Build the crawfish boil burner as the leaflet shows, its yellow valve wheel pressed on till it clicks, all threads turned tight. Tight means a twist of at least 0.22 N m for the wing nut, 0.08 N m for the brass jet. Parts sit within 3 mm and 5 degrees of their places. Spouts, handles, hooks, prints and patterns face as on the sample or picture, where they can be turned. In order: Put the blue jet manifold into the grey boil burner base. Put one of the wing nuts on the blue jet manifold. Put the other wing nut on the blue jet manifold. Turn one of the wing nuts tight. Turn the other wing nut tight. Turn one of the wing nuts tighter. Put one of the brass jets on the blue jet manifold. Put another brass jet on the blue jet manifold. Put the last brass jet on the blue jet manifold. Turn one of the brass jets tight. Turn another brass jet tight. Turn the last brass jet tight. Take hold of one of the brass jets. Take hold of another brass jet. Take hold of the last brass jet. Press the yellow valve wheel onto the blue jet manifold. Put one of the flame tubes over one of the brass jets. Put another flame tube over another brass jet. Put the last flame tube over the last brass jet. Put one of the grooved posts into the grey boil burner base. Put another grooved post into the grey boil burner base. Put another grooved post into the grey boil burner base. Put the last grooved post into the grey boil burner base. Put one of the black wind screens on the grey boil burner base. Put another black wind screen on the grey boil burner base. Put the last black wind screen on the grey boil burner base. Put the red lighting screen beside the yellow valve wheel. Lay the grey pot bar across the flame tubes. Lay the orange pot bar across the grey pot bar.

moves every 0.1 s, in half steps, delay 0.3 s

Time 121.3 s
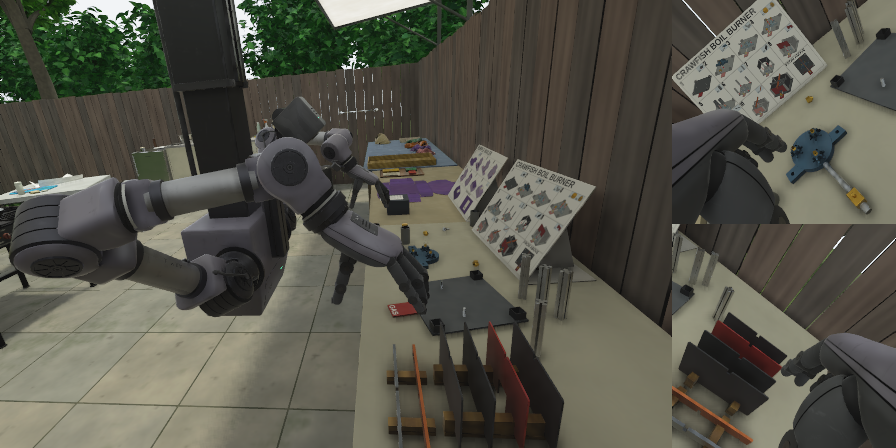C519 R510569360500600500599500488096t515488623i526605624m505606625r484606622l460602603e404537360 L523587537500600500401500512096t515512623i526395624m505394625r484394622l460398603e437534592

hold
R500498500 L500498500
R500494500e500494500 L500494500e500494500
R500488500e501488498 L500486500e500486500
R500480500e500480497 L500480500e500480500
R500474500e501474498 L500474500e502474501
R500468500e501468498 L500470500e502468501
R500462500e501462498 L500462500e500462500
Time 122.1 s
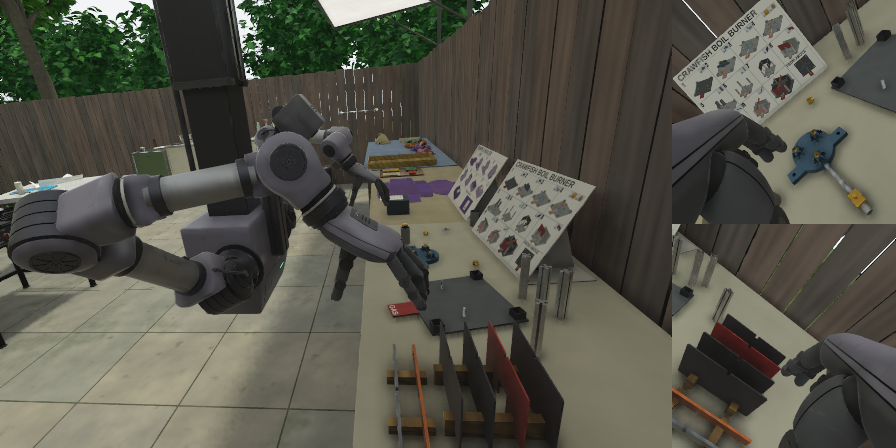C519 R510567360500600500599500488096t515488623i526605624m505606625r484606622l460602603e404535360 L523585537500600500401500512096t515512623i526395624m505394625r484394622l460398603e437532592

R500458500e500456503 L500458500e498458499
R500452500e500448510 L500452500e498456496
R500450500e499446514 L500450500e496454495
R500454500e501454506 L500454500e498458499
R500460500e500460500 L500460500e500460500
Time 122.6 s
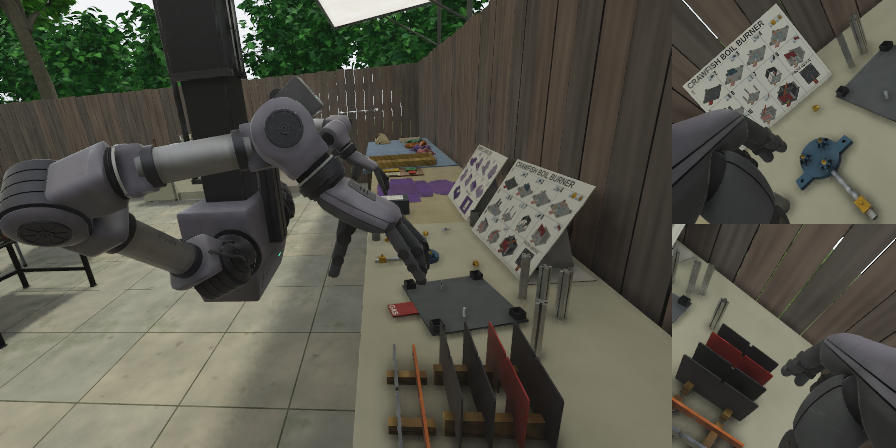C519 R509557360500600500599500488096t515488623i526605624m505606625r484606622l460602603e404525360 L523574537500600500401500512096t515512623i526395624m505394625r484394622l460398603e436523592

R500460500e500460500 L500460500e500460500
R500458500e500458500 L500460500e500458500
R500458500e500458500 L500460500e500458500
R500460500e500460500 L500460500e500460500
R500460500e501460498 L500460500e500460500
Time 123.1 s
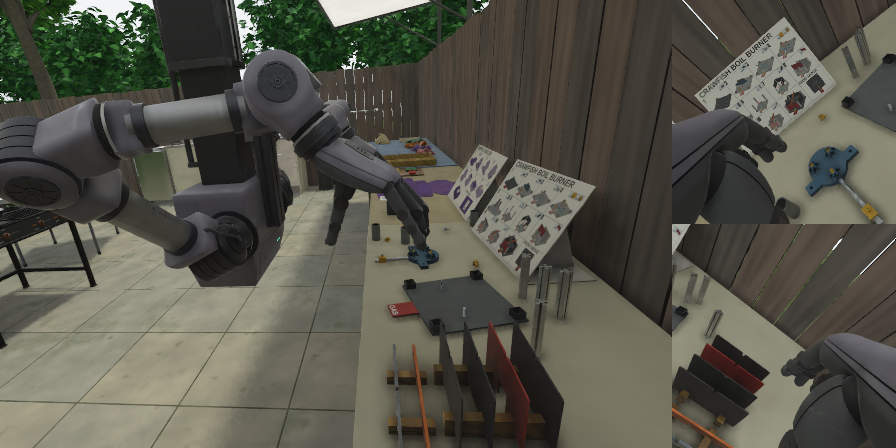C519 R509544360500600500599500488096t515488623i526605624m505606625r484606622l460602603e404512362 L523562537500600500401500512096t515512623i526395624m505394625r484394622l460398603e436511591

R500460500e500460500 L500460500e500460500
R500460500e500460500 L500460500e500460500
R500462500e501462498 L500462500e500460500
R500462500e500462497 L500462500e502462501
R500458500e500458500 L500458500e500458500
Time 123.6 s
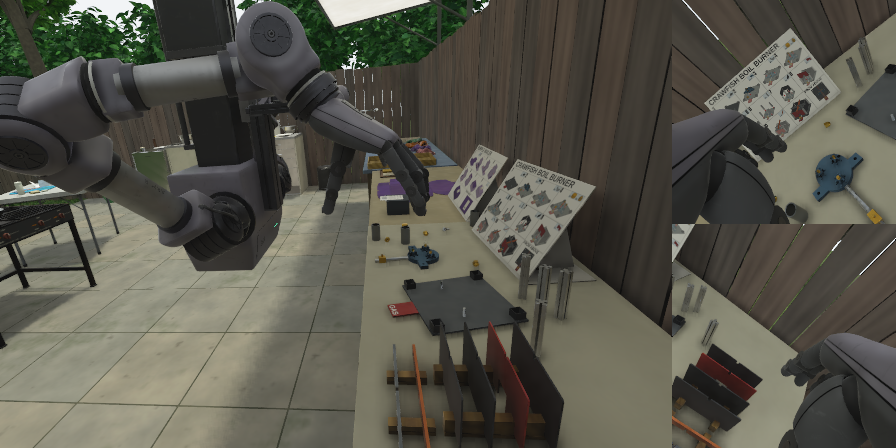C519 R509533360500600500599500488096t515488623i526605624m505606625r484606622l460602603e404501362 L523551537500600500401500512096t515512623i526395624m505394625r484394622l460398603e436500592

R500458500e500458500 L500458500e500458500
R500460500e501460498 L500460500e500458500
R500462500e500462497 L500462500e502462501
R500458500e500458503 L500458500e500458500
R500458500e502458501 L500458500e500458500
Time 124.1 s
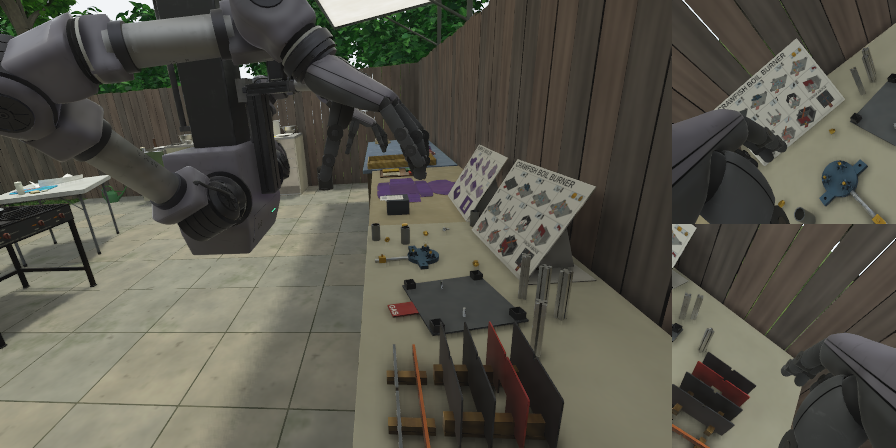C519 R509522360500600500599500488096t515488623i526605624m505606625r484606622l460602603e404490362 L523539537500600500401500512096t515512623i526395624m505394625r484394622l460398603e436489592

R500460500e501460498 L500460500e500460500
R500458500e500458500 L500458500e500458500
R500458500e500458500 L500458500e500458500
R500458500e500458500 L500458500e500458500
R500462500e501462498 L500462500e502460501
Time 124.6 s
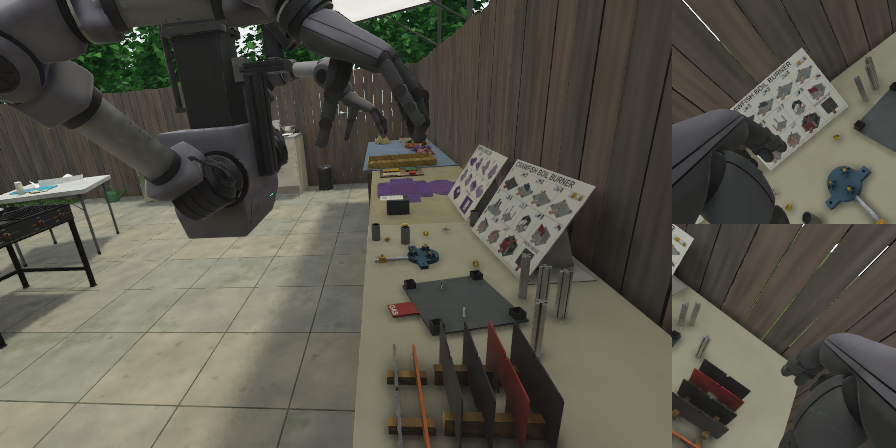C519 R509511360500600500599500488096t515488623i526605624m505606625r484606622l460602603e404479362 L523528537500600500401500512096t515512623i526395624m505394625r484394622l460398603e436477592

R500460500e500458500 L500460500e500460500
R500462500e501462498 L500462500e500460500
R500460500e500460500 L500460500e500460500
R500460500e500460500 L500460500e500460500
R500460500e500460500 L500460500e500460500
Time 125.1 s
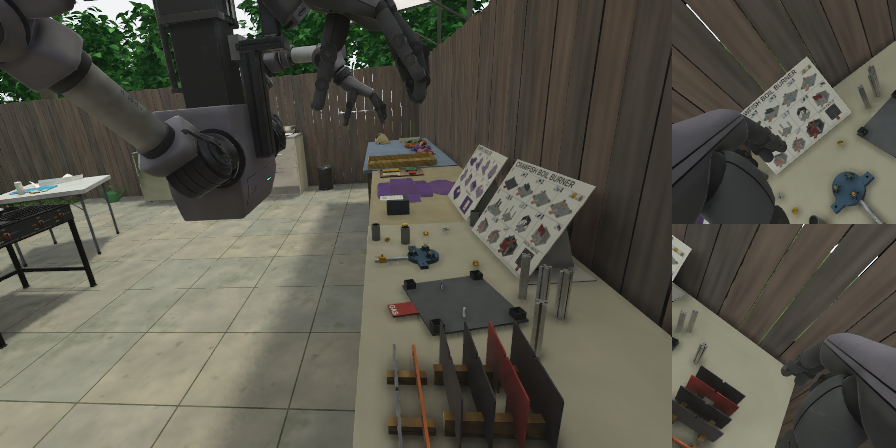C519 R509499360500600500599500488096t515488623i526605624m505606625r484606622l460602603e404467362 L523517537500600500401500512096t515512623i526395624m505394625r484394622l460398603e436466592

R500460500e501460498 L500460500e500460500
R500460500e500460500 L500462500e500460500
R500458500e500458500 L500458500e500458500
R500460500e500460500 L500458500e500460500
R500458500e500458500 L500458500e500460500
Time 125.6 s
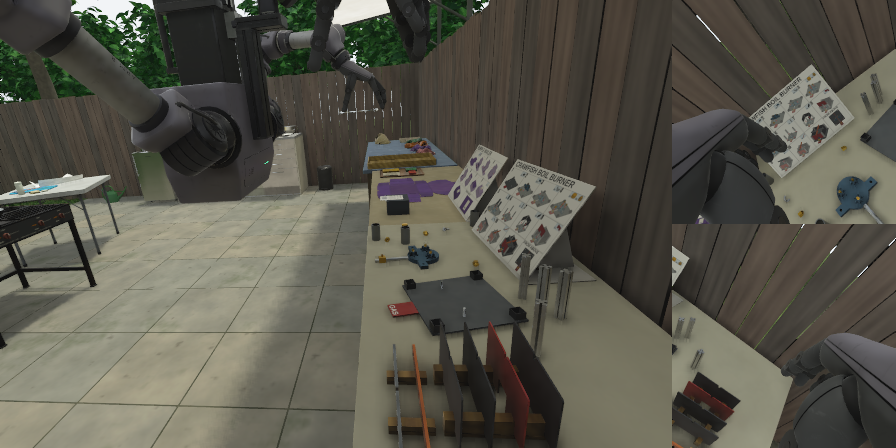C519 R509488360500600500599500488096t515488623i526605624m505606625r484606622l460602603e404456362 L523506537500600500401500512096t515512623i526395624m505394625r484394622l460398603e436455592

R500458500e500458500 L500460500e500458500
R500460500e501460498 L500460500e502458501
R500464500e502464494 L500462500e502460501
R500468500e501470488 L500468500e504464505
R500474500e501478486 L500476500e504470505
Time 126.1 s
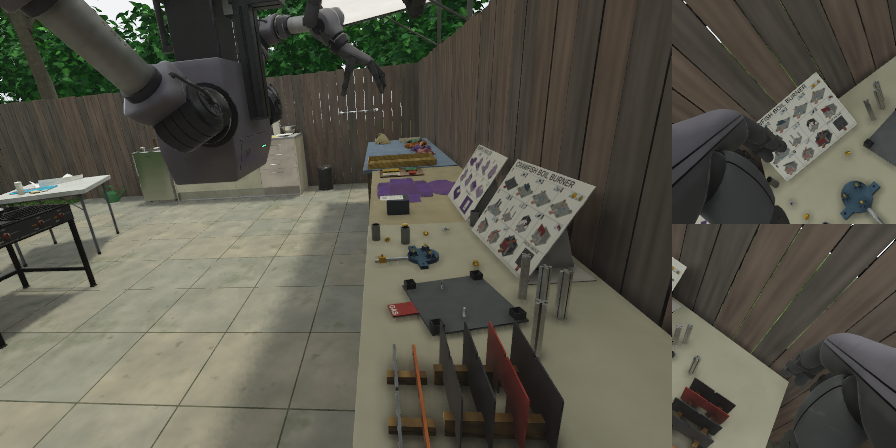C519 R510477360500600500599500488096t515488623i526605624m505606625r484606622l460602603e404445362 L523495537500600500401500512096t515512623i526395624m505394625r484394622l460398603e436444592

R500480500e500482493 L500480500e503478502
R500490500e500488500 L500488500e500488500
R500496500e500494503
R500498500e500498503
hold
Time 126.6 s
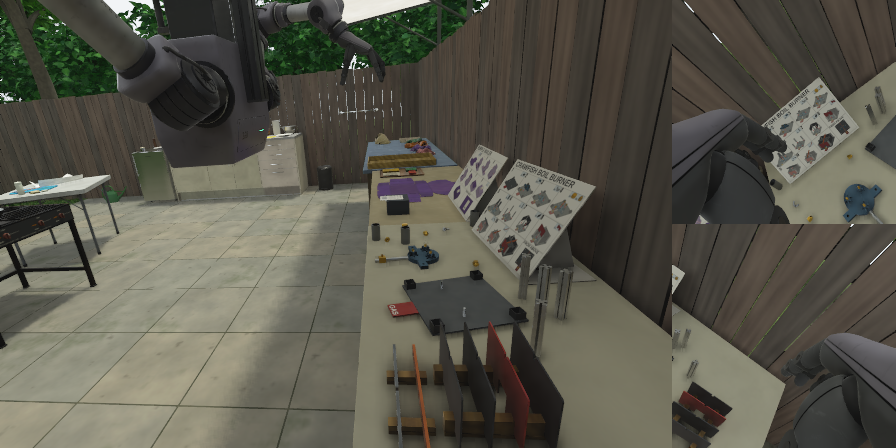C519 R510470360500600500599500488096t515488623i526605624m505606625r484606622l460602603e404437359 L523487537500600500401500512096t515512623i526395624m505394625r484394622l460398603e437435593

hold
L500498500
R501504498
R505510496499498502500
R509520494499496504500
R511530491499494504500
R514540488499494504500
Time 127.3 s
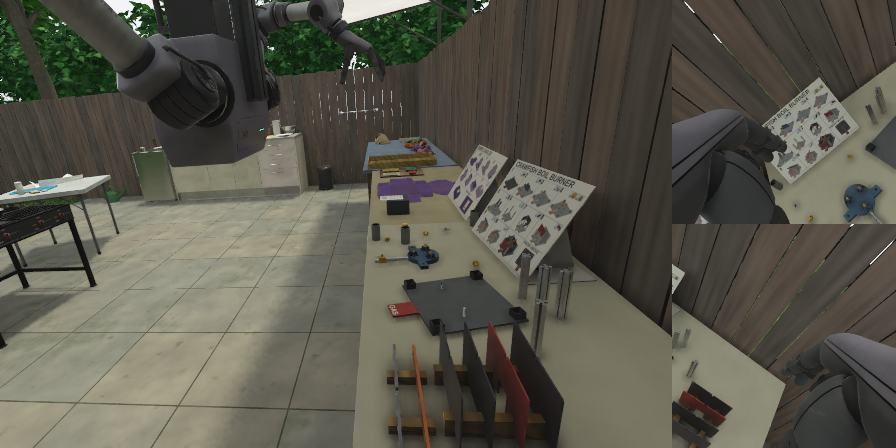C519 R510470360500600500599500488096t515488623i526605624m505606625r484606622l460602603e404437359 L523487537500600500401500512096t515512623i526395624m505394625r484394622l460398603e437434592

R518550488498492506500
R521560488497490508500
R523570489497490508500
R524578490500490507500
R525584493498488506500
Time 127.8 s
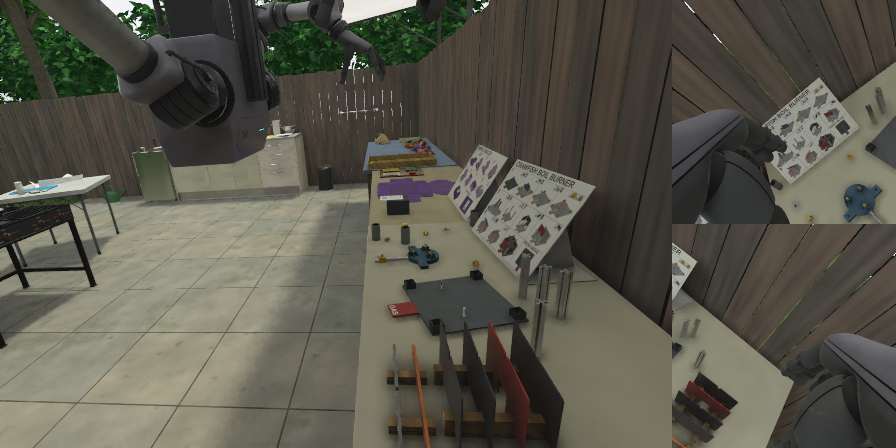C519 R514481357495600499600505494096t515488623i526605624m505606625r484606622l460602603e410444352 L523487537500600500401500512096t515512623i526395624m505394625r484394622l460398603e437434592

R525588496496488505500
R526594499498488503500
R525600503498488503500
R524600508499488502500
R522600511498488499500e529622484
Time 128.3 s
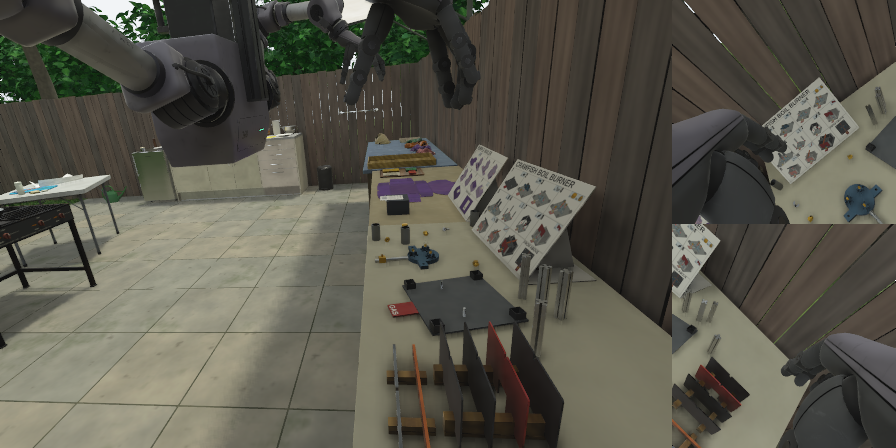C519 R520504355489599496599511505096t515488623i526605624m505606625r484606622l460602603e420462339 L523487537500600500401500512096t515512623i526395624m505394625r484394622l460398603e437434592

R522600518499490494500e530644489
R520598524500492493500e524638505
R514594525499494494500e512632514
R509590529500498493500
R505586534500500493500
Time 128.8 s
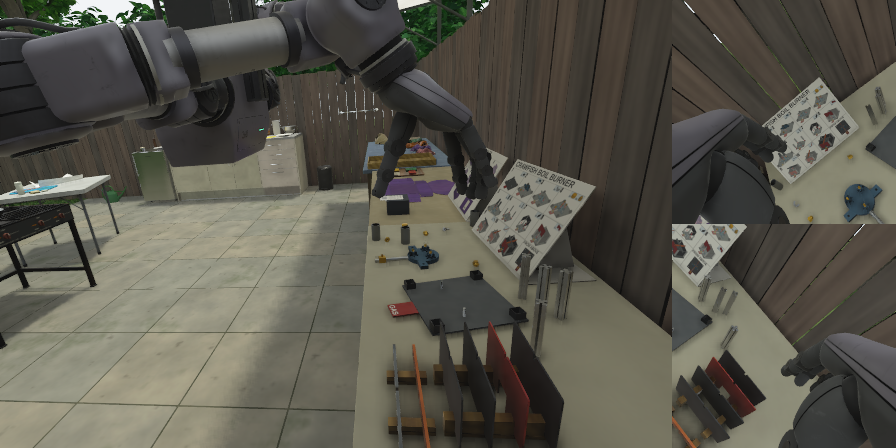C519 R527532358491599495598510515096t515488623i526605624m505606625r484606622l460602603e429495333 L523487537500600500401500512096t515512623i526395624m505394625r484394622l460398603e437434592

R501584536500502493500
R496576536500506493500
R493572534502508494500
R487566535502510494500
R484558535502512494500
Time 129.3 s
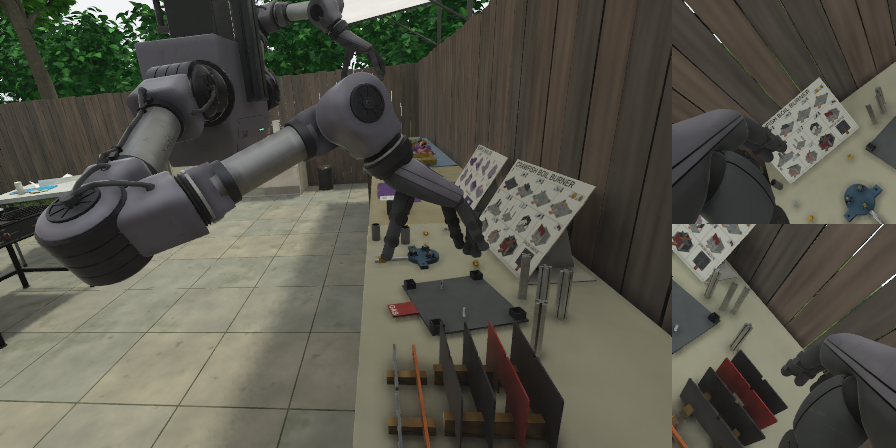C519 R529557367497600495599504516096t515488623i526605624m505606625r484606622l460602603e432531342 L523487537500600500401500512096t515512623i526395624m505394625r484394622l460398603e437434592

R481552530502512497500
R479546529503512500500
R478540526503514500500
R477536525503514500500
R478530521502512501500
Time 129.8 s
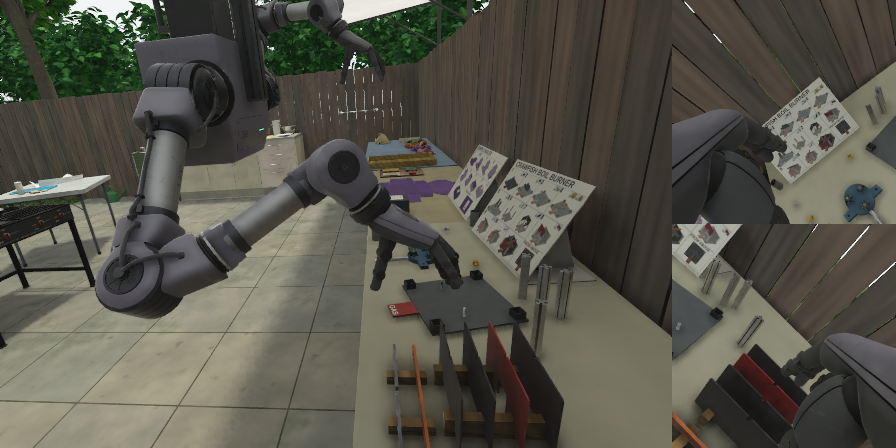C519 R525573376501600498600499505096t515488623i526605624m505606625r484606622l460602603e427557361 L523487537500600500401500512096t515512623i526395624m505394625r484394622l460398603e437434592

R477526518500512503500
R481522516500510503500
R483516513500508500500
R487512508500506500500
R491508506500506503500
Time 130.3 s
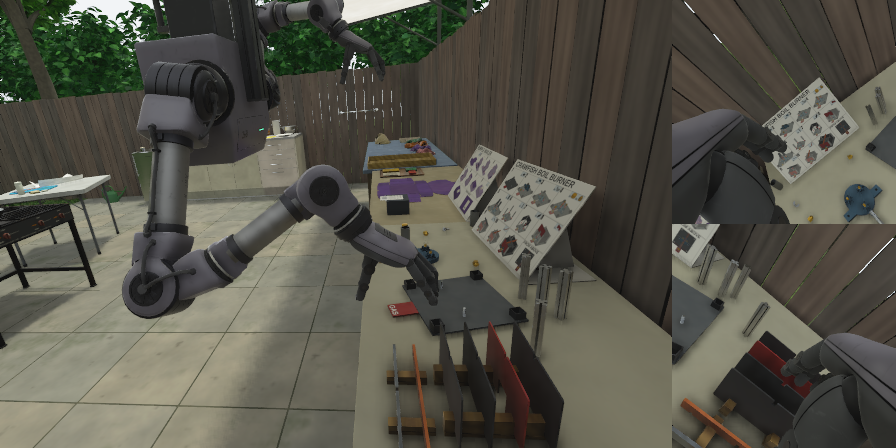C519 R518582383501600500600499493096t515488623i526605624m505606625r484606622l460602603e421569380 L523487537500600500401500512096t515512623i526395624m505394625r484394622l460398603e437434592

R495504504
hold
hold
hold
hold
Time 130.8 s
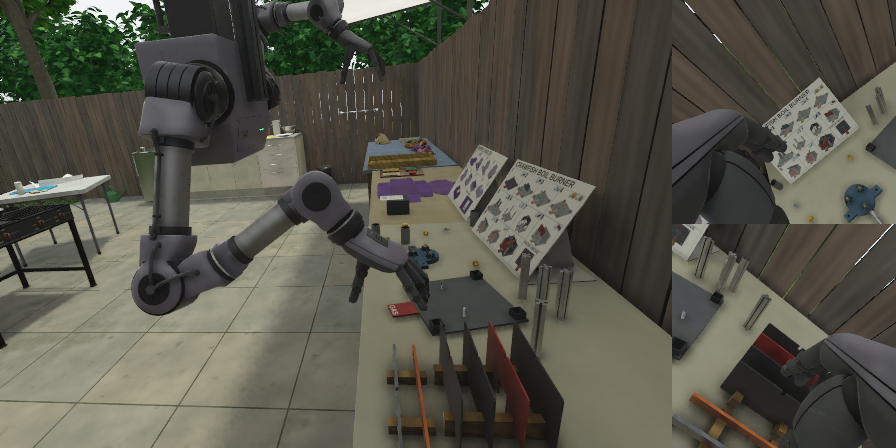C519 R516585384500600500599500488096t515488623i526605624m505606625r484606622l460602603e419573389 L523487537500600500401500512096t515512623i526395624m505394625r484394622l460398603e437434592

hold
L502500497497500500500
L505502494493500500500
L509502491491500499500
L511504488487498498500
L513504485481498499500
L517504480476498500500
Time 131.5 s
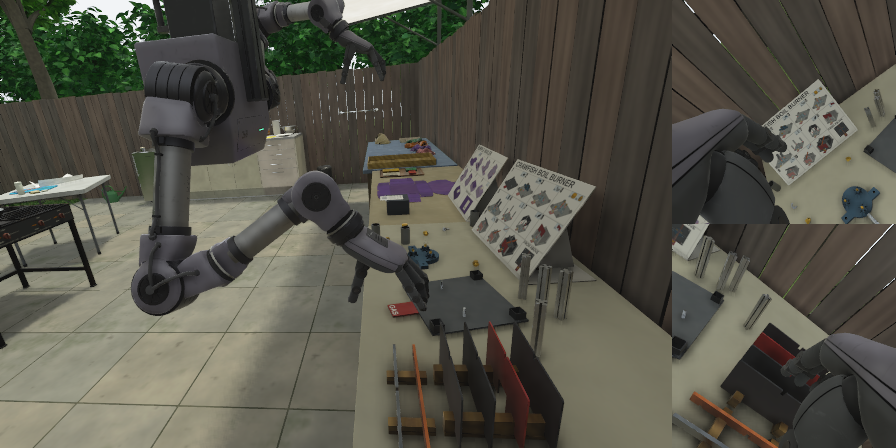C519 R516585384500600500599500488096t515488623i526605624m505606625r484606622l460602603e419573389 L523487536501600497401501512096t515512623i526395624m505394625r484394622l460398603e437435593

L519504477471496499500
L520504475467496498500
L523502472464496499500
L524500470460494501500
L526498472454492502500
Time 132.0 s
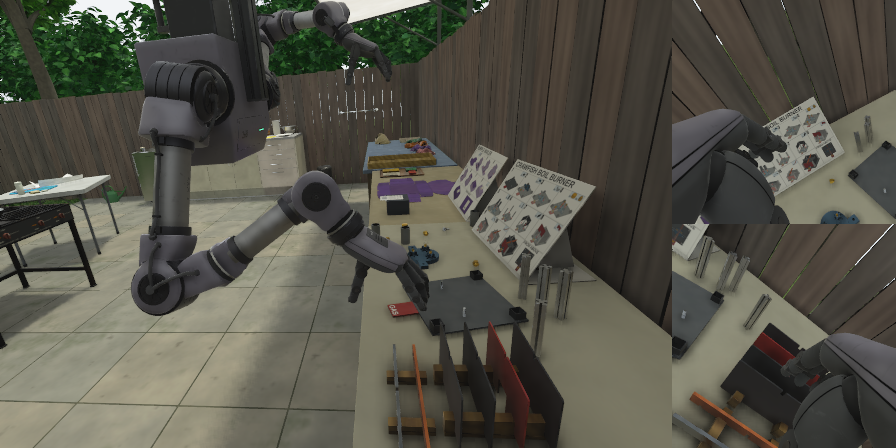C519 R516585384500600500599500488096t515488623i526605624m505606625r484606622l460602603e419573389 L528488531502598478401504510096t515512623i526395624m505394625r484394622l460398603e443441599

L528496471449492502500
L530494472446492506500
L530492475443490508500
L532488479439488510500
L535488483435488512500
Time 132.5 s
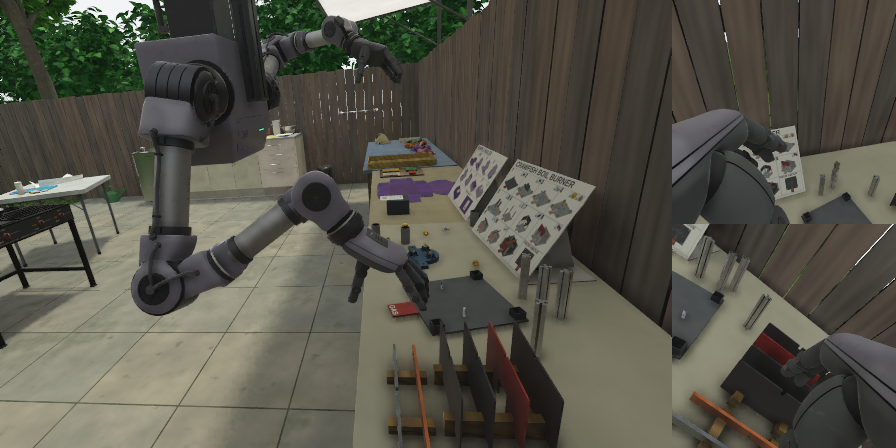C519 R516585384500600500599500488096t515488623i526605624m505606625r484606622l460602603e419573389 L535487521503580441400505502096t515512623i526395624m505394625r484394622l460398603e452457608

L535486489431486514500
L536488499429486516500
L537490510427486519500
L539492518422484523500
L542498528419484523500
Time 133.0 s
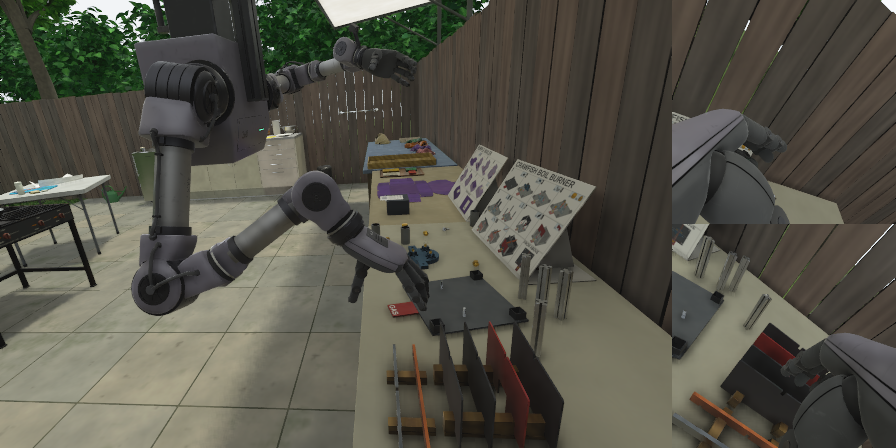C519 R516585384500600500599500488096t515488623i526605624m505606625r484606622l460602603e419573389 L544482514505533406401492492096t515512623i526395624m505394625r484394622l460398603e461481614

L541508539418484525500
L539518548417484526500
L538530560414482527500
L534544566414482527500
L530558571412482525500
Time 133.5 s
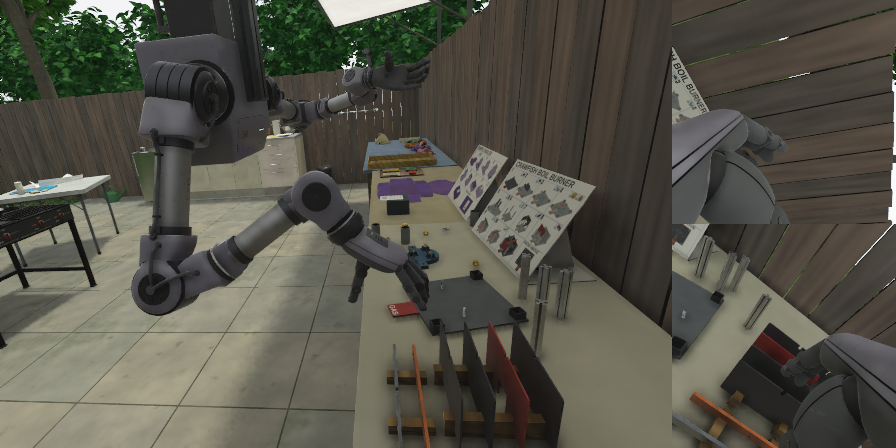C519 R516585384500600500599500488096t515488623i526605624m505606625r484606622l460602603e419573389 L555478521519463409407465494096t515512623i526395624m505394625r484394622l460398603e465515611

L525574575412482525500e465610425
L516590576411480524500e457598420
L504602572412478523500
L495616568412476523500
L485626561413474521500
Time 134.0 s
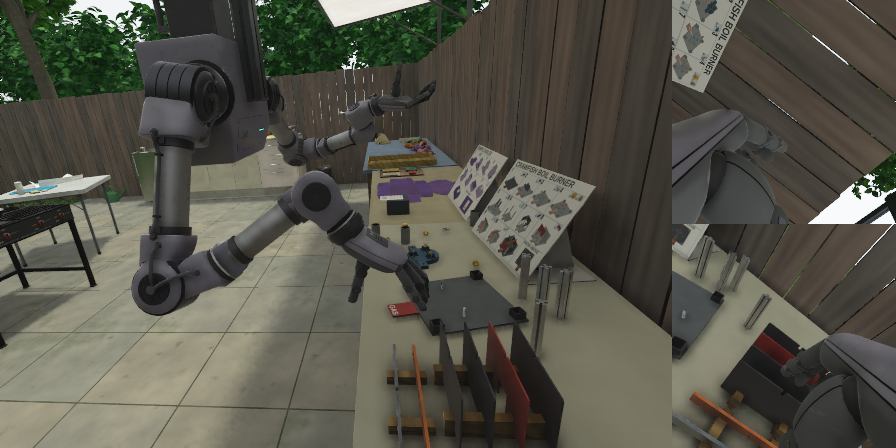C519 R516585384500600500599500488096t515488623i526605624m505606625r484606622l460602603e419573389 L565490542547417470418446519096t515512623i526395624m505394625r484394622l460398603e459548594

L475638551414472519500
L464646543414470517500
L466658547401464517500
L482666549386462521500
L498664530385464523500
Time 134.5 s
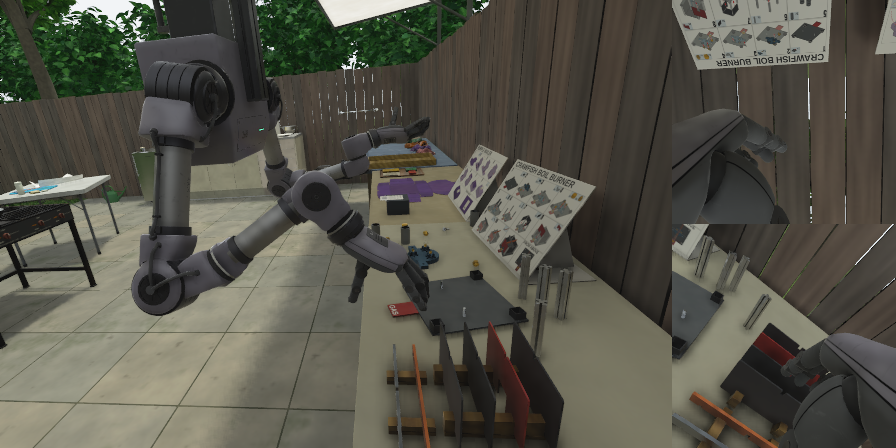C519 R516585384500600500599500488096t515488623i526605624m505606625r484606622l460602603e419573389 L564524563560437549420457543096t515512623i526395624m505394625r484394622l460398603e444570568

L502654497394468524500
L499646464401474524500
R500500500 L502626442412480525500
L512592439428488524500
L522560442439496520500
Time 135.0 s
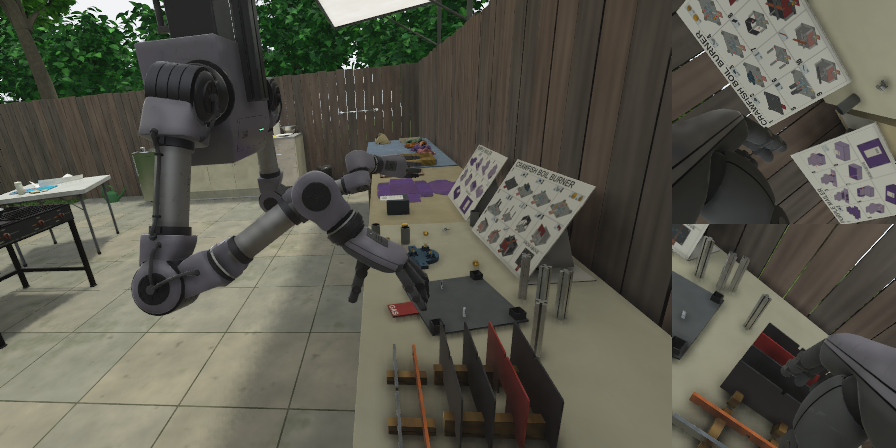C519 R516585384500600500599500488096t515488623i526605624m505606625r484606622l460602603e419573389 L558571573539524589411485544096t515512623i526395624m505394625r484394622l460398603e443578544

L527538446448502517500
L525526449455506517500
L520518448459508515500
L517512446462508515500
L514506446465508514500
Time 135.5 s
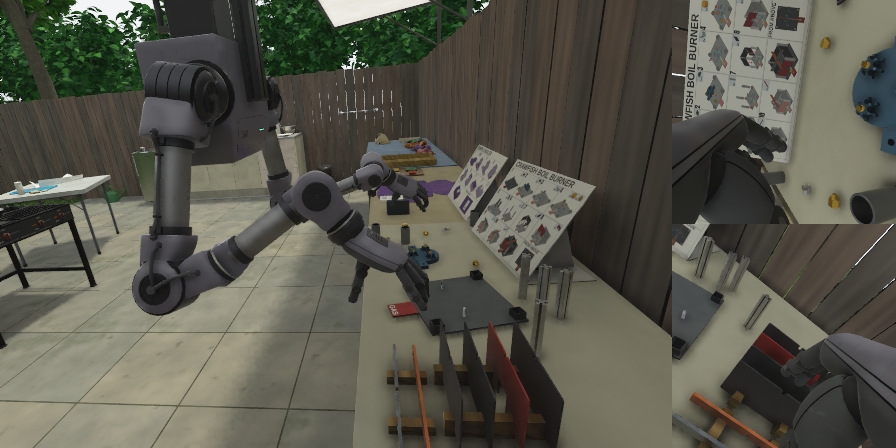C519 R516585385500600500599500488096t515488623i526605624m505606625r484606622l460602603e419573389 L561598555520581555409494542096t515512623i526395624m505394625r484394622l460398603e454578538

L512500452469508512500
L509496457472510512500
L507496460475510511500
L506494465479508509500
L503492468481506509500
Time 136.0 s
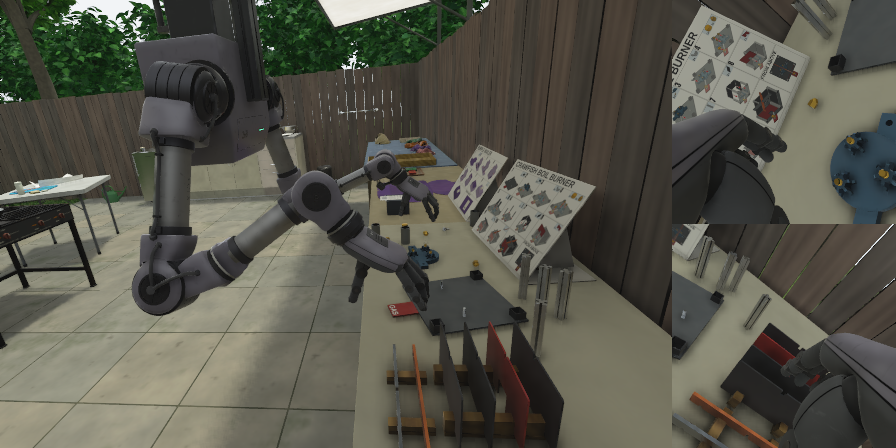C519 R516585384500600500599500488096t515488623i526605624m505606625r484606622l460602603e419573389 L565601540510597523413497550096t515512623i526395624m505394625r484394622l460398603e464576540

L502492474485506507500
L501494481488506506500
L501496486492504504500
L501496491496502502500
hold
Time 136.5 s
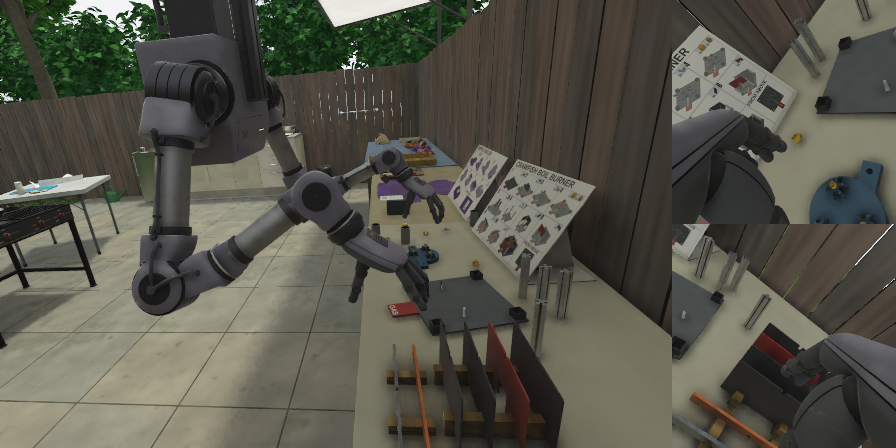C519 R516585384500600500599500488096t515488623i526605624m505606625r484606622l460602603e419573389 L566600529502600504418499557096t515512623i526395624m505394625r484394622l460398603e469575541

L500500500499500502500
hold
hold
hold
Lt500501500i500498500
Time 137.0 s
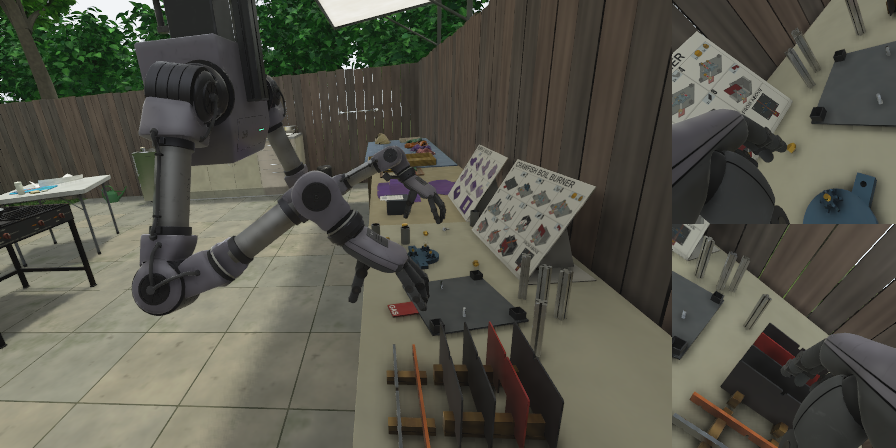C519 R516585384500600500599500488096t515488623i526605624m505606625r484606622l460602603e419573389 L566599527500600500419500558096t515512623i526395624m505394625r484394622l460398603e471574542

Lt500507497i501491495m500495497r500498499
Lt500516492i502481489m500490494r499492495l499495497
Lt500520488i503477484m500482488r498482489l497487490
Lt500518487i502481485m500482487r498482487l496481483
Li501490489m500484486r498483486l496483482
Li501495493m500491492
Li500498497m500495496r499494494
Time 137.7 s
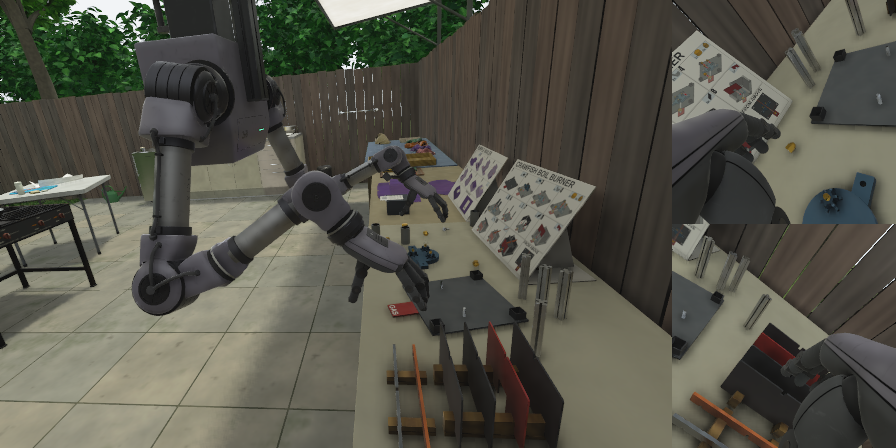C519 R516585384500600500599500488096t515488623i526605624m505606625r484606622l460602603e419573389 L566599527500600500419500558096t515530613i528375614m505379616r483381614l458390598e471574542

Ll499497496
L500510500t500497502i499505505m500503504r501505504l501505505
L500530500t500494504i499509508m500508507r501509508l502508509
L498550499t500492508i499511510m500511509r501511510l502510510
L498568499t500489508i499511508m500511508r501511509l501504504
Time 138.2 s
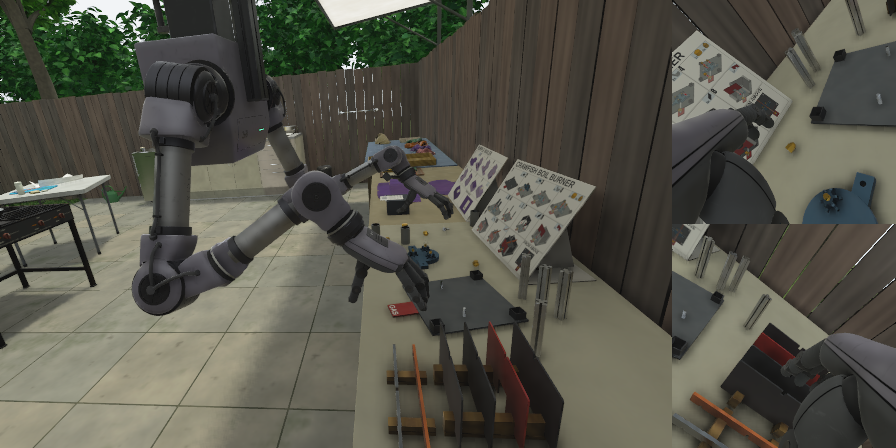C519 R516585384500600500599500488096t515488623i526605624m505606625r484606622l460602603e419573389 L566599527500600500419500558096t515537607i529368605m505367606r481367602l456377585e471574542

L498574499500500497500t500493505i499506504m500505504r500504504l501503502
L500568500t500496502i499505503m500505504r500504503
L500552500
L500538500m500503502
L500524500r500501501
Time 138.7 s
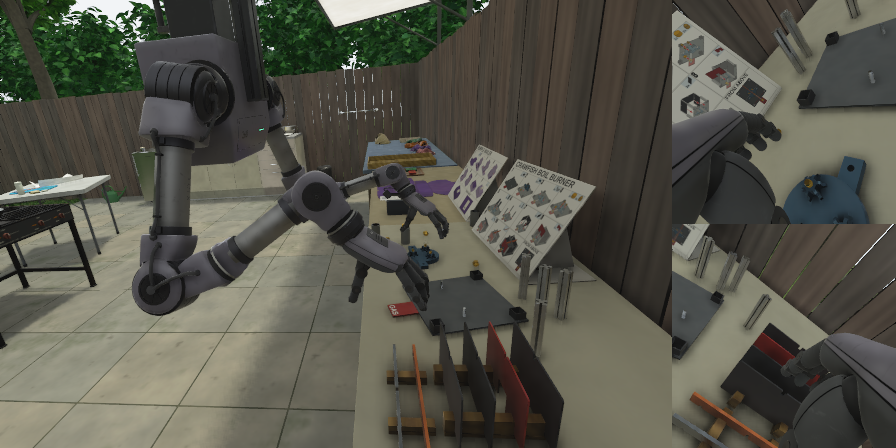C519 R516585384500600500599500488096t515488623i526605624m505606625r484606622l460602603e419573389 L566615527500600500419500558096t515525616i527382616m505380617r483381614l458388596e468575540

L500510500t500499500
Lt500499500
Lt500501500i500501501m500501501
Lt499500500i500500501m500501500
L500508500t500499500i500499500m500500499
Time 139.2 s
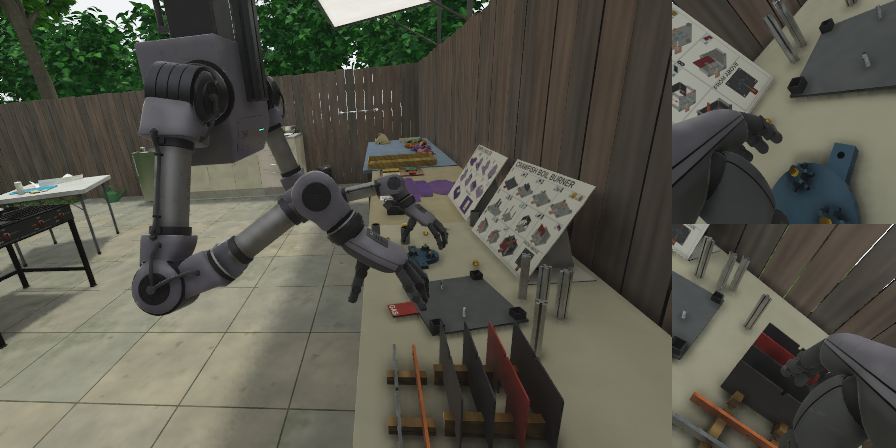C519 R516585384500600500599500488096t515488623i526605624m505606625r484606622l460602603e419573389 L566623527501600500419501558096t515523618i527384618m505383619r483383616l458389596e467576539

L502522501m500499500
L502532501500500503500m500499500
L500538500
L500538500500500500500i500501500
L500532500
L500520500
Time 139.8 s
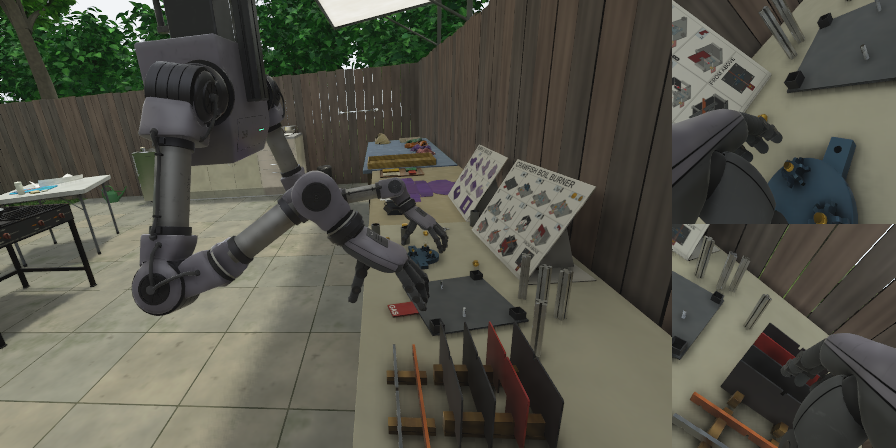C519 R516585384500600500599500488096t515488623i526605624m505606625r484606622l460602603e419573389 L566627527500600500419500558096t515522618i527384618m505383619r483383616l458389596e468576539

hold
hold
hold
Lt500497501i500503502m500504502r500505503l501503503
Lt500493503i499506504m500508504r501508505l501506505
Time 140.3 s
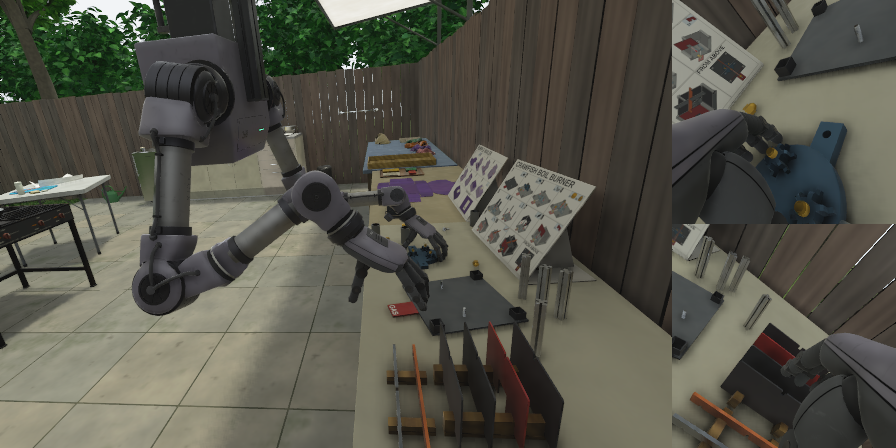C519 R516585384500600500599500488096t515488623i526605624m505606625r484606622l460602603e419573389 L566634527500600500419500558096t515522618i527385618m505383619r483383616l458389596e469576538

Lt500490505i499509505m500510505r501511505l502509507
Lt500491505i499510505m500511504r501511503l502509506
Lt500495502i499508503m500509502r501505501
Lt500501500i500503502m500503501r500504500
Lt500494502i500501500m500502501r500503500l501503502
Lt500479505i500506502m500506501
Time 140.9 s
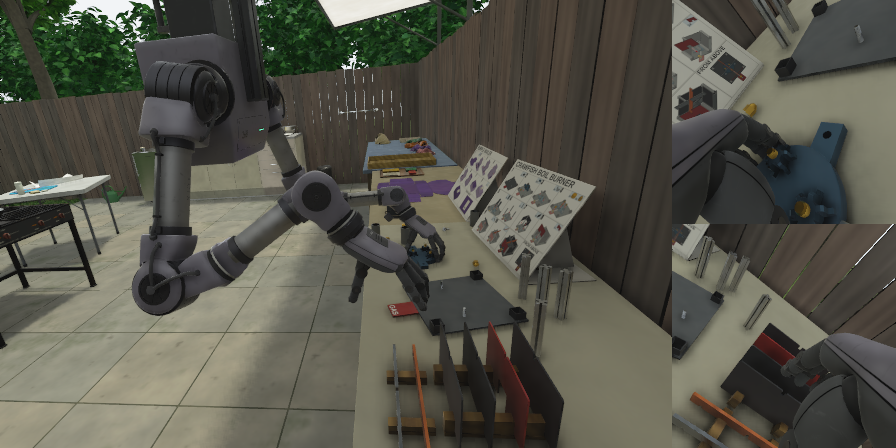C519 R516585384500600500599500488096t515488623i526605624m505606625r484606622l460602603e419573389 L567633527500600500419500558096t515513623i526394624m505394625r484396622l460399604e468576538

Lt501465504i499513503m500510501
Lt501463504i499517504m500513501
Lt501463503i499520504m500516500r500502500
Li499521504m500517501r500506501l500502501
Lt501465503i499519504m500516501
Lt501468504i499517504m500514501
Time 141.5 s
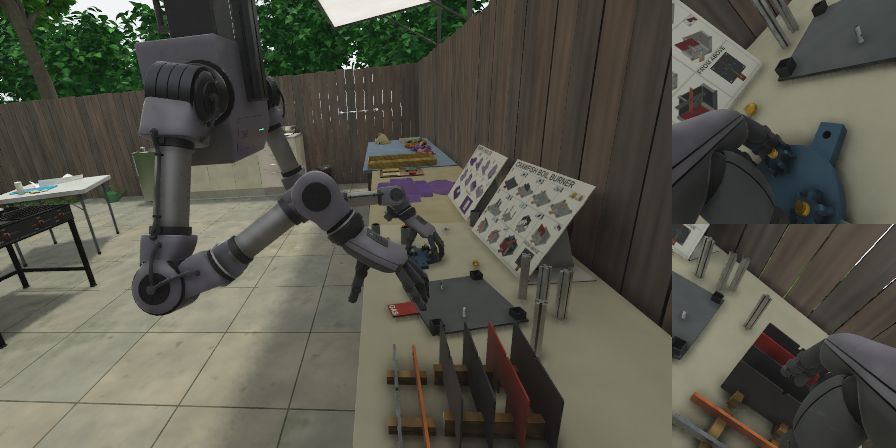C519 R516585385500600500599500488096t515488623i526605624m505606625r484606622l460602603e419573389 L566633527500600500419500558096t515509624i526395625m505394625r484399621l461402606e468576538

L498504499t501471504i499515504
L500504497500494500500t502467504i499517504
L498502496500484500500t502463504i499519504m500514501
L497502490500476500500t503461504i499518504
L498502486500470500500t505461504i499518504
L498502482500466500500t507461504
L498504476502464501500
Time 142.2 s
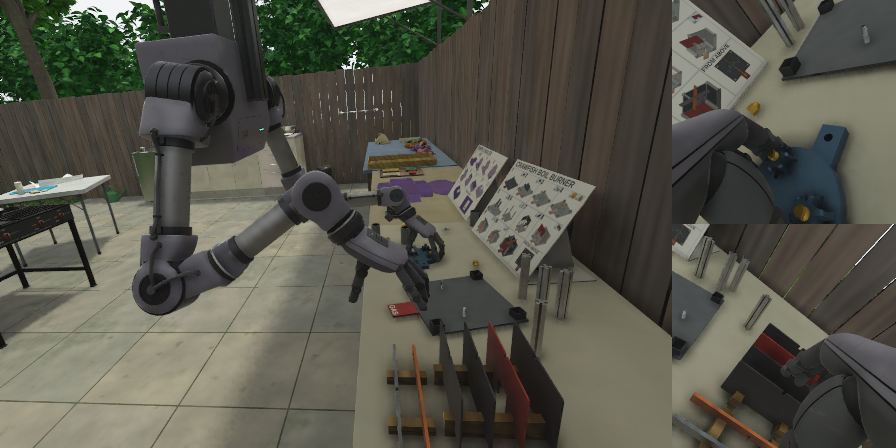C519 R516585385500600500599500488096t515488623i526605624m505606625r484606622l460602603e419573389 L567633527500600500416500554096t513511623i526397625m505396625r485401622l462404606e467576537

L497504473502464501500
L497504473500466500500
L497504473500468500500
L498504476500472500500t507461504r499503500
L498504479500476500500
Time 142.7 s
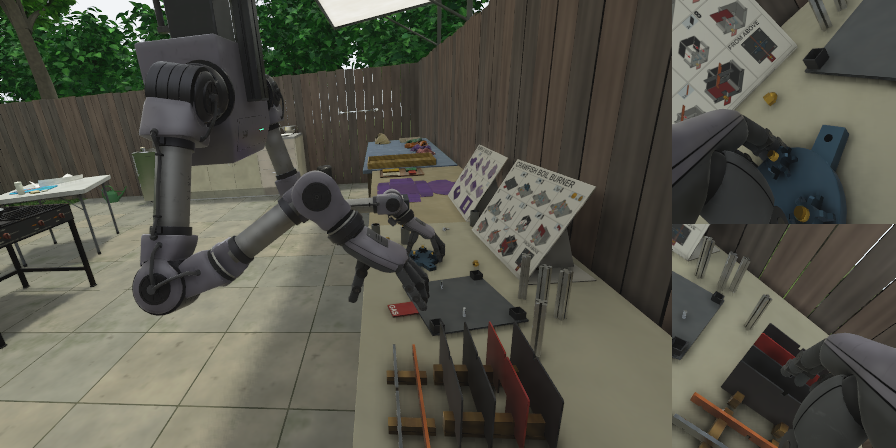C519 R516585385500600500599500488096t515488623i526605624m505606625r484606622l460602603e419573389 L566633523500600500404500526096t513511623i526397625m505396625r485402622l462404606e463577527

L497504483502480501500
L497504488502486501500t507460504r499504501
L499504492
hold
Lr499503500
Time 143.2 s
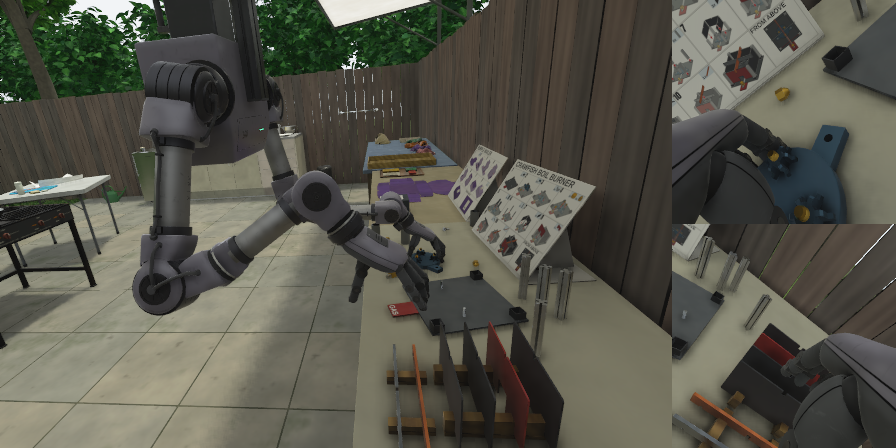C519 R516585385500600500599500488096t515488623i526605624m505606625r484606622l460602603e419573389 L566633518500600500400500502096t514511623i526397625m505396625r485402622l462404606e461577518

Lm499513500r499502500
L498500499500500500500
Lt503460503m499513500r499503500
hold
Lt501461503r499503500
Lt501477504i499510502m500508500r500502500
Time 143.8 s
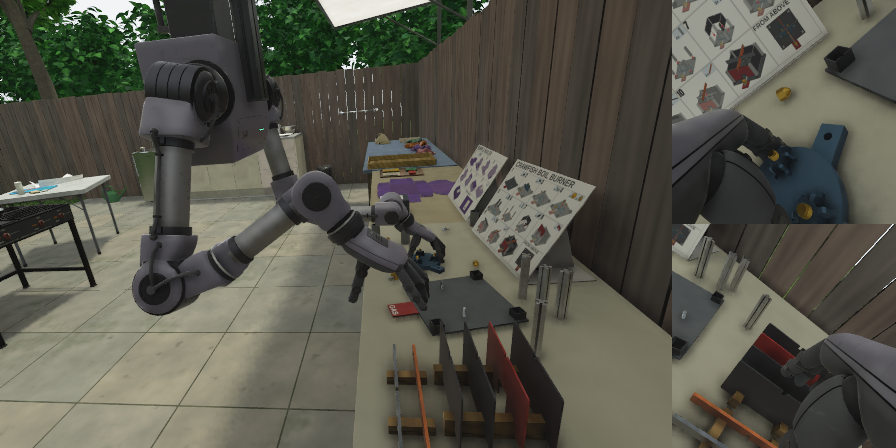C519 R516585385500600500599500488096t515488623i526605624m505606625r484606622l460602603e419573389 L566633517500600500400500500096t517511623i526397625m505397625r485402622l462404606e461577517

Lt500496501i500502500m500501500r500501500
Lt500501500i500499500m500499500r500499500
Ll500499500
Lt500499500m500498500r500498500l500499499
Lt500500499i500498499r500498500l500498499
Lt500504498i501495498m500496499r500495500l499495498
Lt499508495i501488494m500491496r499489498l498490495
Lt499510495i502485491m500489494r499486495l497486491
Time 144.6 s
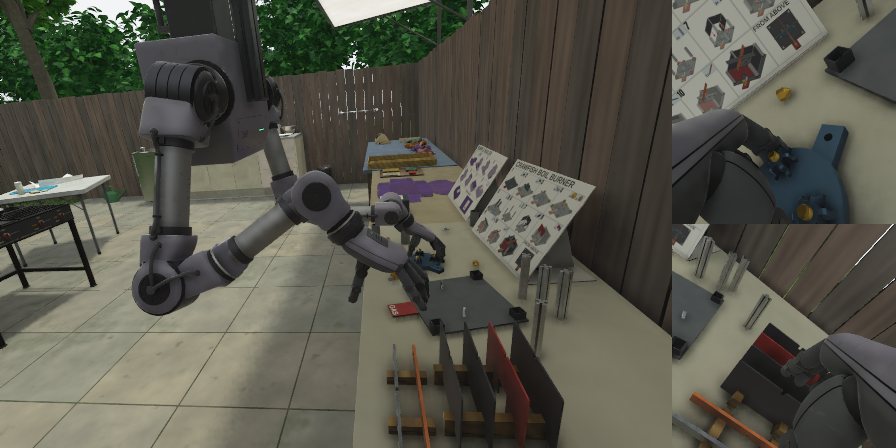C519 R516585384500600500599500488096t515488623i526605624m505606625r484606622l460602603e419573389 L566633517500600500400500500096t517514622i526396625m505395625r485401622l462405607e461577517

Lt499505497r499489495
Li501496496r499493496
Lt499500500i500501500l499495496
L502496501i500503502
L500484500
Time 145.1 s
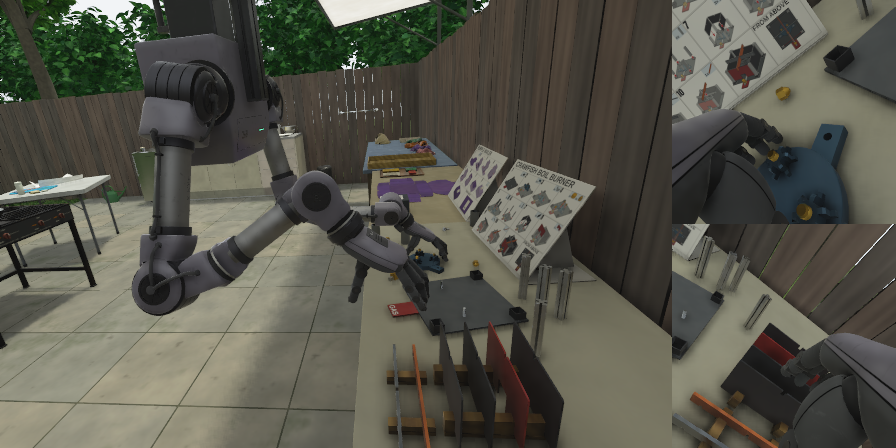C519 R516585384500600500599500488096t515488623i526605624m505606625r484606622l460602603e419573389 L566633517500600500400500500096t516523617i527383618m505384620r483387618l459394600e461577517

L500470500499498502500l499498498
L498462499
L500460500500500500500
L500468500
L500478500l499496497
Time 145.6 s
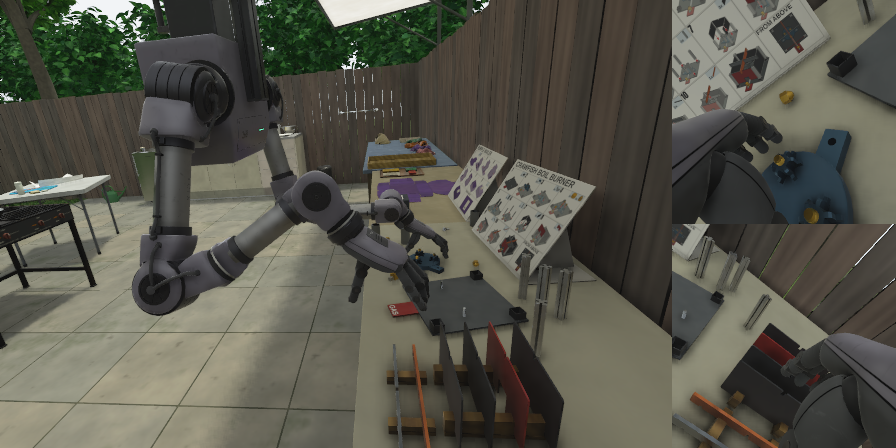C519 R516585384500600500599500488096t515488623i526605624m505606625r484606622l460602603e419573389 L566630517500600500400500499096t515523617i527384618m505383619r483383616l459392599e461577516

hold
Ll499497498
Ll500498498
hold
Lm500501500l500499499
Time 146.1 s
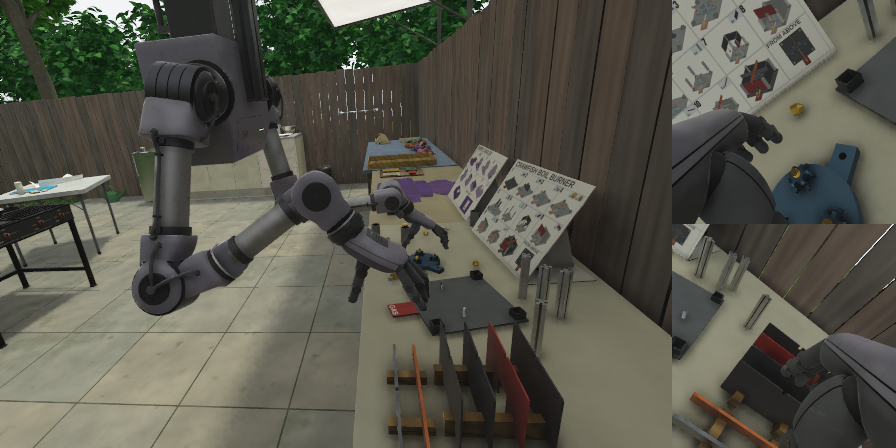C519 R516585384500600500599500488096t515488623i526605624m505606625r484606622l460602603e419573389 L566622517500600500400500499096t515523617i527384618m505383619r483383616l459390598e461577515

Lt500498501i500502501m500514502r500505502
Lt499495503i499506504m500546495r503534503l503515508
Lt500491505i499509506m500564474r506567482l511550507
Lt500491505i499509505m500552460r505565457l514570481
Lm500526466r502537451l510553455
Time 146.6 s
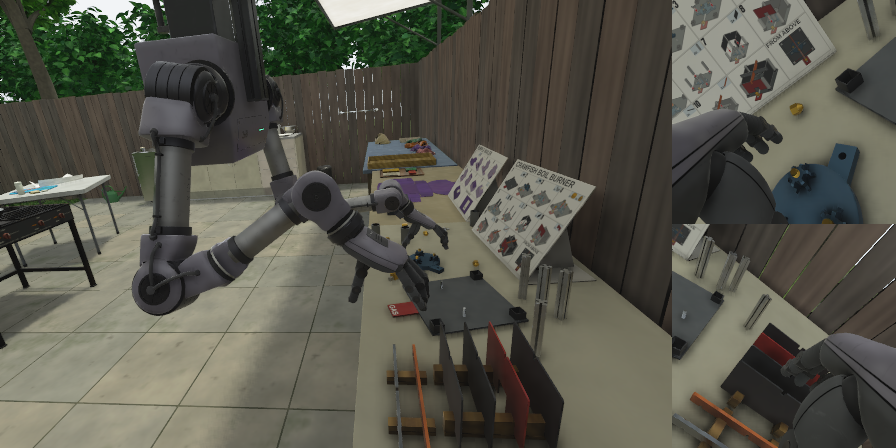C519 R516585384500600500599500488096t515488623i526605624m505606625r484606622l460602603e419573389 L566622517500600500400500499096t515523618i527385619m505387620r483384616l458388596e461576515

Lt500497501r500510473l504522459
Lm500502493r500502492l500502483
Lm500501495r500500495l500500495
Lm500500496l500500498
Rm500487500r500495501
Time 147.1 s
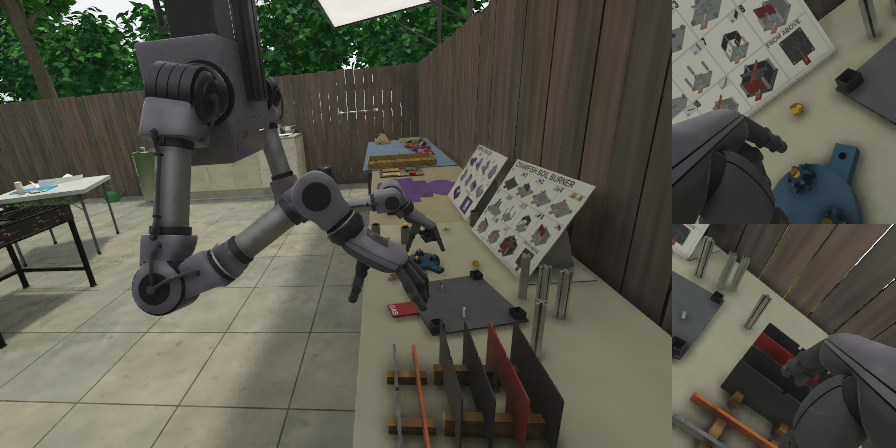C519 R516585384500600500599500488096t515488623i526605624m505606625r484606622l460602603e419573389 L566622517500600500400500499072t515512623i526395625m505456579r489460571l473463565e461577515

Rm500461491r502472499l503485506
Rm500444468r505441477l510454501
Ri500499500m500455454r504443451l512439476
Rm500479461r502469452l508456452
Rr500493470l503483461
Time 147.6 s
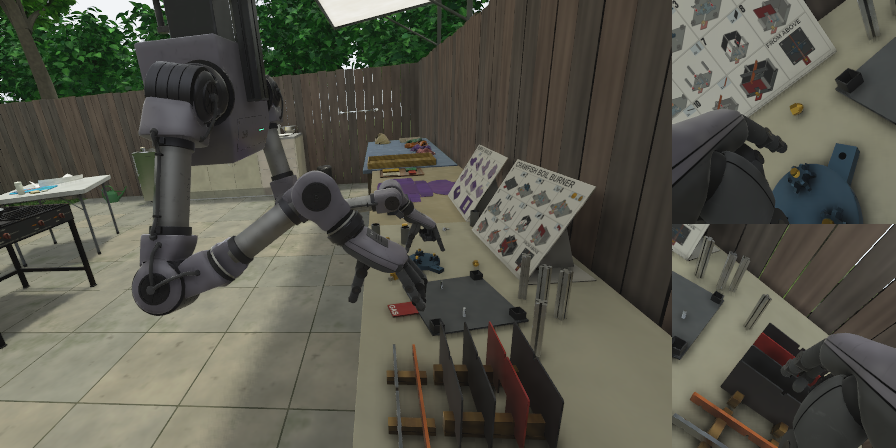C519 R516585384500600500599500488094t515488623i526605624m505588624r485596623l461598605e419573389 L566622517500600500400500499071t515512623i526395625m505456574r489460566l473463560e461577515

Ri500501500m500499494l500499482
Rr500500495l500500495
R500498500m500500499l500501496 L500496500
R500488500e498486499 L500486500e500486500
R500470500e498468499 L500472500e500470500
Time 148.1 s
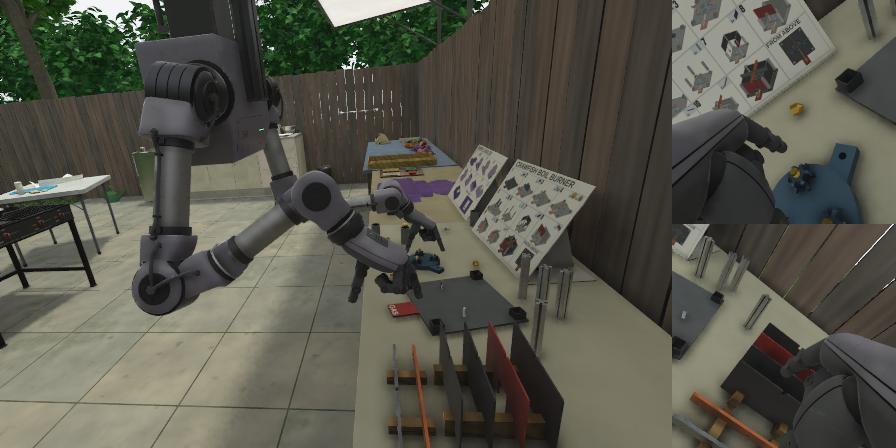C519 R516585384500600500599500488071t515488623i526605624m505544575r489540569l473537564e419573389 L566622517500600500400500499071t515512623i526395625m505456574r489460566l473463560e461577515

R500456500e500458497 L501458498e500458500
R500450500e502456494 L500450500e501458498
R500450500e504458495 L500448500e501458498
R502456501e501460498 L500456500e500460500
R500462500e499460502 L500462500e500460500
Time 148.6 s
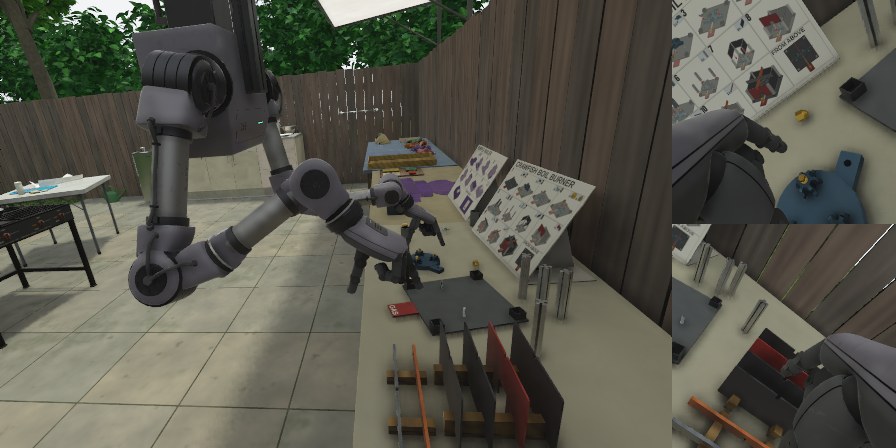C519 R516579384500600500599500488072t515488623i526605625m505544574r489540566l473538560e419567389 L566616517500600500400500499071t515512623i526395625m505456574r489460566l473463560e461571515

R500464500e497460500 L500464500e500460500
R500466500e495460504 L500468500e500460503
R500478500e494468508 L500480500e500468503
R500496500 L500494500
hold
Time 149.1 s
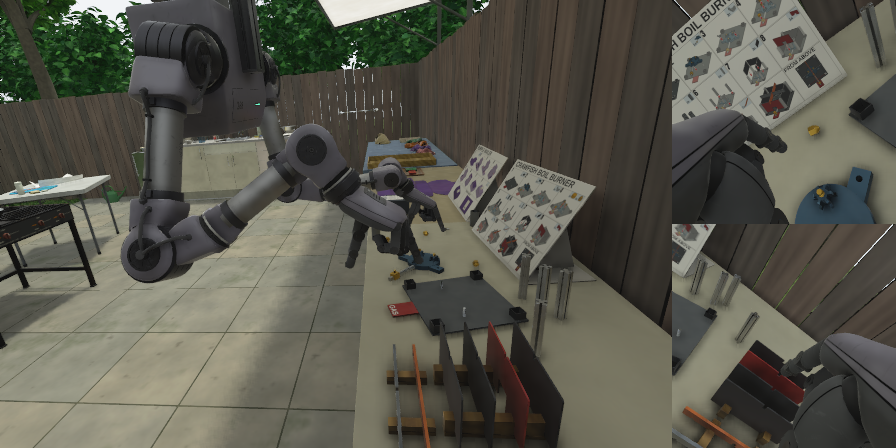C519 R516566384500600500599500488072t515488623i526605625m505544574r489540566l473538560e420556388 L566604517500600500400500499071t515512623i526395625m505456574r489460566l473463560e461560515

hold
hold
hold
B501504502
B504516507
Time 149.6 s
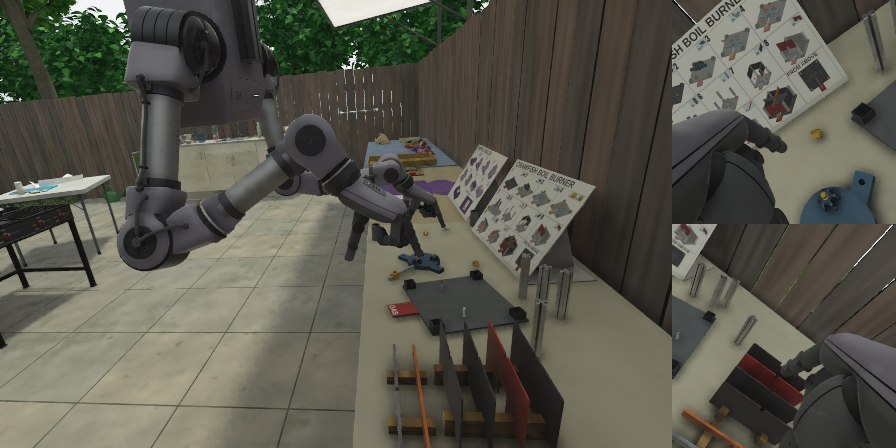C519 R516564384500600500599500488072t515488623i526605625m505544574r489540566l473538560e419552389 L566601517500600500400500499071t515512623i526395625m505456574r489460566l473463560e461555515

B507530513
B508537516
B507532514
B504518508
B503510505
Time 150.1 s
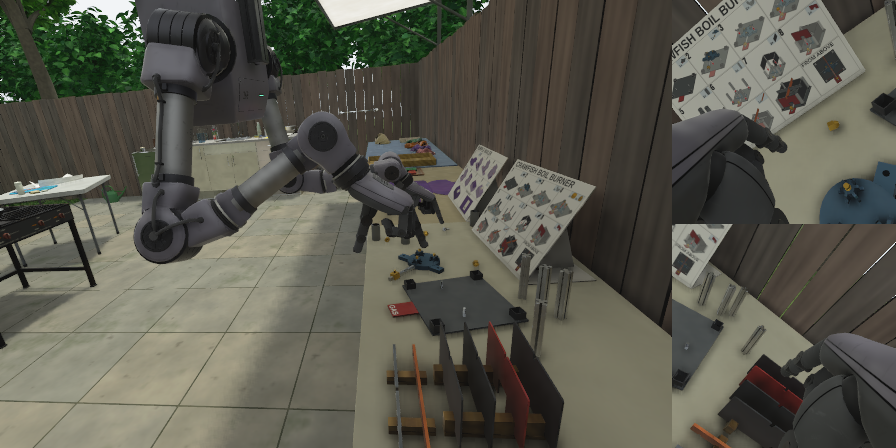C519 R521564395500600500600500491072t515488623i526605625m505544574r489540566l473538560e423552395 L568601529500600500400500497071t515512623i526395625m505456574r489460566l473463560e462555522

B505517508
B508529513
B510535515
B508529513
B504516507
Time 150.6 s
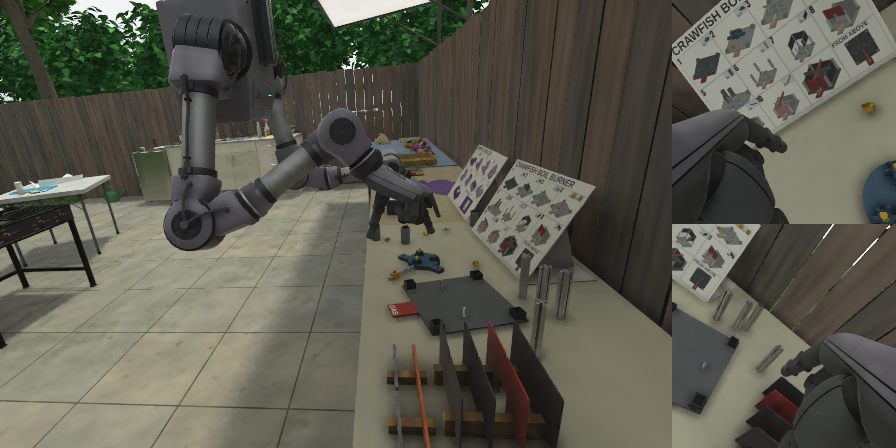C519 R528564410500600500600500494072t515488623i526605625m505544574r489540566l473538560e431552407 L569602545500600500400500493071t515512623i526395625m505456574r489460566l473463560e465555535

B503511505
L497502493 B507519509
B511530514
B511534515
B509527512
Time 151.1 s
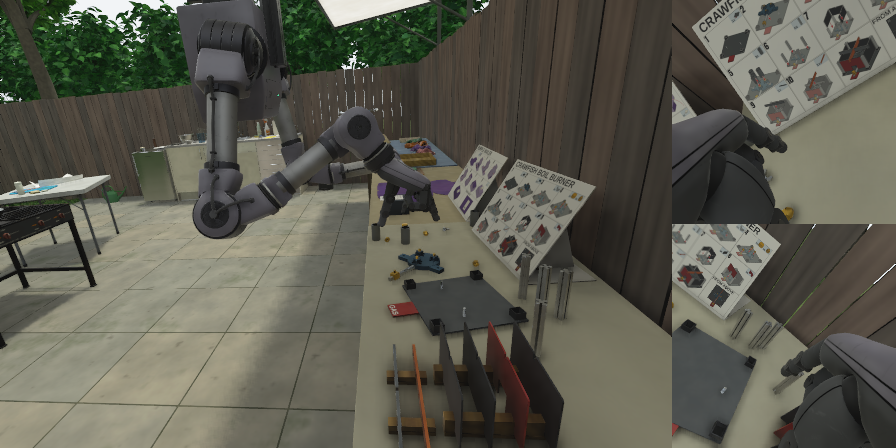C519 R535564425499600499600501498072t515488623i526605625m505544574r489540566l473538560e439552420 L571602562500600499401500489071t515512623i526395625m505456574r489460566l473463560e467555550

hold
hold
hold
hold
hold
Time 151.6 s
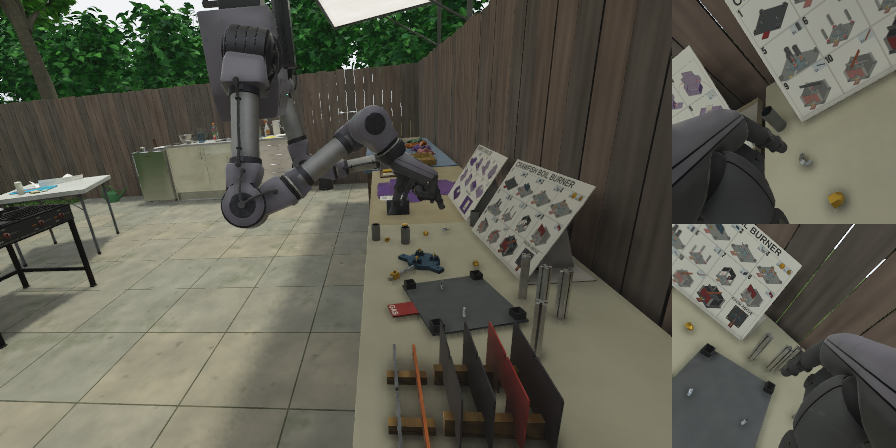C519 R543564443500600500600500502072t515488623i526605625m505544574r489540566l473538560e447552433 L574601581500600500401500485071t515512623i526395625m505456574r489460566l473463560e470555564

hold
R502502501 L498498499500502500500t500497501
R510518517503496502500t500503501i500496501 L497490498501510496500t500492501i500504501
R519538536508492503500t500507501i499493501 L495482494503522490500t499489501i499507501
R527554552510488503500t500510501i499491501 L486484485504528488500t499488500i499509500
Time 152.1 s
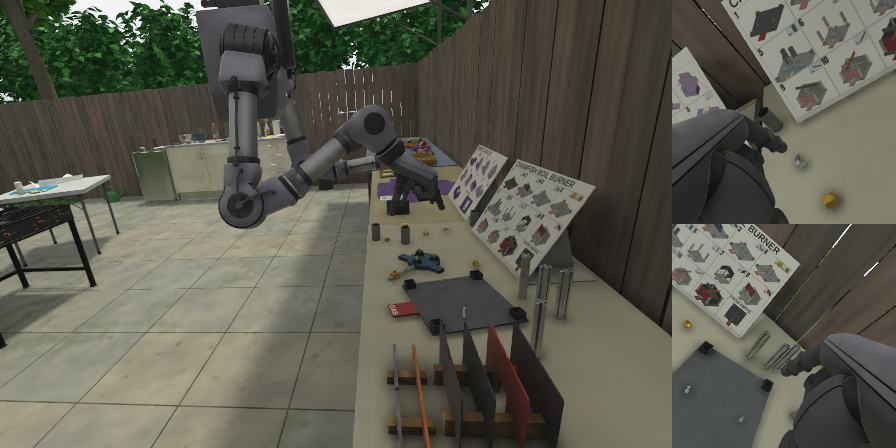C519 R543564441500600500600500502072t515488623i526605625m505544574r489540566l473538560e447552432 L574601579500600500401500486071t515512623i526395625m505456574r489460566l473463560e470555563

R531566559512486504500t500511500i499490500 L478492476504532488500t500489500i499509500
R534568562512486504500t500510500i499490500 L476502472503534485500t500489500i499509500
R536572566512486504500t500510500i499490500 L476508472503536485500t500489500i499510500
R537572569514484505500t500510500i499490500 L476510472503534485500t500493500i499511500
R536570566514484505500t500511500i499490500 L477510474503534485500t500495500i499511500
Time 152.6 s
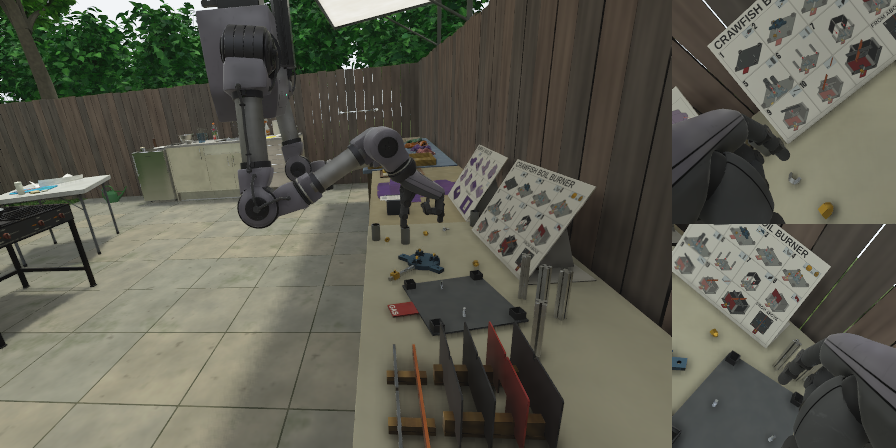C519 R549577454496600508599503512053t515500624i525592626m505544574r489540566l473538560e452557449 L571598575510599502401510509049t515495624i525407626m505456574r489460566l473463560e464556563

R537570564512486504500t500504500i500497500 L477512474502536487500t500497500i499505500
R535570565512486504500t501517498i499485497m500500498r500500498l500500498 L477512474502534487500i500505500
R535572567514486505500t500499500i500498500m500499500r500499500l500499500 L478512472503534485500
R536572566514486505500t499500500i500499500m500500501r500500501l500500501 L480512470503534485500t500498500
R537572564515486503500t499497501m500500501r500500501l500500501 L480512473502536487500t500494500i499507499m500500499r500500499l500499499
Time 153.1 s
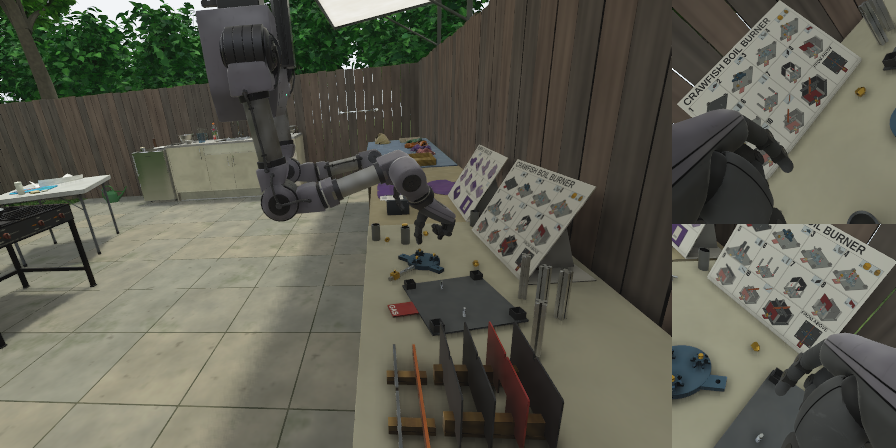C519 R559597473489597519596506527033t515513624i523579626m505544574r489540566l473538560e462558465 L565601568524597500412522542032t515485624i523422626m505456574r489460566l473463560e454557564

R537570564513486502500 L480512473502536487500t500500501i500501500m500501500r500500501
R532564558510486503500 L484512471503536485500t500499500i500499500m500500501r500500501
R528556550509488504500 L485512469505534486500t500501500m500500501
R523544539508492503500 L484512471504534488500
R518534530506494502500 L485512469502536487500r500500499
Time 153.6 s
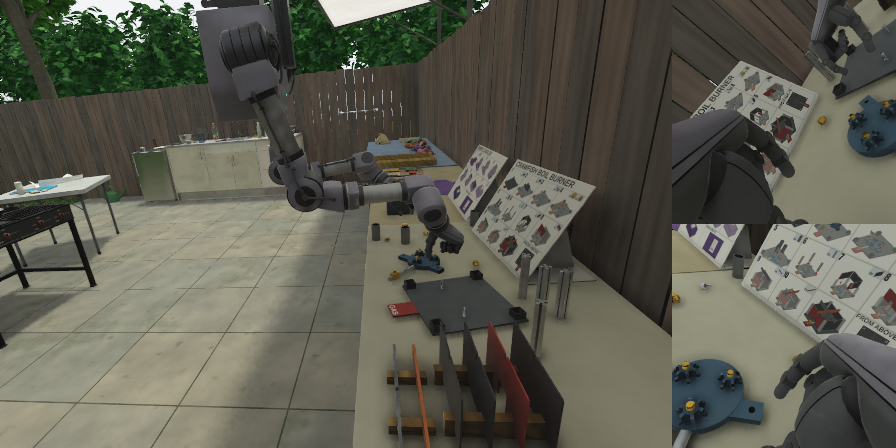C519 R569617492481594530591506541027t515517625i523575625m505543574r489540566l473538560e477555472 L559604560537593494434531569026t515482625i523427625m505457574r489460566l473462559e449558568

R508518516 L487510471502534487500
L488510469502534487500
L488512469505536486500
L489510470505536486500
L491510469502534487500
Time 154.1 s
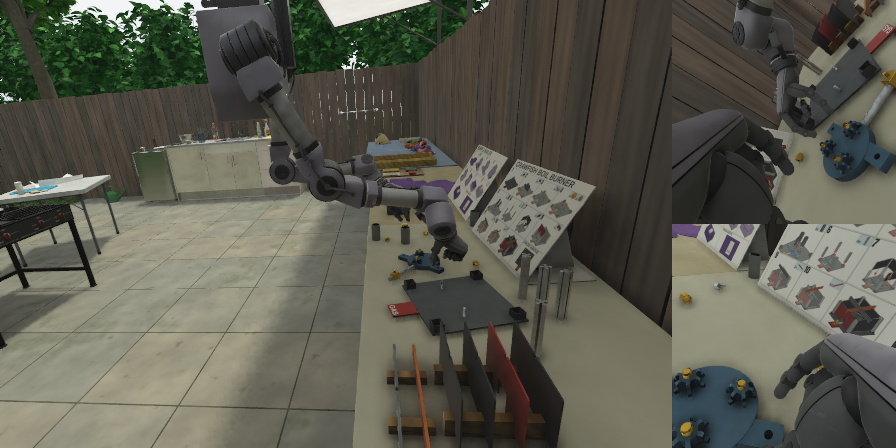C519 R574626500476591533588505547027t515517625i523575625m505544574r489540566l473537560e491550474 L556607551545588484465534587027t515482625i523425626m505456575r489460566l473462559e449558571

L491512469503534485500
L491514469505536486500
L492514470504536488500
L494516471502534487500
L493520473503534485500
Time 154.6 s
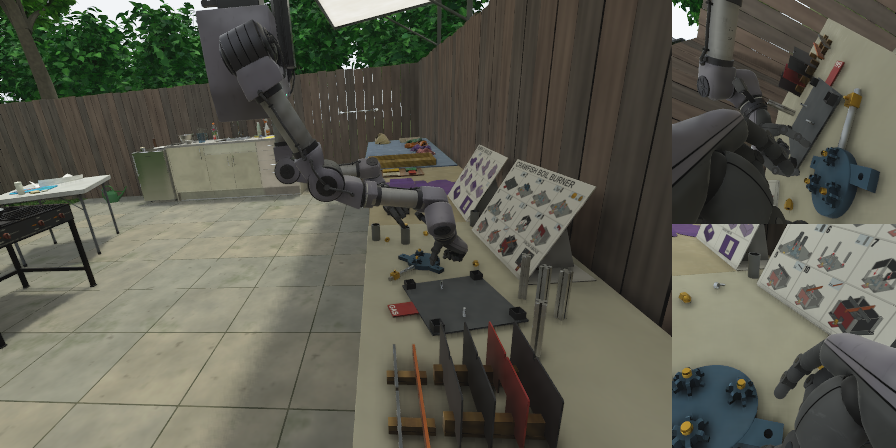C519 R574626500477591533588505547027t515517625i523575625m505544574r489540566l473537560e491550474 L553610542550582471500533594027t515482625i523425626m505456575r489460566l473462559e454558571

L492522474505534486500
L495524476505534486500
L497528480505536486500
L496532485504534488500
L497532490504532488500
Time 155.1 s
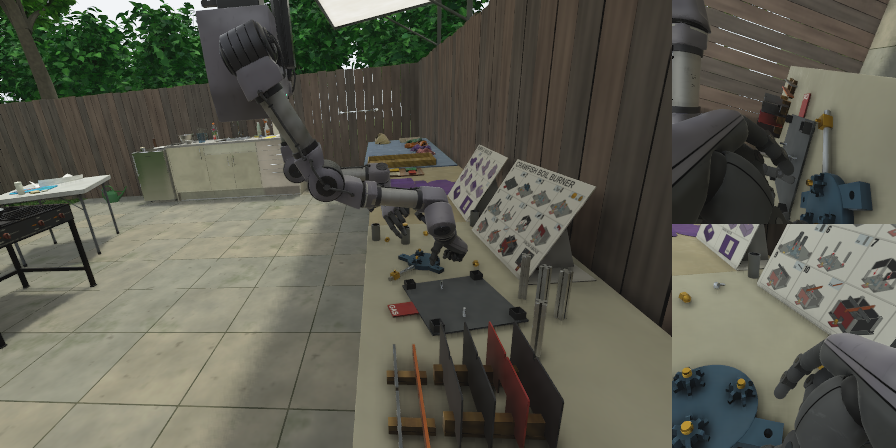C519 R574626500477591533588505547027t515517625i523575625m505544574r489540566l473537560e491550474 L551615533549577458535527590027t515482625i523425626m505456575r489460566l473462559e462557569

L499530494504530488500
L501526498503526490500
L500520500503520492500
L499512502504512495500
L500504500
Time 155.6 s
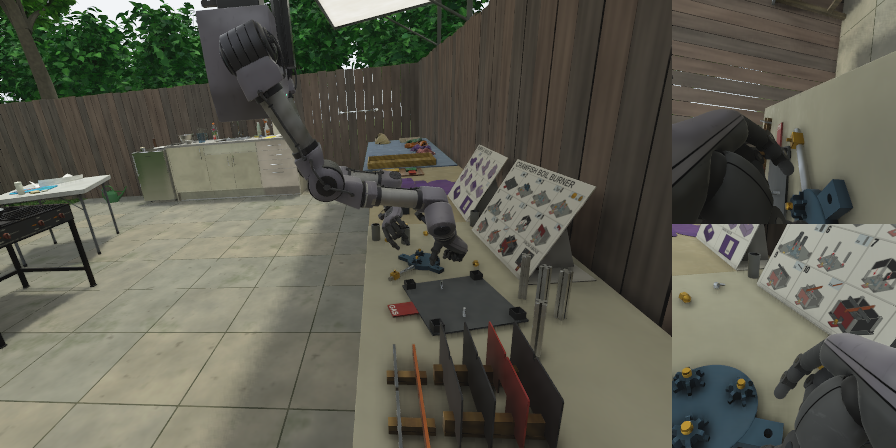C519 R574626500477591533588505547027t515517625i523575625m505544574r489540566l473537560e491550474 L550623530543572446564518575027t515482625i523425626m505456575r489460566l473462559e475555568

hold
hold
R501516498501500498500 L501516498
R500534497 L500532497
R500536497 L501534498
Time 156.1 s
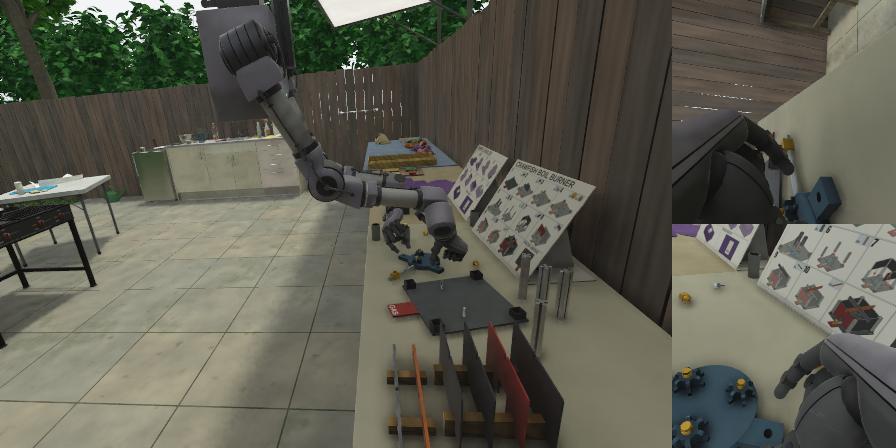C519 R574626500477591533588505547027t515517625i523575625m505544574r489540566l473537560e491550474 L550625530541572444570515570027t515482625i523425626m505456575r489460566l473462559e480554568

R500530500 L500528500
R502518501 L500516503
hold
hold
Lt501501500
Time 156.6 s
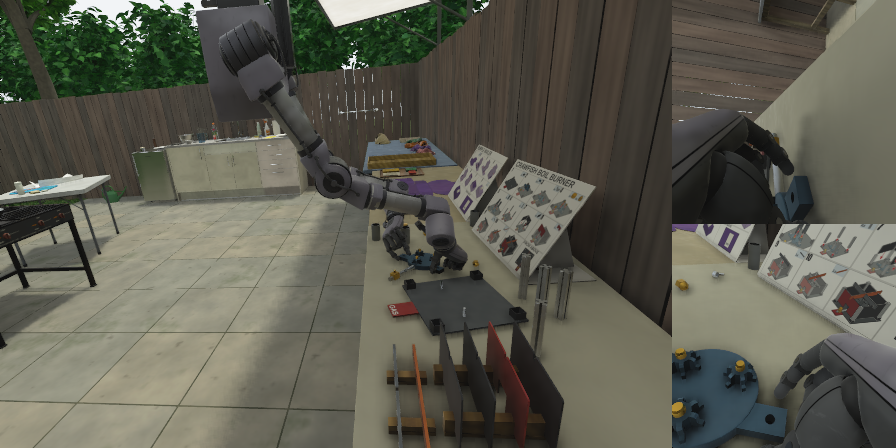C519 R574634499477591534588505547027t515517625i523575625m505544574r489540566l473537560e495548473 L550632529541572444570515570027t515482625i523425626m505456575r489460566l473462559e485552569

Rt500503500i500499500 Lt501498500i500502500
Rt500507500i499496500 Lt501495500i500505500
hold
Rt500506499i500496500 Lt501495500i500505500
Rt500505499i500496500 Lt501496500i500505500
Rt500504500i500496500 Lt501496500i500505500
Rt500503500i500496500 Lt500495500i499505500
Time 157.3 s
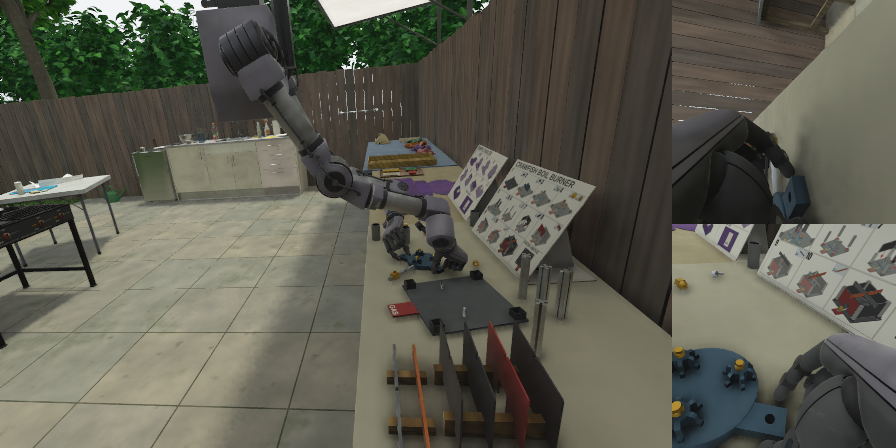C519 R574634499477591534588505547021t515522625i523572625m505544574r489540566l473537560e496547473 L550633530541572444570515570021t514478624i523429626m505456575r489460566l473462559e486551569

Rt500498500i500496500 Lt500495500i499505500
Ri500496500 Lt500498500i499505500
Ri500496500 Lt501492498i499508498m500500499
Ri500496500 Lt503476492i498522490m500500497r500500498l500500498
Rt500501500i500499500 Lt504470488i498528486r500500497
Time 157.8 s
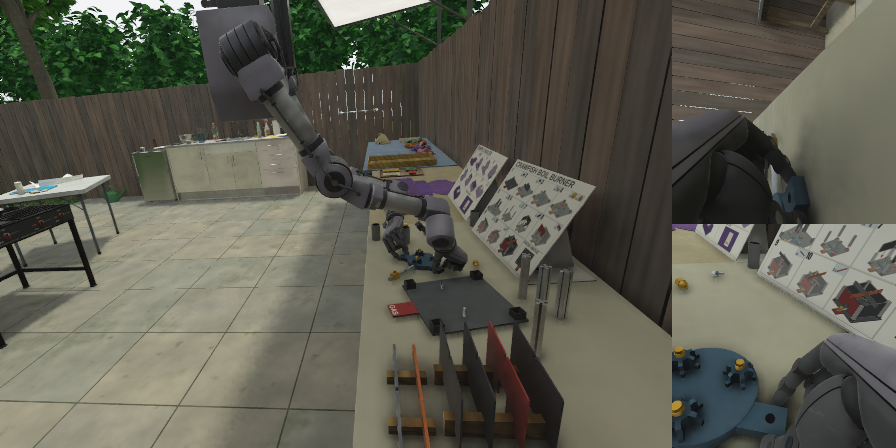C519 R574634499477591534588505547014t515526624i522566625m505544574r489540566l473537560e496547473 L550633530541572444570515570013t514473625i522436626m505456575r489460566l473462559e486551569

Rt500511498i499491497m500500499r500500499l500500499 Lt503478493i499520491m500500497r500500497l500500498
Rt502524493i498479491m500500497r500500497l500500497 Lt503480493i498519492m500500497r500500497l500500498
Rt504535486i498469483 Lt504476491i498523490m500500497r500500497l500500498
R500500500t504535485i497467482m500500497r500500497l500500497 Lt505472489i498527487m500500497r500500497l500500498
Rt505537483i497465479m500500497r500500497l500500498 Lt505468487i498530485m500500497r500499497l500500498
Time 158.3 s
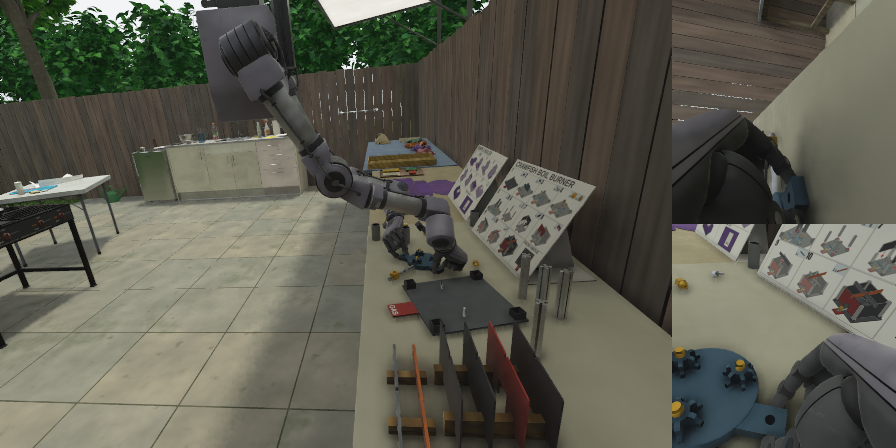C519 R574634500477591534588505547012t515526624i522562625m505544574r489540566l473538559e496547473 L550633530541572444570515570010t514472624i522438625m505456571r489460563l473462557e486551569

Rm500500497r500500497l500500498 Lt505465484i497533482m500500497r500499497l500499498
R501500498500498500500m500500497r500500497l500500498 Lt506461482i497536479m500500497l500499498
Rm500500497r500501497l500501498 L500498500500500500500m500500497r500499498l500499498
Lt507462482m500499498l500499498
R500496500m500500497r500501498l500501498 L500496500500500500500m500499498r500499499
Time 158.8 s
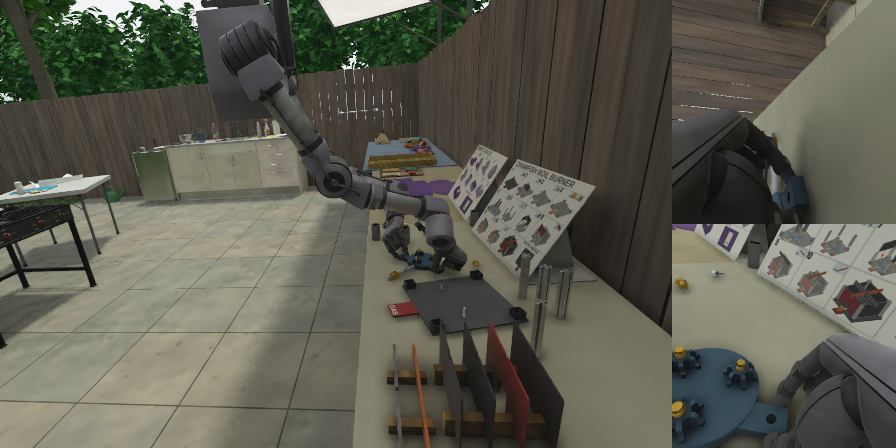C519 R574634500477591534588505547009t514528623i522561625m505544569r489540561l473538555e496547473 L550633530541572444570515570009t513471624i522438625m505456566r488459558l473461553e486551569

R500484500 L500484500
R502468501t507536483m500501498r500501498l500501498 L500468500
R503450500 L503452500
R504436498 L503438500
R503434500 L501434498
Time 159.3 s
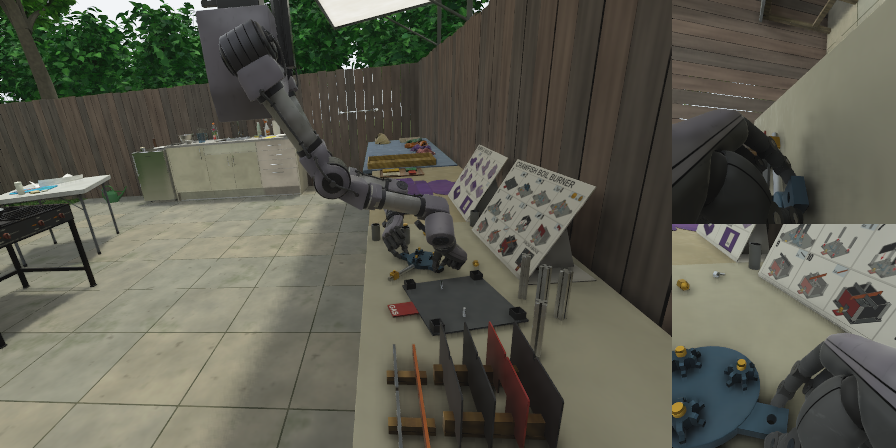C519 R573632500477591534588505547009t513528623i522561625m505544564r488541557l473539552e495548473 L550631530541572444569515571009t513470624i522438625m505455563r488458556l472460551e484552569

R501440498 L500440500
R501448498 L502448501
R503454500 L503454500
R503466500 L503466500
R503474500 L503474500
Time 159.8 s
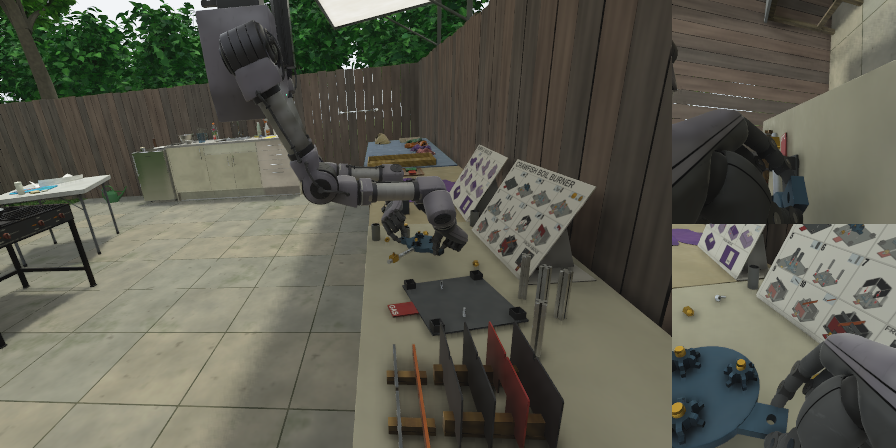C519 R573616499477591534588505547010t513528623i522561625m505545564r488542556l472539551e487551475 L550615529541572444569515571009t513470624i522438625m505455563r488458556l472460551e475555567

R503484500 L502486501
hold
hold
hold
R501498498500500500500t508537483m500500499r500501500l500501500 Lt509462482i497537478r500499500
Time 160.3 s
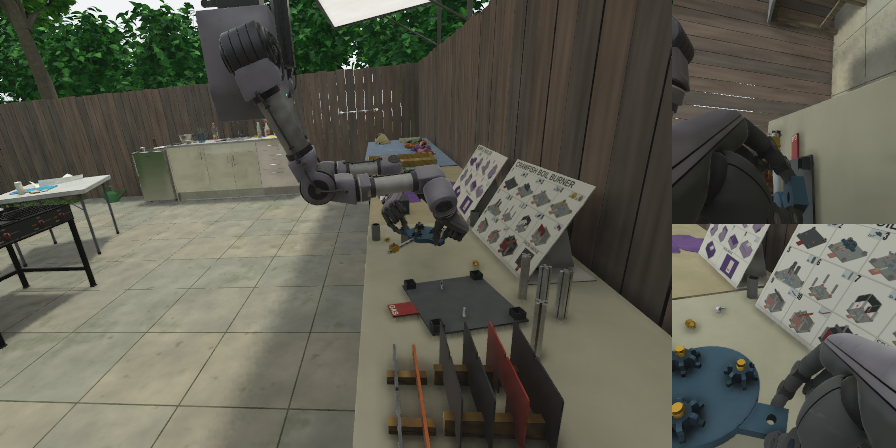C519 R574609499477591534588505547010t513528623i522561625m505545564r488542556l472539551e485552476 L550608529541572444569515571009t513470624i522438625m505455563r488458556l472460551e472555566

hold
B501500497
B504501487
B509503473
B514504459
B518505448
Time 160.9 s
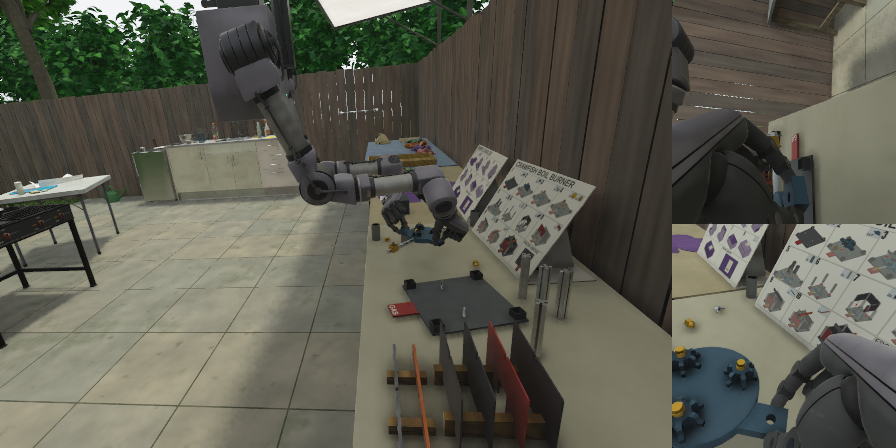C519 R574610498477591534588505546010t514528624i522561625m505545563r488543556l472540551e485552475 L550609529541572444570515570009t514471624i522438625m505455563r488457556l472460551e473555566

B521505439
B524506432
B525506429
B526506426
B524506430
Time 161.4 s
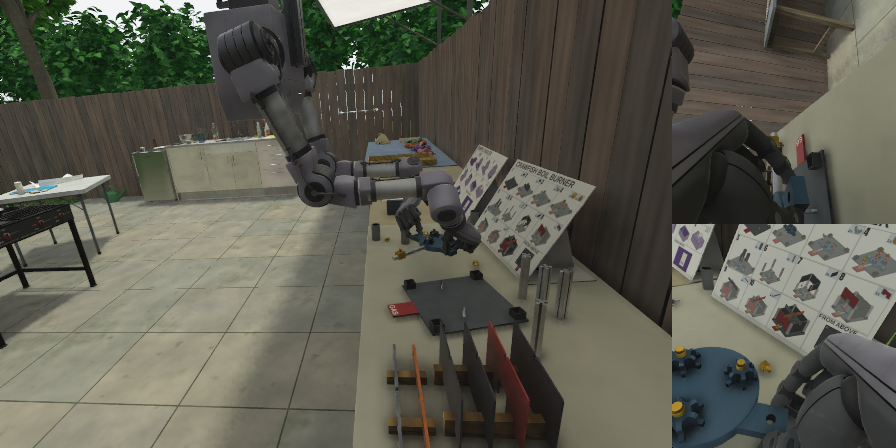C519 R577610477484591538596505529010t514528624i522561625m505545563r488543556l472540551e485552471 L559609511530572437582515556009t514471624i522438625m505455563r488457556l472460551e488555563

B522505436
L499498502 B520505442
B517504452
B513503463
B507502478
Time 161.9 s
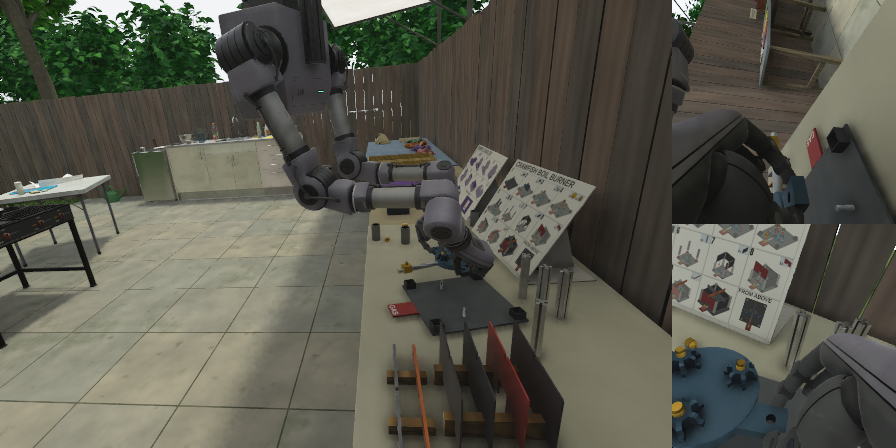C519 R574610446495591540600505503010t514528624i522561625m505545563r488543556l472540551e485552464 L566609483512572432593515532009t514471624i522438625m505455563r488457556l472460551e512555552

B503501491
hold
hold
hold
hold
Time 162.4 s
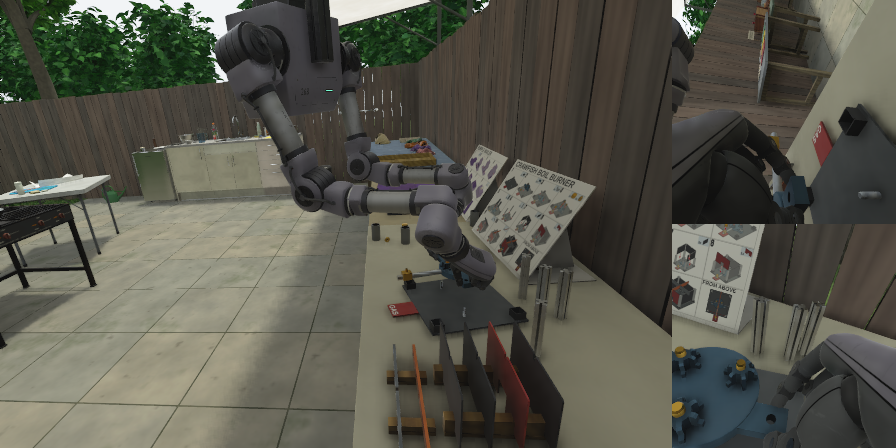C519 R571610434498591541600505493010t514528624i522561625m505545563r488543556l472540551e484552461 L567609473505572431596515523009t514471624i522438625m505455563r488457556l472460551e521555545

R501508498t509537482 L500510500
R500522497 L500522500
R500532497 L501532498
R500538497 L500536497
R501534496 L501534498
R500528497 L500530500
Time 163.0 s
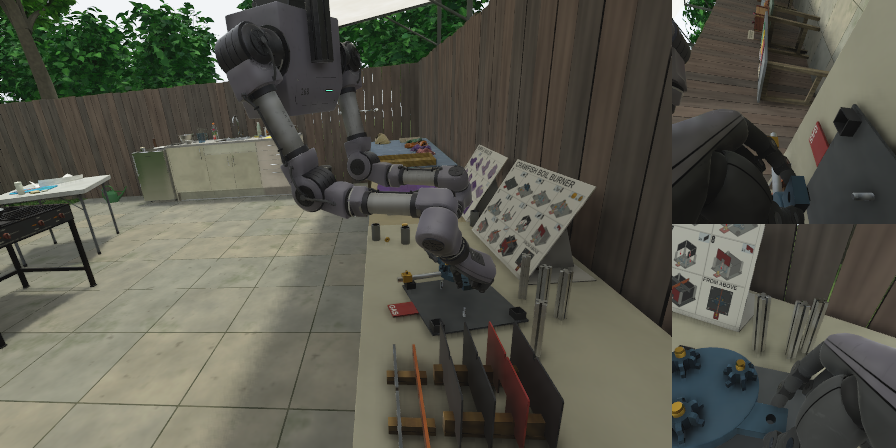C519 R571612435498591541600505493010t515528624i522561625m505545563r488543556l472540551e484552461 L567611473505572431596515523009t514471624i522438625m505455563r488457556l472460551e521555545

R500522497 L501522498
R500514497 L501514498
R501506498 L500506500
hold
hold
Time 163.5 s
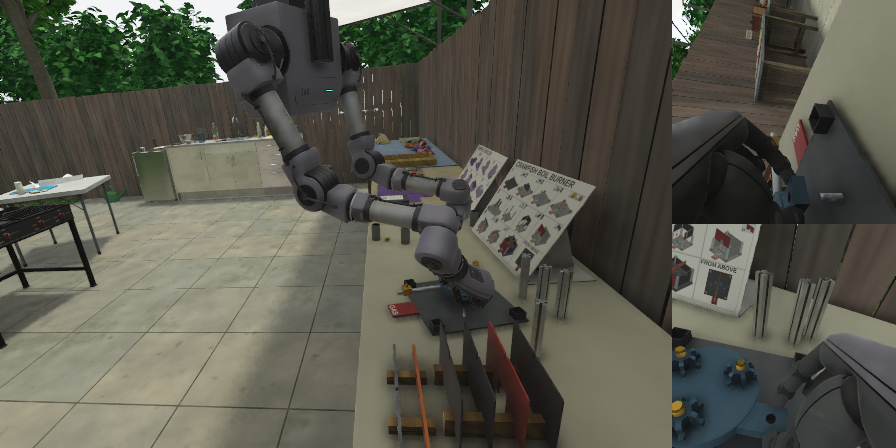C519 R571622434498591541600505494010t515528624i522561625m505545563r488543556l472540551e485551458 L567620472505572431596515523009t514471624i522438625m505455563r488457556l472460551e525554543

hold
L501500498
R501500498499500502500 L501504498
R501504498 L501506498499500502500
R501506498499500502500 L503508500
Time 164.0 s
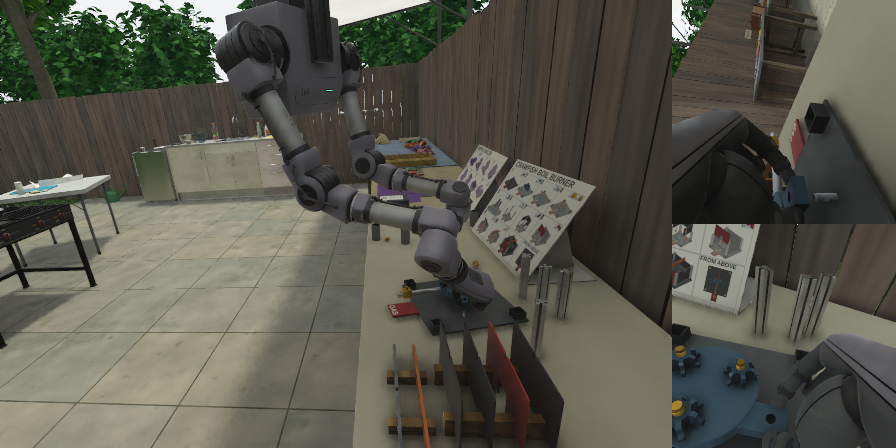C519 R571623434498591541600505493010t515528624i522561625m505545563r488543556l472540551e486551458 L567622472505572431596515523009t514471624i522438625m505455563r488457556l472460551e525554543

R501506498 L503508500497502500500
R502506497 L501508498
R502508497 L501508498
R501508498 L500510500
R501508498 L502510501
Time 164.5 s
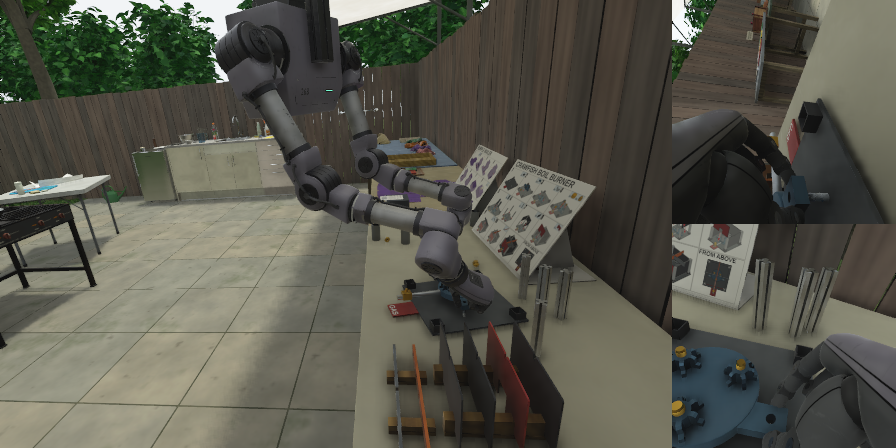C519 R571625434497592540600506493010t515528624i522561625m505545563r488543556l472540551e487550458 L567624472504571430596516522009t514471624i522438625m505455563r488457556l472460551e528554543

R501508498 L502508501
R501508498 L501508498
R501508498 L500510500
R501508498499502502500 L500510500
R501508498 L502508501
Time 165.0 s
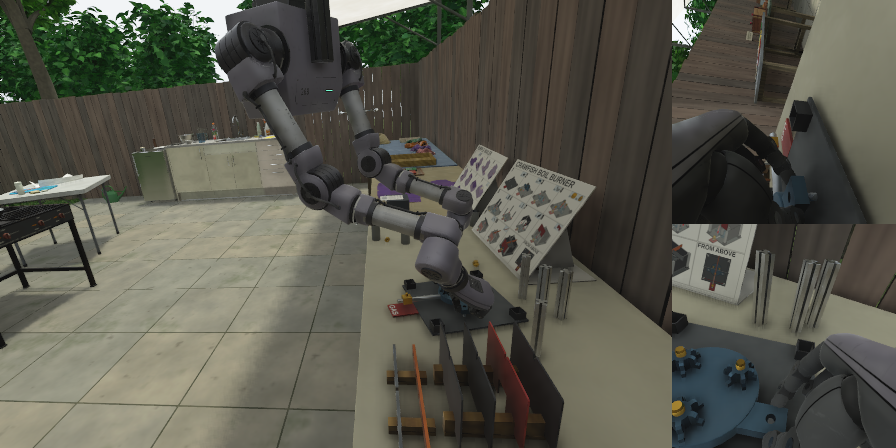C519 R571628434497592540600506493010t515528624i522561625m505545563r488543556l472540551e488550456 L567627472504571430596516522009t514471624i522438625m505455563r488457556l472460551e530553542

R503508500500500500500 L502508501
R501508498 L503508500
R502508497 L503508500
R501506498 L500506500
R500496500 L502496501
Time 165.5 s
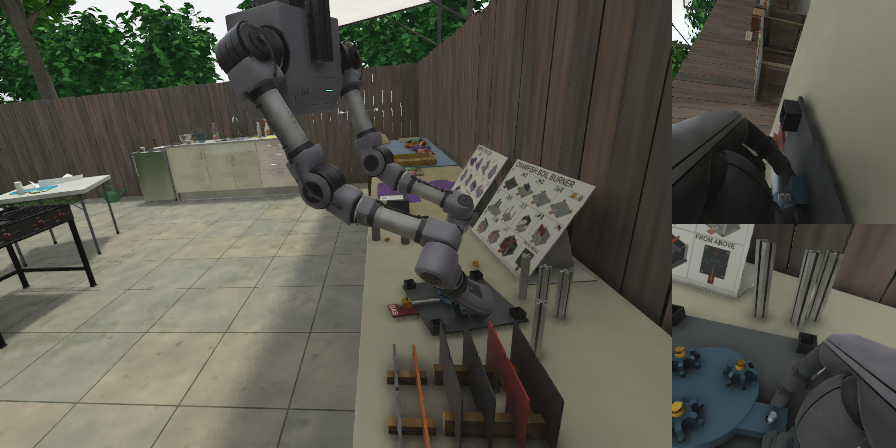C519 R571631434497592540600506493010t515528624i522561625m505545563r488543556l472540551e489549456 L567630472504571430596517522009t514471624i522438625m505455563r488457556l472460551e532552541

L500496503
hold
hold
hold
hold
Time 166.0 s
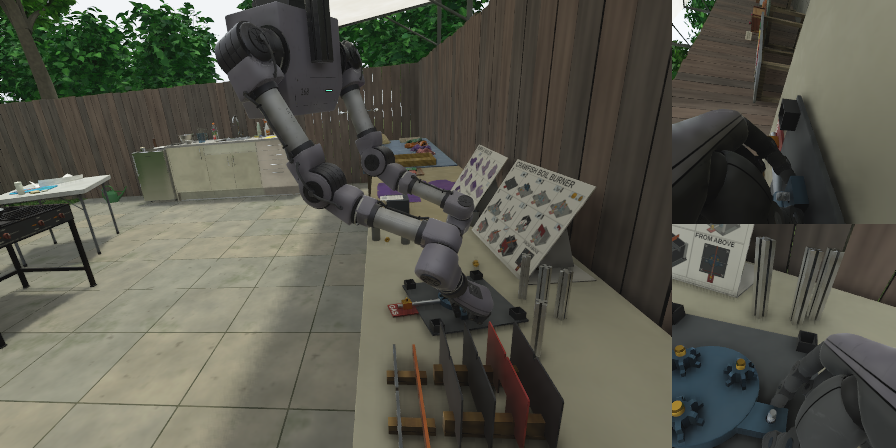C519 R571632434497592540600506493010t515528624i522561625m505545563r488543556l472540551e490549455 L567631472504571430596516522009t514471624i522438625m505455563r488457556l472460551e533552541

R501500498t506531488i498471485 L501500498t507469487i497531484
Rt502512497i499488496 Lt503487497i499513496
R500500500t500499500i500501500 L500500500t500501500i500499500
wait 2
Rt501500500i500500499 Lt500500499i500500499
Rt501498500i500502500 Lt500502500i500498500
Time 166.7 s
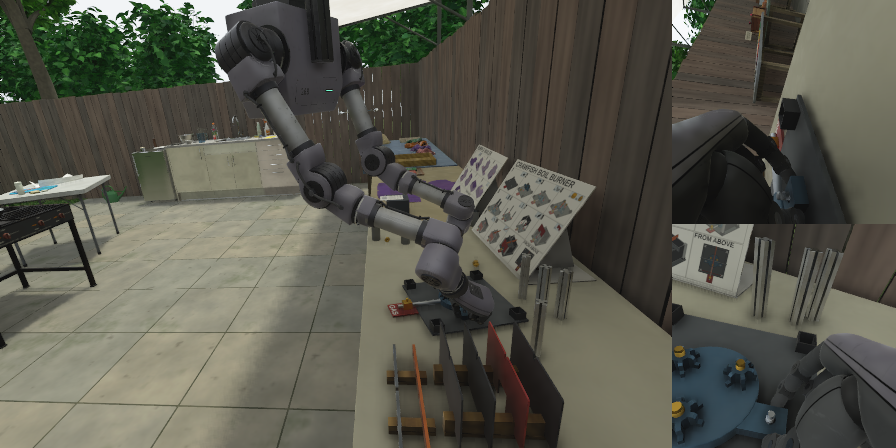C519 R571632434497592539600506493013t514526624i522563625m505545563r488543556l472540551e490548455 L567631472504571430596516522012t514472624i522436626m505455563r488457556l472460551e533552541

Rt501494499i501507500m500499503r500499502l500499502 Lt501507500i501494500m500501503r500501502l500501502
Rt500491500i501511501m500499506r500498506l501498505 L500500500t501510500i501490500m500501506r500501505l500501504
Rt500494501i501508501m500500506r500497507l501498506 Li501493500m500500506r500501505l500501505
Rt500498501m500500506r500498506l500499505 Lt502507500m500500506r500501505l500501505
Rm500500505r500499504l500499503 Lt502504501m500500506r500501504l500501504
Ri500501500m500500504l500500502 Lt503504501r500502504
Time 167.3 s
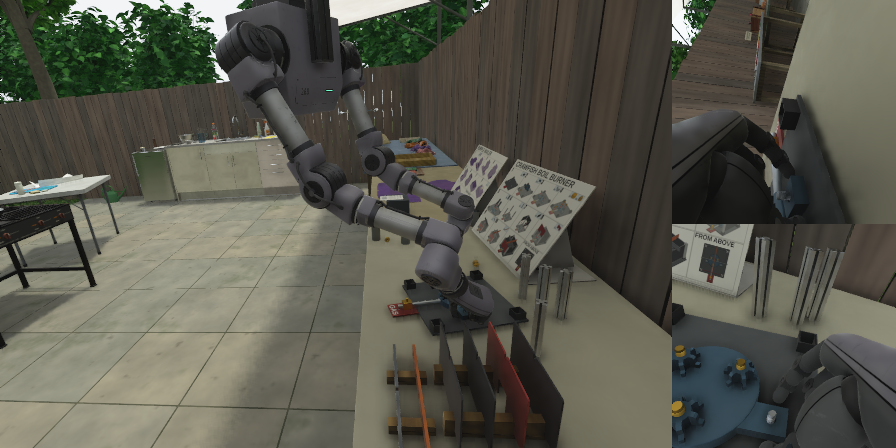C519 R571632434497592540600506493024t515518624i523572625m505543567r488541560l473539555e490548455 L567631472504571430596516522023t514479624i523427625m505456567r488458559l473461554e533552541

hold
Rr500500501l500500501 Ll500500501
Rm500500501 Lt503503501
hold
Ri500501500
L500494500t504504501
L500482500
L500478500t502502500
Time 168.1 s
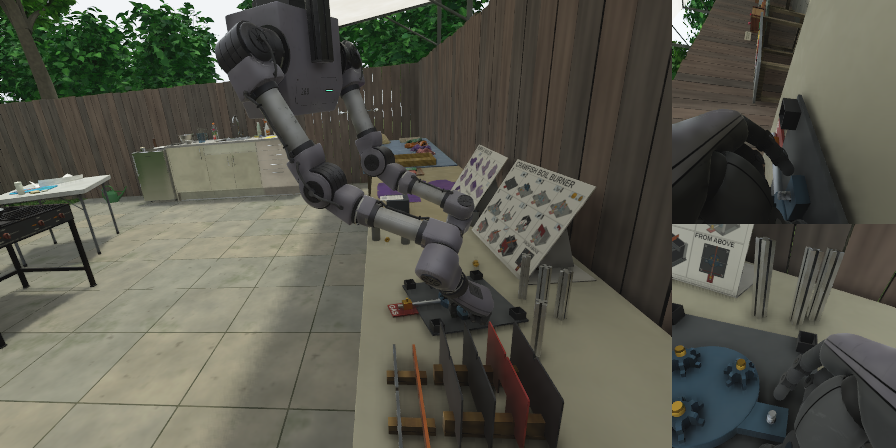C519 R571632434497592540600506493026t515518624i523574626m505544574r489540566l473538559e490548455 L567630472504571430596516522025t514481624i523426625m505456574r489460566l473462560e533552541

L500478500t498498499
Lt497497499
L500496500
Ri500499500
hold
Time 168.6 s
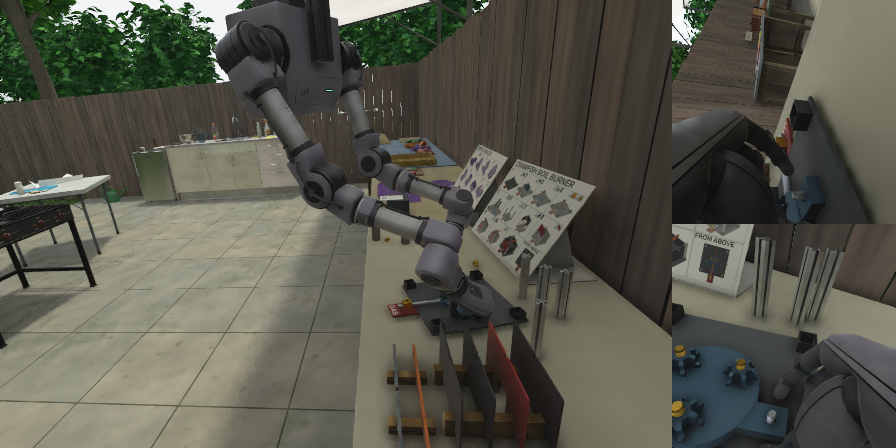C519 R571632434497592540600506493026t515518624i523575626m505544574r489540566l473538559e490549455 L567626472504571430596516522028t517484625i523426625m505456574r489460566l473462560e529553542

hold
Lt500502501i500496501
Lt500511502i501487502
Lt500521501i502479501
Lt500525498i502476498
Lt501519497i502483497
hold
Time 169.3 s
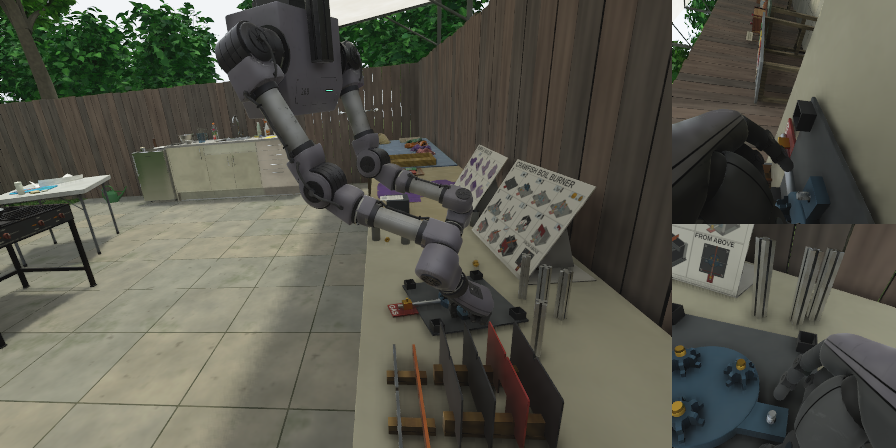C519 R571632434497592540600506493026t515518624i523574626m505544574r489540566l473538559e490549455 L567626472504571430596516522038t515489626i524416627m505456574r489460566l473462560e529553542

Lt500504499
hold
R500498500 L500498500502498501500t500499500i500505501
R497478498498500499500 L503488502511492505500t500495501i499509501
R489456495497502500500 L505476506521486508500t500492501i499511501
R469442485494508501500 L508474516526484509500t500490501i499511499
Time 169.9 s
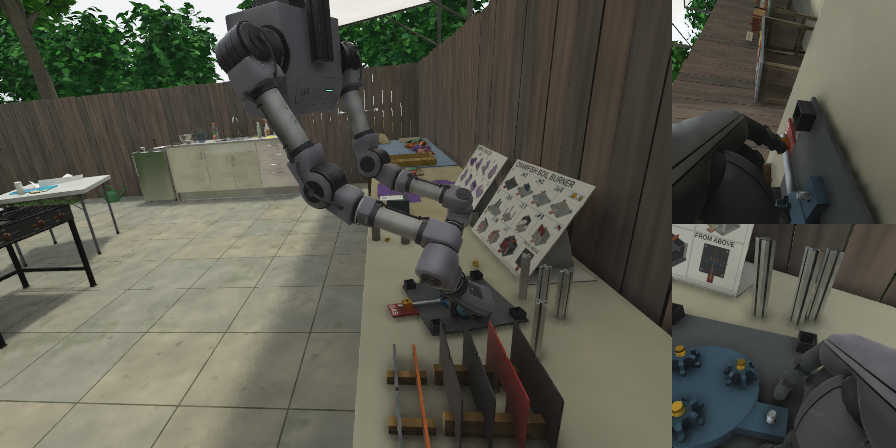C519 R571632434497592540600506493026t515518624i523574626m505544574r489540566l473538559e490549455 L567626472504571430596516522072t515513623i526395624m505456574r489460566l473462560e529553542

R450434474492512501500 L514478525529482511500t500490500i499510494
R441434469489512502500 L518488530531482512500t500490497i500510490
R440430467486514502500 L522494531532480511500t500490491i500509487
R439432465488514503500 L523496529532480511500t500490488i500506492
R437432464488514503500 L522496531532482511500t500490487i500504494
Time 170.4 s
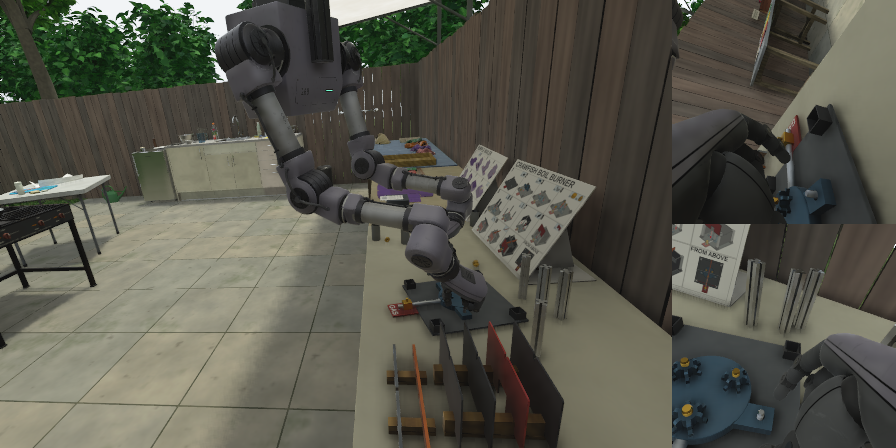C519 R565620430499594535599506487026t515518624i523574626m505544574r489540566l473538559e479554461 L569621476506583445591518537051t515501624i524413624m505456574r489460566l473462560e524554543

R437432464489514502500 L522496531530482509500t500495498i500502499
R439430465489514502500 L522498531530480509500t500491501i499511496m500500498r500500499l500500498
R439432465488512503500 L520500530532482511500t500499498i500502500m500500501r500500501l500501500
R440432467488512503500 L523498529532482511500t500500498i500502499m500500501l500500501
R440430467488514503500 L523498529532482511500t500501496i501496501r500500501l500500501
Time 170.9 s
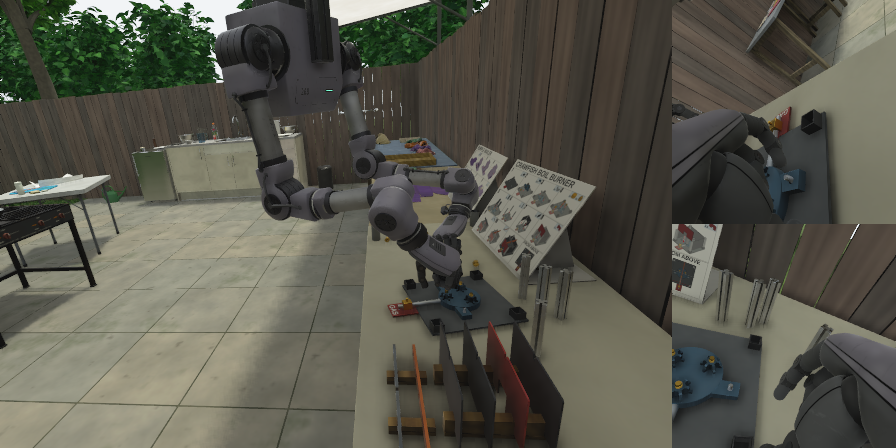C519 R548601421501597523596505473026t515518624i523574626m505544574r489540566l473538559e462558466 L575620486504596473581512557030t516485611i524423610m505456574r489460566l473462560e526554543

R439432465488514503500 L522498531530482509500t500500498
R441434465489514502500 L522500531530482509500
R440434467489514502500 L523500529530480509500
R447440471489512502500 L522500531530478507500
R454448474489510502500 L521498532529476501500
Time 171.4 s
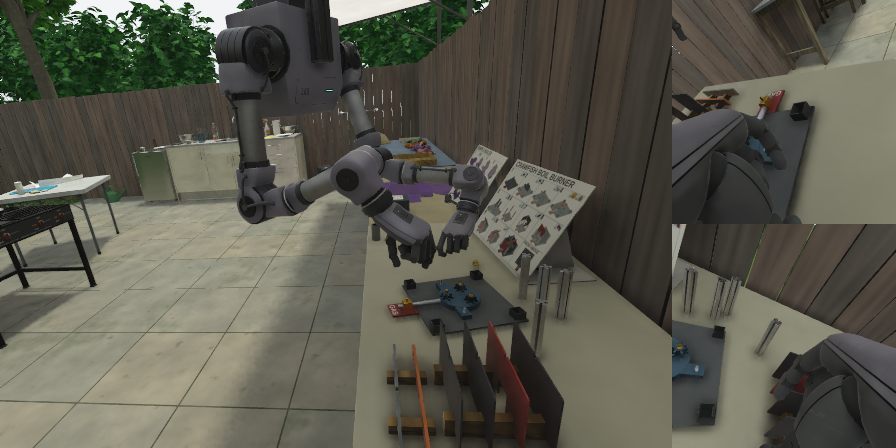C519 R531581411501599511592503460026t515518624i523574626m505544574r489540566l473538559e447558461 L581620495497600503568500573026t516482609i523426609m505456574r489460566l473463560e532552541

R462460480493508503500 L521500532527474497500
R472468484494506501500 L522500531527474497500
R486482492 L520500530527476497500
R497496498 L521500532526476494500
L521500535528474496500
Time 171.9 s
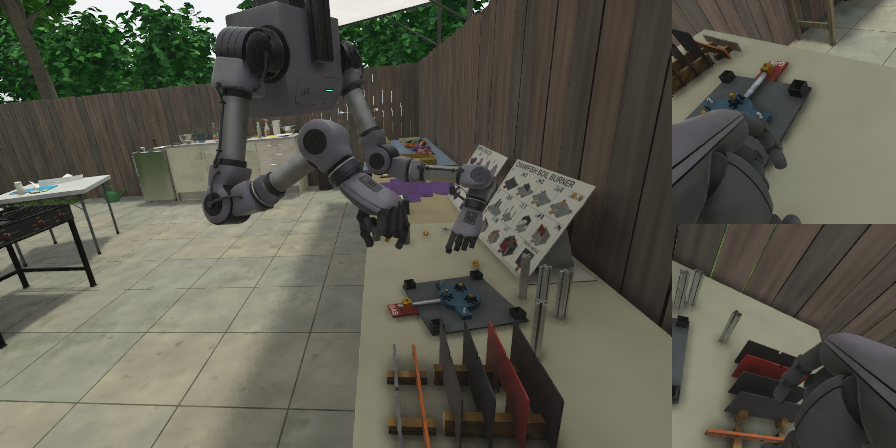C519 R517566403501600501587500450026t515518624i523574626m505544574r489540566l473538559e431553448 L587620505489595528551481584027t516482608i523425610m505456574r489460566l473463560e537550541

L520502534527474497500
L520502534527474497500
L519500536528474496500
L517500535528474496500
L517502535527474497500
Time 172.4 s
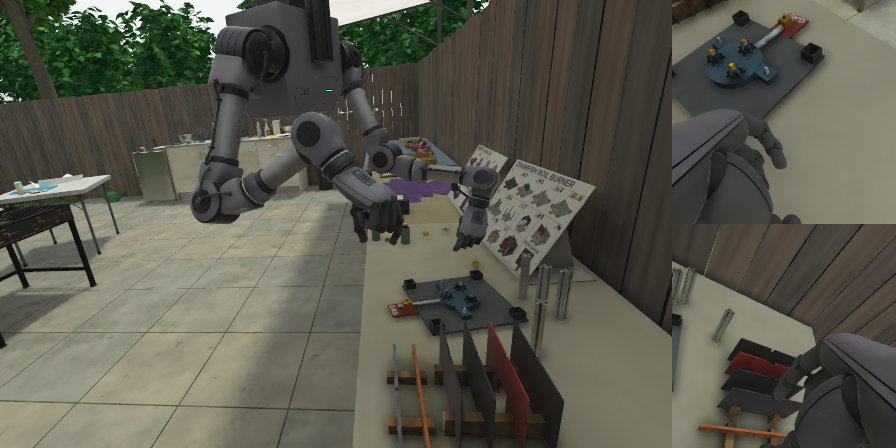C519 R515564402501600500586499449026t515518624i523574626m505544574r489540566l473538559e428551445 L593619515482586548528458586027t516482608i523425610m505456574r489460566l473463560e540549541

L519502536527474497500
L519500536526474494500
L516500536526474494500
L515502538525476493500
L515500538522474486500
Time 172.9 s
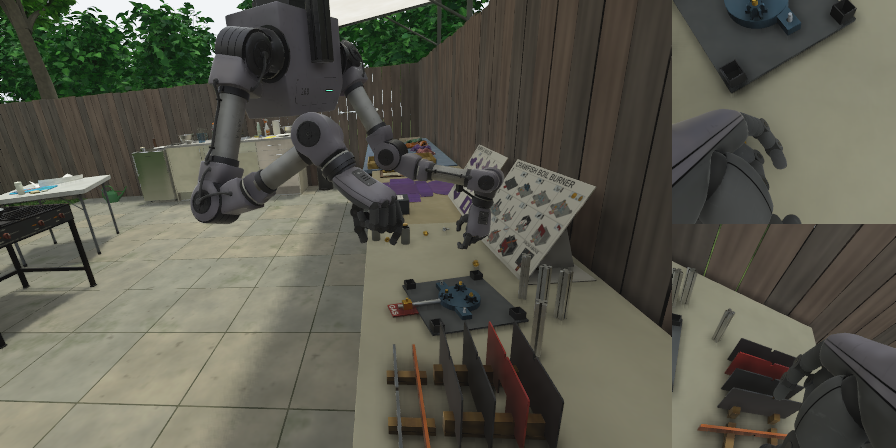C519 R515564402501600500586499449026t515518624i523574626m505544574r489540566l473538559e428551445 L597619525470572563506436576027t516482608i523425610m505456574r489460566l473463560e545547541

L512500538520474482500
L509500541521476481500
L511500540521476481500
L511500540520476480500
L509500541520476480500
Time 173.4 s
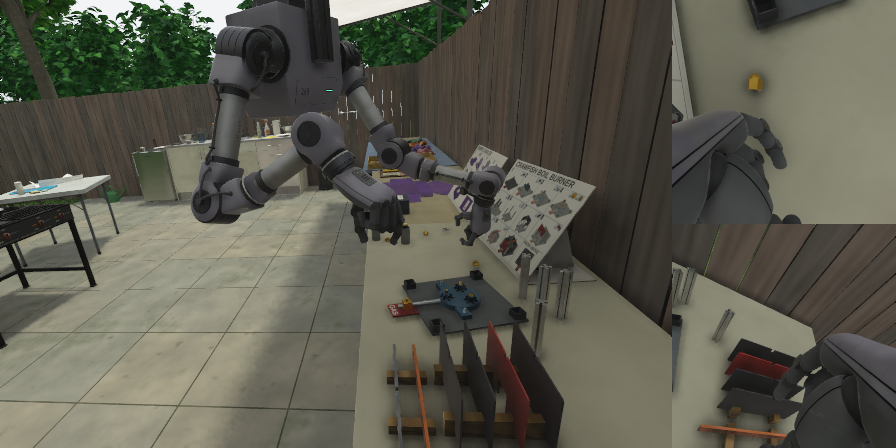C519 R515564402501600500586499449026t515518624i523574626m505544574r489540566l473538559e428551445 L601619536459561569480421558027t516482608i523425610m505456574r489460566l473463560e546547543

L507500542521476481500
L506498539521476481500
L506498539518476481500
L505500541520476480500
L504500542521474481500
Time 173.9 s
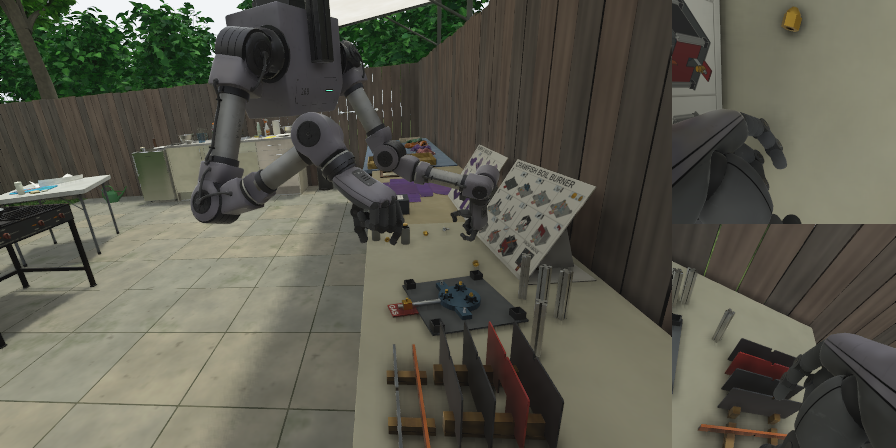C519 R515564402501600500586499449026t515518624i523574626m505544574r489540566l473538559e428551445 L603619548454555570454418534027t516482608i523425610m505456574r489460566l473463560e544549548

L501500540520474482500
L501498543520476480500
L498498543518478478500
L498498540516480475500
L499498539514482471500
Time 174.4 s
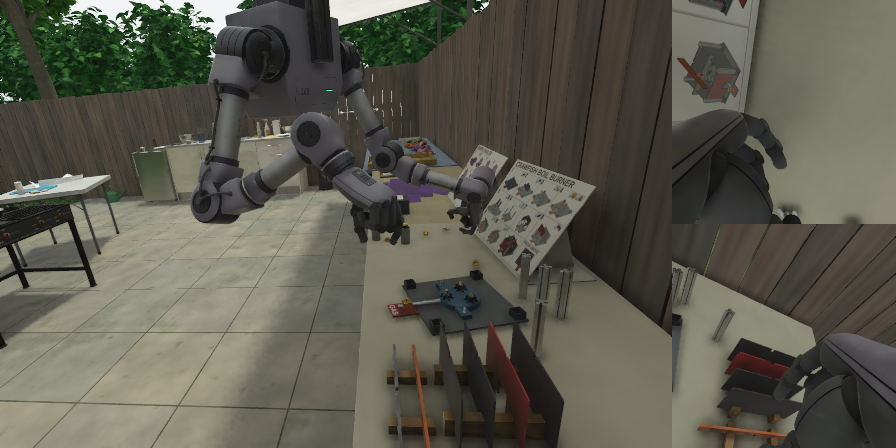C519 R515564402501600500586499449026t515518624i523574626m505544574r489540566l473538559e428551445 L604618559447551567434425505027t516482608i523425610m505456574r489460566l473463560e542551552

L497498542511484468500
L498498543511486468500
L497502542511486468500
L498504540509484467500
L495506541511484468500
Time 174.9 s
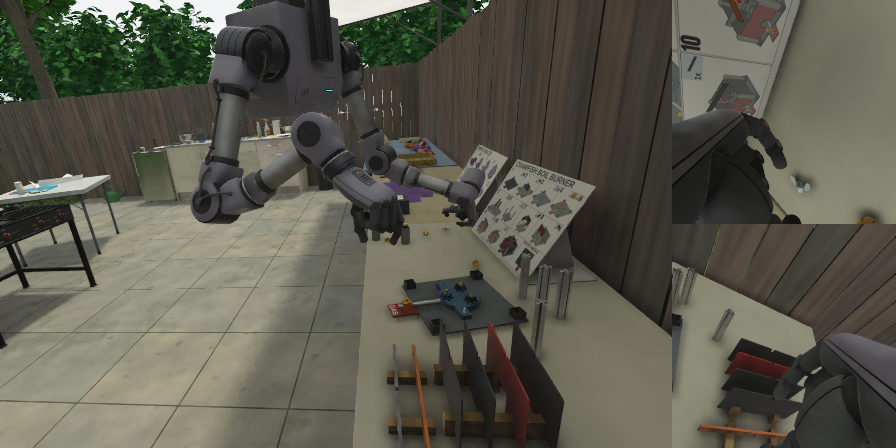C519 R515564402501600500586499449026t515518624i523574626m505544574r489540566l473538559e428551445 L604618570448556564418445482027t516482608i523425610m505456574r489460566l473463560e536554559

L498510540512484467500
L497518535512484467500
L497524532511486468500
L497528525511486468500
L496532519511486468500
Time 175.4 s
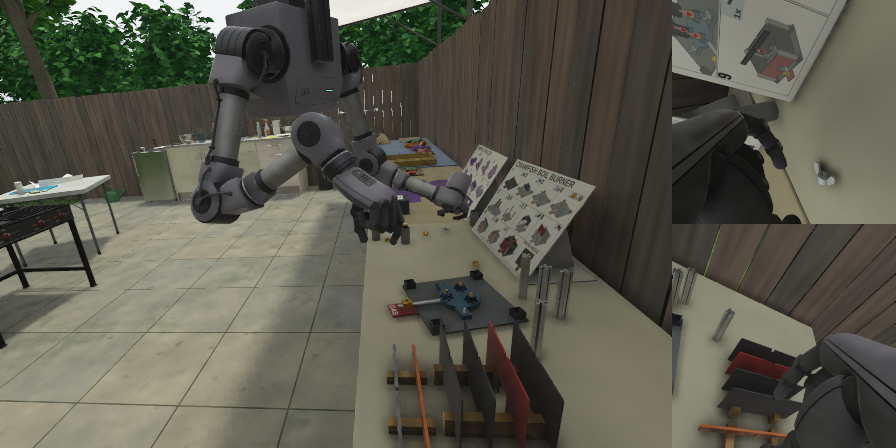C519 R515564402501600500586499449026t515518624i523574626m505544574r489540566l473538559e428551445 L604619581458565563410476464027t516482608i523425610m505456574r489460566l473463560e529556567

L497532508507486473500
L499528502506488477500
L500516500503494485500
hold
hold
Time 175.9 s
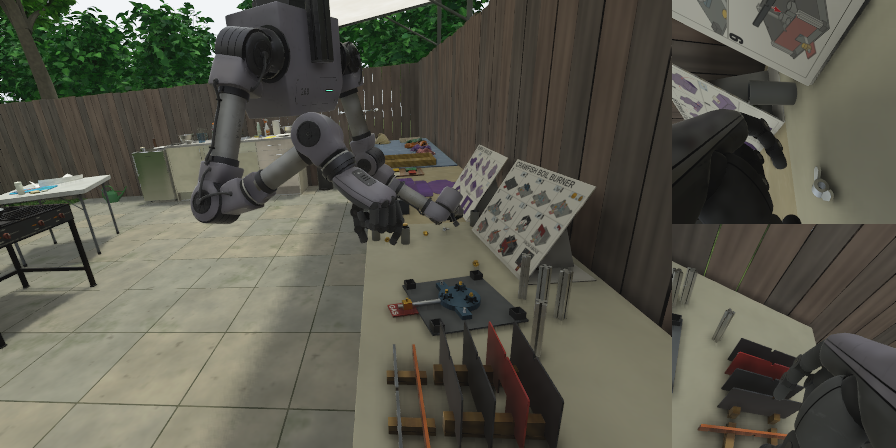C519 R515564402501600500586499449026t515518624i523574626m505544574r489540566l473538559e428552445 L603627588468570564413506451027t516482608i523425610m505456574r489460566l473463560e529556566

hold
hold
L500504500
L502510501
L503512500502498501500
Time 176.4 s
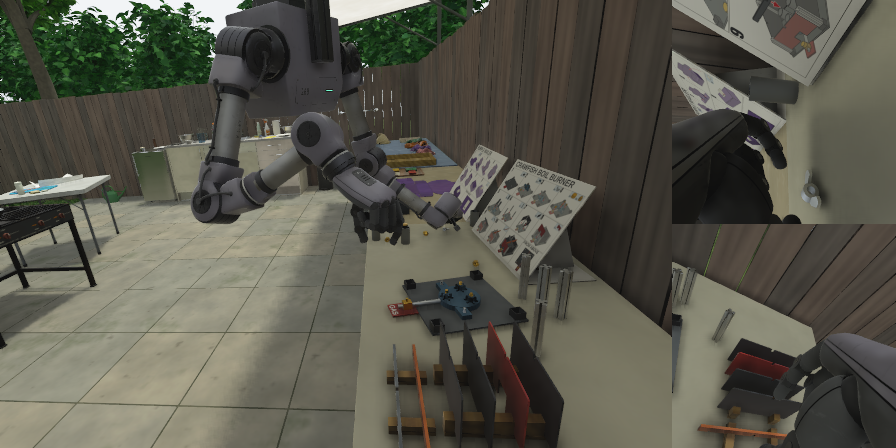C519 R515564402501600500586499449026t515518624i523574626m505544574r489540566l473538559e428551445 L604629587471571564415512449027t516482608i523425610m505456574r489460566l473463560e529556565

L501510498
L501510498
L500512500
L500512500
L500512500
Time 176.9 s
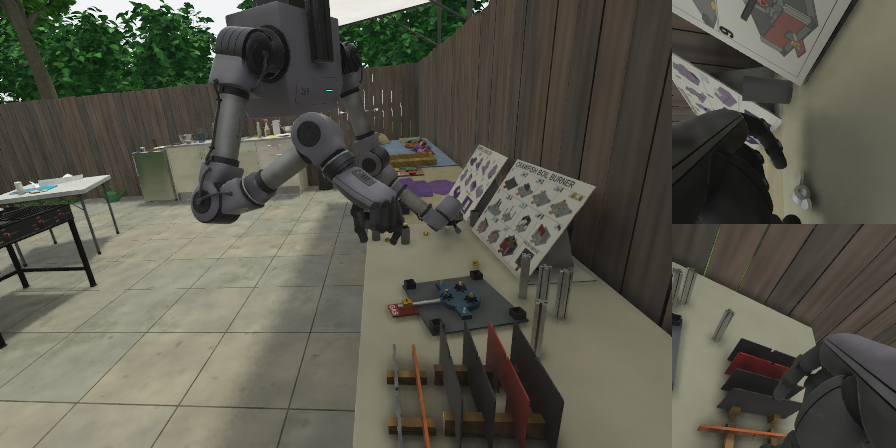C519 R515564402501600500586499449026t515518624i523574626m505544574r489540566l473538559e428551445 L604632587470570565415512448027t516482608i523425610m505456574r489460566l473463560e532555563

L500512500
L500512500
L501510498
L500500500
hold
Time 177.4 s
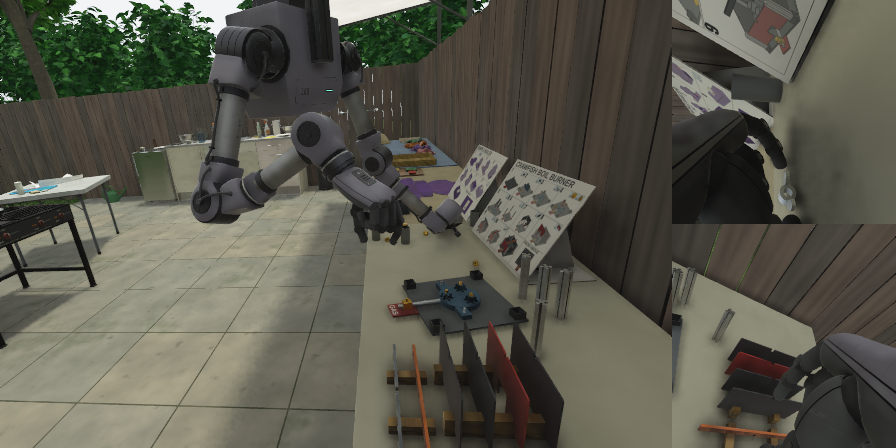C519 R515564402501600500586499449026t515518624i523574626m505544574r489540566l473538559e428551445 L604635588470570565415512448027t516482608i523425610m505456574r489460566l473463560e534554561

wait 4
Lt500499500
Lt500495500i500504500
Lt500494500i500505500
Li500505500
Li500505500
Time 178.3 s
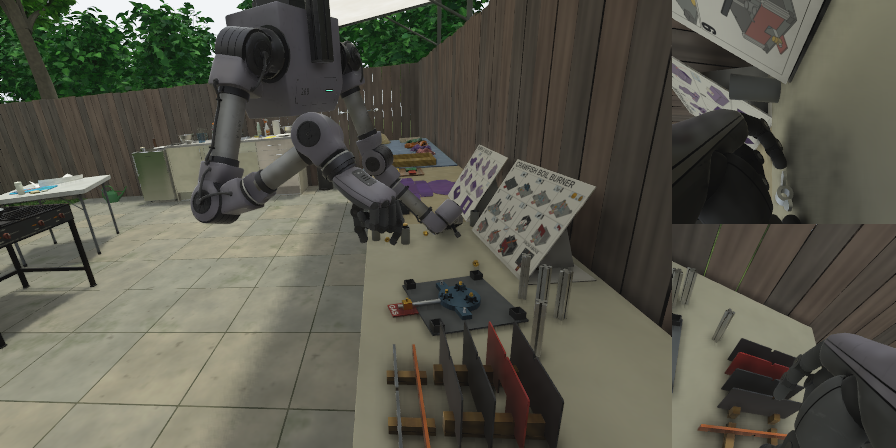C519 R515564402501600500586499449026t515518624i523574626m505544574r489540566l473538559e428551445 L604636588470570565415512448026t515482608i523425610m505456574r489460566l473463560e535554561

Li500505500
Lt500502500i500501500
Lt500499499i500502498m500500498r500500498l500500499
Lt501496499i500503498m500500497r500500497l500500497
Lm500500497r500500497
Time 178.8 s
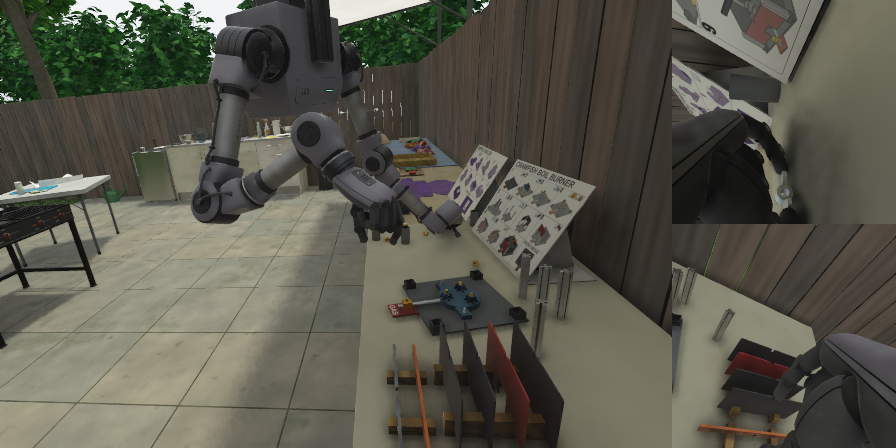C519 R515564402501600500586499449026t515518624i523574626m505544574r489540566l473538559e428551445 L604636588470570565415512448018t515477608i523432610m505456574r489460566l473463560e535554561

Lt501495499i500505499m500500497r500500497l500500497
Lt500495499m500500497r500500497l500500498
Lm500500497r500500497l500500498
Lm500500497r500500497l500500498
L500488497497502500500m500500497r500499497l500499498
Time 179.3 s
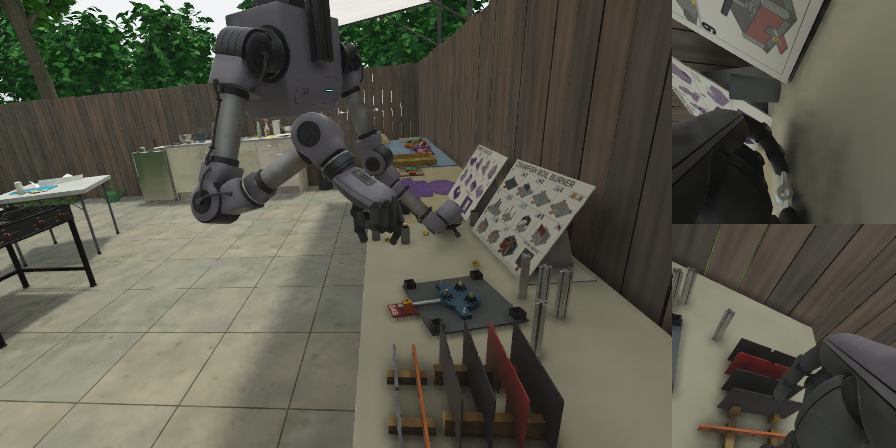C519 R515564402501600500586499449026t515518624i523574626m505544574r489540566l473538559e428551445 L604636588470570565415512448017t516477608i523433609m505456571r489460563l473463557e535554561

L498470496494504501500m500500497r500499497l500499498
L494458495489506502500
L490454490479512505500m500500497r500499498l500499498
L488452486474516506500
L488450486472518504500
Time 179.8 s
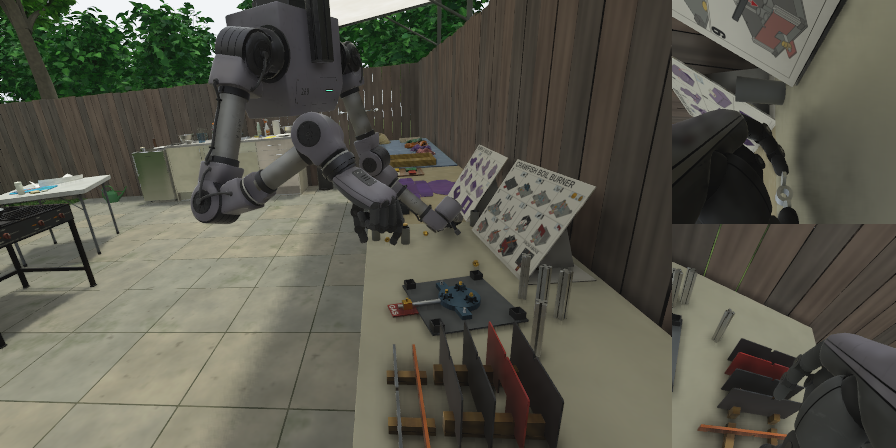C519 R515564402501600500586499449026t515518624i523574626m505544574r489540566l473538559e428551445 L604633587471572563415510449017t515476608i523433609m505456566r488459558l473462553e531555564

L489450485470518503500m500499499r500498500l500499499
L487450483471516506500
L487450483471516506500
L490450483471518506500
L489450485471518506500
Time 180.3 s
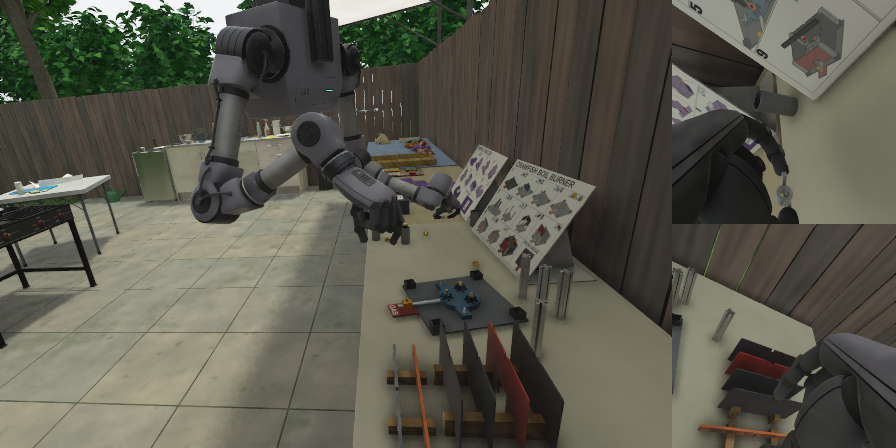C519 R515564402501600500586499449026t515518624i523574626m505544574r489540566l473538559e428551445 L601620583476584549408496462017t515476608i523433609m505456563r488458556l472461551e515557578

L489450485471516506500
L489452485469516505500
L489452485469518505500
L489456487474516506500
L492460487476512505500
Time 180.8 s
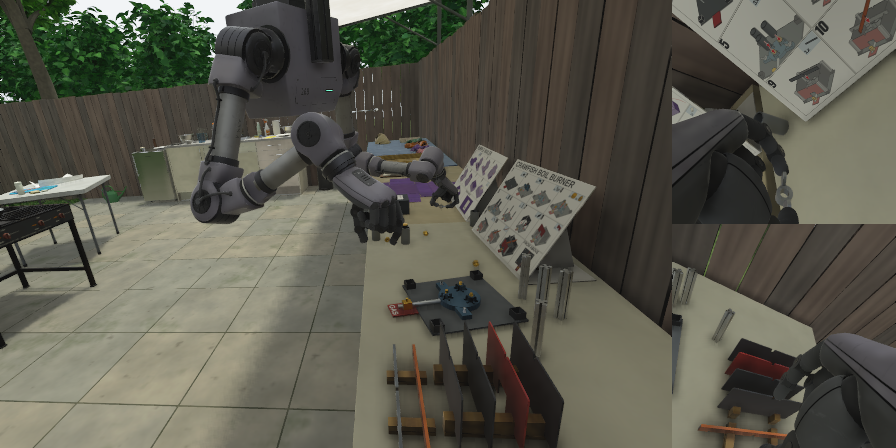C519 R515564402501600500586499449026t515518624i523574626m505544574r489540566l473538559e428551445 L597607578477593528404482480017t515476608i523433609m505455562r488457556l472460551e510553594

L494470491479510505500
L495476494483508503500
L498484496490506503500
L500494497496502502500
hold
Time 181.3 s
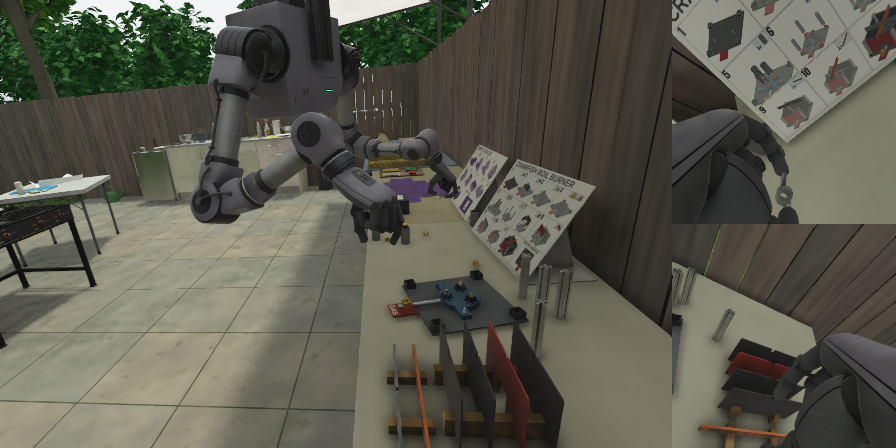C519 R515564402501600500586499449026t515518624i523574626m505544574r489540566l473538559e428551445 L594596573476597509403476500017t515476608i523433609m505455562r488457556l472460551e513541615

hold
hold
B501498496
B504494487
B508488474
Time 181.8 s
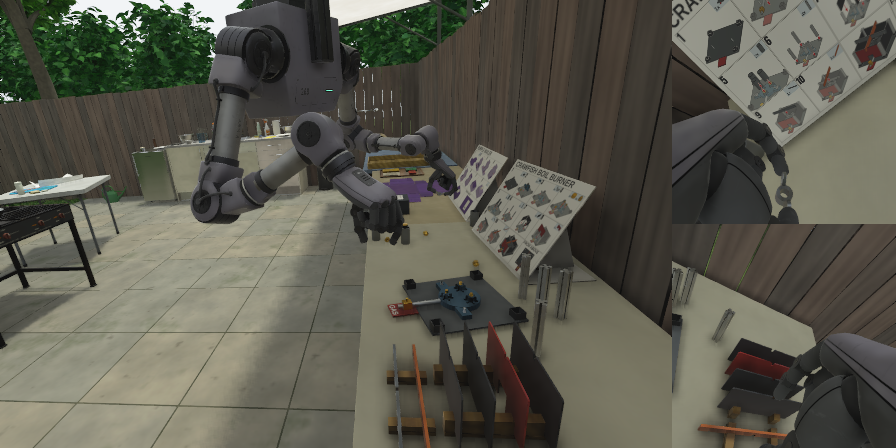C519 R515564402501600500586499449026t515518624i523574626m505544574r489540566l473538559e428551445 L594594572475597505403475503017t515476608i523433609m505455562r488457556l472460551e515537620

B511481461
B514475450
B517471440
Lt502495499 B519467433
B520465429
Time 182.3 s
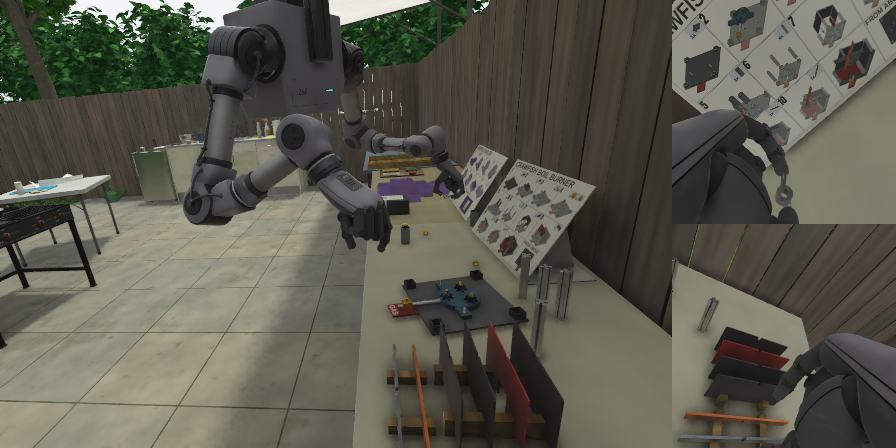C519 R507564394501600500582499443026t515518624i523574626m505544574r489540566l473538559e422551443 L597594558475597507404475510017t515476608i523433609m505455562r488457556l472460551e522537611

B520464427
B520464427
B519466429
B518467432
B517471440
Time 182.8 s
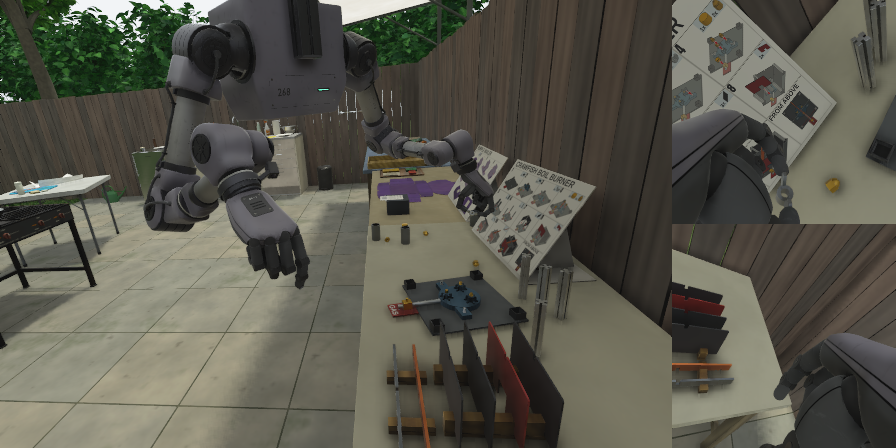C519 R471564368501600500565499424026t515518624i523574626m505544574r489540566l473538559e402551437 L601594503478597513410474535017t516476609i523433609m505455562r488457556l472460551e542537573

B515476449
B511481460
B508486472
B505492484
hold
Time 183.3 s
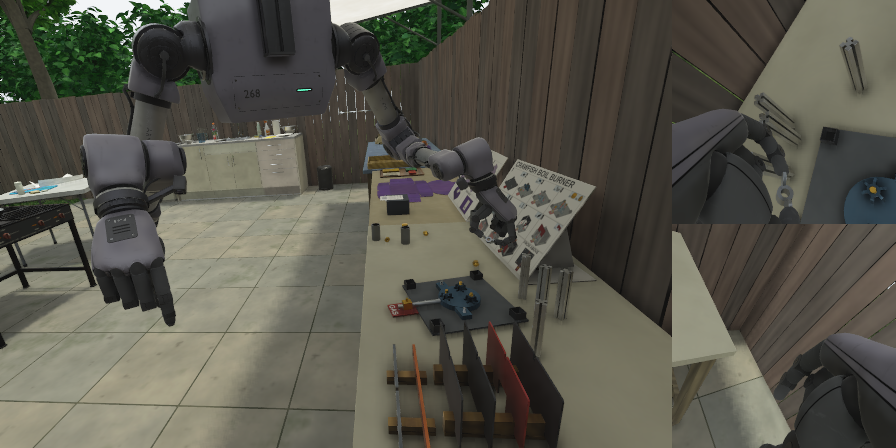C519 R432564353501600499544499410026t515518624i523574626m505544574r489540566l473538559e382551437 L591594452482597518421474555017t516476609i523433609m505455562r488457556l472460551e551537535

hold
hold
hold
hold
hold
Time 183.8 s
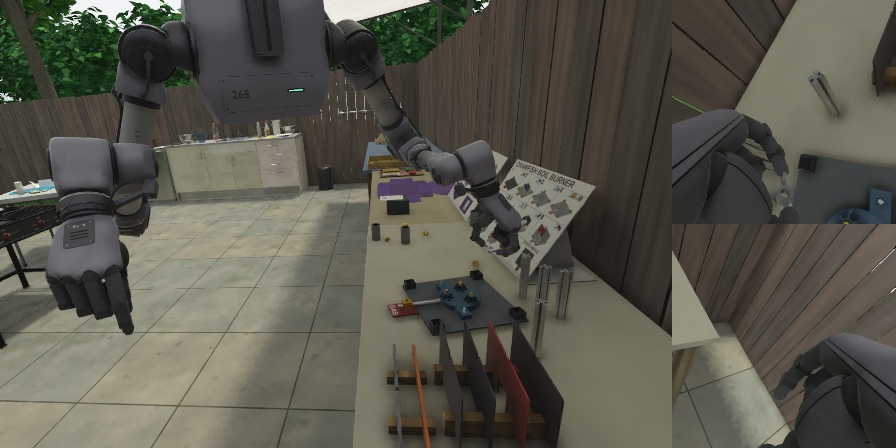C519 R423564351501600499539499408026t515518624i523574626m505544574r489540566l473538559e378551438 L587594442483597519424474560017t516476609i523433609m505455562r488457556l472460551e552537526

L496510499494504505500
L490522497489510512500
L485532497484514518500
L482538494479518522500
L482540494476518522500
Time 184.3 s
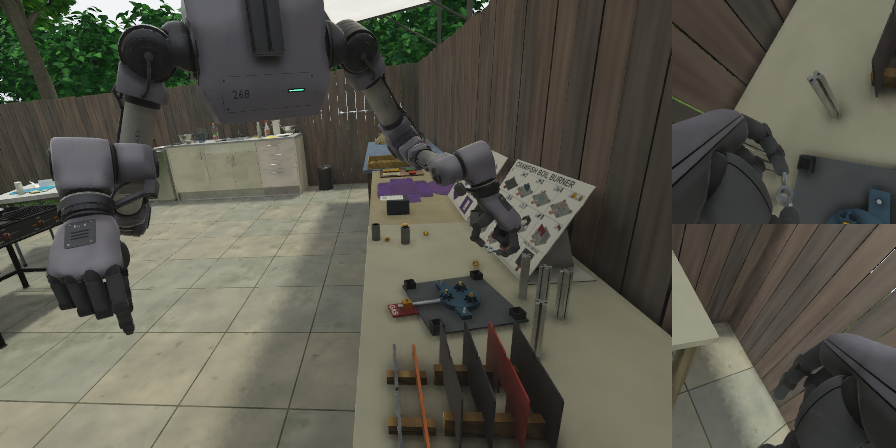C519 R423564351500600499539499408026t515518624i523574626m505544574r489540566l473538559e378551438 L586594442481597518425474561017t516476609i523433609m505455562r488457556l472460551e552536527

L480540493478518524500
L480542493478520524500t500495498
L482542494476518522500
L482544494477518525500
L480542493478518524500
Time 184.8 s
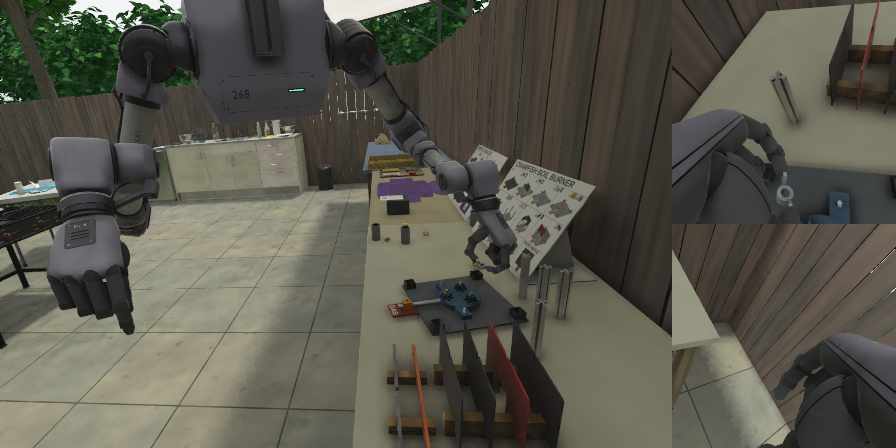C519 R423564351500600499539499408026t515518624i523574626m505544574r489540566l473538559e378551438 L581605440464593505442473577017t516476609i523433609m505455562r488457556l472460551e556531531

L481540492478518524500
L482542494478518524500
L483538493480516520500
L483532493483514517500
L486526495488512513500
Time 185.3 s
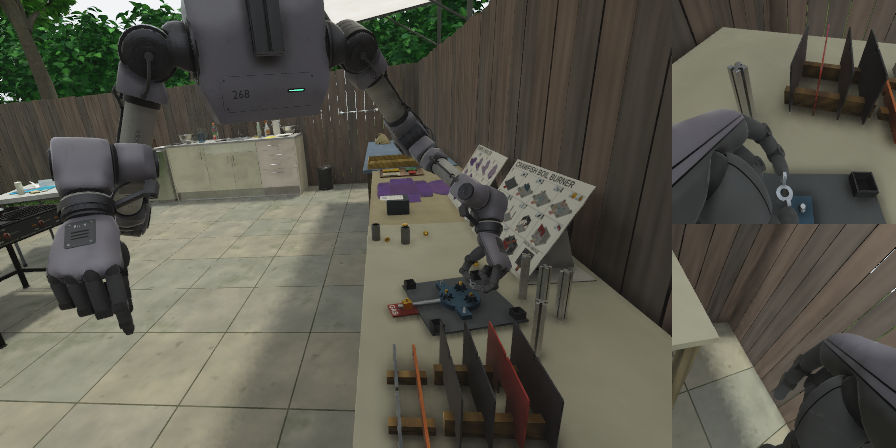C519 R423564351500600499539499408026t515518624i523574626m505544574r489540566l473538559e378552438 L575616438444582495462480591017t515476608i523433609m505455562r488457556l472460551e557534525

L492518497490510510500
L497514498
L498510499
L499506502500500500500
L500502500
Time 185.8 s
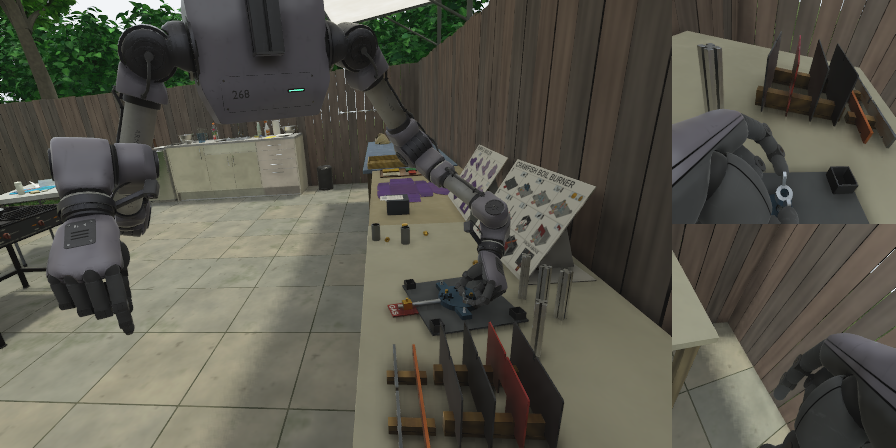C519 R423564351500600499539499408026t515518624i523574626m505544574r489540566l473538559e378552438 L570624436431572491477489597017t515476608i523433609m505455562r488457556l472460551e557540514

hold
hold
hold
L500502500502500501500
L498506499
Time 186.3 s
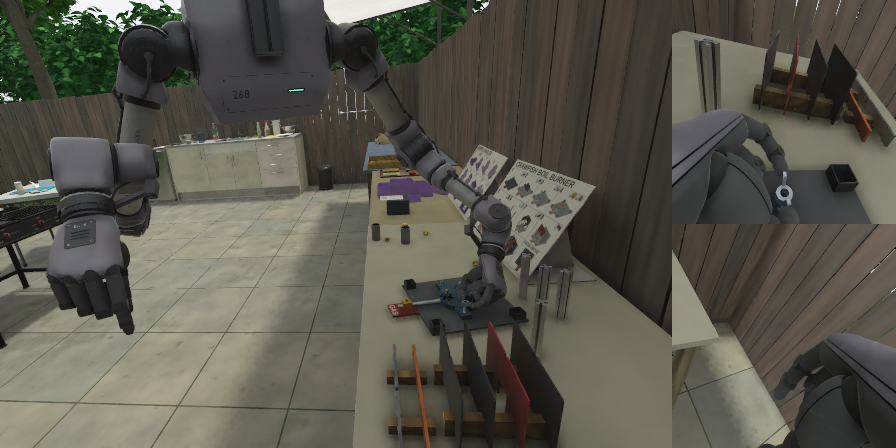C519 R423564351500600499539499408026t515518624i523574626m505544574r489540566l473538559e378551438 L570626436430571491477490597017t515476608i523433609m505455562r488457556l472460551e557541512

L498506499502500501500
L498506499
L500506500
L500508500
L500510500
L500510500
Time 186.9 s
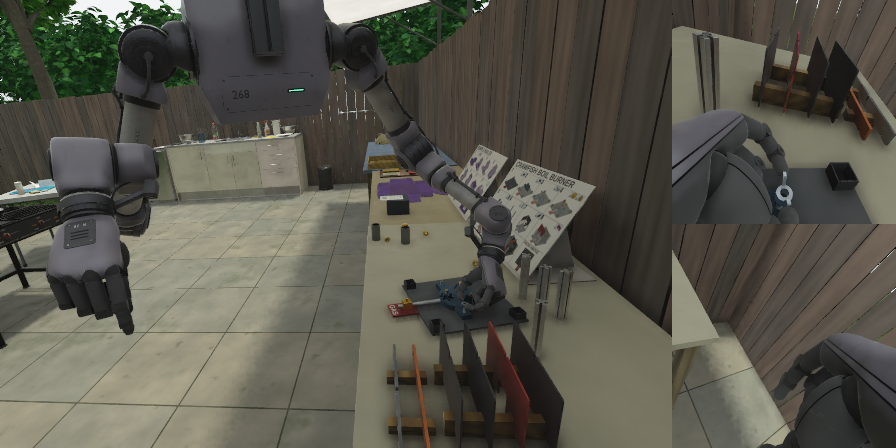C519 R423564351500600499539499408026t515518624i523574626m505544574r489540566l473538559e378551438 L570627436430571492477489597017t515476608i523433609m505455562r488457556l472460551e556542511

L500510500
L500510500
L500508500
L500500500
hold
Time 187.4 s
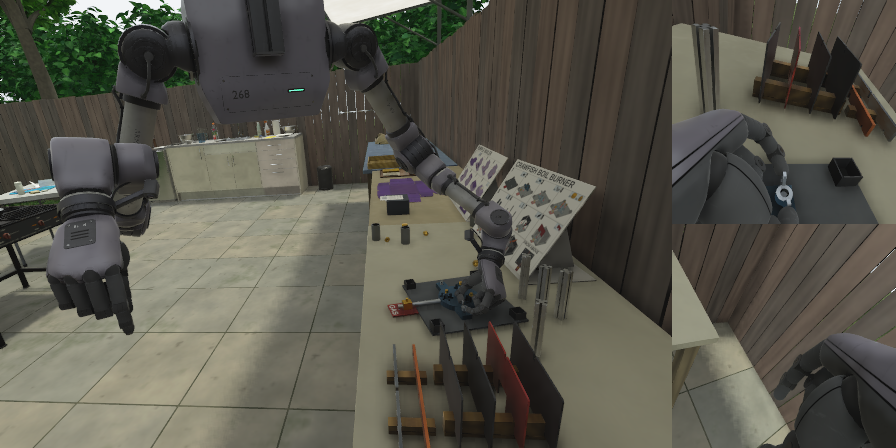C519 R423564351500600499539499408026t515518624i523574626m505544574r489540566l473538559e378551438 L570629436430571492477489597017t515476608i523433609m505455562r488457556l472460551e556543509

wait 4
L500502503t501496499i500504499
Lt501498500i500502500
Lt500501500i500501500
L500496503i500500499
L503482507503498500500i500500499
L504466515507494497500t500501500i500499500
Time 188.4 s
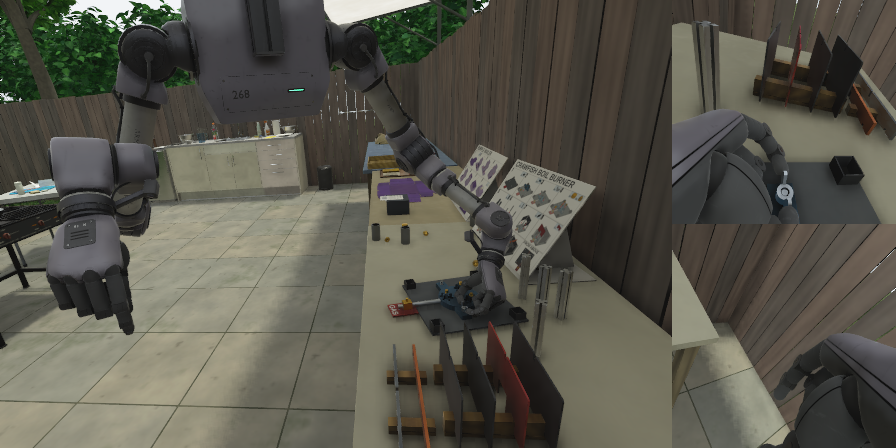C519 R423564351500600499539499408026t515518624i523574626m505544574r489540566l473538559e378551438 L570630436430571492477489597017t516476608i523432610m505455562r488457556l472460551e555543508

L506468529513488492500t500503500i500499500
L507476542520482490500t500506501i501495500m500501502r500501501l500501501
L509480546523478489500t500504500m500501506r500502505l500501504
L509482546524476488500m500502507r500501505l501502505
L508482547524478488500t500501500m500501507r500501505l500502505
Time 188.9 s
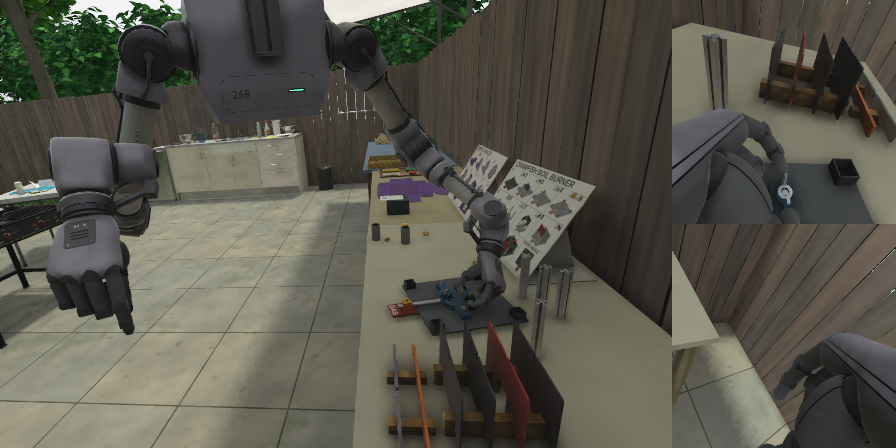C519 R423564351501600499539499408026t515518624i523574626m505544574r489540566l473538559e378551438 L571625439432573493472484595020t515478608i523431610m505455562r488457556l472460551e557539518

L508482547524478488500i500499500m500500506r500501505l500501505
L512482545524476488500
L509482546524476488500r500501503
L510484547524478488500
L510484547524478488500m500500501
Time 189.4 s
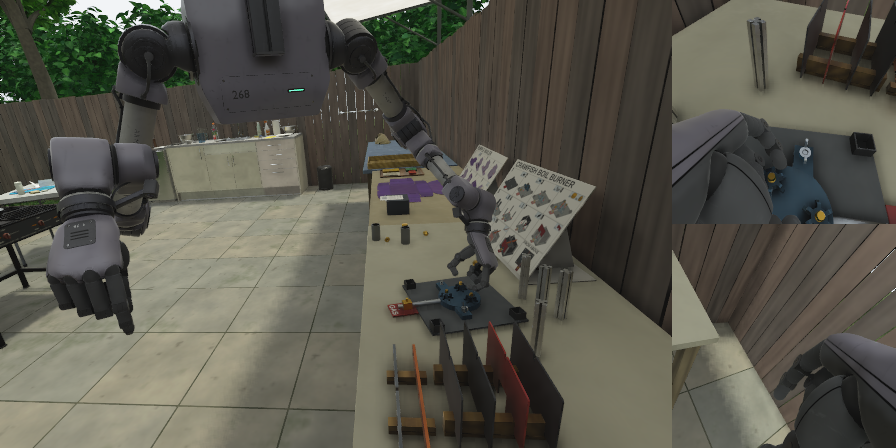C519 R423564351501600499539499408026t515518624i523574626m505544574r489540566l473538559e378551438 L574620453443582497450468581026t515482608i523425610m505457572r489459563l473463557e557528534

L510482547525476486500
L510484547527476487500
L510484547525476489500
L510484544524478488500
L511486540521480488500
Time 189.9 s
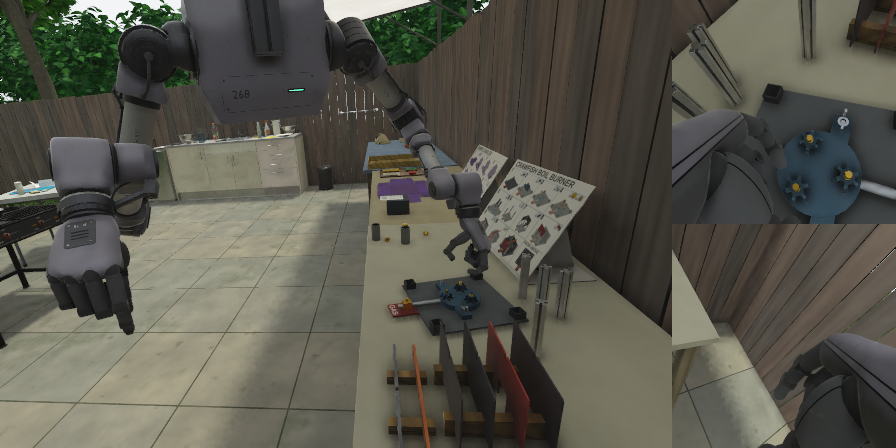C519 R423564351501600499539499408026t515518624i523574626m505544574r489540566l473538559e378551438 L577615466454588505430460559027t515483609i523425610m505457574r489460566l473462559e557518543

L509488536520482490500
L506488529516486492500
L505492521512490494500
L503496512
L500500503503498500500
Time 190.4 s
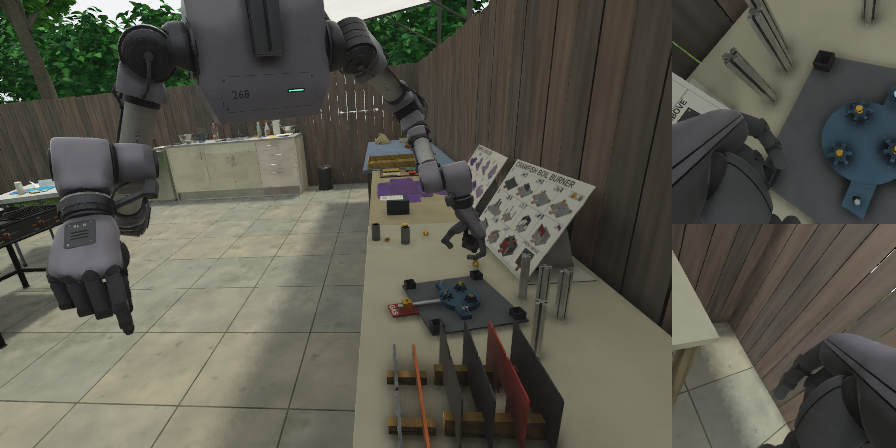C519 R423564351500600499539499408026t515518624i523574626m505544574r489540566l473538559e378551438 L580611478462591516416459534027t515483609i523425610m505457574r489460566l473462559e559512546

L500500500
hold
B499500501
B491502510
B478504526
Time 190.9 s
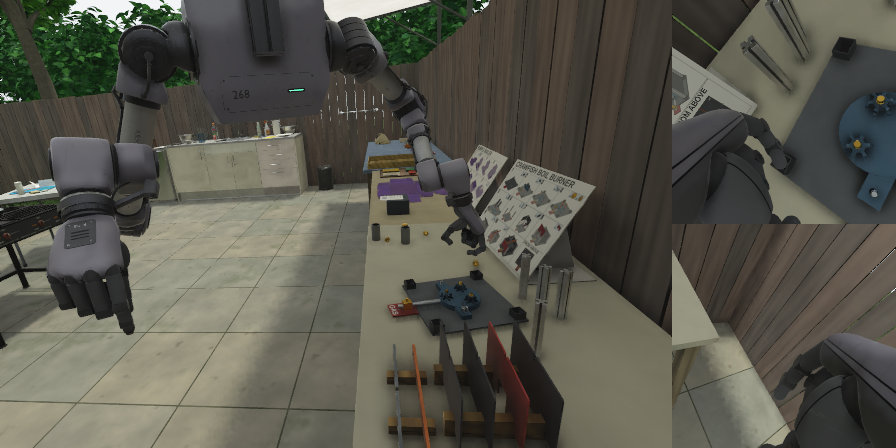C519 R423564351500600499539499408026t515518624i523574626m505544574r489540566l473538559e378551438 L581610481464591519413459527027t515483609i523425610m505457574r489460566l473462559e560511547

B463505544
B453506555
B448507561
B451507557
B461506547
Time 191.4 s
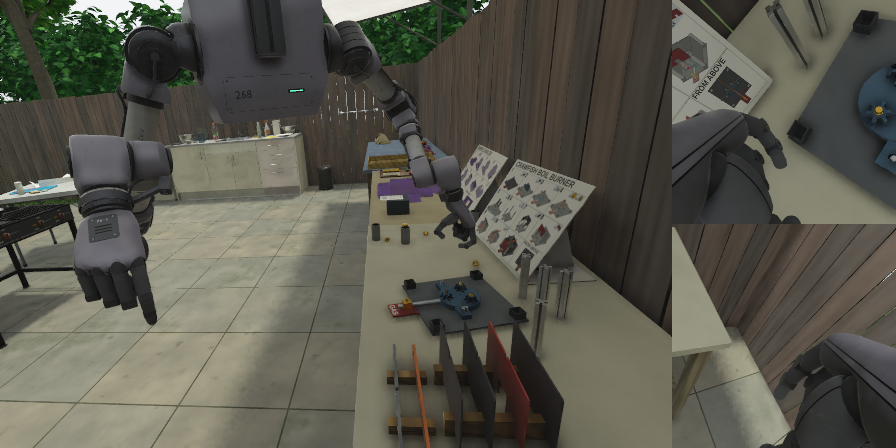C519 R430564357500600499546499411026t515518624i523574626m505544574r489540566l473538559e379552441 L578610498462591517411459521027t515483609i523425610m505457574r489460566l473462559e552511562

B473504533
B488501514
hold
hold
hold
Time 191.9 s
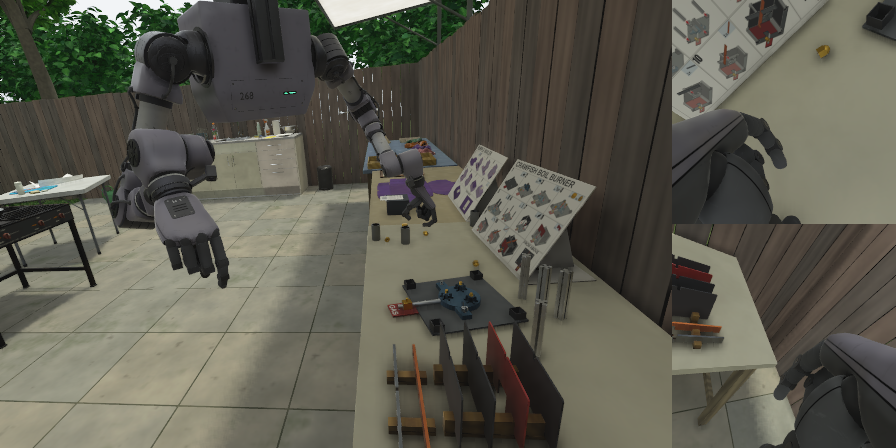C519 R445564378500600500562500422026t515518624i523574626m505544574r489540566l473538559e379552449 L563610545460591509409459503027t515483609i523425610m505457574r489460566l473462559e526510601

hold
hold
L500500500
hold
hold
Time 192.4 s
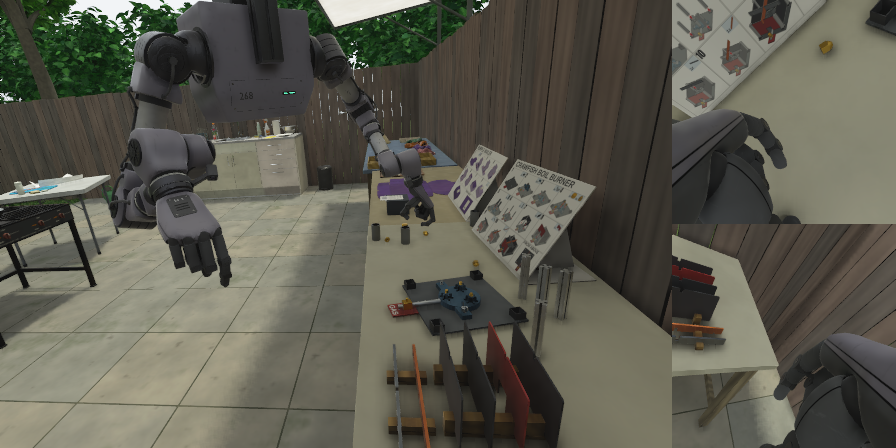C519 R445564377501600499562499422026t515518624i523574626m505544574r489540566l473538559e379551449 L563610544460591509409459503027t515483609i523425610m505457574r489460566l473462559e525511602

hold
L500488507507494497500
L499480514514488498500
L501490530520484497500
L500504544524480495500
L497516552526478494500
L497520552526480494500
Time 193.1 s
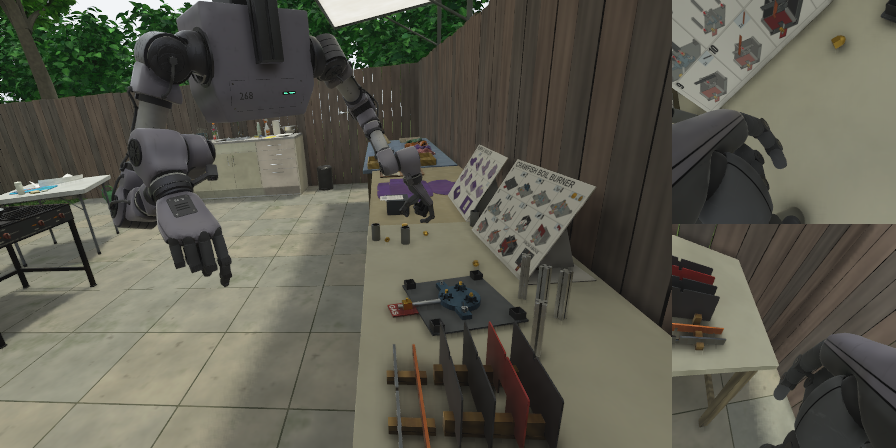C519 R445564377501600500562499422026t515518624i523574626m505544574r489540566l473538559e379551449 L563607547460591513408461495027t515483609i523425610m505457574r489460566l473462559e526509602

L498524550526480494500
L498524550526478494500
L498522550528478496500
L500522552528478496500
L500524552526478494500
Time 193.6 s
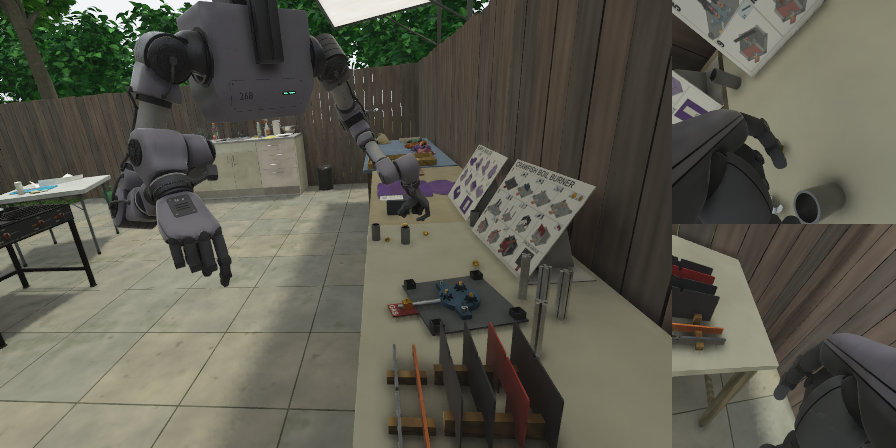C519 R445564377501600499562499422026t515518624i523574626m505544574r489540566l473538559e379552449 L563612562461588526410470468027t515483609i523425610m505457574r489460566l473462559e517519600

L498524550527480493500
L498524550527480493500
L500524552526478494500
L502524551526478494500
L502526548526480494500
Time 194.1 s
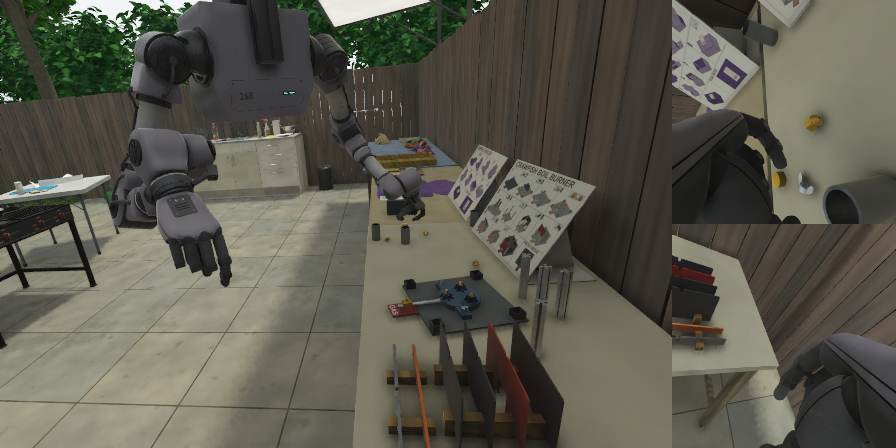C519 R445564377501600499562499422026t515518624i523574626m505544574r489540566l473538559e379552449 L562618576459582540418486444027t515483609i523425610m505457574r489460566l473462559e510531592

L499530539524482495500
L501530530521484495500
L502528518516488495500
L500524507512492497500
L499514502
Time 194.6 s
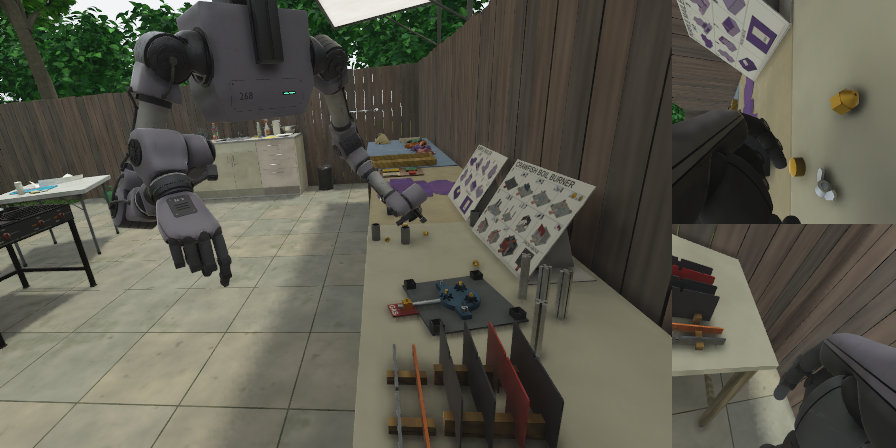C519 R445564377501600499562499422026t515518624i523574626m505544574r489540566l473538559e379552449 L562625590453574549431505427027t515483609i523425610m505457574r489460566l473462559e510540581

L500504500501498498500
hold
hold
hold
L501504498
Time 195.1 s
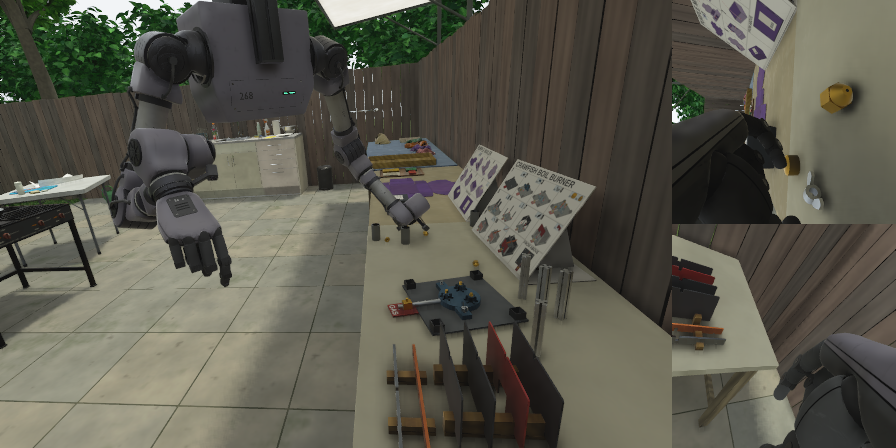C519 R445564377501600499562499422026t515518624i523574626m505544574r489540566l473538559e379551449 L562629591452571552436512424027t515483609i523425610m505457574r489460566l473462559e511545573

L500508497
L501512496
L500512497
L501512498
L500510500
L500510500
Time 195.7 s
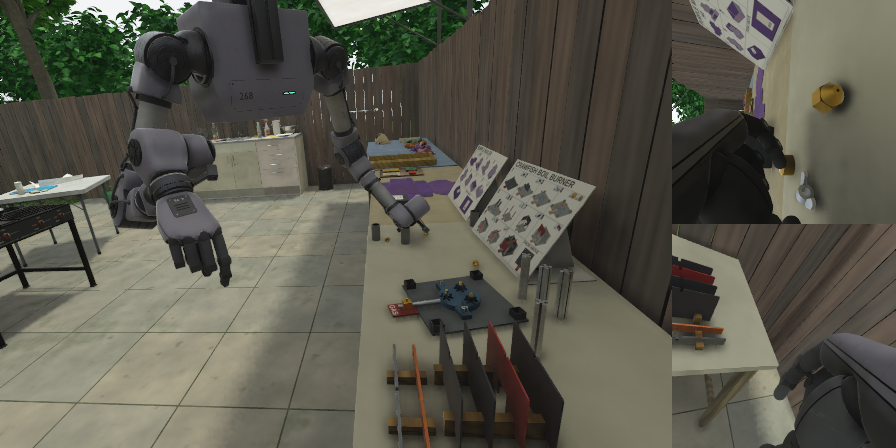C519 R445564377501600499562499422026t515518624i523574626m505544574r489540566l473538559e379551449 L562631591452571552436512424027t515483609i523425610m505457574r489460566l473462559e511546571

L500512500
L500512500
L500510500
L500510500
L500510500
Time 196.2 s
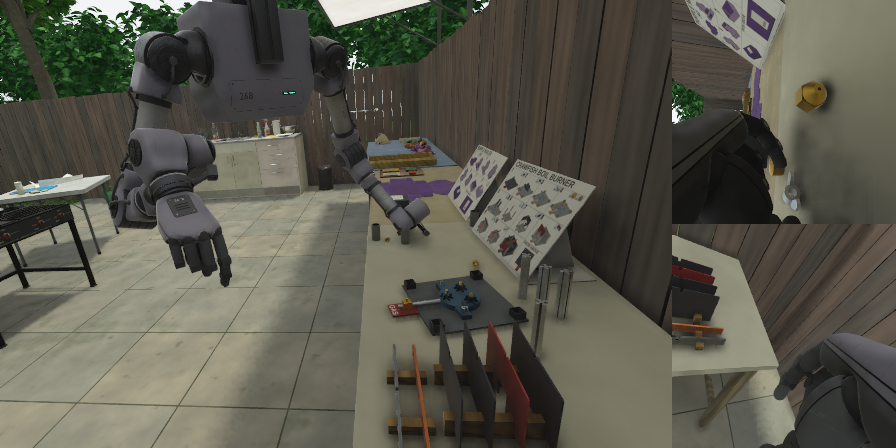C519 R445564377501600499562499422026t515518624i523574626m505544574r489540566l473538559e379551449 L562634591452571552436512424027t515483609i523425610m505457574r489460566l473462559e511548568

L500506500
L498498499
L498498499t502499500
hold
hold
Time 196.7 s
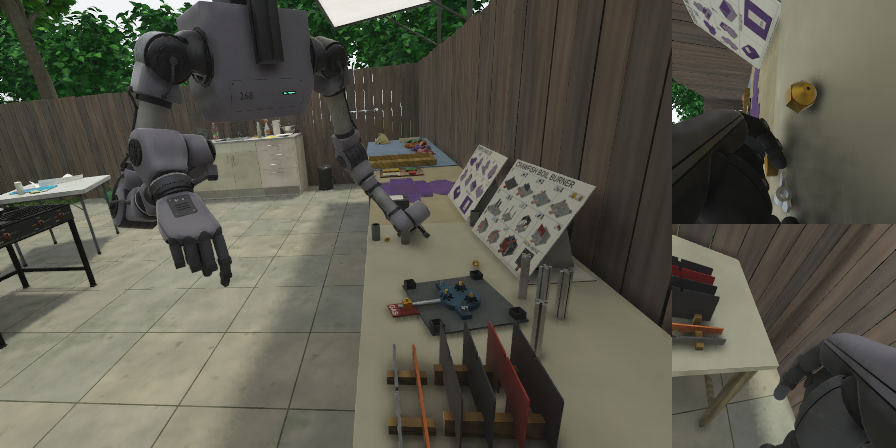C519 R445564377501600499562499422026t515518624i523574626m505544574r489540566l473538559e379551449 L563636591452571552436512424027t514483608i523425610m505457574r489460566l473462559e512549566

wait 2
Lt500496500i500503500
Lt500494500i500505500
Li500505500
Li500505500
Li500505500
Lt500499500i500505500
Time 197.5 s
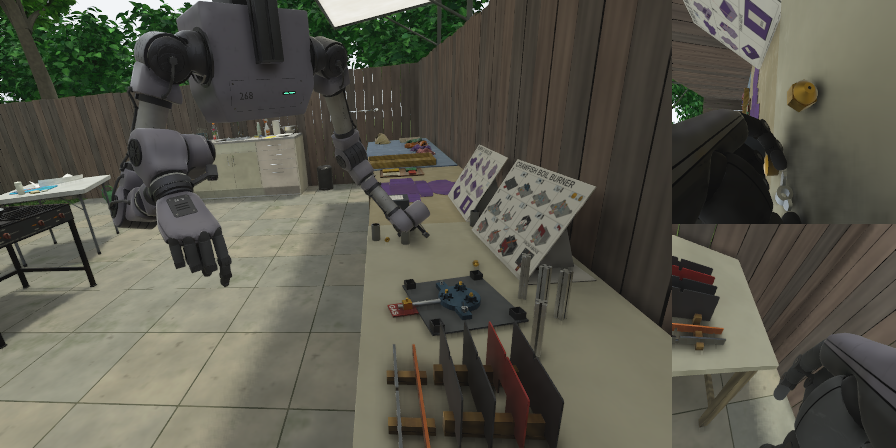C519 R445564377501600499562499422026t515518624i523574626m505544574r489540566l473538559e379551449 L562636591452571552436512424022t516479608i523427610m505457574r489460566l473462559e512548567

Lt500501500i500501499
Lt500498499i500503498m500500497r500500498l500500498
Lt500496499r500500497
Lt500494499i499505499m500500497r500500497l500500497
Lm500500497r500500497
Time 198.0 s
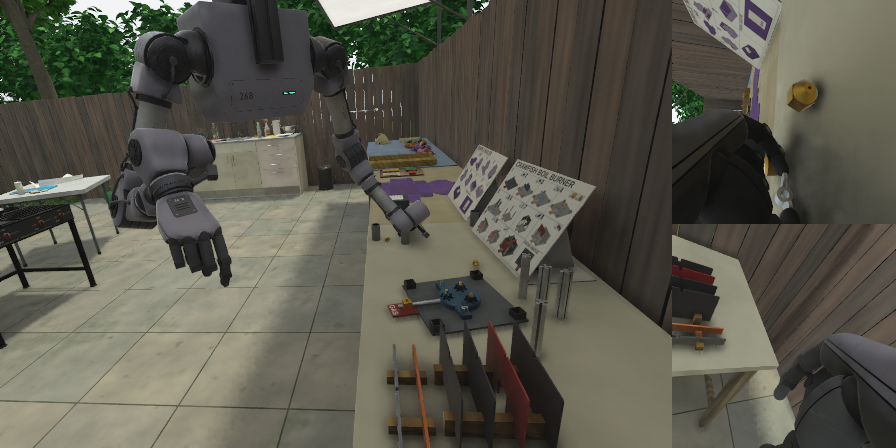C519 R445564377501600499562499422026t515518624i523574626m505544574r489540566l473538559e379551449 L562636591452571552436512424018t516477609i523433610m505457574r489460566l473462559e512549567

Lm500500497r500500497l500500498
Lm500500497r500500497l500500498
L500486500t501495498m500500497r500500497l500500498
L501458498494502498500i499505498m500500497r500499497l500499498
L501432491486504492500
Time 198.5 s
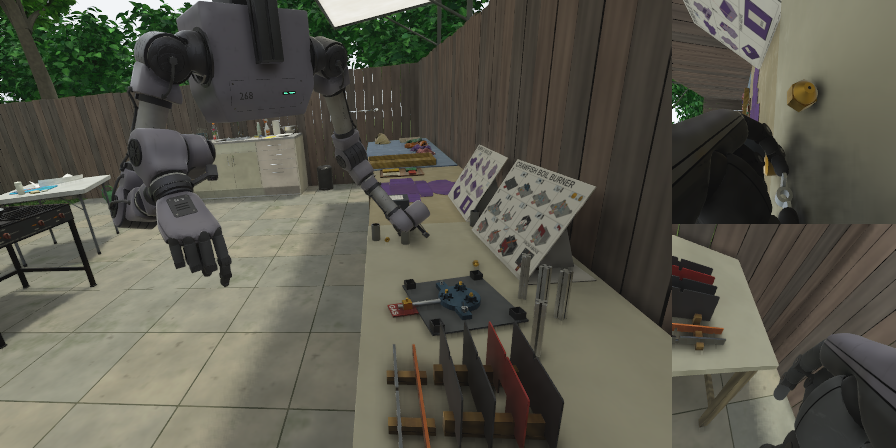C519 R445564377501600499562499422026t515518624i523574626m505544574r489540566l473538559e379551449 L562636591452571552436512424016t515476608i523433610m505457569r489460561l473462556e512549567

L501412478479506485500m500500497r500499498l500499498
L500414453473506483500
L498432427470506483500
L500452408468506482500m500499499r500499499l500499499
L500474401468506482500
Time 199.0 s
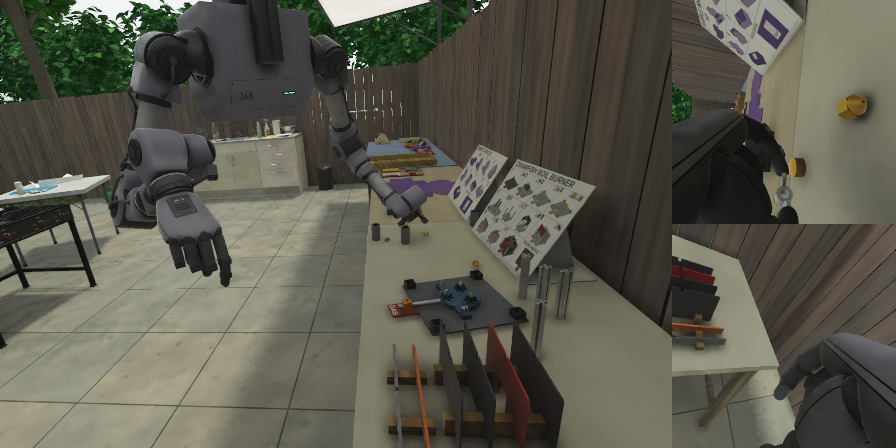C519 R445564377501600500562499422026t515518624i523574626m505544574r489540566l473538559e379551449 L563623588459579546434509425016t515475608i523433610m505457565r488459557l473461553e509539583

L502488398470506481500
L501500397470506481500
L501506400470506481500
L502508398470508481500
L504508399470508481500
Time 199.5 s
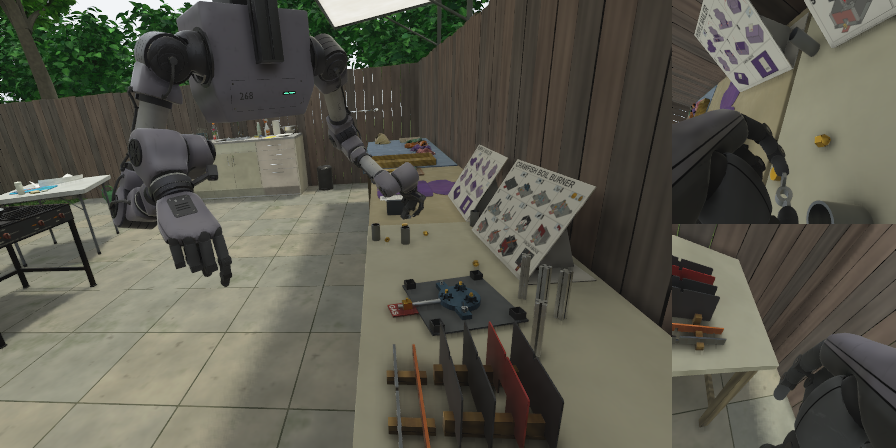C519 R445564377501600500562499422026t515518624i523574626m505544574r489540566l473538559e379552449 L563612563476594523430500429016t515475608i523433610m505456563r488458556l472460551e505534590

L501508400470506481500
L500508401470506481500
L501510400470508481500
L503510401470508481500
L503510401470506481500
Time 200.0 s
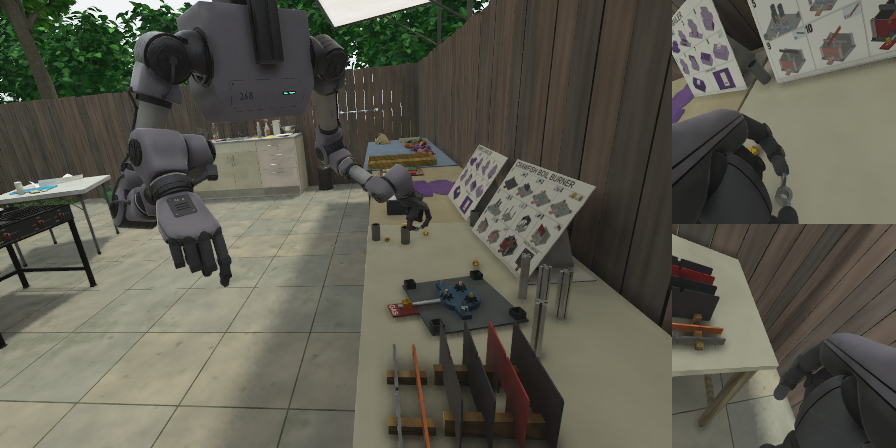C519 R445564377501600499562499422026t515518624i523574626m505544574r489540566l473538559e379552449 L564614534495600496425494434016t515475608i523433610m505456563r488458556l472460551e492544577

L502510402470506481500
L502512402470508481500
L503512401470508481500
L503512401468506482500
L502514402468506482500
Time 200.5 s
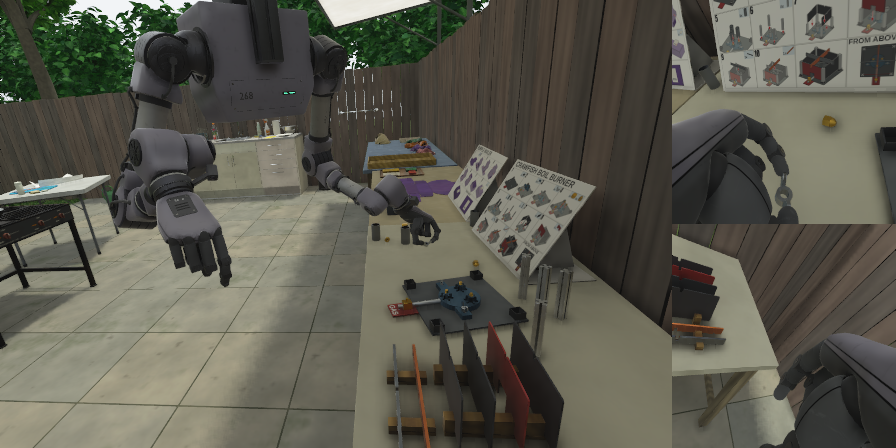C519 R445564377501600499562499422026t515518624i523574626m505544574r489540566l473538559e379552449 L566616505512594469419490442016t515475608i523433610m505456563r488458556l472460551e481551560

L501516414473506483500
L503522431476506485500
L503534455479506488500
L501536478486504492500
L498526496t502496499r500499500
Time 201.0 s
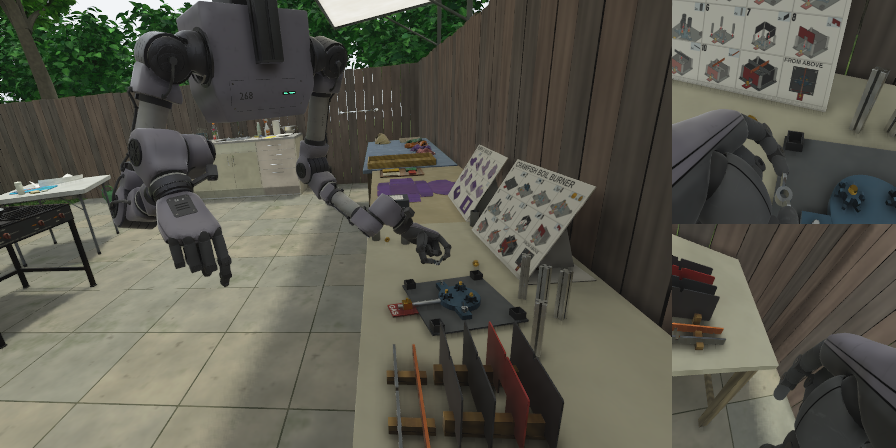C519 R445564377500600499562499422026t515518624i523574626m505544574r489540566l473538559e379552449 L567619477524579443414490450016t515475608i523433610m505456563r488458556l472460551e478554545

L500514503
hold
hold
hold
hold
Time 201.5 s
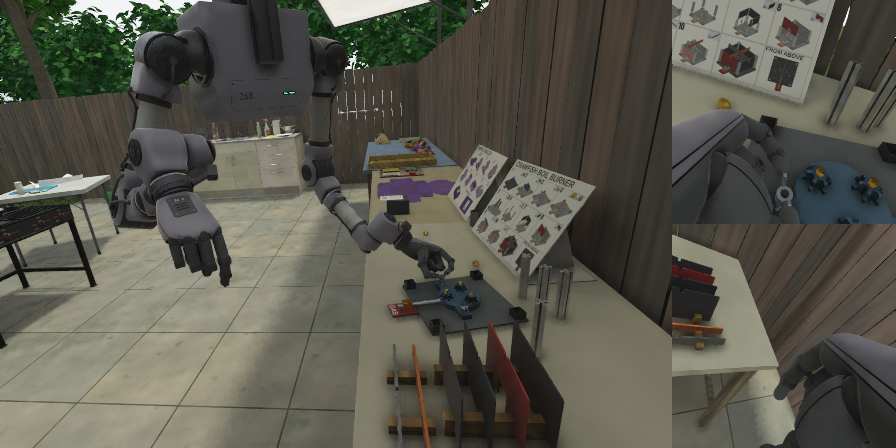C519 R445564377501600499562499422026t515518624i523574626m505544574r489540566l473538559e379552449 L567625470527571435412490453016t516476608i523433610m505456563r488457556l472460551e482556543

L500504503
L500508503498500499500
L502508501
L500508500
L500506500
L500506500
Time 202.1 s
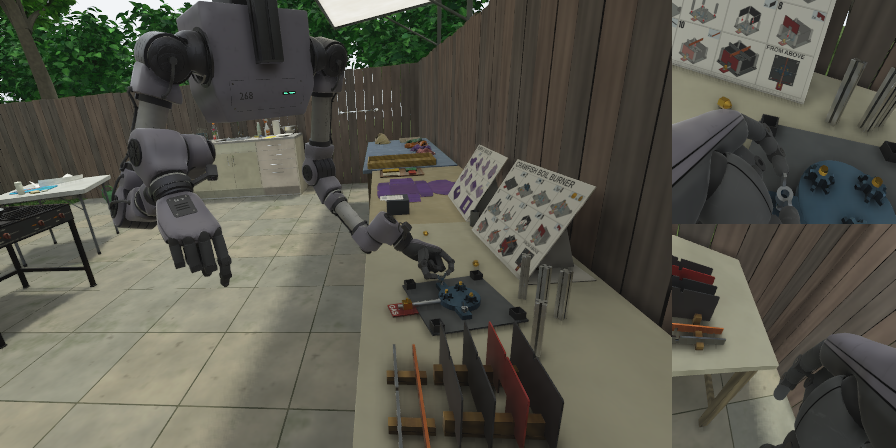C519 R445564377501600499562499422026t515518624i523574626m505544574r489540566l473538559e379551449 L567626470527570434412490453016t516476608i523433610m505456563r488457556l472460551e483556544

L500508500
L500512500
L500512500
L499510502
L500500500
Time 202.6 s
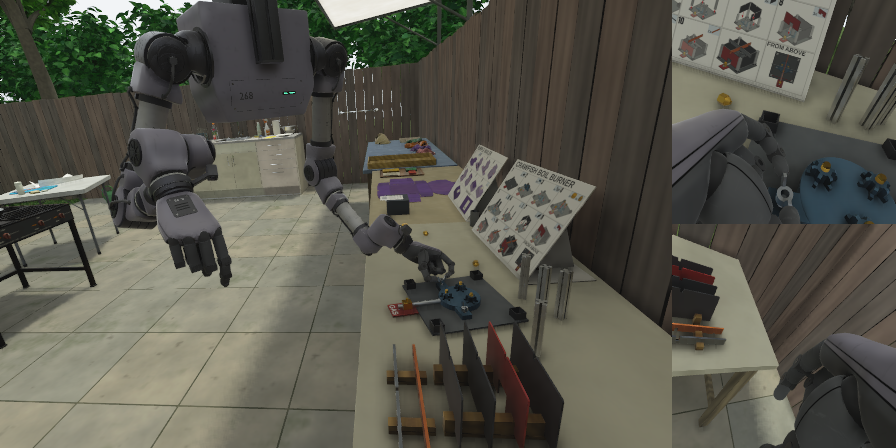C519 R445564377501600499562499422026t515518624i523574626m505544574r489540566l473538559e379551449 L567628470527570434412490453016t516476608i523433610m505456563r488457556l472460551e484556543

hold
hold
hold
hold
hold
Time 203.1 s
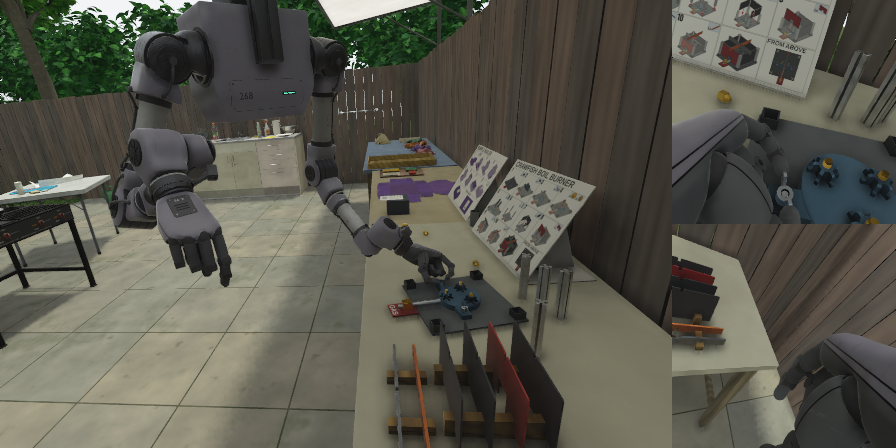C519 R445564377501600499562499422026t515518624i523574626m505544574r489540566l473538559e379551449 L567629470527570434412491453016t516476608i523433610m505456563r488457556l472460551e485556543

Lt500496499
L499502502t500498499i500503499
Lt501500500i500501500
Lt500501500i500499500
L500496500t500501500
L500478500t500501500i500499500
L500460500t500502500i500499500
L500456500t500506500i501494500m500500502r500501502l500501502
L501464498t499505500i500494499m500501506r500502506l500501504
L501480498i500495500m500500506r500503507l500501504
L500492500i500498500m500500506r500502506l500501505
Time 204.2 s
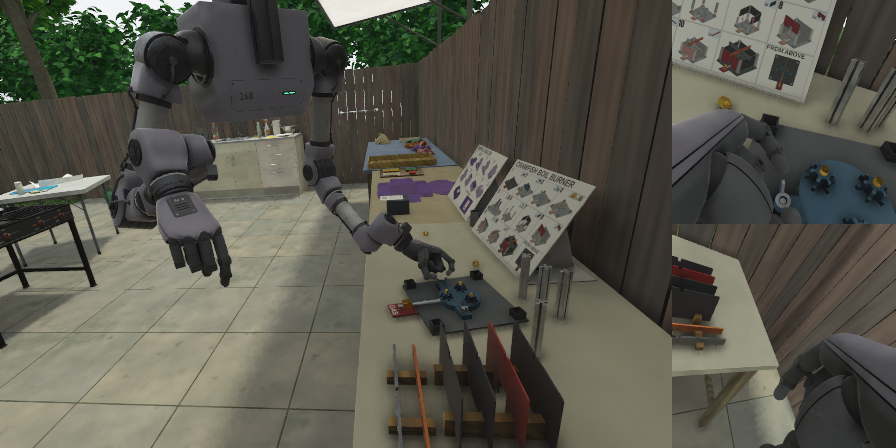C519 R445564377501600500562499422026t515518624i523574626m505544574r489540566l473538559e379551449 L567625471527570434412490453019t517478608i523431610m505456563r488457556l472460551e482556544

Lm500500505r500501504l500501504
Lm500500504r500500503l500501503
hold
Lt512493503i501493502m500500507r500500502l500500501
Lt537473501i502472508m500490532r500501516l500501507
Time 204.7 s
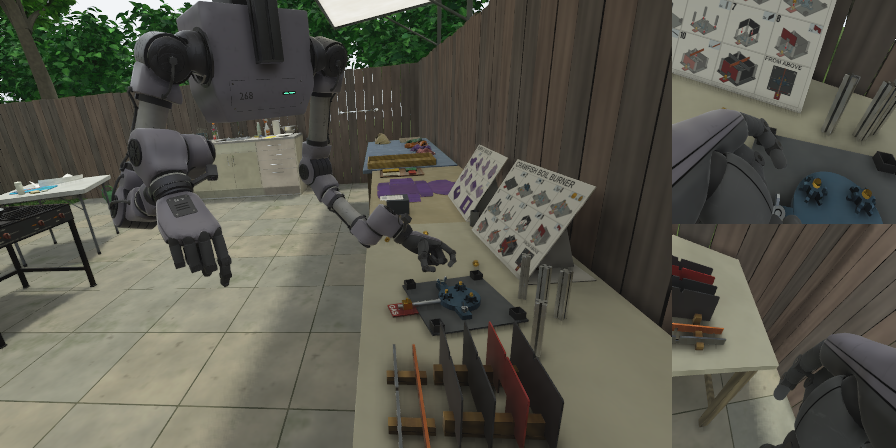C519 R445564377501600499562499422026t515518624i523574626m505544574r489540566l473538559e379551449 L567620471527570434412490453027t516483608i523425610m505456571r489460564l473462558e480555544

Lt548451489i505447498m500448551r499475547l499492530
Lt535437473i506444483m500403528r494424547l491455544
Lt502438464i504465481m500404493r492403516l484420520
Li501488491r493423482l485431498
Lt488483490i500497497m500489492r497473486l492464485
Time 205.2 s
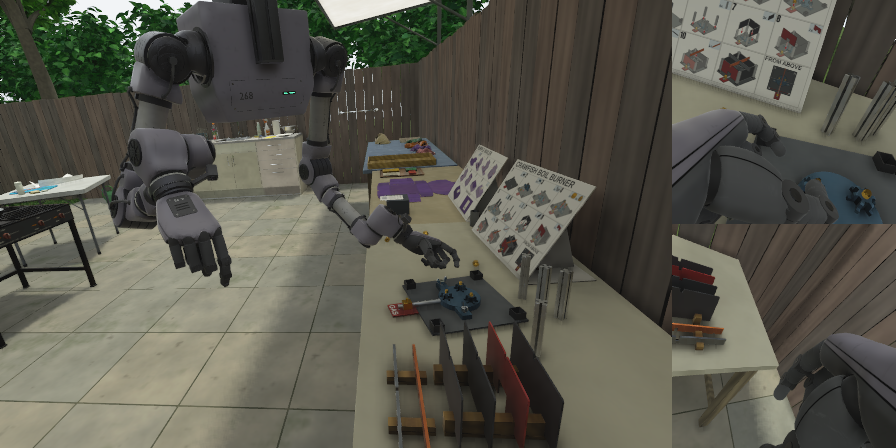C519 R445564377501600499562499422026t515518624i523574626m505544574r489540566l473538559e379551449 L567620470527570434412490453025t553458610i526394617m505443610r489459588l473464571e480555544

Lt495499502i500502503m500506505r499495496l498490492
Lt496508510i499508508m500551521r503527516l501503502
Lt490515515i498521517m500595498r507578509l509542514
Lt482519515i497526518m500593456r508597468l516576493
Lt481515509m500554442r505567443l514569460
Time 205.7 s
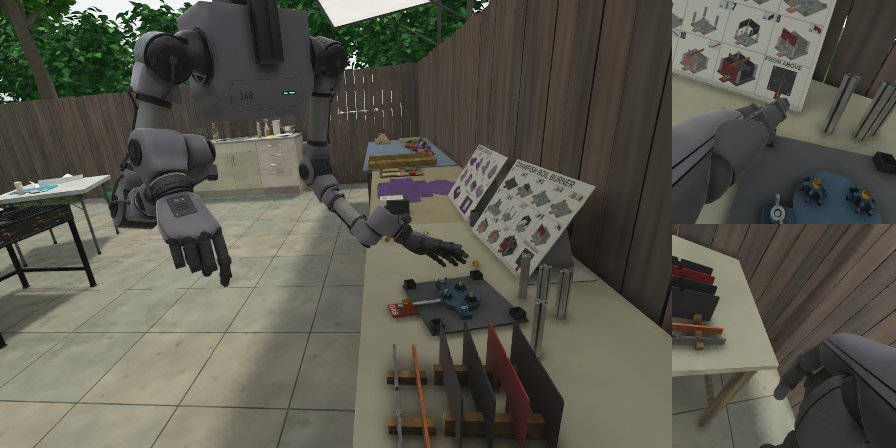C519 R445564377501600499562499422026t515518624i523574626m505544574r489540566l473538559e379551449 L567620470527570434412490453027t558398576i530360600m505354609r481362604l457383590e480555544

Lt486507502i499511506m500513463r501521450l506534454
Lt493505502l501507475
Lt497503502m500500494r500499493l500500491
Ri500501500 Li500501500m500499495
Rt515506500i501511500m500500505r500500501 Lt499501500m500499496r500500498
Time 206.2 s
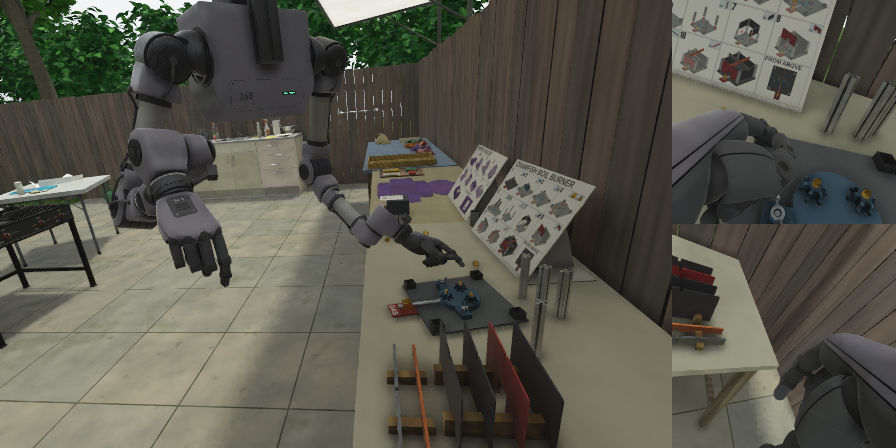C519 R445564377501600499562499422026t515518624i523574626m505544574r489540566l473538559e379551449 L567620470527570434412490453000t536419593i527388621m505461571r489464566l473464564e480555544

Rt541527493i503532496m500511532r500499515l500499506
Rt551549477i505550486m500554551r499525547l499507528
Rt534563461i506553474m500597528r494576547l492543543
Rt502560457i504531481m500595492r492597517l484579522
Rt485538473i502513489r493578482l484575494
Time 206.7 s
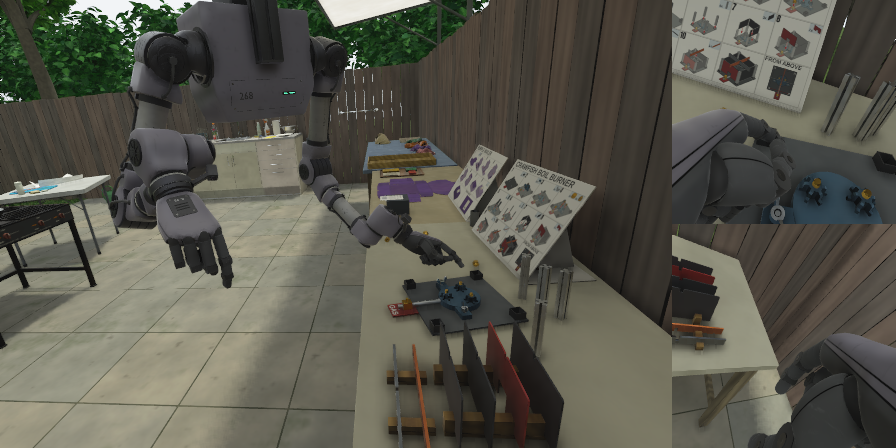C519 R445564377501600499562499422025t535526624i524588625m505544586r489539570l473537561e379551449 L567620470527570434412490453000t533422594i526390621m505460564r489463559l473464555e480555544

Rt488516490i501506494m500511492r497527486l493534487
Rt492504500i500501500m500490508r499505495l498507494
Rt494494509i499489510m500448522r502479513l502492506
Rt489486514i498481516m500405496r507426511l509457513
Rt481481515i497474517m500410454r508403473l516425490
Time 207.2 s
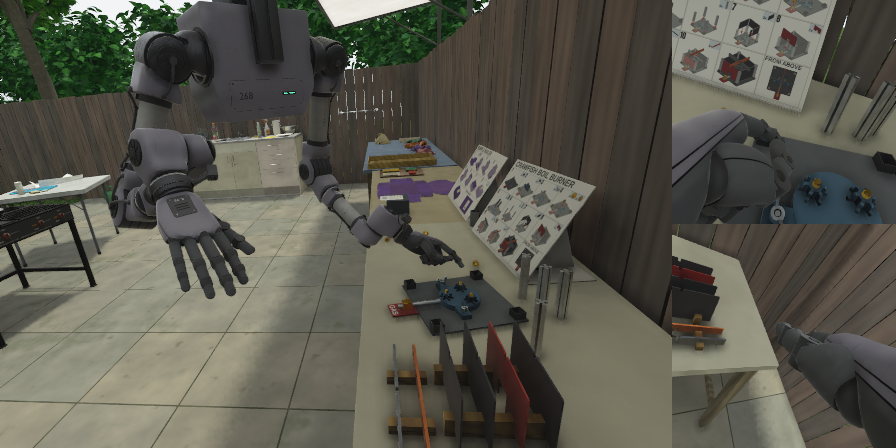C519 R445564377501600500562499422029t560601576i530640601m505650606r480639603l457617590e379551449 L567620470527570434412490453000t532422594i526390621m505460564r489463558l473464555e480555544

Rt482484510i498483510m500448442r505429441l513434458
Rt486490504i499489505r501475447
Rt493495502m500499489l501495473
Rm500500494r500501494
Rt499499500m500501495l500501496 L500498500501502498500
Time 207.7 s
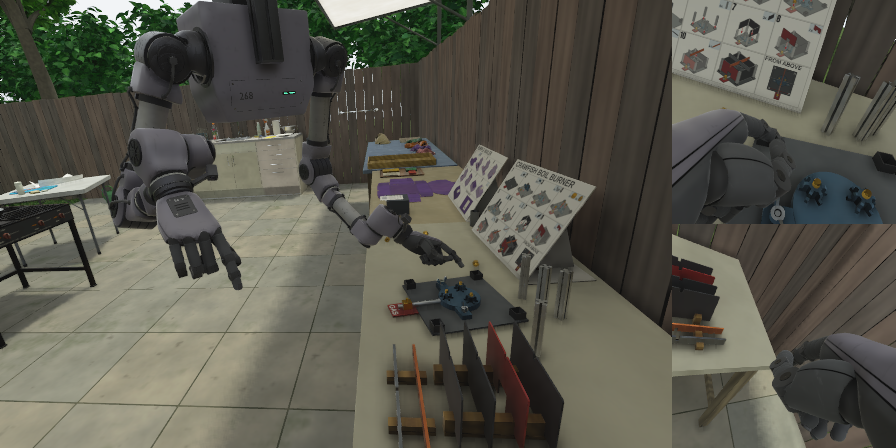C519 R445564377501600499562499422000t540583593i527615620m505541579r489538583l473541582e379551449 L567620470527570434412490453000t532422594i526390621m505460564r489463558l473464555e480555544

Rt500499500 L502486501502510497500
Ri500499500l500500499 L503474500505518494500
L506464499507526490500
L510456500507532490500
L516454499507534490500
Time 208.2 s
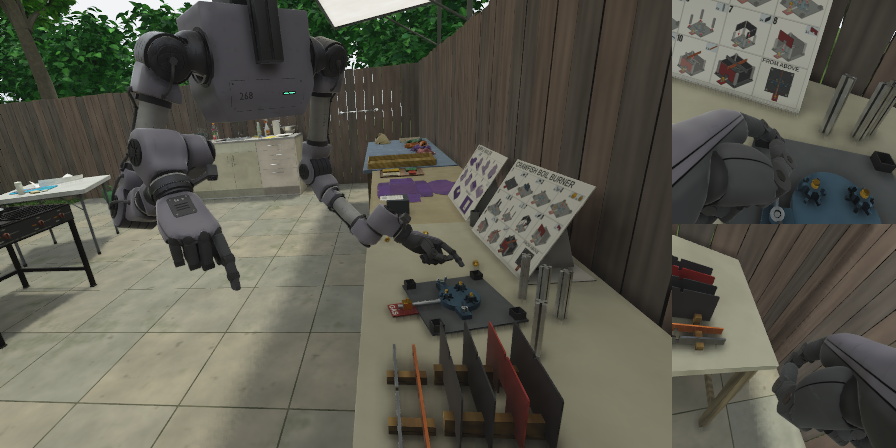C519 R445564377501600499562499422000t533578594i527611621m505540564r489537559l473536555e379551449 L567619470526571434411492456000t532422594i526390621m505460564r489463558l473464555e480555545

L521456495507532487500
L525458493507534487500
L529462494508534489500
L535462493509534487500
L533466492509532487500
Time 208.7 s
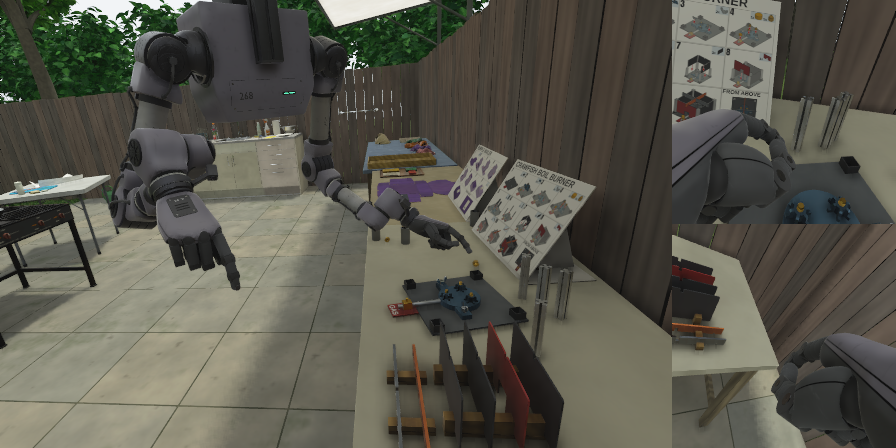C519 R445564377501600500562499422000t533578595i526610621m505540564r489537559l473536554e379551449 L570607470514573433401503483000t532422594i526390621m505460564r489463558l473464555e482554552

L523462492508534489500
L510458493508534489500
L491458496508534489500
L475464497508534489500
L465470497508534489500
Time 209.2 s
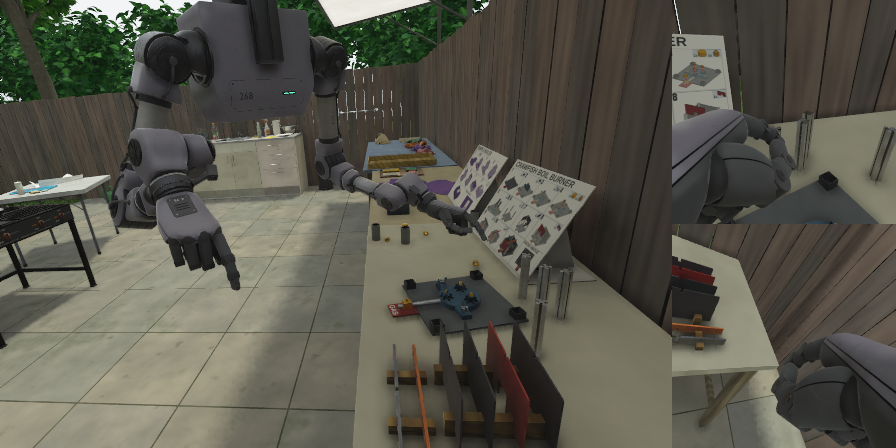C519 R445564377501600500562499422000t533578595i526610621m505540564r489537559l473536554e379551449 L577597468501577436402514516000t532422594i526390621m505460564r489463558l473464555e494553559

L461474499508534489500
L457478501508534489500
L457484501508534489500
L460498501508534489500
L463510500508534489500
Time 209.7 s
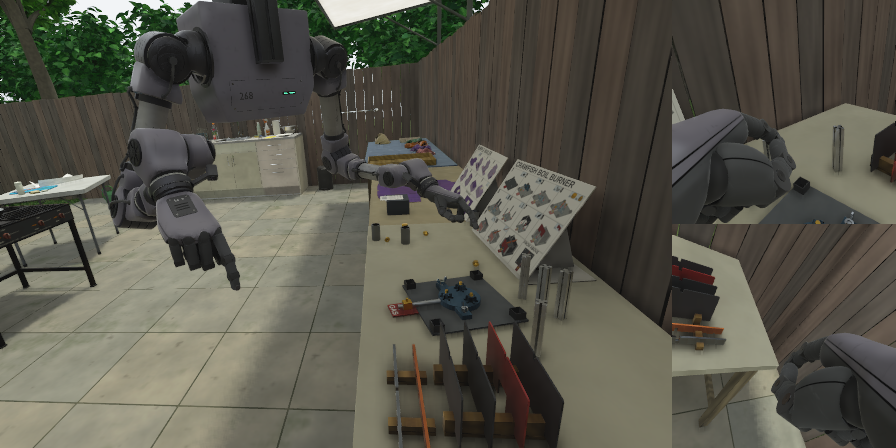C519 R445564377501600500562499422000t533578595i526610621m505540564r489537559l473536554e379551449 L570588467491582444415522547000t532422594i526390621m505460564r489463558l473464555e500550567

L473524500507532490500
L486532499507528493500
L496530499506522495500
L500522500504518495500
L500512500
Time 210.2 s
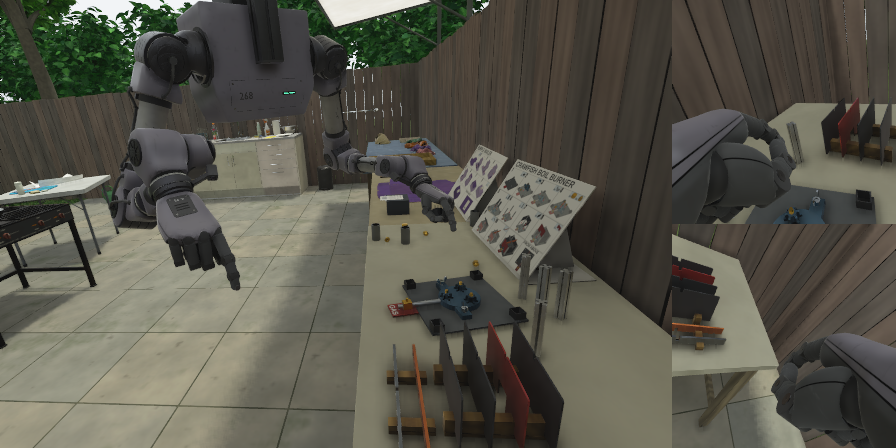C519 R445564377501600500562499422000t533578595i526610621m505540564r489537559l473536554e379552449 L560589468484588455436526573000t532422594i526390621m505460564r489463558l473464555e501548571

hold
L500502500500500500500
hold
L500500500
B500501500
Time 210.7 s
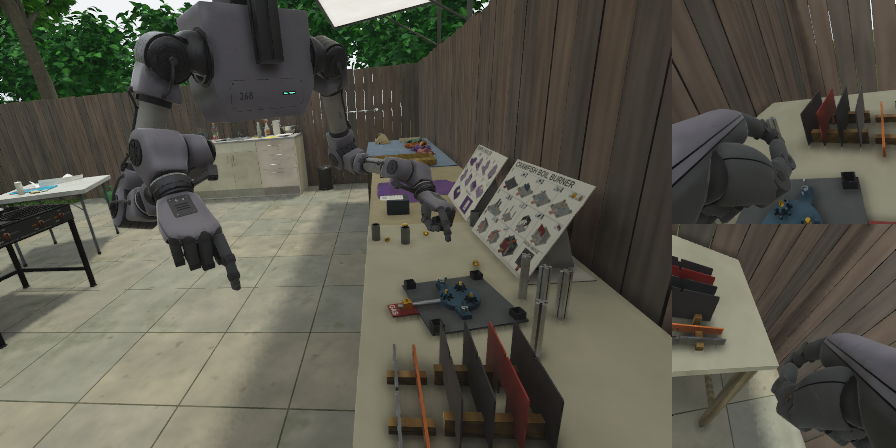C519 R445564377501600499562499422000t533578595i526610621m505540564r489537559l473536554e379552449 L559594468482590460447526581000t532422594i526390621m505460564r489463558l473464555e505547571

B503508500
B507522500
B512537500
B515546500
B517550500
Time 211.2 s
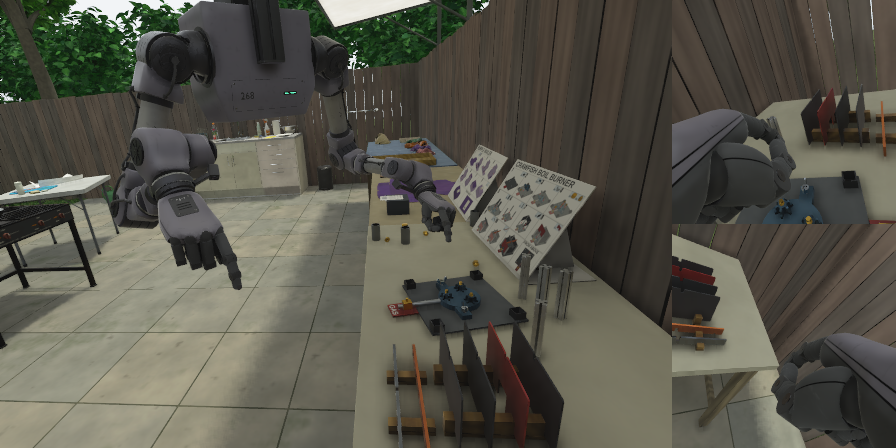C519 R446564378500600499562499422000t533578595i526610621m505540564r489537559l473536554e380551449 L560594468482590460447526581000t532422594i526390621m505460564r489463558l473464555e506548571

B516549500
B513540500
B509527500
B504511500
hold
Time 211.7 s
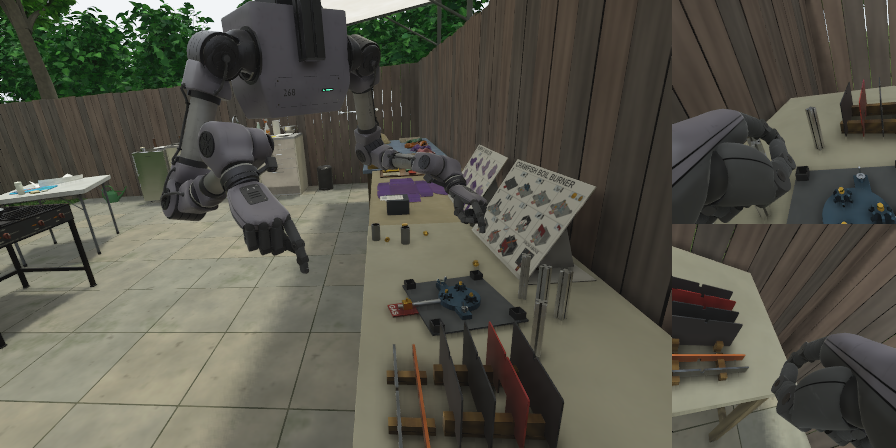C519 R473564387501600500562499422000t533578595i526610621m505540564r489537559l473536554e404551458 L587594478482590460448526581000t532422594i526390621m505460564r489463558l473464555e530548580

hold
hold
hold
hold
hold
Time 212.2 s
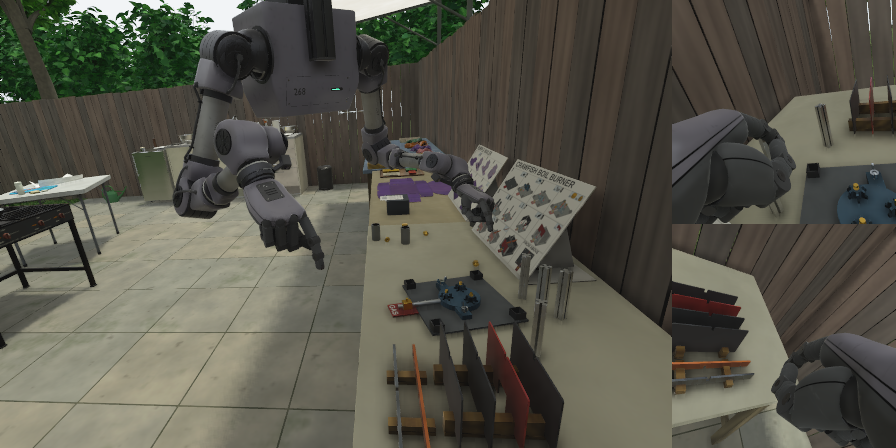C519 R476564389500600499562499422000t533578595i526610621m505540564r489537559l473536554e411552460 L591594479482590460447526581000t532422594i526390621m505460564r489463558l473464555e537548582

hold
R516518512502492497500 L498506499502510497500
R533540526506484492500 L497510498505520494500
R546556538508478489500 L497512498506526492500
R553564543507472487500 L494516495507530490500
R558570547508470486500 L494520495508534489500
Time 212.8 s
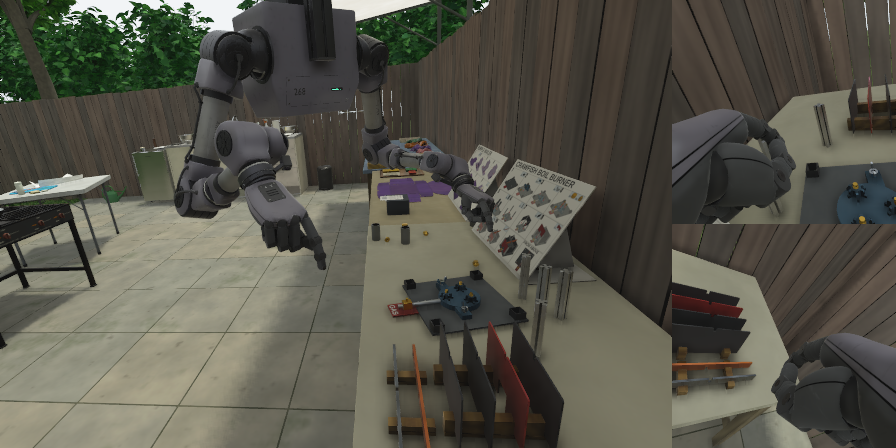C519 R478565390502600500564499423000t533578595i526610621m505540564r489537559l473536554e412552462 L590595479481590461450526583000t532422594i526390621m505460564r489463558l473464555e538548582

R559572548509470484500 L494520495508534489500
R560570546509470484500 L494518495508534489500
R558570547511470485500 L492518494508534489500
R560572546511470485500 L494518495508534489500
R559570545509470484500 L494518495508534489500
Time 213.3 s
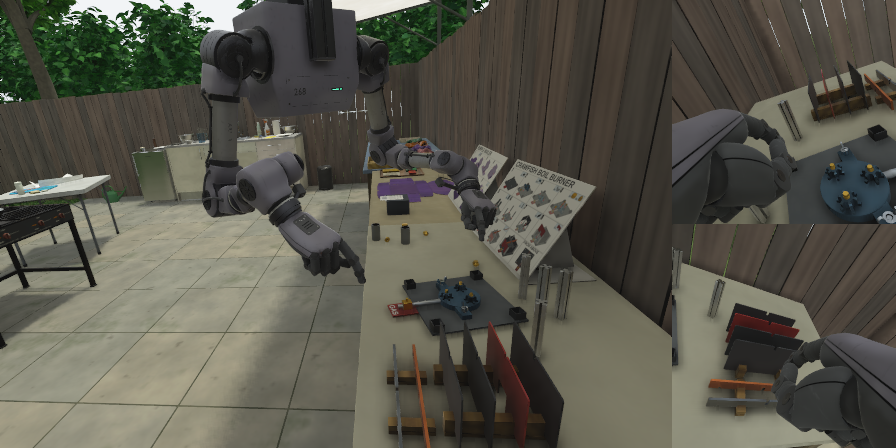C519 R493583402512599510581496442000t533578595i526610621m505540564r489537559l473536554e423556475 L589600479481594473479523595000t532422594i526390621m505460564r489463558l473464555e544549578

R560570546509470484500 L494520495508534489500
R558572547509470487500 L492520494510534490500
R559572545509470487500 L491518496510534490500
R560572546509470484500 L491518496508534489500
R560572546509470484500 L491520496508534489500
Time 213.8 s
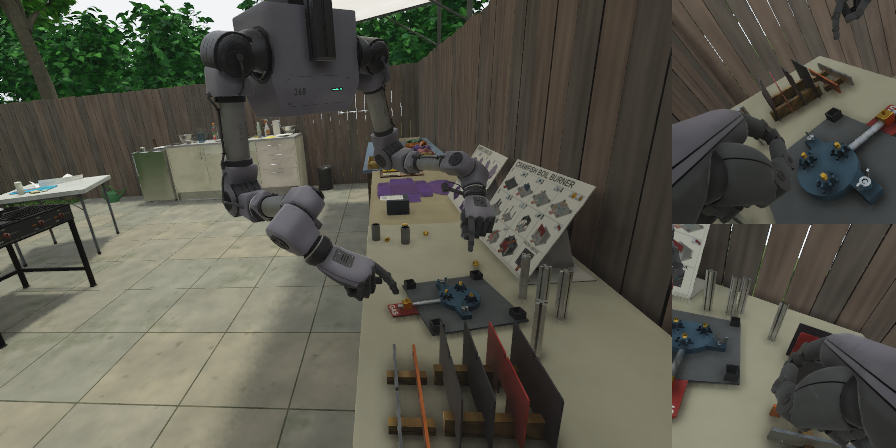C519 R510603415521595523593488467000t533578595i526610621m505540564r489537559l473536554e435558479 L587605478485598486513516598000t532422594i526390621m505460564r489463558l473464555e547552569

R559570545509470487500 L492520494508532489500
R553562539508472489500 L492518494508532489500
R547554534507476487500 L491518496508534489500
R536546529504482491500 L491520496508534489500
R526534522505486494500 L491520496510532490500
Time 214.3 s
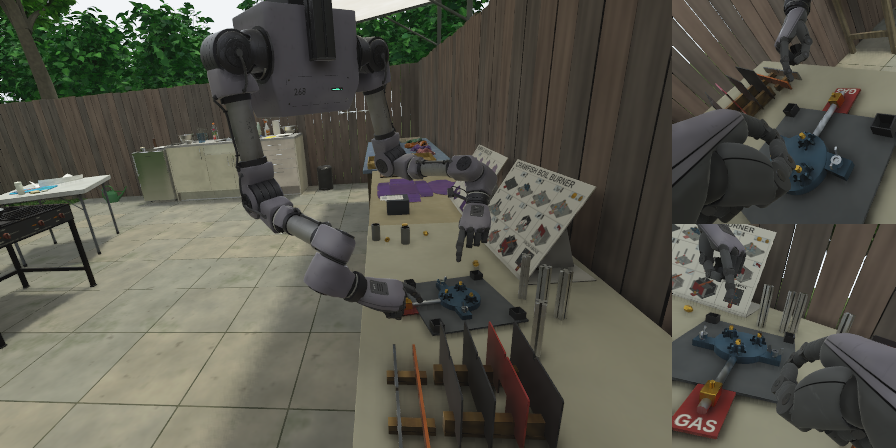C519 R527623429524589538597477493000t533578595i526610621m505540564r489537559l473536554e450558472 L585611477494600497545505589000t532422594i526390621m505460564r489463558l473464555e546555556

R513518512 L492518497509530491500
R503504502 L492516497507528490500
L493512500506522492500
L494510498504516495500
L498504499502508497500
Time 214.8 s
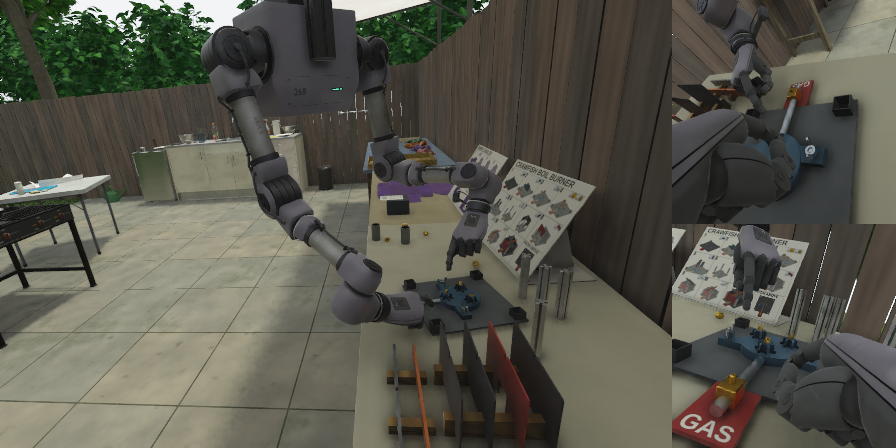C519 R536633436525585546595469507000t533578595i526610621m505540564r489537559l473536554e462555461 L583616476504600505570493571000t532422594i526390621m505460564r489463558l473464555e543557544

hold
L500500500
hold
R500504500 L500502497
R498520499 L497516490
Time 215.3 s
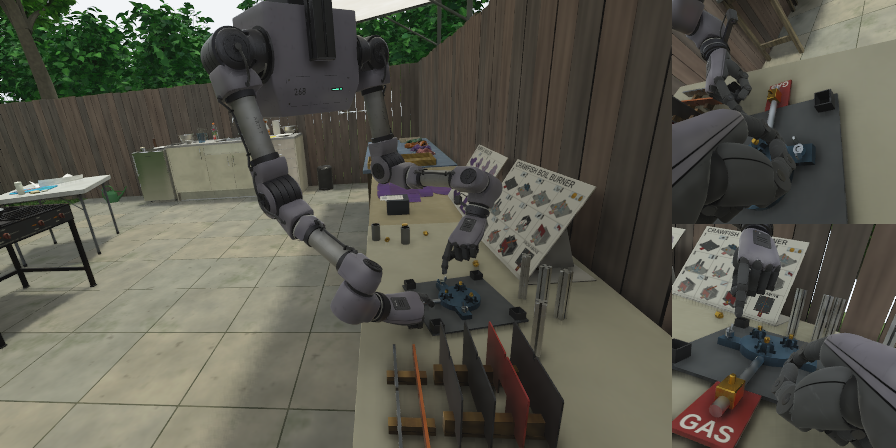C519 R536633436524585546595469507000t533578595i526610621m505540564r489537559l473536554e462555461 L582618476510599507578488561000t532422594i526390621m505460564r489463558l473464555e541557539

R498534499 L495530484
R500530497 L495536486500502500500
R500520500 L495534496
R499520502 L488522506
R500518500i500499501 L481506509
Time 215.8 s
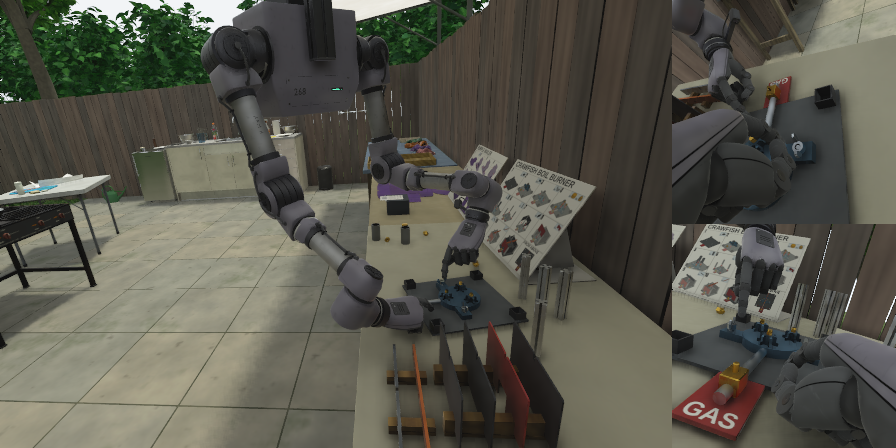C519 R536637436524585547595469507000t533578595i526610621m505540564r489537559l473536554e463554458 L581621474509599507578488562000t532422594i526390621m505460564r489463558l473464555e540557536

R499514502i500498501 L483500517
R502510501i500498502 L490500527
Ri500496502 L498500533
Ri499494503 L505500534
Ri499491504 L514500528
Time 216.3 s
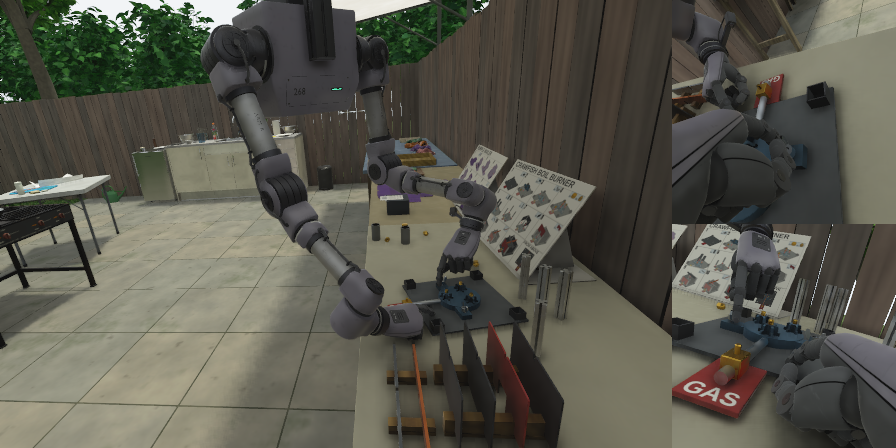C519 R536641436526584547594467507000t533578595i527615619m505540564r489537559l473536554e466552452 L578626475510599507578488561000t532422594i526390621m505460564r489463558l473464555e537557537

Ri499492504 L520500520
Ri499489504 L523500509i500503501
Ri499488504l500500501 L523500499
Ri499487504 L521500488i500503501
L517498480i500503501
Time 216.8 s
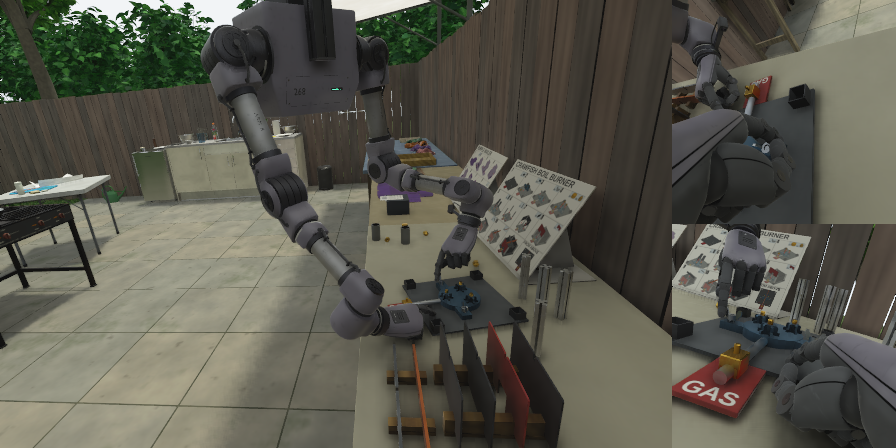C519 R536641436526584547594467507000t533578595i527616619m505540564r489537559l473536554e466552452 L580626483510599507578488561000t532422594i527388620m505460564r489463558l473464555e539557544

L510498473
Ri499489504 L502500470i500502501
Ri499488504 L495500469
Ri499488505 L487500473500498500500
L481500482i500497499
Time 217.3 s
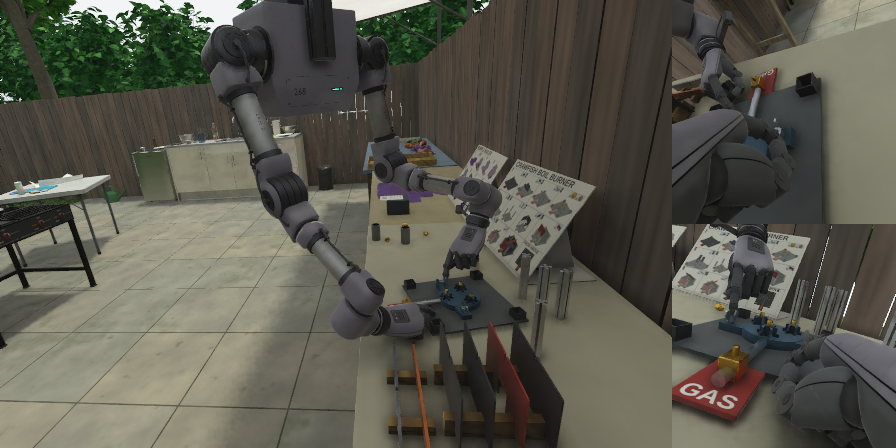C519 R537641436527584547594466507000t533578595i527614620m505540564r489537559l473536555e466552452 L584626479510599508579488560000t532422594i526392622m505460564r489463558l473464555e543557539

Ri499487505 L477500491
Ri499486505 L476500505i500496499
L479502515i501495498
Ri499486505 L484502523
Ri498484505 L489500529i500496499
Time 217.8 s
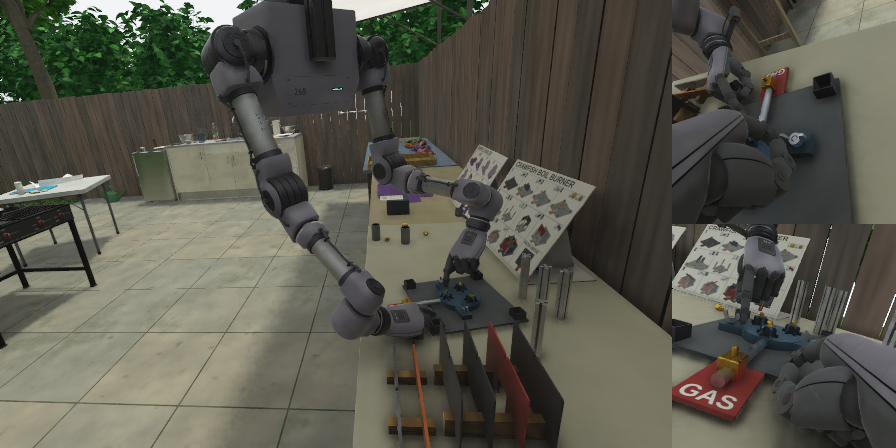C519 R537641436527584547594466507000t533578595i527613620m505540564r489537559l473536555e466552452 L581626473510599508578488561000t532422594i526393623m505460564r489463558l473464555e540557534

L497500532i500497499
L504502532
Ri498484504 L512502528i500502500
Ri499485504 L516500522i500503501
Ri498484504 L522500511
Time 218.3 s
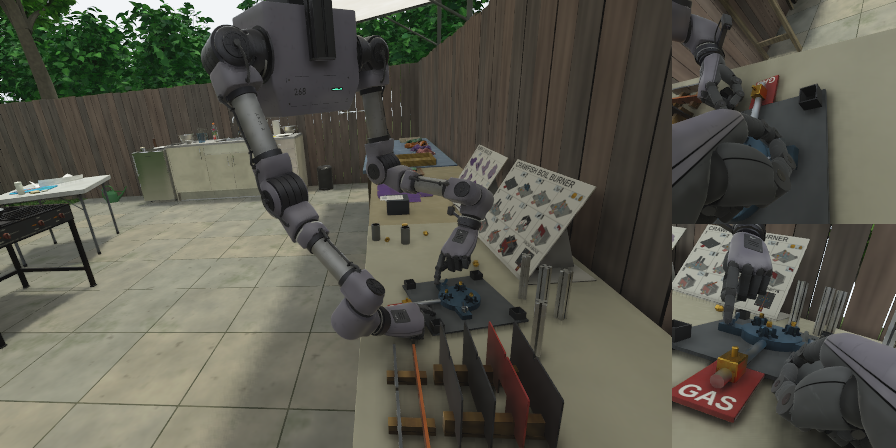C519 R537640436527584547594466507000t533578595i527612621m505540564r489537559l473536555e466552452 L578626479510599507578488562000t532422594i527386620m505460564r489463558l473464555e537558540

L521500498i500503502
Ri498484505 L519500487i500504502
L515500479i499505502
Ri498483505 L510500473
L503500468i500504501
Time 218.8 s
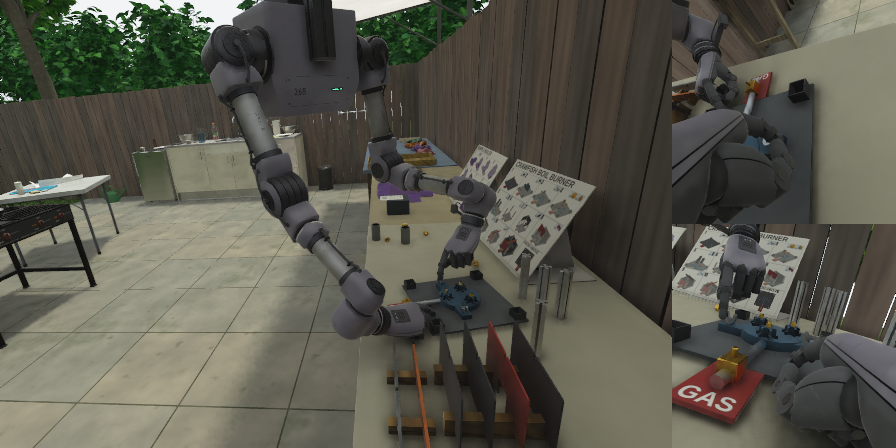C519 R537640436527584547594466507000t533578595i527611621m505540564r489537559l473536555e466552452 L582627483509599508578488561000t532422594i527386620m505460564r489463558l473464555e541557543

L495500469
L484500474i500499500
Ri498482505 L480500483i500498499
L476500492i500496499
L476502505
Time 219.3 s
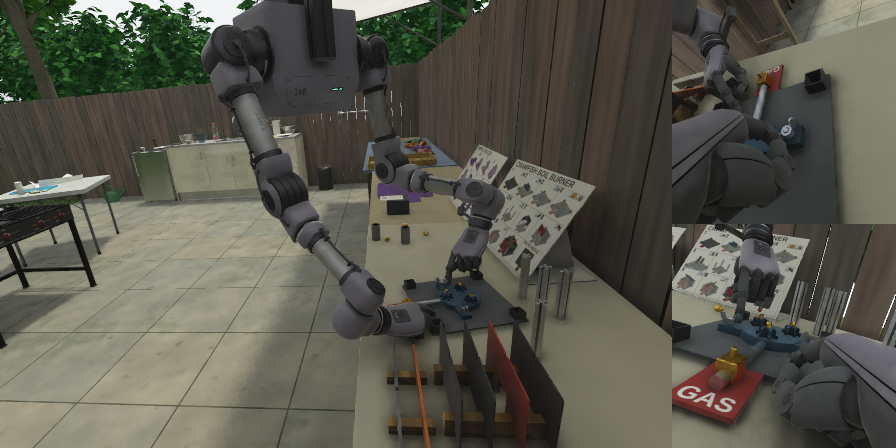C519 R537640436527584547594466507000t533578595i527611621m505540564r489537559l473536555e466552452 L584627476510599508578488561000t532422594i526394623m505460564r489463558l473464555e543557536

L478502514i501495498
L482500522i500496498
L486502529
L495502534i500497499
L504502532
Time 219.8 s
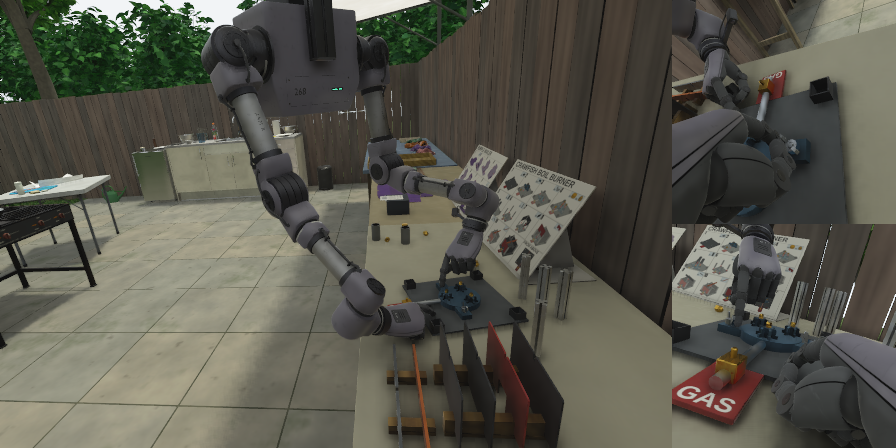C519 R537640436527584547594466507000t533578595i527611621m505540564r489537559l473536555e466552452 L579626474510599507578488561000t532422594i526392622m505460564r489463558l473464555e538557535

L512500528
Ri498482504 L518500520
L522500511i500503501
L521500498i500504502
Ri498482505 L518500488i500505502
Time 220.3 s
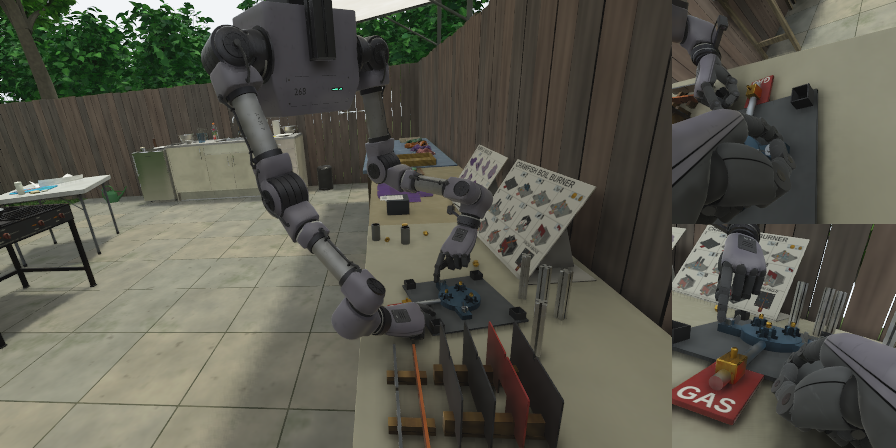C519 R537640436527584547594466507000t533578595i527611621m505540564r489537559l473536555e466552452 L579627482510599507578488561000t532422594i527386620m505460564r489463558l473464555e538558543

L515500479i500505502
L508500471i500505502
L502500470
L494500471
L484500474
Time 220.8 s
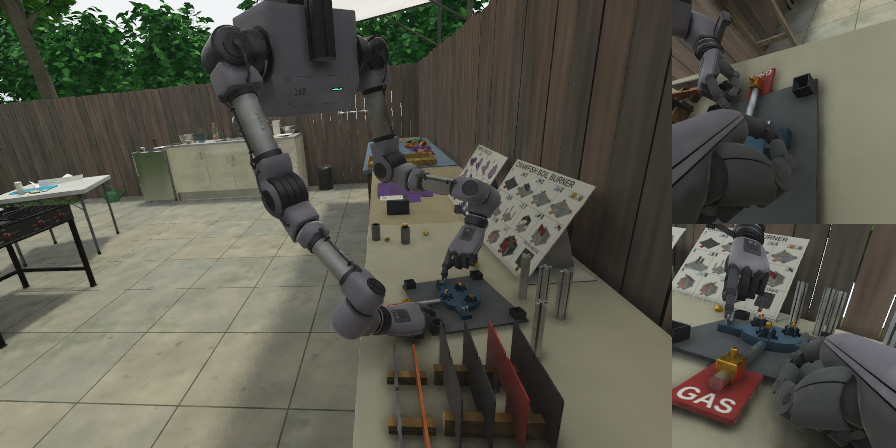C519 R537640436527584547594466507000t533578595i526610621m505540564r489537559l473536555e466552452 L584627481510599508578488561000t532422594i526390621m505460564r489463558l473464555e543557541

L480500483
L482500494
L486502499i501493498
Li501492497
Li501492497
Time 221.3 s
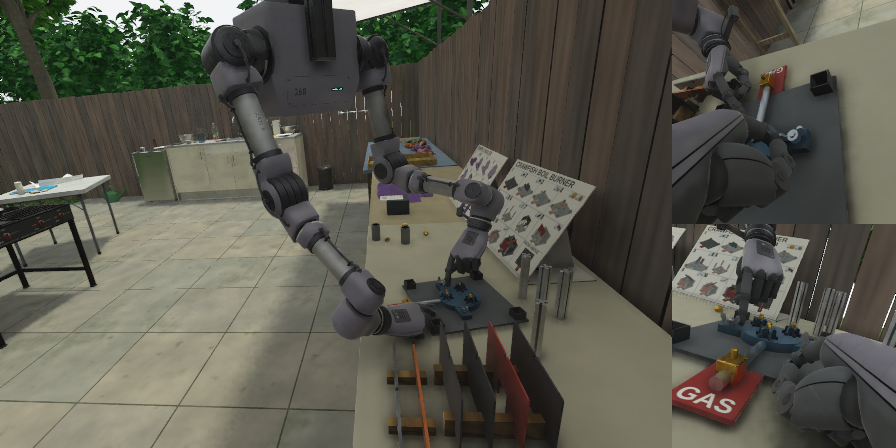C519 R537640436527584547594466507000t533578595i526610621m505540564r489537559l473536555e466552452 L583627474510599508578488561000t532422594i526396624m505460564r489463558l473464555e541557534

Li501495498
Li501494497
Li501495498
hold
hold
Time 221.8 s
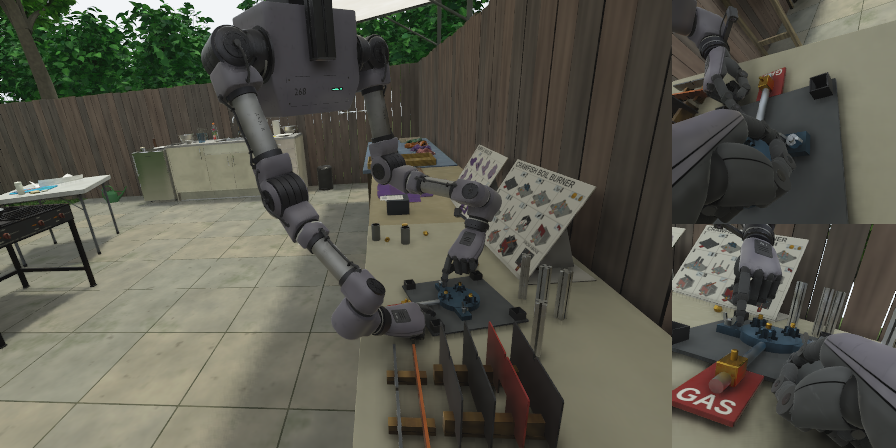C519 R537640435527584547594466507000t533578595i526610621m505540564r489537559l473536555e466552452 L581627474510599508578488561000t532422594i526391622m505460564r489463558l473464555e540557534

hold
Li500499499
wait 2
Li500499500
hold
Li500500501
Ri498483504 Li500501500
L496500502i500501500
L493500503i500501500
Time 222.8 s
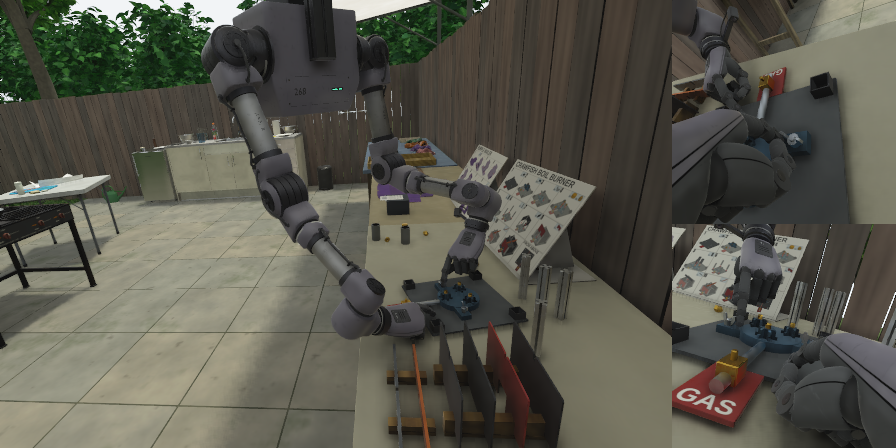C519 R537640435527584547594466507000t533578595i526610621m505540564r489537559l473536555e466552452 L581627474510599508578488561000t532422594i527388621m505460564r489463558l473464555e540557534

L489500505i500501500
L487500508
L487502511
L489502512
Ri498484505 L492500511i500501501
L493500513
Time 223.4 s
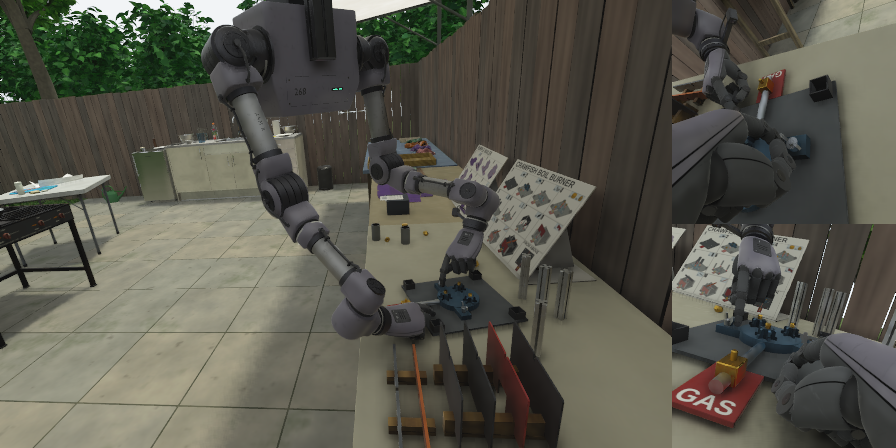C519 R537640436527584547594466507000t533578595i526610621m505540564r489537559l473536555e466552452 L580626474510599507578488561000t532422594i526391621m505460564r489463558l473464555e539557535

L495502514i500501501
L495502516
Ri498484504 L497502518
L500502517i500502501
L501502516
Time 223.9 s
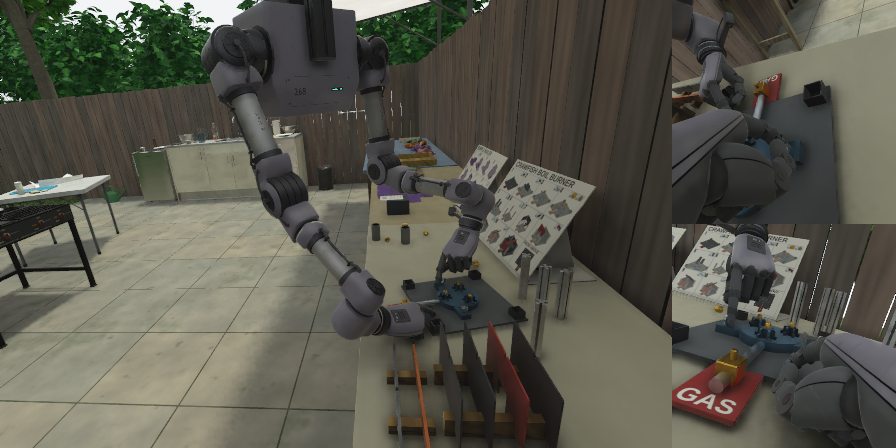C519 R537640436527584547594466507000t533578595i526610621m505540564r489537559l473536555e466552452 L578626476510599507578488562000t532422594i527389621m505460564r489463558l473464555e537558538

Ri498483504 L503502517i500505502
L504502515
L505502514i499506502
L509500511i499506502
R492514501 L510500510
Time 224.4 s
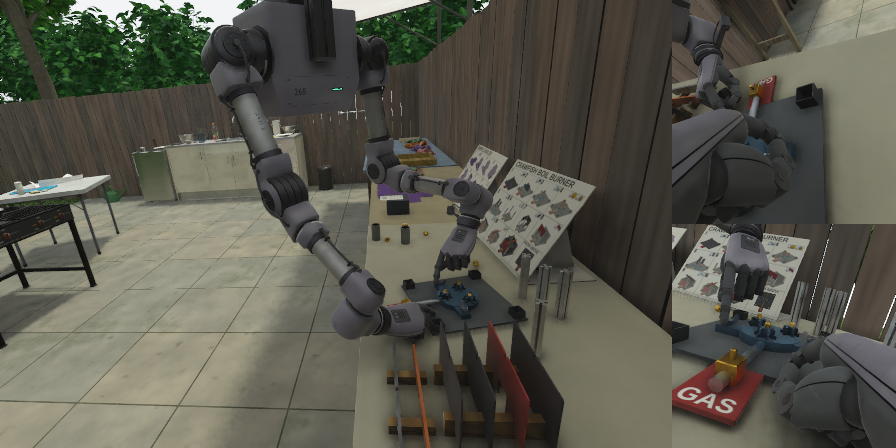C519 R537640436527584547594466507000t533578595i527611621m505540564r489537559l473536555e466552452 L578627480509599507578488562000t532422594i527386620m505460564r489463558l473464555e537558541

Ri498482505 L511500505i500505502
L510500503
L512500501i500505501
L510500500
L510500497
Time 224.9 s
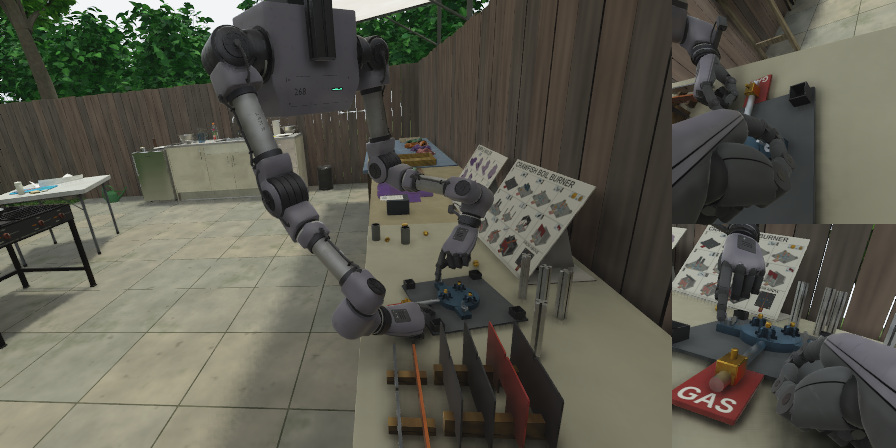C519 R537640436527584547594466507000t533578595i527611621m505540564r489537559l473536555e466552452 L580627482509599508578488561000t532422594i526389621m505460564r489463558l473464555e539558543

Ri498481505 L510500497i500502501
L509500494i500502501
L509500491i500501501
L505500489i500499500
Ri498480505 L503502490i500497499
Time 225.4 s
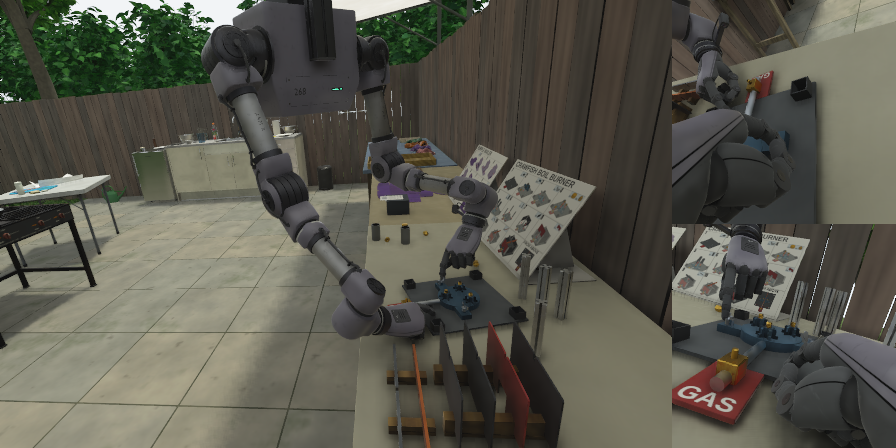C519 R537640436527584547594466507000t533578595i527611621m505540564r489537559l473536555e466552452 L582627482510599508578488561000t532422594i526393622m505460564r489463558l473464555e541557542

L503502490
L501500488i500496499
L501500488i500496499
L499500487i501496498
Ri498480506 L498500486
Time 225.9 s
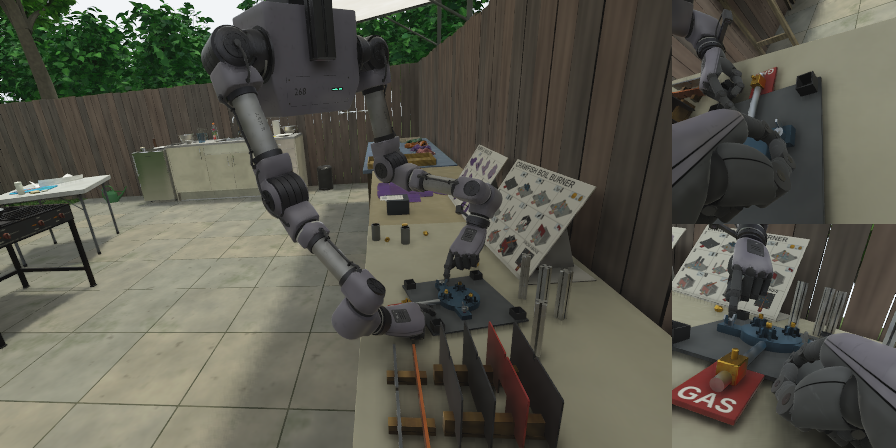C519 R537640436527584547594466507000t533578595i527611621m505540564r489537559l473536555e466552452 L584627480510599508578488561000t532422594i526393622m505460564r489463558l473464555e543557540

L496500485i501495498
L493500485i501495498
Ri498481505 L492500487i501494498
Ri498481505 L489500487i501493498
Ri498481504 L487500488i501492497
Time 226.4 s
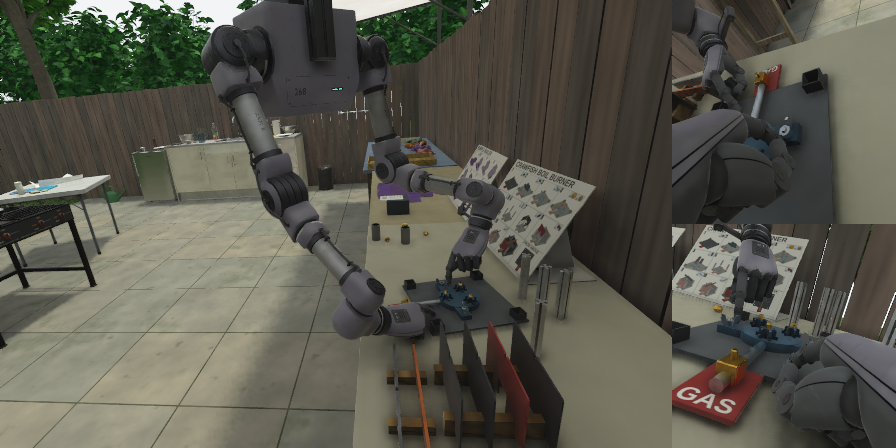C519 R537640435528584547594465507000t533578595i526610622m505540564r489537559l473536555e466552452 L585627477510599508579487561000t532422594i526394622m505460564r489463558l473464555e543557537

L485500489i501490497
Ri498482504 L484502491i501490496
L480502493i502487495
Ri498484504 L479502495i502485494
L477502498i502483493
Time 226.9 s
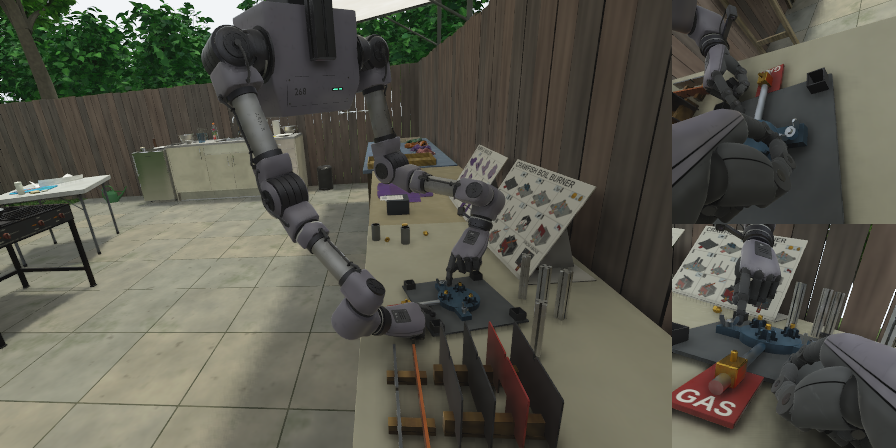C519 R537640435528584547594465506000t533578595i526609622m505540564r489537559l473536555e466552452 L584626475510599508579487561000t532422594i526396624m505460564r489463558l473464555e542557535

R496500502500500500500 L497502500500500500500i502482493
Ri499485504 Li502481492
R496506502i499487503
Ri499493501 Li502486493
Ri500494501
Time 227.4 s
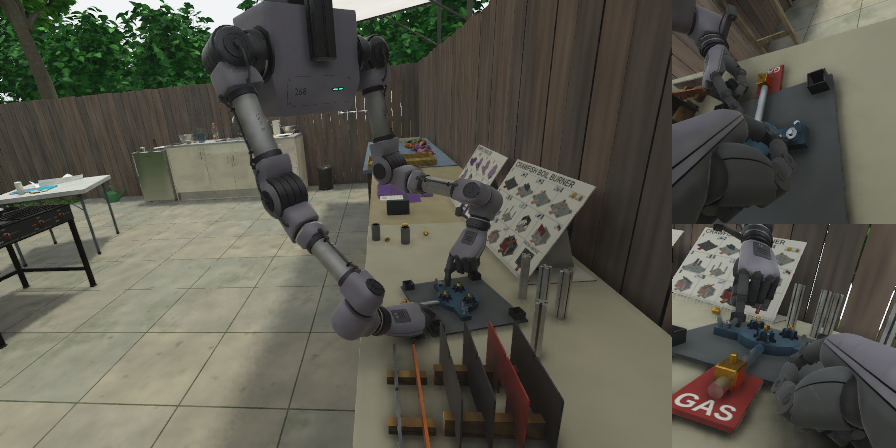C519 R537639435530583547593463506000t533578595i526604623m505540564r489537559l473536555e465552452 L583626474511599508578486561000t532422594i526395623m505460564r489463558l473464555e541557535

Ri500496501
Ri500497501
Ri500496501 L491498496
Ri500497500 L488498496
Ri500496501 L484498495498498506500
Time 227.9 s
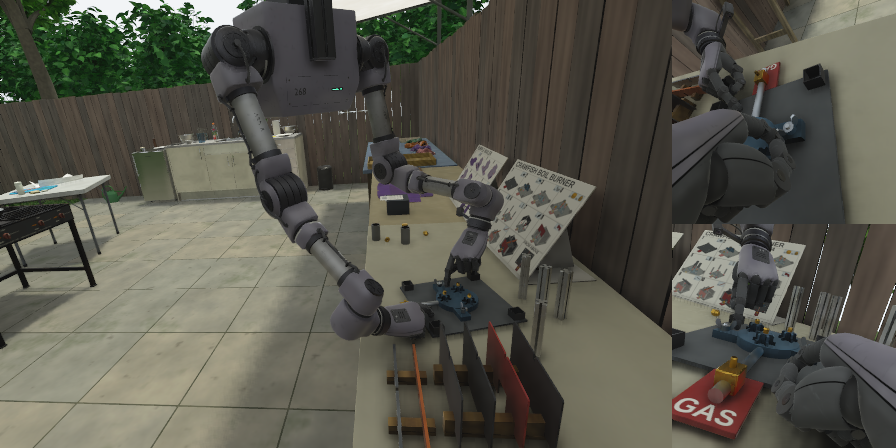C519 R537639435530583547593463506000t533578595i526603624m505540564r489537559l473536555e465552451 L584627475512599508578486560000t532422594i527389621m505460564r489463558l473464555e541557534

Ri500499501 L480498493
Ri500501500 L477498494
Ri500499500 L477498494496500505500
Ri500499500 L476500495
Ri501500500 L475500497498500506500i502483492
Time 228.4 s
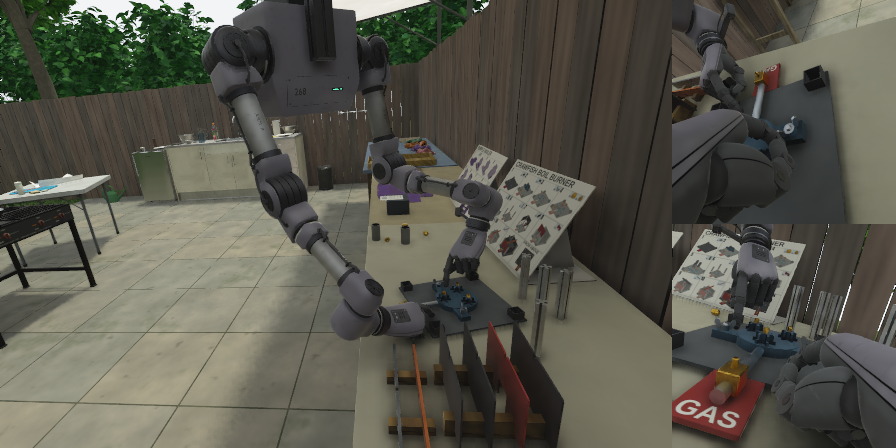C519 R537639435530583547593464506000t533578595i526605623m505540564r489537559l473536555e465552451 L582627474511599508578486561000t532422594i526392622m505460564r489463558l473464555e541557534

L476500500498500506500
R496500499500500500500i500501500 L496502499500500500500i502482491
Ri500501500 Li502481491
Ri500502500 Li502484492
Ri500502499
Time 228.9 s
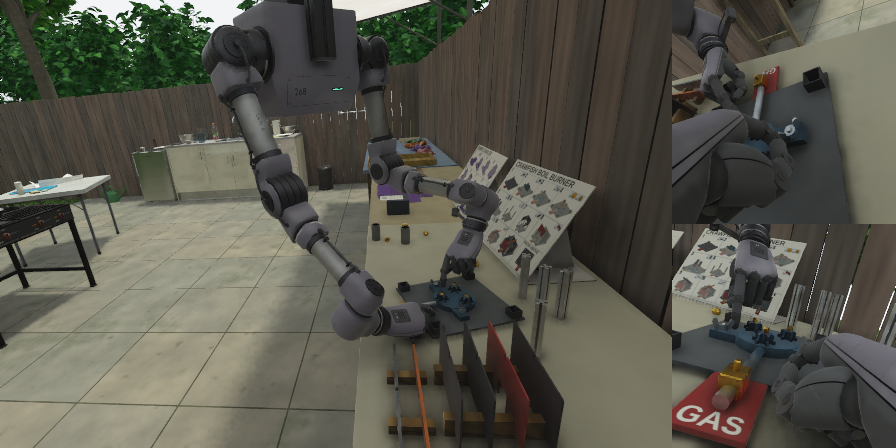C519 R537639435529583547593464506000t533578595i526606622m505540564r489537559l473536555e466552452 L580627474511599508578487562000t532422594i526393622m505460564r489463558l473464555e538557535

Ri500502499 L492498494
hold
Li501489494
Li501490495
L495496494
L501496491497500508500i501492496
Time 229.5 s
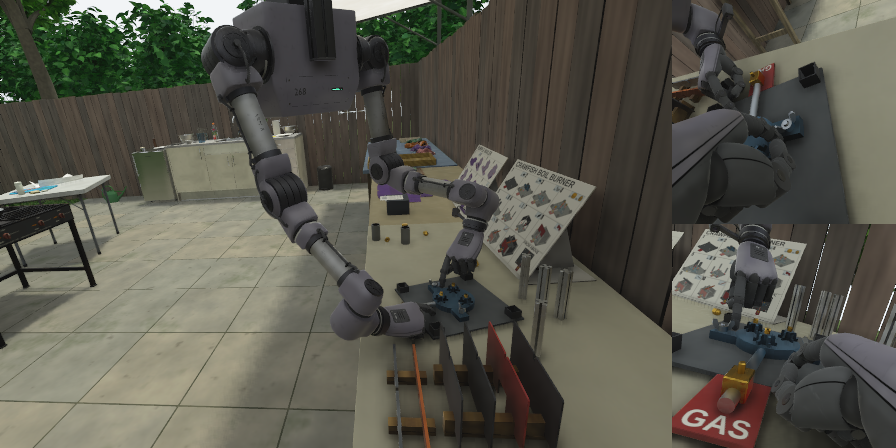C519 R537639435529583547593464506000t533578595i526610621m505540564r489537559l473536555e465552452 L581627475512599509578485561000t532422594i527385619m505460564r489463558l473464555e539557535

L504486488i501495497
L503464490i501496498
L501454486i499505503
L505462459i499509504
L511476424499500502500
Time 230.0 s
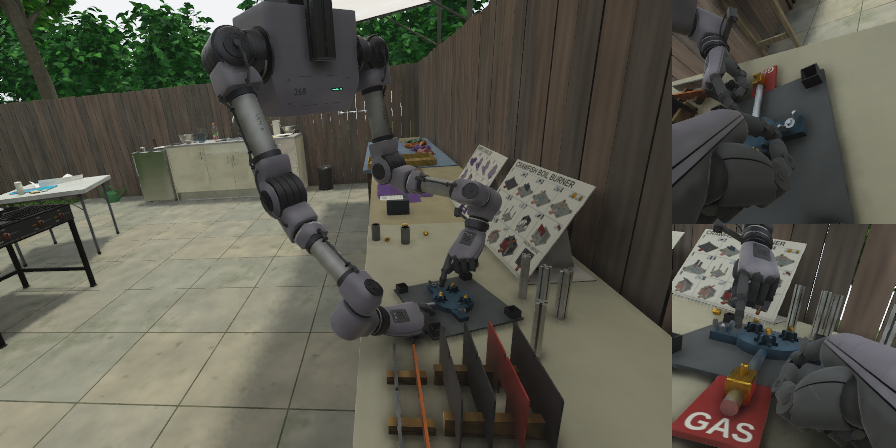C519 R537639435529583547593464506000t533578595i526610621m505540564r489537559l473536555e465552452 L581626473509599507578488561000t532422594i528379617m505460564r489463558l473464555e541557534

L509490403i499506502
L509498403
L509500413
L509500430
L507500446
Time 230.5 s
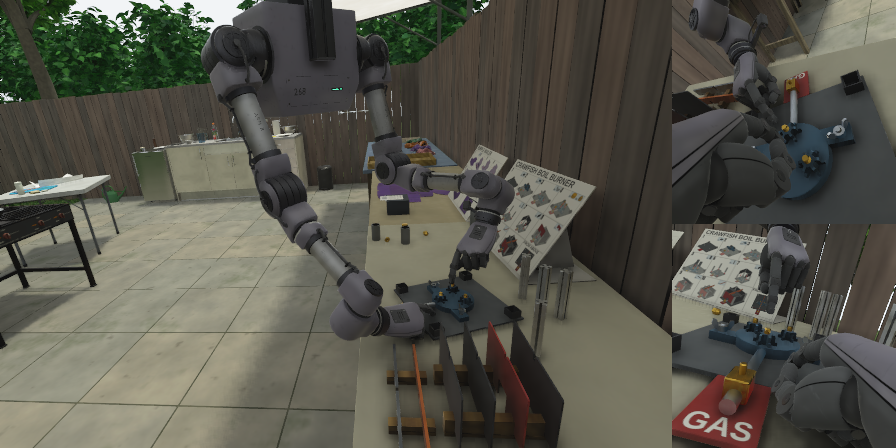C519 R537639435529583547593464506000t533578595i526610621m505540564r489537559l473536555e465552452 L583618459508599507578489561000t532422594i527388621m505460564r489463558l473464555e543555522

L503500465
L501500486
hold
hold
R487496483498488506500 L506518502500498497500
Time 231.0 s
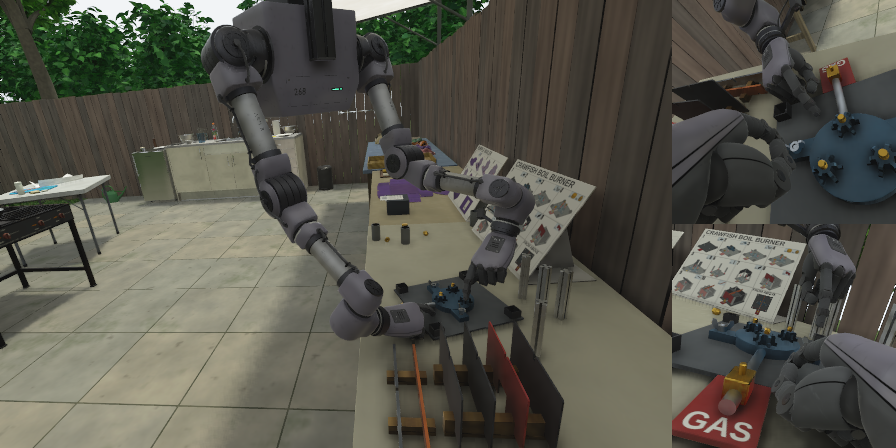C519 R537639435529583547593464506000t533578595i526610621m505540564r489537559l473536555e465552452 L585618441508599507578489561000t532422594i526390621m505460564r489463558l473464555e548548505

R475496470496476512500 L512534504
R483502473497482510500 L510538503501500498500
R495512489 L504534498
R497516500 L494522491
R497514500e540458445 L488506479
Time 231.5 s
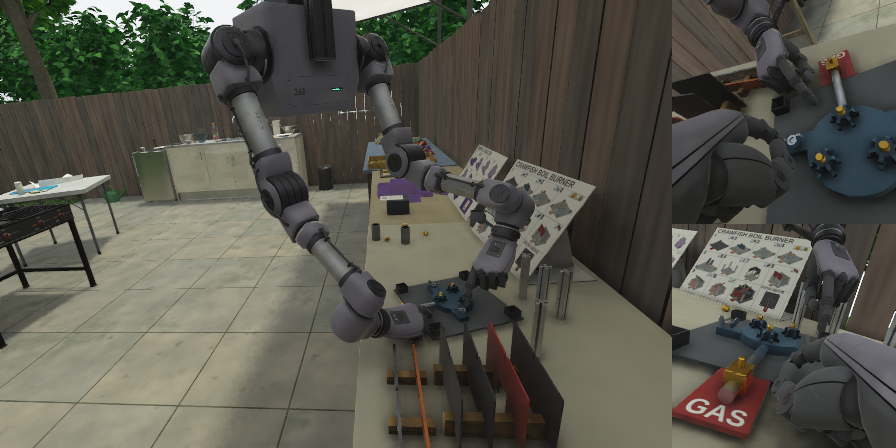C519 R534639432521585548594468515000t533578595i526610621m505540564r489537559l473536555e468550447 L586622441509599507578489562000t532422594i526390621m505460564r489463558l473464555e549547504

R499510502498500503500i500496502e531466461 L492500484
Ri499493503l500500499e515486486 L496500495
Ri499492504
Ri499490504 Li500499500
Ri499492504
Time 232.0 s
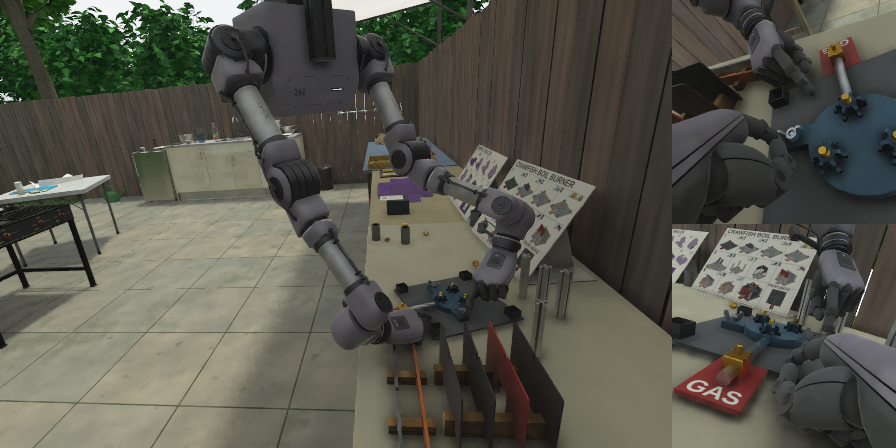C519 R533641430520585549593468518000t533578595i527616619m505540564r489537559l473536555e476541434 L585626438510599507578488562000t532422594i526391621m505460564r489463558l473464555e551544500

Ri499491504
Ri499490504 Li500498499
hold
Ri499489504
Ri499488504
Ri499487505
Ri499486505 L498500503
R498510503i498485505 L493500500i500498499
L481500496
L472500497500502500500
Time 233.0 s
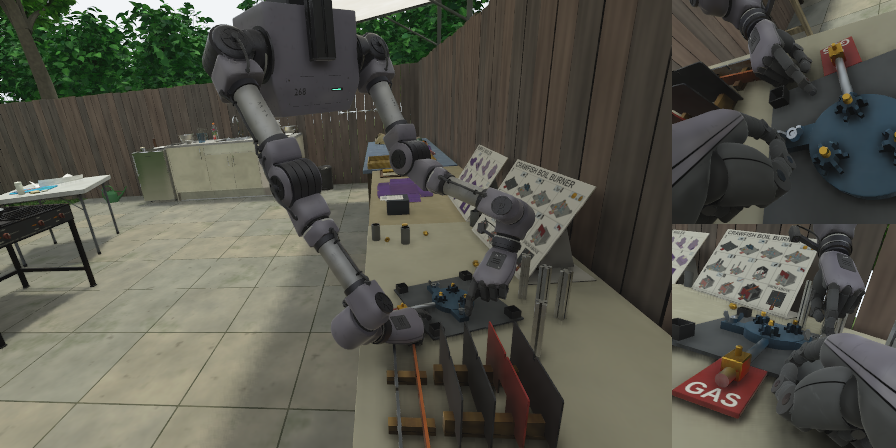C519 R533640430520585549593468518000t533578595i527614620m505540564r489537559l473536554e476541434 L585626438510599507578488562000t532422594i526390621m505460564r489463558l473464555e551544500

Ri498485504 L474500506
L481500516i500497499
Ri498484505 L486502527i500497499
L491502530
L498502533
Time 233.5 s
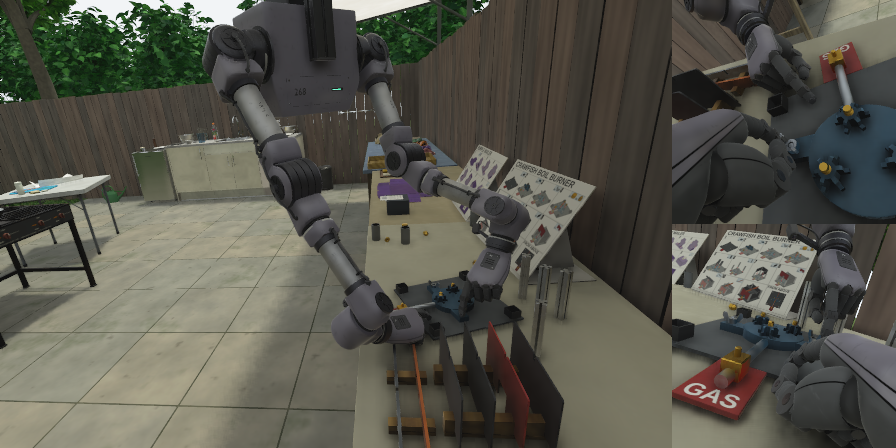C519 R533640430521585549593467517000t533578595i527612620m505540564r489537559l473536554e476541434 L581626438510599507578488561000t532422594i526391621m505460564r489463558l473464555e547546501

Ri498483505 L508500530
L514500525i500502501
L521500515
Ri498482505 L524502505i500504502
L520500492i500505502
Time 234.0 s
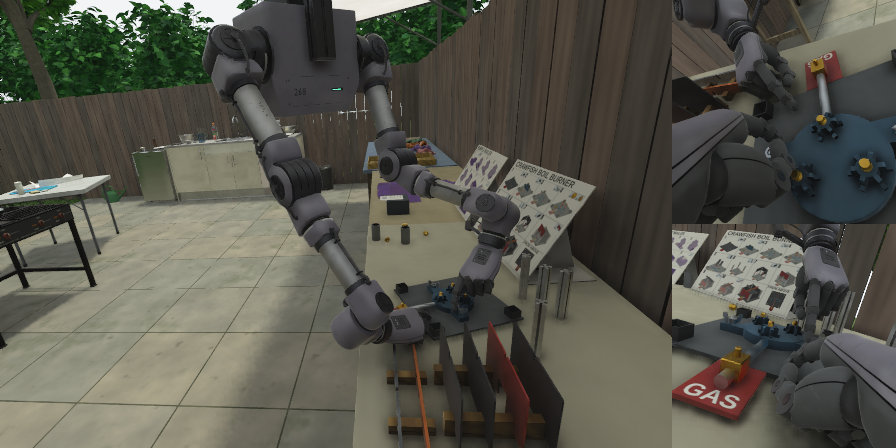C519 R533640430521585549593467517000t533578595i527612621m505540564r489537559l473536554e476541434 L579626445510599507578488561000t532422594i527386620m505460564r489463558l473464555e543550508

Ri498482505 L517500483i499505502
Ri498481505 L515500476i500505502
L508500471
L498500469
L489500470
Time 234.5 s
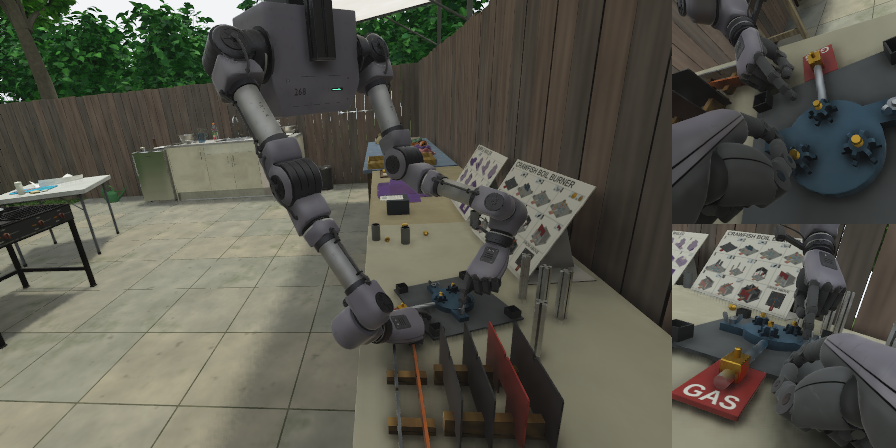C519 R534640430521585549593467517000t533578595i527612621m505540564r489537559l473536554e476541434 L584626445510599507578488561000t532422594i527389621m505460564r489463558l473464555e548548507

Ri498481505 L482500477i500499500
L478500486
L475500497
L474502508
L477502518i500497498
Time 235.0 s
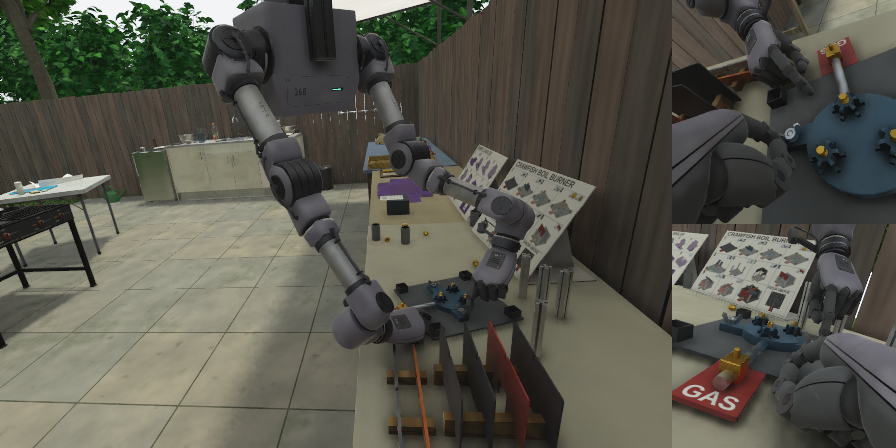C519 R534640430521584549593467517000t533578595i527611621m505540564r489537559l473536554e476541434 L584626438510599507578488561000t532422594i526396624m505460564r489463558l473464555e550544500

L483502527i500496498
L490504535i501495498
Ri498481505 L497504538i501496498
L507502535
L513502527
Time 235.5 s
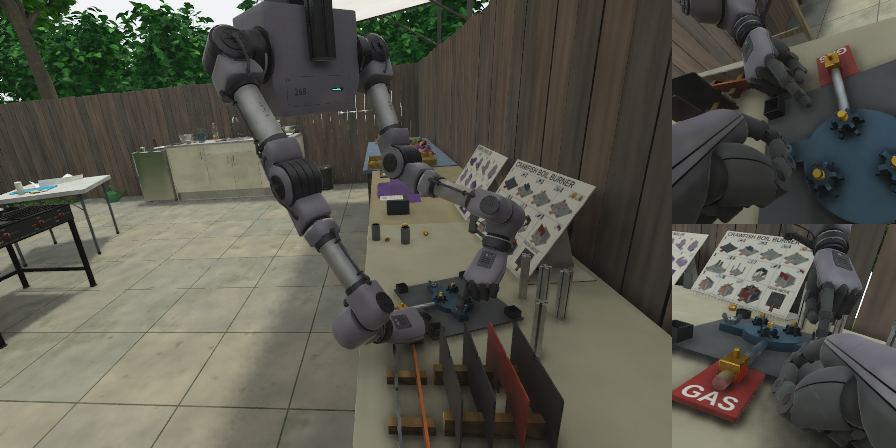C519 R534640430521584549593467518000t533578595i526610621m505540564r489537559l473536554e476541434 L579626439510599507578488562000t532422594i526391622m505460564r489463558l473464555e545548504

L518502516i500501500
L521500505i500504502
L522500494
Ri498480505 L519500484i499505503
L512500477i500503502
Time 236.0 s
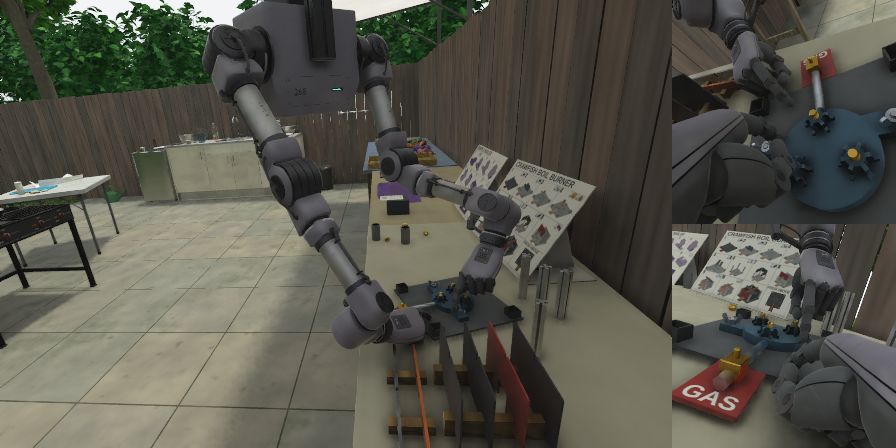C519 R534640430521584549593467517000t533578595i527611621m505540564r489537559l473536554e476541434 L581627446510599507578488561000t532422594i527385618m505460564r489463558l473464555e545550509

L506500472i500504502
L498500469
L491500469
L482500477i500499500
L476500485i500499499
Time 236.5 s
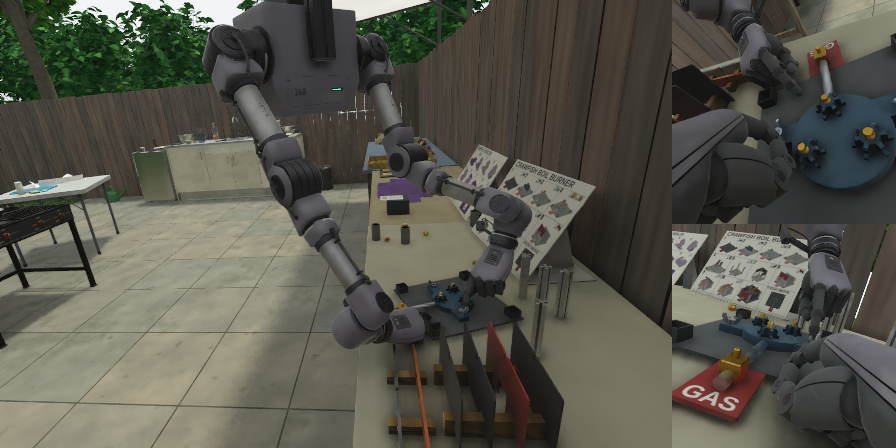C519 R534640431521584549593467517000t533578595i526610621m505540564r489537559l473536554e476541434 L586627442510599507579488561000t532422594i526391622m505460564r489463558l473464555e550546504

L474502496i501496498
L475502507i501494497
L477502518i501495498
L481502526i501495498
L489502532
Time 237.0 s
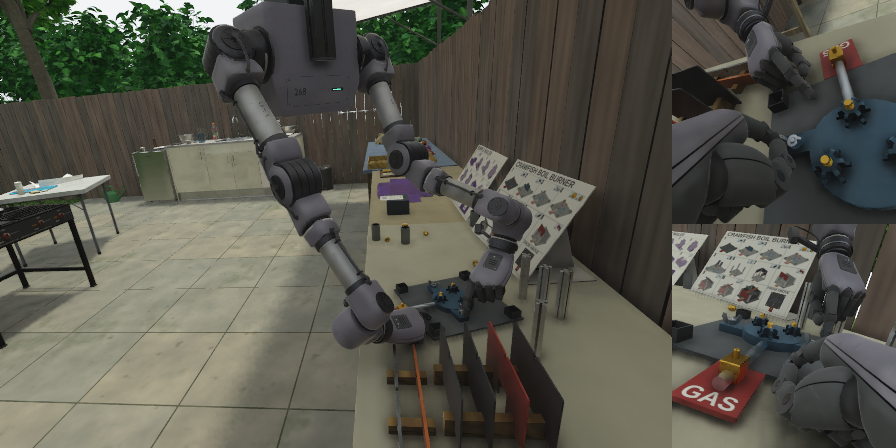C519 R534640430521584549593467517000t533578595i526610621m505540564r489537559l473536554e476541434 L582626437510599507578488561000t532422594i526395623m505460564r489463558l473464555e548545500

L499502536i500498499
L505502534i500499500
L513502527
L520502517i500501501
L523500506i500503501
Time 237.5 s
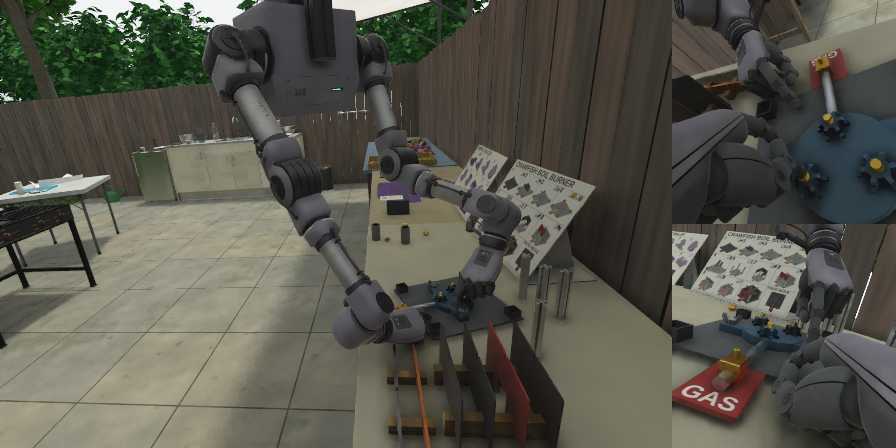C519 R534640430521584549593467517000t533578595i526610621m505540564r489537559l473536554e476541434 L579626443510599507578488561000t532422594i527387620m505460564r489463558l473464555e543549507

L520500492i500504502
L517500483i500505502
L512500477i500505502
L506500472i500505502
L503500475
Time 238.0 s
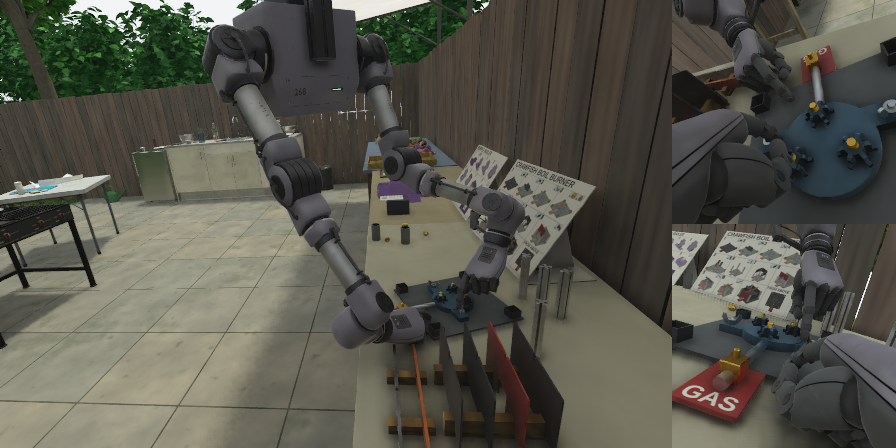C519 R534640430521584549593467517000t533578595i526610621m505540564r489537559l473536554e476541434 L584627446510599507578488561000t532422594i527386619m505460564r489463558l473464555e547549508

L499498487
hold
L496502499
Li500497499
hold
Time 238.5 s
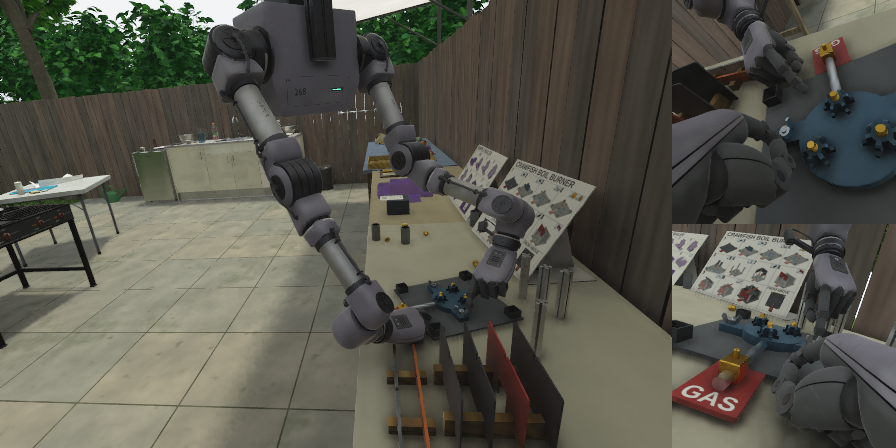C519 R534640430521584549593467517000t533578595i526610621m505540564r489537559l473536554e476541434 L586626441510599507578488561000t532422594i526394623m505460564r489463558l473464555e551546502

L497500498i501496499
L495500494i501495498
L493500490
L493500490
L493500490i501494498
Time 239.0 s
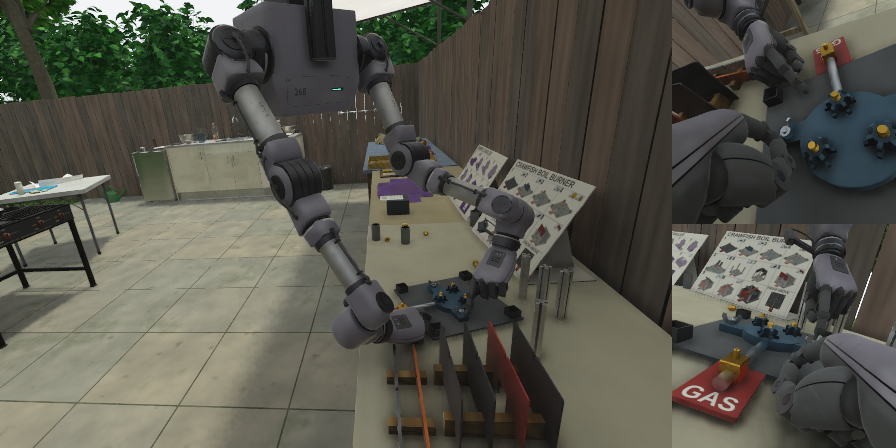C519 R534640430521584549593467517000t533578595i526610621m505540564r489537559l473536554e476541434 L586627440510599507578488561000t532422594i526393623m505460564r489463558l473464555e551545502

L490500490
L487500493i501494497
L487502498
L487502501i500498499
L487502501
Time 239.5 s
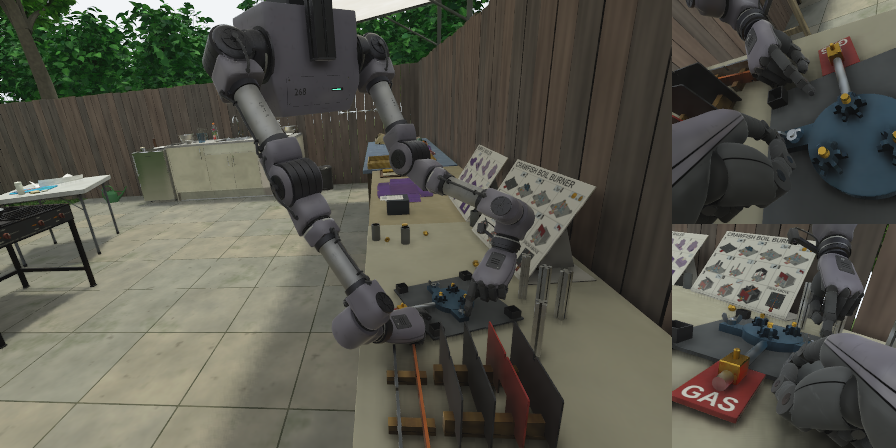C519 R534640430521584549593467517000t533578595i526610621m505540564r489537559l473536554e476541434 L584626438510599507578488561000t532422594i526390622m505460564r489463558l473464555e551544500

L486502502
L486500505
L487500508
L487502511i500499500
L490502510
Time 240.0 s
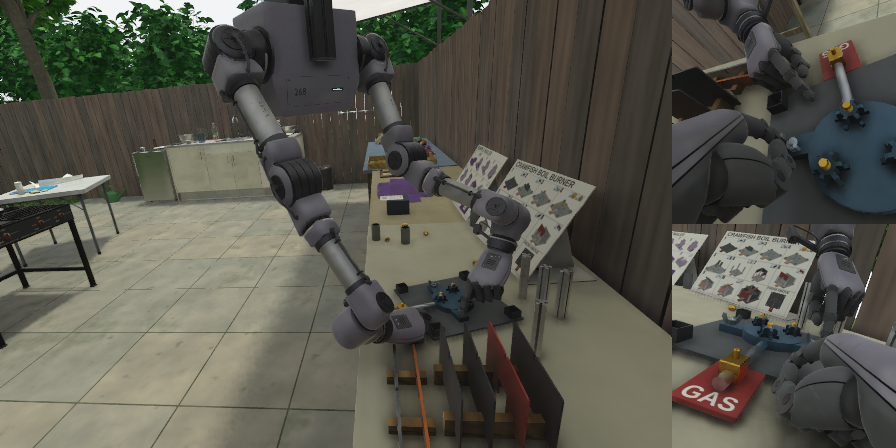C519 R534640430521584549593467517000t533578595i526610621m505540564r489537559l473536554e476541434 L582626437510599507578488561000t532422594i527389621m505460564r489463558l473464555e548545500

L492502511
L491502513
L492502514
L495502514
L497502515
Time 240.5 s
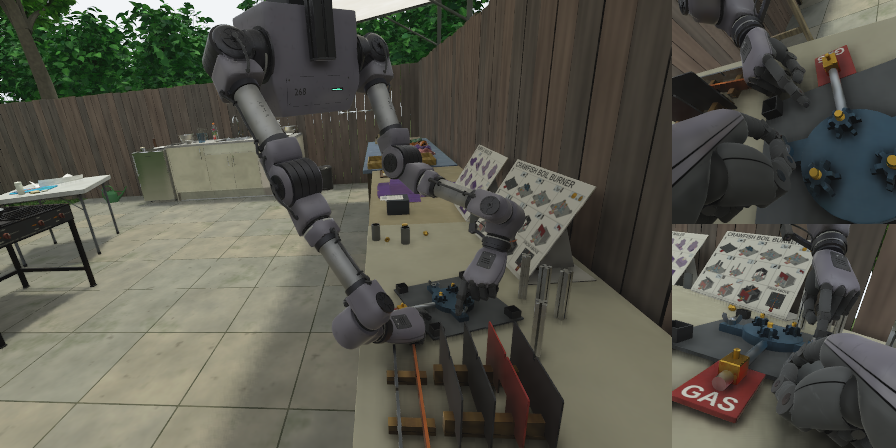C519 R534640430521584549593467517000t533578595i526610621m505540564r489537559l473536554e476541434 L580626440510599507578488561000t532422594i527388621m505460564r489463558l473464555e545547503

L498500513
L499500514
L501502513i500503501
L502502514i500504501
L505500514
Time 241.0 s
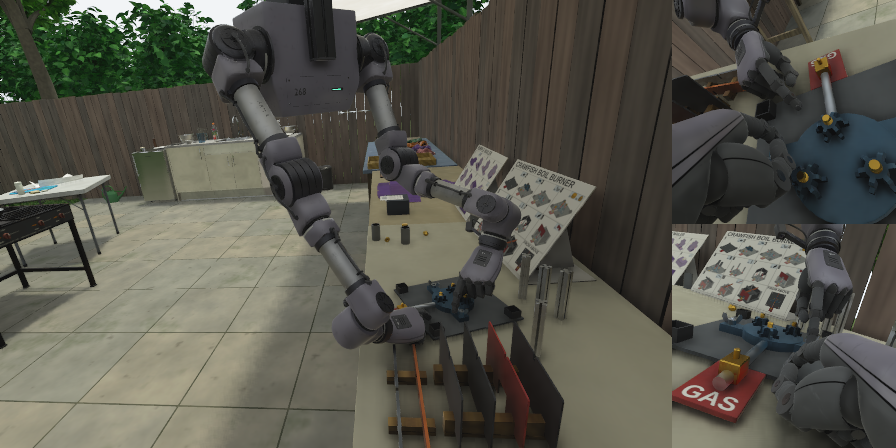C519 R534640430521584549593467517000t533578595i526610621m505540564r489537559l473536554e476541434 L579626443510599507578488561000t532422594i527387620m505460564r489463558l473464555e544549506

L506502512i500504501
L507500507i500504501
L508500506i500504502
L509500504i500504502
L510500503
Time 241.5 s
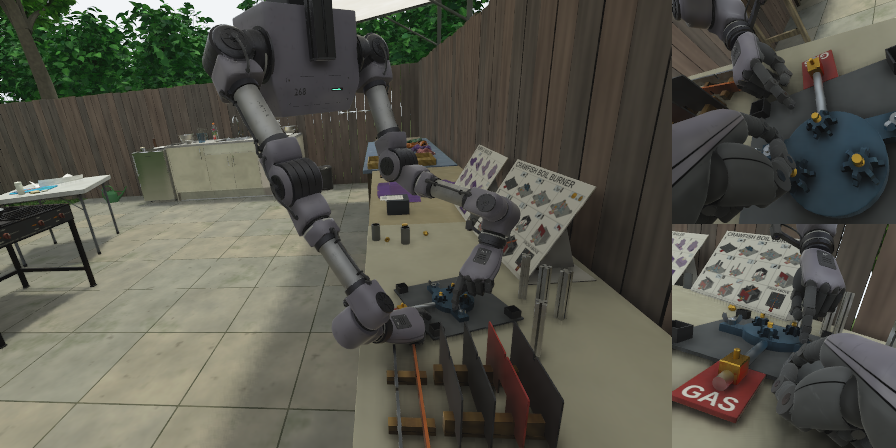C519 R534640430521584549593467517000t533578595i526610621m505540564r489537559l473536554e476541434 L580627445510599507578488561000t532422594i527388620m505460564r489463558l473464555e544550508

L510500500i500505502
L510500500
L510500497i500506502
L512500494
L513500492
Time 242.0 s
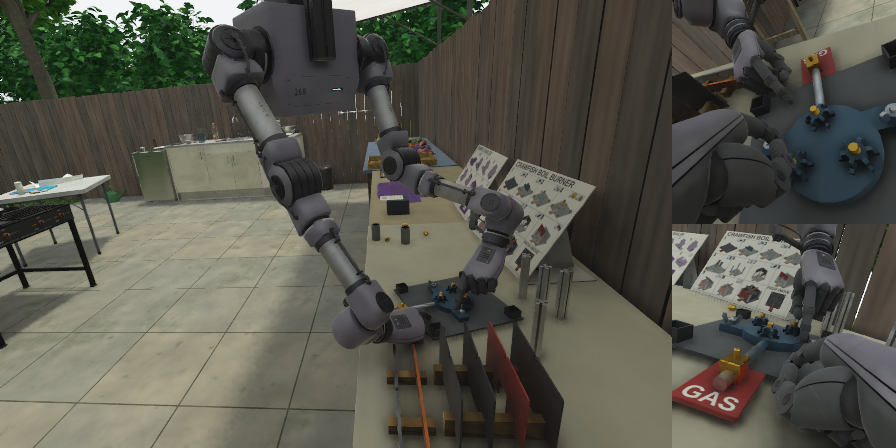C519 R534640430521584549593467517000t533578595i526610621m505540564r489537559l473536554e476541434 L582626446510599507578488561000t532422594i527388621m505460564r489463558l473464555e546550508

L513500489i499506502
R500500500500500500500 L500500500500500500500
L499498504i499507502
hold
Ri499486503 Li500503501
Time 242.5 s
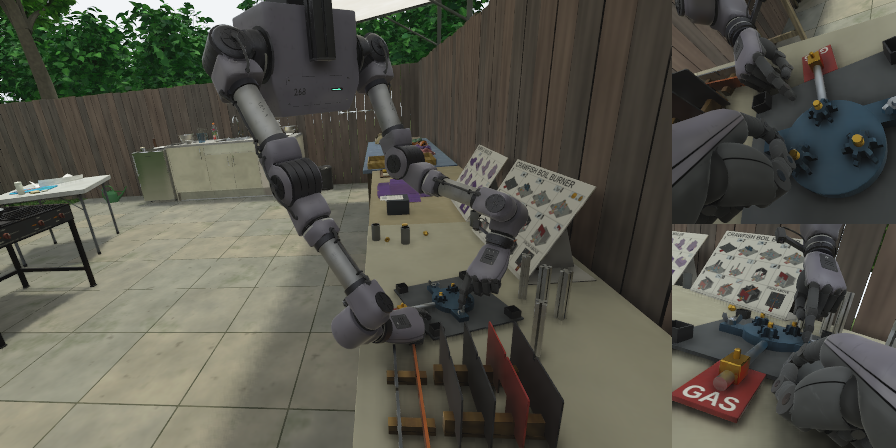C519 R534640431521584549593466517000t533578595i526609622m505540564r489537559l473536554e476541434 L584627445509599508579488560000t532422594i527389621m505460564r489463558l473464555e548548506

L498502499500498500500i500497500
Ri499488502 Li501495499
hold
Ri499490502 L494500501498498499500
Ri499491502 L492500501498496499500i500496498
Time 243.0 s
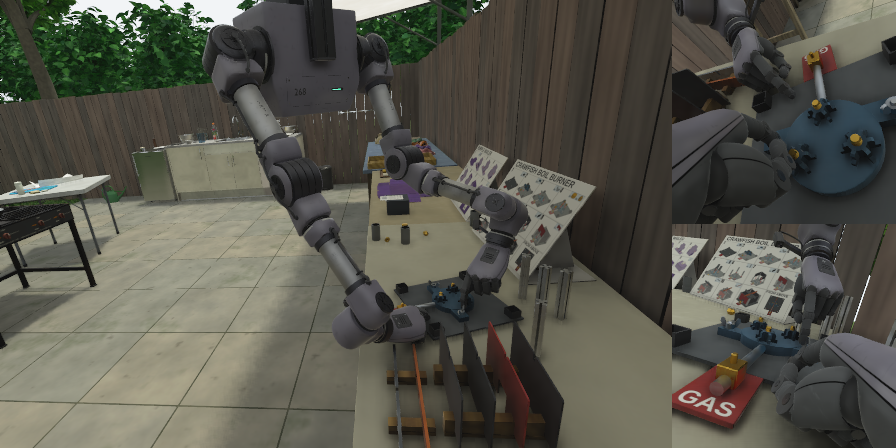C519 R535639430522584550592465517000t533578595i526603624m505540564r489537559l473536554e476541434 L584627446509599508579488560000t532422594i526395623m505460564r489463558l473464555e548549507

Ri499492502 L490488500i501495498
Ri499493502 L496472499i501495498
Ri500494501 L497468500i500498499
L499470502
Ri500495501 L500480500i500501501
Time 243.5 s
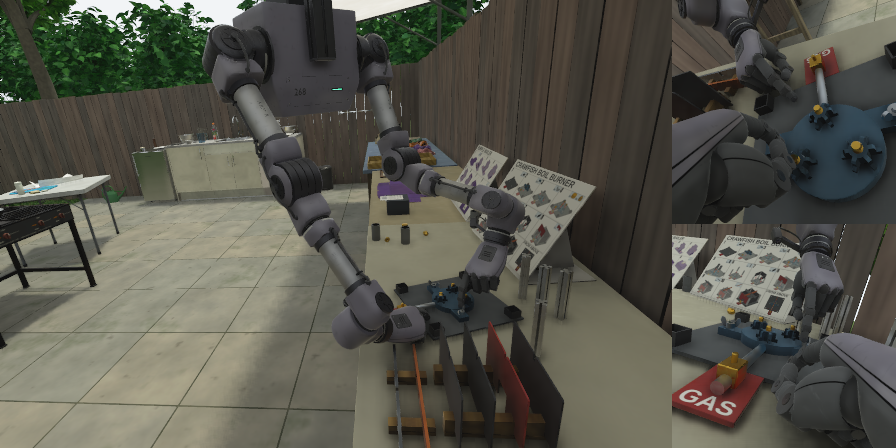C519 R534639430522584550592465517000t533578595i526604623m505540564r489537559l473536554e476541433 L583624446510599507578488562000t532422594i526390621m505460564r489463558l473464555e546550509

Ri500496501
Ri500497501
Ri500498501 Li500501500
Ri500497501
Ri500497501 Lt500503504
Ri500498501 Lt499521520i500502501m500500502r500499501
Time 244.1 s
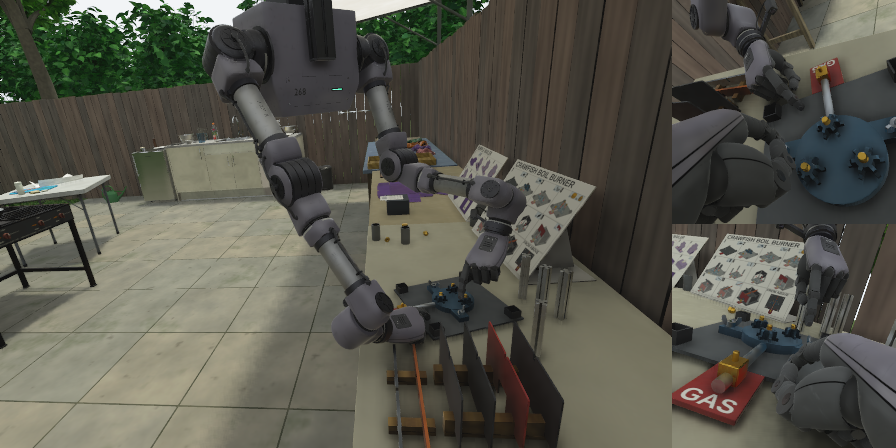C519 R534639430522584550592466517000t533578595i526607622m505540564r489537559l473536554e476541433 L583619446510599507578488562000t532422594i526389622m505460564r489463558l473464555e545551510

Lt493547531i500503503m500499505r500499503l500500501
Ri500499501 Lt488571525i500504503m500497509r500499504l500499503
Lt485564510m500498507r500499505l500499504
Ri500499500 Lt489545498i500503501m500498505r500499504
Lt494523496r500498503l500499502
Ri500499500 Lr500499502
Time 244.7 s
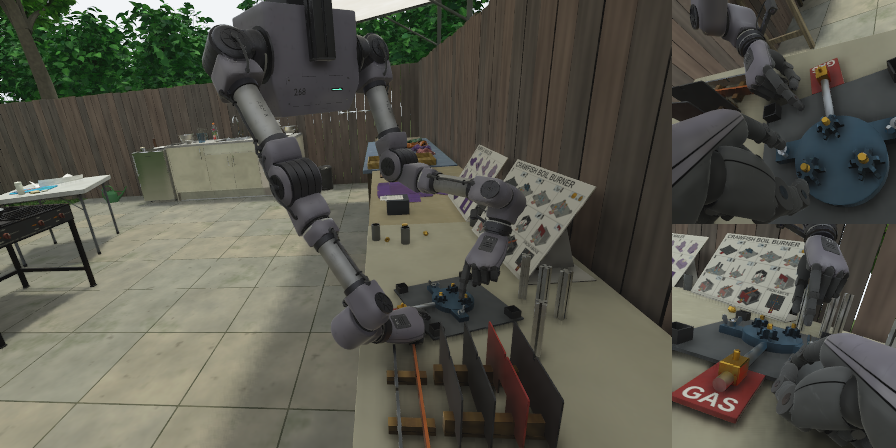C519 R534639430522584550592466517000t533578595i526608622m505540564r489537559l473536554e476541433 L583619446510599507578488562026t527466625i526392623m505459569r489462561l473464556e545551510

hold
Ri500499500
hold
Ri500499500
Ri500499501
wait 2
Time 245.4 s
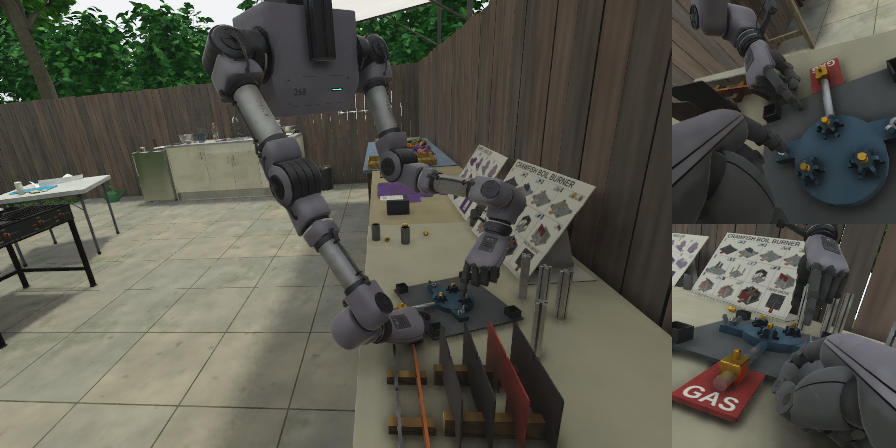C519 R534640430521584550593466517000t533578595i526610621m505540564r489537559l473536554e476541433 L583619446510599507578488562072t516513623i526395624m505457574r489460566l473462560e545551510

Ri500499500
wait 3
Ri500499501
hold
Ri500499501
hold
hold
R504498501i500499500e472534542 L502496504500498500500t499494501i499505501
R502488501e445560579 L503492507500496500500t499490501i499509501
R496480505 L502492511500494500500t500488501i499511501
R497478500 L503492510500494500500t500489500i499510500
R501480498i500501500 L506492505498496499500t500490500i499510500
R500482500 L507492507500494500500t500490500i499510500
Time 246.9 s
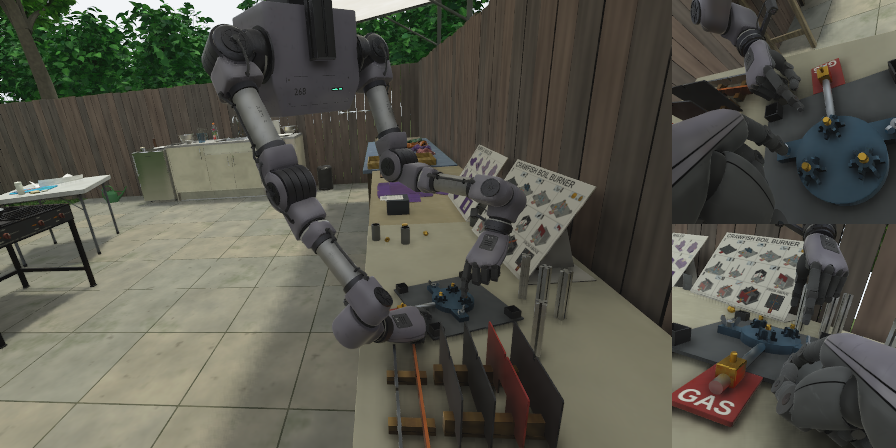C519 R534638430521584550593467517000t533578595i526609622m505540564r489537559l473536554e470547442 L583618446510599507577488563063t515507624i525401625m505457574r489460566l473462560e544551511

R487468493498508503500 L507484517499488502500t500489500i499510500
R474450481495516506500 L513472527496484502500t500489500i499511500
R462438480496520509500 L515466533496480502500t500489500i499511500
R457430474495524511500 L521460540496474502500t500491500i499511500
R451420465492528511500 L526452543496470502500t500493500i499511500
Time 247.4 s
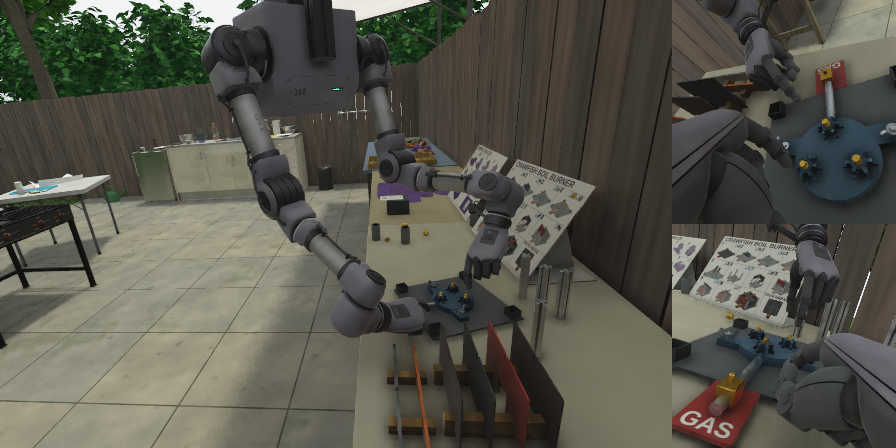C519 R533632429521585548594468515000t533578595i526610622m505540564r489537559l473536554e462553453 L585615449509599507572489569038t515490624i524418626m505457574r489460566l473462560e544553515

R447418464491530513500 L525450548496470502500t500492500i500505500
R447418464492530514500 L523454544496472502500t500491500i500505500
R448416462493530513500 L520460537496474502500t500499500i500504499
R450422464492528511500 L517468532498480503500t500496499i499510498m500500497r500499498l500500498
R455430467492526511500 L512476524499484502500t500499500i500502500m500499500r500499500l500501500
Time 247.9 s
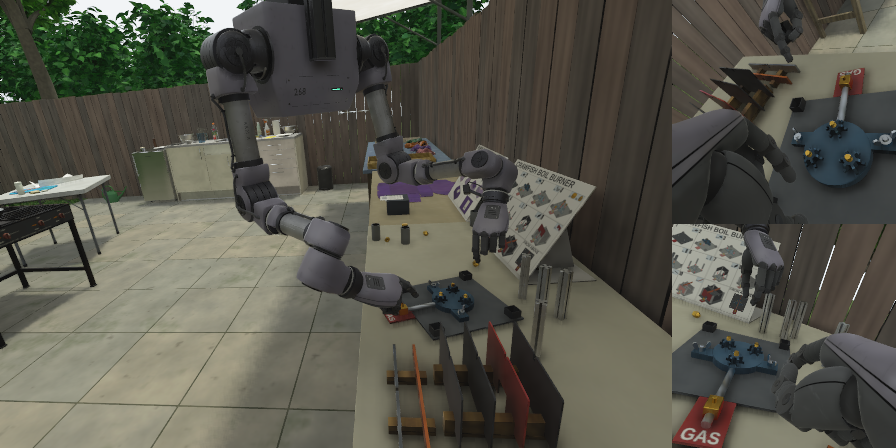C519 R520612421522590537598479495000t533578595i526610622m505540564r489537559l473536554e444558468 L590603460506600505553493584016t515476624i522434626m505457574r489460566l473462560e545556532

R463440473495522511500 L510484517499488502500t500498500m500500501l500500501
R471452479496516509500 L504492508t501494499i500503499m500500499r500500499l500500499
R479468485496512505500 Lt500499500i500498500m500500501r500501501l500499500
R489484492
R497496498 Lr500500501l500500501
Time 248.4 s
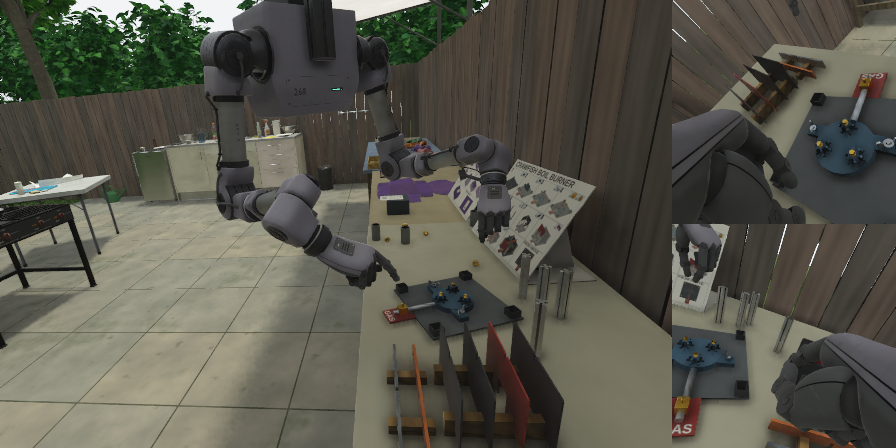C519 R508592412519595525595488471000t533578595i526610622m505540564r489537559l473536554e431558472 L594595468503600503537496593008t515471624i522439625m505456574r489459566l473463559e549556545

hold
hold
hold
hold
hold
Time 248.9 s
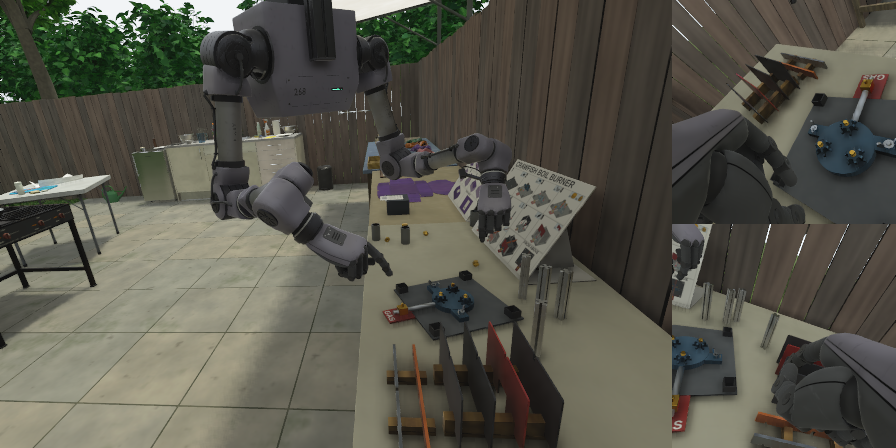C519 R505587410519596522593490466000t533578595i526610622m505540564r489537559l473536554e429557472 L595595468503600503537496593008t515469624i522437625m505456575r489460566l473462559e549556545

L501500498
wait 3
B501497500
B504488500
B508476500
B512464499
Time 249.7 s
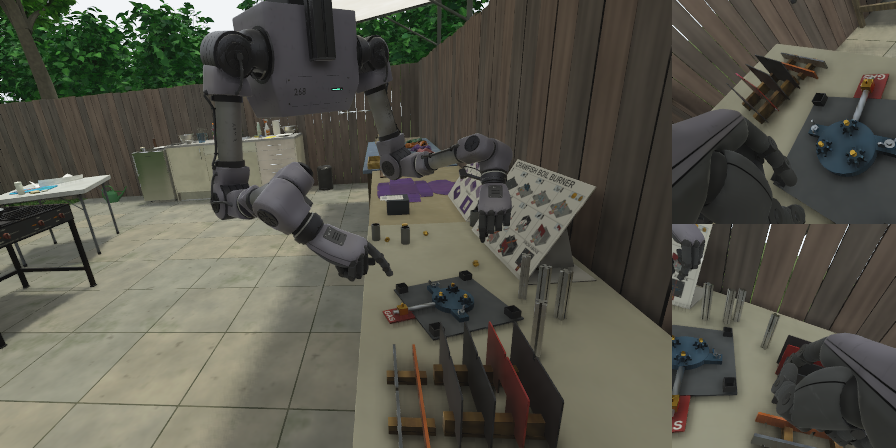C519 R505587410519596522593490466000t533578595i526610622m505540564r489537559l473536554e429557472 L595595468503600503537496593008t515469624i522437625m505456575r489460566l473462559e549556545

L496500495 B515455499
B517448500
B519442500
B520440499
B520441499
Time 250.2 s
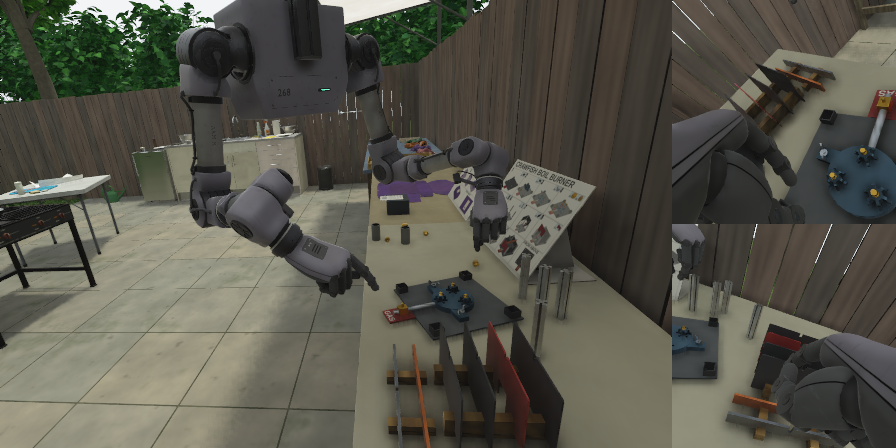C519 R495587395519596522593490466000t533578595i526610622m505540564r489537559l473536554e420557459 L585595453503600503537496593008t515469624i522437625m505456575r489460566l473462559e541556532

B519444499
B517448499
B515456500
B511466500
B508477500
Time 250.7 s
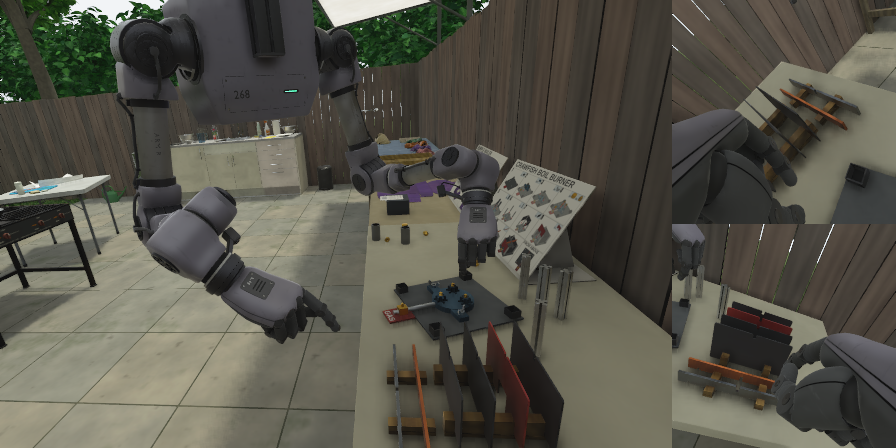C519 R475587366519596522593490466000t533578595i526610622m505540564r489537559l473536554e401557430 L566595424503600503537496593008t515469624i522437625m505456575r489460566l473462559e522556503

B504488500
hold
hold
hold
hold
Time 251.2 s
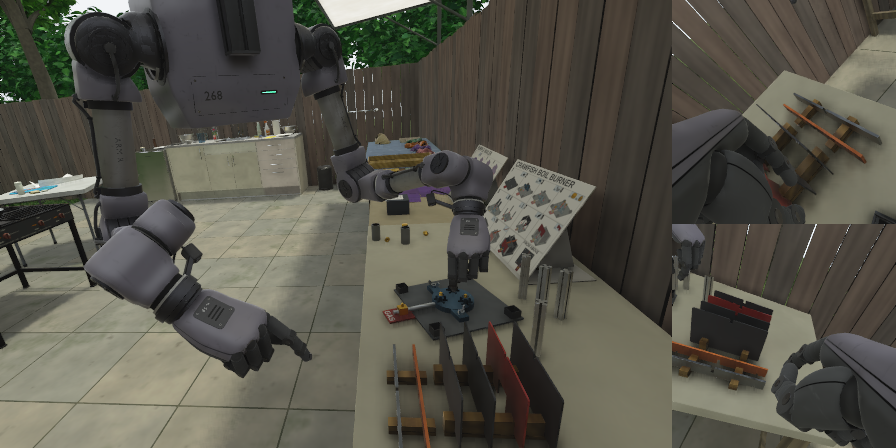C519 R467587353519596522593490466000t533578595i526610622m505540564r489537559l473536554e391557415 L557595411503600503537496593008t515469624i522437625m505456575r489460566l473462559e512556488

hold
hold
R487488491498508503500 L507514515499492502500
R472476480495516506500 L514532528497482500500
R460468473493522510500 L520548544496474502500
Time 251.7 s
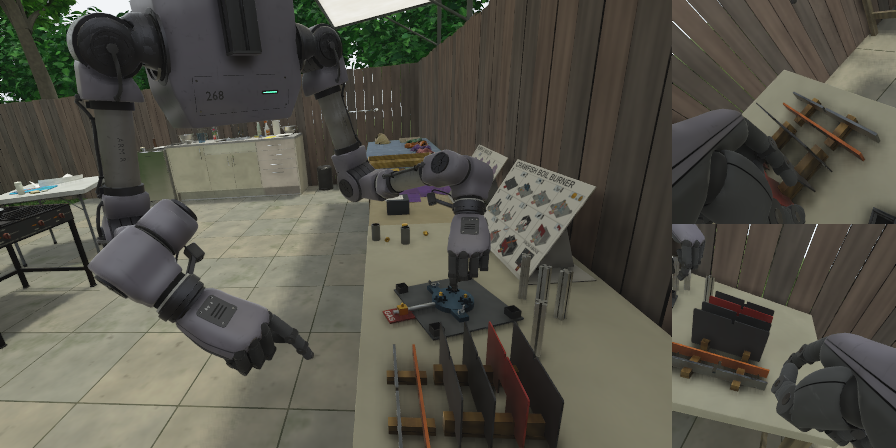C519 R467587354519596522593490466000t533578595i526610622m505540564r489537559l473536554e392557416 L558595412503600503537496593008t515469624i522437625m505456575r489460566l473462559e512556489

R450460466491528513500 L526558553493466503500
R448454462492532514500 L529564558494464501500
R447454461492532514500 L528564557494464501500
R445454460489532515500 L524556549494468501500
R447454461489532515500 L520548547496472502500
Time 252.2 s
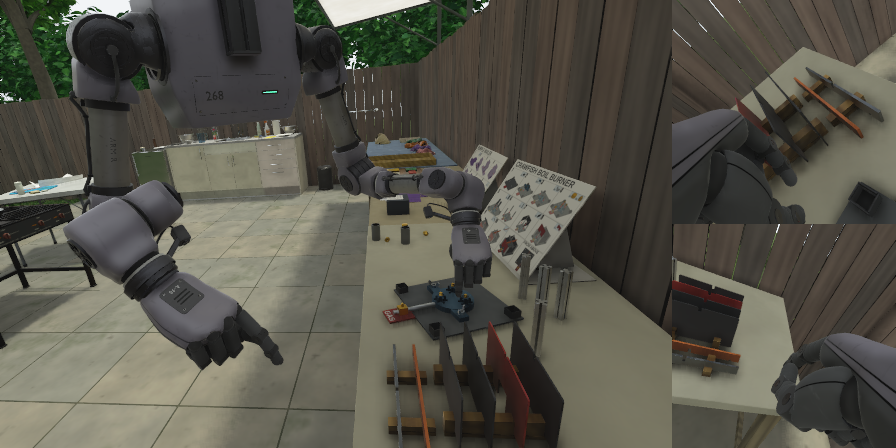C519 R457579347514598514585495448000t533578595i526610622m505540564r489537559l473536554e385556415 L563606422501600500515500599008t515469624i522437625m505456575r489460566l473462559e513554501

R453462466492528514500 L517536535497478500500
R461466469493522513500 L512526521497484500500
R470474476494518508500 L506514512
R477482484495514506500
R489492492
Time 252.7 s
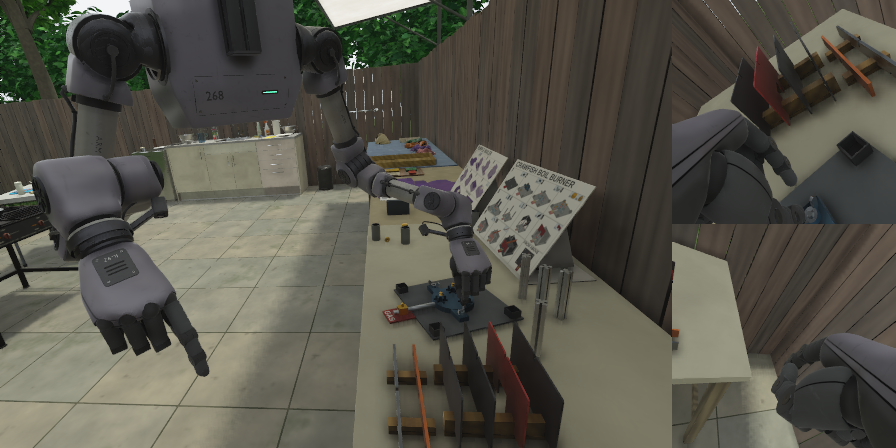C519 R443567336504600503568500426000t533578595i526610622m505540564r489537559l473536554e376553408 L569619433499600496489504599008t515469624i522437625m505456575r489460566l473462559e512551513

hold
R500500500 L498500499
hold
hold
hold
L500502500500494500500
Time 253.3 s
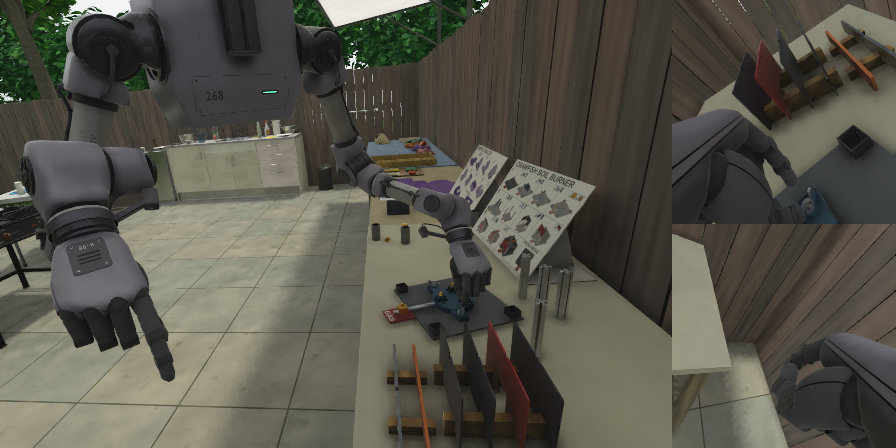C519 R439564333500600500562500421000t533578595i526610622m505540564r489537559l473536554e373551404 L569620434499600496488504599008t515469624i522437625m505456575r489460566l473462559e512551514

L500502500500486500500
L500504500500482500500
L500506500501480498500
L499512502501482498500
L499518502500486500500
L500522500500492500500
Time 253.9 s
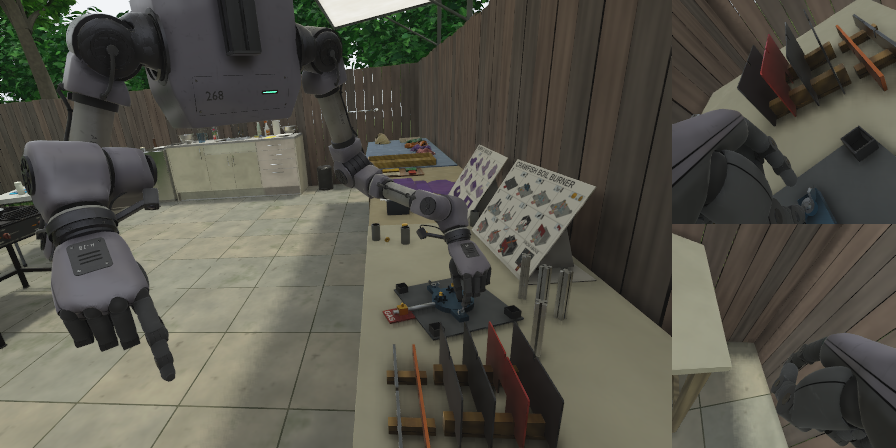C519 R439564333500600500562500421000t533578595i526610622m505540564r489537559l473536554e373551404 L569621434499600496479504598008t515469624i522437625m505456575r489460566l473462559e510551514

L501522498
L500516500
hold
hold
hold
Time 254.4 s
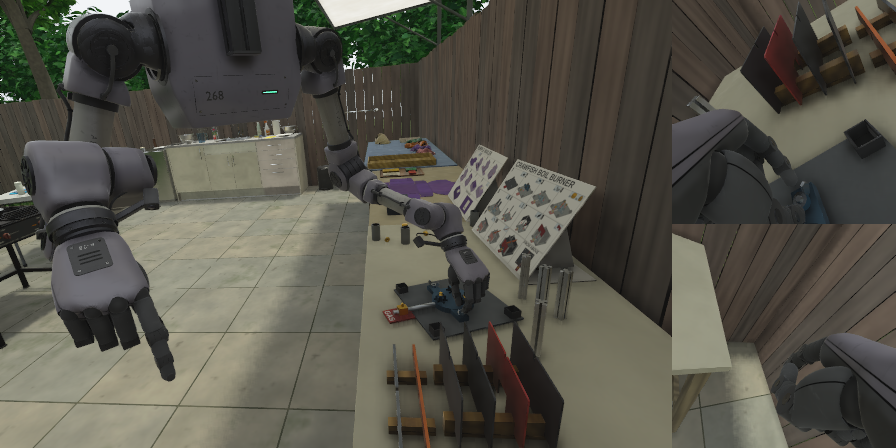C519 R439564333500600500562500421000t533578595i526610622m505540564r489537559l473536554e373551404 L569626434500600496469504595008t515469624i522437625m505456575r489460566l473462559e506553511

L500500500500518500500
L501500498500538500500
L504498498500546500500
L501498498500546500500
L498500499500546500500
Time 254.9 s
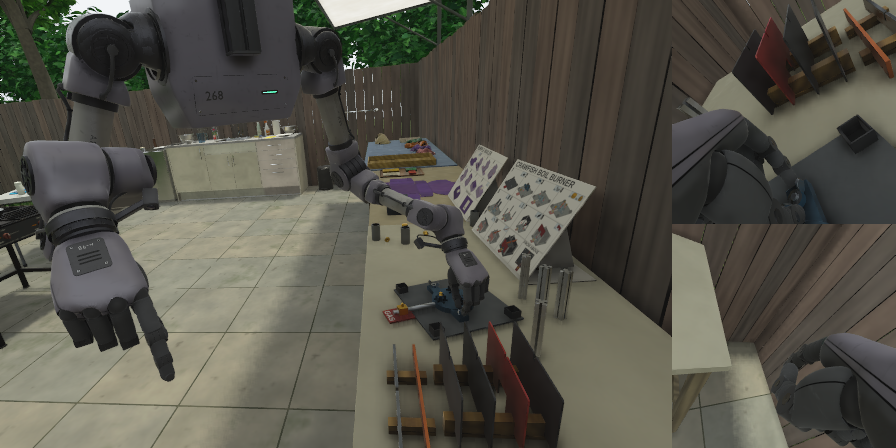C519 R439564333500600500562500421000t533578595i526610622m505540564r489537559l473536554e373551404 L569627434500600496478504598008t515469624i522437625m505456575r489460566l473462559e507553511

L501500498499546502500
L501498498499546502500t500499500
L500498497500544500500t499494499i500505499m500500499r500500499l500500499
L500500497502546501500t498488497i499511497m500500497r500500497l500500497
L500500497502546501500t498485496i499514496
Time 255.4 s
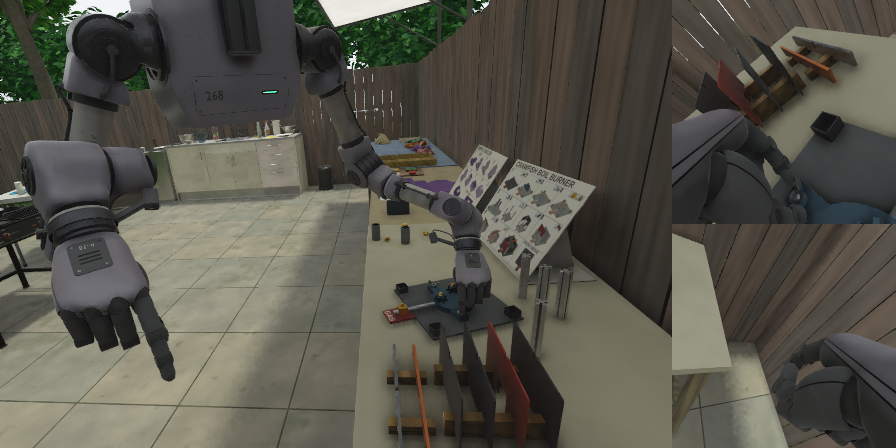C519 R439564333500600500562500421000t533578595i526610622m505540564r489537559l473536554e373551404 L569626434499600496522504598009t517471624i522436625m505456575r489460566l473462559e519551508

L498500499500546500500t497488496i499511496m500500497r500500497l500500498
L498500499500544500500t497491497i500508497m500500497r500500497l500500498
L500500500502532501500t496494498i500506498m500500497l500500498
L500498500502522501500i500506498m500500497r500500497l500500498
L500498500500518500500t498490497i499509497m500500497l500499498
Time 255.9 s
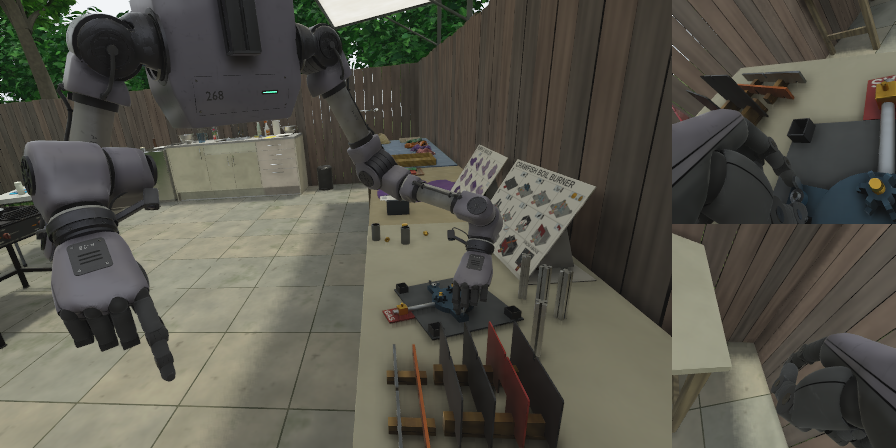C519 R439564333500600500562500421000t533578595i526610622m505540564r489537559l473536554e373551404 L569626434497600497560504580007t518469624i522438625m505456571r489460562l473462556e526550498

L500500500500518500500t498489497i499511497m500500497r500499497l500499498
L500500500500516500500t497488496i499512496m500500497l500499498
L500498500500516500500t497487496i499513496m500500497r500499498l500499498
L500500500500518500500r500499498
L500500500500518500500m500499498l500499499
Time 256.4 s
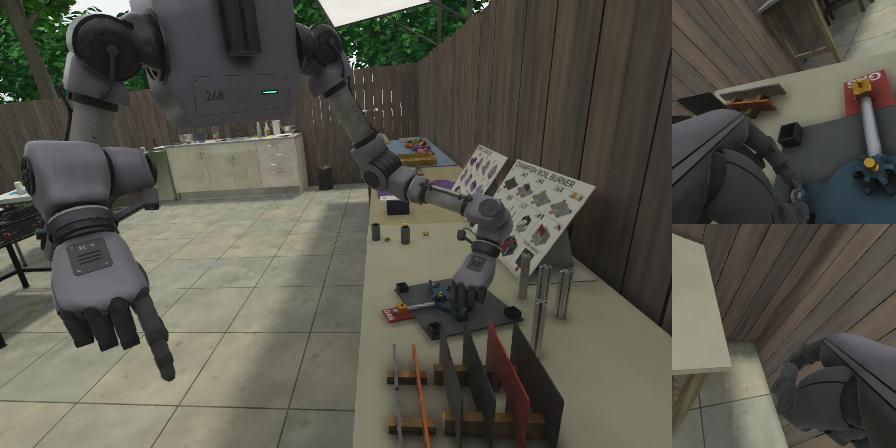C519 R439564333500600500562500421000t533578595i526610622m505540564r489537559l473536554e373551404 L569626433497600498574504567008t520469624i522437625m505456566r488459558l473461553e529549491

L500498500501518498500t496488497r500499499
L499498502503518500500
L500500500502518501500
L502500501500516500500t495489497i499512497
L500500503500516500500t494491497i499510497
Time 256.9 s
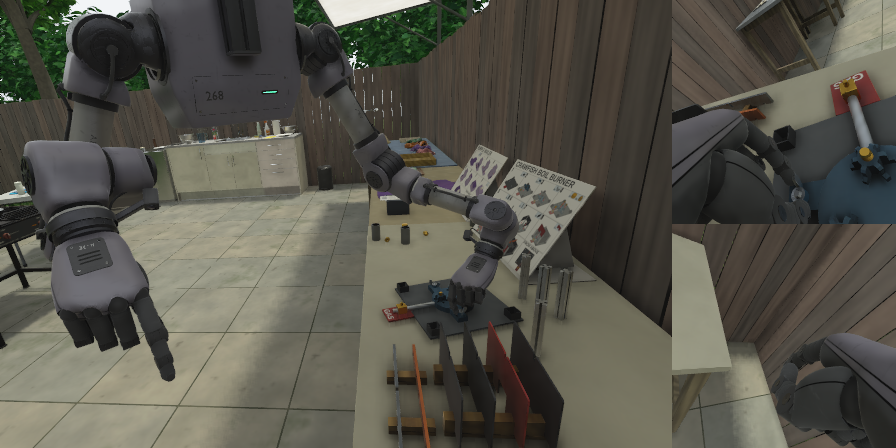C519 R439564333500600500562500421000t533578595i526610622m505540564r489537559l473536554e373551404 L568626433497600498583504555008t521469624i522437626m505455563r488458556l472460551e531549486

L499500502500518500500t494493498i499510497
L500500500500518500500t494495499i499508498m500500501r500500501
L502500501500518500500t494496499i500507498m500501502r500500502l500500501
L500500500500496500500m500501503r500501503l500501502
hold
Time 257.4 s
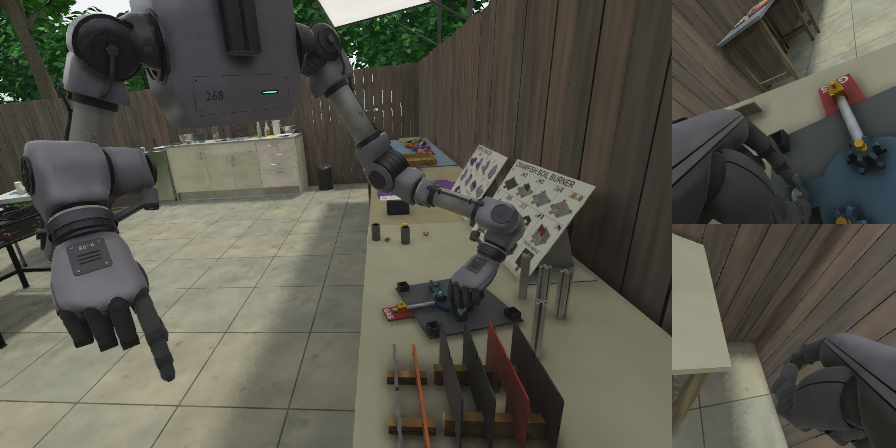C519 R439564333500600500562500421000t533578595i526610622m505540564r489537559l473536554e373551404 L568626433496600499590504543008t522469624i522436626m505455563r488457556l472460551e532548481

Lm500500502r500501502l500501502
hold
hold
L500500500500512500500t494494498m500500501
L500500500500522500500
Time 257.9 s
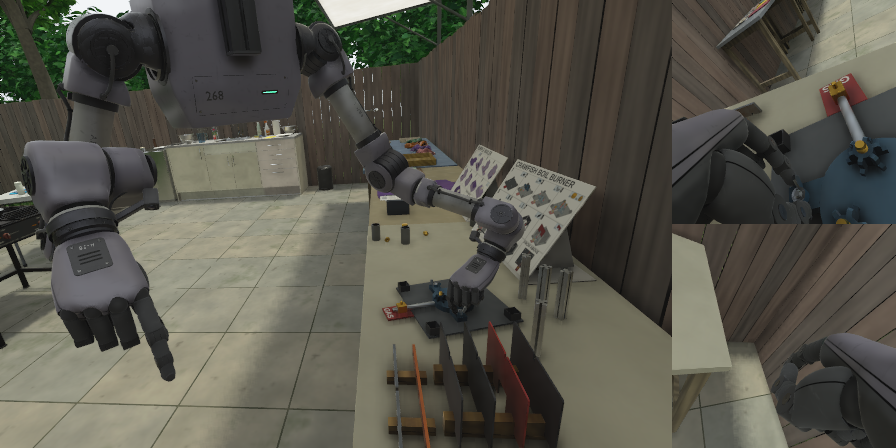C519 R439564333500600500562500421000t533578595i526610622m505540564r489537559l473536554e373551404 L568626433496600499590504544008t522469625i522436626m505456566r488459559l473461554e532548481

L500500500500524500500
L500500500500526500500t493491498i499510497m500500499r500500499l500499499
L498500499500526500500t493489497i499512496m500500497r500499498l500499498
L498500499500524500500t493488497i499513496
L500500500500516500500t493489497m500499497r500499498l500499498
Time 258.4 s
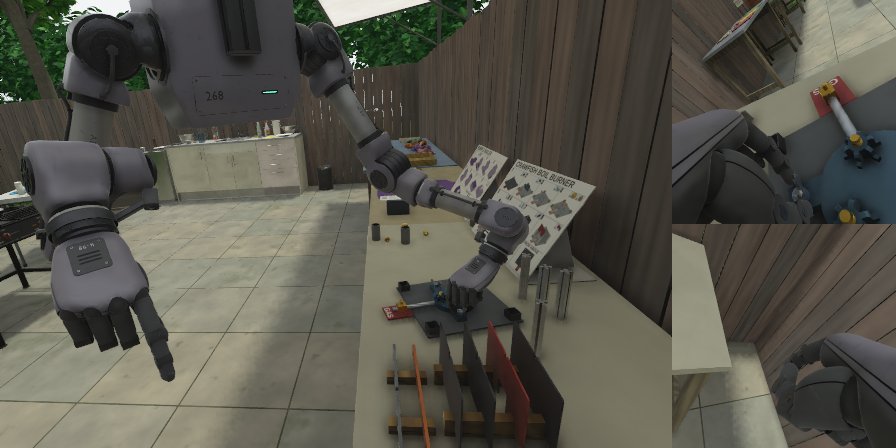C519 R439564333500600500562500421000t533578595i526610622m505540564r489537559l473536554e373551404 L568626433496600499595504532009t523469624i522436626m505456567r488459560l473461554e532548477

Lr500499498
hold
Lt492491498i499511497
hold
hold
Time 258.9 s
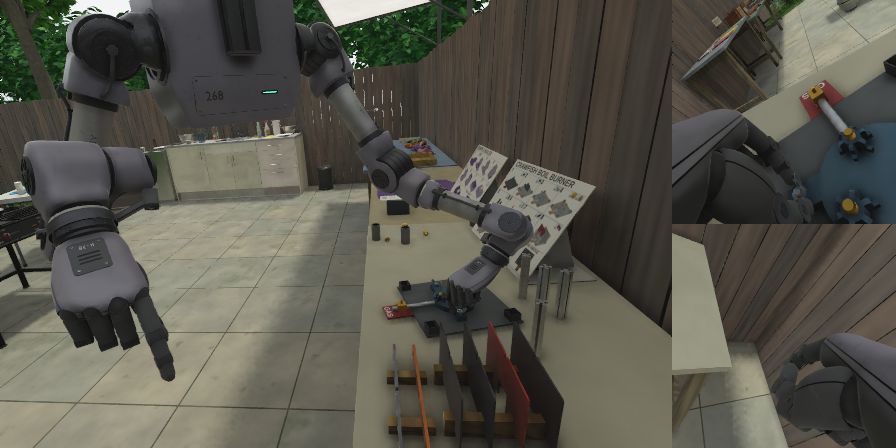C519 R439564333500600500562500421000t533578595i526610622m505540564r489537559l473536554e373551404 L568626433496600500598504520008t524468624i522436626m505455563r488457556l472460551e533547472

L502500501501466498500t492493498i499509498
L502500501501426498500t492495498i500507498m500500501r500501501l500501501
L499500502500412500500t493497499i500505499m500501502r500501502l500501502
L498496499497416500500i500503499m500501504r500501503l500501503
L498482499497442500500t499498500i500501500m500501504r500501504l500501503
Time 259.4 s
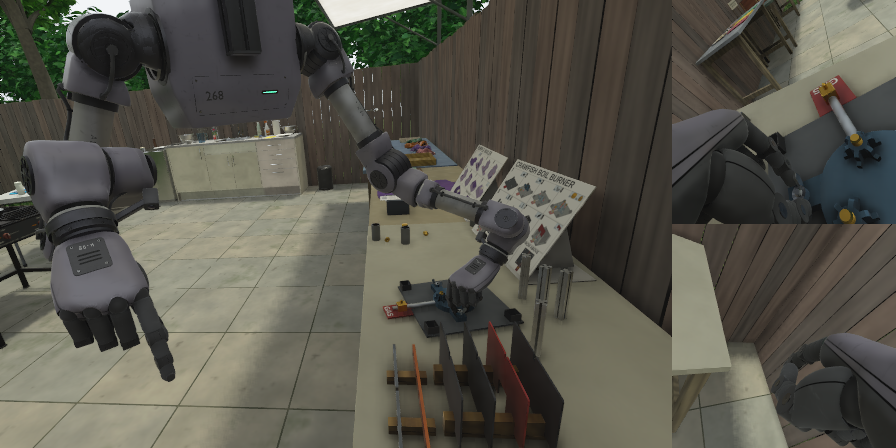C519 R439564333500600500562500421000t533578595i526610622m505540564r489537559l473536554e373551404 L568626433497600500592503538006t521468624i522438626m505455563r488457556l472460551e532548476

L498468503497470500500t499499500i500499500m500500504r500501504
L501468506497474500500t499503501i500496501m500500506r500501506l500501505
L499478512499468502500m500500506r500501505
L497490508500480500500r500501504
L499496502500494500500t500501500
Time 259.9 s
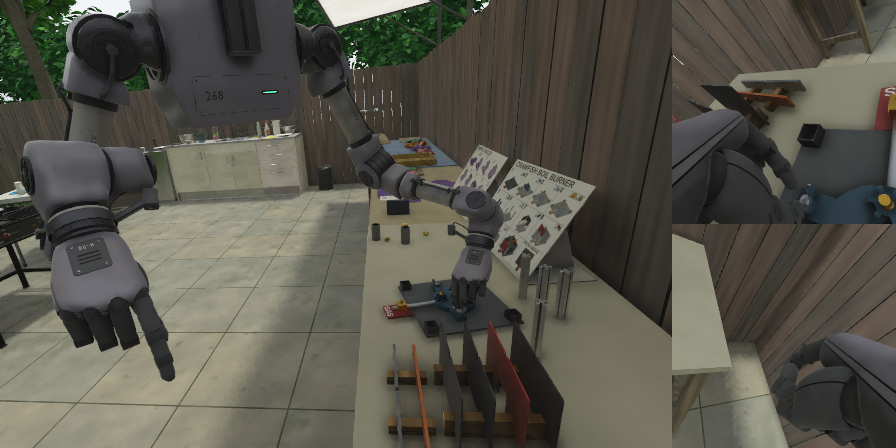C519 R439564333500600500562500421000t533578595i526610622m505540564r489537559l473536554e373551404 L568622433497600497558504581003t516466624i522441625m505456569r489459561l473461555e526550499

hold
hold
hold
L499500502498496499500
L497494508498482499500
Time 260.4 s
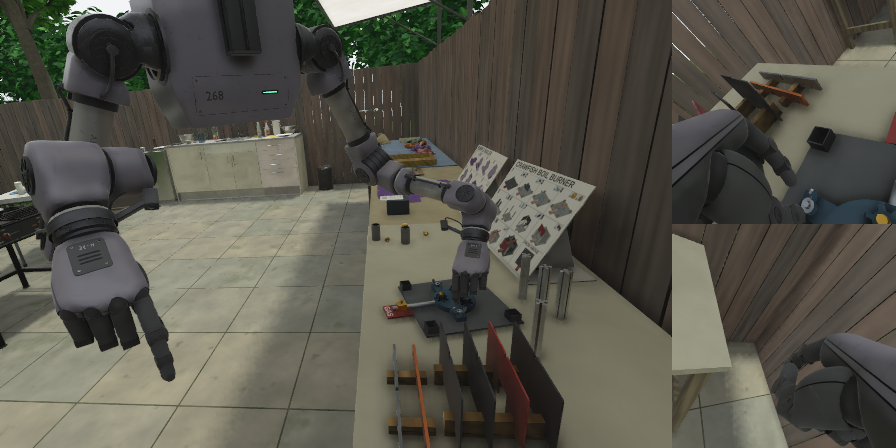C519 R439564333500600500562500421000t533578595i526610622m505540564r489537559l473536554e373551404 L568620435497600497547504588008t515469625i522438626m505456574r489460566l473462559e525549506

L495490516500468500500
L496490519500462500500
L498492520500462500500
L496494522500462500500
L496496522500462500500
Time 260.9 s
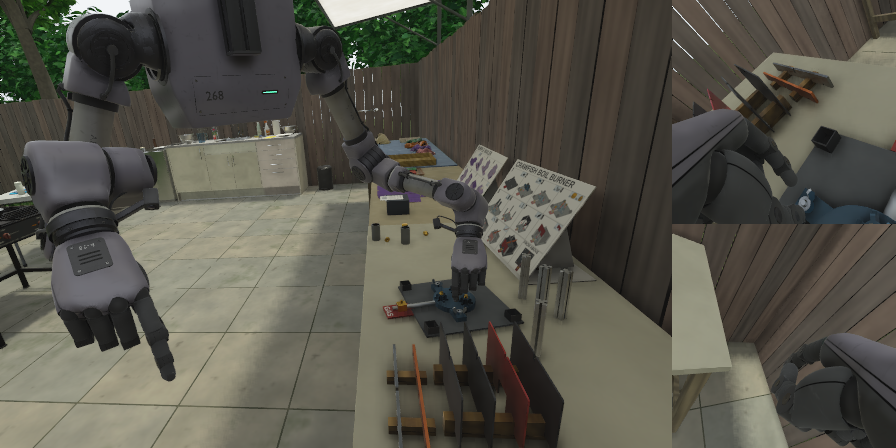C519 R439564333500600500562500421000t533578595i526610622m505540564r489537559l473536554e373551404 L567618437498600496532504595008t515469625i522438626m505456574r489460566l473462559e522548512

L496498522500464500500
L498498523500464500500
L497498525500462500500
L495500524500462500500
L495500521500462500500
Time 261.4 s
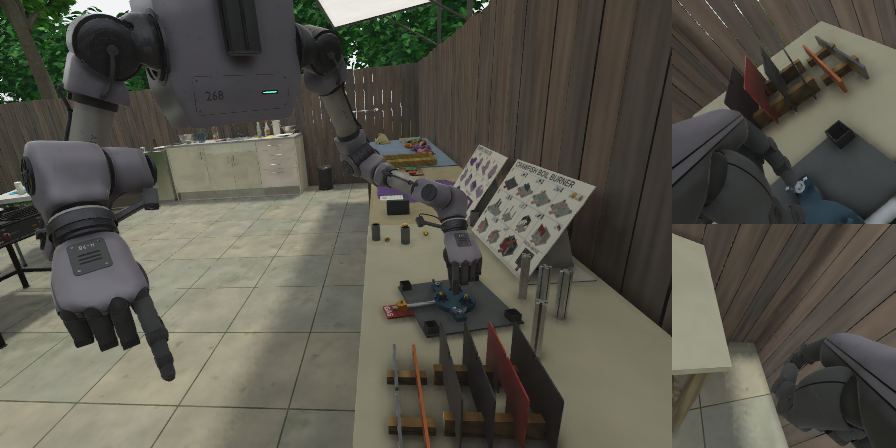C519 R439564333500600500562500421000t533578595i526610622m505540564r489537559l473536554e373551404 L566617443499600496497504600008t515469625i522438626m505456574r489460566l473462559e516545524

L496500522500462500500
L496500522500464500500
L496500522501462498500
L496500522501462498500
L495500524500462500500
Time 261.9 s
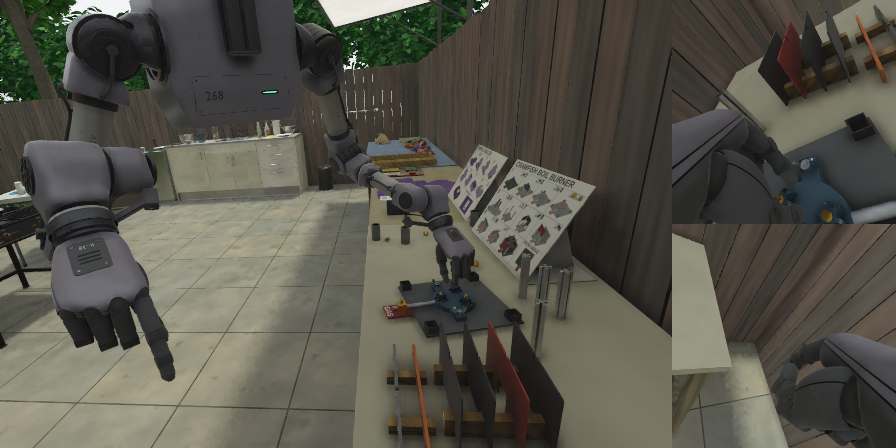C519 R439564333500600500562500421000t533578595i526610622m505540564r489537559l473536554e373551404 L566616450500600496461504592008t515469625i522438626m505456574r489460566l473462559e506544531

L498498523500462500500
L496498522500462500500
L495500521500462500500
L495500524501462498500
L498500523501462498500
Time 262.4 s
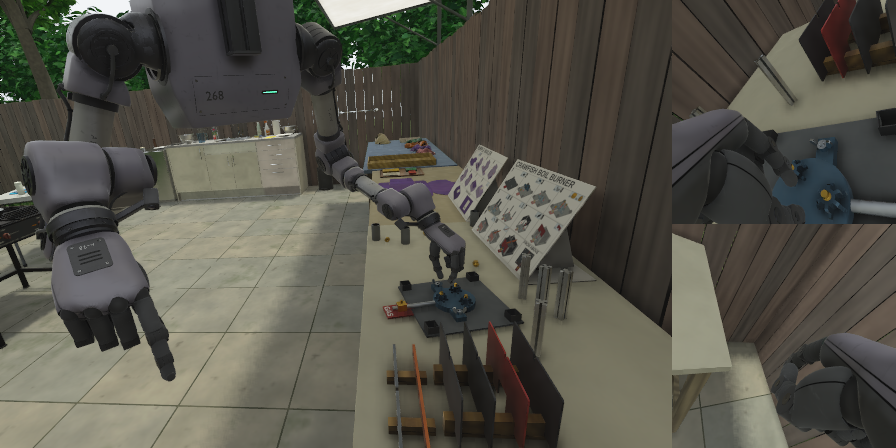C519 R439564333500600500562500421000t533578595i526610622m505540564r489537559l473536554e373551404 L565616456502600496431504572008t515469625i522438626m505456574r489460566l473462559e496544532

L498500523500462500500
L496500522500462500500
L496500522500462500500
L496502522500462500500
L496504522500462500500
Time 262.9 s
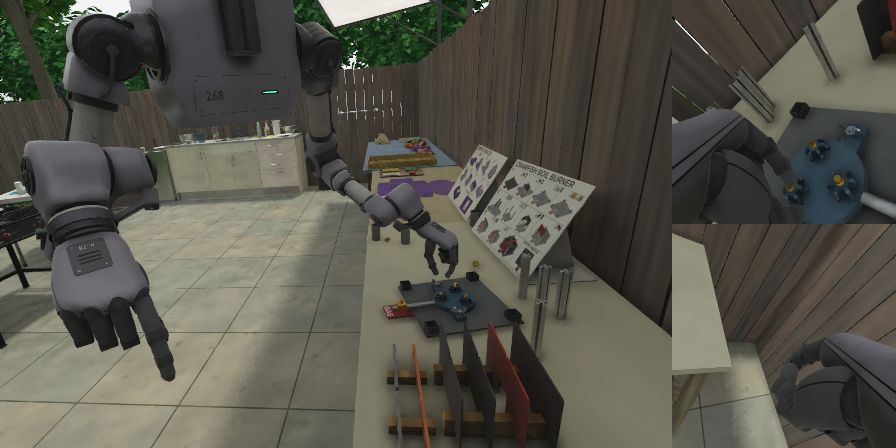C519 R439564333500600500562500421000t533578595i526610622m505540564r489537559l473536554e373551404 L564616462503600497410504543008t515469625i522438626m505456574r489460566l473462559e488545532

L496506522502460501500
L498508520503462500500
L498512516501464498500
L497516510500468500500
L499514504500472500500
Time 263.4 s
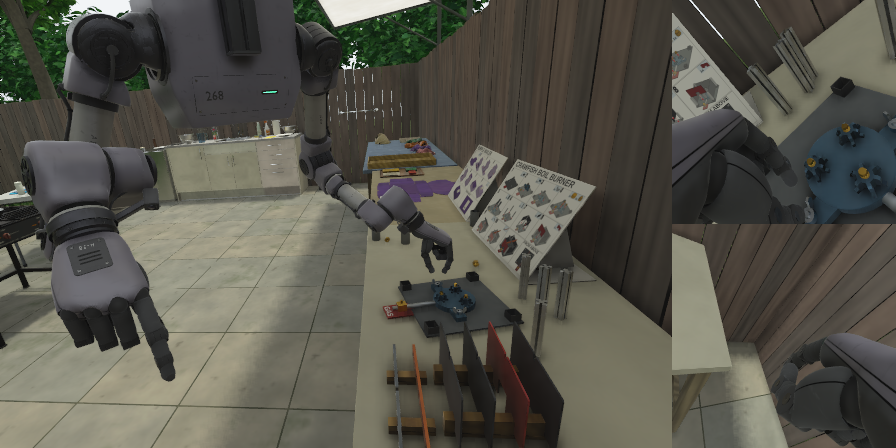C519 R439564333500600500562500421000t533578595i526610622m505540564r489537559l473536554e373551404 L563617469503600499400503507008t515469625i522438626m505456574r489460566l473462559e483546528

L500512503500478500500
L500508500500488500500
hold
hold
hold
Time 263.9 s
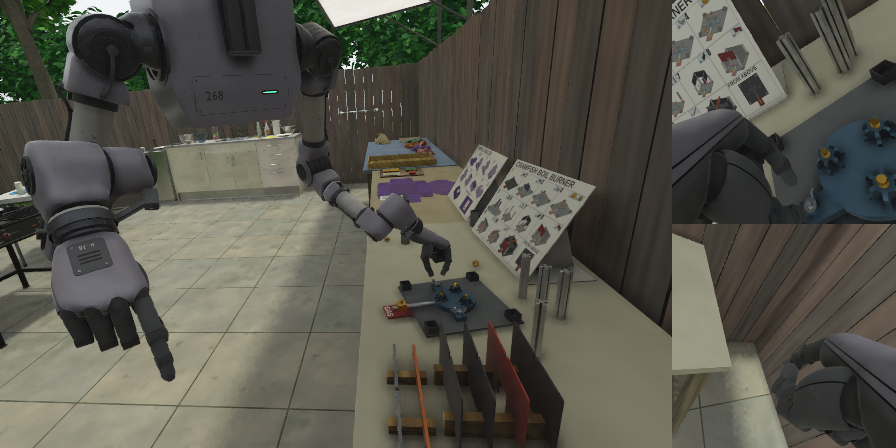C519 R439564333500600500562500421000t533578595i526610622m505540564r489537559l473536554e373551404 L563620471504600499402504481008t515469625i522438626m505456574r489460566l473462559e481549522

L501510498500494500500
L504520498502490501500
L501526498502492501500
L500526500
L500516500
L500506500
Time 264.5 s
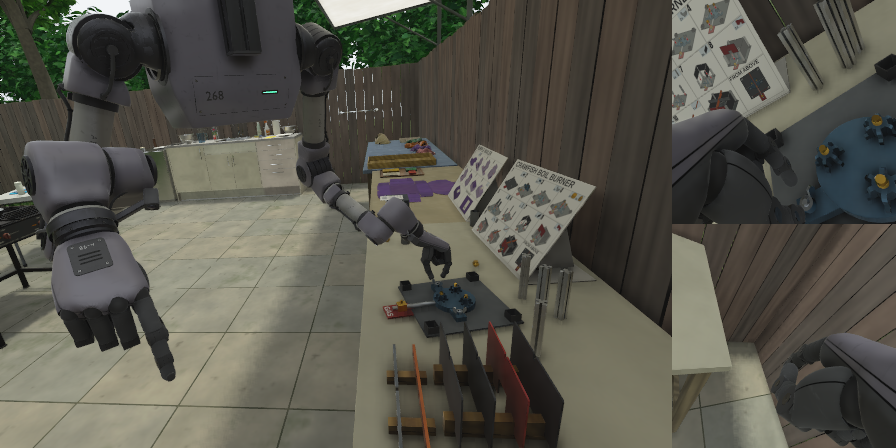C519 R439564333500600500562500421000t533578595i526610622m505540564r489537559l473536554e373551404 L563623471504600500403504477008t515469625i522438626m505456574r489460566l473462559e481550519

hold
hold
L500500500500520500500
L503500500498540499500
L503498502498546499500
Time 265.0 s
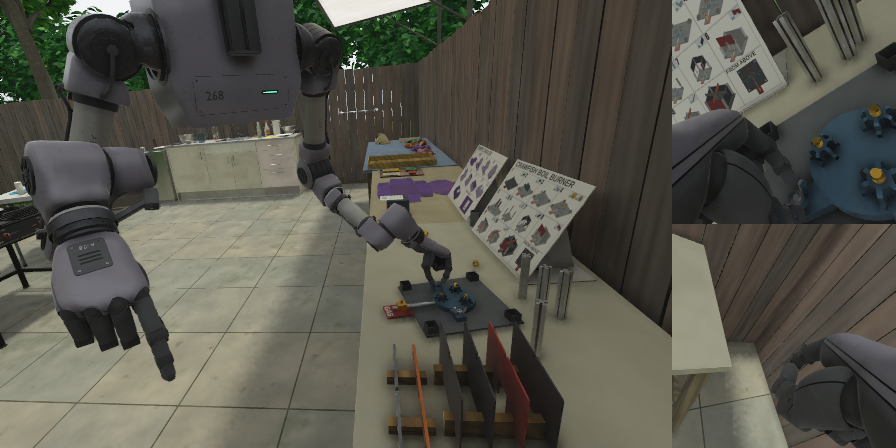C519 R439564333500600500562500421000t533578595i526610622m505540564r489537559l473536554e373551404 L563626471504600501403504475008t515469625i522438626m505456574r489460566l473462559e481551517

L502498501500546500500
L500500500500546500500
L502500501499546502500
L503500502499546502500
L503500500498544499500
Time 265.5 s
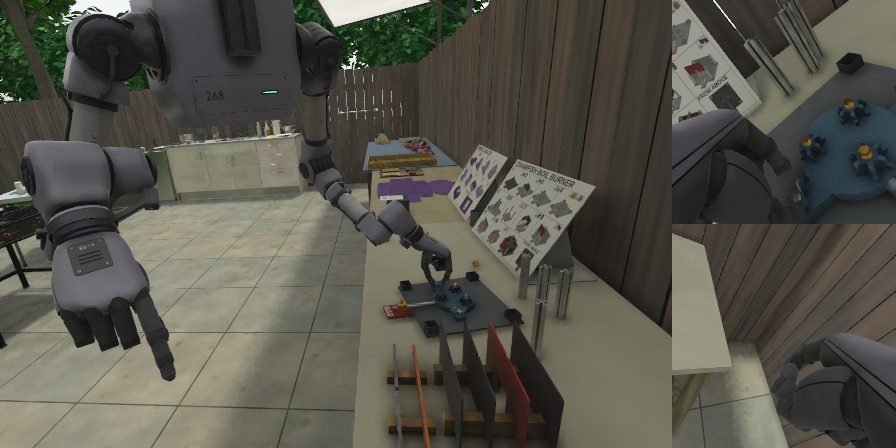C519 R439564333500600500562500421000t533578595i526610622m505540564r489537559l473536554e373551404 L563626470504600499400504507008t515470625i522438626m505456574r489460566l473462559e483548525

L501500498498544499500t497498499i500502500
L501500498500546500500t495498499
L501500498500546500500t494497499i500503499
L501500498500544500500t493496499i499504499
L498500499500534500500
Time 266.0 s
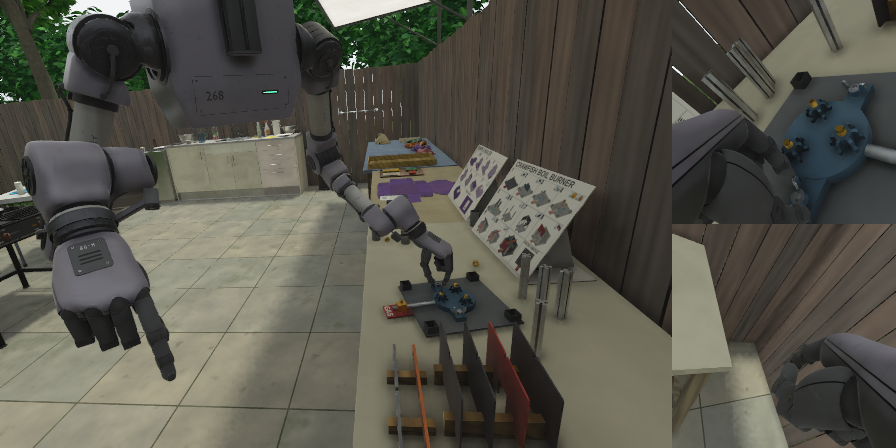C519 R439564333500600500562500421000t533578595i526610622m505540564r489537559l473536554e373551404 L564626471503600497412504548011t519471625i522435626m505456574r489460566l473462559e489543534

L498500499500524500500t492495498
L498500499499518502500t491494498i499506498
L498500499499518502500
L498500499500518500500t490493498i499507498
L499500502500518500500t493495498
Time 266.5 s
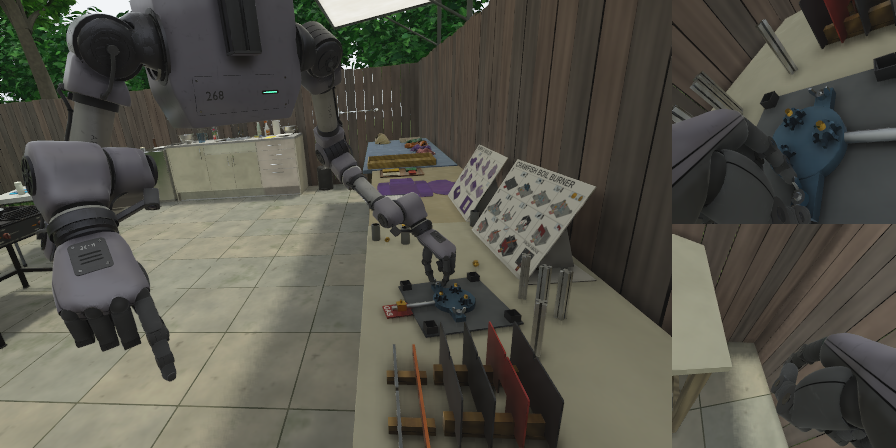C519 R439564333500600500562500421000t533578595i526610622m505540564r489537559l473536554e373551404 L564626470502600497433504574012t519472625i522434627m505456574r489460566l473462559e496539539

L504500505503518500500t500492498i499511497m500500499r500500499
L506498505503518500500t504488497i499515495m500500497r500500497l500500498
L504500505502516501500t501483495i498520493
L504500505502516501500t499483495i498520493m500500497r500500497l500500498
L503500507502516501500m500500497r500500497l500500498
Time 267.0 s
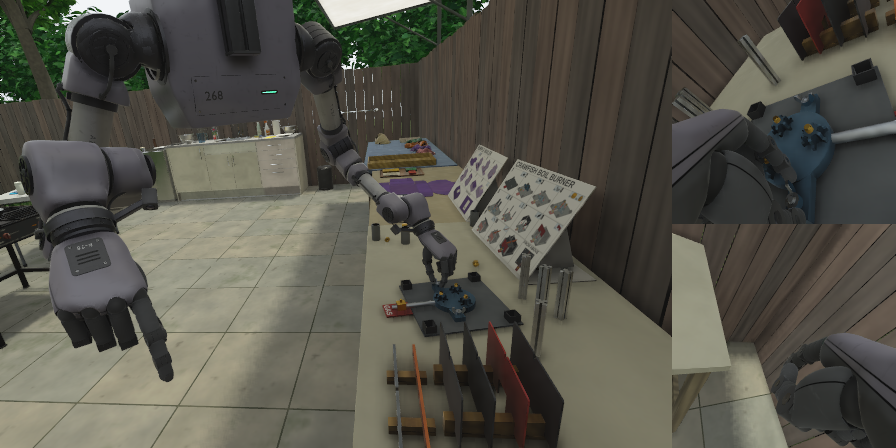C519 R439564333500600500562500421000t533578595i526610622m505540564r489537559l473536554e373551404 L564626469501600496445504583012t515472624i522434626m505456574r489460566l473462559e500538540

L505498506500518500500t499494498i500506498m500500497r500500497l500500498
L506498502500528500500t497511503i501489504m500500505r500500504l500501503
L506500502501540498500t496513504
L506500502501546498500t496515504l500500503
L505500504502546501500t494514503m500500501
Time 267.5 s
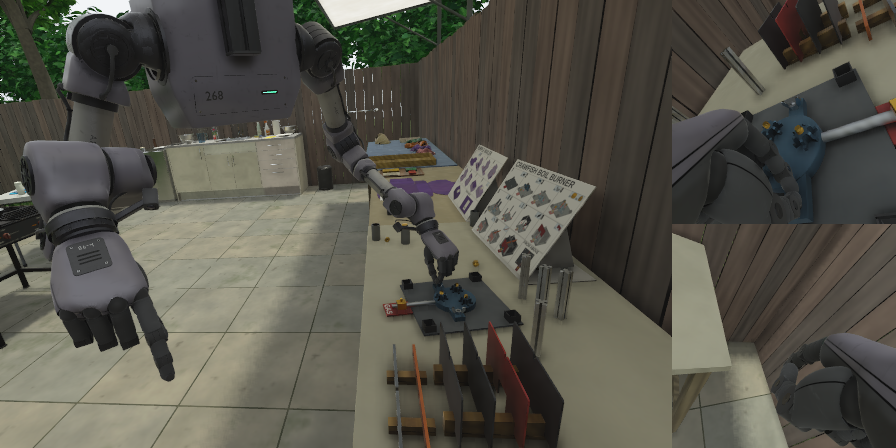C519 R439564333500600500562500421000t533578595i526610622m505540564r489537559l473536554e373551404 L564627470500600496459504591000t518459622i521448622m505456569r489460561l473462556e506535542

L504502505502546501500t493514502
L506500502500544500500
L506498502500528500500t493510500
L508498503500510500500t492509500
hold
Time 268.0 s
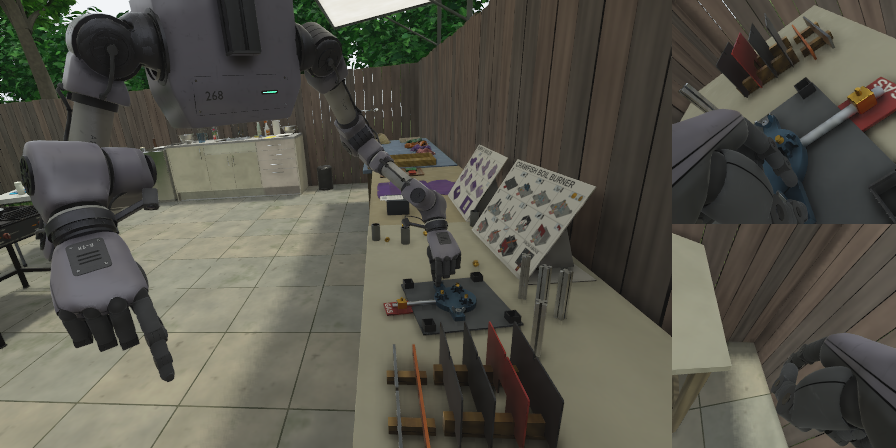C519 R439564333500600500562500421000t533578595i526610622m505540564r489537559l473536554e373551404 L563626469499600496497504600007t518469625i522438626m505456574r489460566l473462559e518532541

Lt493507500
Lt494506500
Lt494505501
Lt495504501
Lt495503501
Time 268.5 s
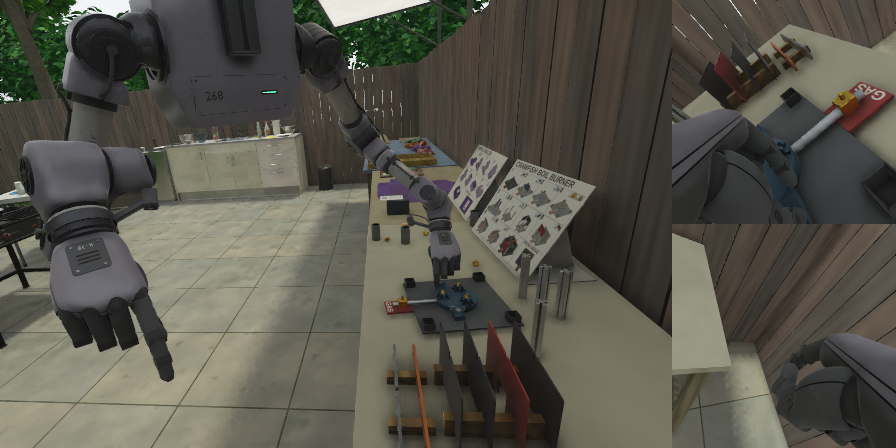C519 R439564333500600500562500421000t533578595i526610622m505540564r489537559l473536554e373551404 L563626469498600496510504599010t515472624i522438626m505456574r489460566l473462559e521532540

Lt496502500
Lt497502500
Lt498501500
hold
Lt499500499
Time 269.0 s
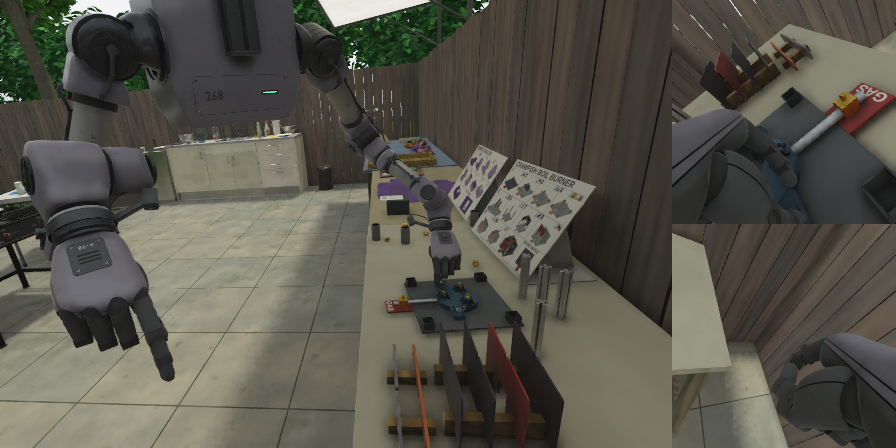C519 R439564333500600500562500421000t533578595i526610622m505540564r489537559l473536554e373551404 L564626469498600496510504599011t513472625i522438626m505456574r489460566l473462559e521532540

L502500501t502495499i500502500
L498500499t503490498i500506498m500500499r500500499l500500499
L497490498t503484496i499512496m500500497r500500497l500500497
L500476500500498500500t503482494i499516493
L502474504500490500500t501489496i499510496m500500497r500500497l500500498
L502484504502476501500t500509503i501491503m500500503r500500503l500500503
L500494503500468500500t500510503m500500503l500500503
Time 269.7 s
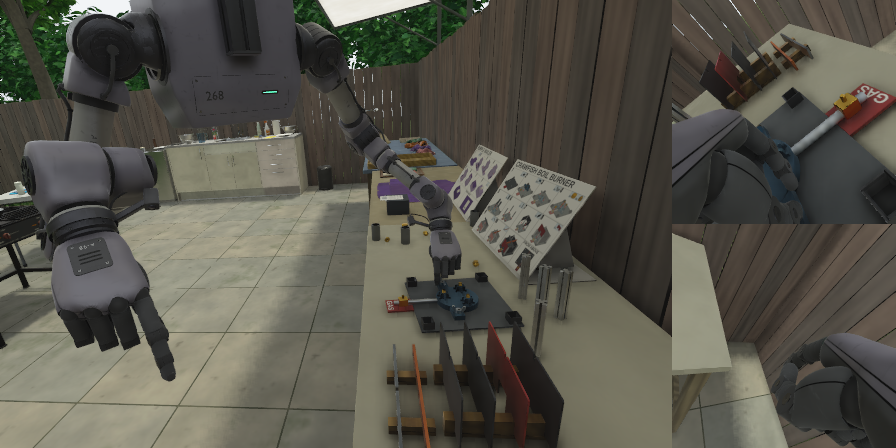C519 R439564333500600500562500421000t533578595i526610622m505540564r489537559l473536554e373551404 L563625469499600496510504599000t515463623i521444624m505456573r489460565l473462558e521531541

L502498501500466500500r500500503
L502500501500464500500
L502500501498464499500
L500498503498464499500
L502498501500464500500
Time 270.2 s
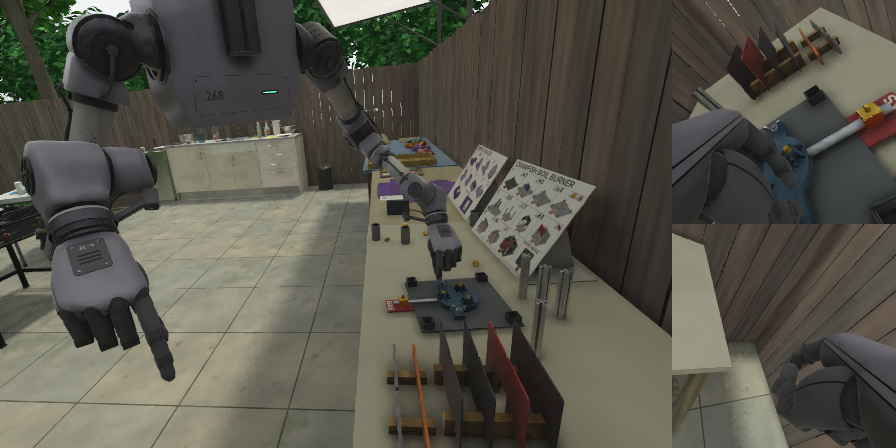C519 R439564333500600500562500421000t533578595i526610622m505540564r489537559l473536554e373551404 L564621470499600496488503599003t515466624i522440625m505456574r489460566l473462559e518528545

L502500501500464500500
L502500501501464498500
L502500504501464498500
L503500502500464500500
L502498501500464500500
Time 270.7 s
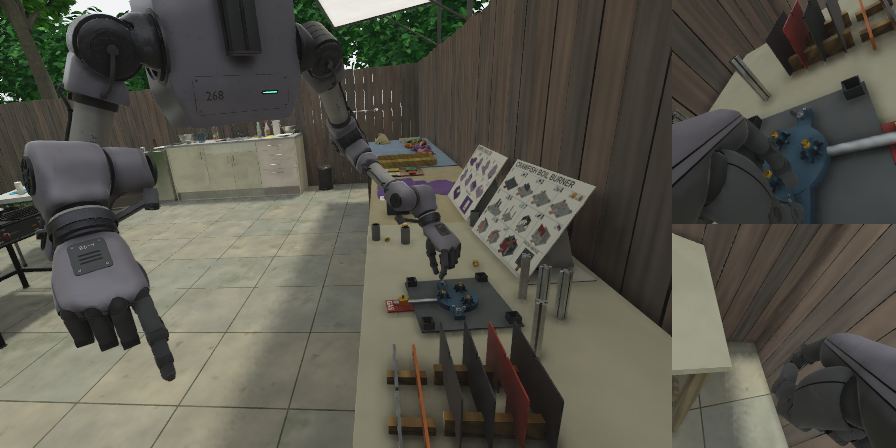C519 R439564333500600500562500421000t533578595i526610622m505540564r489537559l473536554e373551404 L565621470500600496455504589005t515468624i522439625m505456574r489460566l473462559e507532545

L503498500500464497500
L502500501500464497500
L503500502500464500500
L503500502500464500500
L503500502500464500500
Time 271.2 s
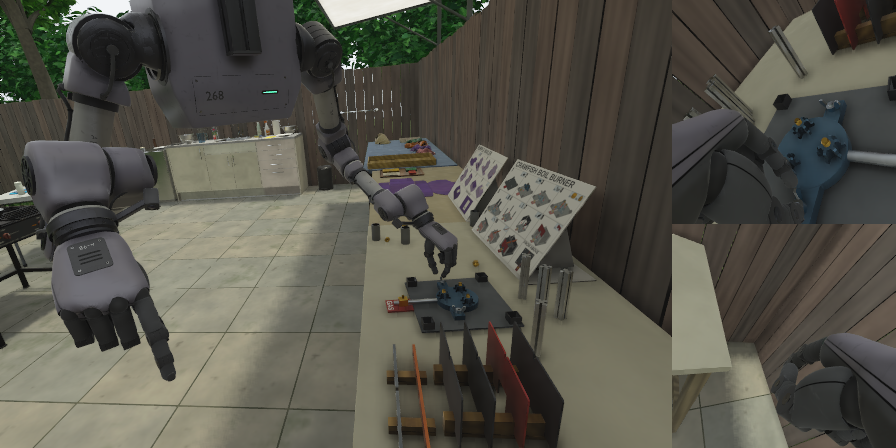C519 R439564333500600500562500421000t533578595i526610622m505540564r489537559l473536554e373551404 L566621471502600496427504569005t515468624i522439625m505456574r489460566l473462559e497537542

L502500501500464500500
L503500502500466500500
L503500502500464500500
L502500501501464498500
L502500501501466498500
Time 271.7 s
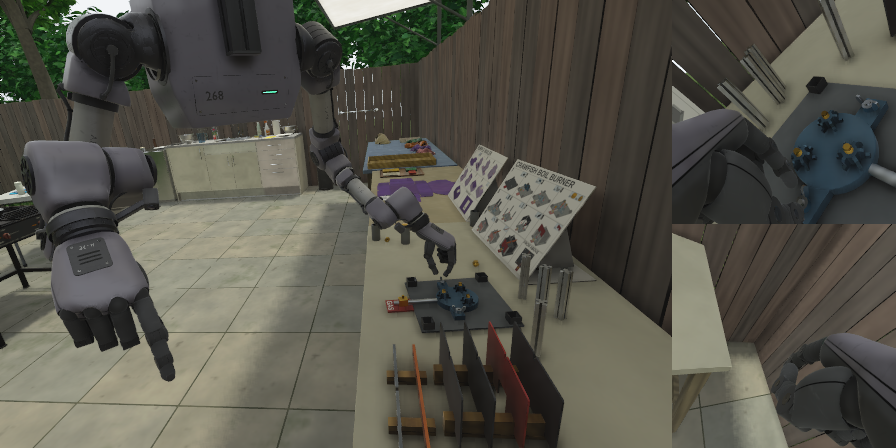C519 R439564333500600500562500421000t533578595i526610622m505540564r489537559l473536554e373551404 L566621471503600497408504540005t515468624i522439625m505456574r489460566l473462559e491541537

L502500501500466500500
L503500502500470500500
L502500501502474501500
L502498501502482501500
hold
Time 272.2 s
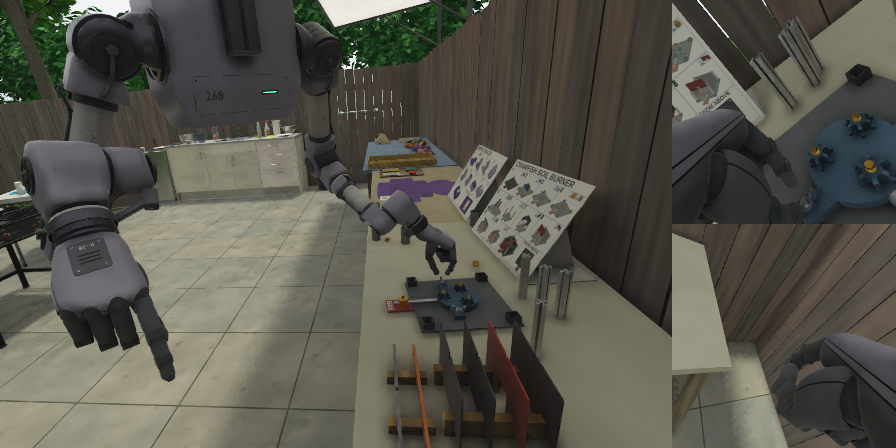C519 R439564333500600500562500421000t533578595i526610622m505540564r489537559l473536554e373551404 L567620472504600498400505507005t515468624i522439625m505456574r489460566l473462559e486545530

L501500498
hold
L500500500
L502500501500504500500
L502502501498510499500
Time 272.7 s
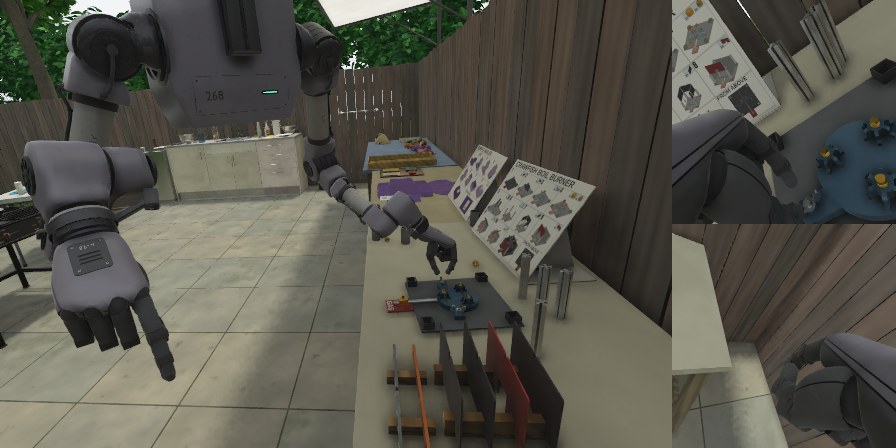C519 R439564333500600500562500421000t533578595i526610622m505540564r489537559l473536554e373551404 L567620472504600499400504494005t515468624i522439625m505456574r489460566l473462559e486547526

L501504498498516499500
L500504500500520500500
L502506501500520500500
L502512501500518500500
L502520501500512500500
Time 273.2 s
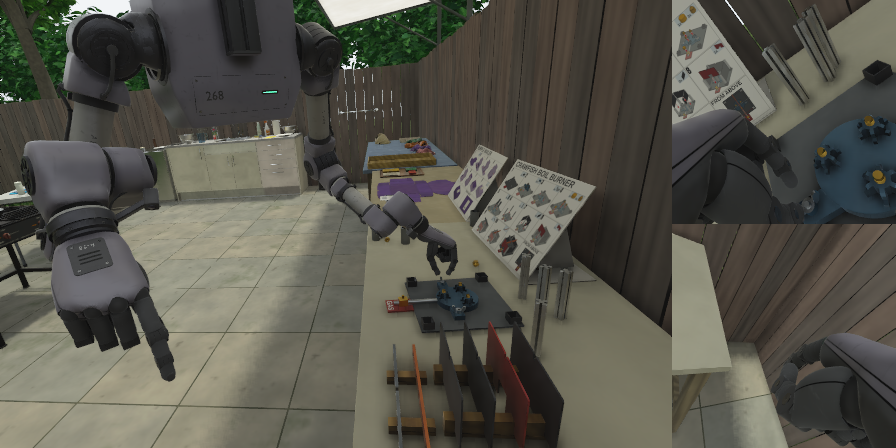C519 R439564333500600500562500421000t533578595i526610622m505540564r489537559l473536554e373551404 L568621472505600498400505501005t515468624i522439625m505456574r489460566l473462559e486547528

L500526500
L498522499500502500500
hold
hold
hold
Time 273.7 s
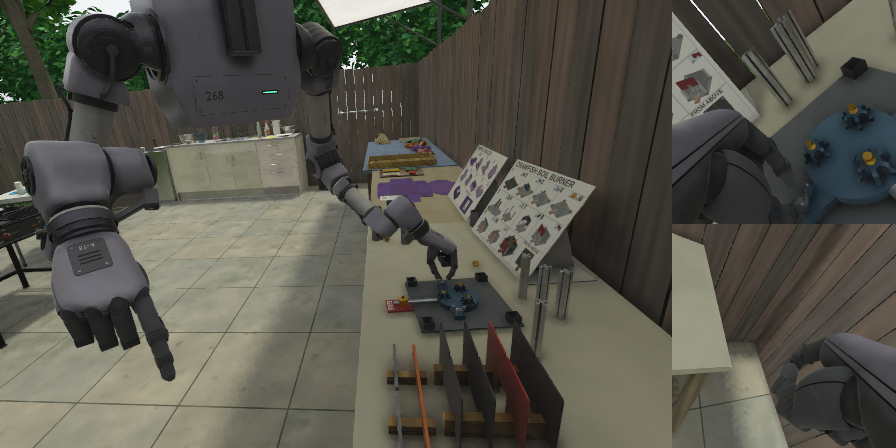C519 R439564333500600500562500421000t533578595i526610622m505540564r489537559l473536554e373551404 L568625472504600498401505514005t515468624i522439625m505456574r489460566l473462559e488546529

hold
L503500500500522500500
L503500500500546500500
L503498502500554500500
L503498500498554499500
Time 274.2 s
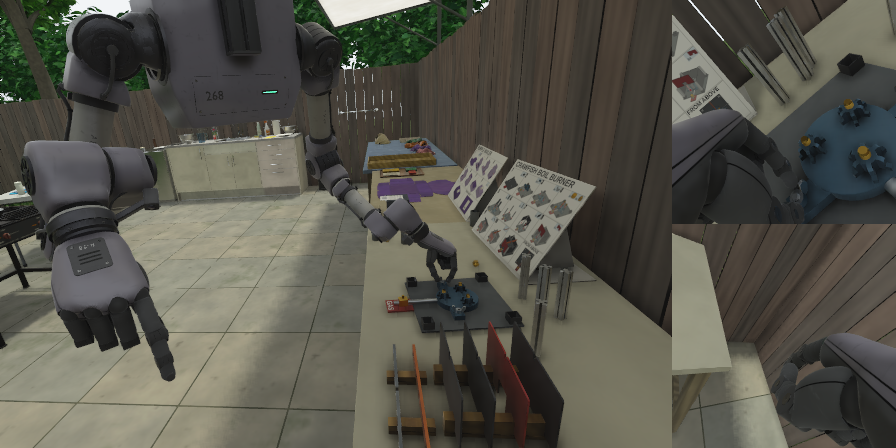C519 R439564333500600500562500421000t533578595i526610622m505540564r489537559l473536554e373551404 L568626472504600498401505517005t515468624i522439625m505456574r489460566l473462559e488546529

L501500498497552500500
L503500500500548500500
L503500500500544500500t500496499i500503499
L501500498500546500500t499491498i500507498m500500498r500500498l500500498
L500500500500542500500t498486496i499512496m500500497r500500497
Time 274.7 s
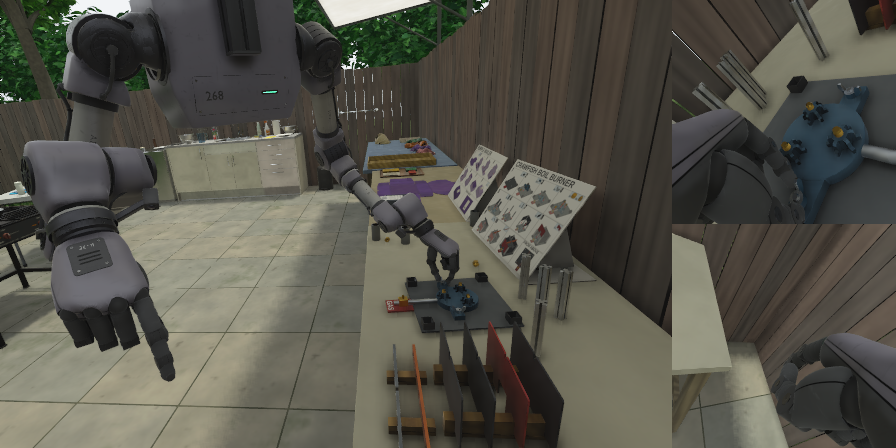C519 R439564333500600500562500421000t533578595i526610622m505540564r489537559l473536554e373551404 L568626472503600496421505561006t516469624i522439625m505456574r489460566l473462559e495541537

L500500500500538500500t498484495i499515495m500500497r500500497l500500497
L498500499502538501500m500500497r500500497
L498500496502538501500i499514495m500500497r500500497l500500498
L497500500500490500500m500500497r500500497l500500498
hold
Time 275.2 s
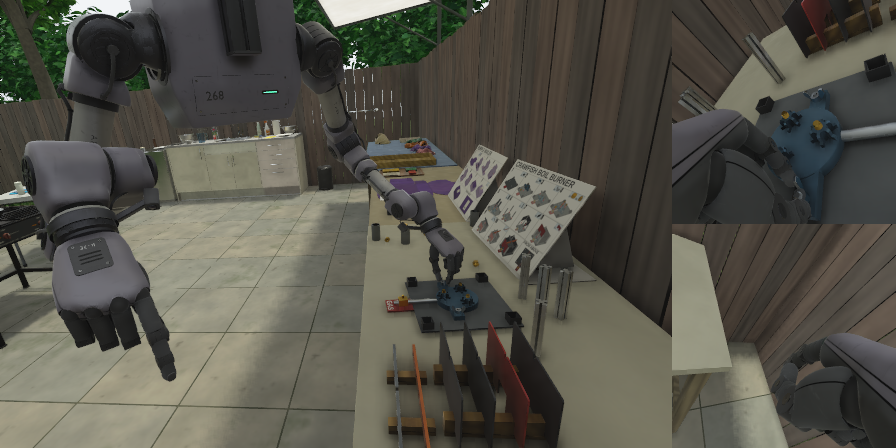C519 R439564333500600500562500421000t533578595i526610622m505540564r489537559l473536554e373551404 L569626472502600495450505586006t522468625i522438626m505456571r489460563l473462557e506536542

Lm500500497r500499497l500499498
hold
Lm500500497r500499498l500499498
L500500500500492500500t496488496i499511496
L500500500500466500500t495498499i500502499m500500502r500501502l500501501
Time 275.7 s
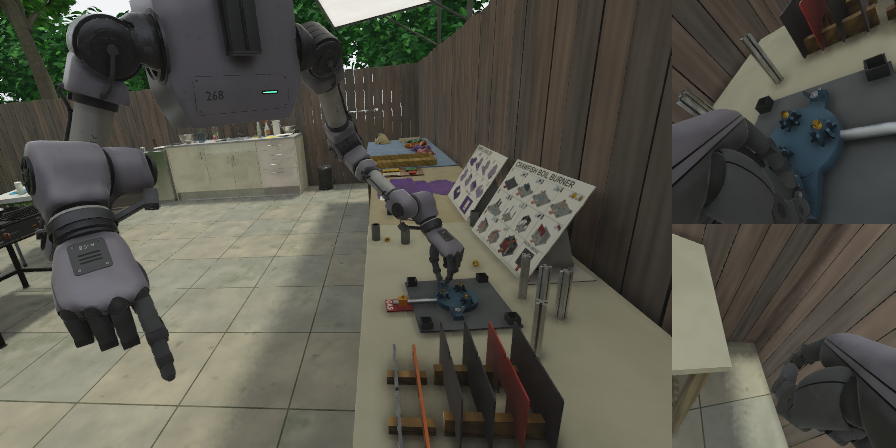C519 R439564333500600500562500421000t533578595i526610622m505540564r489537559l473536554e373551404 L569626472502600496448505585004t521467624i522439625m505456566r488459558l473462554e506536542

L498500499500444500500t494512500i501489500m500501507r500501506l500501505
L498500499500434500500t496518500i502482501m500502508r500502507l500502506
L500500497500428500500t497519500i501483501m500500506r500500506l500500505
L500496497500432497500t499510500i501492500m500499504
L499480502500458497500t500503500m500499502
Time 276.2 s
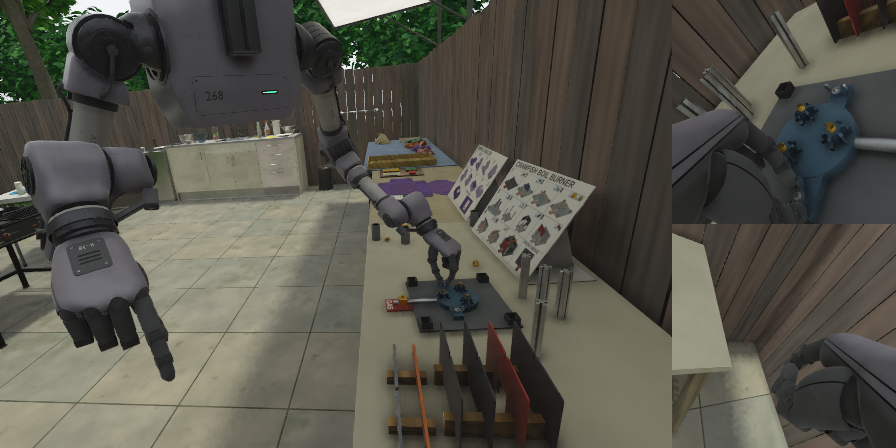C519 R439564333500600500562500421000t533578595i526610622m505540564r489537559l473536554e373551404 L569626472502600496425504566012t516472624i522434625m505457569r489460561l473462556e499539539

L497462510500482500500
L496448526502486501500
L490442537502482501500
L489446539500482500500
L491456533500486500500
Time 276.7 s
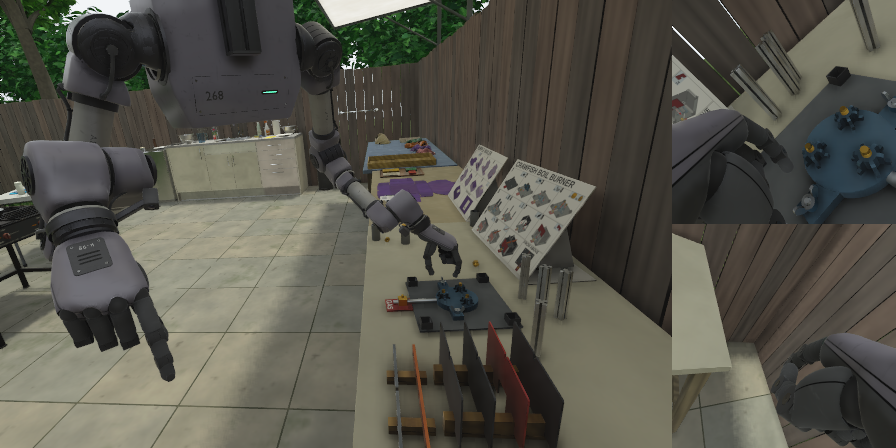C519 R439564333500600500562500421000t533578595i526610622m505540564r489537559l473536554e373551404 L568620473504600497405505530031t515486624i523422625m505457574r489460566l473462559e491542535

L494466525502488501500
L495478516502492501500
L497488508
hold
hold
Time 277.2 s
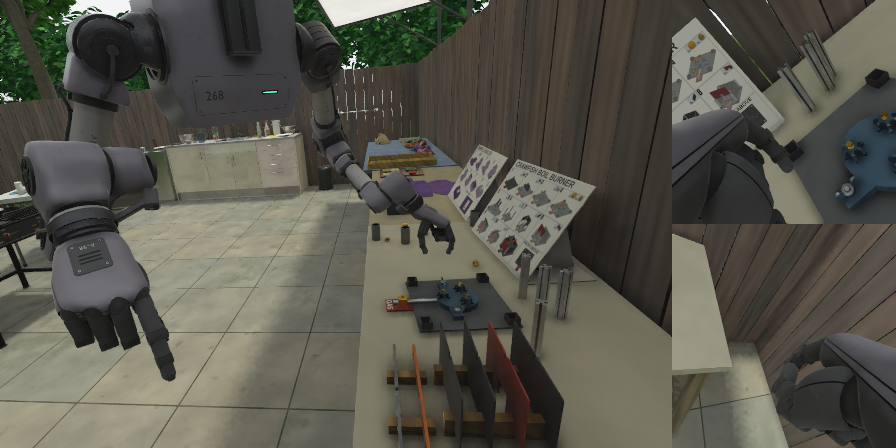C519 R439564333500600500562500421000t533578595i526610622m505540564r489537559l473536554e373551404 L566608482504600499401504516031t515486624i523422625m505457574r489460566l473462559e493532548

hold
B499502504
B497505515
B494510529
B490515543
B487519555
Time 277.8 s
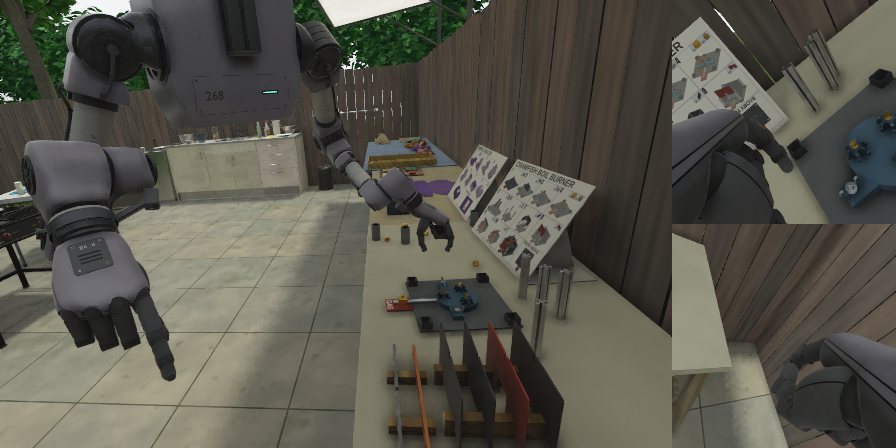C519 R439564333500600500562500422000t533578595i526610622m505540564r489537559l473536554e374551404 L566607484504600499401504515031t515486624i523422625m505457574r489460566l473462559e494530550

B485522565
B484523570
B483524571
B484523569
B485522567
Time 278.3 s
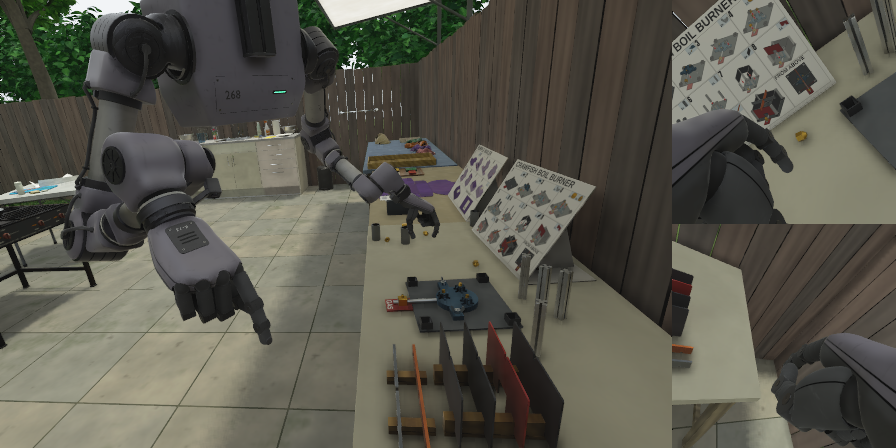C519 R464564344500600500575500434000t533578595i526610622m505540564r489537559l473536554e387551403 L562607515504600500400504497031t515486624i523422625m505457574r489460566l473462559e480530567

B486520559
B489517549
B491513539
B495508524
B498503510
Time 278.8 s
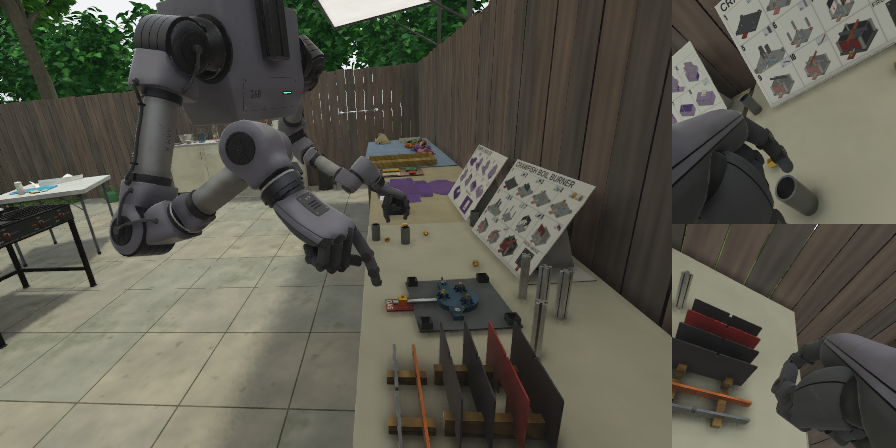C519 R496564369500600500589500455000t533578595i526610622m505540564r489537559l473536554e407552406 L548607558504600500404504472031t515486624i523422625m505457574r489460566l473462559e455530588

hold
hold
hold
hold
L489510512500492500500
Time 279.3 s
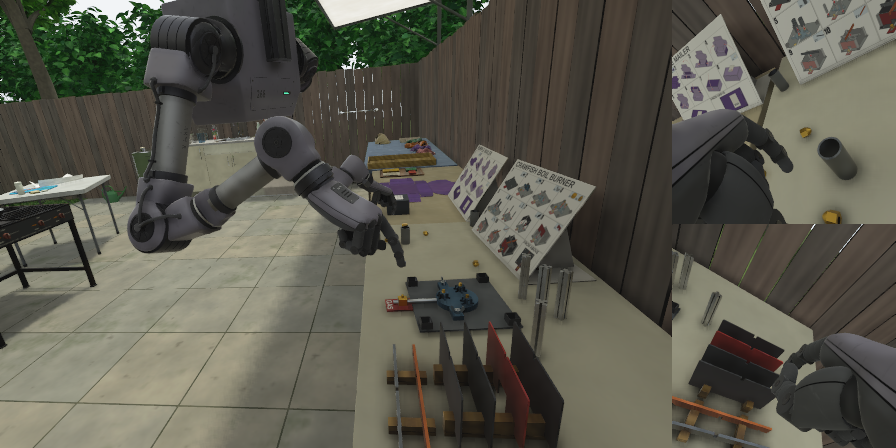C519 R505564378500600500593500462000t533578595i526610622m505540564r489537559l473536554e413551407 L541607571504600501407504464031t515486624i523422625m505457574r489460566l473462559e446530593

L475518524499484502500
L467524533499480502500
L468526534500480503500
L476522527500482500500
L480516520500486500500
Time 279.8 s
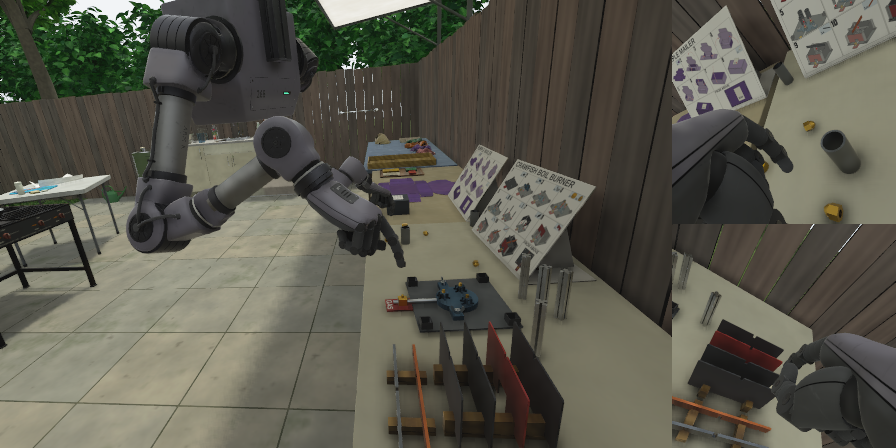C519 R505564378500600500593500462000t533578595i526610622m505540564r489537559l473536554e413551407 L538609573503600501409503459031t515486624i523422625m505457574r489460566l473462559e444529593

L487508511
hold
hold
hold
hold
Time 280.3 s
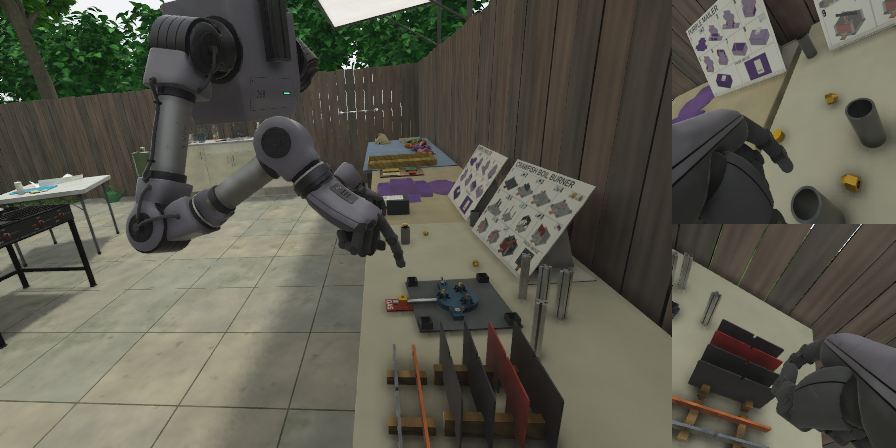C519 R505564378500600500593500462000t533578595i526610622m505540564r489537559l473536554e413551407 L532614580503600501415503447031t515486624i523422625m505457574r489460566l473462559e442528593

L501516498
L502532497
L502534497
L500528500
L499518502
hold
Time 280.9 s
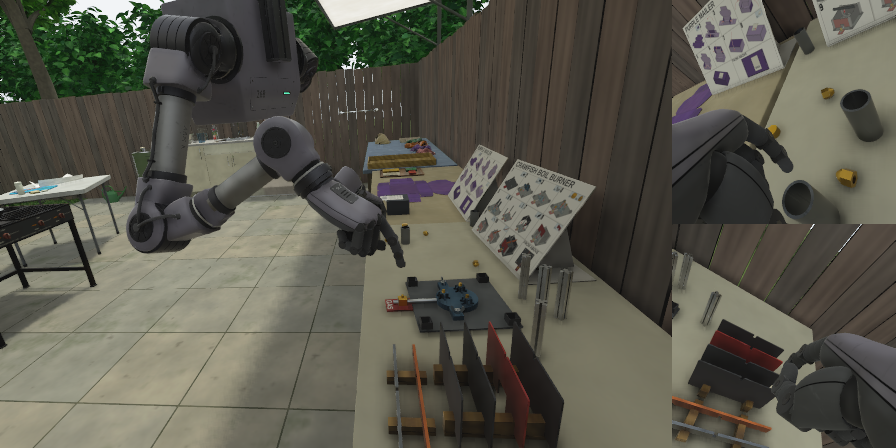C519 R505564378500600500593500462000t533578595i526610622m505540564r489537559l473536554e413551407 L532619580502600501415503447031t515486624i523422625m505457574r489460566l473462559e442531590

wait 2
Lt500496500i500503500
Lt500494500i500504500
Li500504500
Lt500496500i500504500
Lt500497500i500504500
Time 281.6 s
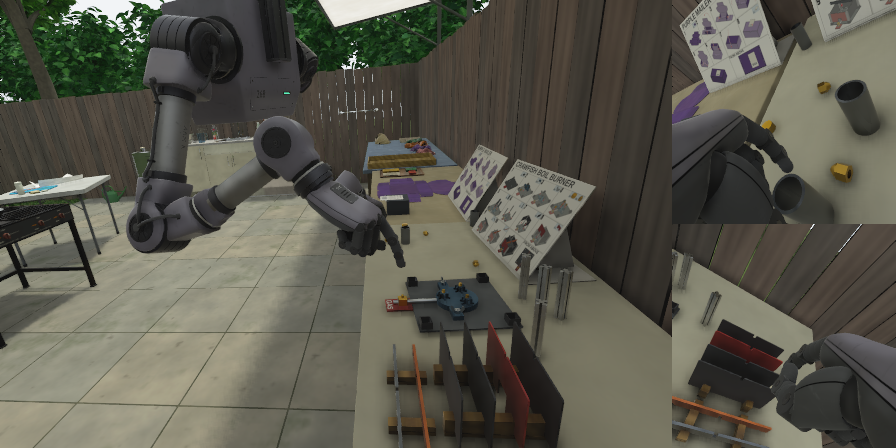C519 R505564378500600500593500462000t533578595i526610622m505540564r489537559l473536554e413551407 L532622580503600501415503447030t515485624i523423625m505457574r489460566l473462559e442533587

Lt500497500i500504500
Lt500496500i500504500
Lt500496500i500504500
Lt500501500i500504500
Lt500497499i500502499
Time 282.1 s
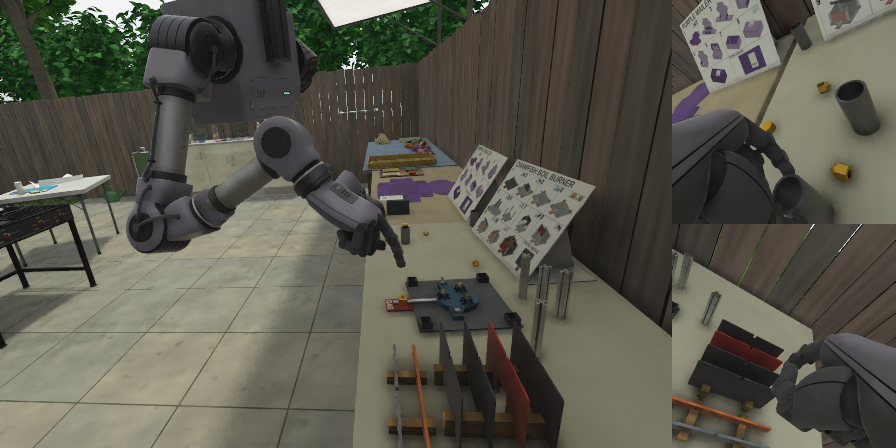C519 R505564378500600500593500462000t533578595i526610622m505540564r489537559l473536554e413551407 L532622580502600501415503447020t515478624i523429625m505457574r489460566l473462559e442533587

Lt501491498i500507498m500500498r500500498l500500498
Lt501485497i499511497m500500497r500500497
Li499512497m500500497r500500497l500500497
Lt502487497i499513497m500500497r500500497
Lm500500497r500500497l500500498
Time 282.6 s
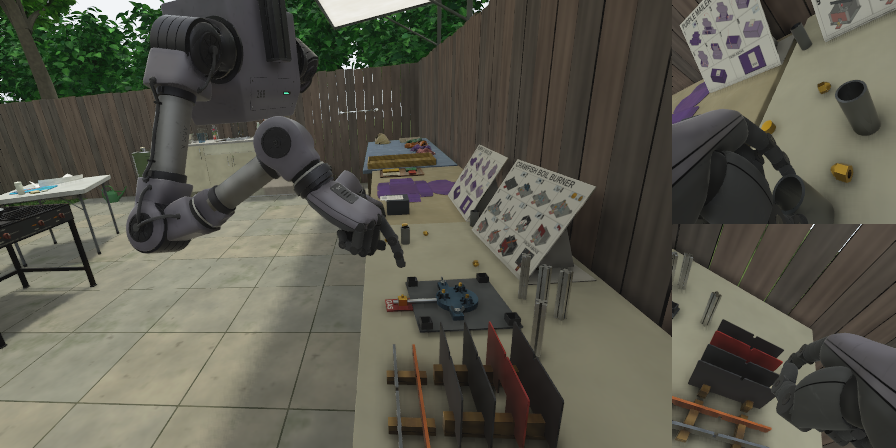C519 R505564378500600500593500462000t533578595i526610622m505540564r489537559l473536554e413551407 L532622580502600501415503447017t515477624i522432625m505457574r489460565l473462559e442533587

Lt503487497m500500497r500500497l500500498
Li499513496m500500497r500500497l500500498
L501488496
L501468491m500500497r500499497l500499498
L502462470
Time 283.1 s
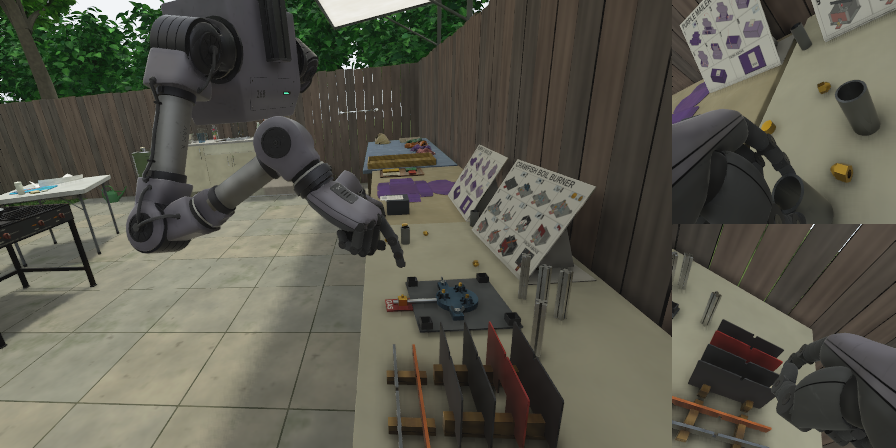C519 R505564378500600500593500462000t533578595i526610622m505540564r489537559l473536554e413551407 L532622580503600501415503447016t514475624i522432625m505457569r489460560l473462555e442533587

L504470436m500500497l500499498
L506482410m500499498r500499499l500499498
L506492403
L506502410
L504514424
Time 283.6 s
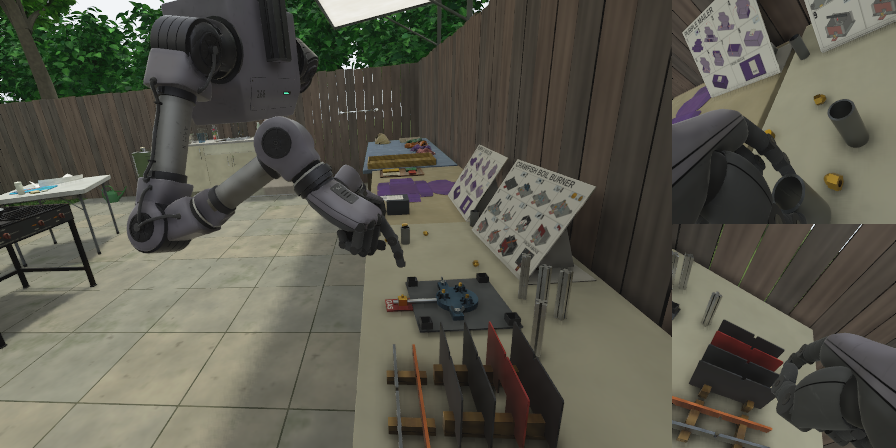C519 R505564378500600500593500462000t533578595i526610622m505540564r489537559l473536554e413551407 L532615572502600501415503447016t514475624i522433625m505456565r488459557l473461552e439535583

L502522447
L502528474
L500524493
hold
hold
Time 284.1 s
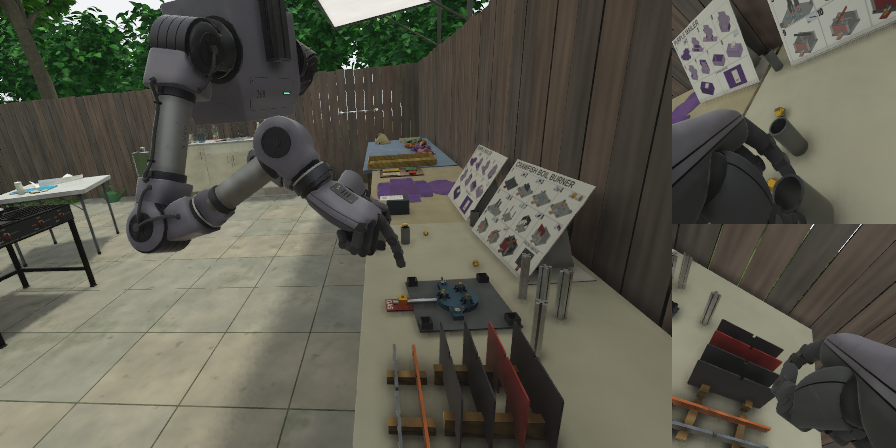C519 R505564378500600500593500462000t533578595i526610622m505540564r489537559l473536554e413551407 L533617550502600501415503447016t514475624i522433625m505456563r488458556l472460551e435545557

L500500500
hold
L500502500
L500506500
L502508501
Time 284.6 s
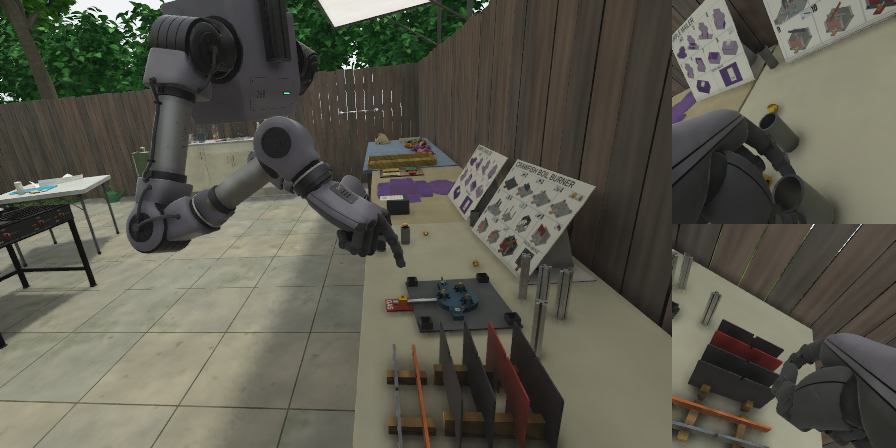C519 R505564378500600500593500462000t533578595i526610622m505540564r489537559l473536554e413551407 L533620549502600501415503447016t514475624i522433625m505456563r488458556l472460551e436546555

L500508500
L500506500
L500500500
hold
hold
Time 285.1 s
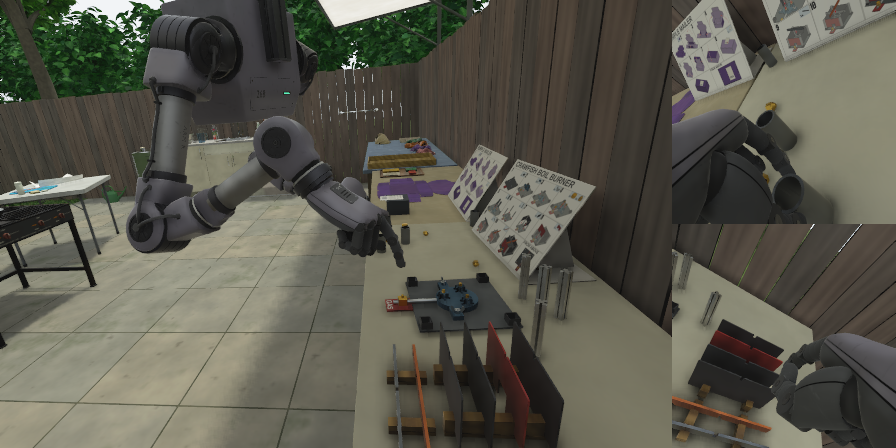C519 R505564378500600500593500462000t533578595i526610622m505540564r489537559l473536554e413551407 L533622549503600501415503447016t514475624i522433625m505456563r488458556l472460551e437547555

Lt504486497m500499499r500499500l500499500
hold
hold
Lt503487497
L498502499t501494499i499506499
Lt499500500i500500501
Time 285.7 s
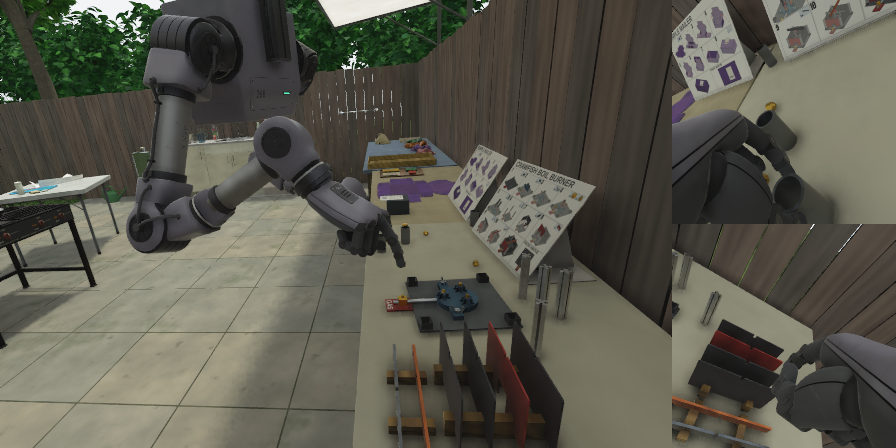C519 R505564378500600500593500462000t533578595i526610622m505540564r489537559l473536554e413551407 L533622549502600501415503447017t515475624i522433625m505455563r488457556l472460551e437547555

Lt500501500i500499500
L500498500t500501500
L500488500t500501500i500500499
L500476500t500502500i500499500
L500474500t500505500i500495500m500501501r500501501l500501501
L500480500t500506500i500494500m500501505r500502505l500501504
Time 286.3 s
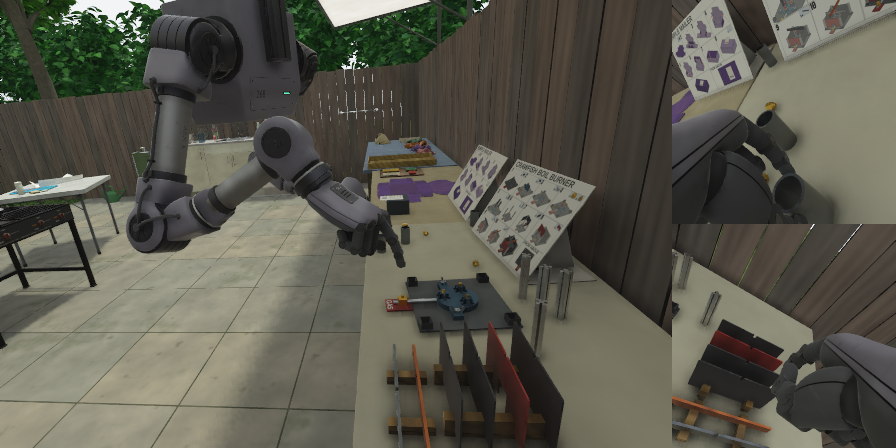C519 R505564378500600500593500462000t533578595i526610622m505540564r489537559l473536554e413551407 L533621549502600501415503447020t515477624i522430625m505455562r488457556l472459551e436547555

L500488500t500504500m500501506r500501505l501503505
Lm500500506r500501505l501502506
Lm500500506r500501505
Lm500501505r500501504l500500503
hold
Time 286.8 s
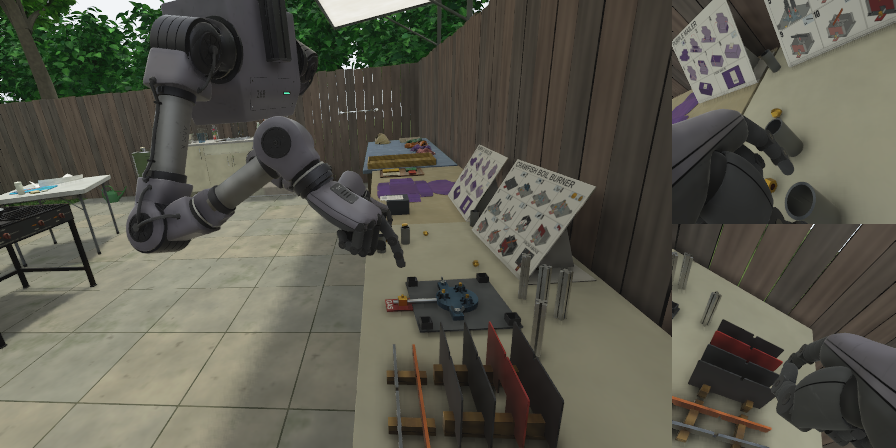C519 R505564378500600500593500462000t533578595i526610622m505540564r489537559l473536554e413551407 L533616549502600501415503447028t515483624i523425625m505456568r488459561l473462555e435546555

Lt500503501i500495501r500500501
Lt500512501i501486502m500500501r500500501
Lt500521500i502477500
Lt500524498i502479498
Lt500518498i501486498
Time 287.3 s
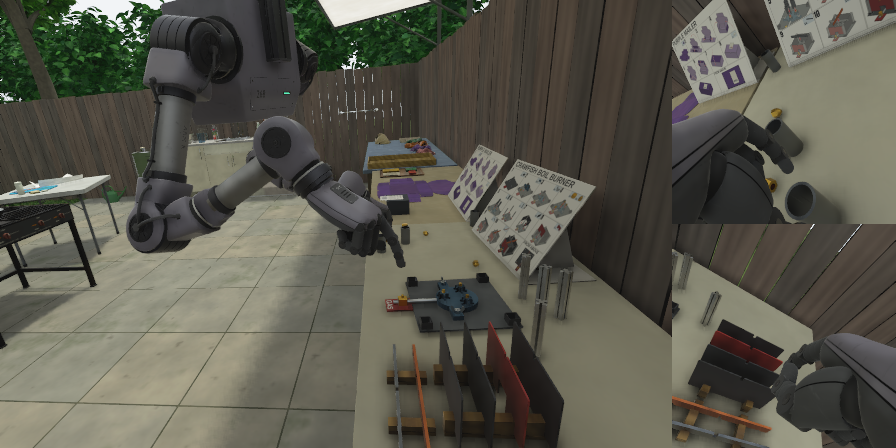C519 R505564378500600500593500462000t533578595i526610622m505540564r489537559l473536554e413551407 L533616549502600501415503447031t515485625i523421626m505457573r489460565l473462559e435546555

hold
hold
hold
hold
hold
B502501497
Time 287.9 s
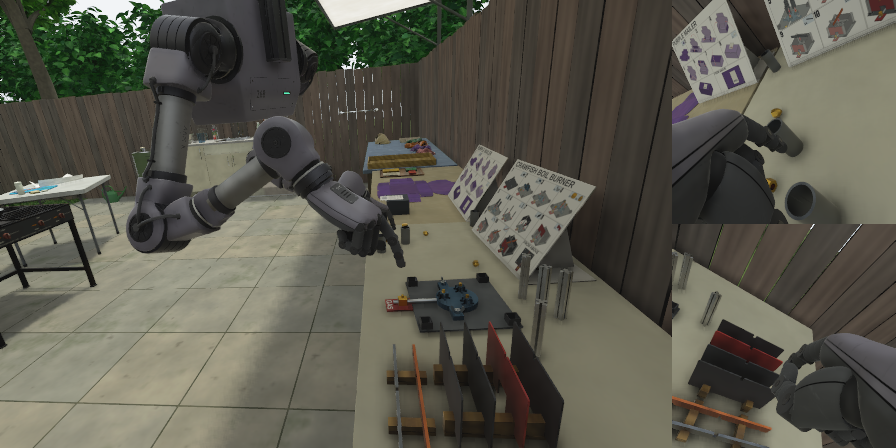C519 R505564378500600500593500462000t533578595i526610622m505540564r489537559l473536554e413551407 L533616549502600501415503447071t515512623i526396625m505457574r489460566l473462559e435546555

B511505485
B525510468
B538514452
B545516443
B545516442
B540514448
B530511461
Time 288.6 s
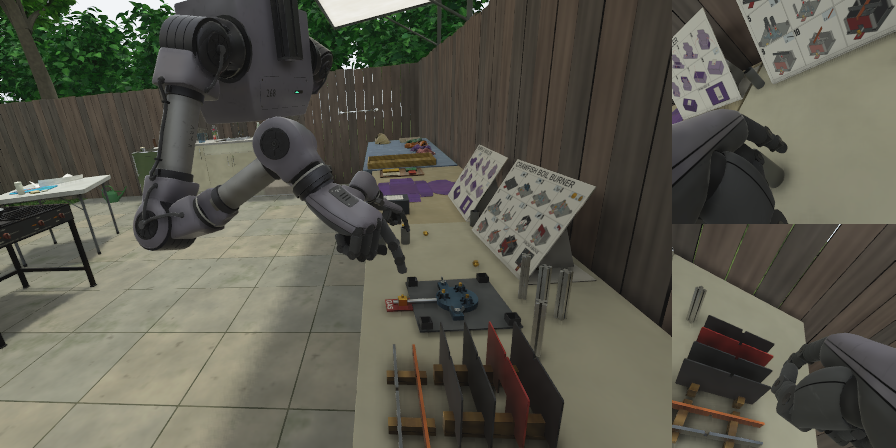C519 R505564373500600500589500454000t533578595i526610622m505540564r489537559l473536554e416551410 L549616541503600501411503454071t515512623i526396625m505457574r489460566l473462559e451546555

B516506479
hold
hold
hold
hold
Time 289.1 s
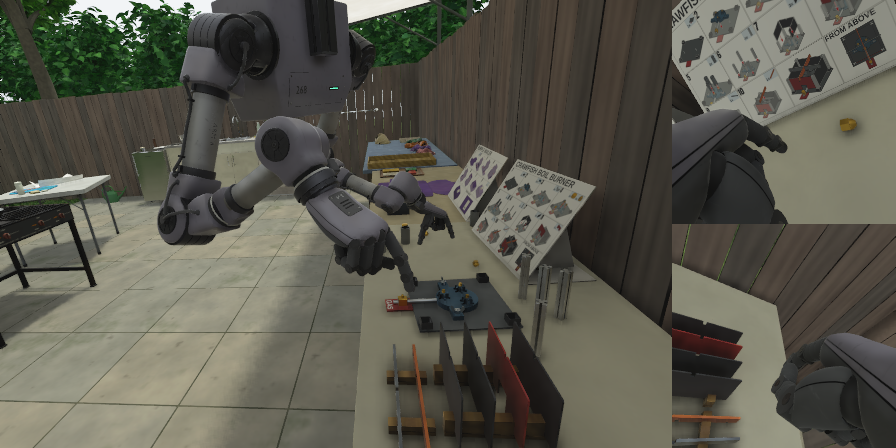C519 R506563362501600500580500440000t533578595i526610622m505540564r489537559l473536554e423551414 L577616521503600500405503470071t515512623i526396625m505457574r489460566l473462559e482546552

hold
hold
hold
hold
L515504521507500500500t501495501i500503501
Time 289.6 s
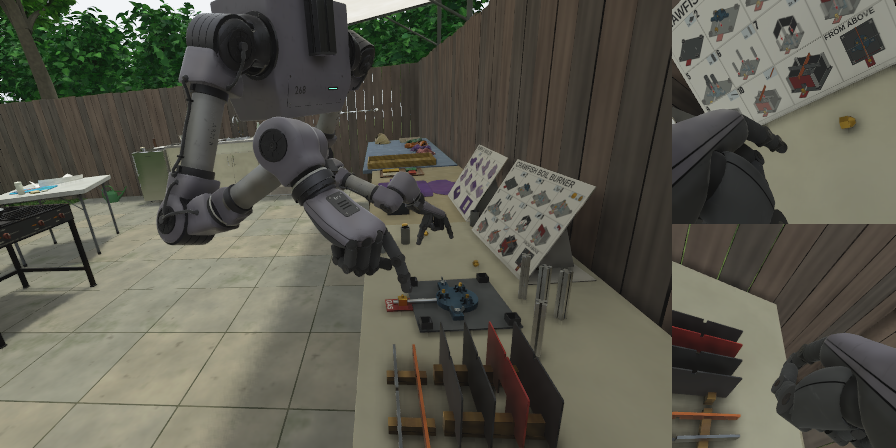C519 R505564363500600500580500440000t533578595i526610622m505540564r489537559l473536554e423551414 L575616521503600500405503470071t515512623i526396625m505457574r489460566l473462559e482546552

L531508542516498502500t500491502i499507501
L543510563523498502500t500488501i499510500
L545514577528498503500t500488500i499510500
L543516588530498502500t500489495i499509497
L536518590532498503500t500490490i499510493
L525520595532498503500t500490486i499510488
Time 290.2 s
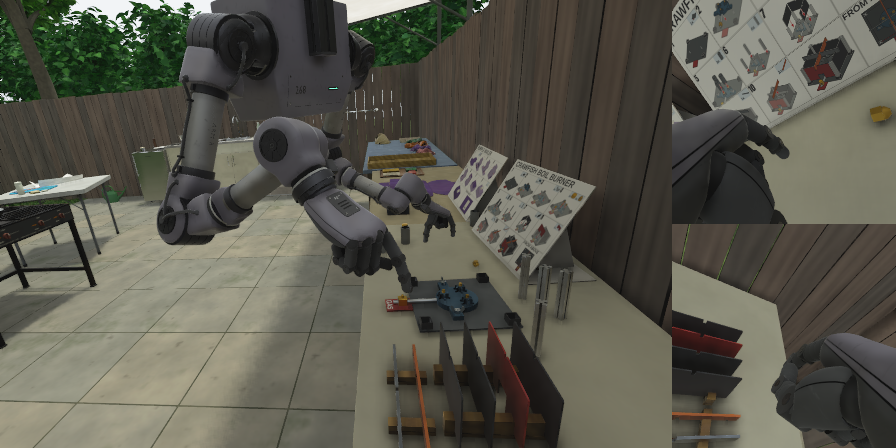C519 R505564363500600500580500440000t533578595i526610622m505540564r489537559l473536554e423551414 L583618533501599514405506469056t515501624i525405626m505457574r489460566l473462559e489547557

L514520597532498501500t500490488i499509487
L497522599533498502500t500490494i499509492
L485522595532498503500t500494498i499509496
L476520584528498503500i500503499
L471516570523498502500t500497500i500503500
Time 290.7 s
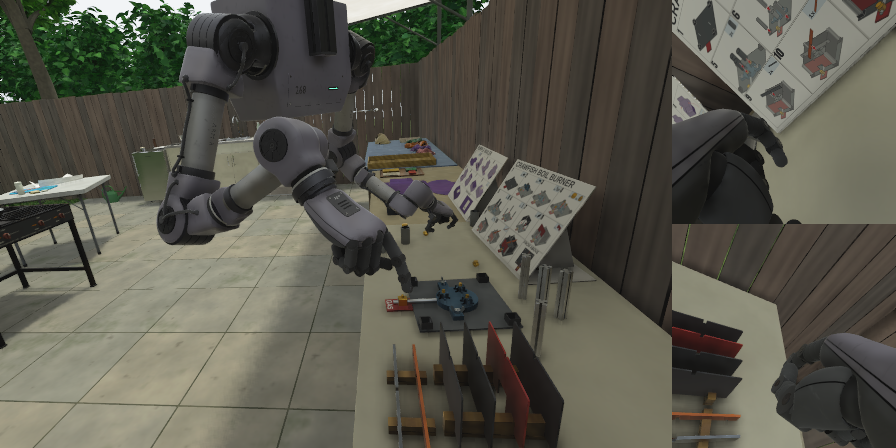C519 R505564363500600500580500440000t533578595i526610622m505540564r489537559l473536554e423551414 L590623560499591542405512470029t515484609i524422611m505457574r489460566l473462559e502545567

L474512550519498501500t500499499i500502499
L479510536514500501500t501497499i500505499m500500498r500500498l500500499
L487506518t500499500i500501500m500499500r500500501l500500501
L495502506502500501500t500499500i500501500r500500501l500500501
L500500500i500499501m500500501
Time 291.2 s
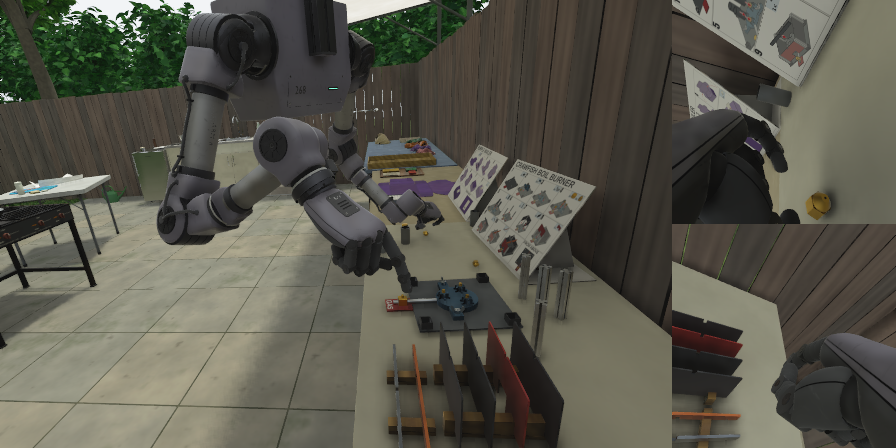C519 R505564363500600500580500440000t533578595i526610622m505540564r489537559l473536554e423551414 L584627580496579561406517472020t515478608i523430609m505457574r489460566l473462559e503543570

hold
hold
hold
L498516499
L498530499
L500534497
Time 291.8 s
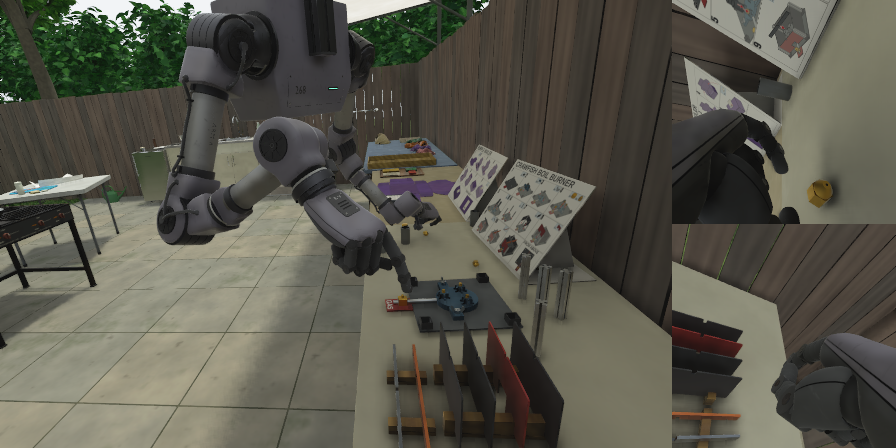C519 R505564363500600500580500440000t533578595i526610622m505540564r489537559l473536554e423551414 L582628582496578563406517472018t516476608i523431610m505456574r489460566l473462560e503543571

L501528498
L500516500
hold
hold
hold
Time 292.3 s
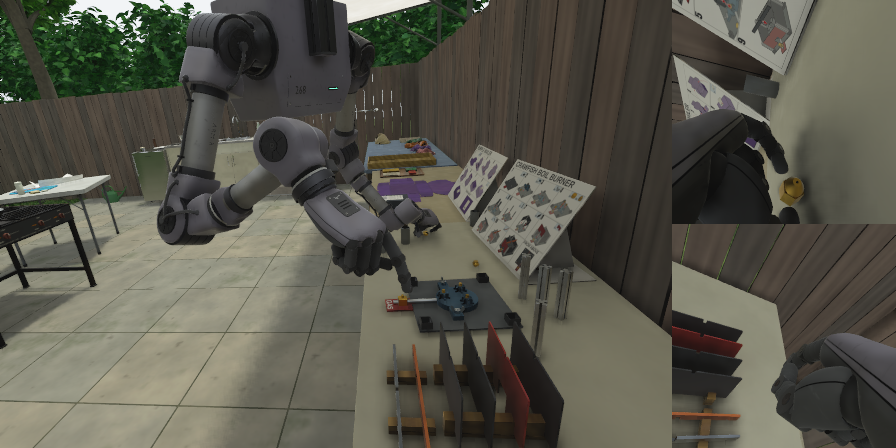C519 R505564363500600500580500440000t533578595i526610622m505540564r489537559l473536554e423551414 L582635581496578563406517472018t516476608i523431610m505456574r489460566l473462560e505546566

hold
Lt500497501i500504500
Lt500495501i500505500
Lt500496500i500505500
Li500505500
Lt500499500i500505500
L500502500t500499500i500505500
Lt500497500i500505500
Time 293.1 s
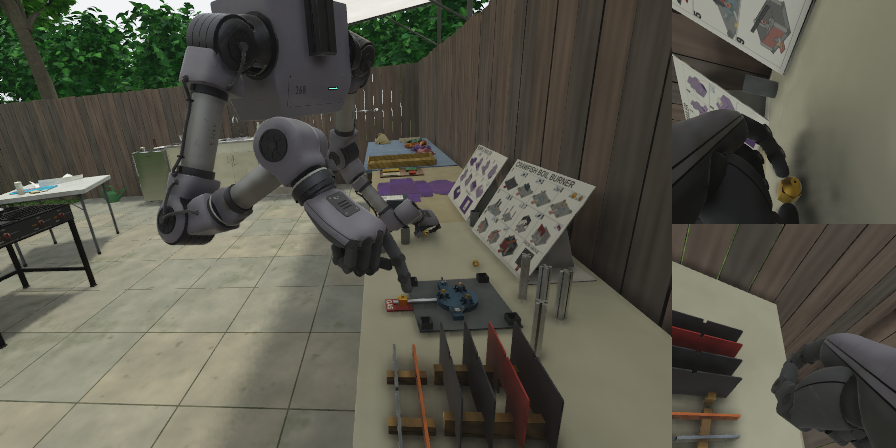C519 R505564363500600500580500440000t533578595i526610622m505540564r489537559l473536554e423551414 L582635581496578563405517472012t516472609i523435610m505456574r489460566l473462560e505546566

L500500500t500496500
Lt500498499i500503498r500500499l500500499
Lt501492496i499509494m500500497r500500497l500500497
Lt502486493i499514490
Lt502484492i499515490m500500497r500500497l500500497
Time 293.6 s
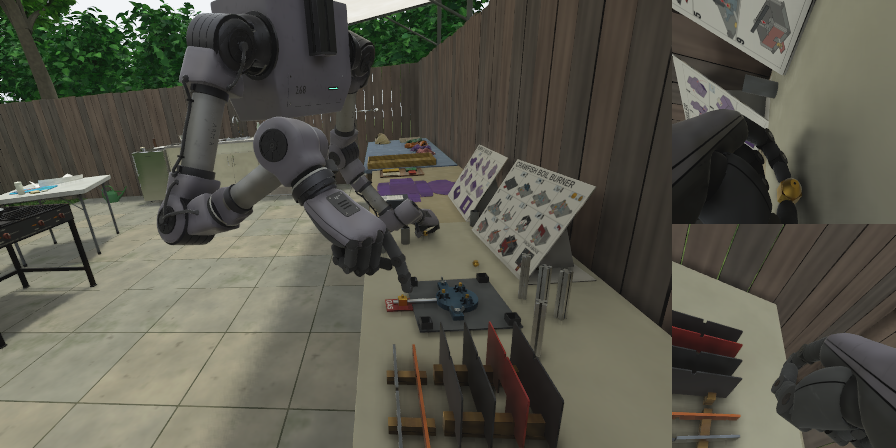C519 R505564363500600500580500440000t533578595i526610622m505540564r489537559l473536554e423551414 L582635581496578563406517472007t515470609i522441611m505456574r489460566l473462560e505546566

Lt503482492i499517490m500500497r500500497l500500498
Lt503487495i499513493m500500497r500500497l500500498
Lt504493498i500509496m500500497r500500497l500500498
Li499509495m500500497r500499497l500500498
Lt504492497m500500497l500499498
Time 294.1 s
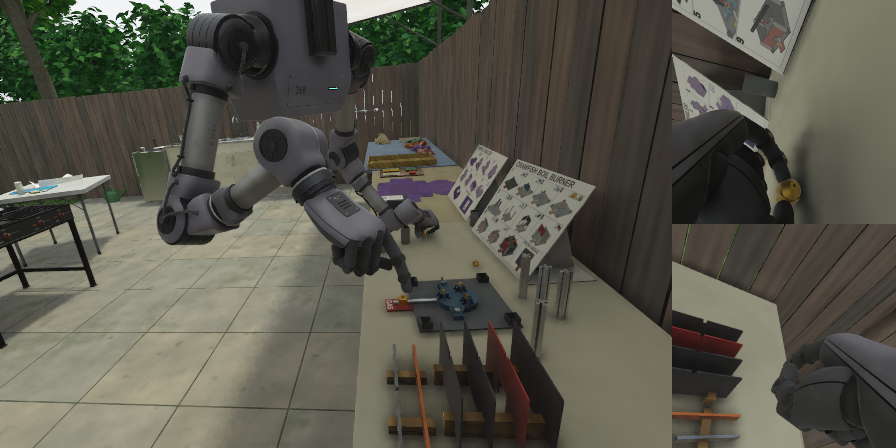C519 R505564363500600500580500440000t533578595i526610622m505540564r489537559l473536554e423551414 L582635581496578563405517472006t513469608i522441610m505456570r489460562l473462556e505546566

L499486494497502500500t503491496i499510494m500500497r500499497l500499498
L499462487493504503500m500500497l500499498
L499450470487508508500t502492497i499509495m500499498r500499498
L499460443479514512500r500499499l500499499
L497474419473518513500m500499499
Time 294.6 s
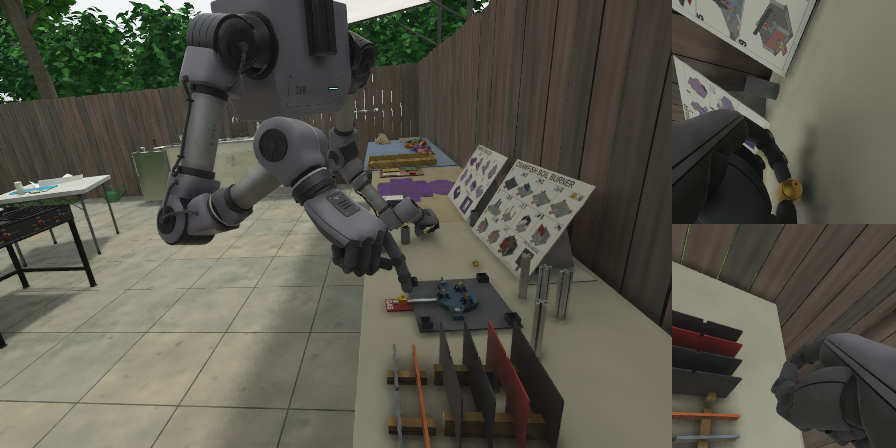C519 R505564363500600500580500440000t533578595i526610622m505540564r489537559l473536554e423551414 L582633580496579561405516473006t515470609i522442611m505456565r488458557l473461553e504545567

L494486409472518514500r500499500l500499499
L496492410472518514500t502491496i499510494
L498492410472518514500t502489495i499511493
L498492410472518514500t503487495i499513492
L497492409471518516500t503486494i499514491
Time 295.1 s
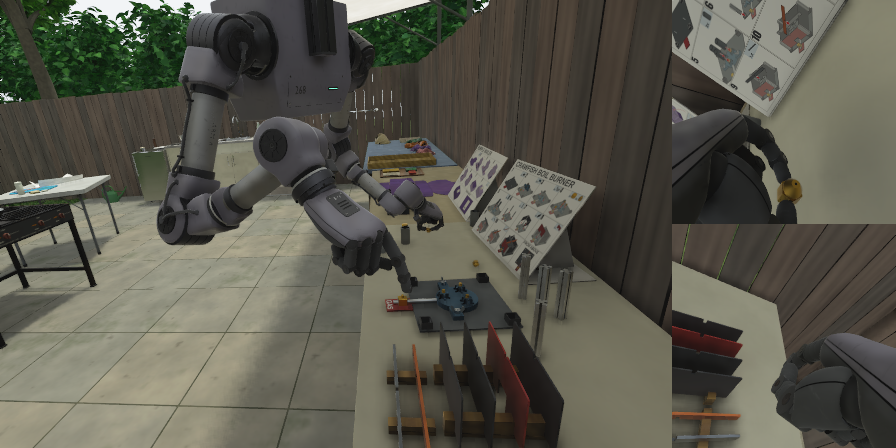C519 R505564363500600500580500440000t533578595i526610622m505540564r489537559l473536554e423551414 L581625561494590544401500485007t515470609i522442611m505455563r488457556l472460551e498541572

L497492409469516515500t504484493i499516490
L498492410471516513500t504483492i499517488
L497492412472518514500
L497492412472518514500
L499494413471518516500
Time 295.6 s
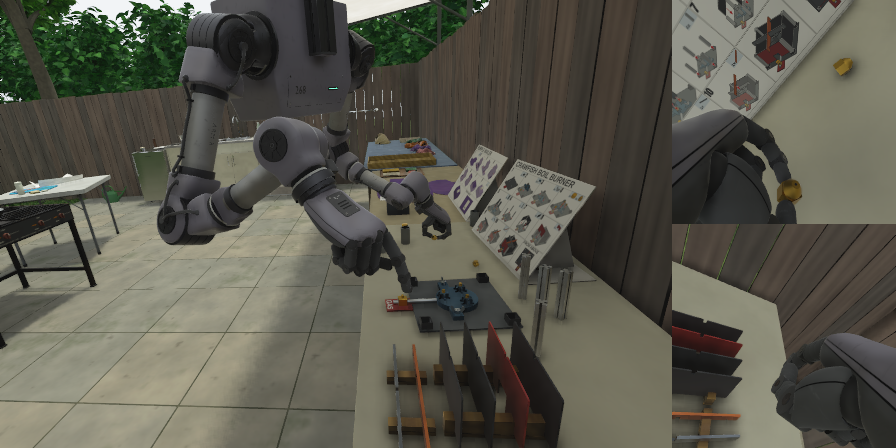C519 R505564363500600500580500440000t533578595i526610622m505540564r489537559l473536554e423551414 L580623535486597520401485504007t515470609i522442611m505455563r488457556l472460551e496544566

L499494413471518516500
L498494410469518515500
L497496412472516514500
L499496413472516514500
L500494411471518516500
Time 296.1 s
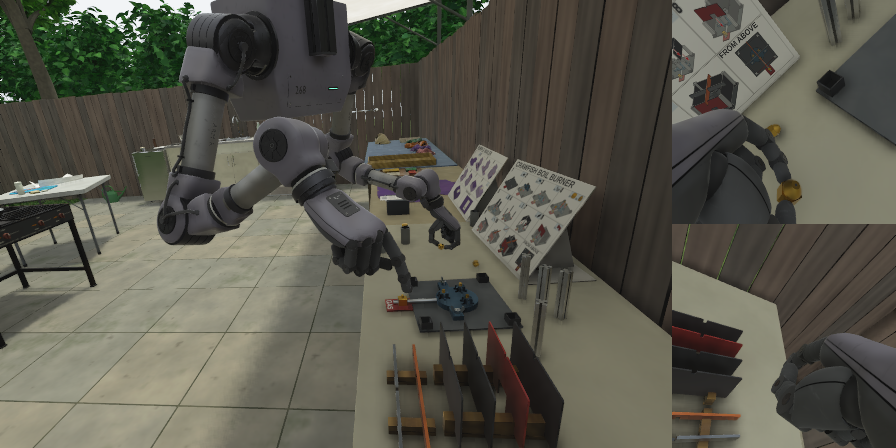C519 R505564363500600500580500440000t533578595i526610622m505540564r489537559l473536554e423551414 L578621509474596498407475527007t514470609i522442611m505455563r488457556l472460551e499549558

L498494410471518516500
L498496410472516514500
L498496410472516514500
L498496410471518516500
L498496410471518516500
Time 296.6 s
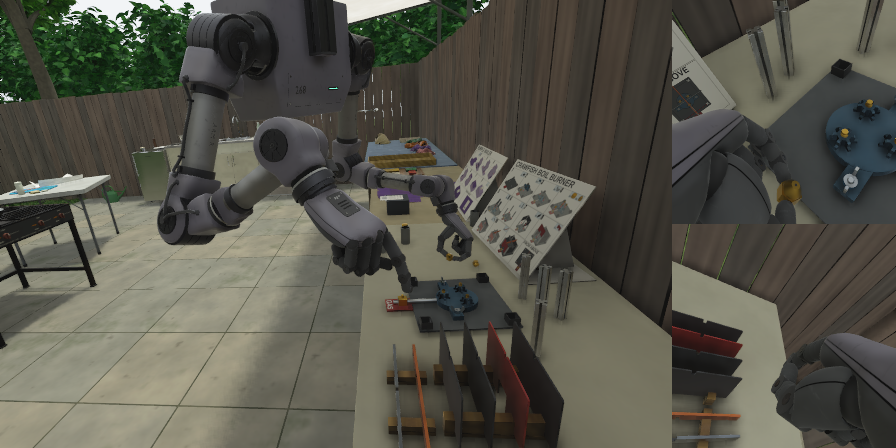C519 R505564363500600500580500440000t533578595i526610622m505540564r489537559l473536554e423551415 L577619484459589479417473549007t514470609i522442611m505455563r488457556l472460551e506554547

L499498413472516514500
L499500413472516514500
L500502418475516514500
L500512438480514510500
L501526458484510508500
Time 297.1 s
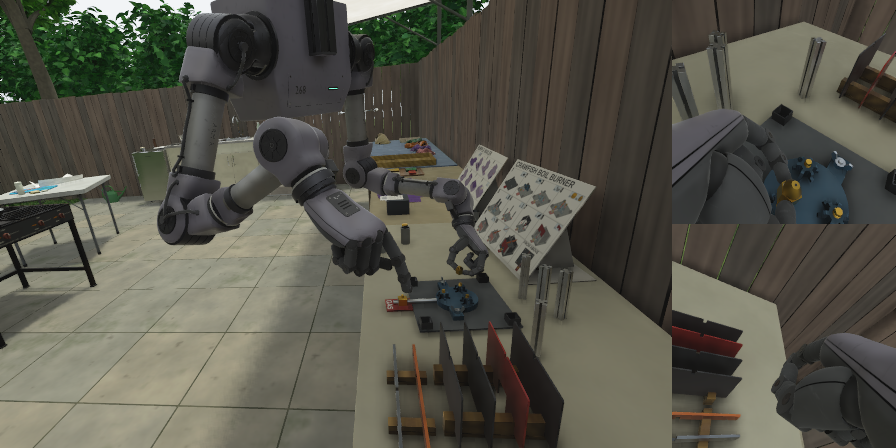C519 R505564363500600500580500440000t533578595i526610622m505540564r489537559l473536554e423551415 L576618458442574465431478568007t514470609i522442611m505455563r488457556l472460551e517558533

L500530480488506506500
L500522493
L500512500
Lt505485493i499516489
Lt504490496i499511493
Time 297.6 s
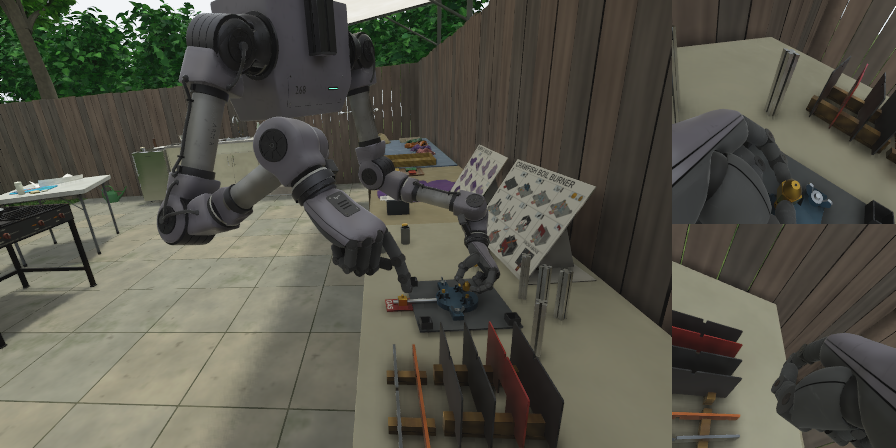C519 R505564363500600500580500440000t533578595i526610622m505540564r489537559l473536554e423551414 L575622445432563461440484578007t514470609i522442611m505455563r488457556l472460551e529557521

Lt504492497i499509494
hold
L500502500499500502500
L501508498495500506500
L504510498494500508500
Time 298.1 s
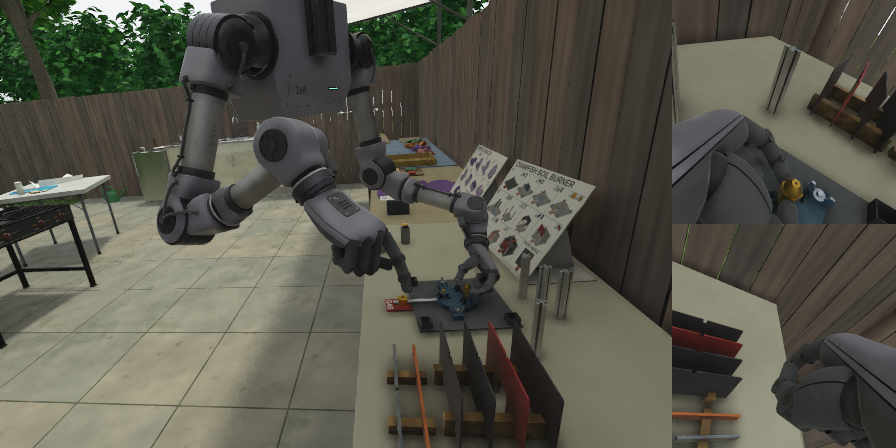C519 R505564363500600500580500440000t533578595i526610622m505540564r489537559l473536554e423551414 L575623445433563461440484578007t516470609i522442610m505455563r488457556l472460551e530557521

L503508500496500505500
L502506501
L500506500
L500506500
L500506500
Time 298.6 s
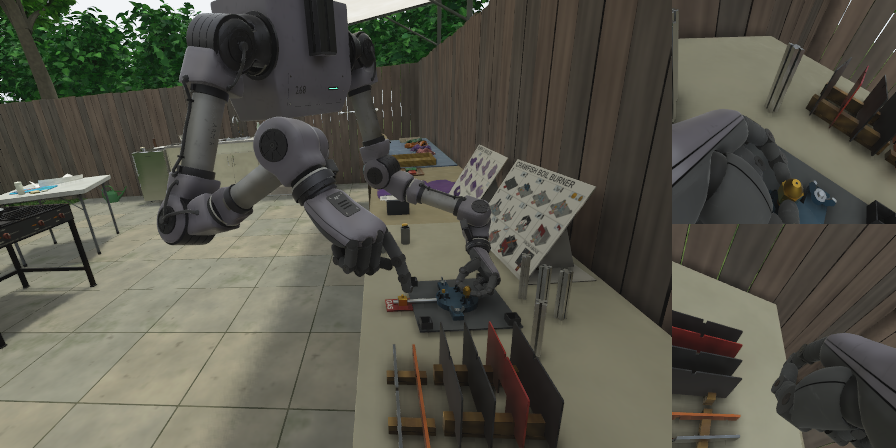C519 R505564363500600500580500440000t533578595i526610622m505540564r489537559l473536554e423551414 L575625445430558459441484579008t517471609i522442610m505455563r488457556l472460551e533556520

L500506500
L499508502
L500508500
L497506500
L497500500t501487495i499510495
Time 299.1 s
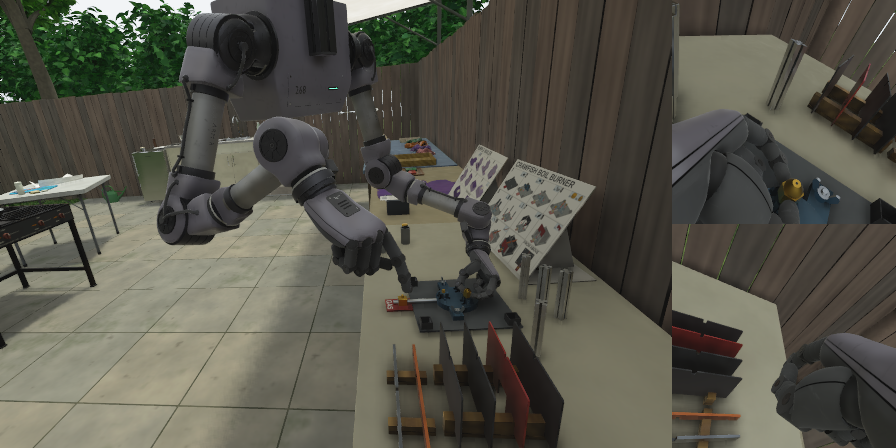C519 R505564363500600500580500440000t533578595i526610622m505540564r489537559l473536554e423551414 L576627445430558459440484579008t517471609i522442610m505455563r488457556l472460551e534556519

hold
hold
Lt502488495i499511494
hold
hold
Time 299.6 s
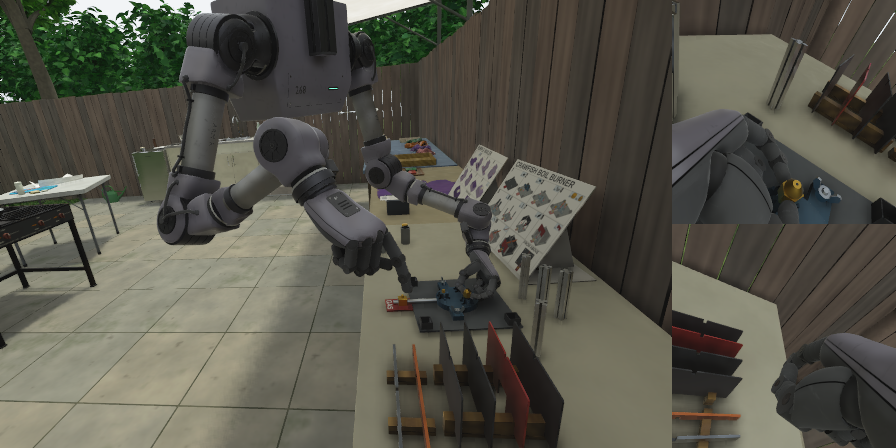C519 R505564363500600500580500440000t533578595i526610622m505540564r489537559l473536554e423551414 L576627445430558459440484579007t516471609i522442610m505455563r488457556l472460551e534556519

Lt501494498i500506497
L497502500t500499500i500501500
Lt500501500i500499500
L497500500
Lt500502500i500498500
L500494500t500502500
L503478507501498498500t500505500i500494500m500500501
L507464515505496496500t500507501i501490500m500501505r500502504l500501504
L512474528514492488500t500505500m500502507r500501505l501503505
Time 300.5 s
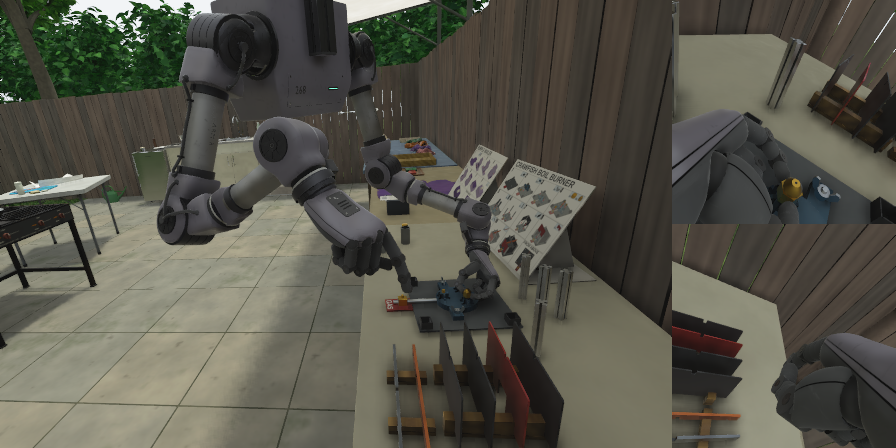C519 R505564363500600500580500440000t533578595i526610622m505540564r489537559l473536554e423551414 L575627445430558459440484579010t516472609i522440610m505455563r488457556l472460551e534556519

L518492540523488482500t500501499m500502508r500501505l501502506
L518500547527484480500m500500506r500501505l500501505
L519502548527484480500m500499504r500501505
L519502546526486477500r500501504l500500502
L520502547528486478500m500500501
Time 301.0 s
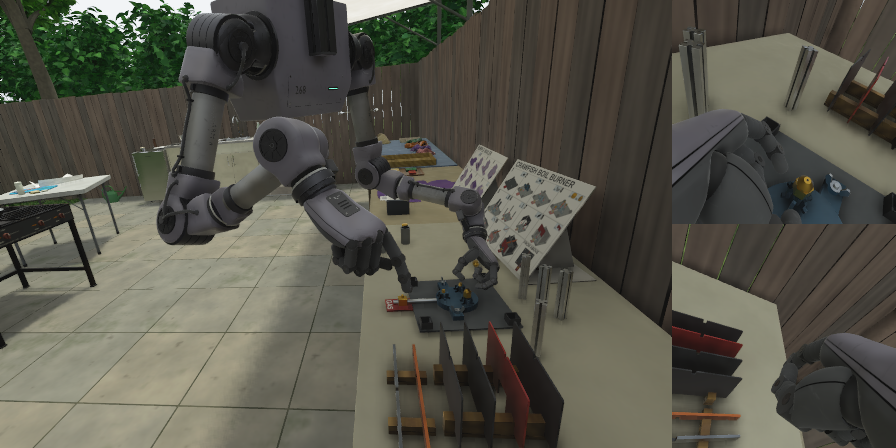C519 R505564363500600500580500440000t533578595i526610622m505540564r489537559l473536554e423551414 L579622452440570462433481572019t516478609i523430610m505457571r488458561l473463557e527557526

L519504546528484478500
L519504546528484478500
L517504545528486478500
L519504546529486477500
L519506546529484477500
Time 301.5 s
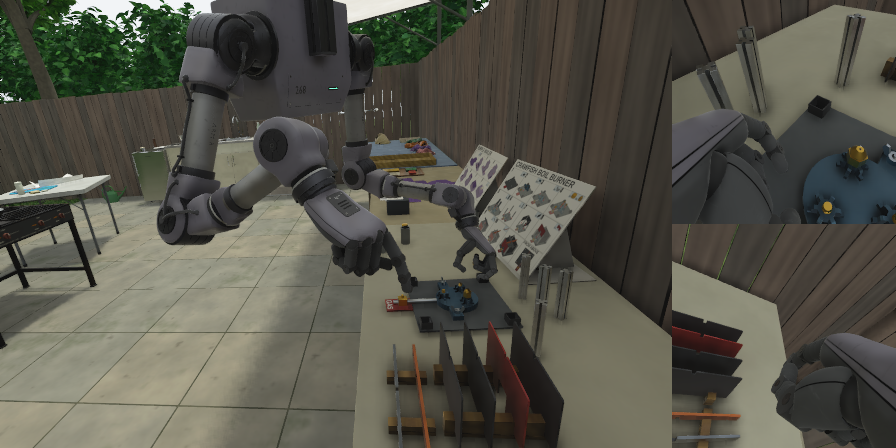C519 R505564363500600500580500440000t533578595i526610622m505540564r489537559l473536554e423551414 L585623466461589475419480555020t516478608i523430610m505456574r489460566l473463559e516558529

L518506543528484478500
L518508543528486478500
L520508544528486478500
L519508546530486480500
L519508546530484480500
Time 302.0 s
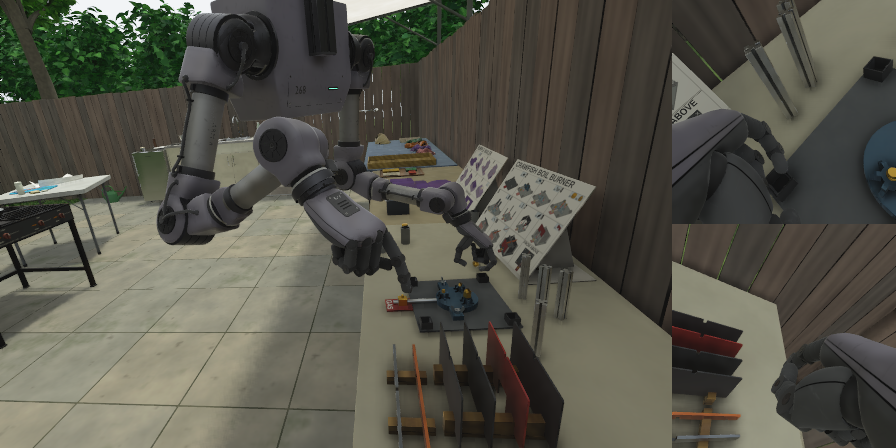C519 R505564363500600500580500440000t533578595i526610622m505540564r489537559l473536554e423551414 L592624479483598496409486538020t516478608i523430610m505456574r489460566l473463559e508558528

L520508544528484478500
L520508544528486478500
L520508544528486478500
L520508544528486478500
L518508543527486480500
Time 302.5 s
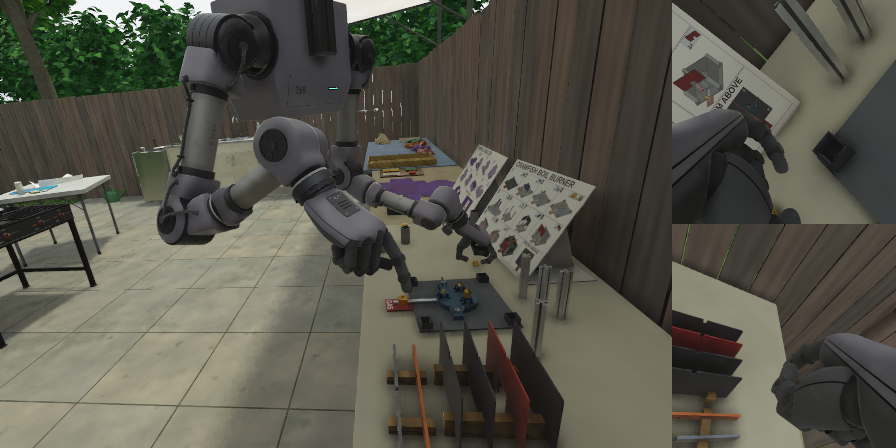C519 R505564363500600500580500440000t533578595i526610622m505540564r489537559l473536554e423551414 L598626493501598521402497522020t516478608i523430610m505456574r489460566l473463559e505557526

L519506538524486480500
L517504532520490482500
L511504523515492489500
L505504514509496494500
hold
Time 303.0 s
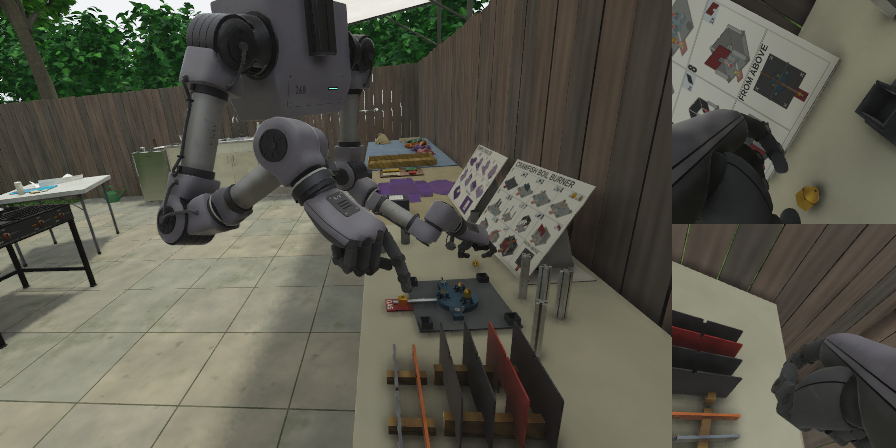C519 R505564363500600500580500440000t533578595i526610622m505540564r489537559l473536554e423551414 L604628505515588545401512509020t516478608i523430610m505456574r489460566l473463559e508558527

hold
hold
L501516498
L503530500499498502500
L503534500
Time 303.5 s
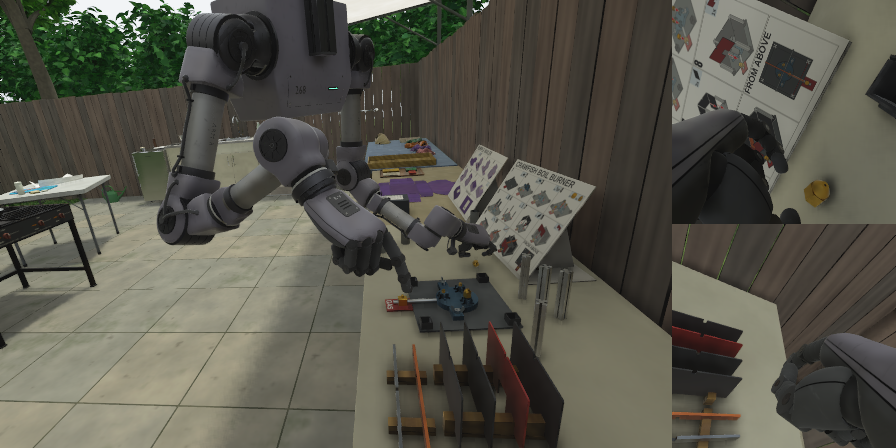C519 R505564363500600500580500440000t533578595i526610622m505540564r489537559l473536554e423551414 L605628508518585550402516508020t516478608i523430610m505456574r489460566l473463559e510558526

L502528501
L500518500
hold
hold
hold
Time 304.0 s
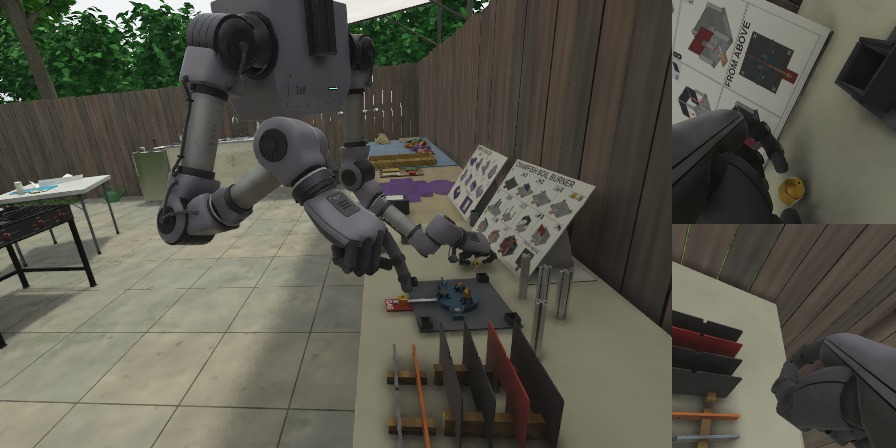C519 R505564363500600500580500440000t533578595i526610622m505540564r489537559l473536554e423551414 L605635507517585550401515507020t516478608i523430610m505456574r489460566l473463559e514558525

Lt500498500i500503499
Lt499495500i499506499
hold
Li500505500
Li499505500
Lt500499500
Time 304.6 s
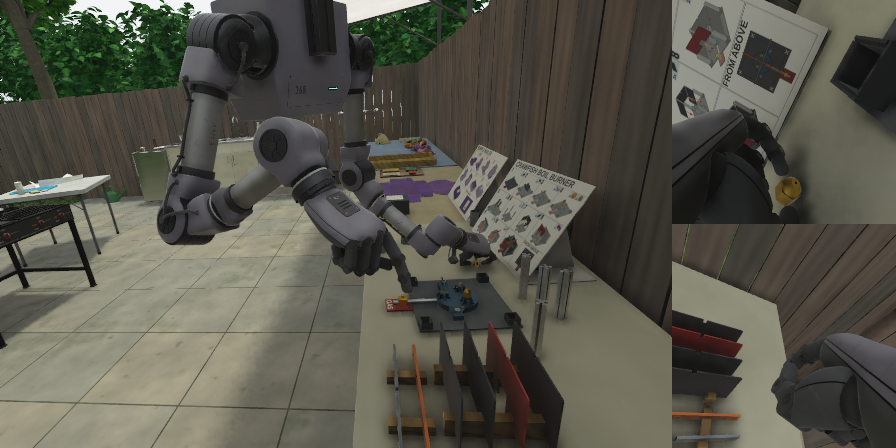C519 R505564363500600500580500440000t533578595i526610622m505540564r489537559l473536554e423551414 L605635507517585550401515507014t515475608i523434609m505456574r489460566l473463559e514558525

Lt500498500i499505500
Lt500496500i499505500
Lt500498500i500500501
Lt501495498i500504497m500500499r500500499l500500499
Lt502490495i499509494m500500497r500500497l500500498
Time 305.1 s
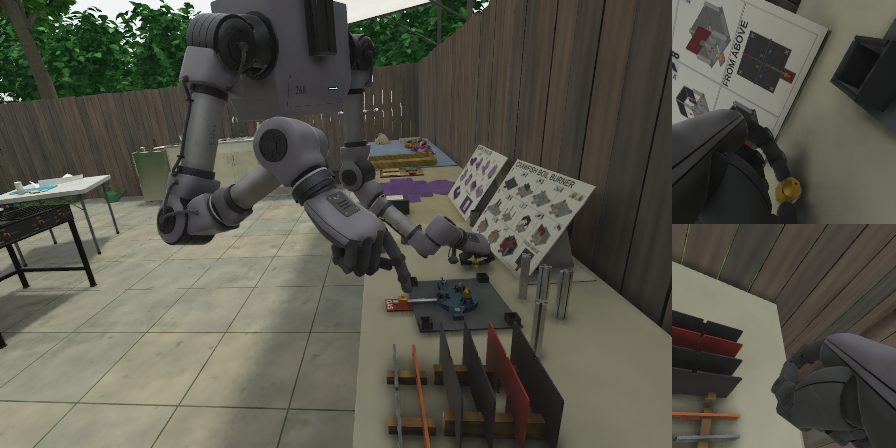C519 R505564363500600500580500440000t533578595i526610622m505540564r489537559l473536554e423551414 L605635507517585550401515507008t515472609i522441610m505456574r489460566l473463559e514558525

Lt502486493i499514491l500500497
Lm500500497r500500497
Lt503485494i499516491m500500497r500500497l500500498
Lm500500497l500500498
Lm500500497r500500497l500500498
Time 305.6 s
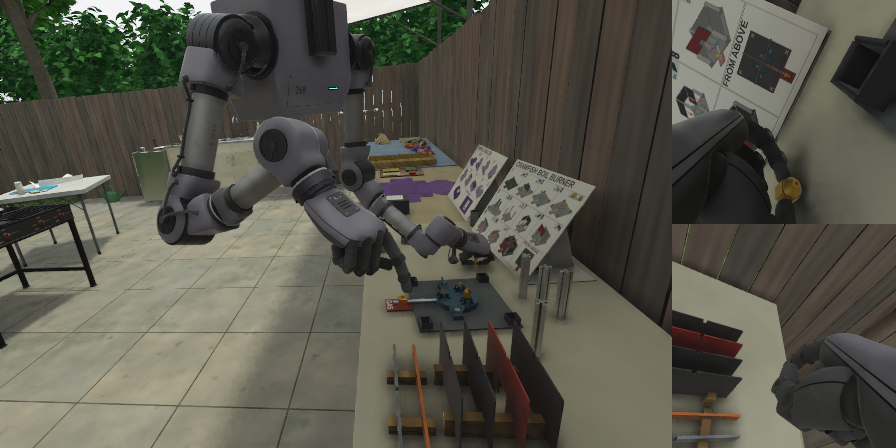C519 R505564363500600500580500440000t533578595i526610622m505540564r489537559l473536554e423551414 L605635507517585550401515507005t514469607i522441609m505456571r489460563l473463557e514558525

Li499516490m500500497l500500498
L499498502t504485493i499516489m500500497r500499497l500499498
L492484497496502502500t504484493m500500497l500499498
L486470492489502505500r500499498
L478474486481502509500m500499498r500499498l500499499
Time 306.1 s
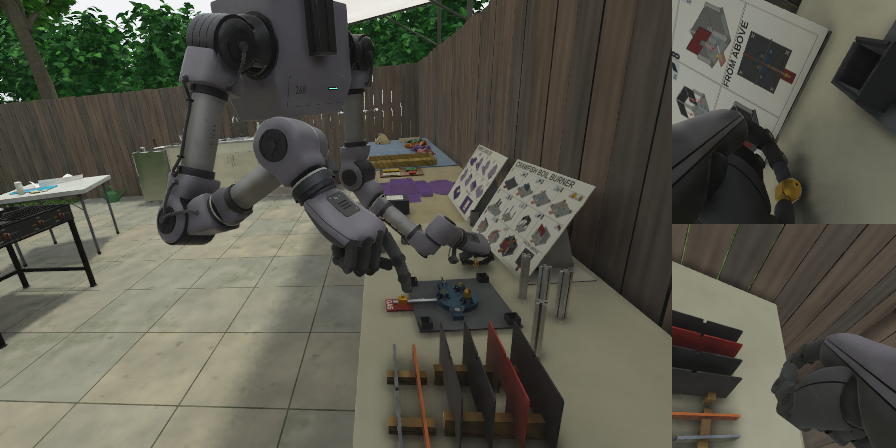C519 R505564363500600500580500440000t533578595i526610622m505540564r489537559l473536554e423551414 L605635507517585550401515507005t514469608i522442610m505456566r489460559l473463554e514558525

L470484483475504511500i499517489l500499499
L465486480469506512500
L465488480468506514500
L468488477468504514500
L473488473467504515500
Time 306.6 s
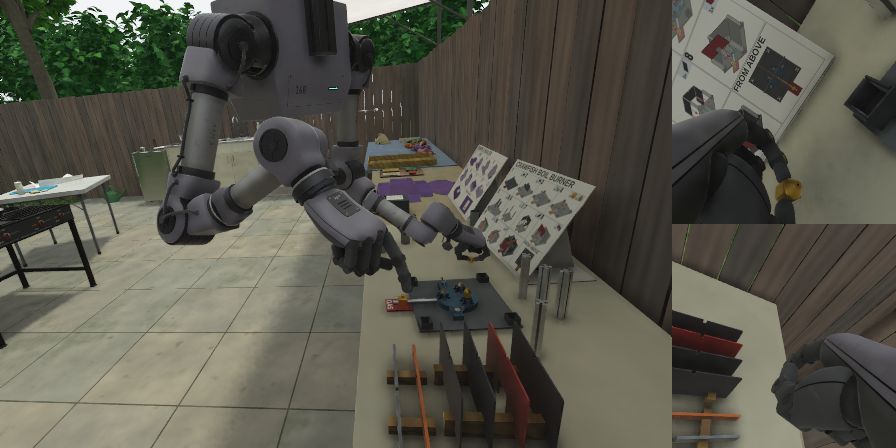C519 R505564363500600500580500440000t533578595i526610622m505540564r489537559l473536554e423551414 L599630504511593534401509508006t514469608i522442610m505455563r488458556l472461552e506557528

L474490471467506515500
L478492469468506514500
L479492468468504514500
L480492466465504514500
L481494464465506514500
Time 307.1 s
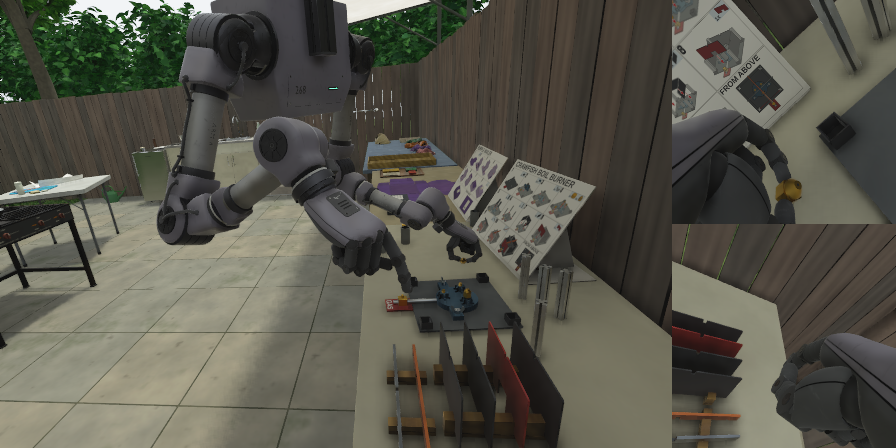C519 R505564363500600500580500440000t533578595i526610622m505540564r489537559l473536554e423551414 L590627495499600504401498512006t514469608i522442610m505455563r488458556l472461551e498556533

L483494465468506514500
L484494464468504514500
L485494462467504515500
L485496462467506515500
L487494463467506515500
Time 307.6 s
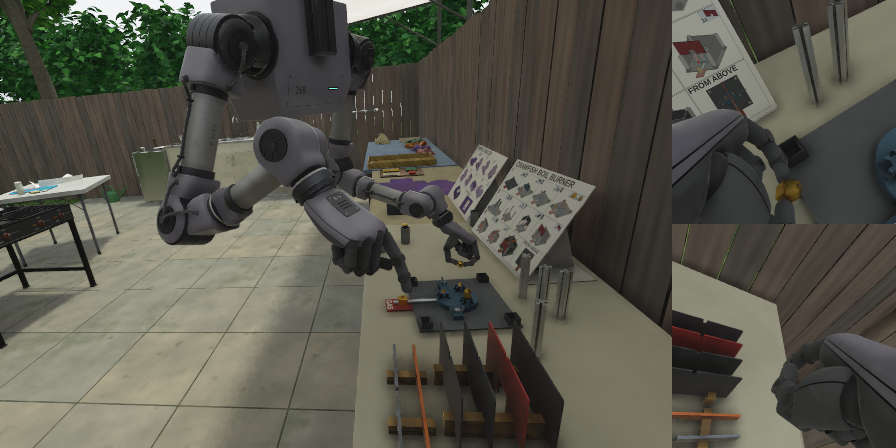C519 R505564363500600500580500440000t533578595i526610622m505540564r489537559l473536554e423551414 L585625484485595473402490519006t514469608i522442610m505455563r488458556l472461551e498555537

L487496463468506514500
L488496462466506513500
L489498460467504515500
L488498462467504515500i499517487r500499500l500499499
L489498465468506514500
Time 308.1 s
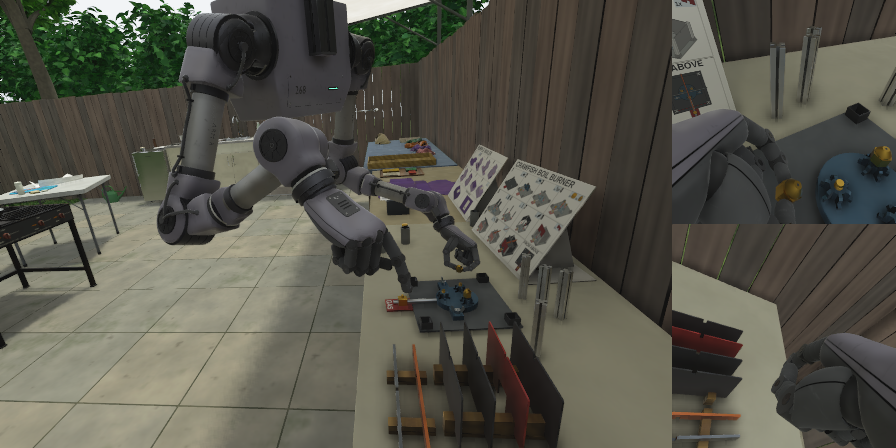C519 R505564363500600500580500440000t533578595i526610622m505540564r489537559l473536554e423551414 L580624473471580447405484528006t514469608i522442610m505455563r488458556l472461551e502555542

L491500469473504513500
L494500474479504509500
L494500481483502507500
L497504490
L500508497
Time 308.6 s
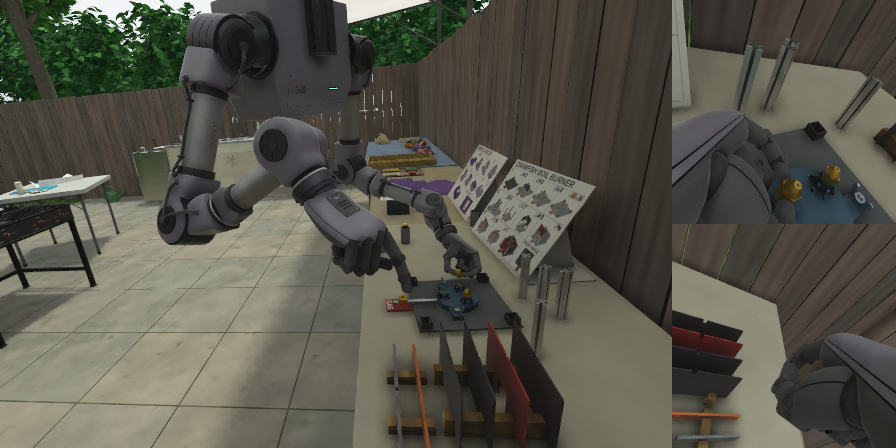C519 R505564363500600500580500440000t533578595i526610622m505540564r489537559l473536554e423551414 L576622462460557429409482537006t514469608i522442610m505455563r488457556l472460550e509556543

L500506500
hold
hold
hold
L500500500495500504500t505485494
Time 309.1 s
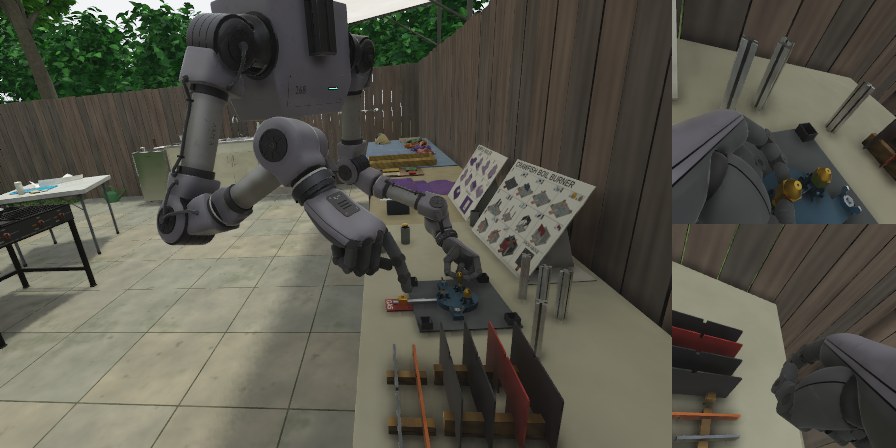C519 R505564363500600500580500440000t533578595i526610622m505540564r489537559l473536554e423551414 L576623460458552426410482539006t514469608i522442610m505455563r488457556l472460550e512556542

L501500498490498507500
L501498498486498509500
L501496498486498509500
L501498498489496509500
L500500500491498506500
L500506500
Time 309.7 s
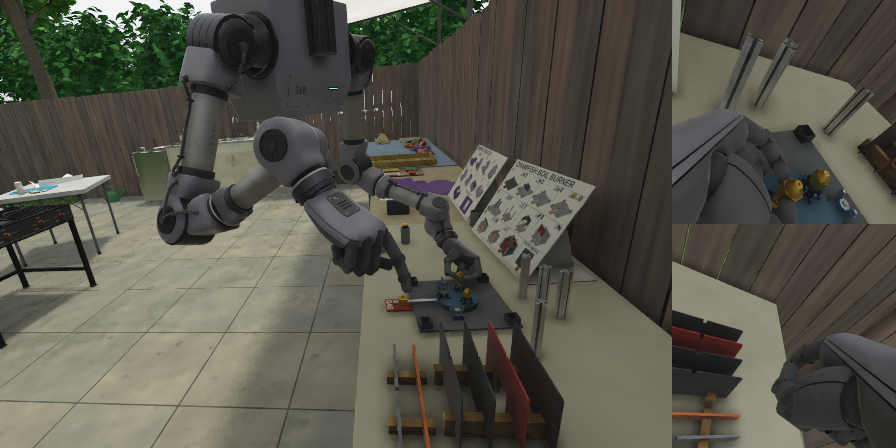C519 R505564363500600500580500440000t533578595i526610622m505540564r489537559l473536554e423551414 L576623459456545422410480539006t516470609i522442610m505455563r488457556l472460550e514556543

L500508500
hold
L500502500
hold
hold
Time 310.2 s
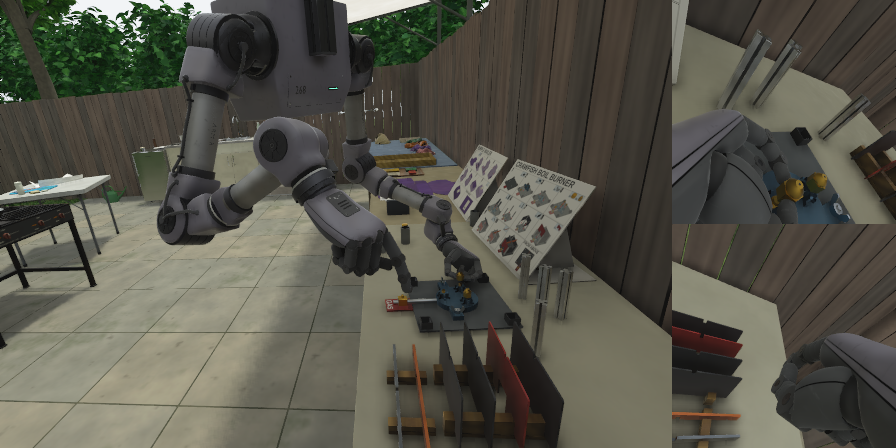C519 R505564363500600500580500440000t533578595i526610622m505540564r489537559l473536554e423551414 L576623459456538419410479539006t516470609i522442610m505455563r488457556l472460550e517556544

L501498498501506498500
L501496498502512497500
L503496500501512496500
L502498501500510497500t502484493
L500504500500506500500
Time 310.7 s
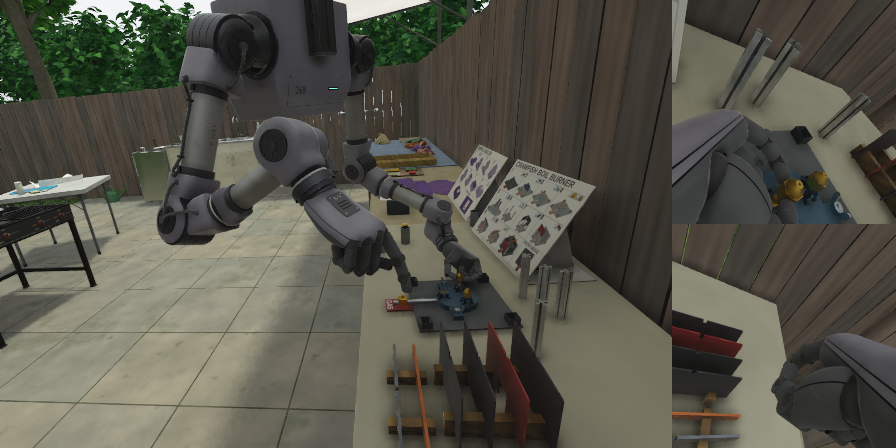C519 R505564363500600500580500440000t533578595i526610622m505540564r489537559l473536554e423551414 L576623459454538420411479541006t516470609i522442610m505455563r488457556l472460550e518556544

L501506498
L500506500
hold
hold
hold
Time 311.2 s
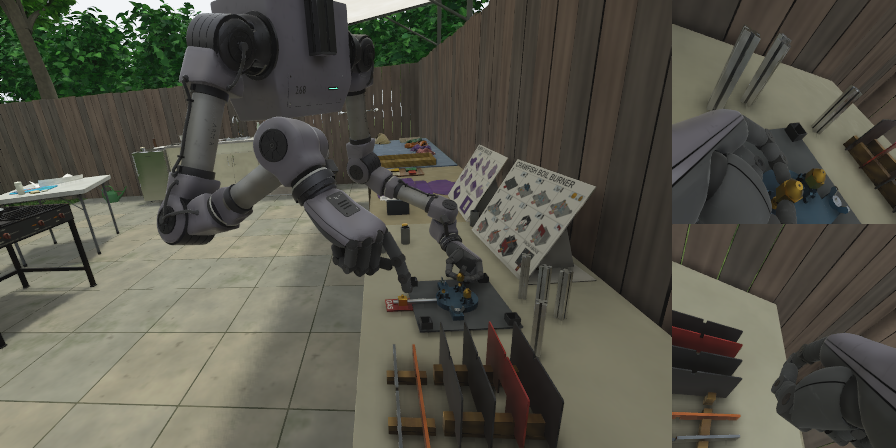C519 R505564363500600500580500440000t533578595i526610622m505540564r489537559l473536554e423551414 L576623459449539423414481547006t515470609i522442610m505455563r488457556l472460550e521556543

L500496500502498501500
L500494500502496504500
L498494499503496507500
hold
L500502500500498503500
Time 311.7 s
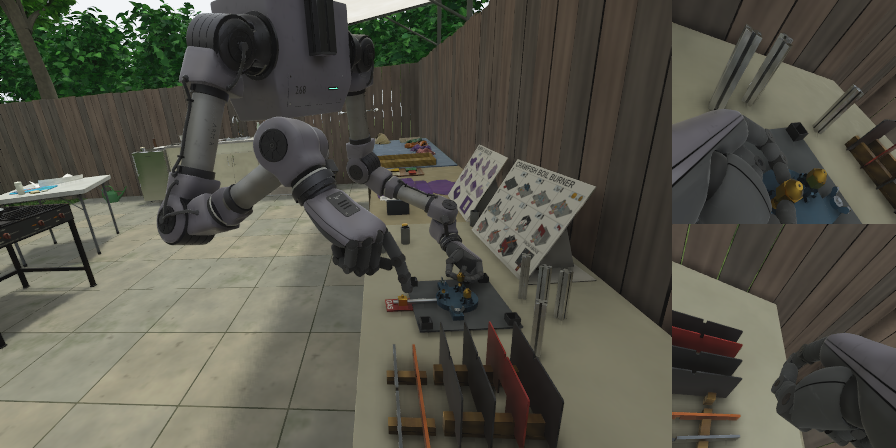C519 R505564363500600500580500440000t533578595i526610622m505540564r489537559l473536554e423551414 L576623459450540423414480546006t515470609i522442610m505455563r488457556l472460550e521556543

L500508500
hold
hold
hold
L500494500
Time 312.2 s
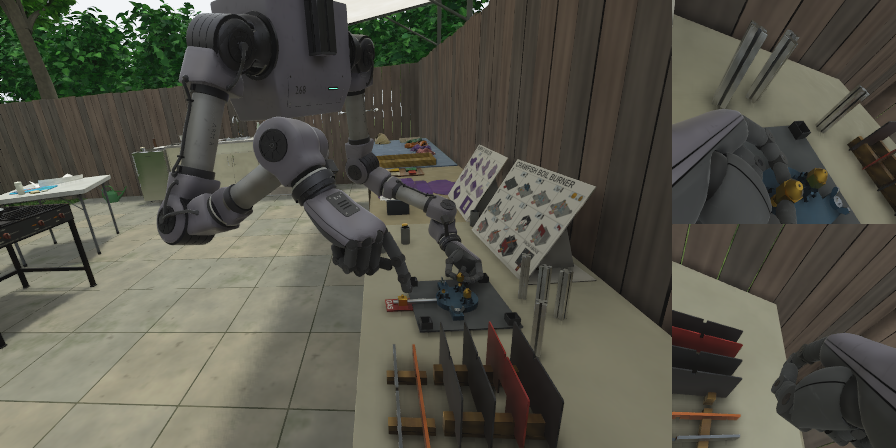C519 R505564363500600500580500440000t533578595i526610622m505540564r489537559l473536554e423551414 L576624459450539423413476544006t515470609i522442610m505455563r488457556l472460550e520556543

L500492500498498499500
L500500500
L500506500
L500504500
L500502500
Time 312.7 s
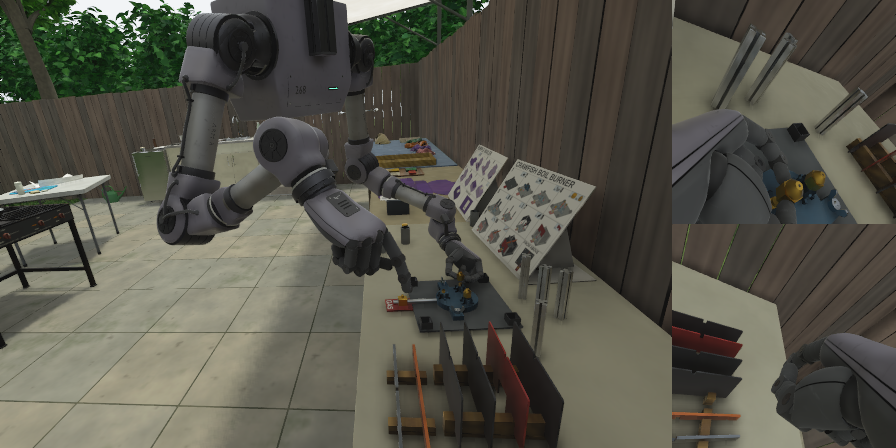C519 R505564363500600500580500440000t533578595i526610622m505540564r489537559l473536554e423551414 L576623459451539422413477543006t515470609i522442610m505455563r488457556l472460550e519556543

hold
hold
L500494500
L500492500503500500500
L500498500
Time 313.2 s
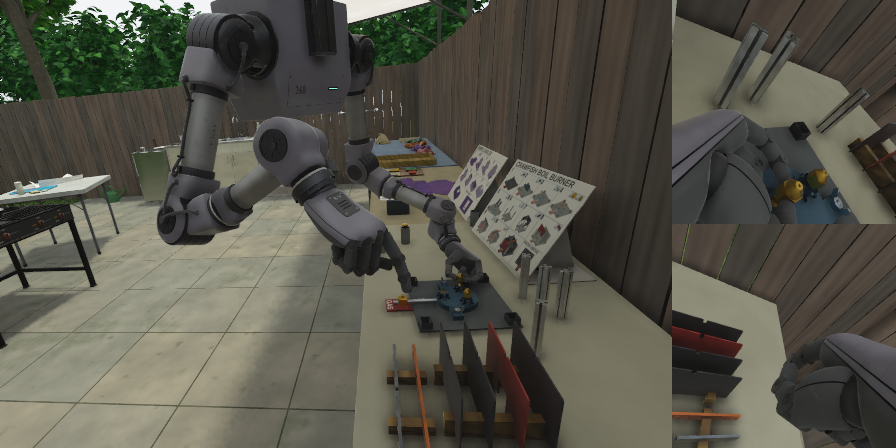C519 R505564363500600500580500440000t533578595i526610622m505540564r489537559l473536554e423551414 L576624459451538422413477543006t515470609i522442610m505455563r488457556l472460550e520556543

L500506500
L500506500
hold
hold
L500496500
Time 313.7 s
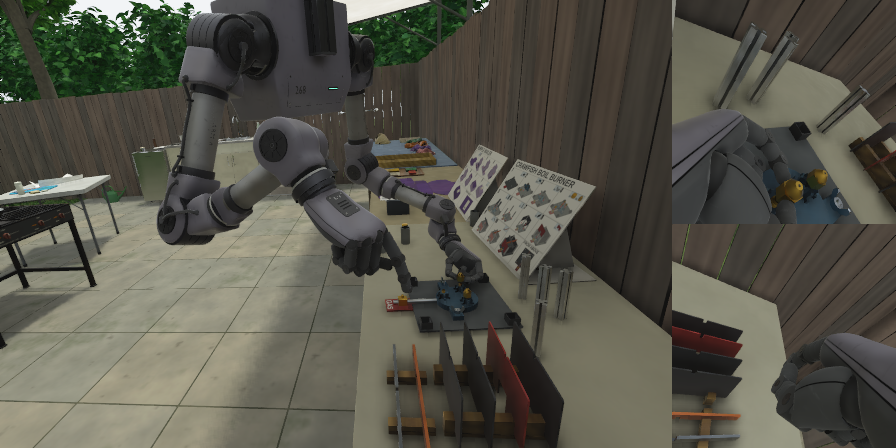C519 R505564363500600500580500440000t533578595i526610622m505540564r489537559l473536554e423551414 L576624459451539422413477543006t515470609i522442610m505455563r488457556l472460550e519556543

L500492500500502503500
L500498500
L501506498500500500500
hold
L500502500
hold
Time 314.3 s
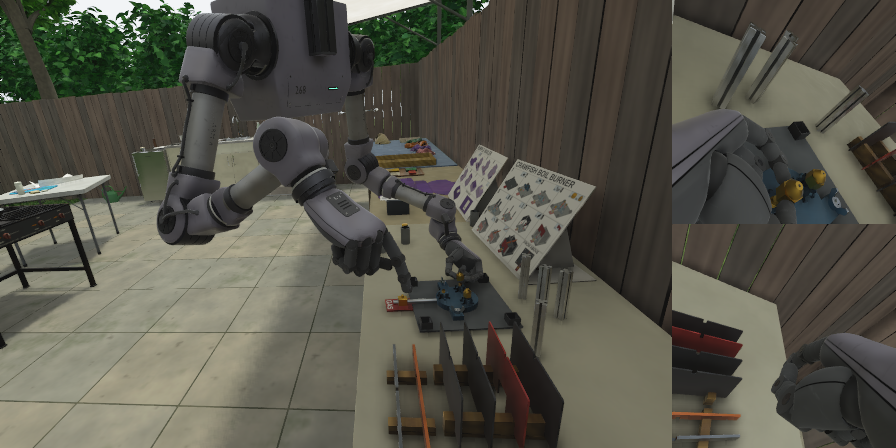C519 R505564363500600500580500440000t533578595i526610622m505540564r489537559l473536554e423551414 L576623459450539423413476544006t515470609i522442610m505455563r488457556l472460550e519556543

hold
L500494500
L500492500498502499500
L499500502
L500506500
L500506500
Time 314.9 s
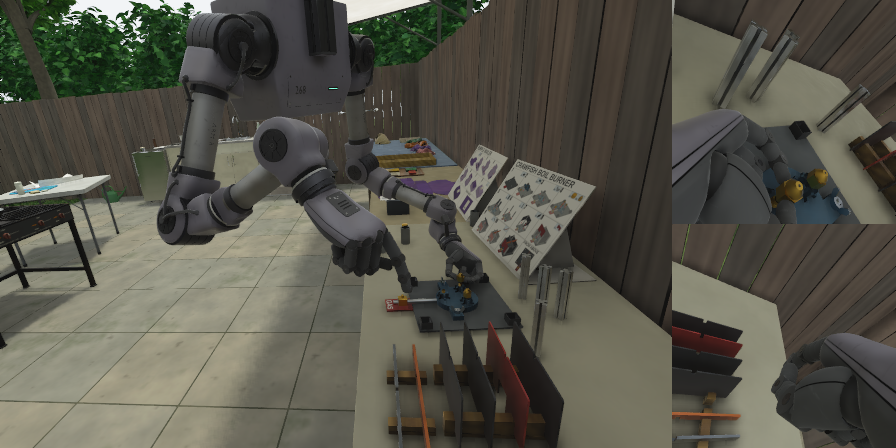C519 R505564363500600500580500440000t533578595i526610622m505540564r489537559l473536554e423551414 L576623459450539423413476544006t515470609i522442610m505455563r488457556l472460550e519556543

hold
hold
L500494500
L500490500
L500498500
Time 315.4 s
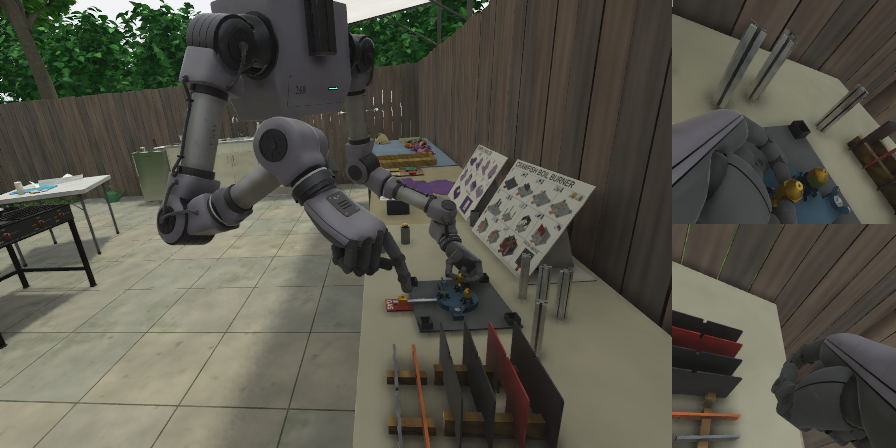C519 R505564363500600500580500440000t533578595i526610622m505540564r489537559l473536554e423551414 L576624459450539423414477545006t515470609i522442610m505455563r488457556l472460550e520556542

L500508500
hold
hold
hold
L500496500
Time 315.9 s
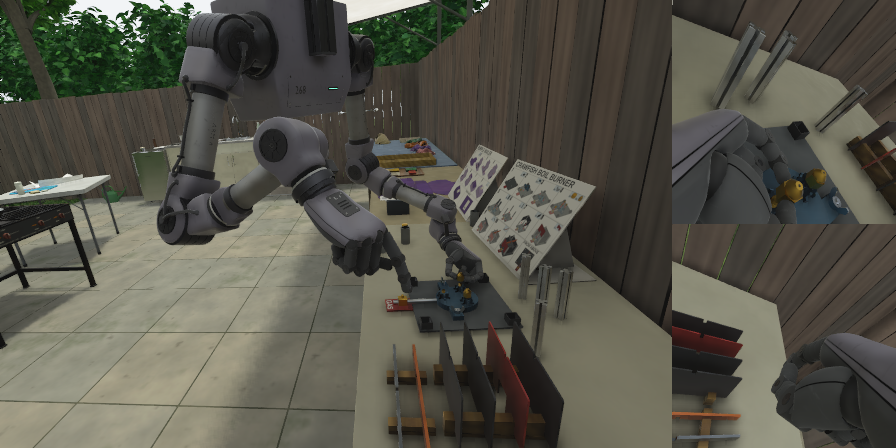C519 R505564363500600500580500440000t533578595i526610622m505540564r489537559l473536554e423551414 L576624459450539423414476545006t515470609i522442610m505455563r488457556l472460550e520556543

L500492500
L500498500
L500506500
L500506500500498500500
hold
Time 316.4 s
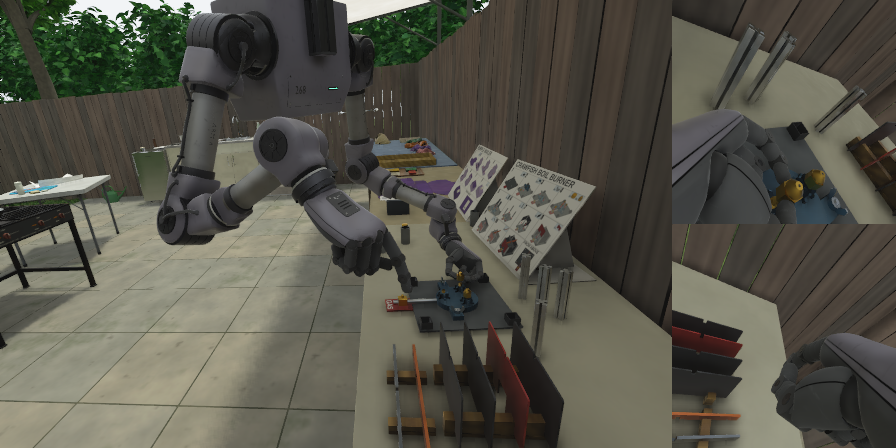C519 R505564363500600500580500440000t533578595i526610622m505540564r489537559l473536554e423551414 L576623459450539423414477545006t515470609i522442610m505455563r488457556l472460550e520556543

hold
hold
L500494500
L500492500
L502498501
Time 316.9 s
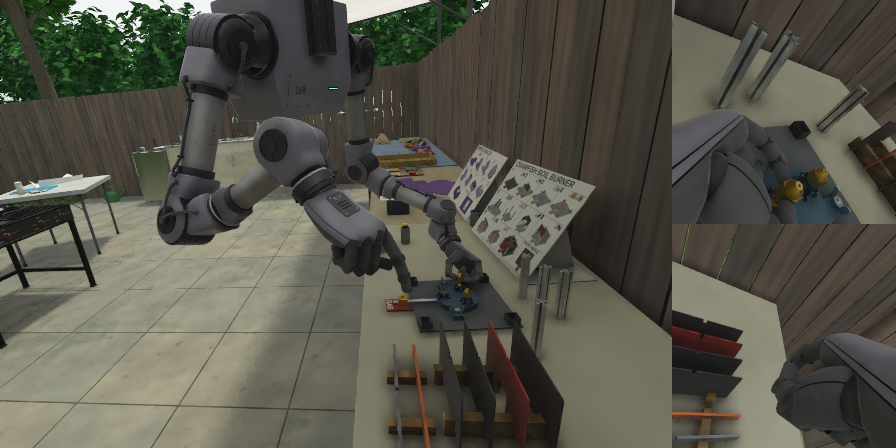C519 R505564363500600500580500440000t533578595i526610622m505540564r489537559l473536554e423551414 L576624459450539422413476544006t515470609i522442610m505455563r488457556l472460550e520556542

L502506501
L500506500
hold
hold
hold
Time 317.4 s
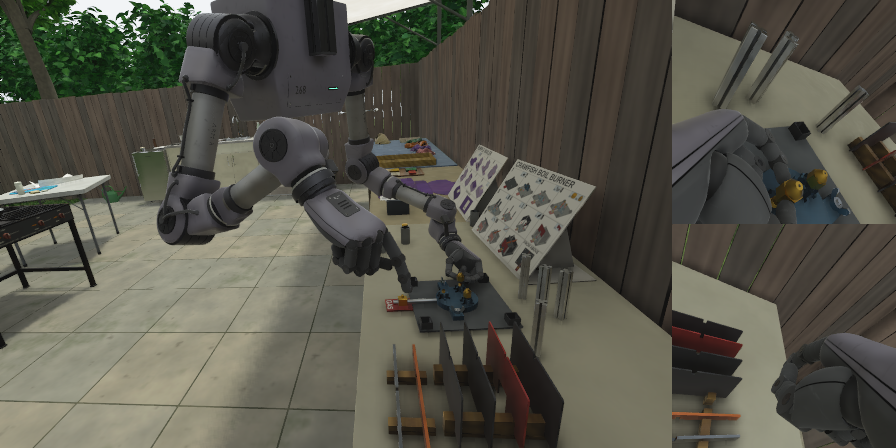C519 R505564363500600500580500440000t533578595i526610622m505540564r489537559l473536554e423551414 L576624459450539422413476544006t515470609i522442610m505455563r488457556l472460550e520556543

L500494500
L500492500
L500500500
L500506500
hold
L500502500
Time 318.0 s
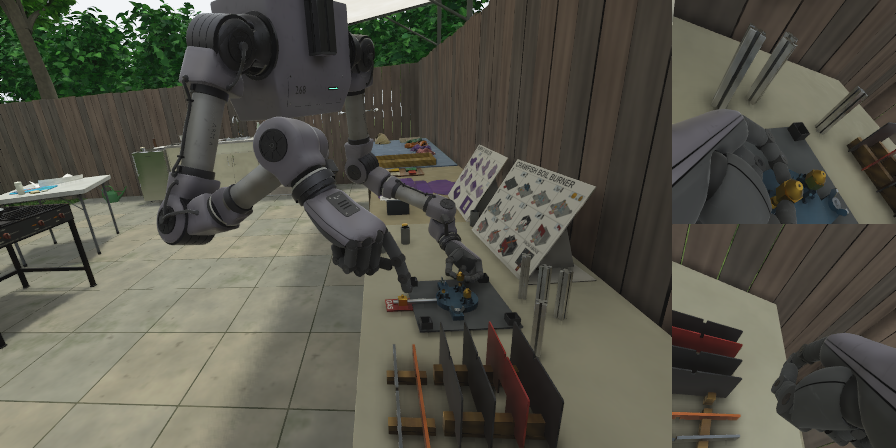C519 R505564363500600500580500440000t533578595i526610622m505540564r489537559l473536554e423551414 L576623459450539422413477544006t515470609i522442610m505455563r488457556l472460550e519556543

hold
hold
L500494500
L500492500
L500500500503500500500
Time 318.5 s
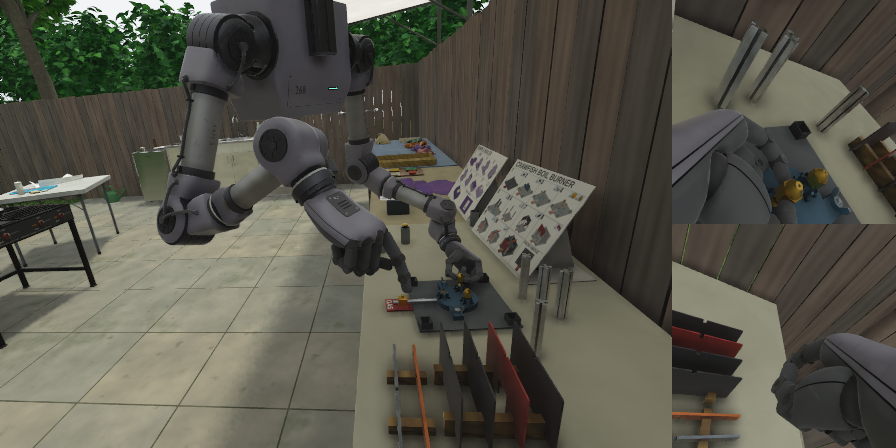C519 R505564363500600500580500440000t533578595i526610622m505540564r489537559l473536554e423551414 L576624459450539422413476544006t515470609i522442610m505455563r488457556l472460550e520556543

L500506500
hold
L500502500
hold
hold
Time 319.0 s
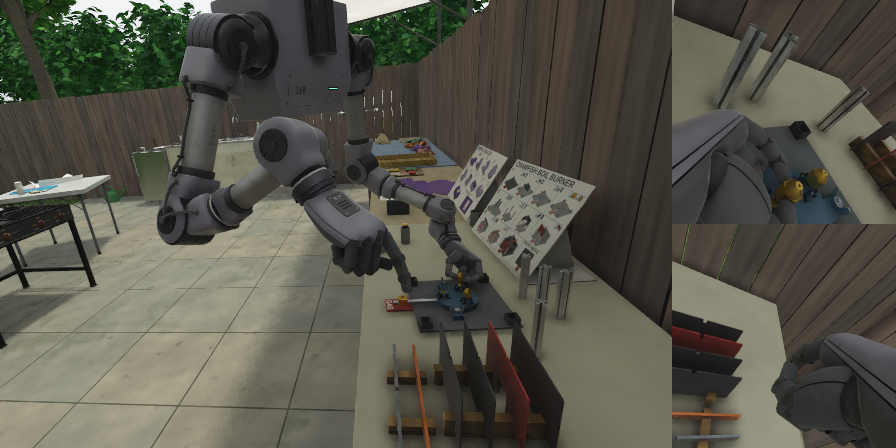C519 R505564363500600500580500440000t533578595i526610622m505540564r489537559l473536554e423551414 L576624459450540423413476544006t515470609i522442610m505455563r488457556l472460550e519556543

L500496500497498500500
L500492500
L500498500
L500506500
L500506500
hold
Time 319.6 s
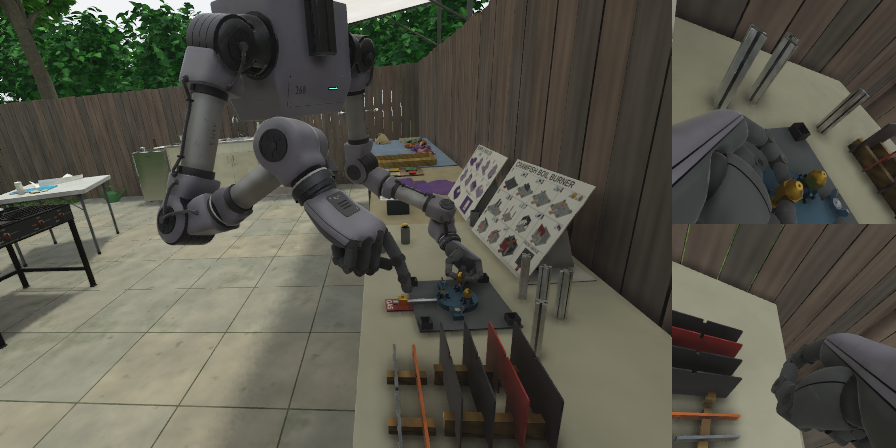C519 R505564363500600500580500440000t533578595i526610622m505540564r489537559l473536554e423551414 L576623459451539422413477543006t515470609i522442610m505455563r488457556l472460550e519556543

hold
L500494500500502500500
L500492500
L500498500
L500506500
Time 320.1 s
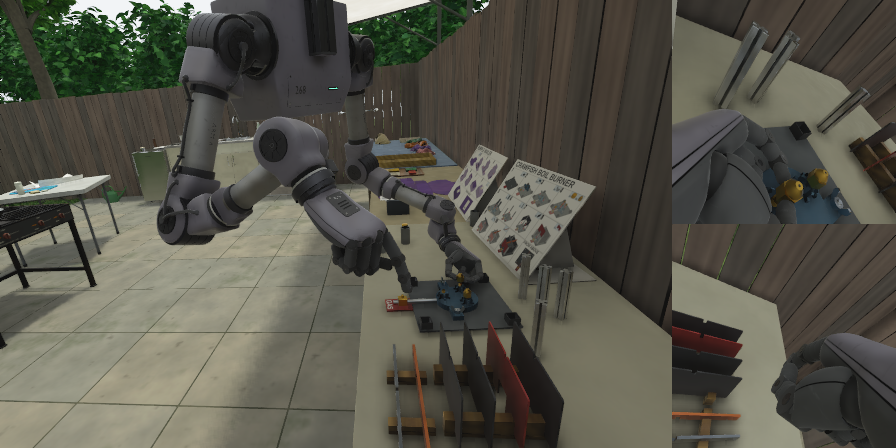C519 R505564363500600500580500440000t533578595i526610622m505540564r489537559l473536554e423551414 L576624459451539422413477543006t515470609i522442610m505455563r488457556l472460550e519556543

L500506500
hold
hold
L500494500
L500492500
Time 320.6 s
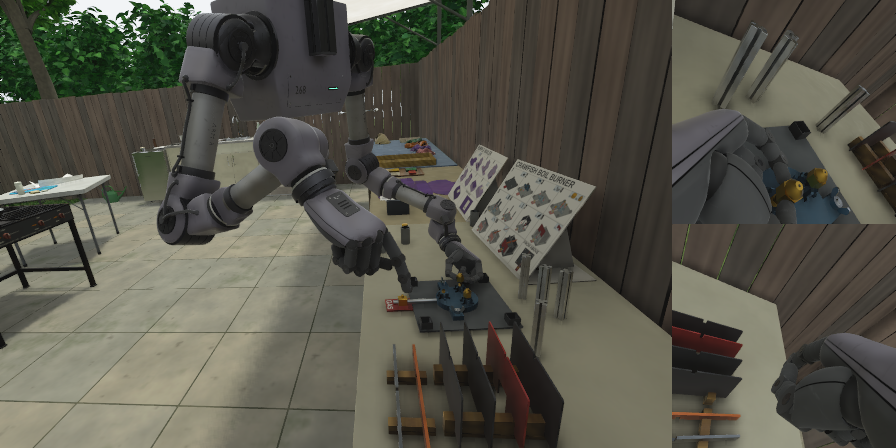C519 R505564363500600500580500440000t533578595i526610622m505540564r489537559l473536554e423551414 L576624459450539422413477544006t515470609i522442610m505455563r488457556l472460550e520556543

L500498500
L500506500
hold
hold
hold
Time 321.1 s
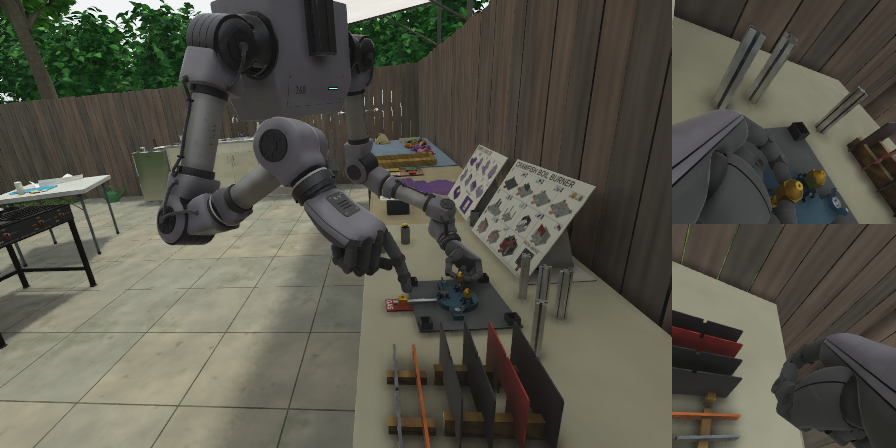C519 R505564363500600500580500440000t533578595i526610622m505540564r489537559l473536554e423551414 L576623459450539422413477544006t515470609i522442610m505455563r488457556l472460550e519556543

L500496500
L500492500502500501500
L500498500
L500506500
L500506500
hold
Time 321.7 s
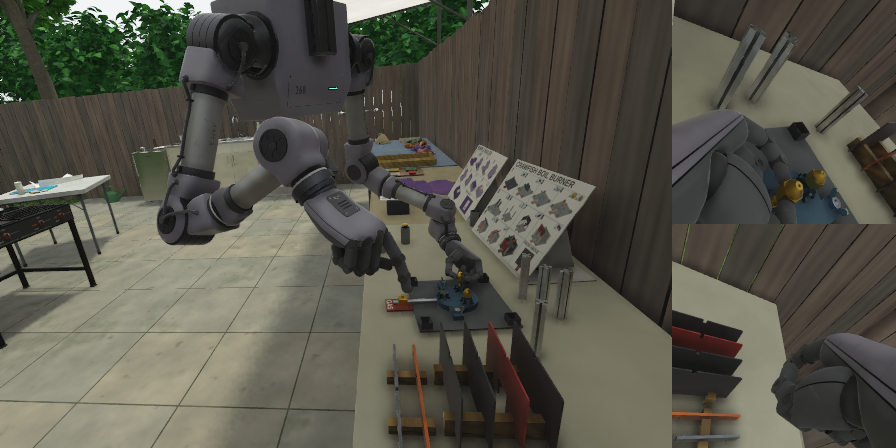C519 R505564363500600500580500440000t533578595i526610622m505540564r489537559l473536554e423551414 L576623459450539423413476544006t515470609i522442610m505455563r488457556l472460550e519556543

hold
L500496500
L500492500500500497500
L500498500
L500506500
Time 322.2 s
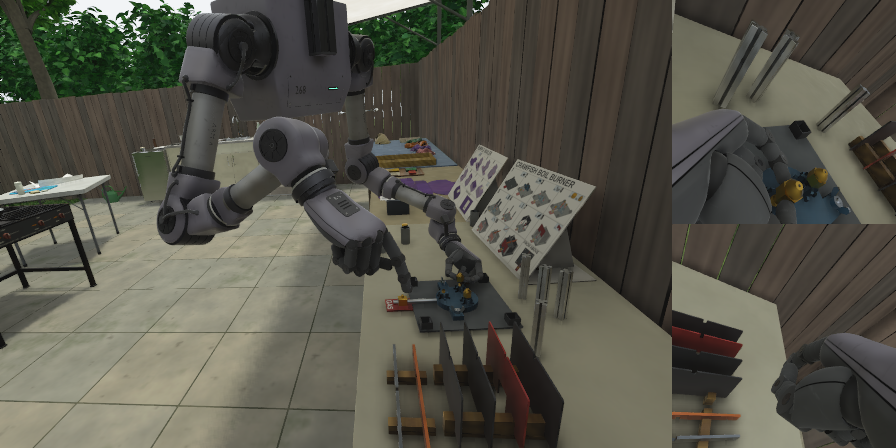C519 R505564363500600500580500440000t533578595i526610622m505540564r489537559l473536554e423551414 L576624459450539423413476544006t515470609i522442610m505455563r488457556l472460550e519556543

hold
hold
hold
L500496500499500502500
L501492498
L500498500
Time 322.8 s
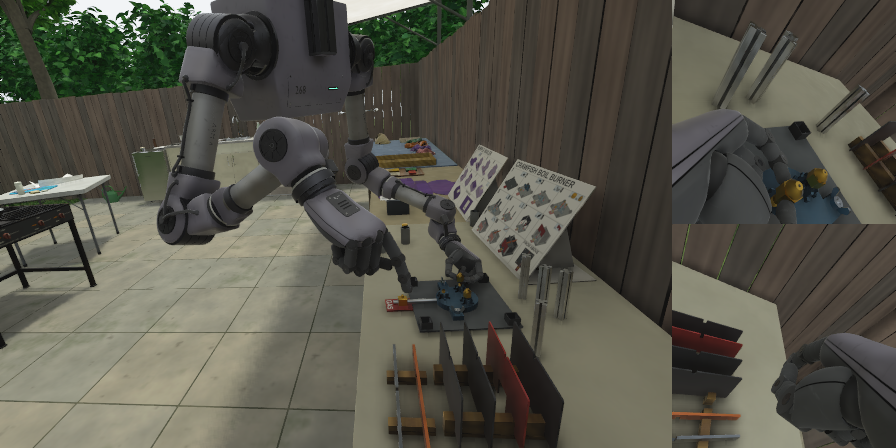C519 R505564363500600500580500440000t533578595i526610622m505540564r489537559l473536554e423551414 L576624459451539423413477544006t515470609i522442610m505455563r488457556l472460550e519556543

L500506500
L500506500
hold
hold
L500496500
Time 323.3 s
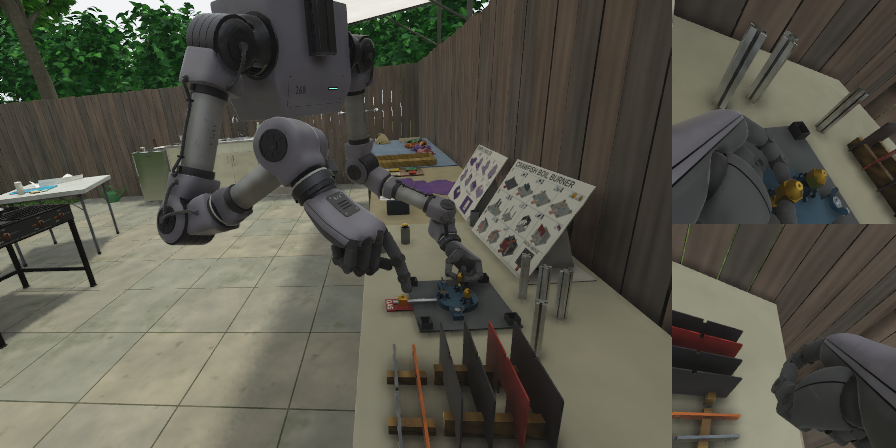C519 R505564363500600500580500440000t533578595i526610622m505540564r489537559l473536554e423551414 L576624459450539422413477544006t515470609i522442610m505455563r488457556l472460550e519556543

L500492500
L500498500
L500506500
L500506500
hold
hold
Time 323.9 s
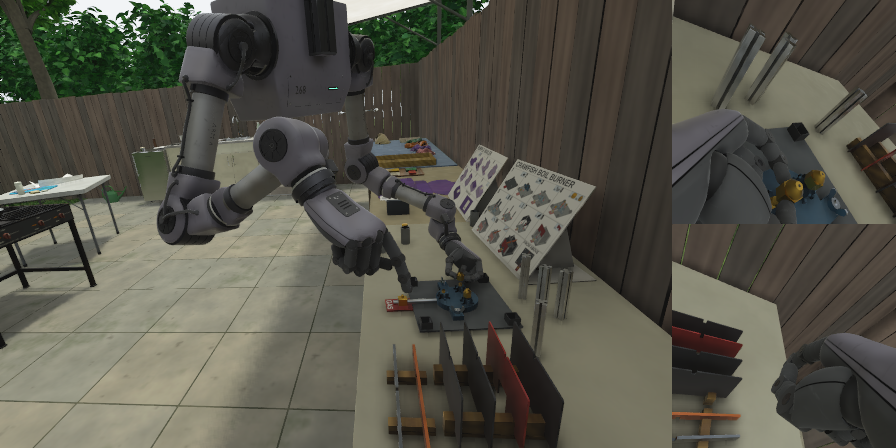C519 R505564363500600500580500440000t533578595i526610622m505540564r489537559l473536554e423551414 L576623459450539422413477544006t515470609i522442610m505455563r488457556l472460550e519556543

hold
L500496500
L500492500
L500498500
L500506500
L500506500
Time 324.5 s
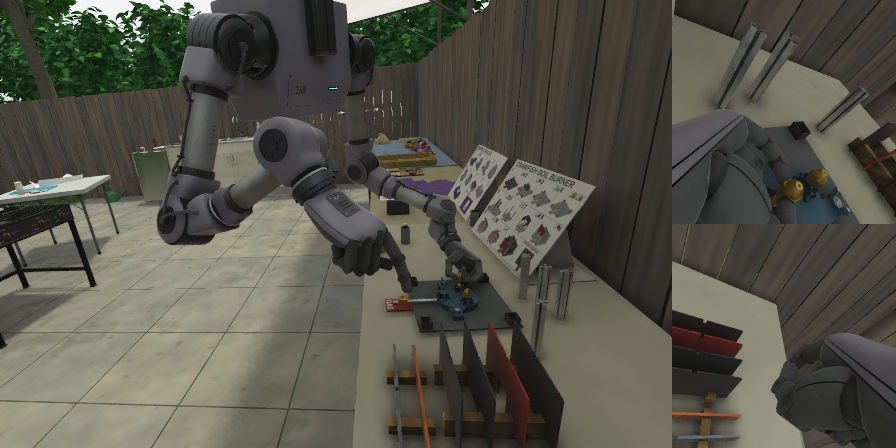C519 R505564363500600500580500440000t533578595i526610622m505540564r489537559l473536554e423551414 L576623459450539422413477544006t515470609i522442610m505455563r488457556l472460550e519556543

hold
hold
hold
L500494500
L500492500
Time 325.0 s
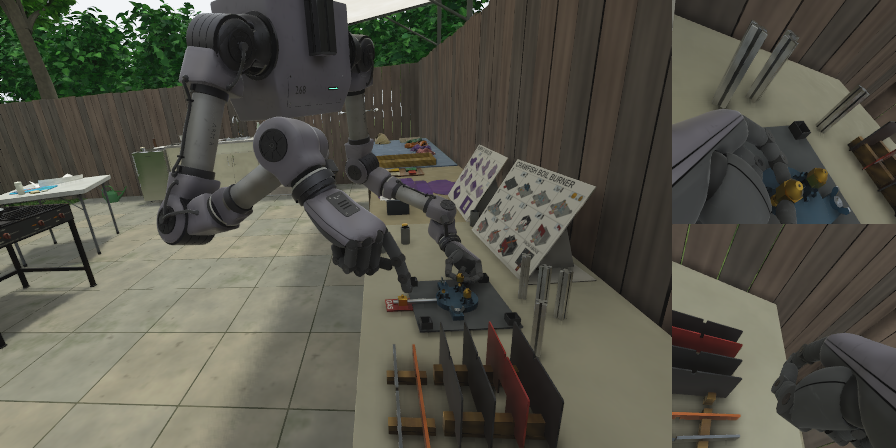C519 R505564363500600500580500440000t533578595i526610622m505540564r489537559l473536554e423551414 L576624459450539422413477544006t515470609i522442610m505455563r488457556l472460550e520556543

L500498500
L500506500
L500506500
hold
hold
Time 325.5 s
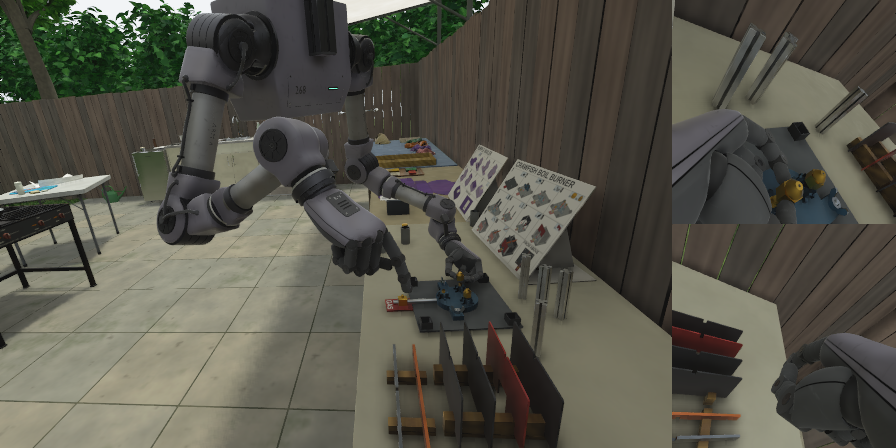C519 R505564363500600500580500440000t533578595i526610622m505540564r489537559l473536554e423551414 L576623459450539422413477544006t515470609i522442610m505455563r488457556l472460550e519556543

L500494500
L500492500502500501500
L500500500
L500506500
hold
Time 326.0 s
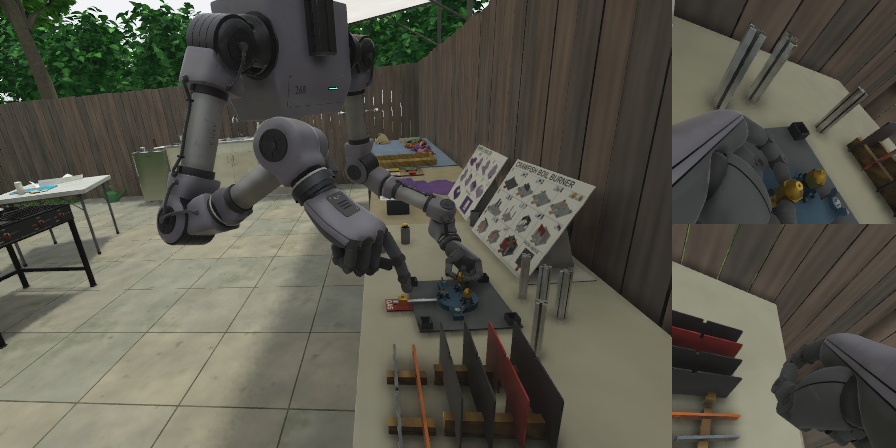C519 R505564363500600500580500440000t533578595i526610622m505540564r489537559l473536554e423551414 L576623459450539422413476544006t515470609i522442610m505455563r488457556l472460550e519556543

L500502500
hold
hold
L500496500
L500492500500500497500
L500498500
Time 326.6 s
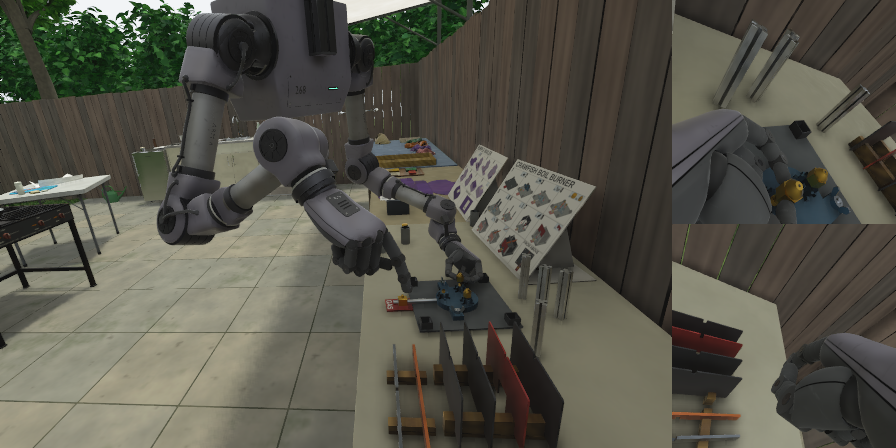C519 R505564363500600500580500440000t533578595i526610622m505540564r489537559l473536554e423551414 L576624459450539423413476544006t515470609i522442610m505455563r488457556l472460550e519556543

L500506500500500500500
hold
hold
Lt504483493i499516489
hold
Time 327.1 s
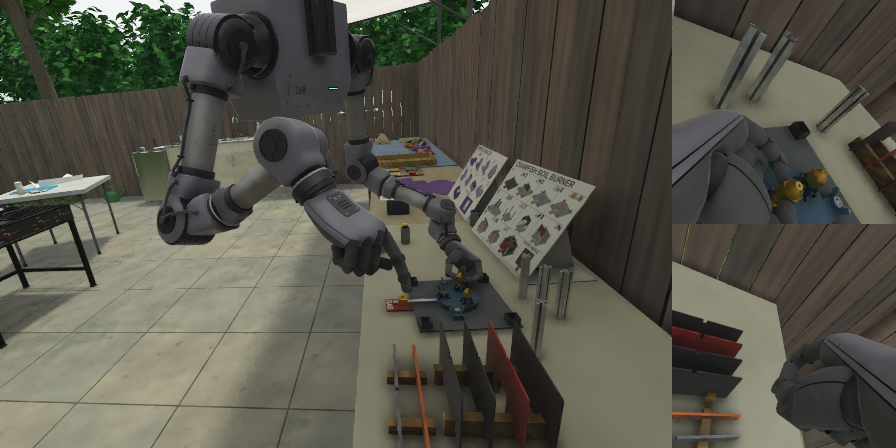C519 R505564363500600500580500440000t533578595i526610622m505540564r489537559l473536554e423551414 L576624459450539423413477544006t515470609i522442610m505455563r488457556l472460550e519556543

hold
L500496500
L500492500
L502498501
L500506500
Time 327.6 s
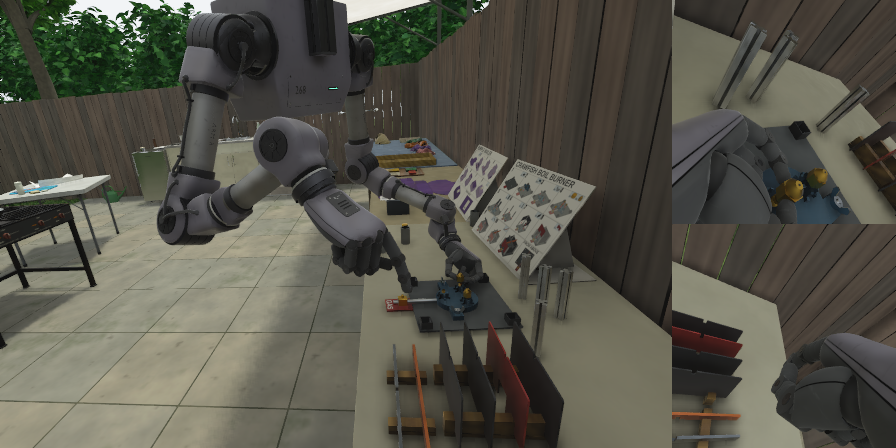C519 R505564363500600500580500440000t533578595i526610622m505540564r489537559l473536554e423551414 L576624459450539423413477544006t515469609i522442610m505455563r488457556l472460550e519556543

L500506500
hold
hold
hold
L500494500498500499500
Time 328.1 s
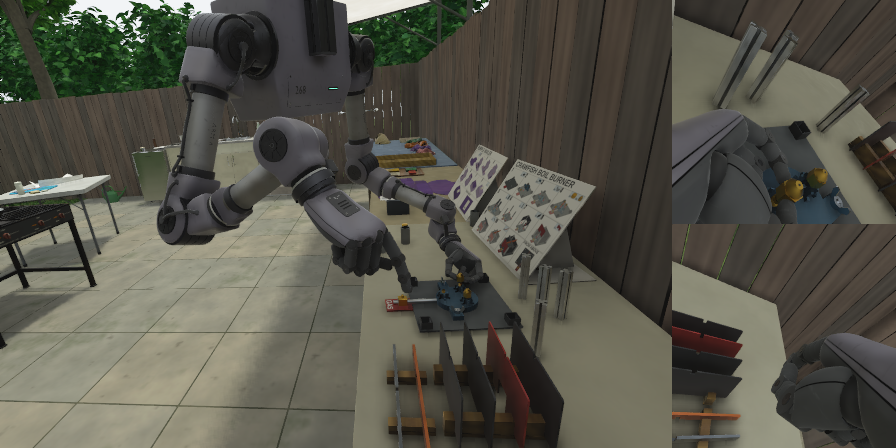C519 R505564363500600500580500440000t533578595i526610622m505540564r489537559l473536554e423551414 L576624459450539423413477544006t515469609i522442610m505455563r488457556l472460550e519556543

L500492500497502498500
L500500500497502498500
L500506500
hold
hold
hold
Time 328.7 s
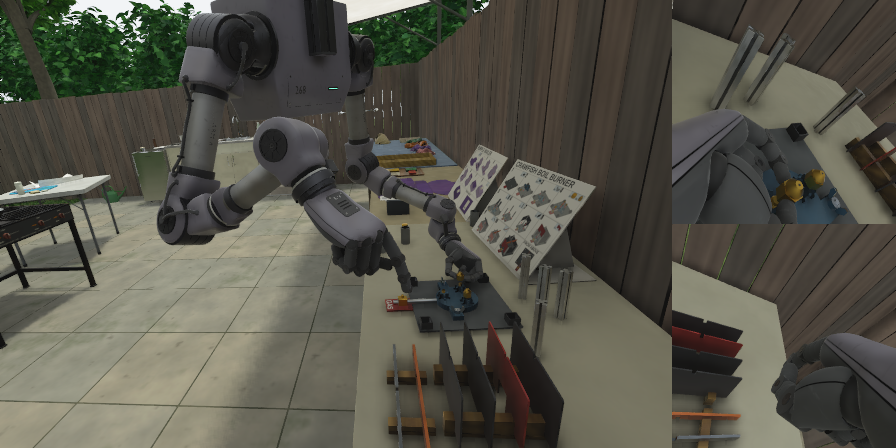C519 R505564363500600500580500440000t533578595i526610622m505540564r489537559l473536554e423551414 L576623459450539422413478545006t515469609i522442610m505455563r488457556l472460550e520556543

L500496500
L500492500503500500500
L500498500
L500506500
L500506500
hold
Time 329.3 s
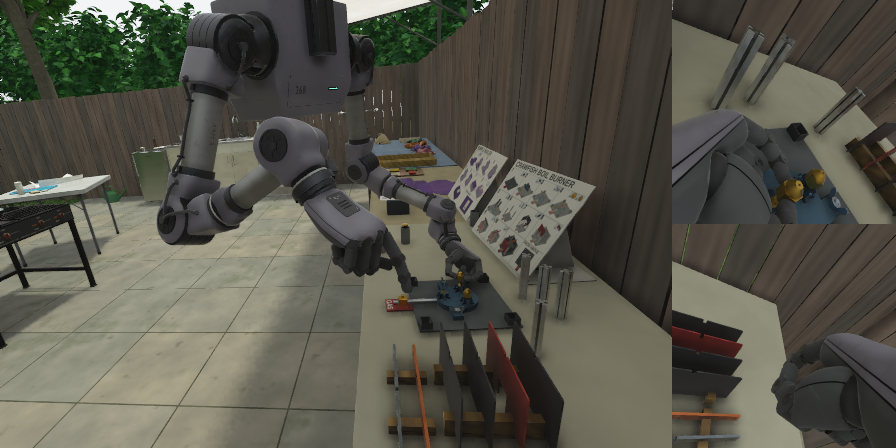C519 R505564363500600500580500440000t533578595i526610622m505540564r489537559l473536554e423551414 L576623459450539423413478545006t515469609i522442610m505455563r488457556l472460550e519556543

hold
hold
L500494500
L500492500
L502500501
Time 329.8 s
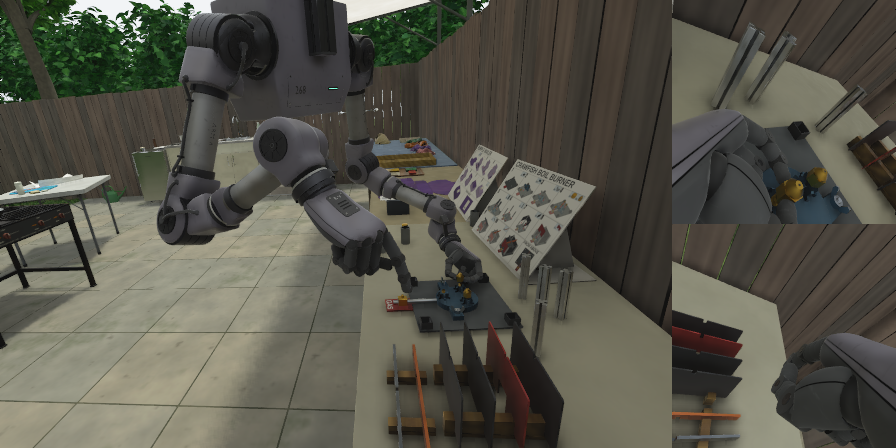C519 R505564363500600500580500440000t533578595i526610622m505540564r489537559l473536554e423551414 L576624459450539423413478545006t515469609i522442610m505455563r488457556l472460550e520556543

L500506500
L500506500
L500502500
hold
hold
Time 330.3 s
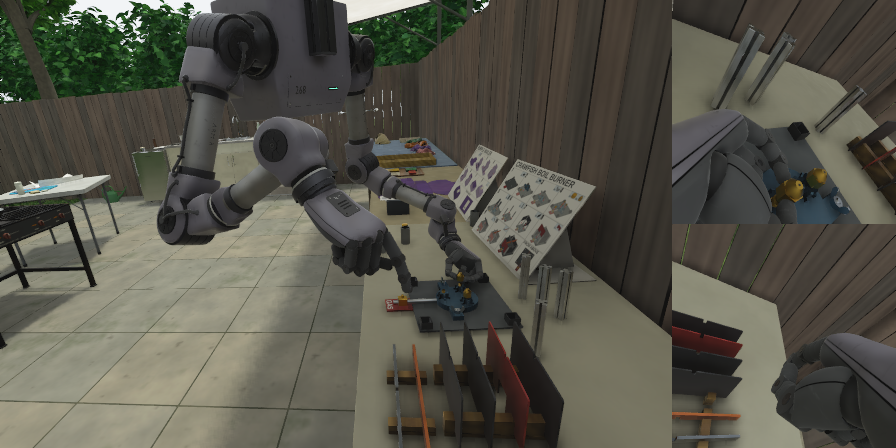C519 R505564363500600500580500440000t533578595i526610622m505540564r489537559l473536554e423551414 L576624459450539423413478545006t515469609i522442610m505455563r488457556l472460550e520556543

L500496500
L500492500
L500498500
L500506500
hold
L500502500
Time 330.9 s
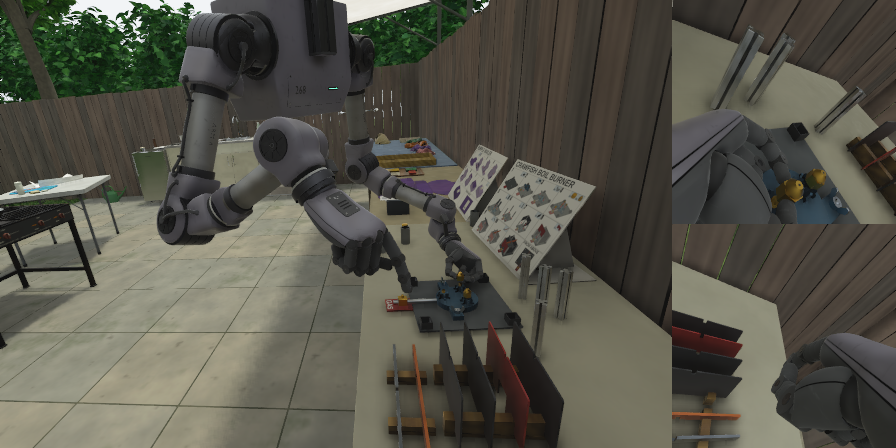C519 R505564363500600500580500440000t533578595i526610622m505540564r489537559l473536554e423551414 L576623459450540423413478545006t515469609i522442610m505455563r488457556l472460550e519556543

hold
hold
L500494500
L500492500
L500500500
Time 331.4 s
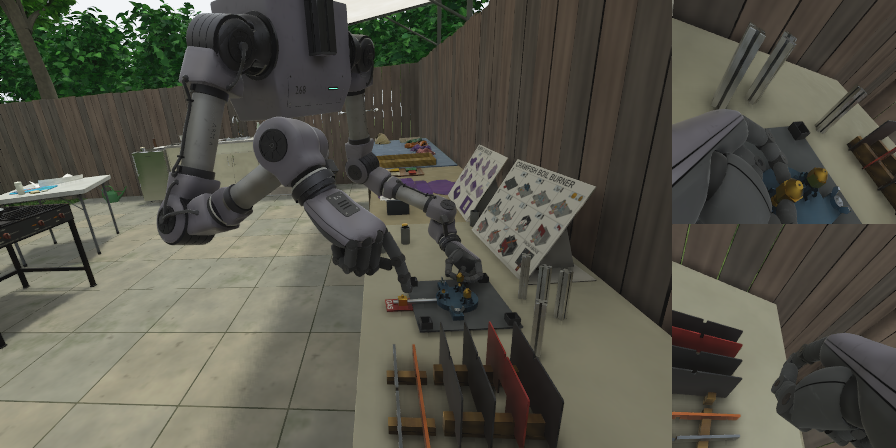C519 R505564363500600500580500440000t533578595i526610622m505540564r489537559l473536554e423551414 L576624459450539423413478545006t515469609i522442610m505455563r488457556l472460550e520556543

L500506500
hold
L500502500
hold
hold
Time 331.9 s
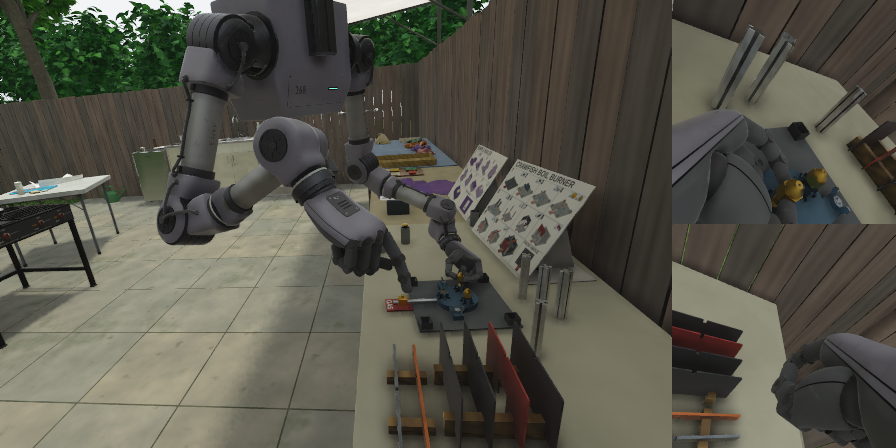C519 R505564363500600500580500440000t533578595i526610622m505540564r489537559l473536554e423551414 L576624459450539423413478545006t515469609i522442610m505455563r488457556l472460550e520556543

L500496500
L500492500
L500498500
L500506500
hold
L500502500
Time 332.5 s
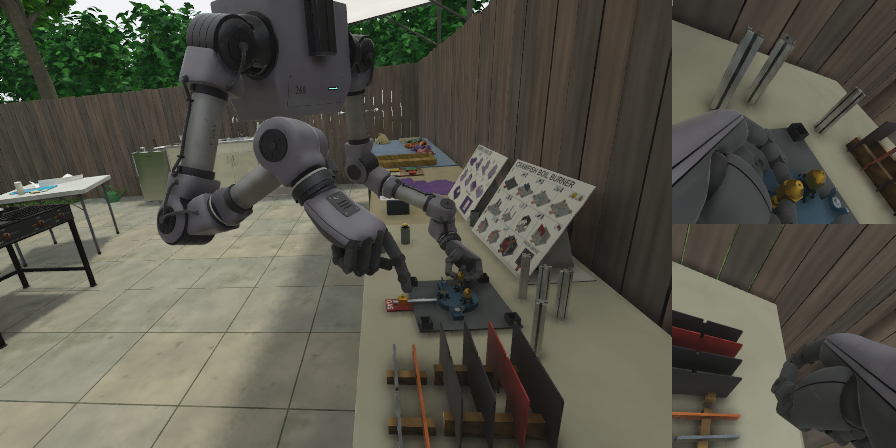C519 R505564363500600500580500440000t533578595i526610622m505540564r489537559l473536554e423551414 L576623459450539423413478545006t515469609i522442610m505455563r488457556l472460550e519556543

hold
hold
L500494500
L500492500
L500498500
L500506500
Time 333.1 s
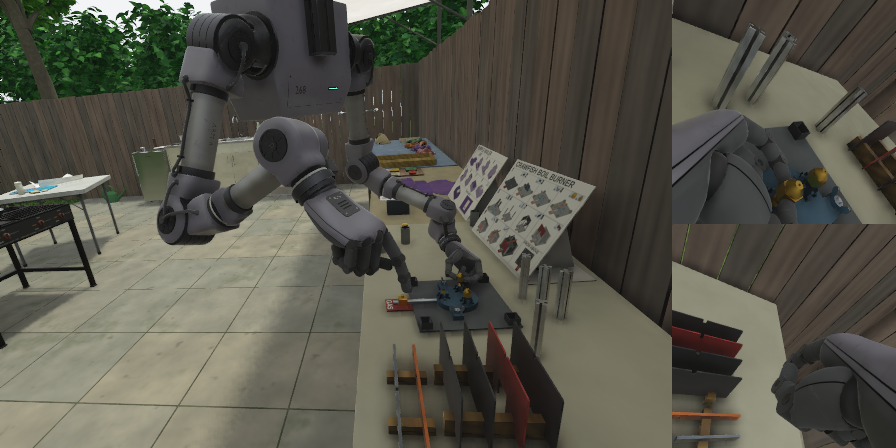C519 R505564363500600500580500440000t533578595i526610622m505540564r489537559l473536554e423551414 L576624459450539423413478545006t515469609i522442610m505455563r488457556l472460550e520556543

L500506500
hold
hold
L500494500
L500492500t503484492
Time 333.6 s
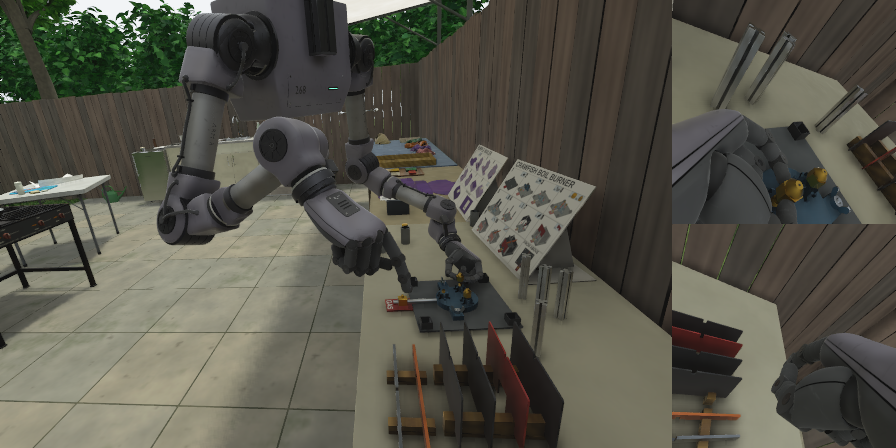C519 R505564363500600500580500440000t533578595i526610622m505540564r489537559l473536554e423551414 L576624459450539423413478545006t515469609i522442610m505455563r488457556l472460550e520556543

L500498500
L500506500
L500506500
hold
hold
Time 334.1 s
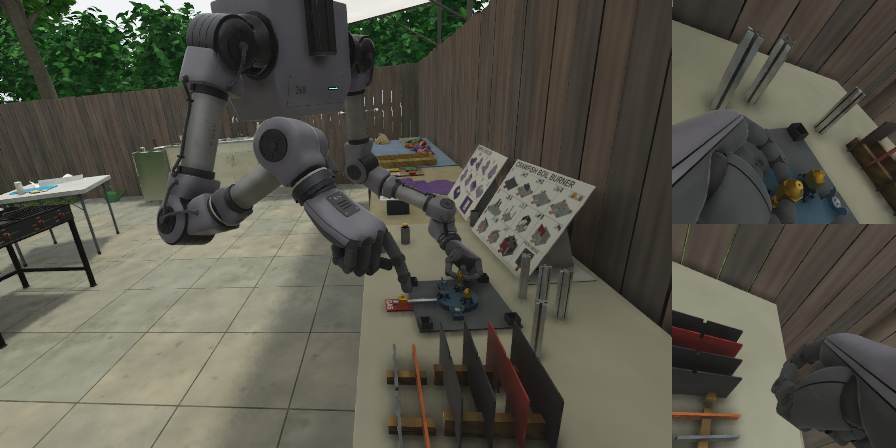C519 R505564363500600500580500440000t533578595i526610622m505540564r489537559l473536554e423551414 L576623459450540423413478545006t515469609i522442610m505455563r488457556l472460550e519556543

L500496500499498502500
L500492500500496503500
L500498500
L500506500502500501500
L500506500
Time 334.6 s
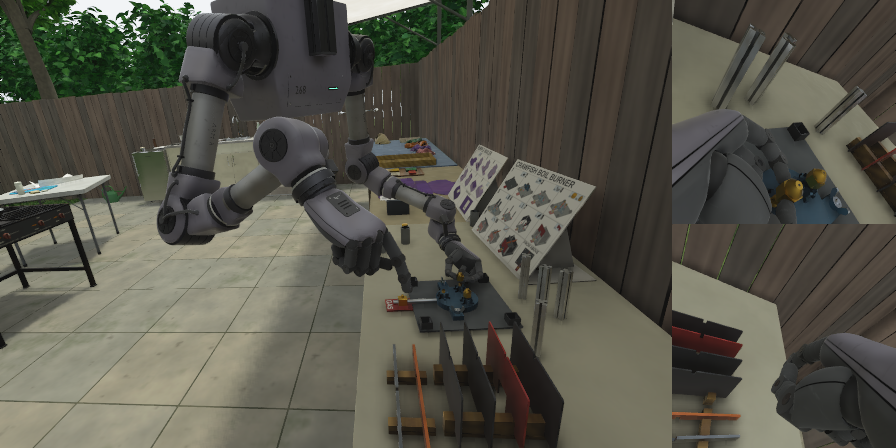C519 R505564363500600500580500440000t533578595i526610622m505540564r489537559l473536554e423551414 L576623459451539422413478544006t515469609i522442610m505455563r488457556l472460550e519556543

hold
hold
hold
L501494498498500499500
L501492498
L500498500
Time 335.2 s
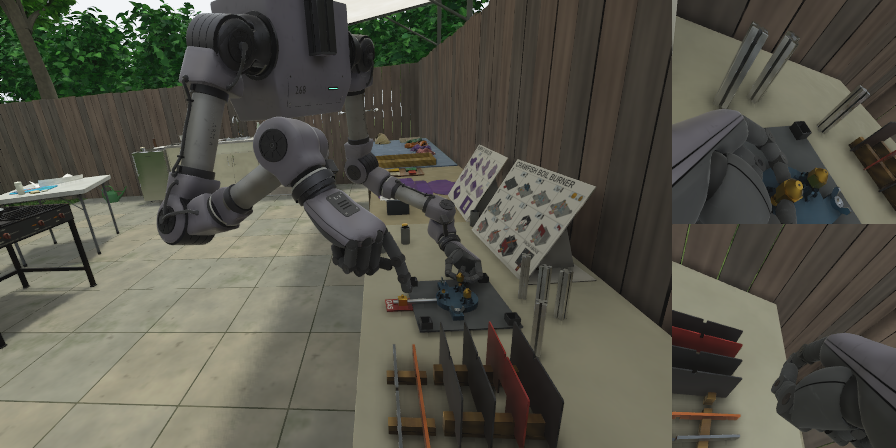C519 R505564363500600500580500440000t533578595i526610622m505540564r489537559l473536554e423551414 L576624459451539422413477543006t515469609i522442610m505455563r488457556l472460550e519556543

L500506500
L500506500
hold
hold
L500496500
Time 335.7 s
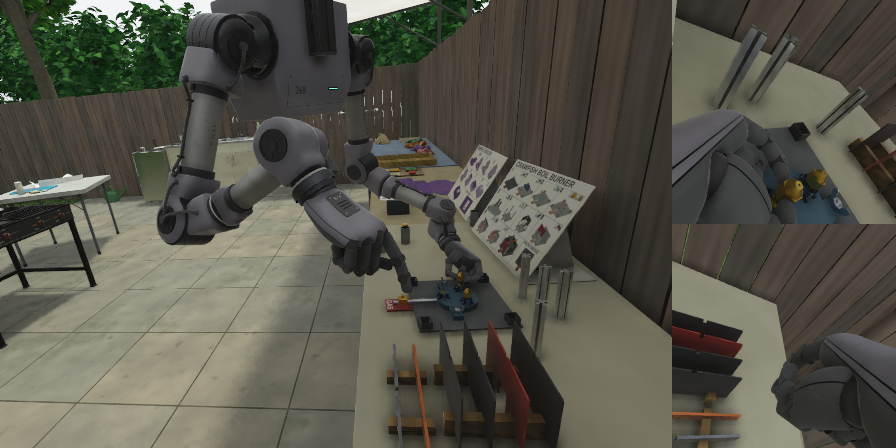C519 R505564363500600500580500440000t533578595i526610622m505540564r489537559l473536554e423551414 L576624459451539422413477543006t515469608i522442610m505455563r488457556l472460550e519556543

L500492500
L500498500502500501500
L500506500
L500506500
hold
hold
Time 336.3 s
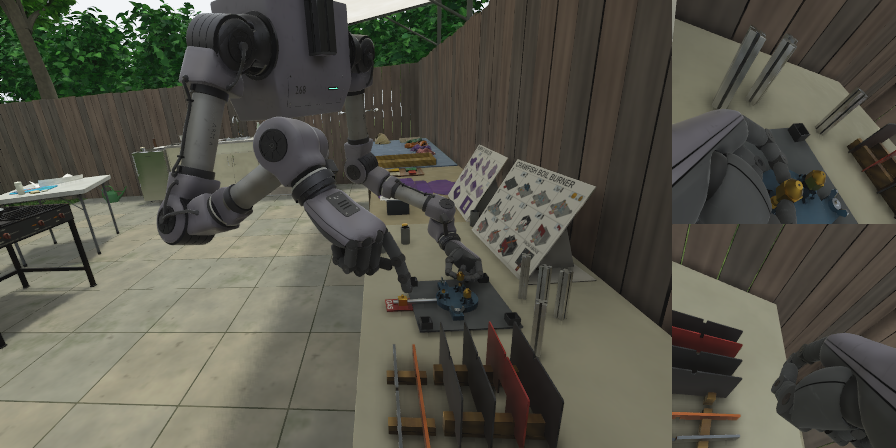C519 R505564363500600500580500440000t533578595i526610622m505540564r489537559l473536554e423551414 L576623459451539422413477543006t515469608i522442610m505455563r488457556l472460550e519556543

hold
L500494500
L500492500498500499500
L500500500
L500506500
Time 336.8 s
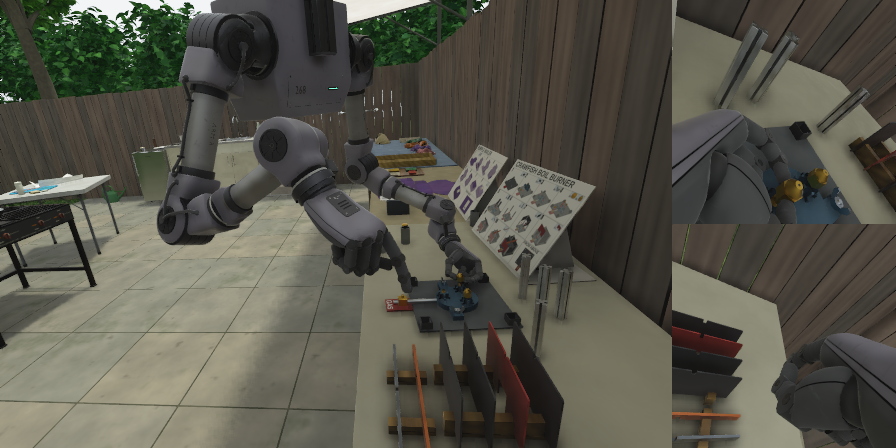C519 R505564363500600500580500440000t533578595i526610622m505540564r489537559l473536554e423551414 L576624459451539422413477543006t515469608i522442610m505455563r488457556l472460550e519556543

hold
L500502500
hold
hold
L500494500
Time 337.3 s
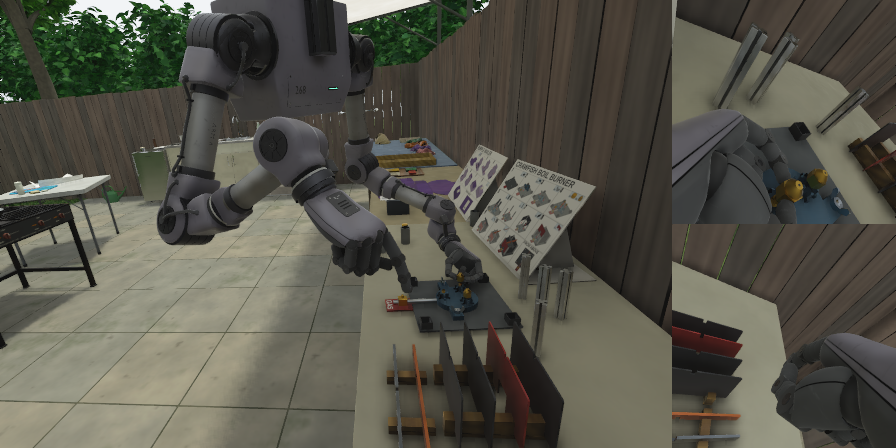C519 R505564363500600500580500440000t533578595i526610622m505540564r489537559l473536554e423551414 L576624459451539422413477543006t515469608i522442610m505455563r488457556l472460550e519556543

L500492500502500501500
L500500500
L500506500
hold
L500502500
hold
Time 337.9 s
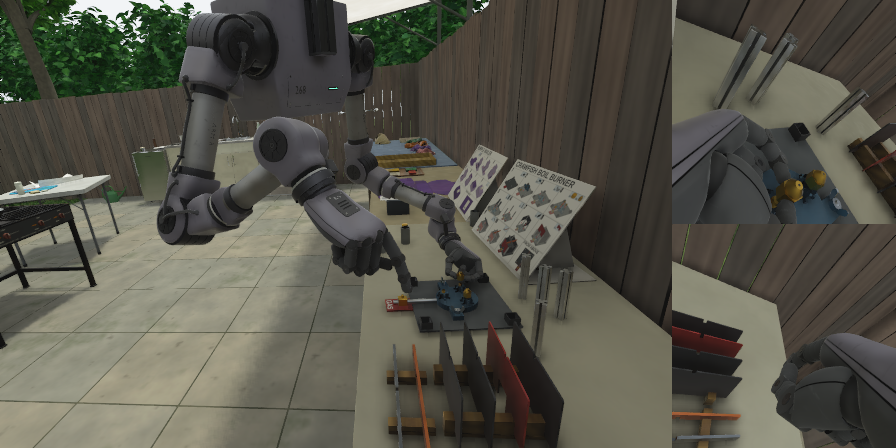C519 R505564363500600500580500440000t533578595i526610622m505540564r489537559l473536554e423551414 L576623459451539422413477543006t515469608i522442610m505455563r488457556l472460550e519556543

hold
L500496500
L500492500
L500498500
L500506500
L500506500
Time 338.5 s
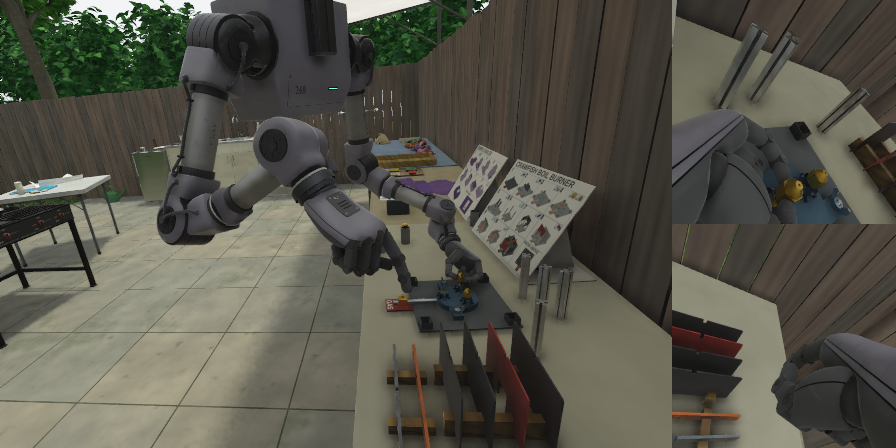C519 R505564363500600500580500440000t533578595i526610622m505540564r489537559l473536554e423551414 L576623459451539422413477543006t515469608i522442610m505455563r488457556l472460550e519556543

hold
hold
hold
L500494500
L500492500
L500500500
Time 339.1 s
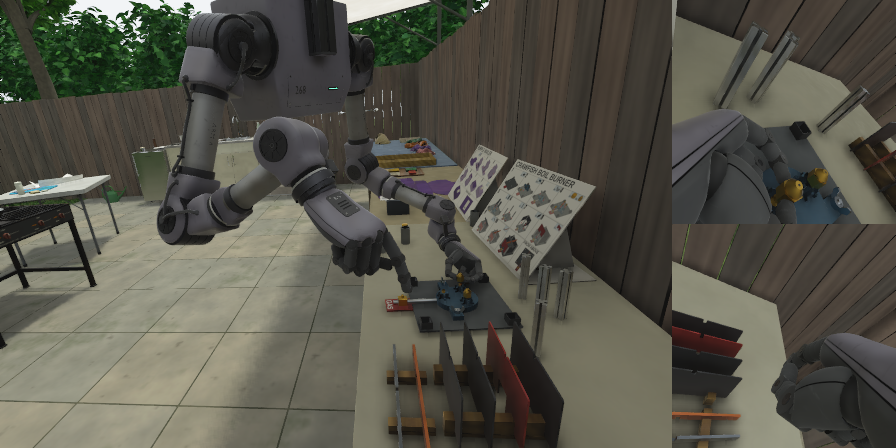C519 R505564363500600500580500440000t533578595i526610622m505540564r489537559l473536554e423551414 L576624459451539422413477543006t515469608i522442610m505455563r488457556l472460550e519556543

L500506500
hold
hold
hold
L500496500
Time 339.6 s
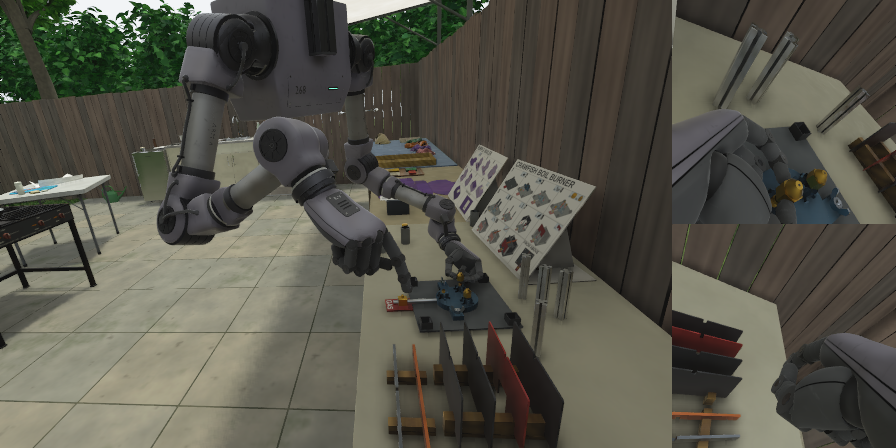C519 R505564363500600500580500440000t533578595i526610622m505540564r489537559l473536554e423551414 L576624459451539422413477543006t515469608i522442610m505455563r488457556l472460550e519556543

L500492500
L500498500
L500506500498500499500
L500506500
hold
L500500500
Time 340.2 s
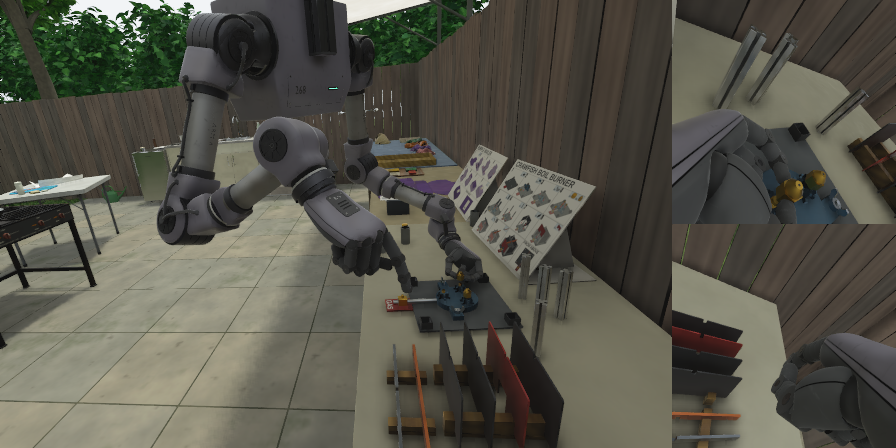C519 R505564363500600500580500440000t533578595i526610622m505540564r489537559l473536554e423551414 L576623459451539422413477543006t515469608i522442610m505455563r488457556l472460550e519556543

hold
hold
L500494500
L500492500502500501500
L500500500
L500506500
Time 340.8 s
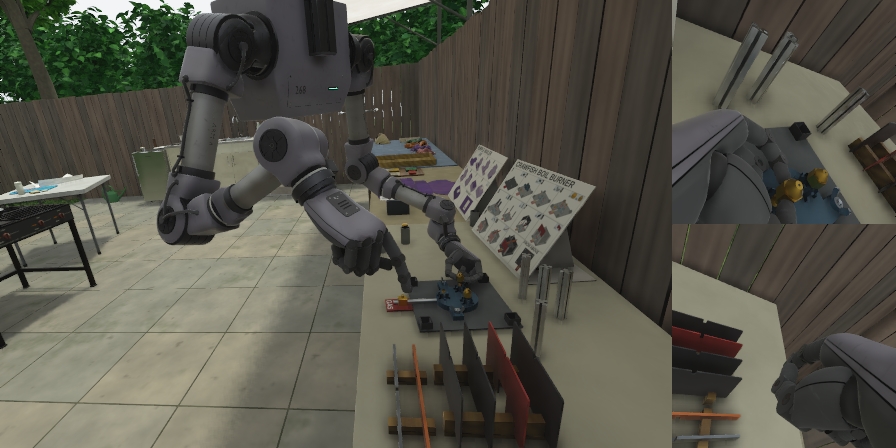C519 R505564363500600500580500440000t533578595i526610622m505540564r489537559l473536554e423551414 L576624459451539422413477543006t515469608i522442610m505455563r488457556l472460550e519556543

L500506500
hold
L500500500
hold
hold
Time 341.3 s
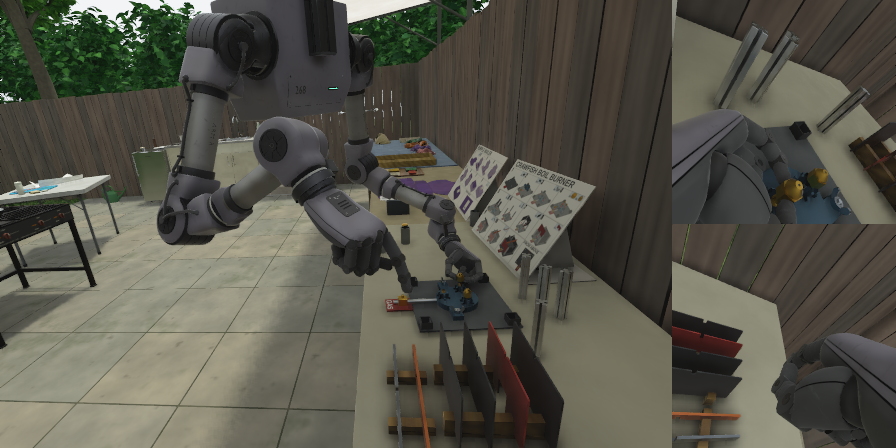C519 R505564363500600500580500440000t533578595i526610622m505540564r489537559l473536554e423551414 L576624459451539422413477543006t515469608i522442610m505455563r488457556l472460550e519556543

L500496500
L500492500498500499500
L500498500
L500506500
hold
L500502500
hold
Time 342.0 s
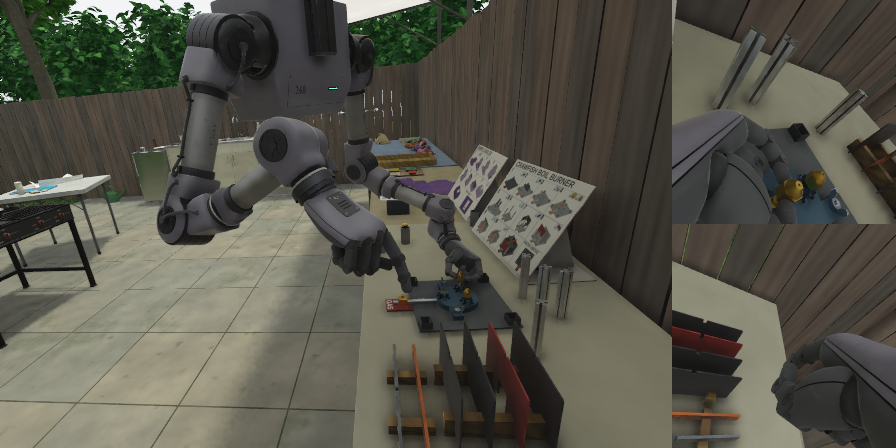C519 R505564363500600500580500440000t533578595i526610622m505540564r489537559l473536554e423551414 L576623459451539422413477543006t515469608i522442610m505455563r488457556l472460550e519556543

hold
L500494500
L500492500
L500498500
L500506500
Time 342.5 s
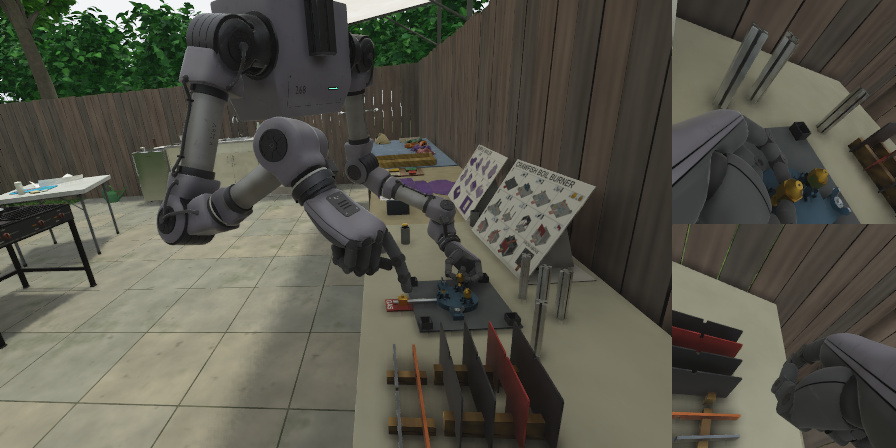C519 R505564363500600500580500440000t533578595i526610622m505540564r489537559l473536554e423551414 L576624459451539422413477543006t515469608i522442610m505455563r488457556l472460550e519556543

L500506500
hold
hold
L500496500
L500492500
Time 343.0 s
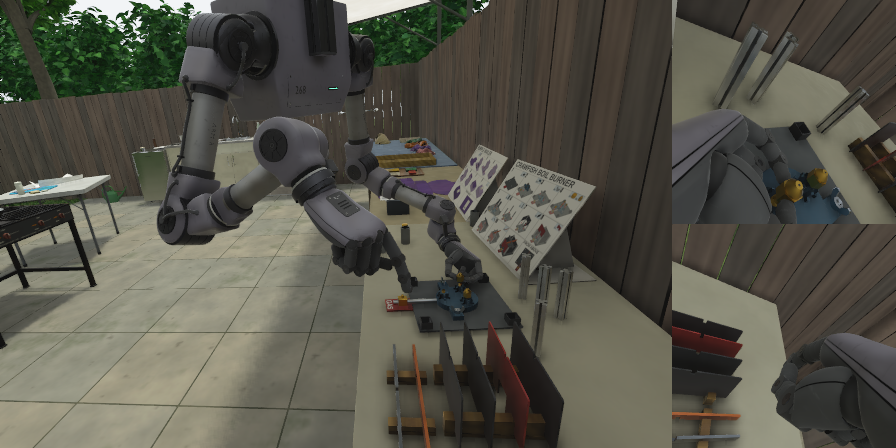C519 R505564363500600500580500440000t533578595i526610622m505540564r489537559l473536554e423551414 L576624459451539422413477543006t515469608i522442610m505455563r488457556l472460550e519556543

L500498500502500501500
L500506500
L500506500
hold
hold
hold
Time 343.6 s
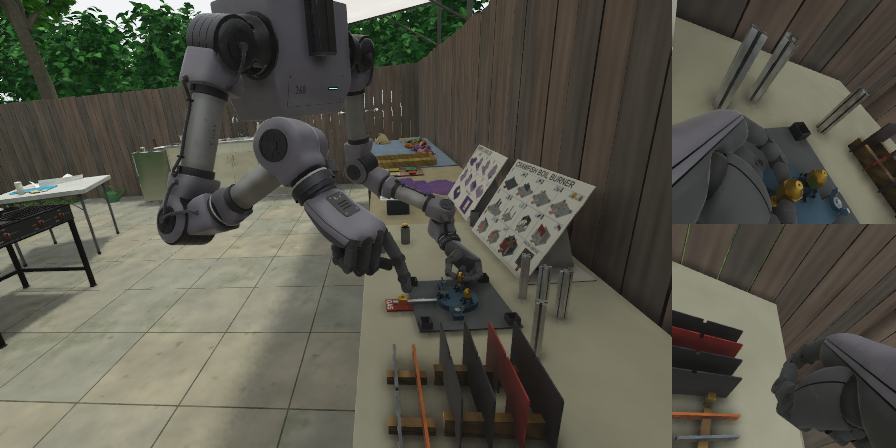C519 R505564363500600500580500440000t533578595i526610622m505540564r489537559l473536554e423551414 L576624459451539422413477543006t515469608i522442610m505455563r488457556l472460550e519556543

L500494500498500499500
L500492500
L500498500
L500506500
hold
L500502500
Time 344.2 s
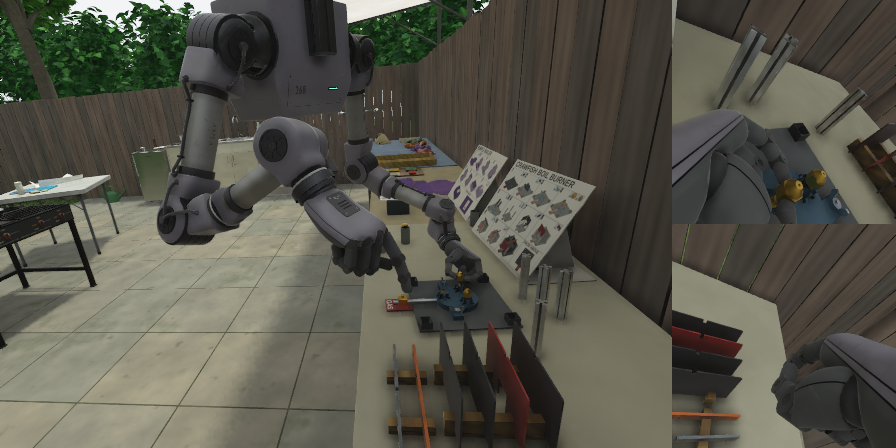C519 R505564363500600500580500440000t533578595i526610622m505540564r489537559l473536554e423551414 L576623459451539422413477543006t515469608i522442610m505455563r488457556l472460550e519556543

hold
hold
L501496498
L500492500502500501500
L500498500
L500506500
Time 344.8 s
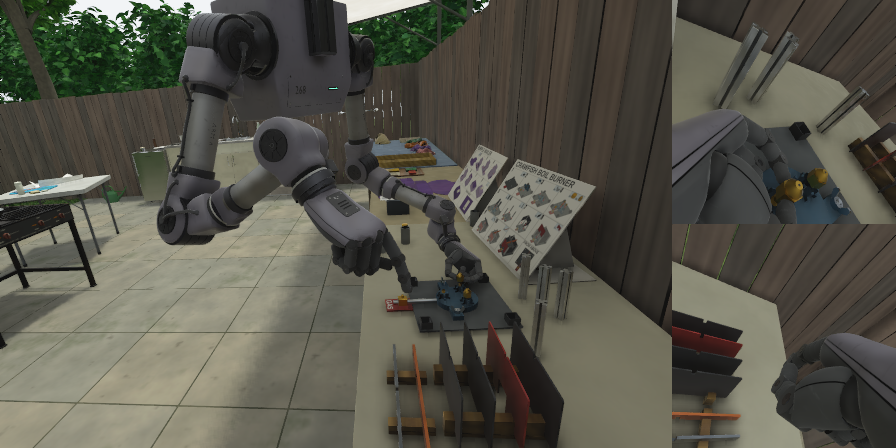C519 R505564363500600500580500440000t533578595i526610622m505540564r489537559l473536554e423551414 L576624459451539422413477543006t515469608i522442610m505455563r488457556l472460550e519556543

hold
L500502500
hold
hold
L500494500
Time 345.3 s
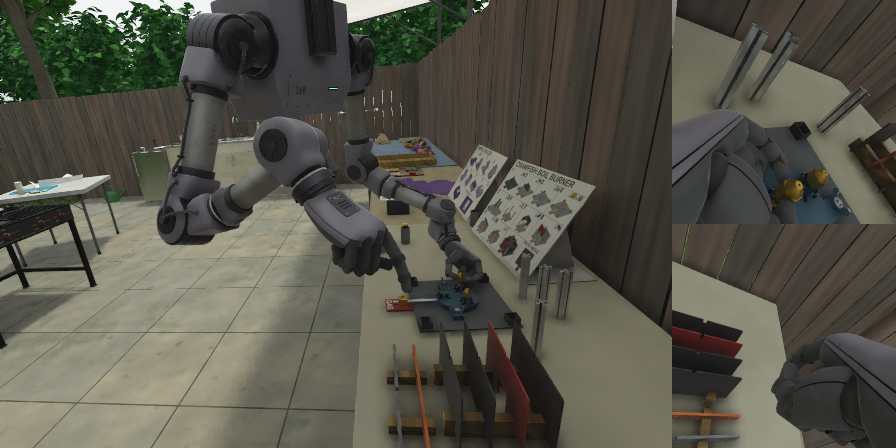C519 R505564363500600500580500440000t533578595i526610622m505540564r489537559l473536554e423551414 L576624459451539422413477543006t515469608i522442610m505455563r488457556l472460550e519556543

L500492500
L499500502t503484493i499516488
L500506500
hold
L500502500
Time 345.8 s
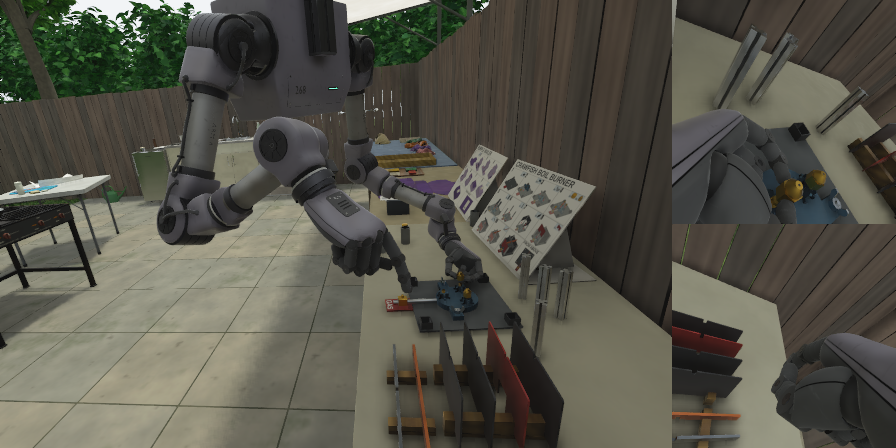C519 R505564363500600500580500440000t533578595i526610622m505540564r489537559l473536554e423551414 L576623459451539422413477543006t515469609i522442610m505455563r488457556l472460550e519556543

hold
hold
L500494500
L500492500502498501500
L500500500
L498506499
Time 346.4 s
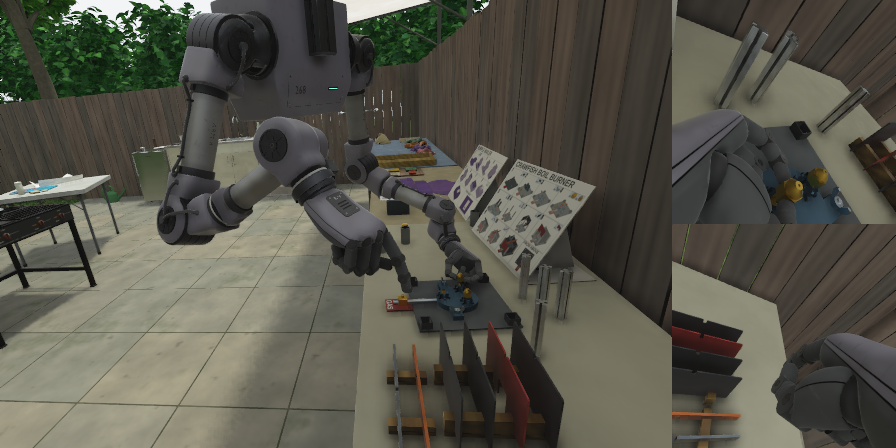C519 R505564363500600500580500440000t533578595i526610622m505540564r489537559l473536554e423551414 L576624459451539422413477543006t515469609i522442610m505455563r488457556l472460550e519556543

L500506500
hold
hold
hold
L500494500
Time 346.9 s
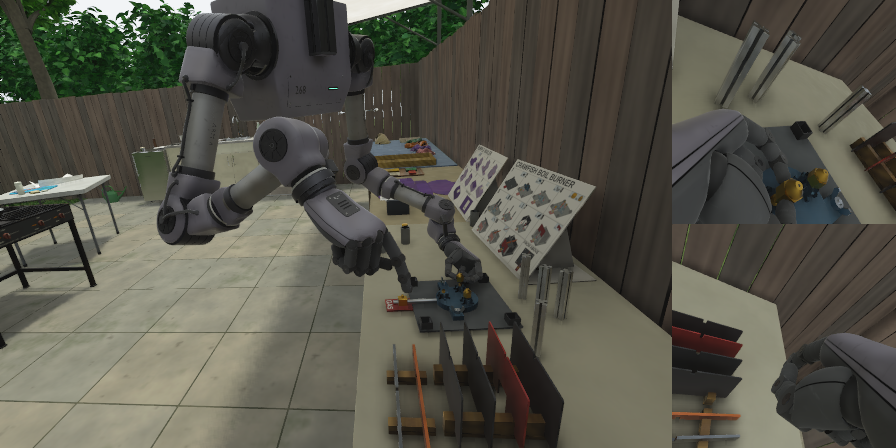C519 R505564363500600500580500440000t533578595i526610622m505540564r489537559l473536554e423551414 L576624459451539422413476542006t515469609i522442610m505455563r488457556l472460550e518556543

L501492498
L500498500
L500506500
hold
L500502500498500499500
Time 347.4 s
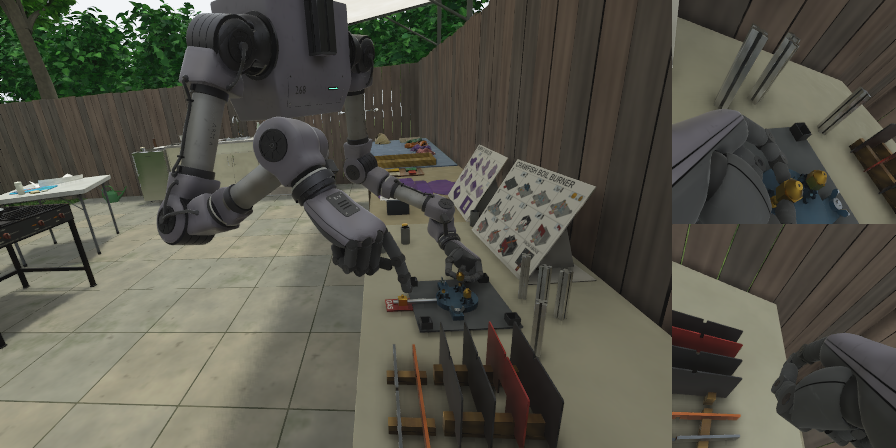C519 R505564363500600500580500440000t533578595i526610622m505540564r489537559l473536554e423551414 L576623459451539422413476542006t515469609i522442610m505455563r488457556l472460550e518556543

hold
L500500500
hold
L500496500
L500492500502500501500
L500498500
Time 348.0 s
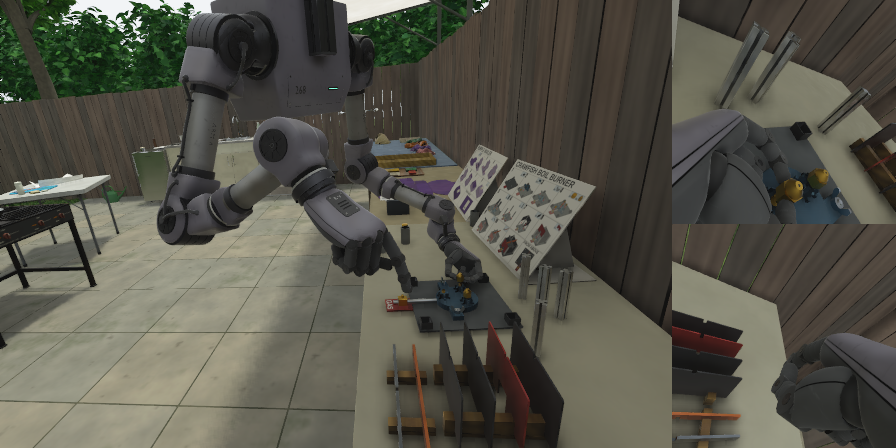C519 R505564363500600500580500440000t533578595i526610622m505540564r489537559l473536554e423551414 L576624459452539422413477542006t515469609i522442610m505455563r488457556l472460550e519556543

L500506500
L500506500
L500502500
hold
hold
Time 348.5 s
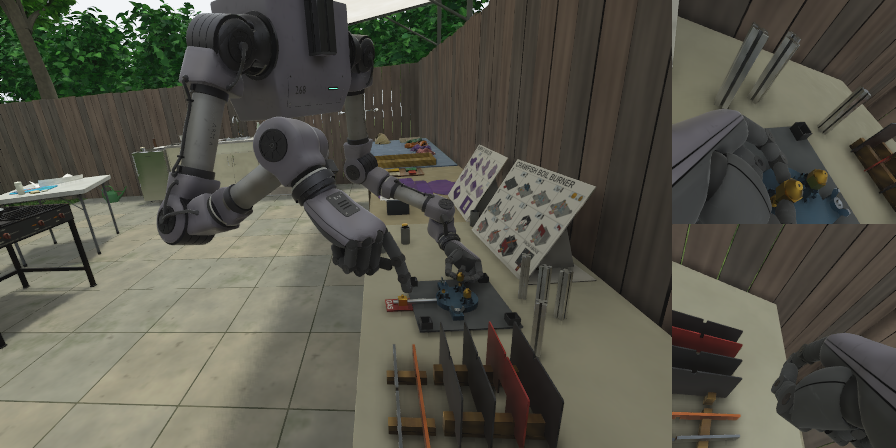C519 R505564363500600500580500440000t533578595i526610622m505540564r489537559l473536554e423551414 L576624459451539422413476542006t515469609i522442610m505455563r488457556l472460550e518556543

L500494500
L500492500498502499500
L500498500
L501506498
hold
L500502500
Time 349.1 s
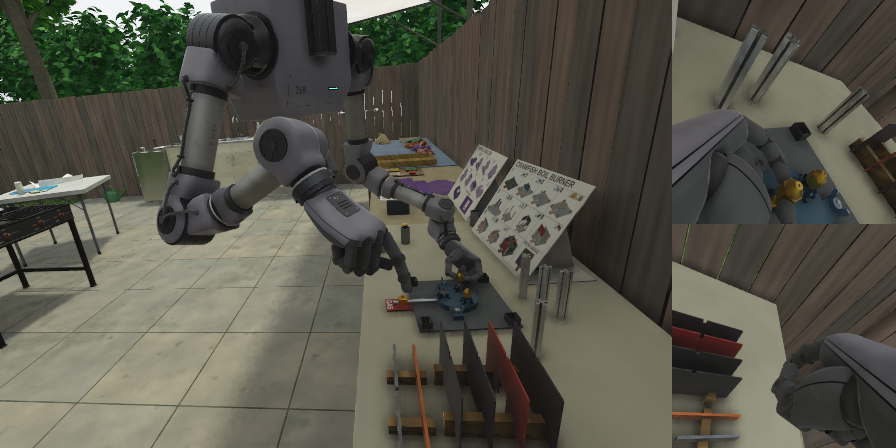C519 R505564363500600500580500440000t533578595i526610622m505540564r489537559l473536554e423551414 L576623459451539422413476543006t515469609i522442610m505455563r488457556l472460550e518556543

hold
hold
L500496500
L500492500499498502500
L500498500
L499506502500500500500
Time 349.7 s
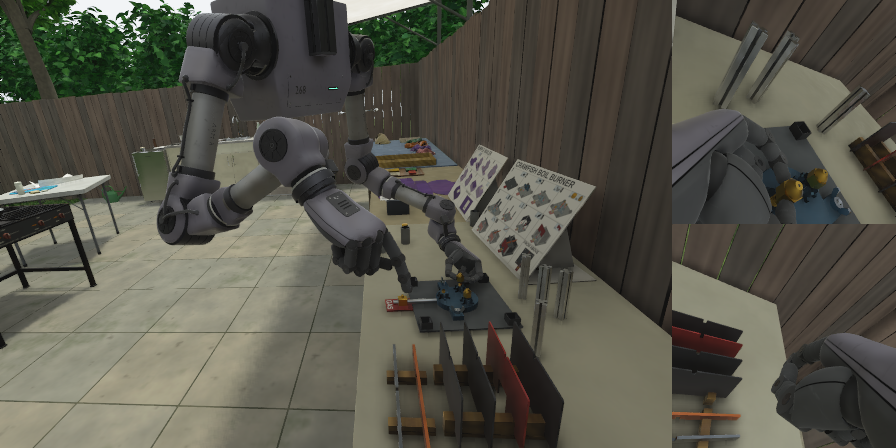C519 R505564363500600500580500440000t533578595i526610622m505540564r489537559l473536554e423551414 L576624459451539422413477543006t515469609i522442610m505455563r488457556l472460550e519556543

L500506500
hold
hold
hold
L500494500
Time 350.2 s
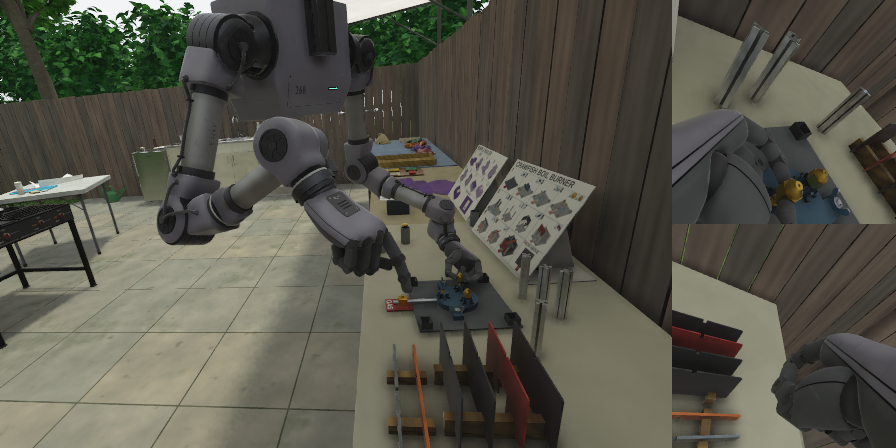C519 R505564363500600500580500440000t533578595i526610622m505540564r489537559l473536554e423551414 L576624459451539422413476543006t515469609i522442610m505455563r488457556l472460550e519556543

L500492500
L500500500
L500506500
L500506500
hold
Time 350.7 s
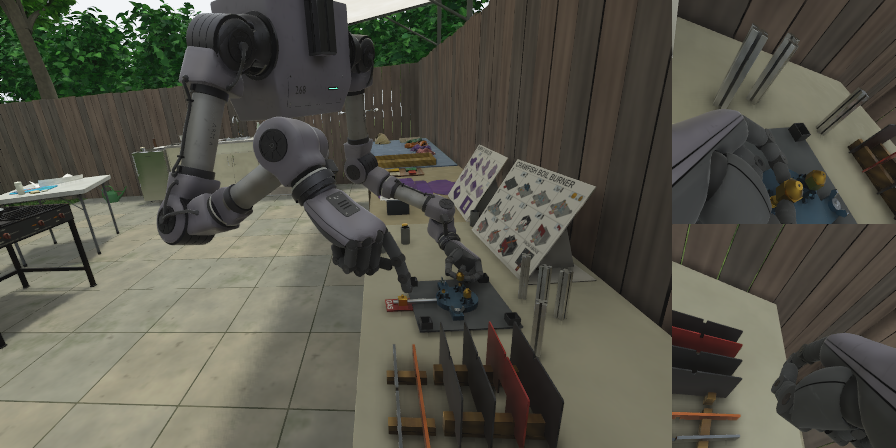C519 R505564363500600500580500440000t533578595i526610622m505540564r489537559l473536554e423551414 L576623459451538422413476543006t515469609i522442610m505455563r488457556l472460550e519556543

hold
hold
L501494498
L500492500
L500498500
L500506500
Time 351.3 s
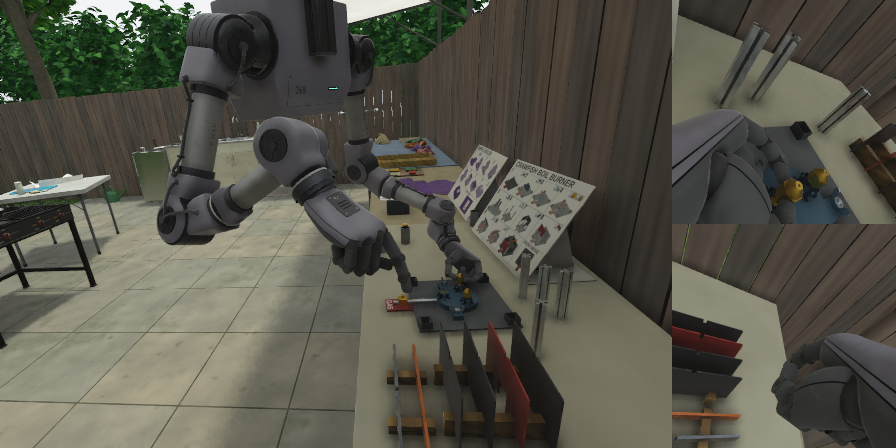C519 R505564363500600500580500440000t533578595i526610622m505540564r489537559l473536554e423551414 L576624459451538422413476543006t515469609i522442610m505455563r488457556l472460550e519556543

L500506500
hold
hold
hold
L500494500502502501500
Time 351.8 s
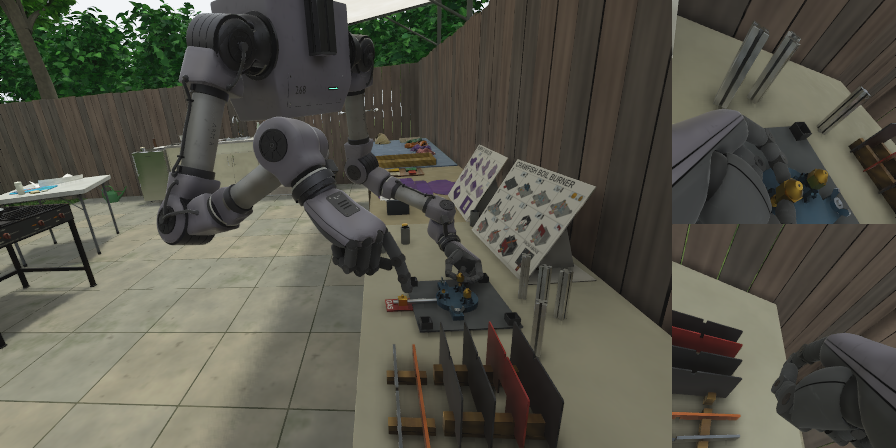C519 R505564363500600500580500440000t533578595i526610622m505540564r489537559l473536554e423551414 L576624459451538422413476543006t515469609i522442610m505455563r488457556l472460550e519556543

L500492500
L500500500501500498500
L500506500
hold
hold
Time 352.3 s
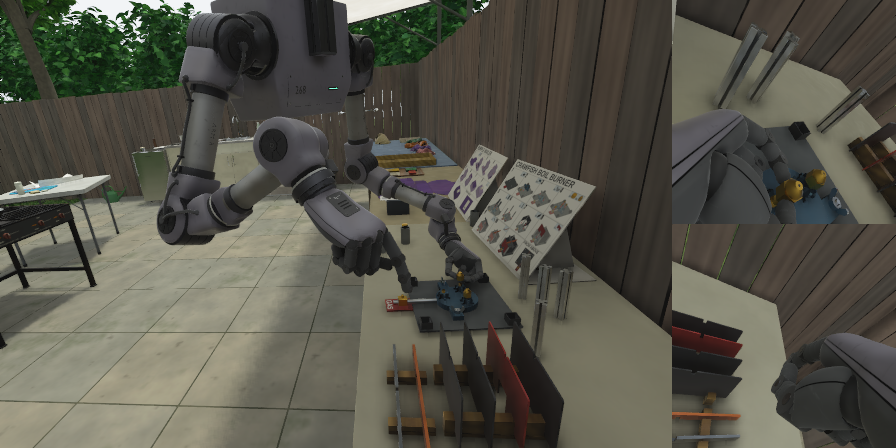C519 R505564363500600500580500440000t533578595i526610622m505540564r489537559l473536554e423551414 L576623459450539422413476543006t515469609i522442610m505455563r488457556l472460550e519556543

hold
L500496500
L500492500
L500498500
L500506500
hold
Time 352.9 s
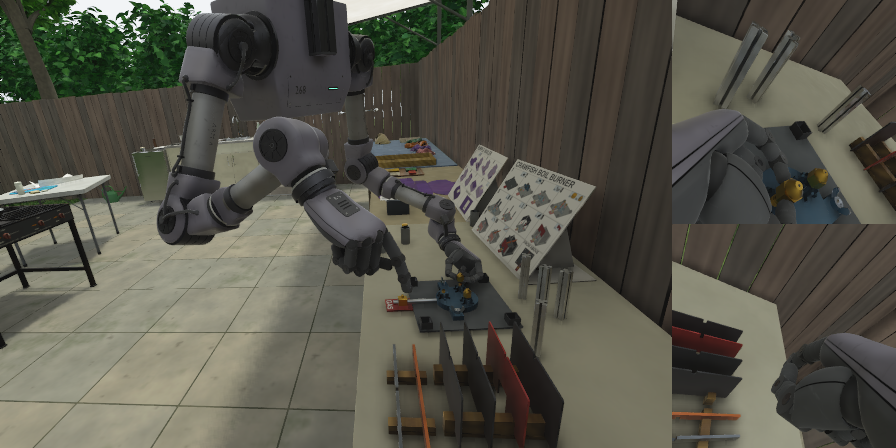C519 R505564363500600500580500440000t533578595i526610622m505540564r489537559l473536554e423551414 L576623459451539422413476543006t515469609i522442610m505455563r488457556l472460550e519556543

L500502500
hold
hold
L500496500
L500492500500498500500
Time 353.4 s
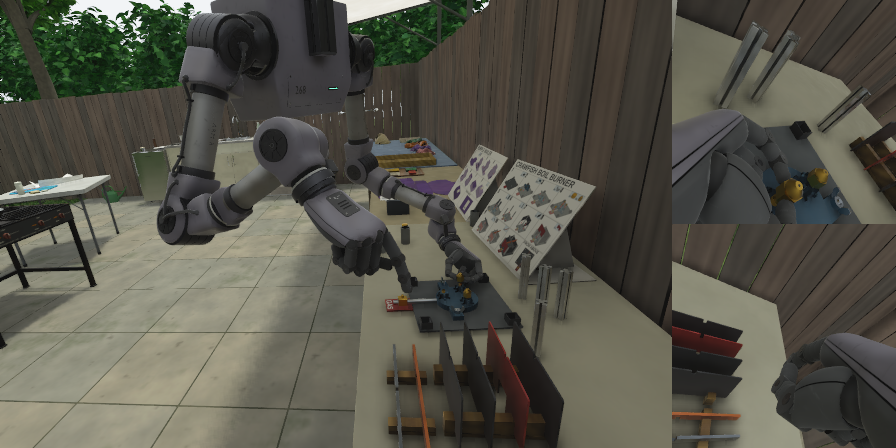C519 R505564363500600500580500440000t533578595i526610622m505540564r489537559l473536554e423551414 L576624459451539422413476543006t515469609i522442610m505455563r488457556l472460550e519556543

L500498500
L500506500
L500506500
hold
hold
L500496500
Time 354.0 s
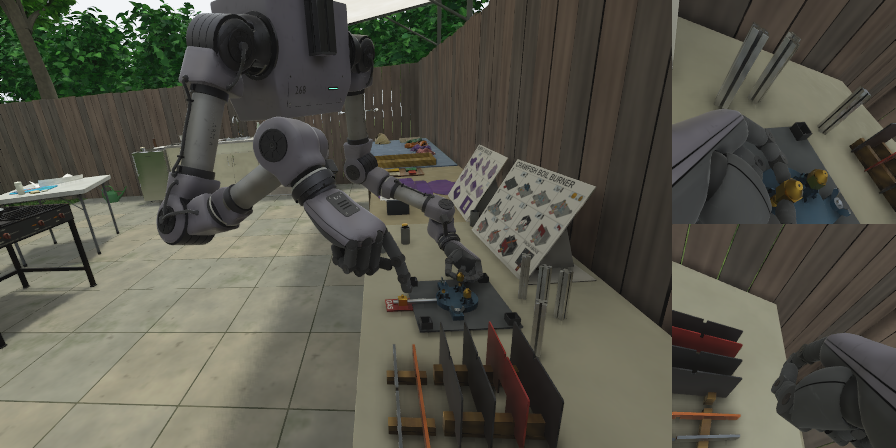C519 R505564363500600500580500440000t533578595i526610622m505540564r489537559l473536554e423551414 L576624459452539422413476542006t515469609i522442610m505455563r488457556l472460550e518556543

L500492500
L500498500
L500506500
hold
hold
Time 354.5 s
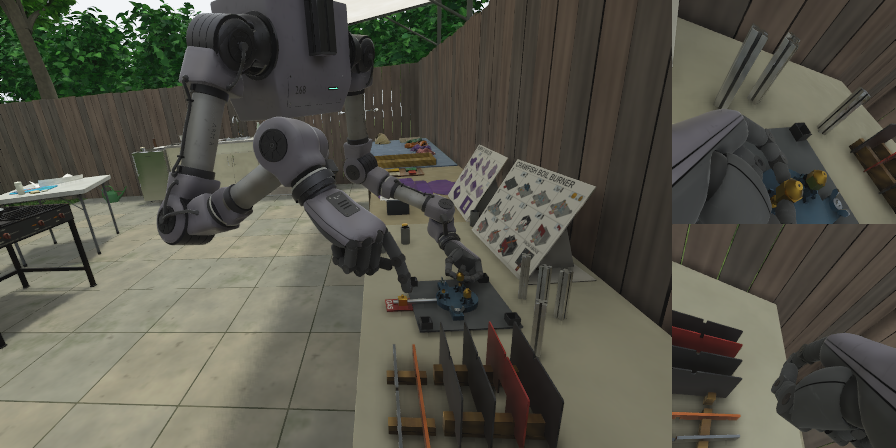C519 R505564363500600500580500440000t533578595i526610622m505540564r489537559l473536554e423551414 L576623459452539422413476542006t515469609i522442610m505455563r488457556l472460550e518556543

hold
L500496500
L500492500
L500498500
L500506500
L500506500500502500500
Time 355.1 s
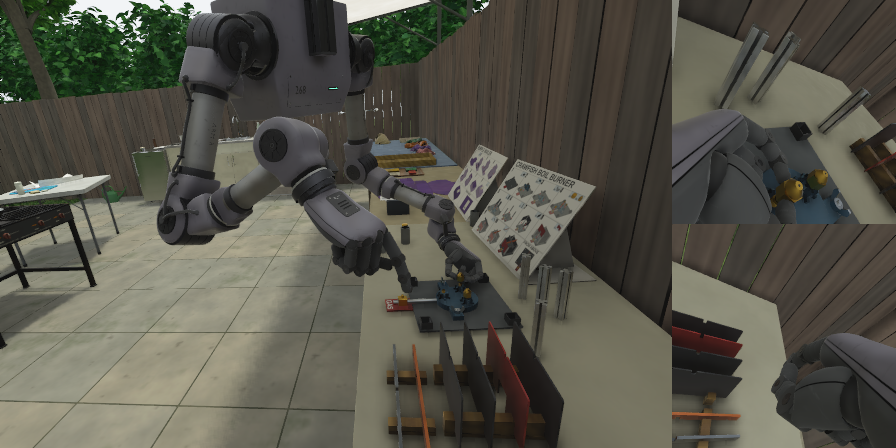C519 R505564363500600500580500440000t533578595i526610622m505540564r489537559l473536554e423551414 L576623459452539422413476542006t515469609i522442610m505455563r488457556l472460550e518556543

hold
hold
L500496500
L500492500
L500498500
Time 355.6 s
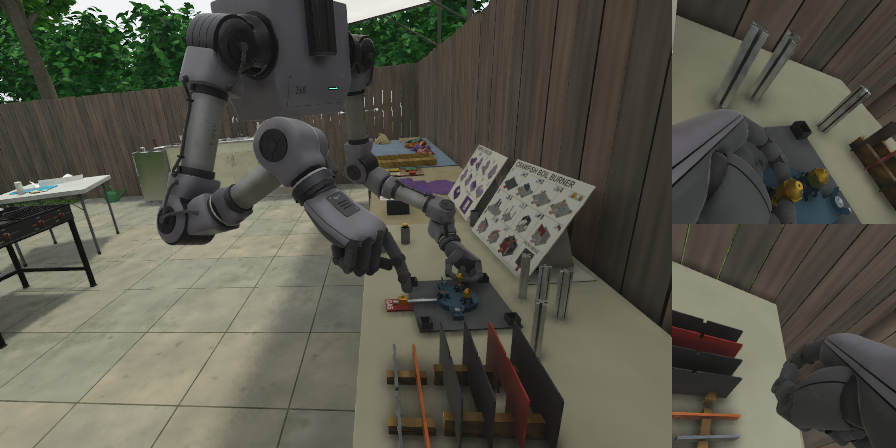C519 R505564363500600500580500440000t533578595i526610622m505540564r489537559l473536554e423551414 L576624459451539422413476543006t515469609i522442610m505455563r488457556l472460550e519556543

L500506500
hold
hold
hold
L500496500
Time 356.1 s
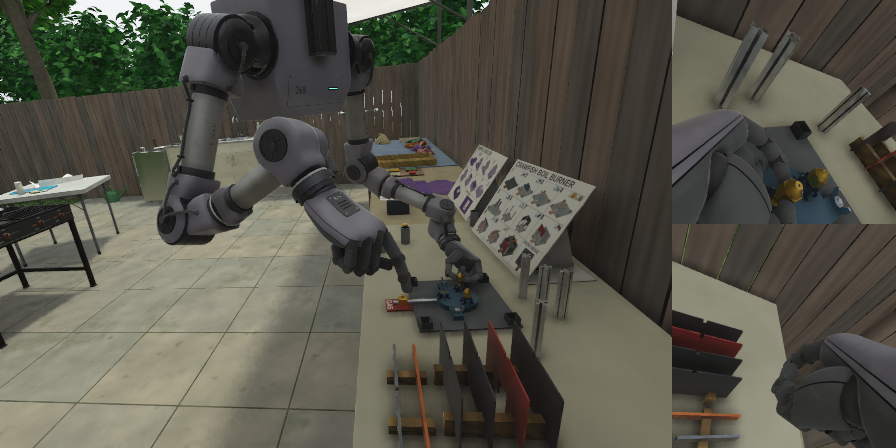C519 R505564363500600500580500440000t533578595i526610622m505540564r489537559l473536554e423551414 L576624459451539422413476543006t515469609i522442610m505455563r488457556l472460550e519556543

L500492500499498502500
L500498500
L500506500
hold
hold
hold
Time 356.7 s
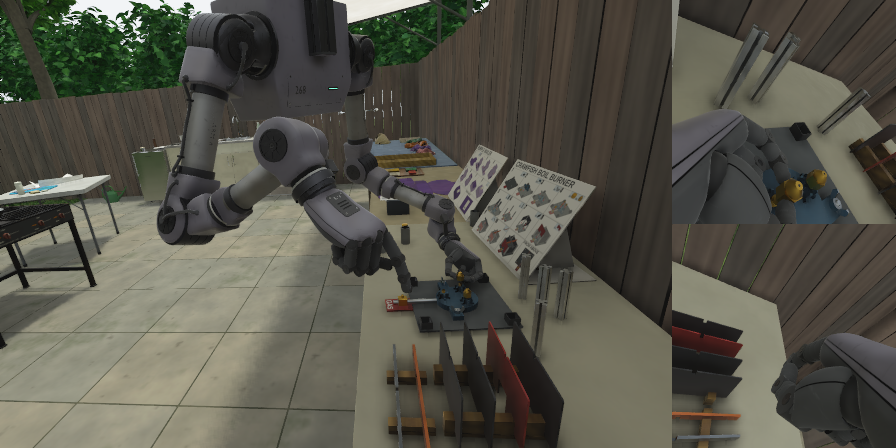C519 R505564363500600500580500440000t533578595i526610622m505540564r489537559l473536554e423551414 L576623459451539422413476542006t515469609i522442610m505455563r488457556l472460550e518556543

L500496500
L500492500498502499500
L500498500
L500506500
L500506500
hold
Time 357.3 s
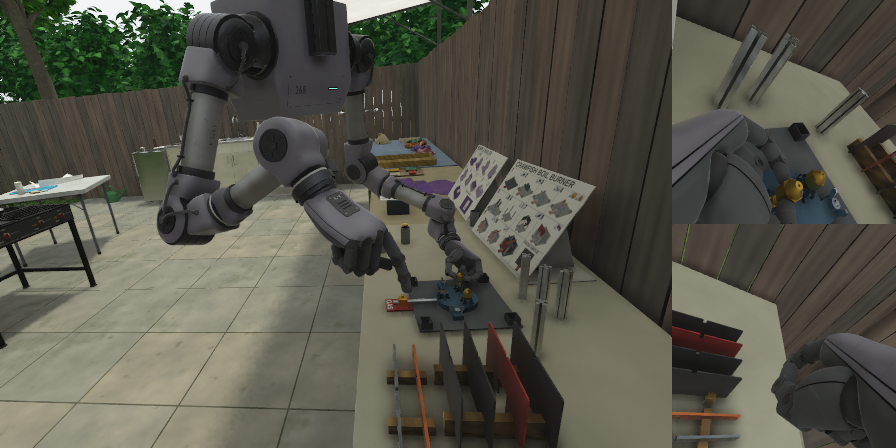C519 R505564363500600500580500440000t533578595i526610622m505540564r489537559l473536554e423551414 L576623459451538422413476543006t515469609i522442610m505455563r488457556l472460550e519556543

hold
hold
L500496500
L500492500500498500500
L500498500
L500506500
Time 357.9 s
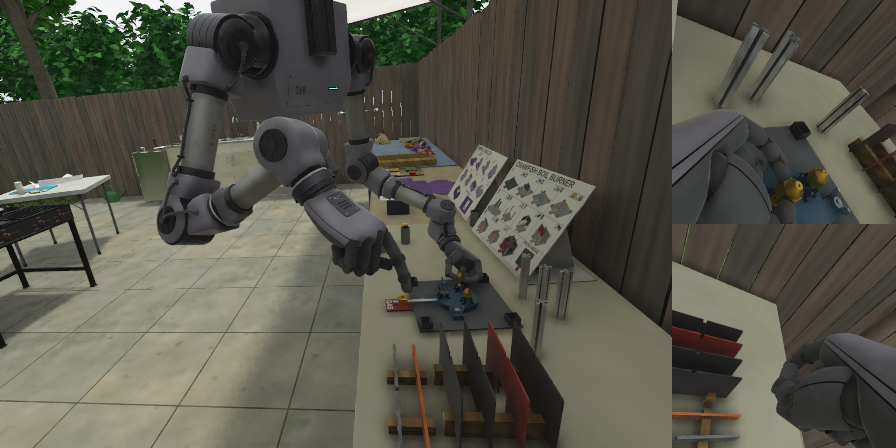C519 R505564363500600500580500440000t533578595i526610622m505540564r489537559l473536554e423551414 L576624459451538422413476543006t515469609i522442610m505455563r488457556l472460550e519556543

L500506500
hold
hold
hold
L500494500502500501500
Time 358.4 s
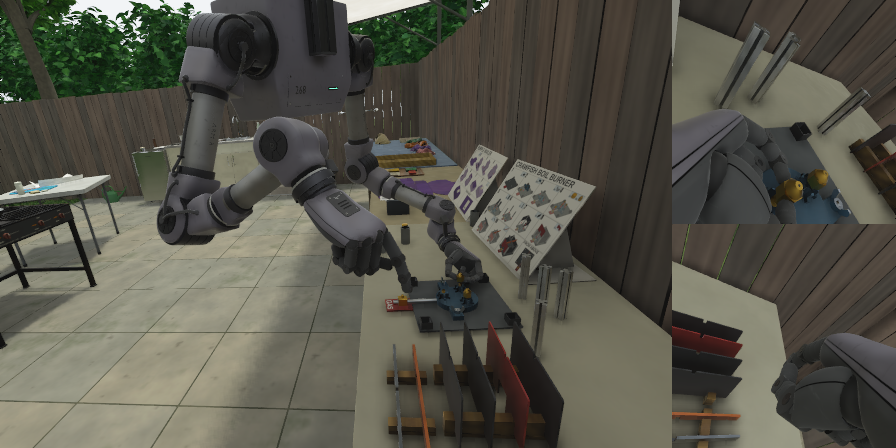C519 R505564363500600500580500440000t533578595i526610622m505540564r489537559l473536554e423551414 L576624459451538421413476542006t515469609i522442610m505455563r488457556l472460550e519556543

L500492500
L500500500
L500506500
hold
L500502500
hold
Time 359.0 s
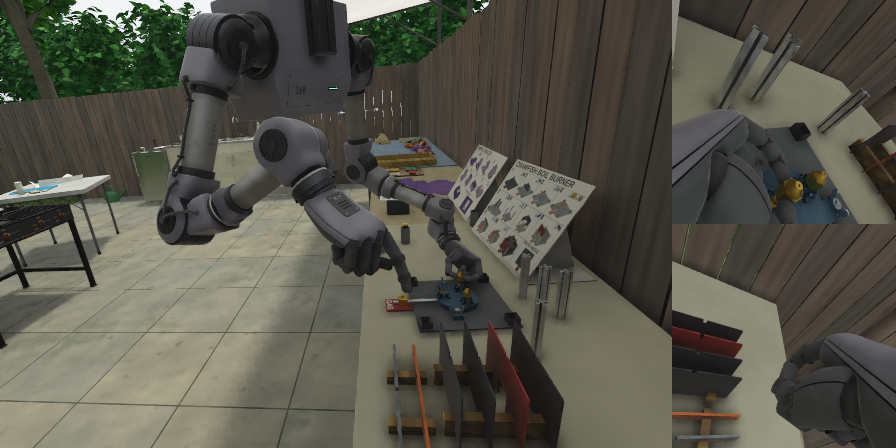C519 R505564363500600500580500440000t533578595i526610622m505540564r489537559l473536554e423551414 L576623459451539422413476542006t515469609i522442610m505455563r488457556l472460550e519556543

hold
L500496500501500498500
L500492500
L500498500
L500506500
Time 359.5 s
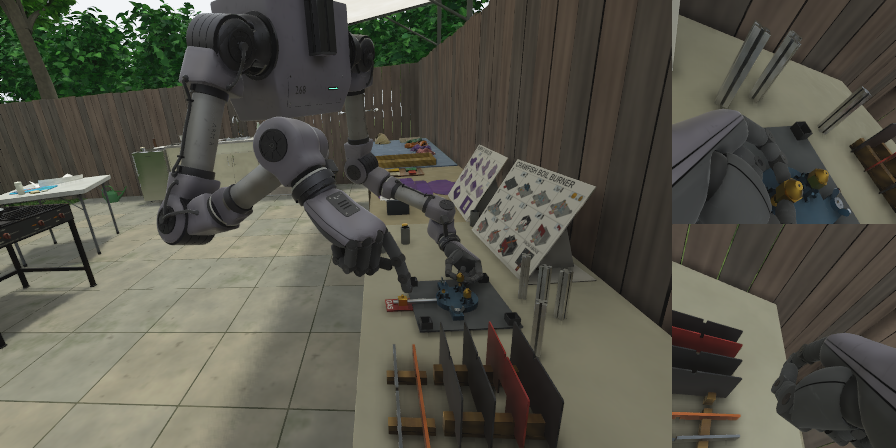C519 R505564363500600500580500440000t533578595i526610622m505540564r489537559l473536554e423551414 L576624459451539422413476542006t515469609i522442610m505455563r488457556l472460550e519556543

hold
hold
hold
L500496500
L500492500
L500498500
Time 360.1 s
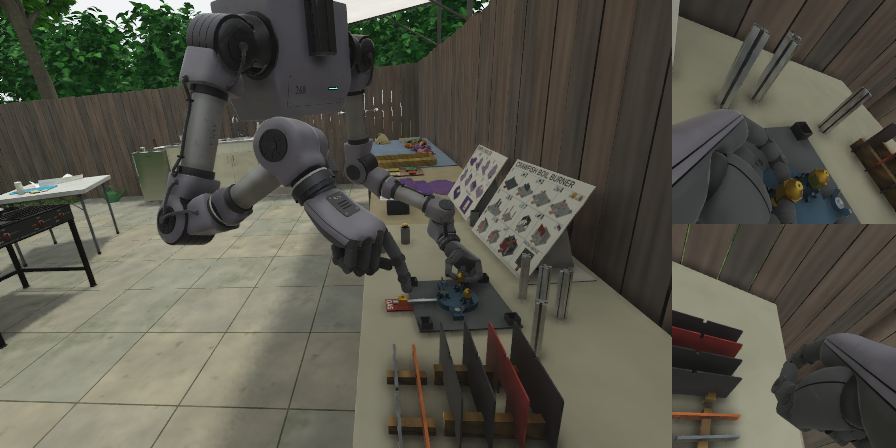C519 R505564363500600500580500440000t533578595i526610622m505540564r489537559l473536554e423551414 L576624459452539422413476542006t515469609i522442610m505455563r488457556l472460550e519556543

L500506500
hold
L500502500
hold
hold
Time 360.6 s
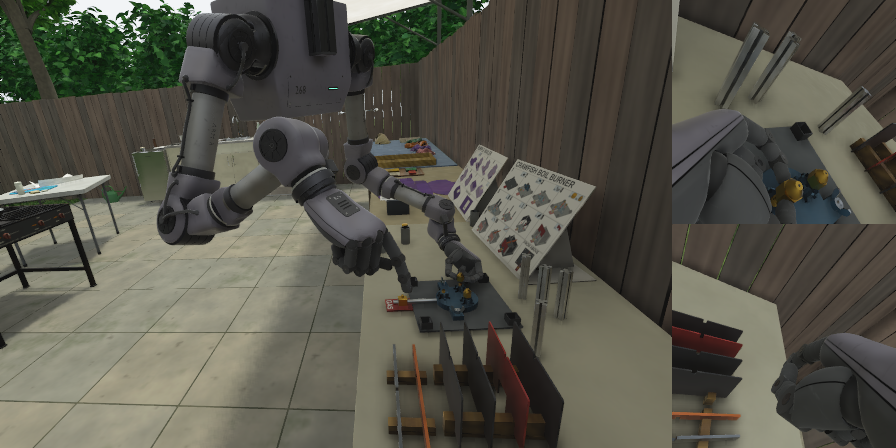C519 R505564363500600500580500440000t533578595i526610622m505540564r489537559l473536554e423551414 L576624459452539422413476542006t515469609i522442610m505455563r488457556l472460550e518556543

L500496500
L500492500500502500500
L500498500
L500506500
hold
hold
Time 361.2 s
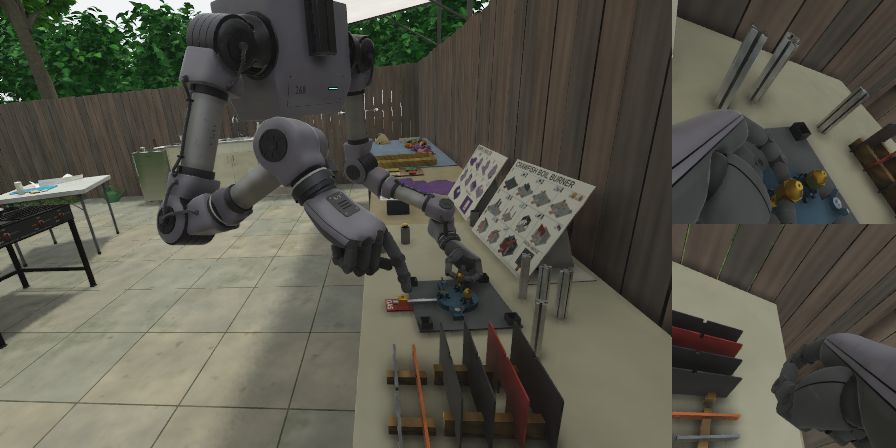C519 R505564363500600500580500440000t533578595i526610622m505540564r489537559l473536554e423551414 L576623459451539422413476543006t515469609i522442610m505455563r488457556l472460550e518556543

hold
L500496500
L500492500
L500498500
L500506500
hold
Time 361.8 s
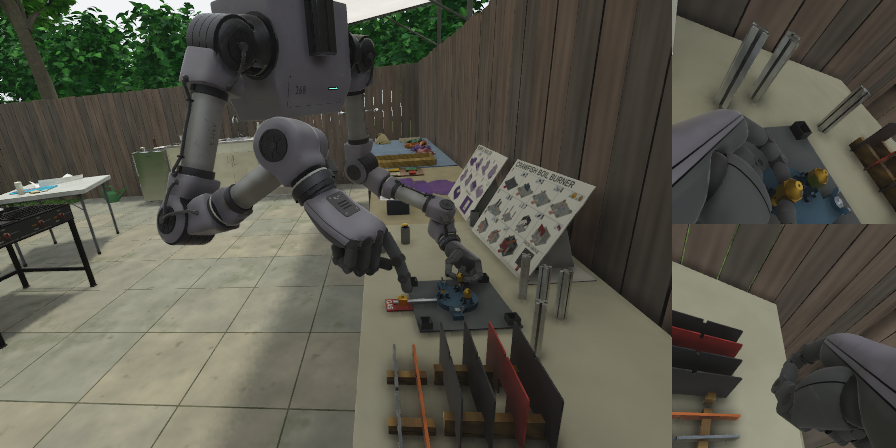C519 R505564363500600500580500440000t533578595i526610622m505540564r489537559l473536554e423551414 L576623459451539422413476543006t515469609i522442610m505455563r488457556l472460550e519556543

L501502498500498500500
hold
hold
L499496502
L500492500
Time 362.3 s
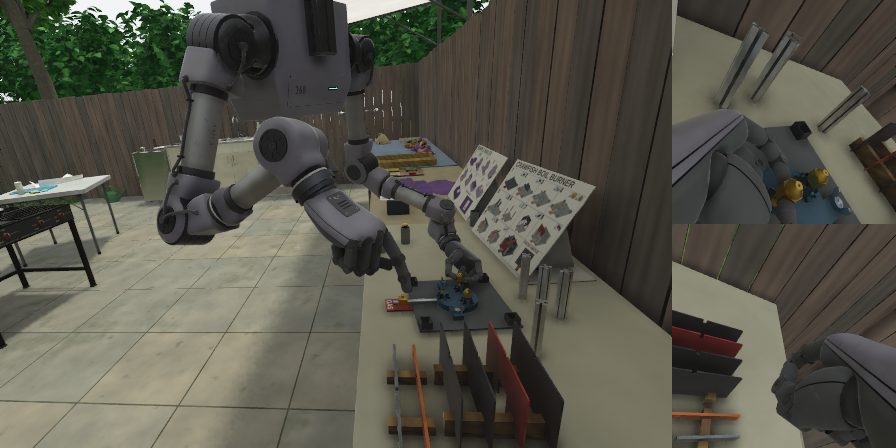C519 R505564363500600500580500440000t533578595i526610622m505540564r489537559l473536554e423551414 L576624459451539422413476542006t515469609i522442610m505455563r488457556l472460550e519556543

L500498500500502500500
L500506500t504484493i499517487
hold
hold
hold
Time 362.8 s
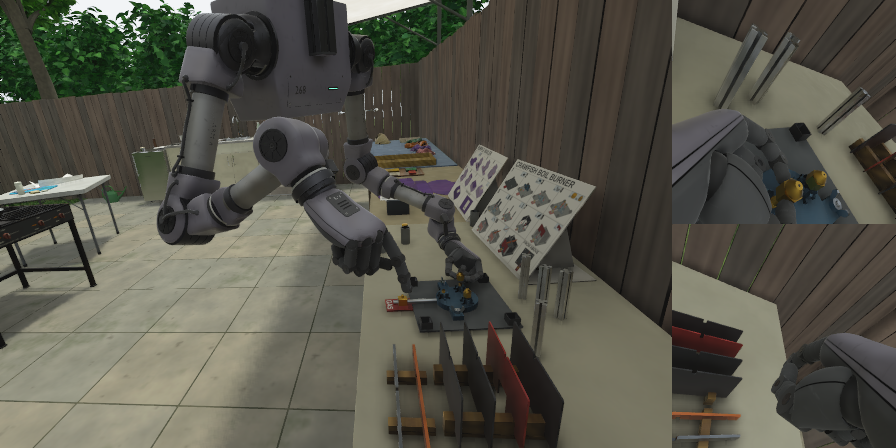C519 R505564363500600500580500440000t533578595i526610622m505540564r489537559l473536554e423551414 L576623459451539422413476543006t515469609i522442610m505455563r488457556l472460550e518556543

L500496500
L500492500498502499500
L500498500
L502506501
L500506500
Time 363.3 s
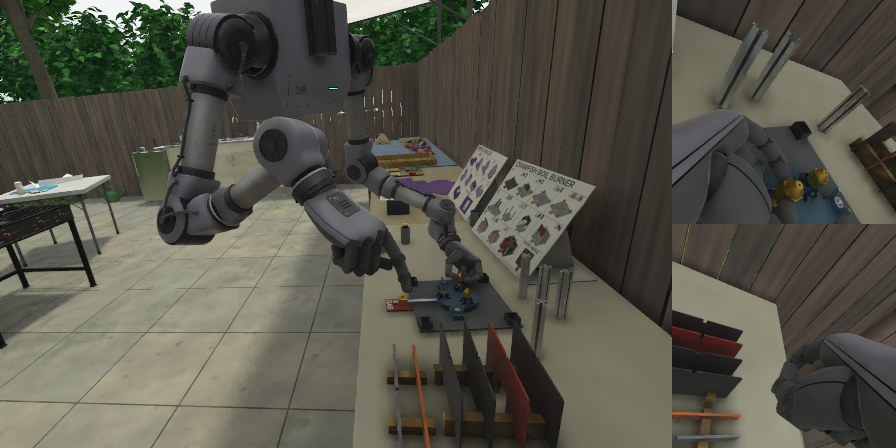C519 R505564363500600500580500440000t533578595i526610622m505540564r489537559l473536554e423551414 L576623459451539422413476543006t515470609i522442610m505455563r488457556l472460550e519556543

hold
hold
L500494500500500497500
L500490500498502496500
L500498500
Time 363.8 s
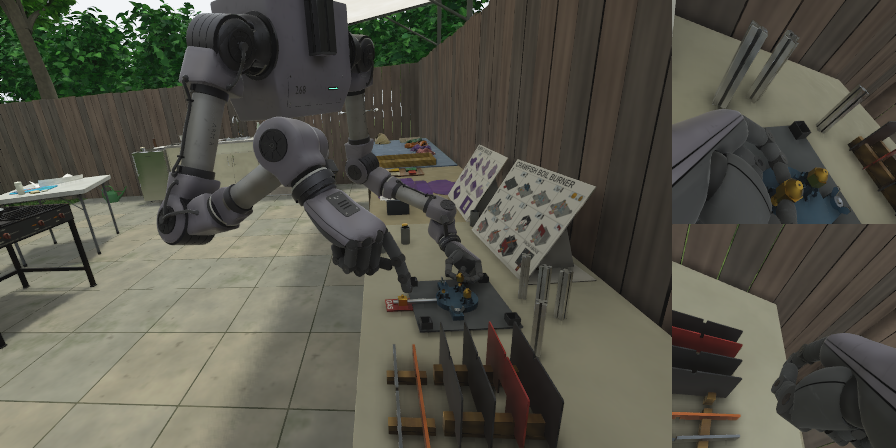C519 R505564363500600500580500440000t533578595i526610622m505540564r489537559l473536554e423551414 L576624459450539422413477544006t515470609i522442610m505455563r488457556l472460550e520556543

L502506501
L500506500
hold
hold
L500496500
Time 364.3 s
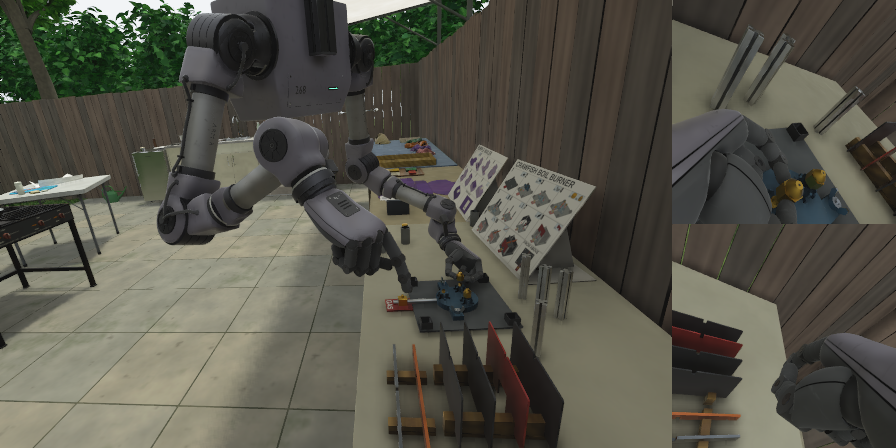C519 R505564363500600500580500440000t533578595i526610622m505540564r489537559l473536554e423551414 L576623459450539422413479545006t515470609i522442610m505455563r488457556l472460550e520556543

L500492500
L500498500
L500508500
hold
hold
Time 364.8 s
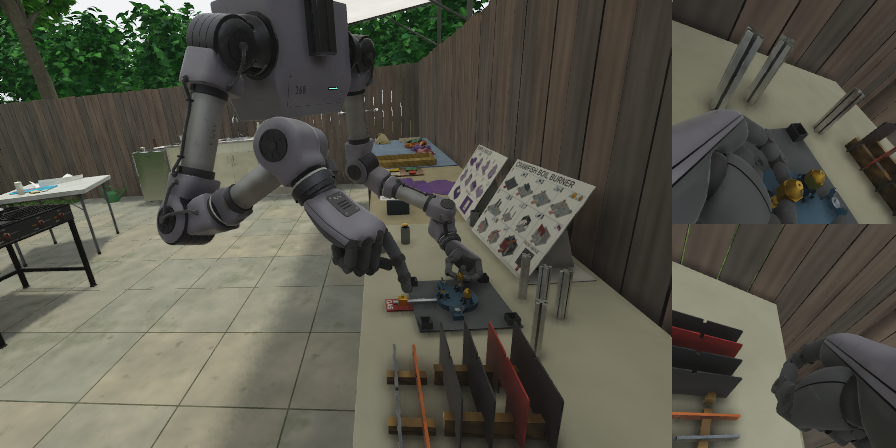C519 R505564363500600500580500440000t533578595i526610622m505540564r489537559l473536554e423551414 L576623459450539422413479545006t515470609i522442610m505455563r488457556l472460550e519556543

hold
L500494500
L500492500
L502498501
L502506501
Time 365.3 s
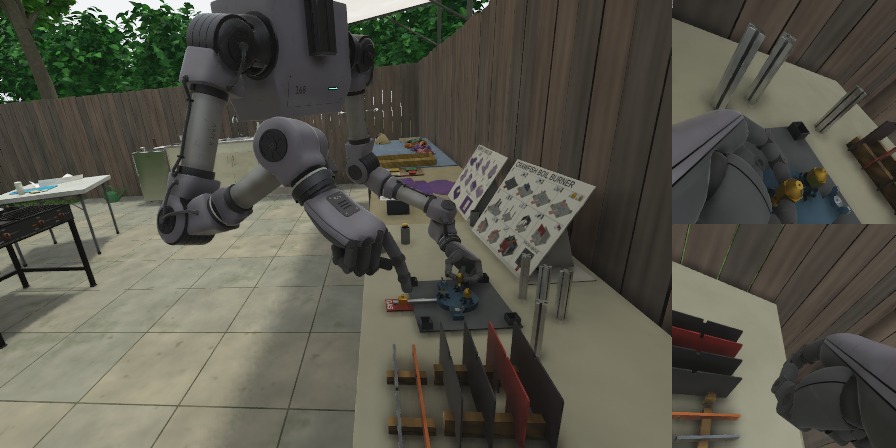C519 R505564363500600500580500440000t533578595i526610622m505540564r489537559l473536554e423551414 L576624459450539422413479545006t515470609i522442610m505455563r488457556l472460550e520556543

L500506500
hold
hold
hold
L500496500
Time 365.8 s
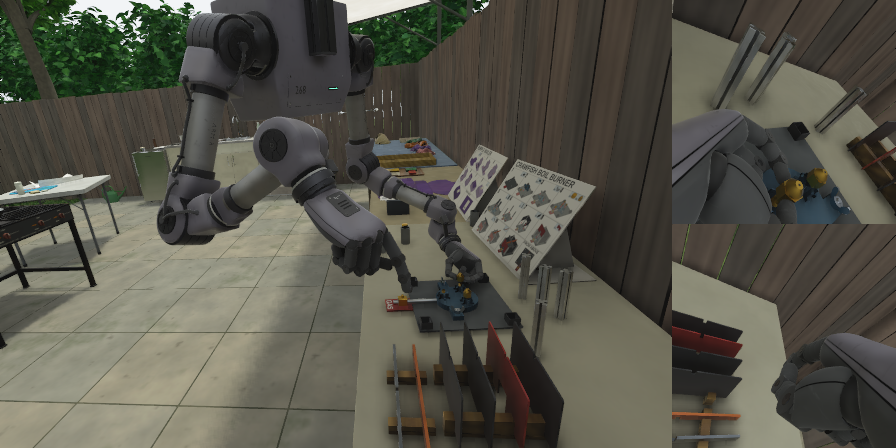C519 R505564363500600500580500440000t533578595i526610622m505540564r489537559l473536554e423551414 L576624459450539422413479545006t515470609i522442610m505455563r488457556l472460550e520556543

L500492500
L500498500
L500506500
L500506500
hold
hold
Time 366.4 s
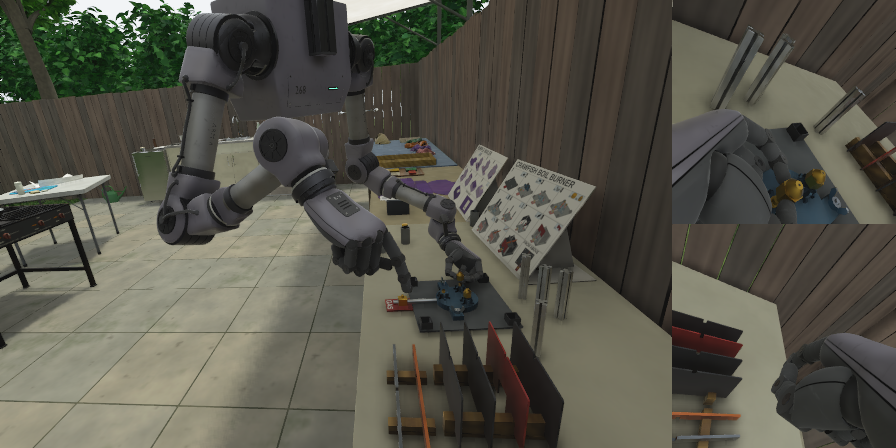C519 R505564363500600500580500440000t533578595i526610622m505540564r489537559l473536554e423551414 L576623459450539422413479545006t515470609i522442610m505455563r488457556l472460550e520556543

L500496500502500501500
L501492498
L500498500
L500506500
L500506500
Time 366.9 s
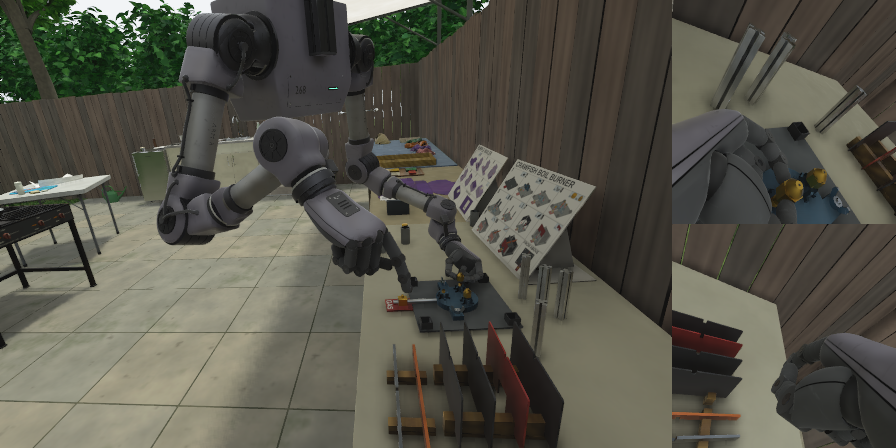C519 R505564363500600500580500440000t533578595i526610622m505540564r489537559l473536554e423551414 L576623459450539423413478545006t515470609i522442610m505455563r488457556l472460550e520556543

hold
hold
L500494500
L500492500
L500498500
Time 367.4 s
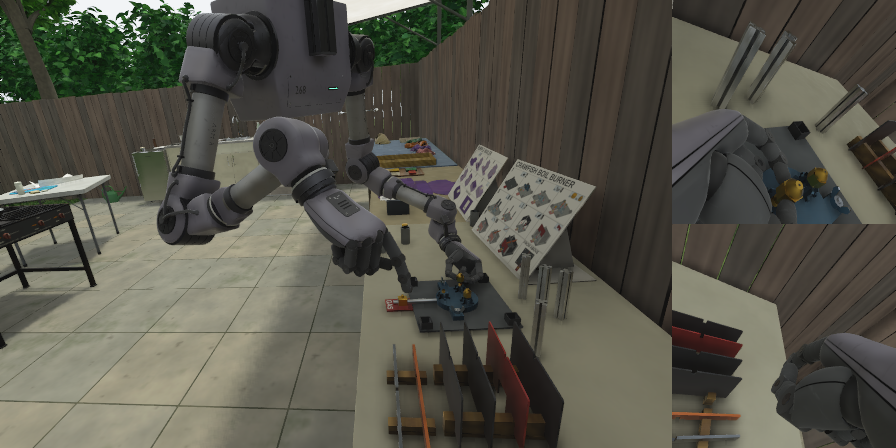C519 R505564363500600500580500440000t533578595i526610622m505540564r489537559l473536554e423551414 L576624459450539423413478545006t515470609i522442610m505455563r488457556l472460550e520556543

L500506500
L500506500
hold
hold
L502496501
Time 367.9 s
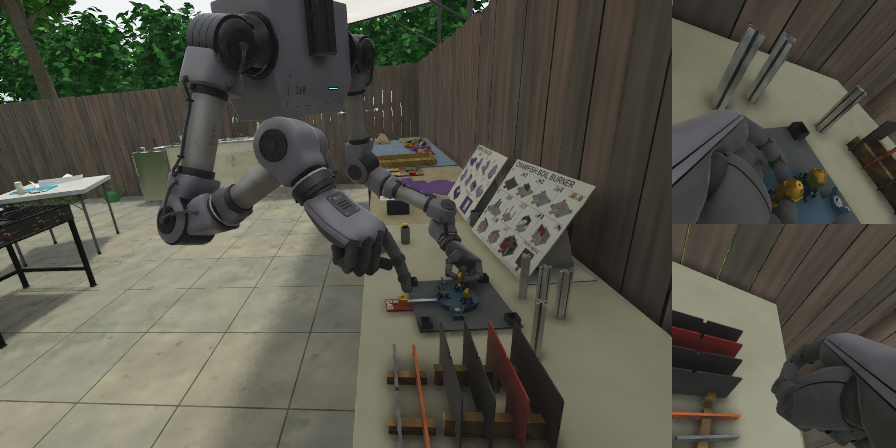C519 R505564363500600500580500440000t533578595i526610622m505540564r489537559l473536554e423551414 L576624459450539423413478545006t515470609i522442610m505455563r488457556l472460550e520556543

L500492500
L500498500
L500506500
hold
L500502500
hold
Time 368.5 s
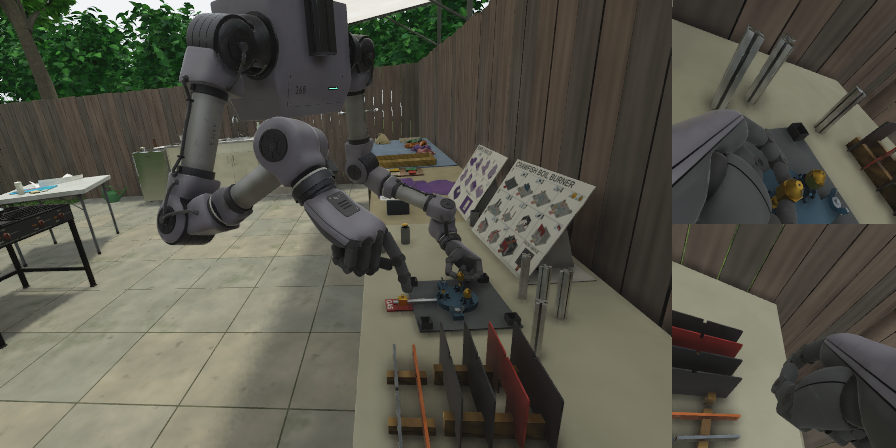C519 R505564363500600500580500440000t533578595i526610622m505540564r489537559l473536554e423551414 L576623459450539423413478545006t515470609i522442610m505455563r488457556l472460550e520556543

hold
L500494500498500499500
L500492500
L500498500
L500506500
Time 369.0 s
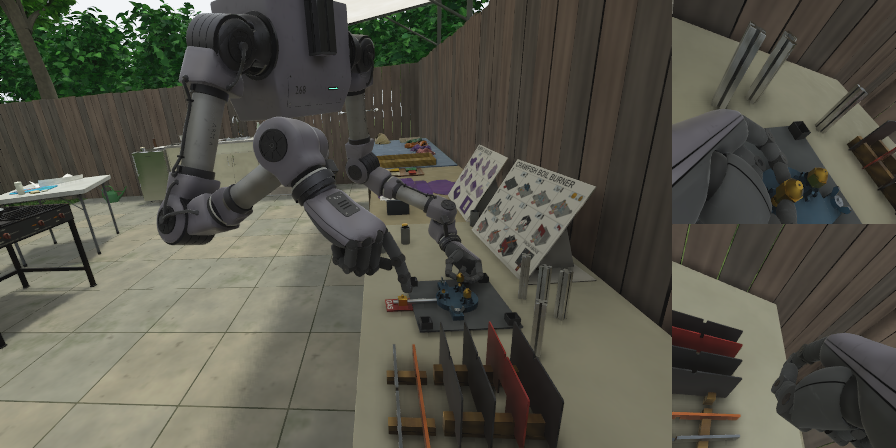C519 R505564363500600500580500440000t533578595i526610622m505540564r489537559l473536554e423551414 L576624459450539423413478545006t515470609i522442610m505455563r488457556l472460550e520556543

hold
L500502500
hold
hold
L500496500
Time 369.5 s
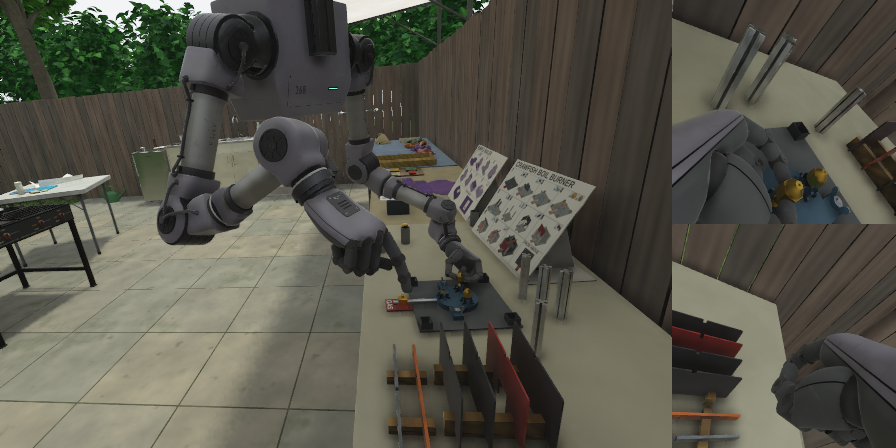C519 R505564363500600500580500440000t533578595i526610622m505540564r489537559l473536554e423551414 L576624459450539422413479545006t515470609i522442610m505455563r488457556l472460550e520556543

L500492500
L500498500
L500506500
L500506500
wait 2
L500494500
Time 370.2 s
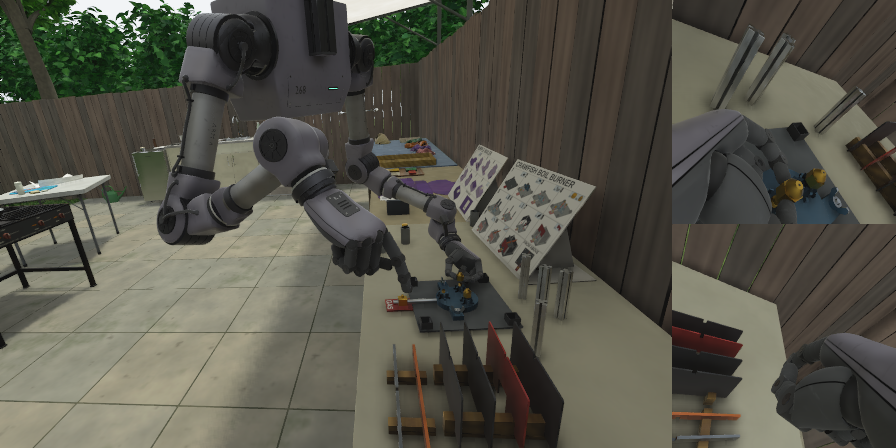C519 R505564363500600500580500440000t533578595i526610622m505540564r489537559l473536554e423551414 L576624459450539422413479545006t515470609i522442610m505455563r488457556l472460550e520556543

L500492500
L500500500
L500506500
L501506498
hold
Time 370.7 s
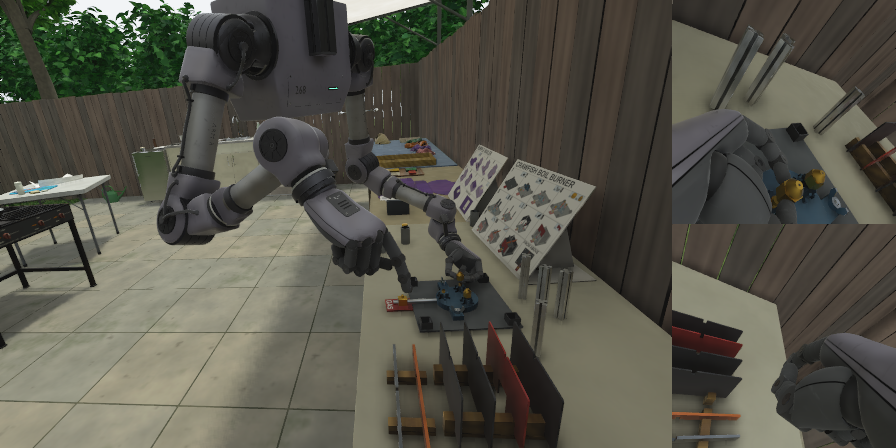C519 R505564363500600500580500440000t533578595i526610622m505540564r489537559l473536554e423551414 L576623459450539422413479545006t515470609i522442610m505455563r488457556l472460550e520556543

L500500500
hold
hold
L500494500
L500492500500498500500
L502498501
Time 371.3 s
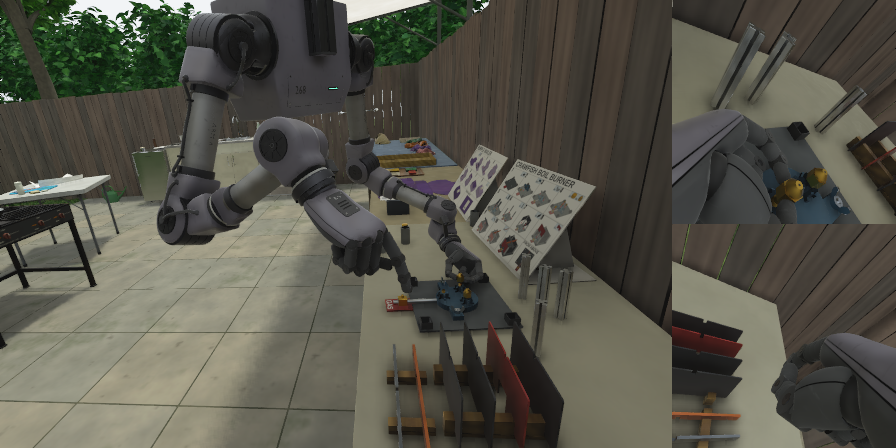C519 R505564363500600500580500440000t533578595i526610622m505540564r489537559l473536554e423551414 L576624459450539422413479545006t515470609i522442610m505455563r488457556l472460550e520556543

L500506500
L500506500
hold
hold
hold
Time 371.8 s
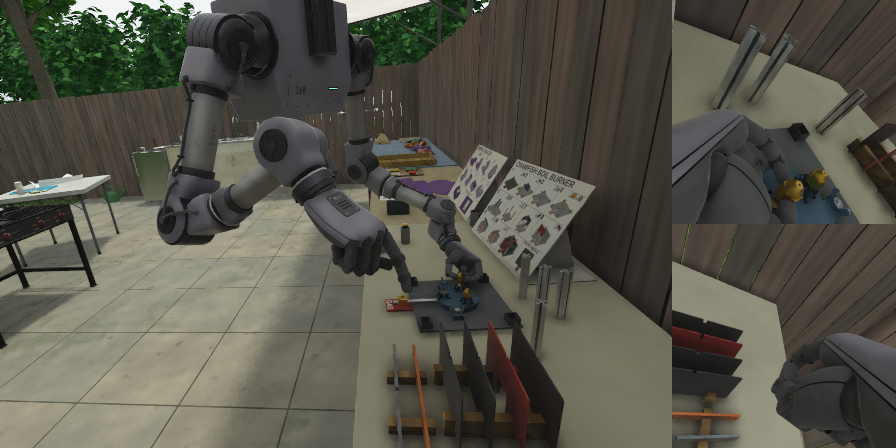C519 R505564363500600500580500440000t533578595i526610622m505540564r489537559l473536554e423551414 L576624459451539422413479544006t515470609i522442610m505455563r488457556l472460550e520556543

L500494500t503484494i499517488
L500492500502502501500
L500500500
L501506498
hold
L500502500
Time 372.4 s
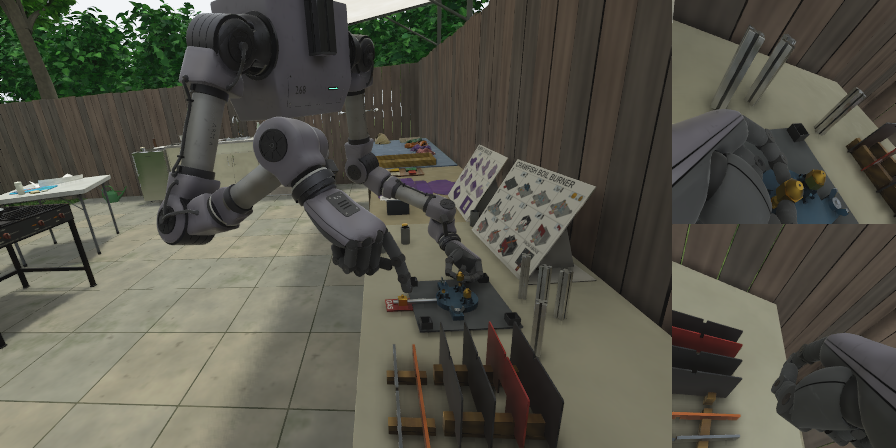C519 R505564363500600500580500440000t533578595i526610622m505540564r489537559l473536554e423551414 L576623459450539423413478545006t515470609i522442610m505455563r488457556l472460550e519556543

hold
hold
L500494500
L500492500499502502500
L500498500
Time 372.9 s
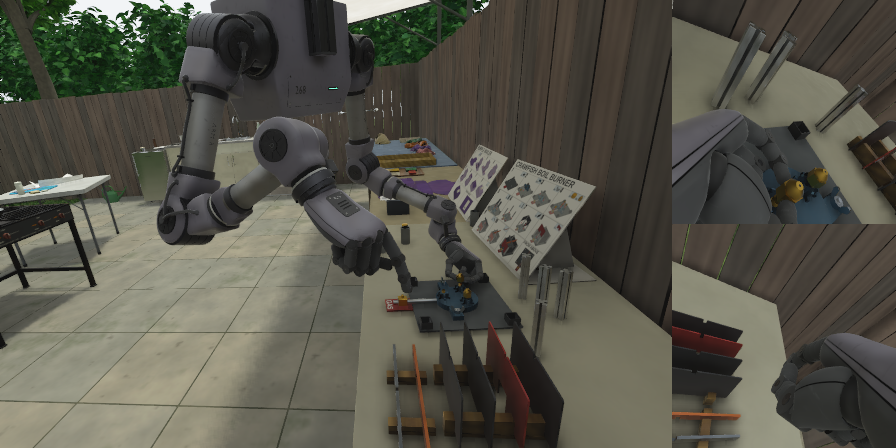C519 R505564363500600500580500440000t533578595i526610622m505540564r489537559l473536554e423551414 L576624459450539423413478545006t515470609i522442610m505455563r488457556l472460550e520556543

L502506501
L500506500
hold
hold
hold
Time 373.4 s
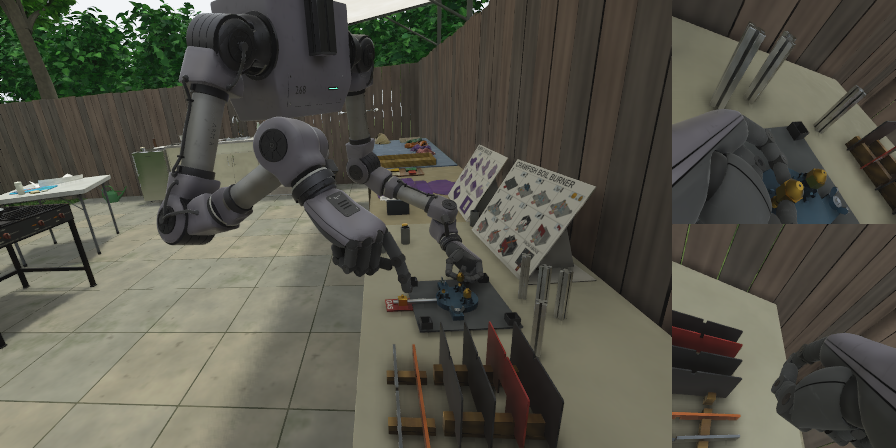C519 R505564363500600500580500440000t533578595i526610622m505540564r489537559l473536554e423551414 L576624459449538423414477546006t515470609i522442610m505455563r488457556l472460550e521556543

L500496500
L500492500
L499498502
L500506500
hold
hold
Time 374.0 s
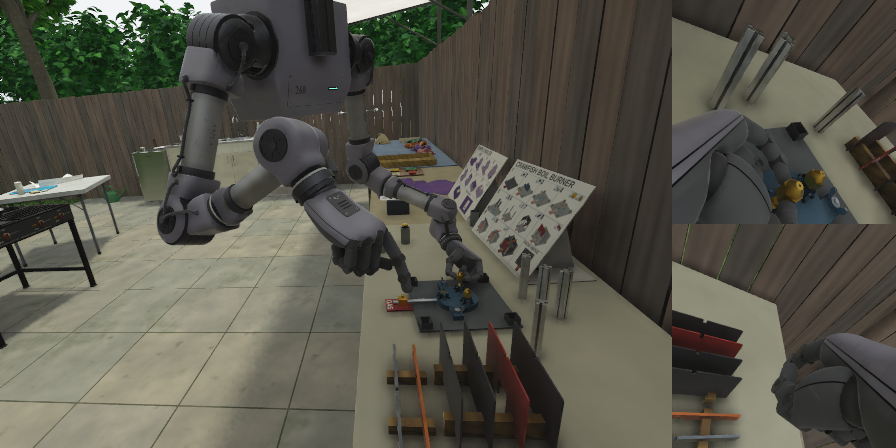C519 R505564363500600500580500440000t533578595i526610622m505540564r489537559l473536554e423551414 L576623459449538423414477546006t515470609i522442610m505455563r488457556l472460550e520556543

hold
L499496502
L499492502
L502498501t502484492i499516488
L503506500
L501506498
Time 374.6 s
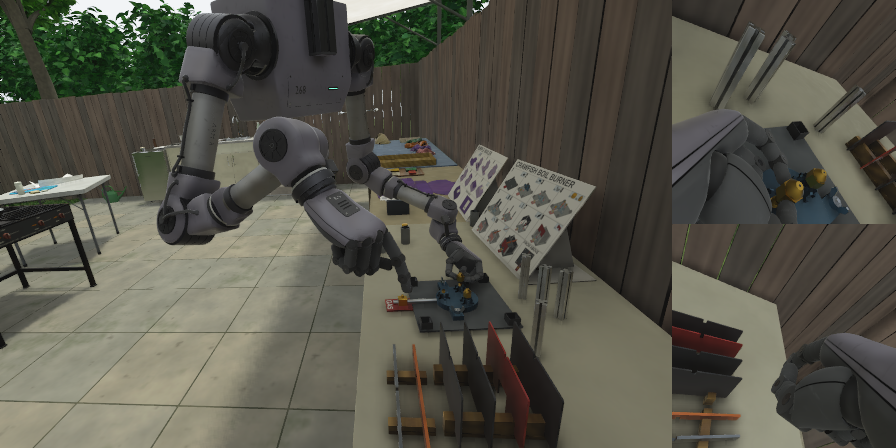C519 R505564363500600500580500440000t533578595i526610622m505540564r489537559l473536554e423551414 L576623459449538423414477546006t515470609i522442610m505455563r488457556l472460550e520556543

hold
hold
hold
L499498502501496506500
L499494502501492508500
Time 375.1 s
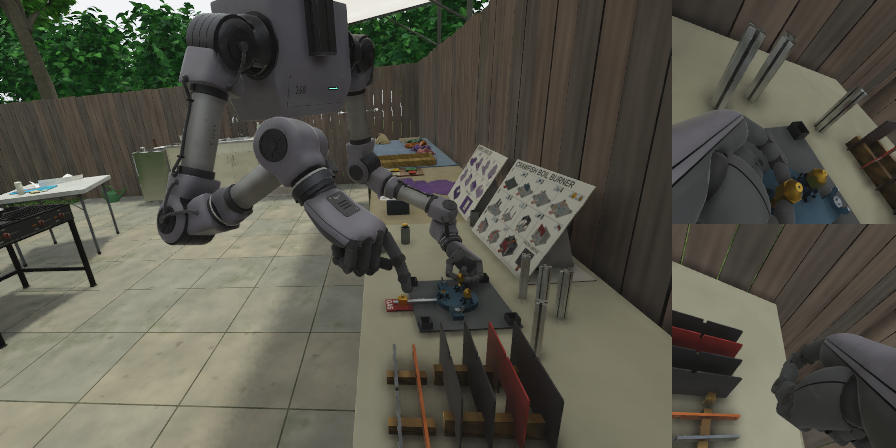C519 R505564363500600500580500440000t533578595i526610622m505540564r489537559l473536554e423551414 L576624459449538423414477546006t514469608i522442610m505455563r488457556l472460550e521556543

L498494499501492508500
L498496499501494508500
L500502500501496506500
L500506500
L500506500t505485494
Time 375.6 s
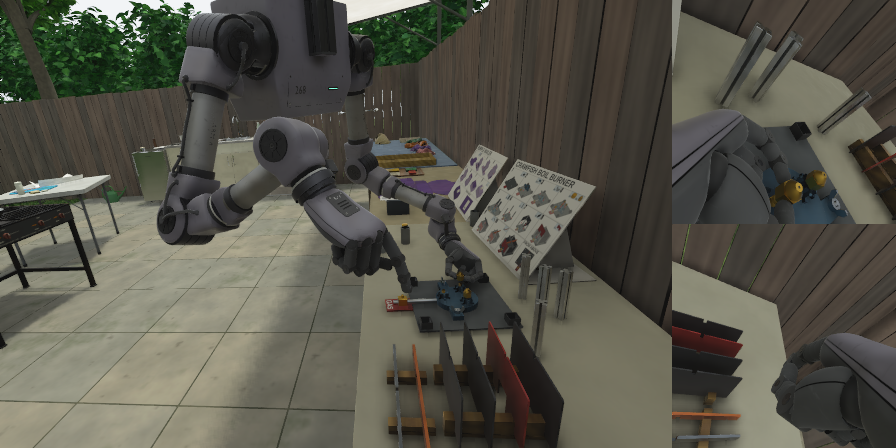C519 R505564363500600500580500440000t533578595i526610622m505540564r489537559l473536554e423551414 L576623459451537421413473542006t514469608i522442610m505455563r488457556l472460550e519556543

hold
L500500500
hold
hold
L500498500500502497500
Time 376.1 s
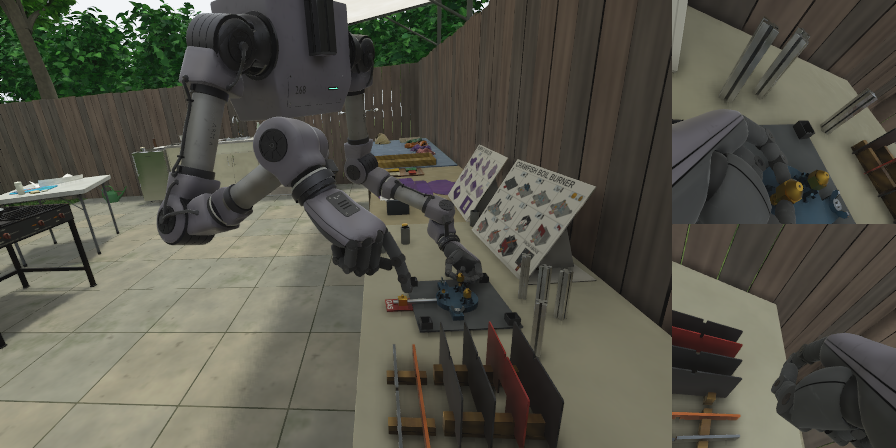C519 R505564363500600500580500440000t533578595i526610622m505540564r489537559l473536554e423551414 L576624459451536420413471540006t515469609i522442610m505455563r488457556l472460550e519556543

L500494500497506493500
L503494500497506493500
L503498500498504496500
L500502500
L499506502
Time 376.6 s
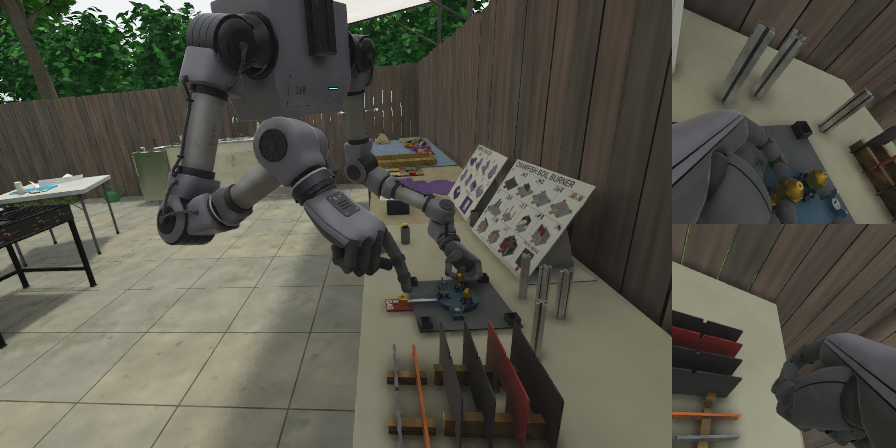C519 R505564363500600500580500440000t533578595i526610622m505540564r489537559l473536554e423551414 L576623459450536421413473542006t515470609i522442610m505455563r488457556l472460550e519556543

L500506500
hold
hold
hold
L500496500498502499500
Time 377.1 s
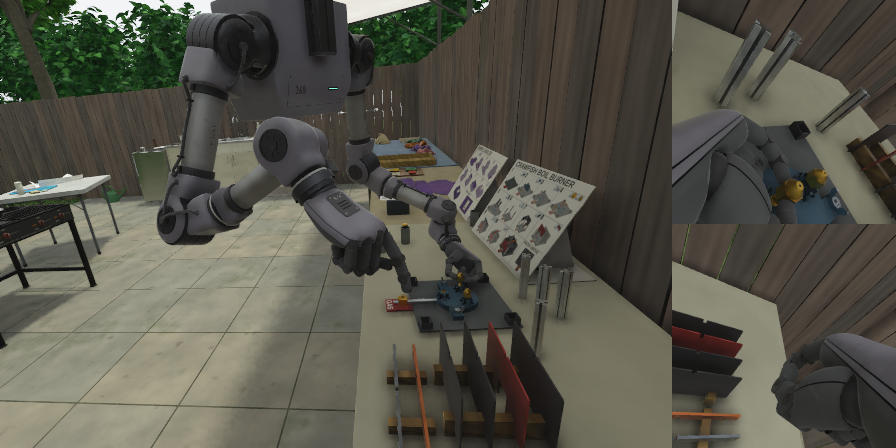C519 R505564363500600500580500440000t533578595i526610622m505540564r489537559l473536554e423551414 L576624459450536422414475544006t515470609i522442610m505455563r488457556l472460550e520556543

L500492500497504498500
L502498501
L500506500
L500506500
L500502500
hold
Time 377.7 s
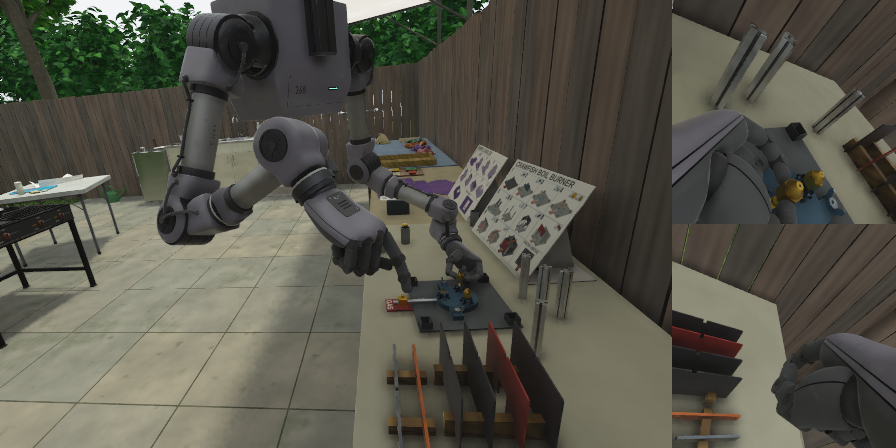C519 R505564363500600500580500440000t533578595i526610622m505540564r489537559l473536554e423551414 L576623459449536422414476546006t515470609i522442610m505455563r488457556l472460550e521556543

hold
L500494500501496498500
L500492500500494497500
L497500500
L500506500
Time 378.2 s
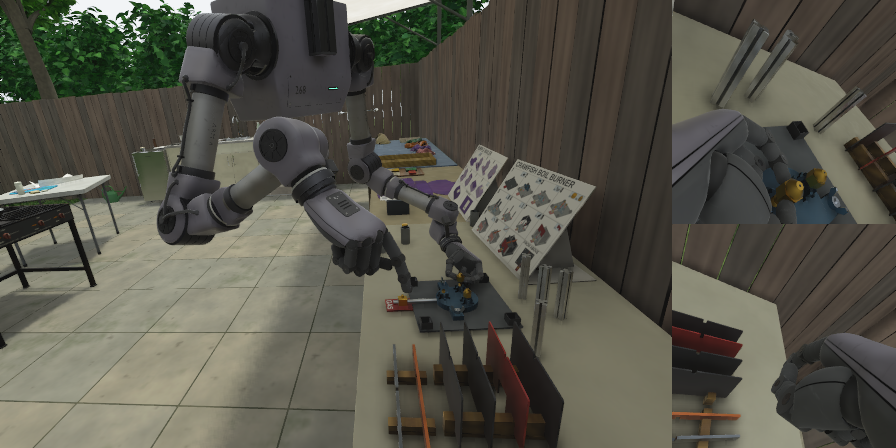C519 R505564363500600500580500440000t533578595i526610622m505540564r489537559l473536554e423551414 L576624459449536422414477545006t515470609i522442610m505455563r488457556l472460550e522556543

hold
hold
hold
L500496500502502501500
L500494500502504501500
L500498500502504501500
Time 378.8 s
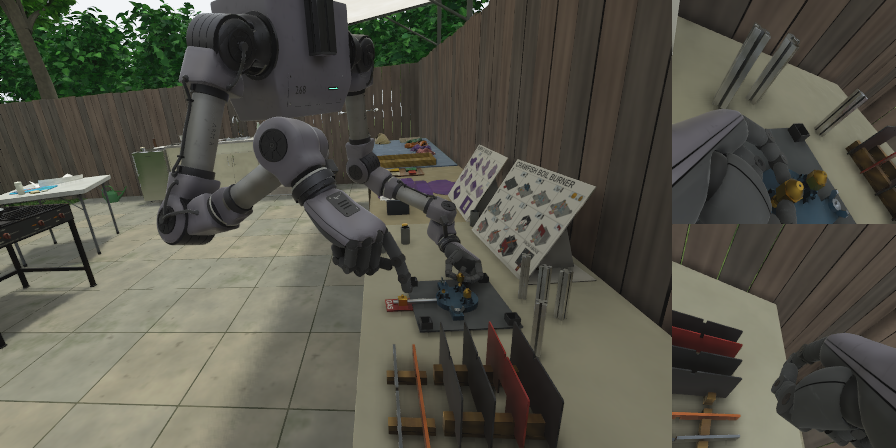C519 R505564363500600500580500440000t533578595i526610622m505540564r489537559l473536554e423551414 L576624459451536421413478544006t515470609i522442610m505455563r488457556l472460550e520556543

L500504500
L500506500
hold
hold
hold
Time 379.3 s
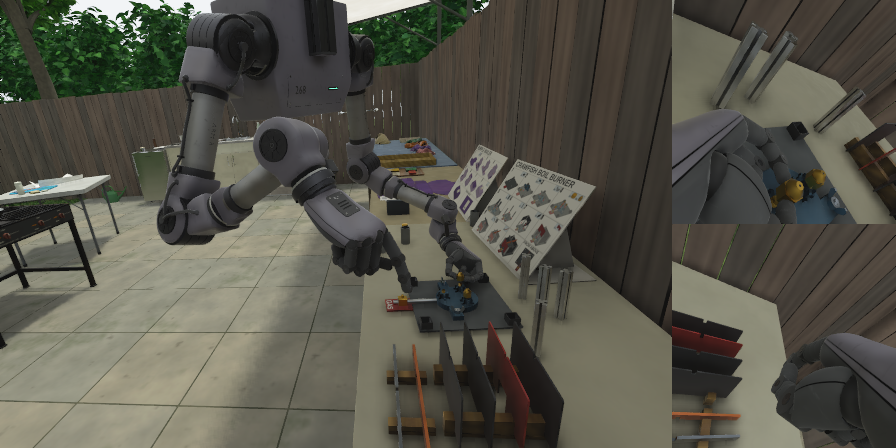C519 R505564363500600500580500440000t533578595i526610622m505540564r489537559l473536554e423551414 L576623459449537422414476545006t515470609i522442610m505455563r488457556l472460550e521556543

L500494500
L500492500
L500500500
L500506500
hold
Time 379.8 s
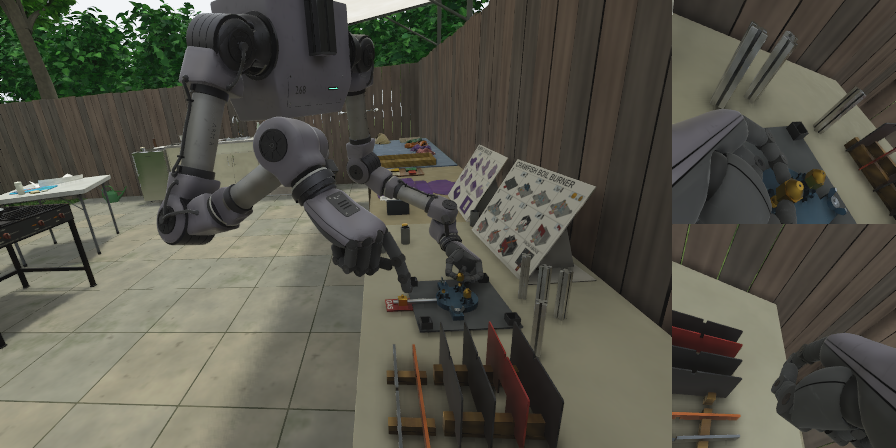C519 R505564363500600500580500440000t533578595i526610622m505540564r489537559l473536554e423551414 L576623459449537422414476545006t515470609i522442610m505455563r488457556l472460550e521556543

L500502500
hold
hold
L500494500
L500492500
L500500500
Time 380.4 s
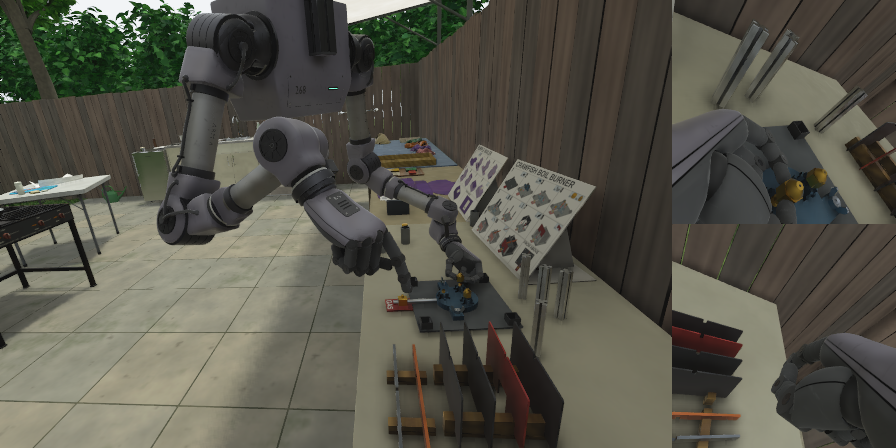C519 R505564363500600500580500440000t533578595i526610622m505540564r489537559l473536554e423551414 L576624459449537422414476545006t515470609i522442610m505455563r488457556l472460550e521556543

L500506500
hold
L500502500
hold
hold
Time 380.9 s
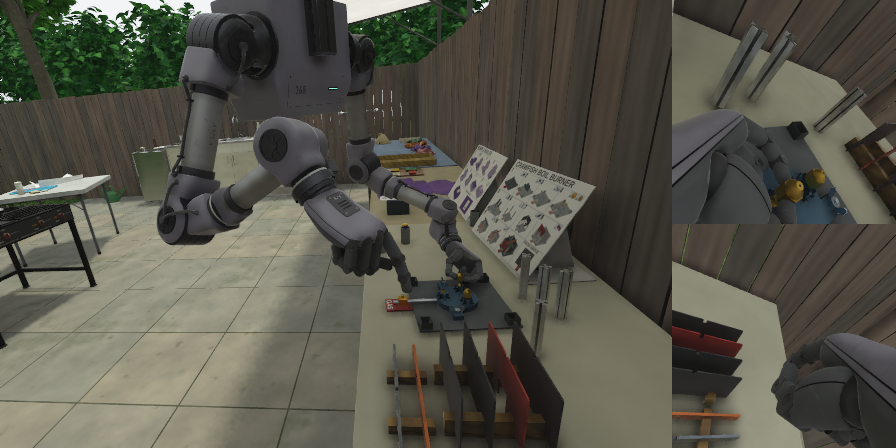C519 R505564363500600500580500440000t533578595i526610622m505540564r489537559l473536554e423551414 L576624459449537422414476545006t515470609i522442610m505455563r488457556l472460550e521556543

L500496500
L500492500
L500498500
L500506500
hold
hold
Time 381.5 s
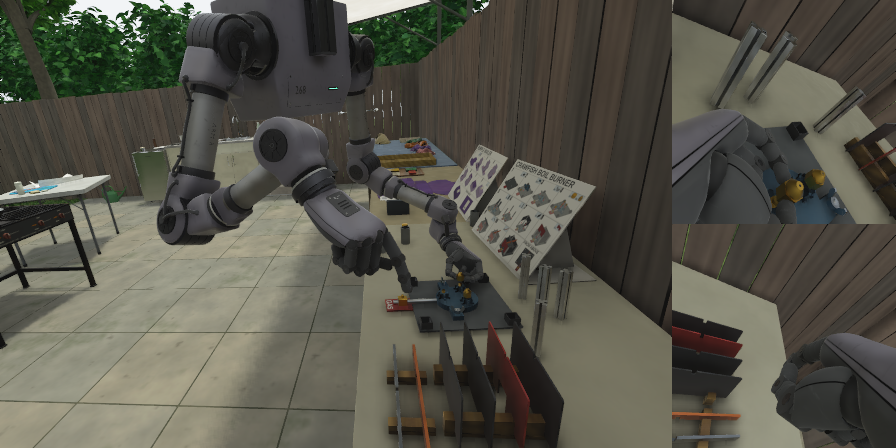C519 R505564363500600500580500440000t533578595i526610622m505540564r489537559l473536554e423551414 L576623459449537422414476545006t515470609i522442610m505455563r488457556l472460550e521556543

L500500500498500499500
hold
L502500501500500500500
hold
L500496500
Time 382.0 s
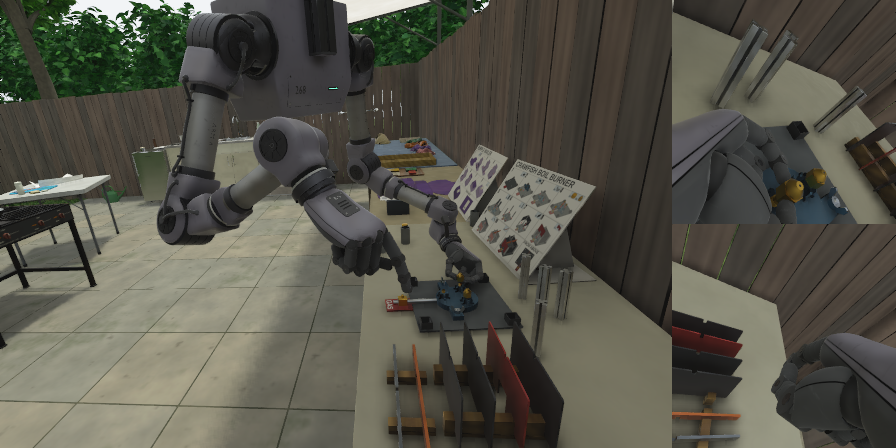C519 R505564363500600500580500440000t533578595i526610622m505540564r489537559l473536554e423551414 L576624459449536422414477545006t515470609i522442610m505455563r488457556l472460550e521556543

L500492500502502501500
L499498502
L500506500
L500506500
hold
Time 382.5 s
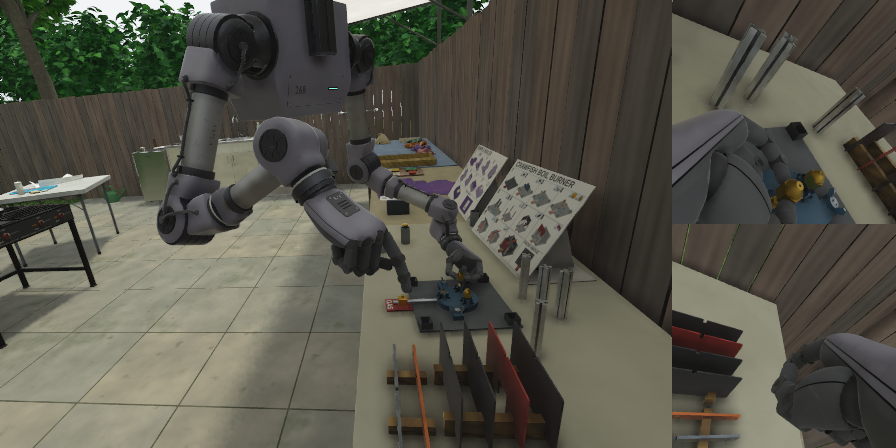C519 R505564363500600500580500440000t533578595i526610622m505540564r489537559l473536554e423551414 L576623459448537423414476546006t515470609i522442610m505455563r488457556l472460550e521556543

hold
L500496500498498499500
L501492498
L500498500
L500506500
L500506500t503484493
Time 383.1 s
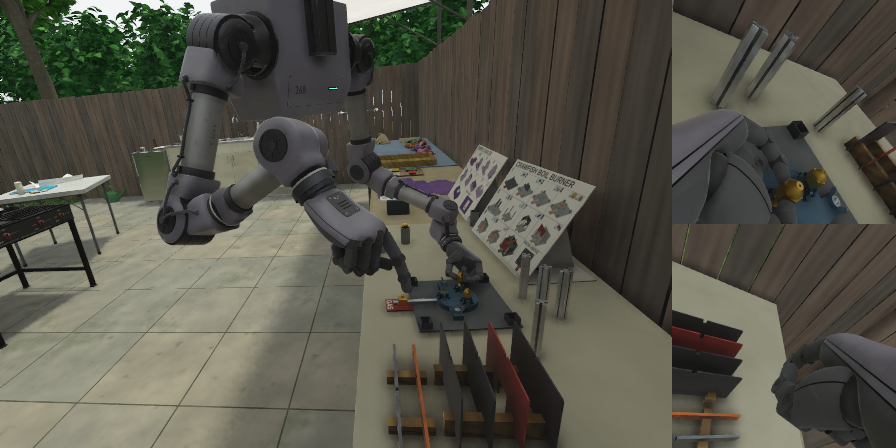C519 R505564363500600500580500440000t533578595i526610622m505540564r489537559l473536554e423551414 L576623459449536422414477546006t515470609i522442610m505455563r488457556l472460550e521556543

hold
hold
L500494500
L500492500500500503500
L500500500
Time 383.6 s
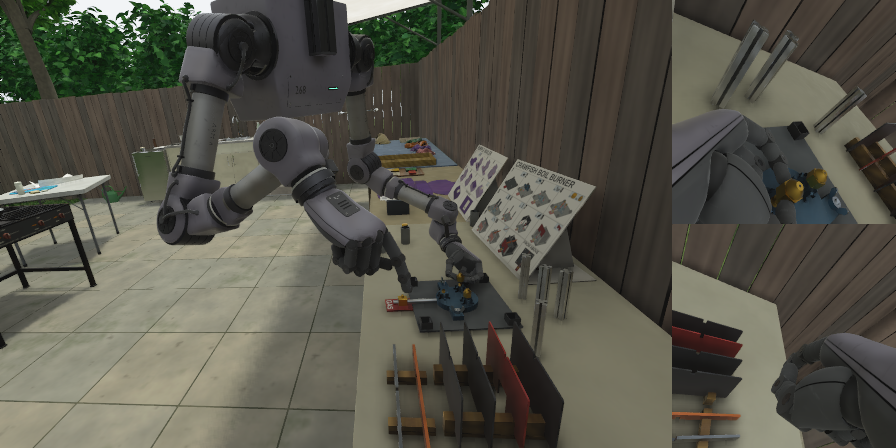C519 R505564363500600500580500440000t533578595i526610622m505540564r489537559l473536554e423551414 L576624459449536422414477545006t515469609i522442610m505455563r488457556l472460550e521556543

L500506500
hold
L500502500
hold
hold
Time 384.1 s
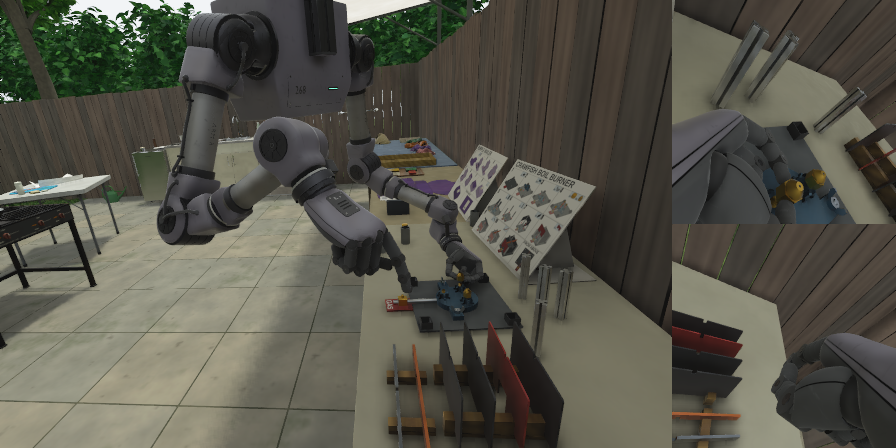C519 R505564363500600500580500440000t533578595i526610622m505540564r489537559l473536554e423551414 L576623459449536422414476545006t515469609i522442610m505455563r488457556l472460550e521556543

L500494500502498501500
L500492500500496503500
L499500502
L500506500
hold
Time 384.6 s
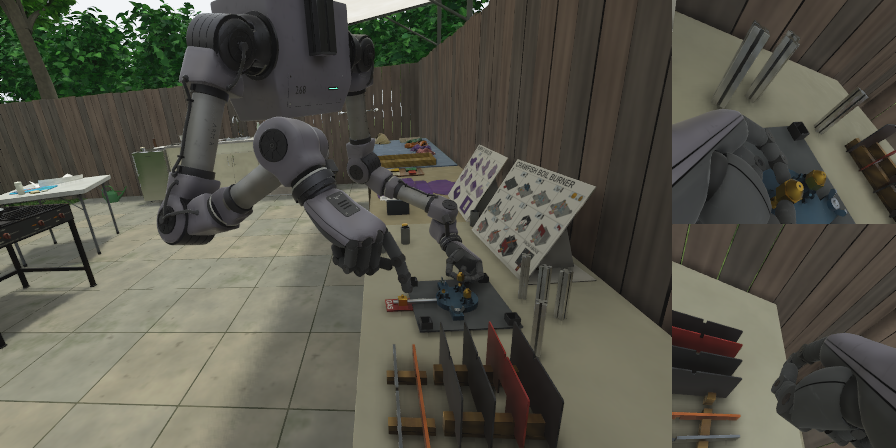C519 R505564363500600500580500440000t533578595i526610622m505540564r489537559l473536554e423551414 L576623459449536422414475544006t515469609i522442610m505455563r488457556l472460550e521556543

hold
hold
L498498499505502496500
L498494499509502494500
L500494500511502495500
L500496500508500496500
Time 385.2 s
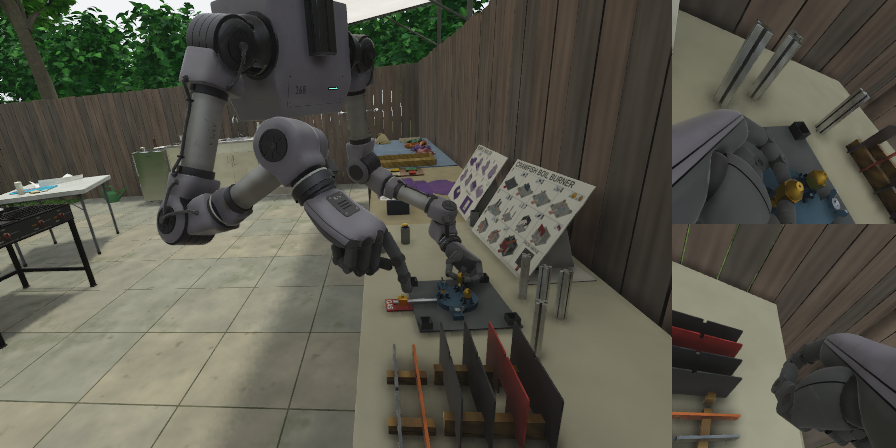C519 R505564363500600500580500440000t533578595i526610622m505540564r489537559l473536554e423551414 L576624459450535421414474544006t515469609i522442610m505455563r488457556l472460550e521556543

L501500498505500496500
L498506499
L500506500
hold
hold
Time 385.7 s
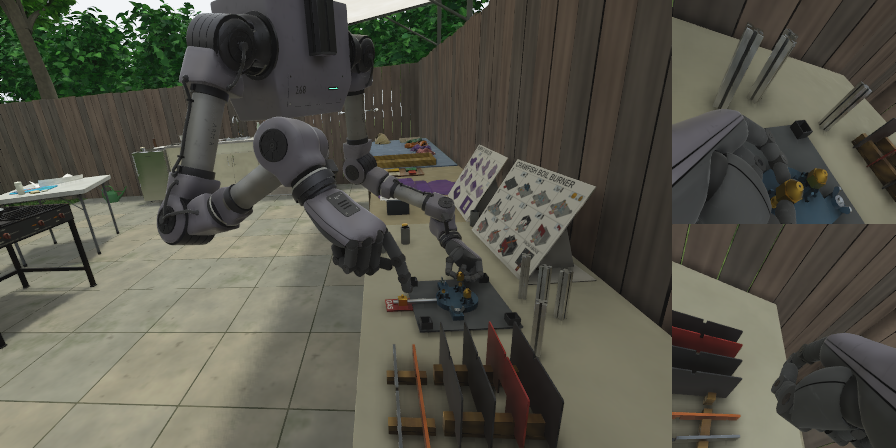C519 R505564363500600500580500440000t533578595i526610622m505540564r489537559l473536554e423551414 L576623459450543425413475543006t515469609i522442610m505455563r488457556l472460550e517556542

hold
L502504501
L503508500
L503508500
L501506498497500500500
L500506500
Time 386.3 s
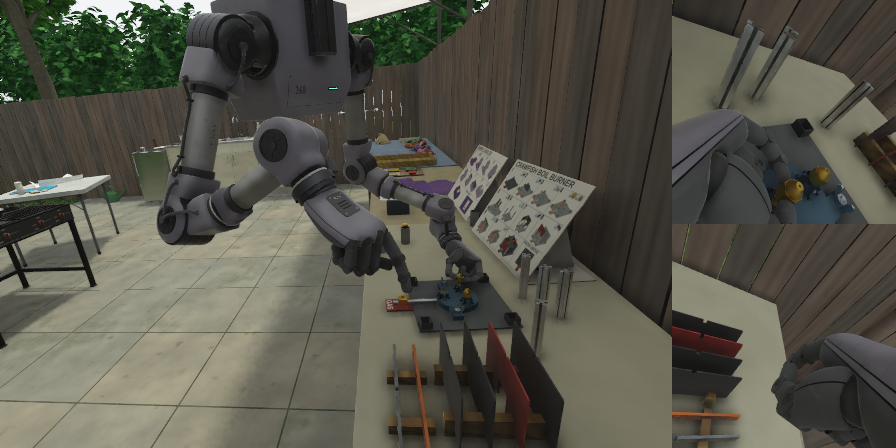C519 R505564363500600500580500440000t533578595i526610622m505540564r489537559l473536554e423551414 L576624459450544425413475543006t515469609i522442610m505455563r488457556l472460550e518556542

L500506500500500500500
L500506500
L500506500
L500506500
L500506500
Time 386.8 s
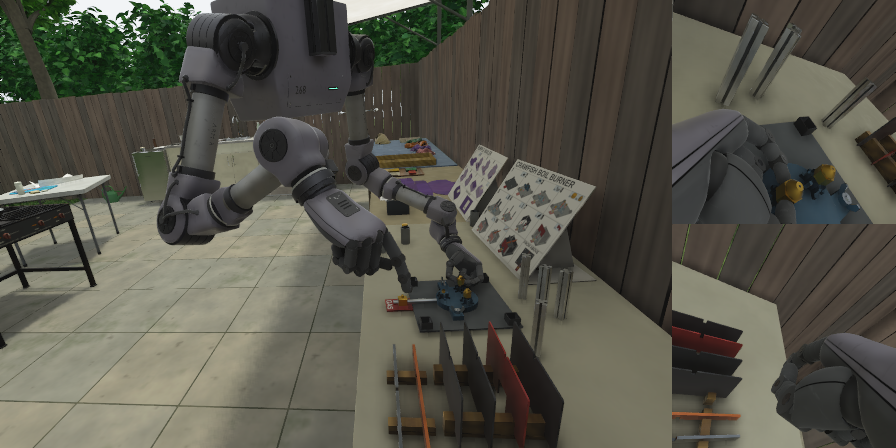C519 R505564363500600500580500440000t533578595i526610622m505540564r489537559l473536554e423551414 L576626459450543425413475543006t515469609i522442610m505455563r488457556l472460550e519556541

L500500500
hold
hold
hold
hold
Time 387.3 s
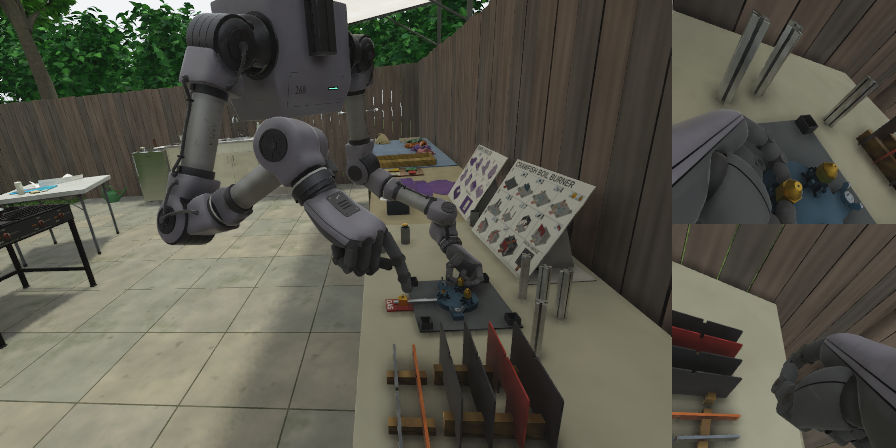C519 R505564363500600500580500440000t533578595i526610622m505540564r489537559l473536554e423551414 L576627459450543425413475543006t515470609i522442609m505455563r488457556l472460550e520556541

hold
Lt504486494i499514491
L500502500
L500504500
L500500500t504485493i499515490
Lt504484493
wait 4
Lt503488495i499512493
L500502500t501496499i500504498
Lt500501500i500499500
L499500502
Lt500501500i500499500
L498496499t500501500i500499500
L500480500t500503500i500497500
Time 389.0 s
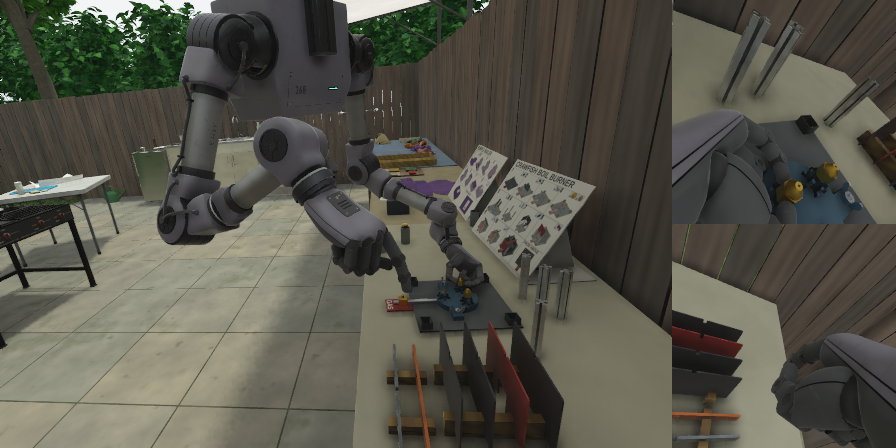C519 R505564363500600500580500440000t533578595i526610622m505540564r489537559l473536554e423551414 L576627459450543425413475543008t515471609i522442610m505455563r488457556l472460550e520556540

L498462506503500500500t501507500i501491500m500501503r500501503l500501502
L496456526510502493500t501507500i501490500m500501507r500502506l500501504
L493456544518502486500t501504500m500502507r500503507l500501504
L492454551523500482500t500500499m500500506r500502506l500501505
L494456553523500482500m500500505r500501504l500501504
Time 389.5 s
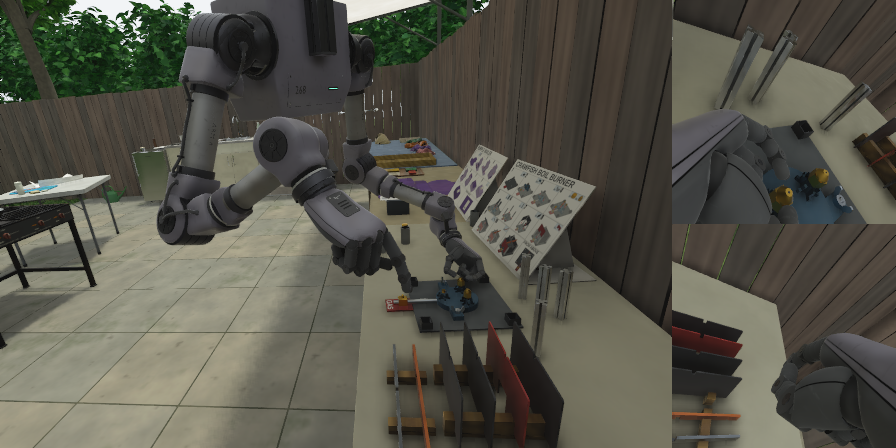C519 R505564363500600500580500440000t533578595i526610622m505540564r489537559l473536554e423551414 L576621461451545426413475543016t515476609i523435610m505456565r488458557l472460552e517556543

L496462546519500484500t500499500l500501504
L497468538515500486500
L497474528511500491500r500500501
L498482520509500494500
L499492512
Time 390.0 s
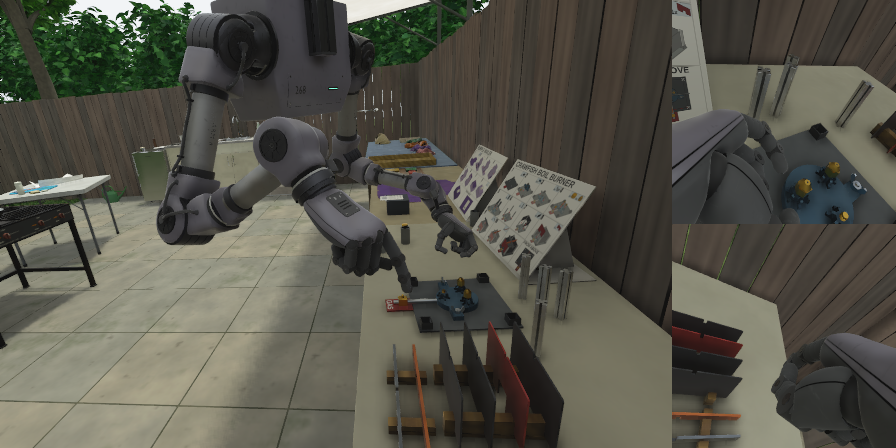C519 R505564363500600500580500440000t533578595i526610622m505540564r489537559l473536554e423551414 L575611475459566437410481539019t515477608i523430610m505457574r489460565l473462558e506551556

L500498503501502498500
hold
L501500498500500500500
hold
hold
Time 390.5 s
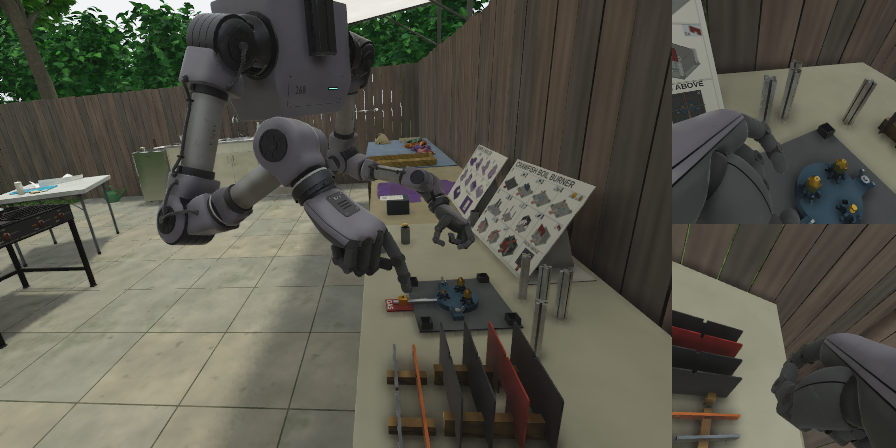C519 R505564363500600500580500440000t533578595i526610622m505540564r489537559l473536554e423551414 L575608479462571441409483538019t515477609i523430610m505457574r489460566l473462559e504549560

L500500500 B494504505
B483511514
B471518523
B462523530
B454528537
B450531541
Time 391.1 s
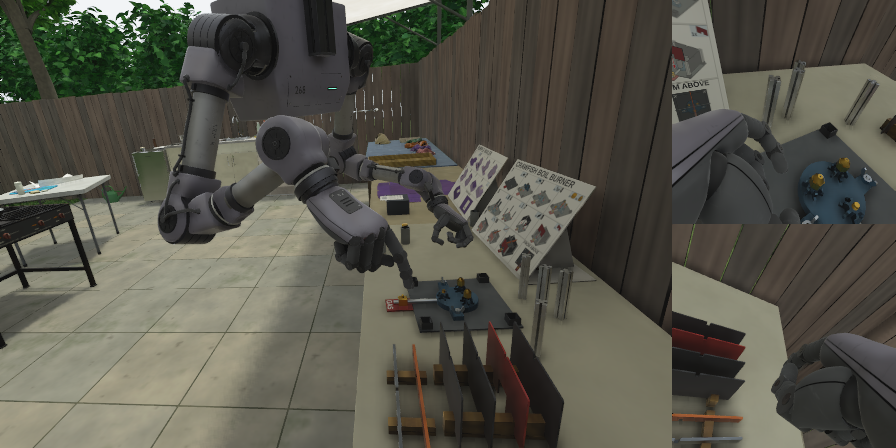C519 R506563366500600500581500442000t533578595i526610622m505540564r489537559l473536554e423551417 L574607483463571440408483536019t515477609i523430610m505457574r489460566l473462559e501549564

B448532542
B449530541
B455526536
B463522530
B473517522
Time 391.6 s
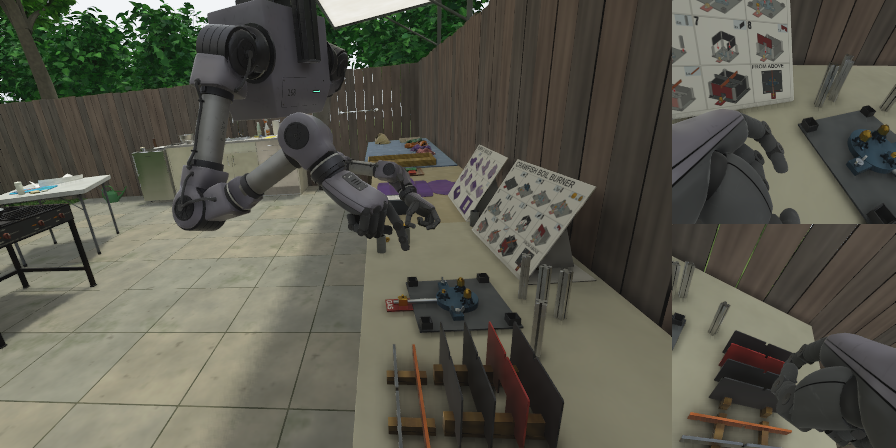C519 R511564399500600500589500454000t533578595i526610622m505540564r489537559l473536554e421551437 L561607525472571436404483523019t515477609i523430610m505457574r489460566l473462559e478549594

B484510513
hold
hold
hold
hold
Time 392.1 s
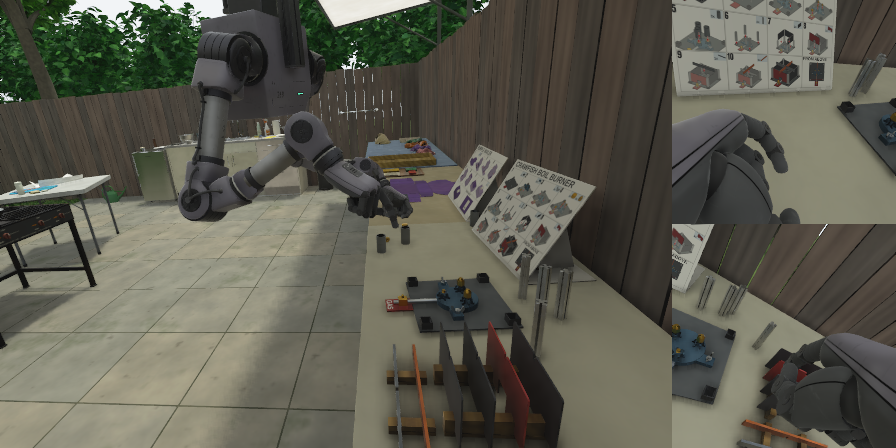C519 R510564423500600500593500463000t533578595i526610622m505540564r489537559l473536554e418551452 L548608553479571433402483513019t515477609i523430610m505457574r489460566l473462559e459549613

hold
hold
L496492512504500498500
L490488527511500495500
L483508547517500493500
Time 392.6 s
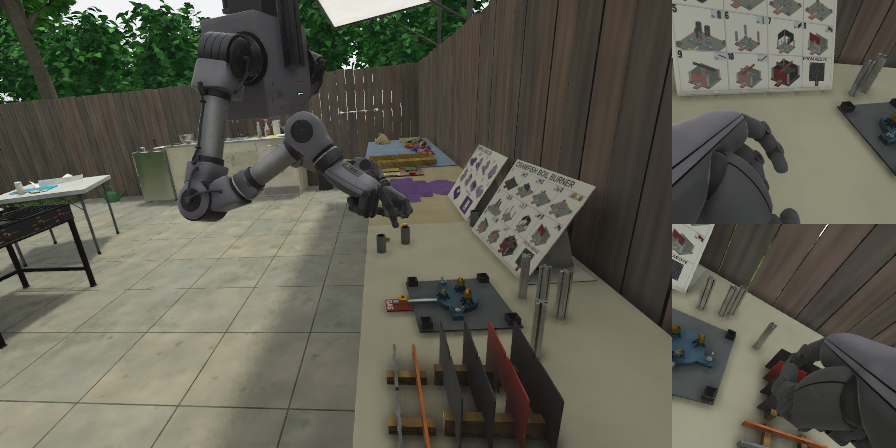C519 R511564423500600500593500463000t533578595i526610622m505540564r489537559l473536554e418551451 L548608553479571433402483513019t515477609i523430610m505457574r489460566l473462559e459549613

L479536559521500491500
L481556558523500489500
L482566552523500489500
L487564532519500491500
L492560519517500493500
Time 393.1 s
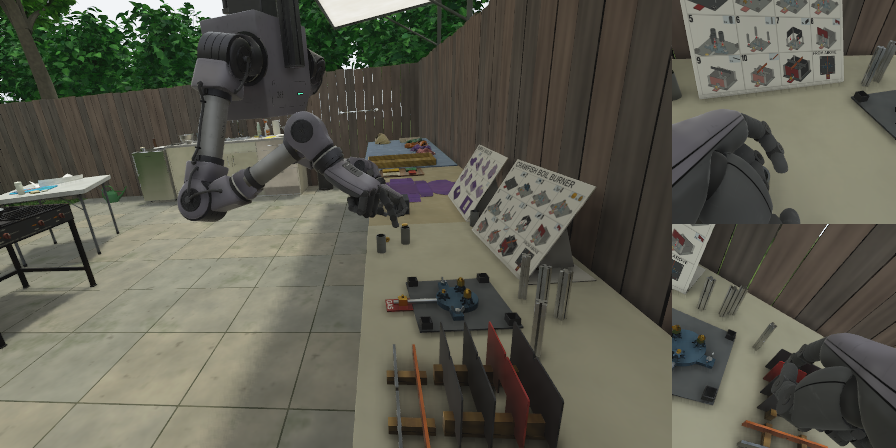C519 R511564423500600500593500463000t533578595i526610622m505540564r489537559l473536554e418551451 L545610562483580442402487511019t515477609i523430610m505457574r489460566l473462559e455546618

L497548508514500495500
L499534502511500495500
L500518500
hold
L500500500
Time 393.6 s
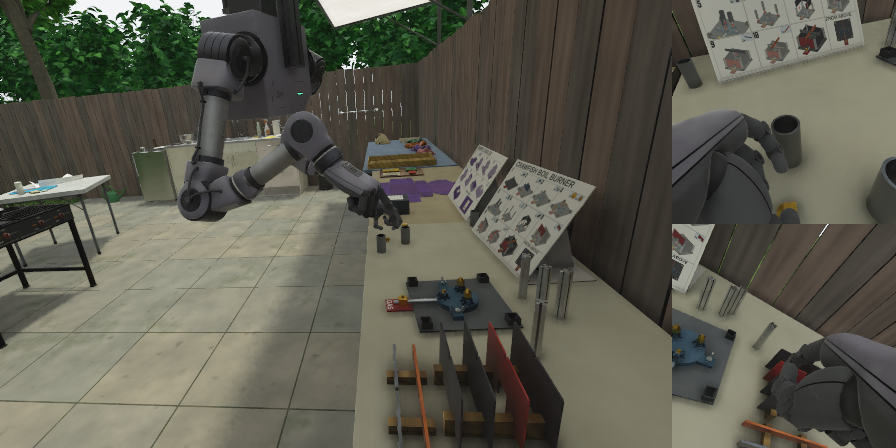C519 R510564423500600500593500463000t533578595i526610622m505540564r489537559l473536554e418551451 L543627571489589456401493510019t515477609i523430610m505457574r489460566l473462559e452547613

hold
L500502500
L500516500500504500500
L503530500500506500500
L503534500
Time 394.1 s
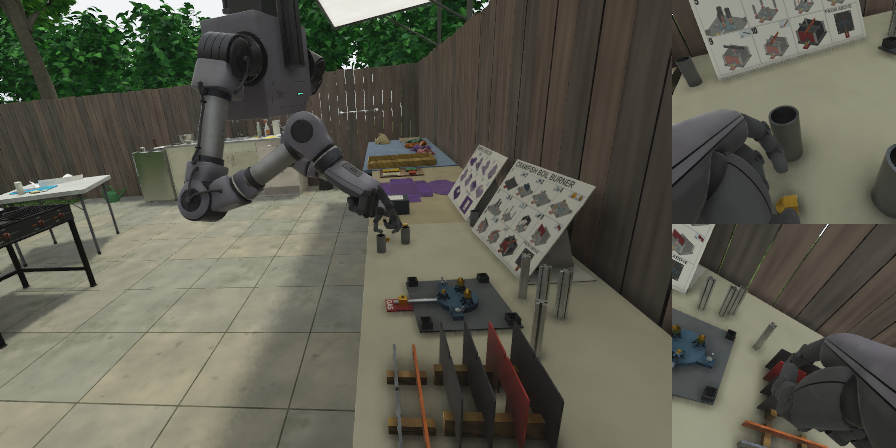C519 R511564423500600500593500463000t533578595i526610622m505540564r489537559l473536554e418551451 L542629571490591459401494510019t515477609i523430610m505457574r489460566l473462559e452548611

L500530500
L497518500
hold
hold
L500500500t500499500i500502500
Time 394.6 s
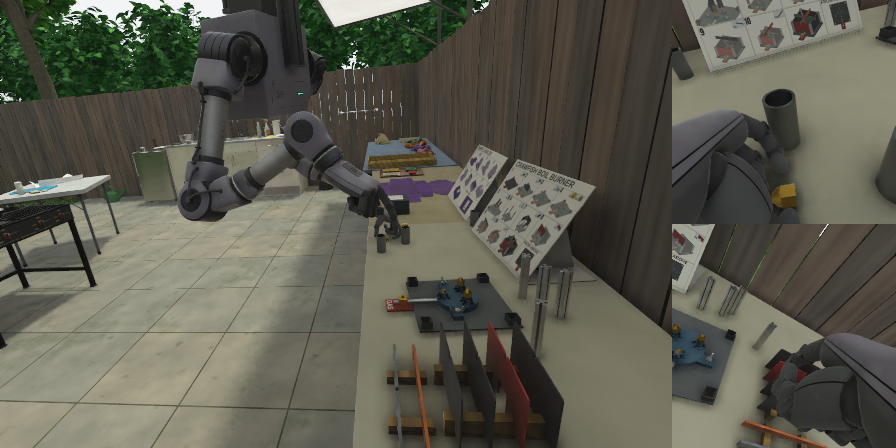C519 R511564423500600500593500463000t533578595i526610622m505540564r489537559l473536554e418551451 L543636571489591459401494513019t515477609i523430610m505457574r489460566l473462559e455550609

Lt500495500i500505500
hold
Li500505500
Li500505500
Li500505500
Lt500498500i500505500
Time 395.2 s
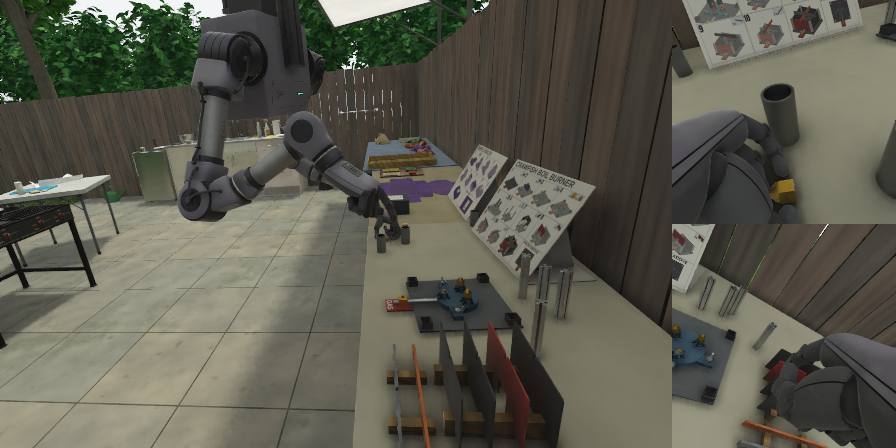C519 R511564423500600500593500463000t533578595i526610622m505540564r489537559l473536554e418551451 L543637571489591459401494512013t515474609i523434610m505457574r489460566l473462559e456550609

Lt500497500i500505500
Lt500498500i500503500
Lt501495498i500505497m500500499r500500499
Lt501493497i500506496m500500497r500500497l500500498
Lt501497498i500503498
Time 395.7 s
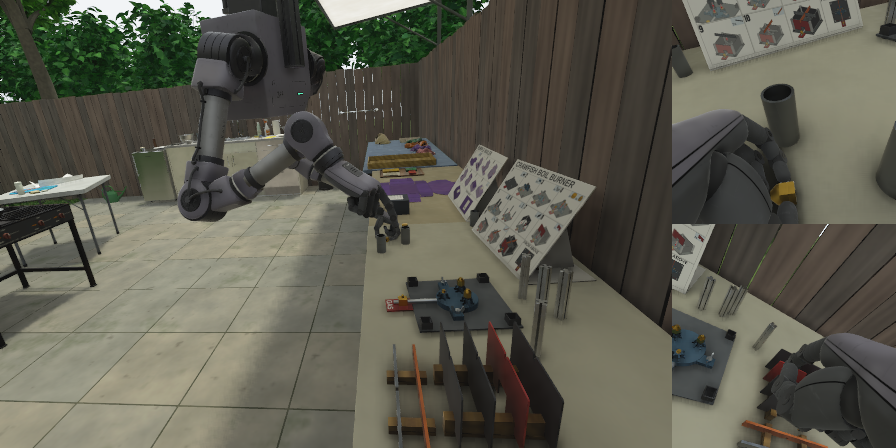C519 R511564423500600500593500463000t533578595i526610622m505540564r489537559l473536554e418551451 L543637571489591459401494512007t515471609i522441610m505457574r489460566l473462559e455550609

Lt500496498i499505498m500500497r500499498l500500498
Lr500499499
hold
hold
L500480500503502500500
L501456498506502495500
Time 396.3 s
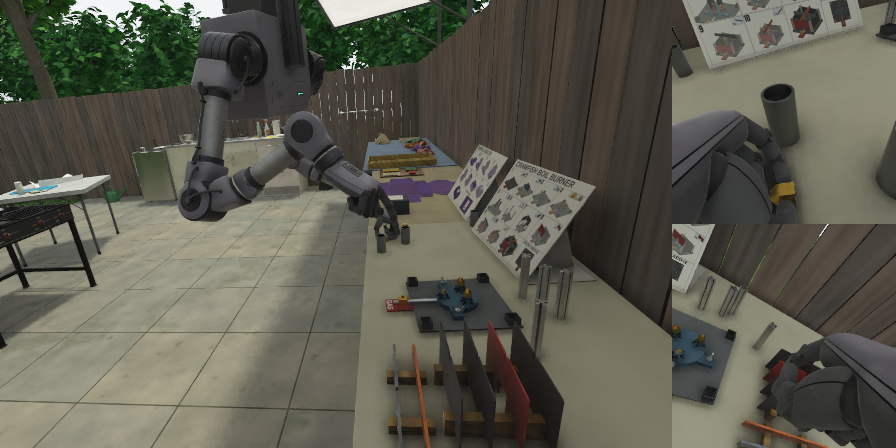C519 R511564423500600500593500463000t533578595i526610622m505540564r489537559l473536554e418551451 L543637571489591459401494512006t515471608i522442609m505457570r489459563l473462557e456550609

L500440497514504491500t502494498
L499428494522508486500t502493498i500506497r500500499l500499499
L503422492526508482500t502492498m500499499r500500498l500499498
L506420492526508482500i499507496m500499498
L511422491527508483500t501491497i499508496
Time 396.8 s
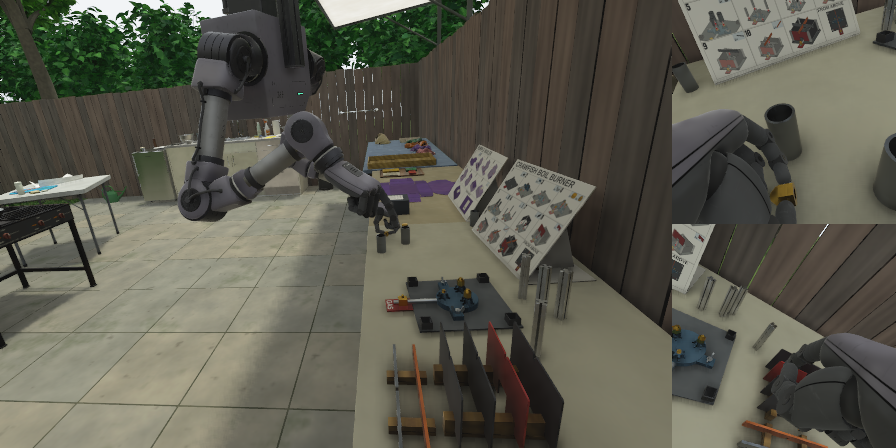C519 R511564423500600500593500463000t533578595i526610622m505540564r489537559l473536554e418551451 L543628571492593465401496514006t515471608i522442609m505457570r489459562l473462557e451548609

L520422490528508481500
L533434485528508481500t502490496i499509496m500500499r500499499l500500499
L548452481527508483500t502489496i499510495
L561480477526508482500
L565508475526508482500t502488494i499511493m500500499r500500499
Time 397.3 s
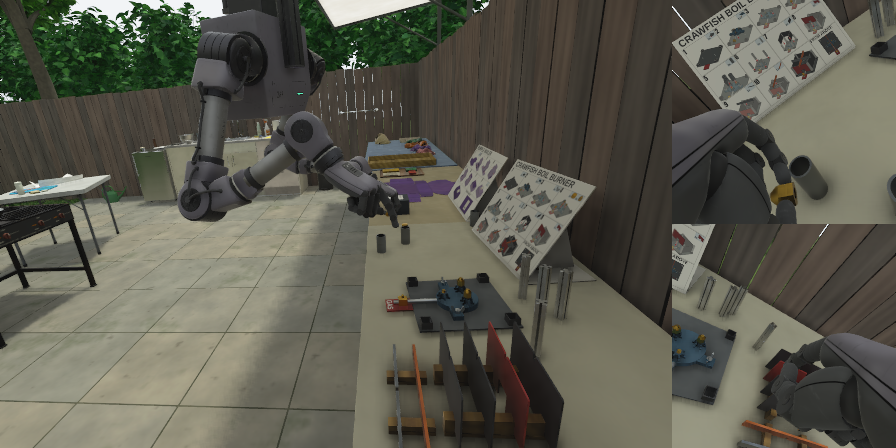C519 R511564423500600500593500463000t533578595i526610622m505540564r489537559l473536554e418551451 L546607570507599490403509522006t515470609i522442610m505456568r489459561l473461555e441547599

L555526478525506483500
L541534485521504485500t503487494i499512493m500500499r500500499l500499499
L521536491515504489500t503486494i499513492m500500499
L508532496510504493500m500500498r500499499l500499499
L501518498505502496500t503485493i499514491r500499498l500500499
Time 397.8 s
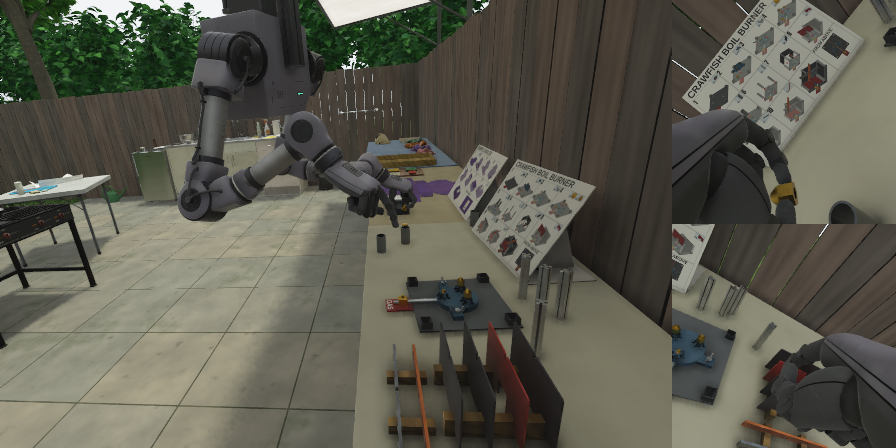C519 R511564423500600500593500463000t533578595i526610622m505540564r489537559l473536554e418551452 L562603565523596514407518532005t514469609i522442610m505456567r488458559l473461554e449552583

Li499515490l500500499
Lt503484492m500499499l500500499
Lt504483492i499516490
B500500499
B500500494
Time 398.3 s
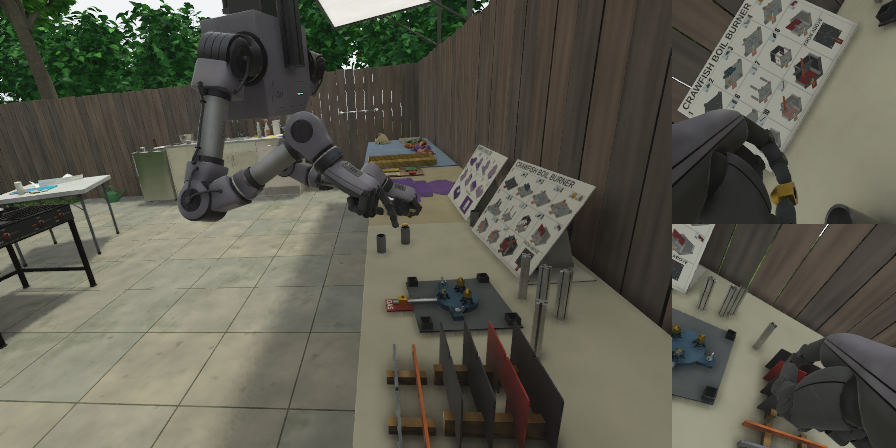C519 R511564423500600500593500463000t533578595i526610622m505540564r489537559l473536554e418551451 L565609564530593521409521536005t515469609i522443610m505456565r488457557l472460552e452553581

B500500485
B501500473
B501500461
B500500452
Lt503484493i499515490m500500499r500500499l500499499 B500500443
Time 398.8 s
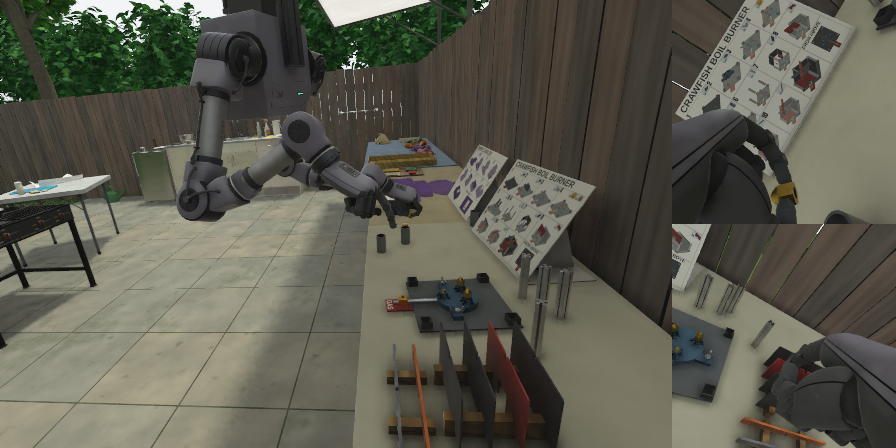C519 R508564421500600500592500461000t533578595i526610622m505540564r489537559l473536554e416551452 L566609562530593521410521538006t515469609i522443610m505455564r488457557l472460552e453553581

Lt502490495i499510493m500500498 B500500436
Lt502492497i499508495 B500501431
B500501426
B500500424
B501500424
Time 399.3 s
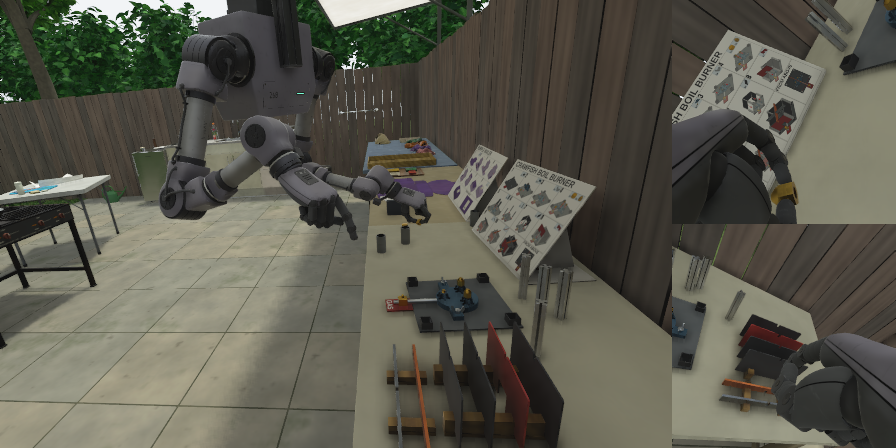C519 R486564412500600500583500444000t533578595i526610622m505540564r489537559l473536554e401551460 L569609539533593515419521554006t515469609i522443610m505455563r488457556l472460551e462553579

B501500424
B500501427
B500501431
B500500436
B500500444
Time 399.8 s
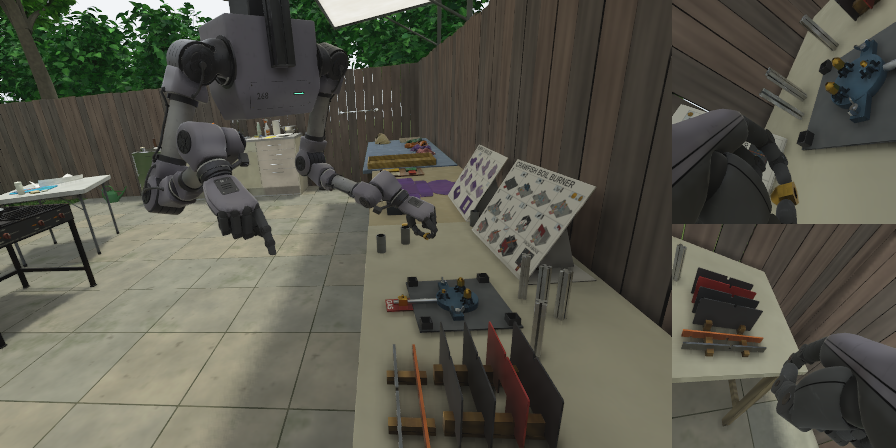C519 R450564407501600500563500422000t533578595i526610622m505540564r489537559l473536554e382551477 L566609504536593504438521576006t515470609i522443610m505455562r488457556l472459551e475553574

B500500451
B501500461
B501500472
B500500484
B499500493
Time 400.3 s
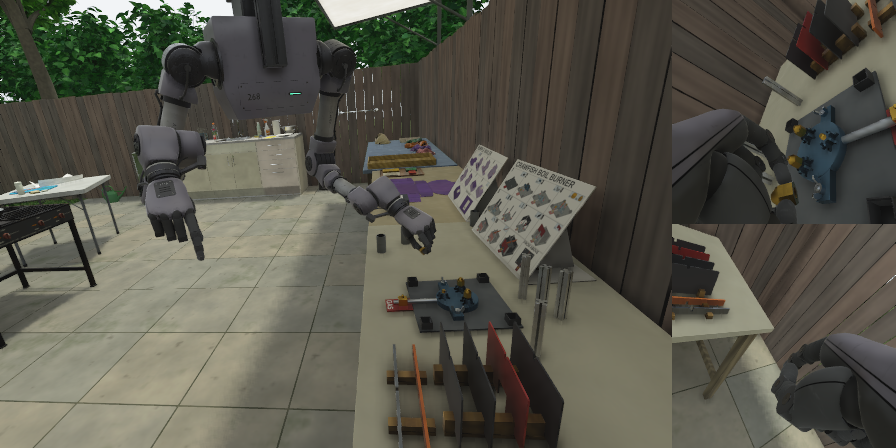C519 R421564411501600500544500410000t533578595i526610622m505540564r489537559l473536554e371551494 L556609479536593496457520588006t515470609i522443610m505455562r488457556l472459551e484553567

hold
hold
hold
hold
hold
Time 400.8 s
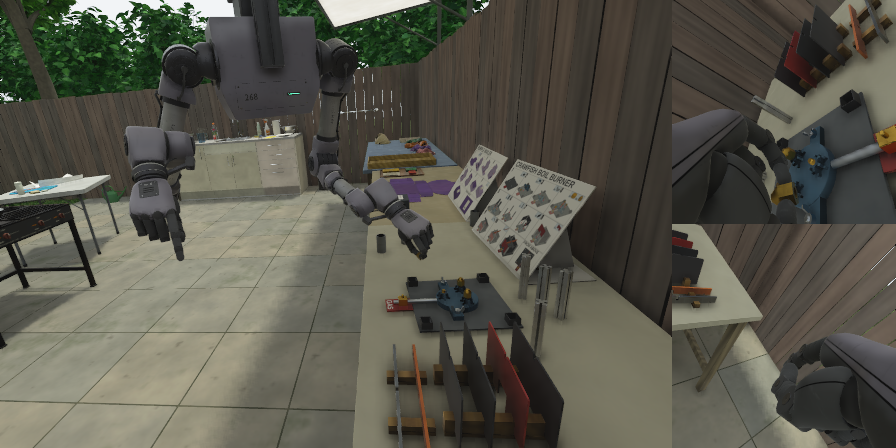C519 R414564413500600500538500408000t533578595i526610622m505540564r489537559l473536554e370551499 L553609473536593494462521590006t515470609i522443610m505455562r488457556l472459551e486553565

L510504497501502491500
L517508493504504481500
L524512488504506474500
L529516484506508467500
L528520478506508465500
L524520473506508465500
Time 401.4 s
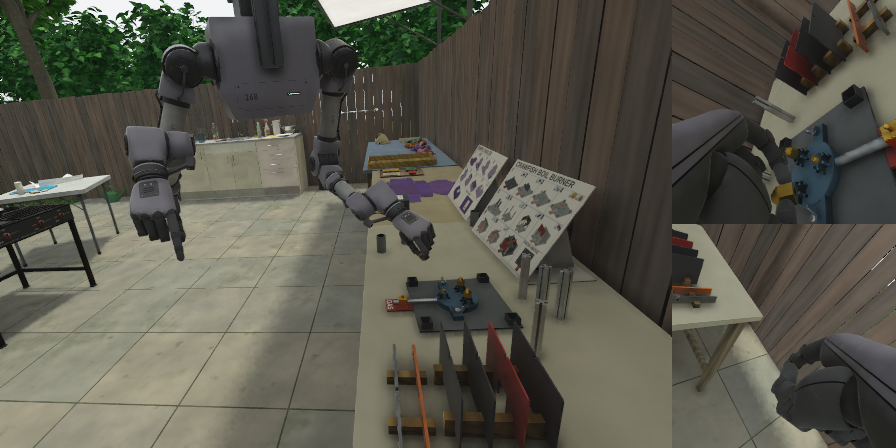C519 R414564413500600500538500408000t533578595i526610622m505540564r489537559l473536554e370551499 L555610472542591495465522591006t515470609i522443610m505455562r488457556l472459551e488554565

L521522468506510465500t502491496i499509494m500500501
L517522466506510465500t502489495i499511493
L509522464506508465500t503487494i499512492
L503520462506508467500t503486493i499513491
L501518464507508470500t502490496i499509494m500500499
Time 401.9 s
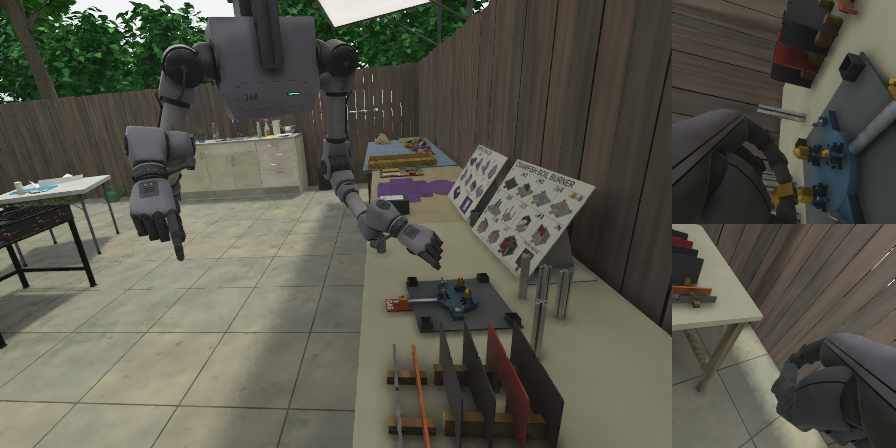C519 R414564413500600500538500408000t533578595i526610622m505540564r489537559l473536554e370551499 L563615466569572496480525595006t515470609i522443610m505455562r488457556l472459551e499556561

L499514470506508472500t502492497i499508495
L496512478504506478500
L496510482503504485500
L498508489m500500501
L500508497
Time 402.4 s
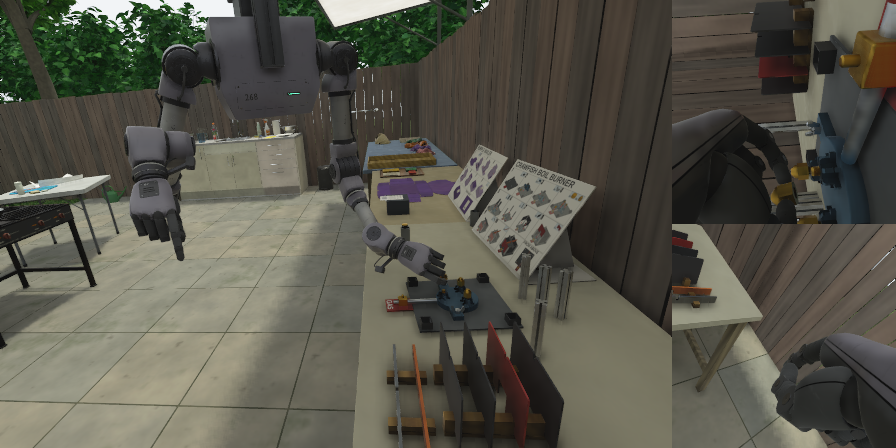C519 R414564413500600500538500408000t533578595i526610622m505540564r489537559l473536554e370551499 L565619456587548494494524597006t515470609i522443610m505455562r488457556l472459551e505558550

L500506500
L500502500
L500500500
hold
L500500500500500497500
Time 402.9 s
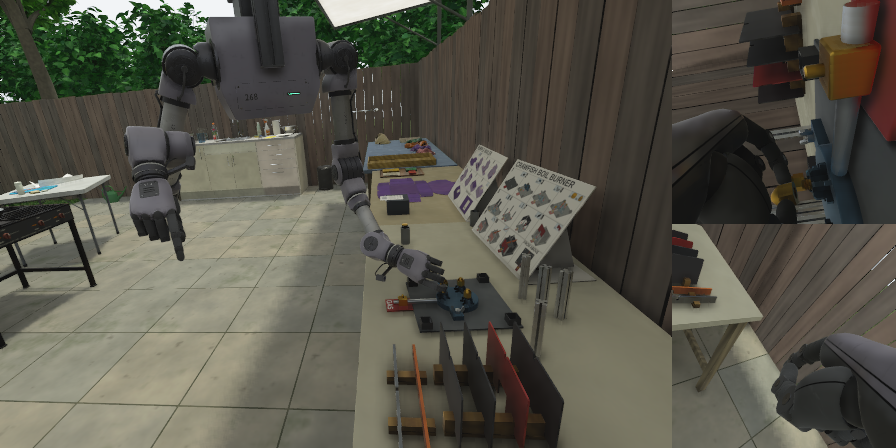C519 R414564413500600500538500408000t533578595i526610622m505540564r489537559l473536554e370551499 L565621454590542493497523597006t515470609i522443610m505455563r488457556l472459551e507558546

L500504497501500488500
L499506494502500484500
L499506494501500488500
L501506498
L500506500
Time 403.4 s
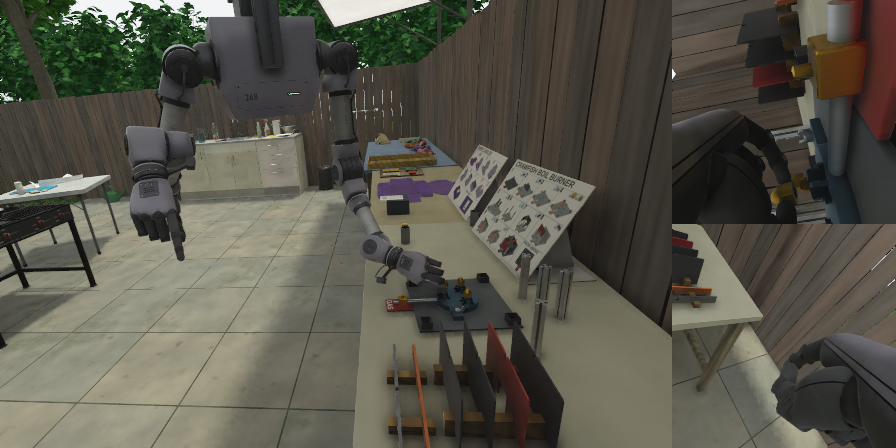C519 R414564413500600500538500408000t533578595i526610622m505540564r489537559l473536554e370551499 L565622453592537493499522597006t515470609i522443610m505455563r488457556l472459551e507558544

L500506500
L500504500
L499506502
L499510502t502490496i499510494
L499500502t503488495i499511493
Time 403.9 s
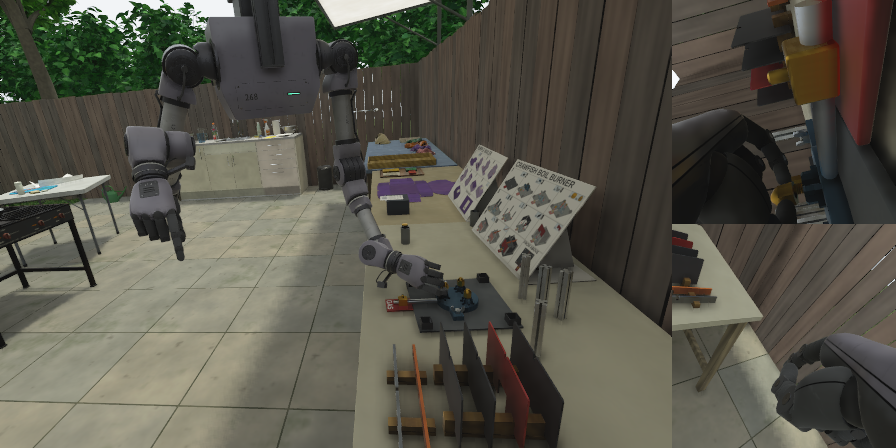C519 R414564413500600500538500408000t533578595i526610622m505540564r489537559l473536554e370551499 L565623453594534493499523597006t515470609i522443610m505455563r488457556l472459551e508558541

hold
hold
hold
hold
hold
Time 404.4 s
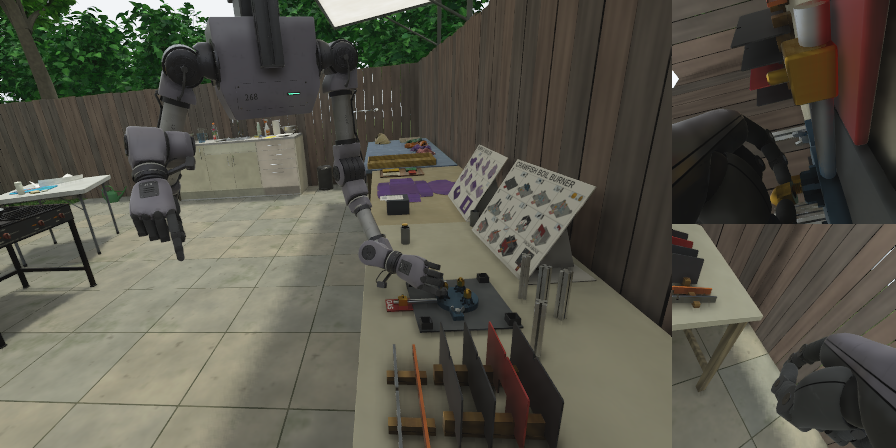C519 R414564413500600500538500408000t533578595i526610622m505540564r489537559l473536554e370551499 L565623453594535493499522597006t515469609i522443610m505455563r488457556l472459551e508558541

Lt502492497i499508495
hold
L500502500t503492497
L500504500501502498500
L499506502
L500500500500500500500t502489496i499511494
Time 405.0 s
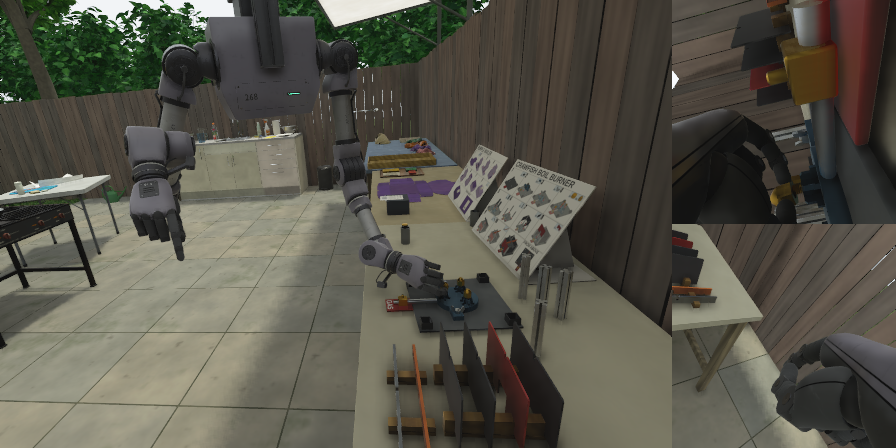C519 R414564413500600500538500408000t533578595i526610622m505540564r489537559l473536554e370551499 L565623453594534493499522597006t515469609i522443610m505455563r488457556l472459551e508558541

L500498503t503488495i499512493
hold
L500500500
hold
hold
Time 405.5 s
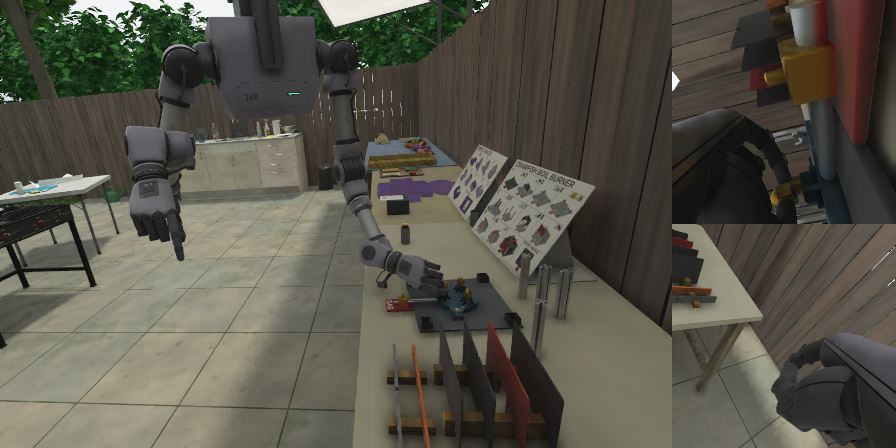C519 R414564413500600500538500408000t533578595i526610622m505540564r489537559l473536554e370551499 L565623453594534492500522598006t515469609i522443610m505455563r488457556l472459551e509558541

Lt502491496i499510494
Lt502492497i499509495
L502502501
hold
L503504500
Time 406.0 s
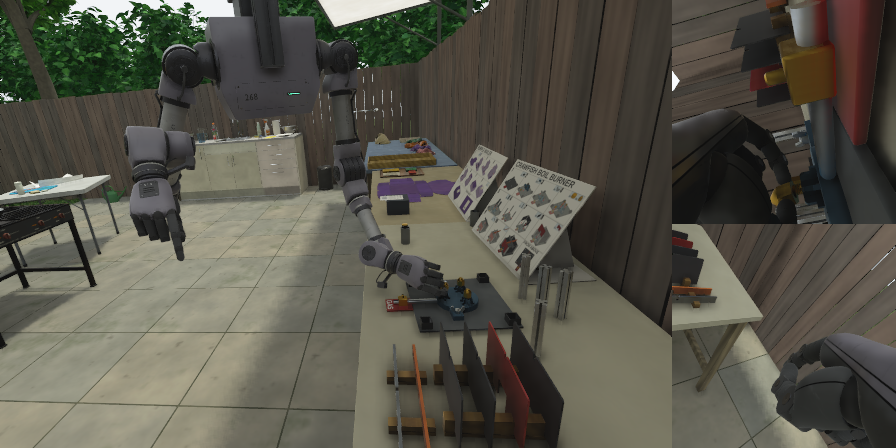C519 R414564413500600500538500408000t533578595i526610622m505540564r489537559l473536554e370551499 L565623453594534492500522598006t515469609i522443610m505455563r488457556l472459551e509558541

L504504501
L504502501t502491496i499509494
Lt503489496i499511493
Lt503488495i499512492
Lt503486494i499514491
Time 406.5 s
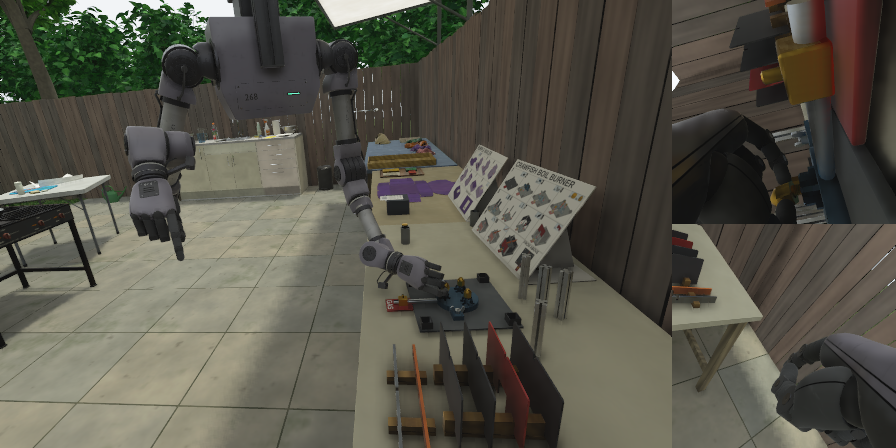C519 R414564413500600500538500408000t533578595i526610622m505540564r489537559l473536554e370551499 L565623452594534492500522597006t515469609i522443610m505455563r488457556l472459551e509558540

Lt504484493i499516490
L499502502t504483492i499516489
L496502502
L494502505
L491502506
hold
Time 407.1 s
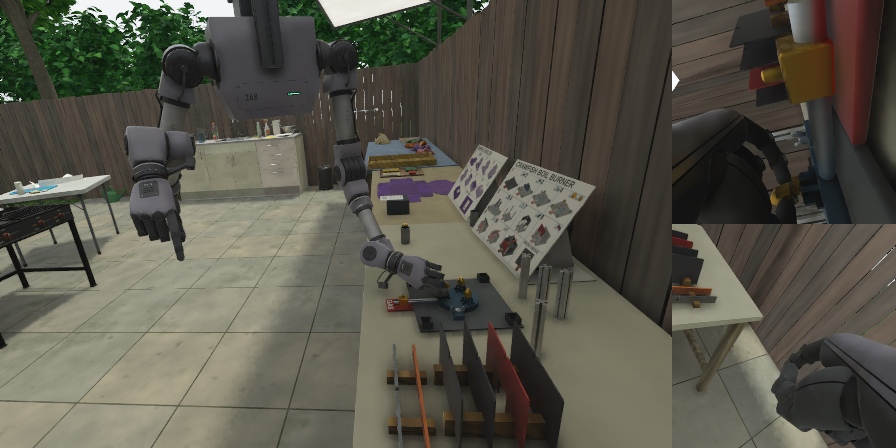C519 R414564413500600500538500408000t533578595i526610622m505540564r489537559l473536554e370551499 L565623452594534492500522598006t515469609i522443610m505455563r488457556l472459551e509558541

hold
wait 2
L500500500
hold
L500502500t503486494i499515490
L500504500t502491496i499511493m500500499
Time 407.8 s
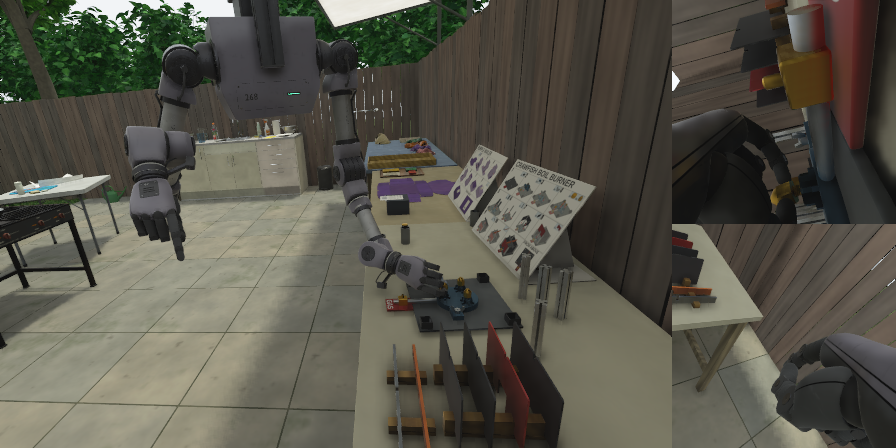C519 R414564413500600500538500408000t533578595i526610622m505540564r489537559l473536554e370551499 L564623453594534492500522598005t516469609i522442610m505455563r488457556l472459551e508558541

L500500500t502492497i499510494
Lt502493497i499509494
hold
hold
Lm500500501
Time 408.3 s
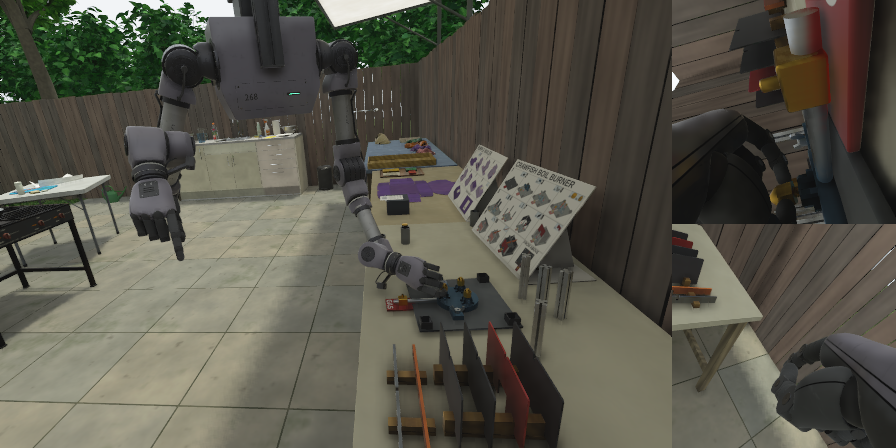C519 R414564413500600500538500408000t533578595i526610622m505540564r489537559l473536554e370551499 L564624453594534492500522598006t515469609i522442610m505455562r488457556l472459551e509558541

hold
Li499508495
Lt501496499i500504498
Lt500501500i500501500m500500499
Li500499500
Lt500501500
Lt500501500i500499500
L502498501t500502500i500498500
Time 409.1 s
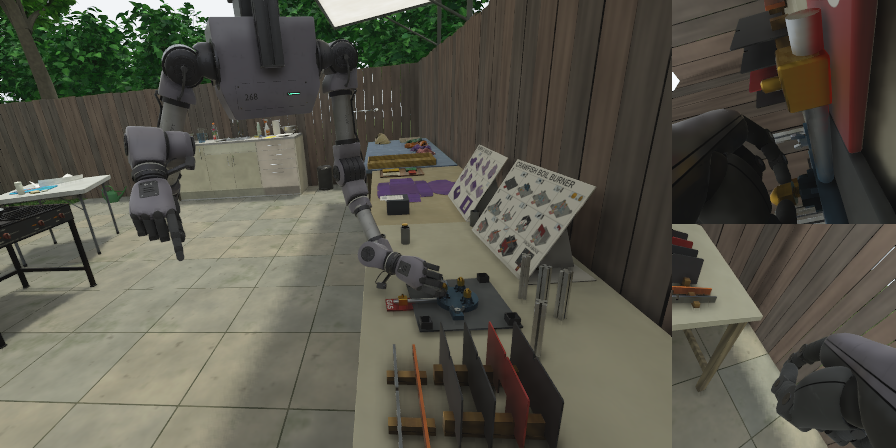C519 R414564413500600500538500408000t533578595i526610622m505540564r489537559l473536554e370551499 L564624453594534492500522598007t515470609i522442610m505455562r488457556l472459551e508558541

L502488501t500506500i501494500m500500501r500500501l500500501
L500476500t500509501i501488499m500501506r500501505l500501504
L498468499t500506500i501491499m500500507r500503506l501503505
L498464499t500501500m500500506r500502507l501502506
L501464498m500500506r500501505
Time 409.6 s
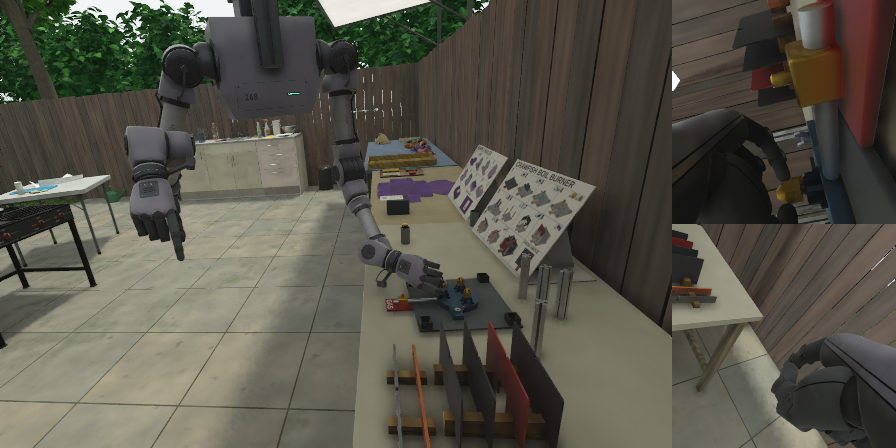C519 R414564413500600500538500408000t533578595i526610622m505540564r489537559l473536554e370551499 L565622453594534492500522598014t515475609i522437610m505455563r488457556l472459551e508558542

L500472500m500501505l500500503
L500482500r500500502
hold
Lm500500501
hold
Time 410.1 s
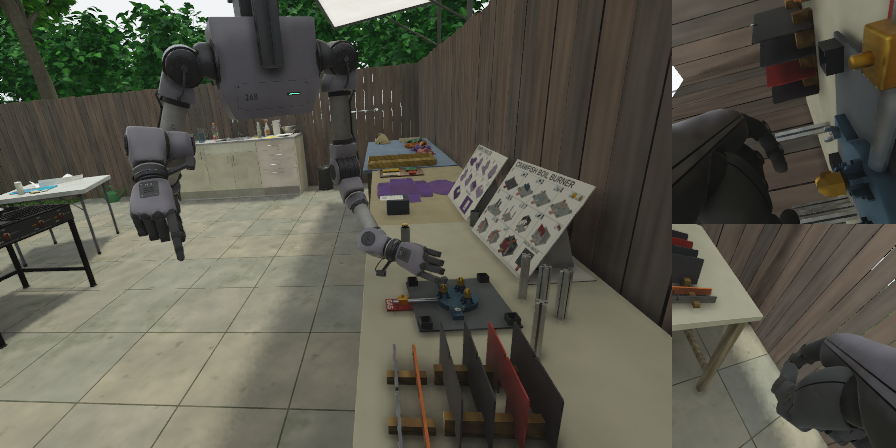C519 R414564413500600500538500408000t533578595i526610622m505540564r489537559l473536554e370551499 L564613453594534492500522598020t515478609i523430609m505456573r489460565l473462559e505558547

hold
Lt505497501i500496503m500500502
Lt528482502i502477508m500499518r500501508l500501502
Lt545463494i505451503m500467547r500489537l500501516
Lt543446479i506443491m500413540r496445553l495475541
Lt517440467i505457483m500397505r492402525l486430534
Lt493453470i502480487m500427479r492414496l483418505
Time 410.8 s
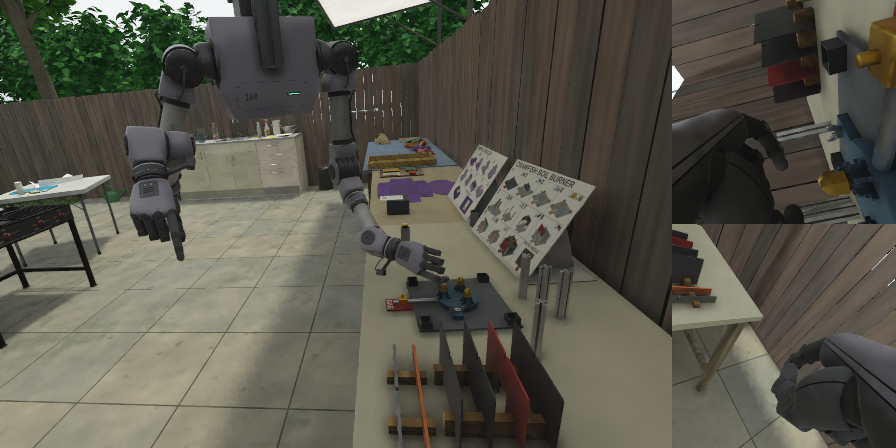C519 R414564413500600500538500408000t533578595i526610622m505540564r489537559l473536554e370551499 L564613453594534492500522598018t525473611i524422614m505457580r489461568l473462560e505558548

Lt489477485i501491492m500479488r495454480l489450490
Lt492493496i500497497m500499499
Lt496504507i499505505m500527516r501505504l500499499
Lt492512514i498519516m500580510r505555518l505525512
Lt484518516i497524518m500601470r508596492l514566502
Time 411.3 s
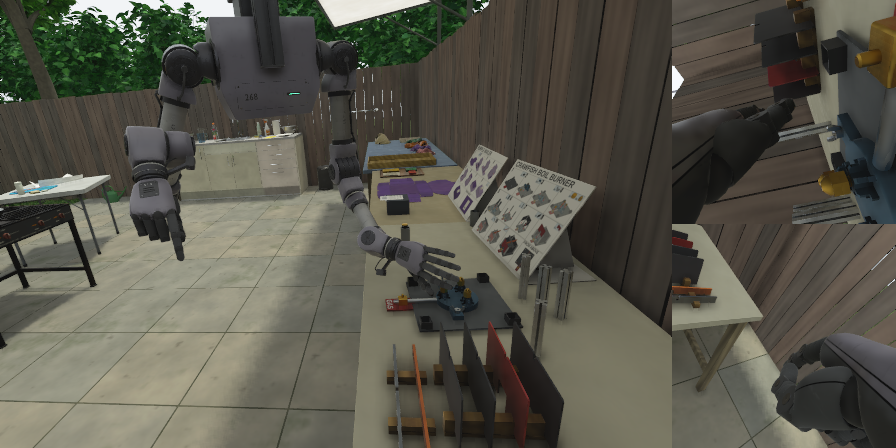C519 R414564413500600500538500408000t533578595i526610622m505540564r489537559l473536554e370551499 L564613453594534492500522598029t561399576i530361601m505351607r481363605l457385592e505558548

Lt478518511m500572443r507586451l515574472
Lt484511505i499509505r503542440l509547453
Lt492506502i499507503l502515465
Lt497503502m500500493l500501487
Lt498502502m500499495r500500497l500500495
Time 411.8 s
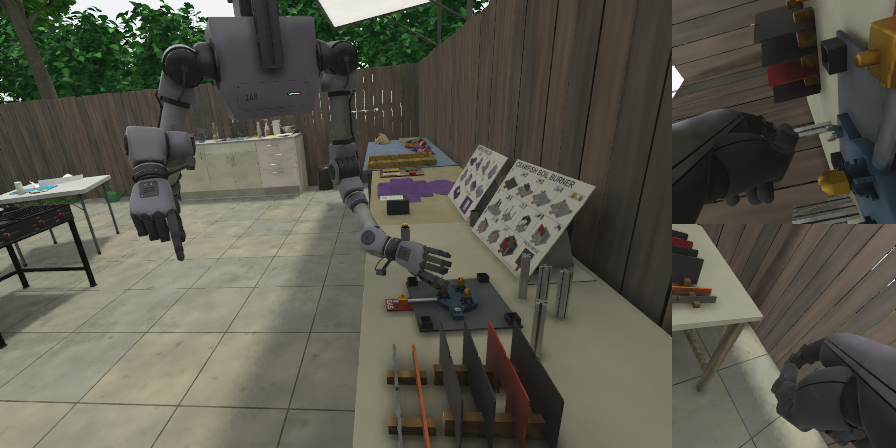C519 R414564413500600500538500408000t533578595i526610622m505540564r489537559l473536554e370551499 L564613453594534492500522598000t543416593i527382618m505458587r489456595l471450593e505558548

R509510504502496497500 L502488501504504505500t498501500l500499496
R523524512506492495500 L502470501509508511500t499500499
R536536521509488491500 L503458502512512514500
R545542523510486490500 L502452501513514517500
R545546523510486490500 L500450500514516518500
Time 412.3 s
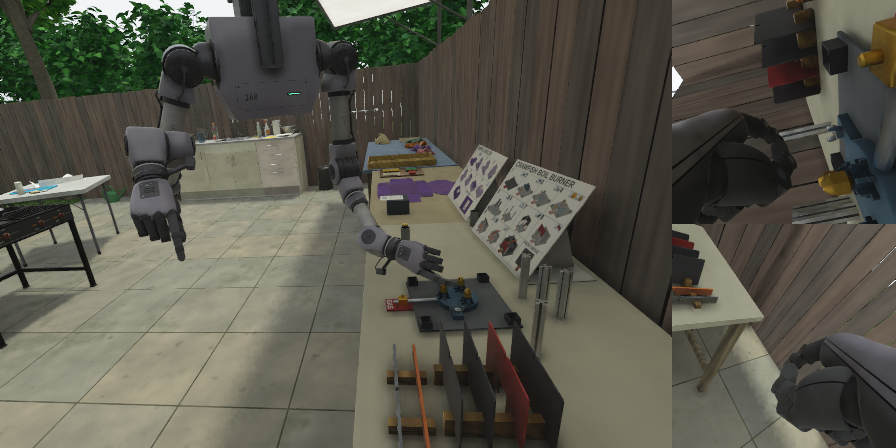C519 R414564413501600501539500408000t533578595i526610622m505540564r489537559l473536554e370552499 L564612453593535492501521598000t533422596i527389621m505460564r489463559l473464556e504558549

R539540521509488491500 L501456498512514514500
R533532519507490493500 L503462500510510510500
R528528516507490493500 L503468500509508509500
R529528514507490493500 L503472500509506509500
R534534517507488490500 L503466500512508511500
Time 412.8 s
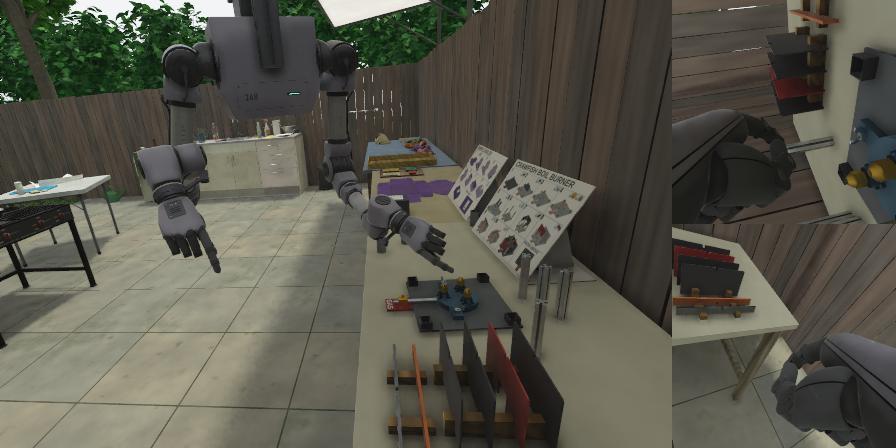C519 R426576419509599510550504414000t533578595i526610622m505540564r489537559l473536554e382556506 L565600453585550485511510599000t533422595i527389621m505460564r489463559l473464555e498557556

R545544523510486490500 L504456498515512516500
R548548525511484488500 L500452493518516520500
R550548526511484488500 L503450485518520523500
R542544523510486490500 L502460480520520524500
R537534517509490491500 L491490479520520524500
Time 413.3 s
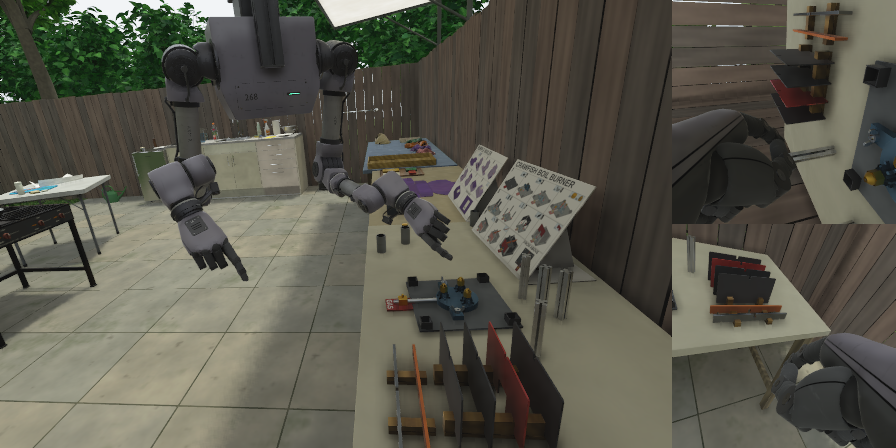C519 R436585425515597519560507420000t533578595i526610622m505540564r489537559l473536554e391557509 L565591453577561483519502598000t533422595i527389621m505460564r489463559l473464555e491557551

R526524512506492495500 L473520483520520524500
R511514508 L457530494521520525500
L449526502521520525500
L445518507520520524500
L444516509520520524500
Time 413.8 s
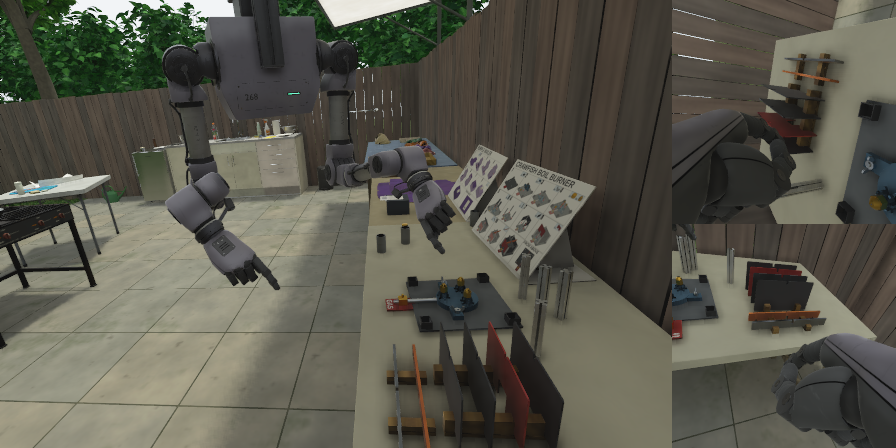C519 R447596431520593530570508429000t533578595i526610622m505540564r489537559l473536554e399558510 L562585448559579483539491592000t533422595i527389621m505460564r489463559l473464555e501558543

L446514510521520525500
L445516512521520525500
L445518512521520525500
L447522511520520524500
L457530508518518523500
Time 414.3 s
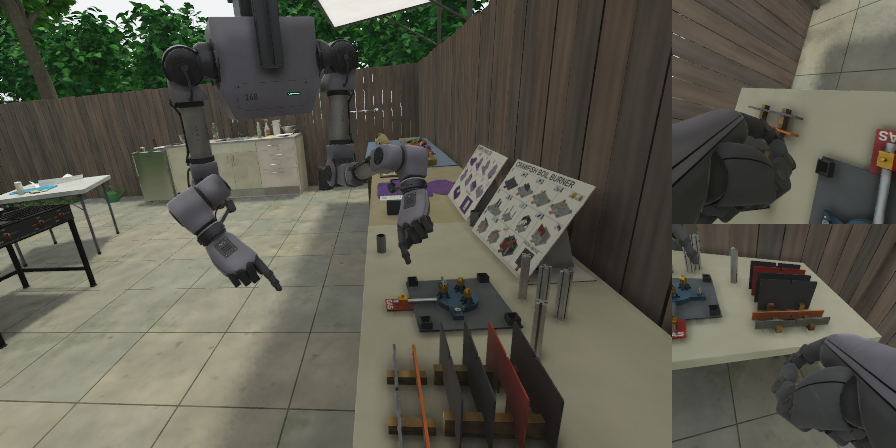C519 R447596431520593530570508429000t533578595i526610622m505540564r489537559l473536554e400558510 L546591450537593490559485579000t533422595i527389621m505460564r489463559l473464555e502558537

L468534507518516520500
L483532503514512518500
L494530501511510513500
L500518500505506506500
hold
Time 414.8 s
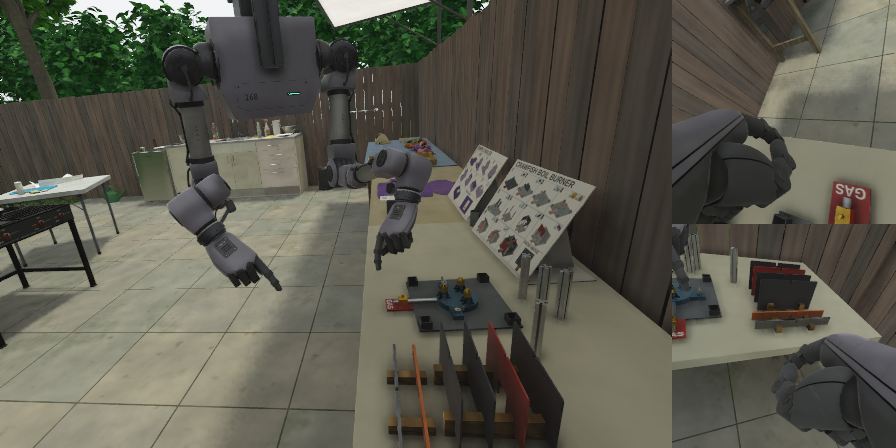C519 R447596431520593530570508429000t533578595i526610622m505540564r489537559l473536554e400558510 L532599453516599503575486564000t533422595i527389621m505460564r489463559l473464555e503557532

hold
hold
B501500501
B508504510
B520511526
B533518544
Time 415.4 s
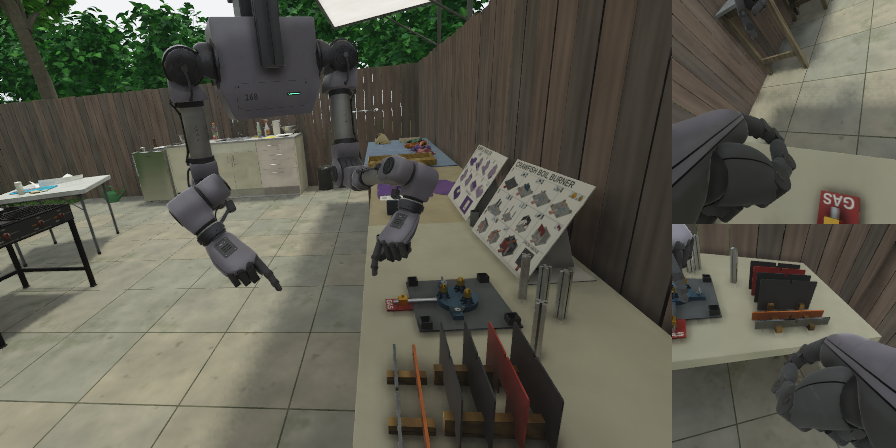C519 R447596431520593530570508429000t533578595i526610622m505540564r489537559l473536554e400558510 L531603454510599507579488560000t533422595i527389621m505460564r489463559l473464555e506557530

B542523556
B545525560
B544524558
R502500501501500498500 B537521549
B525514533
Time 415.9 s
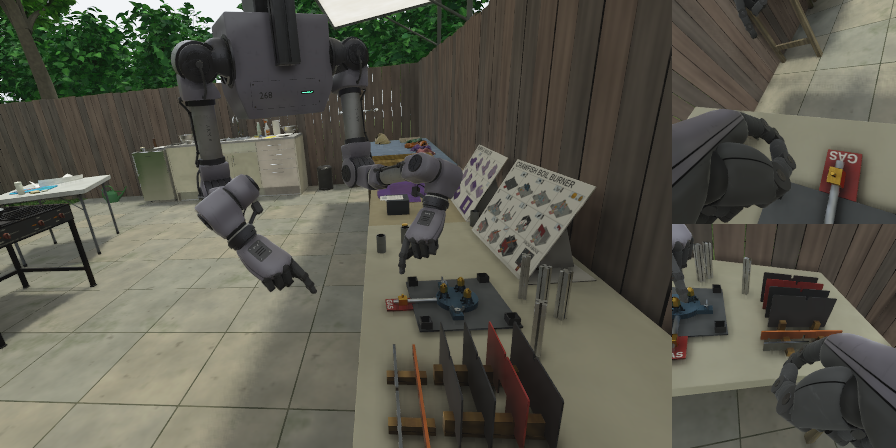C519 R471596422517593532578508438000t533578595i526610622m505540564r489537559l473536554e414558495 L552603454509599508571488569000t533422595i527389621m505460564r489463559l473464555e518557528

B512506516
hold
hold
hold
hold
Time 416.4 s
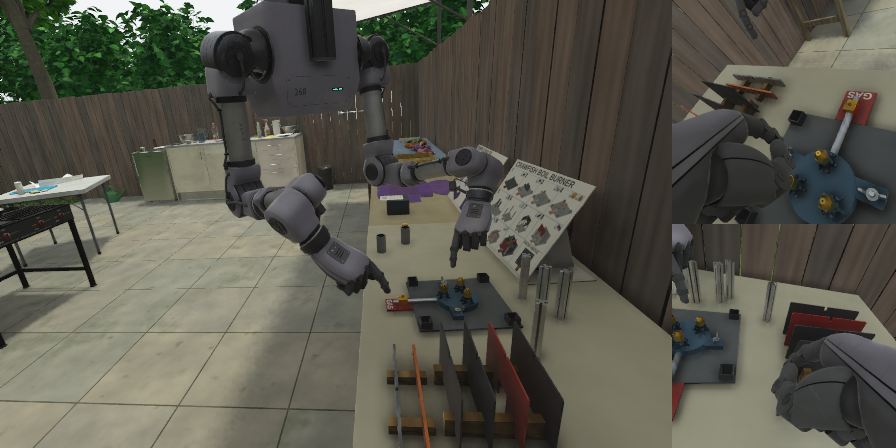C519 R505596415512593535587508451000t533578595i526610622m505540564r489537559l473536554e436558478 L579602460508599510559488579000t533422595i527389621m505460564r489463559l473464555e534557527

hold
hold
R513516512504496498500 L500516500
R528532526509490494500 L500532500
R540548537513484492500 L500540503
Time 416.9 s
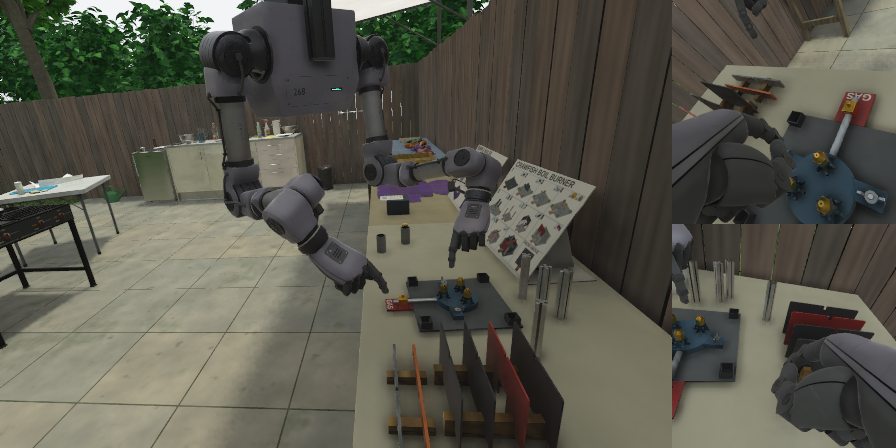C519 R503596415512593535587507451000t533578595i526610622m505540564r489537559l473536554e435558478 L578603460508599510560488579000t533422595i527389621m505460564r489463559l473464555e533557527

R547558544516480492500 L500542503
R552564550518480488500 L502534501
R556566553518478488500 L502524501
R555564550517480490500 L500512500
R555562547517480490500
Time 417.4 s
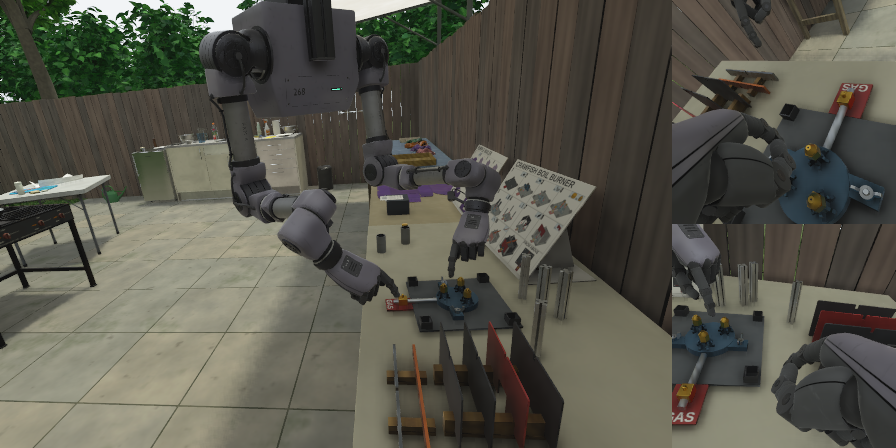C519 R511606423512589545592507462000t533578595i526610622m505540564r489537559l473536554e442558479 L578611460507599510560488579000t533422595i527389621m505460564r489463559l473464555e534557527

R549558545517482490500
R540548537513484492500
R530536529509488494500
R522526521508492496500
R510514510
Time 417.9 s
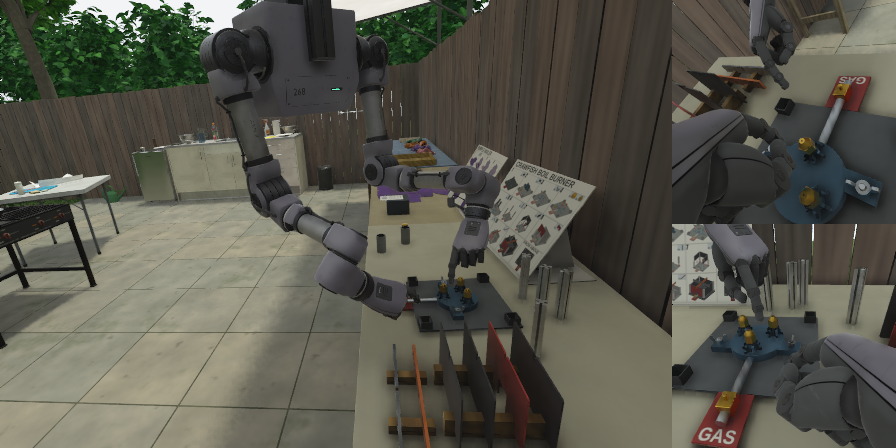C519 R526623437510578562598502481000t533578595i526610622m505540564r489537559l473536554e455557472 L578614460508599510560488579000t533422595i527389621m505460564r489463559l473464555e534557527

hold
R500500500
hold
R500504500 L500504500
R499520502 L497524498
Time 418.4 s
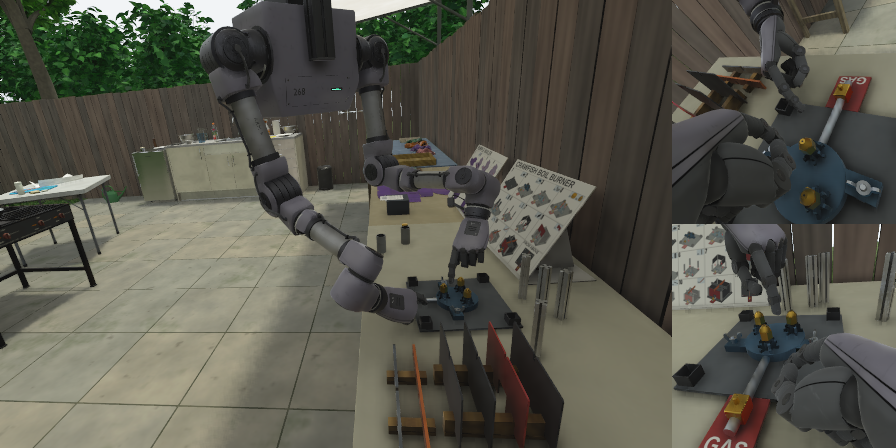C519 R531629442508574567599500488000t533578595i526610622m505540564r489537559l473536554e461556467 L578614460508599510560488579000t533422595i527389621m505460564r489463559l473464555e534557527

R499534502 L494542495
R499532502 L483534500
R498522499 L474516506
R498518499 L473508513
R498520499 L480502518
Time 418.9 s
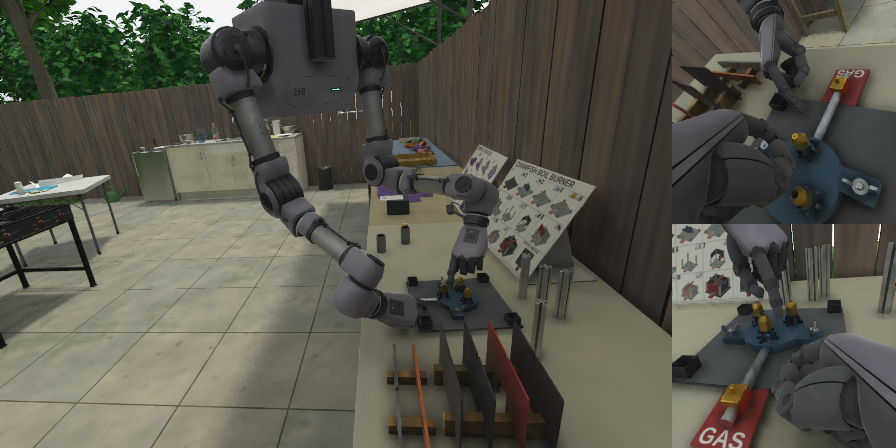C519 R531634443508574567599500488000t533578595i526610622m505540564r489537559l473536554e462555465 L577620459507599510560488579000t533422595i527389621m505460564r489463559l473464555e534557527

R497520500i500499500 L489500519
L495500524502500501500i500501501
Ri500496501l500500501 L504500528
Ri499495502 L511500525i500502501
L520500517i500503501
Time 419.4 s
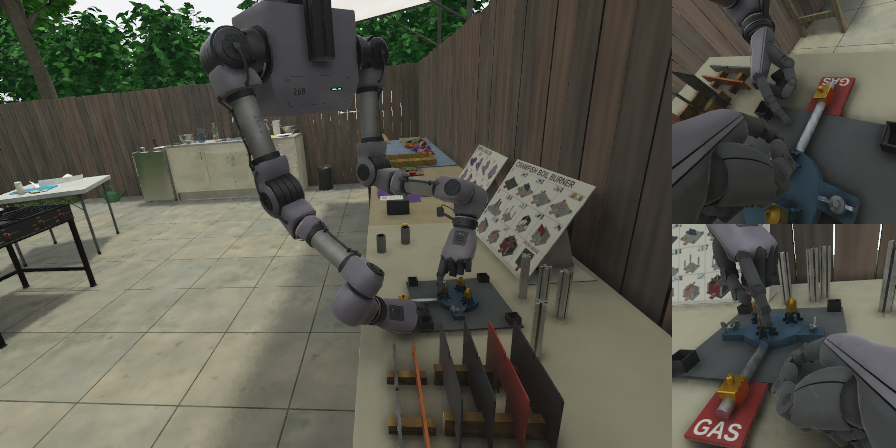C519 R531636442511574567599496489000t533578595i527614620m505540564r489537559l473536554e463554462 L571621463508599510560488579000t533422595i527388620m505460564r489463559l473464555e528557530

Rl500501501 L524500508
Ri499493503 L522498496
L521498485
Ri499492503 L515500476
R496514502i499491503 L506500472
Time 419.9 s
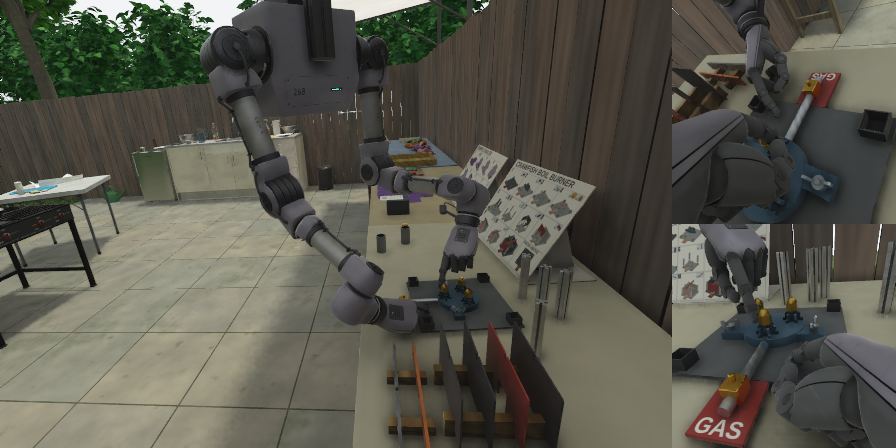C519 R532636442511575566599496488000t533578595i527615619m505540564r489537559l473536554e463555462 L575622468507599510560488579000t533422595i526390621m505460564r489463559l473464555e531558535

Ri499490504l500501502 L496500472i500497499
L486500472
Ri499490504 L475500480i501494498
Ri499488504l500500501 L470500493i501493498
L471502506i501492497
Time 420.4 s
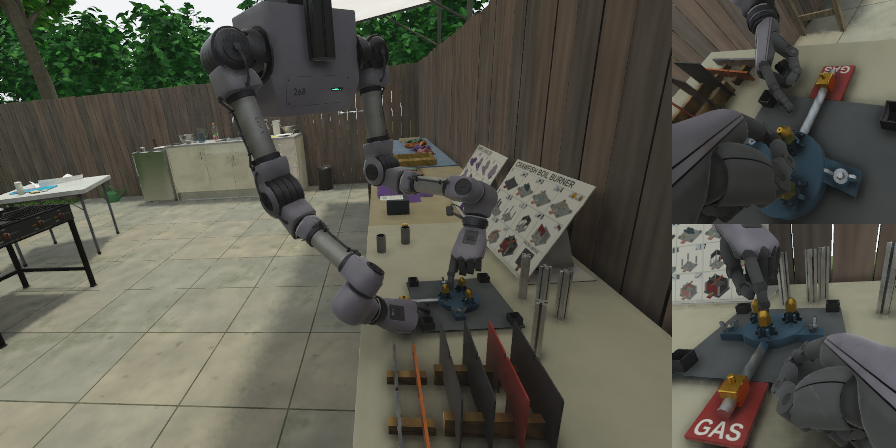C519 R532636442512575566599495488000t533578595i527614620m505540564r489537559l473537554e463555462 L578622462508599510560487579000t533422595i526397624m505460564r489463559l473464555e534557530

Ri499487504 L475502517i501494498
L486502522
Ri499486504 L493502527i500500499
Ri499486505l500499500 L503500527i500503501
Ri499485505 L510500524
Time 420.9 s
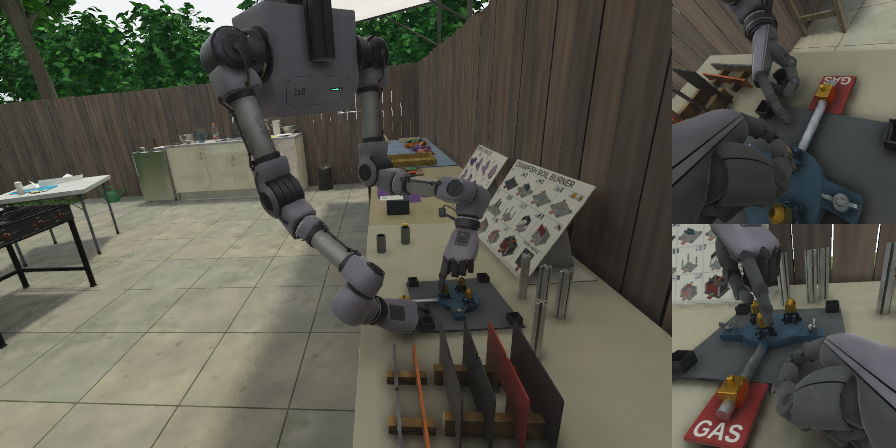C519 R532636442512574566599495488000t533578595i527613620m505540564r489537559l473537555e463555462 L572622462507599510559488579000t533422595i527386620m505460564r489463559l473464555e529557529

Rl500500499 L517500517i500503501
Ri498485505 L520502510i500503501
Ri498484505 L520502497
L517500487
L512500479
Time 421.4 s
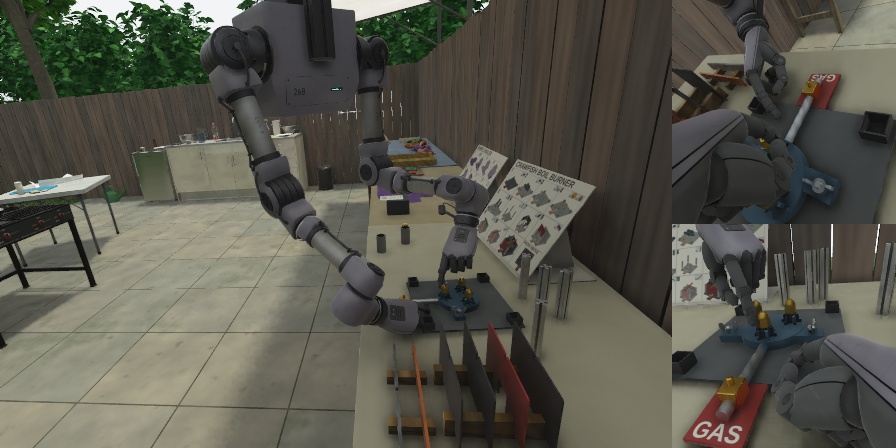C519 R532636442512574566599495488000t533578595i527612621m505540564r489537559l473536555e463555462 L575622468507599510560487579000t533422595i527389621m505460564r489463559l473464555e530558534

L503500475
L494500474i500497499
L484502474
L476502482i501494498
Ri498485504 L472502494i501493498
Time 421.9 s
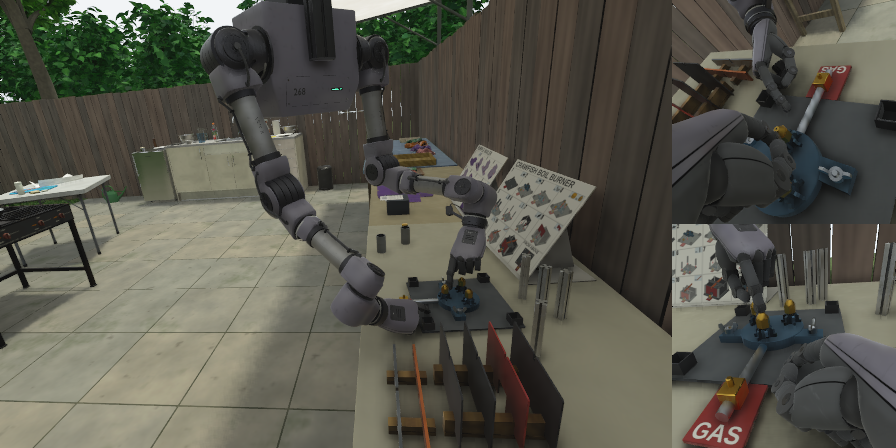C519 R532636442512574566599495487000t533578595i527612621m505540564r489537559l473536554e463555461 L578622464507599510560487579000t533422595i526396623m505460564r489463559l473464555e534557531

L471502506i501493498
R490516507i498484504 L474502516
L485502524
L493502527i500502501
L501502526i500501500
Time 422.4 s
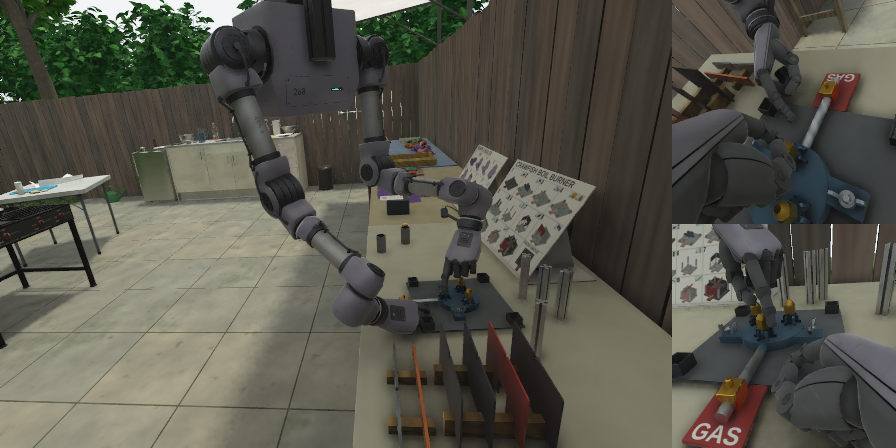C519 R532636442512574566599495488000t533578595i527611621m505540564r489537559l473536554e463555461 L573622461507599510559488579000t533422595i527387621m505460564r489463559l473464555e530557528

Ri498484504 L508502526
L516500519i500502500
Ri498483504 L522500511i500504501
L521500498i499506502
L518500488
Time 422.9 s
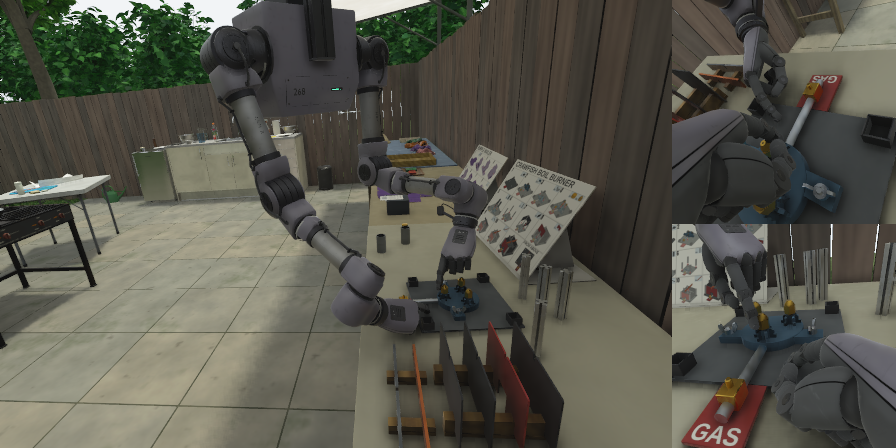C519 R532636442512574567599495488000t533578595i527611621m505540564r489537559l473536554e463554461 L573622467507599510560488579000t533422595i527386620m505460564r489463559l473464555e529558533

L511502478i500503501
L502502477i500499500
L493502475i500498500
L484502478i500497499
L476502485i501495498
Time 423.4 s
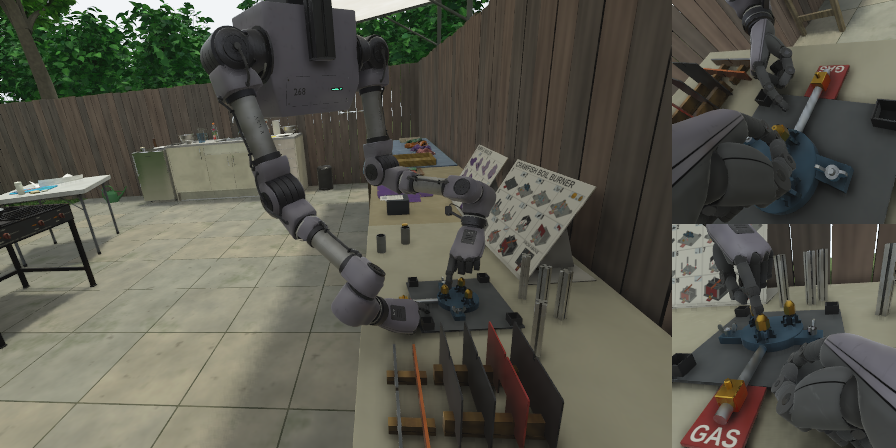C519 R533636442512574566599495487000t533578595i526610621m505540564r489537559l473536554e463554461 L578622465507599510560488579000t533422595i526394622m505460564r489463559l473464555e534557532

L473502493
L466500495499500502500i501494498
L463500503i500495498
L474500523i500498499
L481500543i500501500
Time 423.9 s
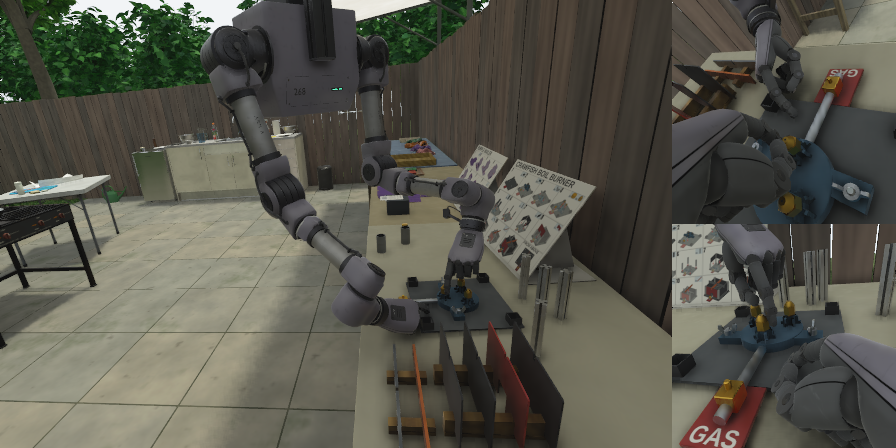C519 R533636442512574567599495488000t533578595i526609621m505540564r489537559l473536554e463554461 L574622460507599510559488580000t533422595i526391621m505460564r489463559l473464555e532557527

L504502550i500502501
L527502542
Ri498485504 L544500522
L546500501
L529500494
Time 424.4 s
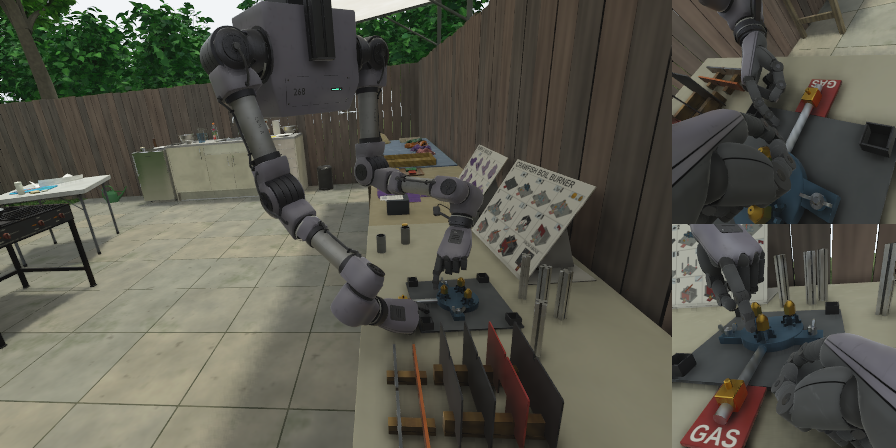C519 R532636442512574567599495488000t533578595i526609621m505540564r489537559l473536554e463554461 L571622468507599509559488579000t533422595i527389621m505460564r489463559l473464555e526558534

hold
Ri499486504 L498502503
hold
hold
hold
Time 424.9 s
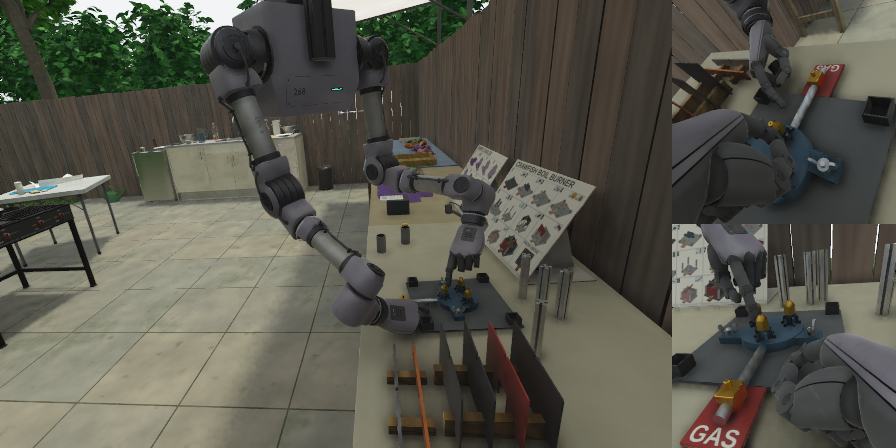C519 R532636442512574567599495488000t533578595i526609621m505540564r489537559l473536554e463554461 L579622469507599510560488579000t533422595i526390621m505460564r489463559l473464555e535558535

L498502503
Ri499486504 L495502504
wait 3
L505502479
L512502459
L511498468
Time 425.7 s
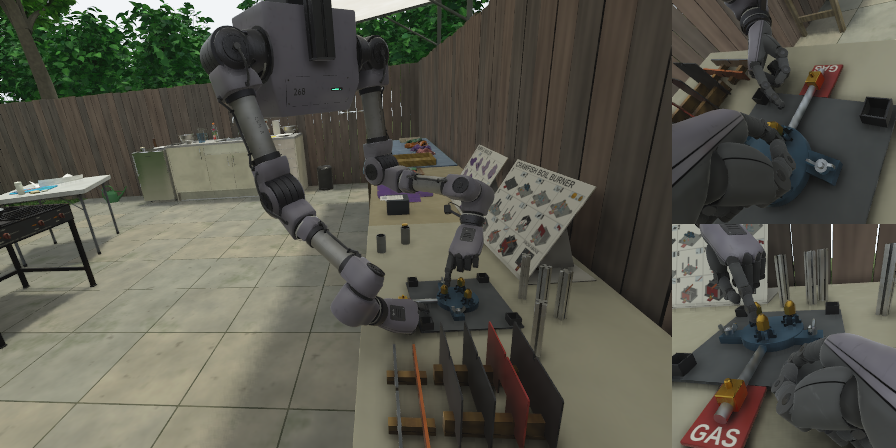C519 R532636442512574567599495488000t533578595i526610621m505540564r489537559l473536554e463555461 L578622469507599510560488579000t533422595i526390621m505460564r489463559l473464555e535558536

hold
hold
Ri499486504
hold
Ri499487504 L490502497
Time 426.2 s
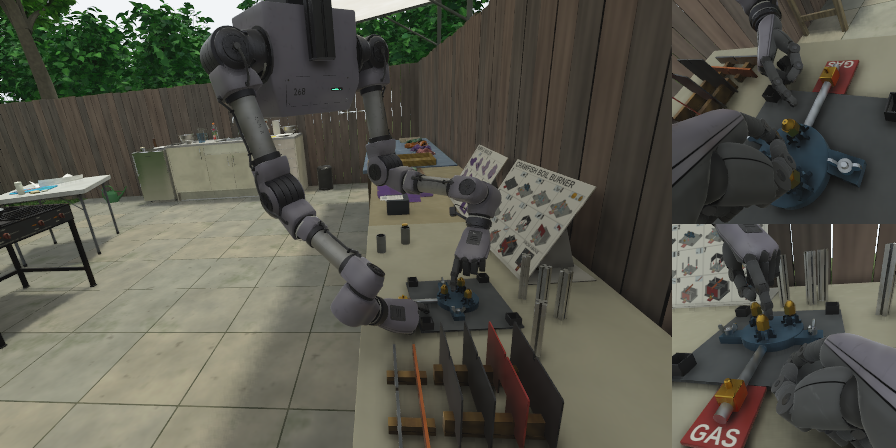C519 R532636442512574567599495488000t533578595i526610621m505540564r489537559l473536554e463554461 L580622463507599510560488579000t533422595i526390621m505460564r489463559l473464555e537557530

L472500487
L466500485
L470500491
L474502501
L479502512i500499500
L485502521
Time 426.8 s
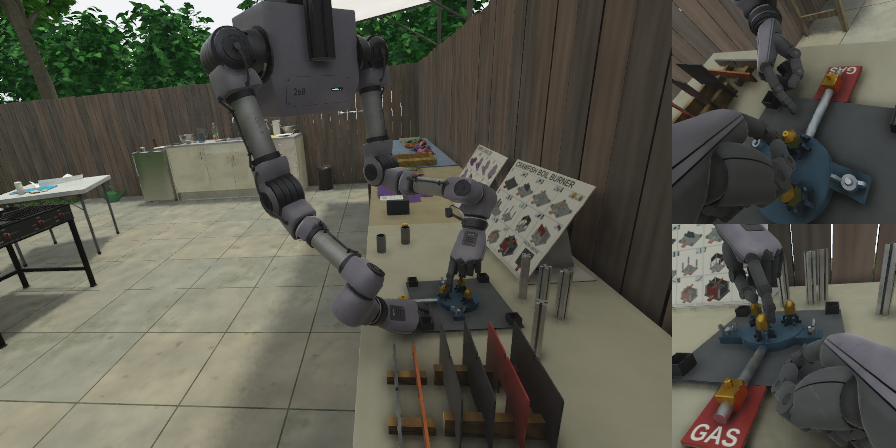C519 R532636442512574567599495488000t533578595i526610622m505540564r489537559l473536554e463555461 L576622461507599509559488580000t533422595i526392622m505460564r489463559l473464555e533557528

L491502526
L500500527
L508500526
L516500522
L522500511
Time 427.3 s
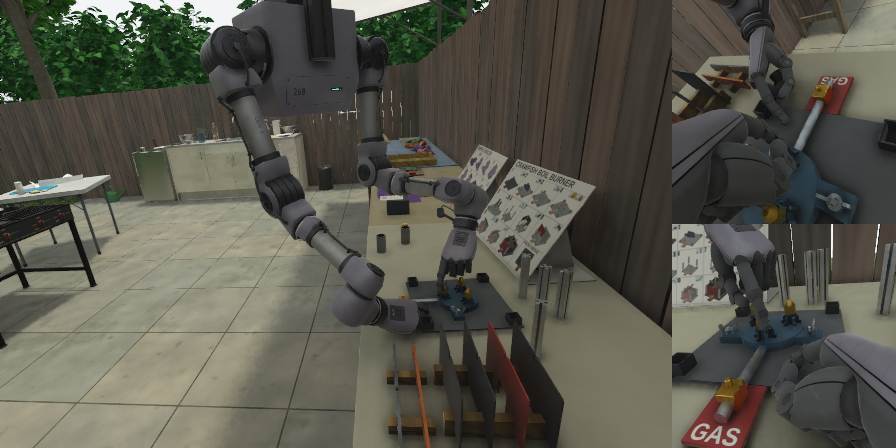C519 R532636442512574567599495488000t533578595i526610621m505540564r489537559l473536554e463554461 L572622463507599509559488580000t533422595i527387621m505460564r489463559l473464555e528557531

L523500502501500498500i500503501
L521500488i500503501
Ri499487503 L515500479i500502500
L506500475
Ri499486503 L496500475
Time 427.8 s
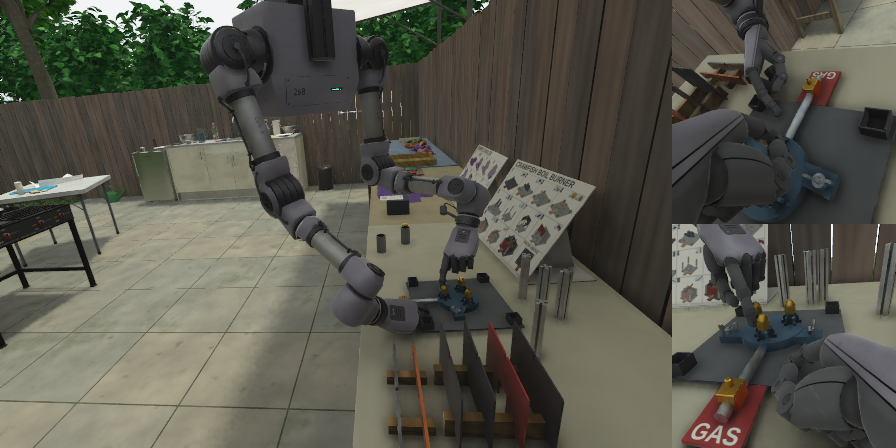C519 R532636442512574566599495488000t533578595i527611621m505540564r489537559l473536554e463554461 L575622468507599510560488579000t533422595i526390621m505460564r489463559l473464555e532558534

L488500476i501495499
L480502480
Ri499486504 L475502487i501491498
Ri499486504 L471502496
L468504507i502485496
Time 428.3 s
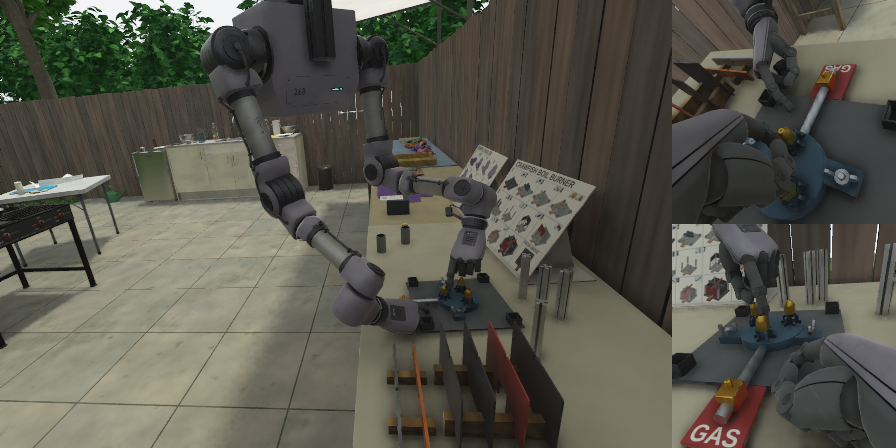C519 R533636442512574566599495487000t533578595i526610621m505540564r489537559l473536554e463555461 L577622462508599510560487579000t533422595i525400624m505460564r489463559l473464555e533557529

L461504516i502482495
Ri499490503 L451504524i502480494
L455506534i502478493
L472508549i503476492
L505506538i503474491
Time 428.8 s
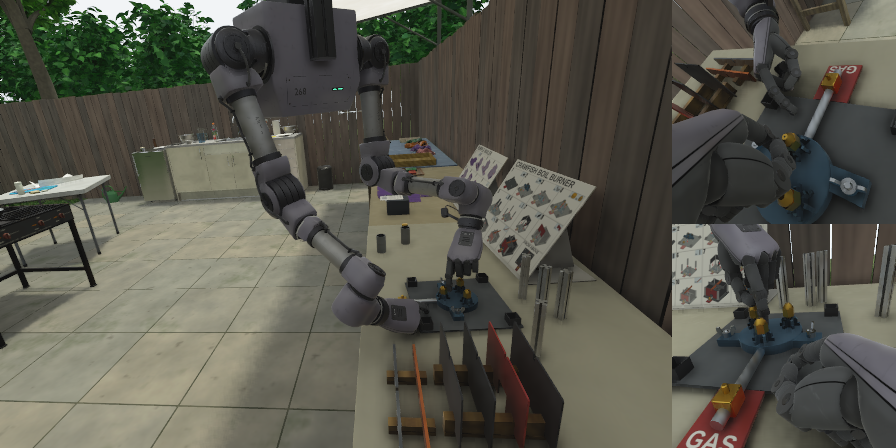C519 R533635441513574567599494488000t533578595i526605623m505540564r489537559l473536554e463555461 L575621461510599510558486581000t533422595i525406626m505460564r489463559l473464555e529557529

Ri499494502 L544498514i501488494
L550498492i500503501
L542498466i500503501
Ri499493502 L527498463i499507503
L507500483
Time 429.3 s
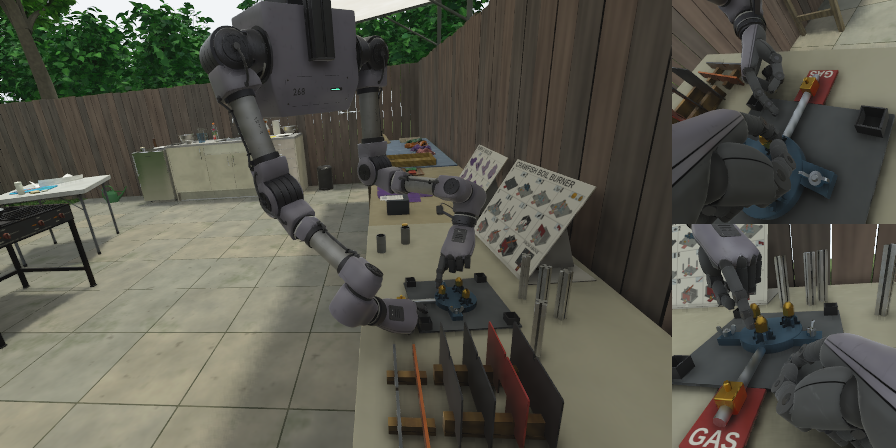C519 R532636442513574567599494487000t533578595i526608622m505540564r489537559l473536554e462555461 L574622470508599510560487579000t533422595i527381617m505460564r489463559l473464555e531558536

hold
hold
L502500501
L502490501
L500472503
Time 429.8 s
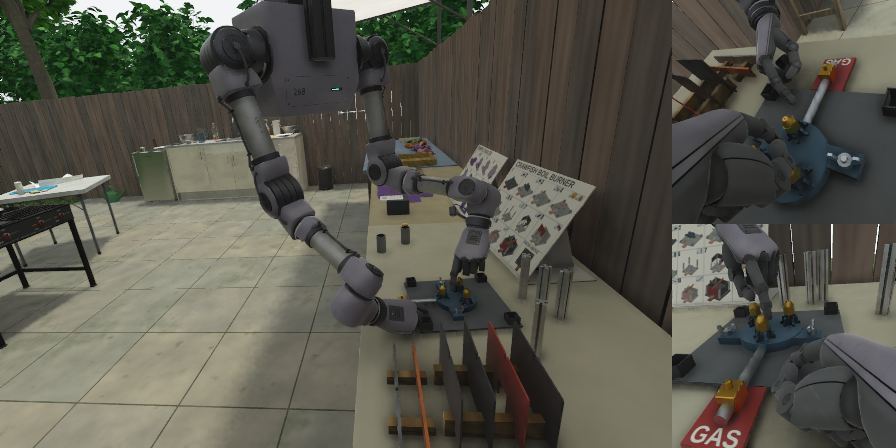C519 R532636442512574567599495488000t533578595i526610621m505540564r489537559l473536554e463555461 L580622464507599510560487579000t533422595i527390621m505460564r489463559l473464555e537557530

L506464495
L519468477
L531478461
L533490457
L530498462
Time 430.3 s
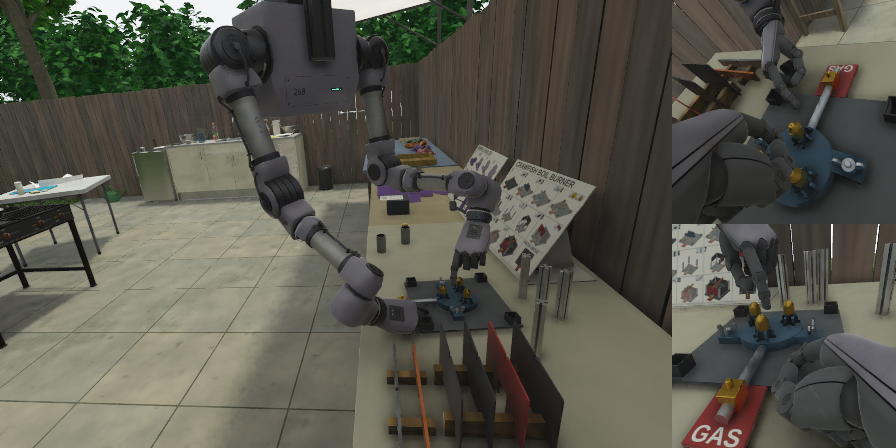C519 R532636442512574566599495488000t533578595i527611621m505540564r489537559l473536554e463555461 L581617463508599510560487579000t533422595i526390621m505460564r489463559l473464555e537557530

Ri499491504 L524502470
L515502483
Ri499490504 L507502493
hold
hold
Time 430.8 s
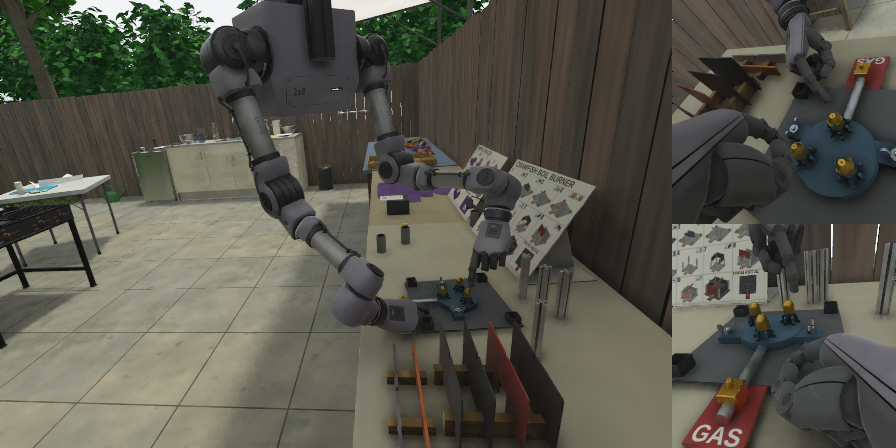C519 R532636442512574566599495488000t533578595i527611621m505540564r489537559l473536554e463555461 L589614453507599510560487579000t533422595i526390621m505460564r489463559l473464555e545554520

Ri499489503
hold
L499504502
Ri499490503 L498520499499500502500
Ri499489503 L497538498
L488532503
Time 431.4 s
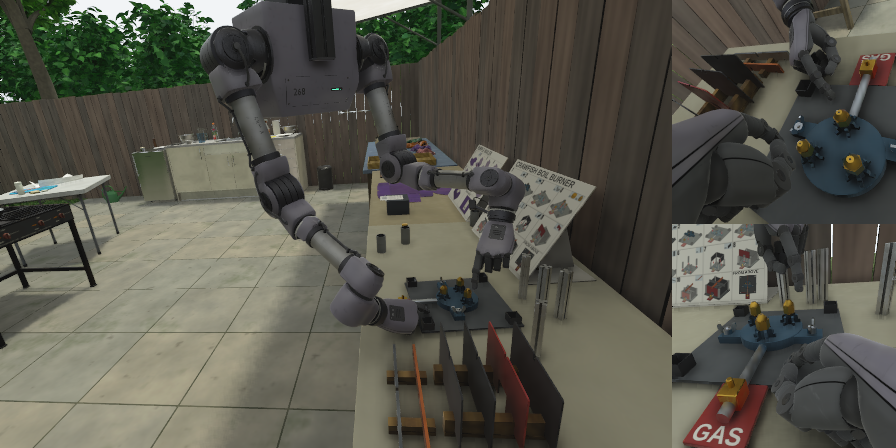C519 R532636442512574566599495488000t533578595i527612621m505540564r489537559l473536554e463555461 L590615452508599510560487579000t533422595i526390621m505460564r489463559l473464555e546553519

Ri499488503 L474518508
Ri499488504 L471510513
L478504516
Ri499487504 L486502522
Rl500500501 L494500528
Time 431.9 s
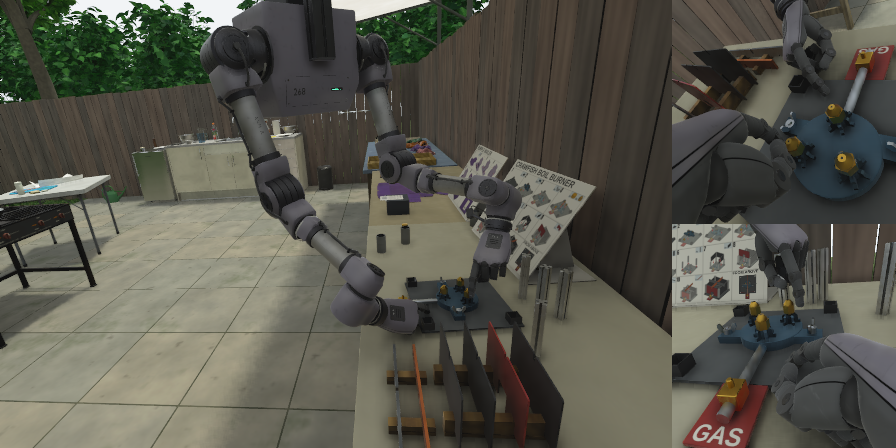C519 R532636442512574566599495488000t533578595i527612620m505540564r489537559l473536554e463555461 L587621452507599510560488579000t533422595i526390621m505460564r489463559l473464555e544554519

Ri499486504 L503500530
L511502525i500502501
L519502518
Ri499485505 L523500509i500503502
L523500499i500503502
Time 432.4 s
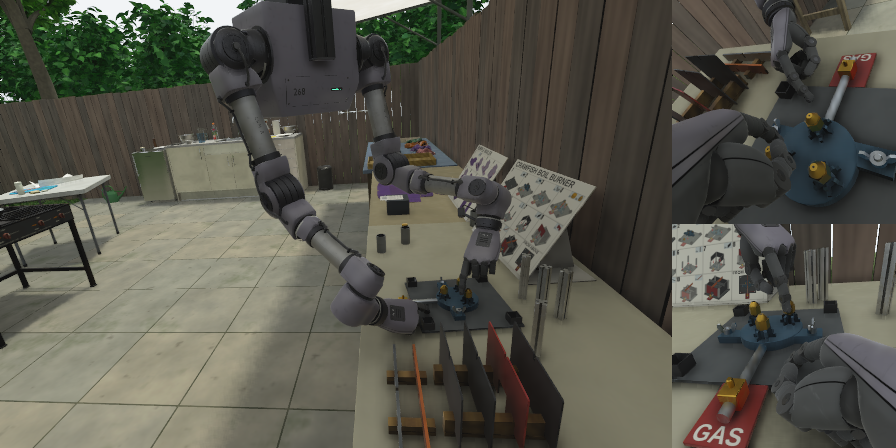C519 R532636442512574566599495488000t533578595i527612620m505540564r489537559l473536555e463555461 L584621458507599509560488579000t533422595i527388620m505460564r489463559l473464555e541556524

L519500487i500503501
Ri499484505l500500499 L511500478i500501500
L504500474
L493502473i500498499
L483502475
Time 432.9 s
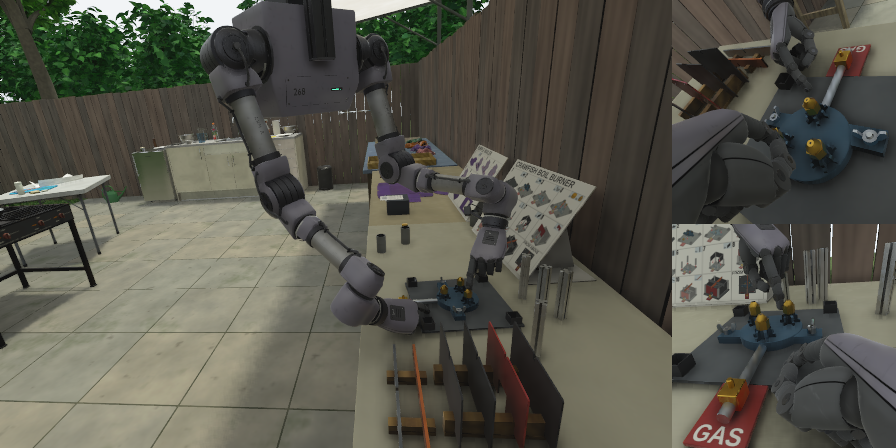C519 R532636442512574566599495487000t533578595i527611621m505540564r489537559l473536555e463555461 L590621459507599510560488579000t533422595i526392623m505460564r489463559l473464555e546555525

L475502484i500496499
Ri499485504 L473502493i501495498
L472502504i501494498
L475502517i501495498
L484502525i500497499
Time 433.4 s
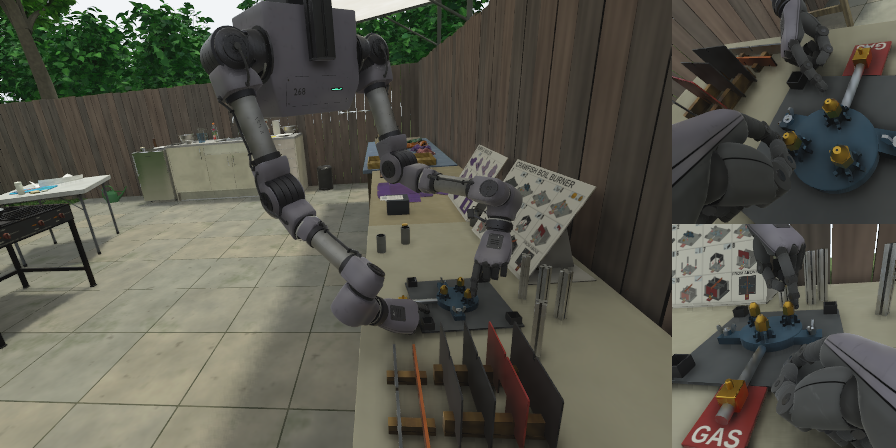C519 R533636442512574566599495488000t533578595i526610622m505540564r489537559l473536554e463555461 L589621452507599509559488580000t533422595i526395623m505460564r489463559l473464555e545554519

Ri499485503 L493502527i501500500
L502502528i500502501
L511502525
L517502517i500503501
Ri498484504 L523500509i500504501
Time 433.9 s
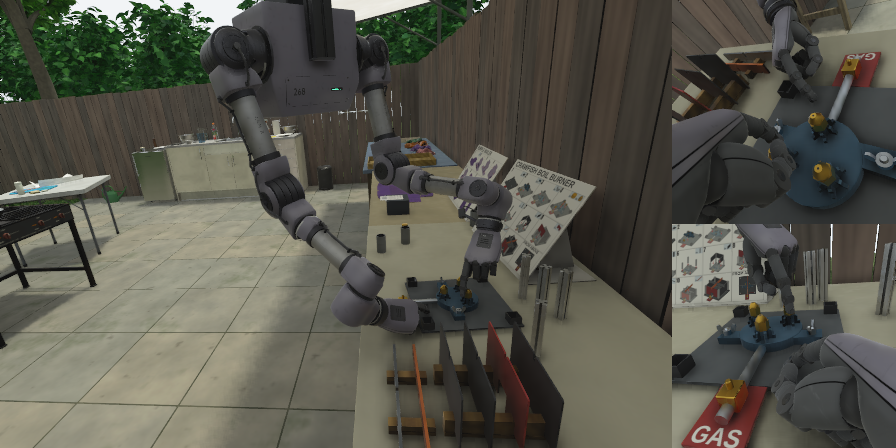C519 R532636442512574567599495488000t533578595i526610621m505540564r489537559l473536554e463554461 L584621456507599509560488579000t533422595i527387620m505460564r489463559l473464555e541555523

Ri498483504 L521500498i500504501
Rl500500501 L519500487
Ri498483505 L511500478i500501501
Ri498483505 L503500475
Ri498483505 L492502474
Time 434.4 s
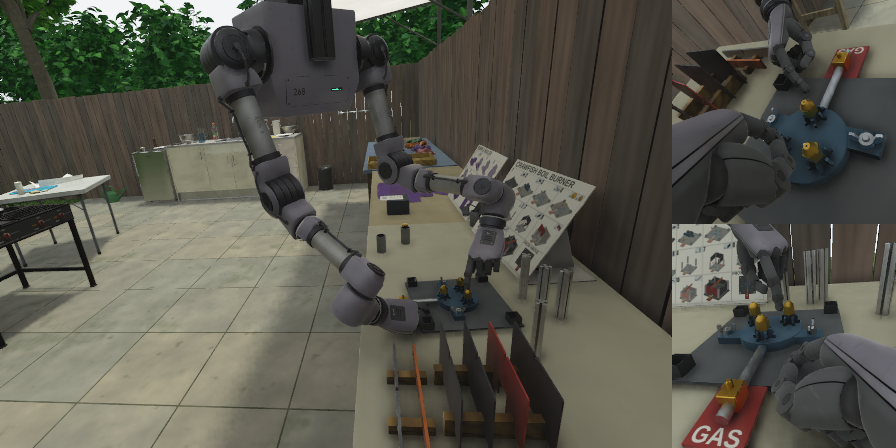C519 R533636442512574566599495487000t533578595i526610621m505540564r489537559l473536554e463554461 L589622460507599510560488579000t533422595i526391621m505460564r489463559l473464555e545555526

Ri499484504 L485502477
Ri499485504l500500499 L478502486
L474502496i500497499
L474502506i500496499
Ri499486504 L475504517i500496498
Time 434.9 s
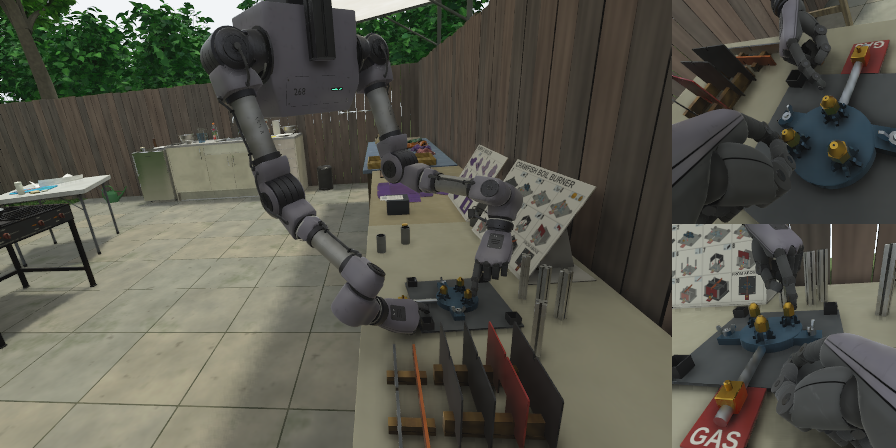C519 R533636442512574567599495487000t533578595i526609622m505540564r489537559l473536555e463554461 L590621453507599509560488579000t533422595i526395623m505460564r489463559l473464555e546553519

L482504524i500497498
L492502529i500498499
L503502530
L511500525
L518500520i500503501
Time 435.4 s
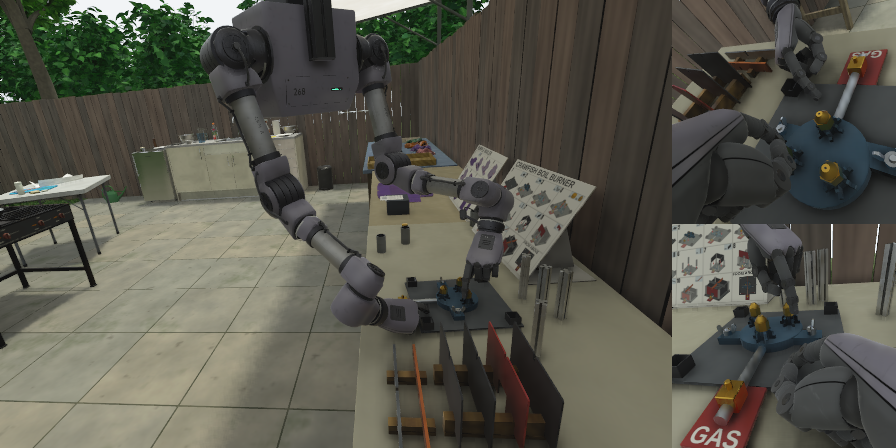C519 R532636442512574567599495488000t533578595i526610621m505540564r489537559l473536554e463554461 L584622454507599509559488580000t533422595i527388620m505460564r489463559l473464555e541555522

L522500511
L524500498i500505502
L522500486i500504502
Rl500500501 L515500476i500502501
L503500472
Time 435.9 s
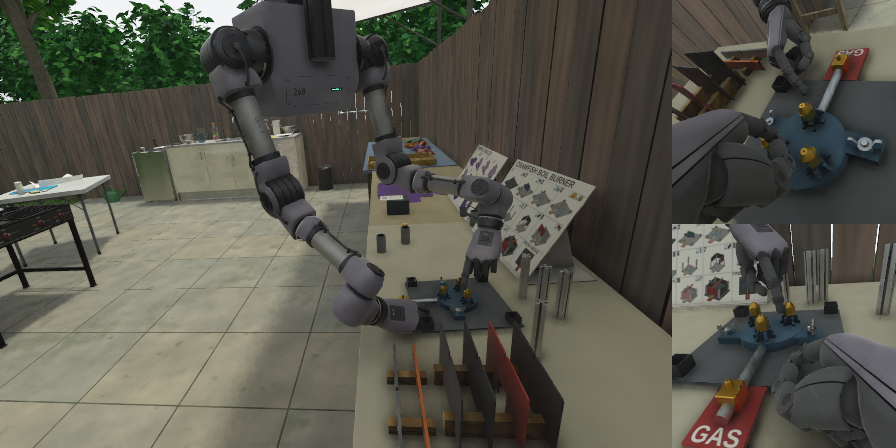C519 R532636442512574567599495488000t533578595i526610621m505540564r489537559l473536554e463554461 L587622460507599510560488579000t533422595i527387620m505460564r489463559l473464555e544555526

L492502474
L485502477i500497499
L476502485
Ri499486504l500500499 L473502493i501496498
L472502504i501495498
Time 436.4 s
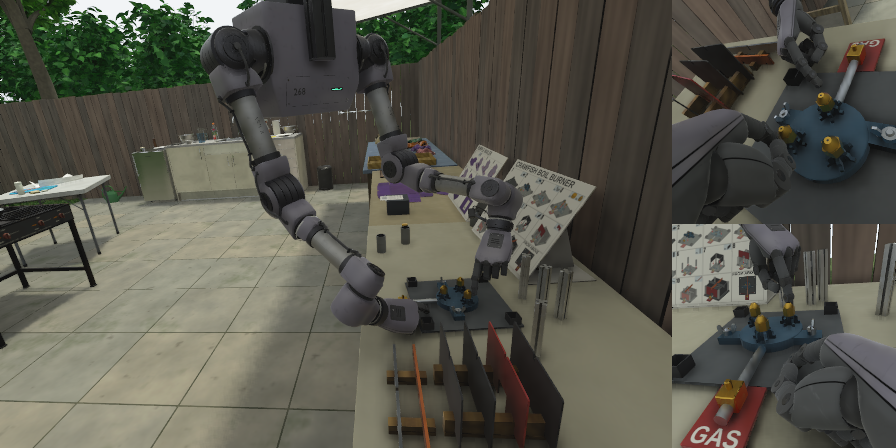C519 R533636442512574567599495488000t533578595i526609622m505540564r489537559l473536555e463555461 L591622455507599509560488579000t533422595i526395623m505460564r489463559l473464555e547554520

L474502516i501494498
L482502524
Ri499486503 L493502527
L504502528i500502500
L510500527i500502501
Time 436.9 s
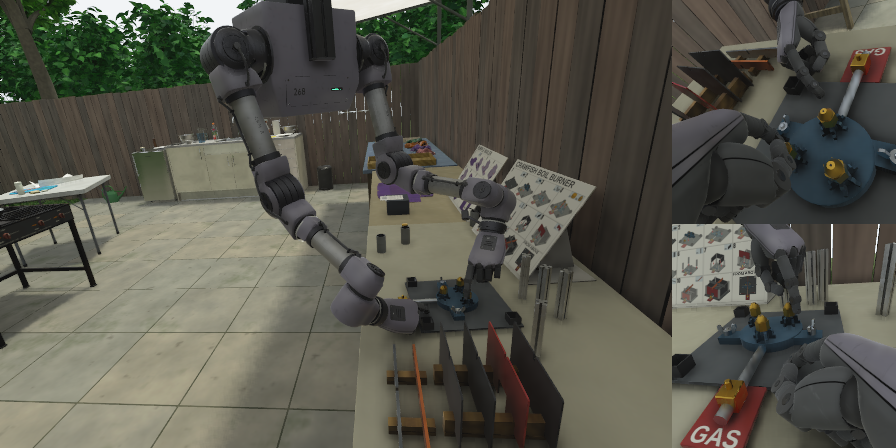C519 R532636442512574567599495488000t533578595i526610622m505540564r489537559l473536554e463554461 L585622453507599509559488580000t533422595i527388621m505460564r489463559l473464555e542555520

L512500528i500504502
L514498525i500504502
Rl500500501 L508500516i500503501
Ri499485504 Li500501500
hold
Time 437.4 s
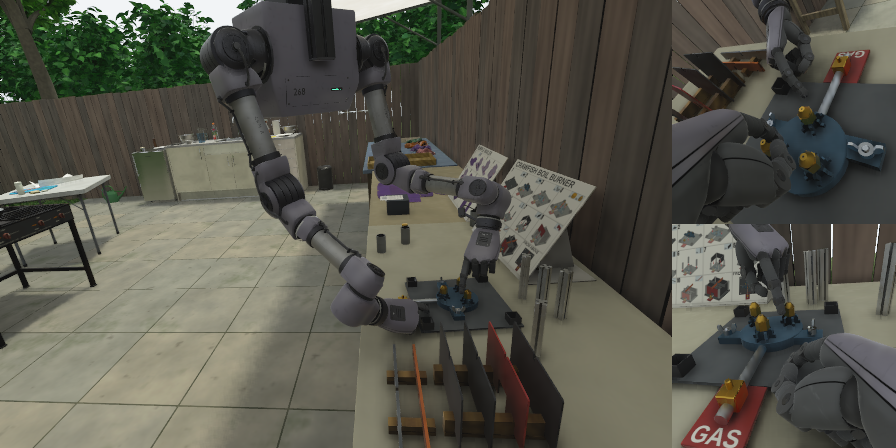C519 R532636442512574567599495488000t533578595i526610621m505540564r489537559l473536554e463554461 L586622460507599510560488579000t533422595i527388621m505460564r489463559l473464555e542556527

hold
L519502491
Rl500500499 L538502478
Ri499485505 L530498462
L509500457
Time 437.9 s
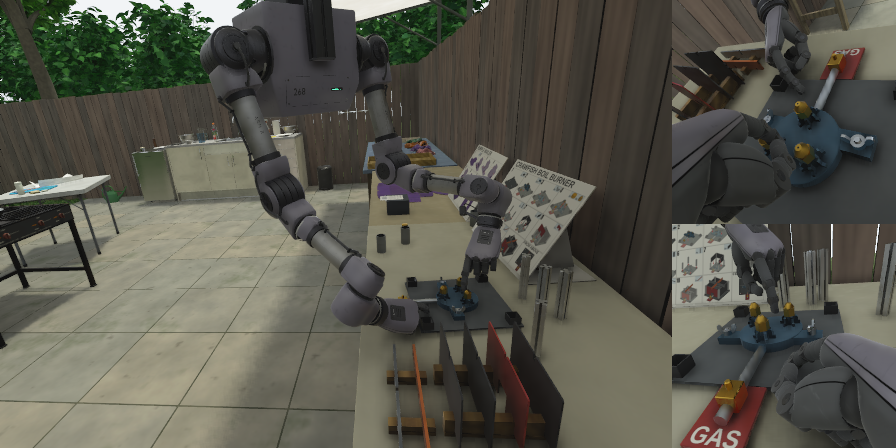C519 R532636442512574567599495488000t533578595i526610621m505540564r489537559l473536555e463554461 L587622462507599510560488579000t533422595i526390621m505460564r489463559l473464555e543556528

L498500472
L500500490
Ri499486504
hold
L494500501
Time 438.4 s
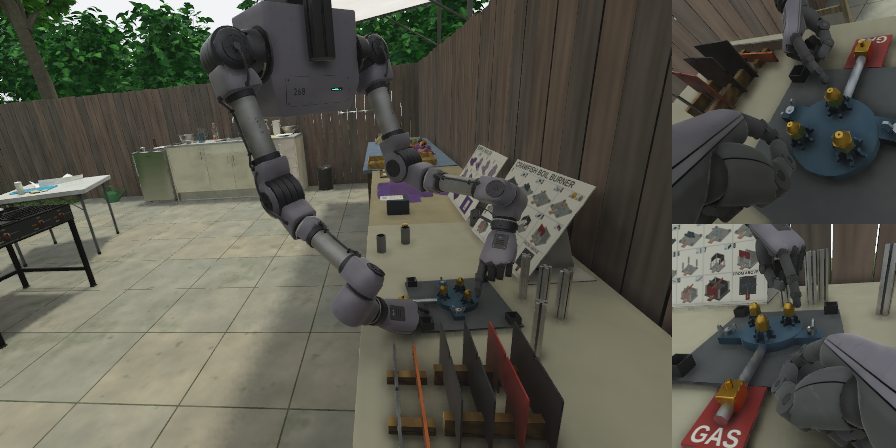C519 R532636442512574567599495488000t533578595i526610622m505540564r489537559l473536554e463555461 L593622453507599510560488579000t533422595i526390621m505460564r489463559l473464555e549553519

L480500498
L463502493
L462504497
L472502504
Ri499487503 L481500513
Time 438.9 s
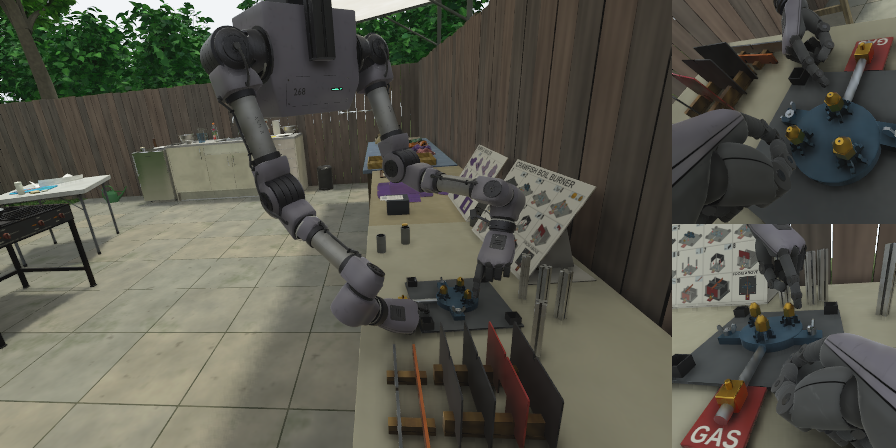C519 R532636442512574567599495488000t533578595i526610622m505540564r489537559l473536554e463555461 L590622452507599509560488579000t533422595i526390621m505460564r489463559l473464555e548553519

L485502521501500498500
Ri499486503 L493502527
Rl500500501 L501502530500500500500
L510502527
L516502522i500503501
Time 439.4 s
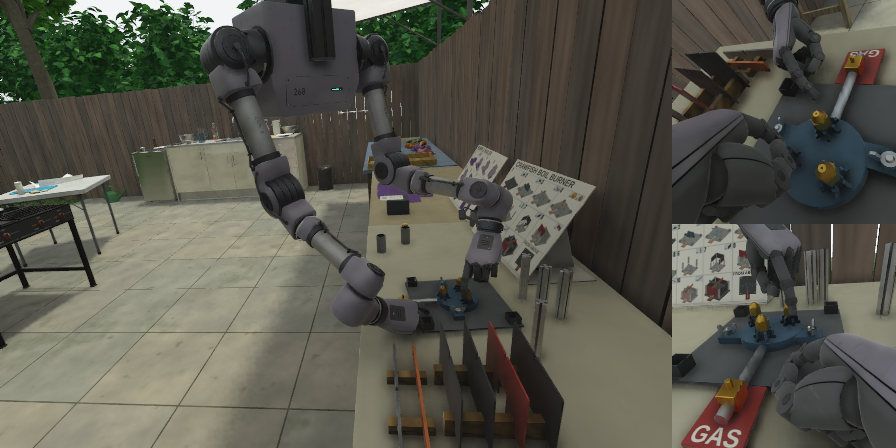C519 R532636442512574567599495488000t533578595i526610621m505540564r489537559l473536554e463554461 L584622455508599510559488579000t533422595i527389621m505460564r489463559l473464555e541555521

L523500509i500504502
Ri499485505 L524500500
Ri499484505 L529498494
Ri499484505 L531498488
L516500475i500499499
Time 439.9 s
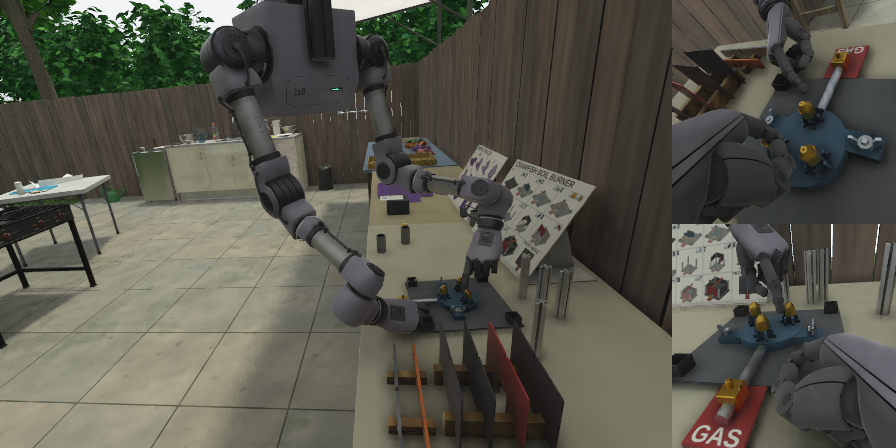C519 R532636442512574566599495488000t533578595i527611621m505540564r489537559l473536555e463554461 L588622460508599510560488579000t533422595i526390621m505460564r489463559l473464555e543556526

L501500461
L497500470
L497500490
Rl500500499
hold
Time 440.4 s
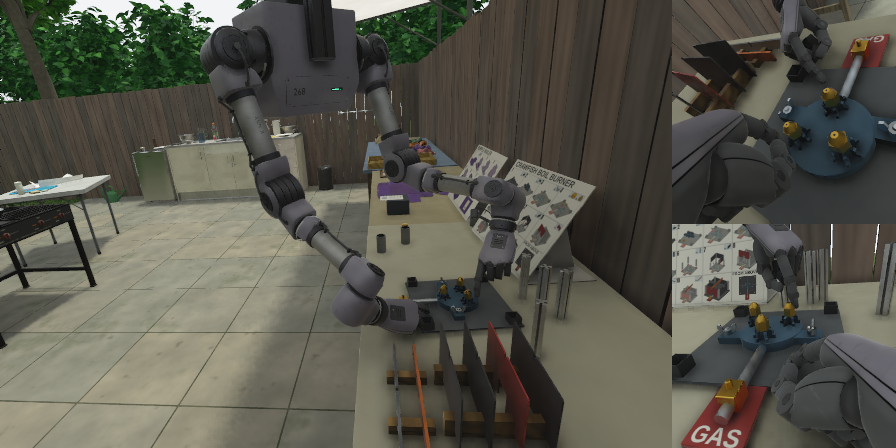C519 R532636442512574567599495488000t533578595i526610621m505540564r489537559l473536555e463555461 L593622453508599509560488579000t533422595i526390621m505460564r489463559l473464555e549553520

L499498502
L499484502
L498468506
L496466522
Ri499485504 L495474541
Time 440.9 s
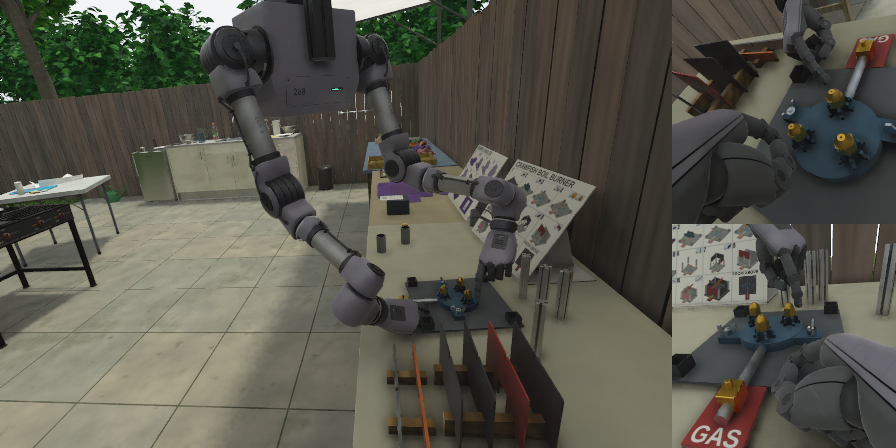C519 R532636442512574567599495488000t533578595i526610621m505540564r489537559l473536554e463554461 L592621453508599510559488579000t533422595i526390621m505460564r489463559l473464555e548553518

L492488551
L492498551
L496502544
L495502534
L496502519
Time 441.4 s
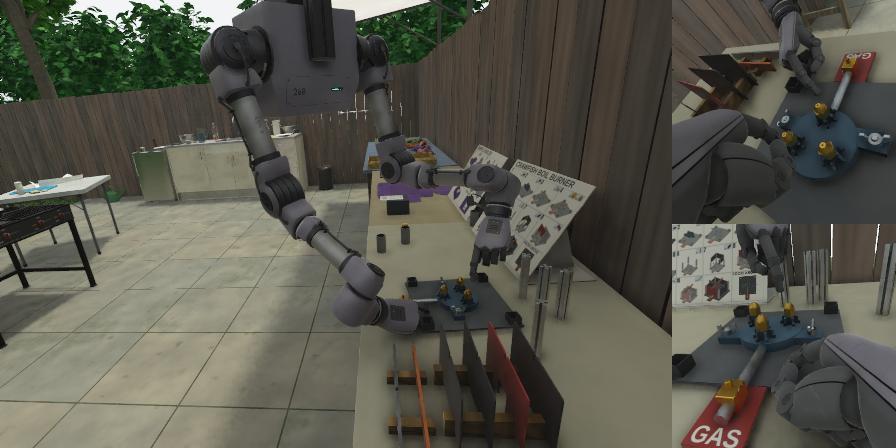C519 R532636442512574567599495488000t533578595i526610621m505540564r489537559l473536554e463554461 L592614461508599509559488580000t533422595i526390621m505460564r489463559l473464555e546555527

hold
hold
L497524498502500501500
Ri499485503 L491542496
L480536500
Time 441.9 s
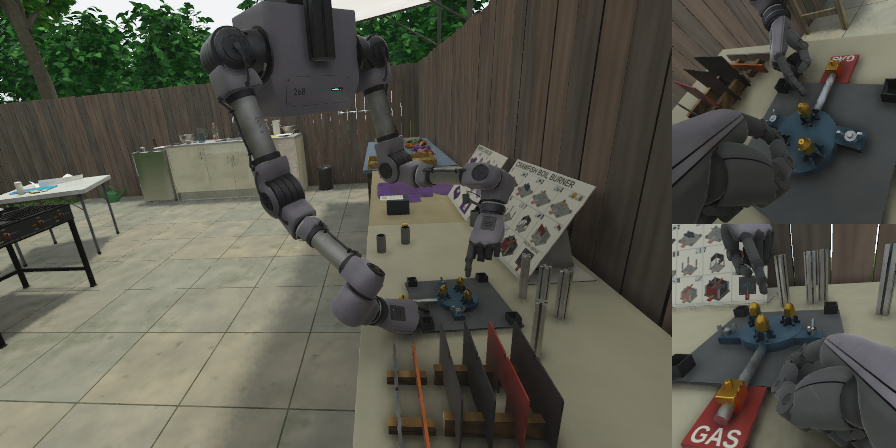C519 R532636442512574567599495488000t533578595i526610621m505540564r489537559l473536554e463554461 L591614467508599509559488580000t533422595i526390621m505460564r489463559l473464555e546556534

L473518507
Ri499485504 L472508514
Rl500500501 L478504516
L485502521
Ri499484504 L493500527
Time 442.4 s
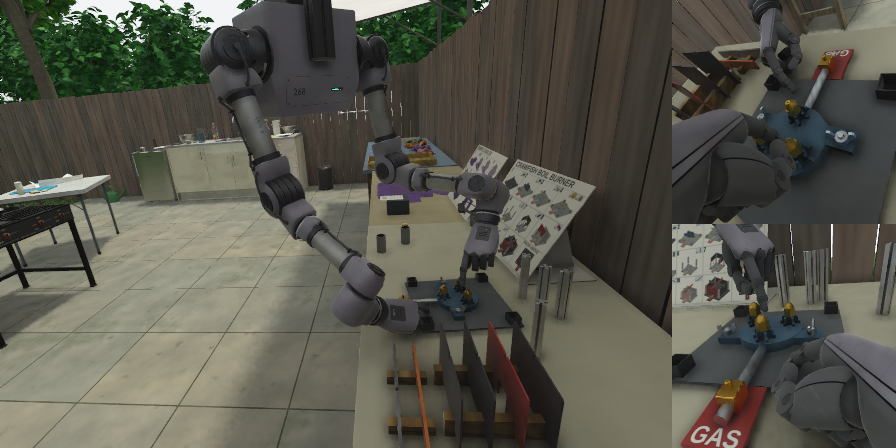C519 R533636442512574567599495488000t533578595i526610621m505540564r489537559l473536554e463554461 L587621467507599510559488579000t533422595i526390621m505460564r489463559l473464555e543556533

L502500531
Ri499483505 L510502527
L519502518i500503502
L523500509i500504502
L524500498500500500500i500504502
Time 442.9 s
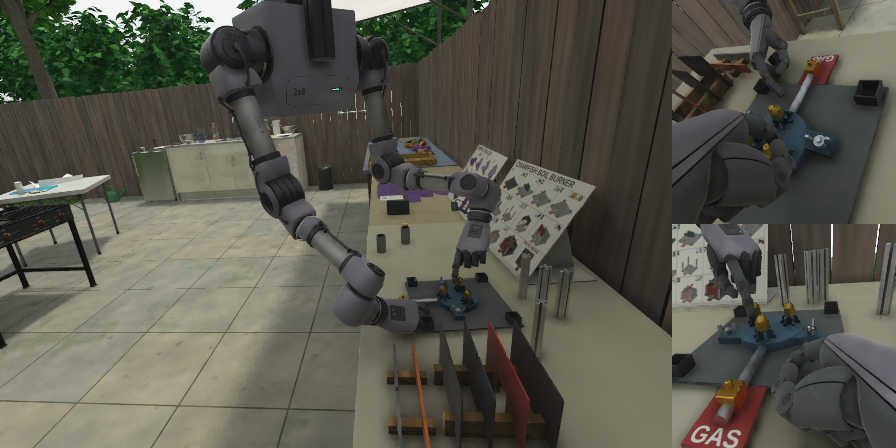C519 R532636442512574567599495488000t533578595i526610621m505540564r489537559l473536555e463554461 L585622473507599510559488579000t533422595i527387620m505460564r489463559l473464555e540557539

L521500485
L514500478i500501500
Ri499484504 L504500474
L494500474
Ri499485504 L485500477
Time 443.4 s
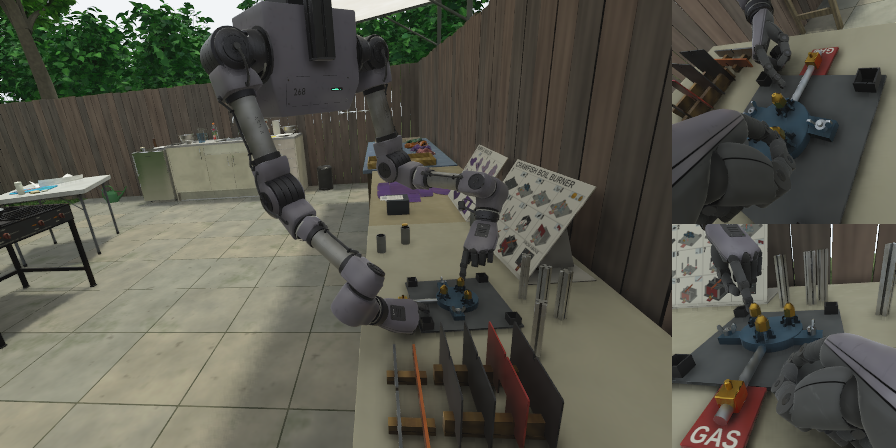C519 R533636442512574567599495488000t533578595i526609621m505540564r489537559l473536555e463554461 L591622473507599510560488579000t533422595i526393623m505460564r489463559l473464555e545556539

L477502484i500496499
L473502493i501495498
Ri499486504 L472502504i501494498
L477502515i501494498
L485502524
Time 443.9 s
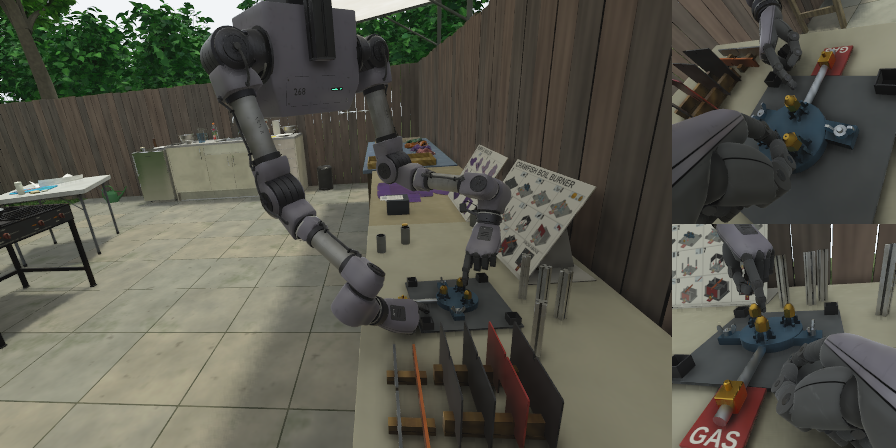C519 R533636442512574567599495488000t533578595i526609622m505540564r489537559l473536555e463555461 L589622467507599510559488579000t533422595i526394623m505460564r489463559l473464555e544556533

Ri499486504 L493502527
L502500528i500502501
L510502527i500502501
L519502518
Rl500500499 L523500509i500502501
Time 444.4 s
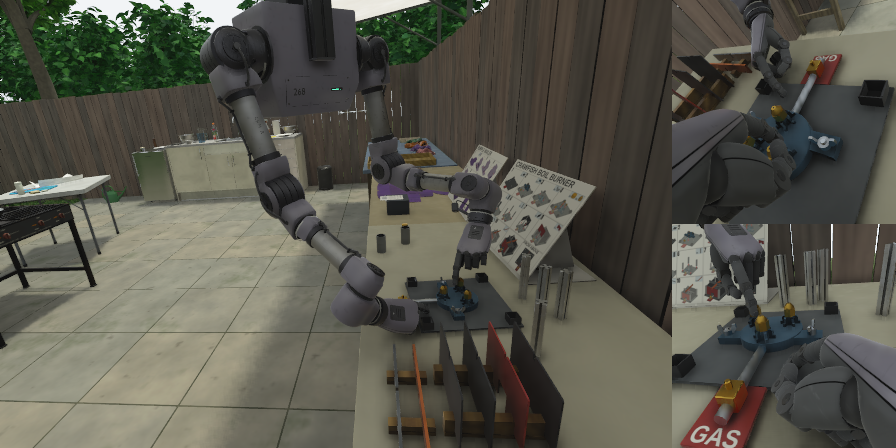C519 R532636442512574567599495488000t533578595i526610622m505540564r489537559l473536555e463554461 L585622472507599510560488579000t533422595i527386620m505460564r489463559l473464555e540557537

L523500499i500503501
L522500486i500503501
L515500476i500502500
L504500474
L493500473
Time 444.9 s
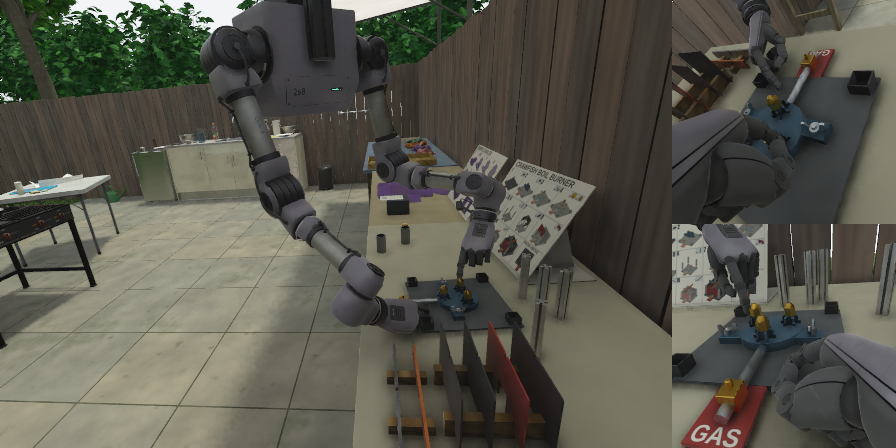C519 R532636442512574567599495488000t533578595i526610621m505540564r489537559l473536554e463554461 L589622475507599510560488579000t533422595i526390622m505460564r489463559l473464555e544557540

L484500474i500497499
L477502481i501494498
L473502493i501493498
Ri499486503 L474502506i501493498
L477502515
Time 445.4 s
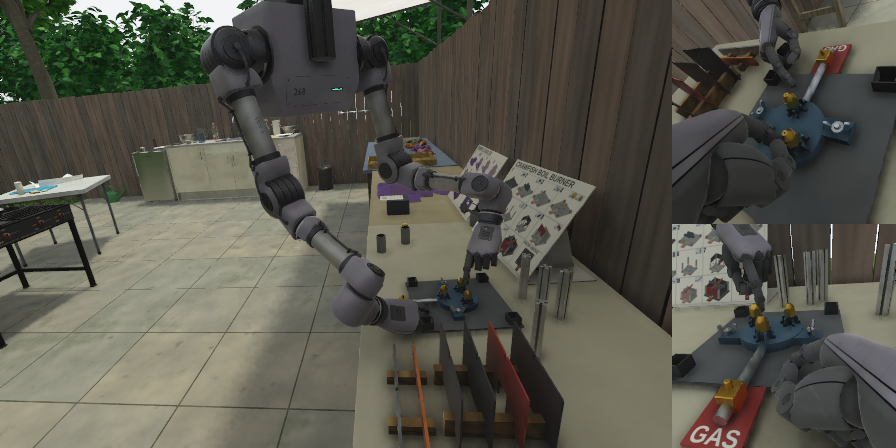C519 R532636442512574567599495488000t533578595i526610622m505540564r489537559l473536554e463555461 L590622468507599510560487579000t533422595i526395623m505460564r489463559l473464555e545556534

L484502523
L491502526i500502500
Ri499486504 L503502527i500502501
L511502525i500503501
Rl500500501 L519500518i500503501
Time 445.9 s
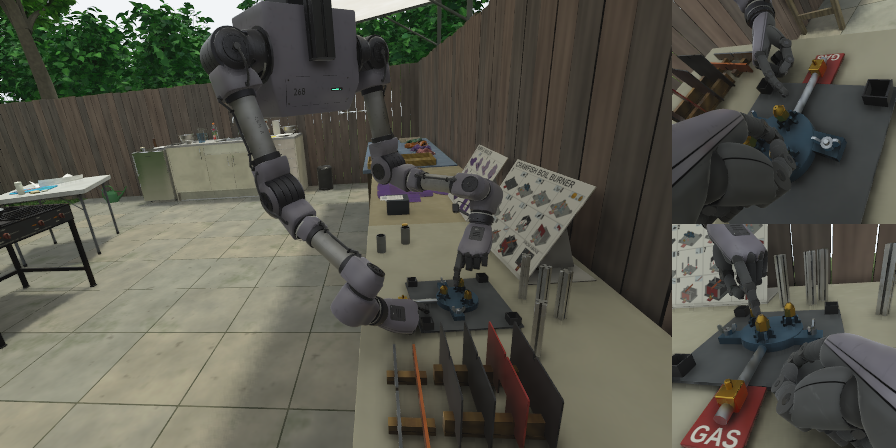C519 R532636442512574567599495488000t533578595i526610621m505540564r489537559l473536554e463554461 L585622470507599510560488579000t533422595i527387620m505460564r489463559l473464555e540557536

L522500511i500505502
L523500499
L519500487i500502501
L514500478
L503500475
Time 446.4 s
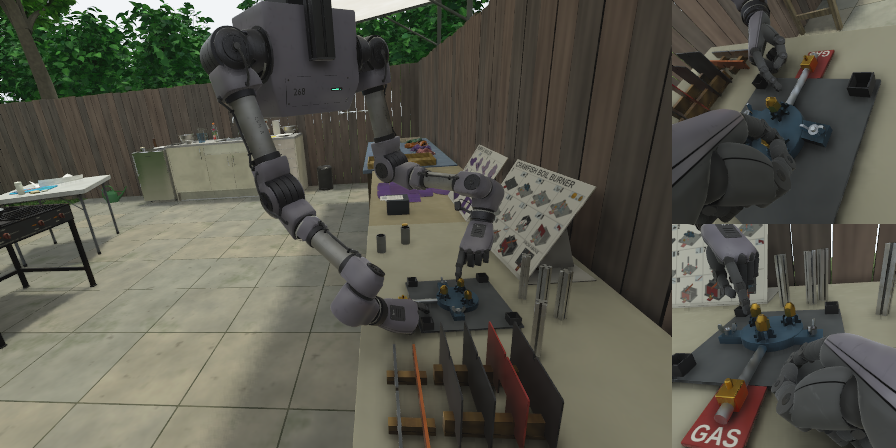C519 R532636442512574567599495488000t533578595i526610621m505540564r489537559l473536555e463554461 L588622475507599510560488579000t533422595i526391622m505460564r489463559l473464555e543557541

L493500475
L485502477
Ri499486504 L476502482i501493497
L471502492i501494498
L472504504i501493498
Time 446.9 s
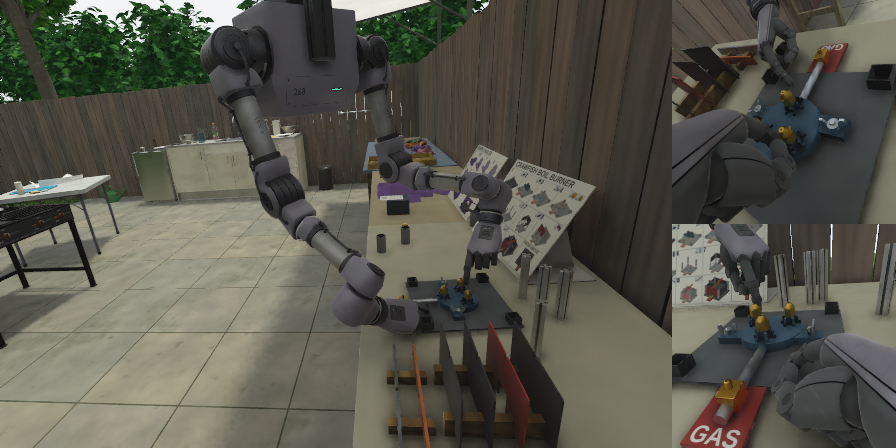C519 R533636442512574566599495488000t533578595i526610621m505540564r489537559l473536555e463555461 L591622469507599510560487579000t533422595i526397624m505460564r489463559l473464555e546556535

L475502517i501495498
L484502523
Rl500500499 L493502527i500501500
L503500527i500502501
L510500527
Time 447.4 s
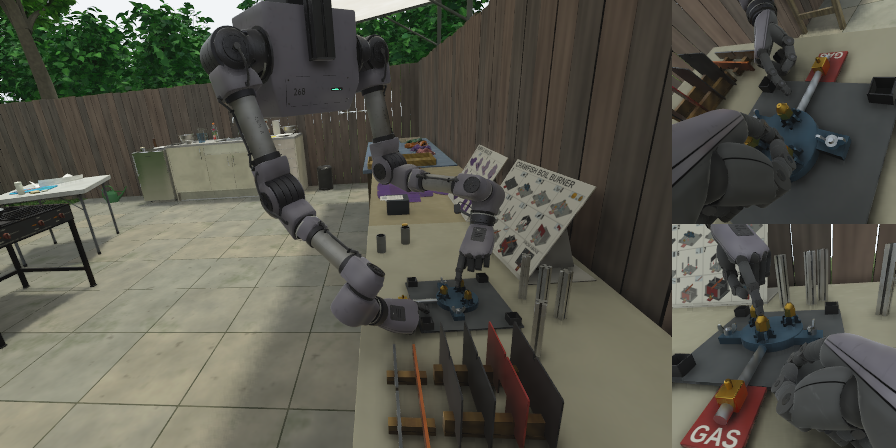C519 R532636442512574567599495488000t533578595i526610621m505540564r489537559l473536555e463554461 L585622469507599510560488579000t533422595i527387620m505460564r489463559l473464555e541557534

Ri499486505 L513500527i500504502
L513500527
L507500517i500503501
Ri499487504 Li500500499
Li500499499
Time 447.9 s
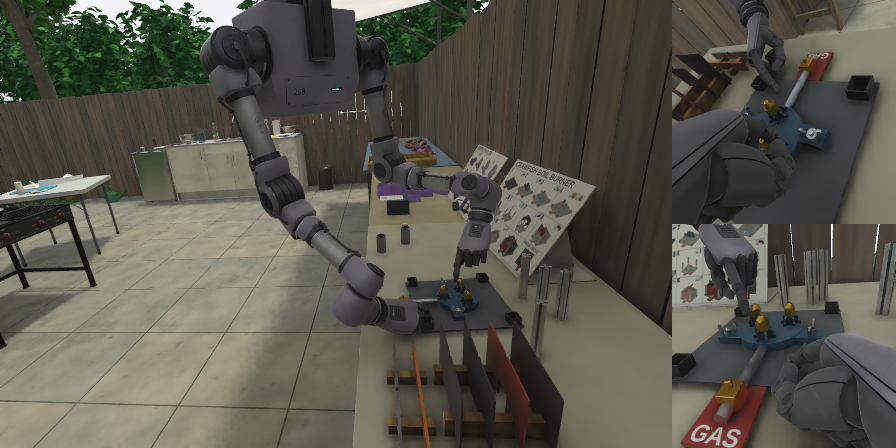C519 R532636442512574567599495488000t533578595i526610622m505540564r489537559l473536554e463554461 L587622476507599510560488579000t533422595i526389621m505460564r489463559l473464555e542557541

hold
L503502500
L519500491
Ri499487503 L535500479
Rl500500501 L529500464
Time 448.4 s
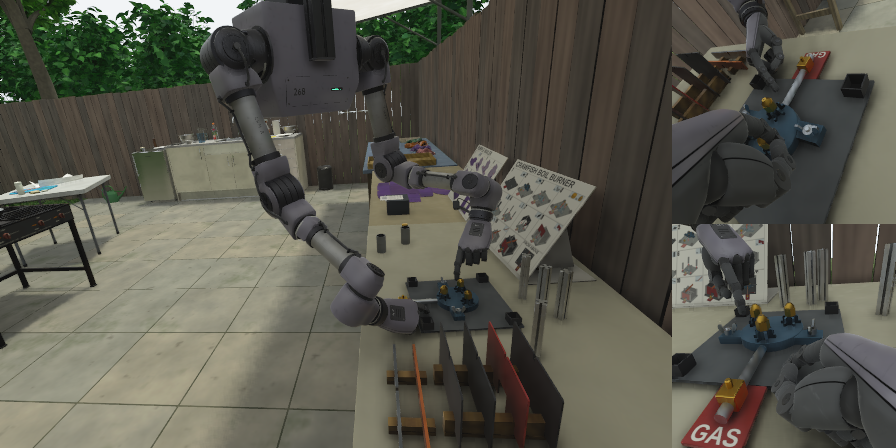C519 R532636442512574567599495488000t533578595i526610622m505540564r489537559l473536554e463555461 L588622477507599510560488579000t533422595i526390621m505460564r489463559l473464555e543557543

L510500455
Ri499486503 L498500472
L499502492
hold
hold
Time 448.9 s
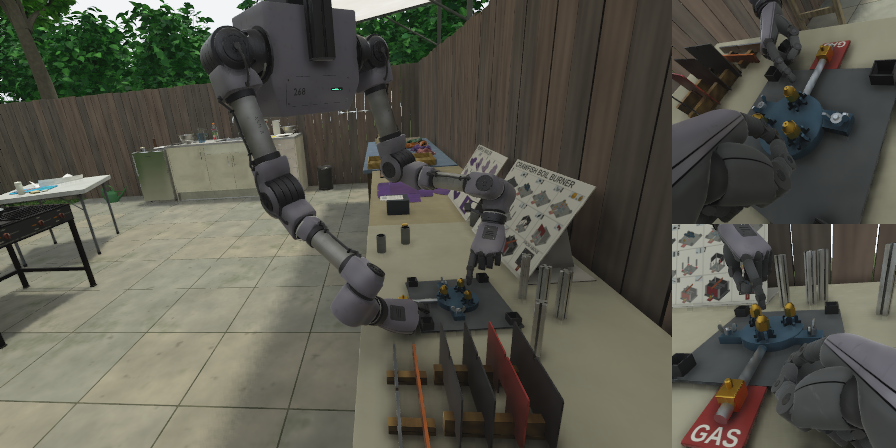C519 R532636442512574567599495488000t533578595i527611621m505540564r489537559l473536555e463555461 L593622469507599510560488579000t533422595i526390621m505460564r489463559l473464555e548556534

Ri499485504l500500499 L480500498
L461500492
Ri499485504 L461500496
L472500504
L479502515
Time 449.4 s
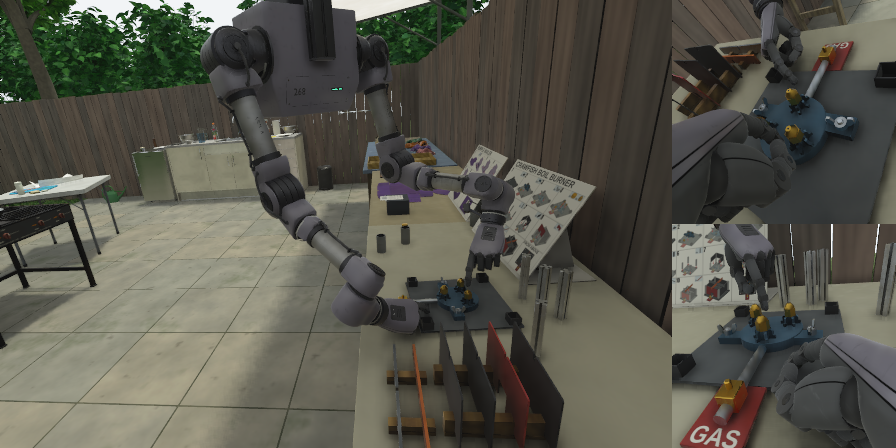C519 R533636442512574567599495488000t533578595i526610621m505540564r489537559l473536554e463554461 L591622468507599510560488579000t533422595i526390621m505460564r489463559l473464555e547556533

Rl500500501 L483502520499500502500i500501501
L492502529
L502500528
Ri499484505 L510502527
L518502520
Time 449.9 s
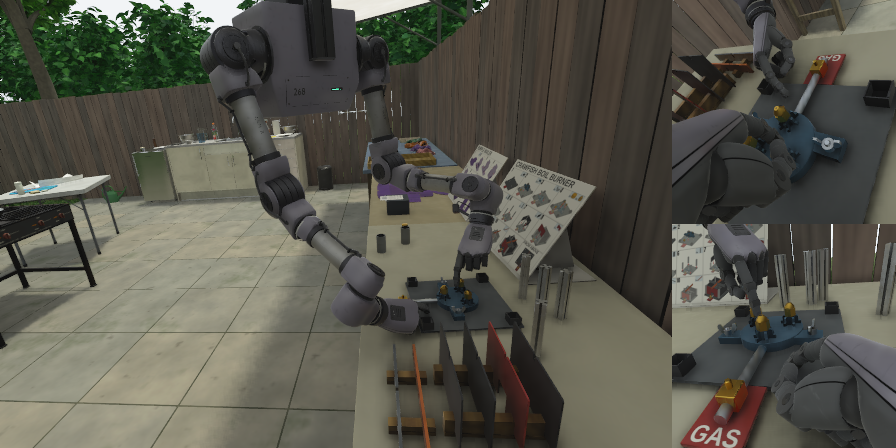C519 R532636442512574567599495488000t533578595i526610621m505540564r489537559l473536554e463554461 L584622470507599509560488579000t533422595i527389621m505460564r489463559l473464555e540557536

Ri499484505 L522500511
L523500499i500503501
L519500487
L515500479
L503500475i500498499
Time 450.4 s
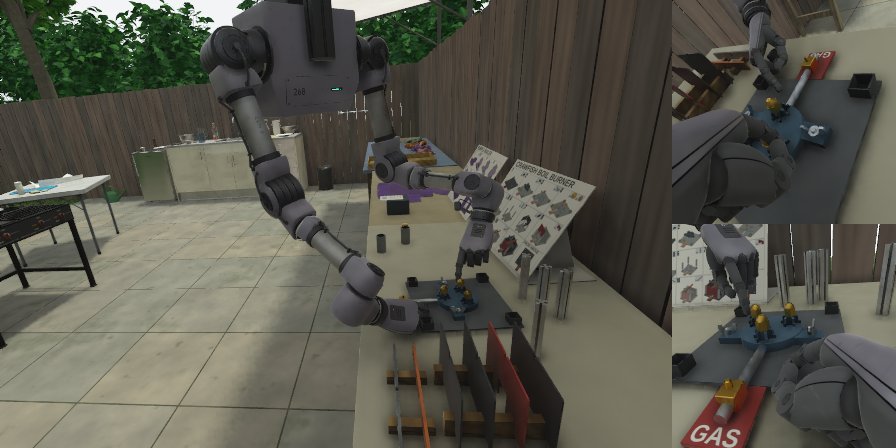C519 R532636442512574567599495488000t533578595i526610622m505540564r489537559l473536555e463554461 L588622475507599510560488579000t533422595i526390622m505460564r489463559l473464555e543557541

L494500474
L485502477
Ri499486503 L476502478
Ri499486503 L471502479i501491497
Ri499487503 L467502484i501488496
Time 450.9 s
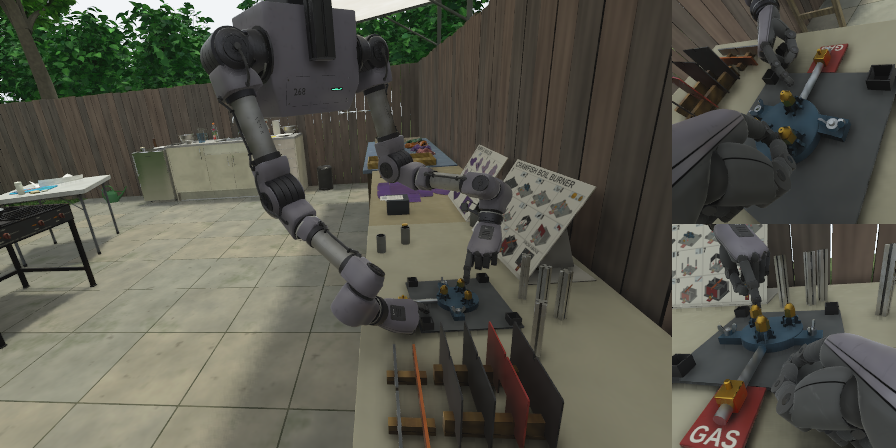C519 R533636442512574567599495487000t533578595i526609622m505540564r489537559l473536555e463555461 L591622470507599510560488579000t533422595i526398624m505460564r489463559l473464555e546556535

Ri499488503 L456502503i502480494
L448502527i503476493
L458506548i503473492
Ri500494502 L475508558i503473491
Ri500496501 L502508548i503476490
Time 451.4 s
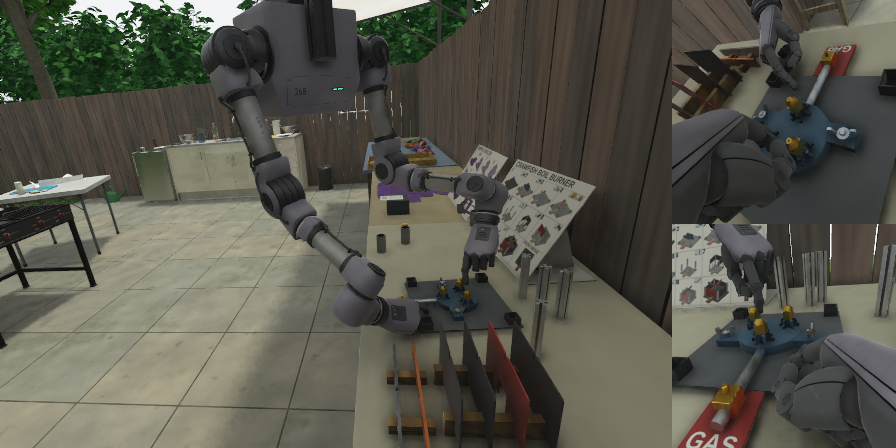C519 R533635441513574567599494487000t533578595i526604623m505540564r489537559l473536555e463555461 L588621467509599509558487580000t533422595i525407625m505460564r489463559l473464555e542557533

Ri500497501 L522506531
Ri500497501 L530502502i501489494
Ri500498501 L535498479i501493496
L524498478i499508505
Ri500497501 Li499513507
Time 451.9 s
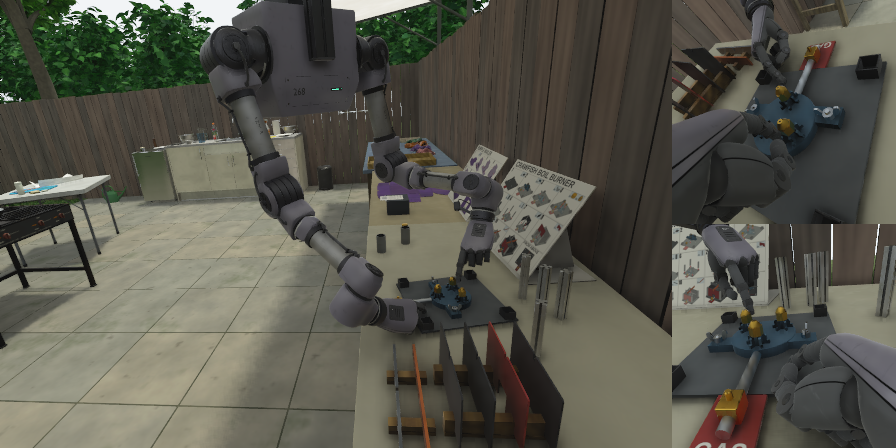C519 R532636442513573567599494488000t533578595i526605623m505540564r489537559l473536555e462555461 L590622476507599510558488581000t533422595i528379616m505460564r489463559l473464555e543557542

Ri500498501 Li499512506
Ri500498501 Li499506502
Ri500497501 Li500502501
Ri500497501
L503500502
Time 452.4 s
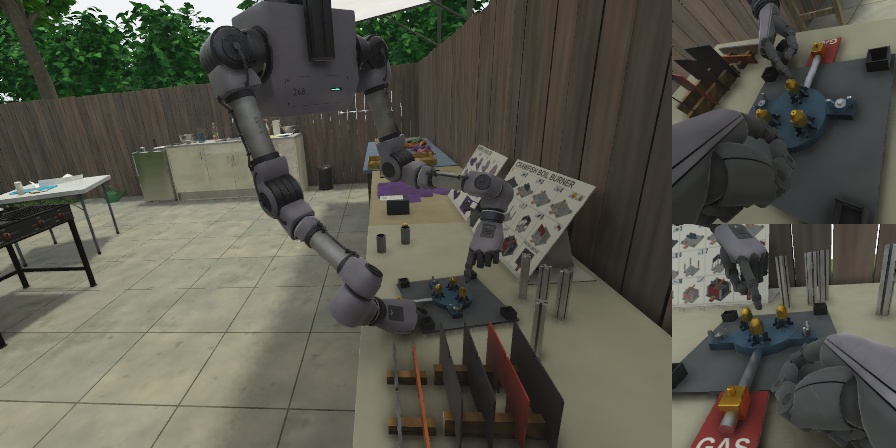C519 R531636442512573567599494488000t533578595i526609622m505540564r489537559l473536555e462555461 L593622472507599509560489579000t533422595i527388621m505460564r489463559l473464555e549556537

L506500502
Ri500496502l500500499
hold
Ri500495502
hold
L500488503
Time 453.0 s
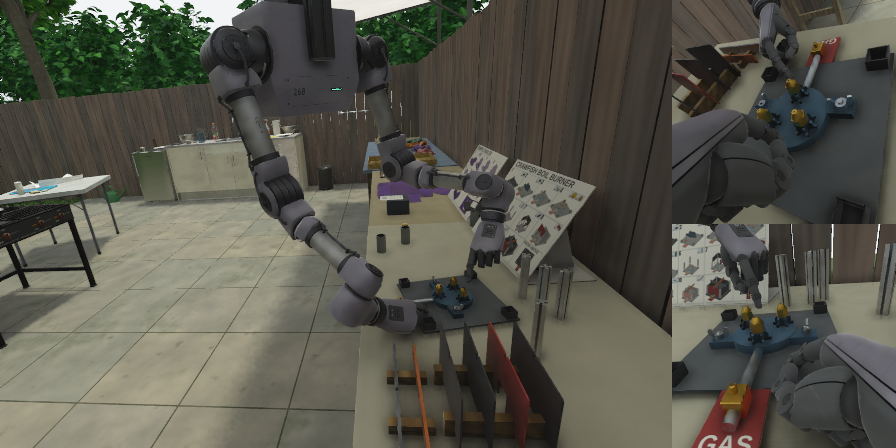C519 R532636442512574567599495488000t533578595i527611621m505540564r489537559l473536554e463555461 L594622472507599509560489579000t533422595i526390621m505460564r489463559l473464555e549556537

Ri500494502 L499468502
Ri500493502l500501501 L490462497
L473474490
Ri500492503 L465490487
L471502489
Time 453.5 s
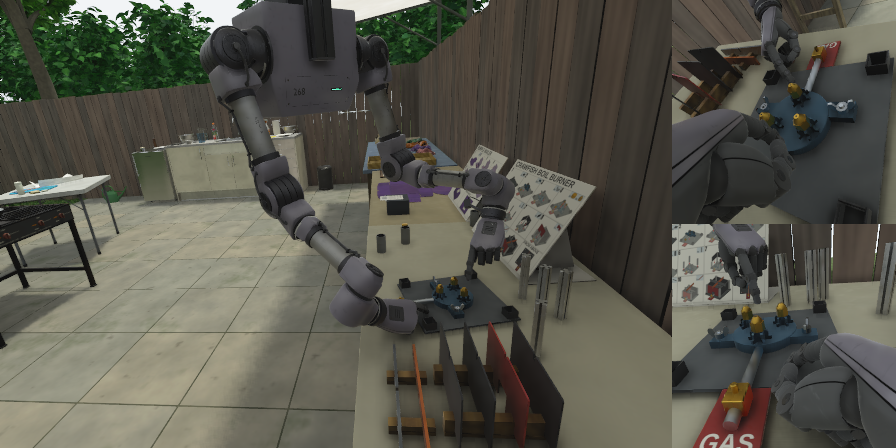C519 R532636442512574566599495488000t533578595i527612621m505540564r489537559l473536554e463555461 L594619472507599509560488579000t533422595i526390621m505460564r489463559l473464555e549556538

Ri499491503 L485506494501500498500
Ri499490504 L496504499
hold
Ri499489504
Rl500499500
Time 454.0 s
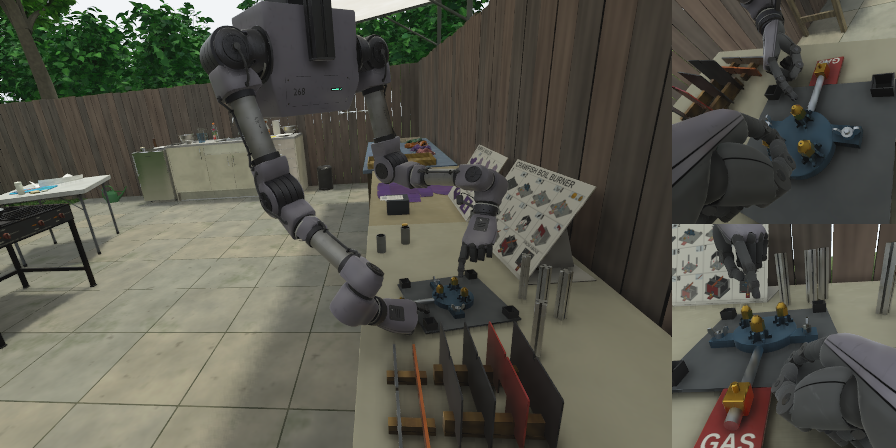C519 R532636442512574566599495488000t533578595i527613620m505540564r489537559l473537554e463555462 L587616470507599510560488579000t533422595i526390621m505460564r489463559l473464555e543557537

R495502506
R495482506
R495464506i499490503
R498458503i500499500
R500470500i501506498
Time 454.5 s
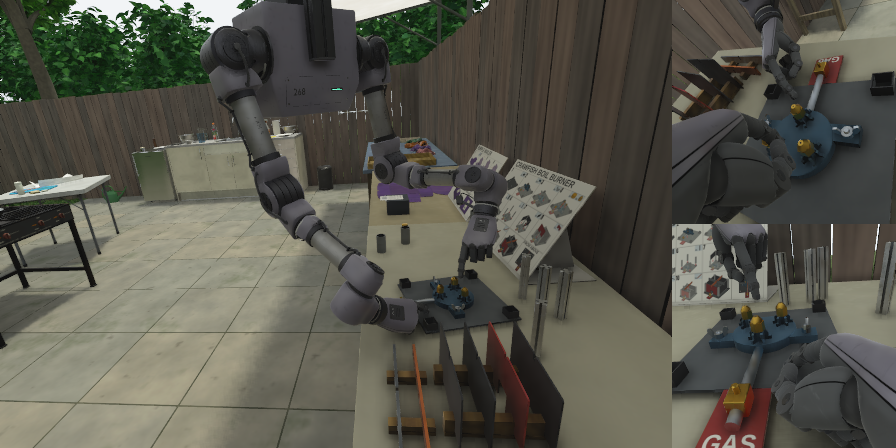C519 R532635442511574566599497488000t533578595i526608622m505540564r489537559l473536554e463555462 L587616470508599510560488579000t533422595i526390621m505460564r489463559l473464555e543557537

R500486500i501508498
Ri501506498
hold
hold
Rt500499502
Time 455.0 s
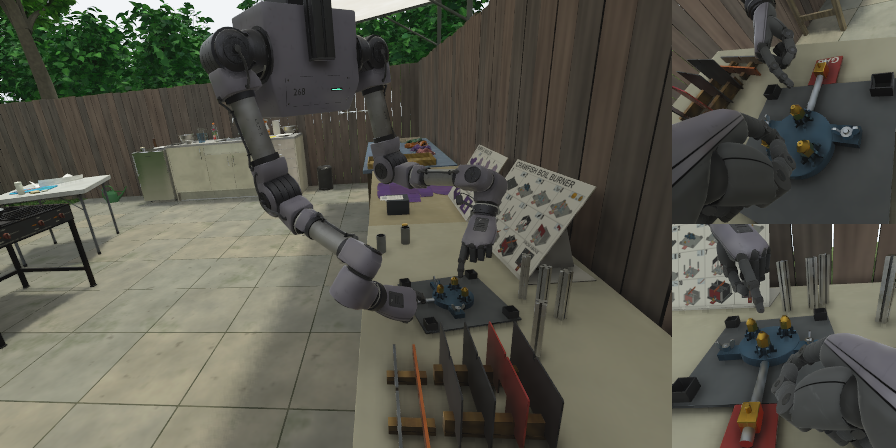C519 R531628443508574566599500488000t533578595i526609622m505540564r489537559l473536554e461556469 L587616470508599510560488579000t533422595i526390621m505460564r489463559l473464555e543557537

Rt499485515i500498501m500500502
Rt493453531i500497503m500501505r500501502l500501501
Rt486427527i499495503m500502507r500501504l500501503
Rt486437514m500501505r500501505l500501504
Rt489454498m500502505r500501505l500501504
Rt494476495m500502504r500502504
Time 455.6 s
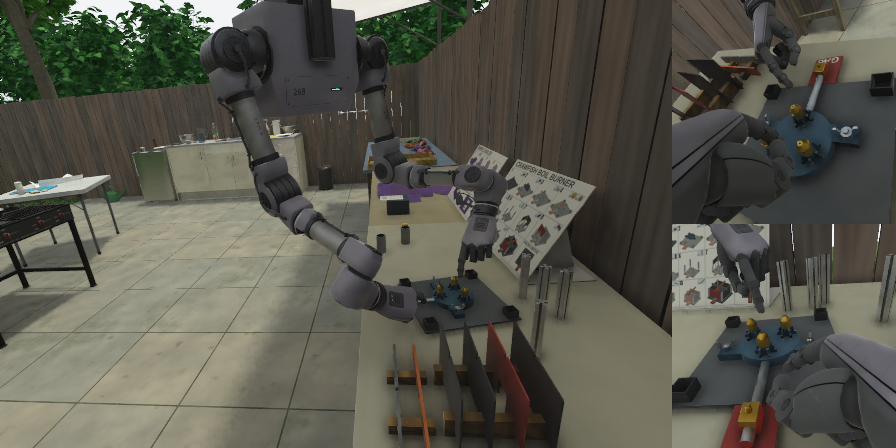C519 R531628443508574567599500488000t532561612i526609622m505540566r489538559l473536555e461556469 L587616470508599510560488579000t533422595i526390621m505460564r489463559l473464555e543557537

Rt497488497
hold
hold
hold
hold
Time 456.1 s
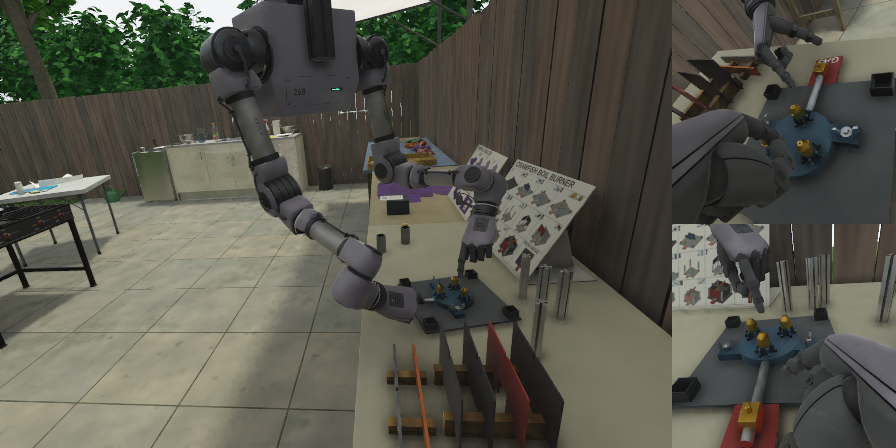C519 R531628443508574567599500488070t516489623i526605624m505543574r489540566l473537559e461556469 L587616470508599510560488579000t533422595i526390621m505460564r489463559l473464555e543557537

R488486489495494496500t499503501i499493501 L504490505499492502500
R474472474491488496500t499506501i499490501 L509476509497482500500
R459460461486482495500t500509501i499488501 L511462513497472500500
R451450452483478493500t500510500i499490497 L513454517497466500500
R447444447481474492500t500510499i499490493 L514450518497464500500
R444442447481474492500t500511493i499490488 L514450518497464500500
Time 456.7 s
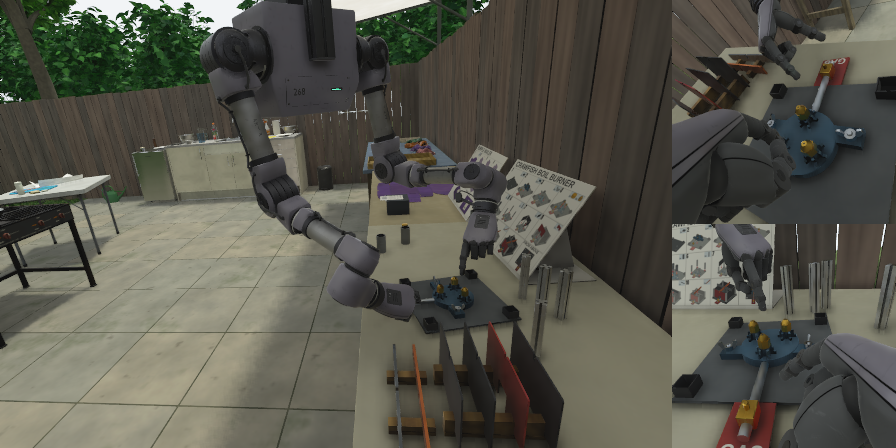C519 R528625440507576564600498492065t515491624i525598626m505543574r489540566l473538559e459556468 L588613471507599509554489583000t533422595i526390621m505460564r489463559l473464555e543557539

R445442446481474492500t500511489i499491487 L515450516496464499500
R448446450481476492500t500510486i499491492 L513452517496466499500
R452452453483478493500t500509490i499491496 L513456517497468500500
R460462463486482495500t500510495i499491499 L511464513497472500500
R470468471491486496500t500510498 L510470510498478499500
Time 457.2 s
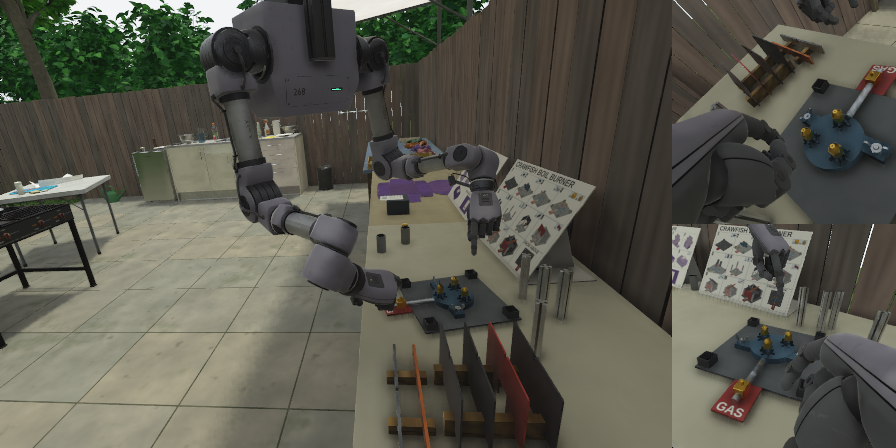C519 R514610425500587550598491516037t515509618i524579613m505543574r489540566l473538559e448557462 L592600475504600508524492597000t533422595i526390621m505460564r489463559l473464555e543556552

R478476479494488498500t500503499i499496499r500500499 L507478507500484500500
R488488489t501508498i499490496m500500497r500500497l500500498
Rt500499500i500499500m500500499r500499500l500500501 L502498501
R500502500500500500500t500501501m500500501r500500501l500500501
Rl500500501
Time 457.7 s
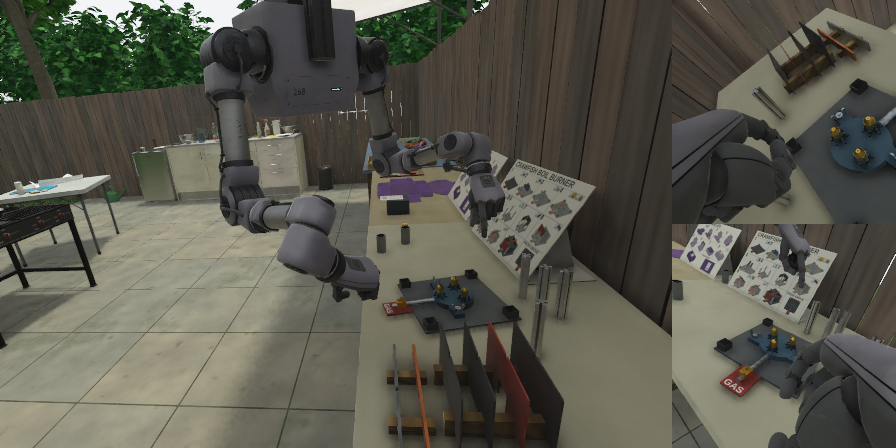C519 R503600415497592538594489533017t515523608i523568609m505543574r489540566l473538559e440556454 L594590478502600506500494600000t533422595i526390621m505460564r489463559l473464555e544555559

Ri500502501m500500501 L500500500
hold
hold
L498500499
hold
hold
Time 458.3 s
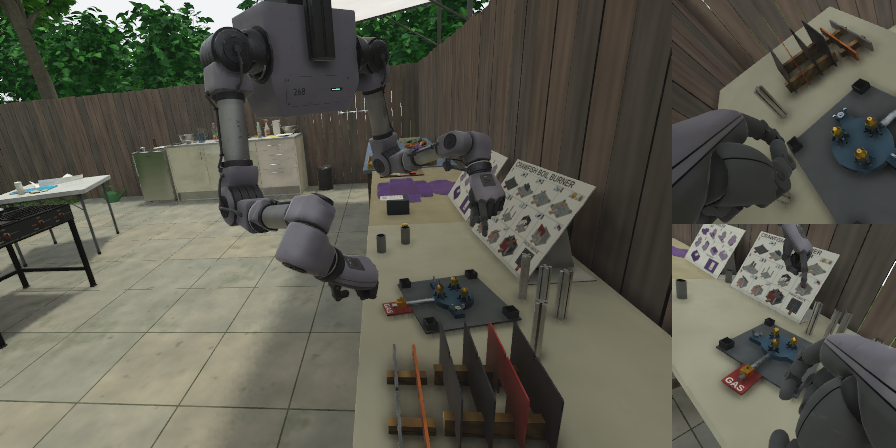C519 R503600415497592538594489534015t516525609i523567610m505543575r489540566l473537560e440556453 L594590478502600506499494600000t533422595i526390621m505460564r489463559l473464555e544555559

hold
B499500502
B499501508
B498501517
B496502527
B495503536
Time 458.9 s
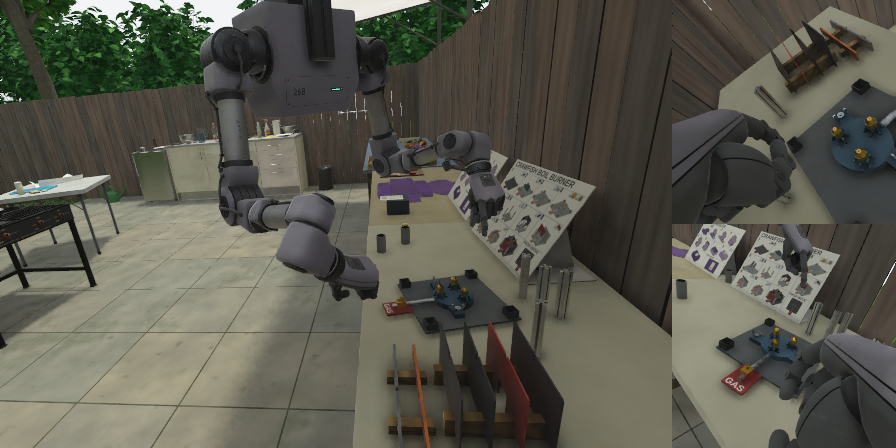C519 R503600415497592538593489534015t516525609i523567610m505543575r489540566l473537560e440556453 L594590479502600506499494600000t533422595i526390621m505460564r489463559l473464555e543555559

B494503544
L502500501 B494503551
B493504559
B492505564
B491505569
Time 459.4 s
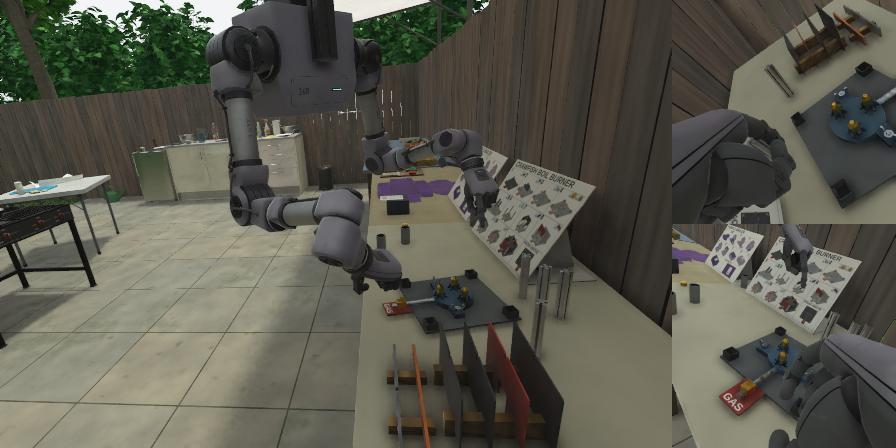C519 R516600422492592537588489546015t516525609i523567610m505543575r489540566l473537560e447556452 L598590497501600506486494599000t533422595i526390621m505460564r489463559l473464555e538555569

B490505575
B490505577
B490505579
B489505580
B489505580
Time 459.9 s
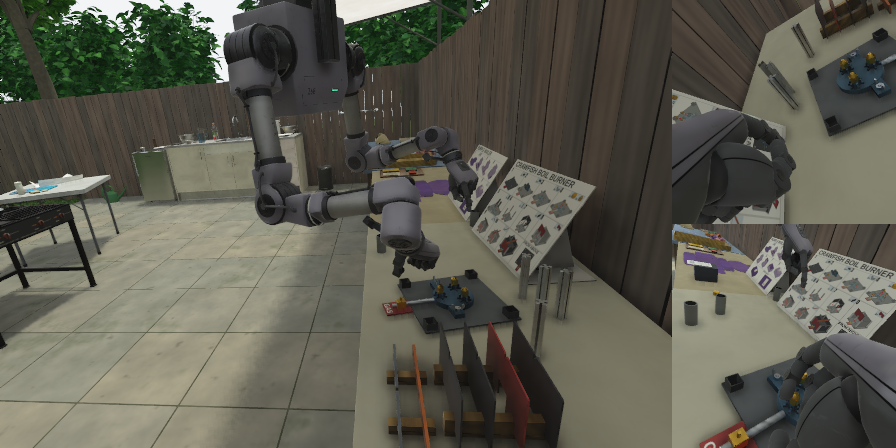C519 R537600440482592534573490567015t516525609i523567610m505543575r489540566l473537560e463556451 L597590534499600506460494592000t533422595i526390621m505460564r489463559l473464555e521555587

B490505578
B491505575
B491505572
B491505568
B491504565
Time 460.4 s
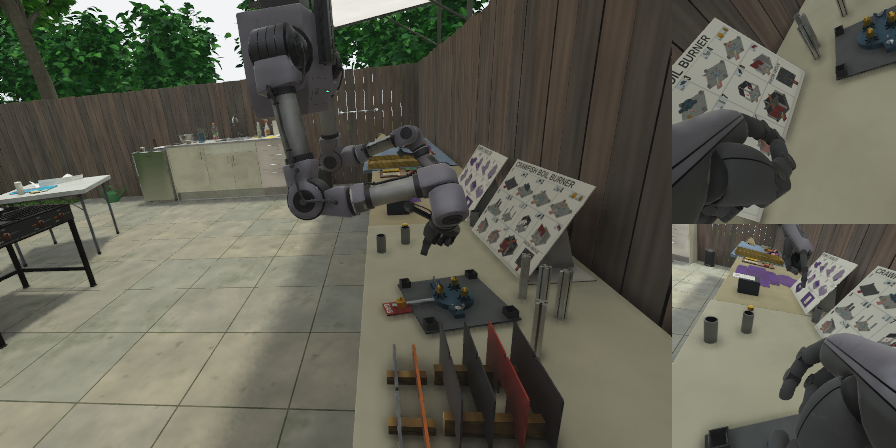C519 R555600468473592527549490586015t516525609i523567610m505543575r489540566l473537560e481556455 L583590575497600506434494575000t533422595i526390621m505460564r489463559l473464555e495555603

B493504557
B494504550
B495503542
B495502534
B496502525
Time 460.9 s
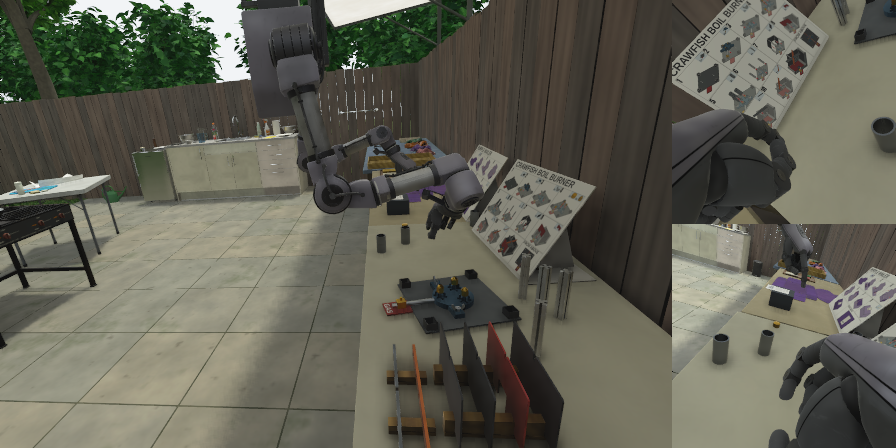C519 R563600493467592519527490596015t516525609i523567610m505543575r489540566l473537560e495556463 L564590604496600505418494557000t533422595i526390621m505460564r489463559l473464555e471555609

B498501516
B500500508
hold
hold
hold
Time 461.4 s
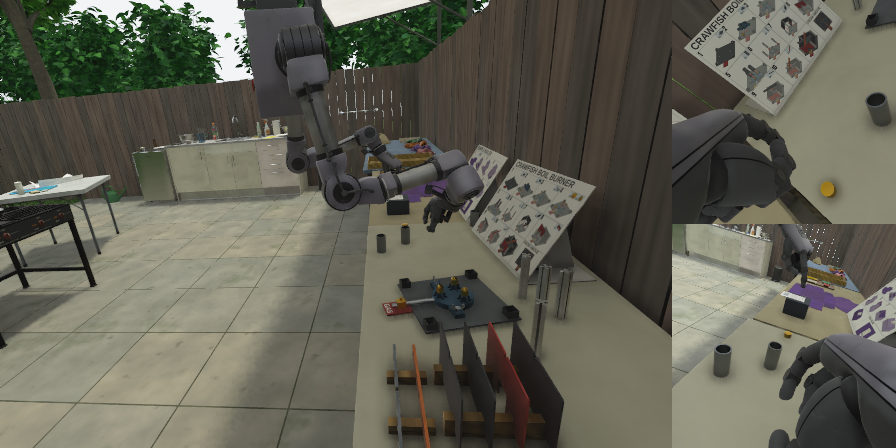C519 R564600504465592516517489598015t516525609i523567610m505543575r489540566l473537560e500556468 L554590615495600505413494548000t533422595i526390621m505460564r489463559l473464555e459555610

R503510482499494494500 L498488506500492500500
R508520461498488489500 L497474510498482499500
R513530445499482484500 L494462515498472496500
R514538433498478482500 L492454519498466496500
R515542425497476480500 L490450520500464497500
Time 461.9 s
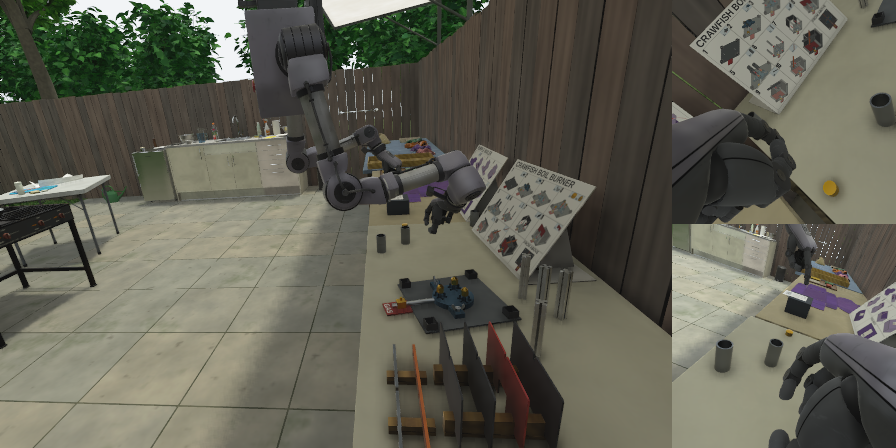C519 R565601501467593514513490599015t516525609i523567610m505543575r489540566l473537560e501556467 L554588615495600504411494544000t533422595i526390621m505460564r489463559l473464555e459555610

R516542423496476478500 L493450520500464497500
R518542424496476478500 L493450520500464497500
R515542425498476479500 L492450521498464499500
R514536433498478482500 L493456520498468499500
R512530447497482483500 L494462515500472497500
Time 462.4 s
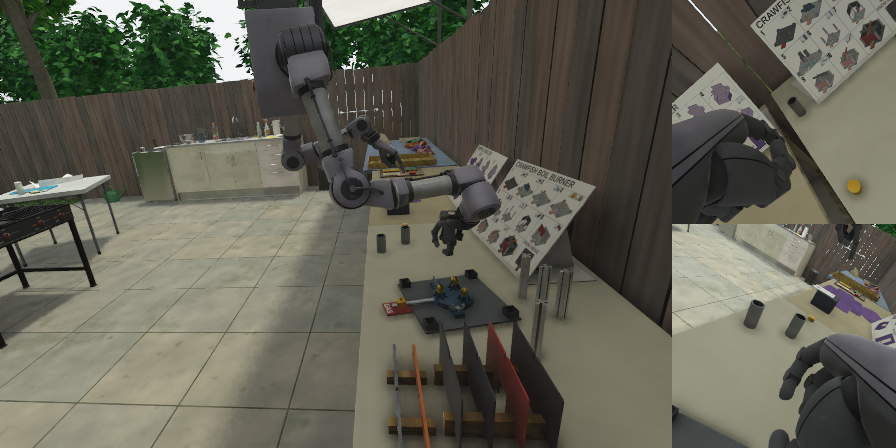C519 R570612481483598507490491599015t516525609i523567610m505543575r489540566l473537560e505553457 L552575620498600502401498513000t533422595i526390621m505460564r489463559l473464555e454553615

R509522460497486488500 L496470512500480497500
R505516469499490492500 L496480509498486499500
R505508484 L498488506500492500500
R501502496498498499500
R500500500498500499500
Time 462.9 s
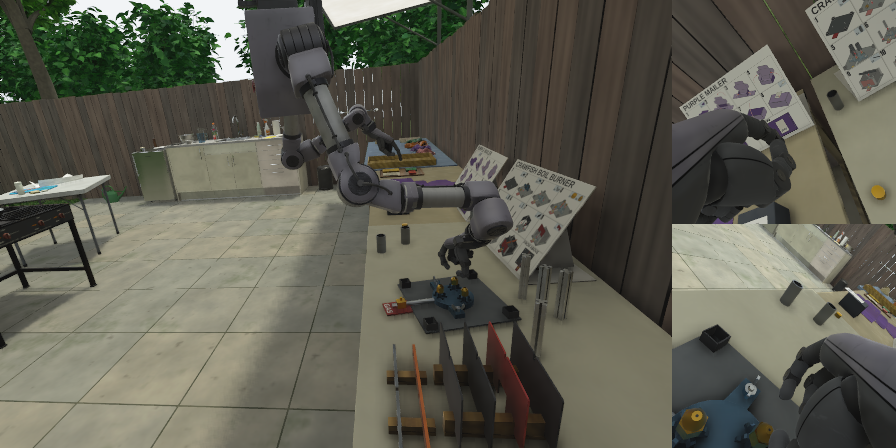C519 R573621466496600504472495596015t516525609i523567610m505543575r489540566l473537560e510550451 L550564625500600500401500487000t533422595i526390621m505460564r489463559l473464555e453552618

L500502500500500500500
hold
R500502500 L500500500
R500514500500498500500
R497526500500496500500
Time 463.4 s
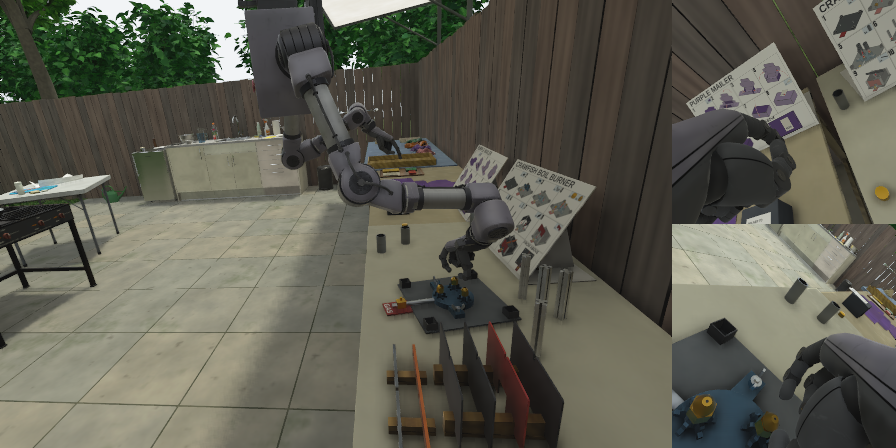C519 R574621464498600503471496596015t516525609i523567610m505543575r489540566l473537560e510549451 L550564625500600500401500485000t533422595i526390621m505460564r489463559l473464555e453552618

R500528500
R500524500
R500514500
hold
hold
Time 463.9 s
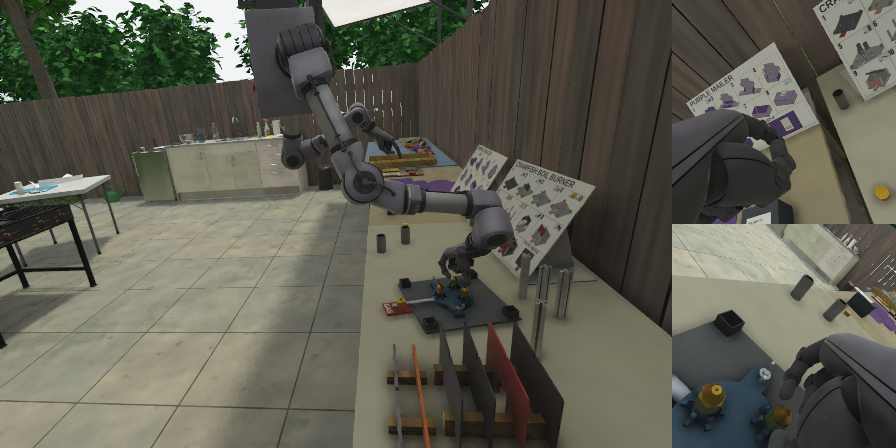C519 R574627464498600504469496595015t516525609i523567610m505543575r489540566l473537560e513549453 L550564625500600500401500485000t533422595i526390621m505460564r489463559l473464555e453552618

hold
Rt500504500i500496500
Rt500505500i500495500
Rt500505500i500495500
Ri500495500
Ri500495500
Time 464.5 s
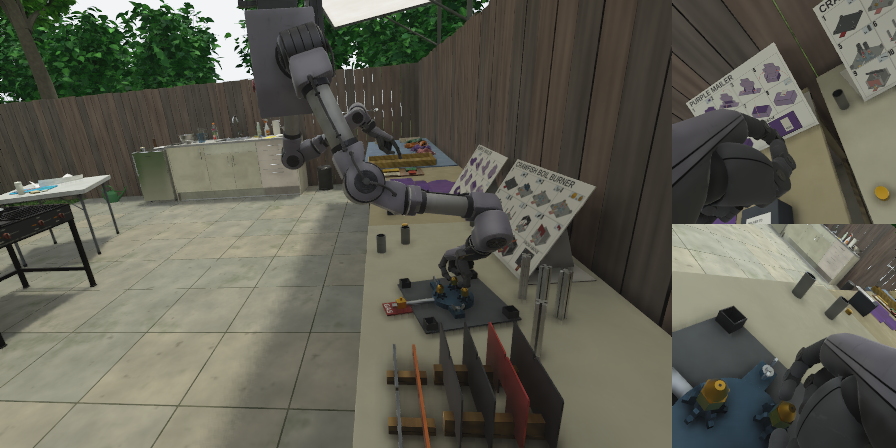C519 R574628464498600503469496595012t516527609i523565610m505543575r489540566l473537560e513549453 L550564625500600500401500485000t533422595i526390621m505460564r489463559l473464555e453551618

Rt500502500i500495500
Rt500501498i500496498
R500500500t501509495i499490494m500500497r500500497l500500498
Rt502516491i499484489
Rt503518491i499483488m500500497r500500497l500500497
Rt503520491i499481488m500500497r500500497
Rm500500497r500500497l500500498
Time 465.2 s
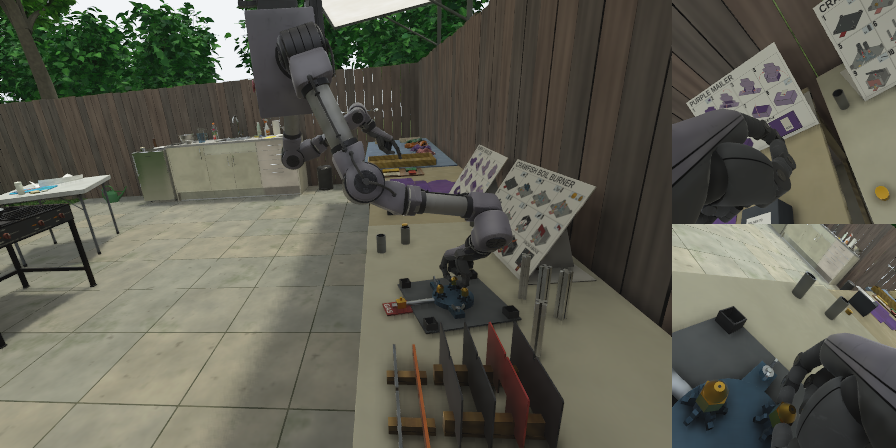C519 R573628465498600503469496595005t515531608i522559610m505544573r489540565l473538559e513549453 L550564625500600500401500485000t533422595i526390621m505460564r489463559l473464555e453551618

Rt502515493i499485491m500500497r500500497l500500498
Rt502510496i499489494m500500497r500500497l500500498
Rt501508496i499490494m500500497l500500498
Rm500500497r500501497l500501498
Rm500500497l500501498
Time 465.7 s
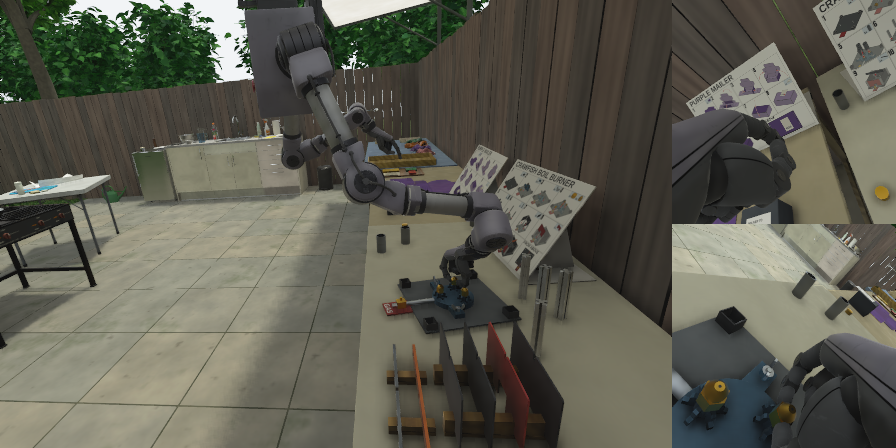C519 R573628464498600503469496595004t515532608i522559610m505544568r489540560l473538555e513549453 L550564625500600500401500485000t533422595i526390621m505460564r489463559l473464555e453551618

R503500500
R504500498m500501498r500501499l500501498
Rt502510496i499489494r500502499
Rt502512495i499487493m500501499l500501499
Rt502514494i499486491l500501499
R504500498498504499500t503517492i499483489
R504500498498520499500t503518491i499481488
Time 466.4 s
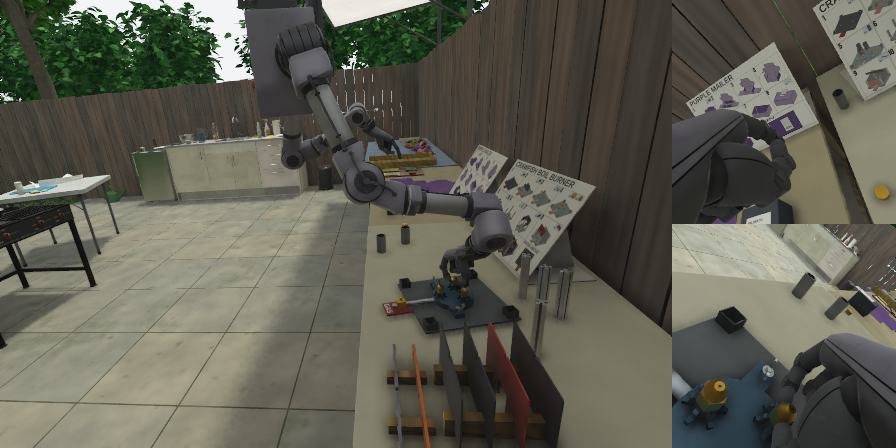C519 R573628465498600504469496595005t515531608i522559610m505545563r488543556l472539551e514549453 L550564625500600500401500485000t533422595i526390621m505460564r489463559l473464555e453551618

R502500497500536500500t503519491i498481487
R505500496500546500500
R505500496500548500500
R507500497501548498500
R508500496500546497500t509519490
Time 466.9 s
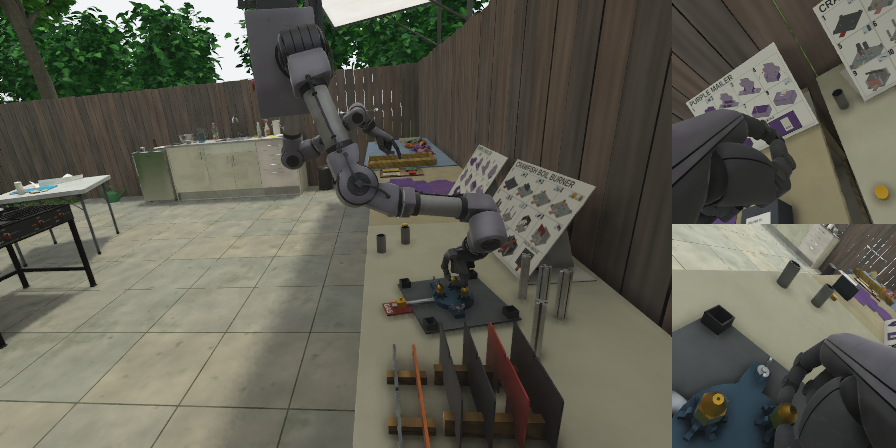C519 R573628464498600503487496599005t512532608i522559610m505545563r488543556l472540550e509550451 L550564625500600500401500485000t533422595i526390621m505460564r489463559l473464555e453551618

R503498500500494500500
hold
Rt512519490i498480486
hold
hold
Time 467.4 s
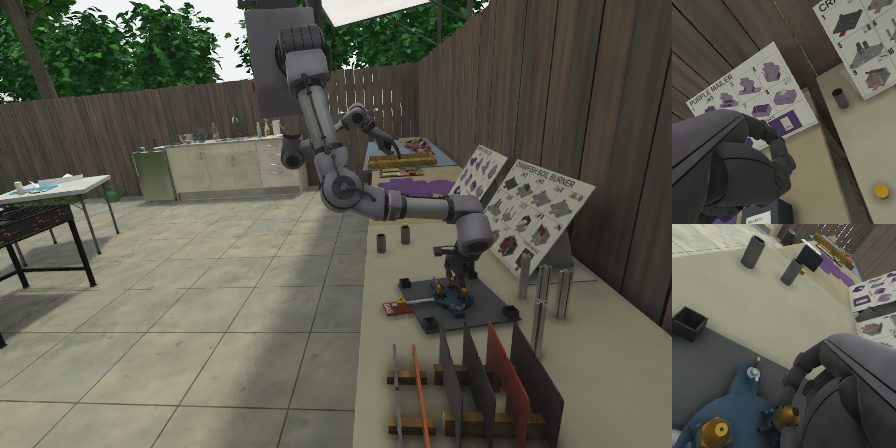C519 R573628464498600504507496600004t509532608i522559610m505545563r488543556l472540550e501551447 L550564625500600500401500485000t533422595i526390621m505460564r489463559l473464555e453551618

R503500500t509516492i499484489
R503502500t504506498i499493497
Rt500499500i500501500
R503500500
R503498500t500499500
R501494498t500499500i500501500
R498480499500502500500t500497500i500503500
R492462494500504500500t502494500i501508499m500499503r500499502l500499502
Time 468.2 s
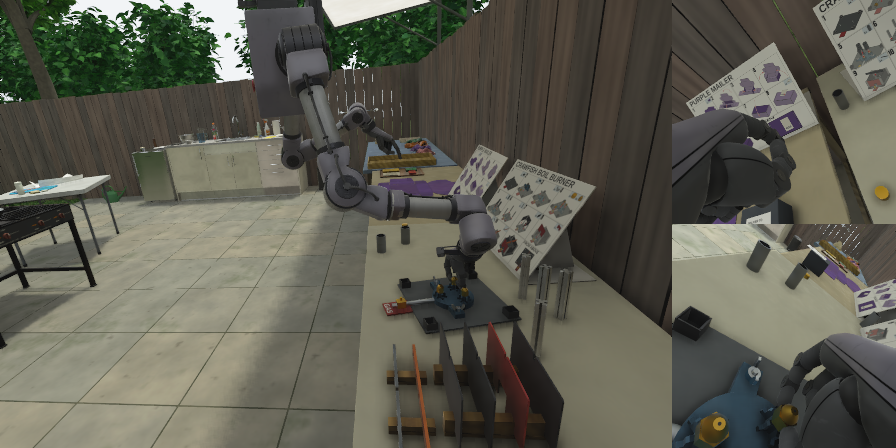C519 R573628464498600504506496600006t509531608i522559610m505545563r488543556l472540550e502550447 L550564625500600500401500485000t533422595i526390621m505460564r489463559l473464555e453551618

R476456478500512500500t504494500i501508499m500499507r500499505l501498505
R461462465500520500500t505497500i501504499m500498507r500499505l501497506
R454480462500520500500m500500506r500499505l500499505
R457500467501518498500t502500500m500500505r500499505l500500504
R471516479501514498500t501500500r500499504
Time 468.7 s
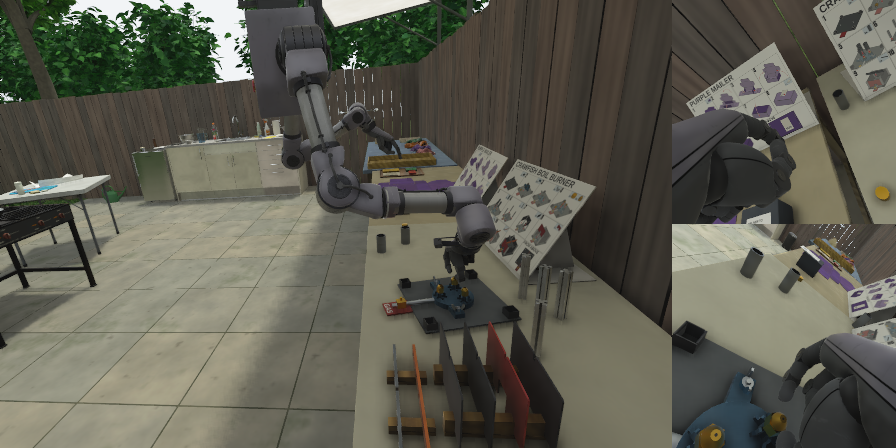C519 R571621462499600504511497599014t511526608i523567610m505544566r488542558l473539553e496549441 L550563625500600500401500485000t533422595i526390621m505460564r489463559l473464555e453551618

R487524488500510500500t501500500r500499503l500500502
R498516496m500500501
hold
R500500500
hold
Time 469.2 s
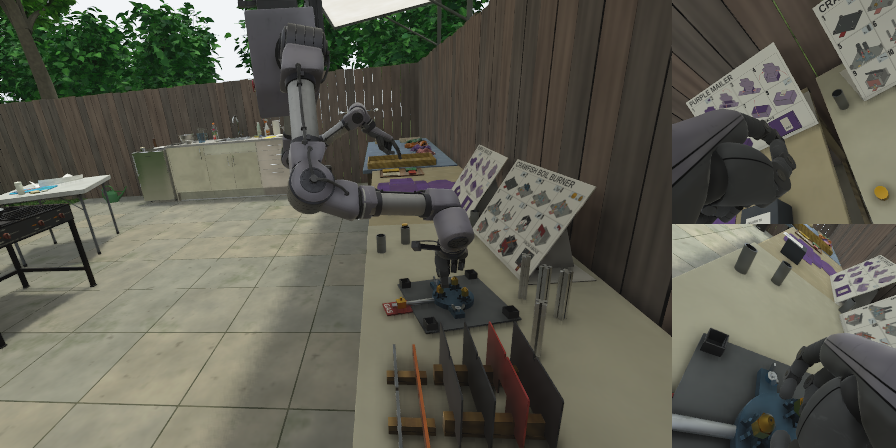C519 R562621455500600504526497596015t515525608i523568609m505543574r489541565l473538559e484544430 L550564625500600500401500485000t533422595i526390621m505460564r489463559l473464555e453551618

hold
hold
hold
R499500502
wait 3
R498512499500502500500
R498526499
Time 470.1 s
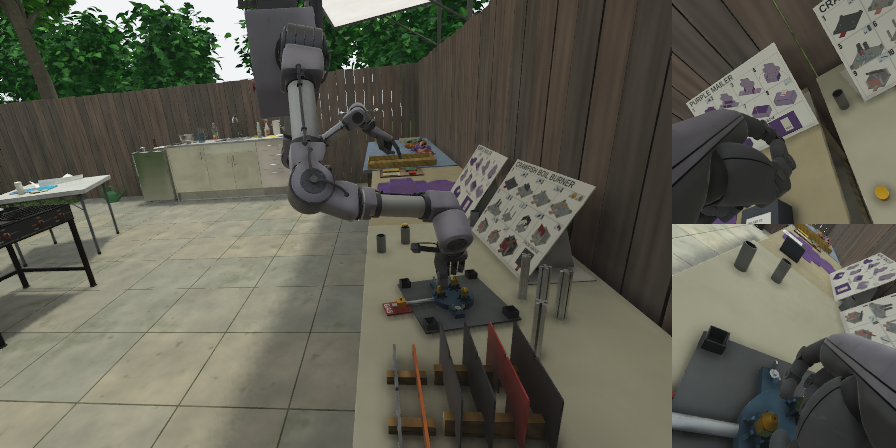C519 R562621455500600503526497596015t515525608i523568609m505543574r489540566l473538559e484544431 L550564625500600500401500485000t533422595i526390621m505460564r489463559l473464555e453551618

R500528500503502500500
R500524500
R498514499
hold
hold
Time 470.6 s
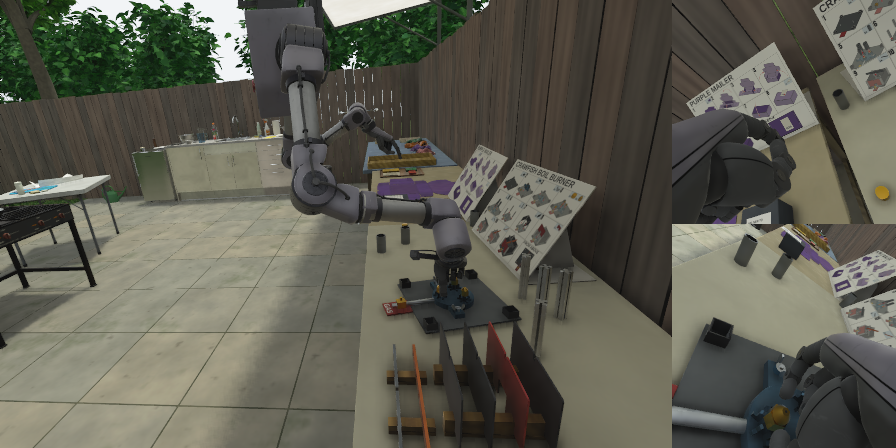C519 R562626455500600505528495596015t515525608i523568609m505543574r489540566l473538559e485545433 L550564625500600500401500485000t533422595i526390621m505460564r489463559l473464555e453552618

hold
Rt501503500i500497500
Rt500505500i499495500
hold
Ri500495500
Ri499495500
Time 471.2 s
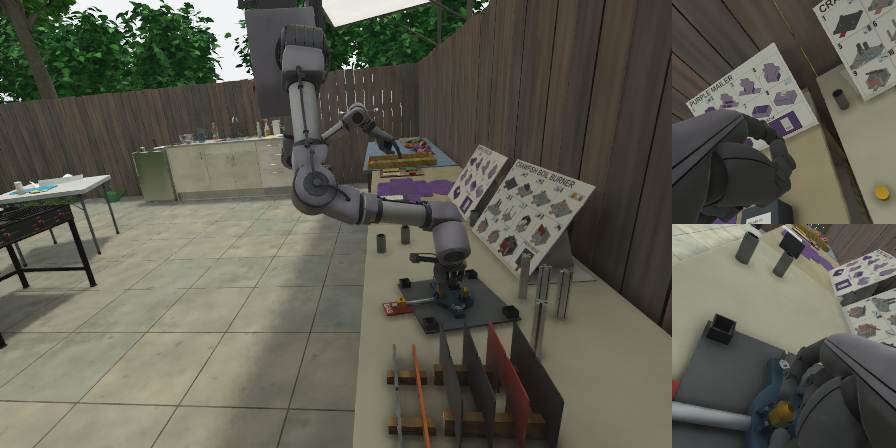C519 R562628455500600505528495596013t515527608i523566609m505543574r489540566l473538559e485546434 L550564625500600500401500485000t533422595i526390621m505460564r489463559l473464555e453551618

Rt500501500i499495500
Rt500503500i500501500
Rt500504500
Rt501503499i500495498
Rt502508496i499487494m500500497r500500498l500500498
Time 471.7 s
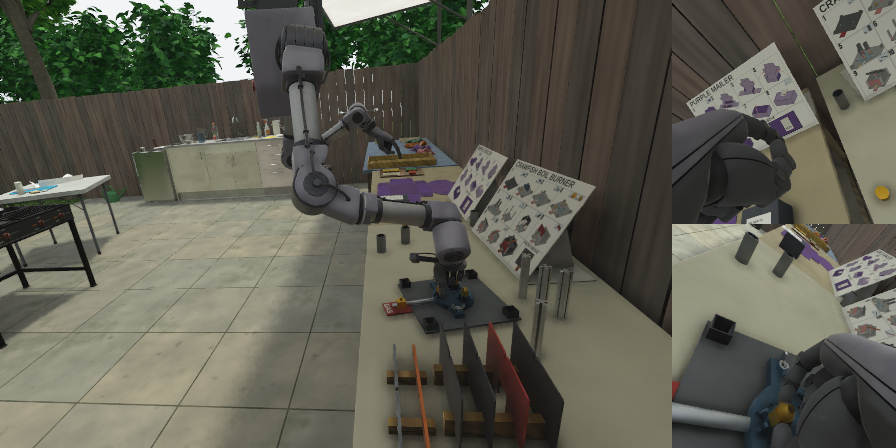C519 R562627455500600505528495596006t515530608i522560610m505543574r489540566l473538559e485546434 L550564625500600500401500485000t533422595i526390621m505460564r489463559l473464555e453551618

Rt502509495i499486493r500500497
R501500498t501509496i499489494m500500497r500500497l500500497
Rt501510496i499488494m500500497r500500497
Rt502512495i499487493m500500497r500500497l500500498
Rt502514493i499485491m500500497r500500497l500500498
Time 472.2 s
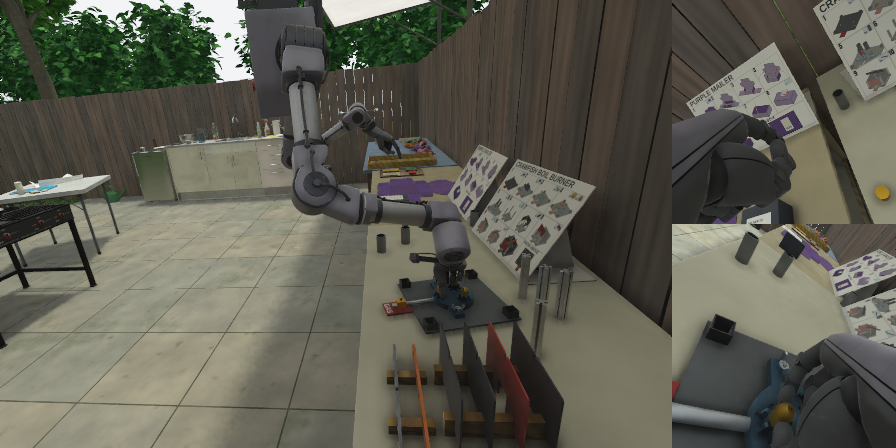C519 R562628455500600505528495596004t515532608i522559609m505543571r489540563l473538558e485546434 L550564625500600500401500485000t533422595i526390621m505460564r489463559l473464555e453551618

Rt503516492i499483490m500500497r500501497l500500498
Rt503518491i499482488m500500497r500501497l500501498
R501500498498510499500t503518490i499481487m500500497l500501498
R500500497497528500500m500500497r500501498l500501498
R501500496500542500500i499481488m500501498l500501498
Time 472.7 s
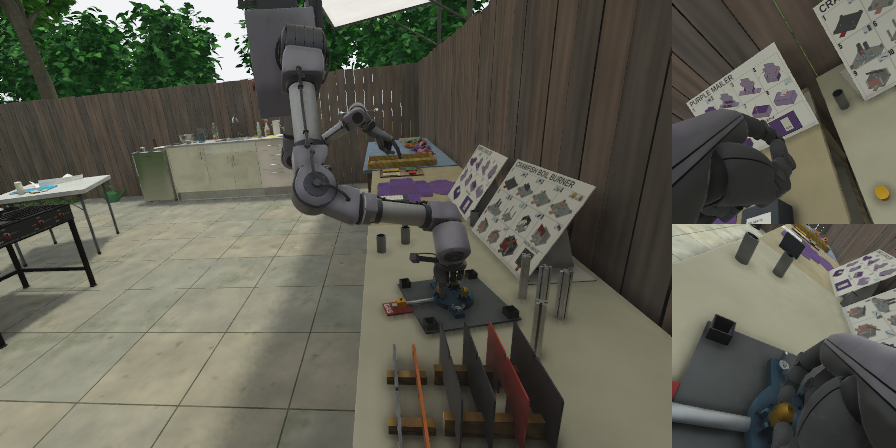C519 R562628455500600505528495596004t515532608i522559610m505543567r488541559l473538554e485546434 L550564625500600500401500485000t533422595i526390621m505460564r489463559l473464555e453551618

R501500496500546500500
R501500496500546500500t503517491i499482489m500501499r500501499l500501499
R501500496500546500500t504518490i499481487l500501499
R501500496500546500500
R501500496500546500500
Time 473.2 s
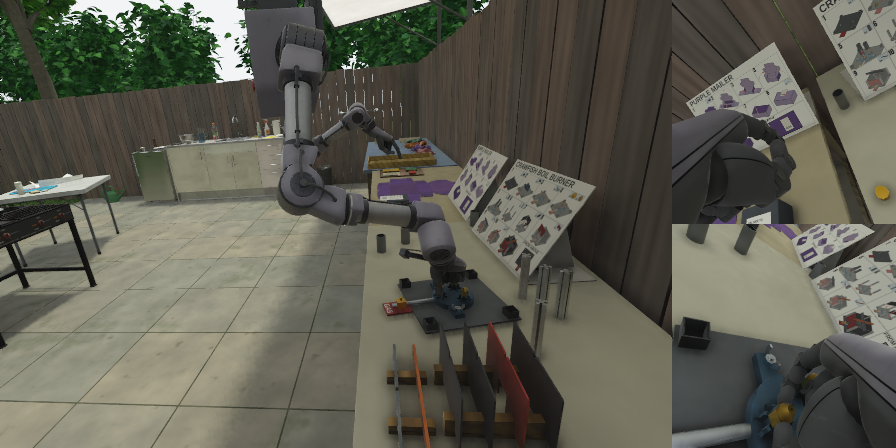C519 R561628455501600504556496583005t515532608i522559610m505544563r488542556l472539551e478545433 L550564625500600500401500485000t533422595i526390621m505460564r489463559l473464555e453551618

R501500496500546500500i499481488
R502500494498546499500
R502498497500492500500
hold
hold
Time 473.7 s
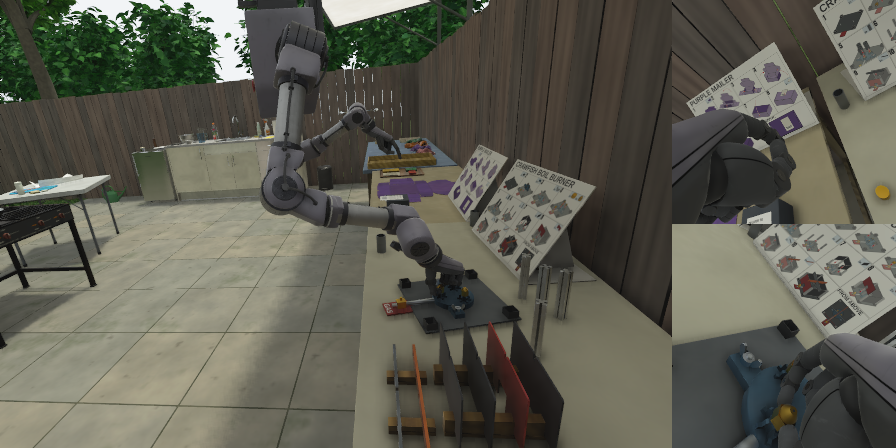C519 R561628455503600504586496551004t509533608i522559610m505545563r488543556l472540551e467546438 L550563626500600500401500485000t533422595i526390621m505460564r489463559l473464555e453551618

Rt509519490i499481487
hold
Rt507515493i499485491
R501500498t503505498i500494497
R501502498t500499500i500501500
hold
R501500498t500499500
R500498500t500498500i500501500
R500494500t500496500i500503500
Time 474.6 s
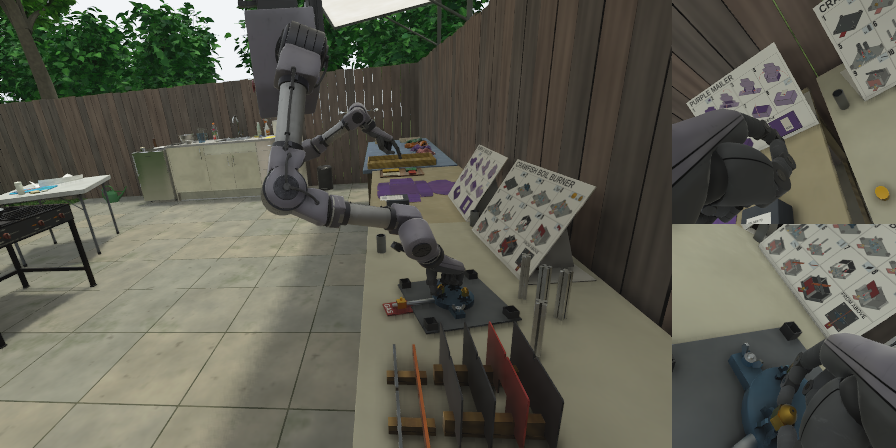C519 R561628454502600504581496558005t511532608i522560610m505545563r488543556l472540551e468546437 L550564625500600500401500485000t533422595i526390621m505460564r489463559l473464555e453551618

R504484498t502494500i501508500m500499503r500499503l500499502
R512474494t503495500i501507499m500499506r500499505l500499504
R529476487500496500500t503498500i500504499m500500507r500499505l500499504
R545486478498492499500t503500500m500500506r500499506l500499505
R552490476498492499500m500500505r500499505l500499504
R544494480m500500504r500499504l500499504
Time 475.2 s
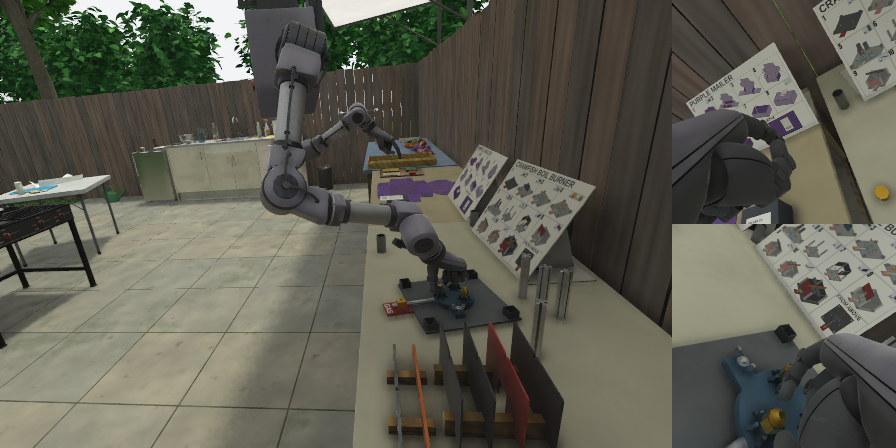C519 R563624454502600504582496558015t512526608i523567610m505544566r488542558l472539553e469545435 L550564625500600500401500485000t533422595i526390621m505460564r489463559l473464555e453551618

R531496485500496500500r500499502
R523498489m500500501
R512498494
R504500498
hold
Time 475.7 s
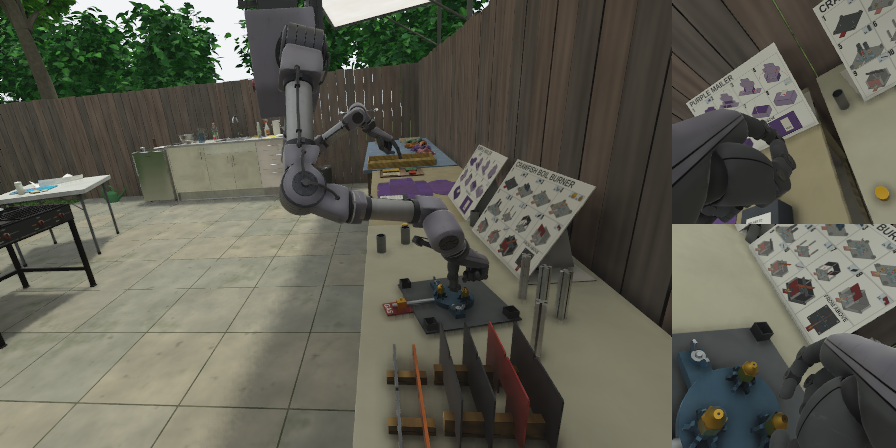C519 R574622448502600503578496562015t515525608i523568609m505544574r489540565l473538559e480545432 L550564625500600500401500485000t533422595i526390621m505460564r489463559l473464555e453552618

R500500500
R500502500
R499512502499496502500
R499522502499492502500
R499526502
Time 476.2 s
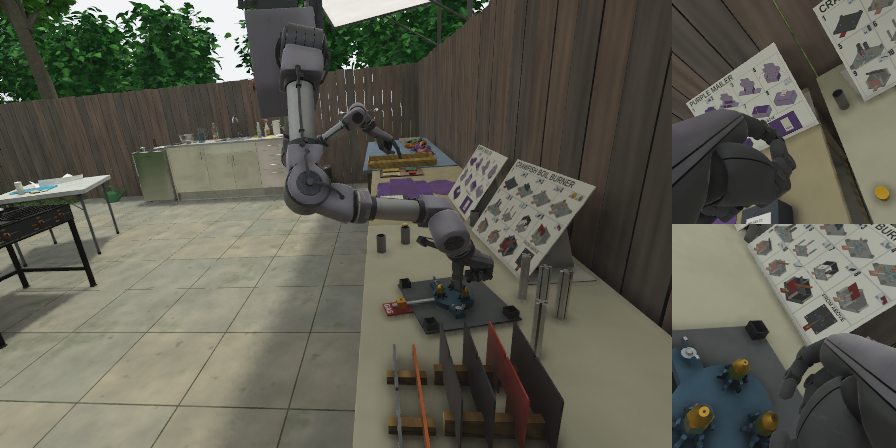C519 R576621447503600503578496563015t515525608i523568609m505544574r489540566l473538559e481545432 L550564625500600500401500485000t533422595i526390621m505460564r489463559l473464555e453551618

R500524500
R500516500
hold
hold
hold
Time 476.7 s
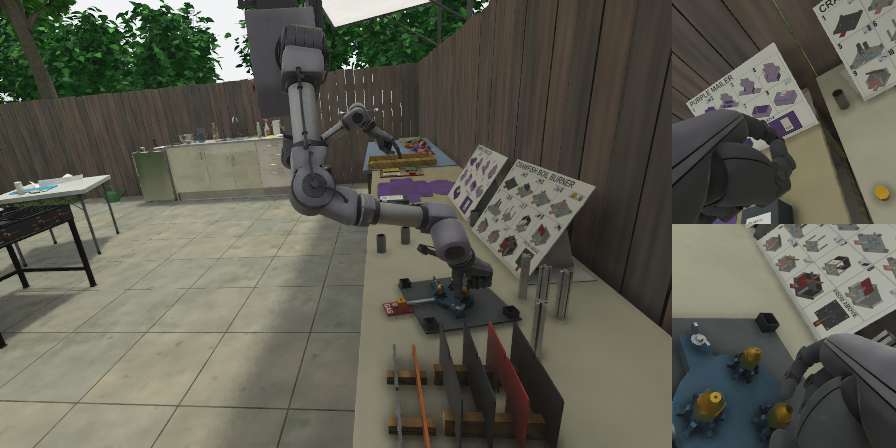C519 R575627448502600503576497565015t515525608i523568609m505544574r489540566l473538559e484547435 L550564625500600500401500485000t533422595i526390621m505460564r489463559l473464555e453552618

Rt500503500i499497500
Rt500505500i499495500
Rt500504500
Ri499495500
Rt500501500i499495500
Rt500502500i499495500
Rt500503500i500501500
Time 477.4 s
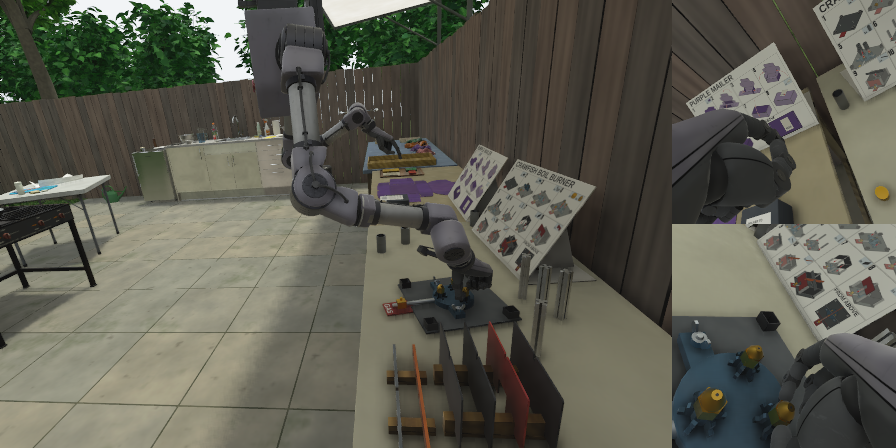C519 R575628448502600503576497565009t515529608i522563609m505544574r489540566l473538559e484547435 L550564625500600500401500485000t533422595i526390621m505460564r489463559l473464555e453551618

Rt500503500
Rt501505497i499492496m500500499r500500499l500500499
Rt502511494i499484492m500500497r500500497l500500497
Rt502509495i499486493
Rt502510495i499487493m500500497r500500497l500500498
Rt501509496i499489494m500500497r500500497l500500498
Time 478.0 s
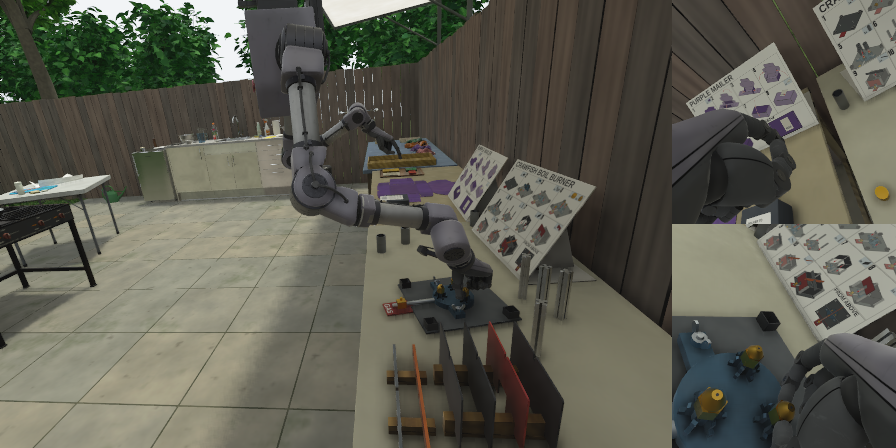C519 R575628448502600503576497565004t515533608i522560610m505544573r489540565l473538559e484547435 L550564625500600500401500485000t533422595i526390621m505460564r489463559l473464555e453551618

Rt502511495i499487493m500500497l500500498
Rt502513494i499485491m500500497r500500497l500500498
Rt503514493i499484490m500500497l500501498
Rt503516492i499482489m500500497r500501497l500501498
R498500499500510500500t503517491i499481488m500500497l500501498
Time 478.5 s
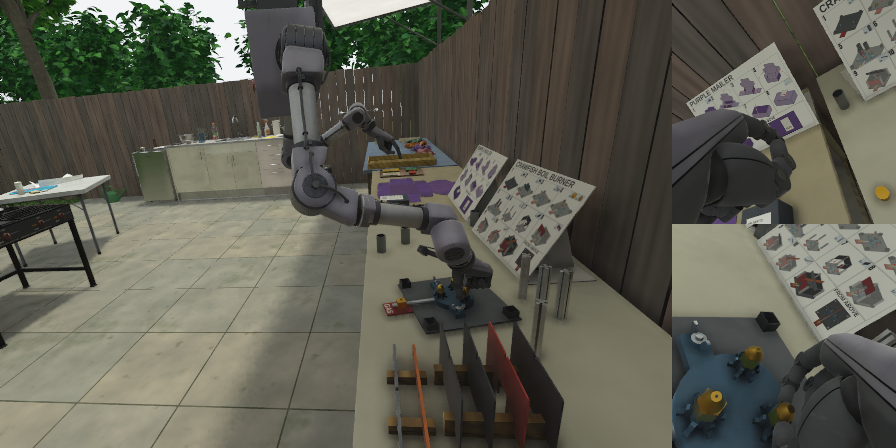C519 R575627448502600503576497565004t515532608i522560610m505544568r489540560l473538555e484547435 L550563625500600500401500485000t533422595i526390621m505460564r489463559l473464555e453551618

R498500496500528500500m500500497r500501498l500501498
R498500496500542500500m500501498r500501499
R498500496498546499500
R498500496498546499500
R498500496500546500500r500501499l500501499
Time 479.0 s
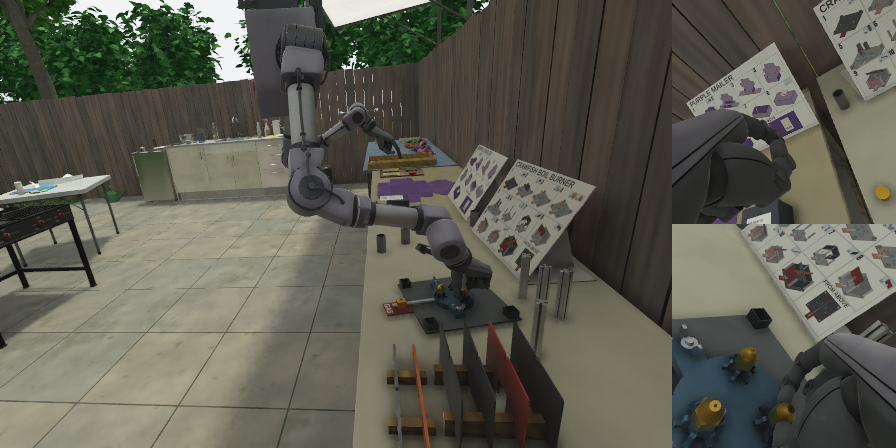C519 R575627448502600503584497554004t515532608i522560610m505544563r488541557l472539552e482548436 L550563625500600500401500485000t533422595i526390621m505460564r489463559l473464555e453551618

R498500496500546500500
R498500496498546499500
R497500493498540499500
R501500496500492500500
hold
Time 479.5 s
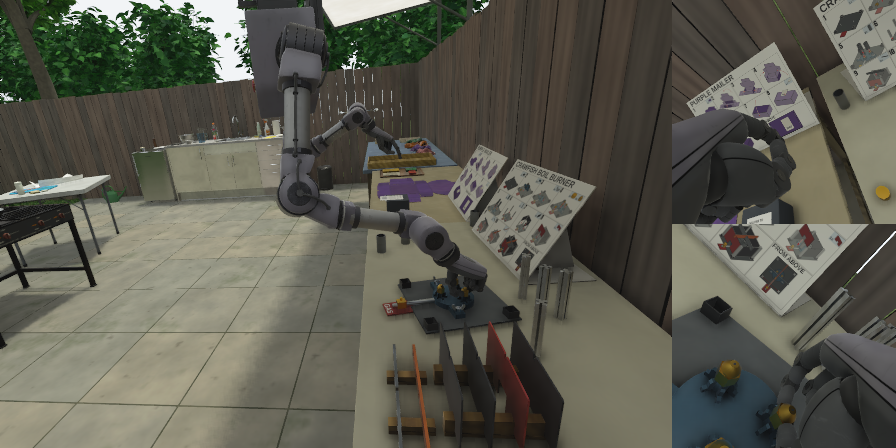C519 R575627448503600502599497514004t511533608i522560610m505545563r488543556l472540550e474551445 L550563626500600500401500485000t533422595i526390621m505460564r489463559l473464555e453551618

hold
Rt509517491i499481487
hold
Rt507513494i499485491
Rt502505498i499495497
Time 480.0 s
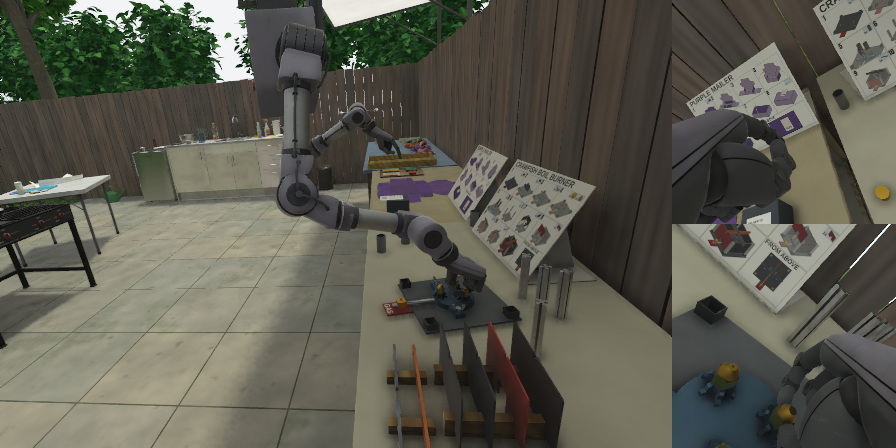C519 R575627448503600502599496513004t511533608i522560610m505545563r488543555l472540550e474552447 L550563625500600500401500485000t533422595i526390621m505460564r489463559l473464555e453552618

Rt500499500i500501500
hold
Rt500498500i500501500
R500498500i500501500
R500494500t500497500i500503500
R500484500t501494500i501507499m500499503r500499503l500499502
R500472500t503495500m500500506r500499505l501498505
R500470500i500503500m500500506r500499506l501498506
R500476500t503499500m500500506r500499506l500498505
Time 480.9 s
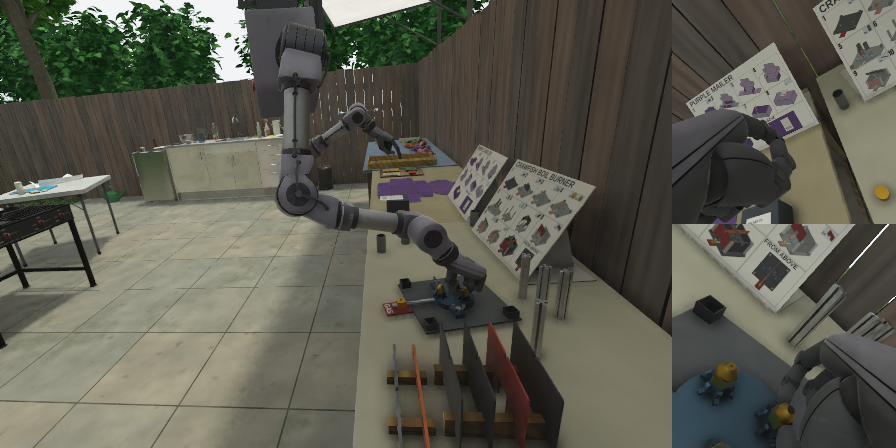C519 R575627448503600501599497513008t511530608i522562610m505545563r488543555l472540550e474552447 L550564625500600500401500485000t533422595i526390621m505460564r489463559l473464555e453551618

R500486500m500499505r500499505l500499504
Rm500499504
Rr500499502
Rl500500501
Rt500500501
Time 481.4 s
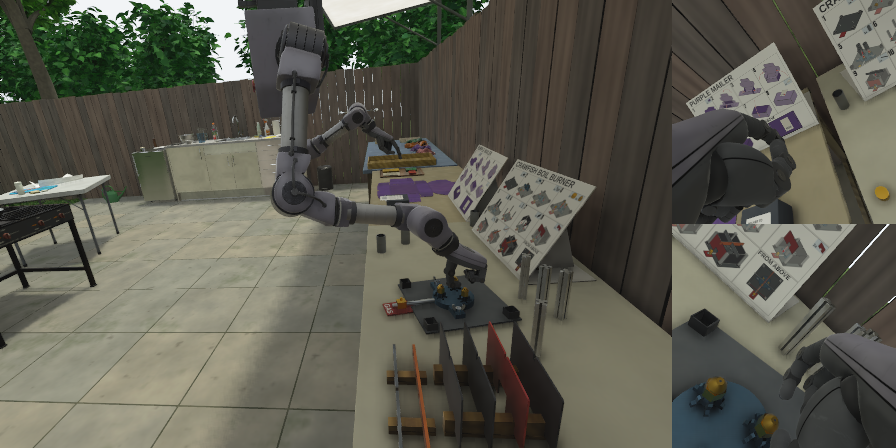C519 R575621447503600501599496513015t515526608i523568610m505544572r489541564l473537558e472550444 L550564625500600500401500485000t533422595i526390621m505460564r489463559l473464555e453551618

Rt500498504i500504505
Rt500488513i501515514
Rt500475516i502528515
Rt500469510i502527508
Rt500477502i502520500
hold
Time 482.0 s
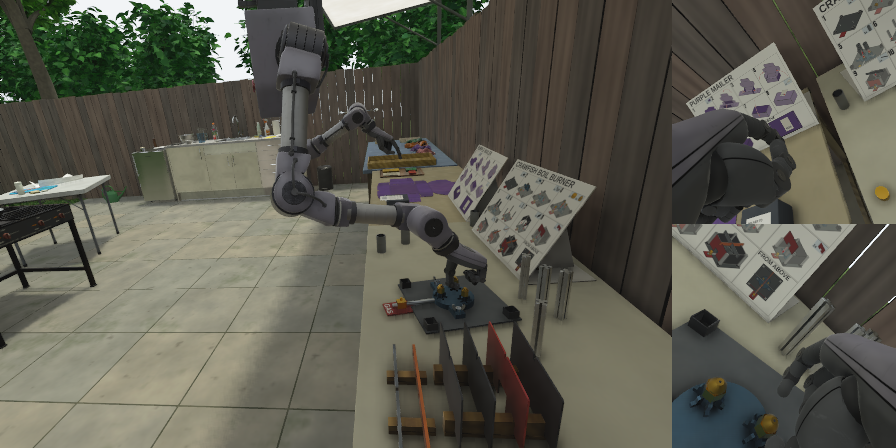C519 R575621448503600501599496513028t515518618i523579622m505543574r489540566l473537560e472550444 L550564625500600500401500485000t533422595i526390621m505460564r489463559l473464555e453551618

Rt500494499
hold
hold
R500480500t500503501i499496501
R500456500t500506502i499492501
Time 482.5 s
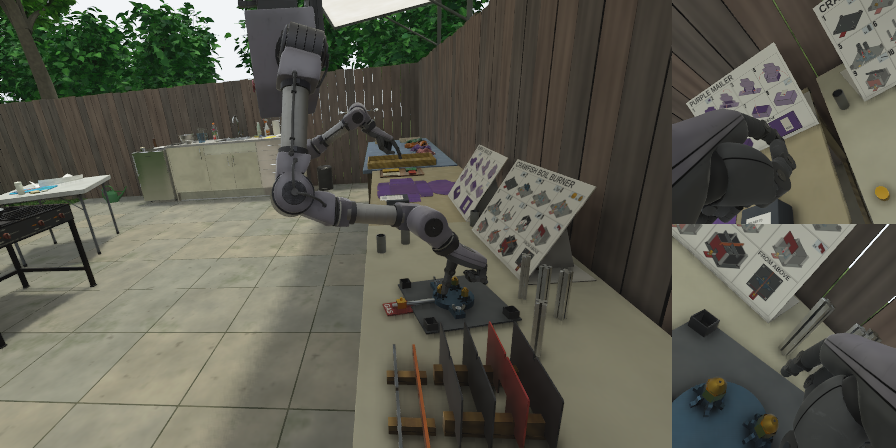C519 R575621448503600501599496513071t515488623i526605625m505543574r489540566l473537560e472550444 L550564625500600500401500485000t533422595i526390621m505460564r489463559l473464555e453551618

R501432498t500509501i499490500
R500418500t500510501i499490500
R500410500t500510500i499491500
R500412500t500509499i499490500
R500438500t500509499i499490500
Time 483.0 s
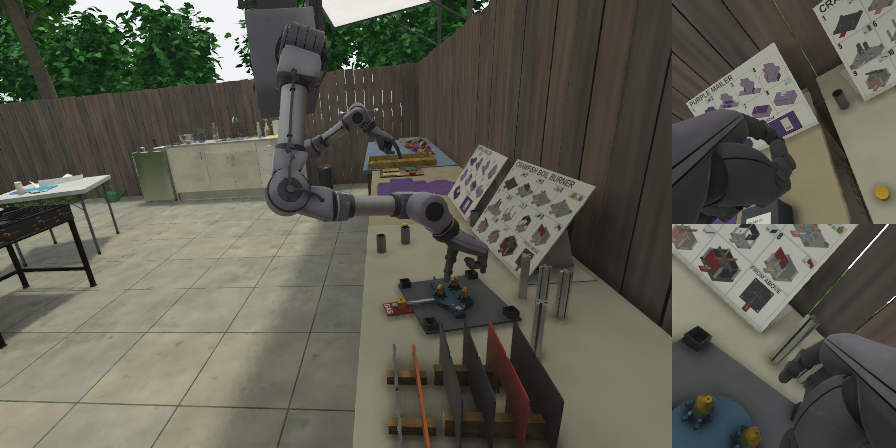C519 R575609448504600501599496513058t515496625i525594626m505543574r489540566l473537560e470548439 L550564625500600500401500485000t533422595i526390621m505460564r489463559l473464555e453551618

R500466500t500510500i499490500
R500498500t500510500i499490500
R500520500t500510500i500495500
R500518503t500498500i500499500
R502506501t500506499i499491498m500500499r500500499l500500499
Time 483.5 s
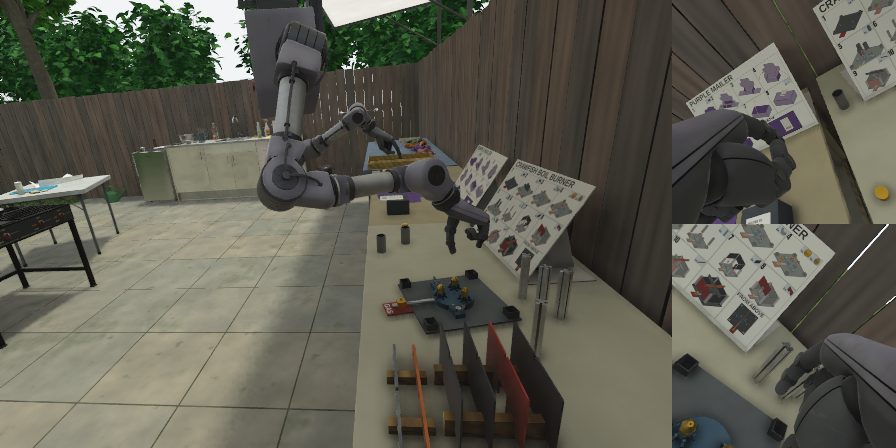C519 R575593447503600501599496513035t515511624i523579626m505543574r489540566l473537560e469540427 L550564625500600500401500485000t533422595i526390621m505460564r489463559l473464555e453551618

Rt500499500i500498500m500500501r500501500l500501500
Rt500503500m500500501l500500501
Rt500505500i500497500m500500501l500500501
Rt500501500i500501500 B500500504
Rt500501500r500499500 B499500511
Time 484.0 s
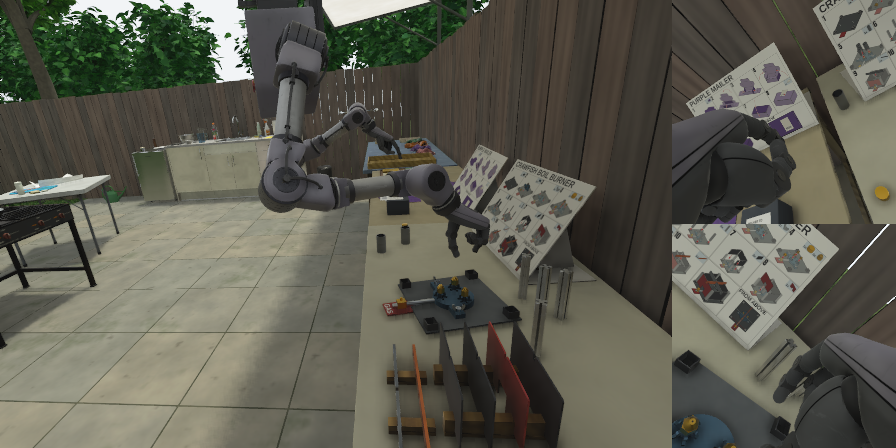C519 R575596448503600501599496513025t515517624i523571625m505543574r489540565l473538559e469542429 L550564625500600500401500485000t533422595i526390621m505460564r489463559l473464555e453551618

B498499520
B498498527
B498498535
B497498542
B497498549
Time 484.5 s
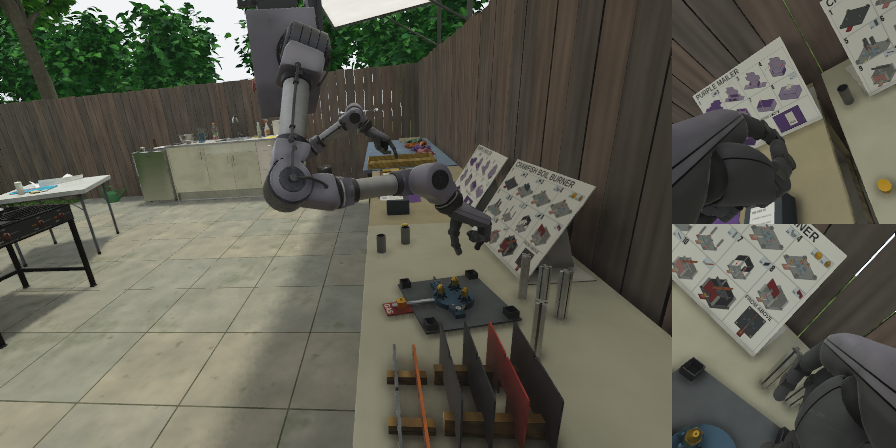C519 R578596452503600502598497517023t515520624i523573625m505543574r489540566l473538560e472542429 L546564628500600500402500481000t533422595i526390621m505460564r489463559l473464555e450551617

B496497555
B496496561
B495496565
B495496570
B495496573
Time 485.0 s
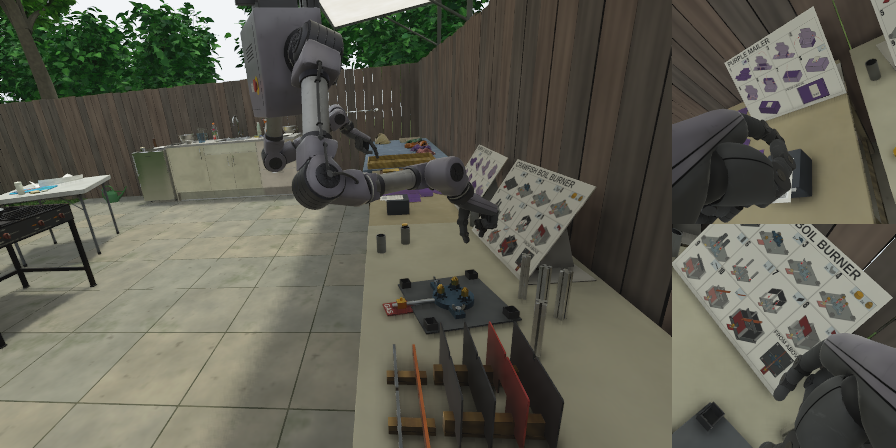C519 R589596472503600502594497535023t515520624i523573625m505543574r489540566l473538560e488542430 L525563640500600500407500463000t533422595i526390621m505460564r489463559l473464555e434551612

B495496577
B495496578
B495496582
B494496582
B494496582
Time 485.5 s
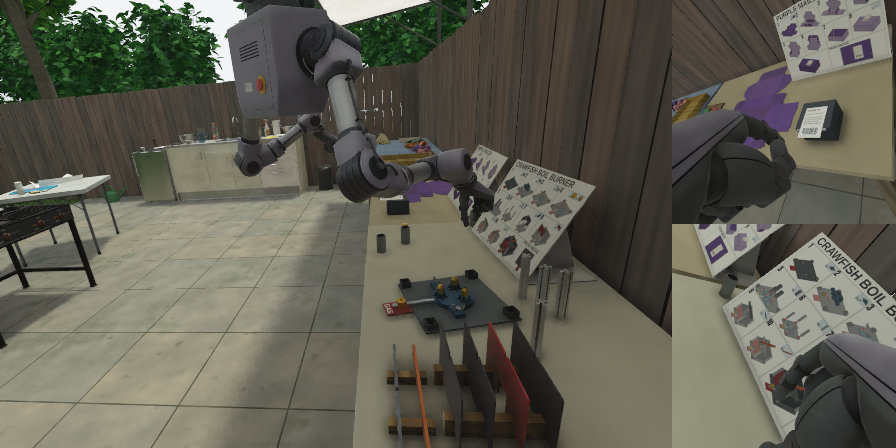C519 R599596506502600503581497559023t515520624i523573625m505543574r489540566l473538560e512542437 L491564649500600500421500439000t533422595i526390621m505460564r489463559l473464555e412551598

B495495579
B495495580
B495496576
R498500499 B495496574
B495496571
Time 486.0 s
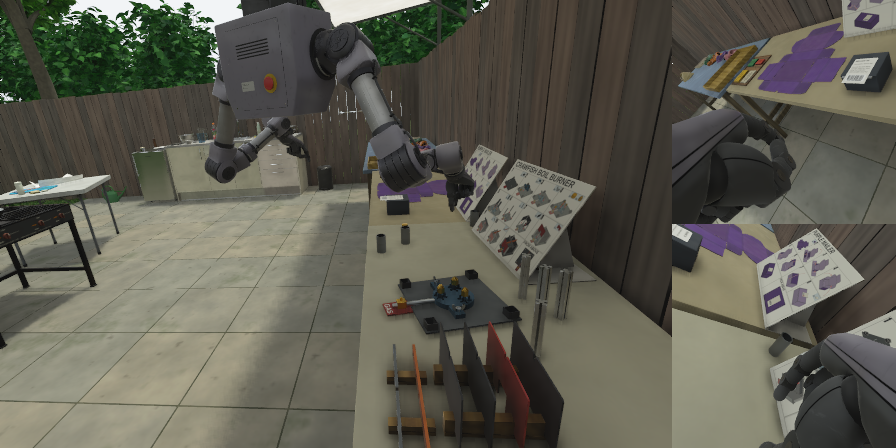C519 R598596545501600503558497581023t515520624i523573625m505543574r489540566l473538560e537542453 L451564648500600500444500417000t533422595i526390621m505460564r489463559l473464555e391551575

B495497566
B496497559
B496497555
B496497549
B497498541
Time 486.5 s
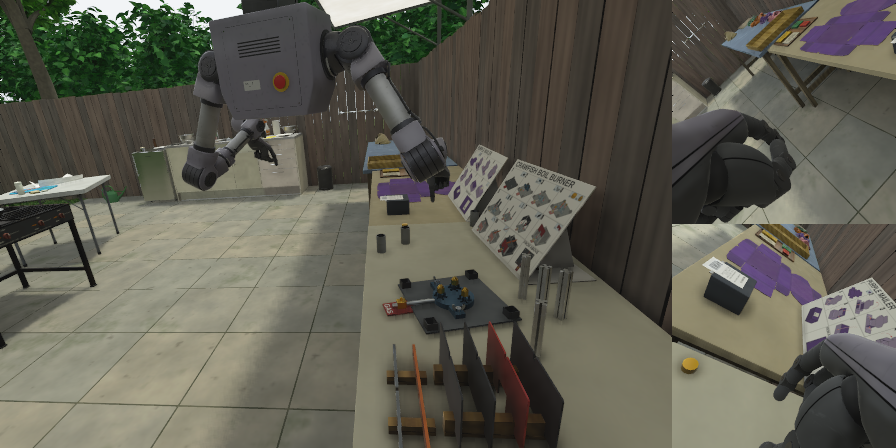C519 R587596577500600503534497594023t515520624i523573625m505543574r489540566l473538560e553542473 L418564637500600500468500405000t533422595i526390621m505460564r489463559l473464555e380551550

B498498534
B498499527
B499499519
B499499511
hold
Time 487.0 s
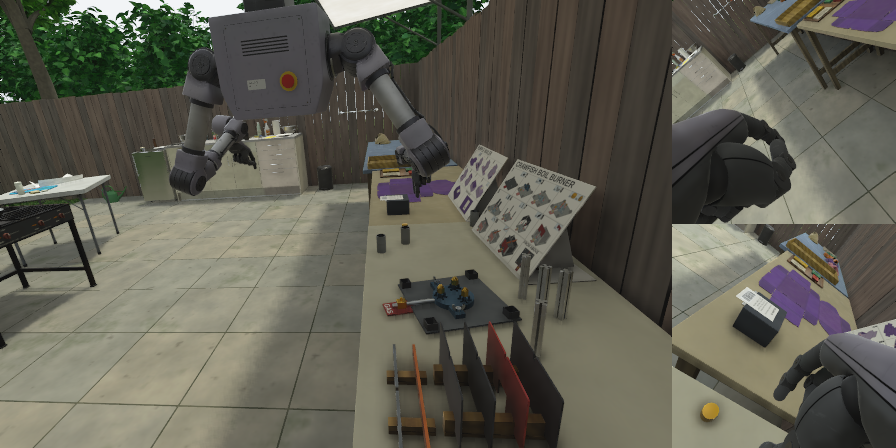C519 R577596595500600504519497598023t515520624i523573625m505543574r489540566l473538560e561542488 L400564626500600500484500401000t533422595i526390621m505460564r489463559l473464555e377551533

hold
hold
hold
hold
R496516505500498500500
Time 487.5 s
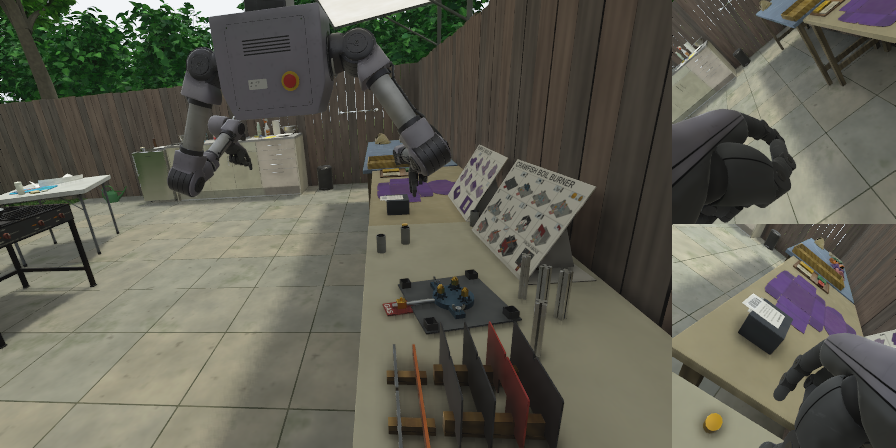C519 R575596597500600504516496599023t515520624i523573625m505543574r489540566l473538560e562542491 L397564624500600500486500401000t533422595i526390621m505460564r489463559l473464555e377551529

R492536511500496500500
R486554519500494500500
R484564523500494500500
R482570524500494500500
R482570524498492499500
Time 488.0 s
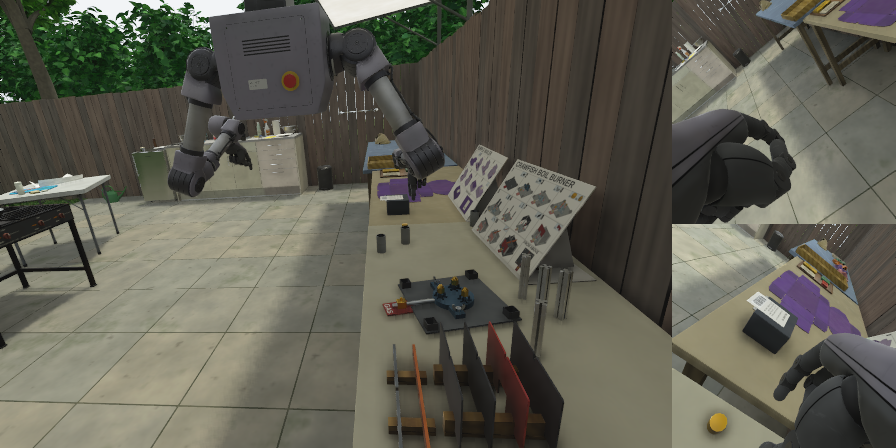C519 R573601599499600504514497599023t515520624i523573625m505543574r489540566l473538560e559544492 L397564624500600500486500401000t533422595i526390621m505460564r489463559l473464555e377552529

R485560521500492497500
R487550518501494498500
R490538510
R493528510500498500500
R496514505
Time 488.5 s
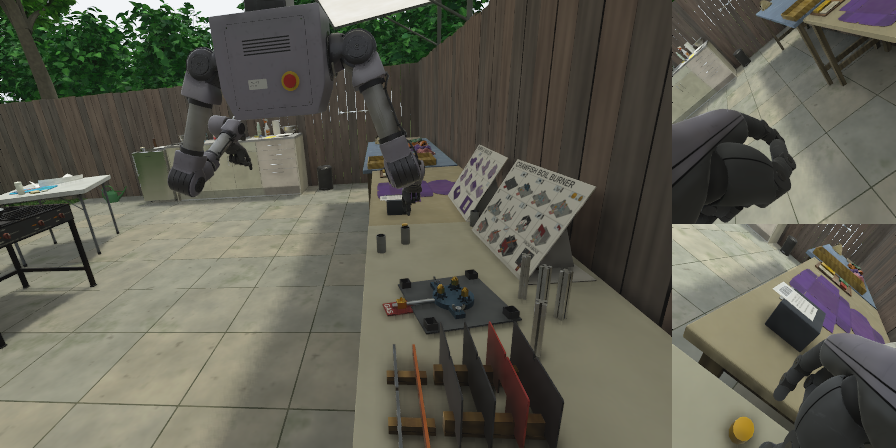C519 R569619605500600503507497600023t515520624i523573625m505543574r489540566l473538560e546553503 L397563624500600500486500401000t533422595i526390621m505460564r489463559l473464555e377552529

hold
hold
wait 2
R501520498
R501538498
R500542500
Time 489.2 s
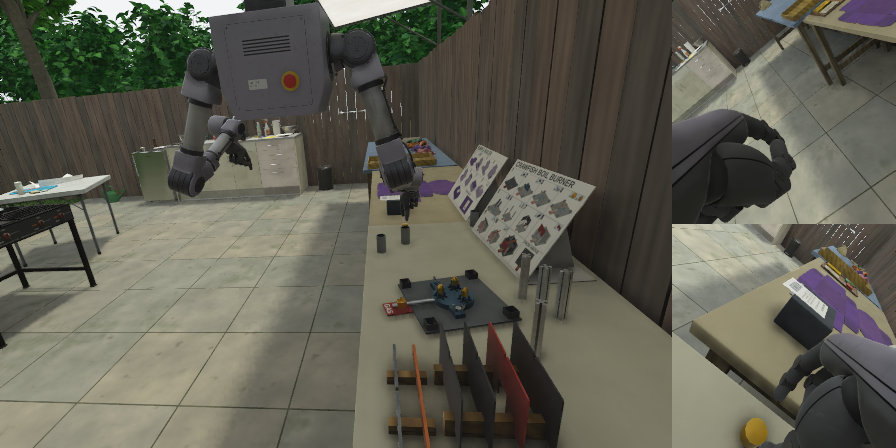C519 R568624607500600503505497600023t515520624i523573625m505543574r489540566l473538560e543554507 L397564624500600500486500401000t533422595i526390621m505460564r489463559l473464555e377551529

R502534501
R502518501
R500506500
hold
hold
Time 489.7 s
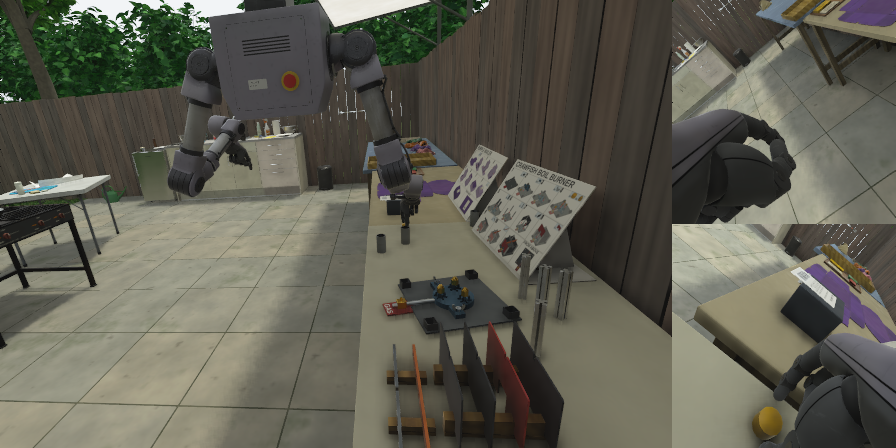C519 R568632607500600503505497600023t515520624i523573625m505543574r489540566l473538560e541555511 L397564624500600500486500401000t533422595i526390621m505460564r489463559l473464555e377552529

Rt500501500i500499500
Rt500505500i500496500
hold
Rt500504500i500496500
Rt500504500i500496500
Ri500496500
Rt500504500i500496500
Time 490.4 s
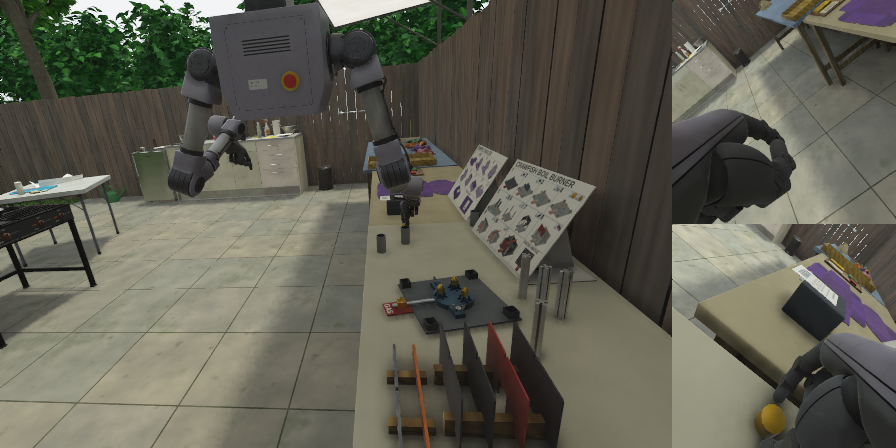C519 R568633607500600503505497600018t515523624i523570625m505543574r489540566l473538560e541555511 L397564624500600500486500401000t533422595i526390621m505460564r489463559l473464555e377551529

Rt500504500i500496500
Rt500501500i500498500
Rt501513497i499487496m500500498r500500499l500500498
Rt503526490i498475489m500500497r500500497
Rt504536484i497467482m500500497l500500497
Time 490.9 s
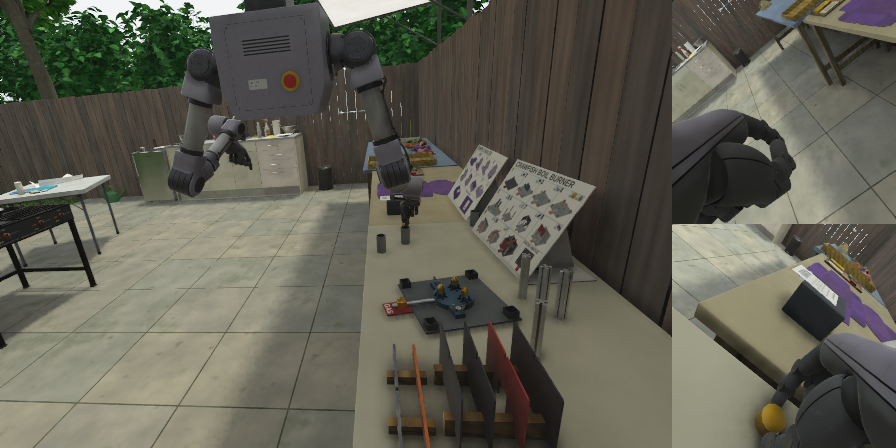C519 R568633607500600503505497600012t515528624i522565626m505543574r489540566l473538560e541555511 L397564624500600500486500401000t533422595i526390621m505460564r489463559l473464555e377551529

Ri497467482m500500497r500500497
Rt508535484i497465481m500500497r500500497l500500498
Rt511535484i497465481m500500497l500500498
Rt513536483i497464480m500500497r500500497l500500498
Rt513537482m500500497l500500498
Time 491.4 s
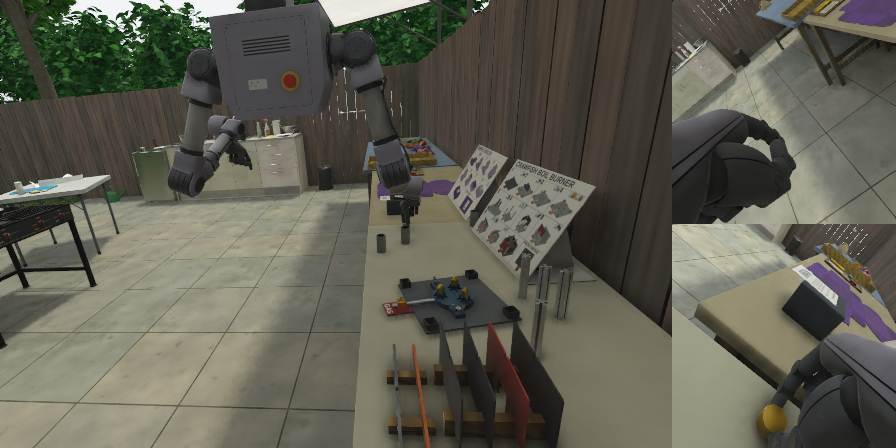C519 R568633607500600503505497600006t510532623i522562625m505543571r489540563l473538557e541555511 L397564624500600500486500401000t533422595i526390621m505460564r489463559l473464555e377551529

R498496499i497464479m500500497r500501497l500501498
R494482491499498502500t513538481m500500497l500501498
R491464479499496502500l500501498
R484452461500492500500m500501498r500501499l500501498
R477444446500488500500
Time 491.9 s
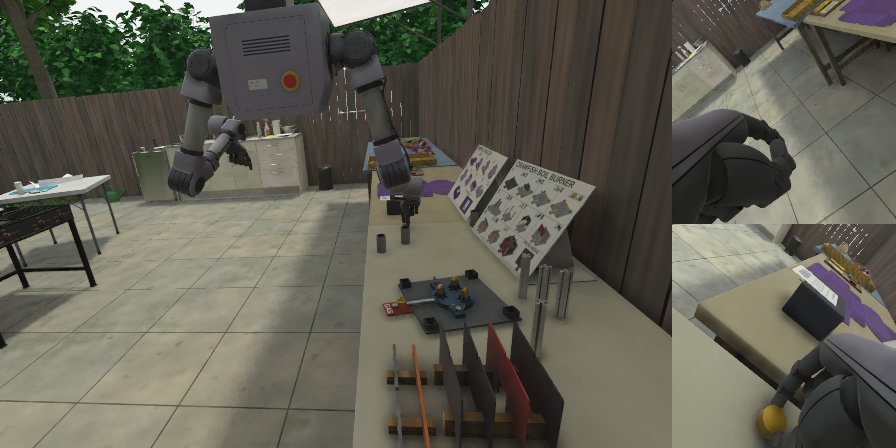C519 R568633607500600503505497600006t510531623i522562625m505543566r489540558l473538554e541555511 L397564624500600500486500401000t533422595i526390621m505460564r489463559l473464555e377551529

R471440437500486500500
R470438436500486500500t512538481m500501499r500501499l500501499
R468438435500484500500
R471442437499486502500
R475448445500488503500
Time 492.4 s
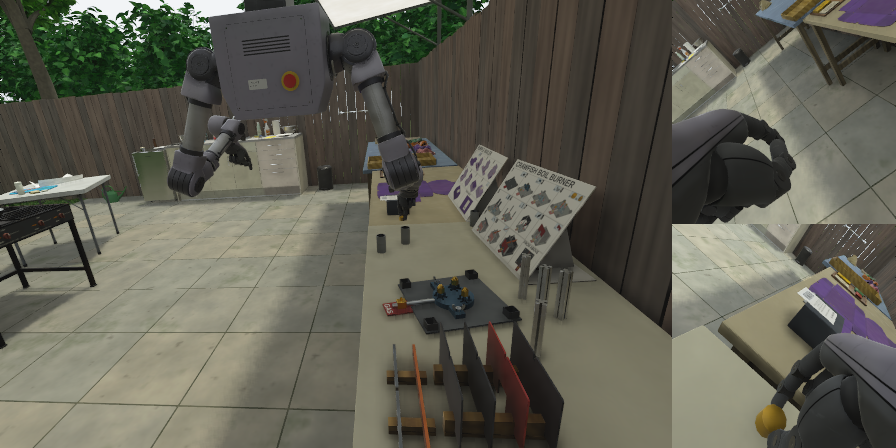C519 R563619595500600503497497600007t511531624i522562625m505544563r488542557l472539551e544551494 L397564624500600500486500401000t533422595i526390621m505460564r489463559l473464555e377551529

R480458456500490503500
R483468465499492502500
R488476476500494500500
R494486488500496500500
hold
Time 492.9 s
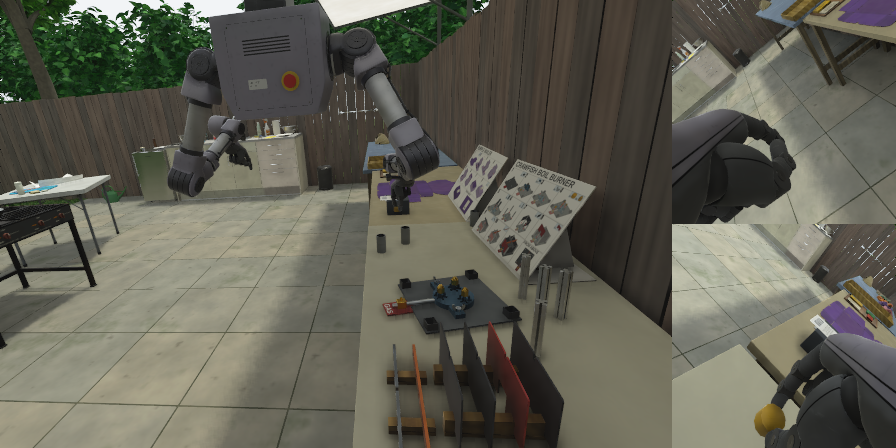C519 R555604579499600503485497599008t513531624i522562625m505545562r488542556l472540550e552539476 L397564624500600500486500401000t533422595i526390621m505460564r489463559l473464555e377551529

hold
hold
hold
R500500500 B494499497
B483498492
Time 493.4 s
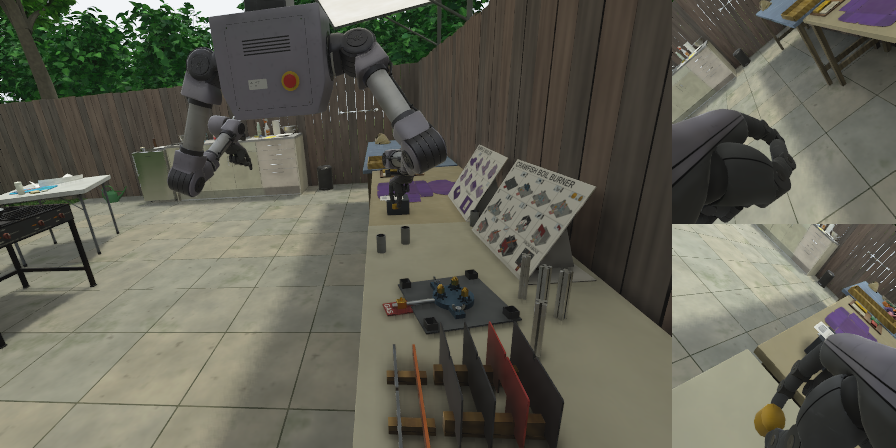C519 R553601576499600503482497598008t513531624i522562625m505545562r488542556l472540550e554536472 L397564624500600500486500401000t533422595i526390621m505460564r489463559l473464555e377551529

Rt511539480r500501500 B472496487
B461495482
B451494478
B445494475
B439493472
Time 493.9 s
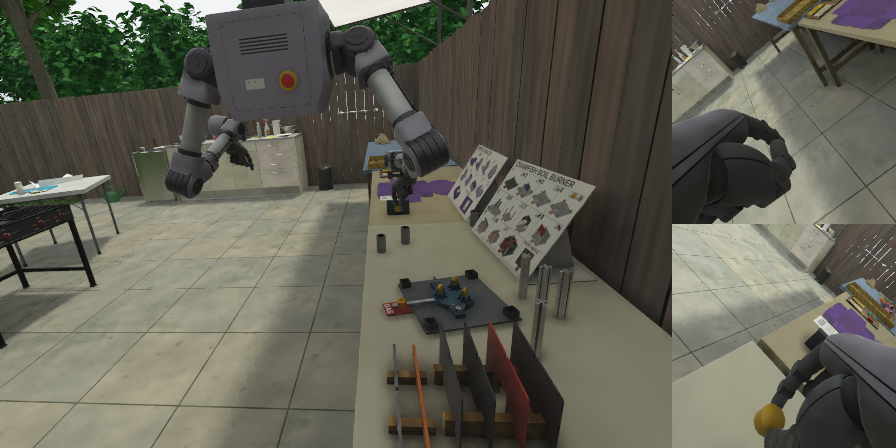C519 R555601565499600503485497599008t515530624i522562625m505545562r488543556l472540550e553536464 L401563617500600500484500401000t533422595i526390621m505460564r489463559l473464555e377552524

B436493470
B435493470
B438493471
B441493473
B447494475
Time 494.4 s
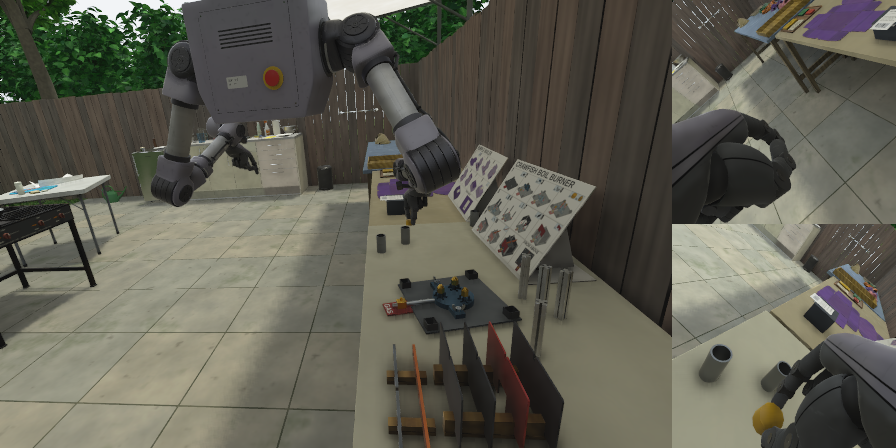C519 R558601523499600503495497600009t517530624i522562625m505545562r488543556l472540550e546536424 L410564590500600500473500404000t533422595i526390621m505460564r489463559l473464555e377552502

B456495479
B465496483
B477497489
Rt506539480 B488498494
hold
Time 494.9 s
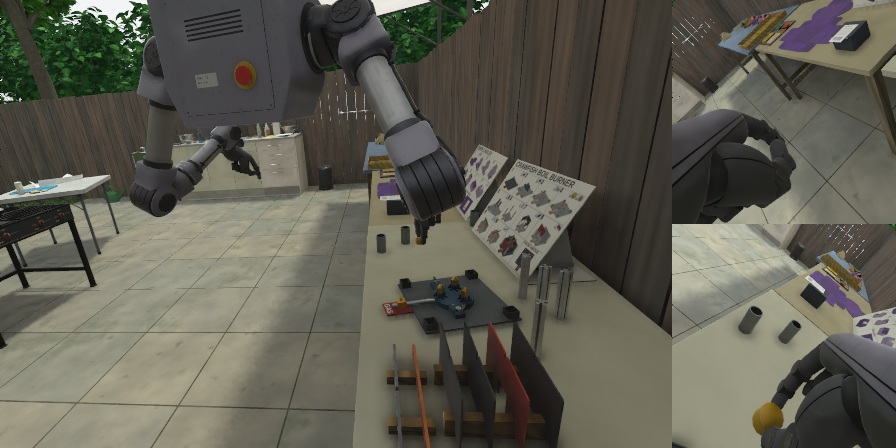C519 R557601484499600503505497600009t517530624i522562625m505545562r488543556l472540550e535536385 L415564566500600500464500407000t533422595i526390621m505460564r489463559l473464555e374552479

hold
hold
hold
hold
hold
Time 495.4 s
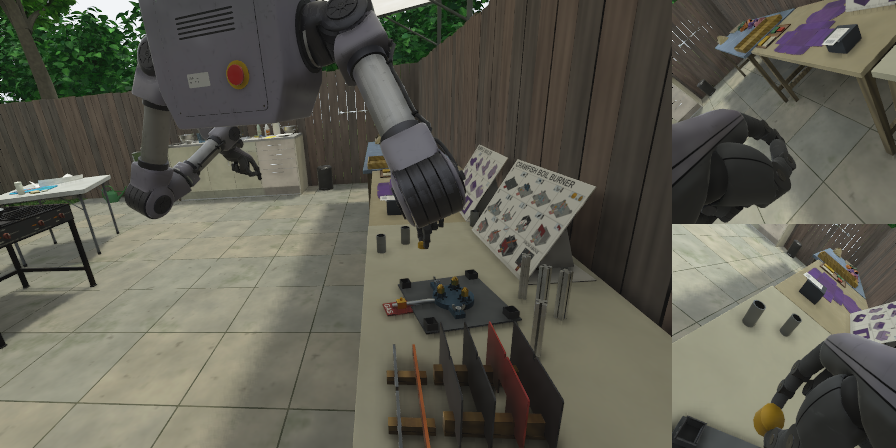C519 R556601479500600503506497600008t514531624i522562625m505545562r488543556l472540550e532536377 L416563562500600500463500407000t533422595i526390621m505460564r489463559l473464555e374552475

R489512485500496500500
R475526467500492500500
R459538451500488500500
R451546442500484500500
R448550432500484500500
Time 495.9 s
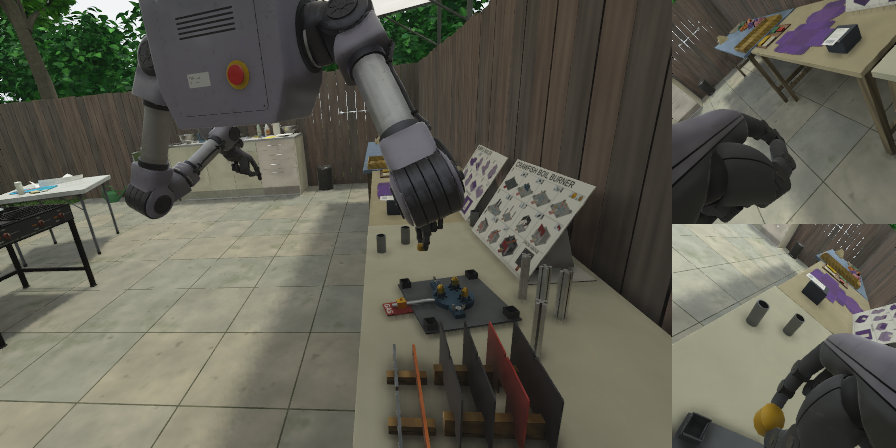C519 R555602476500600503504497600008t514531624i522562625m505545562r488543556l472540550e531536377 L417564562500600500463500407000t533422595i526390621m505460564r489463559l473464555e374551475

R449550434500484500500
R453544442500484500500
R461538452500488500500
R471528464500490500500
R480520473499492502500
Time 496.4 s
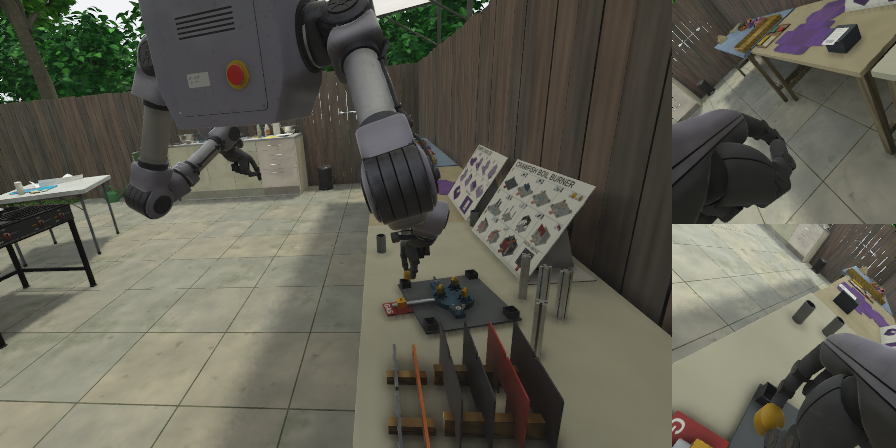C519 R541615460500600503489497599008t514531624i522562625m505545562r488543556l472540550e520531368 L416564562500600500463500407000t533422595i526390621m505460564r489463559l473464555e374551475

R489510487
hold
R500500500
hold
hold
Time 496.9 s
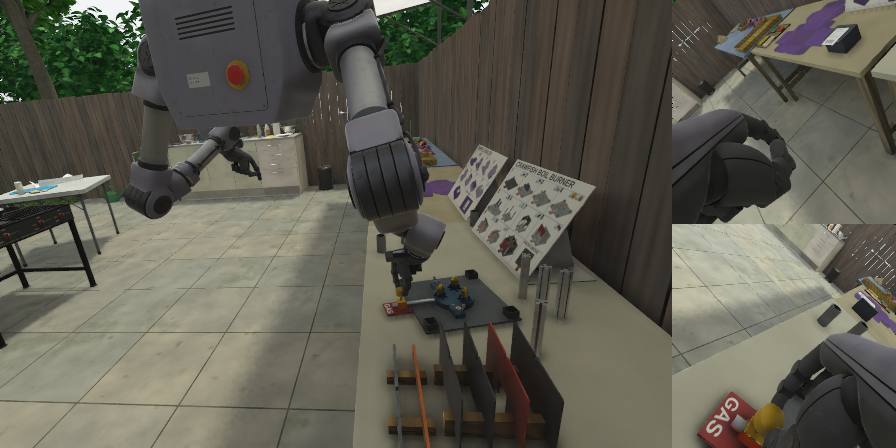C519 R535621452499600503483497598008t514531624i522562625m505545562r488543556l472540550e515529366 L416564562500600500463500407000t533422595i526390621m505460564r489463559l473464555e374551475

hold
R502502501
R503506502501500498500
R503510502502500497500
R502512501
R500512500
R500510500
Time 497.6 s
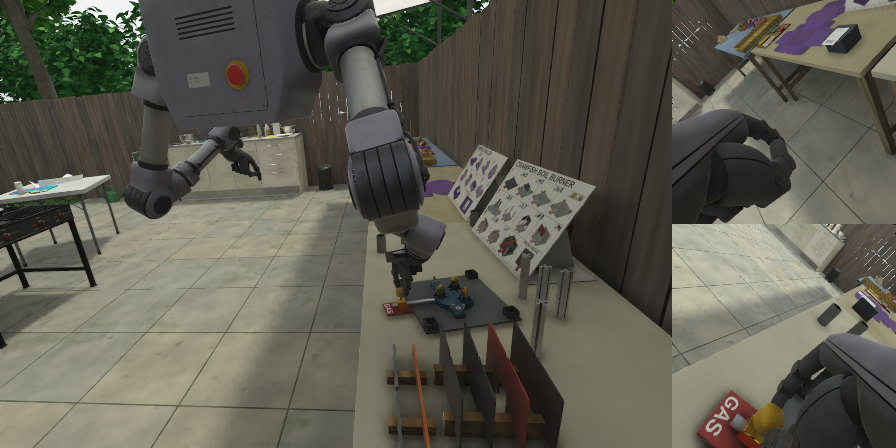C519 R535622452500600503483497598008t514531624i522562625m505545562r488543556l472540550e515529366 L416564562500600500463500407000t533422595i526390621m505460564r489463559l473464555e374551475

R500500500t510539480
hold
hold
hold
hold
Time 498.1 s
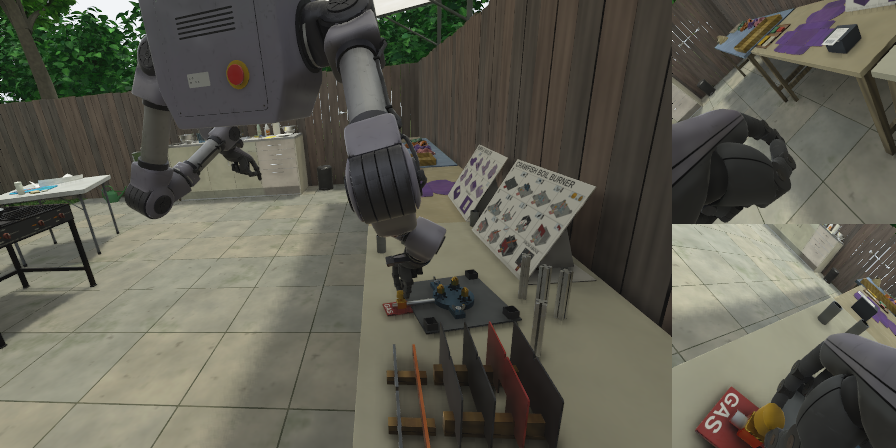C519 R536623453500600504483497598008t514531624i522563625m505545562r488543556l472540550e514530367 L416564562500600500463500407000t533422595i526390621m505460564r489463559l473464555e374551475

hold
R500500500
R500494500
R500488500
hold
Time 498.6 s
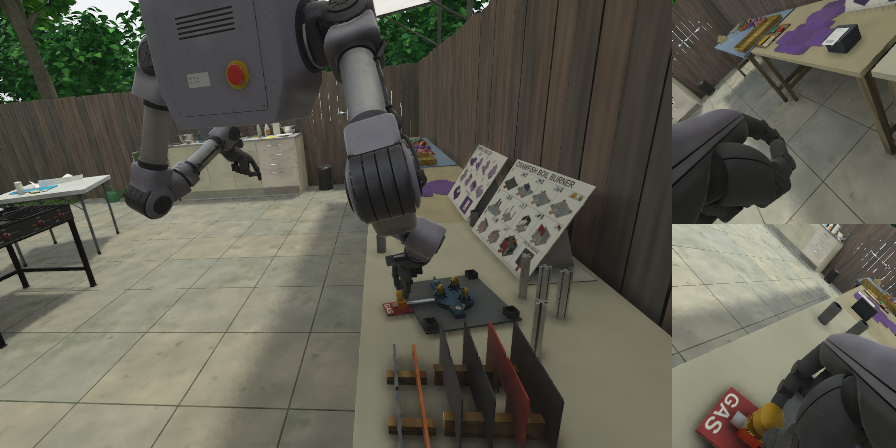C519 R536623453500600504483497598008t516530624i522563625m505545562r488543556l472540550e514530367 L416564562500600500463500407000t533422595i526390621m505460564r489463559l473464555e374551475

R500500500
hold
hold
hold
R500502500501500498500
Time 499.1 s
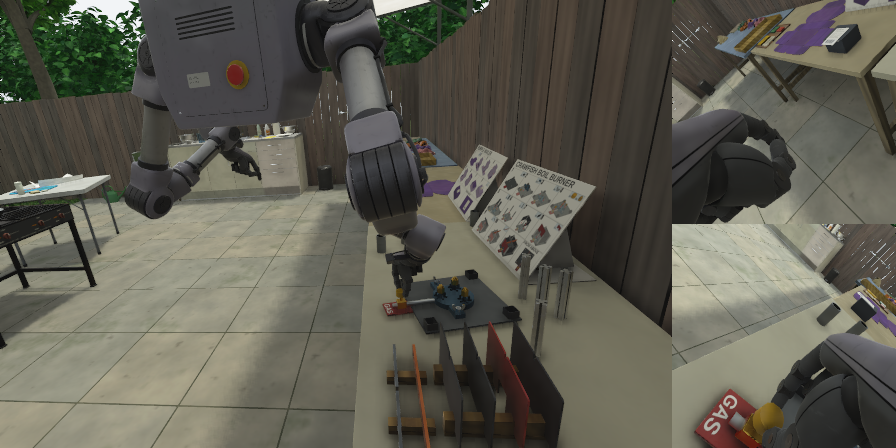C519 R536622452500600503483497598008t516530624i522563625m505545562r488543556l472540550e515529366 L416564562500600500463500407000t533422595i526390621m505460564r489463559l473464555e374551475

hold
R500506497501500498500
R501508498
R500510500
R500512500
R500500500
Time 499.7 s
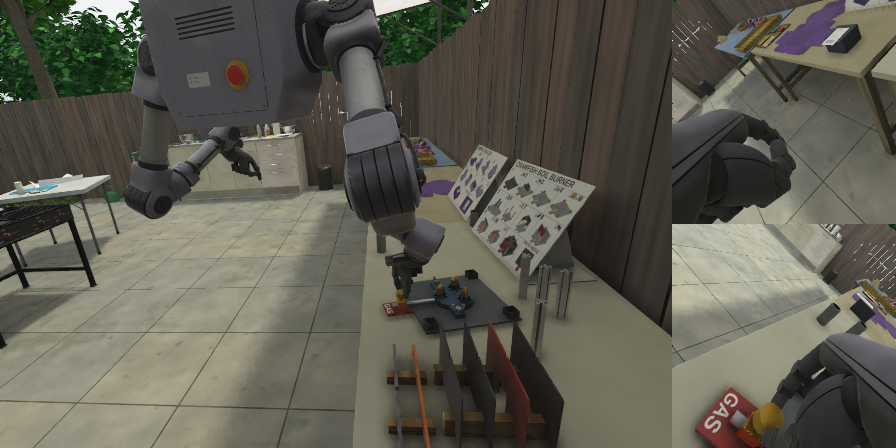C519 R536623452502600504483496598008t516530624i522563625m505545562r488543556l472540550e514529366 L416564562500600500463500407000t533422595i526390621m505460564r489463559l473464555e374551475

R499496502
Rt507539480
hold
hold
hold
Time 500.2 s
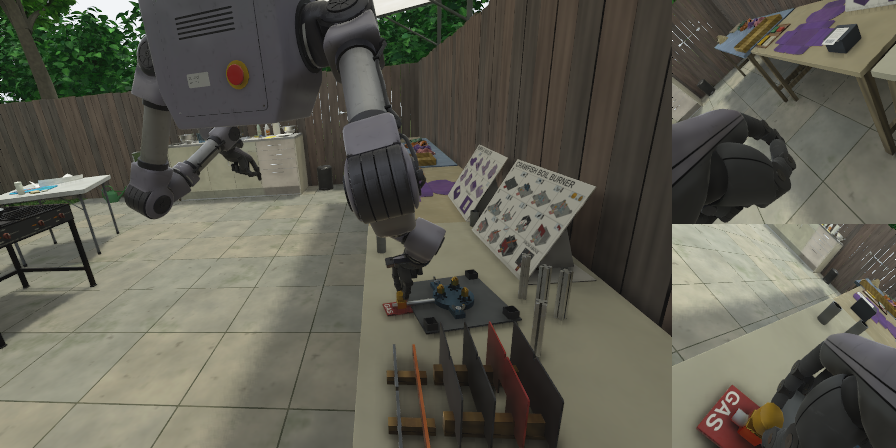C519 R536624452502600504483496598008t516530624i522563625m505545562r488543556l472540550e514530367 L416564562500600500463500407000t533422595i526390621m505460564r489463559l473464555e374552475

hold
hold
R500504500
R499508502
R499510502
R500510503
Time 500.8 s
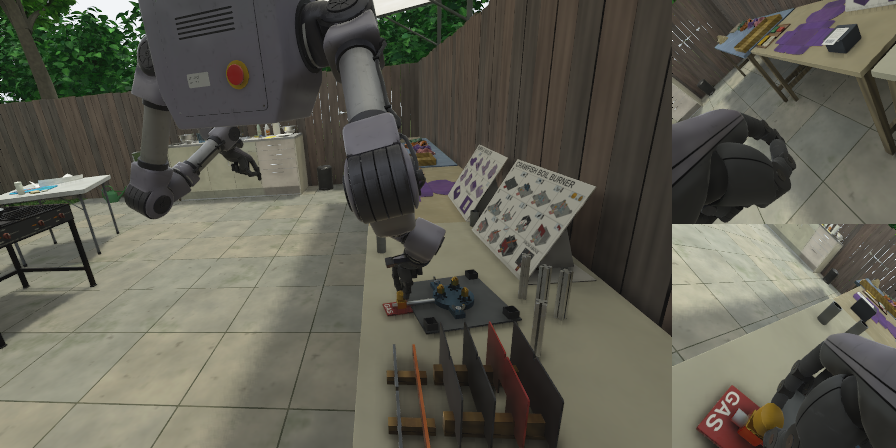C519 R536624452502600504483496598008t515531624i522562625m505545562r488543556l472540550e514530367 L416564562500600500463500407000t533422595i526390621m505460564r489463559l473464555e374551475

R500510503
R500500500
hold
hold
hold
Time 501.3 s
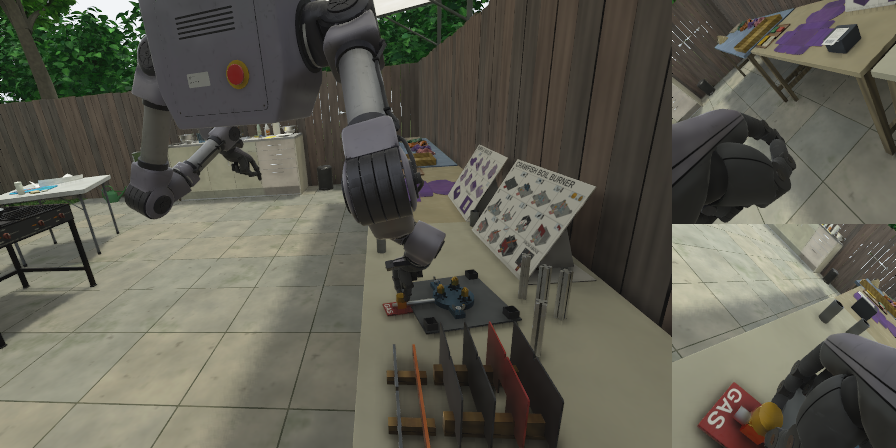C519 R536626452502600504483496598007t514531623i522562625m505545562r488543556l472540550e513531368 L417564562500600500463500407000t533422595i526390621m505460564r489463559l473464555e374551475

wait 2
R500500500t509534484i497467483
R500506500t509527489i498474488m500500499r500500499
R499512502t508519494i498481493l500501499
R499514502
R497514500t506523491i498478490m500500501
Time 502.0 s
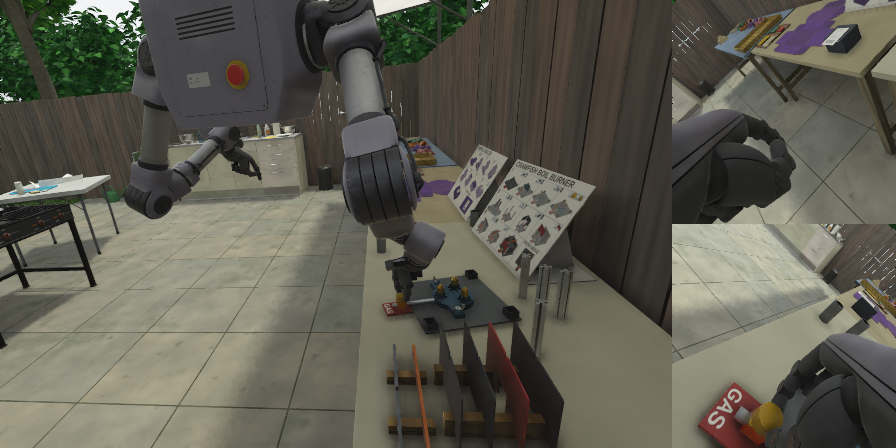C519 R536625452502600504483496598007t514532623i522562625m505545562r488543556l472540550e513531368 L416564562500600500463500407000t533422595i526390621m505460564r489463559l473464555e374551475

R496512499t506528489i498476489r500500501l500500501
R496512499t507531486i498473486
Rt508534484i498470484l500499501
Rt508537481i498468481
hold
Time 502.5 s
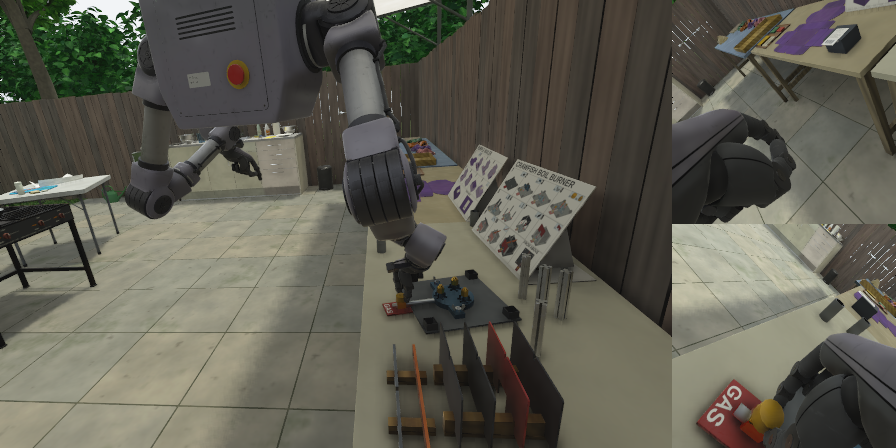C519 R536627453502600505483496598005t515532623i522559624m505545562r488543555l472541550e513532369 L417564562500600500463500407000t533422595i526390621m505460564r489463559l473464555e374551475

hold
R495510496t507526489i498476488
Rt503507498i499493498
Rt501499500i500501500
Rt502499500
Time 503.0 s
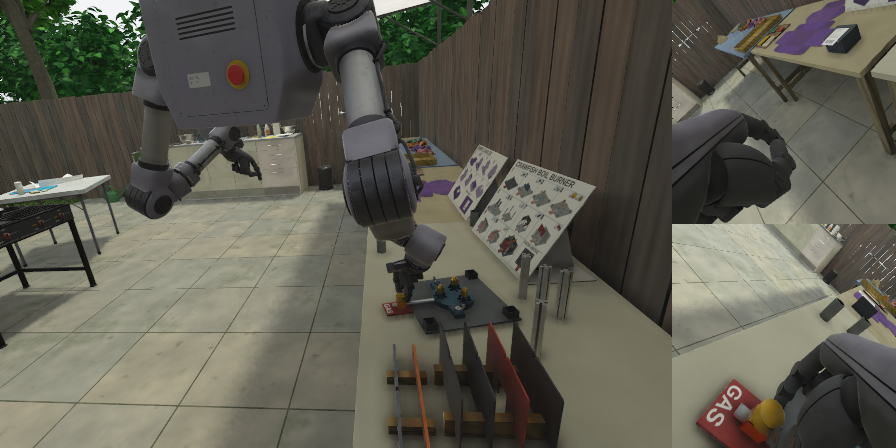C519 R536627453502600505483496598003t513534623i522559624m505545562r488543556l472540551e513532369 L417564562500600500463500407000t533422595i526390621m505460564r489463559l473464555e374552475

R497506498t502499500i500501500
R497502498t502498501
R497484498t502495501i500502500
R497468493t503489501i501508500m500499504r500498503l500499503
R500472480t503489501i501511501m500499506r500499505l501498505
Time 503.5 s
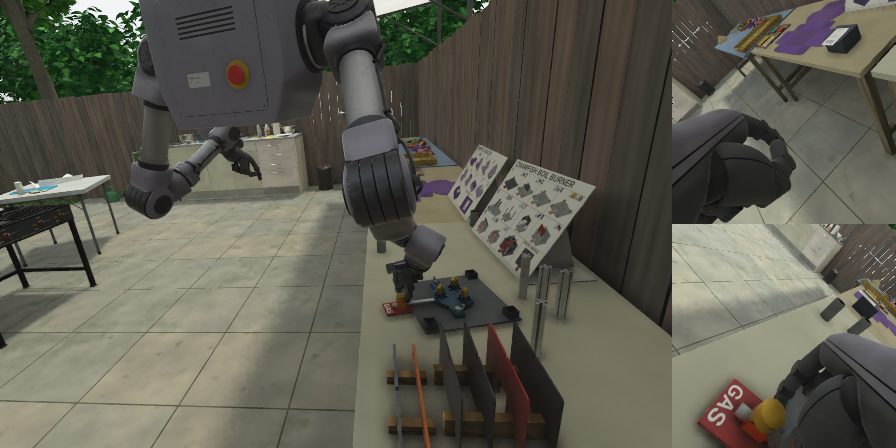C519 R536628453502600505483496598006t512533622i522562624m505545562r488543556l472540551e513532369 L417564562500600500463500407000t533422595i526390621m505460564r489463559l473464555e374552475

R503482465t502494501i501508501m500500506r500499505l501498506
R505496466t500498501i500502501m500500506r500499506l500499505
R502504477m500499505
R500504490t500501500i500499500m500499504r500499504l500500502
Rr500499502
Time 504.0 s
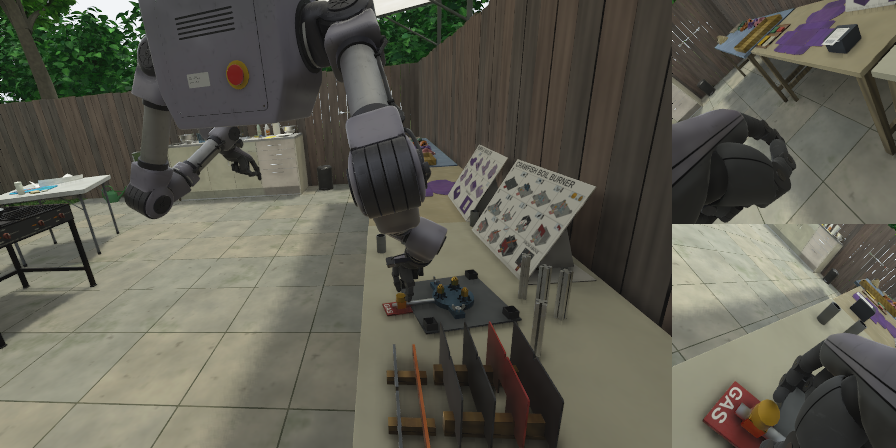C519 R536622448502600504483496598022t515521624i523572625m505544568r488542560l473538556e516526364 L416563562500600500463500407000t533422595i526390621m505460564r489463559l473464555e373551475

hold
Rm500500501
hold
R500508500
R500514500
R501518498498500499500
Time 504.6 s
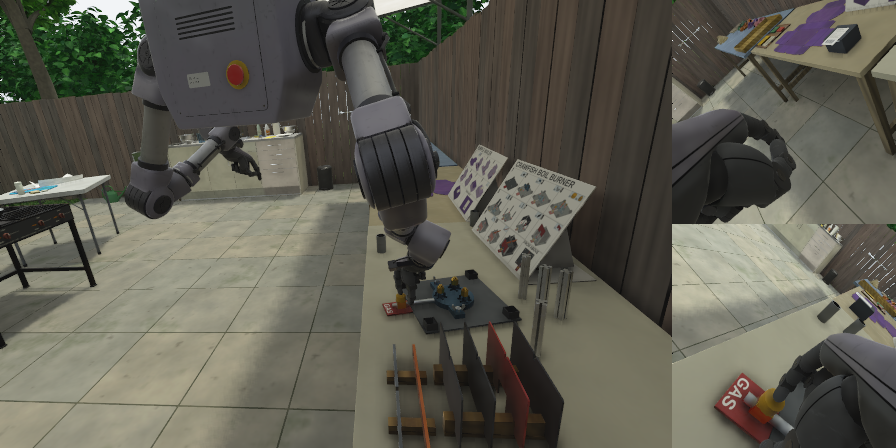C519 R536622445502600505483496598021t515521624i523572625m505543574r489540566l473538559e517524362 L416564562500600500463500407000t533422595i526390621m505460564r489463559l473464555e374551475

R502522497
R502524497i500502501
R502524494i500503502
hold
Ri501506503
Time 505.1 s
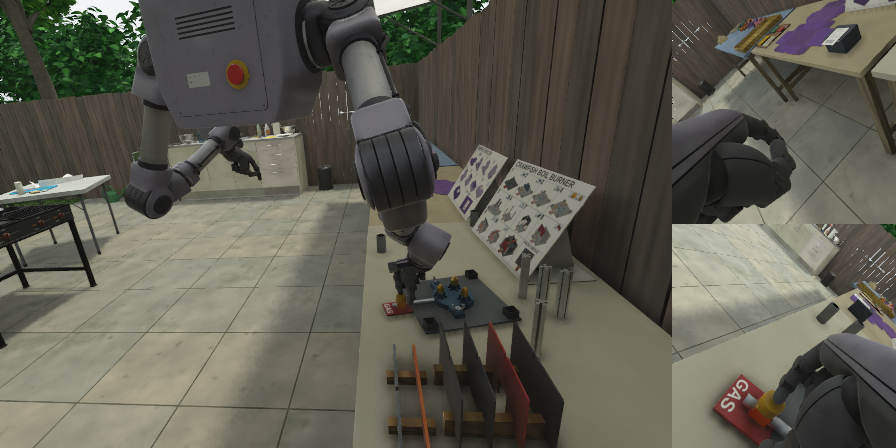C519 R536623446501600506483494598020t515521624i522569624m505543574r489540566l473538559e517524363 L416564562500600500463500407000t533422595i526390621m505460564r489463559l473464555e374551475

hold
Ri501507503
R503520492t500497500i501510503
R503508490492500494500t500494500i502515503
R504494491490500493500t500494500i502517502
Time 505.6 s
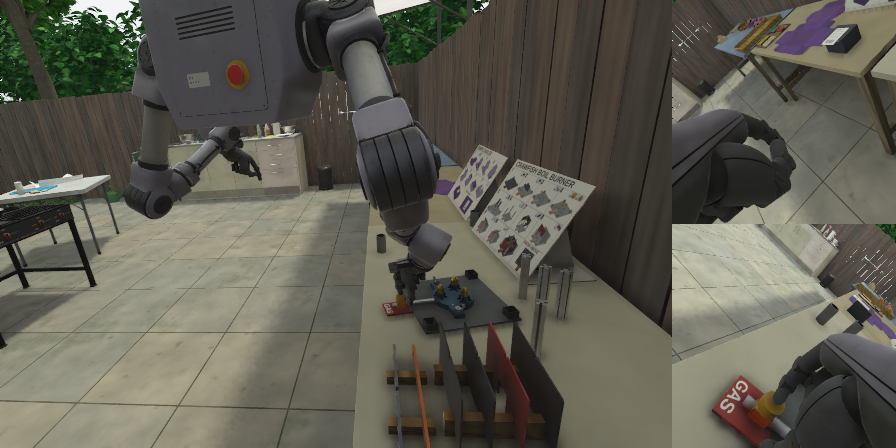C519 R536623447500600507483493598019t515522624i522568624m505543574r489540566l473538559e518524363 L417564562500600500463500407000t533422595i526390621m505460564r489463559l473464555e374551475

R502472504490498493500i502516500
R500454527492496494500i501504499
R497462555494492495500i500495499
R496476584495488494500i499492499
R496486601495484496500
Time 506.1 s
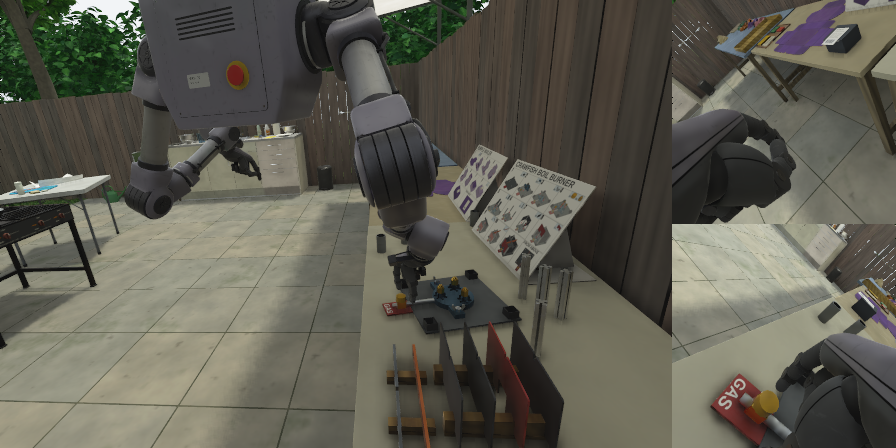C519 R537618446504600502481499598034t515515624i524586627m505543574r489540566l473538559e517523361 L416563562500600500463500407000t533422595i526390621m505460564r489463559l473464555e374552475

R497492604496484499500
R498496602497484500500
R497496604498482503500
R498494602498482503500
R499494600500482503500
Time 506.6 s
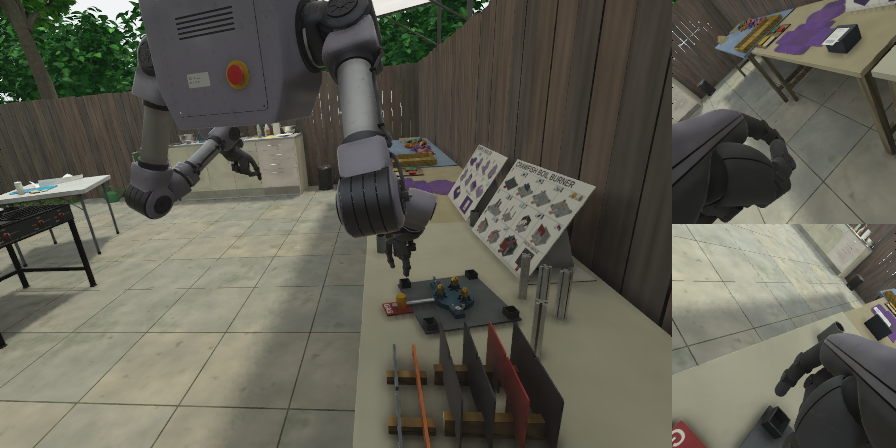C519 R536613470507600498469504595031t515515624i523578625m505543574r489540566l473538559e511539376 L417564562500600500463500407000t533422595i526390621m505460564r489463559l473464555e374552475

R496496601500484503500
R496496601499484504500
R496494601499482504500
R497494599500484503500
R497496599502484501500
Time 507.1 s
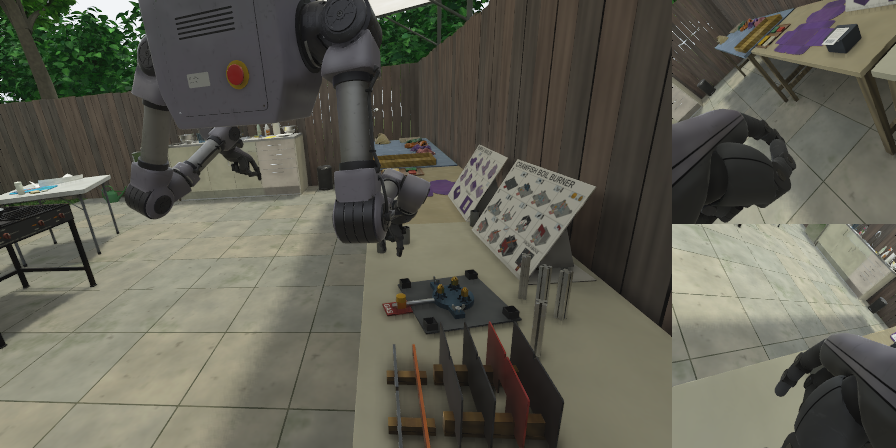C519 R535612498504600498453504588031t515515624i523578625m505543574r489540566l473538559e508555407 L416564562500600500463500407000t533422595i526390621m505460564r489463559l473464555e374552475

R497496604503482502500
R497494604503482502500
R499494600502484501500
R498498592502486501500
R498504578502488501500
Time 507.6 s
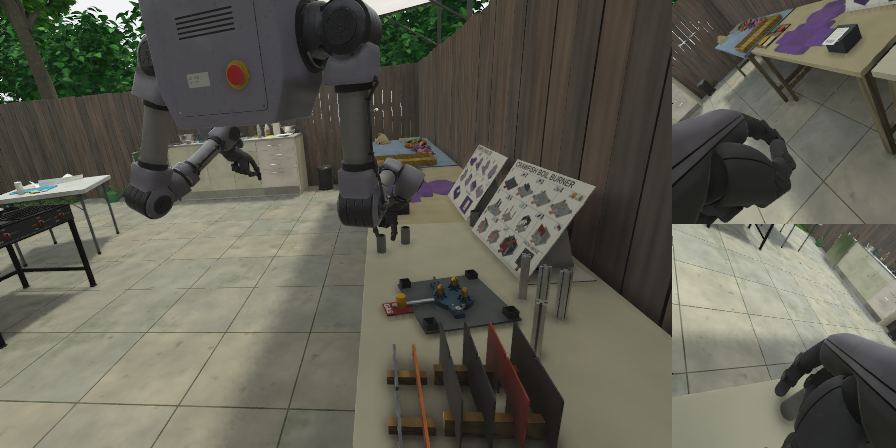C519 R535611526502600499439502579031t515515624i523578625m505543574r489540566l473538559e510558437 L416564562500600500463500407000t533422595i526390621m505460564r489463559l473464555e374552475

R498518550502492501500
R499528532
R499520512
R500506503
hold
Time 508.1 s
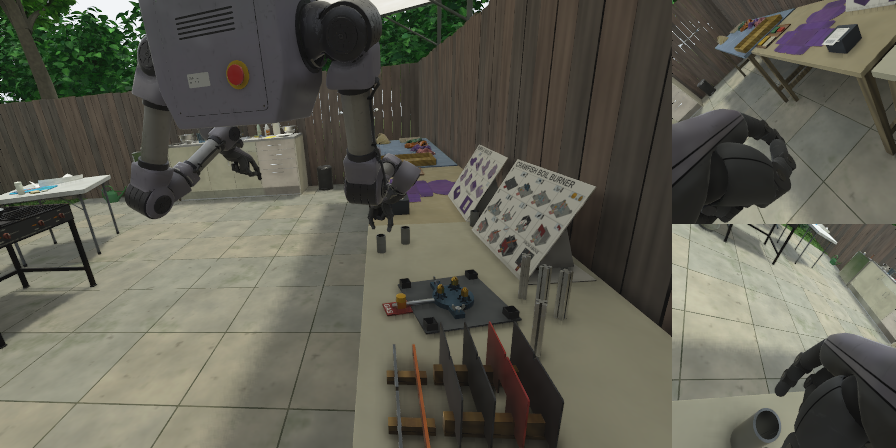C519 R534613547500600500430500572031t515515624i523578625m505543574r489540566l473538559e515552461 L416563562500600500463500407000t533422595i526390621m505460564r489463559l473464555e374552475

hold
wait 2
R499514502500500503500
R498530506501500506500
R499534504
R499528502
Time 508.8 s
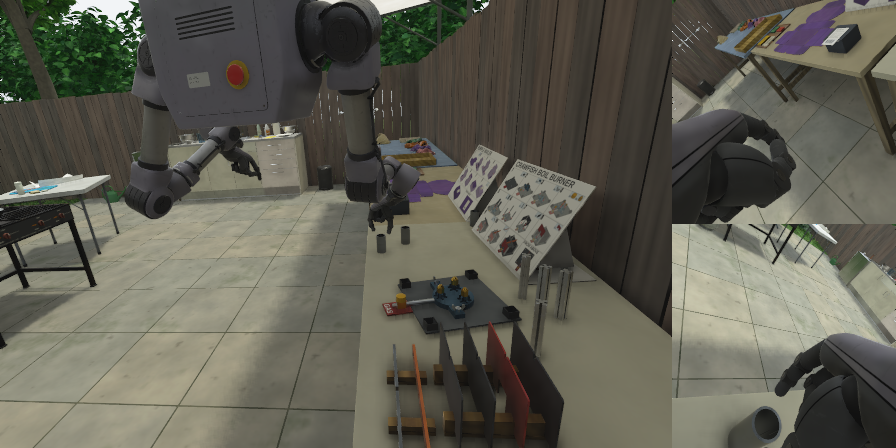C519 R534615548501600500431500572031t515515624i523578625m505543574r489540566l473538559e516551463 L416564562500600500463500407000t533422595i526390621m505460564r489463559l473464555e374551475

R498516499
hold
hold
hold
Ri500499500
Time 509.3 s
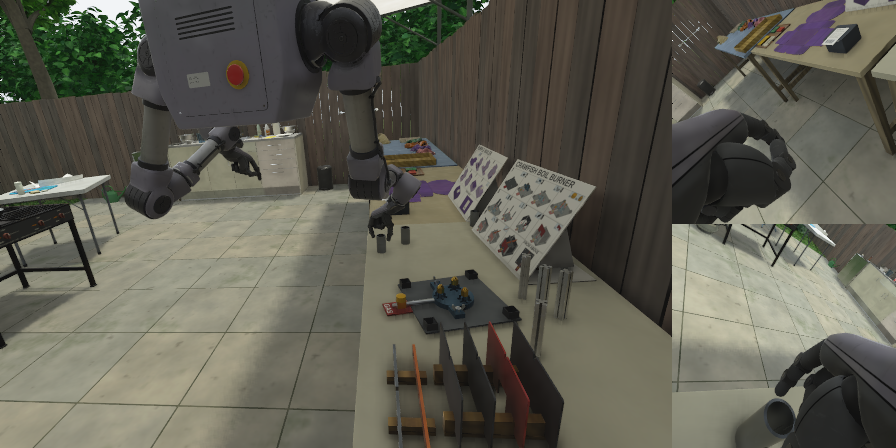C519 R534622549498600501431498572031t515515624i523578625m505543574r489540566l473538559e518550465 L416564562500600500463500407000t533422595i526390621m505460564r489463559l473464555e374551475

Rt500503500i500495500
hold
Rt500504500i500496500
Rt500504500i500496500
Rt500504500i500496500
Rt500504500i500496500
Rt500504500i500496500
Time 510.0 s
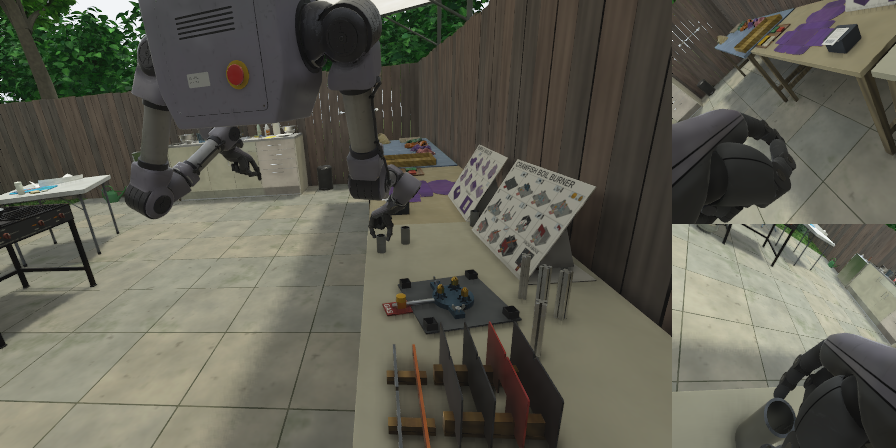C519 R534622549498600501431498572025t515518624i523573625m505543574r489540566l473538559e518550465 L416564562500600500463500407000t533422595i526390621m505460564r489463559l473464555e374551475

Rt500504500i500499500
Rt500504500i500501500
Ri500495499m500500499
Rt501508498i499489497m500500497r500500497l500500498
Rt501512497i499484496
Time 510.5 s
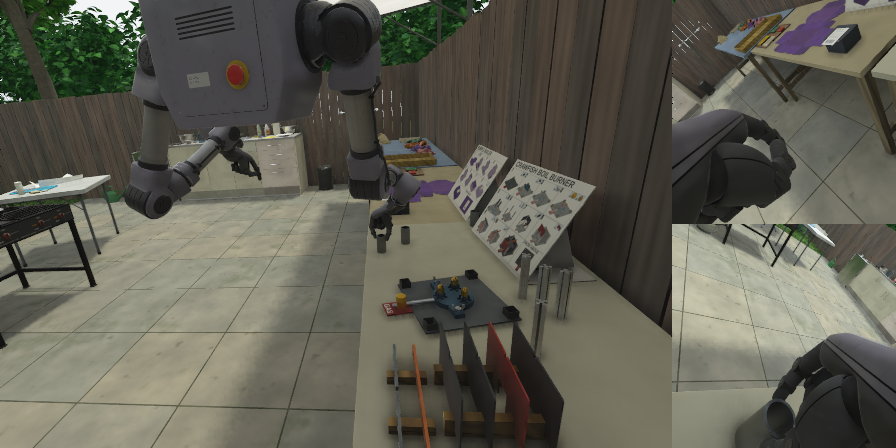C519 R534622549498600501431498572018t515523624i522569626m505543574r489540566l473538559e518550465 L416564562500600500463500407000t533422595i526390621m505460564r489463559l473464555e374551475

Ri499486496m500500497r500500497l500500497
Rt502514497m500500497r500500497
Rm500500497l500500498
Rm500500497r500500497l500500498
R501496498m500500497r500501497l500500498
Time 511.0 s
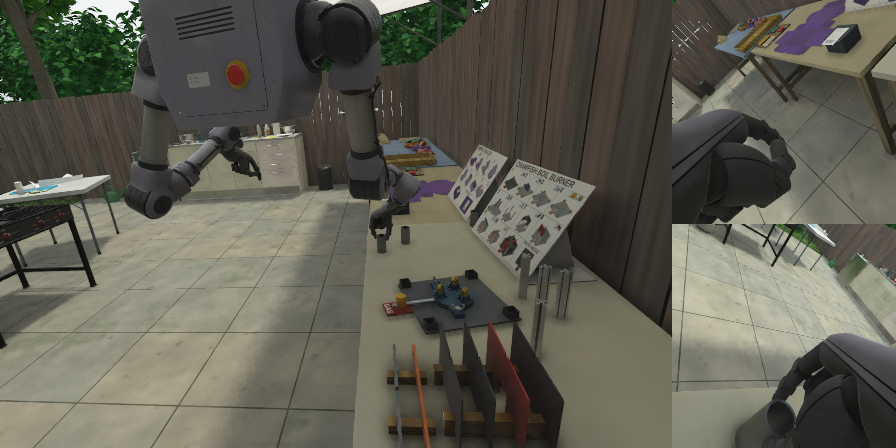C519 R534622549498600501431498572016t514524624i522567625m505543571r489540562l473538556e518550465 L416564562500600500463500407000t533422595i526390621m505460564r489463559l473464555e374551475

R504474491500496500500
R509454477500492500500m500500497r500501498l500501498
R523454448500486500500
R534468419500482500500
R542478404500480500500t503514497m500501498r500501499l500501499
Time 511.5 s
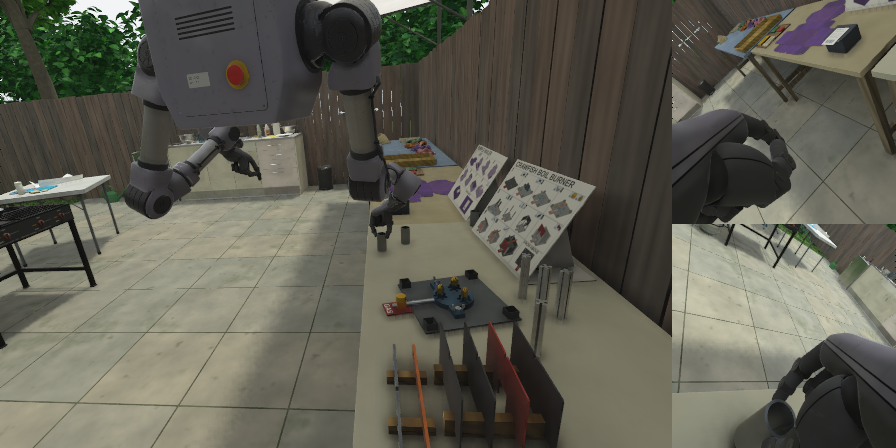C519 R534618547498600501429498571016t514524624i522567625m505544566r488541558l473538554e518551464 L416564562500600500463500407000t533422595i526390621m505460564r489463559l473464555e374552475

R542484402499480502500
R540486403499480502500
R542486402499480502500
R542486402499480502500
R543484403499478502500
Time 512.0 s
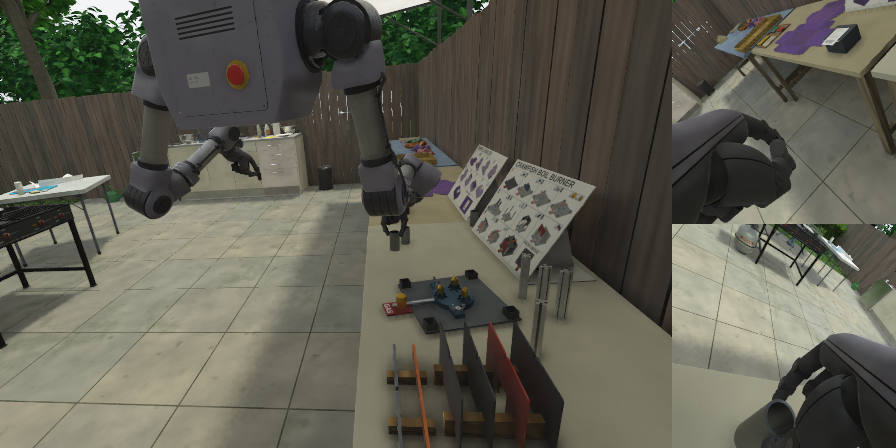C519 R544610524498600501418498558016t514524624i522567625m505545563r488542556l472539552e525555446 L416564562500600500463500407000t533422595i526390621m505460564r489463559l473464555e373551475

R542486404500480500500
R540486403500480500500
R542486402499480502500
R541486406499480502500
R543486403499480502500
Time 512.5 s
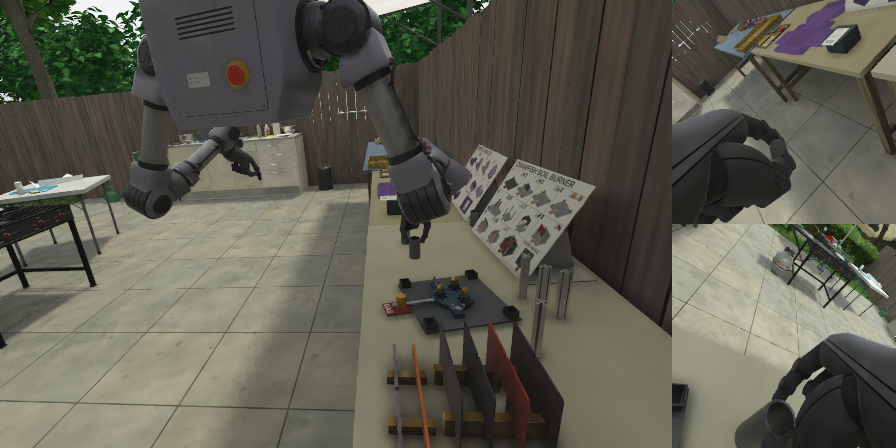C519 R555606497498600501409498541016t514524624i522567625m505545563r488542556l472540552e542552422 L416564562500600500463500407000t533422595i526390621m505460564r489463559l473464555e373551475

R542484402500480500500
R542484402500480500500
R540486408499480502500
R537490415499482502500
R534496423500484500500
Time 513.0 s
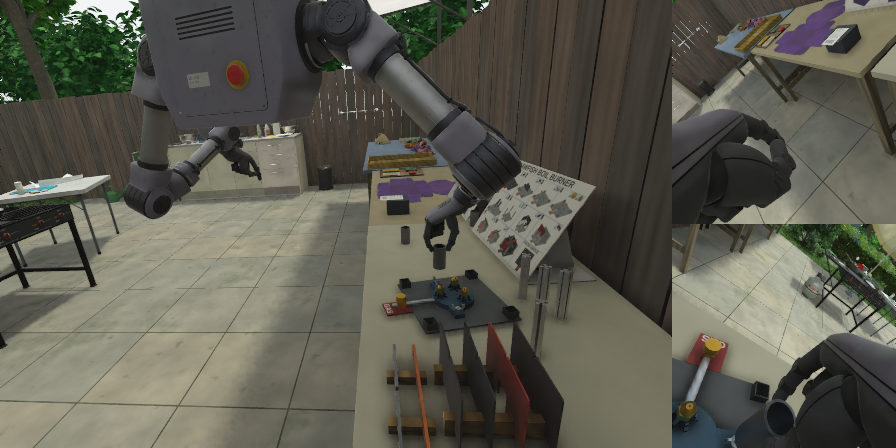C519 R566602470498600500403498522016t514524624i522567625m505545563r488542556l472540552e562533398 L416564562500600500463500407000t533422595i526390621m505460564r489463559l473464555e373551475

R524512443500488500500
R512524467499490502500
R503520485
R502506497498498499500
hold
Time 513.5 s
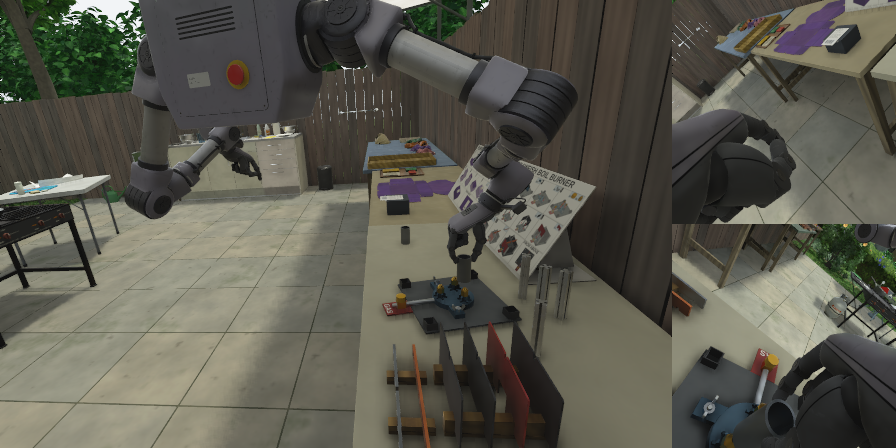C519 R574603450498600500400498508016t514524624i522567625m505545563r488542556l472540552e575511389 L417564562500600500463500407000t533422595i526390621m505460564r489463559l473464555e373551475

hold
hold
R498502499501500498500t504514497r500501499l500501499
R498504499
R498508499500500497500
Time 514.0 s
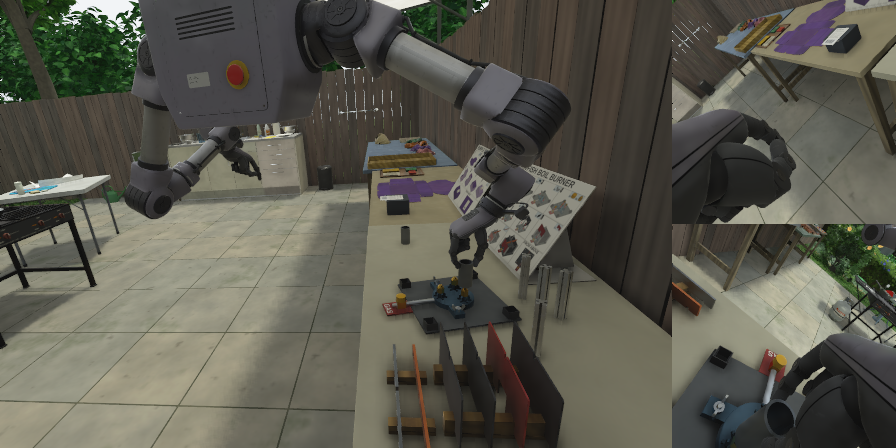C519 R575604449498600499400498506016t514524624i522567625m505545563r488542556l472540552e573514389 L416564562500600500463500407000t533422595i526390621m505460564r489463559l473464555e374551475

R499510502
R499510502
R502510501
R501510498
R500510500
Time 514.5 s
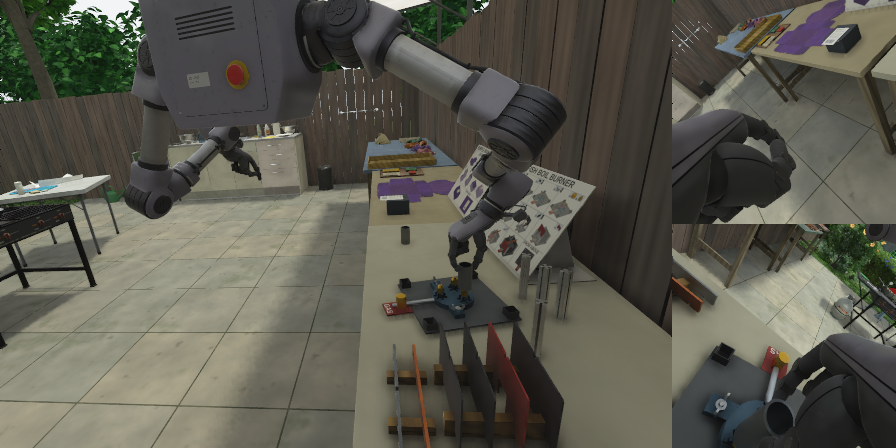C519 R574606449499600500400499506017t516524624i522567625m505545563r488543555l472540551e572516389 L416564562500600500463500407000t533422595i526390621m505460564r489463559l473464555e374552475

R500510500
R500510500
R500510500
R500510500
R500510500
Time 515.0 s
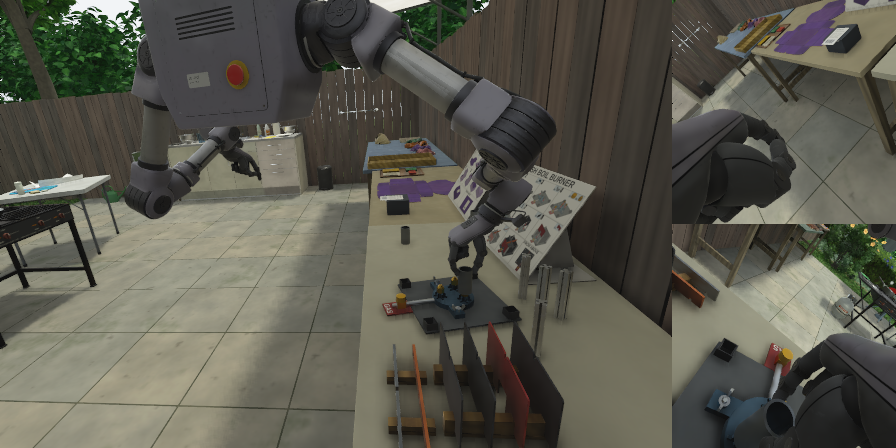C519 R574609449499600500400499506017t516524624i522567625m505545563r488543555l472540551e569520390 L416564562500600500463500407000t533422595i526390621m505460564r489463559l473464555e374552475

R500510500
R502510501
R502512501t501514497i499487497
R500512500
R498510499
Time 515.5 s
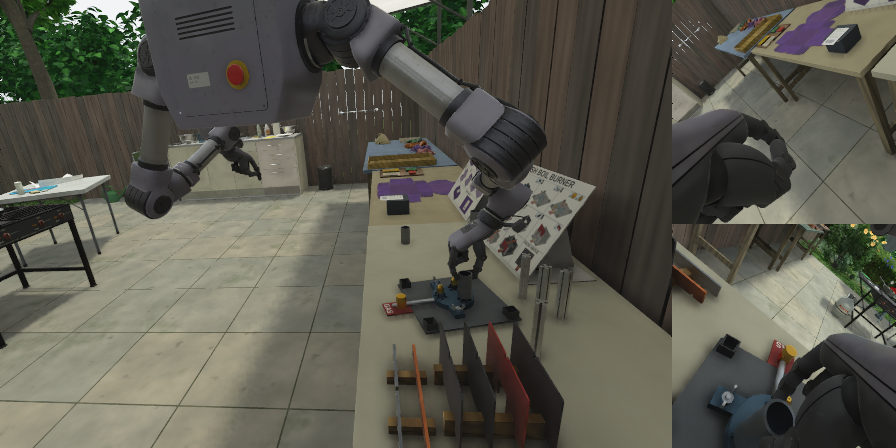C519 R574613449499600500400499506017t516524624i522567625m505545563r488543555l472540551e566524391 L416564562500600500463500407000t533422595i526390621m505460564r489463559l473464555e374552475

R500498500
hold
hold
hold
hold
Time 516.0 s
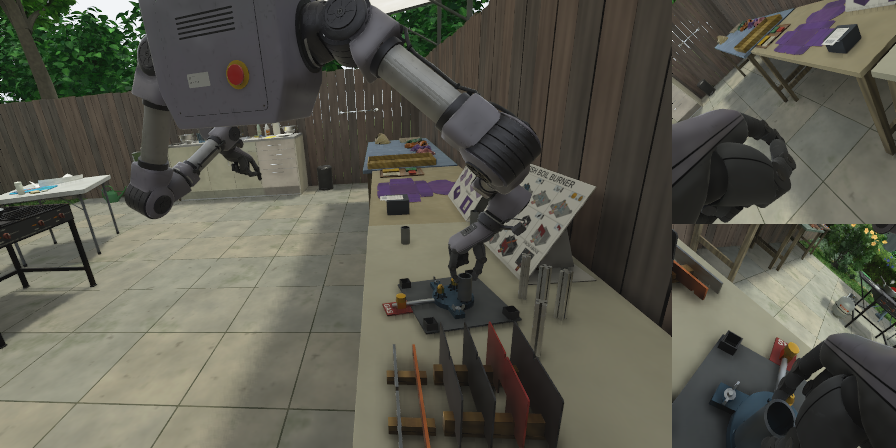C519 R574614449499600500400499506016t514525624i522567626m505545563r488543555l472540551e565526391 L416564562500600500463500407000t533422595i526390621m505460564r489463559l473464555e374551475

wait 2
R500502500t501506499i499494499
Rt500499500i500501500
hold
R500496500i500501500
R500472507500504500500t500499500i500501500
R499448519500510500500i500501500
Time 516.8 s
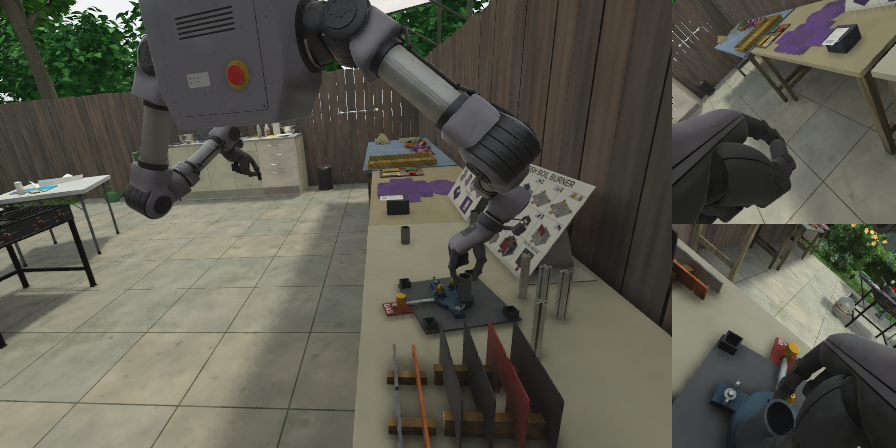C519 R574614449499600499400499506018t514523624i522568626m505545563r488543555l472540551e565526391 L416564562500600500463500407000t533422595i526390621m505460564r489463559l473464555e374551475

R495454548502520501500t500495500i500505500m500500501r500499501l500500501
R490470579502532501500t501492500i501508500m500499505r500498505l500499504
R484488597502538501500i501507500m500498507r500497506l501497505
R484500600502538501500m500499507r500498506l501498506
R486506601500538500500t500499500m500500506r500499505
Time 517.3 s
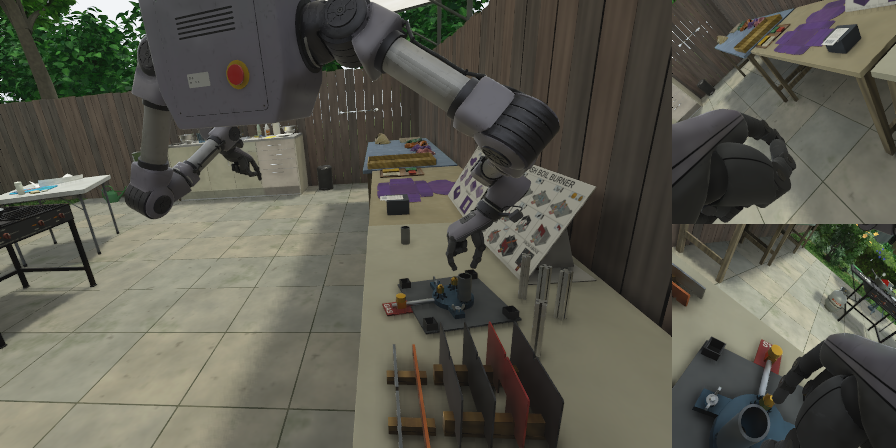C519 R574606454499600500401500514021t514521624i523571626m505545563r488543556l472540551e570519390 L417564562500600500463500407000t533422595i526390621m505460564r489463559l473464555e374551475

R485506605500538500500m500501504r500500504l500500503
R485504605503538500500
R487504604503538500500m500500501
R487504599500536500500m500500501r500500501
R487506604500538500500
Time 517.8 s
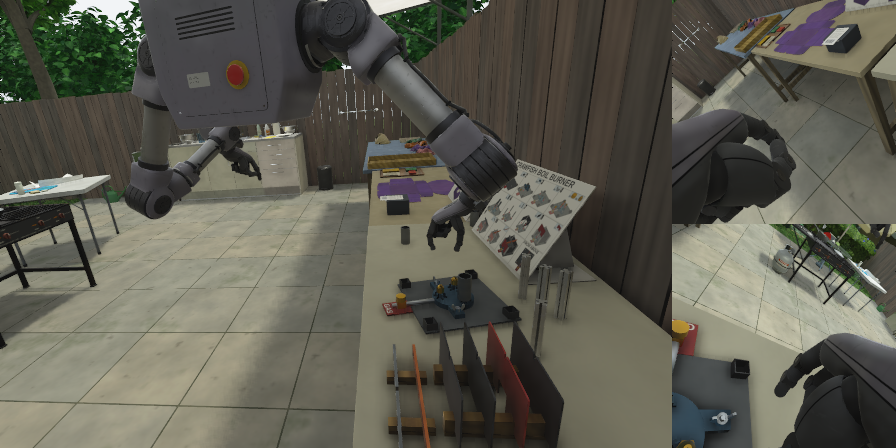C519 R570605482498600500412499548031t515515624i523578626m505543573r489540564l473538558e560536403 L416564562500600500463500407000t533422595i526390621m505460564r489463559l473464555e374552475

R487506604501538498500
R486504601501538498500
R486504601501538498500
R488506602501538498500
R486506601501538498500
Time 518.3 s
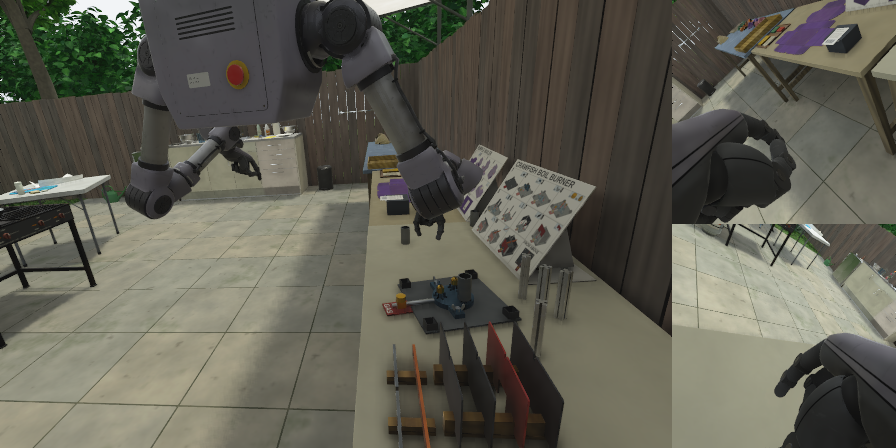C519 R567607511498600501435498576031t515515624i523578626m505544574r489540566l473538559e546550424 L416564562500600500463500407000t533422595i526390621m505460564r489463559l473464555e374552475

R487506604501538498500
R487506604501538498500
R486506601501538498500
R489508591501534498500
R490514582500532497500
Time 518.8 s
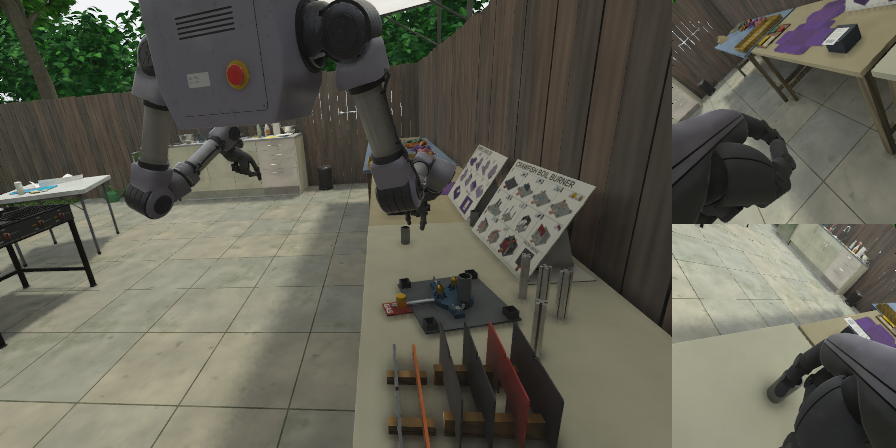C519 R563608539498600502466498594031t515515624i523578626m505544574r489540566l473538559e532553448 L416564562500600500463500407000t533422595i526390621m505460564r489463559l473464555e374552475

R492524559501526496500
R495532534502520497500
R500526510
hold
hold
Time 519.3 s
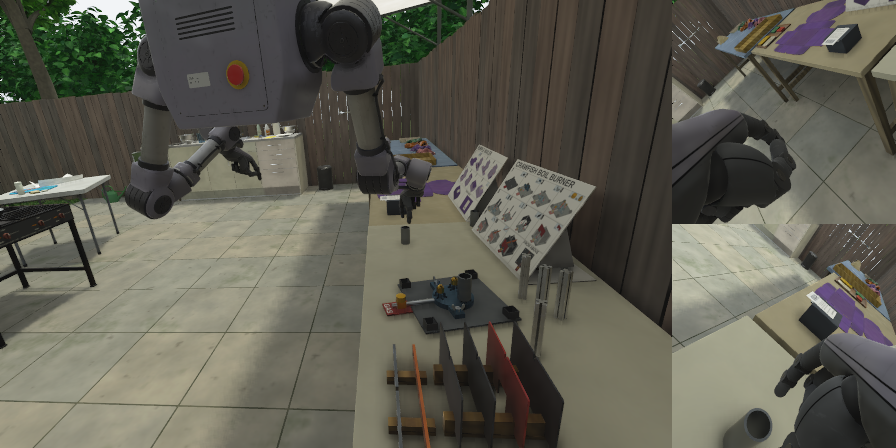C519 R560611563499600503497497600031t515515624i523578626m505544574r489540566l473538559e523548469 L416563562500600500463500407000t533422595i526390621m505460564r489463559l473464555e374552475

hold
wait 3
R503502500
hold
hold
hold
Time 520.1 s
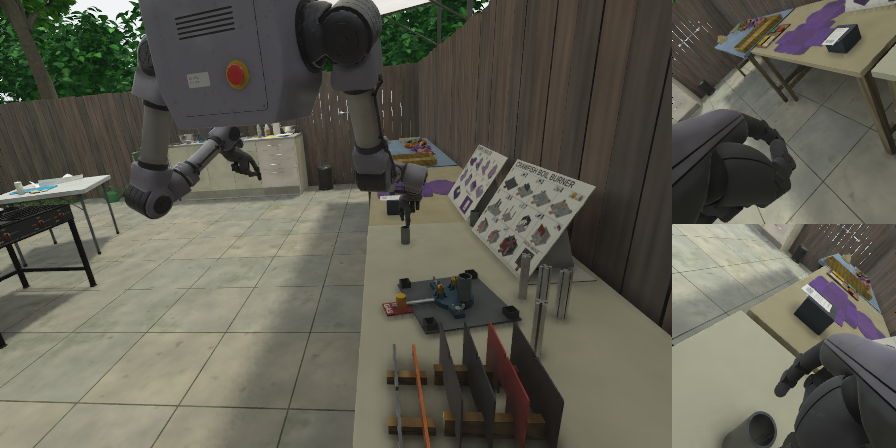C519 R560614564500600503501497600031t515515624i523578626m505544574r489540566l473538559e523547471 L416564562500600500463500407000t533422595i526390621m505460564r489463559l473464555e374551475

R500514497499502502500
R498530496497502500500
R497534498
R497526500
R500516500
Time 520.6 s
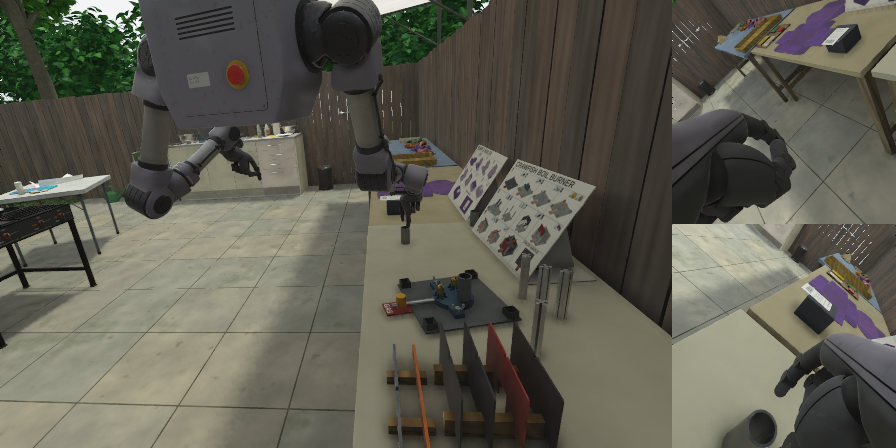C519 R560616564500600503502497600031t515515624i523578626m505544574r489540566l473538559e523547471 L416564562500600500463500407000t533422595i526390621m505460564r489463559l473464555e374551475

hold
hold
hold
hold
hold
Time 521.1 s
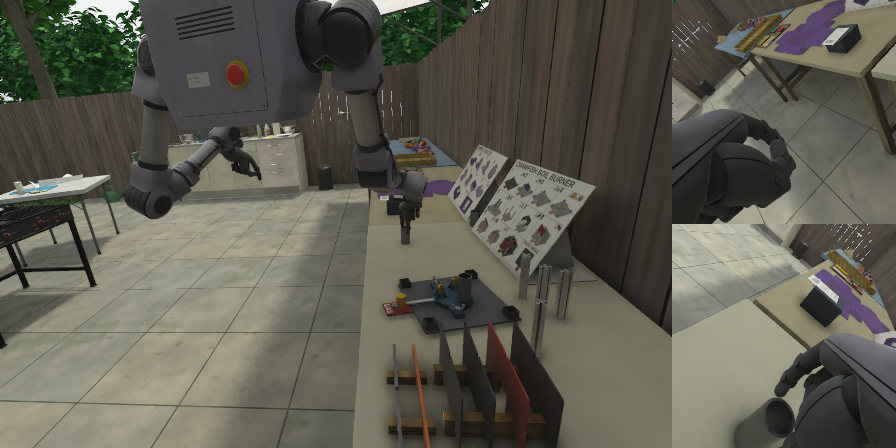C519 R560622564500600502502498600031t515515624i523578626m505544574r489540566l473538559e524546473 L416564562500600500463500407000t533422595i526390621m505460564r489463559l473464555e374551475

hold
R497500500
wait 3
Rt500502500i500498500
Rt500505500i499494500
Rt500505500
Rt500505500i499494500
Rt500504500i499494500
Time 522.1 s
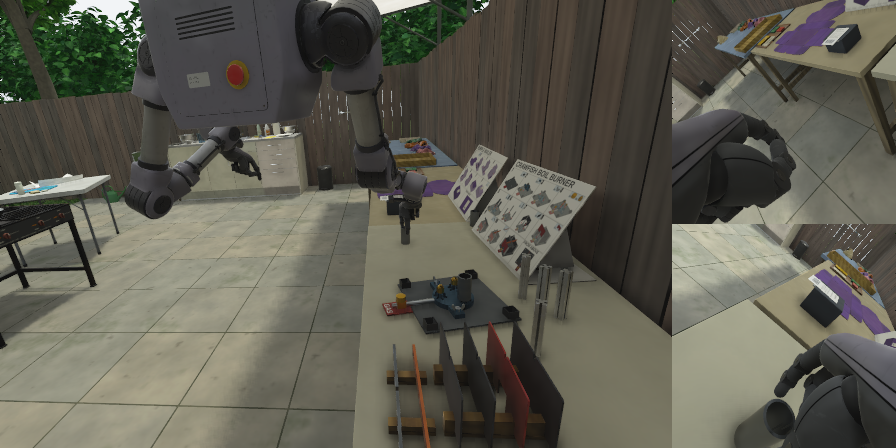C519 R559622564500600502502498600030t515515624i523577626m505544574r489540566l473538559e523546473 L416564562500600500463500407000t533422595i526390621m505460564r489463559l473464555e374551475

Rt500504500i500494500
Rt500504500i499494500
Rt500501500i500498500
Rt500506499i499493498m500500499r500500499
Rt501511497i499488496m500500497r500500497l500500498
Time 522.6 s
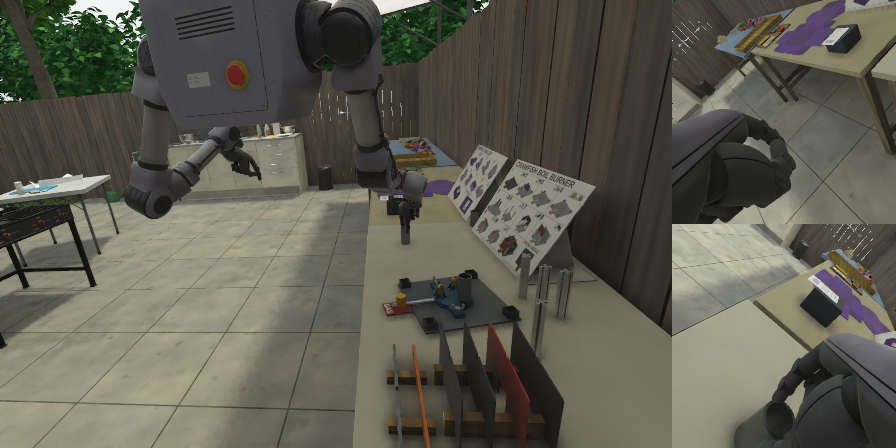C519 R559621564500600502502498600018t515522625i522567626m505544574r489540566l473538559e523546473 L416564562500600500463500407000t533422595i526390621m505460564r489463559l473464555e374551475

Rt502515496i499485495
Rm500500497r500500497l500500497
Rt502516497i499485496m500500497r500500497
Rm500500497r500500497l500500498
Rm500500497r500500497l500500498
R501496498
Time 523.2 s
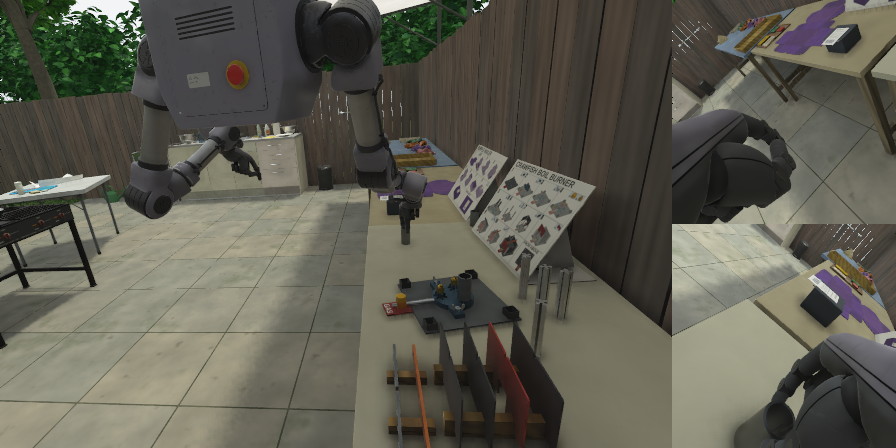C519 R559622564500600502502498600017t514523624i522565626m505544571r489540563l473538557e523546473 L416564562500600500463500407000t533422595i526390621m505460564r489463559l473464555e374551475

R501476491500504500500i499485495m500500497r500501497l500501498
R504454478500506500500
R508456449499510502500t504515497m500500497r500501498l500501498
R513466421500514500500
R513478403500514500500m500501498r500501499l500501498
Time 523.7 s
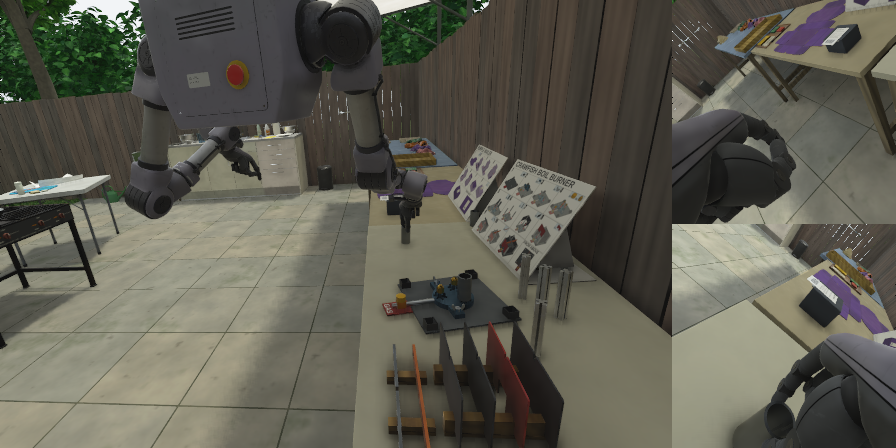C519 R560619563500600502503498600016t514523624i522566626m505544567r489540559l473538554e523547471 L416564562500600500463500407000t533422595i526390621m505460564r489463559l473464555e374551475

R514484399500514500500
R517484401500514500500
R516484403499514502500
R514486402499516502500
R514486399500516500500
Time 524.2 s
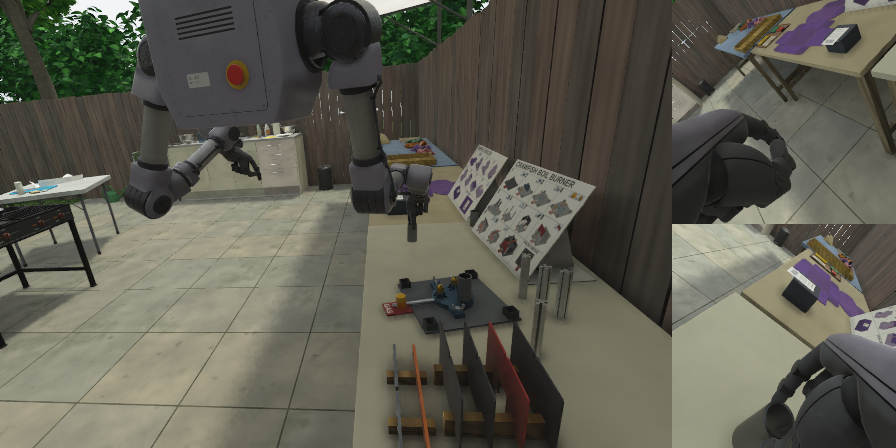C519 R562611542500600502515498599017t515523625i522565626m505545563r488542556l472540551e519556448 L416564562500600500463500407000t533422595i526390621m505460564r489463559l473464555e373551475

R514486402500514500500
R515486405500514500500
R514484402500514500500
R514486399500514500500
R516486400500516500500
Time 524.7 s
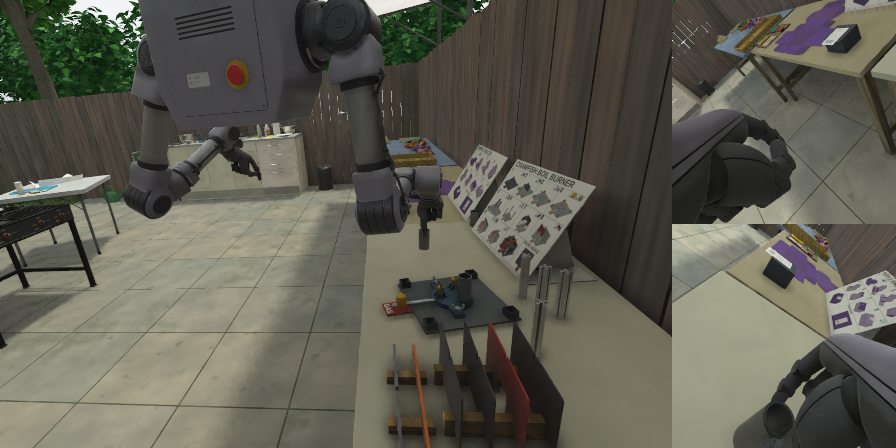C519 R566607514500600502529498596017t515523625i522565626m505545563r488542556l472540551e520557420 L416564562500600500463500407000t533422595i526390621m505460564r489463559l473464555e373551475

R516486403498516499500
R516486400498514499500
R516488403500514500500
R513490413500514500500
R511496424499512502500
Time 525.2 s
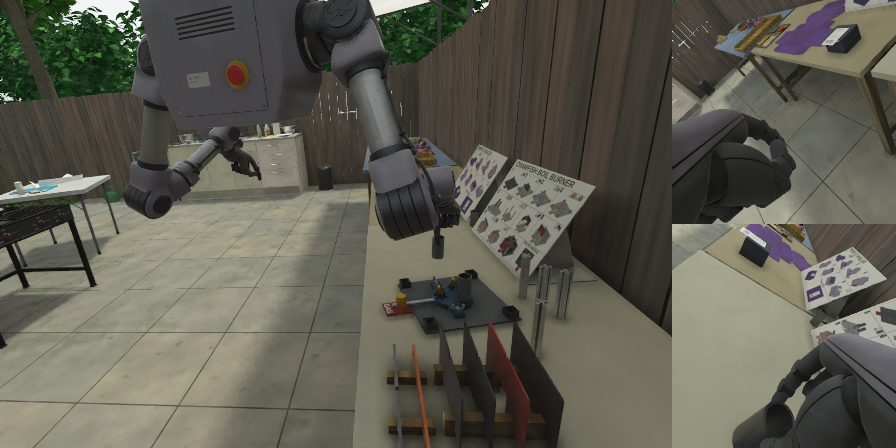C519 R570602487501600502543497590017t515523625i522565626m505545563r488542556l472540551e528545389 L416564562500600500463500407000t533422595i526390621m505460564r489463559l473464555e373551475

R507512446499510502500
R505526469500508500500
R499520487
R501506496
hold
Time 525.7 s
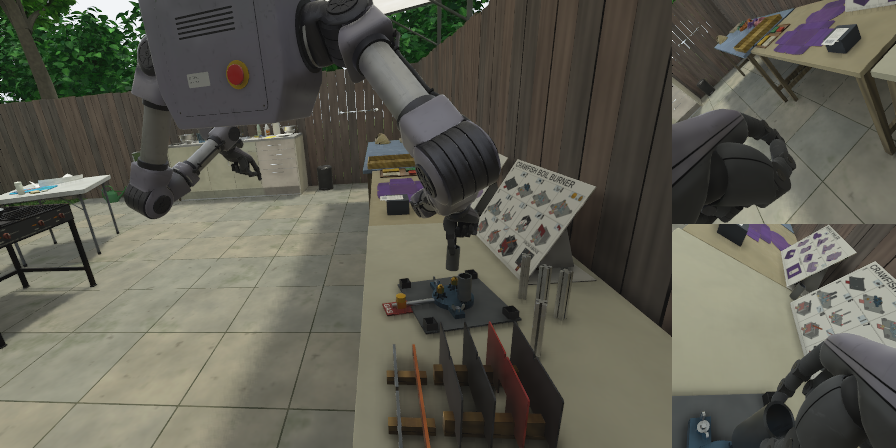C519 R573601465501600502553498585017t515523625i522565626m505545563r488542556l472540551e540525370 L417564562500600500463500407000t533422595i526390621m505460564r489463559l473464555e373551475

hold
hold
R502502504498500499500
R503504507
R501508506
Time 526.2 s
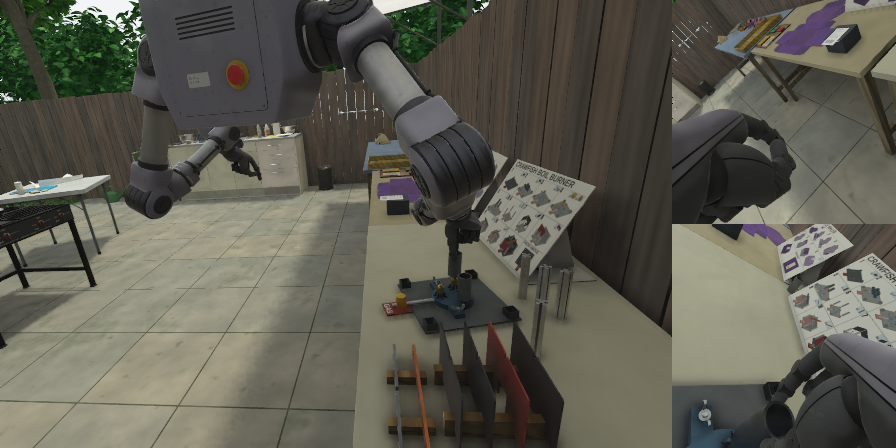C519 R573604463501600502554498584017t515523625i522565626m505545563r488542556l472540551e538526369 L416564562500600500463500407000t533422595i526390621m505460564r489463559l473464555e374551475

R502510501
R500510500
R499510502
R500510500
R500510500
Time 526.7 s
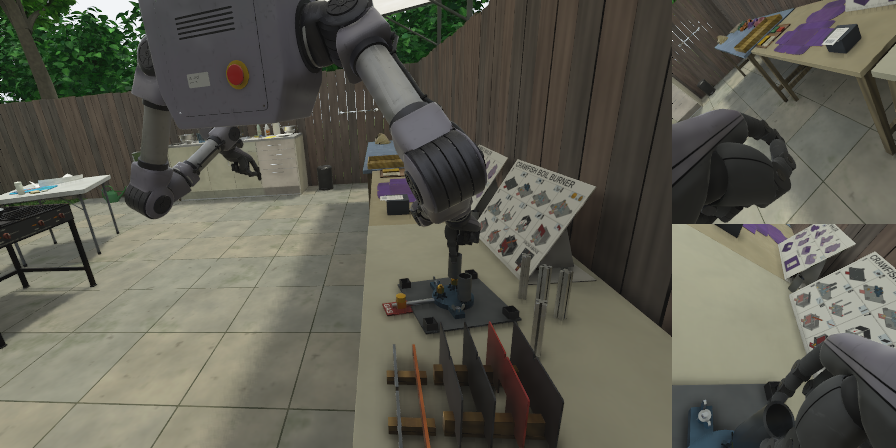C519 R574606464502600501554498584017t515523625i522565626m505545563r488542556l472540551e536528371 L416564562500600500463500407000t533422595i526390621m505460564r489463559l473464555e374552475

R500510500
R500510500
R502510501
R502510501
R500510500
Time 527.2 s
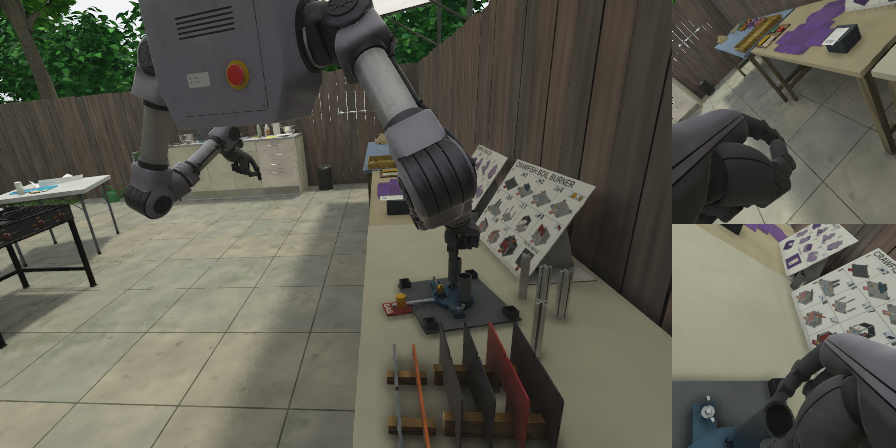C519 R574609464502600501554498584017t515523625i522565626m505545563r488542556l472540551e533531372 L416564562500600500463500407000t533422595i526390621m505460564r489463559l473464555e374552475

R498510499
R500510500
R502510501
R502510501
R500510500
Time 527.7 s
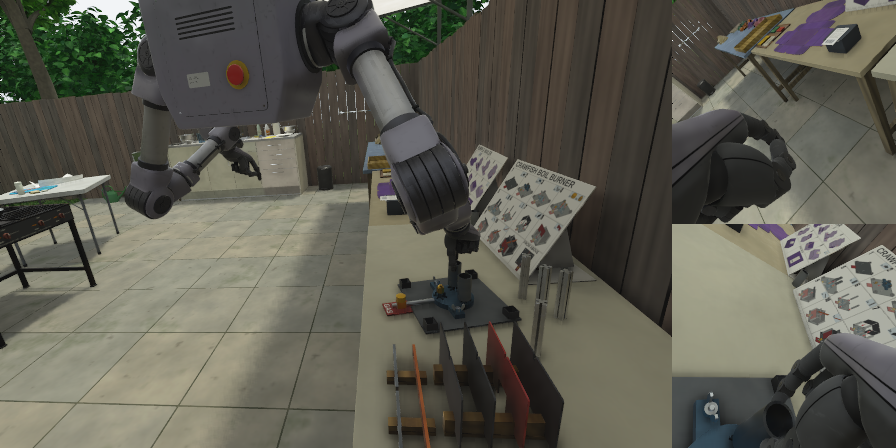C519 R574612464502600501554498584017t515523625i522565626m505545563r488542556l472540551e531533373 L416564562500600500463500407000t533422595i526390621m505460564r489463559l473464555e374552475

hold
R500498500
hold
hold
hold
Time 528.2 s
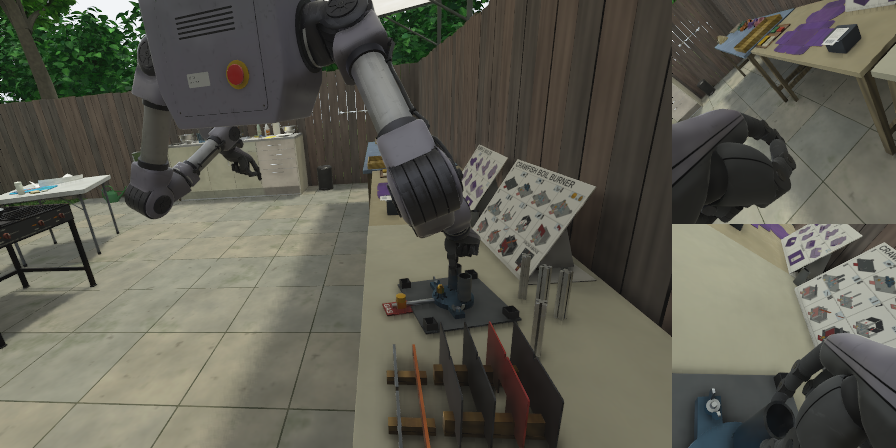C519 R574614464502600501554498584017t515522625i522565626m505545563r488542556l472540551e530534375 L416564562500600500463500407000t533422595i526390621m505460564r489463559l473464555e374551475

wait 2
R500502500t501508498i499493498
Rt500499500i500499500
Ri500501500
R500496500
R502480501t501500500i500501500
R508464506t500499500i500501500
R532462523t500496500i500505500m500500501
R555466540500498500500t500493500i501509500m500499505r500499505l500499504
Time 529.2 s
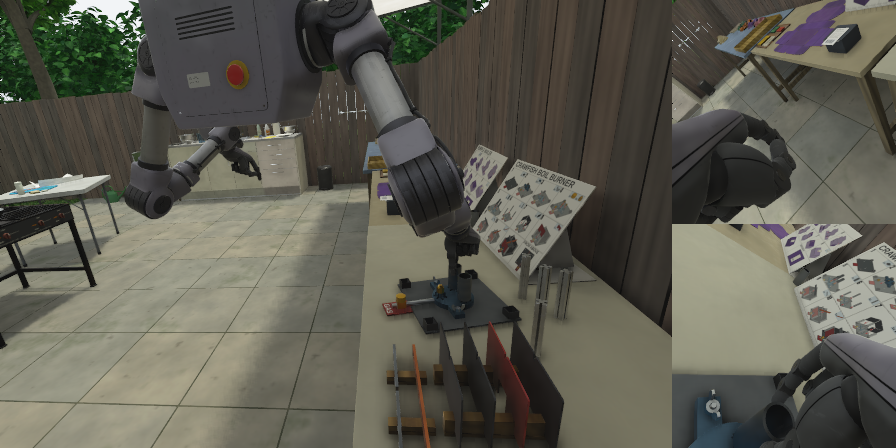C519 R574613464502600501555498584020t514520625i522567626m505545563r488542556l472540551e530534374 L416564562500600500463500407000t533422595i526390621m505460564r489463559l473464555e374551475

R568470549t500493500i501510500m500500506l501498505
R568474549t501497500m500500506r500499505l501498506
R559478545500498500500t501500500m500500506r500499505l500499505
R547482537t500501500m500499505r500499505
R537486527
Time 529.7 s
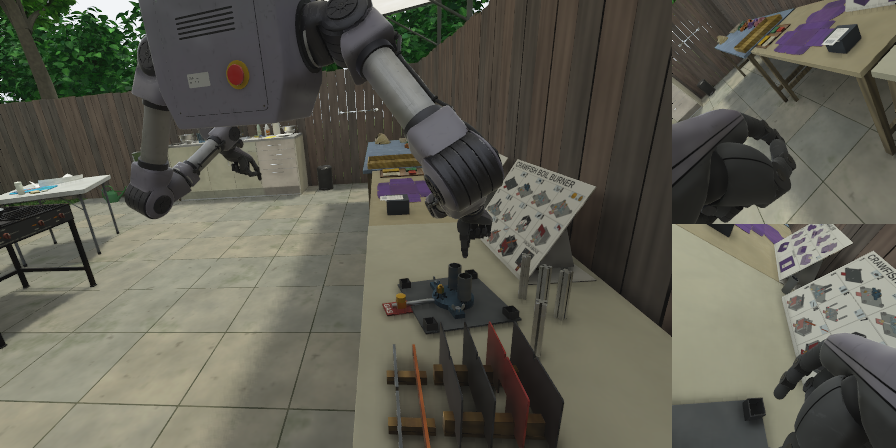C519 R586604473502600501554498584032t515513625i523577626m505544568r488541561l473538555e545530377 L416564562500600500463500407000t533422595i526390621m505460564r489463559l473464555e374551475

R526490519l500500501
R515494511
hold
hold
hold
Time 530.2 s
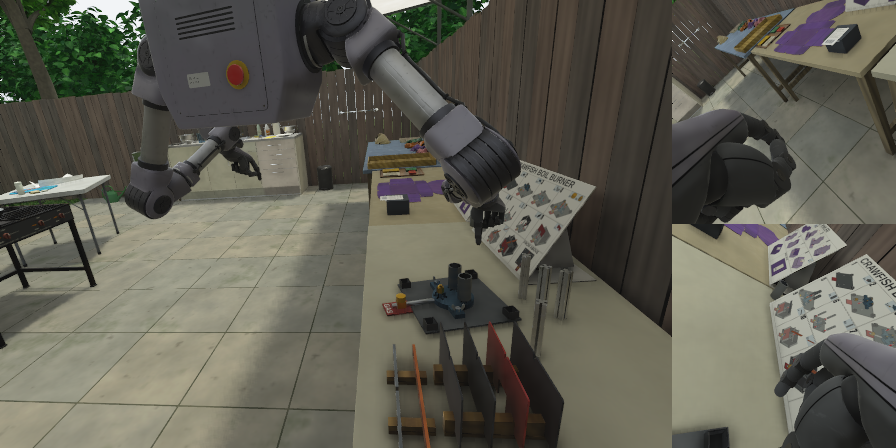C519 R597600481501600501553498585032t515514625i523578626m505543574r489540566l473538559e555531386 L416564562500600500463500407000t533422595i526390621m505460564r489463559l473464555e374551475

hold
B506498503
B517494510
B529490517
B539487522
B548485527
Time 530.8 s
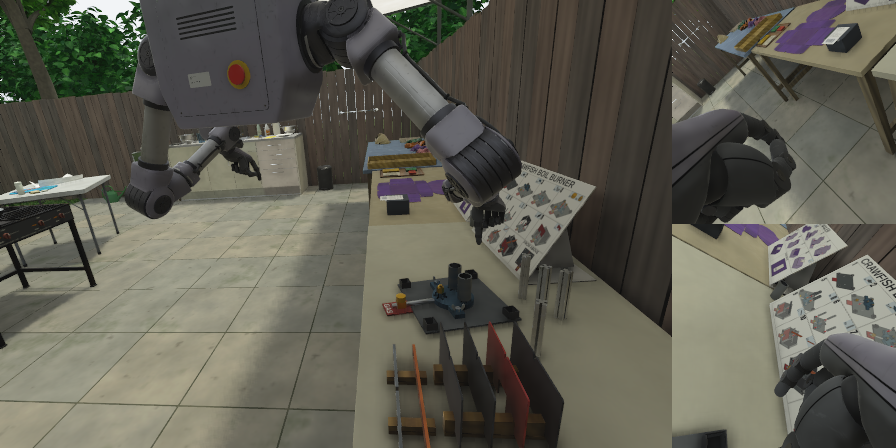C519 R598600483501600501552498585032t515514625i523578626m505543574r489540566l473538560e556531387 L416564563500600500464500407000t533422595i526390621m505460564r489463559l473464555e374551475

B555483530
B559482532
B560481534
B559481534
B555483531
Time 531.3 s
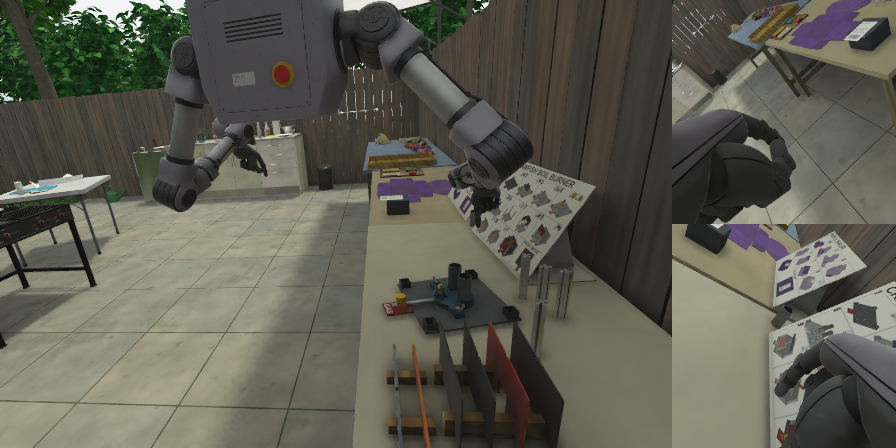C519 R610600518501600501544498590032t515514625i523578626m505543574r489540566l473538560e575531415 L421564580500600500473500404000t533422595i526390621m505460564r489463559l473464555e386551487

B550484528
B540487523
B530490518
B520494512
B509497505
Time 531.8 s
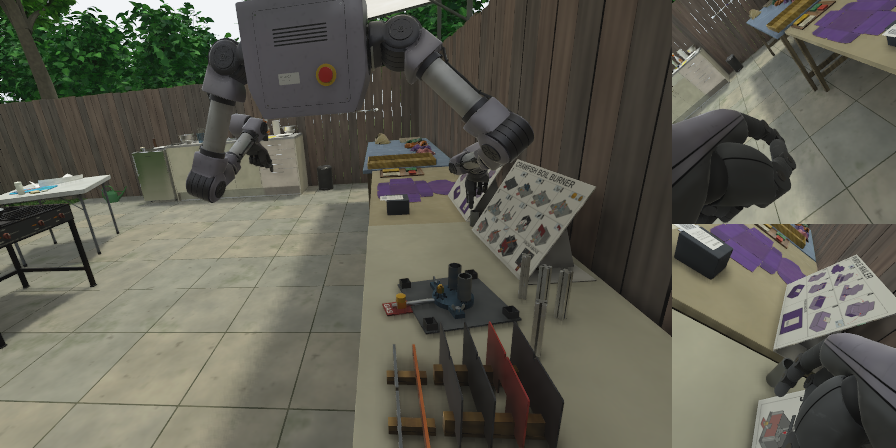C519 R619600562501600502533498594032t515514625i523578626m505543574r489540566l473538560e597531456 L425563601500600500485500401000t533422595i526390621m505460564r489463559l473464555e401551504

hold
hold
hold
hold
hold
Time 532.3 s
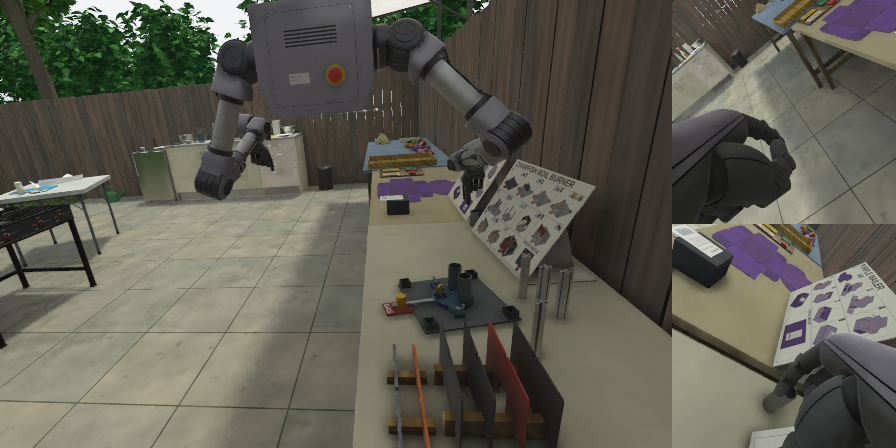C519 R620600572501600501530498595032t515514625i523578626m505543574r489540566l473538560e603531469 L425564605500600500488500401000t533422595i526390621m505460564r489463559l473464555e405551510

hold
R509490511
R518484526
R534500545500498500500
R545524560
R550536568502498501500
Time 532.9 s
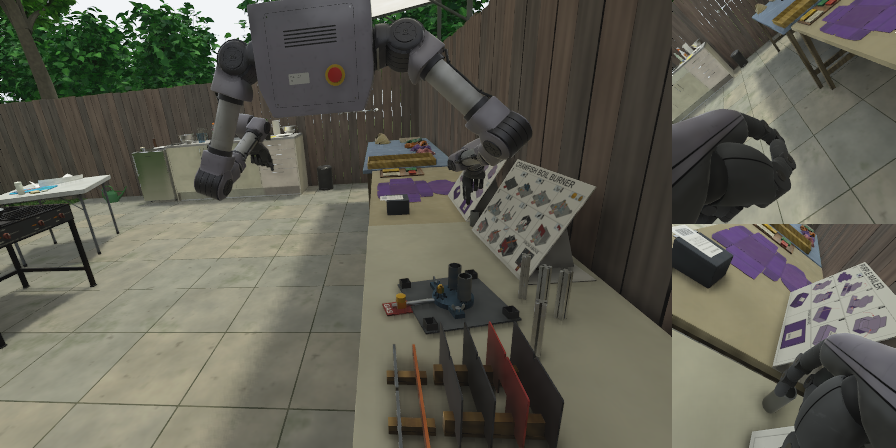C519 R621599572501600502530498595032t515514625i523578626m505543574r489540566l473538560e604530470 L425564605500600500488500401000t533422595i526390621m505460564r489463559l473464555e405552510

R550540568
R543540556
R531540542
R520540527501498498500
R511532513
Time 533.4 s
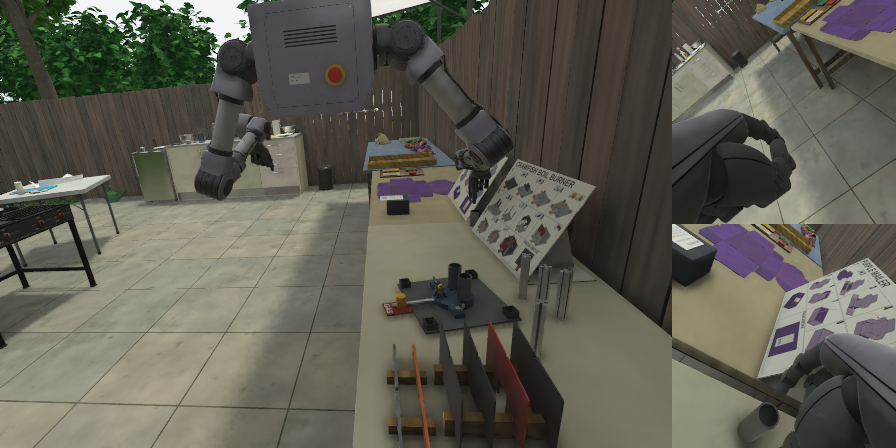C519 R633605588500600502528498596032t515514625i523578626m505543574r489540566l473538560e601540489 L425564605500600500488500401000t533422595i526390621m505460564r489463559l473464555e405552510

R503518502
R500506500
hold
hold
hold
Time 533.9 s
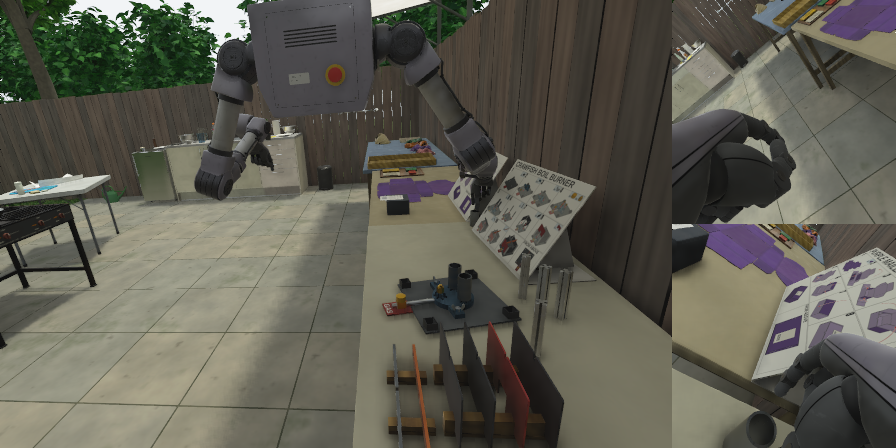C519 R638614595500600503527497596032t515514625i523578626m505543574r489540566l473538560e596544501 L425564605500600500488500401000t533422595i526390621m505460564r489463559l473464555e405552510

hold
R501500498
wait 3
R498516499
R498532499499500502500
R497536500
R499528502
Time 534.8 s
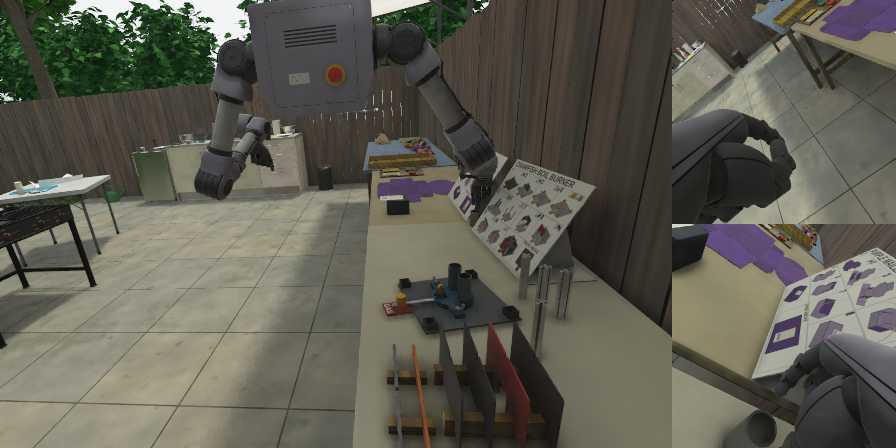C519 R638614595501600503527497596032t515514625i523578626m505543574r489540566l473538560e596544500 L425564605500600500488500401000t533422595i526390621m505460564r489463559l473464555e405551510

R500516500
hold
R500500500
hold
Rt500502500i500498500
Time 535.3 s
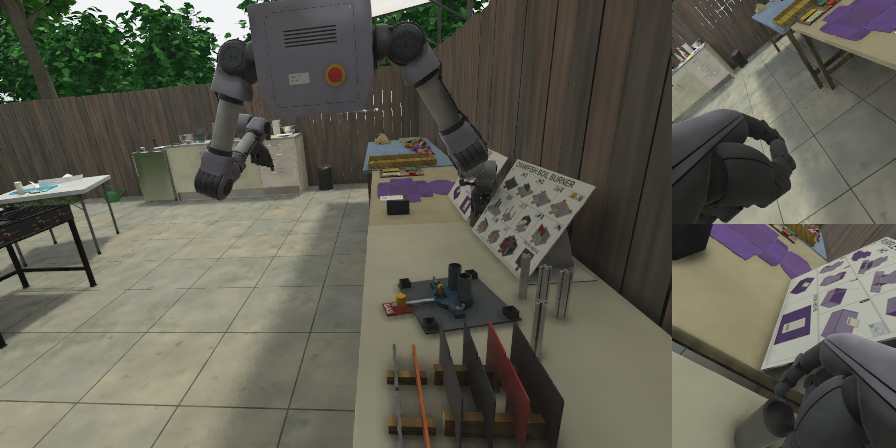C519 R638622594500600502528498596032t515514625i523578626m505543574r489540566l473538560e594545504 L425564605500600500488500401000t533422595i526390621m505460564r489463559l473464555e405552510

Rt500505500i499494500
hold
Rt500505500i499494500
Rt500505500i499494500
Rt500505500i499493500
Rt500505500i499493500
Rt500501499i500497499
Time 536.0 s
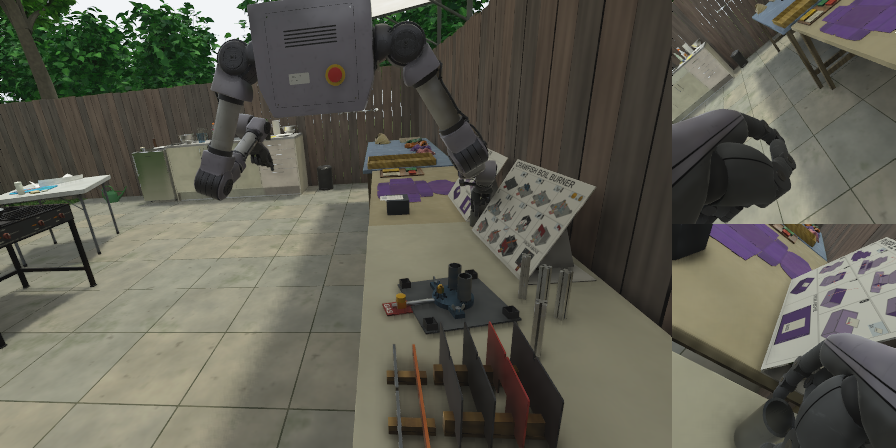C519 R638622594500600502528498596022t515520625i523571626m505543574r489540566l473538560e594545504 L425564605500600500488500401000t533422595i526390621m505460564r489463559l473464555e405551510

Rt501507498i500493497m500500499r500500499l500500499
Rt501513497i499488496m500500497r500500497l500500497
Rt502516497i499486496
Ri499486496m500500497r500500497l500500497
Rm500500497r500500497l500500498
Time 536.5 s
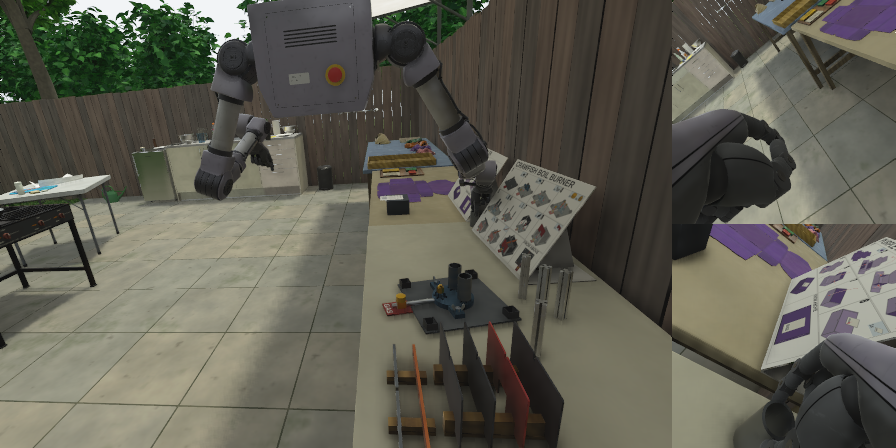C519 R638622594500600502528498596017t515522624i522566625m505543573r489540565l473538559e594545504 L425564605500600500488500401000t533422595i526390621m505460564r489463559l473464555e405551510

Rm500500497l500500498
Rm500500497r500500497l500500498
R500496500
R494480495500498500500m500500497r500501497l500501498
R481462489500494500500
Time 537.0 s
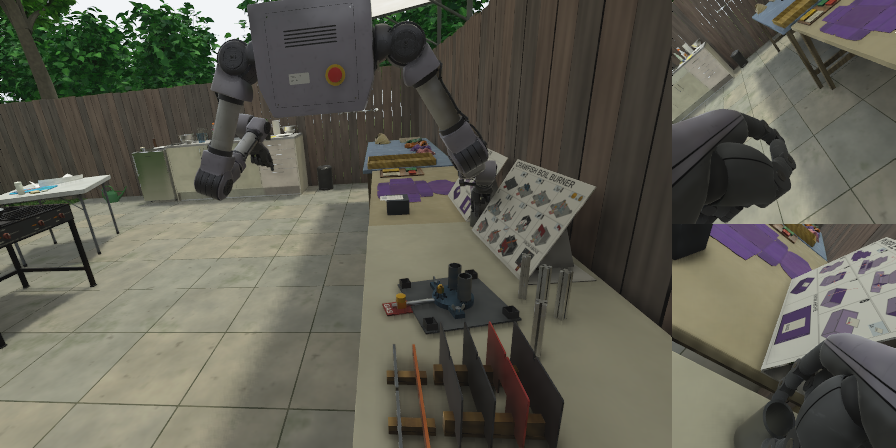C519 R638622594500600502528498596016t514524624i522566625m505543568r489540561l473538555e593545504 L425564605500600500488500401000t533422595i526390621m505460564r489463559l473464555e405551510

R465446477500490500500m500500497r500501498l500501498
R449438468500484500500
R443434463500482500500
R440432464499480502500m500501499r500501499l500501499
R446440466499482502500
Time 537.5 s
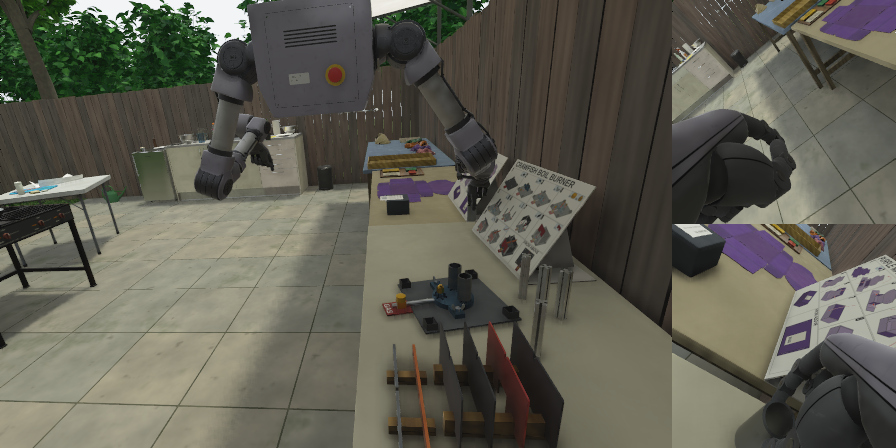C519 R632612591500600502522498597016t514524624i522566625m505543564r488541557l473539552e596544496 L425564605500600500487500401000t533422595i526390621m505460564r489463559l473464555e405551510

R454450472500486503500
R465462480500490503500
R478474486499492502500
R487486493
R497496498
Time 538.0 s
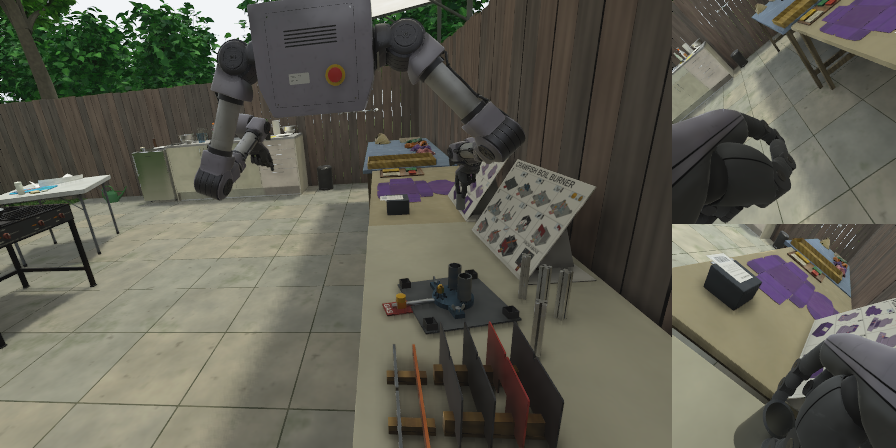C519 R617597582500600502507498600017t514524624i522566625m505544563r488542556l472540551e604534479 L425564605500600500487500401000t533422595i526390621m505460564r489463559l473464555e405551510

hold
hold
Rt504515497m500501500r500501500l500501500
hold
R502498501
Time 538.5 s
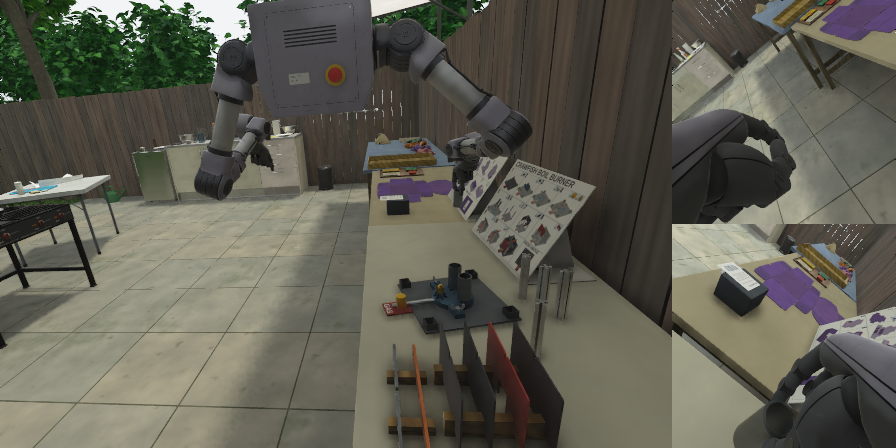C519 R615594581499600502504498600017t514524624i522566625m505544563r488542556l472540551e607530476 L425564605500600500488500401000t533422595i526390621m505460564r489463559l473464555e405551510

hold
hold
R500500503
hold
hold
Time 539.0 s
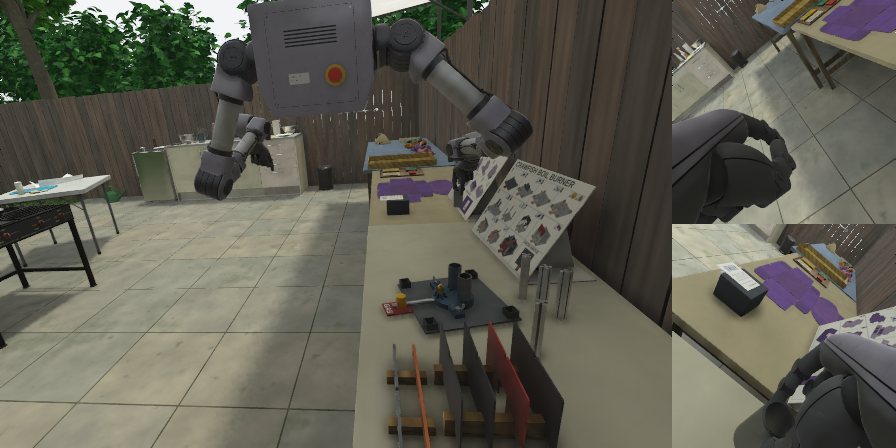C519 R615594581499600502504498600017t515524624i522566625m505545563r488543556l472541551e607530476 L425564605500600500488500401000t533422595i526390621m505460564r489463559l473464555e405551510

B497501497
B490504489
B479509478
B468515466
R497502493 B460519457
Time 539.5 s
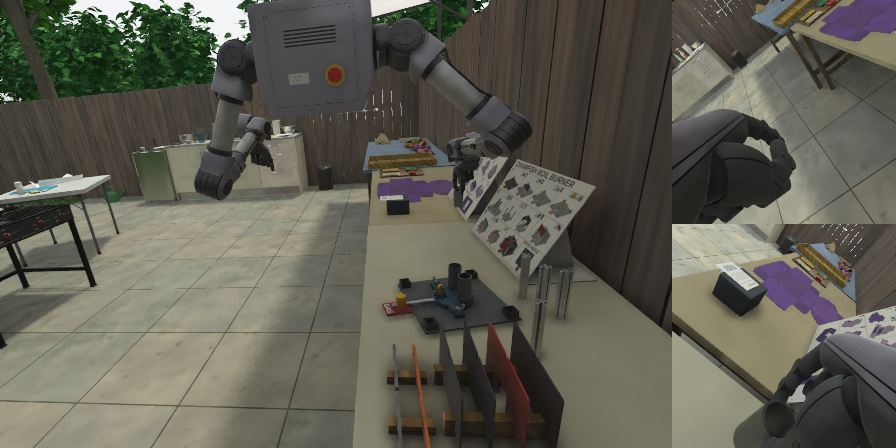C519 R616594580499600502505498600017t515524624i522566625m505545563r488543556l472541551e607530476 L425563605500600500487500401000t533422595i526390621m505460564r489463559l473464555e405551510

B452523448
B447525441
B444527437
B443528437
B443529437
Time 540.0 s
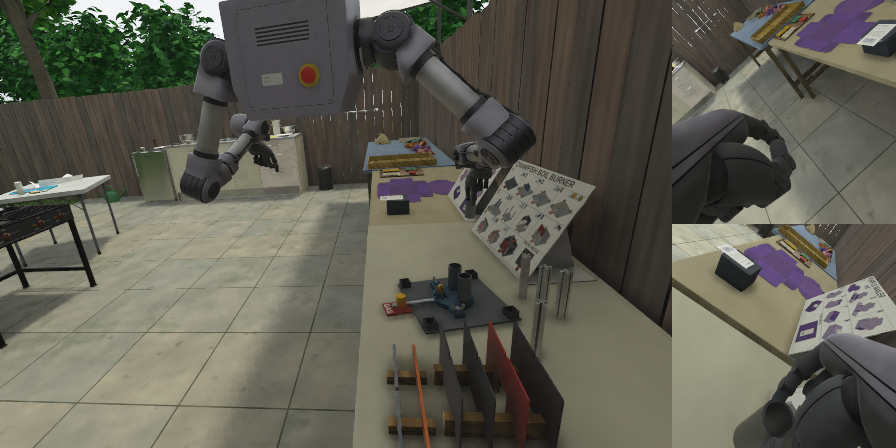C519 R614594540500600502521498598017t515524624i522566626m505545563r488543556l472541551e592530444 L430564595500600500472500404000t533422595i526390621m505460564r489463559l473464555e397552505

B446527440
B451524445
B456521452
B464517461
B473512470
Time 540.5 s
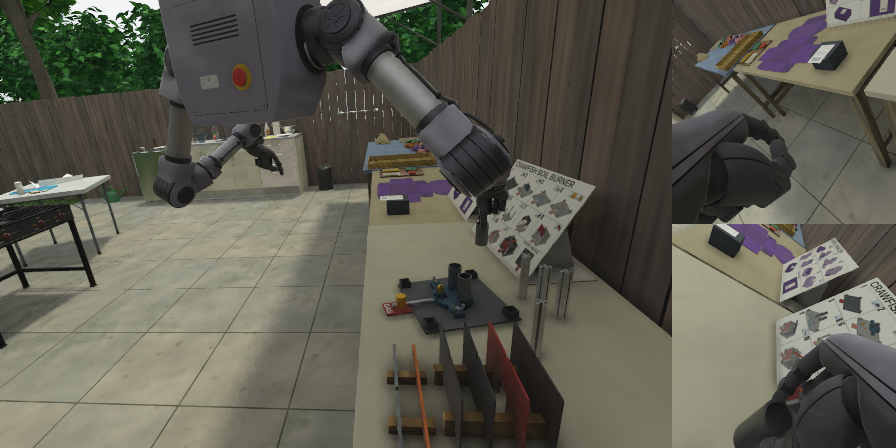C519 R600594483500600502543498590017t515524624i522566626m505545563r488543556l472541551e555530394 L434564579500600500450500414000t533422595i526390621m505460564r489463559l473464555e380552500

B484507482
B494502493
hold
hold
hold
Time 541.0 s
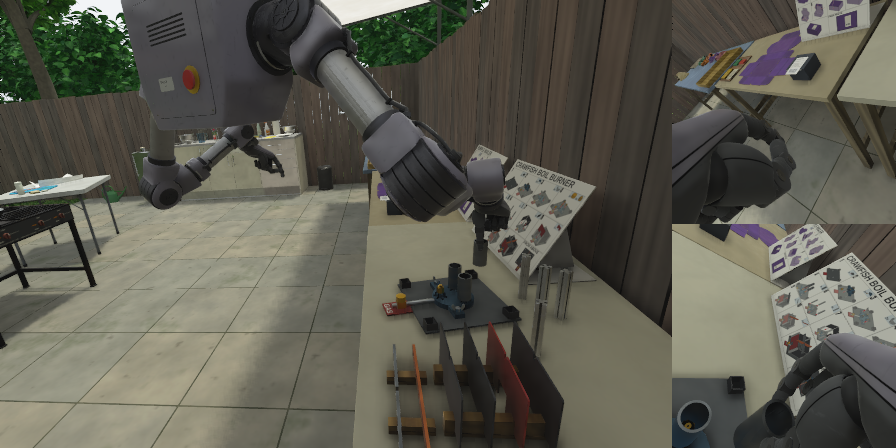C519 R587594456500600502553498585017t515524624i522566626m505545563r488543556l472541551e529530370 L434564571500600500440500420000t533422595i526390621m505460564r489463559l473464555e370552499

hold
hold
R498496499
R488486499500496500500
R477478498500492500500
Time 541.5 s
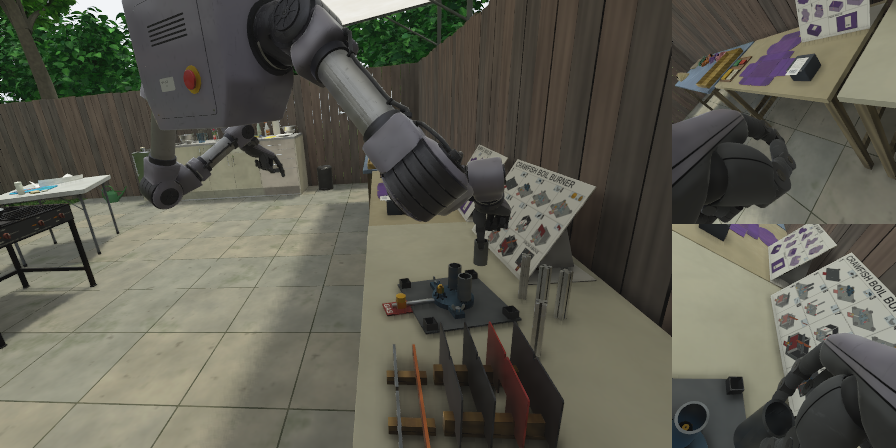C519 R588594457500600502553498585017t515524624i522566626m505545563r488543556l472541551e529530370 L435564572500600500440500420000t533422595i526390621m505460564r489463559l473464555e370551499

R454492496500486500500
R430514494500484500500
R419528493500482500500
R419530493500482500500
R436530493502484501500
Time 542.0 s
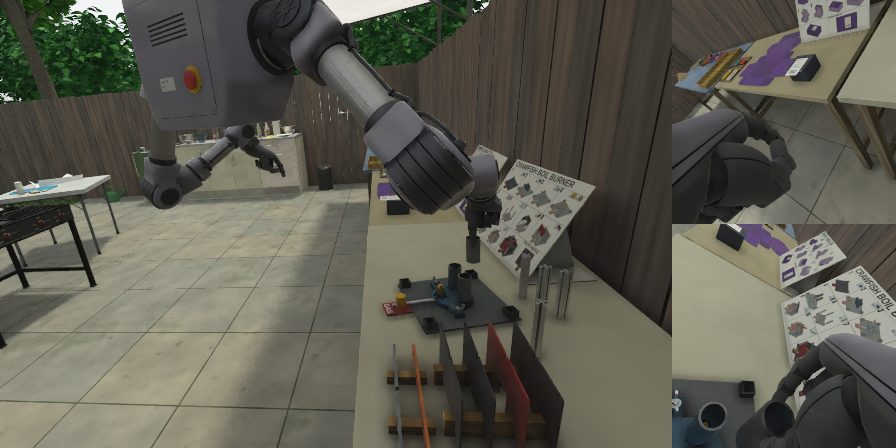C519 R580592456501600502547498589017t515524624i522566626m505545563r488543556l472541551e529526366 L435564571500600500440500420000t533422595i526390621m505460564r489463559l473464555e370551499

R450534494500486503500
R472532497500490500500
R487528501500494500500
R497516500
hold
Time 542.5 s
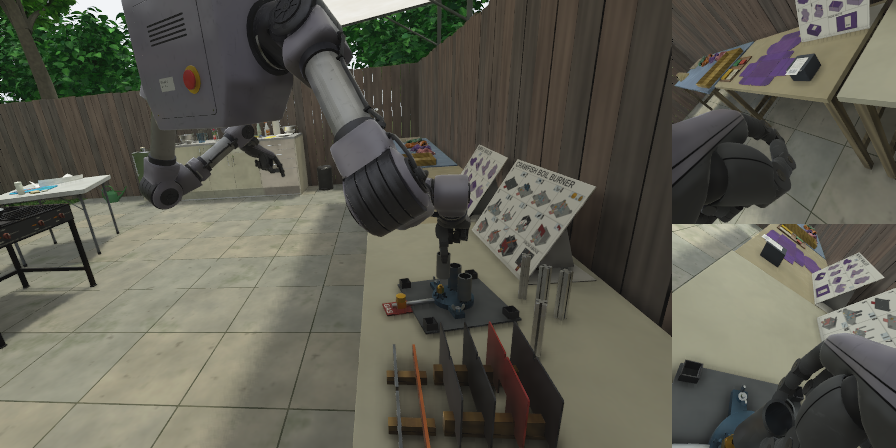C519 R562601454500600502533498594017t515524624i522566626m505545563r488543556l472541551e515532363 L434564571500600500440500420000t533422595i526390621m505460564r489463559l473464555e370552499

hold
R500500500t502515496
hold
R500504503500500503500
R502506504499500504500
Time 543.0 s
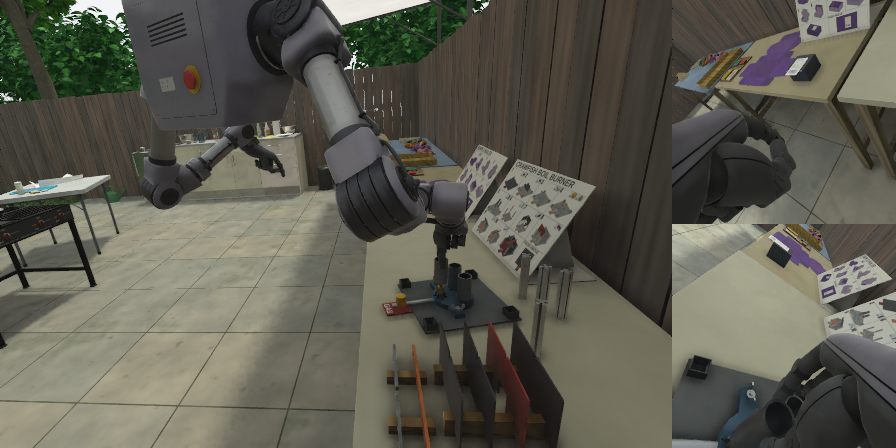C519 R562604454500600502531498595017t515524624i522566626m505545563r488543556l472541551e512535365 L435564571500600500440500420000t533422595i526390621m505460564r489463559l473464555e370552499

R500508503
R500510500
R500512500
R500510500
R500510500
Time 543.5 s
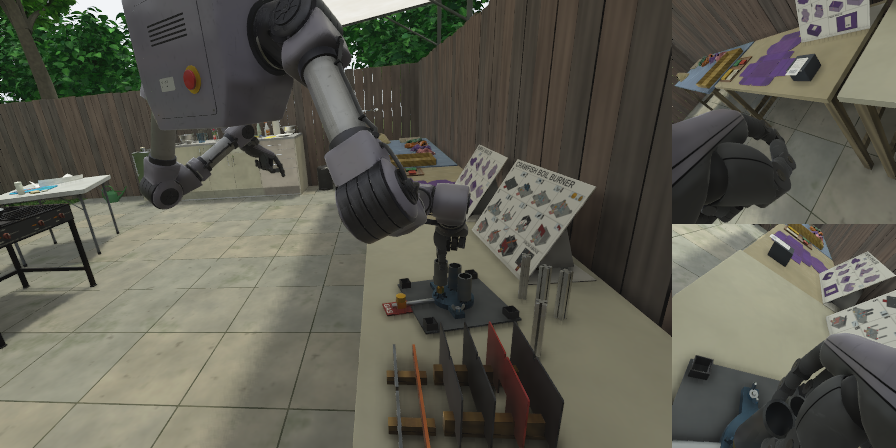C519 R562606455498600502531499595017t514524624i522566626m505545563r488543556l472541551e512536366 L435564571500600500440500420000t533422595i526390621m505460564r489463559l473464555e370551499

R500510500
R500510500
R500510500
R500512500
R500512500
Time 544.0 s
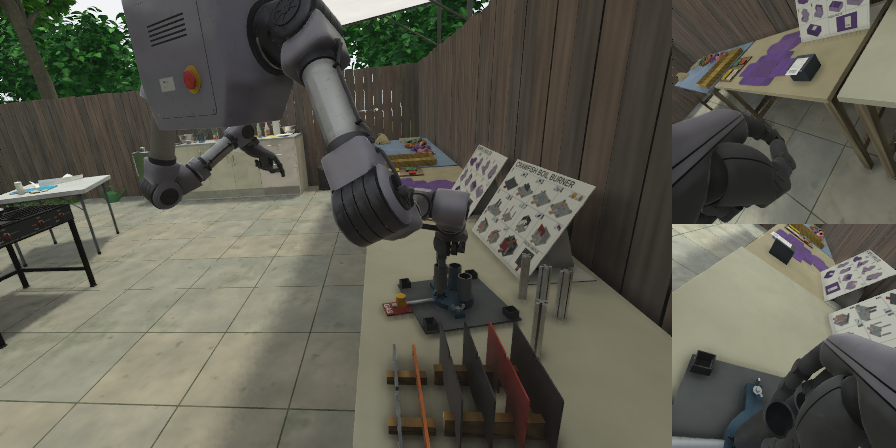C519 R562609455498600502531499595017t514524624i522566626m505545563r488543556l472541551e510538368 L435564571500600500440500420000t533422595i526390621m505460564r489463559l473464555e370552499

R500510500
R502508501
R502510501
R500510500
R500510500
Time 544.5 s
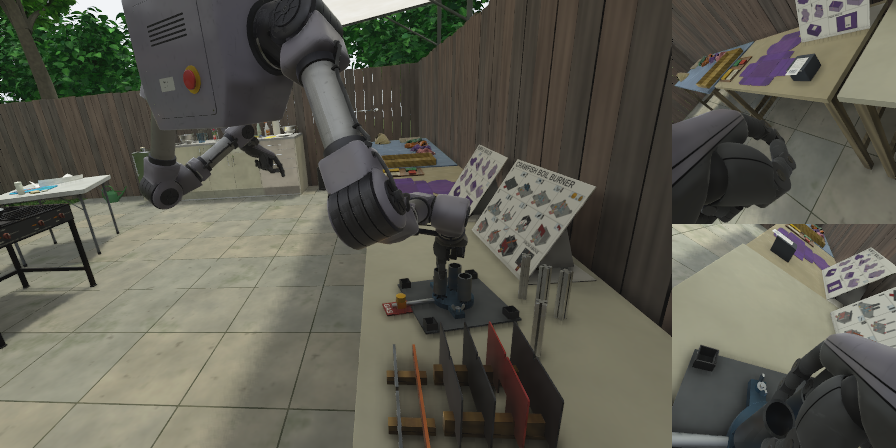C519 R561612455498600502531499595017t514524624i522566626m505545563r488543556l472541551e508540370 L435564571500600500440500420000t533422595i526390621m505460564r489463559l473464555e370552499

R500510500
R500506500
R500498500
hold
hold
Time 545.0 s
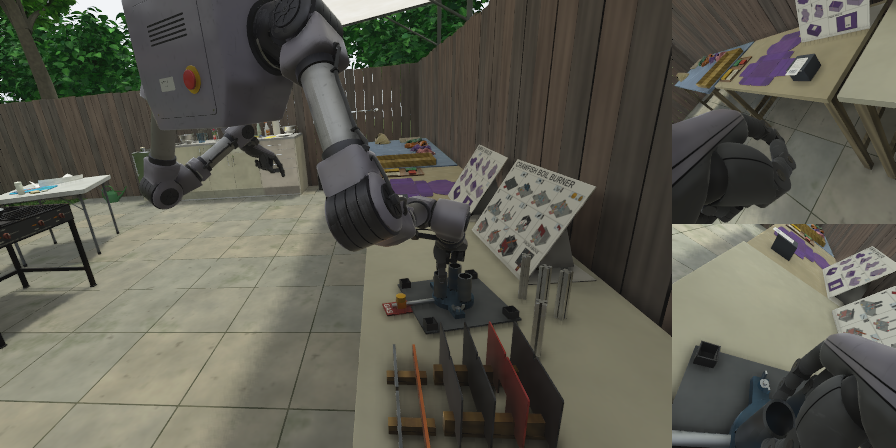C519 R562615455498600502531499595017t514524624i522566625m505545563r488543556l472541551e507541371 L435564571500600500440500420000t533422595i526390621m505460564r489463559l473464555e370551499

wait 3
R501502498t503510498i499490497
Rt501503499i500497499
Rt500499500i500501500
R500498500
R499482502i500501500
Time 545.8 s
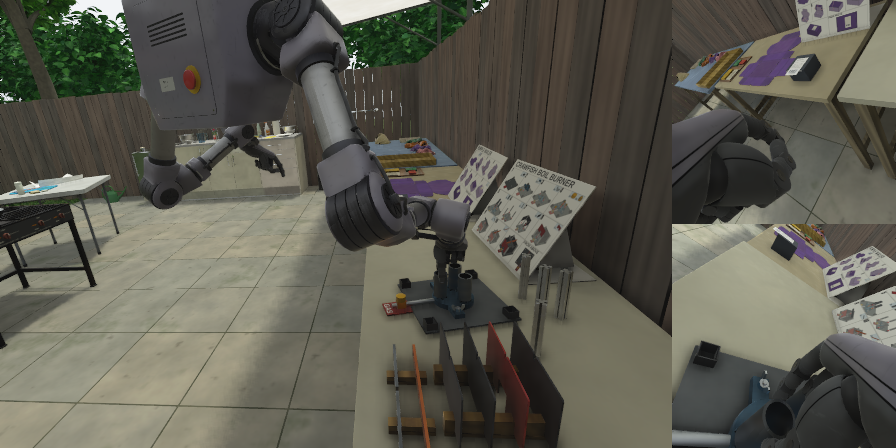C519 R562614455498600502531499595018t514523624i522566625m505545563r488543556l472541551e507541371 L435564571500600500440500420000t533422595i526390621m505460564r489463559l473464555e370551499

R500466500t500499500i500501500
R500462500t500497500i500503500
R500470500t500494500i501508500m500499504r500499503l500499503
R500484500t501496500m500499506r500497506l500499504
Rm500500506r500497507l500499504
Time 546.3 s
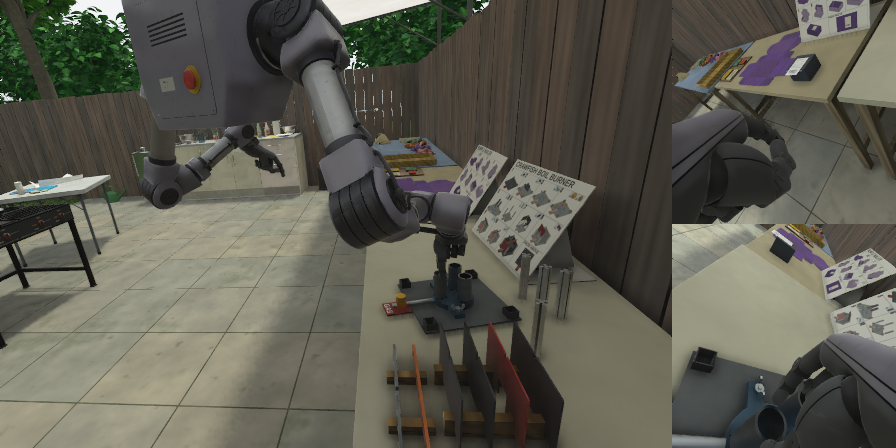C519 R562610455498600502531499595021t514521624i522569626m505545563r488543556l472541551e509539369 L435564571500600500440500420000t533422595i526390621m505460564r489463559l473464555e370551499

Ri500501500m500500506r500499505l500499504
R499500502m500499505r500500504l500499504
Rl500499503
Rt500497501i500504501m500499506
Rt500488502i501513502m500504523
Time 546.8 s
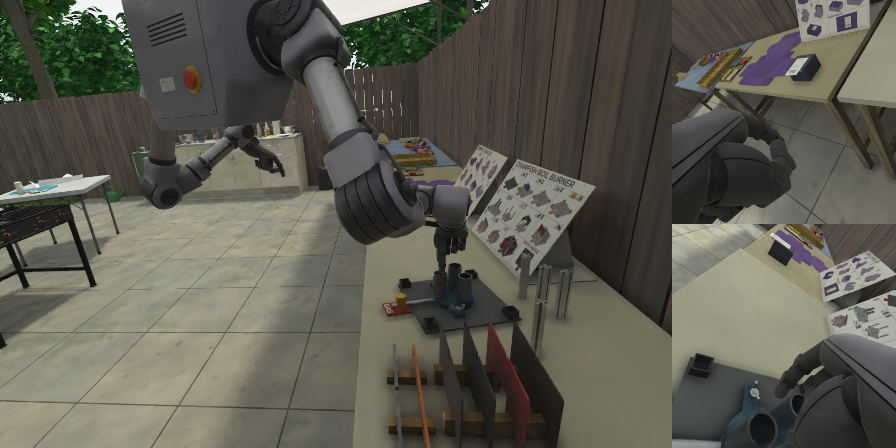C519 R562606455498600502531499595028t515517624i523576626m505544571r489540563l473539556e511537367 L435564571500600500440500420000t533422595i526390621m505460564r489463559l473464555e370551499

Rt500479500i502523500m500526543
Rt500477498i502522498m500552544r500500501l500500501
Rt500483497i501515497m500552526l500499501
Ri501507498m500537507
Rm500517500
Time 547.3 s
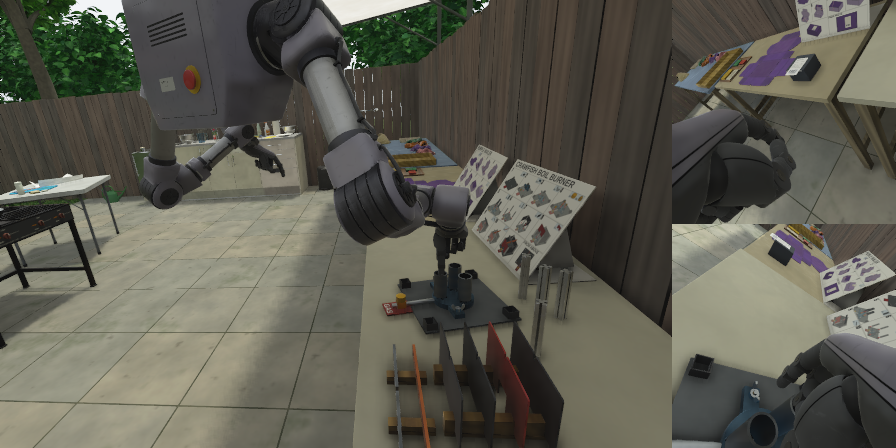C519 R562606455498600502531499595060t515501625i525595627m505557610r489540565l473538559e511537367 L435564571500600500440500420000t533422595i526390621m505460564r489463559l473464555e370551499

hold
hold
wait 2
R515482493500502500500t500507502i499495501m500499500
R531464488500504500500t500511502i499492501m500495500
R558466478500514500500t500513501i499490501m500492500
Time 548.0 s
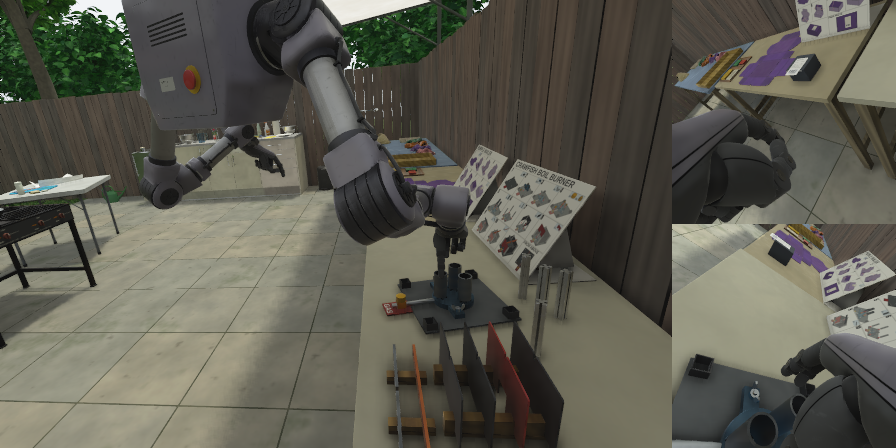C519 R562606455498600502531499595096t515488623i526605624m505606625r489540566l473537560e511537367 L435564571500600500440500420000t533422595i526390621m505460564r489463559l473464555e370551499

R580480471500526500500t500512500i499490500m500490500
R593488466498532499500t500510500i499490500m500490500
R596488466498532499500t500509500i499489500m500489500
R593490466498532499500t500510500i499490500m500489500
R592490465498532499500t500511500i499489500m500489500
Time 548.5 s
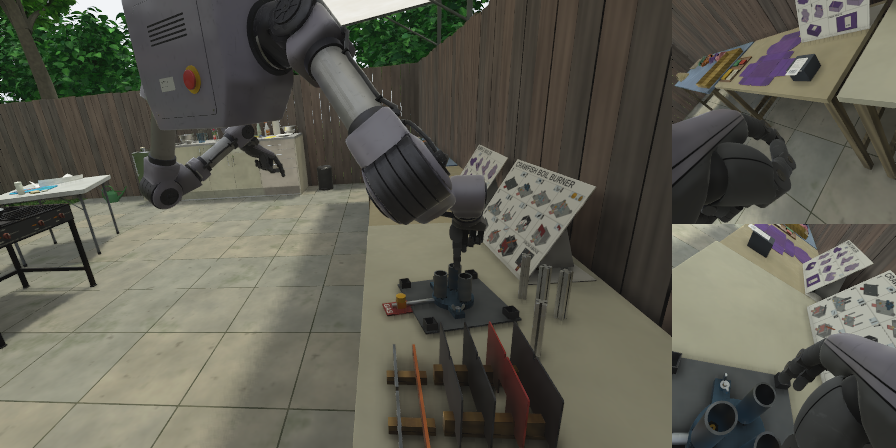C519 R573600450498600502542499591078t515502625i525594626m505598625r489540566l473537560e523527362 L435564571500600500440500420000t533422595i526390621m505460564r489463559l473464555e370551499

R592490465498532499500t500510500i499489500m500489500
R596490466500532497500t500508500i500495500m500489500
R593490466500532497500t500502500i500495500m500495500
R591492467497532498500t500502500m500495500
R581498470497528498500t500503499i500496499m500498499r500500499
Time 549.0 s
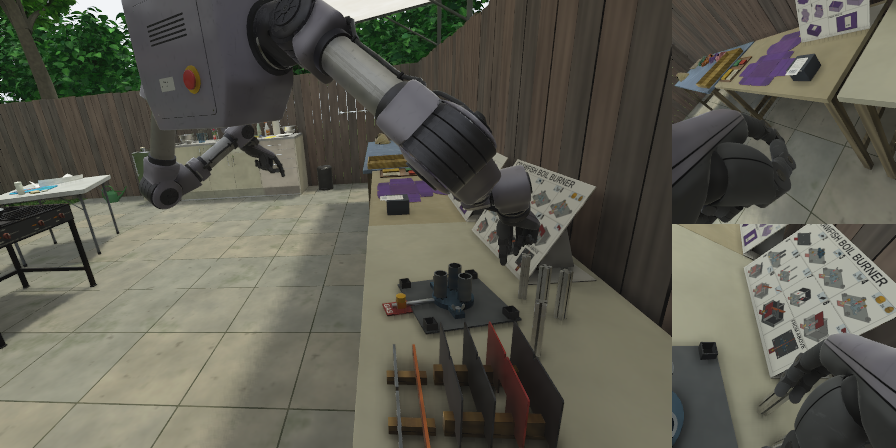C519 R600597441498600501568500574045t515518625i523576626m505580626r489540566l473537560e536519363 L434564571500600500440500420000t533422595i526390621m505460564r489463559l473464555e370551499

R570504474498524499500t500501500i500499500m500499500r500499500
R547518482498520499500m500499500r500499500
R527526490498514499500i500501500
R508522496498508499500
Rr500501500
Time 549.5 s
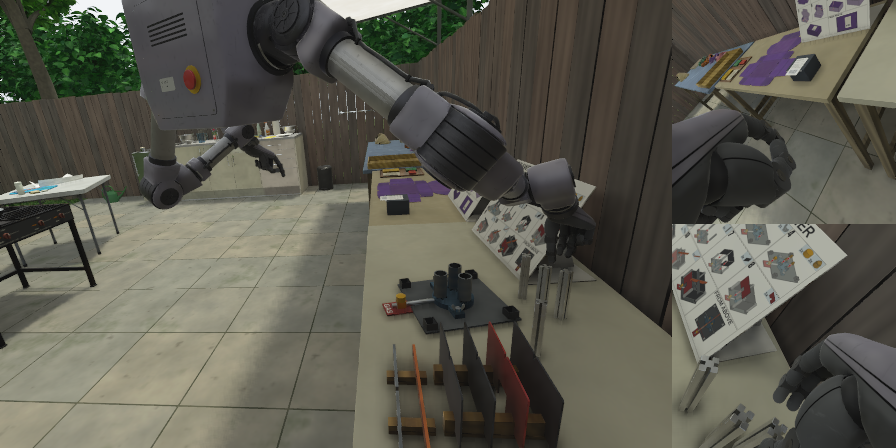C519 R623596432500600500585500553033t515523624i523570625m505572625r489540566l473537560e541521371 L435564571500600500440500420000t533422595i526390621m505460564r489463559l473464555e370551499

hold
R499500502
hold
hold
hold
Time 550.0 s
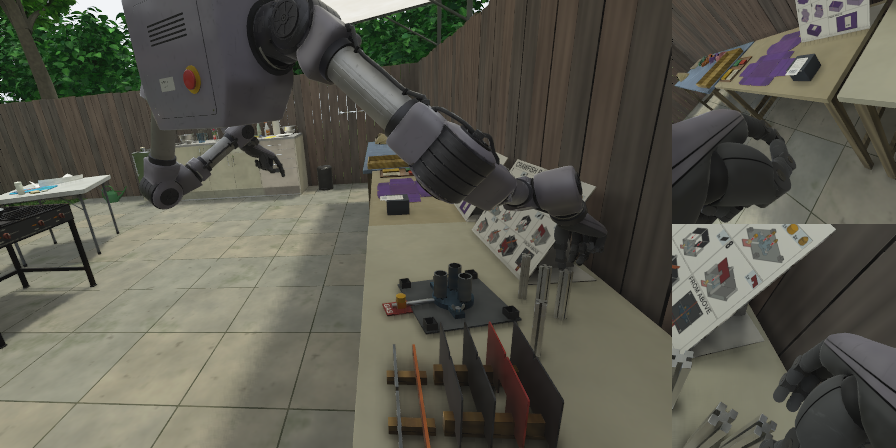C519 R627599430500600500589500546035t515522625i523571625m505572625r489540566l473537560e540526375 L435564571500600500440500420000t533422595i526390621m505460564r489463559l473464555e370552499

R499500502
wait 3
R500516500502500501500
R500532500
R499536502
R500530500
R500516500
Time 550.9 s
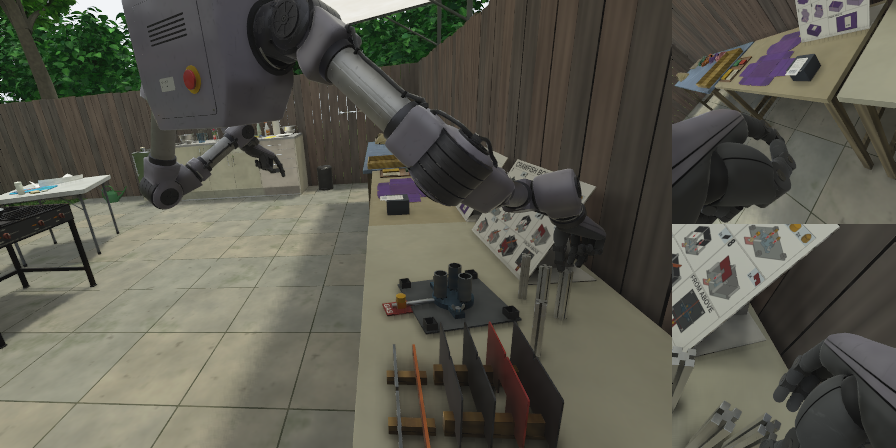C519 R627602430500600500589500546035t515522625i523571625m505572625r489540566l473537560e540528376 L435564571500600500440500420000t533422595i526390621m505460564r489463559l473464555e370551499

hold
hold
hold
hold
R501500498
R502500497
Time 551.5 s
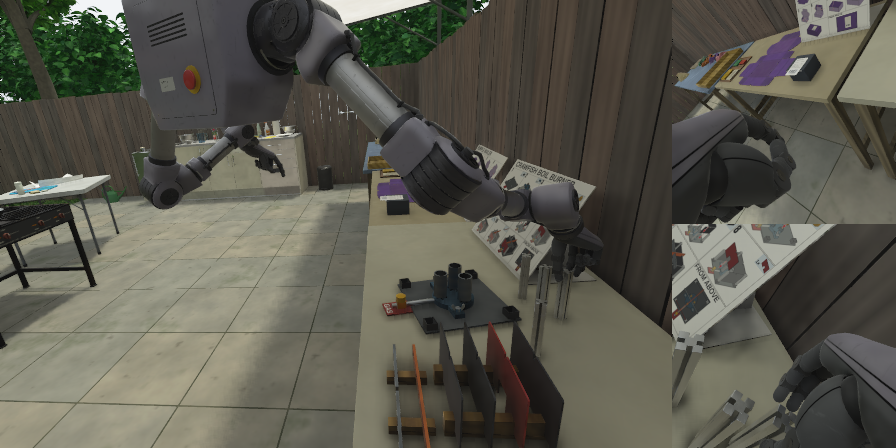C519 R626607431500600500589500546035t515522625i523571625m505572625r489540566l473537560e538532380 L435564571500600500440500420000t533422595i526390621m505460564r489463559l473464555e370552499

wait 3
Rt500504500i500497500m500497500
Rt500506500i500496500m500495500
Rt500506500i500496500m500495500
Rt500505500i500496500m500495500
Rt500505500i500496500m500495500
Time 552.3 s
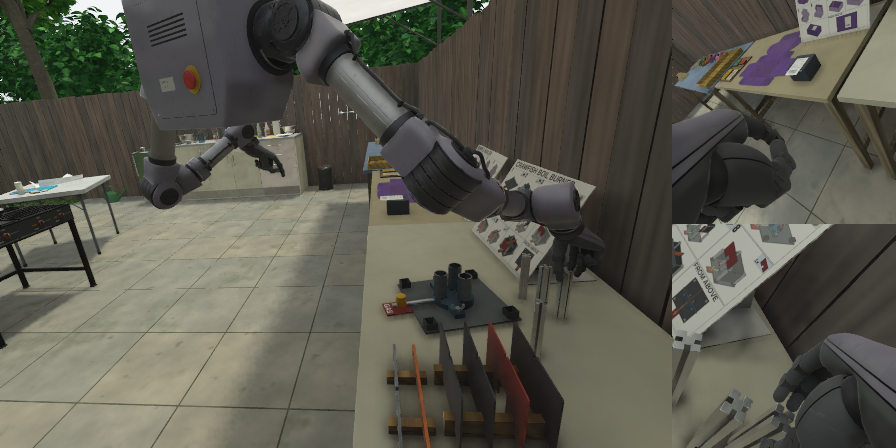C519 R627607430500600500589500546033t515523625i523571625m505571625r489540566l473537560e538532380 L435564571500600500440500420000t533422595i526390621m505460564r489463559l473464555e370551499

Rt500505500i500496500m500495500
Rt500505500i500496500m500495500
Rt500500499i500496500m500500499
Rt500505499i500499500m500498499
Rt501514496i500496499m500494498r500500498l500501498
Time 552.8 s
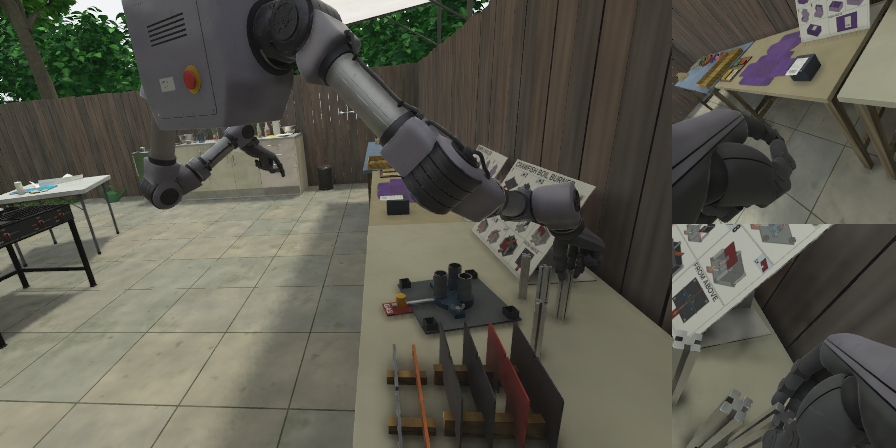C519 R627607430500600500589500546018t515530625i522564625m505563626r489540566l473537560e538532380 L435564571500600500440500420000t533422595i526390621m505460564r489463559l473464555e370551499

Rt502521493i499493497m500491496r500500497l500500497
Rt502522493i499491497m500489496r500500497
Ri499490497r500500497l500500498
Rt502520493r500500497l500500498
Rm500489495r500500497l500500498
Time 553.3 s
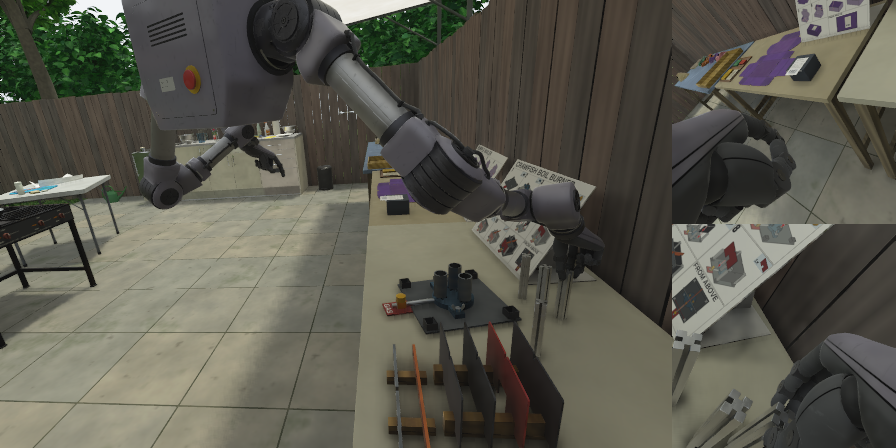C519 R627607430500600500589500546015t515532624i522563625m505563625r489540564l473538558e538532380 L435564571500600500440500420000t533422595i526390621m505460564r489463559l473464555e370551499

Rr500500497l500500498
hold
R490494493r500501497l500501498
R474484481500502500500
R453480466500506500500
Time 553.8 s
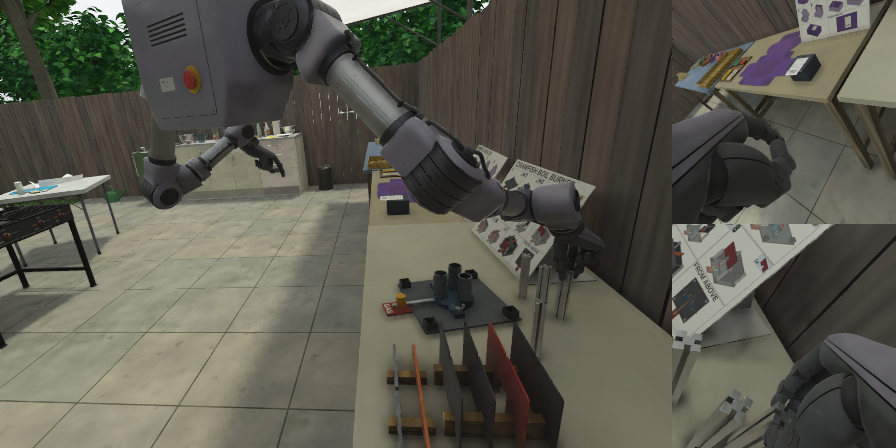C519 R627607430500600500589500546015t515533624i522563625m505562625r489540560l473538555e538532380 L435564571500600500440500420000t533422595i526390621m505460564r489463559l473464555e370551499

R434484452500510500500r500501499l500501498
R420490447500512500500
R412492444502514501500
R409492452502514501500
R405492464502514501500
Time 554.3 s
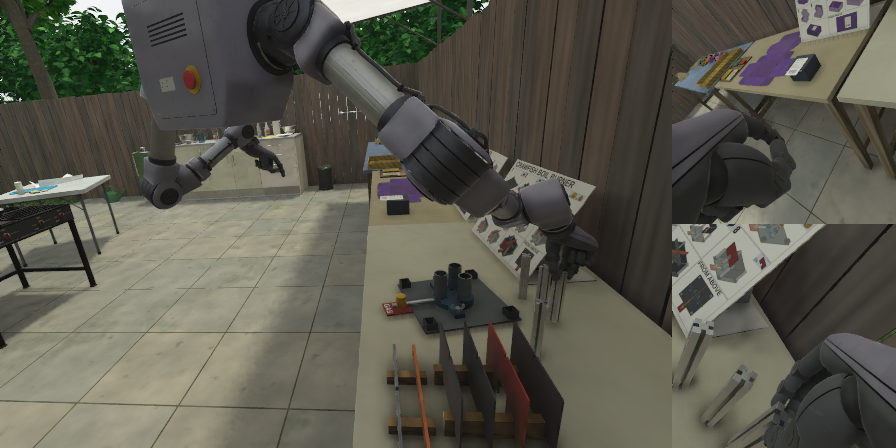C519 R617603423500600500591500542015t515533625i522563625m505562625r488542557l473539552e535523367 L435564571500600500440500420000t533422595i526390621m505460564r489463559l473464555e370551499

R401492480502514501500
R399492496500512503500
R399490510500512503500
R399490520502514501500
R402492530500514500500
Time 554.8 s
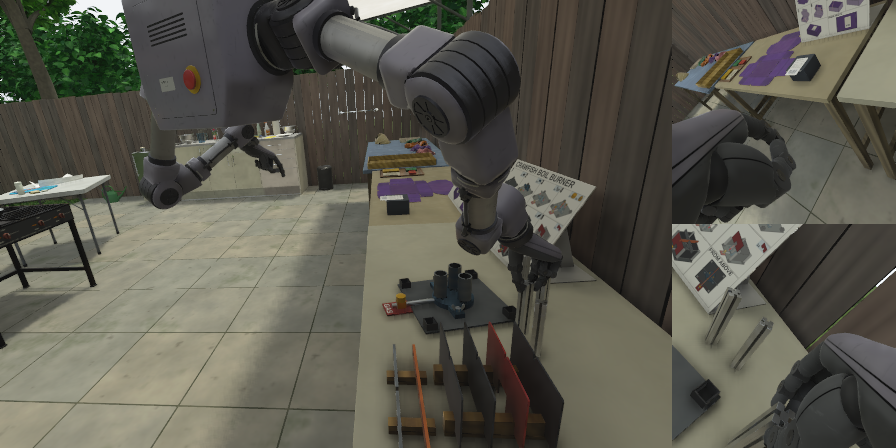C519 R591601412501600500595499531015t515533625i522563625m505562625r488542556l472539551e535500351 L435564571500600500440500420000t533422595i526390621m505460564r489463559l473464555e370551499

R405492540499514502500
R414494544500512503500
R426494540500510500500
R437494536500508500500
R450496528500506500500
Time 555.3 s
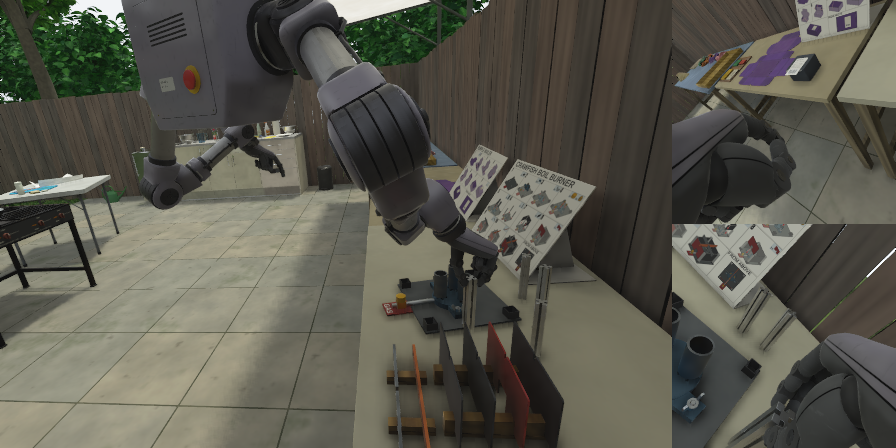C519 R563599419500600500598500518015t515533625i522563625m505562625r488542556l472539551e506515347 L434564571500600500440500420000t533422595i526390621m505460564r489463559l473464555e370552499

R470496518500504500500
R487498508
hold
hold
R500500500502502501500
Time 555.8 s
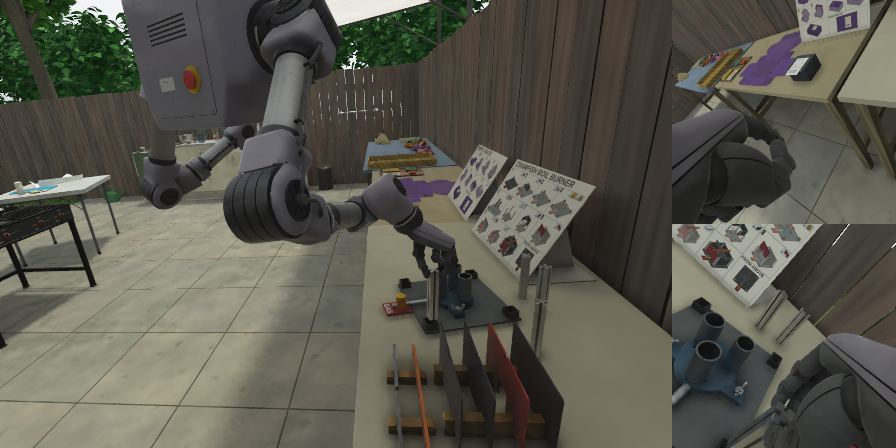C519 R548597428500600500599500511015t515533625i522563625m505562625r488542556l472539551e475532361 L434563572500600500440500420000t533422595i526390621m505460564r489463559l473464555e371552499

hold
R500500500500500500500
R500502500500498500500
R497506498501494498500
R495508496502494497500
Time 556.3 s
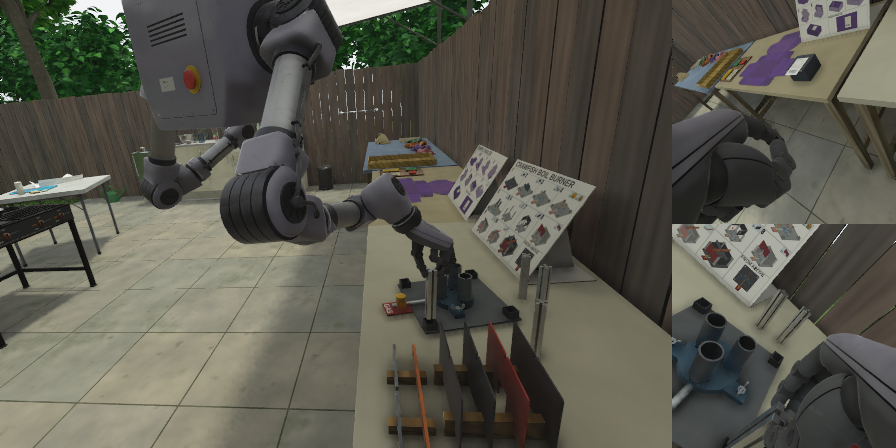C519 R547597428500600500599500510015t515533625i522563625m505562625r488542556l472539551e474533361 L434564571500600500440500420000t533422595i526390621m505460564r489463559l473464555e370551499

R497510498
R499510502
R502510501
R502510501
R500510500
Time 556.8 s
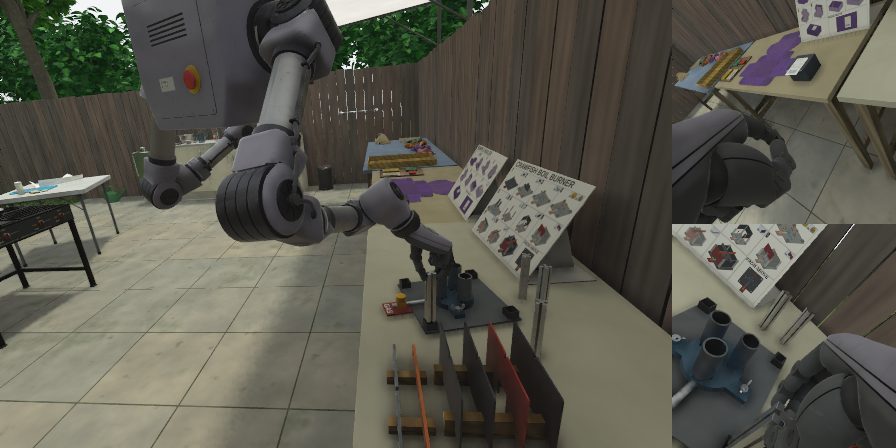C519 R547599427501600501599499514015t515533625i522563625m505562625r488542556l472539551e473532360 L434564571500600500440500420000t533422595i526390621m505460564r489463559l473464555e370551499

R500510500
R500510500
R500510500
R500510500
R500510500
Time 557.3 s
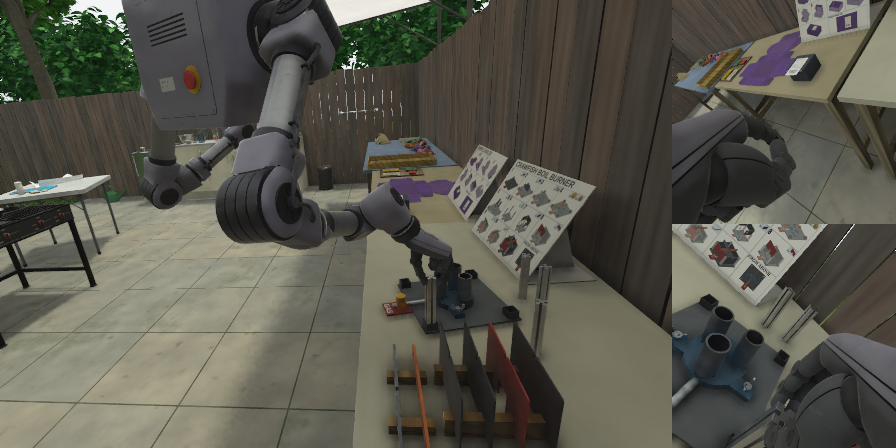C519 R547602428501600502599499514015t515533625i522563625m505562625r488542556l472539551e473533362 L434564571500600500440500420000t533422595i526390621m505460564r489463559l473464555e370551499

R500508500
R500498500
hold
hold
hold
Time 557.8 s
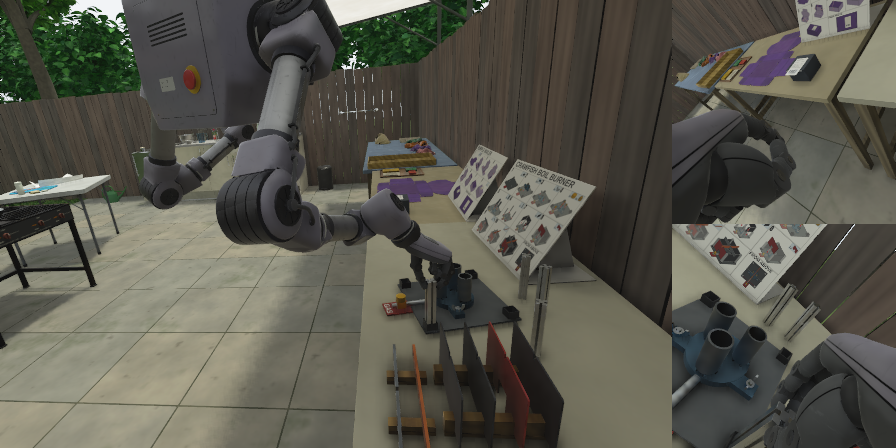C519 R547605428501600502599498514015t515533624i522563625m505562625r488542556l472539551e472534363 L435564571500600500440500420000t533422595i526390621m505460564r489463559l473464555e370551499

R500500500
hold
Rt502518494m500491497r500501500l500501500
Rt501508498i500496499m500496499
R501502498t500499500i500501500m500500499r500499500l500499500
Rm500500499r500499500l500499500
R500500500i500501500m500501500
R502482501t500500499i500501500m500501500
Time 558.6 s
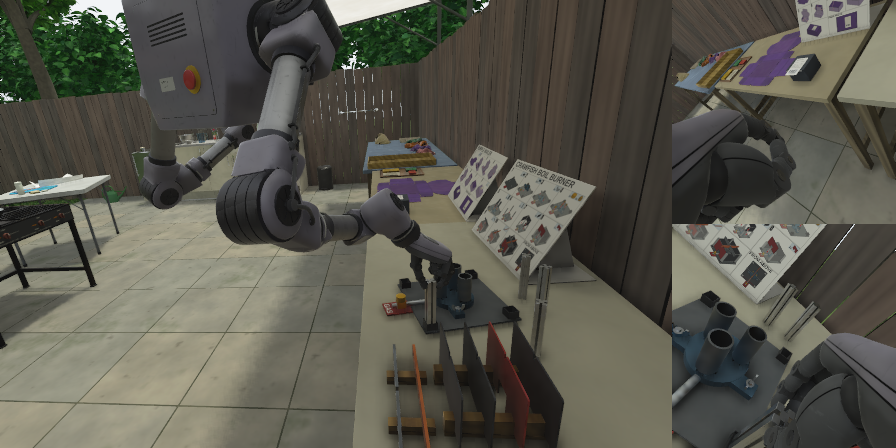C519 R547604428501600502599499514015t515532625i522563625m505563626r488543556l472540551e472534363 L435564571500600500440500420000t533422595i526390621m505460564r489463559l473464555e370551499

R506460502t500499500i500502500m500502500
R529452504500498500500t500494500i500505500m500505500r500500502l500500501
R557458507500494500500t500491500i501508500m500508500r500499505l500499504
R582470513500490500500t500493500i501505500m500506500r500499505l500499505
R593488515499488502500r500499506l500499505
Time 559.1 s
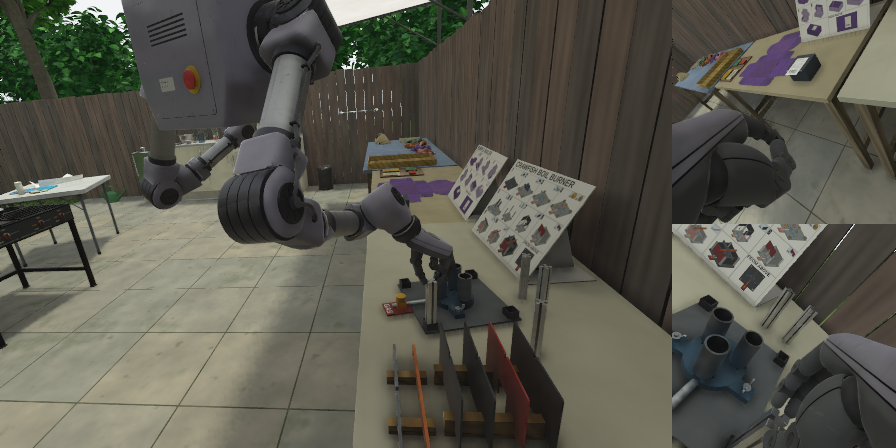C519 R548600428501600502599499514019t515530624i522565625m505564625r488542556l472539551e474532361 L434564571500600500440500420000t533422595i526390621m505460564r489463559l473464555e370551499

R595498515497486500500r500499505l500499504
R595500515498486499500l500500503
R597500516500486500500r500500502l500500502
R595500515500486500500r500500501
R597498513500486500500
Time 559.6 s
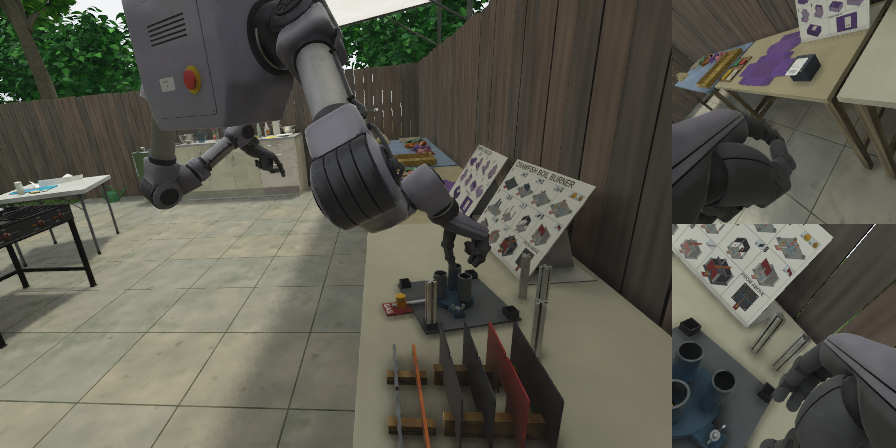C519 R569594431500600501597500523035t515522625i523572626m505572625r489540564l473538557e508525354 L435564571500600500440500420000t533422595i526390621m505460564r489463559l473464555e370551499

R597500513498486499500
R597500516500486497500
R593500515501486498500
R584504514500488500500
R573508511498490499500
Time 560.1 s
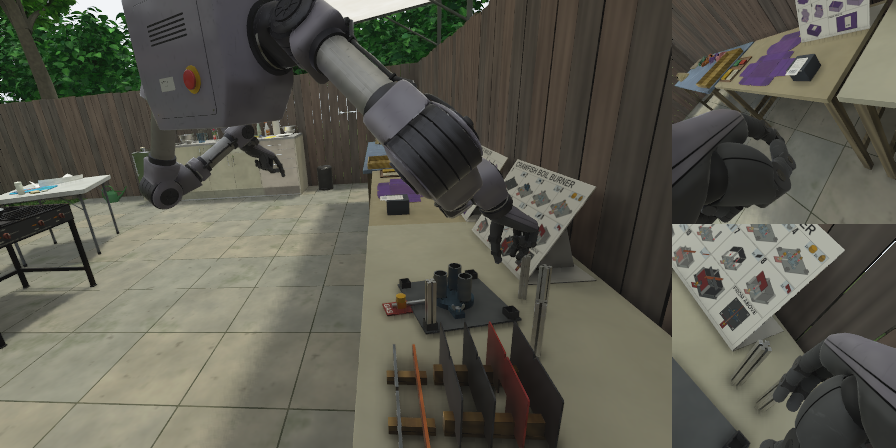C519 R596594434500600500593500536035t515522625i523572626m505572625r489540566l473538559e530520360 L435564571500600500440500420000t533422595i526390621m505460564r489463559l473464555e370551499

R550518509498492499500
R528528506498494499500
R510524503500496500500
R503510500501498498500
R501500498
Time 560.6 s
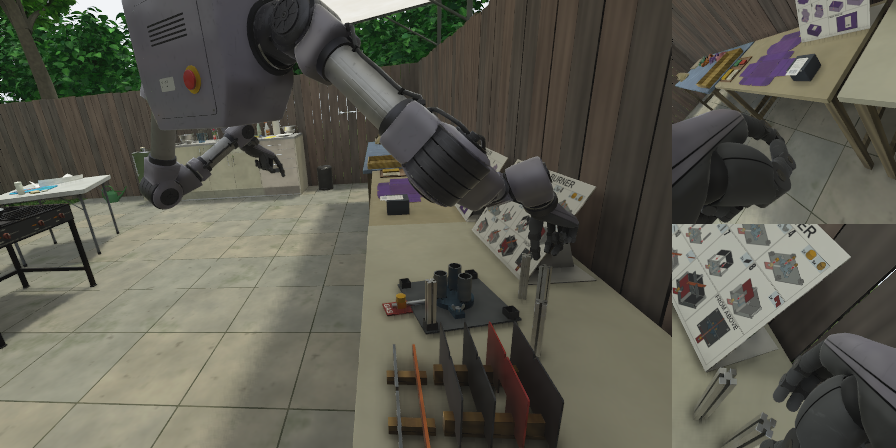C519 R617596438500600500589500546035t515522625i523572626m505572625r489540566l473538559e537527373 L435564572500600500440500420000t533422595i526390621m505460564r489463559l473464555e370552499

R500500500
hold
hold
R500512500
R500528500499500502500
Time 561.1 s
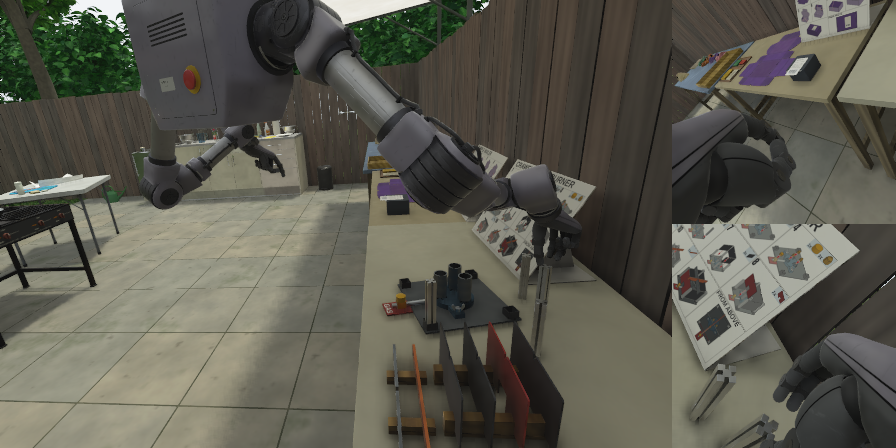C519 R619599438500600500588500548035t515522625i523572626m505572625r489540566l473538559e536530375 L435564571500600500440500420000t533422595i526390621m505460564r489463559l473464555e370552499

R499534502
R500532500
R500520500
hold
hold
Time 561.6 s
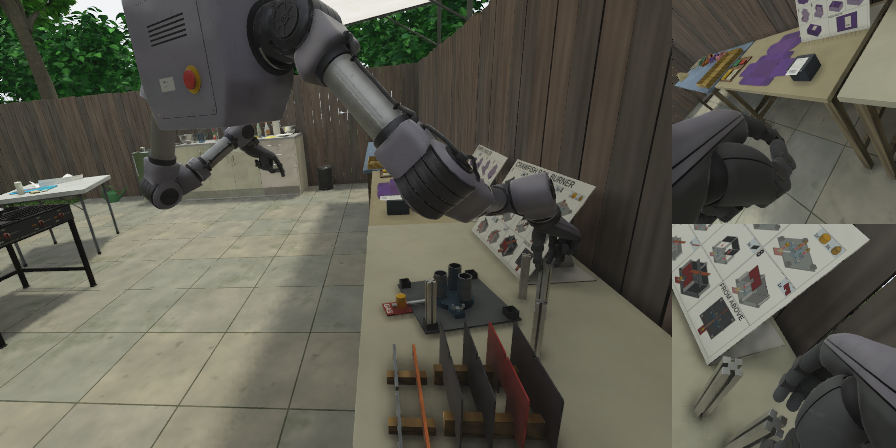C519 R619604438499600500588501548035t515522625i523572626m505572625r489540566l473538559e535533379 L434564572500600500440500420000t533422595i526390621m505460564r489463559l473464555e370552499

Rt500501500i500499500m500499500
Rt500505500i500495500m500496500
Rt500506500i499494500m500495500
Rt500505500i499494500m500495500
Rt500505500i499494500m500495500
Rt500505500i499494500m500495500
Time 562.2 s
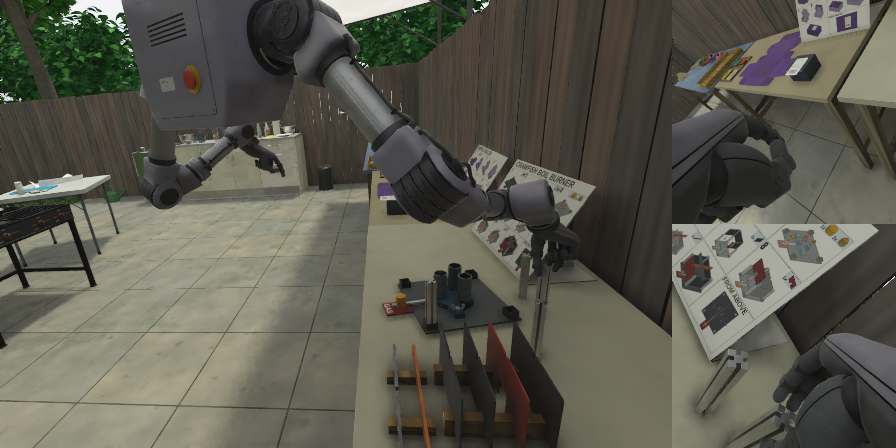C519 R619607438499600500588501548032t515523625i523570626m505571625r489540566l473538559e534535381 L435564571500600500440500420000t533422595i526390621m505460564r489463559l473464555e370551499

Rt500505500i499494500m500495500
Rt500500499i500499500m500495500
Rt501504499i500497499m500499499
Rt501512497i499493498m500497498r500500498l500500499
Rt502520494i499490497m500494497r500500497l500500497
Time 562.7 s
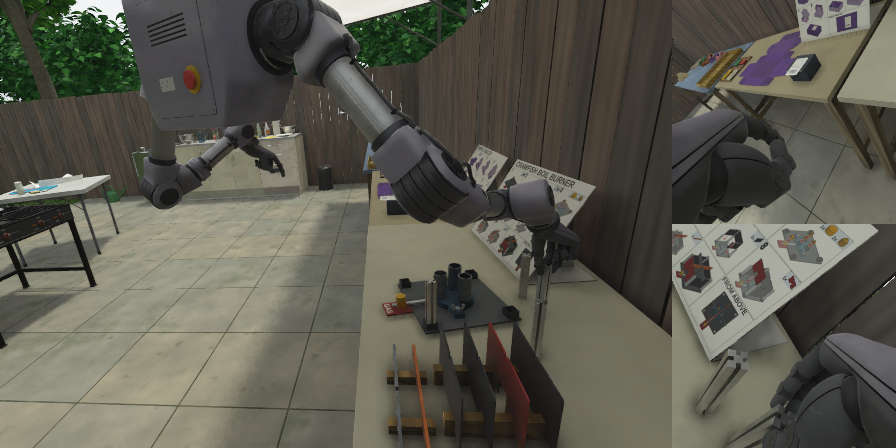C519 R619607438500600500588501548018t515530625i522562626m505563626r489540566l473538559e534535381 L435564571500600500440500420000t533422595i526390621m505460564r489463559l473464555e370551499

Rt502522493i499488496m500492497r500500497
Rm500491497r500500497l500500498
Rm500491496r500500497l500500498
Rr500500497l500500498
Rr500500497l500500498
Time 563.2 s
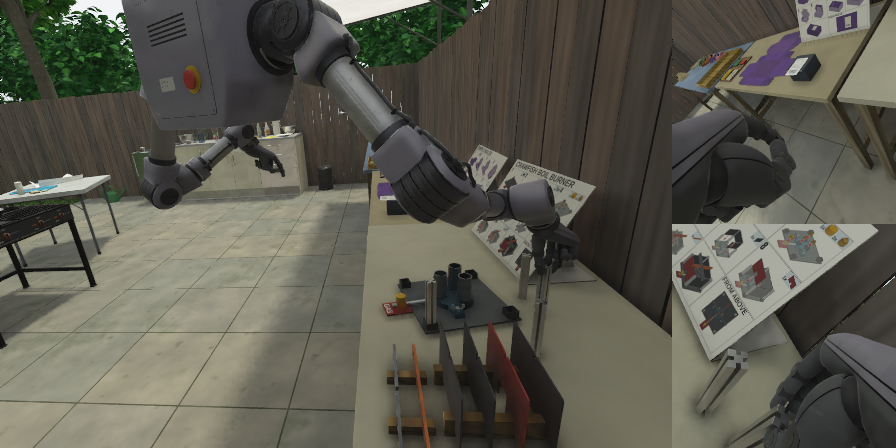C519 R619607438499600500588501548015t514531624i522561626m505562625r489540563l473538557e534535381 L435564571500600500440500420000t533422595i526390621m505460564r489463559l473464555e370551499

hold
Rt503521493i499488496r500501497l500501498
R499480502500496500500
R492454504499490502500
R472438514495482504500r500501499l500501499
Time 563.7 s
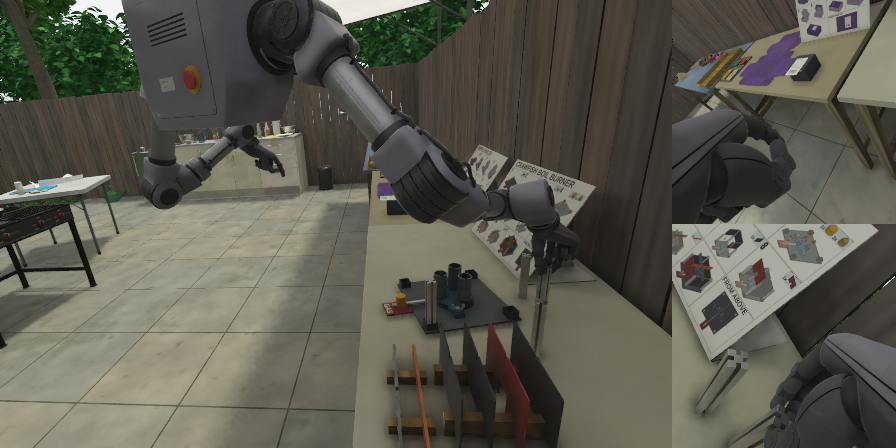C519 R619607438499600500588501548015t514531624i522561626m505561625r489540559l473538554e534535381 L435564571500600500440500420000t533422595i526390621m505460564r489463559l473464555e370551499

R444434529494474508500
R425442539494470508500
R417452543494470508500m500492497r500501500l500501499
R412460547496468509500
R410460546497466508500
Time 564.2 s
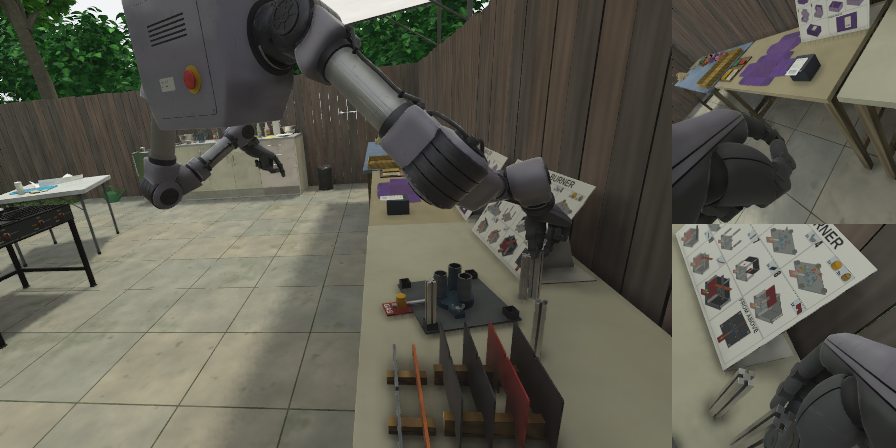C519 R612595442497600497581504559015t514531624i522561626m505561625r488542556l472539552e538526372 L435564571500600500440500420000t533422595i526390621m505460564r489463559l473464555e370551499

R410460546498466506500
R413462545500468507500
R412462547501468506500
R412462547502468504500
R409468548503468502500
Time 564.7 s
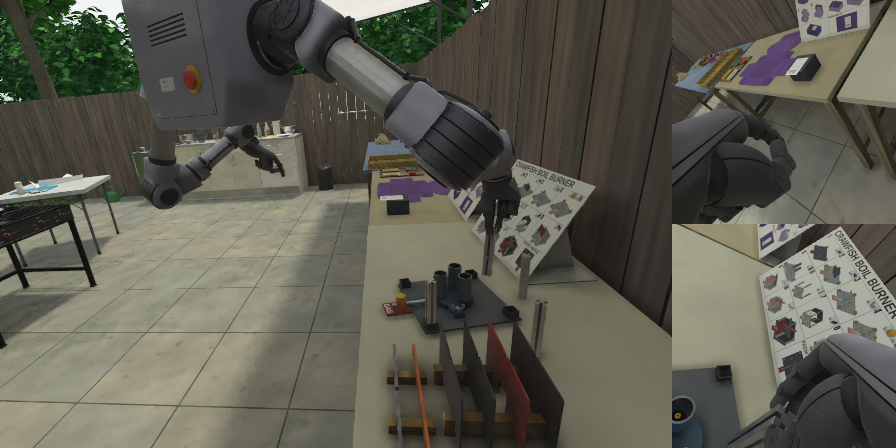C519 R589583454494599491559511580015t514531624i522561626m505561625r488543556l472540551e539520367 L435564571500600500440500420000t533422595i526390621m505460564r489463559l473464555e370551499

R409474548504468501500
R409488548504468501500
R406502548504466501500
R414528544506468499500
R427556536507468497500
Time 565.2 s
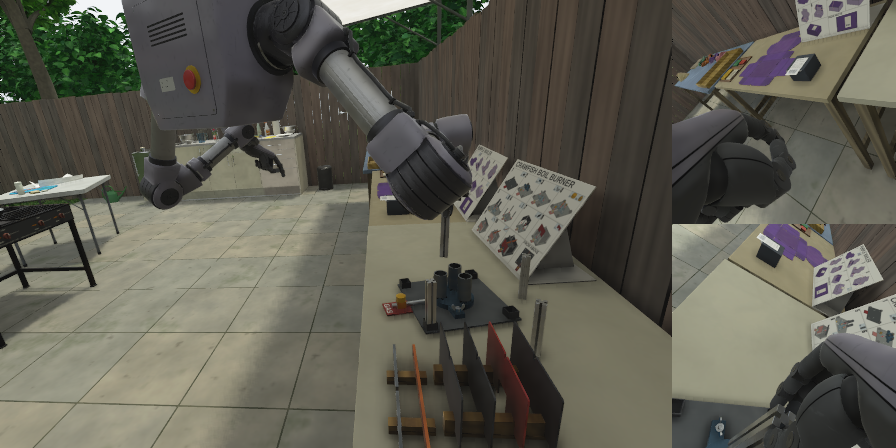C519 R564574466494599491533510594015t514531624i522561626m505561625r488543556l472540551e529533372 L434564571500600500440500420000t533422595i526390621m505460564r489463559l473464555e371552498

R450574525507470497500
R473578513507474497500
R489568505507478497500
R496556499504484498500
R498534499503490500500
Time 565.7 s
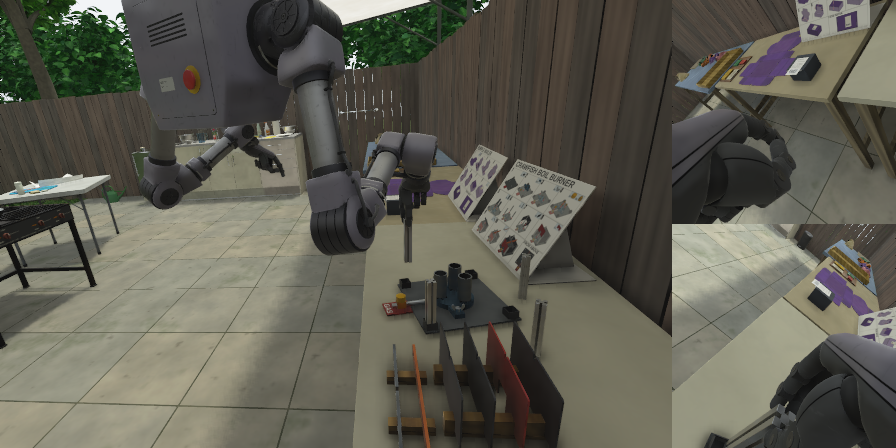C519 R543585477498600496503504600015t514531624i522561626m505561625r488543556l472540551e498553393 L434563572500600500440500420000t533422595i526390621m505460564r489463559l473464555e371552499

R500512500
hold
hold
hold
R500502500
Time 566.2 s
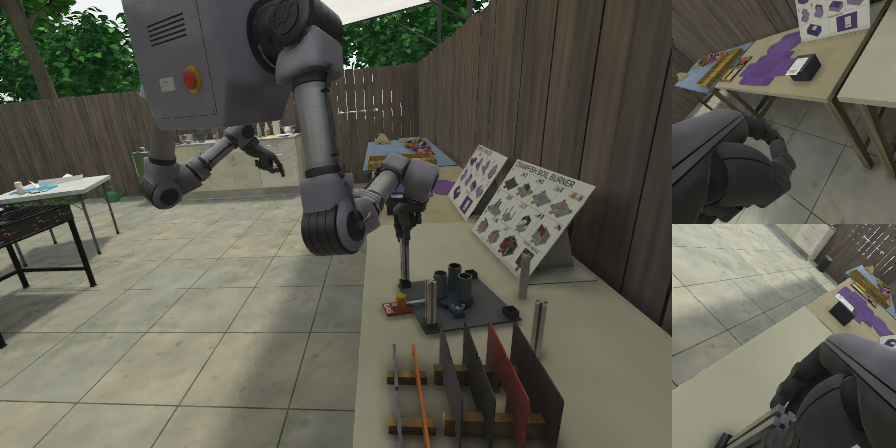C519 R541597478500600499489501599015t514531624i522561626m505561625r488543556l472540551e495554393 L434564571500600500440500420000t533422595i526390621m505460564r489463559l473464555e370551499

R500506503502502501500
R500508503t504521493i499487495
R502508501502502501500
R500510500
R500510500
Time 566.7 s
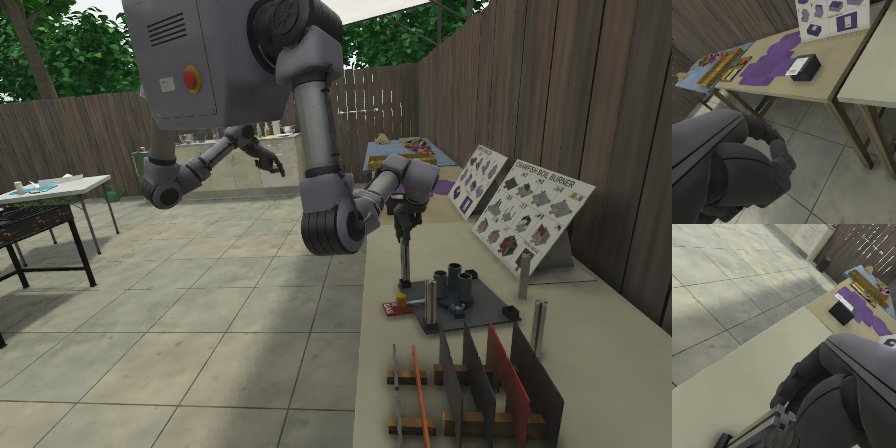C519 R541598478499600500490500600015t514531624i522561626m505561625r488543556l472540551e495554393 L434564571500600500440500420000t533422595i526390621m505460564r489463559l473464555e370551499

R500510500
R500510500
R500512500
R500510500
R500508500
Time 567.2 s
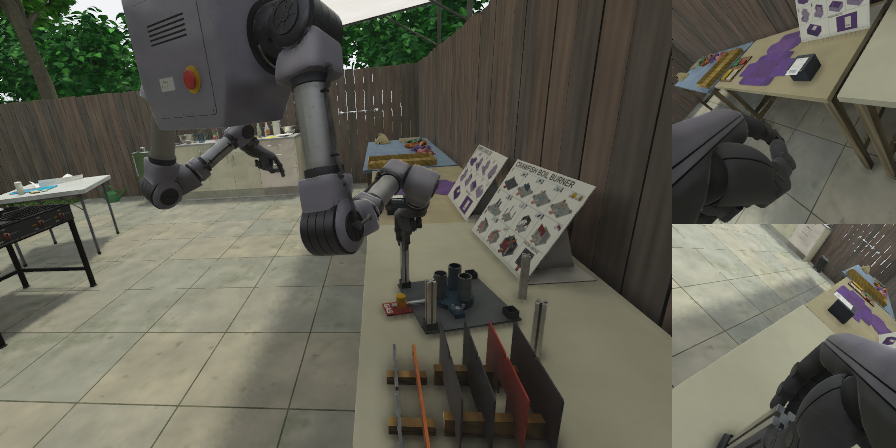C519 R541601478499600500491499600015t515531624i522561626m505561625r488543556l472540551e495554393 L434564571500600500440500420000t533422595i526390621m505460564r489463559l473464555e370551499

R500510500
R500512500
hold
R500498500
hold
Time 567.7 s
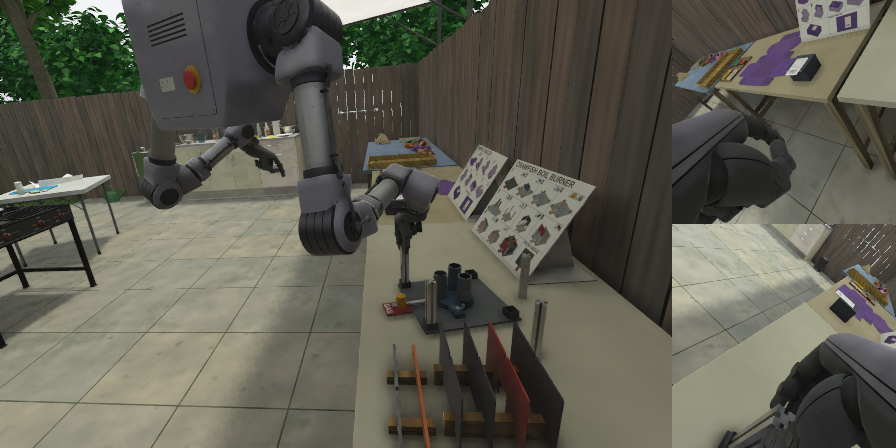C519 R541604478499600500491500600015t515531624i522561626m505561625r488543556l472540551e494554394 L435564571500600500440500420000t533422595i526390621m505460564r489463559l473464555e370551499

R500500500
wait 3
Rt502517495i499490497m500494498
R500502500t501506498i500496499m500498499
Rt500499500i500501500m500501500
R500498500
R501480498i500501500m500501500
R506462495t500499500m500501500
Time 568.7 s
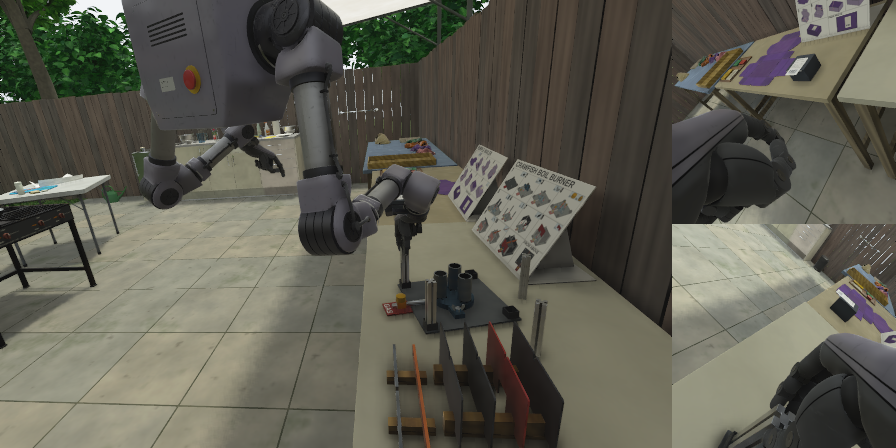C519 R541604479499600500491499600016t515530624i522561626m505561625r488543556l472540551e494554394 L435564571500600500440500420000t533422595i526390621m505460564r489463559l473464555e370551499

R525454486500506500500t500498500i500502500m500503500
R548456475500512500500t500494500i501507500m500506500r500499503l500499502
R566472464500514500500t500493500i501509500m500508500r500498506l501498505
R575492458500514500500t500495500r500497507l501498506
R578500457500516500500r500499505l500499505
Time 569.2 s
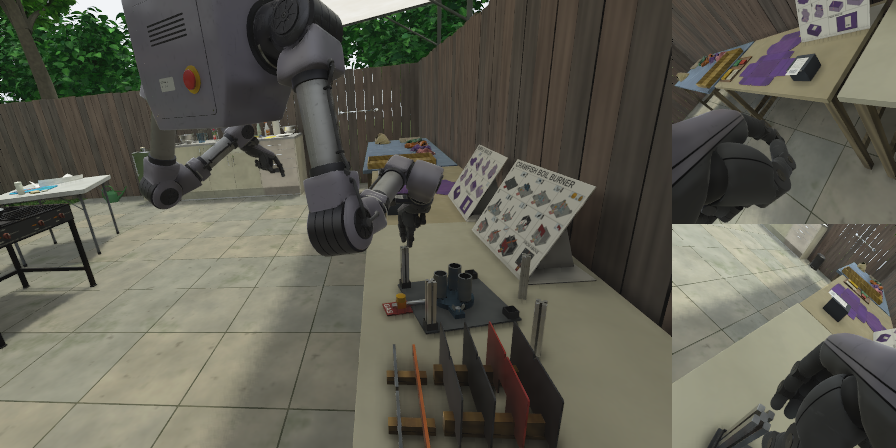C519 R545596476499600501494499600021t515528625i522564626m505565625r488543556l472540551e498552390 L434564572500600500440500420000t533422595i526390621m505460564r489463559l473464555e370551499

R575502461501514498500r500500504l500500503
R565508465501512498500l500500502
R550514472500510500500i500499499
R530522482498508499500
R516526492498506499500
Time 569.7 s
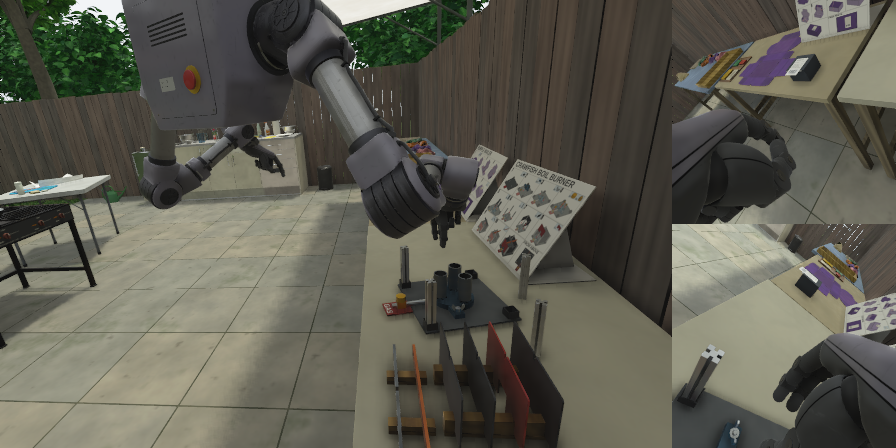C519 R566594465499600501508499600035t515522625i523572626m505572625r489540565l473538558e521538373 L435564571500600500440500420000t533422595i526390621m505460564r489463559l473464555e370551499

R504518498
hold
hold
R500500500
B500500499
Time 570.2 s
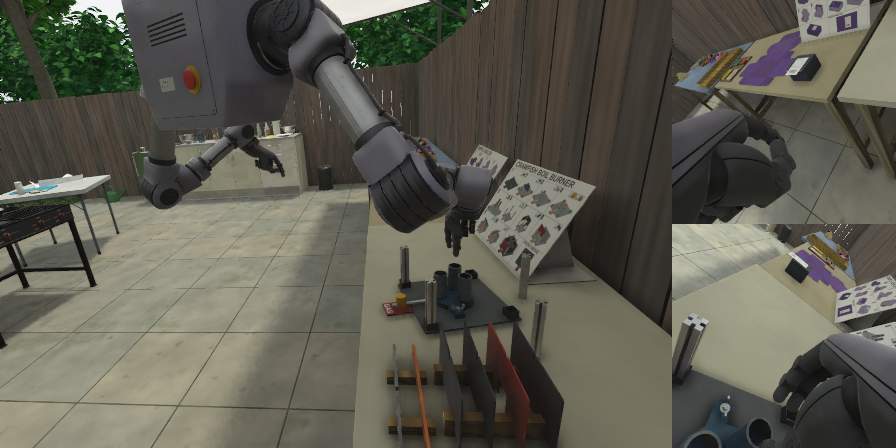C519 R571599462499600500513500599035t515522625i523571625m505572625r489540566l473538559e525535372 L434564572500600500440500420000t533422595i526390621m505460564r489463559l473464555e370551499

B500500490
B499499473
B498499455
B498499444
B498499441
B498499444
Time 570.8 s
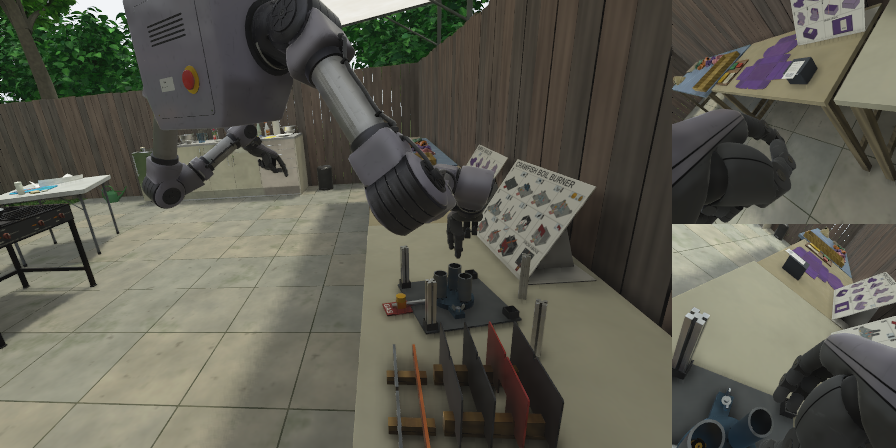C519 R572599457500600500517500599035t515522625i523571625m505572625r489540566l473538559e522535369 L439563572500600500437500422000t533422595i526390621m505460564r489463559l473464555e372551501

B499499455
B499499471
hold
hold
hold
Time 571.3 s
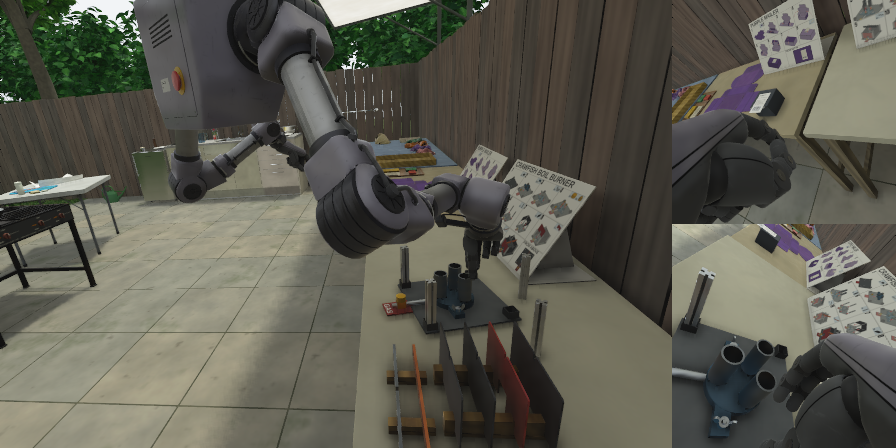C519 R571599428500600500537500593035t515522625i523571625m505572625r489540566l473538559e504535353 L465564568500600500422500437000t533422595i526390621m505460564r489463559l473464555e385552512

hold
hold
R515500486500504500500
R531500471500508500500
R548500454500512500500
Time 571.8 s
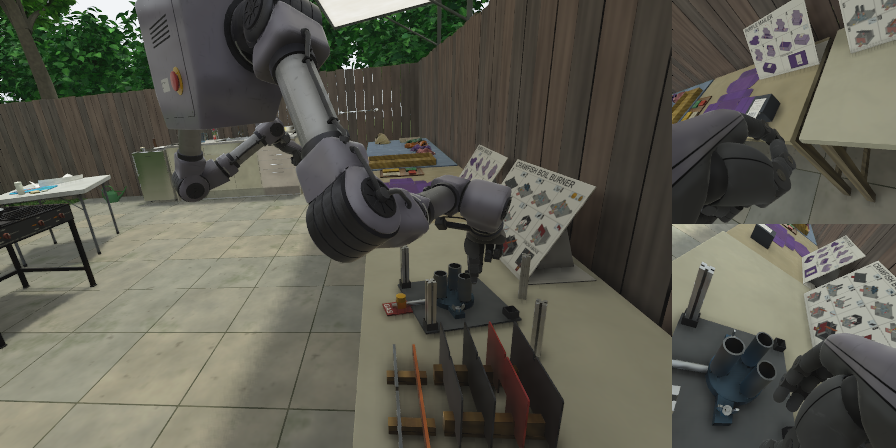C519 R571599426500600500538500592035t515522625i523571625m505572625r489540566l473538559e503535352 L467564567500600500421500438000t533422595i526390621m505460564r489463559l473464555e386552513

R557500445500516500500
R563500440500518500500
R563500440500518500500
R556500447498514499500
R546500457500512497500
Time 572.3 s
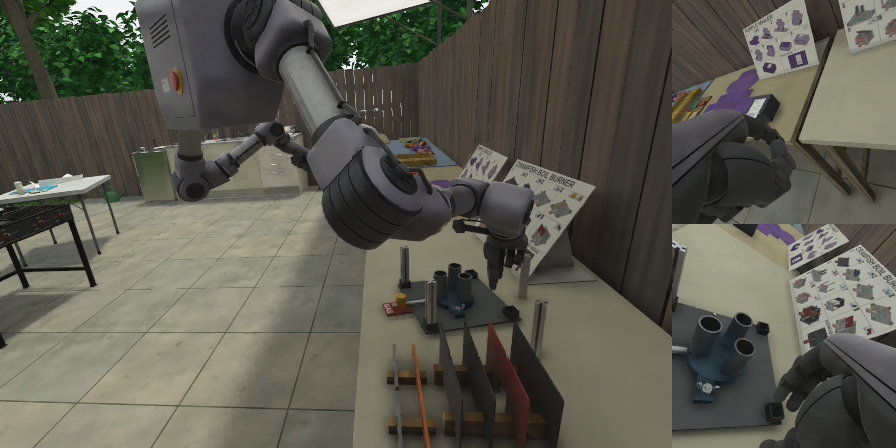C519 R581599417500600500546500589035t515522625i523571625m505572625r489540566l473538559e509528347 L467564567500600500421500438000t533422595i526390621m505460564r489463559l473464555e386551513

R535500466501510498500
R525500476500508500500
R514500488
hold
hold
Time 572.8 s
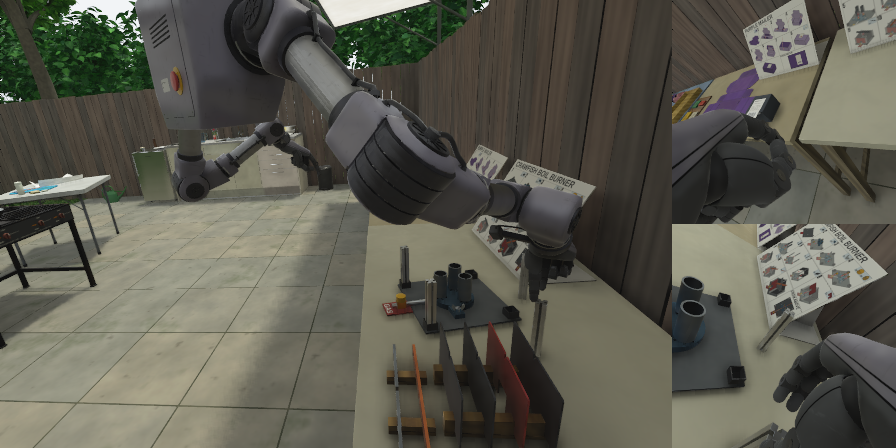C519 R594599403500600501557499582035t515522625i523571625m505572625r489540566l473538559e517521344 L467564567500600500421500438000t533422595i526390621m505460564r489463559l473464555e386551513

R499518502498498499500
R499534502498496499500
R498536503
R500530500
R500516500
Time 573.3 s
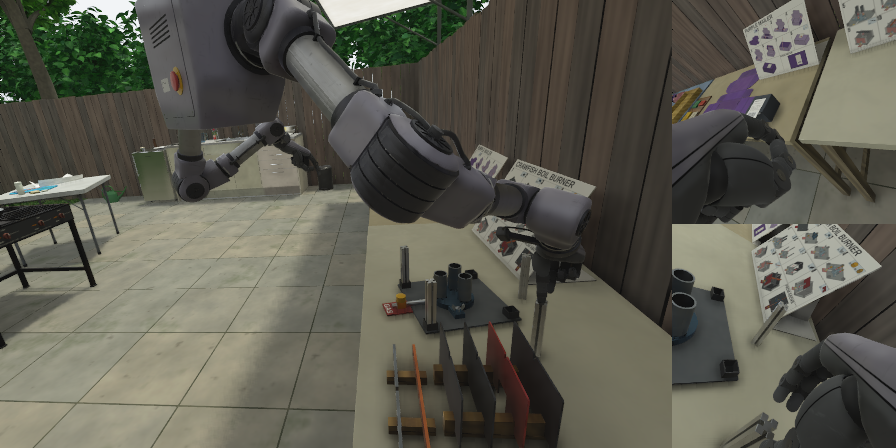C519 R596601402500600500559500581035t515522625i523571625m505572625r489540566l473538559e517522345 L467564567500600500421500438000t533422595i526390621m505460564r489463559l473464555e386551513

hold
R500500500
hold
Rt500503500m500498500
Rt500506500i500496500m500495500
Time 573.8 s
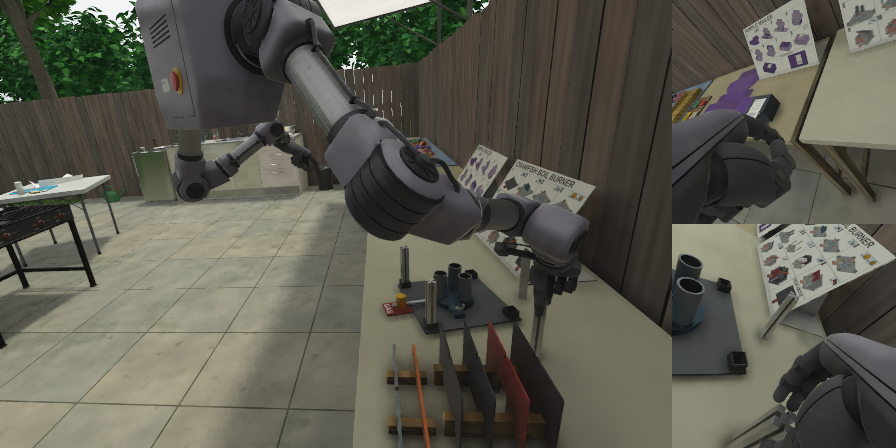C519 R596607402500600500558500582035t515522625i523571625m505572625r489540566l473538559e515528350 L467564567500600500421500438000t533422595i526390621m505460564r489463559l473464555e386552513

Rt500506500m500495500
Rt500506500i500496500m500495500
Rt500505500i500496500m500495500
Rt500505500i500496500m500495500
Rt500505500i500496500m500495500
Rt500500499i500496501m500500499
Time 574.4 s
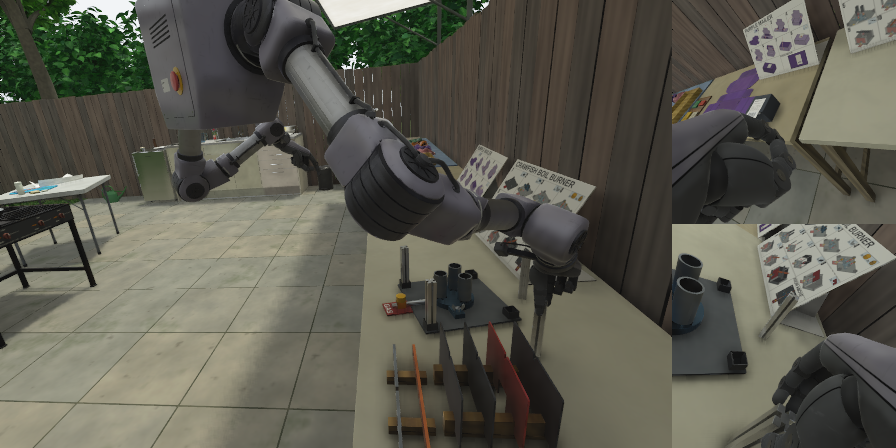C519 R596607402500600500558500582023t515528625i522567625m505566625r489540566l473538559e515528350 L467564567500600500421500438000t533422595i526390621m505460564r489463559l473464555e386551513

Rt500505499i500499500m500498499
Rt501513496i500497498m500494497r500500499l500500499
Rt502520494i500493497m500491497r500500497l500500497
Rt502521493i499491497m500490496
Rr500500497l500500498
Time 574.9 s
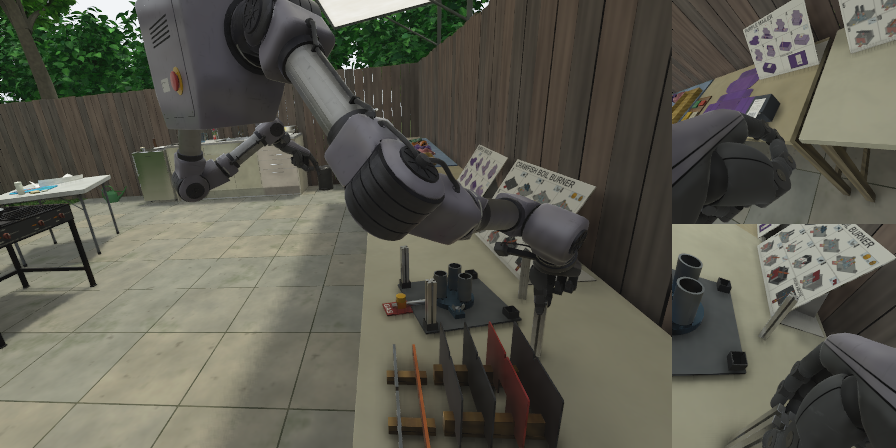C519 R596607402500600500558500582018t515530625i522563626m505563625r489540566l473538559e515528350 L467564567500600500421500438000t533422595i526390621m505460564r489463559l473464555e386551513

Rm500490496r500500497l500500498
Rl500500498
Rr500500497l500500498
hold
R500498500r500501497l500501498
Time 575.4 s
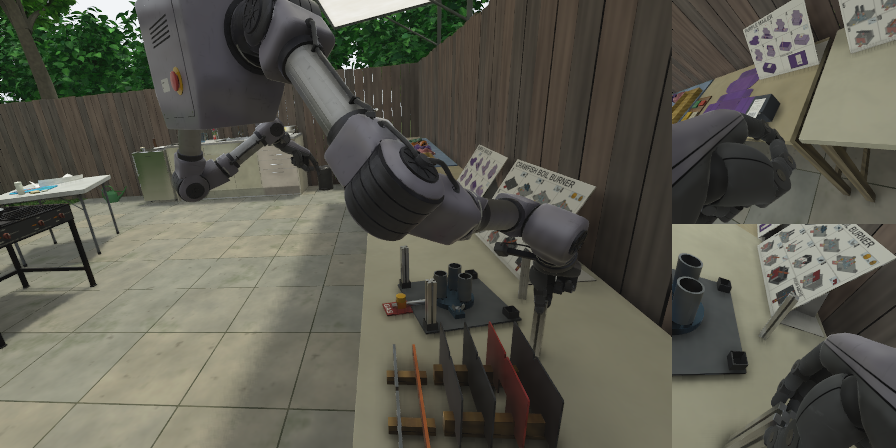C519 R596607402500600500558500582015t515533624i522564625m505562625r489541561l473538556e515528350 L467564567500600500421500438000t533422595i526390621m505460564r489463559l473464555e386551513

R500482503500494500500
R501466508500488500500
R504460522500480500500t502519493r500501499l500501499
R502462538500472500500
R501470553500466500500
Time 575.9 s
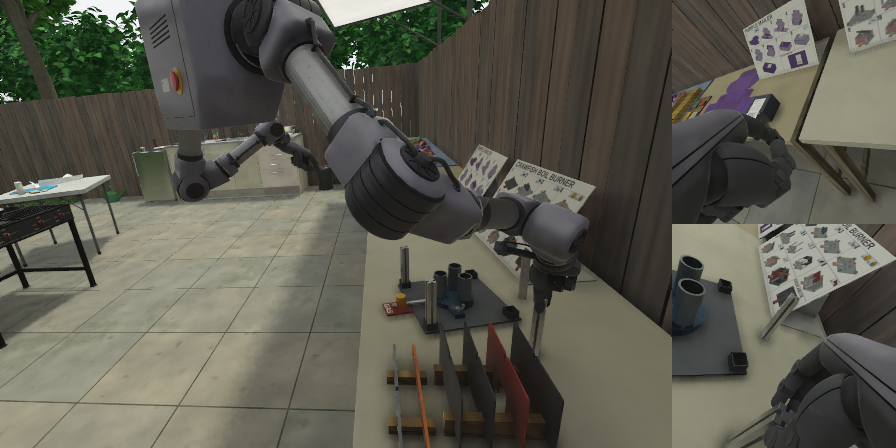C519 R596605402500600500556500583015t515533624i522564625m505562625r488541557l473539553e516527349 L467564567500600500421500438000t533422595i526390621m505460564r489463559l473464555e386552513

R502480556500466500500
R503484561502464501500
R503486561500464500500
R501486563500466500500
R501490560499468502500
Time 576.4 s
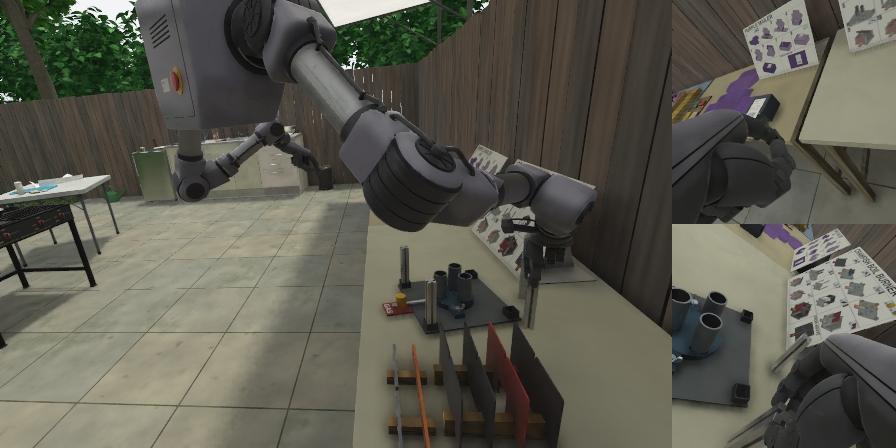C519 R596597413501600500532500595015t515533624i522564625m505563625r488542556l472540552e521528353 L467564567500600500421500438000t533422595i526390621m505460564r489463559l473464555e386552513

R502498551500470500500
R502506541500474500500
R501514523500480500500
R501516513500486500500
R499510504
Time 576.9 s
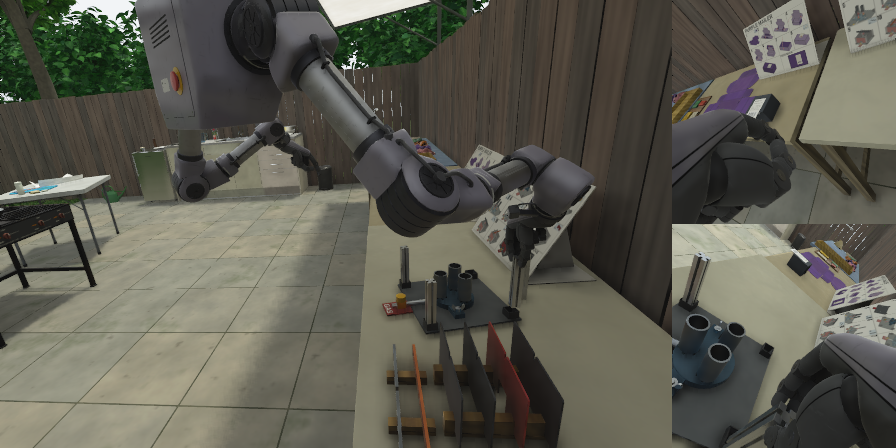C519 R597594430501600500501500600015t515533624i522564625m505563625r488542556l472540552e527537371 L467564567500600500421500438000t533422595i526390621m505460564r489463559l473464555e386552513

R500504500
R501500498500500500500
hold
R500500500500498500500
R500502500501492498500
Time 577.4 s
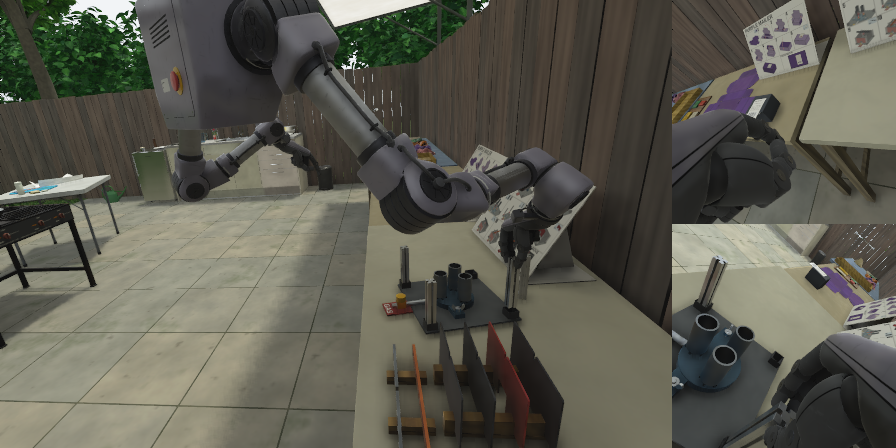C519 R597598433501600500490500599015t515533624i522564625m505563625r488542556l472540552e529539379 L467564567500600500421500438000t533422595i526390621m505460564r489463559l473464555e386552513

R503506500501486498500
R504508501501490498500
R503510500
R500510497i499490497r500501499l500501499
R500510500
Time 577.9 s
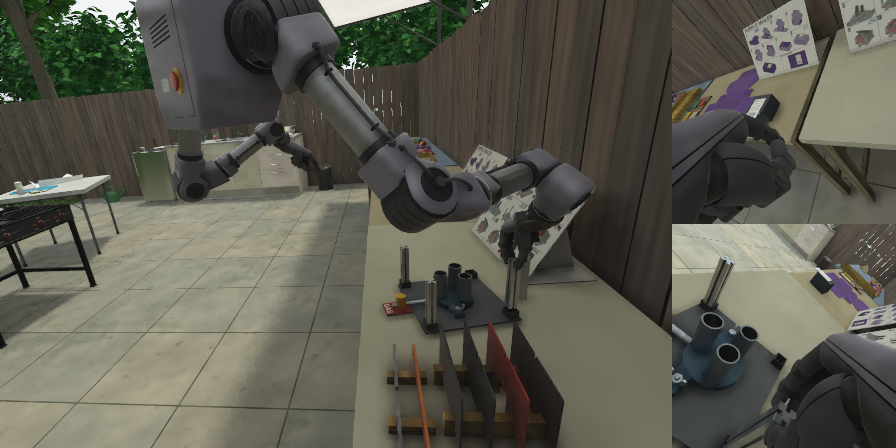C519 R597598433501600501484500599015t515533624i522564625m505563625r488542556l472540552e530539380 L467564567500600500421500438000t533422595i526390621m505460564r489463559l473464555e386551513

R500510500
R500510500
R500510500
R502510501
R502510501
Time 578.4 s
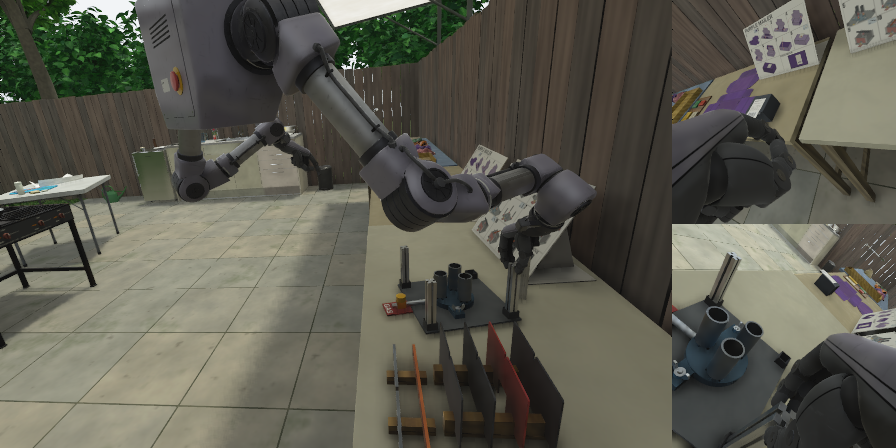C519 R597601433502600501482499598015t515533624i522564625m505563625r488543555l472540551e530540382 L467564567500600500421500438000t533422595i526390621m505460564r489463559l473464555e386551513

R500510500
R498510499
hold
R500498500
hold
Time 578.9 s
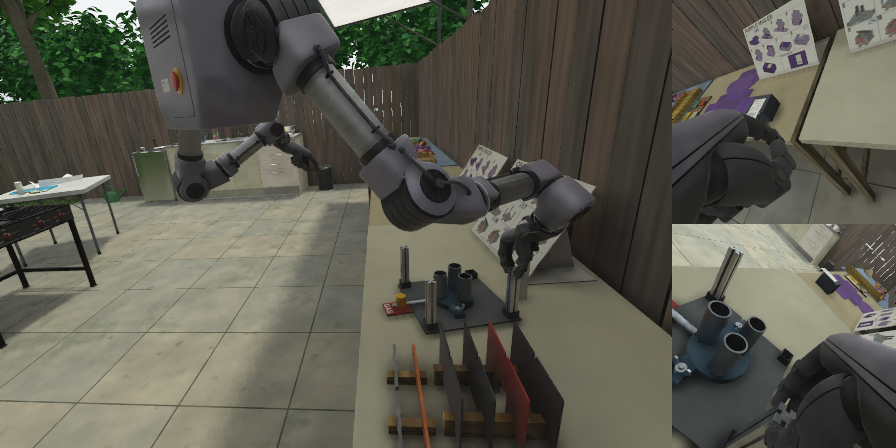C519 R597604433502600501482499598015t515533624i522564625m505563625r488543555l472540551e530540384 L467564567500600500421500438000t533422595i526390621m505460564r489463559l473464555e386552513

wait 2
R500500500
hold
Rt501513496i499493498m500493497
R500502500t500504499i500498499m500498499
Rt500499500i500501500m500501500
hold
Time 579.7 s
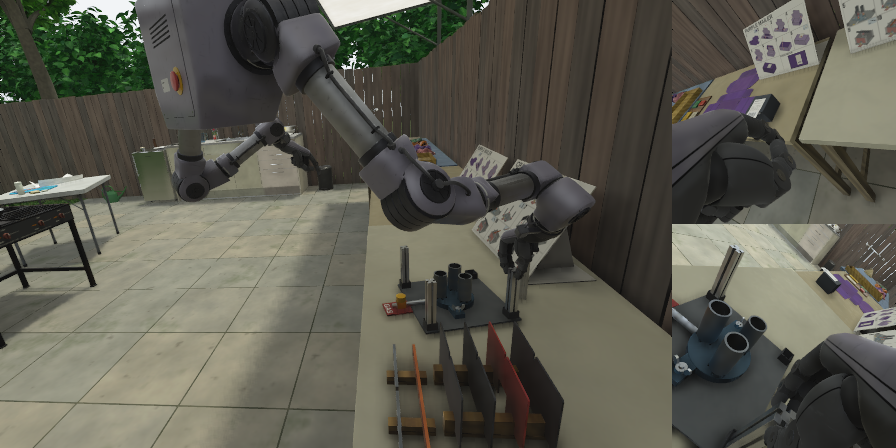C519 R597605433502600501482499598015t515533624i522564625m505563625r488543555l472540551e530540384 L467564567500600500421500438000t533422595i526390621m505460564r489463559l473464555e386551513

R500496500i500501500m500501500
R502476501t500499500i500501500m500501500
R505458506500504500500t500497500i500504500m500503500
R514456515502518501500t500491500i501507500m500506500r500498503l500499503
R520462527500530503500m500506500r500499505l500499504
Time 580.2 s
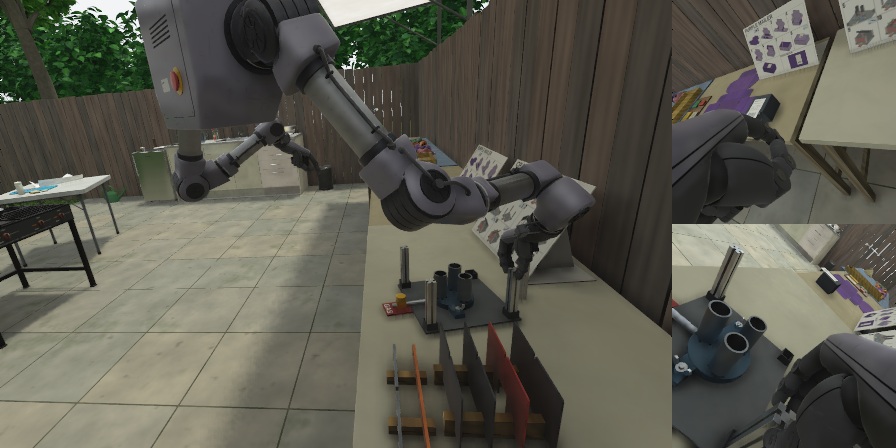C519 R597604433502600501482499598019t515531624i522565625m505565625r488543555l472540551e530540384 L467564567500600500421500438000t533422595i526390621m505460564r489463559l473464555e386551513

R530476537499534502500i500503500r500499505l500499504
R537490544500534500500r500499506l500499504
R536498546500534500500i500499500r500499505l500499504
R537500544500536500500r500499504l500499504
R539502545500536500500
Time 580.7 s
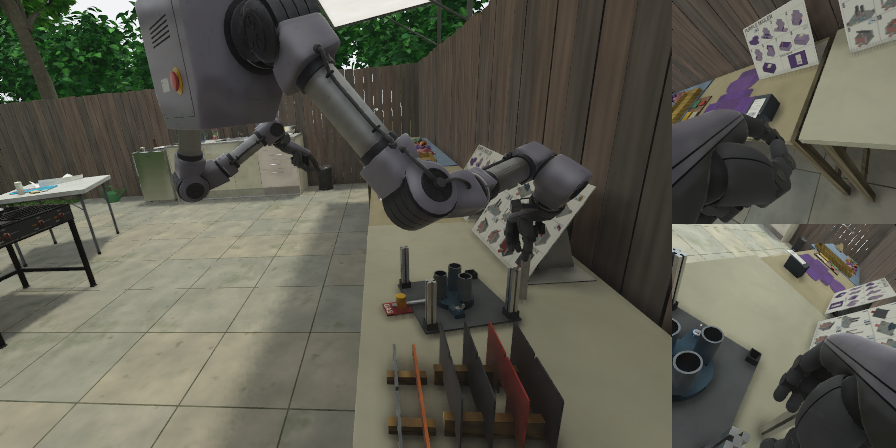C519 R603594440501600501505499600034t515522624i523572625m505571625r488542561l473539555e530540384 L467564567500600500421500438000t533422595i526390621m505460564r489463559l473464555e386552513

R537504544500534500500l500499501
R531510539500530500500r500500501
R522518528500526500500
R514522515498520499500
R505520506498514499500
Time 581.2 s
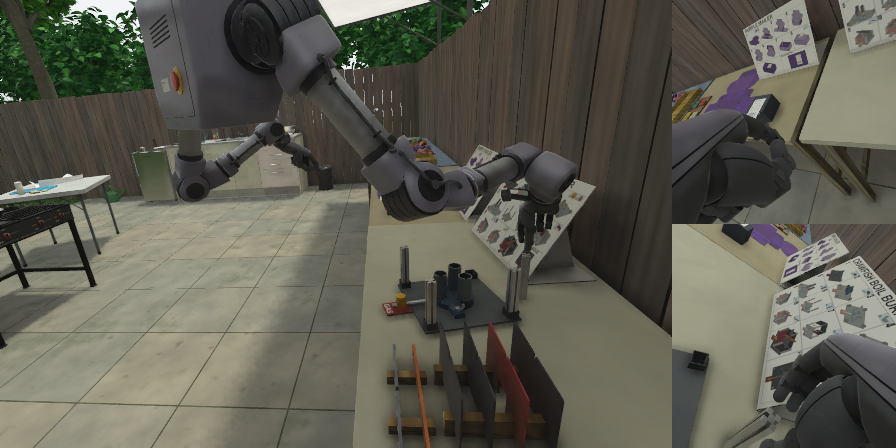C519 R614595452500600501537499593034t515522624i523571625m505571625r489540565l473538559e532542398 L467564567500600500421500438000t533422595i526390621m505460564r489463559l473464555e386552513

R502510501
R500504500500502500500
hold
hold
R499516502
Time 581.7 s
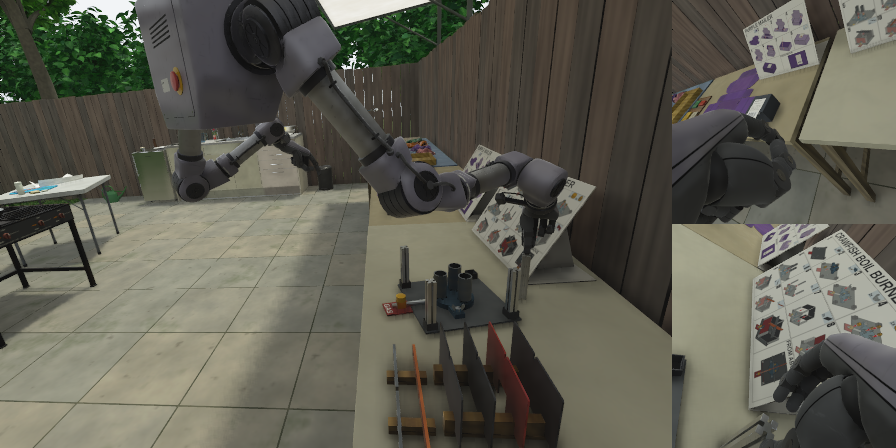C519 R616599455500600500549500587034t515522624i523571625m505571625r489540566l473537559e531543405 L467564567500600500421500438000t533422595i526390621m505460564r489463559l473464555e386552513

R498532503500502497500
R498536503
R500530500
R503516500500500500500
R500504500
hold
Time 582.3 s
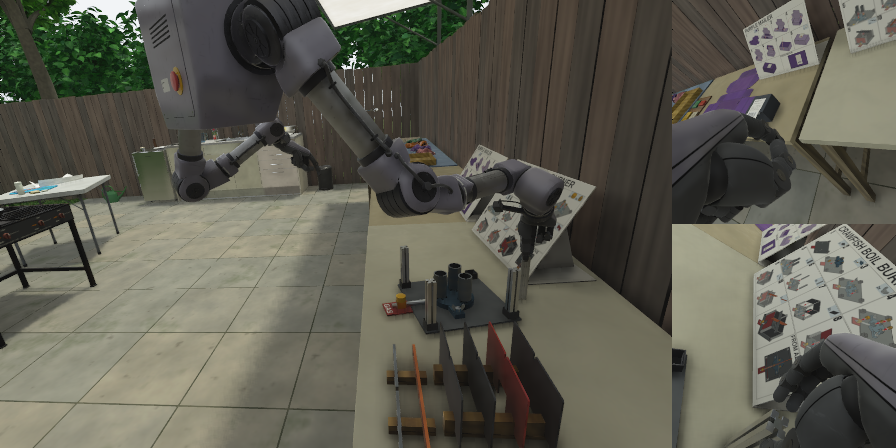C519 R616605455501600500550500586034t515522624i523571625m505571625r489540566l473537559e530543407 L467564567500600500421500438000t533422595i526390621m505460564r489463559l473464555e386552513

hold
Rt500502500i500499500m500498500
Rt500505500i500496500m500495500
Rt500505500m500495500
Rt500505500i500496500m500495500
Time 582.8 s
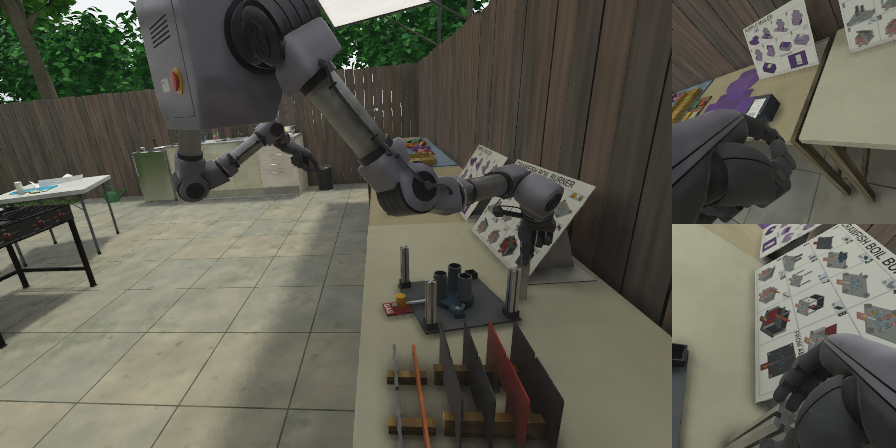C519 R616607455501600500550500586034t515522624i523571625m505571625r489540566l473537559e531543408 L467564567500600500421500438000t533422595i526390621m505460564r489463559l473464555e386551513

Rt500504500i500496500m500495500
Rt500504500i500496500m500495500
Rt500504500i500496500m500494500
Rt500499500i500496500m500499500
Ri500496500
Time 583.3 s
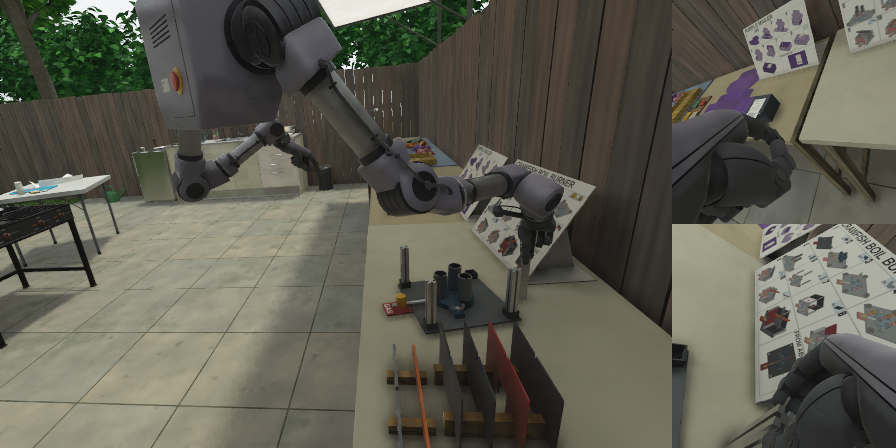C519 R616607455501600500550500586020t515529624i522565625m505564626r489540566l473537559e531543408 L467564567500600500421500438000t533422595i526390621m505460564r489463559l473464555e386551513

Rt500505499i500499500m500497499
Rt501514497i500497499m500493498r500500498l500500499
Rt502521494i500494498m500490496r500500497l500500497
Rt502522493i499491497m500489495r500500497
Ri499490497m500488495r500500497l500500497
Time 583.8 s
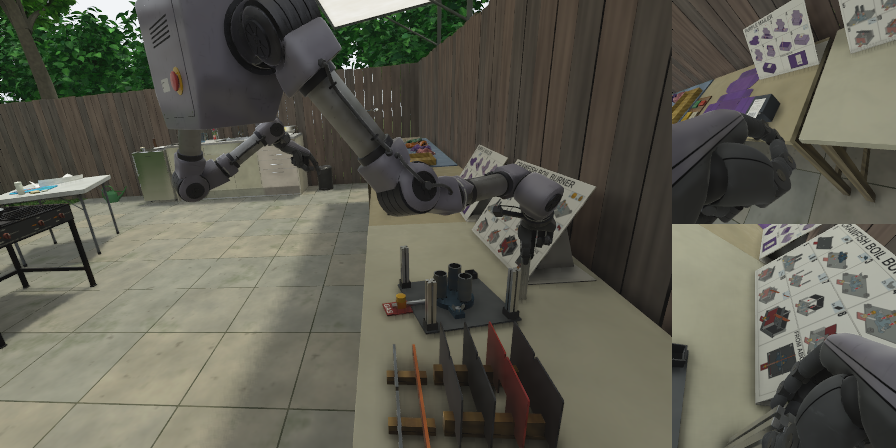C519 R616607455501600500550500586017t515529625i522562625m505561626r489540566l473537559e531543408 L467564567500600500421500438000t533422595i526390621m505460564r489463559l473464555e386551513

Rr500500497l500500498
Rr500500497l500500498
Rr500500497l500500498
R499496502
R496480505500494500500r500501497l500501498
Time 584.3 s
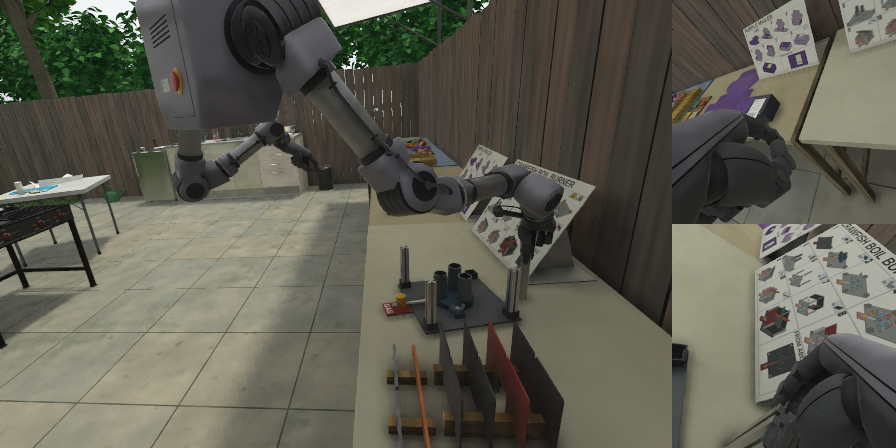C519 R616607455501600500550500586015t515531625i522562625m505560626r489541561l473537555e531543408 L467564567500600500421500438000t533422595i526390621m505460564r489463559l473464555e386551513

R491462513500486500500
R478454531500478500500
R462460549500468500500r500501499l500501499
R450472562502464501500
R447480566500464500500
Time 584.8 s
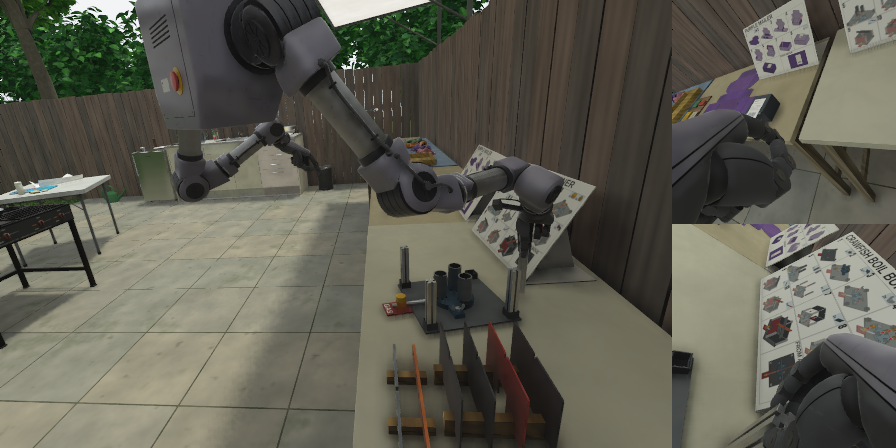C519 R614601457501600500544500590015t515531625i522562625m505560626r488541557l473538552e531543407 L467564567500600500421500438000t533422595i526390621m505460564r489463559l473464555e386551513

R445482566500462500500
R445484562500464503500r500501499l500501499
R450492555500466503500
R458500548500472500500
R472512532500478500500
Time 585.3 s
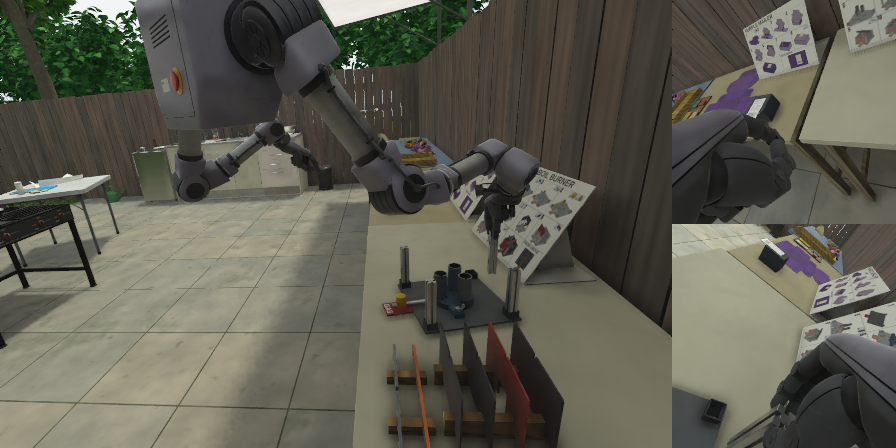C519 R600595474501600500511500599015t515531625i522562625m505560626r488542556l472539552e527545415 L467564567500600500421500438000t533422595i526390621m505460564r489463559l473464555e386552513

R487520515502484501500
R496514505
R499504502500498500500
hold
hold
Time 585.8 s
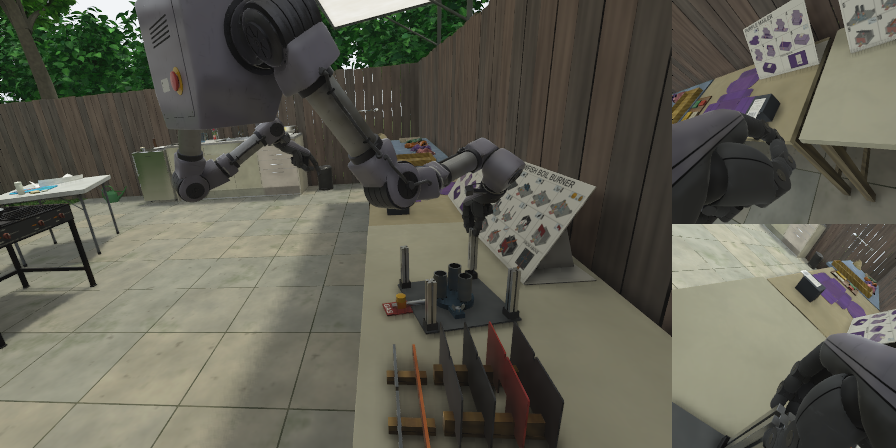C519 R592597483500600501489499599015t515531625i522562625m505560626r488543555l472540551e526544424 L467564567500600500421500438000t533422595i526390621m505460564r489463559l473464555e386552513

hold
R502504501500492500500
R503508502500484500500
R503508502500488500500
R500508500
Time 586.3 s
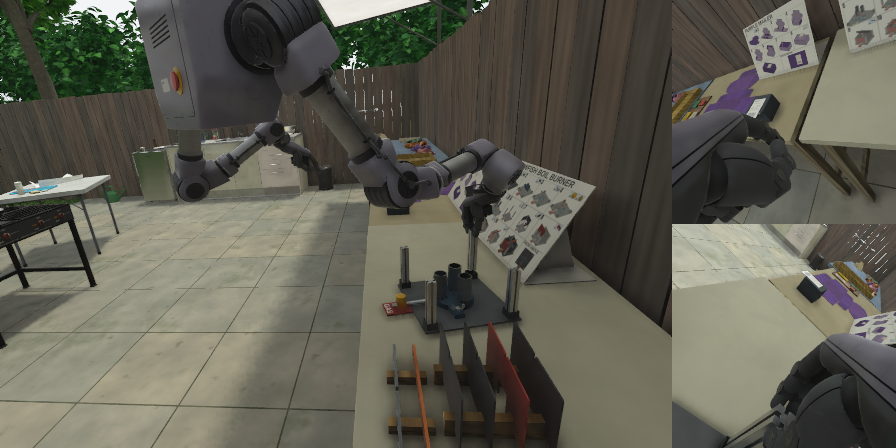C519 R592598484500600501488499599015t515531625i522562625m505560626r488543555l472540551e526544424 L467564567500600500421500438000t533422595i526390621m505460564r489463559l473464555e386551513

R497510500
R500510500
R502510501
R500510500
R500510500
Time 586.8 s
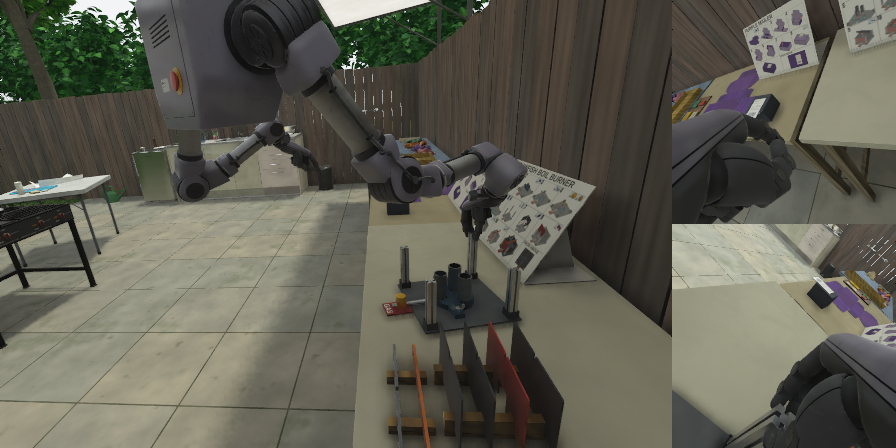C519 R592600484500600501481499598015t515531625i522562625m505560626r488543555l472540551e528542426 L467564567500600500421500438000t533422595i526390621m505460564r489463559l473464555e386551513

R500510500
R500510500
R500510500
R500508500
R500498500
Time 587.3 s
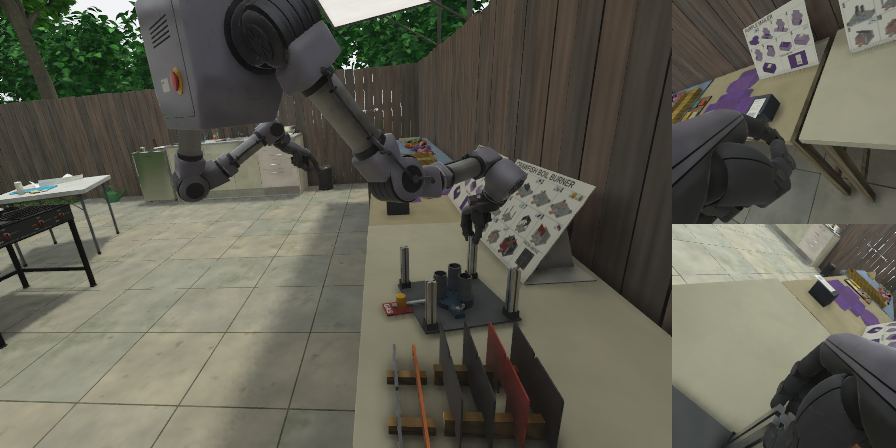C519 R592604484500600501481499598015t515531625i522562625m505560626r488543555l472540551e528542426 L467564567500600500421500438000t533422595i526390621m505460564r489463559l473464555e386551513

hold
R500500500
hold
hold
hold
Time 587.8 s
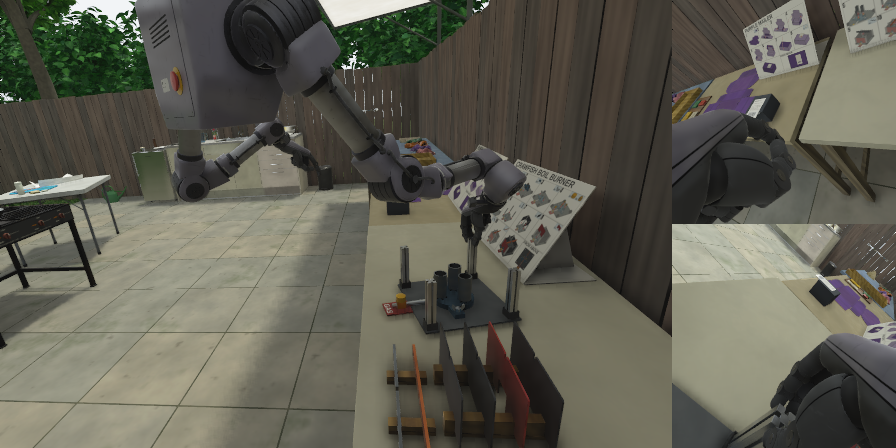C519 R592604484500600501481499598015t515531625i522562625m505560626r488543555l472540551e528542426 L467564567500600500421500438000t533422595i526390621m505460564r489463559l473464555e386552513

Rt501518494i499492497m500490495
R500502500t500507498i500497499m500496498
Rt500499500i500501500m500501500
R500500500
Ri500501500m500501500
Rt500499500i500501500
Rt500498500i500502500m500502500
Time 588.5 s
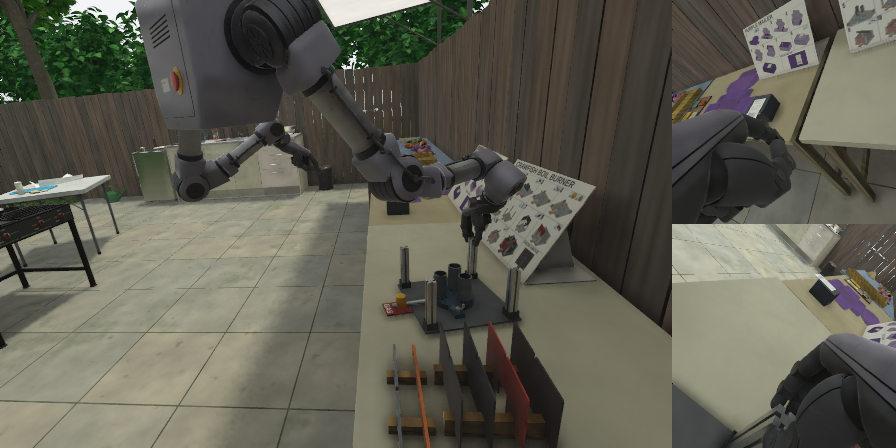C519 R592604484500600501481499598017t515530625i522562625m505561626r488543555l472540551e529542427 L467564567500600500421500438000t533422595i526390621m505460564r489463559l473464555e386551513

Rt500494500i501505500m500507500r500499502l500499502
Rt500492500i501508500m500510500r500498506l500499504
Rt500501500i500501500m500501500r500497507l500499504
R500480497500498500500t500502500i500499500m500499500r500498506l500499505
R497454490500494500500m500497499r500499505l500499504
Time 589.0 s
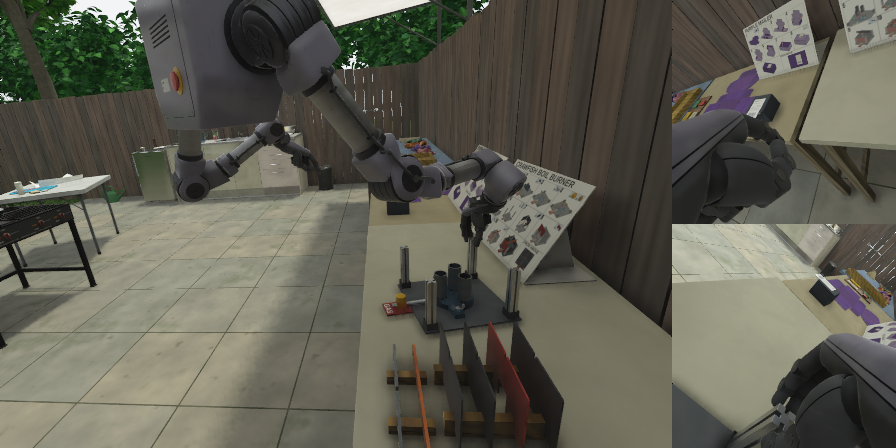C519 R592604484500600501481499598026t515525625i522567625m505567626r488543556l472539552e529542427 L467564567500600500421500438000t533422595i526390621m505460564r489463559l473464555e386551513

R485450467500486500500l500499504
R471464437500476503500
R464482417500468503500r500500501
R461494410500466503500
R458502408500466503500
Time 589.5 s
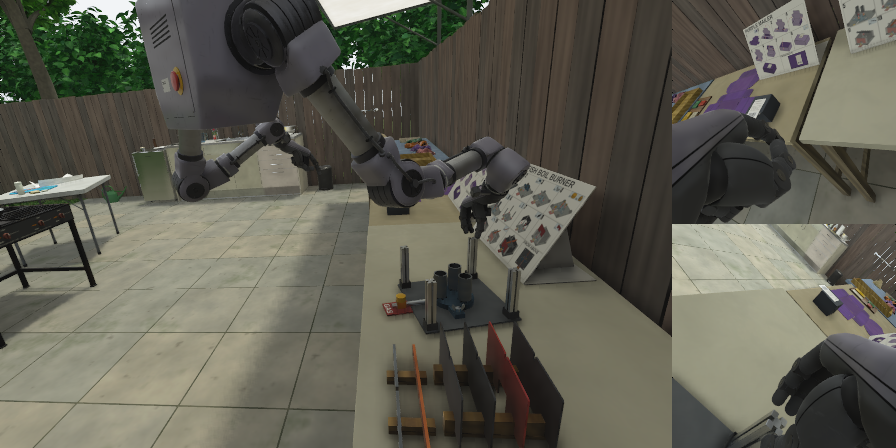C519 R590596479500600501474499597026t515526625i522568625m505567625r489540565l473538559e527543422 L467563567500600500421500438000t533422595i526390621m505460564r489463559l473464555e386551513

R458506405500466503500
R458504405500466503500
R459504406500468503500
R458504408500468503500
R458504405500466503500
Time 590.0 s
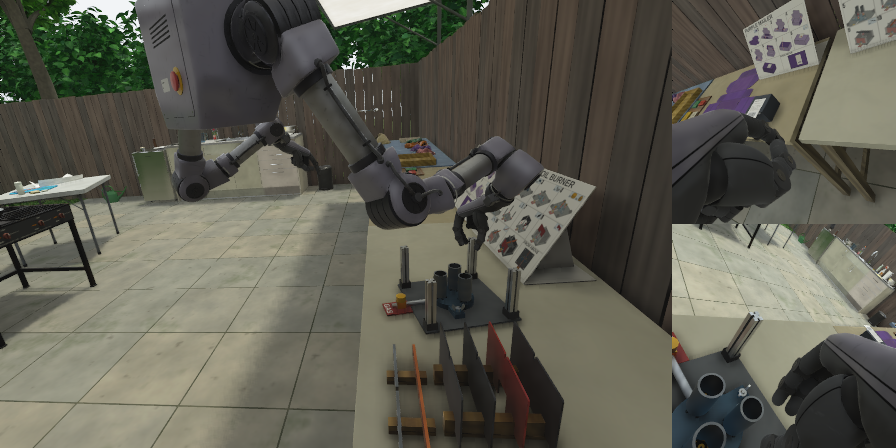C519 R579595454499600501445499584026t515526625i522568625m505567625r489540566l473538559e525547401 L467564567500600500421500438000t533422595i526390621m505460564r489463559l473464555e386551513

R459504406500466503500
R459504406500466503500
R458504408502468504500
R460504409500468503500
R461502410502468501500
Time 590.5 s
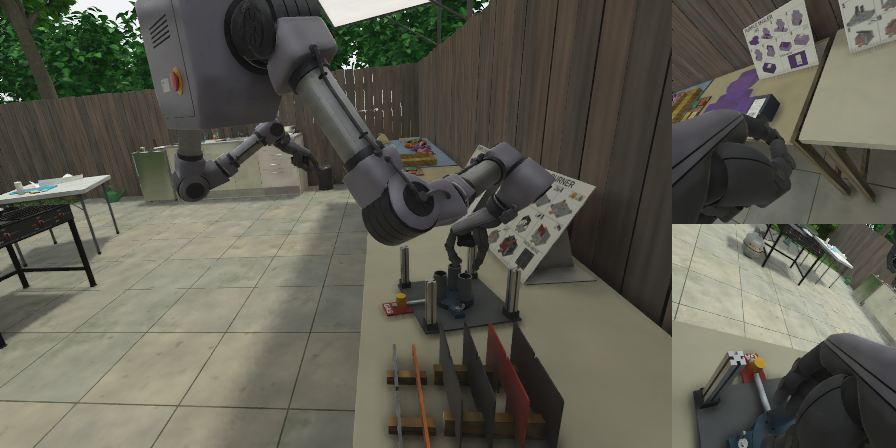C519 R567595429498600501422497562026t515526625i522568625m505567625r489540566l473538559e521543377 L467564567500600500421500438000t533422595i526390621m505460564r489463559l473464555e386551513

R460502412502468501500
R458502408500468503500
R458504408500468503500
R460504409500468503500
R460502409499466502500
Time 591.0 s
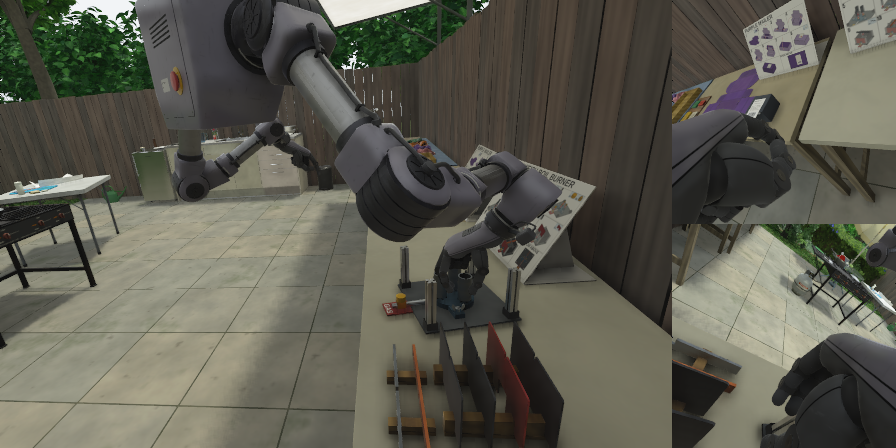C519 R555596404496600502406496535026t515526625i522568625m505567625r489540566l473538559e519531355 L467564567500600500421500438000t533422595i526390621m505460564r489463559l473464555e386551513

R462504416500468500500
R466508424502474501500
R475518445500484503500
R484528464499492502500
R490526483
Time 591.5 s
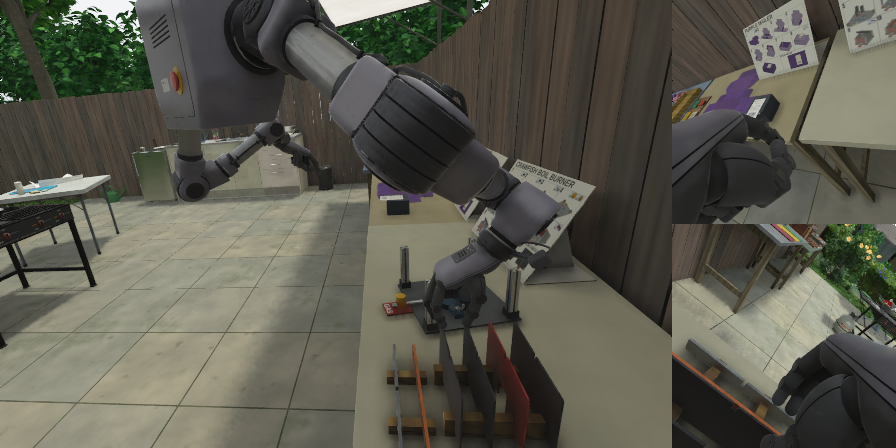C519 R544597379495600501400495505026t515526625i522568625m505567625r489540566l473538559e518512339 L467564567500600500421500438000t533422595i526390621m505460564r489463559l473464555e386551513

hold
hold
hold
hold
hold
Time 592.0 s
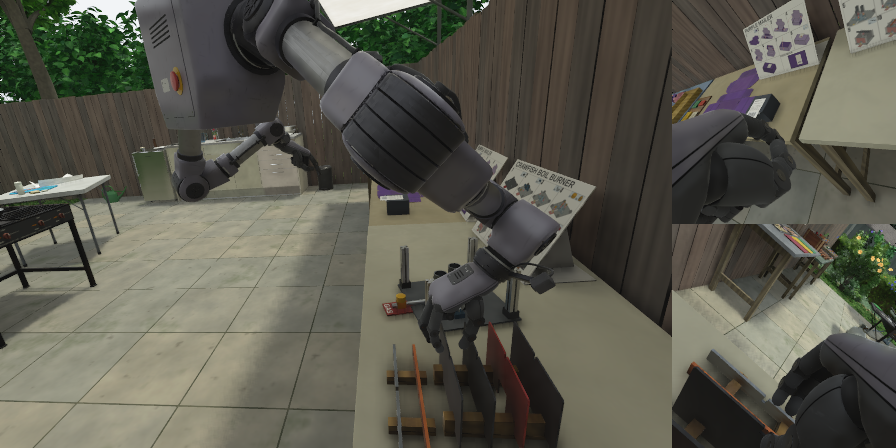C519 R541602372494600500400494500026t515526625i522568625m505567625r489540566l473538559e516511337 L467564567500600500421500438000t533422595i526390621m505460564r489463559l473464555e386551513

R499520502
R499540502501500498500
R498544503
R500538500
R502522501
R499506502
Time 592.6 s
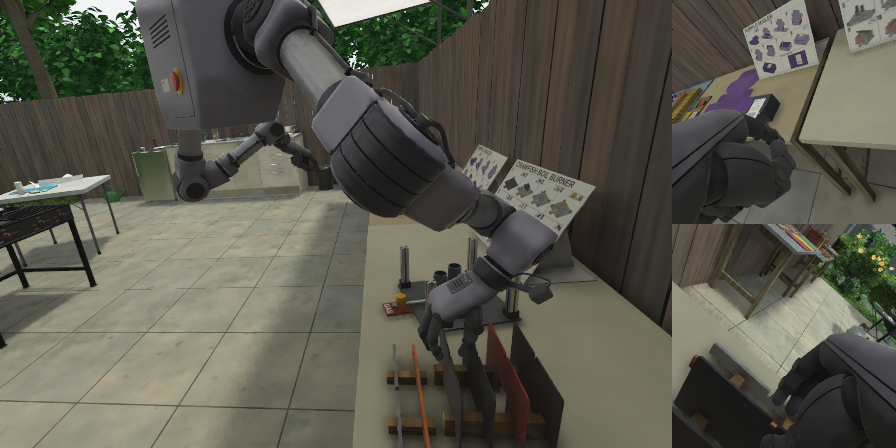C519 R541608373494600501400494500026t515526625i522568625m505567625r489540566l473538559e512517339 L467564567500600500421500438000t533422595i526390621m505460564r489463559l473464555e386552513

R500500500
hold
Rt500503500i500498500m500499500
Rt500507500i500495500m500495500
Ri500495500
Rt500506500i499495500m500495500
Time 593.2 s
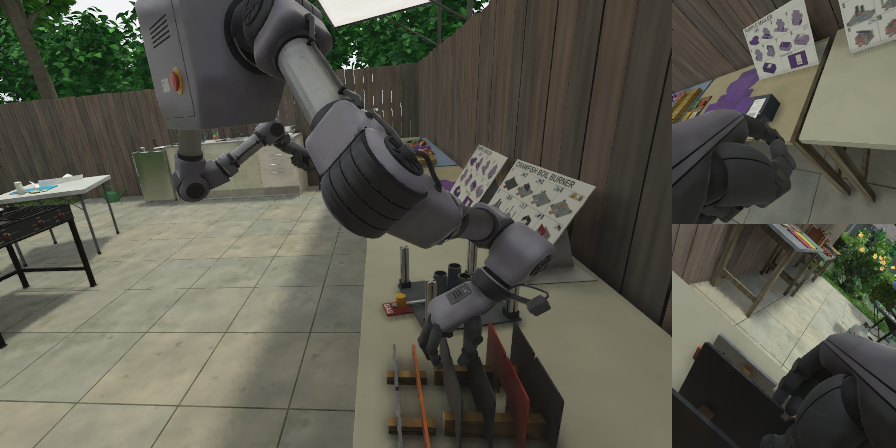C519 R541612373494600501400494500026t515526625i522568625m505567625r489540566l473538559e509524343 L467564567500600500421500438000t533422595i526390621m505460564r489463559l473464555e386552513

Rt500506500i499495500m500495500
Rt500506500i499494500m500495500
Rt500506500i499494500m500495500
Rt500506500i499494500m500495500
Rt500505499i499494499m500495500
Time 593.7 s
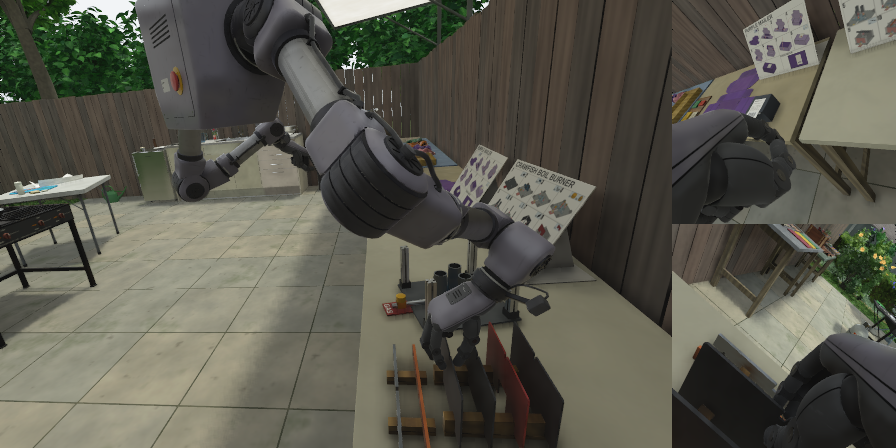C519 R541611373494600501400494500011t515534625i522561626m505560625r489540566l473538559e509524343 L467564567500600500421500438000t533422595i526390621m505460564r489463559l473464555e386551513

Rt500502499i500498499m500495500
Rt502517494i499491497m500494497r500500499l500500499
Rt504532484i499484493m500489492r500500497l500500497
Rt506542475i498478489m500483488
R500496500t506540476r500500497l500500498
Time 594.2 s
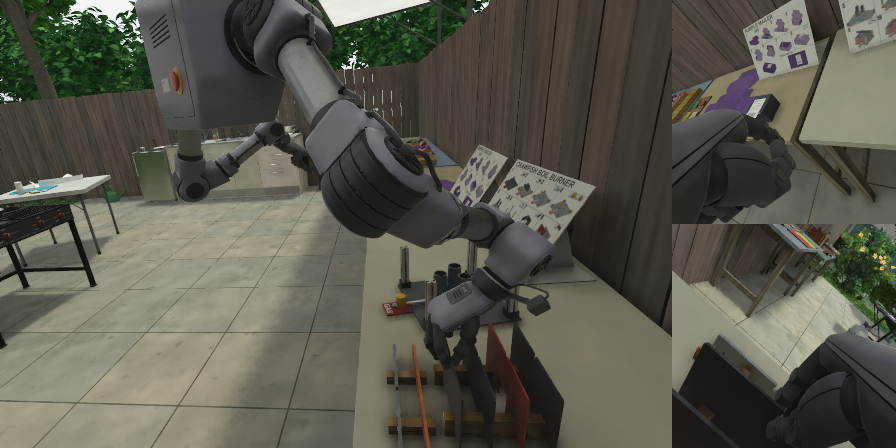C519 R541611373494600501400494500000t515539625i521555626m505553626r489540566l473538559e509524343 L467564567500600500421500438000t533422595i526390621m505460564r489463559l473464555e386551513

R501470498i498476488r500500497l500500498
R503442502t507538477l500500498
R508420516498502499500r500500497l500500498
R511414535500508497500
R516430563499520494500m500482489r500501497l500501498
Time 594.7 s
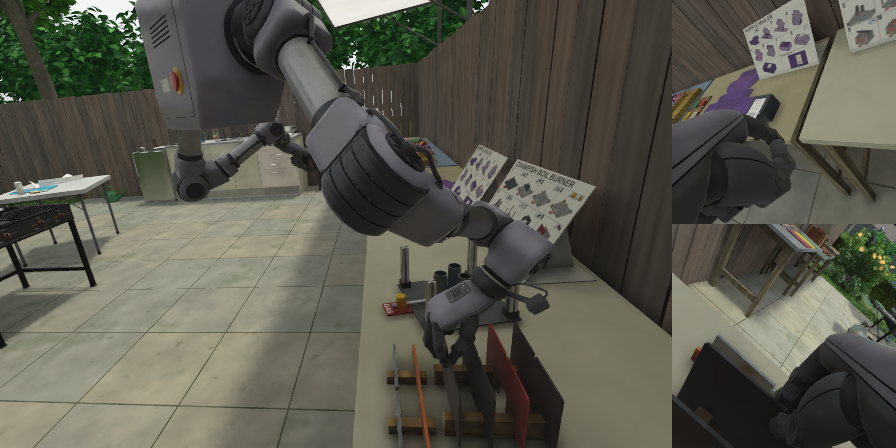C519 R541609373495600501400495500000t514543624i521554626m505553625r489540562l473538556e510521341 L467563567500600500421500438000t533422595i526390621m505460564r489463559l473464555e386552513

R522452585496528492500
R522464595497532490500
R525468595495532489500r500501499l500501498
R528468594497532490500
R526470598499534492500
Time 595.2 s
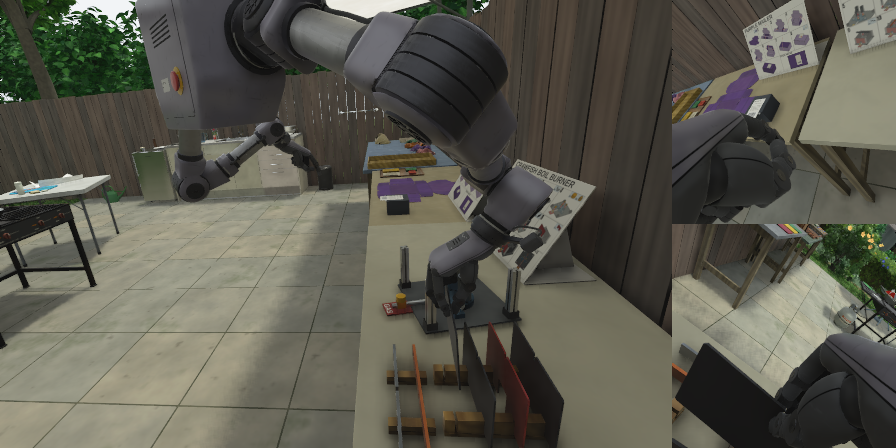C519 R545591386499600499401500513000t515543624i521554626m505553625r488541558l473538553e524501337 L467564567500600500421500438000t533422595i526390621m505460564r489463559l473464555e386552513

R527470596500534493500r500501499l500501499
R527470596500534493500
R524468596502534494500
R521470597501534496500
R521470594502534497500
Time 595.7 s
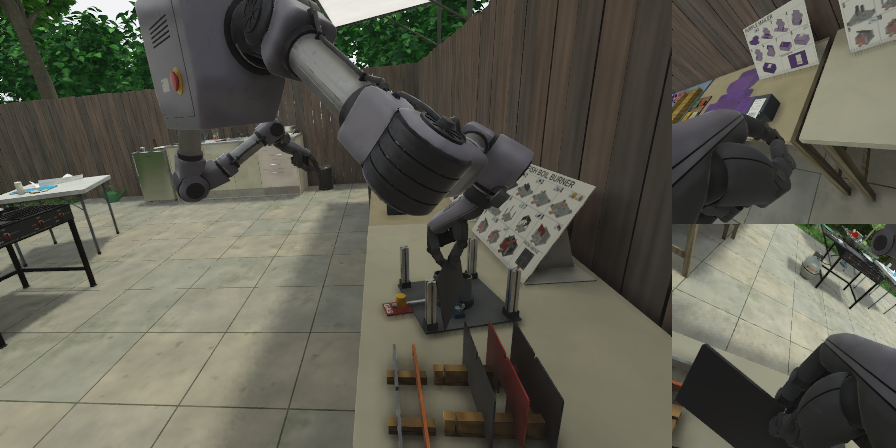C519 R552583412507600495410508543000t515543624i521554626m505553625r488542556l472540551e520522347 L467564567500600500421500438000t533422595i526390621m505460564r489463559l473464555e386552513

R521470597504534498500
R522470592506532499500
R521470594506532499500
R518468597506534502500
R517470599508534503500
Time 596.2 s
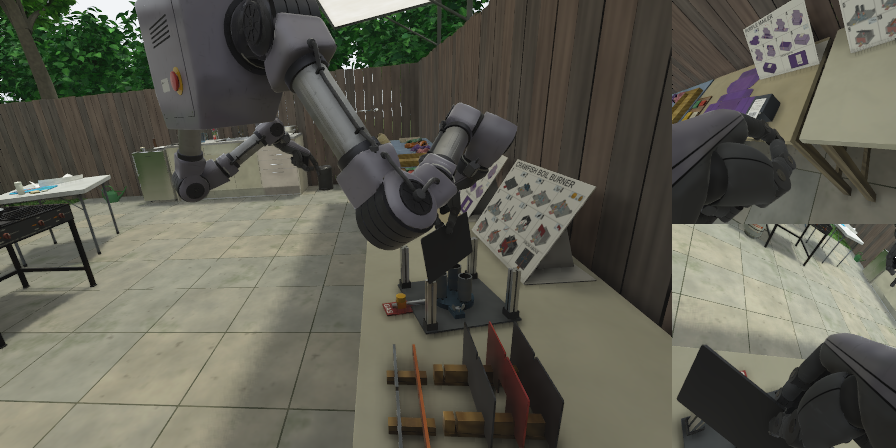C519 R559575439508599494430510570000t515543624i521554626m505553625r488543556l472540550e519542373 L467564567500600500421500438000t533422595i526390621m505460564r489463559l473464555e386552513

R518474595508532503500
R518480592509530504500
R518500585511528505500
R516522571509526504500
R508536540508522503500
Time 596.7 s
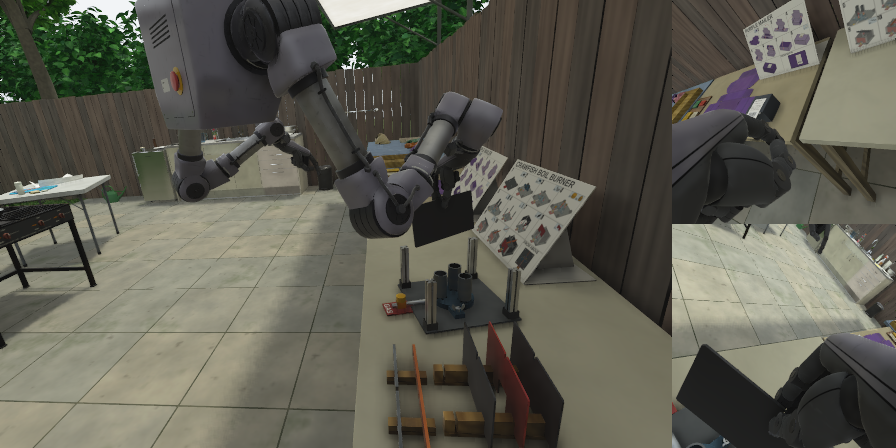C519 R564567465504600498455504589000t515543624i521554626m505553625r488543556l472540550e517551403 L467564567500600500421500438000t533422595i526390621m505460564r489463559l473464555e386552513

R503542517506518502500
R502528501
hold
R501498498
hold
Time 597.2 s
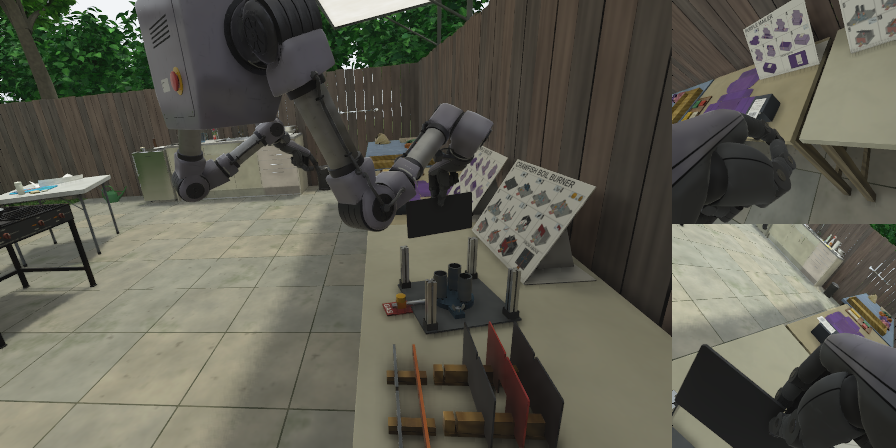C519 R567573481499600505476495597000t515543624i521554626m505553625r488543556l472540550e512552416 L467564567500600500421500438000t533422595i526390621m505460564r489463559l473464555e386552513

hold
hold
R502500501502502501500
R500504500503504502500
R500504500503506502500
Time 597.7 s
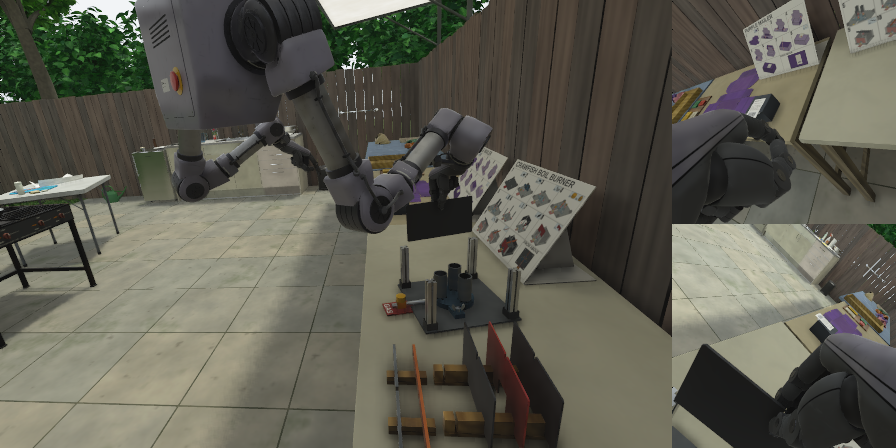C519 R567575481500600505477495597000t515543624i521554626m505553625r488543556l472540550e511553416 L467564567500600500421500438000t533422595i526390621m505460564r489463559l473464555e386551513

R501504498503504502500
R502504501503502502500
R503506502t508538478
R502504501
R500502497
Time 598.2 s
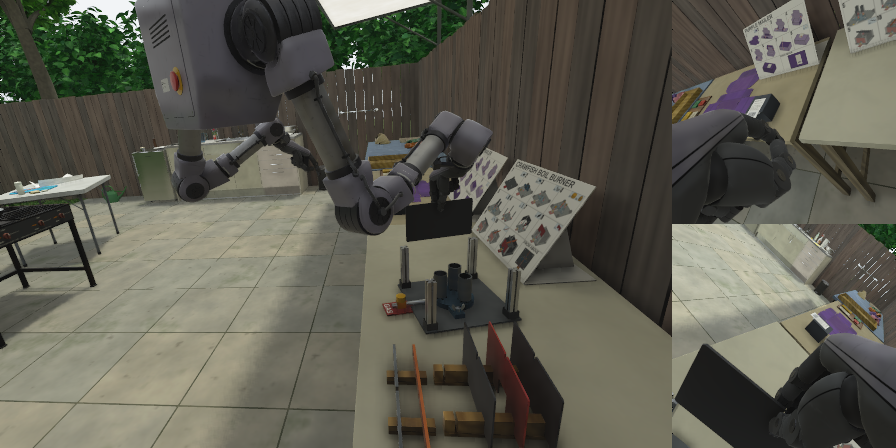C519 R567576481498600508480492598000t515543624i521554626m505553625r488543556l472540550e510553414 L467564567500600500421500438000t533422595i526390621m505460564r489463559l473464555e386551513

R496500492
R496500495
R503502502
R505504506
R502506504
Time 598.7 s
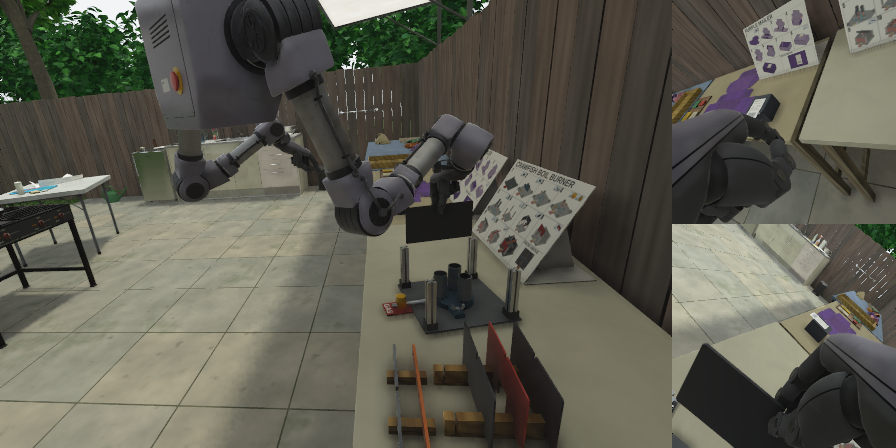C519 R567577480498600508481491598000t515543624i521554626m505553625r488543556l472540550e510553412 L467564567500600500421500438000t533422595i526390621m505460564r489463559l473464555e386551513

R498508499
hold
R500500500
hold
hold
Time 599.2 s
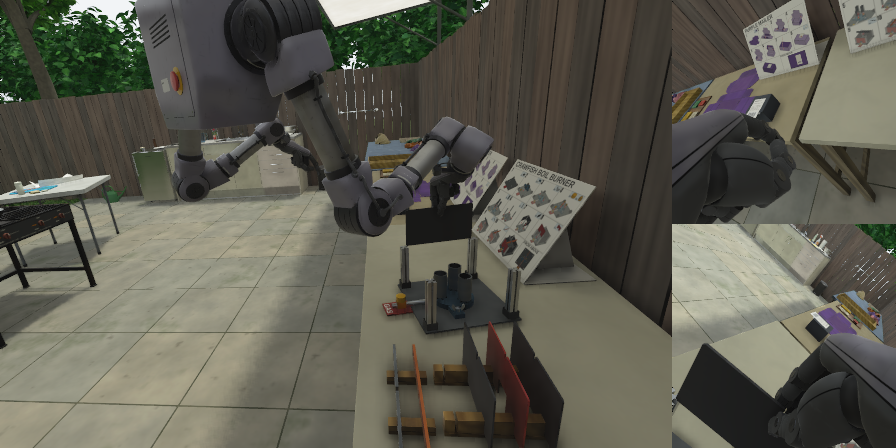C519 R567580481497600508481491598000t515543624i521554626m505553625r488543556l472540550e510553413 L467564567500600500421500438000t533422595i526390621m505460564r489463559l473464555e386551513

R501514498
R501534498
R500548500
R500556500
R500560500i498475487
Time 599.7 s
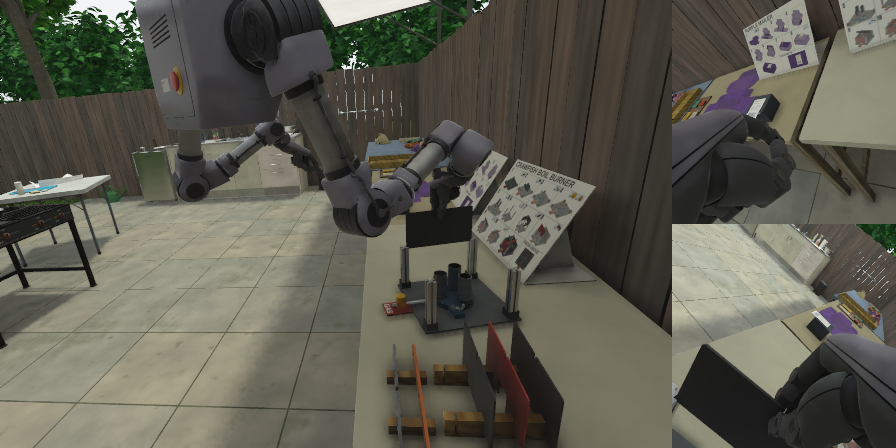C519 R567582481497600508481491598000t515543624i521554626m505553625r488543556l472540550e509553413 L467564567500600500421500438000t533422595i526390621m505460564r489463559l473464555e386551513

R500560500
R500554500
R500550500
R500536500
R500524500
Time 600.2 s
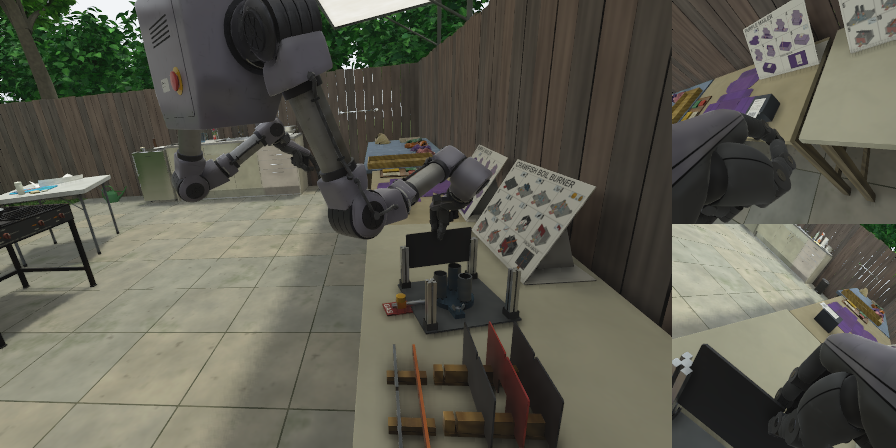C519 R567599481497600508481491598000t515542624i521554626m505553625r488543556l472540550e507554413 L467564567500600500421500438000t533422595i526390621m505460564r489463559l473464555e386552513

R503510500
hold
hold
R500498500
hold
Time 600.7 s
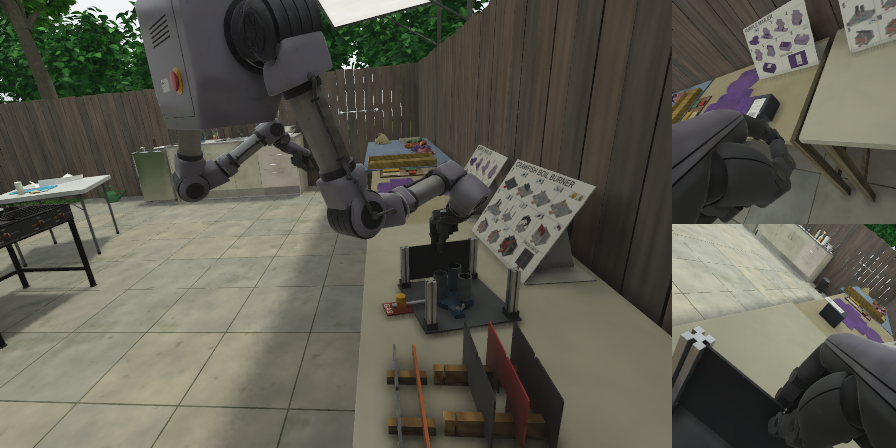C519 R567607481497600508481491598000t515542624i521554626m505553625r488543556l472540550e507554414 L467564567500600500421500438000t533422595i526390621m505460564r489463559l473464555e386552513

hold
Rt506533483i498479490m500485491
R500502500t502515495i499491497m500493497
Rt500499500i500501500m500501500
R500500500499498502500
R498500499
R500494500t500500499i500501500m500501500
R500470497t500499500i500502500m500502500
R500448490500496500500t500494499i501505499m500506499r500499502l500499502
R497446463500484500500t500490500i501507499m500509500r500499505l501498505
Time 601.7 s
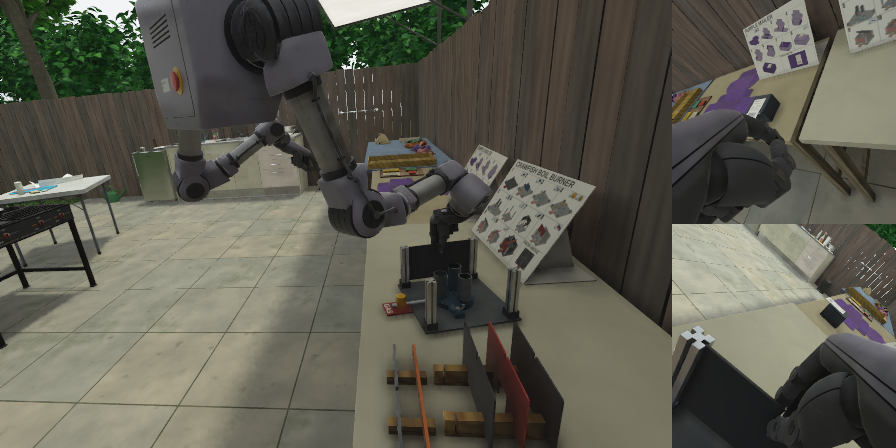C519 R567607481497600508480491598001t515540625i521556626m505555625r488543556l472540550e507554414 L467564567500600500421500438000t533422595i526390621m505460564r489463559l473464555e386551513

R491454434500474500500t500489500i501509500m500511501r500498506l501498506
R489476413500468500500t500492500r500498506l500499505
R487494402500464500500m500503500r500499505l500500504
R488502400500464500500t500498500i500501500l500500503
R488504400500464500500r500500502
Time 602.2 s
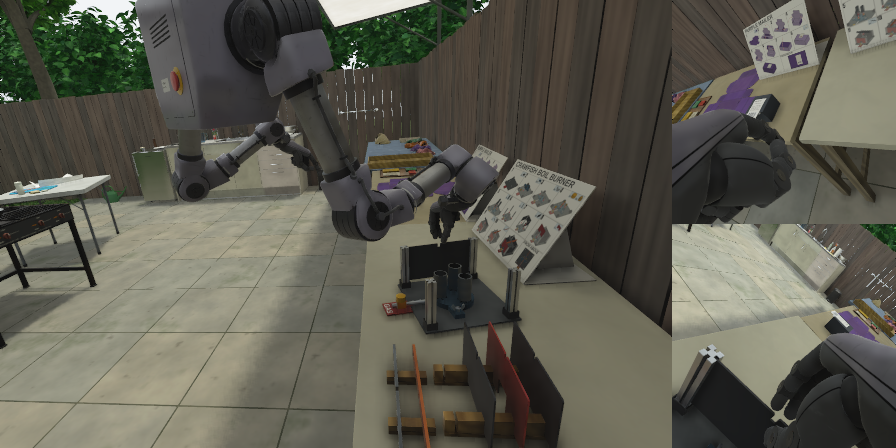C519 R566595473497600508470492595018t515531624i522564625m505564625r488541560l473538555e509554406 L467564567500600500421500438000t533422595i526390621m505460564r489463559l473464555e386551513

R488504400500466500500
R488504397499466502500
R488504397499466502500
R488504397500464500500
R488502400500464500500
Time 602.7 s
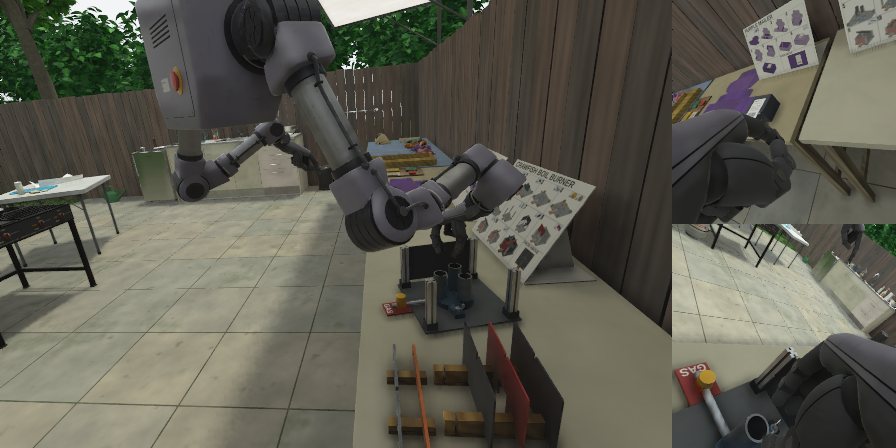C519 R562595446496600507440492580026t515526624i522567626m505567625r489540566l473538559e515547381 L467564567500600500421500438000t533422595i526390621m505460564r489463559l473464555e386551513

R489502403500466500500
R487504402500466500500
R487504399498466499500
R488502400498466499500
R488502400500466500500
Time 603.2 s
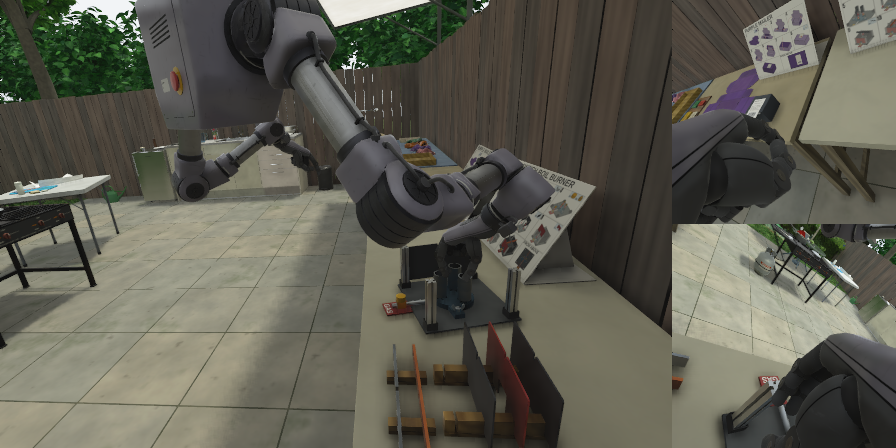C519 R559596418494600505417492555026t515526624i522567626m505567625r489540566l473538559e519535361 L467564567500600500421500438000t533422595i526390621m505460564r489463559l473464555e386551513

R488504400500466500500
R487504402498466499500
R488506410498468499500
R490512421497472500500
R494522446497476500500
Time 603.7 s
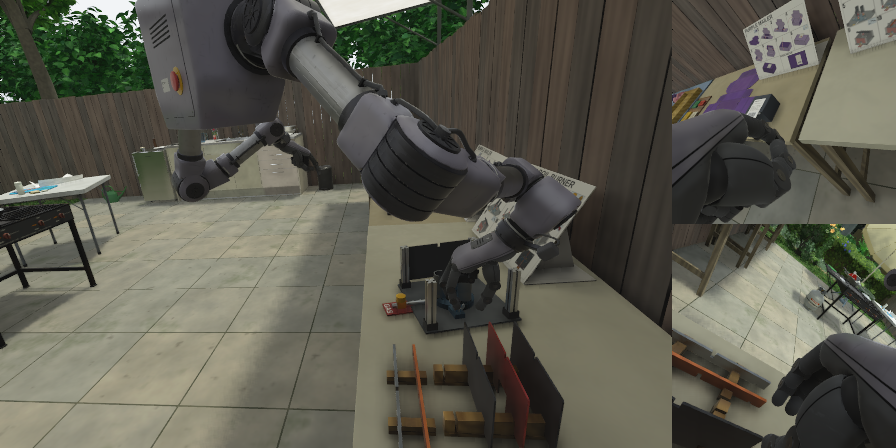C519 R555596390494600503404493525026t515526624i522567626m505567625r489540566l473538559e520520346 L467564567500600500421500438000t533422595i526390621m505460564r489463559l473464555e386551513

R496528472500482500500
R498522489
hold
R500500500
hold
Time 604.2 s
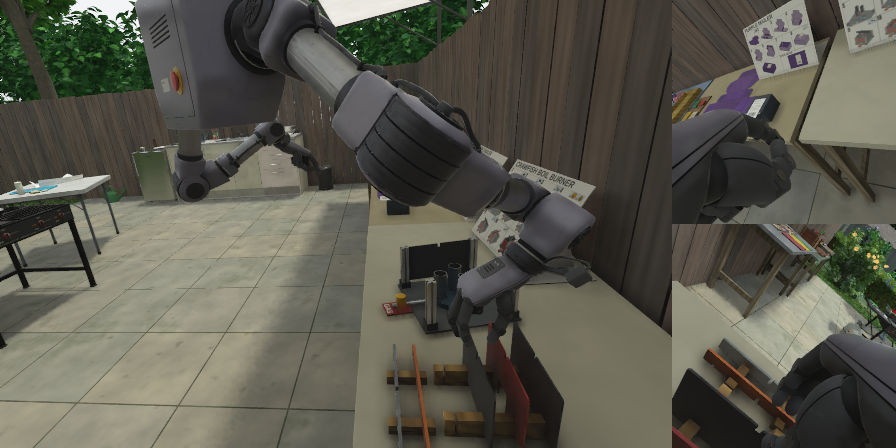C519 R553601372494600501400494501026t515526624i522567626m505567625r489540566l473538559e518516342 L467564567500600500421500438000t533422595i526390621m505460564r489463559l473464555e386551513

R499504502
R499520502498498499500
R496538502
R496542502
R499536502
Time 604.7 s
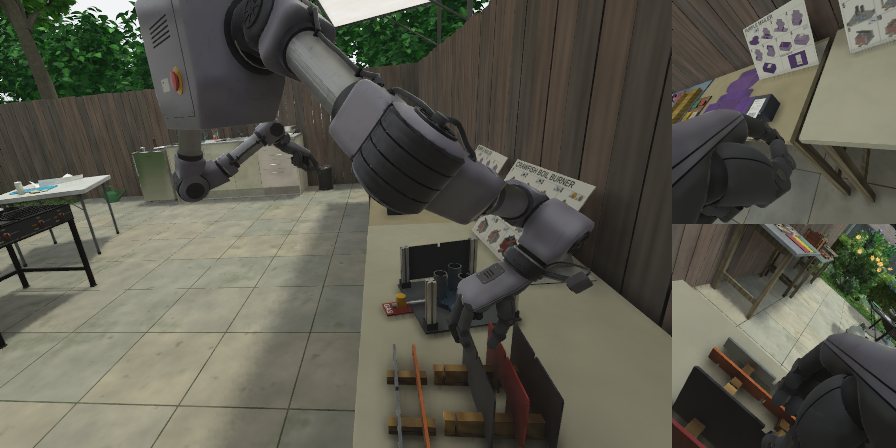C519 R553602371494600501400494500026t515526624i522567626m505567625r489540566l473538559e518518343 L467564567500600500421500438000t533422595i526390621m505460564r489463559l473464555e386551513

R502522501
hold
hold
hold
Rt500503500i500496500m500497500
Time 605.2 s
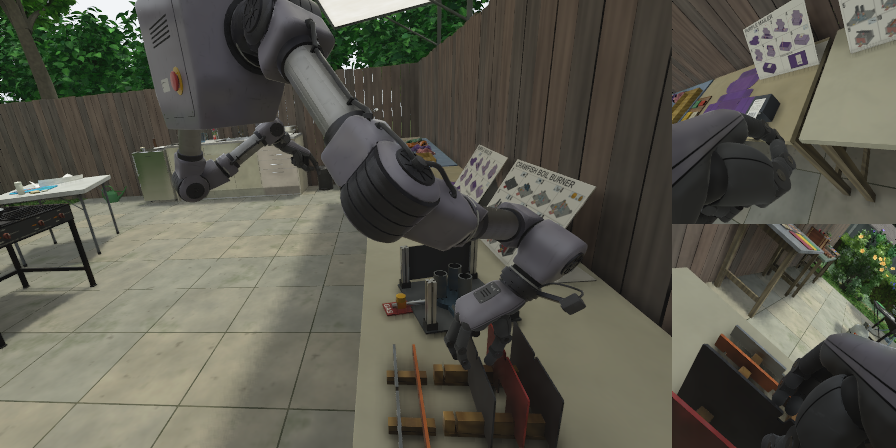C519 R552611372494600500400494499026t515526624i522567626m505567625r489540566l473538559e514529350 L467564567500600500421500438000t533422595i526390621m505460564r489463559l473464555e386552513

Rt500505500i499494500m500495500
Ri499494500m500495500
Rt500504500i499494500m500495500
Rt500504500i499494500m500495500
Rt500504500i499494499m500495500
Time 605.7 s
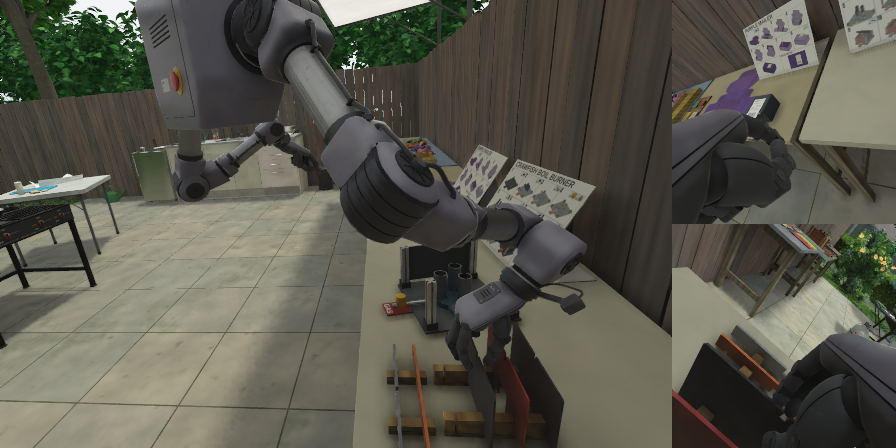C519 R552611372494600500400494499018t515530624i522563626m505564625r489540566l473538559e514529350 L467564567500600500421500438000t533422595i526390621m505460564r489463559l473464555e386551513

Rt500504500i499493499m500495500
Rt500504500i499494500m500495500
Rt500504500m500495500
Rt500501500i500499500m500499500
Rt502515495i499491496m500494497r500500499l500500499
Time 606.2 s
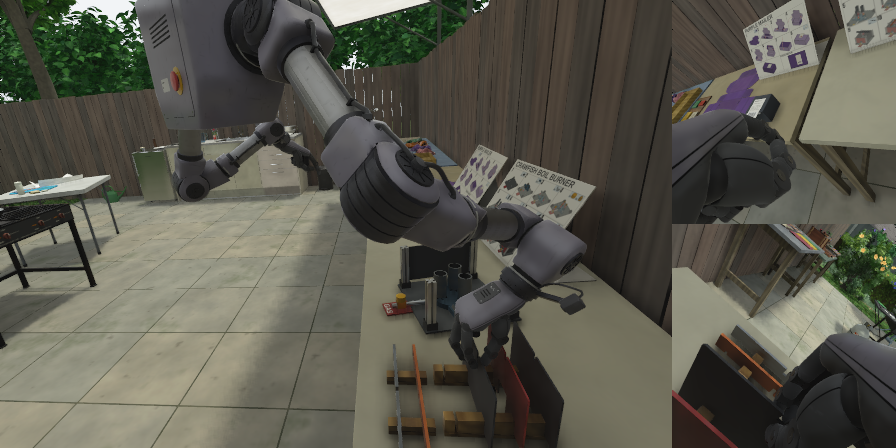C519 R552611372494600500400494499004t515535624i521553625m505556625r489540566l473538559e514529350 L467564567500600500421500438000t533422595i526390621m505460564r489463559l473464555e386551513

Rt504529486i499484492m500488492r500500497l500500497
Rt505537478i498478488m500484489
Rt505535479r500500497l500500498
Rt505535480i498476488m500484491r500500497l500500498
Rl500500498
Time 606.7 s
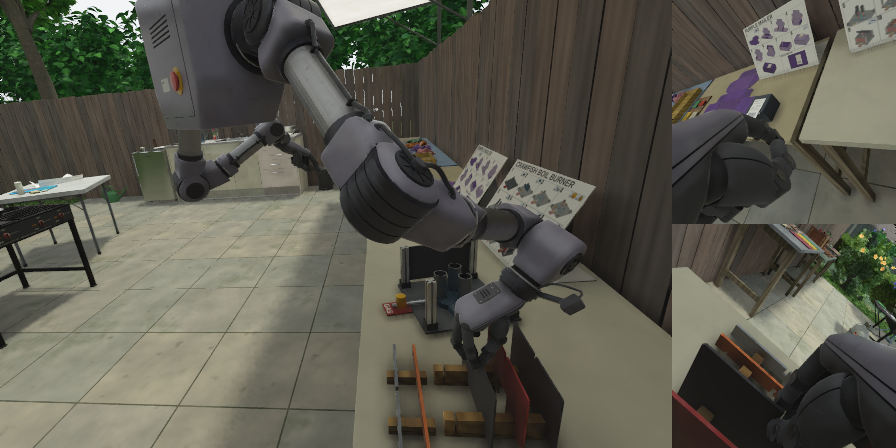C519 R552612372494600500400494499000t515540623i521552626m505551624r489540564l473538557e513529350 L467564567500600500421500438000t533422595i526390621m505460564r489463559l473464555e386552513

Rr500500497l500500498
hold
Rr500501497l500501498
R500486500
R500464500
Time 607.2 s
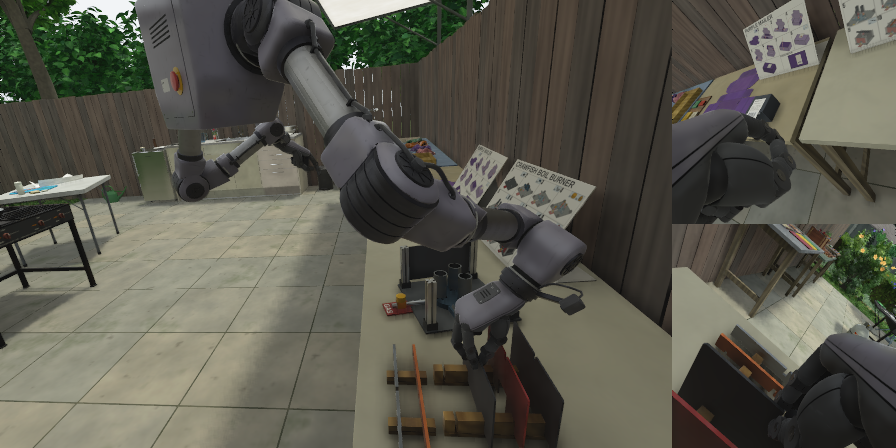C519 R552612372494600500400494499000t515540623i521552626m505550624r489540560l473538554e513529350 L467564567500600500421500438000t533422595i526390621m505460564r489463559l473464555e386551513

R505444504500506500500i498476487r500501499l500501498
R510434517500514500500
R514438535500524500500
R518454547502532501500m500484490r500501499l500501499
R517464555502534501500
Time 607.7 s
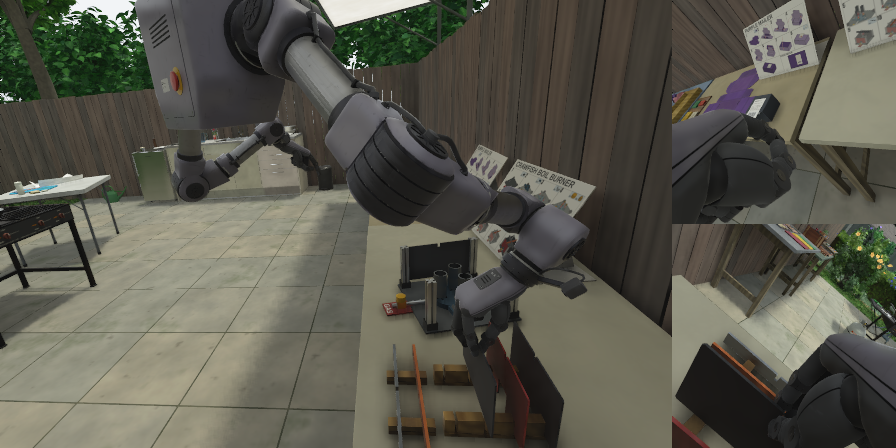C519 R552603373494600500400494503000t515540623i521552626m505551624r488541557l472539552e516522345 L467564567500600500421500438000t533422595i526390621m505460564r489463559l473464555e386551513

R519468556502534501500
R520468554500536500500
R520468554500536500500
R522466555502536501500
R521466557503534500500
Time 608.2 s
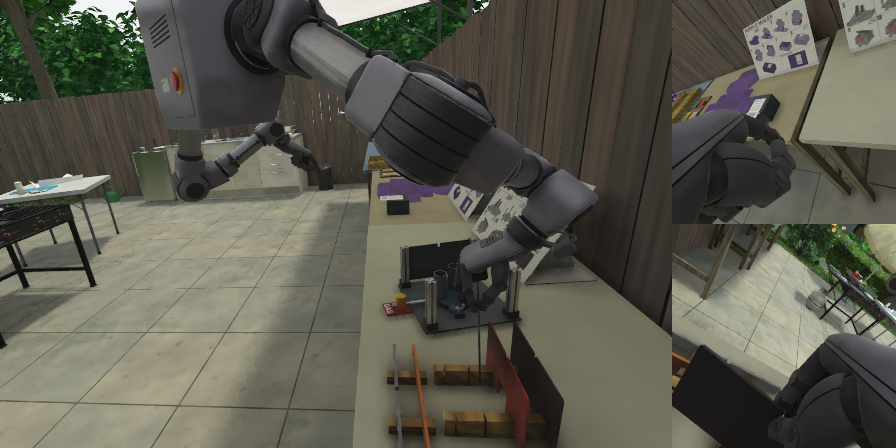C519 R557592386495600502405494532000t514540623i521551625m505551624r488542556l472540550e524511342 L467564567500600500421500438000t533422595i526390621m505460564r489463559l473464555e386551513

R519466556501534498500
R518468553500534500500
R520468554500536500500
R521468557500536500500
R520468554502534501500
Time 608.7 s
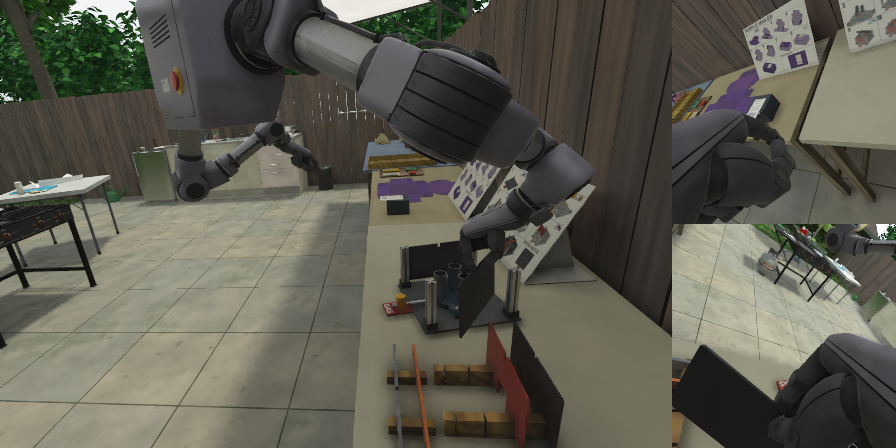C519 R563583402496600503421495562000t514540623i521551625m505551624r488542556l472540550e528506342 L467564567500600500421500438000t533422595i526390621m505460564r489463559l473464555e386551513

R518468553503534500500
R520470551501532498500
R518472547501530498500
R512476541501526498500
R511480530500520500500
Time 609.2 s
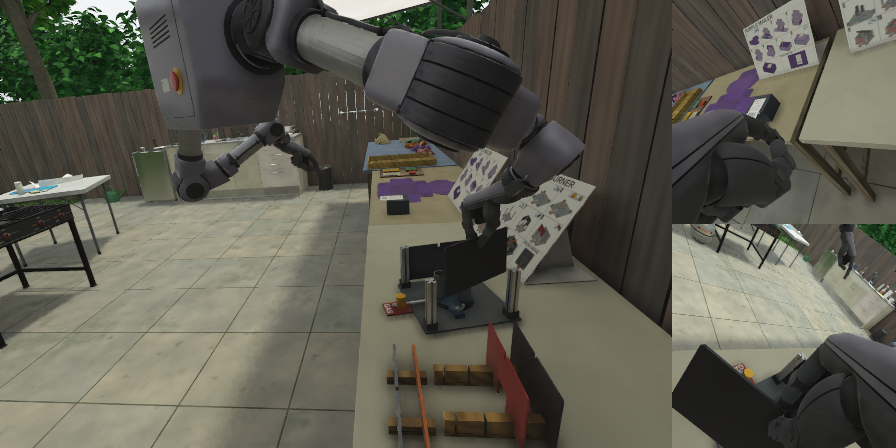C519 R568575416497600505446494584000t514540623i521551625m505551624r488542556l472540550e531503342 L467564567500600500421500438000t533422595i526390621m505460564r489463559l473464555e386552513

R509488521500512500500
hold
R502498501500502500500
hold
hold
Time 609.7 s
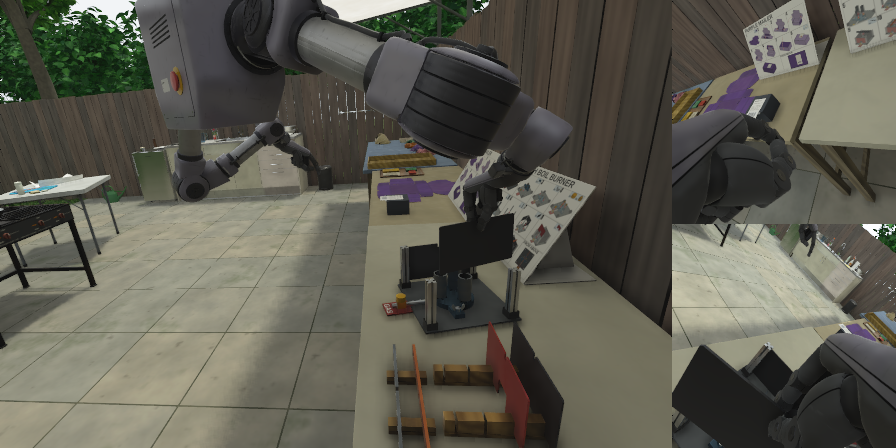C519 R571570425498600505462494593000t514540623i521551625m505551624r488542556l472540550e531505343 L467564567500600500421500438000t533422595i526390621m505460564r489463559l473464555e386552513

B501502497
Rt507535481i498476487m500484489 B506509487
B512519472
B518529458
B523536447
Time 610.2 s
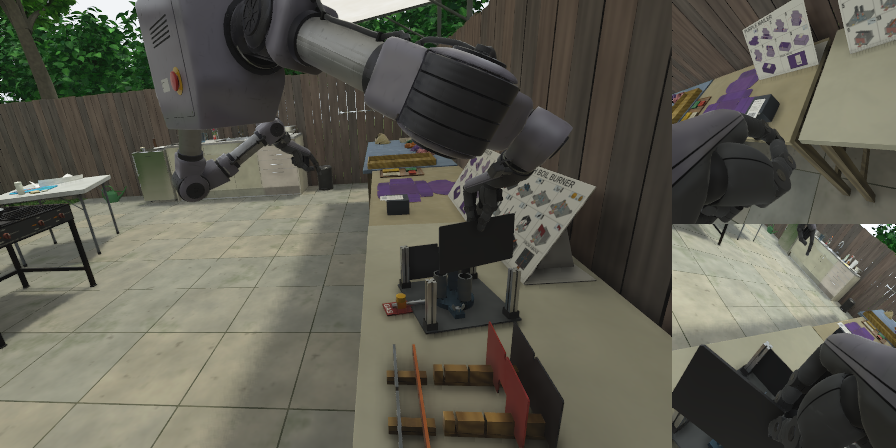C519 R571570425498600505464494593000t514540623i521551625m505551624r488542556l472540550e531505343 L468564567500600500421500439000t533422595i526390621m505460564r489463559l473464555e386551514

R499498502 B528542437
B532546431
B533548428
B532546429
B531545431
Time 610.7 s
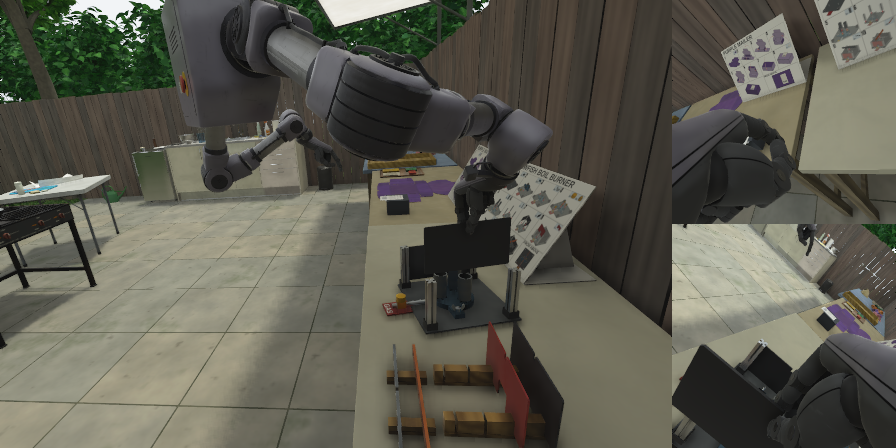C519 R564570422499600506482494598000t515540623i521551625m505550624r488542556l472540550e511505349 L490564582500600500411500455000t533422595i526390621m505460564r489463559l473464555e398552541

B527540439
B523535447
B517527460
B511518474
B505508488
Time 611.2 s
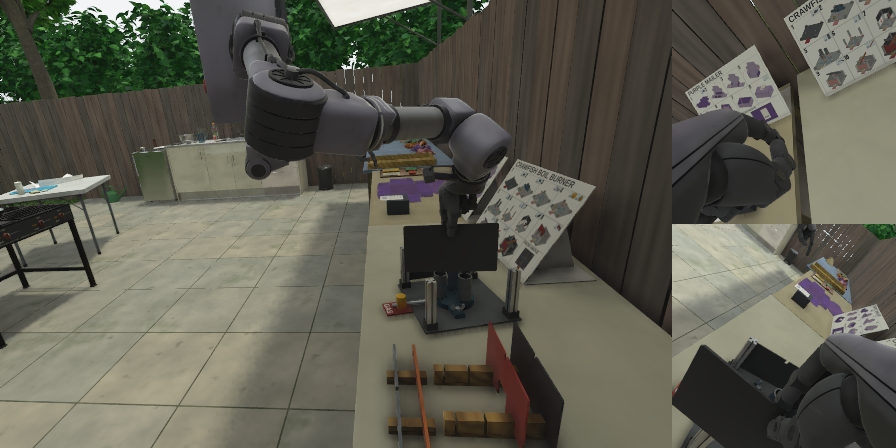C519 R554570421501600506508494600000t515540623i521551625m505550624r488542556l472540550e484504364 L523563595500600500402500479000t533422595i526390621m505460564r489463559l473464555e425552579

hold
hold
hold
hold
hold
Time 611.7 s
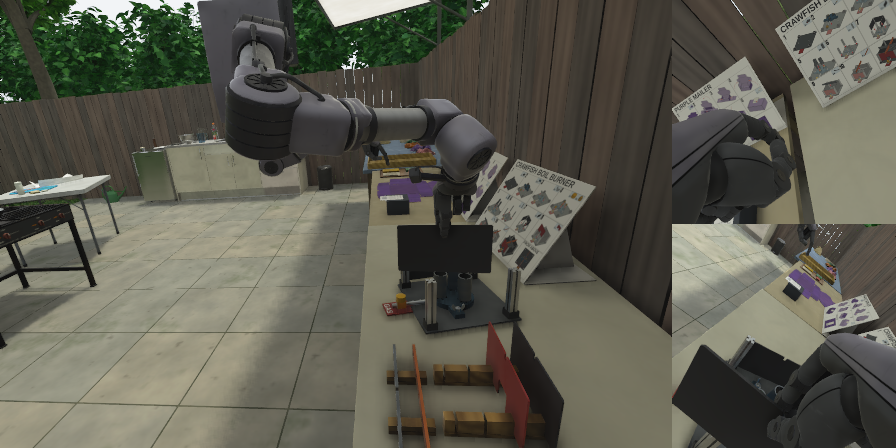C519 R552570421501600506514494599000t515540623i521551625m505550624r488542556l472540550e476505370 L533564596500600500401500486000t533422595i526390621m505460564r489463559l473464555e436551590

R513498509500510500500
R525500520500520500500
R534502532500526500500
R540502537500532500500
R543502539498534499500
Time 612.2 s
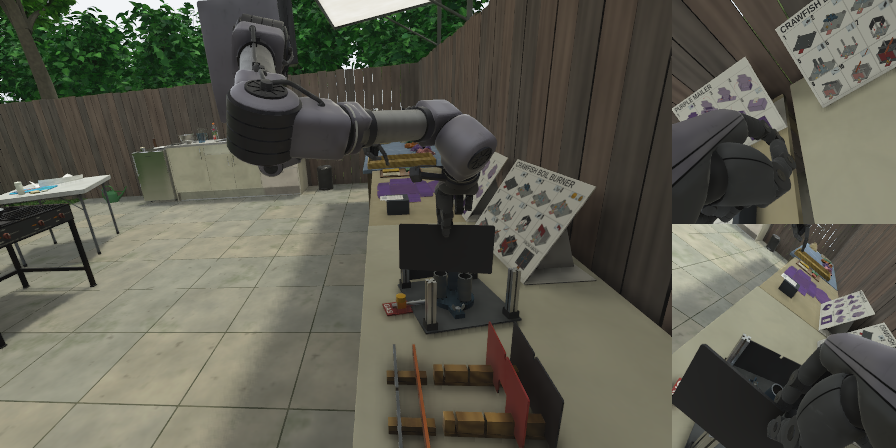C519 R554570422501600506519494598000t515540623i521551625m505550624r488542556l472540550e476507371 L532564596500600500401500486000t533422595i526390621m505460564r489463559l473464555e436551590

R545502537498534499500
R543502539501536498500
R545502540501536498500t505535481i498475487m500485491
R545502540498536499500
R543502539498536499500
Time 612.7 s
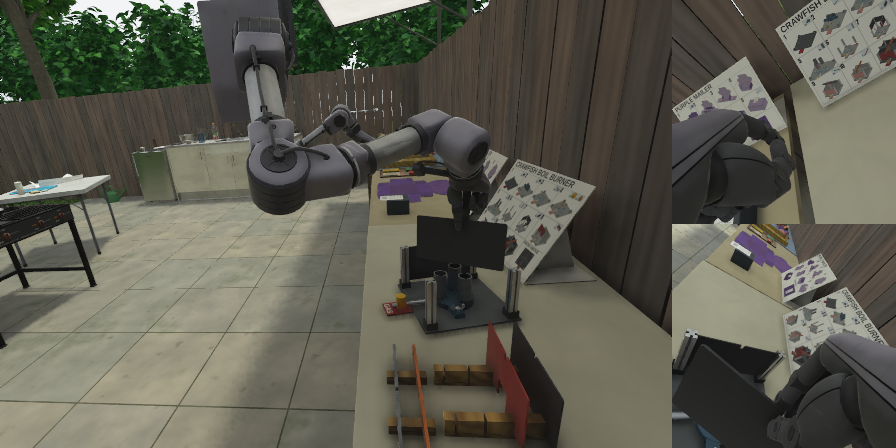C519 R565571432502600505548495588000t515540623i521551625m505550624r488542556l472540550e476528384 L532564596500600500401500486000t533422595i526390621m505460564r489463559l473464555e436552589

R543504539498536499500
R543504539498536499500
R545502540498536499500
R546502538498534499500
R546502538498534499500
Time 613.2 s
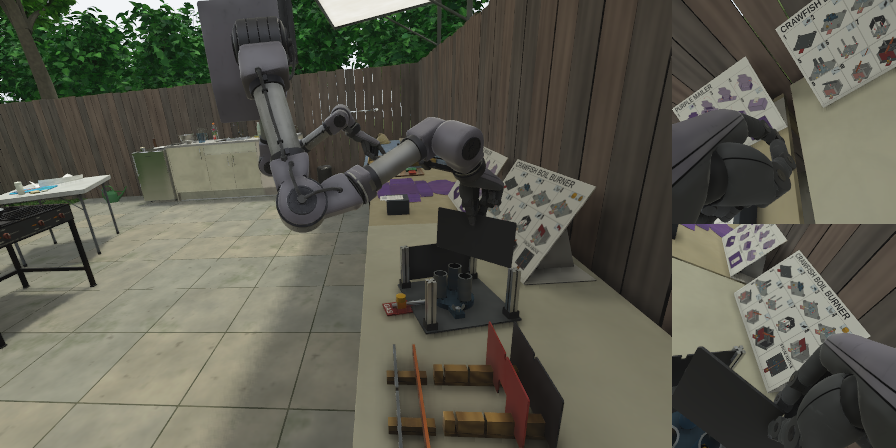C519 R577573443504600504575494566000t514539623i521551626m505551624r488542556l472540550e481547410 L532564596500600500401500486000t533422595i526390621m505460564r489463559l473464555e436552589

R542502538500534500500
R539502535500532500500
R535502530498528499500
R530502524498522499500
R522500518498516499500
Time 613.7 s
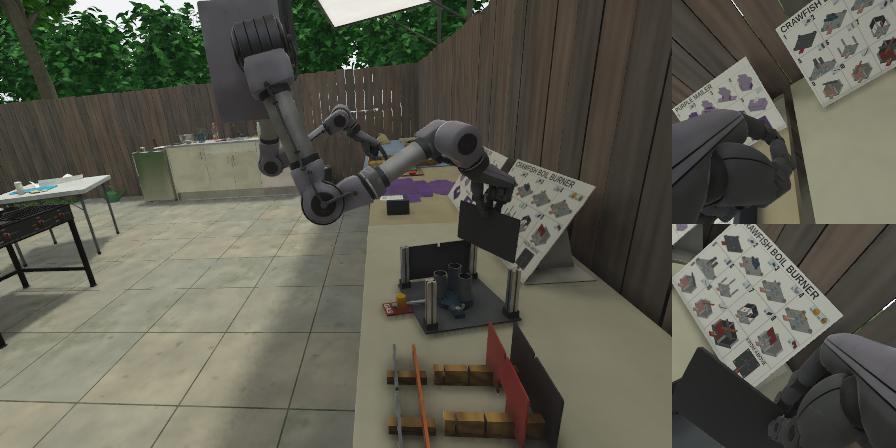C519 R589574454505600503592494538000t514539623i521551626m505551624r488542556l472540550e489554439 L532564596500600500401500486000t533422595i526390621m505460564r489463559l473464555e436552589

R511500508498508499500
hold
R500498500
R500496500500500500500
R500498500500502500500
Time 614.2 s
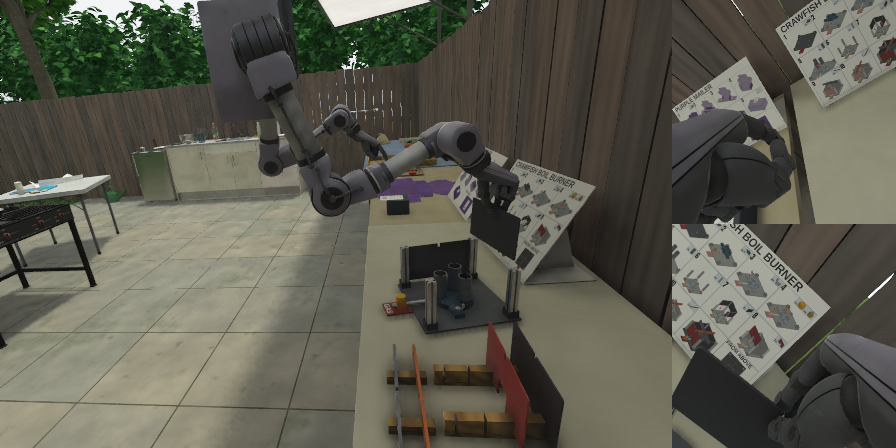C519 R595575458506600501597494523000t514539623i521551626m505551624r488542556l472540550e493553453 L532564596500600500401500486000t533422595i526390621m505460564r489463559l473464555e436552590

R500500500500504497500
R500504500501508496500
R502504501501510496500
R502504501501508496500
R503504500
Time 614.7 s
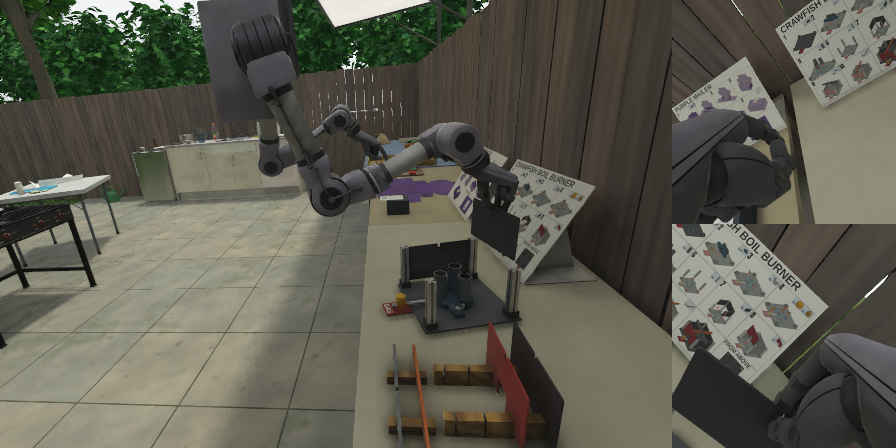C519 R595575458507600501598493521000t514539623i521551626m505551624r488542556l472540550e492554454 L532564596500600500401500486000t533422595i526390621m505460564r489463559l473464555e436551590

R502506497
R501502498
R495500504
R494500505
R499502502t507535481i498475486
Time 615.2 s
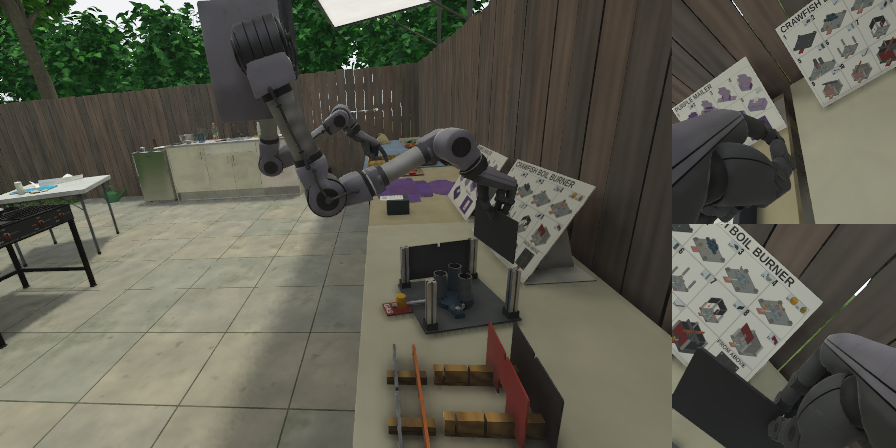C519 R595577458510600501598490516000t514539623i521551626m505551624r488542556l472540550e490554455 L532564596500600500401500486000t533422595i526390621m505460564r489463559l473464555e436551590

R505502496
R505504496
R501506498
R499506502
hold
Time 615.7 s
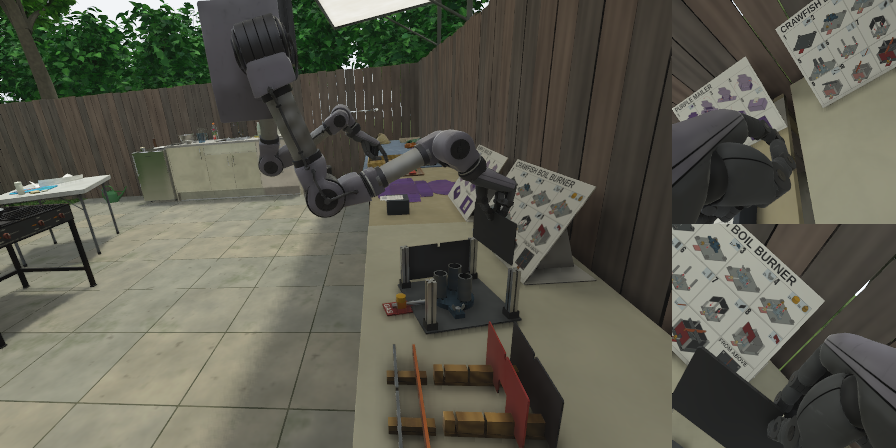C519 R595578459510600501598490516000t515539623i521551625m505550624r488542556l472540550e490554455 L532564596500600500401500486000t533422595i526390621m505460564r489463559l473464555e436551590

R502500501
hold
hold
hold
R500514497498500499500
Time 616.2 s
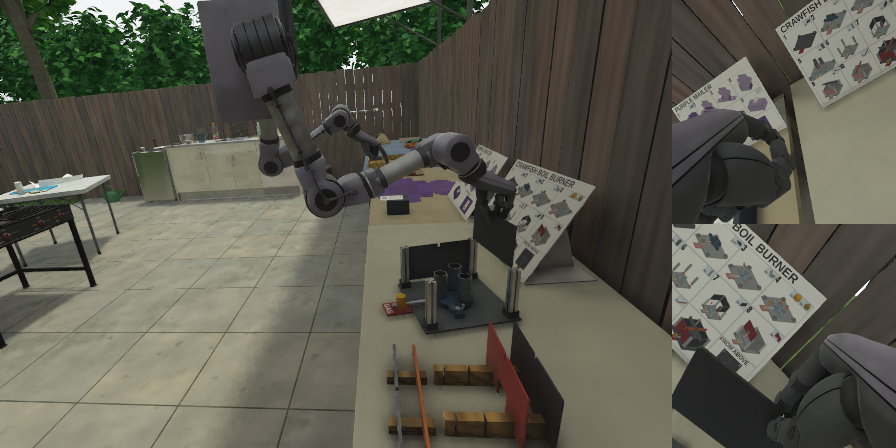C519 R595580459510600501598490516000t515539623i521551625m505550624r488542556l472540550e489554455 L532564596500600500401500486000t533422595i526390621m505460564r489463559l473464555e436551590

R500532497
R498550499
R500558500
R500560500
R500558500
R500558500
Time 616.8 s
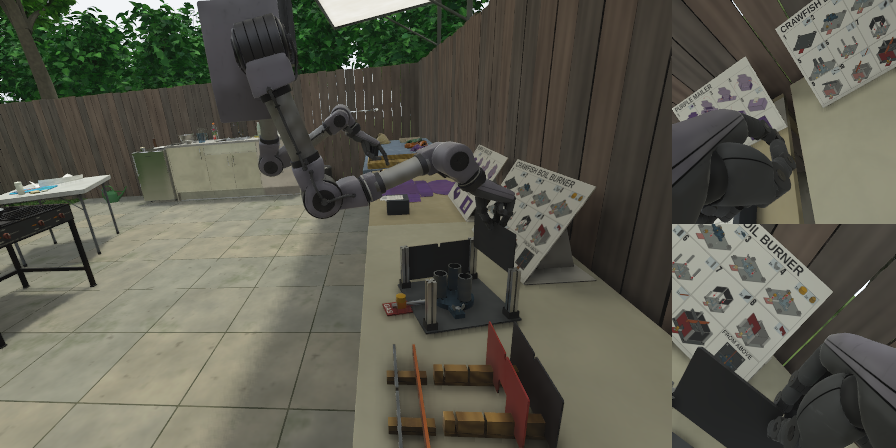C519 R595586458510599500598490516000t515539623i521551625m505550624r488542556l472540550e488555455 L532564596500600500401500486000t533422595i526390621m505460564r489463559l473464555e436551590

R500550500
R500536500
R501524498
R501512498
hold
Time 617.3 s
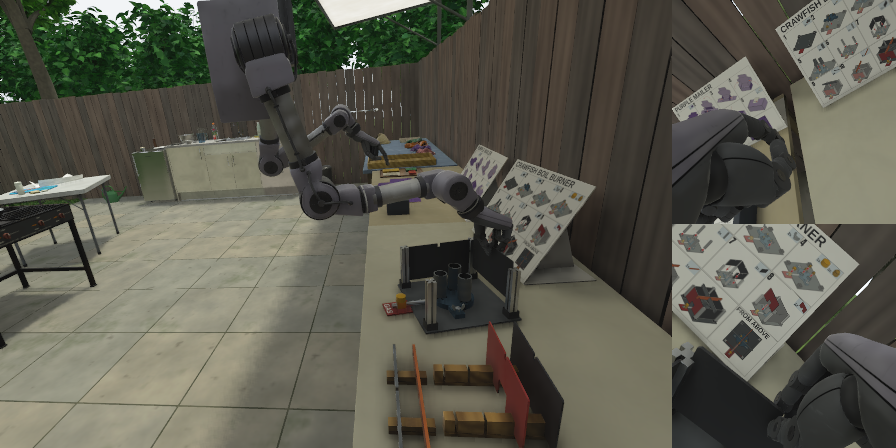C519 R595603459510600501598490516000t515539623i521551625m505550624r488542556l472540550e486555454 L532564596500600500401500486000t533422595i526390621m505460564r489463559l473464555e436552590

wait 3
R500500500t503519493i499487494m500492496
Rt501500500i500499500m500499500
Rt500499500i500501500m500501500
hold
R500498500i500501499m500501499
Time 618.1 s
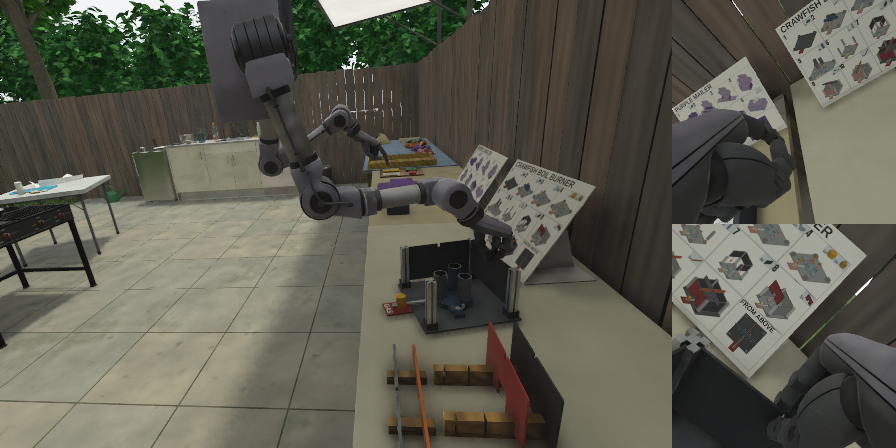C519 R595606458510599500598490516000t515539624i521551625m505550624r488542556l472540550e486555454 L532564596500600500401500486000t533422595i526390621m505460564r489463559l473464555e436551590

R500494500t500500499m500501499
R500470497t500496500i500505500m500505500
R497448490t500492500i501512500m500510501r500498505l500499504
R493446463500502500500t500489500i501513500m500512501r500499505
R485456432500504500500t500492500i501510500m500510501r500500506l500499504
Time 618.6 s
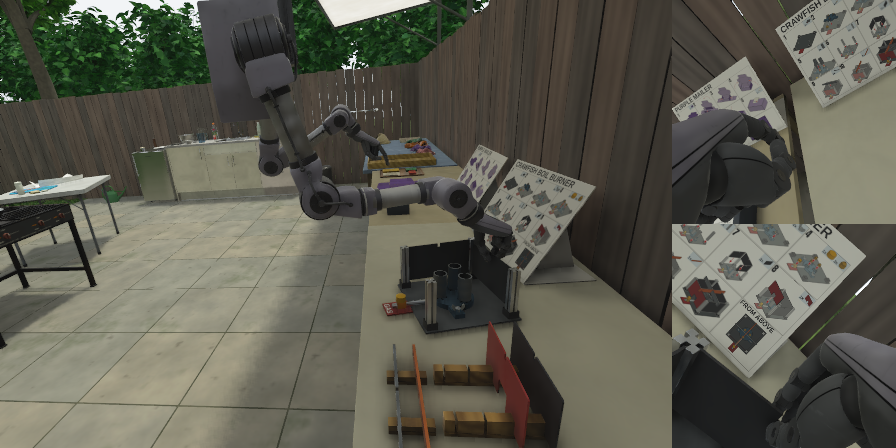C519 R595606458510599500598490516001t515536624i521553625m505553624r488542556l472540550e486555454 L532564596500600500401500486000t533422595i526390621m505460564r489463559l473464555e436551590

R480474409499506502500t500497500r500499506l500499504
R478496400500506503500i500501500l500499504
R478504398500504503500l500499504
R478504398502504501500r500500501l500499502
R479504396502506501500
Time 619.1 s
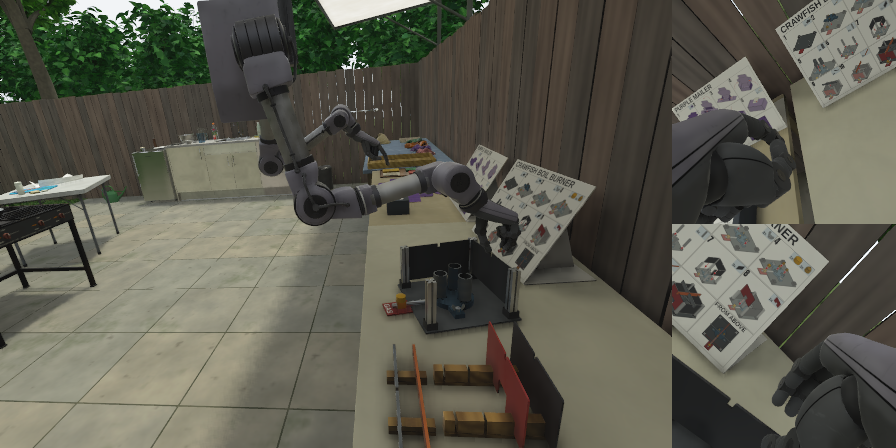C519 R592594445510599500599490513026t515526624i522567625m505567625r489541563l473539556e483556443 L532564596500600500401500486000t533422595i526390621m505460564r489463559l473464555e436551590

R478504398499506502500
R478504398499506502500
R480504399
R480504399499504502500
R478504398499506502500
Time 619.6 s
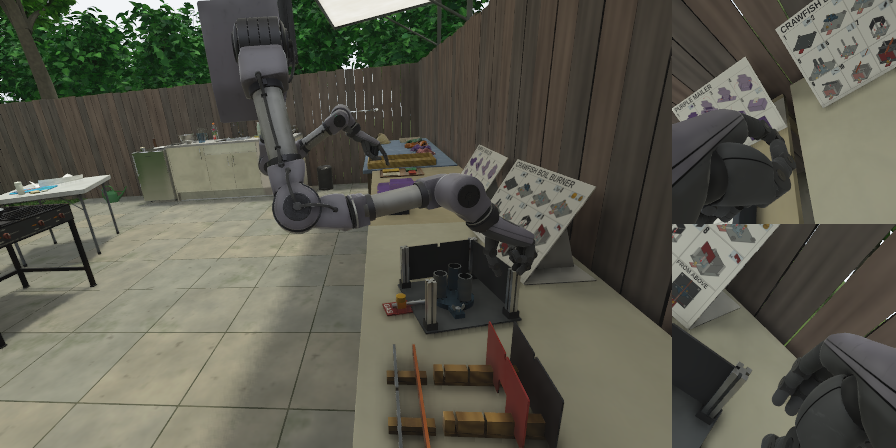C519 R586595416508600500599492509026t515526624i522567625m505567625r489540566l473538559e477550414 L532564596500600500401500486000t533422595i526390621m505460564r489463559l473464555e436551590

R477504395502506501500
R480504399502506501500
R481506410499506502500
R483514421
R488524445500502500500
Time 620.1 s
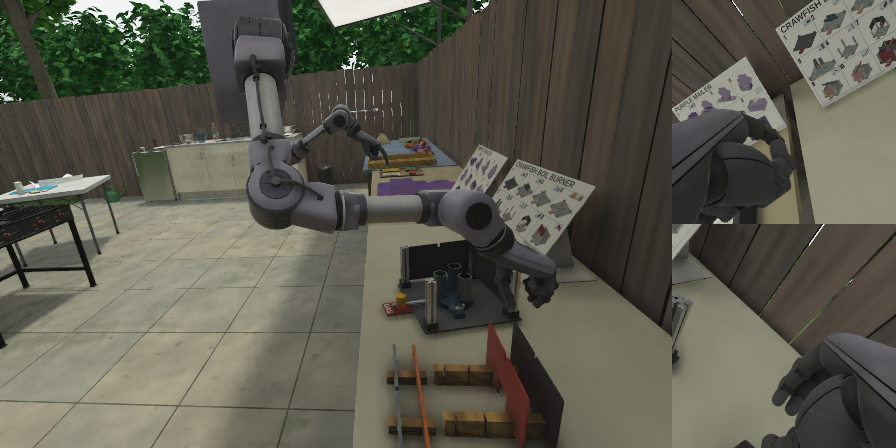C519 R579596388507600500600493504026t515526624i522567625m505567625r489540566l473538559e472536392 L532564596500600500401500486000t533422595i526390621m505460564r489463559l473464555e436551590

R493530468500502500500
R497522490499502502500
hold
R500500497
hold
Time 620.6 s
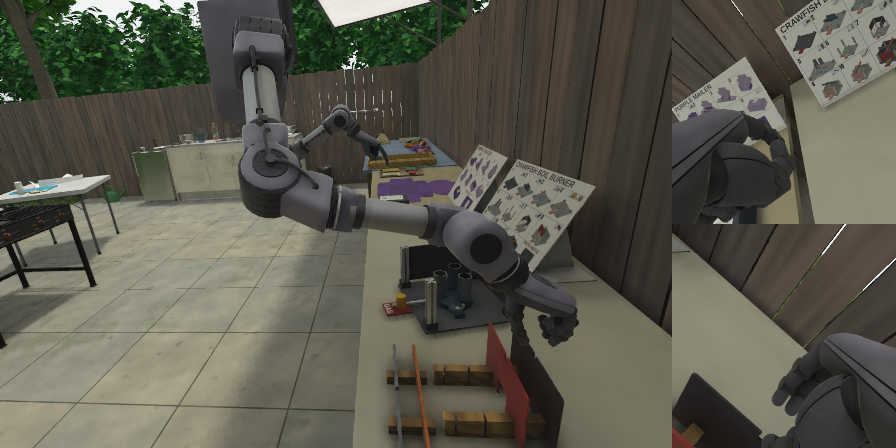C519 R576601369506600500600494500026t515526624i522567625m505567625r489540566l473538559e473530385 L532564596500600500401500486000t533422595i526390621m505460564r489463559l473464555e436551590

R500504500
R500520500
R498538499
R500542500500500497500
R500538500
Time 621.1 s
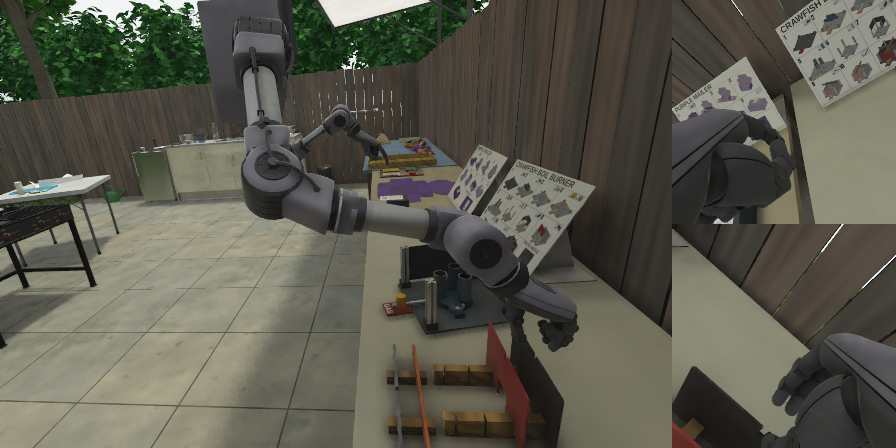C519 R575602369506600499600494500026t515526624i522567625m505567625r489540566l473538559e473530386 L532564596500600500401500486000t533422595i526390621m505460564r489463559l473464555e436551590

R500520500500500500500
R500506500
hold
hold
Ri500498500m500498500
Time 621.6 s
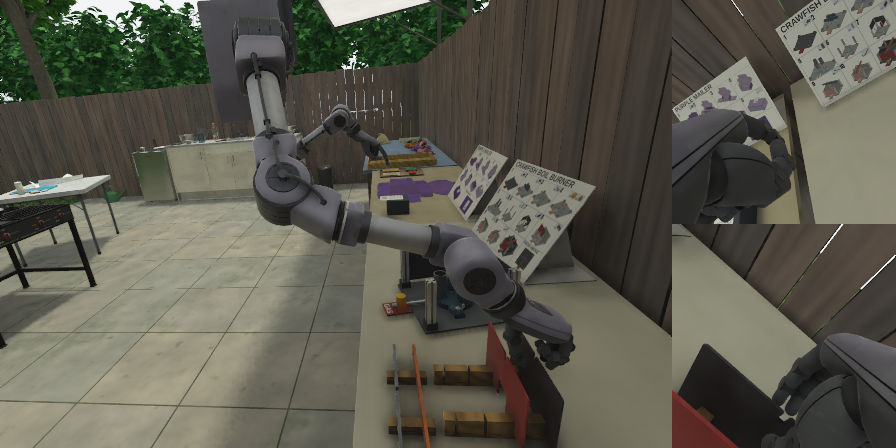C519 R575611369506600499600494500026t515526624i522567625m505567625r489540566l473538559e476535392 L532564596500600500401500486000t533422595i526390621m505460564r489463559l473464555e436552590

R500500500t500504501i500495500m500495500
Rm500495500
Rt500504500i500495500m500495500
Rt500505500i500495500m500495500
Rt500505500i500495500m500495500
Rt500505500i500495500m500495500
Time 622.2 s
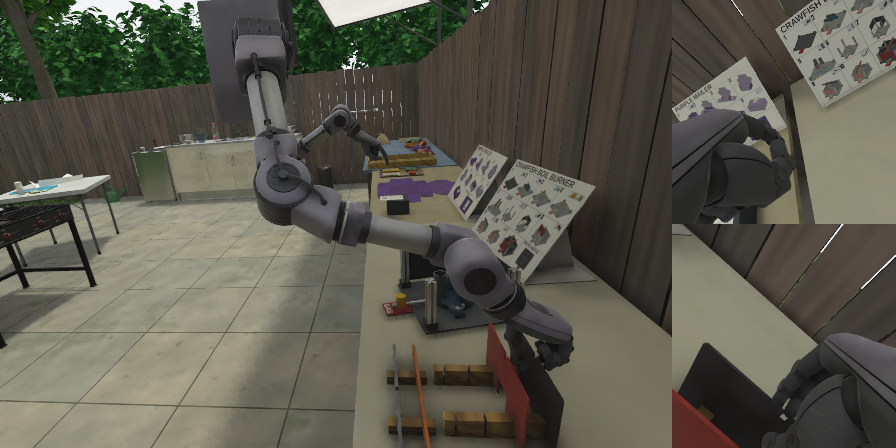C519 R575611369506600499600494500019t515529625i522563625m505563625r489540566l473538559e476535392 L532564596500600500401500486000t533422595i526390621m505460564r489463559l473464555e436551590

Rt500505500i499495500m500495500
Rt500505500i499495500m500495500
Rt500505500i500495500m500495500
Rt500506500i500497500
Rt501509497i500495498m500496498
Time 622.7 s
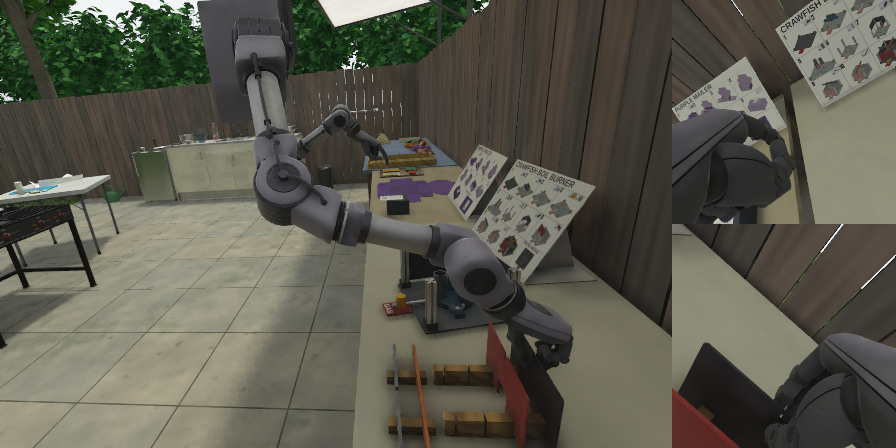C519 R575611369506600499600494500005t515536625i521556626m505555626r489540566l473538559e476535392 L532564596500600500401500486000t533422595i526390621m505460564r489463559l473464555e436551590

Rt503524489i499487494m500490493r500500498l500500498
Rt505536479i498480489m500483488r500500497
Rt506538477i498478489m500482488r500500497l500500497
Rt506538478i498478489m500482489r500500497
Rr500500497l500500498
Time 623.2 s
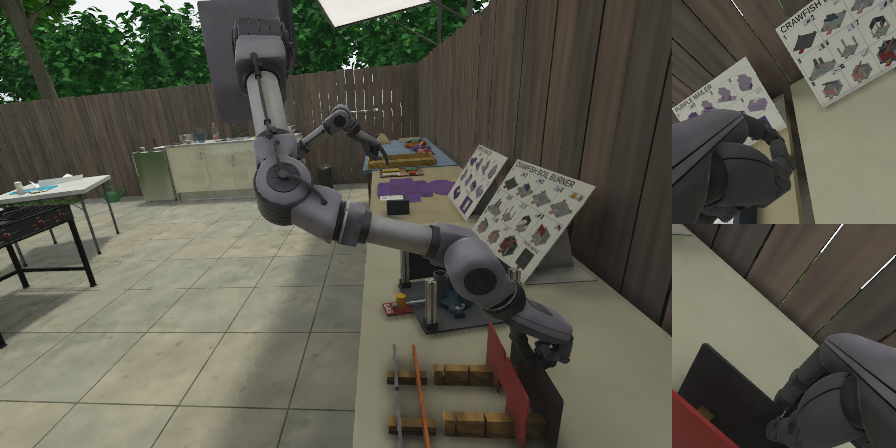C519 R575612369506600499600494500000t515540625i521553626m505551625r489540565l473538559e476535392 L532564596500600500401500486000t533422595i526390621m505460564r489463559l473464555e436551590

Rr500500497l500500498
R501496498r500501497l500500498
hold
Rr500501497l500501498
hold
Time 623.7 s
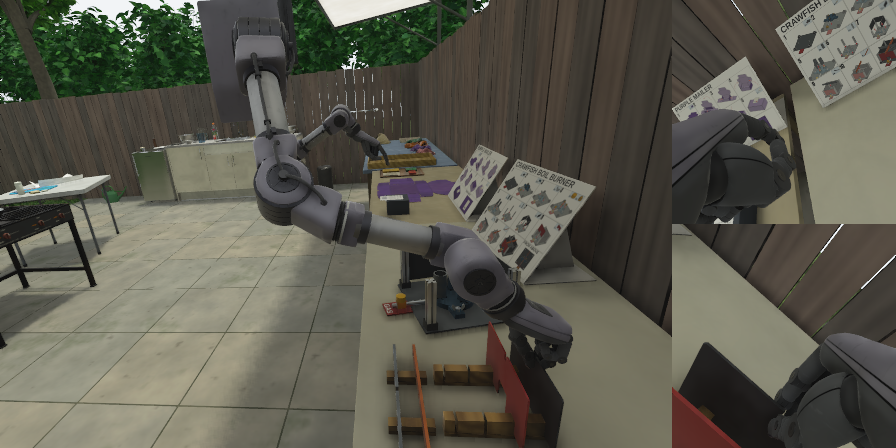C519 R575612369506600499600494500000t515541624i521553625m505551625r489540560l473538555e476535392 L532564596500600500401500486000t533422595i526390621m505460564r489463559l473464555e436551590

hold
R501472498r500501499l500501499
R502446501500502500500
R505430504500510500500
R512424514500520500500i498477488r500501500l500501499
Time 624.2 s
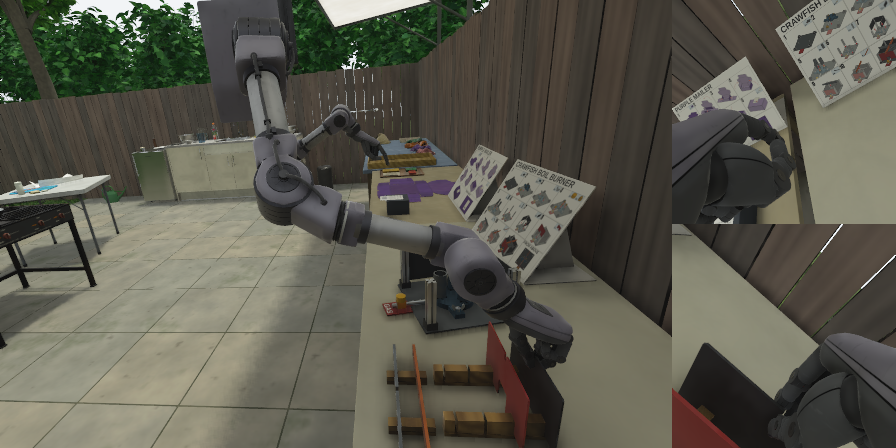C519 R575611369506600499600494500000t515541624i521553625m505551625r488542556l473539552e476535392 L532564596500600500401500486000t533422595i526390621m505460564r489463559l473464555e436551590

R522432528500528500500
R529444538500532500500
R533456546500534500500
R536462553500536500500
R529466558500536500500
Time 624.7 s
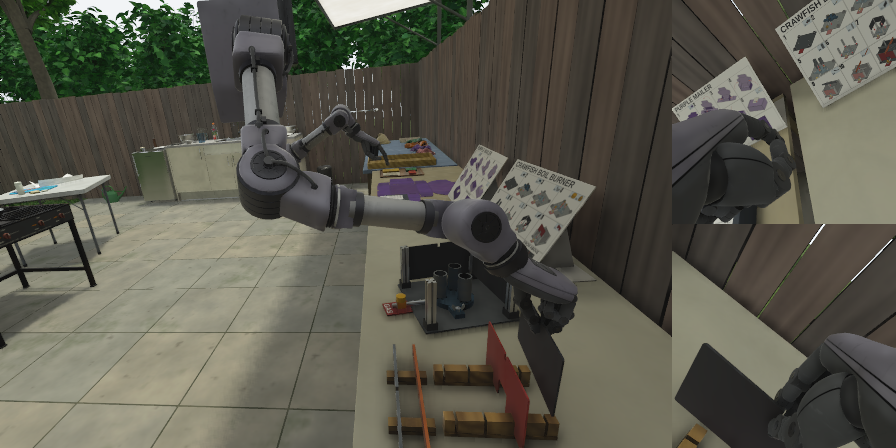C519 R578594372506600498599494486000t515541624i521553625m505551625r488543556l472540551e472530386 L532564596500600500401500486000t533422595i526390621m505460564r489463559l473464555e436551590

R520466561500536500500
R509468563500534500500
R500470564500534500500
R492474566502536501500
R486476567502536501500
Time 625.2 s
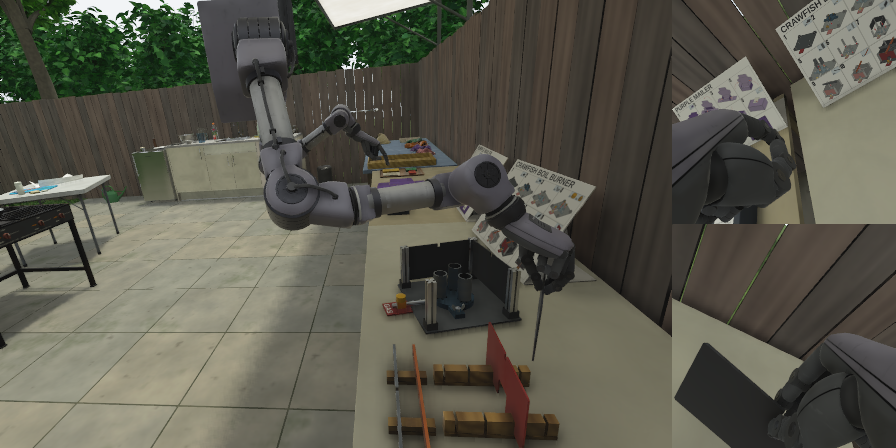C519 R585584386505600496589494454000t515541624i521553625m505551625r488543556l472540551e479542401 L532564596500600500401500486000t533422595i526390621m505460564r489463559l473464555e436552589

R482476569500534500500
R479480566499534502500
R476482564500534503500
R476480564502534501500
R476480564500534500500
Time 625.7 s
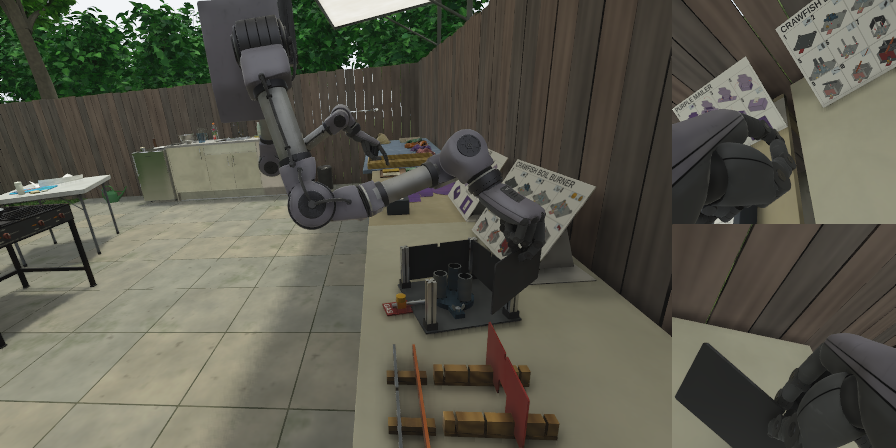C519 R583577405504600495568493427000t515541624i521553625m505551625r488543556l472540551e485552424 L532564596500600500401500486000t533422595i526390621m505460564r489463559l473464555e436552589

R476482564499534502500
R478490561500532503500
R481498550502526501500
R487512535502522501500
R492520521499516502500
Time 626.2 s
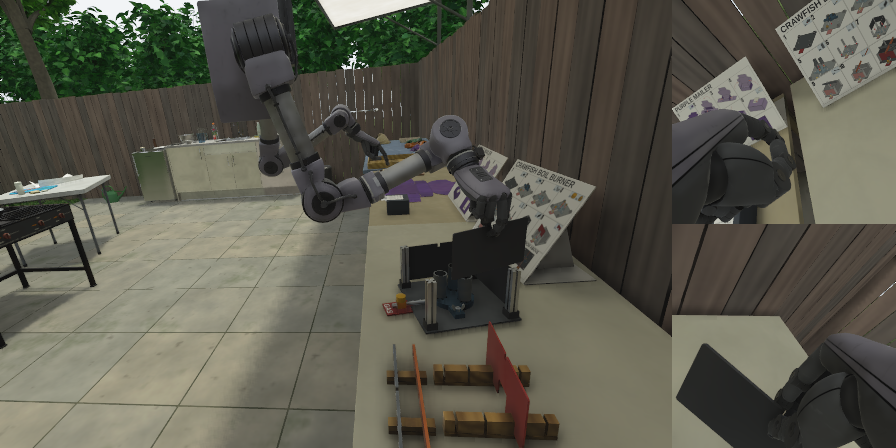C519 R576572422503600494540493408000t515541624i521553625m505551625r488543556l472540551e489555449 L532564596500600500401500486000t533422595i526390621m505460564r489463559l473464555e436552589

R497514508499508502500
hold
hold
hold
hold
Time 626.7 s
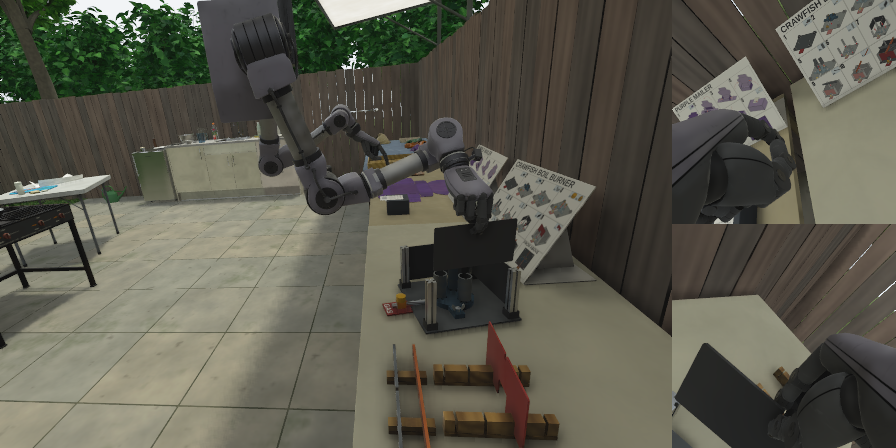C519 R573574431501600494522493403000t515541624i521553625m505551625r488543556l472540551e489554460 L532564596500600500401500486000t533422595i526390621m505460564r489463559l473464555e436552590

R500502500498500499500
R500504500497500498500
R498506499497500498500
R500504500
R502506501
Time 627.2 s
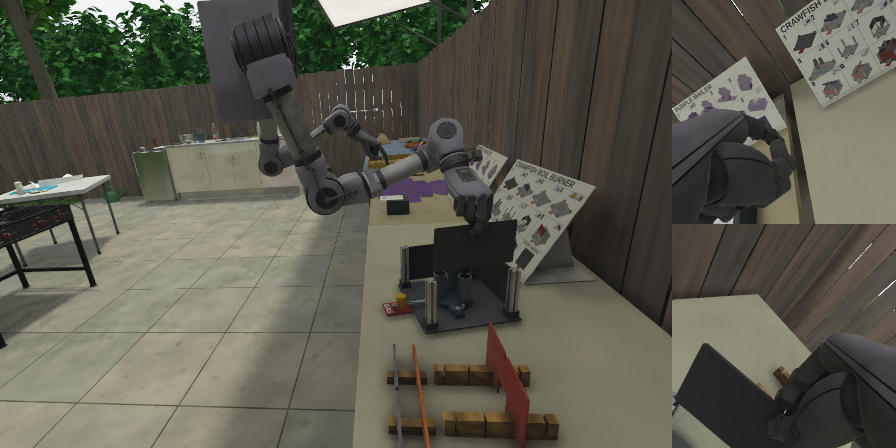C519 R573575431501600493522493403000t515541624i521553625m505551625r488543556l472540551e489554460 L532564596500600500401500486000t533422595i526390621m505460564r489463559l473464555e436551590

R502506504
R500504500
R496502495
R496500492
R501500498
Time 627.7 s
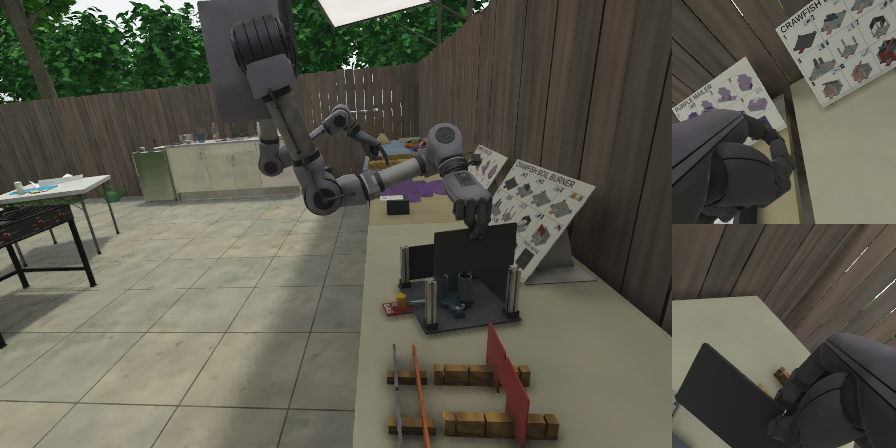C519 R573577431502600492522491403000t515541624i521553625m505551625r488543556l472540551e488554460 L532564596500600500401500486000t533422595i526390621m505460564r489463559l473464555e436551590

R505502504
R503504502
R500508500
R500506500
R500502500
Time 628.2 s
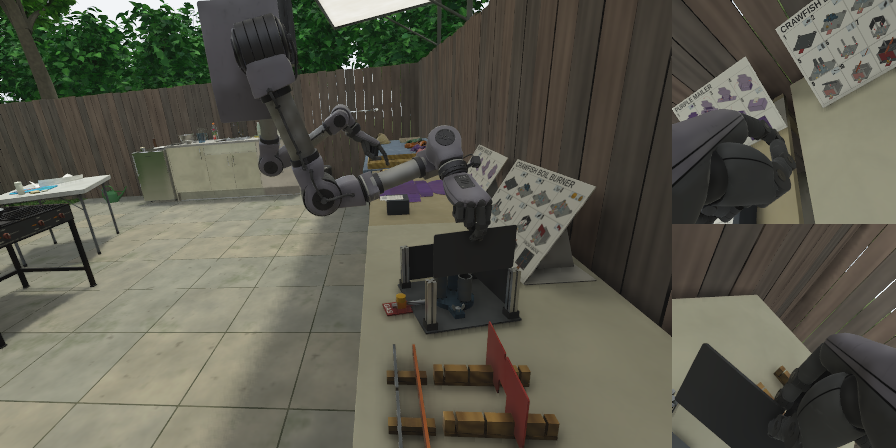C519 R572578430502600492522491403000t515541624i521553625m505551625r488543556l472540551e487555460 L532564596500600500401500486000t533422595i526390621m505460564r489463559l473464555e436551590

R500498500
hold
hold
hold
R500514500498500499500
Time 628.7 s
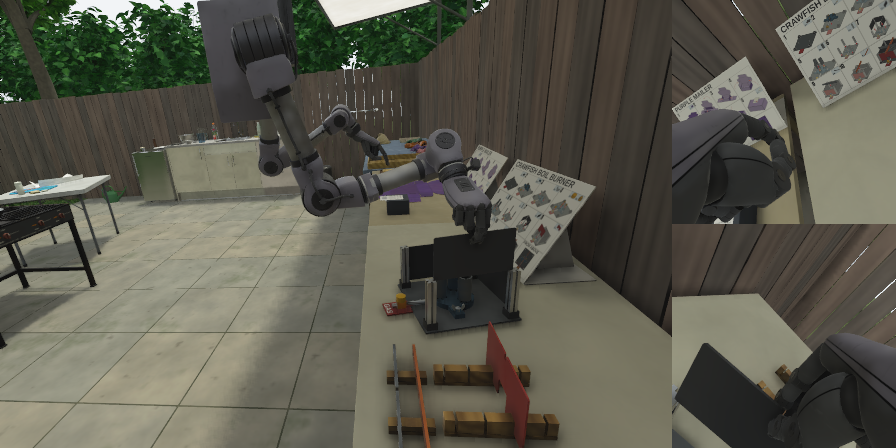C519 R572580430502600492522491403000t515541624i521553625m505551625r488543556l472540551e487555460 L532564596500600500401500486000t533422595i526390621m505460564r489463559l473464555e436551590

R500534500
R499550502
R500556500
R501560498
R501558498
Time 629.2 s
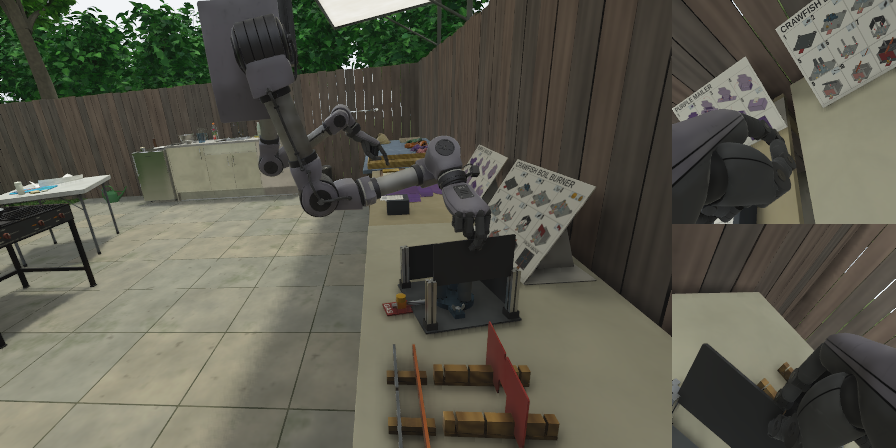C519 R572585431502600491522491403000t515541624i521553625m505551625r488543556l472540551e486555460 L532564596500600500401500486000t533422595i526390621m505460564r489463559l473464555e436552590

R500554500
R500548500
R500536500
R500524500
R502510501
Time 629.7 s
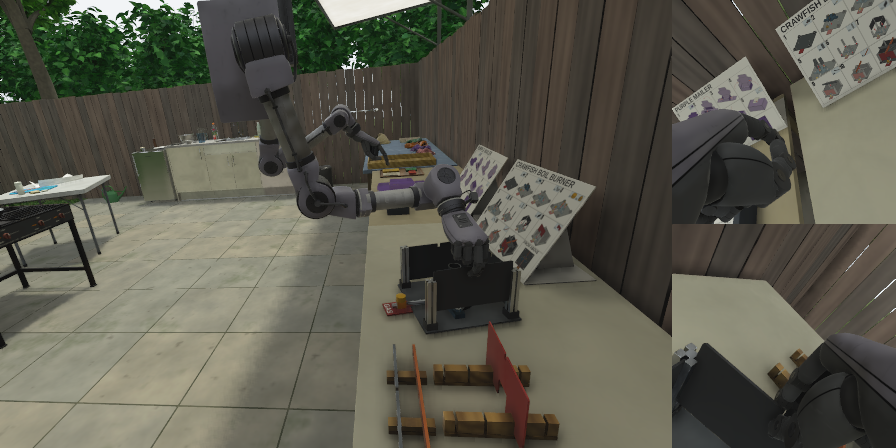C519 R572601430502600491522491403000t515541624i521553625m505551625r488543556l472540551e484556458 L532564596500600500401500486000t533422595i526390621m505460564r489463559l473464555e436552590

hold
hold
R500498500
hold
Ri498476487
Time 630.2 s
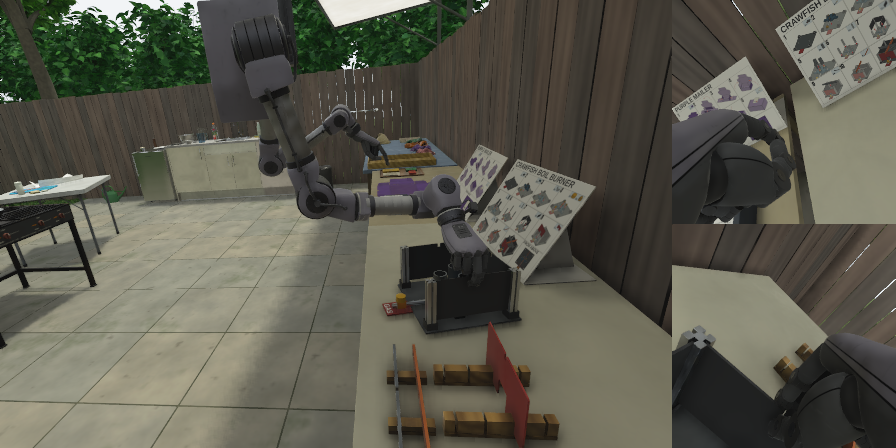C519 R572606431502600491522491403000t515541624i521553625m505551625r488543556l472540551e484556458 L532564596500600500401500486000t533422595i526390621m505460564r489463559l473464555e436552590

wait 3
R500502500t503520491i499487494m500491495
Rt500501500i500499500m500499500
Rt500499500i500501500m500501500
R500500500i500501500
Rt500500499m500501499
R500494500i500501500m500501500
R498472499t500496500i500505500m500505500
R499450494500496500500t500491500i501510499m500509500r500498504l500499504
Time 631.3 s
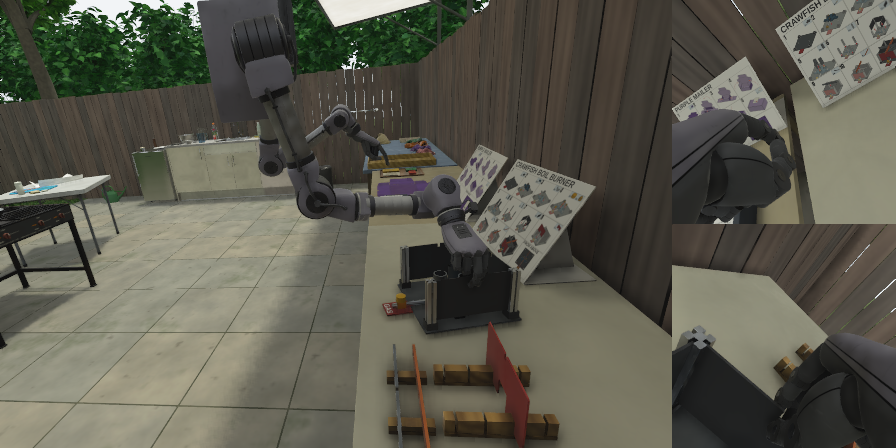C519 R572607430502600491522491403001t515538624i521555626m505553625r488543556l472540551e484556458 L532564596500600500401500486000t533422595i526390621m505460564r489463559l473464555e436551590

R498448479500484500500t500488500i501511499m500512500r500499505l501497505
R495458462500470500500t500492500i501508500m500509500r500499505l501498506
R490476449500464503500r500499505l500499504
R491490441500462503500r500499504l500500503
R491498437500462500500r500499504l500500502
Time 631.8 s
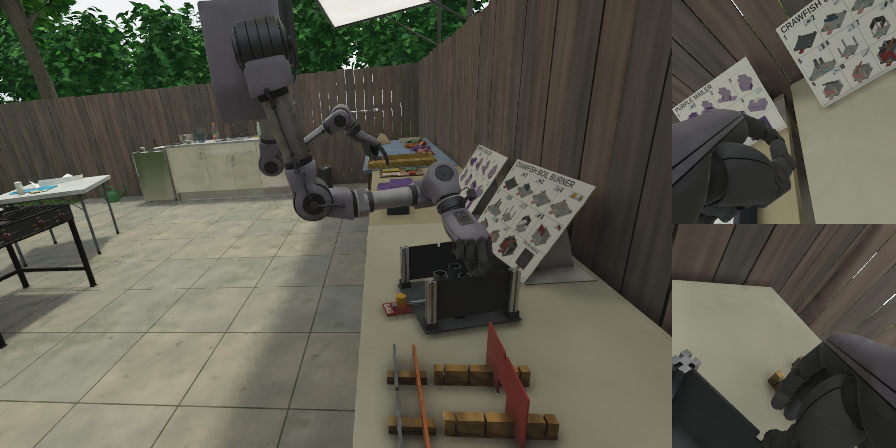C519 R572597427503600492530491405021t515528624i522565625m505564625r488542560l473538555e482556456 L533564596500600500401500486000t533422595i526390621m505460564r489463559l473464555e436551590

R491502437500464500500
R491504434500462500500
R493504435500462500500
R491502434500462500500
R491502437502464501500
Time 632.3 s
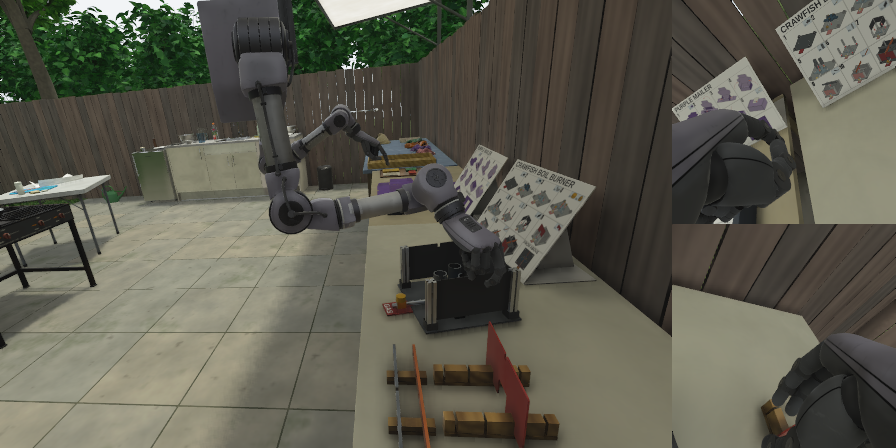C519 R570595411505600493562492422026t515526624i522567625m505567625r489540566l473538559e471557436 L532564596500600500401500486000t533422595i526390621m505460564r489463559l473464555e436551590

R491502437502464501500
R491502437500462500500
R491502437500462500500
R491504437502462501500
R491504437502462501500
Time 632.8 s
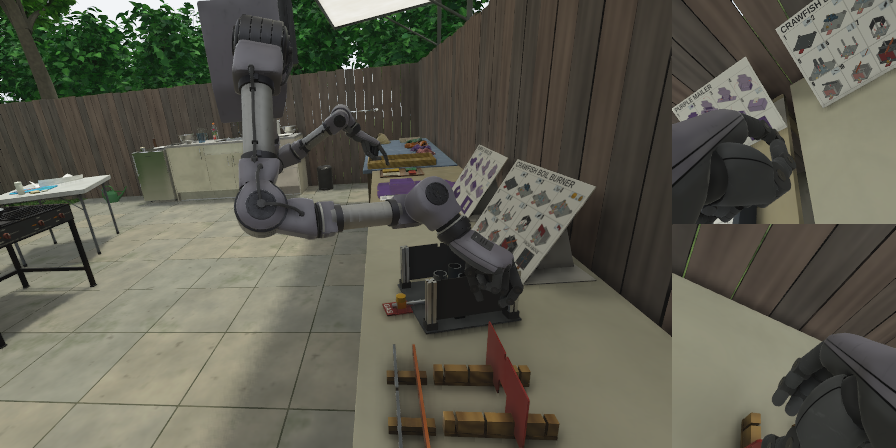C519 R567596393506600496586493449026t515526624i522567625m505567625r489540566l473538559e462547406 L532564596500600500401500486000t533422595i526390621m505460564r489463559l473464555e436551590

R493504438500464500500
R494510444500466500500
R494516451500470500500
R495522469500478500500
R498524486500482500500
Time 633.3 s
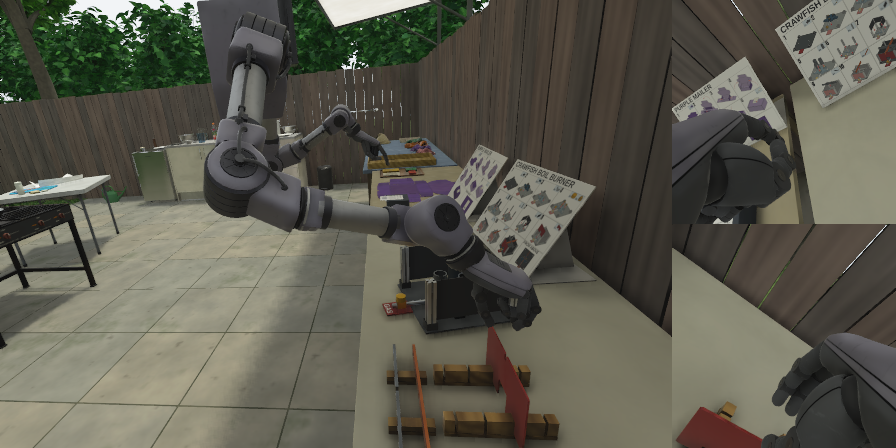C519 R565597376506600498598494483026t515526624i522567625m505567625r489540566l473538559e460527383 L532564596500600500401500486000t533422595i526390621m505460564r489463559l473464555e436551590

R500516497500490500500
hold
hold
hold
R500514500502498501500
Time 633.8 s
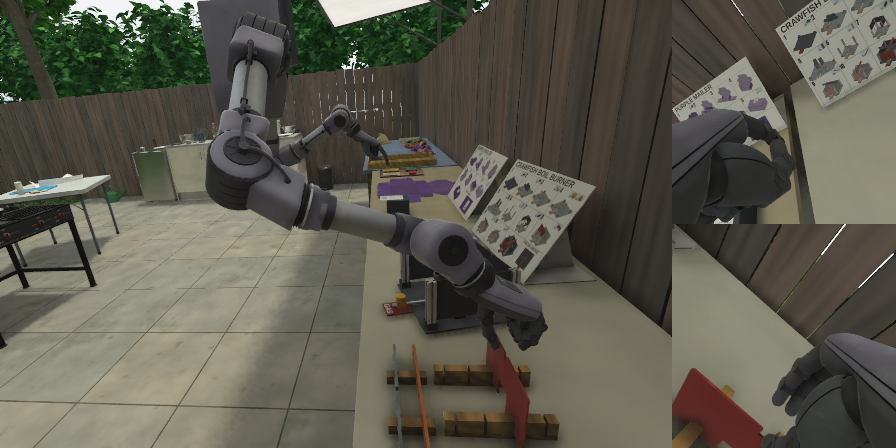C519 R564602370507600499600493500026t515526624i522567625m505567625r489540566l473538559e462523380 L532564596500600500401500486000t533422595i526390621m505460564r489463559l473464555e436551590

R498526499
R497532500
R499534502
R500530500499500502500
R501522498
R501512498
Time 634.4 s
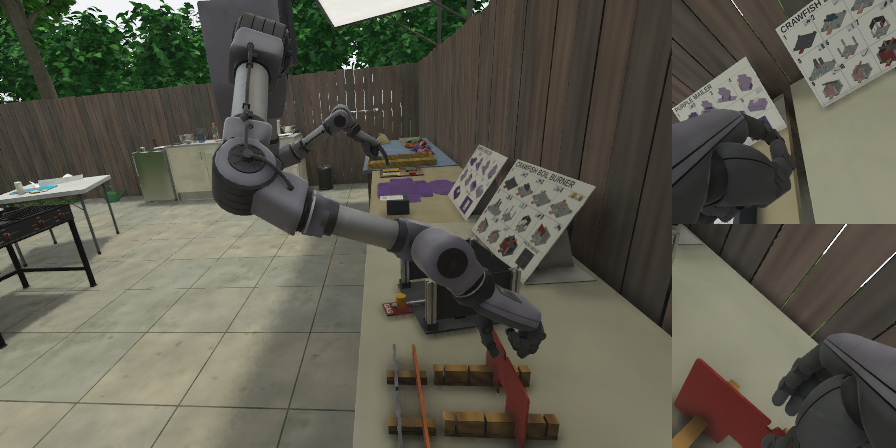C519 R564607370506600500600494501026t515526624i522567625m505567625r489540566l473538559e463527383 L532564596500600500401500486000t533422595i526390621m505460564r489463559l473464555e436552590

hold
hold
hold
Rt500503500i500497500m500497500
Rt500504500i500495500m500496500
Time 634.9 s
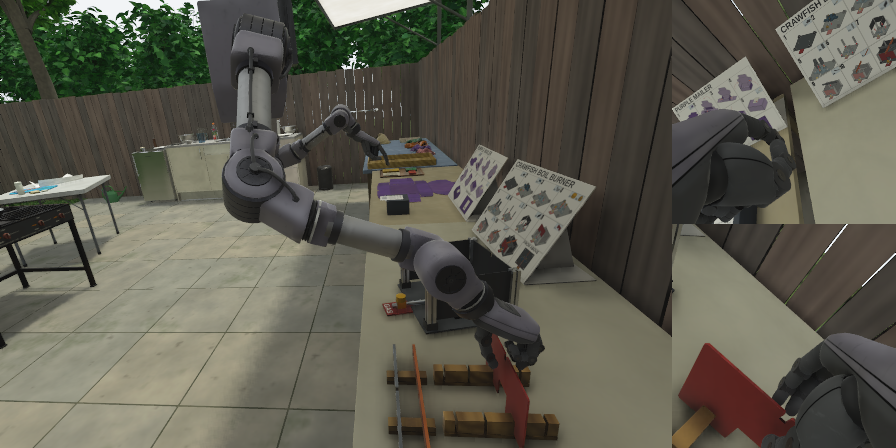C519 R564612370505600499600495501026t515526624i522567625m505567625r489540566l473538559e465531387 L532564596500600500401500486000t533422595i526390621m505460564r489463559l473464555e436552590

Rt500504500i500495500m500496500
Rt500504500i500495500m500496500
Rt500503500i500495500m500496500
Rt500503500i499495500m500496500
Rt500503500i499494500m500496500
Rt500504500i499494500m500496500
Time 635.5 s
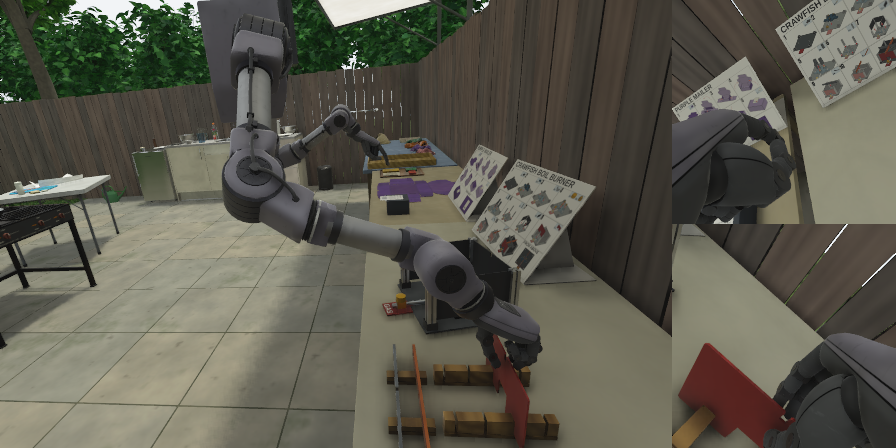C519 R564612370505600499600495501015t515531624i522561625m505561625r489540566l473538559e465531386 L532564596500600500401500486000t533422595i526390621m505460564r489463559l473464555e436551590

Rt500504500i499494499m500495500
Rt500504500m500495500
Rt500504500i500499500m500495500
Rt501507498i500496499m500498499
Rt503522491i499487495m500492495r500500497l500500498
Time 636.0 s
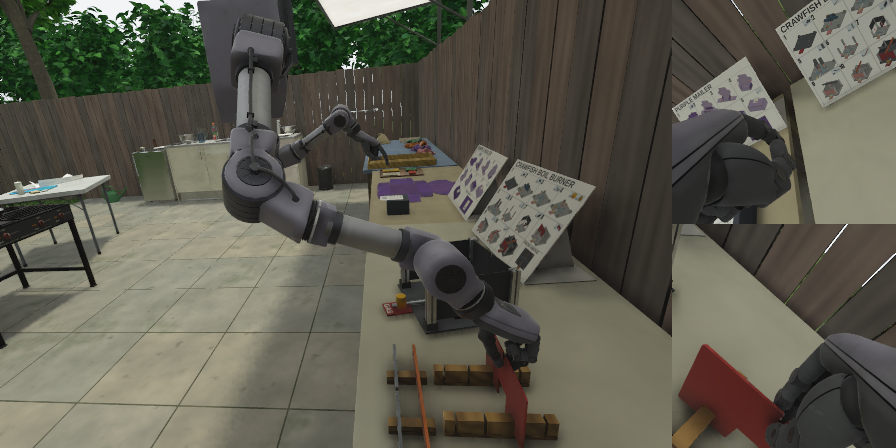C519 R564612370505600499600495501003t515536624i521553625m505554625r489540566l473538559e465531386 L532564596500600500401500486000t533422595i526390621m505460564r489463559l473464555e436551590

Rt505534482i498479490m500486490
Rt505535479i498477488m500484489r500500497l500500497
Rt505536480i498476488m500483490r500500497
Rt505535480l500500498
Rr500500497l500500498
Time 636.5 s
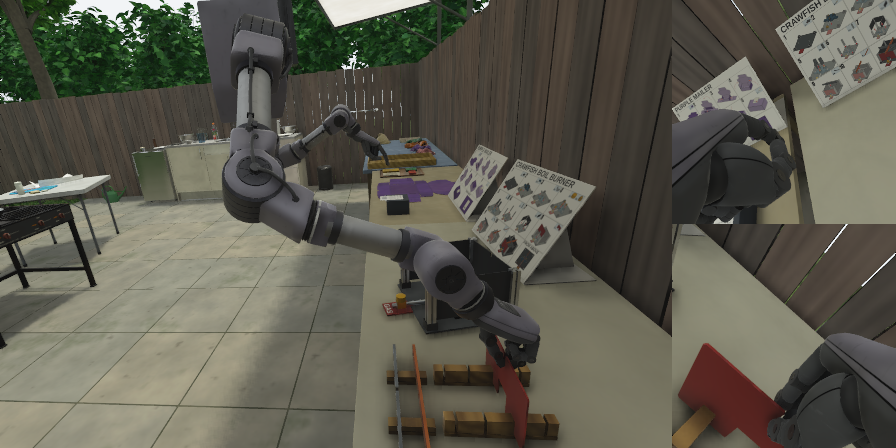C519 R564612370505600499600495500000t515540623i521552626m505551624r489540563l473538557e465531387 L532564596500600500401500486000t533422595i526390621m505460564r489463559l473464555e436552590

Rm500484490r500501497l500500498
R498484499
R498458499r500501497l500501498
R503430507
R505410521500496500500
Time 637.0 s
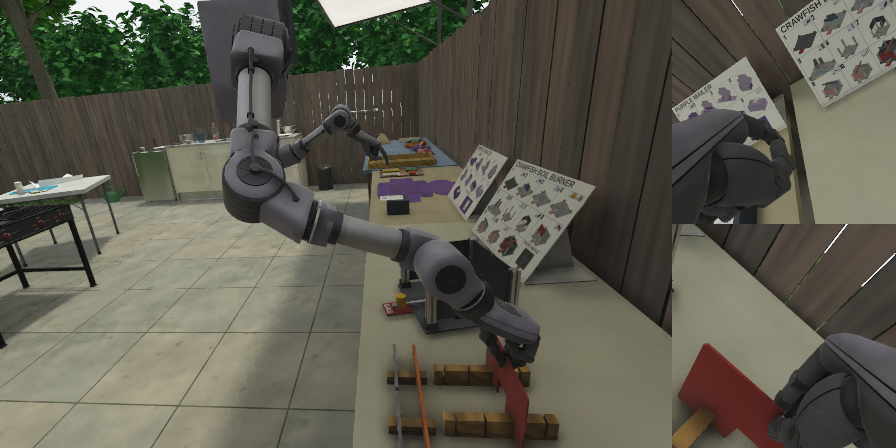C519 R564611371505600499600495500000t515540623i521552626m505550624r488541559l473538554e465531387 L532564596500600500401500486000t533422595i526390621m505460564r489463559l473464555e436551590

R510414544500494500500i498476487r500501499l500501498
R515430568502494501500
R515442588503494500500
R512448593500494500500
R502454590500492500500
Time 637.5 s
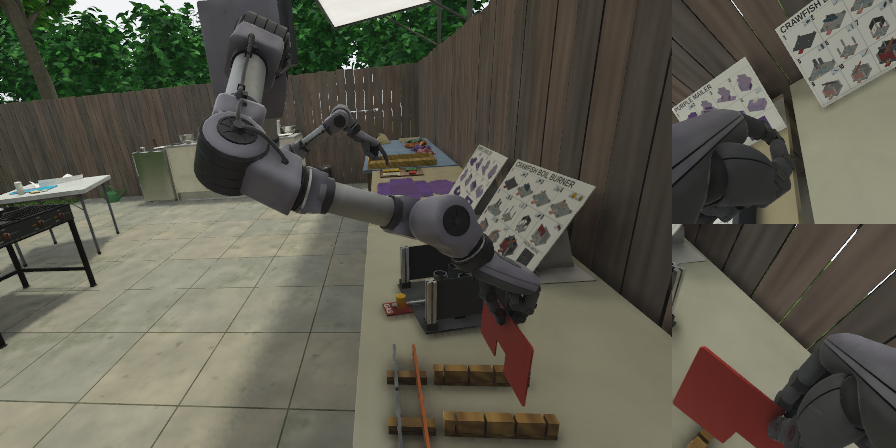C519 R565592377505600499600495503000t514540623i521551626m505550624r488542556l472539551e462517375 L532564596500600500401500486000t533422595i526390621m505460564r489463559l473464555e436551590

R492456593502492501500
R482460593502494501500
R475462593500494500500
R468464593500492500500
R463468592502492501500
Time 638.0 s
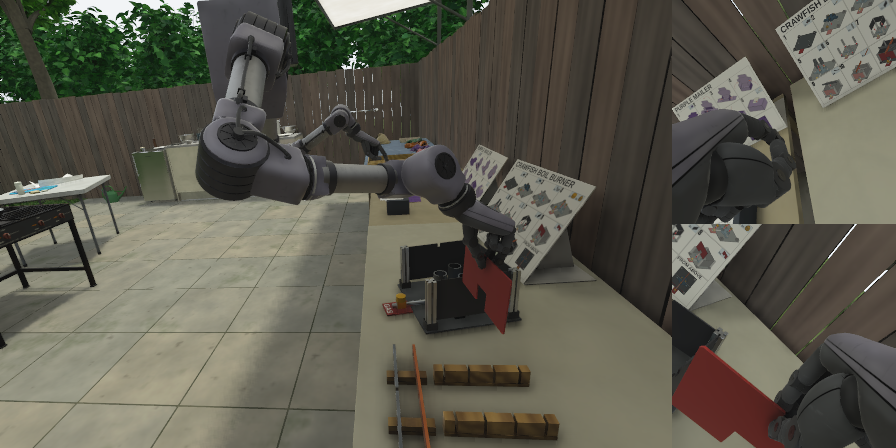C519 R566579403505600500599495509000t514540623i521551625m505551624r488543556l472539551e461519377 L532564596500600500401500486000t533422595i526390621m505460564r489463559l473464555e436552590

R462468591502492501500
R459470591500492500500
R458472593500494500500
R456478592502494501500
R461492585502492501500
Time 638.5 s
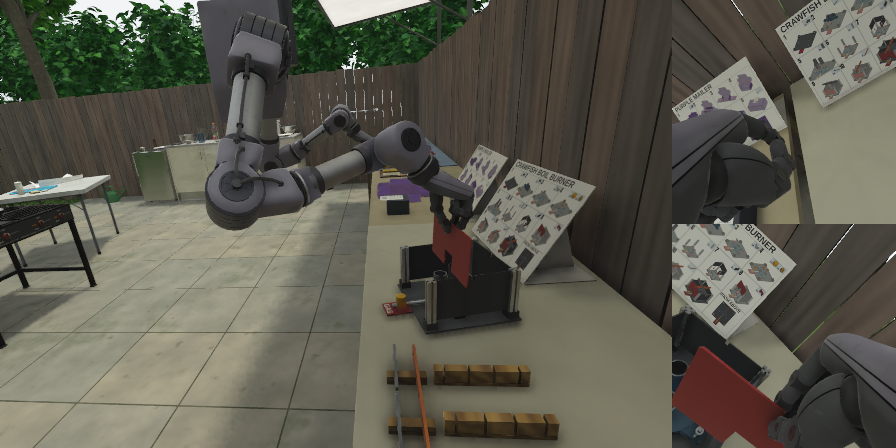C519 R556570428505600500599495516000t514540623i521551625m505551624r488543556l472539551e455536393 L532564596500600500401500486000t533422595i526390621m505460564r489463559l473464555e436552589

R464514573500494500500
R475532551500494500500
R488542526
R497534508499498502500
R499516502
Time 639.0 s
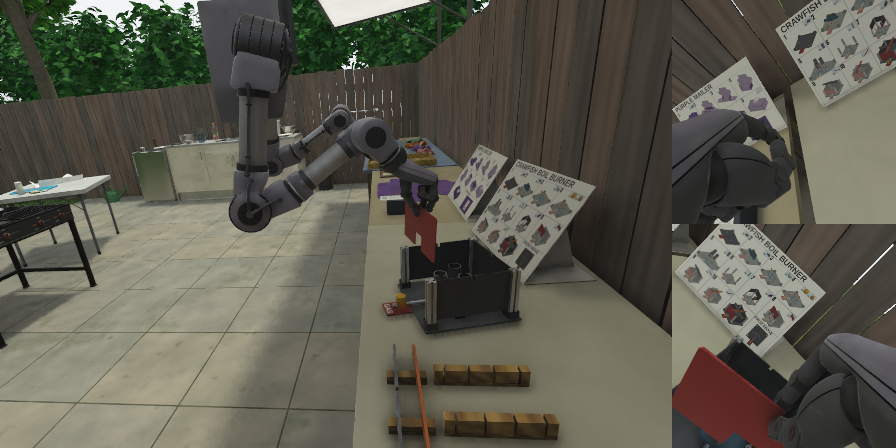C519 R545569451506600501598494521000t514540623i521551625m505551624r488543556l472539551e447556444 L532563596500600500401500486000t533422595i526390621m505460564r489463559l473464555e436552589

hold
hold
Rt507536479m500485490l500501500
R502498501501502498500
R502498501501506496500
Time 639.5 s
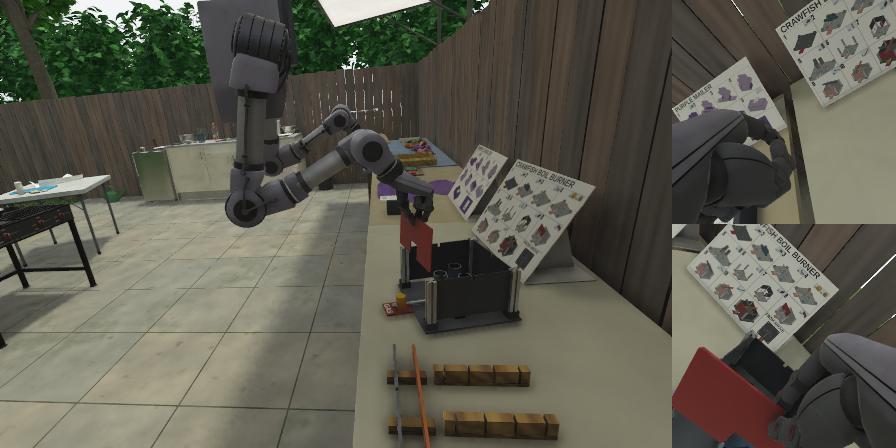C519 R544575453505600500597495523000t514540623i521551625m505551624r488543556l472539551e443555452 L532564596500600500401500486000t533422595i526390621m505460564r489463559l473464555e436551590

R500498500500508493500
R500500500500508493500
R502498501499506494500
R502498501
hold
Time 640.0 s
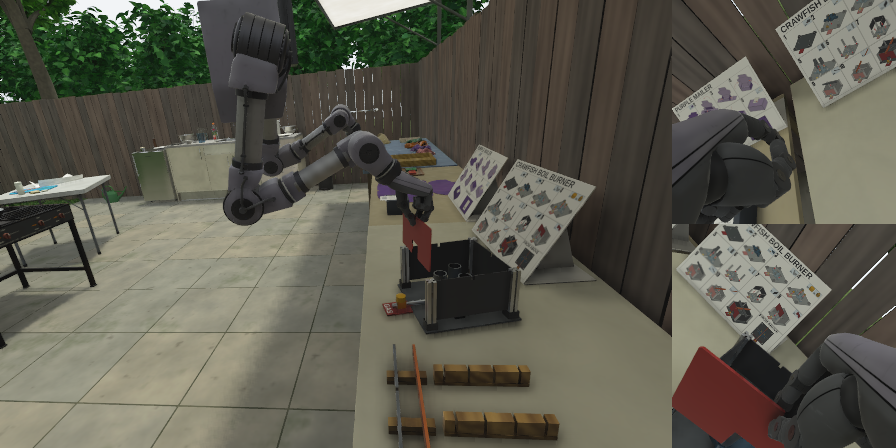C519 R544575453509600501598491519000t515540623i521551625m505551624r488543556l472540551e442555454 L532564596500600500401500486000t533422595i526390621m505460564r489463559l473464555e436551590

hold
hold
R500500500
R500502500
R498502499503500500500
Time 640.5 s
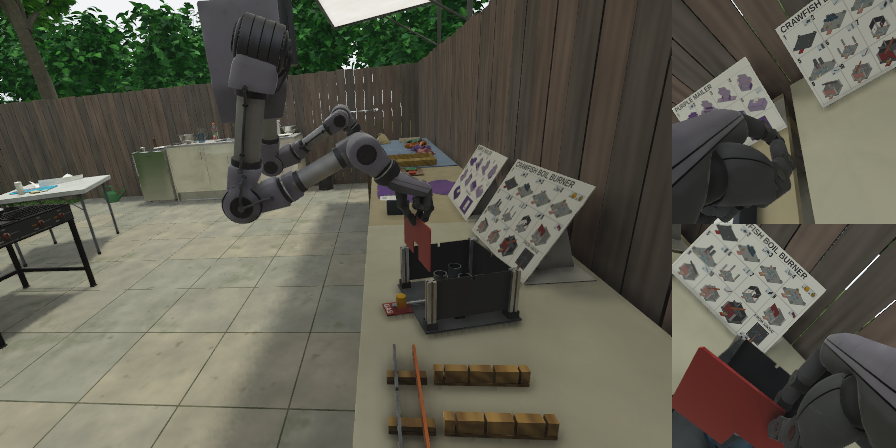C519 R545575453511599500598489517000t515540623i521551625m505551624r488543556l472540551e440554457 L532564596500600500401500486000t533422595i526390621m505460564r489463559l473464555e436551590

R498502499
R501504498
R504506498t507536480i498475487m500485491
R504504498
R497502500
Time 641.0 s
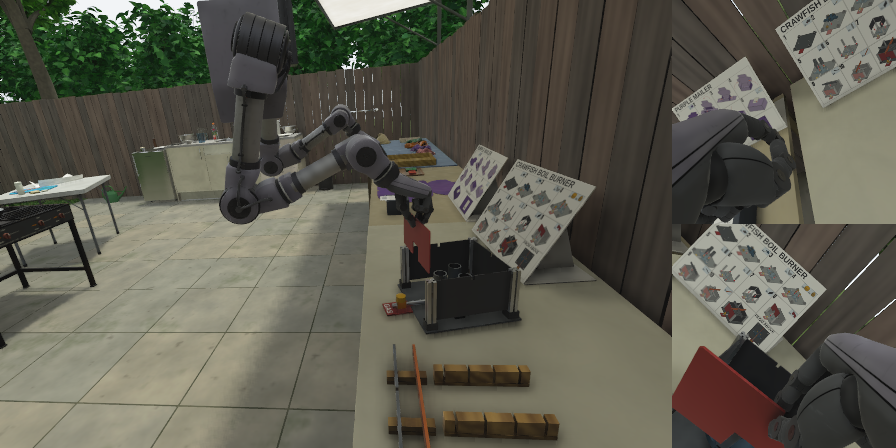C519 R544576453511599501598489517000t515540623i521551625m505551624r488543556l472540551e439554455 L532564596500600500401500486000t533422595i526390621m505460564r489463559l473464555e436551590

R492500504
R495500504
R501502498
R505504496
R503506500
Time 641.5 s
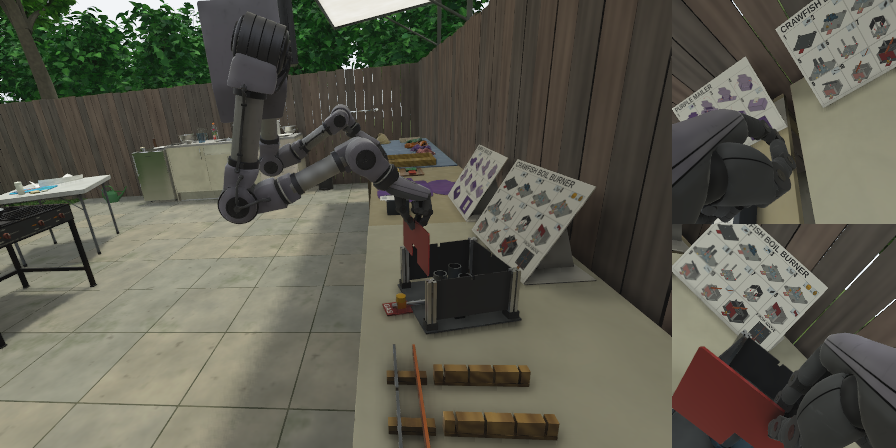C519 R544578453511599501598489517000t515540623i521551626m505551624r488543556l472540551e438554455 L532564596500600500401500486000t533422595i526390621m505460564r489463559l473464555e436551590

R502508501
hold
hold
R500498500
hold
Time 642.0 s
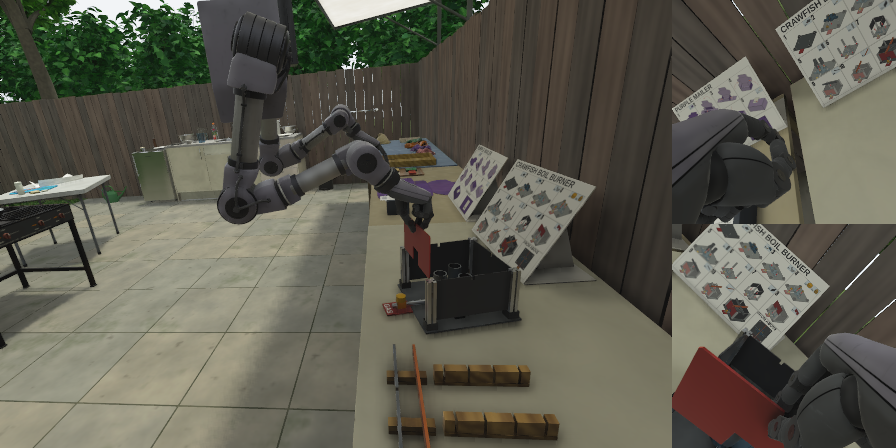C519 R544580453511599501598489517000t515540623i521551626m505551624r488543556l472540551e438554455 L532564596500600500401500486000t533422595i526390621m505460564r489463559l473464555e436551590

R500502500
R500516500
R498532499501500498500
R498546499
R500556500
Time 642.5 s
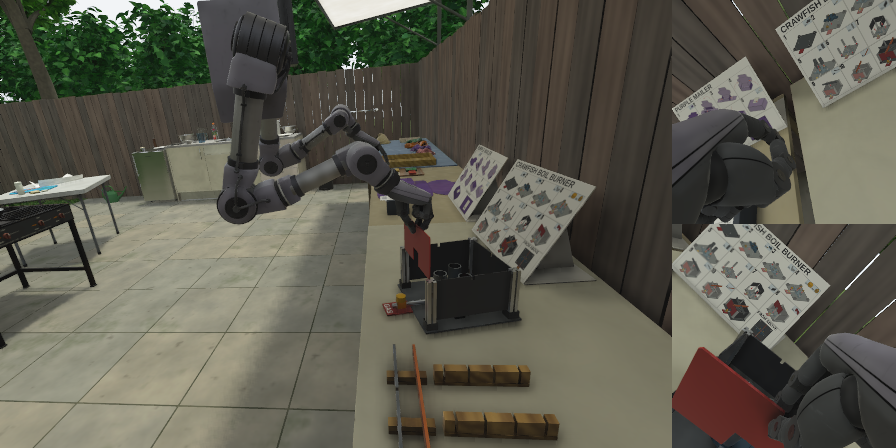C519 R544580453511599501598489517000t515540623i521551626m505551624r488543556l472540551e438554454 L532564596500600500401500486000t533422595i526390621m505460564r489463559l473464555e436551590

R502562501
R500560500500500500500
R500556497
R501548498
R500538500
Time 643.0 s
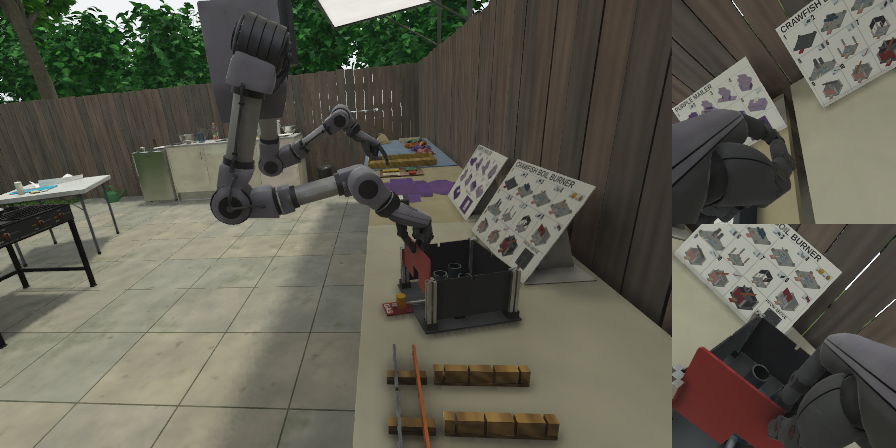C519 R544595453511599502598488517000t515540623i521551626m505551624r488543556l472540551e435553452 L532564596500600500401500486000t533422595i526390621m505460564r489463559l473464555e436551590

R499524502t506535480i498474486
R500512500
hold
hold
hold
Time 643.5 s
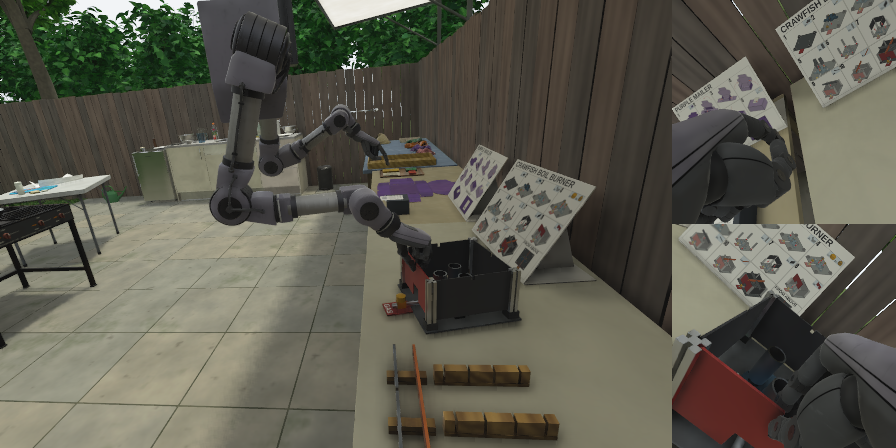C519 R544606453511599502598488517000t515540623i521551626m505551624r488543556l472540551e435553450 L532564596500600500401500486000t533422595i526390621m505460564r489463559l473464555e436551590

R500502500t505528487i498480490m500489494
Rt502510496i499493497m500496498
Rt500499500i500501500m500501500
R497500500
Ri500501500m500501500
R500498500t500500499m500501500
Rt500498500i500502500m500503500
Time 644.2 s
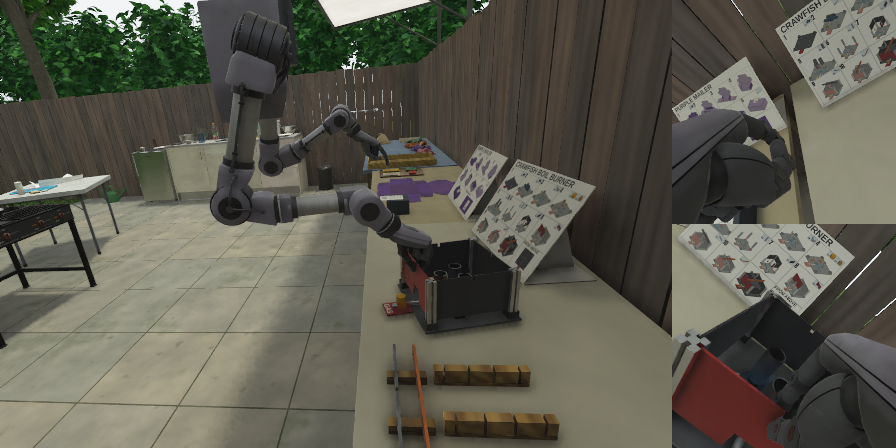C519 R545607453512599502598488517000t515538624i521552626m505552625r488543556l472540551e436553450 L532564596500600500401500486000t533422595i526390621m505460564r489463559l473464555e436551590

Rt500494500i501511500m500507500r500499503l500499502
Rt500490500i501512499m500510500r500498506l500499504
Rt500490500i501511499m500511500r500497507l500499504
Rt500494501r500499506l500499505
Rt500500501i500501501m500502501r500500504l500499504
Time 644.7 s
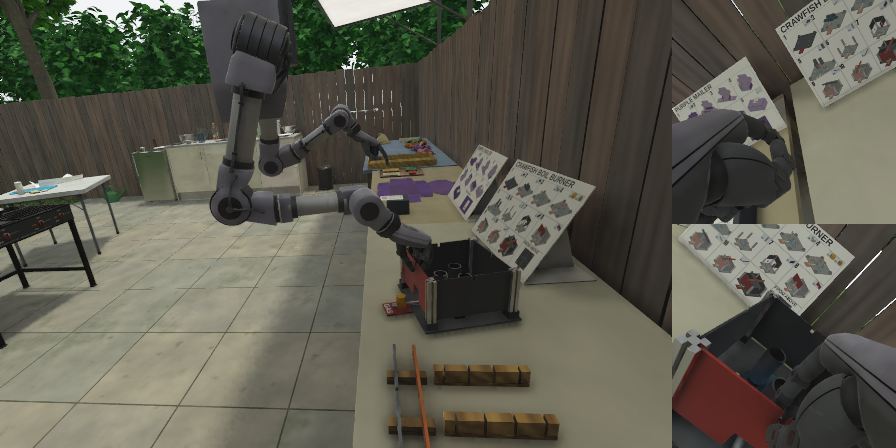C519 R544606453511599502598488517010t515533624i522559626m505558625r488542558l472540552e435553450 L532564596500600500401500486000t533422595i526390621m505460564r489463559l473464555e436551590

R500484500i500499500l500499504
R498464499i500499500
R487462493500490500500r500500501
R475474487500478500500
R468486479500470500500m500501500
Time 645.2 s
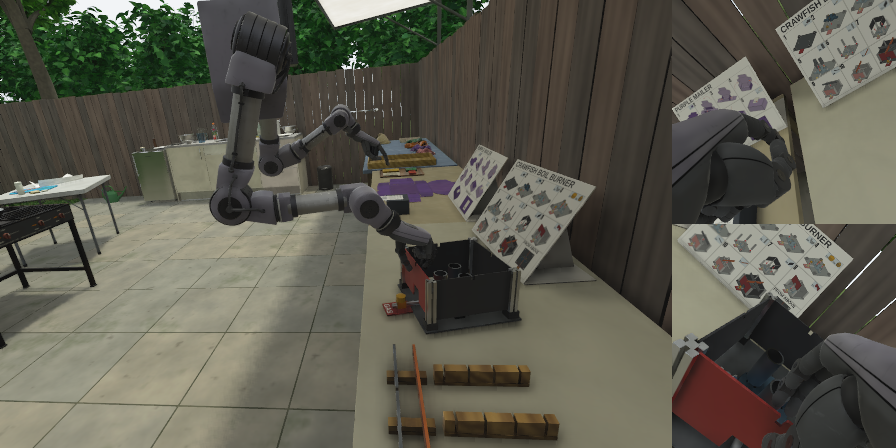C519 R544604453512599502598488517023t515528625i522566625m505566626r489540565l473538559e435553450 L532564596500600500401500486000t533422595i526390621m505460564r489463559l473464555e436551590

R465496480500466500500
R464500479500466500500
R465500480499466502500
R464500479499464502500
R464498481500466500500
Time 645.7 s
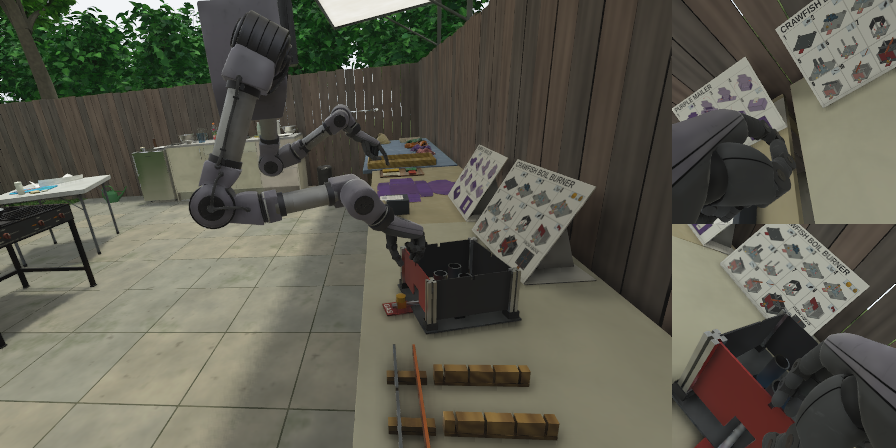C519 R537599449511599504591488540023t515528625i522566625m505566626r489540566l473538560e430549434 L532564596500600500401500486000t533422595i526390621m505460564r489463559l473464555e436551590

R462500480500466500500
R465500480502466501500
R465500480502466501500
R464500479500466500500
R464500481500466500500
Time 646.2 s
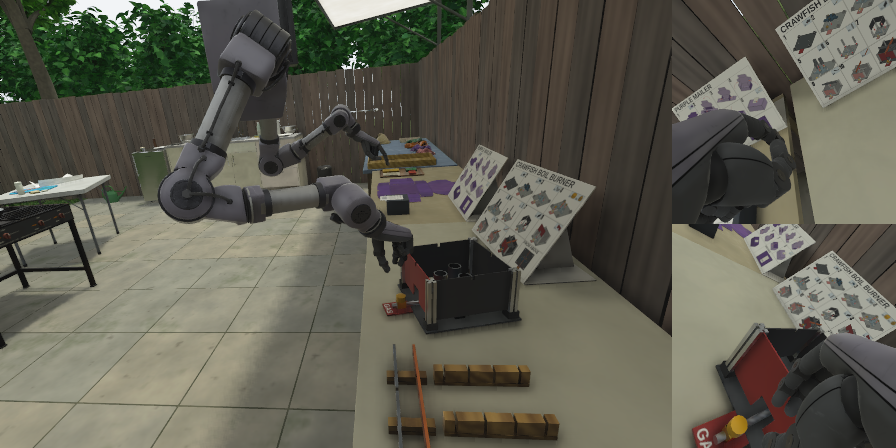C519 R526599444509599506573489567023t515528625i522566625m505566626r489540566l473538560e428538408 L532564596500600500401500486000t533422595i526390621m505460564r489463559l473464555e436551590

R465500480500464500500
R468500479500468500500
R470500483499472502500
R475500487499476502500
R483500490500482500500
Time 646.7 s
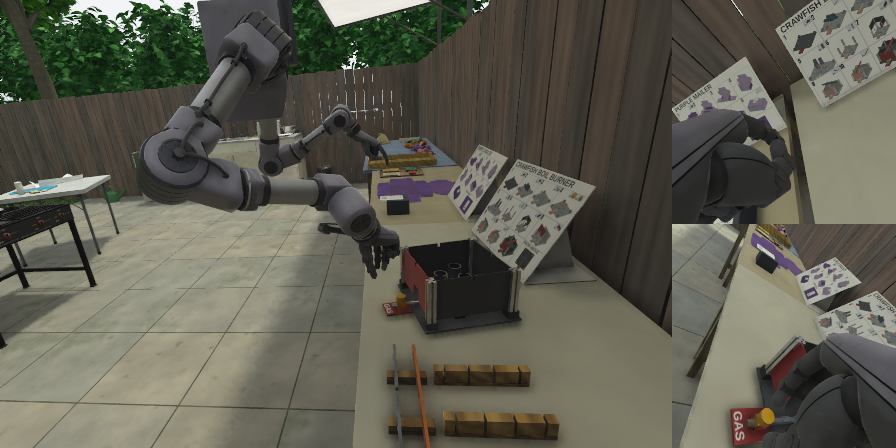C519 R517599438506599508547490588023t515528625i522566625m505566626r489540566l473538560e435521385 L532564596500600500401500486000t533422595i526390621m505460564r489463559l473464555e436551590

R490500493500490500500
hold
R499500502
hold
hold
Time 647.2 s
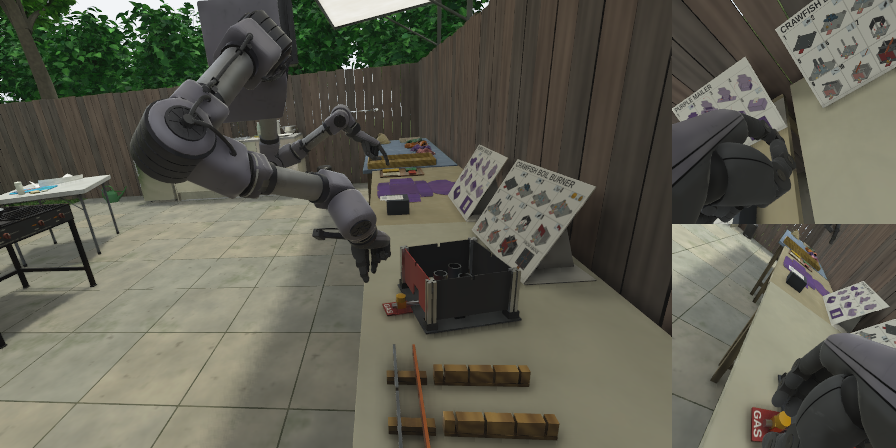C519 R511599435505599509532490594023t515528625i522566625m505566626r489540566l473538560e443510375 L532564596500600500401500486000t533422595i526390621m505460564r489463559l473464555e436551590

B498497504
B494491513
B488484524
B483477535
B479470546
R500500497500498500500 B475464554
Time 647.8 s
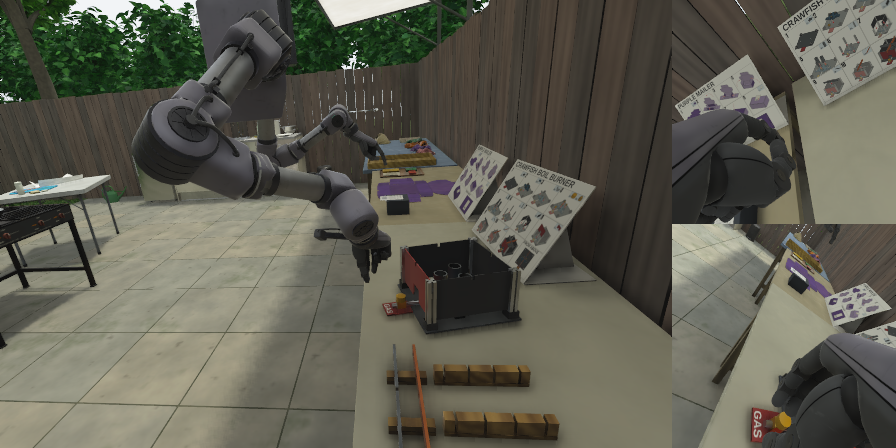C519 R512599435505599509530490595023t515528625i522566625m505566626r489540566l473538560e444510374 L529563596500600500401500483000t533422595i526390621m505460564r489463559l473464555e433551588

B472459562
B470455568
B468451573
B466448576
B466448577
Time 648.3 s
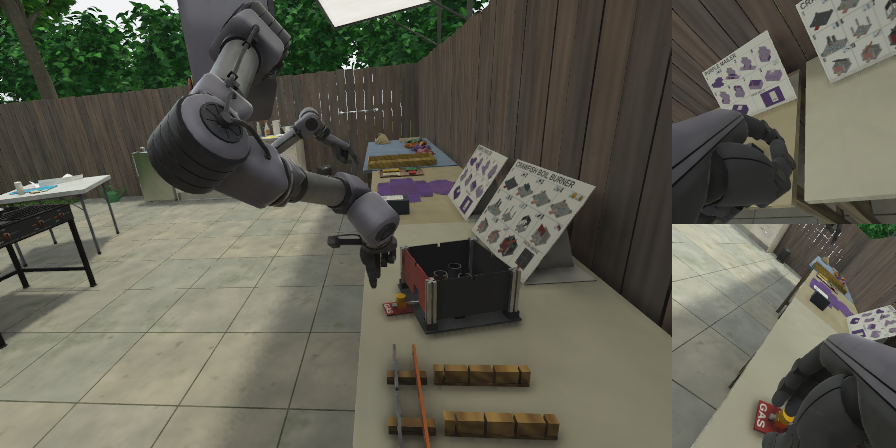C519 R515599428503600510509490599023t515528625i522566625m505566626r489540566l473538560e459511356 L499564589500600500407500464000t533422595i526390621m505460564r489463559l473464555e409551565

B466449577
B467450575
B469453570
B472458564
B474462558
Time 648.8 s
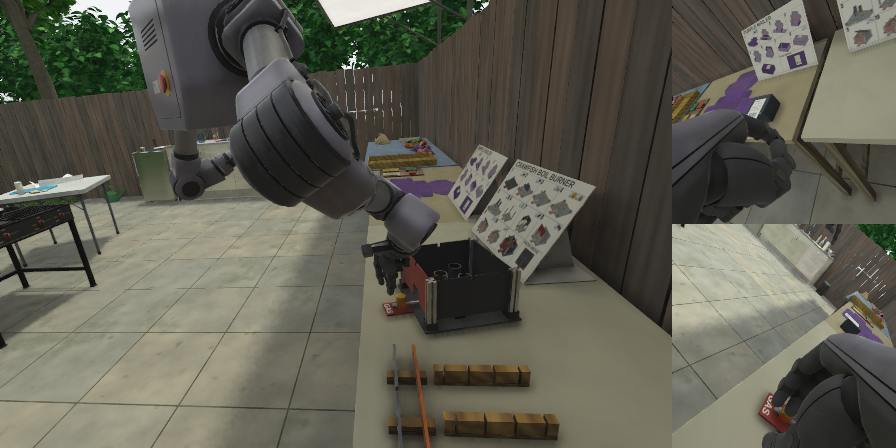C519 R522599419500600510480490598023t515528625i522566625m505566626r489540566l473538560e489511334 L460564568500600500421500438000t533422595i526390621m505460564r489463559l473464555e381551520

B478469547
B483475538
B487482528
B492489517
hold
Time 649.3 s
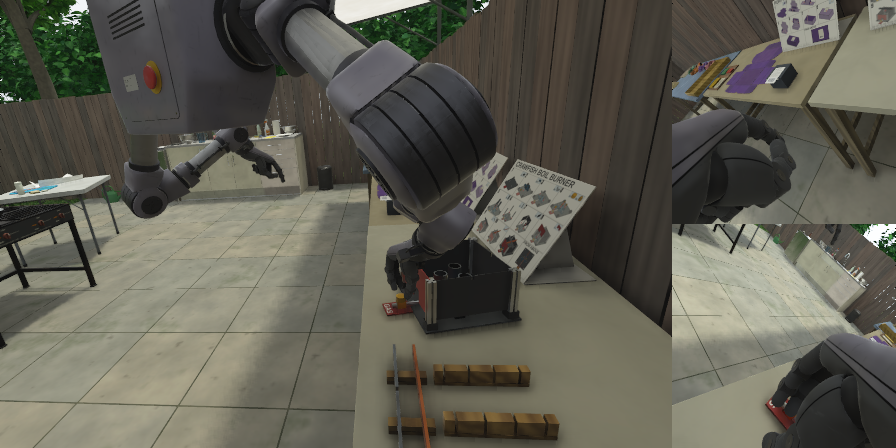C519 R529599413497600510459490591023t515528625i522566625m505566626r489540566l473538560e517511323 L435564546500600500437500423000t533422595i526390621m505460564r489463559l473464555e369551478

hold
hold
hold
hold
hold
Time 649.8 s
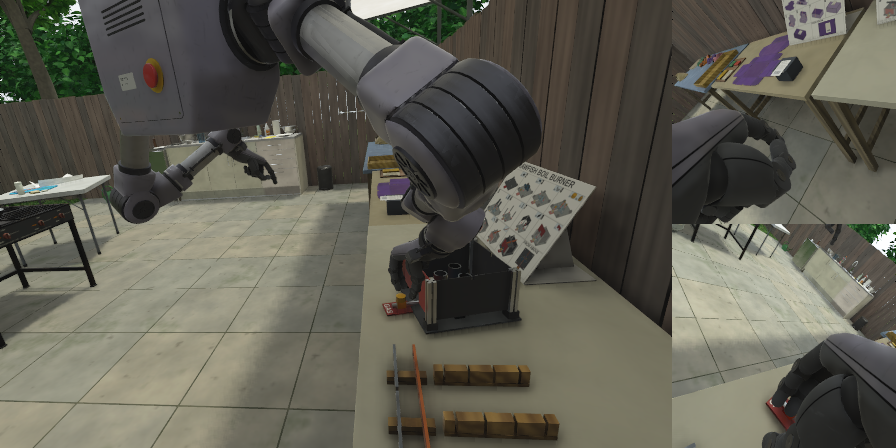C519 R530599413497599510455490589023t515528625i522566625m505566626r489540566l473538560e524510322 L431563541500600500440500420000t533422595i526390621m505460564r489463559l473464555e367551468

R495506489500490500500
R493514475500480500500
R492520467500474500500
R488524462498468499500
R488526459498464499500
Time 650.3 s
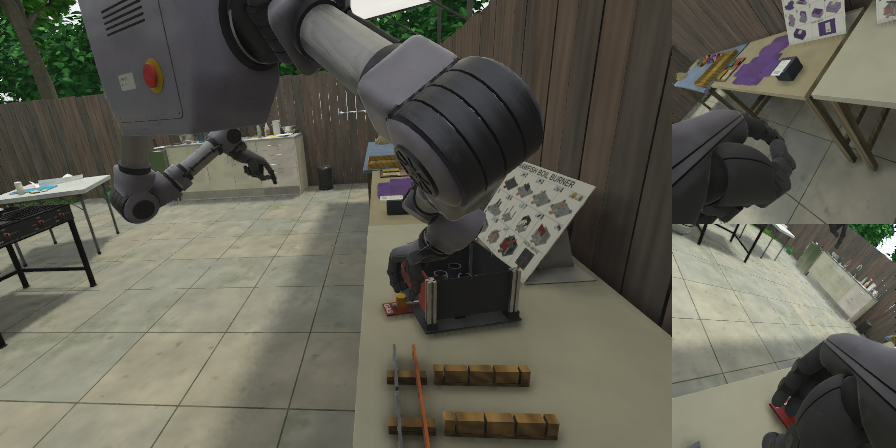C519 R529600411497599509451490586023t515528625i522566625m505566626r489540566l473538560e525510322 L431564541500600500440500420000t533422595i526390621m505460564r489463559l473464555e367551468

R486524458499464502500
R487524456499464502500
R487526456500464500500
R486526458498464499500
R486526458497464500500
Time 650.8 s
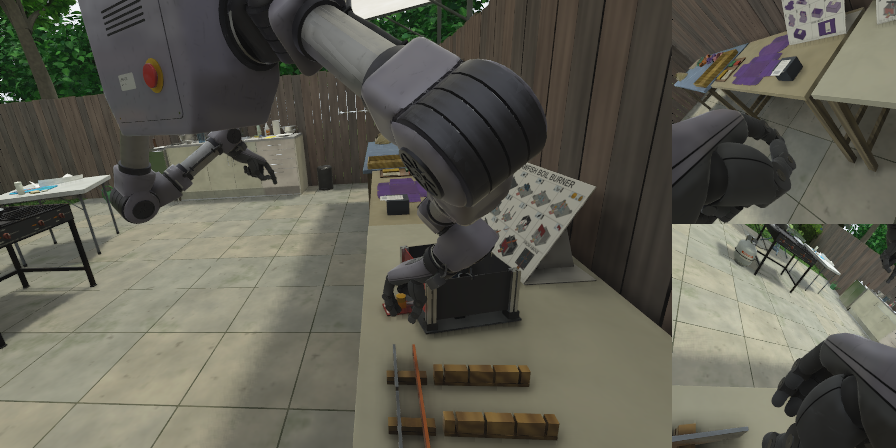C519 R526606400494600507426491567023t515528625i522566625m505566626r489540566l473538560e526511323 L431564541500600500440500420000t533422595i526390621m505460564r489463559l473464555e367552468

R489526457497464500500
R487526456498464499500
R486526458498464499500
R488524459498466499500
R490522463498468499500
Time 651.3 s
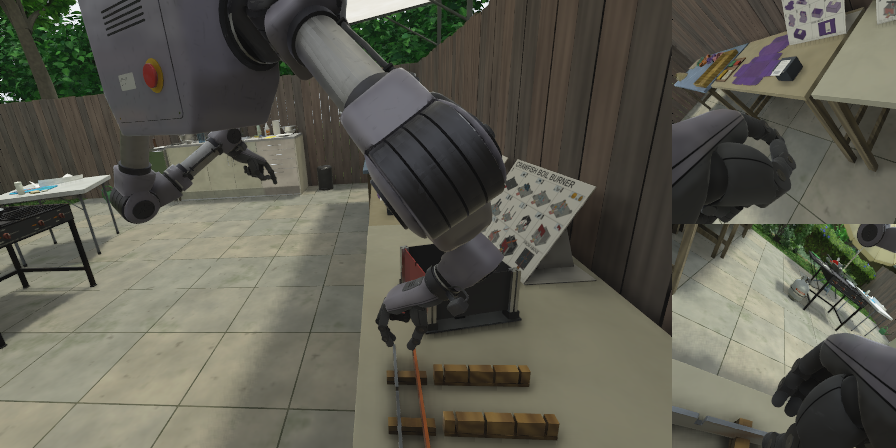C519 R522613388492600505408491538023t515528625i522566625m505566626r489540566l473538560e520518324 L431564541500600500440500420000t533422595i526390621m505460564r489463559l473464555e367552468

R490520466498472499500
R490516473500478500500
R494510481499484502500
R499506492
R498502499498498499500
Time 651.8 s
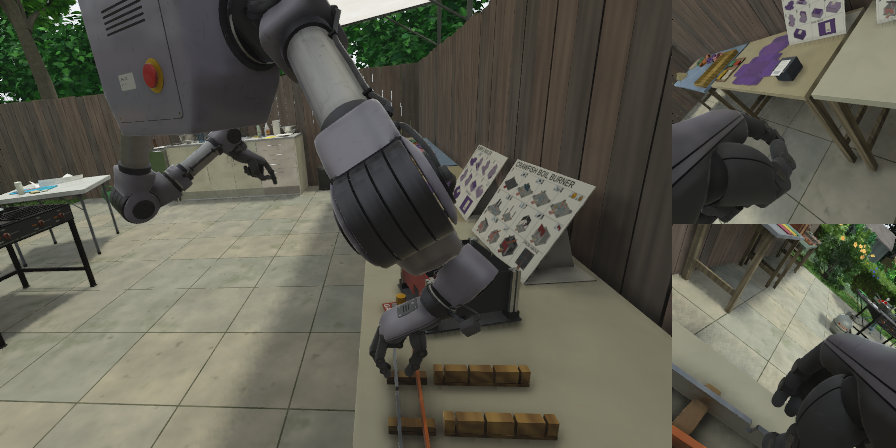C519 R519620377492600502401492509023t515528625i522566625m505566626r489540566l473538560e511525326 L431564541500600500440500420000t533422595i526390621m505460564r489463559l473464555e367552468

hold
hold
R500512500
R500526500
R497534500
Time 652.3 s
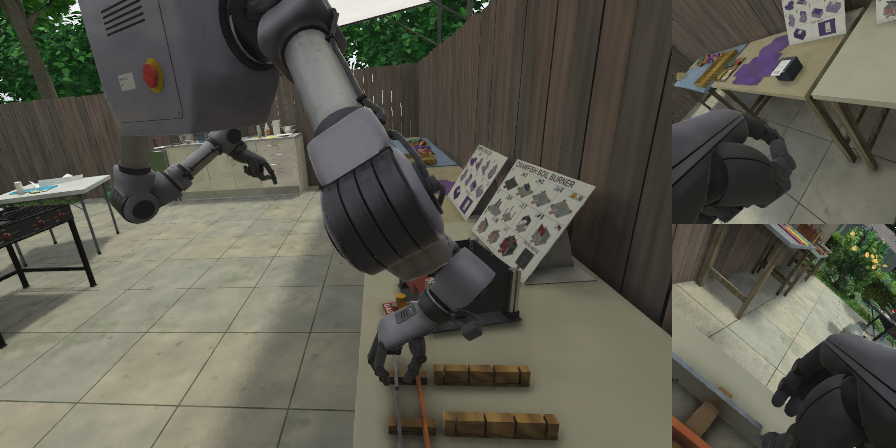C519 R518621375492600501400492503023t515528625i522566625m505566626r489540566l473538560e509527327 L431564541500600500440500420000t533422595i526390621m505460564r489463559l473464555e367551468

R500534500
R500530500
R500522500
R500512500
hold
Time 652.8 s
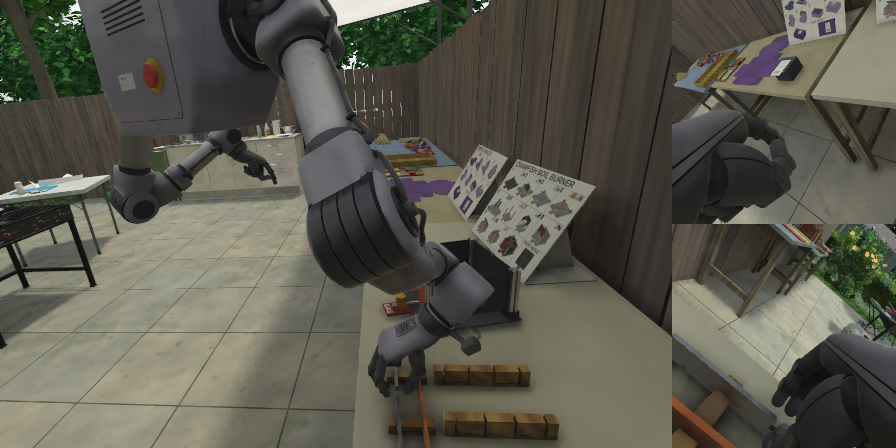C519 R518628375492600501400492503023t515528625i522566625m505566626r489540566l473538560e504533331 L431564541500600500440500420000t533422595i526390621m505460564r489463559l473464555e367552468

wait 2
R500500500
hold
Rt500504500i500497500m500495500
Rt500506500i500495500m500494500
Rm500494500
Rt500505500i500495500m500494499
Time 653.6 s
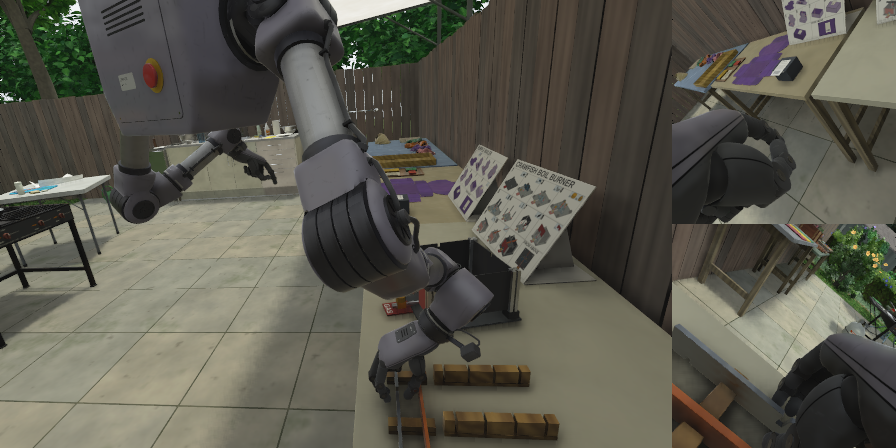C519 R518630375492600501400492503023t515528625i522566625m505566626r489540566l473538560e503535333 L431564541500600500440500420000t533422595i526390621m505460564r489463559l473464555e367551468

Rt500505500i500495500m500494499
Rt500505500i500495500m500494500
Rt500505500i499495500m500495500
Ri499495500m500501500
Ri500499499m500498499
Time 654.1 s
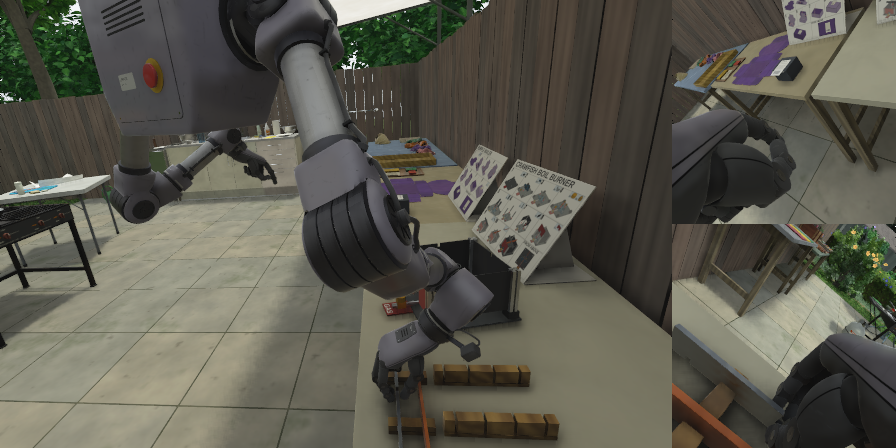C519 R518630375492600501400492503007t515536625i521559625m505557625r489540566l473538560e503535333 L431564541500600500440500420000t533422595i526390621m505460564r489463559l473464555e367551468

Rt502517493i499492496m500491495r500500498l500500499
Rt504531484i499485492m500483491r500500497l500500497
Rt506540476i498479490m500480488r500500497
Rt506538477m500480488r500500497l500500498
Rt506537478r500500497l500500498
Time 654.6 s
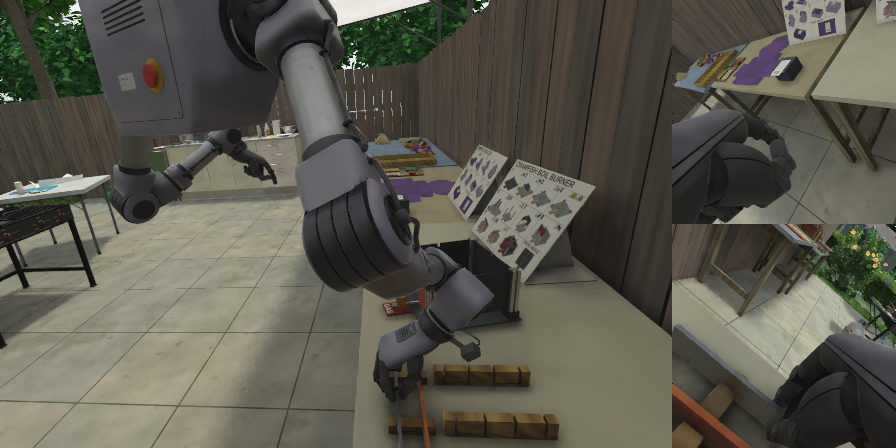C519 R518630375492600501400492503001t515539625i521556625m505554625r489540566l473538559e503535333 L431564541500600500440500420000t533422595i526390621m505460564r489463559l473464555e367551468

Rr500500497l500500498
Rt507536479m500479487r500500497l500500498
hold
Rr500501497l500501498
hold
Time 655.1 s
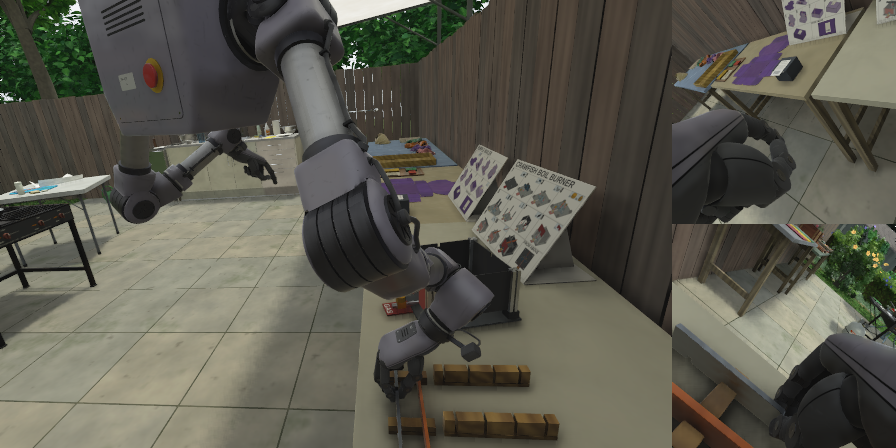C519 R518630375492600501400492503000t514541623i521556625m505554625r489540560l473538555e503535333 L431564541500600500440500420000t533422595i526390621m505460564r489463559l473464555e367551468

R497500500
Rr500501499l500501498
hold
hold
R499476502
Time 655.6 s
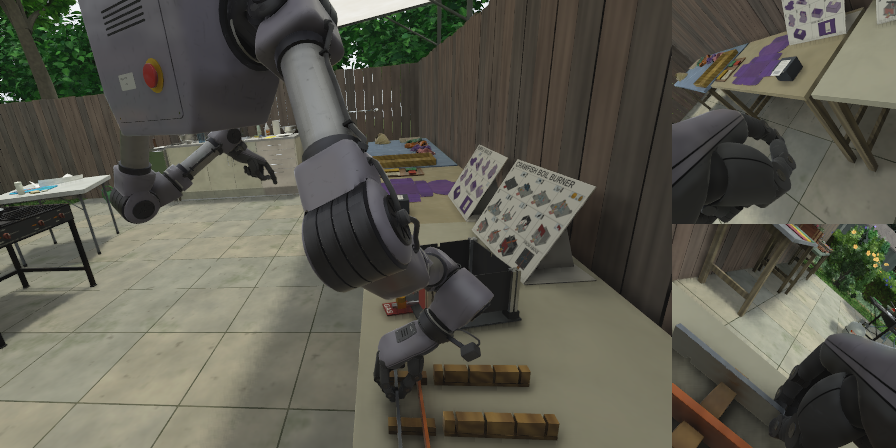C519 R518630375492600501400492503000t514541624i521556625m505554625r488541557l473539553e503535333 L431564541500600500440500420000t533422595i526390621m505460564r489463559l473464555e367551468

R502450504
R516430509500500500500
R532418521
R551420535500502500500
R563426543
R566434545
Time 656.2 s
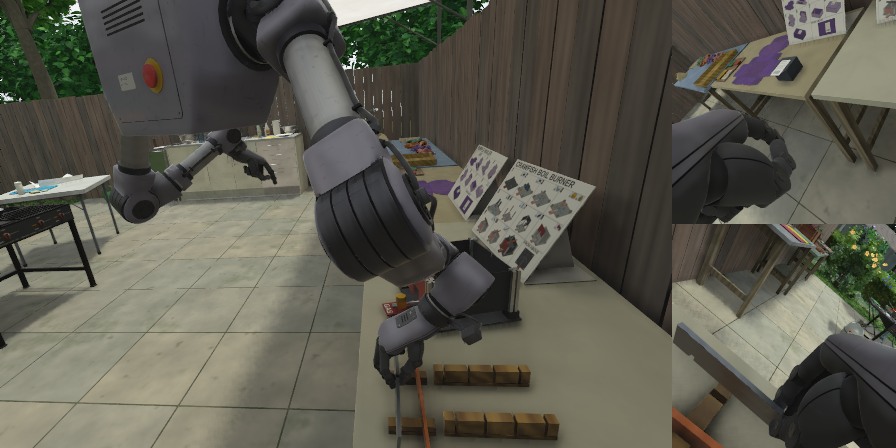C519 R519621376492600501400492504000t514542623i521556625m505554625r488542556l472540551e509528327 L431564541500600500440500420000t533422595i526390621m505460564r489463559l473464555e367551468

R566436545502502501500
R566438545
R566438545
R558448539500502500500i498478489r500501500l500501500
R551460535
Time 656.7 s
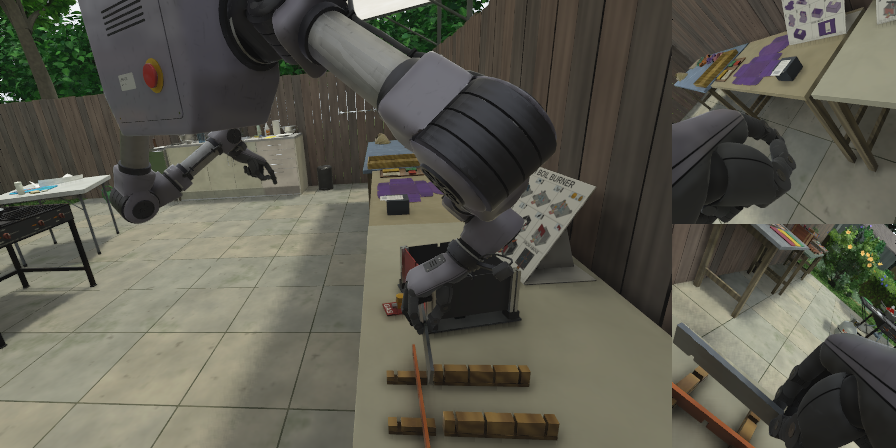C519 R535601388492600501400492505000t514542623i521556625m505554625r488542556l472540551e534512329 L431564541500600500440500420000t533422595i526390621m505460564r489463559l473464555e367551468

R537484524
R524506518
R510512507
R503504502
hold
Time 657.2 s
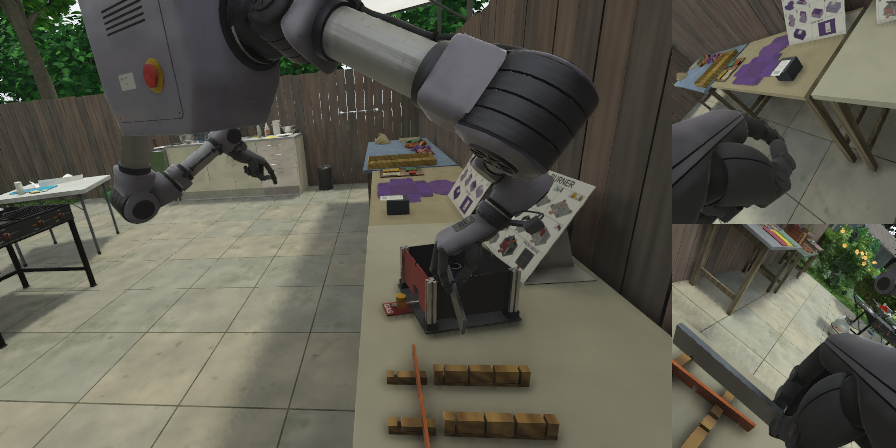C519 R550589398492600501400492506000t514541623i521556625m505554625r488543556l472540551e543510336 L432564541500600500440500420000t533422595i526390621m505460564r489463559l473464555e367552468

hold
B501500501
B509500510
B524499527
B539499544
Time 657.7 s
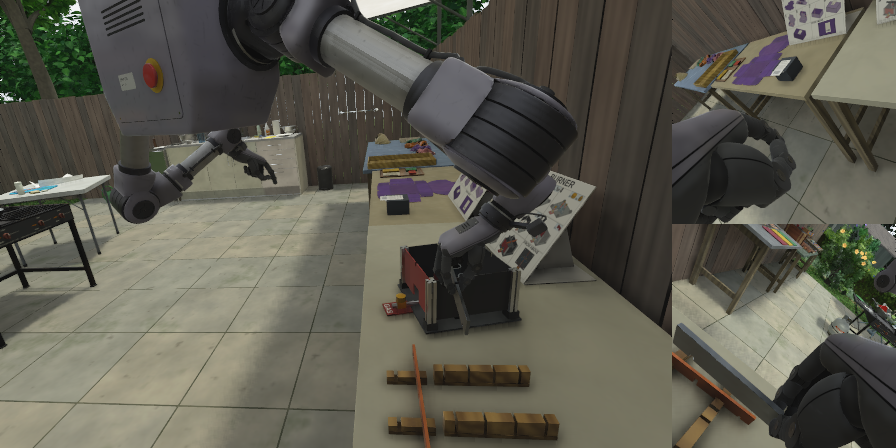C519 R552591399492600501400492506000t514541623i521556625m505554625r488543556l472541551e541514337 L431564541500600500440500420000t533422595i526390621m505460564r489463559l473464555e367551468

B548499555
B552499560
R499500502 B549499556
Rt507535480 B538499544
B523499528
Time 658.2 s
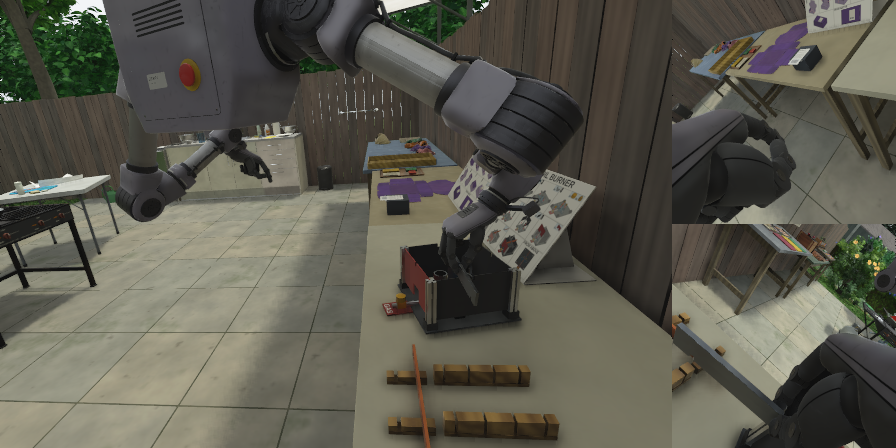C519 R562591424492600500400492494000t514541623i521556625m505554625r488543556l472541551e559514362 L425564551500600500450500413000t533422595i526390621m505460564r489463559l473464555e370551471

hold
hold
hold
hold
hold
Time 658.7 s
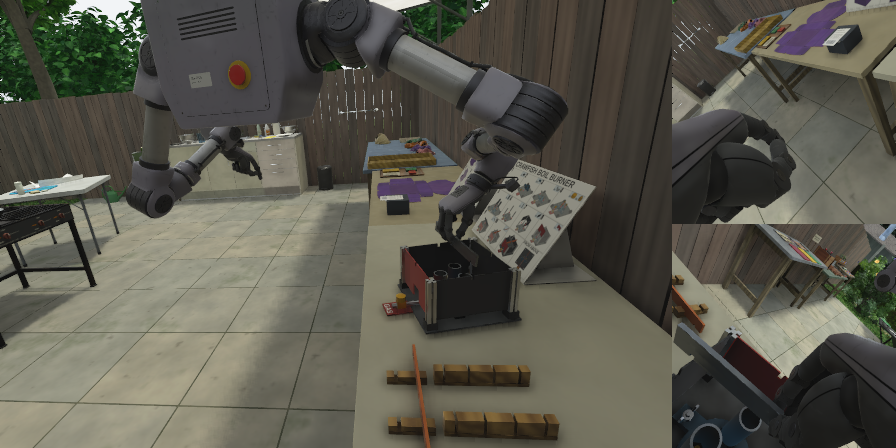C519 R570591457492600499402492480000t515541624i521556625m505554625r488543556l472541551e576515395 L417563563500600500463500407000t533422595i526390621m505460564r489463559l473464555e374551476

hold
R502508501
R502516501
R500516503
R502512501
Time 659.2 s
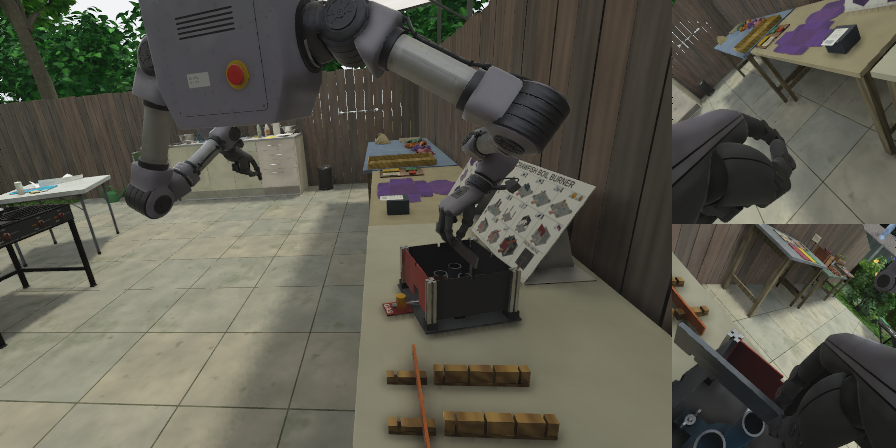C519 R570591455492600499402492480000t515541624i521556625m505554625r488543556l472541551e575515393 L417564562500600500463500407000t533422595i526390621m505460564r489463559l473464555e374551475

hold
R500500500
hold
hold
hold
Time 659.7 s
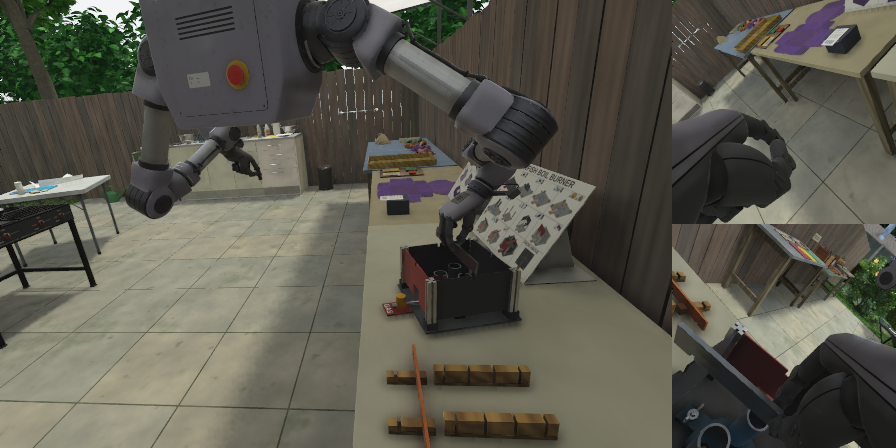C519 R570595456492600499402492480000t515541624i521556625m505554625r488543556l472541551e572520394 L417564562500600500463500407000t533422595i526390621m505460564r489463559l473464555e374552475

hold
hold
R503498500
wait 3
R500502500500500497500
R497506500500498490500
R494508501501496486500
R494508501501496486500
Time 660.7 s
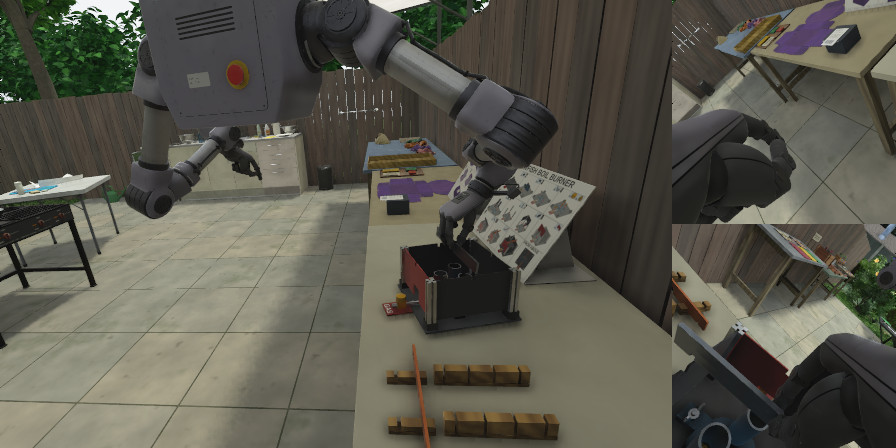C519 R570595456492600499402492480000t515541624i521556625m505554625r488543556l472541551e572520394 L417564562500600500463500407000t533422595i526390621m505460564r489463559l473464555e374551475

R495508504502496487500
R496508502503496490500
R497510500
R500510500
R502510501t507534481i498477489m500479487
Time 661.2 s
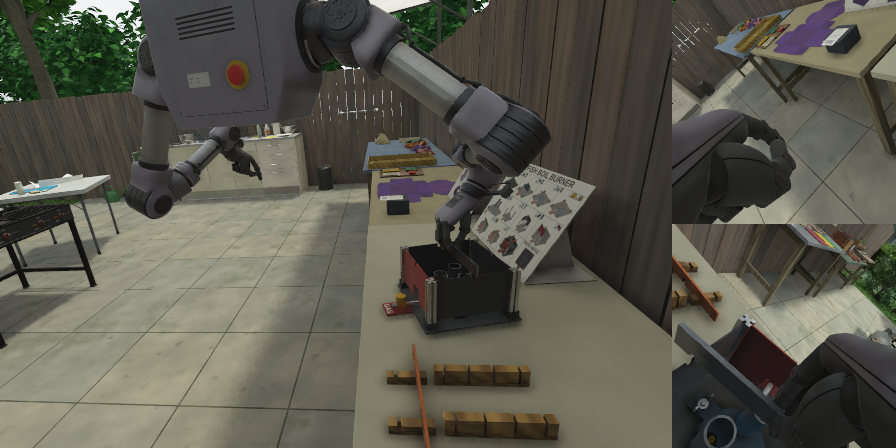C519 R570597456504600499403504477000t515541624i521556625m505554625r488543556l472541551e568523393 L417564562500600500463500407000t533422595i526390621m505460564r489463559l473464555e374552475

R500510500
R500510500498500499500
R500510500
R499508502
R500510500
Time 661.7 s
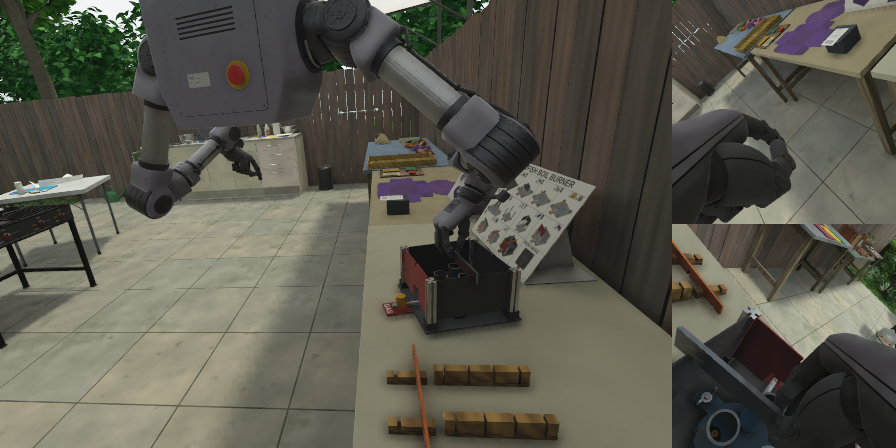C519 R569600456506600500403506477000t515541624i521555625m505553625r488543556l472541551e565527393 L417564562500600500463500407000t533422595i526390621m505460564r489463559l473464555e374552475

R500498500
hold
hold
hold
hold
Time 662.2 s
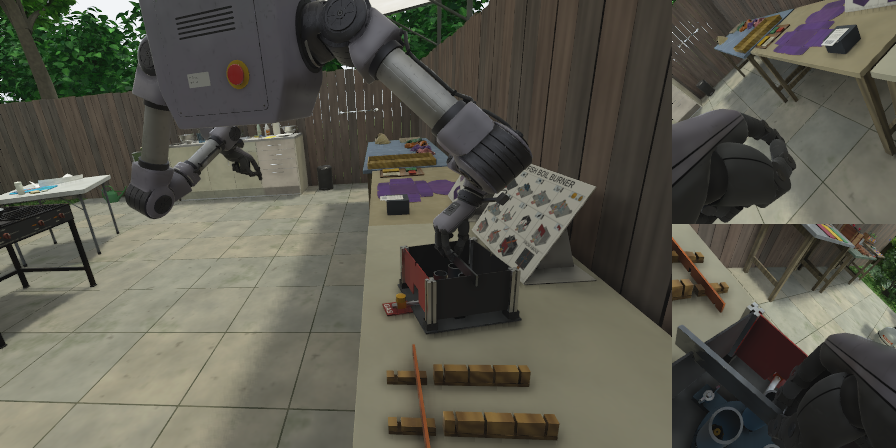C519 R570602456506600500403506476000t515541624i521555625m505553625r488543556l472541551e563529394 L417564562500600500463500407000t533422595i526390621m505460564r489463559l473464555e374551475

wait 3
R500498500
R500496497
R498496496500502500500
R500500497
R500506500
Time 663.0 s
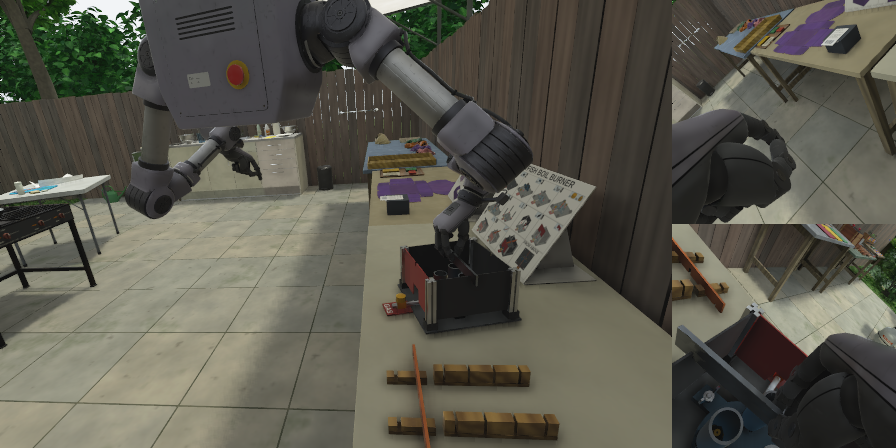C519 R569602456506600500403506477000t515541624i521555625m505553625r488543556l472541551e563529394 L417564562500600500463500407000t533422595i526390621m505460564r489463559l473464555e374551475

R500510500
R500510500
R500498500
Rt505534481i498477488
hold
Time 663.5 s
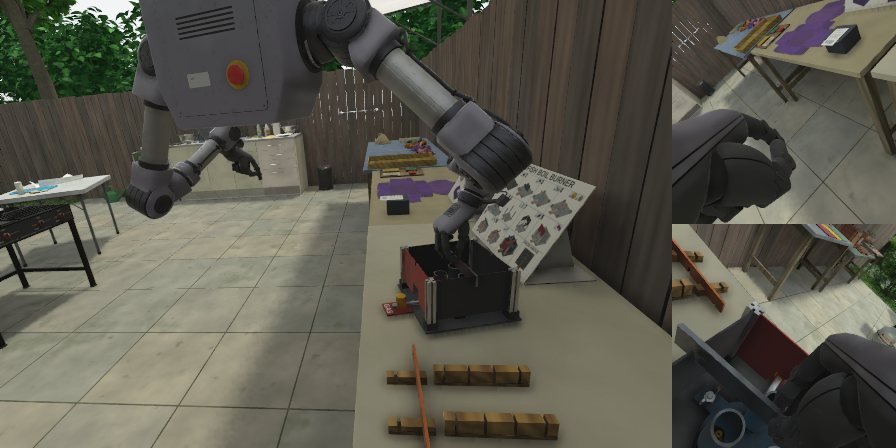C519 R569603455506600499403506477000t515541624i521555625m505553625r488543556l472541551e563529393 L417563562500600500463500407000t533422595i526390621m505460564r489463559l473464555e374551475

hold
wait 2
R500502500t504527487i499482491m500484490
Rt501509497i500494498m500494497
Rt500499500i500501500m500501500
R500500500
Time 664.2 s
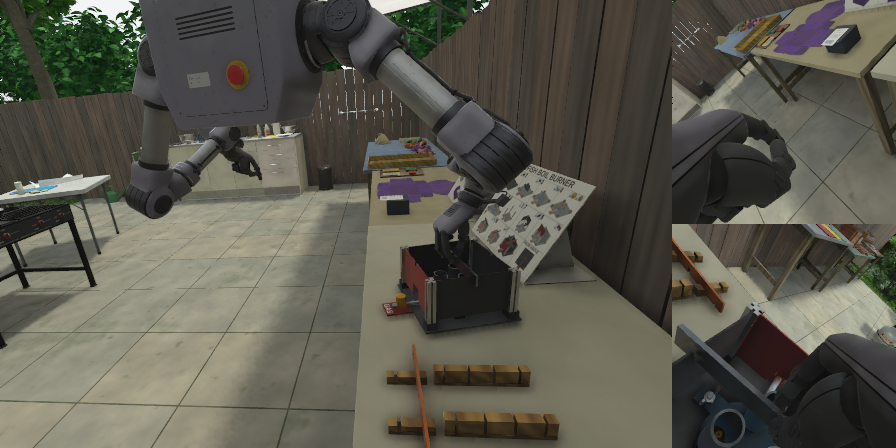C519 R569603455506600499403506477000t515541624i521555625m505553625r488543556l472541551e563529393 L417564562500600500463500407000t533422595i526390621m505460564r489463559l473464555e374552475

Ri500501500m500501500
R500496500t500500499
R498484499t500498500i500502500m500502500
R498470499t500494500i501507499m500507499r500499503l500499502
R501460498t500489500i501509500m500510500r500499505l501498505
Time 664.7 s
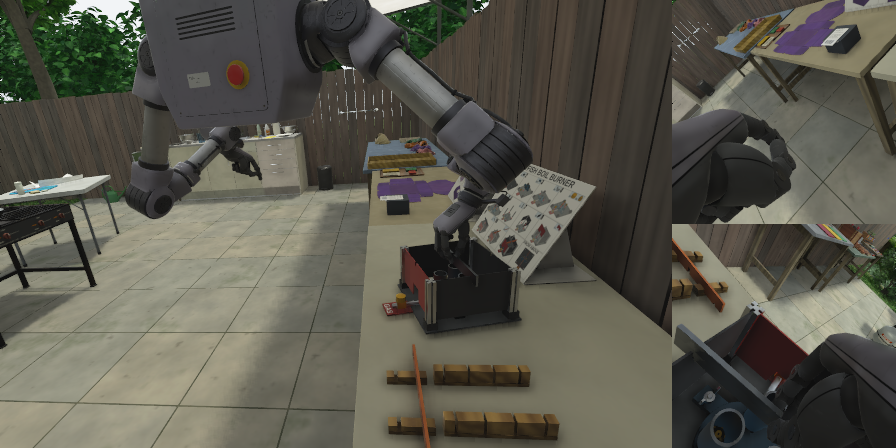C519 R569603455506600499403506477003t515538624i521557626m505555626r488543556l472541551e563529393 L417564562500600500463500407000t533422595i526390621m505460564r489463559l473464555e374552475

R503458500t500489500i501509500m500510500r500499505l501498506
R502466501502500501500t500493500r500499505l500498505
R500476500i500502500r500499504l500499503
R498488499r500499504l500500502
hold
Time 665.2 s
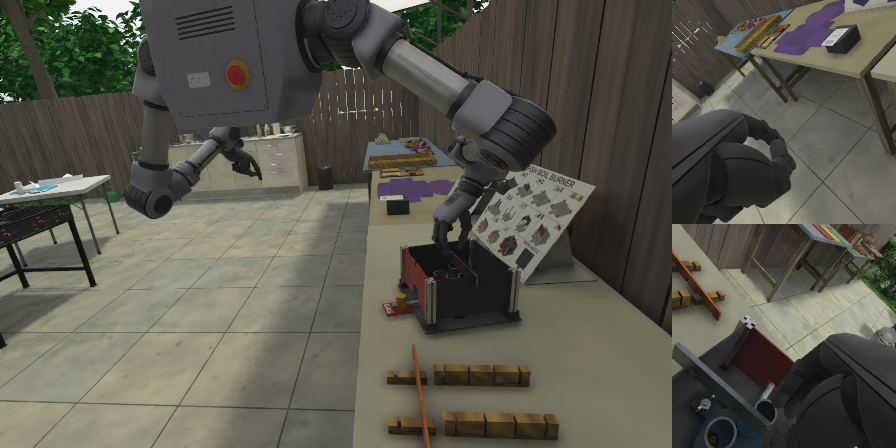C519 R569594455507600499403506477022t515528624i522566625m505565625r488542561l473538556e571519391 L417564562500600500463500407000t533422595i526390621m505460564r489463559l473464555e374551475

hold
hold
B499500499
B491501490
R500500500 B477502473
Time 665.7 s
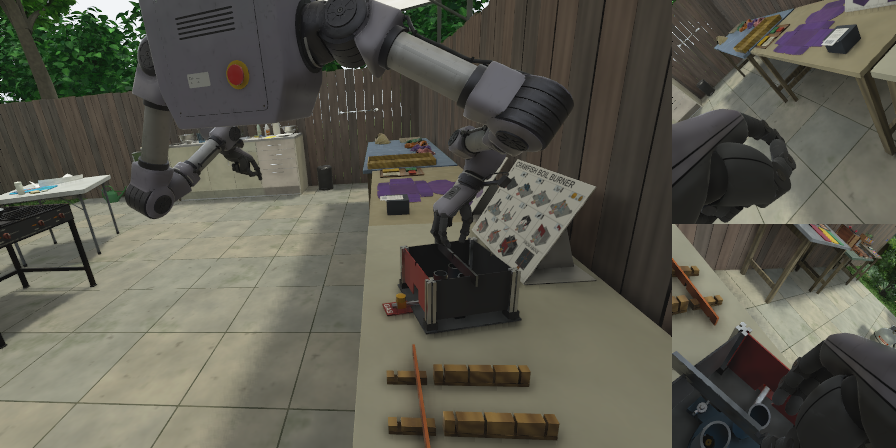C519 R569591455506600500403506477028t514525624i522568625m505568625r489541566l473538559e575513391 L417564562500600500463500407000t533422595i526390621m505460564r489463559l473464555e374551475

B461504456
B451506444
B447507440
B451506444
B459505452
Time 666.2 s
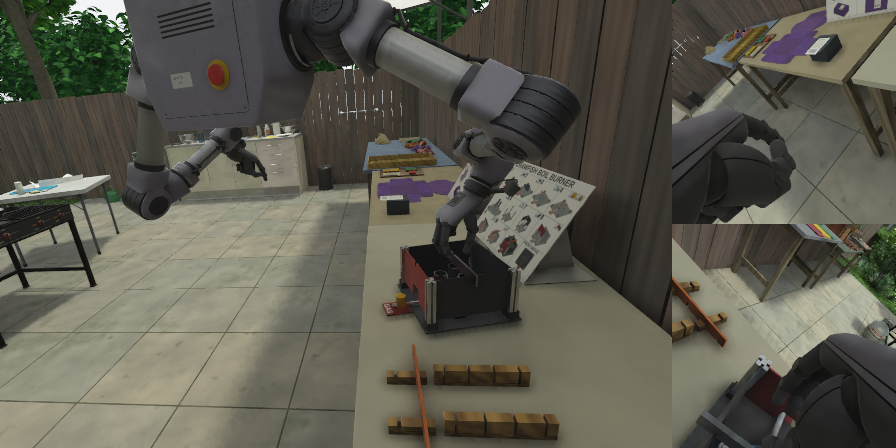C519 R564591434506600500401506487028t514525624i522568625m505568625r489541566l473538559e566513374 L423564555500600500454500411000t533422595i526390621m505460564r489463559l473464555e372552473

B474503469
hold
hold
hold
hold
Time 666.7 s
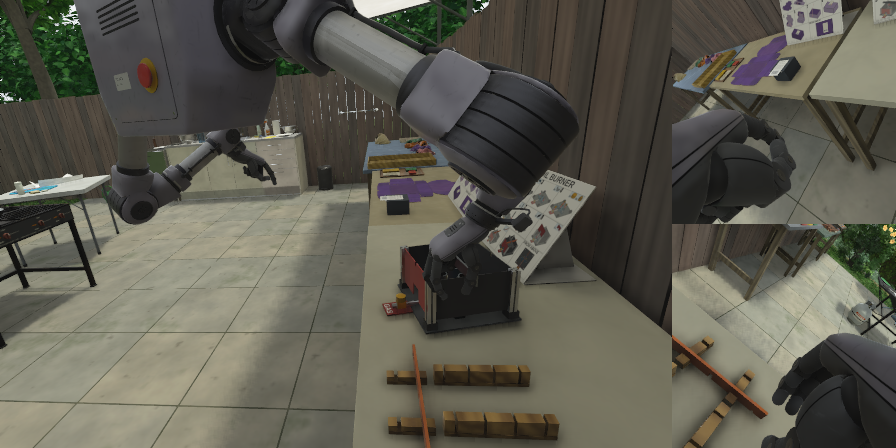C519 R549591395506600499400506504028t514525624i522568625m505568625r489541566l473538559e539513333 L431564539500600500439500421000t533422595i526390621m505460564r489463559l473464555e367552467

hold
hold
hold
hold
R489514487500500503500
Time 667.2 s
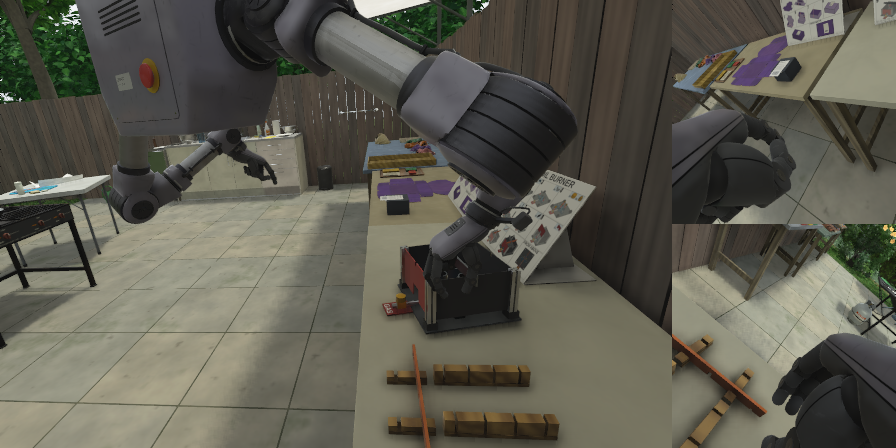C519 R550591397506600499400506504028t514525624i522568625m505568625r489541566l473538559e539513334 L432564540500600500440500420000t533422595i526390621m505460564r489463559l473464555e367551468

R480528473
R469542458501500506500
R462550450501500508500
R457556444501500508500
R455560443503500507500
R455560443501500508500
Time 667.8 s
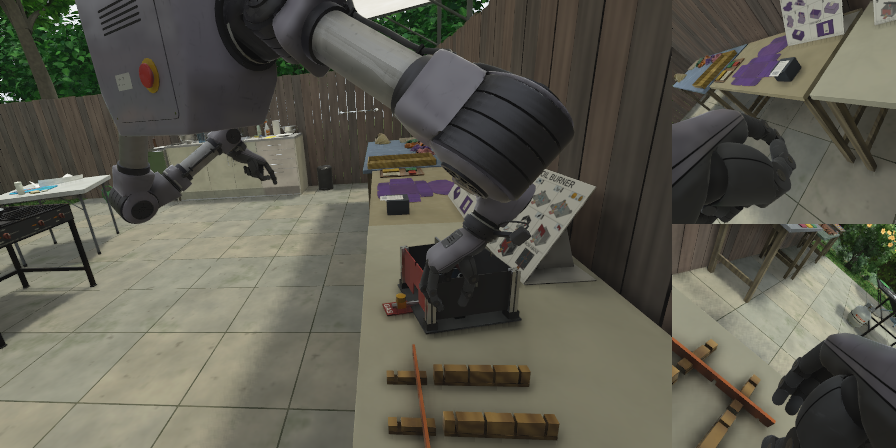C519 R546597392503600499400503504028t514525624i522568625m505568625r489541566l473538559e536513331 L432564540500600500440500420000t533422595i526390621m505460564r489463559l473464555e367551468

R457554447500498507500
R462548453501498506500
R469540461501500506500
R478530469
R484522478500500503500
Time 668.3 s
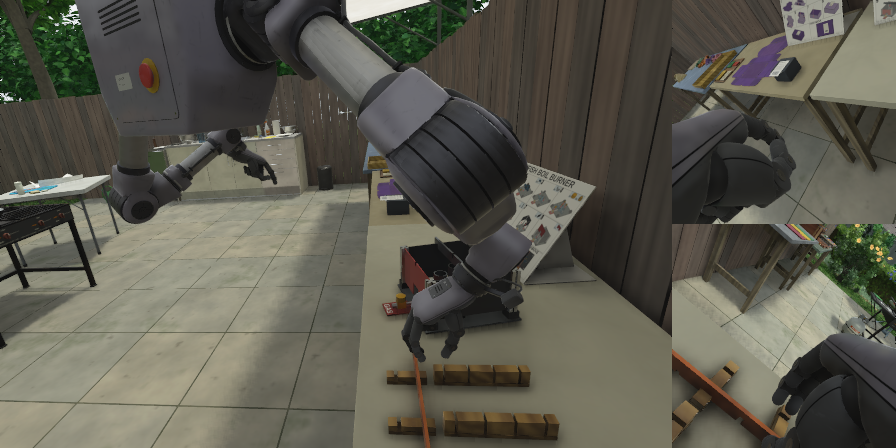C519 R534613377496600500400496503028t514525624i522568625m505568625r489541566l473538559e524518326 L431564540500600500440500420000t533422595i526390621m505460564r489463559l473464555e367551468

R491512489
hold
hold
hold
hold
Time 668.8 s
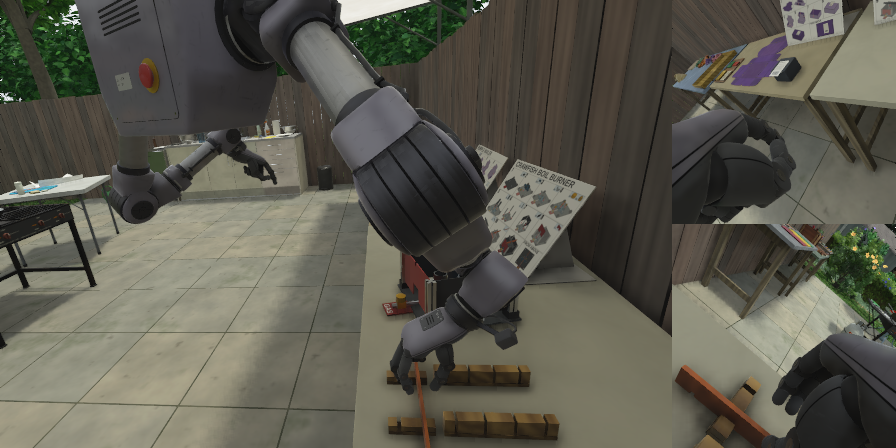C519 R528620369492600501400492503028t514525624i522568625m505568625r489541566l473538559e517522325 L431564540500600500440500420000t533422595i526390621m505460564r489463559l473464555e367551468

R502500501
R503500502
hold
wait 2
R497516500
R496534499
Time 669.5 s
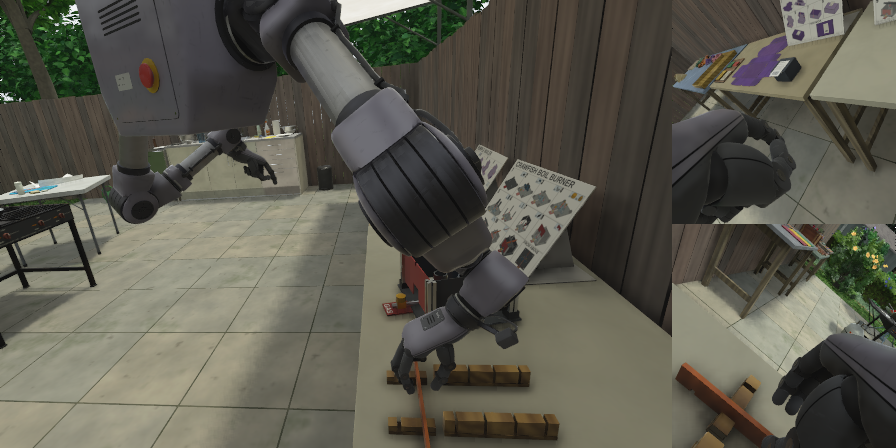C519 R528620369492600501400492503028t514525624i522568625m505568625r489541566l473538559e517522325 L432564540500600500440500420000t533422595i526390621m505460564r489463559l473464555e367551468

R494538501
R497532500
R500518500498500499500
hold
hold
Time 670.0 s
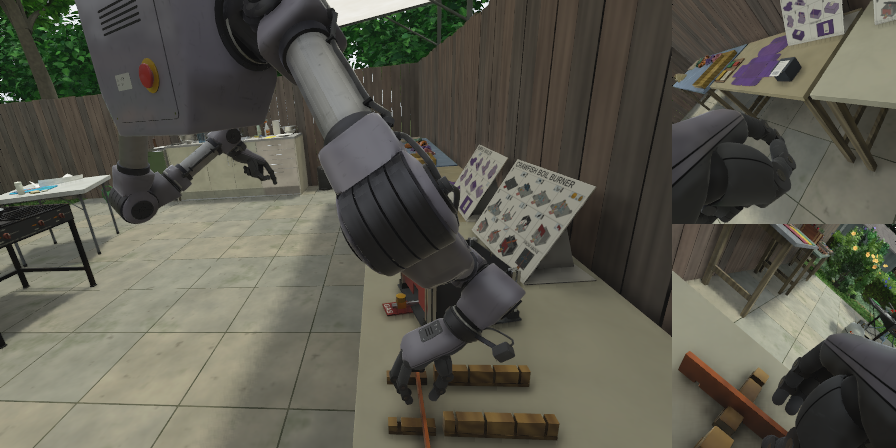C519 R527627369492600501400492503028t514525624i522568625m505568625r489541566l473538559e512528329 L431564540500600500440500420000t533422595i526390621m505460564r489463559l473464555e367552468

hold
Rt501503500i500496500m500496500
Rt501504500i500495500m500495500
Rt500504500i500495500m500495500
Rt500503500i500495500m500495500
Rt500503500i500495500m500495500
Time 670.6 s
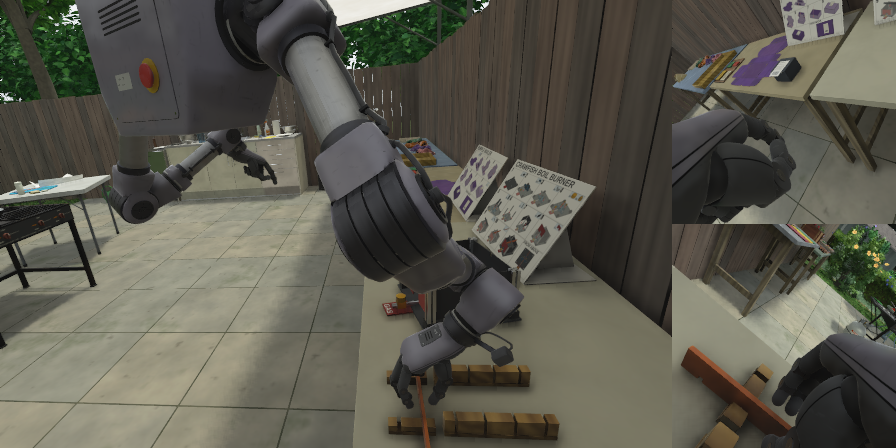C519 R527628369492600501400492503024t515527624i522566625m505566625r489541566l473538559e511531330 L431564540500600500440500420000t533422595i526390621m505460564r489463559l473464555e367551468

Rt500503501i499495500m500495500
Rt500503501i499494500m500495500
Rt500504500i499494500m500494500
Rt500506500i499494500m500494500
Rt500506500i500495500m500495500
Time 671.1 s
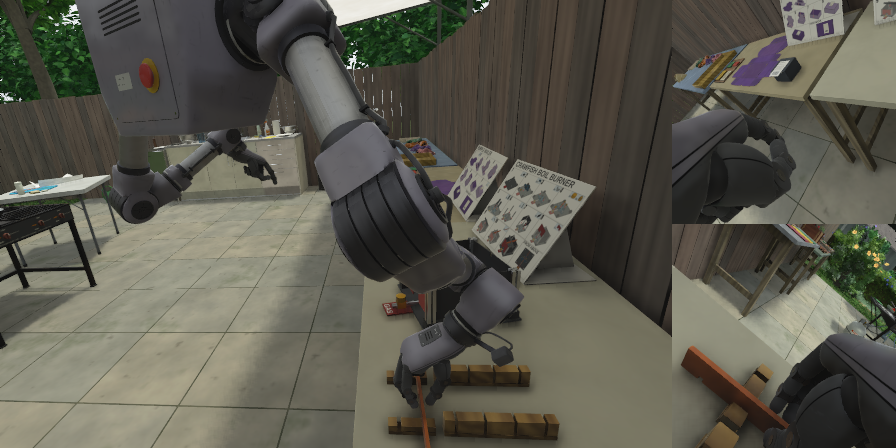C519 R527628369492600501400492503011t515532625i521558626m505558626r489541566l473538559e511531330 L431564540500600500440500420000t533422595i526390621m505460564r489463559l473464555e367551468

Rt500502499i500498499m500499499
Rt502516494i499490496m500492496r500500499l500500499
Rt504530486i499483492m500485491r500500497l500500497
Rt506541477i498479488m500482488
Ri498480489r500500497l500500498
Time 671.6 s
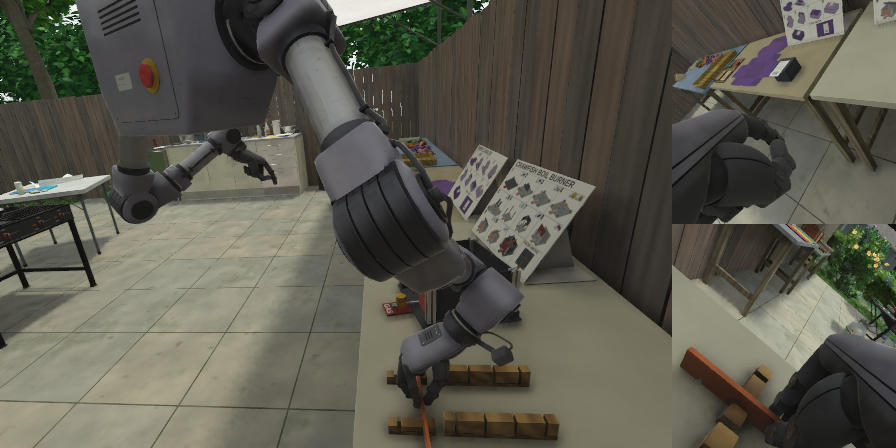C519 R527628369492600501400492503002t515535625i521553626m505552626r489541566l473538559e511531330 L431564540500600500440500420000t533422595i526390621m505460564r489463559l473464555e367551468

Rt506541477i498478489m500482489r500500497l500500498
Rm500481489l500500498
Ri498476488r500500497l500500498
hold
R503484500m500480488r500501497l500501498
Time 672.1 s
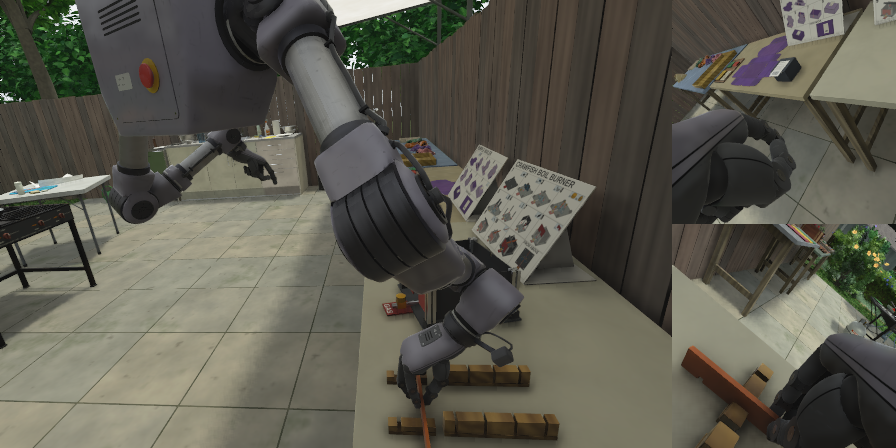C519 R527628369492600501400492503000t515538624i521552626m505551625r489541561l473538555e511531330 L431564540500600500440500420000t533422595i526390621m505460564r489463559l473464555e367552468

R504458501500502500500
R516438509498510496500
R532426523497518490500m500480487r500501498l500501498
R547430541497526488500
R558444552495530489500
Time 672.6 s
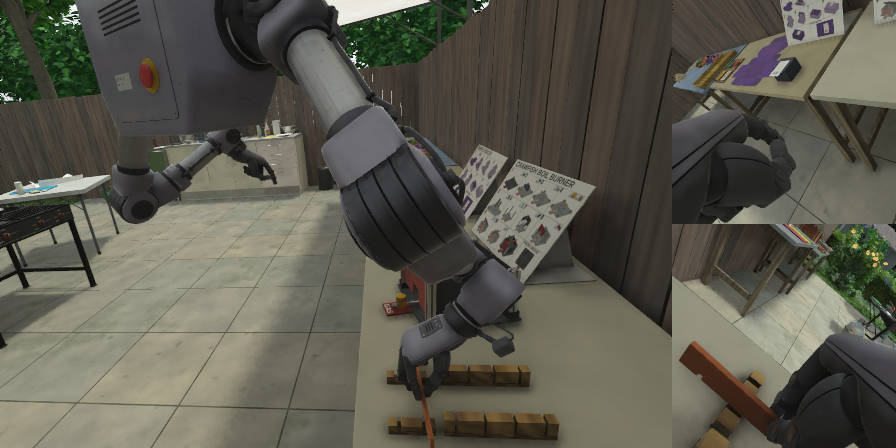C519 R528623370493600500400493505000t514538624i521552626m505551626r488542557l473539553e514527327 L431564540500600500440500420000t533422595i526390621m505460564r489463559l473464555e367551468

R565454557495530489500
R568458559498528489500
R569456562501530488500
R566456563500532490500
R561456566501532491500
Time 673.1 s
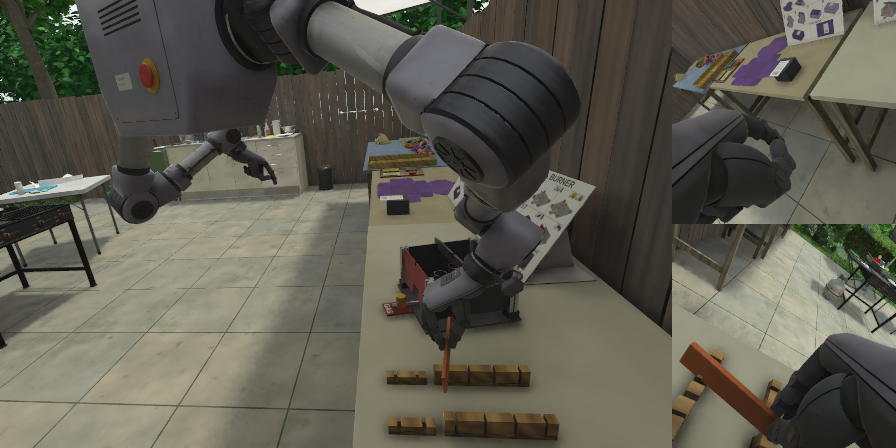C519 R543607382504600496405505530000t514538624i521552626m505551626r488542556l472540551e533508325 L431564540500600500440500420000t533422595i526390621m505460564r489463559l473464555e367551468

R554456572503530492500
R545454574503530492500
R537452581503532492500
R529454583506530495500
R521456587508532496500
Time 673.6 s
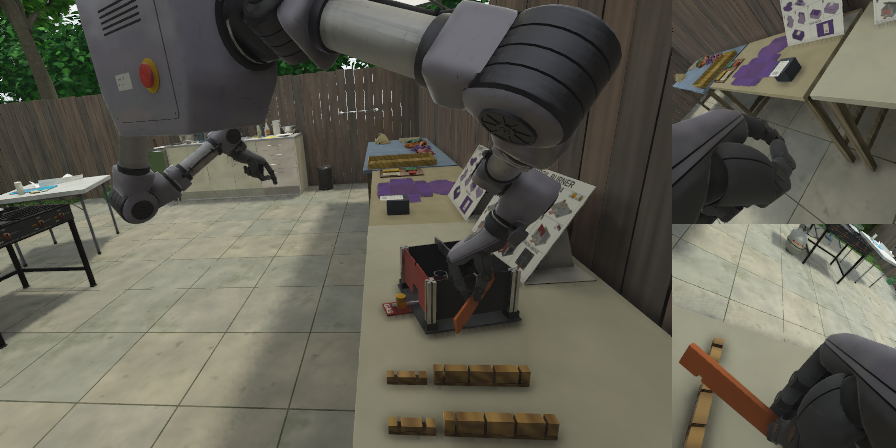C519 R560594400510599494418512556000t514538624i521552626m505551626r488542556l472540551e544501331 L431564540500600500440500420000t533422595i526390621m505460564r489463559l473464555e367551468

R513456588507532497500
R503456591507532497500
R496458591510530497500
R494464590511530498500
R492476593513530502500
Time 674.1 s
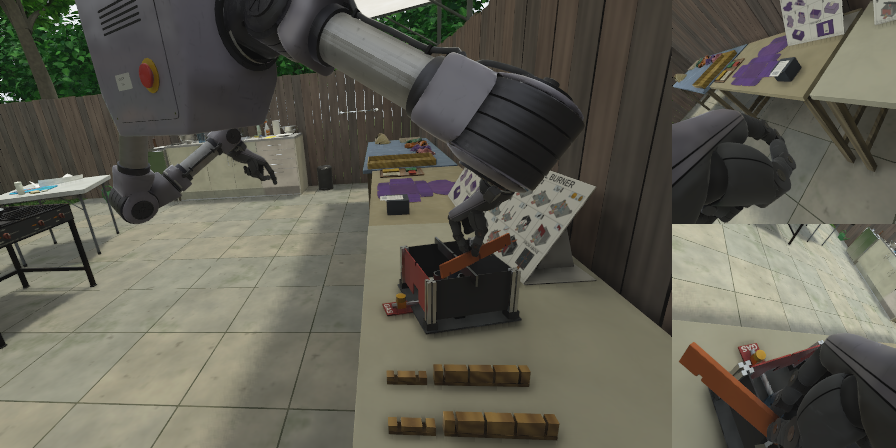C519 R567582424512599495440511579000t514538624i521552626m505551626r488542556l472540551e543513337 L431564540500600500440500420000t533422595i526390621m505460564r489463559l473464555e367552468

R491496595513528502500
R493522581513528502500
R495550555510526503500t508540478m500480486r500501500l500501500
R497560528509522501500
R499556509509516501500
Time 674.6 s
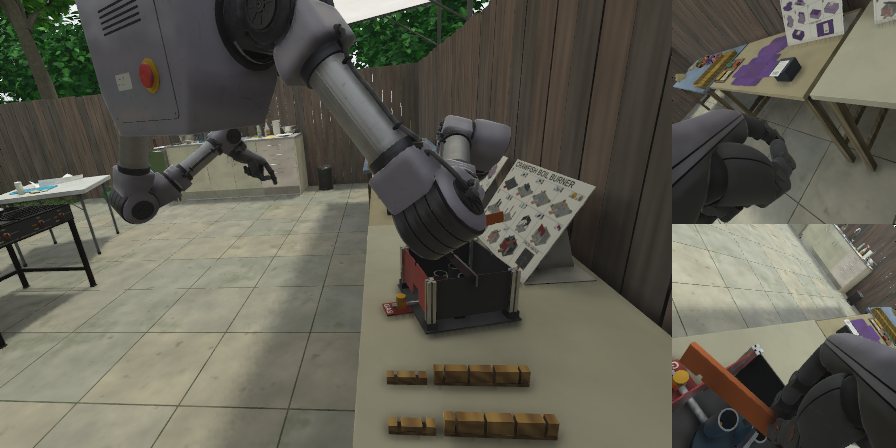C519 R565577450510599503464501593000t514538624i521552626m505551626r488542556l472540551e530539357 L431564540500600500440500420000t533422595i526390621m505460564r489463559l473464555e367552468

R501538498506510499500
R502518497
hold
hold
hold
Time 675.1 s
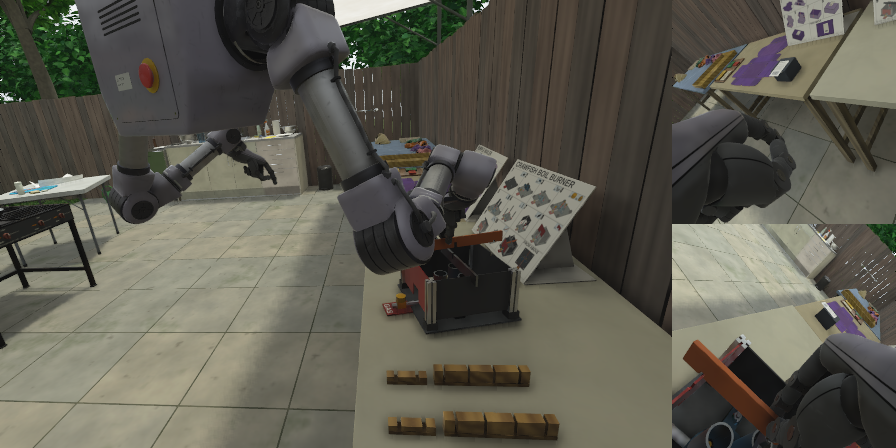C519 R564590455509599508480494598000t515537624i521552626m505550625r488543556l472541551e517549366 L431564540500600500440500420000t533422595i526390621m505460564r489463559l473464555e367552468

R500500500500500500500
R499506502500500503500
R500508503500498503500
R500508503500498503500
R500508500500498503500
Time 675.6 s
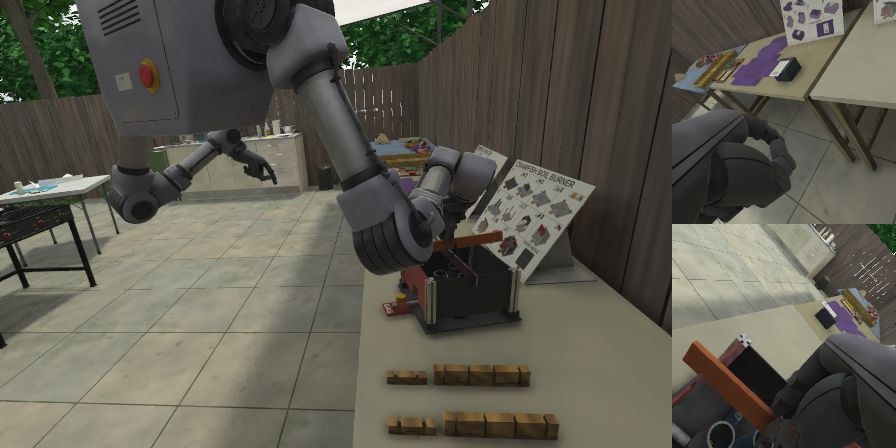C519 R564590455509599508480494598000t515537624i521552626m505550625r488543556l472541551e517549366 L431564540500600500440500420000t533422595i526390621m505460564r489463559l473464555e367551468

R500508500
R500510500
R500510500500500500500
R500510500
R502508501
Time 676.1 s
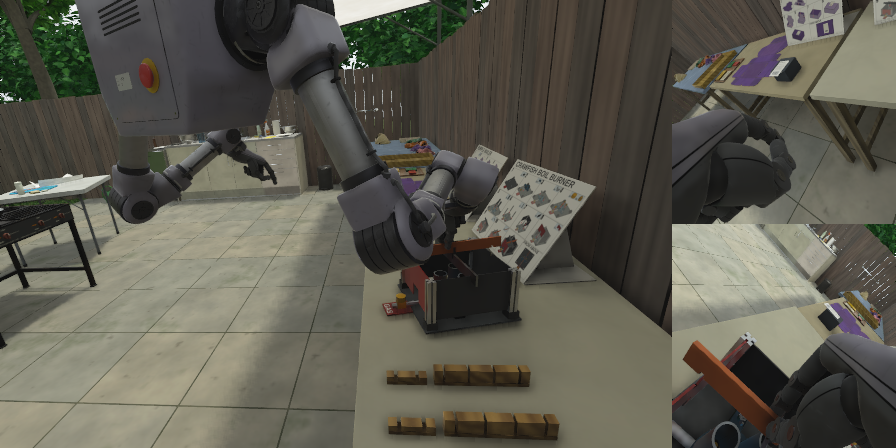C519 R564593456506599508478493597000t515537624i521552626m505550625r488543556l472541551e517550367 L431564540500600500440500420000t533422595i526390621m505460564r489463559l473464555e367551468

R500508500
R500510500
R500510500
R500508500
R500508500
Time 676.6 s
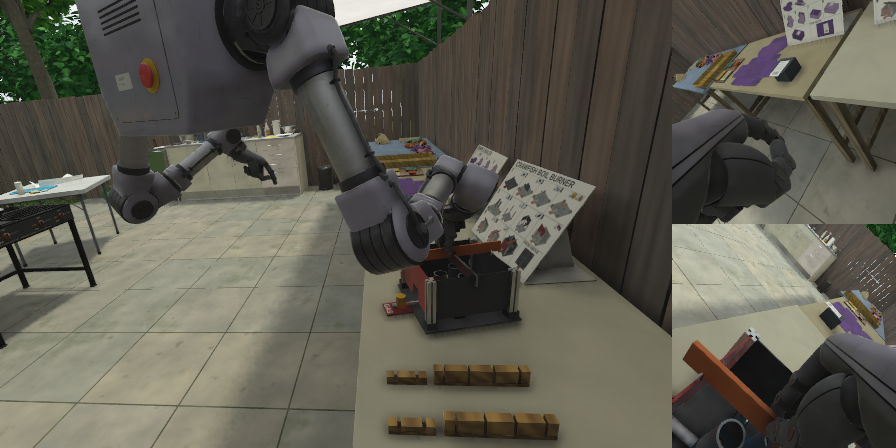C519 R564596456506599508478493597000t515537624i521552626m505550625r488543556l472541551e516550368 L431564540500600500440500420000t533422595i526390621m505460564r489463559l473464555e367551468

R500510500
R502510501t506540478i498476487m500481487
R502510501
R500508500
R500508500
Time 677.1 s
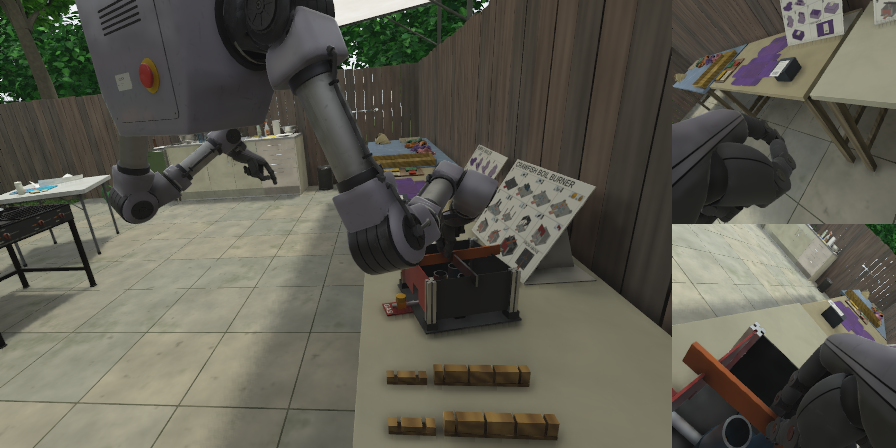C519 R564599456506599508478493597000t515537624i521552626m505550625r488543556l472541551e515551369 L431564540500600500440500420000t533422595i526390621m505460564r489463559l473464555e367552468

hold
R500498500
hold
hold
hold
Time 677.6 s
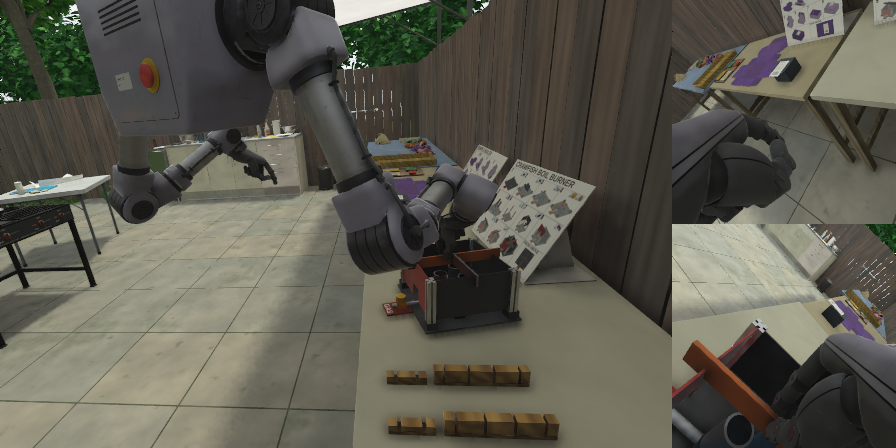C519 R564601456506599509478493597000t515537624i521552626m505550625r488543556l472541551e514551369 L432564540500600500440500420000t533422595i526390621m505460564r489463559l473464555e367551468

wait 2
Rt505536482i498478489m500482489 L500498500
R502502501t502517494i499490496m500492496
Rt500500499i500501500m500501500 L500498500
R501500498t500500499 L500498500
Rt500500499 L500496500
R498494499t500501500i500500499m500500499
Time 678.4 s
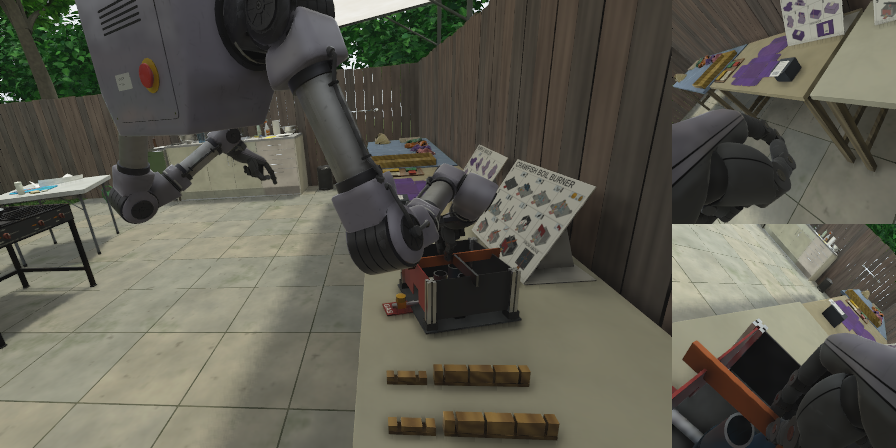C519 R564601456506599508478493597000t515537624i521552626m505550625r488543556l472541551e515551370 L431563540500600500440500420000t533422595i526390621m505460564r489463559l473464555e367551468

R498476499499502502500t500499500i500502499m500502499 L500492500
R500456497499506502500t500496500i501507500m500507500r500499502l500499501 L500488500
R497450493499516502500t500493500i501511500m500511500r500499505l500499504
R495454486498528503500t500491500i501511500m500512500r500499505l500499504 L500498500
R492458484499534504500t500490500i501510500m500511500r500499505l500499505
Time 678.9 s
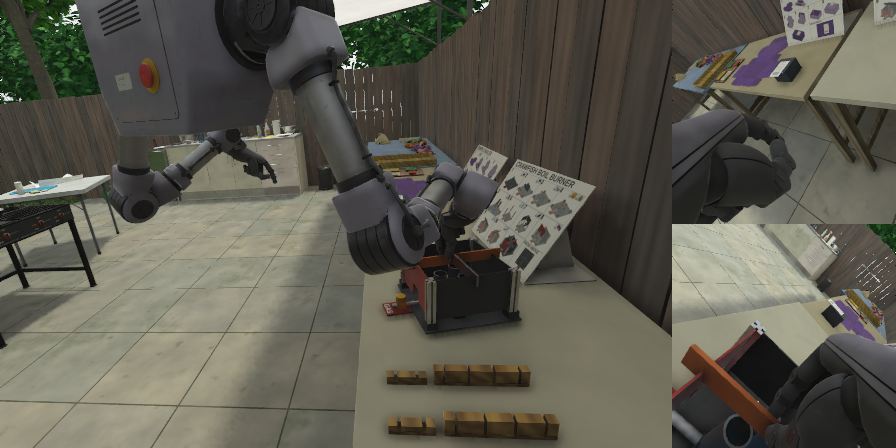C519 R564599456506600508479493598004t515534624i521554625m505553625r488543556l472541551e515551369 L431562540500600500440500420000t533422595i526390621m505460564r489463559l473464555e367551469

R493456483499536504500t500490500i501510500m500510500r500499505l500499504
R493454483498536503500t500490500i501510500m500511500r500499504l500499504
R495454484498536503500t500489500i501510500m500511500r500499503l500499502
R493456483498536503500t500489500i501510500m500511500l500499501
R493454483498536503500t500489500i501511500m500511500
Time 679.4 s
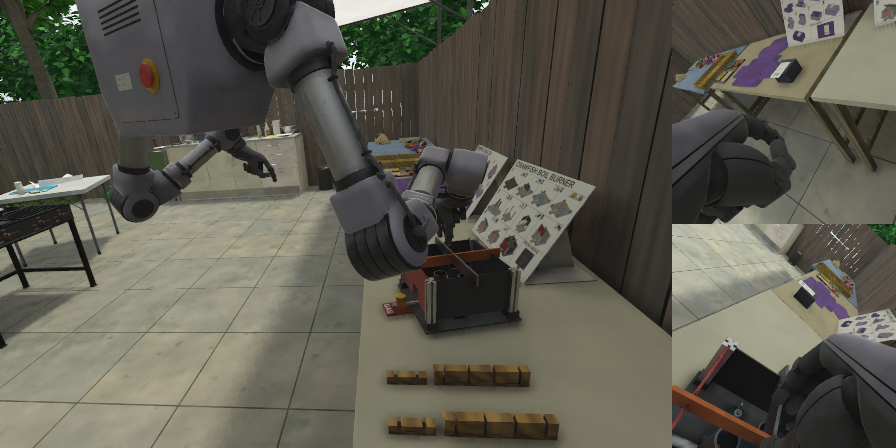C519 R562586452504600506505494600033t515522624i523570625m505570625r489541563l473539557e514549361 L431561540500600500440500420000t533422595i526390621m505460564r489463559l473464555e366551469

R493456483496536505500t500489500i501511500m500511500
R495456484496534505500t500489500i501511500m500511500
R495460484498530503500t500489500i501510500m500510500
R495466486498528503500t500489499i501509500m500510500
R495474489498522503500t500490499i501506500m500511500
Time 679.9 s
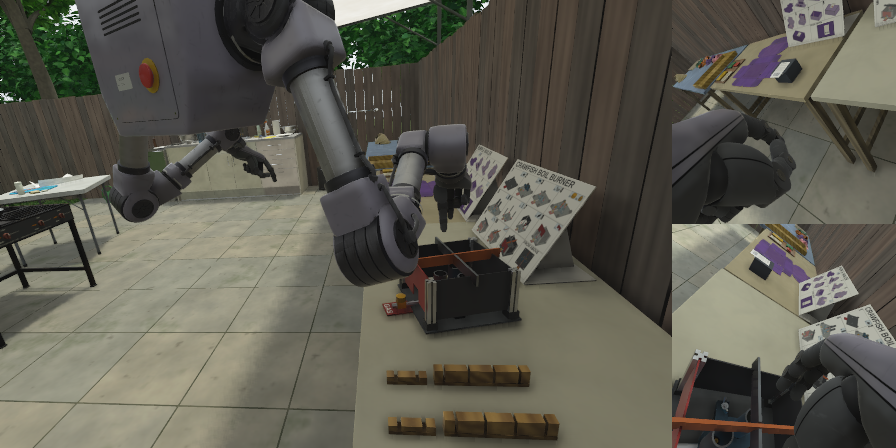C519 R561573447502600502539497592067t515505624i524587625m505587625r489540566l473538559e510549358 L431561540500600500440500420000t533422595i526390621m505460564r489463559l473464555e366551469

R497480493499516502500i501506500m500509500
Ri501506499
R498498499
R500500500500500500500
hold
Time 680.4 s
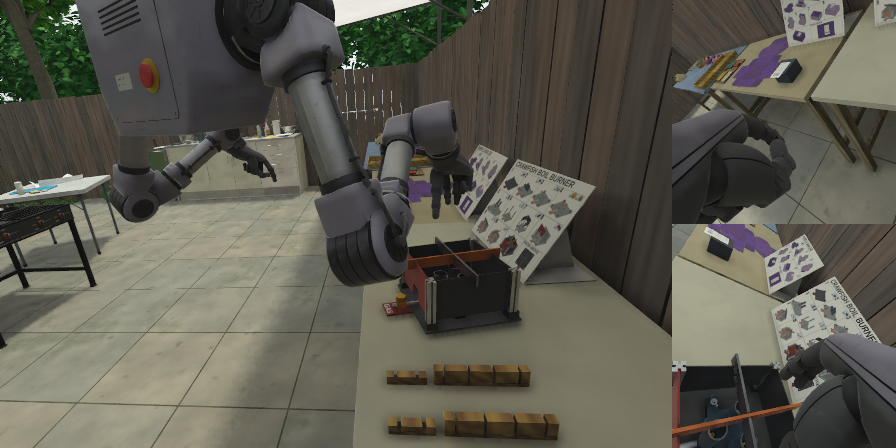C519 R559564444500600500560500580096t515488623i526601625m505604625r489540566l473538559e507551361 L431561540500600500440500420000t533422595i526390621m505460564r489463559l473464555e367551469

hold
L500508500
L500516500
L501514498
hold
hold
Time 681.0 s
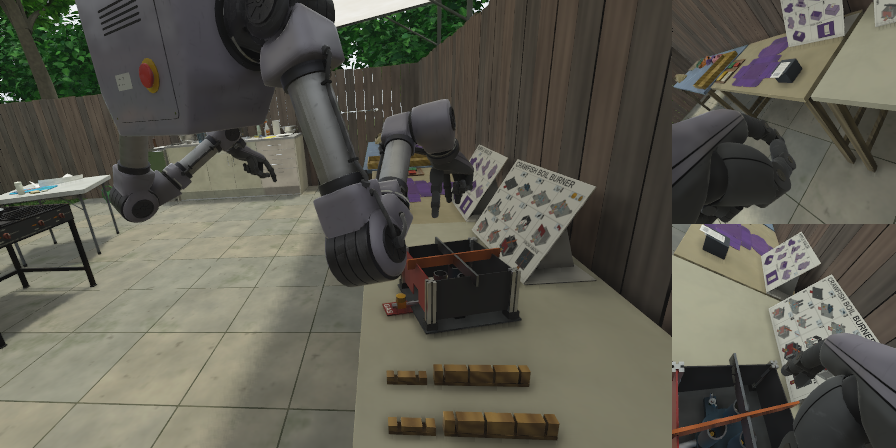C519 R559564444500600500561500580096t515488623i526606624m505606625r489540566l473538559e507551362 L431562540500600500440500420000t533422595i526390621m505460564r489463559l473464555e367551469

hold
Lt500502502m500500501
Lt499516516i500501501m500502512r500502505l500501501
Lt494543529i500503502m500490540r501501527l501505513
Lt489568527i500504502m500459556r499479555l499494540
Lt485570513i500504502m500436545r496444555l493460552
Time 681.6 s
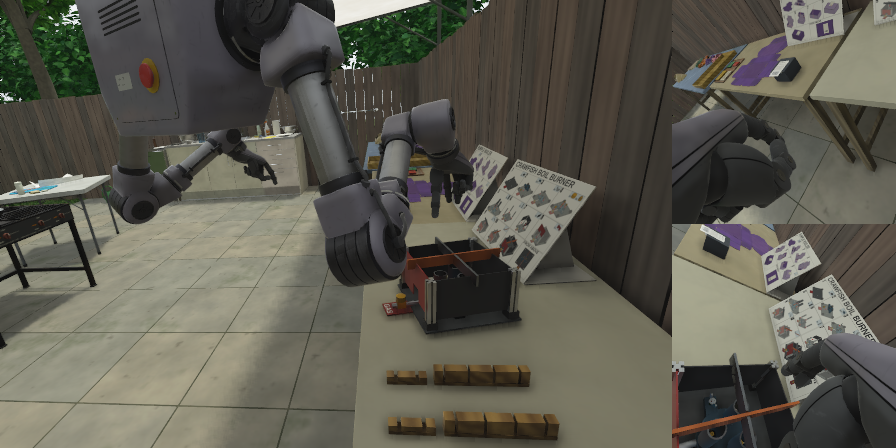C519 R559564444500600500561500580096t515488623i526606624m505606625r489540566l473538559e507551362 L432564540500600500440500420000t533422595i526390621m505460564r489463559l473464555e367552467

Lt488550500m500446519r495432532l486433532
Ll489447508
Lt497509497m500490499l495474496
Lr499493499l498490496
hold
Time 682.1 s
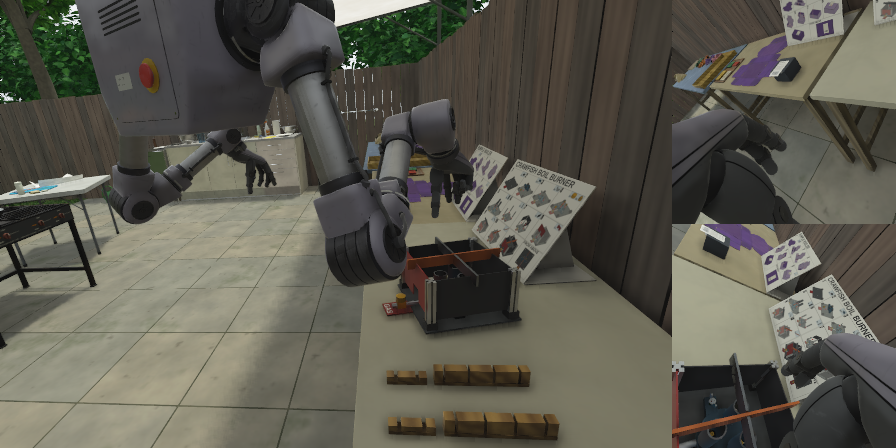C519 R559564444500600500561500580096t515488623i526606624m505606625r489540566l473538559e507551362 L432564540500600500440500420089t518503626i526394624m505404626r486415623l467428610e367552467

Ll499496498
hold
hold
hold
hold
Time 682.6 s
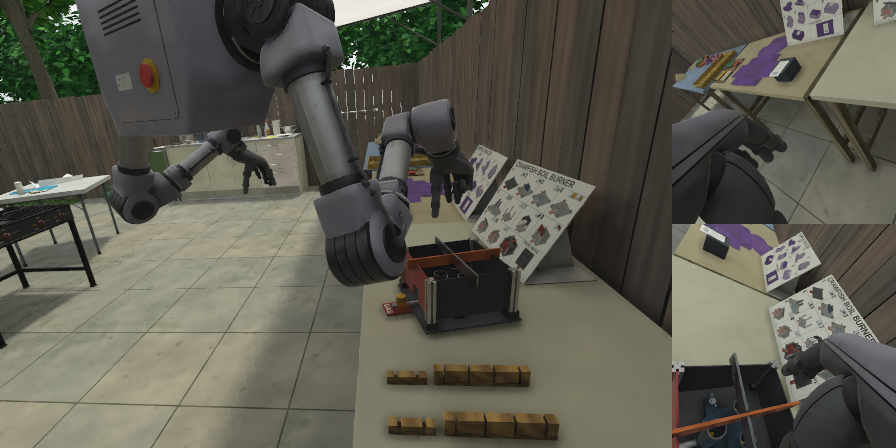C519 R559564444500600500561500580096t515488623i526606624m505606625r489540566l473538559e507551362 L432564540500600500440500420096t515512623i526394624m505394625r484394622l460399603e367552467

hold
hold
hold
hold
hold
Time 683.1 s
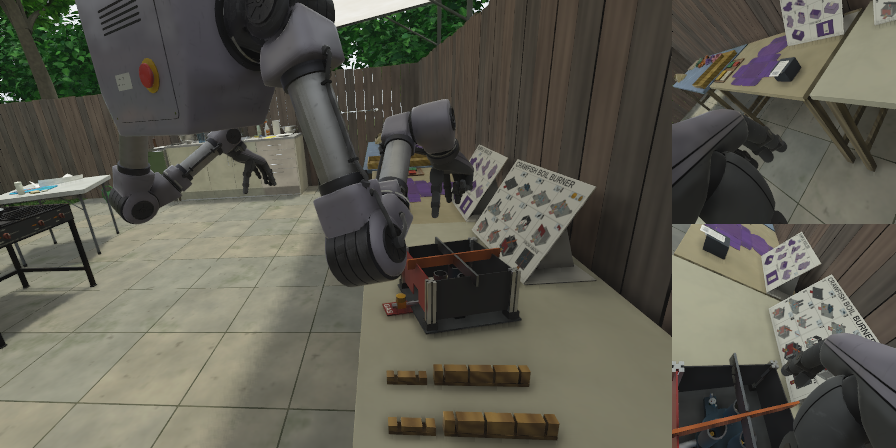C519 R559564444500600500561500580096t515488623i526606624m505606625r489540566l473538559e507551362 L432564540500600500440500420096t515512623i526394624m505394625r484394622l460398603e367552467

hold
hold
hold
hold
hold
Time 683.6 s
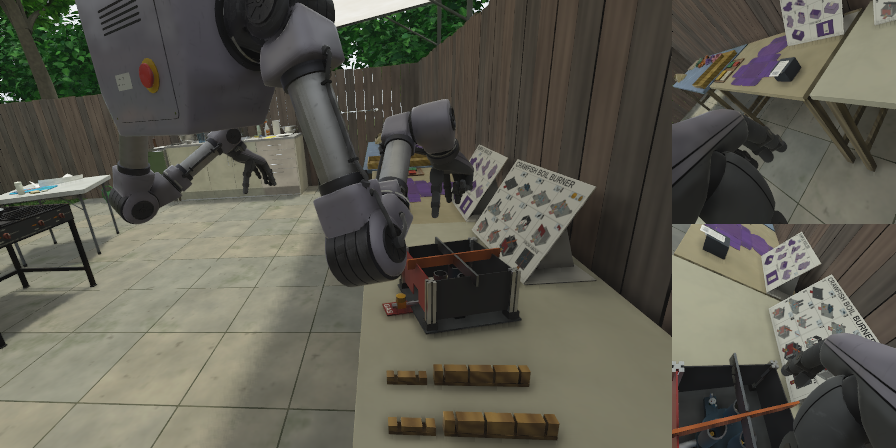C519 R559564444500600500561500580096t515488623i526606624m505606625r489540566l473538559e507551362 L432564540500600500440500420096t515512623i526394624m505394625r484394622l460398603e367552467

done
